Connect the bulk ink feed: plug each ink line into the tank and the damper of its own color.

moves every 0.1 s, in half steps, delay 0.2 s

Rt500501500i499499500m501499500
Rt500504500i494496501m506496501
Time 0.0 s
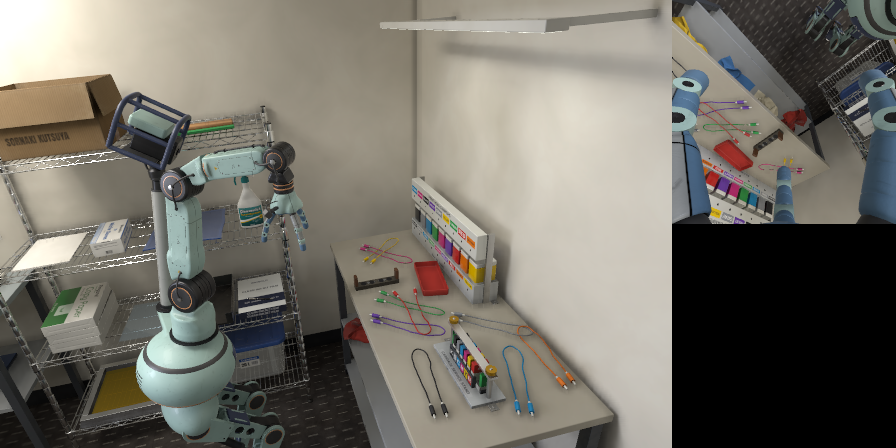C526 R453649537501600500449500586142t500418647i571541647m429541647e371608560

Rt500522506i477487506m523487506
Rt500536507i476486505m524486505
Rt500536505i476486503m524486503
Rt500540497i476486500m524486500
Rt500542488i476486497m524486497
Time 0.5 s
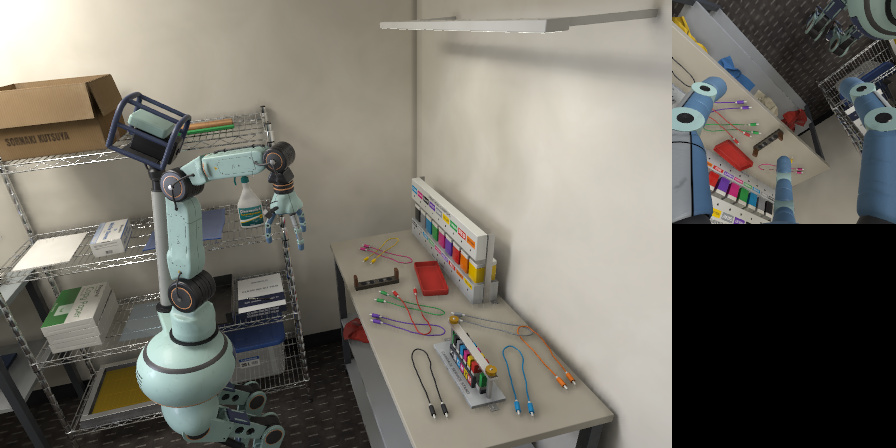C526 R453649537501600500449500586105t500440652i553530651m447530651e371608560

Rt500541482i481489496m519489496
Rt500536475i487493495m513493495
Rt500530471
Rt500523473
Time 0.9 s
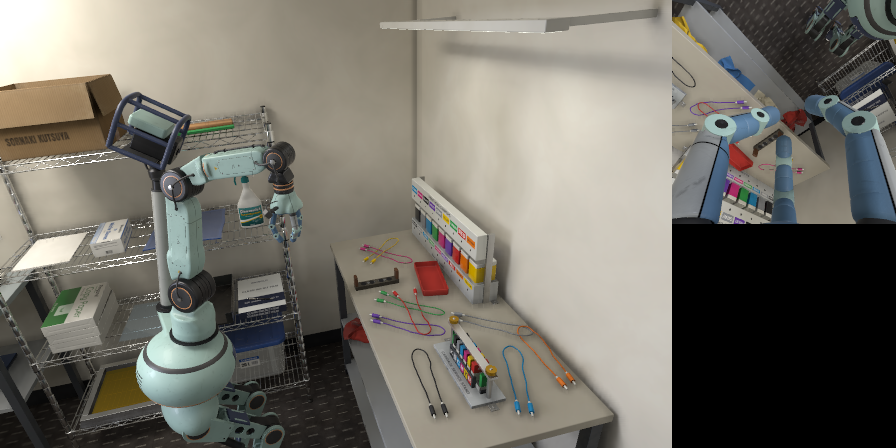C526 R453649537501600500449500586026t500493643i525514650m475514650e371608560

Rt500514482
Rt500505487
hold
Rt500500494 B504500496
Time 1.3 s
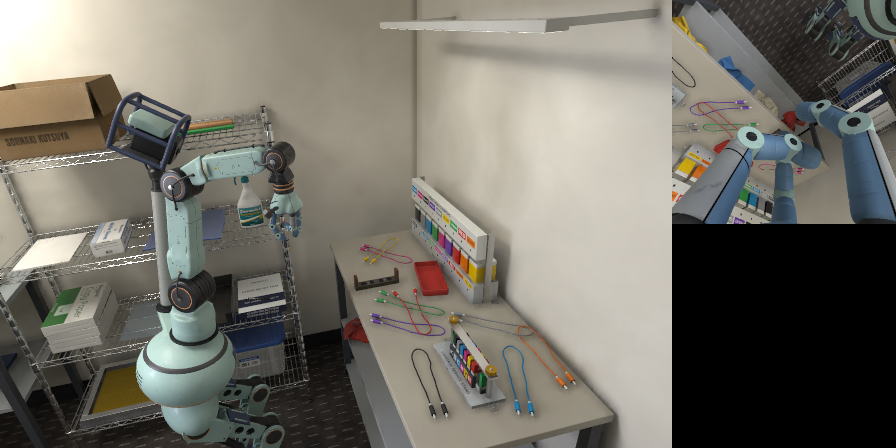C526 R453649537501600500449500586031t500527610i519511647m481511647e371608560

Rt500500496 B515499487
B529498474
B542497461
B552495452
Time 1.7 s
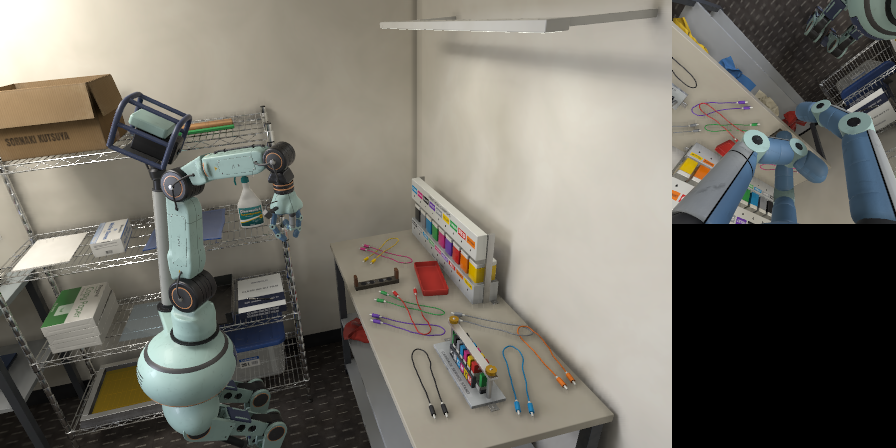C526 R454649536501600500450500587031t500528601i519511647m481511647e373608561

B559494446
Rt500500501 B561494444
B558495447
Rt500500502 B553495452
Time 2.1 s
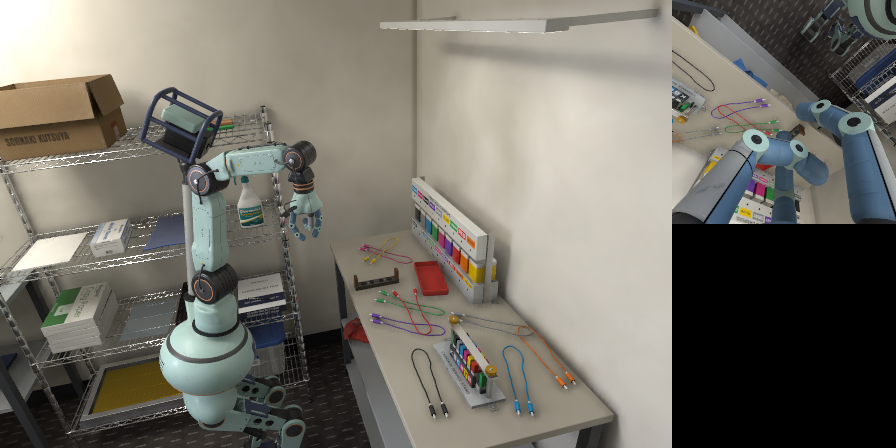C526 R470649534501600500462500593031t500528600i519511647m481511647e393608568

B542496461
B530498471
B516499485
hold
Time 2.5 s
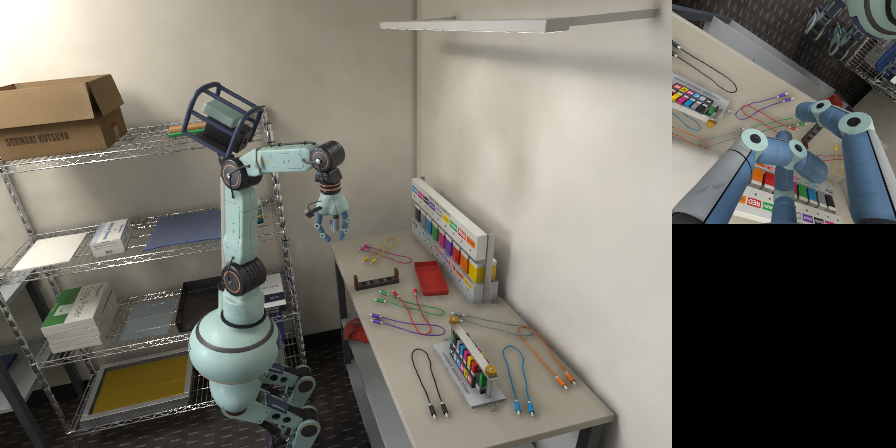C526 R489649529501600500476500597031t500528602i519511647m481511647e416608574

hold
hold
hold
hold
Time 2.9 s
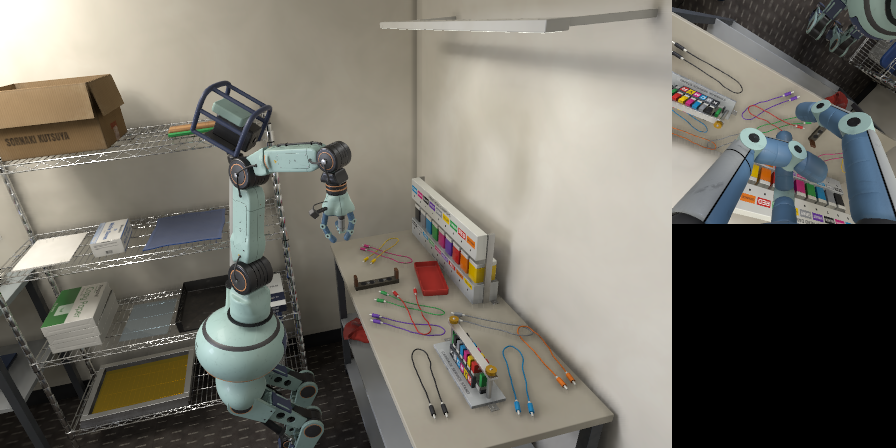C526 R491649527501600500479500598031t500528602i519511647m481511647e420608574

hold
hold
hold
hold
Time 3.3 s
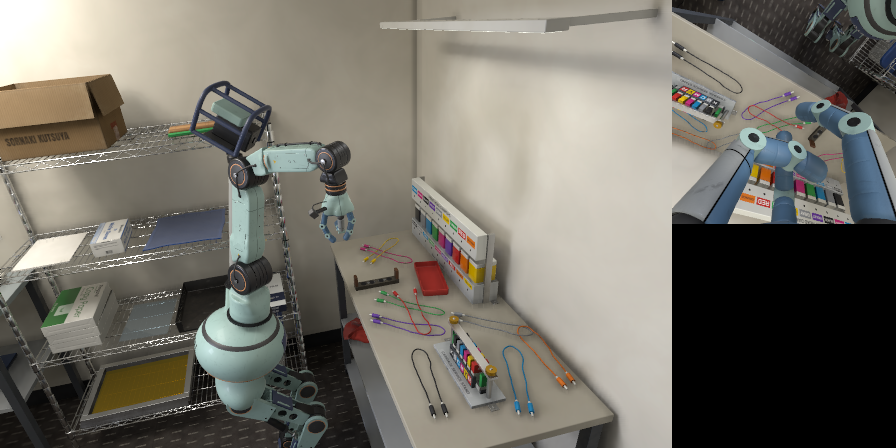C526 R491649527501600500479500598031t500528602i519511647m481511647e420608574

R512520515506496501500
R527542532512492504500
R542566550518488505500
R554582566521486506500
R558590570523488507500
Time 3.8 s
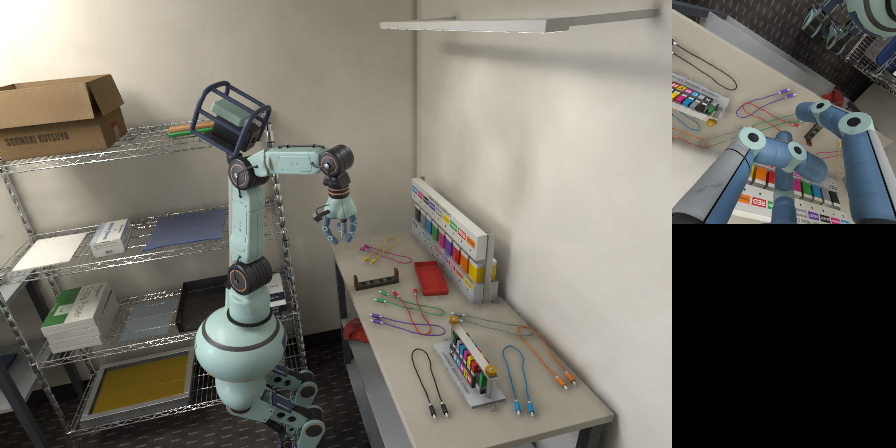C526 R493653531499600504476496597031t500528602i519511647m481511647e421608573

R560594571525488508500
R558592570523490507500
R560592571521492506500
R559592573521494506500
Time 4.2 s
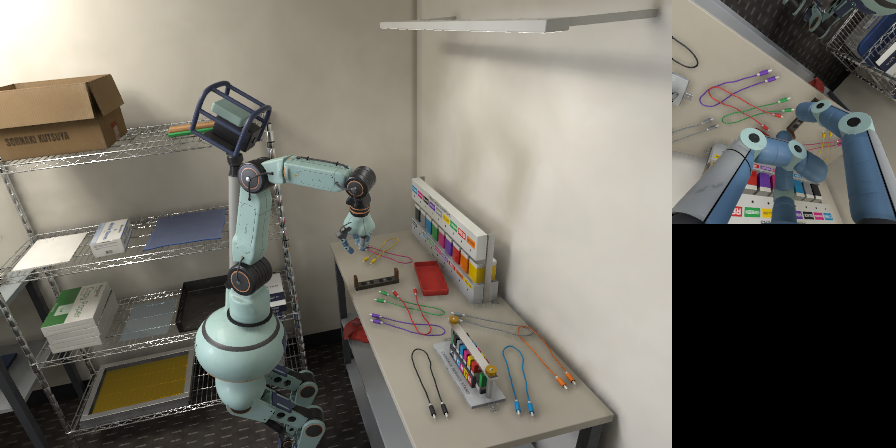C526 R505672546492598520468479592031t500528602i518511647m482511647e431610569

R559592573520496508500
R557592572519496507500
R559594573517498506500
R559594573515500506500
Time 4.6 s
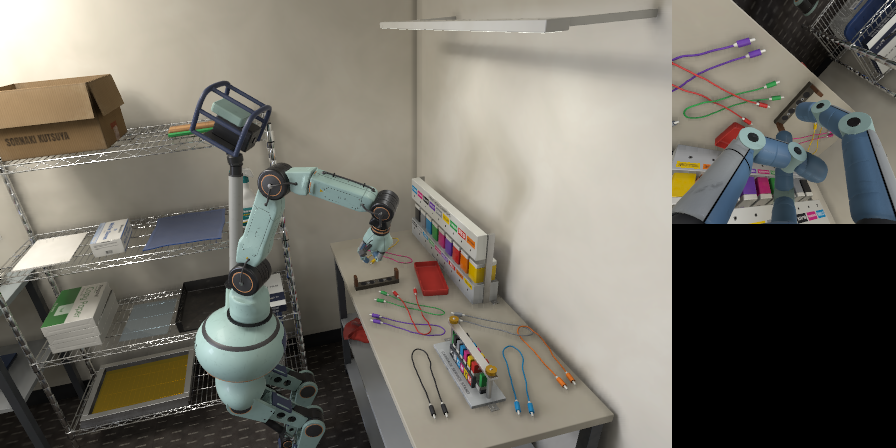C526 R518692562485593534465463586031t500528602i518511647m482511647e446615565

R560594571513500505500
R558594570513502502500
R555596568513504502500
R546590555511504501500
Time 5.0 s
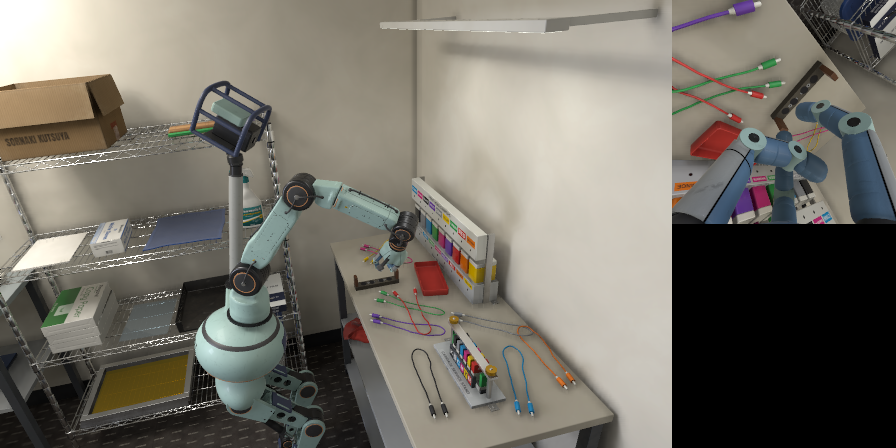C526 R530712577479588543466452581031t500528602i518511647m482511647e463626565

R535578538507502499500
R519562521504502497500
R507546508
R500524500
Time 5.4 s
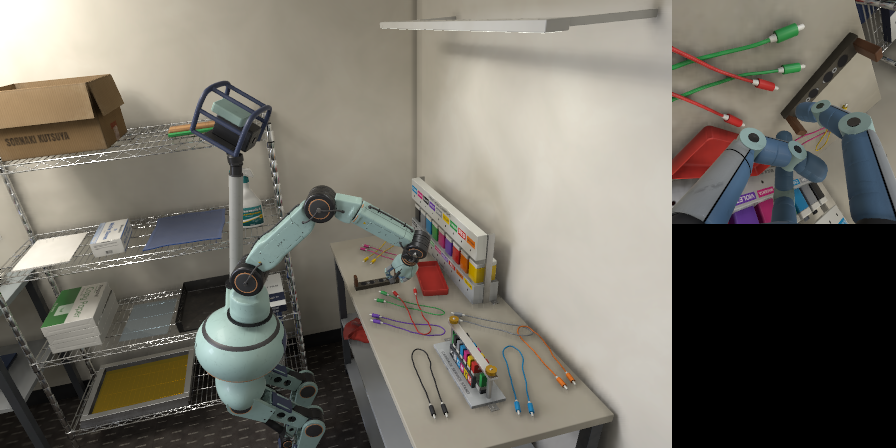C526 R540731590478584550468446578031t500528602i518511647m482511647e477638567

hold
hold
hold
R493506514496504498500
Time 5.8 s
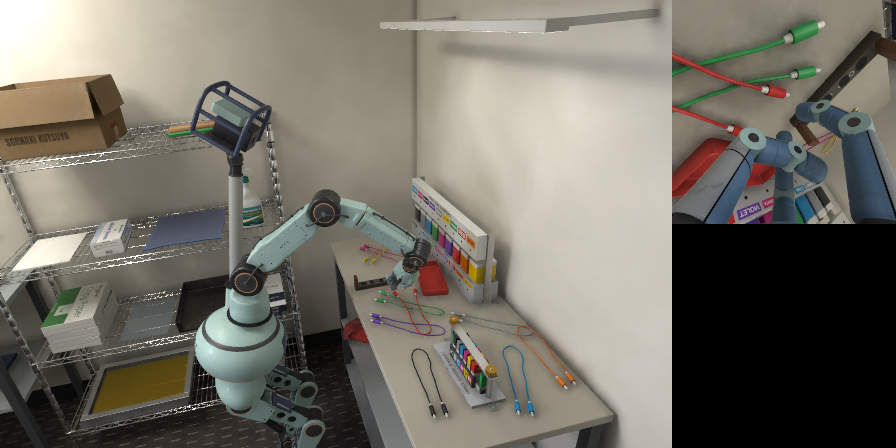C526 R541737591479584550468446578031t500528602i518511647m482511647e479641567

R485516526492506498500
R483528529492504498500
R486538522
R494542512
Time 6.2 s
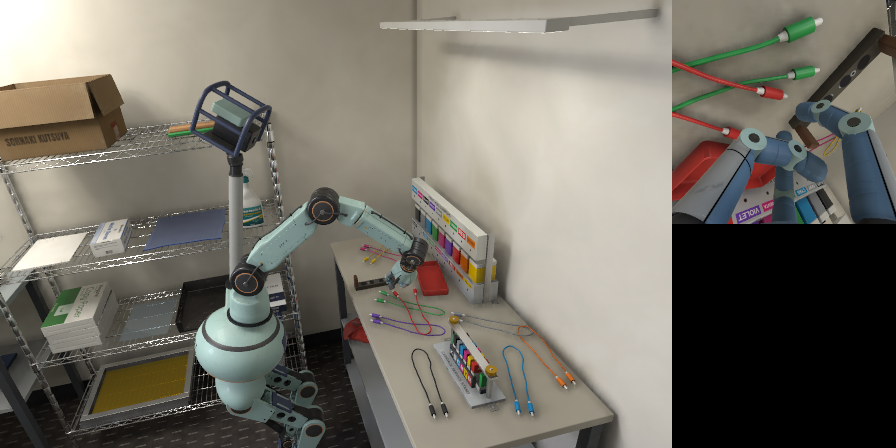C526 R539739593481585549470448580031t500528602i518511647m482511647e478639568

R498540504
R500530500
R501518498
R504510488
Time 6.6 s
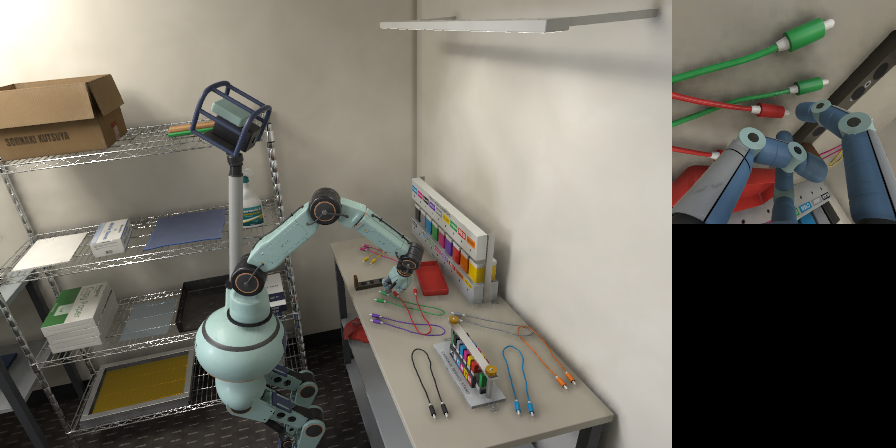C526 R538747596482586547470449581031t500528602i518511647m482511647e479641570

R509502478
R513500471
R510500471
R504504488
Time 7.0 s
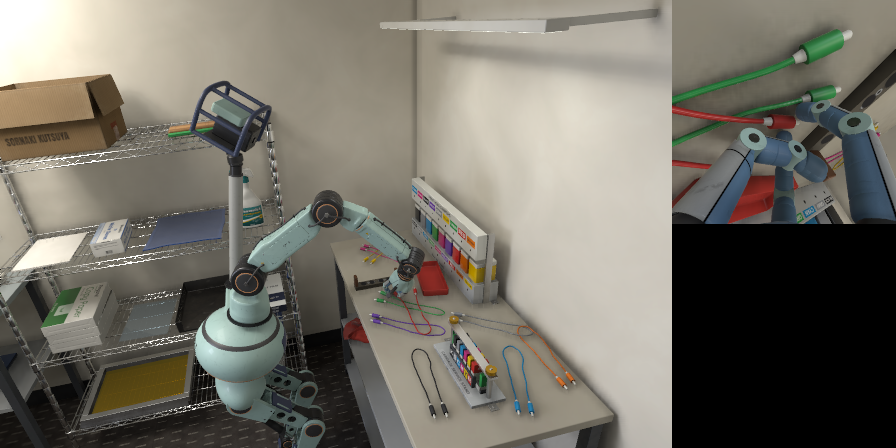C526 R539750594482586547470449581031t500528602i518511647m482511647e481643569

R499506502
hold
R499502502
hold
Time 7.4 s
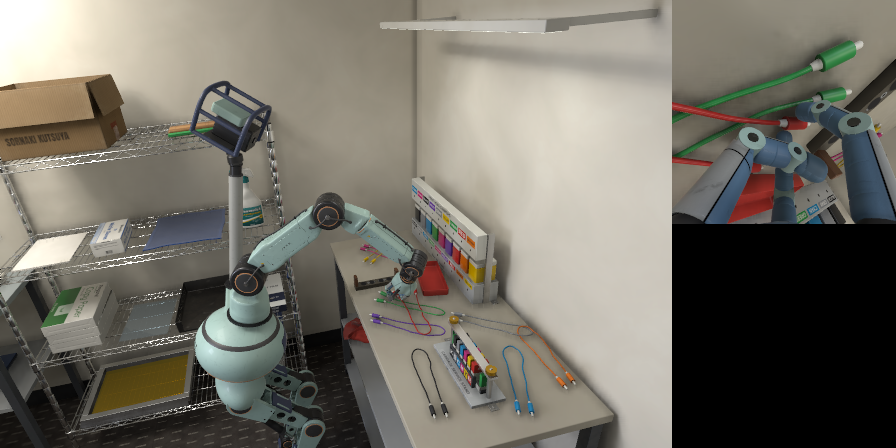C526 R540751591482586547470449581031t500528602i518511646m482511647e482644568

hold
hold
R500504500
R500506500
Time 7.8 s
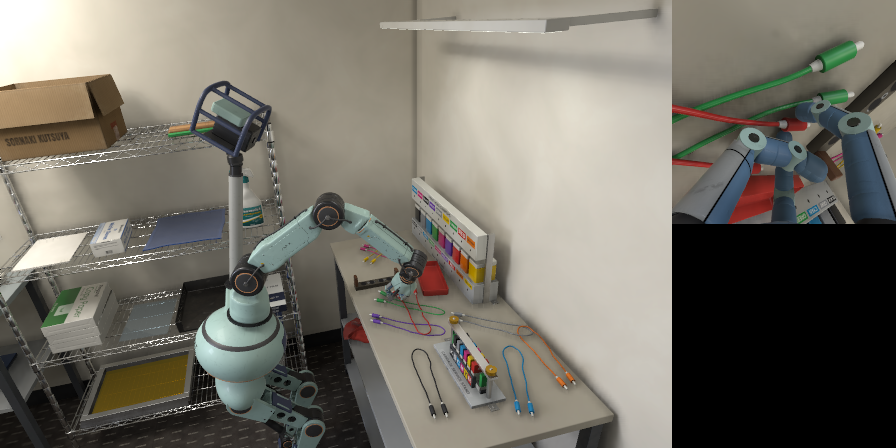C526 R540751591482586547470449581031t500528602i518511646m482511647e482644568

hold
Rm500498500
Ri500499501m500497501
Ri500498501m500496501
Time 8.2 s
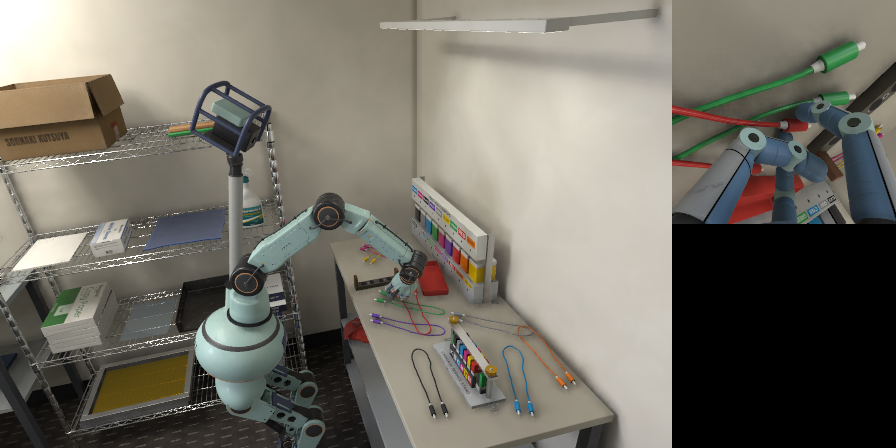C526 R540751591482586547470449581031t500528602i518511646m482512646e482644568

hold
R498502499i501497500m500495500
R497500496
Ri501499499
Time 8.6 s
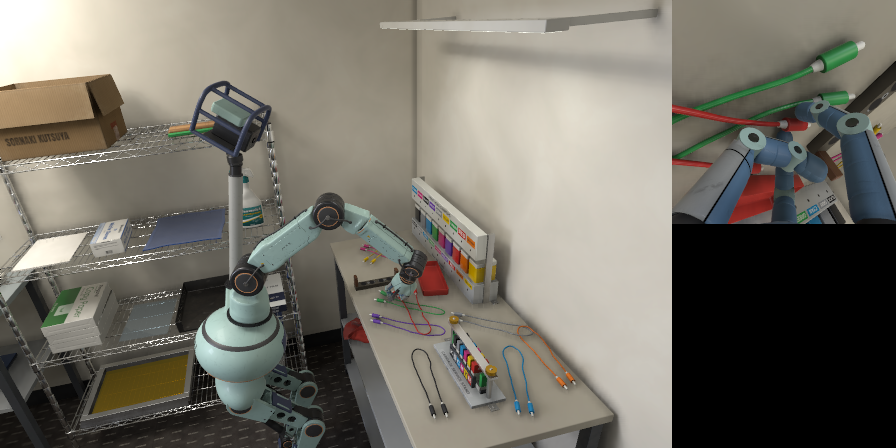C526 R540751591482586547470449581031t500528602i518511647m482511647e482644568

Ri500501499m500496498
Rm501498498
Rm501500497
R500500500m500503499
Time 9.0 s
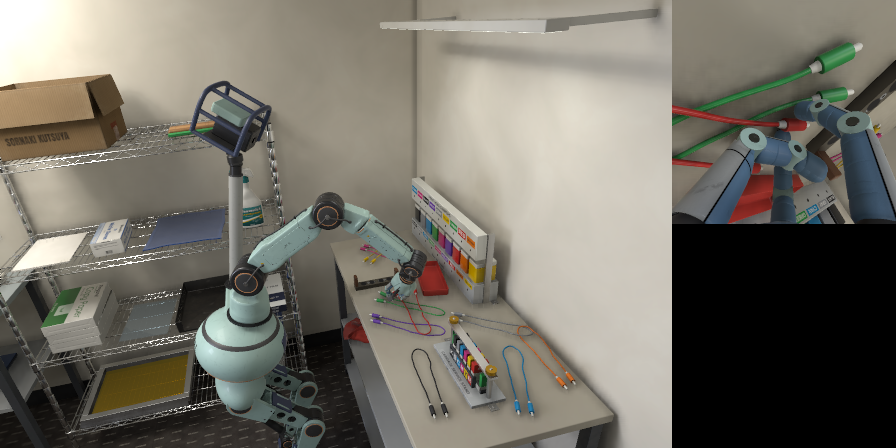C526 R539751591482586547470449581030t500528602i519509646m482508647e482644567

Ri493496501m508499501
Ri484491495m515493496
Ri483490493m516491494
Ri481489489m517490491
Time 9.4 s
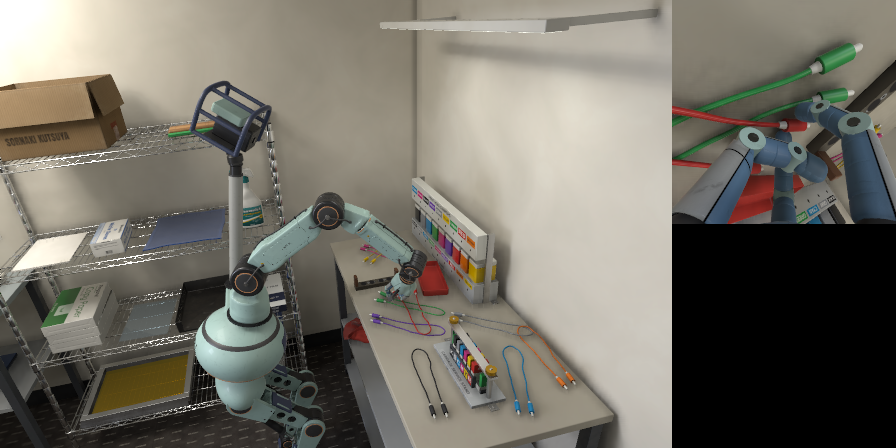C526 R539751591482586547470449581029t500528602i517510647m484509645e482644567

Ri479490487m519492489
Ri480492487
Ri480494488m518496490
Ri480495488
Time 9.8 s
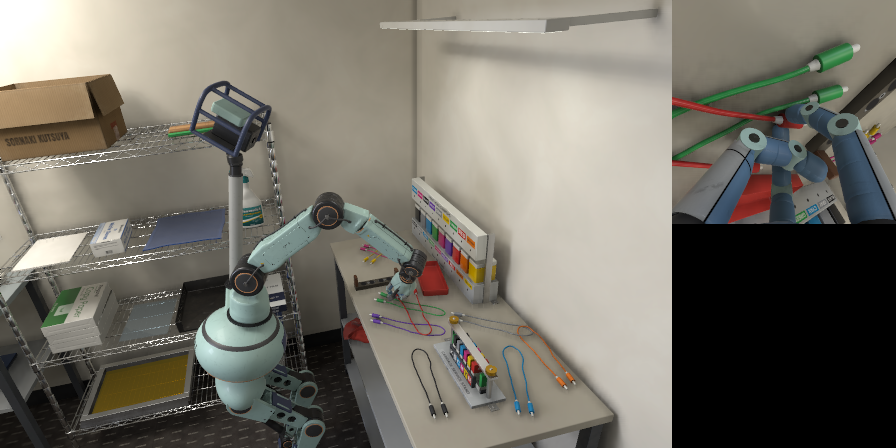C526 R539750591482586547470449581019t500528602i512503646m489502644e481644567

Rt500500499
hold
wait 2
R500492500
R500476500
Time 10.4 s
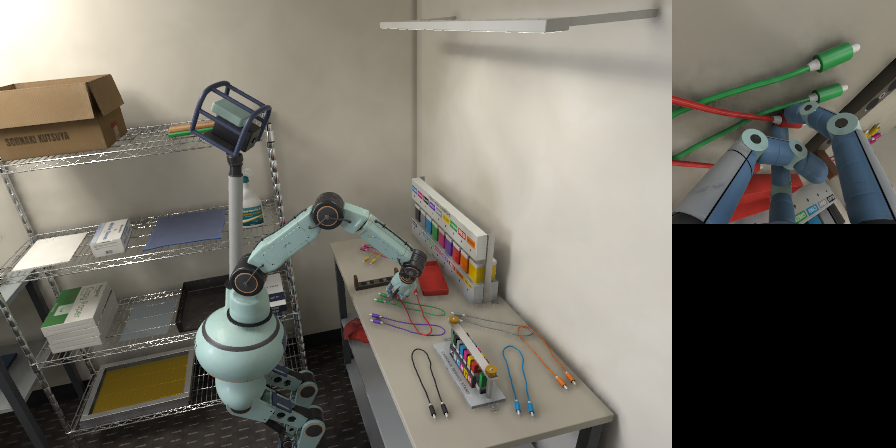C526 R539750591482586547470449581018t500528601i512502645m489501644e481644567

R500456500
R500440500
R500440500
R501446498
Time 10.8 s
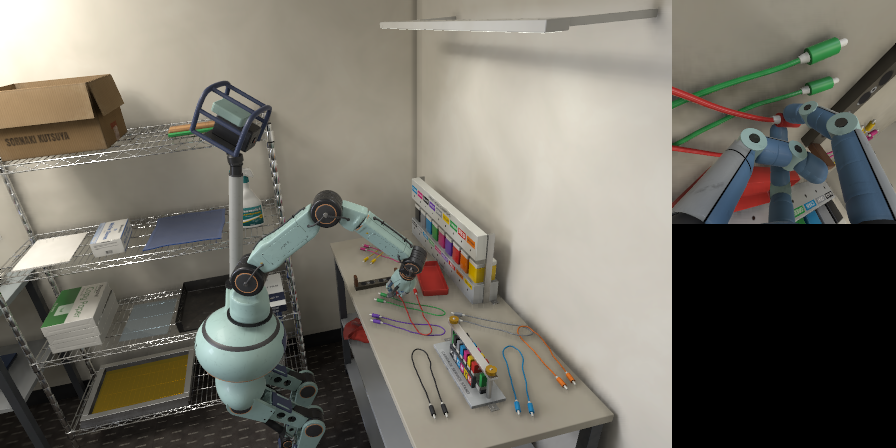C526 R539745591482586547470450581018t500528601i512501645m489500644e479641568

R501468498
hold
hold
hold
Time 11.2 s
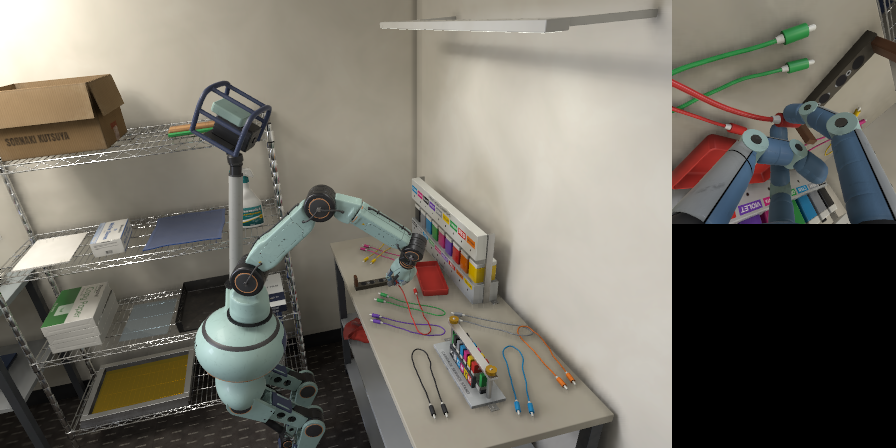C526 R539734591482586547470450581018t500528601i512501645m489500644e475637568

hold
R503474490497508496500
R506444479491516491500
R508412466488524485500
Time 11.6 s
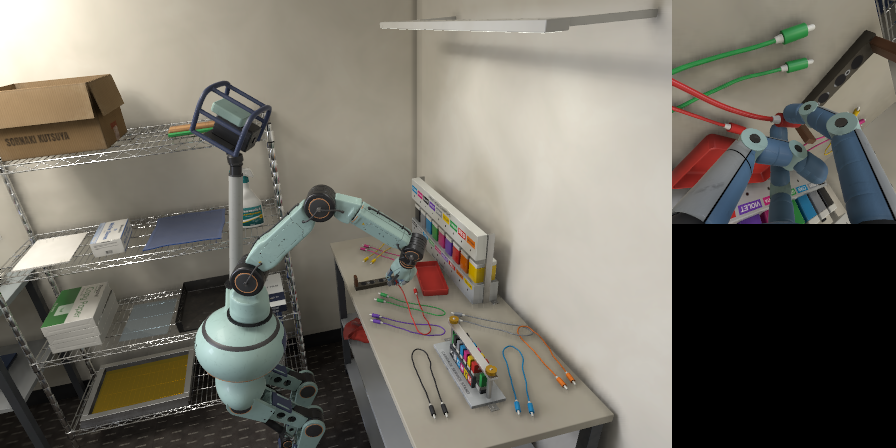C526 R539734590482586547470450581018t500528601i512501645m489500644e476637568

R511390456485530481500
R514378451484534478500
R513378453485536477500
R513378453488536476500
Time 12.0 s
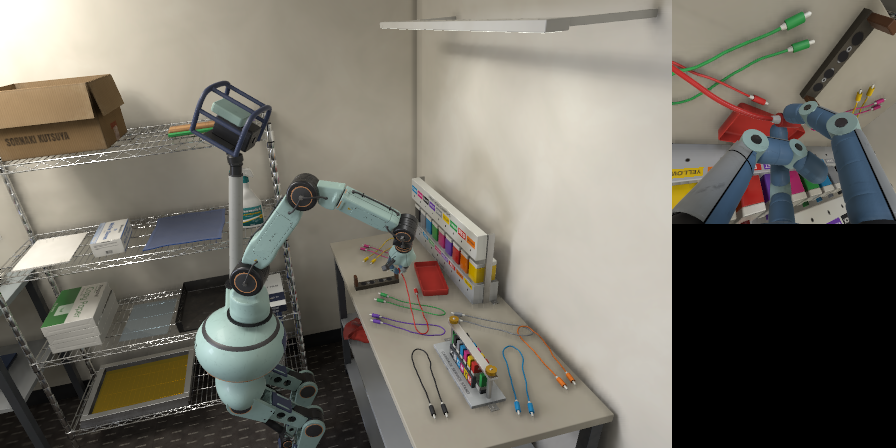C526 R542714582502591540482461590018t500528601i512501645m489500644e463626567

R515380454489534477500
R516378452491536473500
R516380452492536471500
R513380453494536472500
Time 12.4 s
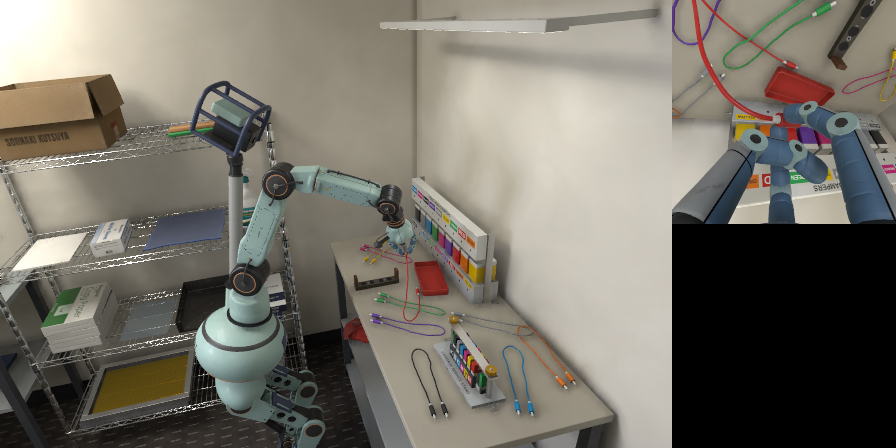C526 R546687571528592528501470595018t500528601i512501645m489500644e446615568

R514380451496536473500
R516380452498536470500
R514382451498536470500
R512384450500536469500
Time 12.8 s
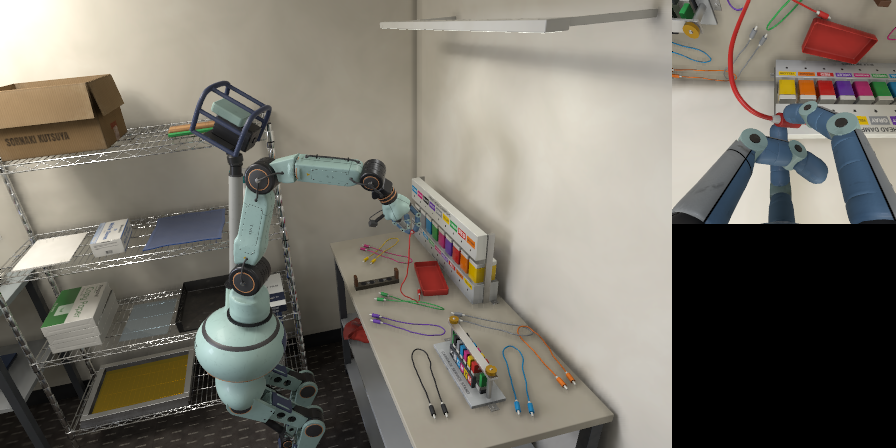C526 R550661560552584514520471594018t500528601i512501645m489500644e433610570

R510382445503538468500
R507386438507540468500
R501400437509542469500
R484460447514542480500
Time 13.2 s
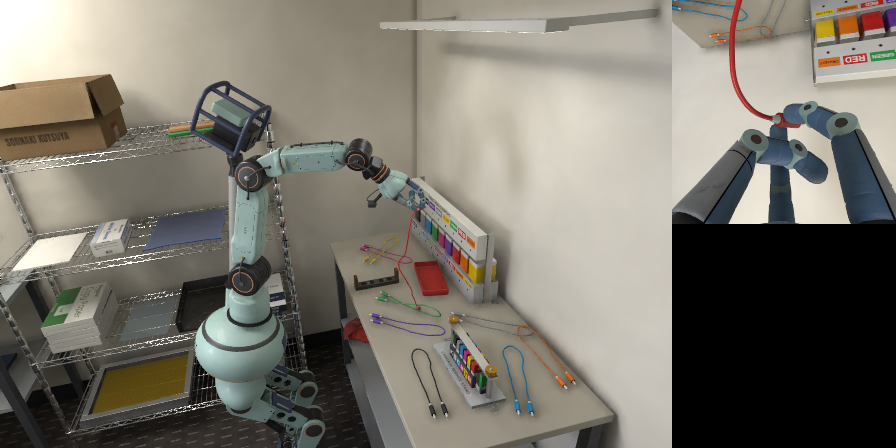C526 R552635548572570498538463585018t500528601i512501645m489500644e426609572

R471526465519536494500
R479580501521526504500
R495608536522516509500
R510618559525510513500
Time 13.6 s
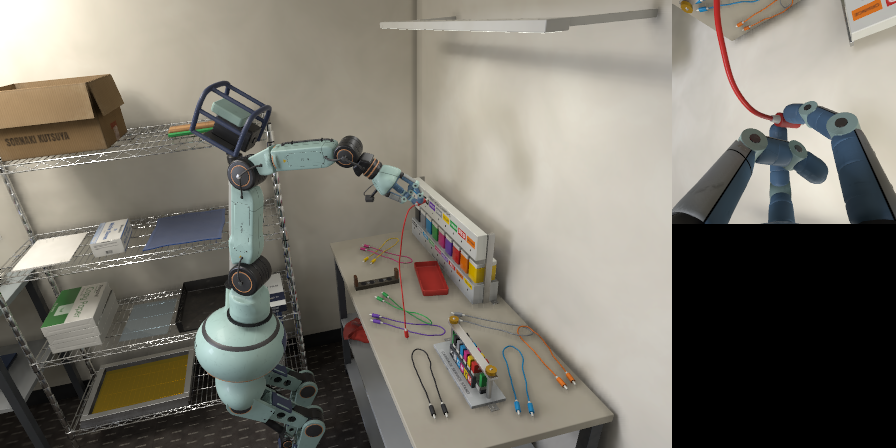C526 R549630538577562485555449566018t500528601i512501645m489500644e420608573

R517614567522506514500
R522610572520504514500
R525604574519504512500
R528604577519502512500
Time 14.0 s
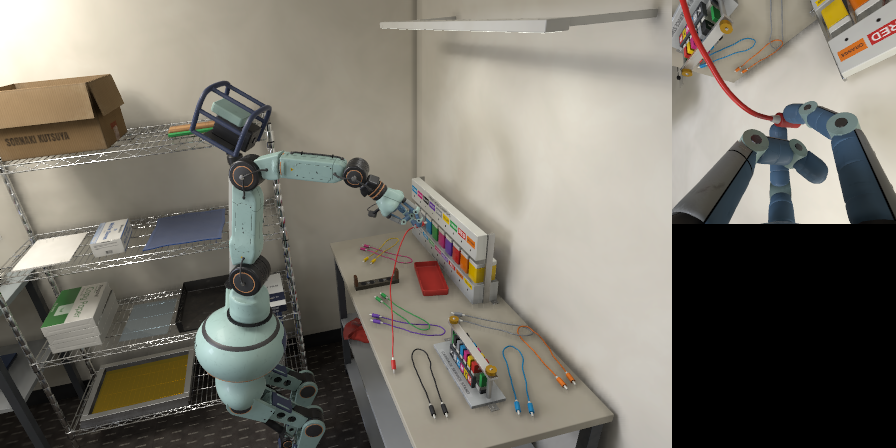C526 R551655551570571491564444553018t500528601i512501645m489500644e421608573

R530602578519502512500
R530600578516504513500
R530600578514504512500
R531600579513504509500
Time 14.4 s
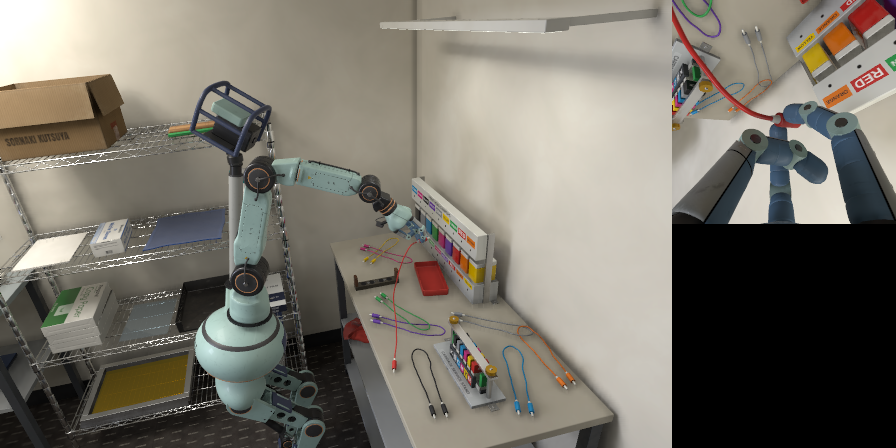C526 R557678568563577499570443544018t500528601i512501645m489500644e431610572

R531598579513504509500
R531600581513504509500
R531600579514504507500
R532598577512506506500
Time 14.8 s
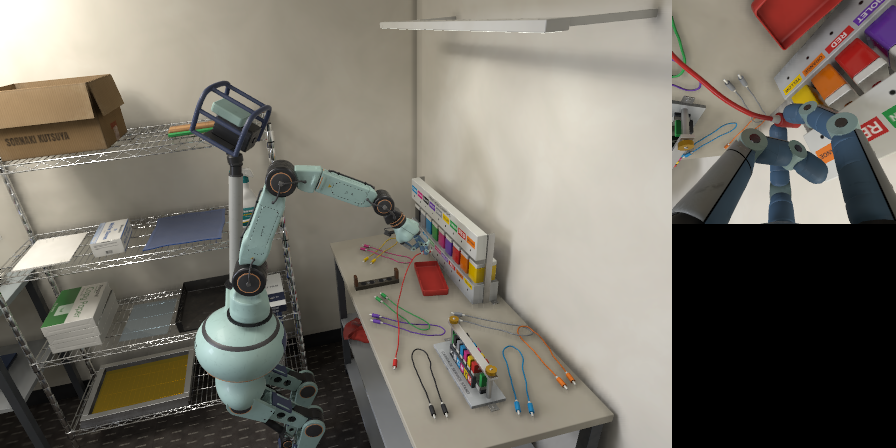C526 R564700586557582504576445536018t500528601i512501645m489500644e446615574

R534600578512506506500
R535600576512506504500
R536598575512508504500
R538586567510506503500
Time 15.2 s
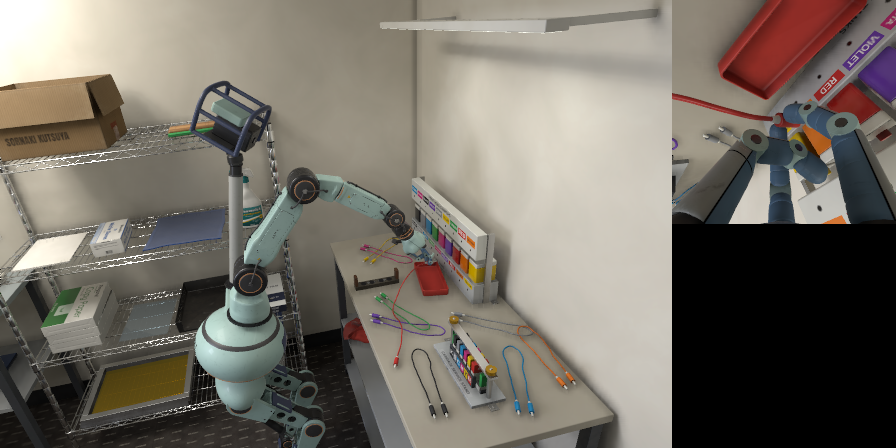C526 R571722603553584509580447527018t500528601i512501645m489500644e461625580

R539570551508504502500
R535548532
R532526516
R520510506501500498500
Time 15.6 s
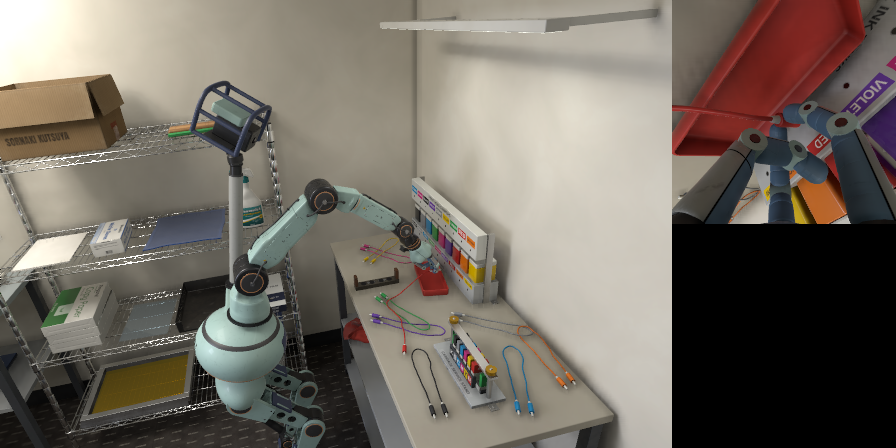C526 R579740616551585512583447520018t500528601i512501645m489500644e475639587

hold
R500498500501500498500
hold
R500500500
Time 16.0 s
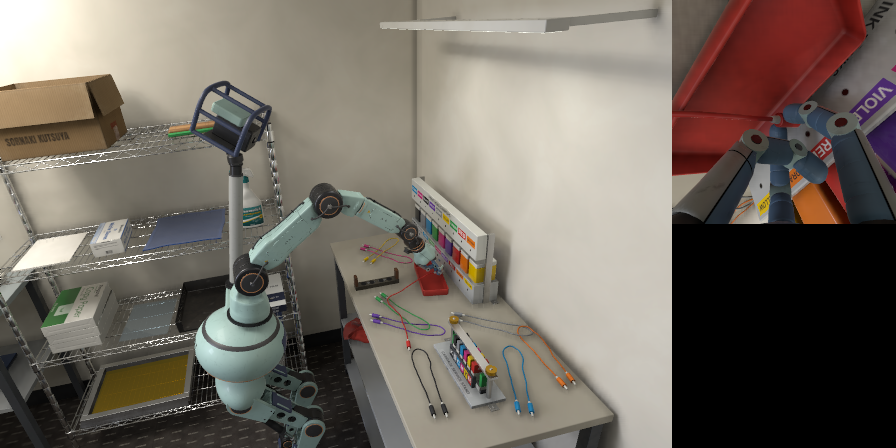C526 R583742617552585513582447520018t500528601i512501645m489500644e479644588

R502500496
R513498488501498498500
R523496481500498496500
R524496483
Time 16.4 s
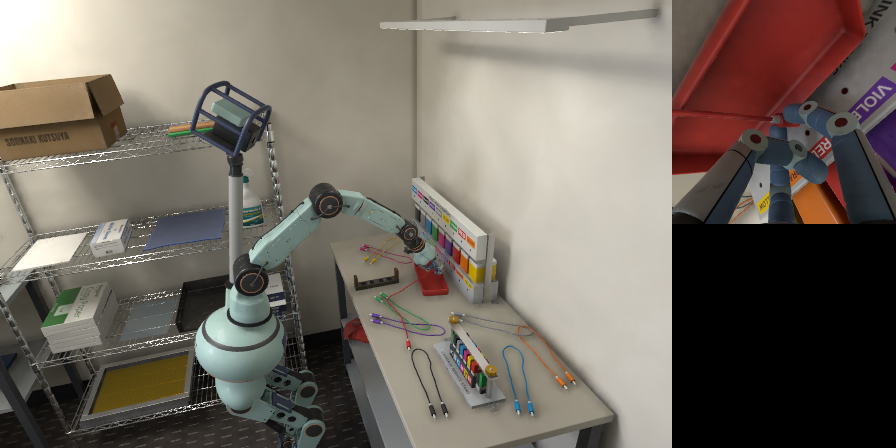C526 R583742616552584513582446520018t500528601i512501645m489500644e479643588

R518498491501500498500
R513500497
R509500500
R508500502
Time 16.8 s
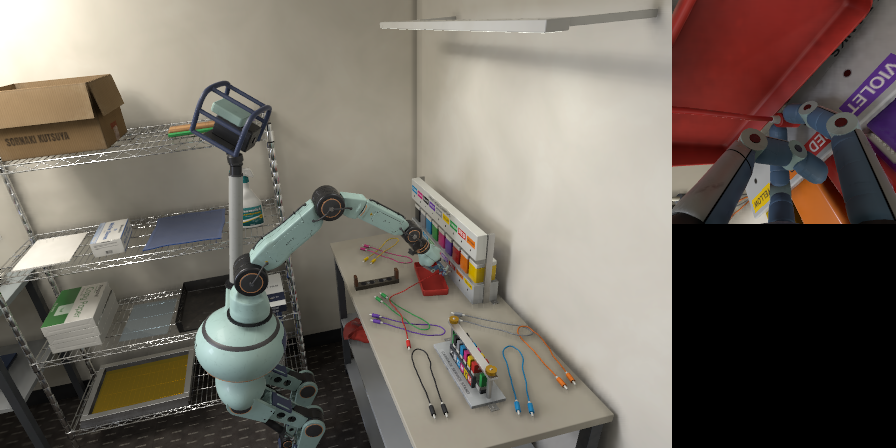C526 R588741614554583514581444520018t500528601i512501645m489500644e480645587

R510500503
R510500503
R508500502
R506500501
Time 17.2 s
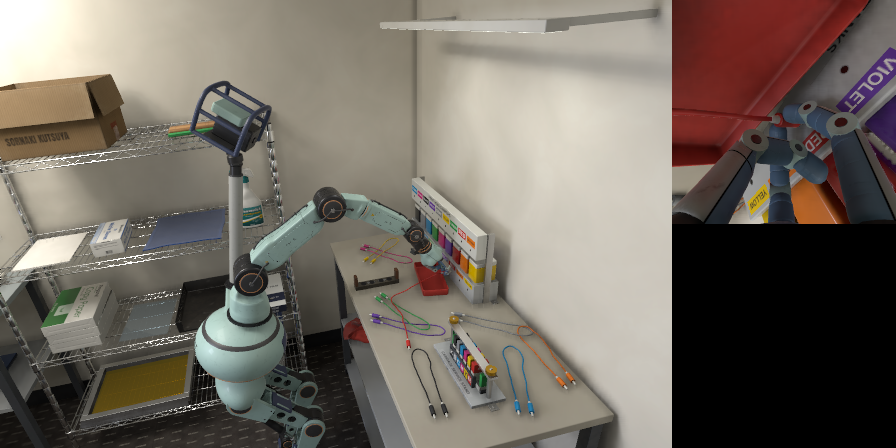C526 R590741614554583514581444520018t500528601i512500644m489499644e482647587

hold
hold
hold
R508500502
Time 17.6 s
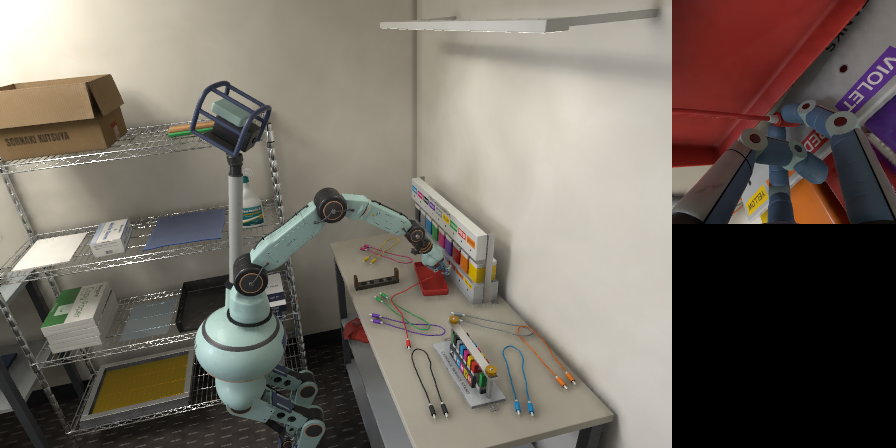C526 R590741614554583514581445520018t500528601i512499644m489498643e482648587

R512500504
R510500503
hold
hold
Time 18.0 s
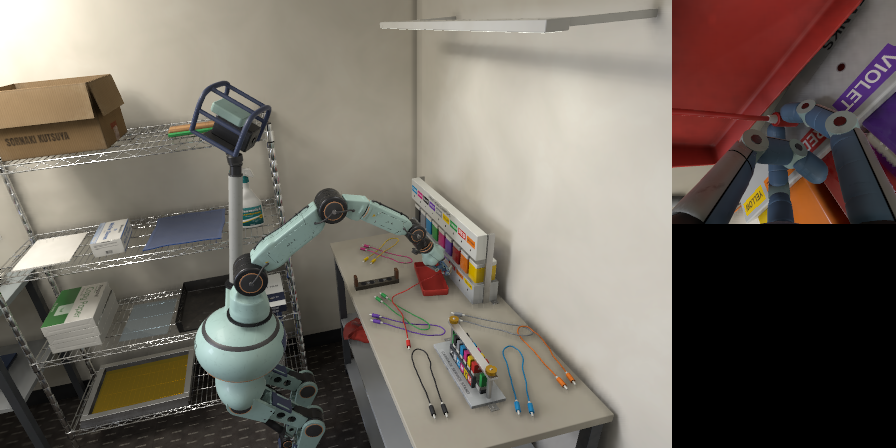C526 R591741614554583514581445520018t500528601i512498644m489497643e483648587

R508500502
R513500502
R516502504
R516502504
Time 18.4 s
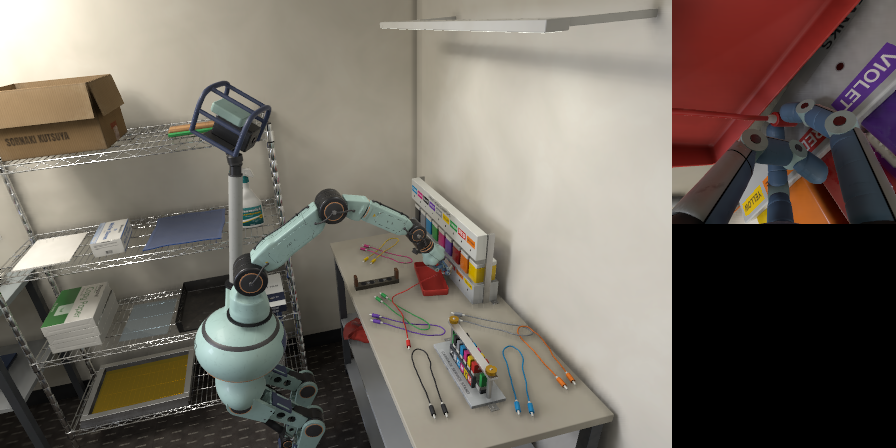C526 R592741614554583514581445520019t500528601i512497643m489496642e483649587

R516500504
R517500502
R514502503
hold
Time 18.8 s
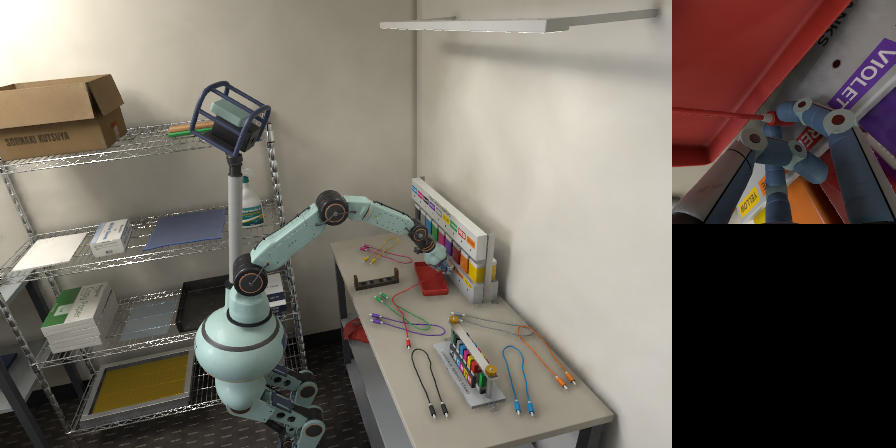C526 R593740615553583514581445520020t500528601i512494642m489492641e484650587

hold
R508502502
hold
R500502500
R492502498
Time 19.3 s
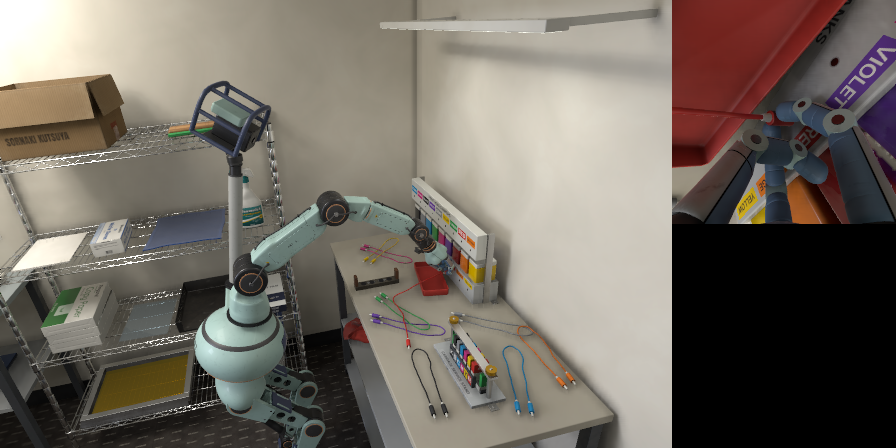C526 R594741615554583514581445520021t500528601i512494642m490492641e484651588

R488502496
R486502497
hold
R494500499
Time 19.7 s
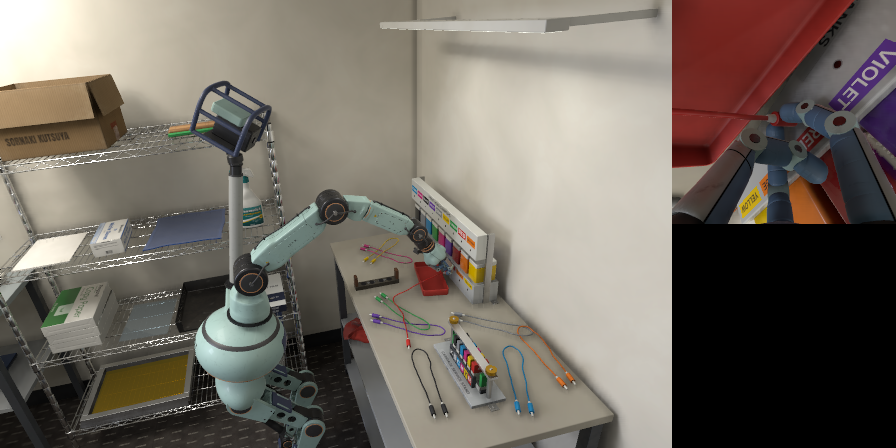C526 R592741615554583514581444520018t500528601i512498644m489497643e483649587

hold
hold
Ri499502498m499502498
Ri510506499m490506499
Rt500500501
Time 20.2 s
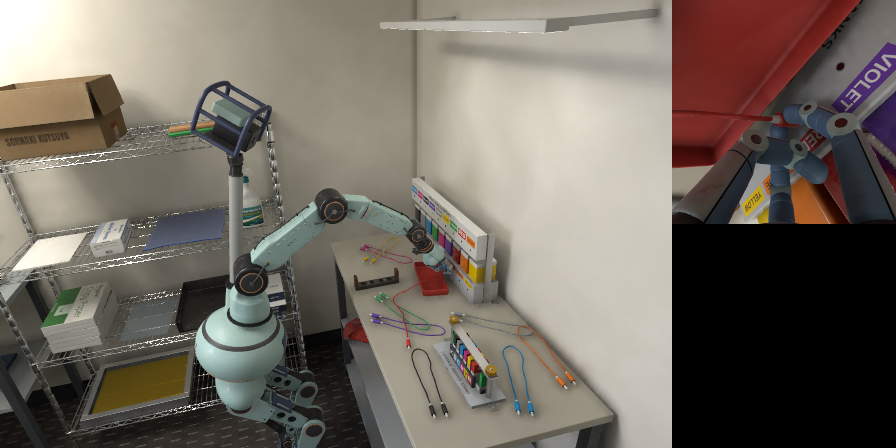C526 R591741614554583514580444520018t500528601i512502645m489500644e483648587

Ri510505498m490505498
Rt500500501i505504501m495505502
Ri500503503m500504504
Ri497502504m503503504
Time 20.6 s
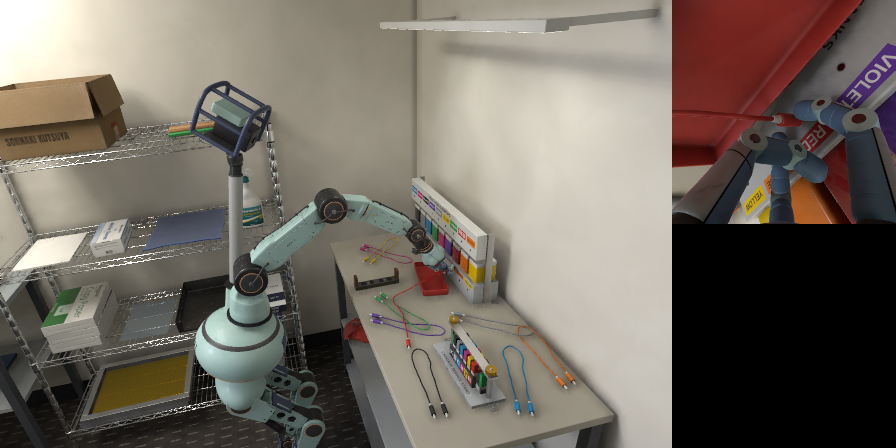C526 R591741614554583514581444520033t500528602i521508643m479506642e482648587

hold
hold
Ri498500500
Rm501500500
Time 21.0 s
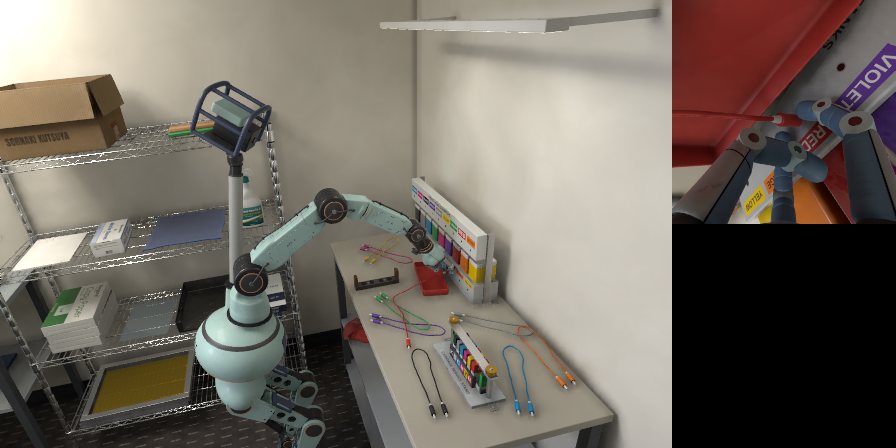C526 R591741614554583514581444520032t500528602i520510647m481510646e482648587

hold
R498496499
R487478495
R472454484501506503500
R466434453500526509500
R464426421500546513500
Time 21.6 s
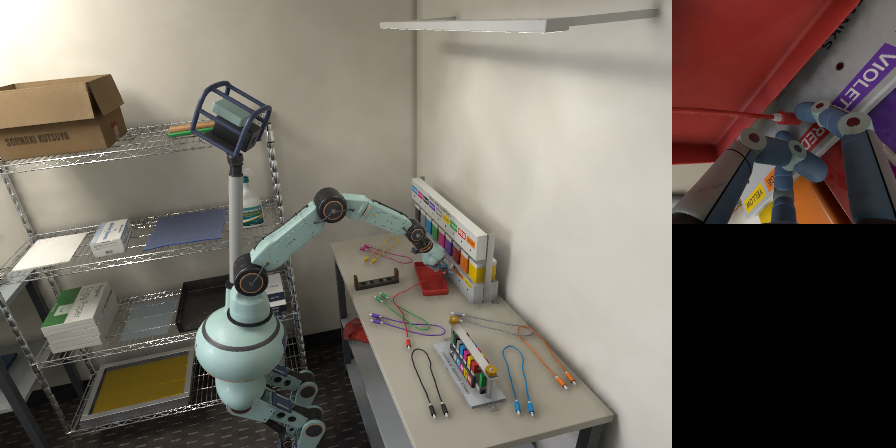C526 R590739614554583514581444520031t500528602i518511647m482510646e481646587

R469432403496560512500
R474440397494568508500
R479446395490574502500
R482450399488576496500
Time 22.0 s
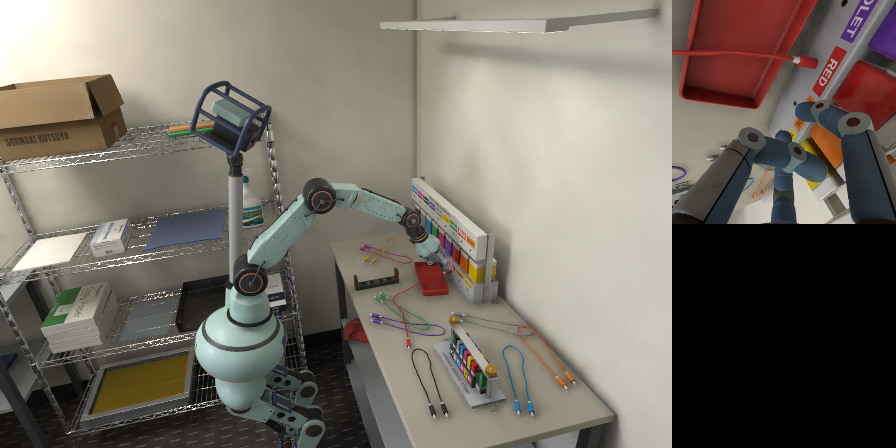C526 R582725599550587499587450496031t500528602i518510647m482510646e473636583

R481452401486576488500
R482454403482574482500
R486460417481564479500
R490468432483554480500
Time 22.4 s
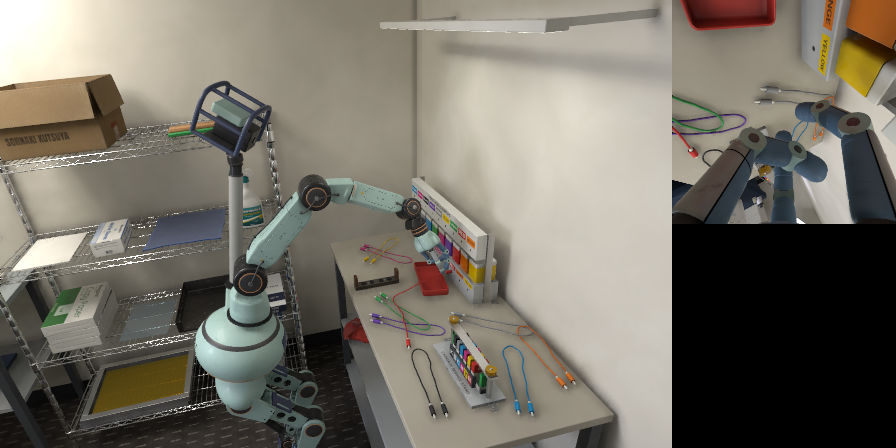C526 R577714577543585468571447454031t500528602i518511647m482510646e470632581

R491478451486540484500
R494486468490526488500
R497492483495514493500
R499498493
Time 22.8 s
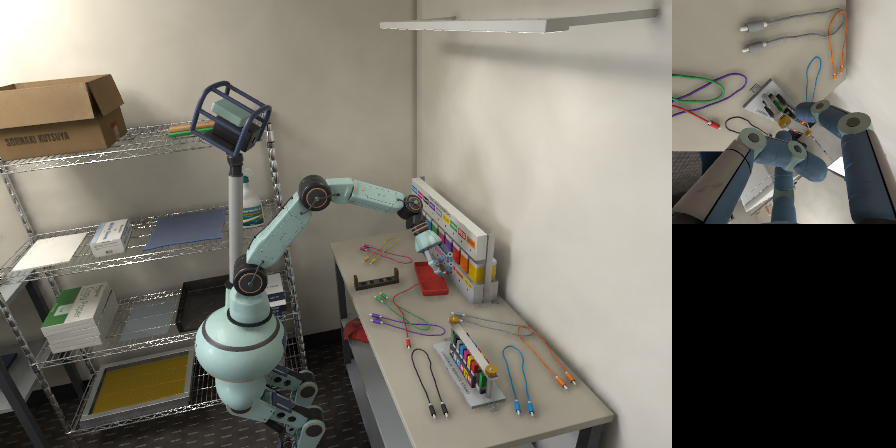C526 R574706561536574444542433438031t500528602i518511647m482510646e471633581

hold
hold
hold
B500498500
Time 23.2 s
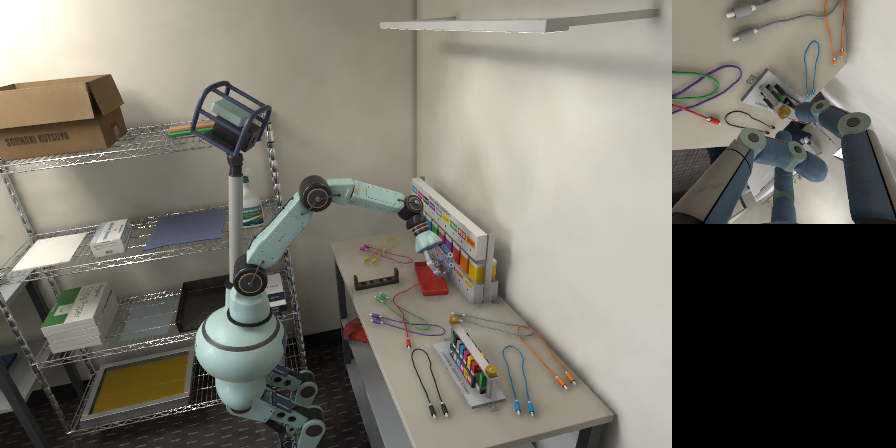C526 R574705559534572440536431437031t500528602i518511647m482510646e471633581

B501495500
B502491500
B503488500
B503484500
B504481500
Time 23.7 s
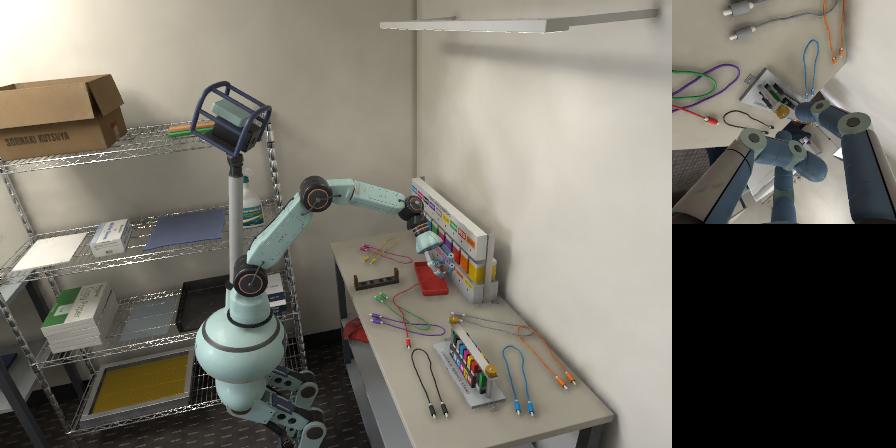C526 R575705557535572440536431437031t500528602i518511647m482510646e472633580

B505478500
B506475500
B506472501
B507470501
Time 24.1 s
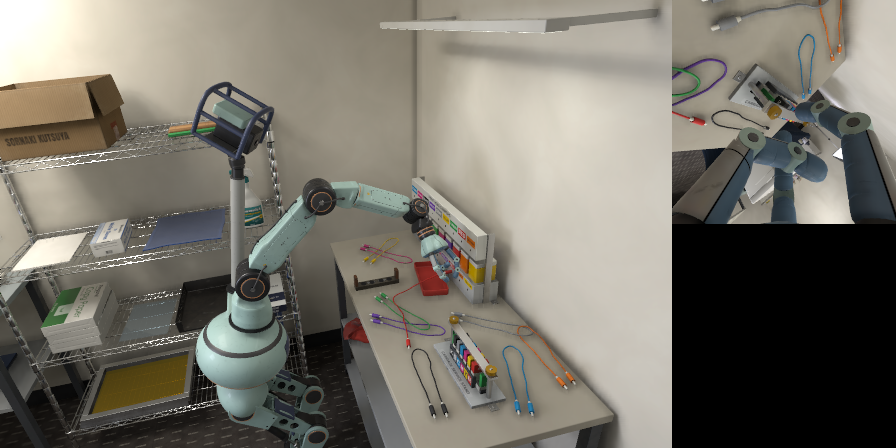C526 R578705550535572440536431437031t500528602i518511647m482510646e475633572

B507468500
B508466500
B508464500
B508463500
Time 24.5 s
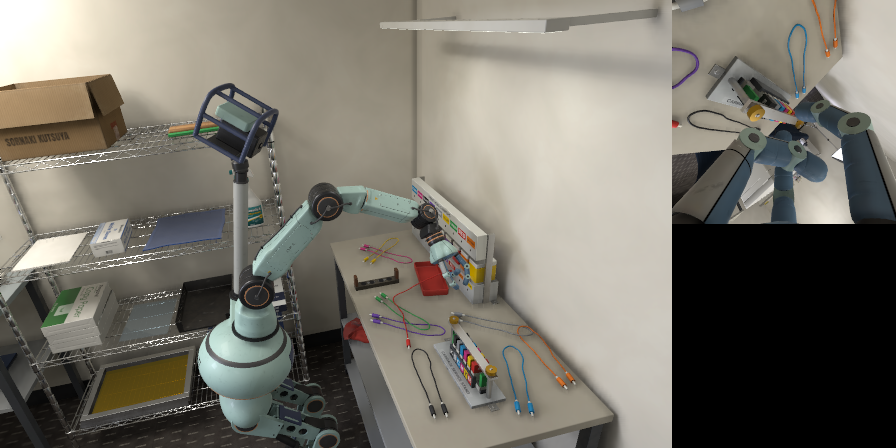C526 R584705538535572440536431438031t500528602i518511647m482510646e481633560

B508461500
B509461500
B509461500
B509462501
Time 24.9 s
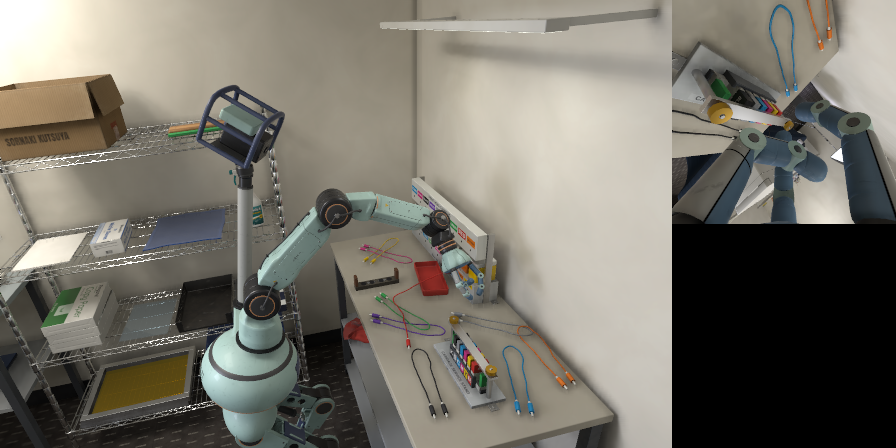C526 R590705523535572440536431437031t500528602i518511647m482510646e487633545

B509461501
B508462500
B508463500
B508464500
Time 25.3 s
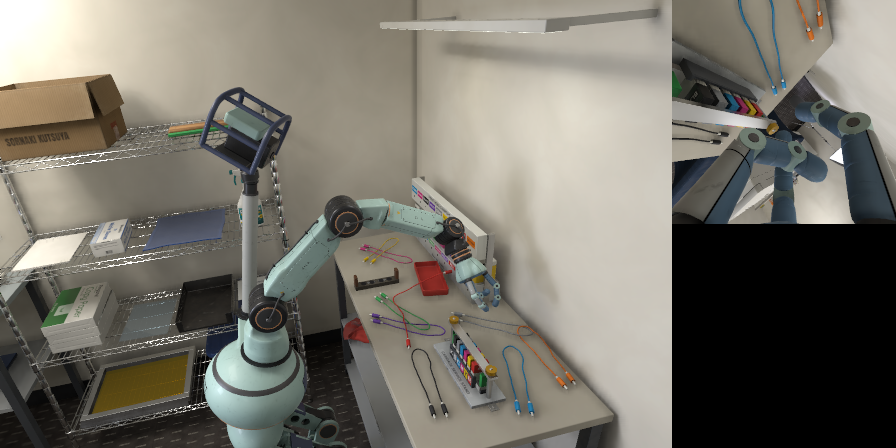C526 R598705508535572440536431438031t500528602i518511647m482510646e495633530

B508466500
B507468500
B507471500
B506473500
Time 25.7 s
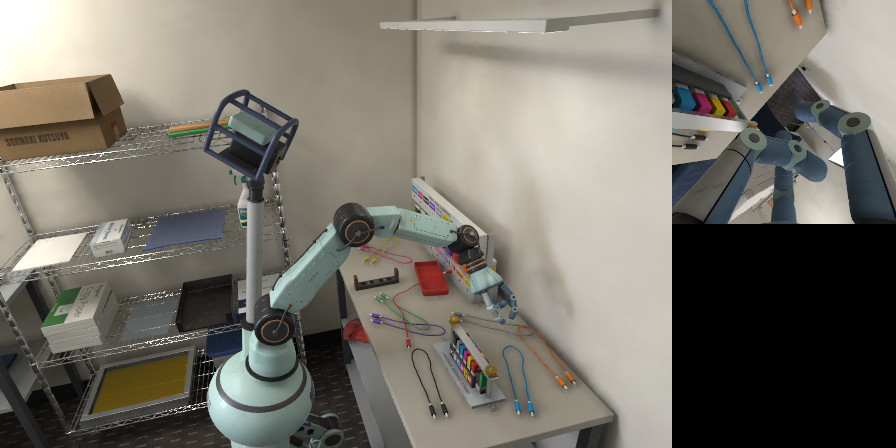C526 R605705493535572440536431438031t500528602i518511647m482510646e501633515

B505476500
B505479501
B504482501
B503485500
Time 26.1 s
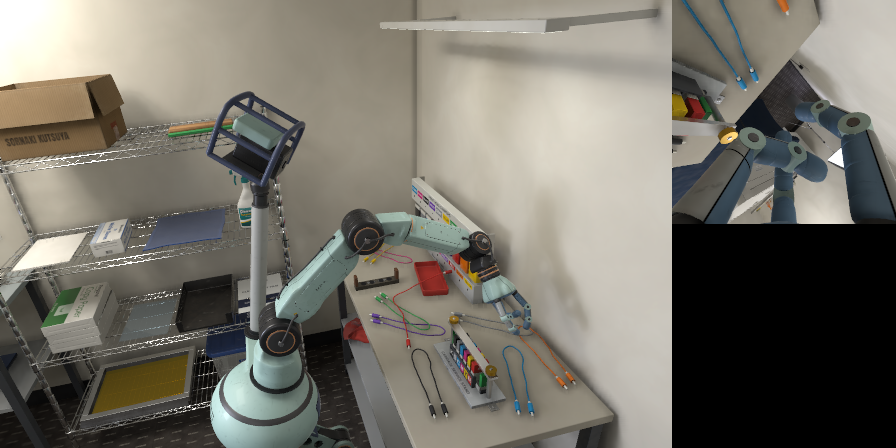C526 R610706482535572440536431438031t500528602i518511647m482510646e507633504

B503488500
B502492500
B501496500
hold
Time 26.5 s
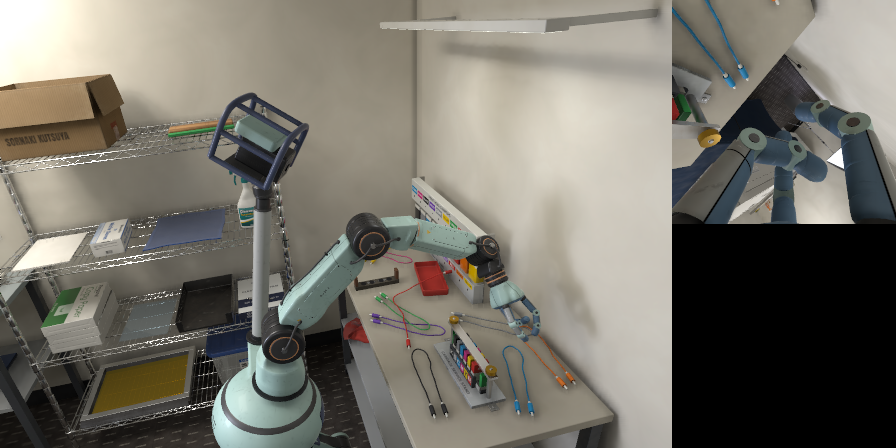C526 R613705476535572440536431438031t500528602i518511647m482510646e509633498

hold
hold
hold
hold
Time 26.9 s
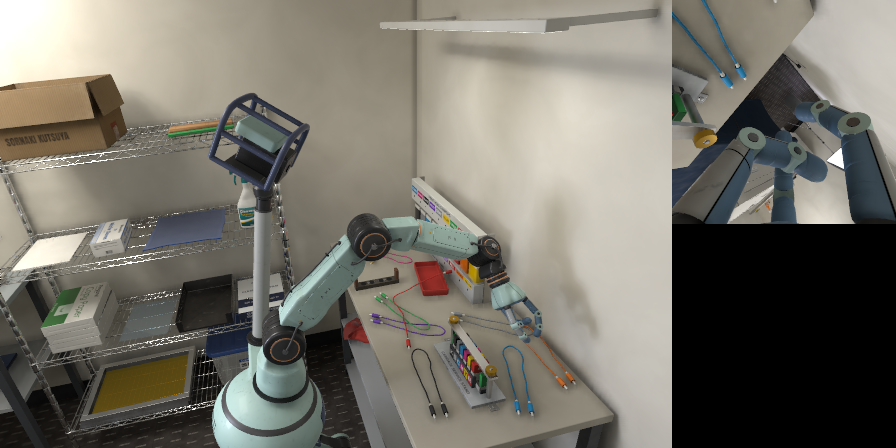C526 R613705475535572440536431438031t500528602i518511647m482510646e510633497

R519516503499500502500
R540534505
R563556508498500504500
R578570511
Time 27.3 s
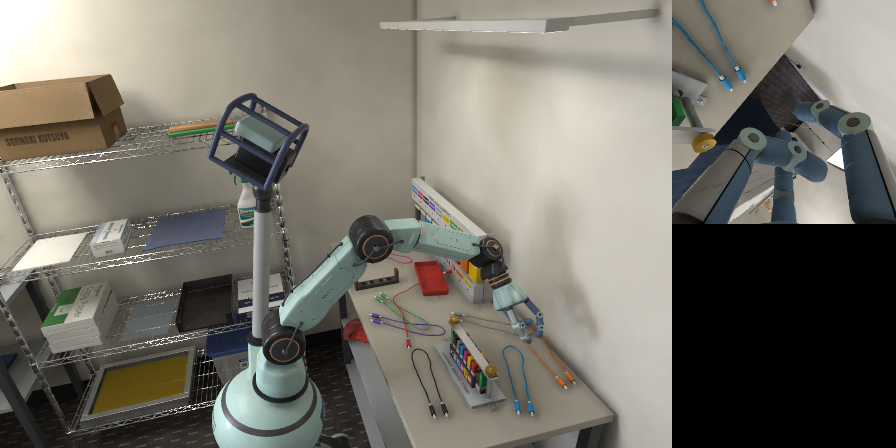C526 R616708475534572440536431438031t500528602i518511647m482510646e512635497

R584578511500500500500
R580580511
R563576510500500496500
R544570507501500494500
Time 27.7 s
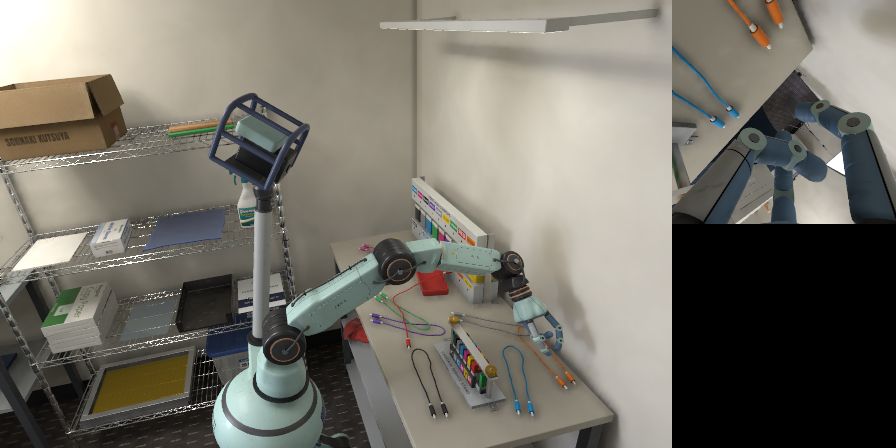C526 R632723477532573439537431438031t500528602i518511647m482510646e526655500

R525554504
R509538500
R502520501
hold
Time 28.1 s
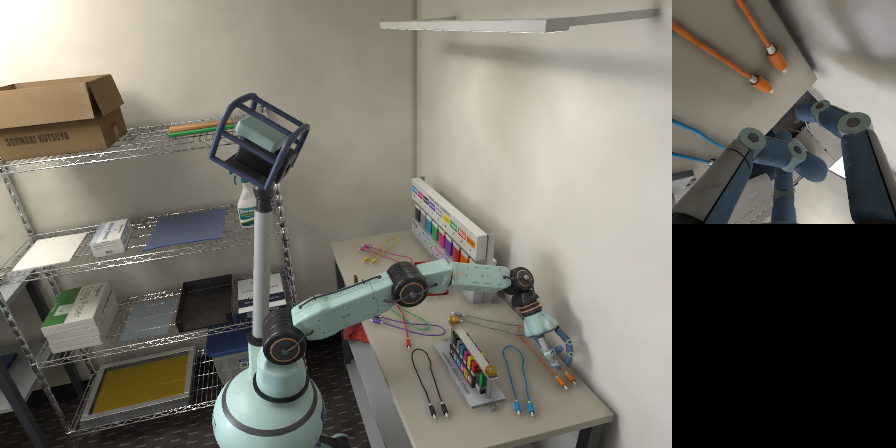C526 R640736478534572440535431437031t500528602i518511647m482510646e534675501

hold
hold
R502524501511498505500
R504550505519498512500
R504556502513498509500
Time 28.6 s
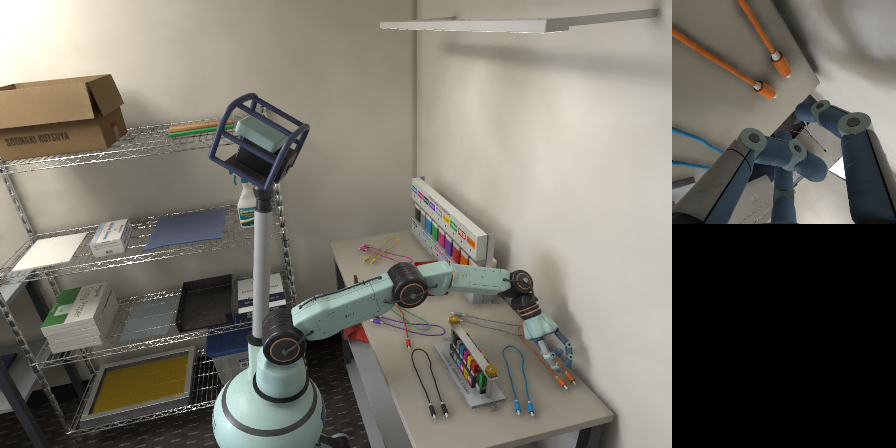C526 R640738478534572440535431437031t500528602i518511647m482510646e535676501

R502548501
R500530500
R500520500
R500512500
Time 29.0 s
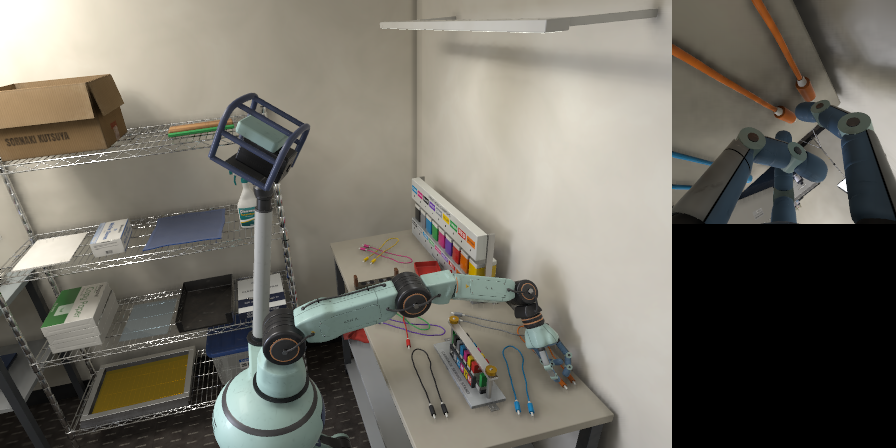C526 R641749479531579447540438432031t500528602i518511647m482510646e537684499

hold
hold
Ri500499500
hold
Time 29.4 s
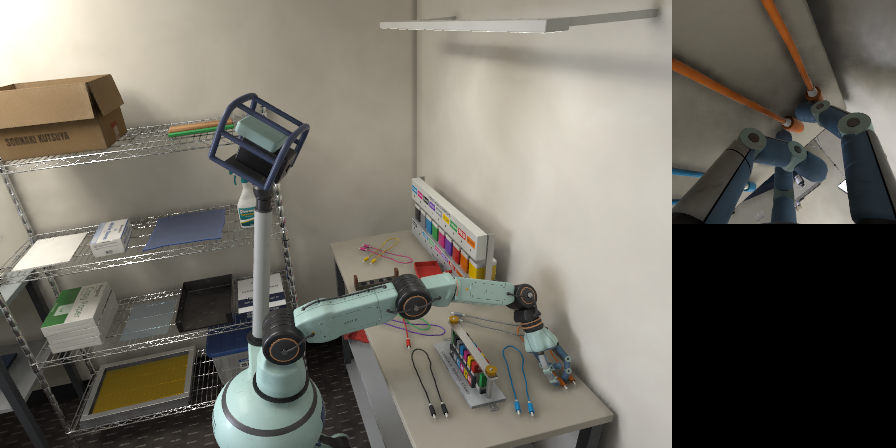C526 R641751479531579447540438432031t500528602i518511647m482510646e537685499

R499498497i500498500
R498496495
R498496495i500499500
Ri500501500
hold
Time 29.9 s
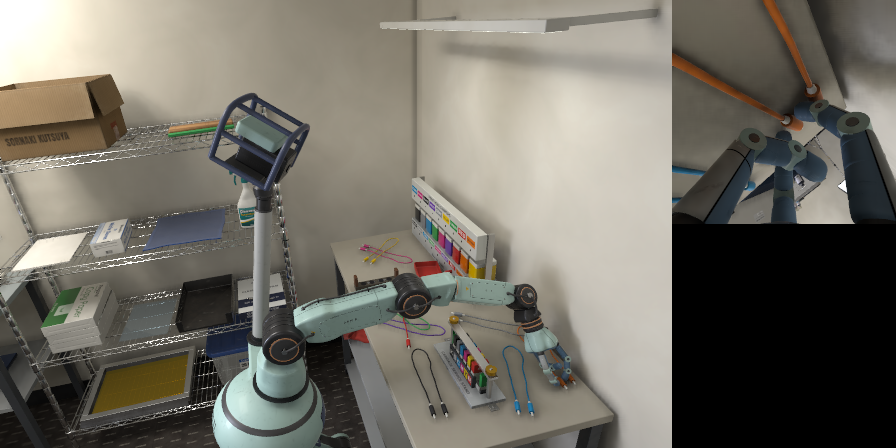C526 R640751479531579447540438432030t500528602i518509647m482510646e537684499

hold
Ri491495500m509495500
Ri483491493m516491494
Ri482490492m517491493
R500500500i480490487m519490488
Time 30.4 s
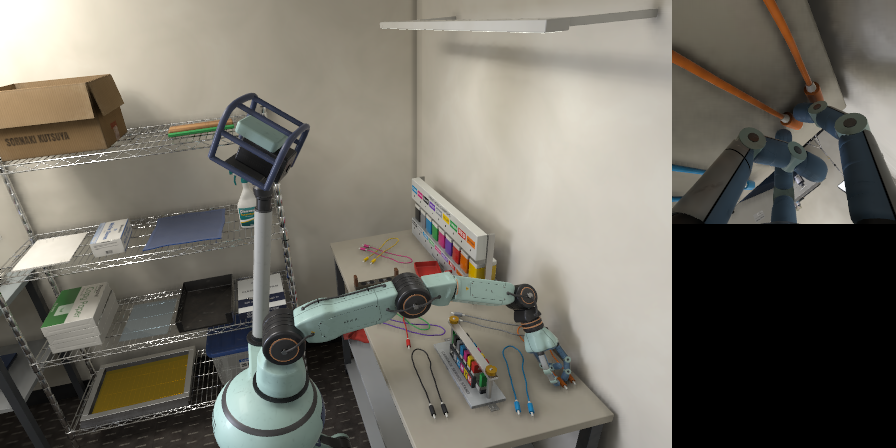C526 R640751478531579447540438432025t500528602i514508647m486508647e537683499

Ri479492486m521491487
Ri479495487m521493487
Ri480498489
hold
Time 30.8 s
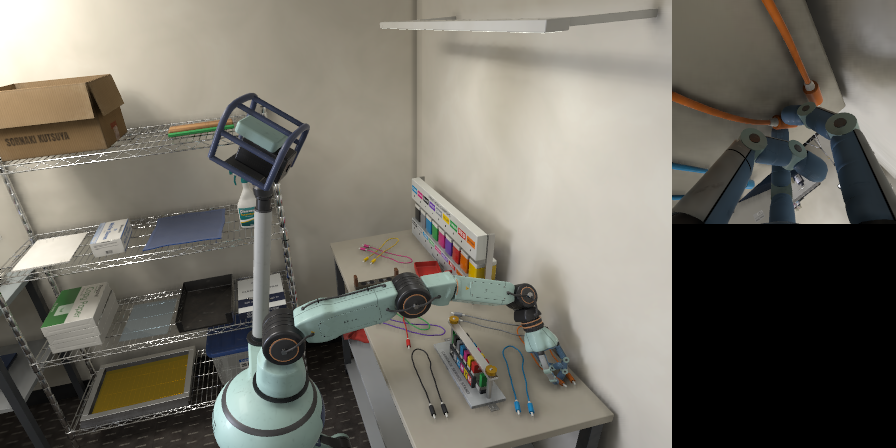C526 R640750478531579447540438432018t500528602i510500643m487503645e537683499

Rt500500499
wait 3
R496490500
R492476498
R484452496
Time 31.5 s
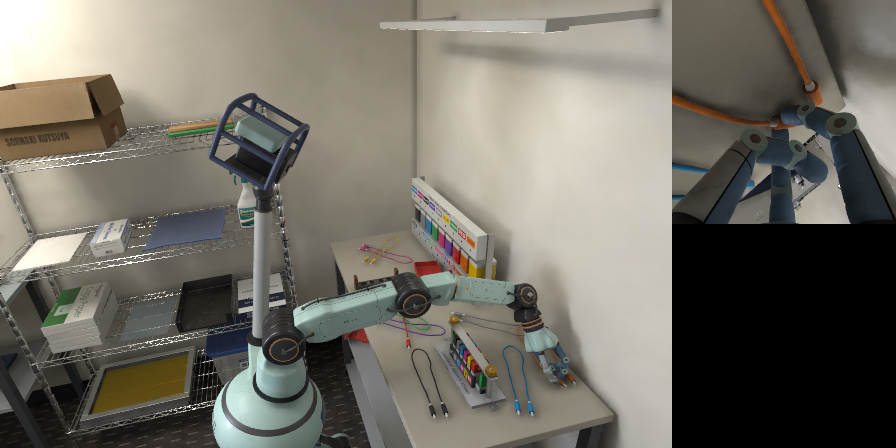C526 R640750478531579447540438432018t500528601i510500643m487503645e537683499

R478438495
R473422495
R471416494
R468406493
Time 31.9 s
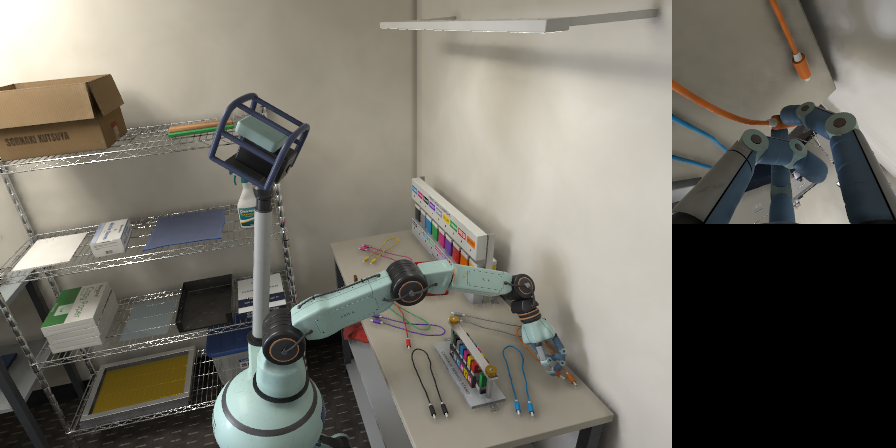C526 R636739478531579447540438432018t500528601i510499643m487502645e534672498

R466400492
R466402492
R468408493
R473422495
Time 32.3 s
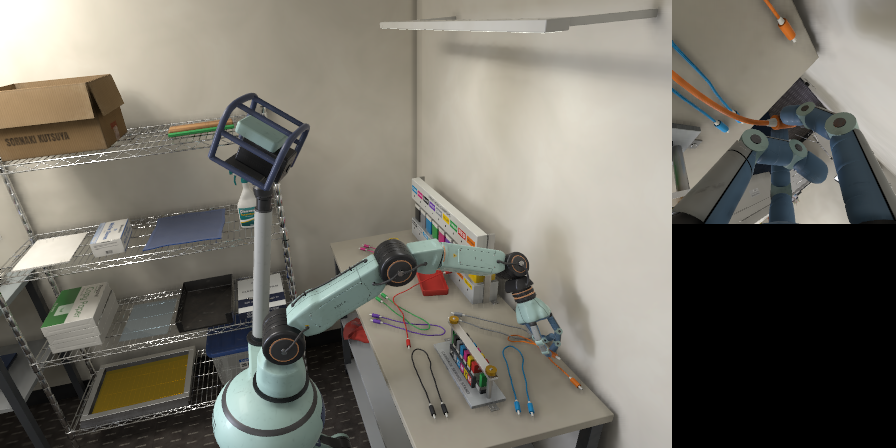C526 R630719476531579447540438432018t500528601i510499643m487502645e526655497

R479440496
R487468498
hold
hold
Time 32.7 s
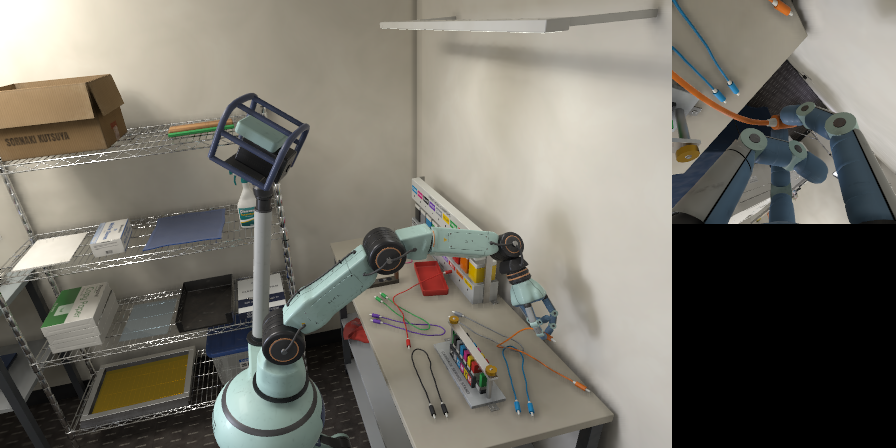C526 R624703475531579447540438432018t500528601i510499643m487502645e520644496

hold
R496474507501500498500
R493442514501500494500
R490408524501500489500
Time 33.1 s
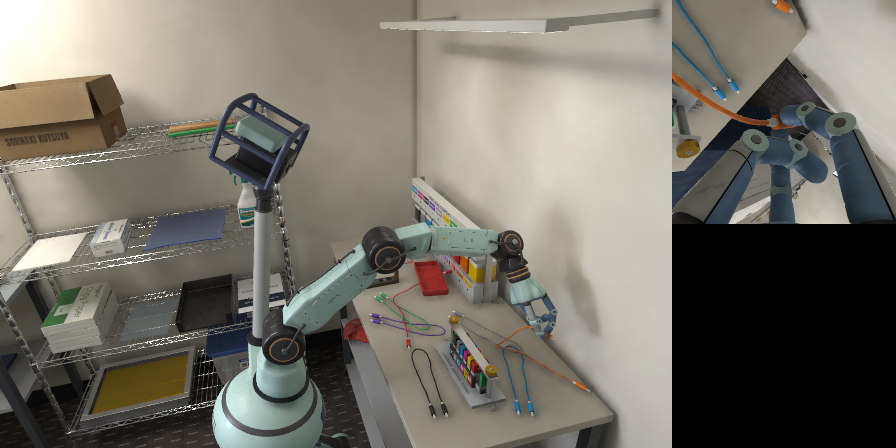C526 R624703475531579447540438432018t500528601i510499643m487502645e519643496

R486388531502500487500
R484378532503500486500
R483374534504500484500
R482374536504500484500
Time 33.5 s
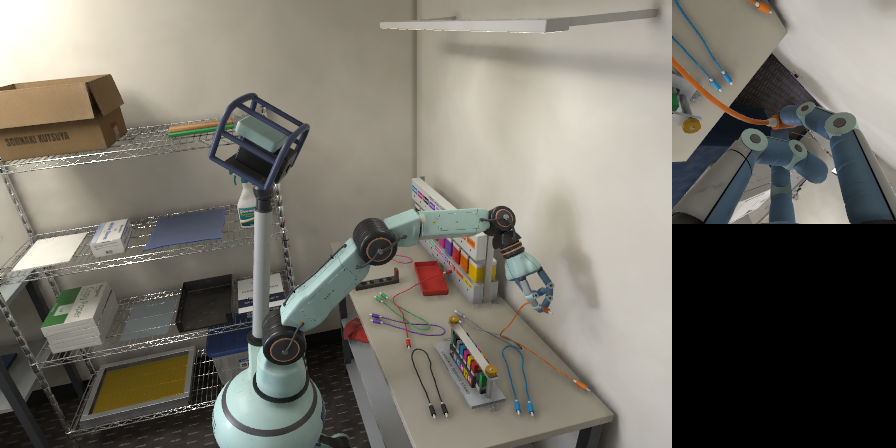C526 R622682481537577448535436431018t500528601i510499643m487502645e514637497

R482376540505500482500
R481378542506498480500
R477380545506496480500
R475384550508494480500
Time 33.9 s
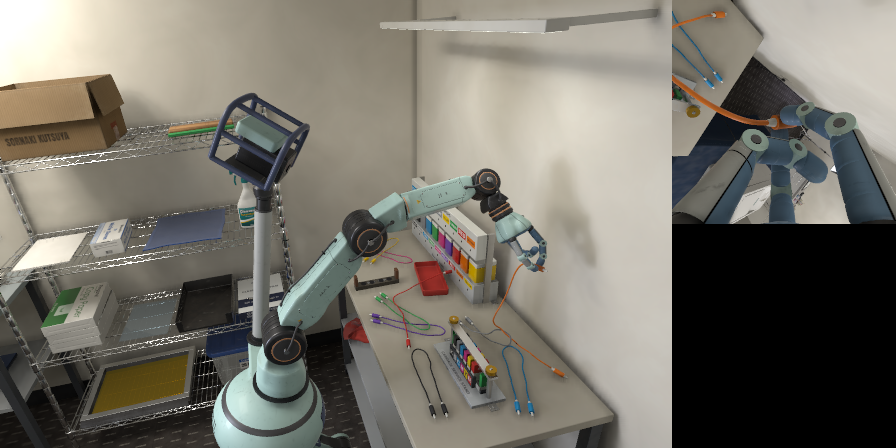C526 R618655489547573450527435429018t500528601i510499643m487502645e507631499

R473386558508492480500
R469392565510490480500
R466398570511488479500
R464406576511486479500
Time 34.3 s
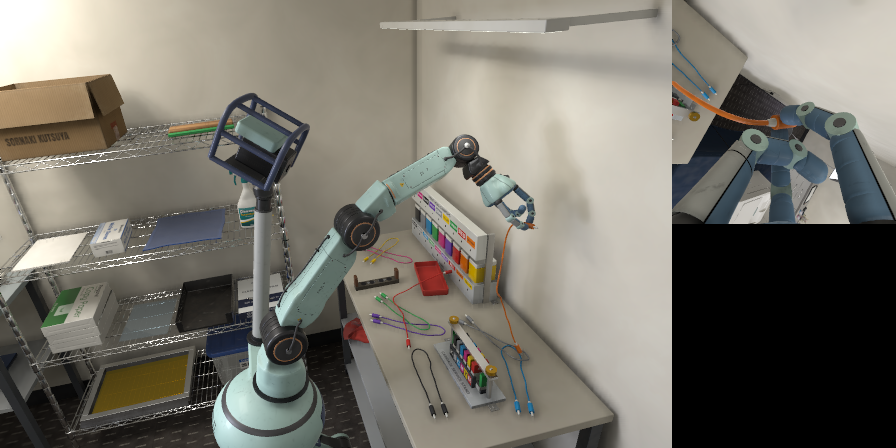C526 R612629501560567457521435427018t500528601i510499643m487502645e502628502

R460412583512484481500
R455420592513480484500
R455432596512476486500
R454444594511476488500
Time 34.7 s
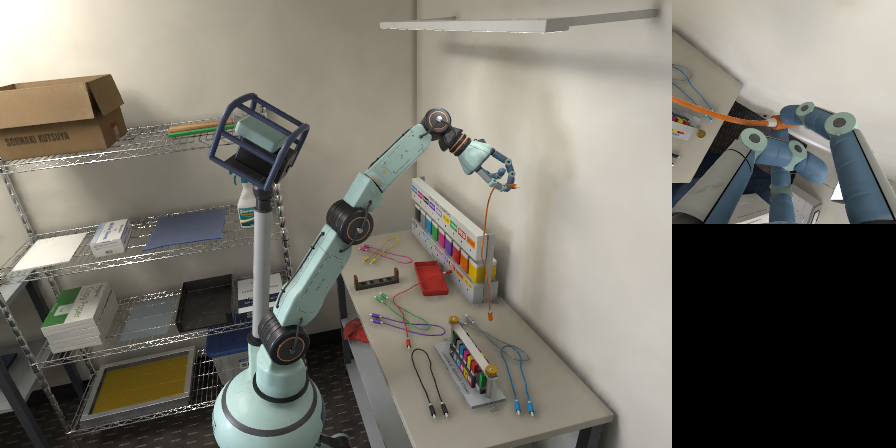C526 R604609519574561471520439423018t500528601i510499643m487502645e498626507

R454452594508476488500
R453464600506474492500
R450472607507472495500
R446482614506472496500
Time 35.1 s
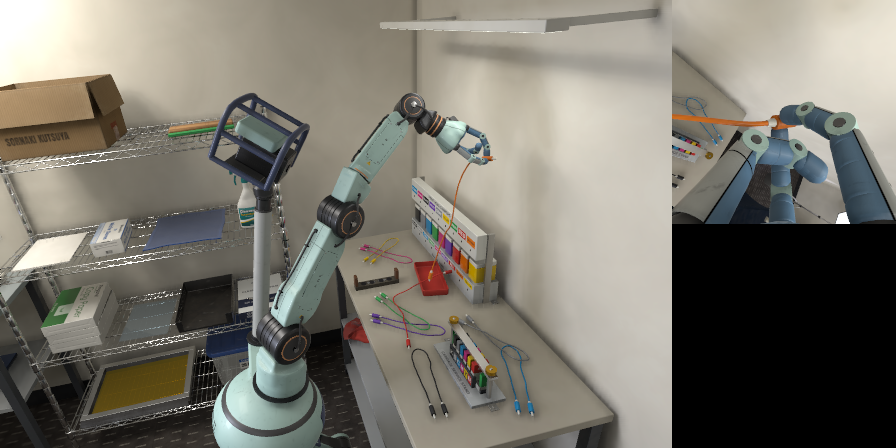C526 R594597540583555489528442424018t500528601i510499643m487502645e492624512

R445490616504472497500
R447502617501470498500
R447512617500470500500
R446520614497474501500
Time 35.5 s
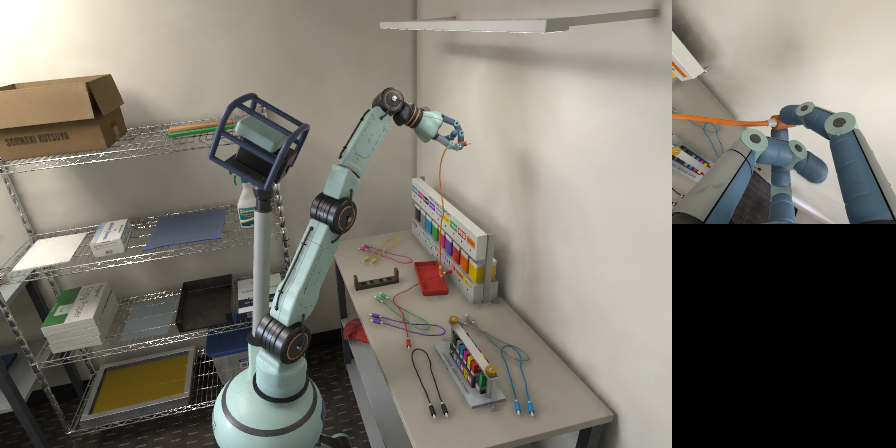C526 R583594565585553508542443429018t500528601i510499643m487502645e487624519

R446532614495474502500
R448540615495476502500
R449544609495476502500
R450552607494478504500
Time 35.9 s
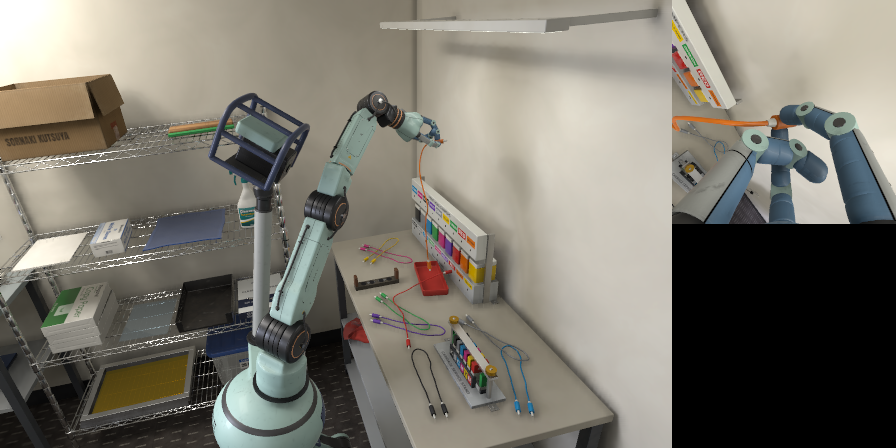C526 R571599591581554522555442440018t500528601i510499643m487502645e482625526

R451556605492480503500
R451562605492480503500
R452564603492480503500
R453568600493482501500
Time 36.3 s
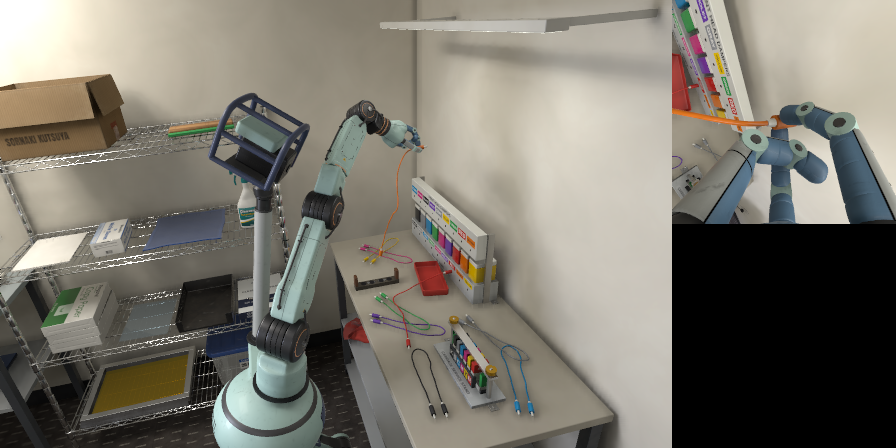C526 R560610614576557531564440453018t500528601i510499643m487502645e479628534

R457574597491484500500
R461584590489484499500
R465596581485484499500
R477608558479484501500
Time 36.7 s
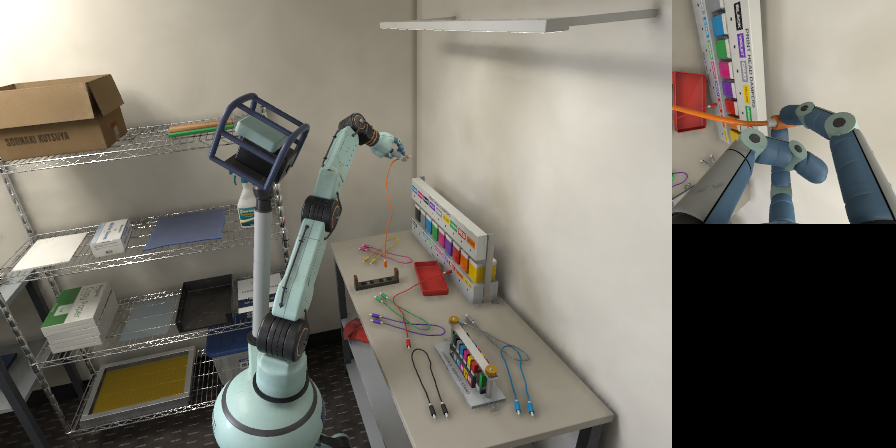C526 R550626636572559537570437465018t500528601i510499643m487502645e476636545

R492618538477484502500
R508624511474486502500
R518622487474488502500
R528614463476492503500
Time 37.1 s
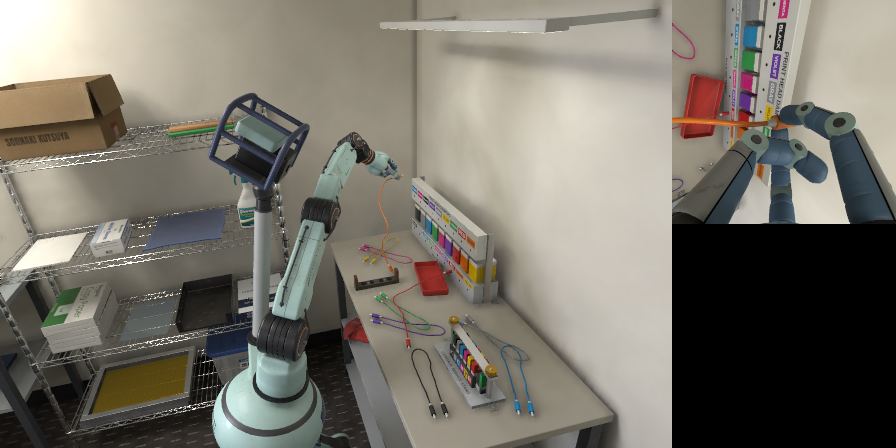C526 R546650647567565535573433484018t500528601i510499643m487502645e475639549

R537612445477496506500
R542604436479498505500
R545600429481498506500
R547596425483500507500
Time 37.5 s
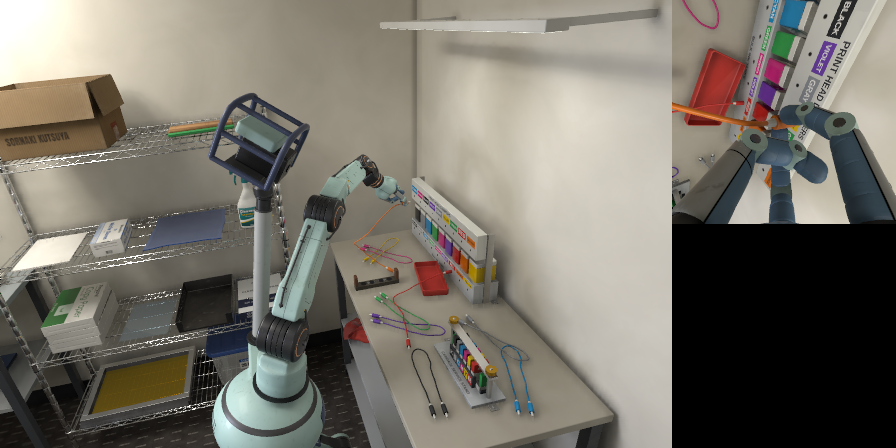C526 R553675638564572526575434499018t500528601i510499643m487502645e479635543

R545586429487502507500
R527552456493500505500
R508518484496500503500
hold
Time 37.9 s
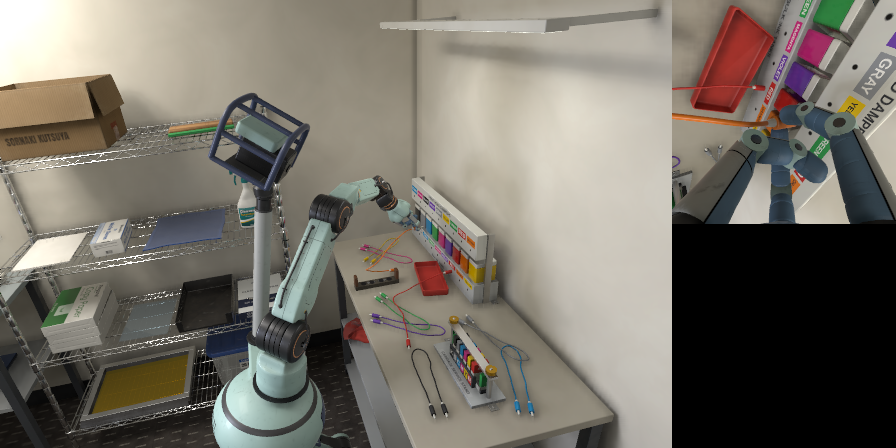C526 R563695623561577518577437506018t500528601i510499643m487502645e484632536

hold
hold
hold
hold
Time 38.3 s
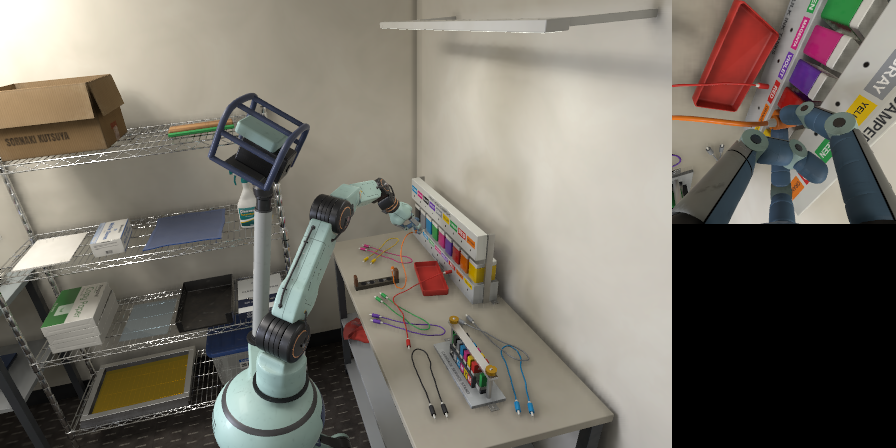C526 R563696622561578517578438507018t500528601i510499643m487502645e485632536

R523538469495502502500
R544578435491502504500
R553594422492504507500
R553594424491504509500
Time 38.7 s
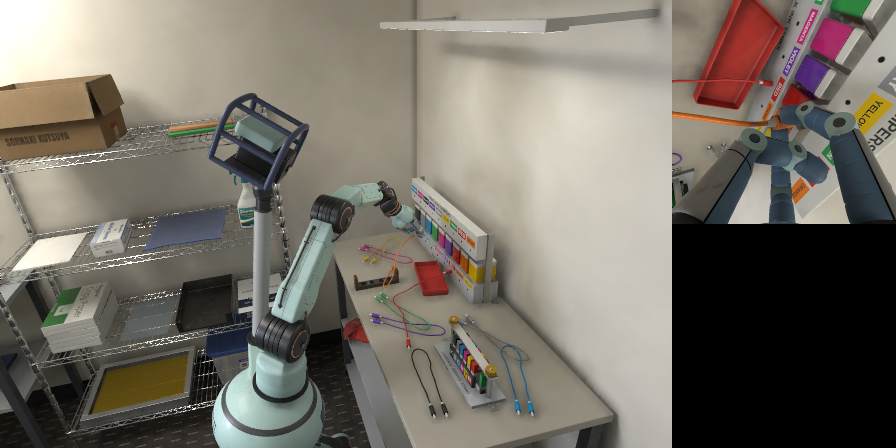C526 R566701618560579515578439508018t500528601i510499643m487502645e486633535

R553594426492504507500
R553592431495504506500
R552582441496506507500
R550566456497504505500
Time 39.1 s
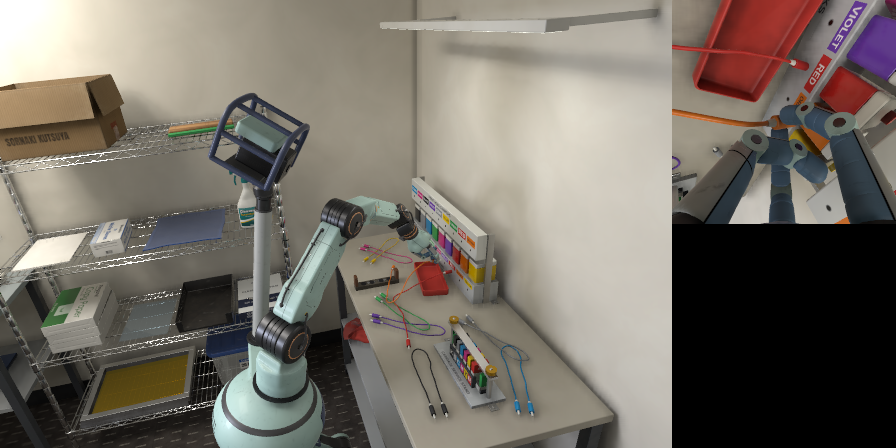C526 R577722601556582508582443509018t500528601i510499643m487502645e493635532

R543546477
R534528495
R519510503
hold
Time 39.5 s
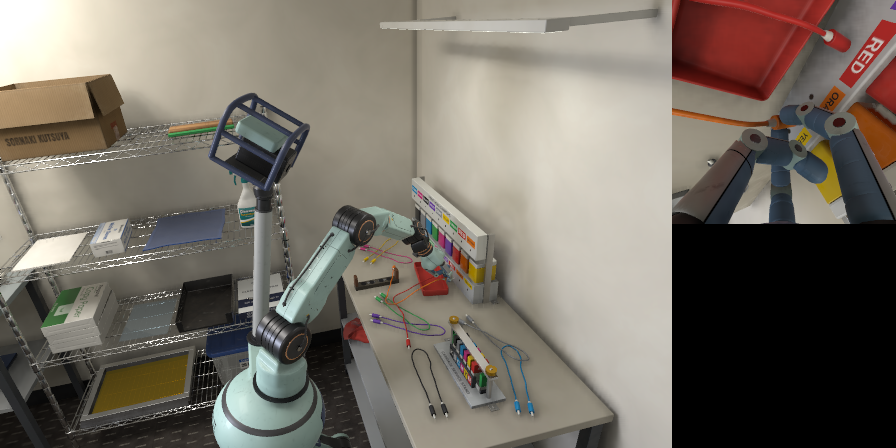C526 R587735593554584506584446508018t500528601i510499643m487502645e501642532

R500498500
hold
R501502503
R504518513500502496500
R506532523501502489500
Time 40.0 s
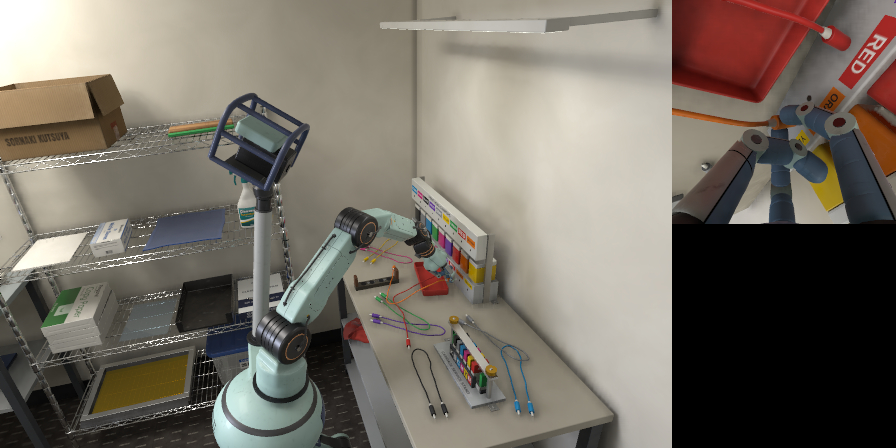C526 R589736594554584506584446508018t500528601i510499643m487502645e502644533

R509528522
R511514514502500496500
R510506507
R508502502
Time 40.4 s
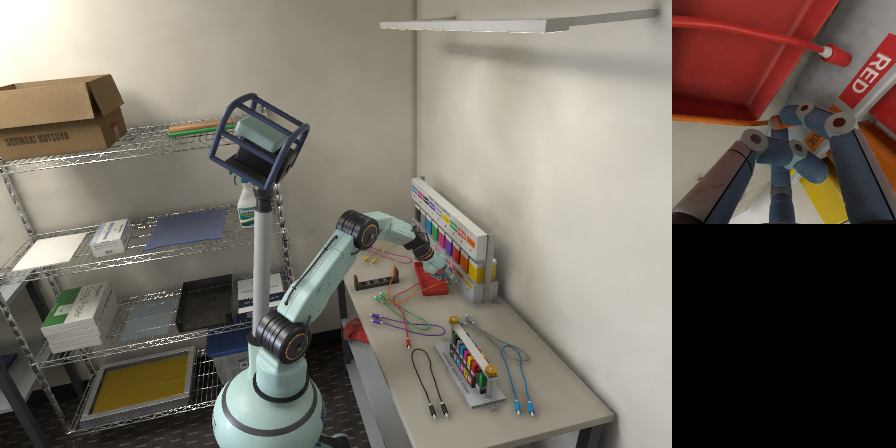C526 R590740597557582506581442507018t500528601i510499643m487502645e504648536

R508500502
R510500503
R513500502
R513500502
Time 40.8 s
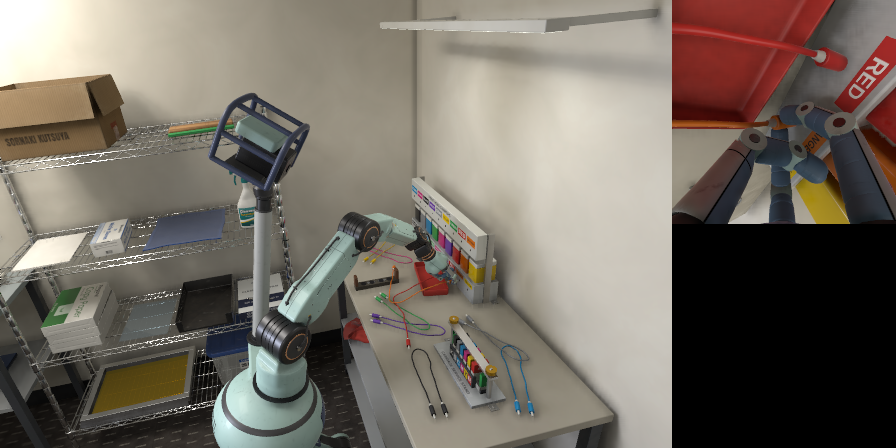C526 R592741598558581506581442507018t500528601i510499643m487502645e505650537

hold
hold
hold
R509502500
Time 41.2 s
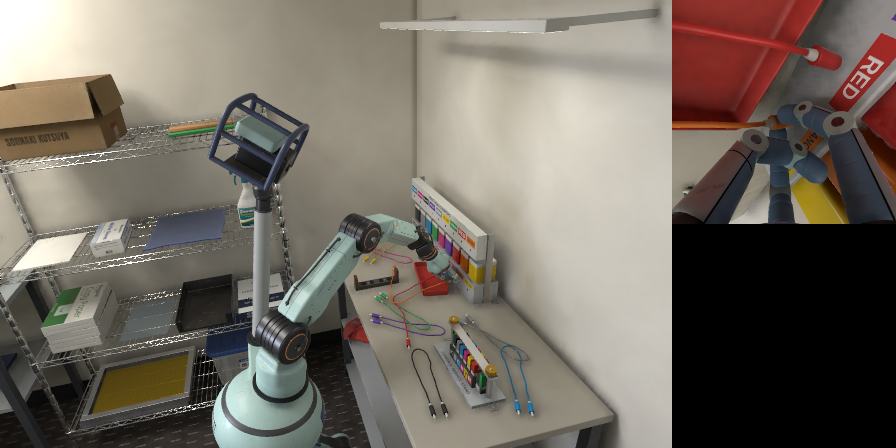C526 R594741599558581506581442507018t500528601i509496642m487500644e505651537

R515502501
hold
hold
R503502499
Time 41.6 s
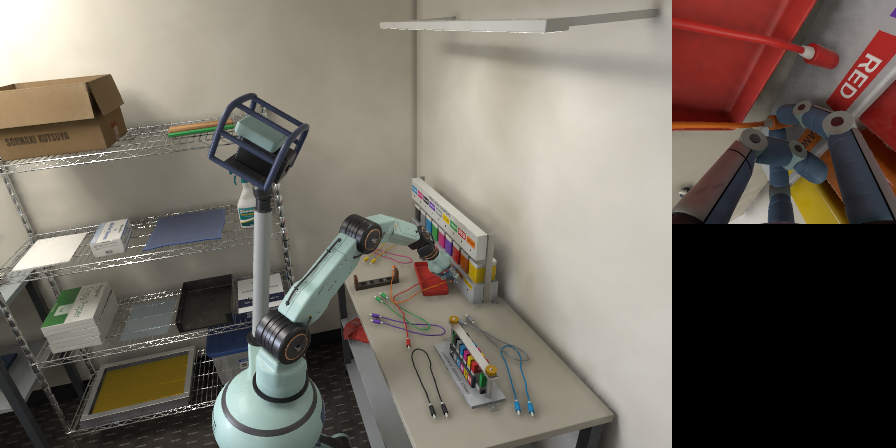C526 R595741599558581506581442507019t500528601i509495641m487499644e506652537

R501502498
hold
hold
Ri502504501m502502498
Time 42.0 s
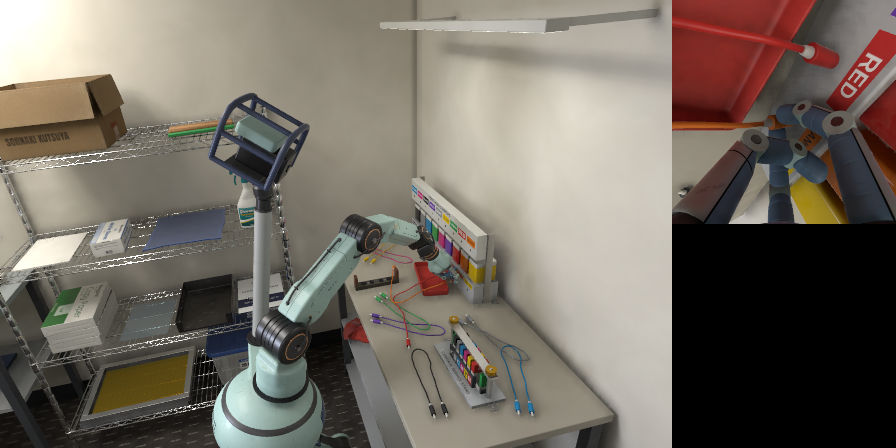C526 R595741599558581506581442507018t500528601i510495642m487500644e506652537

Ri510506499m490506498
Rt500500501
Ri510505498m490505498
Ri508509504m496505503
Ri502508505m501504504
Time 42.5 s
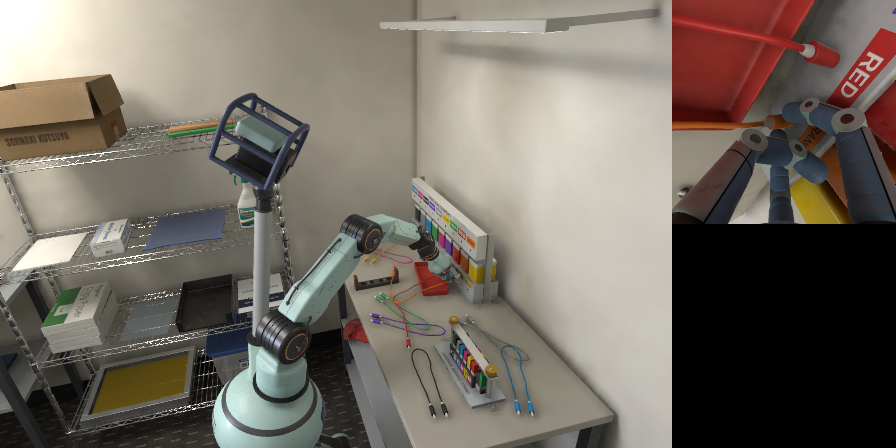C526 R595741599558581506581442507026t500528602i516500641m481504642e506652537

Ri498506505m504503504
Rm504502502
Ri495503502m503501501
Ri495504502
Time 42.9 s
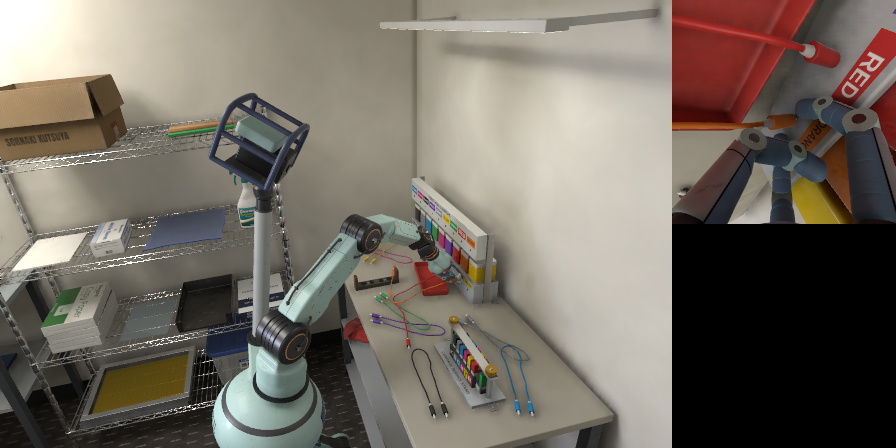C526 R595741599558581506581442507034t500528602i521508645m479509645e506652537

R500500500i495504502
Ri497505501
R498500499499498502500i500505500
R485502494497488505500i503505499
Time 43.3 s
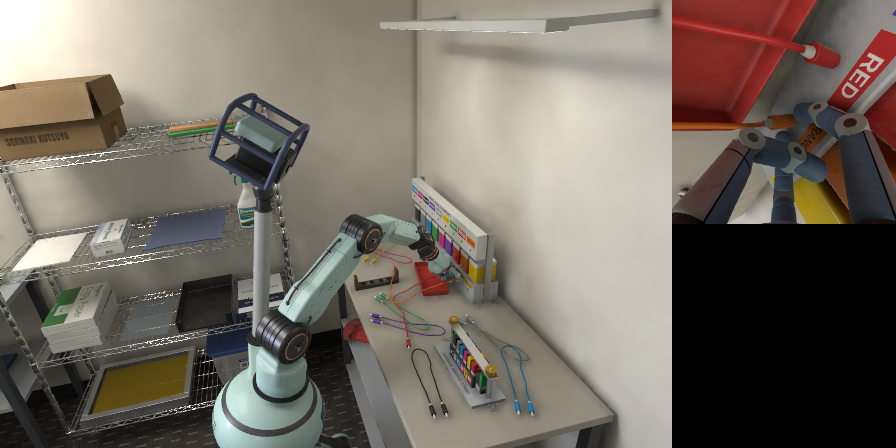C526 R595741599558581506581442507030t500528602i516510647m481510646e506652537

R473504491495478509500i507503498
R471504492i505498499
R476504494501494503500i501497500
hold
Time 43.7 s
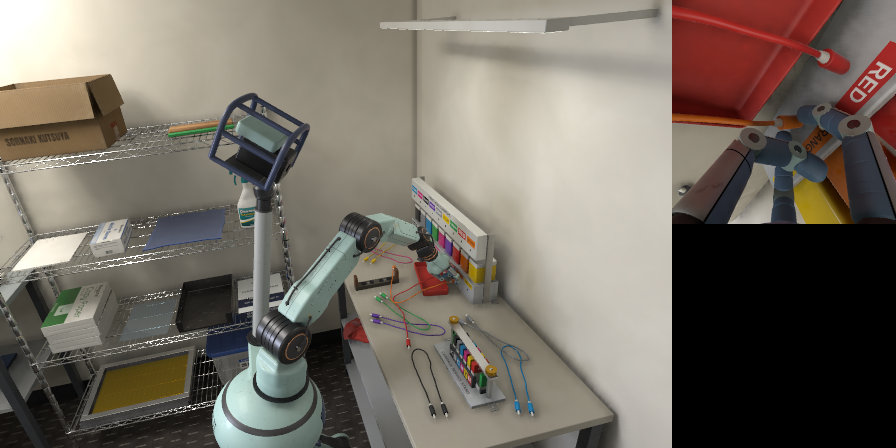C526 R592741598554583510582445515032t500528602i517514646m481510646e505649535

hold
R500500500
hold
Ri492495500m508496500
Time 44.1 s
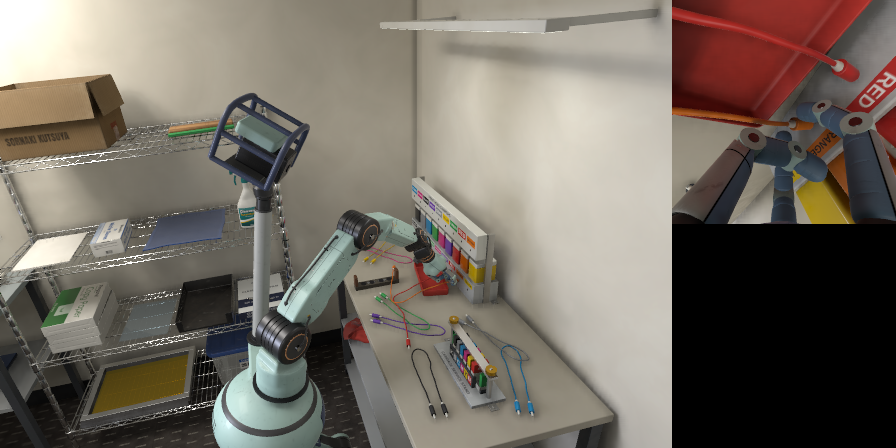C526 R589742597553584511582445517031t500528602i519511646m481510646e504647534

Ri486492497m514492497
Ri485491496m515492495
Ri489493495m512494495
Ri485492492m515492492
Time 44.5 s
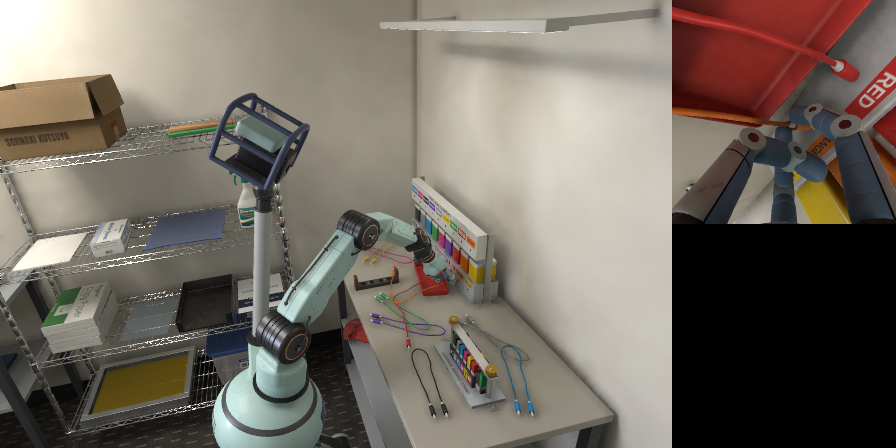C526 R589742597553584511582446517018t500528602i510506645m490505645e504647534

Ri483491491m517492491
Ri483493491m516494491
hold
Ri484496491
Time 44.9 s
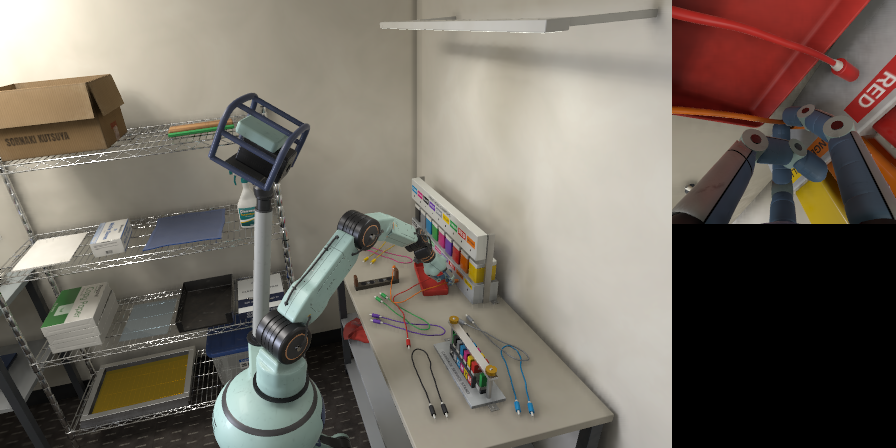C526 R589742597553584511582445517014t500528602i508502646m491501645e504647534

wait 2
R502496501
R508494502
R514496503
R518498505
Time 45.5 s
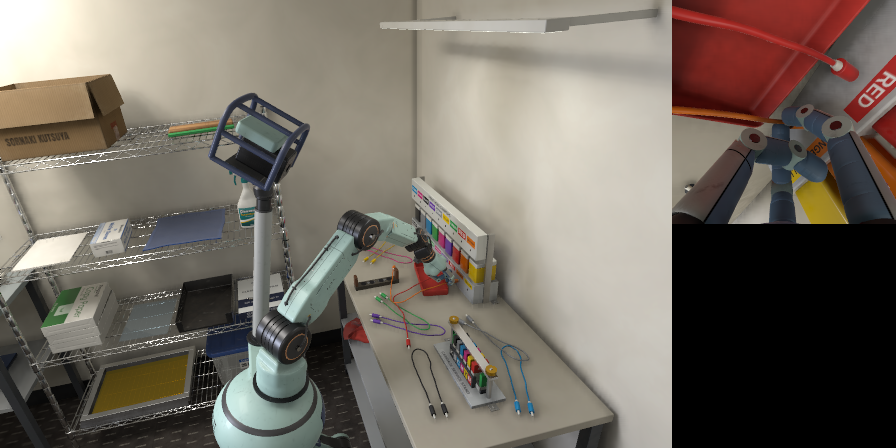C526 R589742597553584511582446517014t500528602i508501645m491501645e504647534

R522500505
R525500504
R527500505t500500499
R529502506i485506495m515506495
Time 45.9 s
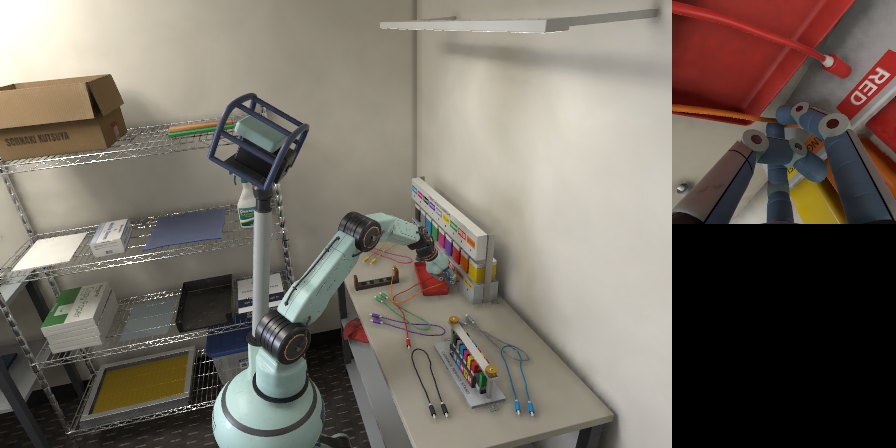C526 R592741598553584511582446517016t500528602i508495643m491494643e505649535

R529502506t500500501i485508496m515508496
R531500505t500500501i485507495m517507495
hold
hold
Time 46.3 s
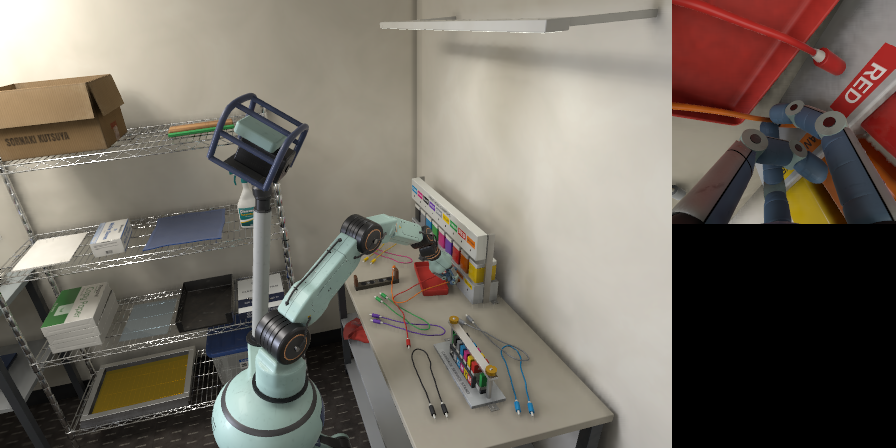C526 R594741599553584511583446517022t500528602i507489641m491488641e507651536

R521504504
hold
R519504503
R511504501
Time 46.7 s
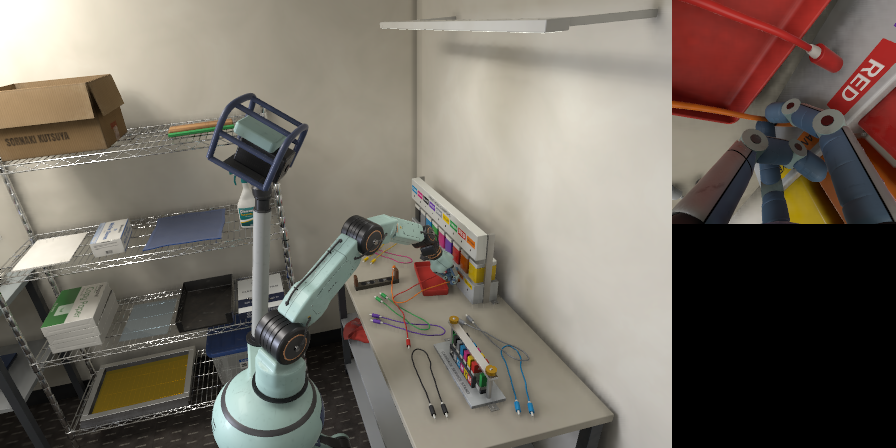C526 R596741599553584511583446517026t500528603i508485639m491485639e507652536

R500504500
R492504498
R487502495
R482502495
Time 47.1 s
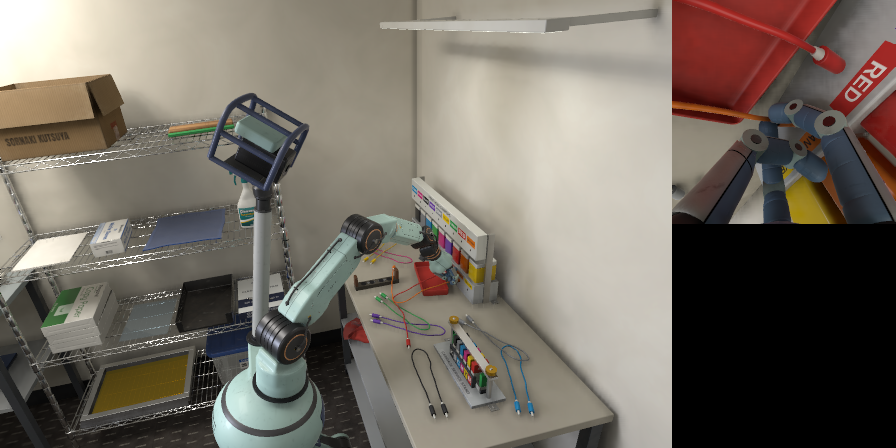C526 R594741598553584511582446517021t500528602i508490641m491489641e507651535

R481500497i484502493m516502493
R486500497i483498490m517498490
Ri483494489m517494489
hold
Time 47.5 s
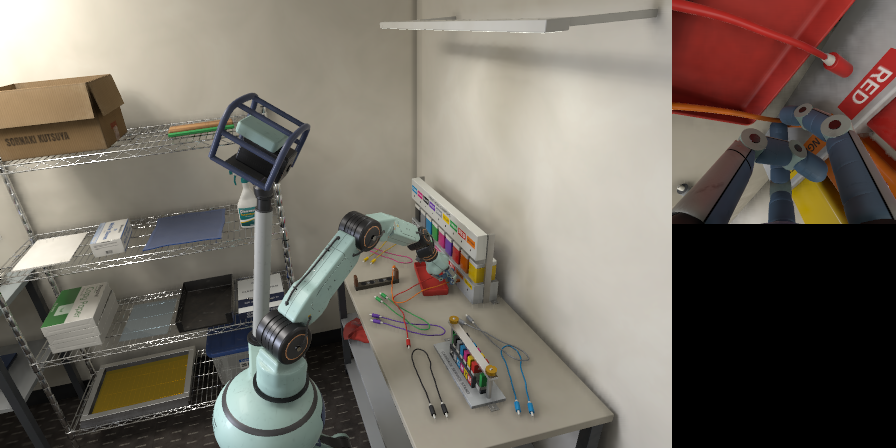C526 R591741598553584511582445517014t500528602i508500645m492499645e505648534

Rt500500499
hold
Ri500501498m500501498
Ri510506499m490506499
Rt500500501
Ri510506499m490506499
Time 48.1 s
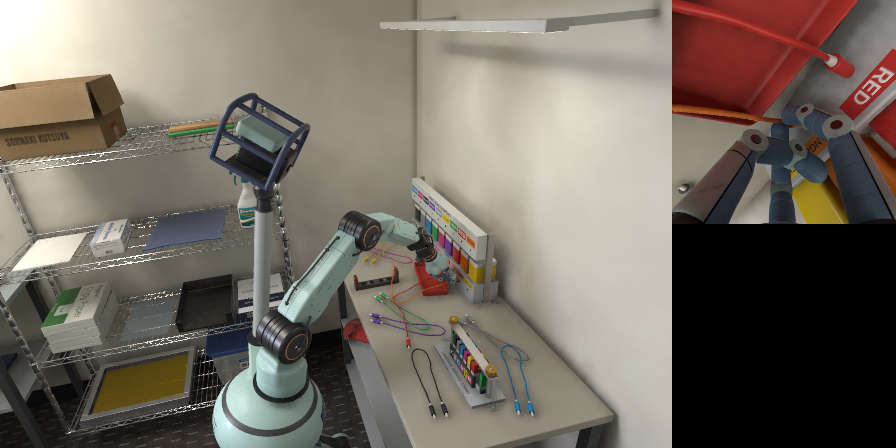C526 R591741597553584511582446517016t500528602i509501645m491501645e505648534

Ri506506502m493506502
Ri502504502m498504502
Ri500502502m501503502
Ri499501501
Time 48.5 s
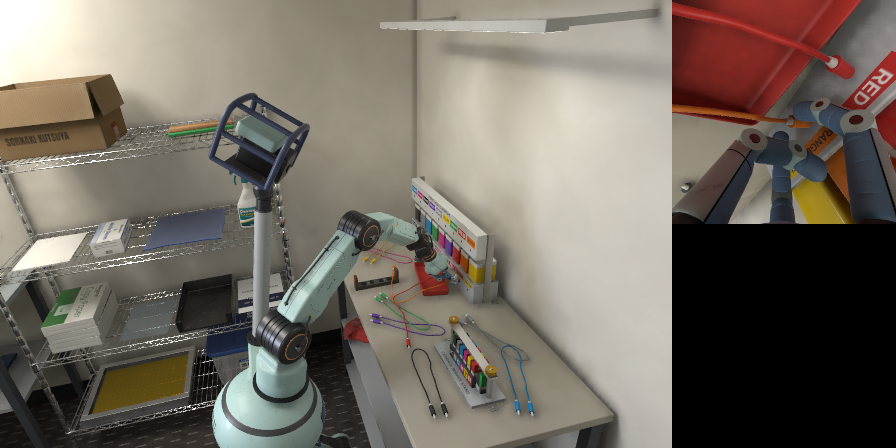C526 R590741598553584511582446517032t500528602i520509645m480508645e504647534

hold
Ri499500501
hold
Ri499500500
hold
R498496499
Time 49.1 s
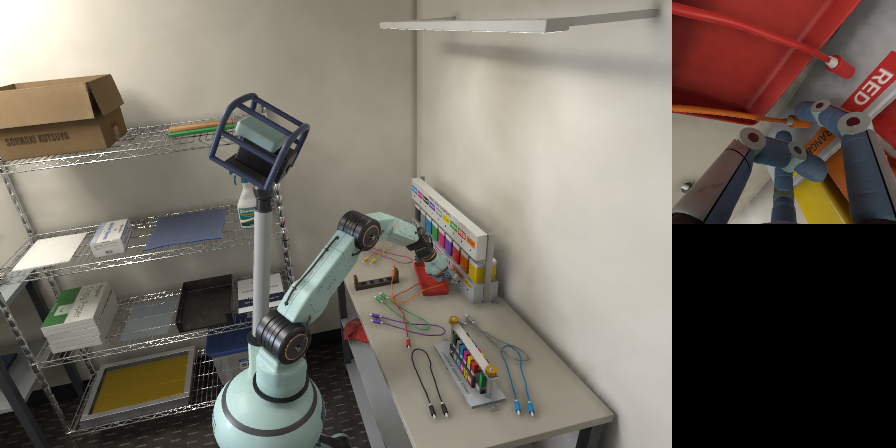C526 R590741597553584511582446517031t500528603i519510647m482510646e505647534

R487476495499502502500
R469458486499508502500
R448454457503528508500
R434458428506552514500
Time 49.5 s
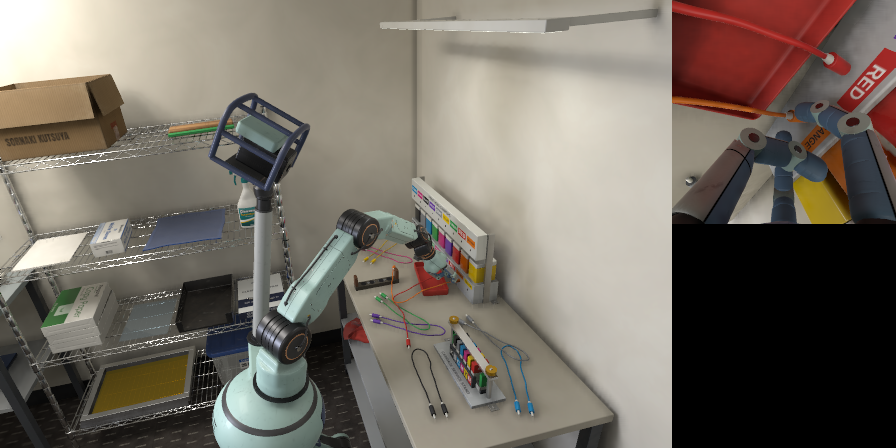C526 R588738597553584510583446516031t500528602i518510647m482510646e504646534

R430472413507566517500
R433484407505572516500
R436492406503576515500
R439496408500576513500
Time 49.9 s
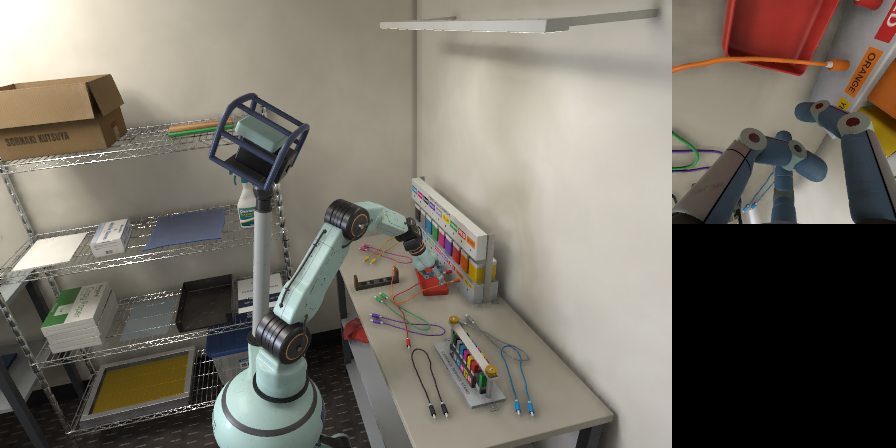C526 R574730581546589496587454481031t500528603i518510646m482510646e496634527

R442496407495576509500
R443496410493576505500
R442496412492576503500
R443498410488576501500
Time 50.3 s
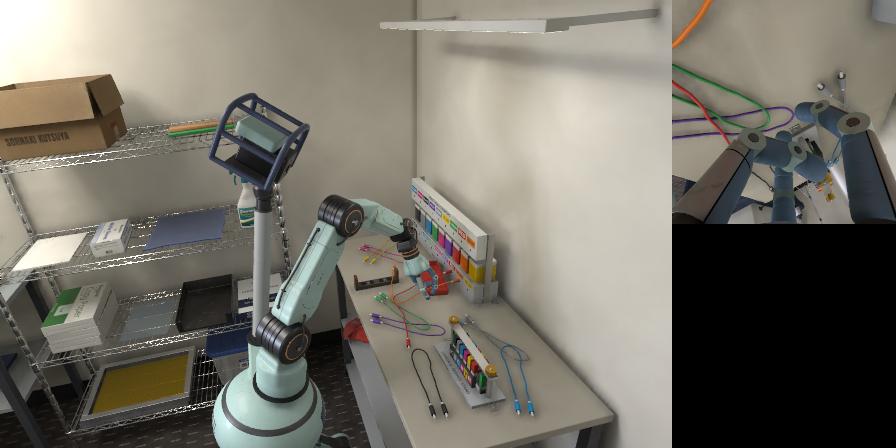C526 R561729561531592474566460437031t500528602i518510646m482510646e492628521

R443502410485576499500
R444508413481572497500
R451516424479564496500
R463526441482552495500
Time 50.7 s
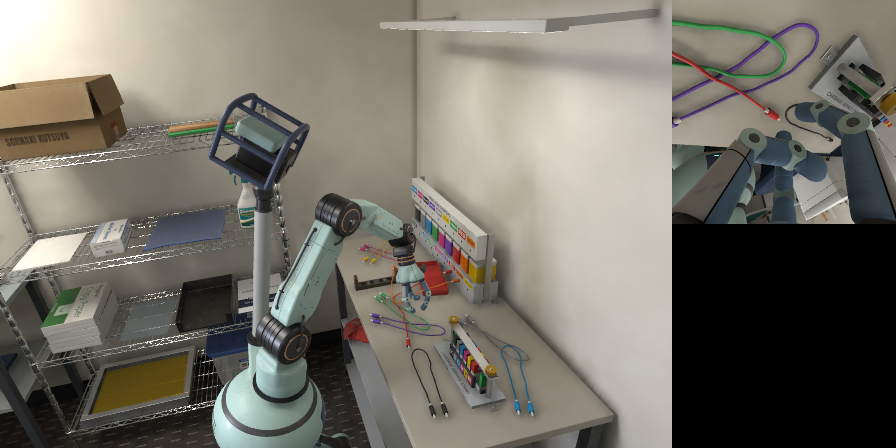C526 R548729542511589455524454415031t500528603i518510646m482510646e491625517

R479534467490530497500
R493536487
R499522497
R500508500
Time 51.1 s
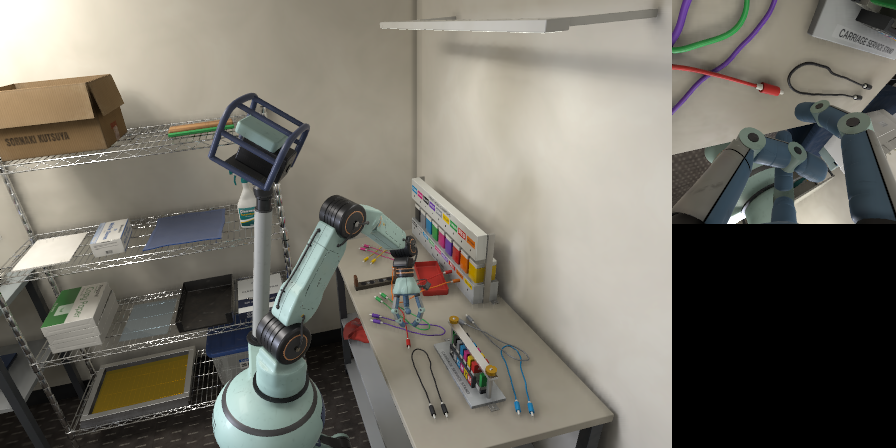C526 R540735531498584446497446416031t500528602i518510646m482510646e493627517

hold
hold
R499528497504504500500
R499556493506508501500
R499560493504506500500
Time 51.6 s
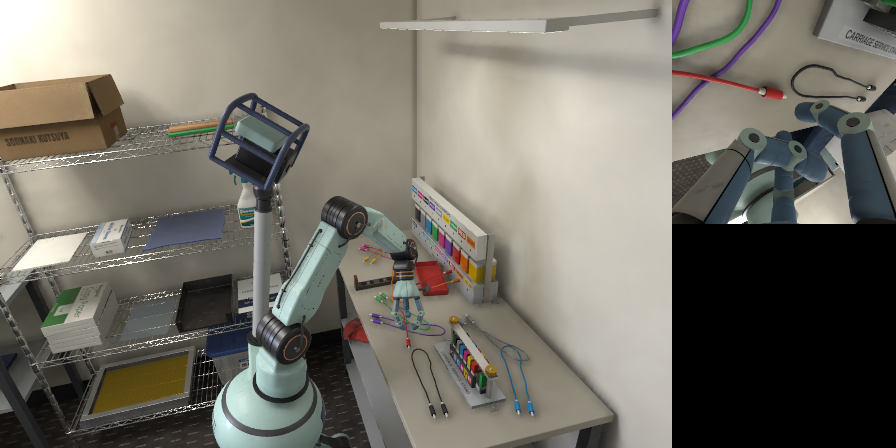C526 R540737530498584445497445416031t500528602i518510646m482510646e495628518

R499550497
R498536499
R500522500
R500510500
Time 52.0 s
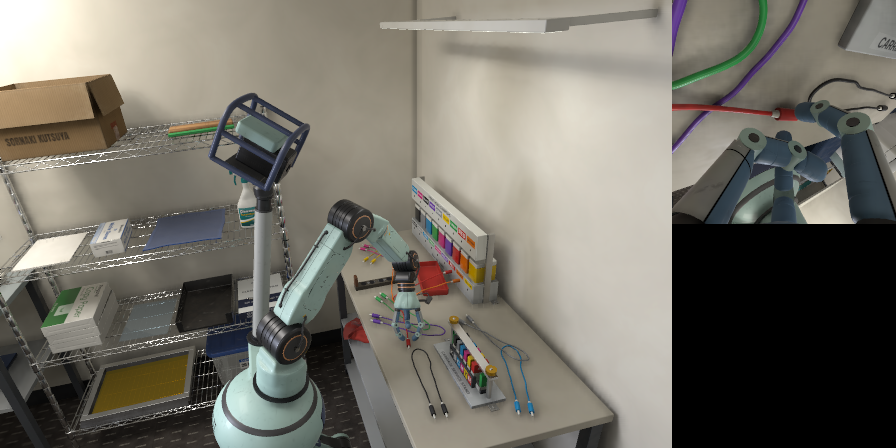C526 R540749530496585448493448415031t500528603i518510646m482510646e499632520

hold
Rm500500501
Ri501499501
Rm500500502
Ri502498501
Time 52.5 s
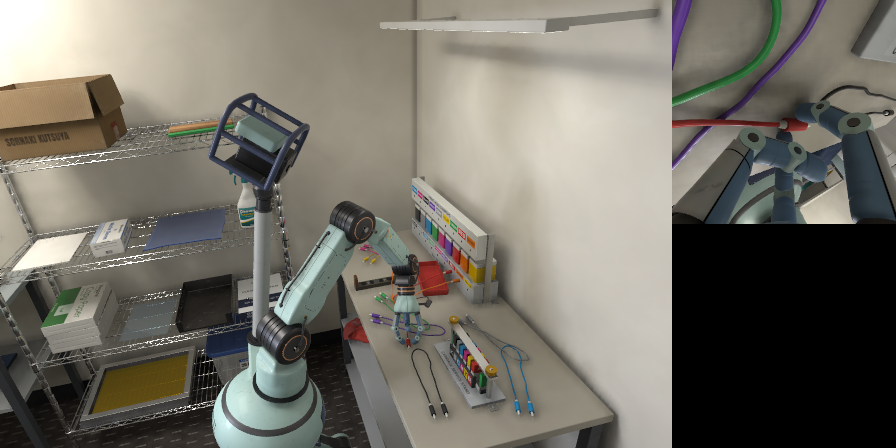C526 R540751530496585448493448415031t500528603i518511647m482511647e500634521

R499500497m499499502
Rm498499501
Ri500500499m499500499
Ri499502499m498500498
Ri498502499m497500497
Ri496499500m507495499
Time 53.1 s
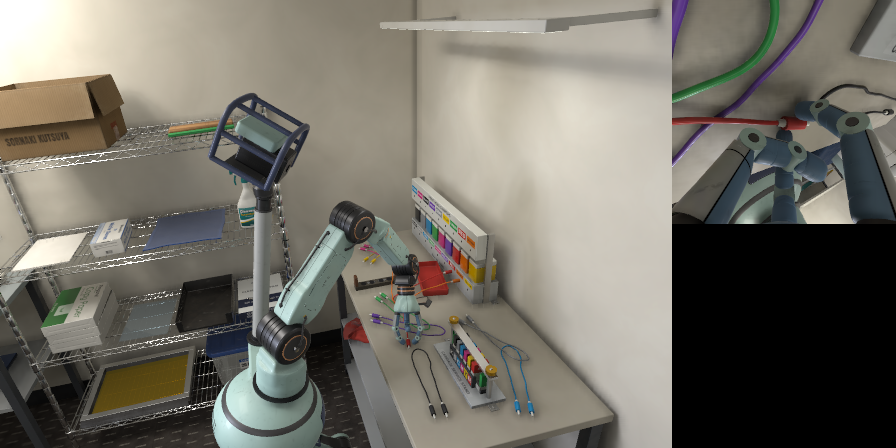C526 R540751529496585448493448415030t500528602i519510647m483510647e500633521

R500498500i484490494m516491494
Ri484490494m515492495
Ri484490492m516491492
Ri482491490m518493491
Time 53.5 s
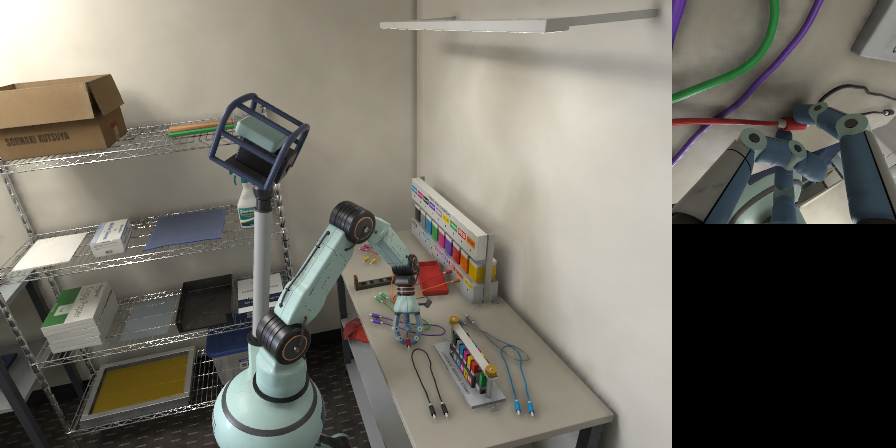C526 R540751529496586448493448415023t500528603i513508645m487507645e500633521

hold
Rm518496491
Ri482494490
Rt500500499
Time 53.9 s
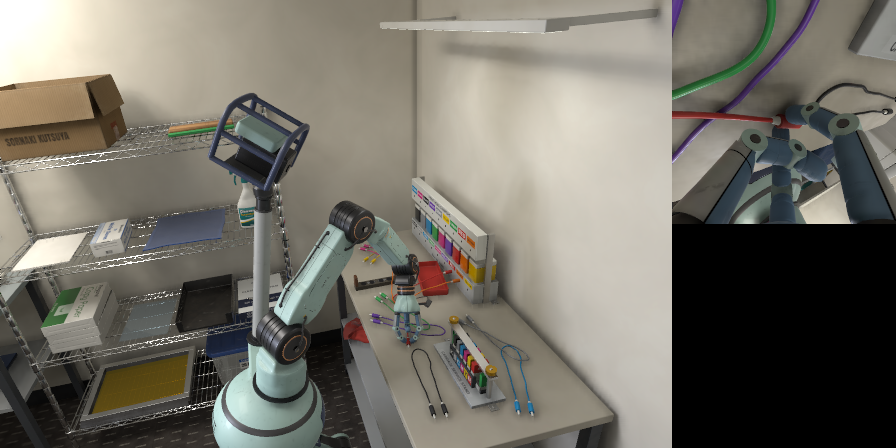C526 R540751529496585448493448415019t500528603i512504645m489503644e500633521

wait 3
R502492501
R502476501
R500454500
R498440499
R500440500
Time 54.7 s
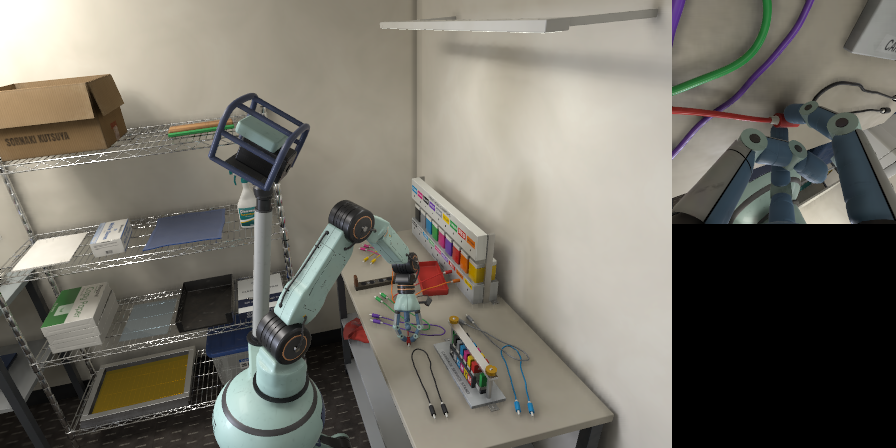C526 R540748529496586448493448415018t500528602i512502645m489501644e499632520

R500450500
R500470500
R500488500
hold
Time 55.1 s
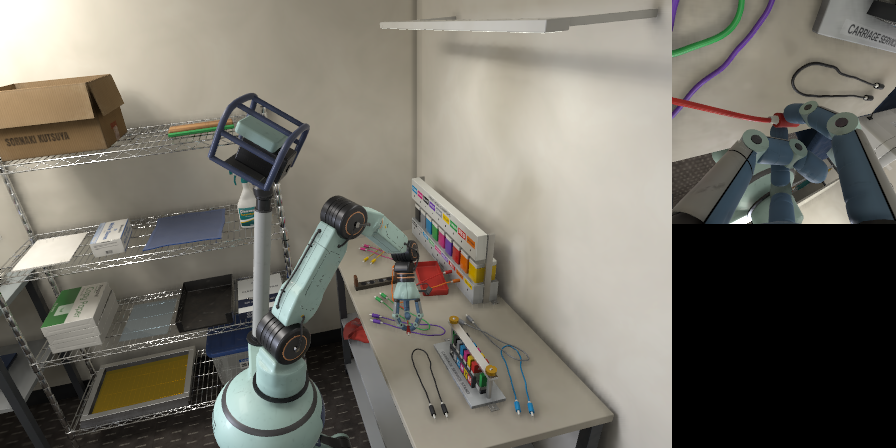C526 R540736529496586449493448415018t500528602i512502645m489501644e494626516

hold
R506476510507488499500
R511448522514474498500
R516416531521458495500
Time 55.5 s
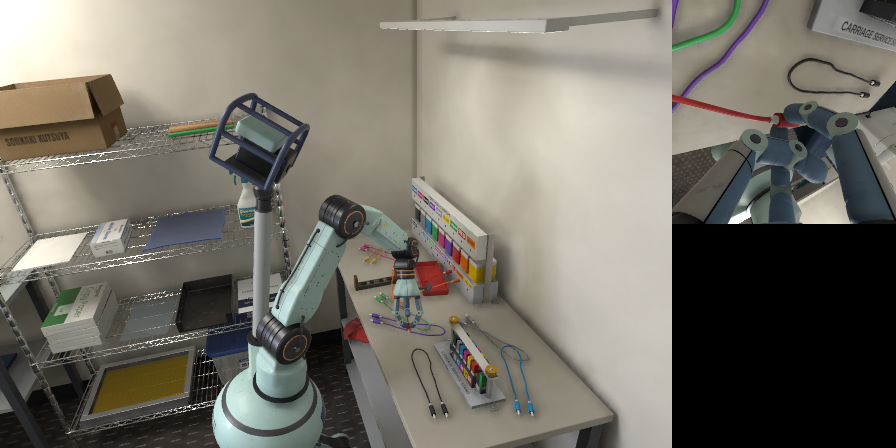C526 R540735529496586448493448415018t500528602i512502645m489501644e493626515

R522396540524446492500
R526386547523440489500
R527390548519438489500
R533394558514434487500
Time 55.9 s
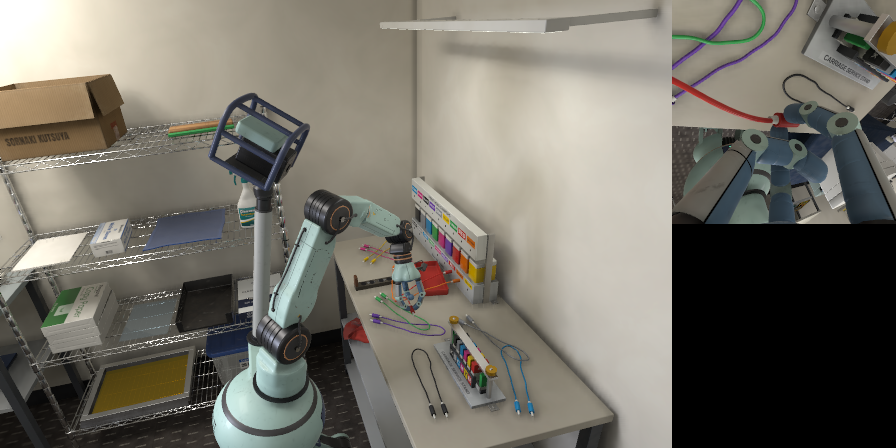C526 R544718536513592462518461410018t500528602i512502645m489501644e482617507

R538402567510430485500
R542422576503428486500
R548440585497428485500
R554470597491430487500
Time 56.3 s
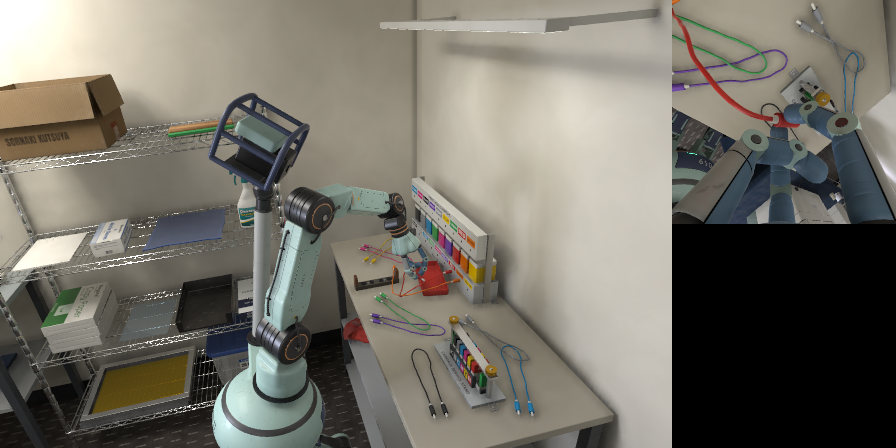C526 R552695549535592484556466424018t500528602i512502645m489501644e472612499

R557494603486430488500
R555514598485438490500
R555528595485444490500
R556540596483448489500
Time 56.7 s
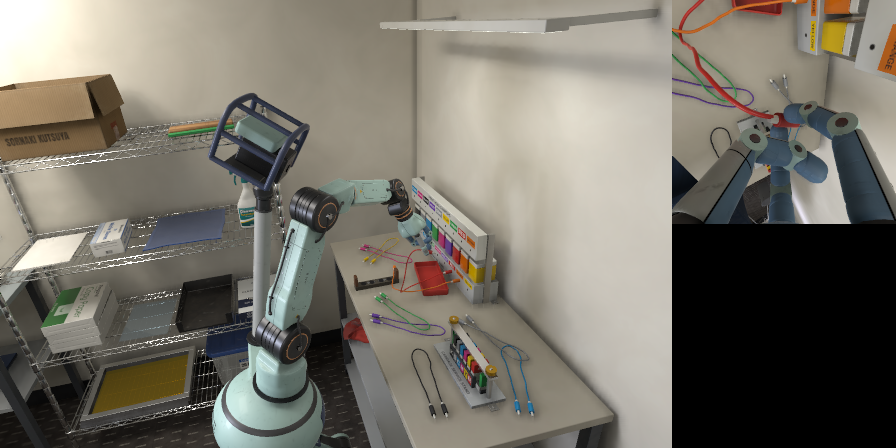C526 R563687569547588501582456464018t500528602i512502645m489501644e477615505

R561546596484450487500
R560544585488458489500
R557540565489468490500
R546532537495482493500
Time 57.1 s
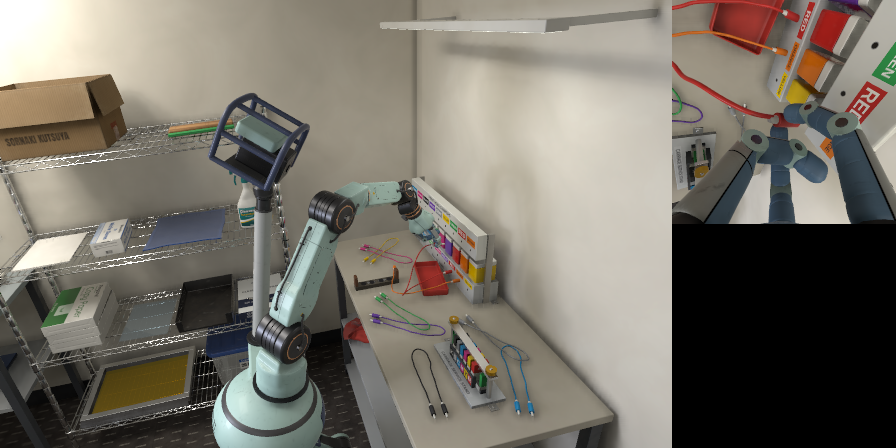C526 R576694590552585509585448504018t500528602i512502645m489501644e488624519

R536524518
R520512506
hold
hold
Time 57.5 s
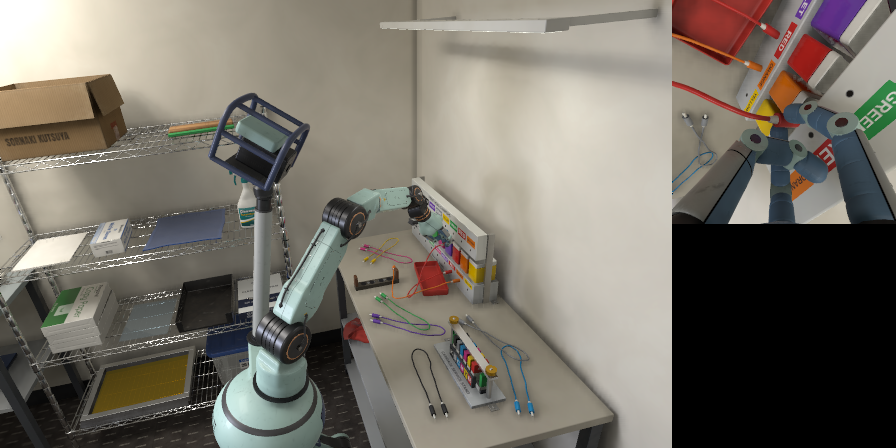C526 R586700600554583513581444520018t500528602i512501645m489501644e495634528

hold
R512488490500504504500
R522480484498506508500
R522484487499506506500
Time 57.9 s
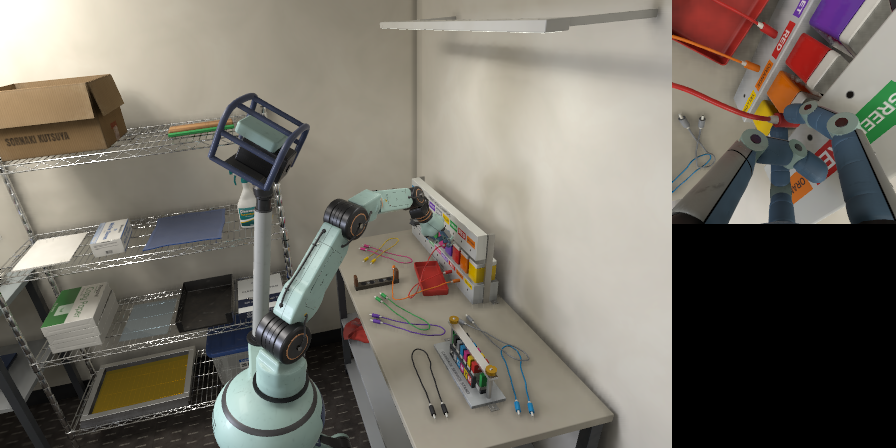C526 R587701600554583513580444520018t500528602i512501645m489501644e495634528

R515492492
R511496497
R509498500
R510500503
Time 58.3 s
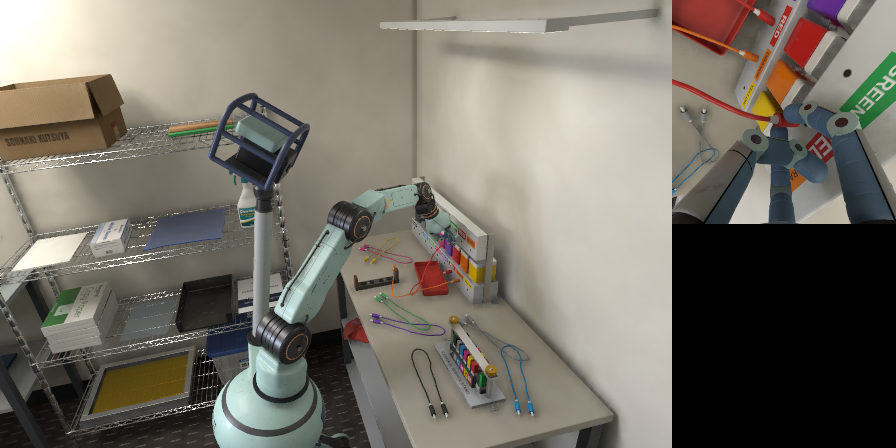C526 R591698598551585511583447517018t500528602i512501645m489501644e498636528

R512502504
R513500502
R511500501
hold
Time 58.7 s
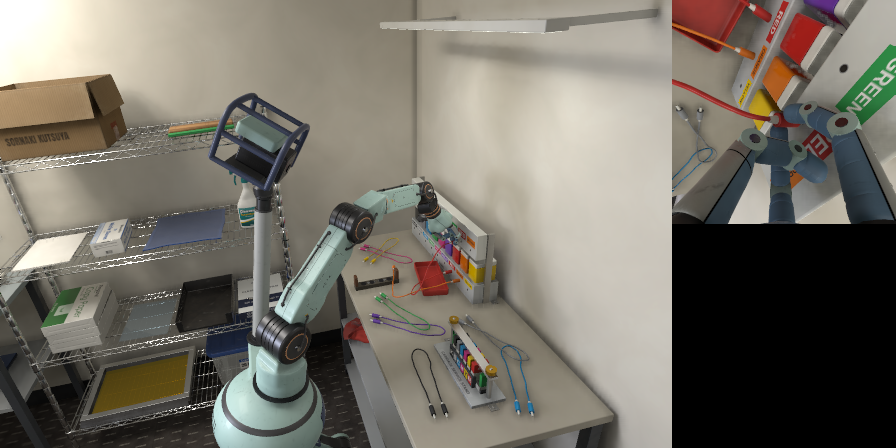C526 R593698598552585511583447517018t500528602i512501645m489500644e499638529

hold
hold
R510500503
R516500504
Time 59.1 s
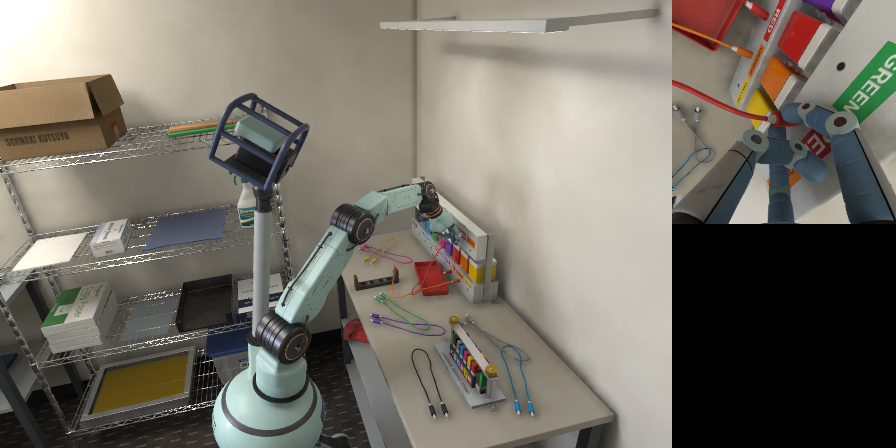C526 R594698598552585511583447517018t500528602i512499644m489498644e500639530

R519502503
R519502503
R519502503
R517504502
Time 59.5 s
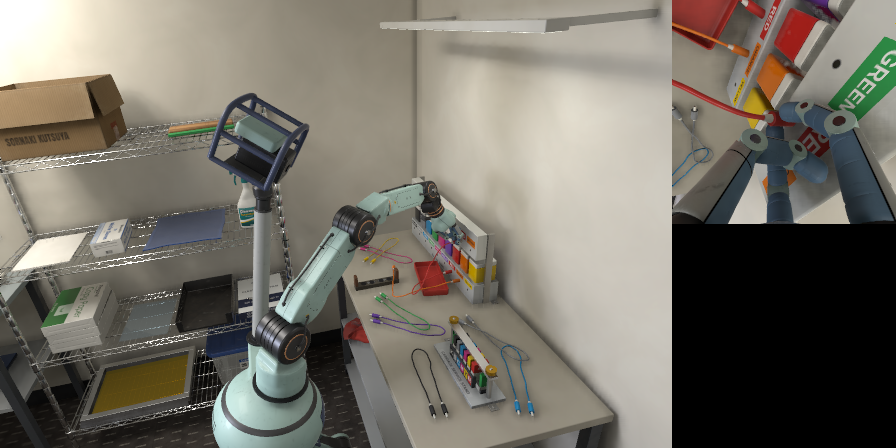C526 R596697598551585511583447517019t500528602i512496643m489495642e502641531

R514504503
hold
hold
hold
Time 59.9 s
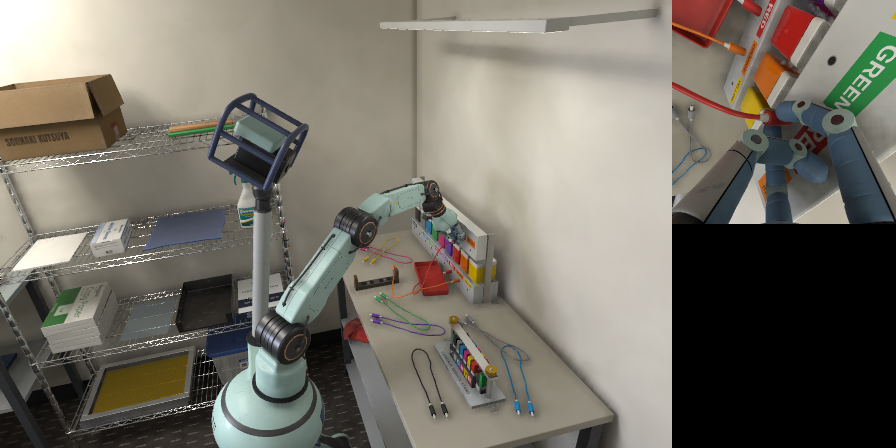C526 R597697599551585511583448517020t500528602i512493642m489493641e503643532

R504504500
R498504499
R495504497
R492504498
R494502499
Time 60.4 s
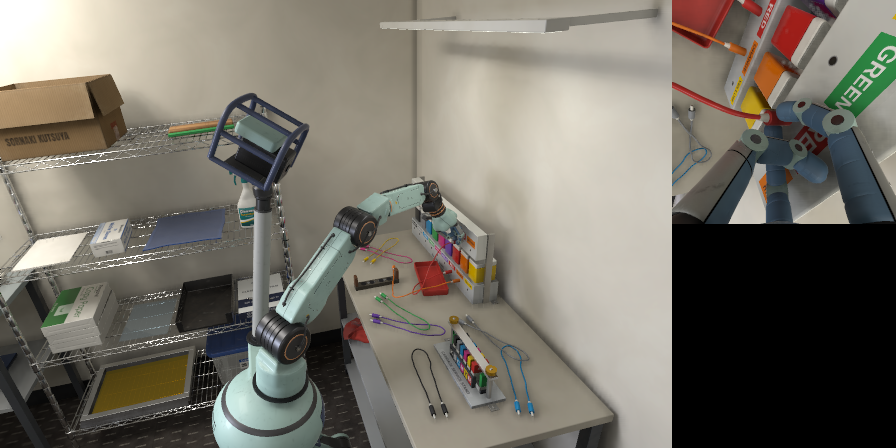C526 R597697599552585511583447517020t500528602i512495642m489494642e502642531

hold
hold
hold
Ri501503499m498503499
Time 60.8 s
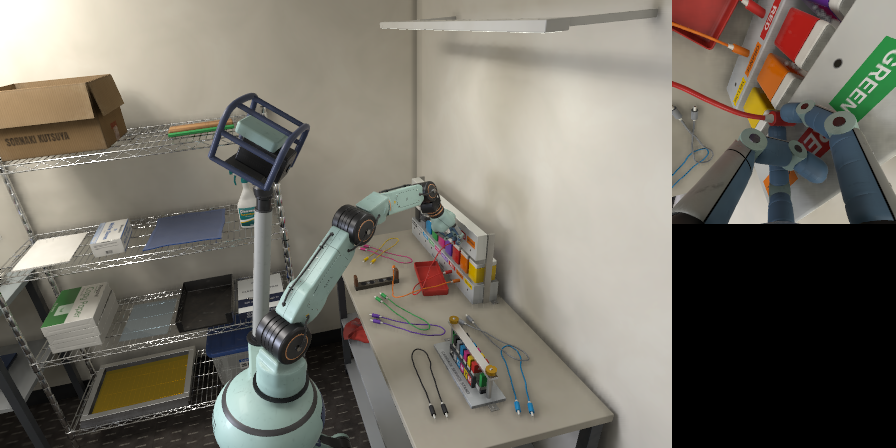C526 R595697598552585511583447517018t500528602i512498644m489498644e501640530

Ri510506499m490506499
hold
Ri510506498m490506498
Rt500500501i505506502m495506502
Ri500505504m500505504
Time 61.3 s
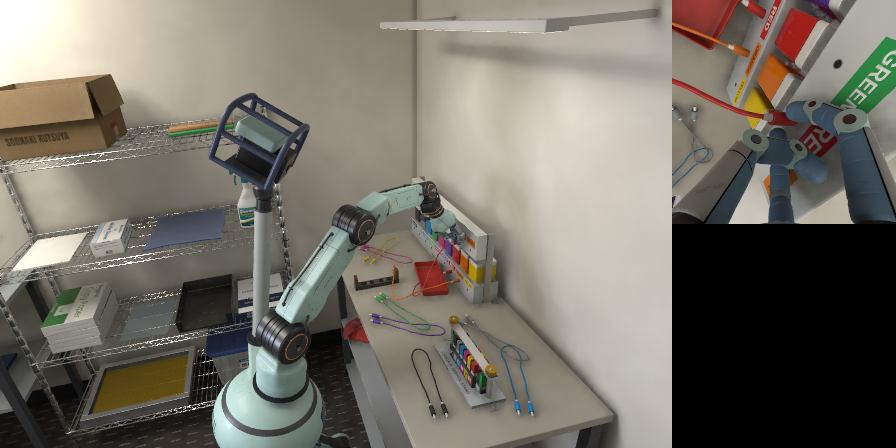C526 R595697598552585511583447517027t500528602i518503643m483503642e501640530

Ri497504504m503504504
Ri496502502
hold
hold
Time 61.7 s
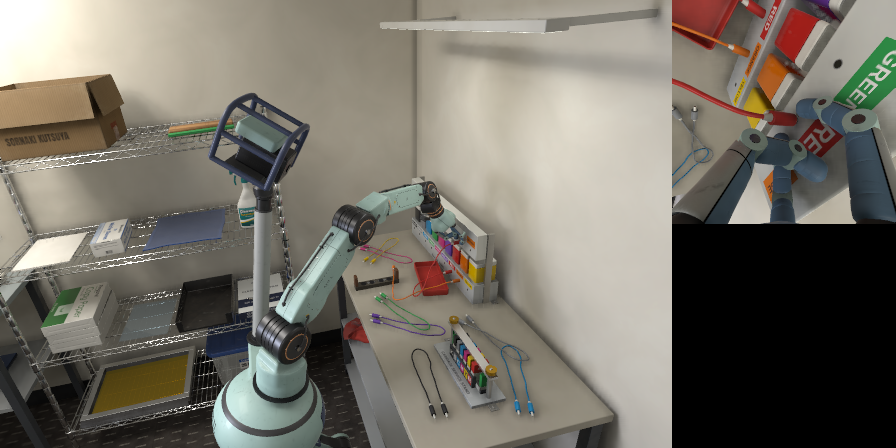C526 R595698598552585511583447517034t500528602i521509646m479510646e501640530

R484506496499498497500i499500500m501500501
R470510493
R468508493501500498500
R478506495
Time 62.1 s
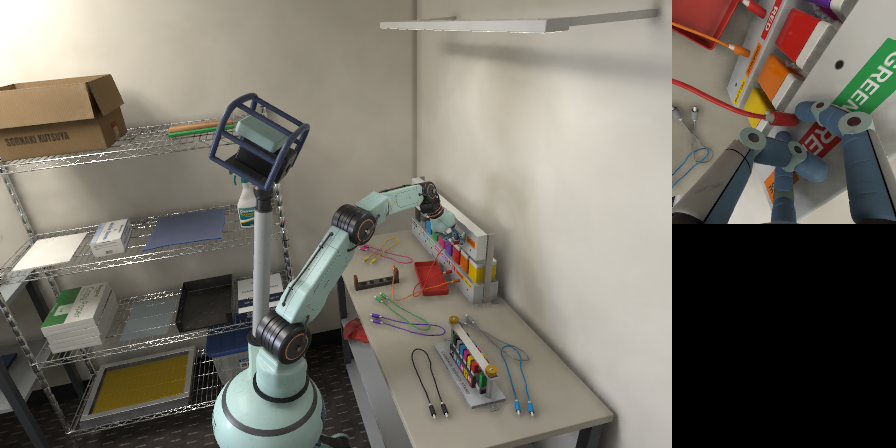C526 R594698598552585511583447518032t500528602i519510646m481510646e500639530

R487504498
hold
hold
hold
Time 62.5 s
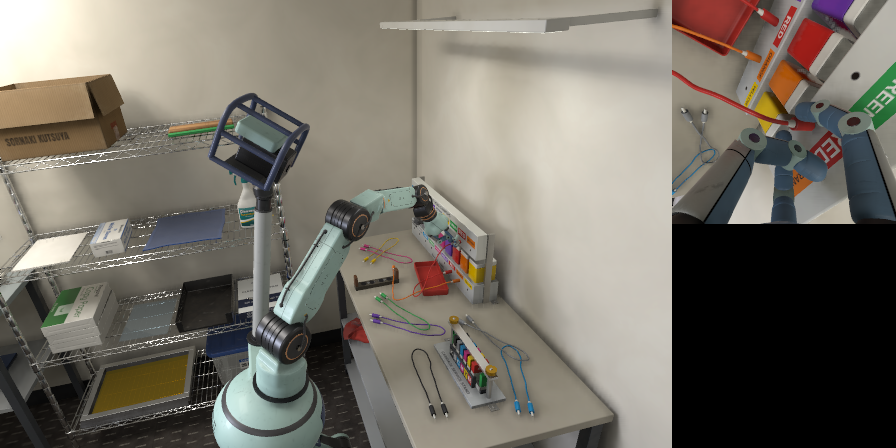C526 R589700597553584511582446517031t500528603i518510646m482510647e497634527

Ri485492496m515492495
hold
Ri485492496m515492495
Ri488494496m512494496
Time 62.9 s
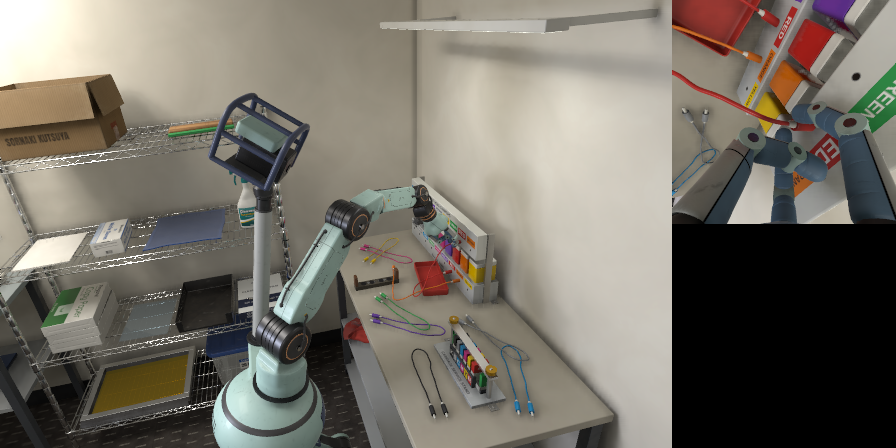C526 R589700597553584511582446517021t500528603i512506645m489506645e497634527

Ri483492492m516492493
Rm517493491
Ri484494491m516494491
Rt500500499i484496491m516496491
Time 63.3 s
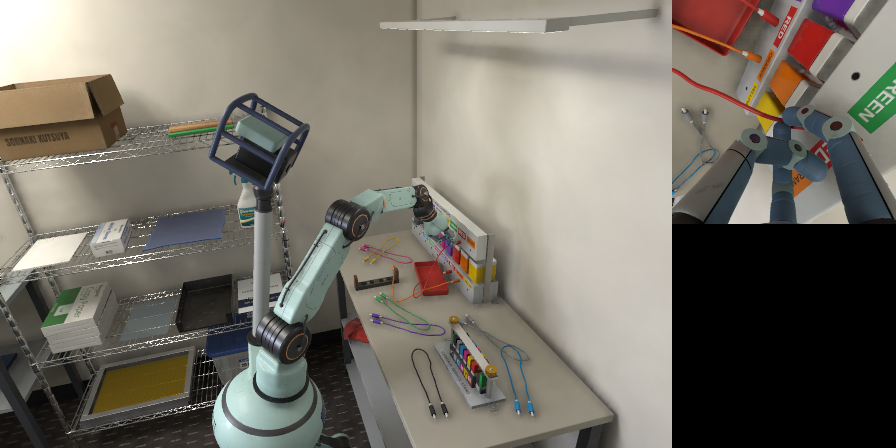C526 R589699597553584511582446517014t500528603i508502646m492502646e497635527

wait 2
R502496501
R505490503
R512490504
R518496505
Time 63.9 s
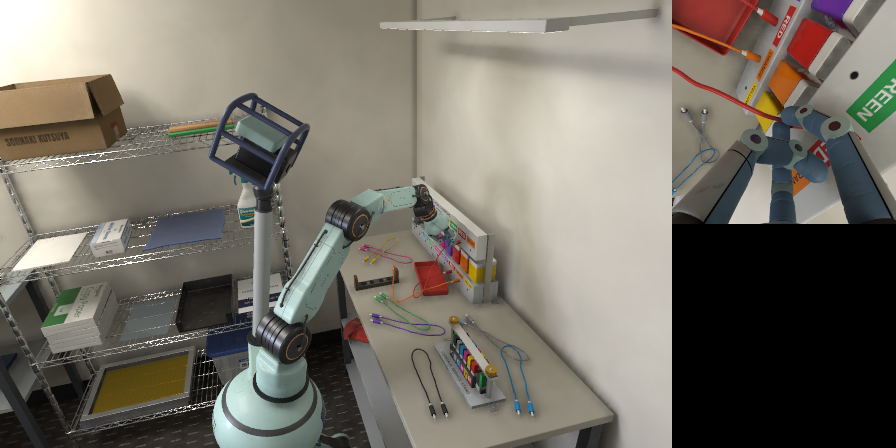C526 R590699597553584511582446518014t500528602i508501646m492501646e497635527

R522500505
R525500504
R527500505
R529502504m516506495
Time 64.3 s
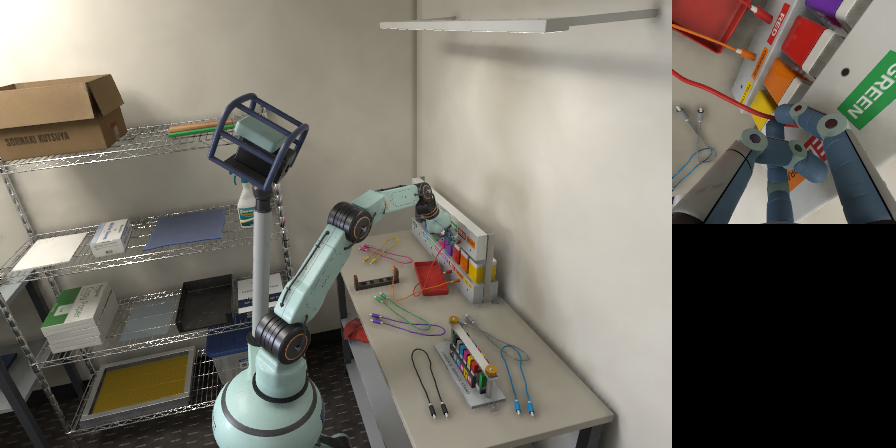C526 R592698598552584511583446518017t500528602i508493643m492493643e498637529

R531504505i485508496m515509496
R531504505i484507495m516508495
hold
R525506504
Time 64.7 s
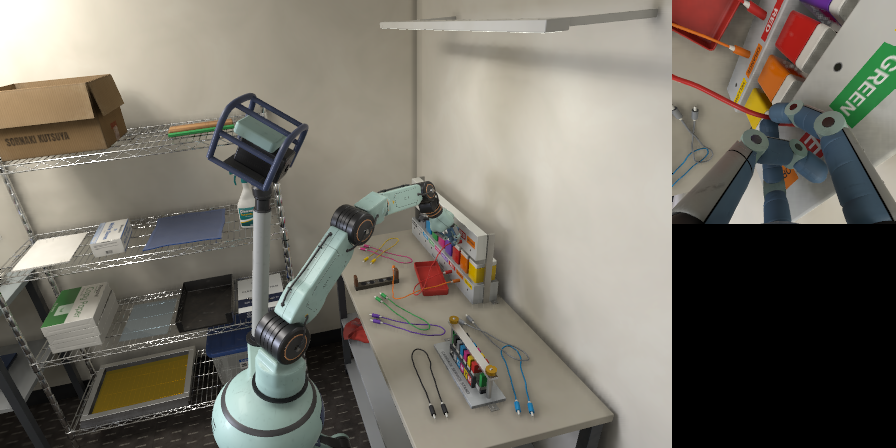C526 R595697599552585511583447518022t500528602i508488641m492487641e501640530

Rt500500501
hold
R520508501
R511508501
R501506498
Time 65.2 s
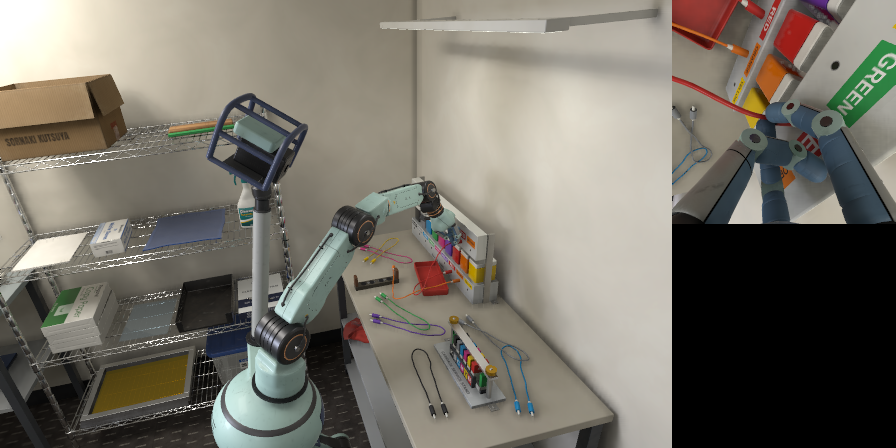C526 R595697599552585511583447518025t500528602i507486640m491485640e502642531

R493506496
R488506496
R485504494t500500499i484505494m517506494
R482502495i484501492m517502492
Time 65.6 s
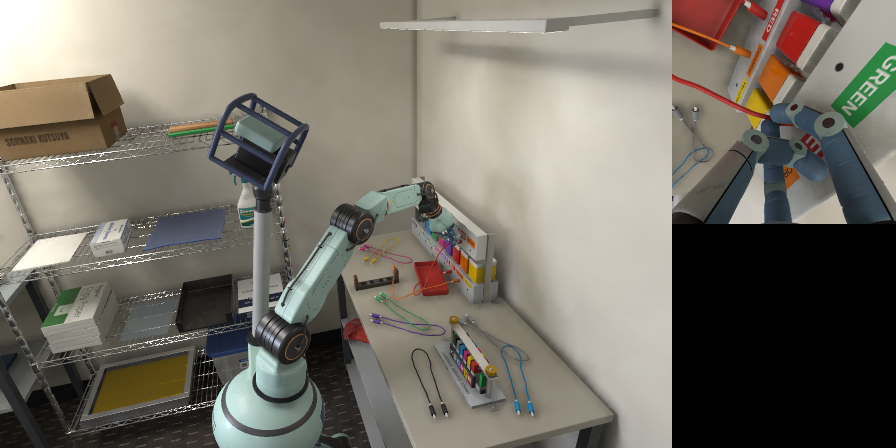C526 R594697598552584511582446518019t500528603i507492643m491491642e500639530

R487502495i483497490m517498490
Rt500500501
R494500499
Rm518495489
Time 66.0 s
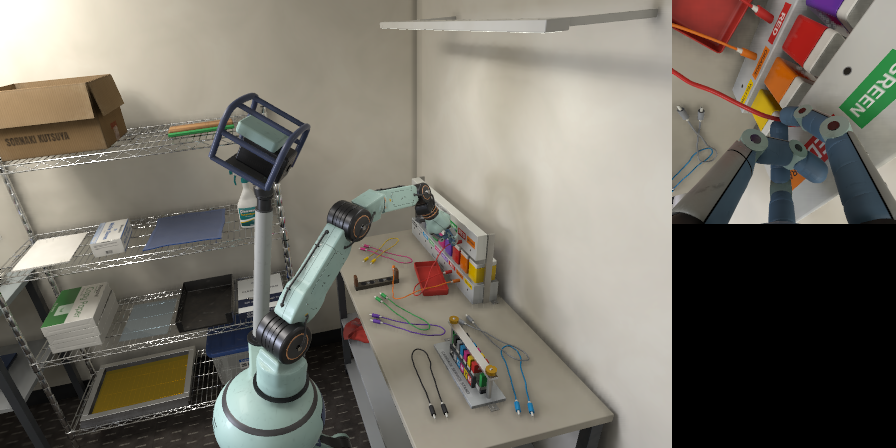C526 R591698597553584511582446517013t500528602i507500646m492499645e497635528

Ri501501498m500501498
Ri510505500m490506500
Rt500500499i510505499m490505499
Ri510506499m490505499
Ri507506501m494506501
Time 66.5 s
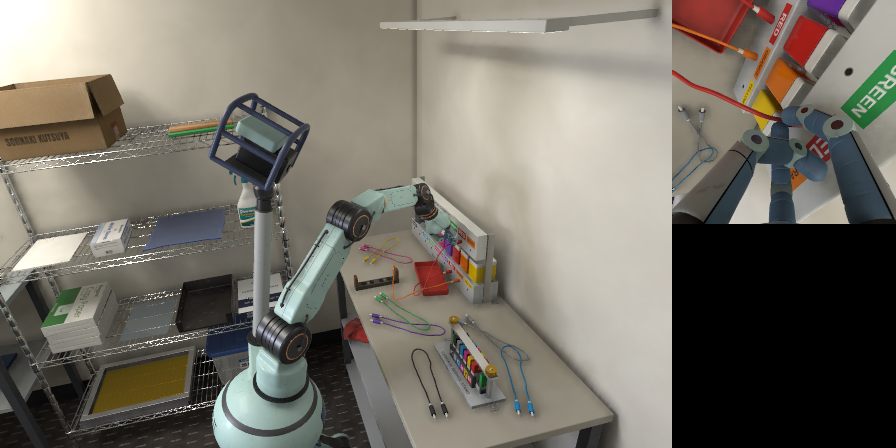C526 R590698597553584511582446517016t500528603i510502644m490501645e497635528

Ri503505502m498505502
Ri500503502m500504502
Rm501502501
Rt500500501
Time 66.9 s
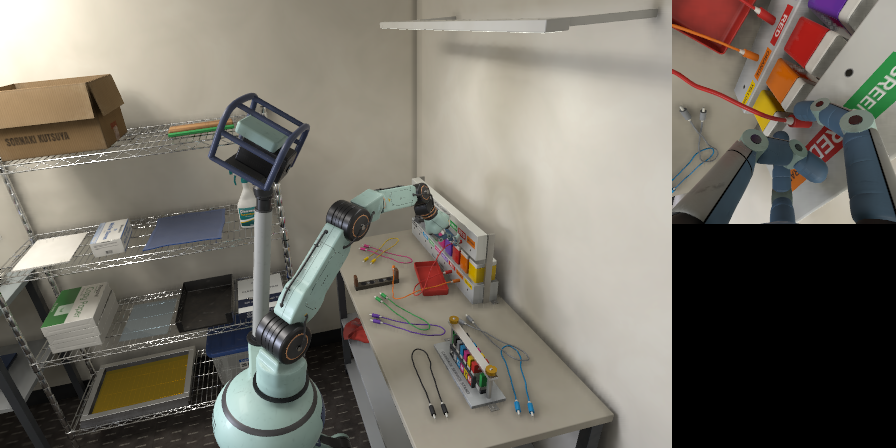C526 R590698597553584511582446517032t500528602i520509645m480508645e497635528

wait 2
R486478497500502500500
R468462493503508504500
R446474488507530513500
R434502484513552522500
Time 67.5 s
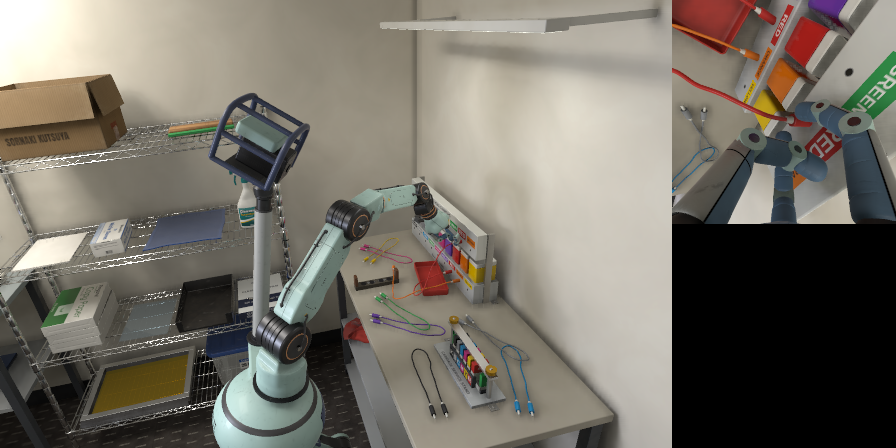C526 R589696597553584511582446517031t500529603i519510646m481510646e496634527

R435524487514564525500
R438536486511568526500
R439542487506570523500
R442544486503572520500
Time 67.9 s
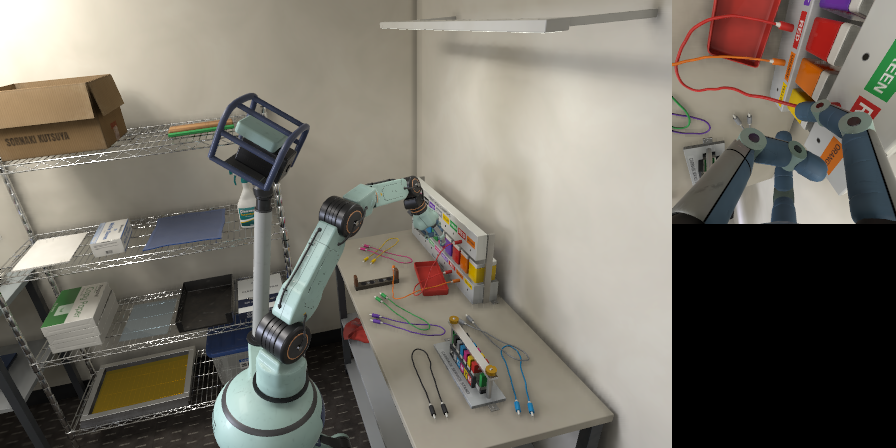C526 R576695594543590503589457484031t500528603i519510646m481510646e492631527

R446544488500572518500
R444546487498572517500
R446546488494570512500
R444546487488572510500
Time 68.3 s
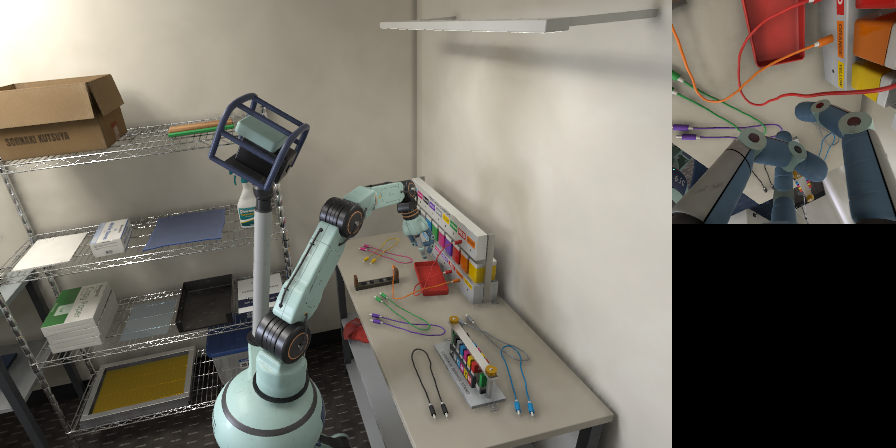C526 R563705591526596487573472438031t500529603i519510646m481510646e493634531

R446546488484572505500
R445548490480570503500
R445548490477568502500
R446546488476566499500
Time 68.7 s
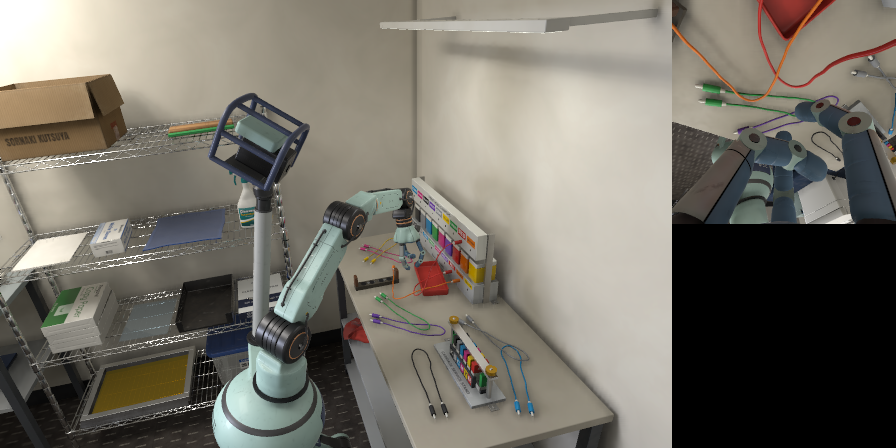C526 R550715588508595471534470411031t500528603i519510646m481510646e494640537

R452542489475558496500
R458536490475548496500
R470526493479534496500
R482516495487522498500
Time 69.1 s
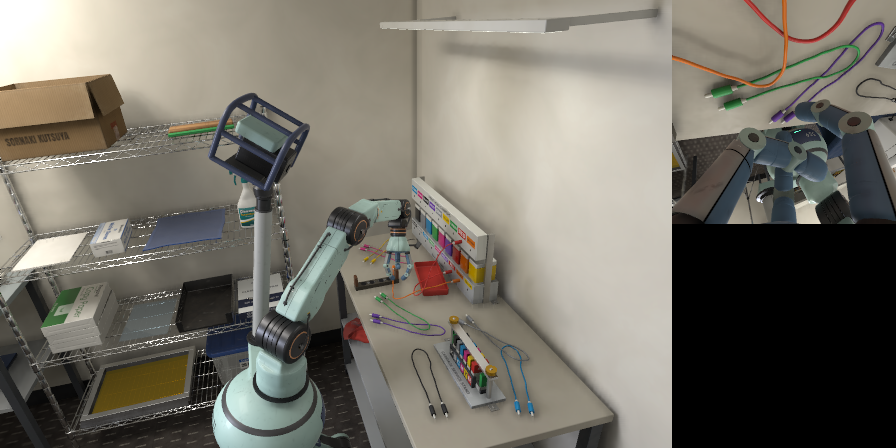C526 R538725585490589455490454412031t500529603i519510646m481510646e496648543

R490508497494512499500
hold
hold
hold
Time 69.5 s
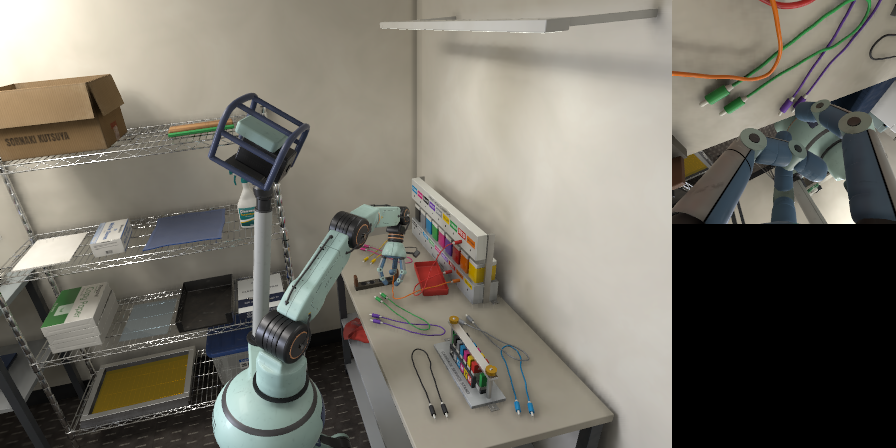C526 R533729584483584448473446420031t500528603i519510646m481510646e497652546

B500501500
B500504500
B499507500
B499511500
B499515500
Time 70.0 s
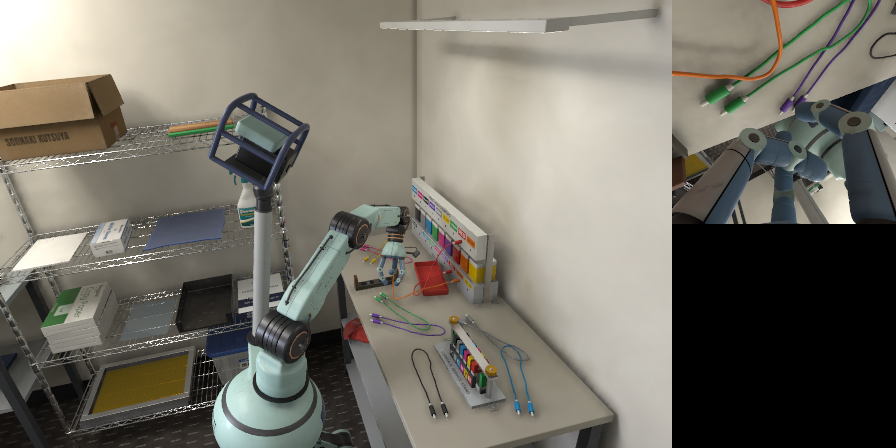C526 R533729584483584448473446421031t500528603i519510646m481510646e497652547

B499519500
B499523500
B499526500
B498528500
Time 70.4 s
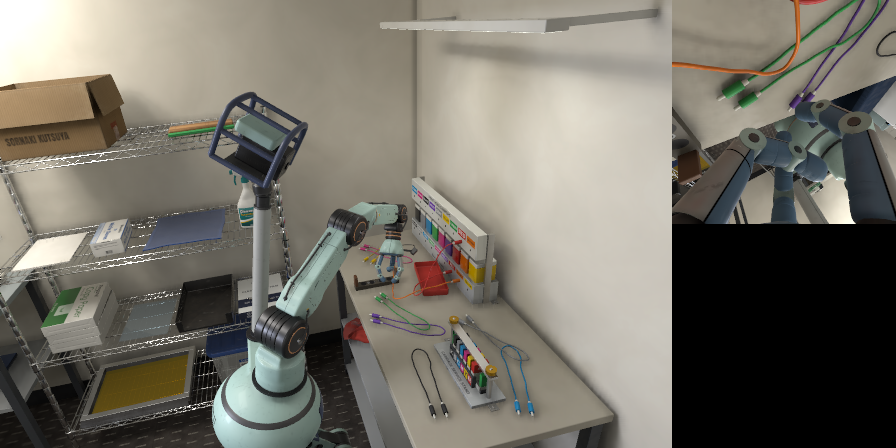C526 R531729590483584448473446420031t500529603i519510646m481510646e495652553

B498530500
B498532500
B498535500
B498537499
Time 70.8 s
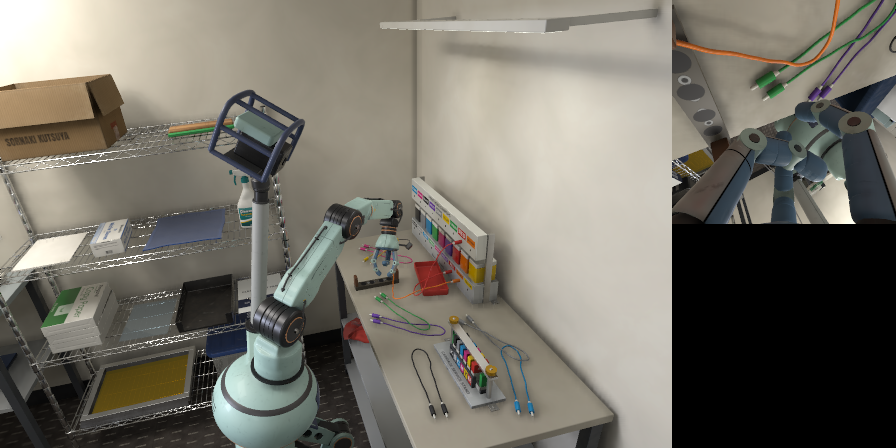C526 R528729601483584448473446421031t500528603i519510646m481510646e492652564

B498538499
B497538500
B497539500
B498539500
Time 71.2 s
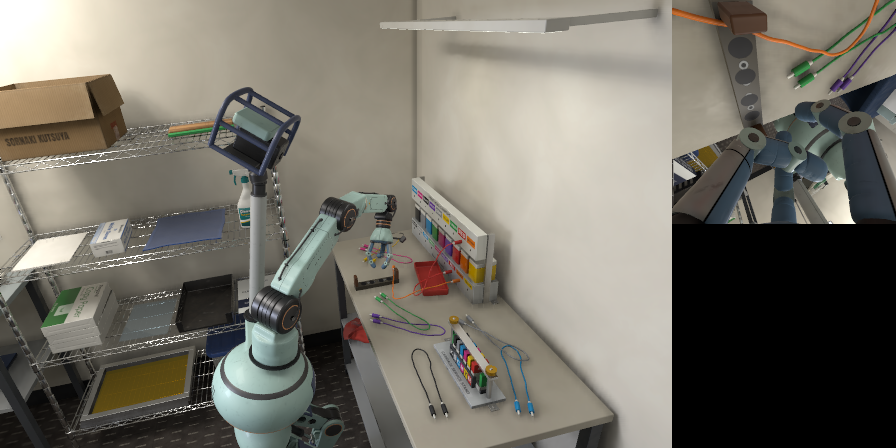C526 R524729617483584448473446421031t500529603i519510646m481510646e488652579

B498539500
B498537500
B498536500
B498535500
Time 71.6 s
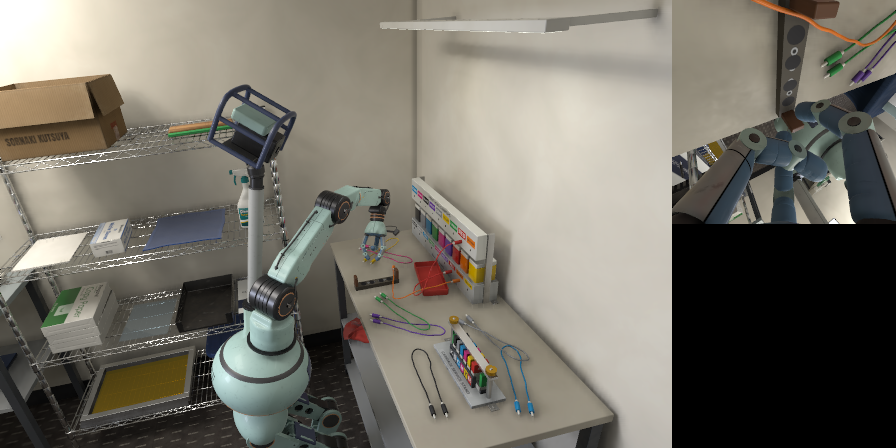C526 R519729633483584448473446421031t500528603i519510646m481510646e483652596

B498533500
B498530500
B498528500
B498525500
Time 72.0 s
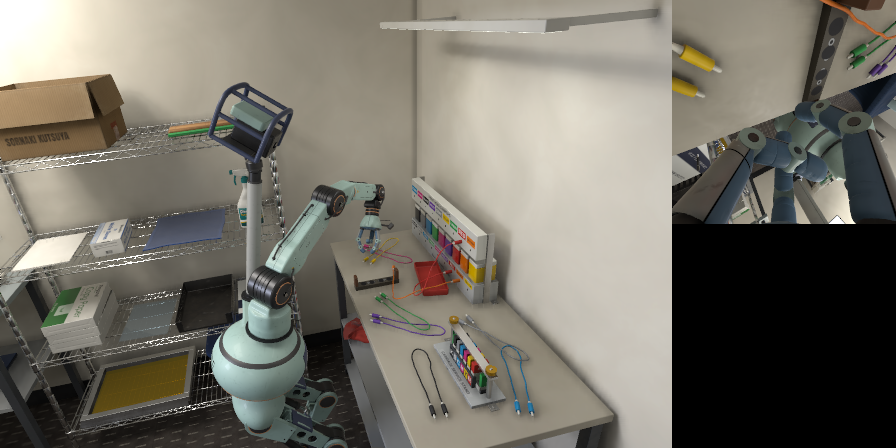C526 R515729648483584448473446421031t500528603i519510646m481510646e479652610

B499522500
B499519500
B499516499
B499512499
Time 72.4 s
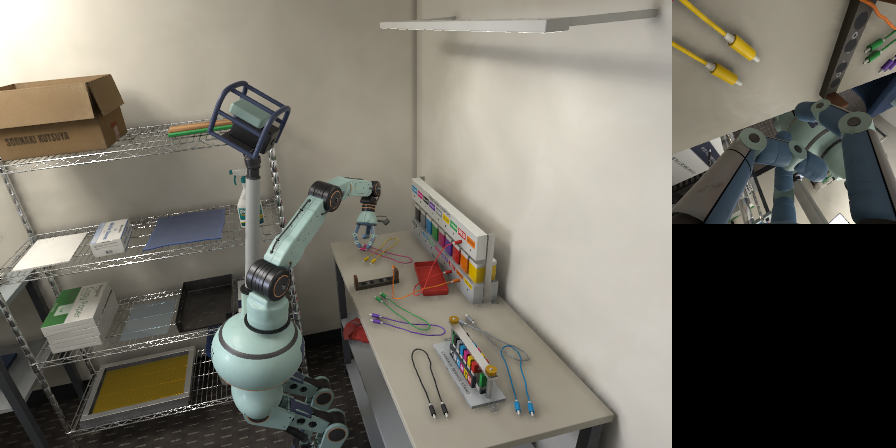C526 R512729658483584448473446421031t500529603i519510646m481510646e476652621

B499508500
hold
hold
hold
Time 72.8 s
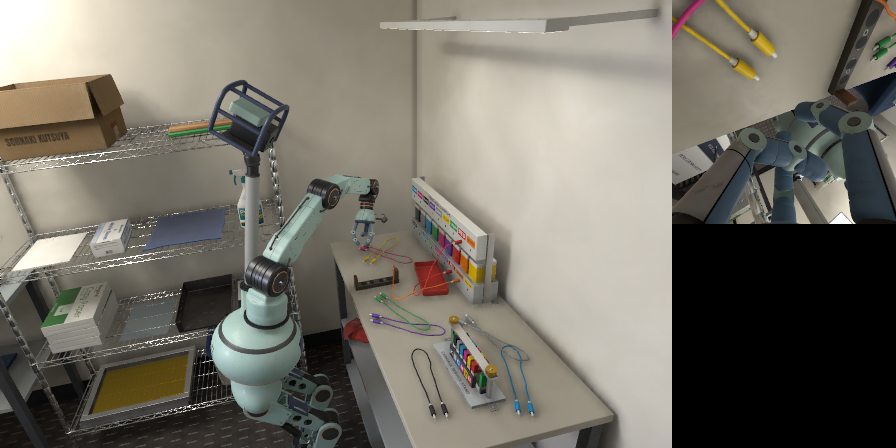C526 R510729664483584448473446421031t500528603i519510646m481510646e475652626

hold
hold
hold
hold
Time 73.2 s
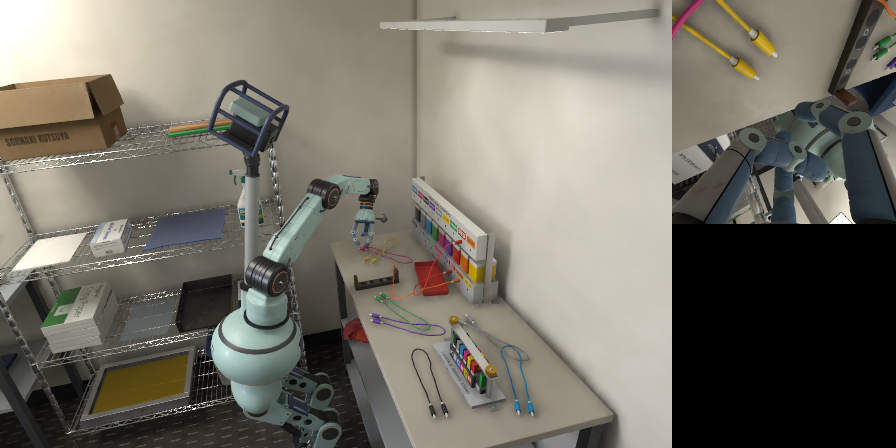C526 R510729663483584448473446421031t500529603i519510646m481510646e475652626

R524500506
R546504512499500502500
R555522515
R552536513500502500500
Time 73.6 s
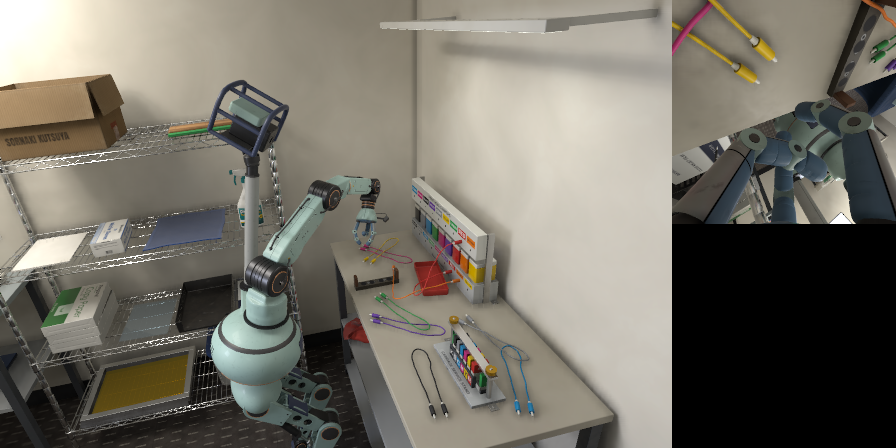C526 R514729664483584448473446421031t500528603i519510646m481510646e476654627

R532540507
R511536501501500498500
R500520500
hold
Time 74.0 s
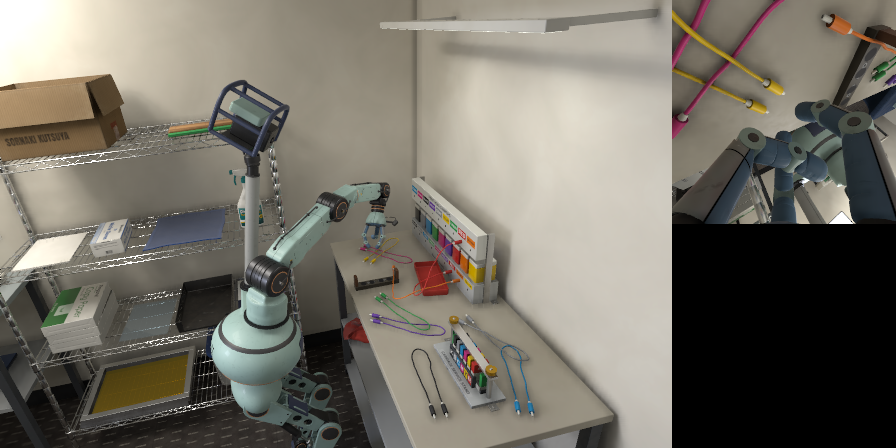C526 R522736666481584448472445421031t500529603i519510646m481510646e481669631

hold
R503512490506516496500
R505524482512532495500
R504532484511524497500
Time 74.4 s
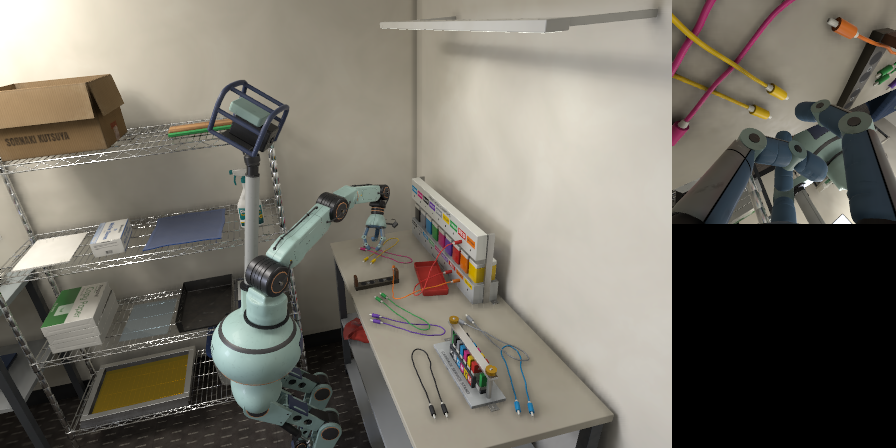C526 R522738666482584449471446421031t500528603i519510646m481510646e481669631

R501540494
R500544500
R502544501
R502532501
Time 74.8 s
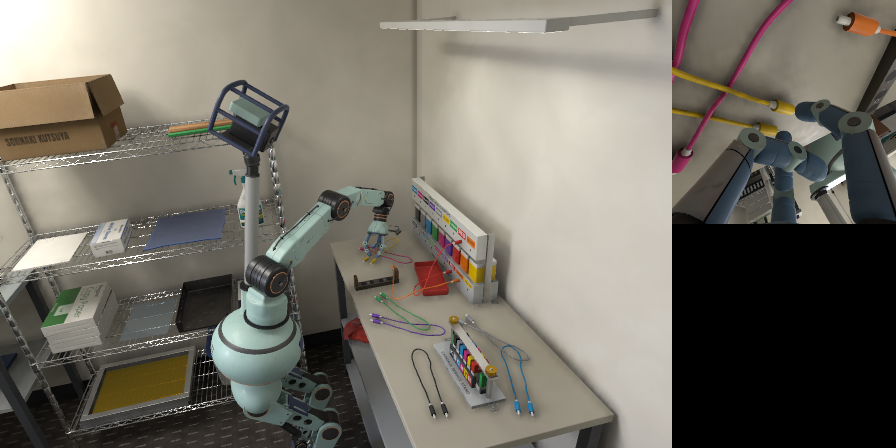C526 R523746664477587457459451423031t500528603i519510646m481510646e484665627

R500520500
hold
Rm501500501
Ri499500501
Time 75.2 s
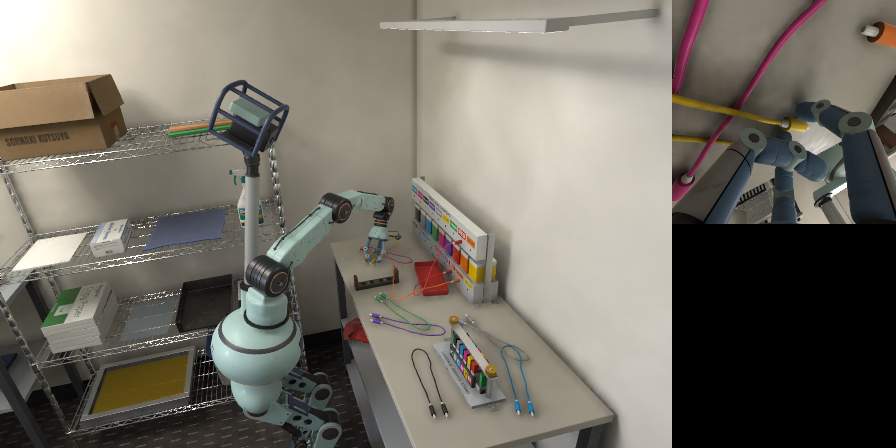C526 R523751664477587457459451423032t500529603i519510646m481511646e484669628

Ri499500502
Rm501499501
R498502499m501498501
R496500498m500497500
hold
Ri501499498m498501499
Ri501499497m497502499
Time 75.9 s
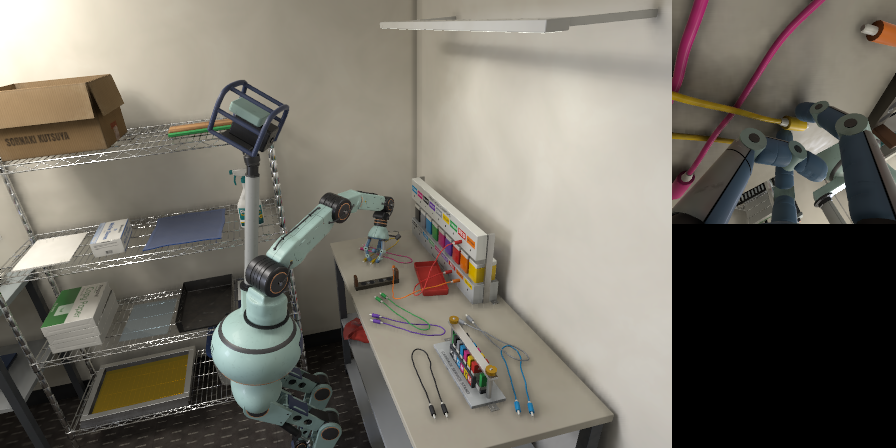C526 R523751664477587457459451423030t500529603i518511648m483510647e484668628

Ri502499497m496503499
Ri492495500m507496500
Ri485492495m516491494
Ri484492494m516491494
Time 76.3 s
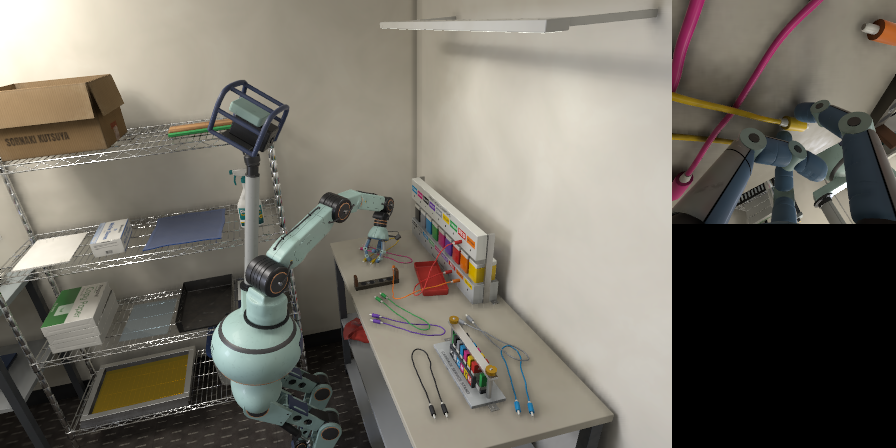C526 R523751664477587457459451423031t500528603i518510645m481511646e484668628

Ri482491491m518490491
Ri481492489m519491489
Ri481494490m519493489
hold
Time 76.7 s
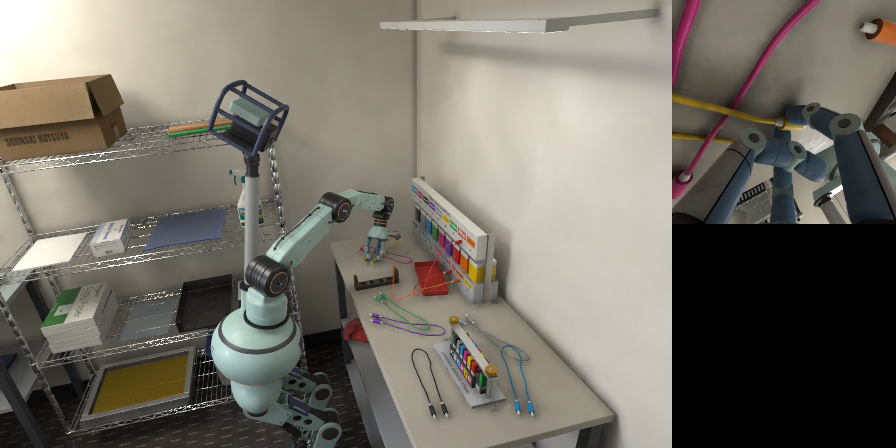C526 R523751664477587457459451423020t500528603i512504645m487505645e484668628

Ri482496490
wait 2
R502492501
R502476501
R500454500
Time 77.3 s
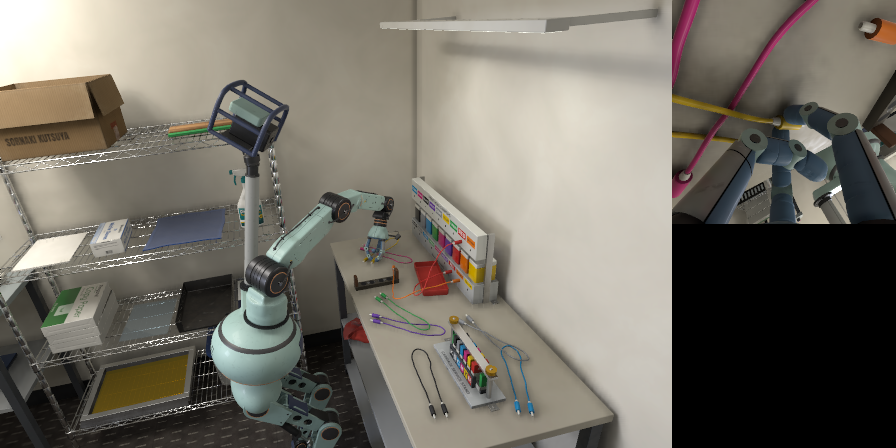C526 R523750664477587457459451423019t500528603i511502644m488503645e484668628

R498440499
R500440500
R500448500
R500468500
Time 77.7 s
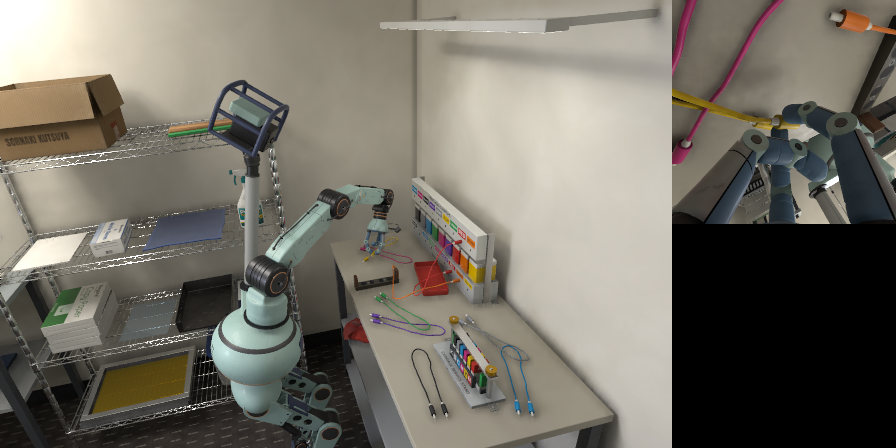C526 R523740664477588457459452423019t500528603i511501644m488502644e483664626

hold
hold
hold
hold
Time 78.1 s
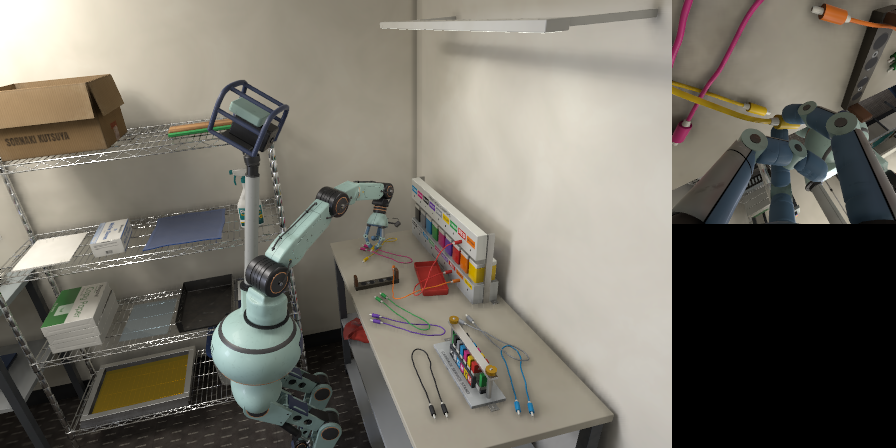C526 R523735664477587457459451423019t500529603i511500644m488502644e482661625

R498472504510492503500
R497440505521482506500
R496402507534468508500
R495380509543460508500
R495370511549456505500
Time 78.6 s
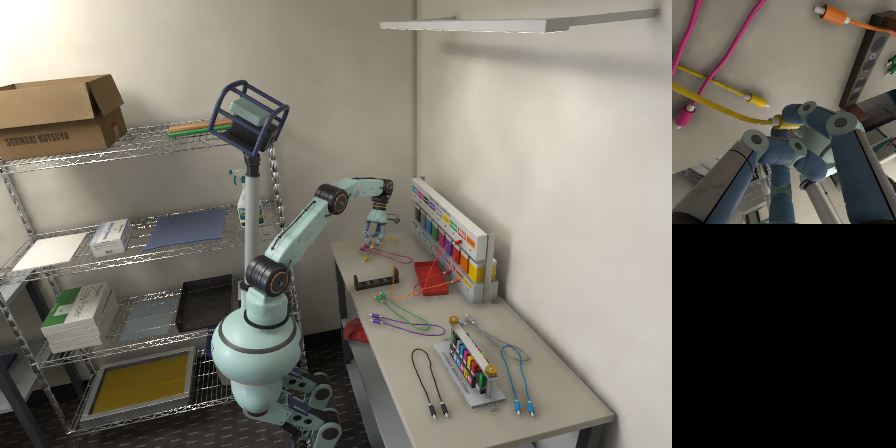C526 R522729665478590462465457417019t500528603i511500644m488502644e481656623

R493368510549454500500
R492366512549452496500
R494370512547452491500
R494368512546450485500
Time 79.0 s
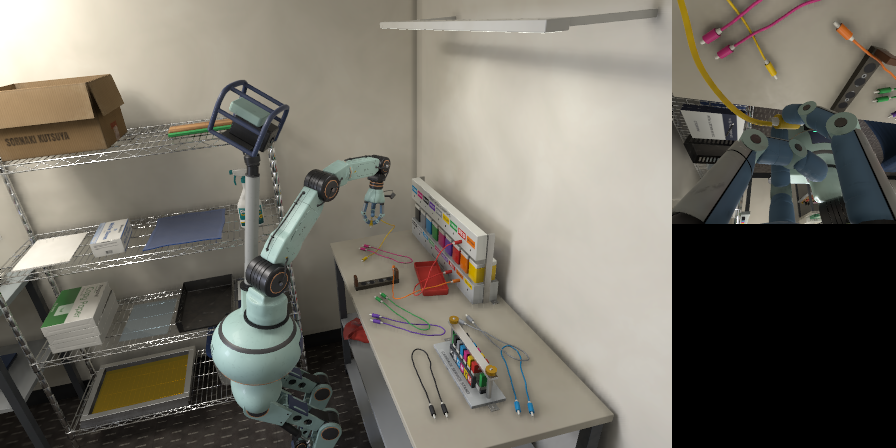C526 R521701668484598489497488401019t500529603i511500644m488502644e474636610

R493370510546450481500
R493370510544450475500
R495370511544450471500
R495368509542450465500
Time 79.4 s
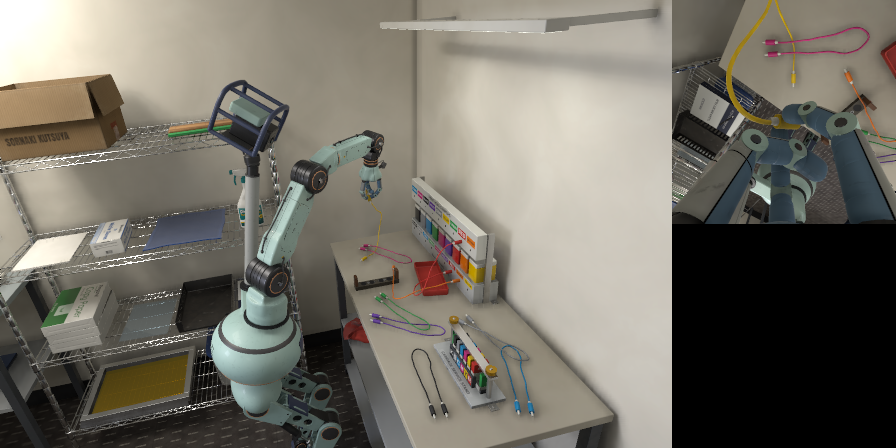C526 R520673671493598518534519408019t500528603i511500644m488502644e465623597

R495370506540450462500
R495374502537452458500
R498384495534452455500
R503404477530454450500
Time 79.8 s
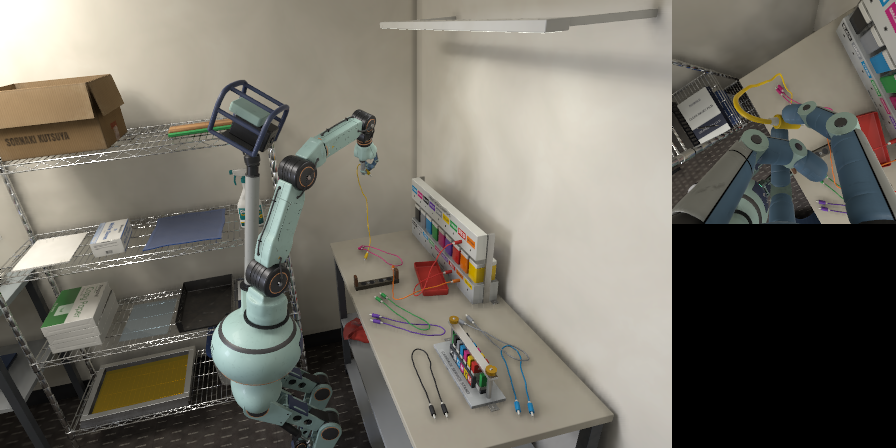C526 R519644674505588547571530436019t500529603i511500644m488502644e456616587

R507436456523458451500
R515496436509472464500
R526550423498484479500
R536578417492490485500
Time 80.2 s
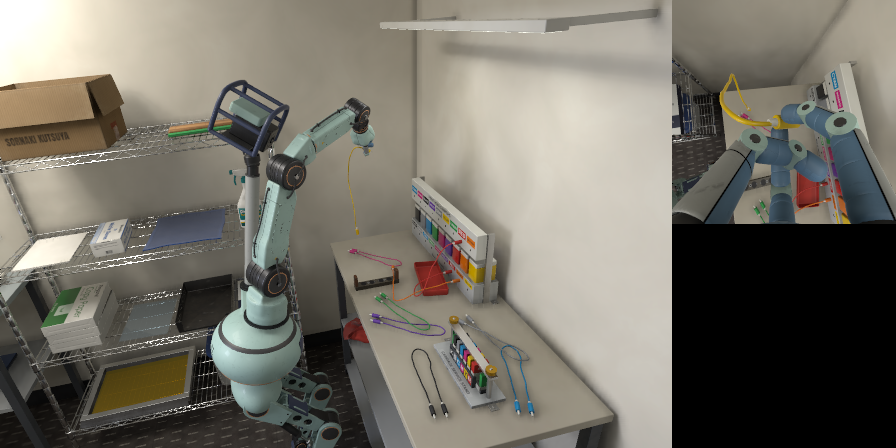C526 R520623669514572568595510469019t500529603i511499644m488502644e448611576

R540586413492494485500
R541586411492494485500
R541588411490494484500
R545588413491496482500
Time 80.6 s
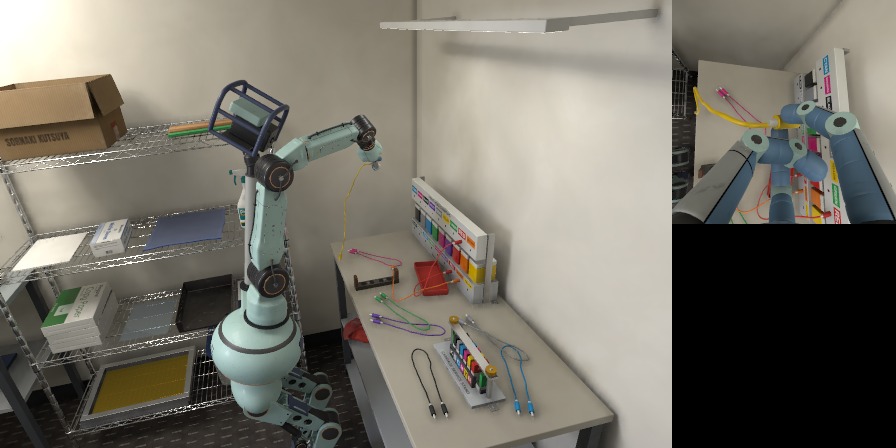C526 R527637652519572567597495477019t500528603i511499643m488502644e440608568

R545590413491498482500
R545588413489498483500
R546588414489498483500
R547588416489498483500
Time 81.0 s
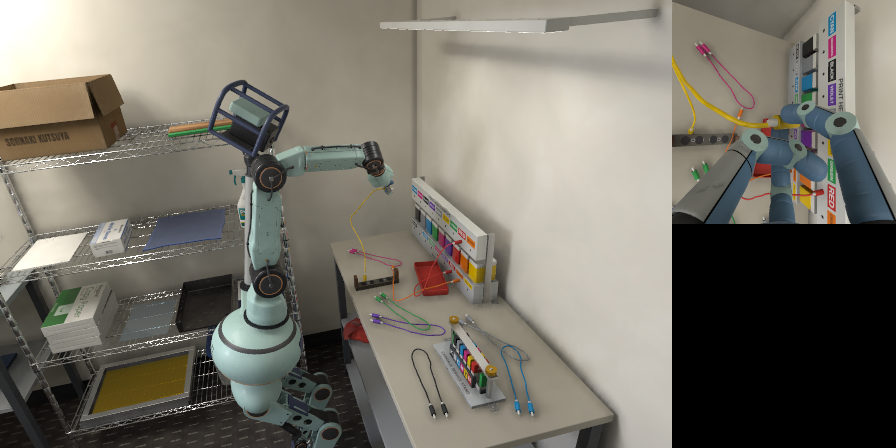C526 R536656632526572564597482481019t500529603i511499643m488502644e437608567

R547588416489496483500
R547590416486496484500
R548590419486498484500
R551590423485498486500
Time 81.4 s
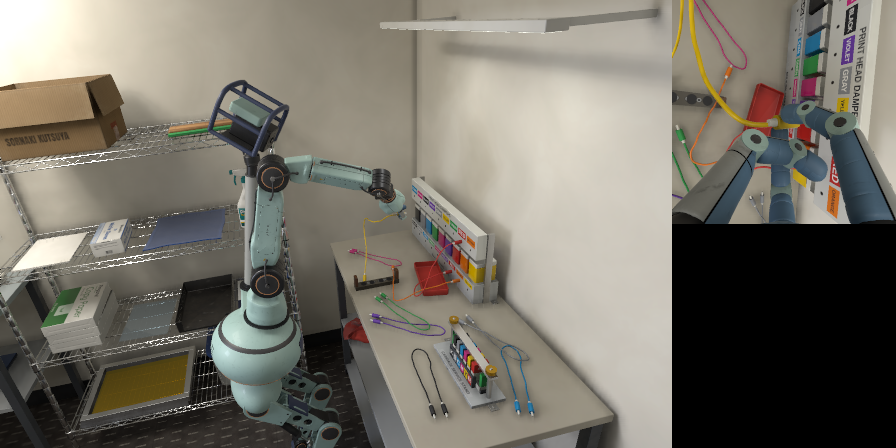C526 R547675613534573559594469485019t500528603i511499643m488502644e442609568

R553594426487496486500
R557596433487496486500
R560598436486496488500
R561600446486496488500
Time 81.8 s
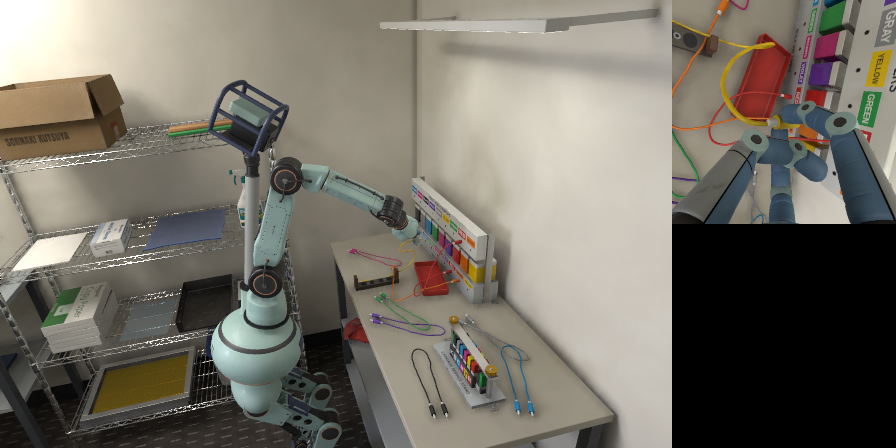C526 R558695596540575553590458491019t500529603i511499643m488502644e454612567

R567602458488496489500
R572606474490496493500
R575606489494498495500
R568592503496500495500
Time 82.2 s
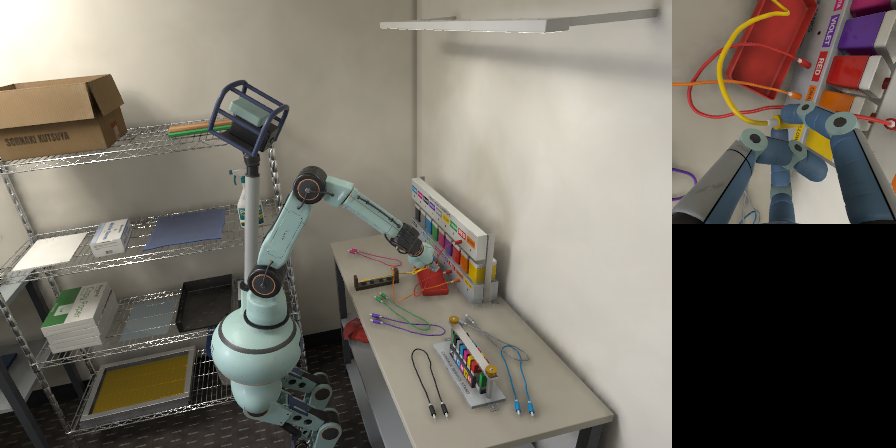C526 R571717583544576547587450499019t500529603i511499643m488502644e472621564

R559578512
R543554513
R529534510499502497500
R514518507
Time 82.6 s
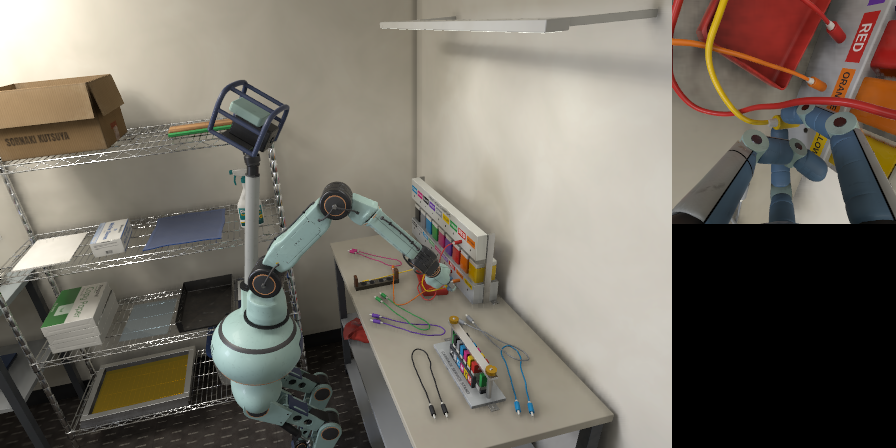C526 R586738582545577545586448502019t500528603i511499643m488502644e490635562

hold
R502498501501500498500
hold
R500500500
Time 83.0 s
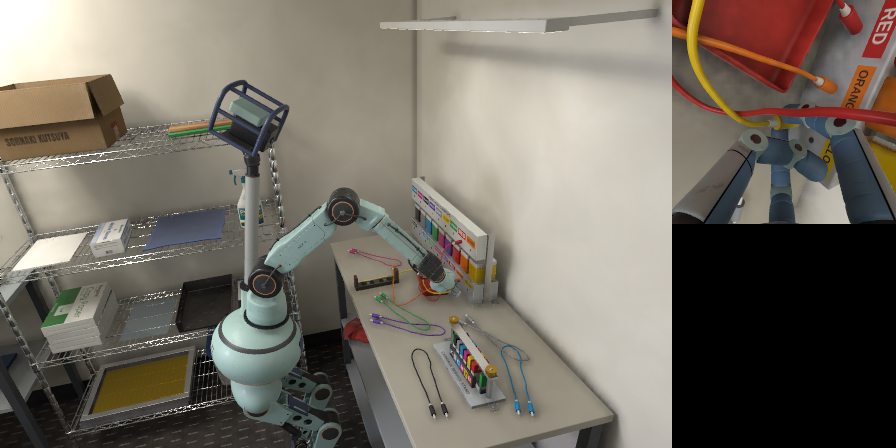C526 R590743583546577544585448501019t500529603i511499643m488502644e494639563

R500500500
R506496496499510502500
R513492491498520504500
R520492488500522504500
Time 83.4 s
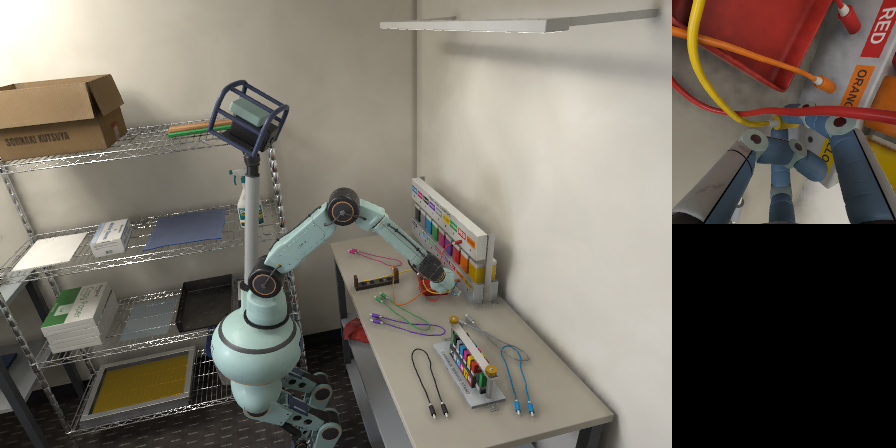C526 R590743583547576544585447501019t500528603i511499643m488502644e494639563

R521494486500520504500
R517498489498512504500
R510500494
R507500499
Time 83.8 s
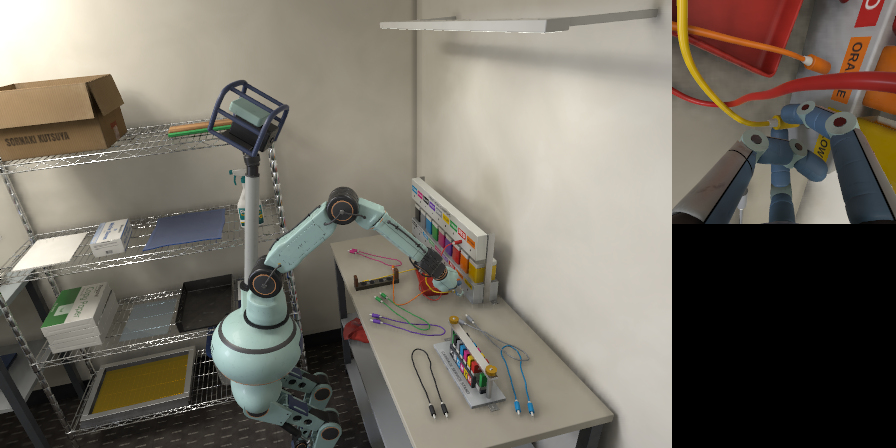C526 R593741581550578537586450489019t500529603i511499643m488502644e494639564

R508500502
R510500503
R510500503
R510500503
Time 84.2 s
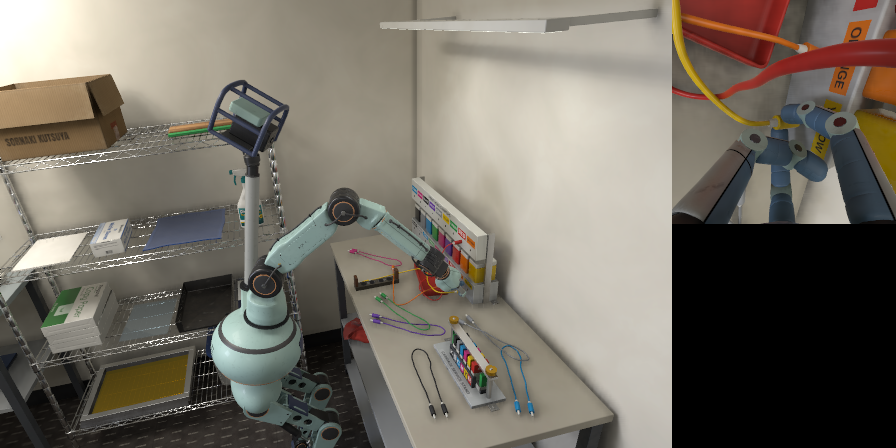C526 R596741580551579536586450488019t500529603i511499643m488502644e494640564

R510500503
R508500502
hold
hold
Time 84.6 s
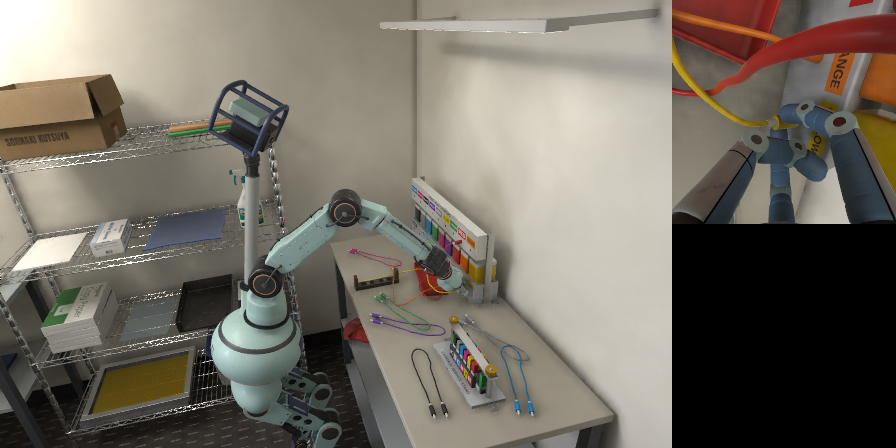C526 R597741581550579536586450488019t500528603i511498643m487501644e495641564

R511500501
R516500504
R518502505
R518502505
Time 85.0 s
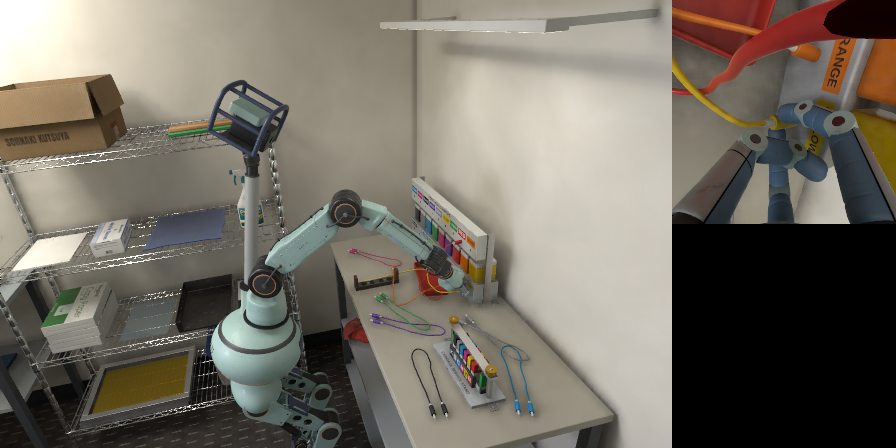C526 R598741581550579536586450488019t500529603i510496642m487499643e496641564

R518502505
R518502505
hold
hold
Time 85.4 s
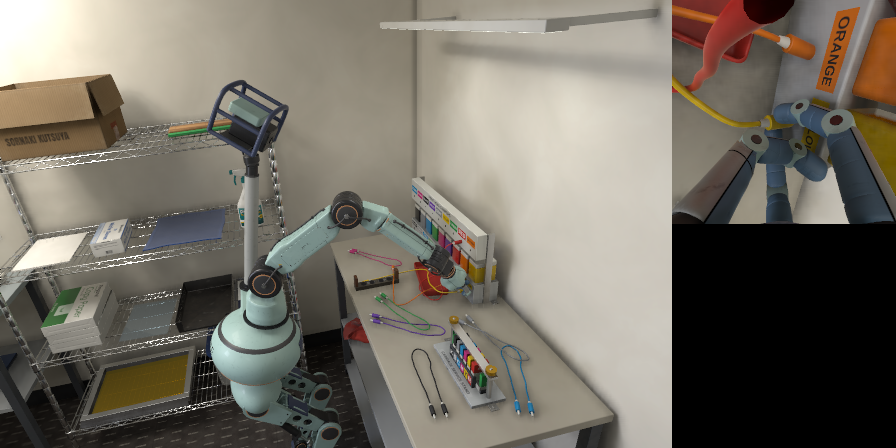C526 R600741581550579536586451488021t500528603i510492640m487495642e497643564

hold
R504502502
R497502501
R493502501
R489502499
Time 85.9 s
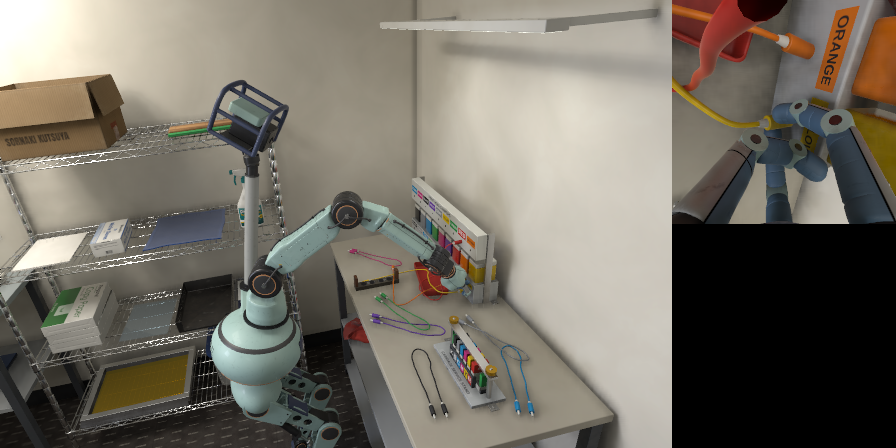C526 R600741581550579536586450488021t500529603i509492640m486495642e497643564

hold
hold
hold
hold
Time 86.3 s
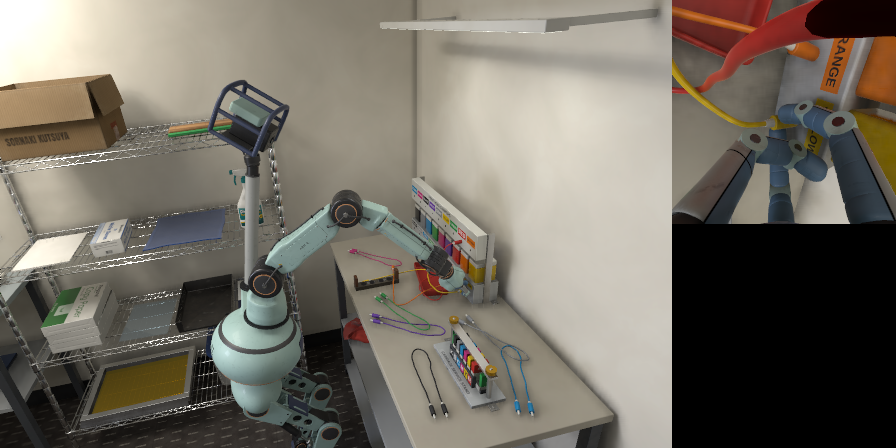C526 R599741581551579536586450488019t500528603i510497642m487500644e496642564

Rt500500499i503504500m500502498
Ri510506499m490506499
hold
R500500500i510506498m490505498
Rt500500501i506507503m496505502
Ri501506505m502504503
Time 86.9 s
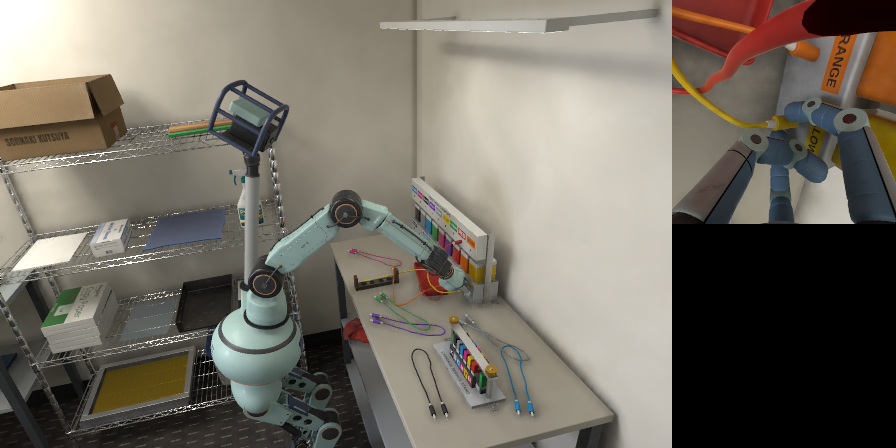C526 R599741581551579536586450488028t500528602i517501641m481504643e496642564

Ri497504504
Ri496502503m504501502
Ri497501501m503501501
hold
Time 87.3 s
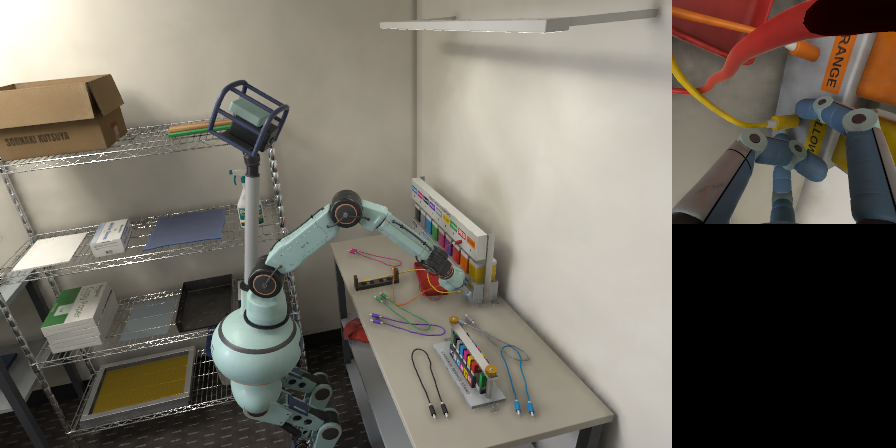C526 R599741581551579536586450488034t500529603i521509645m479510645e496642564

Ri499501500
hold
R498500499500498500500
R487502495501488498500
R475504492504478497500
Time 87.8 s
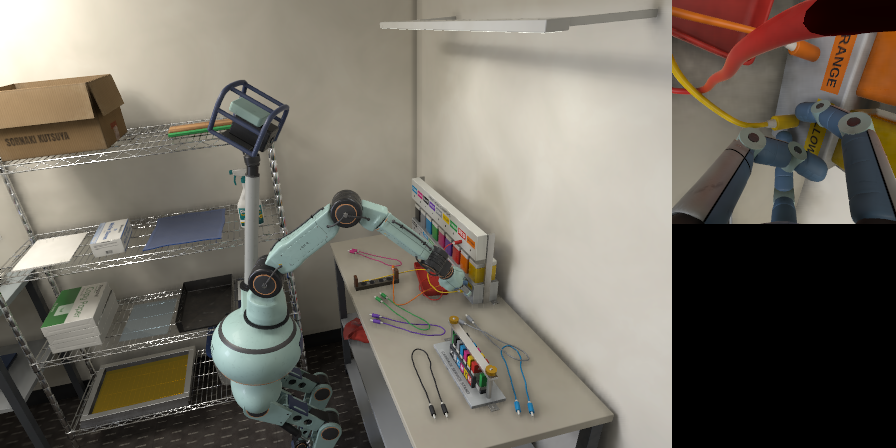C526 R599741581551579536586450488031t500528603i518511646m482511646e496642564

R474504494503482499500
R479504496
R489502499
hold
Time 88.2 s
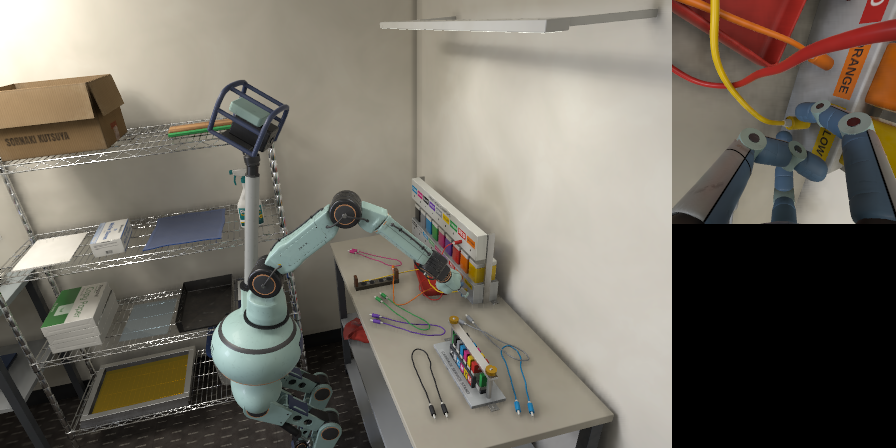C526 R594742580547578542586449497031t500529603i518511646m482511646e496641562

hold
Ri491495500m508495500
Ri486492497m514492497
Ri485491495m515491495
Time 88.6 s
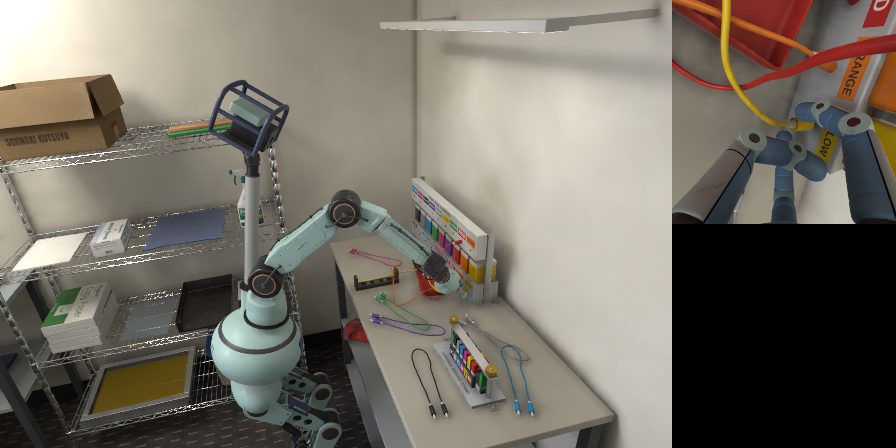C526 R593742579547578542586450497031t500528603i518510646m482511646e495640562

Ri485491493m511494496
Ri482491490m517491492
Rm517493491
Ri484494490
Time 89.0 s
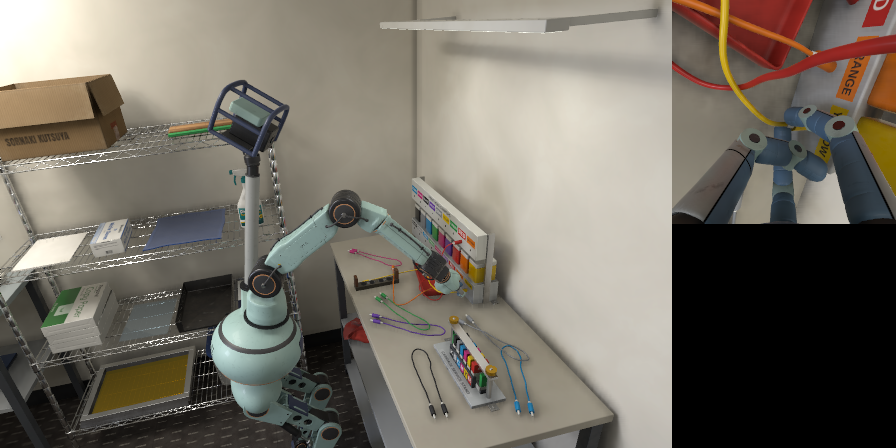C526 R593742580547578542586450497016t500528603i508503645m490503646e495641562

Rt500500499
Ri483496490
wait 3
R500498500
R506496501
R513496502
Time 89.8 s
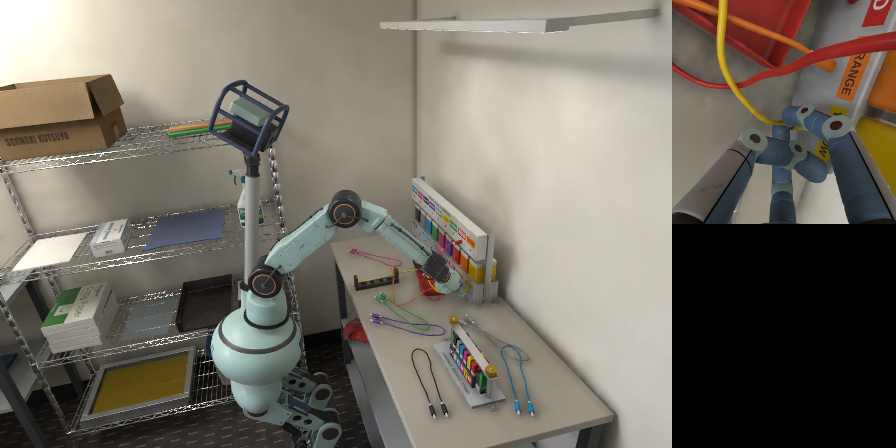C526 R593742580547578542586449497015t500528602i508501646m491502646e495641562

R517498502
R521500504
R524500506
R526500506i484504494m515504494
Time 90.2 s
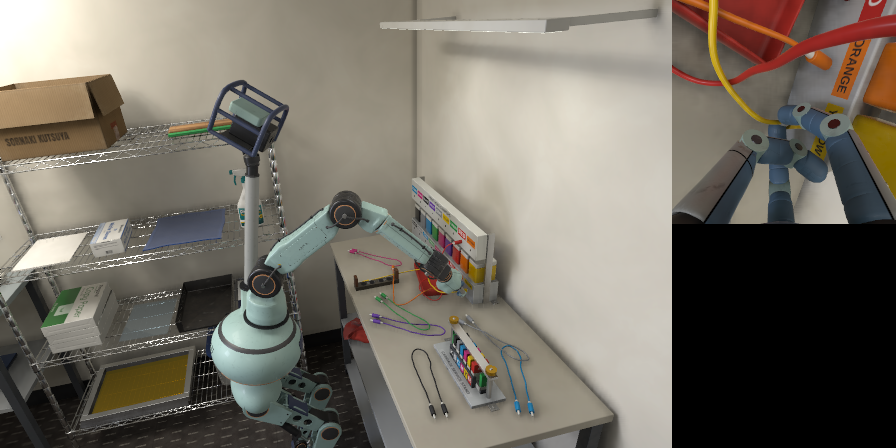C526 R595741580547578542586450497015t500528602i508496644m491496644e496642561

R529500508i485507495m514507496
R531502509i483507494m516507495
R532502507
R526500506
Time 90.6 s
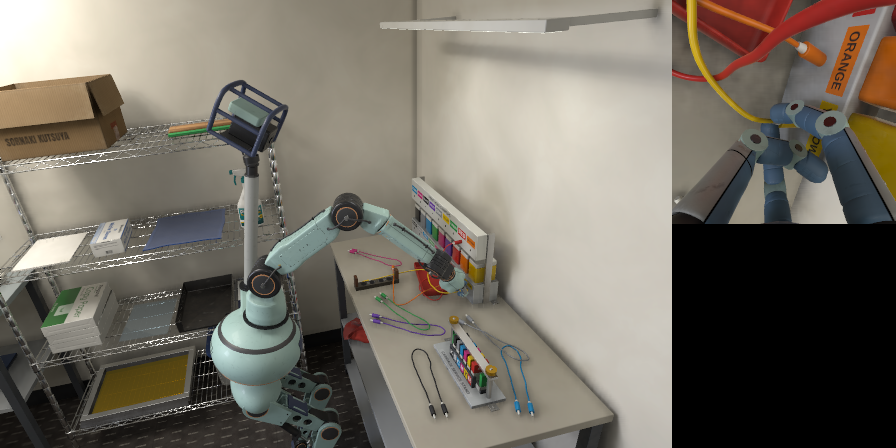C526 R598741580546578542587450497021t500528602i508489641m491489641e498644562

hold
hold
hold
R510502503
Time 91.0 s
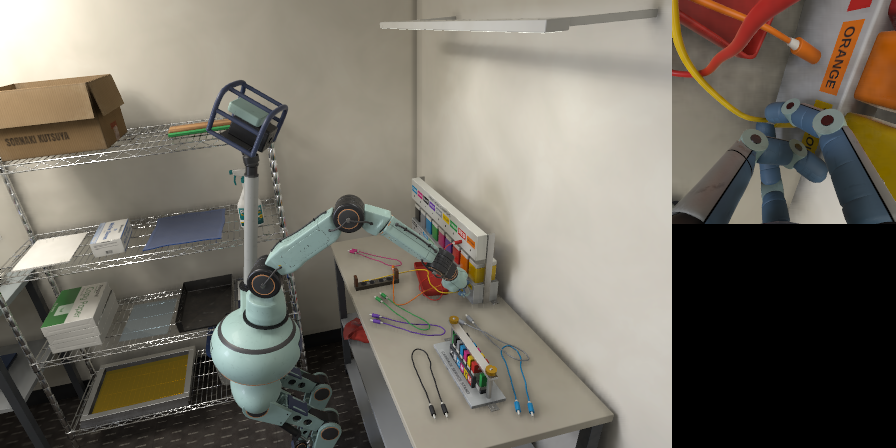C526 R600741581546578542587450497026t500528602i508485639m491485639e499645562

R499502502
R491502500
R486502497
R482502495
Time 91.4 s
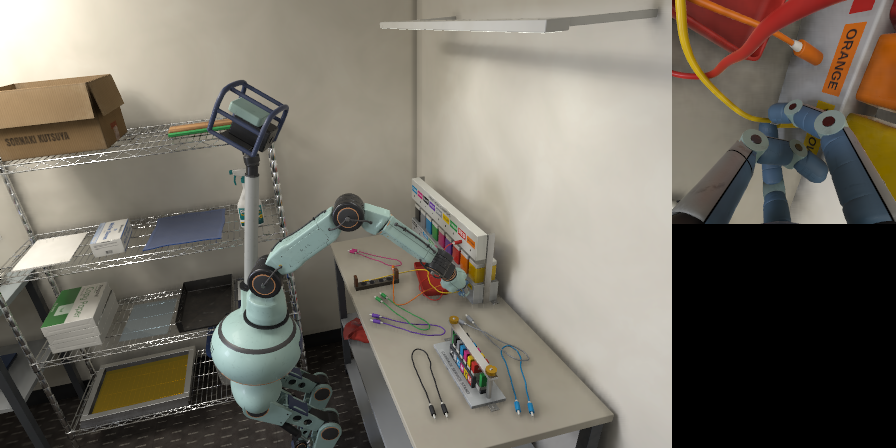C526 R598741580546578542587450497021t500528602i507489641m490489641e498644562

R479500496i483502492m517502493
R486498497i482497489m517497490
Ri482494488m518494489
Rm518493488
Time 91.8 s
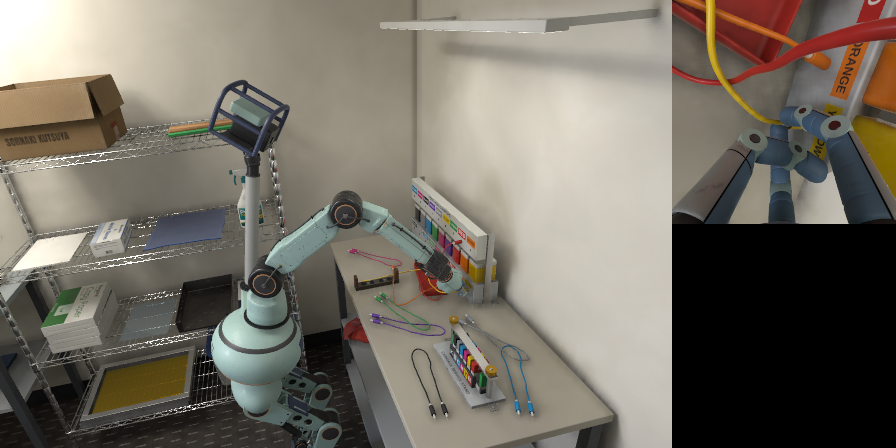C526 R595741580547578542586449497014t500528602i507500645m491500646e496641562

hold
Rt500500499i502503499m498503499
Ri510506499m490506499
Ri510505499m490506499
Rt500500501i511506499m490506499
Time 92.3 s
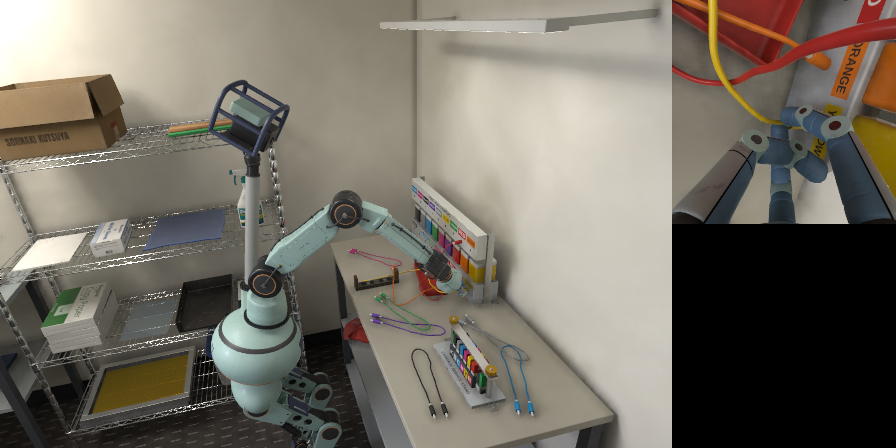C526 R595741580547578542586449497015t500528602i508501645m490501646e496641562

Ri506505501m495505501
Ri502504502m499504502
Ri499502503m502502502
Ri499501502
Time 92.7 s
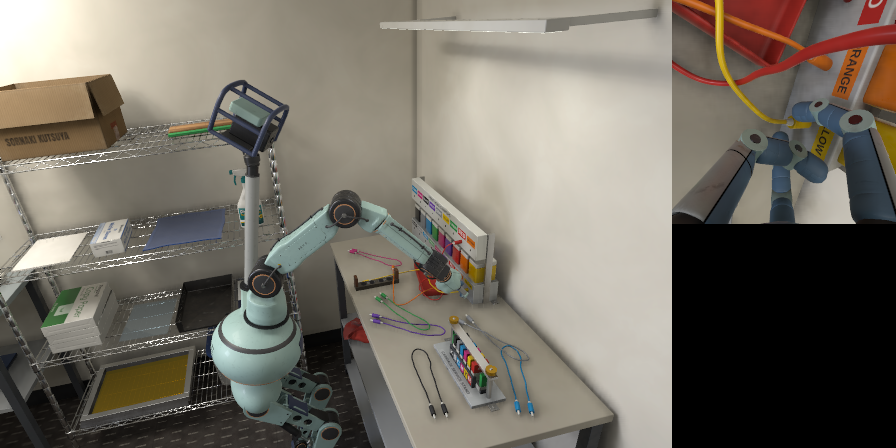C526 R594741580547578542586450497031t500528602i519508644m479508644e495641562

hold
Rm501500500
hold
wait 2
R486478488
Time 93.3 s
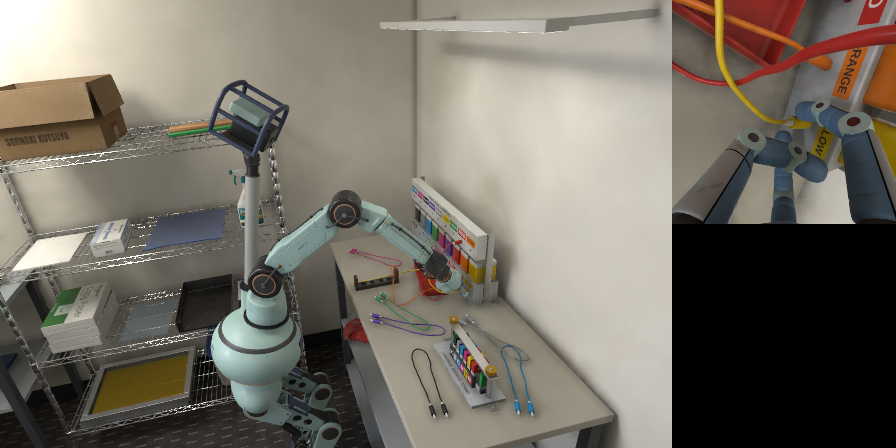C526 R594741580547578542586450497031t500528602i519510647m481510646e495641562

R471454474
R454424458502498501500
R442408450
R432400452499498502500
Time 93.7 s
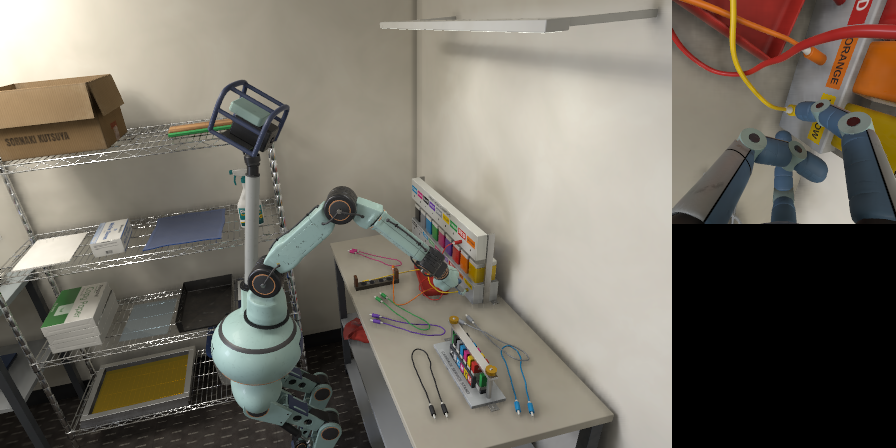C526 R590735576547578542586449497031t500528602i519510647m481510646e492637561

R423406465496494500500
R415430499492486498500
R414462537489476499500
R421490576486468497500
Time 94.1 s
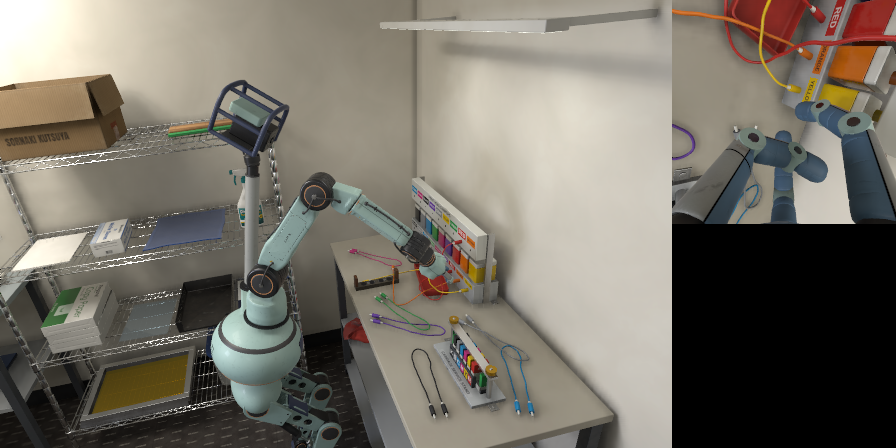C526 R575714568546578543586449501031t500528602i519510647m481510646e476623559

R431506604486460493500
R444510618487456491500
R455508623488454487500
R463506620489454486500
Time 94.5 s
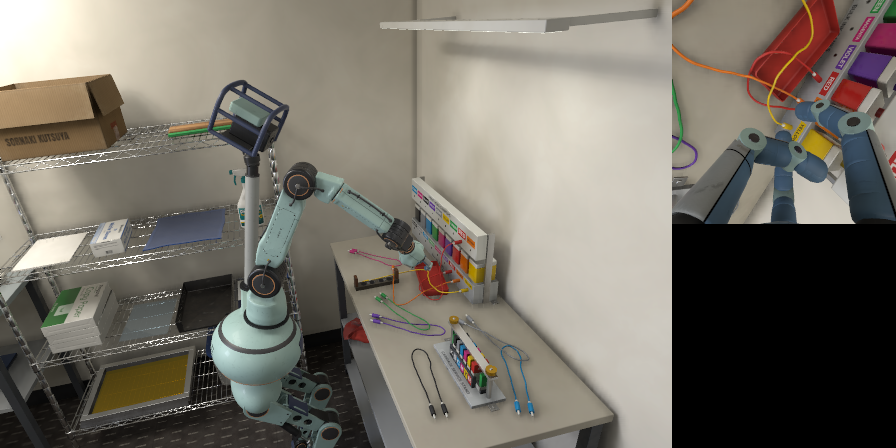C526 R558713585539580545580446527031t500528602i519510647m481510646e462615565

R465508617489454486500
R464518614489454486500
R461532615489454486500
R461548606490456488500
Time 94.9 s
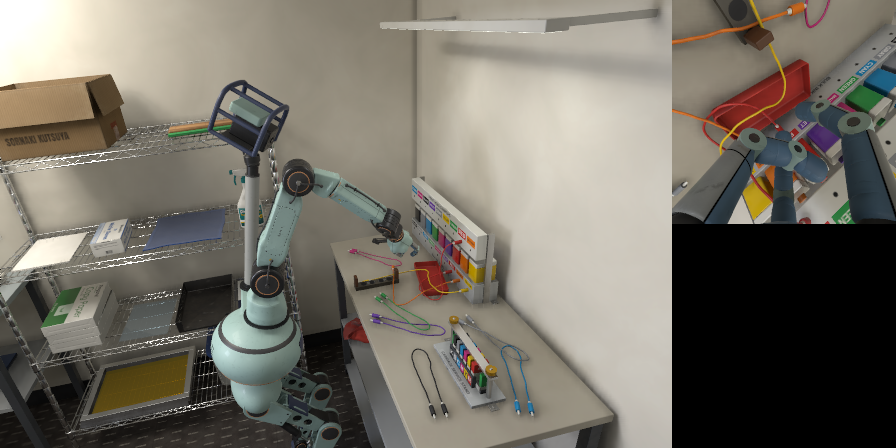C526 R550715611531581549560443556031t500528602i519510647m481510646e460614570

R465560590492460494500
R470570572493468496500
R478572552495476497500
R488560528
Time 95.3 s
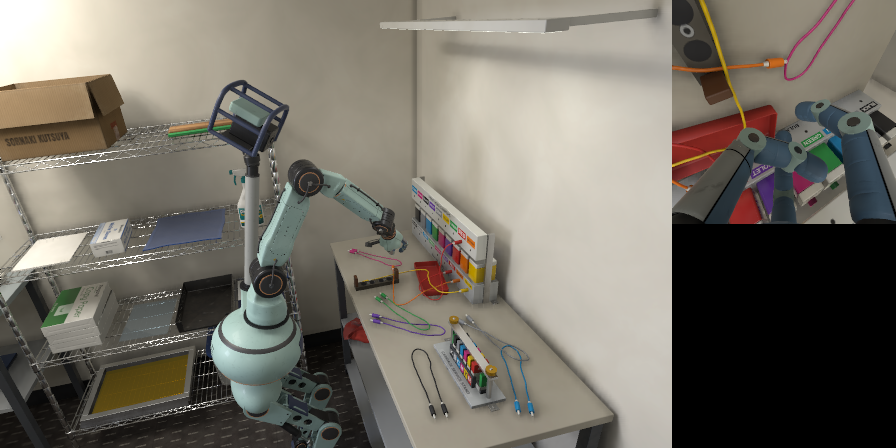C526 R542726633521583551535445576031t500528602i519510647m481510646e465617577

R495544509501496498500
R498524499
hold
hold
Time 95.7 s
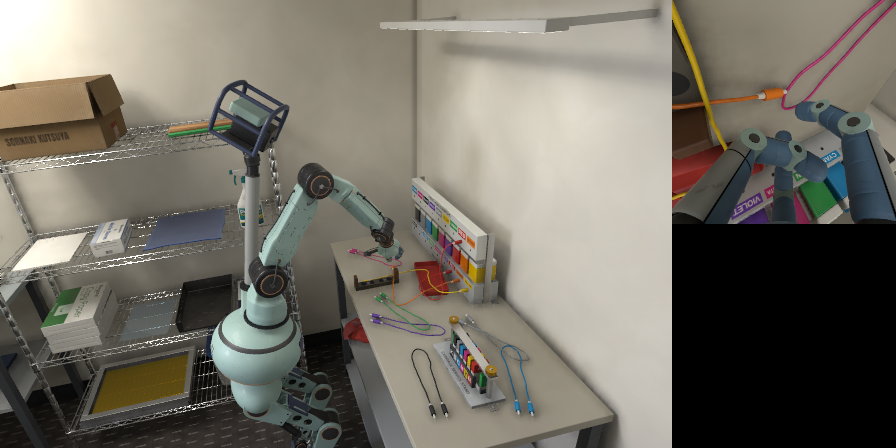C526 R540738639518584551527446579031t500528602i519510647m481510646e472622582

hold
R501506507482502509500
R503514513463504515500
R508524511468504510500
R505534503485504503500
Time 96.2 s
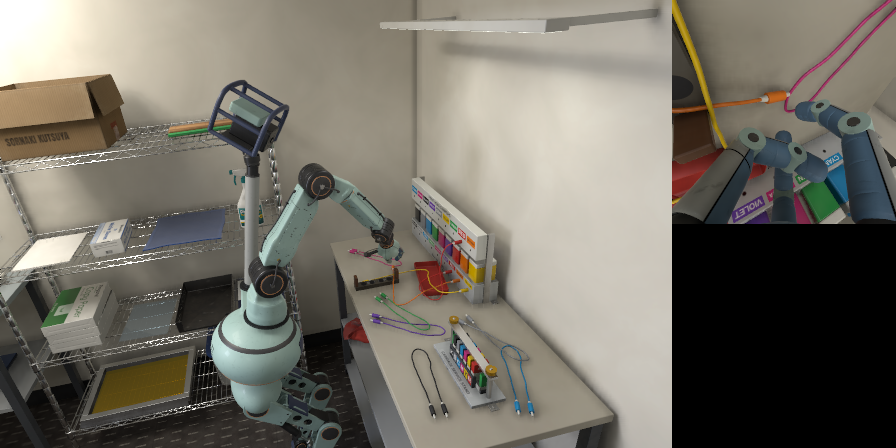C526 R539738639516586548529450581031t500528602i519510647m481510646e473623583

R501538498
R498536499
R500530500
R500520500
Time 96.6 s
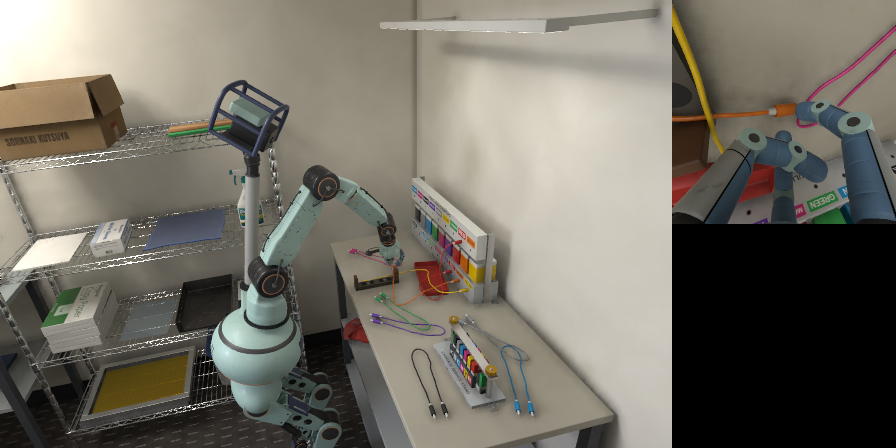C526 R540745640513593534533463587031t500528602i519510647m481510646e477627588

R500510500
hold
R500500500
hold
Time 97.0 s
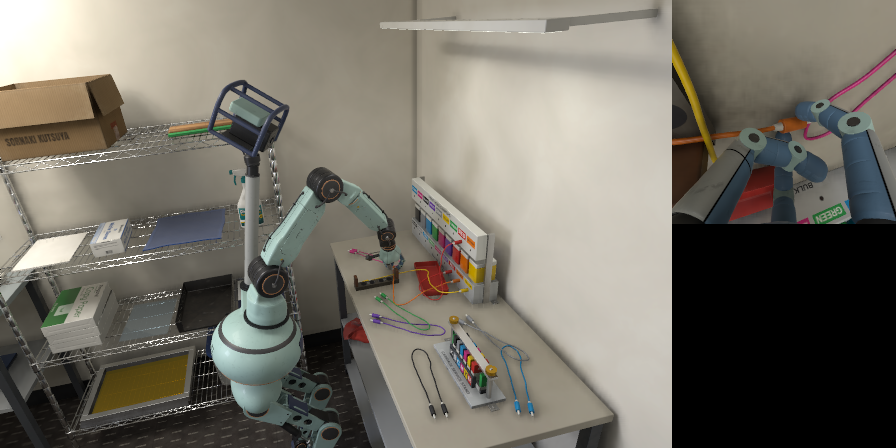C526 R540750640513593534533463587031t500528602i519510647m481510646e479629589

Ri496498500m504499500
Ri483491494m516491494
Ri483491493m517491493
Ri483491491m517491492
Ri480493489m519494490
Rm519496491
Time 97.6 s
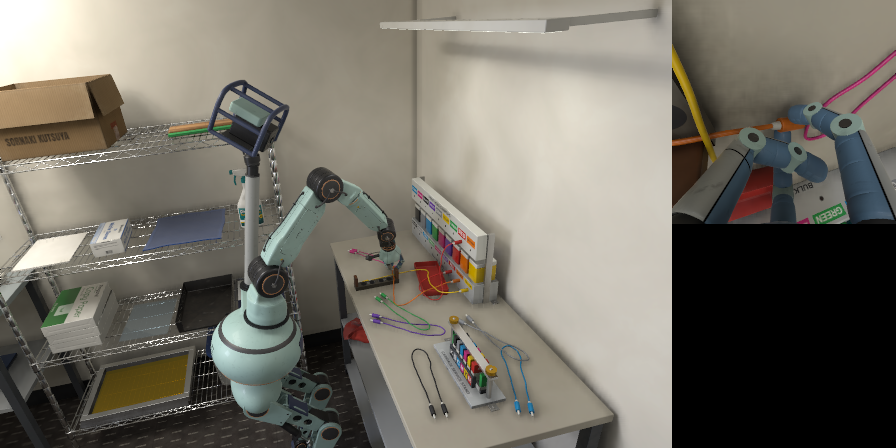C526 R540750640513593534533463587021t500528602i513505645m487504645e479629589

Ri480496490
hold
hold
Rt500500499
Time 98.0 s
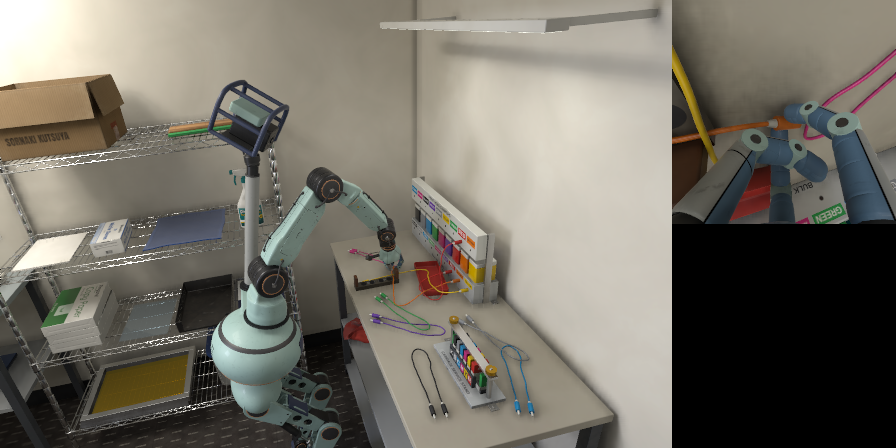C526 R540750640513593534533463587019t500528602i512502645m488501645e479629589

hold
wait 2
R500488500
R500474500
R500454500
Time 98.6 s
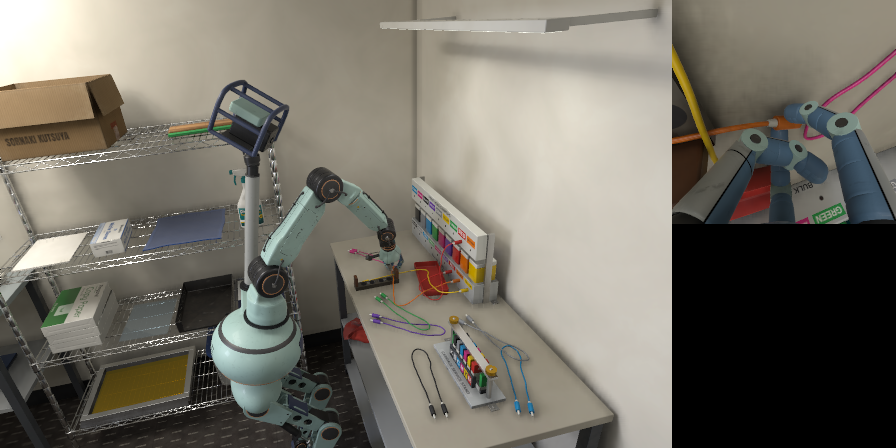C526 R540750640513593534533463587019t500528601i512502645m488501645e479629589

R500438500
R500426500
R500416500
R500404500
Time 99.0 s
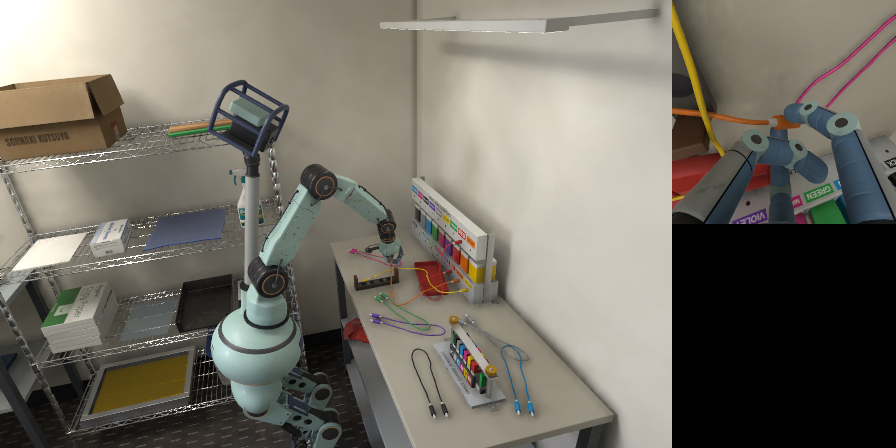C526 R540739640513593534533463587019t500528601i512502645m488501645e474625586

R502400501
R502402501
R502408501
R500422500
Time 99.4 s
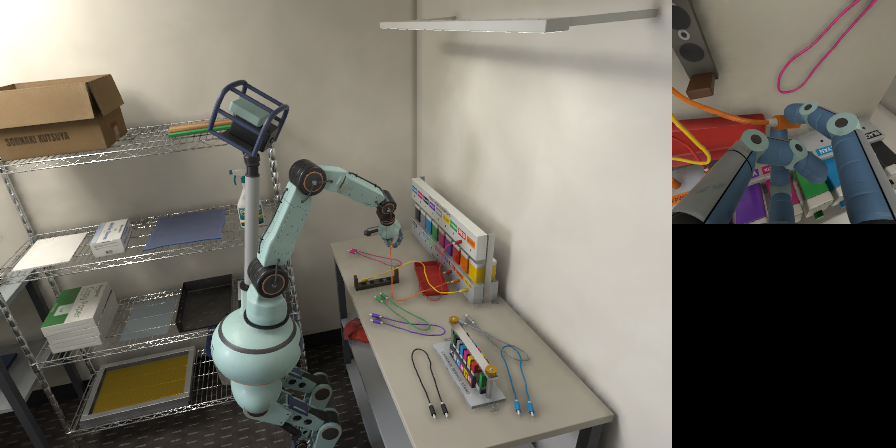C526 R540718640513593535533463587019t500528601i512502645m488501645e466619582

R500442500
R500466500
hold
R502498501
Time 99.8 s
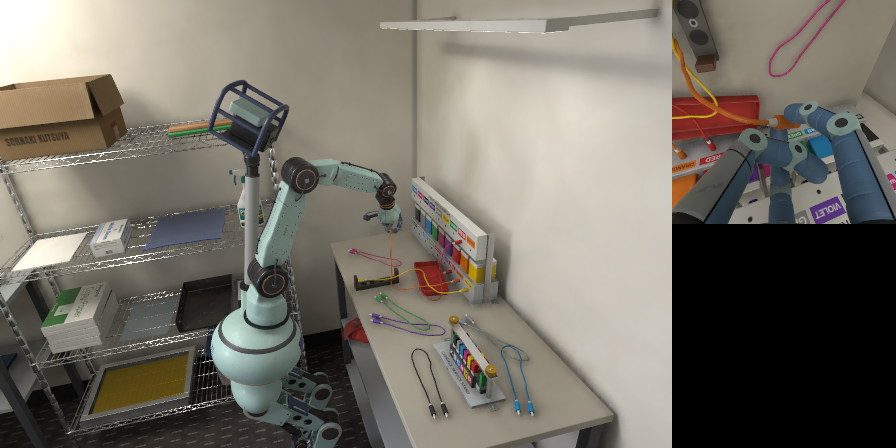C526 R540703640513593535533463587019t500528601i512502645m488501645e460616579

hold
hold
R510486485502508496500
R521466468504518493500
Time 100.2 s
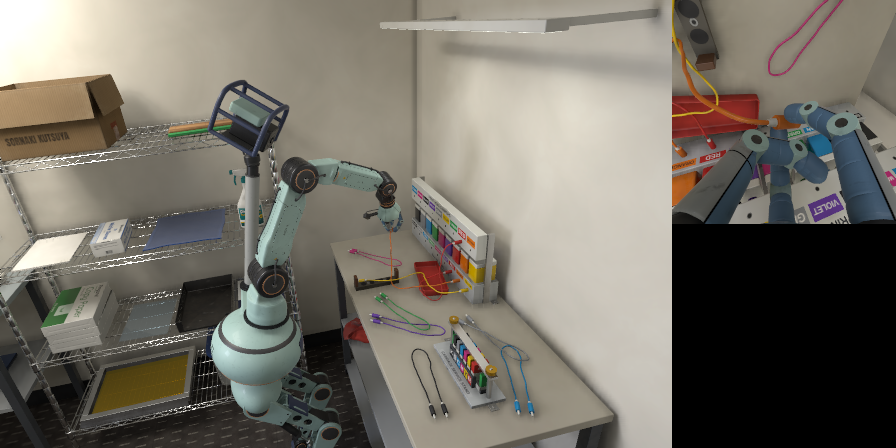C526 R540702640513593535533463587019t500528601i512502645m488501645e460615579

R534444448505528489500
R544434432506534488500
R551438423506540488500
R555450418507544490500
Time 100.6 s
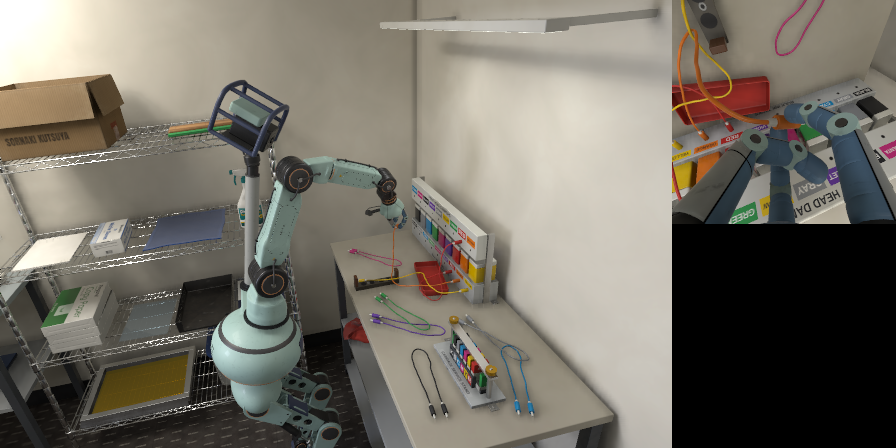C526 R546693631524591535544458580019t500528601i512502645m488501645e456613576

R560464414506544492500
R563478408505544496500
R563494407504544497500
R566506406504544497500
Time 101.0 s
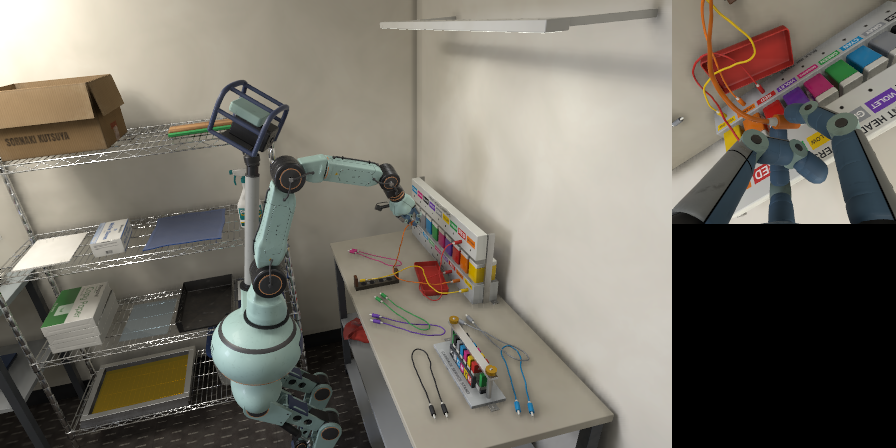C526 R559683613540587529563451560019t500528601i512502645m488500645e452611572

R563514411504540497500
R561518416503536499500
R562522417503536499500
R566526419504536497500
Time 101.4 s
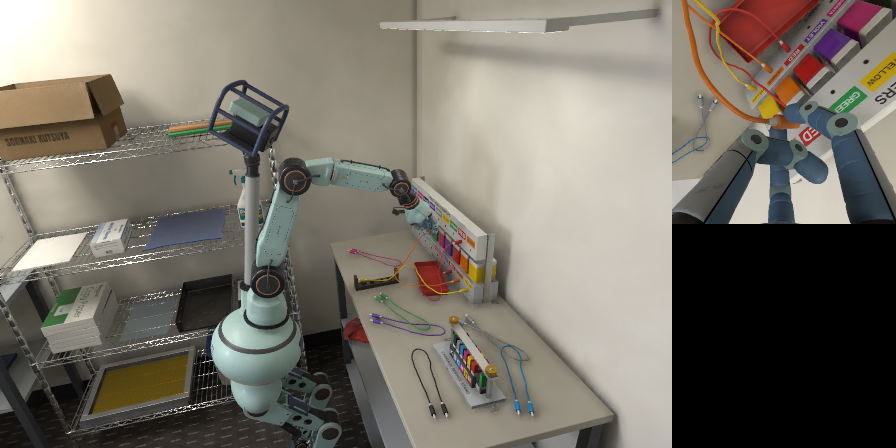C526 R573685593548586519578448536019t500528601i512502645m488500645e457613570

R566528433504530497500
R561526450501522498500
R548522477501512498500
R535518498
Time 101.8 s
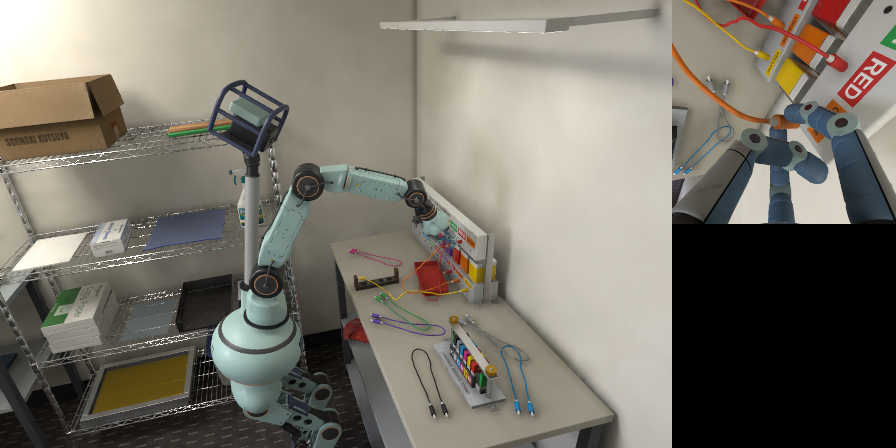C526 R586690577552585510584447516019t500528601i512502645m488500645e467618569

R518510505
hold
hold
hold
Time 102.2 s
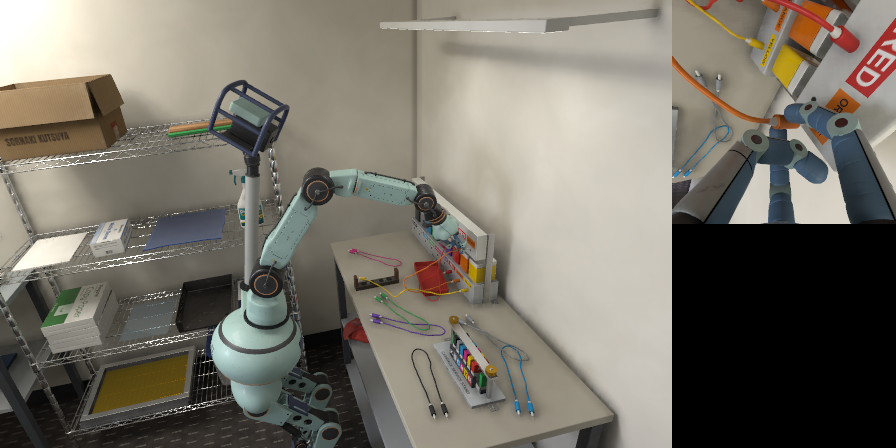C526 R593693575552585508584447513019t500528601i512502645m488500645e475622568

R503508508499494497500
R507516517500488496500
R509520522
R510518521
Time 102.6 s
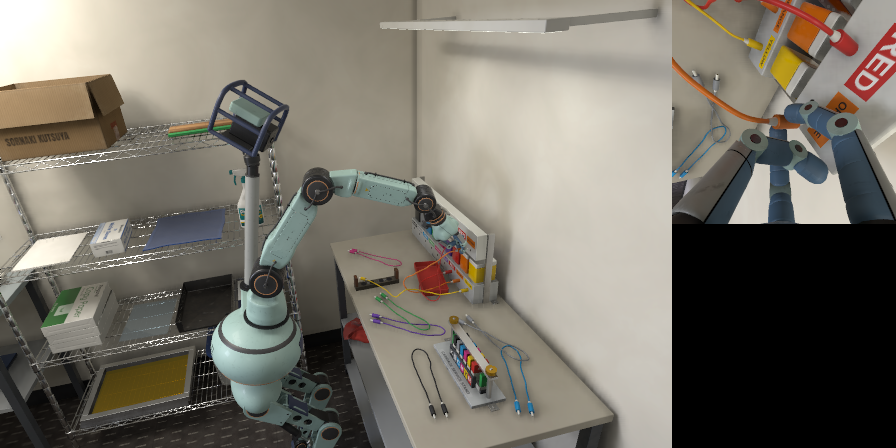C526 R593694577553584510583446515019t500528601i512502645m488500645e475622568

R509512513
R505508507
R505504503
R508500502
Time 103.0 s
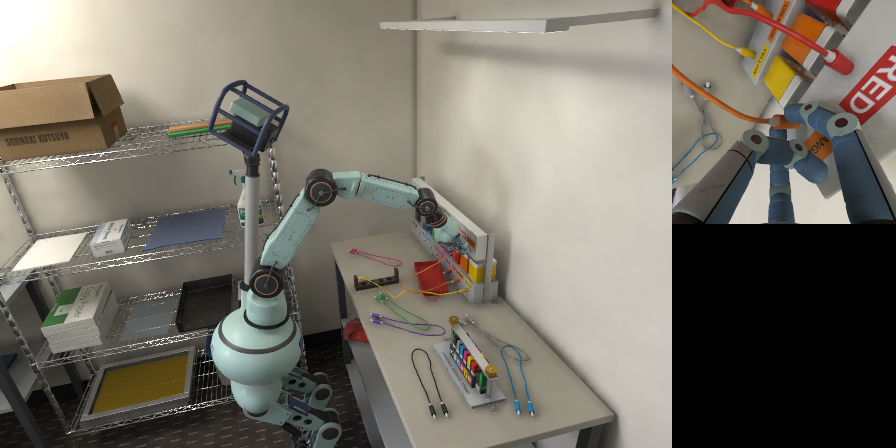C526 R595698580554584511582445517019t500528601i512502645m488500645e477624569

R510498503
R510500503
R510502503
R513500502
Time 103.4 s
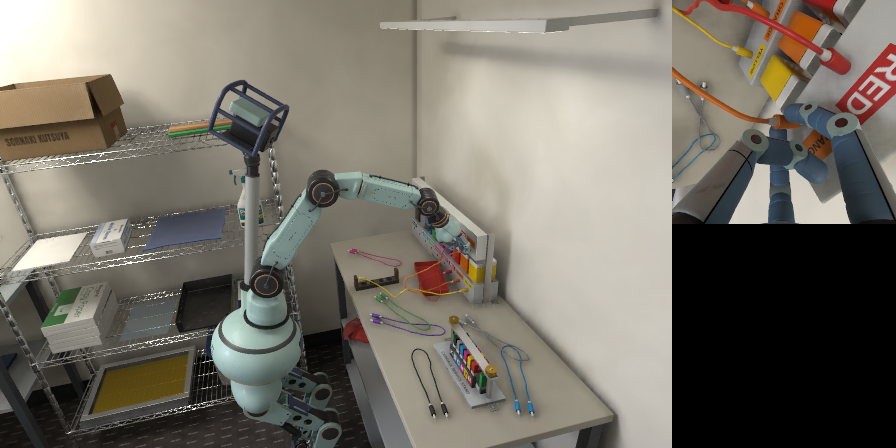C526 R597698581554584511582445517019t500528601i512502645m488500644e478625570

hold
hold
hold
R510500503
R514500503
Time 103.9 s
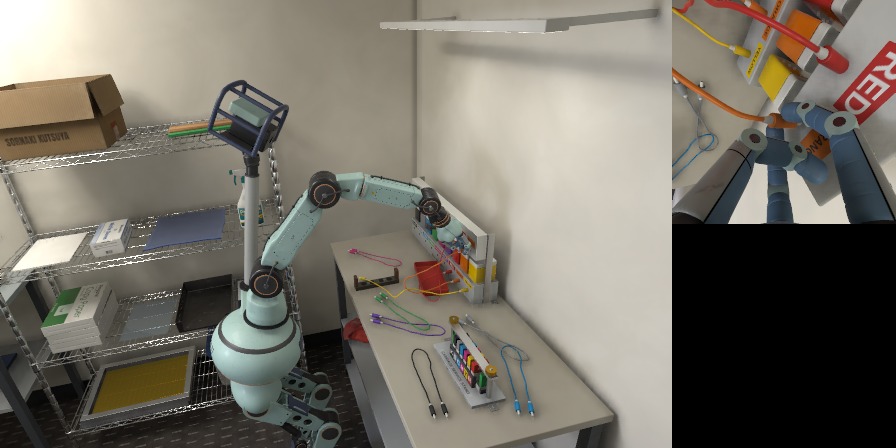C526 R598698581554584511582445517019t500528601i512499644m488496644e480626570

R514502503
hold
hold
hold
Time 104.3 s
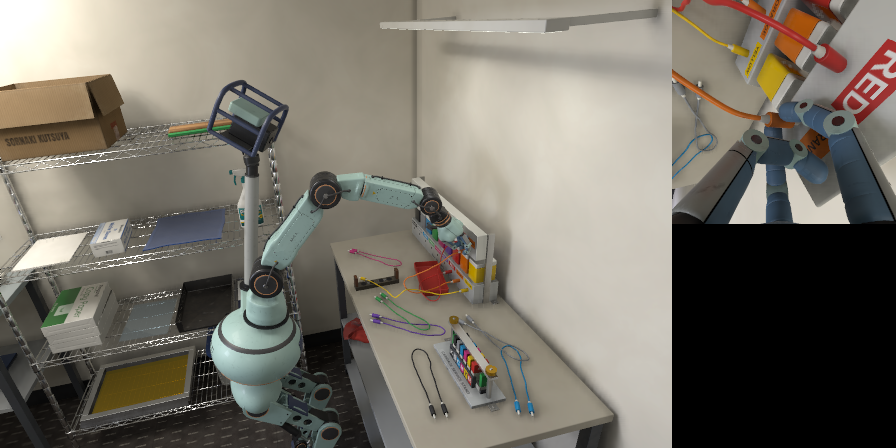C526 R599698581553584511582445517020t500528601i512496643m488494643e481627570

R490500497
R472500497499500502500
R470502514498498513500
R476502530495498522500
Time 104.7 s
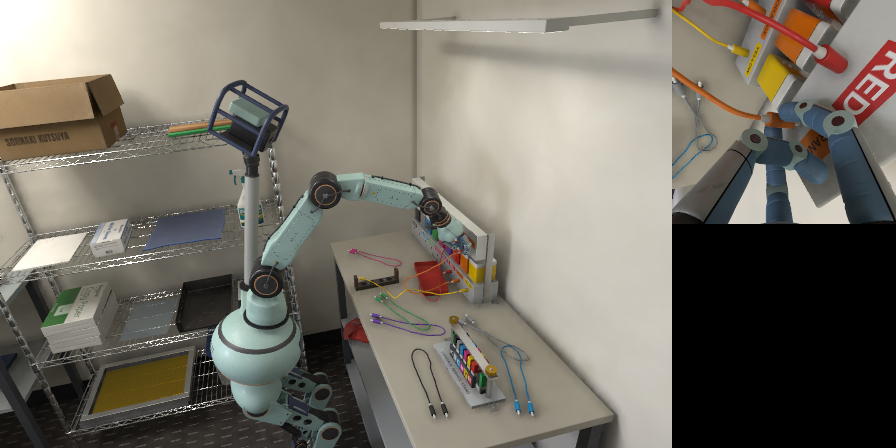C526 R598698581554584511582445517019t500528601i512498644m488496643e480626570

R489504526495498518500
hold
hold
R498498499
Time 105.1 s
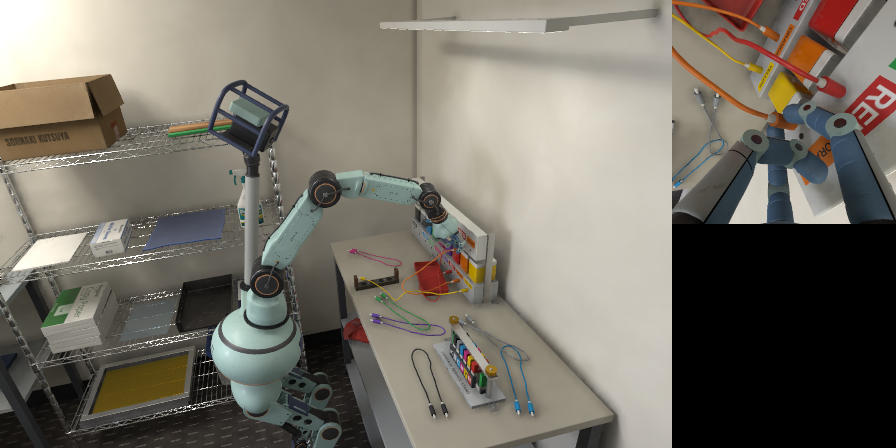C526 R593699585544589510587455520019t500528601i511501645m488497644e480626571

hold
hold
R505498489500492500500
R511494479501484498500
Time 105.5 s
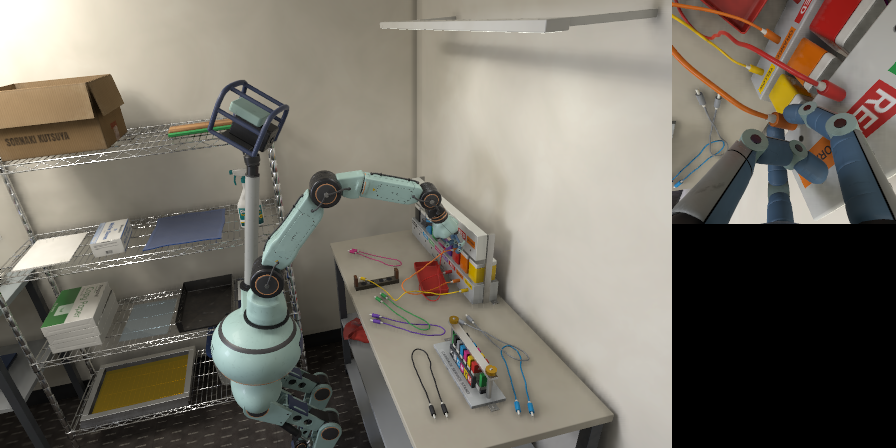C526 R593699585544589510587455520019t500528601i511501645m488497644e480626571

R511496479502484496500
R509498482501486498500
R509498491500490500500
R509498496
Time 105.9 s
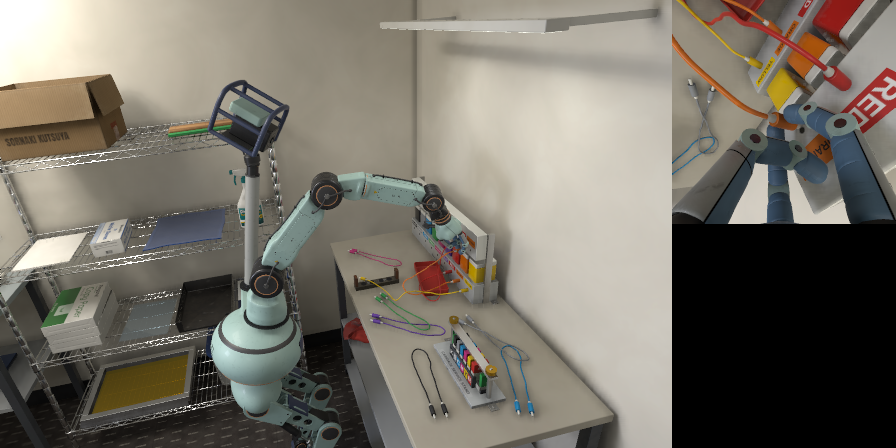C526 R595698582544589515584454528019t500528601i511502645m488497644e481627569

R507500499
R508500502
R510500503
R510500503
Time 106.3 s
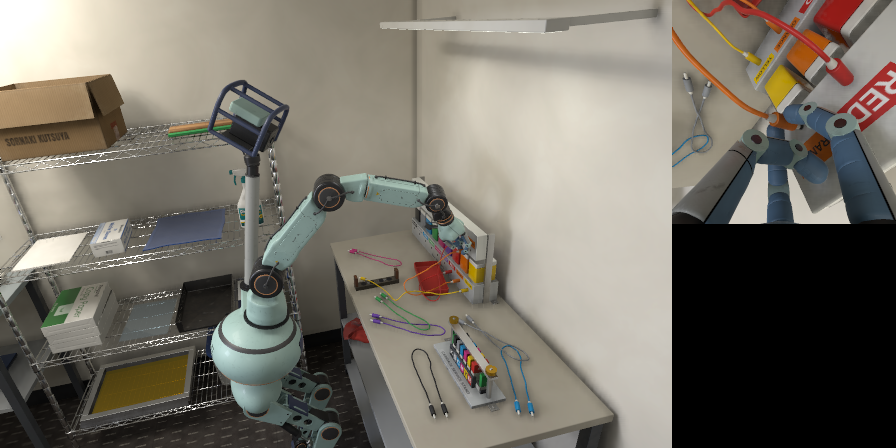C526 R596697581543589516583454531019t500528601i511502645m488497644e483628569

R510500503
R510500503
R508500502
hold
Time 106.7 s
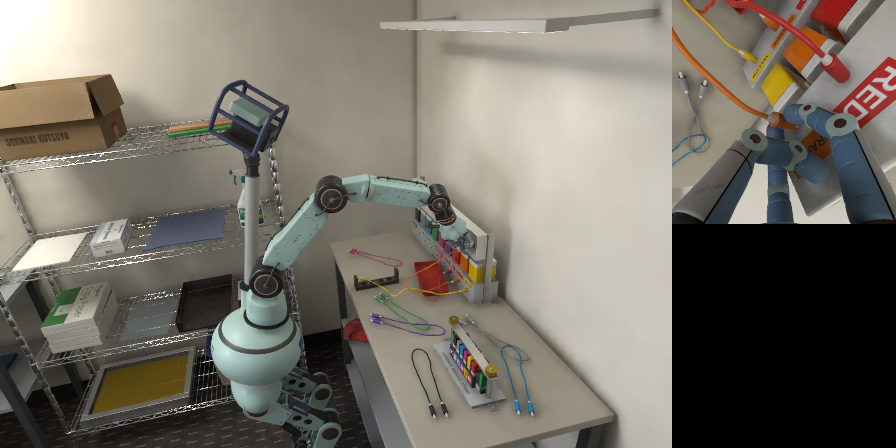C526 R598697581543589516583454531019t500528601i511502645m488497644e485630569

hold
hold
R511500501
R515500501
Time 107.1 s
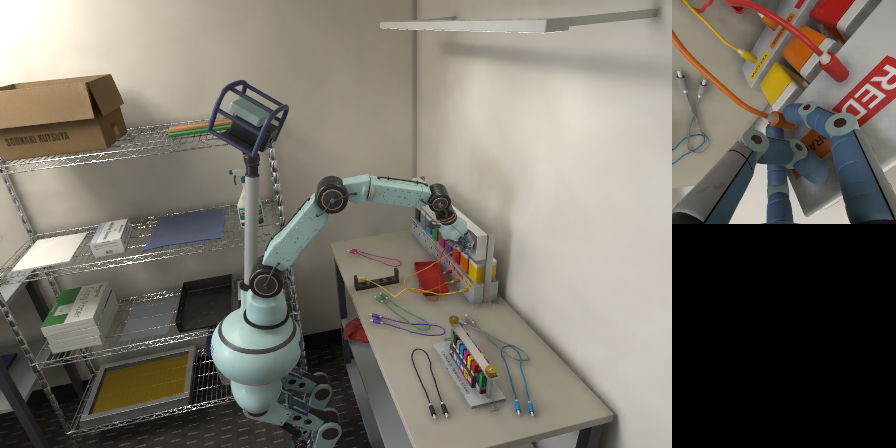C526 R599697582543589516583454531019t500528601i512501645m489496643e485631569

R513502502
hold
R504500502
R500500500
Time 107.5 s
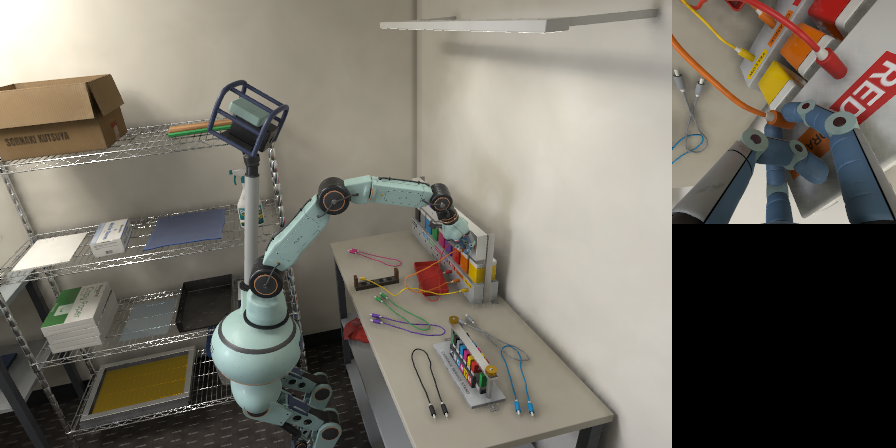C526 R600697582543589516583454531019t500528601i512499645m489494642e487632569

hold
hold
Rt500500501i500503498m498504500
Ri510506499m490506499
Rt500500499
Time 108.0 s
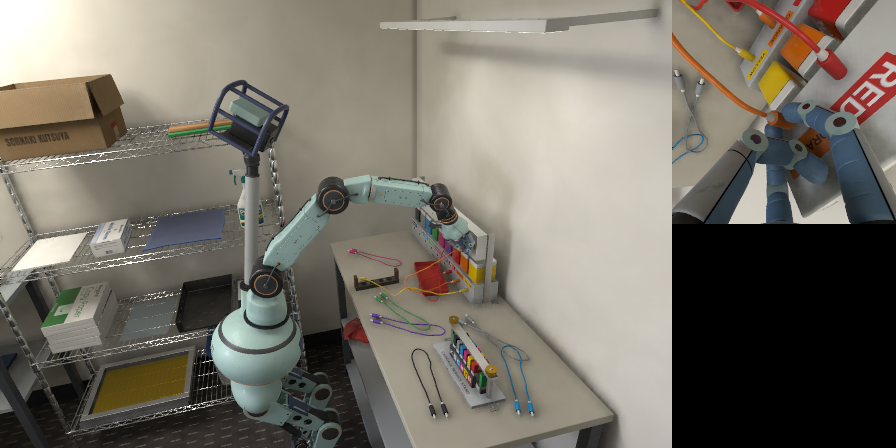C526 R600697582543589516583454531019t500528601i512500645m489494643e486631569

Rt500500499i510506498m490506498
Rt500499500i504505502m494509503
Rt500500501i499504503m499510505
Ri497502503m506513505
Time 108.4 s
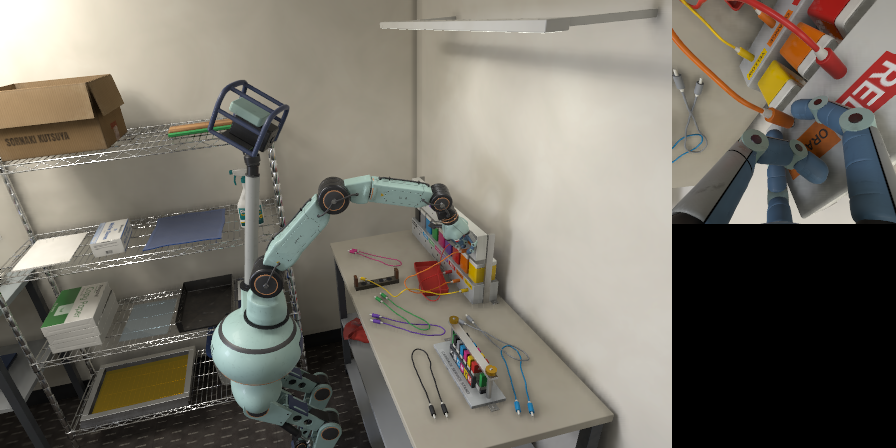C526 R600697582543589516583454531031t500528601i521505643m480500641e486631569

Rm510515504
Rm509516503
Rm505519503
Rt500500501m499519503
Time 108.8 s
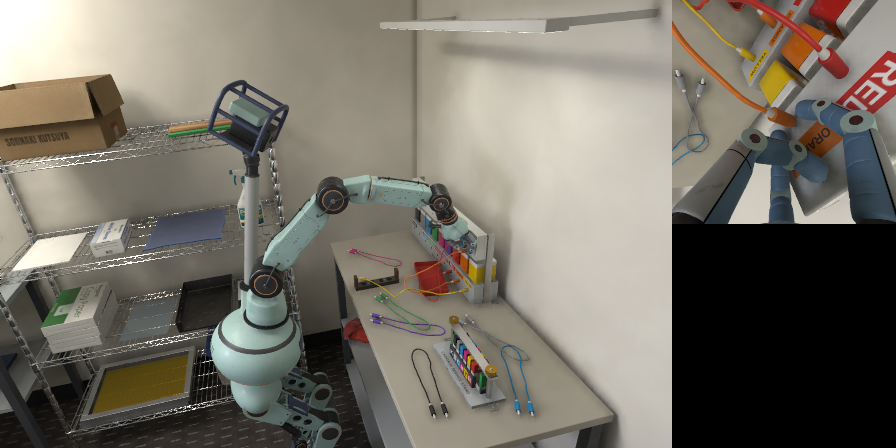C526 R599697581543589516583454530030t500528602i520509646m483505645e486631569

Rm493518502
R504502505499500497500m491514499
R491508504501512489500m492510498
R477510502505524482500m491507498
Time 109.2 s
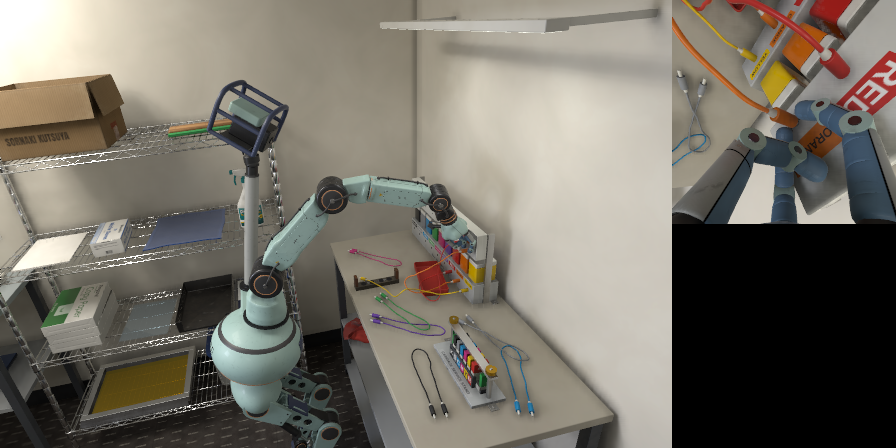C526 R599697581543589516584454530029t500529603i520509646m485509647e486631569

R470510498505518487500m488502499
R474508498m498495501
R487506500i499501501m504495502
R496502500500500500500m507496502
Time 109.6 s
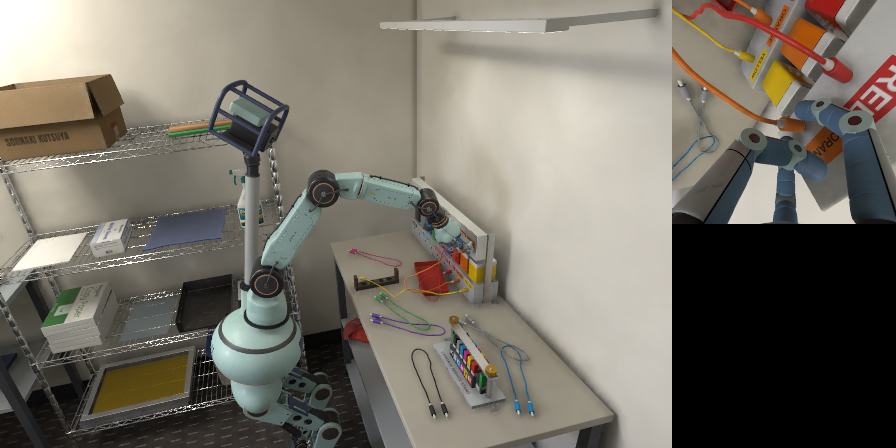C526 R595699581553584512582445519036t500528603i520509646m476516644e478624570

Rm506498501
hold
Ri491496500m508496500
Ri485492496m515492496
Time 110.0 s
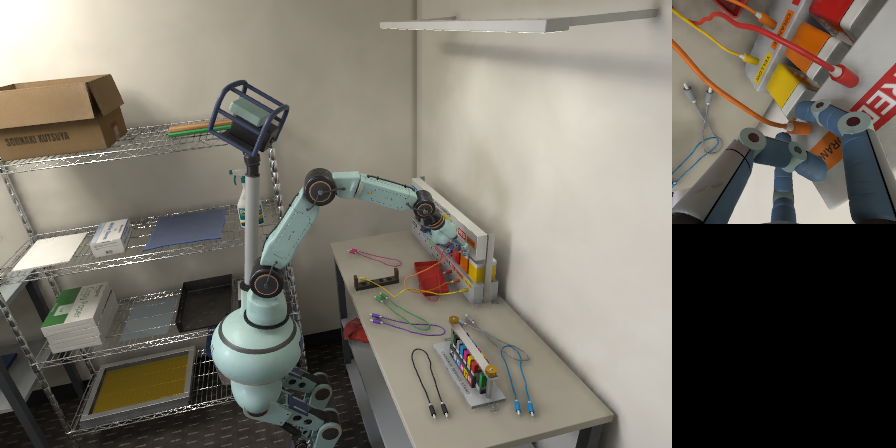C526 R593700581554584512582445518033t500529603i519510647m480511647e476623570

Ri484491495m516491495
Ri485492493m517491493
Ri481492489m519492490
Ri479492486m521495488
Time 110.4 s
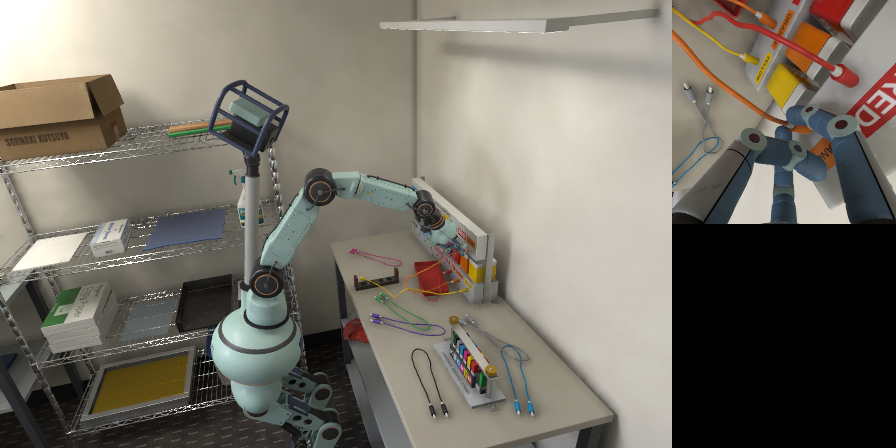C526 R593700581553584512582445518019t500529603i510504646m488505646e476623570

Ri479493486m524497485
Rt500500499i479494486m526500485
Rm527503484
hold
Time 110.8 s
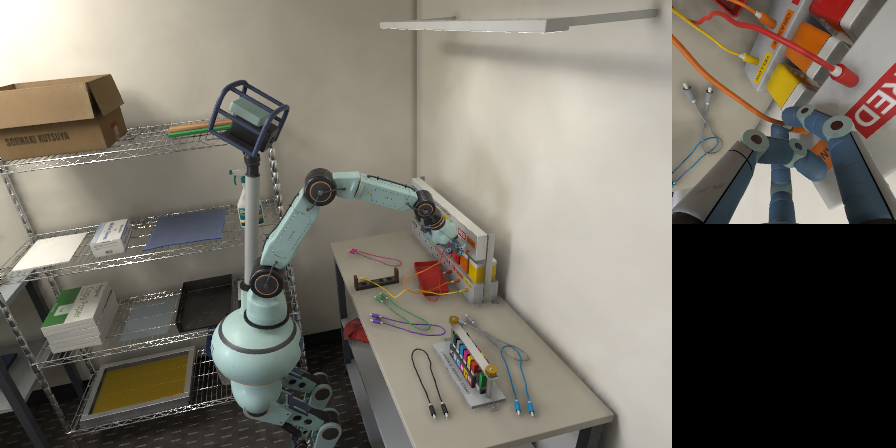C526 R594700581554584512582445518014t500528603i508502645m492500645e476623570

hold
hold
hold
R507494499
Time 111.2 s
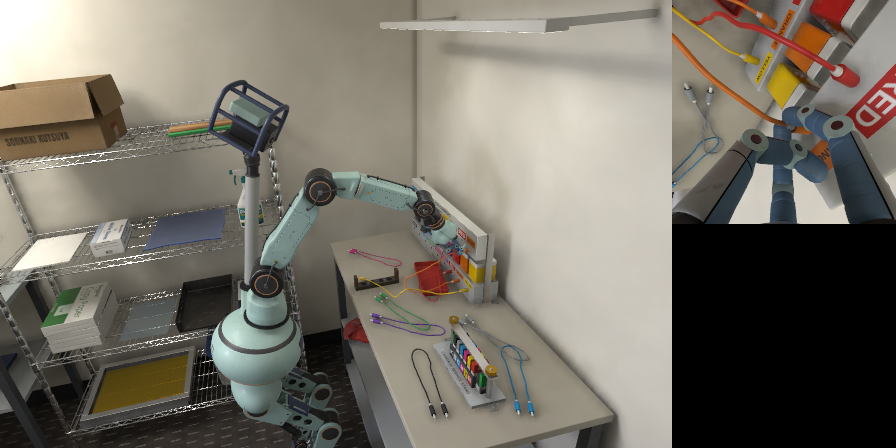C526 R593700581553584512582445518013t500528602i508502645m494502643e476623570

R514490498
R520492501
R524496506
R525496508m500503503
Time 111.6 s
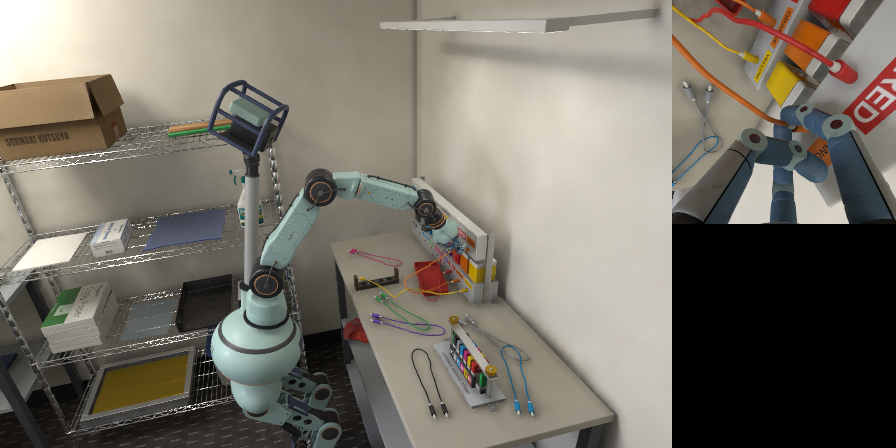C526 R594699581553584512582446518011t500528602i509499644m497500641e477624569

R527498509t500500499m500508505
R531500509m504514506
R534498508m505517506
R537498507t500500501m503519507
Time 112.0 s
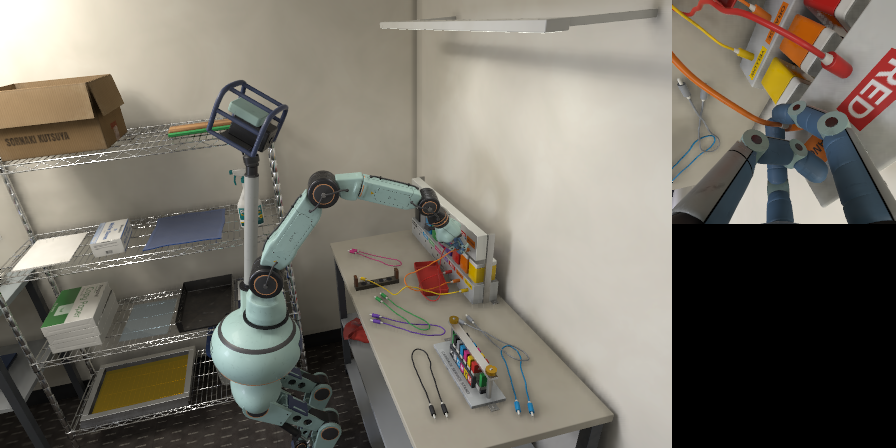C526 R597698581553584512582446518017t500528602i506491640m495491639e480626570

R540500509m499520508
R537500507
hold
hold
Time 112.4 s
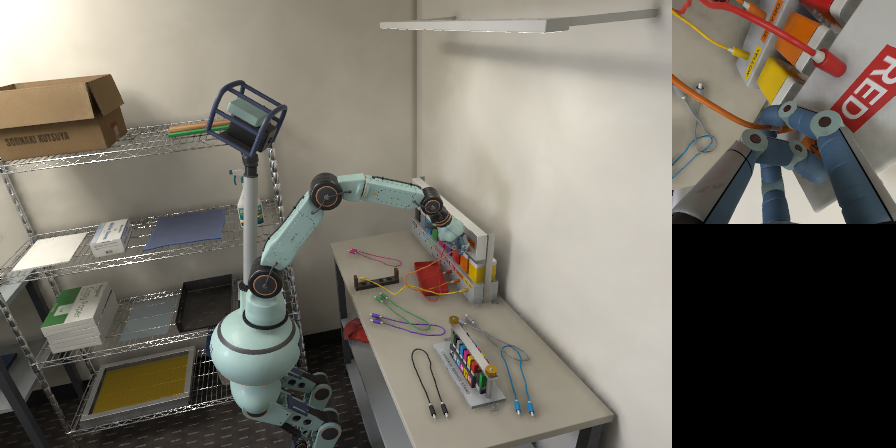C526 R599698582552584512582446518026t500529602i504483636m494483638e482628570

Rm518510493
R517494497m520509492
R509494496t500500499
R499492493
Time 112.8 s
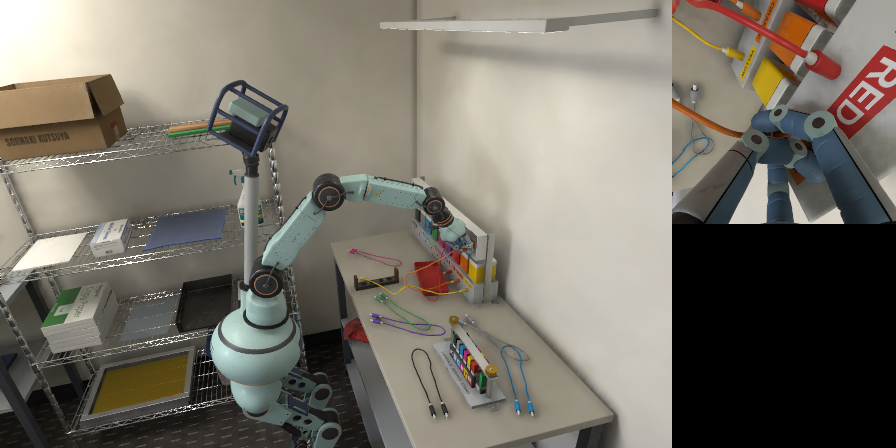C526 R601699583553584512582446518027t500528602i499479630m485498648e483629570

R490492493
R485490494t500500501m519503492
R481488493
R478488491
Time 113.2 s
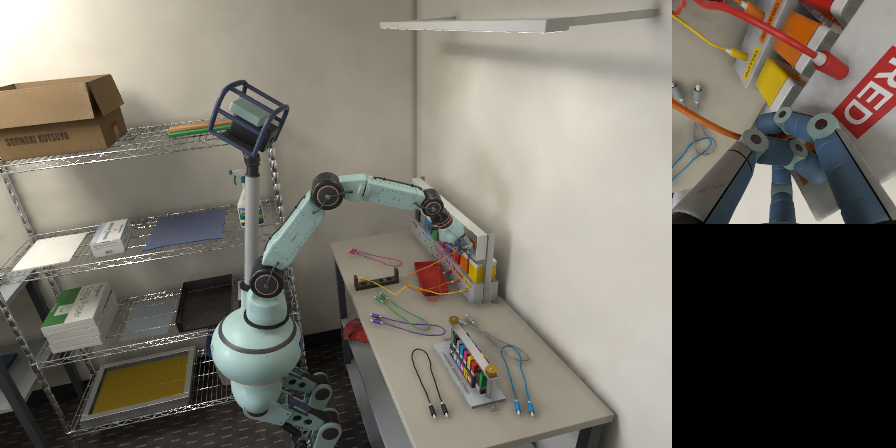C526 R599700582553584512582446518023t500528601i497484632m486505649e481627570

R483488494
Ri487502492
Ri486499490m519495490
Rt500500499
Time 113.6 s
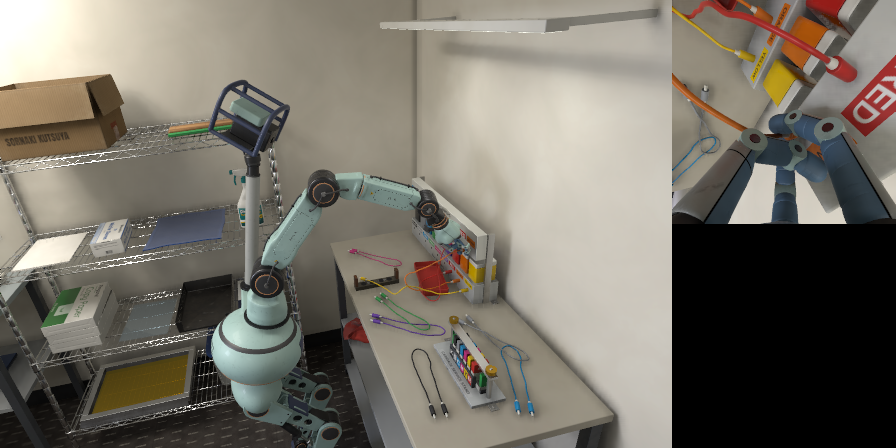C526 R596700581553584512582446518018t500528602i499494638m487510649e478625570

Ri508504508m498501500
Ri517509508m496502500
Ri516510507m496503500
Rt500500501i512510503m498504500
Ri512510502m501502500
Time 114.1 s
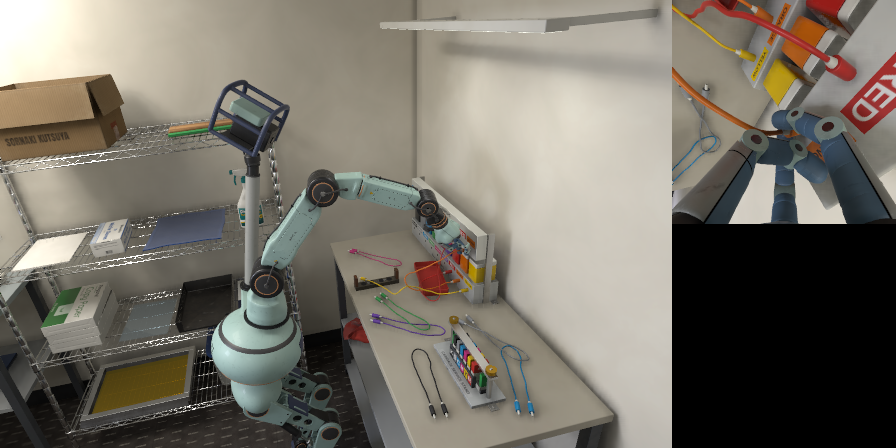C526 R595698581553584512582445518020t500528601i505496643m484510650e478624569

Ri508507501m501499499
Ri502504500m500497498
Ri498502500m499497498
hold
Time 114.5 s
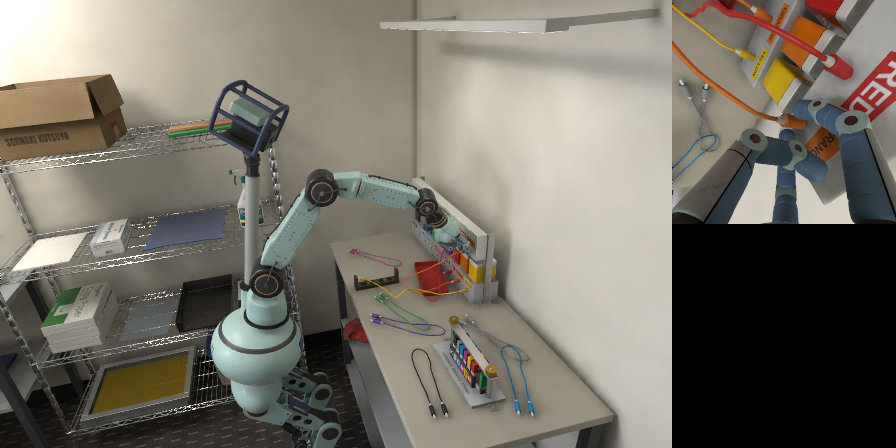C526 R595698581553584512582445518032t500529602i520508647m484513649e477624569

hold
R494504499500502500500m499500499
R487508498
R487506498
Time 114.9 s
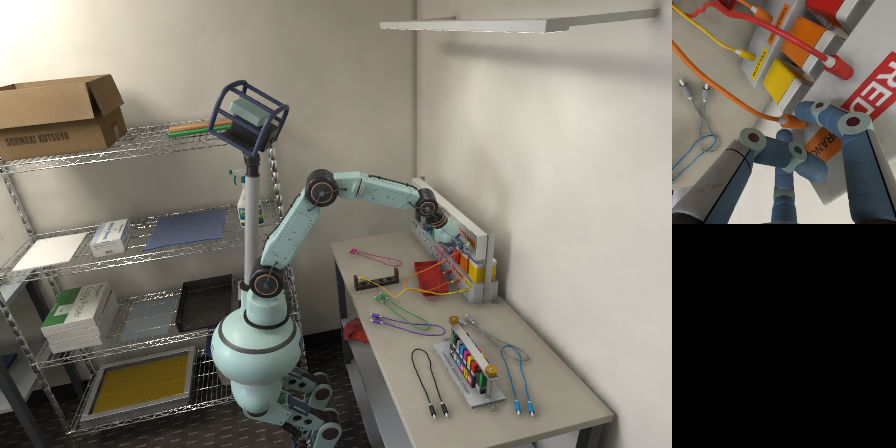C526 R595698581553584512582445518030t500529602i519510647m483510647e477624569

R492504498
R496504498
hold
Ri500501500
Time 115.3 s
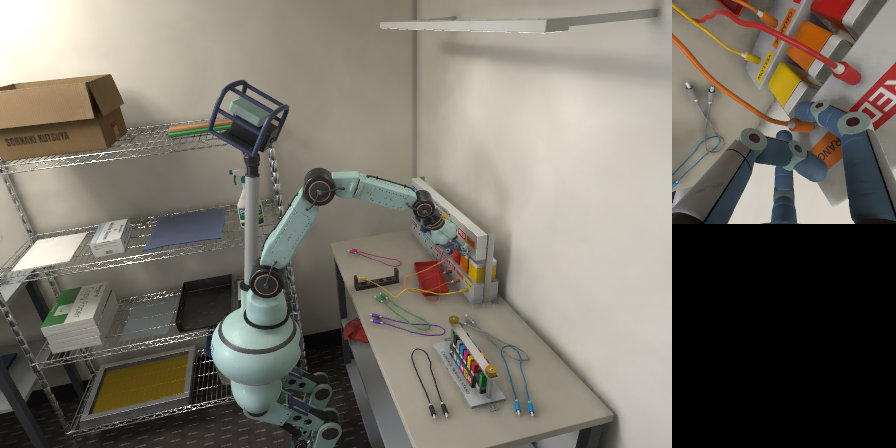C526 R593700580554584511582445518031t500528602i518510647m482510646e476623569

hold
Ri492496500m509495500
Ri485492496m514492496
Ri485491495m515491495
Ri487492494m513492494
Ri483491490m517491490
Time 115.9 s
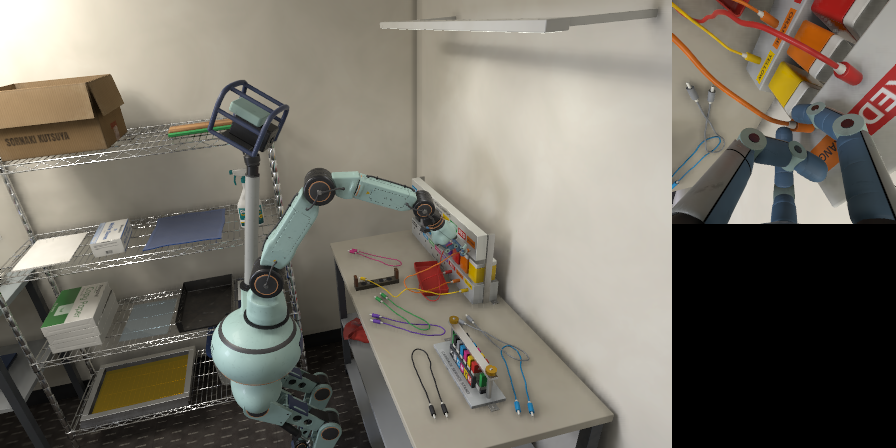C526 R593700580554584511582445518021t500528602i512507646m489506646e476623569

Ri482492490m518493490
hold
Rt500500499i483495491m517496491
hold
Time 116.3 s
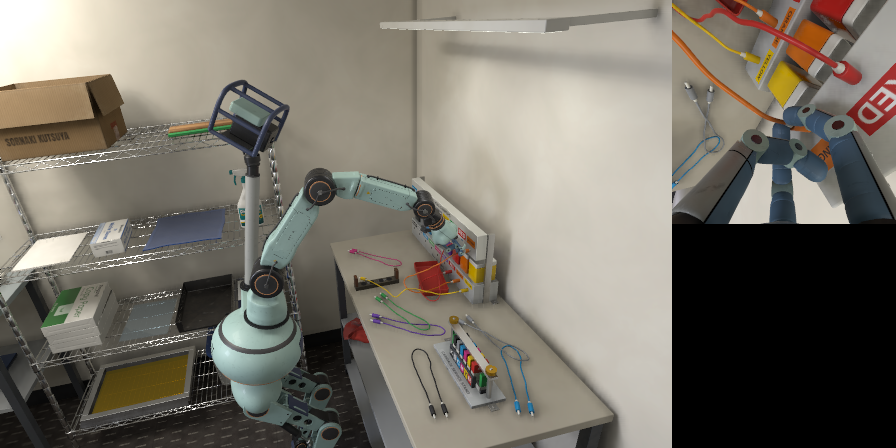C526 R593700580554584511582445517015t500528602i509502645m492501645e476623569

hold
R500492500
R504486500
R513490502
R519498503
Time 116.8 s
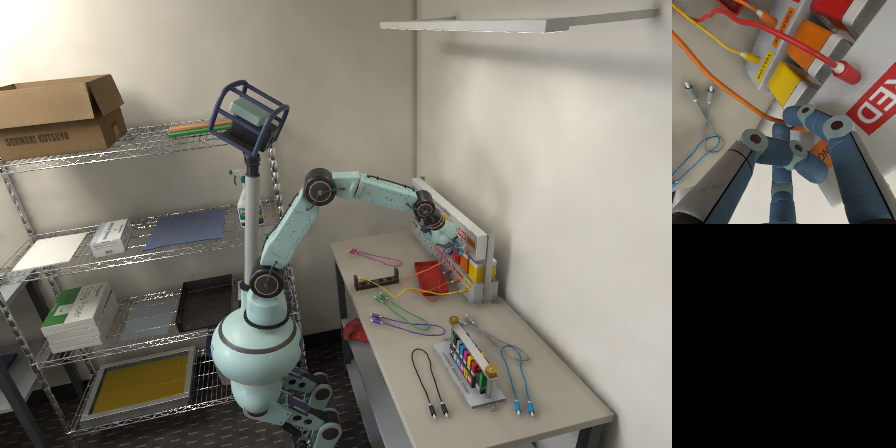C526 R593699580554584511582445518015t500528601i509502646m492501645e476623569

R524500506
R529500506t500500501
R530500507i484504494m516505494
R532502507t500500499i485508496m515509496
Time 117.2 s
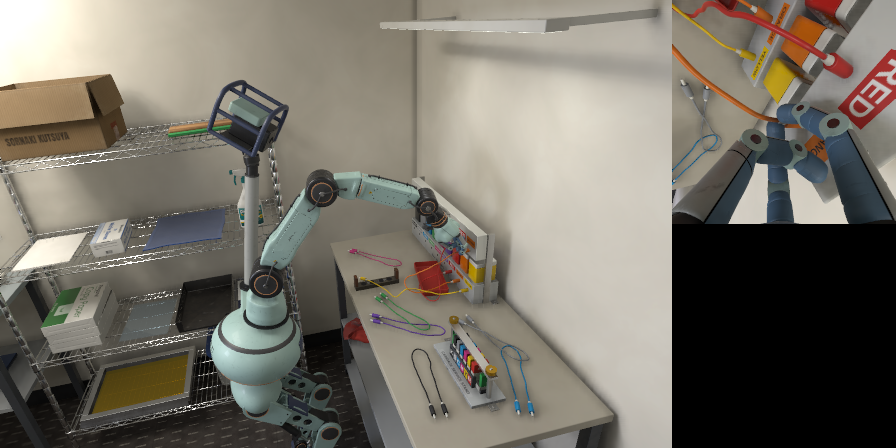C526 R596698581553584511582446517017t500528602i509495644m492494643e478625570

R534502508t500500499i483505494m517507494
R537502507
R534504508t500500501
hold
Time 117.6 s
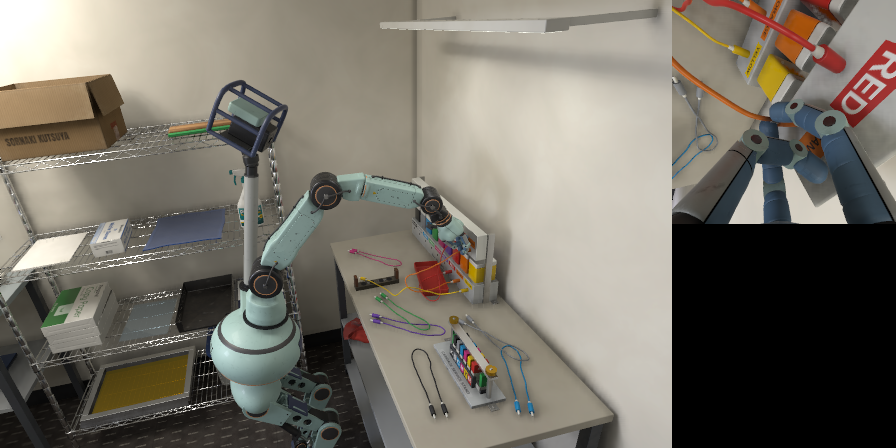C526 R599697581553584511582446518024t500528601i509488641m492487640e482628570

hold
hold
R512506504
R500506500
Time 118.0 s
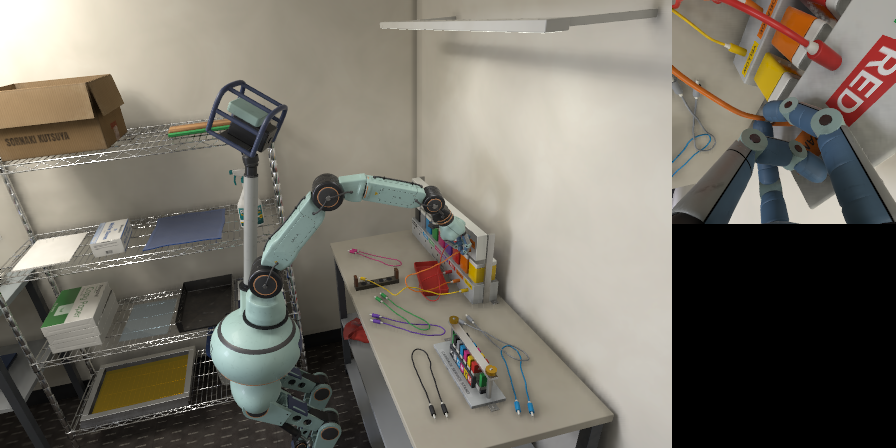C526 R600697582552584511583446518029t500529602i508483639m491482638e483629570

R491504500
R485504499
R479502496
R478502495i484503493m518505493
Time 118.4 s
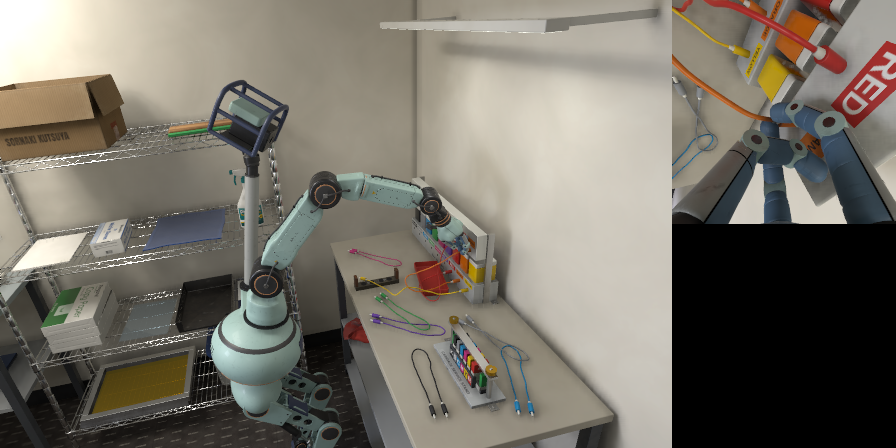C526 R598698581553584511582446518020t500528602i508491643m491491642e480626570

R483500498i483498490m519499490
Ri482493488m519495488
Ri482492488
hold
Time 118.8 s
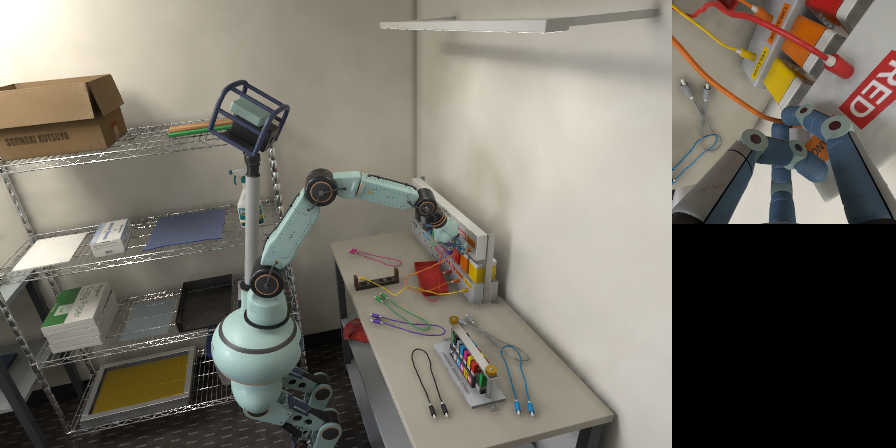C526 R595698581554584511582445518014t500529602i508501646m492501646e477624569

Ri502502498m498503498
Ri510506499m490506499
Rm490506499
Rt500500499i511506500m489506500
Ri506505501m494505501
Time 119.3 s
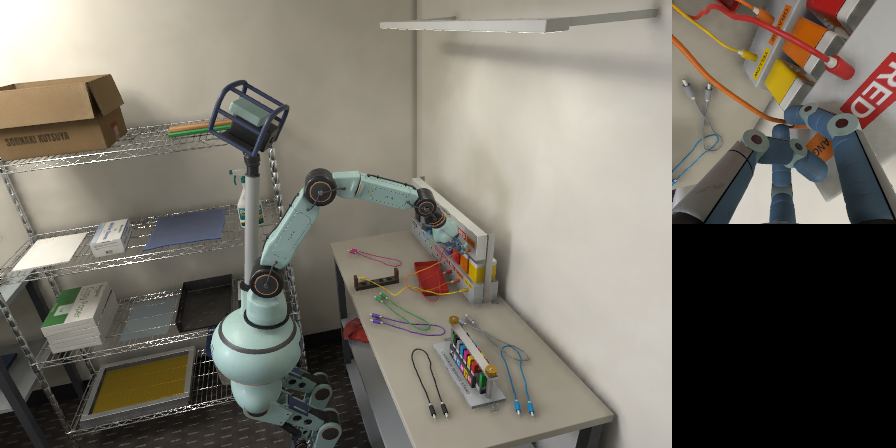C526 R594698581554584511582445518021t500528602i513504644m487504644e476623569

Ri502504502m499503502
Rt500500501i499502502m502502502
Ri498501501
hold
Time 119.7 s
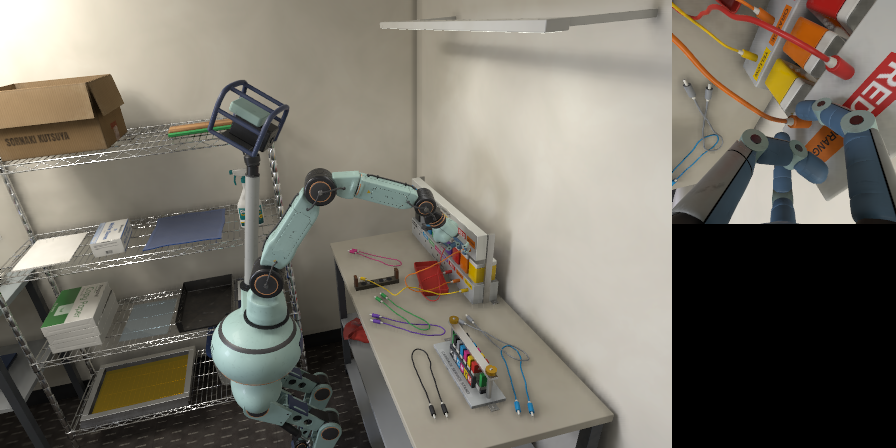C526 R594698581554584511582445518033t500528601i520510646m480510646e476623569

hold
R486480497499500502500
R469464495496494503500
R447476498489472508500
R434502502481452515500
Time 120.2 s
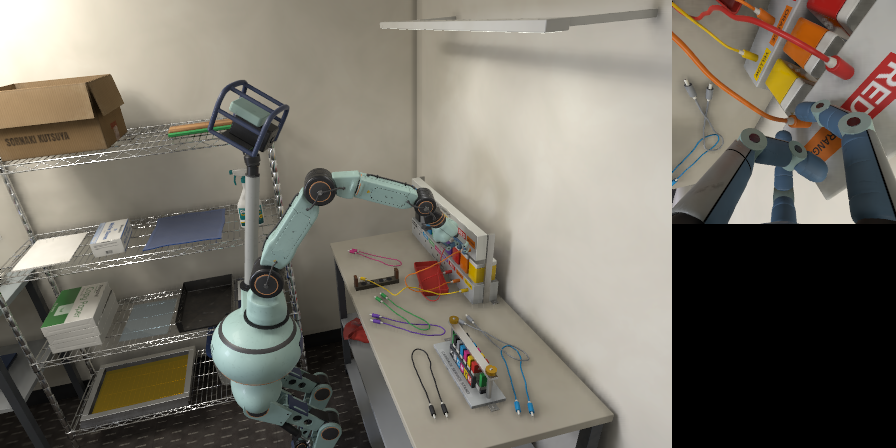C526 R593696580553584511582446518031t500529602i519510647m482510647e475623569

R435522505480442517500
R438534507480436517500
R443540507485434517500
R444544508489434517500
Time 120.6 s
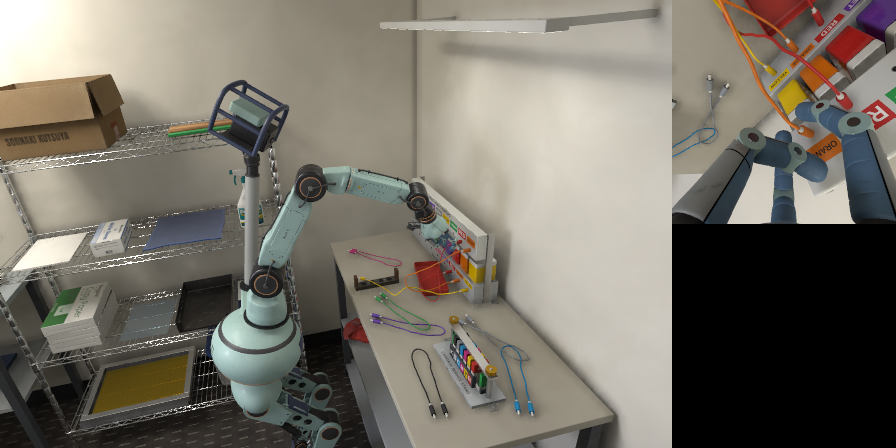C526 R580695581542589515576456547031t500529602i519510647m482510647e469619569

R446546508493434514500
R446546508497432514500
R446546508502432514500
R449546508505434512500
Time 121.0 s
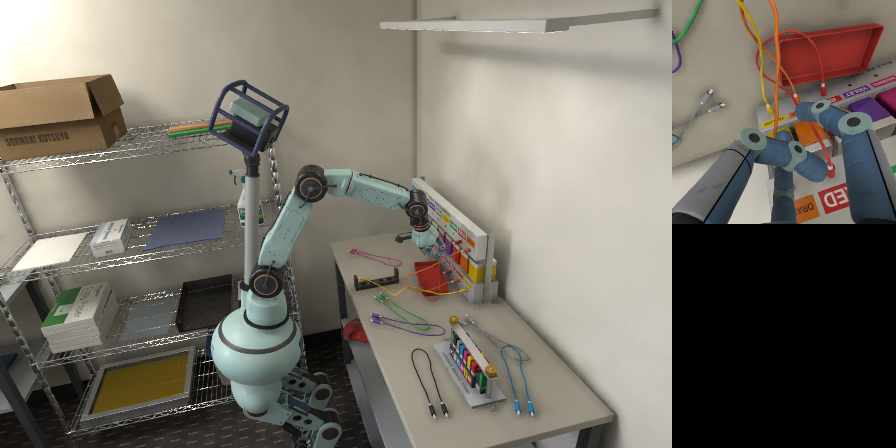C526 R567705583523595523548469582031t500529602i519510647m482510647e470619568

R446548508510432512500
R446546508514432512500
R447546507518436509500
R449546508523438507500
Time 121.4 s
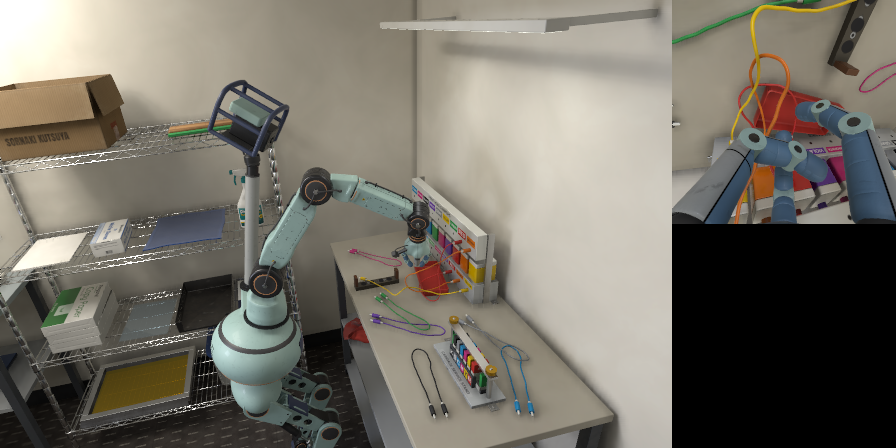C526 R555715585500595532505469595031t500528602i519510647m482510647e475622567

R453542508526446506500
R461536505522456505500
R471524503519468503500
R480516503513478502500
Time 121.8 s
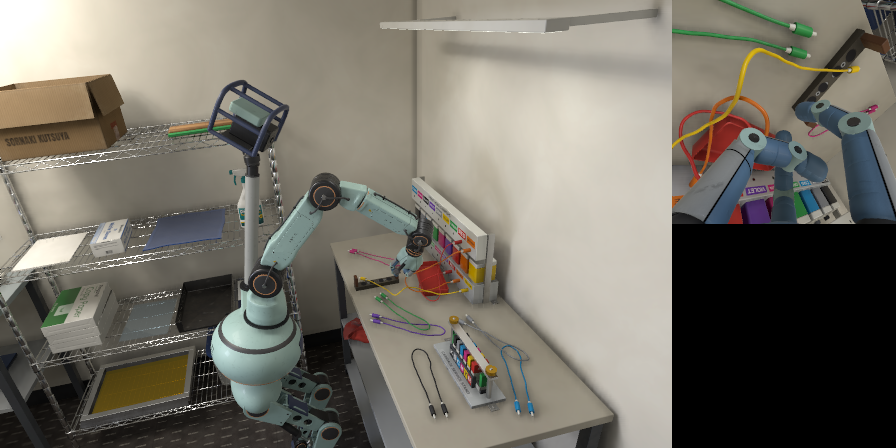C526 R543725587478588541466454582031t500529602i519510647m482510647e481627566

R490510502506488501500
hold
hold
hold
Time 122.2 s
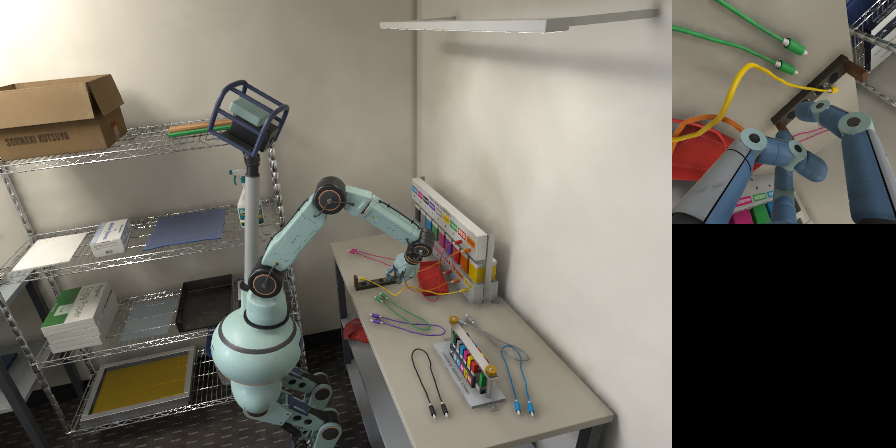C526 R539729588469584545453446570031t500528602i519510647m482510647e484629565

B496500500
B483500500
B469500500
B463500500
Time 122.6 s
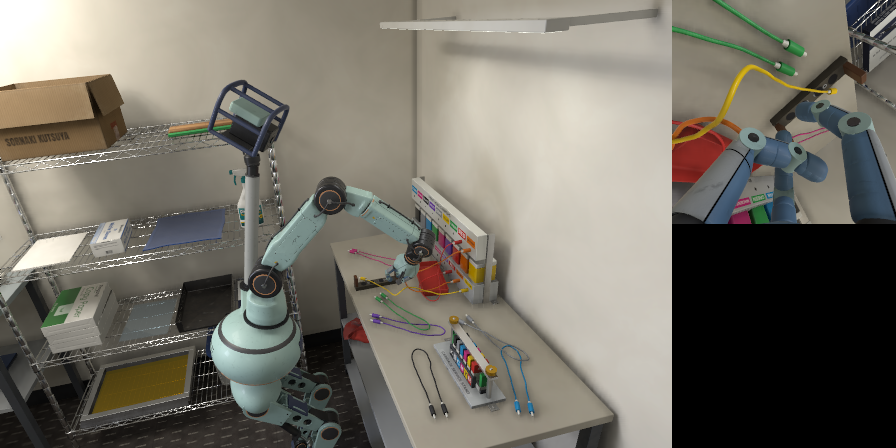C526 R538729588469584545453446569031t500529602i519510647m482510647e484630565

B469500500
B484500500
hold
hold
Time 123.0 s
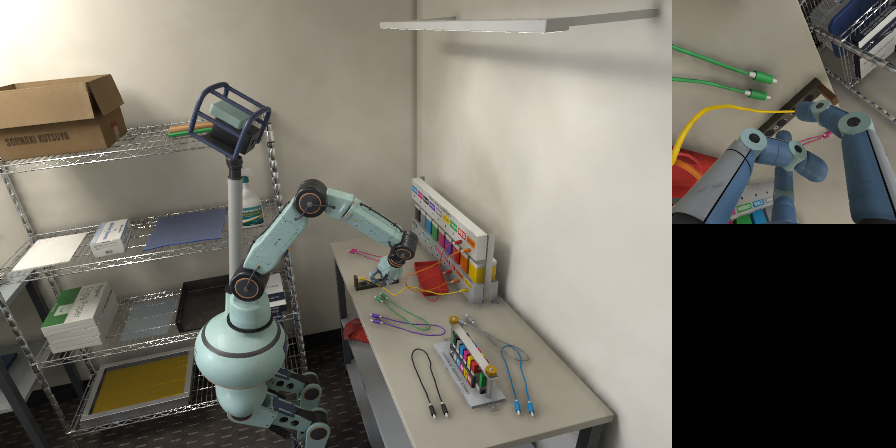C526 R523728584470584545453446569031t500529602i519510647m482510647e471629562

R502500501
hold
hold
hold
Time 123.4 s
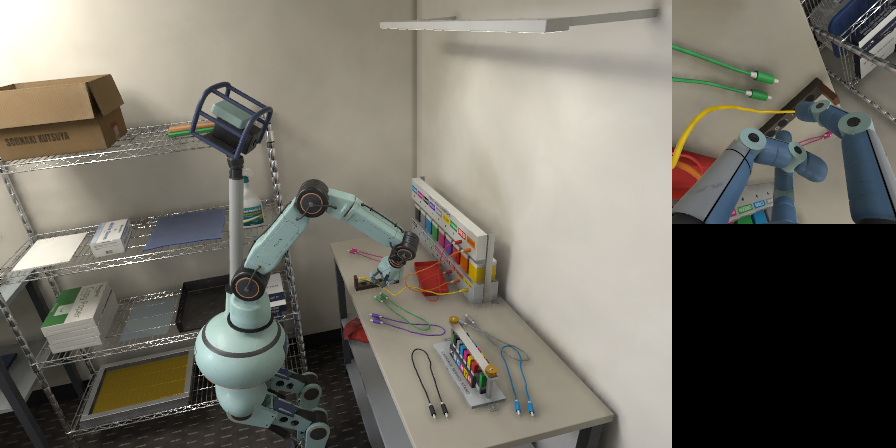C526 R524729585469584545453446569031t500528602i519510647m482510647e470629562

R501522498
R499542497
R501544498
R500534500
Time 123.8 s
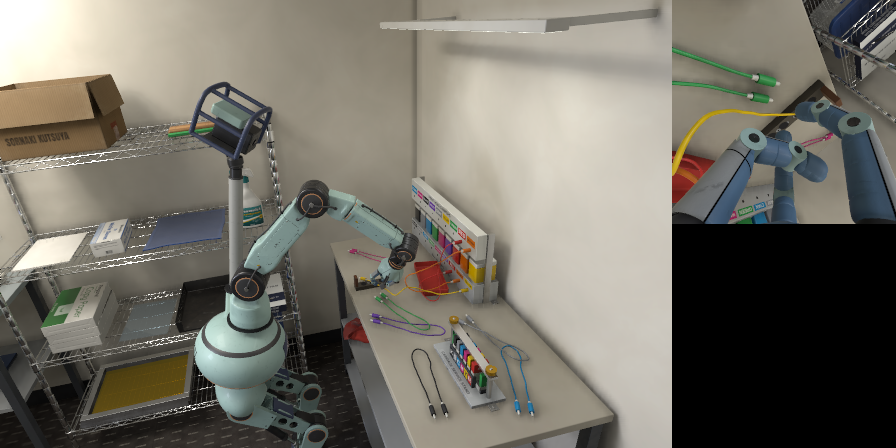C526 R524732584469584545453446569031t500529602i519510647m482510647e471630562

R500518500
hold
hold
hold
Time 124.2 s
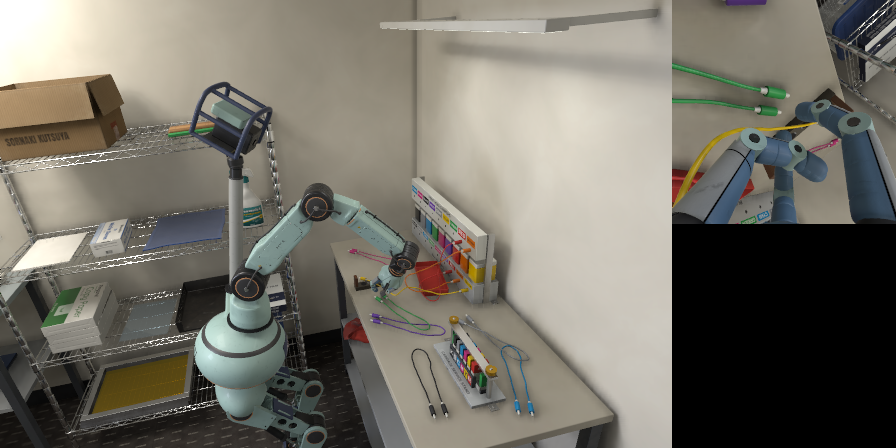C526 R524738584469584545453446569031t500528602i519510647m482510647e474633562

R494528504500498500500
R490554506
R495558504499498497500
R499548502
R500534500
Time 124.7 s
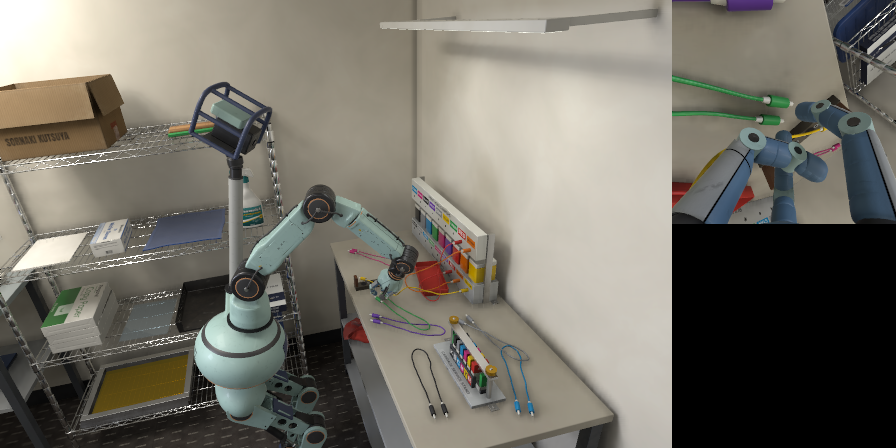C526 R523743585469584545452446569031t500529602i519510647m482510647e476635562

R500522500
R500510500500500500500
hold
hold
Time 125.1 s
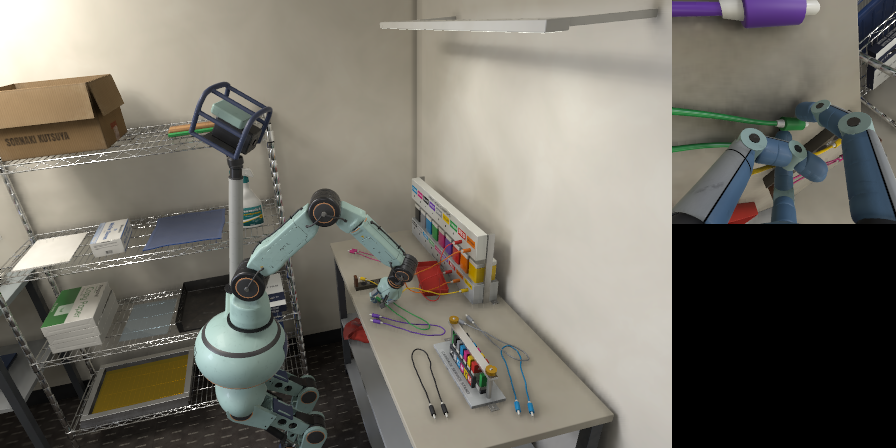C526 R523751585469584544451446569031t500529602i518511647m482510646e479639562

R499500502i499499500m499500501
R499498502i499498500m499499501
hold
R500498500i500500501
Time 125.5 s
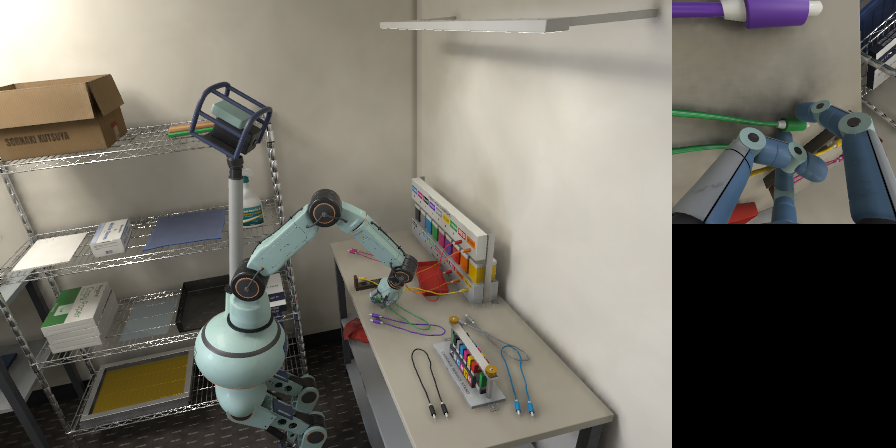C526 R523751585469584544451446569031t500529602i518511646m482511646e479639562

Ri500501500
hold
hold
Ri491495500m509496499
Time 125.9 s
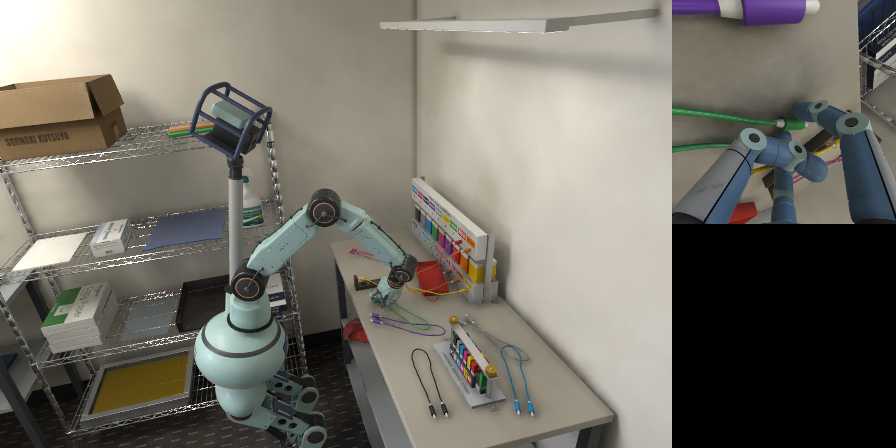C526 R523751585469584544451446569031t500529602i518510647m481510647e479638562

Ri483490493m518491493
Ri483490492m519490491
Ri480488487m520489487
Ri480491487m521491487
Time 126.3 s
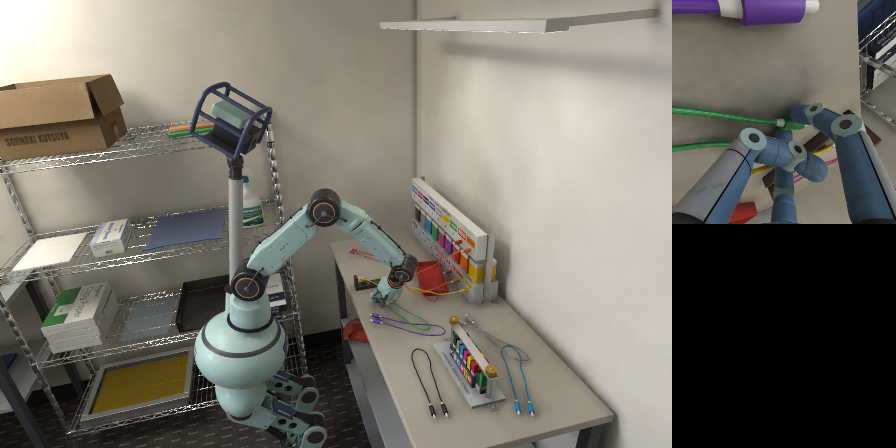C526 R523751585469584544451446569022t500528602i512507646m487507646e479638562

Rm520493488
Ri480495488m520495489
hold
Rt500500499
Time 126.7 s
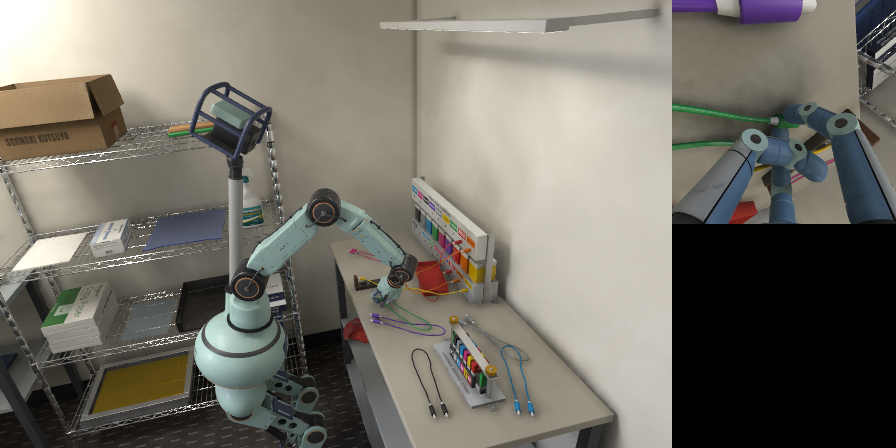C526 R523750585469584544451446569019t500528602i511502645m488502645e479638562

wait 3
R501490498
R501476498
R500456500
R499438502
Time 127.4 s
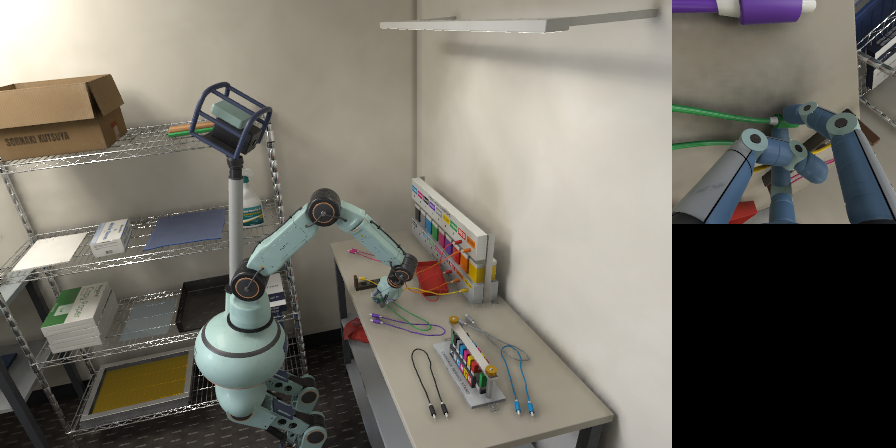C526 R523750585469584544451446569018t500528601i511501644m488501645e478638562

R500424500
R500416500
R500408500
R500402500
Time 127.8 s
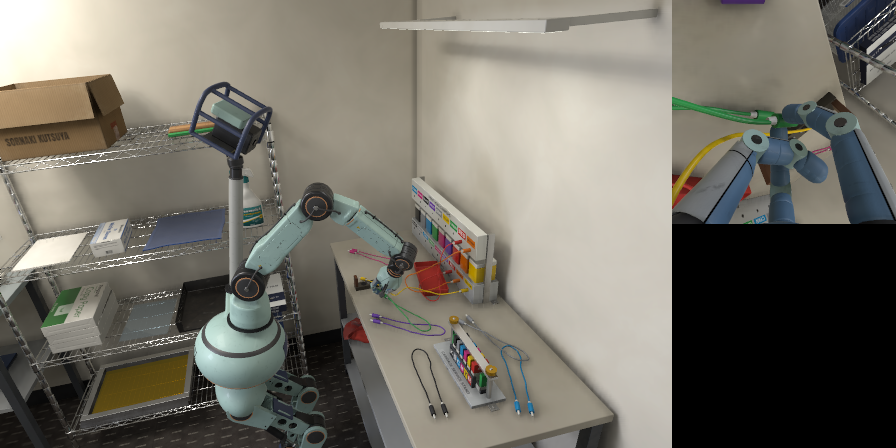C526 R523737585470584544451446569018t500528602i511500644m488501644e472632562

R500402500
R500408500
R500424500
R500440500
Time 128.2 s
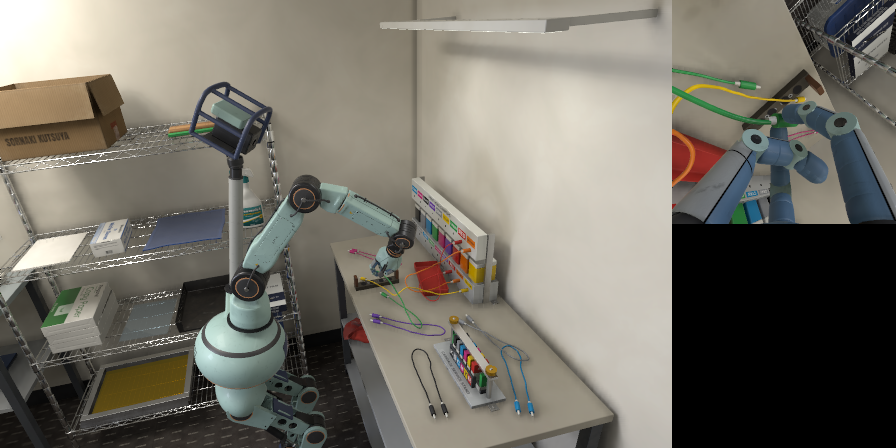C526 R523716585470585544451447569018t500528601i511500644m488501644e464625562

R500468500
R500490500
hold
hold
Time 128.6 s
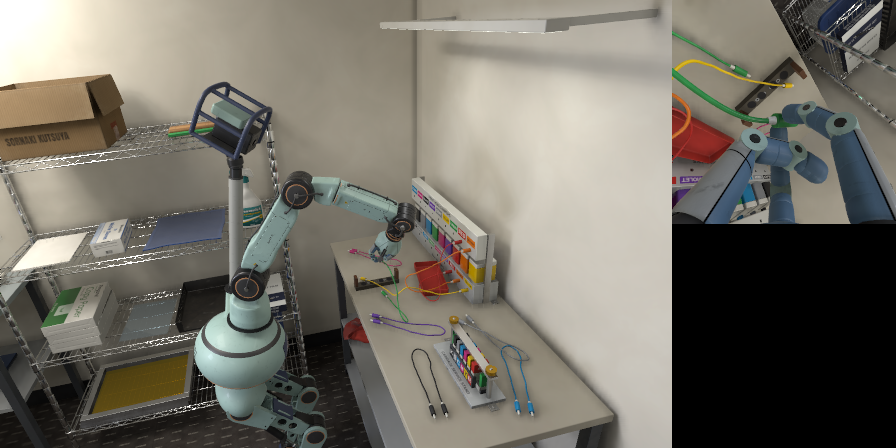C526 R523703585470584544451447569018t500528601i511500644m488501644e460622563

hold
hold
hold
hold
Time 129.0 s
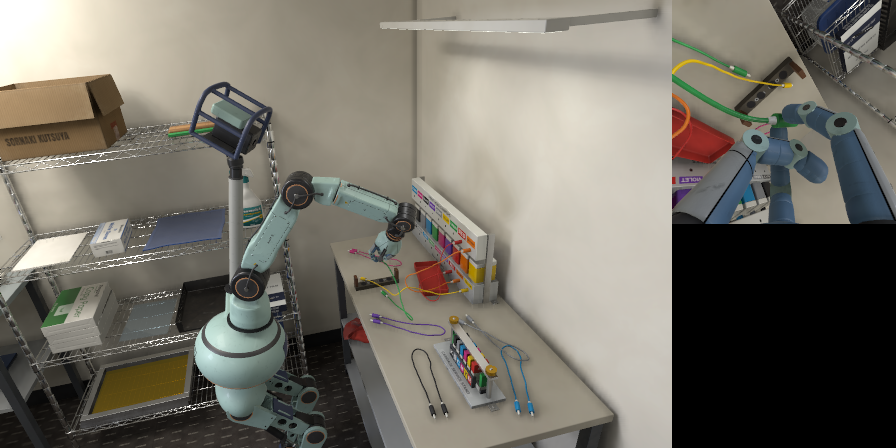C526 R523703585469584544451446569018t500528601i511500644m488501644e460622563

R506472505495504493500
R512442513489508486500
R517408520485514477500
R522388523481520470500
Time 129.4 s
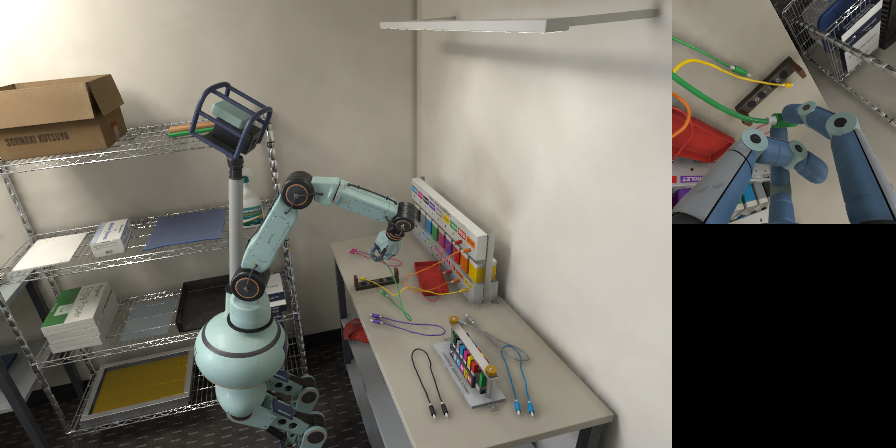C526 R524701586471585543451448570018t500528601i511500644m488501644e459621563

R523374525484524465500
R523374525489526465500
R526376524492526467500
R528374528497526467500
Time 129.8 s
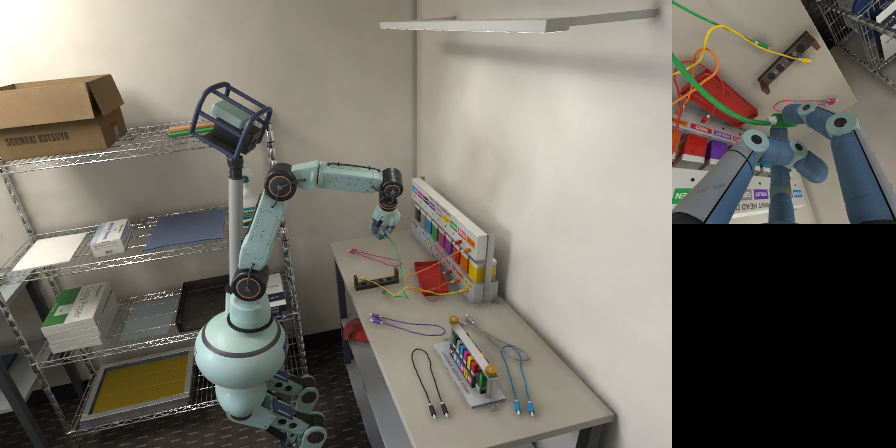C526 R529679590495594535453467582018t500528602i511500644m488501644e445614565

R528376528501526467500
R528376528506528467500
R527378530510528467500
R531380532512526468500
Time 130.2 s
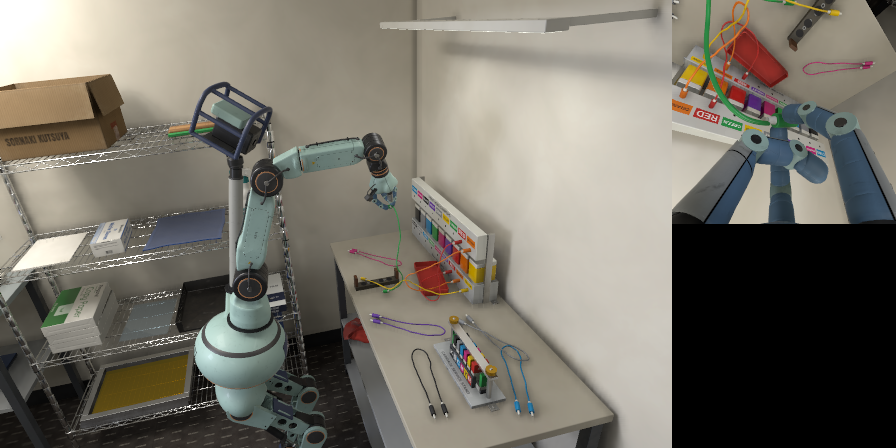C526 R535652596525592530463481591018t500528601i511500644m488501644e435611566

R533382532515526470500
R536382534520524470500
R537384537524522470500
R536390543528522472500
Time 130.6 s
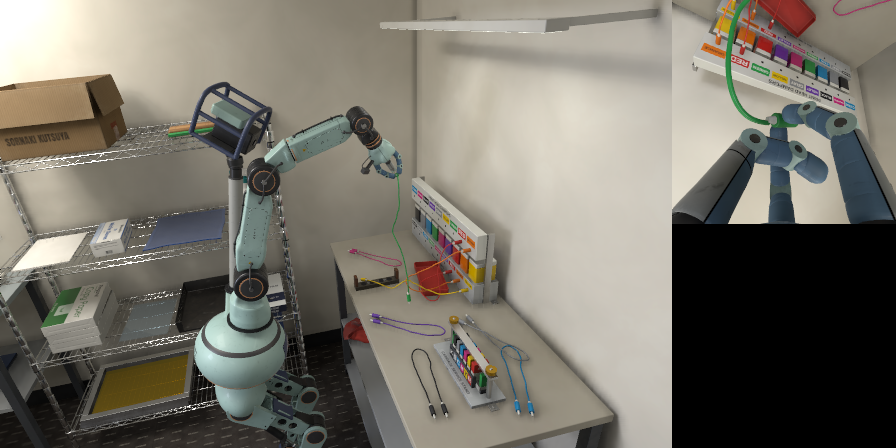C526 R542625602551581529478479595018t500528601i511500644m488500644e433610567

R531404558532524476500
R522424576538524483500
R492476590538520499500
R463526598536516514500
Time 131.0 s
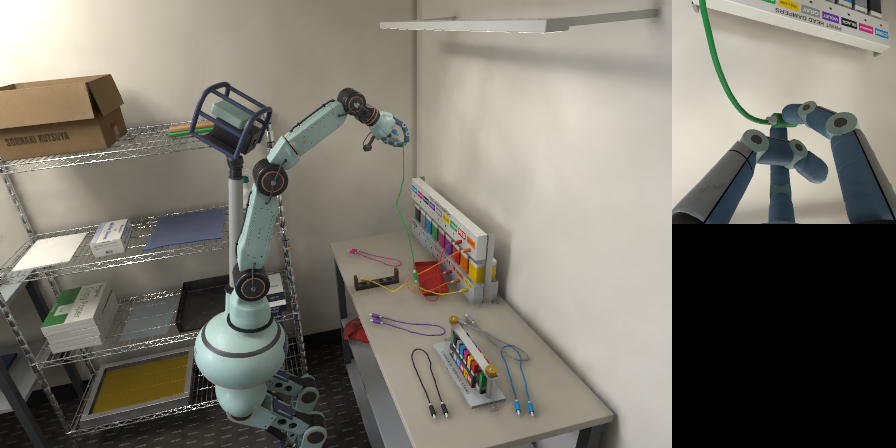C526 R550600612571563533489463592018t500528601i511500644m488500644e438612570

R444560593528512521500
R441578580519508523500
R444588570512504524500
R448592563509504522500
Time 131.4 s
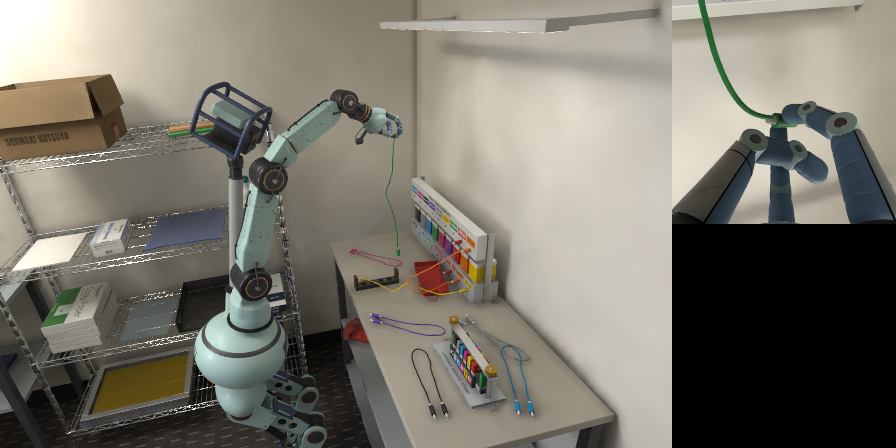C526 R544603632571558539504441581018t500528601i511500644m488500644e434611571

R452598559507506522500
R457604557506508523500
R470612554504512522500
R482616549502516521500
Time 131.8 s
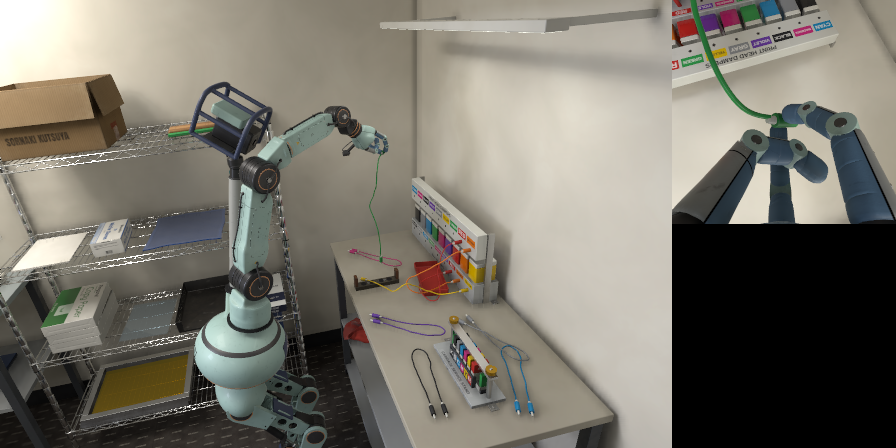C526 R533623647563566540518437575018t500528602i511500644m488500644e429609569

R495622545502520521500
R507624539502522519500
R518624531501524516500
R528622525502524514500
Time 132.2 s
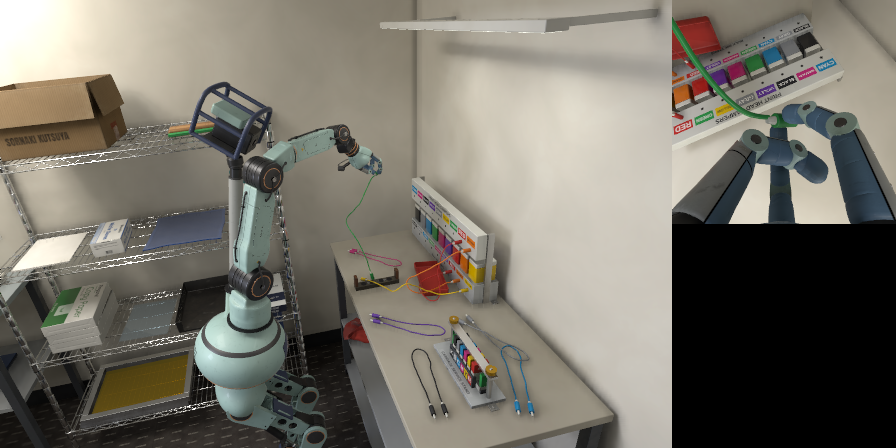C526 R528648658556575535537439570018t500528601i511500644m488500644e432610573

R537622519503526513500
R544620516503528511500
R548616511504528509500
R552612509504526506500
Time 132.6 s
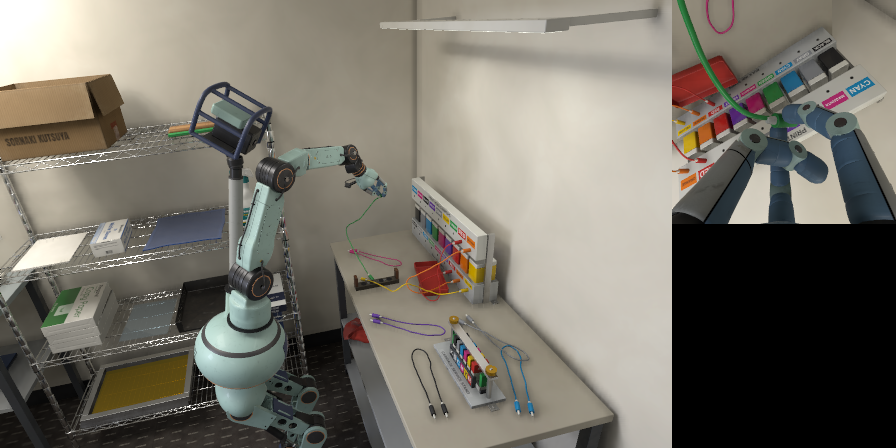C526 R534675663553580526555443561018t500528601i511500644m488500644e441615583

R555610506504526505500
R558612505506528505500
R562616507507528504500
R563614508508526502500
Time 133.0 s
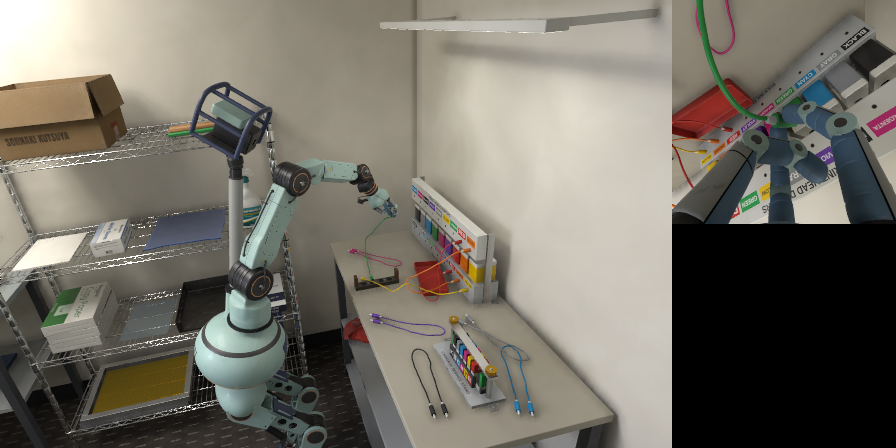C526 R545700665553583518570445546018t500528601i511500644m488500644e453624594

R564612506509524500500
R563608505511524501500
R560596506509520500500
R554576508508514497500
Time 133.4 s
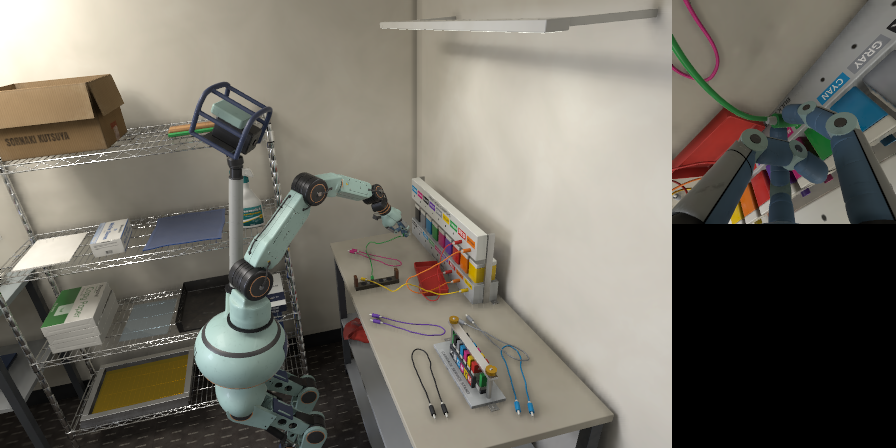C526 R558725666554584512579445528018t500528601i511500644m488500644e466640604

R546552508505508498500
R535526507
R521510504501500498500
hold
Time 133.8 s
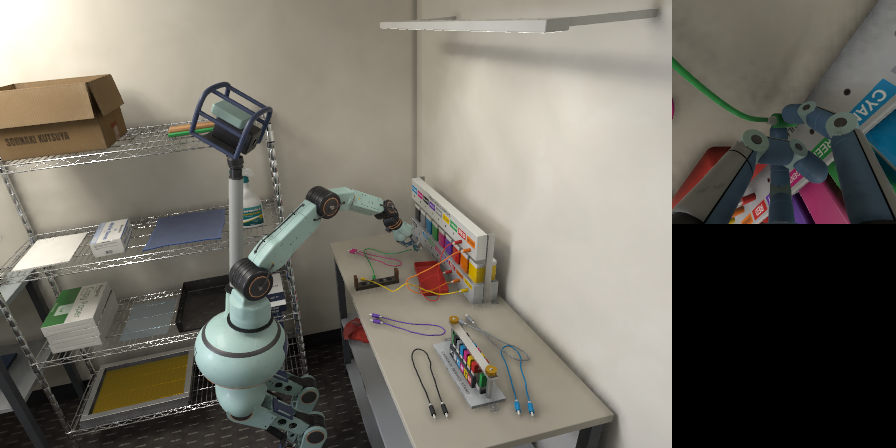C526 R570743667554583510582445516018t500528602i511500644m488500644e475655609

hold
hold
hold
R513490488502496496500
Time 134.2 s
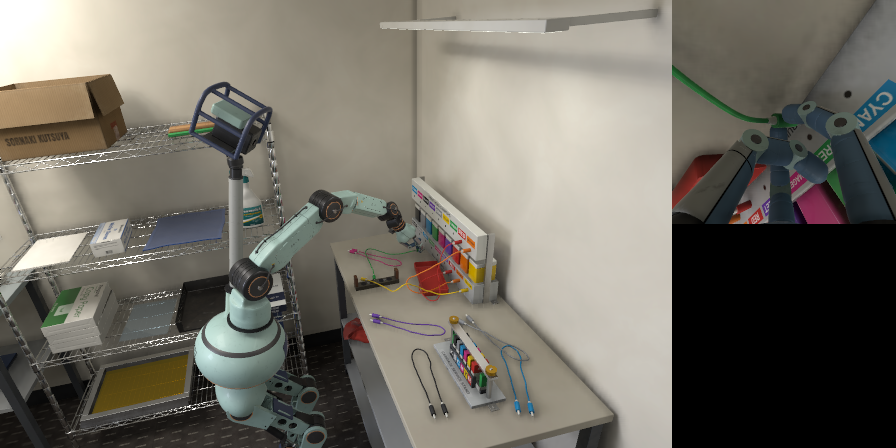C526 R573744668555583510581444515018t500528601i511500644m488500644e477658610

R524482479501492494500
R523484481
R517492493
R512498499
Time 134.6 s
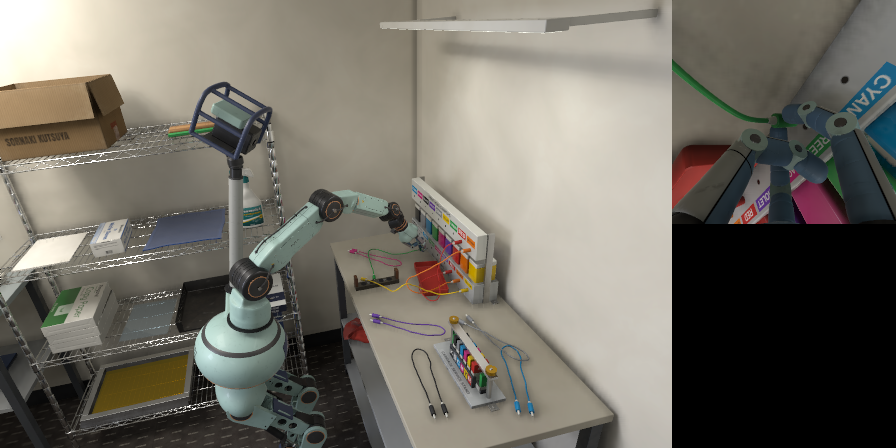C526 R576741665557581513579442518018t500528602i511500644m488500644e477657608

R509500500
R509500500
R511500501
R512500504
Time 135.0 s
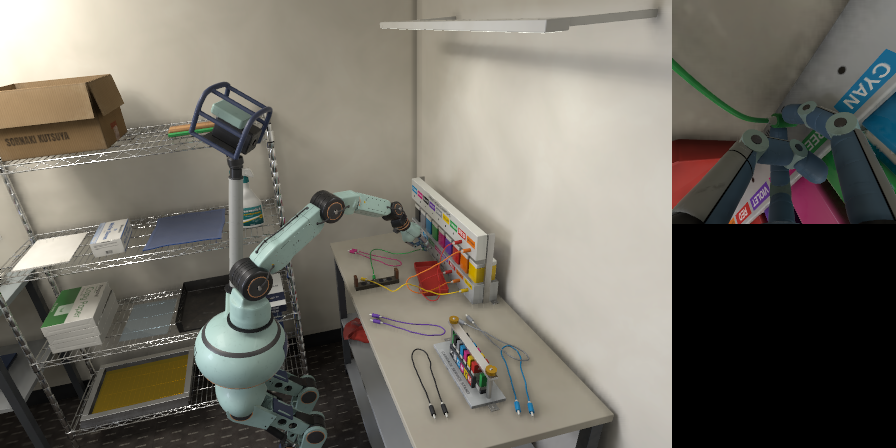C526 R578741665557581513579442518018t500528601i511500644m488500644e478658608

R512500504
hold
hold
hold
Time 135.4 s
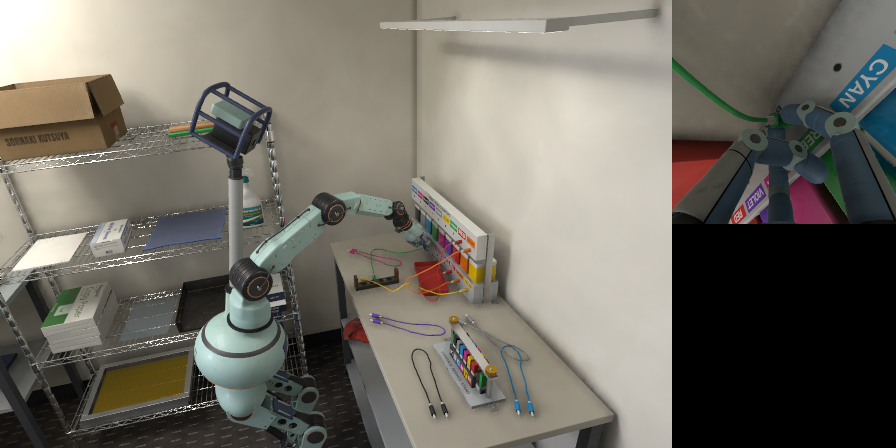C526 R580741665557581513579442518018t500528601i511499643m488498644e479660608

R508502502
R514500503
R518500505
R516500504
R517502502
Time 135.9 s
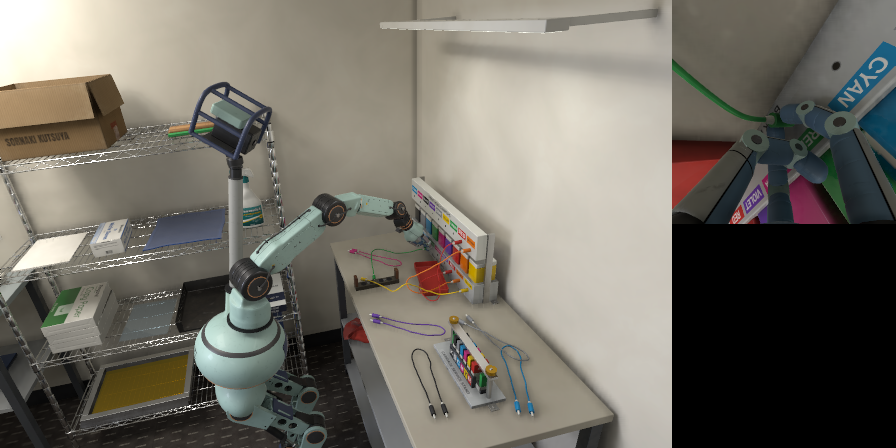C526 R581741665557581512579442518019t500528601i511498643m488497643e480662608

R517504502
R514504503
hold
hold
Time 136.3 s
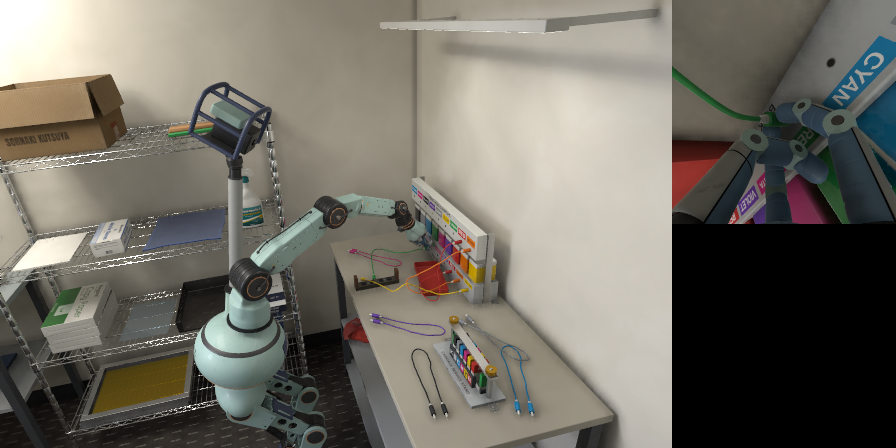C526 R583740666557581512579442518020t500528601i511494641m488493642e481664609

hold
R500502500
R494502499
R489502499
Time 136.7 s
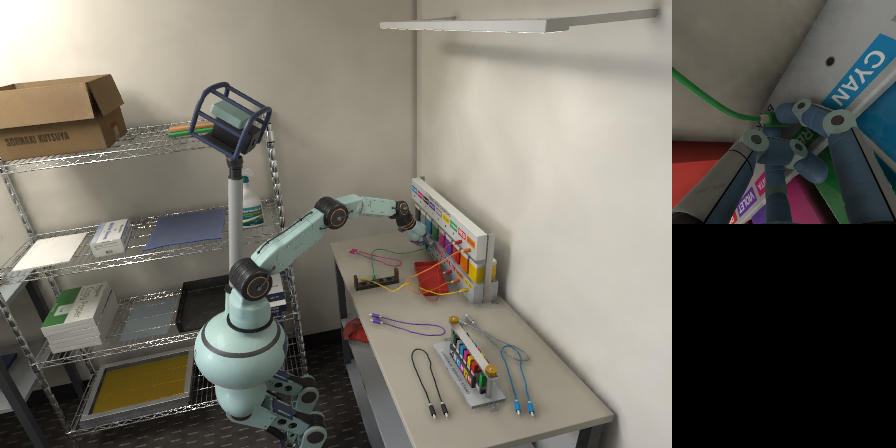C526 R584741666557581512579442518020t500528602i511494641m488493642e481665609

R486502497
hold
hold
R496498500
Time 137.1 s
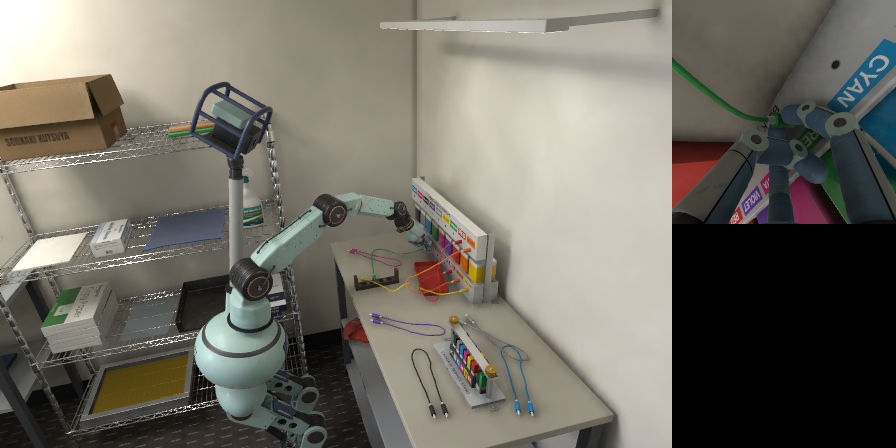C526 R582741665557581513579442518018t500528601i511500644m488499645e480662608

hold
Rt500500501i499502497m501502498
Ri510505499m490505499
Ri510505499m490505499
Rt500500499i511504498m490505498
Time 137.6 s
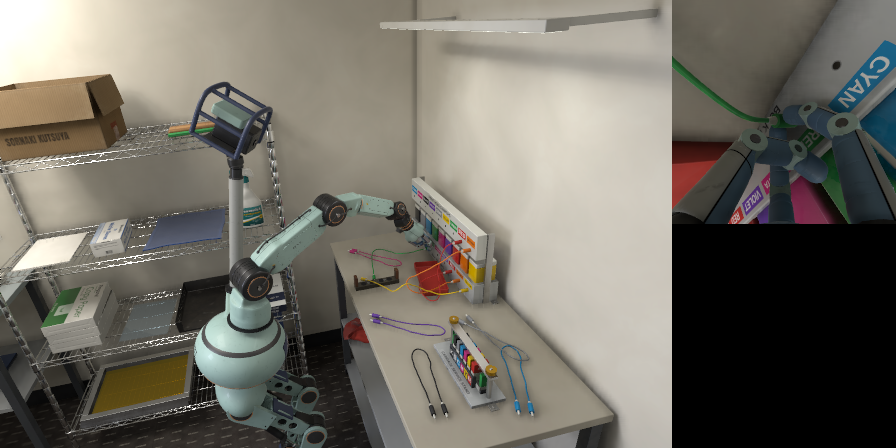C526 R582741665557581513579442518020t500528602i512502643m486501645e480661608

Ri506505502m496506501
Ri500504503m501505502
Ri497503504m504503503
Rt500500501m504501502
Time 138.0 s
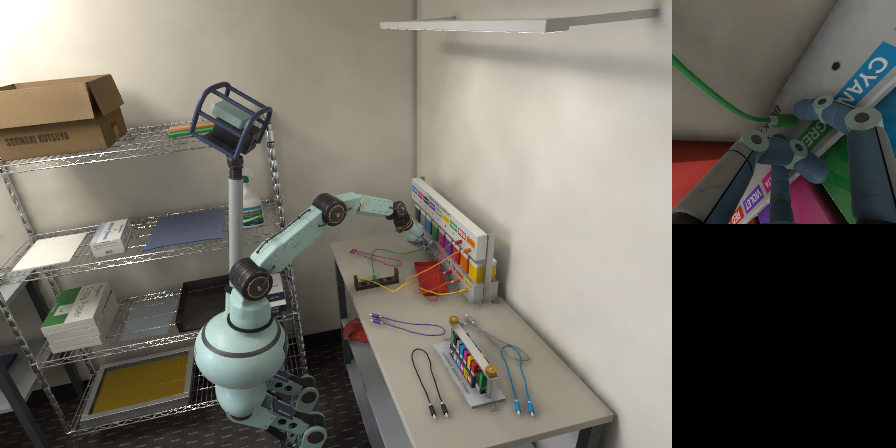C526 R581741665557581513579442518035t500528601i522508643m477508644e480661608

Rm503501501
hold
hold
R487480495
R471458487496494503500
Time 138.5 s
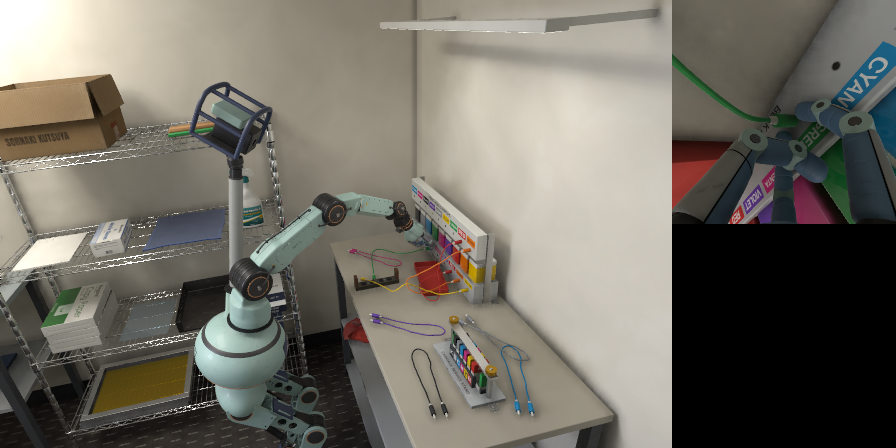C526 R581741665557581513579442518031t500529602i519510646m481510646e480661608

R448452466480478508500
R434462444466462514500
R431474433460450518500
R433484430458444521500
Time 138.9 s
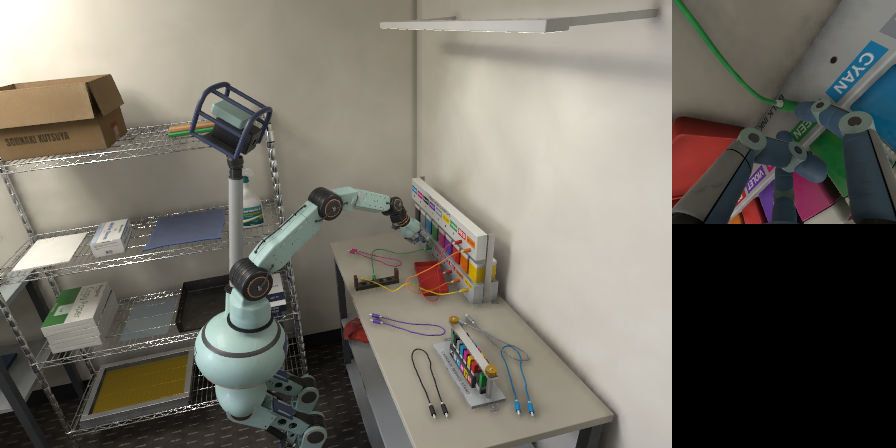C526 R575734662554583512579445527031t500529602i519510646m482511646e476652605

R438492432461444523500
R441496431465442525500
R441498431468440527500i499501501
R439498431472438528500
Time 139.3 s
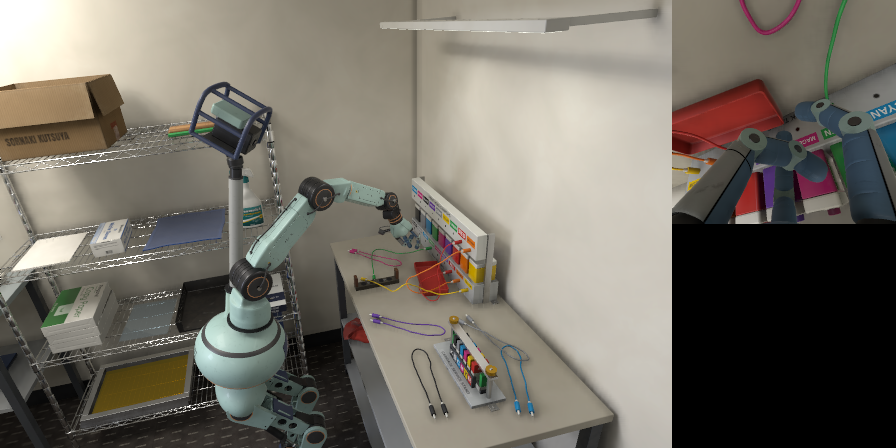C526 R560730647539592504565468569031t500528602i519510646m482511646e470640598

R440498429478438529500
R439498426483436529500
R438498428488436532500
R438498428493436532500
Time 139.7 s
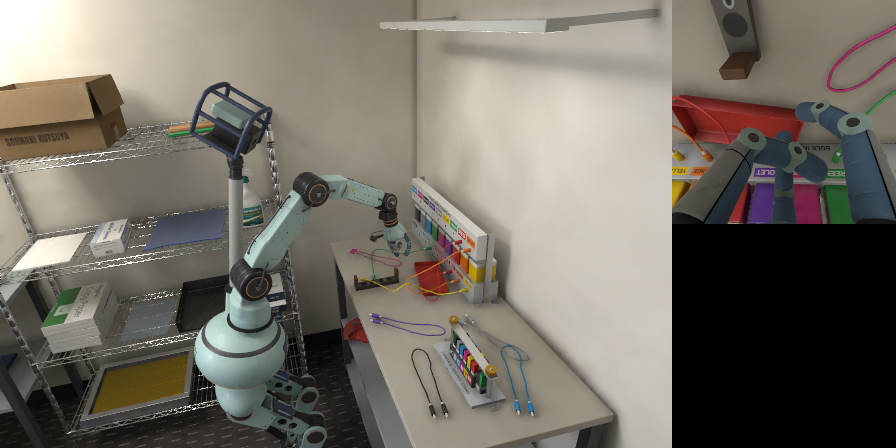C526 R547730632521598499531494595031t500529602i518511647m482511646e466633591

R440500429499436533500
R441500427503438533500
R439498426508440533500
R438498428513442531500
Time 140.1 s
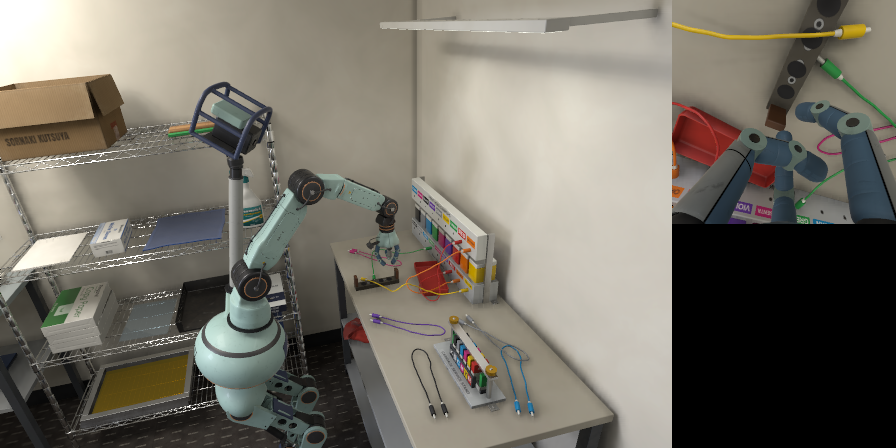C526 R533730617500600499484501599031t500529602i518511647m482511646e463628584

R440498429520444531500
R439500426527446530500
R441500427533450528500
R441500427536454525500
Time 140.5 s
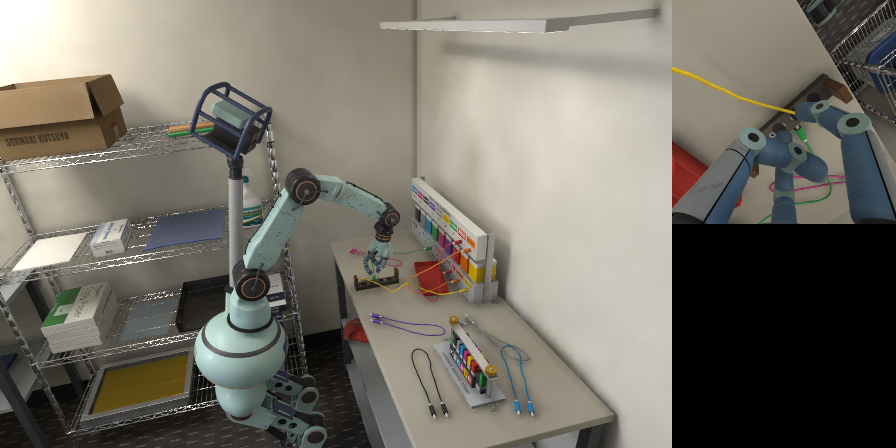C526 R519729602477597503445484582031t500529602i518511647m482511646e461624576

R447500437535464520500
R455500448533472515500
R466500460526480511500
R478500473519488507500
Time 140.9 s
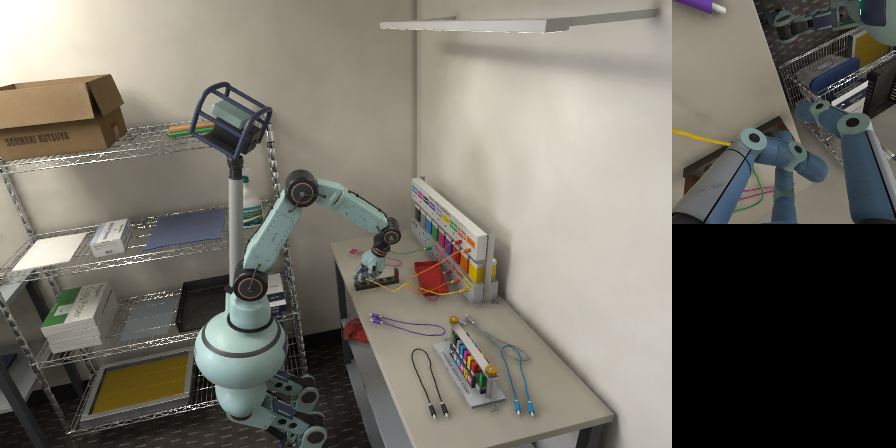C526 R505729587458589517427456553031t500529602i518511647m482511646e461623569

R491500487510494503500
hold
R500500500
hold
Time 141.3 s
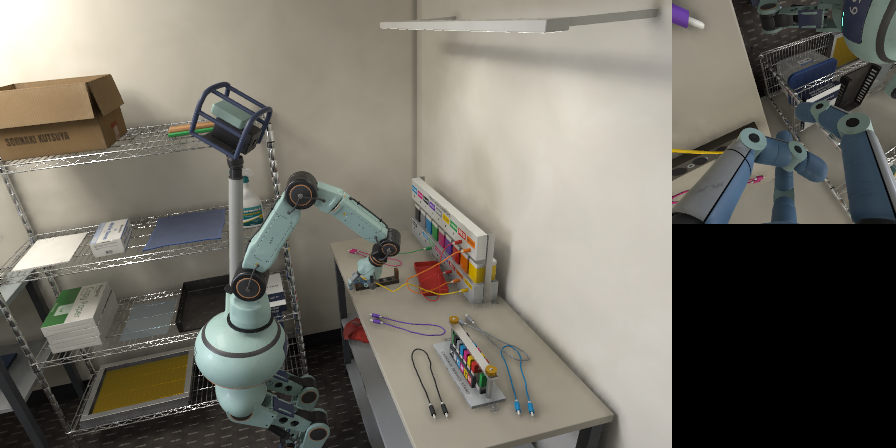C526 R500729581451584525425445537031t500528602i518511647m482511646e462623565

hold
B502496500
B505489500
B509482500
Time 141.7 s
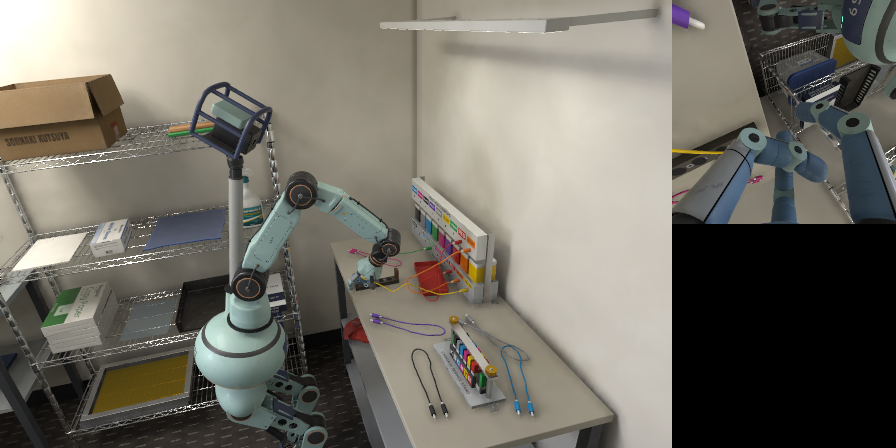C526 R500729581451584525425445537031t500529602i518511647m482511646e462623565

B512476500
B515471500
B516468500
B516467500
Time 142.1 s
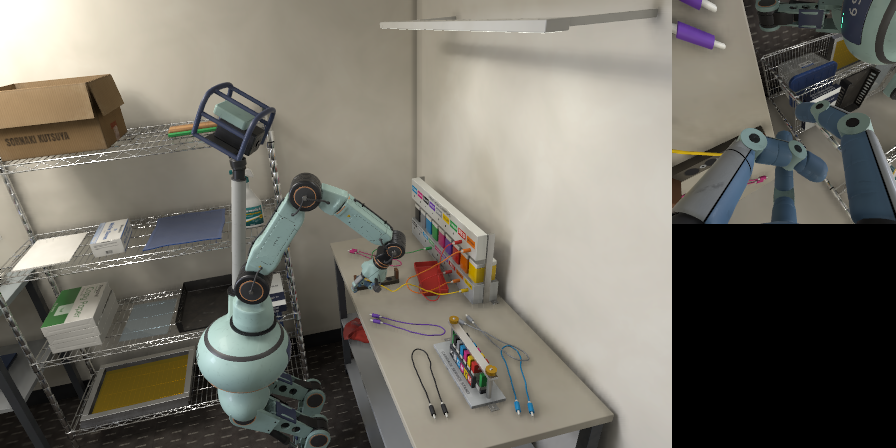C526 R505729575451584525425445537031t500528602i518511647m482511646e466623559

B515468500
B515470499
B513475499
B510481500
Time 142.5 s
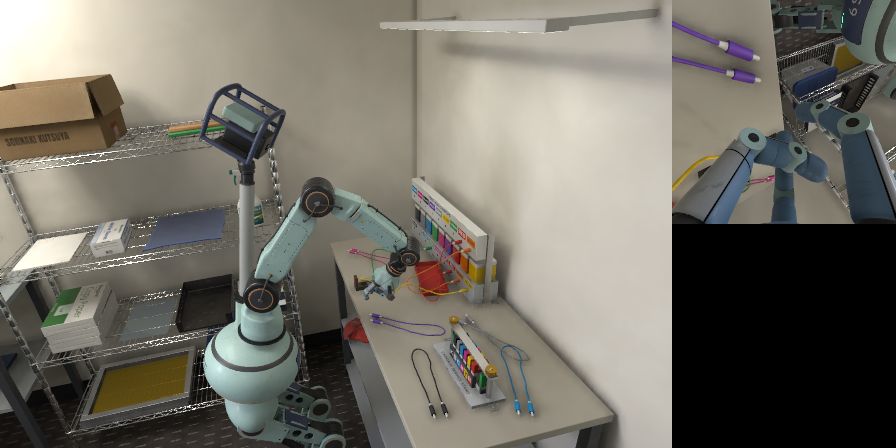C526 R515729562451584525425445537031t500529602i518511647m482511646e476623547

B506487500
hold
hold
hold
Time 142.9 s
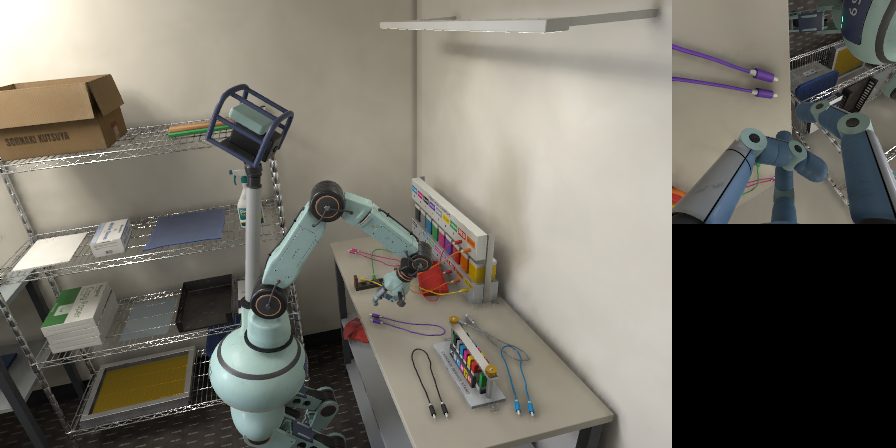C526 R521729554451584525425445537031t500529602i518511647m482511646e482623539

hold
hold
hold
hold
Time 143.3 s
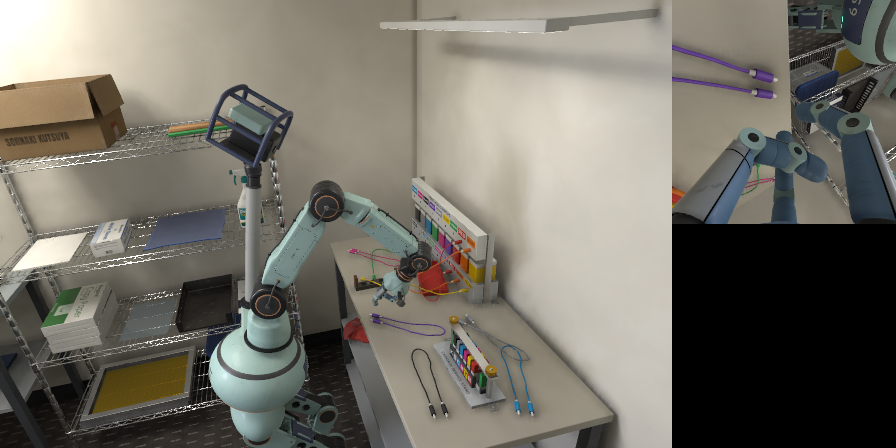C526 R521729555451584525425445537031t500529602i518511647m482511646e482623539

R501518498
R503536495
R503542495
R501536498498500499500
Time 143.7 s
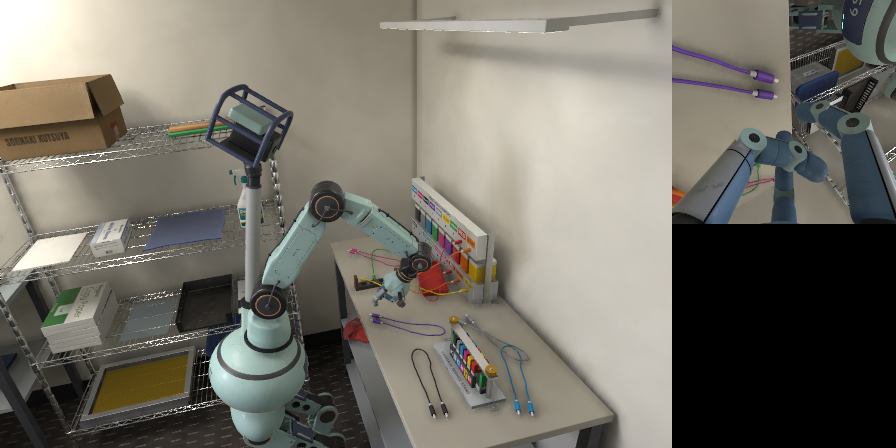C526 R521730554451584525425445537031t500529602i518511647m482511646e483624539

R500522500
hold
hold
hold
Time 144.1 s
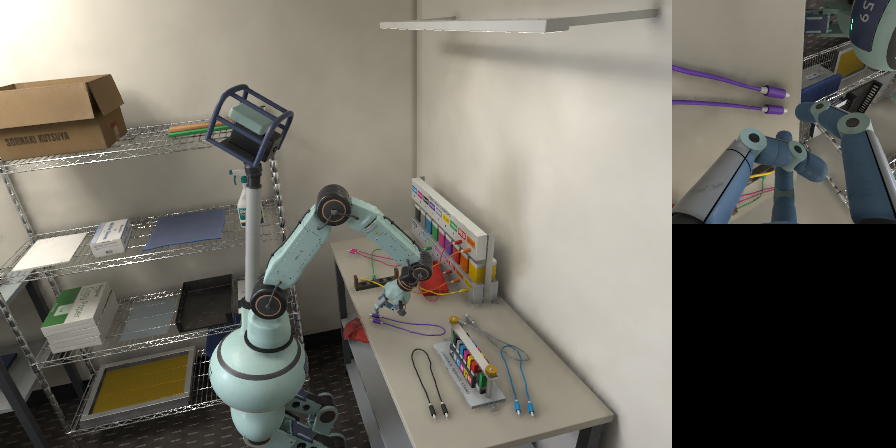C526 R521738554451584524425445538031t500528602i518511647m482511646e487627539

R505524496
R508548493501500498500
R507554495
R502546496
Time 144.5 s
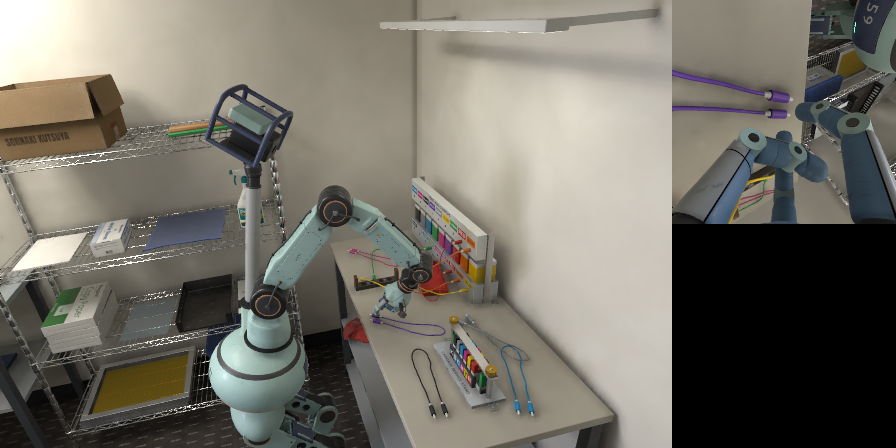C526 R522741553451584524425446538031t500529602i518511647m482511646e488628539

R500534500
R497524501498500499500
R485512508
R474504511
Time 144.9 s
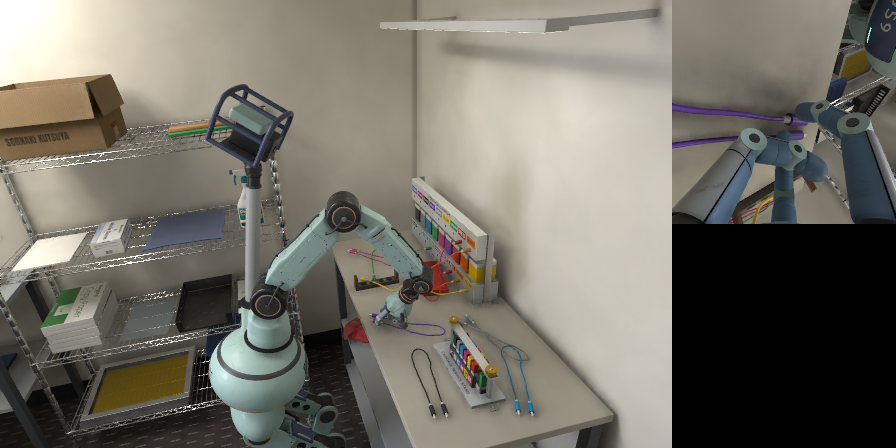C526 R522750553452584525425446538031t500528602i518511647m482511646e494632538

R485502508
R502504501
R505504498
Ri500498499
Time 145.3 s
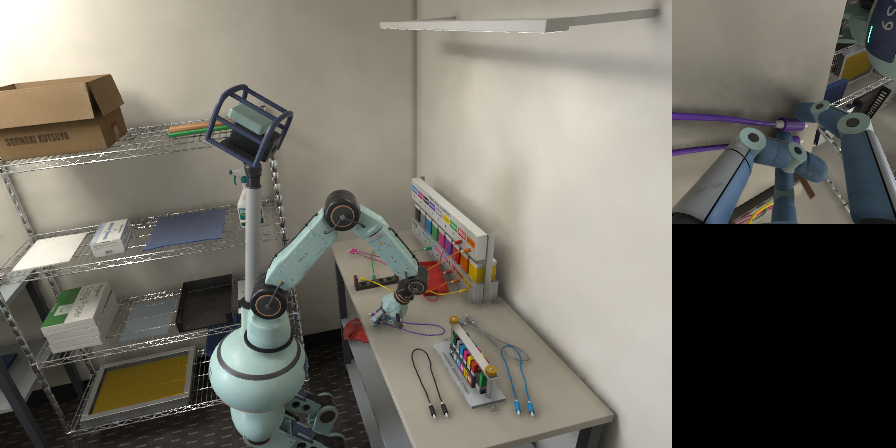C526 R519751554452584524425446538031t500529602i518511647m482511646e493632539

R501502498i500495499m499497501
Ri501494498m499496501
Ri501493498m499494501
R499500502i501494499m499493500
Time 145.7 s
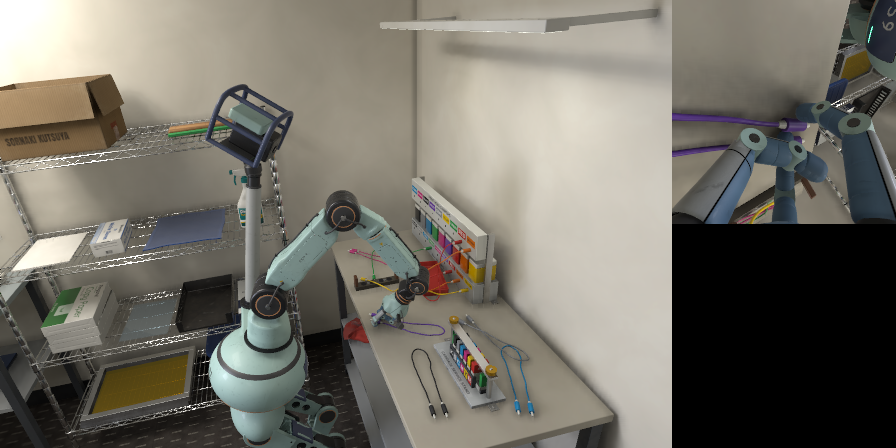C526 R520751554452584524425446538031t500529602i518511646m482512647e493632539

R499500502i501497500m499492499
hold
Ri499508503m499502499
Ri499512503m499504498
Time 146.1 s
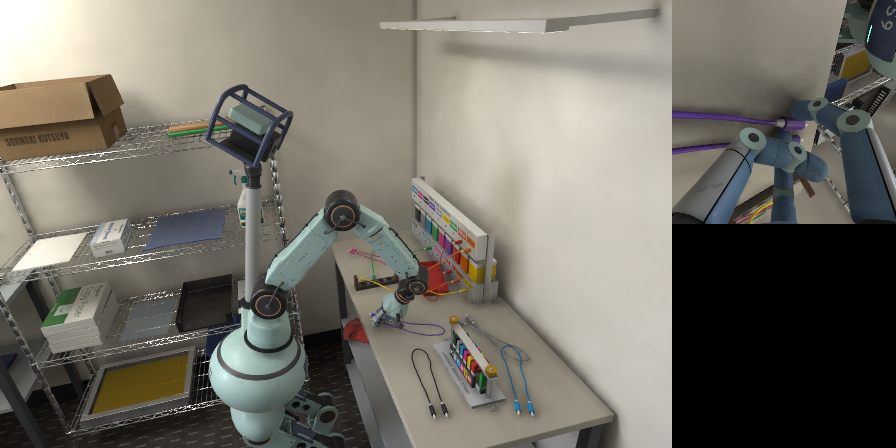C526 R519751554452584524425446538029t500528602i519506645m482509647e493632539

Ri499511503m499505499
Ri492496500m508497500
R500498500i484485492m515491495
Ri483484491m515489495
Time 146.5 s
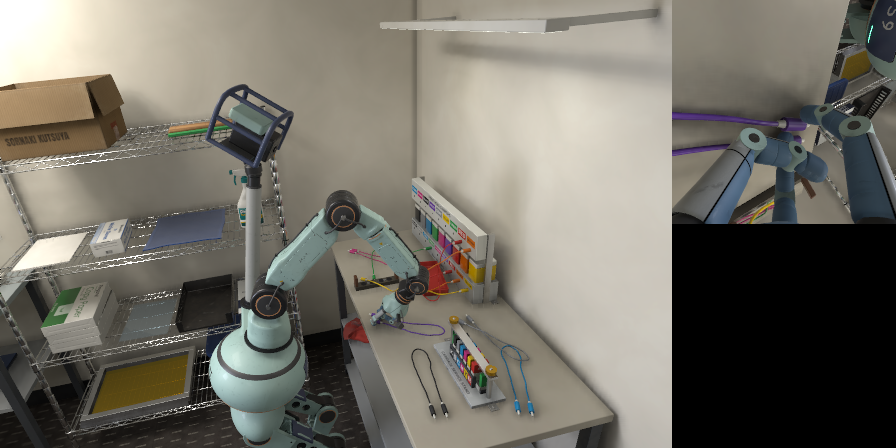C526 R519751554452584524425446538034t500529602i517517649m482513646e493632539

Ri482484487m516489492
Ri482486486m518491490
Ri481487486
Ri481491487m517495491
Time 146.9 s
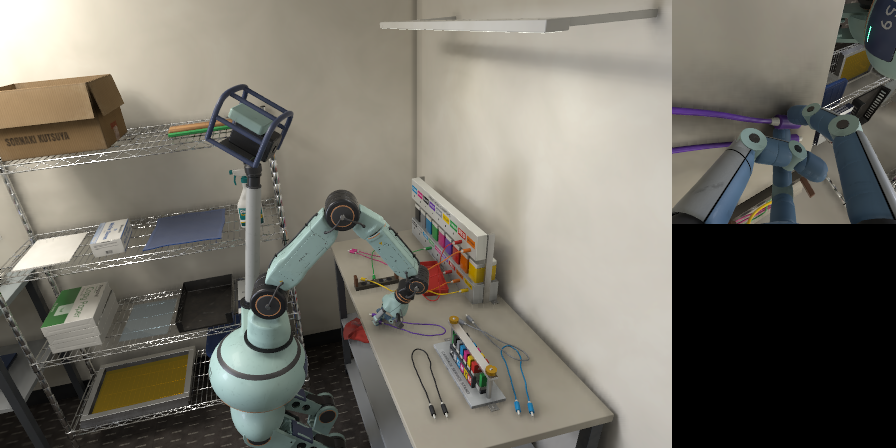C526 R519751554452584524425446538019t500528602i512504646m488503645e493632539

Ri481493488
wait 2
R505498498
R512490495
R515484492
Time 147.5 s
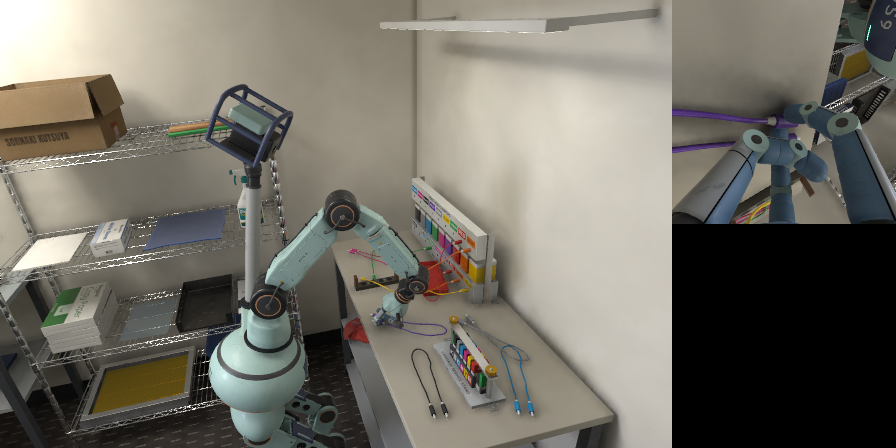C526 R519750554452584524425446538019t500529602i512502645m489501644e493632539

R518480491
R521476490
R519468489
R513436493
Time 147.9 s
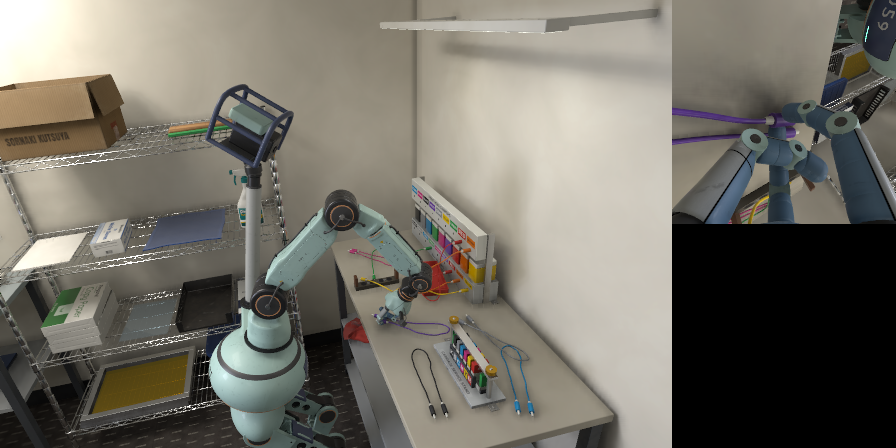C526 R522747553452584524425446538019t500529602i512500644m489498643e493631539

R504400497
R500388500
R500392500
R500402500
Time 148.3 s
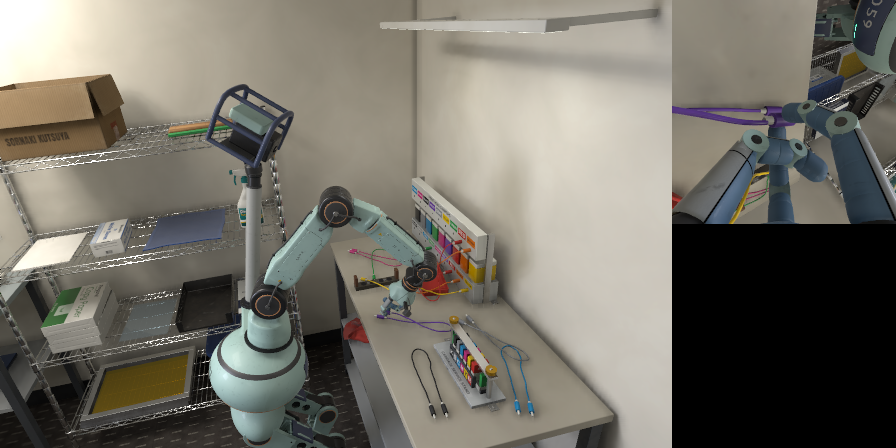C526 R525734551452585524424447538019t500528602i512499644m489498643e487626538

R500410500
R500422500
R500440500
R500466500
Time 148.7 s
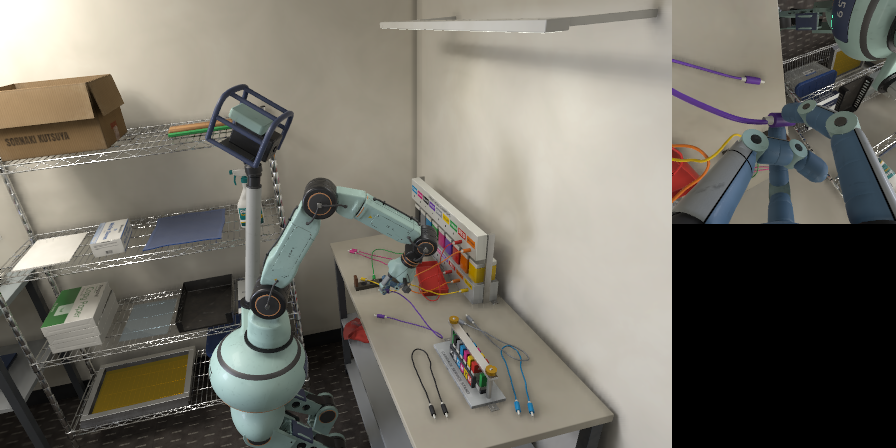C526 R525712551453585524424447538019t500529602i512499644m489498643e477620538

hold
hold
hold
hold
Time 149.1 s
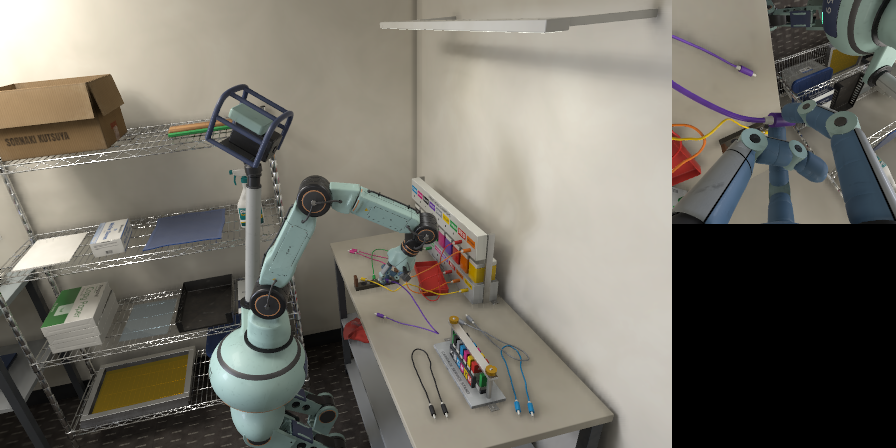C526 R525703551452585524424447538019t500528602i512499644m489498643e474618538

hold
R502496501498502499500
R508474502492506494500
R517448502485512486500
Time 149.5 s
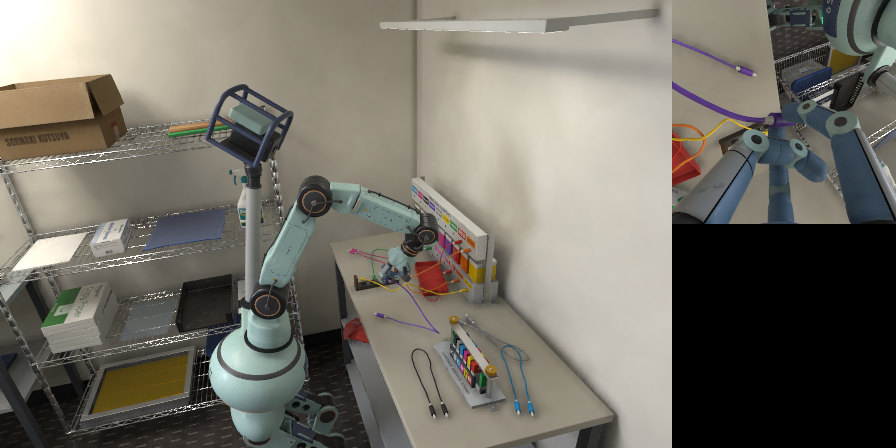C526 R525704551452584524425446538019t500529602i512499644m489498643e474618538

R527414505477522475500
R536390505471532469500
R538380506474538467500
R539382507477540466500
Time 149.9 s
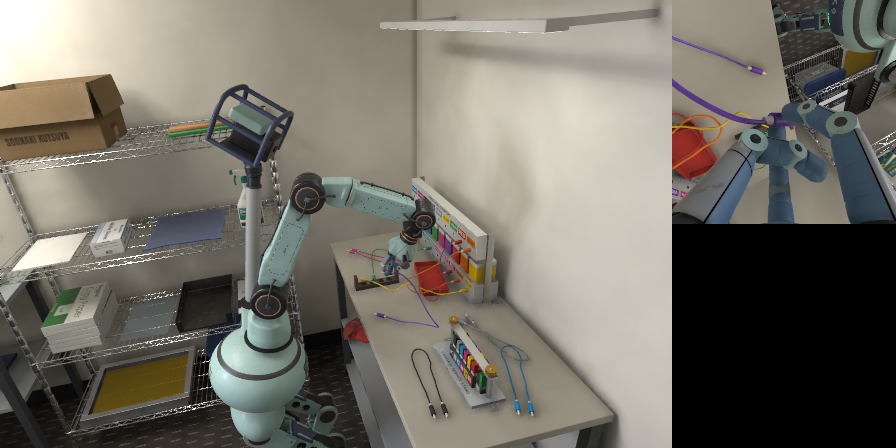C526 R529693552463591519424459550019t500529602i512499644m489498643e467615539

R540382505482542466500
R540380505485546463500
R538382504490546463500
R540384505494548463500
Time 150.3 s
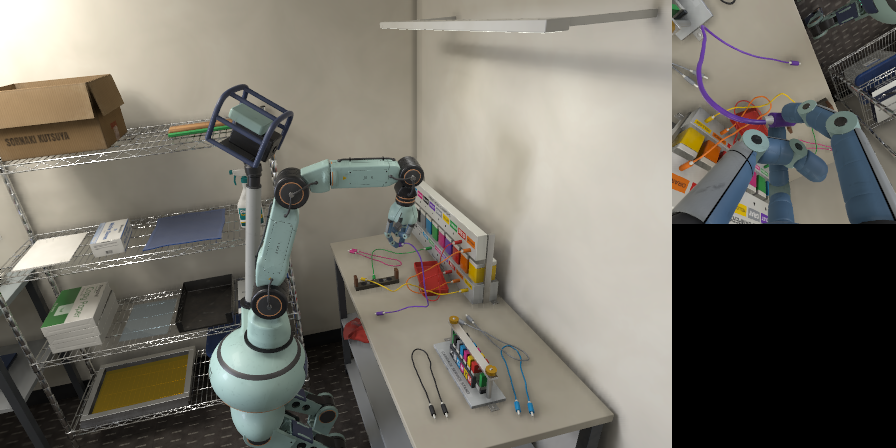C526 R538667552492599508437488576019t500528602i512499644m489498643e457611539

R543384504500552464500
R543384504506554462500
R544390502508556462500
R547396500513560462500
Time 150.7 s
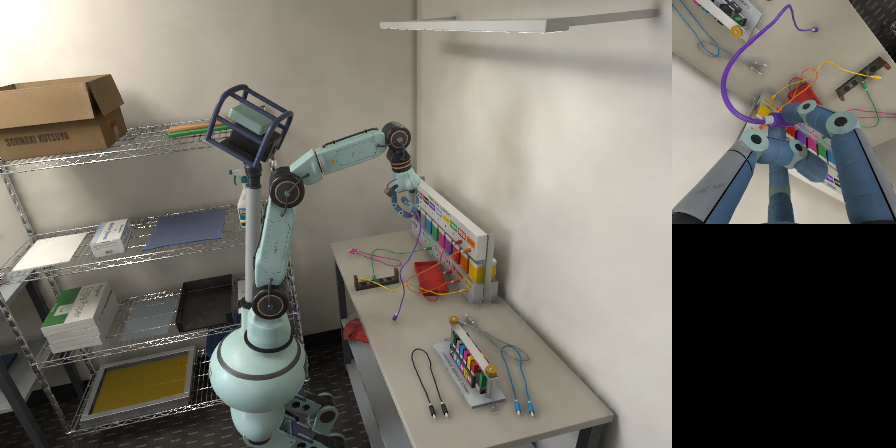C526 R548641553521598501468505595019t500529602i512499644m489498643e454610540

R551410497518560464500
R551426492520562465500
R550466485520564474500
R548508482518564482500
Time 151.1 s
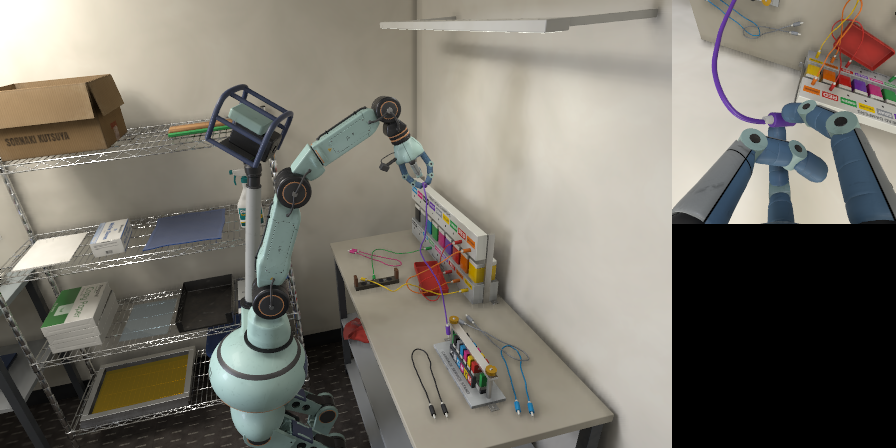C526 R558618553546589496512499599019t500528602i512499644m489498643e459612541

R539556491515556492500
R524594510511546501500
R510610534510538503500
R500610556512530499500
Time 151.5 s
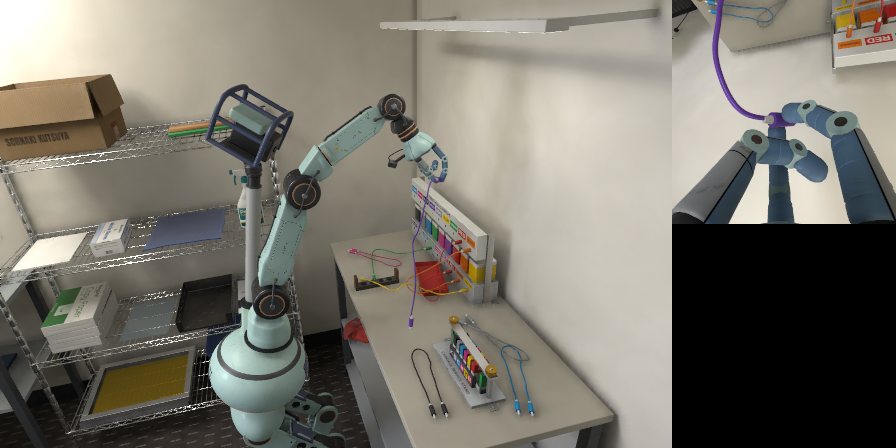C526 R568618549553583484553482583019t500529602i512499644m489498643e464614543

R492604572512524495500
R488598577513520493500
R485596582513516491500
R486592585514512489500
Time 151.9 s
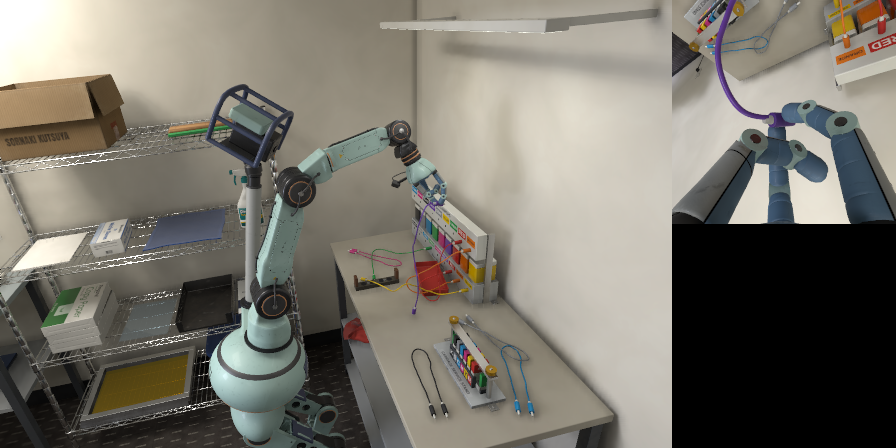C526 R569641560549585479571476566019t500529602i512499644m489498643e460612544

R484588588516510490500
R481588589519510489500
R483588590521508490500
R483588590522508491500
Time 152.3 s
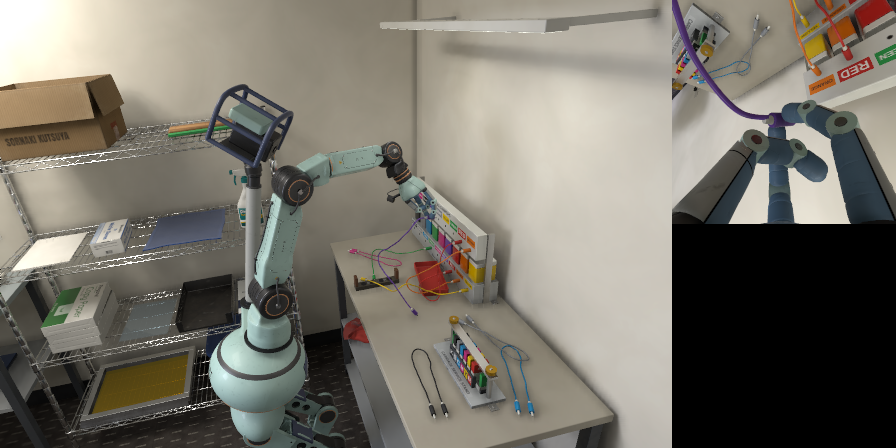C526 R566661579553583482575464555019t500528602i512499644m489498643e458612546

R486588589523508494500
R488588588523506494500
R492590586525506495500
R496594583526508498500
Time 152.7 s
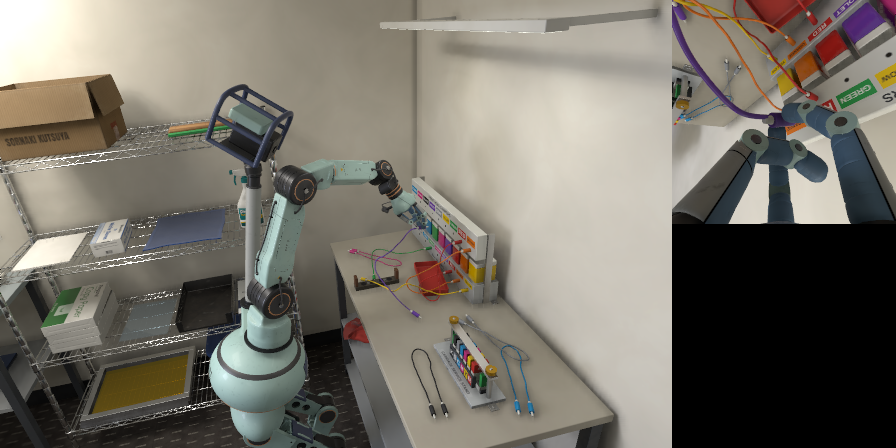C526 R562681599557581491576451544019t500529602i512499644m489498643e460613551

R502596580525508499500
R510598577524506501500
R520602571521506502500
R531604563520506501500
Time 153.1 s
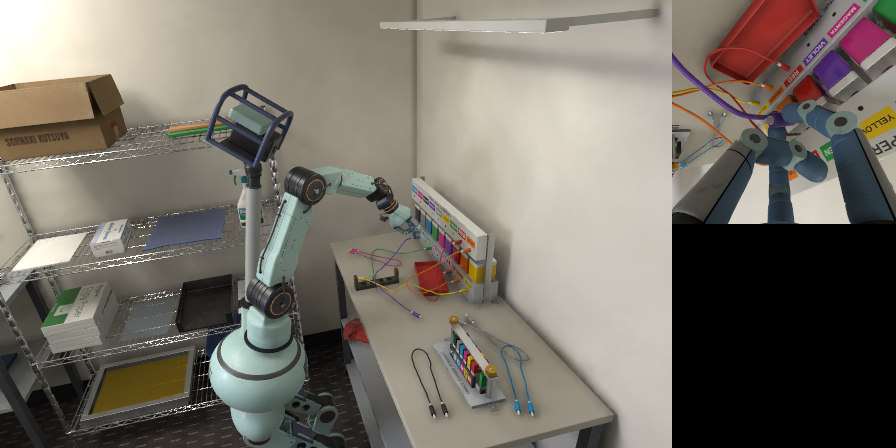C526 R561701617559581502577443530019t500528602i512499644m489498643e467618559

R546606551515504501500
R558602536511502501500
R562590523
R557574511504500497500
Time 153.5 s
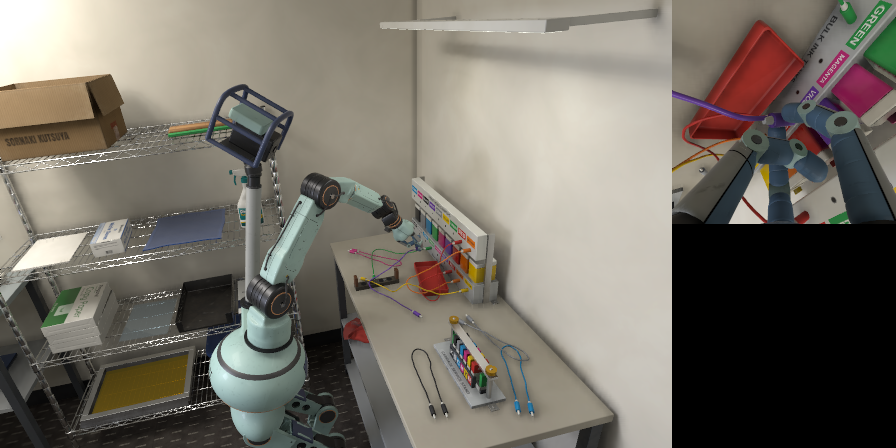C526 R567723631558581510578441519019t500529602i512499644m489498643e478629571

R545554505
R530534502
R518516500
hold
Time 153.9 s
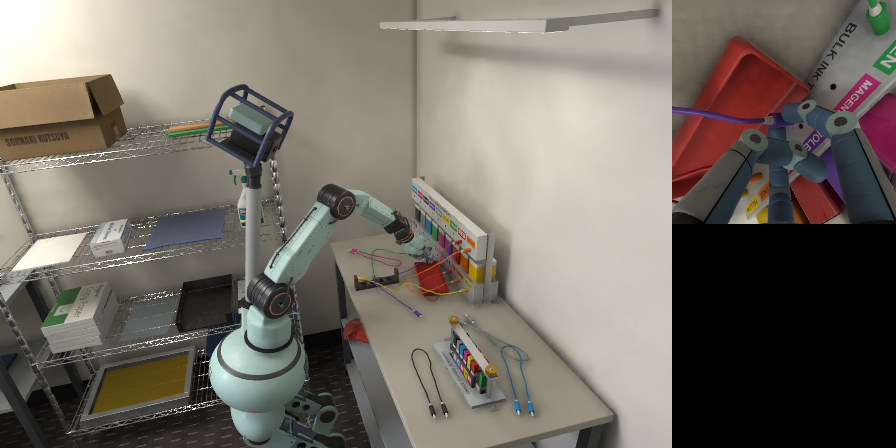C526 R578740635558580512579440516019t500529602i512499644m489498643e488642578

hold
hold
R514496487502500496500
R526494475503502495500
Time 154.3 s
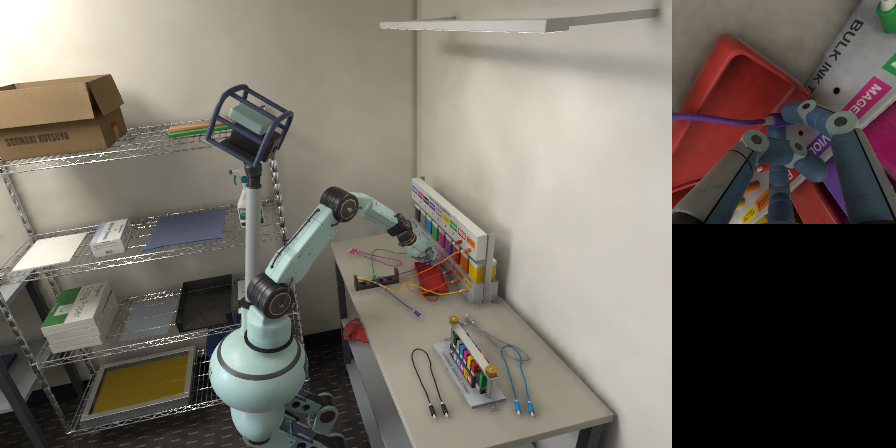C526 R580742635559580512578440517019t500528602i512499644m489498643e490644579

R526494475
R518496487
R513498496
R509500500
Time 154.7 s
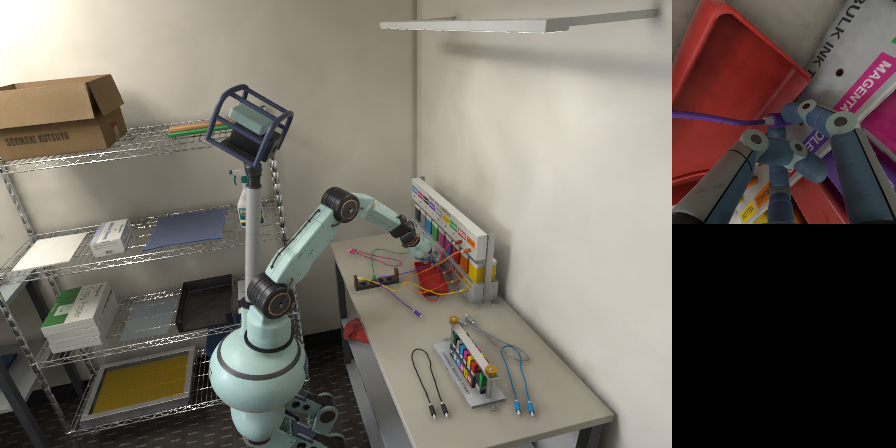C526 R584741632561578513577438515019t500529602i512499644m489498643e491644577

R510500503
R510500503
R512500504
R510500503
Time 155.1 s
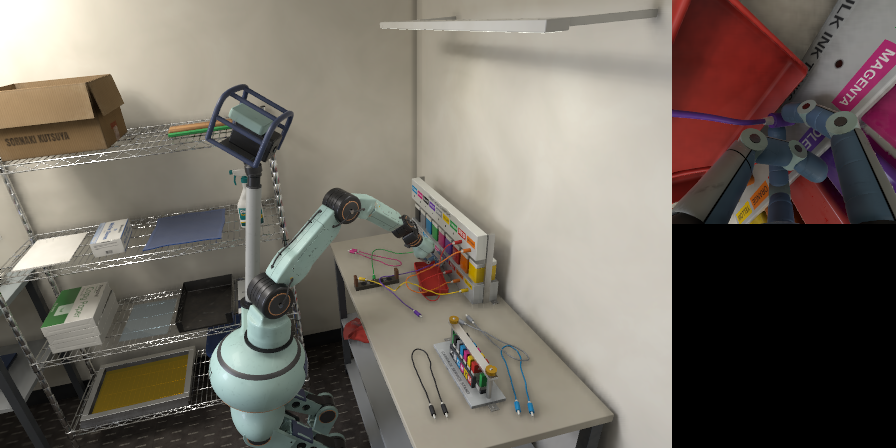C526 R587741631561578513577438515019t500528602i512499644m489498643e492645577

R508500502
hold
hold
hold
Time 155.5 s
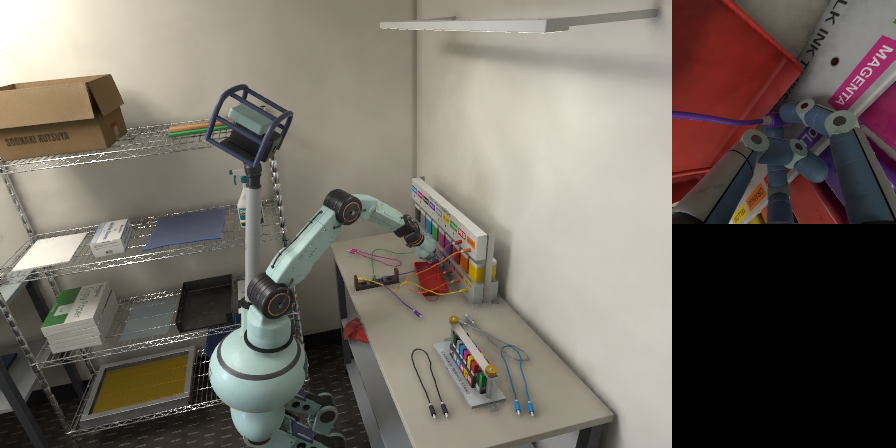C526 R588741632561578513577438515019t500529602i512497643m489496642e493646577

R510502503
R516502504
R516502504
R516500504
R519502503
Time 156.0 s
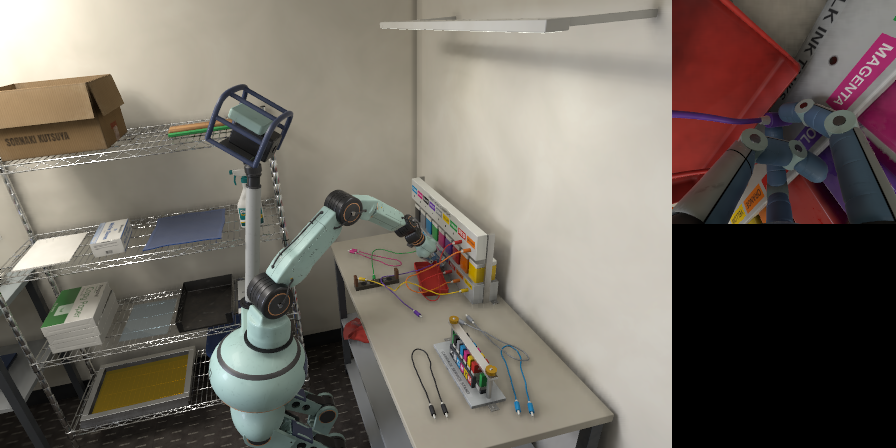C526 R590741632561578513577438515020t500529602i512496643m489494642e494647577

R519502503
hold
hold
hold
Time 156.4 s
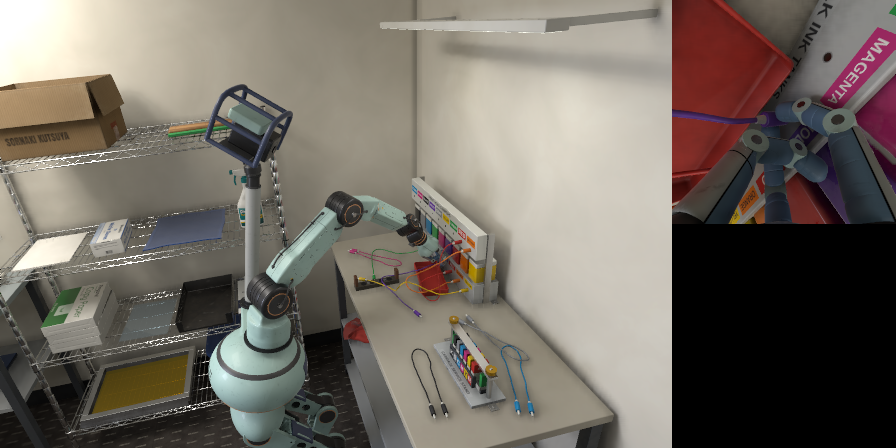C526 R592740632561578513577438515021t500528602i511493641m489492641e495648578

R501504498
R495504497
R488502496
R488502496
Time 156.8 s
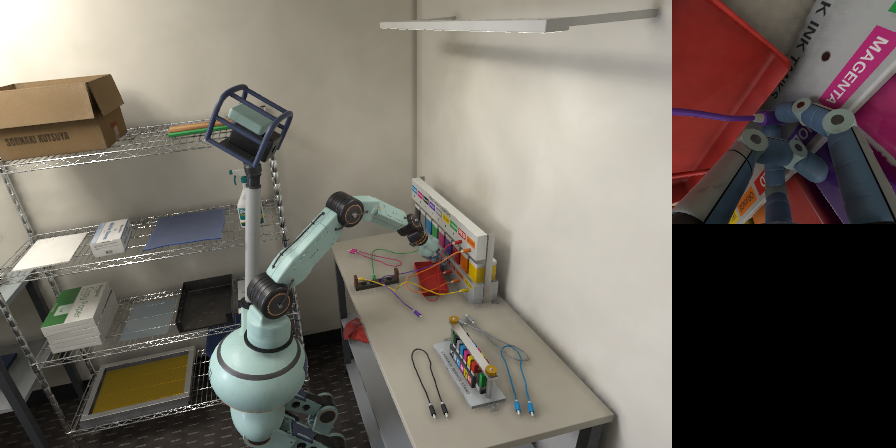C526 R592740632561578513577438515021t500529602i511494641m489493641e495648578

R490502497
R494500499
hold
hold
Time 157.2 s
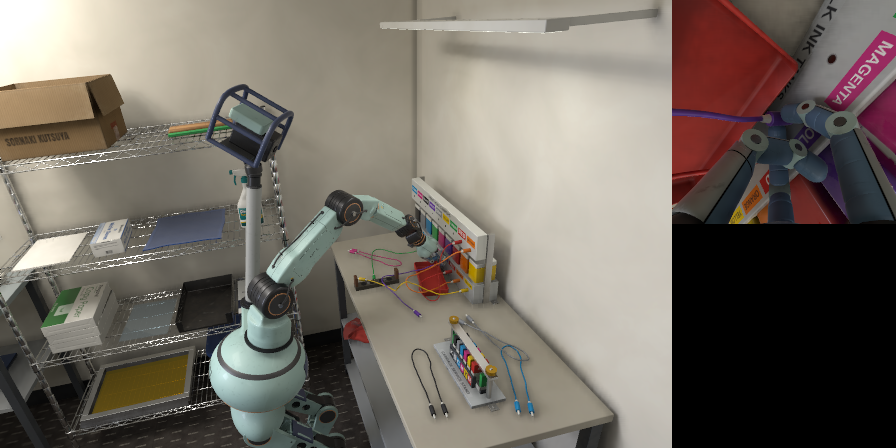C526 R590741632561578513577438515018t500528602i512499644m489499644e494647577

Rt500500499i510506499m490506499
hold
Rt500500501i510505498m490505498
Rt500500501i509507501m491507501
Ri502505503m498505503
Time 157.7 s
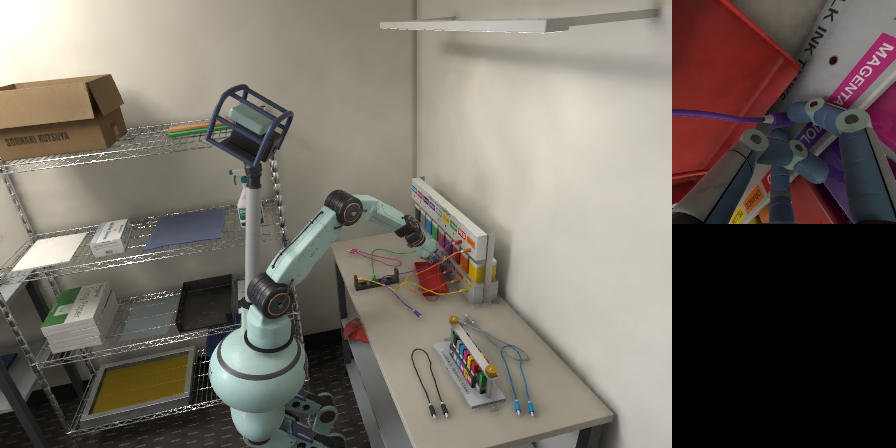C526 R589741632561578513577438515027t500529601i518504642m482503642e493646577

Ri498504504m502504504
Ri495502503m504502503
Ri492503503m505502502
Ri490504502m506503502
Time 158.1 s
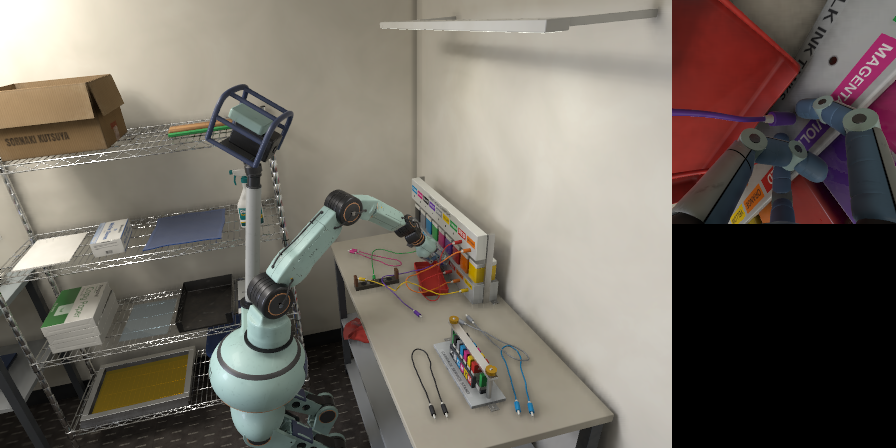C526 R589741632561578513577438515034t500529602i522508645m479509645e493646577

Ri492506502m506504501
Ri496508501m505505501
Ri502509500m501506500
R503498499i508510499m497506499
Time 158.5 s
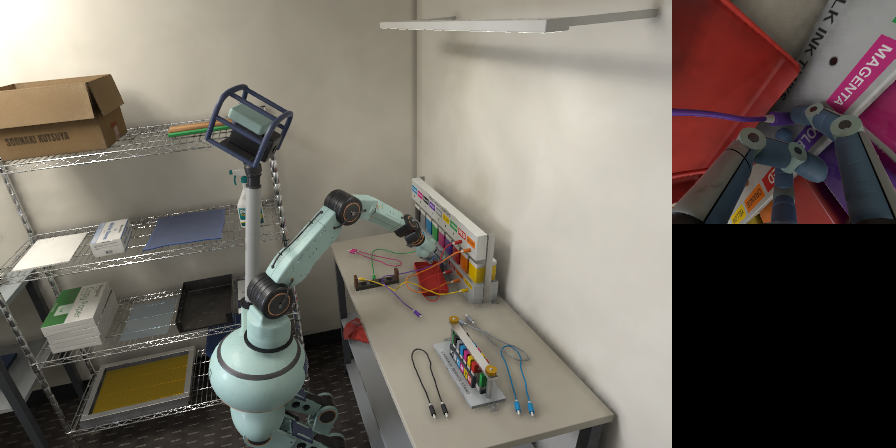C526 R589741632561578513577438515025t500529602i513509647m485509647e493646577

R490480497
R473458495497500501500
R449434490i505494501m496496500
R431416485499502502500i500492500m498495500
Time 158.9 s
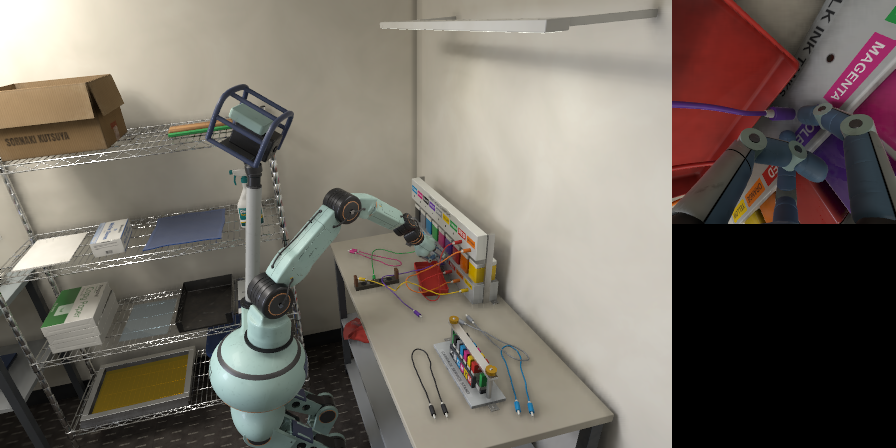C526 R587738631561578513577438515034t500529602i518516646m484514646e492645576

R420412486502510505500i498494500
R413422489504522509500i497499500m501499500
R409444494509540513500
R407468497512556520500
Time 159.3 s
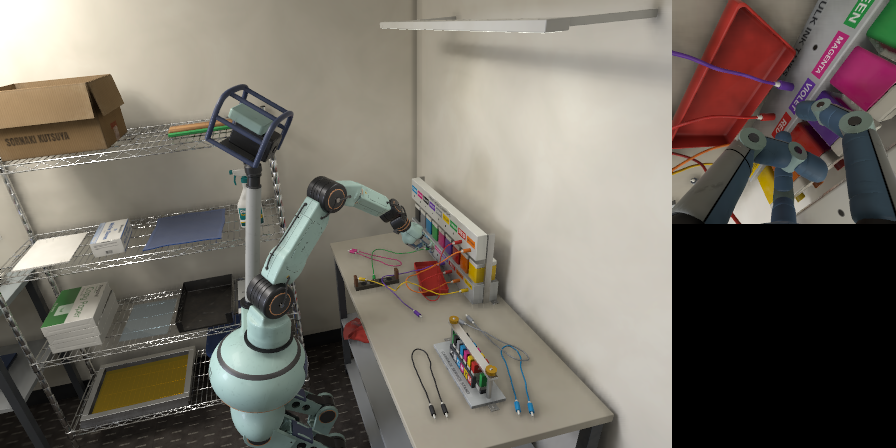C526 R572721629560580510579440511032t500529602i519510646m481510646e481631571

R413488503511566522500
R424504508508570520500
R433518508505570516500
R439522509502568514500
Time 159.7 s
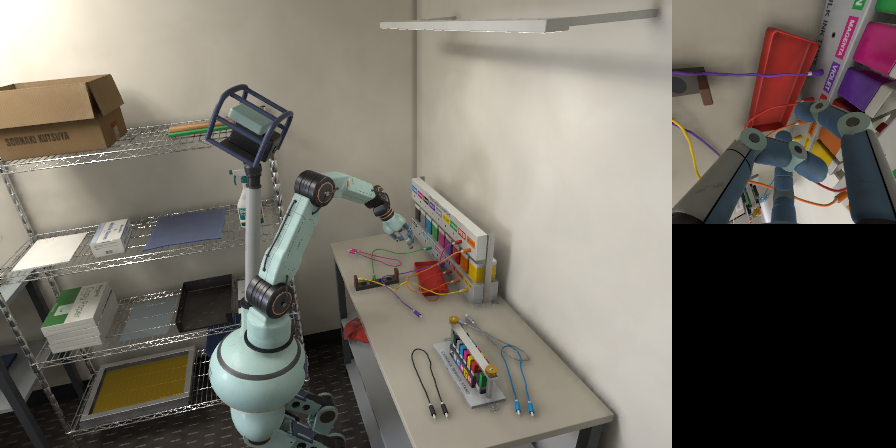C526 R553715628550587495583451473031t500529602i518510647m482510646e472624569

R444524509499568511500
R445528510495568509500
R445530510495568506500
R444532512491568504500
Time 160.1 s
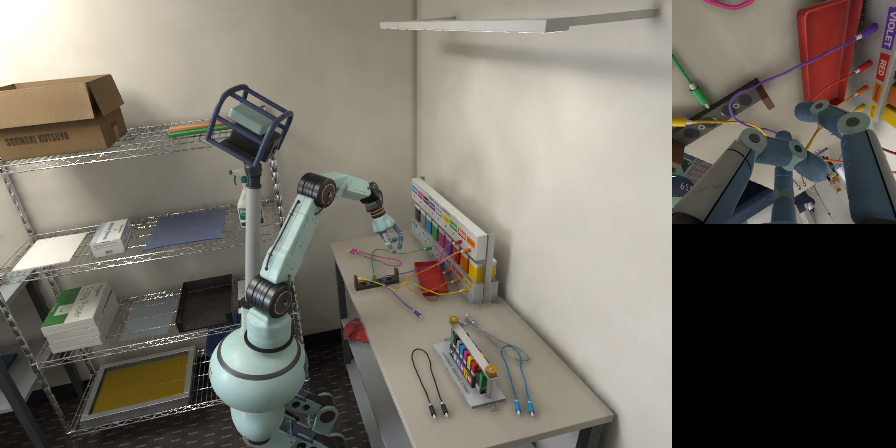C526 R540720630533591474562458434031t500528602i518510647m482510646e473629578

R445534510486568502500
R445538510482566500500
R455544509483556498500
R463548506486544497500
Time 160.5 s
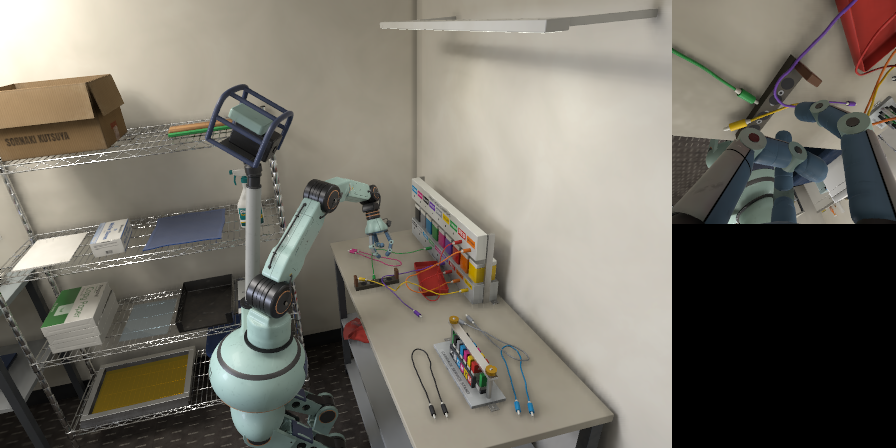C526 R527727631513588455524453415031t500529602i518510647m482510646e476639589

R479544502489526499500
R493536501
R500520500
R500506500
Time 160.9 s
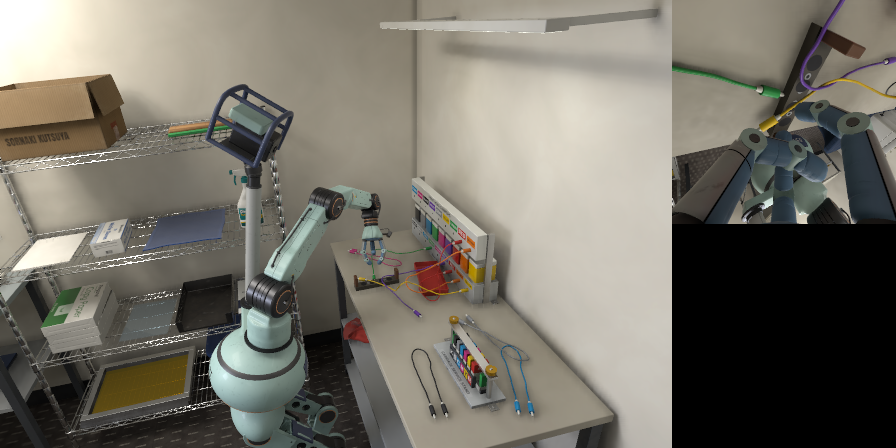C526 R520736632500583445500445417031t500529602i518510647m482510646e478650597

hold
hold
R496528494501504498500
R495554488501506498500
R496560491
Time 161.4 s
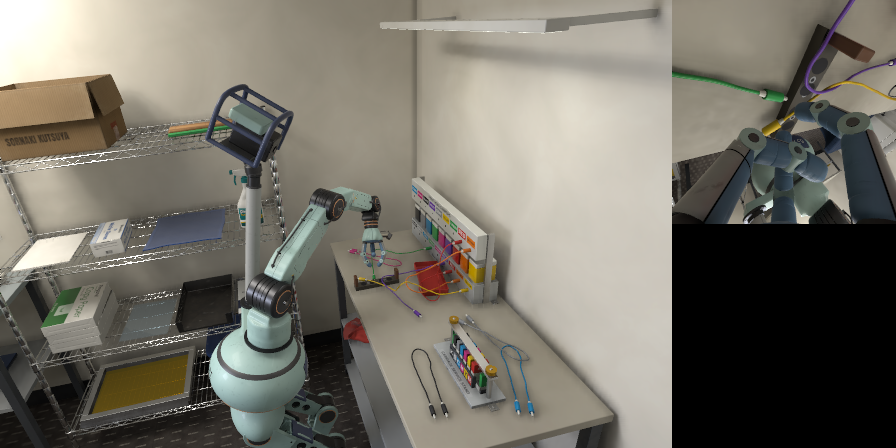C526 R520738632500584445500445416031t500529602i518510647m482510646e479652598

R499550497
R500536500
R500522500
R500510500
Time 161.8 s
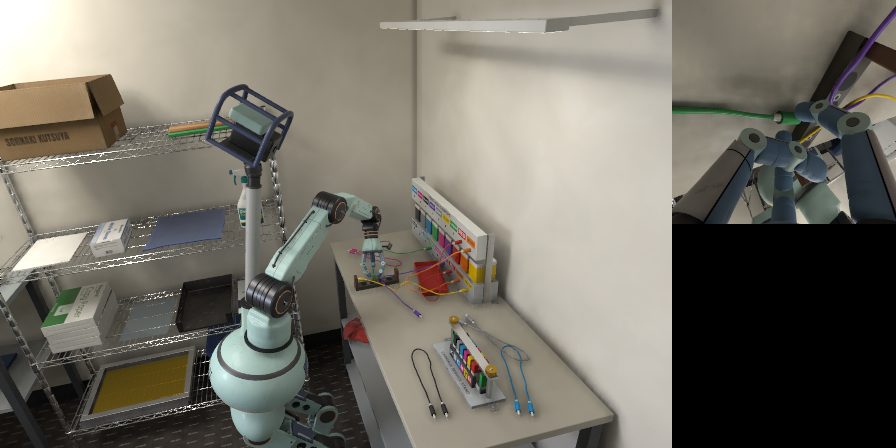C526 R519750631499584445498445416031t500529602i518510647m482510646e480655599

Rm500500501
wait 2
R501500498i501499500m500499501
R499498497m499498501
hold
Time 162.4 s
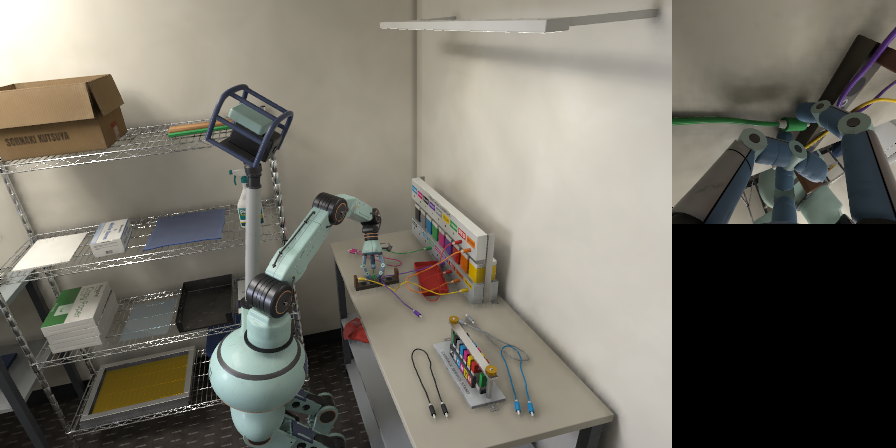C526 R519751631499584445498445416031t500529602i518511647m482511647e481657600

Rm498498501
Ri499500500m498499500
Rm497500500
Ri491496500m498500499
Ri483491494m504498500
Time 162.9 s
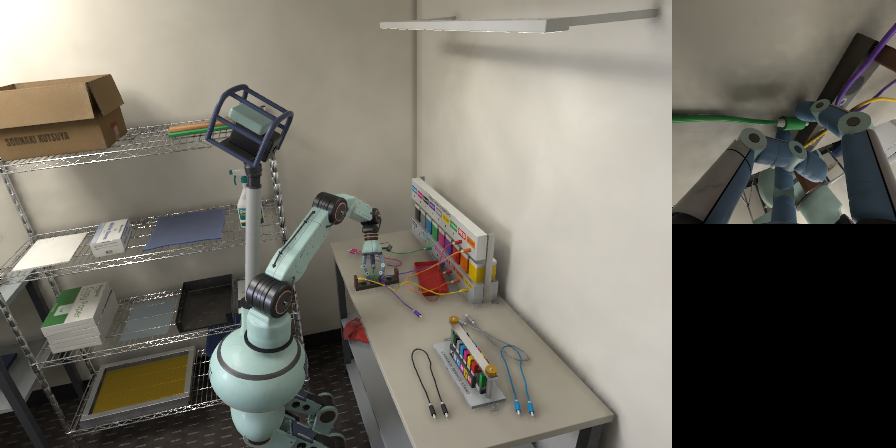C526 R519751631499584445498445416031t500529602i519510647m482510647e481656600

Ri491495497m517491494
Ri485490491m517491493
Ri482489487m520490489
Ri480490486m521491487
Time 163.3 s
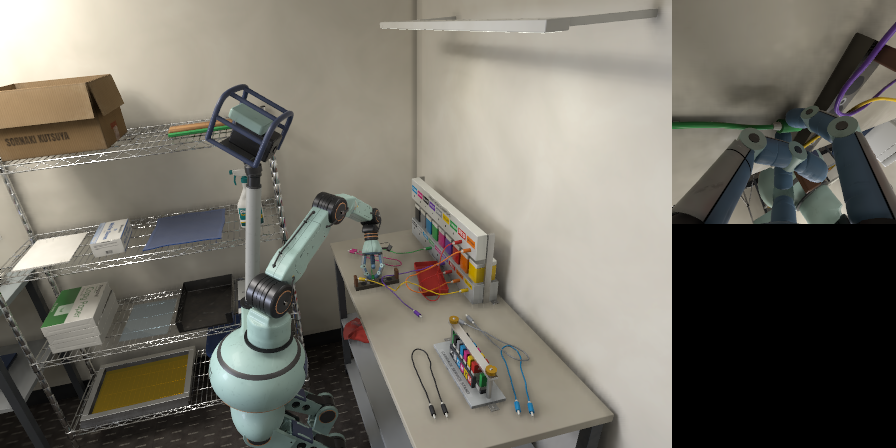C526 R519751630499584445498445416022t500529602i509505645m484509647e481656600

Ri481493487m522492487
Ri482495488m522494488
hold
hold
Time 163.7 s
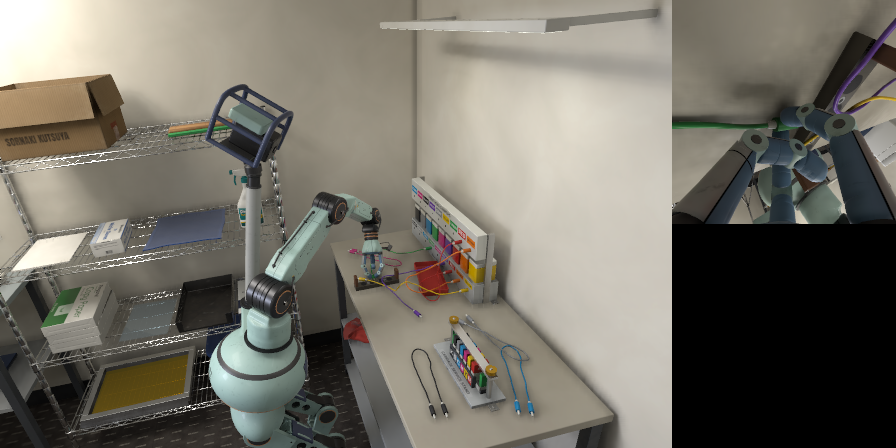C526 R519751630499584445498445416019t500529602i509500643m486504645e481656600

Ri509505499m503500495
Ri510506499m495505498
Ri509506499m491507498
Ri510508499m487507501
Ri506506503m495503503
Ri501504504m502500503
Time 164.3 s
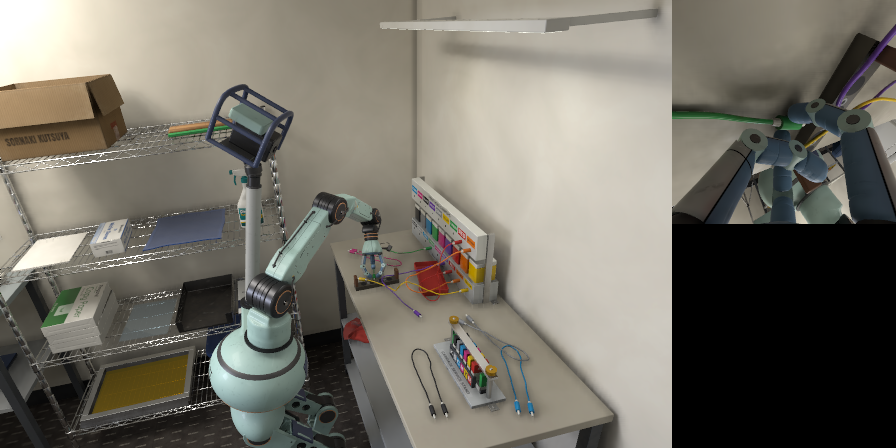C526 R519751631499584445498445416027t500529602i517505642m483508643e481656600

Rt500500499i497501504
Rm504499501
Ri497500501
Ri498500501m502500501
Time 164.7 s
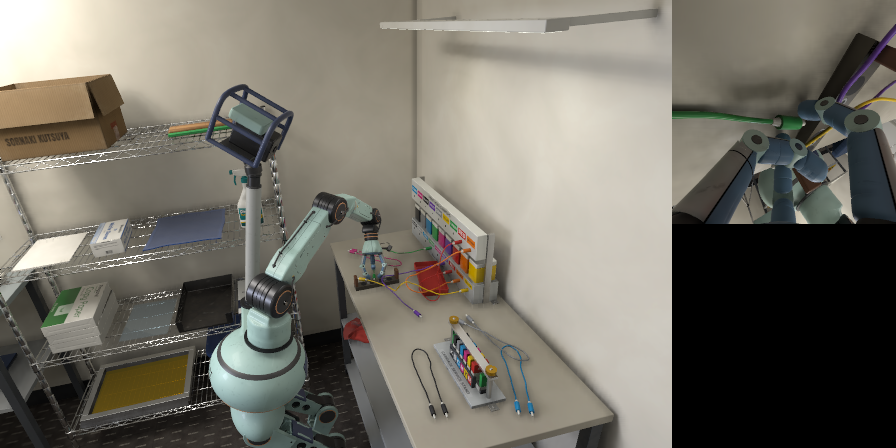C526 R519751631499584445498445416035t500529602i521511645m479510646e481656600

Rt500500501
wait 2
R502500505
R502500510
R500500509
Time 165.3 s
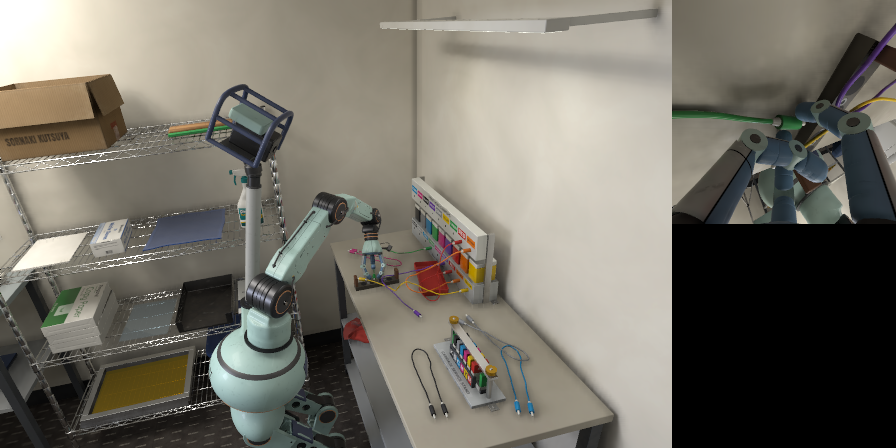C526 R519751631499584445498445416031t500529602i518511647m482510647e481656600

hold
hold
hold
Ri492495500m508496500
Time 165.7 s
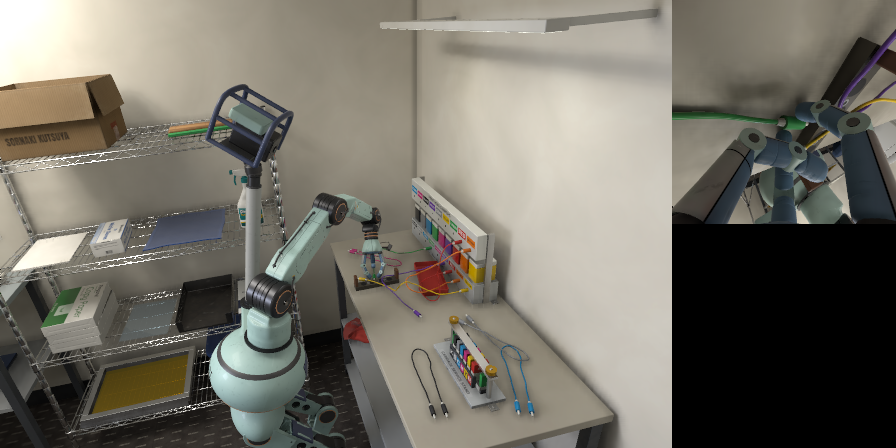C526 R519751632499584445498445416031t500529602i518510647m482510647e481657601

Ri483490494m517490493
Ri483490492m519489491
Ri480489487m516490489
Ri479491486
Ri480493488m515494491
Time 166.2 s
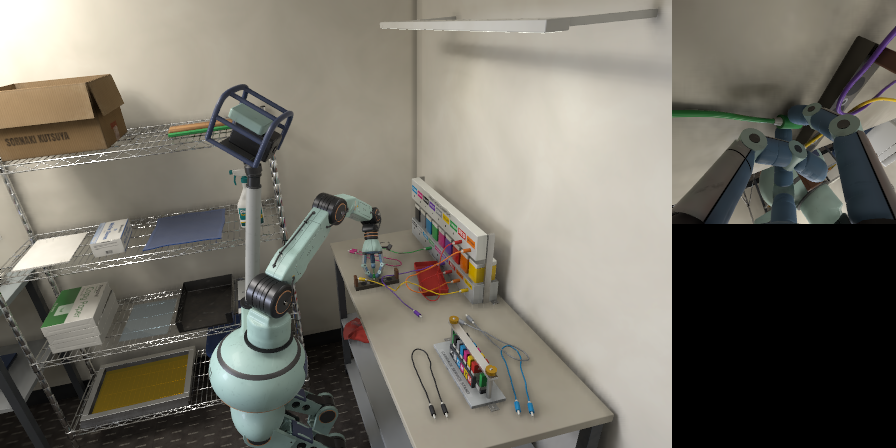C526 R519751632499584445498445416021t500529602i512505646m488505646e481657600

Ri481495489m516496492
Ri482496490
Rt500500499
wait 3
R500492500
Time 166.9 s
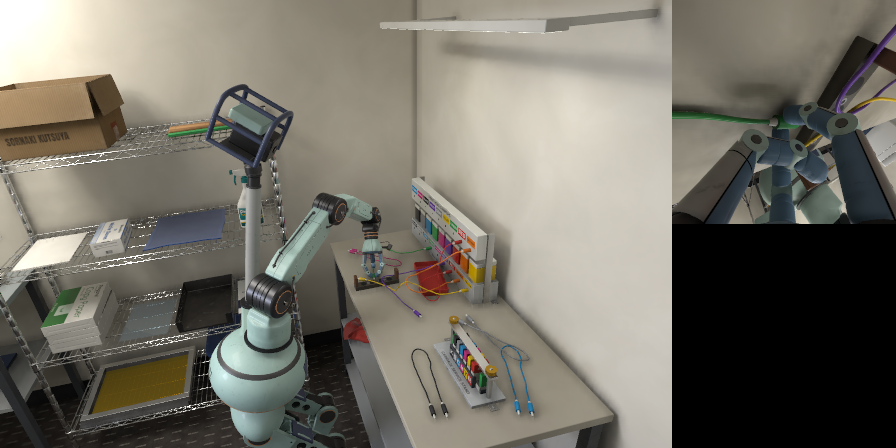C526 R519751632499584445498445416019t500529602i511502644m488503645e481657600

R500476500
R500454500
R500438500
R500426500
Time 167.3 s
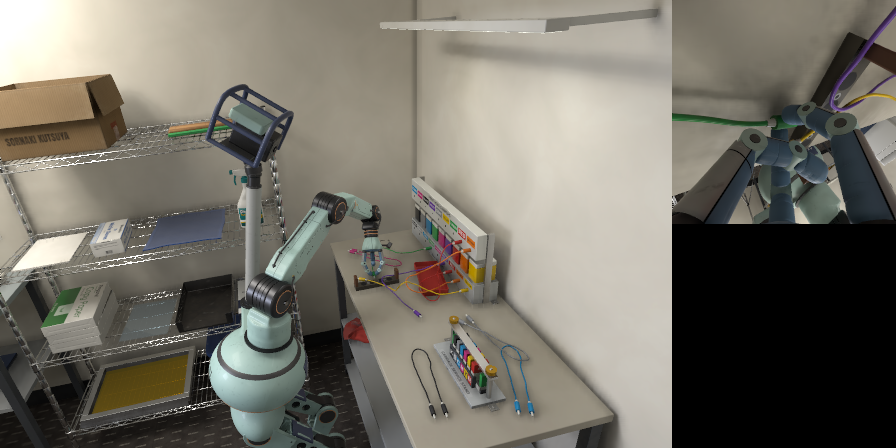C526 R519747632499584445498445416019t500529602i510500644m487502645e480656600

R500418500
R500406500
R498400499
R498400499
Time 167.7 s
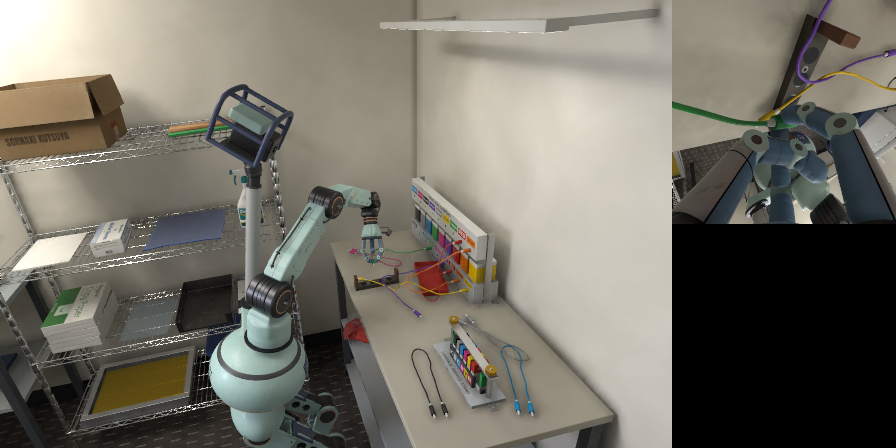C526 R519730632499584446498446416019t500529602i510500644m487502645e478649596

R500410500
R500422500
R500440500
R500468500
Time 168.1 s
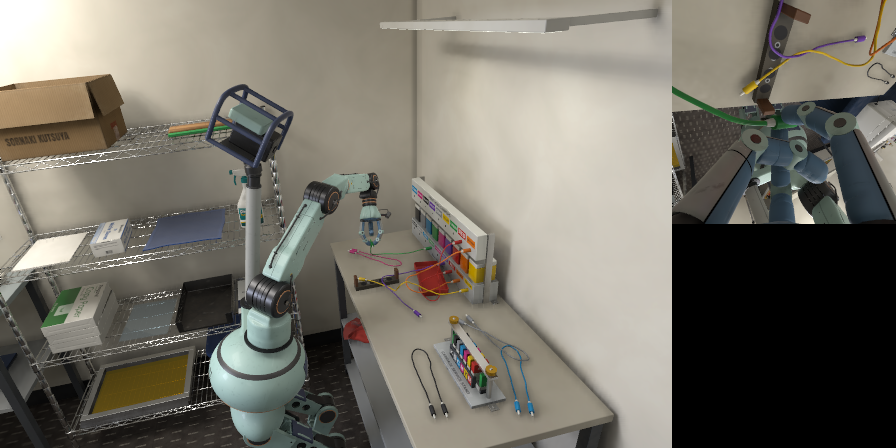C526 R519710632499584446498446416019t500529602i510500644m487502645e475643593

R500490500
hold
hold
hold
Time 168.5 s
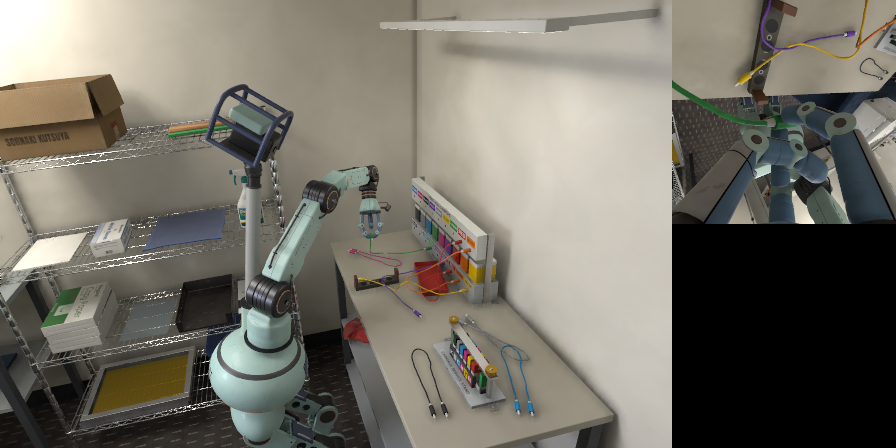C526 R519703632499584445498445416019t500528602i510500644m487502645e474641592

hold
R512486495508488502500
R525468490516474504500
R539448482525458504500
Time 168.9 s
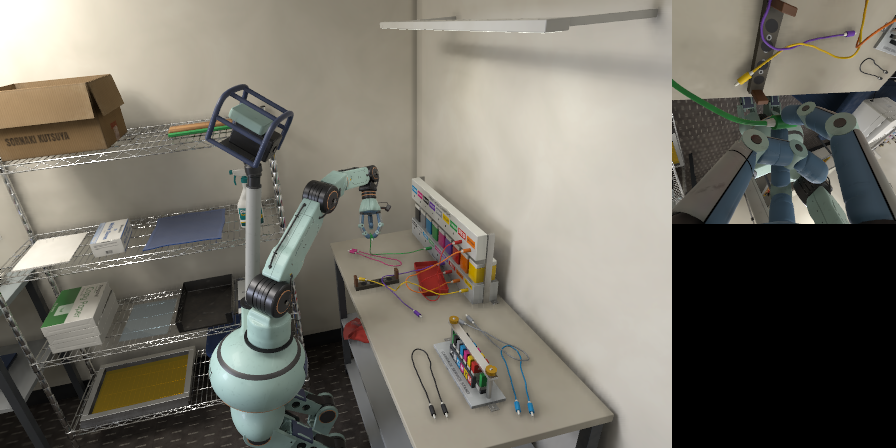C526 R519704632500584446499446416019t500529602i510500644m487502645e474641592

R548438477530446502500
R555438476529438497500
R559446476523434494500
R563462478515434492500
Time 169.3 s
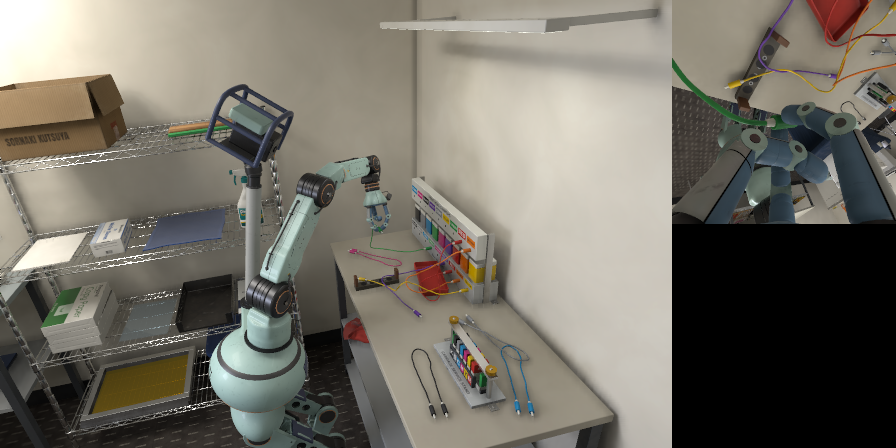C526 R529692628514593465529462412019t500529602i510500644m487502645e472631581

R570476477510432489500
R574494479505434487500
R577506481498432486500
R582522484492432485500
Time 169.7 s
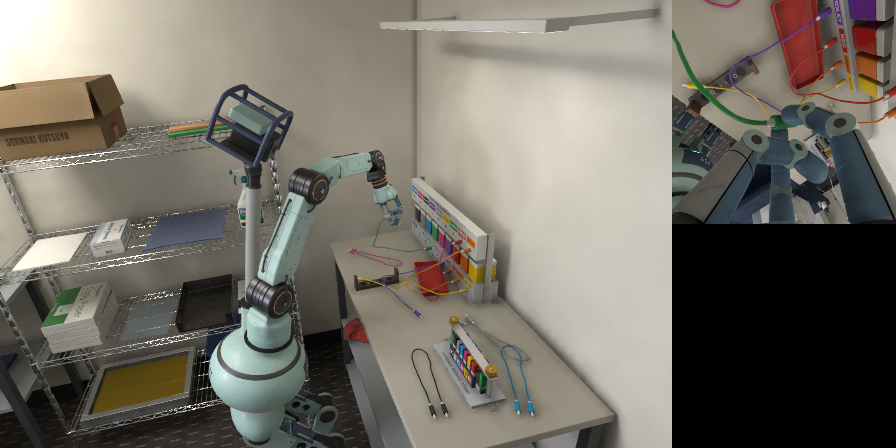C526 R543685624532594486566467433019t500529602i510500644m487502645e468621567

R587534484488434485500
R592544482482434482500
R593548485482438482500
R586548490484448483500
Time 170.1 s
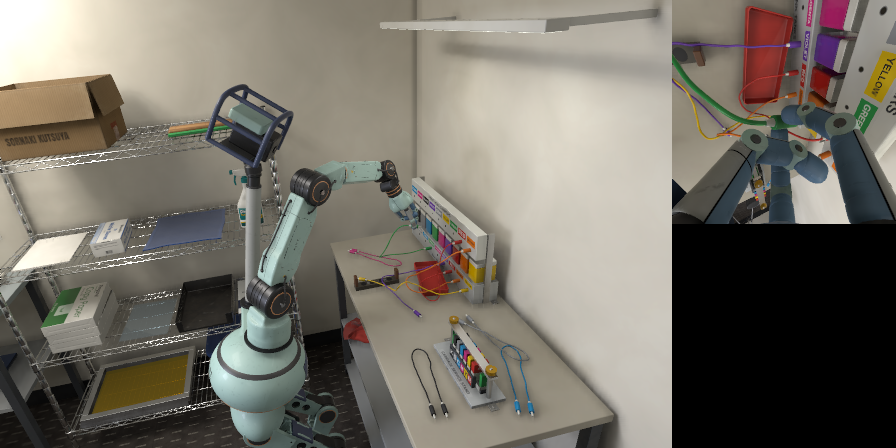C526 R562690620546589499586455474019t500529602i510500644m487502645e470620562

R574542495487464486500
R557532502493480492500
R539522507
R519510503
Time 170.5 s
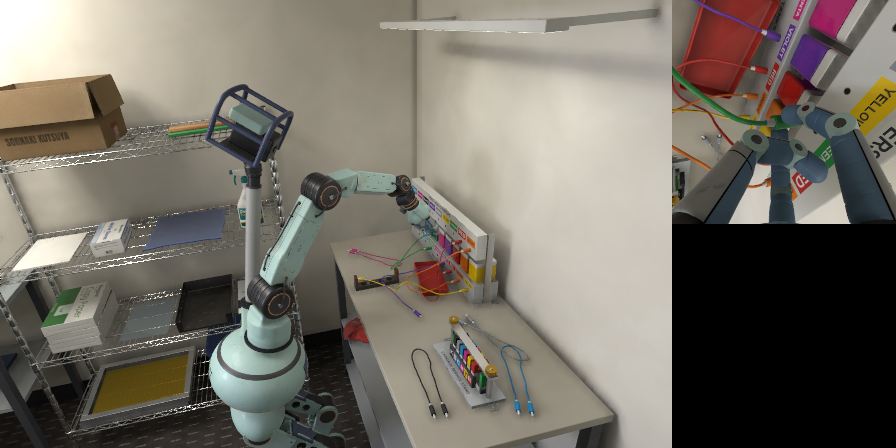C526 R580699619554584506583445509018t500528602i510500644m487502645e477625563

R504504500
R500500500
hold
R501500498
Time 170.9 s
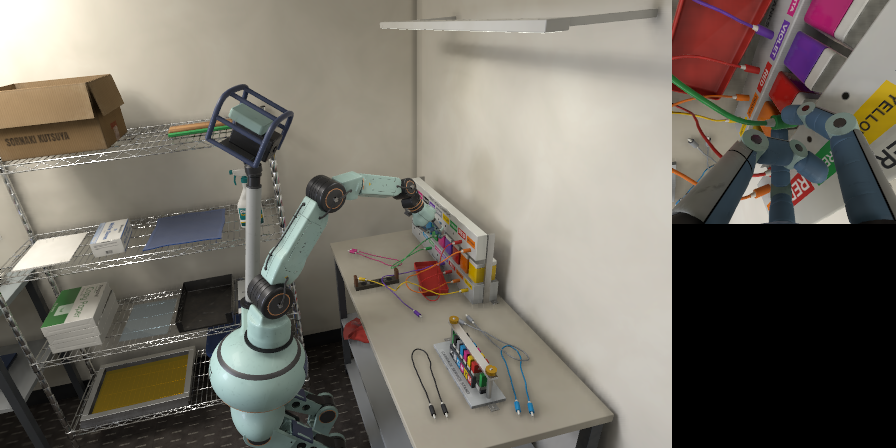C526 R583701619555583507583445510019t500529602i510500644m487502645e481628565

R506492492500502500500
R514486487499506502500
R518486482
R518490482
R514492487
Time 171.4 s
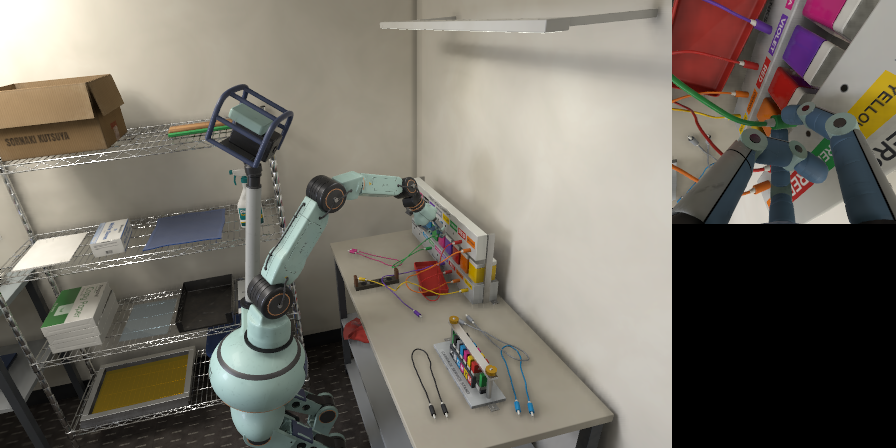C526 R585699618555583506583445508019t500529602i510500644m487502645e481628565

R510496494
R509498500
R508500502
R508500502
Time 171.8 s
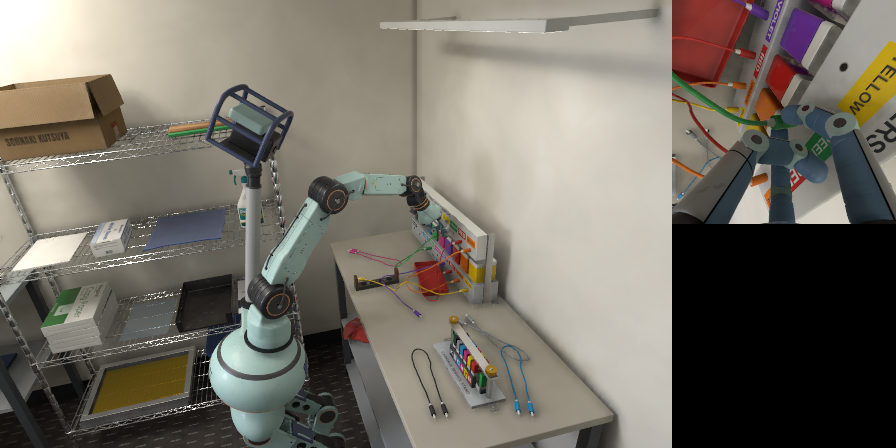C526 R588698615554584505583445508019t500529602i510500644m487502645e483629564

R510500503
R512500504
R513500502
hold
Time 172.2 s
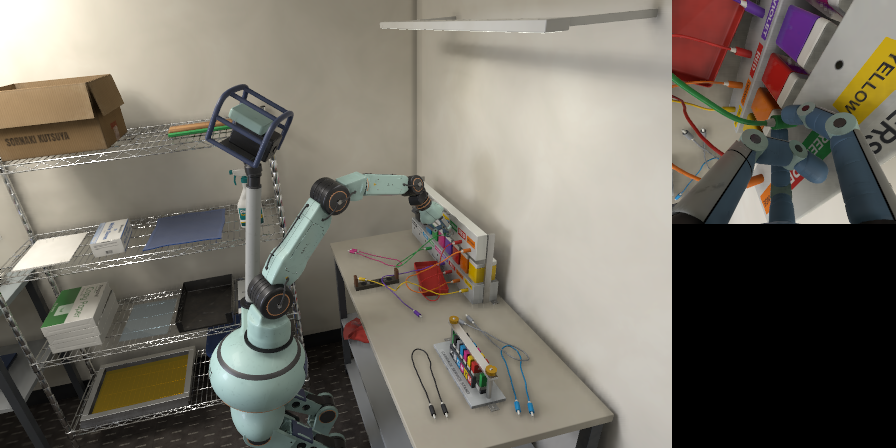C526 R590698615555584505583445508019t500529602i510500644m487502645e484630565

hold
hold
hold
hold
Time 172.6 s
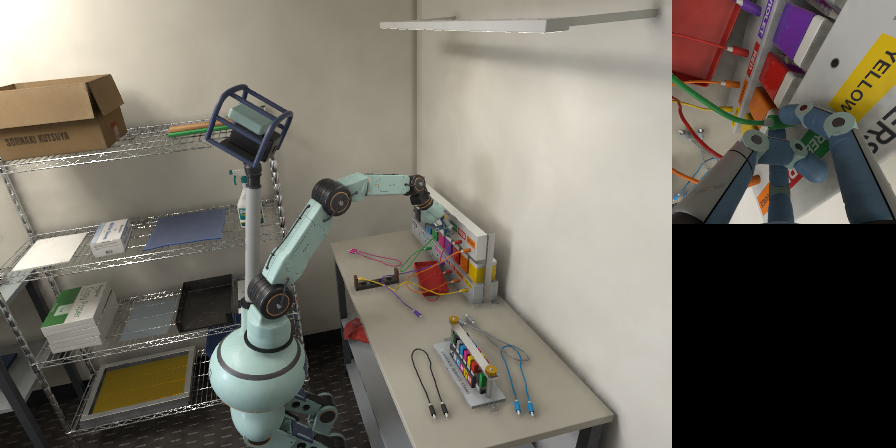C526 R591698615554584505583445508019t500528602i510498643m487499644e485631565

hold
R510502503
R516502504
R519502503
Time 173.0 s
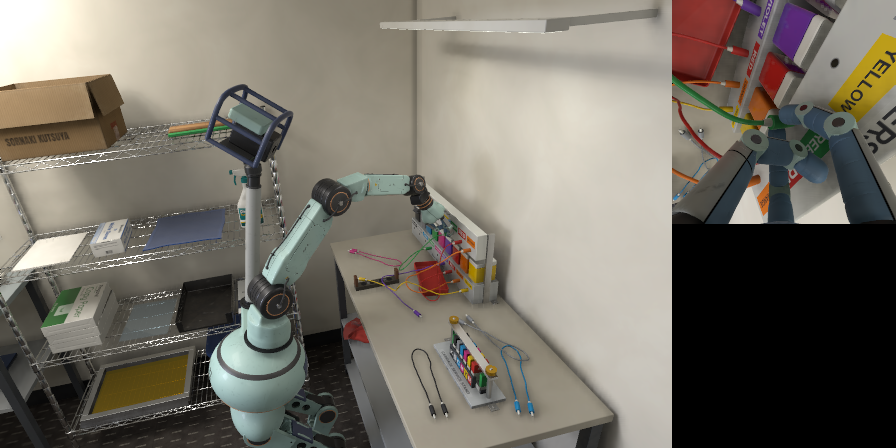C526 R591698615554584505583445508019t500529602i510498643m487499644e485631565

R519502503
R516502504
R516502504
R514504503
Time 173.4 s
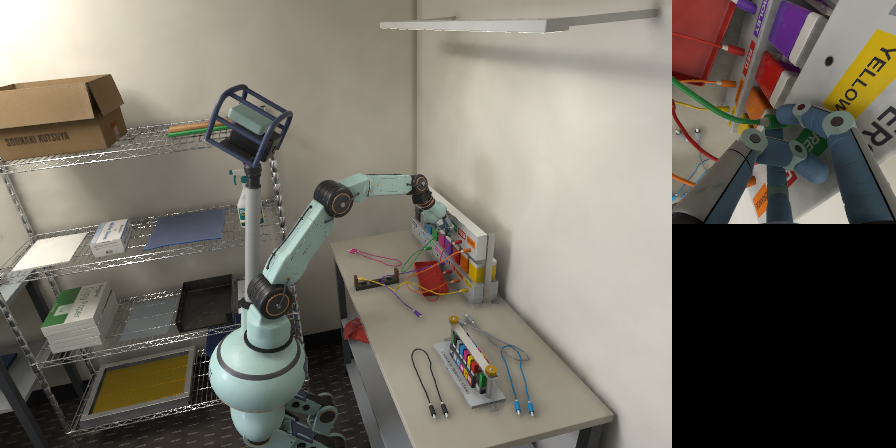C526 R593697616554584505583445508020t500529602i509495641m486496643e487633566

hold
R511504501
hold
hold
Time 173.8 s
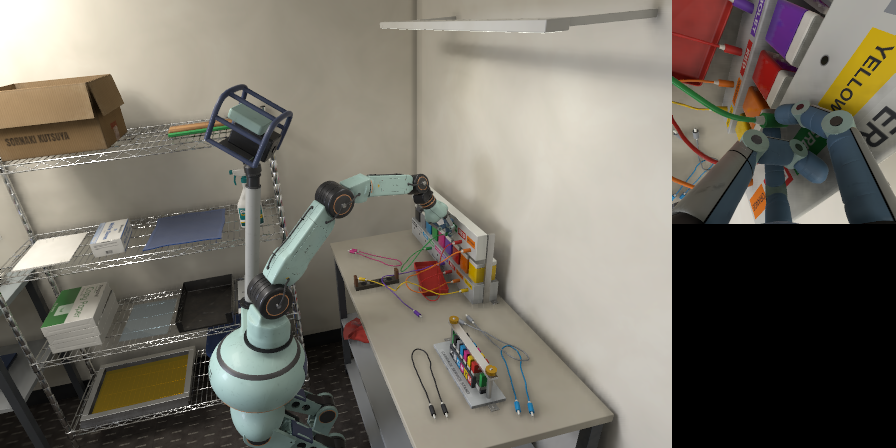C526 R594697616554584505583446508020t500529602i509494641m486494642e488634567

R504504500
R499504497
R495504497
R493502496
R495502497
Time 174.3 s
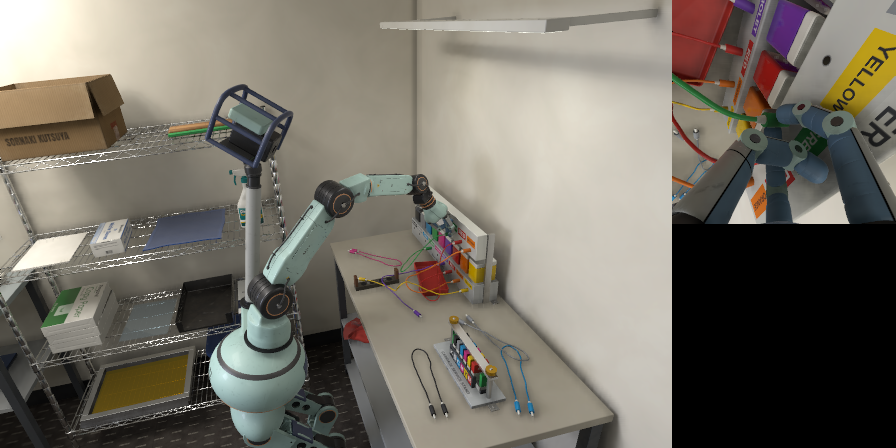C526 R593697616554584505583445508019t500529602i510496642m487495643e487633566

hold
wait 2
Ri510506499m490506499
Rt500500501
Ri510505498m490505498
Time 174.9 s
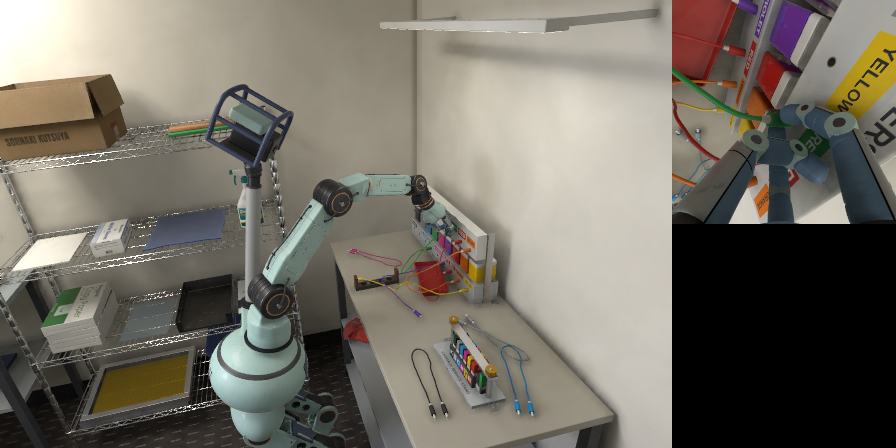C526 R592698616555584506583445508018t500529602i510499643m488499644e486632566

Ri509507502m492507501
Ri502506504m499506503
Ri498505505m503504504
Ri493506503
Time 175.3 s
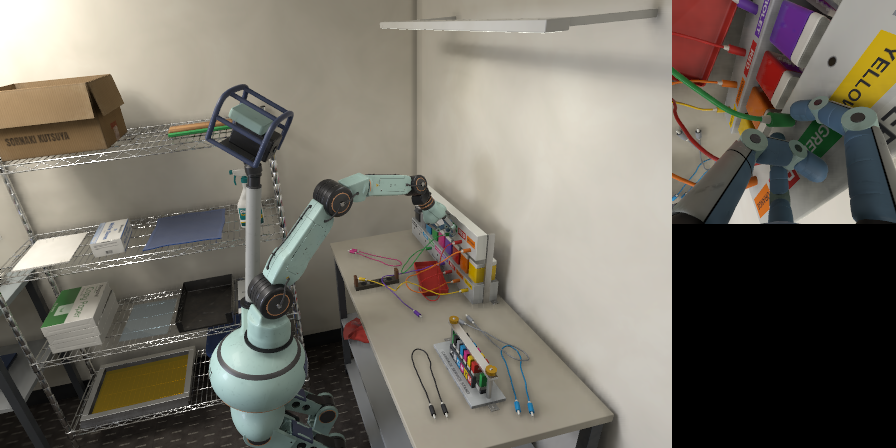C526 R592698616555584505583445508033t500529602i520505642m478505642e486632566

Ri490508503
Ri492510503
Ri496511502
Ri502510500
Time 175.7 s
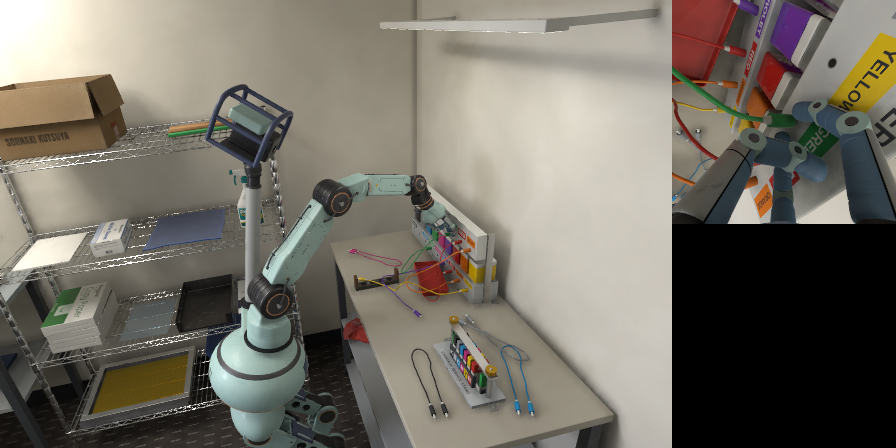C526 R592698616555584506583445508030t500529602i516508646m480509646e486632566

Ri508510499
R503500499500498500500i510506498
R488502496500488500500i511503498
R477508493500480500500i515503500
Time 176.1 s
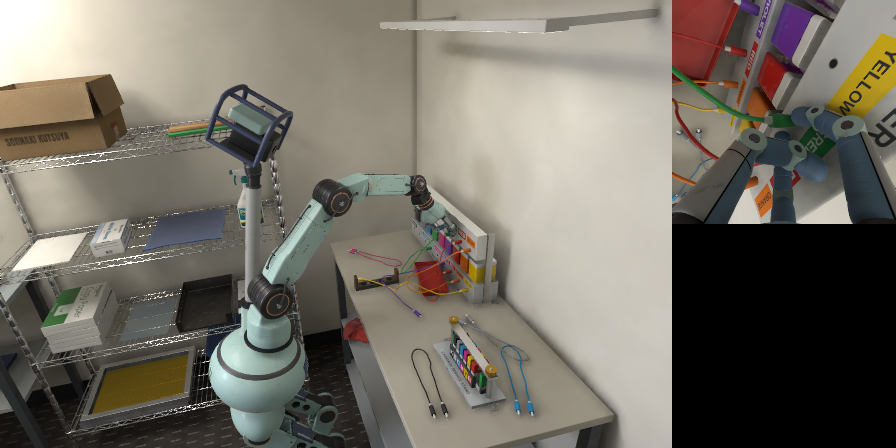C526 R592698616554584506583445508028t500529603i513510646m480509646e486632566

R473508491500486500500i507499501
R477506493i498498502m501501500
R487504500i493498502
Ri493499501m501501500
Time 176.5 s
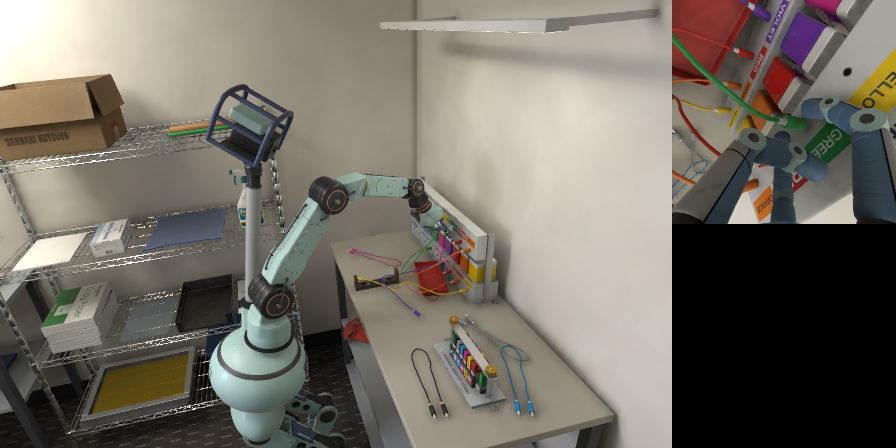C526 R588699614554583511582445517037t500529602i526512644m480509646e482628562

R500500500
hold
Ri491495500m509495500
Ri486492497m514492497
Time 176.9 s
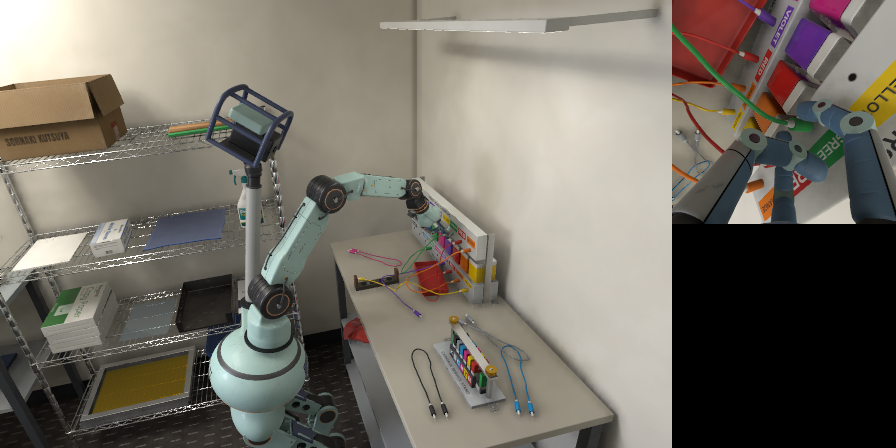C526 R586699614554584511582445517032t500529602i519511646m481510646e481627562

Ri485492496m515492495
Ri484491493m516491493
Ri483492491m518493490
Ri481493489m520494488
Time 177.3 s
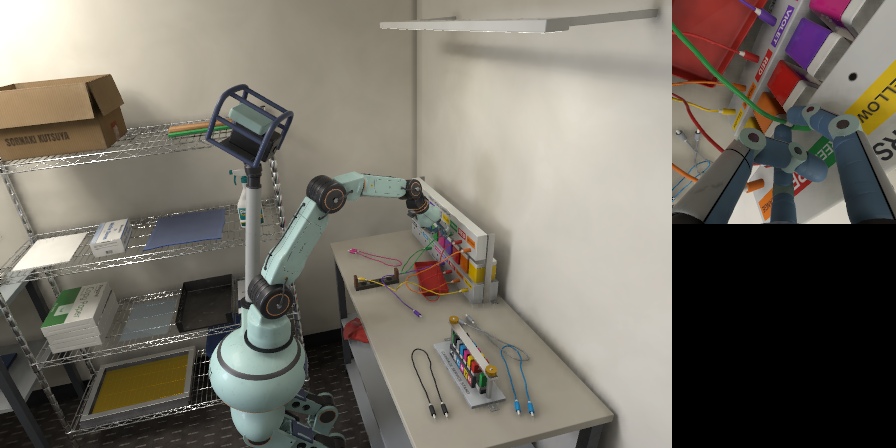C526 R586699614554584511582445517017t500529603i510504645m491503645e481627562

Rm523496485
Rm524498485
Rt500500499m525500484
hold
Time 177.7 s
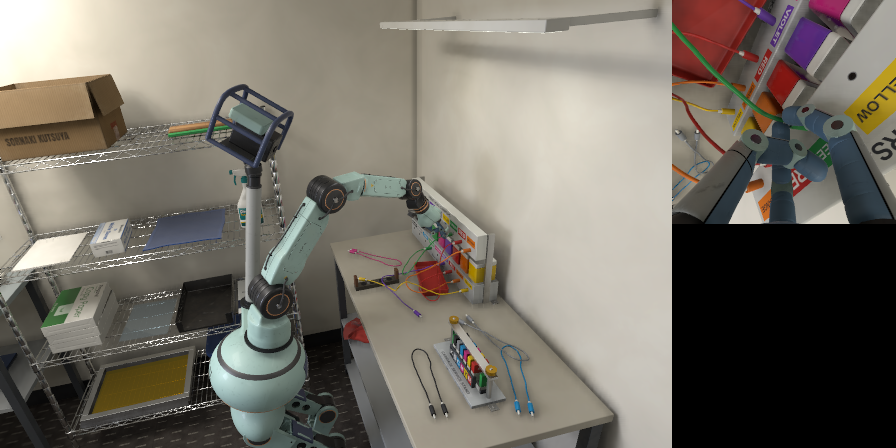C526 R587699614554584511582445517014t500528603i509502645m493501645e481627562

hold
hold
R503496499
R510492498
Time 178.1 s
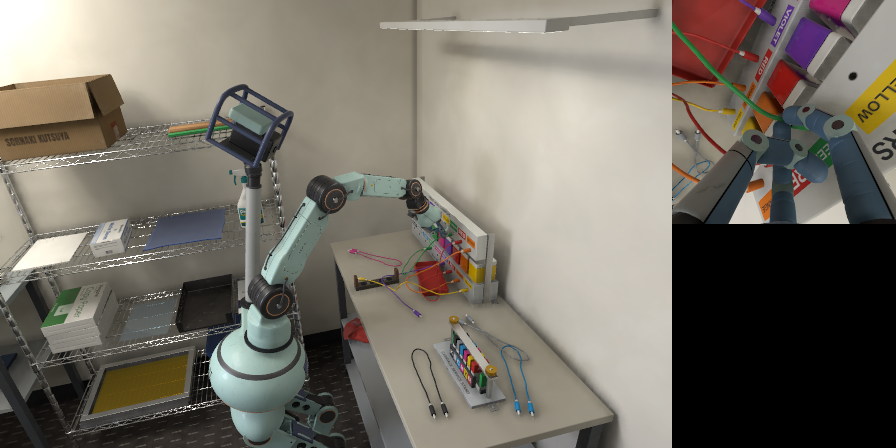C526 R586699614554584511582445517014t500529602i510502646m494501644e481627562

R518492500t500500501m507499497
R523496503m510501495
R527498505m515505494
R529500504m519509493
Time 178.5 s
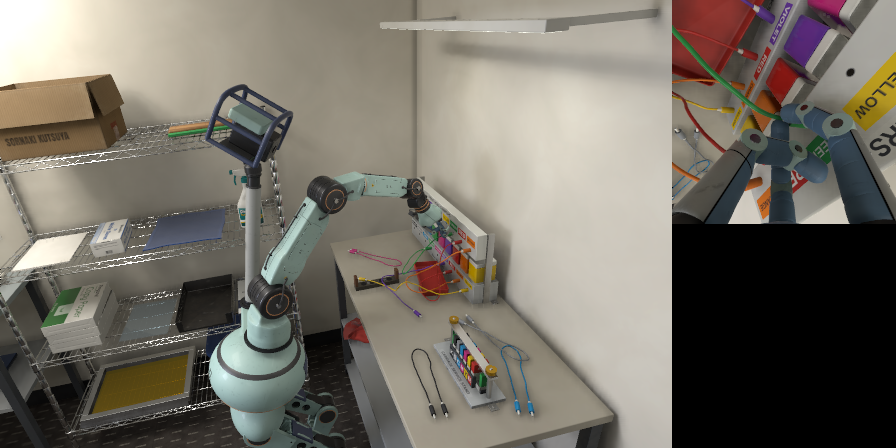C526 R588698614553584511582446517014t500529602i510498645m494497643e482628562

R533500506t500500499m520508493
R538502508m519508494
R538506508
R540506509m506516503
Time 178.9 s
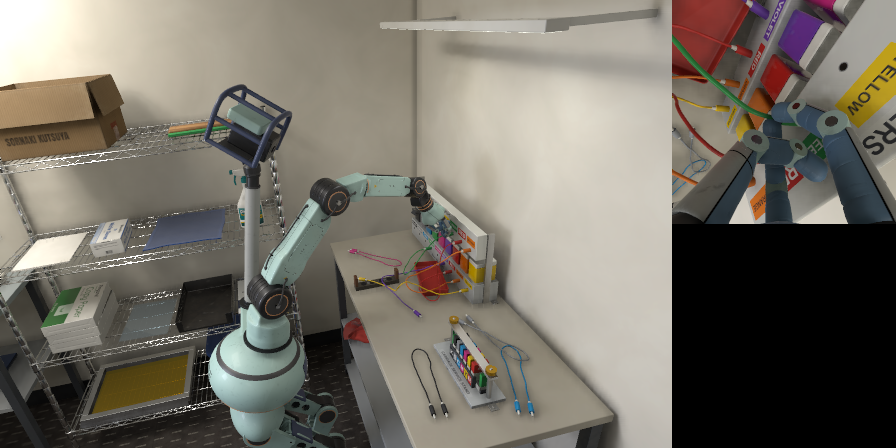C526 R591697614553584511582446517020t500529602i509490642m494490640e485631563

R537508507501500498500m502518505
Rt500500501m499520508
Rm496521510
Rm496521511
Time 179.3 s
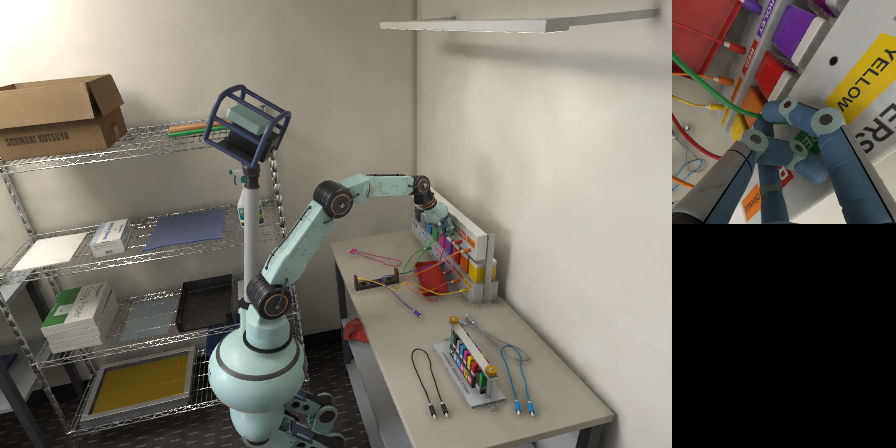C526 R593697615552585511583447517029t500529602i508482637m492482637e487633565

hold
hold
R519510498
R506510496
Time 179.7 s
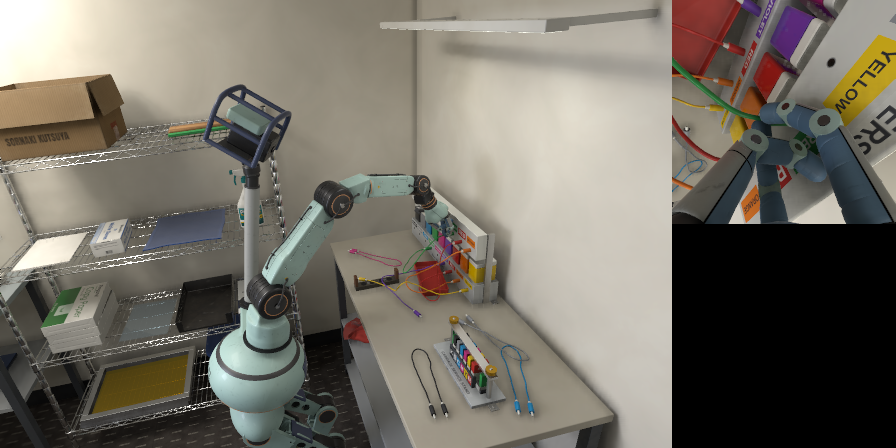C526 R593697616552585510583447517030t500529603i506482637m490481636e488633565

R496510494
R491508491m511513501
R485506490m516511498
R482504491m521508494
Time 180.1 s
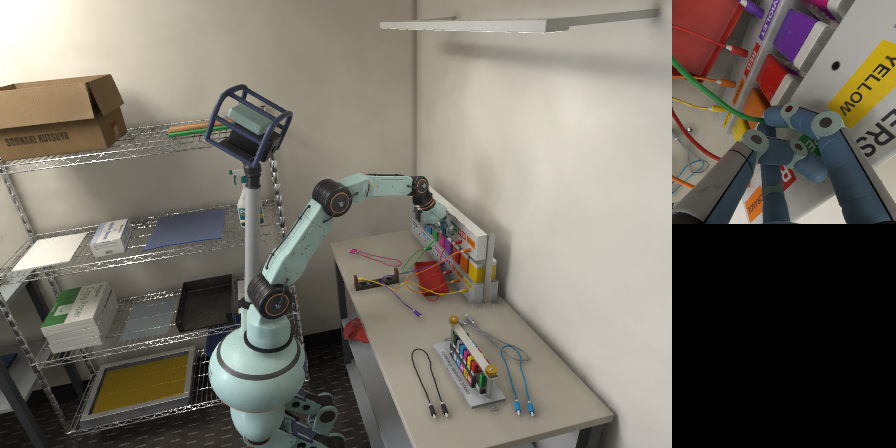C526 R591697615553584511583446517023t500529602i504487639m487489642e485631564

R486504493m525505489
Rm527503486
Rm528503485
hold
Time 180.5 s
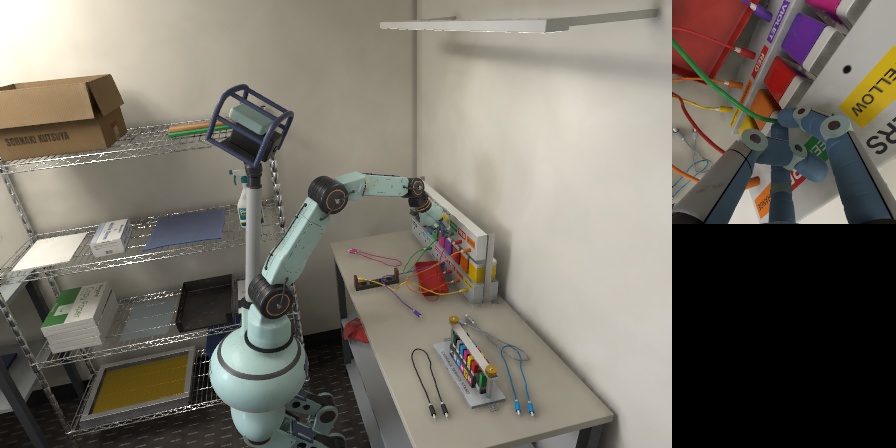C526 R588698614553584511582445516014t500529602i506500644m490501646e482628562

Rt500500499i499501499m511503494
R500498500i510505499m490505499
Ri510505499m489504499
Ri510505499m489503499
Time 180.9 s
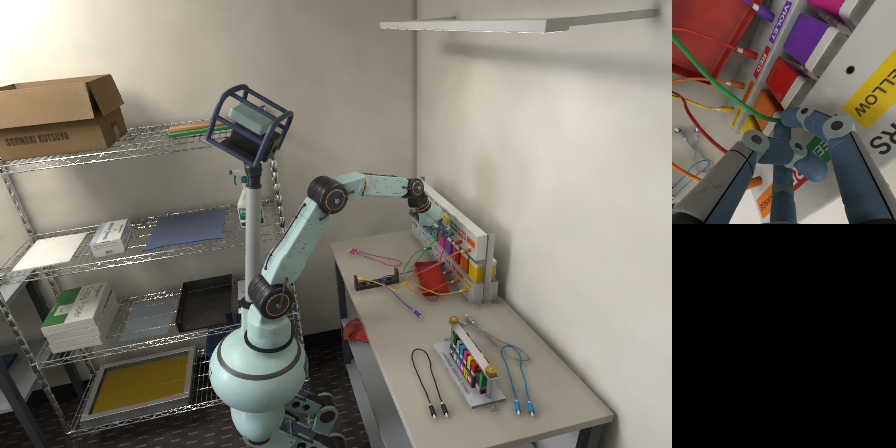C526 R588698614553584511582446516015t500529602i508502644m491503646e482628562

Rt500500501i508506502m492504501
Ri503504503m498504501
Ri500503503m501503502
Ri498501502
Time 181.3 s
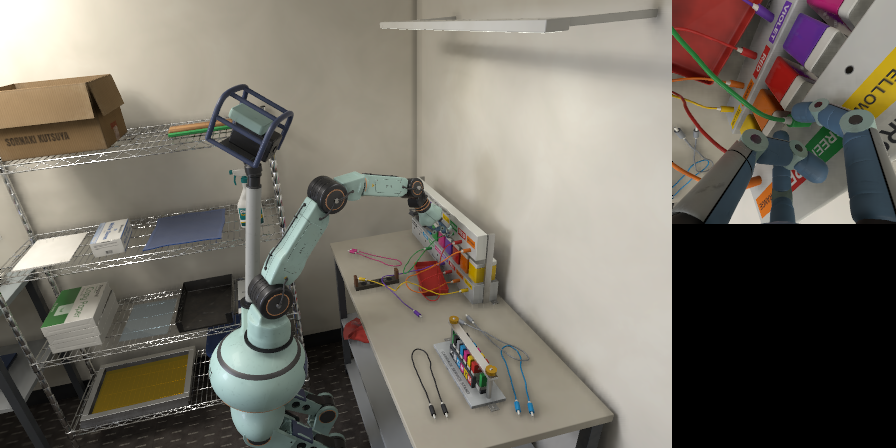C526 R588698614553584511582445517031t500529602i519508643m480508645e482628562

hold
Rm501500500
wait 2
R485480499500498500500
R468462501496494503500
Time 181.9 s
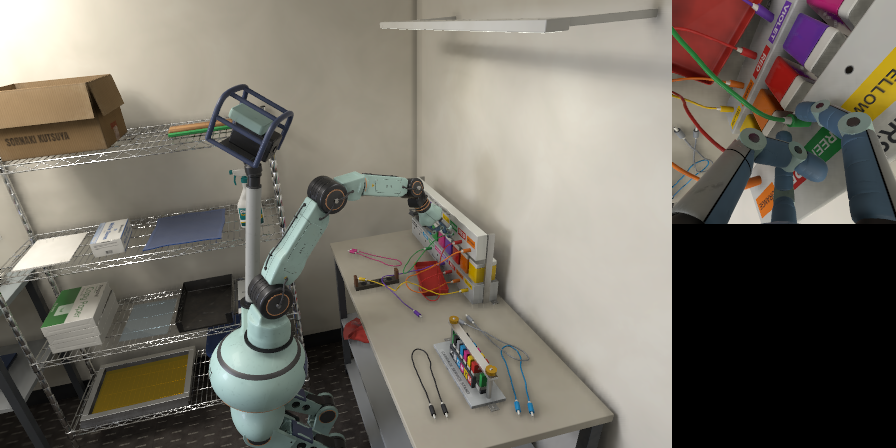C526 R588698614553584511582445517032t500529603i519510647m481511647e482628562

R439470523488474510500
R418494550481452515500
R414516566479438519500
R420530569480434521500
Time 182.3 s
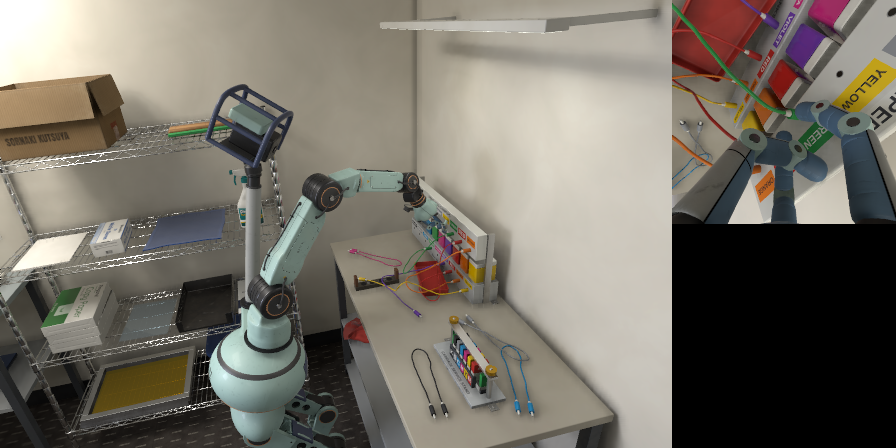C526 R580693616550586512582449526032t500529603i518510647m481511647e478624561

R423538571483432520500
R426540570486432520500
R426542570488430519500
R426540570493430519500
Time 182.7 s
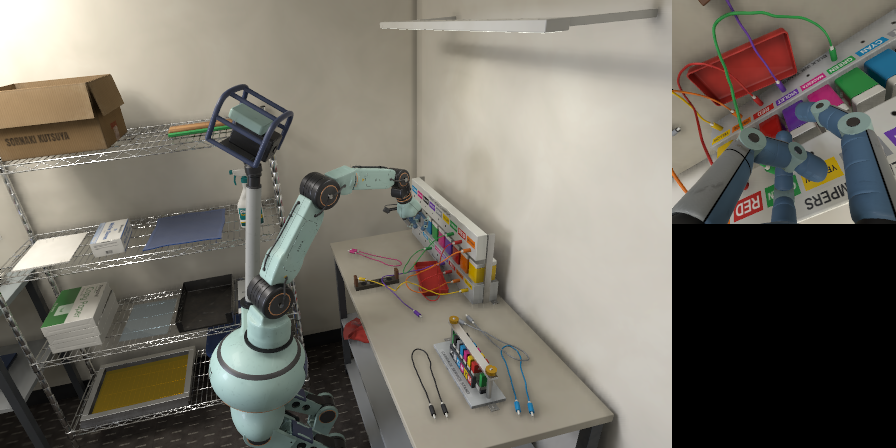C526 R562698630531593518565465568032t500529603i518510647m481511647e476625565

R426540570495428518500
R430538567500430518500
R430538567505430516500
R430540567508430515500
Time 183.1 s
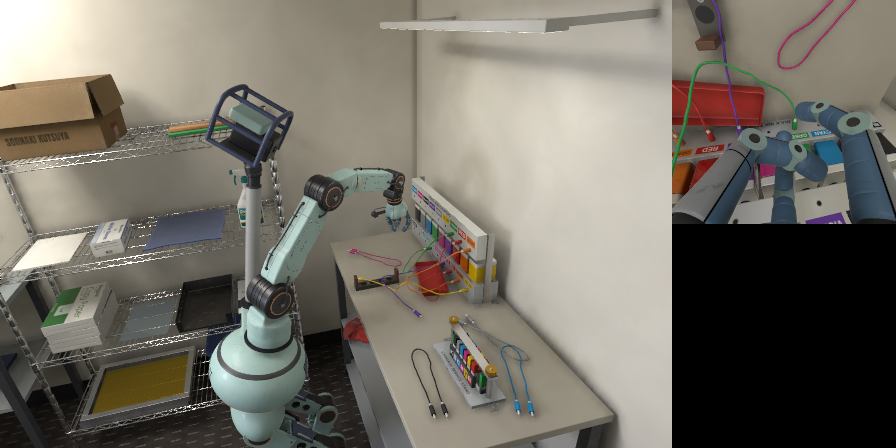C526 R546707646508597521525477594032t500529603i518510647m481511647e479630573

R430540567511430514500
R432538566513432514500
R433538565518432514500
R431540564520434514500
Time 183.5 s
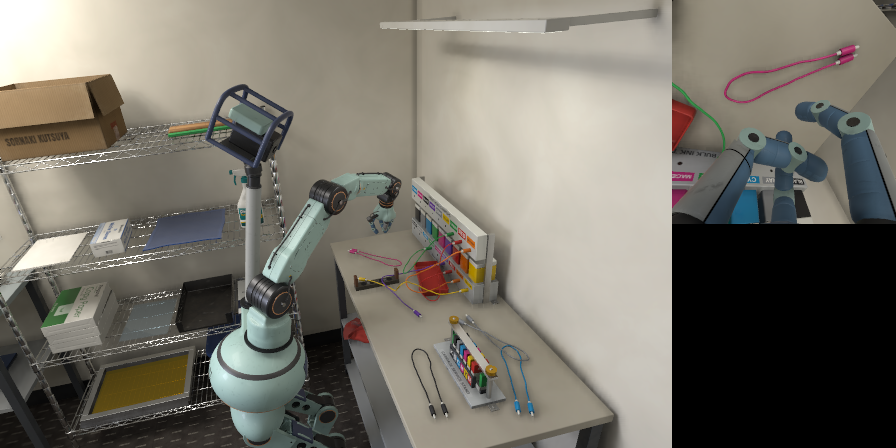C526 R530715661485596524477473594032t500529603i518510647m481511647e482639582

R431544564524434515500
R434546563528436512500
R445552555527446509500
R456554543523458507500
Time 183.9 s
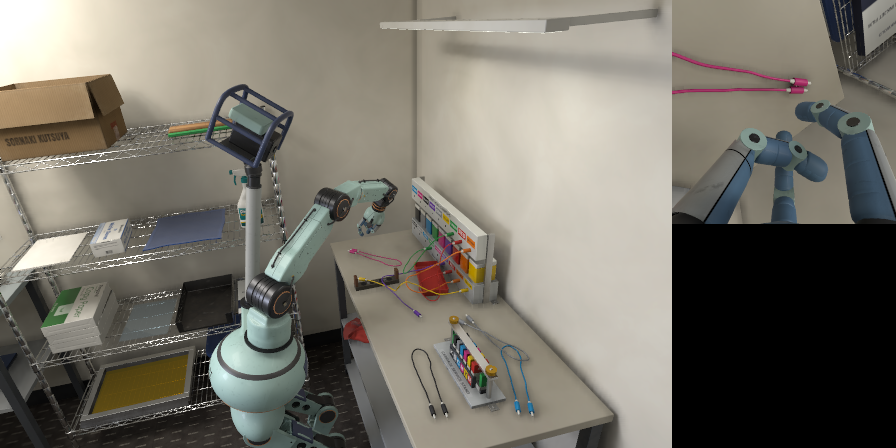C526 R514724675464590524439458567032t500529603i518510647m481511647e484651593

R475548523513478505500
R491538509505492503500
R500520500
hold
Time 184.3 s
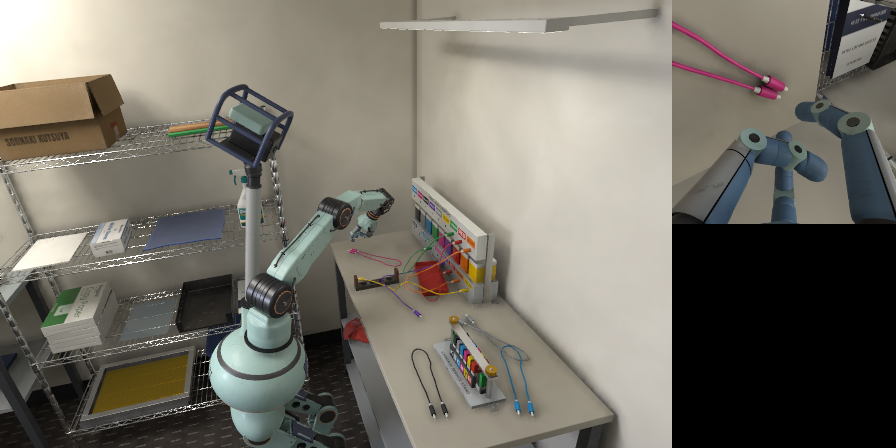C526 R504735684452584524425446538032t500529603i518510647m481511647e485662600

hold
R500500500
R505502496500504500500
R525510468500518500500
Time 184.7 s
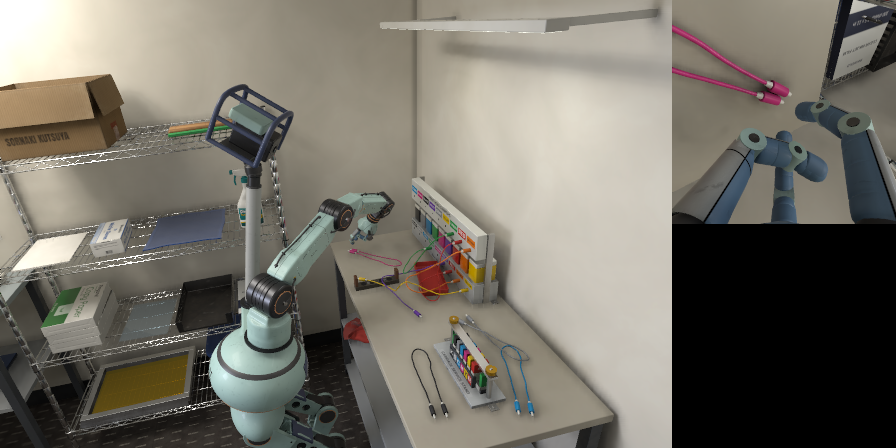C526 R504737684451584524425445537032t500529603i518510647m481511647e485663601

R548520437501532498500
R553530431501524498500
R542540445498508499500
R524546472
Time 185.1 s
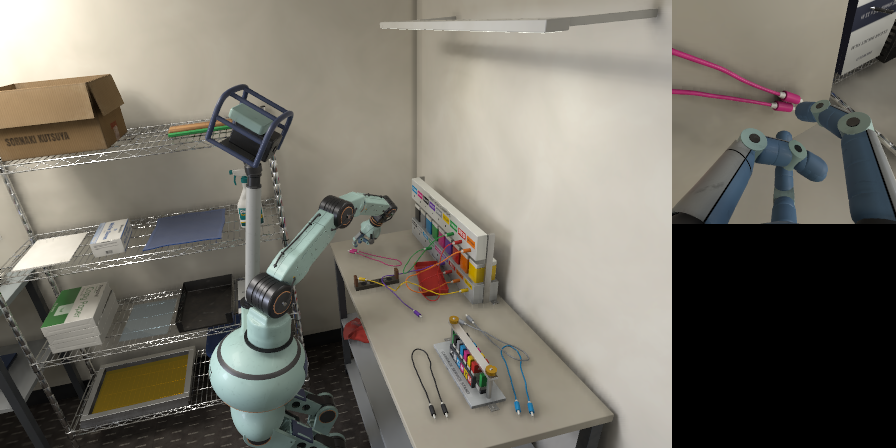C526 R510740677455584530430445546032t500529603i518510647m481511647e487657595

R509542491
R501532498
R497520501
R484510510
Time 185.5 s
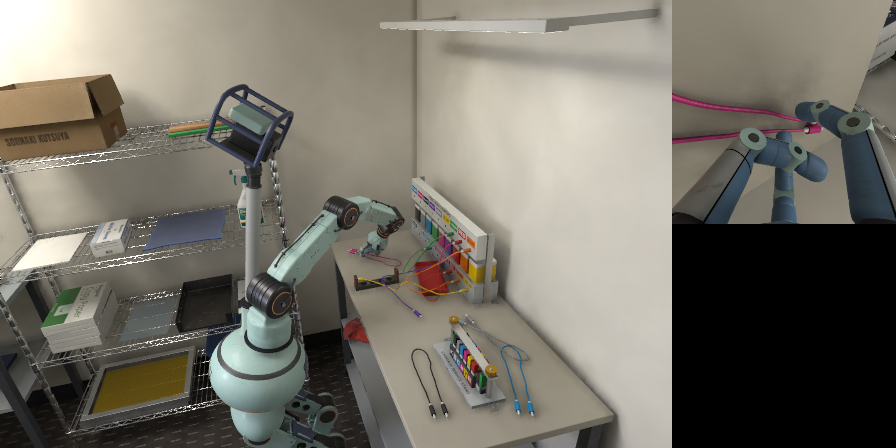C526 R516749670456584531432446549032t500529603i518510647m481511647e491658592

R469504518
R461504523m500499500
R460504525
R459504524500500500500m500498501
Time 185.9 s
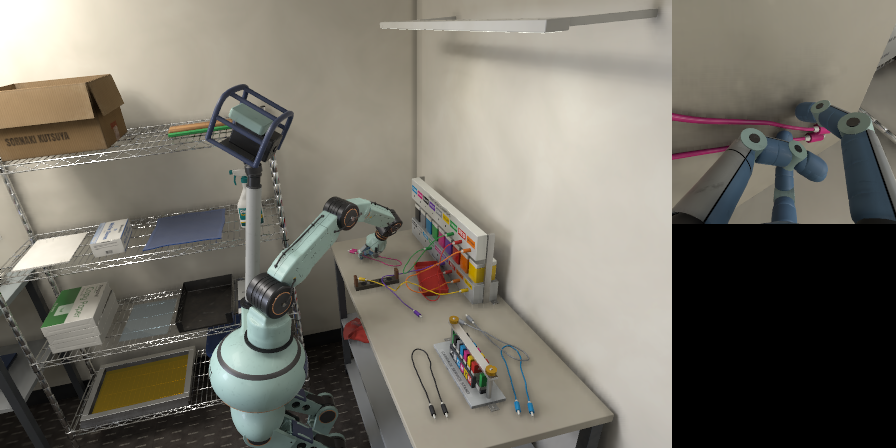C526 R513751672456584532432446549031t500529603i518511647m482511646e490658593

R460504522m499498501
R459504524i501499501m497499502
R462504521m496500502
R475506514m494501503
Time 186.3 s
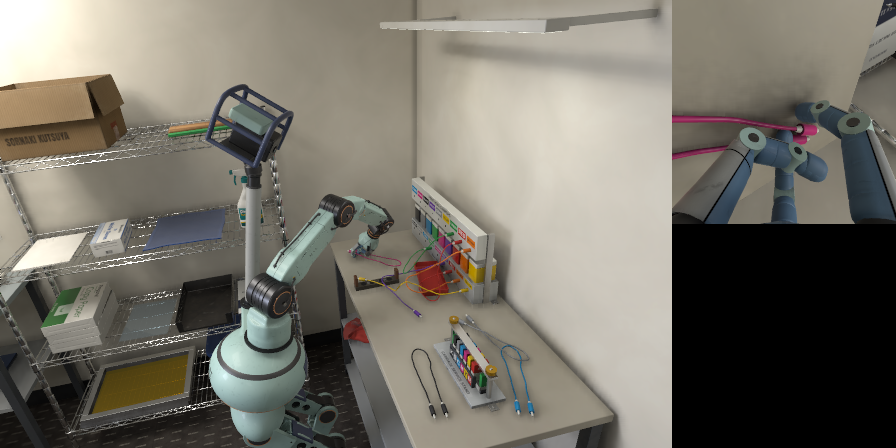C526 R504751676456584532432446549030t500529603i518511647m484510646e486657595

R490508506m493502502
R496510503i501500500m493502502
Ri501500499
Rm495501501
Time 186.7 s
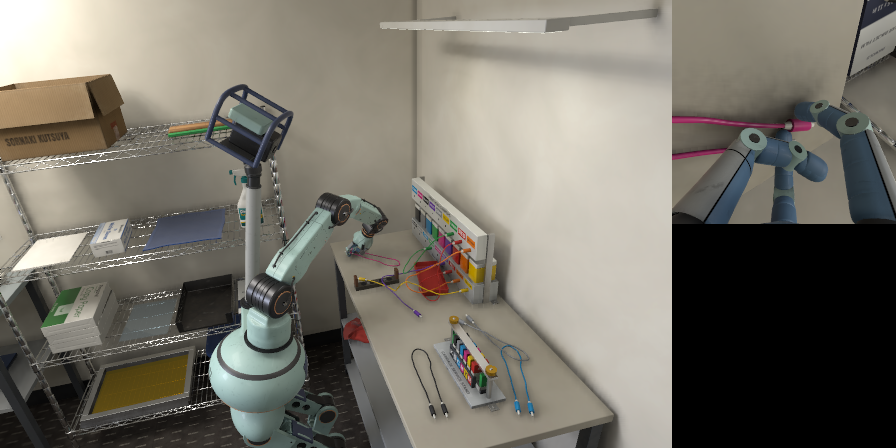C526 R500751679456584532432446549031t500529603i518510647m482510647e484656597

Ri502501500m497499500
hold
R496506503
R492500507
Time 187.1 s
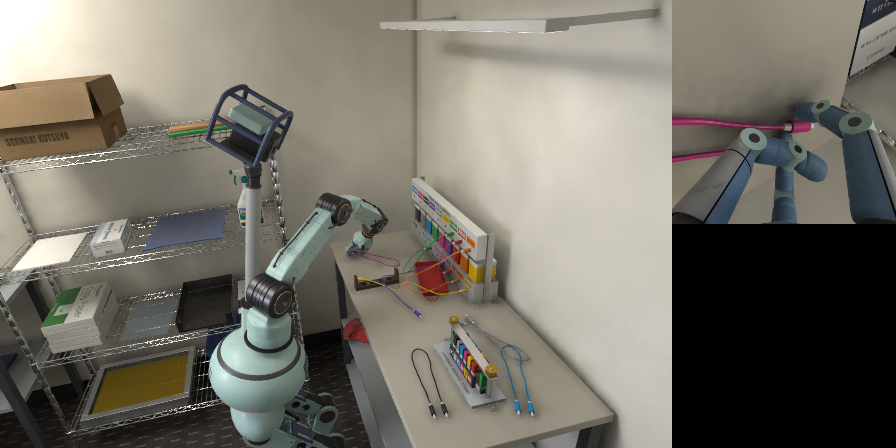C526 R500751679456584532432446549033t500529603i518511646m480512647e484656597

R486494513
R490496511i499499501m504498500
R495502504m505499500
Rm504500500
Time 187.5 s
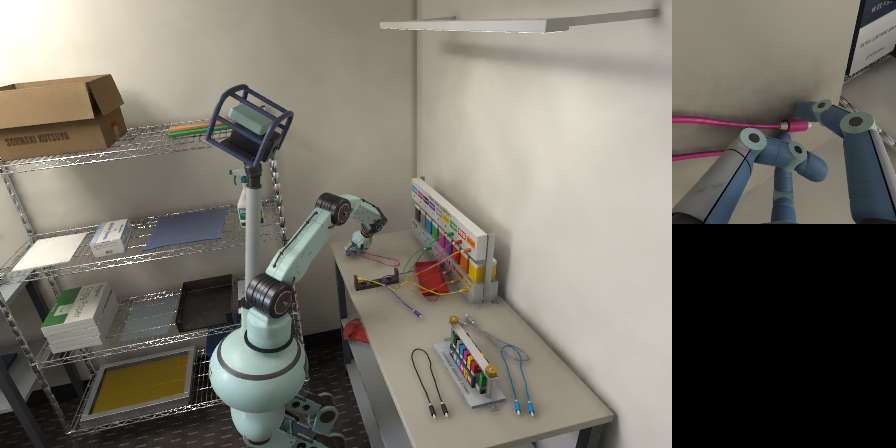C526 R498751681456584532432446549034t500529603i519511646m478511647e483656597

Rm501500500
Rm500500499
Rm500499499
Ri500500499m508495499
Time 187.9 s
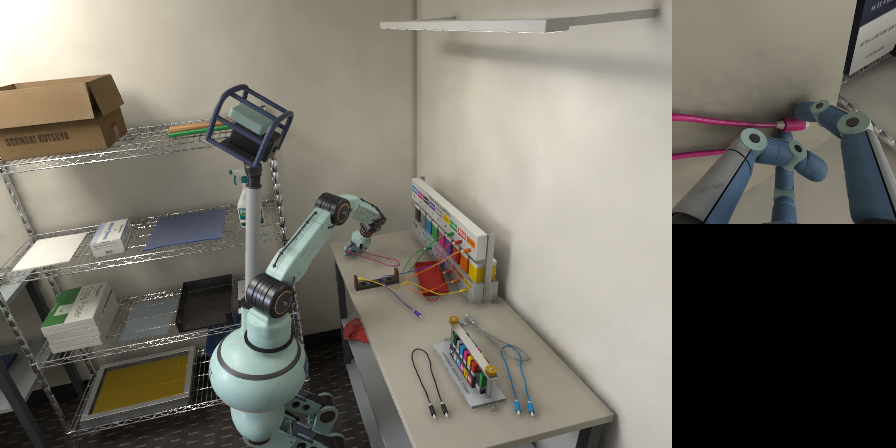C526 R498751681456584532432446549031t500529603i518510647m482511647e483656598

Ri495497500m516490494
Ri483490493m504497499
Ri483490493m516490491
Ri481489489m517489489
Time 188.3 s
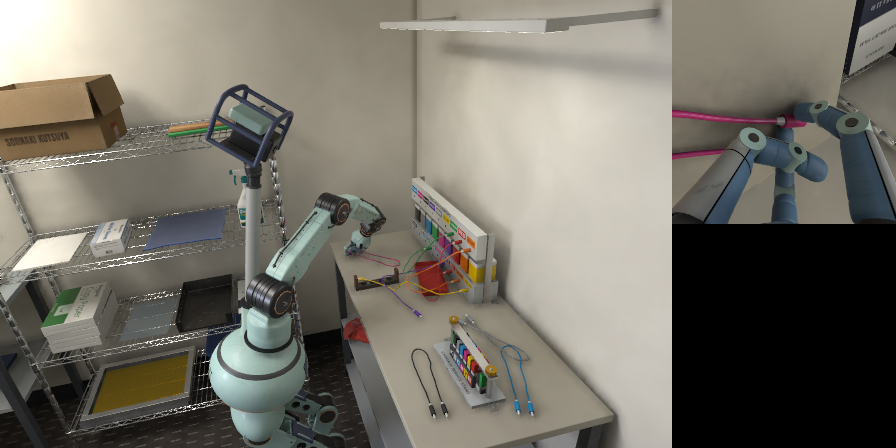C526 R498751681456584532432446549023t500529603i517509647m491506645e483656598

Ri480490487
Ri478492487m517493490
Rm516496491
R503506499
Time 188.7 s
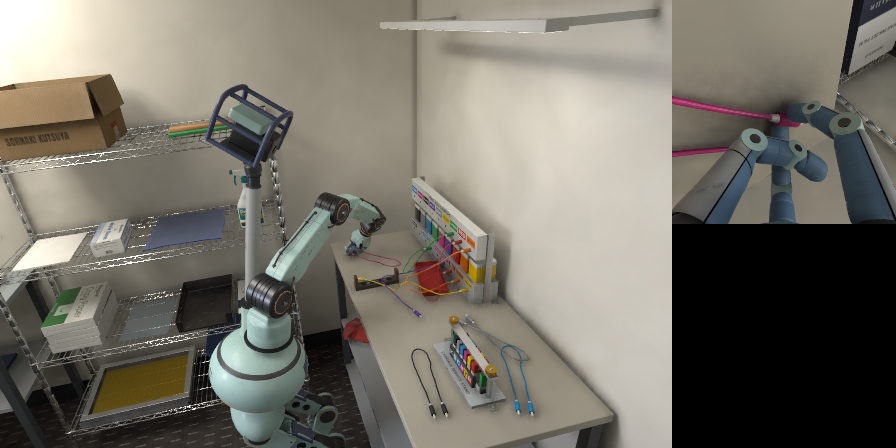C526 R497750681456584532432446549019t500529603i514504645m491501643e483656598

Rt500500499
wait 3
Rt500500501i497500498m499502499
Ri510506499m490506499
hold
Ri510505498m490505498
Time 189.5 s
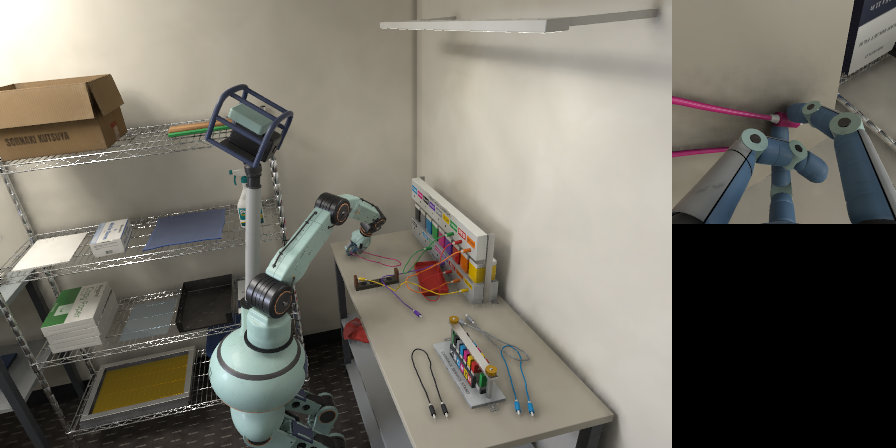C526 R498750681456584532432446549020t500529602i514505645m489502643e483656598

Ri504502501m490505498
Rt500500499i498500502m496504502
Ri496500503m501503505
Ri496500501m504500504
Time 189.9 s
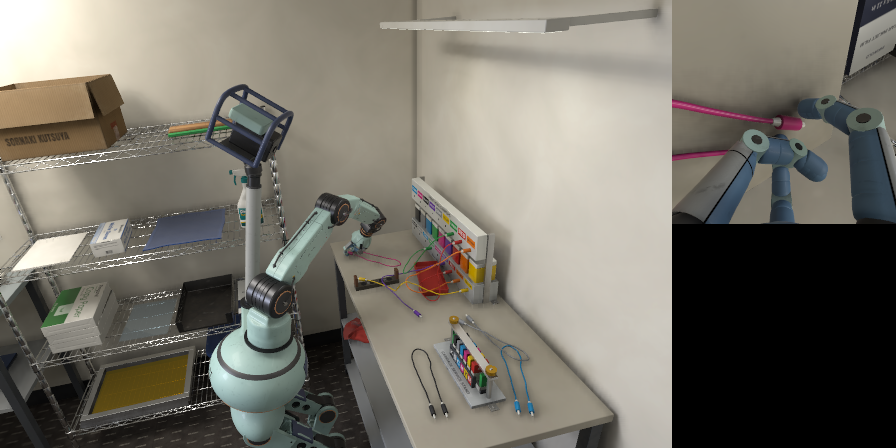C526 R498751681456584532432446549036t500529603i524510644m478508641e483656598

Ri496500500m504499502
Rt500500501i495499500
Ri498499500
Ri500499500m501500500
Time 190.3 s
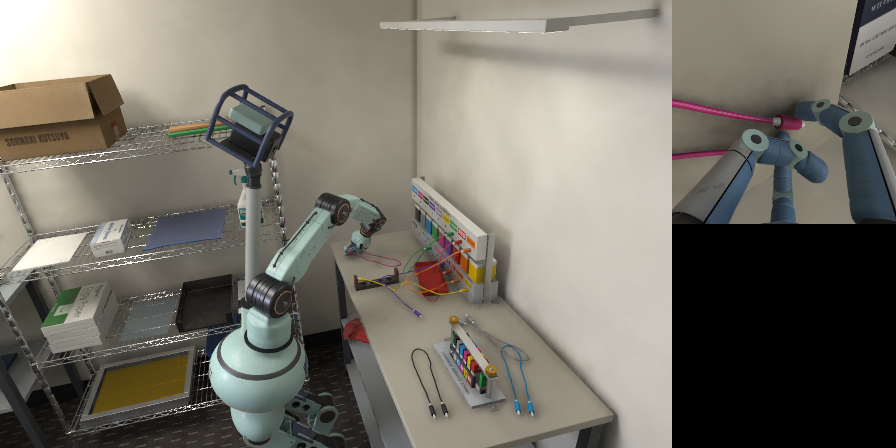C526 R498751681456584532432446549032t500529602i519510646m480509646e483656598

R500500500500502500500i502499500
R504498493500516500500i503499500
R505496487500526500500i504499500
R504498488500520500500i502500500
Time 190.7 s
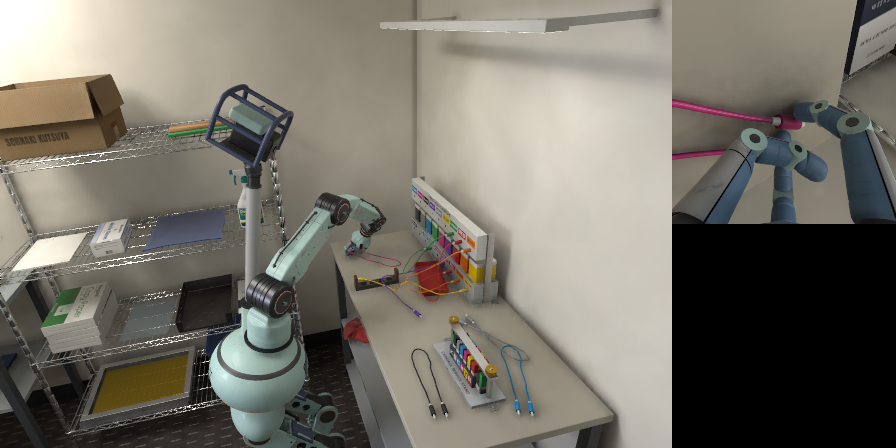C526 R498751681457584532433446550031t500529603i518509646m481509646e483656598

R500502496i499501500
R500504500m500501501
Ri498501500
hold
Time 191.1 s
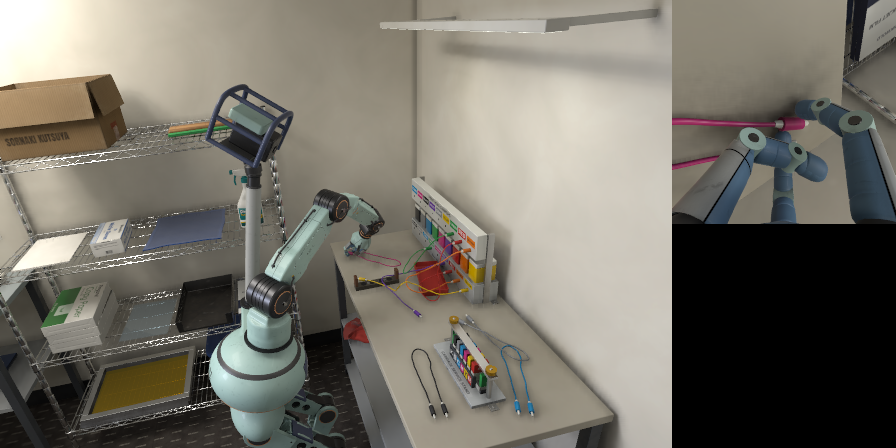C526 R498751679461584537439446558032t500529603i520509646m481509646e483651595

hold
Ri491496500m509495500
Ri484491494m516491494
Ri483491493m518490492
Ri481489488
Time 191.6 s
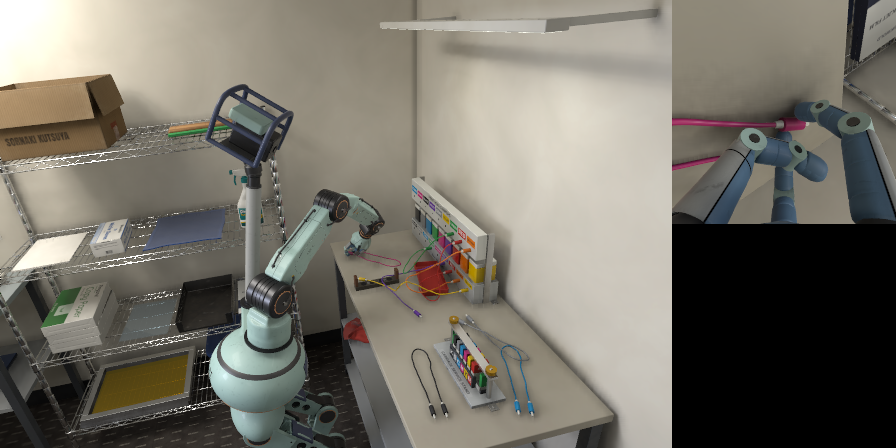C526 R499751680461584537439446558029t500529603i517509647m483510647e483652595

Ri479491486m513494493
Ri480493487
Ri482496489m514496493
hold
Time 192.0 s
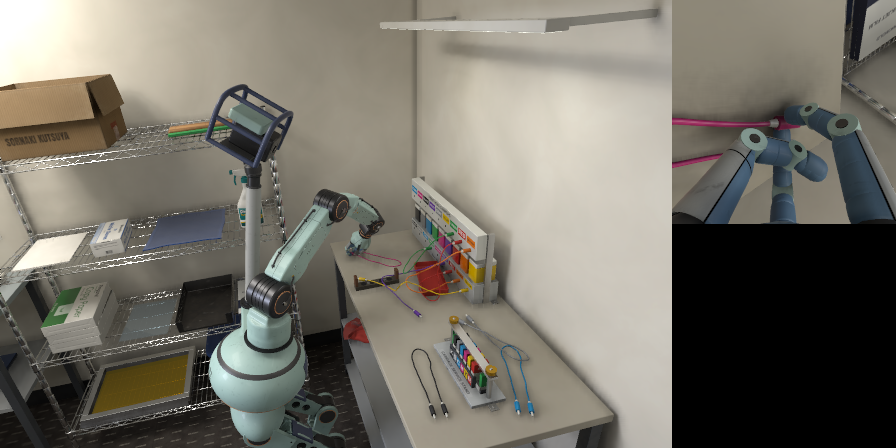C526 R498750680461584537439446558019t500529603i510502644m487505646e483651595

Ri483497490m514495493
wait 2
R502492501
R502478501
R500456500
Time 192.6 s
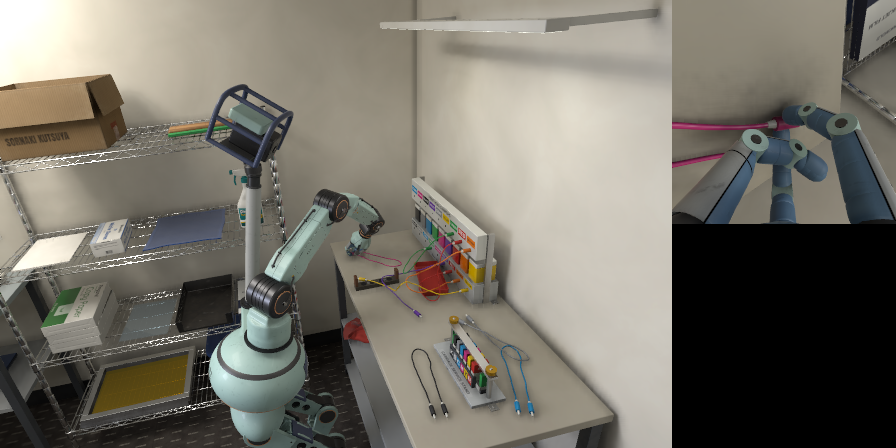C526 R498750680461584537439446558019t500529603i510501644m487504646e483651595

R498438499
R500424500
R500416500
R500406500
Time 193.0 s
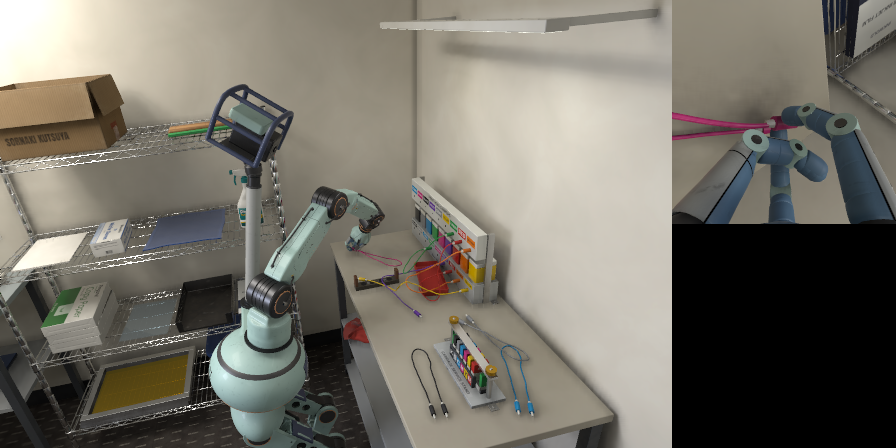C526 R499742680461584537439446558019t500529603i509501643m486502645e481647592

R500400500
R501402498
R500408500
R500424500
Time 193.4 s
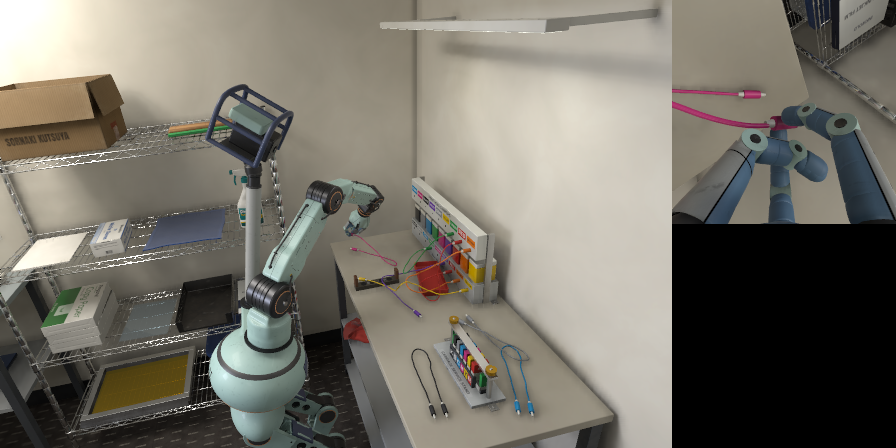C526 R499722680461584537439446558019t500529603i509501643m486502645e477640588

R500442500
R500466500
hold
hold
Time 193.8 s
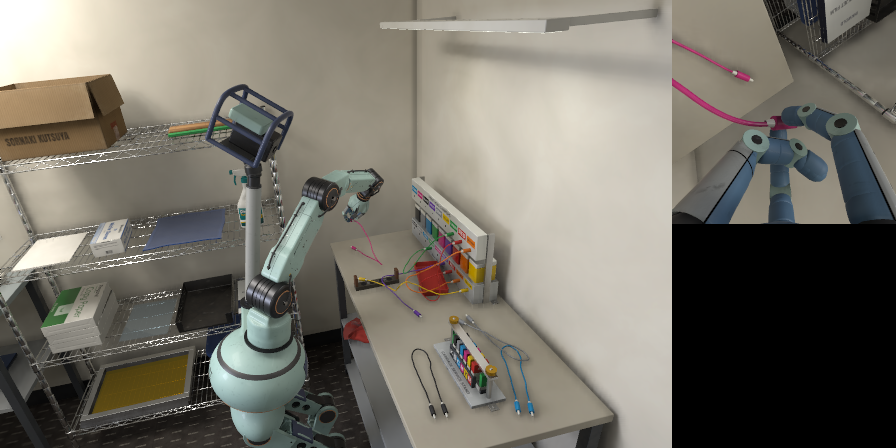C526 R499705679461584537439446558019t500529603i509501643m486501645e475636585

hold
hold
hold
hold
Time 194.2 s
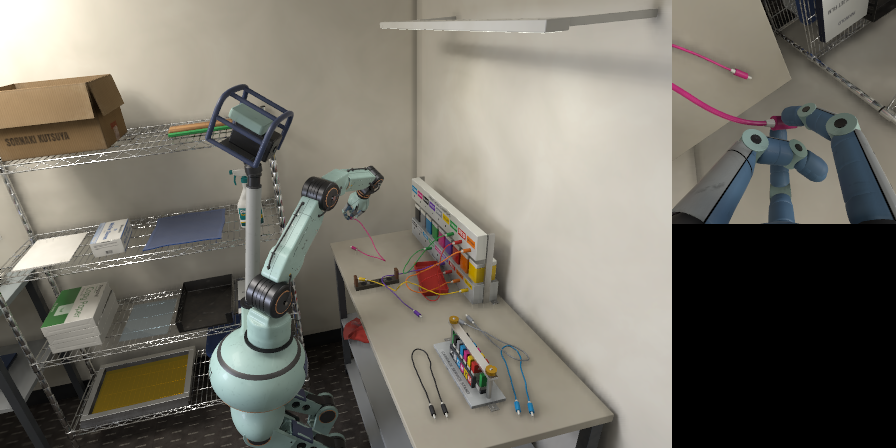C526 R499703679461584537439446558019t500529603i509501643m486501645e475636585

R503474499501504498500
R506442496501506494500
R508406493503510490500
R512382490504514488500
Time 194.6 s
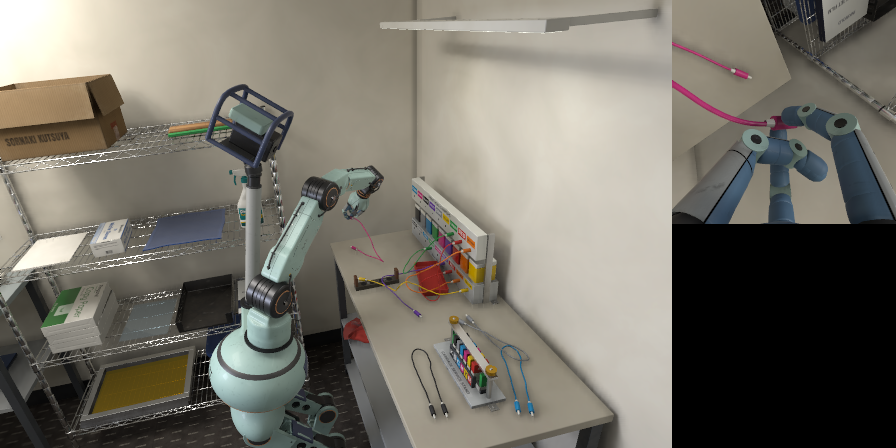C526 R499701679461584538440446558019t500529603i509501643m486501645e474635585

R514374489505516489500
R515372492508518488500
R515372492508520488500
R513370491510520489500
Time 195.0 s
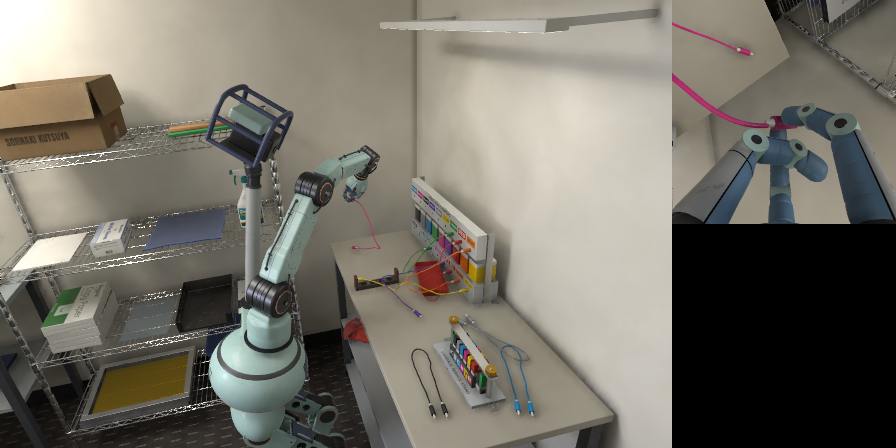C526 R502678678472585544441449562019t500529603i509501643m486501645e470628579

R514372489513520488500
R516372486514522489500
R519372480514526489500
R523378478516528490500
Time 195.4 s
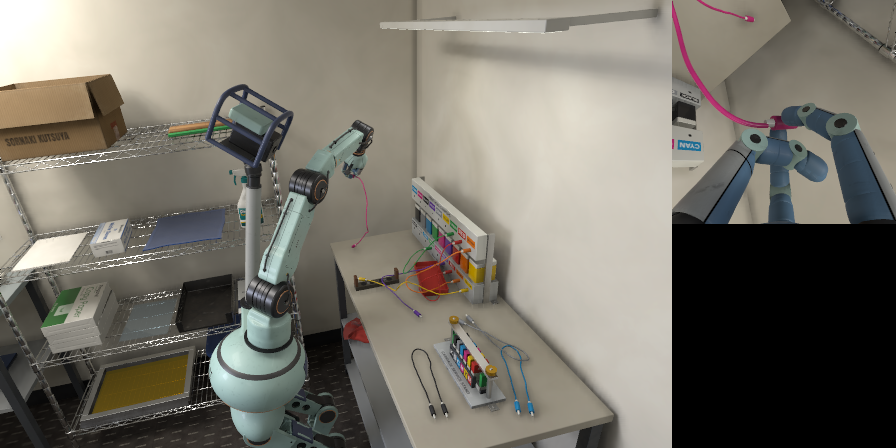C526 R505650676486584553446449567019t500529603i509501643m486501645e466624575

R527380473517530493500
R533382465519532494500
R542390454521538495500
R547402443520540497500
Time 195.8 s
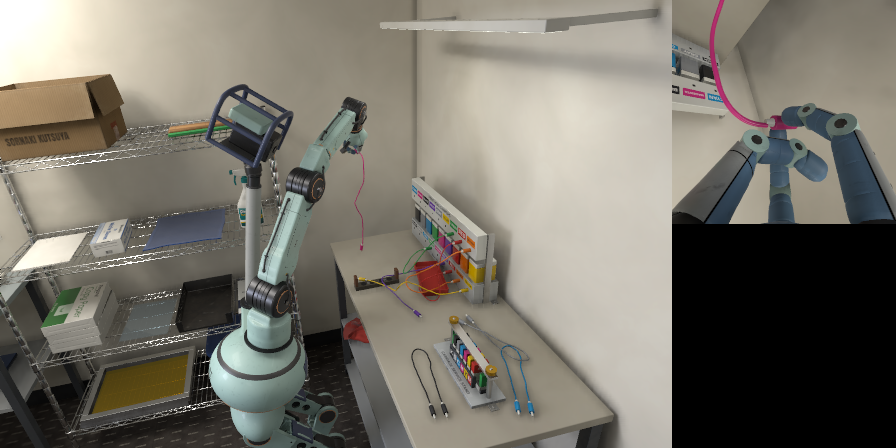C526 R510623671504577564457444571019t500529603i509501643m486501645e465622573

R556414425518544500500
R565434417514548503500
R571456406509550505500
R572476400505548507500
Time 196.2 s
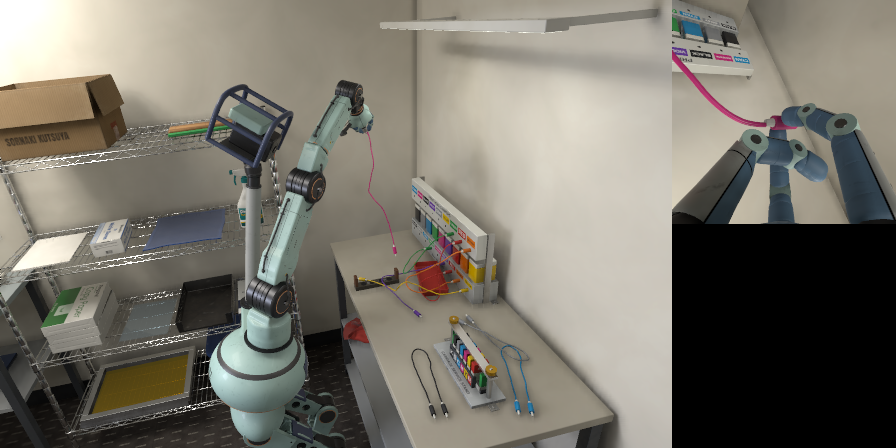C526 R521601659525567570477434572019t500529603i509501643m486501645e465621570

R569492396503548508500
R566500392501548507500
R561506390500548509500
R558514386500550509500
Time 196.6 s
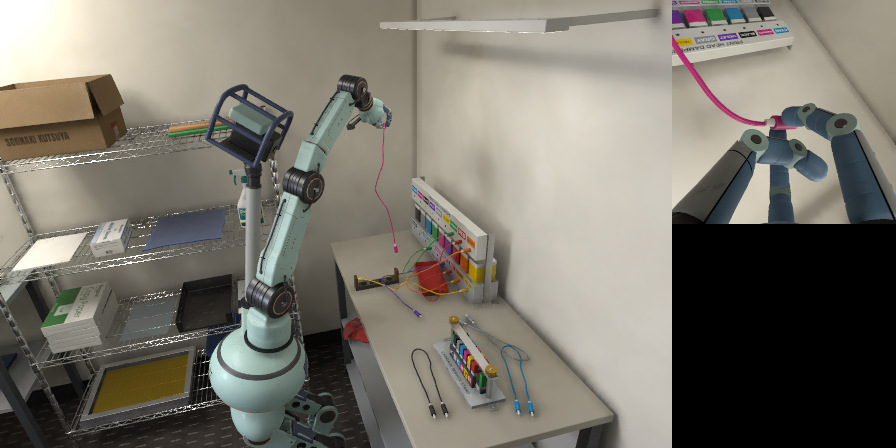C526 R537595637545566560507430571019t500529603i509501643m486501645e464617560

R552520385498550508500
R547524382498548508500
R540530383498548508500
R535536383498548508500
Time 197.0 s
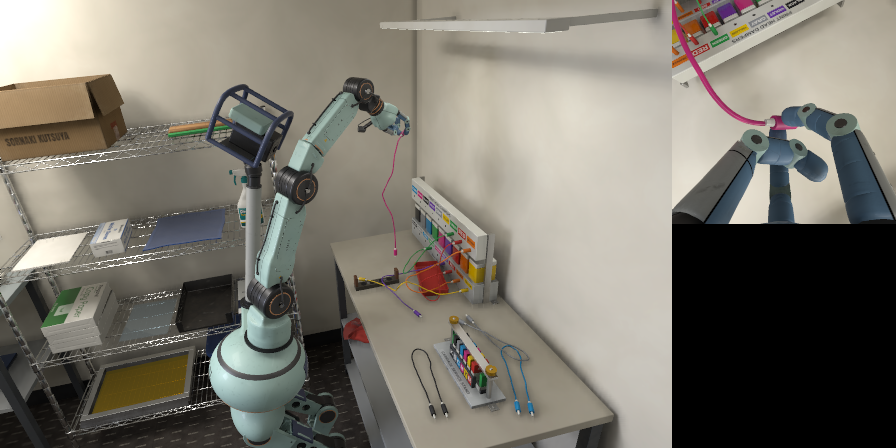C526 R550597612559569542536431563019t500529603i509501643m486501645e459613550

R531542386498550508500
R530554389497550510500
R528578411496548512500
R528602436498544513500
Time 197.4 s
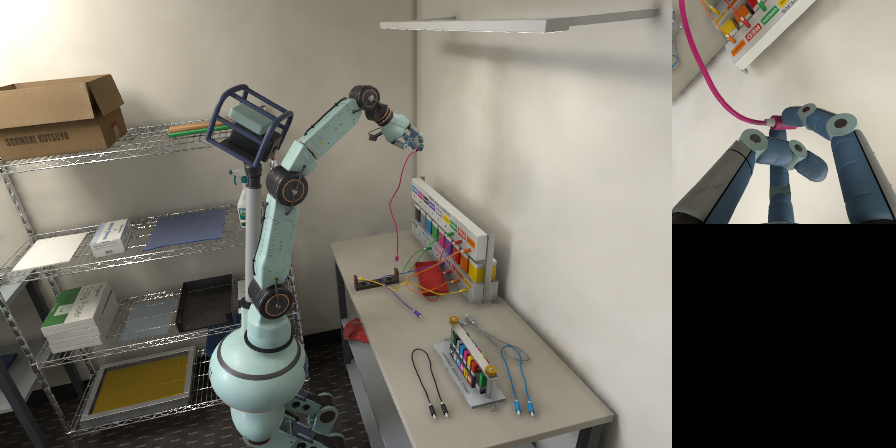C526 R558604586566572520559433545019t500529603i509501643m485501645e453610543

R526614475499534511500
R521622506499526511500
R517624533499516511500
R512622551500508509500
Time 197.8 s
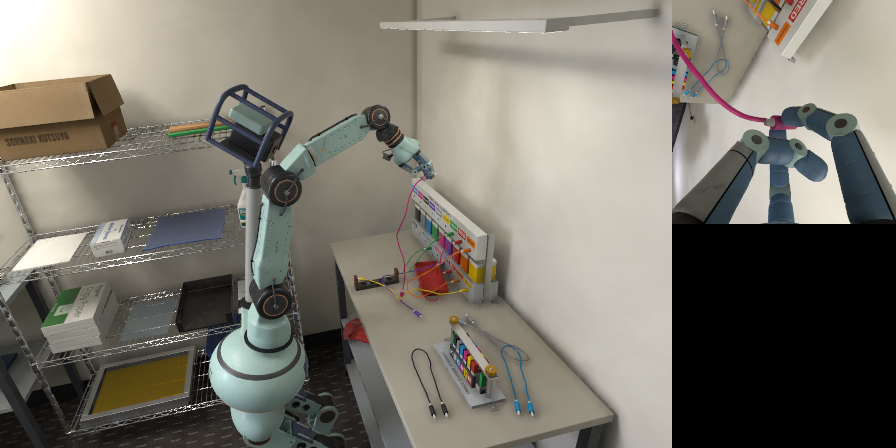C526 R563624571563578500576439524019t500529603i509501643m485501645e450609541

R507616564499504506500
R507610571500502504500
R506606575502500505500
R506604575503498504500
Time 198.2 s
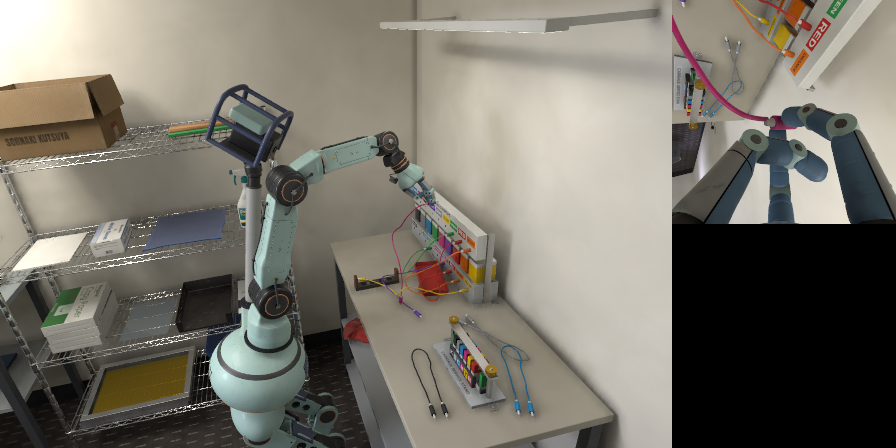C526 R566650581558581494581444517019t500529603i509501643m485501645e454610544

R506604577503496504500
R505604579
R506604577504498502500
R506602575504498502500
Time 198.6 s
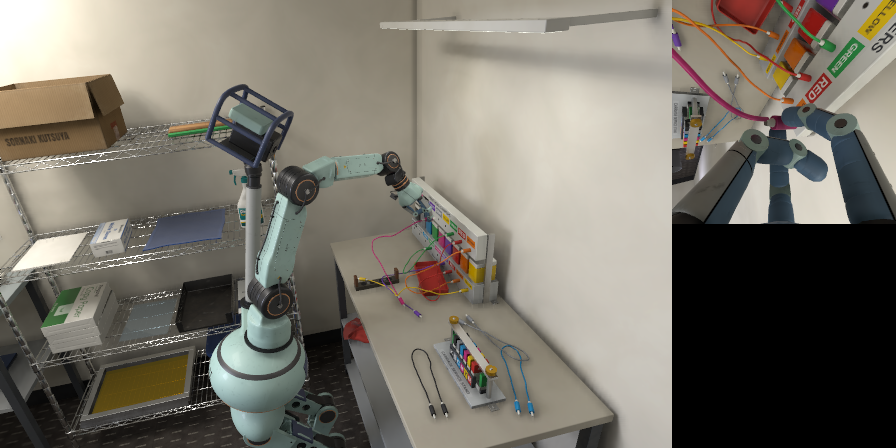C526 R568673597555583495583446517019t500529603i509501643m485501645e462614551

R506604577506498501500
R507604578506498501500
R508602576507498499500
R508596572509498500500
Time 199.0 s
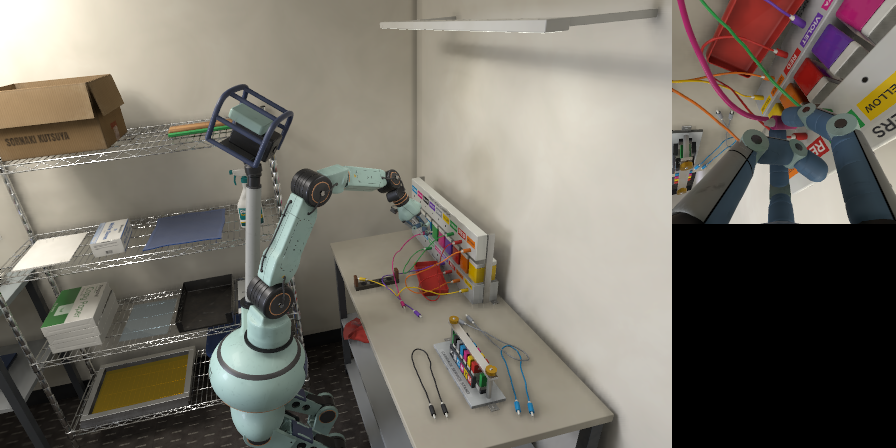C526 R569696615554584498583447517019t500529603i509501643m485501645e471621561

R505558543
R502520514
hold
hold
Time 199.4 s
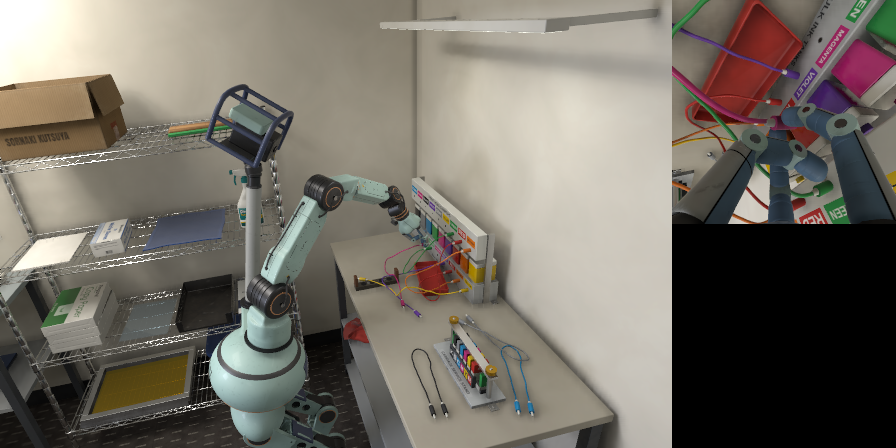C526 R571715629554584501583447515019t500529603i509501643m485501645e479629571

R500500500
R502508505
R506544532504500500500
R513582558509500500500
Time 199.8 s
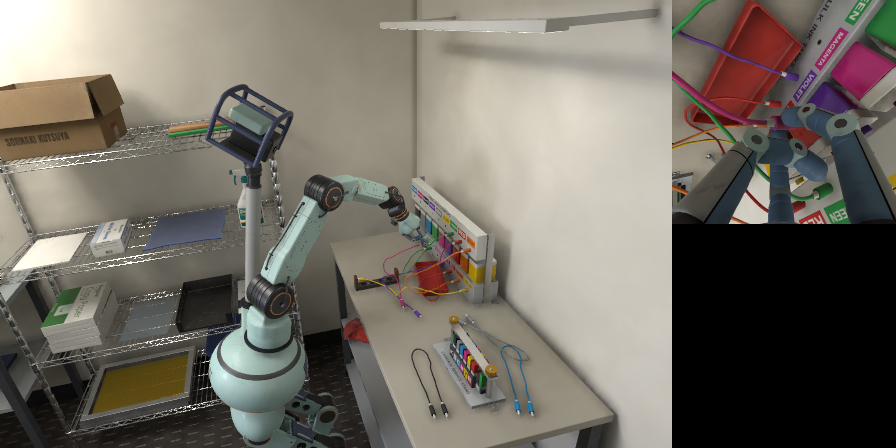C526 R571715629554584502583447515019t500529603i509501643m485501645e479629571

R519590564509500500500
R523574552507500499500
R527548532
R528528516
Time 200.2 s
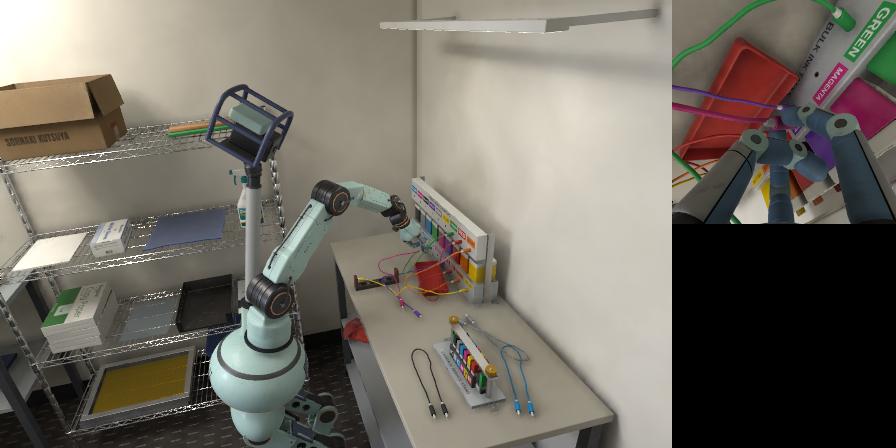C526 R573729639553584506583446513019t500529603i509501643m485501645e484638579

R520512506
hold
hold
hold
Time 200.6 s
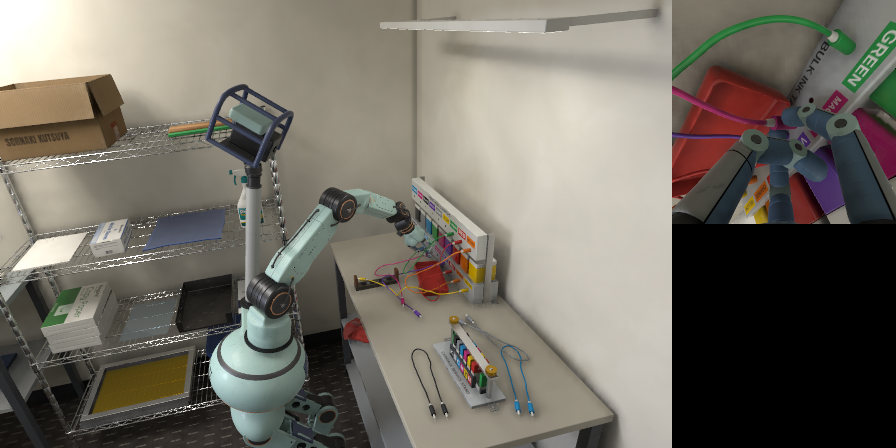C526 R578736643554584507583446512019t500529603i509501643m485501645e489646583

hold
hold
R503508511501496503500
R506516519499492506500
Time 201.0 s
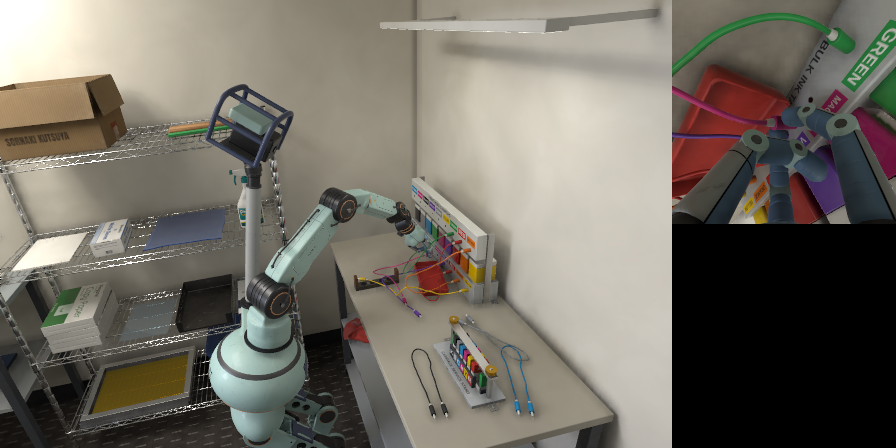C526 R578736643554584507583446512019t500529603i509501643m485501645e489646583

R510522521
R511520519
R508514515
R506506510
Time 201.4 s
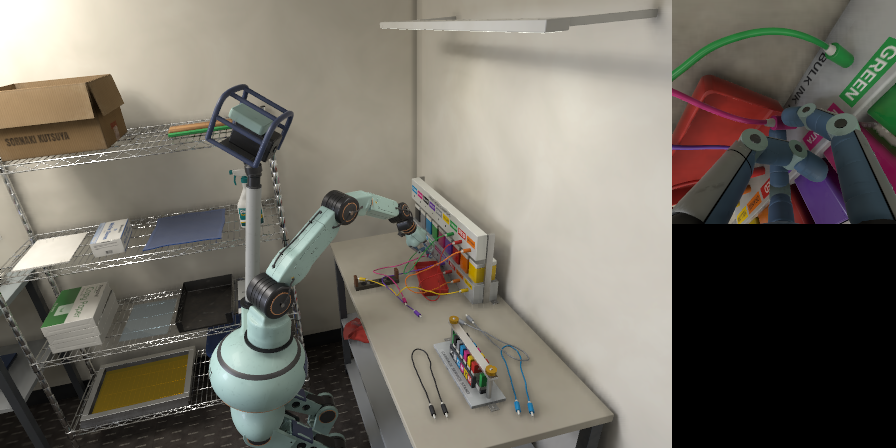C526 R580739646551585509584448515019t500529603i509501643m485501645e491650585

R507502504
R508500502
R511500501
R511500501
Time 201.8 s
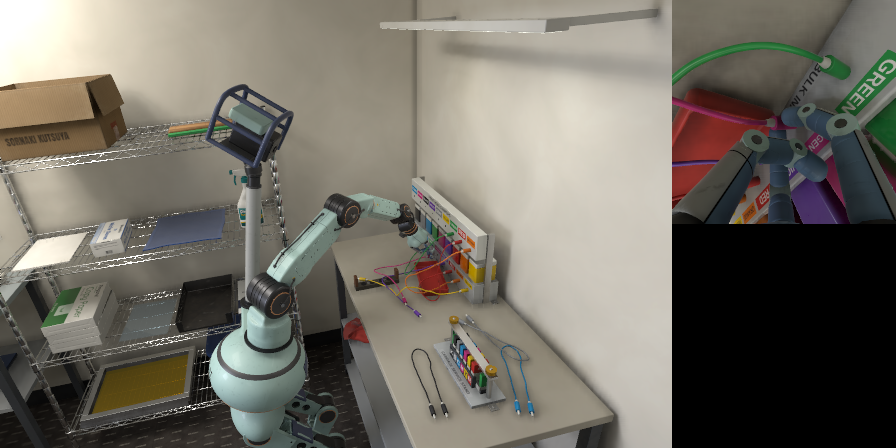C526 R581741649551585509584448515019t500529603i509501643m485501645e492654587

R510500503
R510502503
R508500502
hold
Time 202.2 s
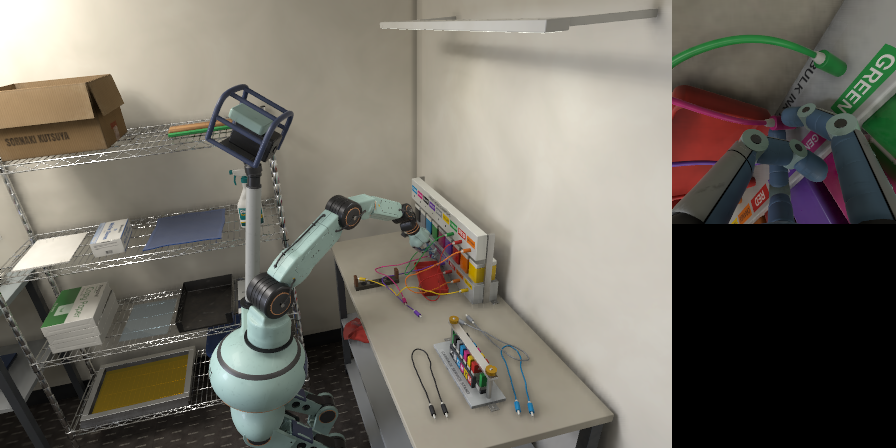C526 R583741649551586509584448515019t500529603i509501643m485500645e493655587

hold
hold
hold
R508500502
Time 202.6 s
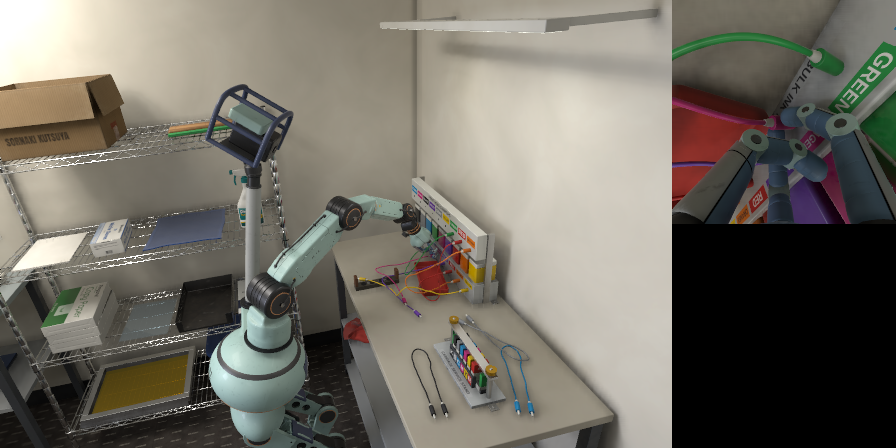C526 R584741649551586509584448515019t500529603i509500642m485499645e493656587

R514500503
R516500504
R517502502
R517502502
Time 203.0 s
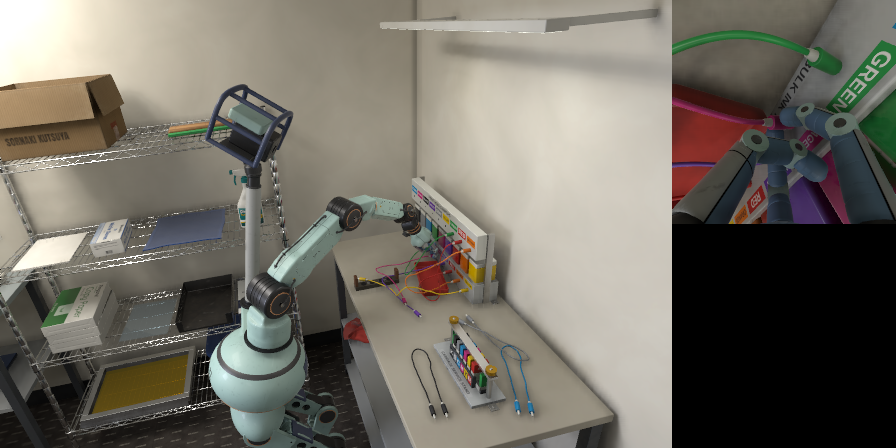C526 R585741649551586509584448515019t500529603i509499642m485497644e494657588

R517502502
R513502502
R508502502500500500500
hold
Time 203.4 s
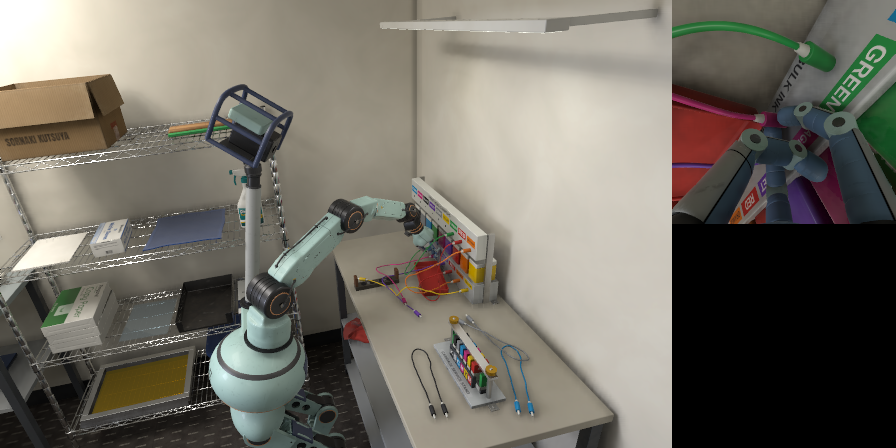C526 R587741650551586509584448515019t500529603i508497641m486495643e495660588

hold
R498504499
R493504496
R495504497
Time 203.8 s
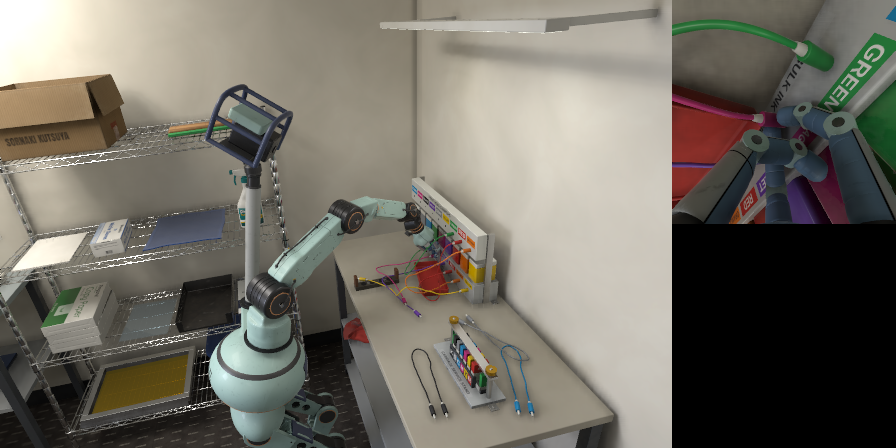C526 R587740650551586508584449515019t500529603i508497641m486494643e495660588

R498502499
hold
hold
Ri510506499m490506499
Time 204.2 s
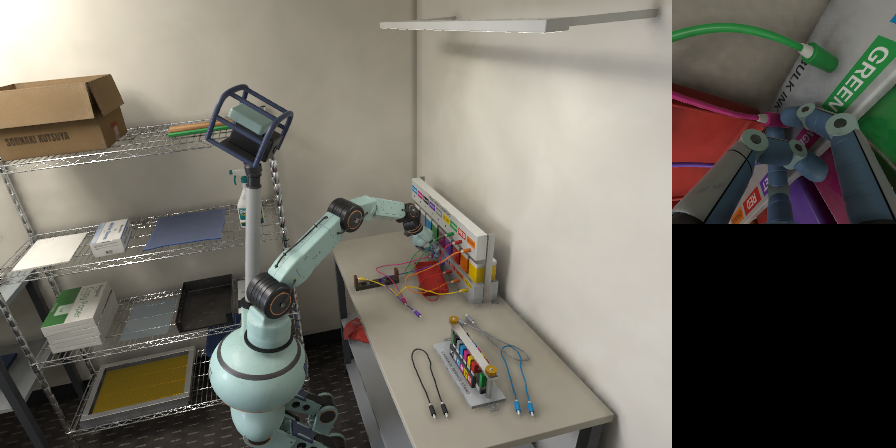C526 R586741649551586509584448515018t500529603i509500643m486498644e495658588

R500502500
Ri510505498m490505498
Rt500500499i513508501m492505500
Ri516511504m498502502
Ri519515507m501500502
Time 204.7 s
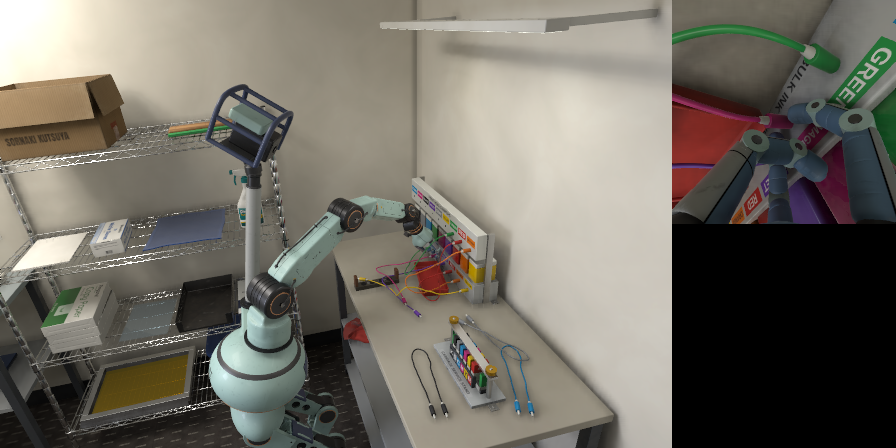C526 R586741649551586509584448515030t500529603i517504640m477503642e495658588

Ri512514506
Ri504514505m502499500
Rt500500501i496514504
Ri489513503
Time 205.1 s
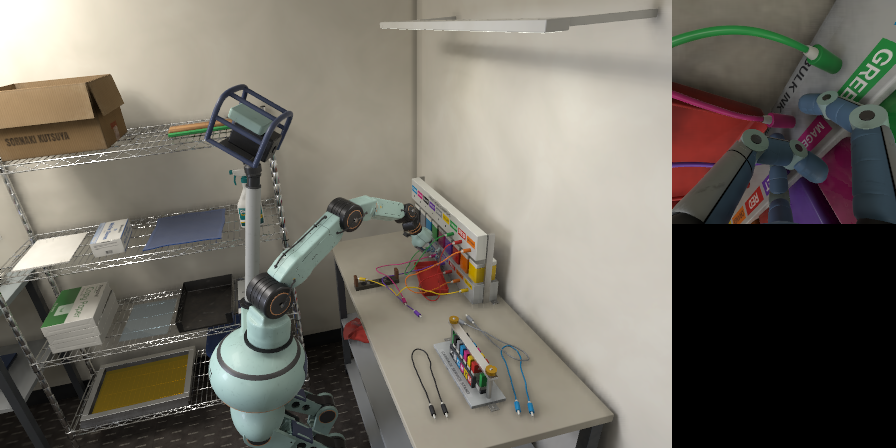C526 R586741649551586509584448516038t500529602i528508644m477504644e494658588

Ri484512500
Ri482510497
R506502496i485509495
R493506492501500498500i493509495
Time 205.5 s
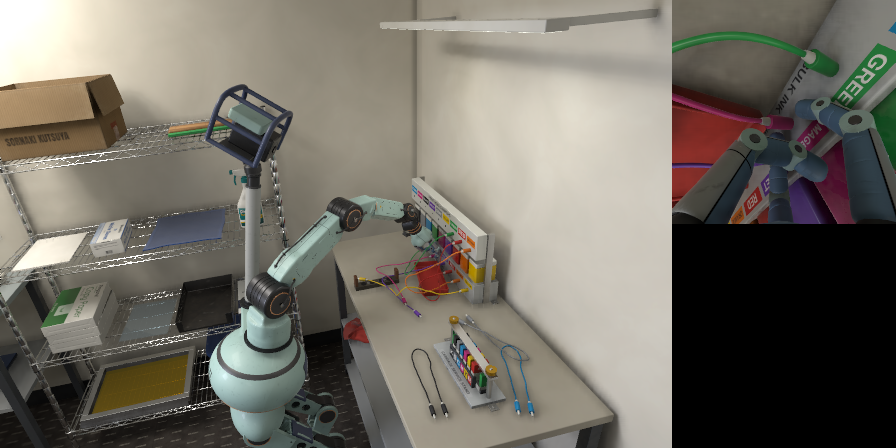C526 R585741650551585509584448516032t500529603i518509646m477504644e494658588

R477508488503498495500i505508497
R472508488i514499499
R475506492i513495504m502503502
R486504497i505496505m503504502
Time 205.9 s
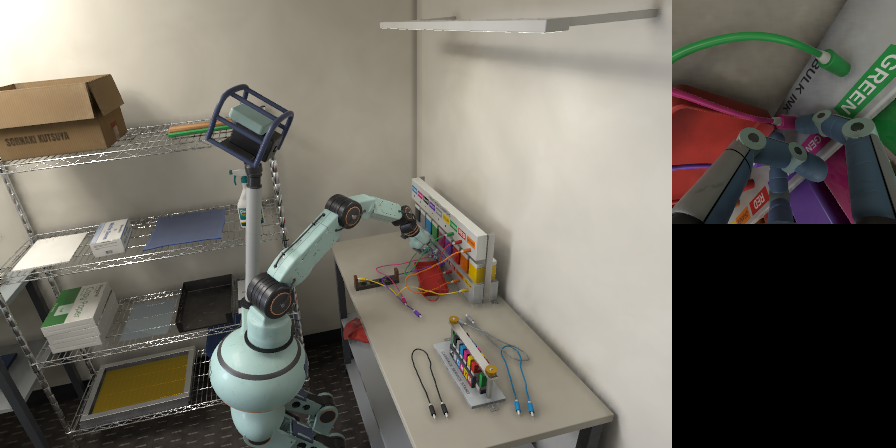C526 R583742648553584511582446516032t500529603i512516640m477504644e493654586

Ri498498504m503504502
Ri497499503m503503501
hold
Ri491495501m509497500
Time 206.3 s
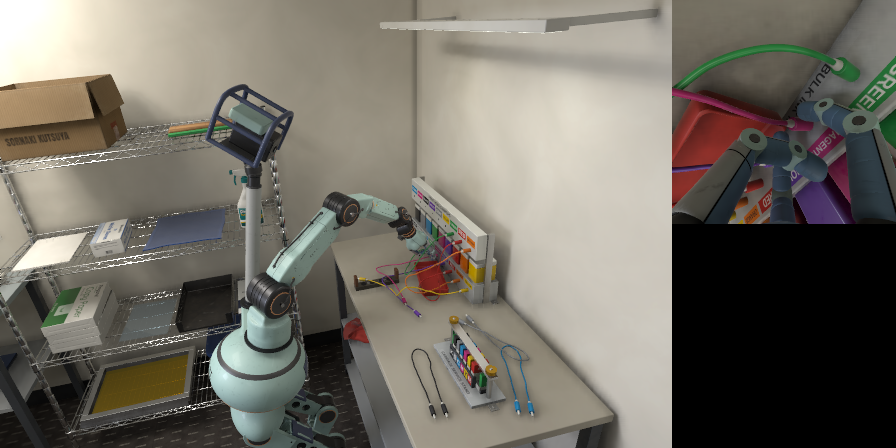C526 R580743647553584511582446516033t500529603i520511645m480509646e491651586

Ri485492496m515493496
Ri484491495m516492495
Ri484491492m516491493
Ri482492490m517492491
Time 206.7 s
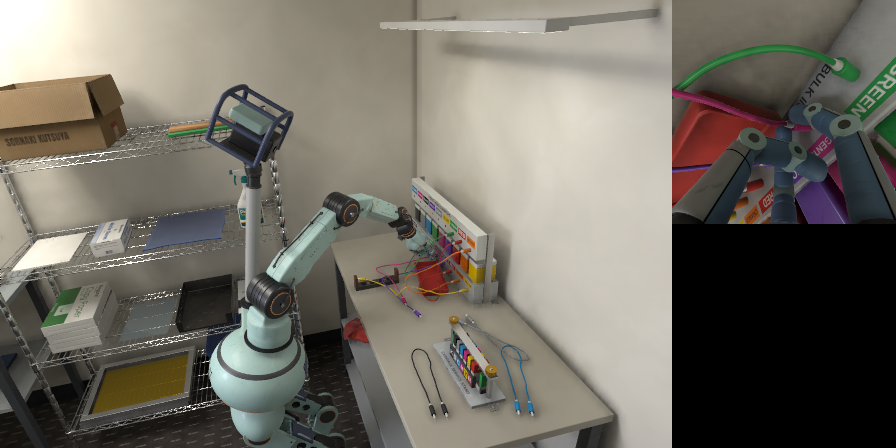C526 R580743647553584511583446516019t500529603i511505646m489505645e491651586

Ri481493489m518494490
Ri481495489
Rt500500499i482496490
hold
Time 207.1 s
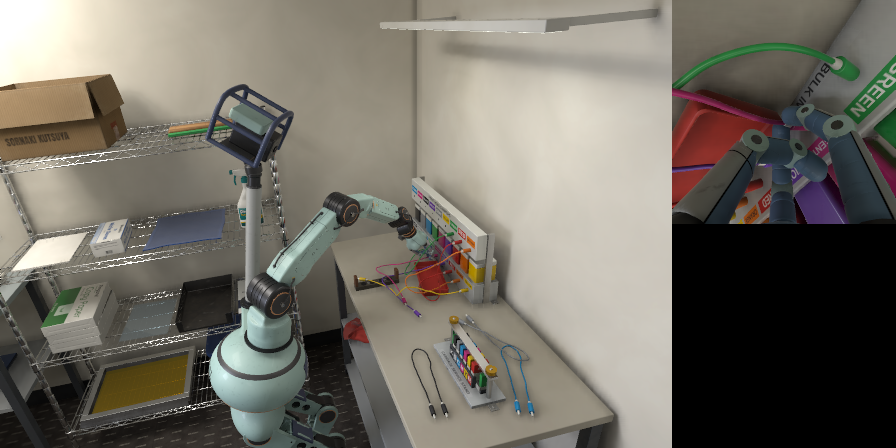C526 R580743647553584511583446516015t500529602i509501645m492501645e491651586

hold
R503496499
R508492497
R514494498
R520498501
R525500504
R529500506
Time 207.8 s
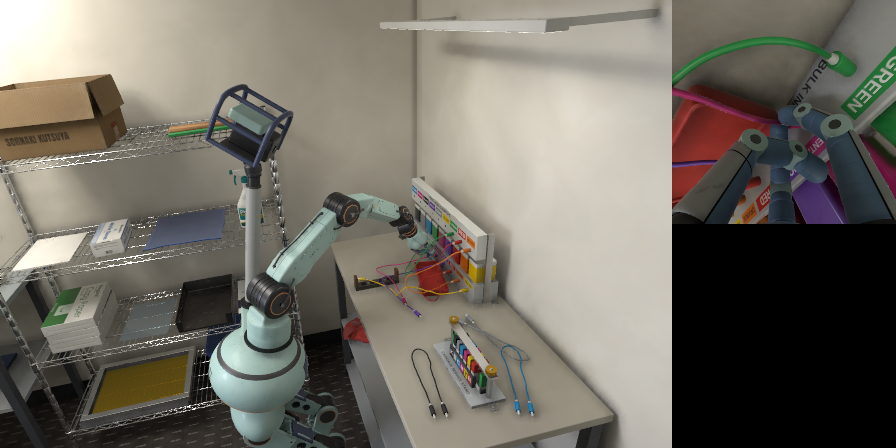C526 R581741647553584511583446516014t500529602i508497644m492498644e492652585

R530500507i483505493m516504493
R533502506i484509495m516508495
R538502506t500500499i483509494m517508494
R540502505i483511496
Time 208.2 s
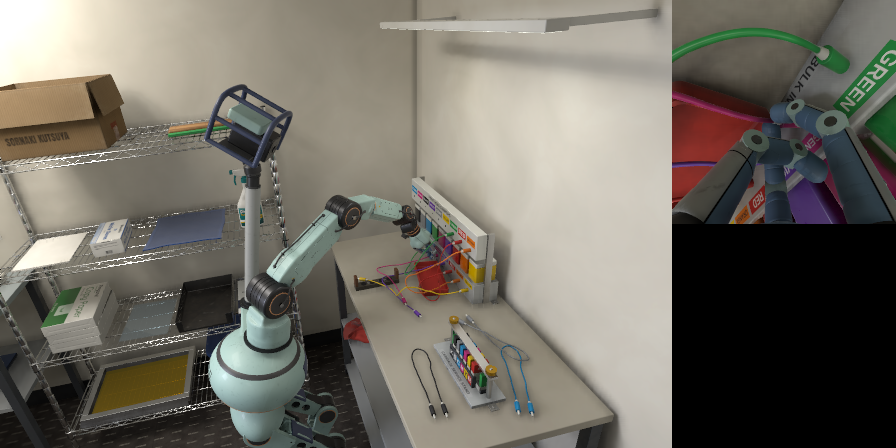C526 R584741648552585510583447516021t500528602i508489640m491489641e494655586

R536502505
hold
hold
R516502499
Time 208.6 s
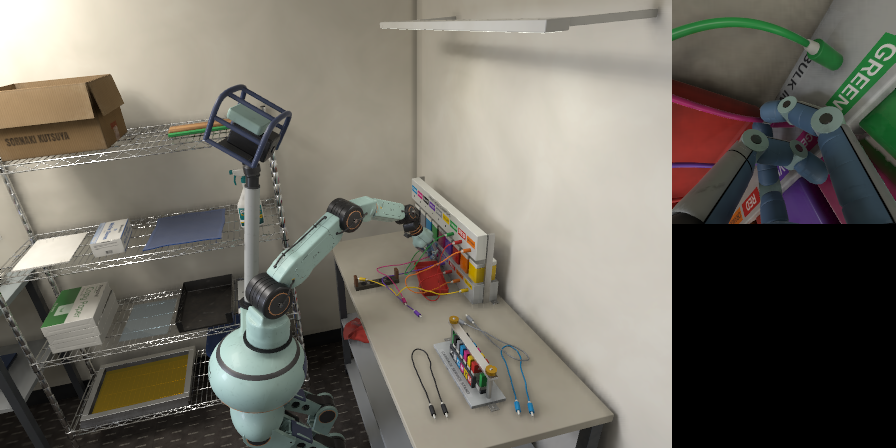C526 R587741649552585510583447516030t500529601i508481636m491482637e495658587

R504502497
R496504495
R489502495
R483502494
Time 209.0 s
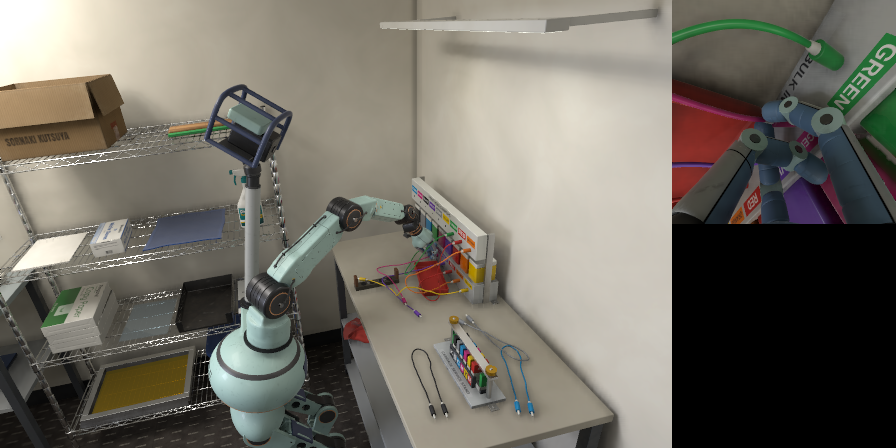C526 R586741648552585510583447516027t500528601i508484638m492485638e494656587

R481500493
R487500495i481502491m517501491
Rt500500501i481498489m518496489
hold
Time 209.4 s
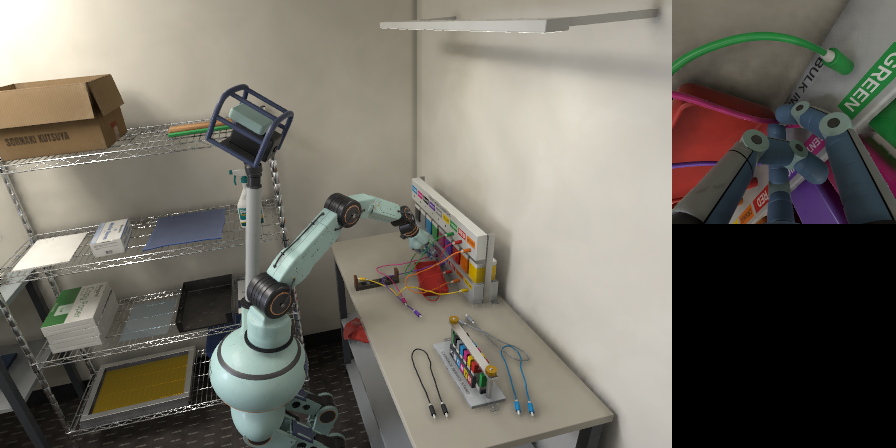C526 R582741647553584511583446516015t500529601i509496644m492498644e492652585

Rt500500501
Ri503503500m497503500
Ri510506499m490506499
Ri510506499m490506499
Ri510506499m489506499
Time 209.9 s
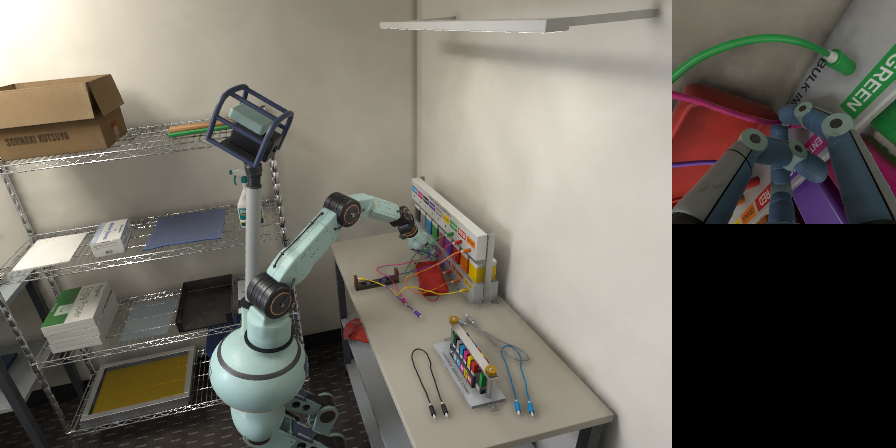C526 R581742647553584511583446516017t500529602i510499644m490500644e492652585

R500500500i507507502m493506502
Rt500500499i502506503m498505503
Ri499504503m502503503
Ri497502502
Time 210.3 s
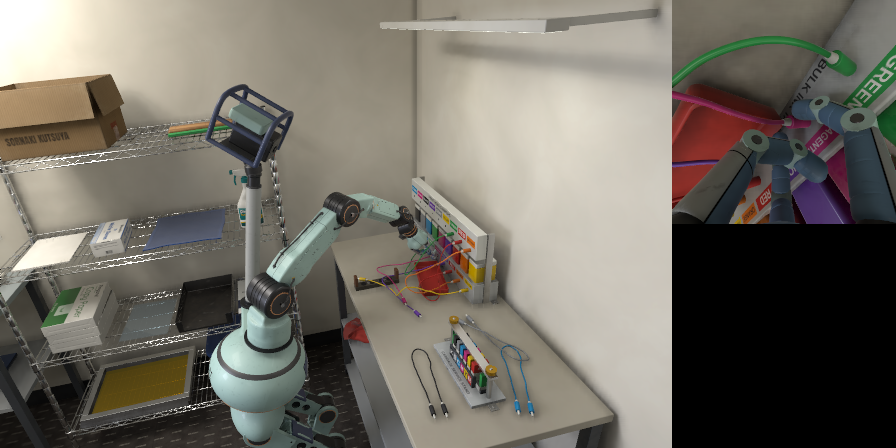C526 R581741647553584511583446516033t500529602i521507644m479508644e492652585

Rt500500501m502501501
hold
hold
R496500500500498500500
R491502500500496500500
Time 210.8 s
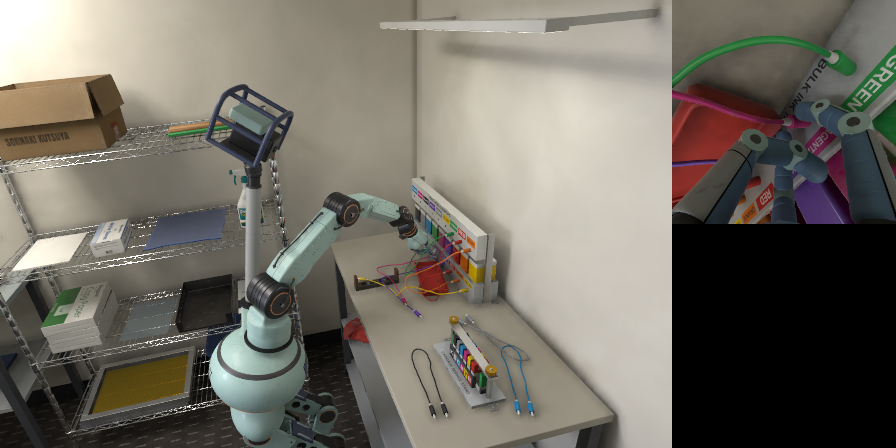C526 R581741647553584511583446516031t500529602i518510647m481511647e492652585

R491502500
hold
R498500499
hold
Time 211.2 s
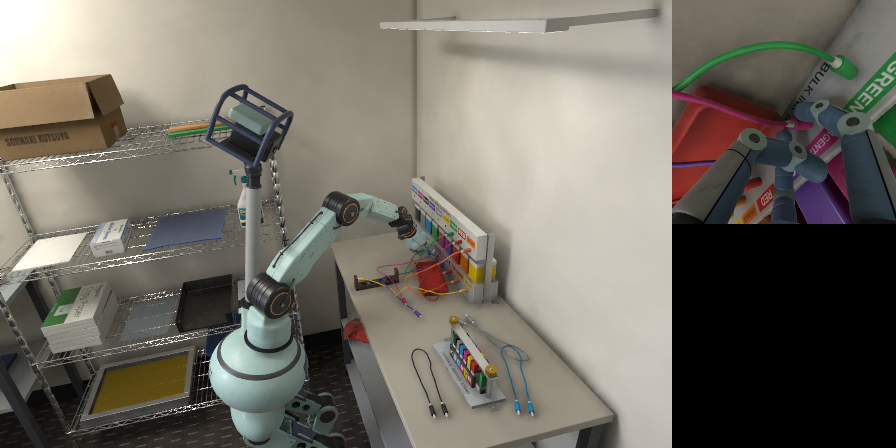C526 R580742647553584512582446518031t500529602i518510647m481511647e491651585

hold
Ri491496500m508495500
Ri485492496m515491496
Ri484491495m516491495
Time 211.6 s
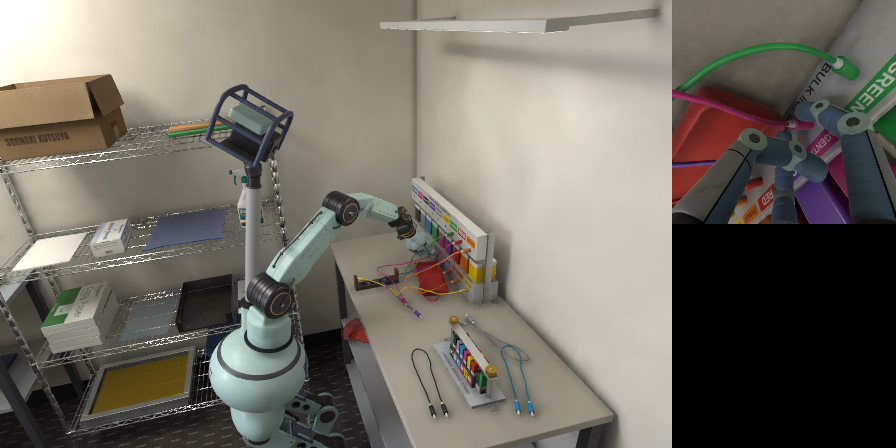C526 R579742647553584511582446518031t500529602i518510647m482511647e491650585

Rm511494495
Ri486492492m516492491
Ri484493490m517492490
hold
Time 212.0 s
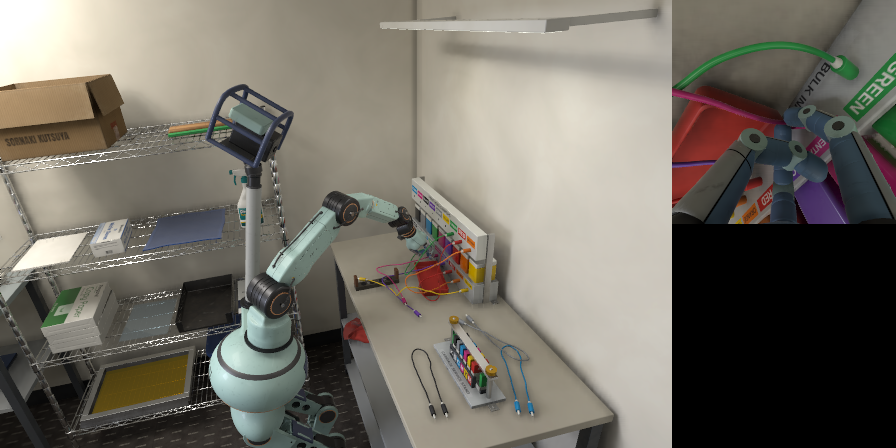C526 R580742647553584512582446518016t500529602i508503646m491504646e491650585

Rt500500499i484495491
R496500500m516495491
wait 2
R497498501
R499496502
R505496503
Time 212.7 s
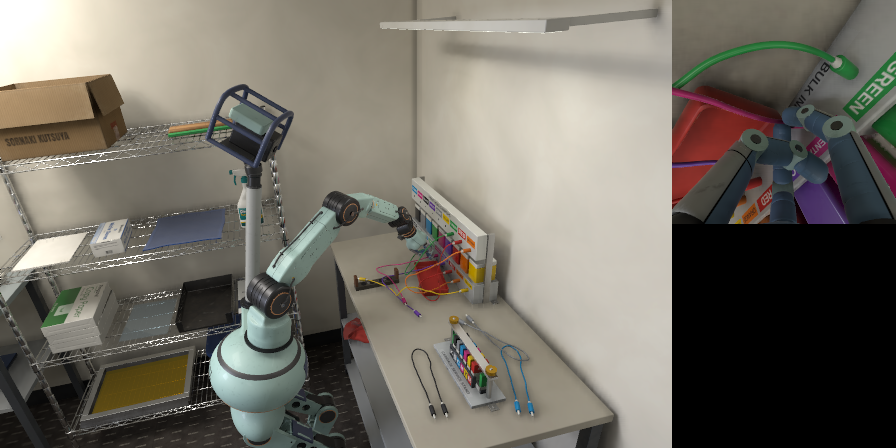C526 R580742647553584512582446517015t500529601i508502645m492503646e491650585

R512498504
R518500505
R521500506
R524502506
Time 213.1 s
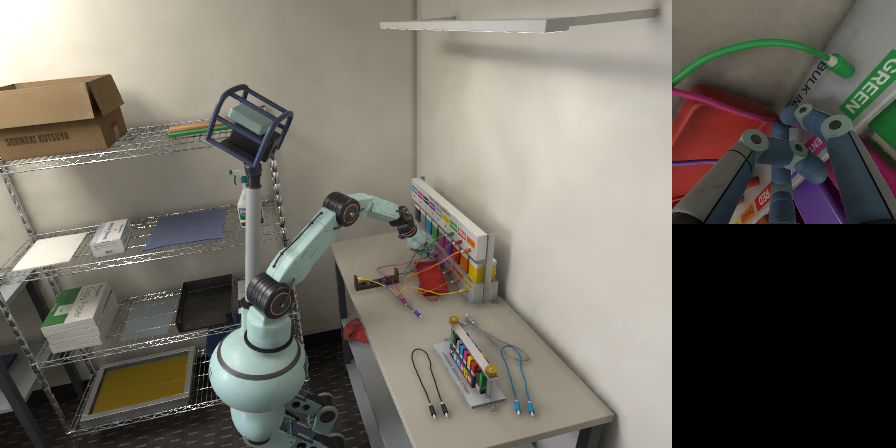C526 R581741648553584511582446518014t500528602i508499645m492499645e492651585

R526502506i485504494m516504494
R530502507i486506495m516507495
R532502507t500500501i485506495m517507495
R537504507
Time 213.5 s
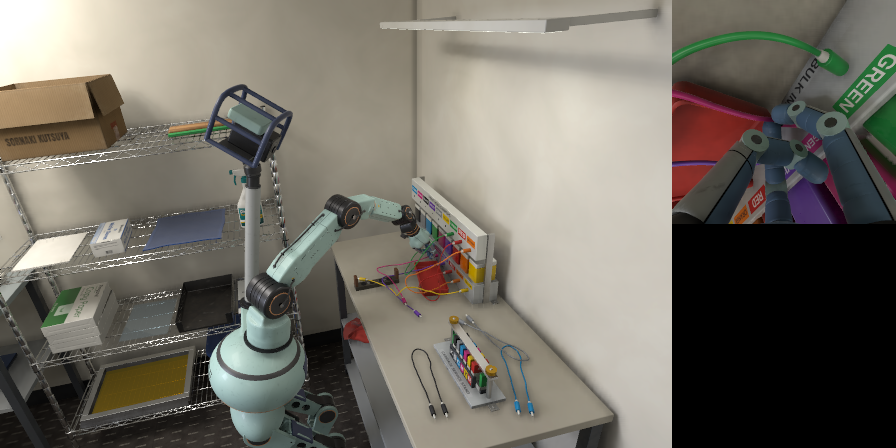C526 R584741648552584511583446518020t500529601i507491641m491490642e493655586

R538504508
hold
R529506506
hold
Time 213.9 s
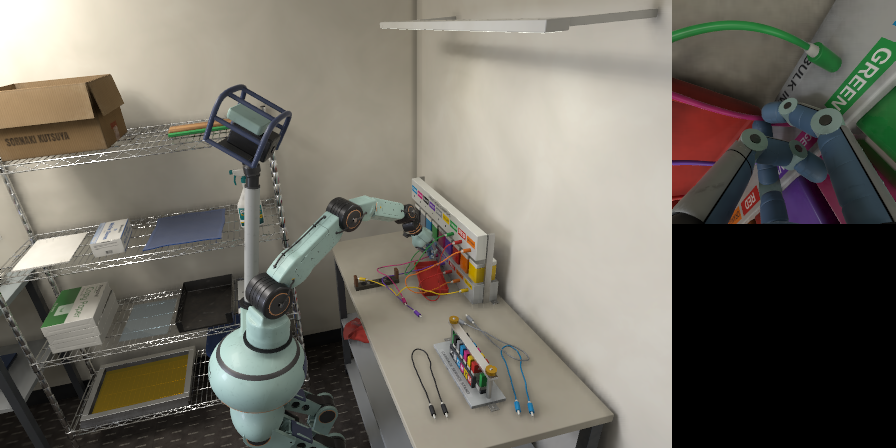C526 R586740649552585511583447518030t500529602i507482637m491481637e495658587

hold
R519506503
R508506502
R498508499502500496500
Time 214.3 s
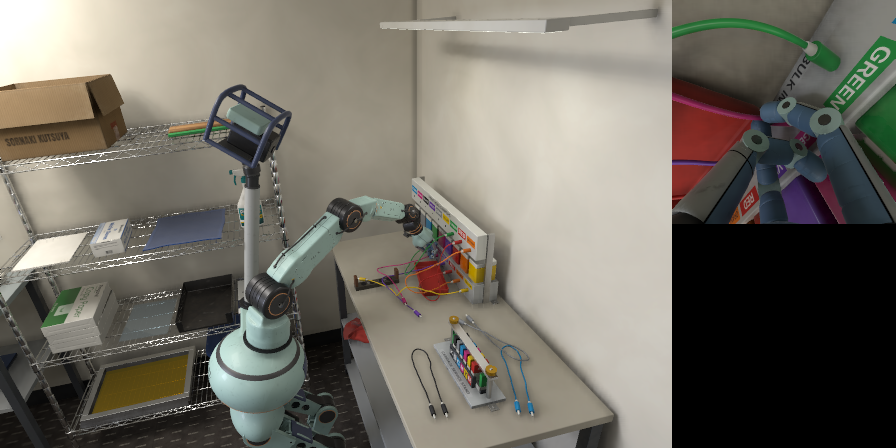C526 R586740649552585511583447518031t500529602i507482637m491481637e495658587

R493506496
R490504497
R486504497i484506495m517508495
R482504495i484503493m517504493
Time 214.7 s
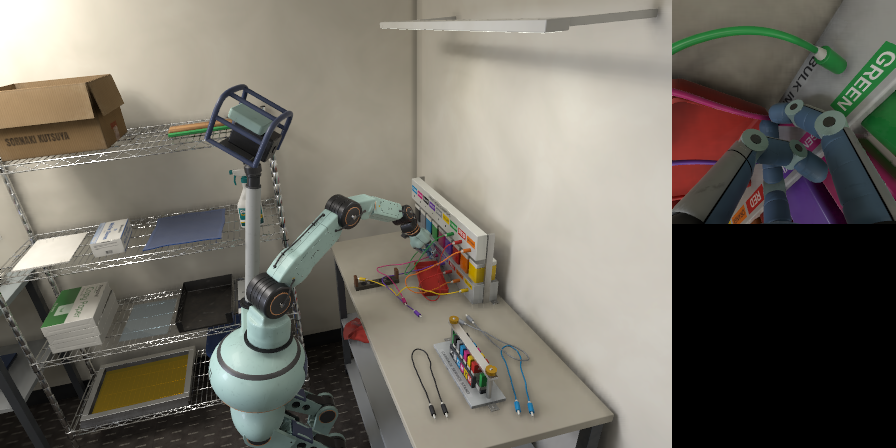C526 R584741648553584511582446518021t500529602i508490641m492489642e493654586

R480502494i483499491m518500491
R484502496
Ri483494489m518495489
Rt500500499i482493488m519494488
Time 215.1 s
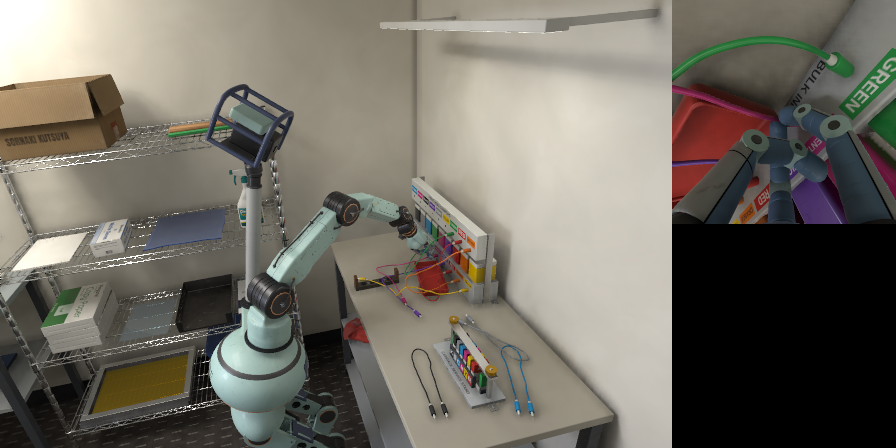C526 R581741647553584512582445517014t500529602i508499645m492498645e491651585

hold
Ri500501498m501501498
Rt500500501i510506500m490506500
Ri510505499m490505499
Ri510505499m490505499
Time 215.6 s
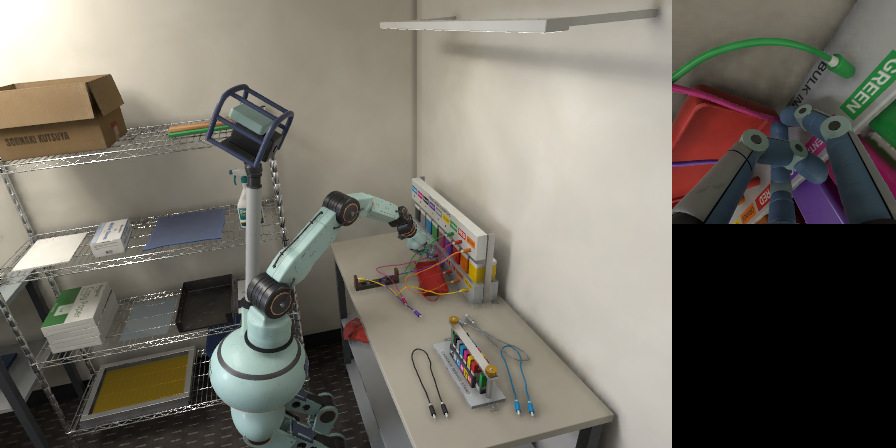C526 R580741647553584512582445517014t500529601i508501645m491500646e491650585

Ri507506501m493506501
Ri503505502m498505502
Ri500503503
Rm502502501
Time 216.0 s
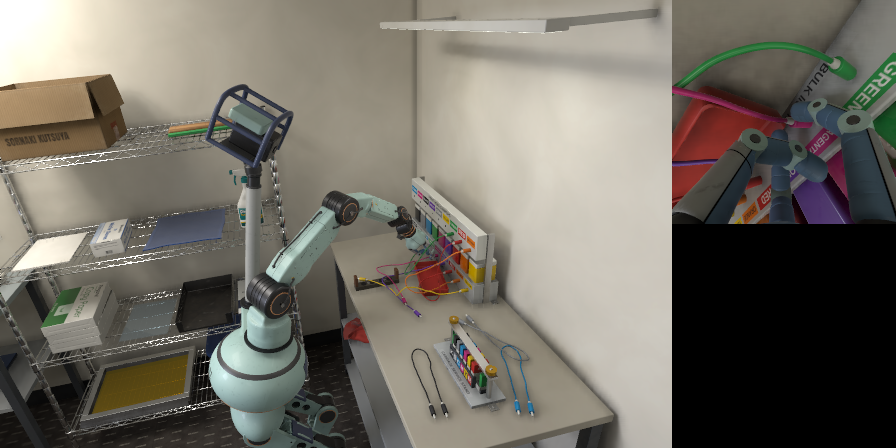C526 R579741647553584512582446518030t500529603i518507644m481506645e491650585

Rt500500499
Ri499500500
hold
Rt500500501
hold
R497496501
R486478497
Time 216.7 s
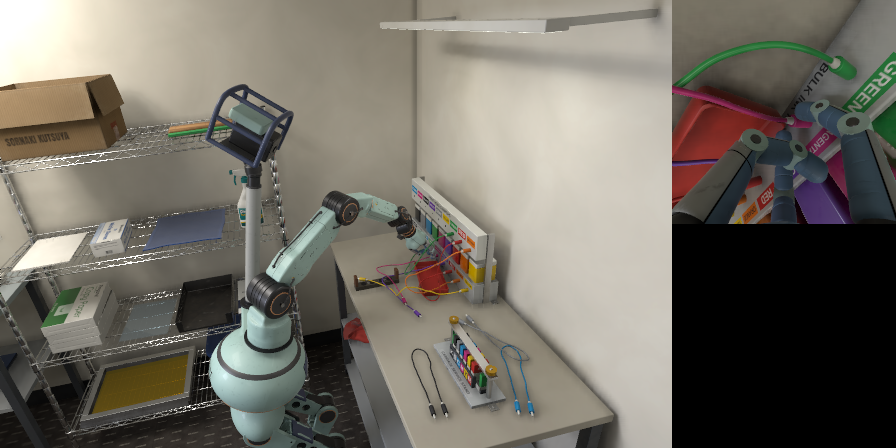C526 R579741647553584512582446518031t500529602i518510647m482510647e491650585

R471454494
R454424490497500501500
R438404484
R430396478499504502500
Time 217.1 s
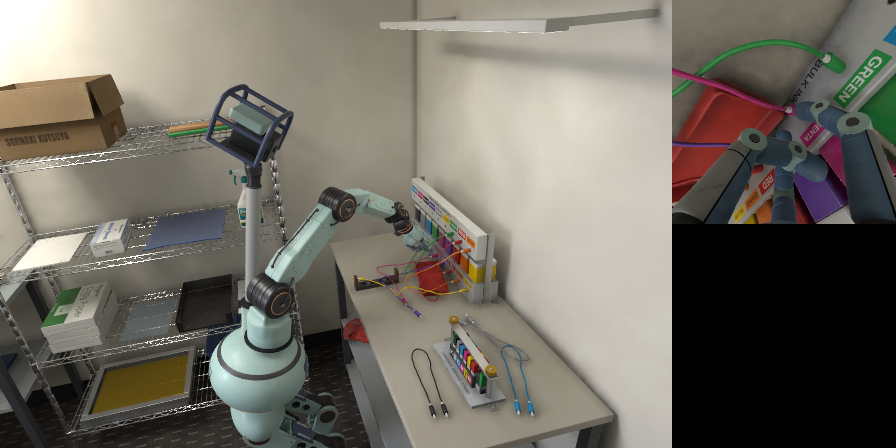C526 R575734646553584511582446518031t500529603i518510647m482510647e488646583

R429402468501508503500
R430424448502518505500
R435450424500530509500
R455484407499540511500
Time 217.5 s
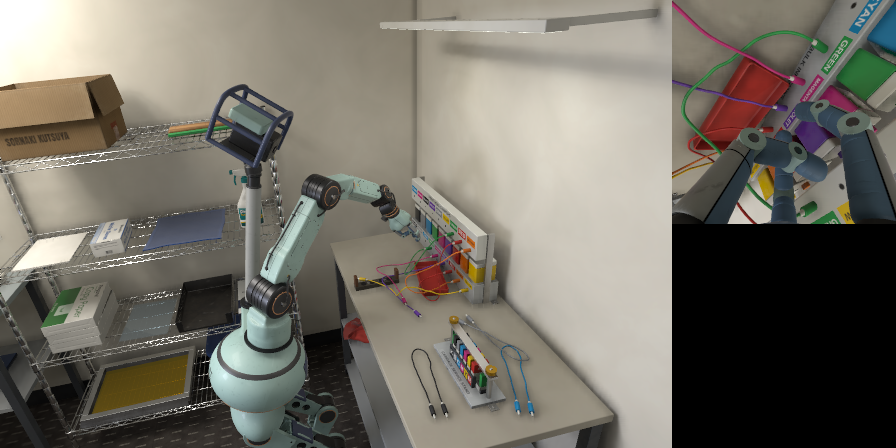C526 R560713641553584510583446514031t500529603i518510647m482510647e477630575

R472508396500548509500
R490516387502556505500
R499514378501562503500
R505512381502562501500
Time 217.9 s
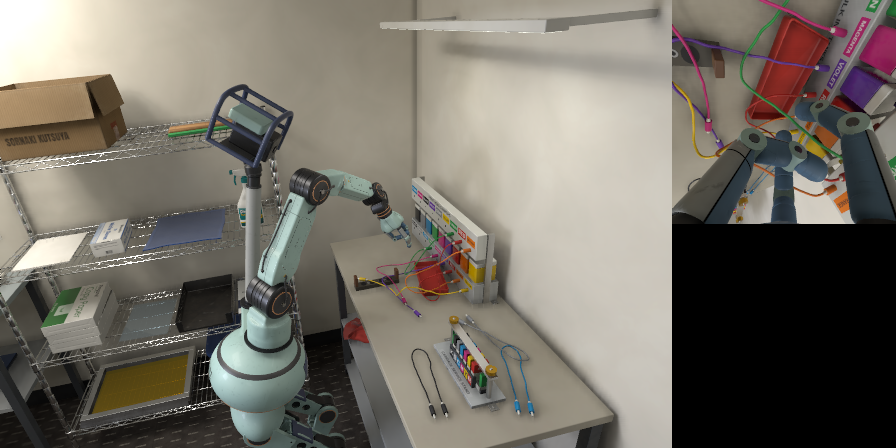C526 R552711620549587495586451488031t500529603i518510647m482510647e469621565

R509514386501562498500
R509524386497564496500
R506536386495564497500
R502552400492560498500
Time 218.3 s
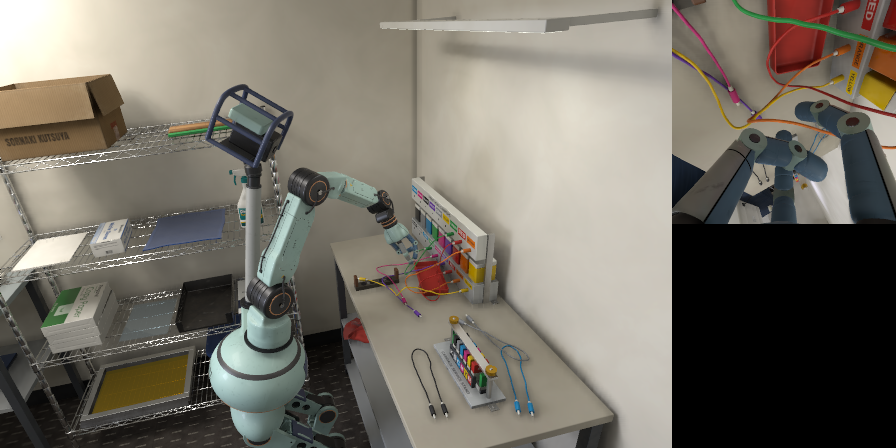C526 R552714594542588476571452449031t500529603i518510647m482510647e468618559

R501564415490554497500
R500572435489542499500
R498572452491530500500
R498560474496516500500
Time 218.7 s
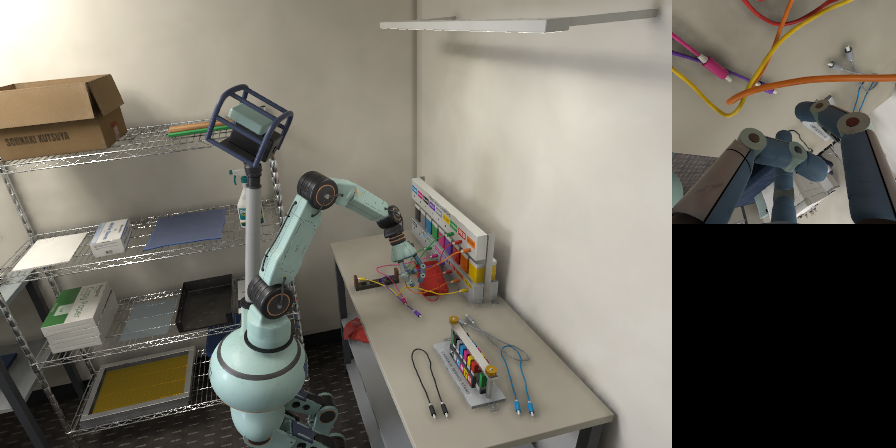C526 R552726573528585456544448427031t500529603i518510647m482510647e475622559

R500544491
R500524500
hold
hold
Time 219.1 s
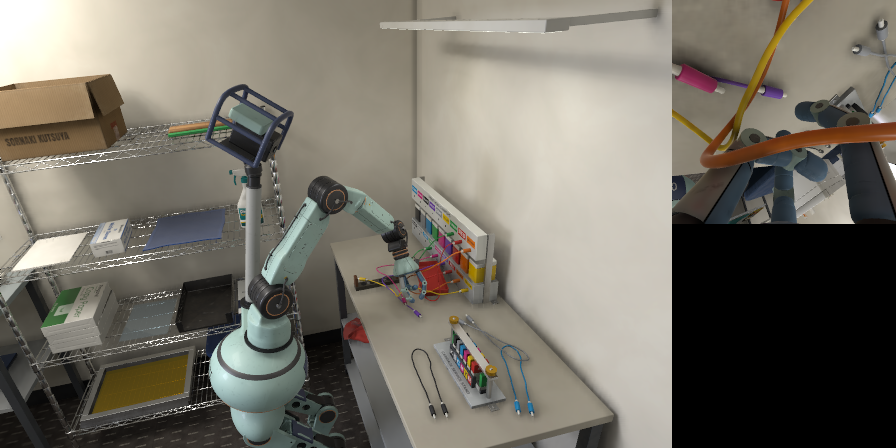C526 R552737568523584451537446425031t500529603i518510647m482510647e482628562

hold
R501528498501502498500
R503554495499504497500
R503558495
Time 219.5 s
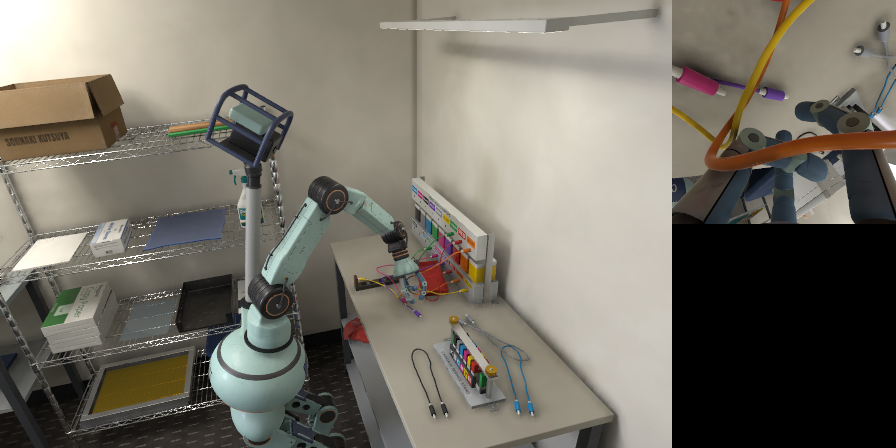C526 R552738568524584451536446424031t500529603i518510647m482510647e482628562

R501548498500500500500
R500534500
R500524500
R500512500
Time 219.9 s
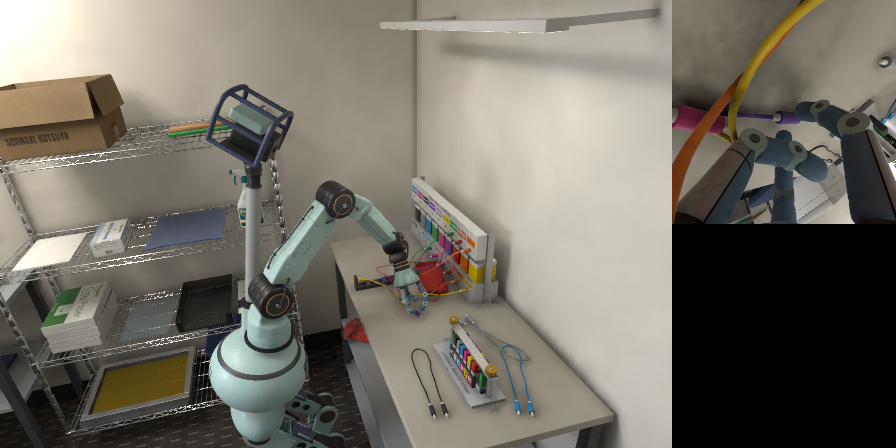C526 R552750567523583450535445424031t500529602i518510647m482510647e488633565

hold
Rm499499500
hold
Rm498498500
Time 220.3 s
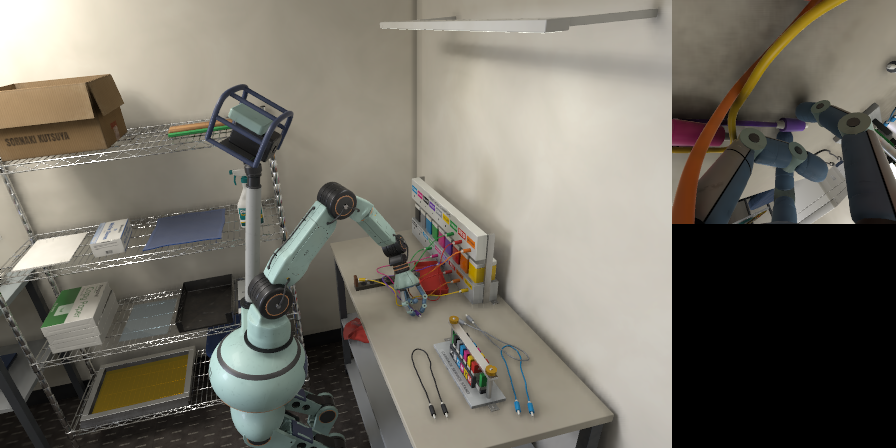C526 R552751567524584450535445424031t500529603i518511647m482511647e489635566

R498500499i500498500m498497500
R498498499
R498498499i500497499m499497500
Ri500499500
Ri500501500m501500500
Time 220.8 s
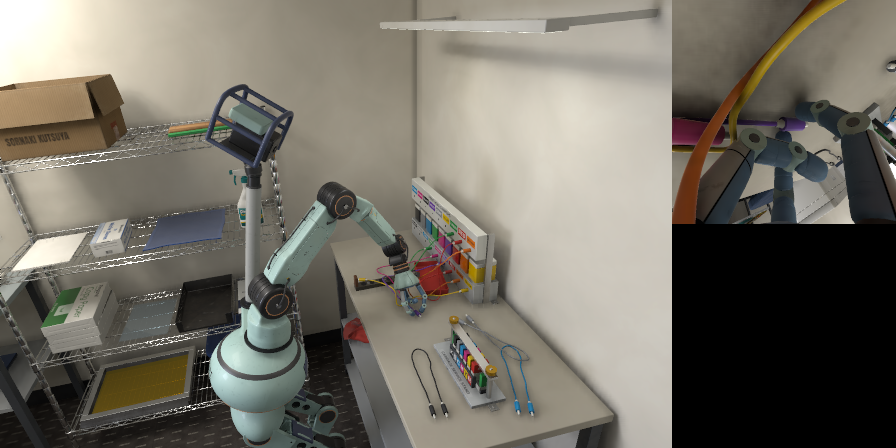C526 R552751567524584450535445424031t500529603i518510647m481510646e489635566

Rm502502501
Ri490496500
Ri483491494m515493497
Ri482490492m518490493
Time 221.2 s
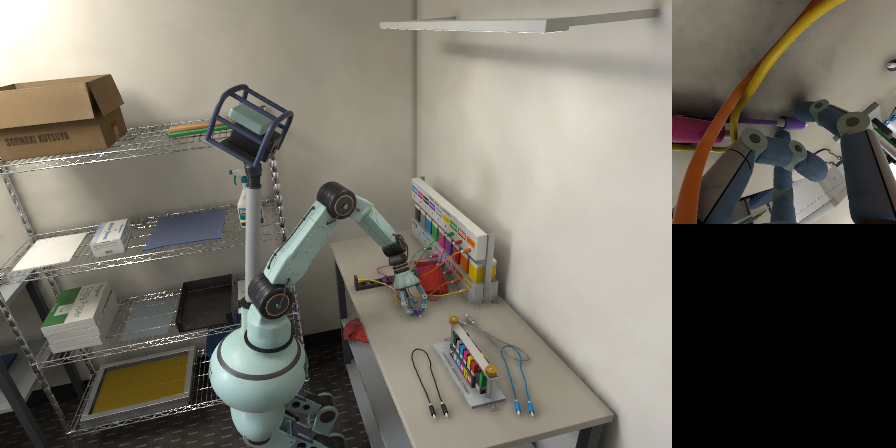C526 R552751567524584450535445424031t500529603i518510647m482509647e489634565

Ri481488486m518489490
Ri480490486m520489487
Ri480493488m520491488
Ri481496489m520493489
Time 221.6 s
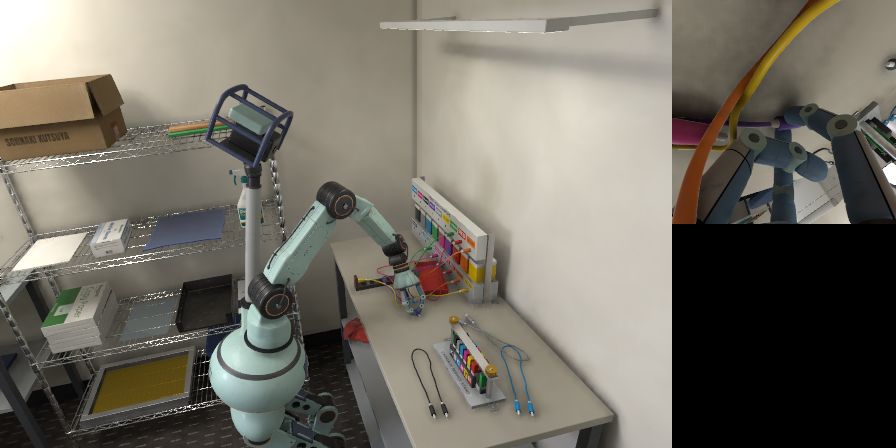C526 R552751567524583450535445424020t500529603i510502644m487506647e488634565

hold
Rt500500499
hold
hold
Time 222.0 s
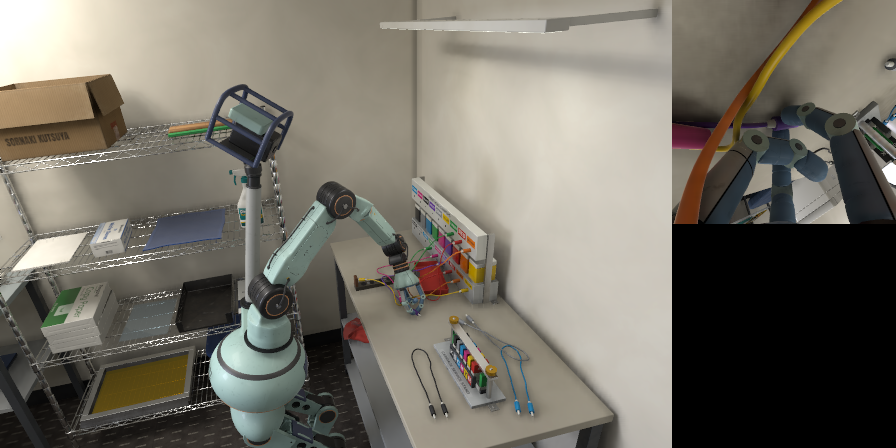C526 R552750567524583450535445424019t500529603i510500644m487504646e488634565

hold
R500492500
R500476500
R500454500
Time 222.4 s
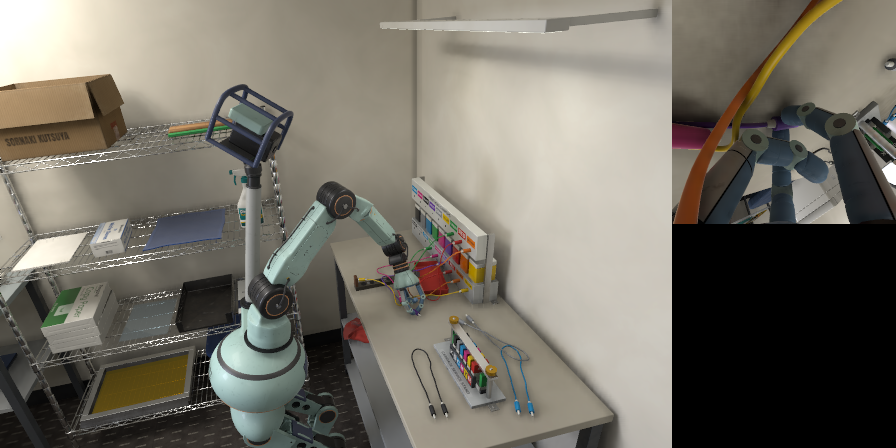C526 R552750567524583450535445424019t500529602i510500644m487504646e488634565

R499438502
R498426499
R500414500
R500408500
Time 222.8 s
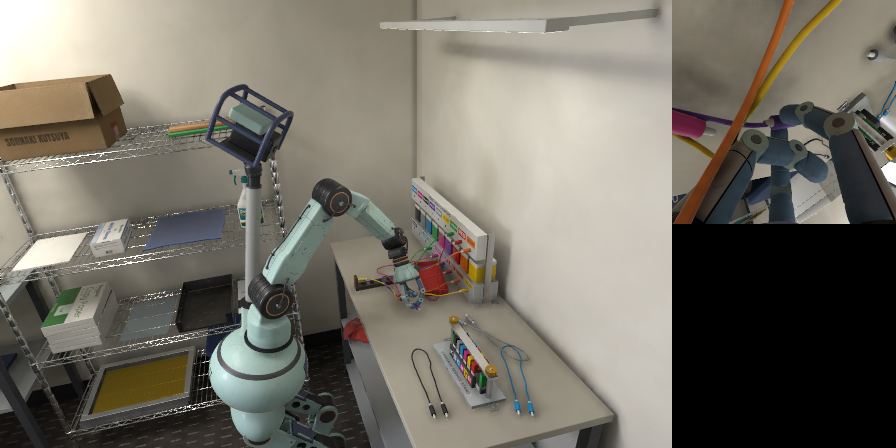C526 R552742567524584450535445424018t500529602i510498643m487502646e484630563

R500400500
R500402500
R500406500
R500422500
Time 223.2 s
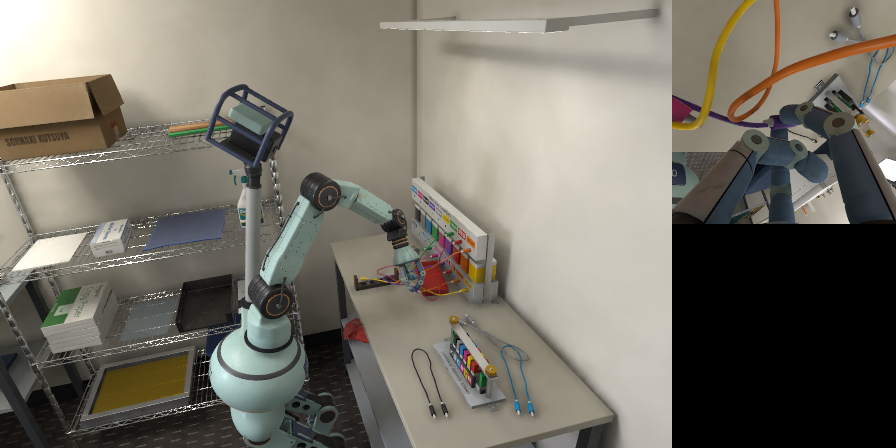C526 R552722567524584451535445424019t500529602i510498643m487502646e476622558

R500440500
R500468500
R500492500
hold
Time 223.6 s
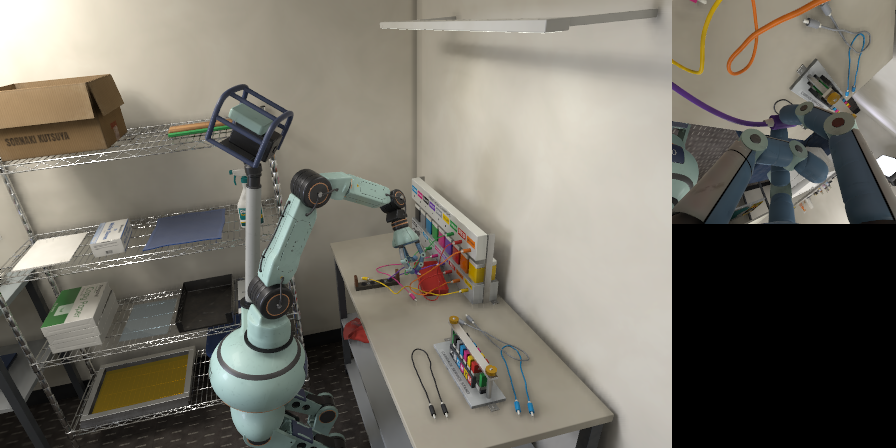C526 R552704567524584451535445424019t500529602i510498643m487502646e470618554

R500500500
hold
hold
R496500500
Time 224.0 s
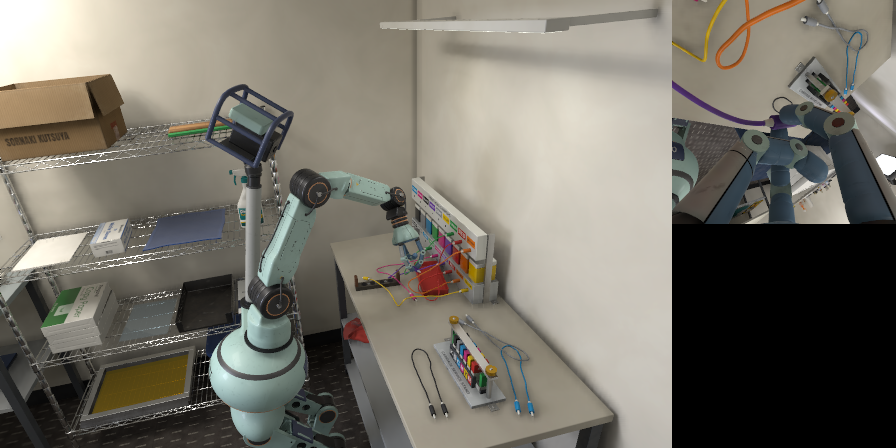C526 R552703567524584450535445424019t500529602i510498643m487502646e470618554

R473494500503494504500
R445486501505484507500
R417474518509468509500
R406464544515456510500
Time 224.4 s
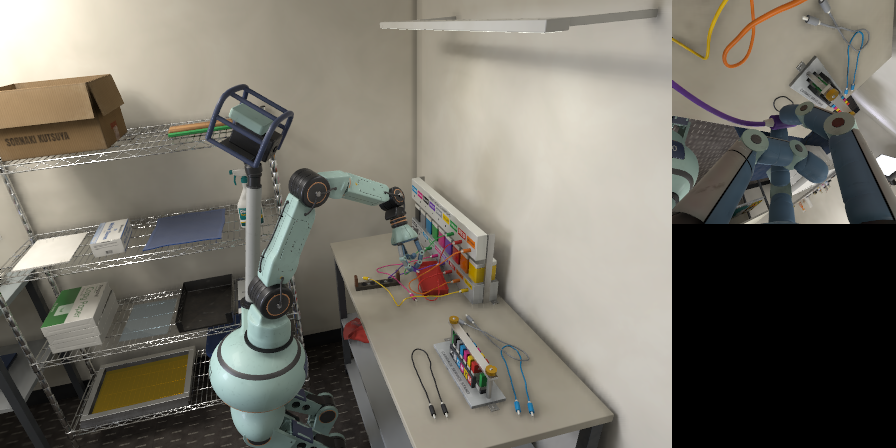C526 R550703567524584451537446424019t500529602i510498643m487502646e468617553

R431458577520450506500
R464454605522450500500
R493458620523454498500
R509462619521460498500
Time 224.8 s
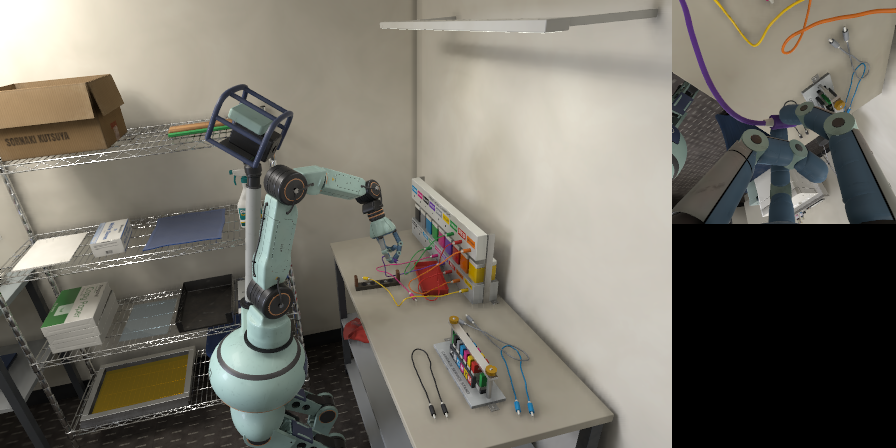C526 R533696577532589468560455434018t500529602i510498643m487502645e452610544

R521468621518462496500
R529474627516462495500
R538484627516466495500
R545494627516468495500
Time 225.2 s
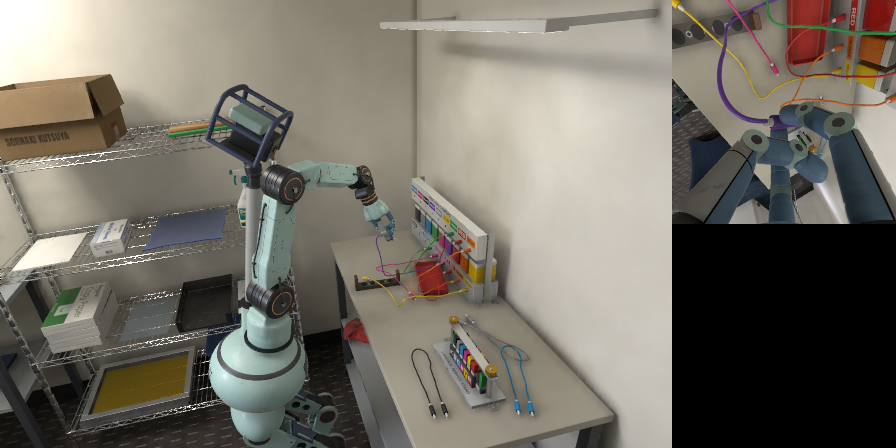C526 R534687603541591492578461450019t500529602i510498643m487502645e452610545

R553504624514470494500
R560514620511472492500
R563522613511474492500
R567528611511476492500
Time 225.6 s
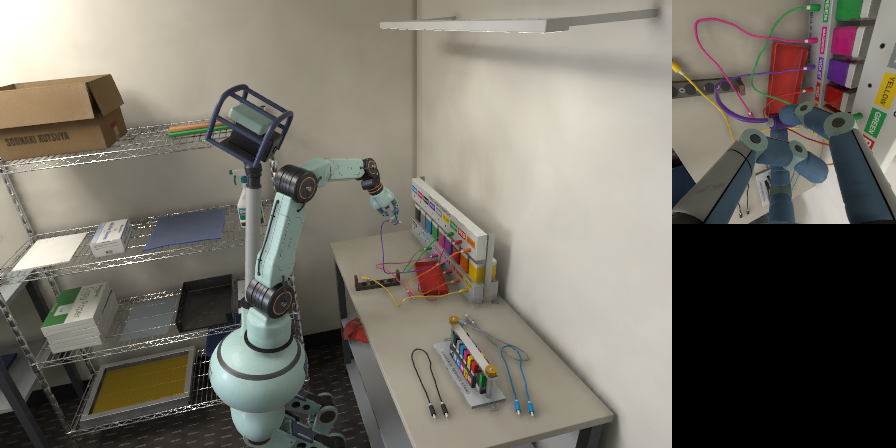C526 R543686630544589512586462466019t500529602i510498643m487502646e461615557

R572532609510478489500
R572534604511480488500
R570534592510484489500
R565532571509488491500
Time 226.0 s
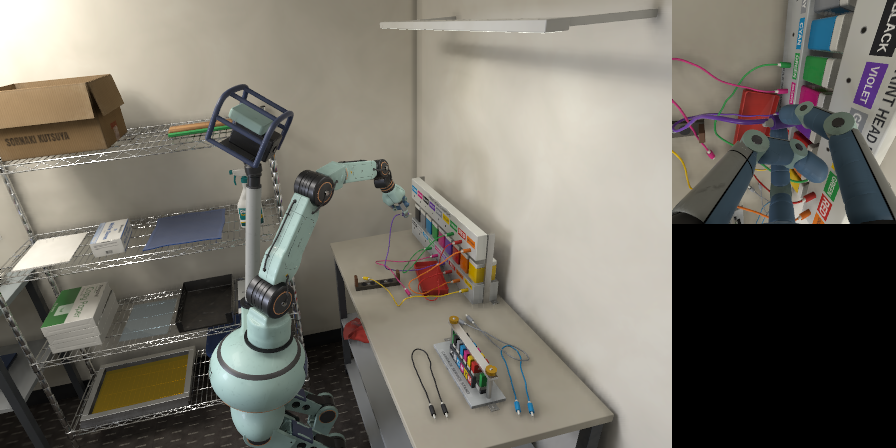C526 R557691654545586524589459479019t500529602i510498643m487502646e473626573

R552526543506492492500
R542520519
R524512506
hold
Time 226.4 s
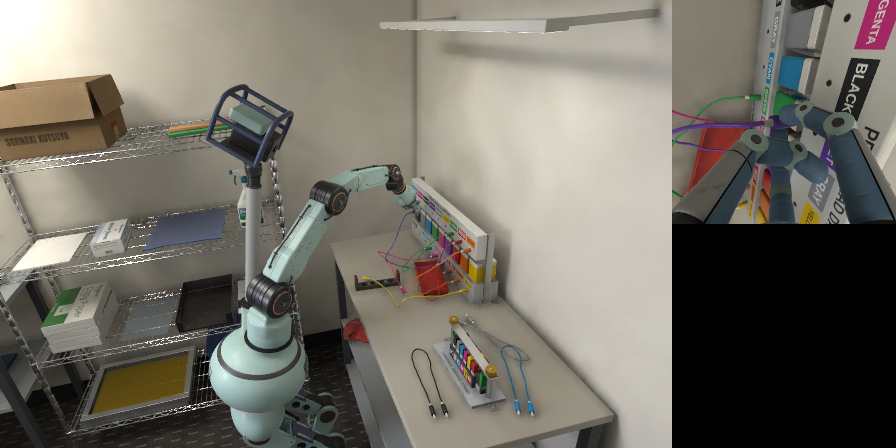C526 R570697669548581533588455485019t500529602i510498643m487502645e482640584

hold
hold
hold
hold
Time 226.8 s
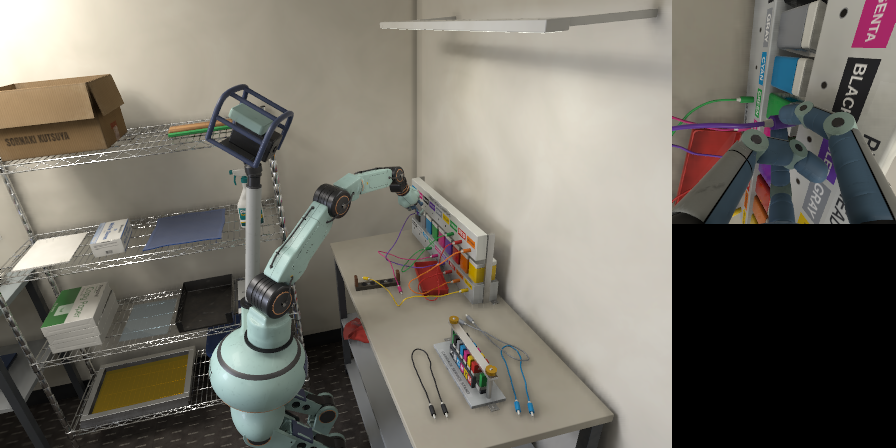C526 R573698670548581534587454485018t500529602i510498643m487502645e484643585

R507498490502504501500
R515496479501508503500
R521496472
R519500476
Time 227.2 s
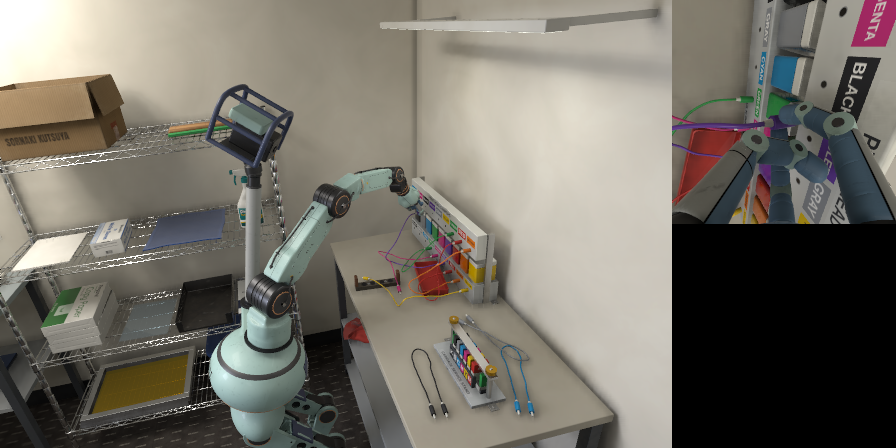C526 R574698669549581534587454484019t500529602i510498643m487502645e484643585

R514500485
R511500492
R508500497
R509500500
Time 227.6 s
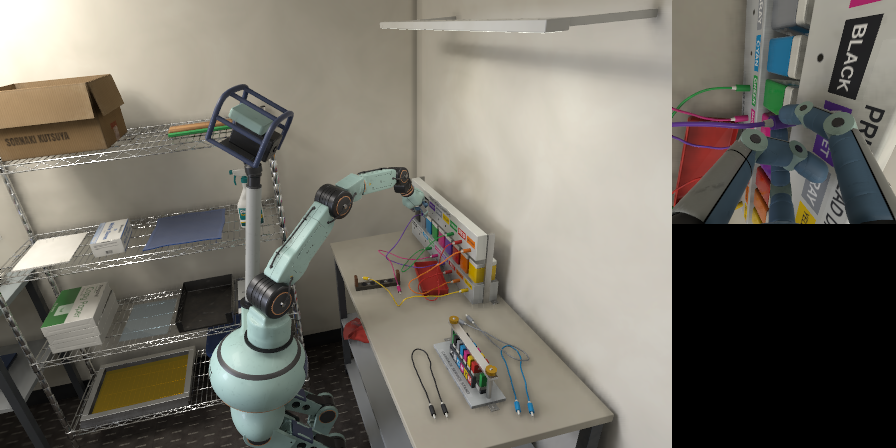C526 R578698665549581533587455482019t500529602i510498643m487502645e486642583

R508500502
R510500503
R512500504
R512502504
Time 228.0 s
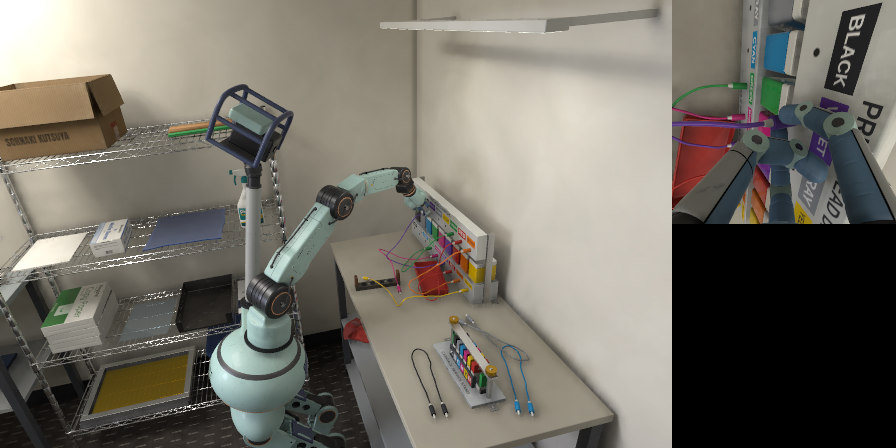C526 R580698664549581532587455482019t500529602i510498643m487502645e487644583

hold
hold
hold
R508500502
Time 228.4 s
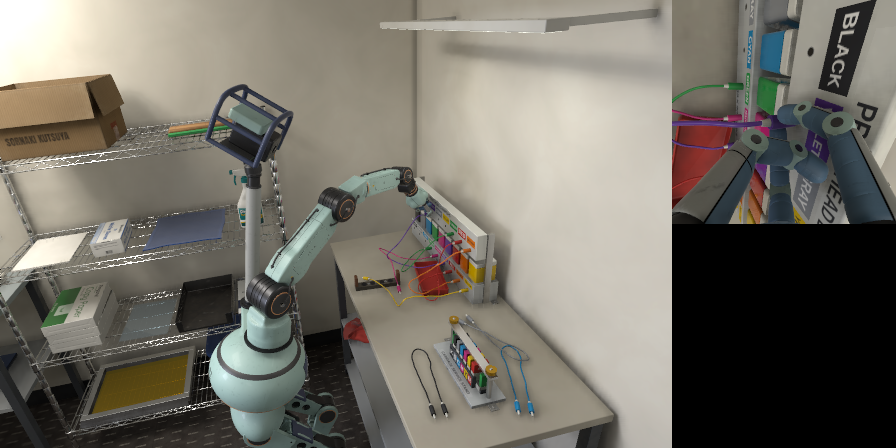C526 R581698665549581532587455482019t500529602i509496642m487500645e488646584

R513500502
R513502502
R508502502
R502502501
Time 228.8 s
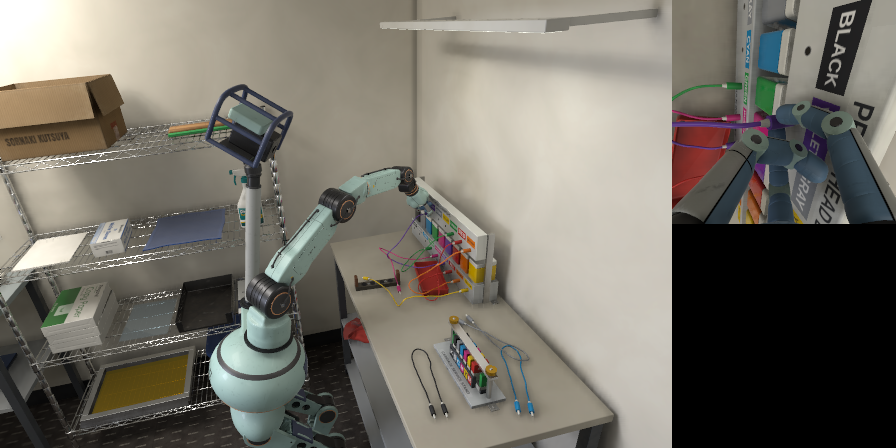C526 R582697665549581532587455482019t500529602i509495642m486499645e489647585

R500502500
hold
hold
Rt500500501i512507501m490506499
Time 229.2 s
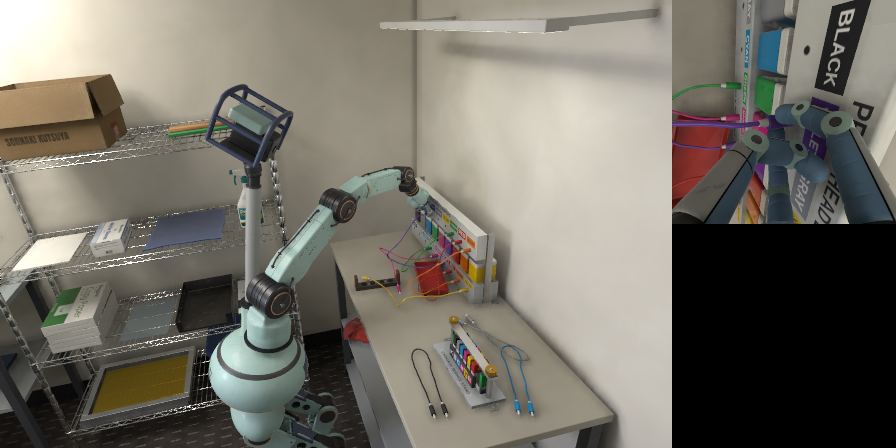C526 R582698665549581532587455482019t500529602i509494642m486499645e489647585

Ri510506499
Ri510506499m490505498
Ri511509503m493507501
Ri507511506m500505502
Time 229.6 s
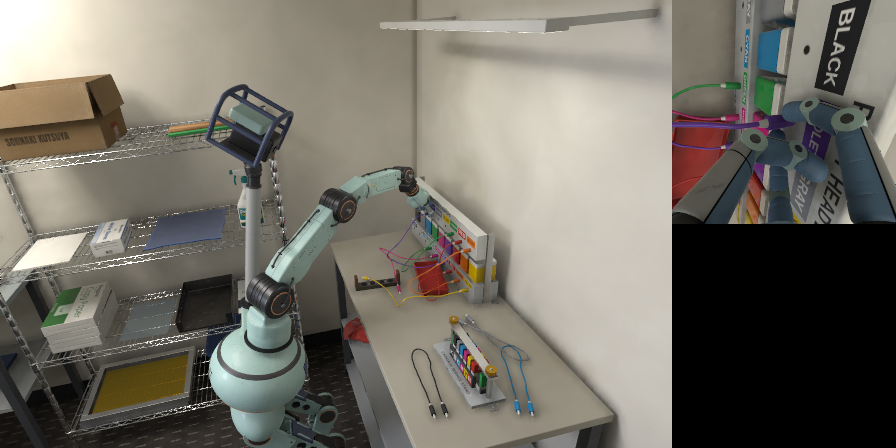C526 R582698665549581532587455482028t500529603i516499641m480503643e489647585

Rt500500499i503515506m502503502
Ri500518506m503500502
Ri499520505
Ri499521504
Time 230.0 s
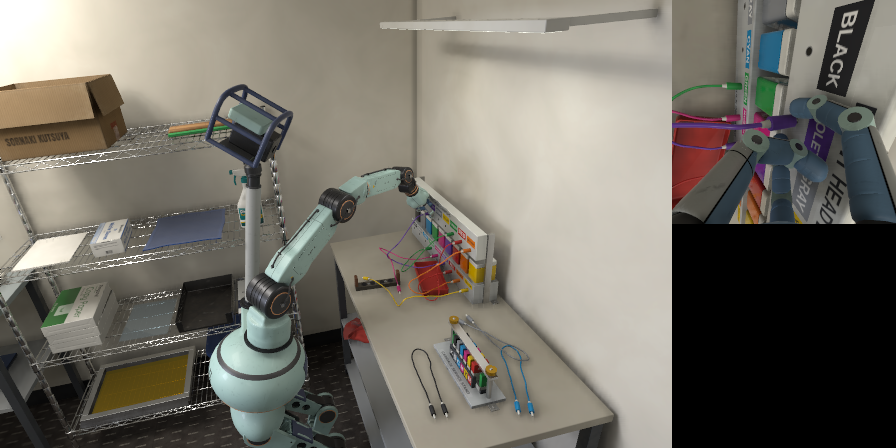C526 R582698665549581533587455482033t500529602i520504644m478508645e489647585

Rt500500501i501521504
Ri503520502
Ri504518500
R507500495500500500500i505516498
R496504491502484496500i505515498
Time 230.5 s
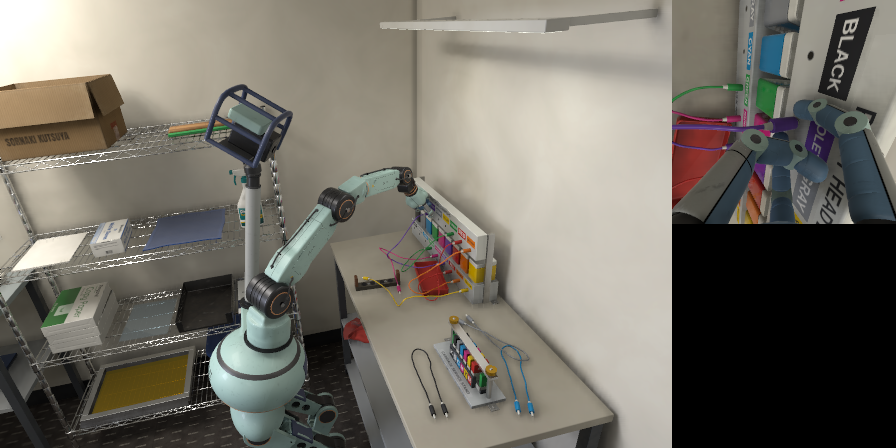C526 R581698665549581533587454483032t500529602i519508648m479508646e488647585

R482506486505470491500i507513499
R478504486504476493500i507505500
R479504489i502493501m501501500
R488504496i496490502m502502500
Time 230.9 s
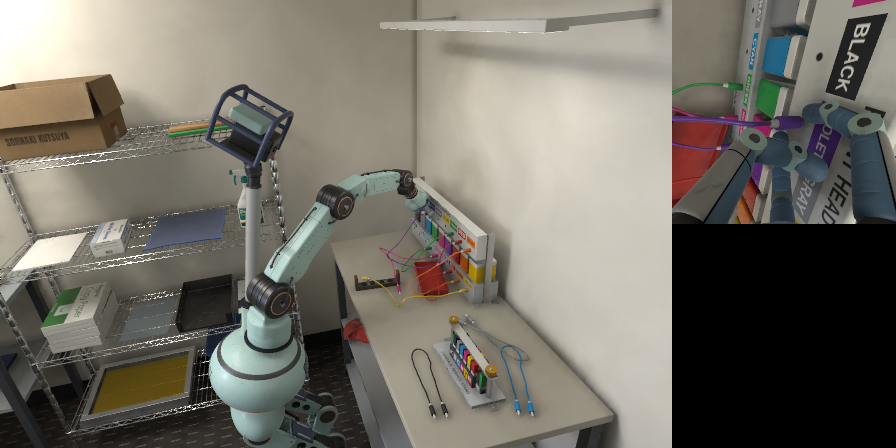C526 R580698664548579539587451493038t500529603i522519645m479508646e486641580

Ri493493501
hold
hold
Ri492496500m509496500
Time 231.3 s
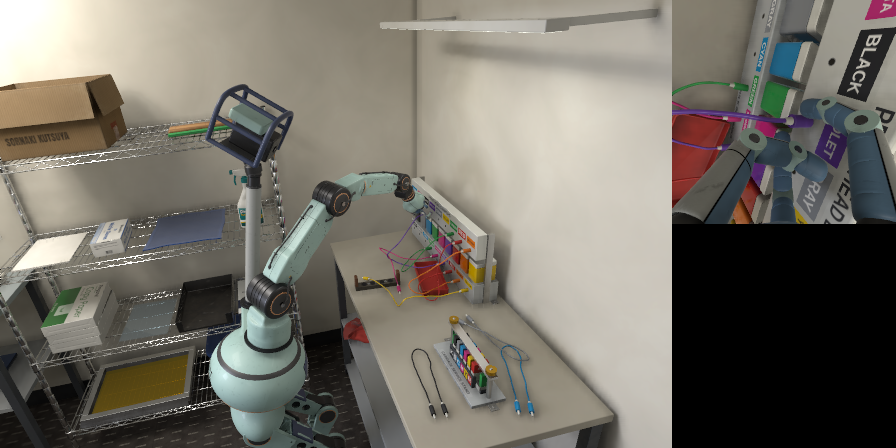C526 R577699663547578542586450496034t500529603i522512647m481509646e484638578

Ri486493497m514493497
Ri485492496m515492496
Ri484492494m514493494
Ri483492493m518493492
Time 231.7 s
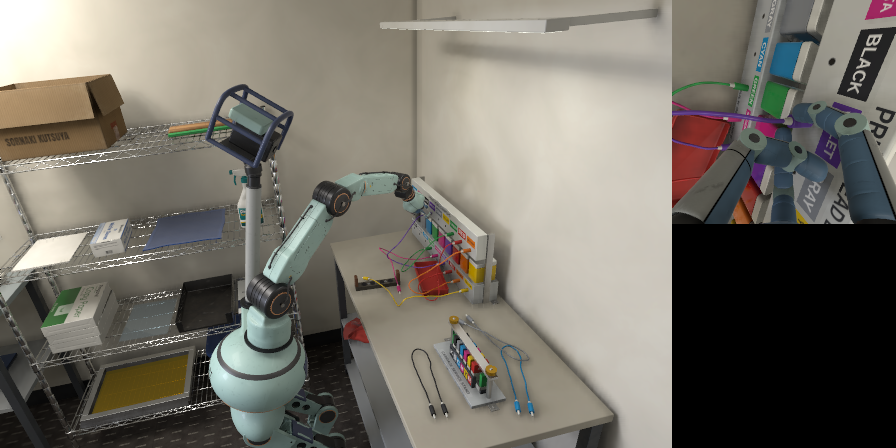C526 R577699663547578541587450496023t500529603i514508646m487507646e484638578

Ri484493492m519495490
hold
R497502501i484495492
hold
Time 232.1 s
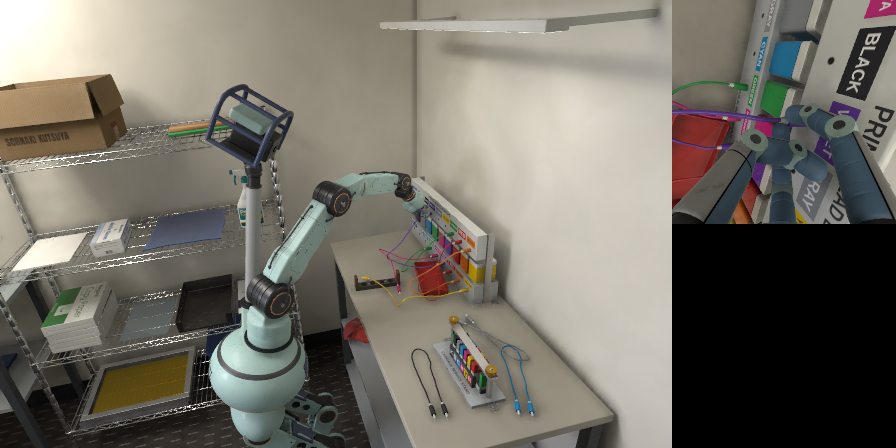C526 R577699663547578541586450496018t500529603i511504647m490502646e485638578

hold
Ri500500497m495504498
Rt500500499i506504498m491507499
Ri510506499m491507499
Ri512508501m488507501
Ri505504502m496503501
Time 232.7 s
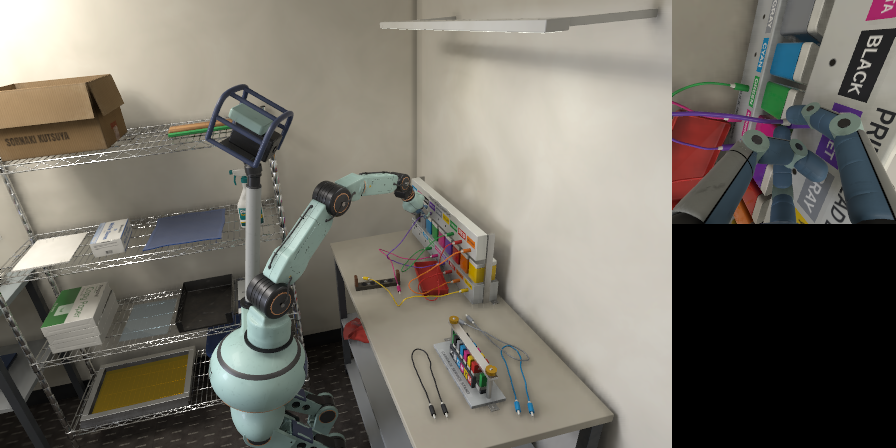C526 R576699663547578541587450496023t500529602i514505645m485506645e484638578

Ri499501501m500501501
Rt500500501m503500501
hold
hold
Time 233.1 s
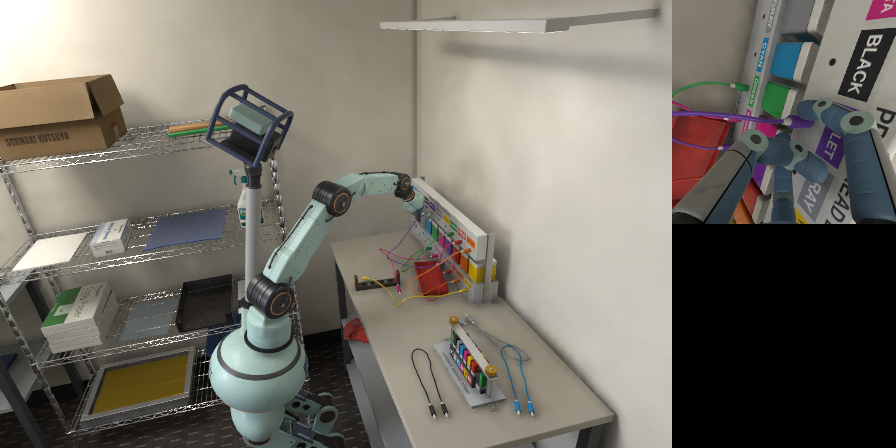C526 R577699663547578541587450496034t500529602i520510646m480511646e484638578

R496502500500498500500
R491504500499496497500
R491502500
R494502499500500500500
R496502500
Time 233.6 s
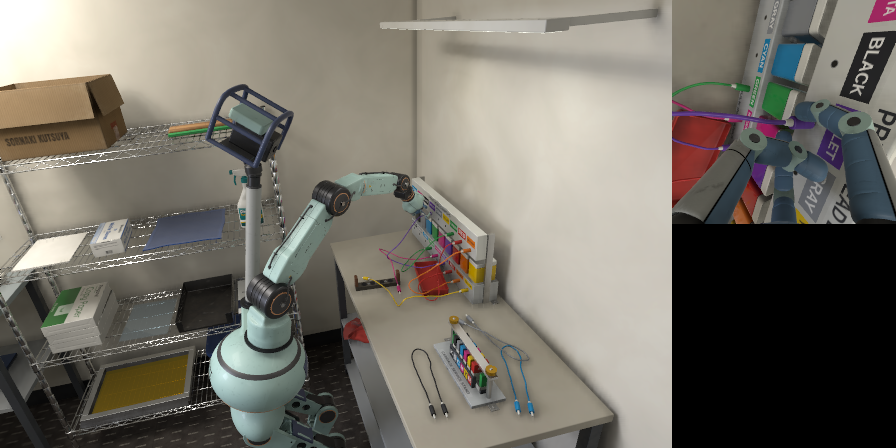C526 R576700663547578542586449497032t500529603i519510646m481510646e484637577

hold
hold
Ri500501500
Ri491496500m508495500
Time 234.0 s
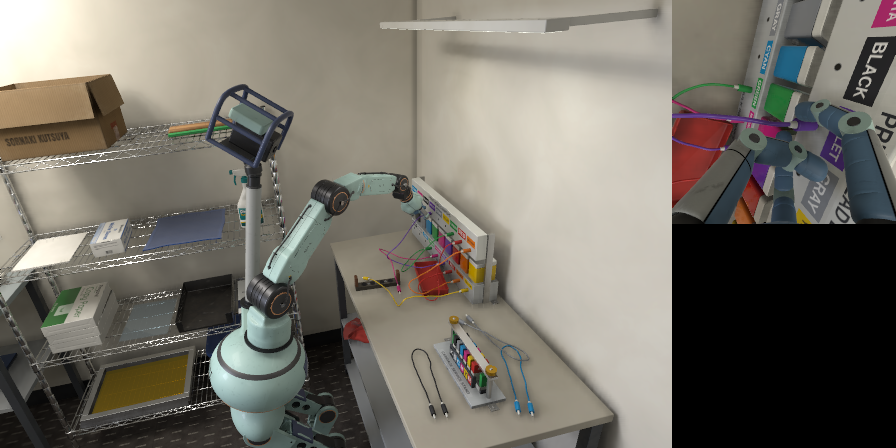C526 R575700663547578542586449497031t500529603i519510646m481510646e483636577

Ri486492497m514492497
Ri485492496m515492496
Ri489494495m512494495
Ri487493493m516492491
Ri485493491m517492490
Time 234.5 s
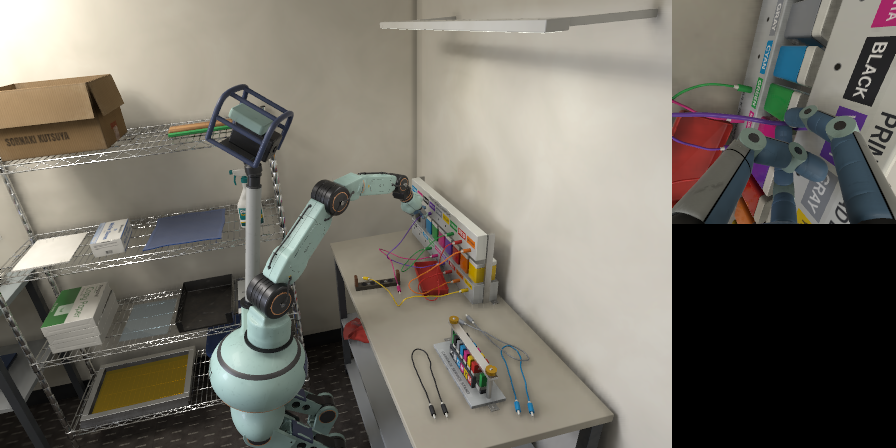C526 R575700663547578542586449497016t500529603i508504645m491504646e483636577

R498500499i485494492
Rt500500499m515494491
Ri486496493m515495492
hold
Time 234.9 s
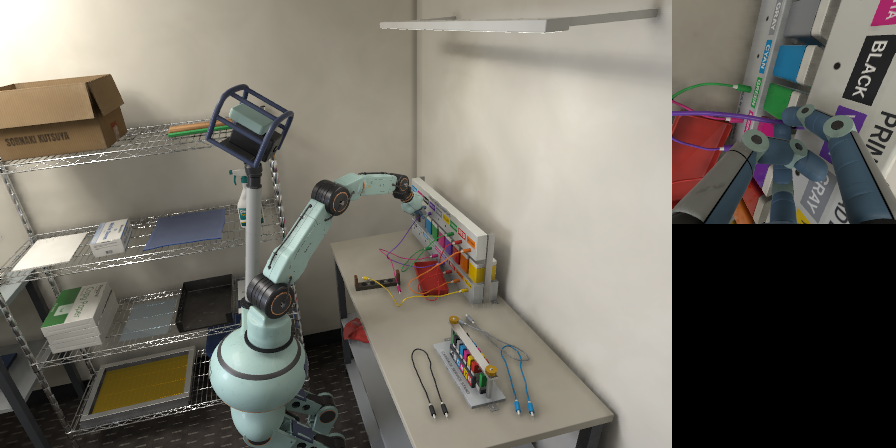C526 R575700663547578542586449497014t500529603i508502645m492502645e483636577

hold
R504492502
R511486505
R515490506
R521496504
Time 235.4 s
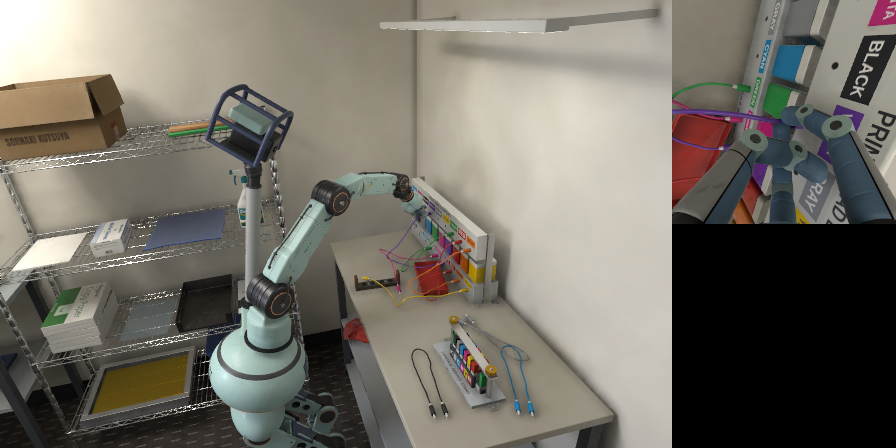C526 R576699663547578542586450497014t500529602i508500645m492500645e484637577

R525500504i487502494m515501493
R527500505i487504495m514504494
R526502506i487506496m514505495
R528502507i487508497m514507496
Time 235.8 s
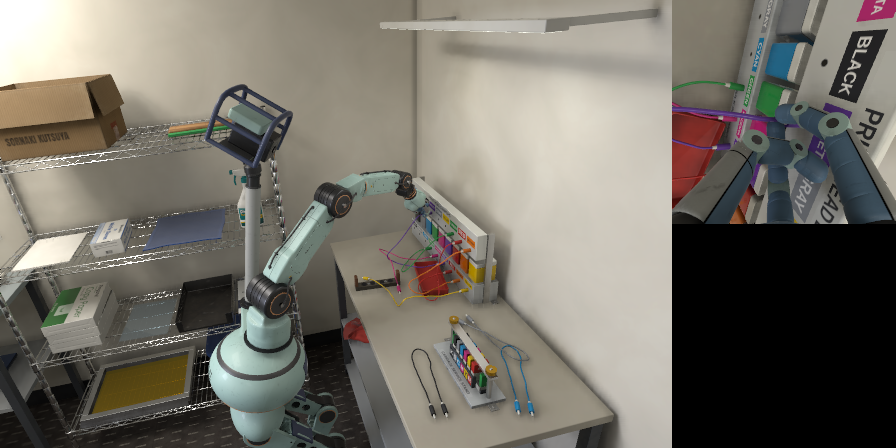C526 R579698664546578542586450498016t500529602i509494643m492495643e486640579

R532502507m514510497
R537502507
R540504509
R540506509
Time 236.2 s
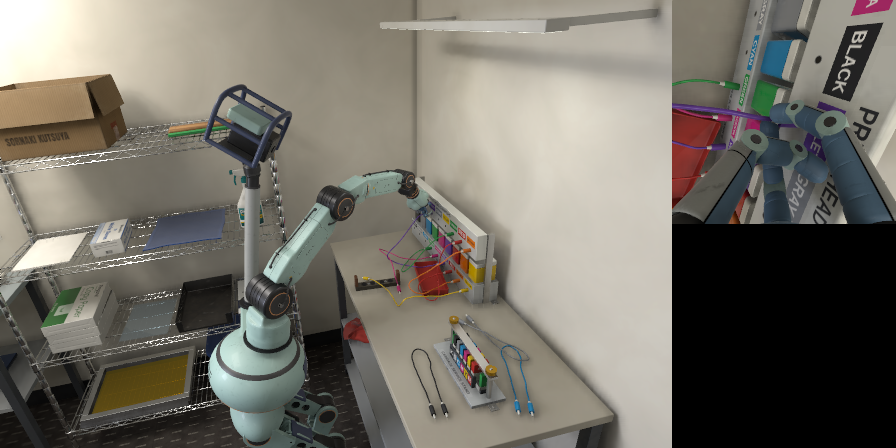C526 R581697664546578542587450498023t500529602i508489640m491488641e488643580

R537506507
hold
hold
hold
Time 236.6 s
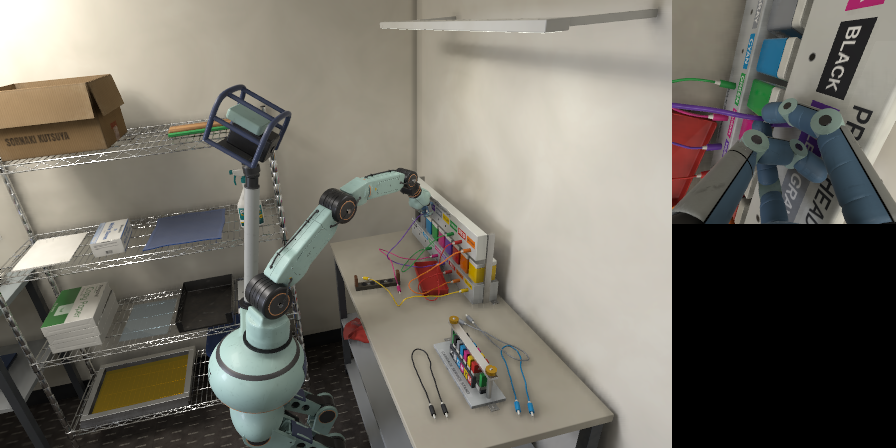C526 R583697665545579542587451499030t500529602i507483637m490481638e490647582

R522506505
R512506504
R502506501
R496506498
R492506498
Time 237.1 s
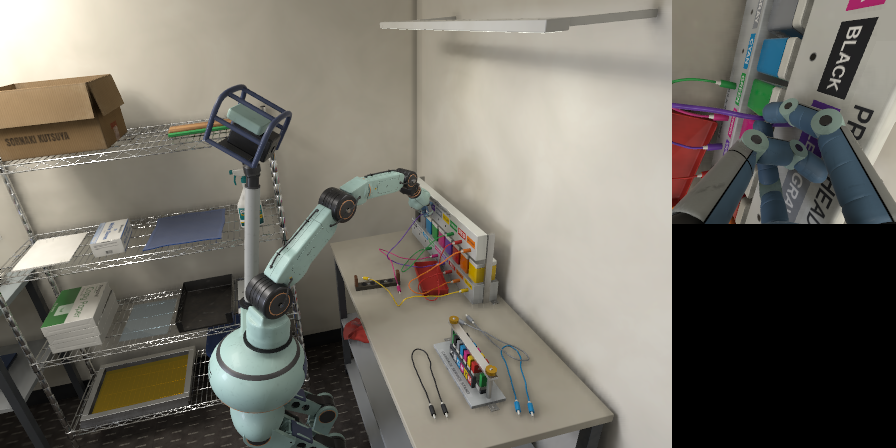C526 R582697665546579542587450498027t500529602i507485639m490484639e489645581

R489504499i487511498m515512497
R486502497i486506496m515507495
R484502496i486502494m516503494
R487500498m516500492
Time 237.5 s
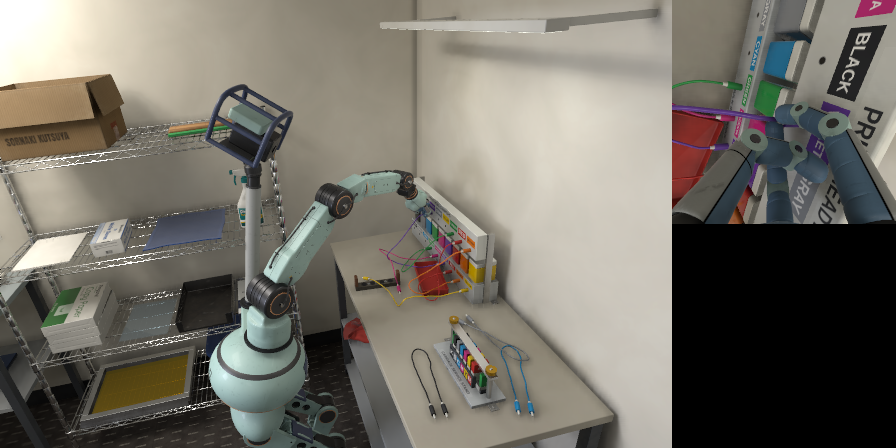C526 R579698664547578542586450498016t500529602i508496644m491495644e486640579

R494500499
hold
hold
Ri510506499m490506499
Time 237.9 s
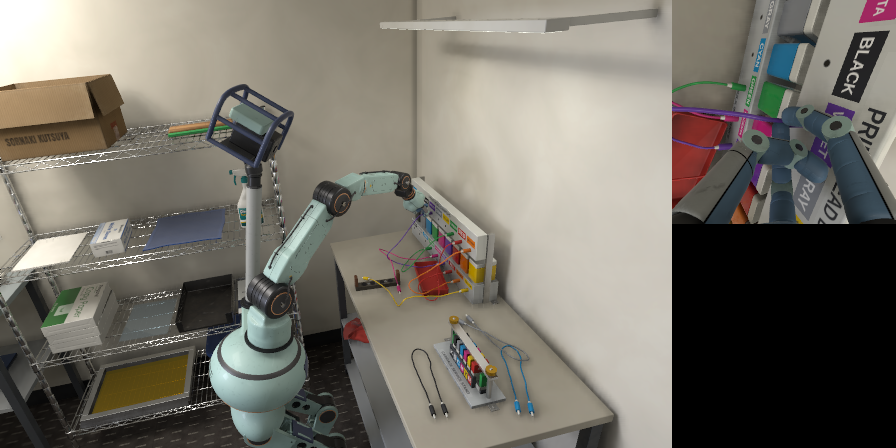C526 R577698663547578542586449497014t500529602i508502646m492501646e485638578

hold
Ri510505499m490505499
Rt500500501i509506501m490506501
Ri503504502m496504502
Ri500502502m500503502
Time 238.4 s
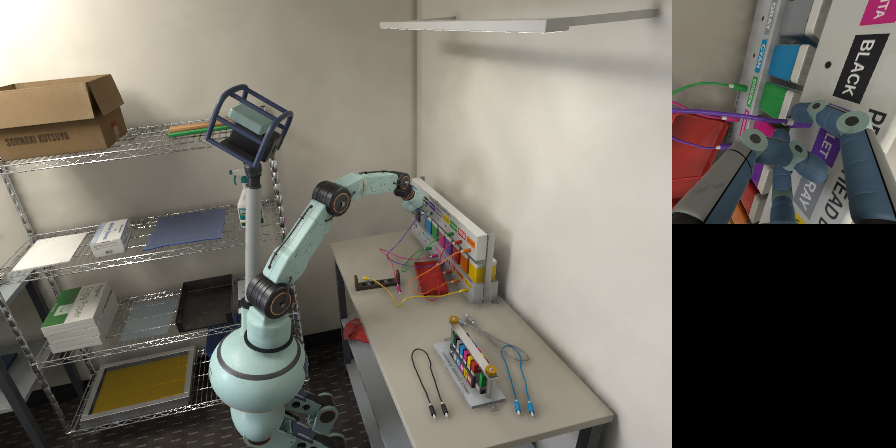C526 R576698663547578542586449497028t500529602i517507644m482507644e484638578

Rt500500499
hold
Rm502500500
Rm501500500
Rt500500501
hold
R496496498
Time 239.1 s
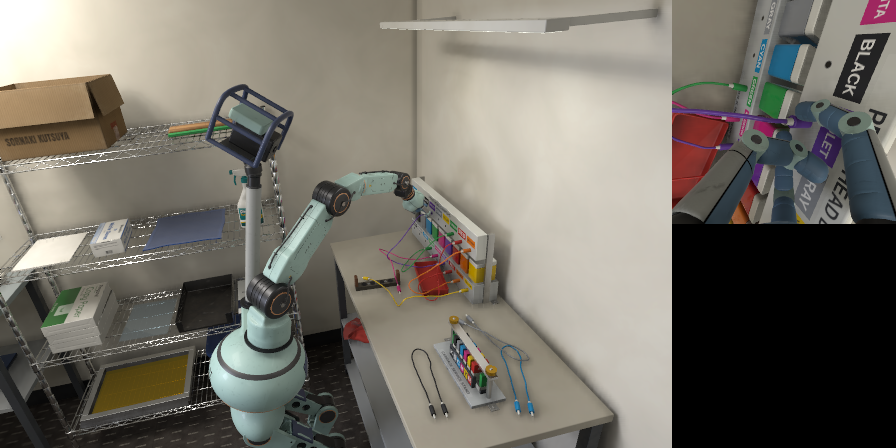C526 R576698663547578542586449497032t500529602i519510646m482510647e484638578

R488482489500498500500
R473468477496494500500
R452476462483474498500
R436496454473452495500
R434516453469442495500
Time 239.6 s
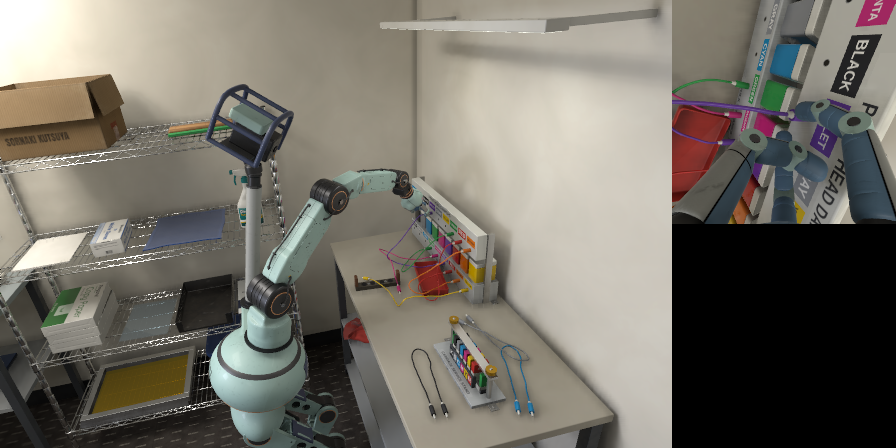C526 R574694661546578542586449500032t500529603i519510646m482510647e482634575

R437528456469438495500
R438536459471434496500
R440538460474434498500
R440540463478434500500
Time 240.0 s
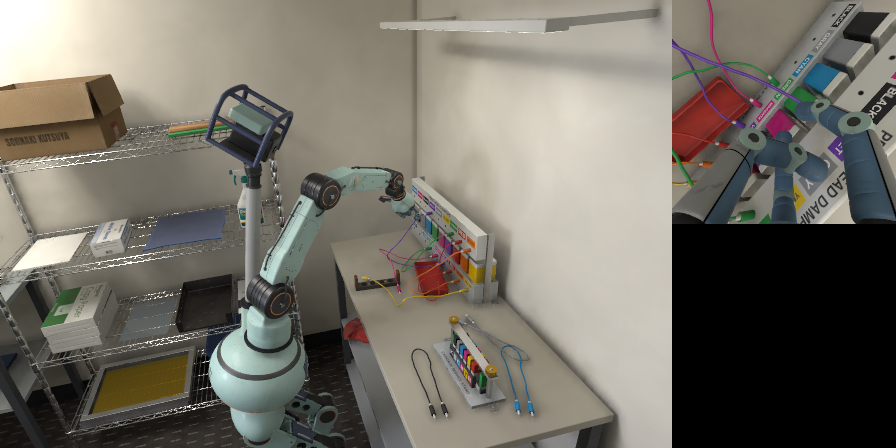C526 R560697651534585540575450543032t500529603i519510646m482510647e476626568

R442540464480432499500
R443540462485432499500
R441540461488430501500
R440542463492430503500
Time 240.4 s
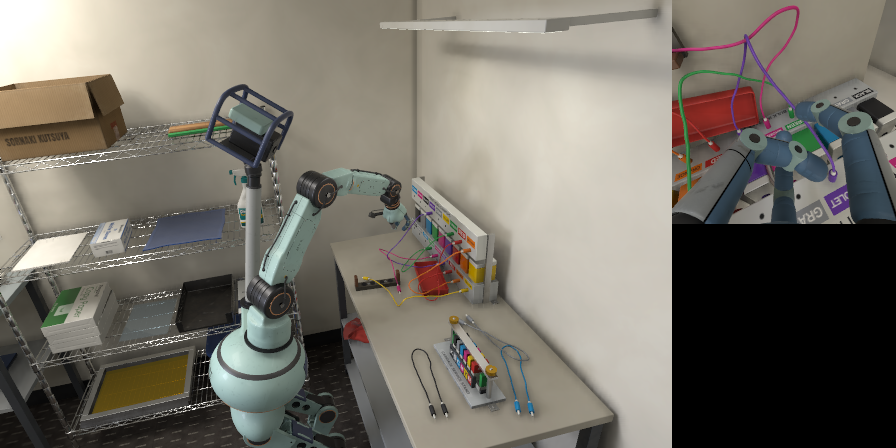C526 R546706643516591537543459581032t500529603i519510646m482510647e474623564

R441542461496430503500
R441544461501430503500
R441544461505432503500
R441548461509434505500
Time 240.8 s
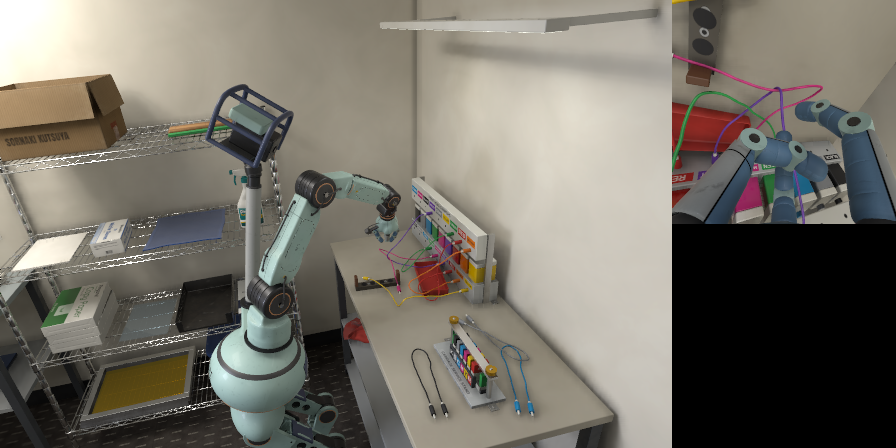C526 R533715635497594535497465593031t500529603i519510646m482510647e473622561

R440550463511436505500
R451554468513446505500
R463556476512460504500
R480550487507478504500
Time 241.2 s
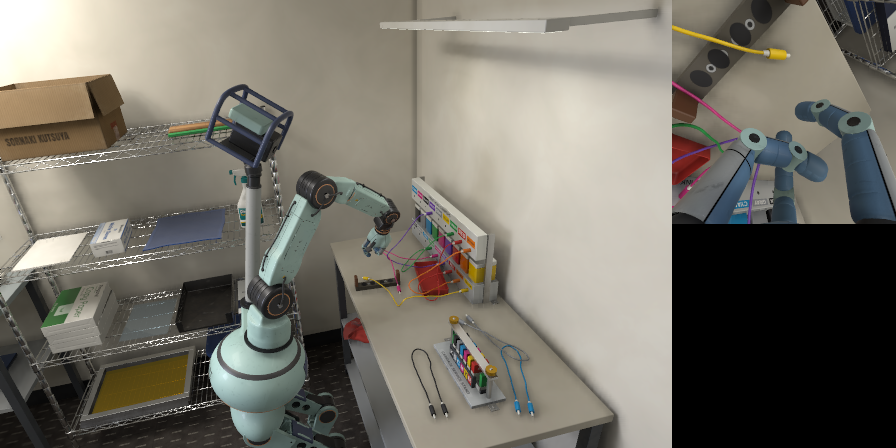C526 R519725626478591535454459579032t500529603i519510646m482510647e474622560

R494536495502492501500
R499520497
R500508500
hold
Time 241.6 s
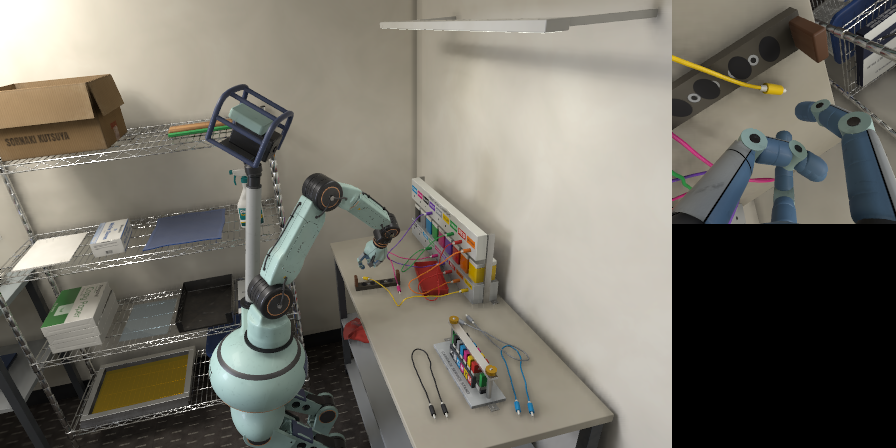C526 R514735623469589535441454566031t500529603i519510646m482510647e478625561

hold
R496526503496500495500
R494550504491500491500
R496556503492500494500
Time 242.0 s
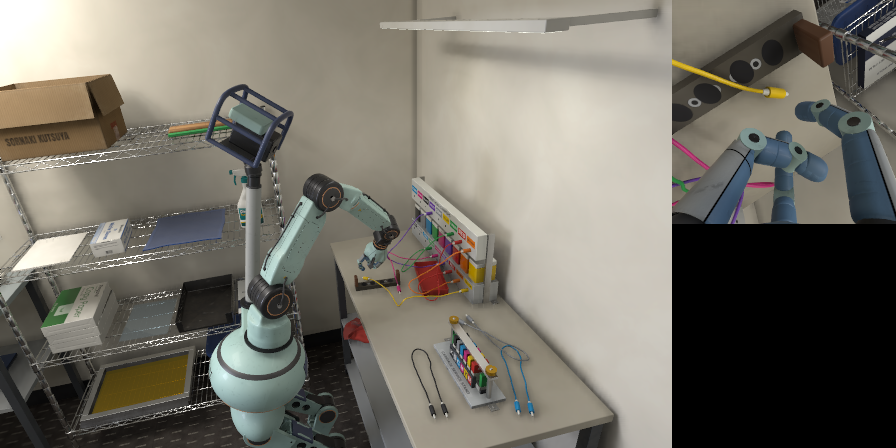C526 R514736623469589534441454566032t500529603i519510646m482510647e479625562

R499548502
R500534500
R500520500
R500510500
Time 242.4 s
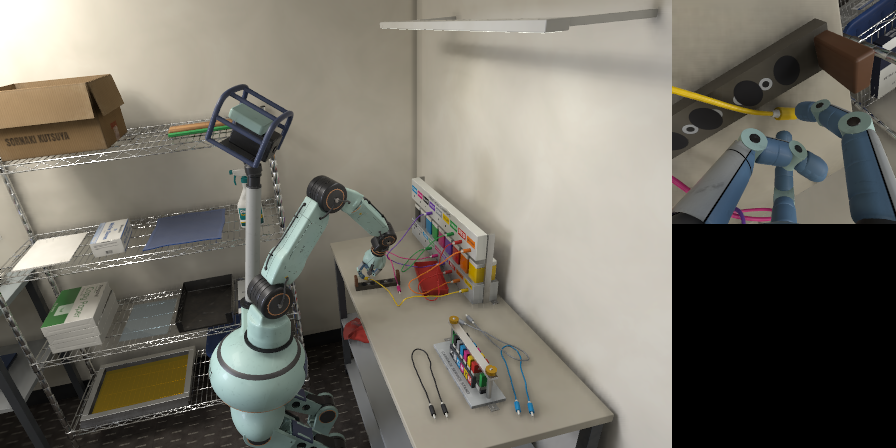C526 R513747624473591530439459568032t500529603i519510646m482510647e482629566

hold
hold
hold
Ri491496500m508495500
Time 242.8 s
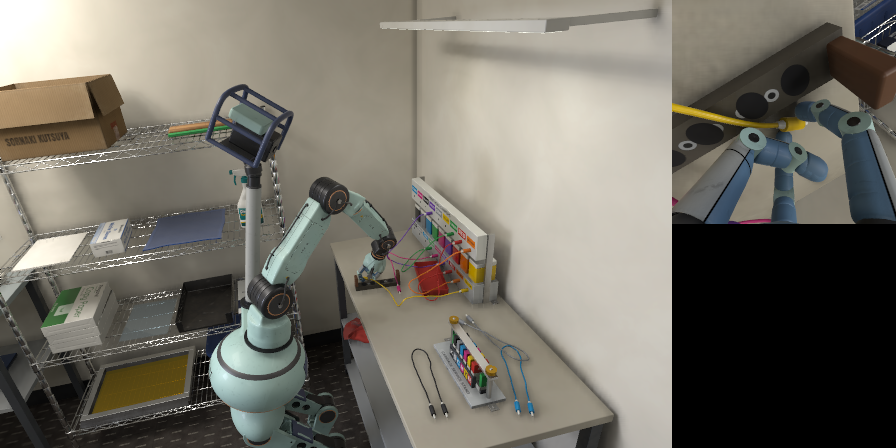C526 R513750624473591530439460568032t500529603i519510646m482510647e483630566

Ri484491494m516491494
Ri483491493m517490493
Ri481490489m519490489
Ri479493488m521492487
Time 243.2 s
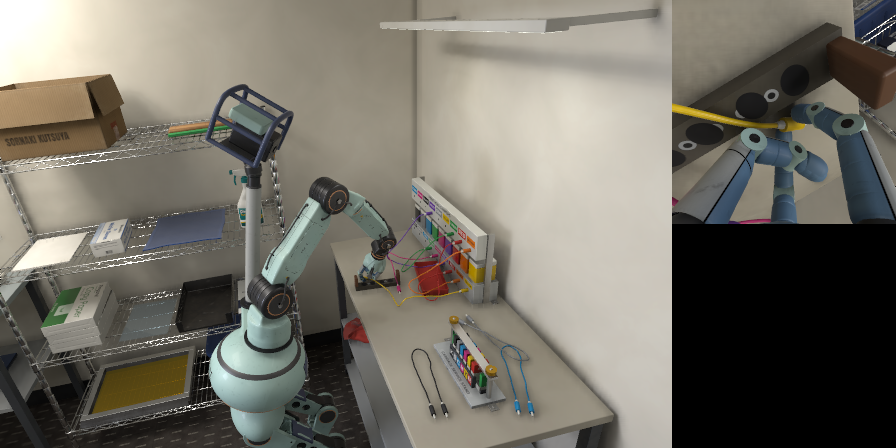C526 R513750624473591530439460568023t500529603i513507646m487507646e483630566

Rm521495488
Ri480497489m521497488
hold
hold
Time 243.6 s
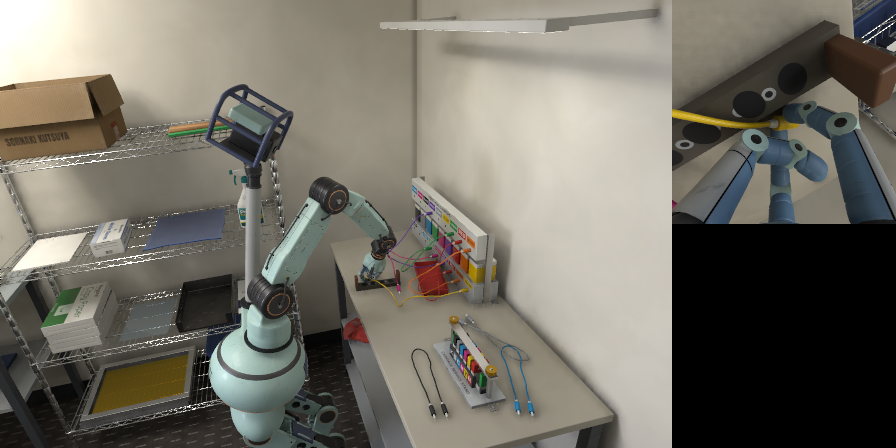C526 R513750624473591530439459568019t500529603i512501645m488501645e483630566

hold
hold
R500488500
R500474500
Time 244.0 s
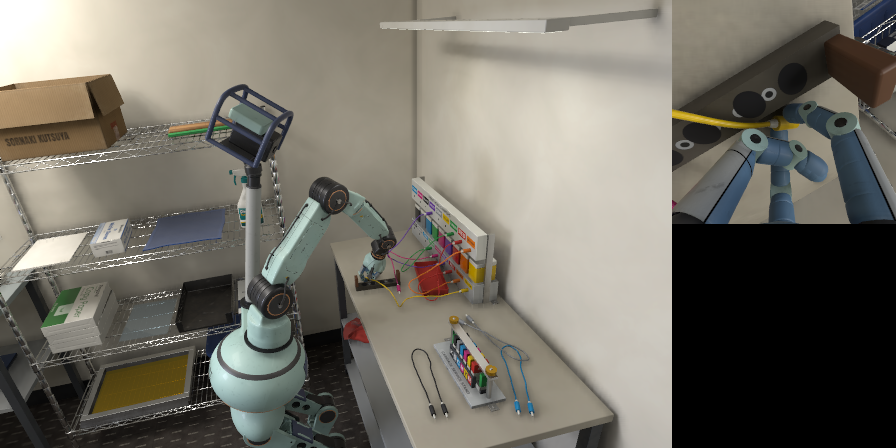C526 R513750624473591530439459568019t500529603i512501645m488501645e483630566

R500454500
R500440500
R500440500
R500448500
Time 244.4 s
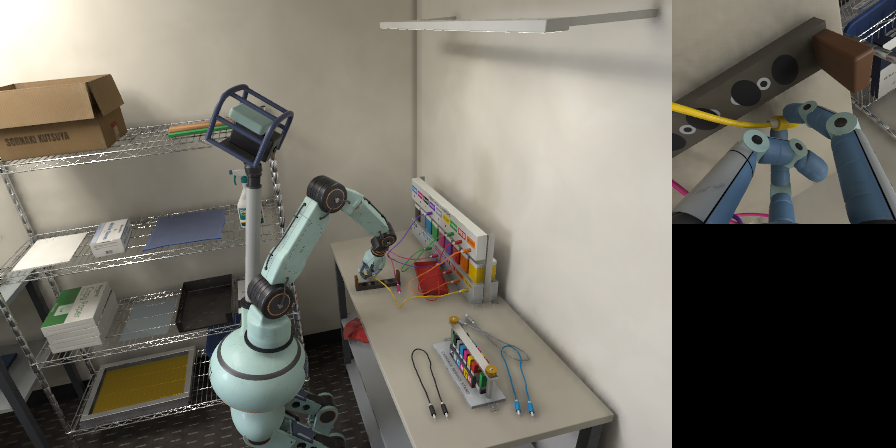C526 R513744624473591530439460568019t500529603i512501645m488501645e480628565

R500468500
hold
hold
hold
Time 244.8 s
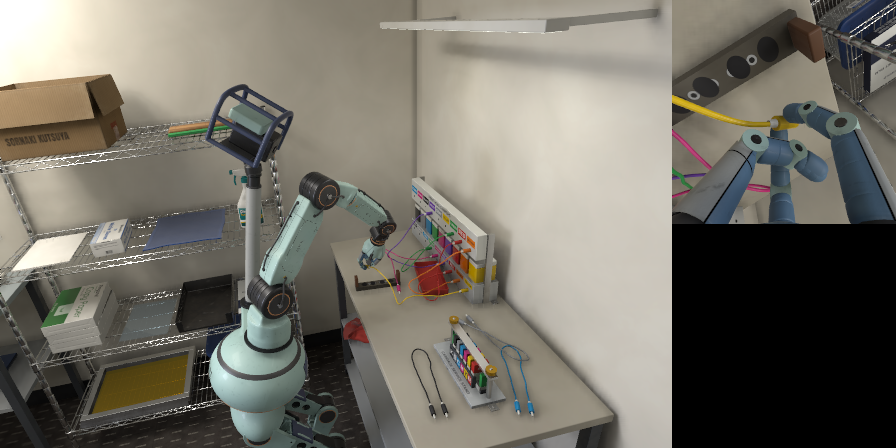C526 R513734624473591530439460568019t500529603i512501645m488501645e476623561

hold
hold
R509480500496512495500
R517456502492524489500
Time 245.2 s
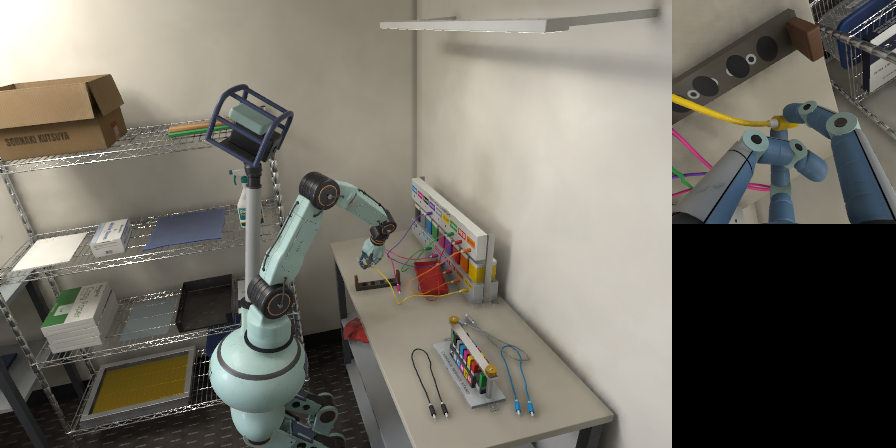C526 R513734624473591530439459568019t500529603i512501645m488501645e476623561

R523430503489538486500
R530412502489550481500
R534404504492558480500
R536406505497562480500
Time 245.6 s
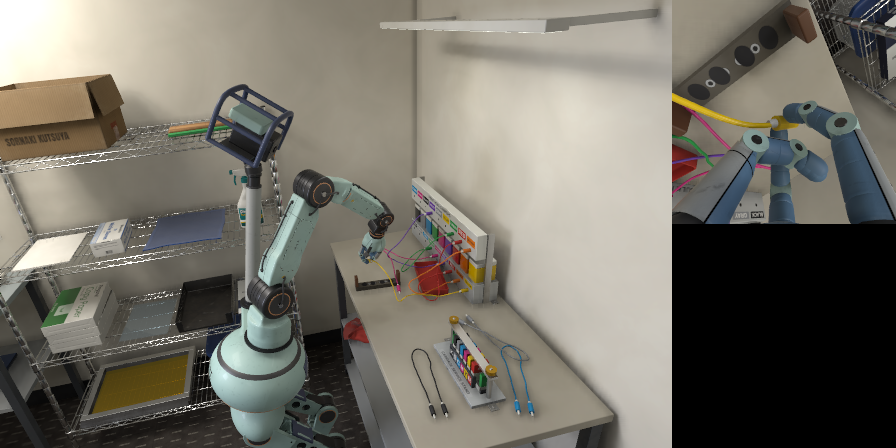C526 R517725624484594529449467579019t500529603i512501645m488501645e470619558

R538414504503562481500
R542418506507564481500
R546426506511566483500
R547436508514566487500
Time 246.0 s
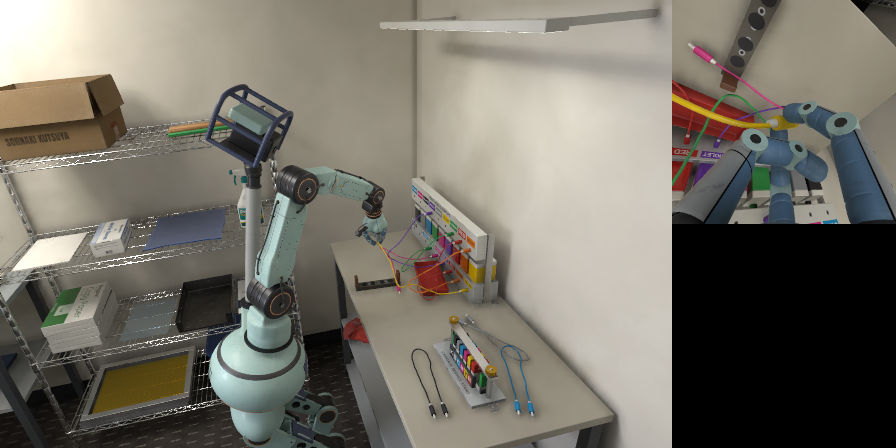C526 R525705625510595528484474595019t500529603i512501645m488501645e460613551

R554450509517566489500
R560462510520564488500
R568480512521564490500
R573496515522562491500
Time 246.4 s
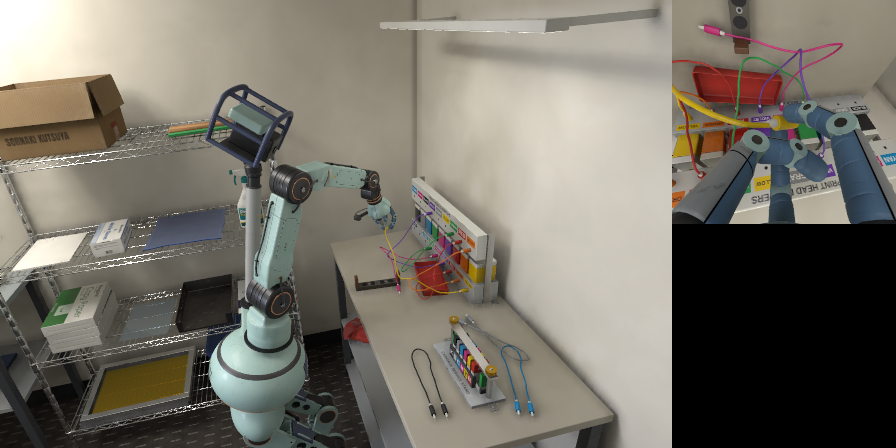C526 R536691626533590527527464589019t500529603i512501645m488501645e456612549

R575512516522558493500
R575524516522554493500
R586536517524554492500
R595542521529556492500
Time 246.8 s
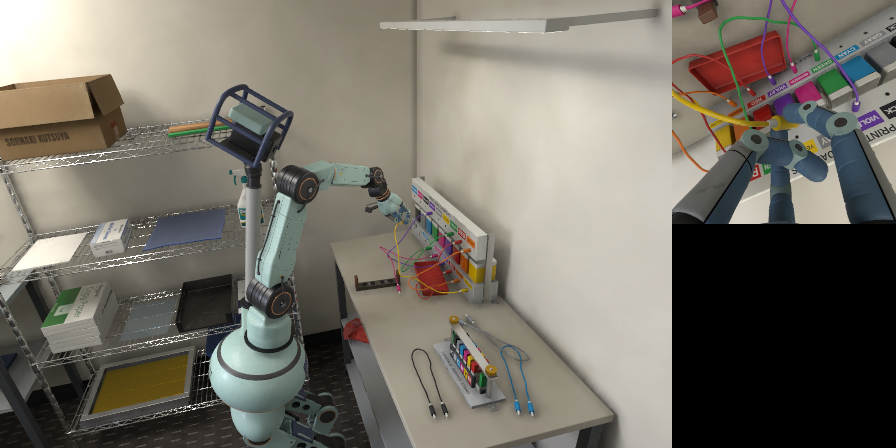C526 R552689629550584521559449562019t500529603i512501645m488501645e462615555

R593544521526548493500
R581540517519534494500
R555530510511518497500
R535520507
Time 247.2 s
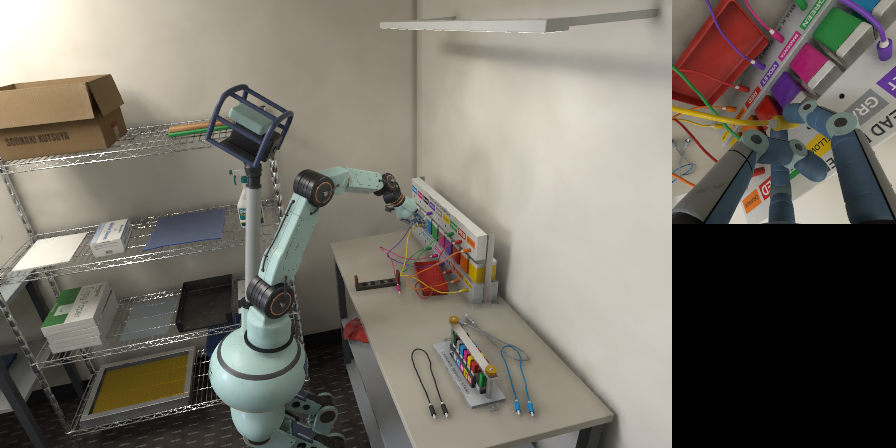C526 R571697633560578515574438525019t500529603i512501645m488501645e473623565

R519508503
hold
R500500500
hold
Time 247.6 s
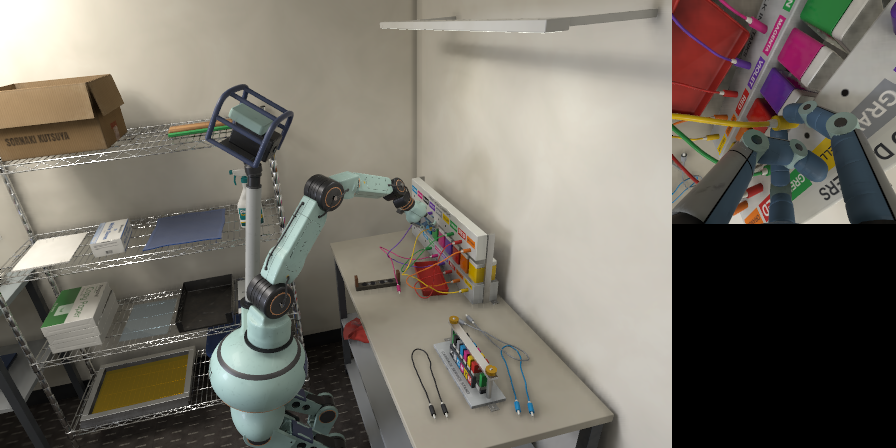C526 R580701634562577514575436517019t500529603i512501645m488501645e479629570

R501498498
R512492490499502502500
R521484481499504502500
R523486482
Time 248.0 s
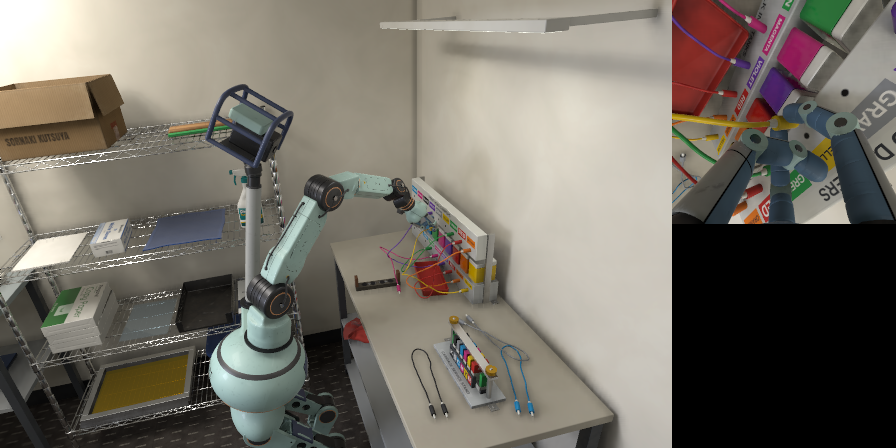C526 R580701634563577514575436517019t500529603i512501645m488501645e479629569

R517492489
R511498497
R508500502
R510500503
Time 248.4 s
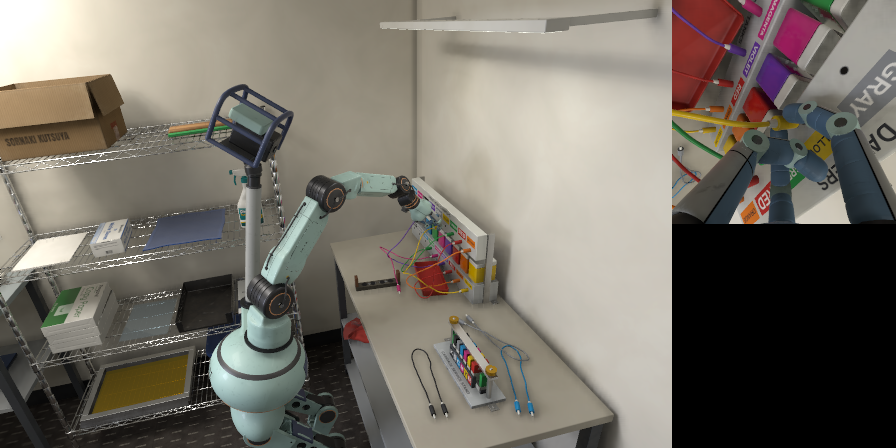C526 R585698631562577513576436515019t500529603i512501645m488501645e481630569

R512500504
R512500504
R510500503
R508502502
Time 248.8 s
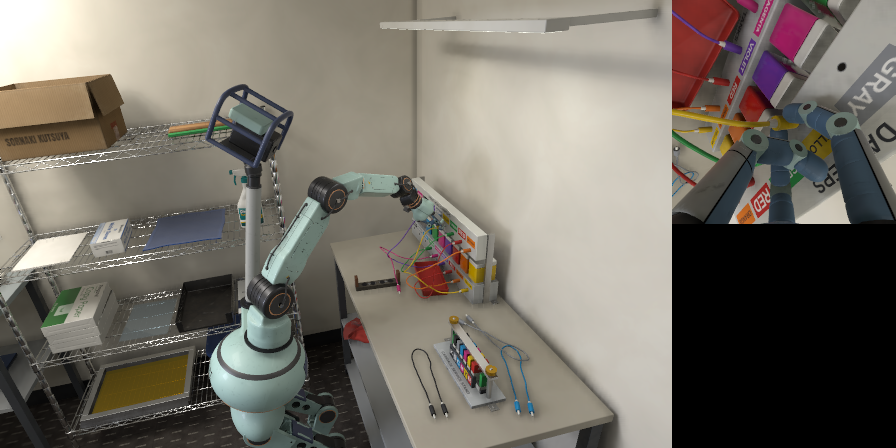C526 R587698631562577513576437516019t500529603i512500645m488501644e482631570

hold
R504500500
hold
hold
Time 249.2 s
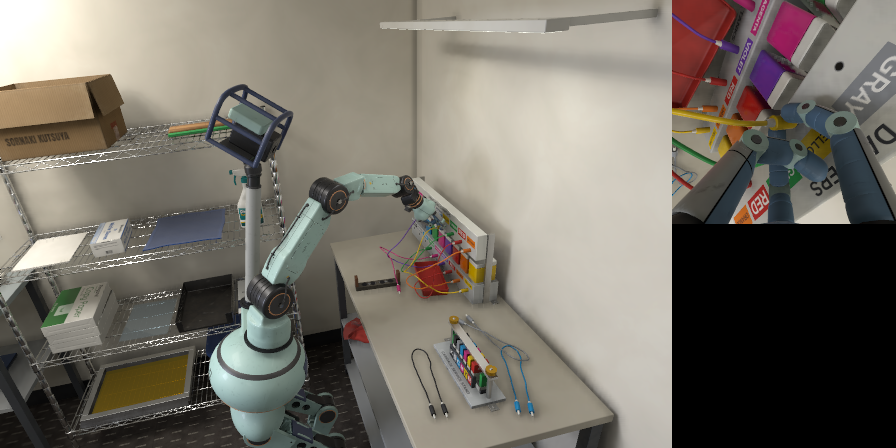C526 R588698632562577513576437515019t500529603i512499644m488499644e483632570

hold
R508502502
R514502503
R519502503
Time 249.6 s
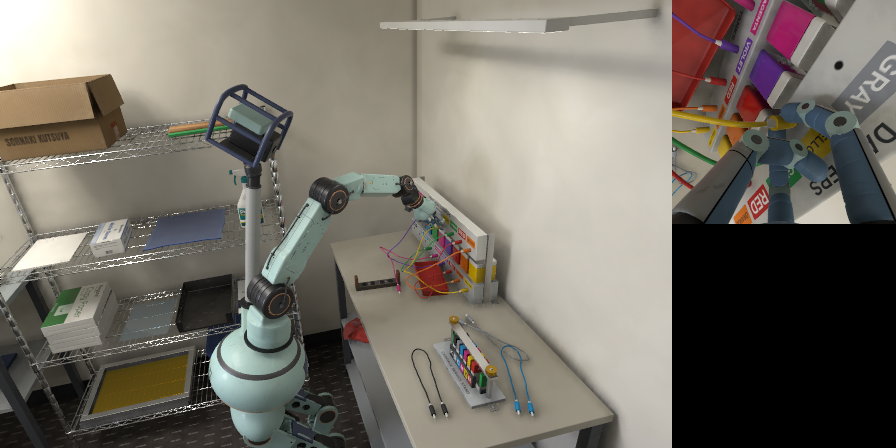C526 R588698632562577513576436516019t500529603i512498644m488499643e483632570

R519500503
R518500505
R518502505500500500500
hold
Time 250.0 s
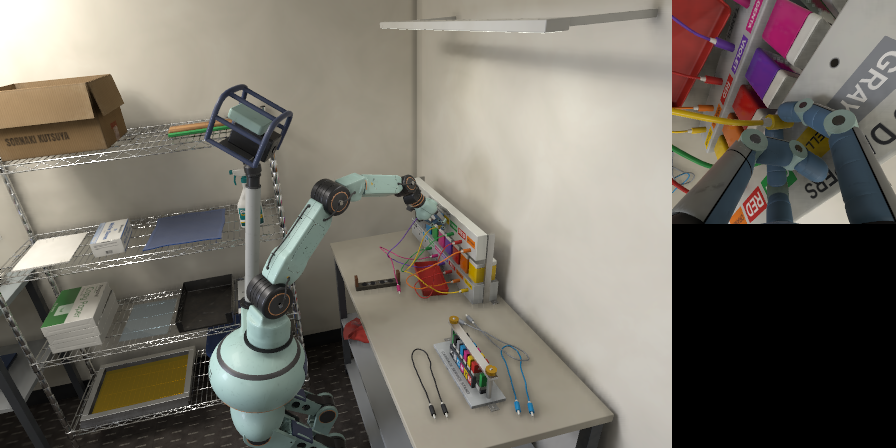C526 R590698632562577513576437516020t500529603i512495642m488495642e484633571

R513504500
hold
hold
hold
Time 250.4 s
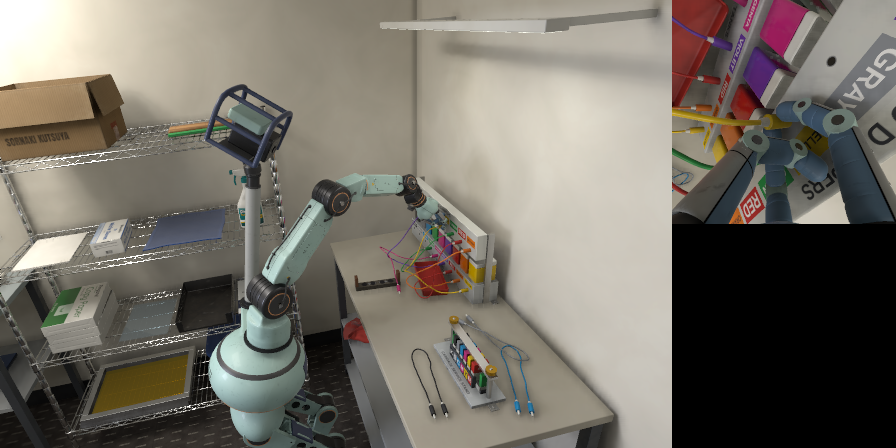C526 R591698632562577513576437516021t500529603i512494642m488494641e485634571

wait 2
R500504500
R492504498
R487502495
R484502496
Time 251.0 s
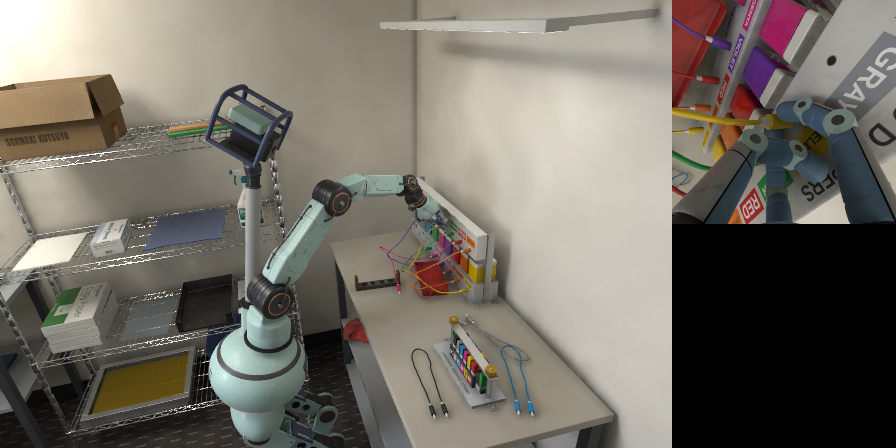C526 R591698632562577513576437516021t500529603i512495642m488495642e485634571

hold
hold
R494498499
hold
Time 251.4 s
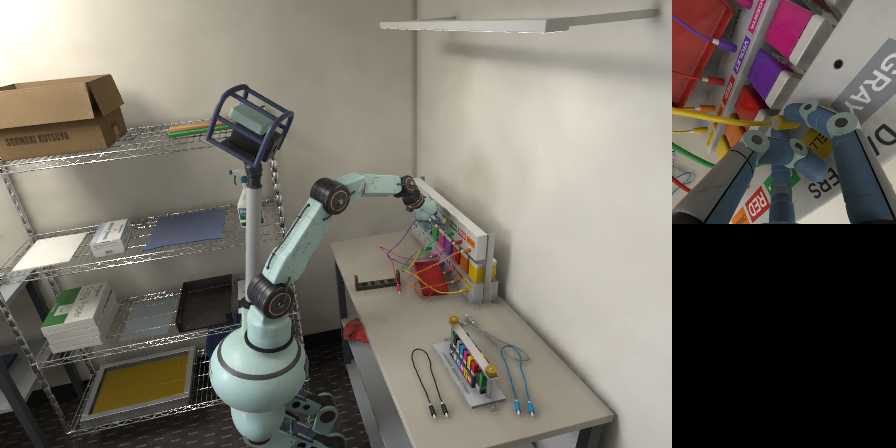C526 R589699632562577513576436516019t500529603i512502645m489502644e483632570

Ri499501498m501501498
Ri510505499m490505499
Rm490505499
Ri511505498m490505498
Ri503504501m495504501
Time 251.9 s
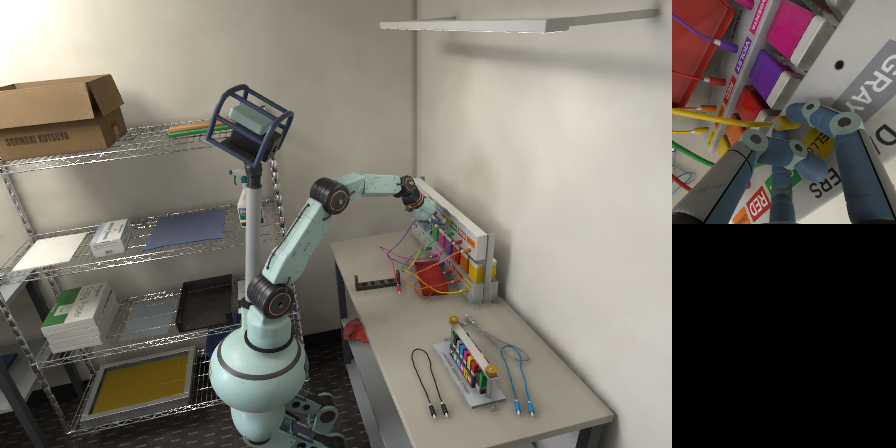C526 R588699632562577513576437516023t500529603i515504644m486504644e483632570

Ri498503503m501503503
Rt500500499i496502503m503502503
Rm504501502
Ri498500500
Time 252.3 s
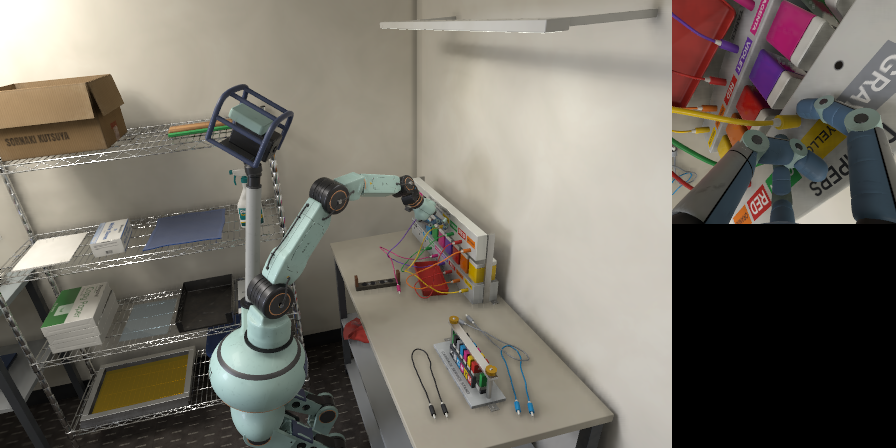C526 R588698632562577513576437516036t500529603i522509645m477510645e483632570

hold
Rt500500501i499500500
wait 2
R488480496
R474460494
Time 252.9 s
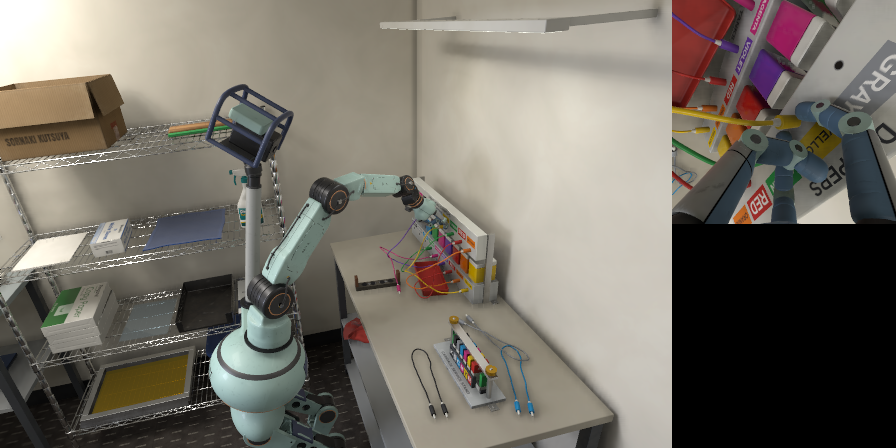C526 R588698632562577513576437516032t500529602i519510646m481511647e483632570

R455452491
R446458488
R450474488
R462492492
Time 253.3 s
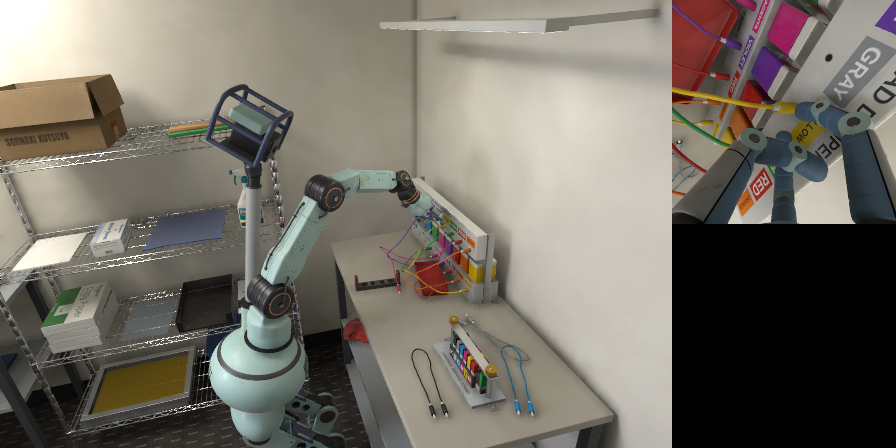C526 R583692630562577513576436515032t500529603i518510646m481511647e478627567

R479500496
hold
hold
hold
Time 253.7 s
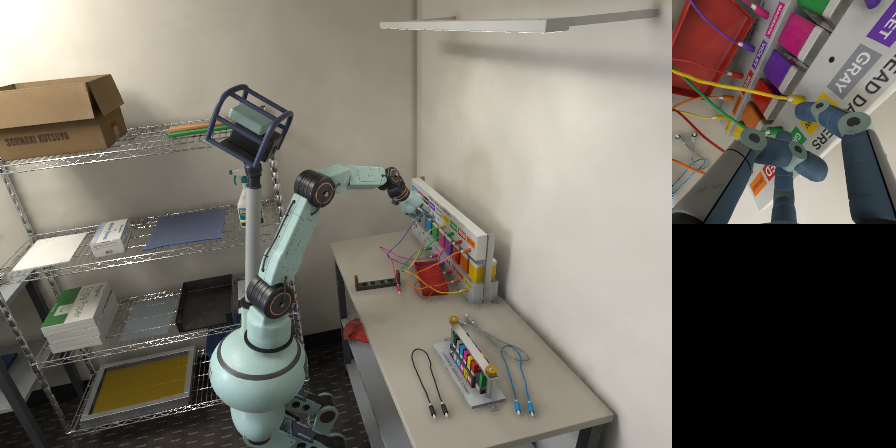C526 R574688629562577513576436516031t500529603i518510646m481511647e472622563

B500499500
B501494500
B502486500
B503479500
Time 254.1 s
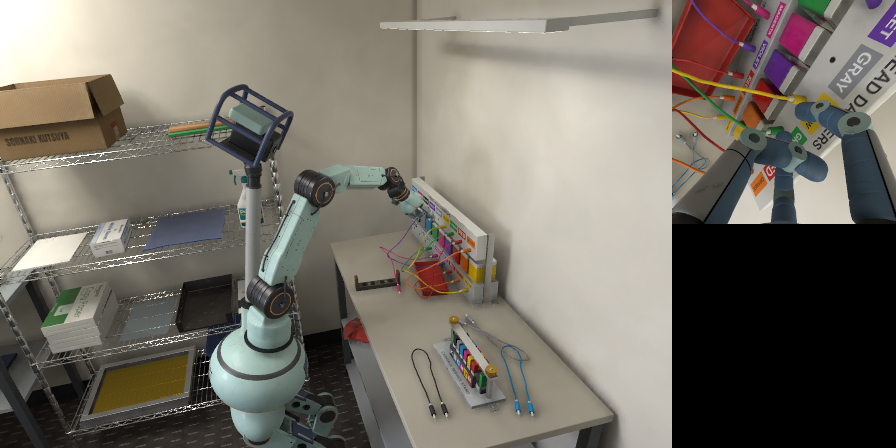C526 R574688628562577513576437516032t500529603i518510646m481511647e472622563

B503473500
B504469500
B505467500
B505467500
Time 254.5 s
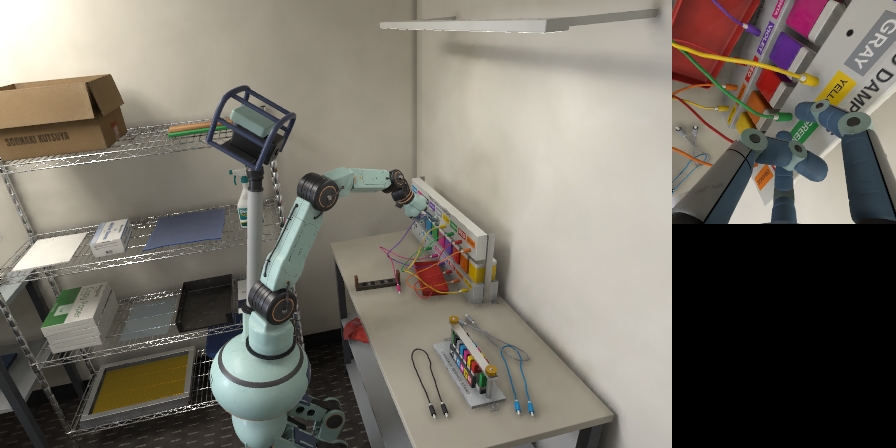C526 R578688619562577512576437516032t500529603i518510646m481511647e475622556

B504468500
B504471500
B503476500
B502482500
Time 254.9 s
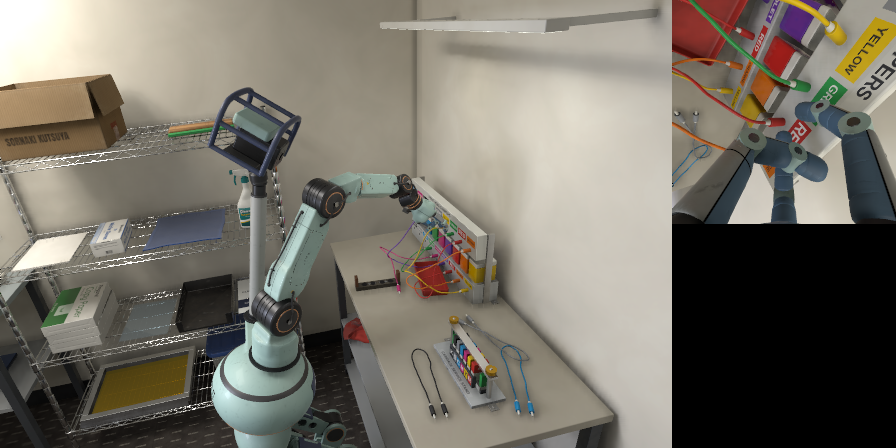C526 R583688606562577513576437516032t500529603i518510646m481511647e480622542

B501489500
hold
hold
R497502501497498501500 B500500500
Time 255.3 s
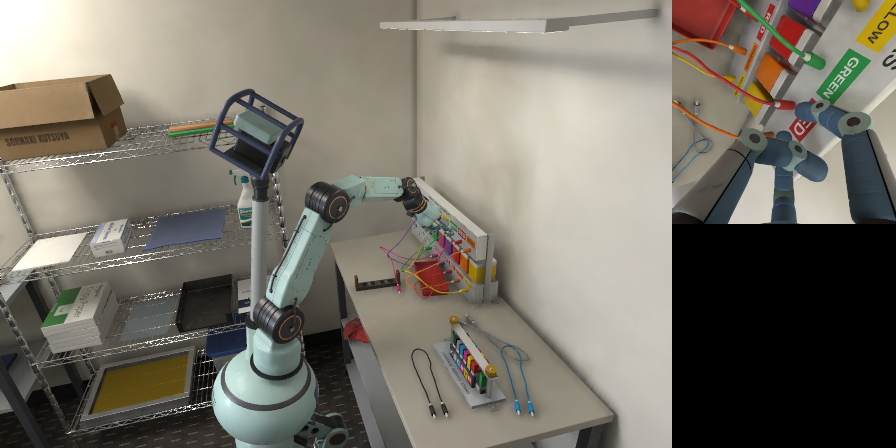C526 R585688599562577513576437515032t500529603i518510646m481511647e483622534

R491508487488490505500
R482516469478482513500
R473526452467468521500
R467532441459456528500
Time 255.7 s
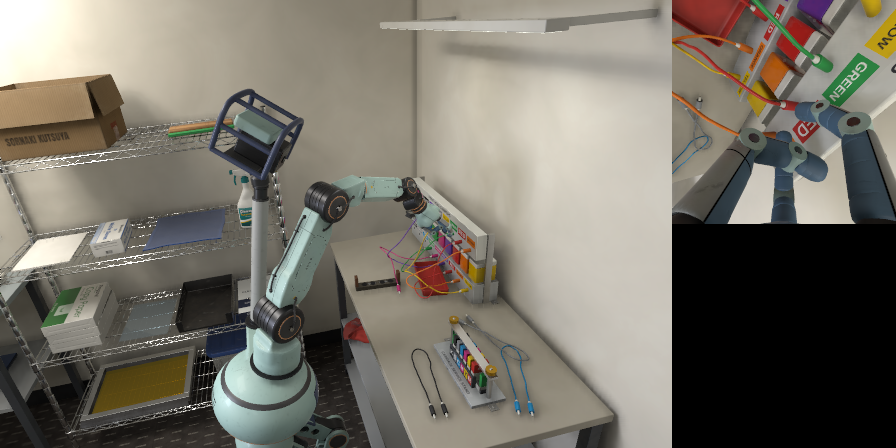C526 R583690597559580511577440523032t500529603i518510646m481511647e483622534

R473528430460450534500
R483522424466450536500
R494516419473448536500
R504512417482446536500
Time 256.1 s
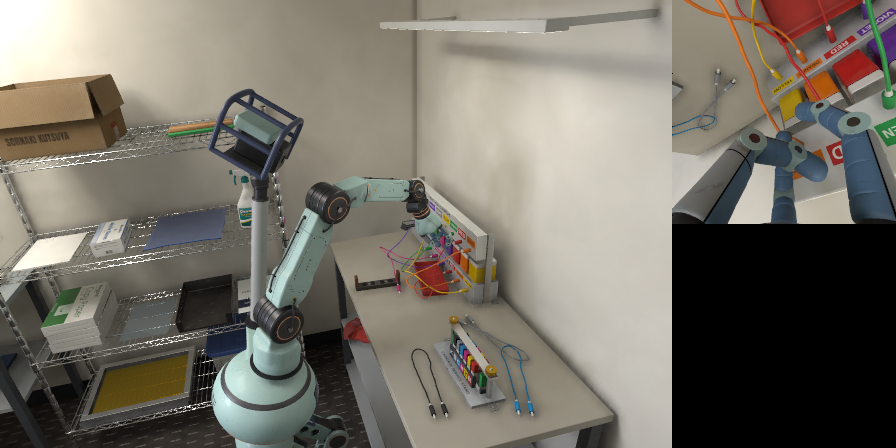C526 R577696583539592503572467561032t500529603i518510646m481511647e483621531

R513510421490448533500
R520514430496450529500
R527524435505446530500
R532536438511440531500
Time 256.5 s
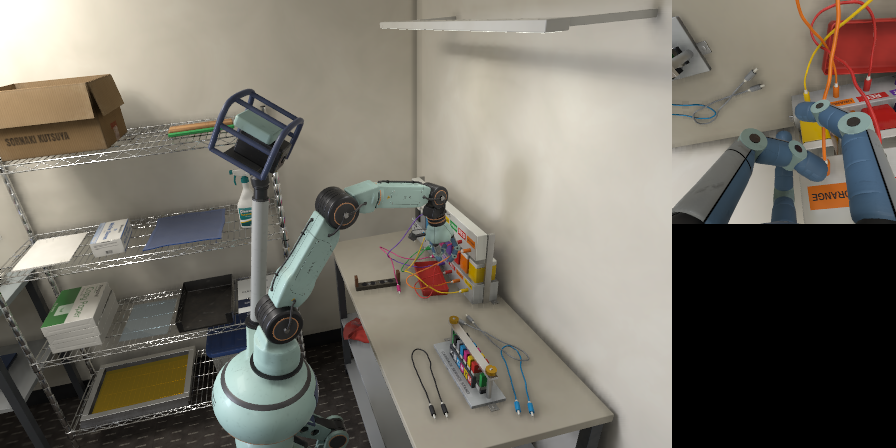C526 R577699566515599502548491587031t500529603i518510646m481511647e490624527

R533548445519434528500
R533558456526434524500
R532562465531436518500
R532566469536440514500
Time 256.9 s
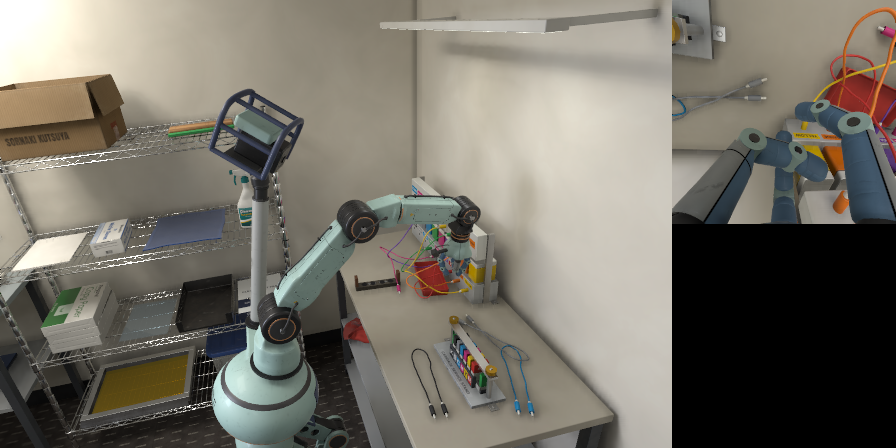C526 R583707554490598514507487599032t500529603i518510646m481511647e504634523

R532570473541442508500
R531574475544442502500
R525576477542448497500
R521574481534460495500
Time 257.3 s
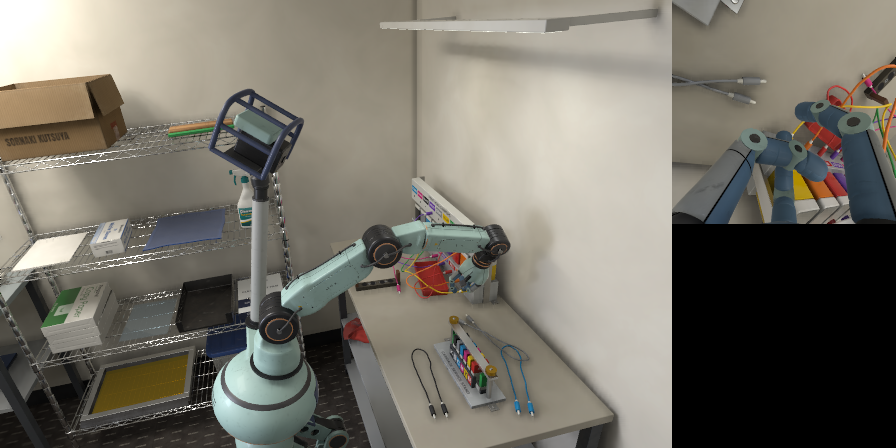C526 R589721548472590532467460585031t500529603i518510646m481511647e520653518

R512560490521478495500
R504544497
R500522500501498498500
R500508500
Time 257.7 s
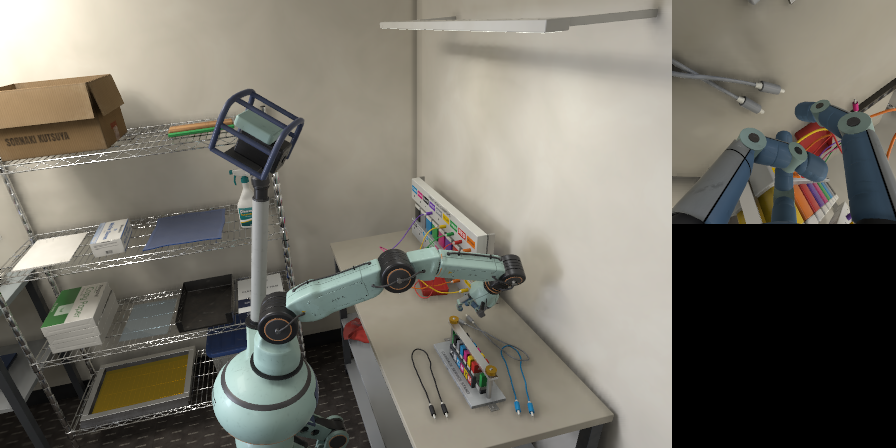C526 R593736545465584542447445565032t500529603i518510646m481511647e529671513

hold
hold
R496528503
R494554504
R495558502
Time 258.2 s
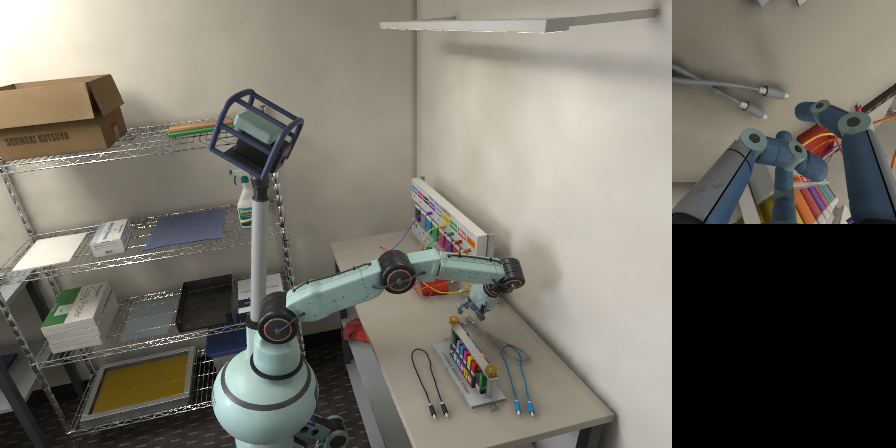C526 R593738545465584542446446564032t500529603i518510646m481511647e529672513

R498548499
R500534500
R500524500
hold
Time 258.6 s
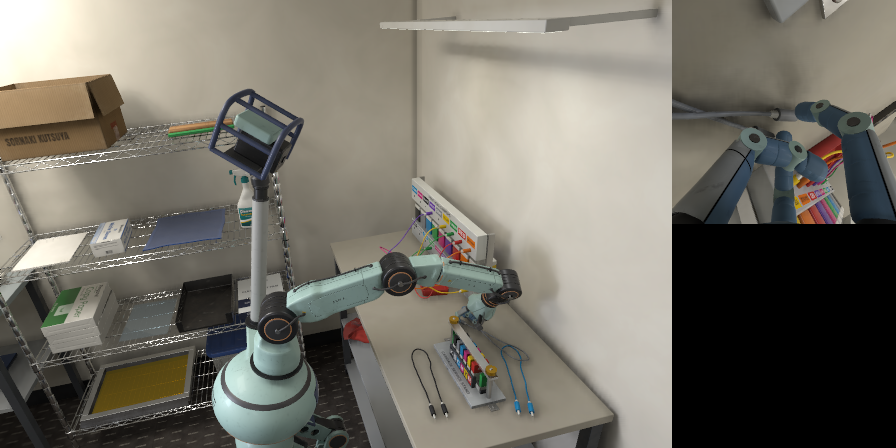C526 R592749545465584542446446564031t500529603i518510646m481511647e530675513

R500504500
Rm501498501
Ri500499501m501497501
Rm501496501
R499502502i499498501m501496500
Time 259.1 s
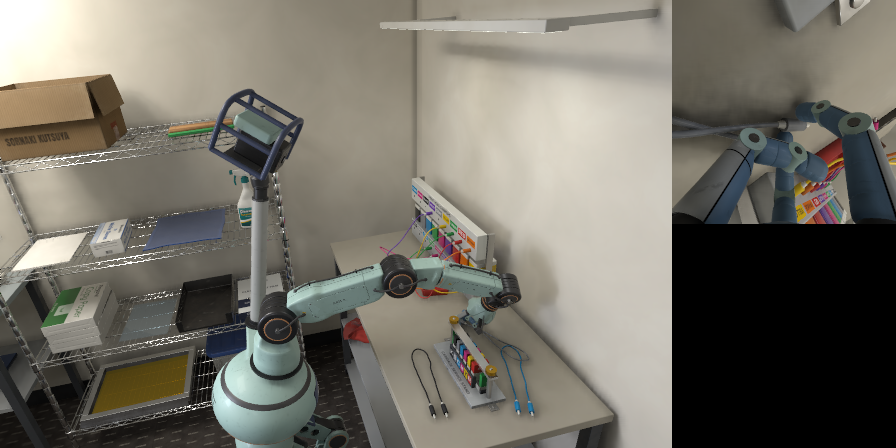C526 R592751545465584542446446564032t500529603i518511646m482512647e530676513

R498500504i499498500m500495499
hold
Ri500501499m499501499
Ri501502498m498503499
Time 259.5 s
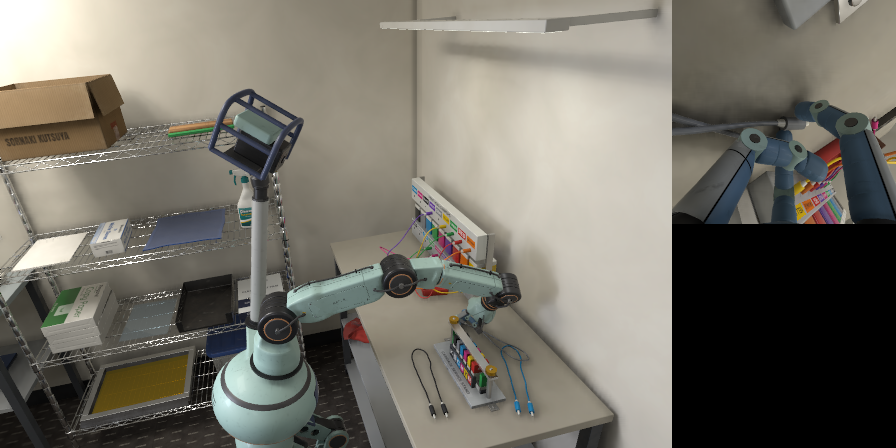C526 R592751546465584542446446564030t500529603i518510647m483510647e530676513

Ri501503498m498504499
Ri501501500
R500498500i491494501m508495501
Ri486491496m514490496
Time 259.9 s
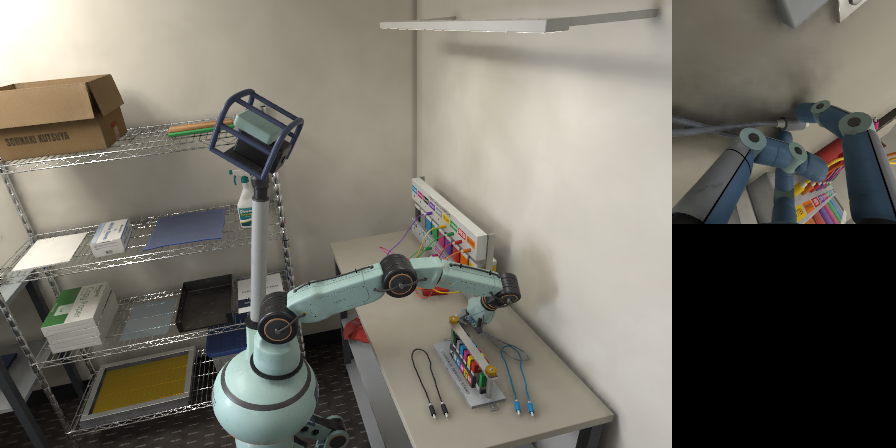C526 R592751546465584542446446564032t500529603i518511645m481512646e530676513

Ri484490493m515490494
Ri481488488m518489490
Ri480490486m519491488
Ri480492487
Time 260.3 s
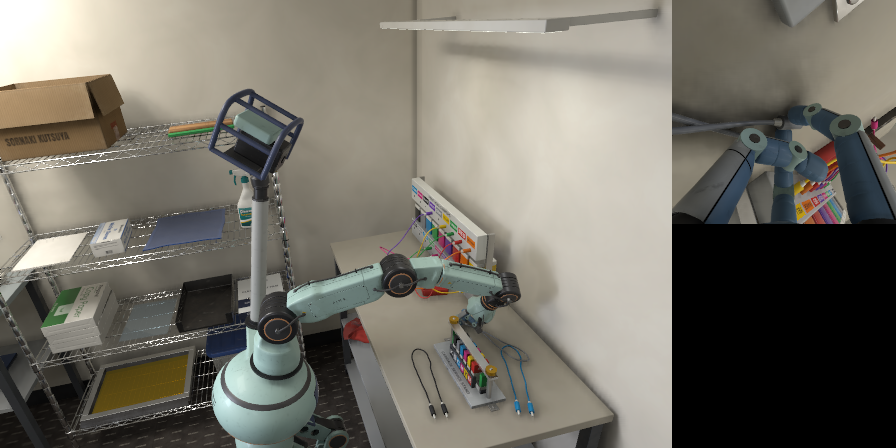C526 R592751546465584542446446564021t500529603i512505645m487506645e530676513

Ri481496488m519495490
Ri481497489
Rt500500499
hold
hold
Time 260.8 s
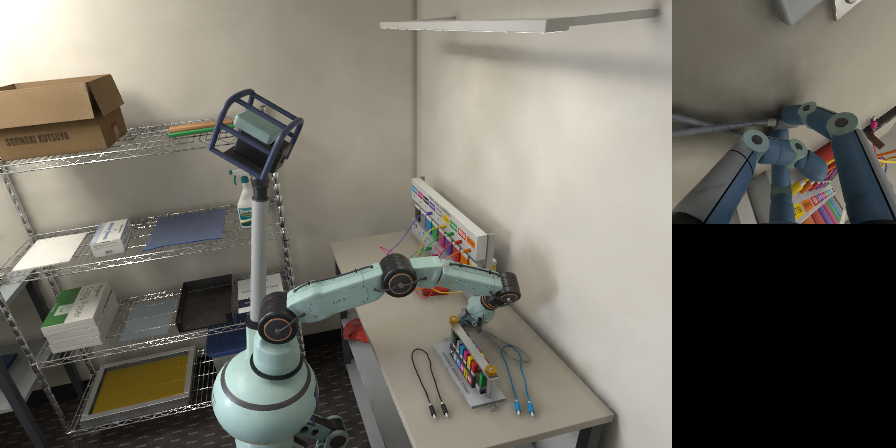C526 R592750546465584542446446564019t500529602i511501643m488502644e530676513

hold
R496492498
R492476498
R484454496
R479440496
R479438496
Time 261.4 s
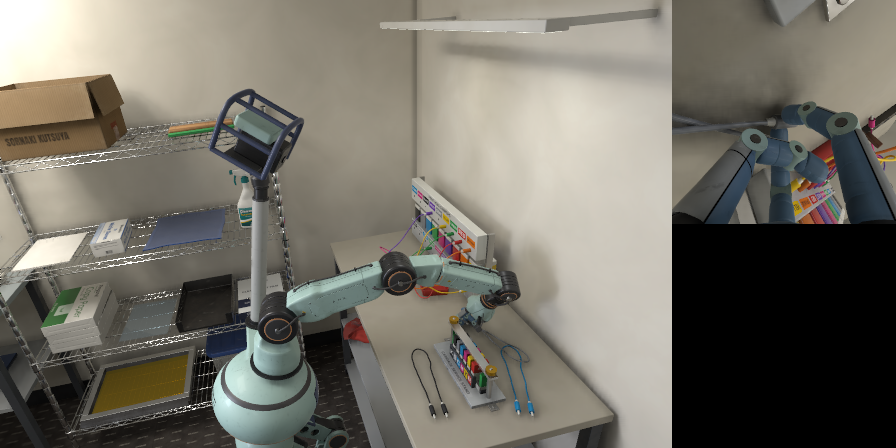C526 R591748546465584542446446564019t500529602i511500643m488501644e529673513

R482448495
R488468496
hold
hold
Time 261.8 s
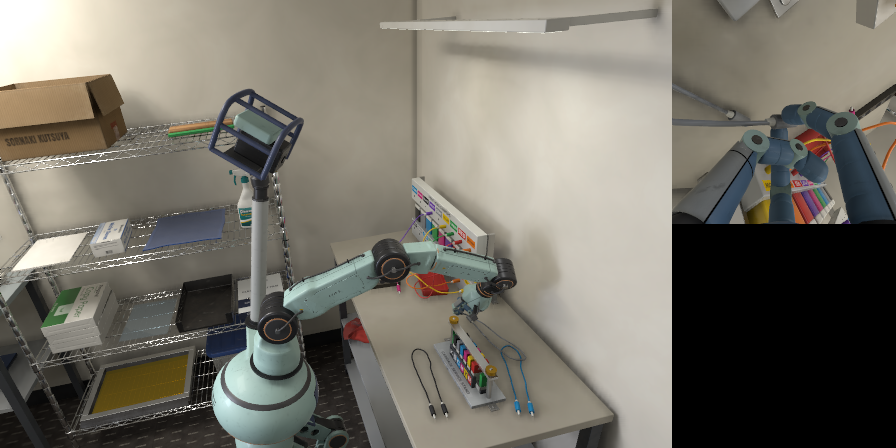C526 R587736545465584542446446564018t500529602i511500643m488501644e525661513

hold
R501474507494508499500
R502444514487520495500
R500412522480534490500
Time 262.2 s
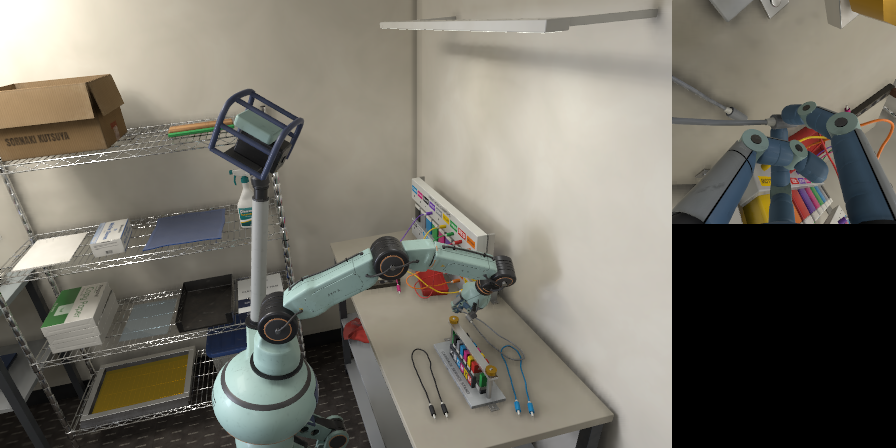C526 R586735545465584542446446564019t500529602i511500643m488501644e524660513

R500390527478544486500
R500380527481548484500
R502376528485550481500
R502378528490550479500
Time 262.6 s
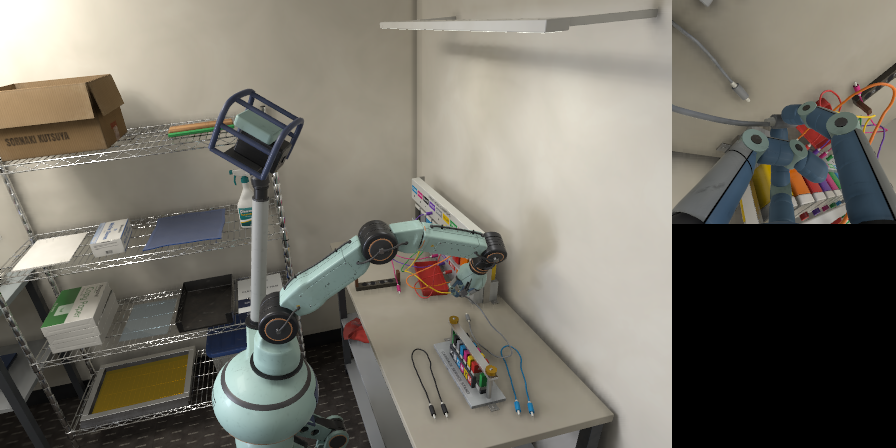C526 R587718549480591537460458581018t500529602i511500643m488501644e515645516

R501382530495550479500
R501380530500552478500
R502378528506552476500
R500382527512550477500
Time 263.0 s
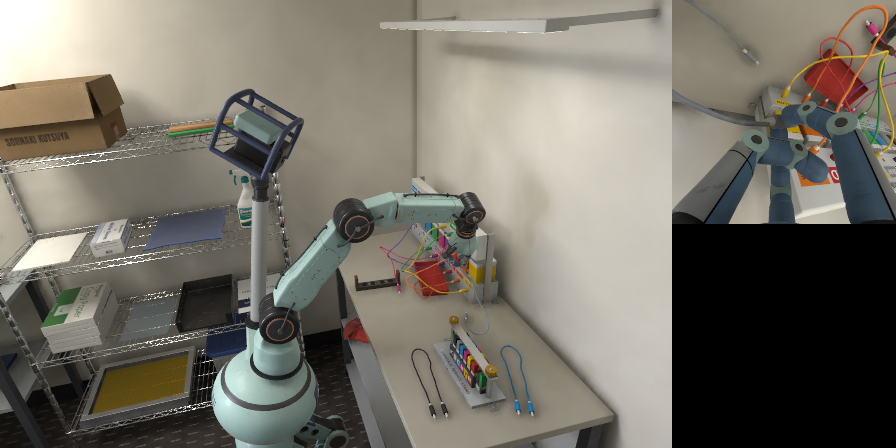C526 R588692555506594532488469594019t500529602i511500643m488501644e499629517

R502382528518548478500
R502380528523548478500
R502382528526546480500
R502382528531544480500
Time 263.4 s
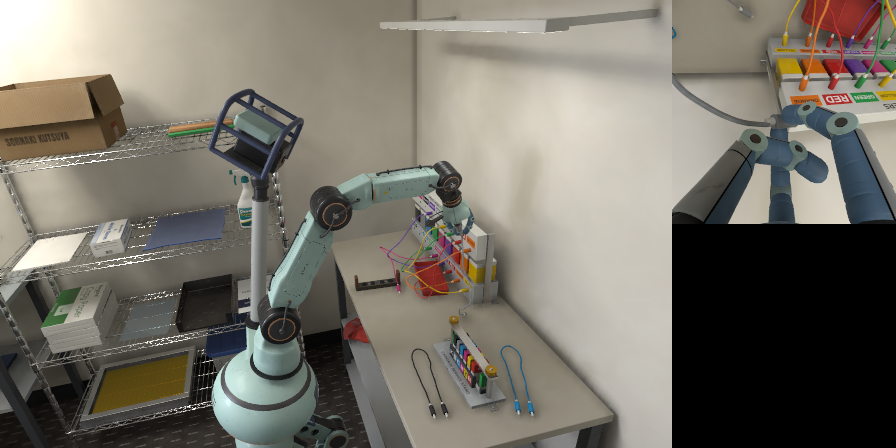C526 R589665561535588532518460590019t500529602i511500643m488501644e484619517

R504382527535542480500
R503382529541540481500
R502384528546536481500
R502382528548534482500
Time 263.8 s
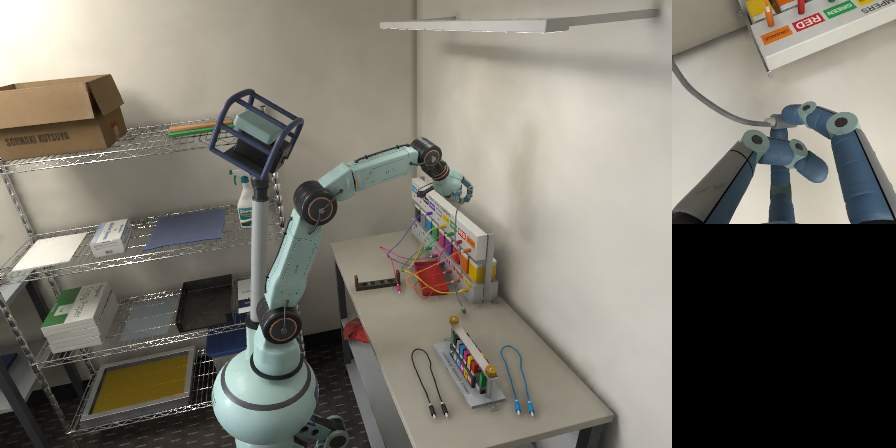C526 R590639567558574535537438569018t500529602i511500643m488501644e475614516

R502384526549530483500
R506384528553526484500
R503382529556522486500
R503382529559520485500
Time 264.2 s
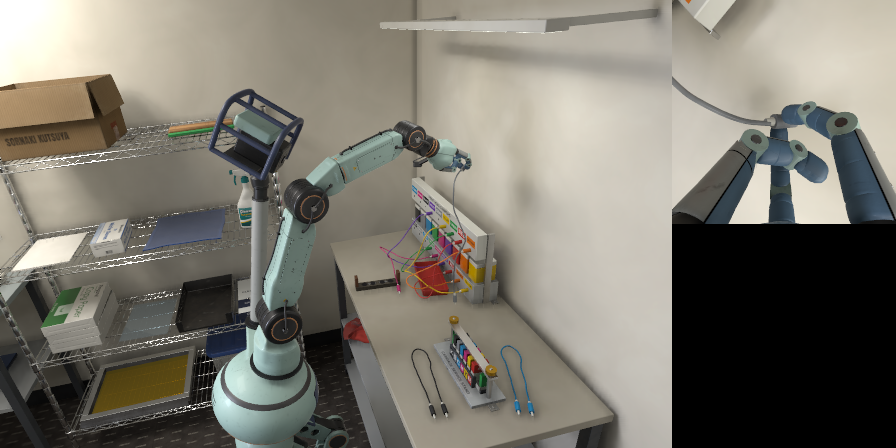C526 R591613573576552539541415533019t500529602i511500643m488501644e469612515

R504384527561516486500
R506386528561510486500
R508386529561508486500
R505400525556504488500
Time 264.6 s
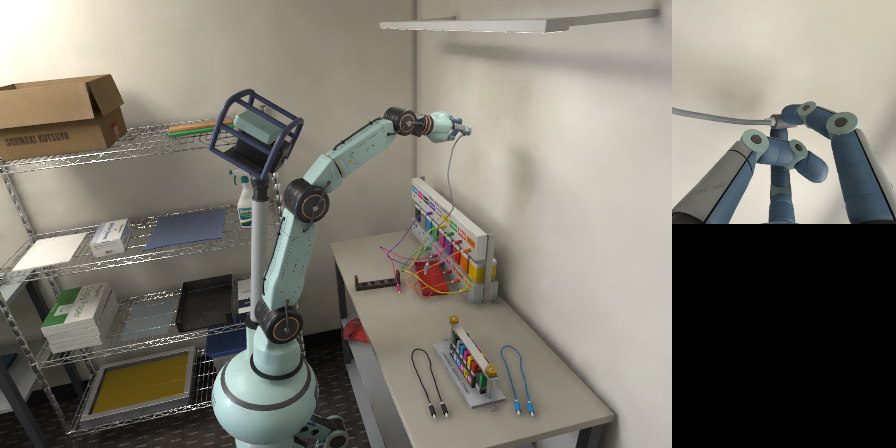C526 R592586579586525544534407488018t500529602i511500643m488501644e470612517

R504418522548500489500
R503438515537500490500
R503460511524500492500
R504480506513500496500
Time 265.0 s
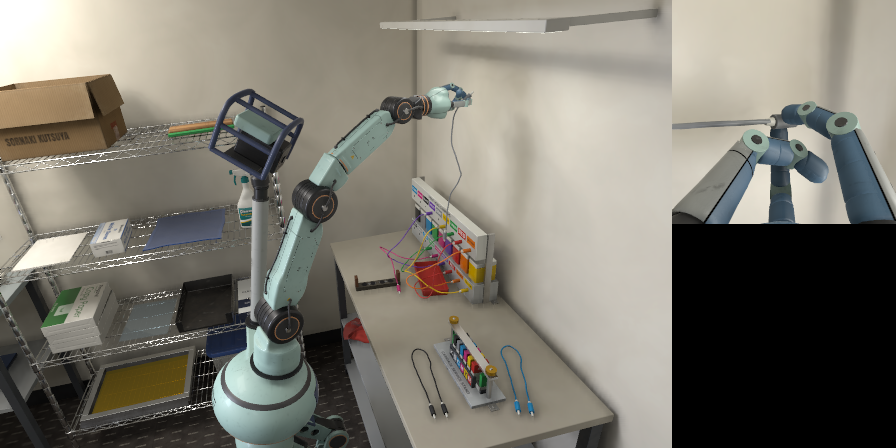C526 R593563584589499546525417450019t500529602i511500643m488501644e476615521

hold
hold
hold
hold
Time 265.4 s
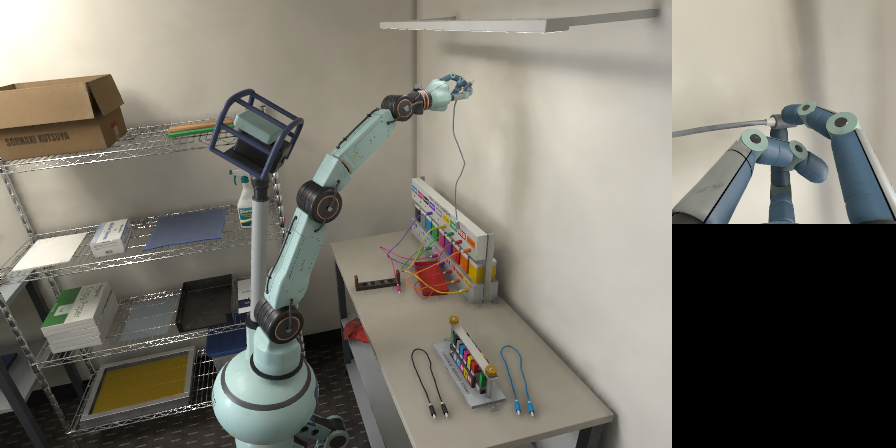C526 R593558586589491545522423441019t500529602i511500643m488501644e478617523

hold
B500501500
B499505500
B497510500
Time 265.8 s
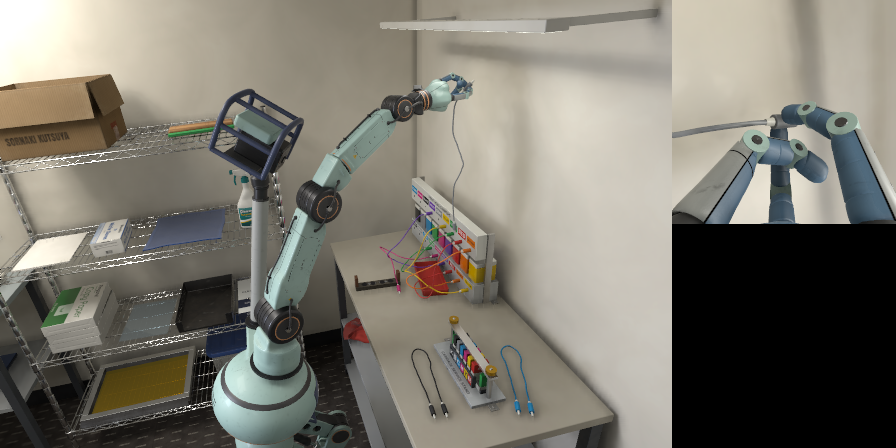C526 R593558586589490545522423441018t500529602i511500643m488501644e478616523

B496514500
B494518500
B493522500
B492526500
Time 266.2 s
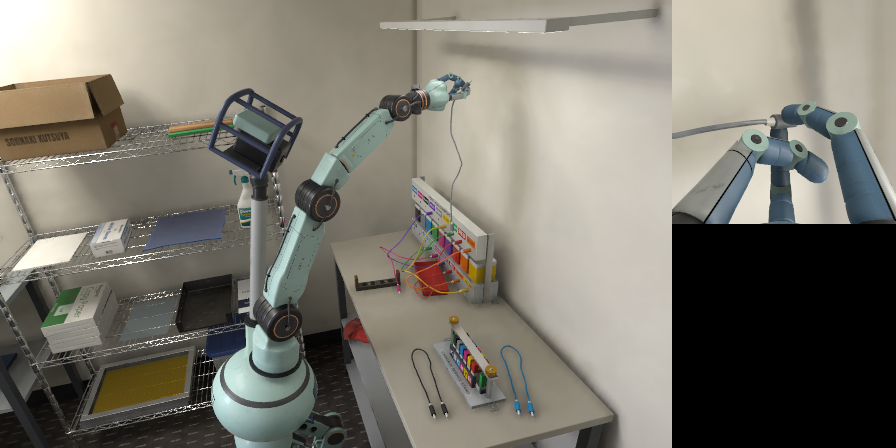C526 R592558589589490546522423441019t500529602i511500643m488501644e476616527

B492529500
B491533500
B491534500
B490536500
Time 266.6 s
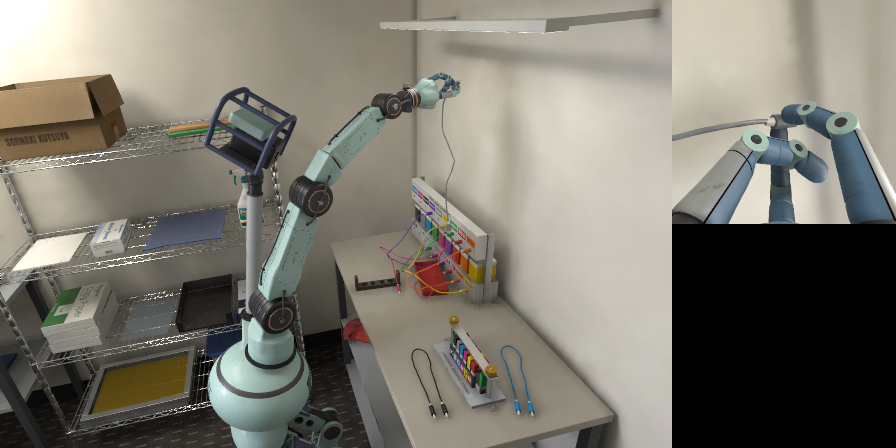C526 R586558599589490546522423441018t500529602i511500643m488501644e470616536

B489536500
B489538500
B489538500
B489537500
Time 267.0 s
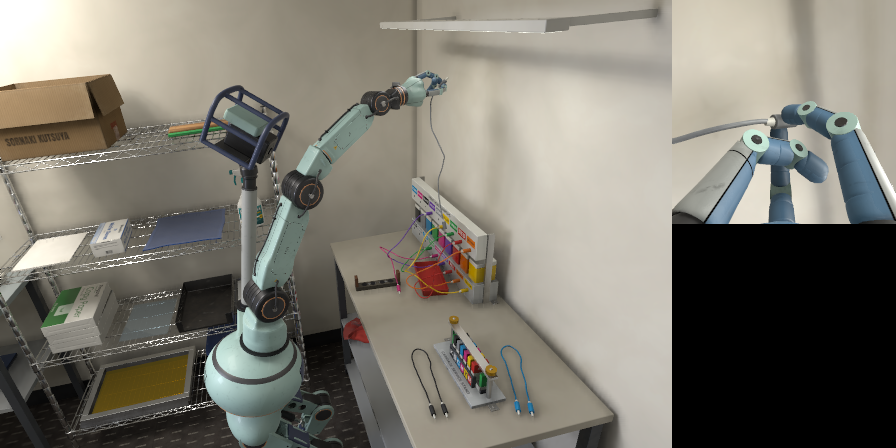C526 R579558613589491546522423441019t500529602i511500643m488501644e463616551

B489537500
B490535500
B491533500
B492530500
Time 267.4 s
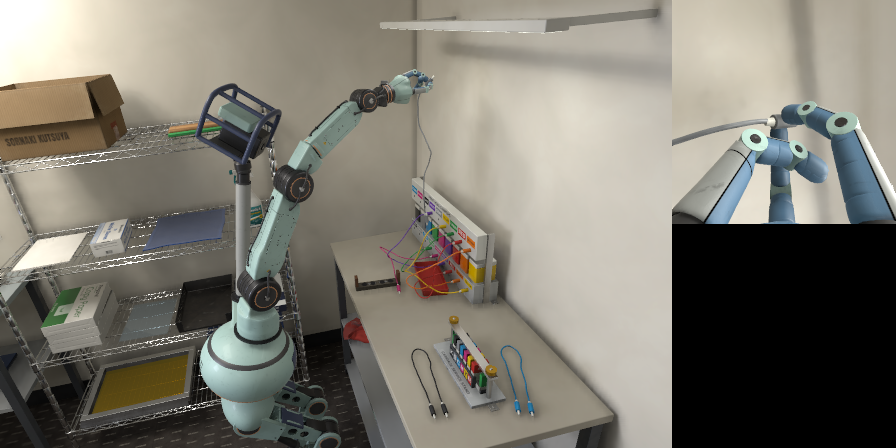C526 R571558628589490546522422441019t500529602i511500643m488501644e455616565

B492527500
B493524500
B494520500
B496516500
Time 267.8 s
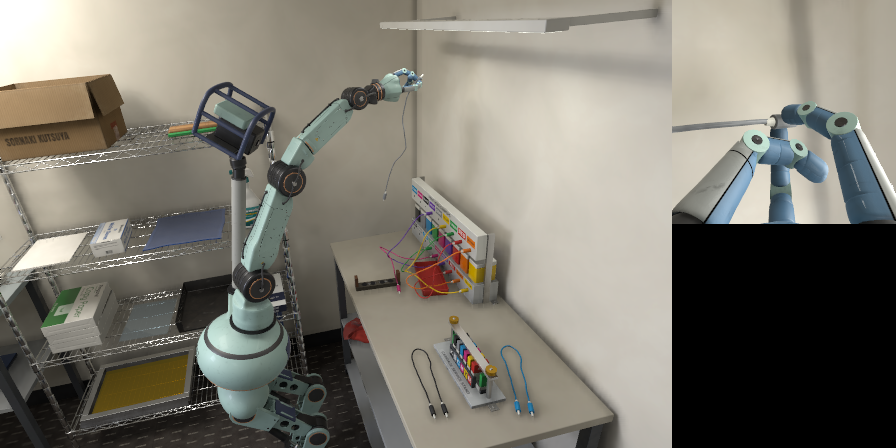C526 R565558640589491545522422441018t500529602i511500643m488501644e449616578

B497512500
B498507500
hold
hold
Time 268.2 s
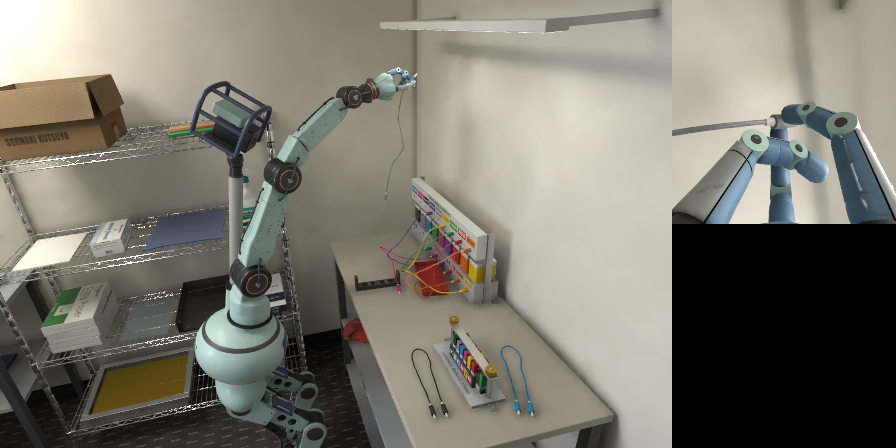C526 R561558647589490545522422441019t500529602i511500643m488501644e445616585

hold
hold
hold
hold
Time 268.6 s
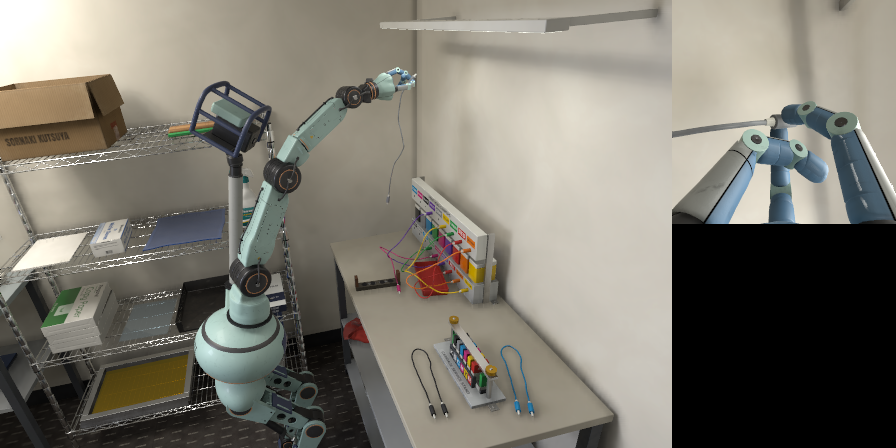C526 R561558647589490545522423441018t500529602i511500643m488501644e445616585

hold
hold
hold
hold
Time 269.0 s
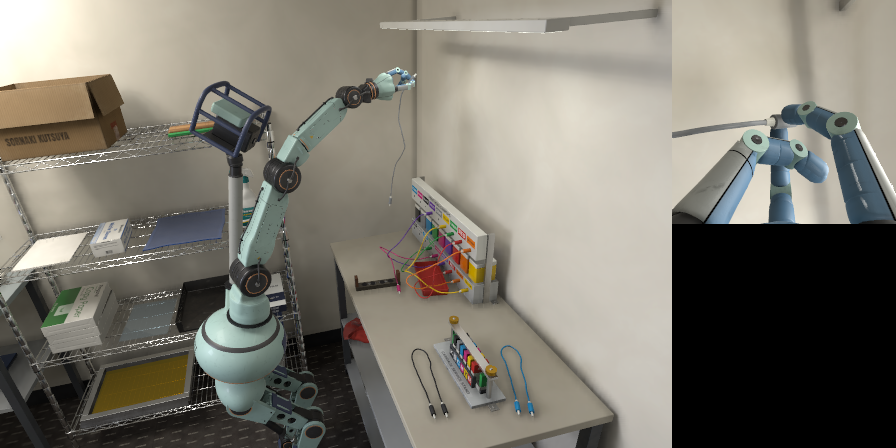C526 R561558647589490545522422441019t500529602i511500643m488501644e445616585

R481512515498496504500
R459526535495490509500
R436540555495484513500
R424556569494480515500
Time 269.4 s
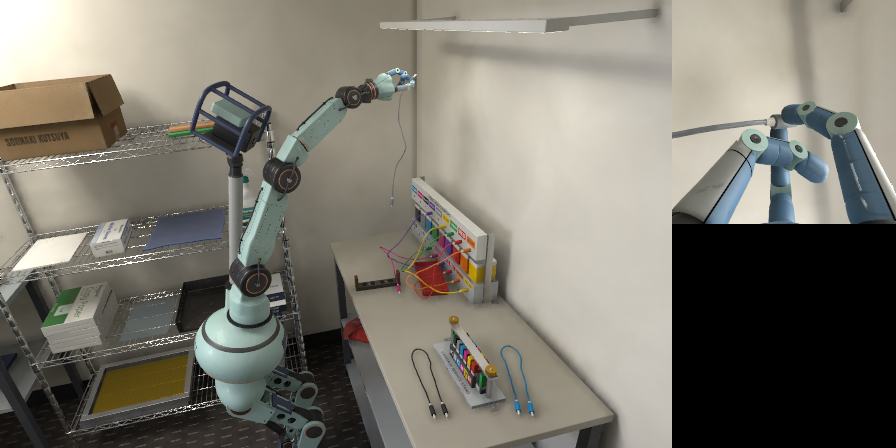C526 R559559649588492546524422441019t500529602i511500643m488501644e443616585

R424576574491478518500
R438590569488480519500
R457604561486484520500
R473614553483488520500
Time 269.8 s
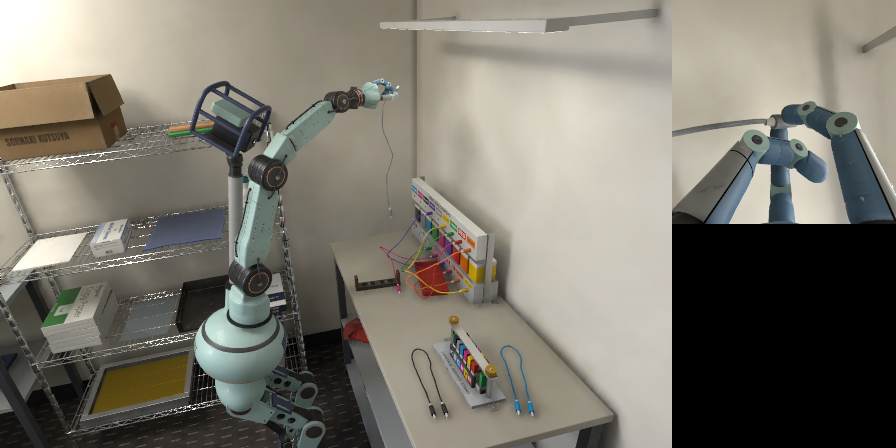C526 R545571663582503558539423449018t500529602i511500643m488501644e433611580

R486622545483490520500
R495624540484494519500
R504626536482496518500
R509626531482496518500
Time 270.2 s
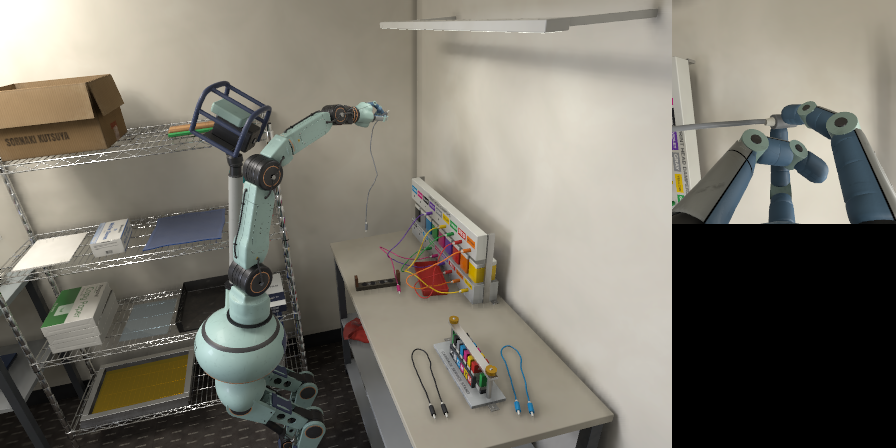C526 R538595675574520564554425462019t500529602i511500643m488501644e431610579

R513624527485498517500
R517628524483500516500
R521628524483500516500
R522626523485500517500
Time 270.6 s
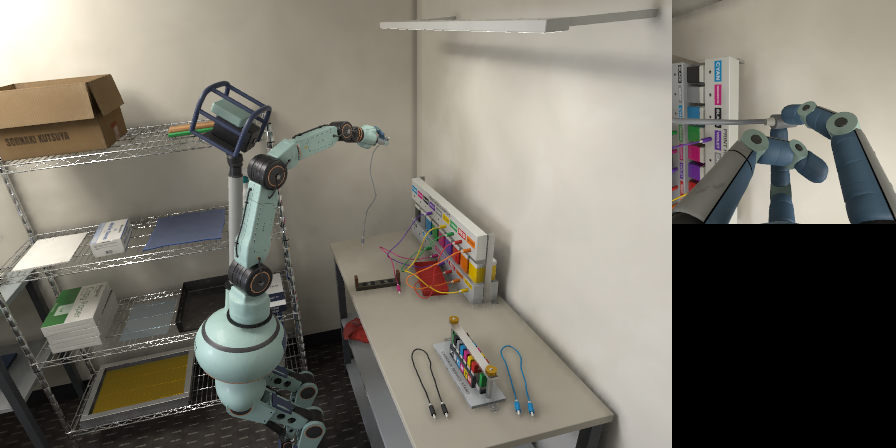C526 R539623682569537562564428472018t500529602i511500643m488501644e434612583

R523624521486500515500
R523628521486500515500
R520626522486500513500
R520626522486502513500
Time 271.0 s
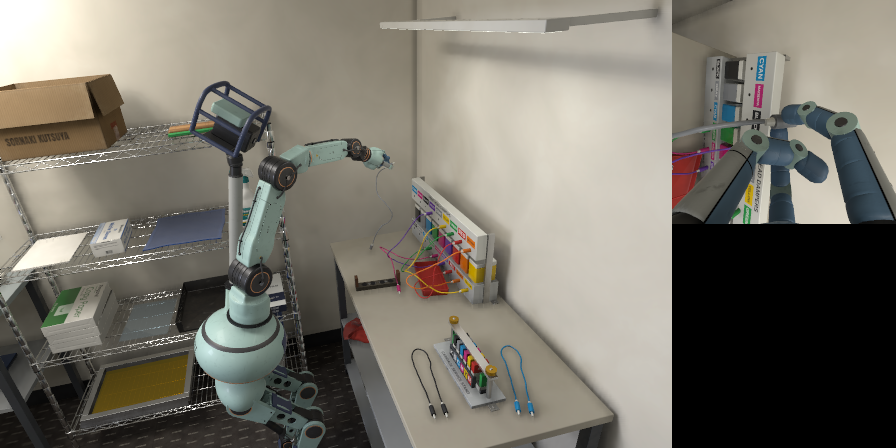C526 R544652687564552557572433480019t500529602i511500643m488501644e442616590

R522628523486502513500
R522626523487500512500
R522624523488500510500
R522626523490500511500
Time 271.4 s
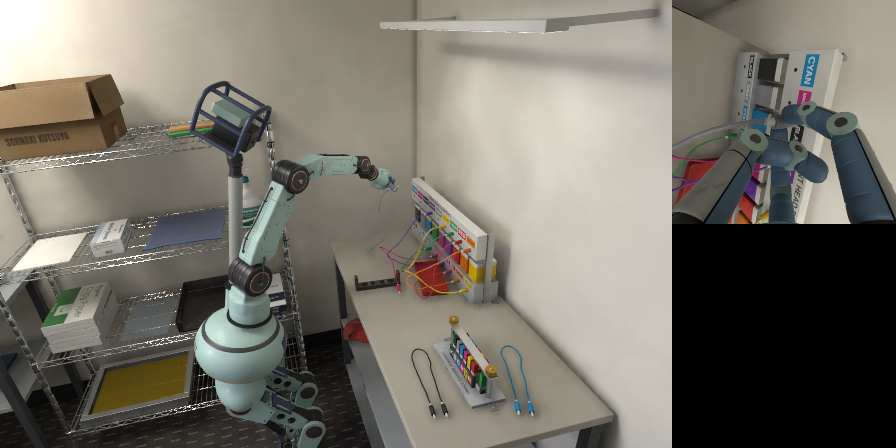C526 R549680691558564550578439486019t500529602i511500643m488501644e451624600

R525626522490500511500
R527628523491502509500
R528626524492502507500
R529624522494500508500
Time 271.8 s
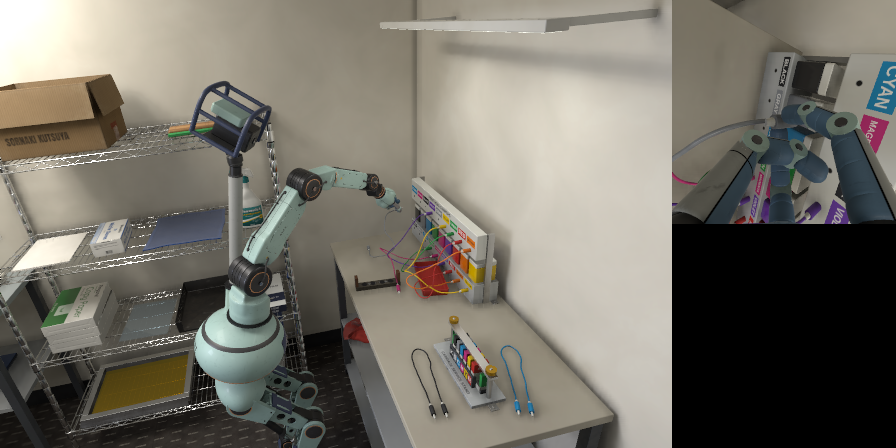C526 R554708696553572544583445491018t500529602i511500643m488501644e461637610

R533610519495500504500
R534586517496502503500
R531556514
R527530509500500500500
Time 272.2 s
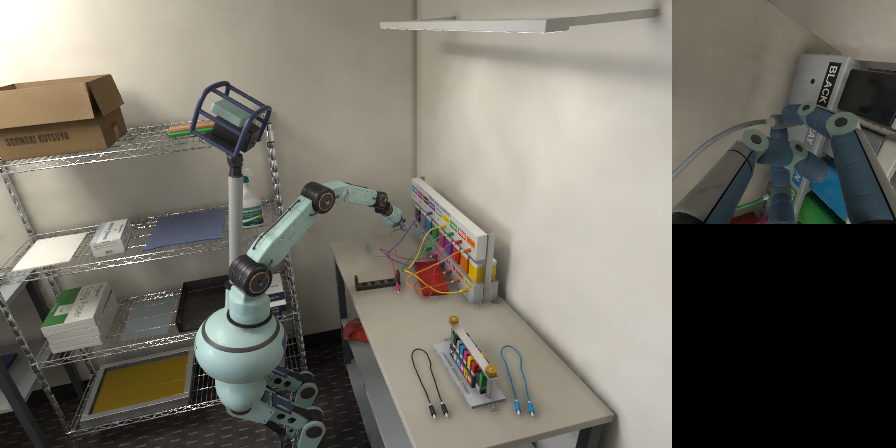C526 R560734700549577540586449493019t500529602i511500643m488501644e470655619

R516510504
R507502499
hold
hold
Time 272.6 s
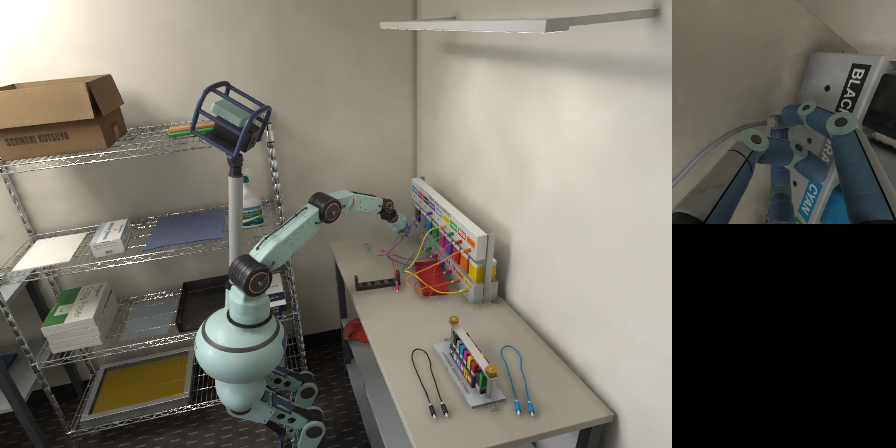C526 R566742703549578539586450493018t500529602i511500643m488501644e474665622

R507496490500502500500
R516494481500506500500
R521494477
R521496481
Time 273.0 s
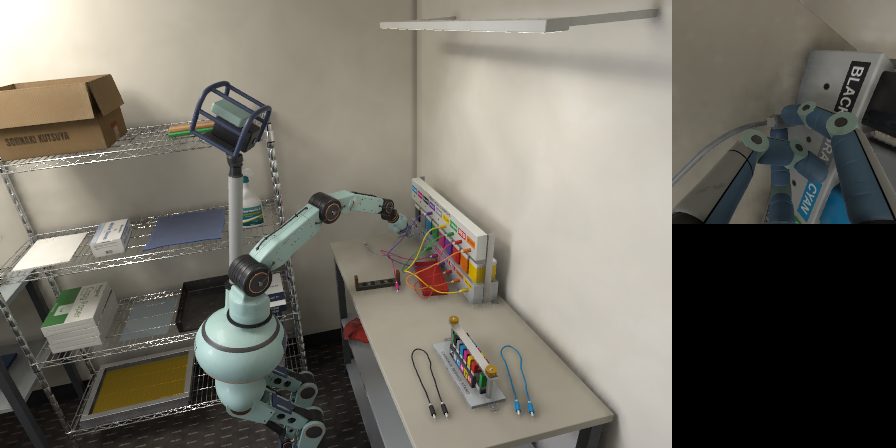C526 R566742702549578539586450493019t500529602i511500643m488501644e475665622

R518498487
R513500493
R507500499
R506500501
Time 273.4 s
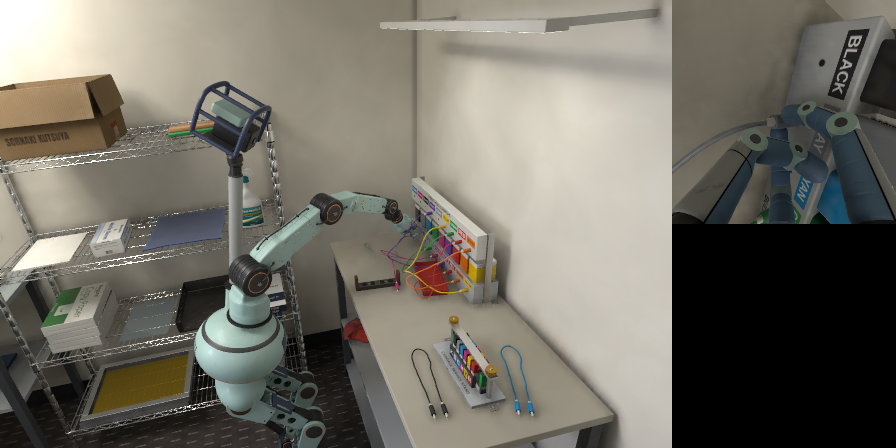C526 R571741698550578538586450491019t500529602i511500643m488501644e476665620

R508500502
R510500503
R512500504
R512500504
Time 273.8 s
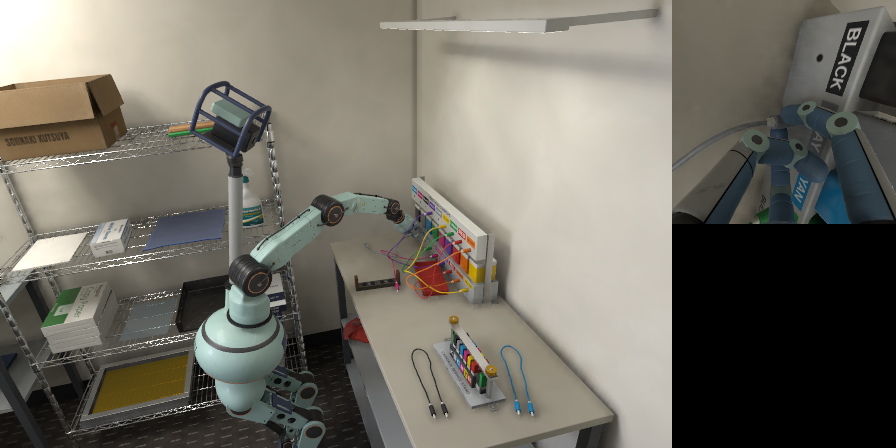C526 R572741697550578538586450491018t500529602i511500643m488501644e477667620

R508500502
hold
hold
R510500503
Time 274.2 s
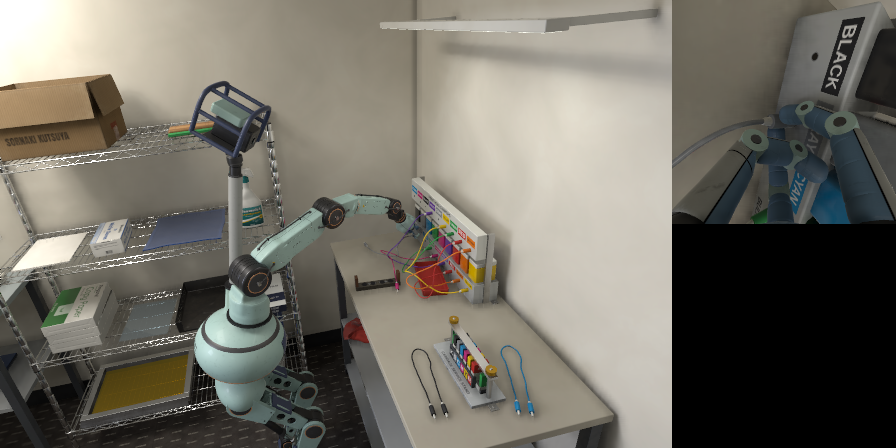C526 R574741698550578538586450491019t500529602i510498642m487498644e478670621

R516500504
R519502503
R519504503
R519500503
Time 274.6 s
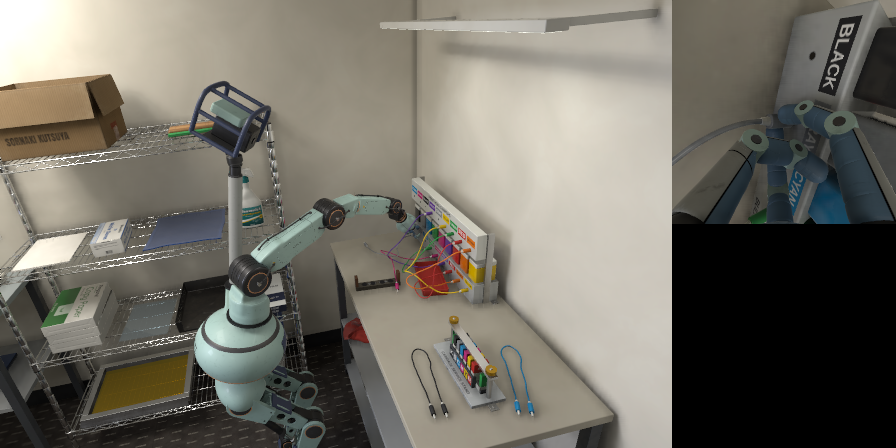C526 R575740698550578538586450491019t500529602i510497642m487496643e478672621

R519502503500500500500
hold
hold
hold
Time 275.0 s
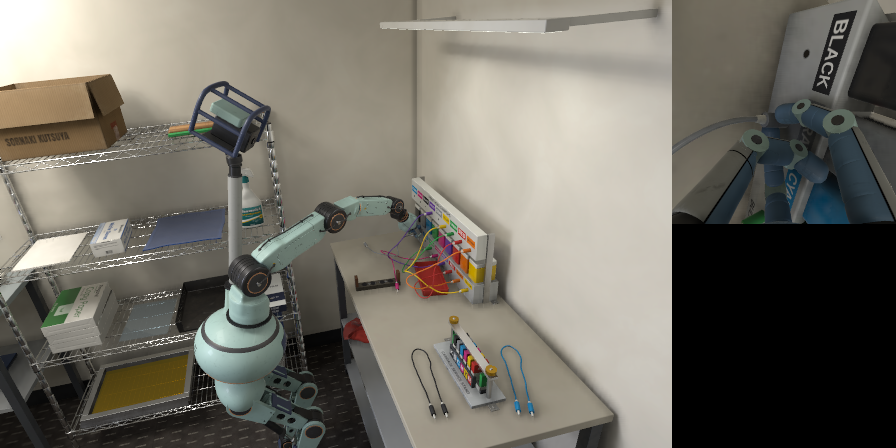C526 R577740699549578538586450491021t500529602i510494640m487492641e480676621

R504504500
R499504497
R495504497
R493502496
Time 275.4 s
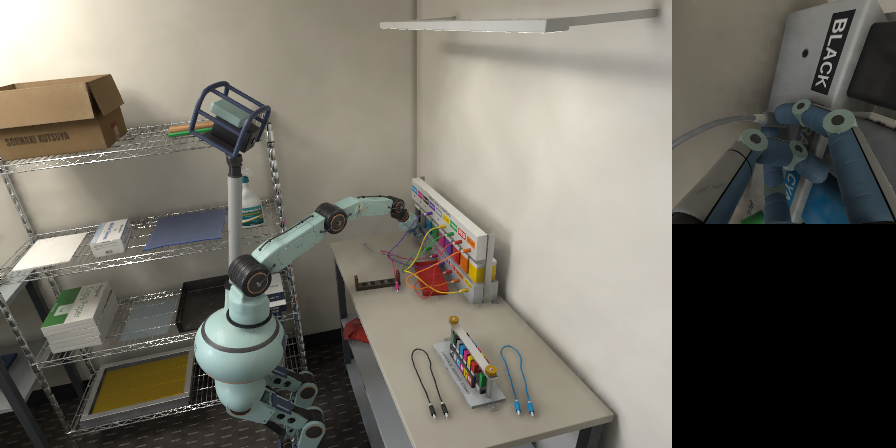C526 R577740699549578538586450491021t500529602i510494640m488491641e480676621

R495502497
hold
hold
hold
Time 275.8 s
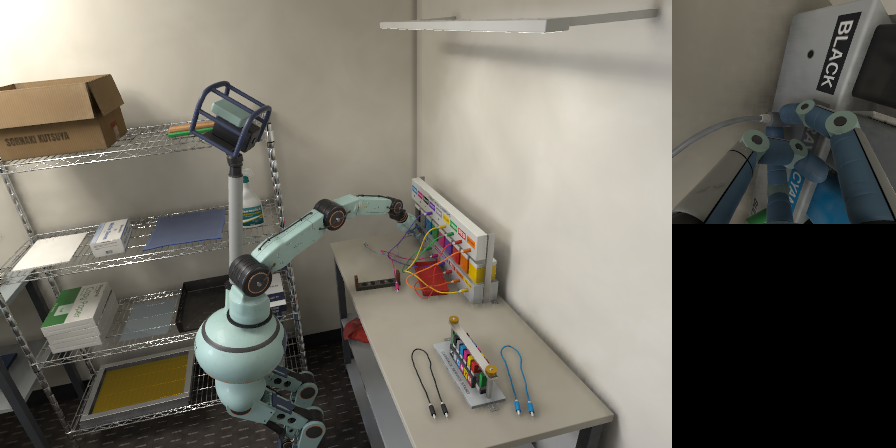C526 R575741698549578538586450491019t500529602i511498643m489496643e479672621

Ri510506499m490506499
hold
Ri510505499m490505499
Rt500500501i509507501m491507501
Ri502506503m498507503
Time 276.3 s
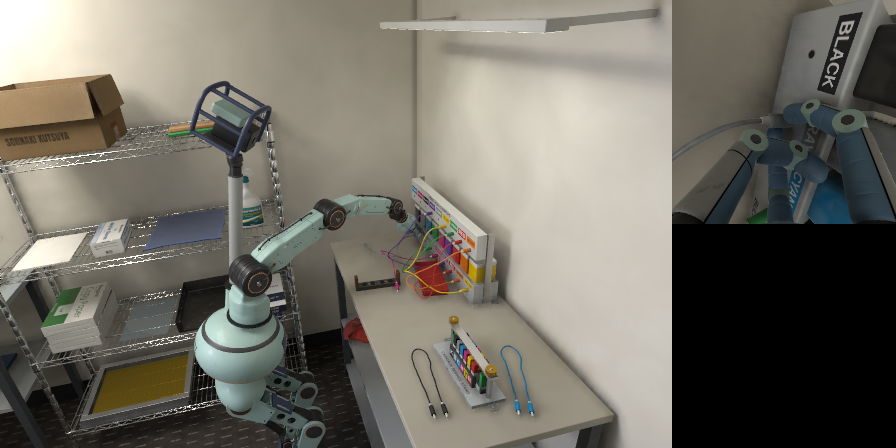C526 R575741698549578538586450491025t500529602i516502641m483500642e479672621

Ri498505504m502506504
R500500500t500500499i491503503m504503503
Ri487504502
Ri486505501
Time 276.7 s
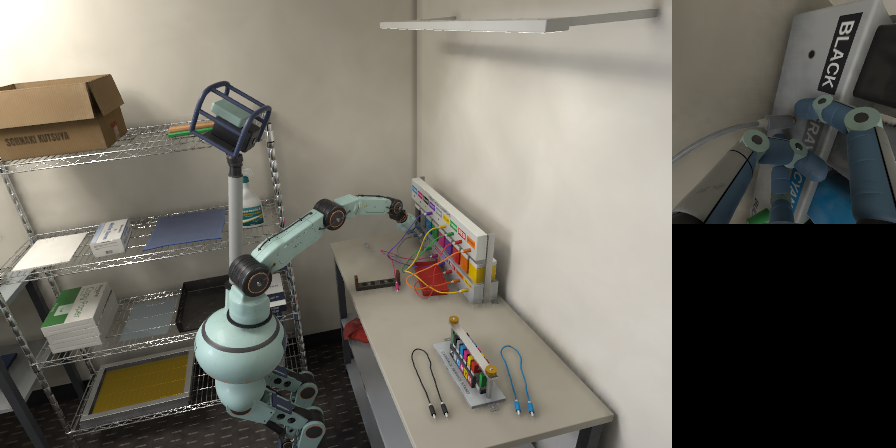C526 R575741698549578538586450491034t500529603i522507644m478508645e479672621

Ri492507502m501500500
Rt500500501i502507503
Ri513507502
Ri512508501m501502501
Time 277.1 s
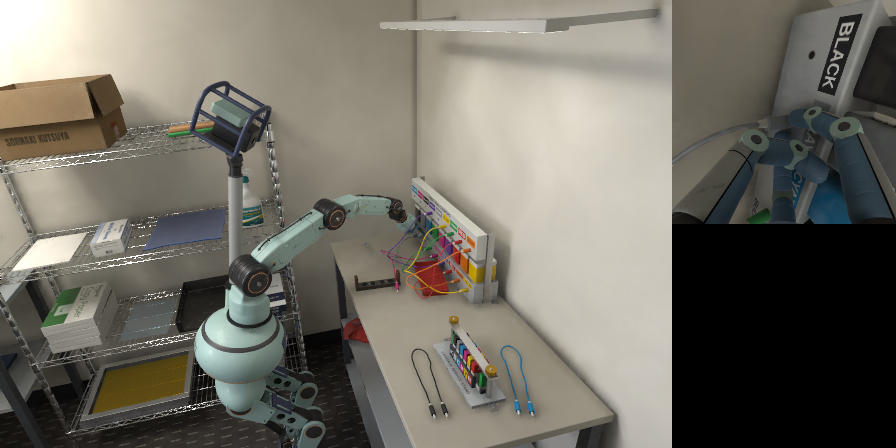C526 R575741698549578538586450491026t500529602i509509646m481509646e478672621

Ri510508499
Ri509511499
Ri510514500
Ri512517503
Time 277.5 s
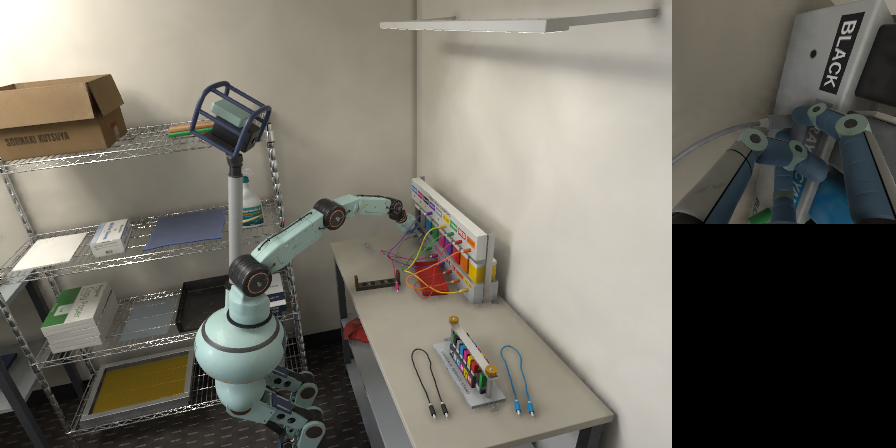C526 R575741698549578538586450491029t500529603i514510645m481511647e478671621

Ri510519505
Ri504516504
Ri499515504
Ri496513503
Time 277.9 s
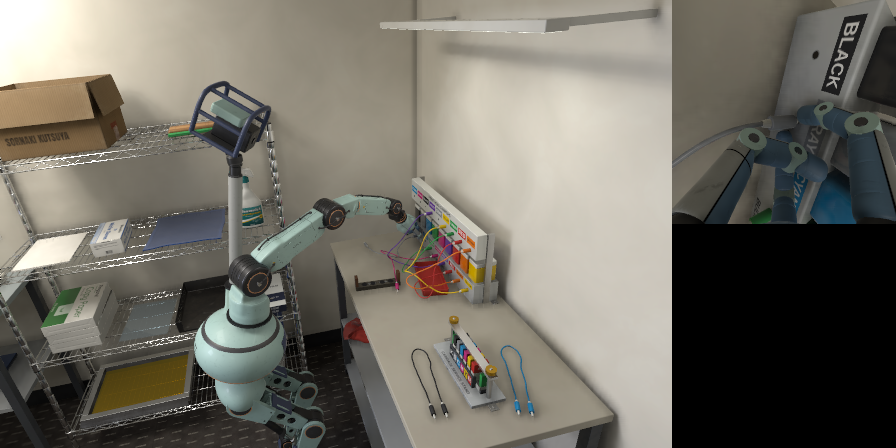C526 R574741698549578538586450491032t500529603i518513644m481511647e478671621

Ri495513503
Ri497514503
Ri500516503
Ri505518502
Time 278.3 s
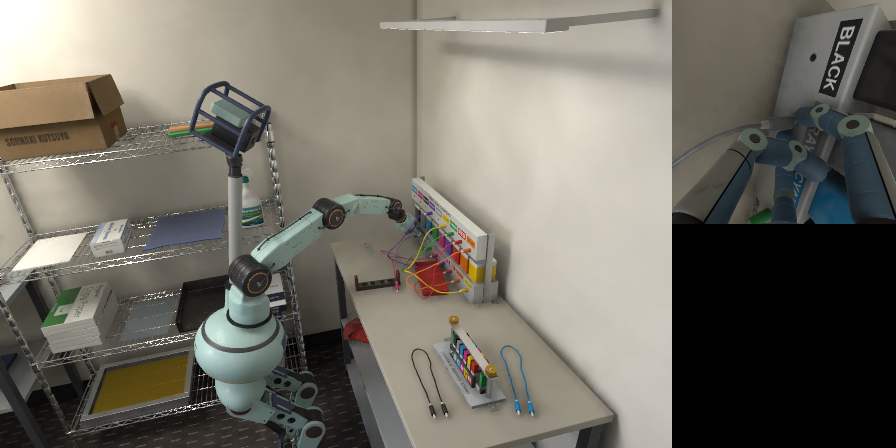C526 R574741698549578538586450492030t500529603i514512646m481511647e478671621

R505504498i508519501
R495508493502494501500i509518500
R481512488502488501500i509517500
R477510488500492500500i510512500
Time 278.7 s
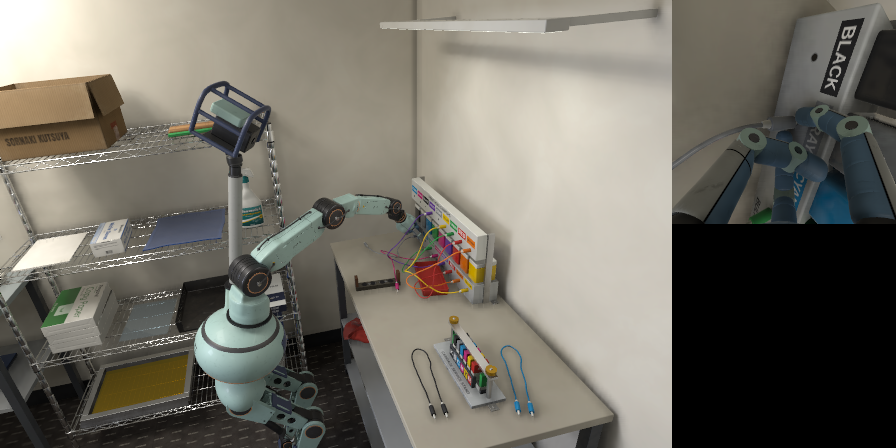C526 R574741698549578539586450492031t500529603i514515646m481511647e478671621

R480508492i506500500
R487504495i498488500
Ri495485500
Ri494488500
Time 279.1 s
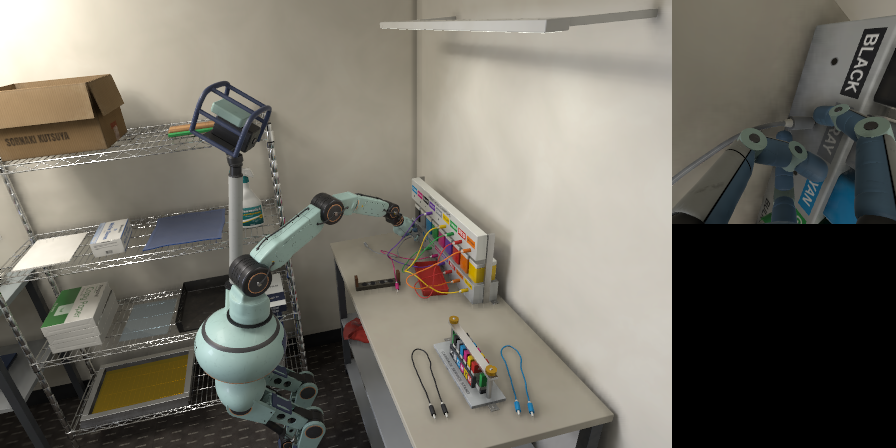C526 R569743696547578541586450496041t500529603i524526646m482511647e477664618

hold
Ri493494500m508495500
Ri486491497m515491496
Ri486491496m516491495
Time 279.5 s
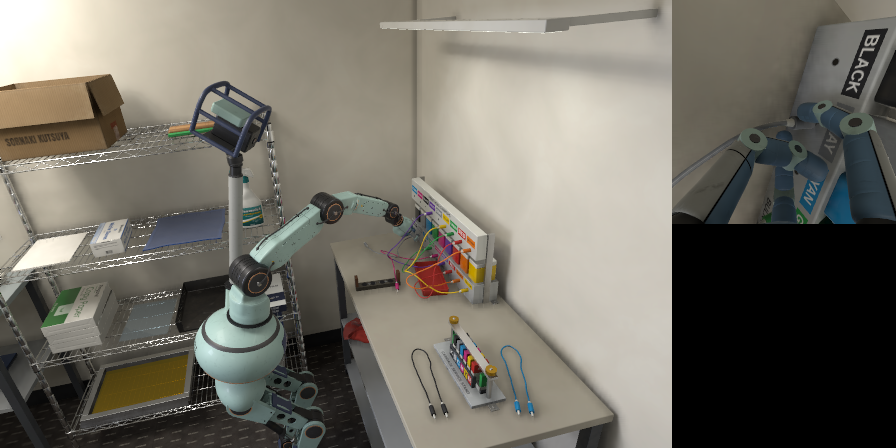C526 R569743696547578541586450496032t500529603i518512647m482511647e477664618

Ri485490494m515492493
Ri482490491m519492489
R498502499i482491490m520493488
Ri482494490m518494489
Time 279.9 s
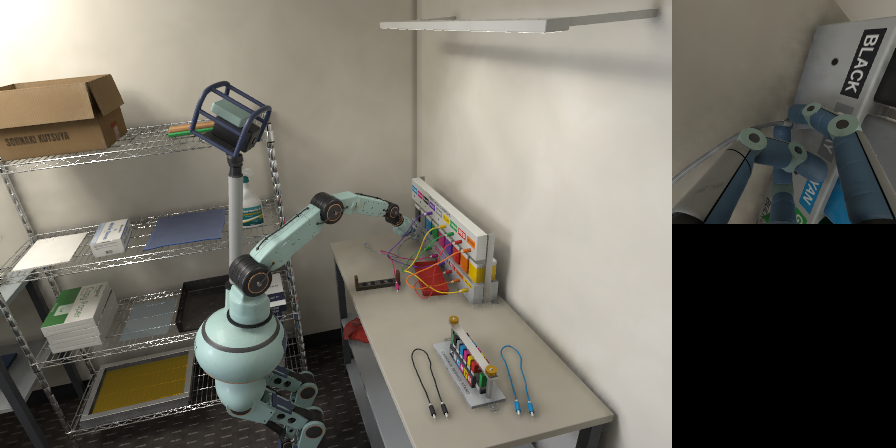C526 R569743696547578541586450496019t500529603i513505647m491503646e477664618

Ri488500494m514495491
Rt500499499i488501495
Ri489502496
hold
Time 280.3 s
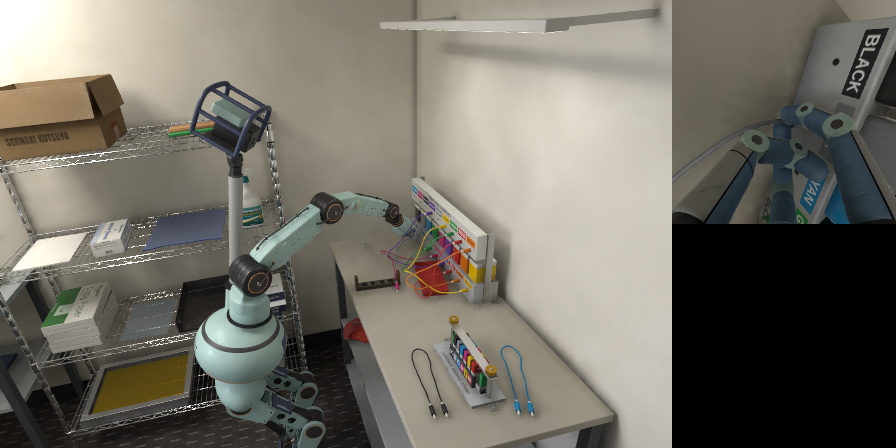C526 R569743696547578541586450496014t500529602i510500645m493502645e477664618

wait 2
R506494501
R514490503
R521492502
R525496504
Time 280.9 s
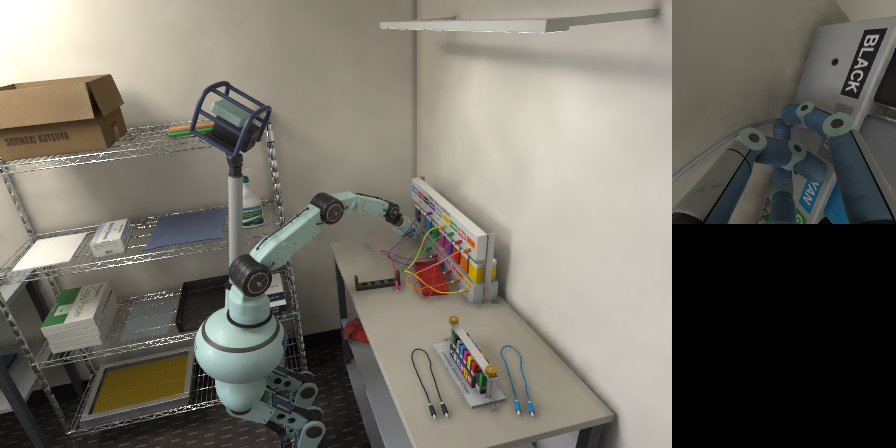C526 R570743696547578541587450496014t500528602i510499645m493500644e477664618

R527498505
R530498507t500500499i490510499m514503494
R533498506i491513500m513506495
R536500505i489512499m515505494
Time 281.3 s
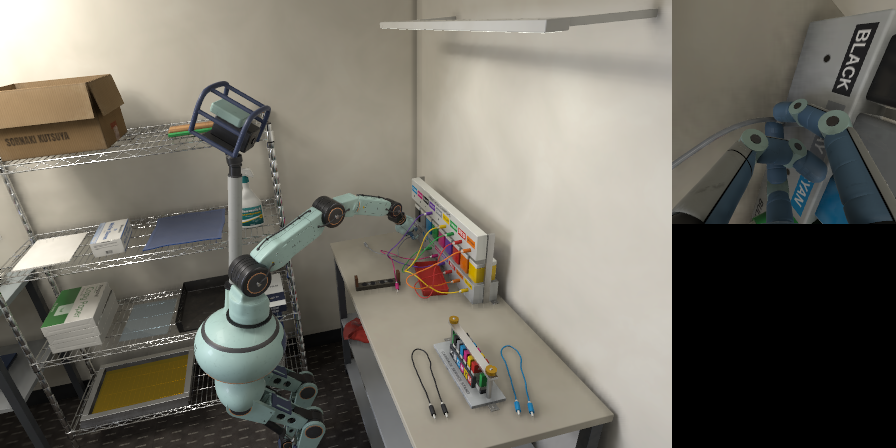C526 R572742697546579541587451497019t500528602i510491642m493492641e478668619

R536502505t500501501
R539504507
R543504508
R543504508
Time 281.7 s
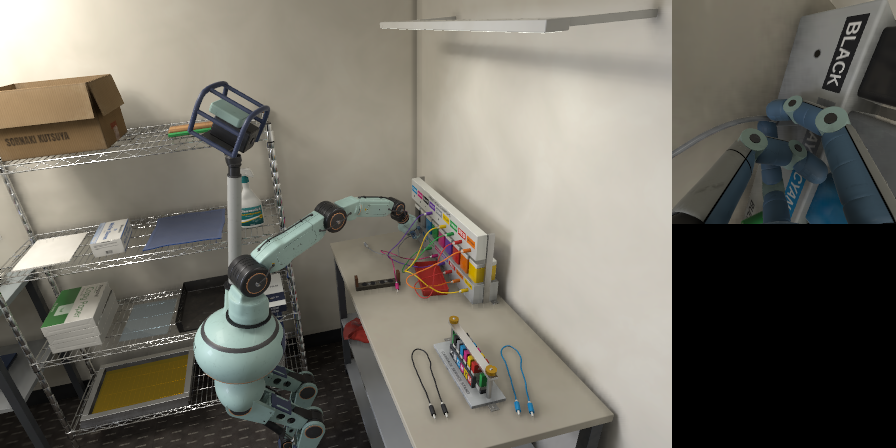C526 R576741697546579541587451497027t500528601i510484638m493485637e480674620

R538506506
hold
hold
R528506503
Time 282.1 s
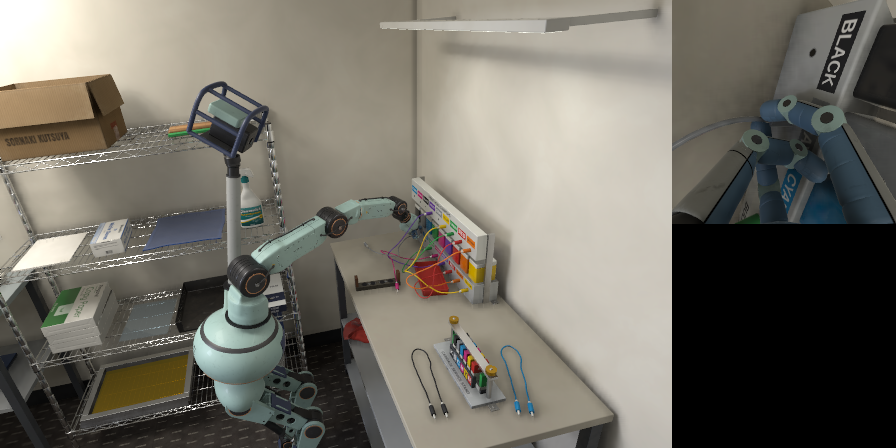C526 R577741698545580541588452498031t500529602i509481636m492480635e481680621

R516506499503502495500
R507506499
R501506498
R495504497
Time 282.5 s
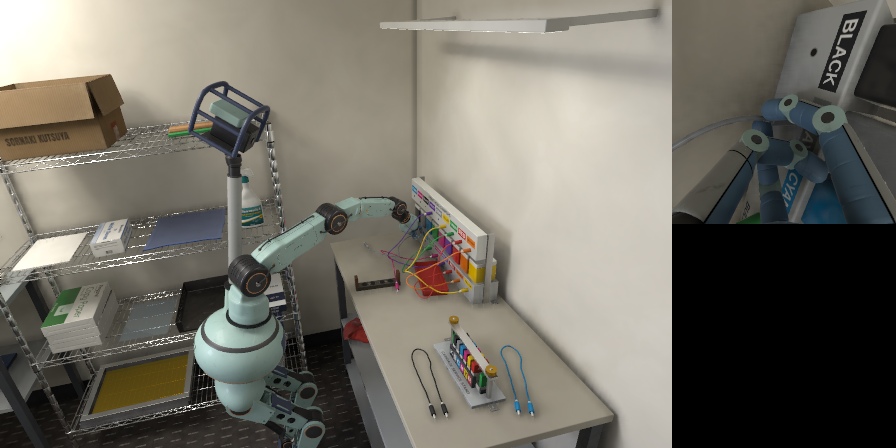C526 R576741697546579541587451498030t500529602i511482637m493482636e481676620

R490504497
R487504495
R487502495i486508497m514503493
R491500495i484504494m516499490
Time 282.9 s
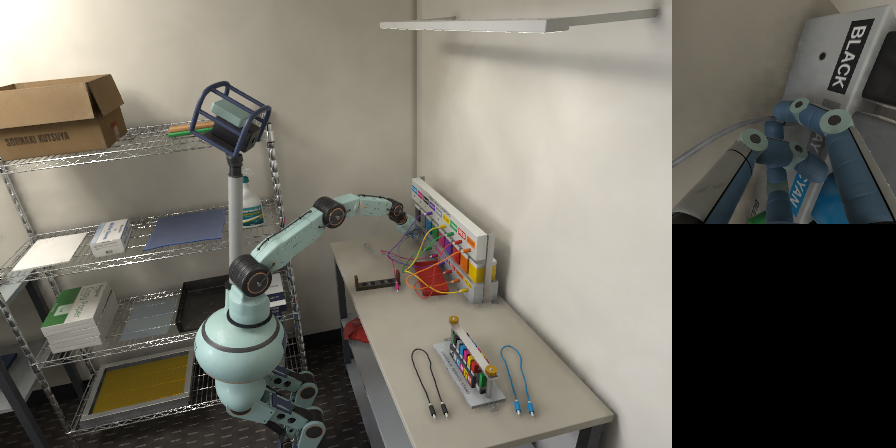C526 R573742696547578542587450497017t500529602i511493643m495493641e479669619

Ri483500493m517495488
Ri483499492
hold
Ri506504499m492504502
Ri510506499m490506500
hold
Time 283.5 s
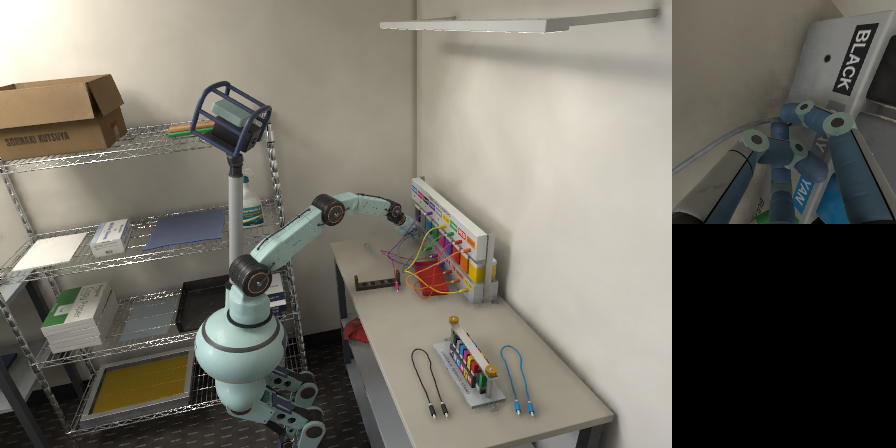C526 R572742696547578542586450497014t500529602i511498645m495498643e478666618

Ri510507499m488508501
Ri504506502m492507503
Ri499505503m496505503
Ri496503503m500503502
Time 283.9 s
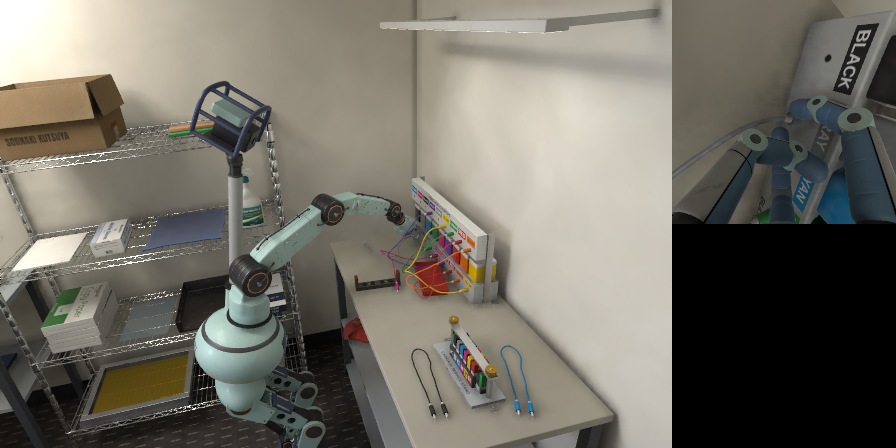C526 R571742696547578541586450497028t500529602i521504643m485505643e478665618

hold
hold
Ri499501500
hold
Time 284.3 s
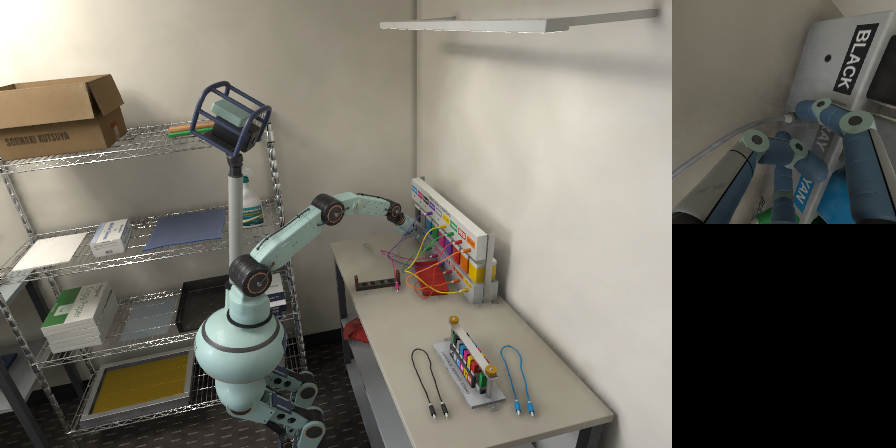C526 R571742696547578541586450497032t500529602i519510646m481510646e478665618

hold
R486478488499500502500
R472454476
R457424462499500502500
R442408450496496503500
R429406450491486500500
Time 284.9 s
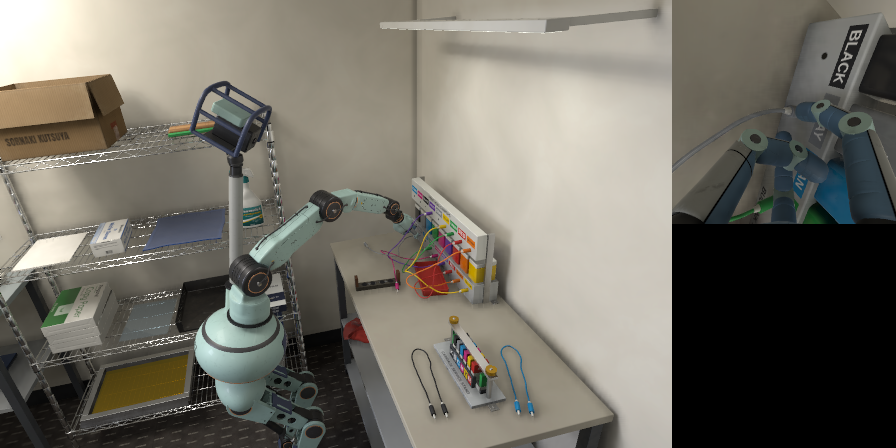C526 R568737694547578541587450497032t500529602i519511646m481510646e476659616

R420418459486472497500
R417444478480452494500
R420474497476436494500
R430498514476428494500
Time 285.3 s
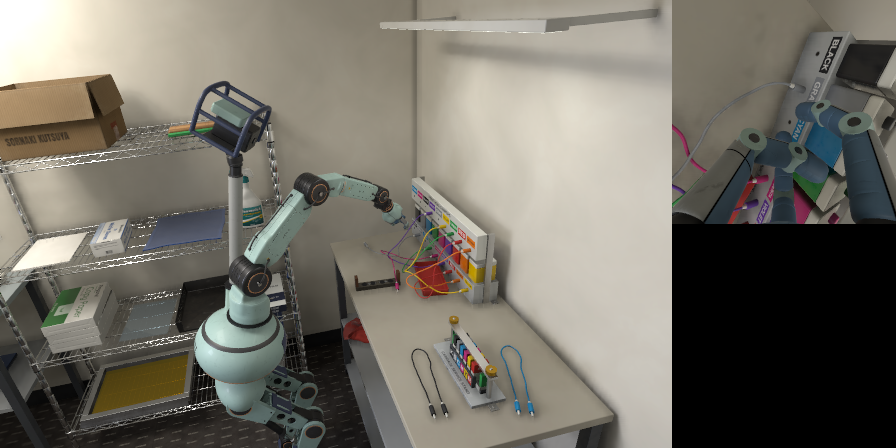C526 R554718684543580541586449508032t500529602i519511646m481510646e464637606

R440514521479426494500
R449522521485428494500
R452524523489430495500
R454528524495430493500
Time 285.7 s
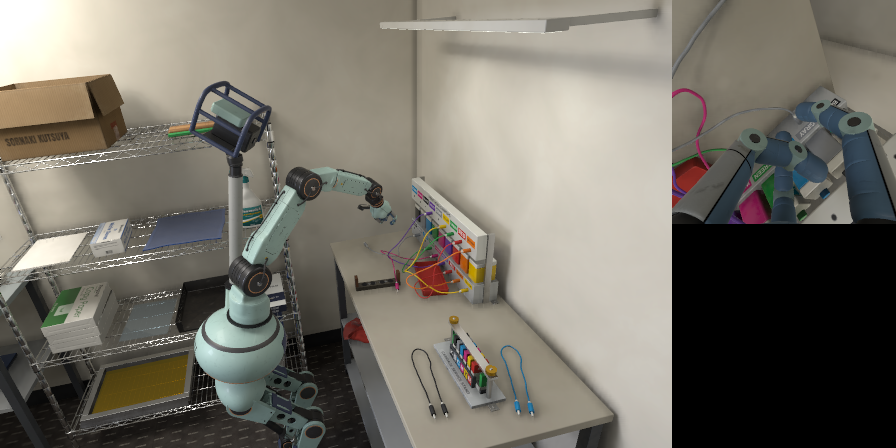C526 R538716685526585545566450556032t500529602i519511646m481510646e460632604

R451534526497426492500
R451536525502426492500
R451540525508426493500
R460544522511434492500
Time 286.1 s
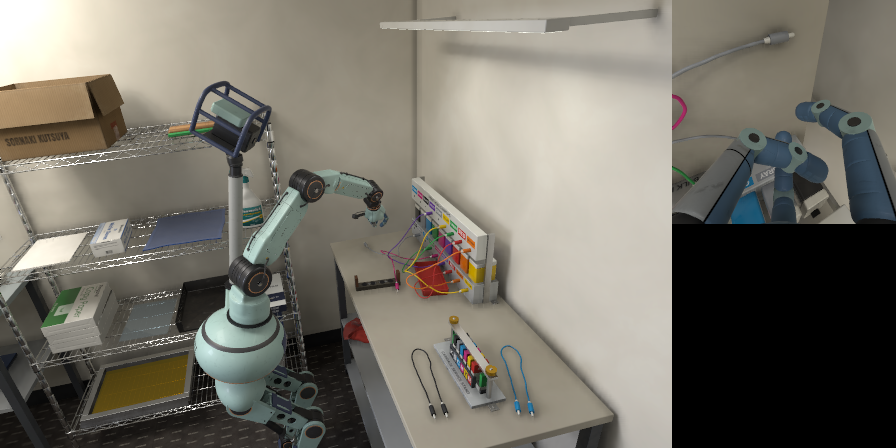C526 R527723690506587548526452584032t500529602i519511646m481510646e462636607

R469546518510448494500
R481544511508470497500
R494538504
R498522499501498498500
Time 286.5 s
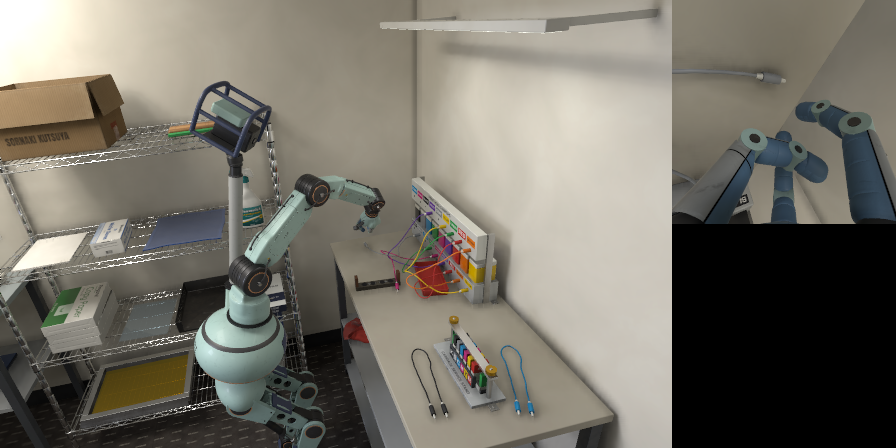C526 R517732695487585552482447583032t500529602i519511646m481510646e467642610

hold
R500500500500500500500
hold
R500506500
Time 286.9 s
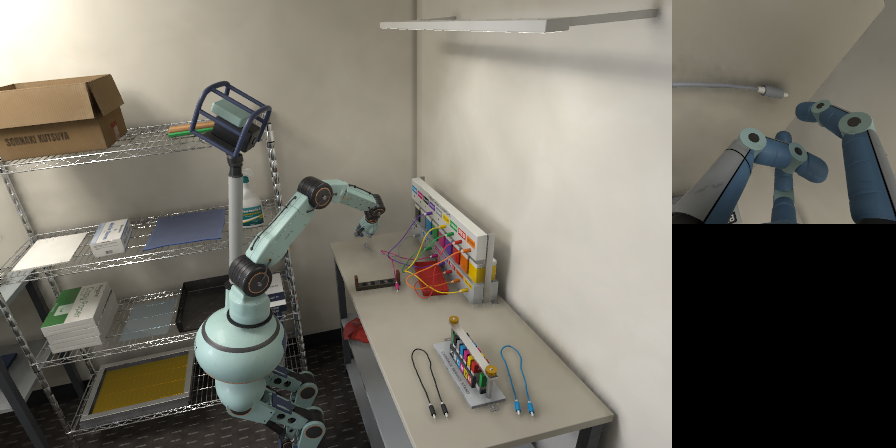C526 R516737696485584553477445581032t500529602i519511646m481510646e468645612

R499530502
R498554504502498501500
R498558504
R500552500
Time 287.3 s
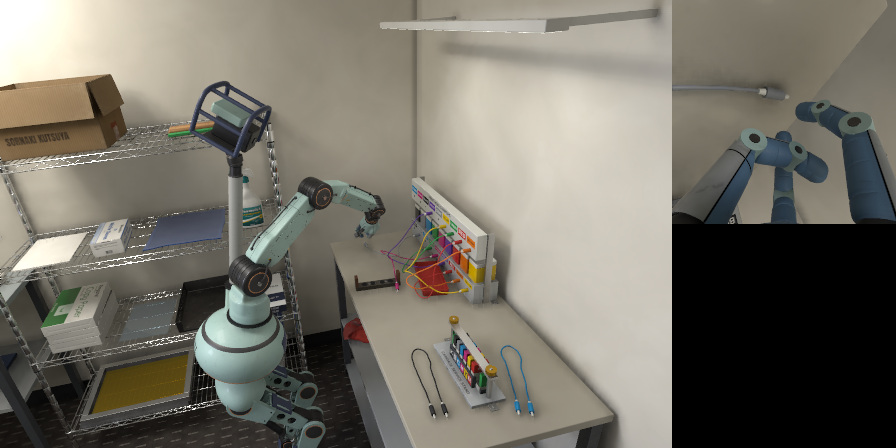C526 R516740696485584553477445581032t500529602i519511646m481510646e469646612

R498536499500500500500
R500524500
R500510500
Ri499499500m500499501
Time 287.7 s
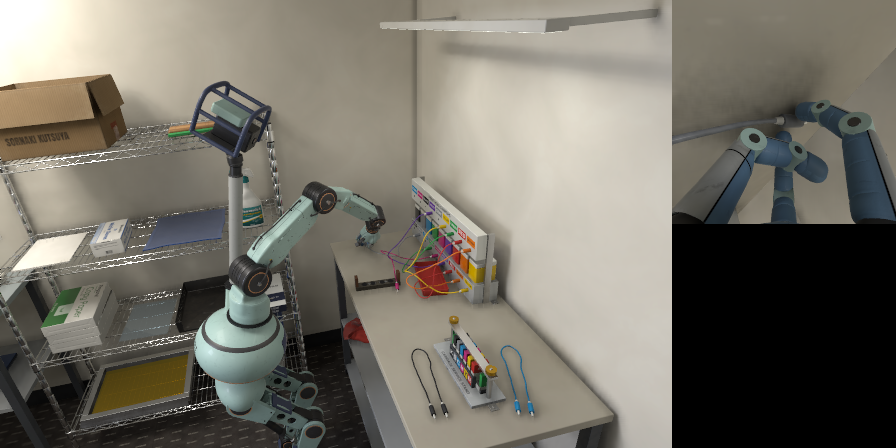C526 R516751696484583553477445580032t500529602i519511646m481510646e472651614

Ri499497501m500498502
Ri498496501m500496503
Ri498495500m500495502
R496504498i498494499m499495501
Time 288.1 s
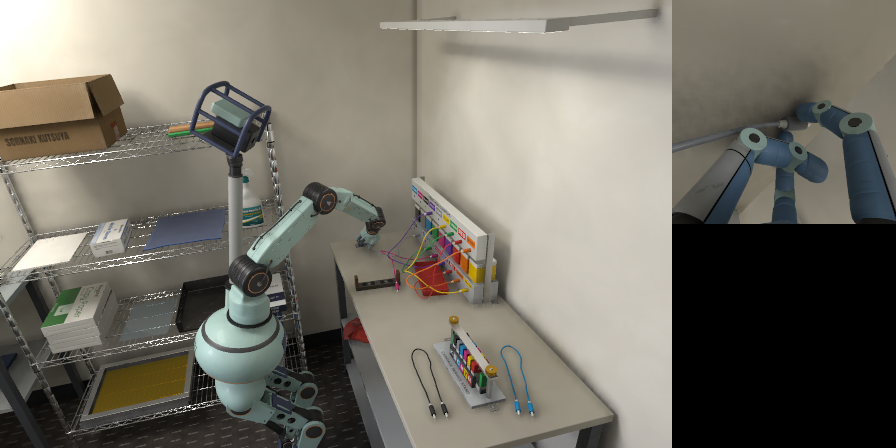C526 R516751696484583553477444580032t500529602i519512647m482512646e472652614

R496502495i498494498m498495500
hold
hold
Ri503506500m501500496
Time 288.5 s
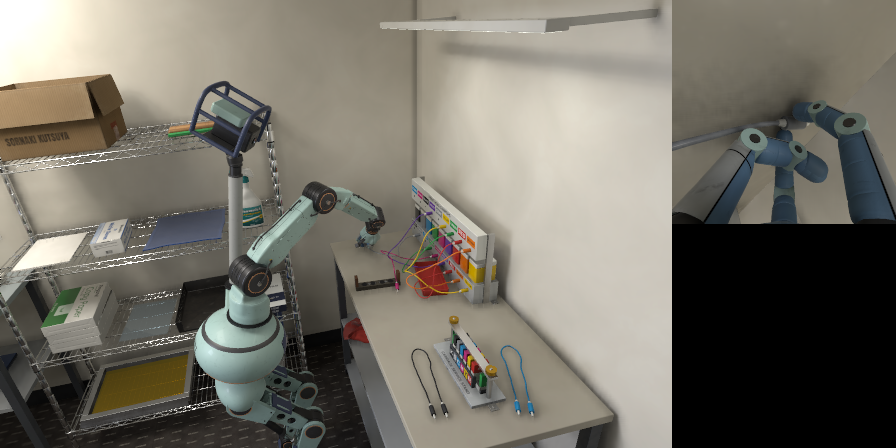C526 R516751696485583554477444580030t500529602i517508647m481511649e471651614

Ri505509501m499501497
Ri494501501m507497497
Ri484490494m509495500
Rm515491495
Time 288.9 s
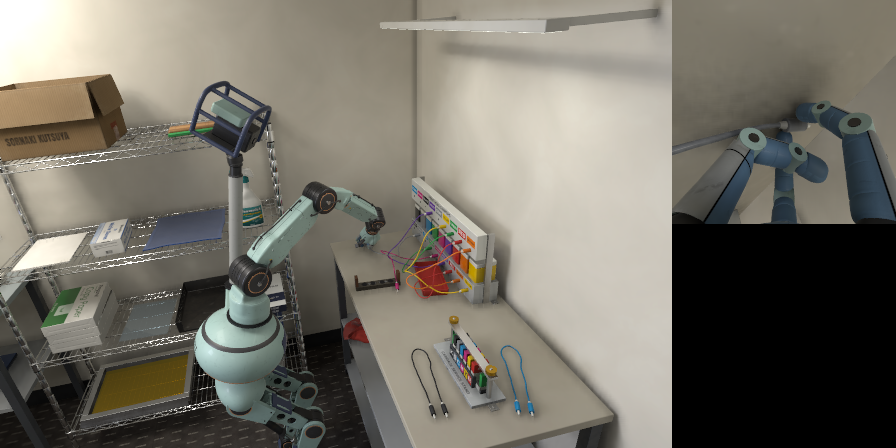C526 R516751695484583553477445580033t500529602i519513647m482511646e472651614

Ri483486489
Ri482487486
Ri481489486
Ri483493488
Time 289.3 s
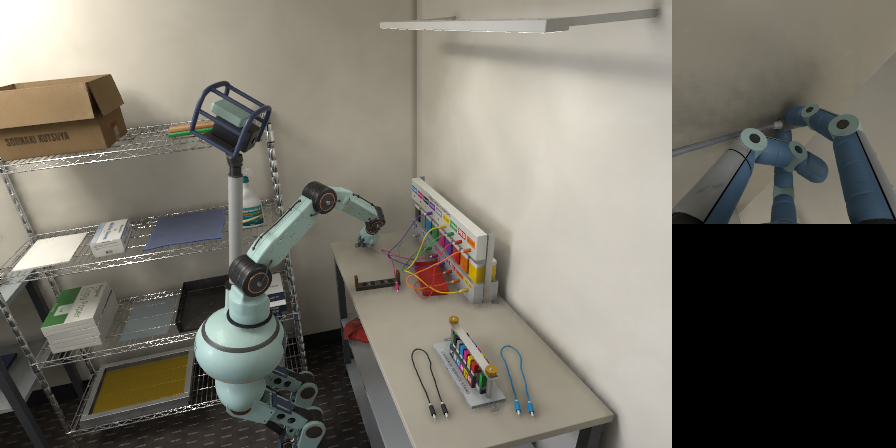C526 R516751696484583553477444580021t500529602i510504644m486506646e471651614

Ri485498492
Ri487500494
R500504500m513495494
hold
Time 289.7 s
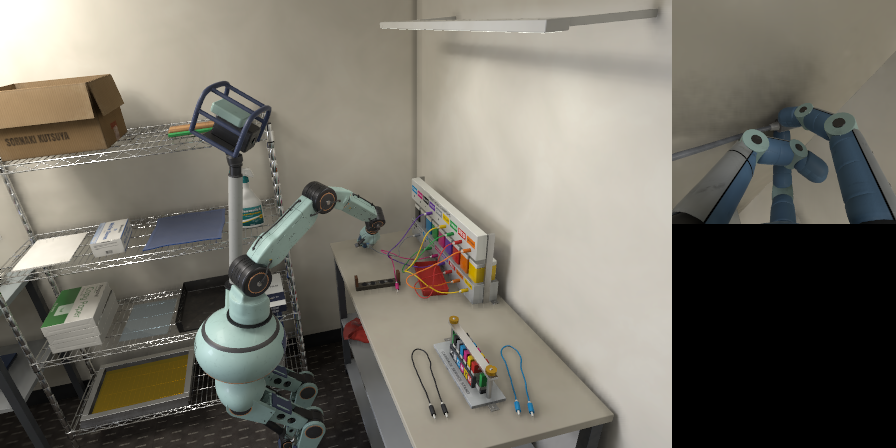C526 R516750696484583553477445580019t500529602i508498641m485506646e471651614

hold
hold
Ri512507501m492505500
Ri510506499m489506499
Ri510505499m490506498
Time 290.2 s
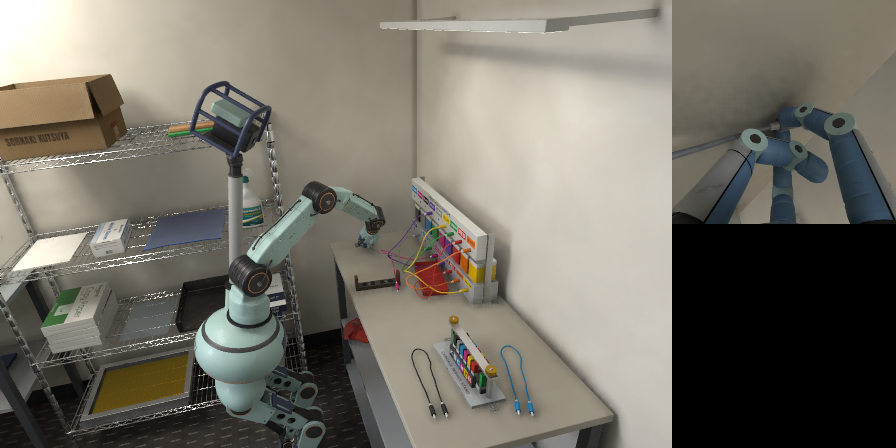C526 R516750695484583553477445580019t500529602i508498642m485506646e471651614

Ri512506502m491504500
Ri505506504m501500501
Ri501505505m505499502
Ri497503503m507498501
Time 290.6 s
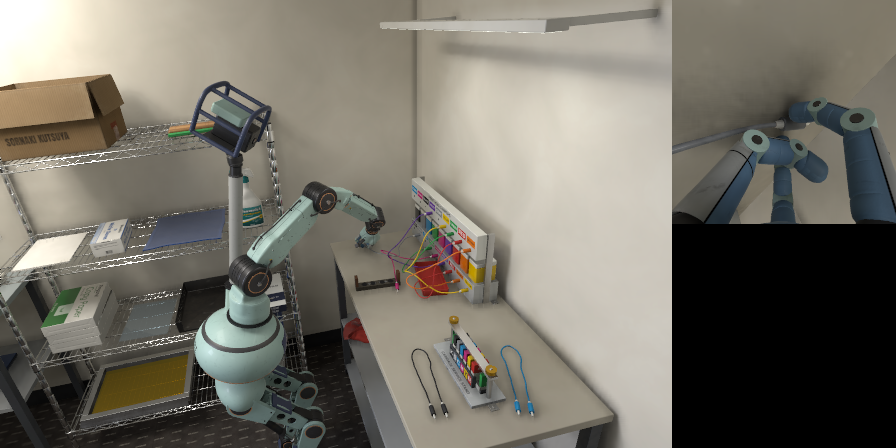C526 R516751696484583553477445580035t500529602i519505641m475512644e471651614

Ri497501502
Ri497500501m503499500
hold
Ri499500500
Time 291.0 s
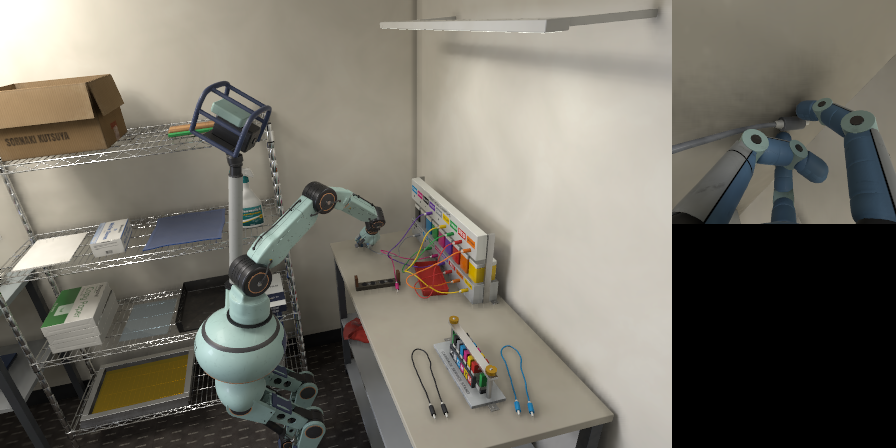C526 R516751696484583553477445580033t500529602i520510646m480511646e471651614

hold
hold
R500500496
R497500492
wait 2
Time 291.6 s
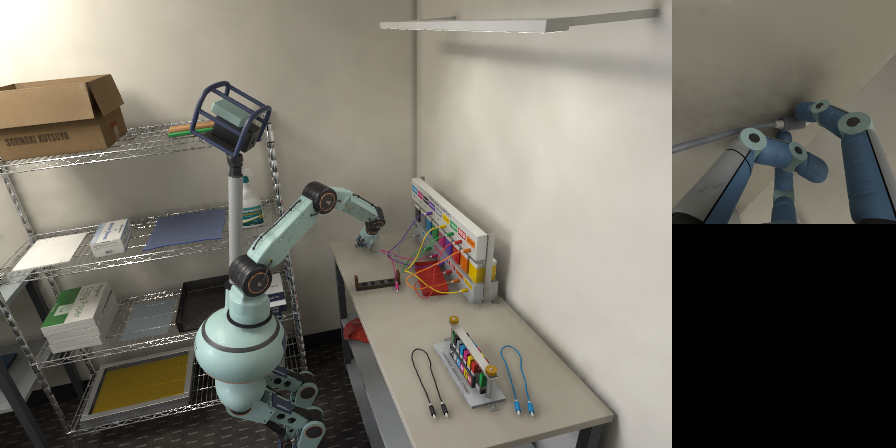C526 R516751695484583553477445580031t500529602i518510646m482510646e471651614

hold
hold
R501500498i491495500m509495500
Ri484491494m516491494
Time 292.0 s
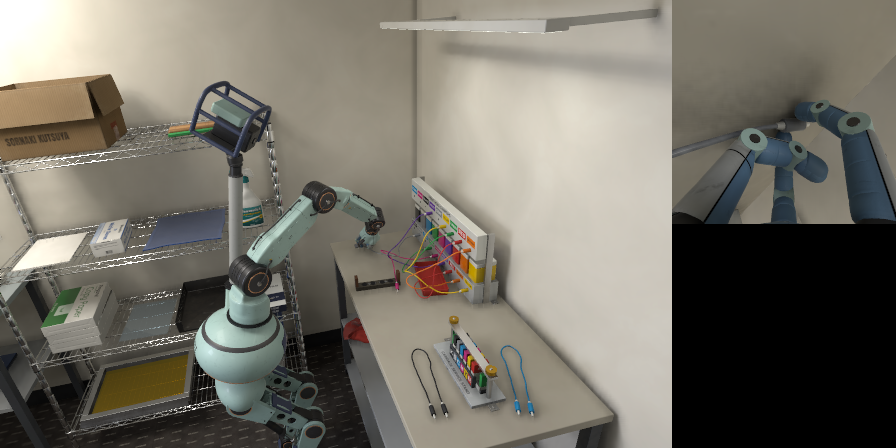C526 R516751695484583553477445580031t500529602i518510646m482510646e471650613

Ri483490492m517490492
Ri480489487m519489487
R500504500i479491486m520491486
Ri480493487m520493487
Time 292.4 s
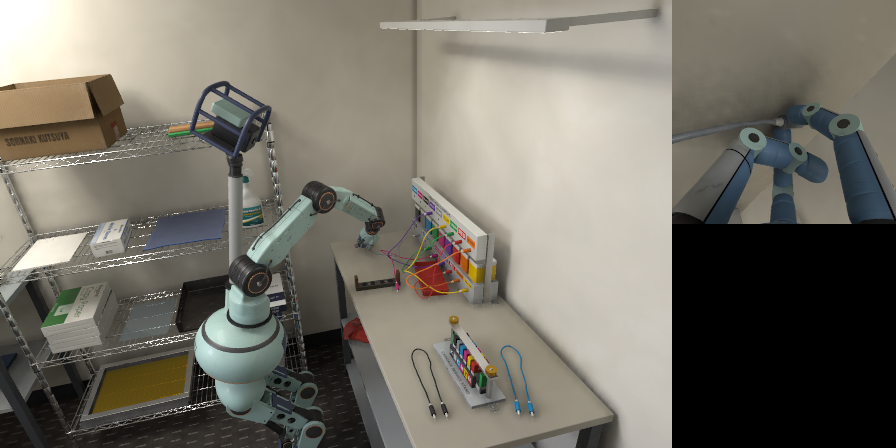C526 R516750694484583553477445580020t500529602i512504645m488505645e471650613

Ri480495488m520495488
Rm520496489
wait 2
R500492500
R500478500
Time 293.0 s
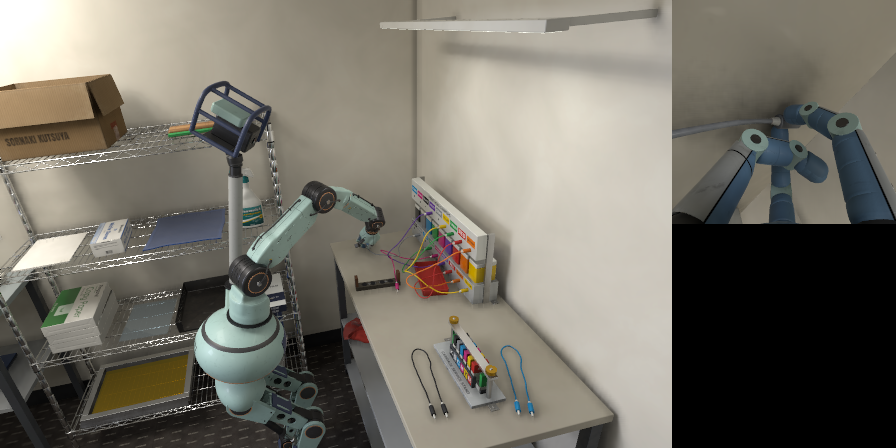C526 R516750694484583553477444580019t500529602i511502644m488502643e471650613

R500456500
R500438500
R500424500
R500414500
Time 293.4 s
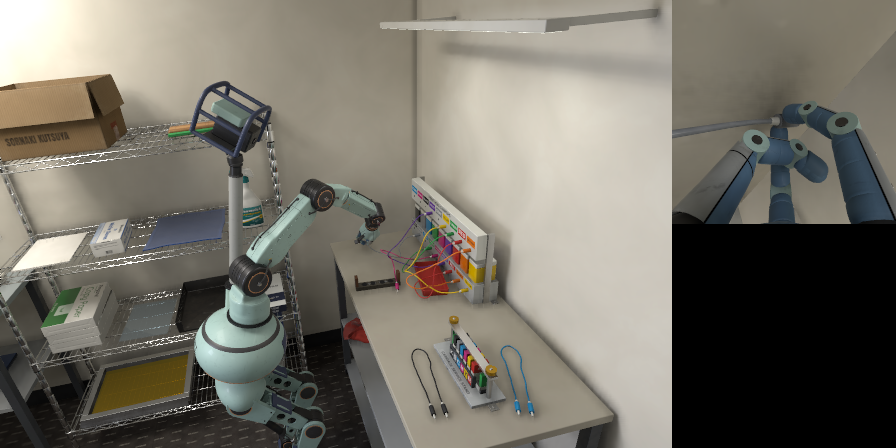C526 R516744694484583553477445580018t500529602i512501644m489501643e470647612

R500408500
R502400501
R502400501
R501408498
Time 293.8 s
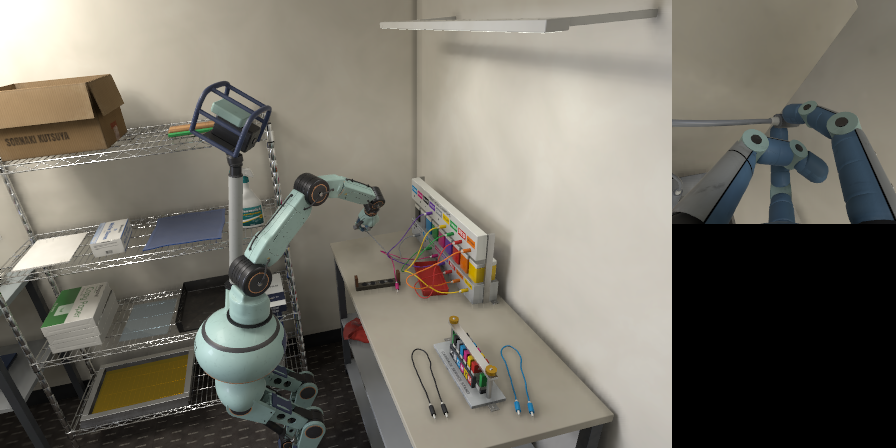C526 R516725695484583553477445580019t500529602i512500644m489501643e465640609

R500422500
R500440500
R502466501
hold
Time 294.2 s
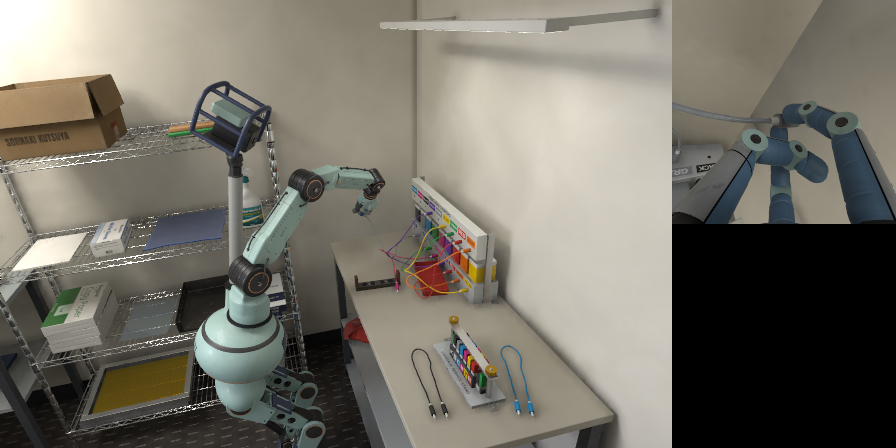C526 R516706694484583553477445580018t500529602i512500644m489501643e462635606

hold
hold
R510484489496512498500
R523464476492528498500
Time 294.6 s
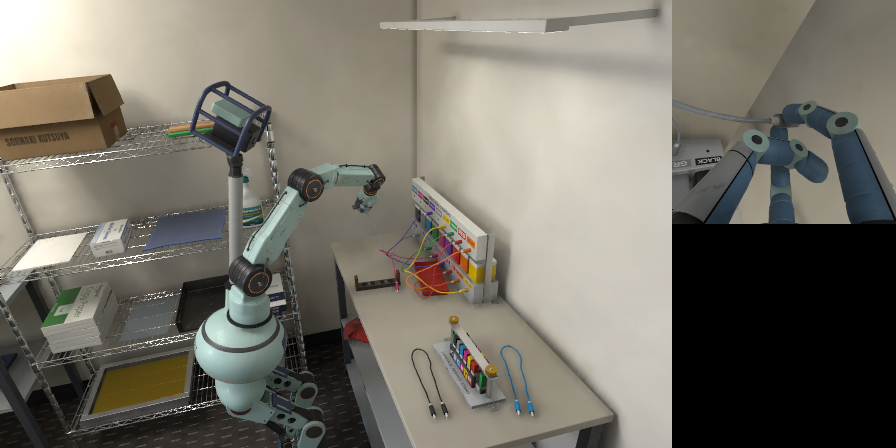C526 R516703694484583553477445580018t500529602i512500644m489501643e461634605

R538446461489546495500
R550434451488560494500
R556436448492564494500
R561446446495566493500
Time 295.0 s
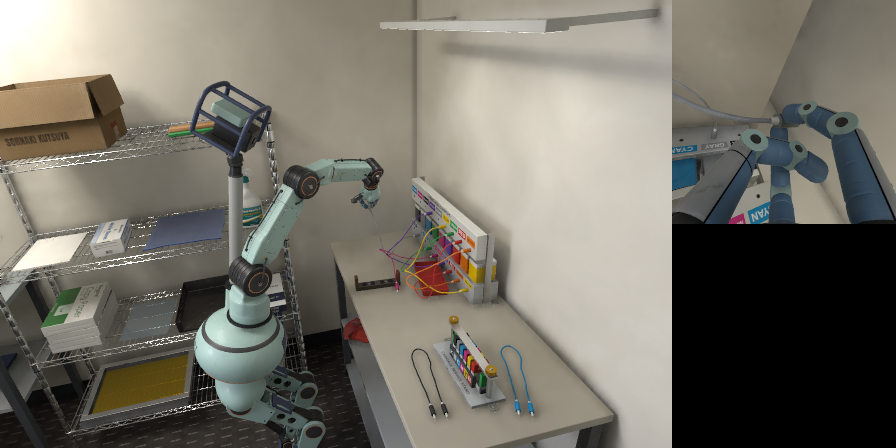C526 R522695688499586550496450586018t500529602i512500644m489501643e458630602

R564466445496566494500
R567478444498568495500
R570496442502568496500
R574510443505566496500
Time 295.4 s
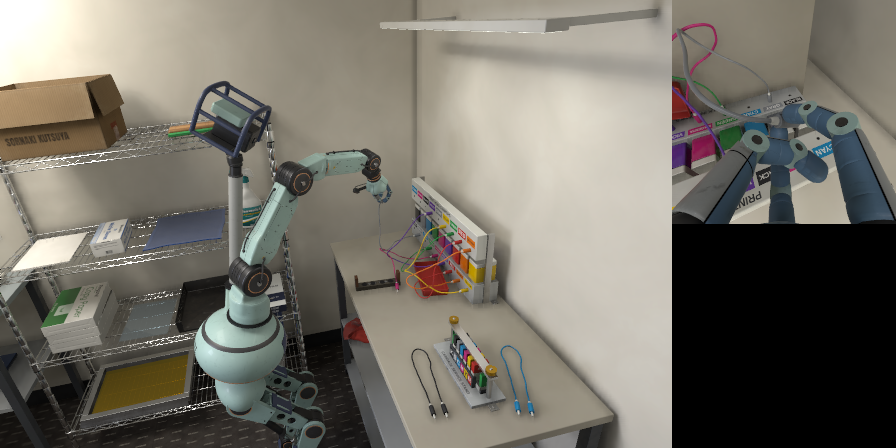C526 R537685676525588541537452580018t500529602i512500644m489501643e453624596

R573522445505562496500
R569530448505558496500
R577538447507558495500
R583542448509556491500
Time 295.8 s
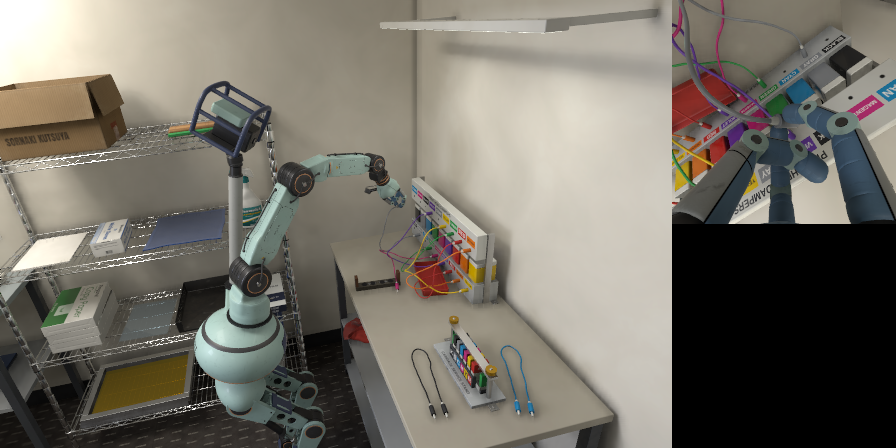C526 R552687663544586527567449553018t500529602i512500644m489501643e454624595

R580542458509548491500
R571536471507534495500
R553528489504518497500
R536520500
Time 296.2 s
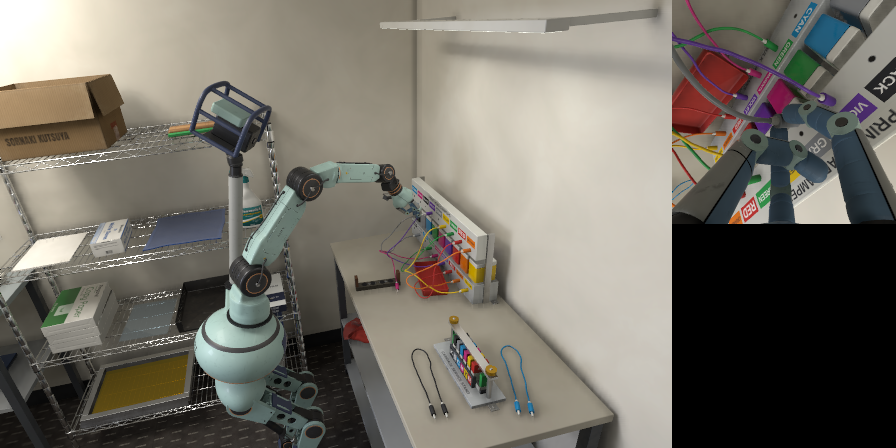C526 R569695653555582514579443522018t500529602i512500644m489501643e461630597

R516510504
hold
R500500500501500498500
hold
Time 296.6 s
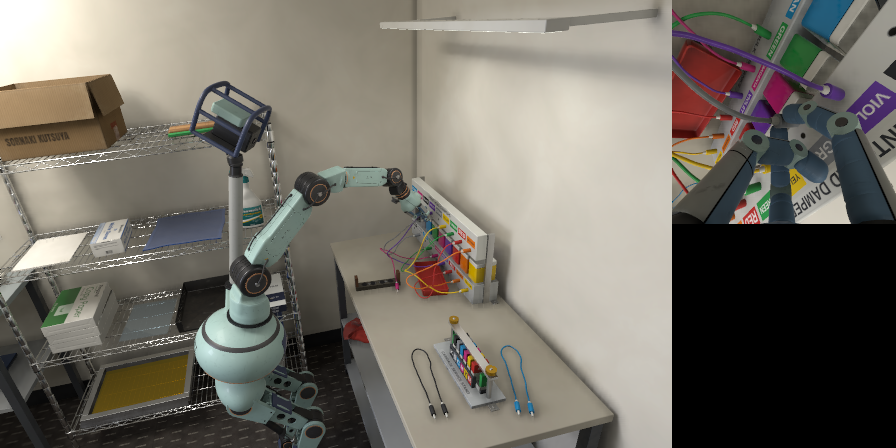C526 R576699652557582512580442517018t500529602i512500644m489501643e467636599

hold
R512496486
R524492472500498500500
R523494473499498502500
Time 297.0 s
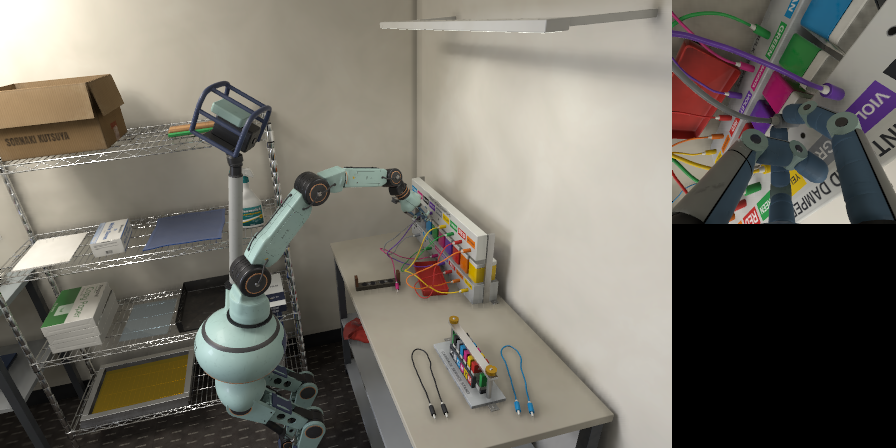C526 R576699652557581513579442517018t500529602i512500644m489501643e467636599

R516498486
R513500497
R511500501
R511498501
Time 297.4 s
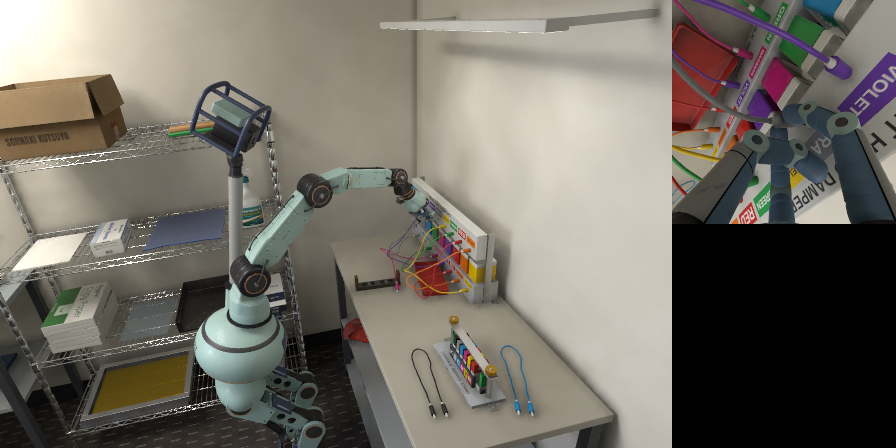C526 R581698648556582513580442518018t500529602i512500644m489501643e469637598

R511500501
R510502503
R510500503
R508500502
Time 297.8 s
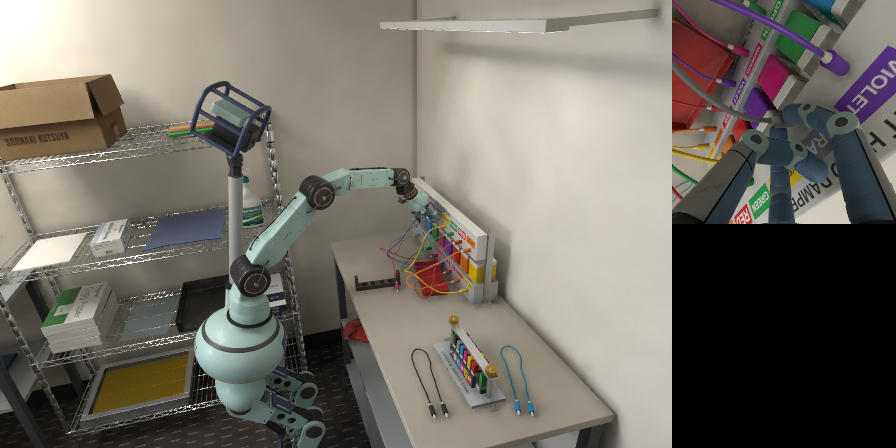C526 R583698648556582513580442518018t500529602i512500644m489500643e471639598

hold
hold
hold
hold
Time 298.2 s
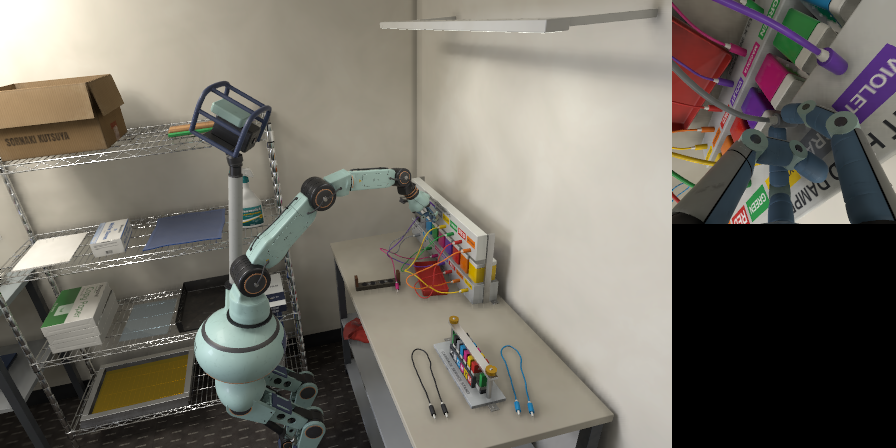C526 R584698648556582513580442518018t500529602i512499643m489499643e472641599

hold
R508500502
R514500503
R516500504
R516502504
R516502504
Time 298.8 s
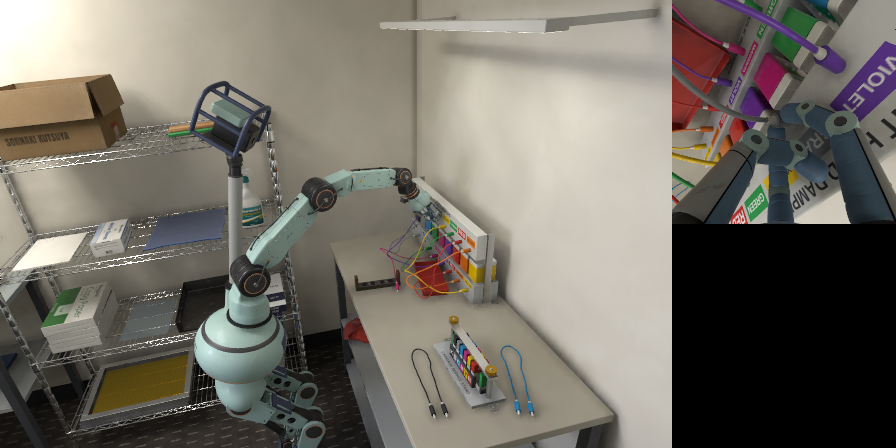C526 R585698648556582513580442518019t500529602i512498643m489497642e473642599

R516502504
hold
R510502503
hold
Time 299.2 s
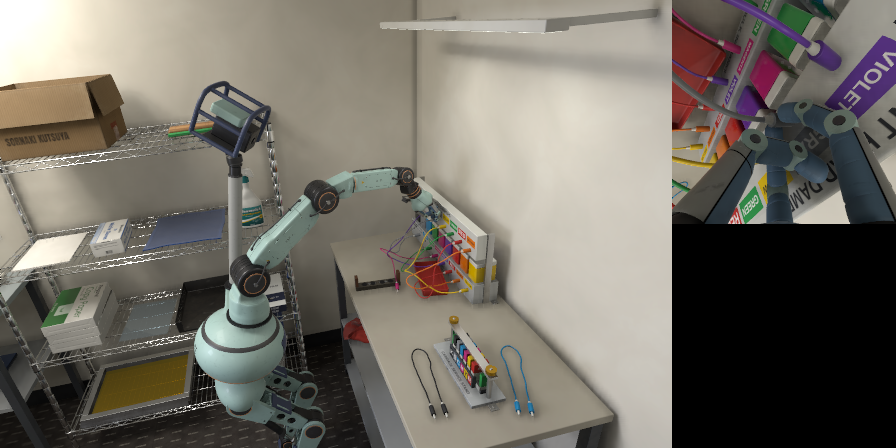C526 R587697649556582512580442518020t500529602i511495642m489495641e475645600

hold
R500504500
R494504499
R489502499
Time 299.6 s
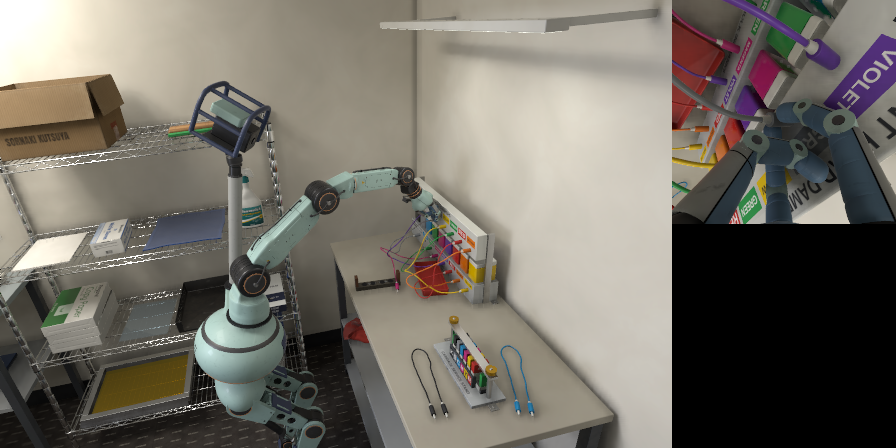C526 R587697649556582513580442518020t500529602i511494641m489494641e475645600

R486502497
hold
hold
hold
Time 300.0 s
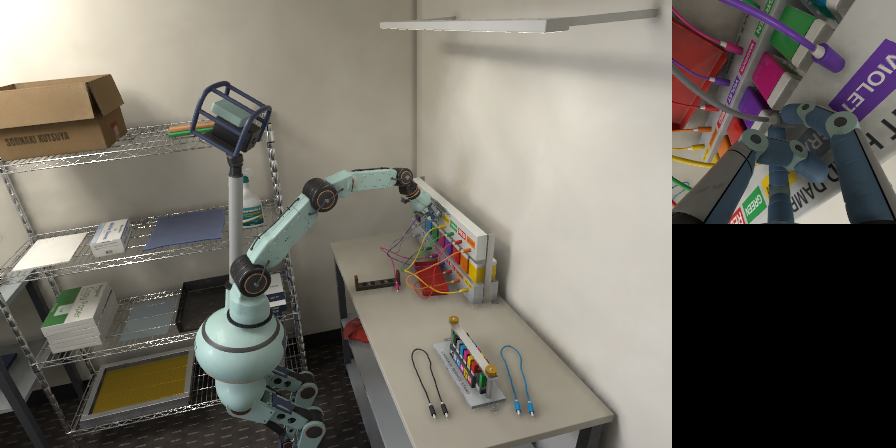C526 R585698648557581513579442518018t500529602i511500644m489499643e473642599

Ri498502497m501502497
Ri510506499m490506499
Rm490505498
Ri510504498m490505498
Ri506505502m495506502
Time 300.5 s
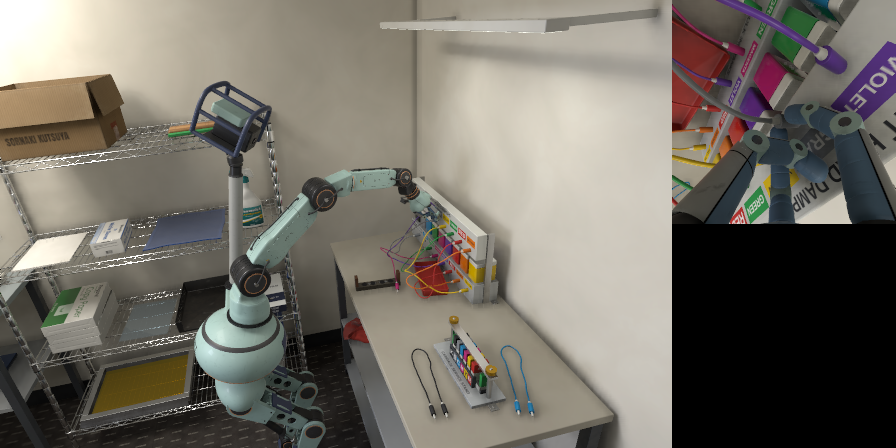C526 R585698648556582513580442518021t500529602i513503643m486502642e473642599

Ri500504503m500505504
Ri497503504m504503504
Rm504501503
Ri497500501
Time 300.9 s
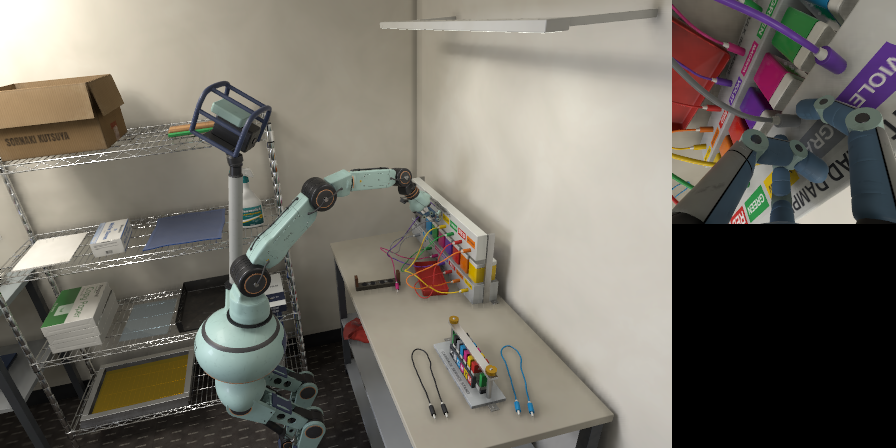C526 R584698648556582513580442518036t500529602i522509644m478509643e472641599

hold
hold
R486478497
R468458493
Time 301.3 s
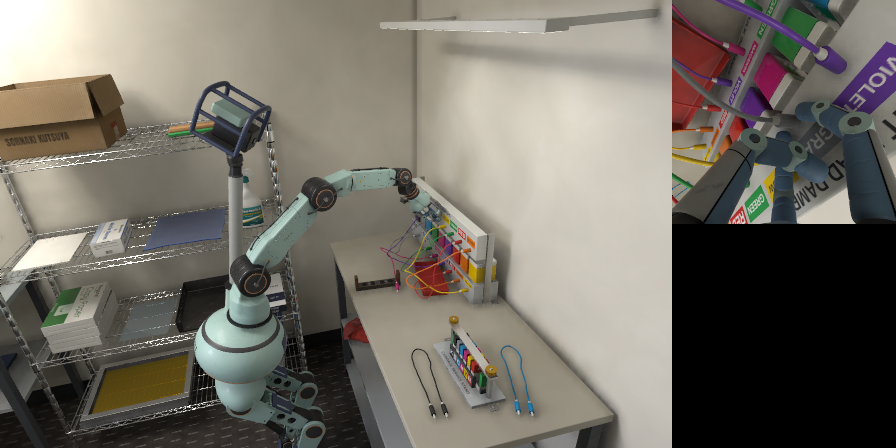C526 R584698648556582513580442518032t500529602i519510646m481510646e472641599

R433450486
R407460479
R402474477
R413490480
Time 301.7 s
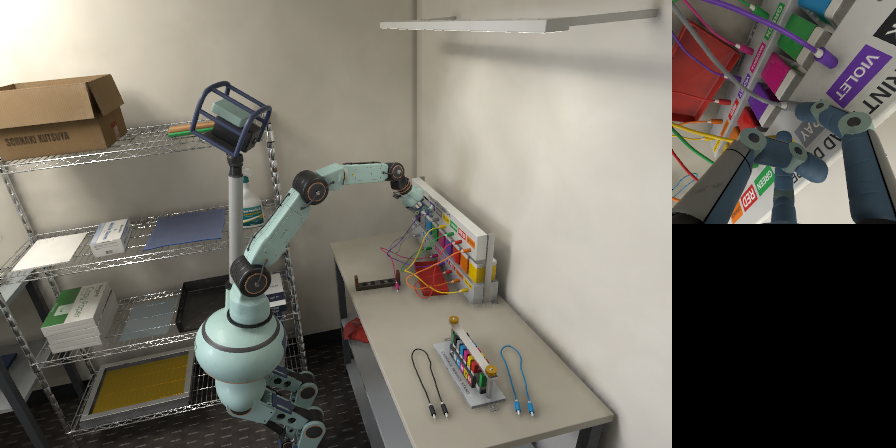C526 R574690646557581513579442518031t500529602i518510646m481510646e466633596

R438500486
R459502492
R479502496
hold
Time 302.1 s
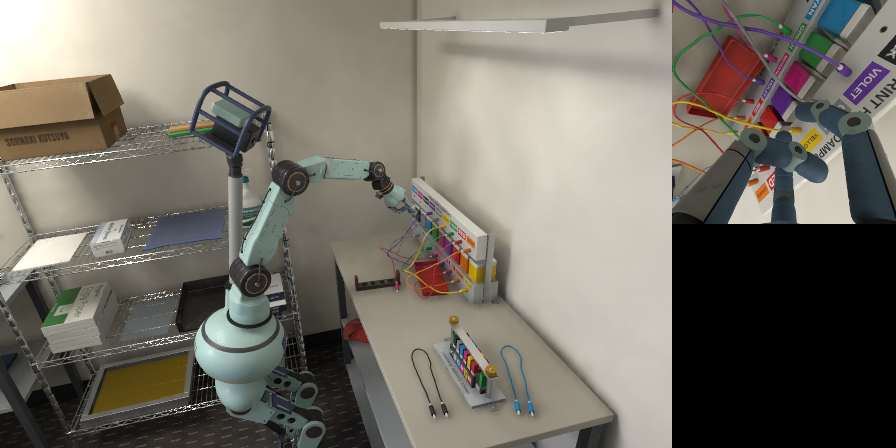C526 R558688642557581513579442518031t500529602i518510646m481510646e451620589

hold
hold
hold
B500498500
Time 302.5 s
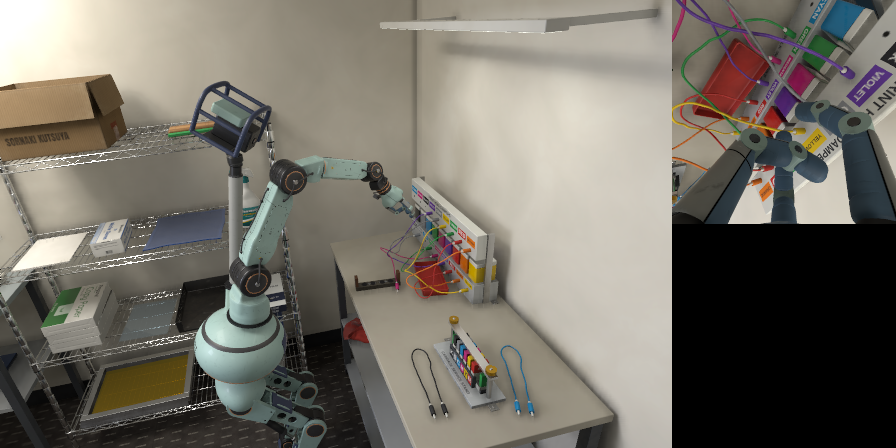C526 R556688642556582513580442518031t500529602i518510646m481510646e449619588

B501495500
B502491500
B503487500
B504484500
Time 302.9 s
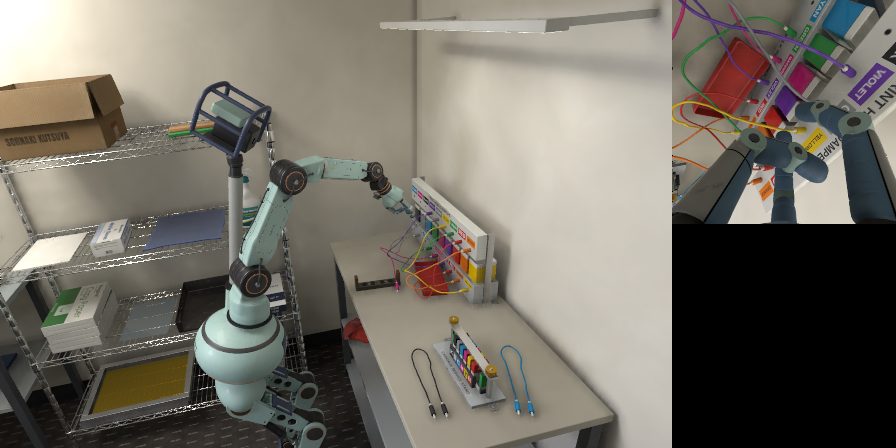C526 R557688641556582513580442518031t500529602i518510646m481510646e450619587

B504481500
B505478500
B505474500
B506472500
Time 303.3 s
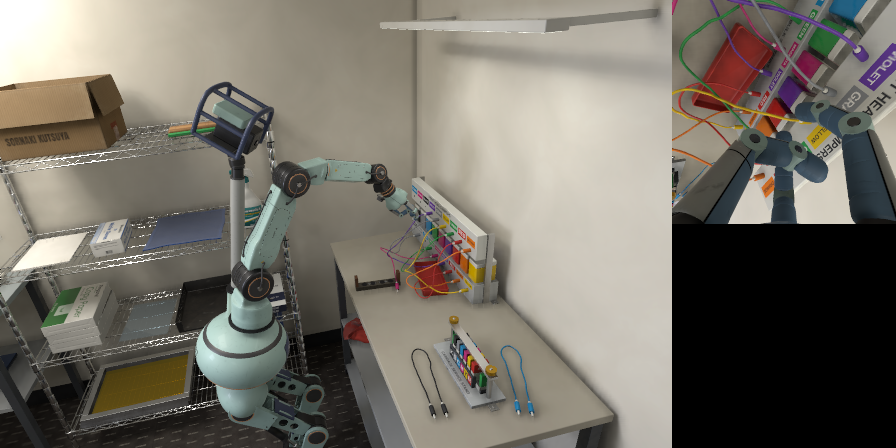C526 R560688634556582513580442518031t500529602i518510646m481510646e452619581

B507470500
B507468500
R500500500 B507465500
B508464500
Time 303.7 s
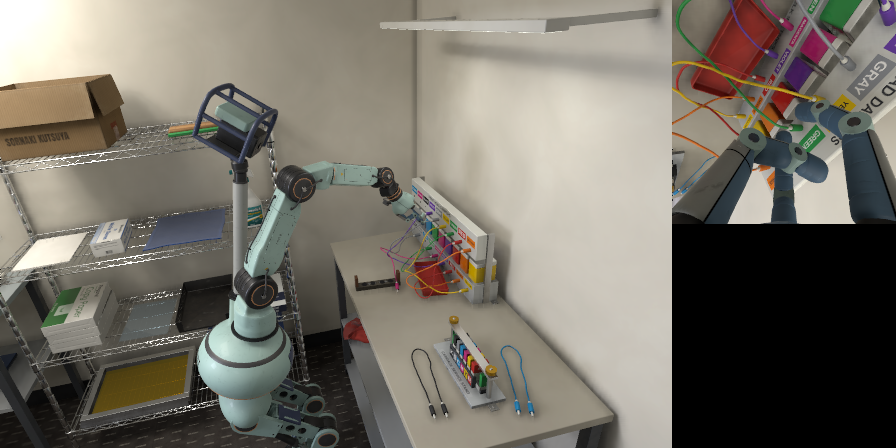C526 R565688623556582513580442518031t500529602i518510646m481510646e457619570

B508463500
B508461500
B508460500
B509461500
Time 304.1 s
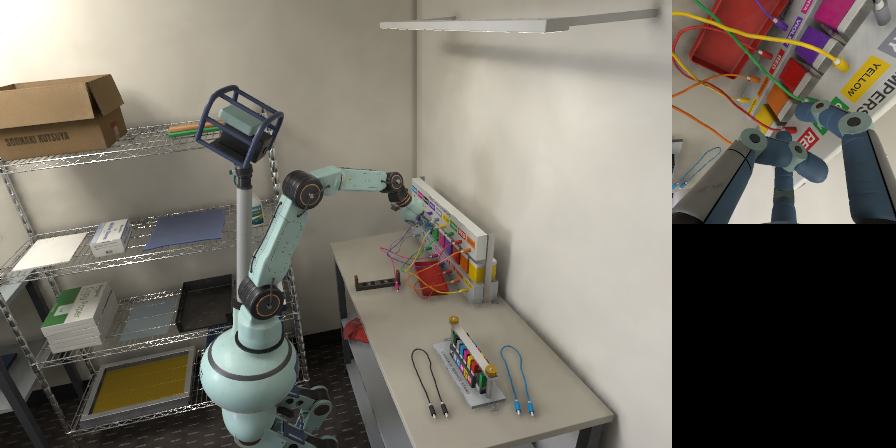C526 R572688608556582513580442518031t500529602i518510646m481510646e464619556

B509461500
B508461500
B508462500
B508464500
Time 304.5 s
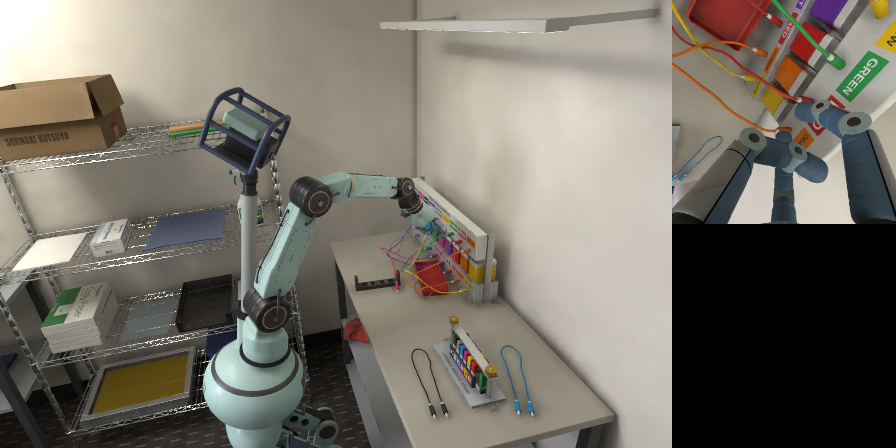C526 R579688592556582513580442518031t500529602i518510646m481510646e471619540

B508465500
B507467500
B506469500
B506472500
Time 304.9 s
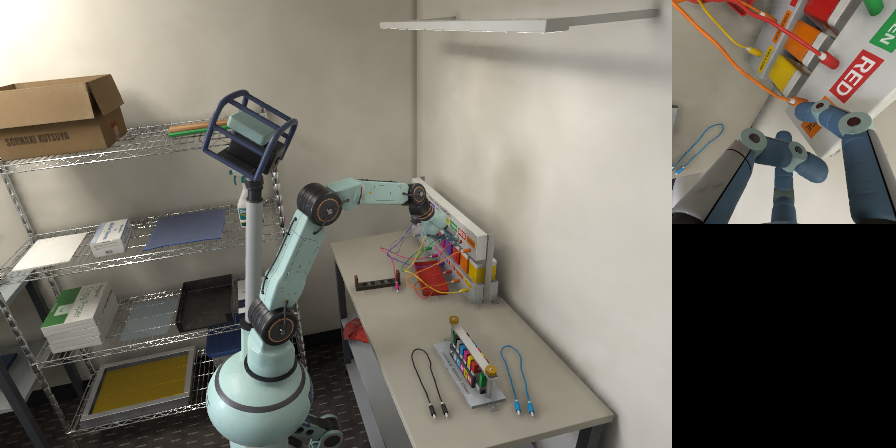C526 R586688577556582513580442518031t500529602i518510646m481510646e478619525

B506474500
B505477500
B504480500
B504484500
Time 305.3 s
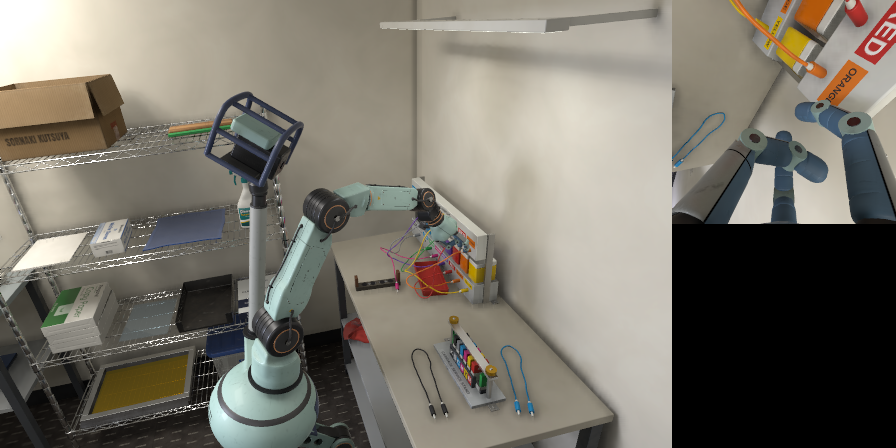C526 R590688566556582513580442518031t500529602i518510646m481510646e483619513

B503486500
B502490500
B501494500
hold
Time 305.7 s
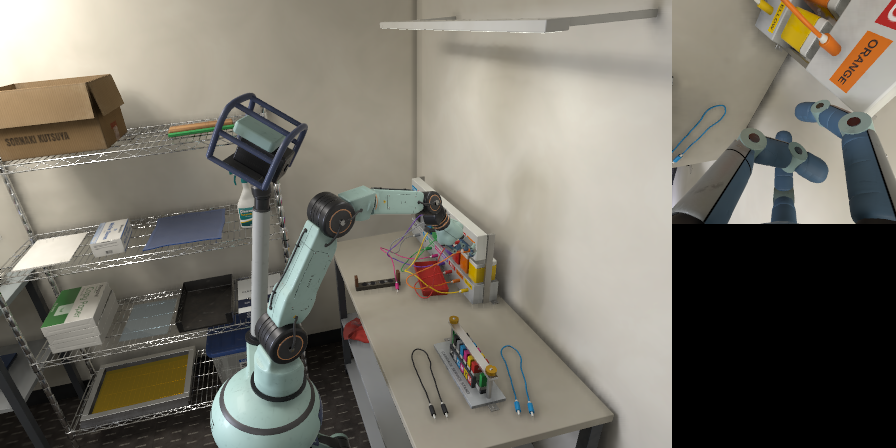C526 R593688559556582513580442518031t500529602i518510646m481510646e486619506

hold
hold
hold
hold
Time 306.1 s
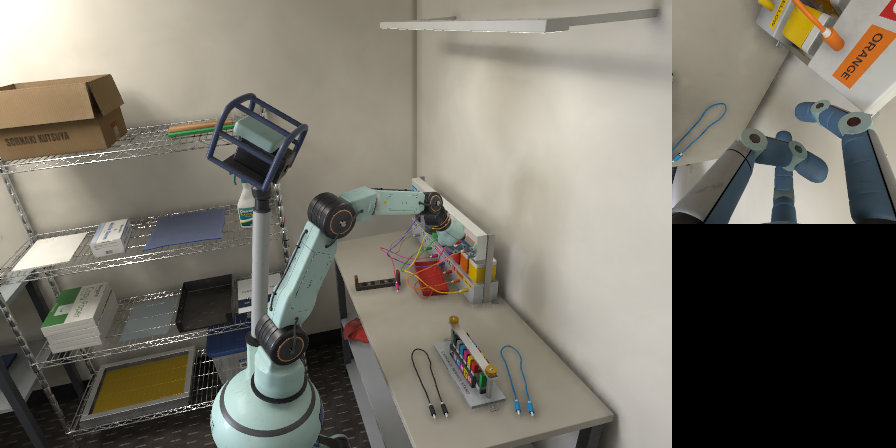C526 R594688559556582513580442518031t500529602i518510646m481510646e487619504

R506510476500512504500
R512520450499526511500
R518532421499544515500
R521542401500556518500
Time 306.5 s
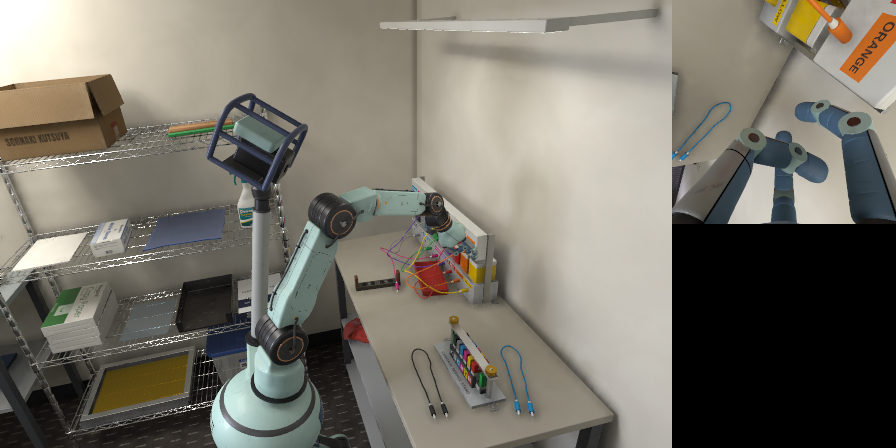C526 R594689555555583509582444513031t500529602i518510646m481510646e487619504

R525546389498562517500
R526548388496566516500
R527546390495566513500
R527546390495566511500
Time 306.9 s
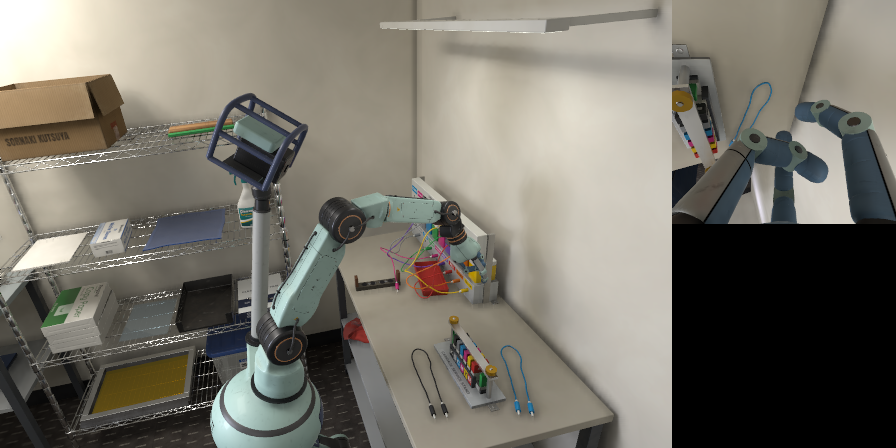C526 R599698533544589489586455478031t500529602i518510646m481510646e493623504

R526546388493568510500
R526548388492568507500
R527548390490566502500
R526548388489568499500
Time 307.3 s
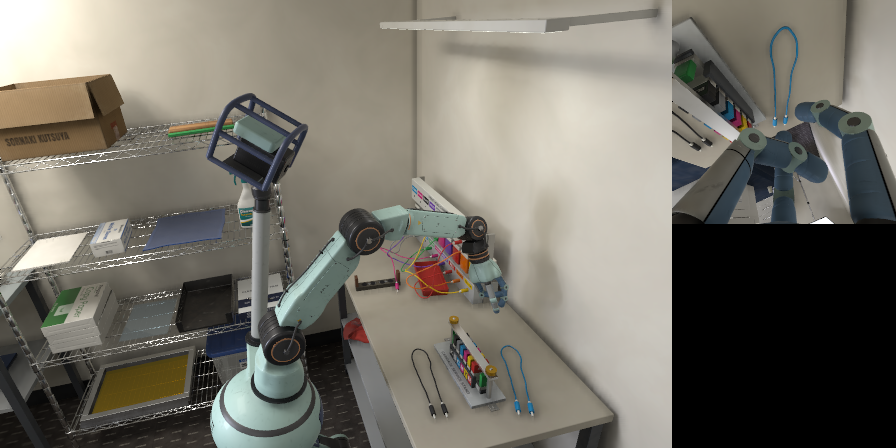C526 R604709508524592468569461439031t500529602i518510646m481510646e506632503

R526548388487570498500
R527548390488568494500
R527552390485566490500
R526554392484564487500
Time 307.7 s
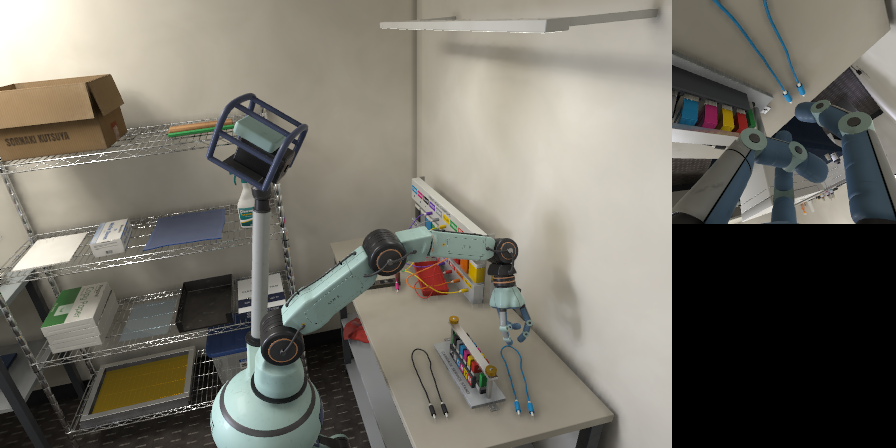C526 R609719484504589454531455416031t500529602i518510646m481510646e520647498

R520558412487554486500
R514558433491540487500
R507548465496520491500
R504538488497506496500
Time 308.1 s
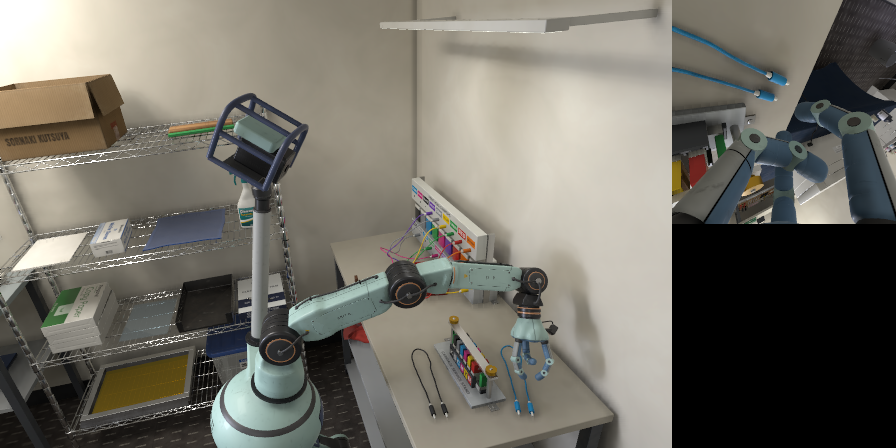C526 R613731462489585448489447416031t500529602i518510646m481510646e532668491

R502522501
hold
hold
hold
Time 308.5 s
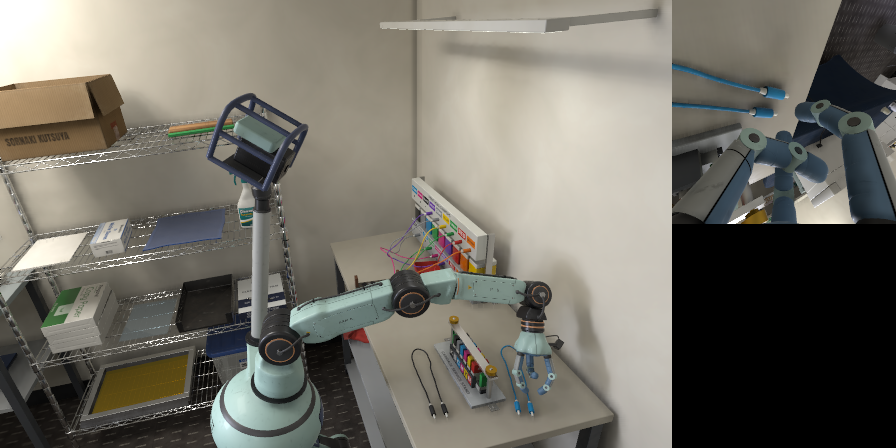C526 R613738459488584447482446418031t500529602i518510646m481510646e534675489

R505506512505504498500
R510516521510506498500
R509532522507504499500
R506540519
R505544512
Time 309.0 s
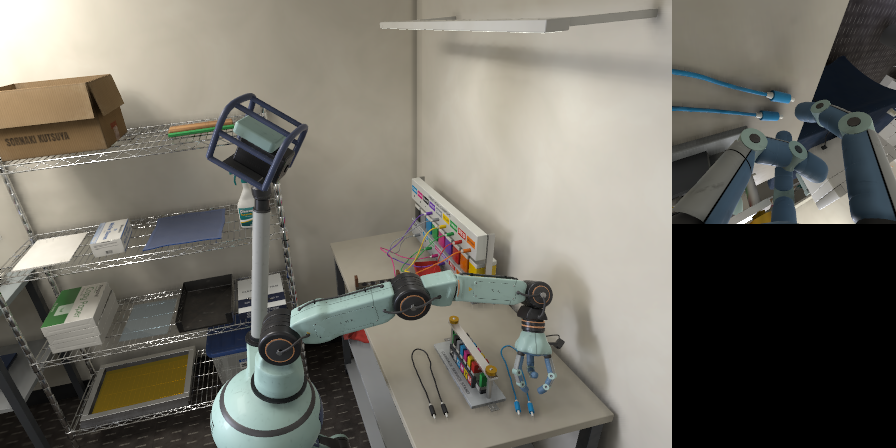C526 R614739462488586450480449416031t500529602i518510646m481510646e535678489

R503542504
R501532498
R499520497
R497508487
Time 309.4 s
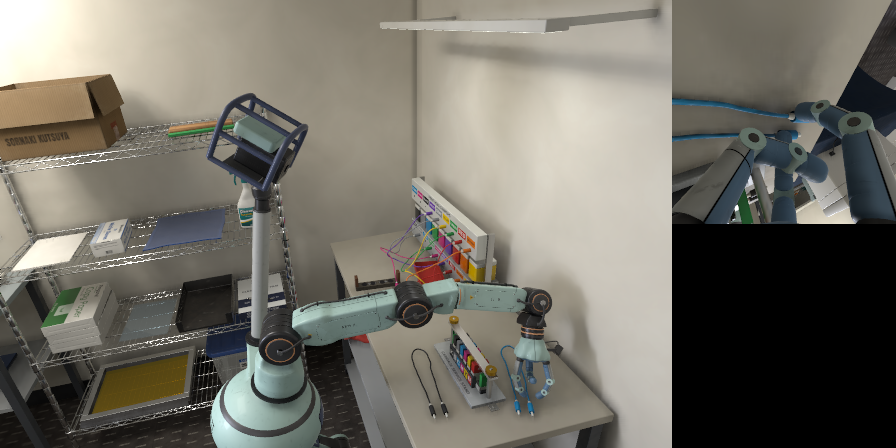C526 R615748464488586451480450416031t500529602i518510646m481510646e537685490

R495502475
R493500470
R493500474
R496502487
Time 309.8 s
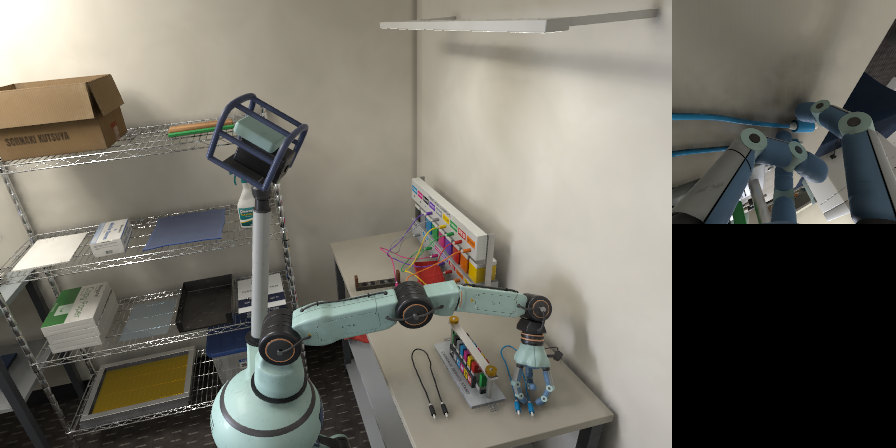C526 R615751461488586451480450416031t500529602i518510646m481510646e536684489

R500506500
R502506505
Ri500499501m501499500
Rm501497500
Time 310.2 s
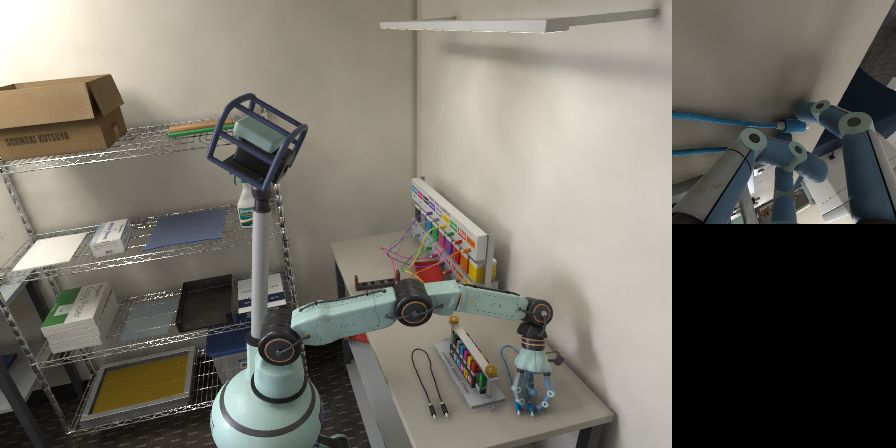C526 R614751458488586451480450416032t500529602i518511646m481511647e536681487

Ri501497501m501496500
Ri501496501m501495500
R498502499i502495500m501494499
R496500498i502494500m501494499
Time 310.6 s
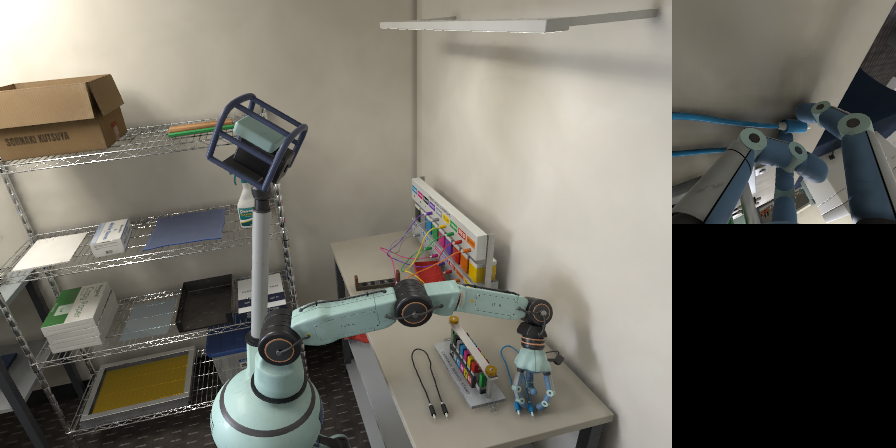C526 R614751459488586451480449416032t500529602i518512647m482511647e536681487

hold
Ri499501499m499503500
R500502500i498503498m497507500
Ri498505498m496510501
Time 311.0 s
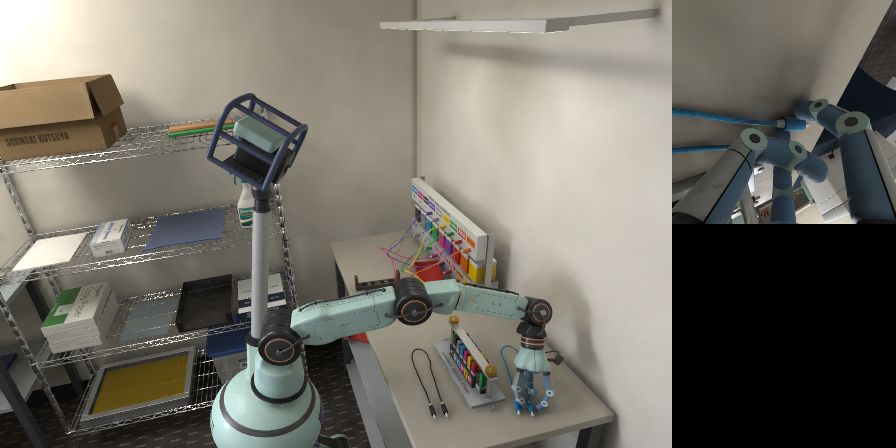C526 R614751458488586451479449416029t500529602i519509647m483507646e536680487

Ri491498500m508497501
Ri485490495m515489495
Ri485489494m516487493
Ri483488490m518487489
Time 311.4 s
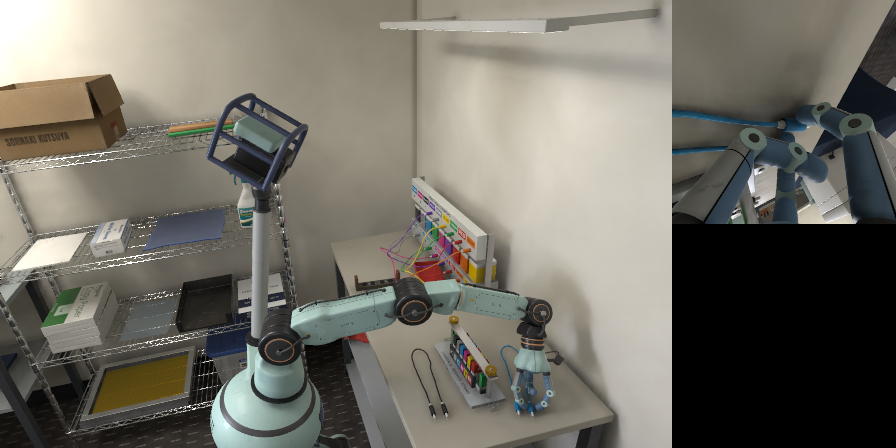C526 R614751458488586451480450416032t500529602i515512646m482514647e536680487

Ri481489487m520488487
Rm520491487
Ri481495488m520494488
Ri481497489m519496489
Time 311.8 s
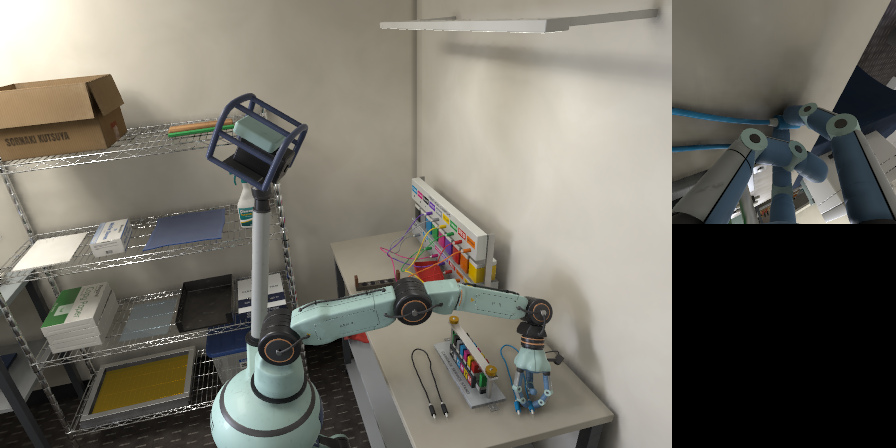C526 R614750458488586451480450416019t500529602i510501644m487503645e536680487

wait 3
R499498506
R497490510
R497482514
R497480519
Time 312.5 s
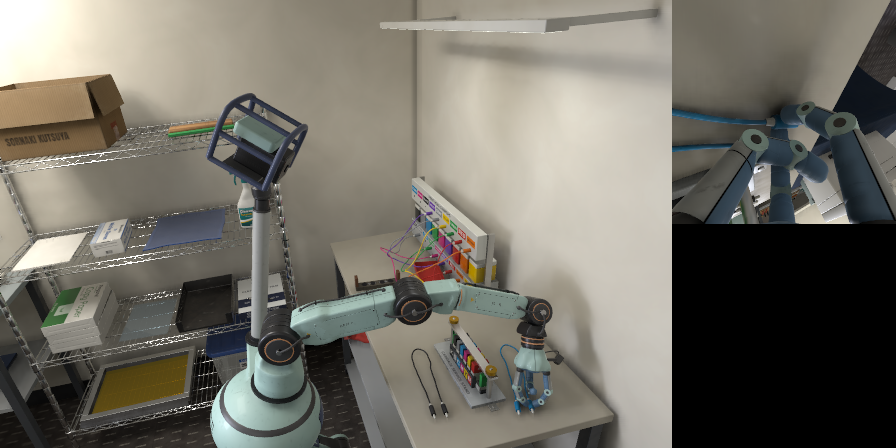C526 R613750459488586451480450416019t500529602i510499643m487501644e536679487

R498478521
R496470521
R486446511
R476430499
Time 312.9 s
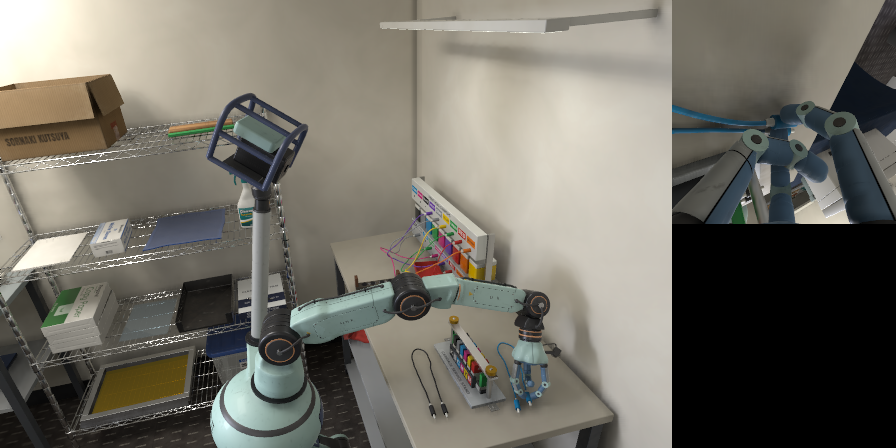C526 R613746462488586451480450416018t500529602i510499643m488501644e535677489

R482450495
hold
R500500500
hold
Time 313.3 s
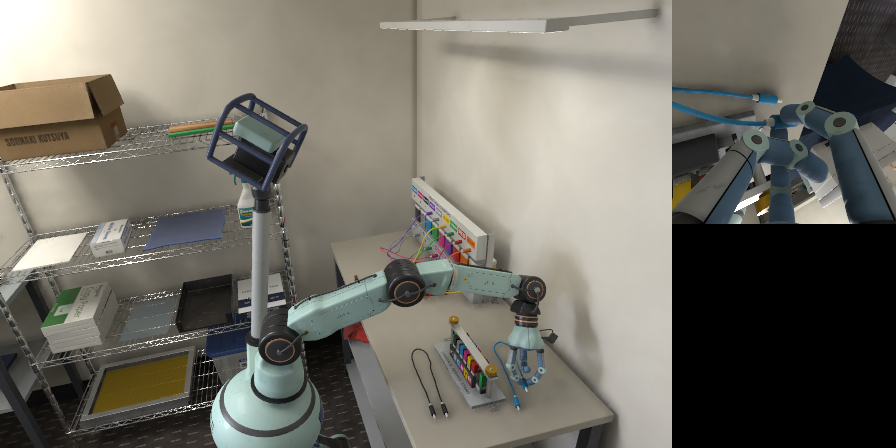C526 R609735463489586451479450416019t500529602i510499643m488501644e531666490

R499496502
R500474504501494498500
R498446508503488495500
R494414515505482491500
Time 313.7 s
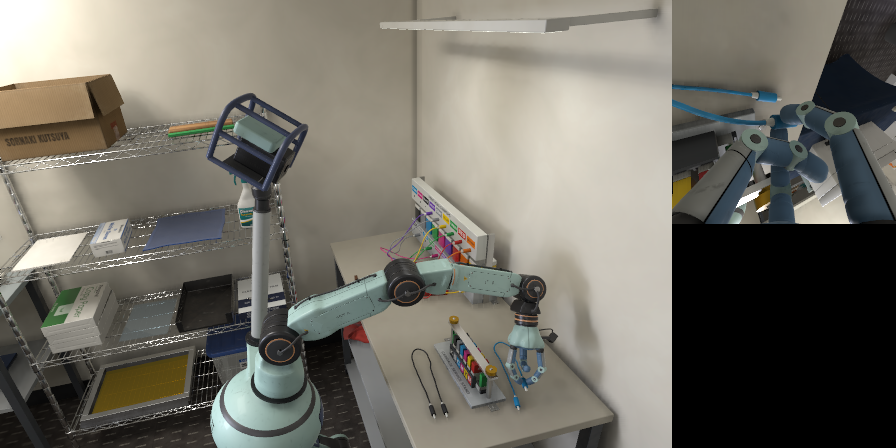C526 R609734463488586451480450416019t500529602i510499643m488501644e531666490

R494388520506478488500
R495378522506474485500
R496376521506474483500
R494378520505474482500
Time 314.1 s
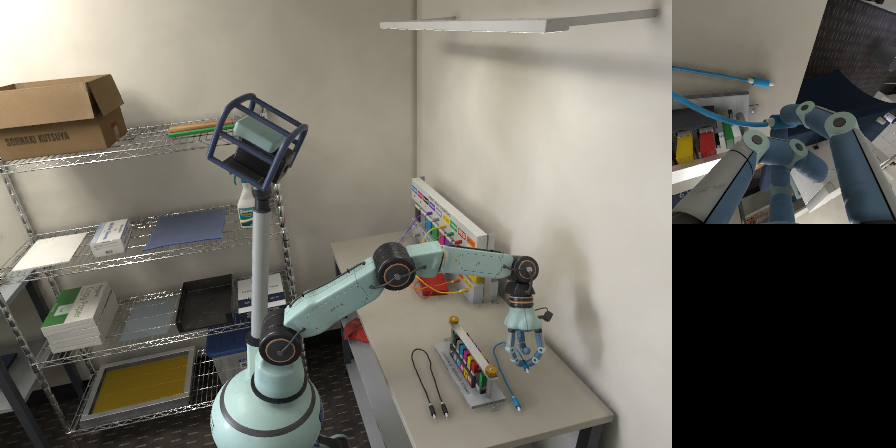C526 R609717466500588453487453413018t500529602i510499643m488501644e523650490

R494378520503474481500
R494378521502474479500
R494378521500474478500
R495378522499474475500
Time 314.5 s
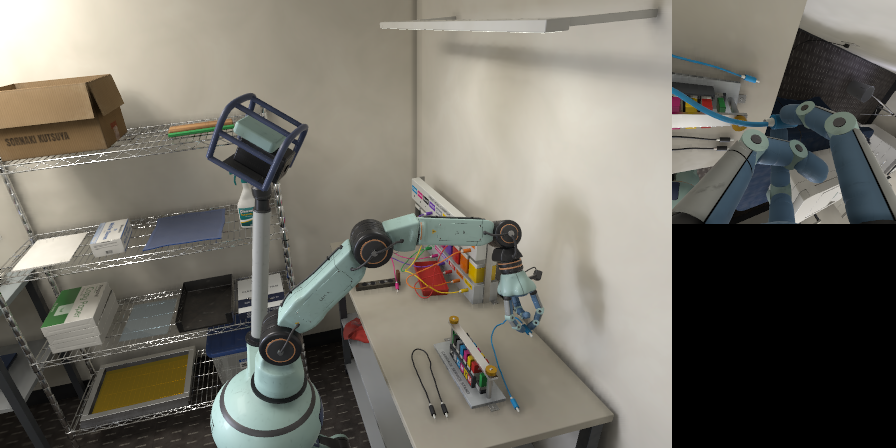C526 R609690471521588457499457410019t500529602i510499643m488501644e509633491

R496380521499474475500
R494378520497476476500
R494380520495476475500
R496382521494476472500
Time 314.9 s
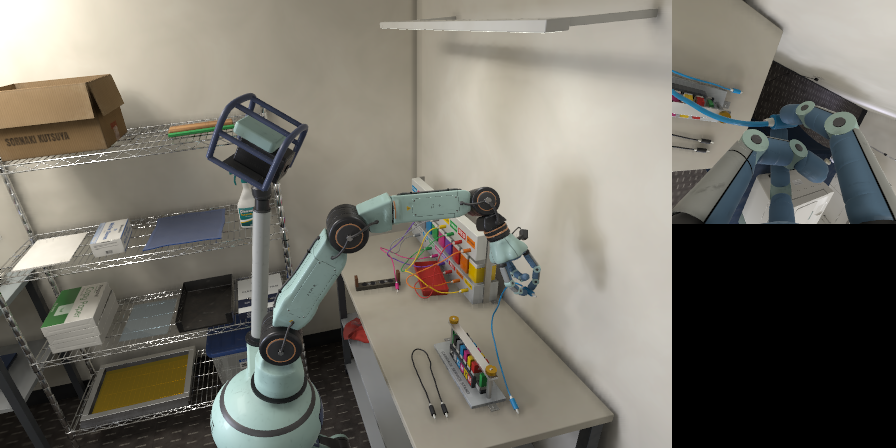C526 R608664476544582464509456411018t500529602i510499643m488501644e495621490

R496380521494476472500
R495382522494478472500
R496380525492478471500
R495382527490478470500
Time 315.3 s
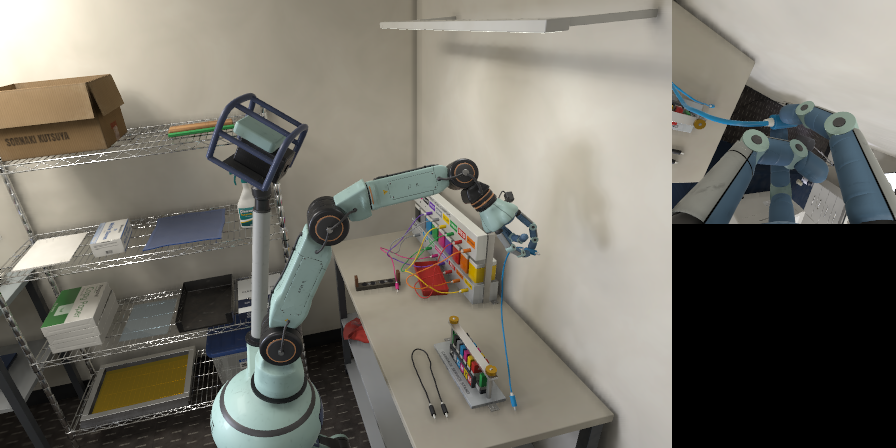C526 R608637480565570470515449415019t500529602i510498643m488501644e483615490

R495382531489476469500
R495386536488476471500
R498388539488478471500
R496390547489478469500
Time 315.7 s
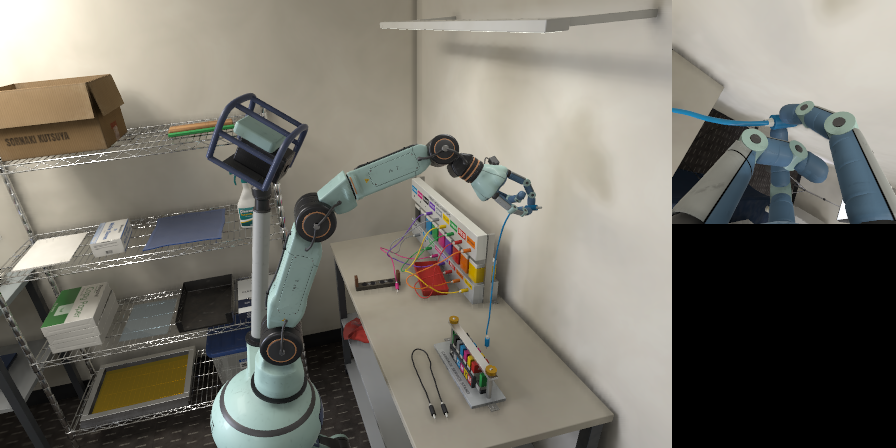C526 R607610487583551478517440422019t500529602i510498643m488501644e476612489

R495392554487476469500
R495400563487476469500
R497406572489476469500
R497418586490474472500
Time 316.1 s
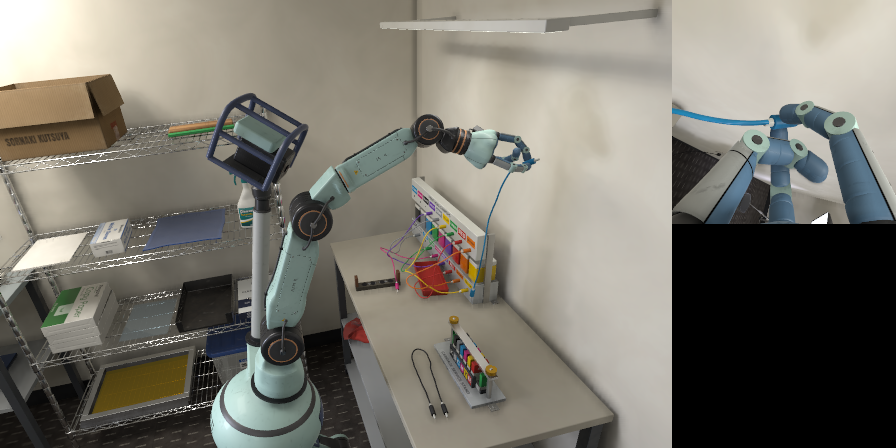C526 R606586497595530489515429431018t500529602i510498643m488501644e474612490

R496430592489474474500
R495444589489476477500
R496456579492478480500
R498468557496484487500
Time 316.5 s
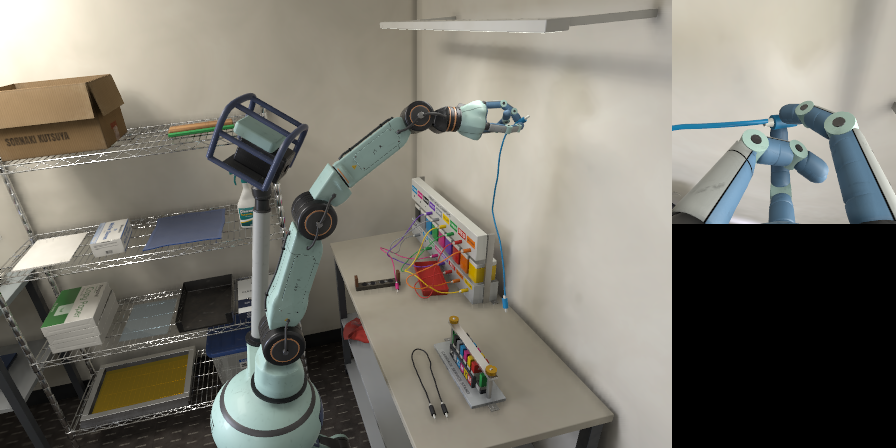C526 R606567515599510505511421440019t500529602i510498643m488501644e476613492

R499480538498490490500
R499490520
R499496506499498497500
hold
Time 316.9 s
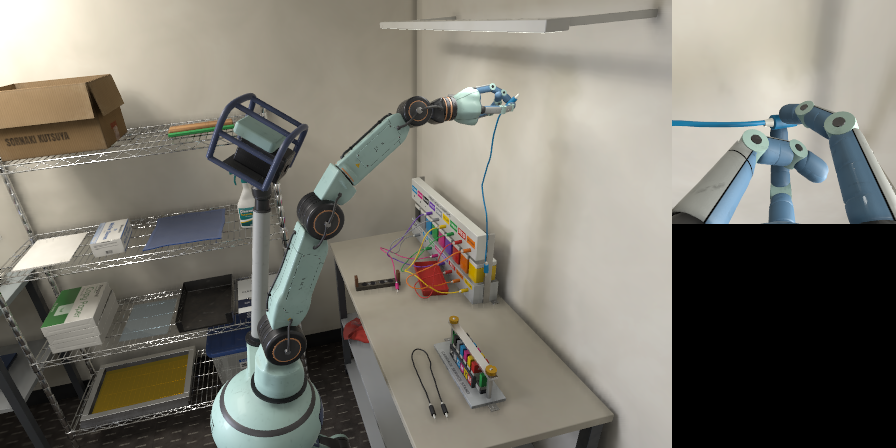C526 R605559529599500516509417445018t500529602i510498643m488501644e480614495

R501500498
hold
hold
B500502500
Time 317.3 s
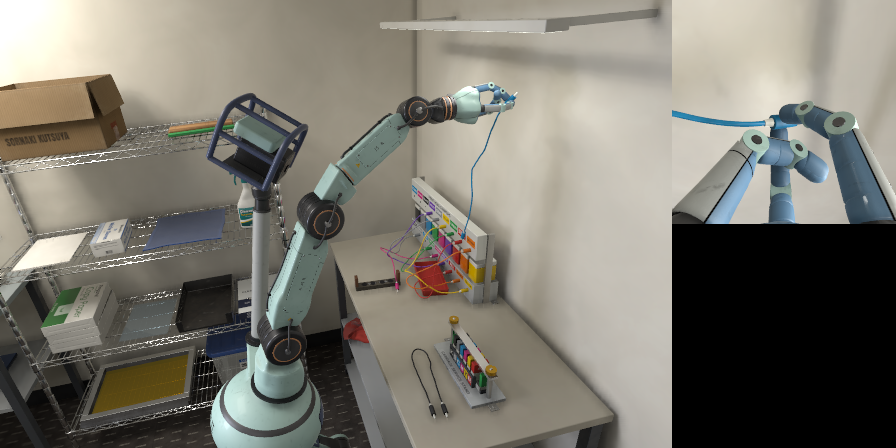C526 R605559530599499517508417445019t500529602i510498643m488501644e480614495

B499504500
B498508500
B497512500
B497515500
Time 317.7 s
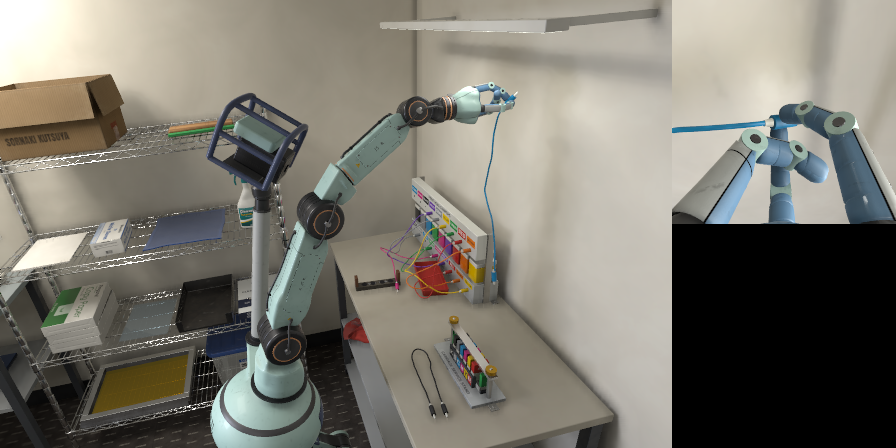C526 R605559530599499517509417445019t500529602i510498643m488501644e479614496

B496518500
B496521500
B495525500
B494527500
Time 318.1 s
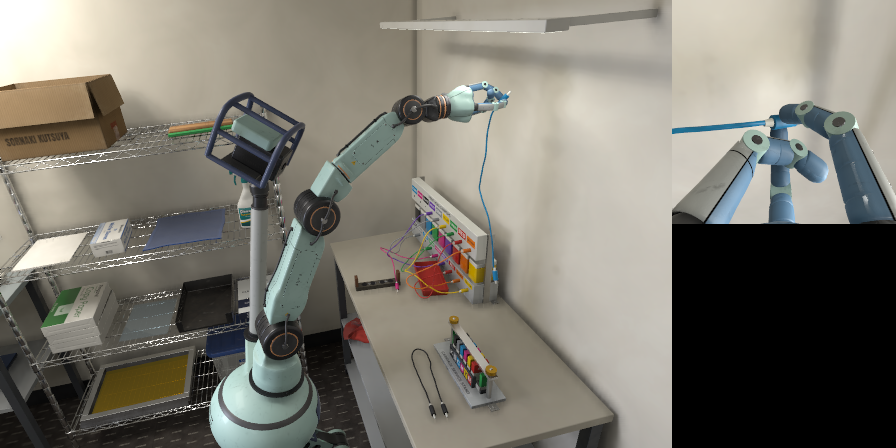C526 R602559536599499517509417445018t500529602i510498643m488501644e477614502

B493530500
B493532500
B493534500
B493535500
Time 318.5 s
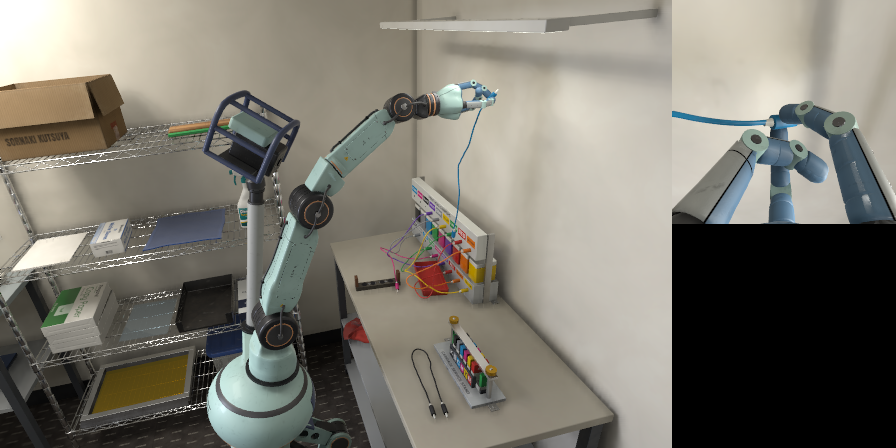C526 R597559547599499517509417445019t500529602i510498643m488501644e472614512

B493536500
B492538500
B492539500
B491539500
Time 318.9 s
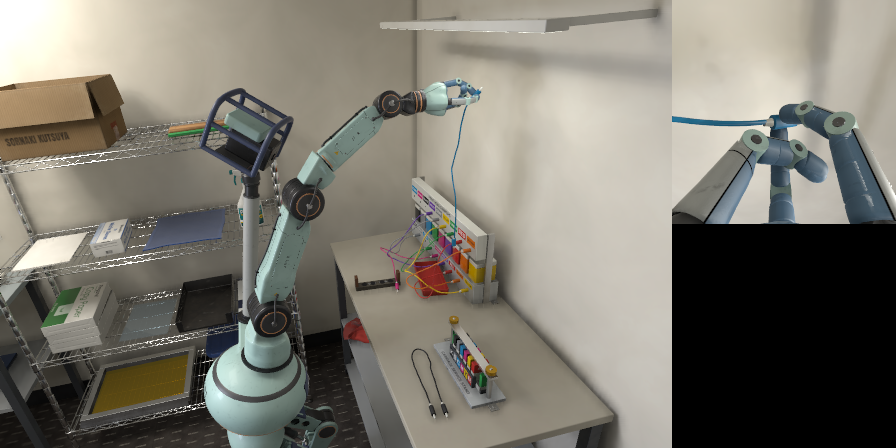C526 R591559561599499517509417445018t500529602i510498643m488501644e466614527

B491539500
B492539500
B492538500
B492537500
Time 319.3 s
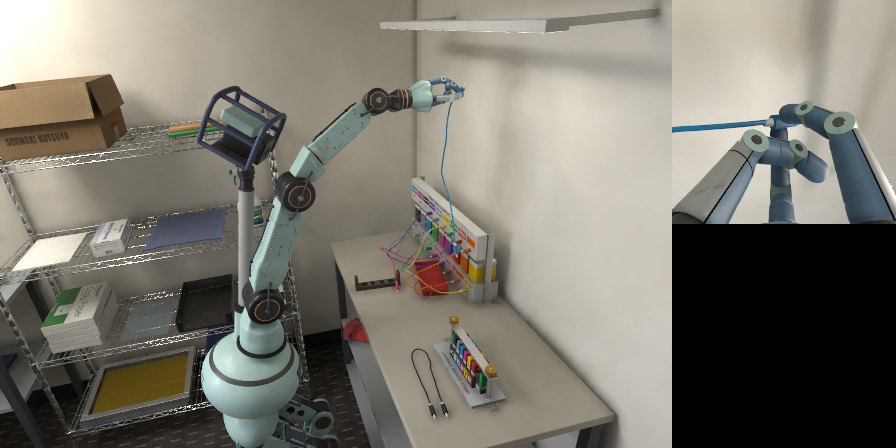C526 R584559577599499517509417445019t500529602i510498643m488501644e459614543

B492536500
B493534500
B494532500
B494530500
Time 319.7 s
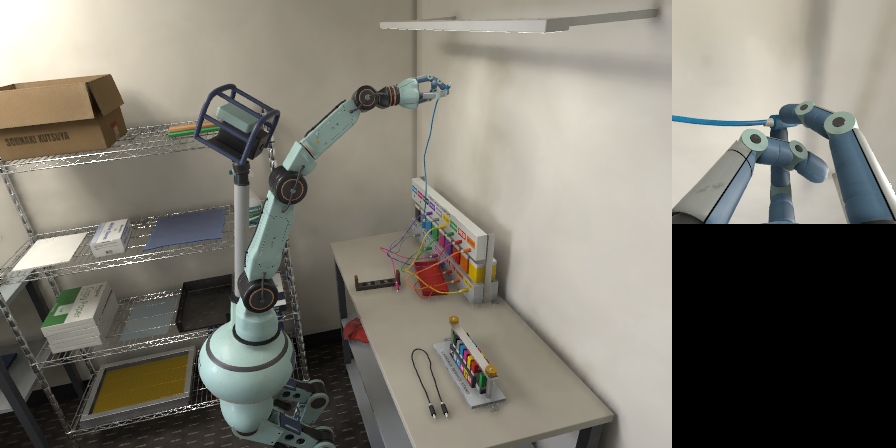C526 R577559592599499517508417445019t500529602i510498643m488501644e452614558

B494527500
B494525500
B495522500
B496519500
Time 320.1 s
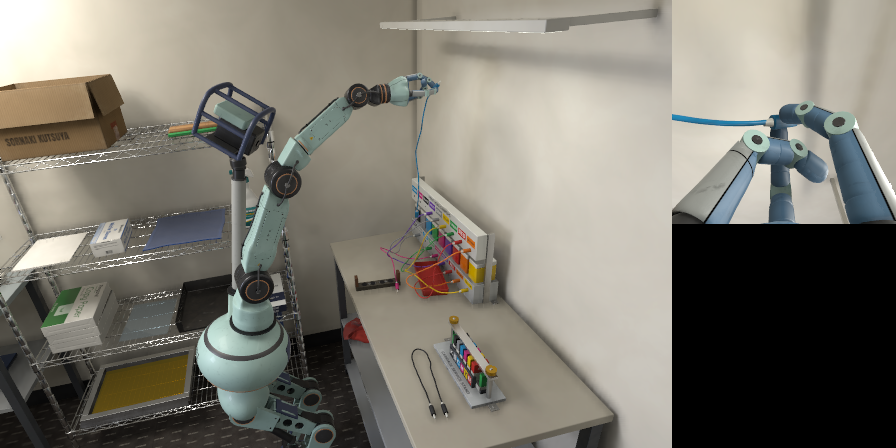C526 R572559605599499517508417445018t500529602i510498643m488501644e447614570

B497516500
B498512500
B498508500
B499505500
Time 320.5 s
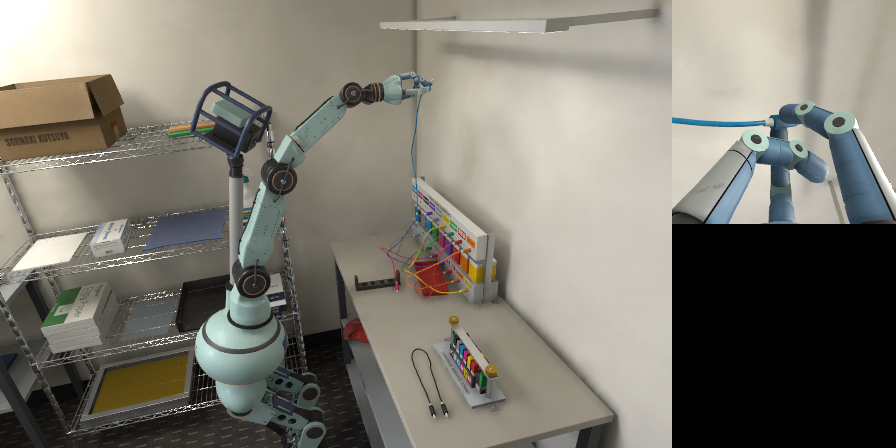C526 R568559612599499517508417445019t500529602i510498643m488501644e443614578

hold
hold
hold
hold
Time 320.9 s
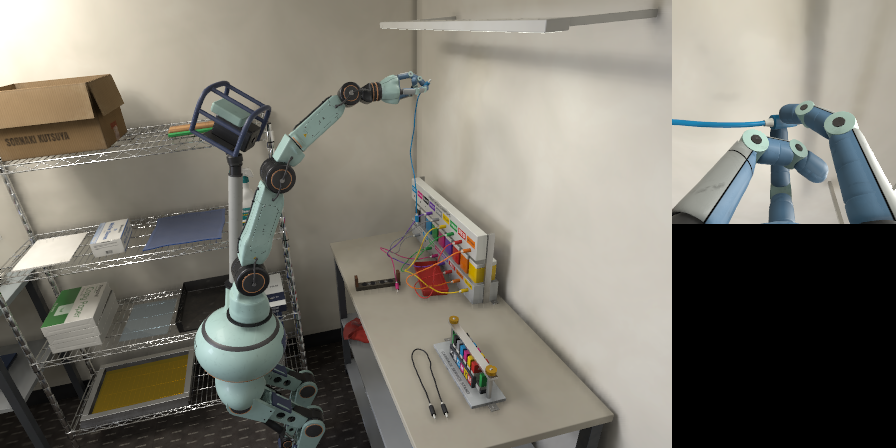C526 R567559615599499517508417445018t500529602i510498643m488501644e442614580

hold
hold
hold
hold
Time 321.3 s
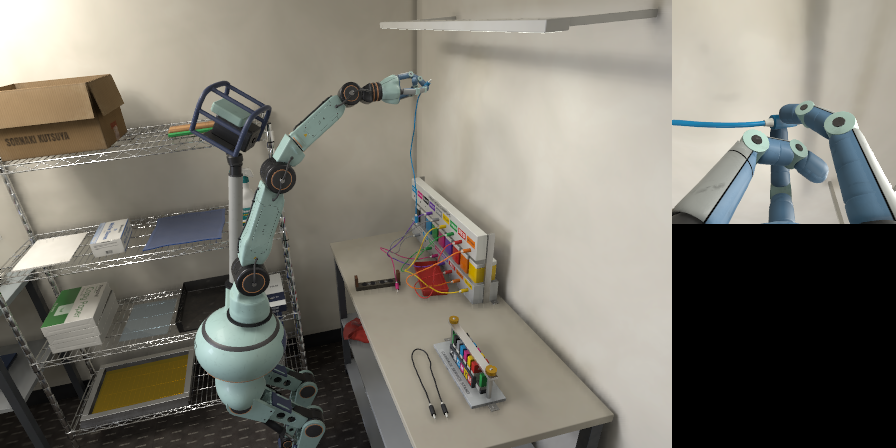C526 R567559614599499517508417445019t500529602i510498643m488501644e442614580

R488504523501494503500
R474510552500488504500
R455514583502480505500
R445518604502476505500
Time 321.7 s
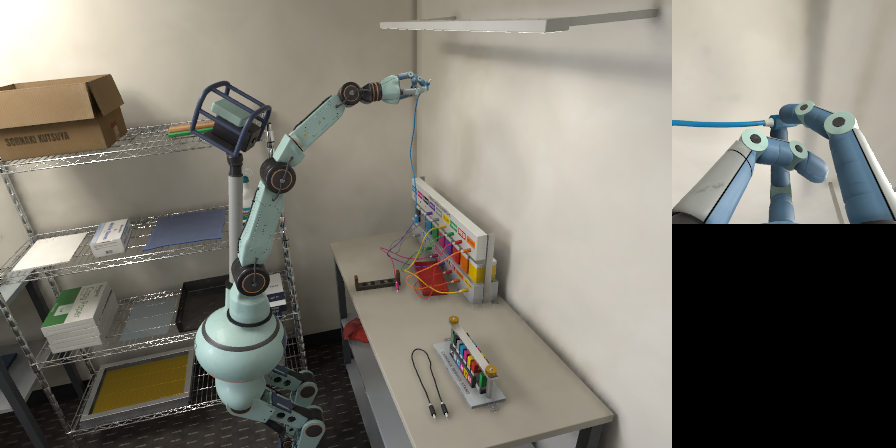C526 R566559616598499519510417445019t500529602i510498643m488501644e441614580

R443520612501474507500
R442522614501472507500
R441524616501472507500
R441528616501472507500
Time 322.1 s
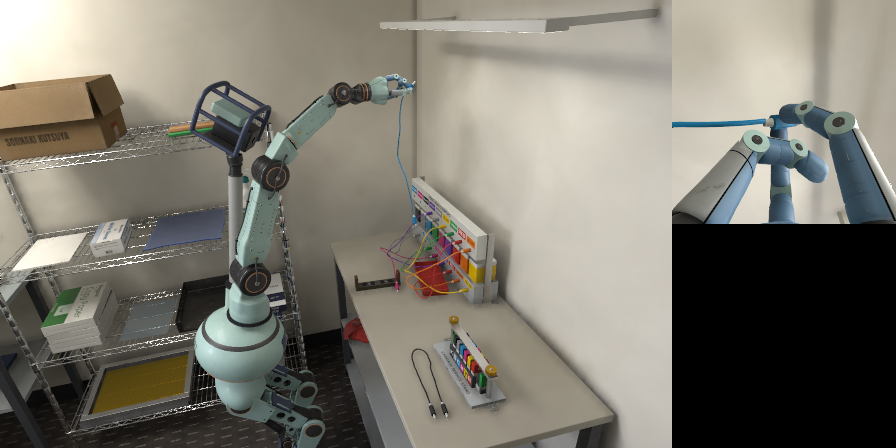C526 R556563637594503534522418447018t500529602i510498643m488501644e436612581

R444534613500472509500
R450542611497474510500
R454556607495478511500
R459572602492480512500
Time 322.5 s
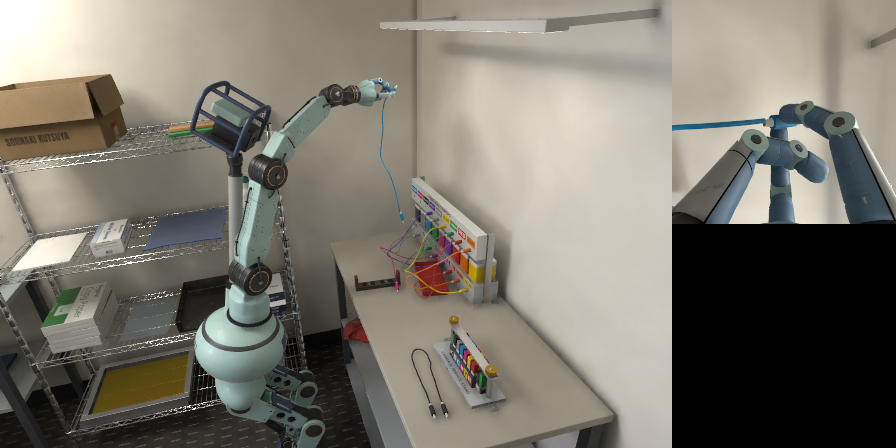C526 R543569662585508552536420452019t500529602i510498643m488501644e434612583

R466586588489482512500
R478598574486486513500
R488610559484490514500
R498618544484494514500
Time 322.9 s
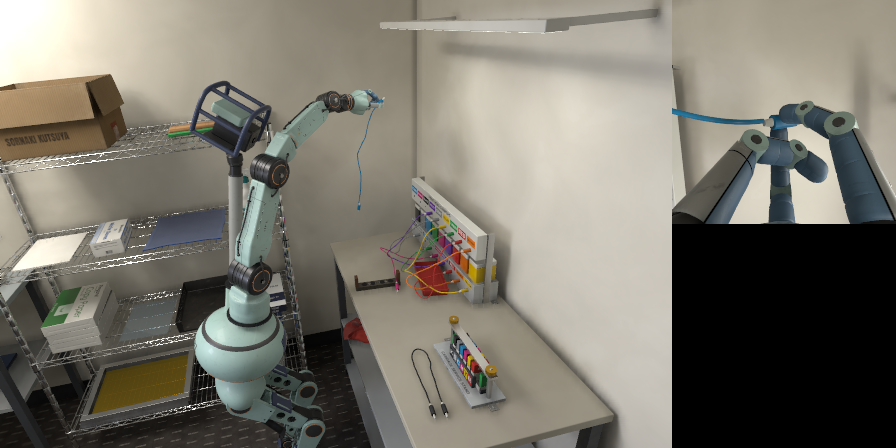C526 R534584684576518562549421463018t500529602i510498643m488501644e435613588

R508626529481496515500
R515628514480500517500
R521626504481502515500
R524626497479504514500
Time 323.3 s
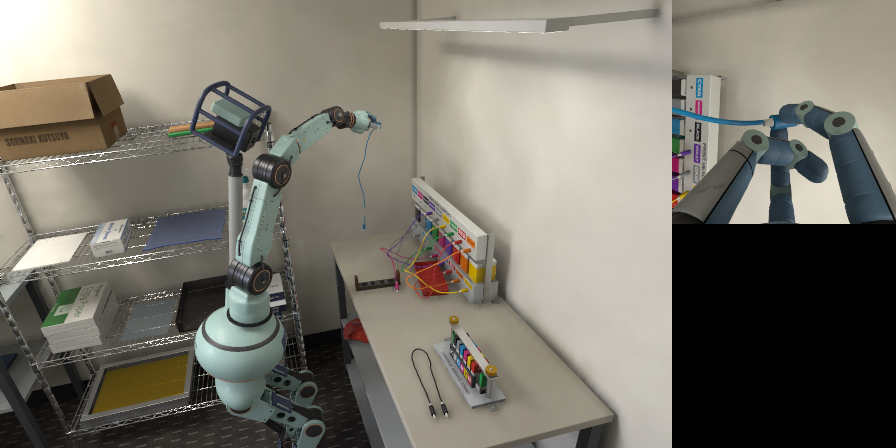C526 R533610695570534563559423475019t500529602i510498643m488501644e436614591

R528628494479504514500
R529624492481504515500
R528626490483506516500
R528624490484506514500
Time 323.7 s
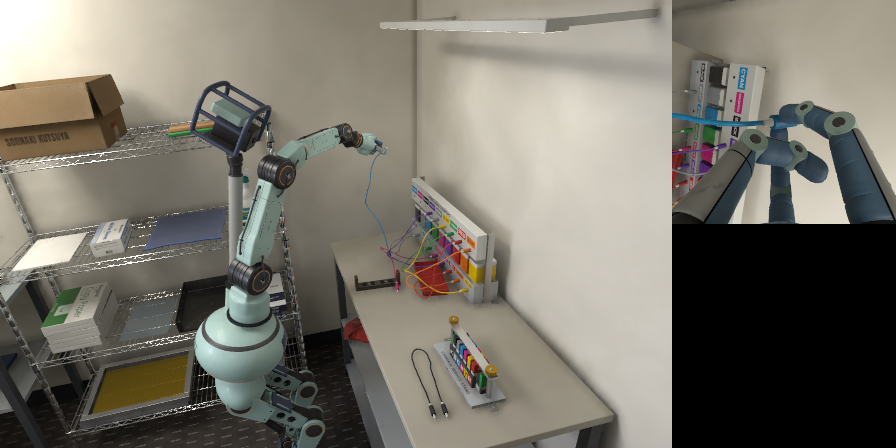C526 R538638694567550555566427485019t500529602i510498643m488501644e440616594

R530624490484504514500
R530626490484504514500
R530626490484506514500
R530630490485506512500
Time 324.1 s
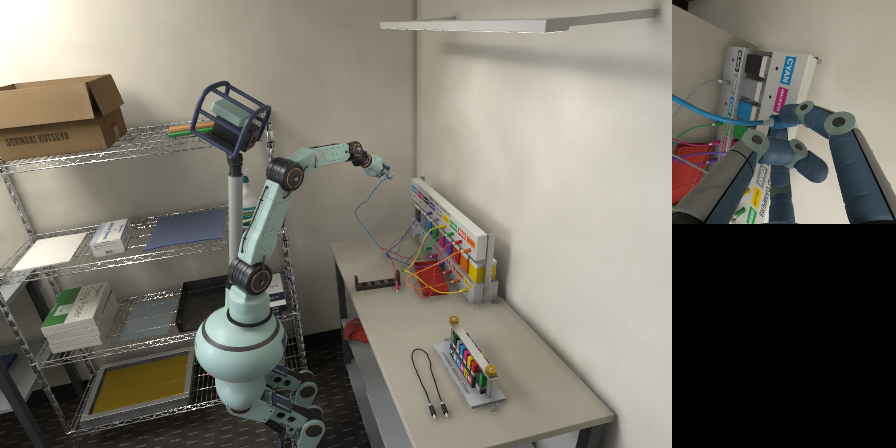C526 R545666692563563546574433491018t500529602i510498643m488501644e446621599

R530626490485504512500
R531626489486504513500
R532626490487506512500
R531626491488506510500
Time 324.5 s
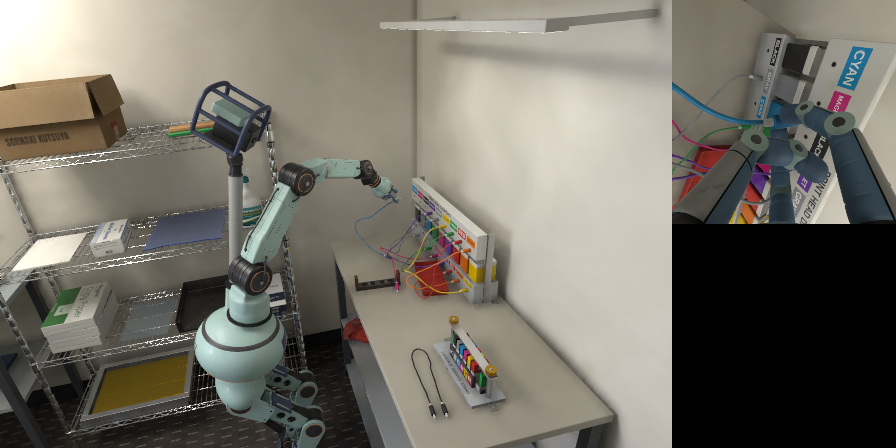C526 R551694690557574536580440496019t500529602i510498643m488501644e455630607

R533626492490504511500
R535622493491504509500
R539608495492504507500
R537586499495504504500
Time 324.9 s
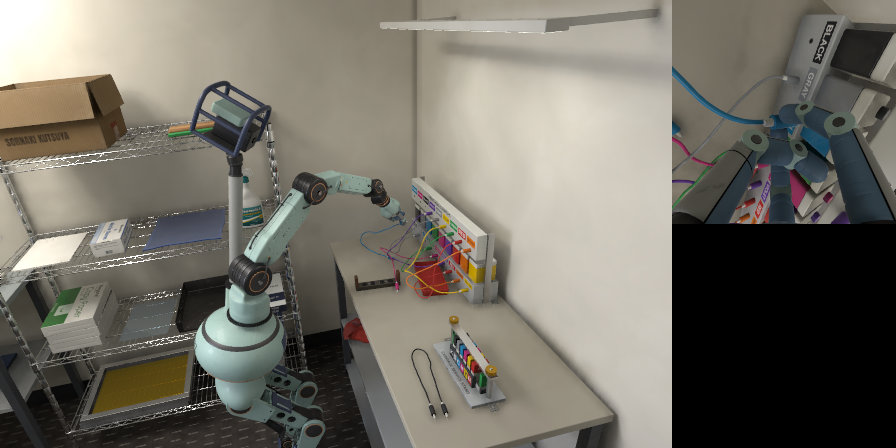C526 R558721687552581527585447497018t500529602i510498643m488501644e465643614

R533556501
R529530504500500500500
R519512503
hold
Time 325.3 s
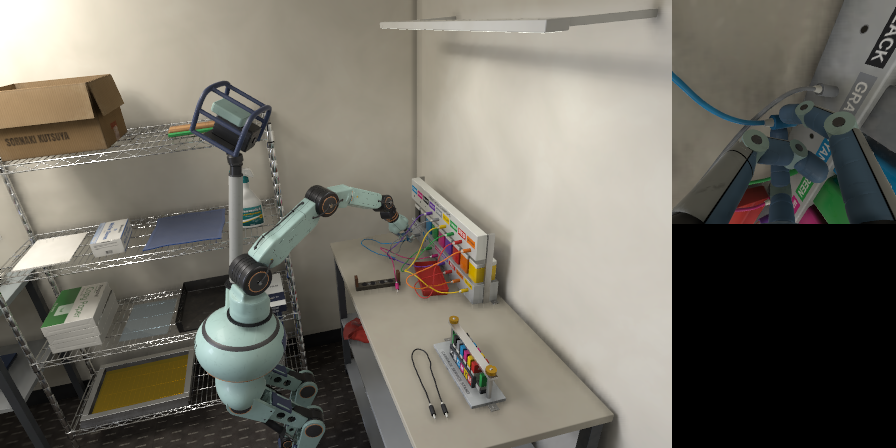C526 R566741687549584522587450497019t500529602i510498643m488501644e473658619

hold
hold
hold
R510496489501504498500
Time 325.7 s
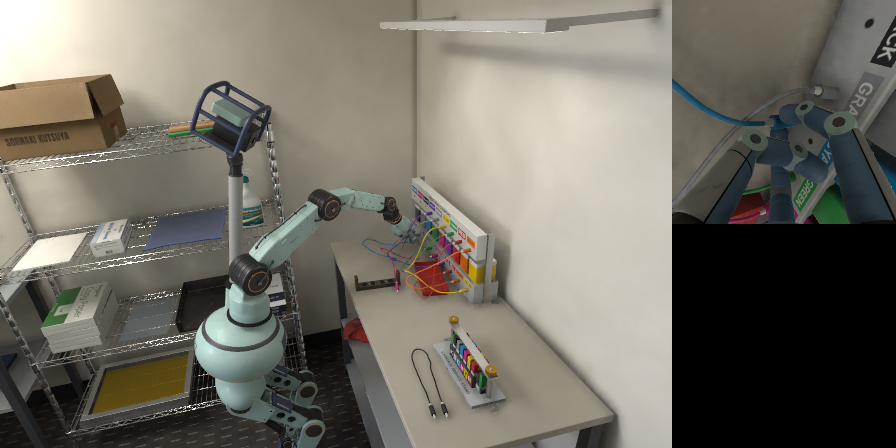C526 R568742687549584523587450497019t500529602i510498643m488501644e475661620

R521494477500508496500
R527494473
R527494478
R522496484
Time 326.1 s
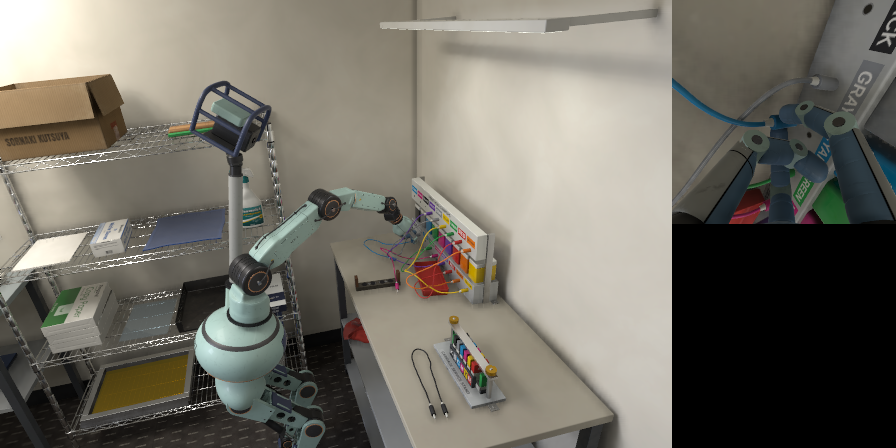C526 R570742685551583521586449495018t500529602i510498643m488501644e475660619

R512498490
R508498497
R508500502
R510502503
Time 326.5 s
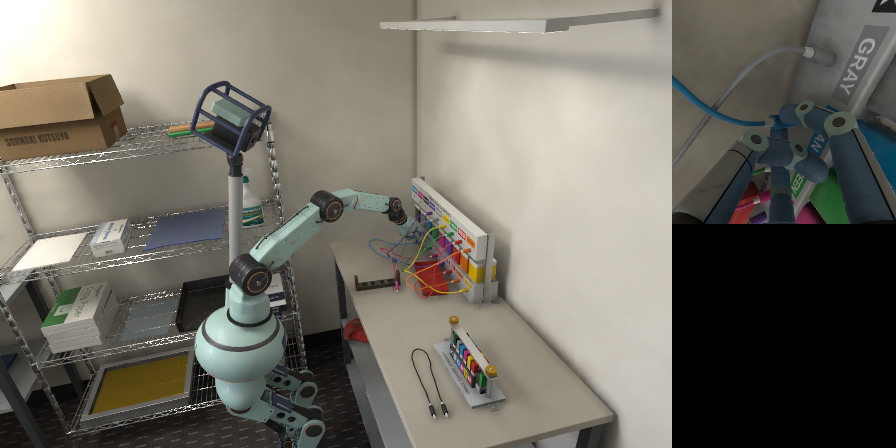C526 R574741681551583521586449494019t500529602i510498643m488501644e477662617

R510500503
R510500503
R508500502
R506500501
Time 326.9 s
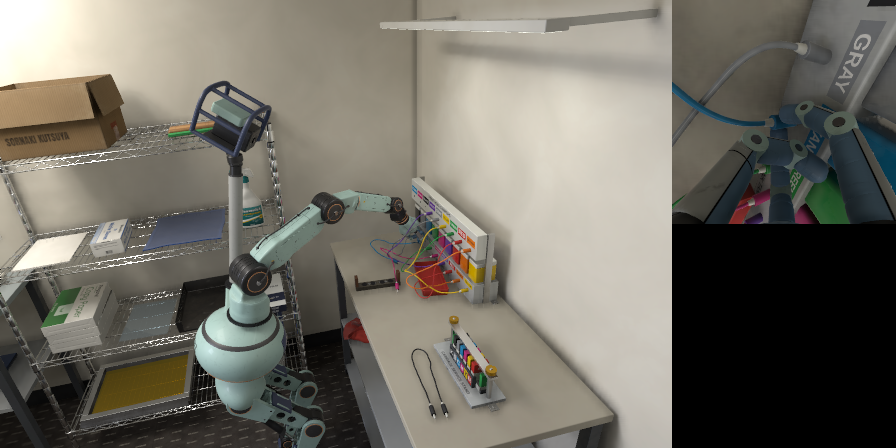C526 R576741681551583521586449494018t500529602i510498643m488501644e478664618

hold
hold
R511500501
R517500502
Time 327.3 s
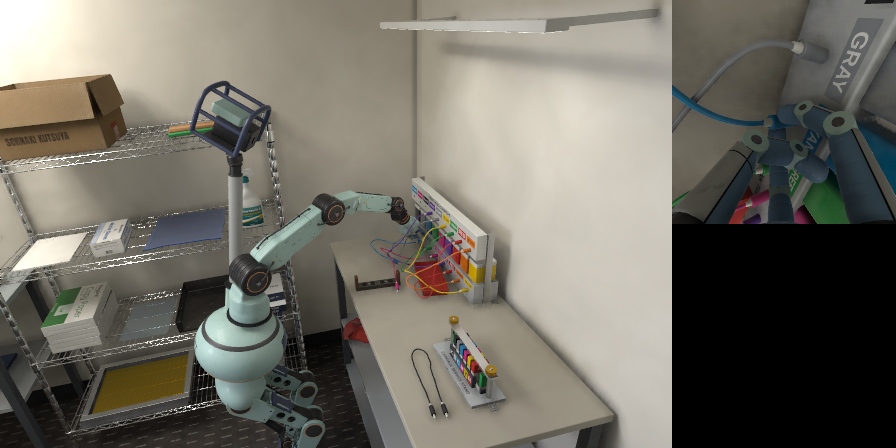C526 R577741682551583521586449494019t500529602i510497642m487499643e478665618

R519502503
R518502505
R518502505
R517502502
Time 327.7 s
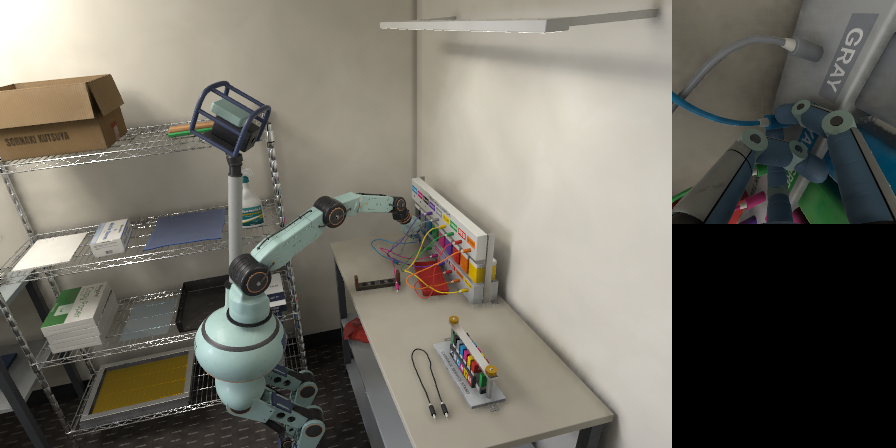C526 R579740682551583521586449494020t500529602i509494641m487496642e479668618

R515502501
hold
hold
hold
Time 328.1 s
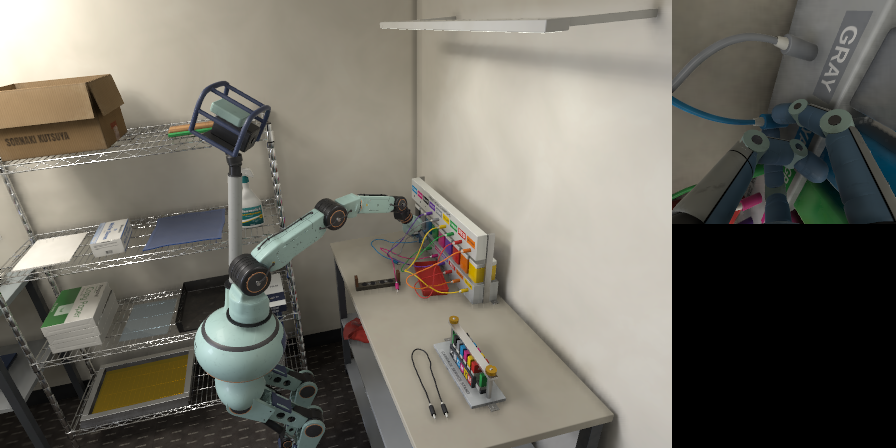C526 R580740682551584521586449494022t500529602i509491640m486493641e480671619

R504504500
R498504499
R495504497
R495502497
R496502498
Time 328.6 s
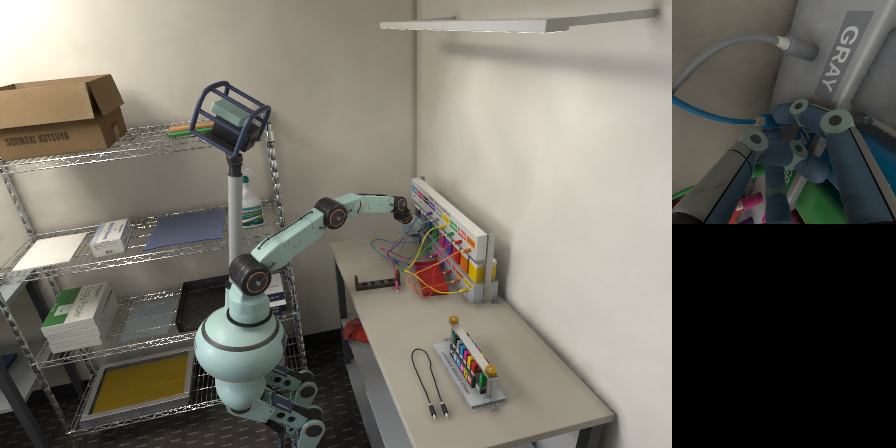C526 R580740682551583521586449494021t500529602i509492640m487494641e480669619

hold
hold
hold
Ri510506500m490506499
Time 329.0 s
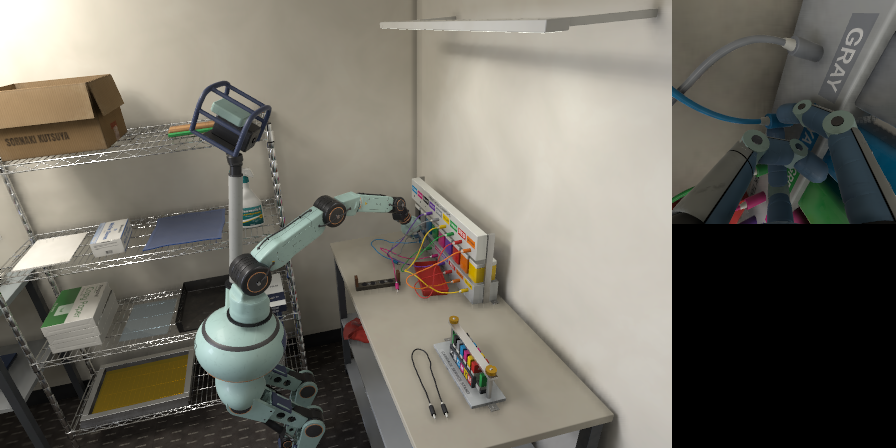C526 R579741682551583521586449494019t500529602i510495642m488497643e479667618

Ri510506499
Ri510505499m490505499
Ri511508502m491507501
Ri503508504m499506503
Ri499511506m502504504
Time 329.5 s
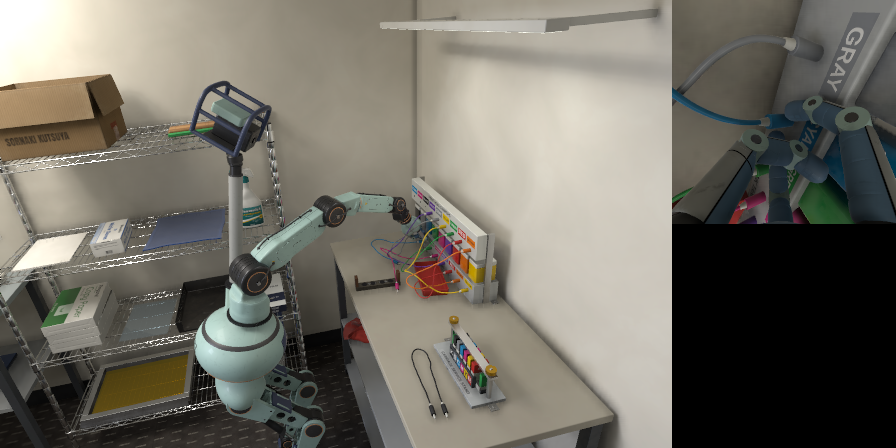C526 R579741682551583521586449494029t500529602i518500641m479502641e479667618

Ri493513504
Ri491516504m503500501
Ri493518504
Ri498519503
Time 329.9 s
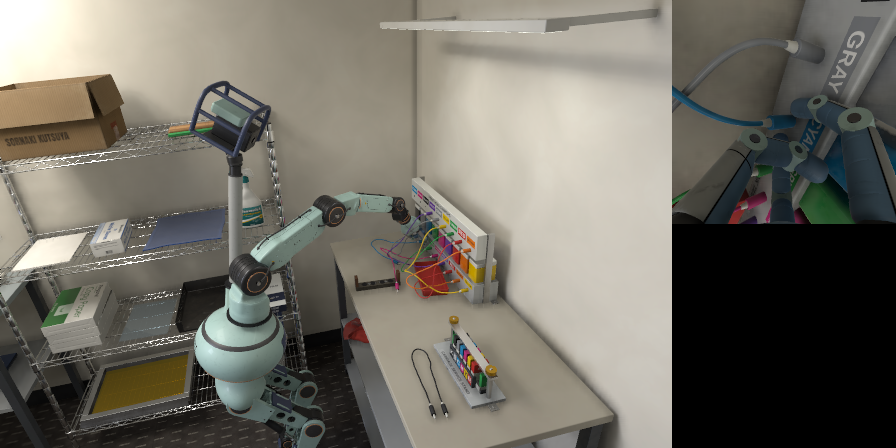C526 R578741682551583521585448495032t500529602i520505645m478508645e479667618

Ri503517502
Ri507516500
R506502496502500501500i507511498
R494502495503488499500i508509498
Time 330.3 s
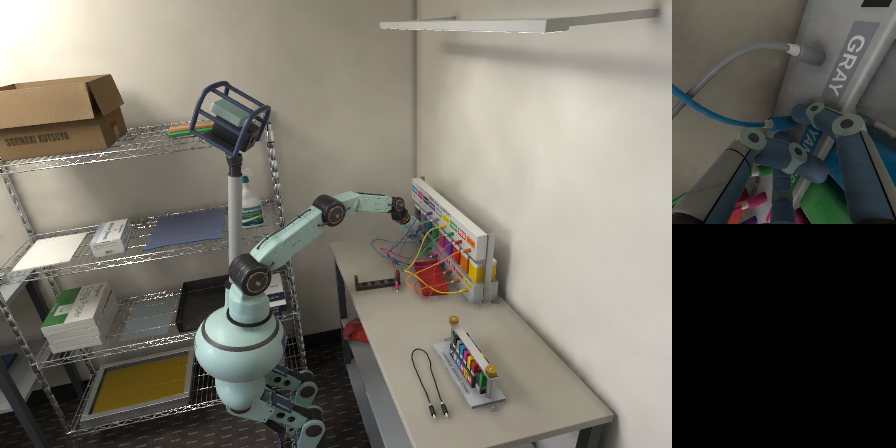C526 R578741682551583521585448495029t500529602i515509647m480508645e479667618

R480504490502478496500i510507498
R474504489501482498500i512502500
R475504492i502495502
R486504497i495495503m501501501
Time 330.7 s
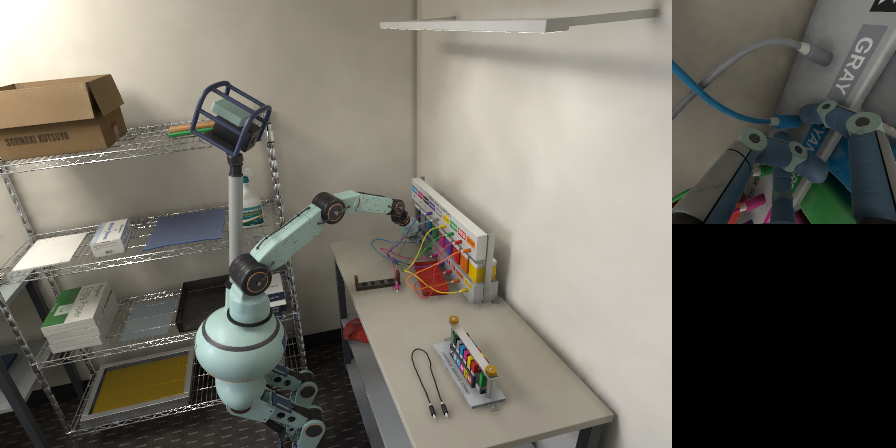C526 R576741681551582526585447502035t500529602i522515644m480508645e478662616

Ri492496502m501502501
hold
Ri496499500m501501500
Ri491497500m509496500
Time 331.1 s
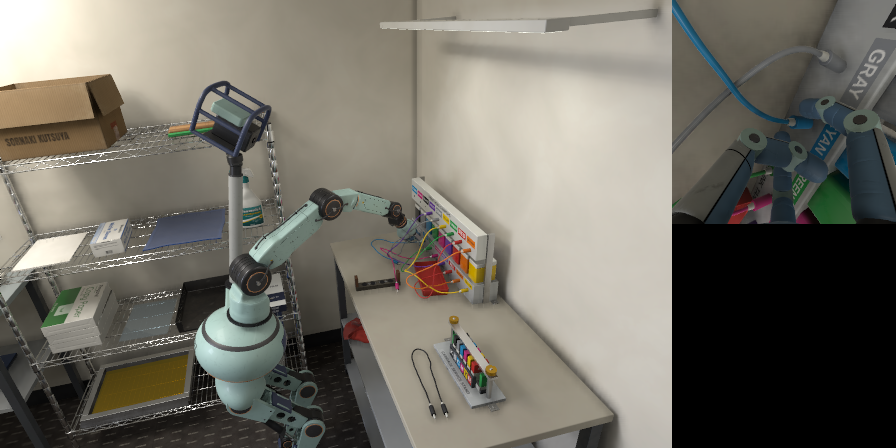C526 R573742680550582528585447505034t500529602i522511647m481509646e477658614

Ri485493497m514493497
Ri485492496m515492496
Ri483491493m515492494
Ri481492490m518493492
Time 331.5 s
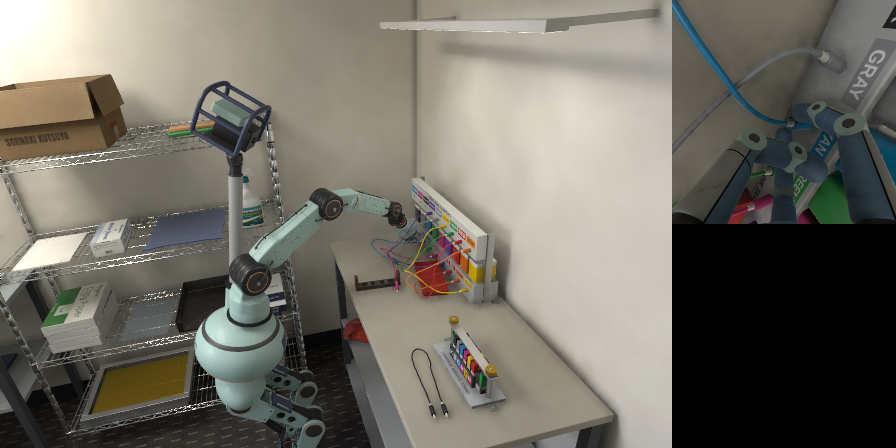C526 R573742680550582528585447505023t500529602i514508647m487507646e477658614

Ri479494486m520494489
R500500500i477496485
Ri475499485
Ri474501484
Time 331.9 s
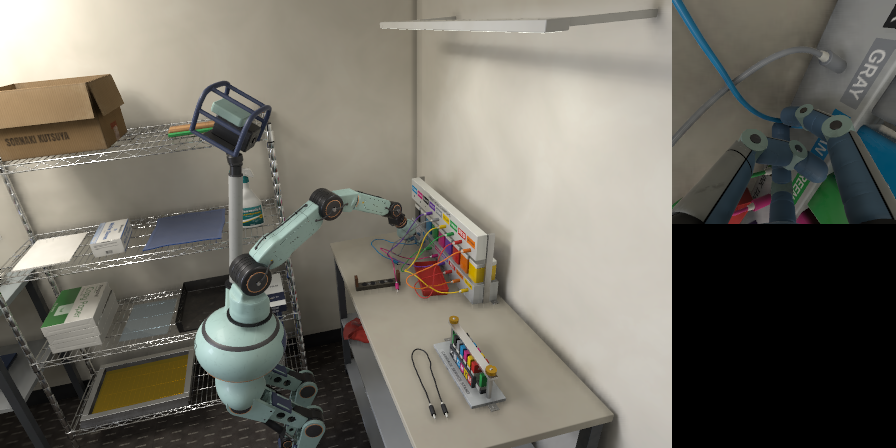C526 R573742680550582528585447505014t500529602i508500645m491501646e477658614

Ri473503484
hold
hold
hold
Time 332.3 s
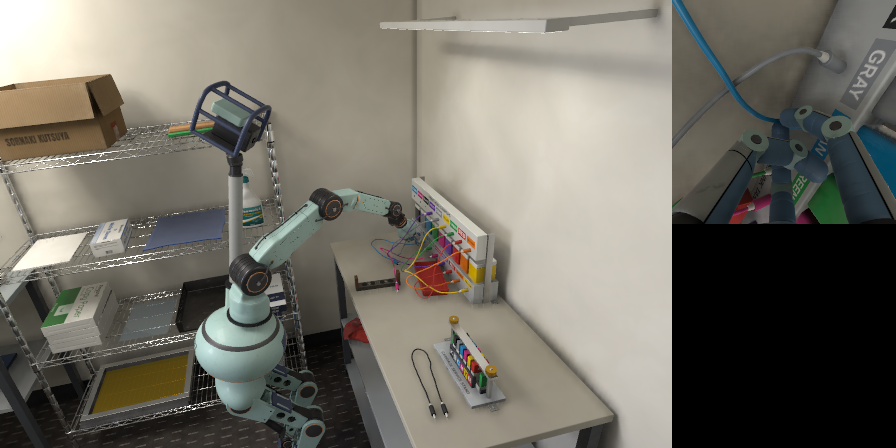C526 R573742680550582528585447505014t500529602i506501644m490501646e477658614

hold
hold
R503500499
hold
Ri493499496
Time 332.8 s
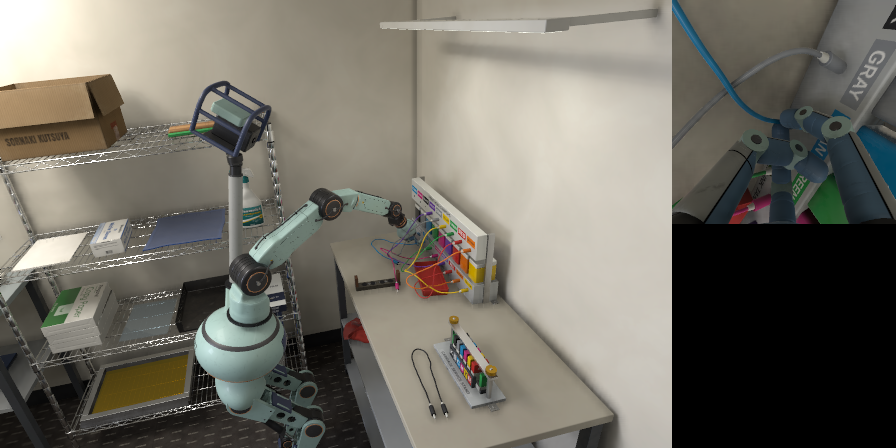C526 R573742680550582528585447505014t500529602i506501644m490502646e477658614

Ri489499494
Ri484499491
Ri478500487
R502500501i474501484
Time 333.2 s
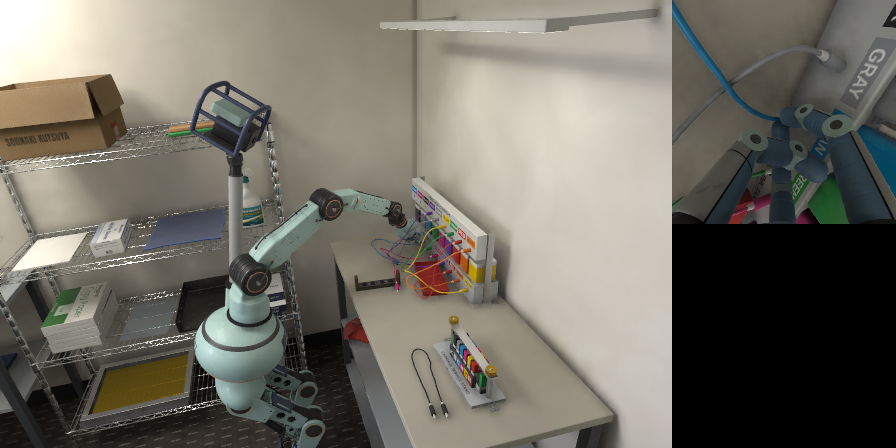C526 R573742680550582528585447505014t500529602i508500644m492500645e477658614

R507498499i473503484
R512496499
R518496500
R523498503i490503496
R528498503i485507495
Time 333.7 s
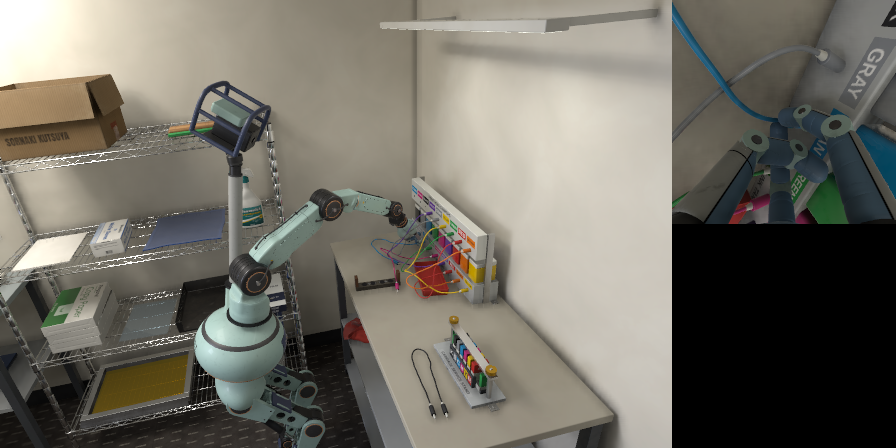C526 R574742680549582528585447505014t500529602i506498643m491499645e477659614

R529500504i482509494
R531502505i480508493
R534504504i480508494
R538504504i481509494
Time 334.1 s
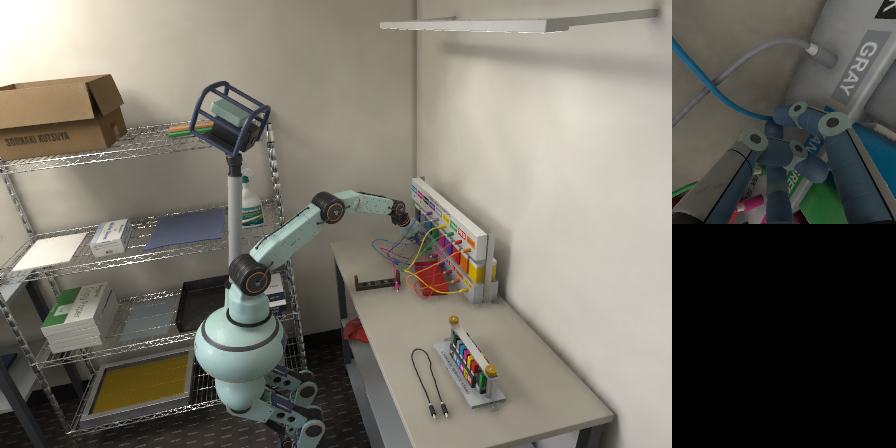C526 R576741681549583528585448505018t500529602i507492641m491492643e479663615

R542506506
R545508505
R545510505
R542510506i501519508
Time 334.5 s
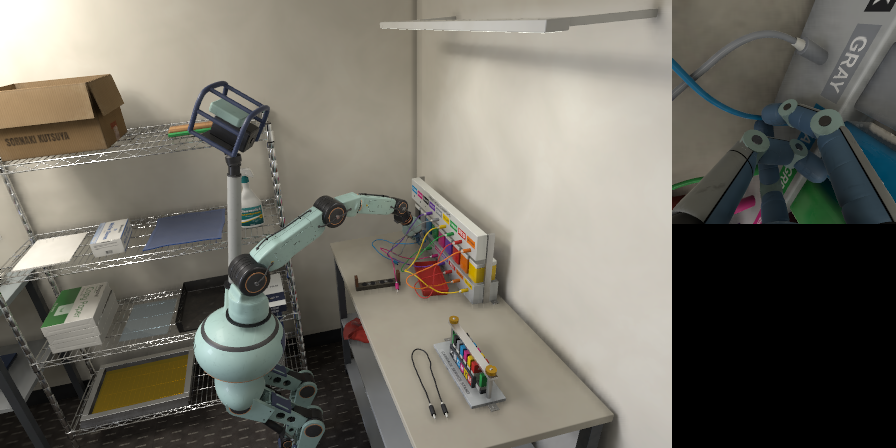C526 R579740682548583528585448506029t500529602i506482636m490482639e481668616

Ri506522511
Ri510524514
R510508503499500502500i512525514
Ri513526514
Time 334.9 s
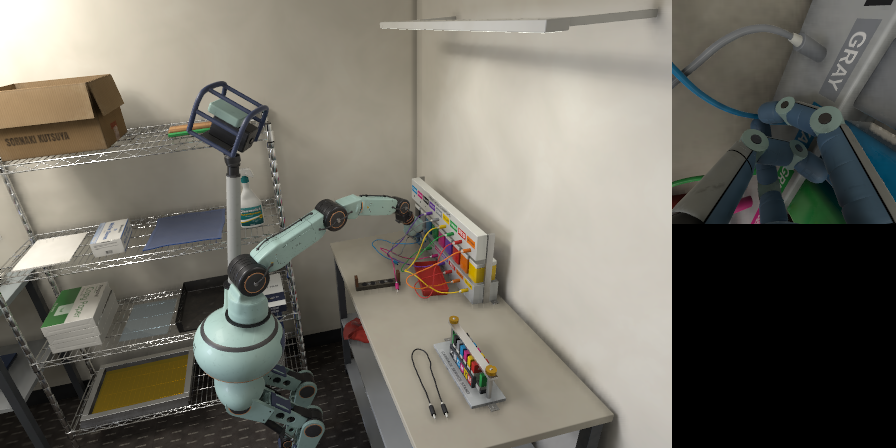C526 R580740681547584528586449506032t500529602i507480635m492480637e482671616

Ri512526513
Ri488513502
R518506509i479509498
R511502510i473505491
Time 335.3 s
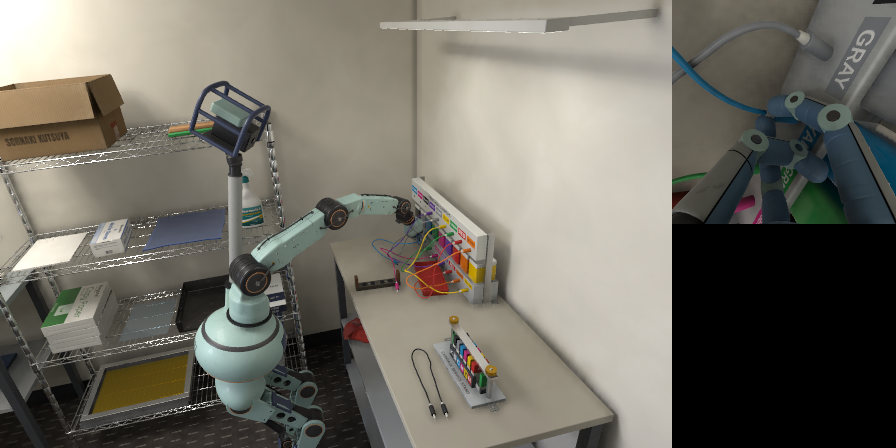C526 R580741680545585527587451507029t500529602i518488642m496483636e482669616

R506502505i471503487
R507504504
R508504502
R506504501
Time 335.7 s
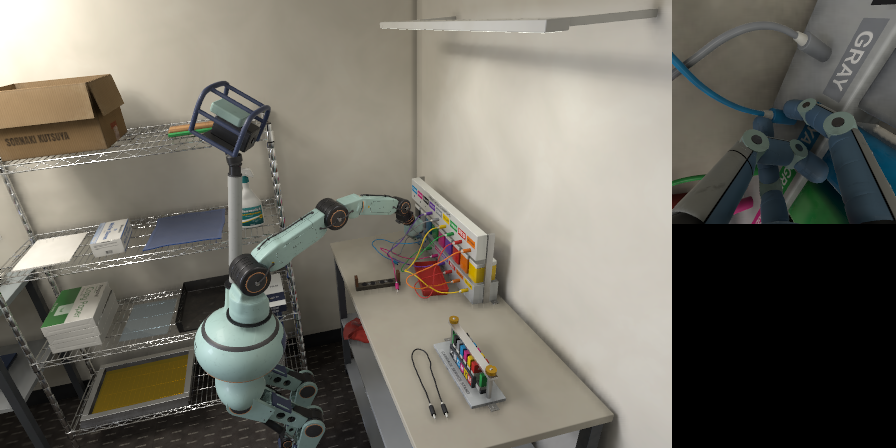C526 R580741681546585527587451507026t500529602i514500647m495481636e481669616

R504502500
R504502500
R504502500
R503502499
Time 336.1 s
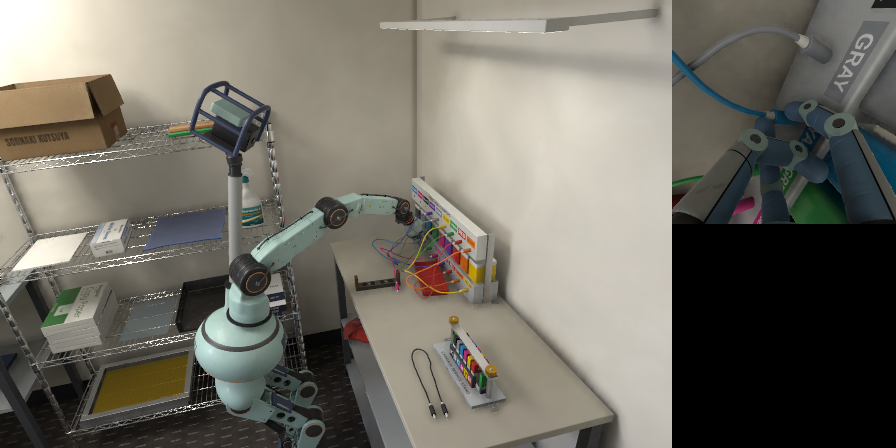C526 R579741681546584527587451507024t500529602i514502647m495483637e481668616

R503500499
R510502503502502496500
R519504507503502490500
R514504507503502490500
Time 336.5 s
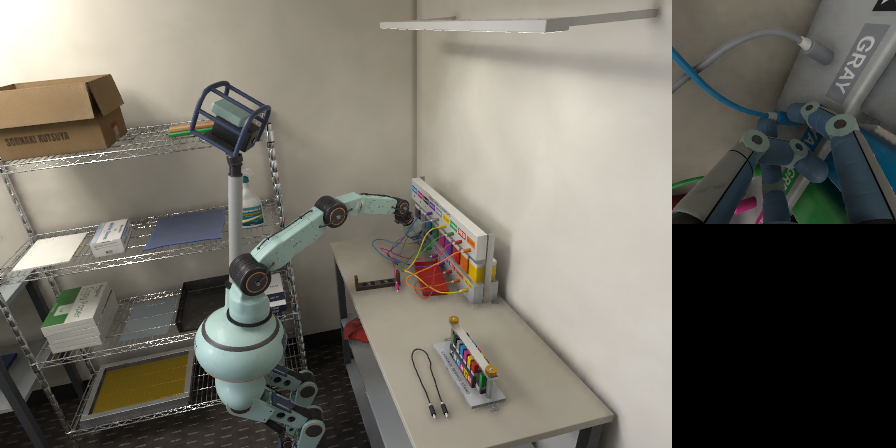C526 R579741681546584528587450507023t500529602i513504648m495485638e481667616

R503504504
R493504501
R485504499
R479504498
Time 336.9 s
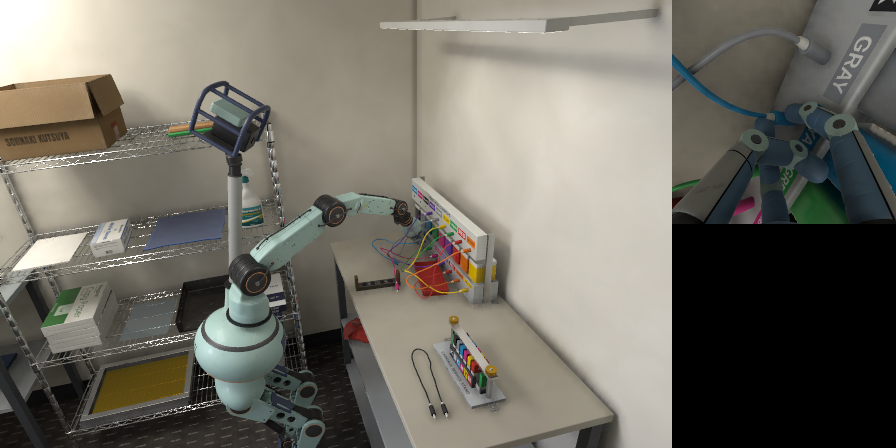C526 R579741681550582528584447507023t500529602i512503647m495483637e480665616

R475504496
R479506496
hold
Rm518499489
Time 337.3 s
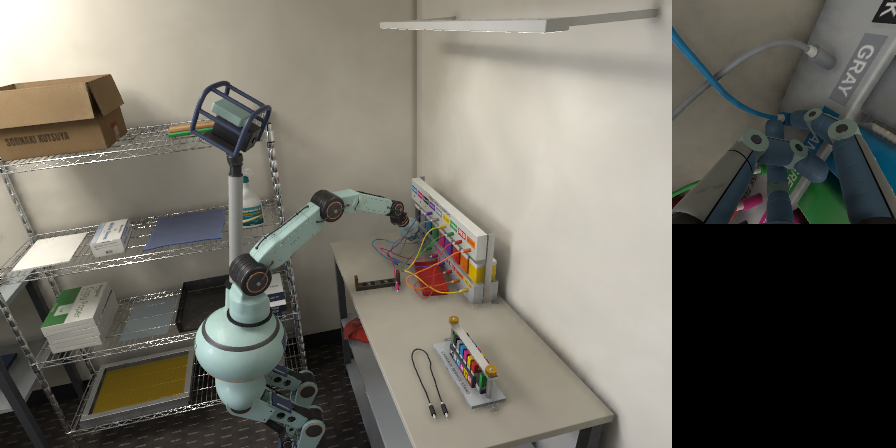C526 R575741681551581529584446506019t500529602i508512647m493495643e477659615

Ri482487488
Ri485490491m513500494
Ri511506500m490506500
Ri510506499
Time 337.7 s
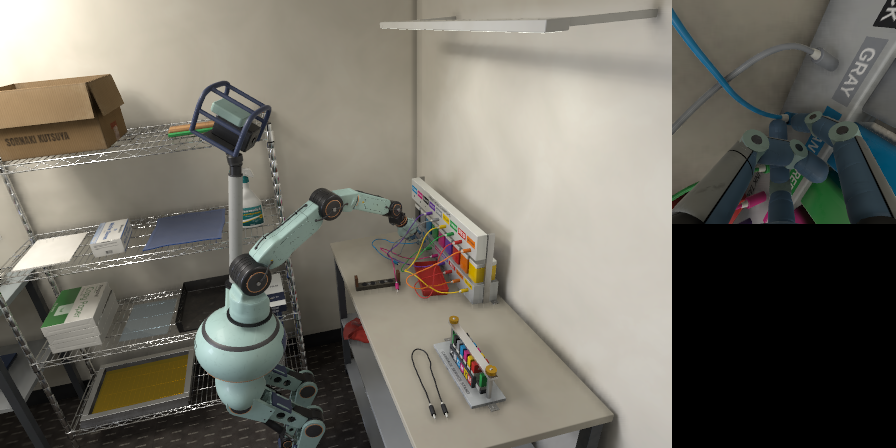C526 R574740680551581529584445506018t500529602i506513646m493497644e477658614

Ri510505498m490505499
Ri508502501m489507502
Ri504496502m495506503
Ri502494502m499505503
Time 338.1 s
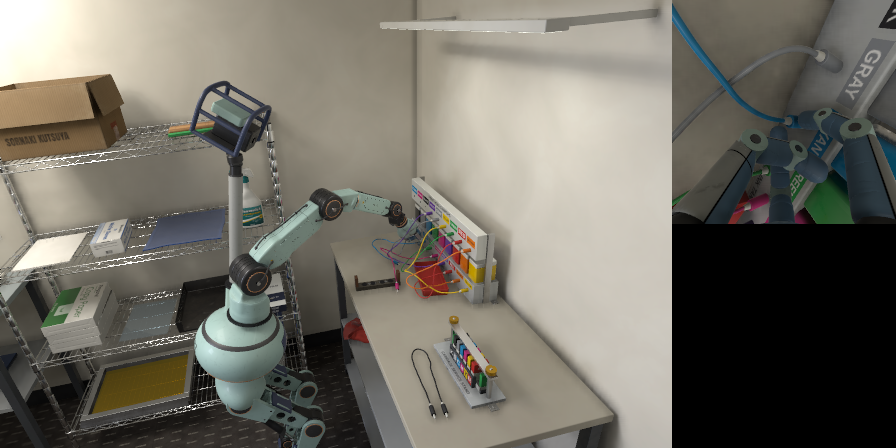C526 R574741681550582528584446506029t500529602i514518645m485502644e477658615

Ri500494501m502503501
Ri500496500m502502500
hold
hold
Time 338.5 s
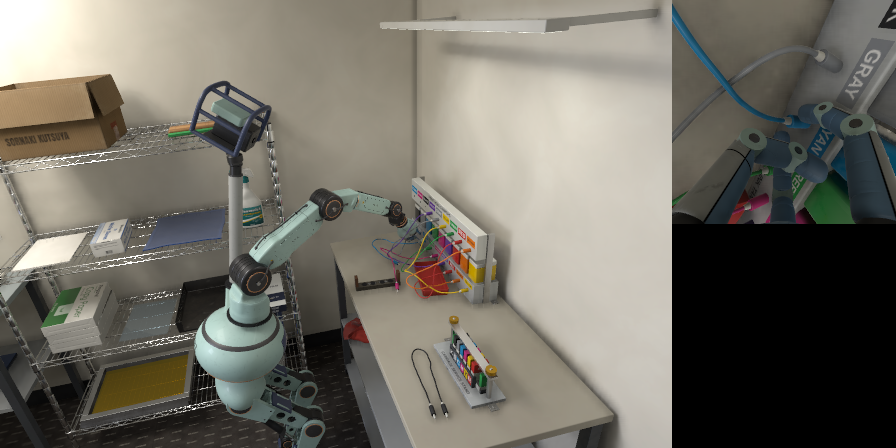C526 R574741680550582528584446505032t500529602i518513647m481509647e477658615

Ri500499500
hold
R499500502
hold
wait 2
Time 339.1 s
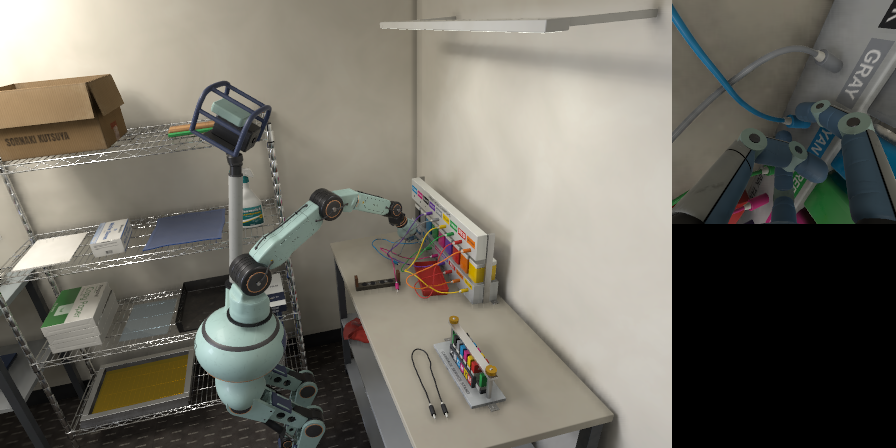C526 R574741681550582528584446505031t500529602i518511647m482510647e477658615

hold
R484478492
R469452482499500502500
R451420473
R438404468497500501500
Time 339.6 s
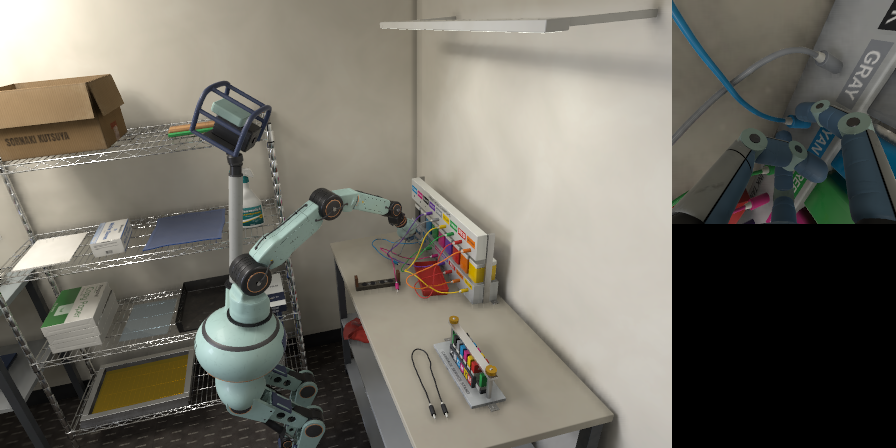C526 R572740680550582528584446506031t500529602i518511647m482510647e476656614

R422400473
R411414490493498501500
R405462528486494502500
R407514563482492500500
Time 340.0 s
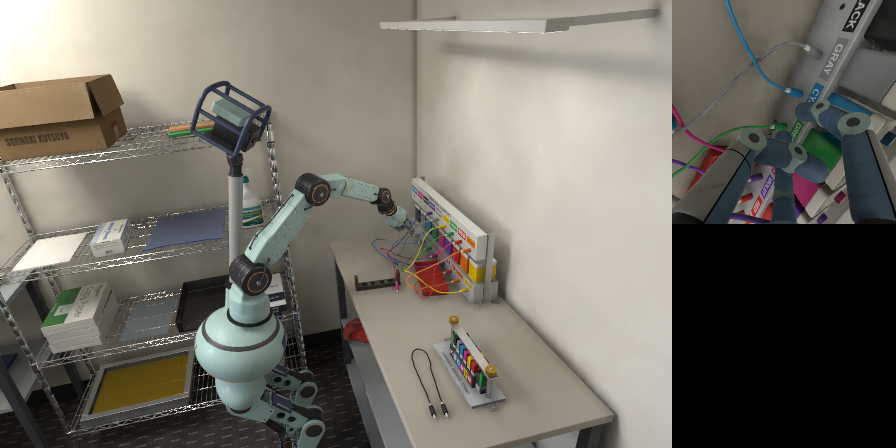C526 R559721674550582528584446506031t500529602i518511647m482510647e465637607

R418552582481492497500
R431570582482492495500
R449574568485494494500
R462574552489496495500
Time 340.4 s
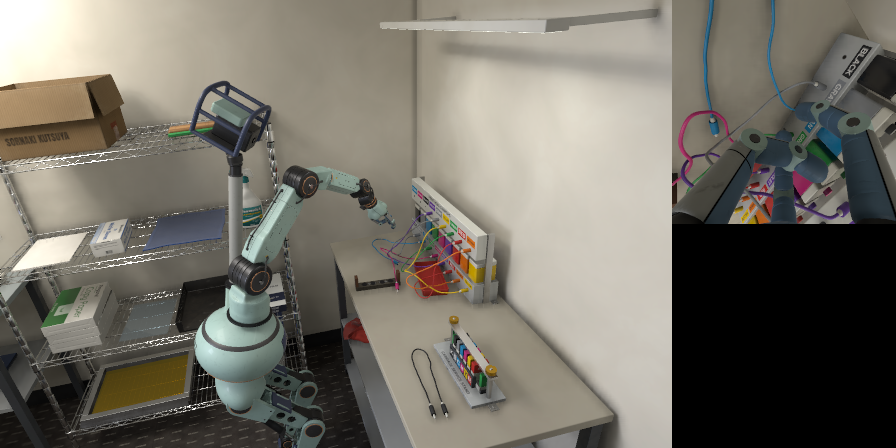C526 R540721685550584521583447517031t500529602i518511647m482510647e456633612

R479558528496496495500
R494542508
R498522499
R500508500
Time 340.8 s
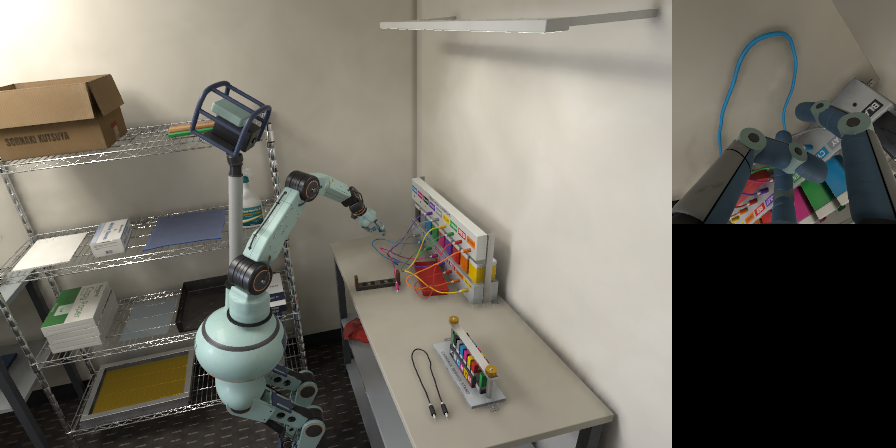C526 R531736696552584515580445524031t500529602i518511647m482510647e456642623

hold
hold
R500518500
R500538500
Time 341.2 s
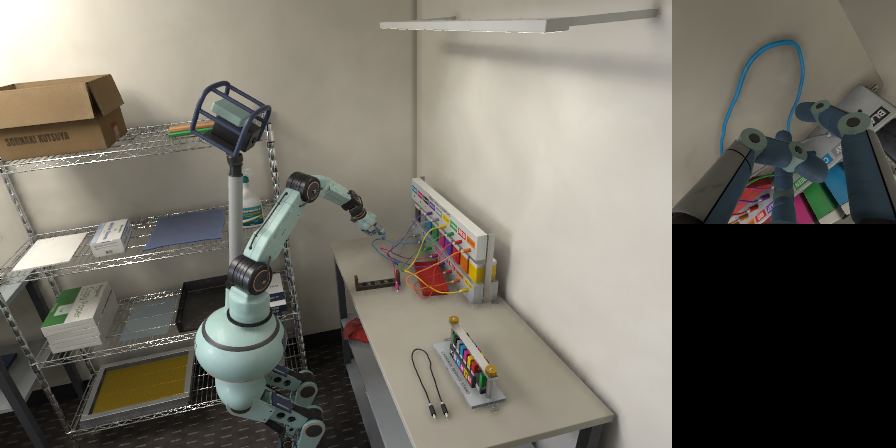C526 R531739696552584516580445524031t500529602i518511647m482510647e457643624

R500548500
R500544500
R501538498
R496526498
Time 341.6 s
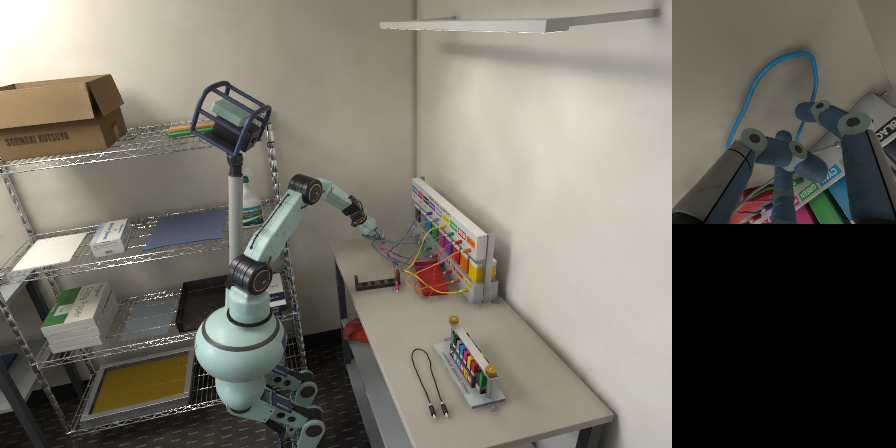C526 R531747697552584516580445524031t500529602i518511647m482510647e458646625

R477514493
R454504485
R442502482i500498500
R441502483i501496500m500497500
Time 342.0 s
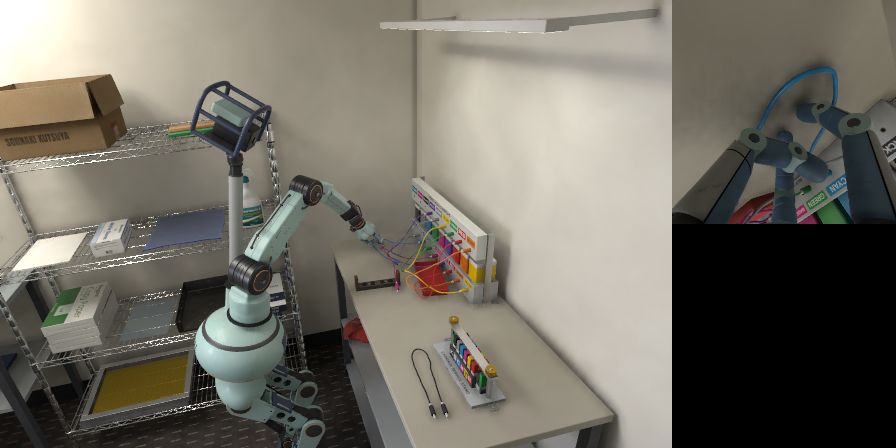C526 R528751695552584516580445524032t500529602i518512647m482512647e458648626

R442502482
R444502483i501495499m501496500
R442502482i500494499
R441504483
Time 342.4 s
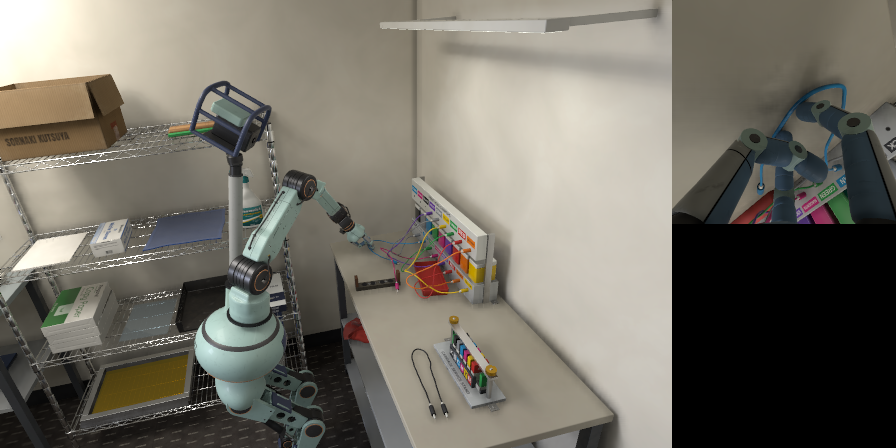C526 R516751692553583516580445524032t500529602i519511647m482511647e453641624

R442504482
R442504482
R442504482
R441504483
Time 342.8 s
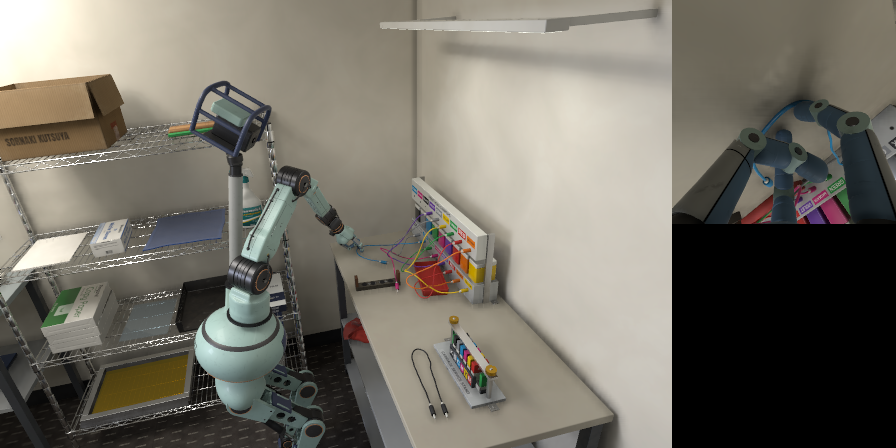C526 R503751688553583516580445524030t500529602i518509646m483510647e448636623

R439504482i501500500m498501499
R441502483m497501499
R463490490m496500499
R486476497m498500500
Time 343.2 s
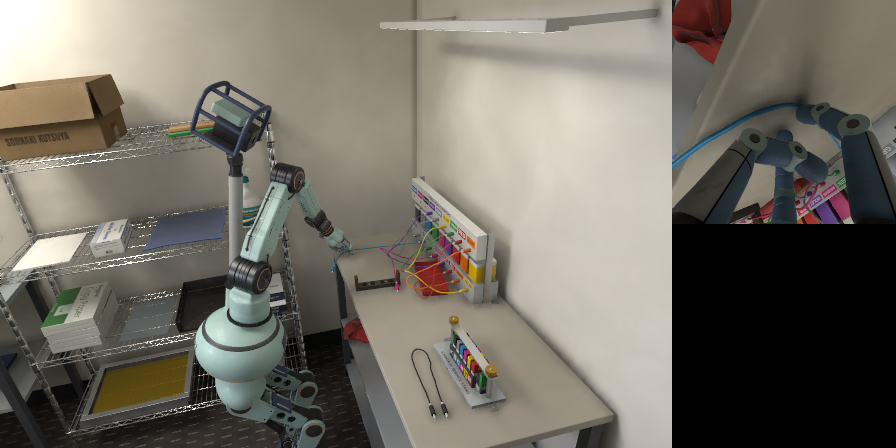C526 R491751684553584516580445524031t500529602i516513647m482511646e444632621

R498458499m501500501
R500446500
R500448500
R500460500
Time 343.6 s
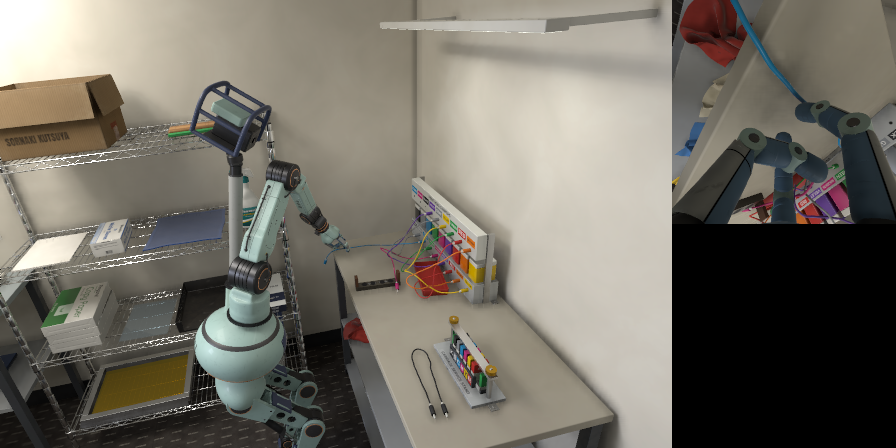C526 R488745683552584516580446524032t500529602i518511646m480511647e440628618

R502480501
R502494501
hold
hold
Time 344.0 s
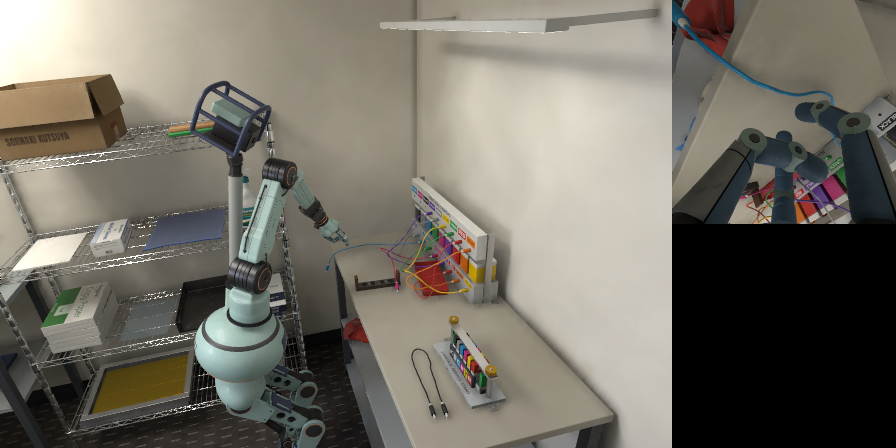C526 R488738684552584516580446524032t500529602i518511647m481511647e438624614

hold
hold
hold
hold
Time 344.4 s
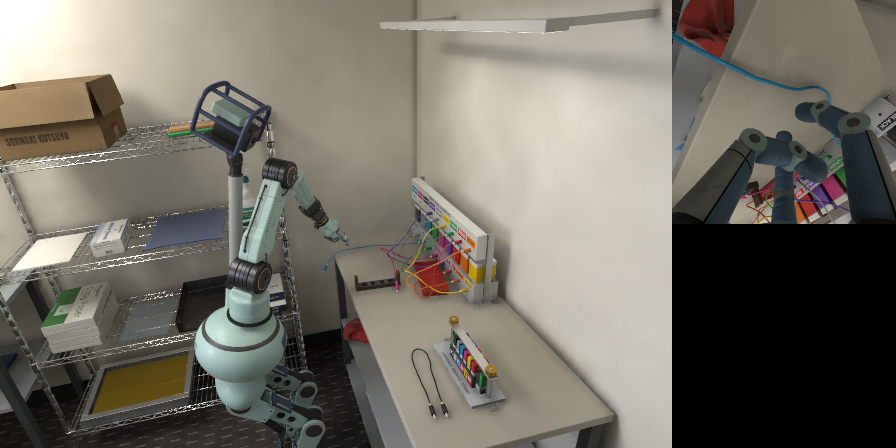C526 R488738683552584516580446524031t500529602i518511647m481511647e438624614

hold
hold
hold
hold
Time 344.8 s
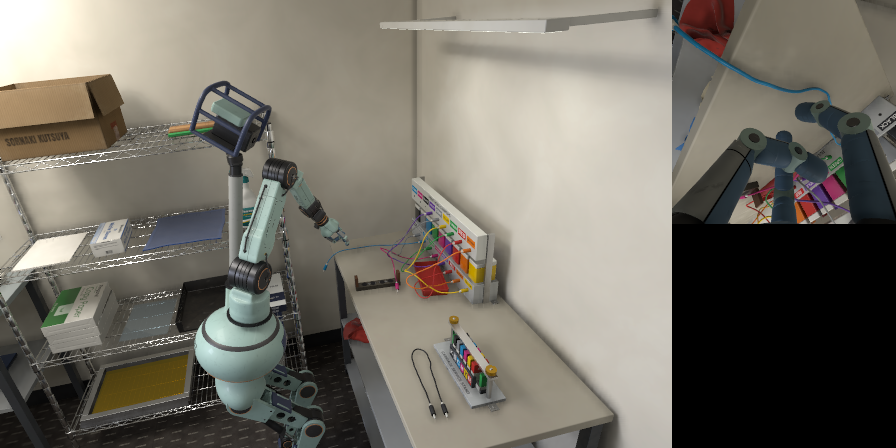C526 R488738683552584516580446524031t500529602i518511647m481511647e438624614

hold
hold
R514496480499512502500
R531492457501526503500
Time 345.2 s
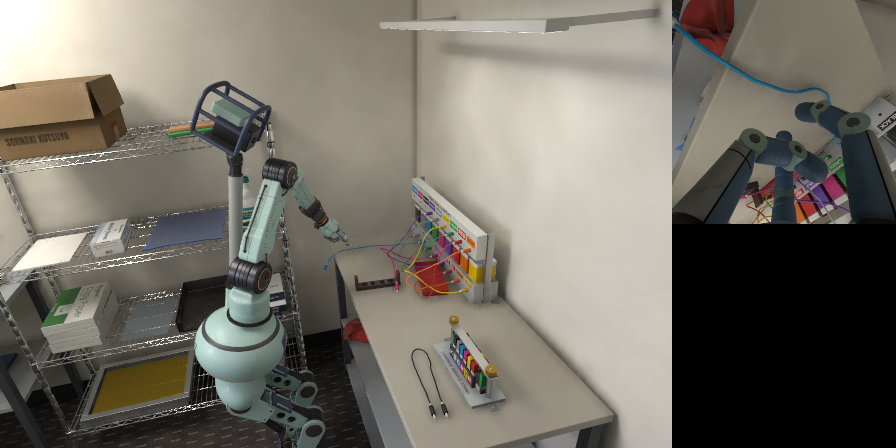C526 R488738683552584516580446524031t500529602i518511647m481511647e438624614

R549488435502542505500
R561486416500554509500
R566484410500560509500
R569484409502562510500
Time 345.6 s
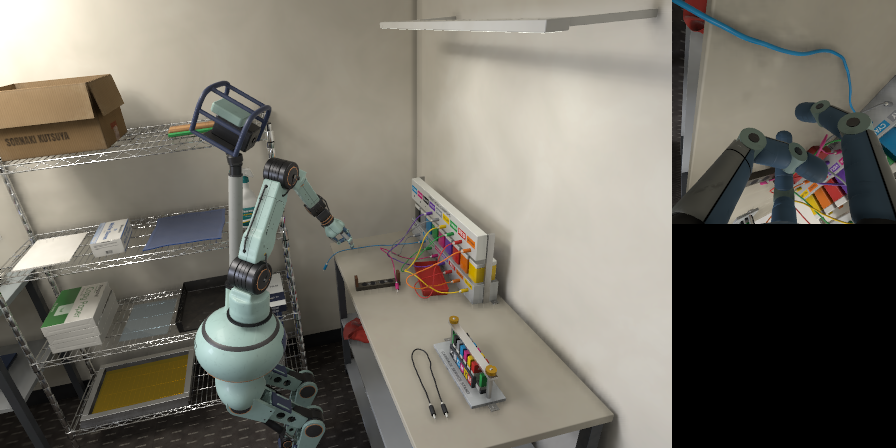C526 R496736672552586504585448504031t500529602i518511647m481511647e440623611

R570486408502562510500
R570484408503562511500
R569484409506564510500
R570484408506566510500
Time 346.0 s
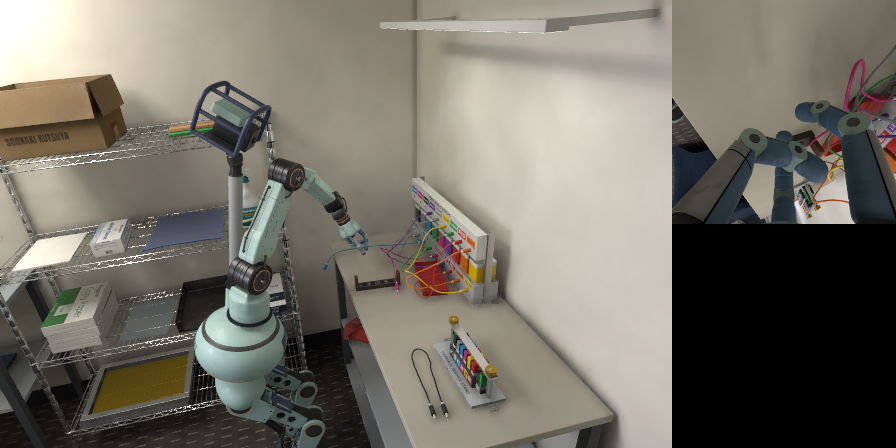C526 R510733652542590484582455465031t500529602i518511647m481511647e445623605

R571484406508564511500
R570486408511562510500
R571488406512564511500
R569494409513560509500
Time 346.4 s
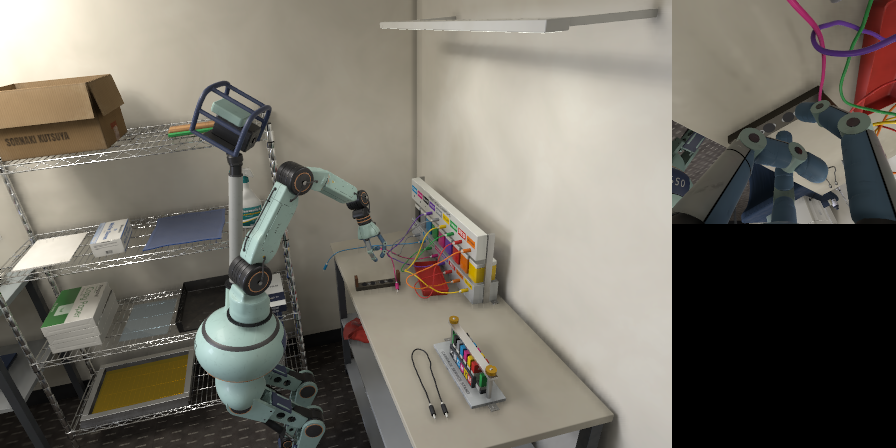C526 R525729631523594474559466427031t500529602i518511647m481511647e453625600

R560508423512550506500
R544522440509538505500
R524530467505522503500
R507530490
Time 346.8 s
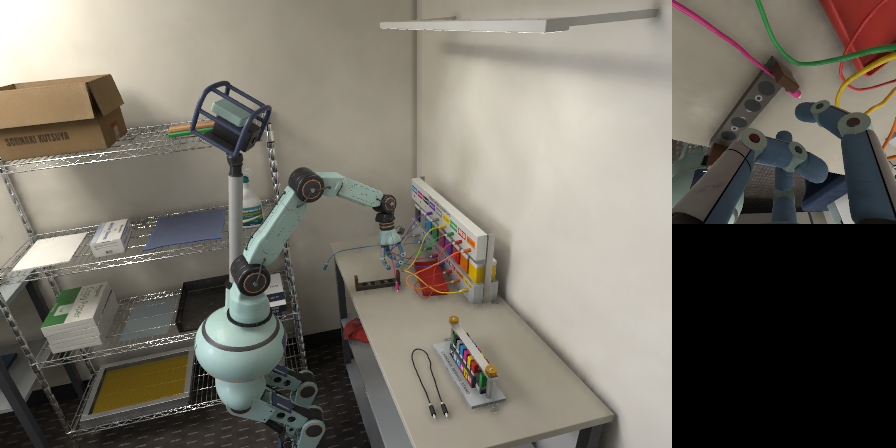C526 R538730613506597478526477406031t500529602i518511647m481511647e463629593

R500518500
hold
hold
hold
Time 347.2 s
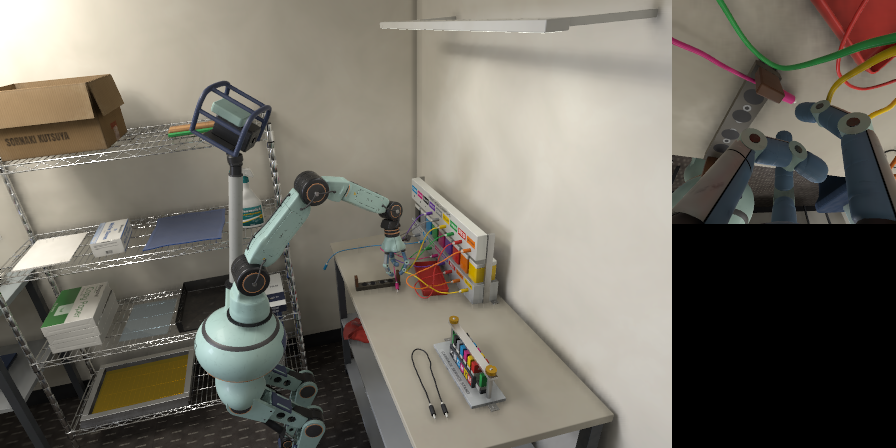C526 R540735610504598479520479404031t500529602i518511647m481511647e467633592

R502528496500496500500
R502554492500494500500
R504558493
R501548498
R500534500
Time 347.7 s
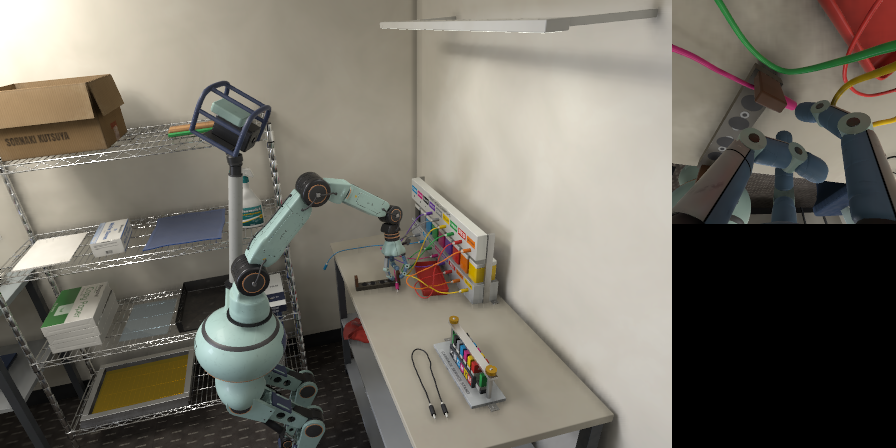C526 R540740610505598479522479405032t500529602i518511647m481511647e469634593

R500522500
R500510500
hold
hold
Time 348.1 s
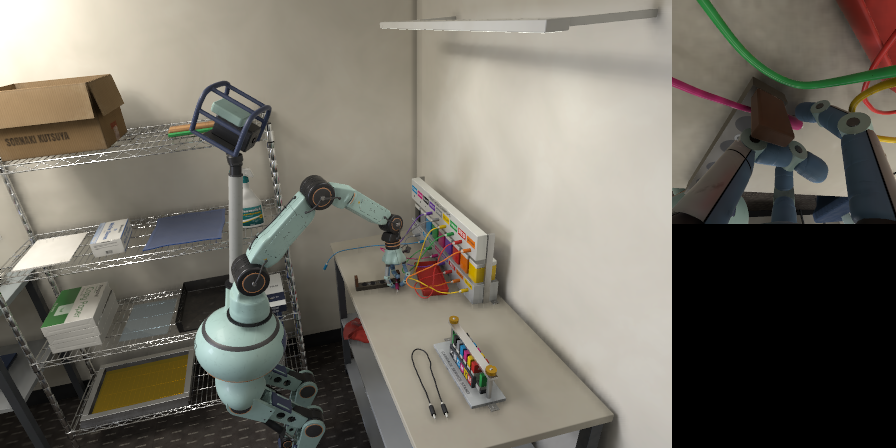C526 R540748609505598479522479405031t500529602i518511647m481511647e472638594

R500500500
Ri491495500m508495500
Ri484490494m517490494
Ri483490492m517490492
Ri480490488m520490488
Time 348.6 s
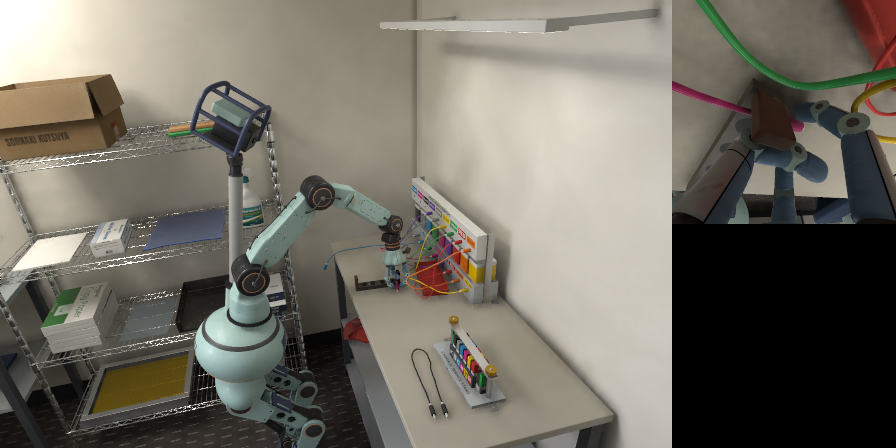C526 R540749609505598479522479405029t500529602i517510647m483510647e472638594

Ri479493487m521492487
Ri479496488m521494487
Ri480499489m521496488
Ri481501490
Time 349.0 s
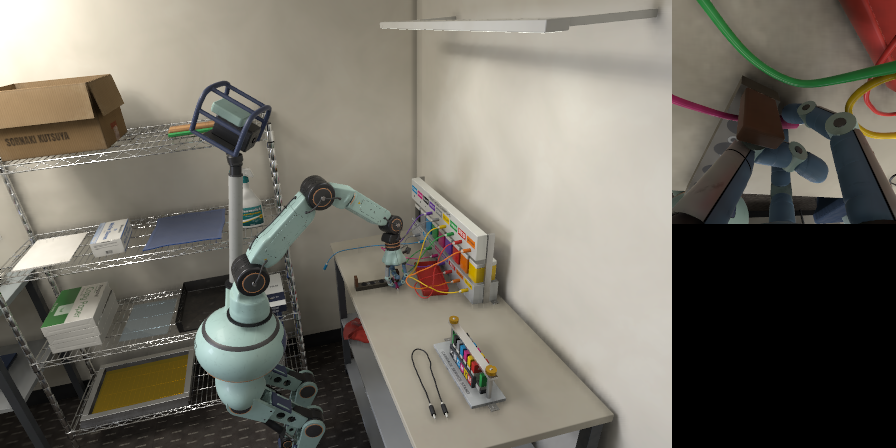C526 R540749609505598479522479405019t500529602i511499644m487502645e472638594

hold
hold
R500488500
R500472500
R499454502
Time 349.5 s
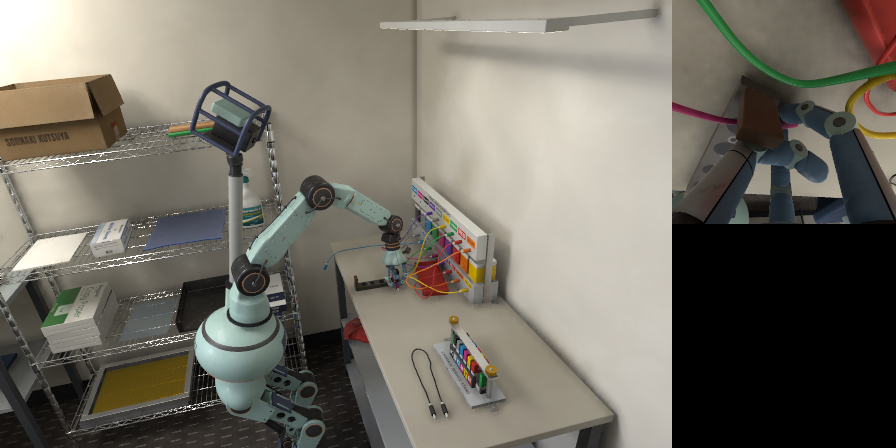C526 R540749609505598479522479405019t500529602i511498643m488502645e472638594

R499440502
R500426500
R501414498
R500404500
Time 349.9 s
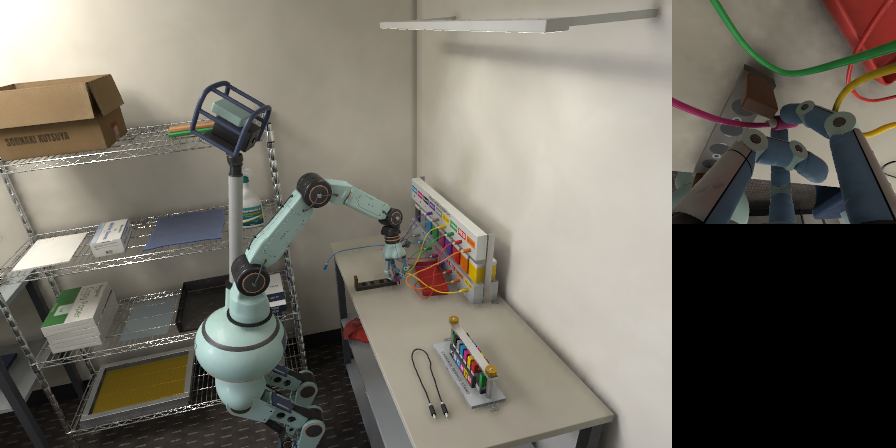C526 R540740610505598479522479405019t500529602i511498643m488502645e468634592

R500400500
R500402500
R500408500
R500424500
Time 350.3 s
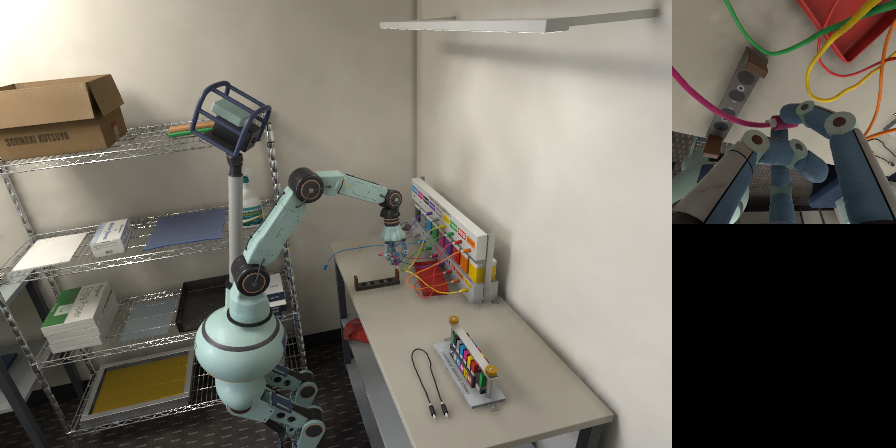C526 R540719609505598479522479405019t500529602i511498643m488502645e462628590

R500440500
R500468500
hold
hold
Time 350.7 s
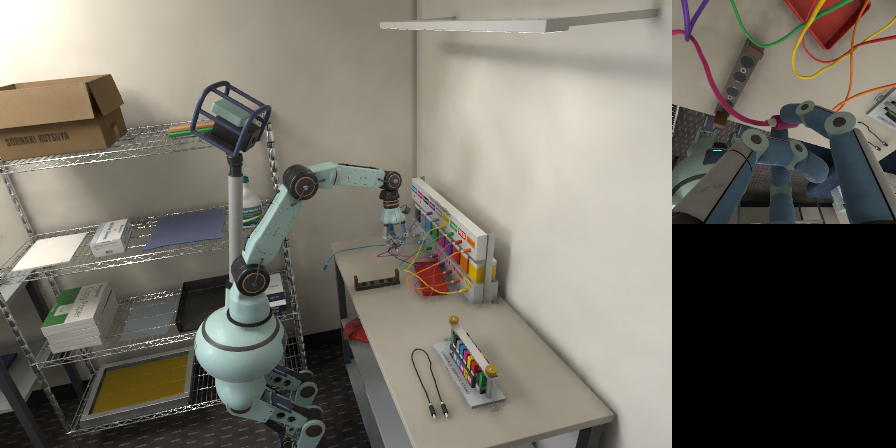C526 R540702609505598479522479405019t500529602i511498643m488502645e459625588

hold
R503484520505488496500
R509466545513474488500
R512448573519460480500
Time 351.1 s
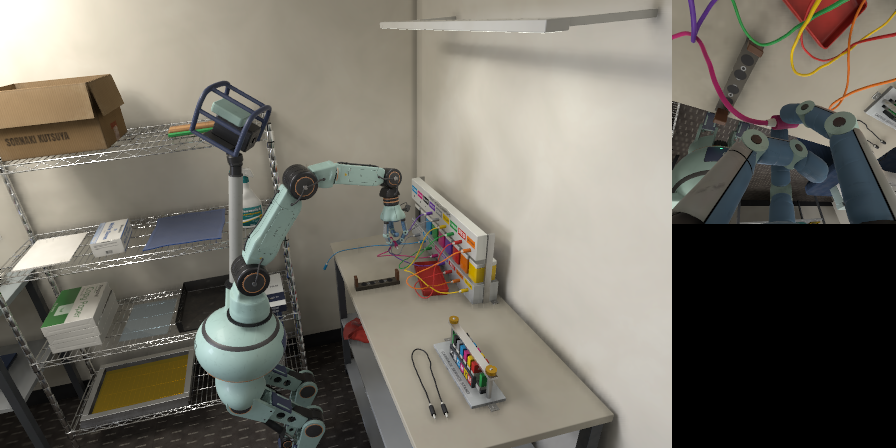C526 R540701610505598479522479405019t500529602i511498643m488502645e458625588

R515438593522450475500
R518444606522446475500
R520458614520444474500
R524472620517442475500
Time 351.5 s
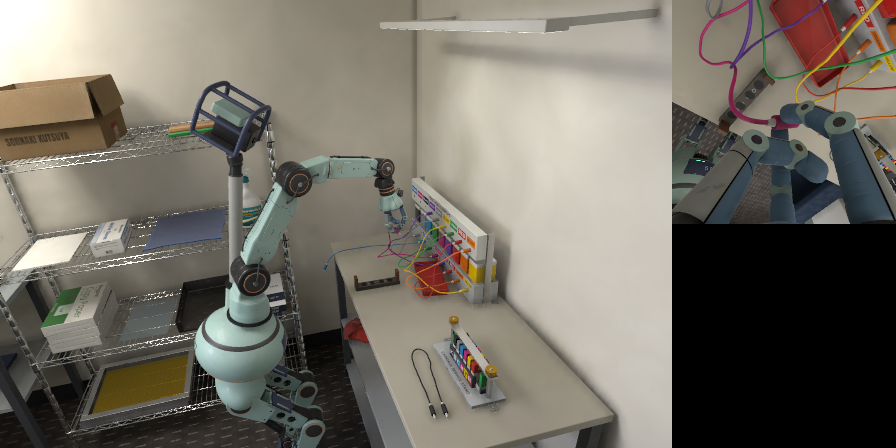C526 R543691624522597494545485412019t500529602i511498643m488502645e453621588

R522488624515444476500
R522506624512448477500
R524516625510450476500
R525526623510452476500
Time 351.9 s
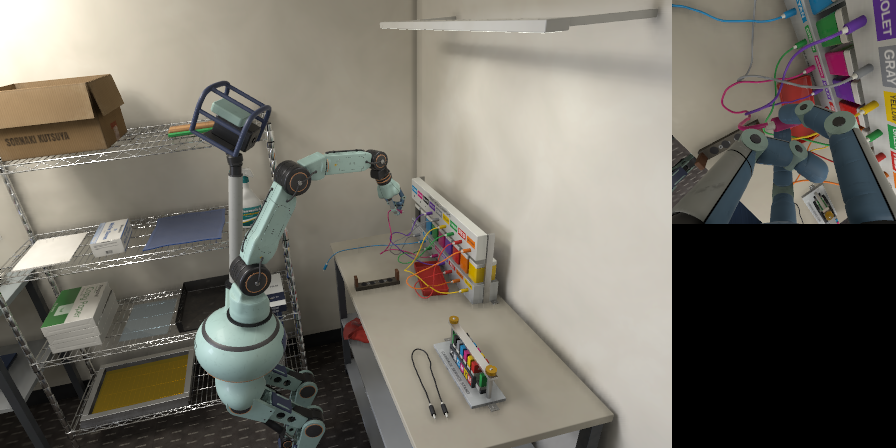C526 R548684650536592518575483436019t500529602i510497642m489506645e453622592

R525532623508456475500
R528536620509460473500
R530538617507462472500
R536538601506468476500
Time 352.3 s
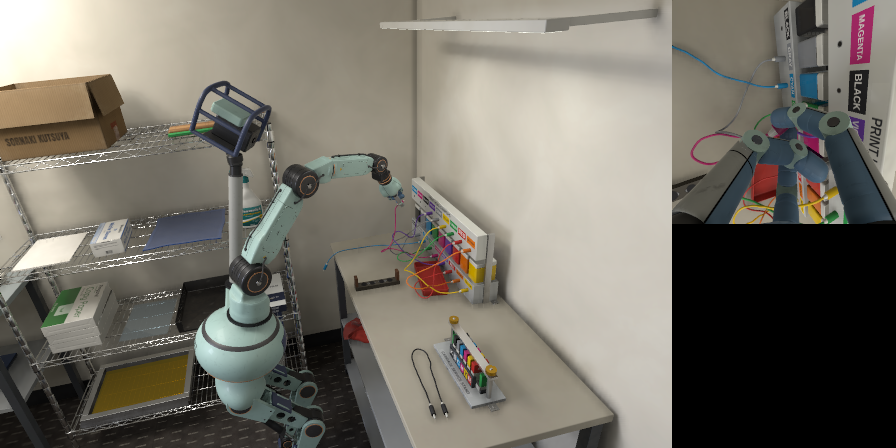C526 R554689677542583536588471463018t500529602i503491637m492511645e459630602

R538534580506478480500
R538530549504488488500
R533522524503494495500
R520512506
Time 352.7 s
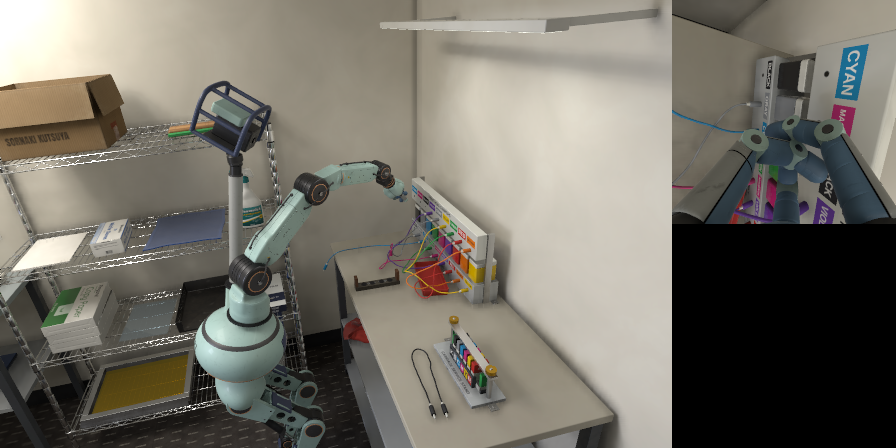C526 R561695699546574549588457483013t500529602i493493632m501505640e466642612

hold
hold
R500500500
Rt500499499
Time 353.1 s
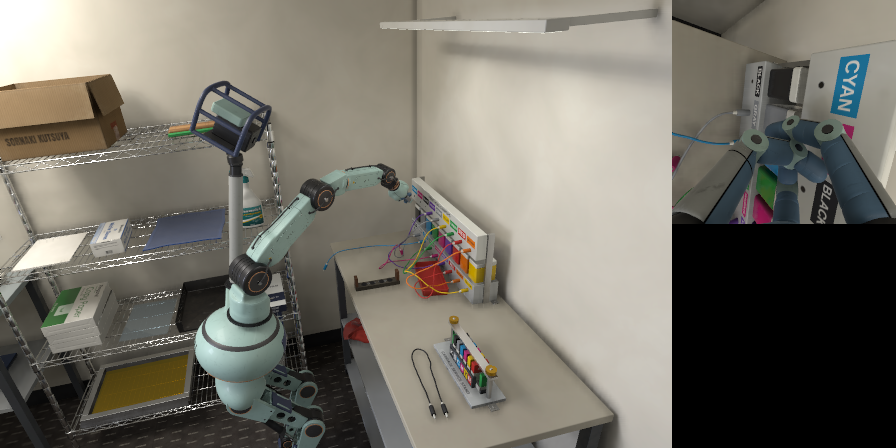C526 R566698702546573551588455484013t500529602i493493631m501505640e469648615

hold
Rt500499500i503504504m500495500
Rt500500501i518513514m481505506
Ri518513513
Ri517512511
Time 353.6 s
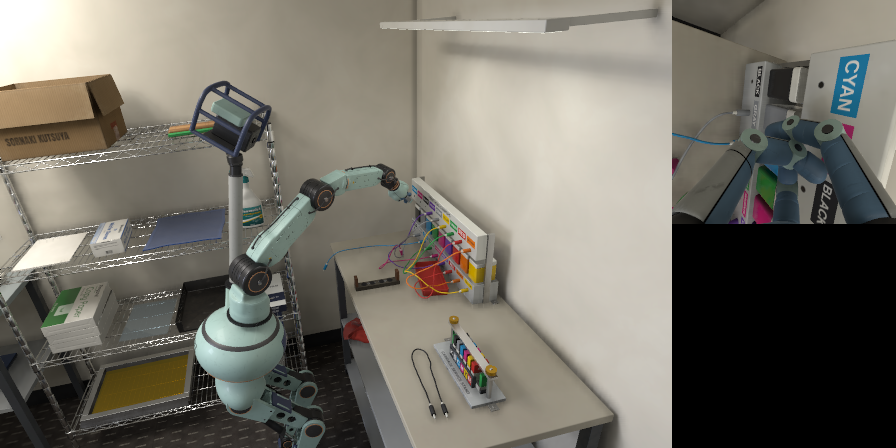C526 R566698702546572551588455484013t500528601i493493632m500505641e469648615

Ri514509505
hold
hold
Rt500500499
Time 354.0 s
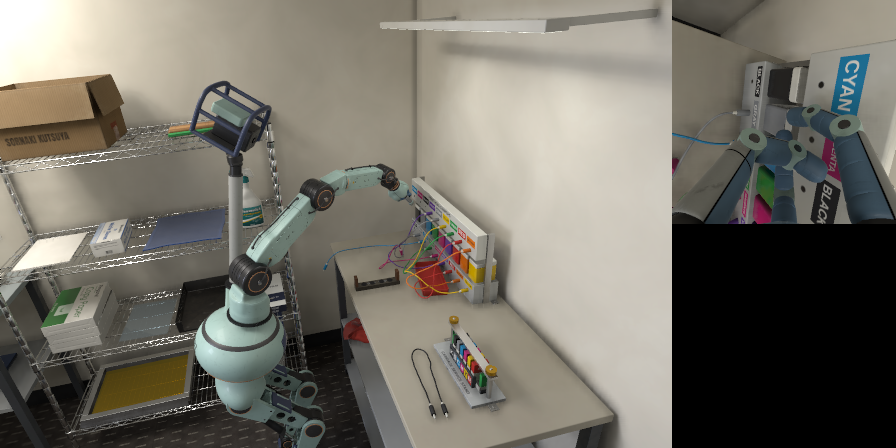C526 R566698702546572551588455484025t500528602i512507645m483510646e469648615

hold
hold
hold
R475500501498498499500t500500501
R446502500493494496500
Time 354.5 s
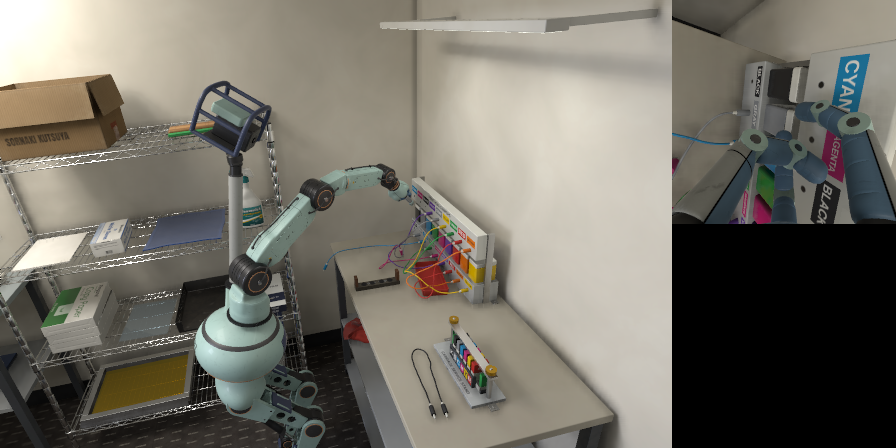C526 R566698702546572551588455484031t500528601i518510647m482510646e469648615

R421504491476480490500
R410508483459464484500
R414510479452456480500
R424512477450454479500
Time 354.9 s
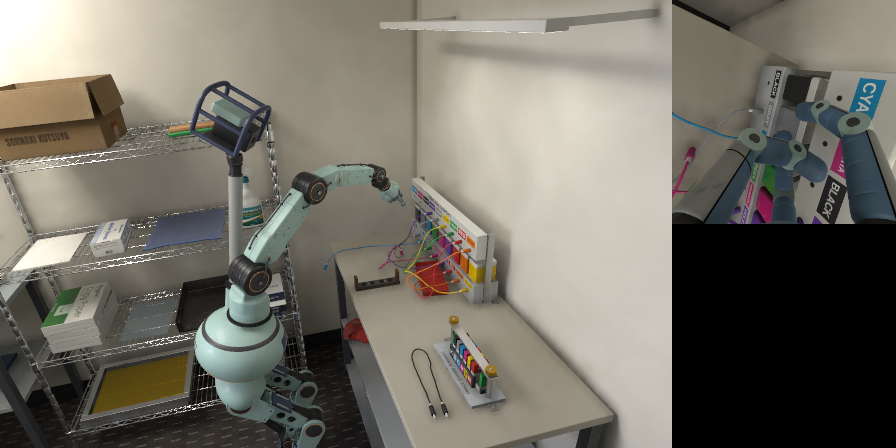C526 R553699701545576547586449499031t500528602i518510647m482510646e463640613

R430512478447452480500
R435512478446452482500
R439512478448452483500
R440516476448452483500
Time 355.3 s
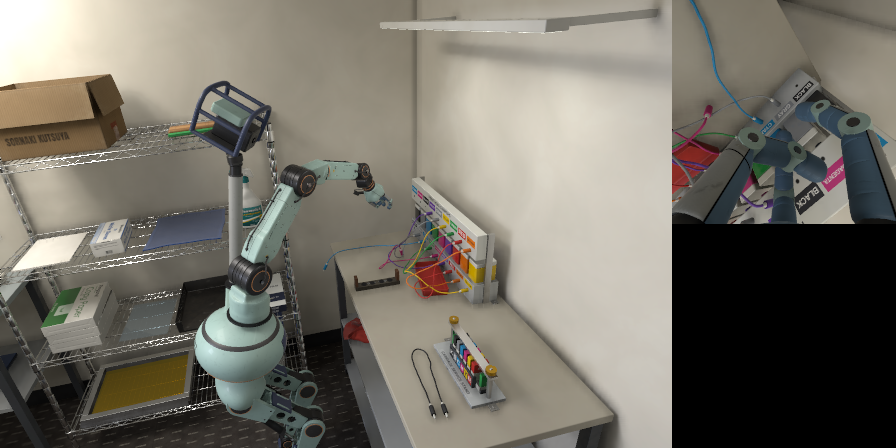C526 R537702696544584533569445547031t500528602i518510647m482510646e455632611

R445516476450452483500
R449520476447452484500
R458522476447454484500
R464528475446456486500
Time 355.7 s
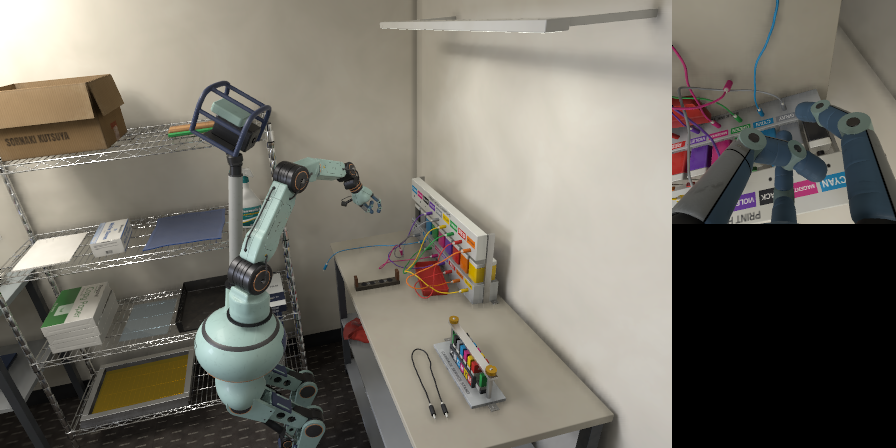C526 R524705690547587516538464585031t500528602i518510647m482510646e448628611

R474536471444456487500
R489542469444458487500
R505546469442460486500
R519548472440462485500
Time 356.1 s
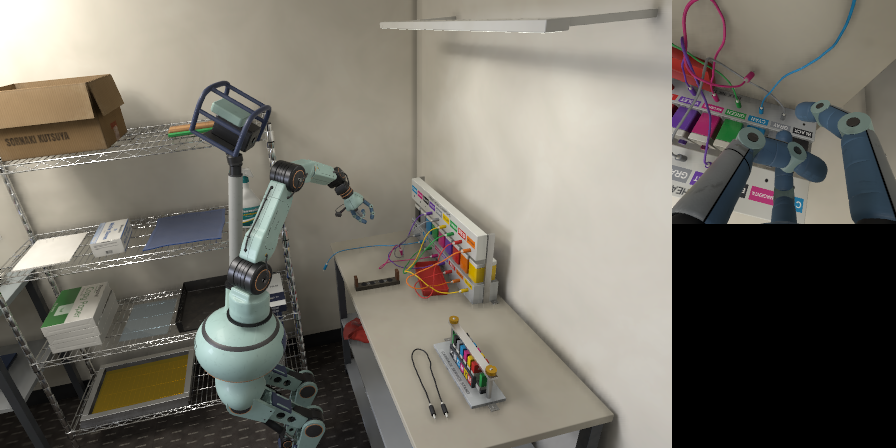C526 R518712684554584498504500600031t500528602i518510647m482510646e445627613

R534546477439464487500
R548542482438466484500
R563540487439468482500
R570542491441472483500
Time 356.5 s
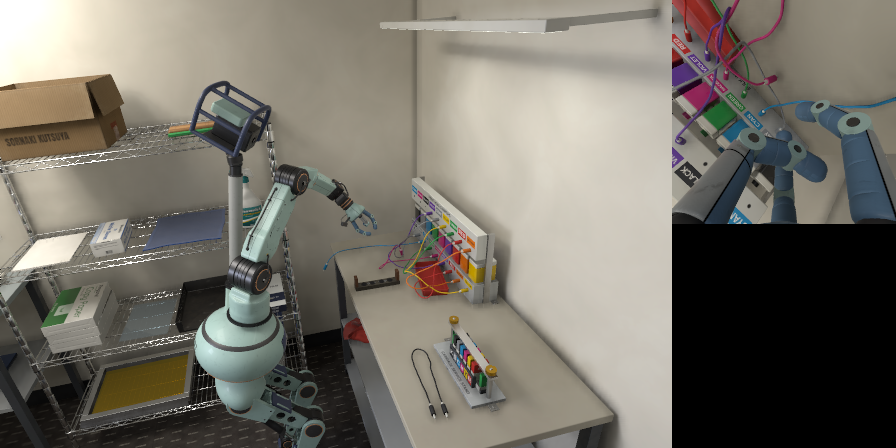C526 R523722677565573479478544587031t500528602i518510647m482510646e447634621

R570548491453478487500
R565554488467484490500
R545546487483492494500
R527534491
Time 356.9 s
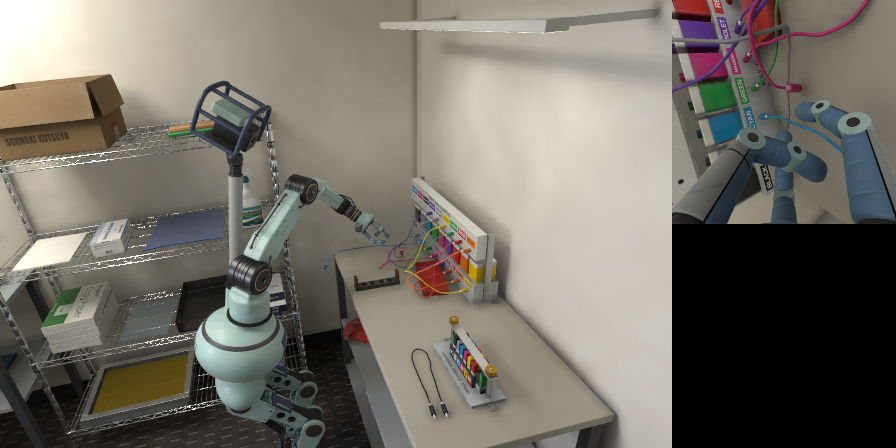C526 R538731674577555467470576558031t500528602i518510647m482510646e454647630

R512518495
R504506497
R500500500
R500500500
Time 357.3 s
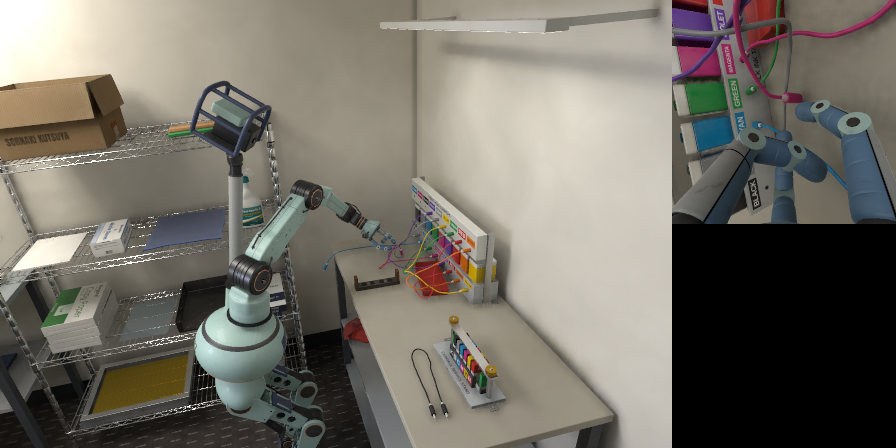C526 R543737673578552466470579554031t500528602i518510647m482510646e458654632

R503502499
R517514489498500504500
R532526481495500506500
R540528480
R535524484
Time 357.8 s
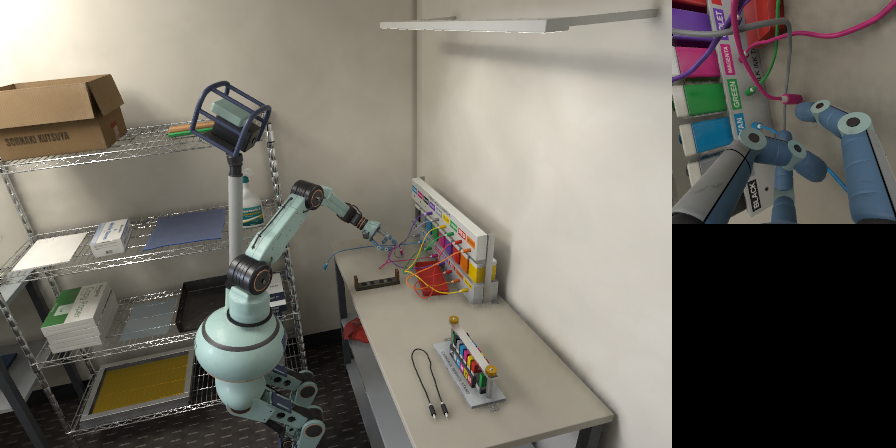C526 R545738672578553466470579553031t500528602i518510647m482510646e459655632

R524516488
R515512492
R508506497
hold
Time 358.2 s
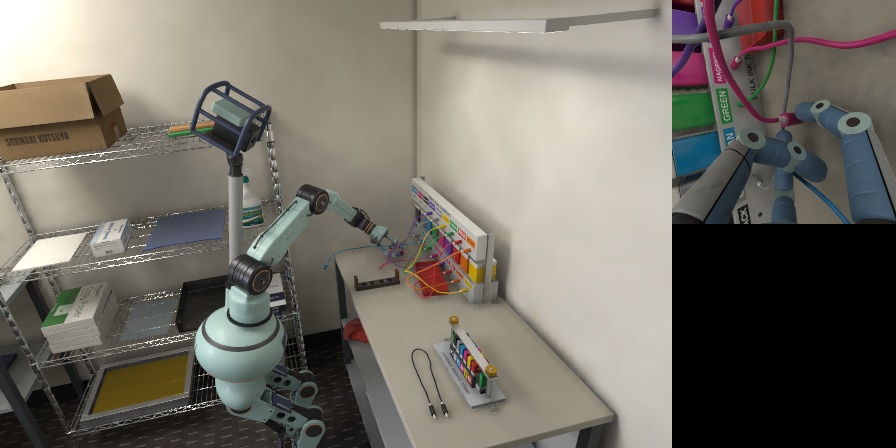C526 R552744668577553465468579552031t500528602i518510647m482510646e463659631

hold
hold
hold
R505498494498498504500
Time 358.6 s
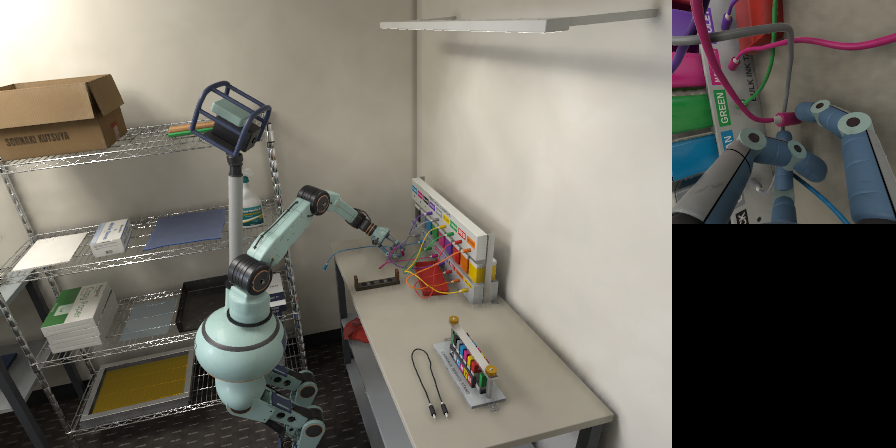C526 R553744668577553465468579552031t500528602i518510647m482510646e464660631

R511498488496498507500
R509498491497498505500
hold
hold
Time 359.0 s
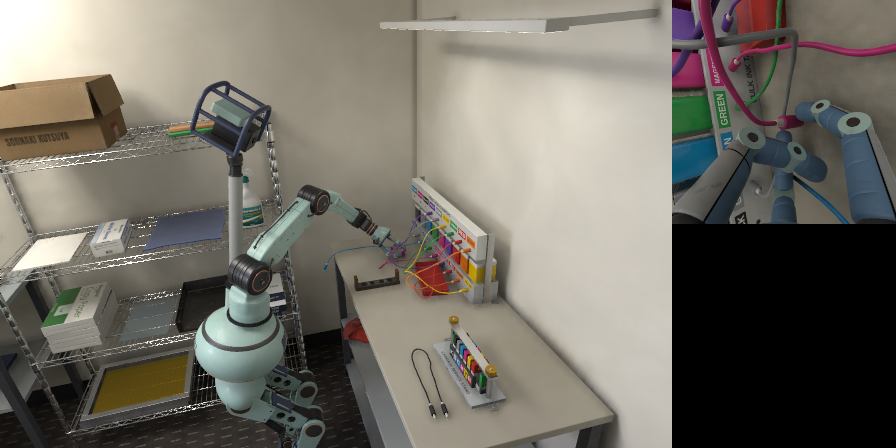C526 R554744666576555465466579550031t500528602i518510647m482510646e465660630

hold
Ri492495500m509495500
Ri483491493m516491494
Ri483490492m517490492
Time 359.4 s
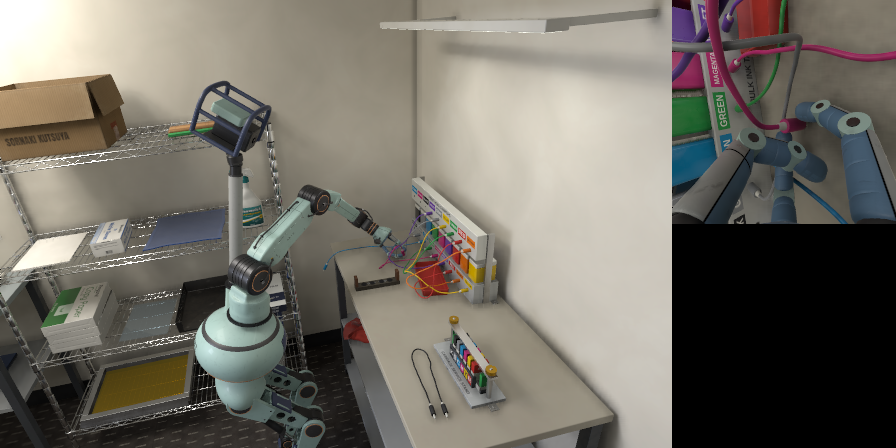C526 R554744666576555466465579550030t500528602i518510647m482510646e465659630

Ri481490488m519490488
Ri478493486m521493486
Ri478496487m521496488
hold
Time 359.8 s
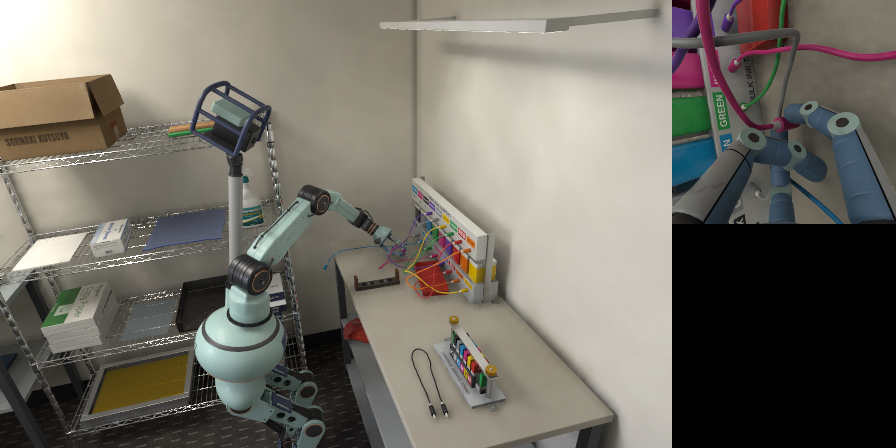C526 R554744666576555466465579550019t500528602i512501644m488500644e465659630

Ri479498488m521499489
hold
hold
R497488501
R491474504
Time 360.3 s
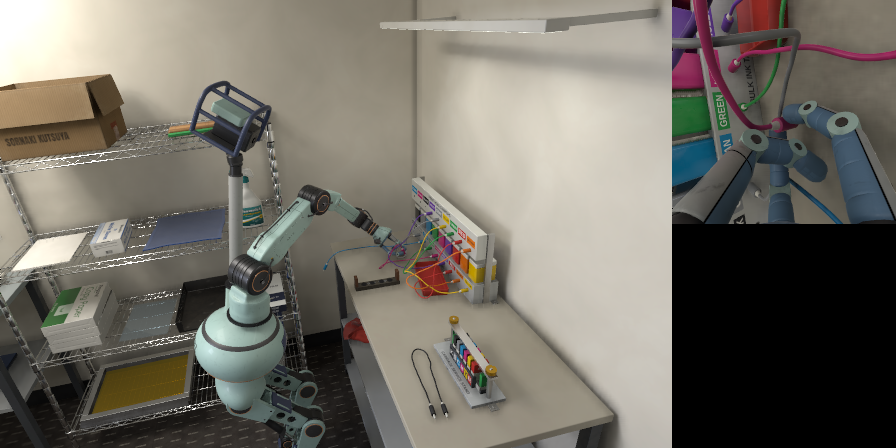C526 R554744666576555466465579550019t500528602i512501644m488500644e465659630

R484458510
R480452512
R487466509
hold
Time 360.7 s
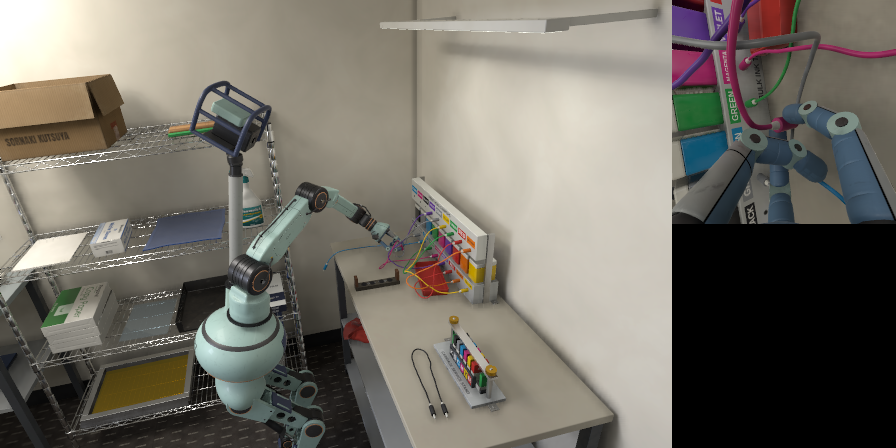C526 R552737668576555466465579550019t500528602i512501644m488500644e463656629

hold
hold
R480490503513508500500
R456476507531514500500
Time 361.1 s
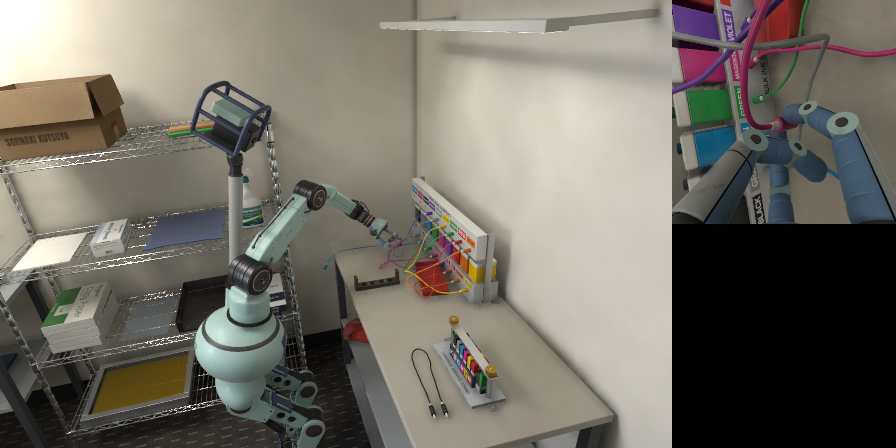C526 R551735668576555466465579550018t500528602i512501644m488500644e461654629

R434462511549522500500
R423456515560528501500
R430454518564534501500
R443454520568538503500
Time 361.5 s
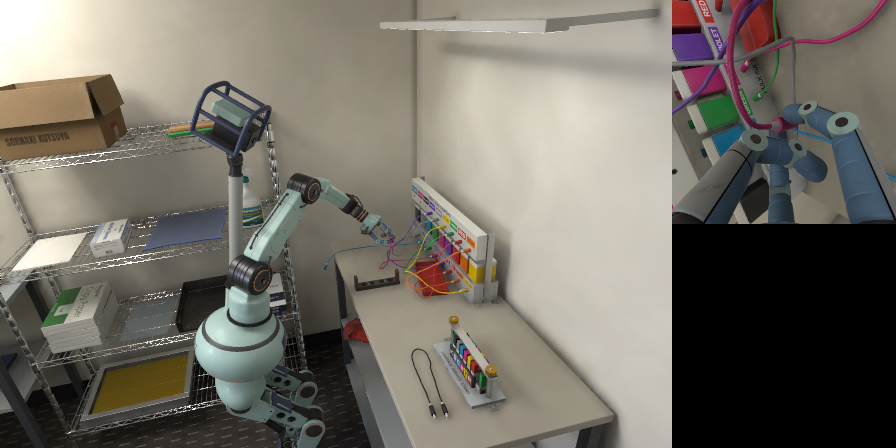C526 R540729671572564473473562573019t500528602i512501644m488500644e457645626

R464458522565538504500
R480460526563542503500
R499464529562544502500
R513464531562544502500
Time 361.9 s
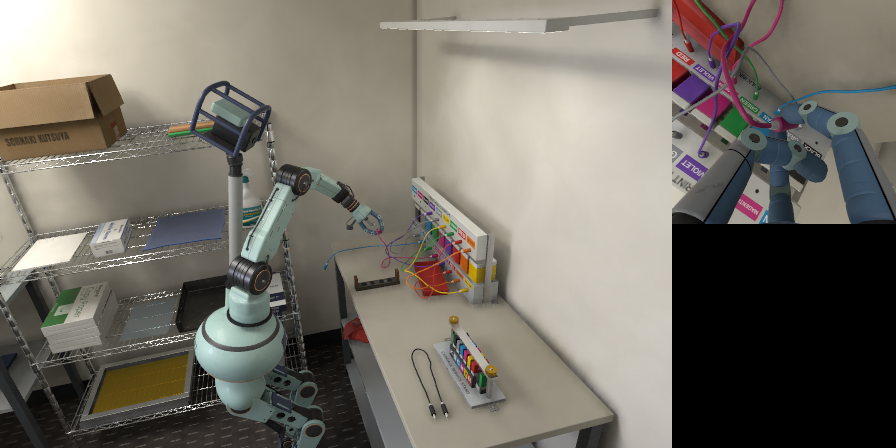C526 R529720676566574488497519598019t500528602i512501644m488500644e450633618

R525464531562544502500
R535466532561546504500
R545468534561546504500
R553468536559546503500
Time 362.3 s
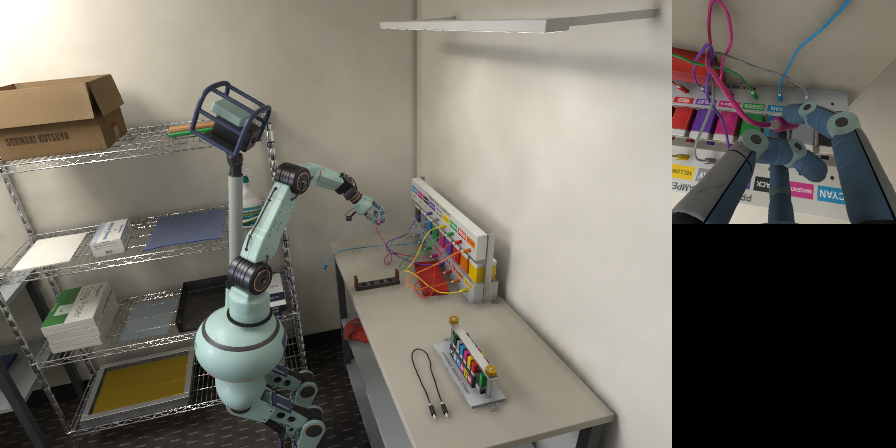C526 R533712683563578502530474592019t500528602i512501644m488500644e449630614

R560468537561546504500
R562470536560544506500
R567472536560544506500
R570472538560542506500
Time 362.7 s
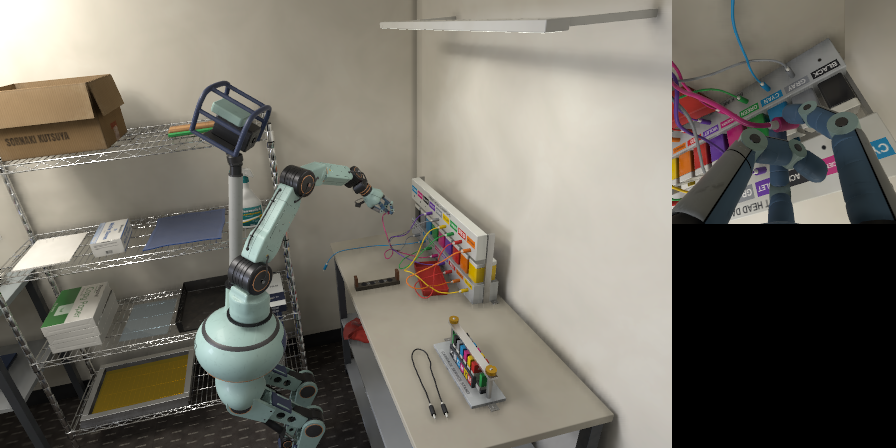C526 R545705691563576515558441556019t500528602i512500644m488500644e453633615

R569480536554536505500
R565490531543528504500
R553502523526516502500
R538508513512506499500
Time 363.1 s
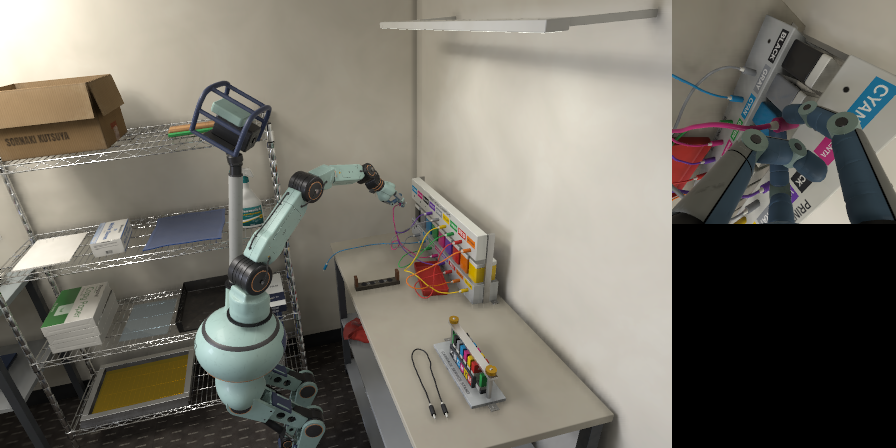C526 R559700699565571526572431510018t500528602i511500643m488500644e460641618

R521508504
R506502501
hold
R499500502
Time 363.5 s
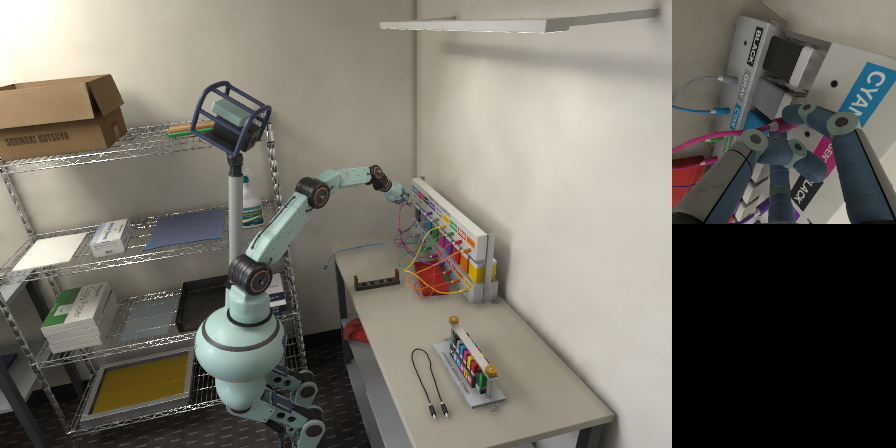C526 R567701701566569529572431500019t500528602i511500643m487500644e465648621

R500500500
R510492489499502502500
R521486481500506504500
R522488484
R516494490499502502500
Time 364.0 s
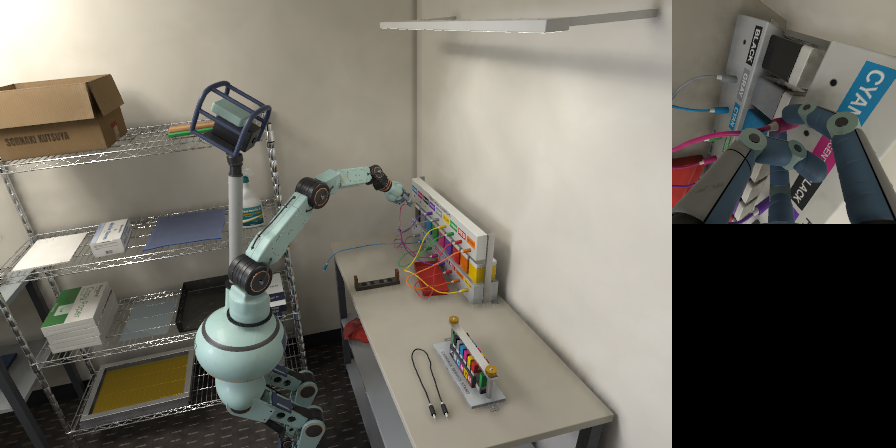C526 R567700700566569528572431500019t500528602i511500643m487500644e465648621

R513498497
R509500500
R510500503
R510500503
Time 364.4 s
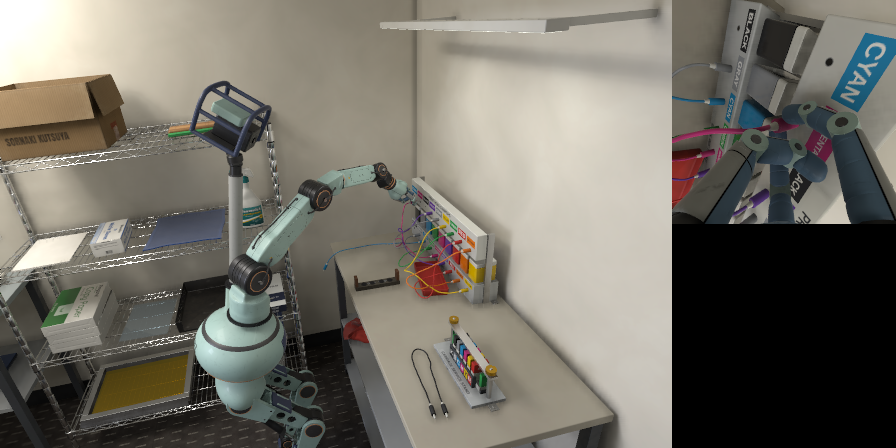C526 R571699698565571527574432499019t500528602i511500643m487500644e467651621

R512500504
R512500504
hold
R508502502
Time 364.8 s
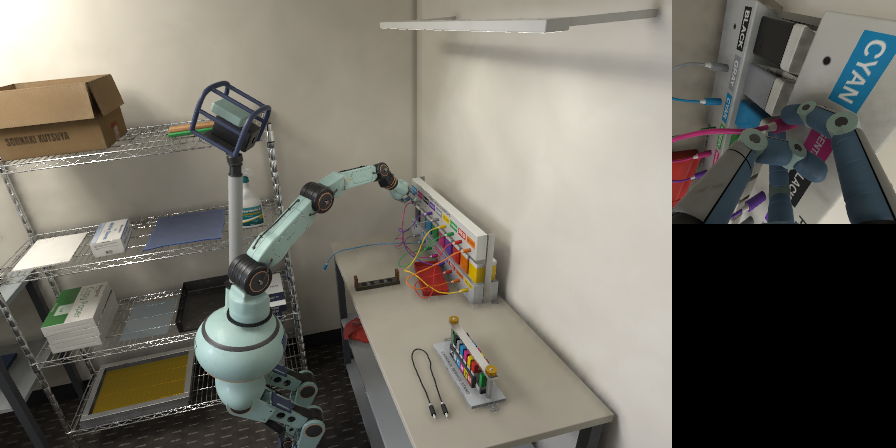C526 R573699698565571527574432499019t500528602i511499642m487499644e469654622

hold
hold
R512500504
R514500503
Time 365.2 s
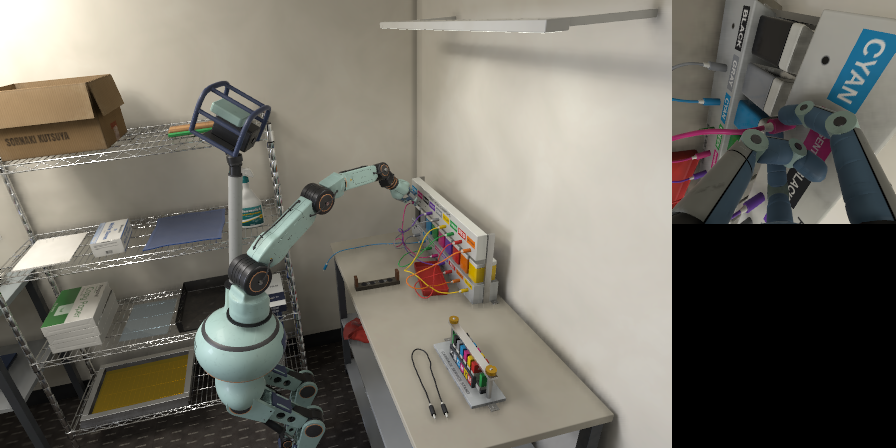C526 R573699698565571527574432499019t500528602i510497641m486497643e469655622

R514502503
hold
hold
hold
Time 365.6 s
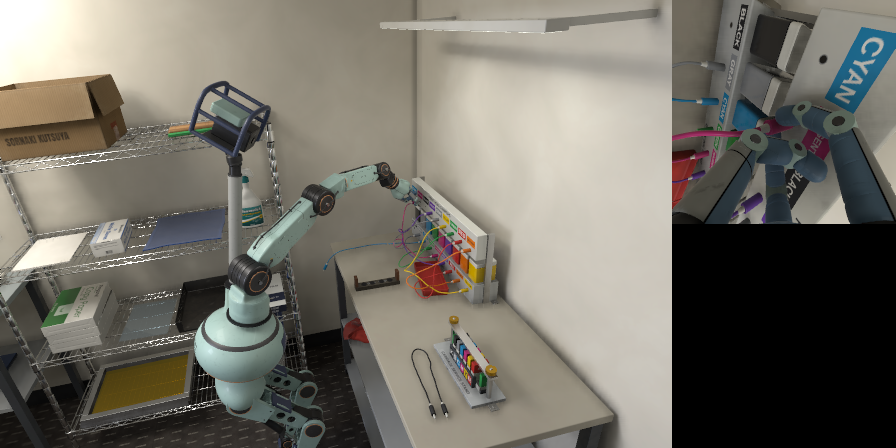C526 R574698699565571527574432499020t500528602i508495640m485494643e470657623

R492502498
R474502498
R471502512499506506500
R477504531499514511500
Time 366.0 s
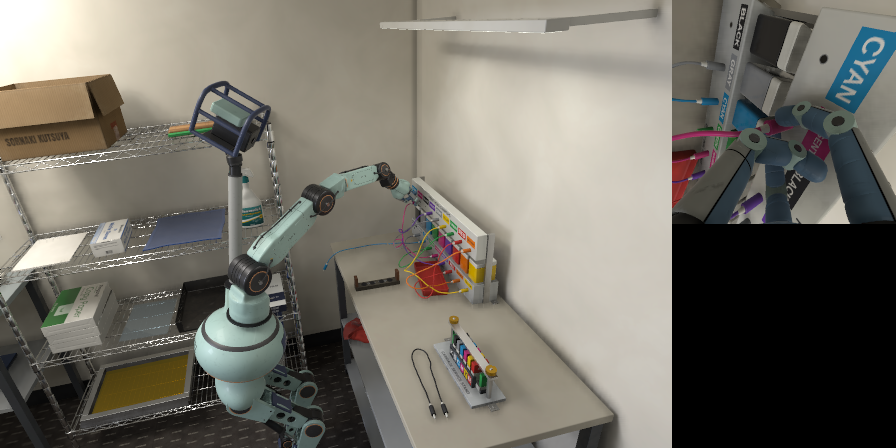C526 R574699698566571527573432499019t500528602i509497640m485496644e469655622

R484508539498516513500
R489506526499512511500
R493502510
hold
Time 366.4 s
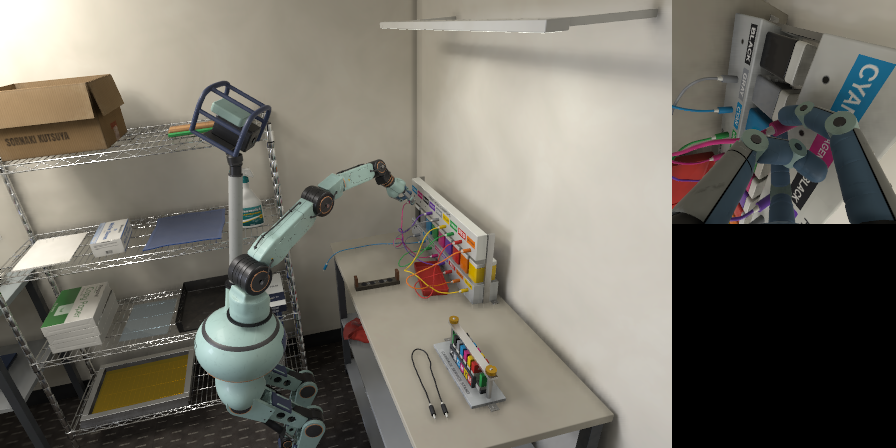C526 R569700703563575521577437493018t500528602i509497641m486502645e469662628

hold
R502500501
hold
hold
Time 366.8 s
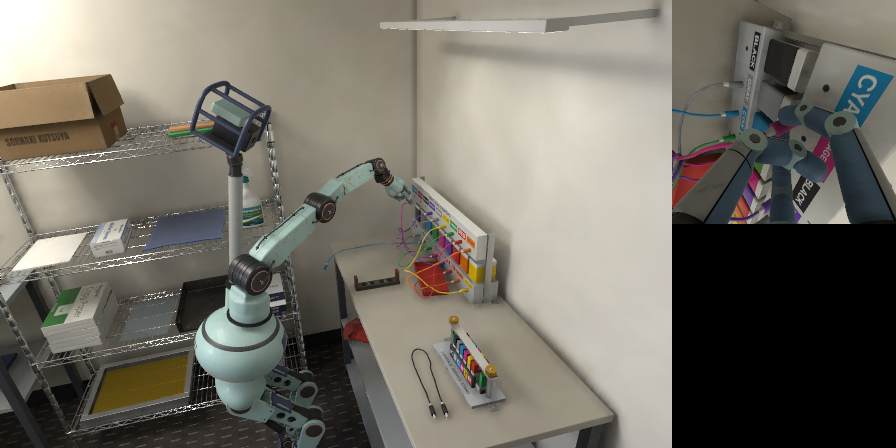C526 R568700704562576520579439492019t500528602i509497641m487504646e469668631

hold
hold
hold
R505498491499512497500
R509494482500524496500
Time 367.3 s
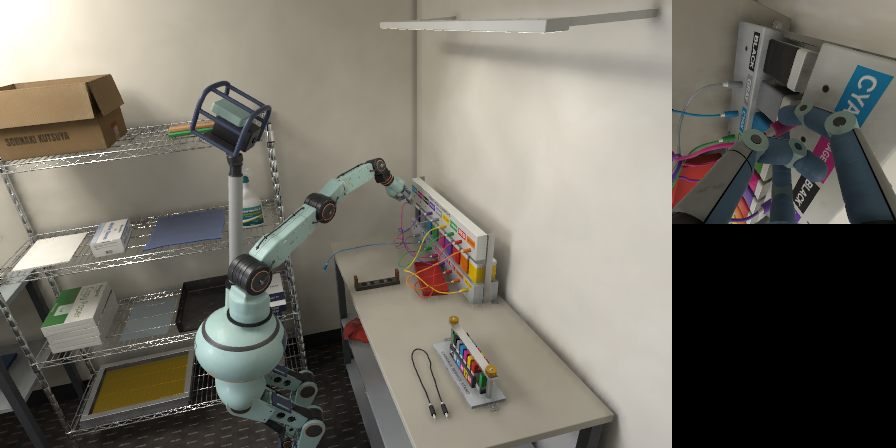C526 R568700704562576520579439492018t500528602i509497641m487504646e469669631

R510496476500526496500
R511496474500524496500e502540510
R511498479e503528504
R508502488e503504499
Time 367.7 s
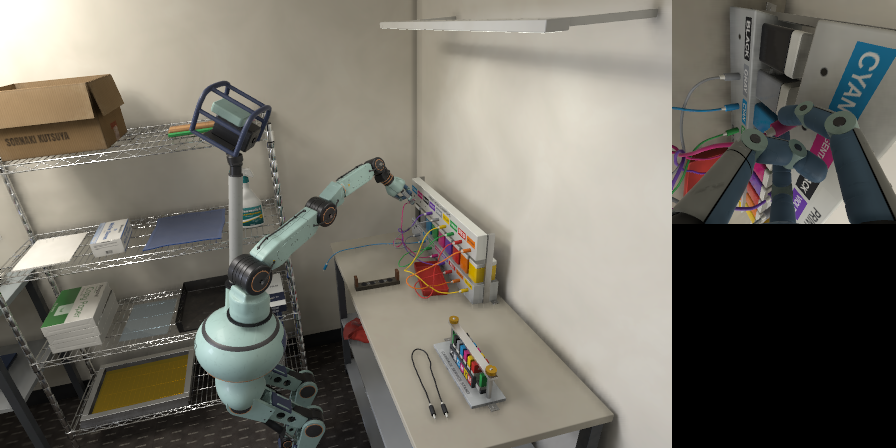C526 R569699701565575512575437481019t500528602i509497641m487504646e470674633

R503500495500502500500e500494496
Re499494497
hold
hold
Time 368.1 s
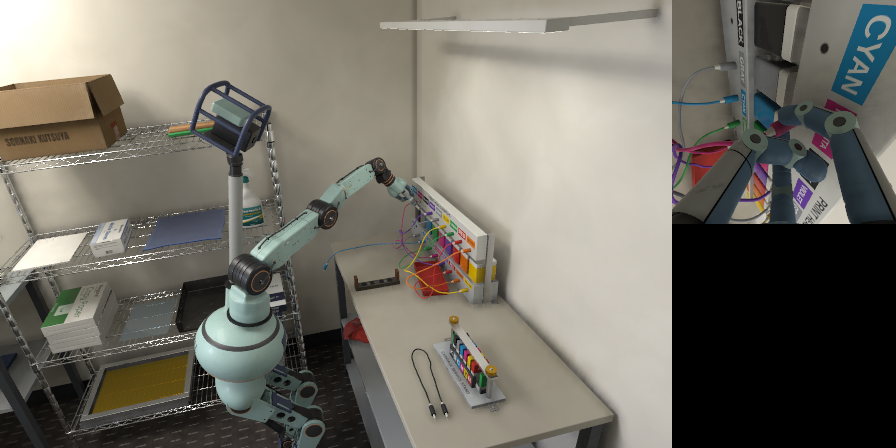C526 R571699698567574508573436476018t500528602i509497641m487504646e470677634

R494500499e489434481
R482500495e480396469
R473498500
R477500519499504502500
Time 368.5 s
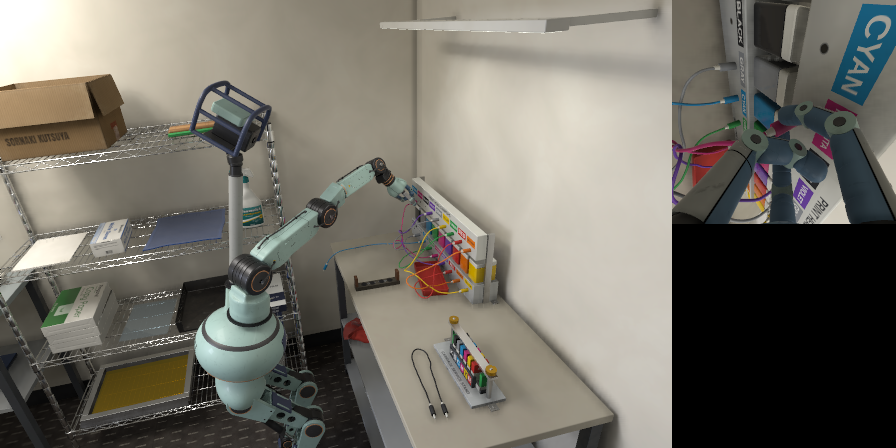C526 R571699698567574507573436476019t500528602i509497641m487504646e469671632

R482502527498506504500e503598547
R489508517e503582533
R494502504e502532514
hold
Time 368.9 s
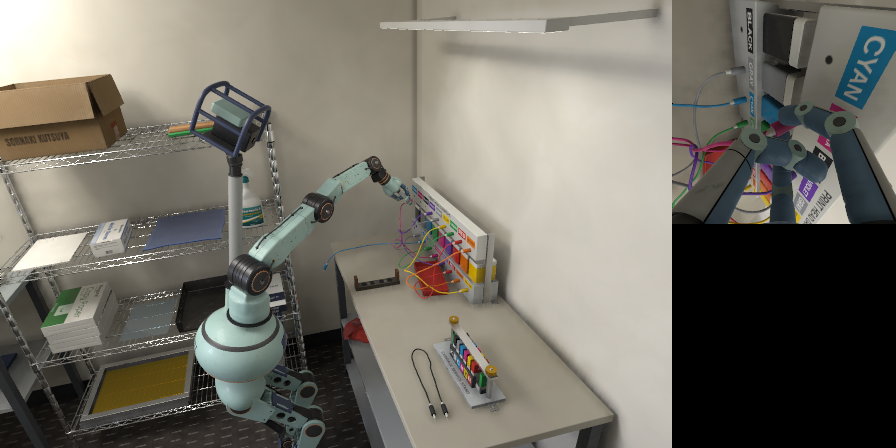C526 R566699700566575506573437475019t500528602i509497641m487504646e467672635

hold
hold
hold
hold
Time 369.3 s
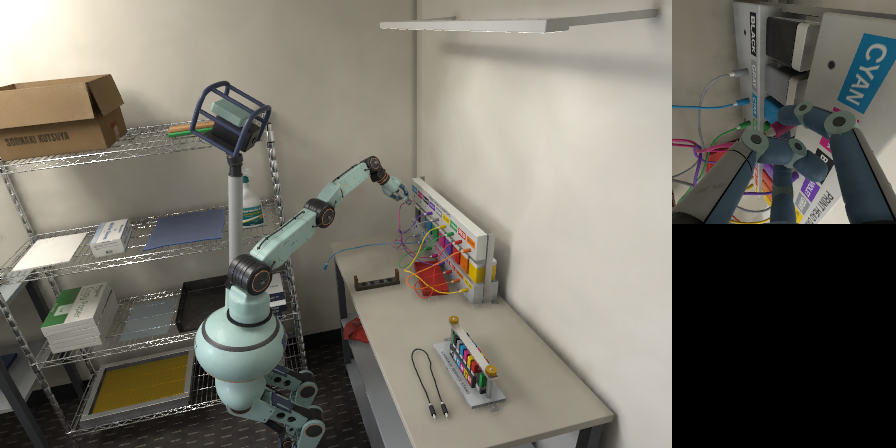C526 R565699701566575505573437475019t500528602i509497641m487505646e468677636

hold
hold
hold
R496498494e493428478
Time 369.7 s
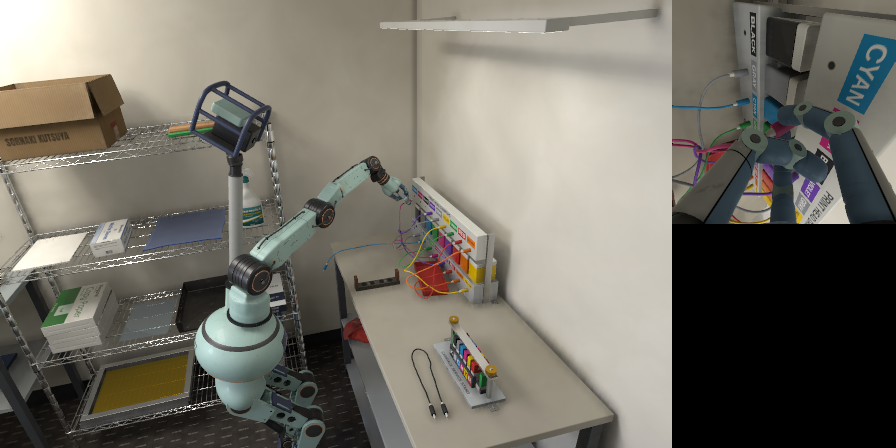C526 R565699701566575505573437475019t500528602i509496641m487505646e468677636

R488498487
R478494477
R469492468
R464490457501502503500
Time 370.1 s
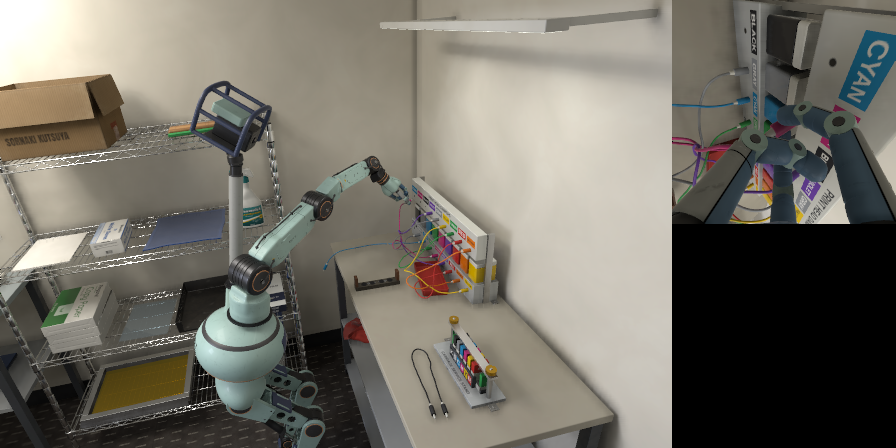C526 R565699700566575505573437475018t500528602i509496641m487506646e466664632

R466488449502512505500
R475486444504524509500
R476480425508540515500
R470476404511554519500
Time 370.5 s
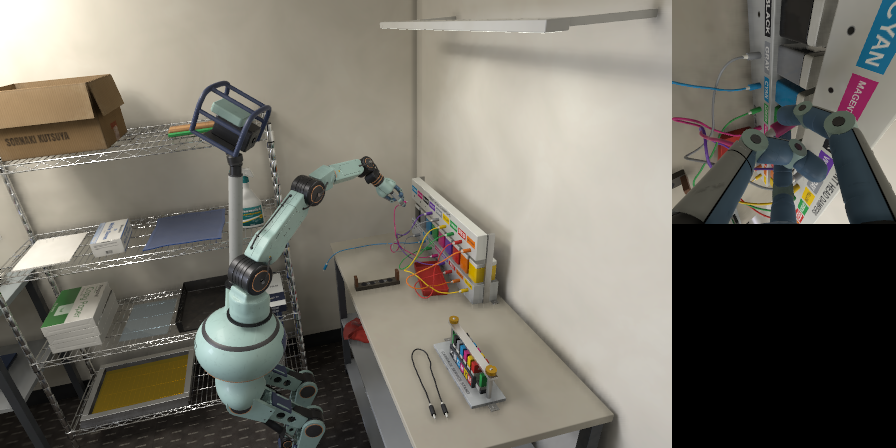C526 R557697691566575504573438471019t500528602i509496641m487506646e460645623

R470482392509560518500
R473492390505564516500
R478502394503564515500
R479510400502560514500
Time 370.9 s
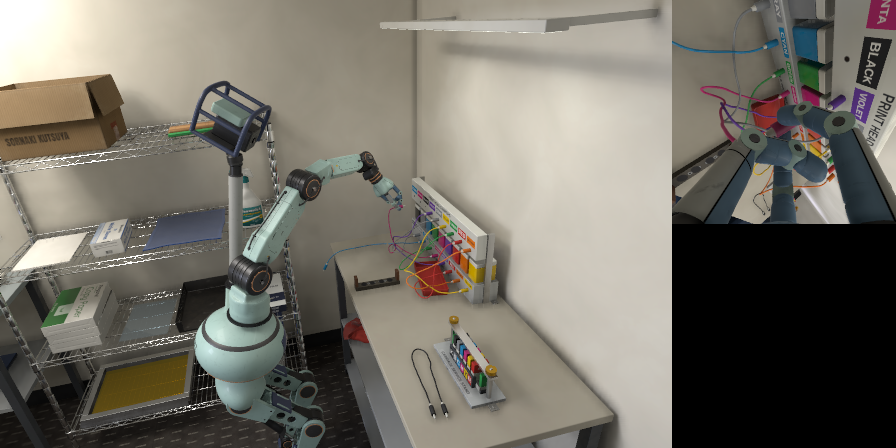C526 R551693672555582488564449443019t500528602i509496641m487506646e458637615

R478520403497562514500
R471530402493566514500
R463542409487566516500
R455552421483564516500
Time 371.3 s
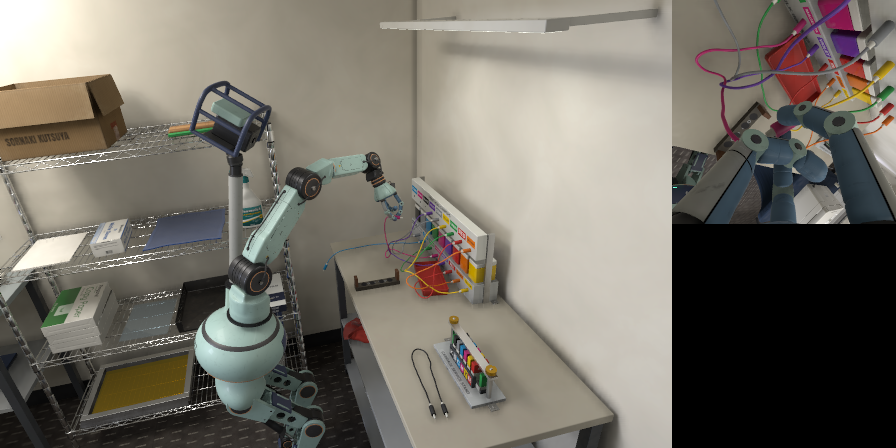C526 R546695649537588469537455418019t500528602i509496641m487506646e459635610

R454556436481554515500
R458552451481544515500
R466540465483532511500
R477528479489520508500
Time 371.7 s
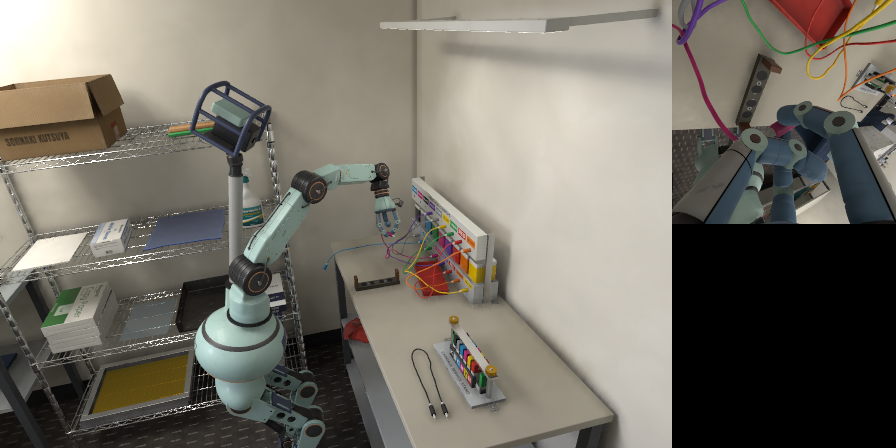C526 R536705632509586449503449414019t500528602i509496641m487505646e464638609

R487514491494512504500
hold
R500500500499500502500
hold
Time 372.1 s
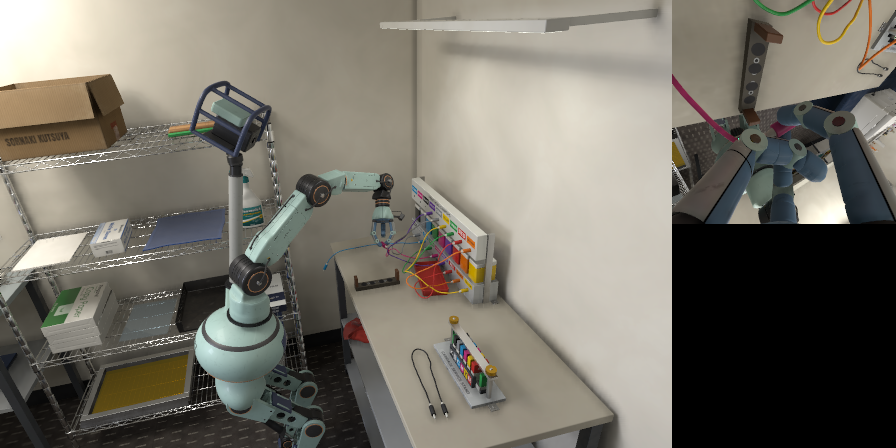C526 R530711626494581442492441419018t500528602i509496641m487505646e467642610

hold
hold
hold
R480512508
R457528518497500501500
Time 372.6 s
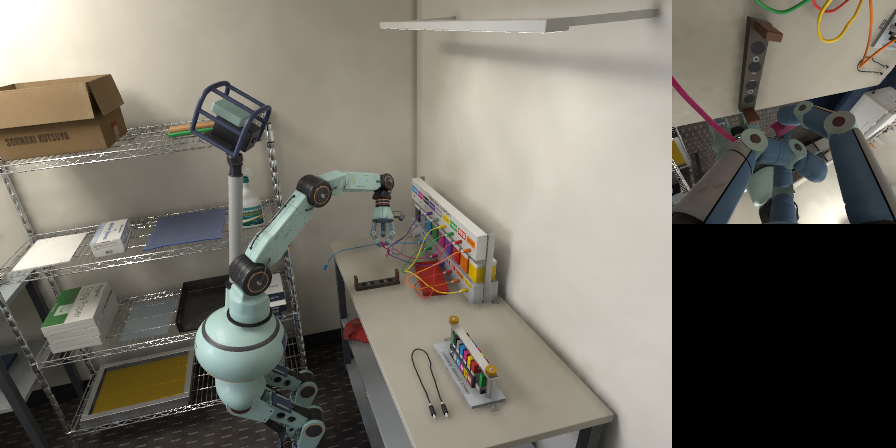C526 R530711626493581441492441420019t500528602i509496641m487505646e468642610

R433544531494500504500
R416558540494500504500
R415568544494502504500
R421578545495504502500
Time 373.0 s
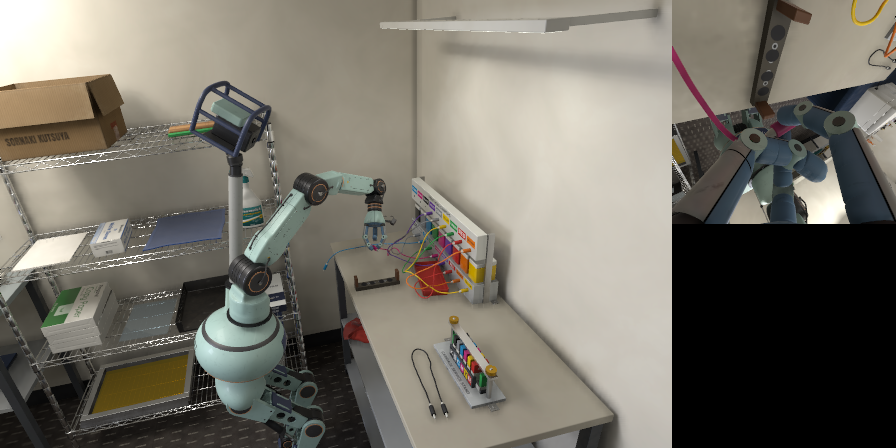C526 R519718631492579439493438421018t500528602i509496641m487505646e465641612

R441584542496506500500
R459584537496508498500
R474584529497508496500
R485576521499506497500
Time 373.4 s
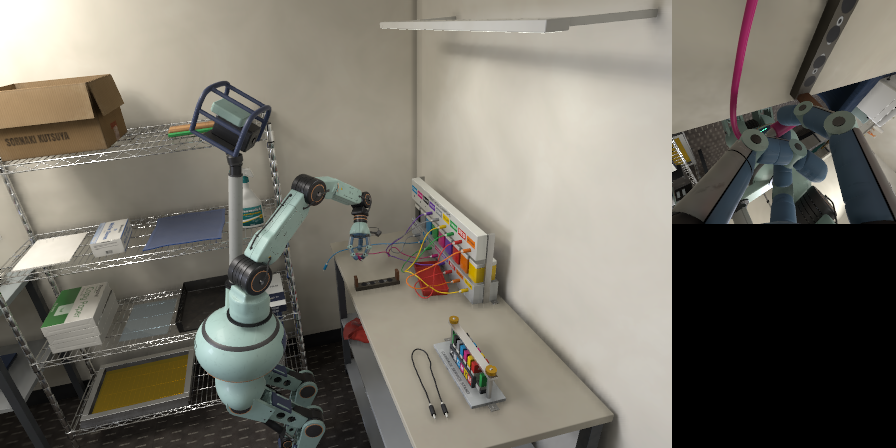C526 R504735640490576436491435425019t500528602i509496641m487505646e462645620

R492560512
R497540505
R500520500
hold
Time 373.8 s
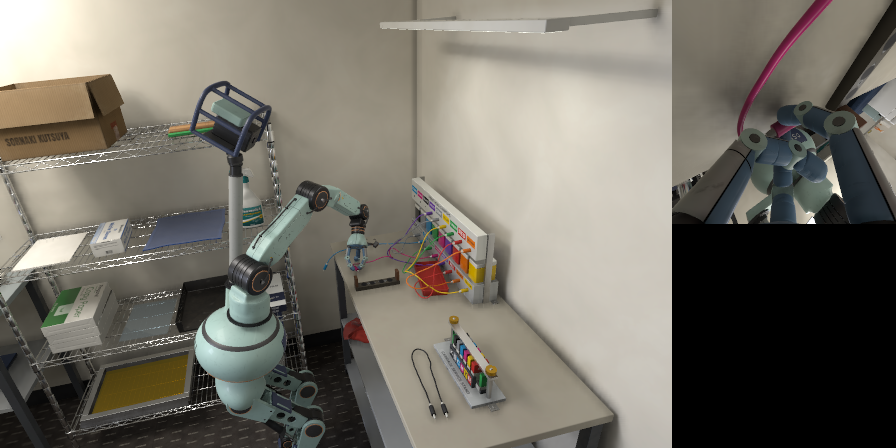C526 R501750644489575435487434426019t500528602i509496641m487505646e464654627

hold
Rt500500499
Ri502503501m503500497
Ri510506500m490506499
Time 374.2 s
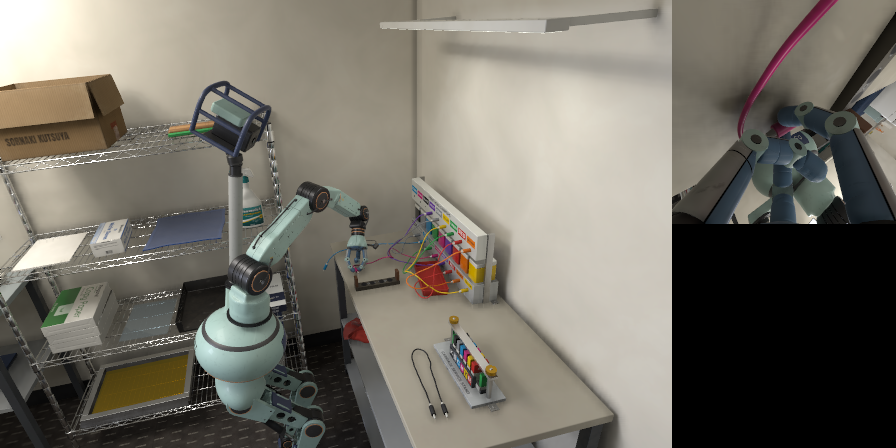C526 R501751644489576436487435425018t500528602i509497640m487505646e464655627

Ri510505499m491506498
Rt500500501i511504498m490507498
Ri509507503m497502501
Ri503506506m502500503
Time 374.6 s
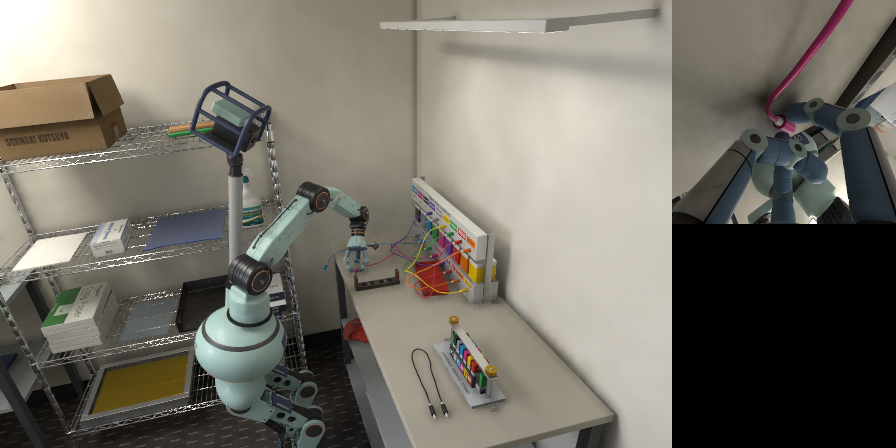C526 R501751644489576436487435425029t500528601i517502640m479510644e464655627

Ri497504505m505499503
Ri496503503
Rm503499500
hold
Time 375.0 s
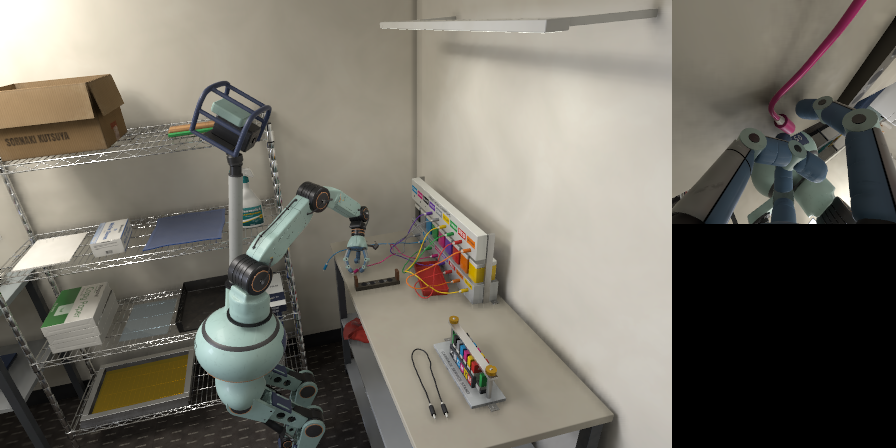C526 R501751644489576436487435425033t500528602i521509645m479511647e464655627

Ri499500501
hold
hold
R500486500
R499468502
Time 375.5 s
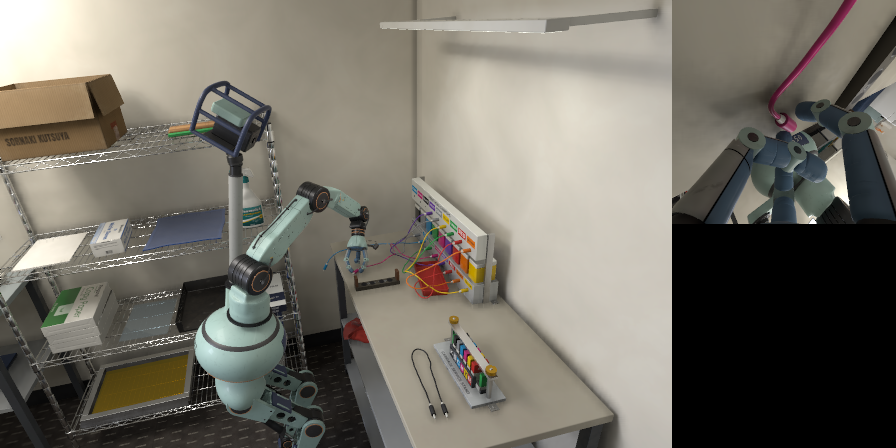C526 R501751644489576436487435425031t500528602i519510647m481511647e464655627

R497446505
R498434508
R499454506
hold
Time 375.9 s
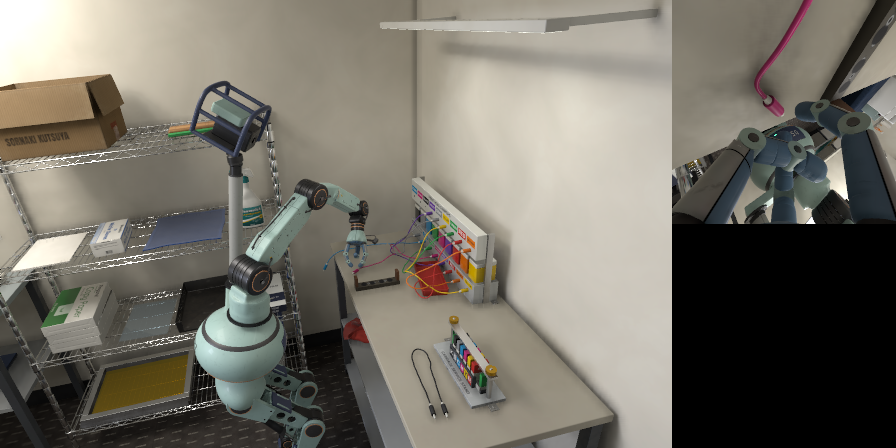C526 R501743645489576436487435425031t500528602i519510647m481511647e463652626

hold
hold
R500500500
hold
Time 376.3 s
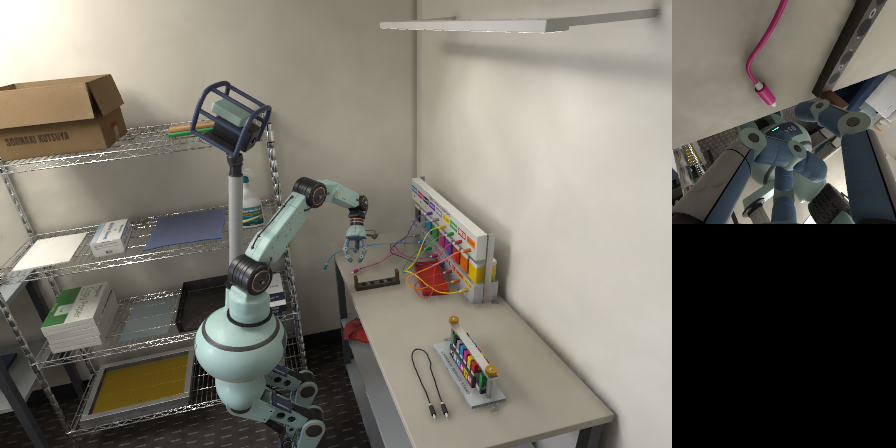C526 R501739645489576436487435425031t500528602i519510647m481511647e462649625

R500500500500502500500
R504508502500526500500
R510520503498556499500
R513532502498548499500
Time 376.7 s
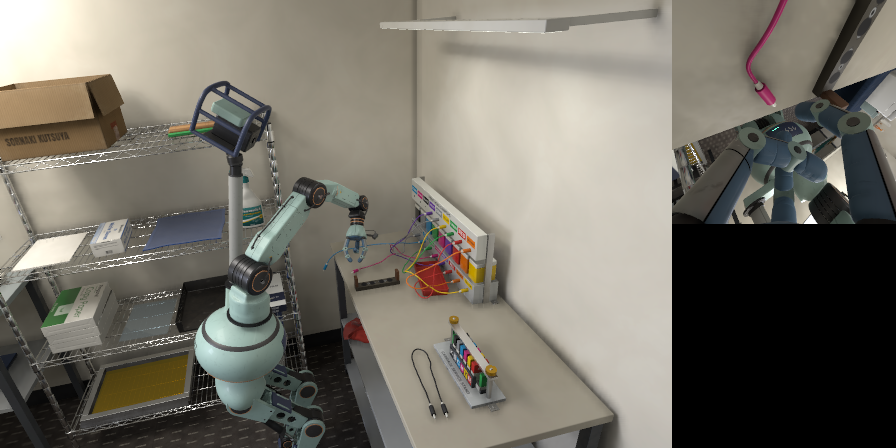C526 R501739645487576436485435426031t500528602i518510647m481511647e462649625

R506540501500522500500
R497542501
R498540499
R500532500
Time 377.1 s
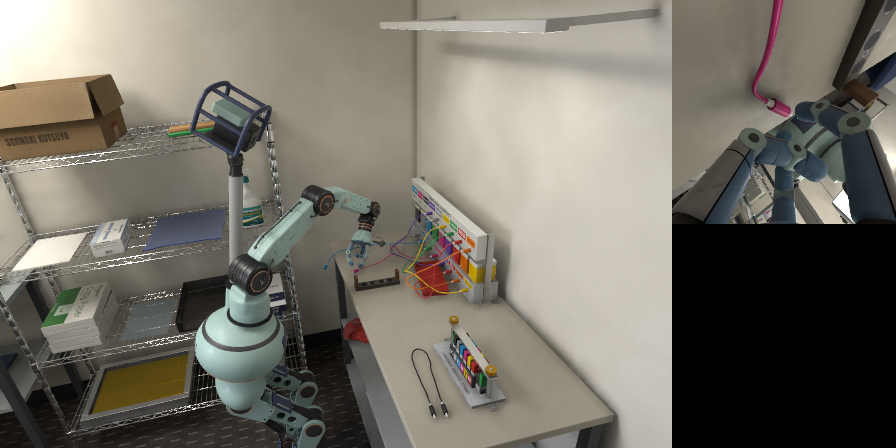C526 R502746646471575441466434433031t500528602i518510647m481511647e469658625

R502522501
R500510500
hold
Rm501499500
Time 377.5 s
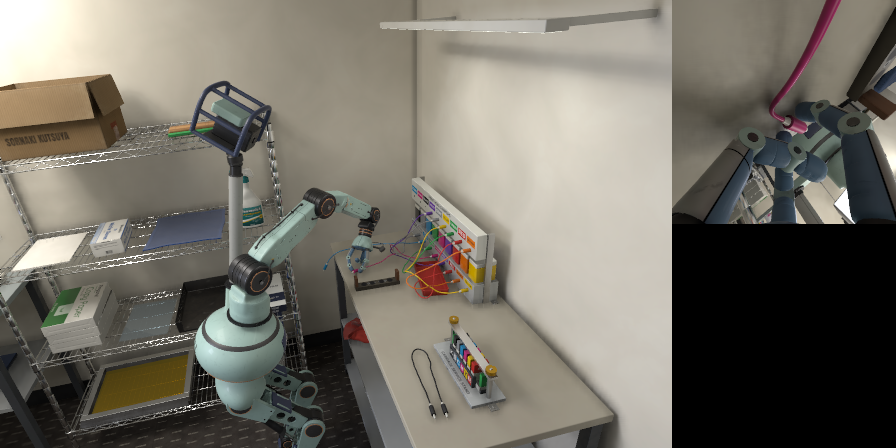C526 R502752646471575441466434433031t500528602i518511647m481511647e470662626

hold
Rm501498500
hold
R500500500i499499500m501497500
R500498500
Ri499500500m500499500
Ri501500500
Ri501500500m499501499
Ri496498500
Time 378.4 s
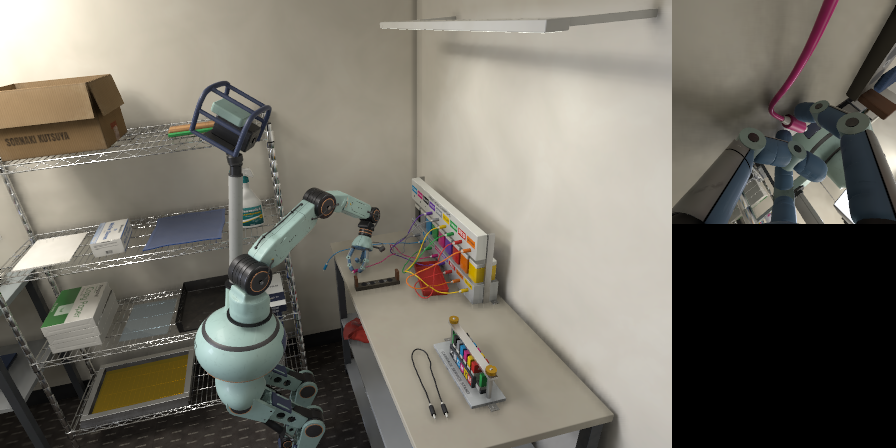C526 R502752646471575441466434433030t500528602i518510647m482510647e470662626

Ri483491493m516491494
Ri483491493
Ri483489490m515491494
Ri481490488m518492491
hold
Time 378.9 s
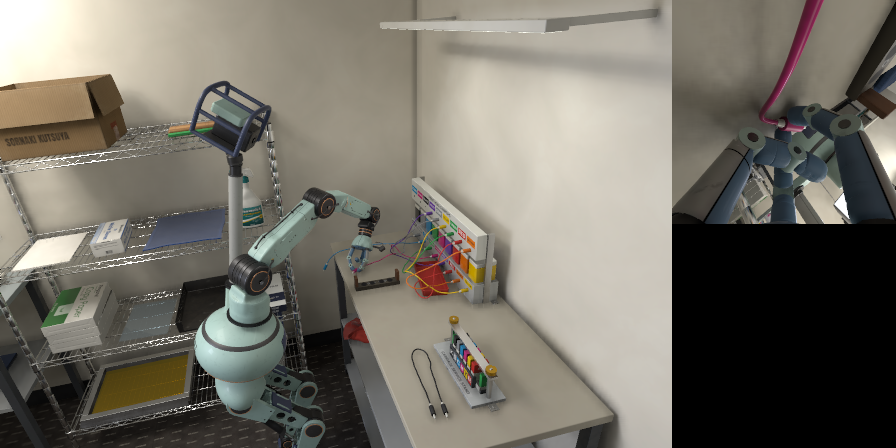C526 R502751646471575441466434433021t500528602i511505645m486506646e470661626

Ri483494489
Ri484495490
Ri484496491m519492490
Rt500500499i485496492
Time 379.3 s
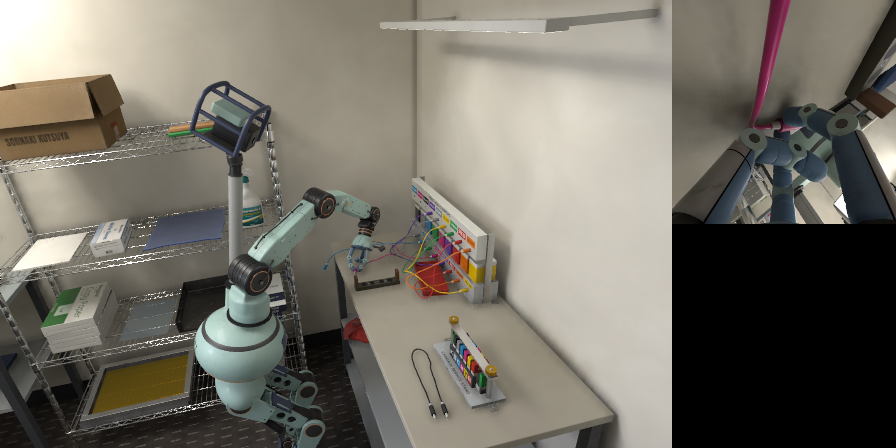C526 R502751646471575441466434433019t500528602i509502643m486506646e470661626

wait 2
Ri510506499m493504500
Rt500500501m489506499
Ri509506498m490505498
Ri510506500m491504500
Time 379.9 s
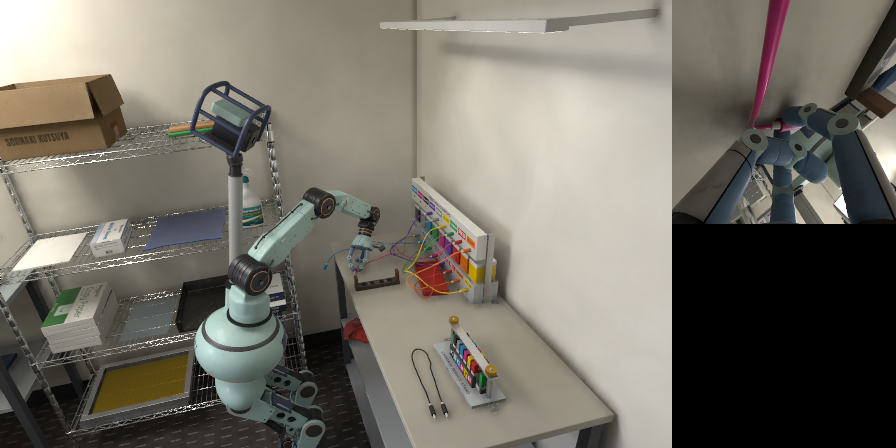C526 R502751646471575441466434433020t500528601i511502643m486506646e470661626

Ri503504502m500501501
Ri499502504m504500502
Ri496500504m506499501
hold
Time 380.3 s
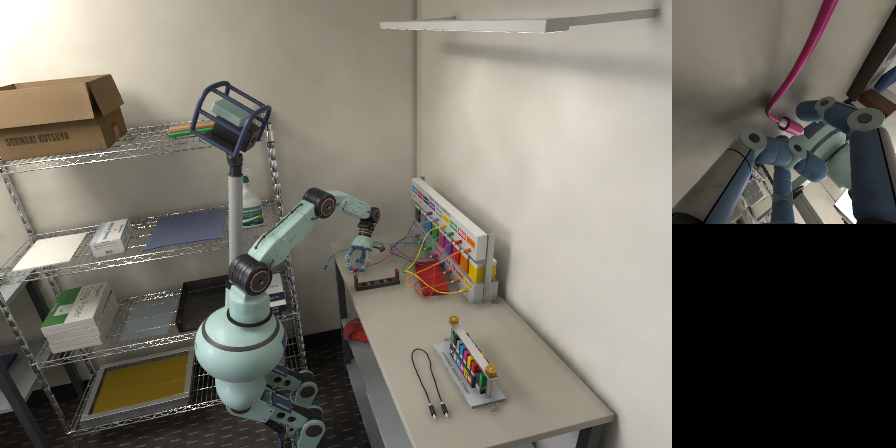C526 R502752646471575441466434433037t500528602i522510642m476511645e470661626

hold
Ri499500501
hold
hold
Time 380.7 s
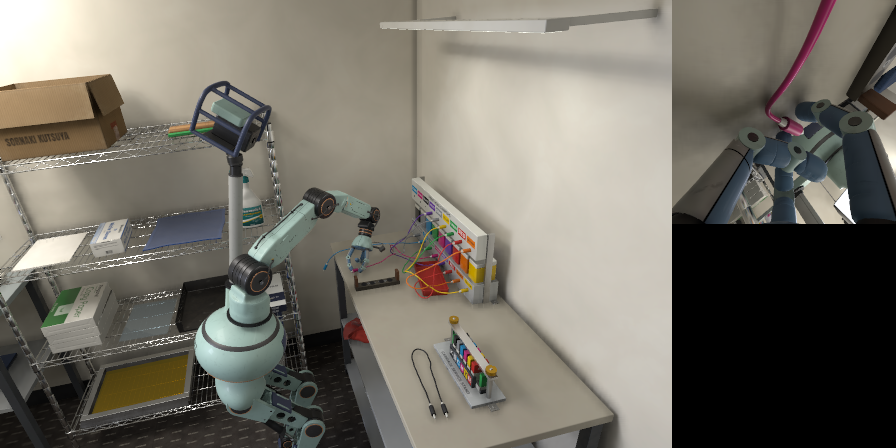C526 R502752646471575441466434433031t500528602i519510646m481511646e470661626

R502500505
R504500509
R504500509
hold
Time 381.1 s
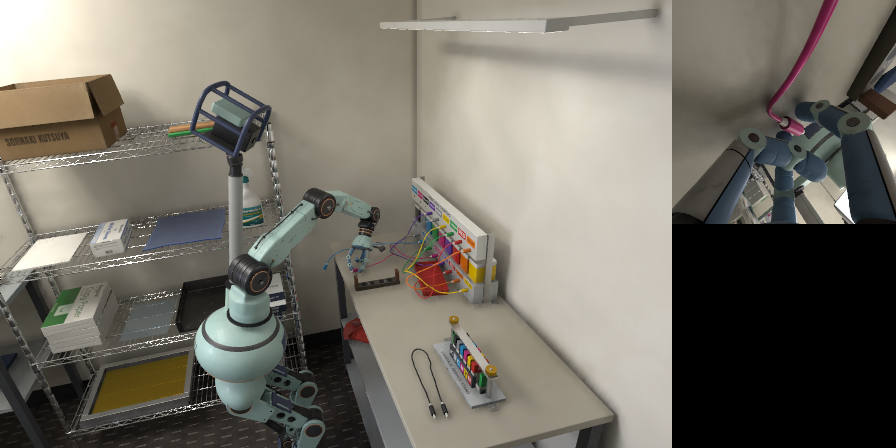C526 R502752647471576441466434433031t500528602i518510647m482510646e470662627

R500500500
hold
Ri492496500m508495500
Ri483491493m516491494
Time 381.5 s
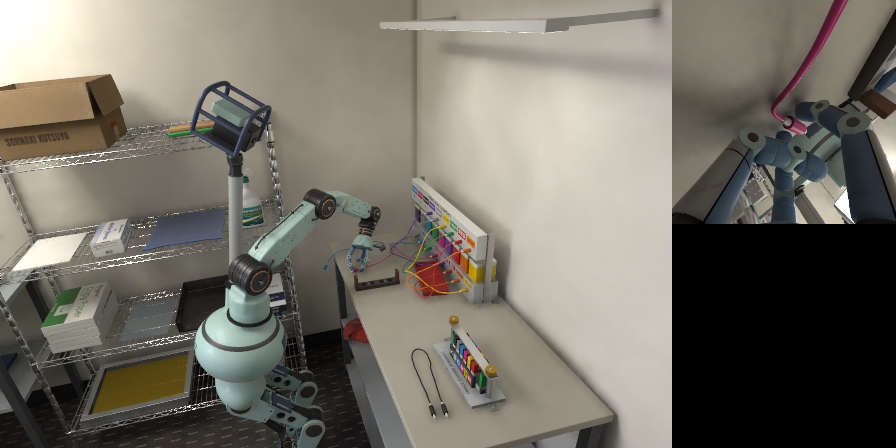C526 R503752647471575441466434433031t500528602i518510647m482510646e470663627

Ri483490492m517491493
Ri481488487m519489488
Ri480490486m520490486
Ri480492487m520491487
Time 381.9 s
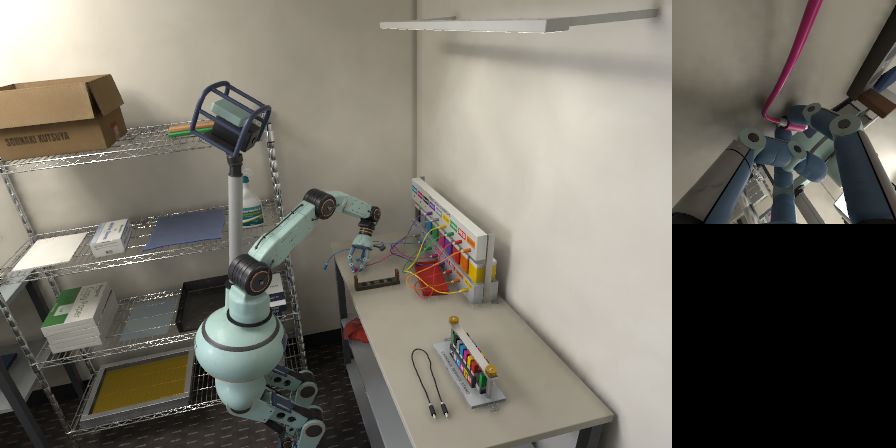C526 R503751647471575441466434433021t500528602i512505645m487506646e470663627

Ri481495488m520493488
Ri481496489
hold
hold
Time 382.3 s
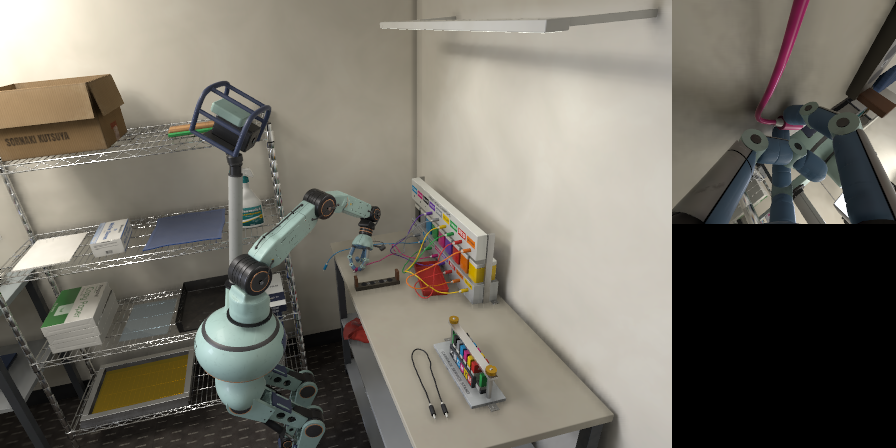C526 R503751647471575441466434433019t500528602i511502643m488503645e470663627

R501494503
R501478503
R500456500
R498440499
R500438500
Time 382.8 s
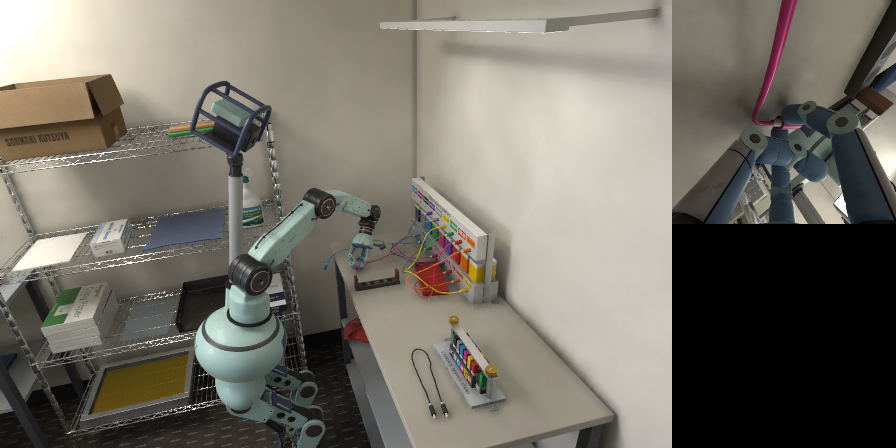C526 R503749648471575441466434433018t500528602i511499643m487502644e469662627

R500448500
R500470500
hold
hold
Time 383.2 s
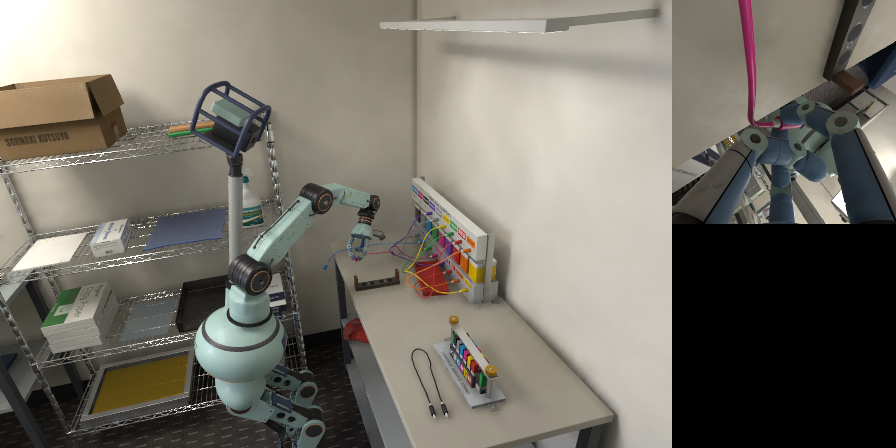C526 R503737647471576441466435433018t500528602i511499642m487502644e467655625

R500500500
R497498501502498501500
R491496500506488505500
R484494501510474512500
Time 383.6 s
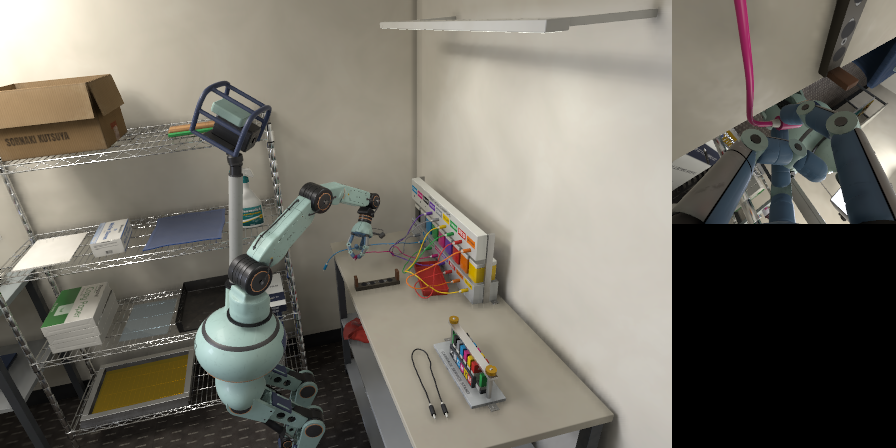C526 R503735647471576441466434433018t500528602i511499642m487502644e467655624

R472492502518456518500
R465488502525444522500
R462486501526438524500
R462486501524436523500
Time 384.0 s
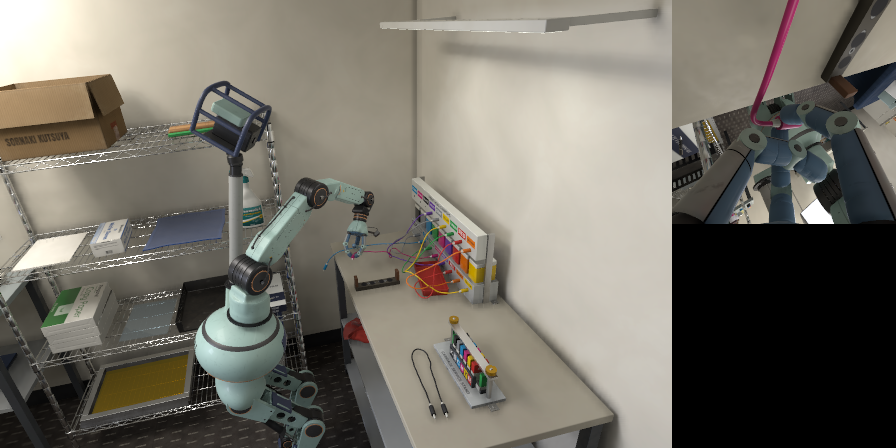C526 R498734648477579443491440421018t500528602i511499642m487502644e464649623

R462486501523436521500
R462486501521436520500
R462488501521436520500
R463488501520436519500
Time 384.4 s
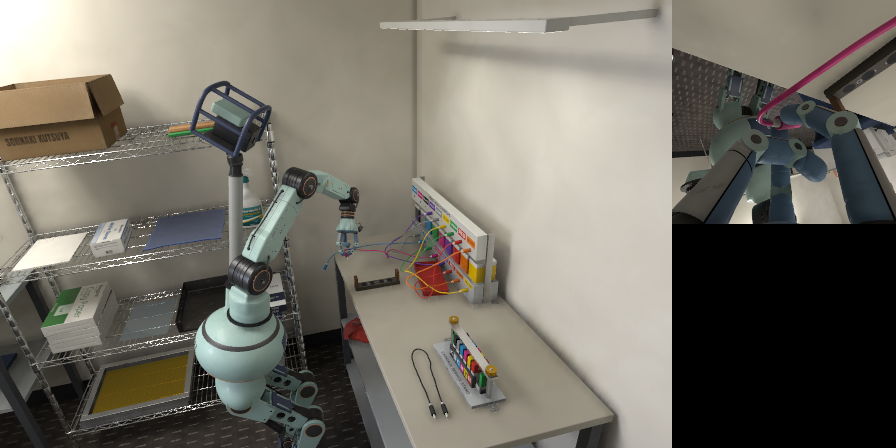C526 R490731648490586450539457419018t500528602i511499642m487502644e455636618

R466488501517440515500
R473490500514450512500
R480492499510464507500
R487494500506476505500
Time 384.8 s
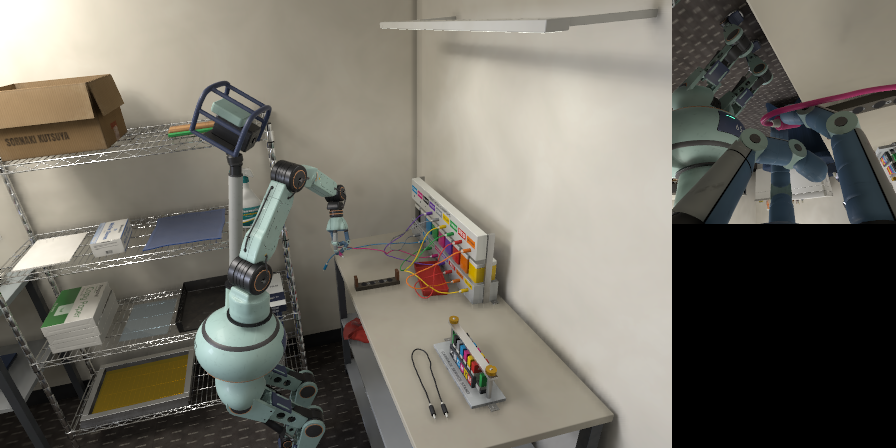C526 R483729649501592460576474441018t500528602i511499642m487502644e446627611

hold
R497500501
R500500500500500500500
R500500500
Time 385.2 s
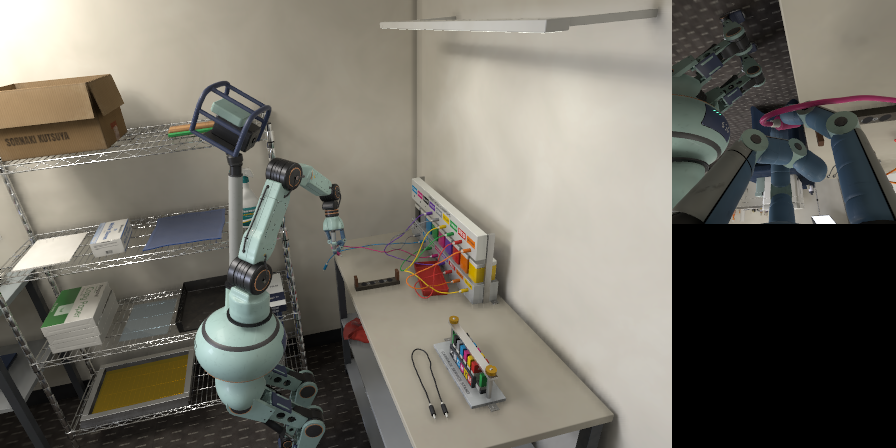C526 R481728649504593464585478453018t500528602i511499642m487502644e443623607

hold
hold
B509500500
B524500500
B536499500
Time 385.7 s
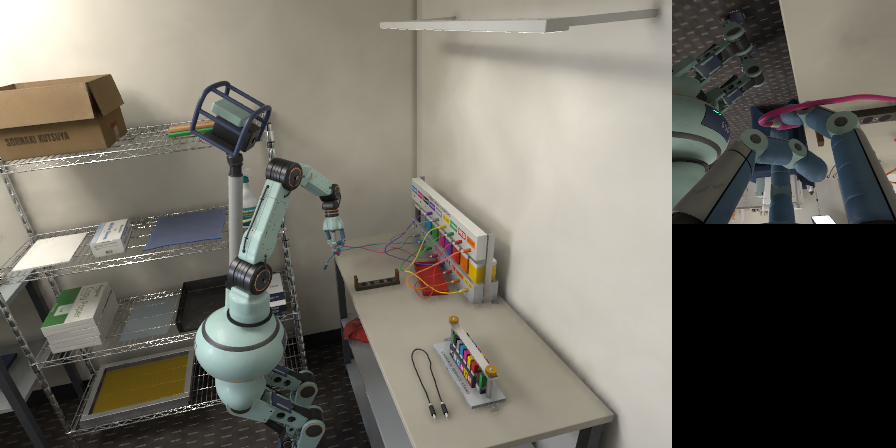C526 R481728649504593464585478453018t500528602i511499642m487502644e443623607

B537499500
B527500500
hold
hold
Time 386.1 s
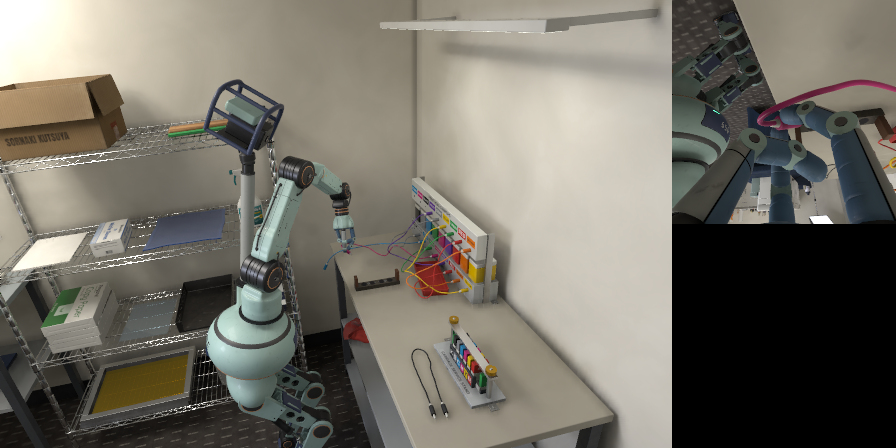C526 R494728651503593464585479453018t500528602i511499642m487502644e455623609

hold
hold
hold
hold
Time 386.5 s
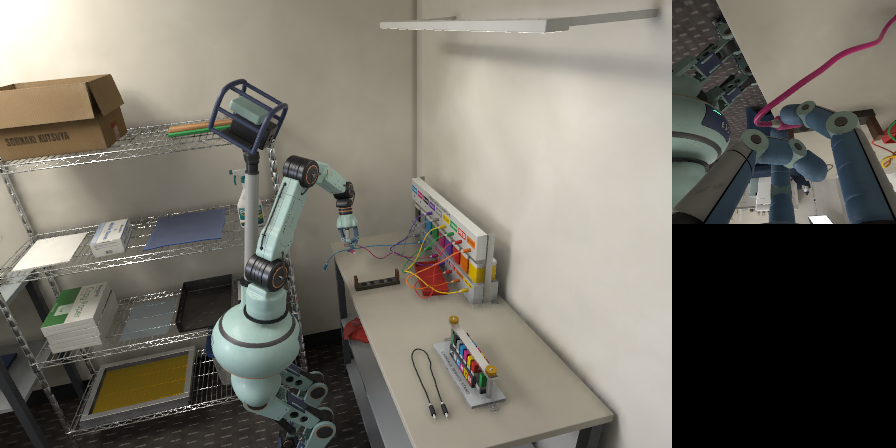C526 R495728652504593464585478453018t500528602i511499642m487502644e458623610

hold
R505486521508492497500
R512470542514484494500
R520452566522474491500
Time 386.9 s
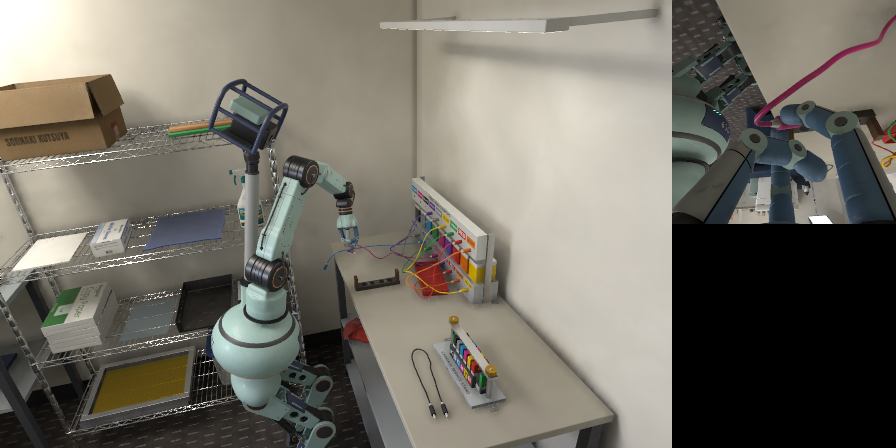C526 R496728652504593464585478453018t500528602i511499642m487502644e458623610

R529442584528468490500
R541440591529466488500
R555442586526468484500
R570448578524470483500
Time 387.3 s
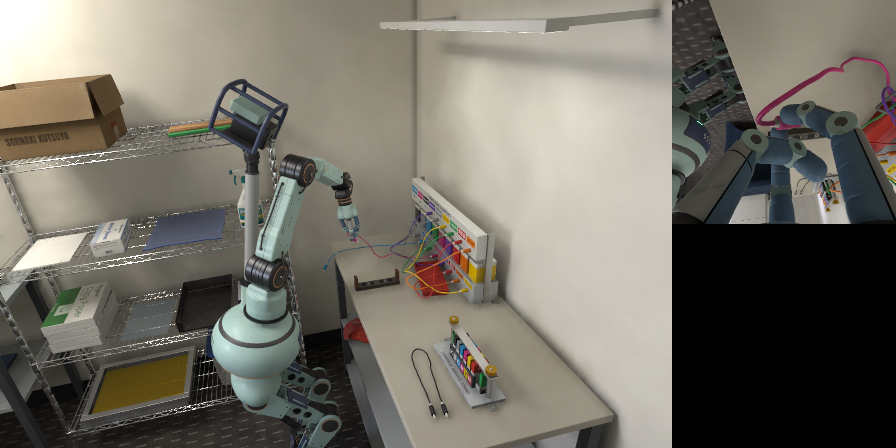C526 R500719665514597480591479465018t500528602i511499642m487502644e455621608

R581454570521472481500
R594462562519476480500
R602468552514480480500
R607472546513482480500
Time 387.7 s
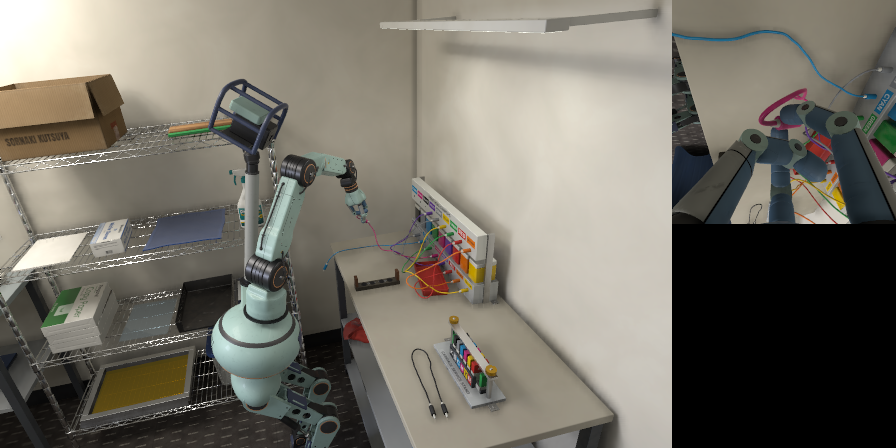C526 R515707683528596501595473482018t500528602i511499642m487502644e457622610

R610476540512482477500
R611480539510484476500
R610484536507486477500
R600492533506488480500
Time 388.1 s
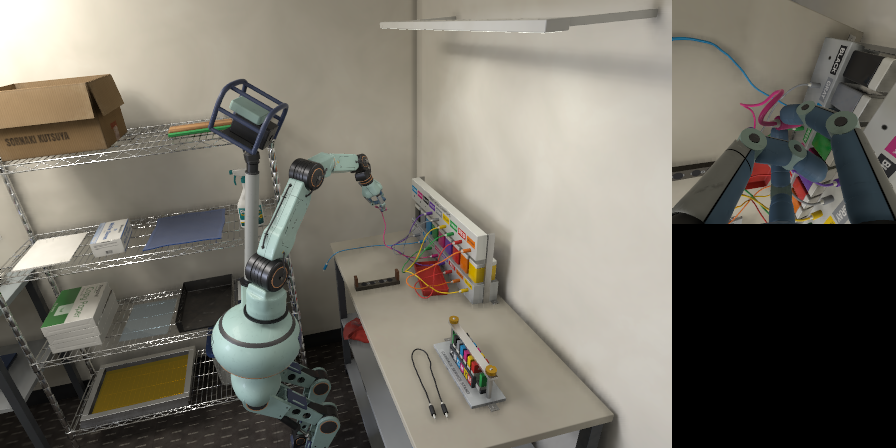C526 R538701694541590515591460492018t500528602i511498642m487502644e463628614

R586502526506490485500
R563510517503494490500
R543514508503498495500
R520510506
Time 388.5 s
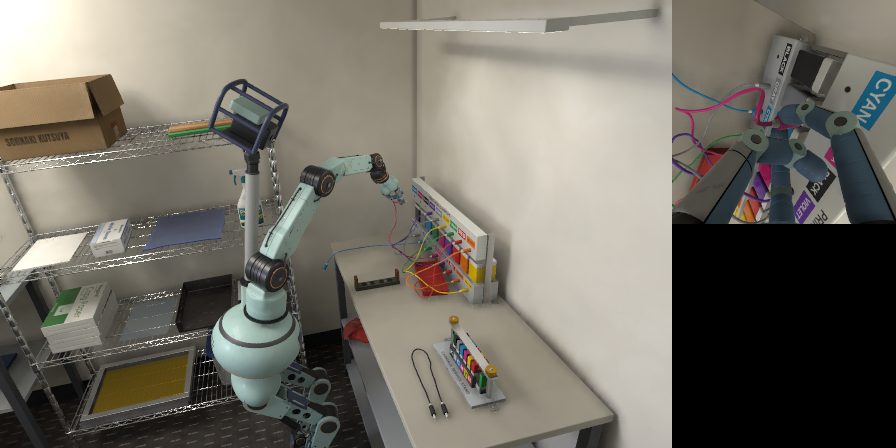C526 R559698701550583523586448499018t500528602i511498642m487502644e472638620

hold
hold
hold
hold
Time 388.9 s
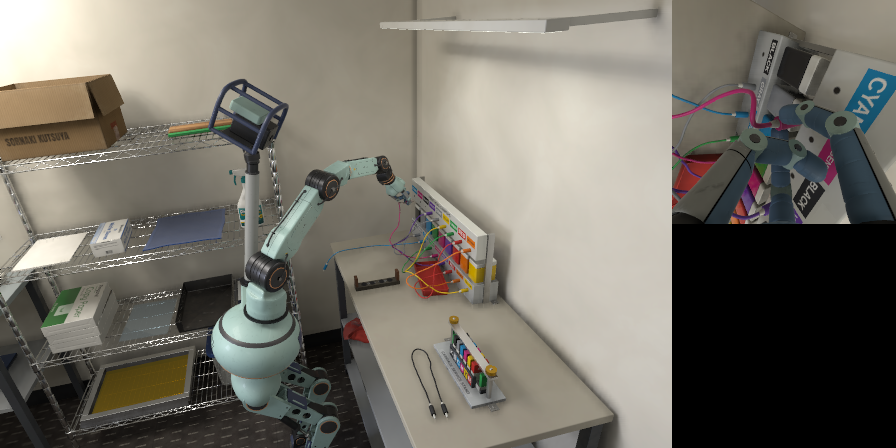C526 R565700703552582524585447499018t500528602i510498642m487502644e475642622

R507496490500508496500
R514494482501514494500
R518492478500510496500
R520492479
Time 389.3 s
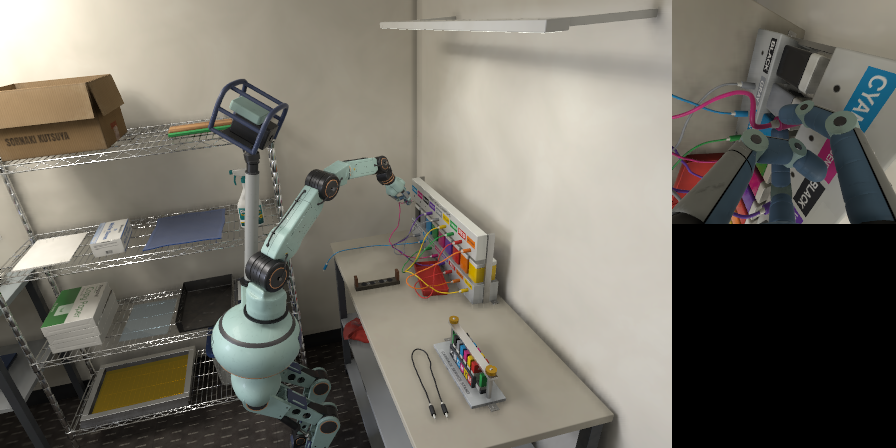C526 R565700702554581523584446497018t500528602i510497642m488502644e475642622

R516494486
R510498494
R507500499
R508500502
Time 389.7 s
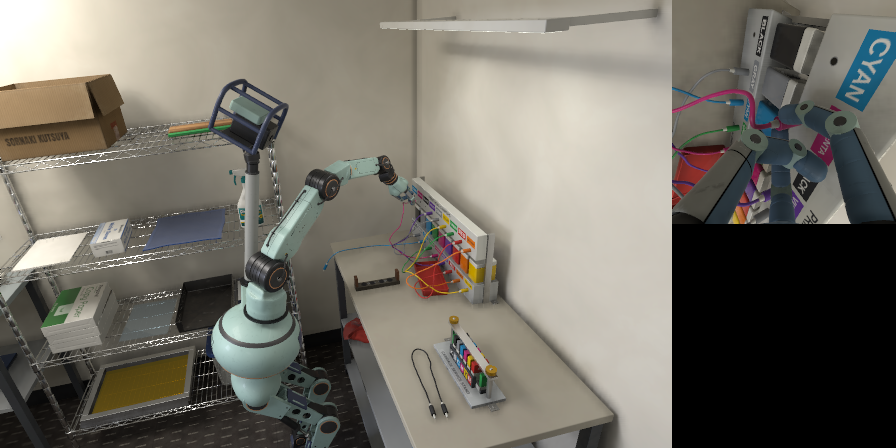C526 R569698698556580521583444493018t500528602i510497642m488502644e475641621

R510500503
R513500502
R513502502
R512500504
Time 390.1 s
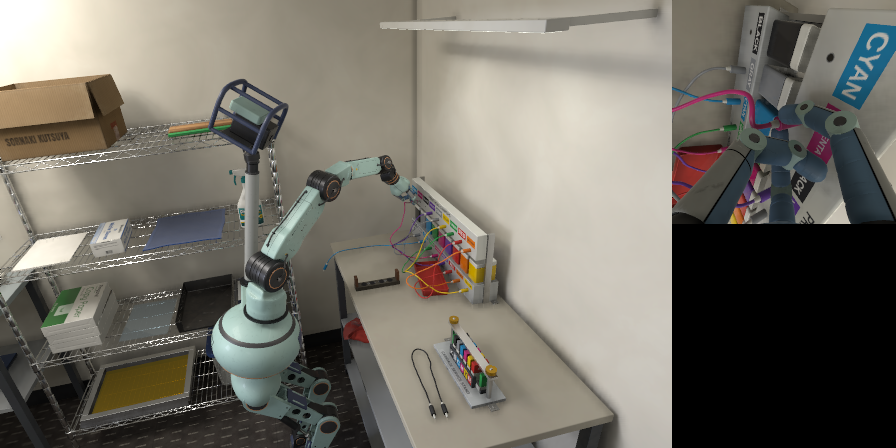C526 R571698698556580521583444494018t500528602i510497642m488502644e476643621

hold
hold
R506502501
hold
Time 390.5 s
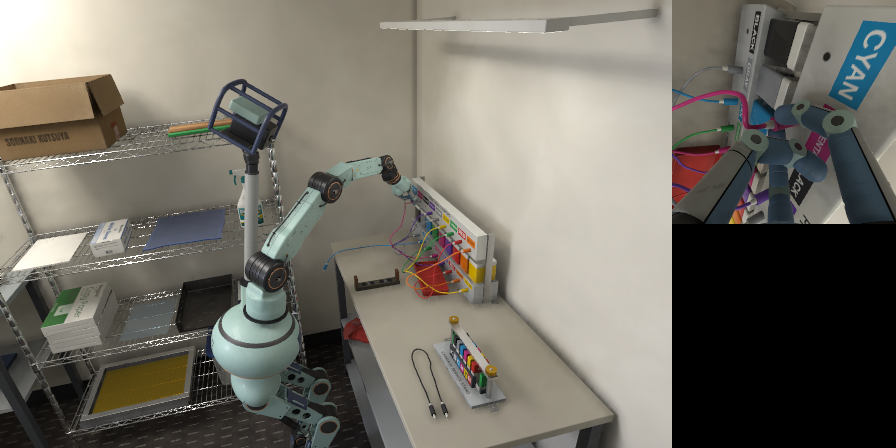C526 R572698698556580521583444494019t500528602i509494640m486499643e477644622

hold
R510502503
R514502503
R514502503
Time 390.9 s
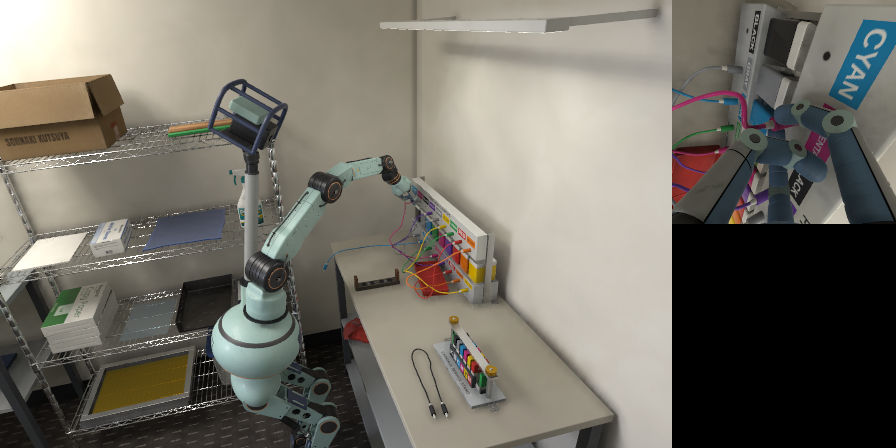C526 R572698698556580521583444493019t500528602i509493640m486499643e477644622

hold
hold
hold
R489500499
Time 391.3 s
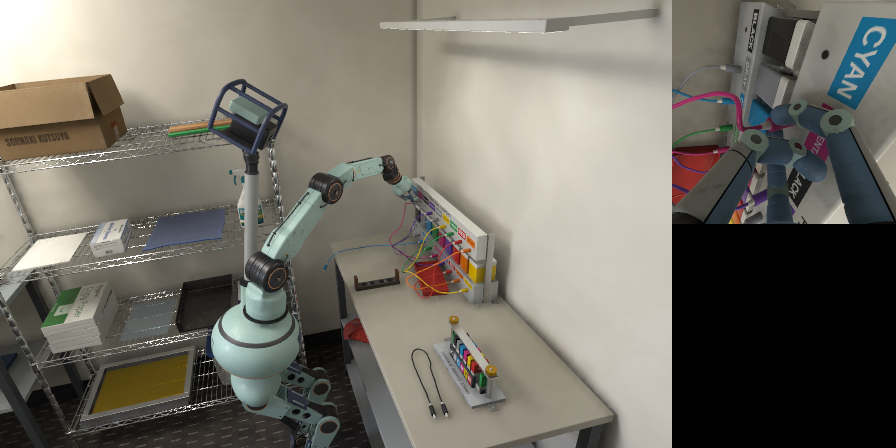C526 R573698698556580521583444494020t500528602i508491638m486497643e478646623

R472502502501502498500
R466506527499510502500
R469506552498516504500
R482506545498512504500
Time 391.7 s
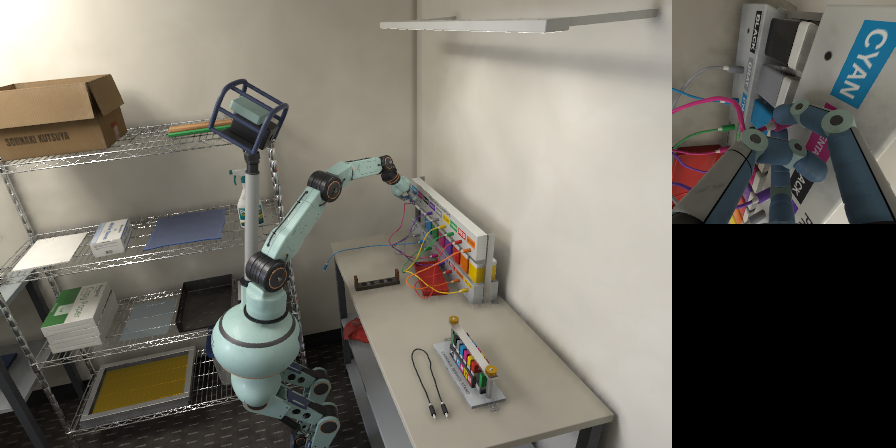C526 R571698698556580520582444493019t500528602i509493640m488503644e476642621

hold
hold
R499500497
hold
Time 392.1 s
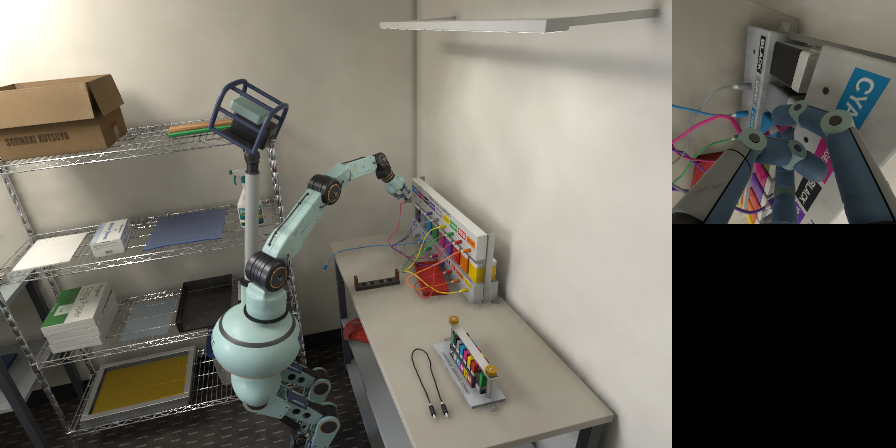C526 R567699705556581515583445487018t500528602i508492639m490507644e476649629

hold
Rt500500499
hold
Rt500500501
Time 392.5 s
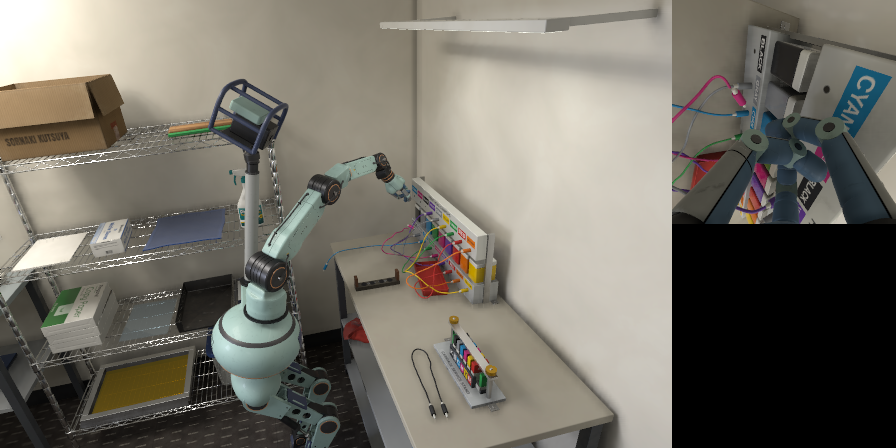C526 R566699705556581515583445487012t500528602i494493631m500504640e476649628

Rt500500501
hold
Ri506507509m490502507
Ri518514514m482506507
hold
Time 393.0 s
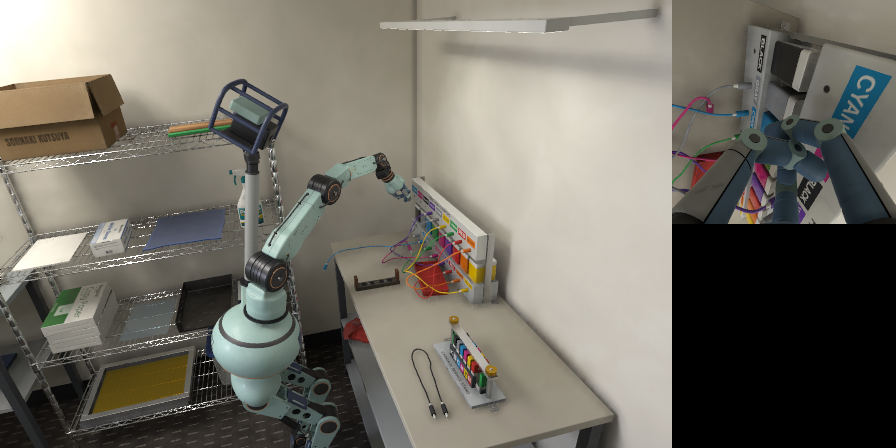C526 R566699705556581515583445487012t500528602i493492630m500504640e476649628

Rt500500499i516511509
Ri512508505
Rm498501500
Ri505503501
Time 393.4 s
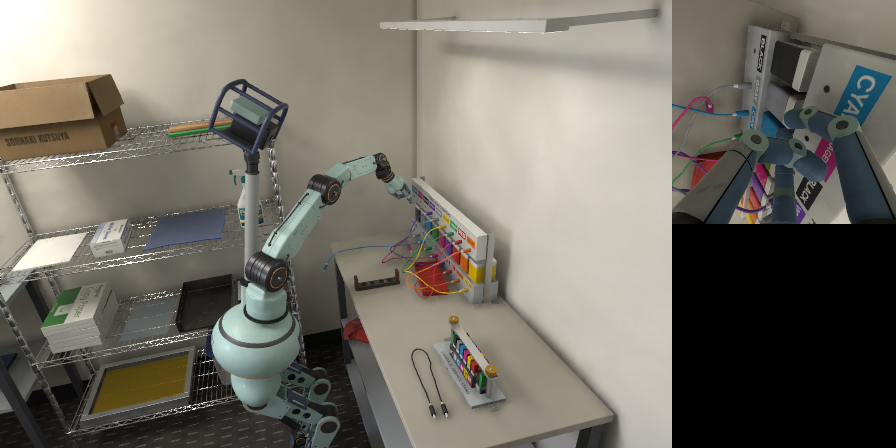C526 R566699705556581515583445487023t500528602i510505644m484510646e476649628

Rt500500501
hold
hold
R474500494
R449504485497496501500
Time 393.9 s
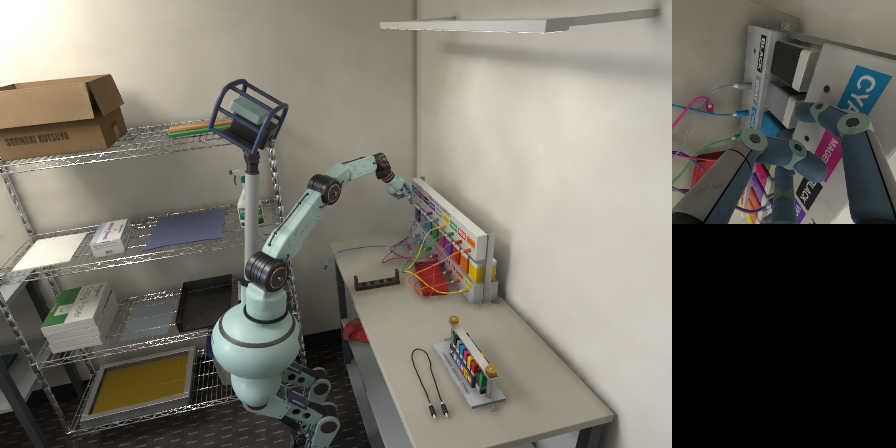C526 R566699705556581515583445487030t500528602i518510647m482510647e476649628

R433518464492478503500
R432540445487460503500
R445560427484448501500
R464576421482446500500
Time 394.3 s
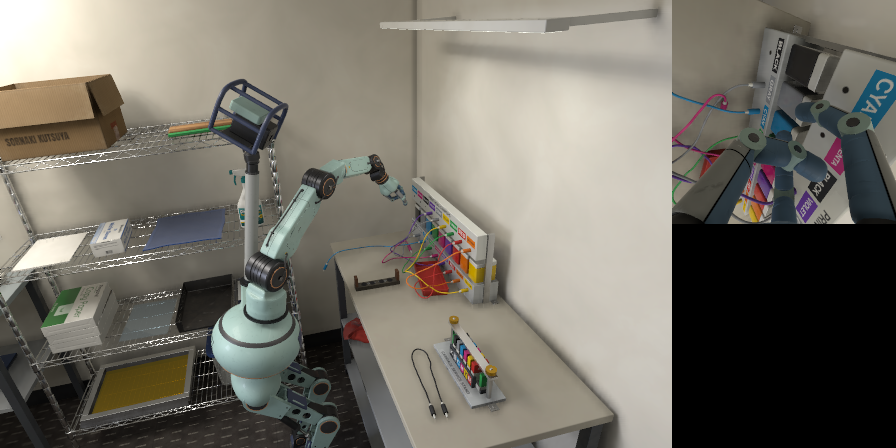C526 R557701702555582517584446494031t500528602i518511647m482510647e471639623

R475584417485446499500
R477588417487448495500
R486580430491462495500
R501568453495478497500
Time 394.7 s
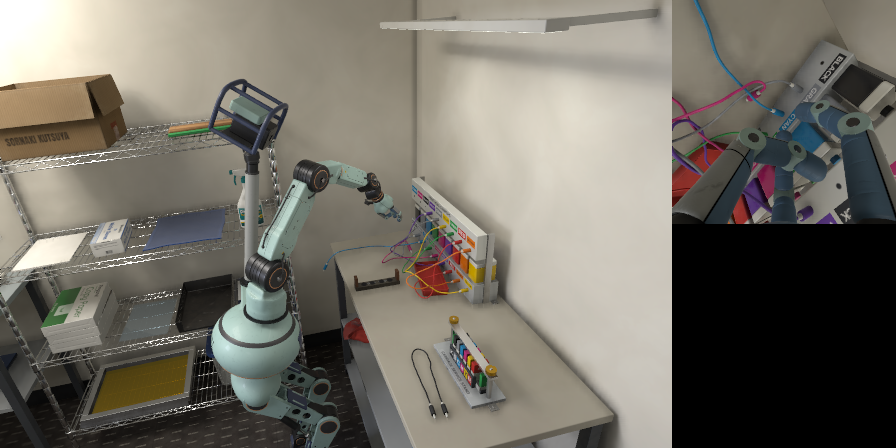C526 R548716686547584528577446533031t500528603i518511647m482510647e467627609

R511554474496488500500
R514542487
R512520495500500500500
hold
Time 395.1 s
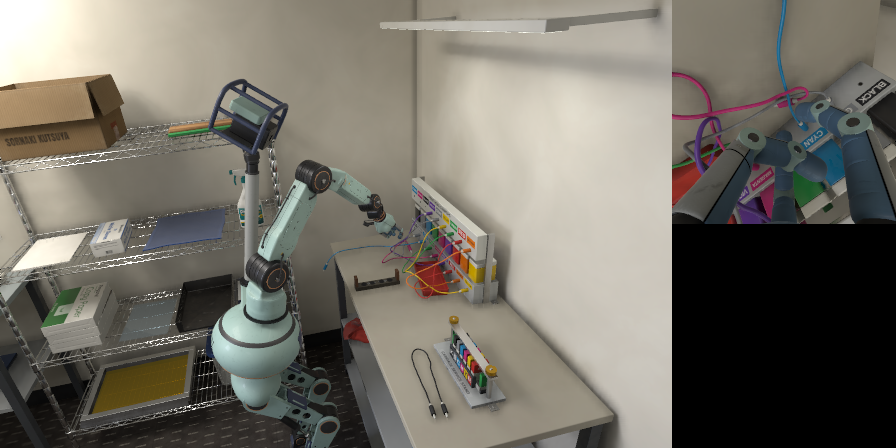C526 R547731675543584533567446550031t500528602i518511647m482510647e470627605

hold
hold
R497516501495500506500
R496534500491500513500
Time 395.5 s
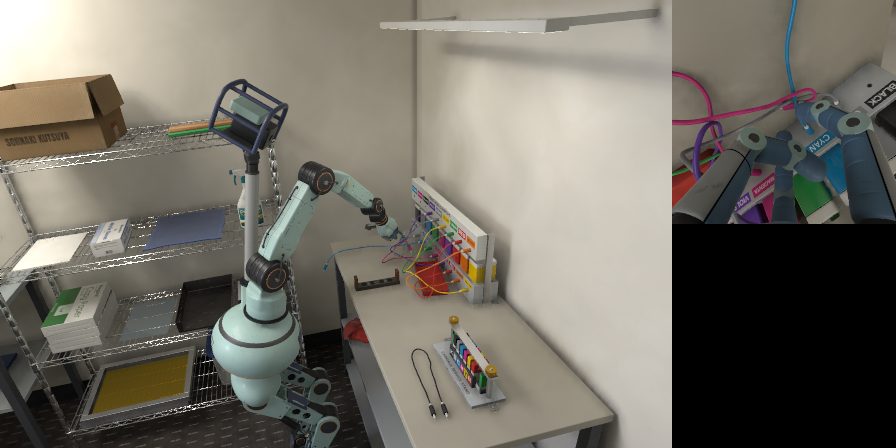C526 R549734674543584533567446550031t500528603i518511647m482510647e471628606

R497544501491500513500
R500542500490500511500
R500532500
R500520500
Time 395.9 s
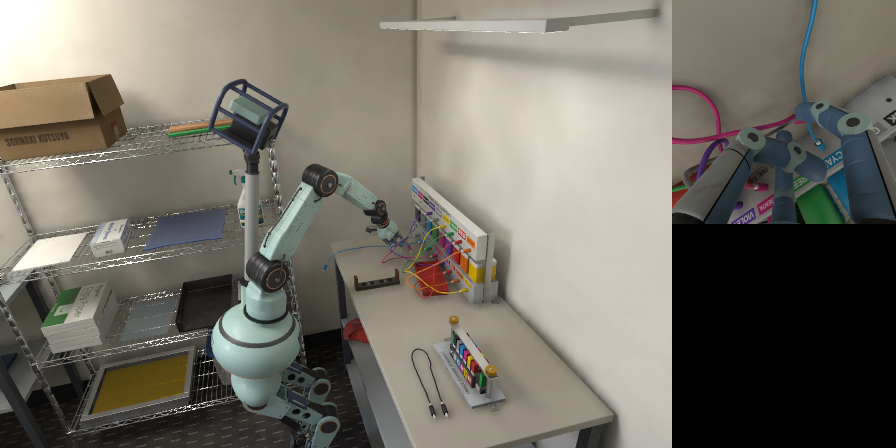C526 R548741674537589528571454553031t500528602i518511647m482510647e474632608

R500510500
hold
hold
Ri492495500m509495500
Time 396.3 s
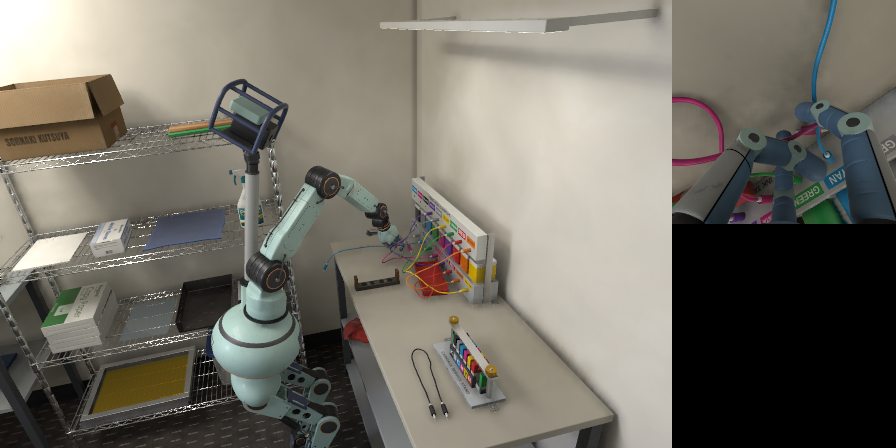C526 R548745674535590526572456554031t500528602i518511647m482510647e476635610

Ri487493498m513493498
Ri487492497m513493497
hold
hold
Ri497499499
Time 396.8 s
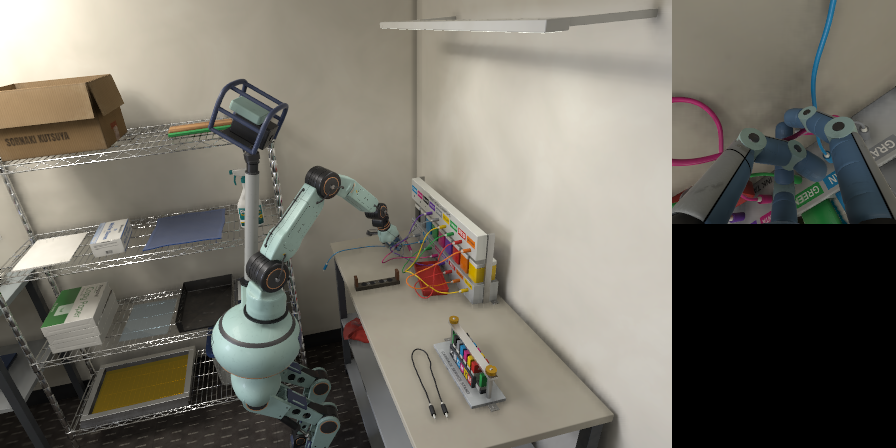C526 R548745674535590526572456554013t500528603i507504645m493504645e476635610

Rm503499499
Rt500500499
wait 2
R499480506
R494456512499496502500
R481432511496484503500t500500501
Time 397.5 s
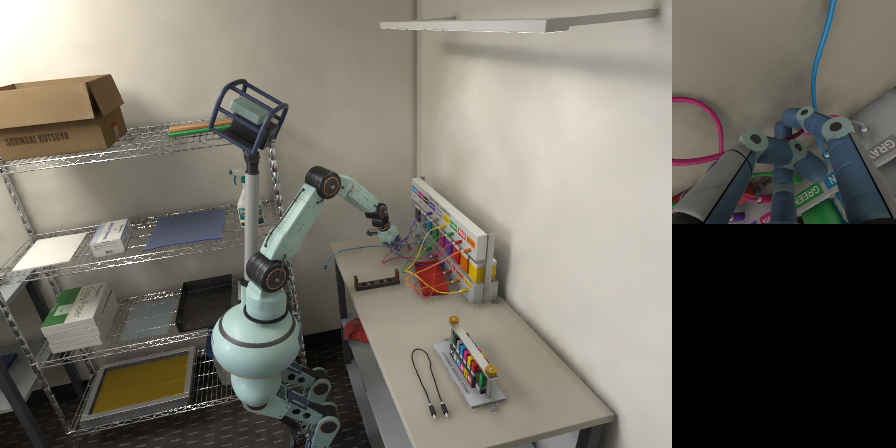C526 R548744674535590526572456554012t500528602i507503645m494503645e476635610

R469418504494470504500
R462418496494462504500
R463424490496458503500
R464434486501456503500
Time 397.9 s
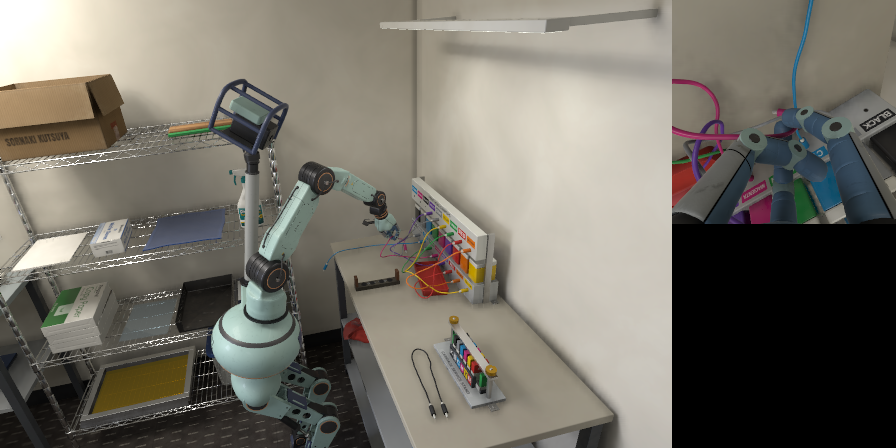C526 R543729676530591528563459566012t500528602i507503645m493503645e471629607

R463436485503454504500t500500499
R466442487504458502500
R471452490506466501500
R480466492506474501500
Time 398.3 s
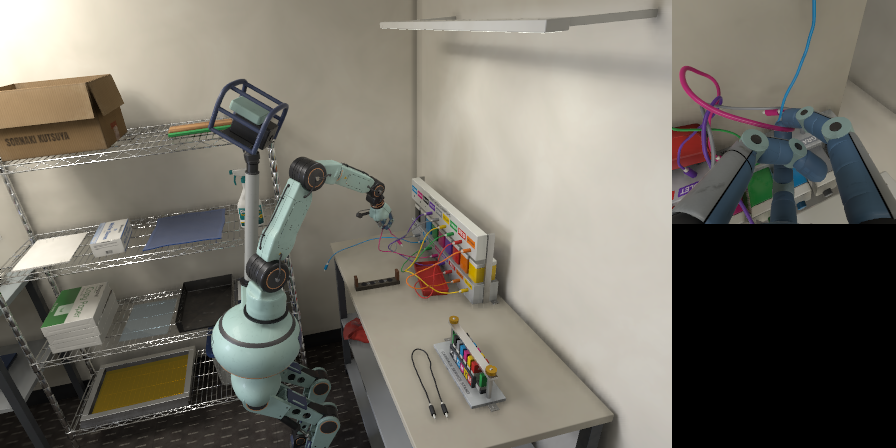C526 R535715673518591537540459582012t500528602i507503645m493503645e465622599

R487478495504482500500
R495490497t500500501
R498498499500498500500
hold
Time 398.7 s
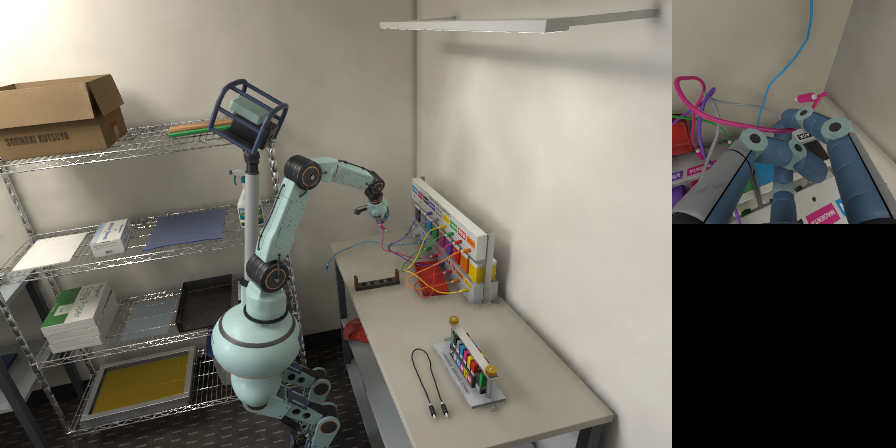C526 R531708672512590543525456586011t500528602i506502645m494502645e461619594

hold
hold
Rt500500499
hold
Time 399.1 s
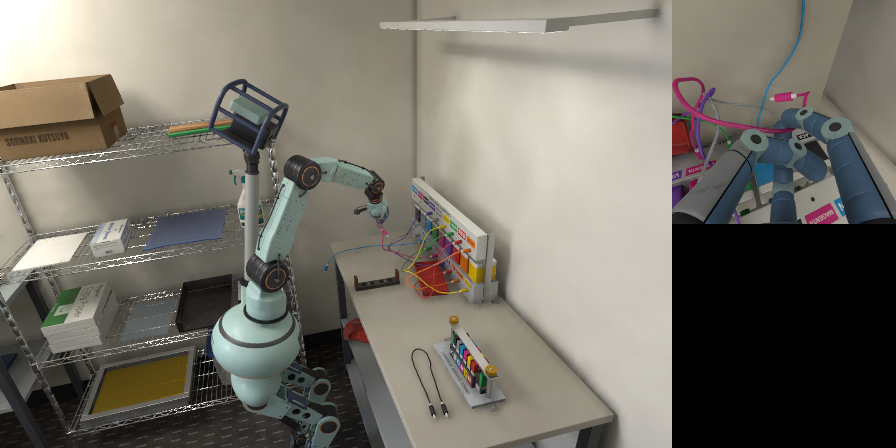C526 R531708672512590543525456586011t500528603i506502645m494502645e461618594

hold
R492504498498490499500
R480508499496476500500
R465516498491458500500t500500501
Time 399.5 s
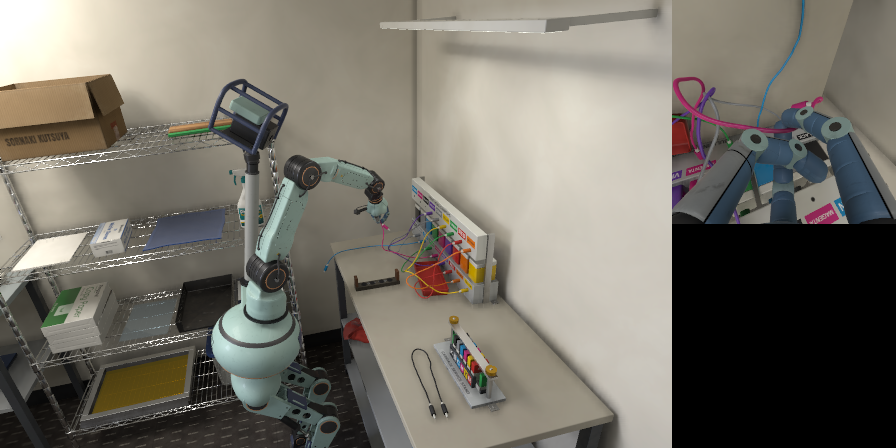C526 R531708672512590542524456586012t500528602i506502645m494502645e461618594

R450522497491440500500
R445528494493430501500
R447534493494426504500
R457542492497426505500
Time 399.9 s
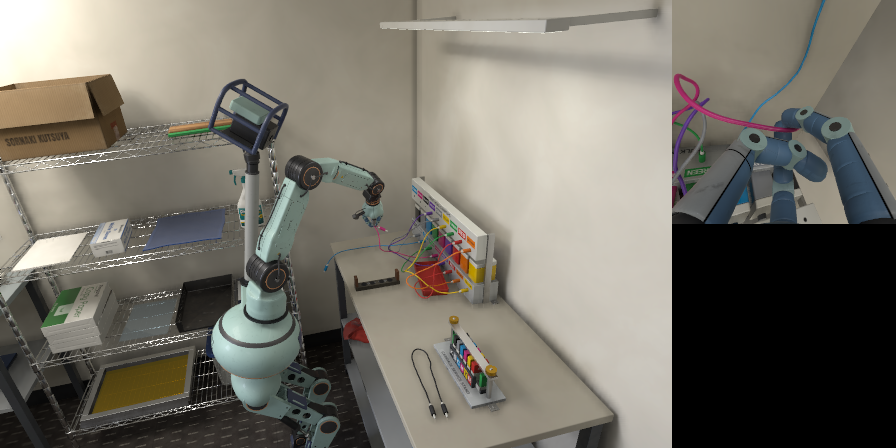C526 R522712671498592539492461592012t500528602i506502645m494502645e462619595

R467548490503428508500t500500499
R476556485505430512500
R484562483507434513500
R487574473512436515500
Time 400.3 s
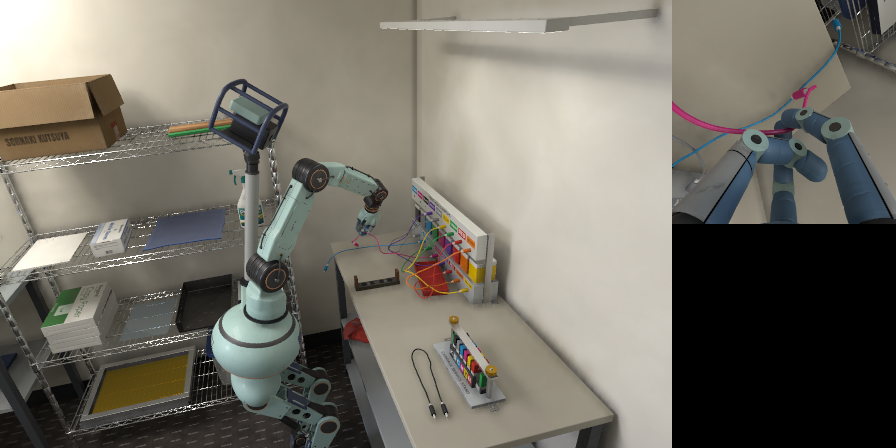C526 R512722669475592530447460575011t500528602i506502645m494502645e467623600

R486588461517438515500
R483586449516454513500t500500501
R479574444510476507500
R479556449504490502500
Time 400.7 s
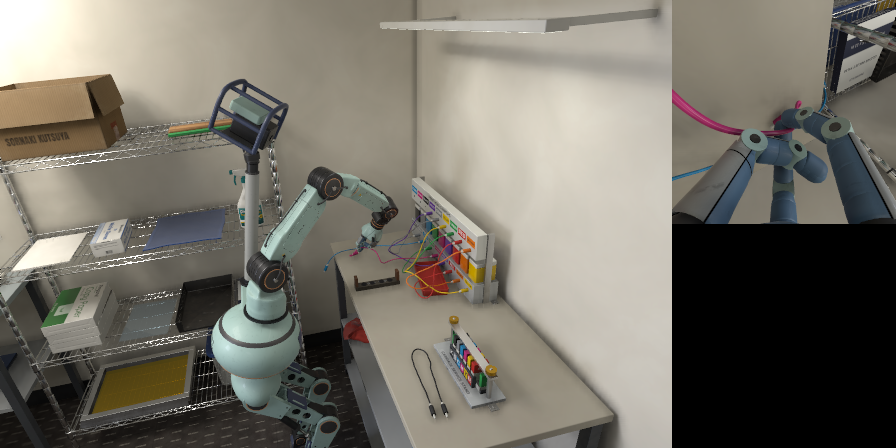C526 R508739662453585522424448540011t500528602i506502645m494502645e479634605

R485538463
R492520480
R497508492t500500499
hold
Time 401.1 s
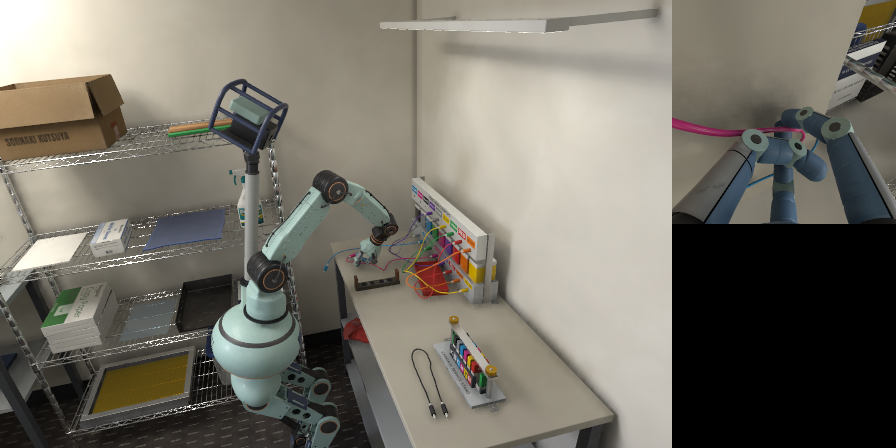C526 R505749652450584521423446533011t500528603i506502645m494502645e483637604

hold
R500500500
Ri502502501m498502501
Rt500500501i510507500m490507500
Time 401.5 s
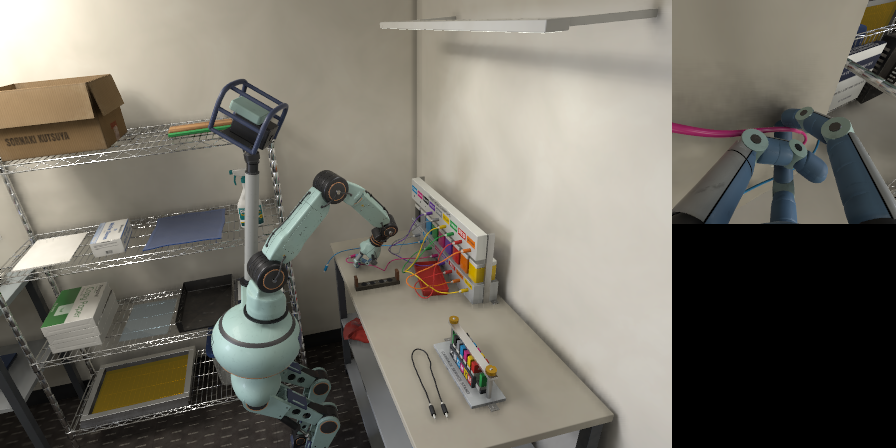C526 R504750652450584521423446533011t500528602i506502645m494502645e483637604

hold
Ri511507500m489507500
Ri514508501m486508501
Ri512507502m487507502
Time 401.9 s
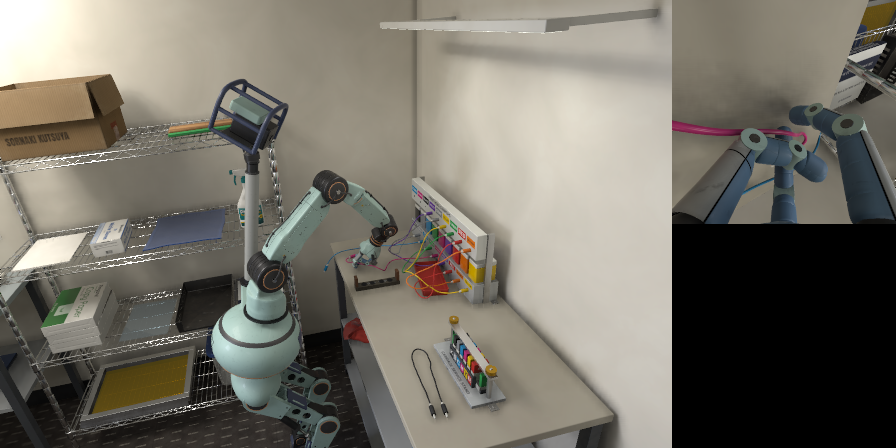C526 R504750652450584521423446533024t500528602i514508645m486508645e483637604

Rt500500499i508505501
hold
hold
hold
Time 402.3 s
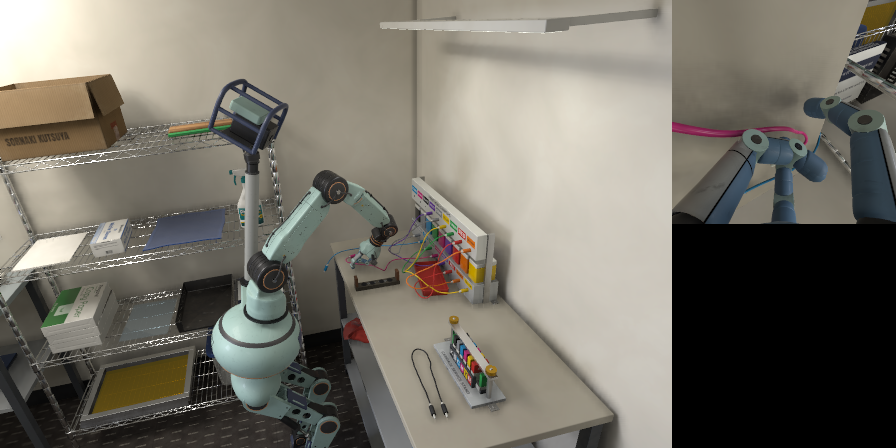C526 R504750652450584521423446533044t500528602i527515647m473515647e483637604

hold
Rt500500501
hold
hold
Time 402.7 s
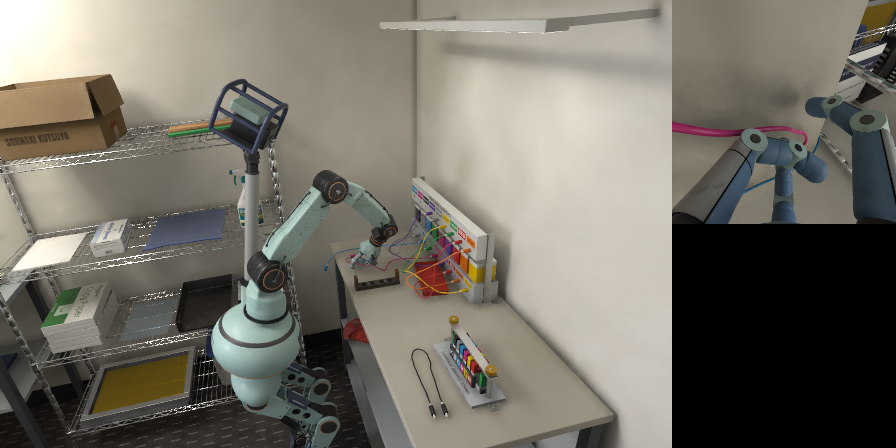C526 R504750652450584521423446533045t500528602i527516647m472515647e483637604

hold
R500474500
R500448500
R500438500
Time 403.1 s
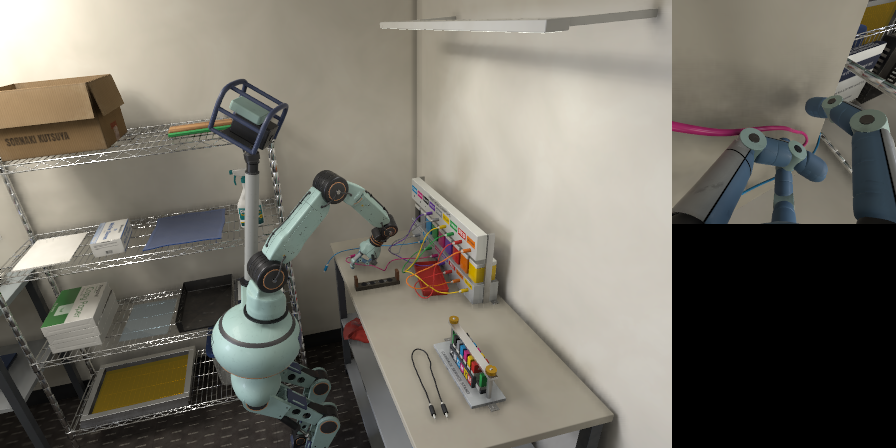C526 R504749652450584521423446533045t500528603i527516647m472515647e483637604

R500438500
R500438500
R500444500
R500466500
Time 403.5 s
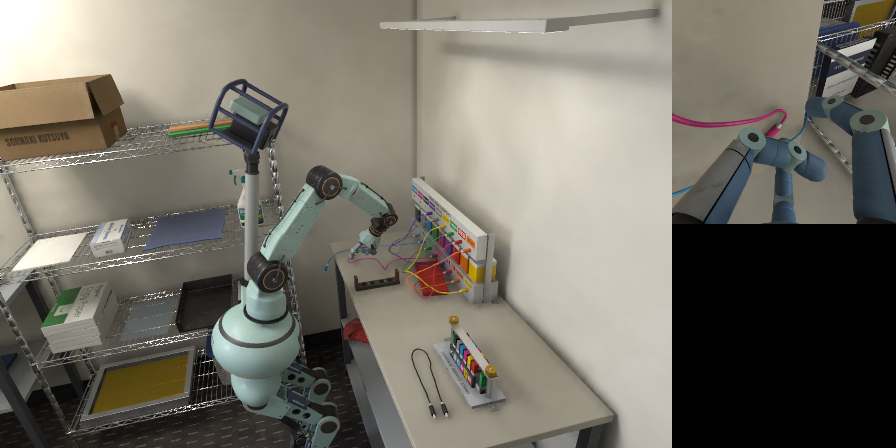C526 R504736652450584521423446533045t500528603i527516647m472515647e478632601

R500488500
hold
hold
Ri491495500m509495500
Rm510495500
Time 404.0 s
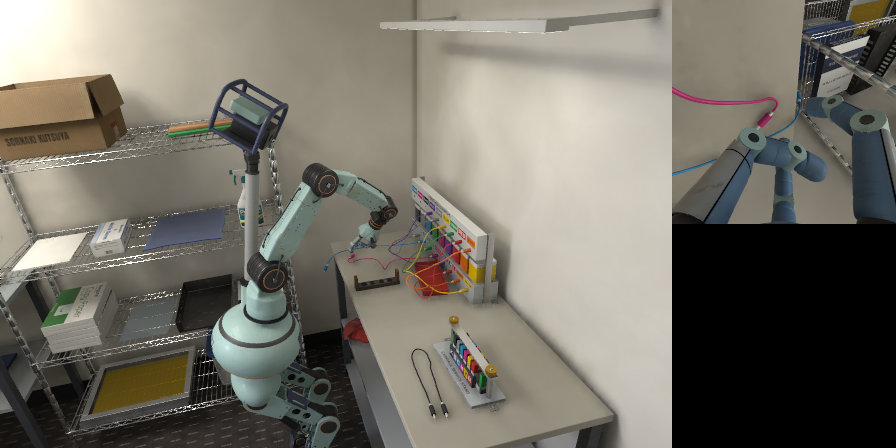C526 R504730652450584521423446533045t500528603i527516647m472515647e475629599

hold
hold
hold
hold
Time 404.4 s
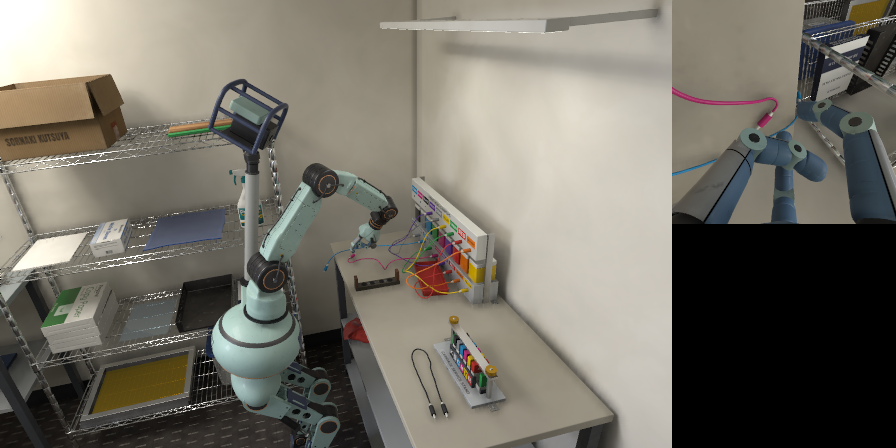C526 R504730652450584521423446533032t500528603i519511647m481511647e475629599

hold
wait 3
B501495500
B504487500
B507478500
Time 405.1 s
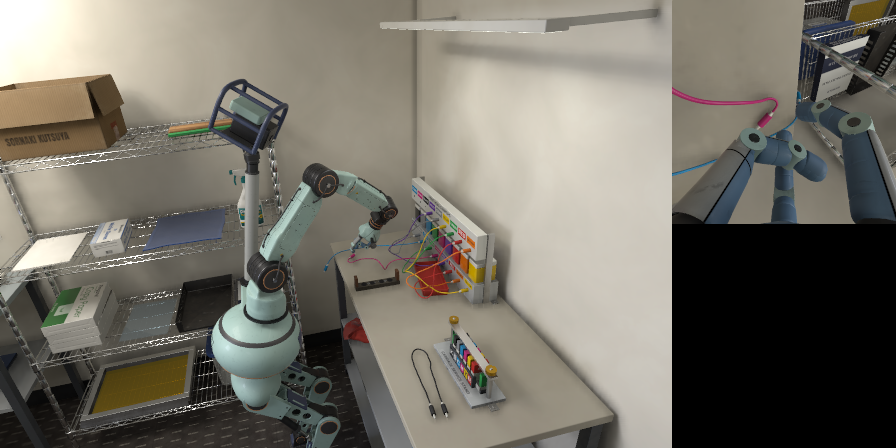C526 R504730652450584521423446533031t500528603i519511647m482510647e475629599

B509473500
B509473500
B508477500
R499500502 B505483500
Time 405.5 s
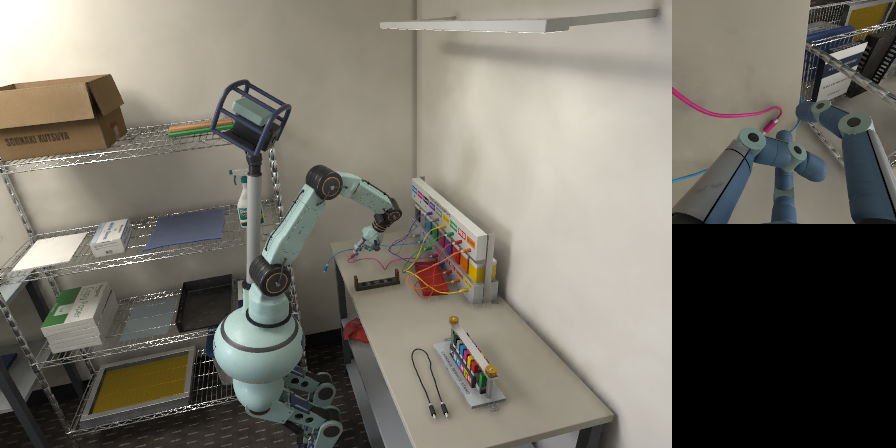C526 R509730644450584521423446533031t500528603i519511647m482510647e479629592

hold
hold
hold
hold
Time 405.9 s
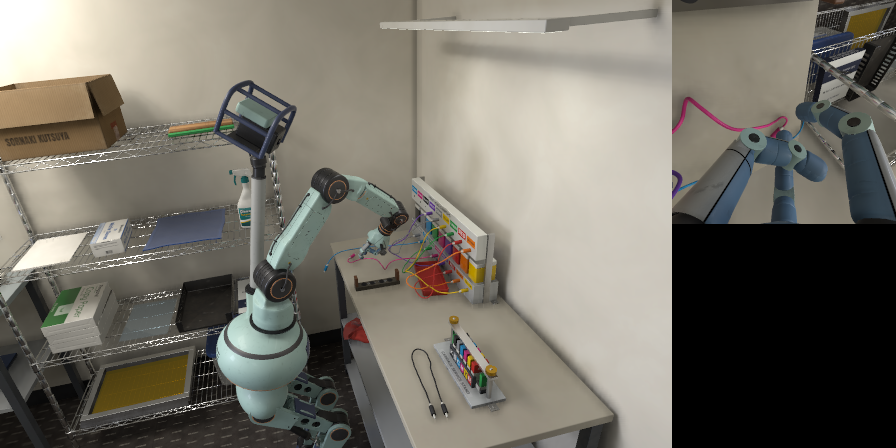C526 R513730637450584521423446533031t500528603i519511647m482510647e483629585

hold
hold
hold
hold
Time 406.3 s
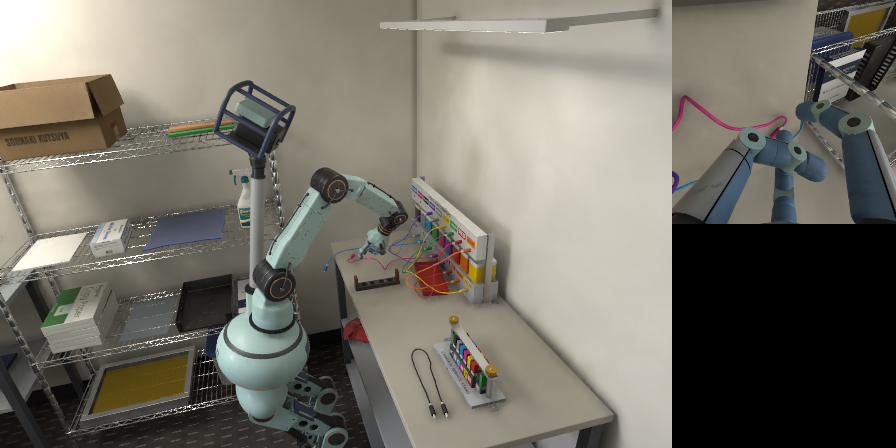C526 R512730638450584521423446533031t500528603i519511647m482510647e483629585

hold
R498500508489508490500
R496500516477516479500
R492498525470528467500
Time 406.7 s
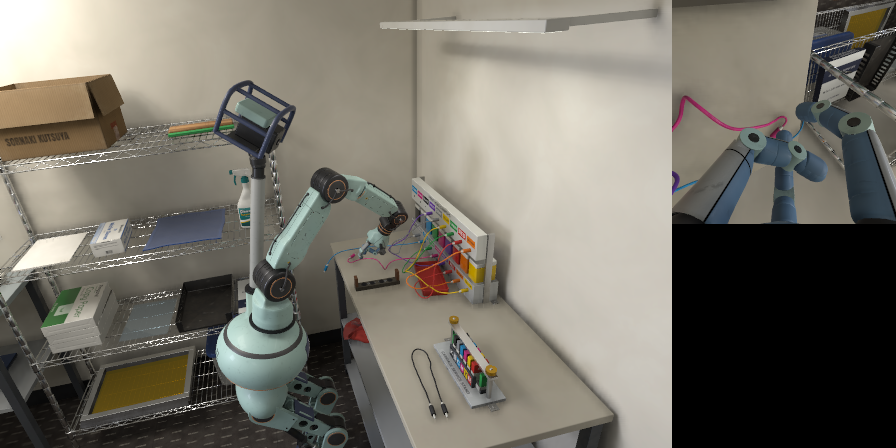C526 R512730638451585520423447534031t500528603i519511647m482510647e483629585

R491500531469538459500
R490498533475542456500
R491500536483544455500
R490500533495546457500
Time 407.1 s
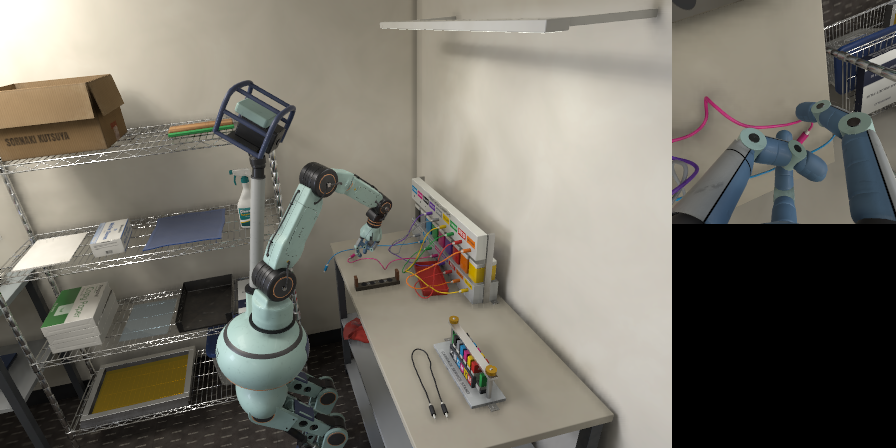C526 R511730643477597509424476560031t500528603i518511647m482510647e474623587

R491502531504546462500
R490502529510544467500
R490504529516542472500
R488504528522542480500
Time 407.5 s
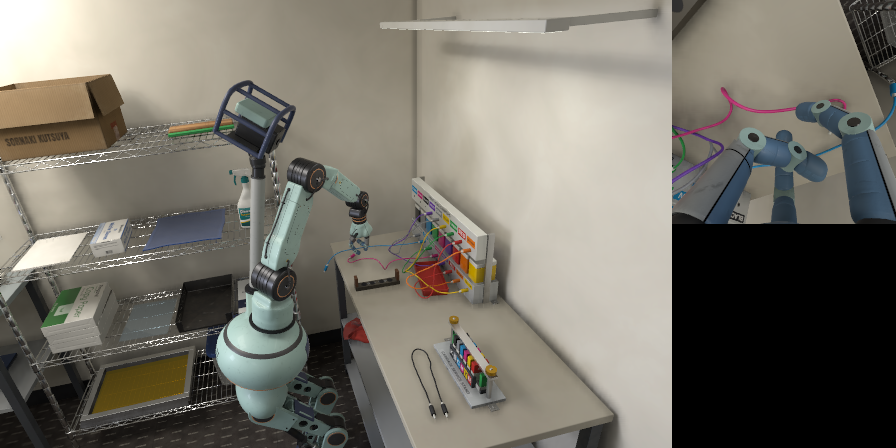C526 R510731650509599509445498583031t500528603i518511647m482510647e465618586

R486506527526542484500
R485506526528542490500
R485506526530542495500
R485508526530540499500
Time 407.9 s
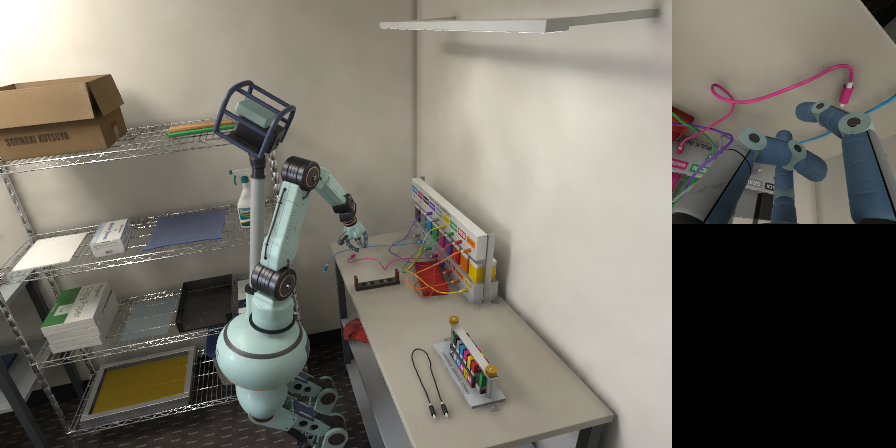C526 R508731657528594519472489595031t500528603i518511647m482510647e460616586

R484508523529538504500
R482508522528538507500
R480510521527538509500
R480510521526538511500
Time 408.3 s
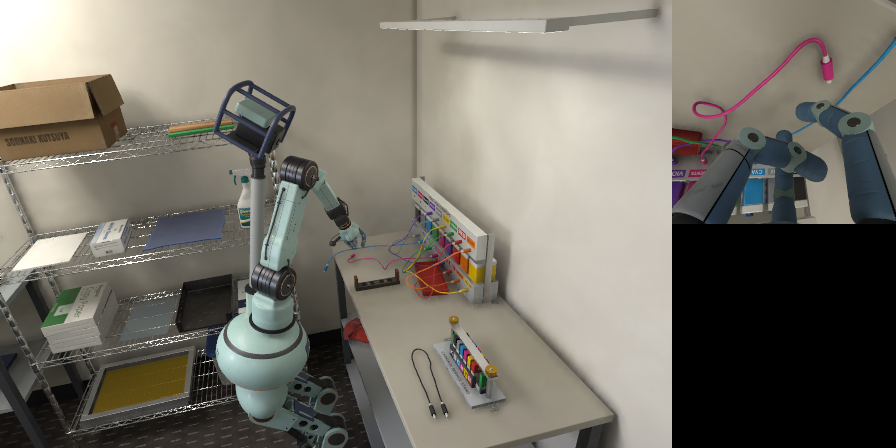C526 R505733662534589529500469595031t500528603i518511647m482510647e459616586

R478510520525536513500
R477512519526536515500
R477512519524536515500
R480510517521532515500
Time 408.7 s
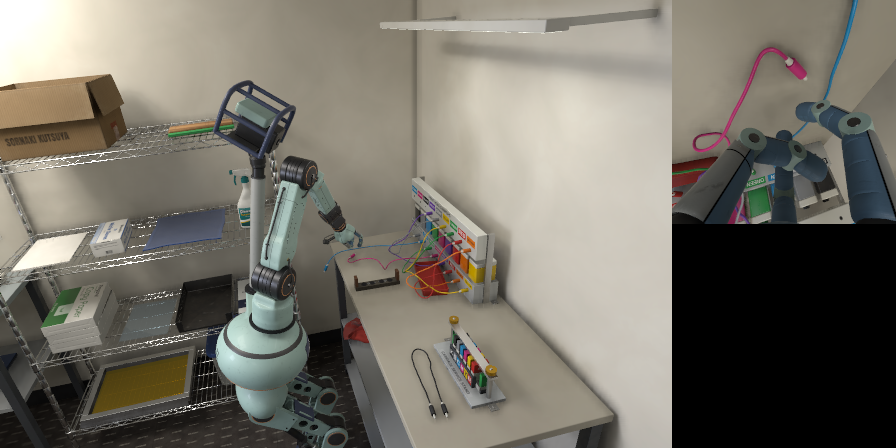C526 R500735667536586536528453584031t500528603i518511647m482510647e458617589

R484508514518526514500
R488506510513520509500
R492504507510512507500
R496502503504506505500
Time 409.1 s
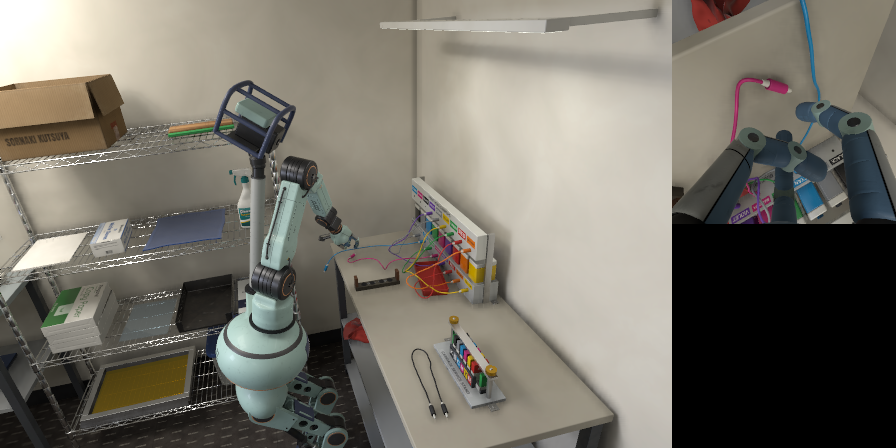C526 R496737671535584541550446568031t500528603i518511647m482510647e458618591

hold
hold
R501528503501496498500
R502554505504494497500
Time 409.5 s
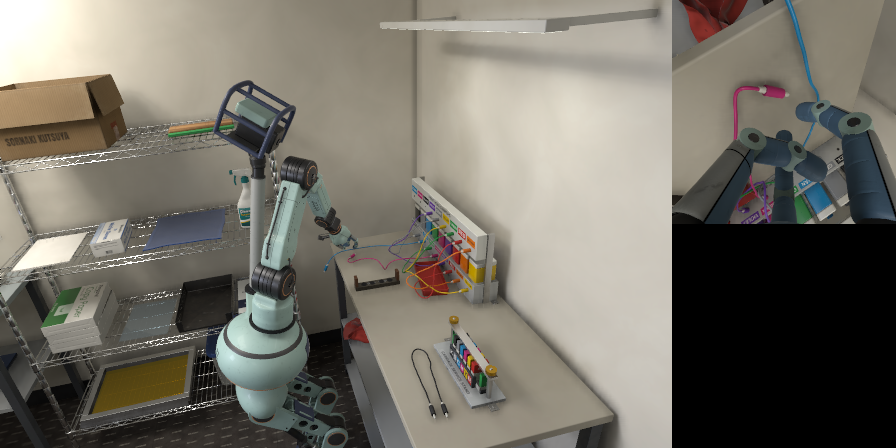C526 R495738671535584542554446564031t500528603i518511647m482510647e458618592

R501558507503496499500
R500548504
R499536502
R500522500
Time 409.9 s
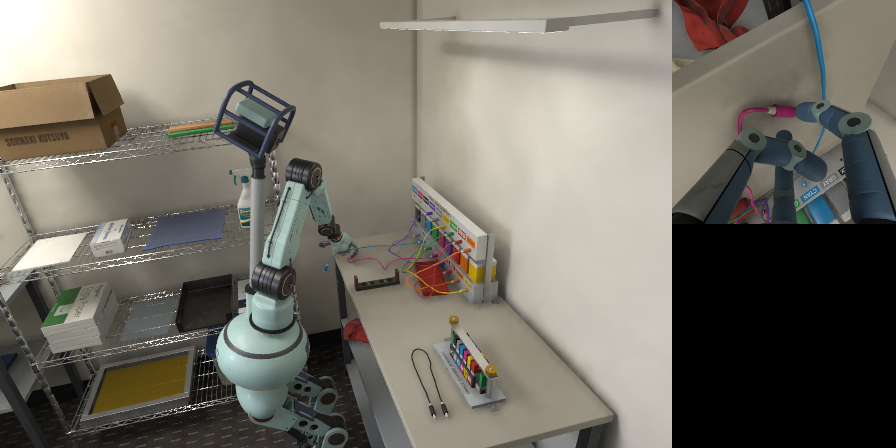C526 R495748672534583543552445565031t500528603i518511647m482510647e461622598

R500510500
Ri500499500m499499500
R500504500i499497500m498498500
Ri499496500m498497500
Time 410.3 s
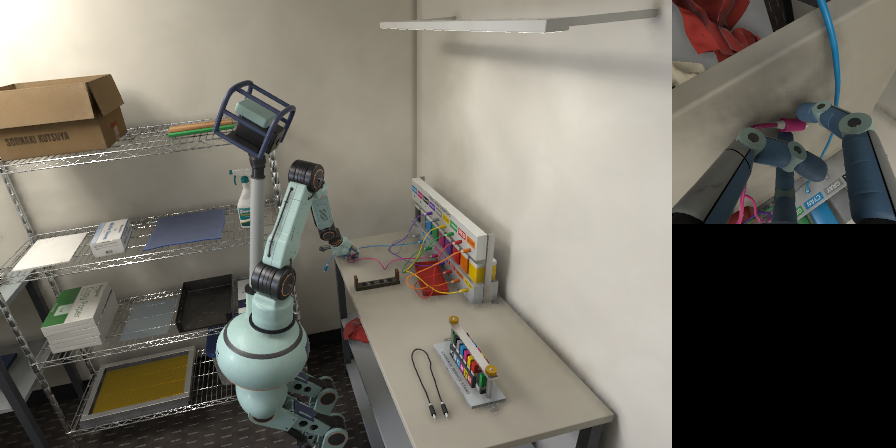C526 R495751672535583544552444565031t500528603i518512647m483512647e463625602

Ri499495500m497496500
R503502499i500494500m497495500
R504500497i500493500
R502500496
hold
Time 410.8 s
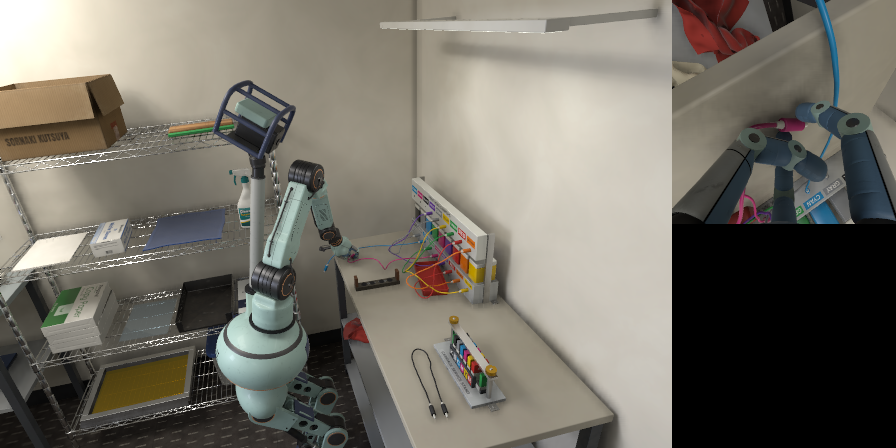C526 R495751672535583544551444565031t500528603i518511647m481510646e463624601

R500502500i499502498m504505500
Ri498504497m506508500
Ri499505497m505506500
Ri491496500m509495500
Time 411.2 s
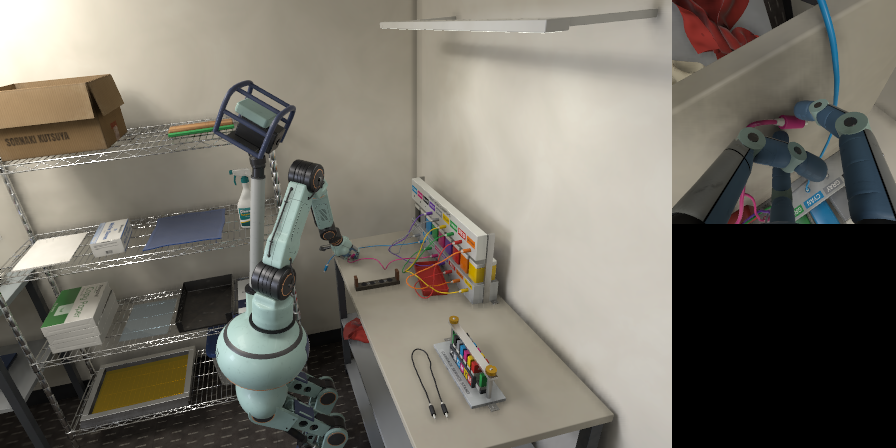C526 R495751672535583544552444565031t500528603i518509647m480508646e463624601

Ri486490496m514487494
Ri486489495m515486492
Ri483488491m518485487
Ri481490488m519487486
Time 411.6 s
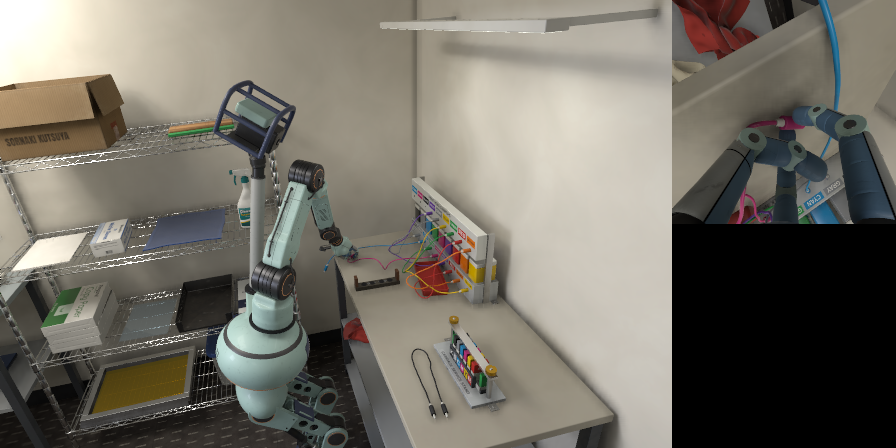C526 R496751672535583544552444565023t500528603i513509646m488509647e463624601

hold
Ri482495489m519493488
Rm519495489
Ri482497491
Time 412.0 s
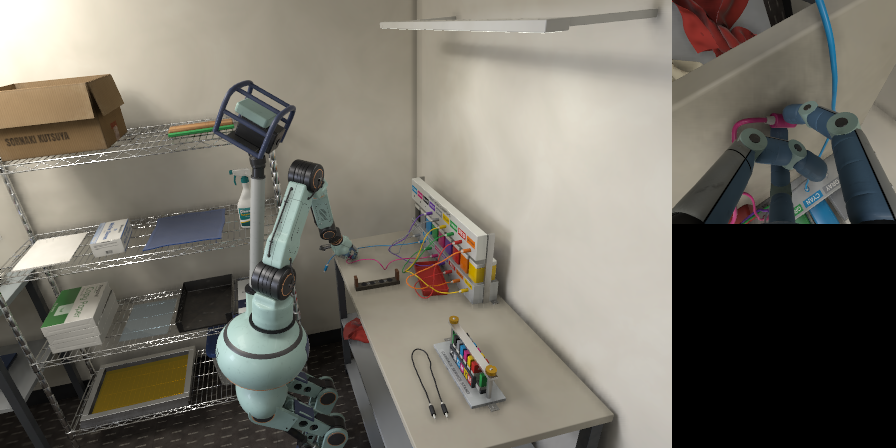C526 R496750672535583544552444565018t500528603i511500644m489501644e463624601

hold
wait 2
R498494499
R498478499
R500456500
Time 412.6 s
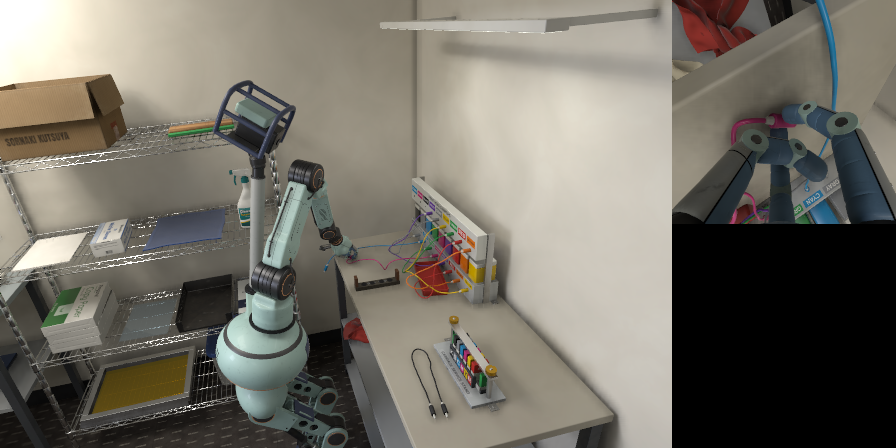C526 R496750672535583544551444565018t500528603i511500643m489501644e463624601

R501440498
R501438498
R500450500
R500470500
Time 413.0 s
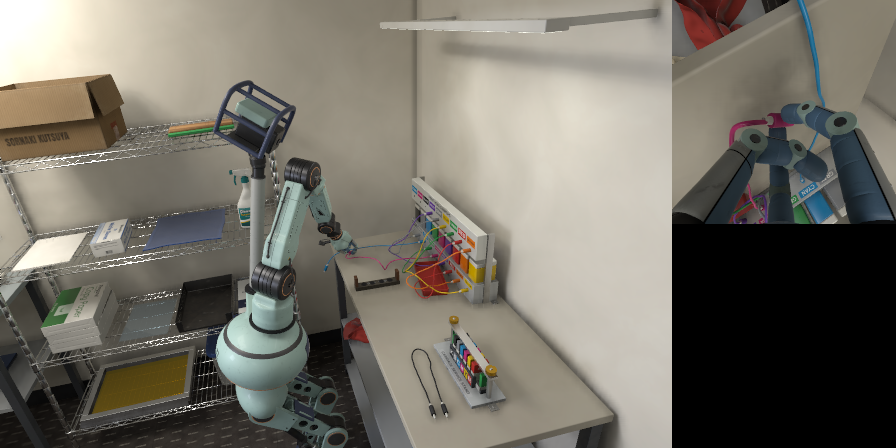C526 R495742672535583544552444565018t500528603i511499643m488499644e460620595

hold
R500500500
hold
R504498502
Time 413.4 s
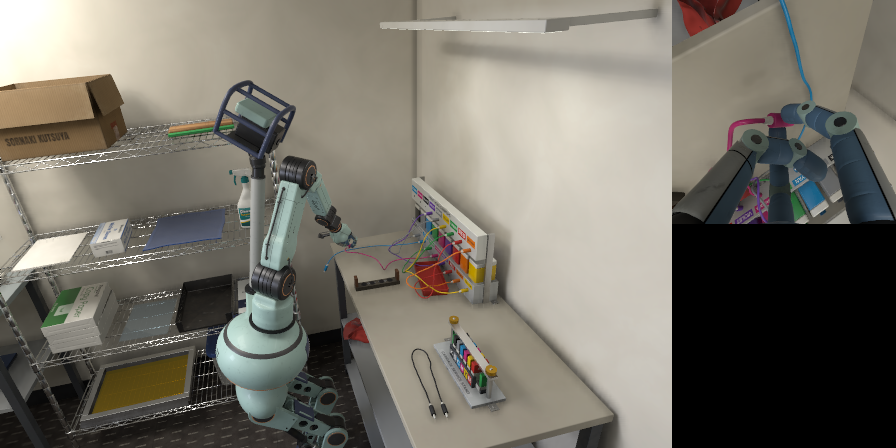C526 R495735672535583544552444565018t500528603i511499643m488499644e458617590

R518482509504506500500
R535464520509512500500
R556444531513518500500
R572430539518524500500
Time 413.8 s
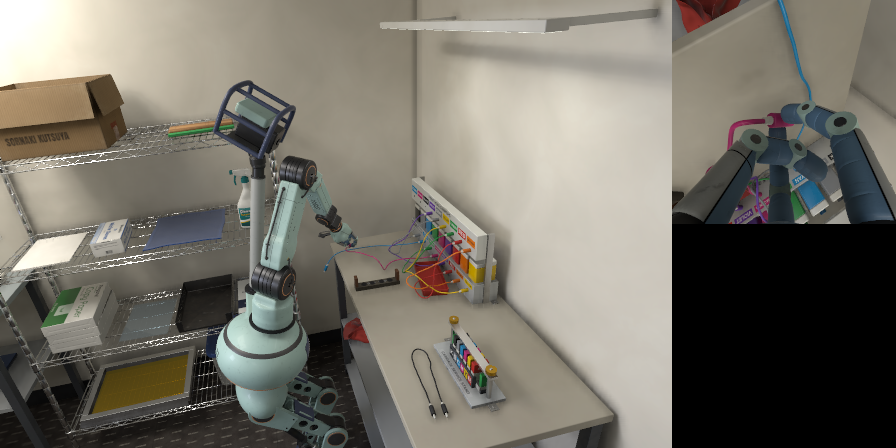C526 R497733673535582544553443563018t500528603i511499643m488499644e458617589

R585424545519528498500
R589428546514528498500
R595432546510532498500
R598440546507534499500
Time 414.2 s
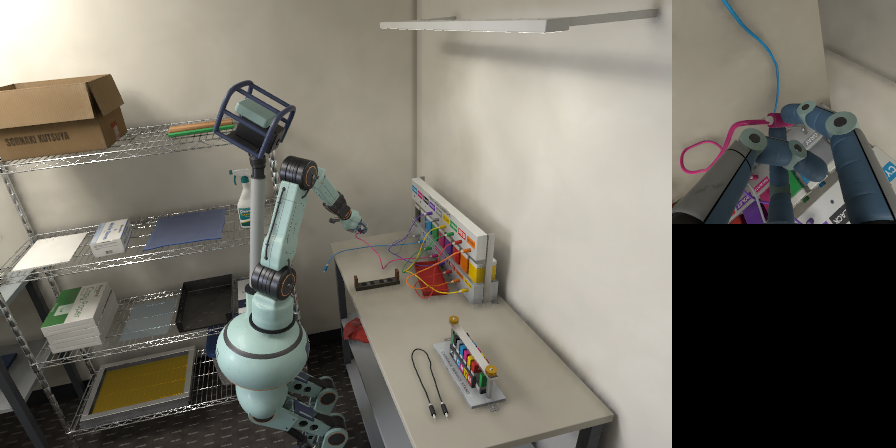C526 R512719681543577547562437547018t500528603i511499643m488499644e459617588

R601446545504534502500
R605452545503536504500
R610458545503536508500
R611466543503534511500
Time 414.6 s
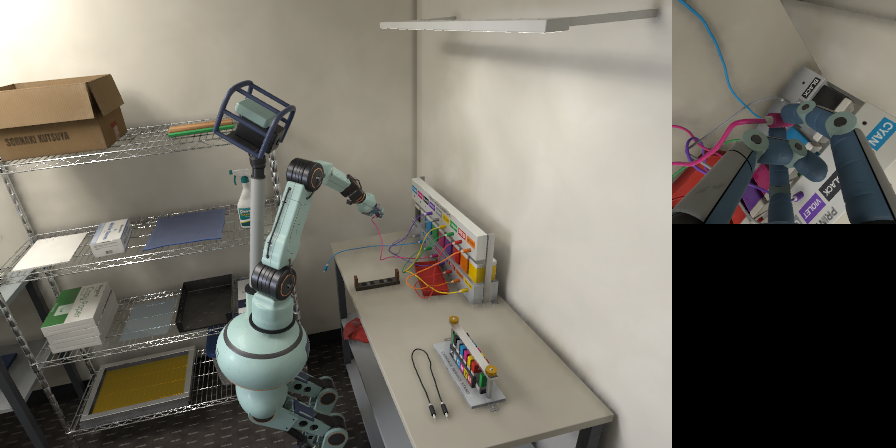C526 R533706690553575539571435527018t500528603i511499643m488499644e464622596

R601478536504526509500
R586488530506516505500
R562498518505508503500
R542508510
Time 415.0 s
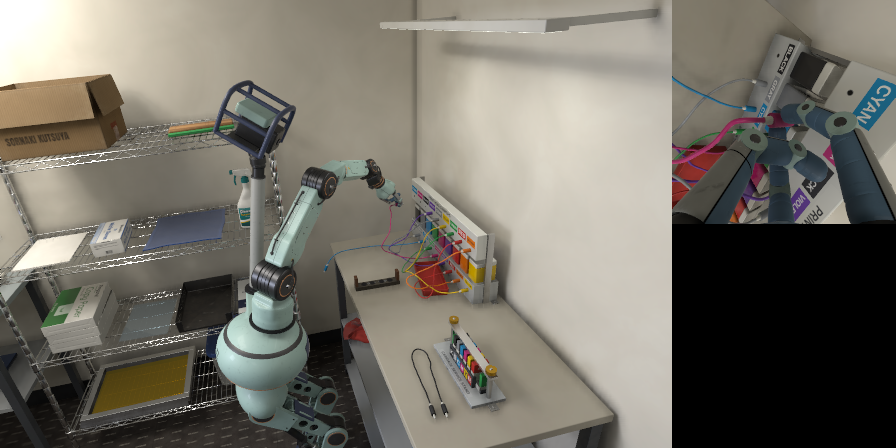C526 R557699699555579528581441508018t500528603i511499643m488499644e474636610

R522506505
R507502504
hold
R497500501501500498500
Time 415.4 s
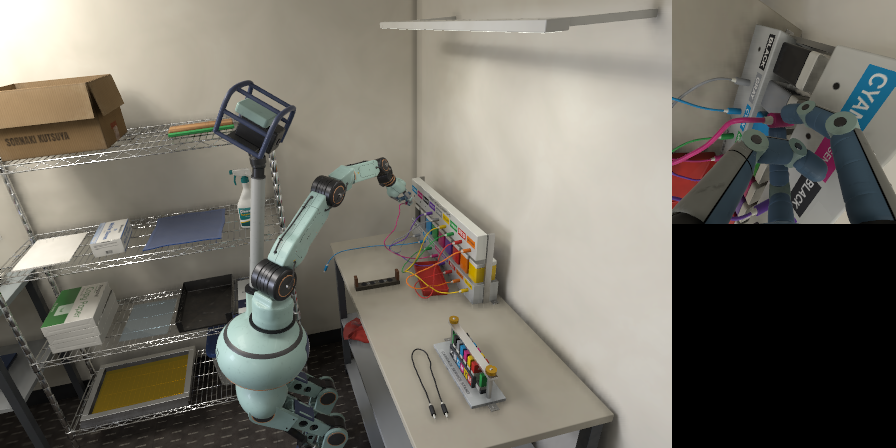C526 R566700701554579527582443504018t500528603i511499643m488499644e480646615

hold
hold
R514492487500498500500
R526486475500496500500
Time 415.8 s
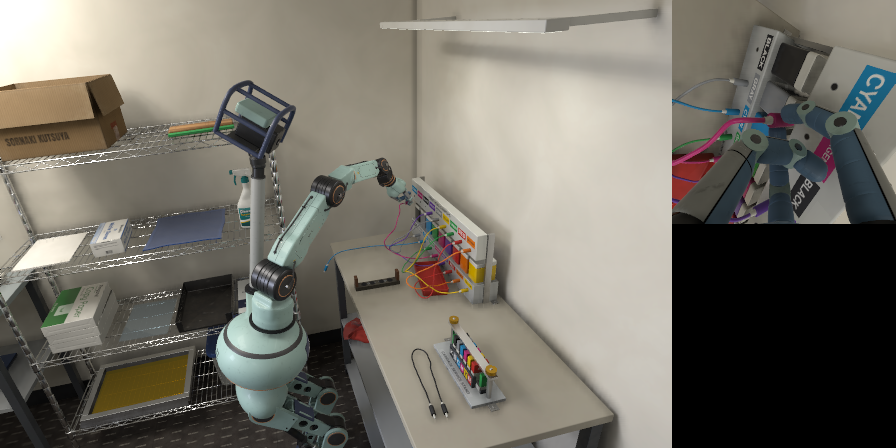C526 R566700701555579528581442504018t500528603i511499643m488499644e480645614

R525486477
R518492487
R512498499
R510500503
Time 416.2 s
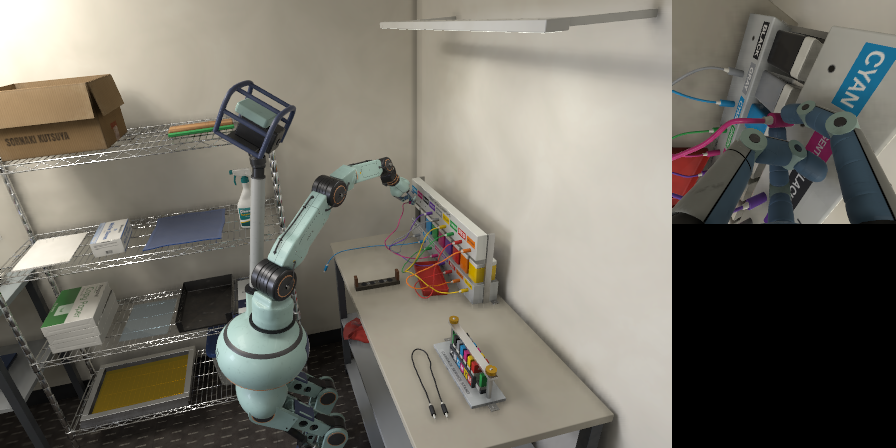C526 R570698698555579529581442505018t500528603i511499643m488499644e481644612

R511500501
R511500501
R510502503
R510500503
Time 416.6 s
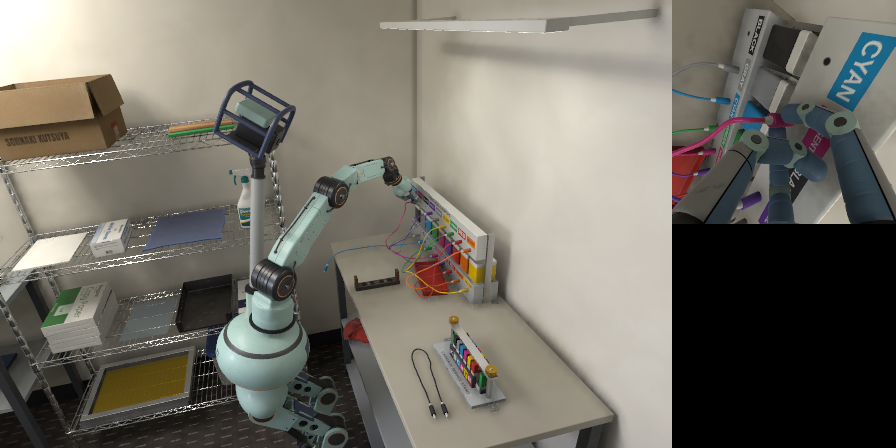C526 R573697698555579529581442505018t500528603i511499643m488499644e483646613

R508500502
hold
hold
hold
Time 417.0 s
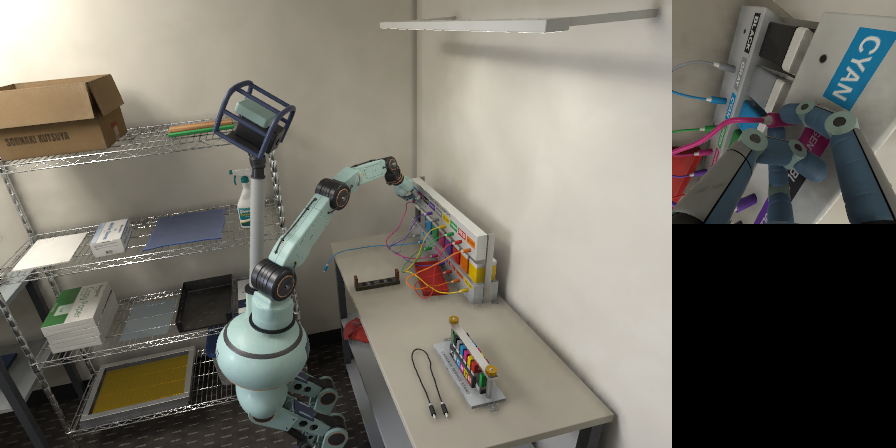C526 R574697698555579529581442505018t500528603i511498643m488497643e484649614

R506502501
R513500502
R517502502
R516502504
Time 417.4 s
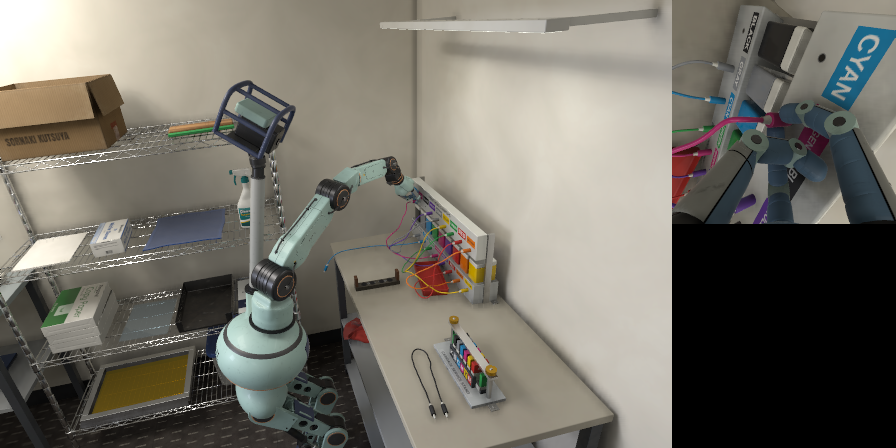C526 R575697698555579529581442505018t500528603i511497643m488497643e484649614

R516502504
R516504504
hold
hold
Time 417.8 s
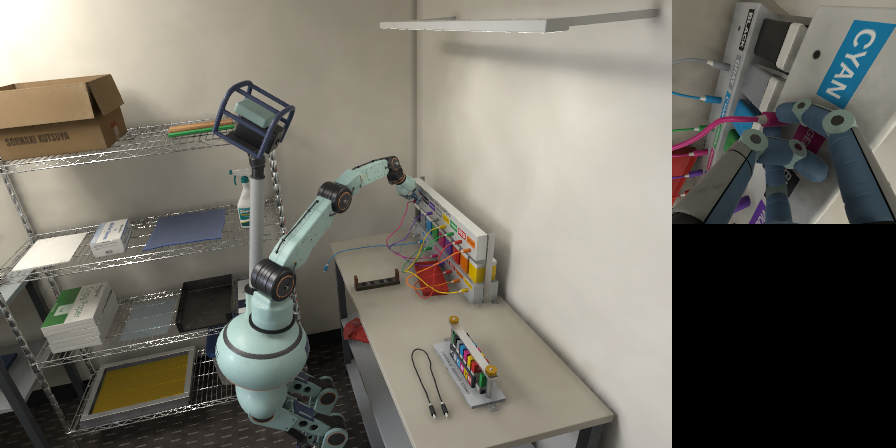C526 R577697699554579529581442505020t500528603i511494641m488493641e486652615

hold
hold
R504502500
R498502499
R494502499
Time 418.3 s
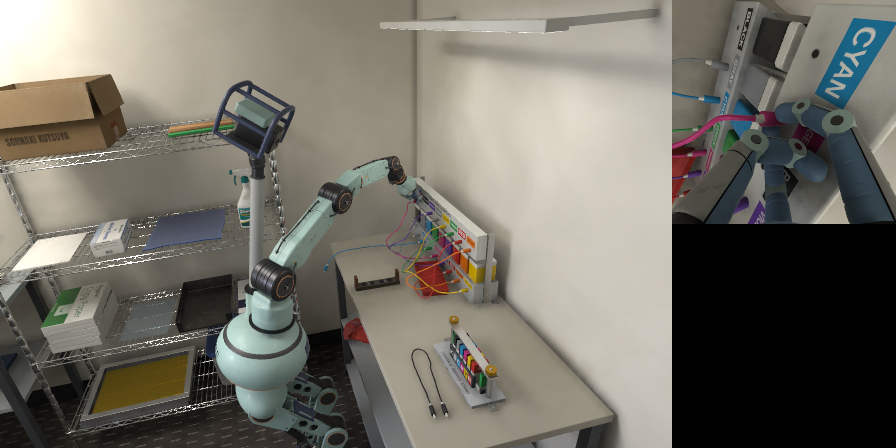C526 R577697699554579529581442505020t500528603i511494641m488492641e486653616

R492502498
R494502499
hold
hold
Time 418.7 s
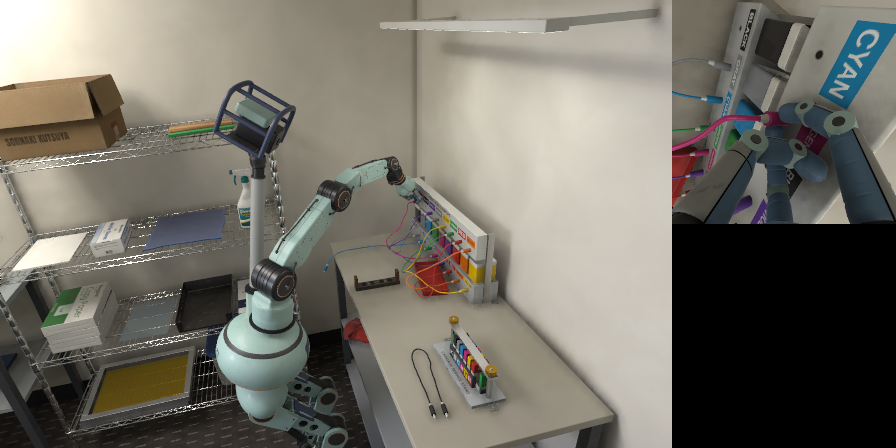C526 R576697698555579529581442505019t500528603i511497643m489496643e485650615

hold
Ri510506499m490506499
hold
Ri510505499m490505499
Rt500500499i509507501m490508502
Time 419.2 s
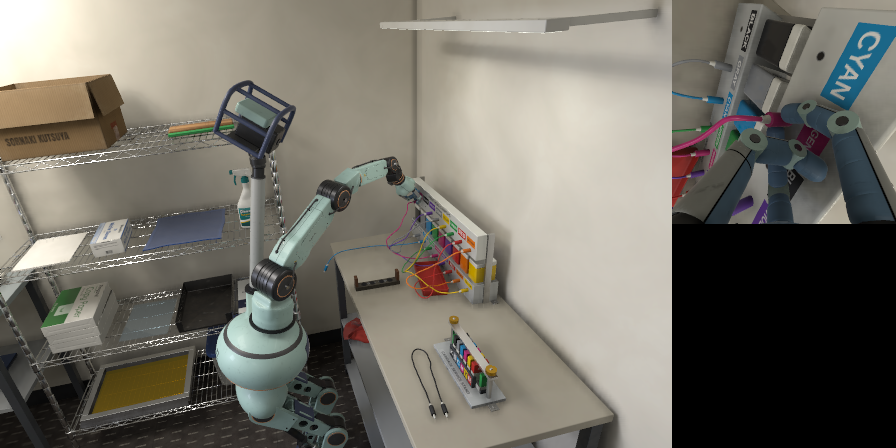C526 R576697698555579529581442505021t500528603i514500642m486499642e485650614

Ri502506503m498507504
Ri498505504m502506504
Ri496503503m505503503
Ri492504503m507505502
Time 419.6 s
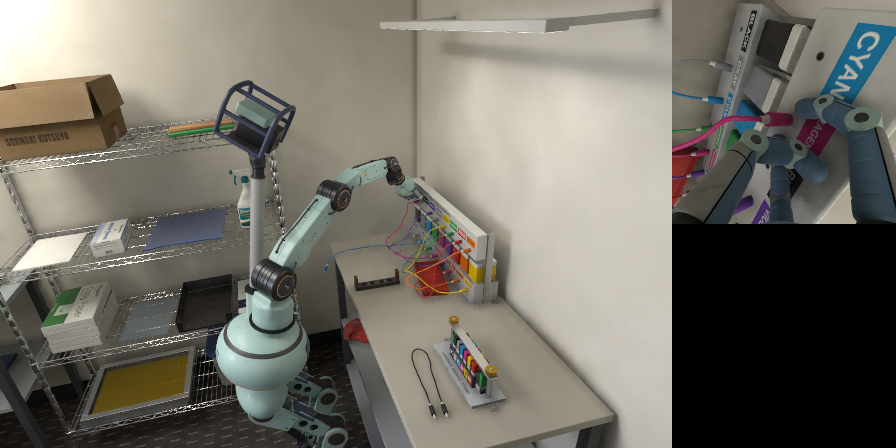C526 R576697698555579529581442505035t500528602i522507644m477507644e485650614

Rt500500501i491506503m509507502
Ri491508503m508509502
Ri495509501m505510501
Ri501510499m500510500
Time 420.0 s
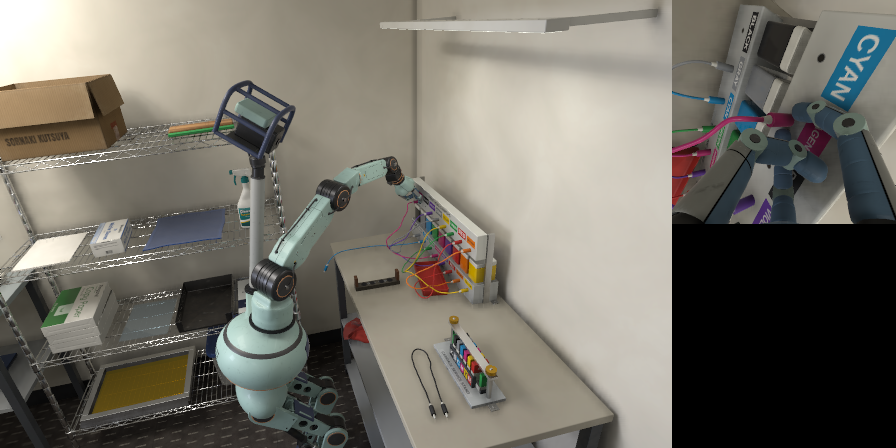C526 R575697698555579529581442505026t500528602i515508647m484509647e485650614

R505502498i508510498m494509499
R493504496500500504500
R479504496499498511500
R473506495i504494501m496494501
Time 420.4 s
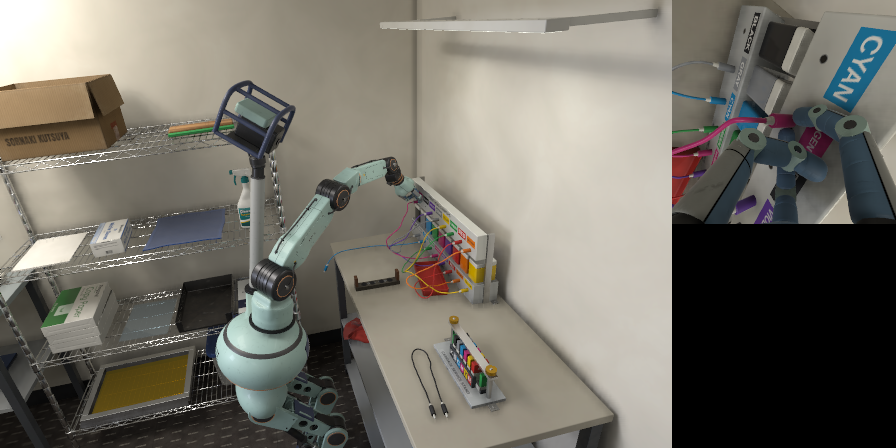C526 R575698698554579529581442505028t500528603i514512645m486512645e484649614

R476506494i500491501m499492501
R487502495i498494500m501494500
R496502498499500502500i498499500m502499500
hold
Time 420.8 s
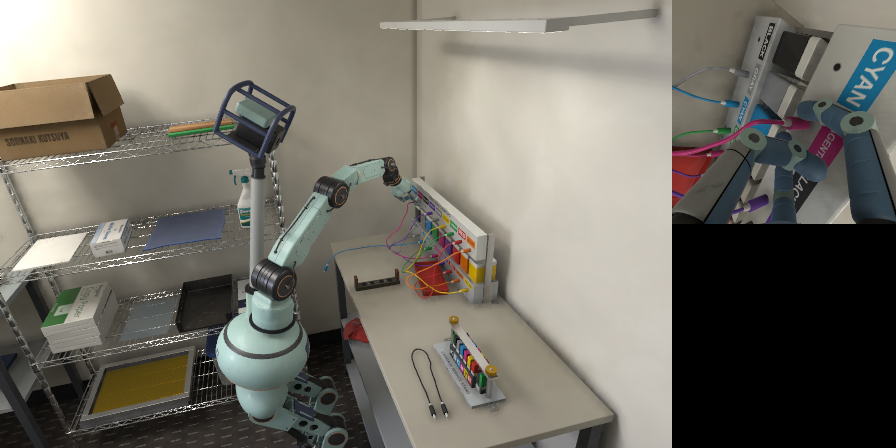C526 R570699697551581529584446506033t500528603i520510647m480510647e483646612

hold
Ri491496500m508496500
Ri485492497m515492496
Ri485491495m516491495
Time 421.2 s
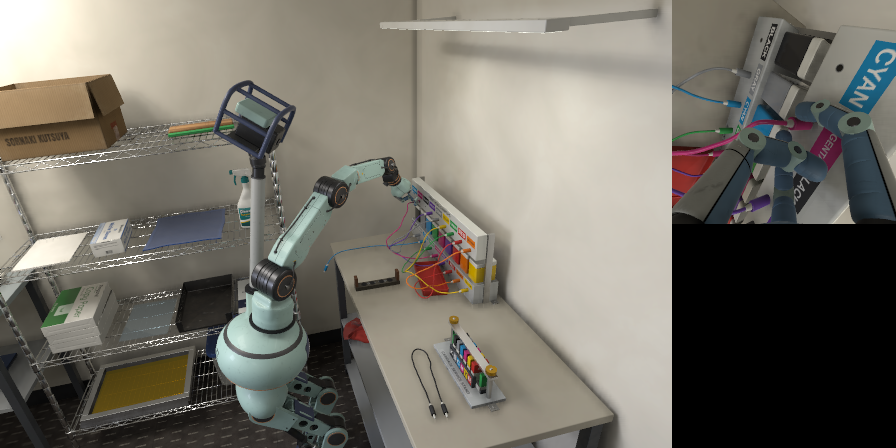C526 R569699697550582528584446506030t500528603i518510647m482510647e483646612

Ri483490492m517491492
Ri481492489m519493489
Ri479493487m521494487
Ri480495488
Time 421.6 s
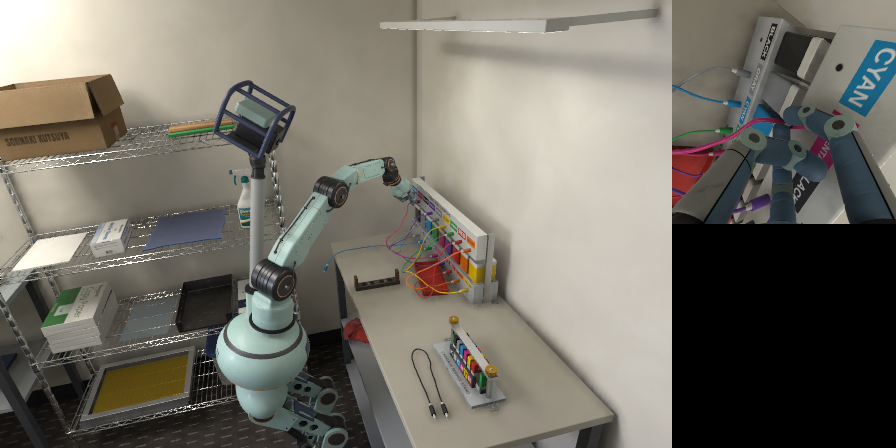C526 R570699697550582528584446506015t500528603i509502645m492501645e483646612

Rt500500499i480496488m520496488
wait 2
R503498499
R509496500
R515496501
R519498503
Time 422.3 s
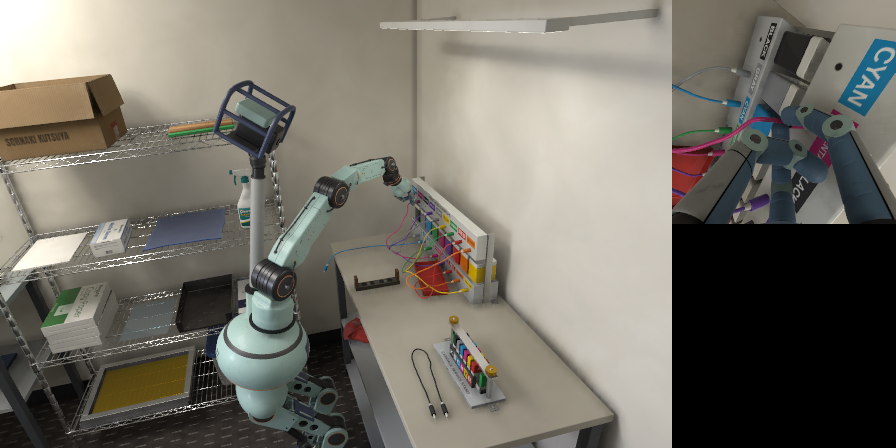C526 R570698697550582528584447506014t500528602i509500645m492500645e483646612

R522500505
R529500506
R529502506t500500501
R532504507t500500499
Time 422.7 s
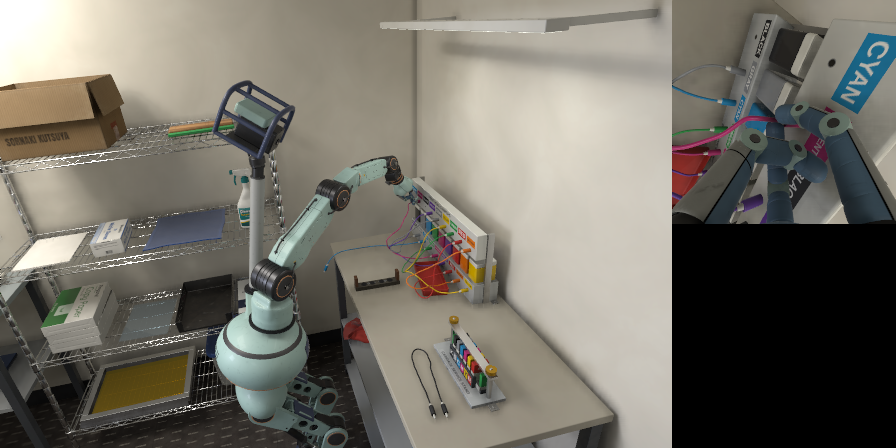C526 R572698698549582528584447507017t500528602i508493642m492493642e485649614

R535504507
R538506508
R543506508
R543508508t500500501
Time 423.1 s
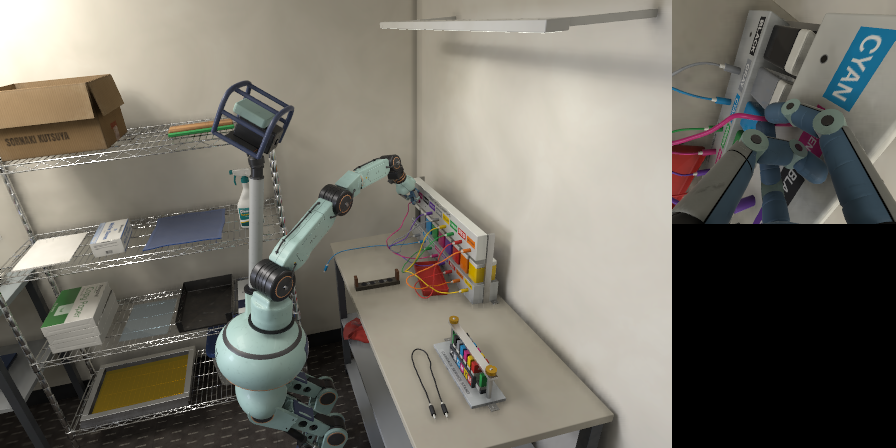C526 R575697698549583528585447507027t500528601i507484638m491484638e487656617

R539508507
Rt500500501
hold
hold
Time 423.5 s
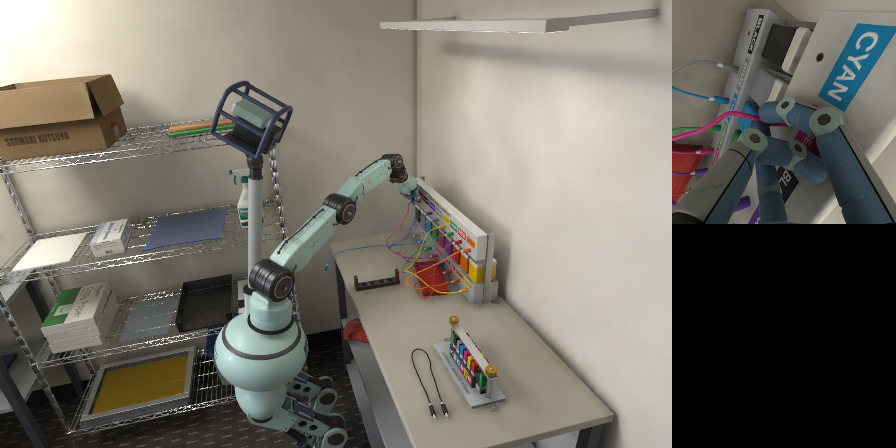C526 R576697698548583527585449508032t500528602i507480636m491480636e490667621

R529508506
R517508502
R509508500t500500499
R501508498
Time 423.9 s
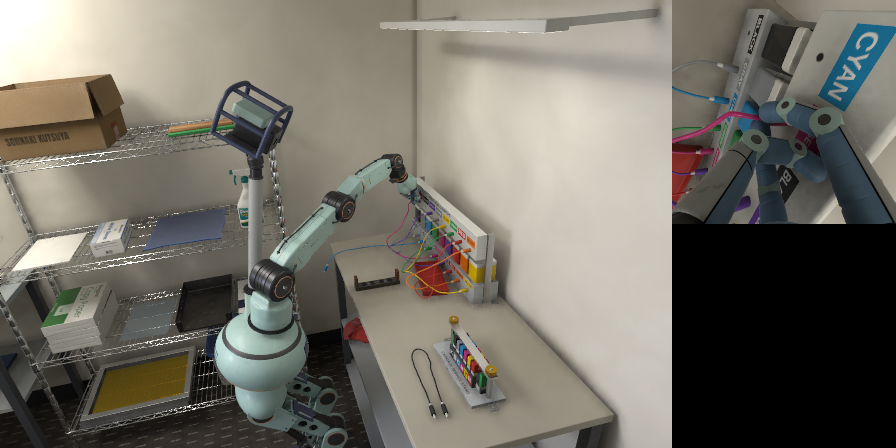C526 R576697698548583528585448507031t500528602i507481636m491480636e490664620

R495508497
R491506495t500500501
R487504495i480508492m521508492
R484504496i478504490m521504490
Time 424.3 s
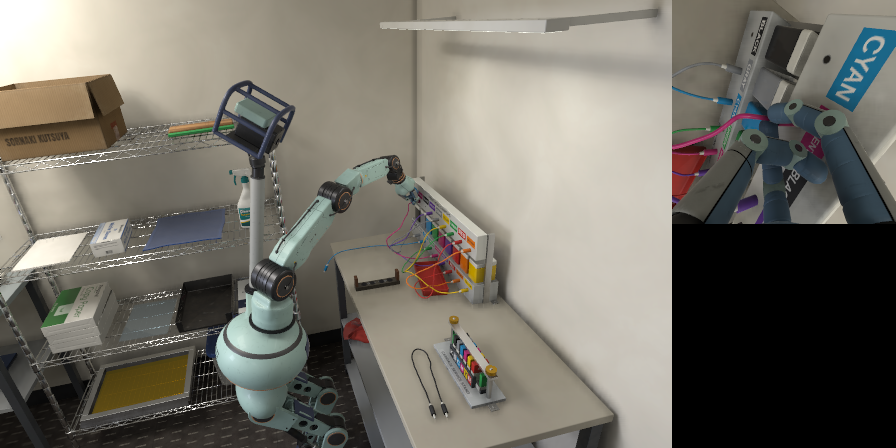C526 R574698698549582528584447507021t500528601i508489640m492489641e486652615

R488502496i478500488m521499488
Rm521497486
hold
hold
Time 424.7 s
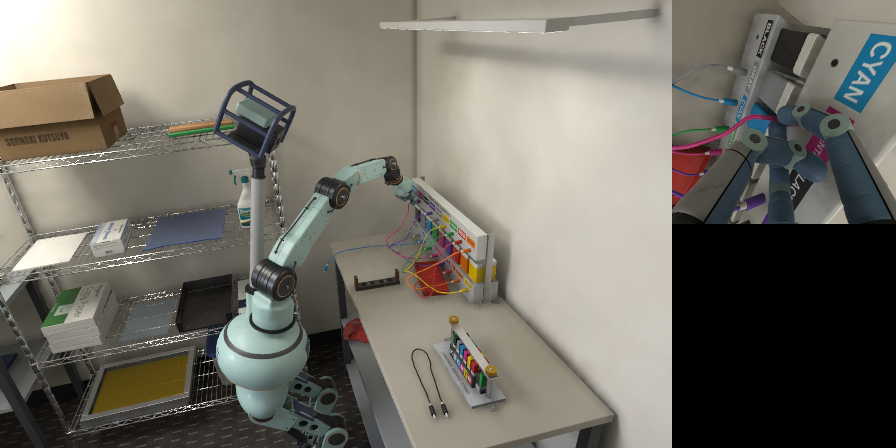C526 R571698697550582529584446506014t500528602i508497644m492497644e484647613

Rt500500499i498501498m501502498
Ri510505499m490506499
Ri510505499m490505499
Rt500500501i510505499m489505499
Ri508508503m492507503
Ri503507504m497507504
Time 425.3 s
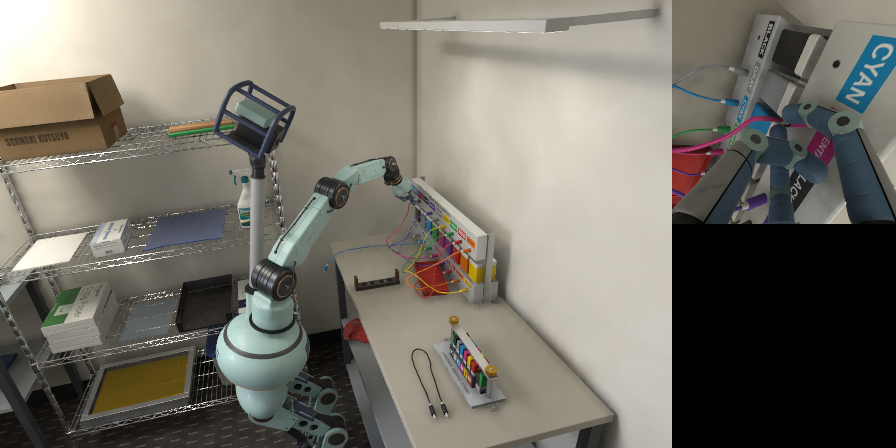C526 R571698697550582528584446506022t500528601i514501643m486501643e483647613

Ri500505503m501505503
Ri498503501m502503501
Rm502501500
hold
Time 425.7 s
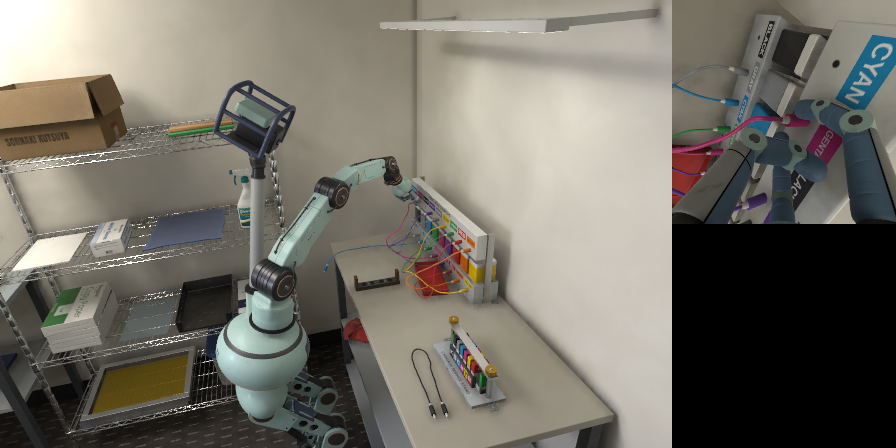C526 R571698697550582528584446506032t500528602i520509646m480509646e483647613

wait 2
R495502502
R492504503
R493504501
R494504499
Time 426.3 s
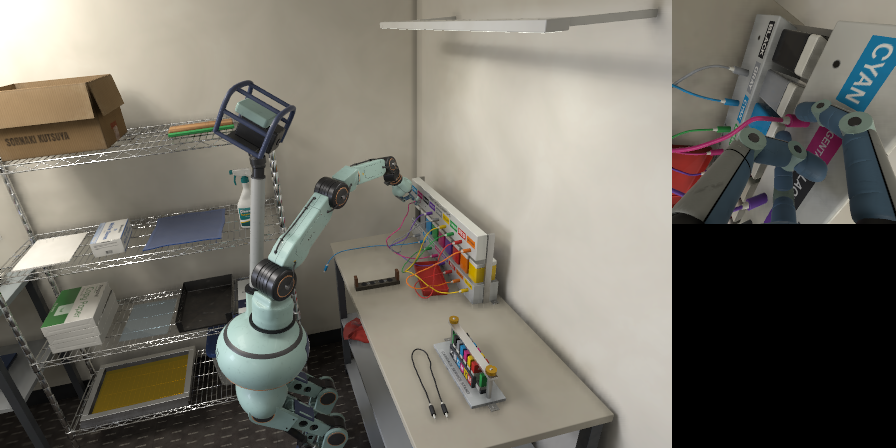C526 R570698697550582528584447506031t500528602i519510646m481510646e483646613

hold
hold
hold
hold
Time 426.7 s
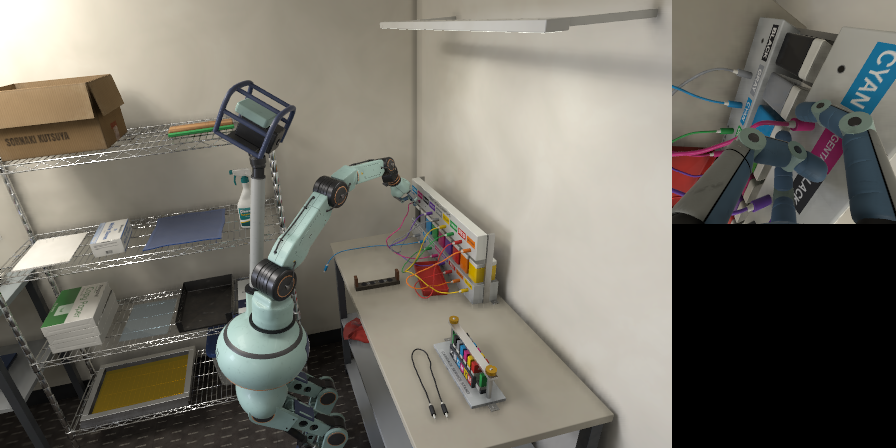C526 R569699697550582528584446506031t500528602i519510646m481510646e482645612

Ri491496501m509496501
Ri486492497m514493497
Ri485492495m516492495
Ri489493495m511494495
Ri486492492m516491490
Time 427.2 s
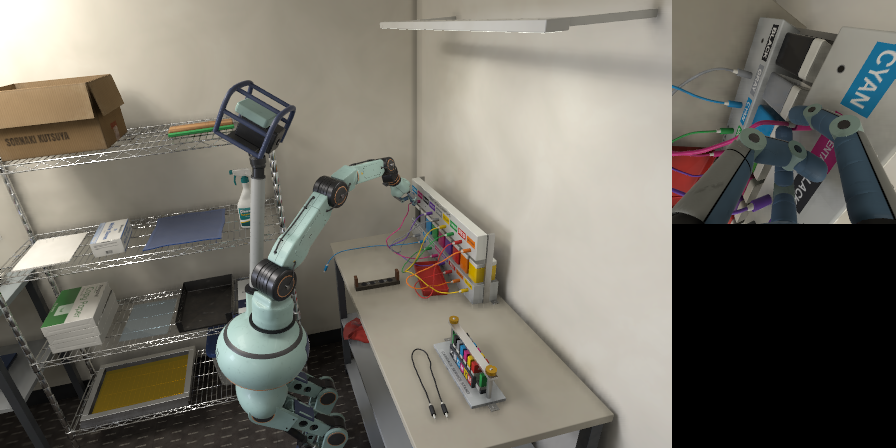C526 R569699697550582528584447506018t500528602i510506646m490506646e482645612

Ri483492491m518491489
hold
R497502501i484494491m517493490
Rm517494490
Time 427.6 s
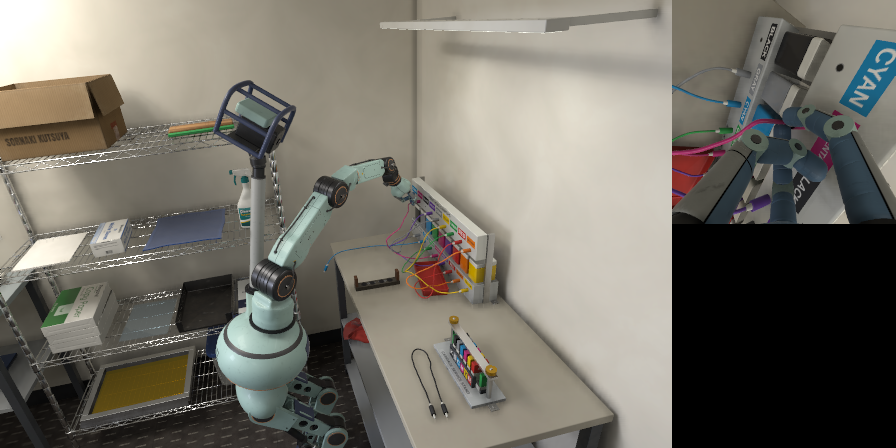C526 R570699697550582528584446506014t500528602i508502645m492502645e482645612

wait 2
R497496501
R497492501
R505494503
R512496504
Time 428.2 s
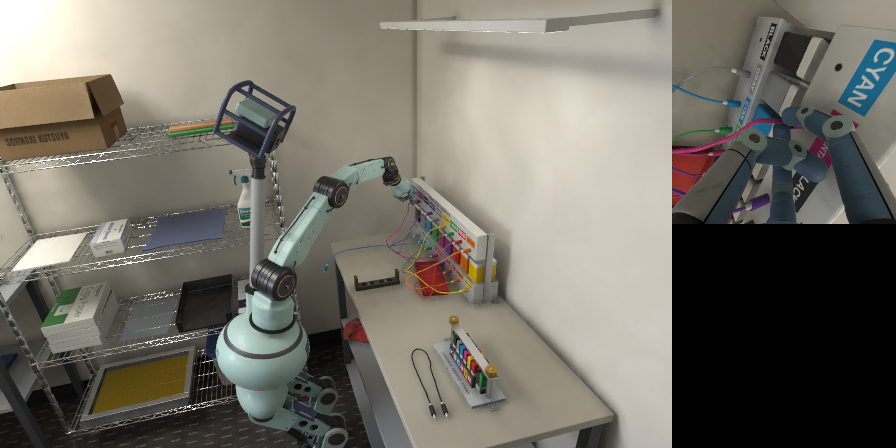C526 R570698697550582528584446506014t500528602i508501645m491502645e482646612

R516498504
R520500506
R524500506
R528502507
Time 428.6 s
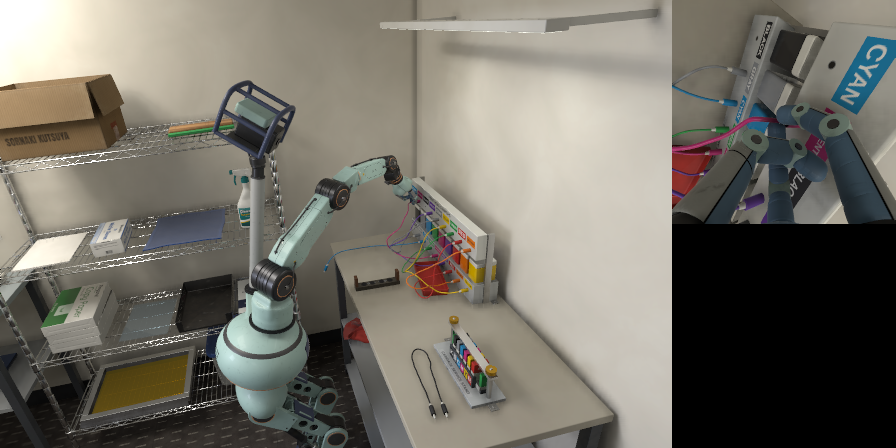C526 R572697698550582528584447506016t500528602i508495643m491495644e484648614

R530502507i486505495m517506494
R532504507i485507495m518507494
R536504509
R538506508
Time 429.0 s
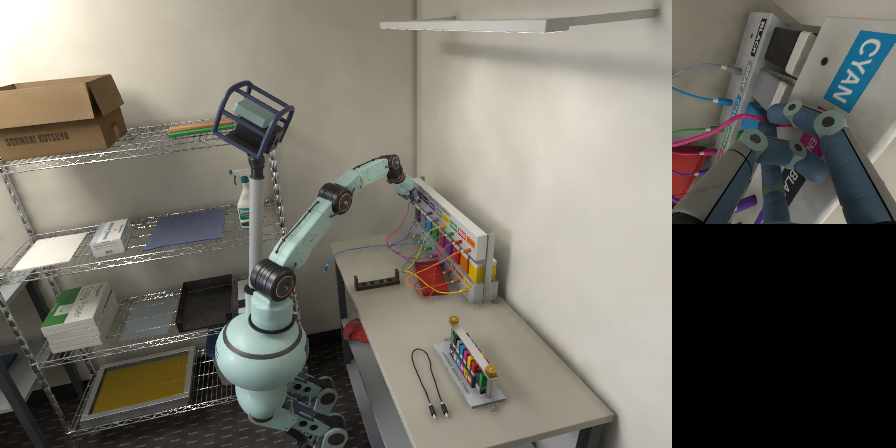C526 R574697698549582528585447507024t500528602i507487639m490486640e486654616

hold
hold
R530508507
hold
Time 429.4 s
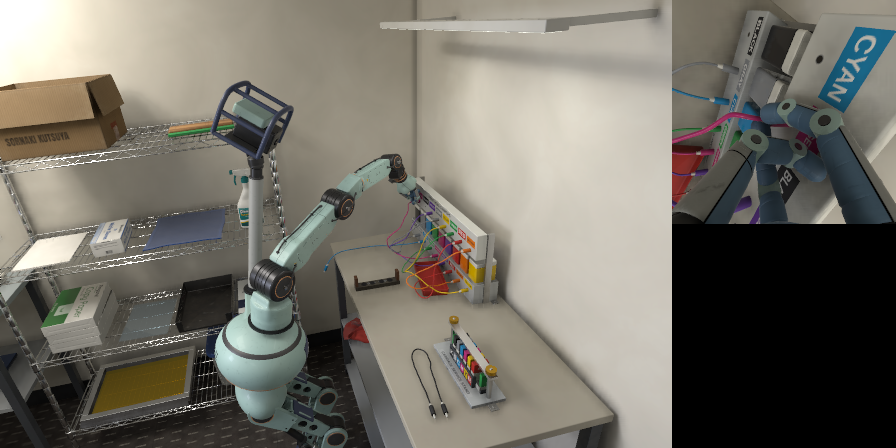C526 R576697699548583528585448507030t500528603i506482637m490481637e489661619

hold
R521506504
R511508501
R503508499
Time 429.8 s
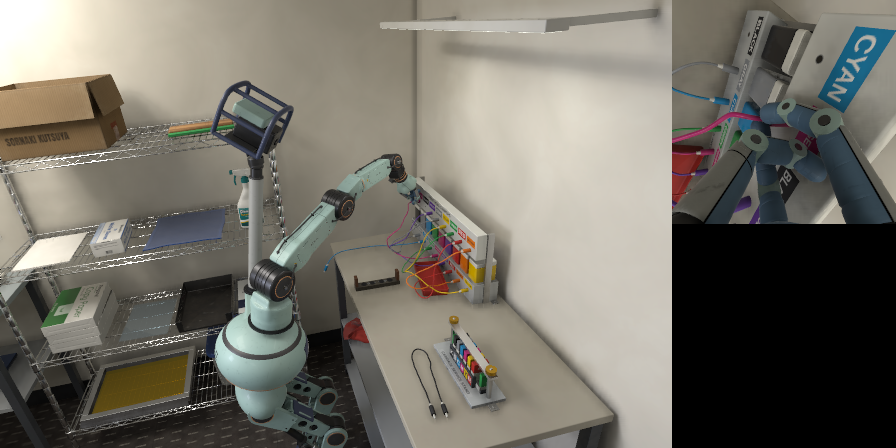C526 R576697699548583528585448507030t500528602i506482637m490481637e489662619

R495506497
R490504497
R486504497i484508495m518508494
R482502495i483504493m519504492
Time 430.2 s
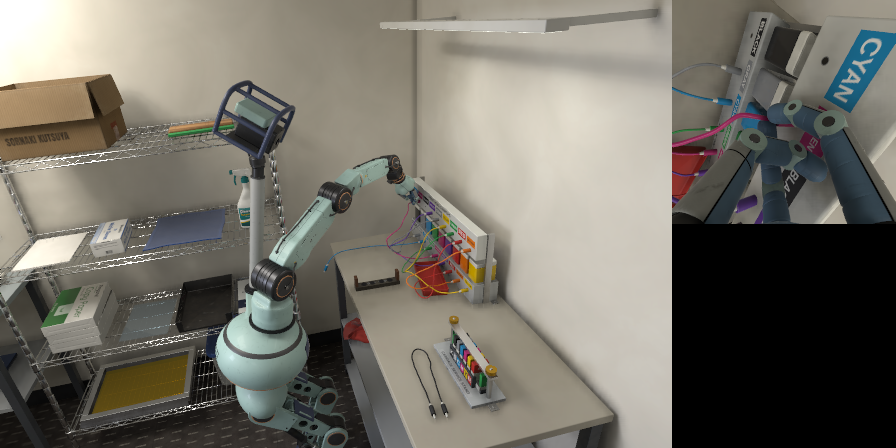C526 R574697698549582528584447507022t500528602i507489640m491488641e486653616

R479502496t500500499i483500491m519500490
R484500496
R489500499
hold
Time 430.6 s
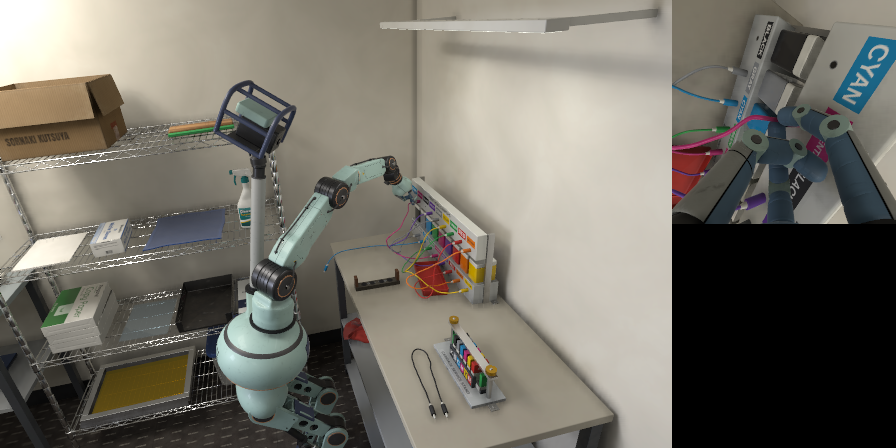C526 R570698697550582528584446506014t500528602i507499644m491497645e483647613

hold
Rt500500501i502502500m500501498
Ri510506499m490506499
R494498499i510505499m490505499
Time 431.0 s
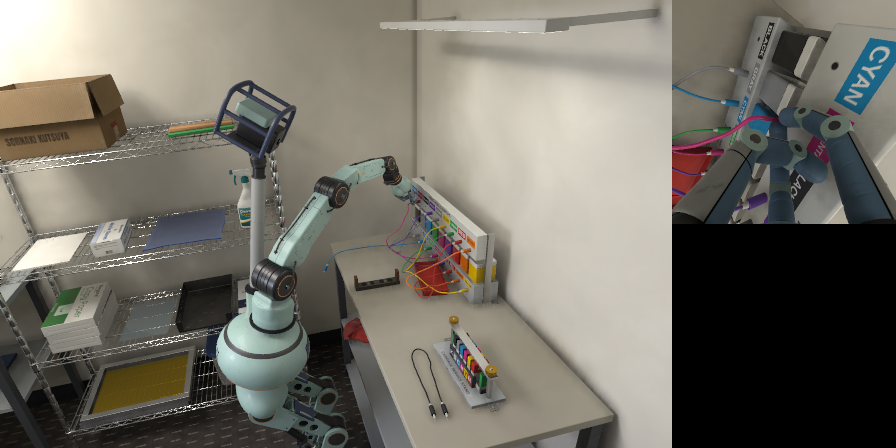C526 R570698697550582528584446506014t500528601i507500644m491498645e483646613

Ri511506500m490506499
Ri507506503m494507502
Rt500500499i503505502m498506502
Ri500503502m501504503
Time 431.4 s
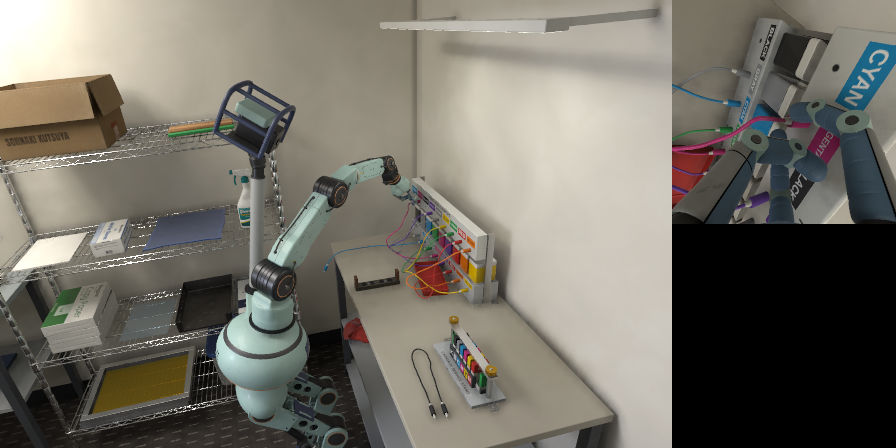C526 R569698697550582528584446506028t500528603i518506644m481504644e482645612

hold
Ri499501501m502501501
Rt500500501
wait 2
R487480491
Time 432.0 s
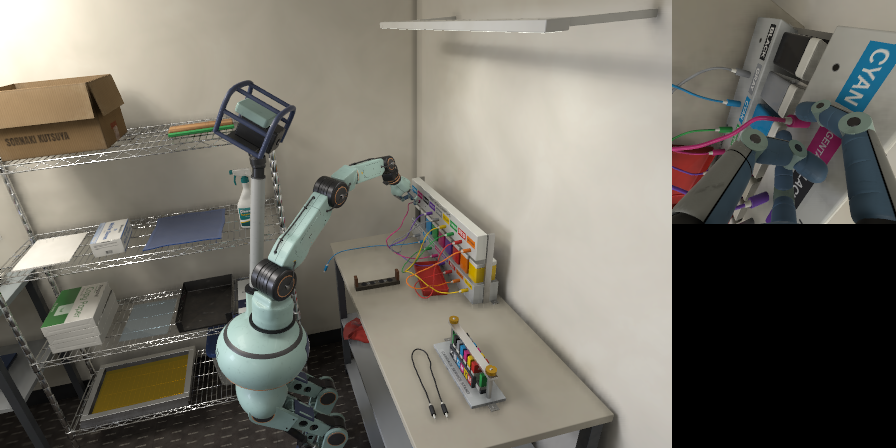C526 R569698697550582528584446506031t500528602i519511647m482510647e482645612

R474460476499504502500
R468460439498516508500
R470476404495530513500
R480494386494538517500
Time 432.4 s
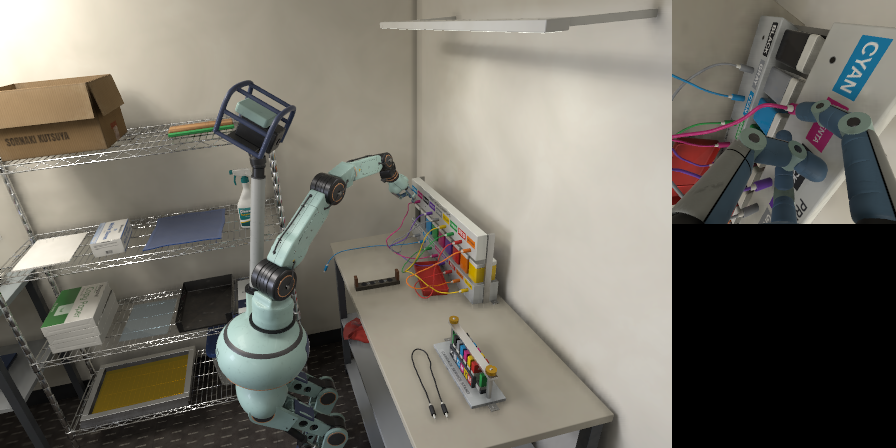C526 R566692693550583527585447504031t500528602i519511647m482510647e480641610

R485508380492542516500
R488518379491544513500
R488520379491546513500
R489522377492548512500
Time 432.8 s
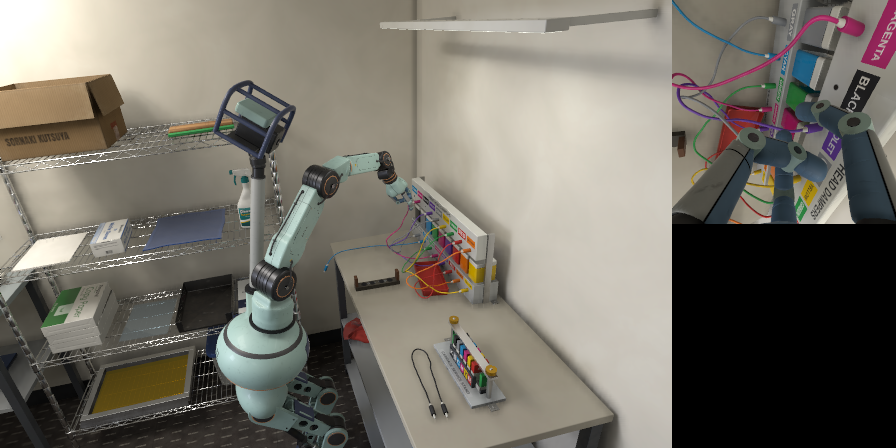C526 R561692669546588510588457482031t500528603i519511647m482510647e475630599

R489522380491548509500
R489522380491550509500
R489520380489550508500
R491520381488550505500
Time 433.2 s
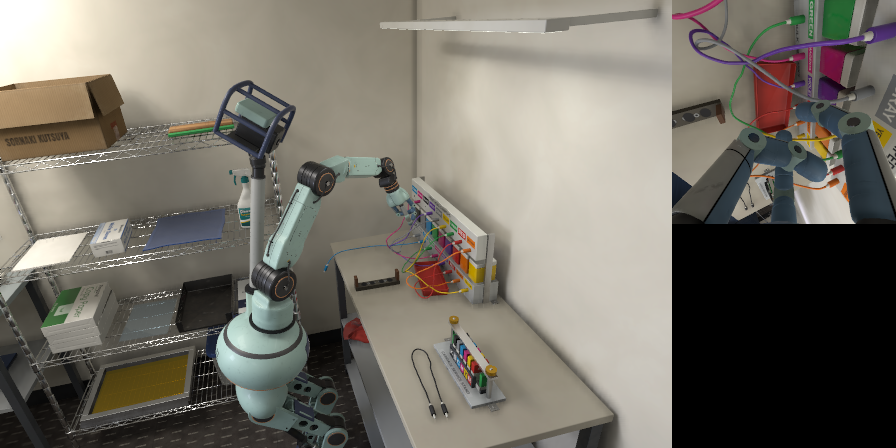C526 R558697642539592491580461454031t500528602i519511647m482510647e473623589

R491522381487552503500
R490524378487554500500
R491522381487554500500
R491520381485554499500
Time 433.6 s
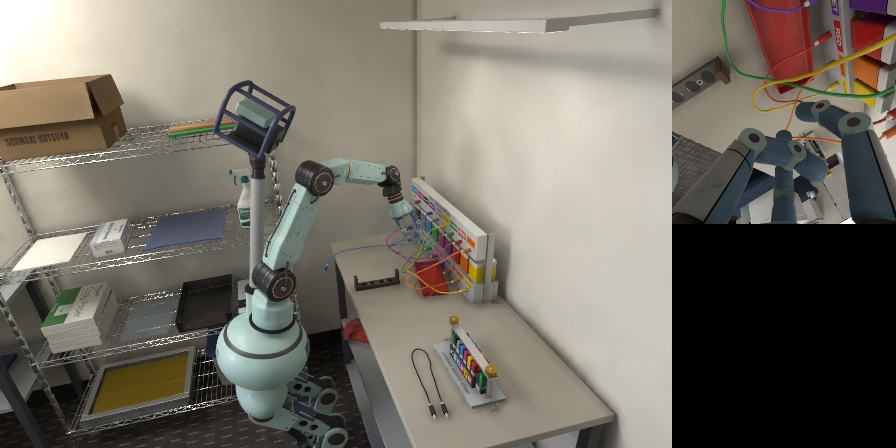C526 R556701616529591471560459431031t500528603i519511647m482510647e472621583

R490522383486552497500
R491520394486548497500
R494516411487542495500
R497512436488530496500
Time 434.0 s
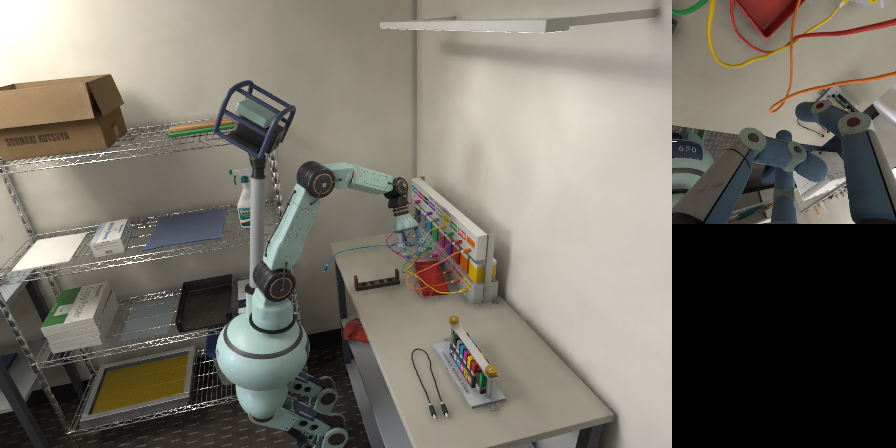C526 R553706590515588454529452417031t500528602i518511647m482510647e473620578

R497508458492520498500
R498504479496510500500
hold
R500500500
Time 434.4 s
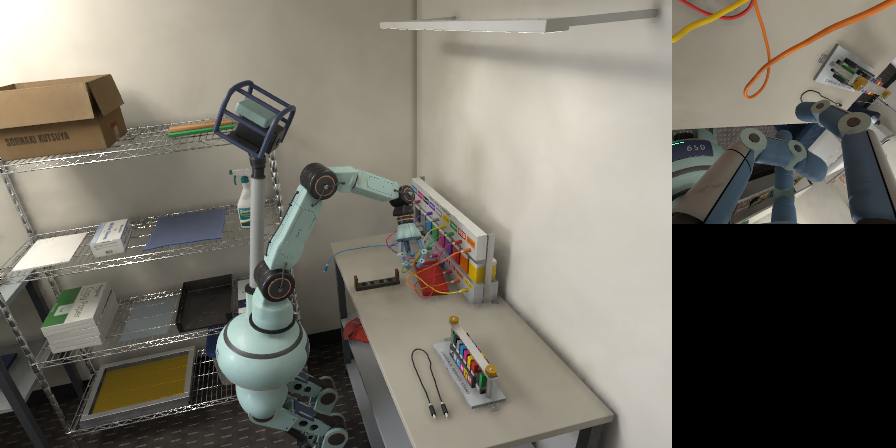C526 R552708578507584446511446417031t500528603i519511647m482510647e475621576

hold
B499500500
B491500500
B477500500
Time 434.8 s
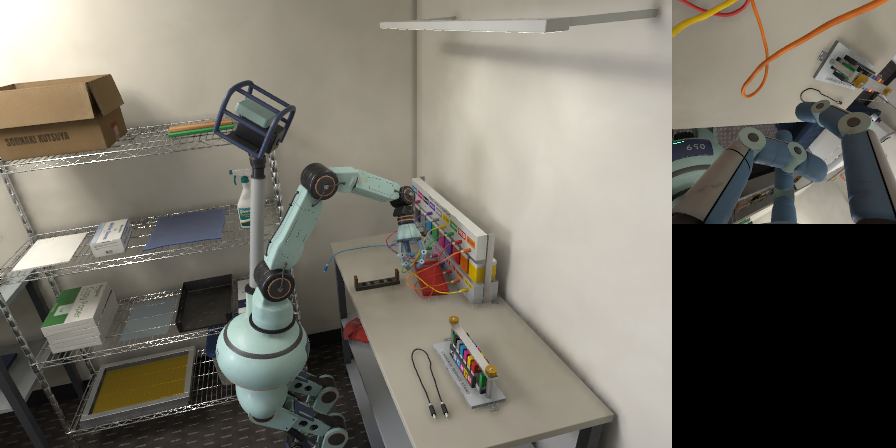C526 R552708577506584446511445417031t500528602i519511647m482510647e476621576

B462500500
B450500500
B446499500
B449499500
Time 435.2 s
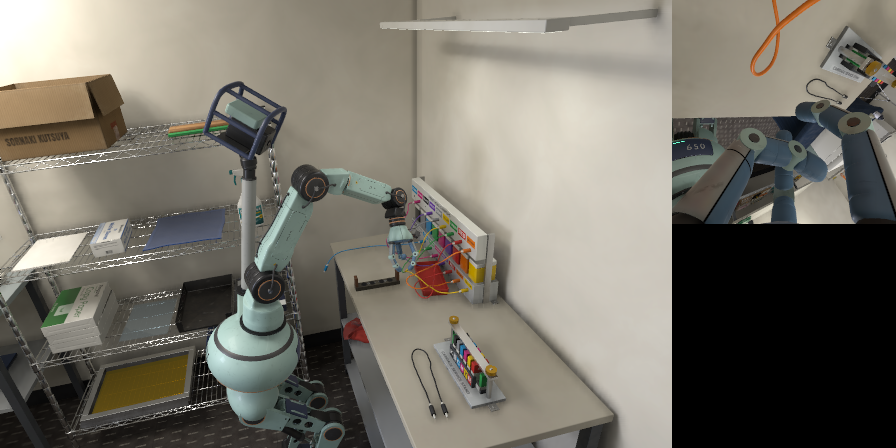C526 R541708575506584446511445417031t500528602i519511647m482510647e467621574

B456500500
B469500500
B486500500
hold
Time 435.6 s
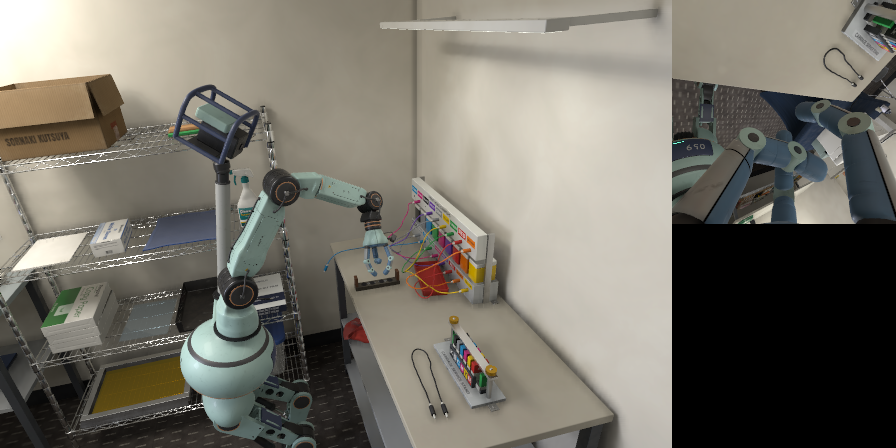C526 R519708570507584446511445417031t500528603i519511647m482510647e446621570

hold
hold
hold
hold
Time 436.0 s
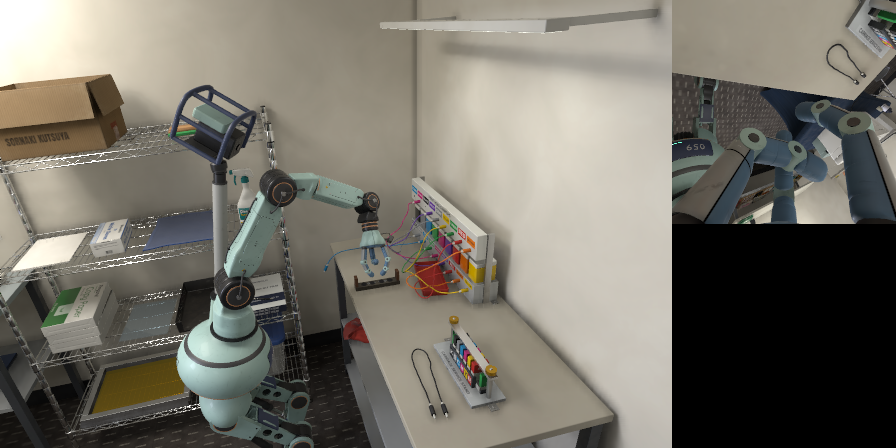C526 R519708570506584446511445417031t500528602i519511647m482510647e442621569

hold
R510506476501502503500
R519510445501504503500
R532516411502506505500
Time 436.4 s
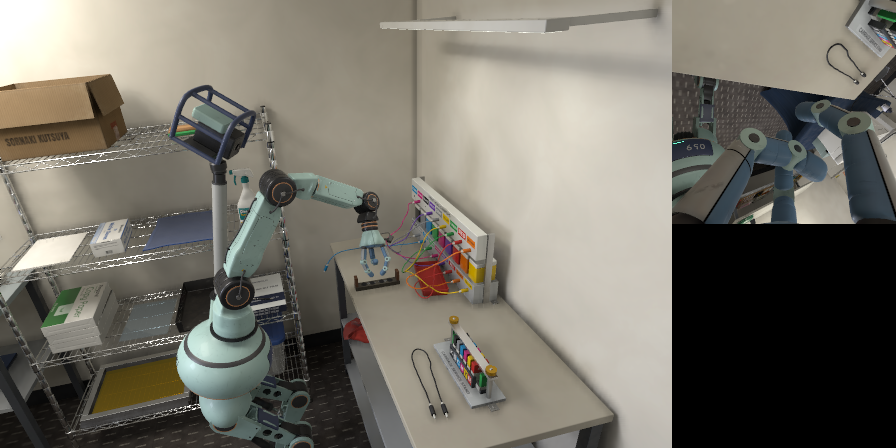C526 R518708570506584446511445417031t500528603i519511647m482510647e442621569

R539522389502506505500
R542526378502506505500
R542524378503506504500
R543522381501504503500
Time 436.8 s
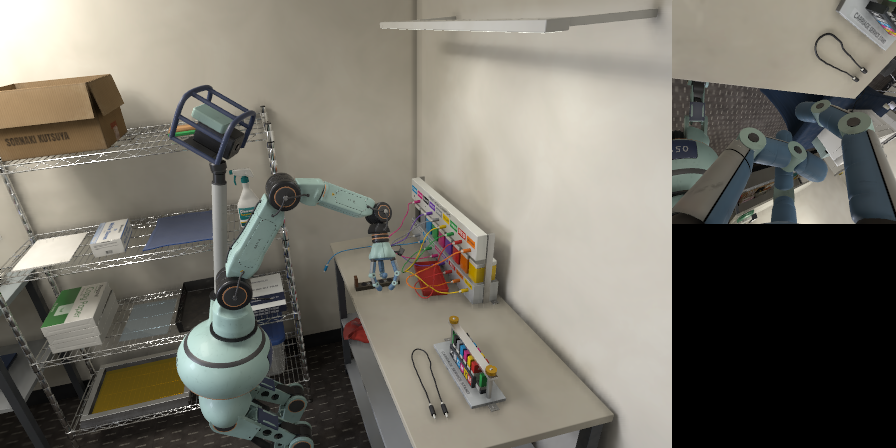C526 R525712549501585447509447416031t500528602i519511647m482510647e447623564

R542524378
R542524378500500500500
R541524380501500498500
R544524379
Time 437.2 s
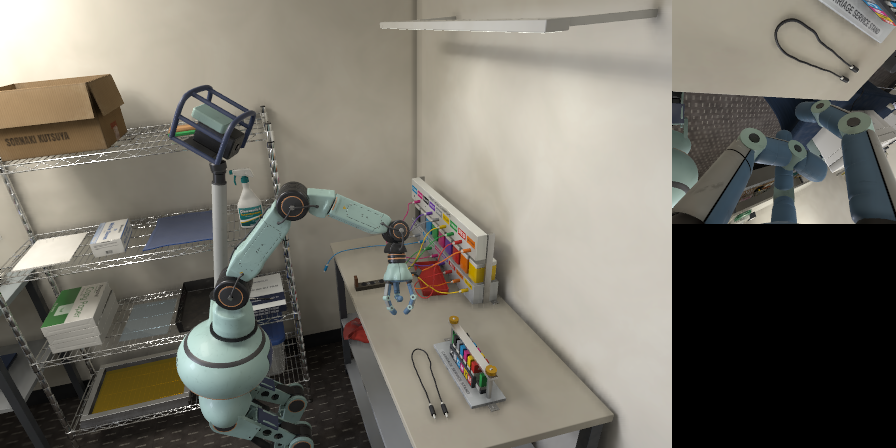C526 R534717523497585448508448415031t500528603i519511647m482510647e455628556

R544524379500498496500
R541524380500496496500
R542526378498494495500
R543528381496492494500
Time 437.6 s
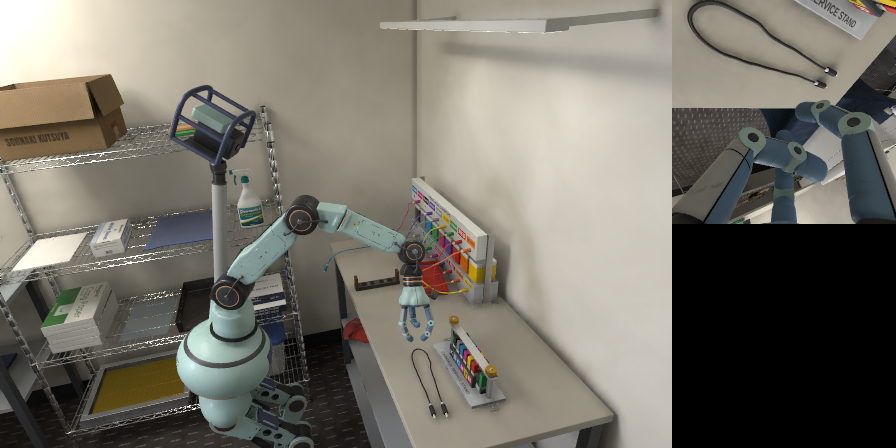C526 R543722496498586449508449414031t500528602i519511647m482510647e463636545

R542532382495492493500
R535538401495494493500
R528544424496494495500
R516544459
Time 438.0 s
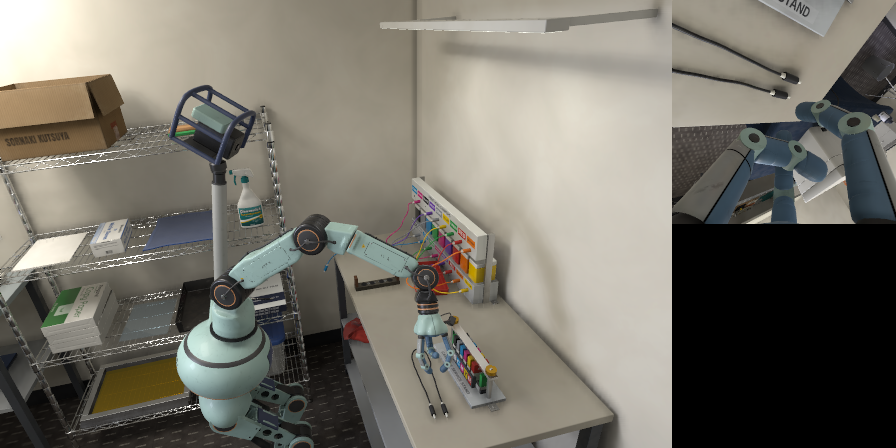C526 R552729471504585447510447416031t500528602i519511647m482510647e470647533

R506538488
R503522499499498497500
hold
hold
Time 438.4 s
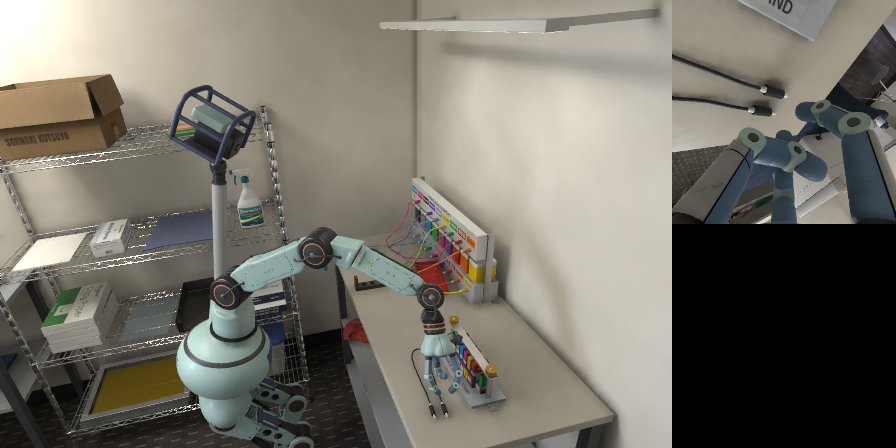C526 R554737463506584446511446417031t500528603i519511647m482510647e474655527

hold
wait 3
R502500501
hold
hold
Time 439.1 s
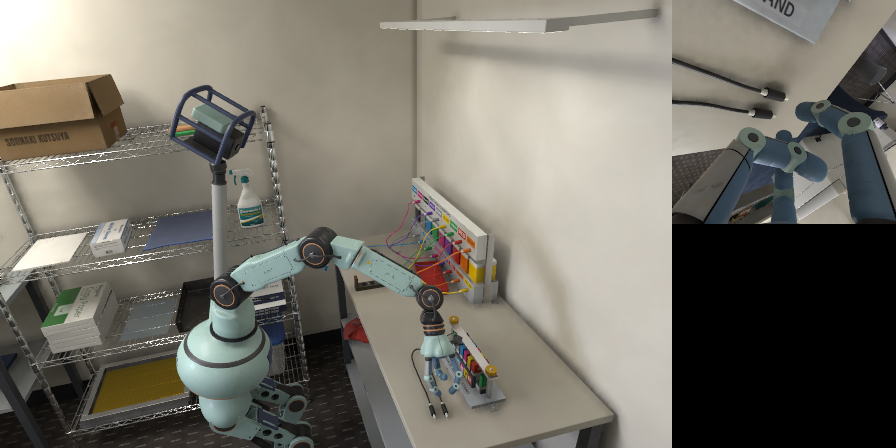C526 R554738463507584446511446417031t500528603i519511647m482510647e474655527

hold
R496528494498492499500
R497554489498486499500
R498560490498490499500
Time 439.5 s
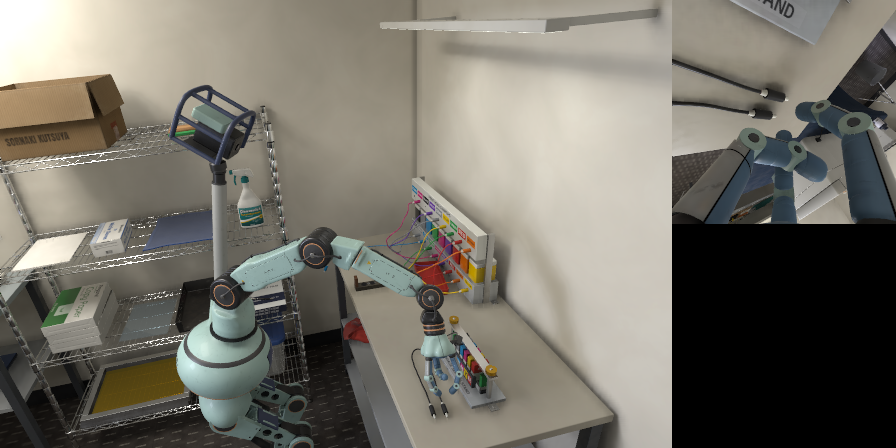C526 R555738463507584446511446417031t500528602i519511647m482510647e474655527

R500550496
R500536500500498500500
R499524502
hold
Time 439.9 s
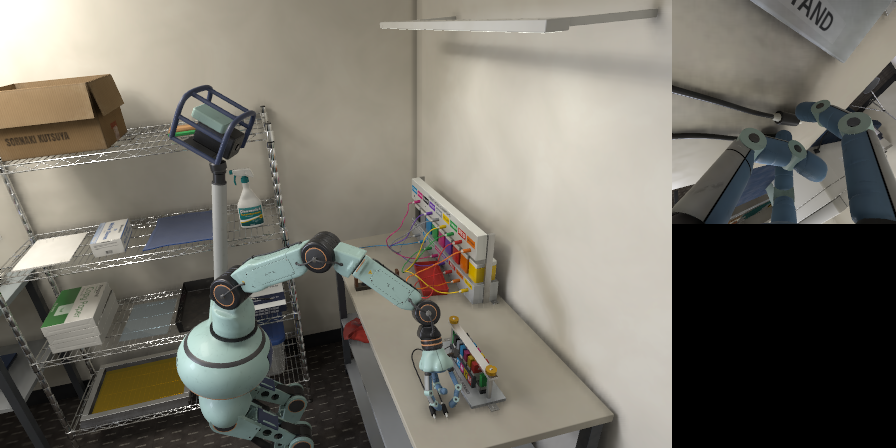C526 R554750461511583446516445418031t500528603i519511647m482510647e476658526

hold
Ri499497500m499498500
Ri499496499m498496499
Ri498495499m498495499
R497502496i498494499m498495499
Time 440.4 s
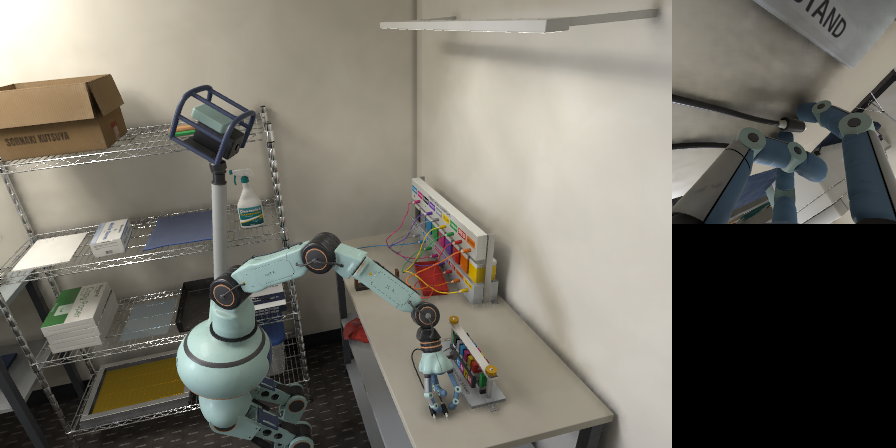C526 R554751461511583446517445418032t500528602i518512647m482512647e476659525

R497500496i498493499m498495499
R496500498
hold
Ri501504500m502506502
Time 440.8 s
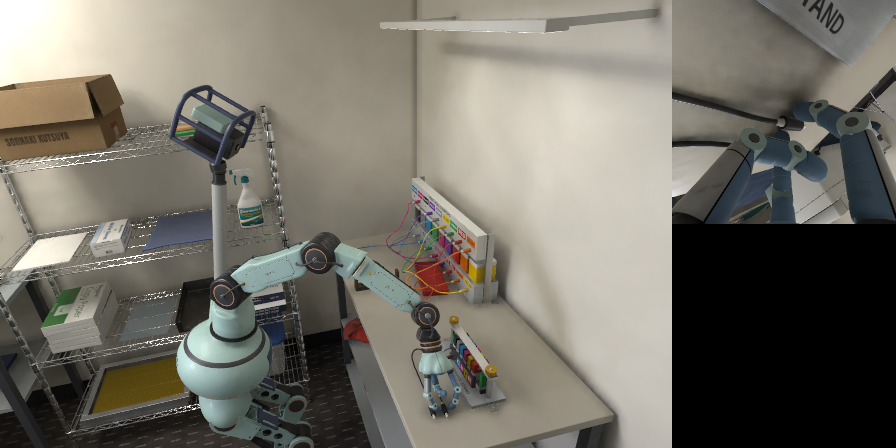C526 R554751461511583446517445418030t500528602i518509646m481507645e476659525

Ri502506501m504510503
Ri503508501m503507502
Ri499502501m502499500
Ri484489494m516486492
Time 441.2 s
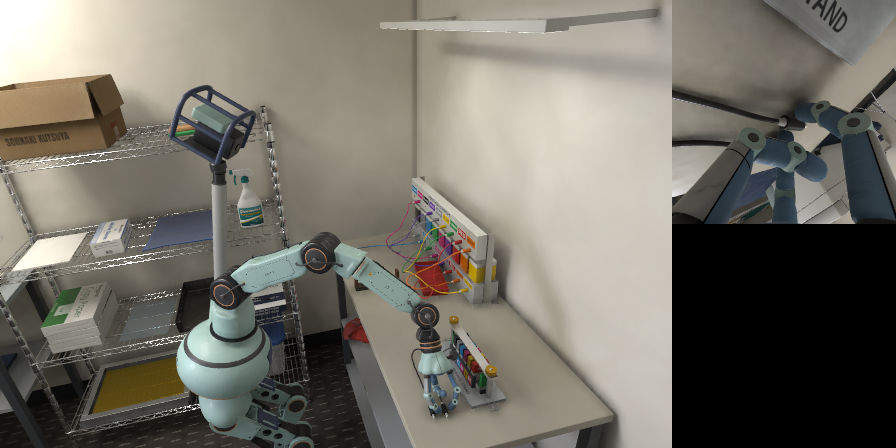C526 R554751461511583446517445418032t500528603i518512647m483514648e476659525

Ri484488494m516486492
Ri484488493m516487491
Ri482489490m518488489
Ri481491489m519490487
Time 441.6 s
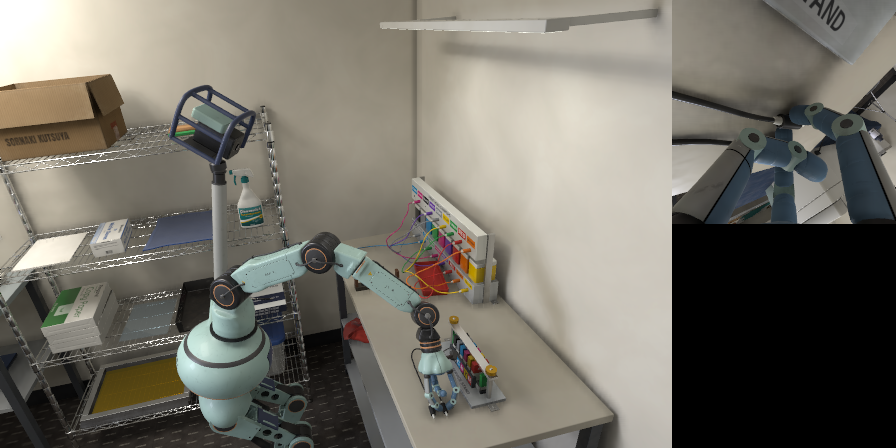C526 R554751461511583446516445418021t500528602i513506646m489505645e476659525

Rm519493488
Ri482495490
Rt500500499m518496489
hold
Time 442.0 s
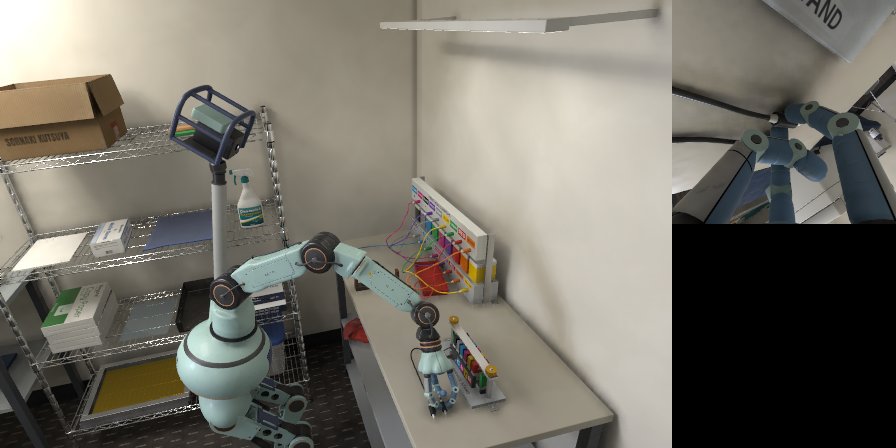C526 R554750461511583446516445418019t500528602i512503645m489501644e476659525

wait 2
R500494500
R500478500
R500456500
R500438500
R500424500
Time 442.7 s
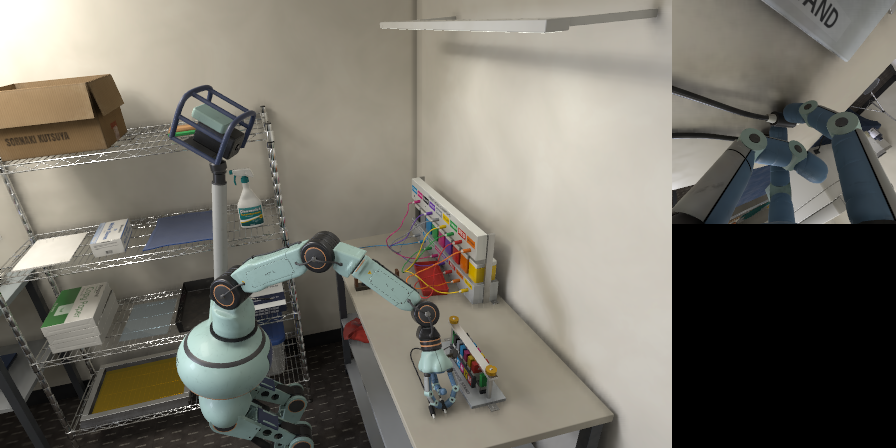C526 R554748461511583446517445418018t500528602i512501645m489500643e475657525

R500416500
R500406500
R500400500
R500402500
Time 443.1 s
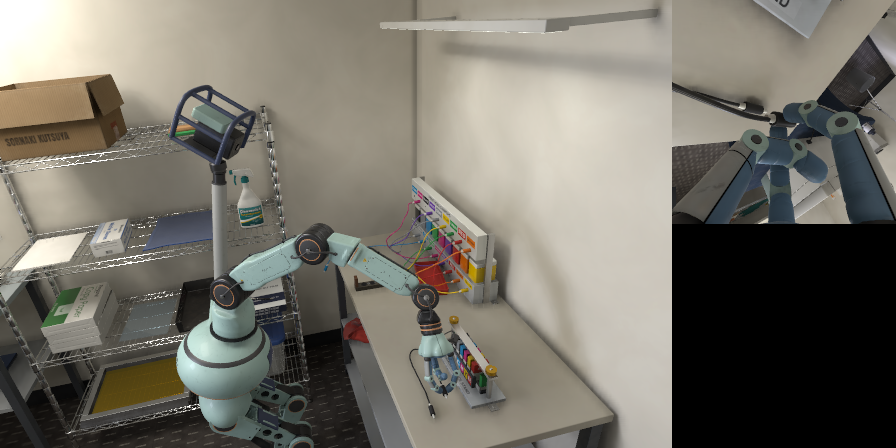C526 R554733461511583446517445418018t500528602i512501645m489500643e472651527

R500406500
R500424500
R500440500
R500468500
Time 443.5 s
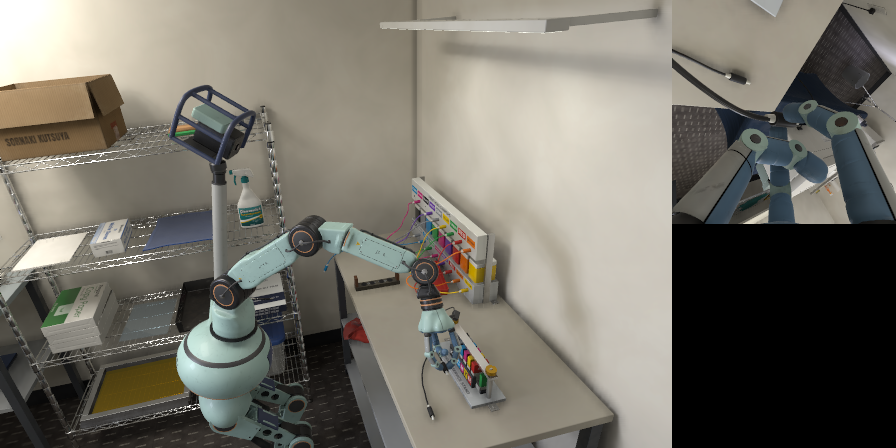C526 R554712461511583446517445418018t500528602i512501645m489500643e468645528

R500490500
hold
hold
hold
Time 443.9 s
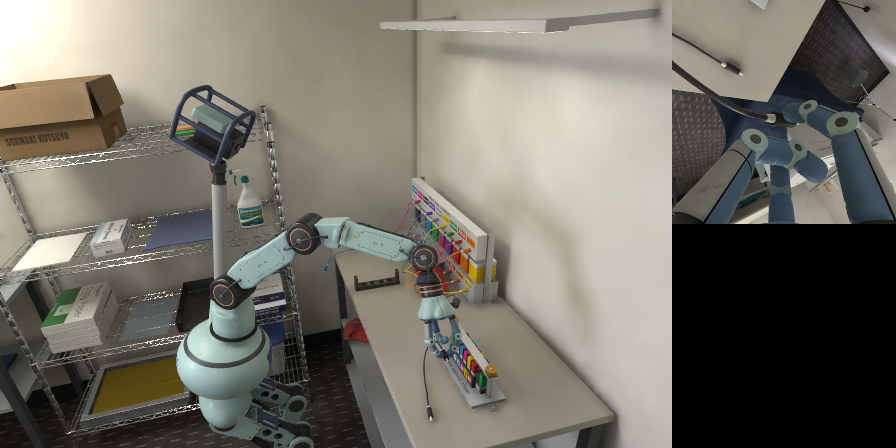C526 R554703461511583446517445418018t500528602i512501645m489500643e467644528

hold
hold
hold
R500474500498500495500
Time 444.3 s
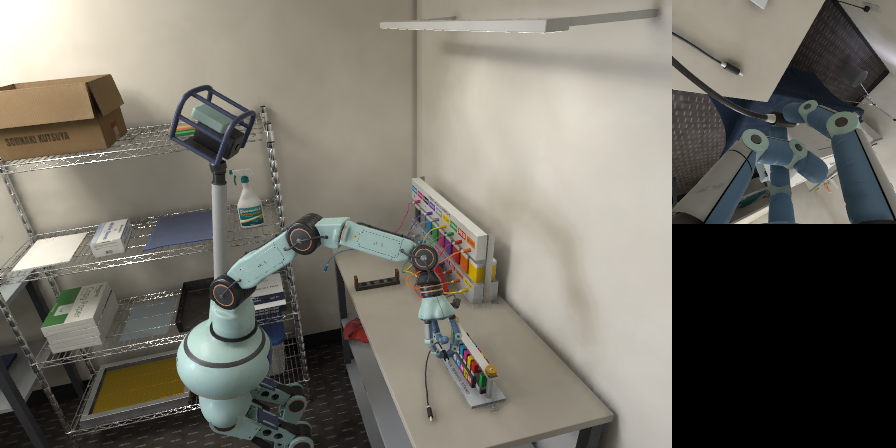C526 R554703461511583446517445418018t500528602i512501645m489500643e467644528

R499442502498500490500
R496404503497500485500
R496384503494500481500
R496370503493500478500
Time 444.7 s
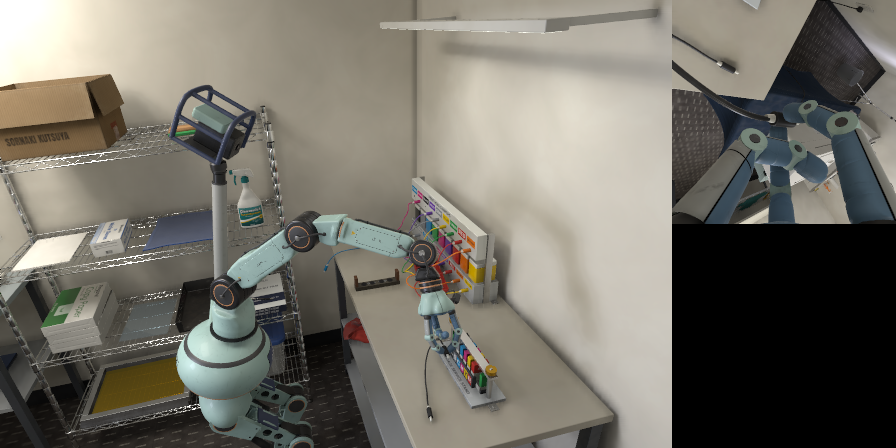C526 R554697461514582445515444419018t500528602i512501645m489500643e465641529

R496370503492500476500
R498372504492500476500
R499370506492498476500
R497372510491498473500
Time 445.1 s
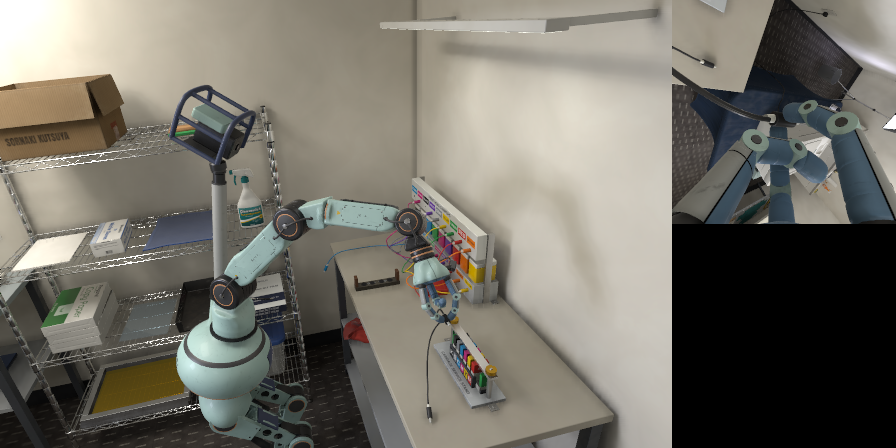C526 R553671462527576441505438422018t500528602i512501645m489500643e457632532

R497374514491496473500
R498374517490494475500
R499372520489494474500
R500376522490494472500
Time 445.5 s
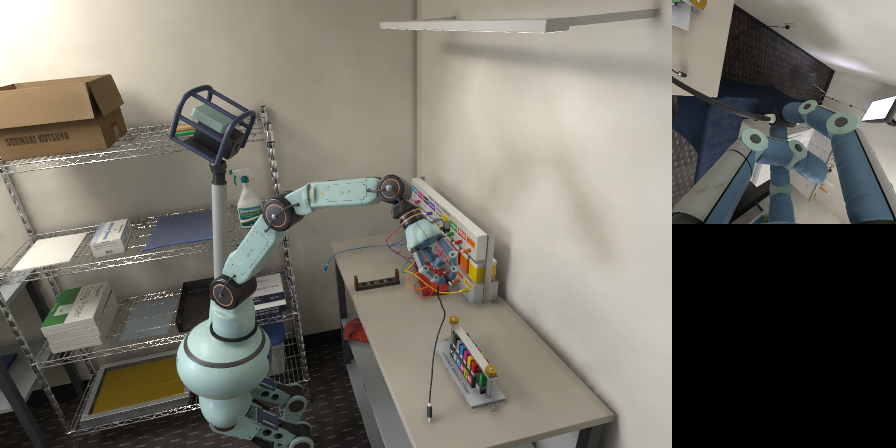C526 R553643464541566438494433426018t500528602i512500644m489500643e450626535

R498376526490492472500
R498376530490490472500
R500380536490490472500
R502384544490488472500
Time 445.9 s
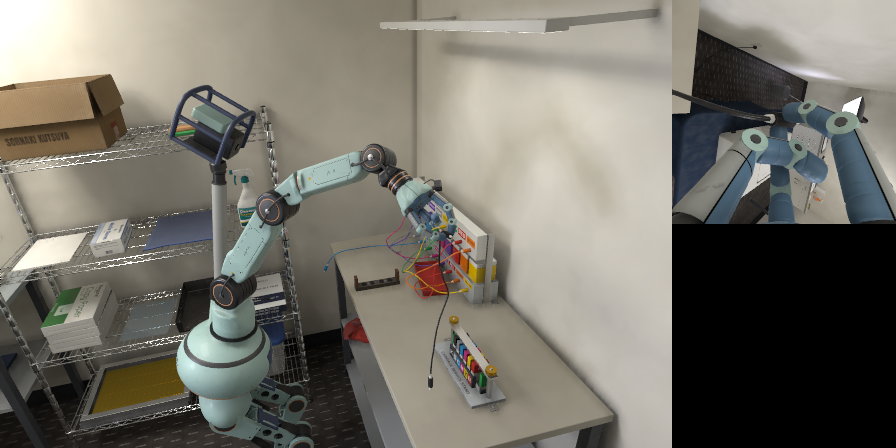C526 R553615469556551436484430430018t500528602i512500644m489500643e446622537

R501388555490486472500
R502394571490484475500
R502408584493482478500
R503434600499478484500
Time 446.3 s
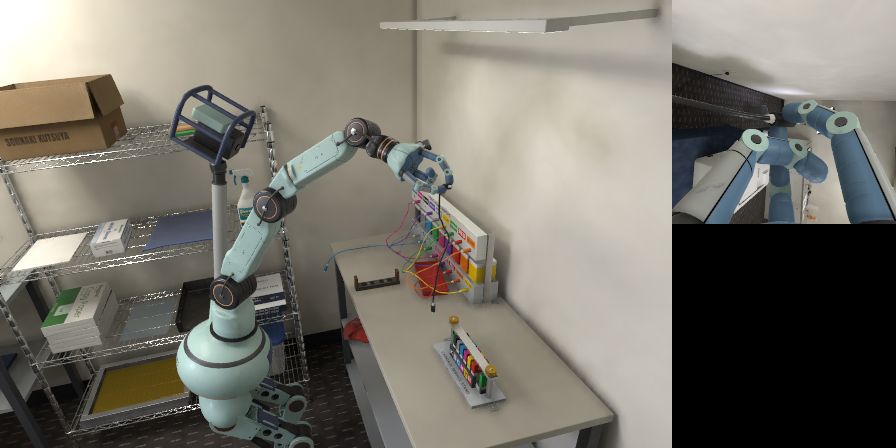C526 R554589478571534438476429434018t500528602i512500644m489500643e444621539

R502452615503476490500
R501480622506476496500
R502502624508474502500
R501514626508472506500
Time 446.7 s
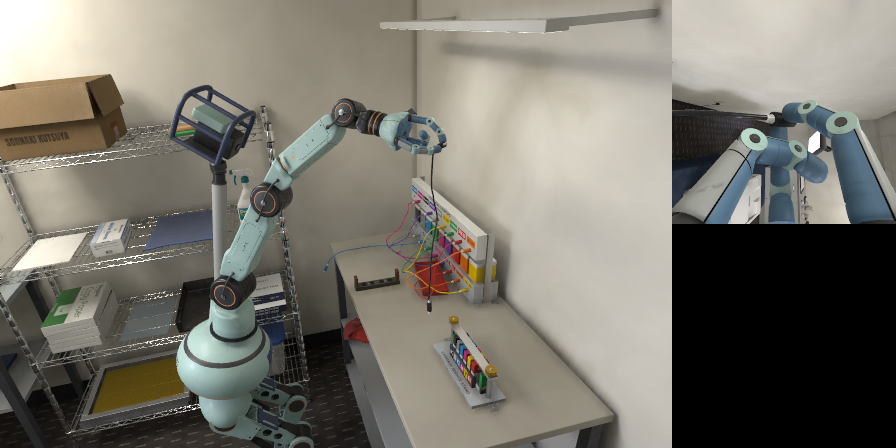C526 R554573500583523449477431432018t500528602i512500644m489500643e441619545

R499518625509472509500
R497524624511472510500
R496526626511472510500
R492526626511472510500
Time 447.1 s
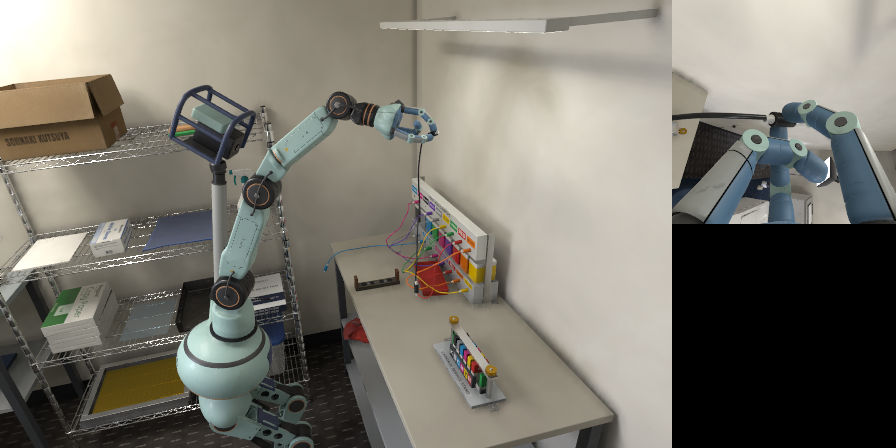C526 R555575527590528467493434425018t500528602i512500644m489500643e433615552

R490528625510472512500
R486528623510470512500
R484524624509470509500
R481516625510470507500
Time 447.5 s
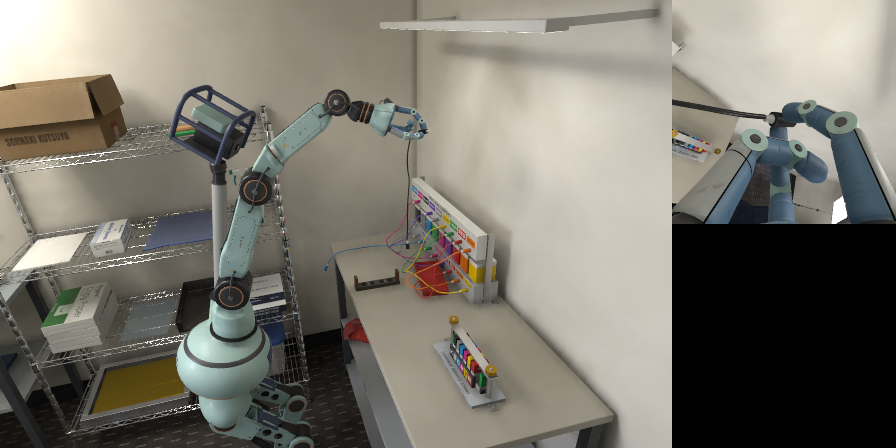C526 R553580555592536487513440421018t500528602i512500644m489500643e429613556

R479510624510468507500
R475504624509466505500
R470498624510466503500
R463494620510466503500
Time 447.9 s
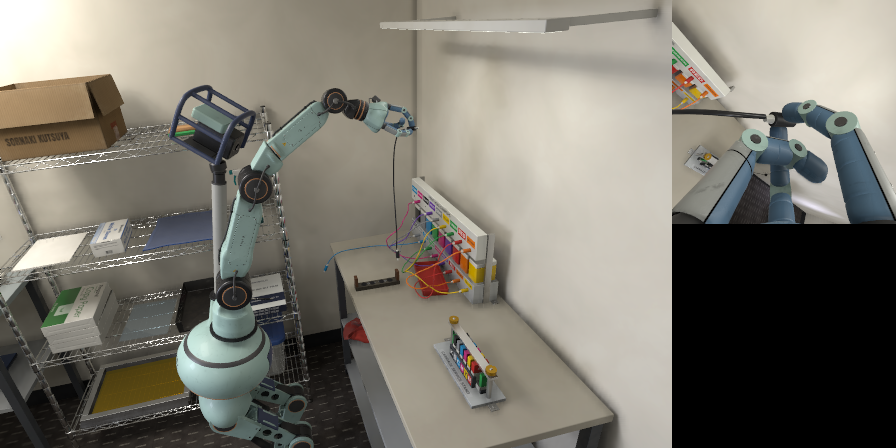C526 R549584583590541510533446422018t500528602i512500644m489500643e427613559

R458496618510466503500
R451498619509466505500
R442500614505466507500
R437514605501466512500
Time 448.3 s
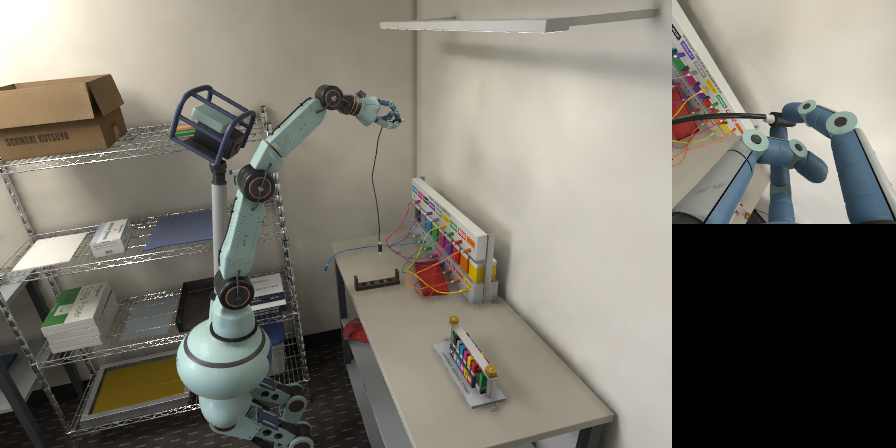C526 R542583609585541534552452429018t500528602i512500644m489500643e427613562

R432532598498468517500
R426550588494468521500
R424562578488468523500
R430564567486470522500
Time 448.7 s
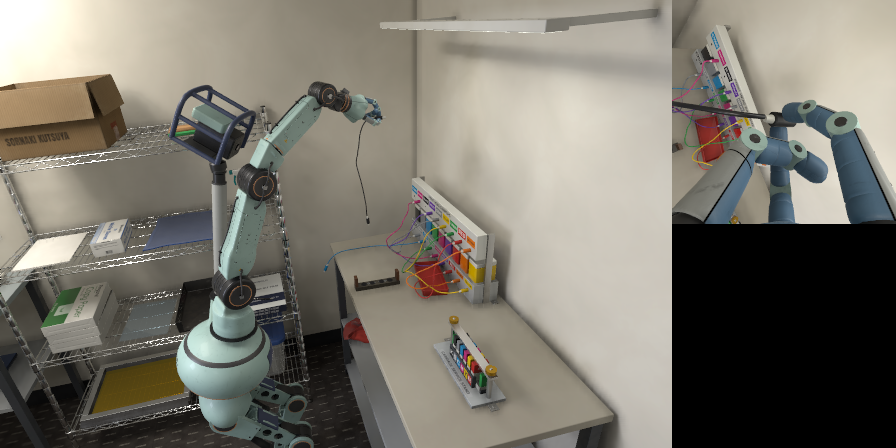C526 R528586633571547553571458443018t500528602i512500644m489500643e427613565

R438564556485472521500
R445560546486476520500
R456550538487480516500
R473528522493488510500
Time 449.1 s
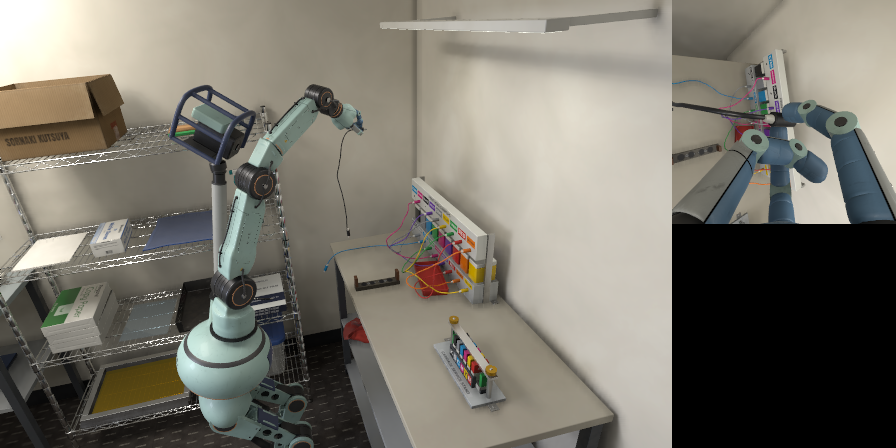C526 R512599648550562561586465463018t500528602i512500644m489500643e426613568

R492510507497494505500
hold
hold
R500500500
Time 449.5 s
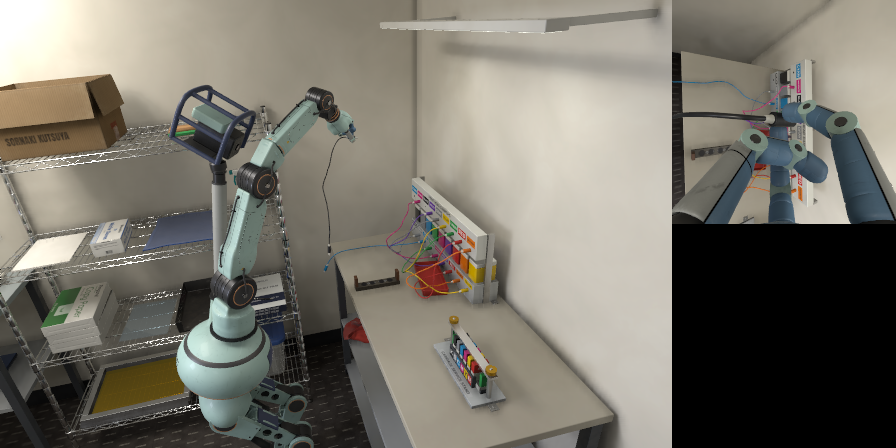C526 R505606654539569561592470474018t500528602i512500644m489500643e427614570

R499502502
R494522508494496504500
R490546515487492509500
R492558520484490510500
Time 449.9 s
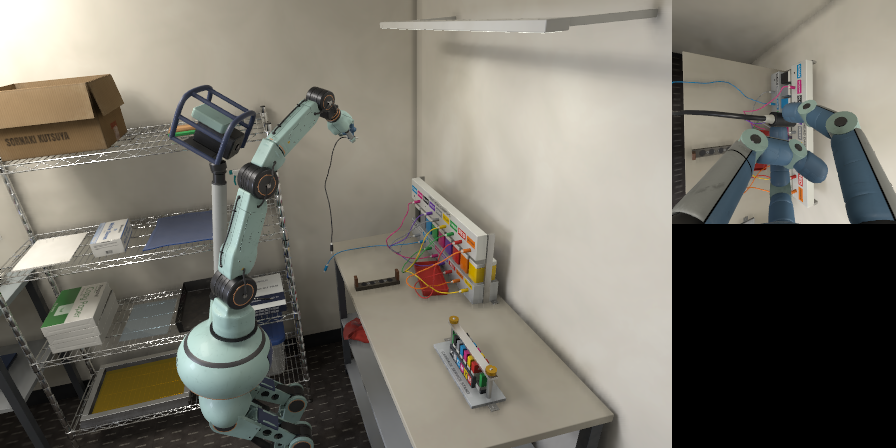C526 R505606654539569561592471474018t500528602i512500644m489500643e427614570

R494562524485492508500
R499580538481492506500
R505598552478490504500
R512598556479492501500
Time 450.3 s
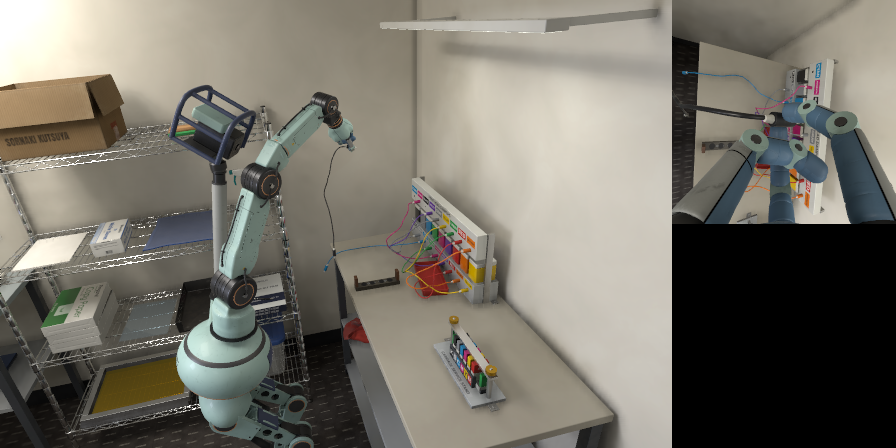C526 R504618658531577556595474483018t500528602i512500644m489500643e429616573

R515586550484496496500
R511558535491498495500
R508538524495498497500
R504520513496498498500
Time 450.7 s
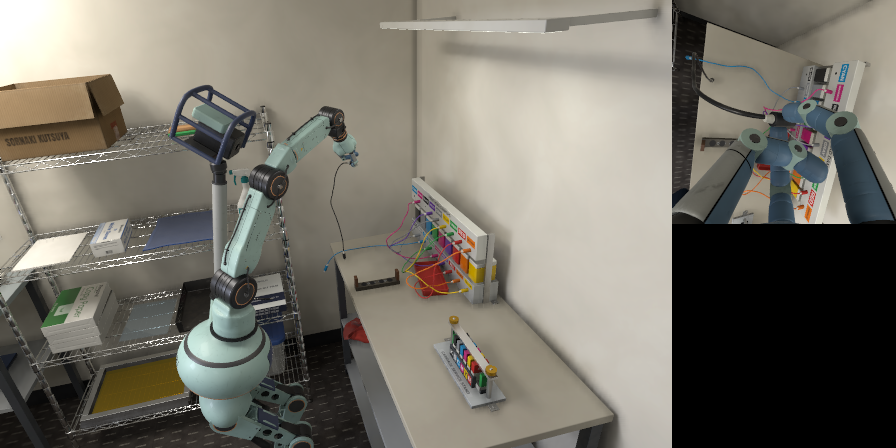C526 R506638669528585545596473492018t500528602i512500644m489500643e434621582

hold
hold
hold
hold
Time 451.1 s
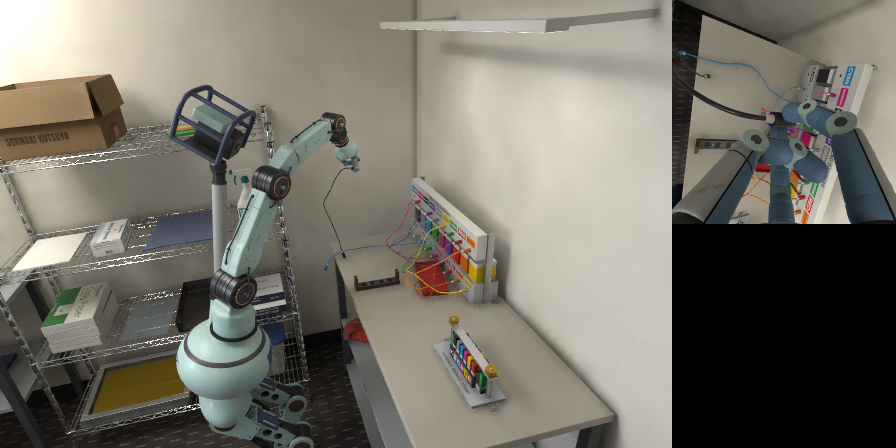C526 R507644672529586543596471494018t500528602i512500644m489500643e435622585

hold
R504520509496500498500
R512544520493500496500
R519568532489502495500
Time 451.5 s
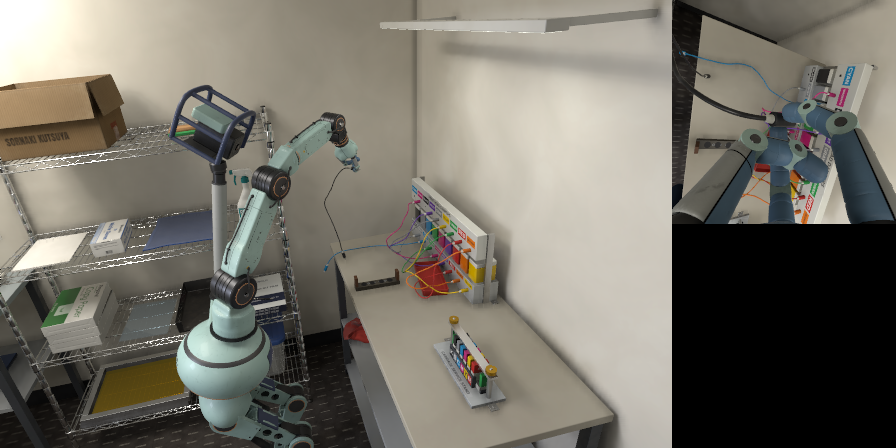C526 R507644672529586543596471494018t500528602i512500644m489500643e435622585

R523586539486502493500
R521596542485500490500
R517596538483498489500
R511588531485498490500
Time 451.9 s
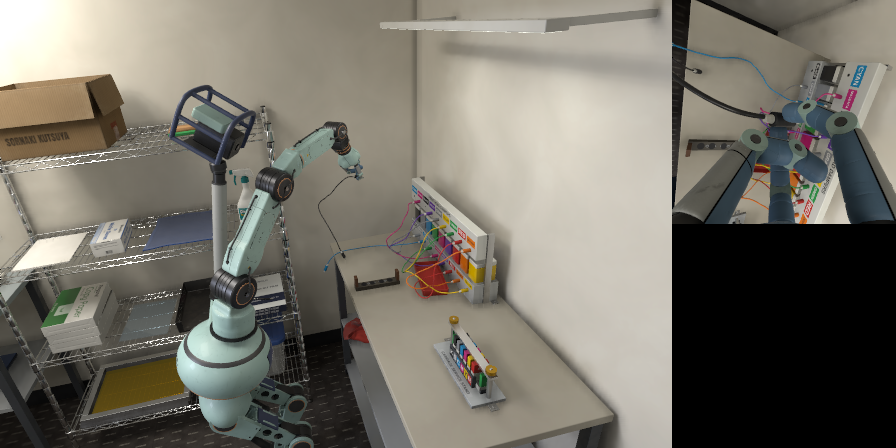C526 R510657678532588536594467495018t500528602i512500644m489500643e437626591

R507574526488498489500
R504554518491498491500
R501536512494498495500
R502518505
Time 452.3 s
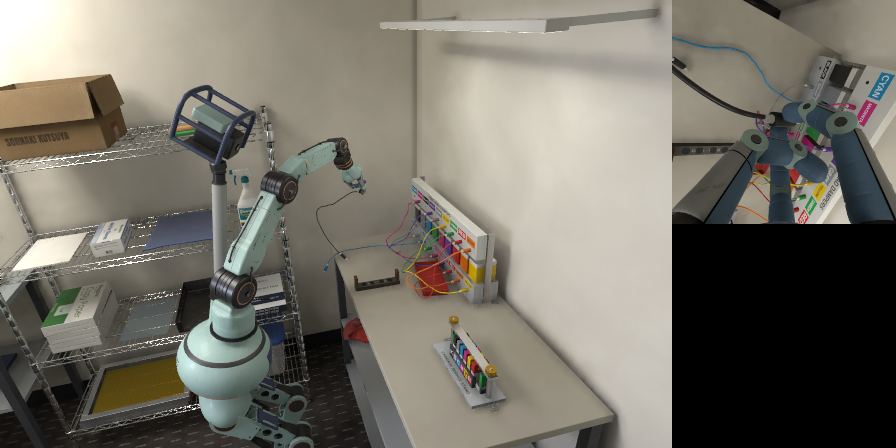C526 R513676685538588527592460501018t500528602i512500644m489500643e439632598

hold
hold
hold
R500500500
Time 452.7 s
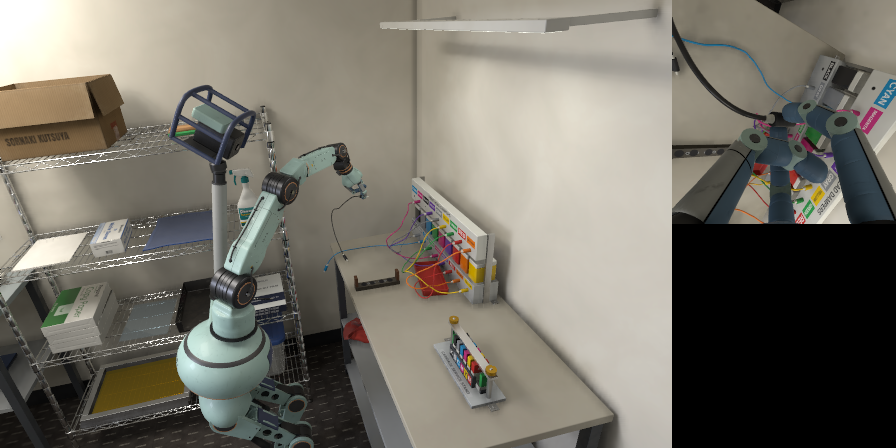C526 R514681686540588524591458503018t500528602i512500644m489500643e439633600

hold
hold
B503501500
B513506500
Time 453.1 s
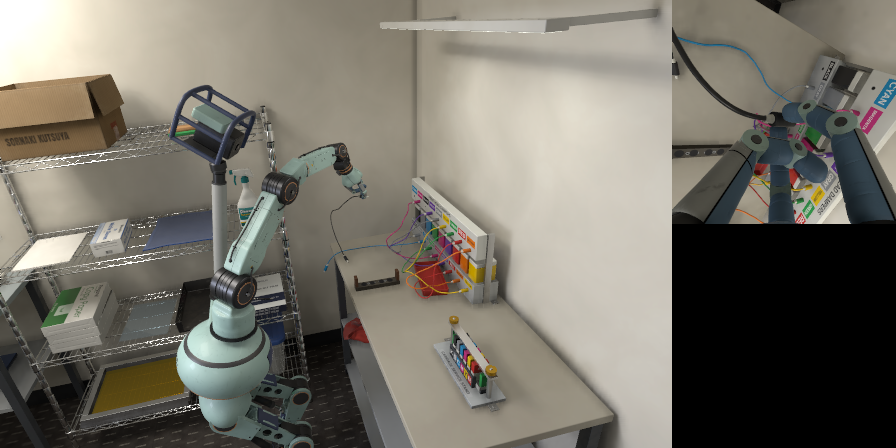C526 R514681686540588524591458503018t500528602i512500644m489500643e439633600

R502502501 B527512500
B540518500
B548522500
B551524500
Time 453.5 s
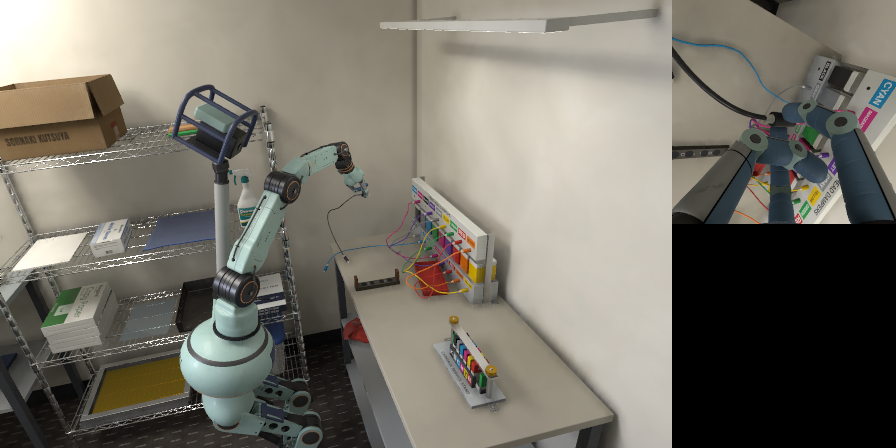C526 R518680689541588525590457503018t500528602i512500644m489500643e444633603

B548522499
B541519499
B527513500
B513506501
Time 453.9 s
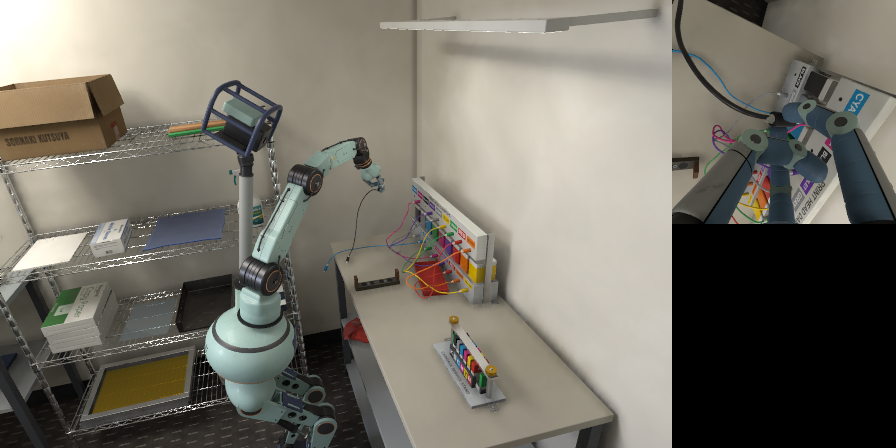C526 R537681704540588524591458503018t500528602i512500644m489500643e462633617

hold
hold
hold
hold
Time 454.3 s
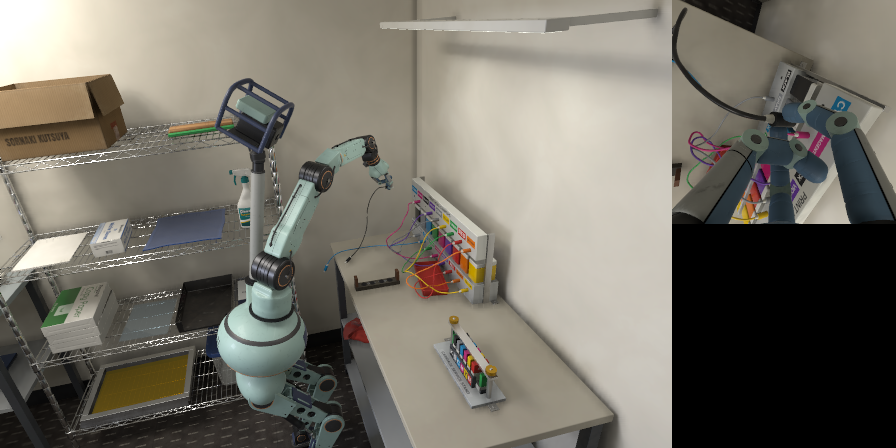C526 R544682709540588524591458503018t500528602i512500644m489500643e469633622

hold
hold
hold
hold
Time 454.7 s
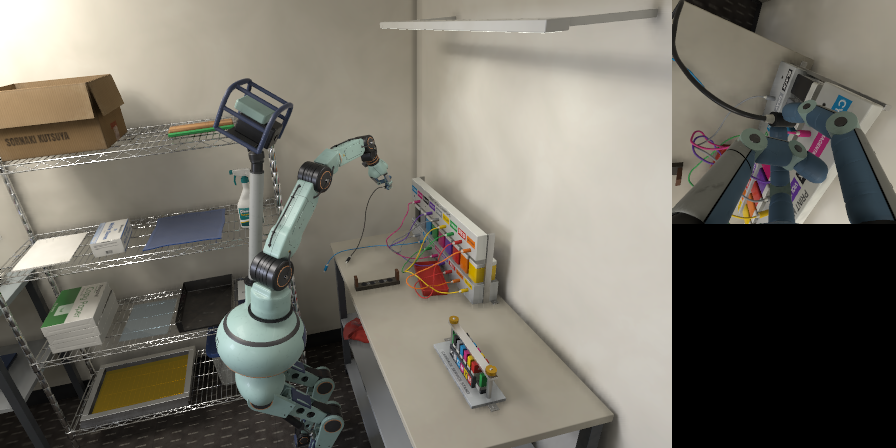C526 R544681708540588524591458503018t500528602i512500644m489500643e469633622

R502524505496498498500
R503550508493496496500
R504582513489494495500
R507602517488494492500
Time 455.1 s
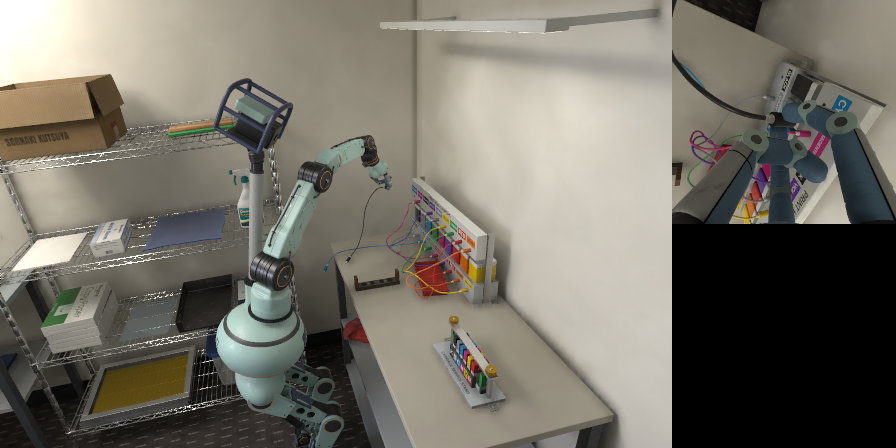C526 R544683709541588524590457504018t500528602i512500644m489500643e469634622

R511610519488492492500
R514612516488490492500
R520610513491492491500
R526612511492492489500
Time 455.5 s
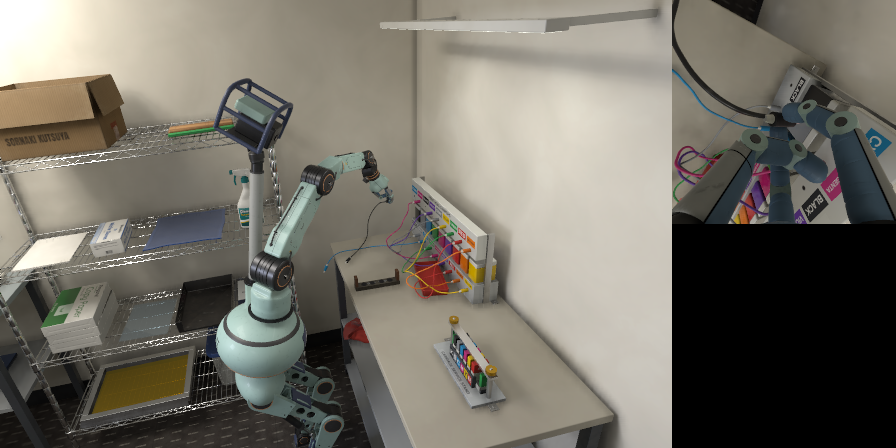C526 R546704712544588518588454512018t500528602i512500644m489500643e471639628

R534608508494492490500
R539606507495492493500
R544586507496494494500
R546568508498496495500
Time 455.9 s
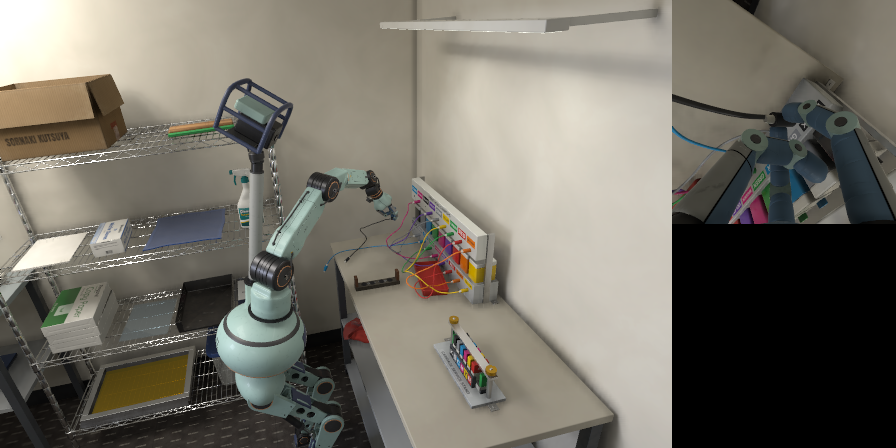C526 R551728714549586516583449521018t500528602i512500644m489500643e476650634

R539542507
R530522507
R516508504
hold
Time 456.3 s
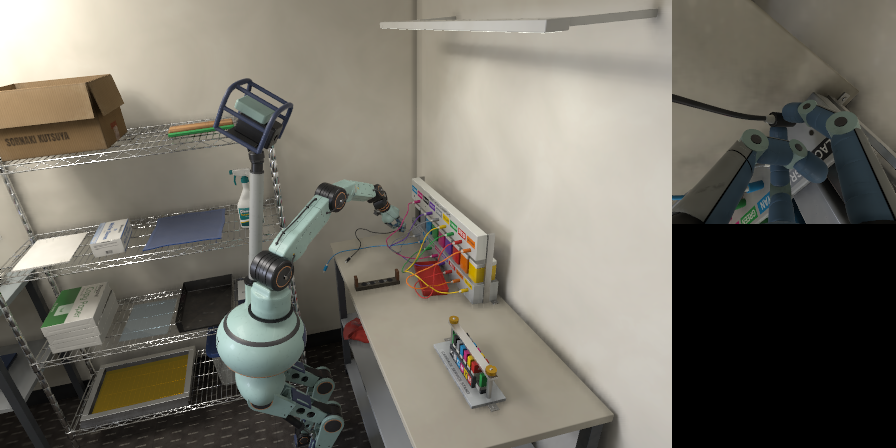C526 R561743716551585515581447524018t500528602i512500644m489500643e481662638

R502498501
hold
hold
hold
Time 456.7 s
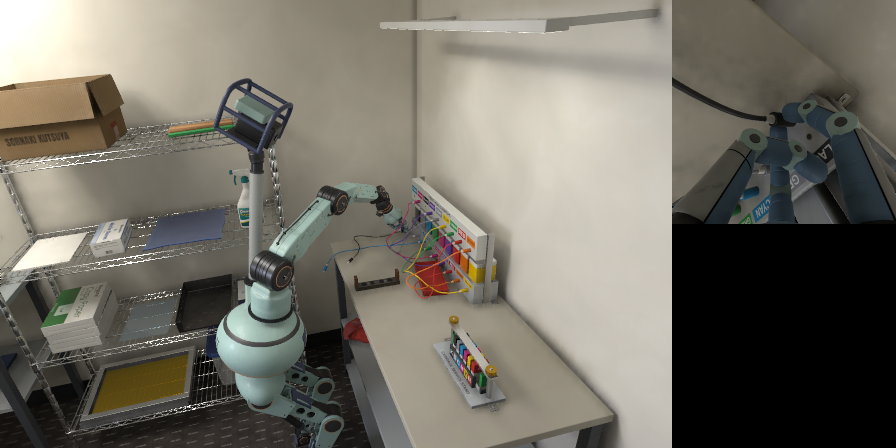C526 R563744716551584515581446524018t500528602i512500644m489500643e482665639

hold
R498498499
hold
R498500499
hold
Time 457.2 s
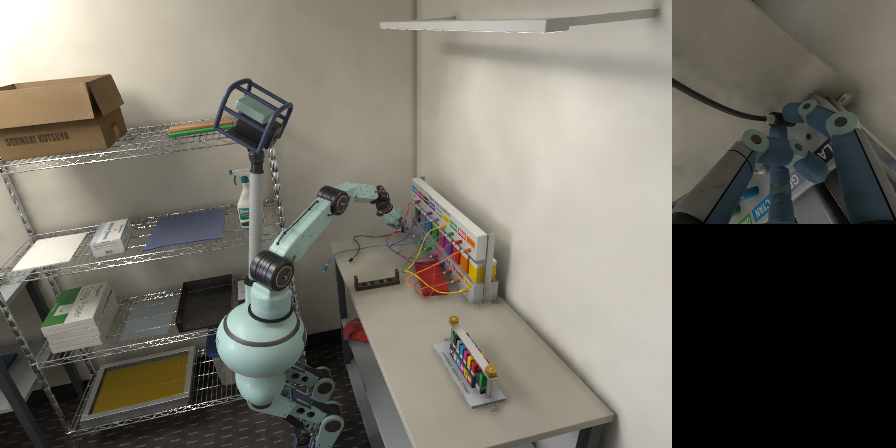C526 R563744716551584515581446524018t500528602i512500644m489500643e482665639

hold
R513490496500506496500
R525484490501512494500
R524486492
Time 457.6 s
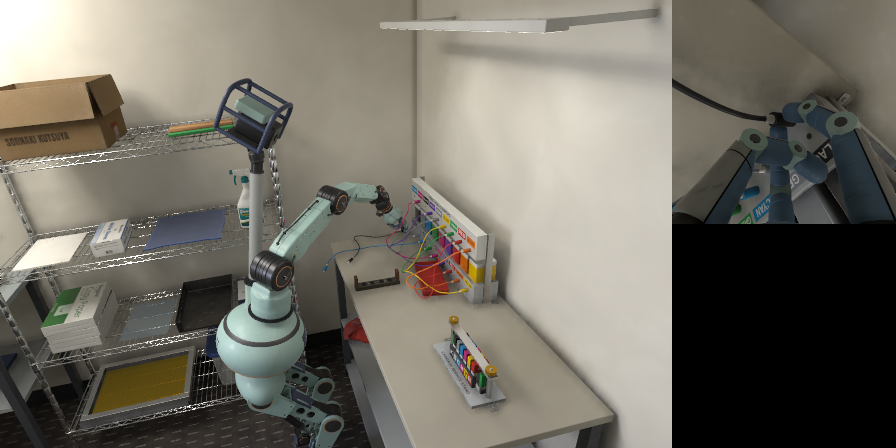C526 R563743716552584515581446524018t500528602i512500644m489500643e482665639

R518494496
R513496497
R509500500
R508500502
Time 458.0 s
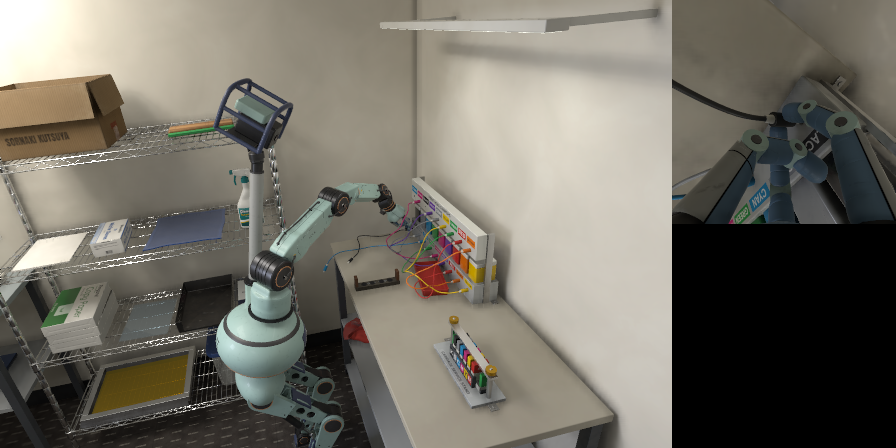C526 R568741714554583513581444519018t500528602i512500644m489500643e483666639

R510500503
R512500504
R510500503
R508500502
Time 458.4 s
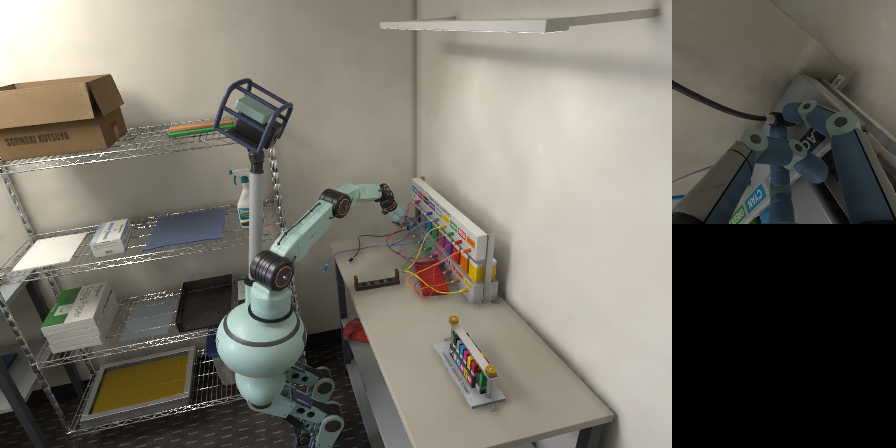C526 R570741715554583513581444520018t500528602i512500644m489499643e484669639

hold
R502500501
hold
R502500501
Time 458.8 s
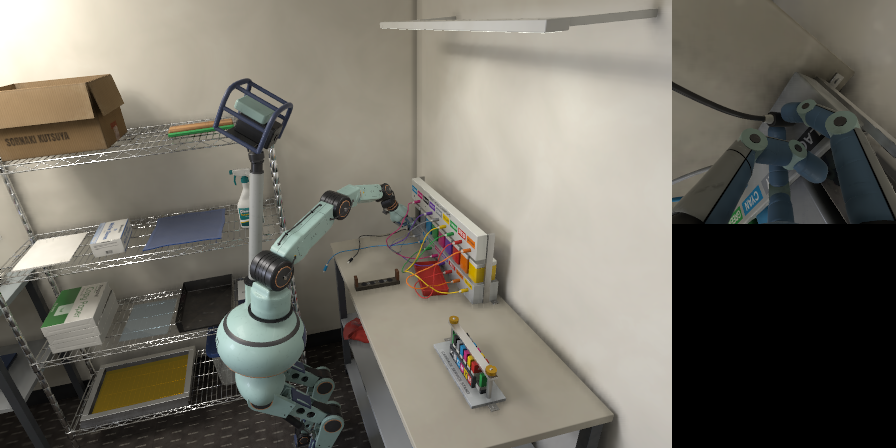C526 R571741715554583513581444519018t500528602i512498644m489498643e484671640

R508500502
R514500503
R516500504
R516500504
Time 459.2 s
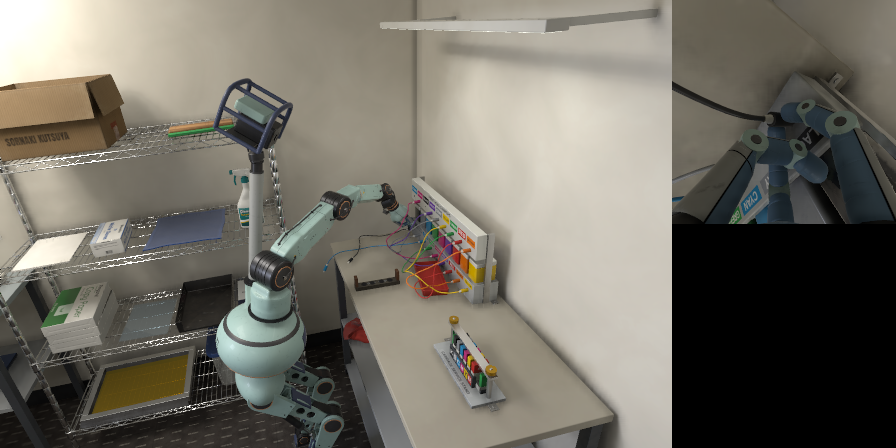C526 R571741715554583513581444519019t500528602i512498644m489497643e485671640

R516502504
R517502502
hold
hold
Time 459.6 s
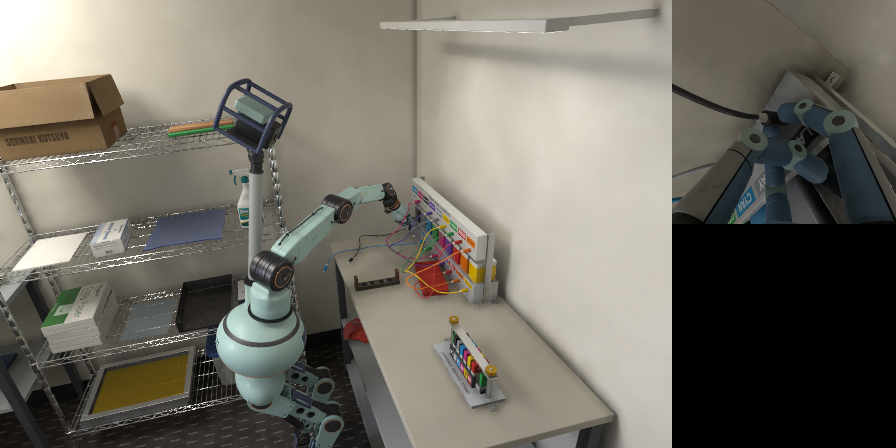C526 R573740716554583513581444520020t500528602i511496642m489492641e485676641

hold
hold
R503504499
R498504499
R495504497
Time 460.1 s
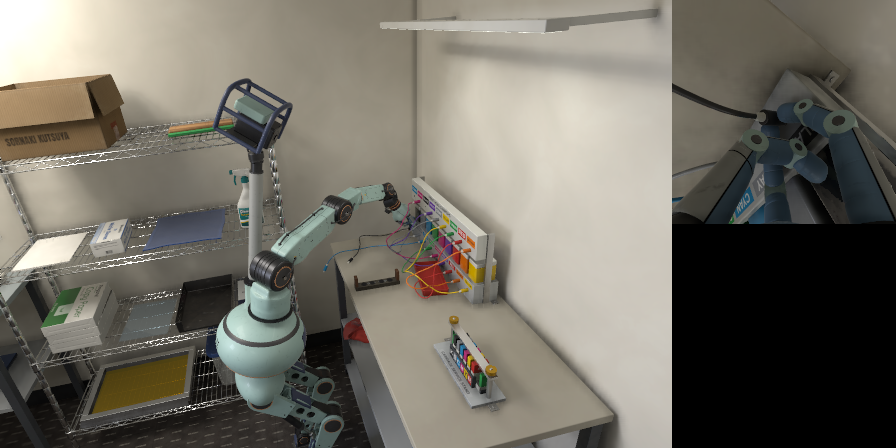C526 R574740716554583513581444520020t500528602i511495642m489491640e486676641

R493502496
R495502497
hold
hold
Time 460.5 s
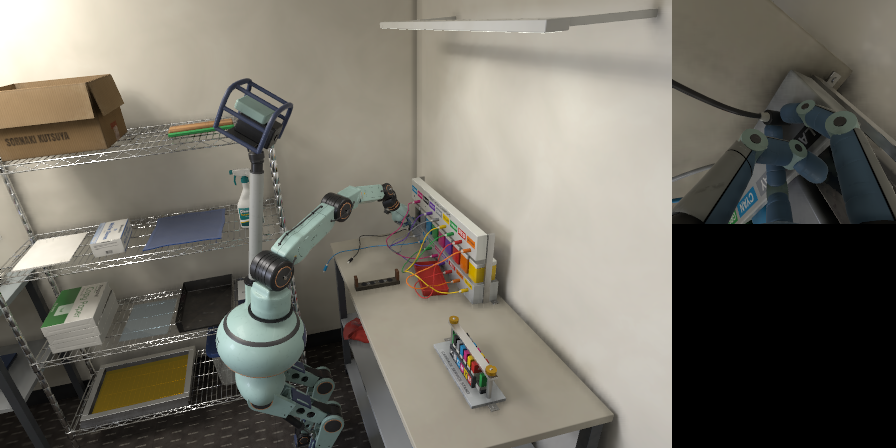C526 R572741715554583513581444519019t500528602i512499643m489495642e485673640

hold
Rt500500501i501503498m497503500
Rt500500499i510506499m490506499
Rt500500499i510505498
Ri510506498m490507499
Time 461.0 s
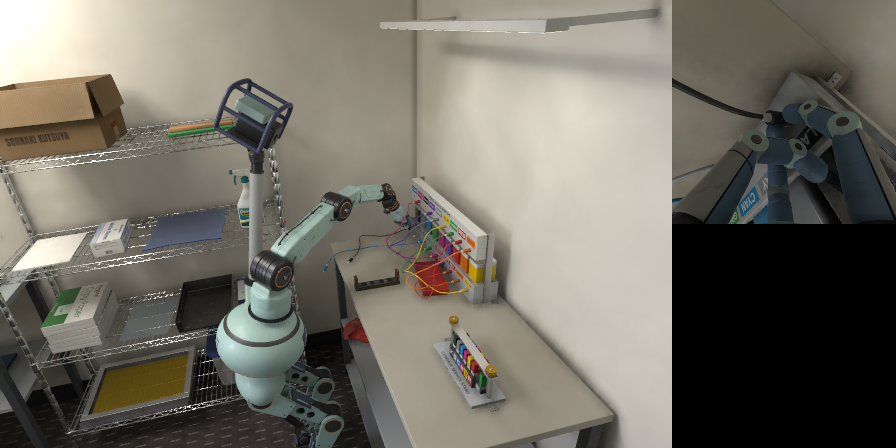C526 R572741715554583513581444520020t500528602i513501643m488497642e485672640

Ri504506502m494508503
Rt500500501i499504504m500507505
Ri496502504m503505505
Rt500500501i494501503m506505503
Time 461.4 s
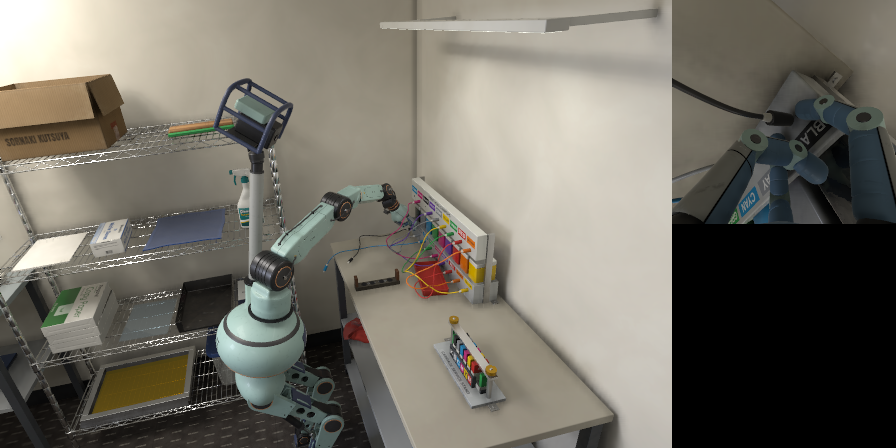C526 R572741715554583513581444519034t500528601i523509643m478506643e485672640

Ri492502503m508507503
Ri493503503m508509503
Ri495505502m506510502
Ri500506500m502512501
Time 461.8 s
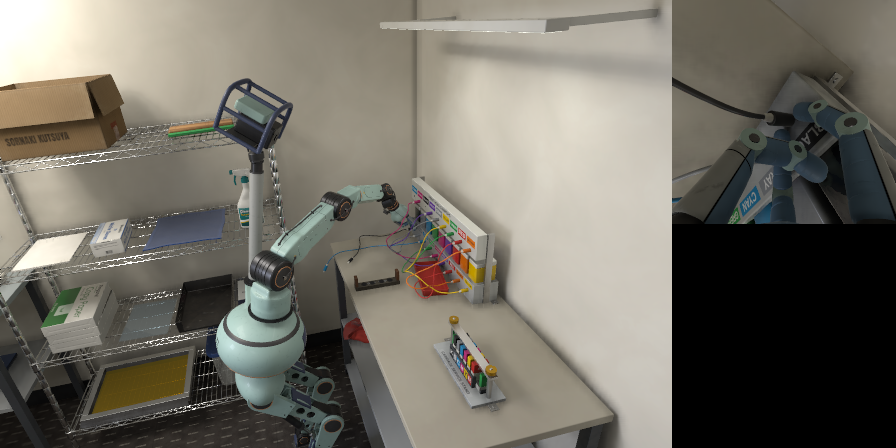C526 R571741715554583513581444519028t500528602i516509647m483508647e485672640

R502500501i505506498m497512499
R489504499499504502500
R475506496499506502500
R471506494i502496500m491493500
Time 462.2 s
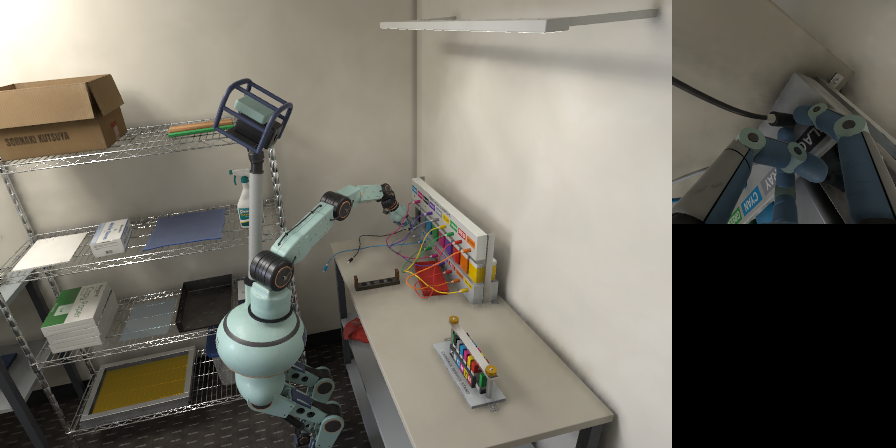C526 R571741715554583513581444519028t500528602i515512647m486512646e485672640

R476504494i501496500m495490500
R488504496i500497500m499493500
R496502500i499499500m502500500
Rm502501500
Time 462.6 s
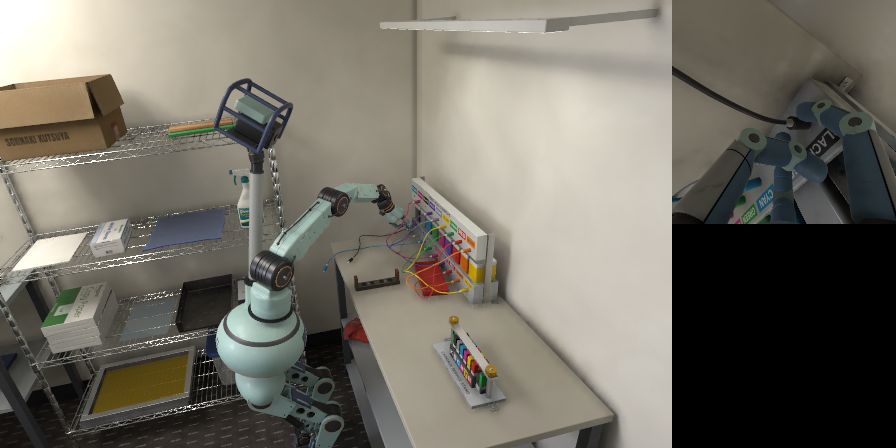C526 R566742714554583511582445517033t500528602i519511646m479510647e483667639

hold
Ri492495500m509496500
Ri486492496m515492496
Ri485492495m516491495
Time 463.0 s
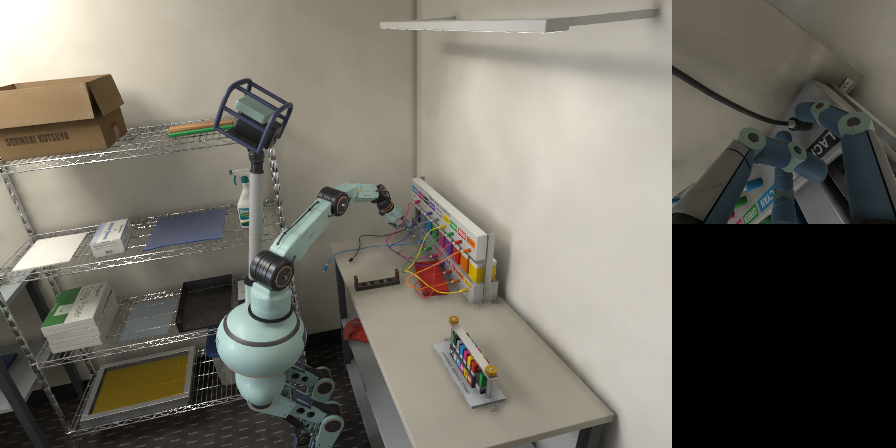C526 R565742714554584511582445517031t500528602i518510646m481510647e482666639

Ri483491492m516491492
Ri482493491m518493490
Ri480495489m520494488
Ri481496490m523497487
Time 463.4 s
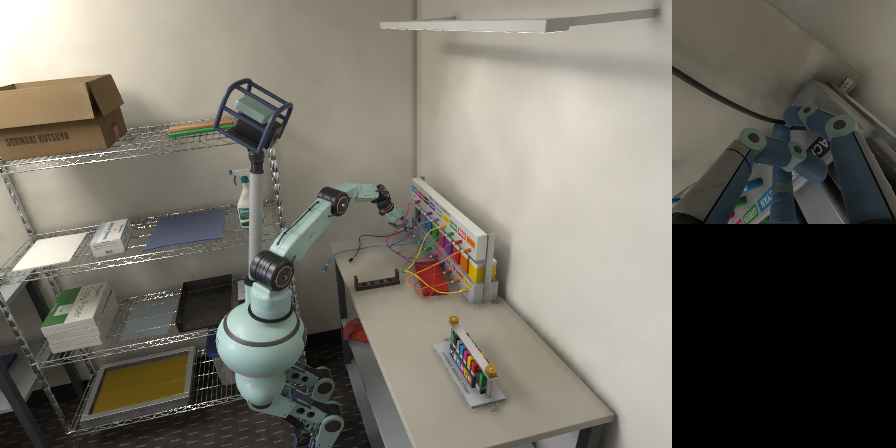C526 R566742714554584511582445517015t500528602i509502645m491502645e482666639

Rm525499485
Rt500500499m526501485
hold
hold
R504496500
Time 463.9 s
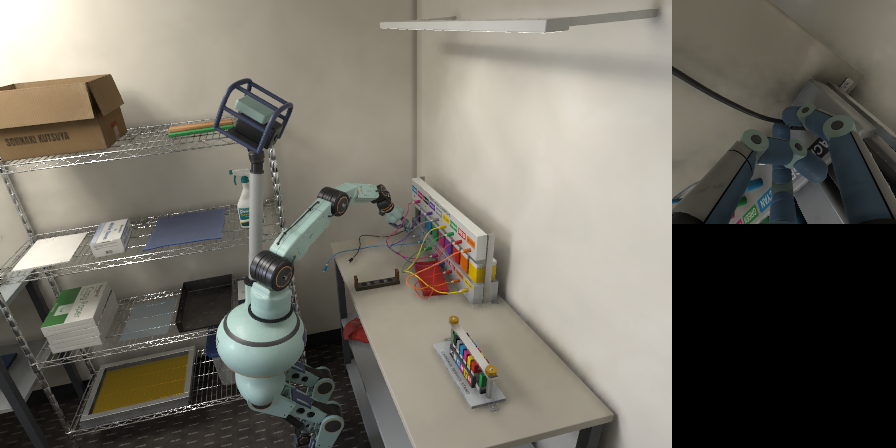C526 R565742714554584511582445517014t500528602i509502645m493501645e482667639

R510492498
R515494501
R521498502502500501500
R525498504t500500501m511503495
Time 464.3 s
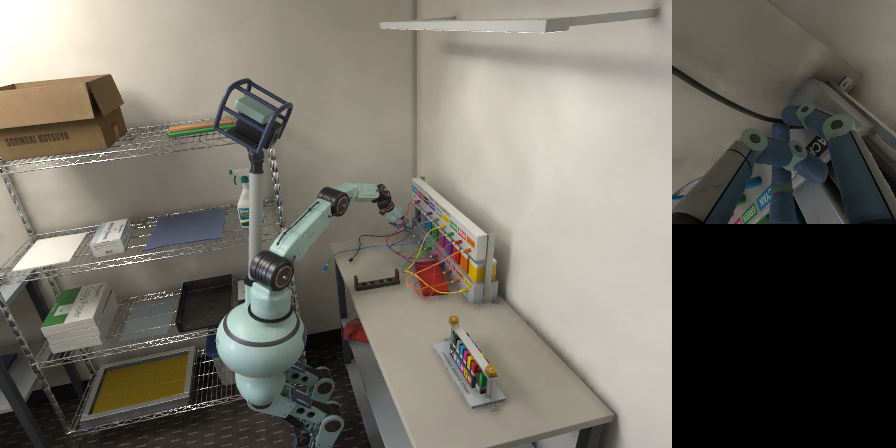C526 R566742714554584511582445518014t500528601i509500645m493499644e483667639

R527498505m516505492
R529500506m520508490
R531502505t500500499m522506489
R535502507m523506489
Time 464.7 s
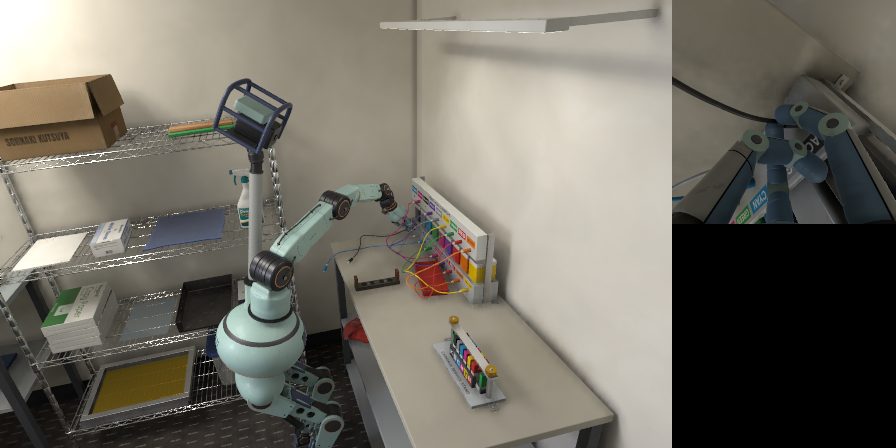C526 R569741715553584511582446517017t500528602i508494643m491493642e484671640

R539502507m524506491
R541504508
R542506506
hold
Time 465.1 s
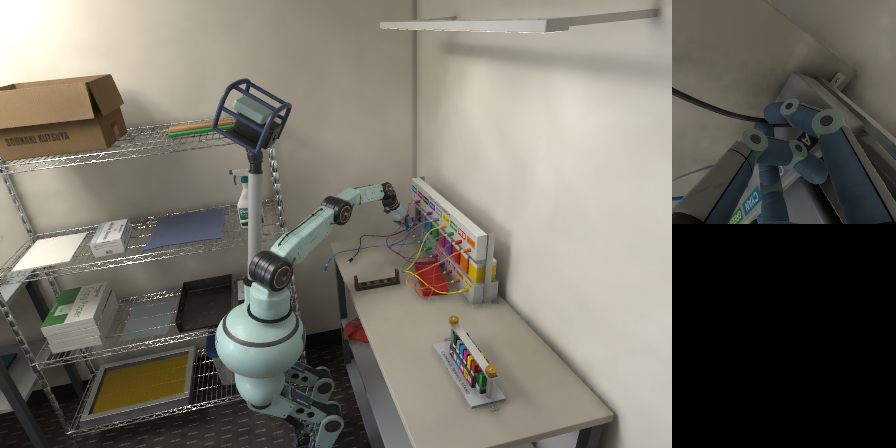C526 R572741715552585511583447517028t500528601i507483638m491482637e485678641

Rt500500501m504517506
Rm501518508
Rt500500501m498520510
Rm496521511
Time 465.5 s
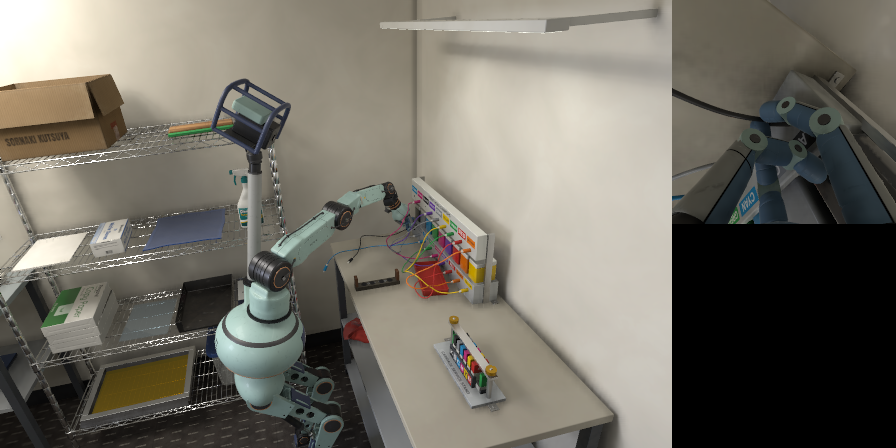C526 R573741716552585511583447518031t500528602i507481637m491480636e486684642

R527508500t500500499m496521511
R517508497
R507506495
R500506491
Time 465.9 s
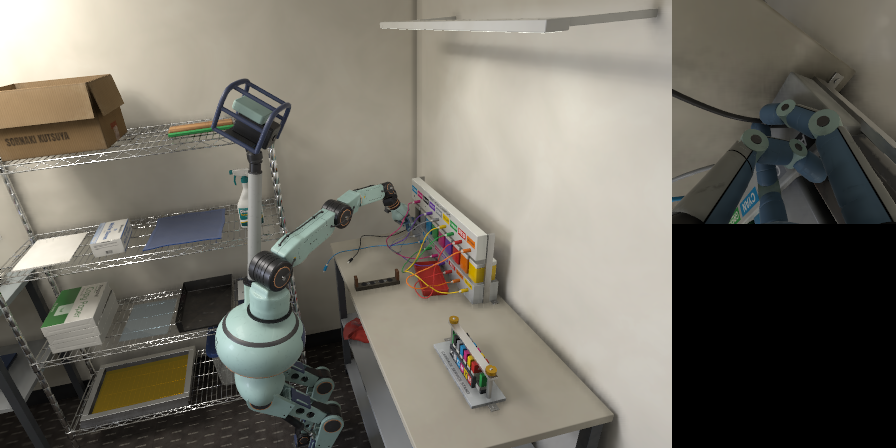C526 R572741716552585511583447518030t500528602i505482637m488482638e486682642

R494504490t500500502m514512500
R491504491m519509495
R488502492t500500501m524506491
R484500492m528504486
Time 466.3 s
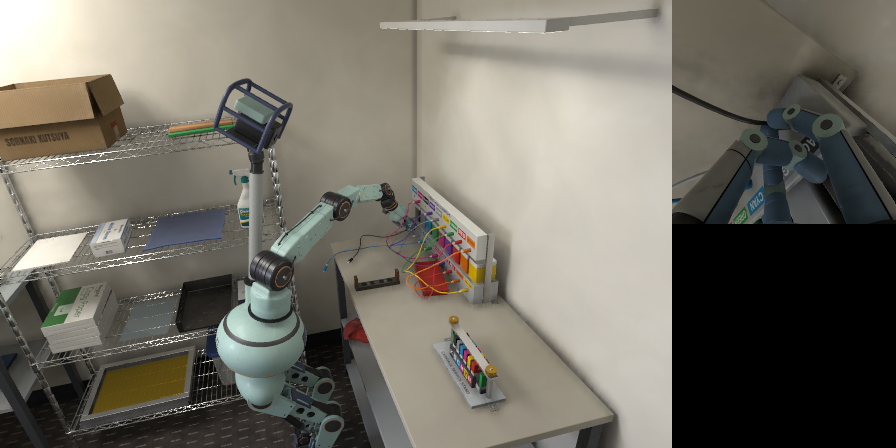C526 R569741715553584511582446517020t500528602i503491640m487492644e485672641

R488500494m528503485
Rt500500499m528503485
hold
hold
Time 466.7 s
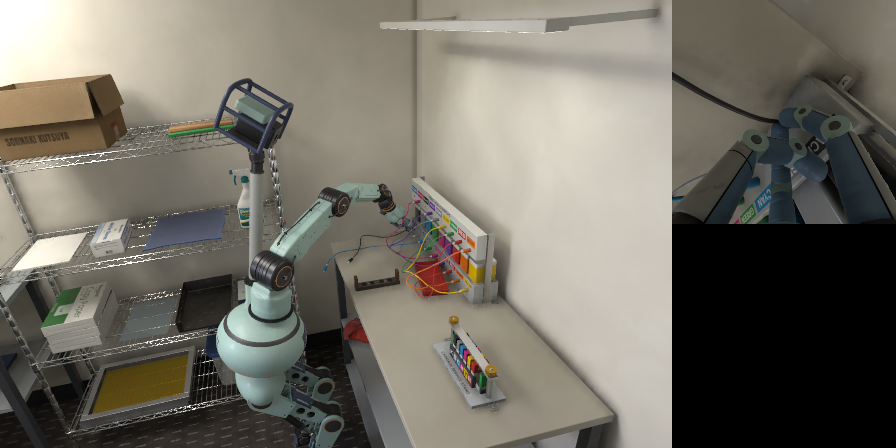C526 R567742714553584512582446517014t500528603i507500644m491501646e483667639

Ri502502500m506502496
Ri510505499m490505499
Rt500500501i510505499
Ri510506499m489504499
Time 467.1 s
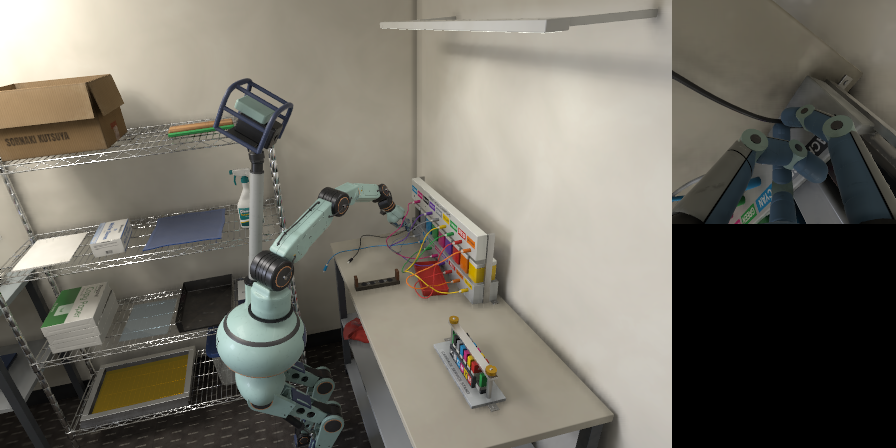C526 R567742714553584512582446517016t500528602i509502645m490503646e483667639

Ri508506502m493505501
Ri503504503m498504502
Ri500502503m501503502
Rm502501501
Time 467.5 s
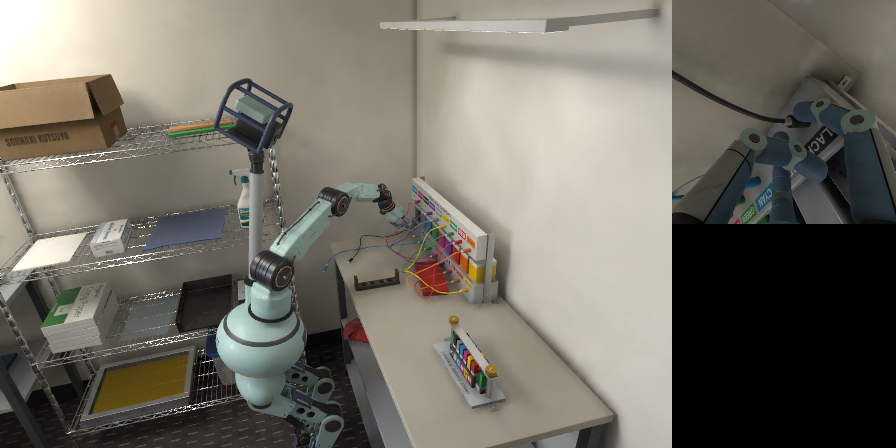C526 R567741714553584512582446517032t500528603i520509644m479509645e483667639

Ri498500501m502500500
hold
hold
R486476497
R468450493497500501500
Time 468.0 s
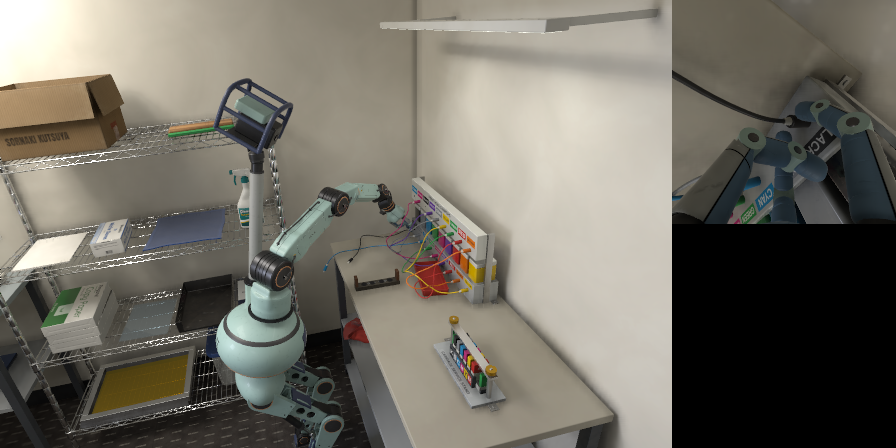C526 R567741714553584512582446517031t500528603i519510647m481510647e483667639

R448418487
R434400484498504504500
R423400474503520508500
R419416465507538513500
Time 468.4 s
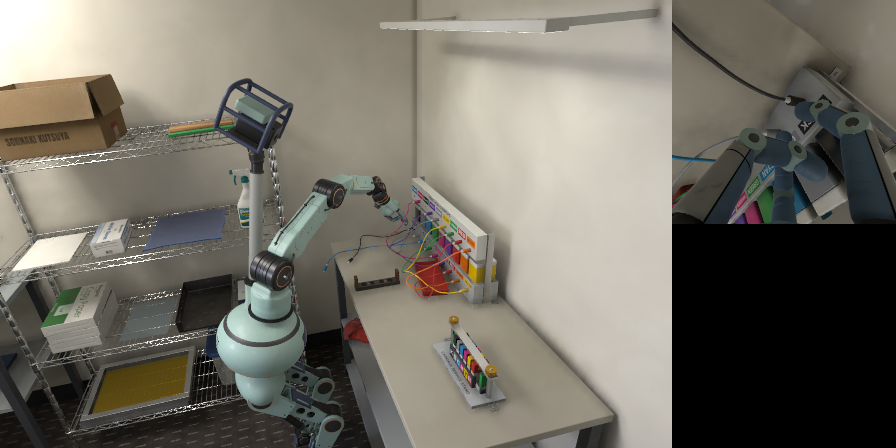C526 R558729712553584511582446517031t500528603i518510647m481510647e479657636

R424444459511556517500
R434472457512568520500
R446496457510574521500
R454510458506576519500
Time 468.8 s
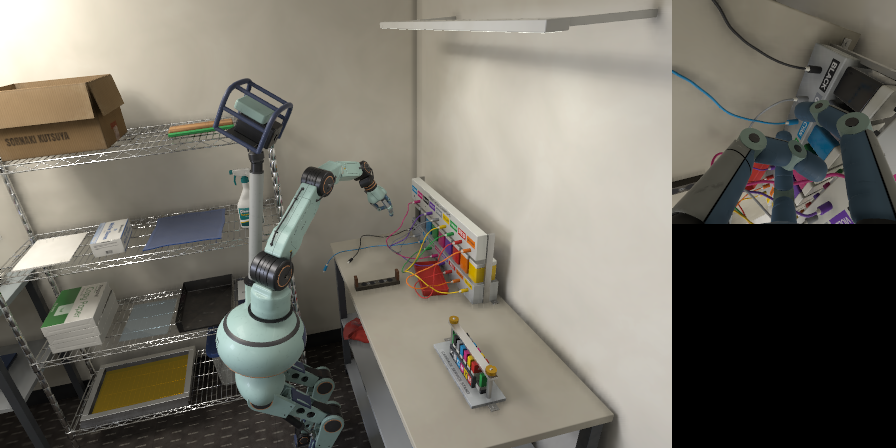C526 R542713704547588501588454487031t500528603i518510647m481510647e470641630

R460518459503578515500
R463524459500578513500
R465528459496578512500
R466528460493576510500
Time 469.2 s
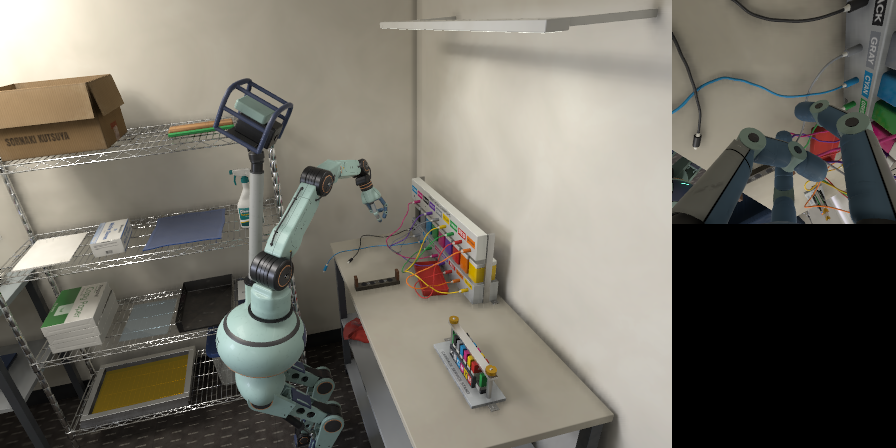C526 R531716695531594484571466439031t500528603i518510647m481510647e469641630

R466528460489576508500
R466526460487576504500
R466528460483576503500
R468528461479572502500
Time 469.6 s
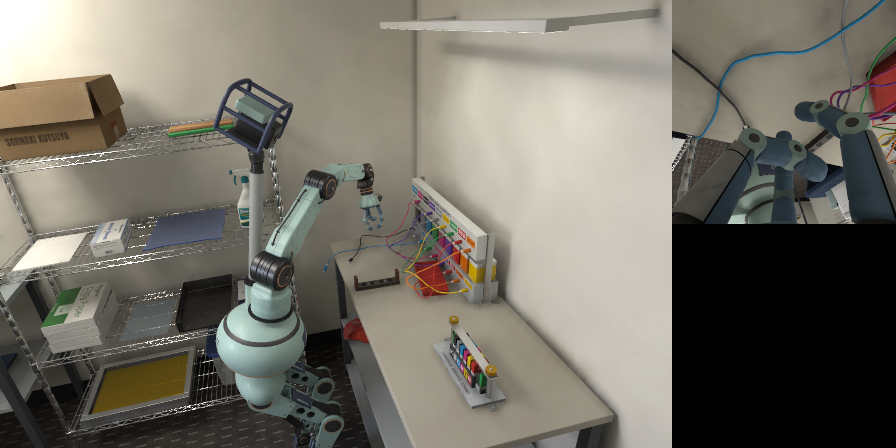C526 R523722685510594467529465411031t500528603i518510647m481510647e472646633

R471526465477564502500
R477522470478554500500
R484516478482538500500
R487512486487524500500
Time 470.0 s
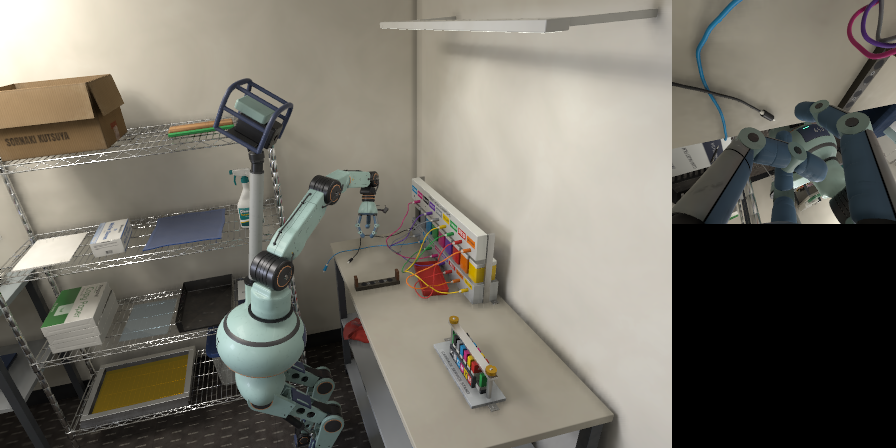C526 R516727677488588453483452414031t500528603i518510647m481510647e476652635

hold
hold
R501500498500500500500
hold
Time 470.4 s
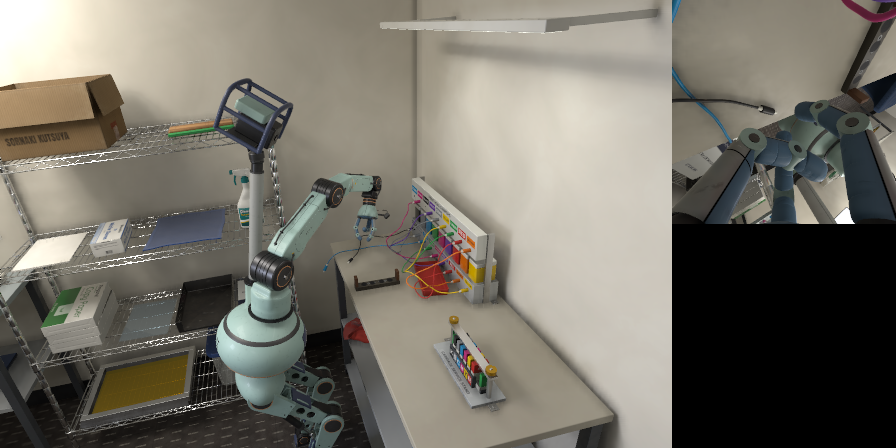C526 R514729674481584449470445422031t500528603i518510647m481510647e478656637

R500500500 B498500500
B490500500
B475500500
B462500500
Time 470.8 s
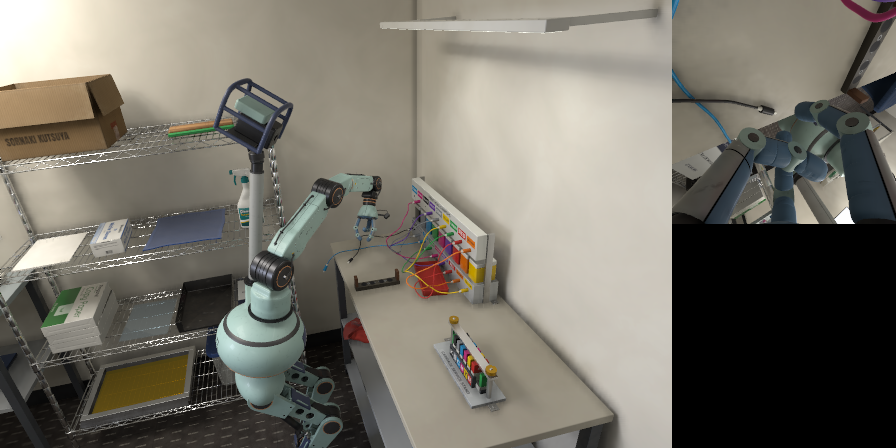C526 R513729674481584449470445422031t500528603i518510647m481510647e478656636

B458500500
B464500500
B480500500
hold
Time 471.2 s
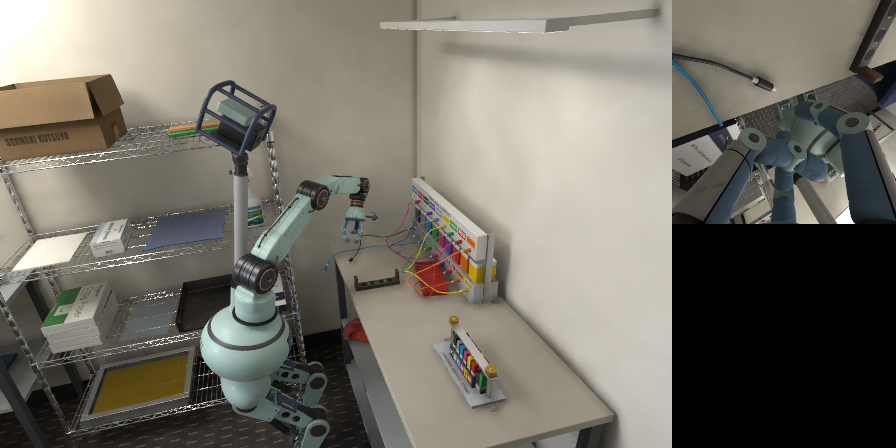C526 R497729671481584449470445422031t500528603i518510647m481510647e465656634

hold
hold
hold
hold
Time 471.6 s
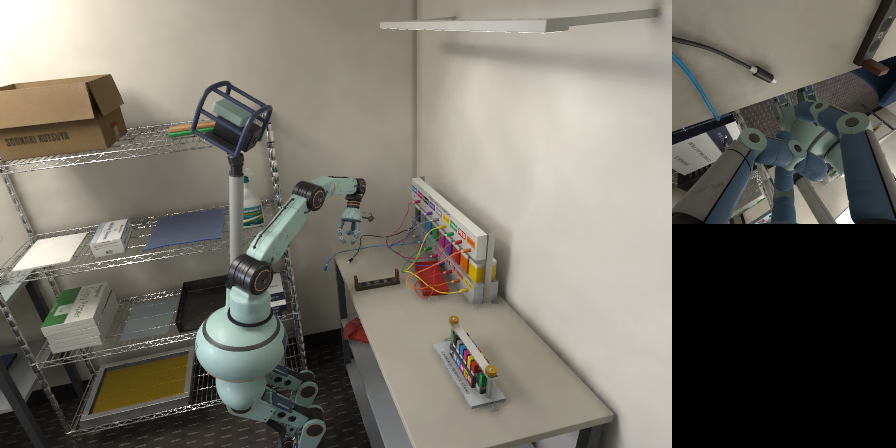C526 R496729670481584449470445422031t500528603i518510647m481510647e459656633

hold
R502504501
R511518501
R519534503
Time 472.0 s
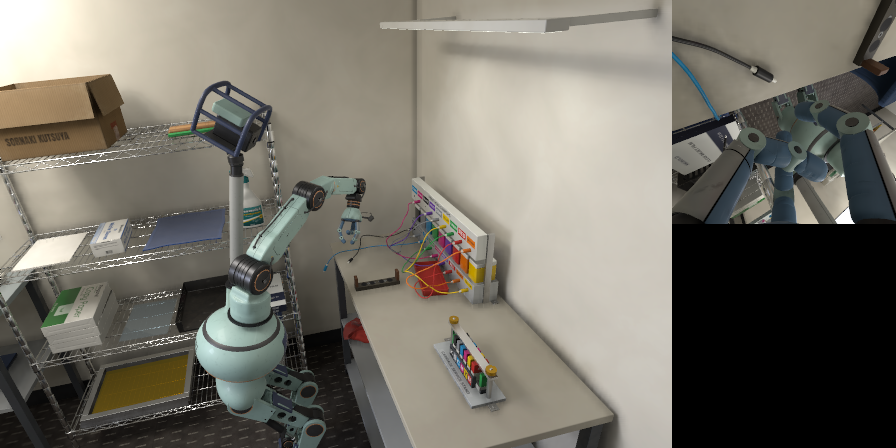C526 R495729670481584449470445422031t500528603i518510647m481510647e460656633

R514542503
R506538501
R501522498
hold
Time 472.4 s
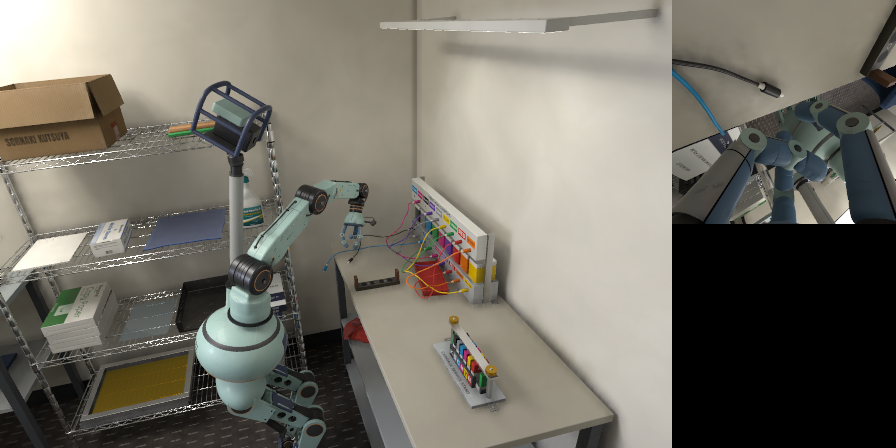C526 R498736671481584449471445422031t500528603i518510647m481510647e462660634

hold
hold
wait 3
R501500503
hold
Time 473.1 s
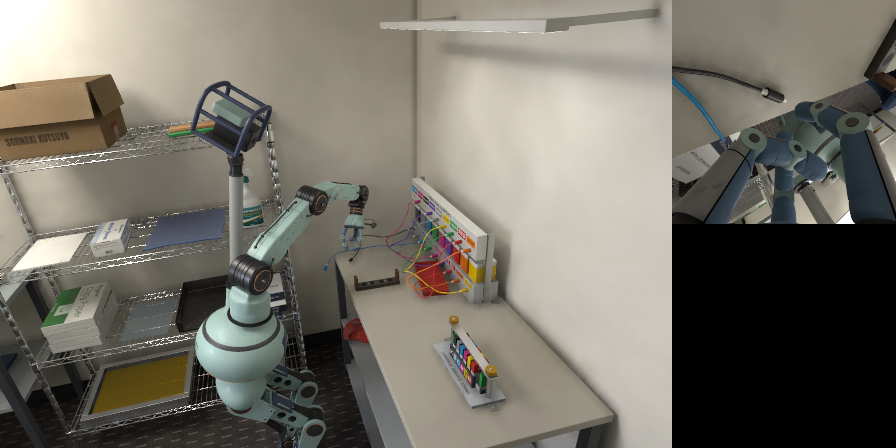C526 R498738671481584449470445422031t500528603i518510647m481510647e462661634

hold
hold
hold
R495528493502502501500
R490554488502504501500
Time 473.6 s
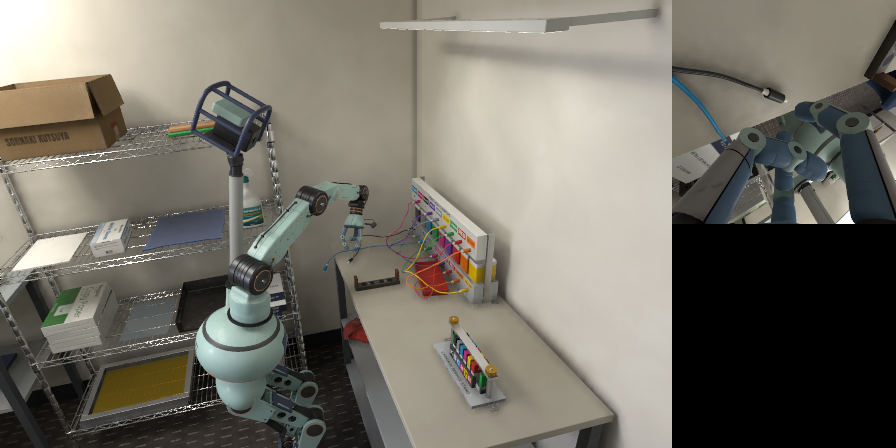C526 R498738671481584449470445422031t500528603i518510647m481510647e462662635

R493558492
R499548497
R500534500
R500522500
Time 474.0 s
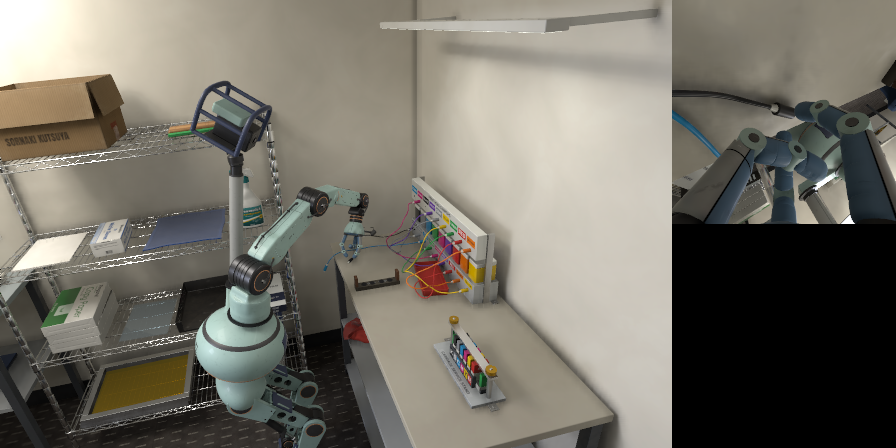C526 R497748669480584450469446422031t500528603i518510647m481510647e463663634

R500512500
hold
Ri501499500m501499500
hold
R500504500500498500500i502498499
R498498499500488500500i502497499m502498500
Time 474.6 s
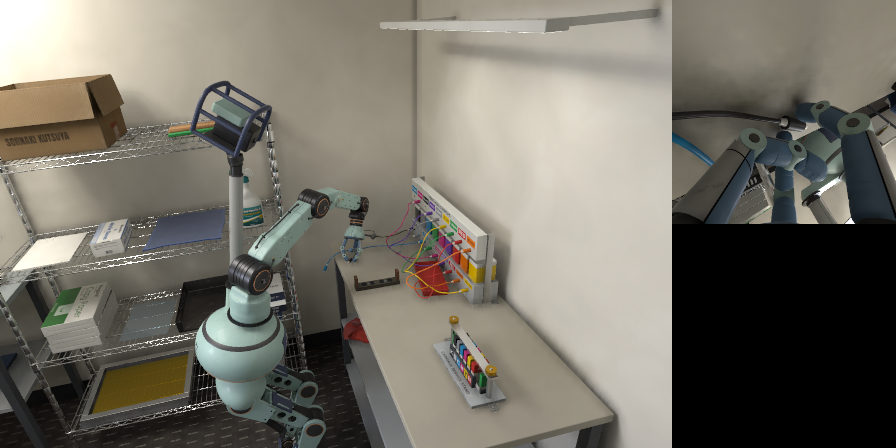C526 R497751670480584450469446422031t500528603i518511647m482511647e463665635

R498494499500480500500
R498496499501484498500i500499501
R500500500i499501501m499500500
hold
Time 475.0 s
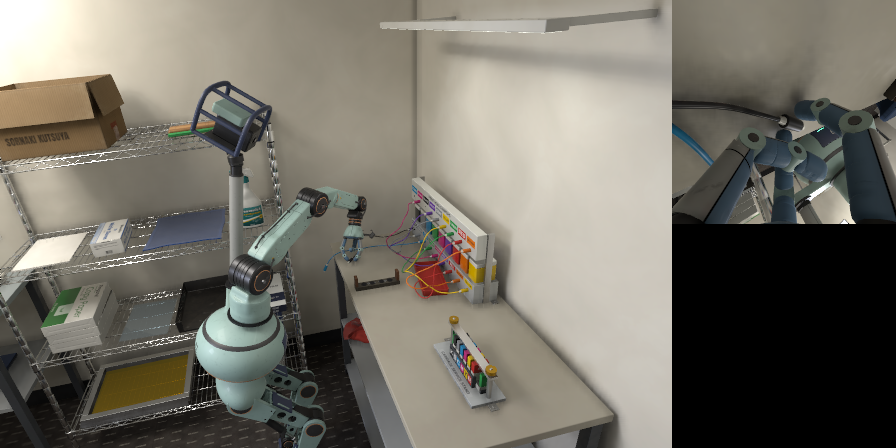C526 R497751669485584448477446419030t500528603i520508646m483509647e462664636

Ri499501500m499501500
Ri499501500m499501500
hold
Ri492496500m509495500
Ri483491494m517491494
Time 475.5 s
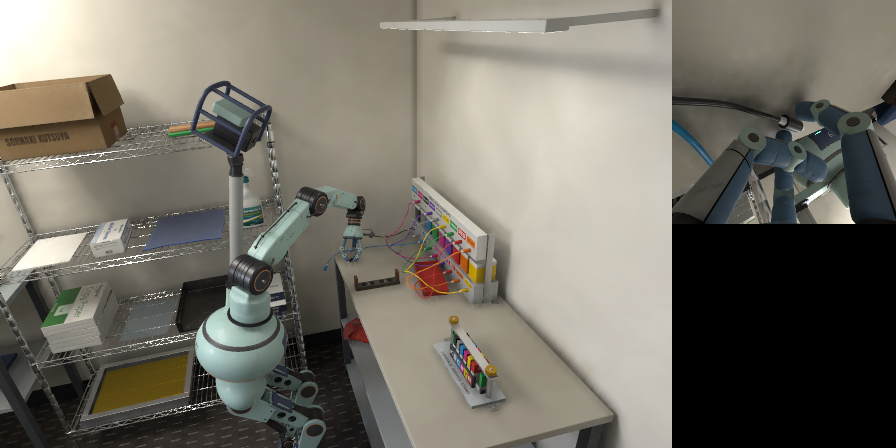C526 R497751669486584448477446419031t500528603i518510647m482510647e462663635

Ri483490492m517490492
R500502500i481490489m520488487
Ri479491487m520490487
Ri480494488m520492488
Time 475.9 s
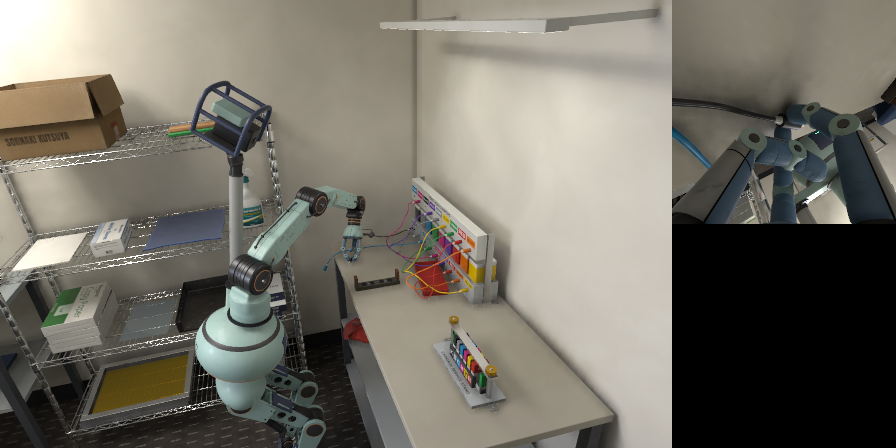C526 R497751669486584448477446419020t500528603i512504645m488505646e462663635

Rm520494488
Rt500500499
hold
hold
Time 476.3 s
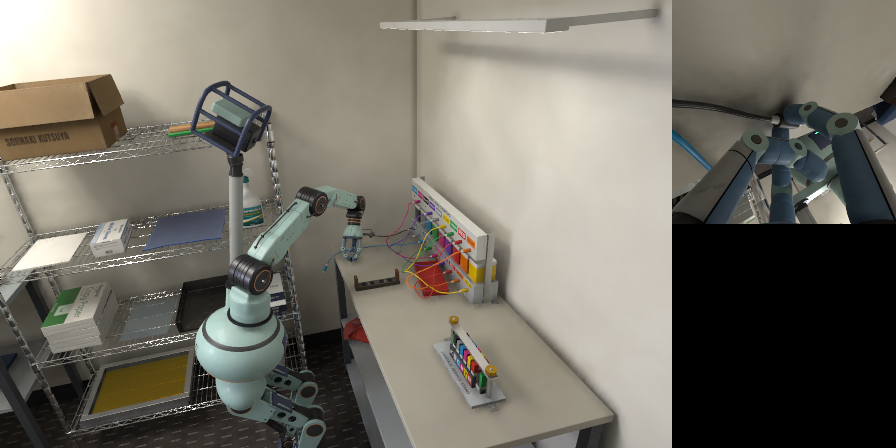C526 R497750669486584448477446419019t500528603i511502644m488503645e462663635

R500492500
R500478500
R500456500
R500440500
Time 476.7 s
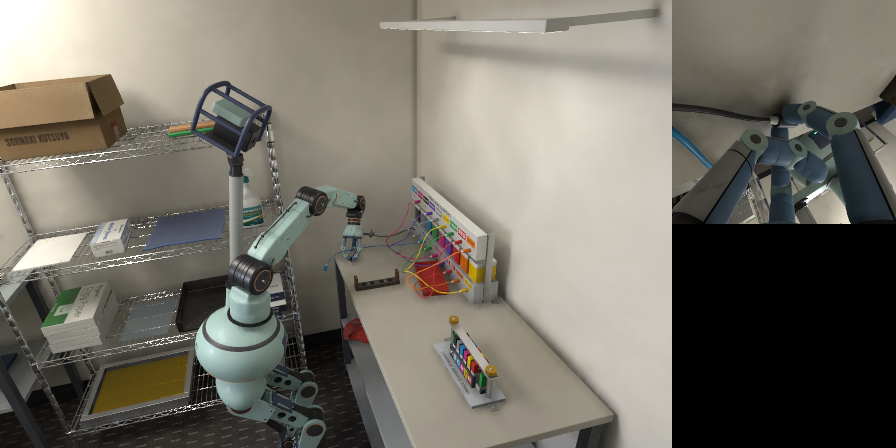C526 R497749669486584448477446419018t500528602i511500644m488501645e462663635

R500440500
R500448500
R500468500499500502500
hold
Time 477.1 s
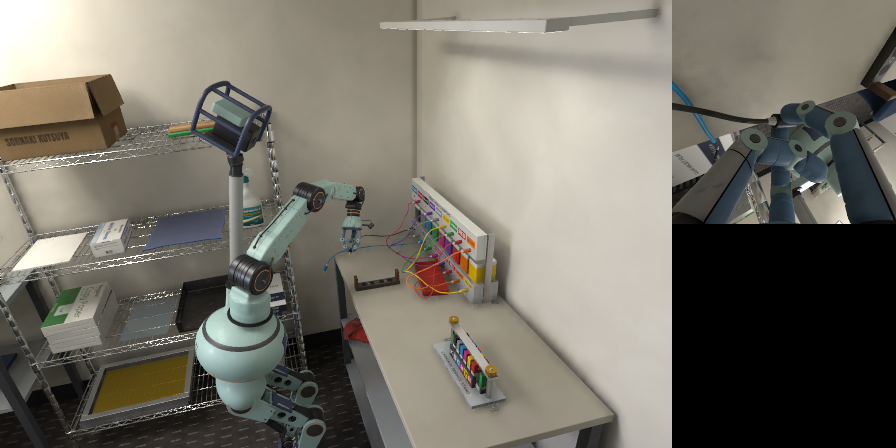C526 R497738669486584448477446419018t500528602i511499643m488501645e460657633

hold
hold
R510480498508488502500
R523456494519474503500
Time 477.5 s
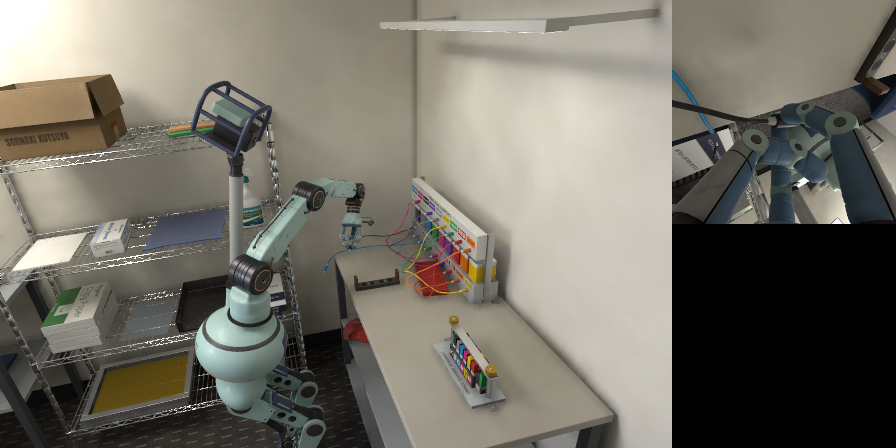C526 R497735669485584448478446419018t500528602i511499643m488501645e460656633

R537430490528458503500
R545414487535446502500
R551408488535440498500
R555410490533436492500
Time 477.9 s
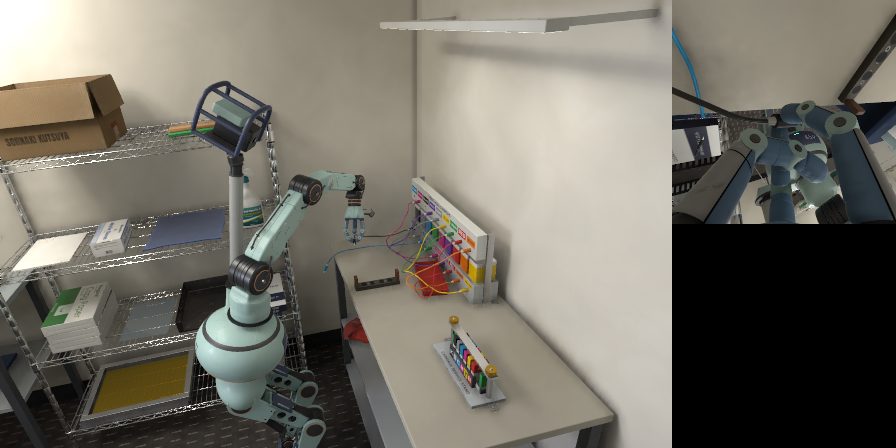C526 R503724668495591459499459409018t500528602i511499643m488501645e458647627

R556418495528434490500
R561428500523434485500
R566440507516434481500
R572450512512432477500
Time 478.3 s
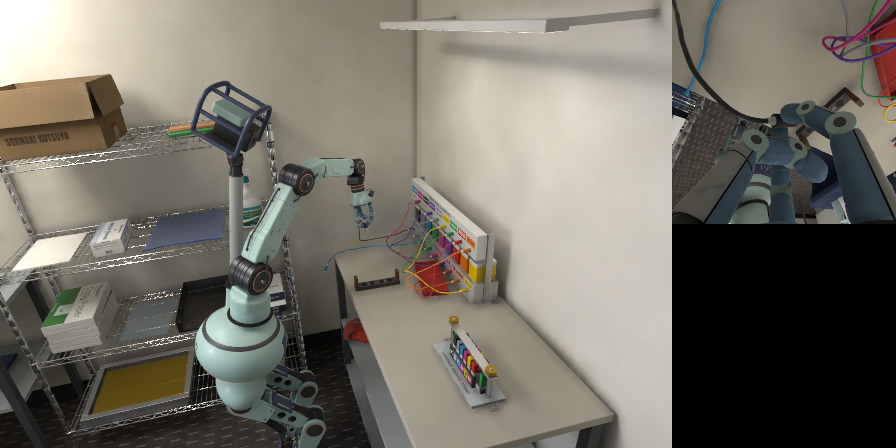C526 R515706667515598483541479411018t500528602i511499643m488502645e453631612

R579464522508432475500
R583476527503434472500
R583488531498440472500
R581500535496446473500
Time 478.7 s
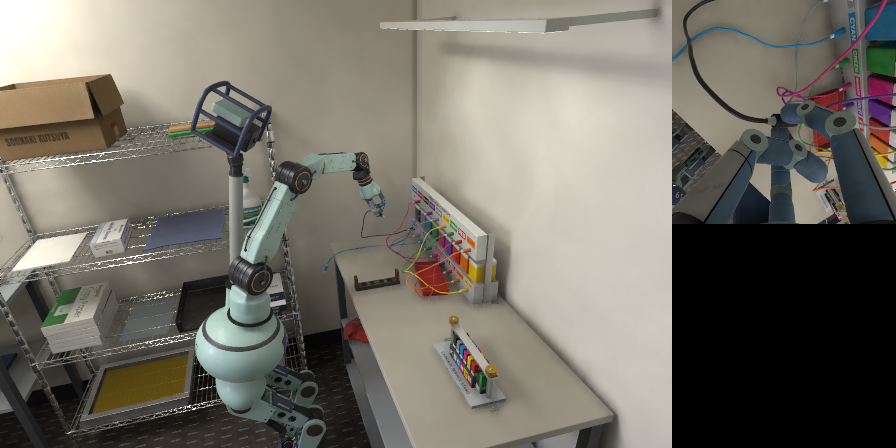C526 R532696671535594503576474440018t500528602i511499643m488502645e451626605

R589508541492444471500
R599512544488442467500
R594518541489454469500
R582522533492468476500
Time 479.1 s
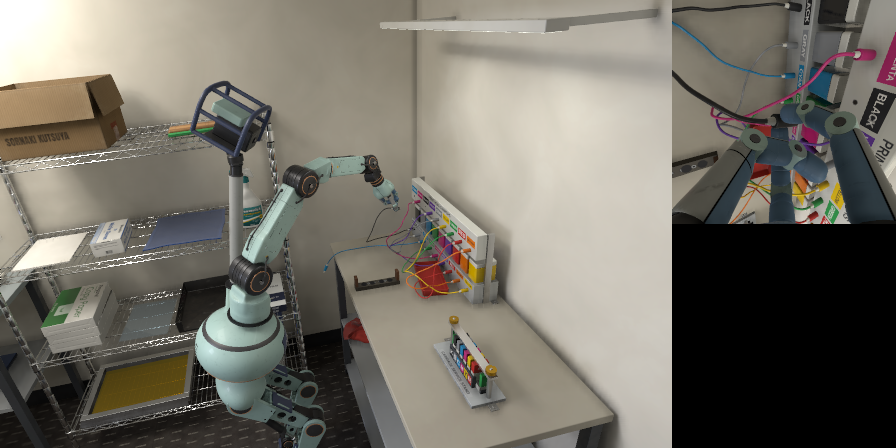C526 R551695679549585517586455477018t500528602i511499643m488502645e457631608

R557520520497482487500
R535516511
R516510504
hold
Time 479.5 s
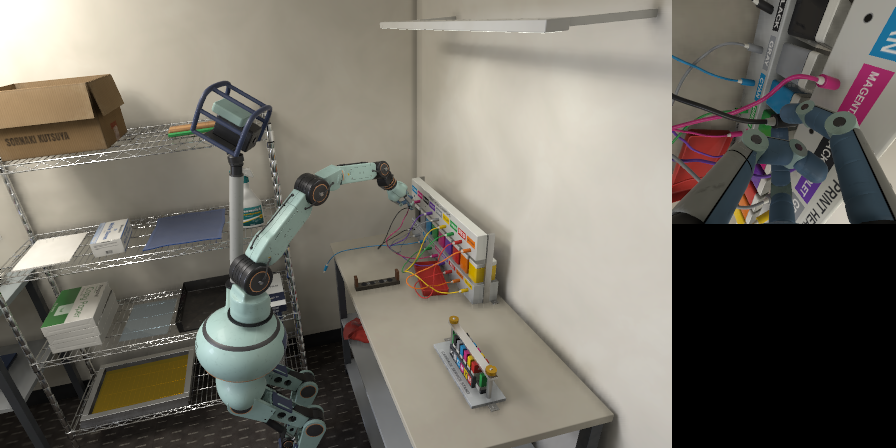C526 R567698685556579524582443498018t500528602i511498643m488502645e465642613

hold
hold
hold
R520494488498504504500
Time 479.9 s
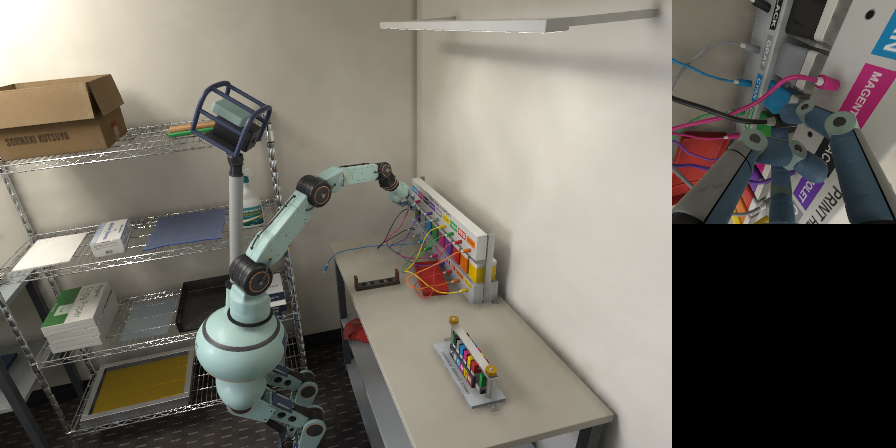C526 R568699685557579524582442497018t500528602i511498643m488502645e467644614

R535488475498506508500
R532492478498504508500
R521496486
R512500495
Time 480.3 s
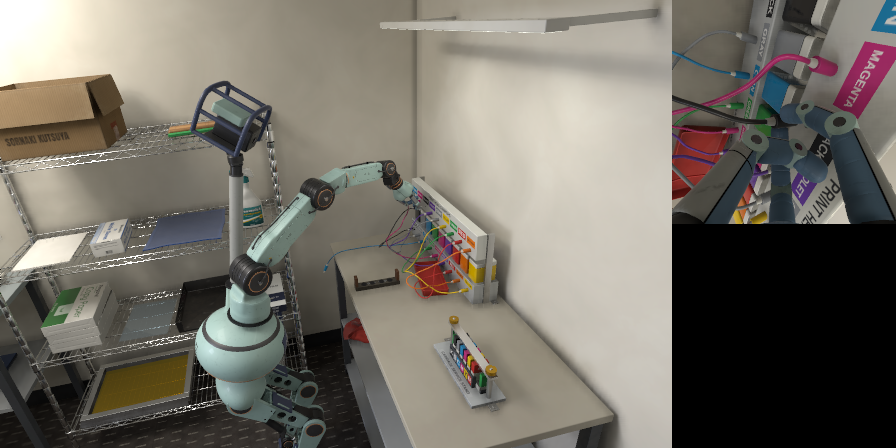C526 R573698682554581522584445496018t500528602i511498643m488502645e470647614

R509500500
R510500503
R510500503
R510502503
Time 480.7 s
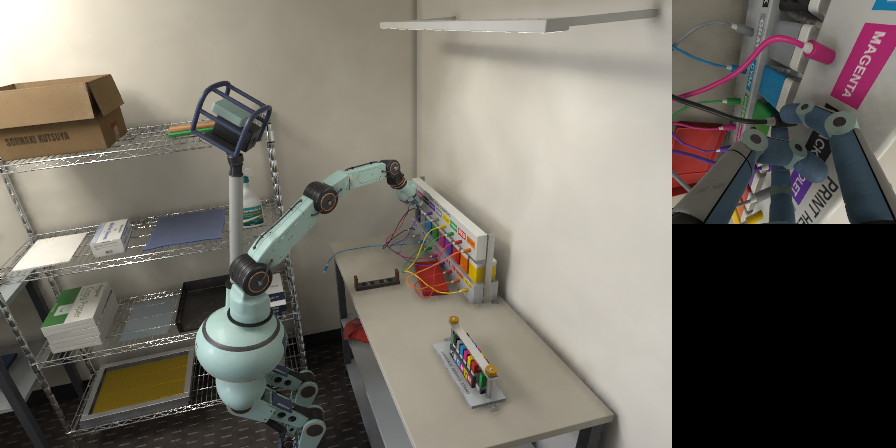C526 R575697681554582521584446496018t500528602i511498643m488502645e472651615

R511500501
R508500502
hold
hold
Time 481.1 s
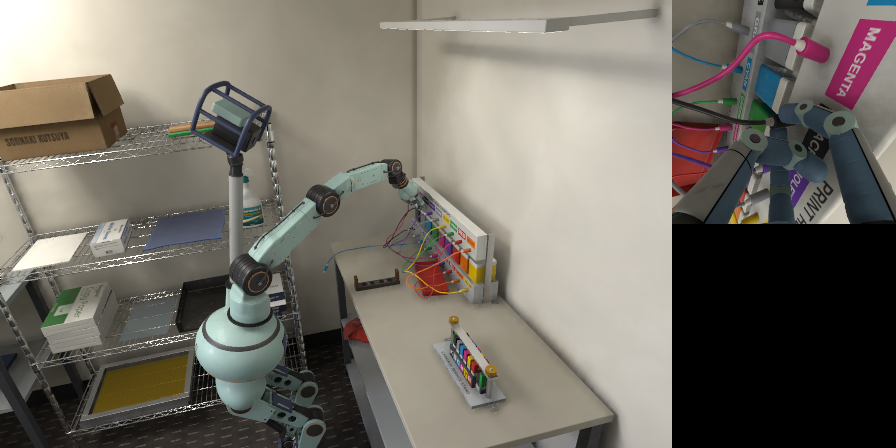C526 R577697681554582521584446496018t500528602i511497642m488500644e474655616

hold
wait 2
R511500501
R514500503
R513502502
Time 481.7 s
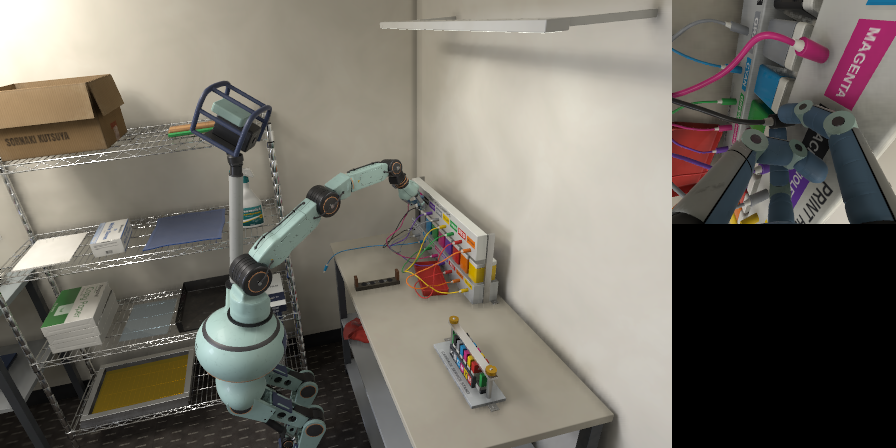C526 R577697681554582521584446496018t500528602i511496642m488500644e475656616

R506502501
R503502499
R500502500
R500502500
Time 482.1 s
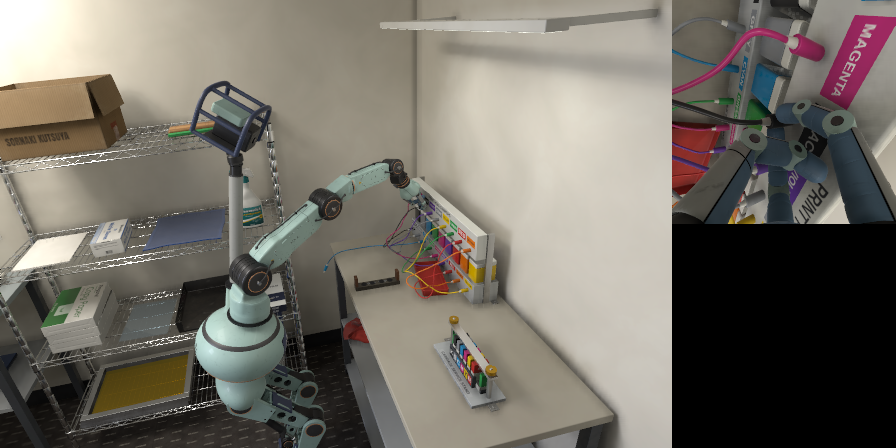C526 R579697682554582521584446496019t500528602i510495642m488498643e476659617

R500502500
hold
hold
Ri502503500m502502498
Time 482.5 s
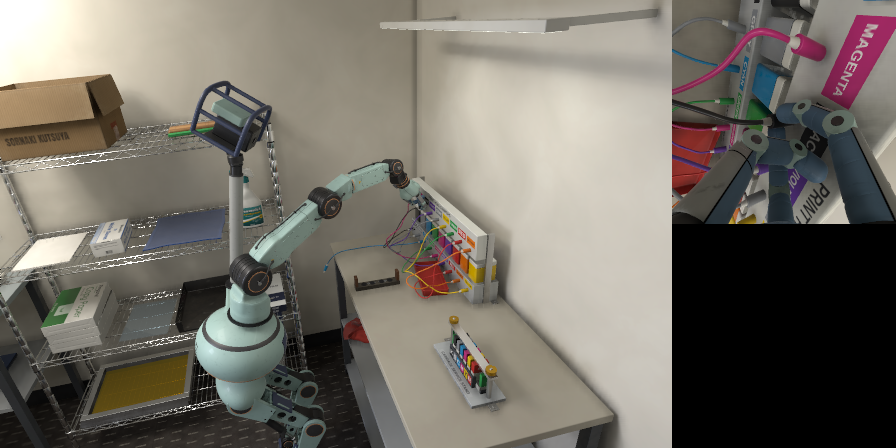C526 R578697681554582521584446496019t500528602i510495642m488498644e475658617

Rt500500501i510506499m490506499
hold
Ri510506498m490505498
Ri506508503m495506502
Ri501508505m500506504
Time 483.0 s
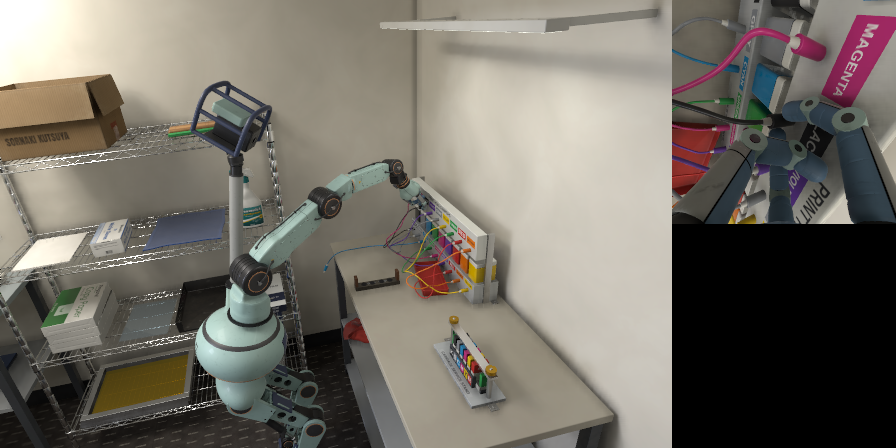C526 R578697682554582521584446496027t500528602i517499641m482503642e475658617

Rt500500499i497506505m503504504
Ri495505504m504502502
Ri492507503
Ri492509503
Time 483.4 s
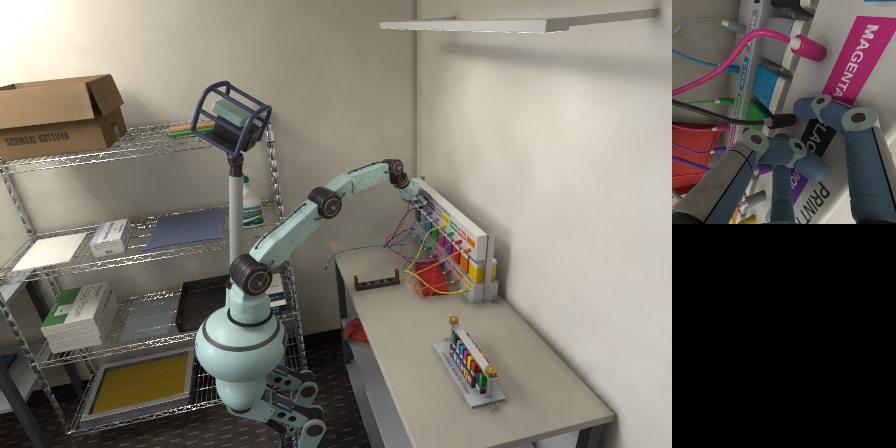C526 R578697682554582521584446496034t500528602i522507645m478509646e475657617

Ri493511502
Rt500500501i499511501
R501502498500498500500i505511500
R489506495502486501500i508508498
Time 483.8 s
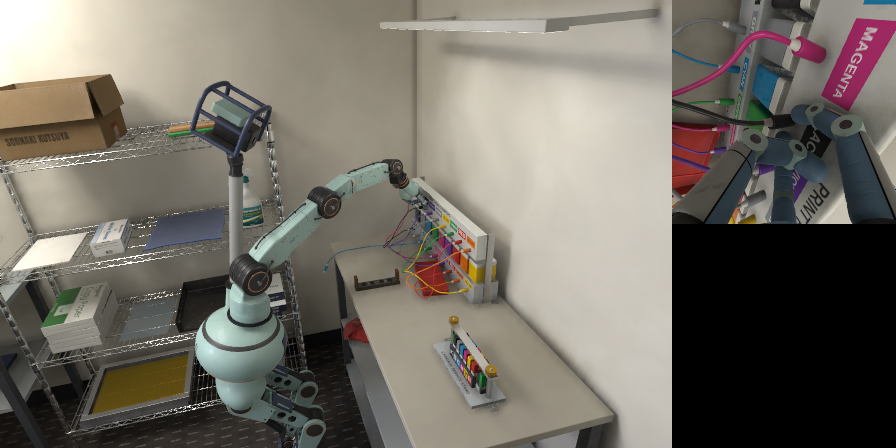C526 R578697682554582522584446496028t500528602i513509647m481510646e475657617

R476506490501476503500i510505498
R472506488501482503500i513499498
R477504493i503496501
R487504498i498496502
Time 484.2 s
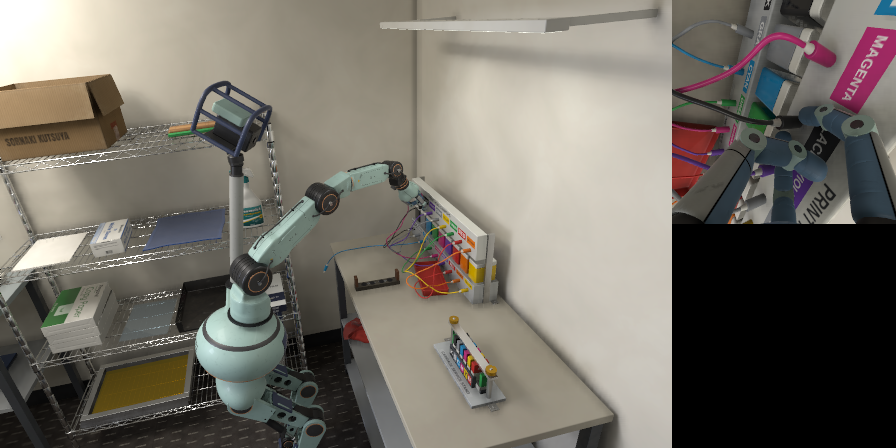C526 R576698681551582527584446504033t500528603i518516645m481510646e473651613

R496502500i494497502
hold
hold
Ri492496500m509496501
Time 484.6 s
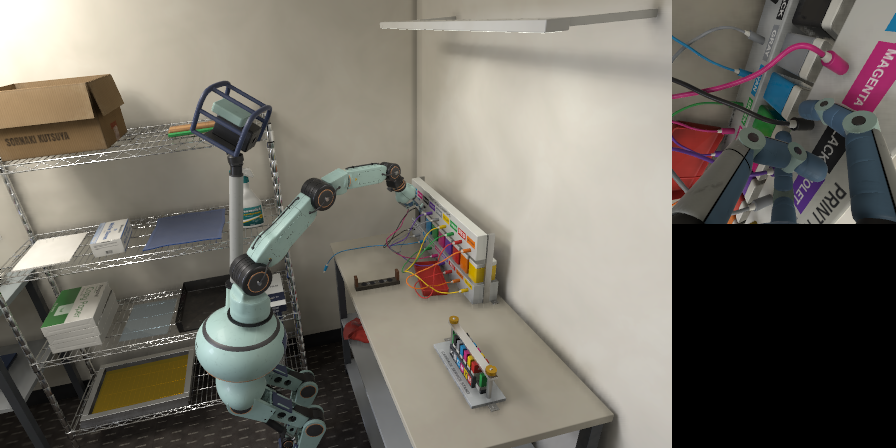C526 R572699680550582528584447506033t500528603i521512647m481510646e471646611

Ri485492496m514493497
Ri484491495m515492495
Ri485491493m515492493
Ri482492490m518492490
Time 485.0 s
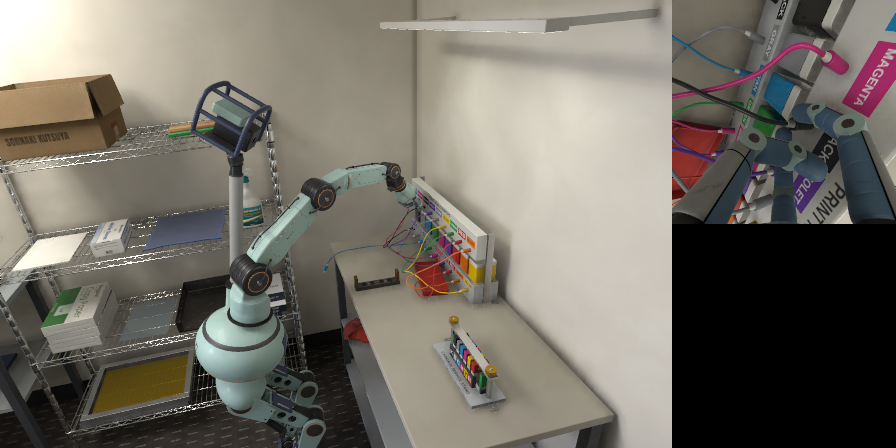C526 R572699680550582528584447506022t500528603i513507647m487507647e471646611

Ri481493490m519493490
Ri482495490m518495490
hold
hold
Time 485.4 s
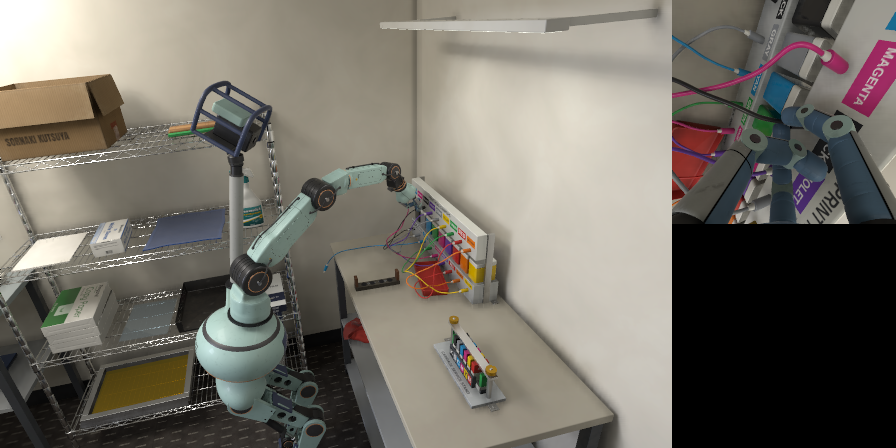C526 R573699680550582528584447506014t500528603i508501645m491502645e471646611

R502496501
R508494502
R516496504
R521498504
R525500504t500500498
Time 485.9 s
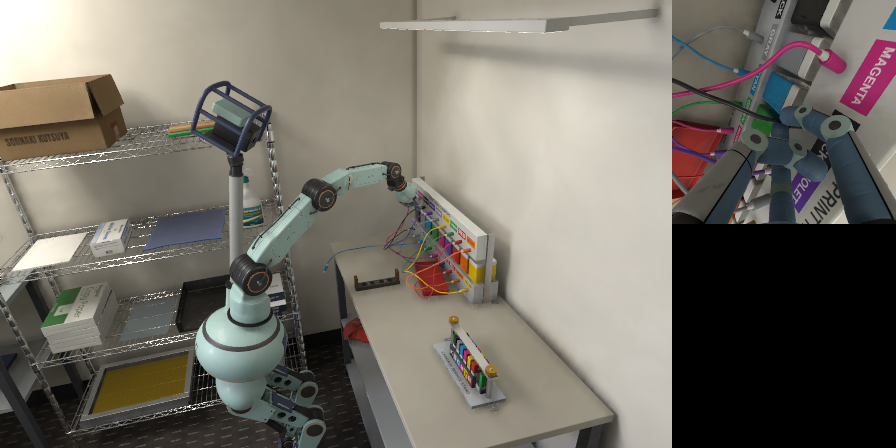C526 R573698680550582528585447506014t500528603i508499645m491499645e472647611

R527502505t500500499i484503493m517503493
R529504506i484505494
R530504507t500500501i485507495m516507495
R535506507i483506494m518507494
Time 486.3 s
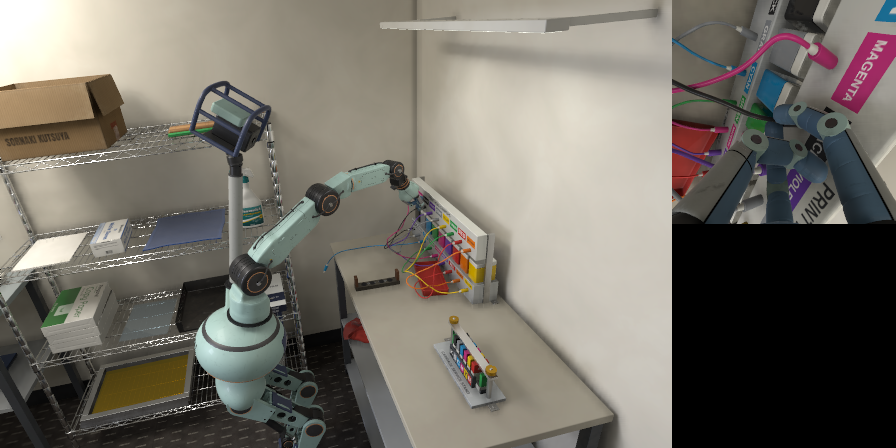C526 R576698681549582528585447506018t500528601i508492642m491493643e475653613

R535508507m519509494
R531510505
R527512505
hold
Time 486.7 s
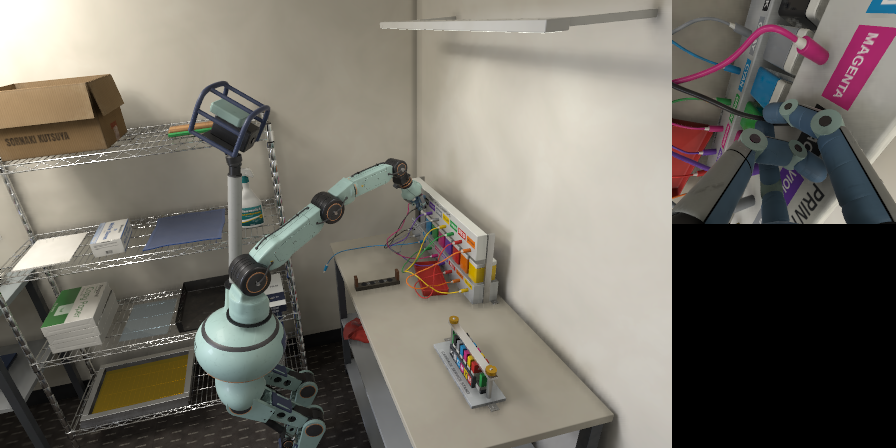C526 R579697681549583528585448506028t500528602i506483638m490483639e479664617

hold
hold
R514512503
R503512499
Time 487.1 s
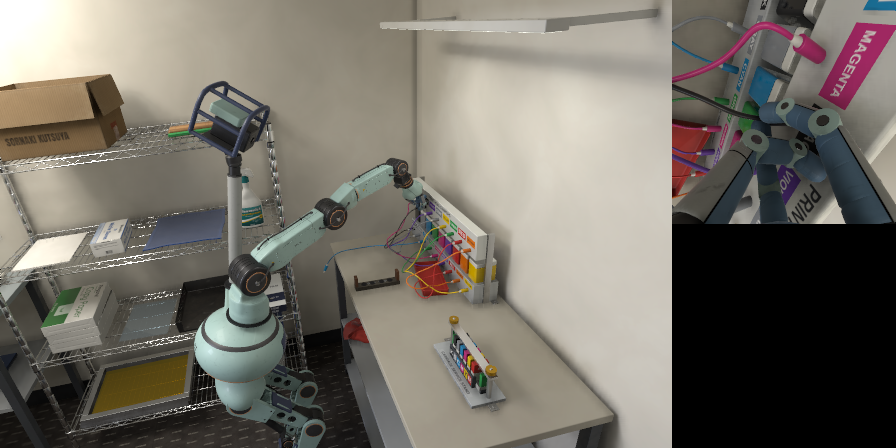C526 R580697682549583528585448506031t500528602i506481637m490481637e481670618

R493512496
R488512496
R487510495
R485508494i482505493m519506492
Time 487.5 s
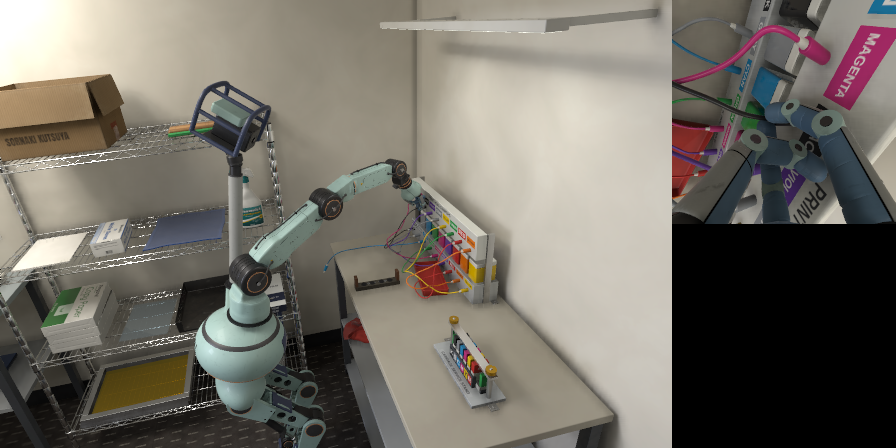C526 R578697681549582528585447506023t500528602i507487640m491487641e477656614

R480504494i481501491m519501490
R478504495i481497489m519497488
R482502495t500500499
hold
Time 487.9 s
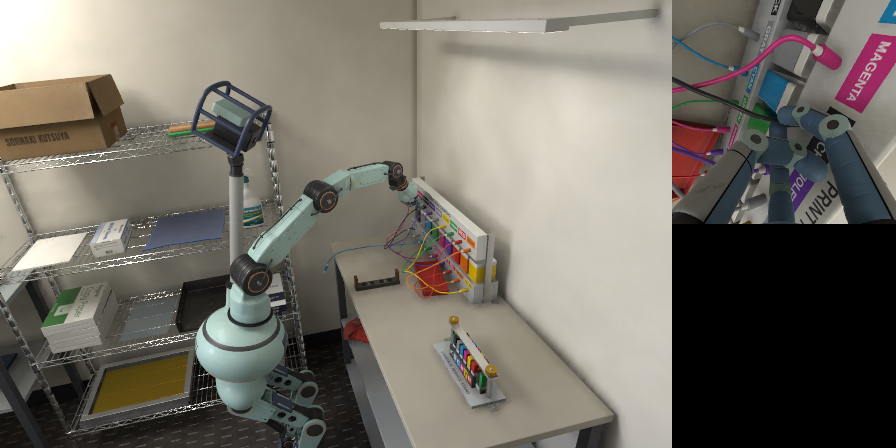C526 R574698680550582528584447506014t500528602i507499645m492499645e472648611

hold
hold
Rt500500501i510506499m490506499
hold
Ri510505499m490505499
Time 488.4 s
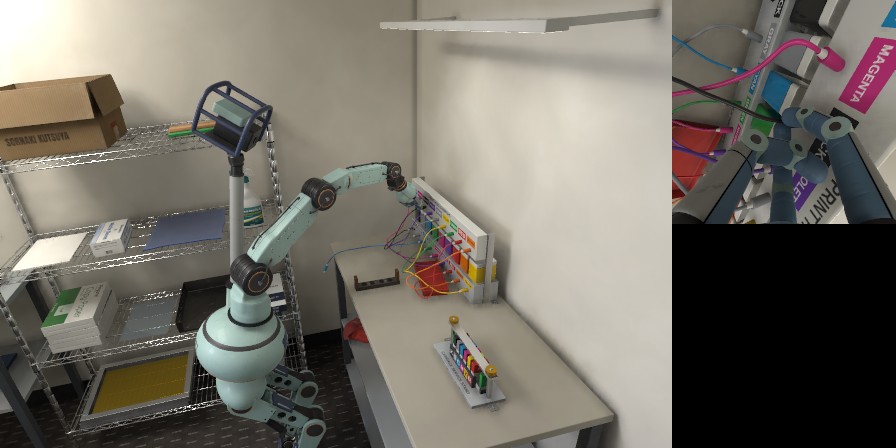C526 R573698680550582528584446506014t500528601i507502646m492503646e471646611

Ri510506501m490506501
Ri504503502m496503502
Ri501502502m500502502
Rt500500499i498500501
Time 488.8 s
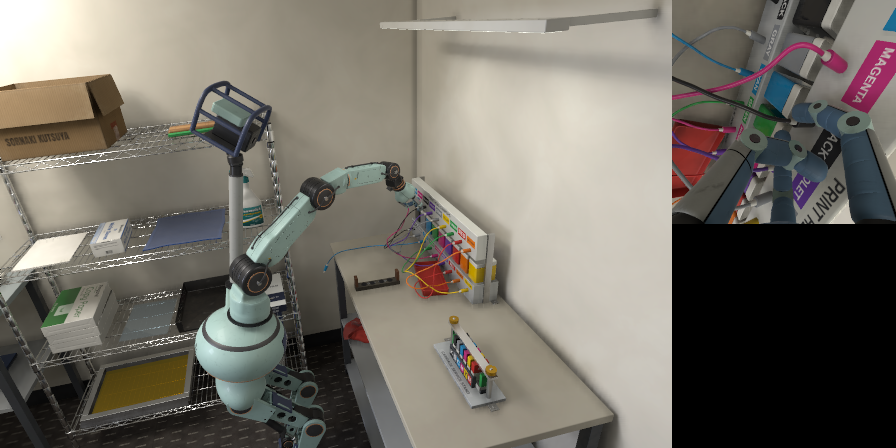C526 R572698680550582528584447506030t500528602i518508645m481509644e470645610

hold
Ri499500500
hold
Rt500500501
hold
R498498499
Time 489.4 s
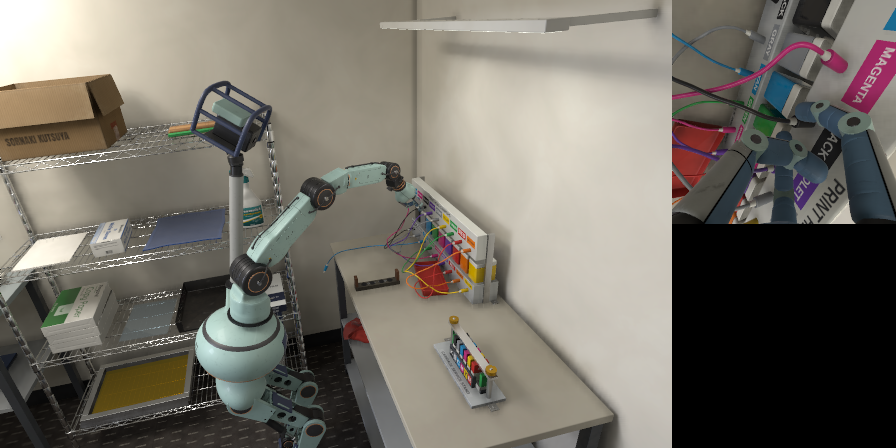C526 R572698680550582528584447506031t500528602i518510646m481511646e471645610

R486480497
R468458493498496499500
R440444485490478493500
R422446481483458485500
R421462478477444479500
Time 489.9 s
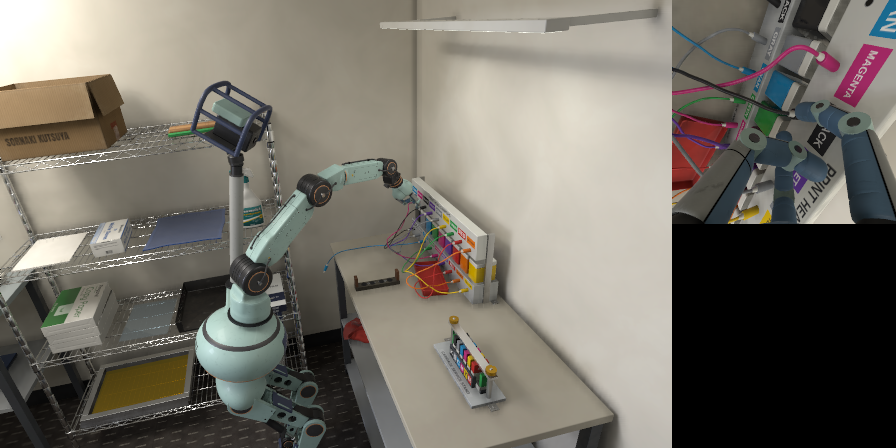C526 R567693679550582529584446509031t500529602i518510646m481511646e468641609

R430484480474438476500
R435500482473436473500
R437506483475438469500
R437512483477440466500
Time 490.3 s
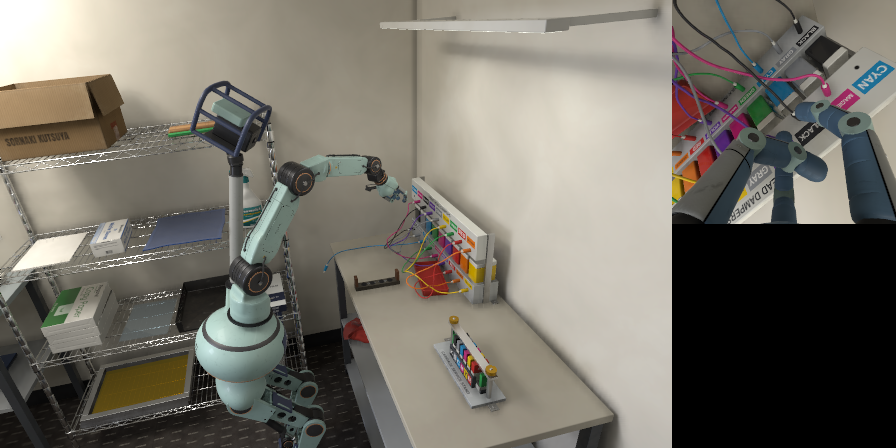C526 R551686675550579536561438550031t500528603i518510646m481511646e454625599

R435520482479442462500
R433528482481444459500
R431534481481446454500
R430540482480448452500
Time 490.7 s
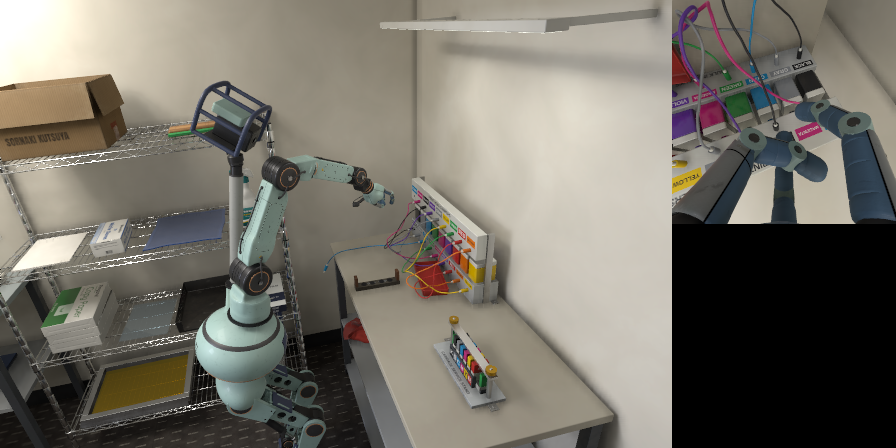C526 R537689671553571546515439578031t500529602i518510646m481511646e443616590

R427546485480448452500
R425552489474450453500
R428556492471452456500
R430560491466452456500
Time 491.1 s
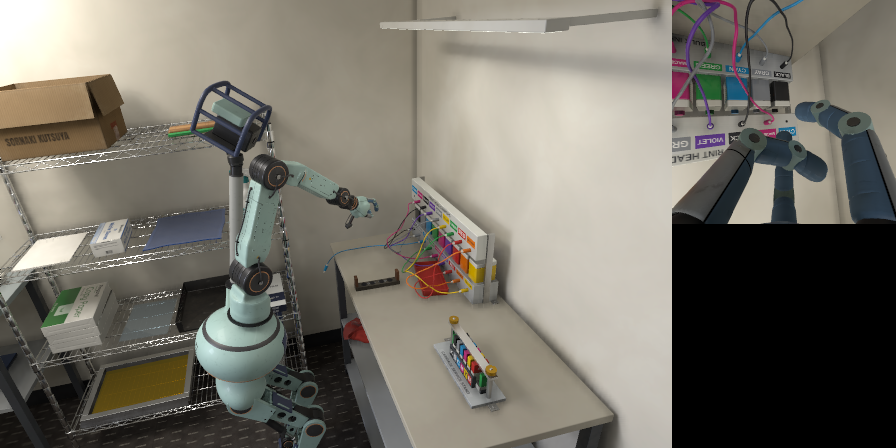C526 R522698668557559557463456582031t500528603i518510646m481511646e435612583

R431562494465452459500
R431564494462450460500
R433564495459450461500
R435564496460450464500
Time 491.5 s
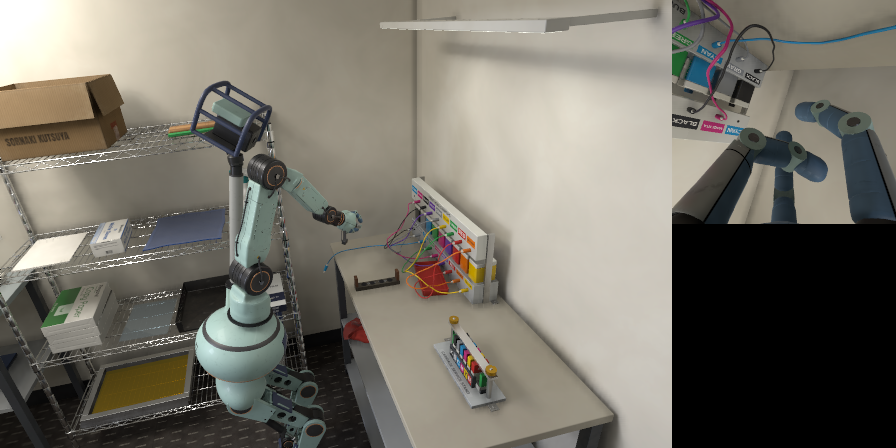C526 R507710666554556562428494569031t500529602i518510646m481511646e433611582

R434566498461448467500
R433568499461446467500
R432570501460446468500
R430576505463446472500
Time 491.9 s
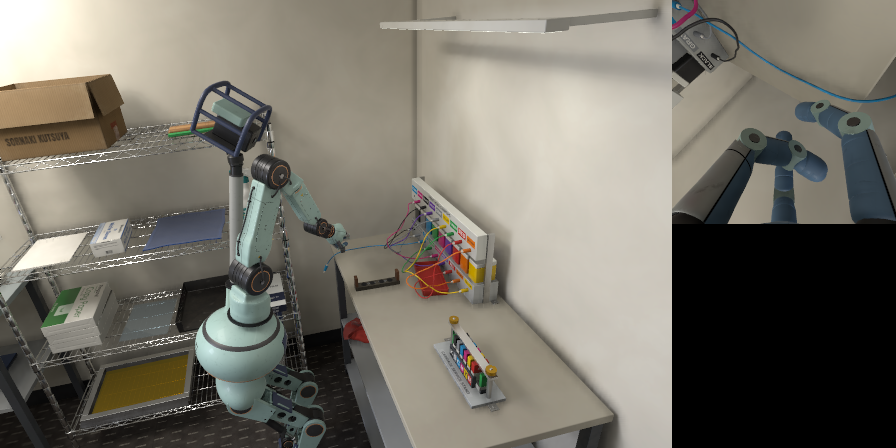C526 R492725665546561564411532534031t500528603i518510646m481511646e436613586

R427584507464444473500
R425592515466444478500
R427594519470448485500
R435586521478456491500
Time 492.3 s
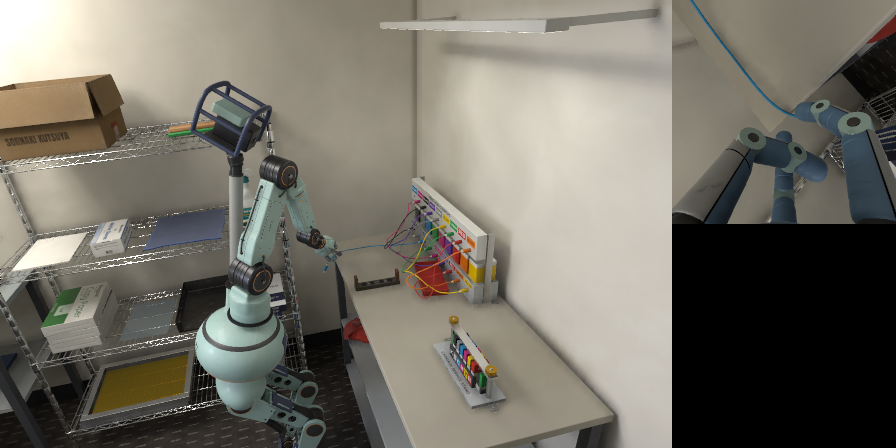C526 R476742667535570562417554486031t500529602i518510646m481511646e441617595

R447572520484468496500
R462552517487478498500
R477536511492486498500
R488516505
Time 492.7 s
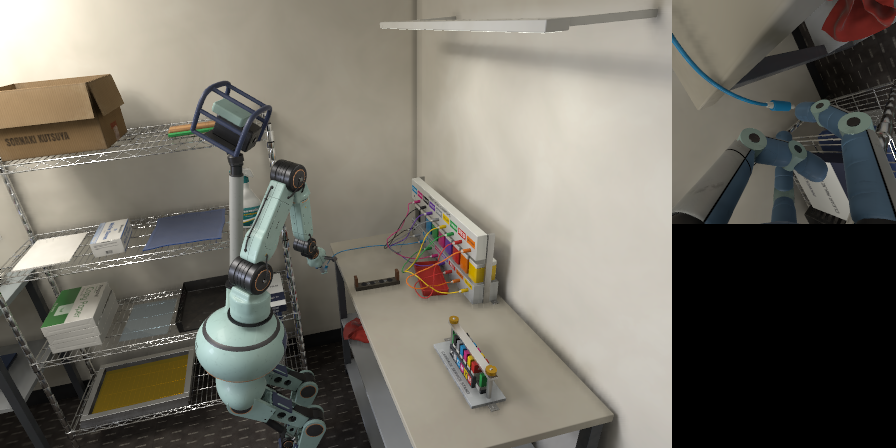C526 R463760671522578558429554455031t500528602i518510646m481511646e446626610

R497504501499498502500
R500500500
hold
R501500503
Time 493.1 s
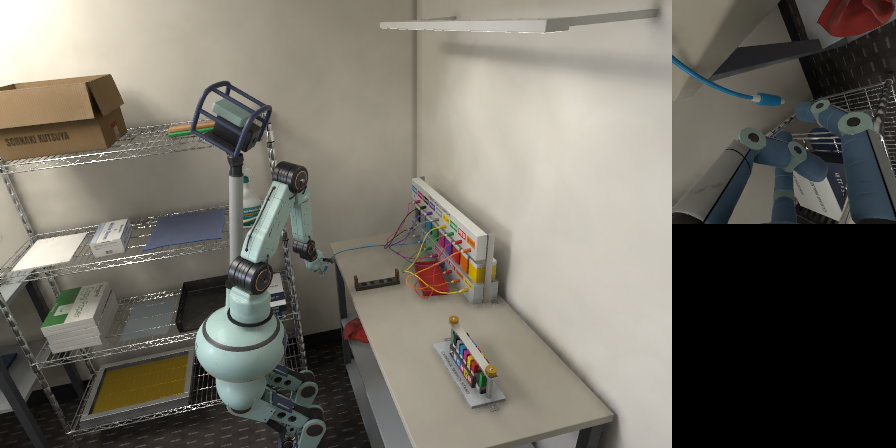C526 R461763672520580557431553450031t500528603i518510646m481511646e447629614

R511500517
R520502531498500499500
R525506535
R522510532
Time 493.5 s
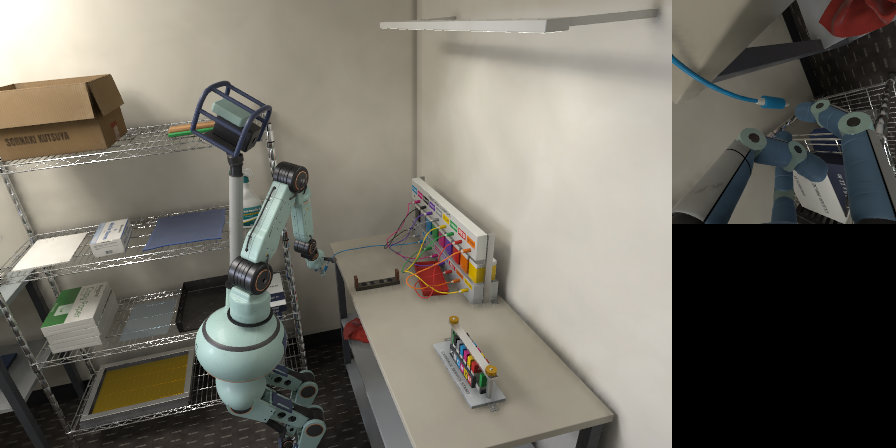C526 R462763675519580557431553450031t500529602i518510646m481511646e447629615

R516510522
R511506514
R505502507
hold
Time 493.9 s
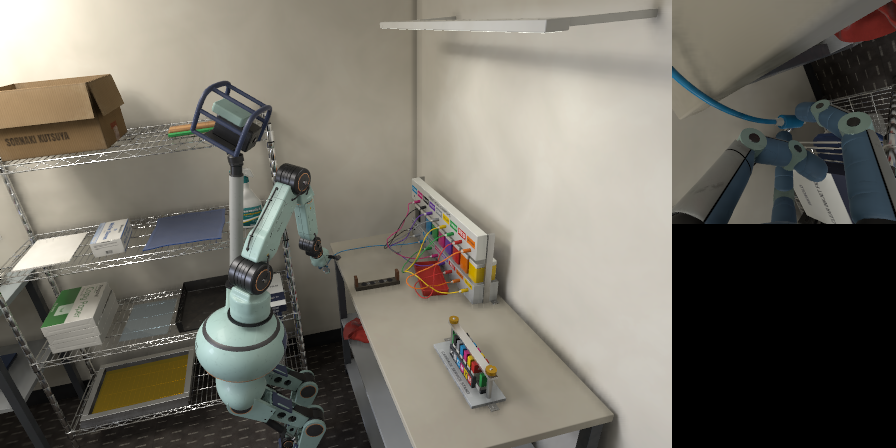C526 R467765680520580556431552449031t500528603i518510646m481511646e449632618

R500500500
hold
Ri491495500m509495500
Ri484491494m516491494
Ri483490493m517490493
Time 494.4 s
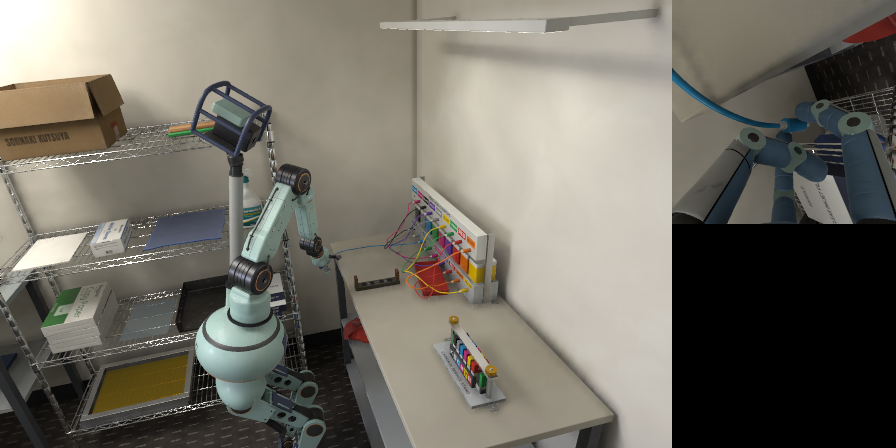C526 R467765681520580557431552450031t500529602i518510646m482511646e449633618

Ri481490488m519490489
Ri479493487m520493488
Ri479496488m520496489
Ri479498489m520498490
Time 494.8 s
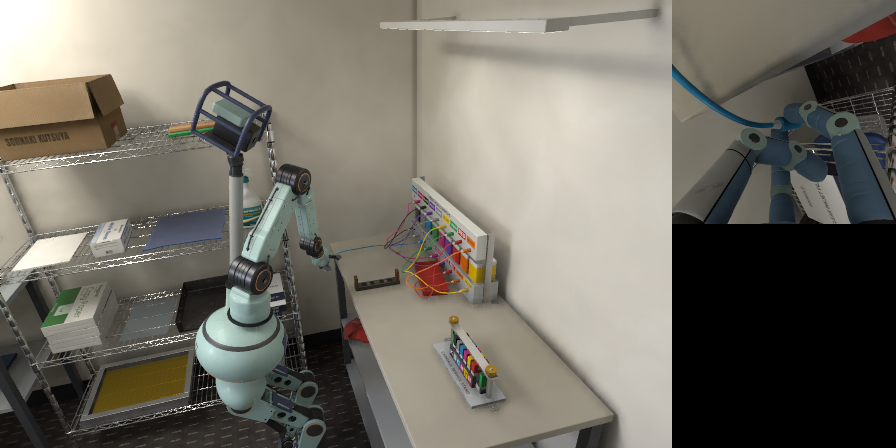C526 R467765681520580557431552450019t500528602i512500645m488501645e449633618

hold
Rt500500499
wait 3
R497482496501500498500
R496460494499498497500
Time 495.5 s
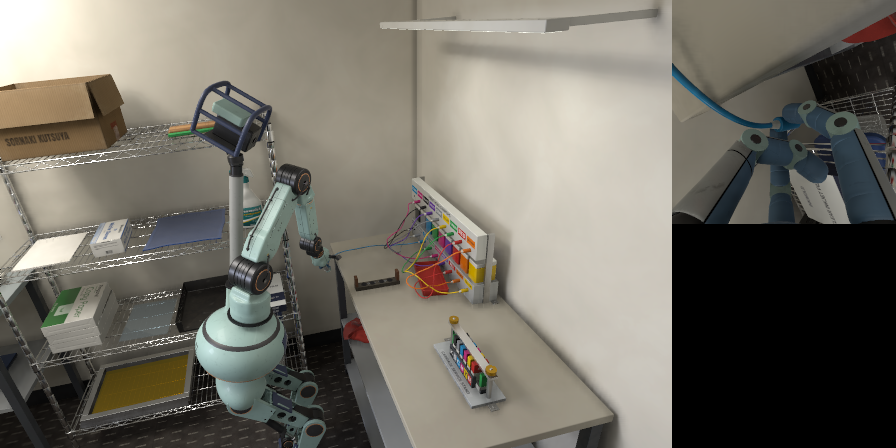C526 R467765681520580557431552450019t500528602i512500644m488500644e449633618

R499440493500500500500
R505426498502508505500
R522406509503526515500
R538394522507542526500
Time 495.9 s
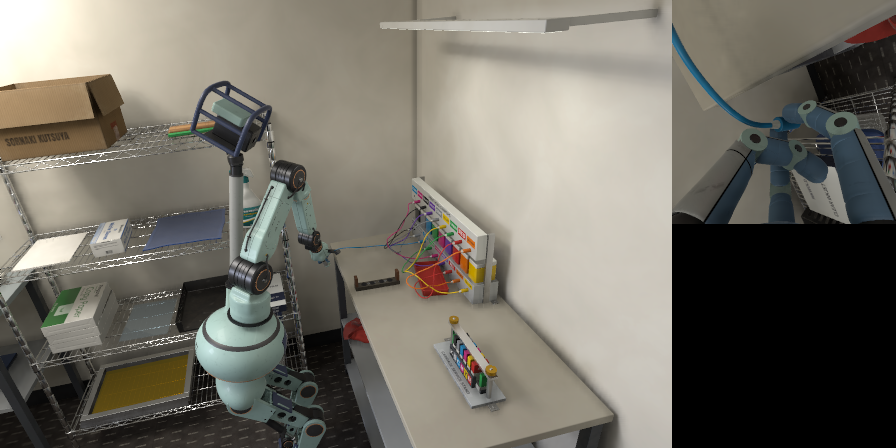C526 R467756680520580557431553450019t500528602i512500644m488500644e446627612

R541406525508548529500
R541428525508548529500
R540440527509550531500
R543446526510556534500
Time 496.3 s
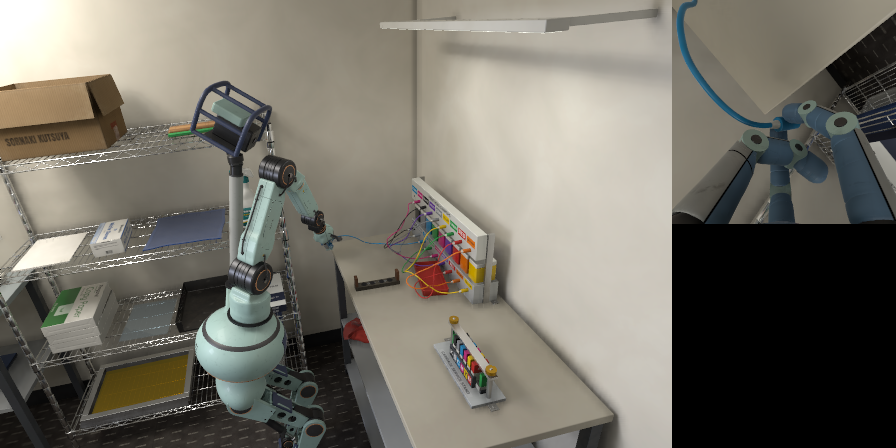C526 R474735684522581554411540476019t500528602i512500644m488500644e439618600

R544446527511564535500
R543450526513566536500
R540456527513568536500
R539462525514566534500
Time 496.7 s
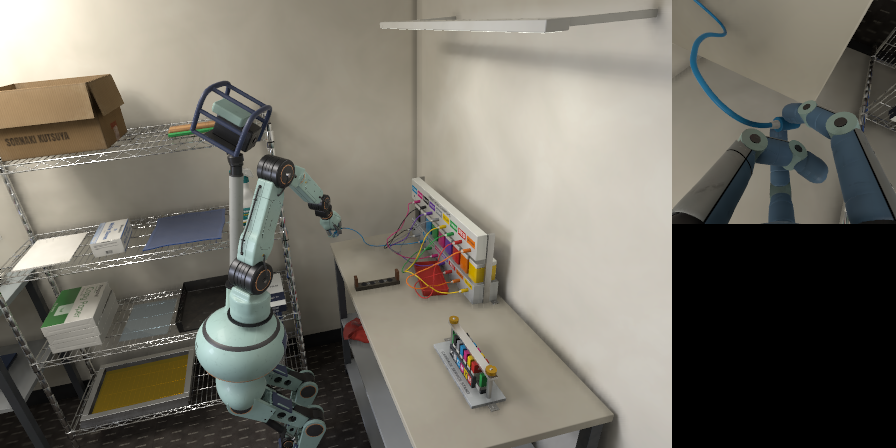C526 R483723690524582552403516520019t500528602i512500644m488500644e438617597

R539466525515566532500
R538468522515568532500
R538472522516568531500
R538472522518568527500
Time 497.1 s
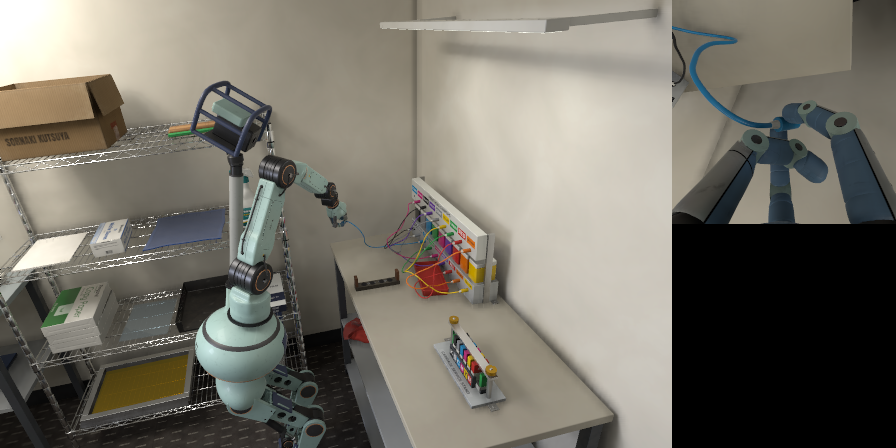C526 R492715695527584548424488564019t500528602i512500644m488500644e439618599

R537474519517568524500
R536474518519570525500
R537476519521572524500
R537478519523570521500
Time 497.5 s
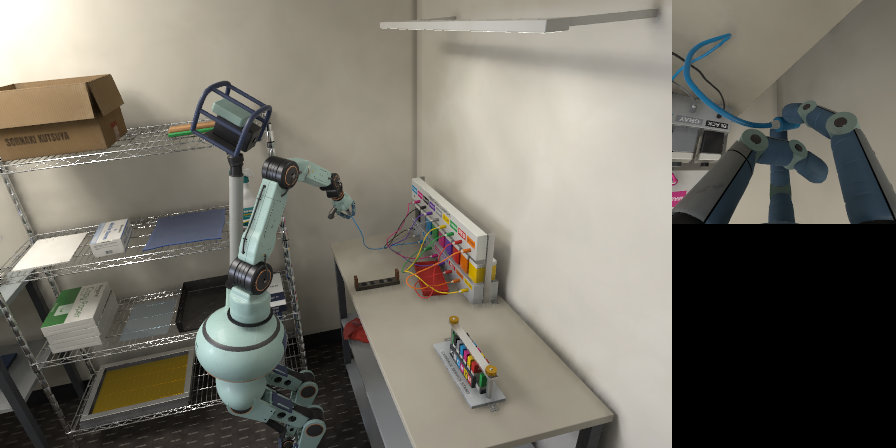C526 R500709699532584543468466589019t500528602i512500644m488500645e441620602

R536478518523570516500
R536480518525570517500
R536480518528570516500
R535482516529570513500
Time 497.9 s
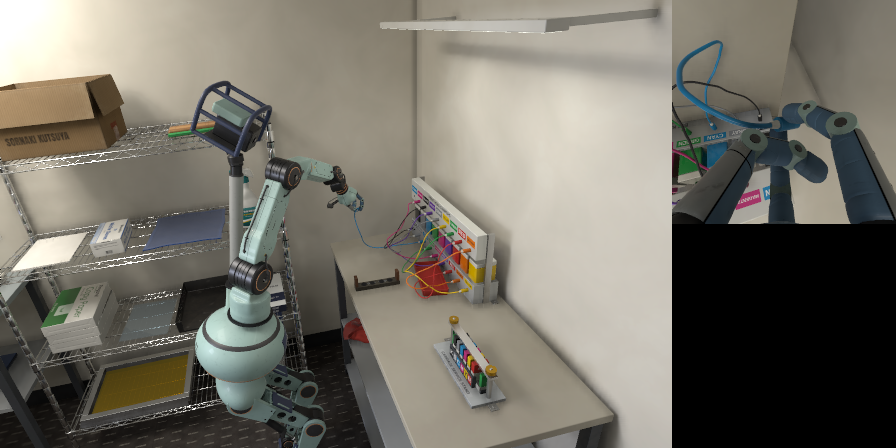C526 R508704703541583538522451584019t500528602i512500644m488501645e443622607

R534482517532568512500
R534482517535568511500
R535482516534566508500
R529486513531556505500
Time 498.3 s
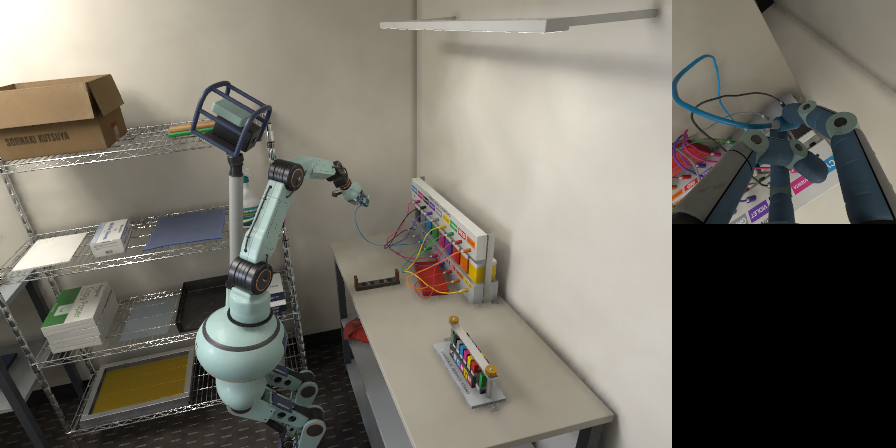C526 R516700706550580533563440549019t500528602i512500644m488501645e444626612

R521488511528544503500
R514492507519532503500
R511494505513520502500
R505498503506510501500
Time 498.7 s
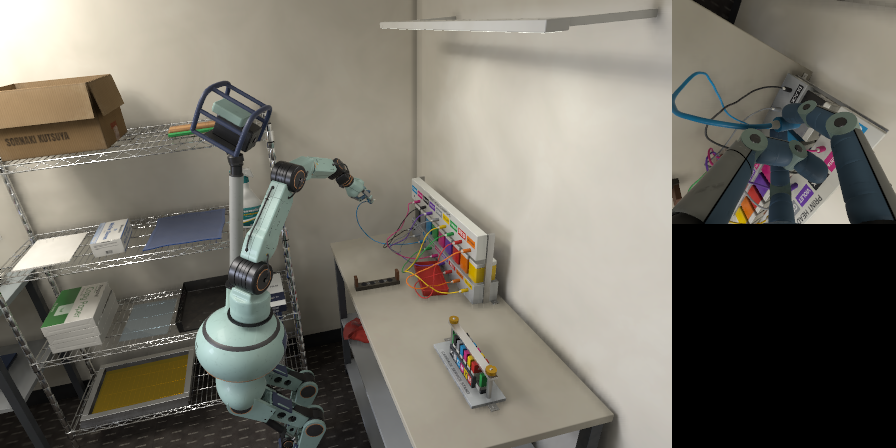C526 R522697709559575529577437508019t500528602i512500644m488501645e445629616

hold
hold
B501500500
B508500500
B522500500
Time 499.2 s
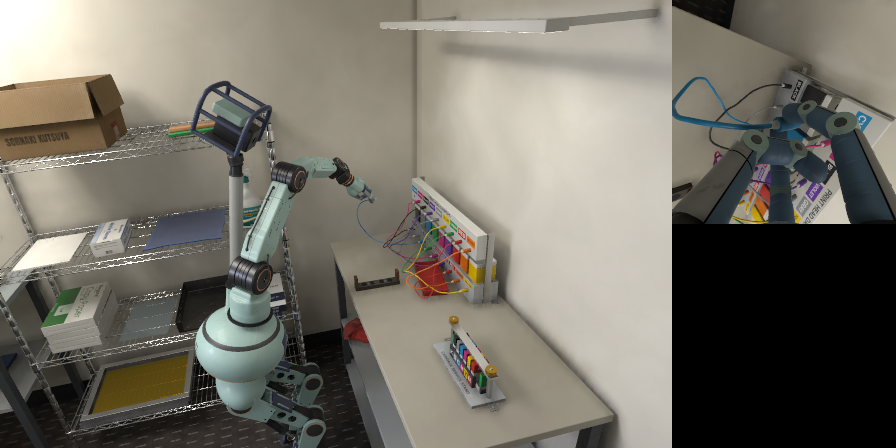C526 R523697709560575528578437501019t500528602i512500644m488501645e446630617

B536500500
B544501500
B541501500
B527500500
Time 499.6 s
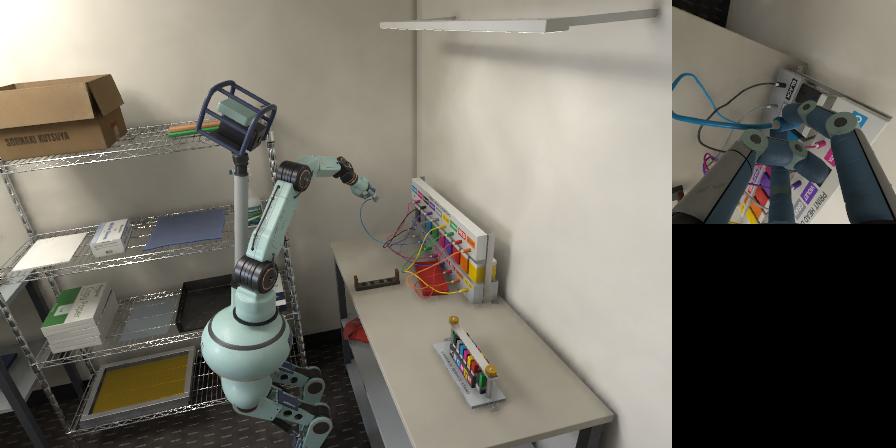C526 R531696711561575528577437501019t500528602i512500644m488501645e454630619

hold
hold
hold
hold
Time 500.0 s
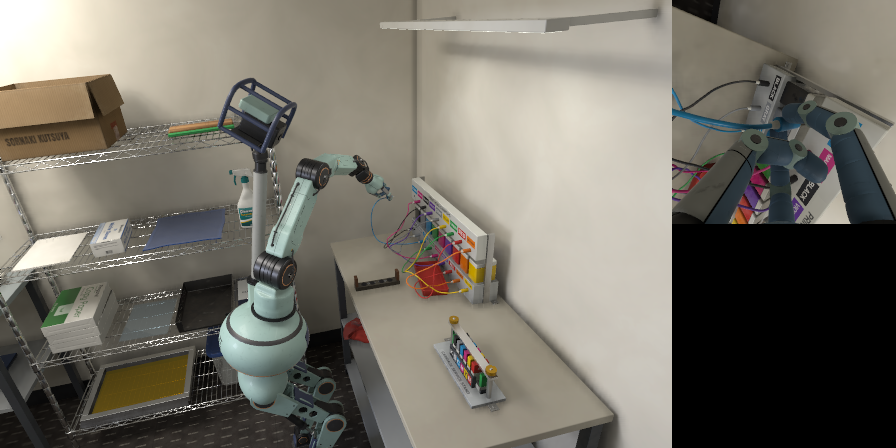C526 R545697714560575528578437501019t500528602i512500644m488501645e466630622

hold
hold
hold
R526504506
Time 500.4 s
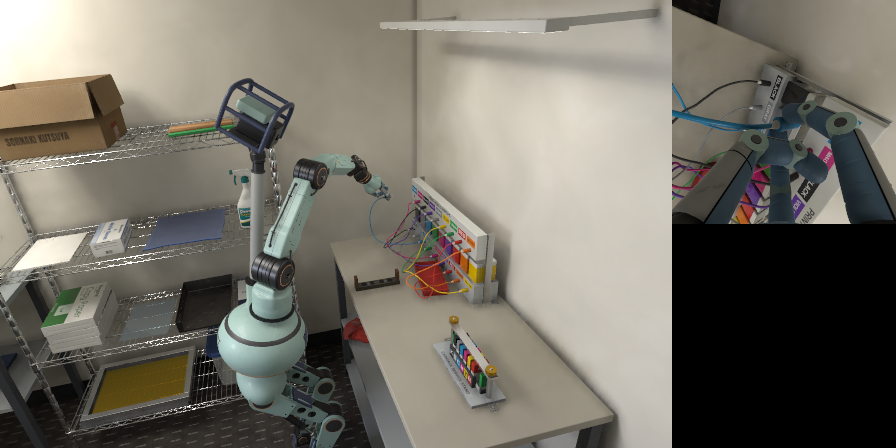C526 R543697714560575528578437501019t500528602i512500644m488501645e465630621

R554508514
R571514519
R578516519
R563514517
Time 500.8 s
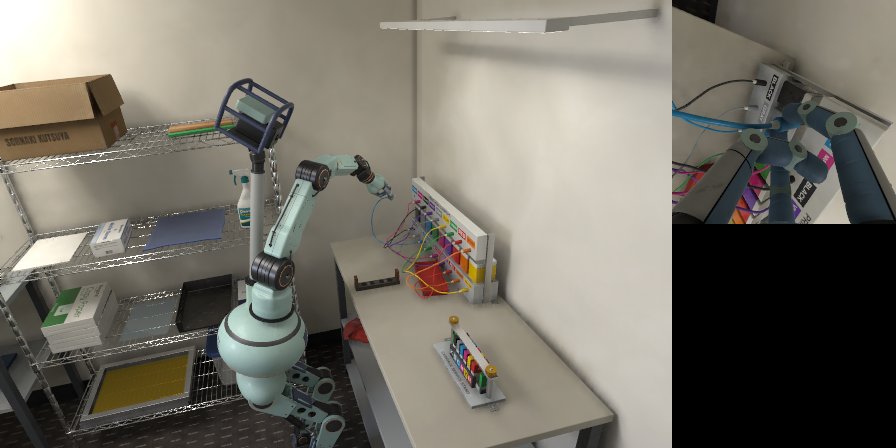C526 R548697715560575528578437501019t500528602i512500644m488501645e468633624

R542510510
R522506505
hold
hold
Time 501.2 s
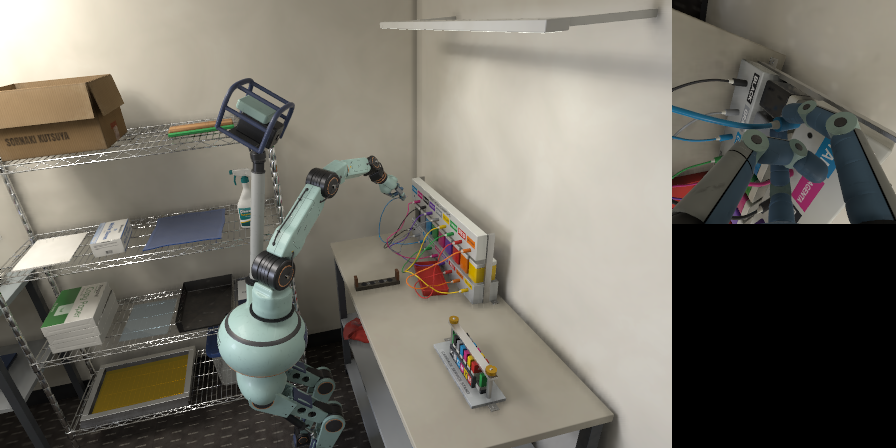C526 R562700718560575527578437501019t500528602i512500644m488501645e475643630

R498498499
R502498496500498500500
R512492486
R520488474500498500500
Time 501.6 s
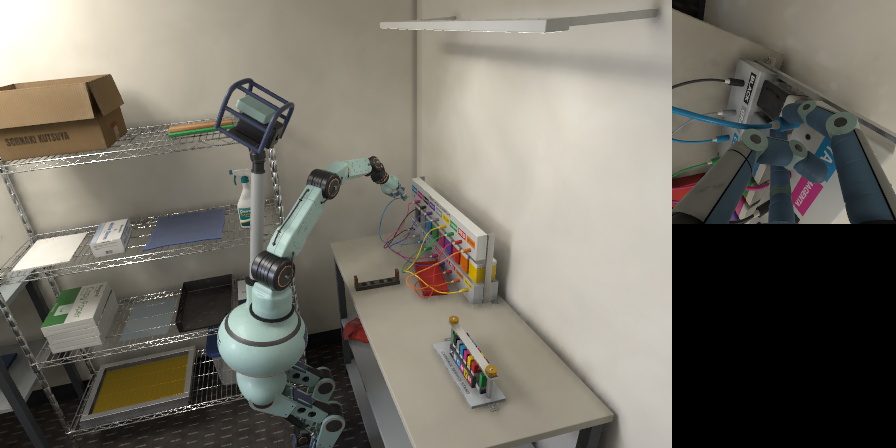C526 R563701718560575528578437501019t500528602i512500644m488501645e476644630

R520490479
R517494489
R513498497
R509500500
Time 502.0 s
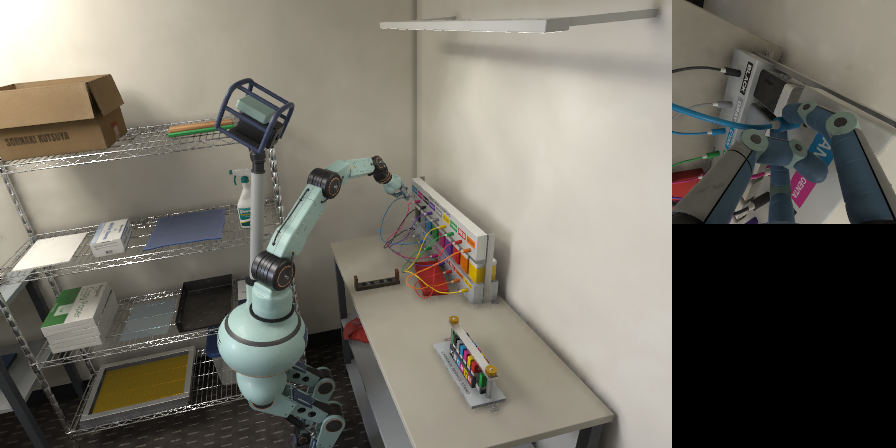C526 R566699714560575528578437502019t500528602i512500644m488501645e477642627

R509500500
R511500501
R512500504
R512502504
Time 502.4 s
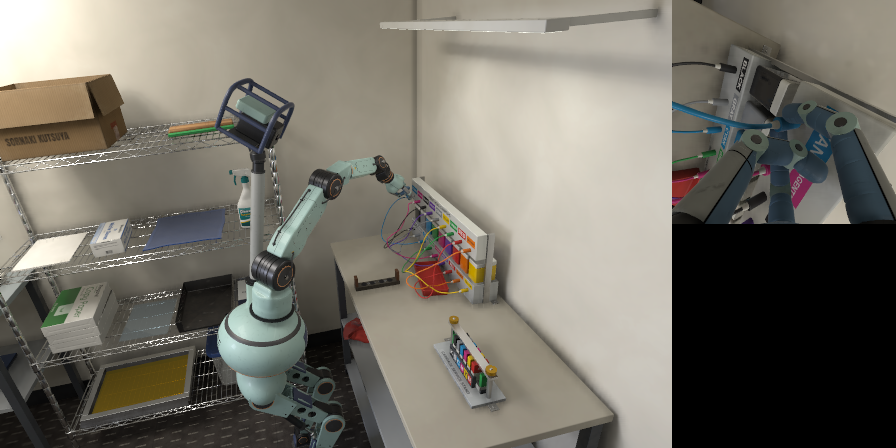C526 R568699714560575528578437502019t500528602i512500644m488501645e478644628

hold
R506500501
hold
hold
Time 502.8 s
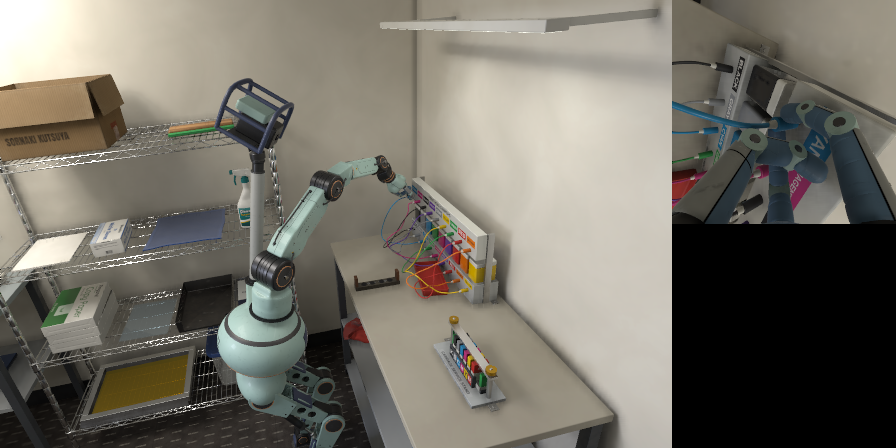C526 R570699715560575528578437502019t500528602i511498644m488499644e479645629

R511502501
R514502503
R513502502
hold
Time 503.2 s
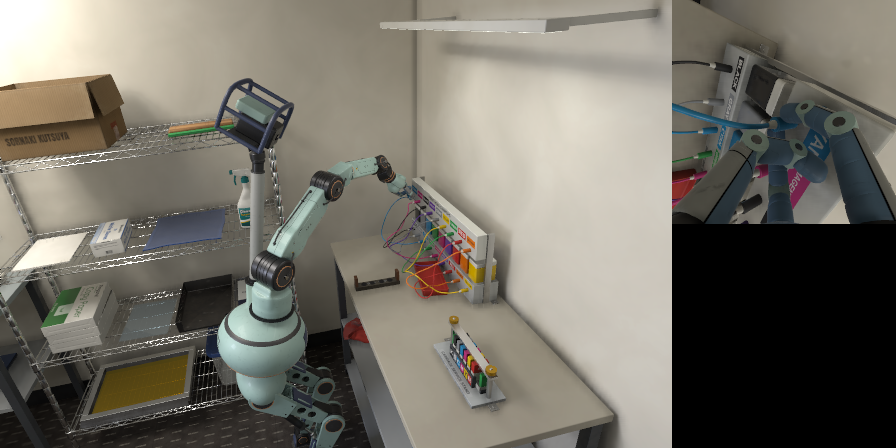C526 R570698715560575528578437502019t500528602i511498643m487498644e479646629

R504500500
R502502501
R502502501
hold
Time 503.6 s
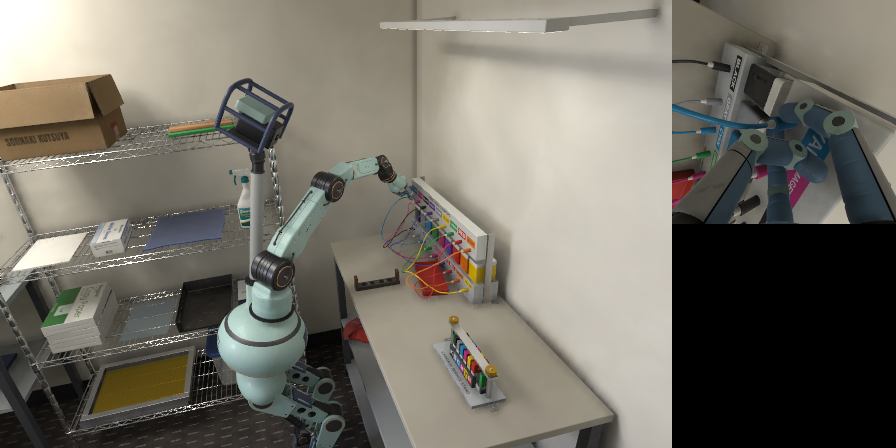C526 R571698715560575528578437502019t500528602i511497643m487497644e479646629

hold
Rt500500501i500503498m501503498
Rt500500499i510506499m490506499
Rt500500499
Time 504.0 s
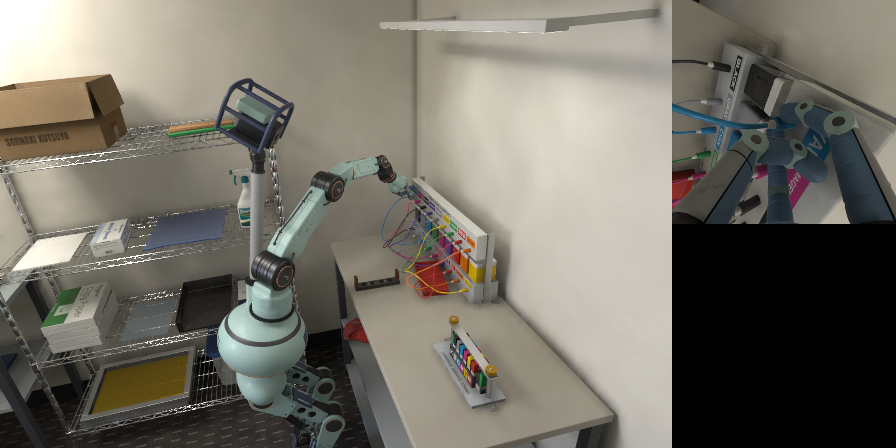C526 R571698715560575528578437502019t500528602i511497643m487497644e479646629

Ri510506498m490506498
Rt500500501i505507502m495507502
Ri500506504m501506503
R500500500i497505504m504505504
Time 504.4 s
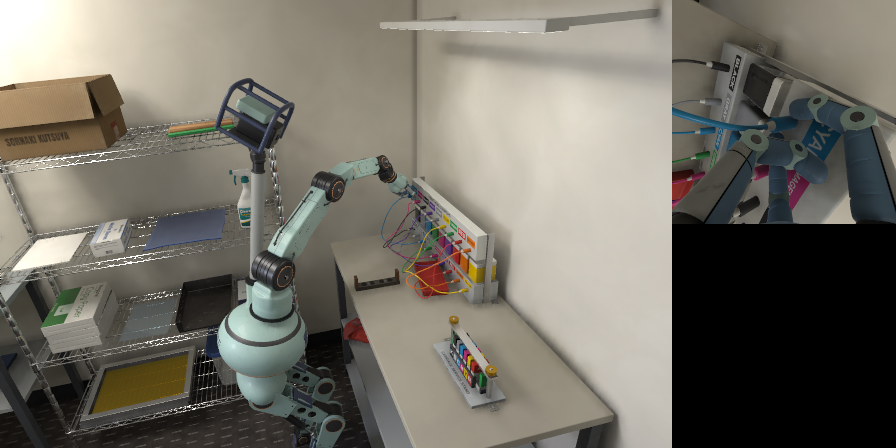C526 R571699715560575528578437502032t500528601i521503641m478504642e479646629

Ri496503503
hold
Rm502501501
hold
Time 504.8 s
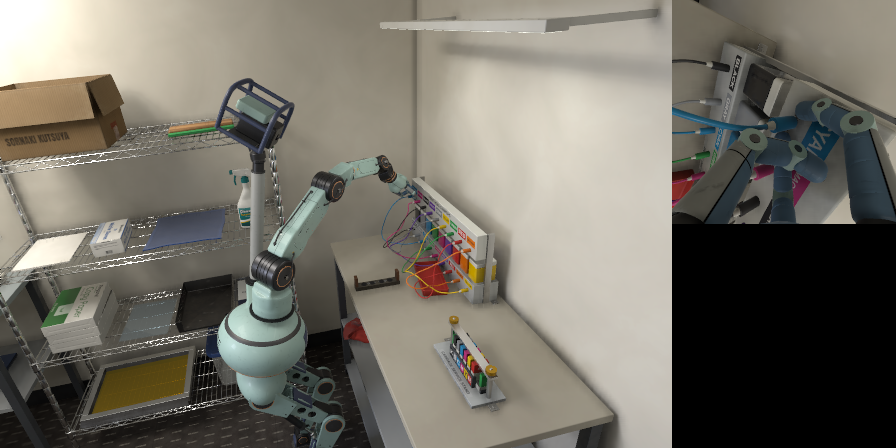C526 R571699715560575528578437502032t500528602i519510646m480510646e479646629

hold
R484498496496496512500
R468498493494492524500
R468498493497494519500
R475498496
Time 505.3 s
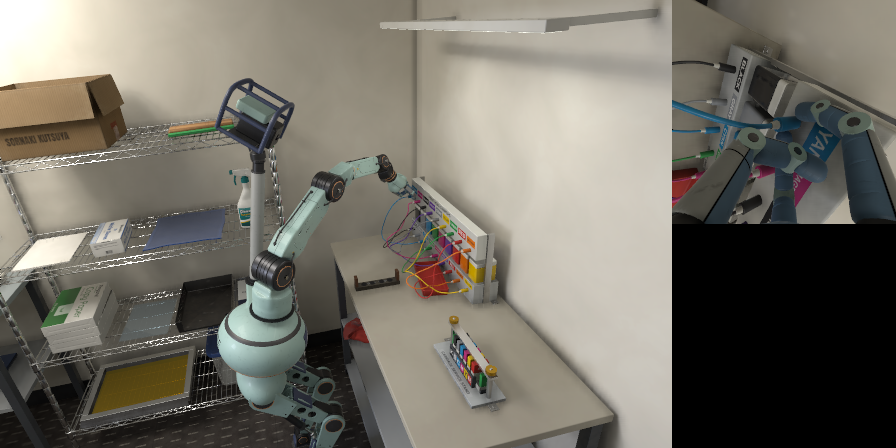C526 R569698714555578528581441504031t500528602i518510646m482511647e479646629

R485500499499498502500
R494500499
hold
hold
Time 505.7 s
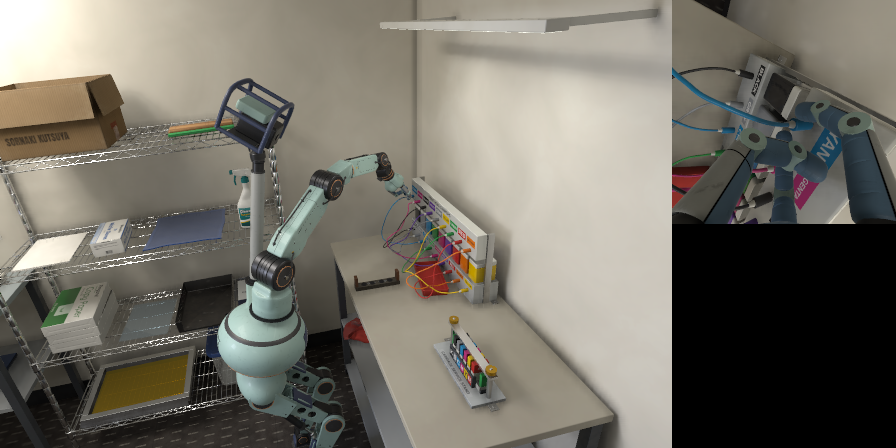C526 R564698714550582529584446507031t500528602i518510646m482511647e479644628

Ri492496500m508495500
Ri485492496m515491496
Ri485491495m515491495
Ri489494495m511494495
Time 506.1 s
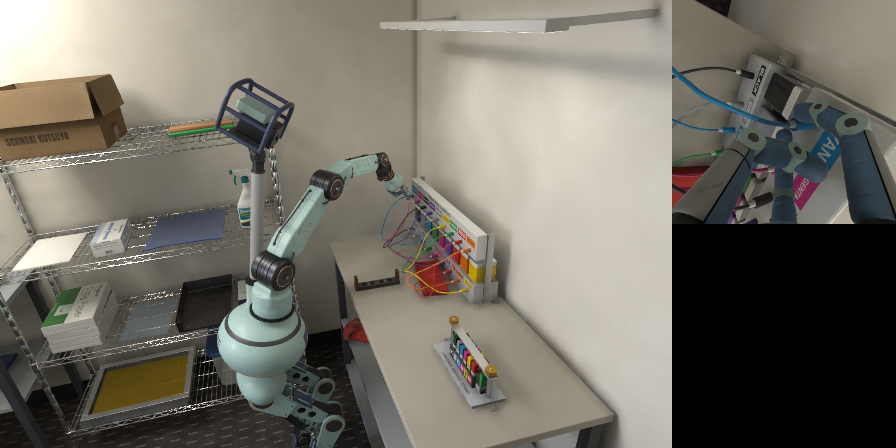C526 R564698713550582529584446507026t500528602i515508647m485508647e479644627

Ri486493493m515493492
Ri484493492m517493491
hold
Ri485495492
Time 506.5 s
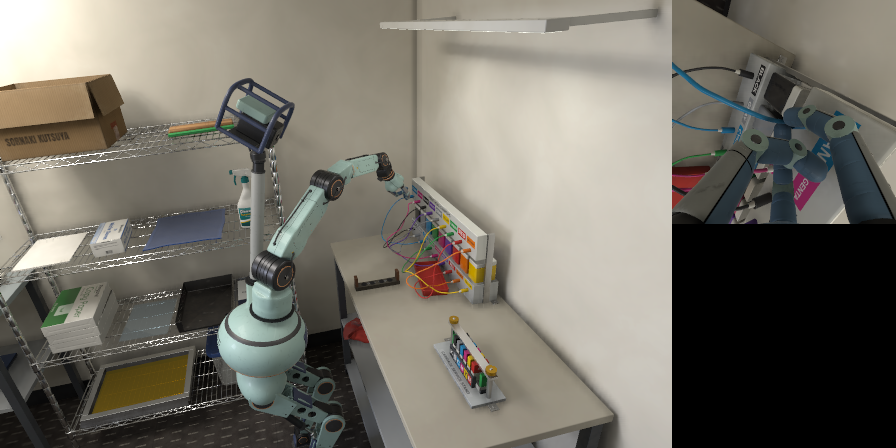C526 R564699713550582529584446507014t500528602i508503645m492503645e479644627

hold
hold
R504498500
R511498501
R514498503
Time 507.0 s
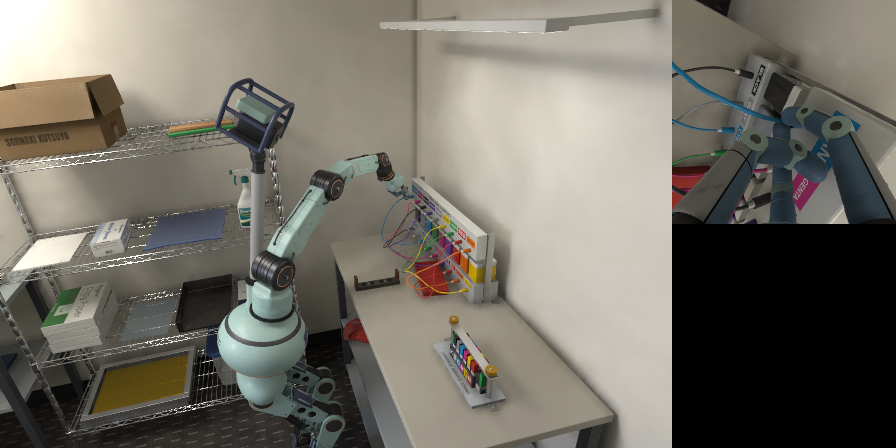C526 R565698713550582529584446507014t500528602i508502646m492502646e479644628

R520498506
R522500505
R527502505
R529502504i485505495m516504494
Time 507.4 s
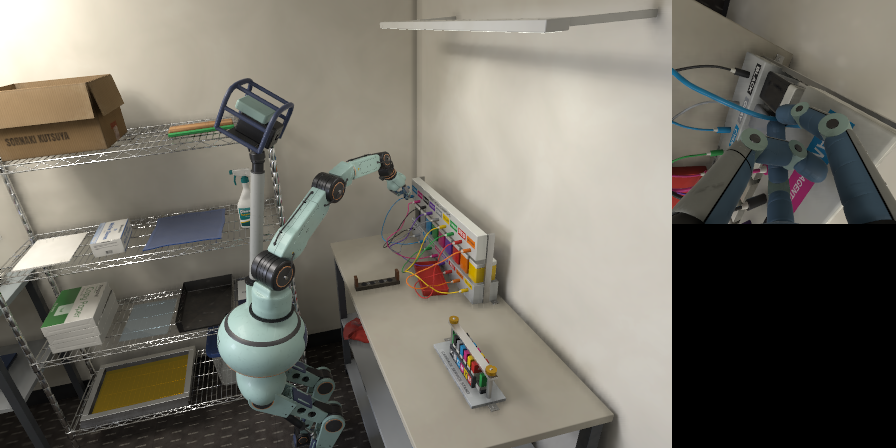C526 R567698714549582529584447507016t500528602i508495644m492494644e480647629

R532502503t500500499i486508496m515508495
R536502505i485506495m516508494
R538502504i485508496m516509496
R543504504t500500501
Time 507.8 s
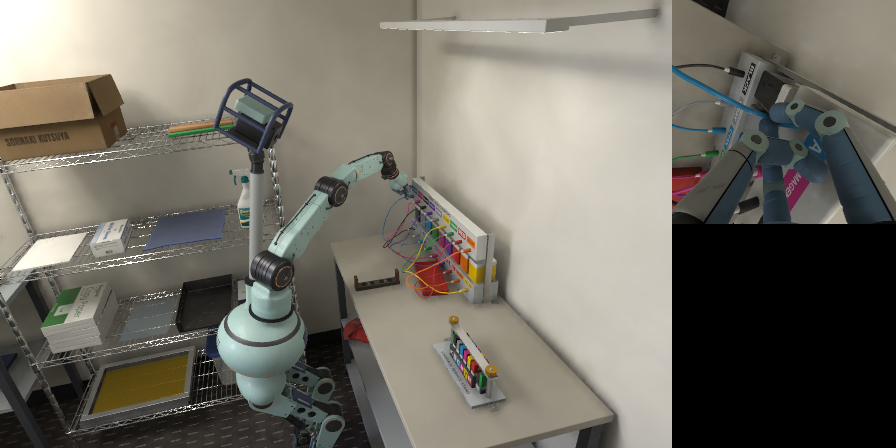C526 R569698715549582529585447507023t500528601i508488641m492486640e483653631

R543506504
hold
hold
hold
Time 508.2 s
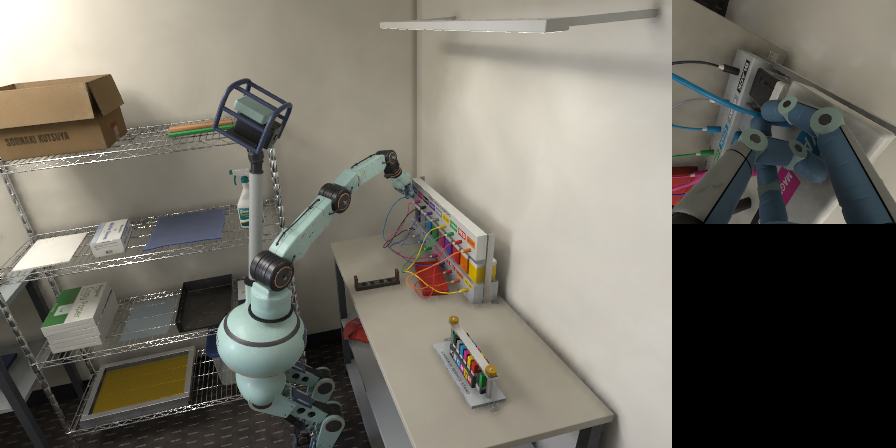C526 R572697715548583529585448508031t500528602i508481638m494479636e486661635

R521510499
R512510495
R510510494t500500499
R514508498
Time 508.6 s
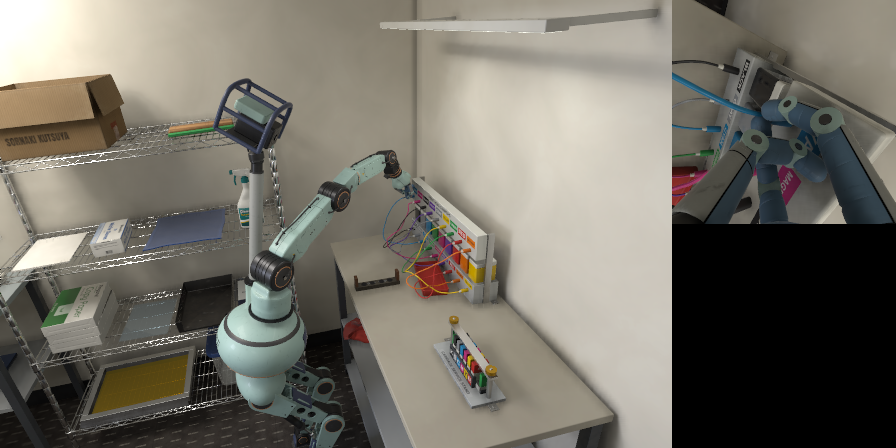C526 R572697715549583529585447508030t500528602i509482639m494480636e485659634

R526506502
R534506504
R540506505
R540508505
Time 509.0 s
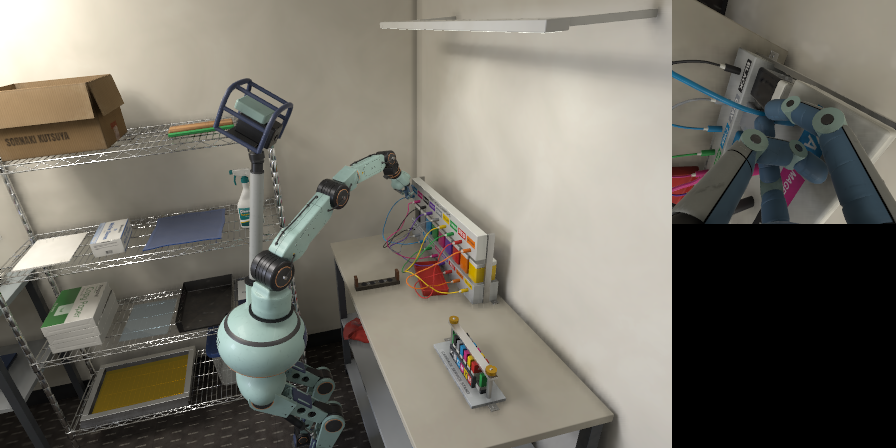C526 R572697715549583529585447508029t500528601i510483639m495481637e484656632

R537510503t500500501
hold
hold
hold
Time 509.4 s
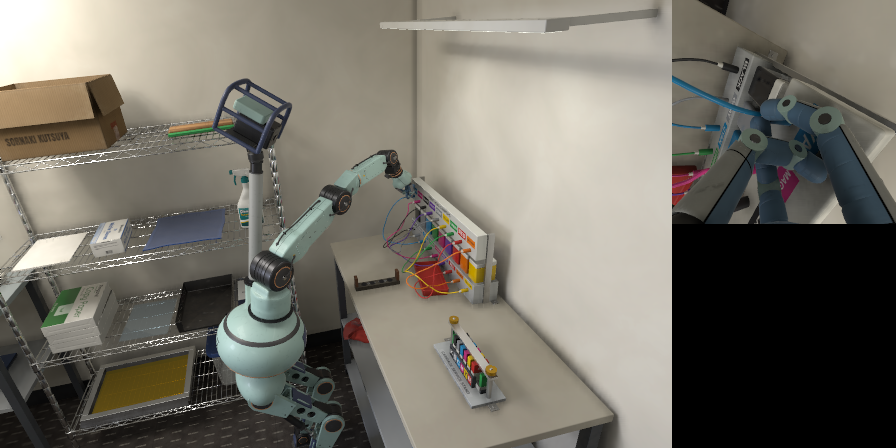C526 R573697715548583529585448508032t500528602i509481638m494479636e487663635

R523510503t500500499
R513510500
R504510497
R496510495
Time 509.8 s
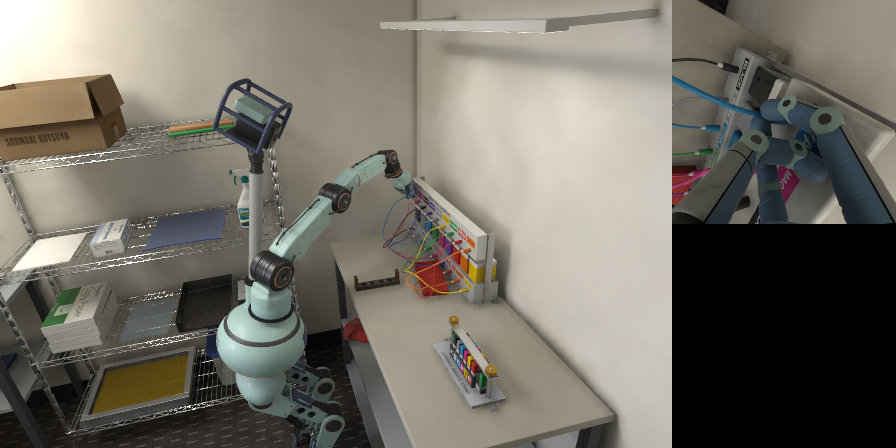C526 R573697715548583529585448508031t500528602i509481638m494479636e486661634

R489508495t500500501
R487508495i482510495m514509496
R482506495i481505493m515504494
R480504494i481501491m516500491
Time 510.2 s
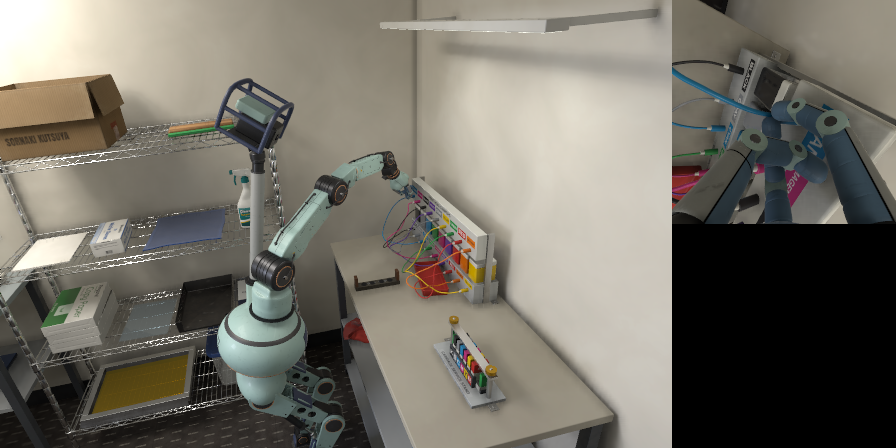C526 R569698714549582529584447507019t500528602i510492643m495491641e483651630

R485502494m517497490
hold
hold
hold
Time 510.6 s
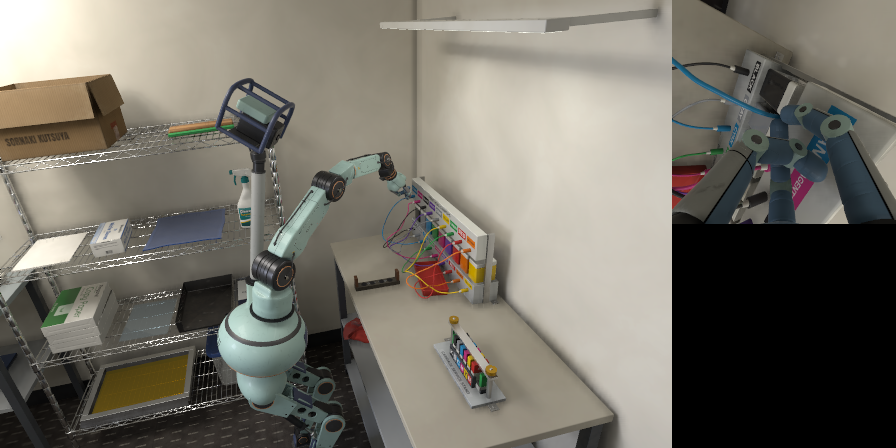C526 R567698713550582529584446507013t500528602i509500646m495498644e480646628

Ri510506500m488507502
Ri510505499m490506500
Ri511505499m490505499
Ri510507500m488508501
Ri503505501m494507502
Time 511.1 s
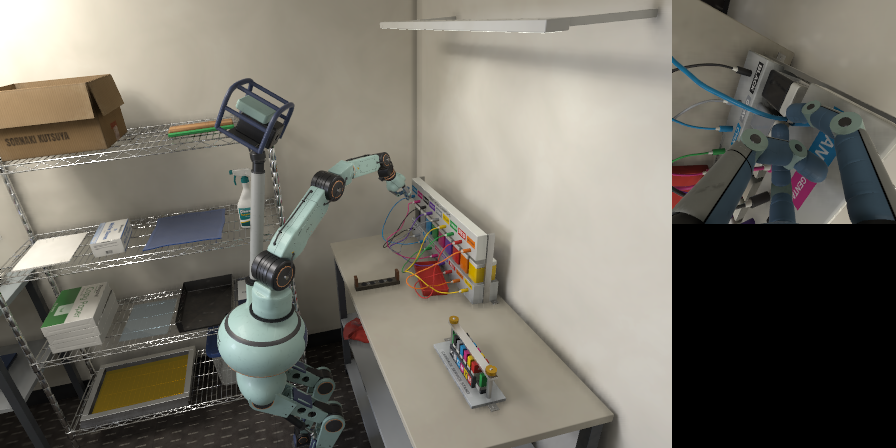C526 R566698713550582529584446507022t500528602i516504645m487503644e479645628

Ri499504502m497505503
Rm501502501
hold
Rm501501500
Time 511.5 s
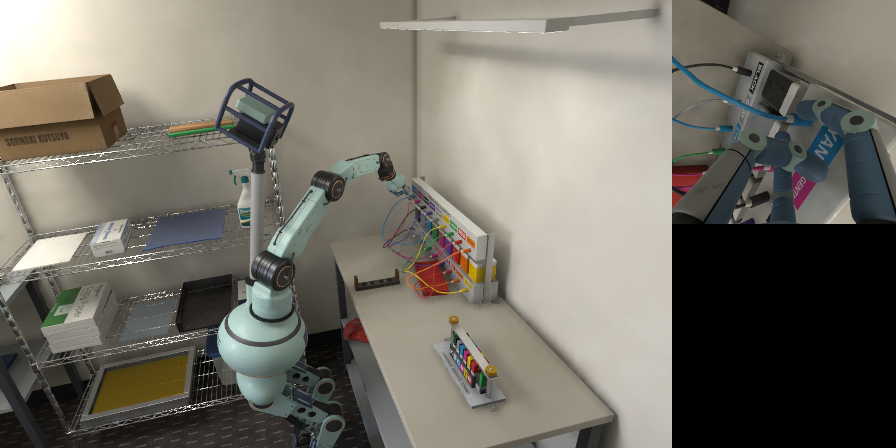C526 R566698713550582529584446507033t500528602i520510646m480510646e479645628

Ri499500500
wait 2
R489482495
R473460486
R451440482499502502500
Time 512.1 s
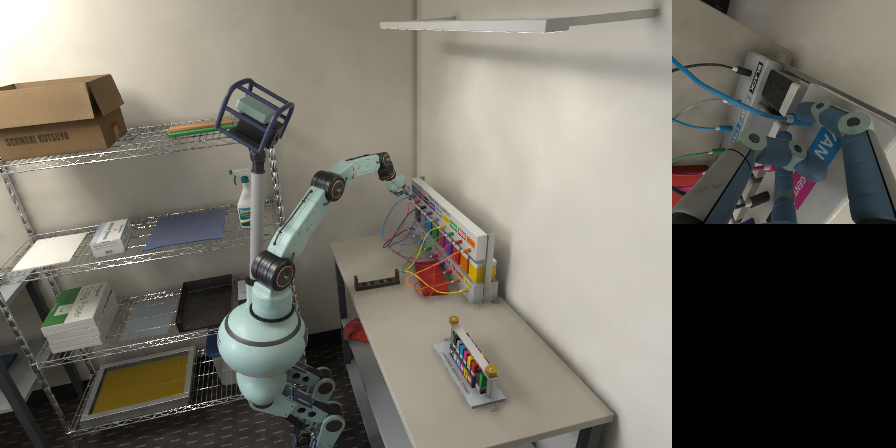C526 R566698713550582529584446507031t500528602i518510647m481511647e479645628

R433430482
R421428482497500501500
R419430483
R416432484
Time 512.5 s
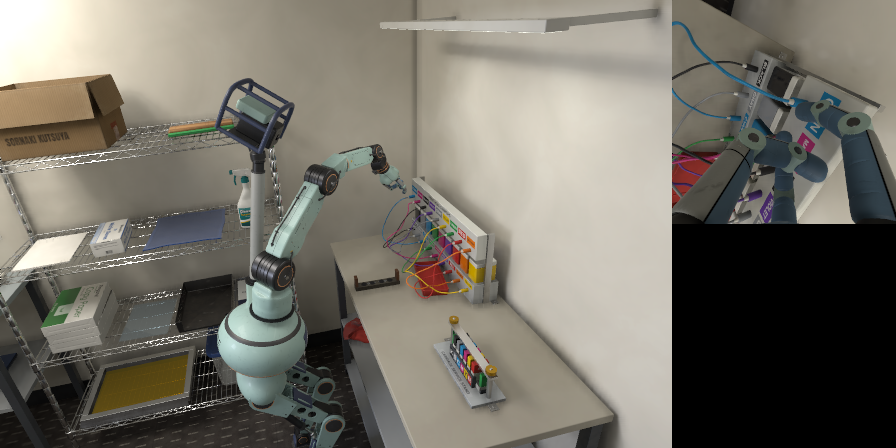C526 R556686710550582528584447506031t500529602i518510647m481511647e473635622

R415434486
R425444489
R437454490500500500500
R454466494
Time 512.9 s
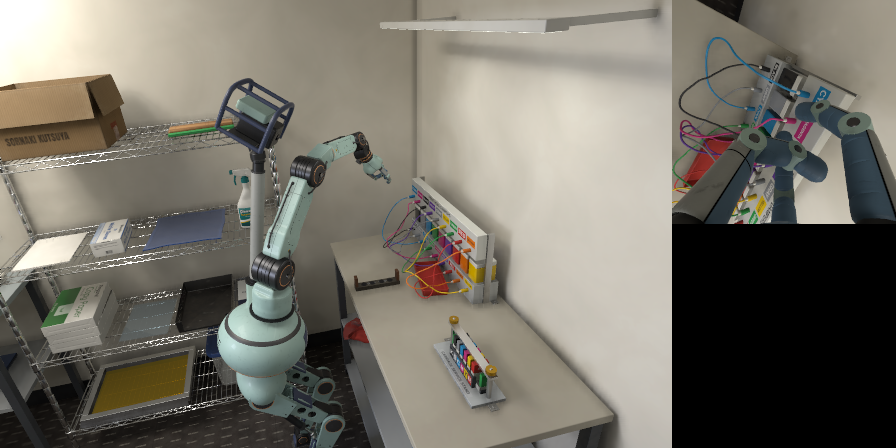C526 R538672706550582528584447507031t500528602i518510647m481511647e462624614

R471478496502500501500
R486488497
R496496500500500500500
hold
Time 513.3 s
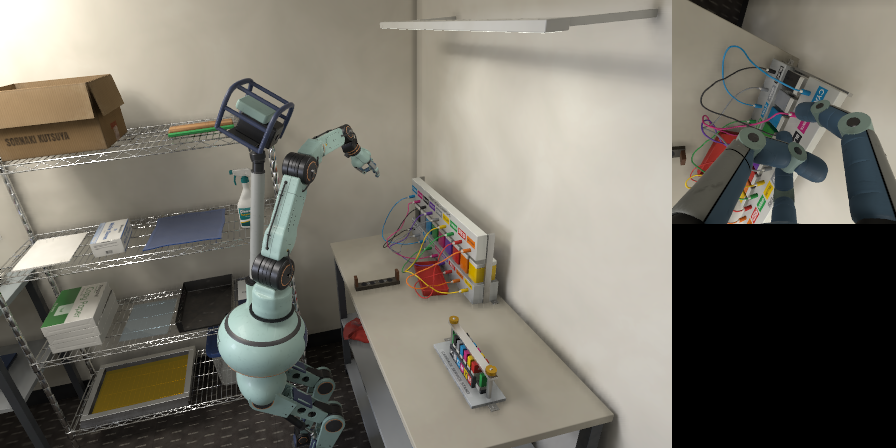C526 R527664705550582529584446507031t500528602i518510647m481511647e457619609

hold
Rt500496511i511506500m489506500
Rt500483529i517510502m483510502
Rt500474534i523513504m477513504
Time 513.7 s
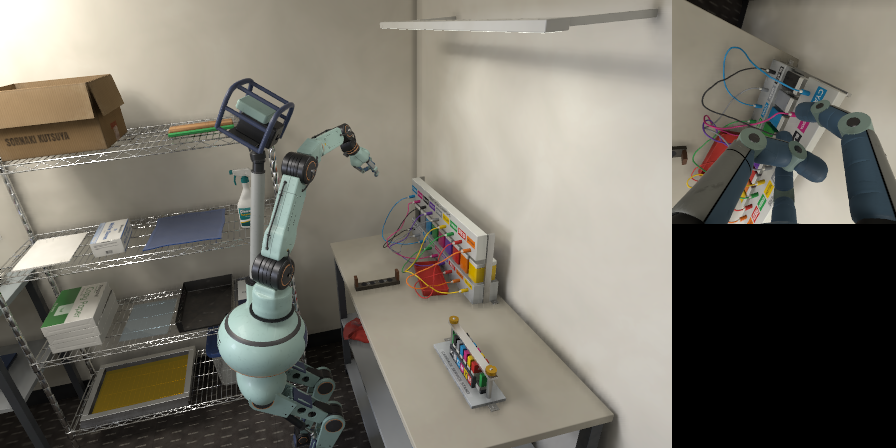C526 R527663705550582529584446507031t500528602i518510647m481511647e457619609

Rt500476522i523514502m477513502
Rt500473515i523514499m477513499
Rt500466514i520511498m481511498
Rt500465512i514508499m486508499
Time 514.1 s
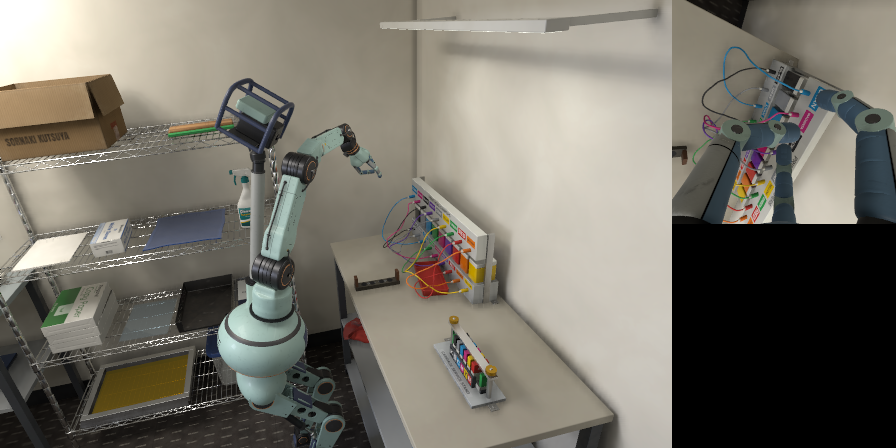C526 R527663705550582529584446507051t500505636i541524650m458524650e457619609

Rt500462507i510506499m490506499
Rt500462501i509505499m491505499
Rt500467497i509505498m492505498
Rt500476496m493504498
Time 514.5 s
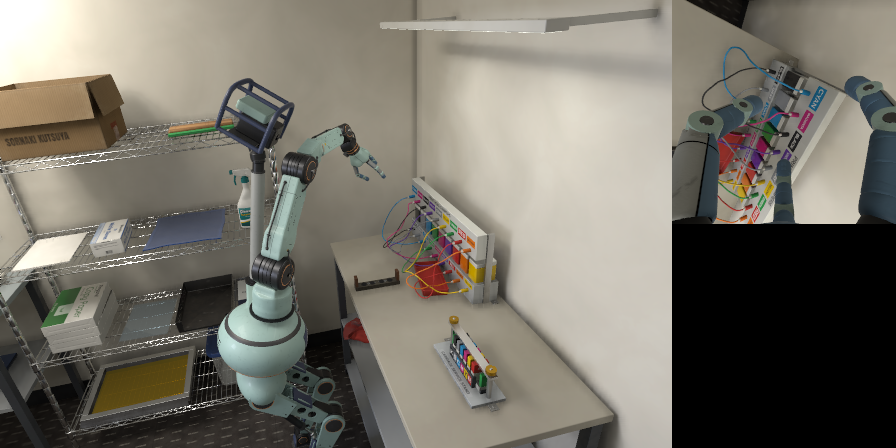C526 R527663705550582529584446507104t500462652i562536649m438536649e457619609

Rt500484497
Rt500490498
Rt500492498
hold
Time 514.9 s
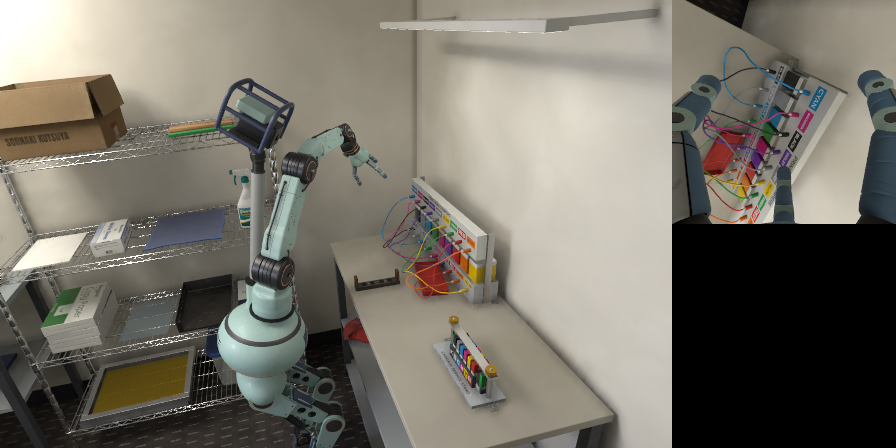C526 R527663705550582529584446507142t500426648i570541647m430541647e457619609

hold
hold
hold
hold
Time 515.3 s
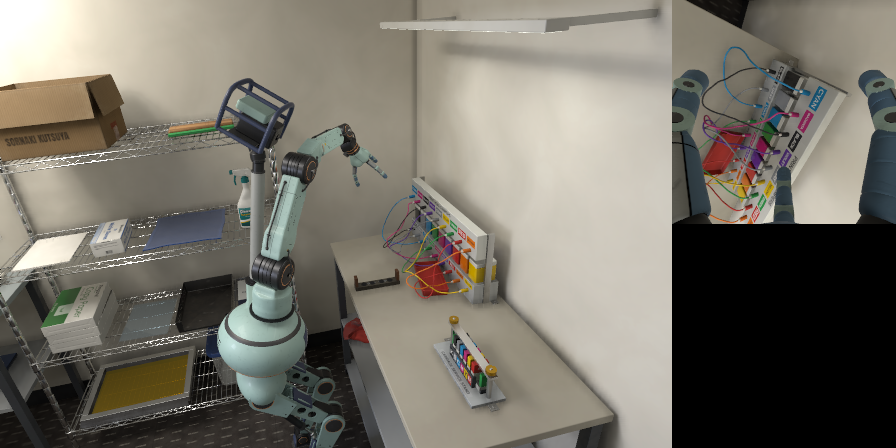C526 R527663705550582529584446507142t500418647i570541647m429541646e457619609

hold
hold
hold
hold
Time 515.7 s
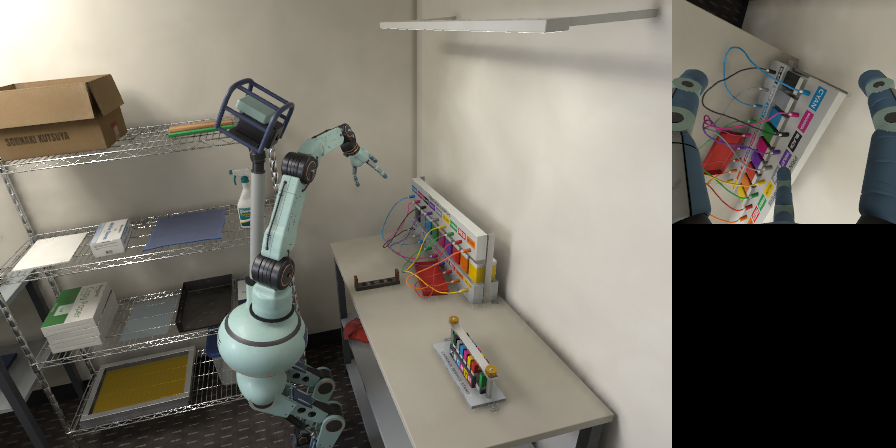C526 R527663705550582529584446507142t500418646i570541647m429541646e457619609

hold
hold
hold
hold
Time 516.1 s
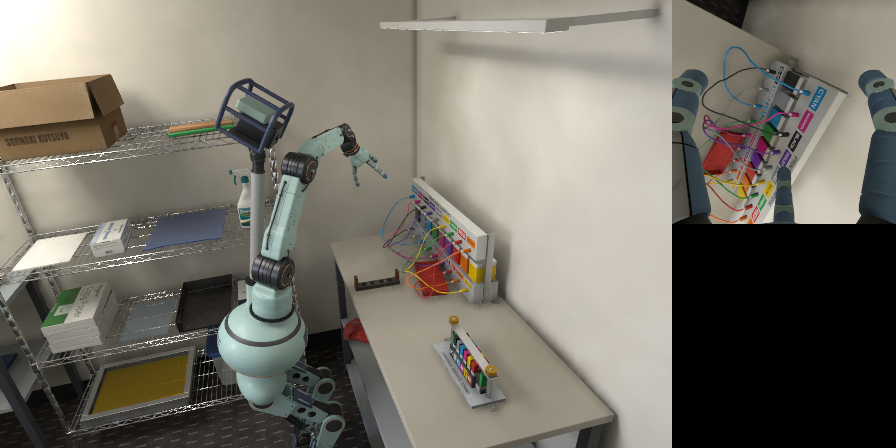C526 R527663705550582529584446507142t500418646i570541647m429541646e457619609

done
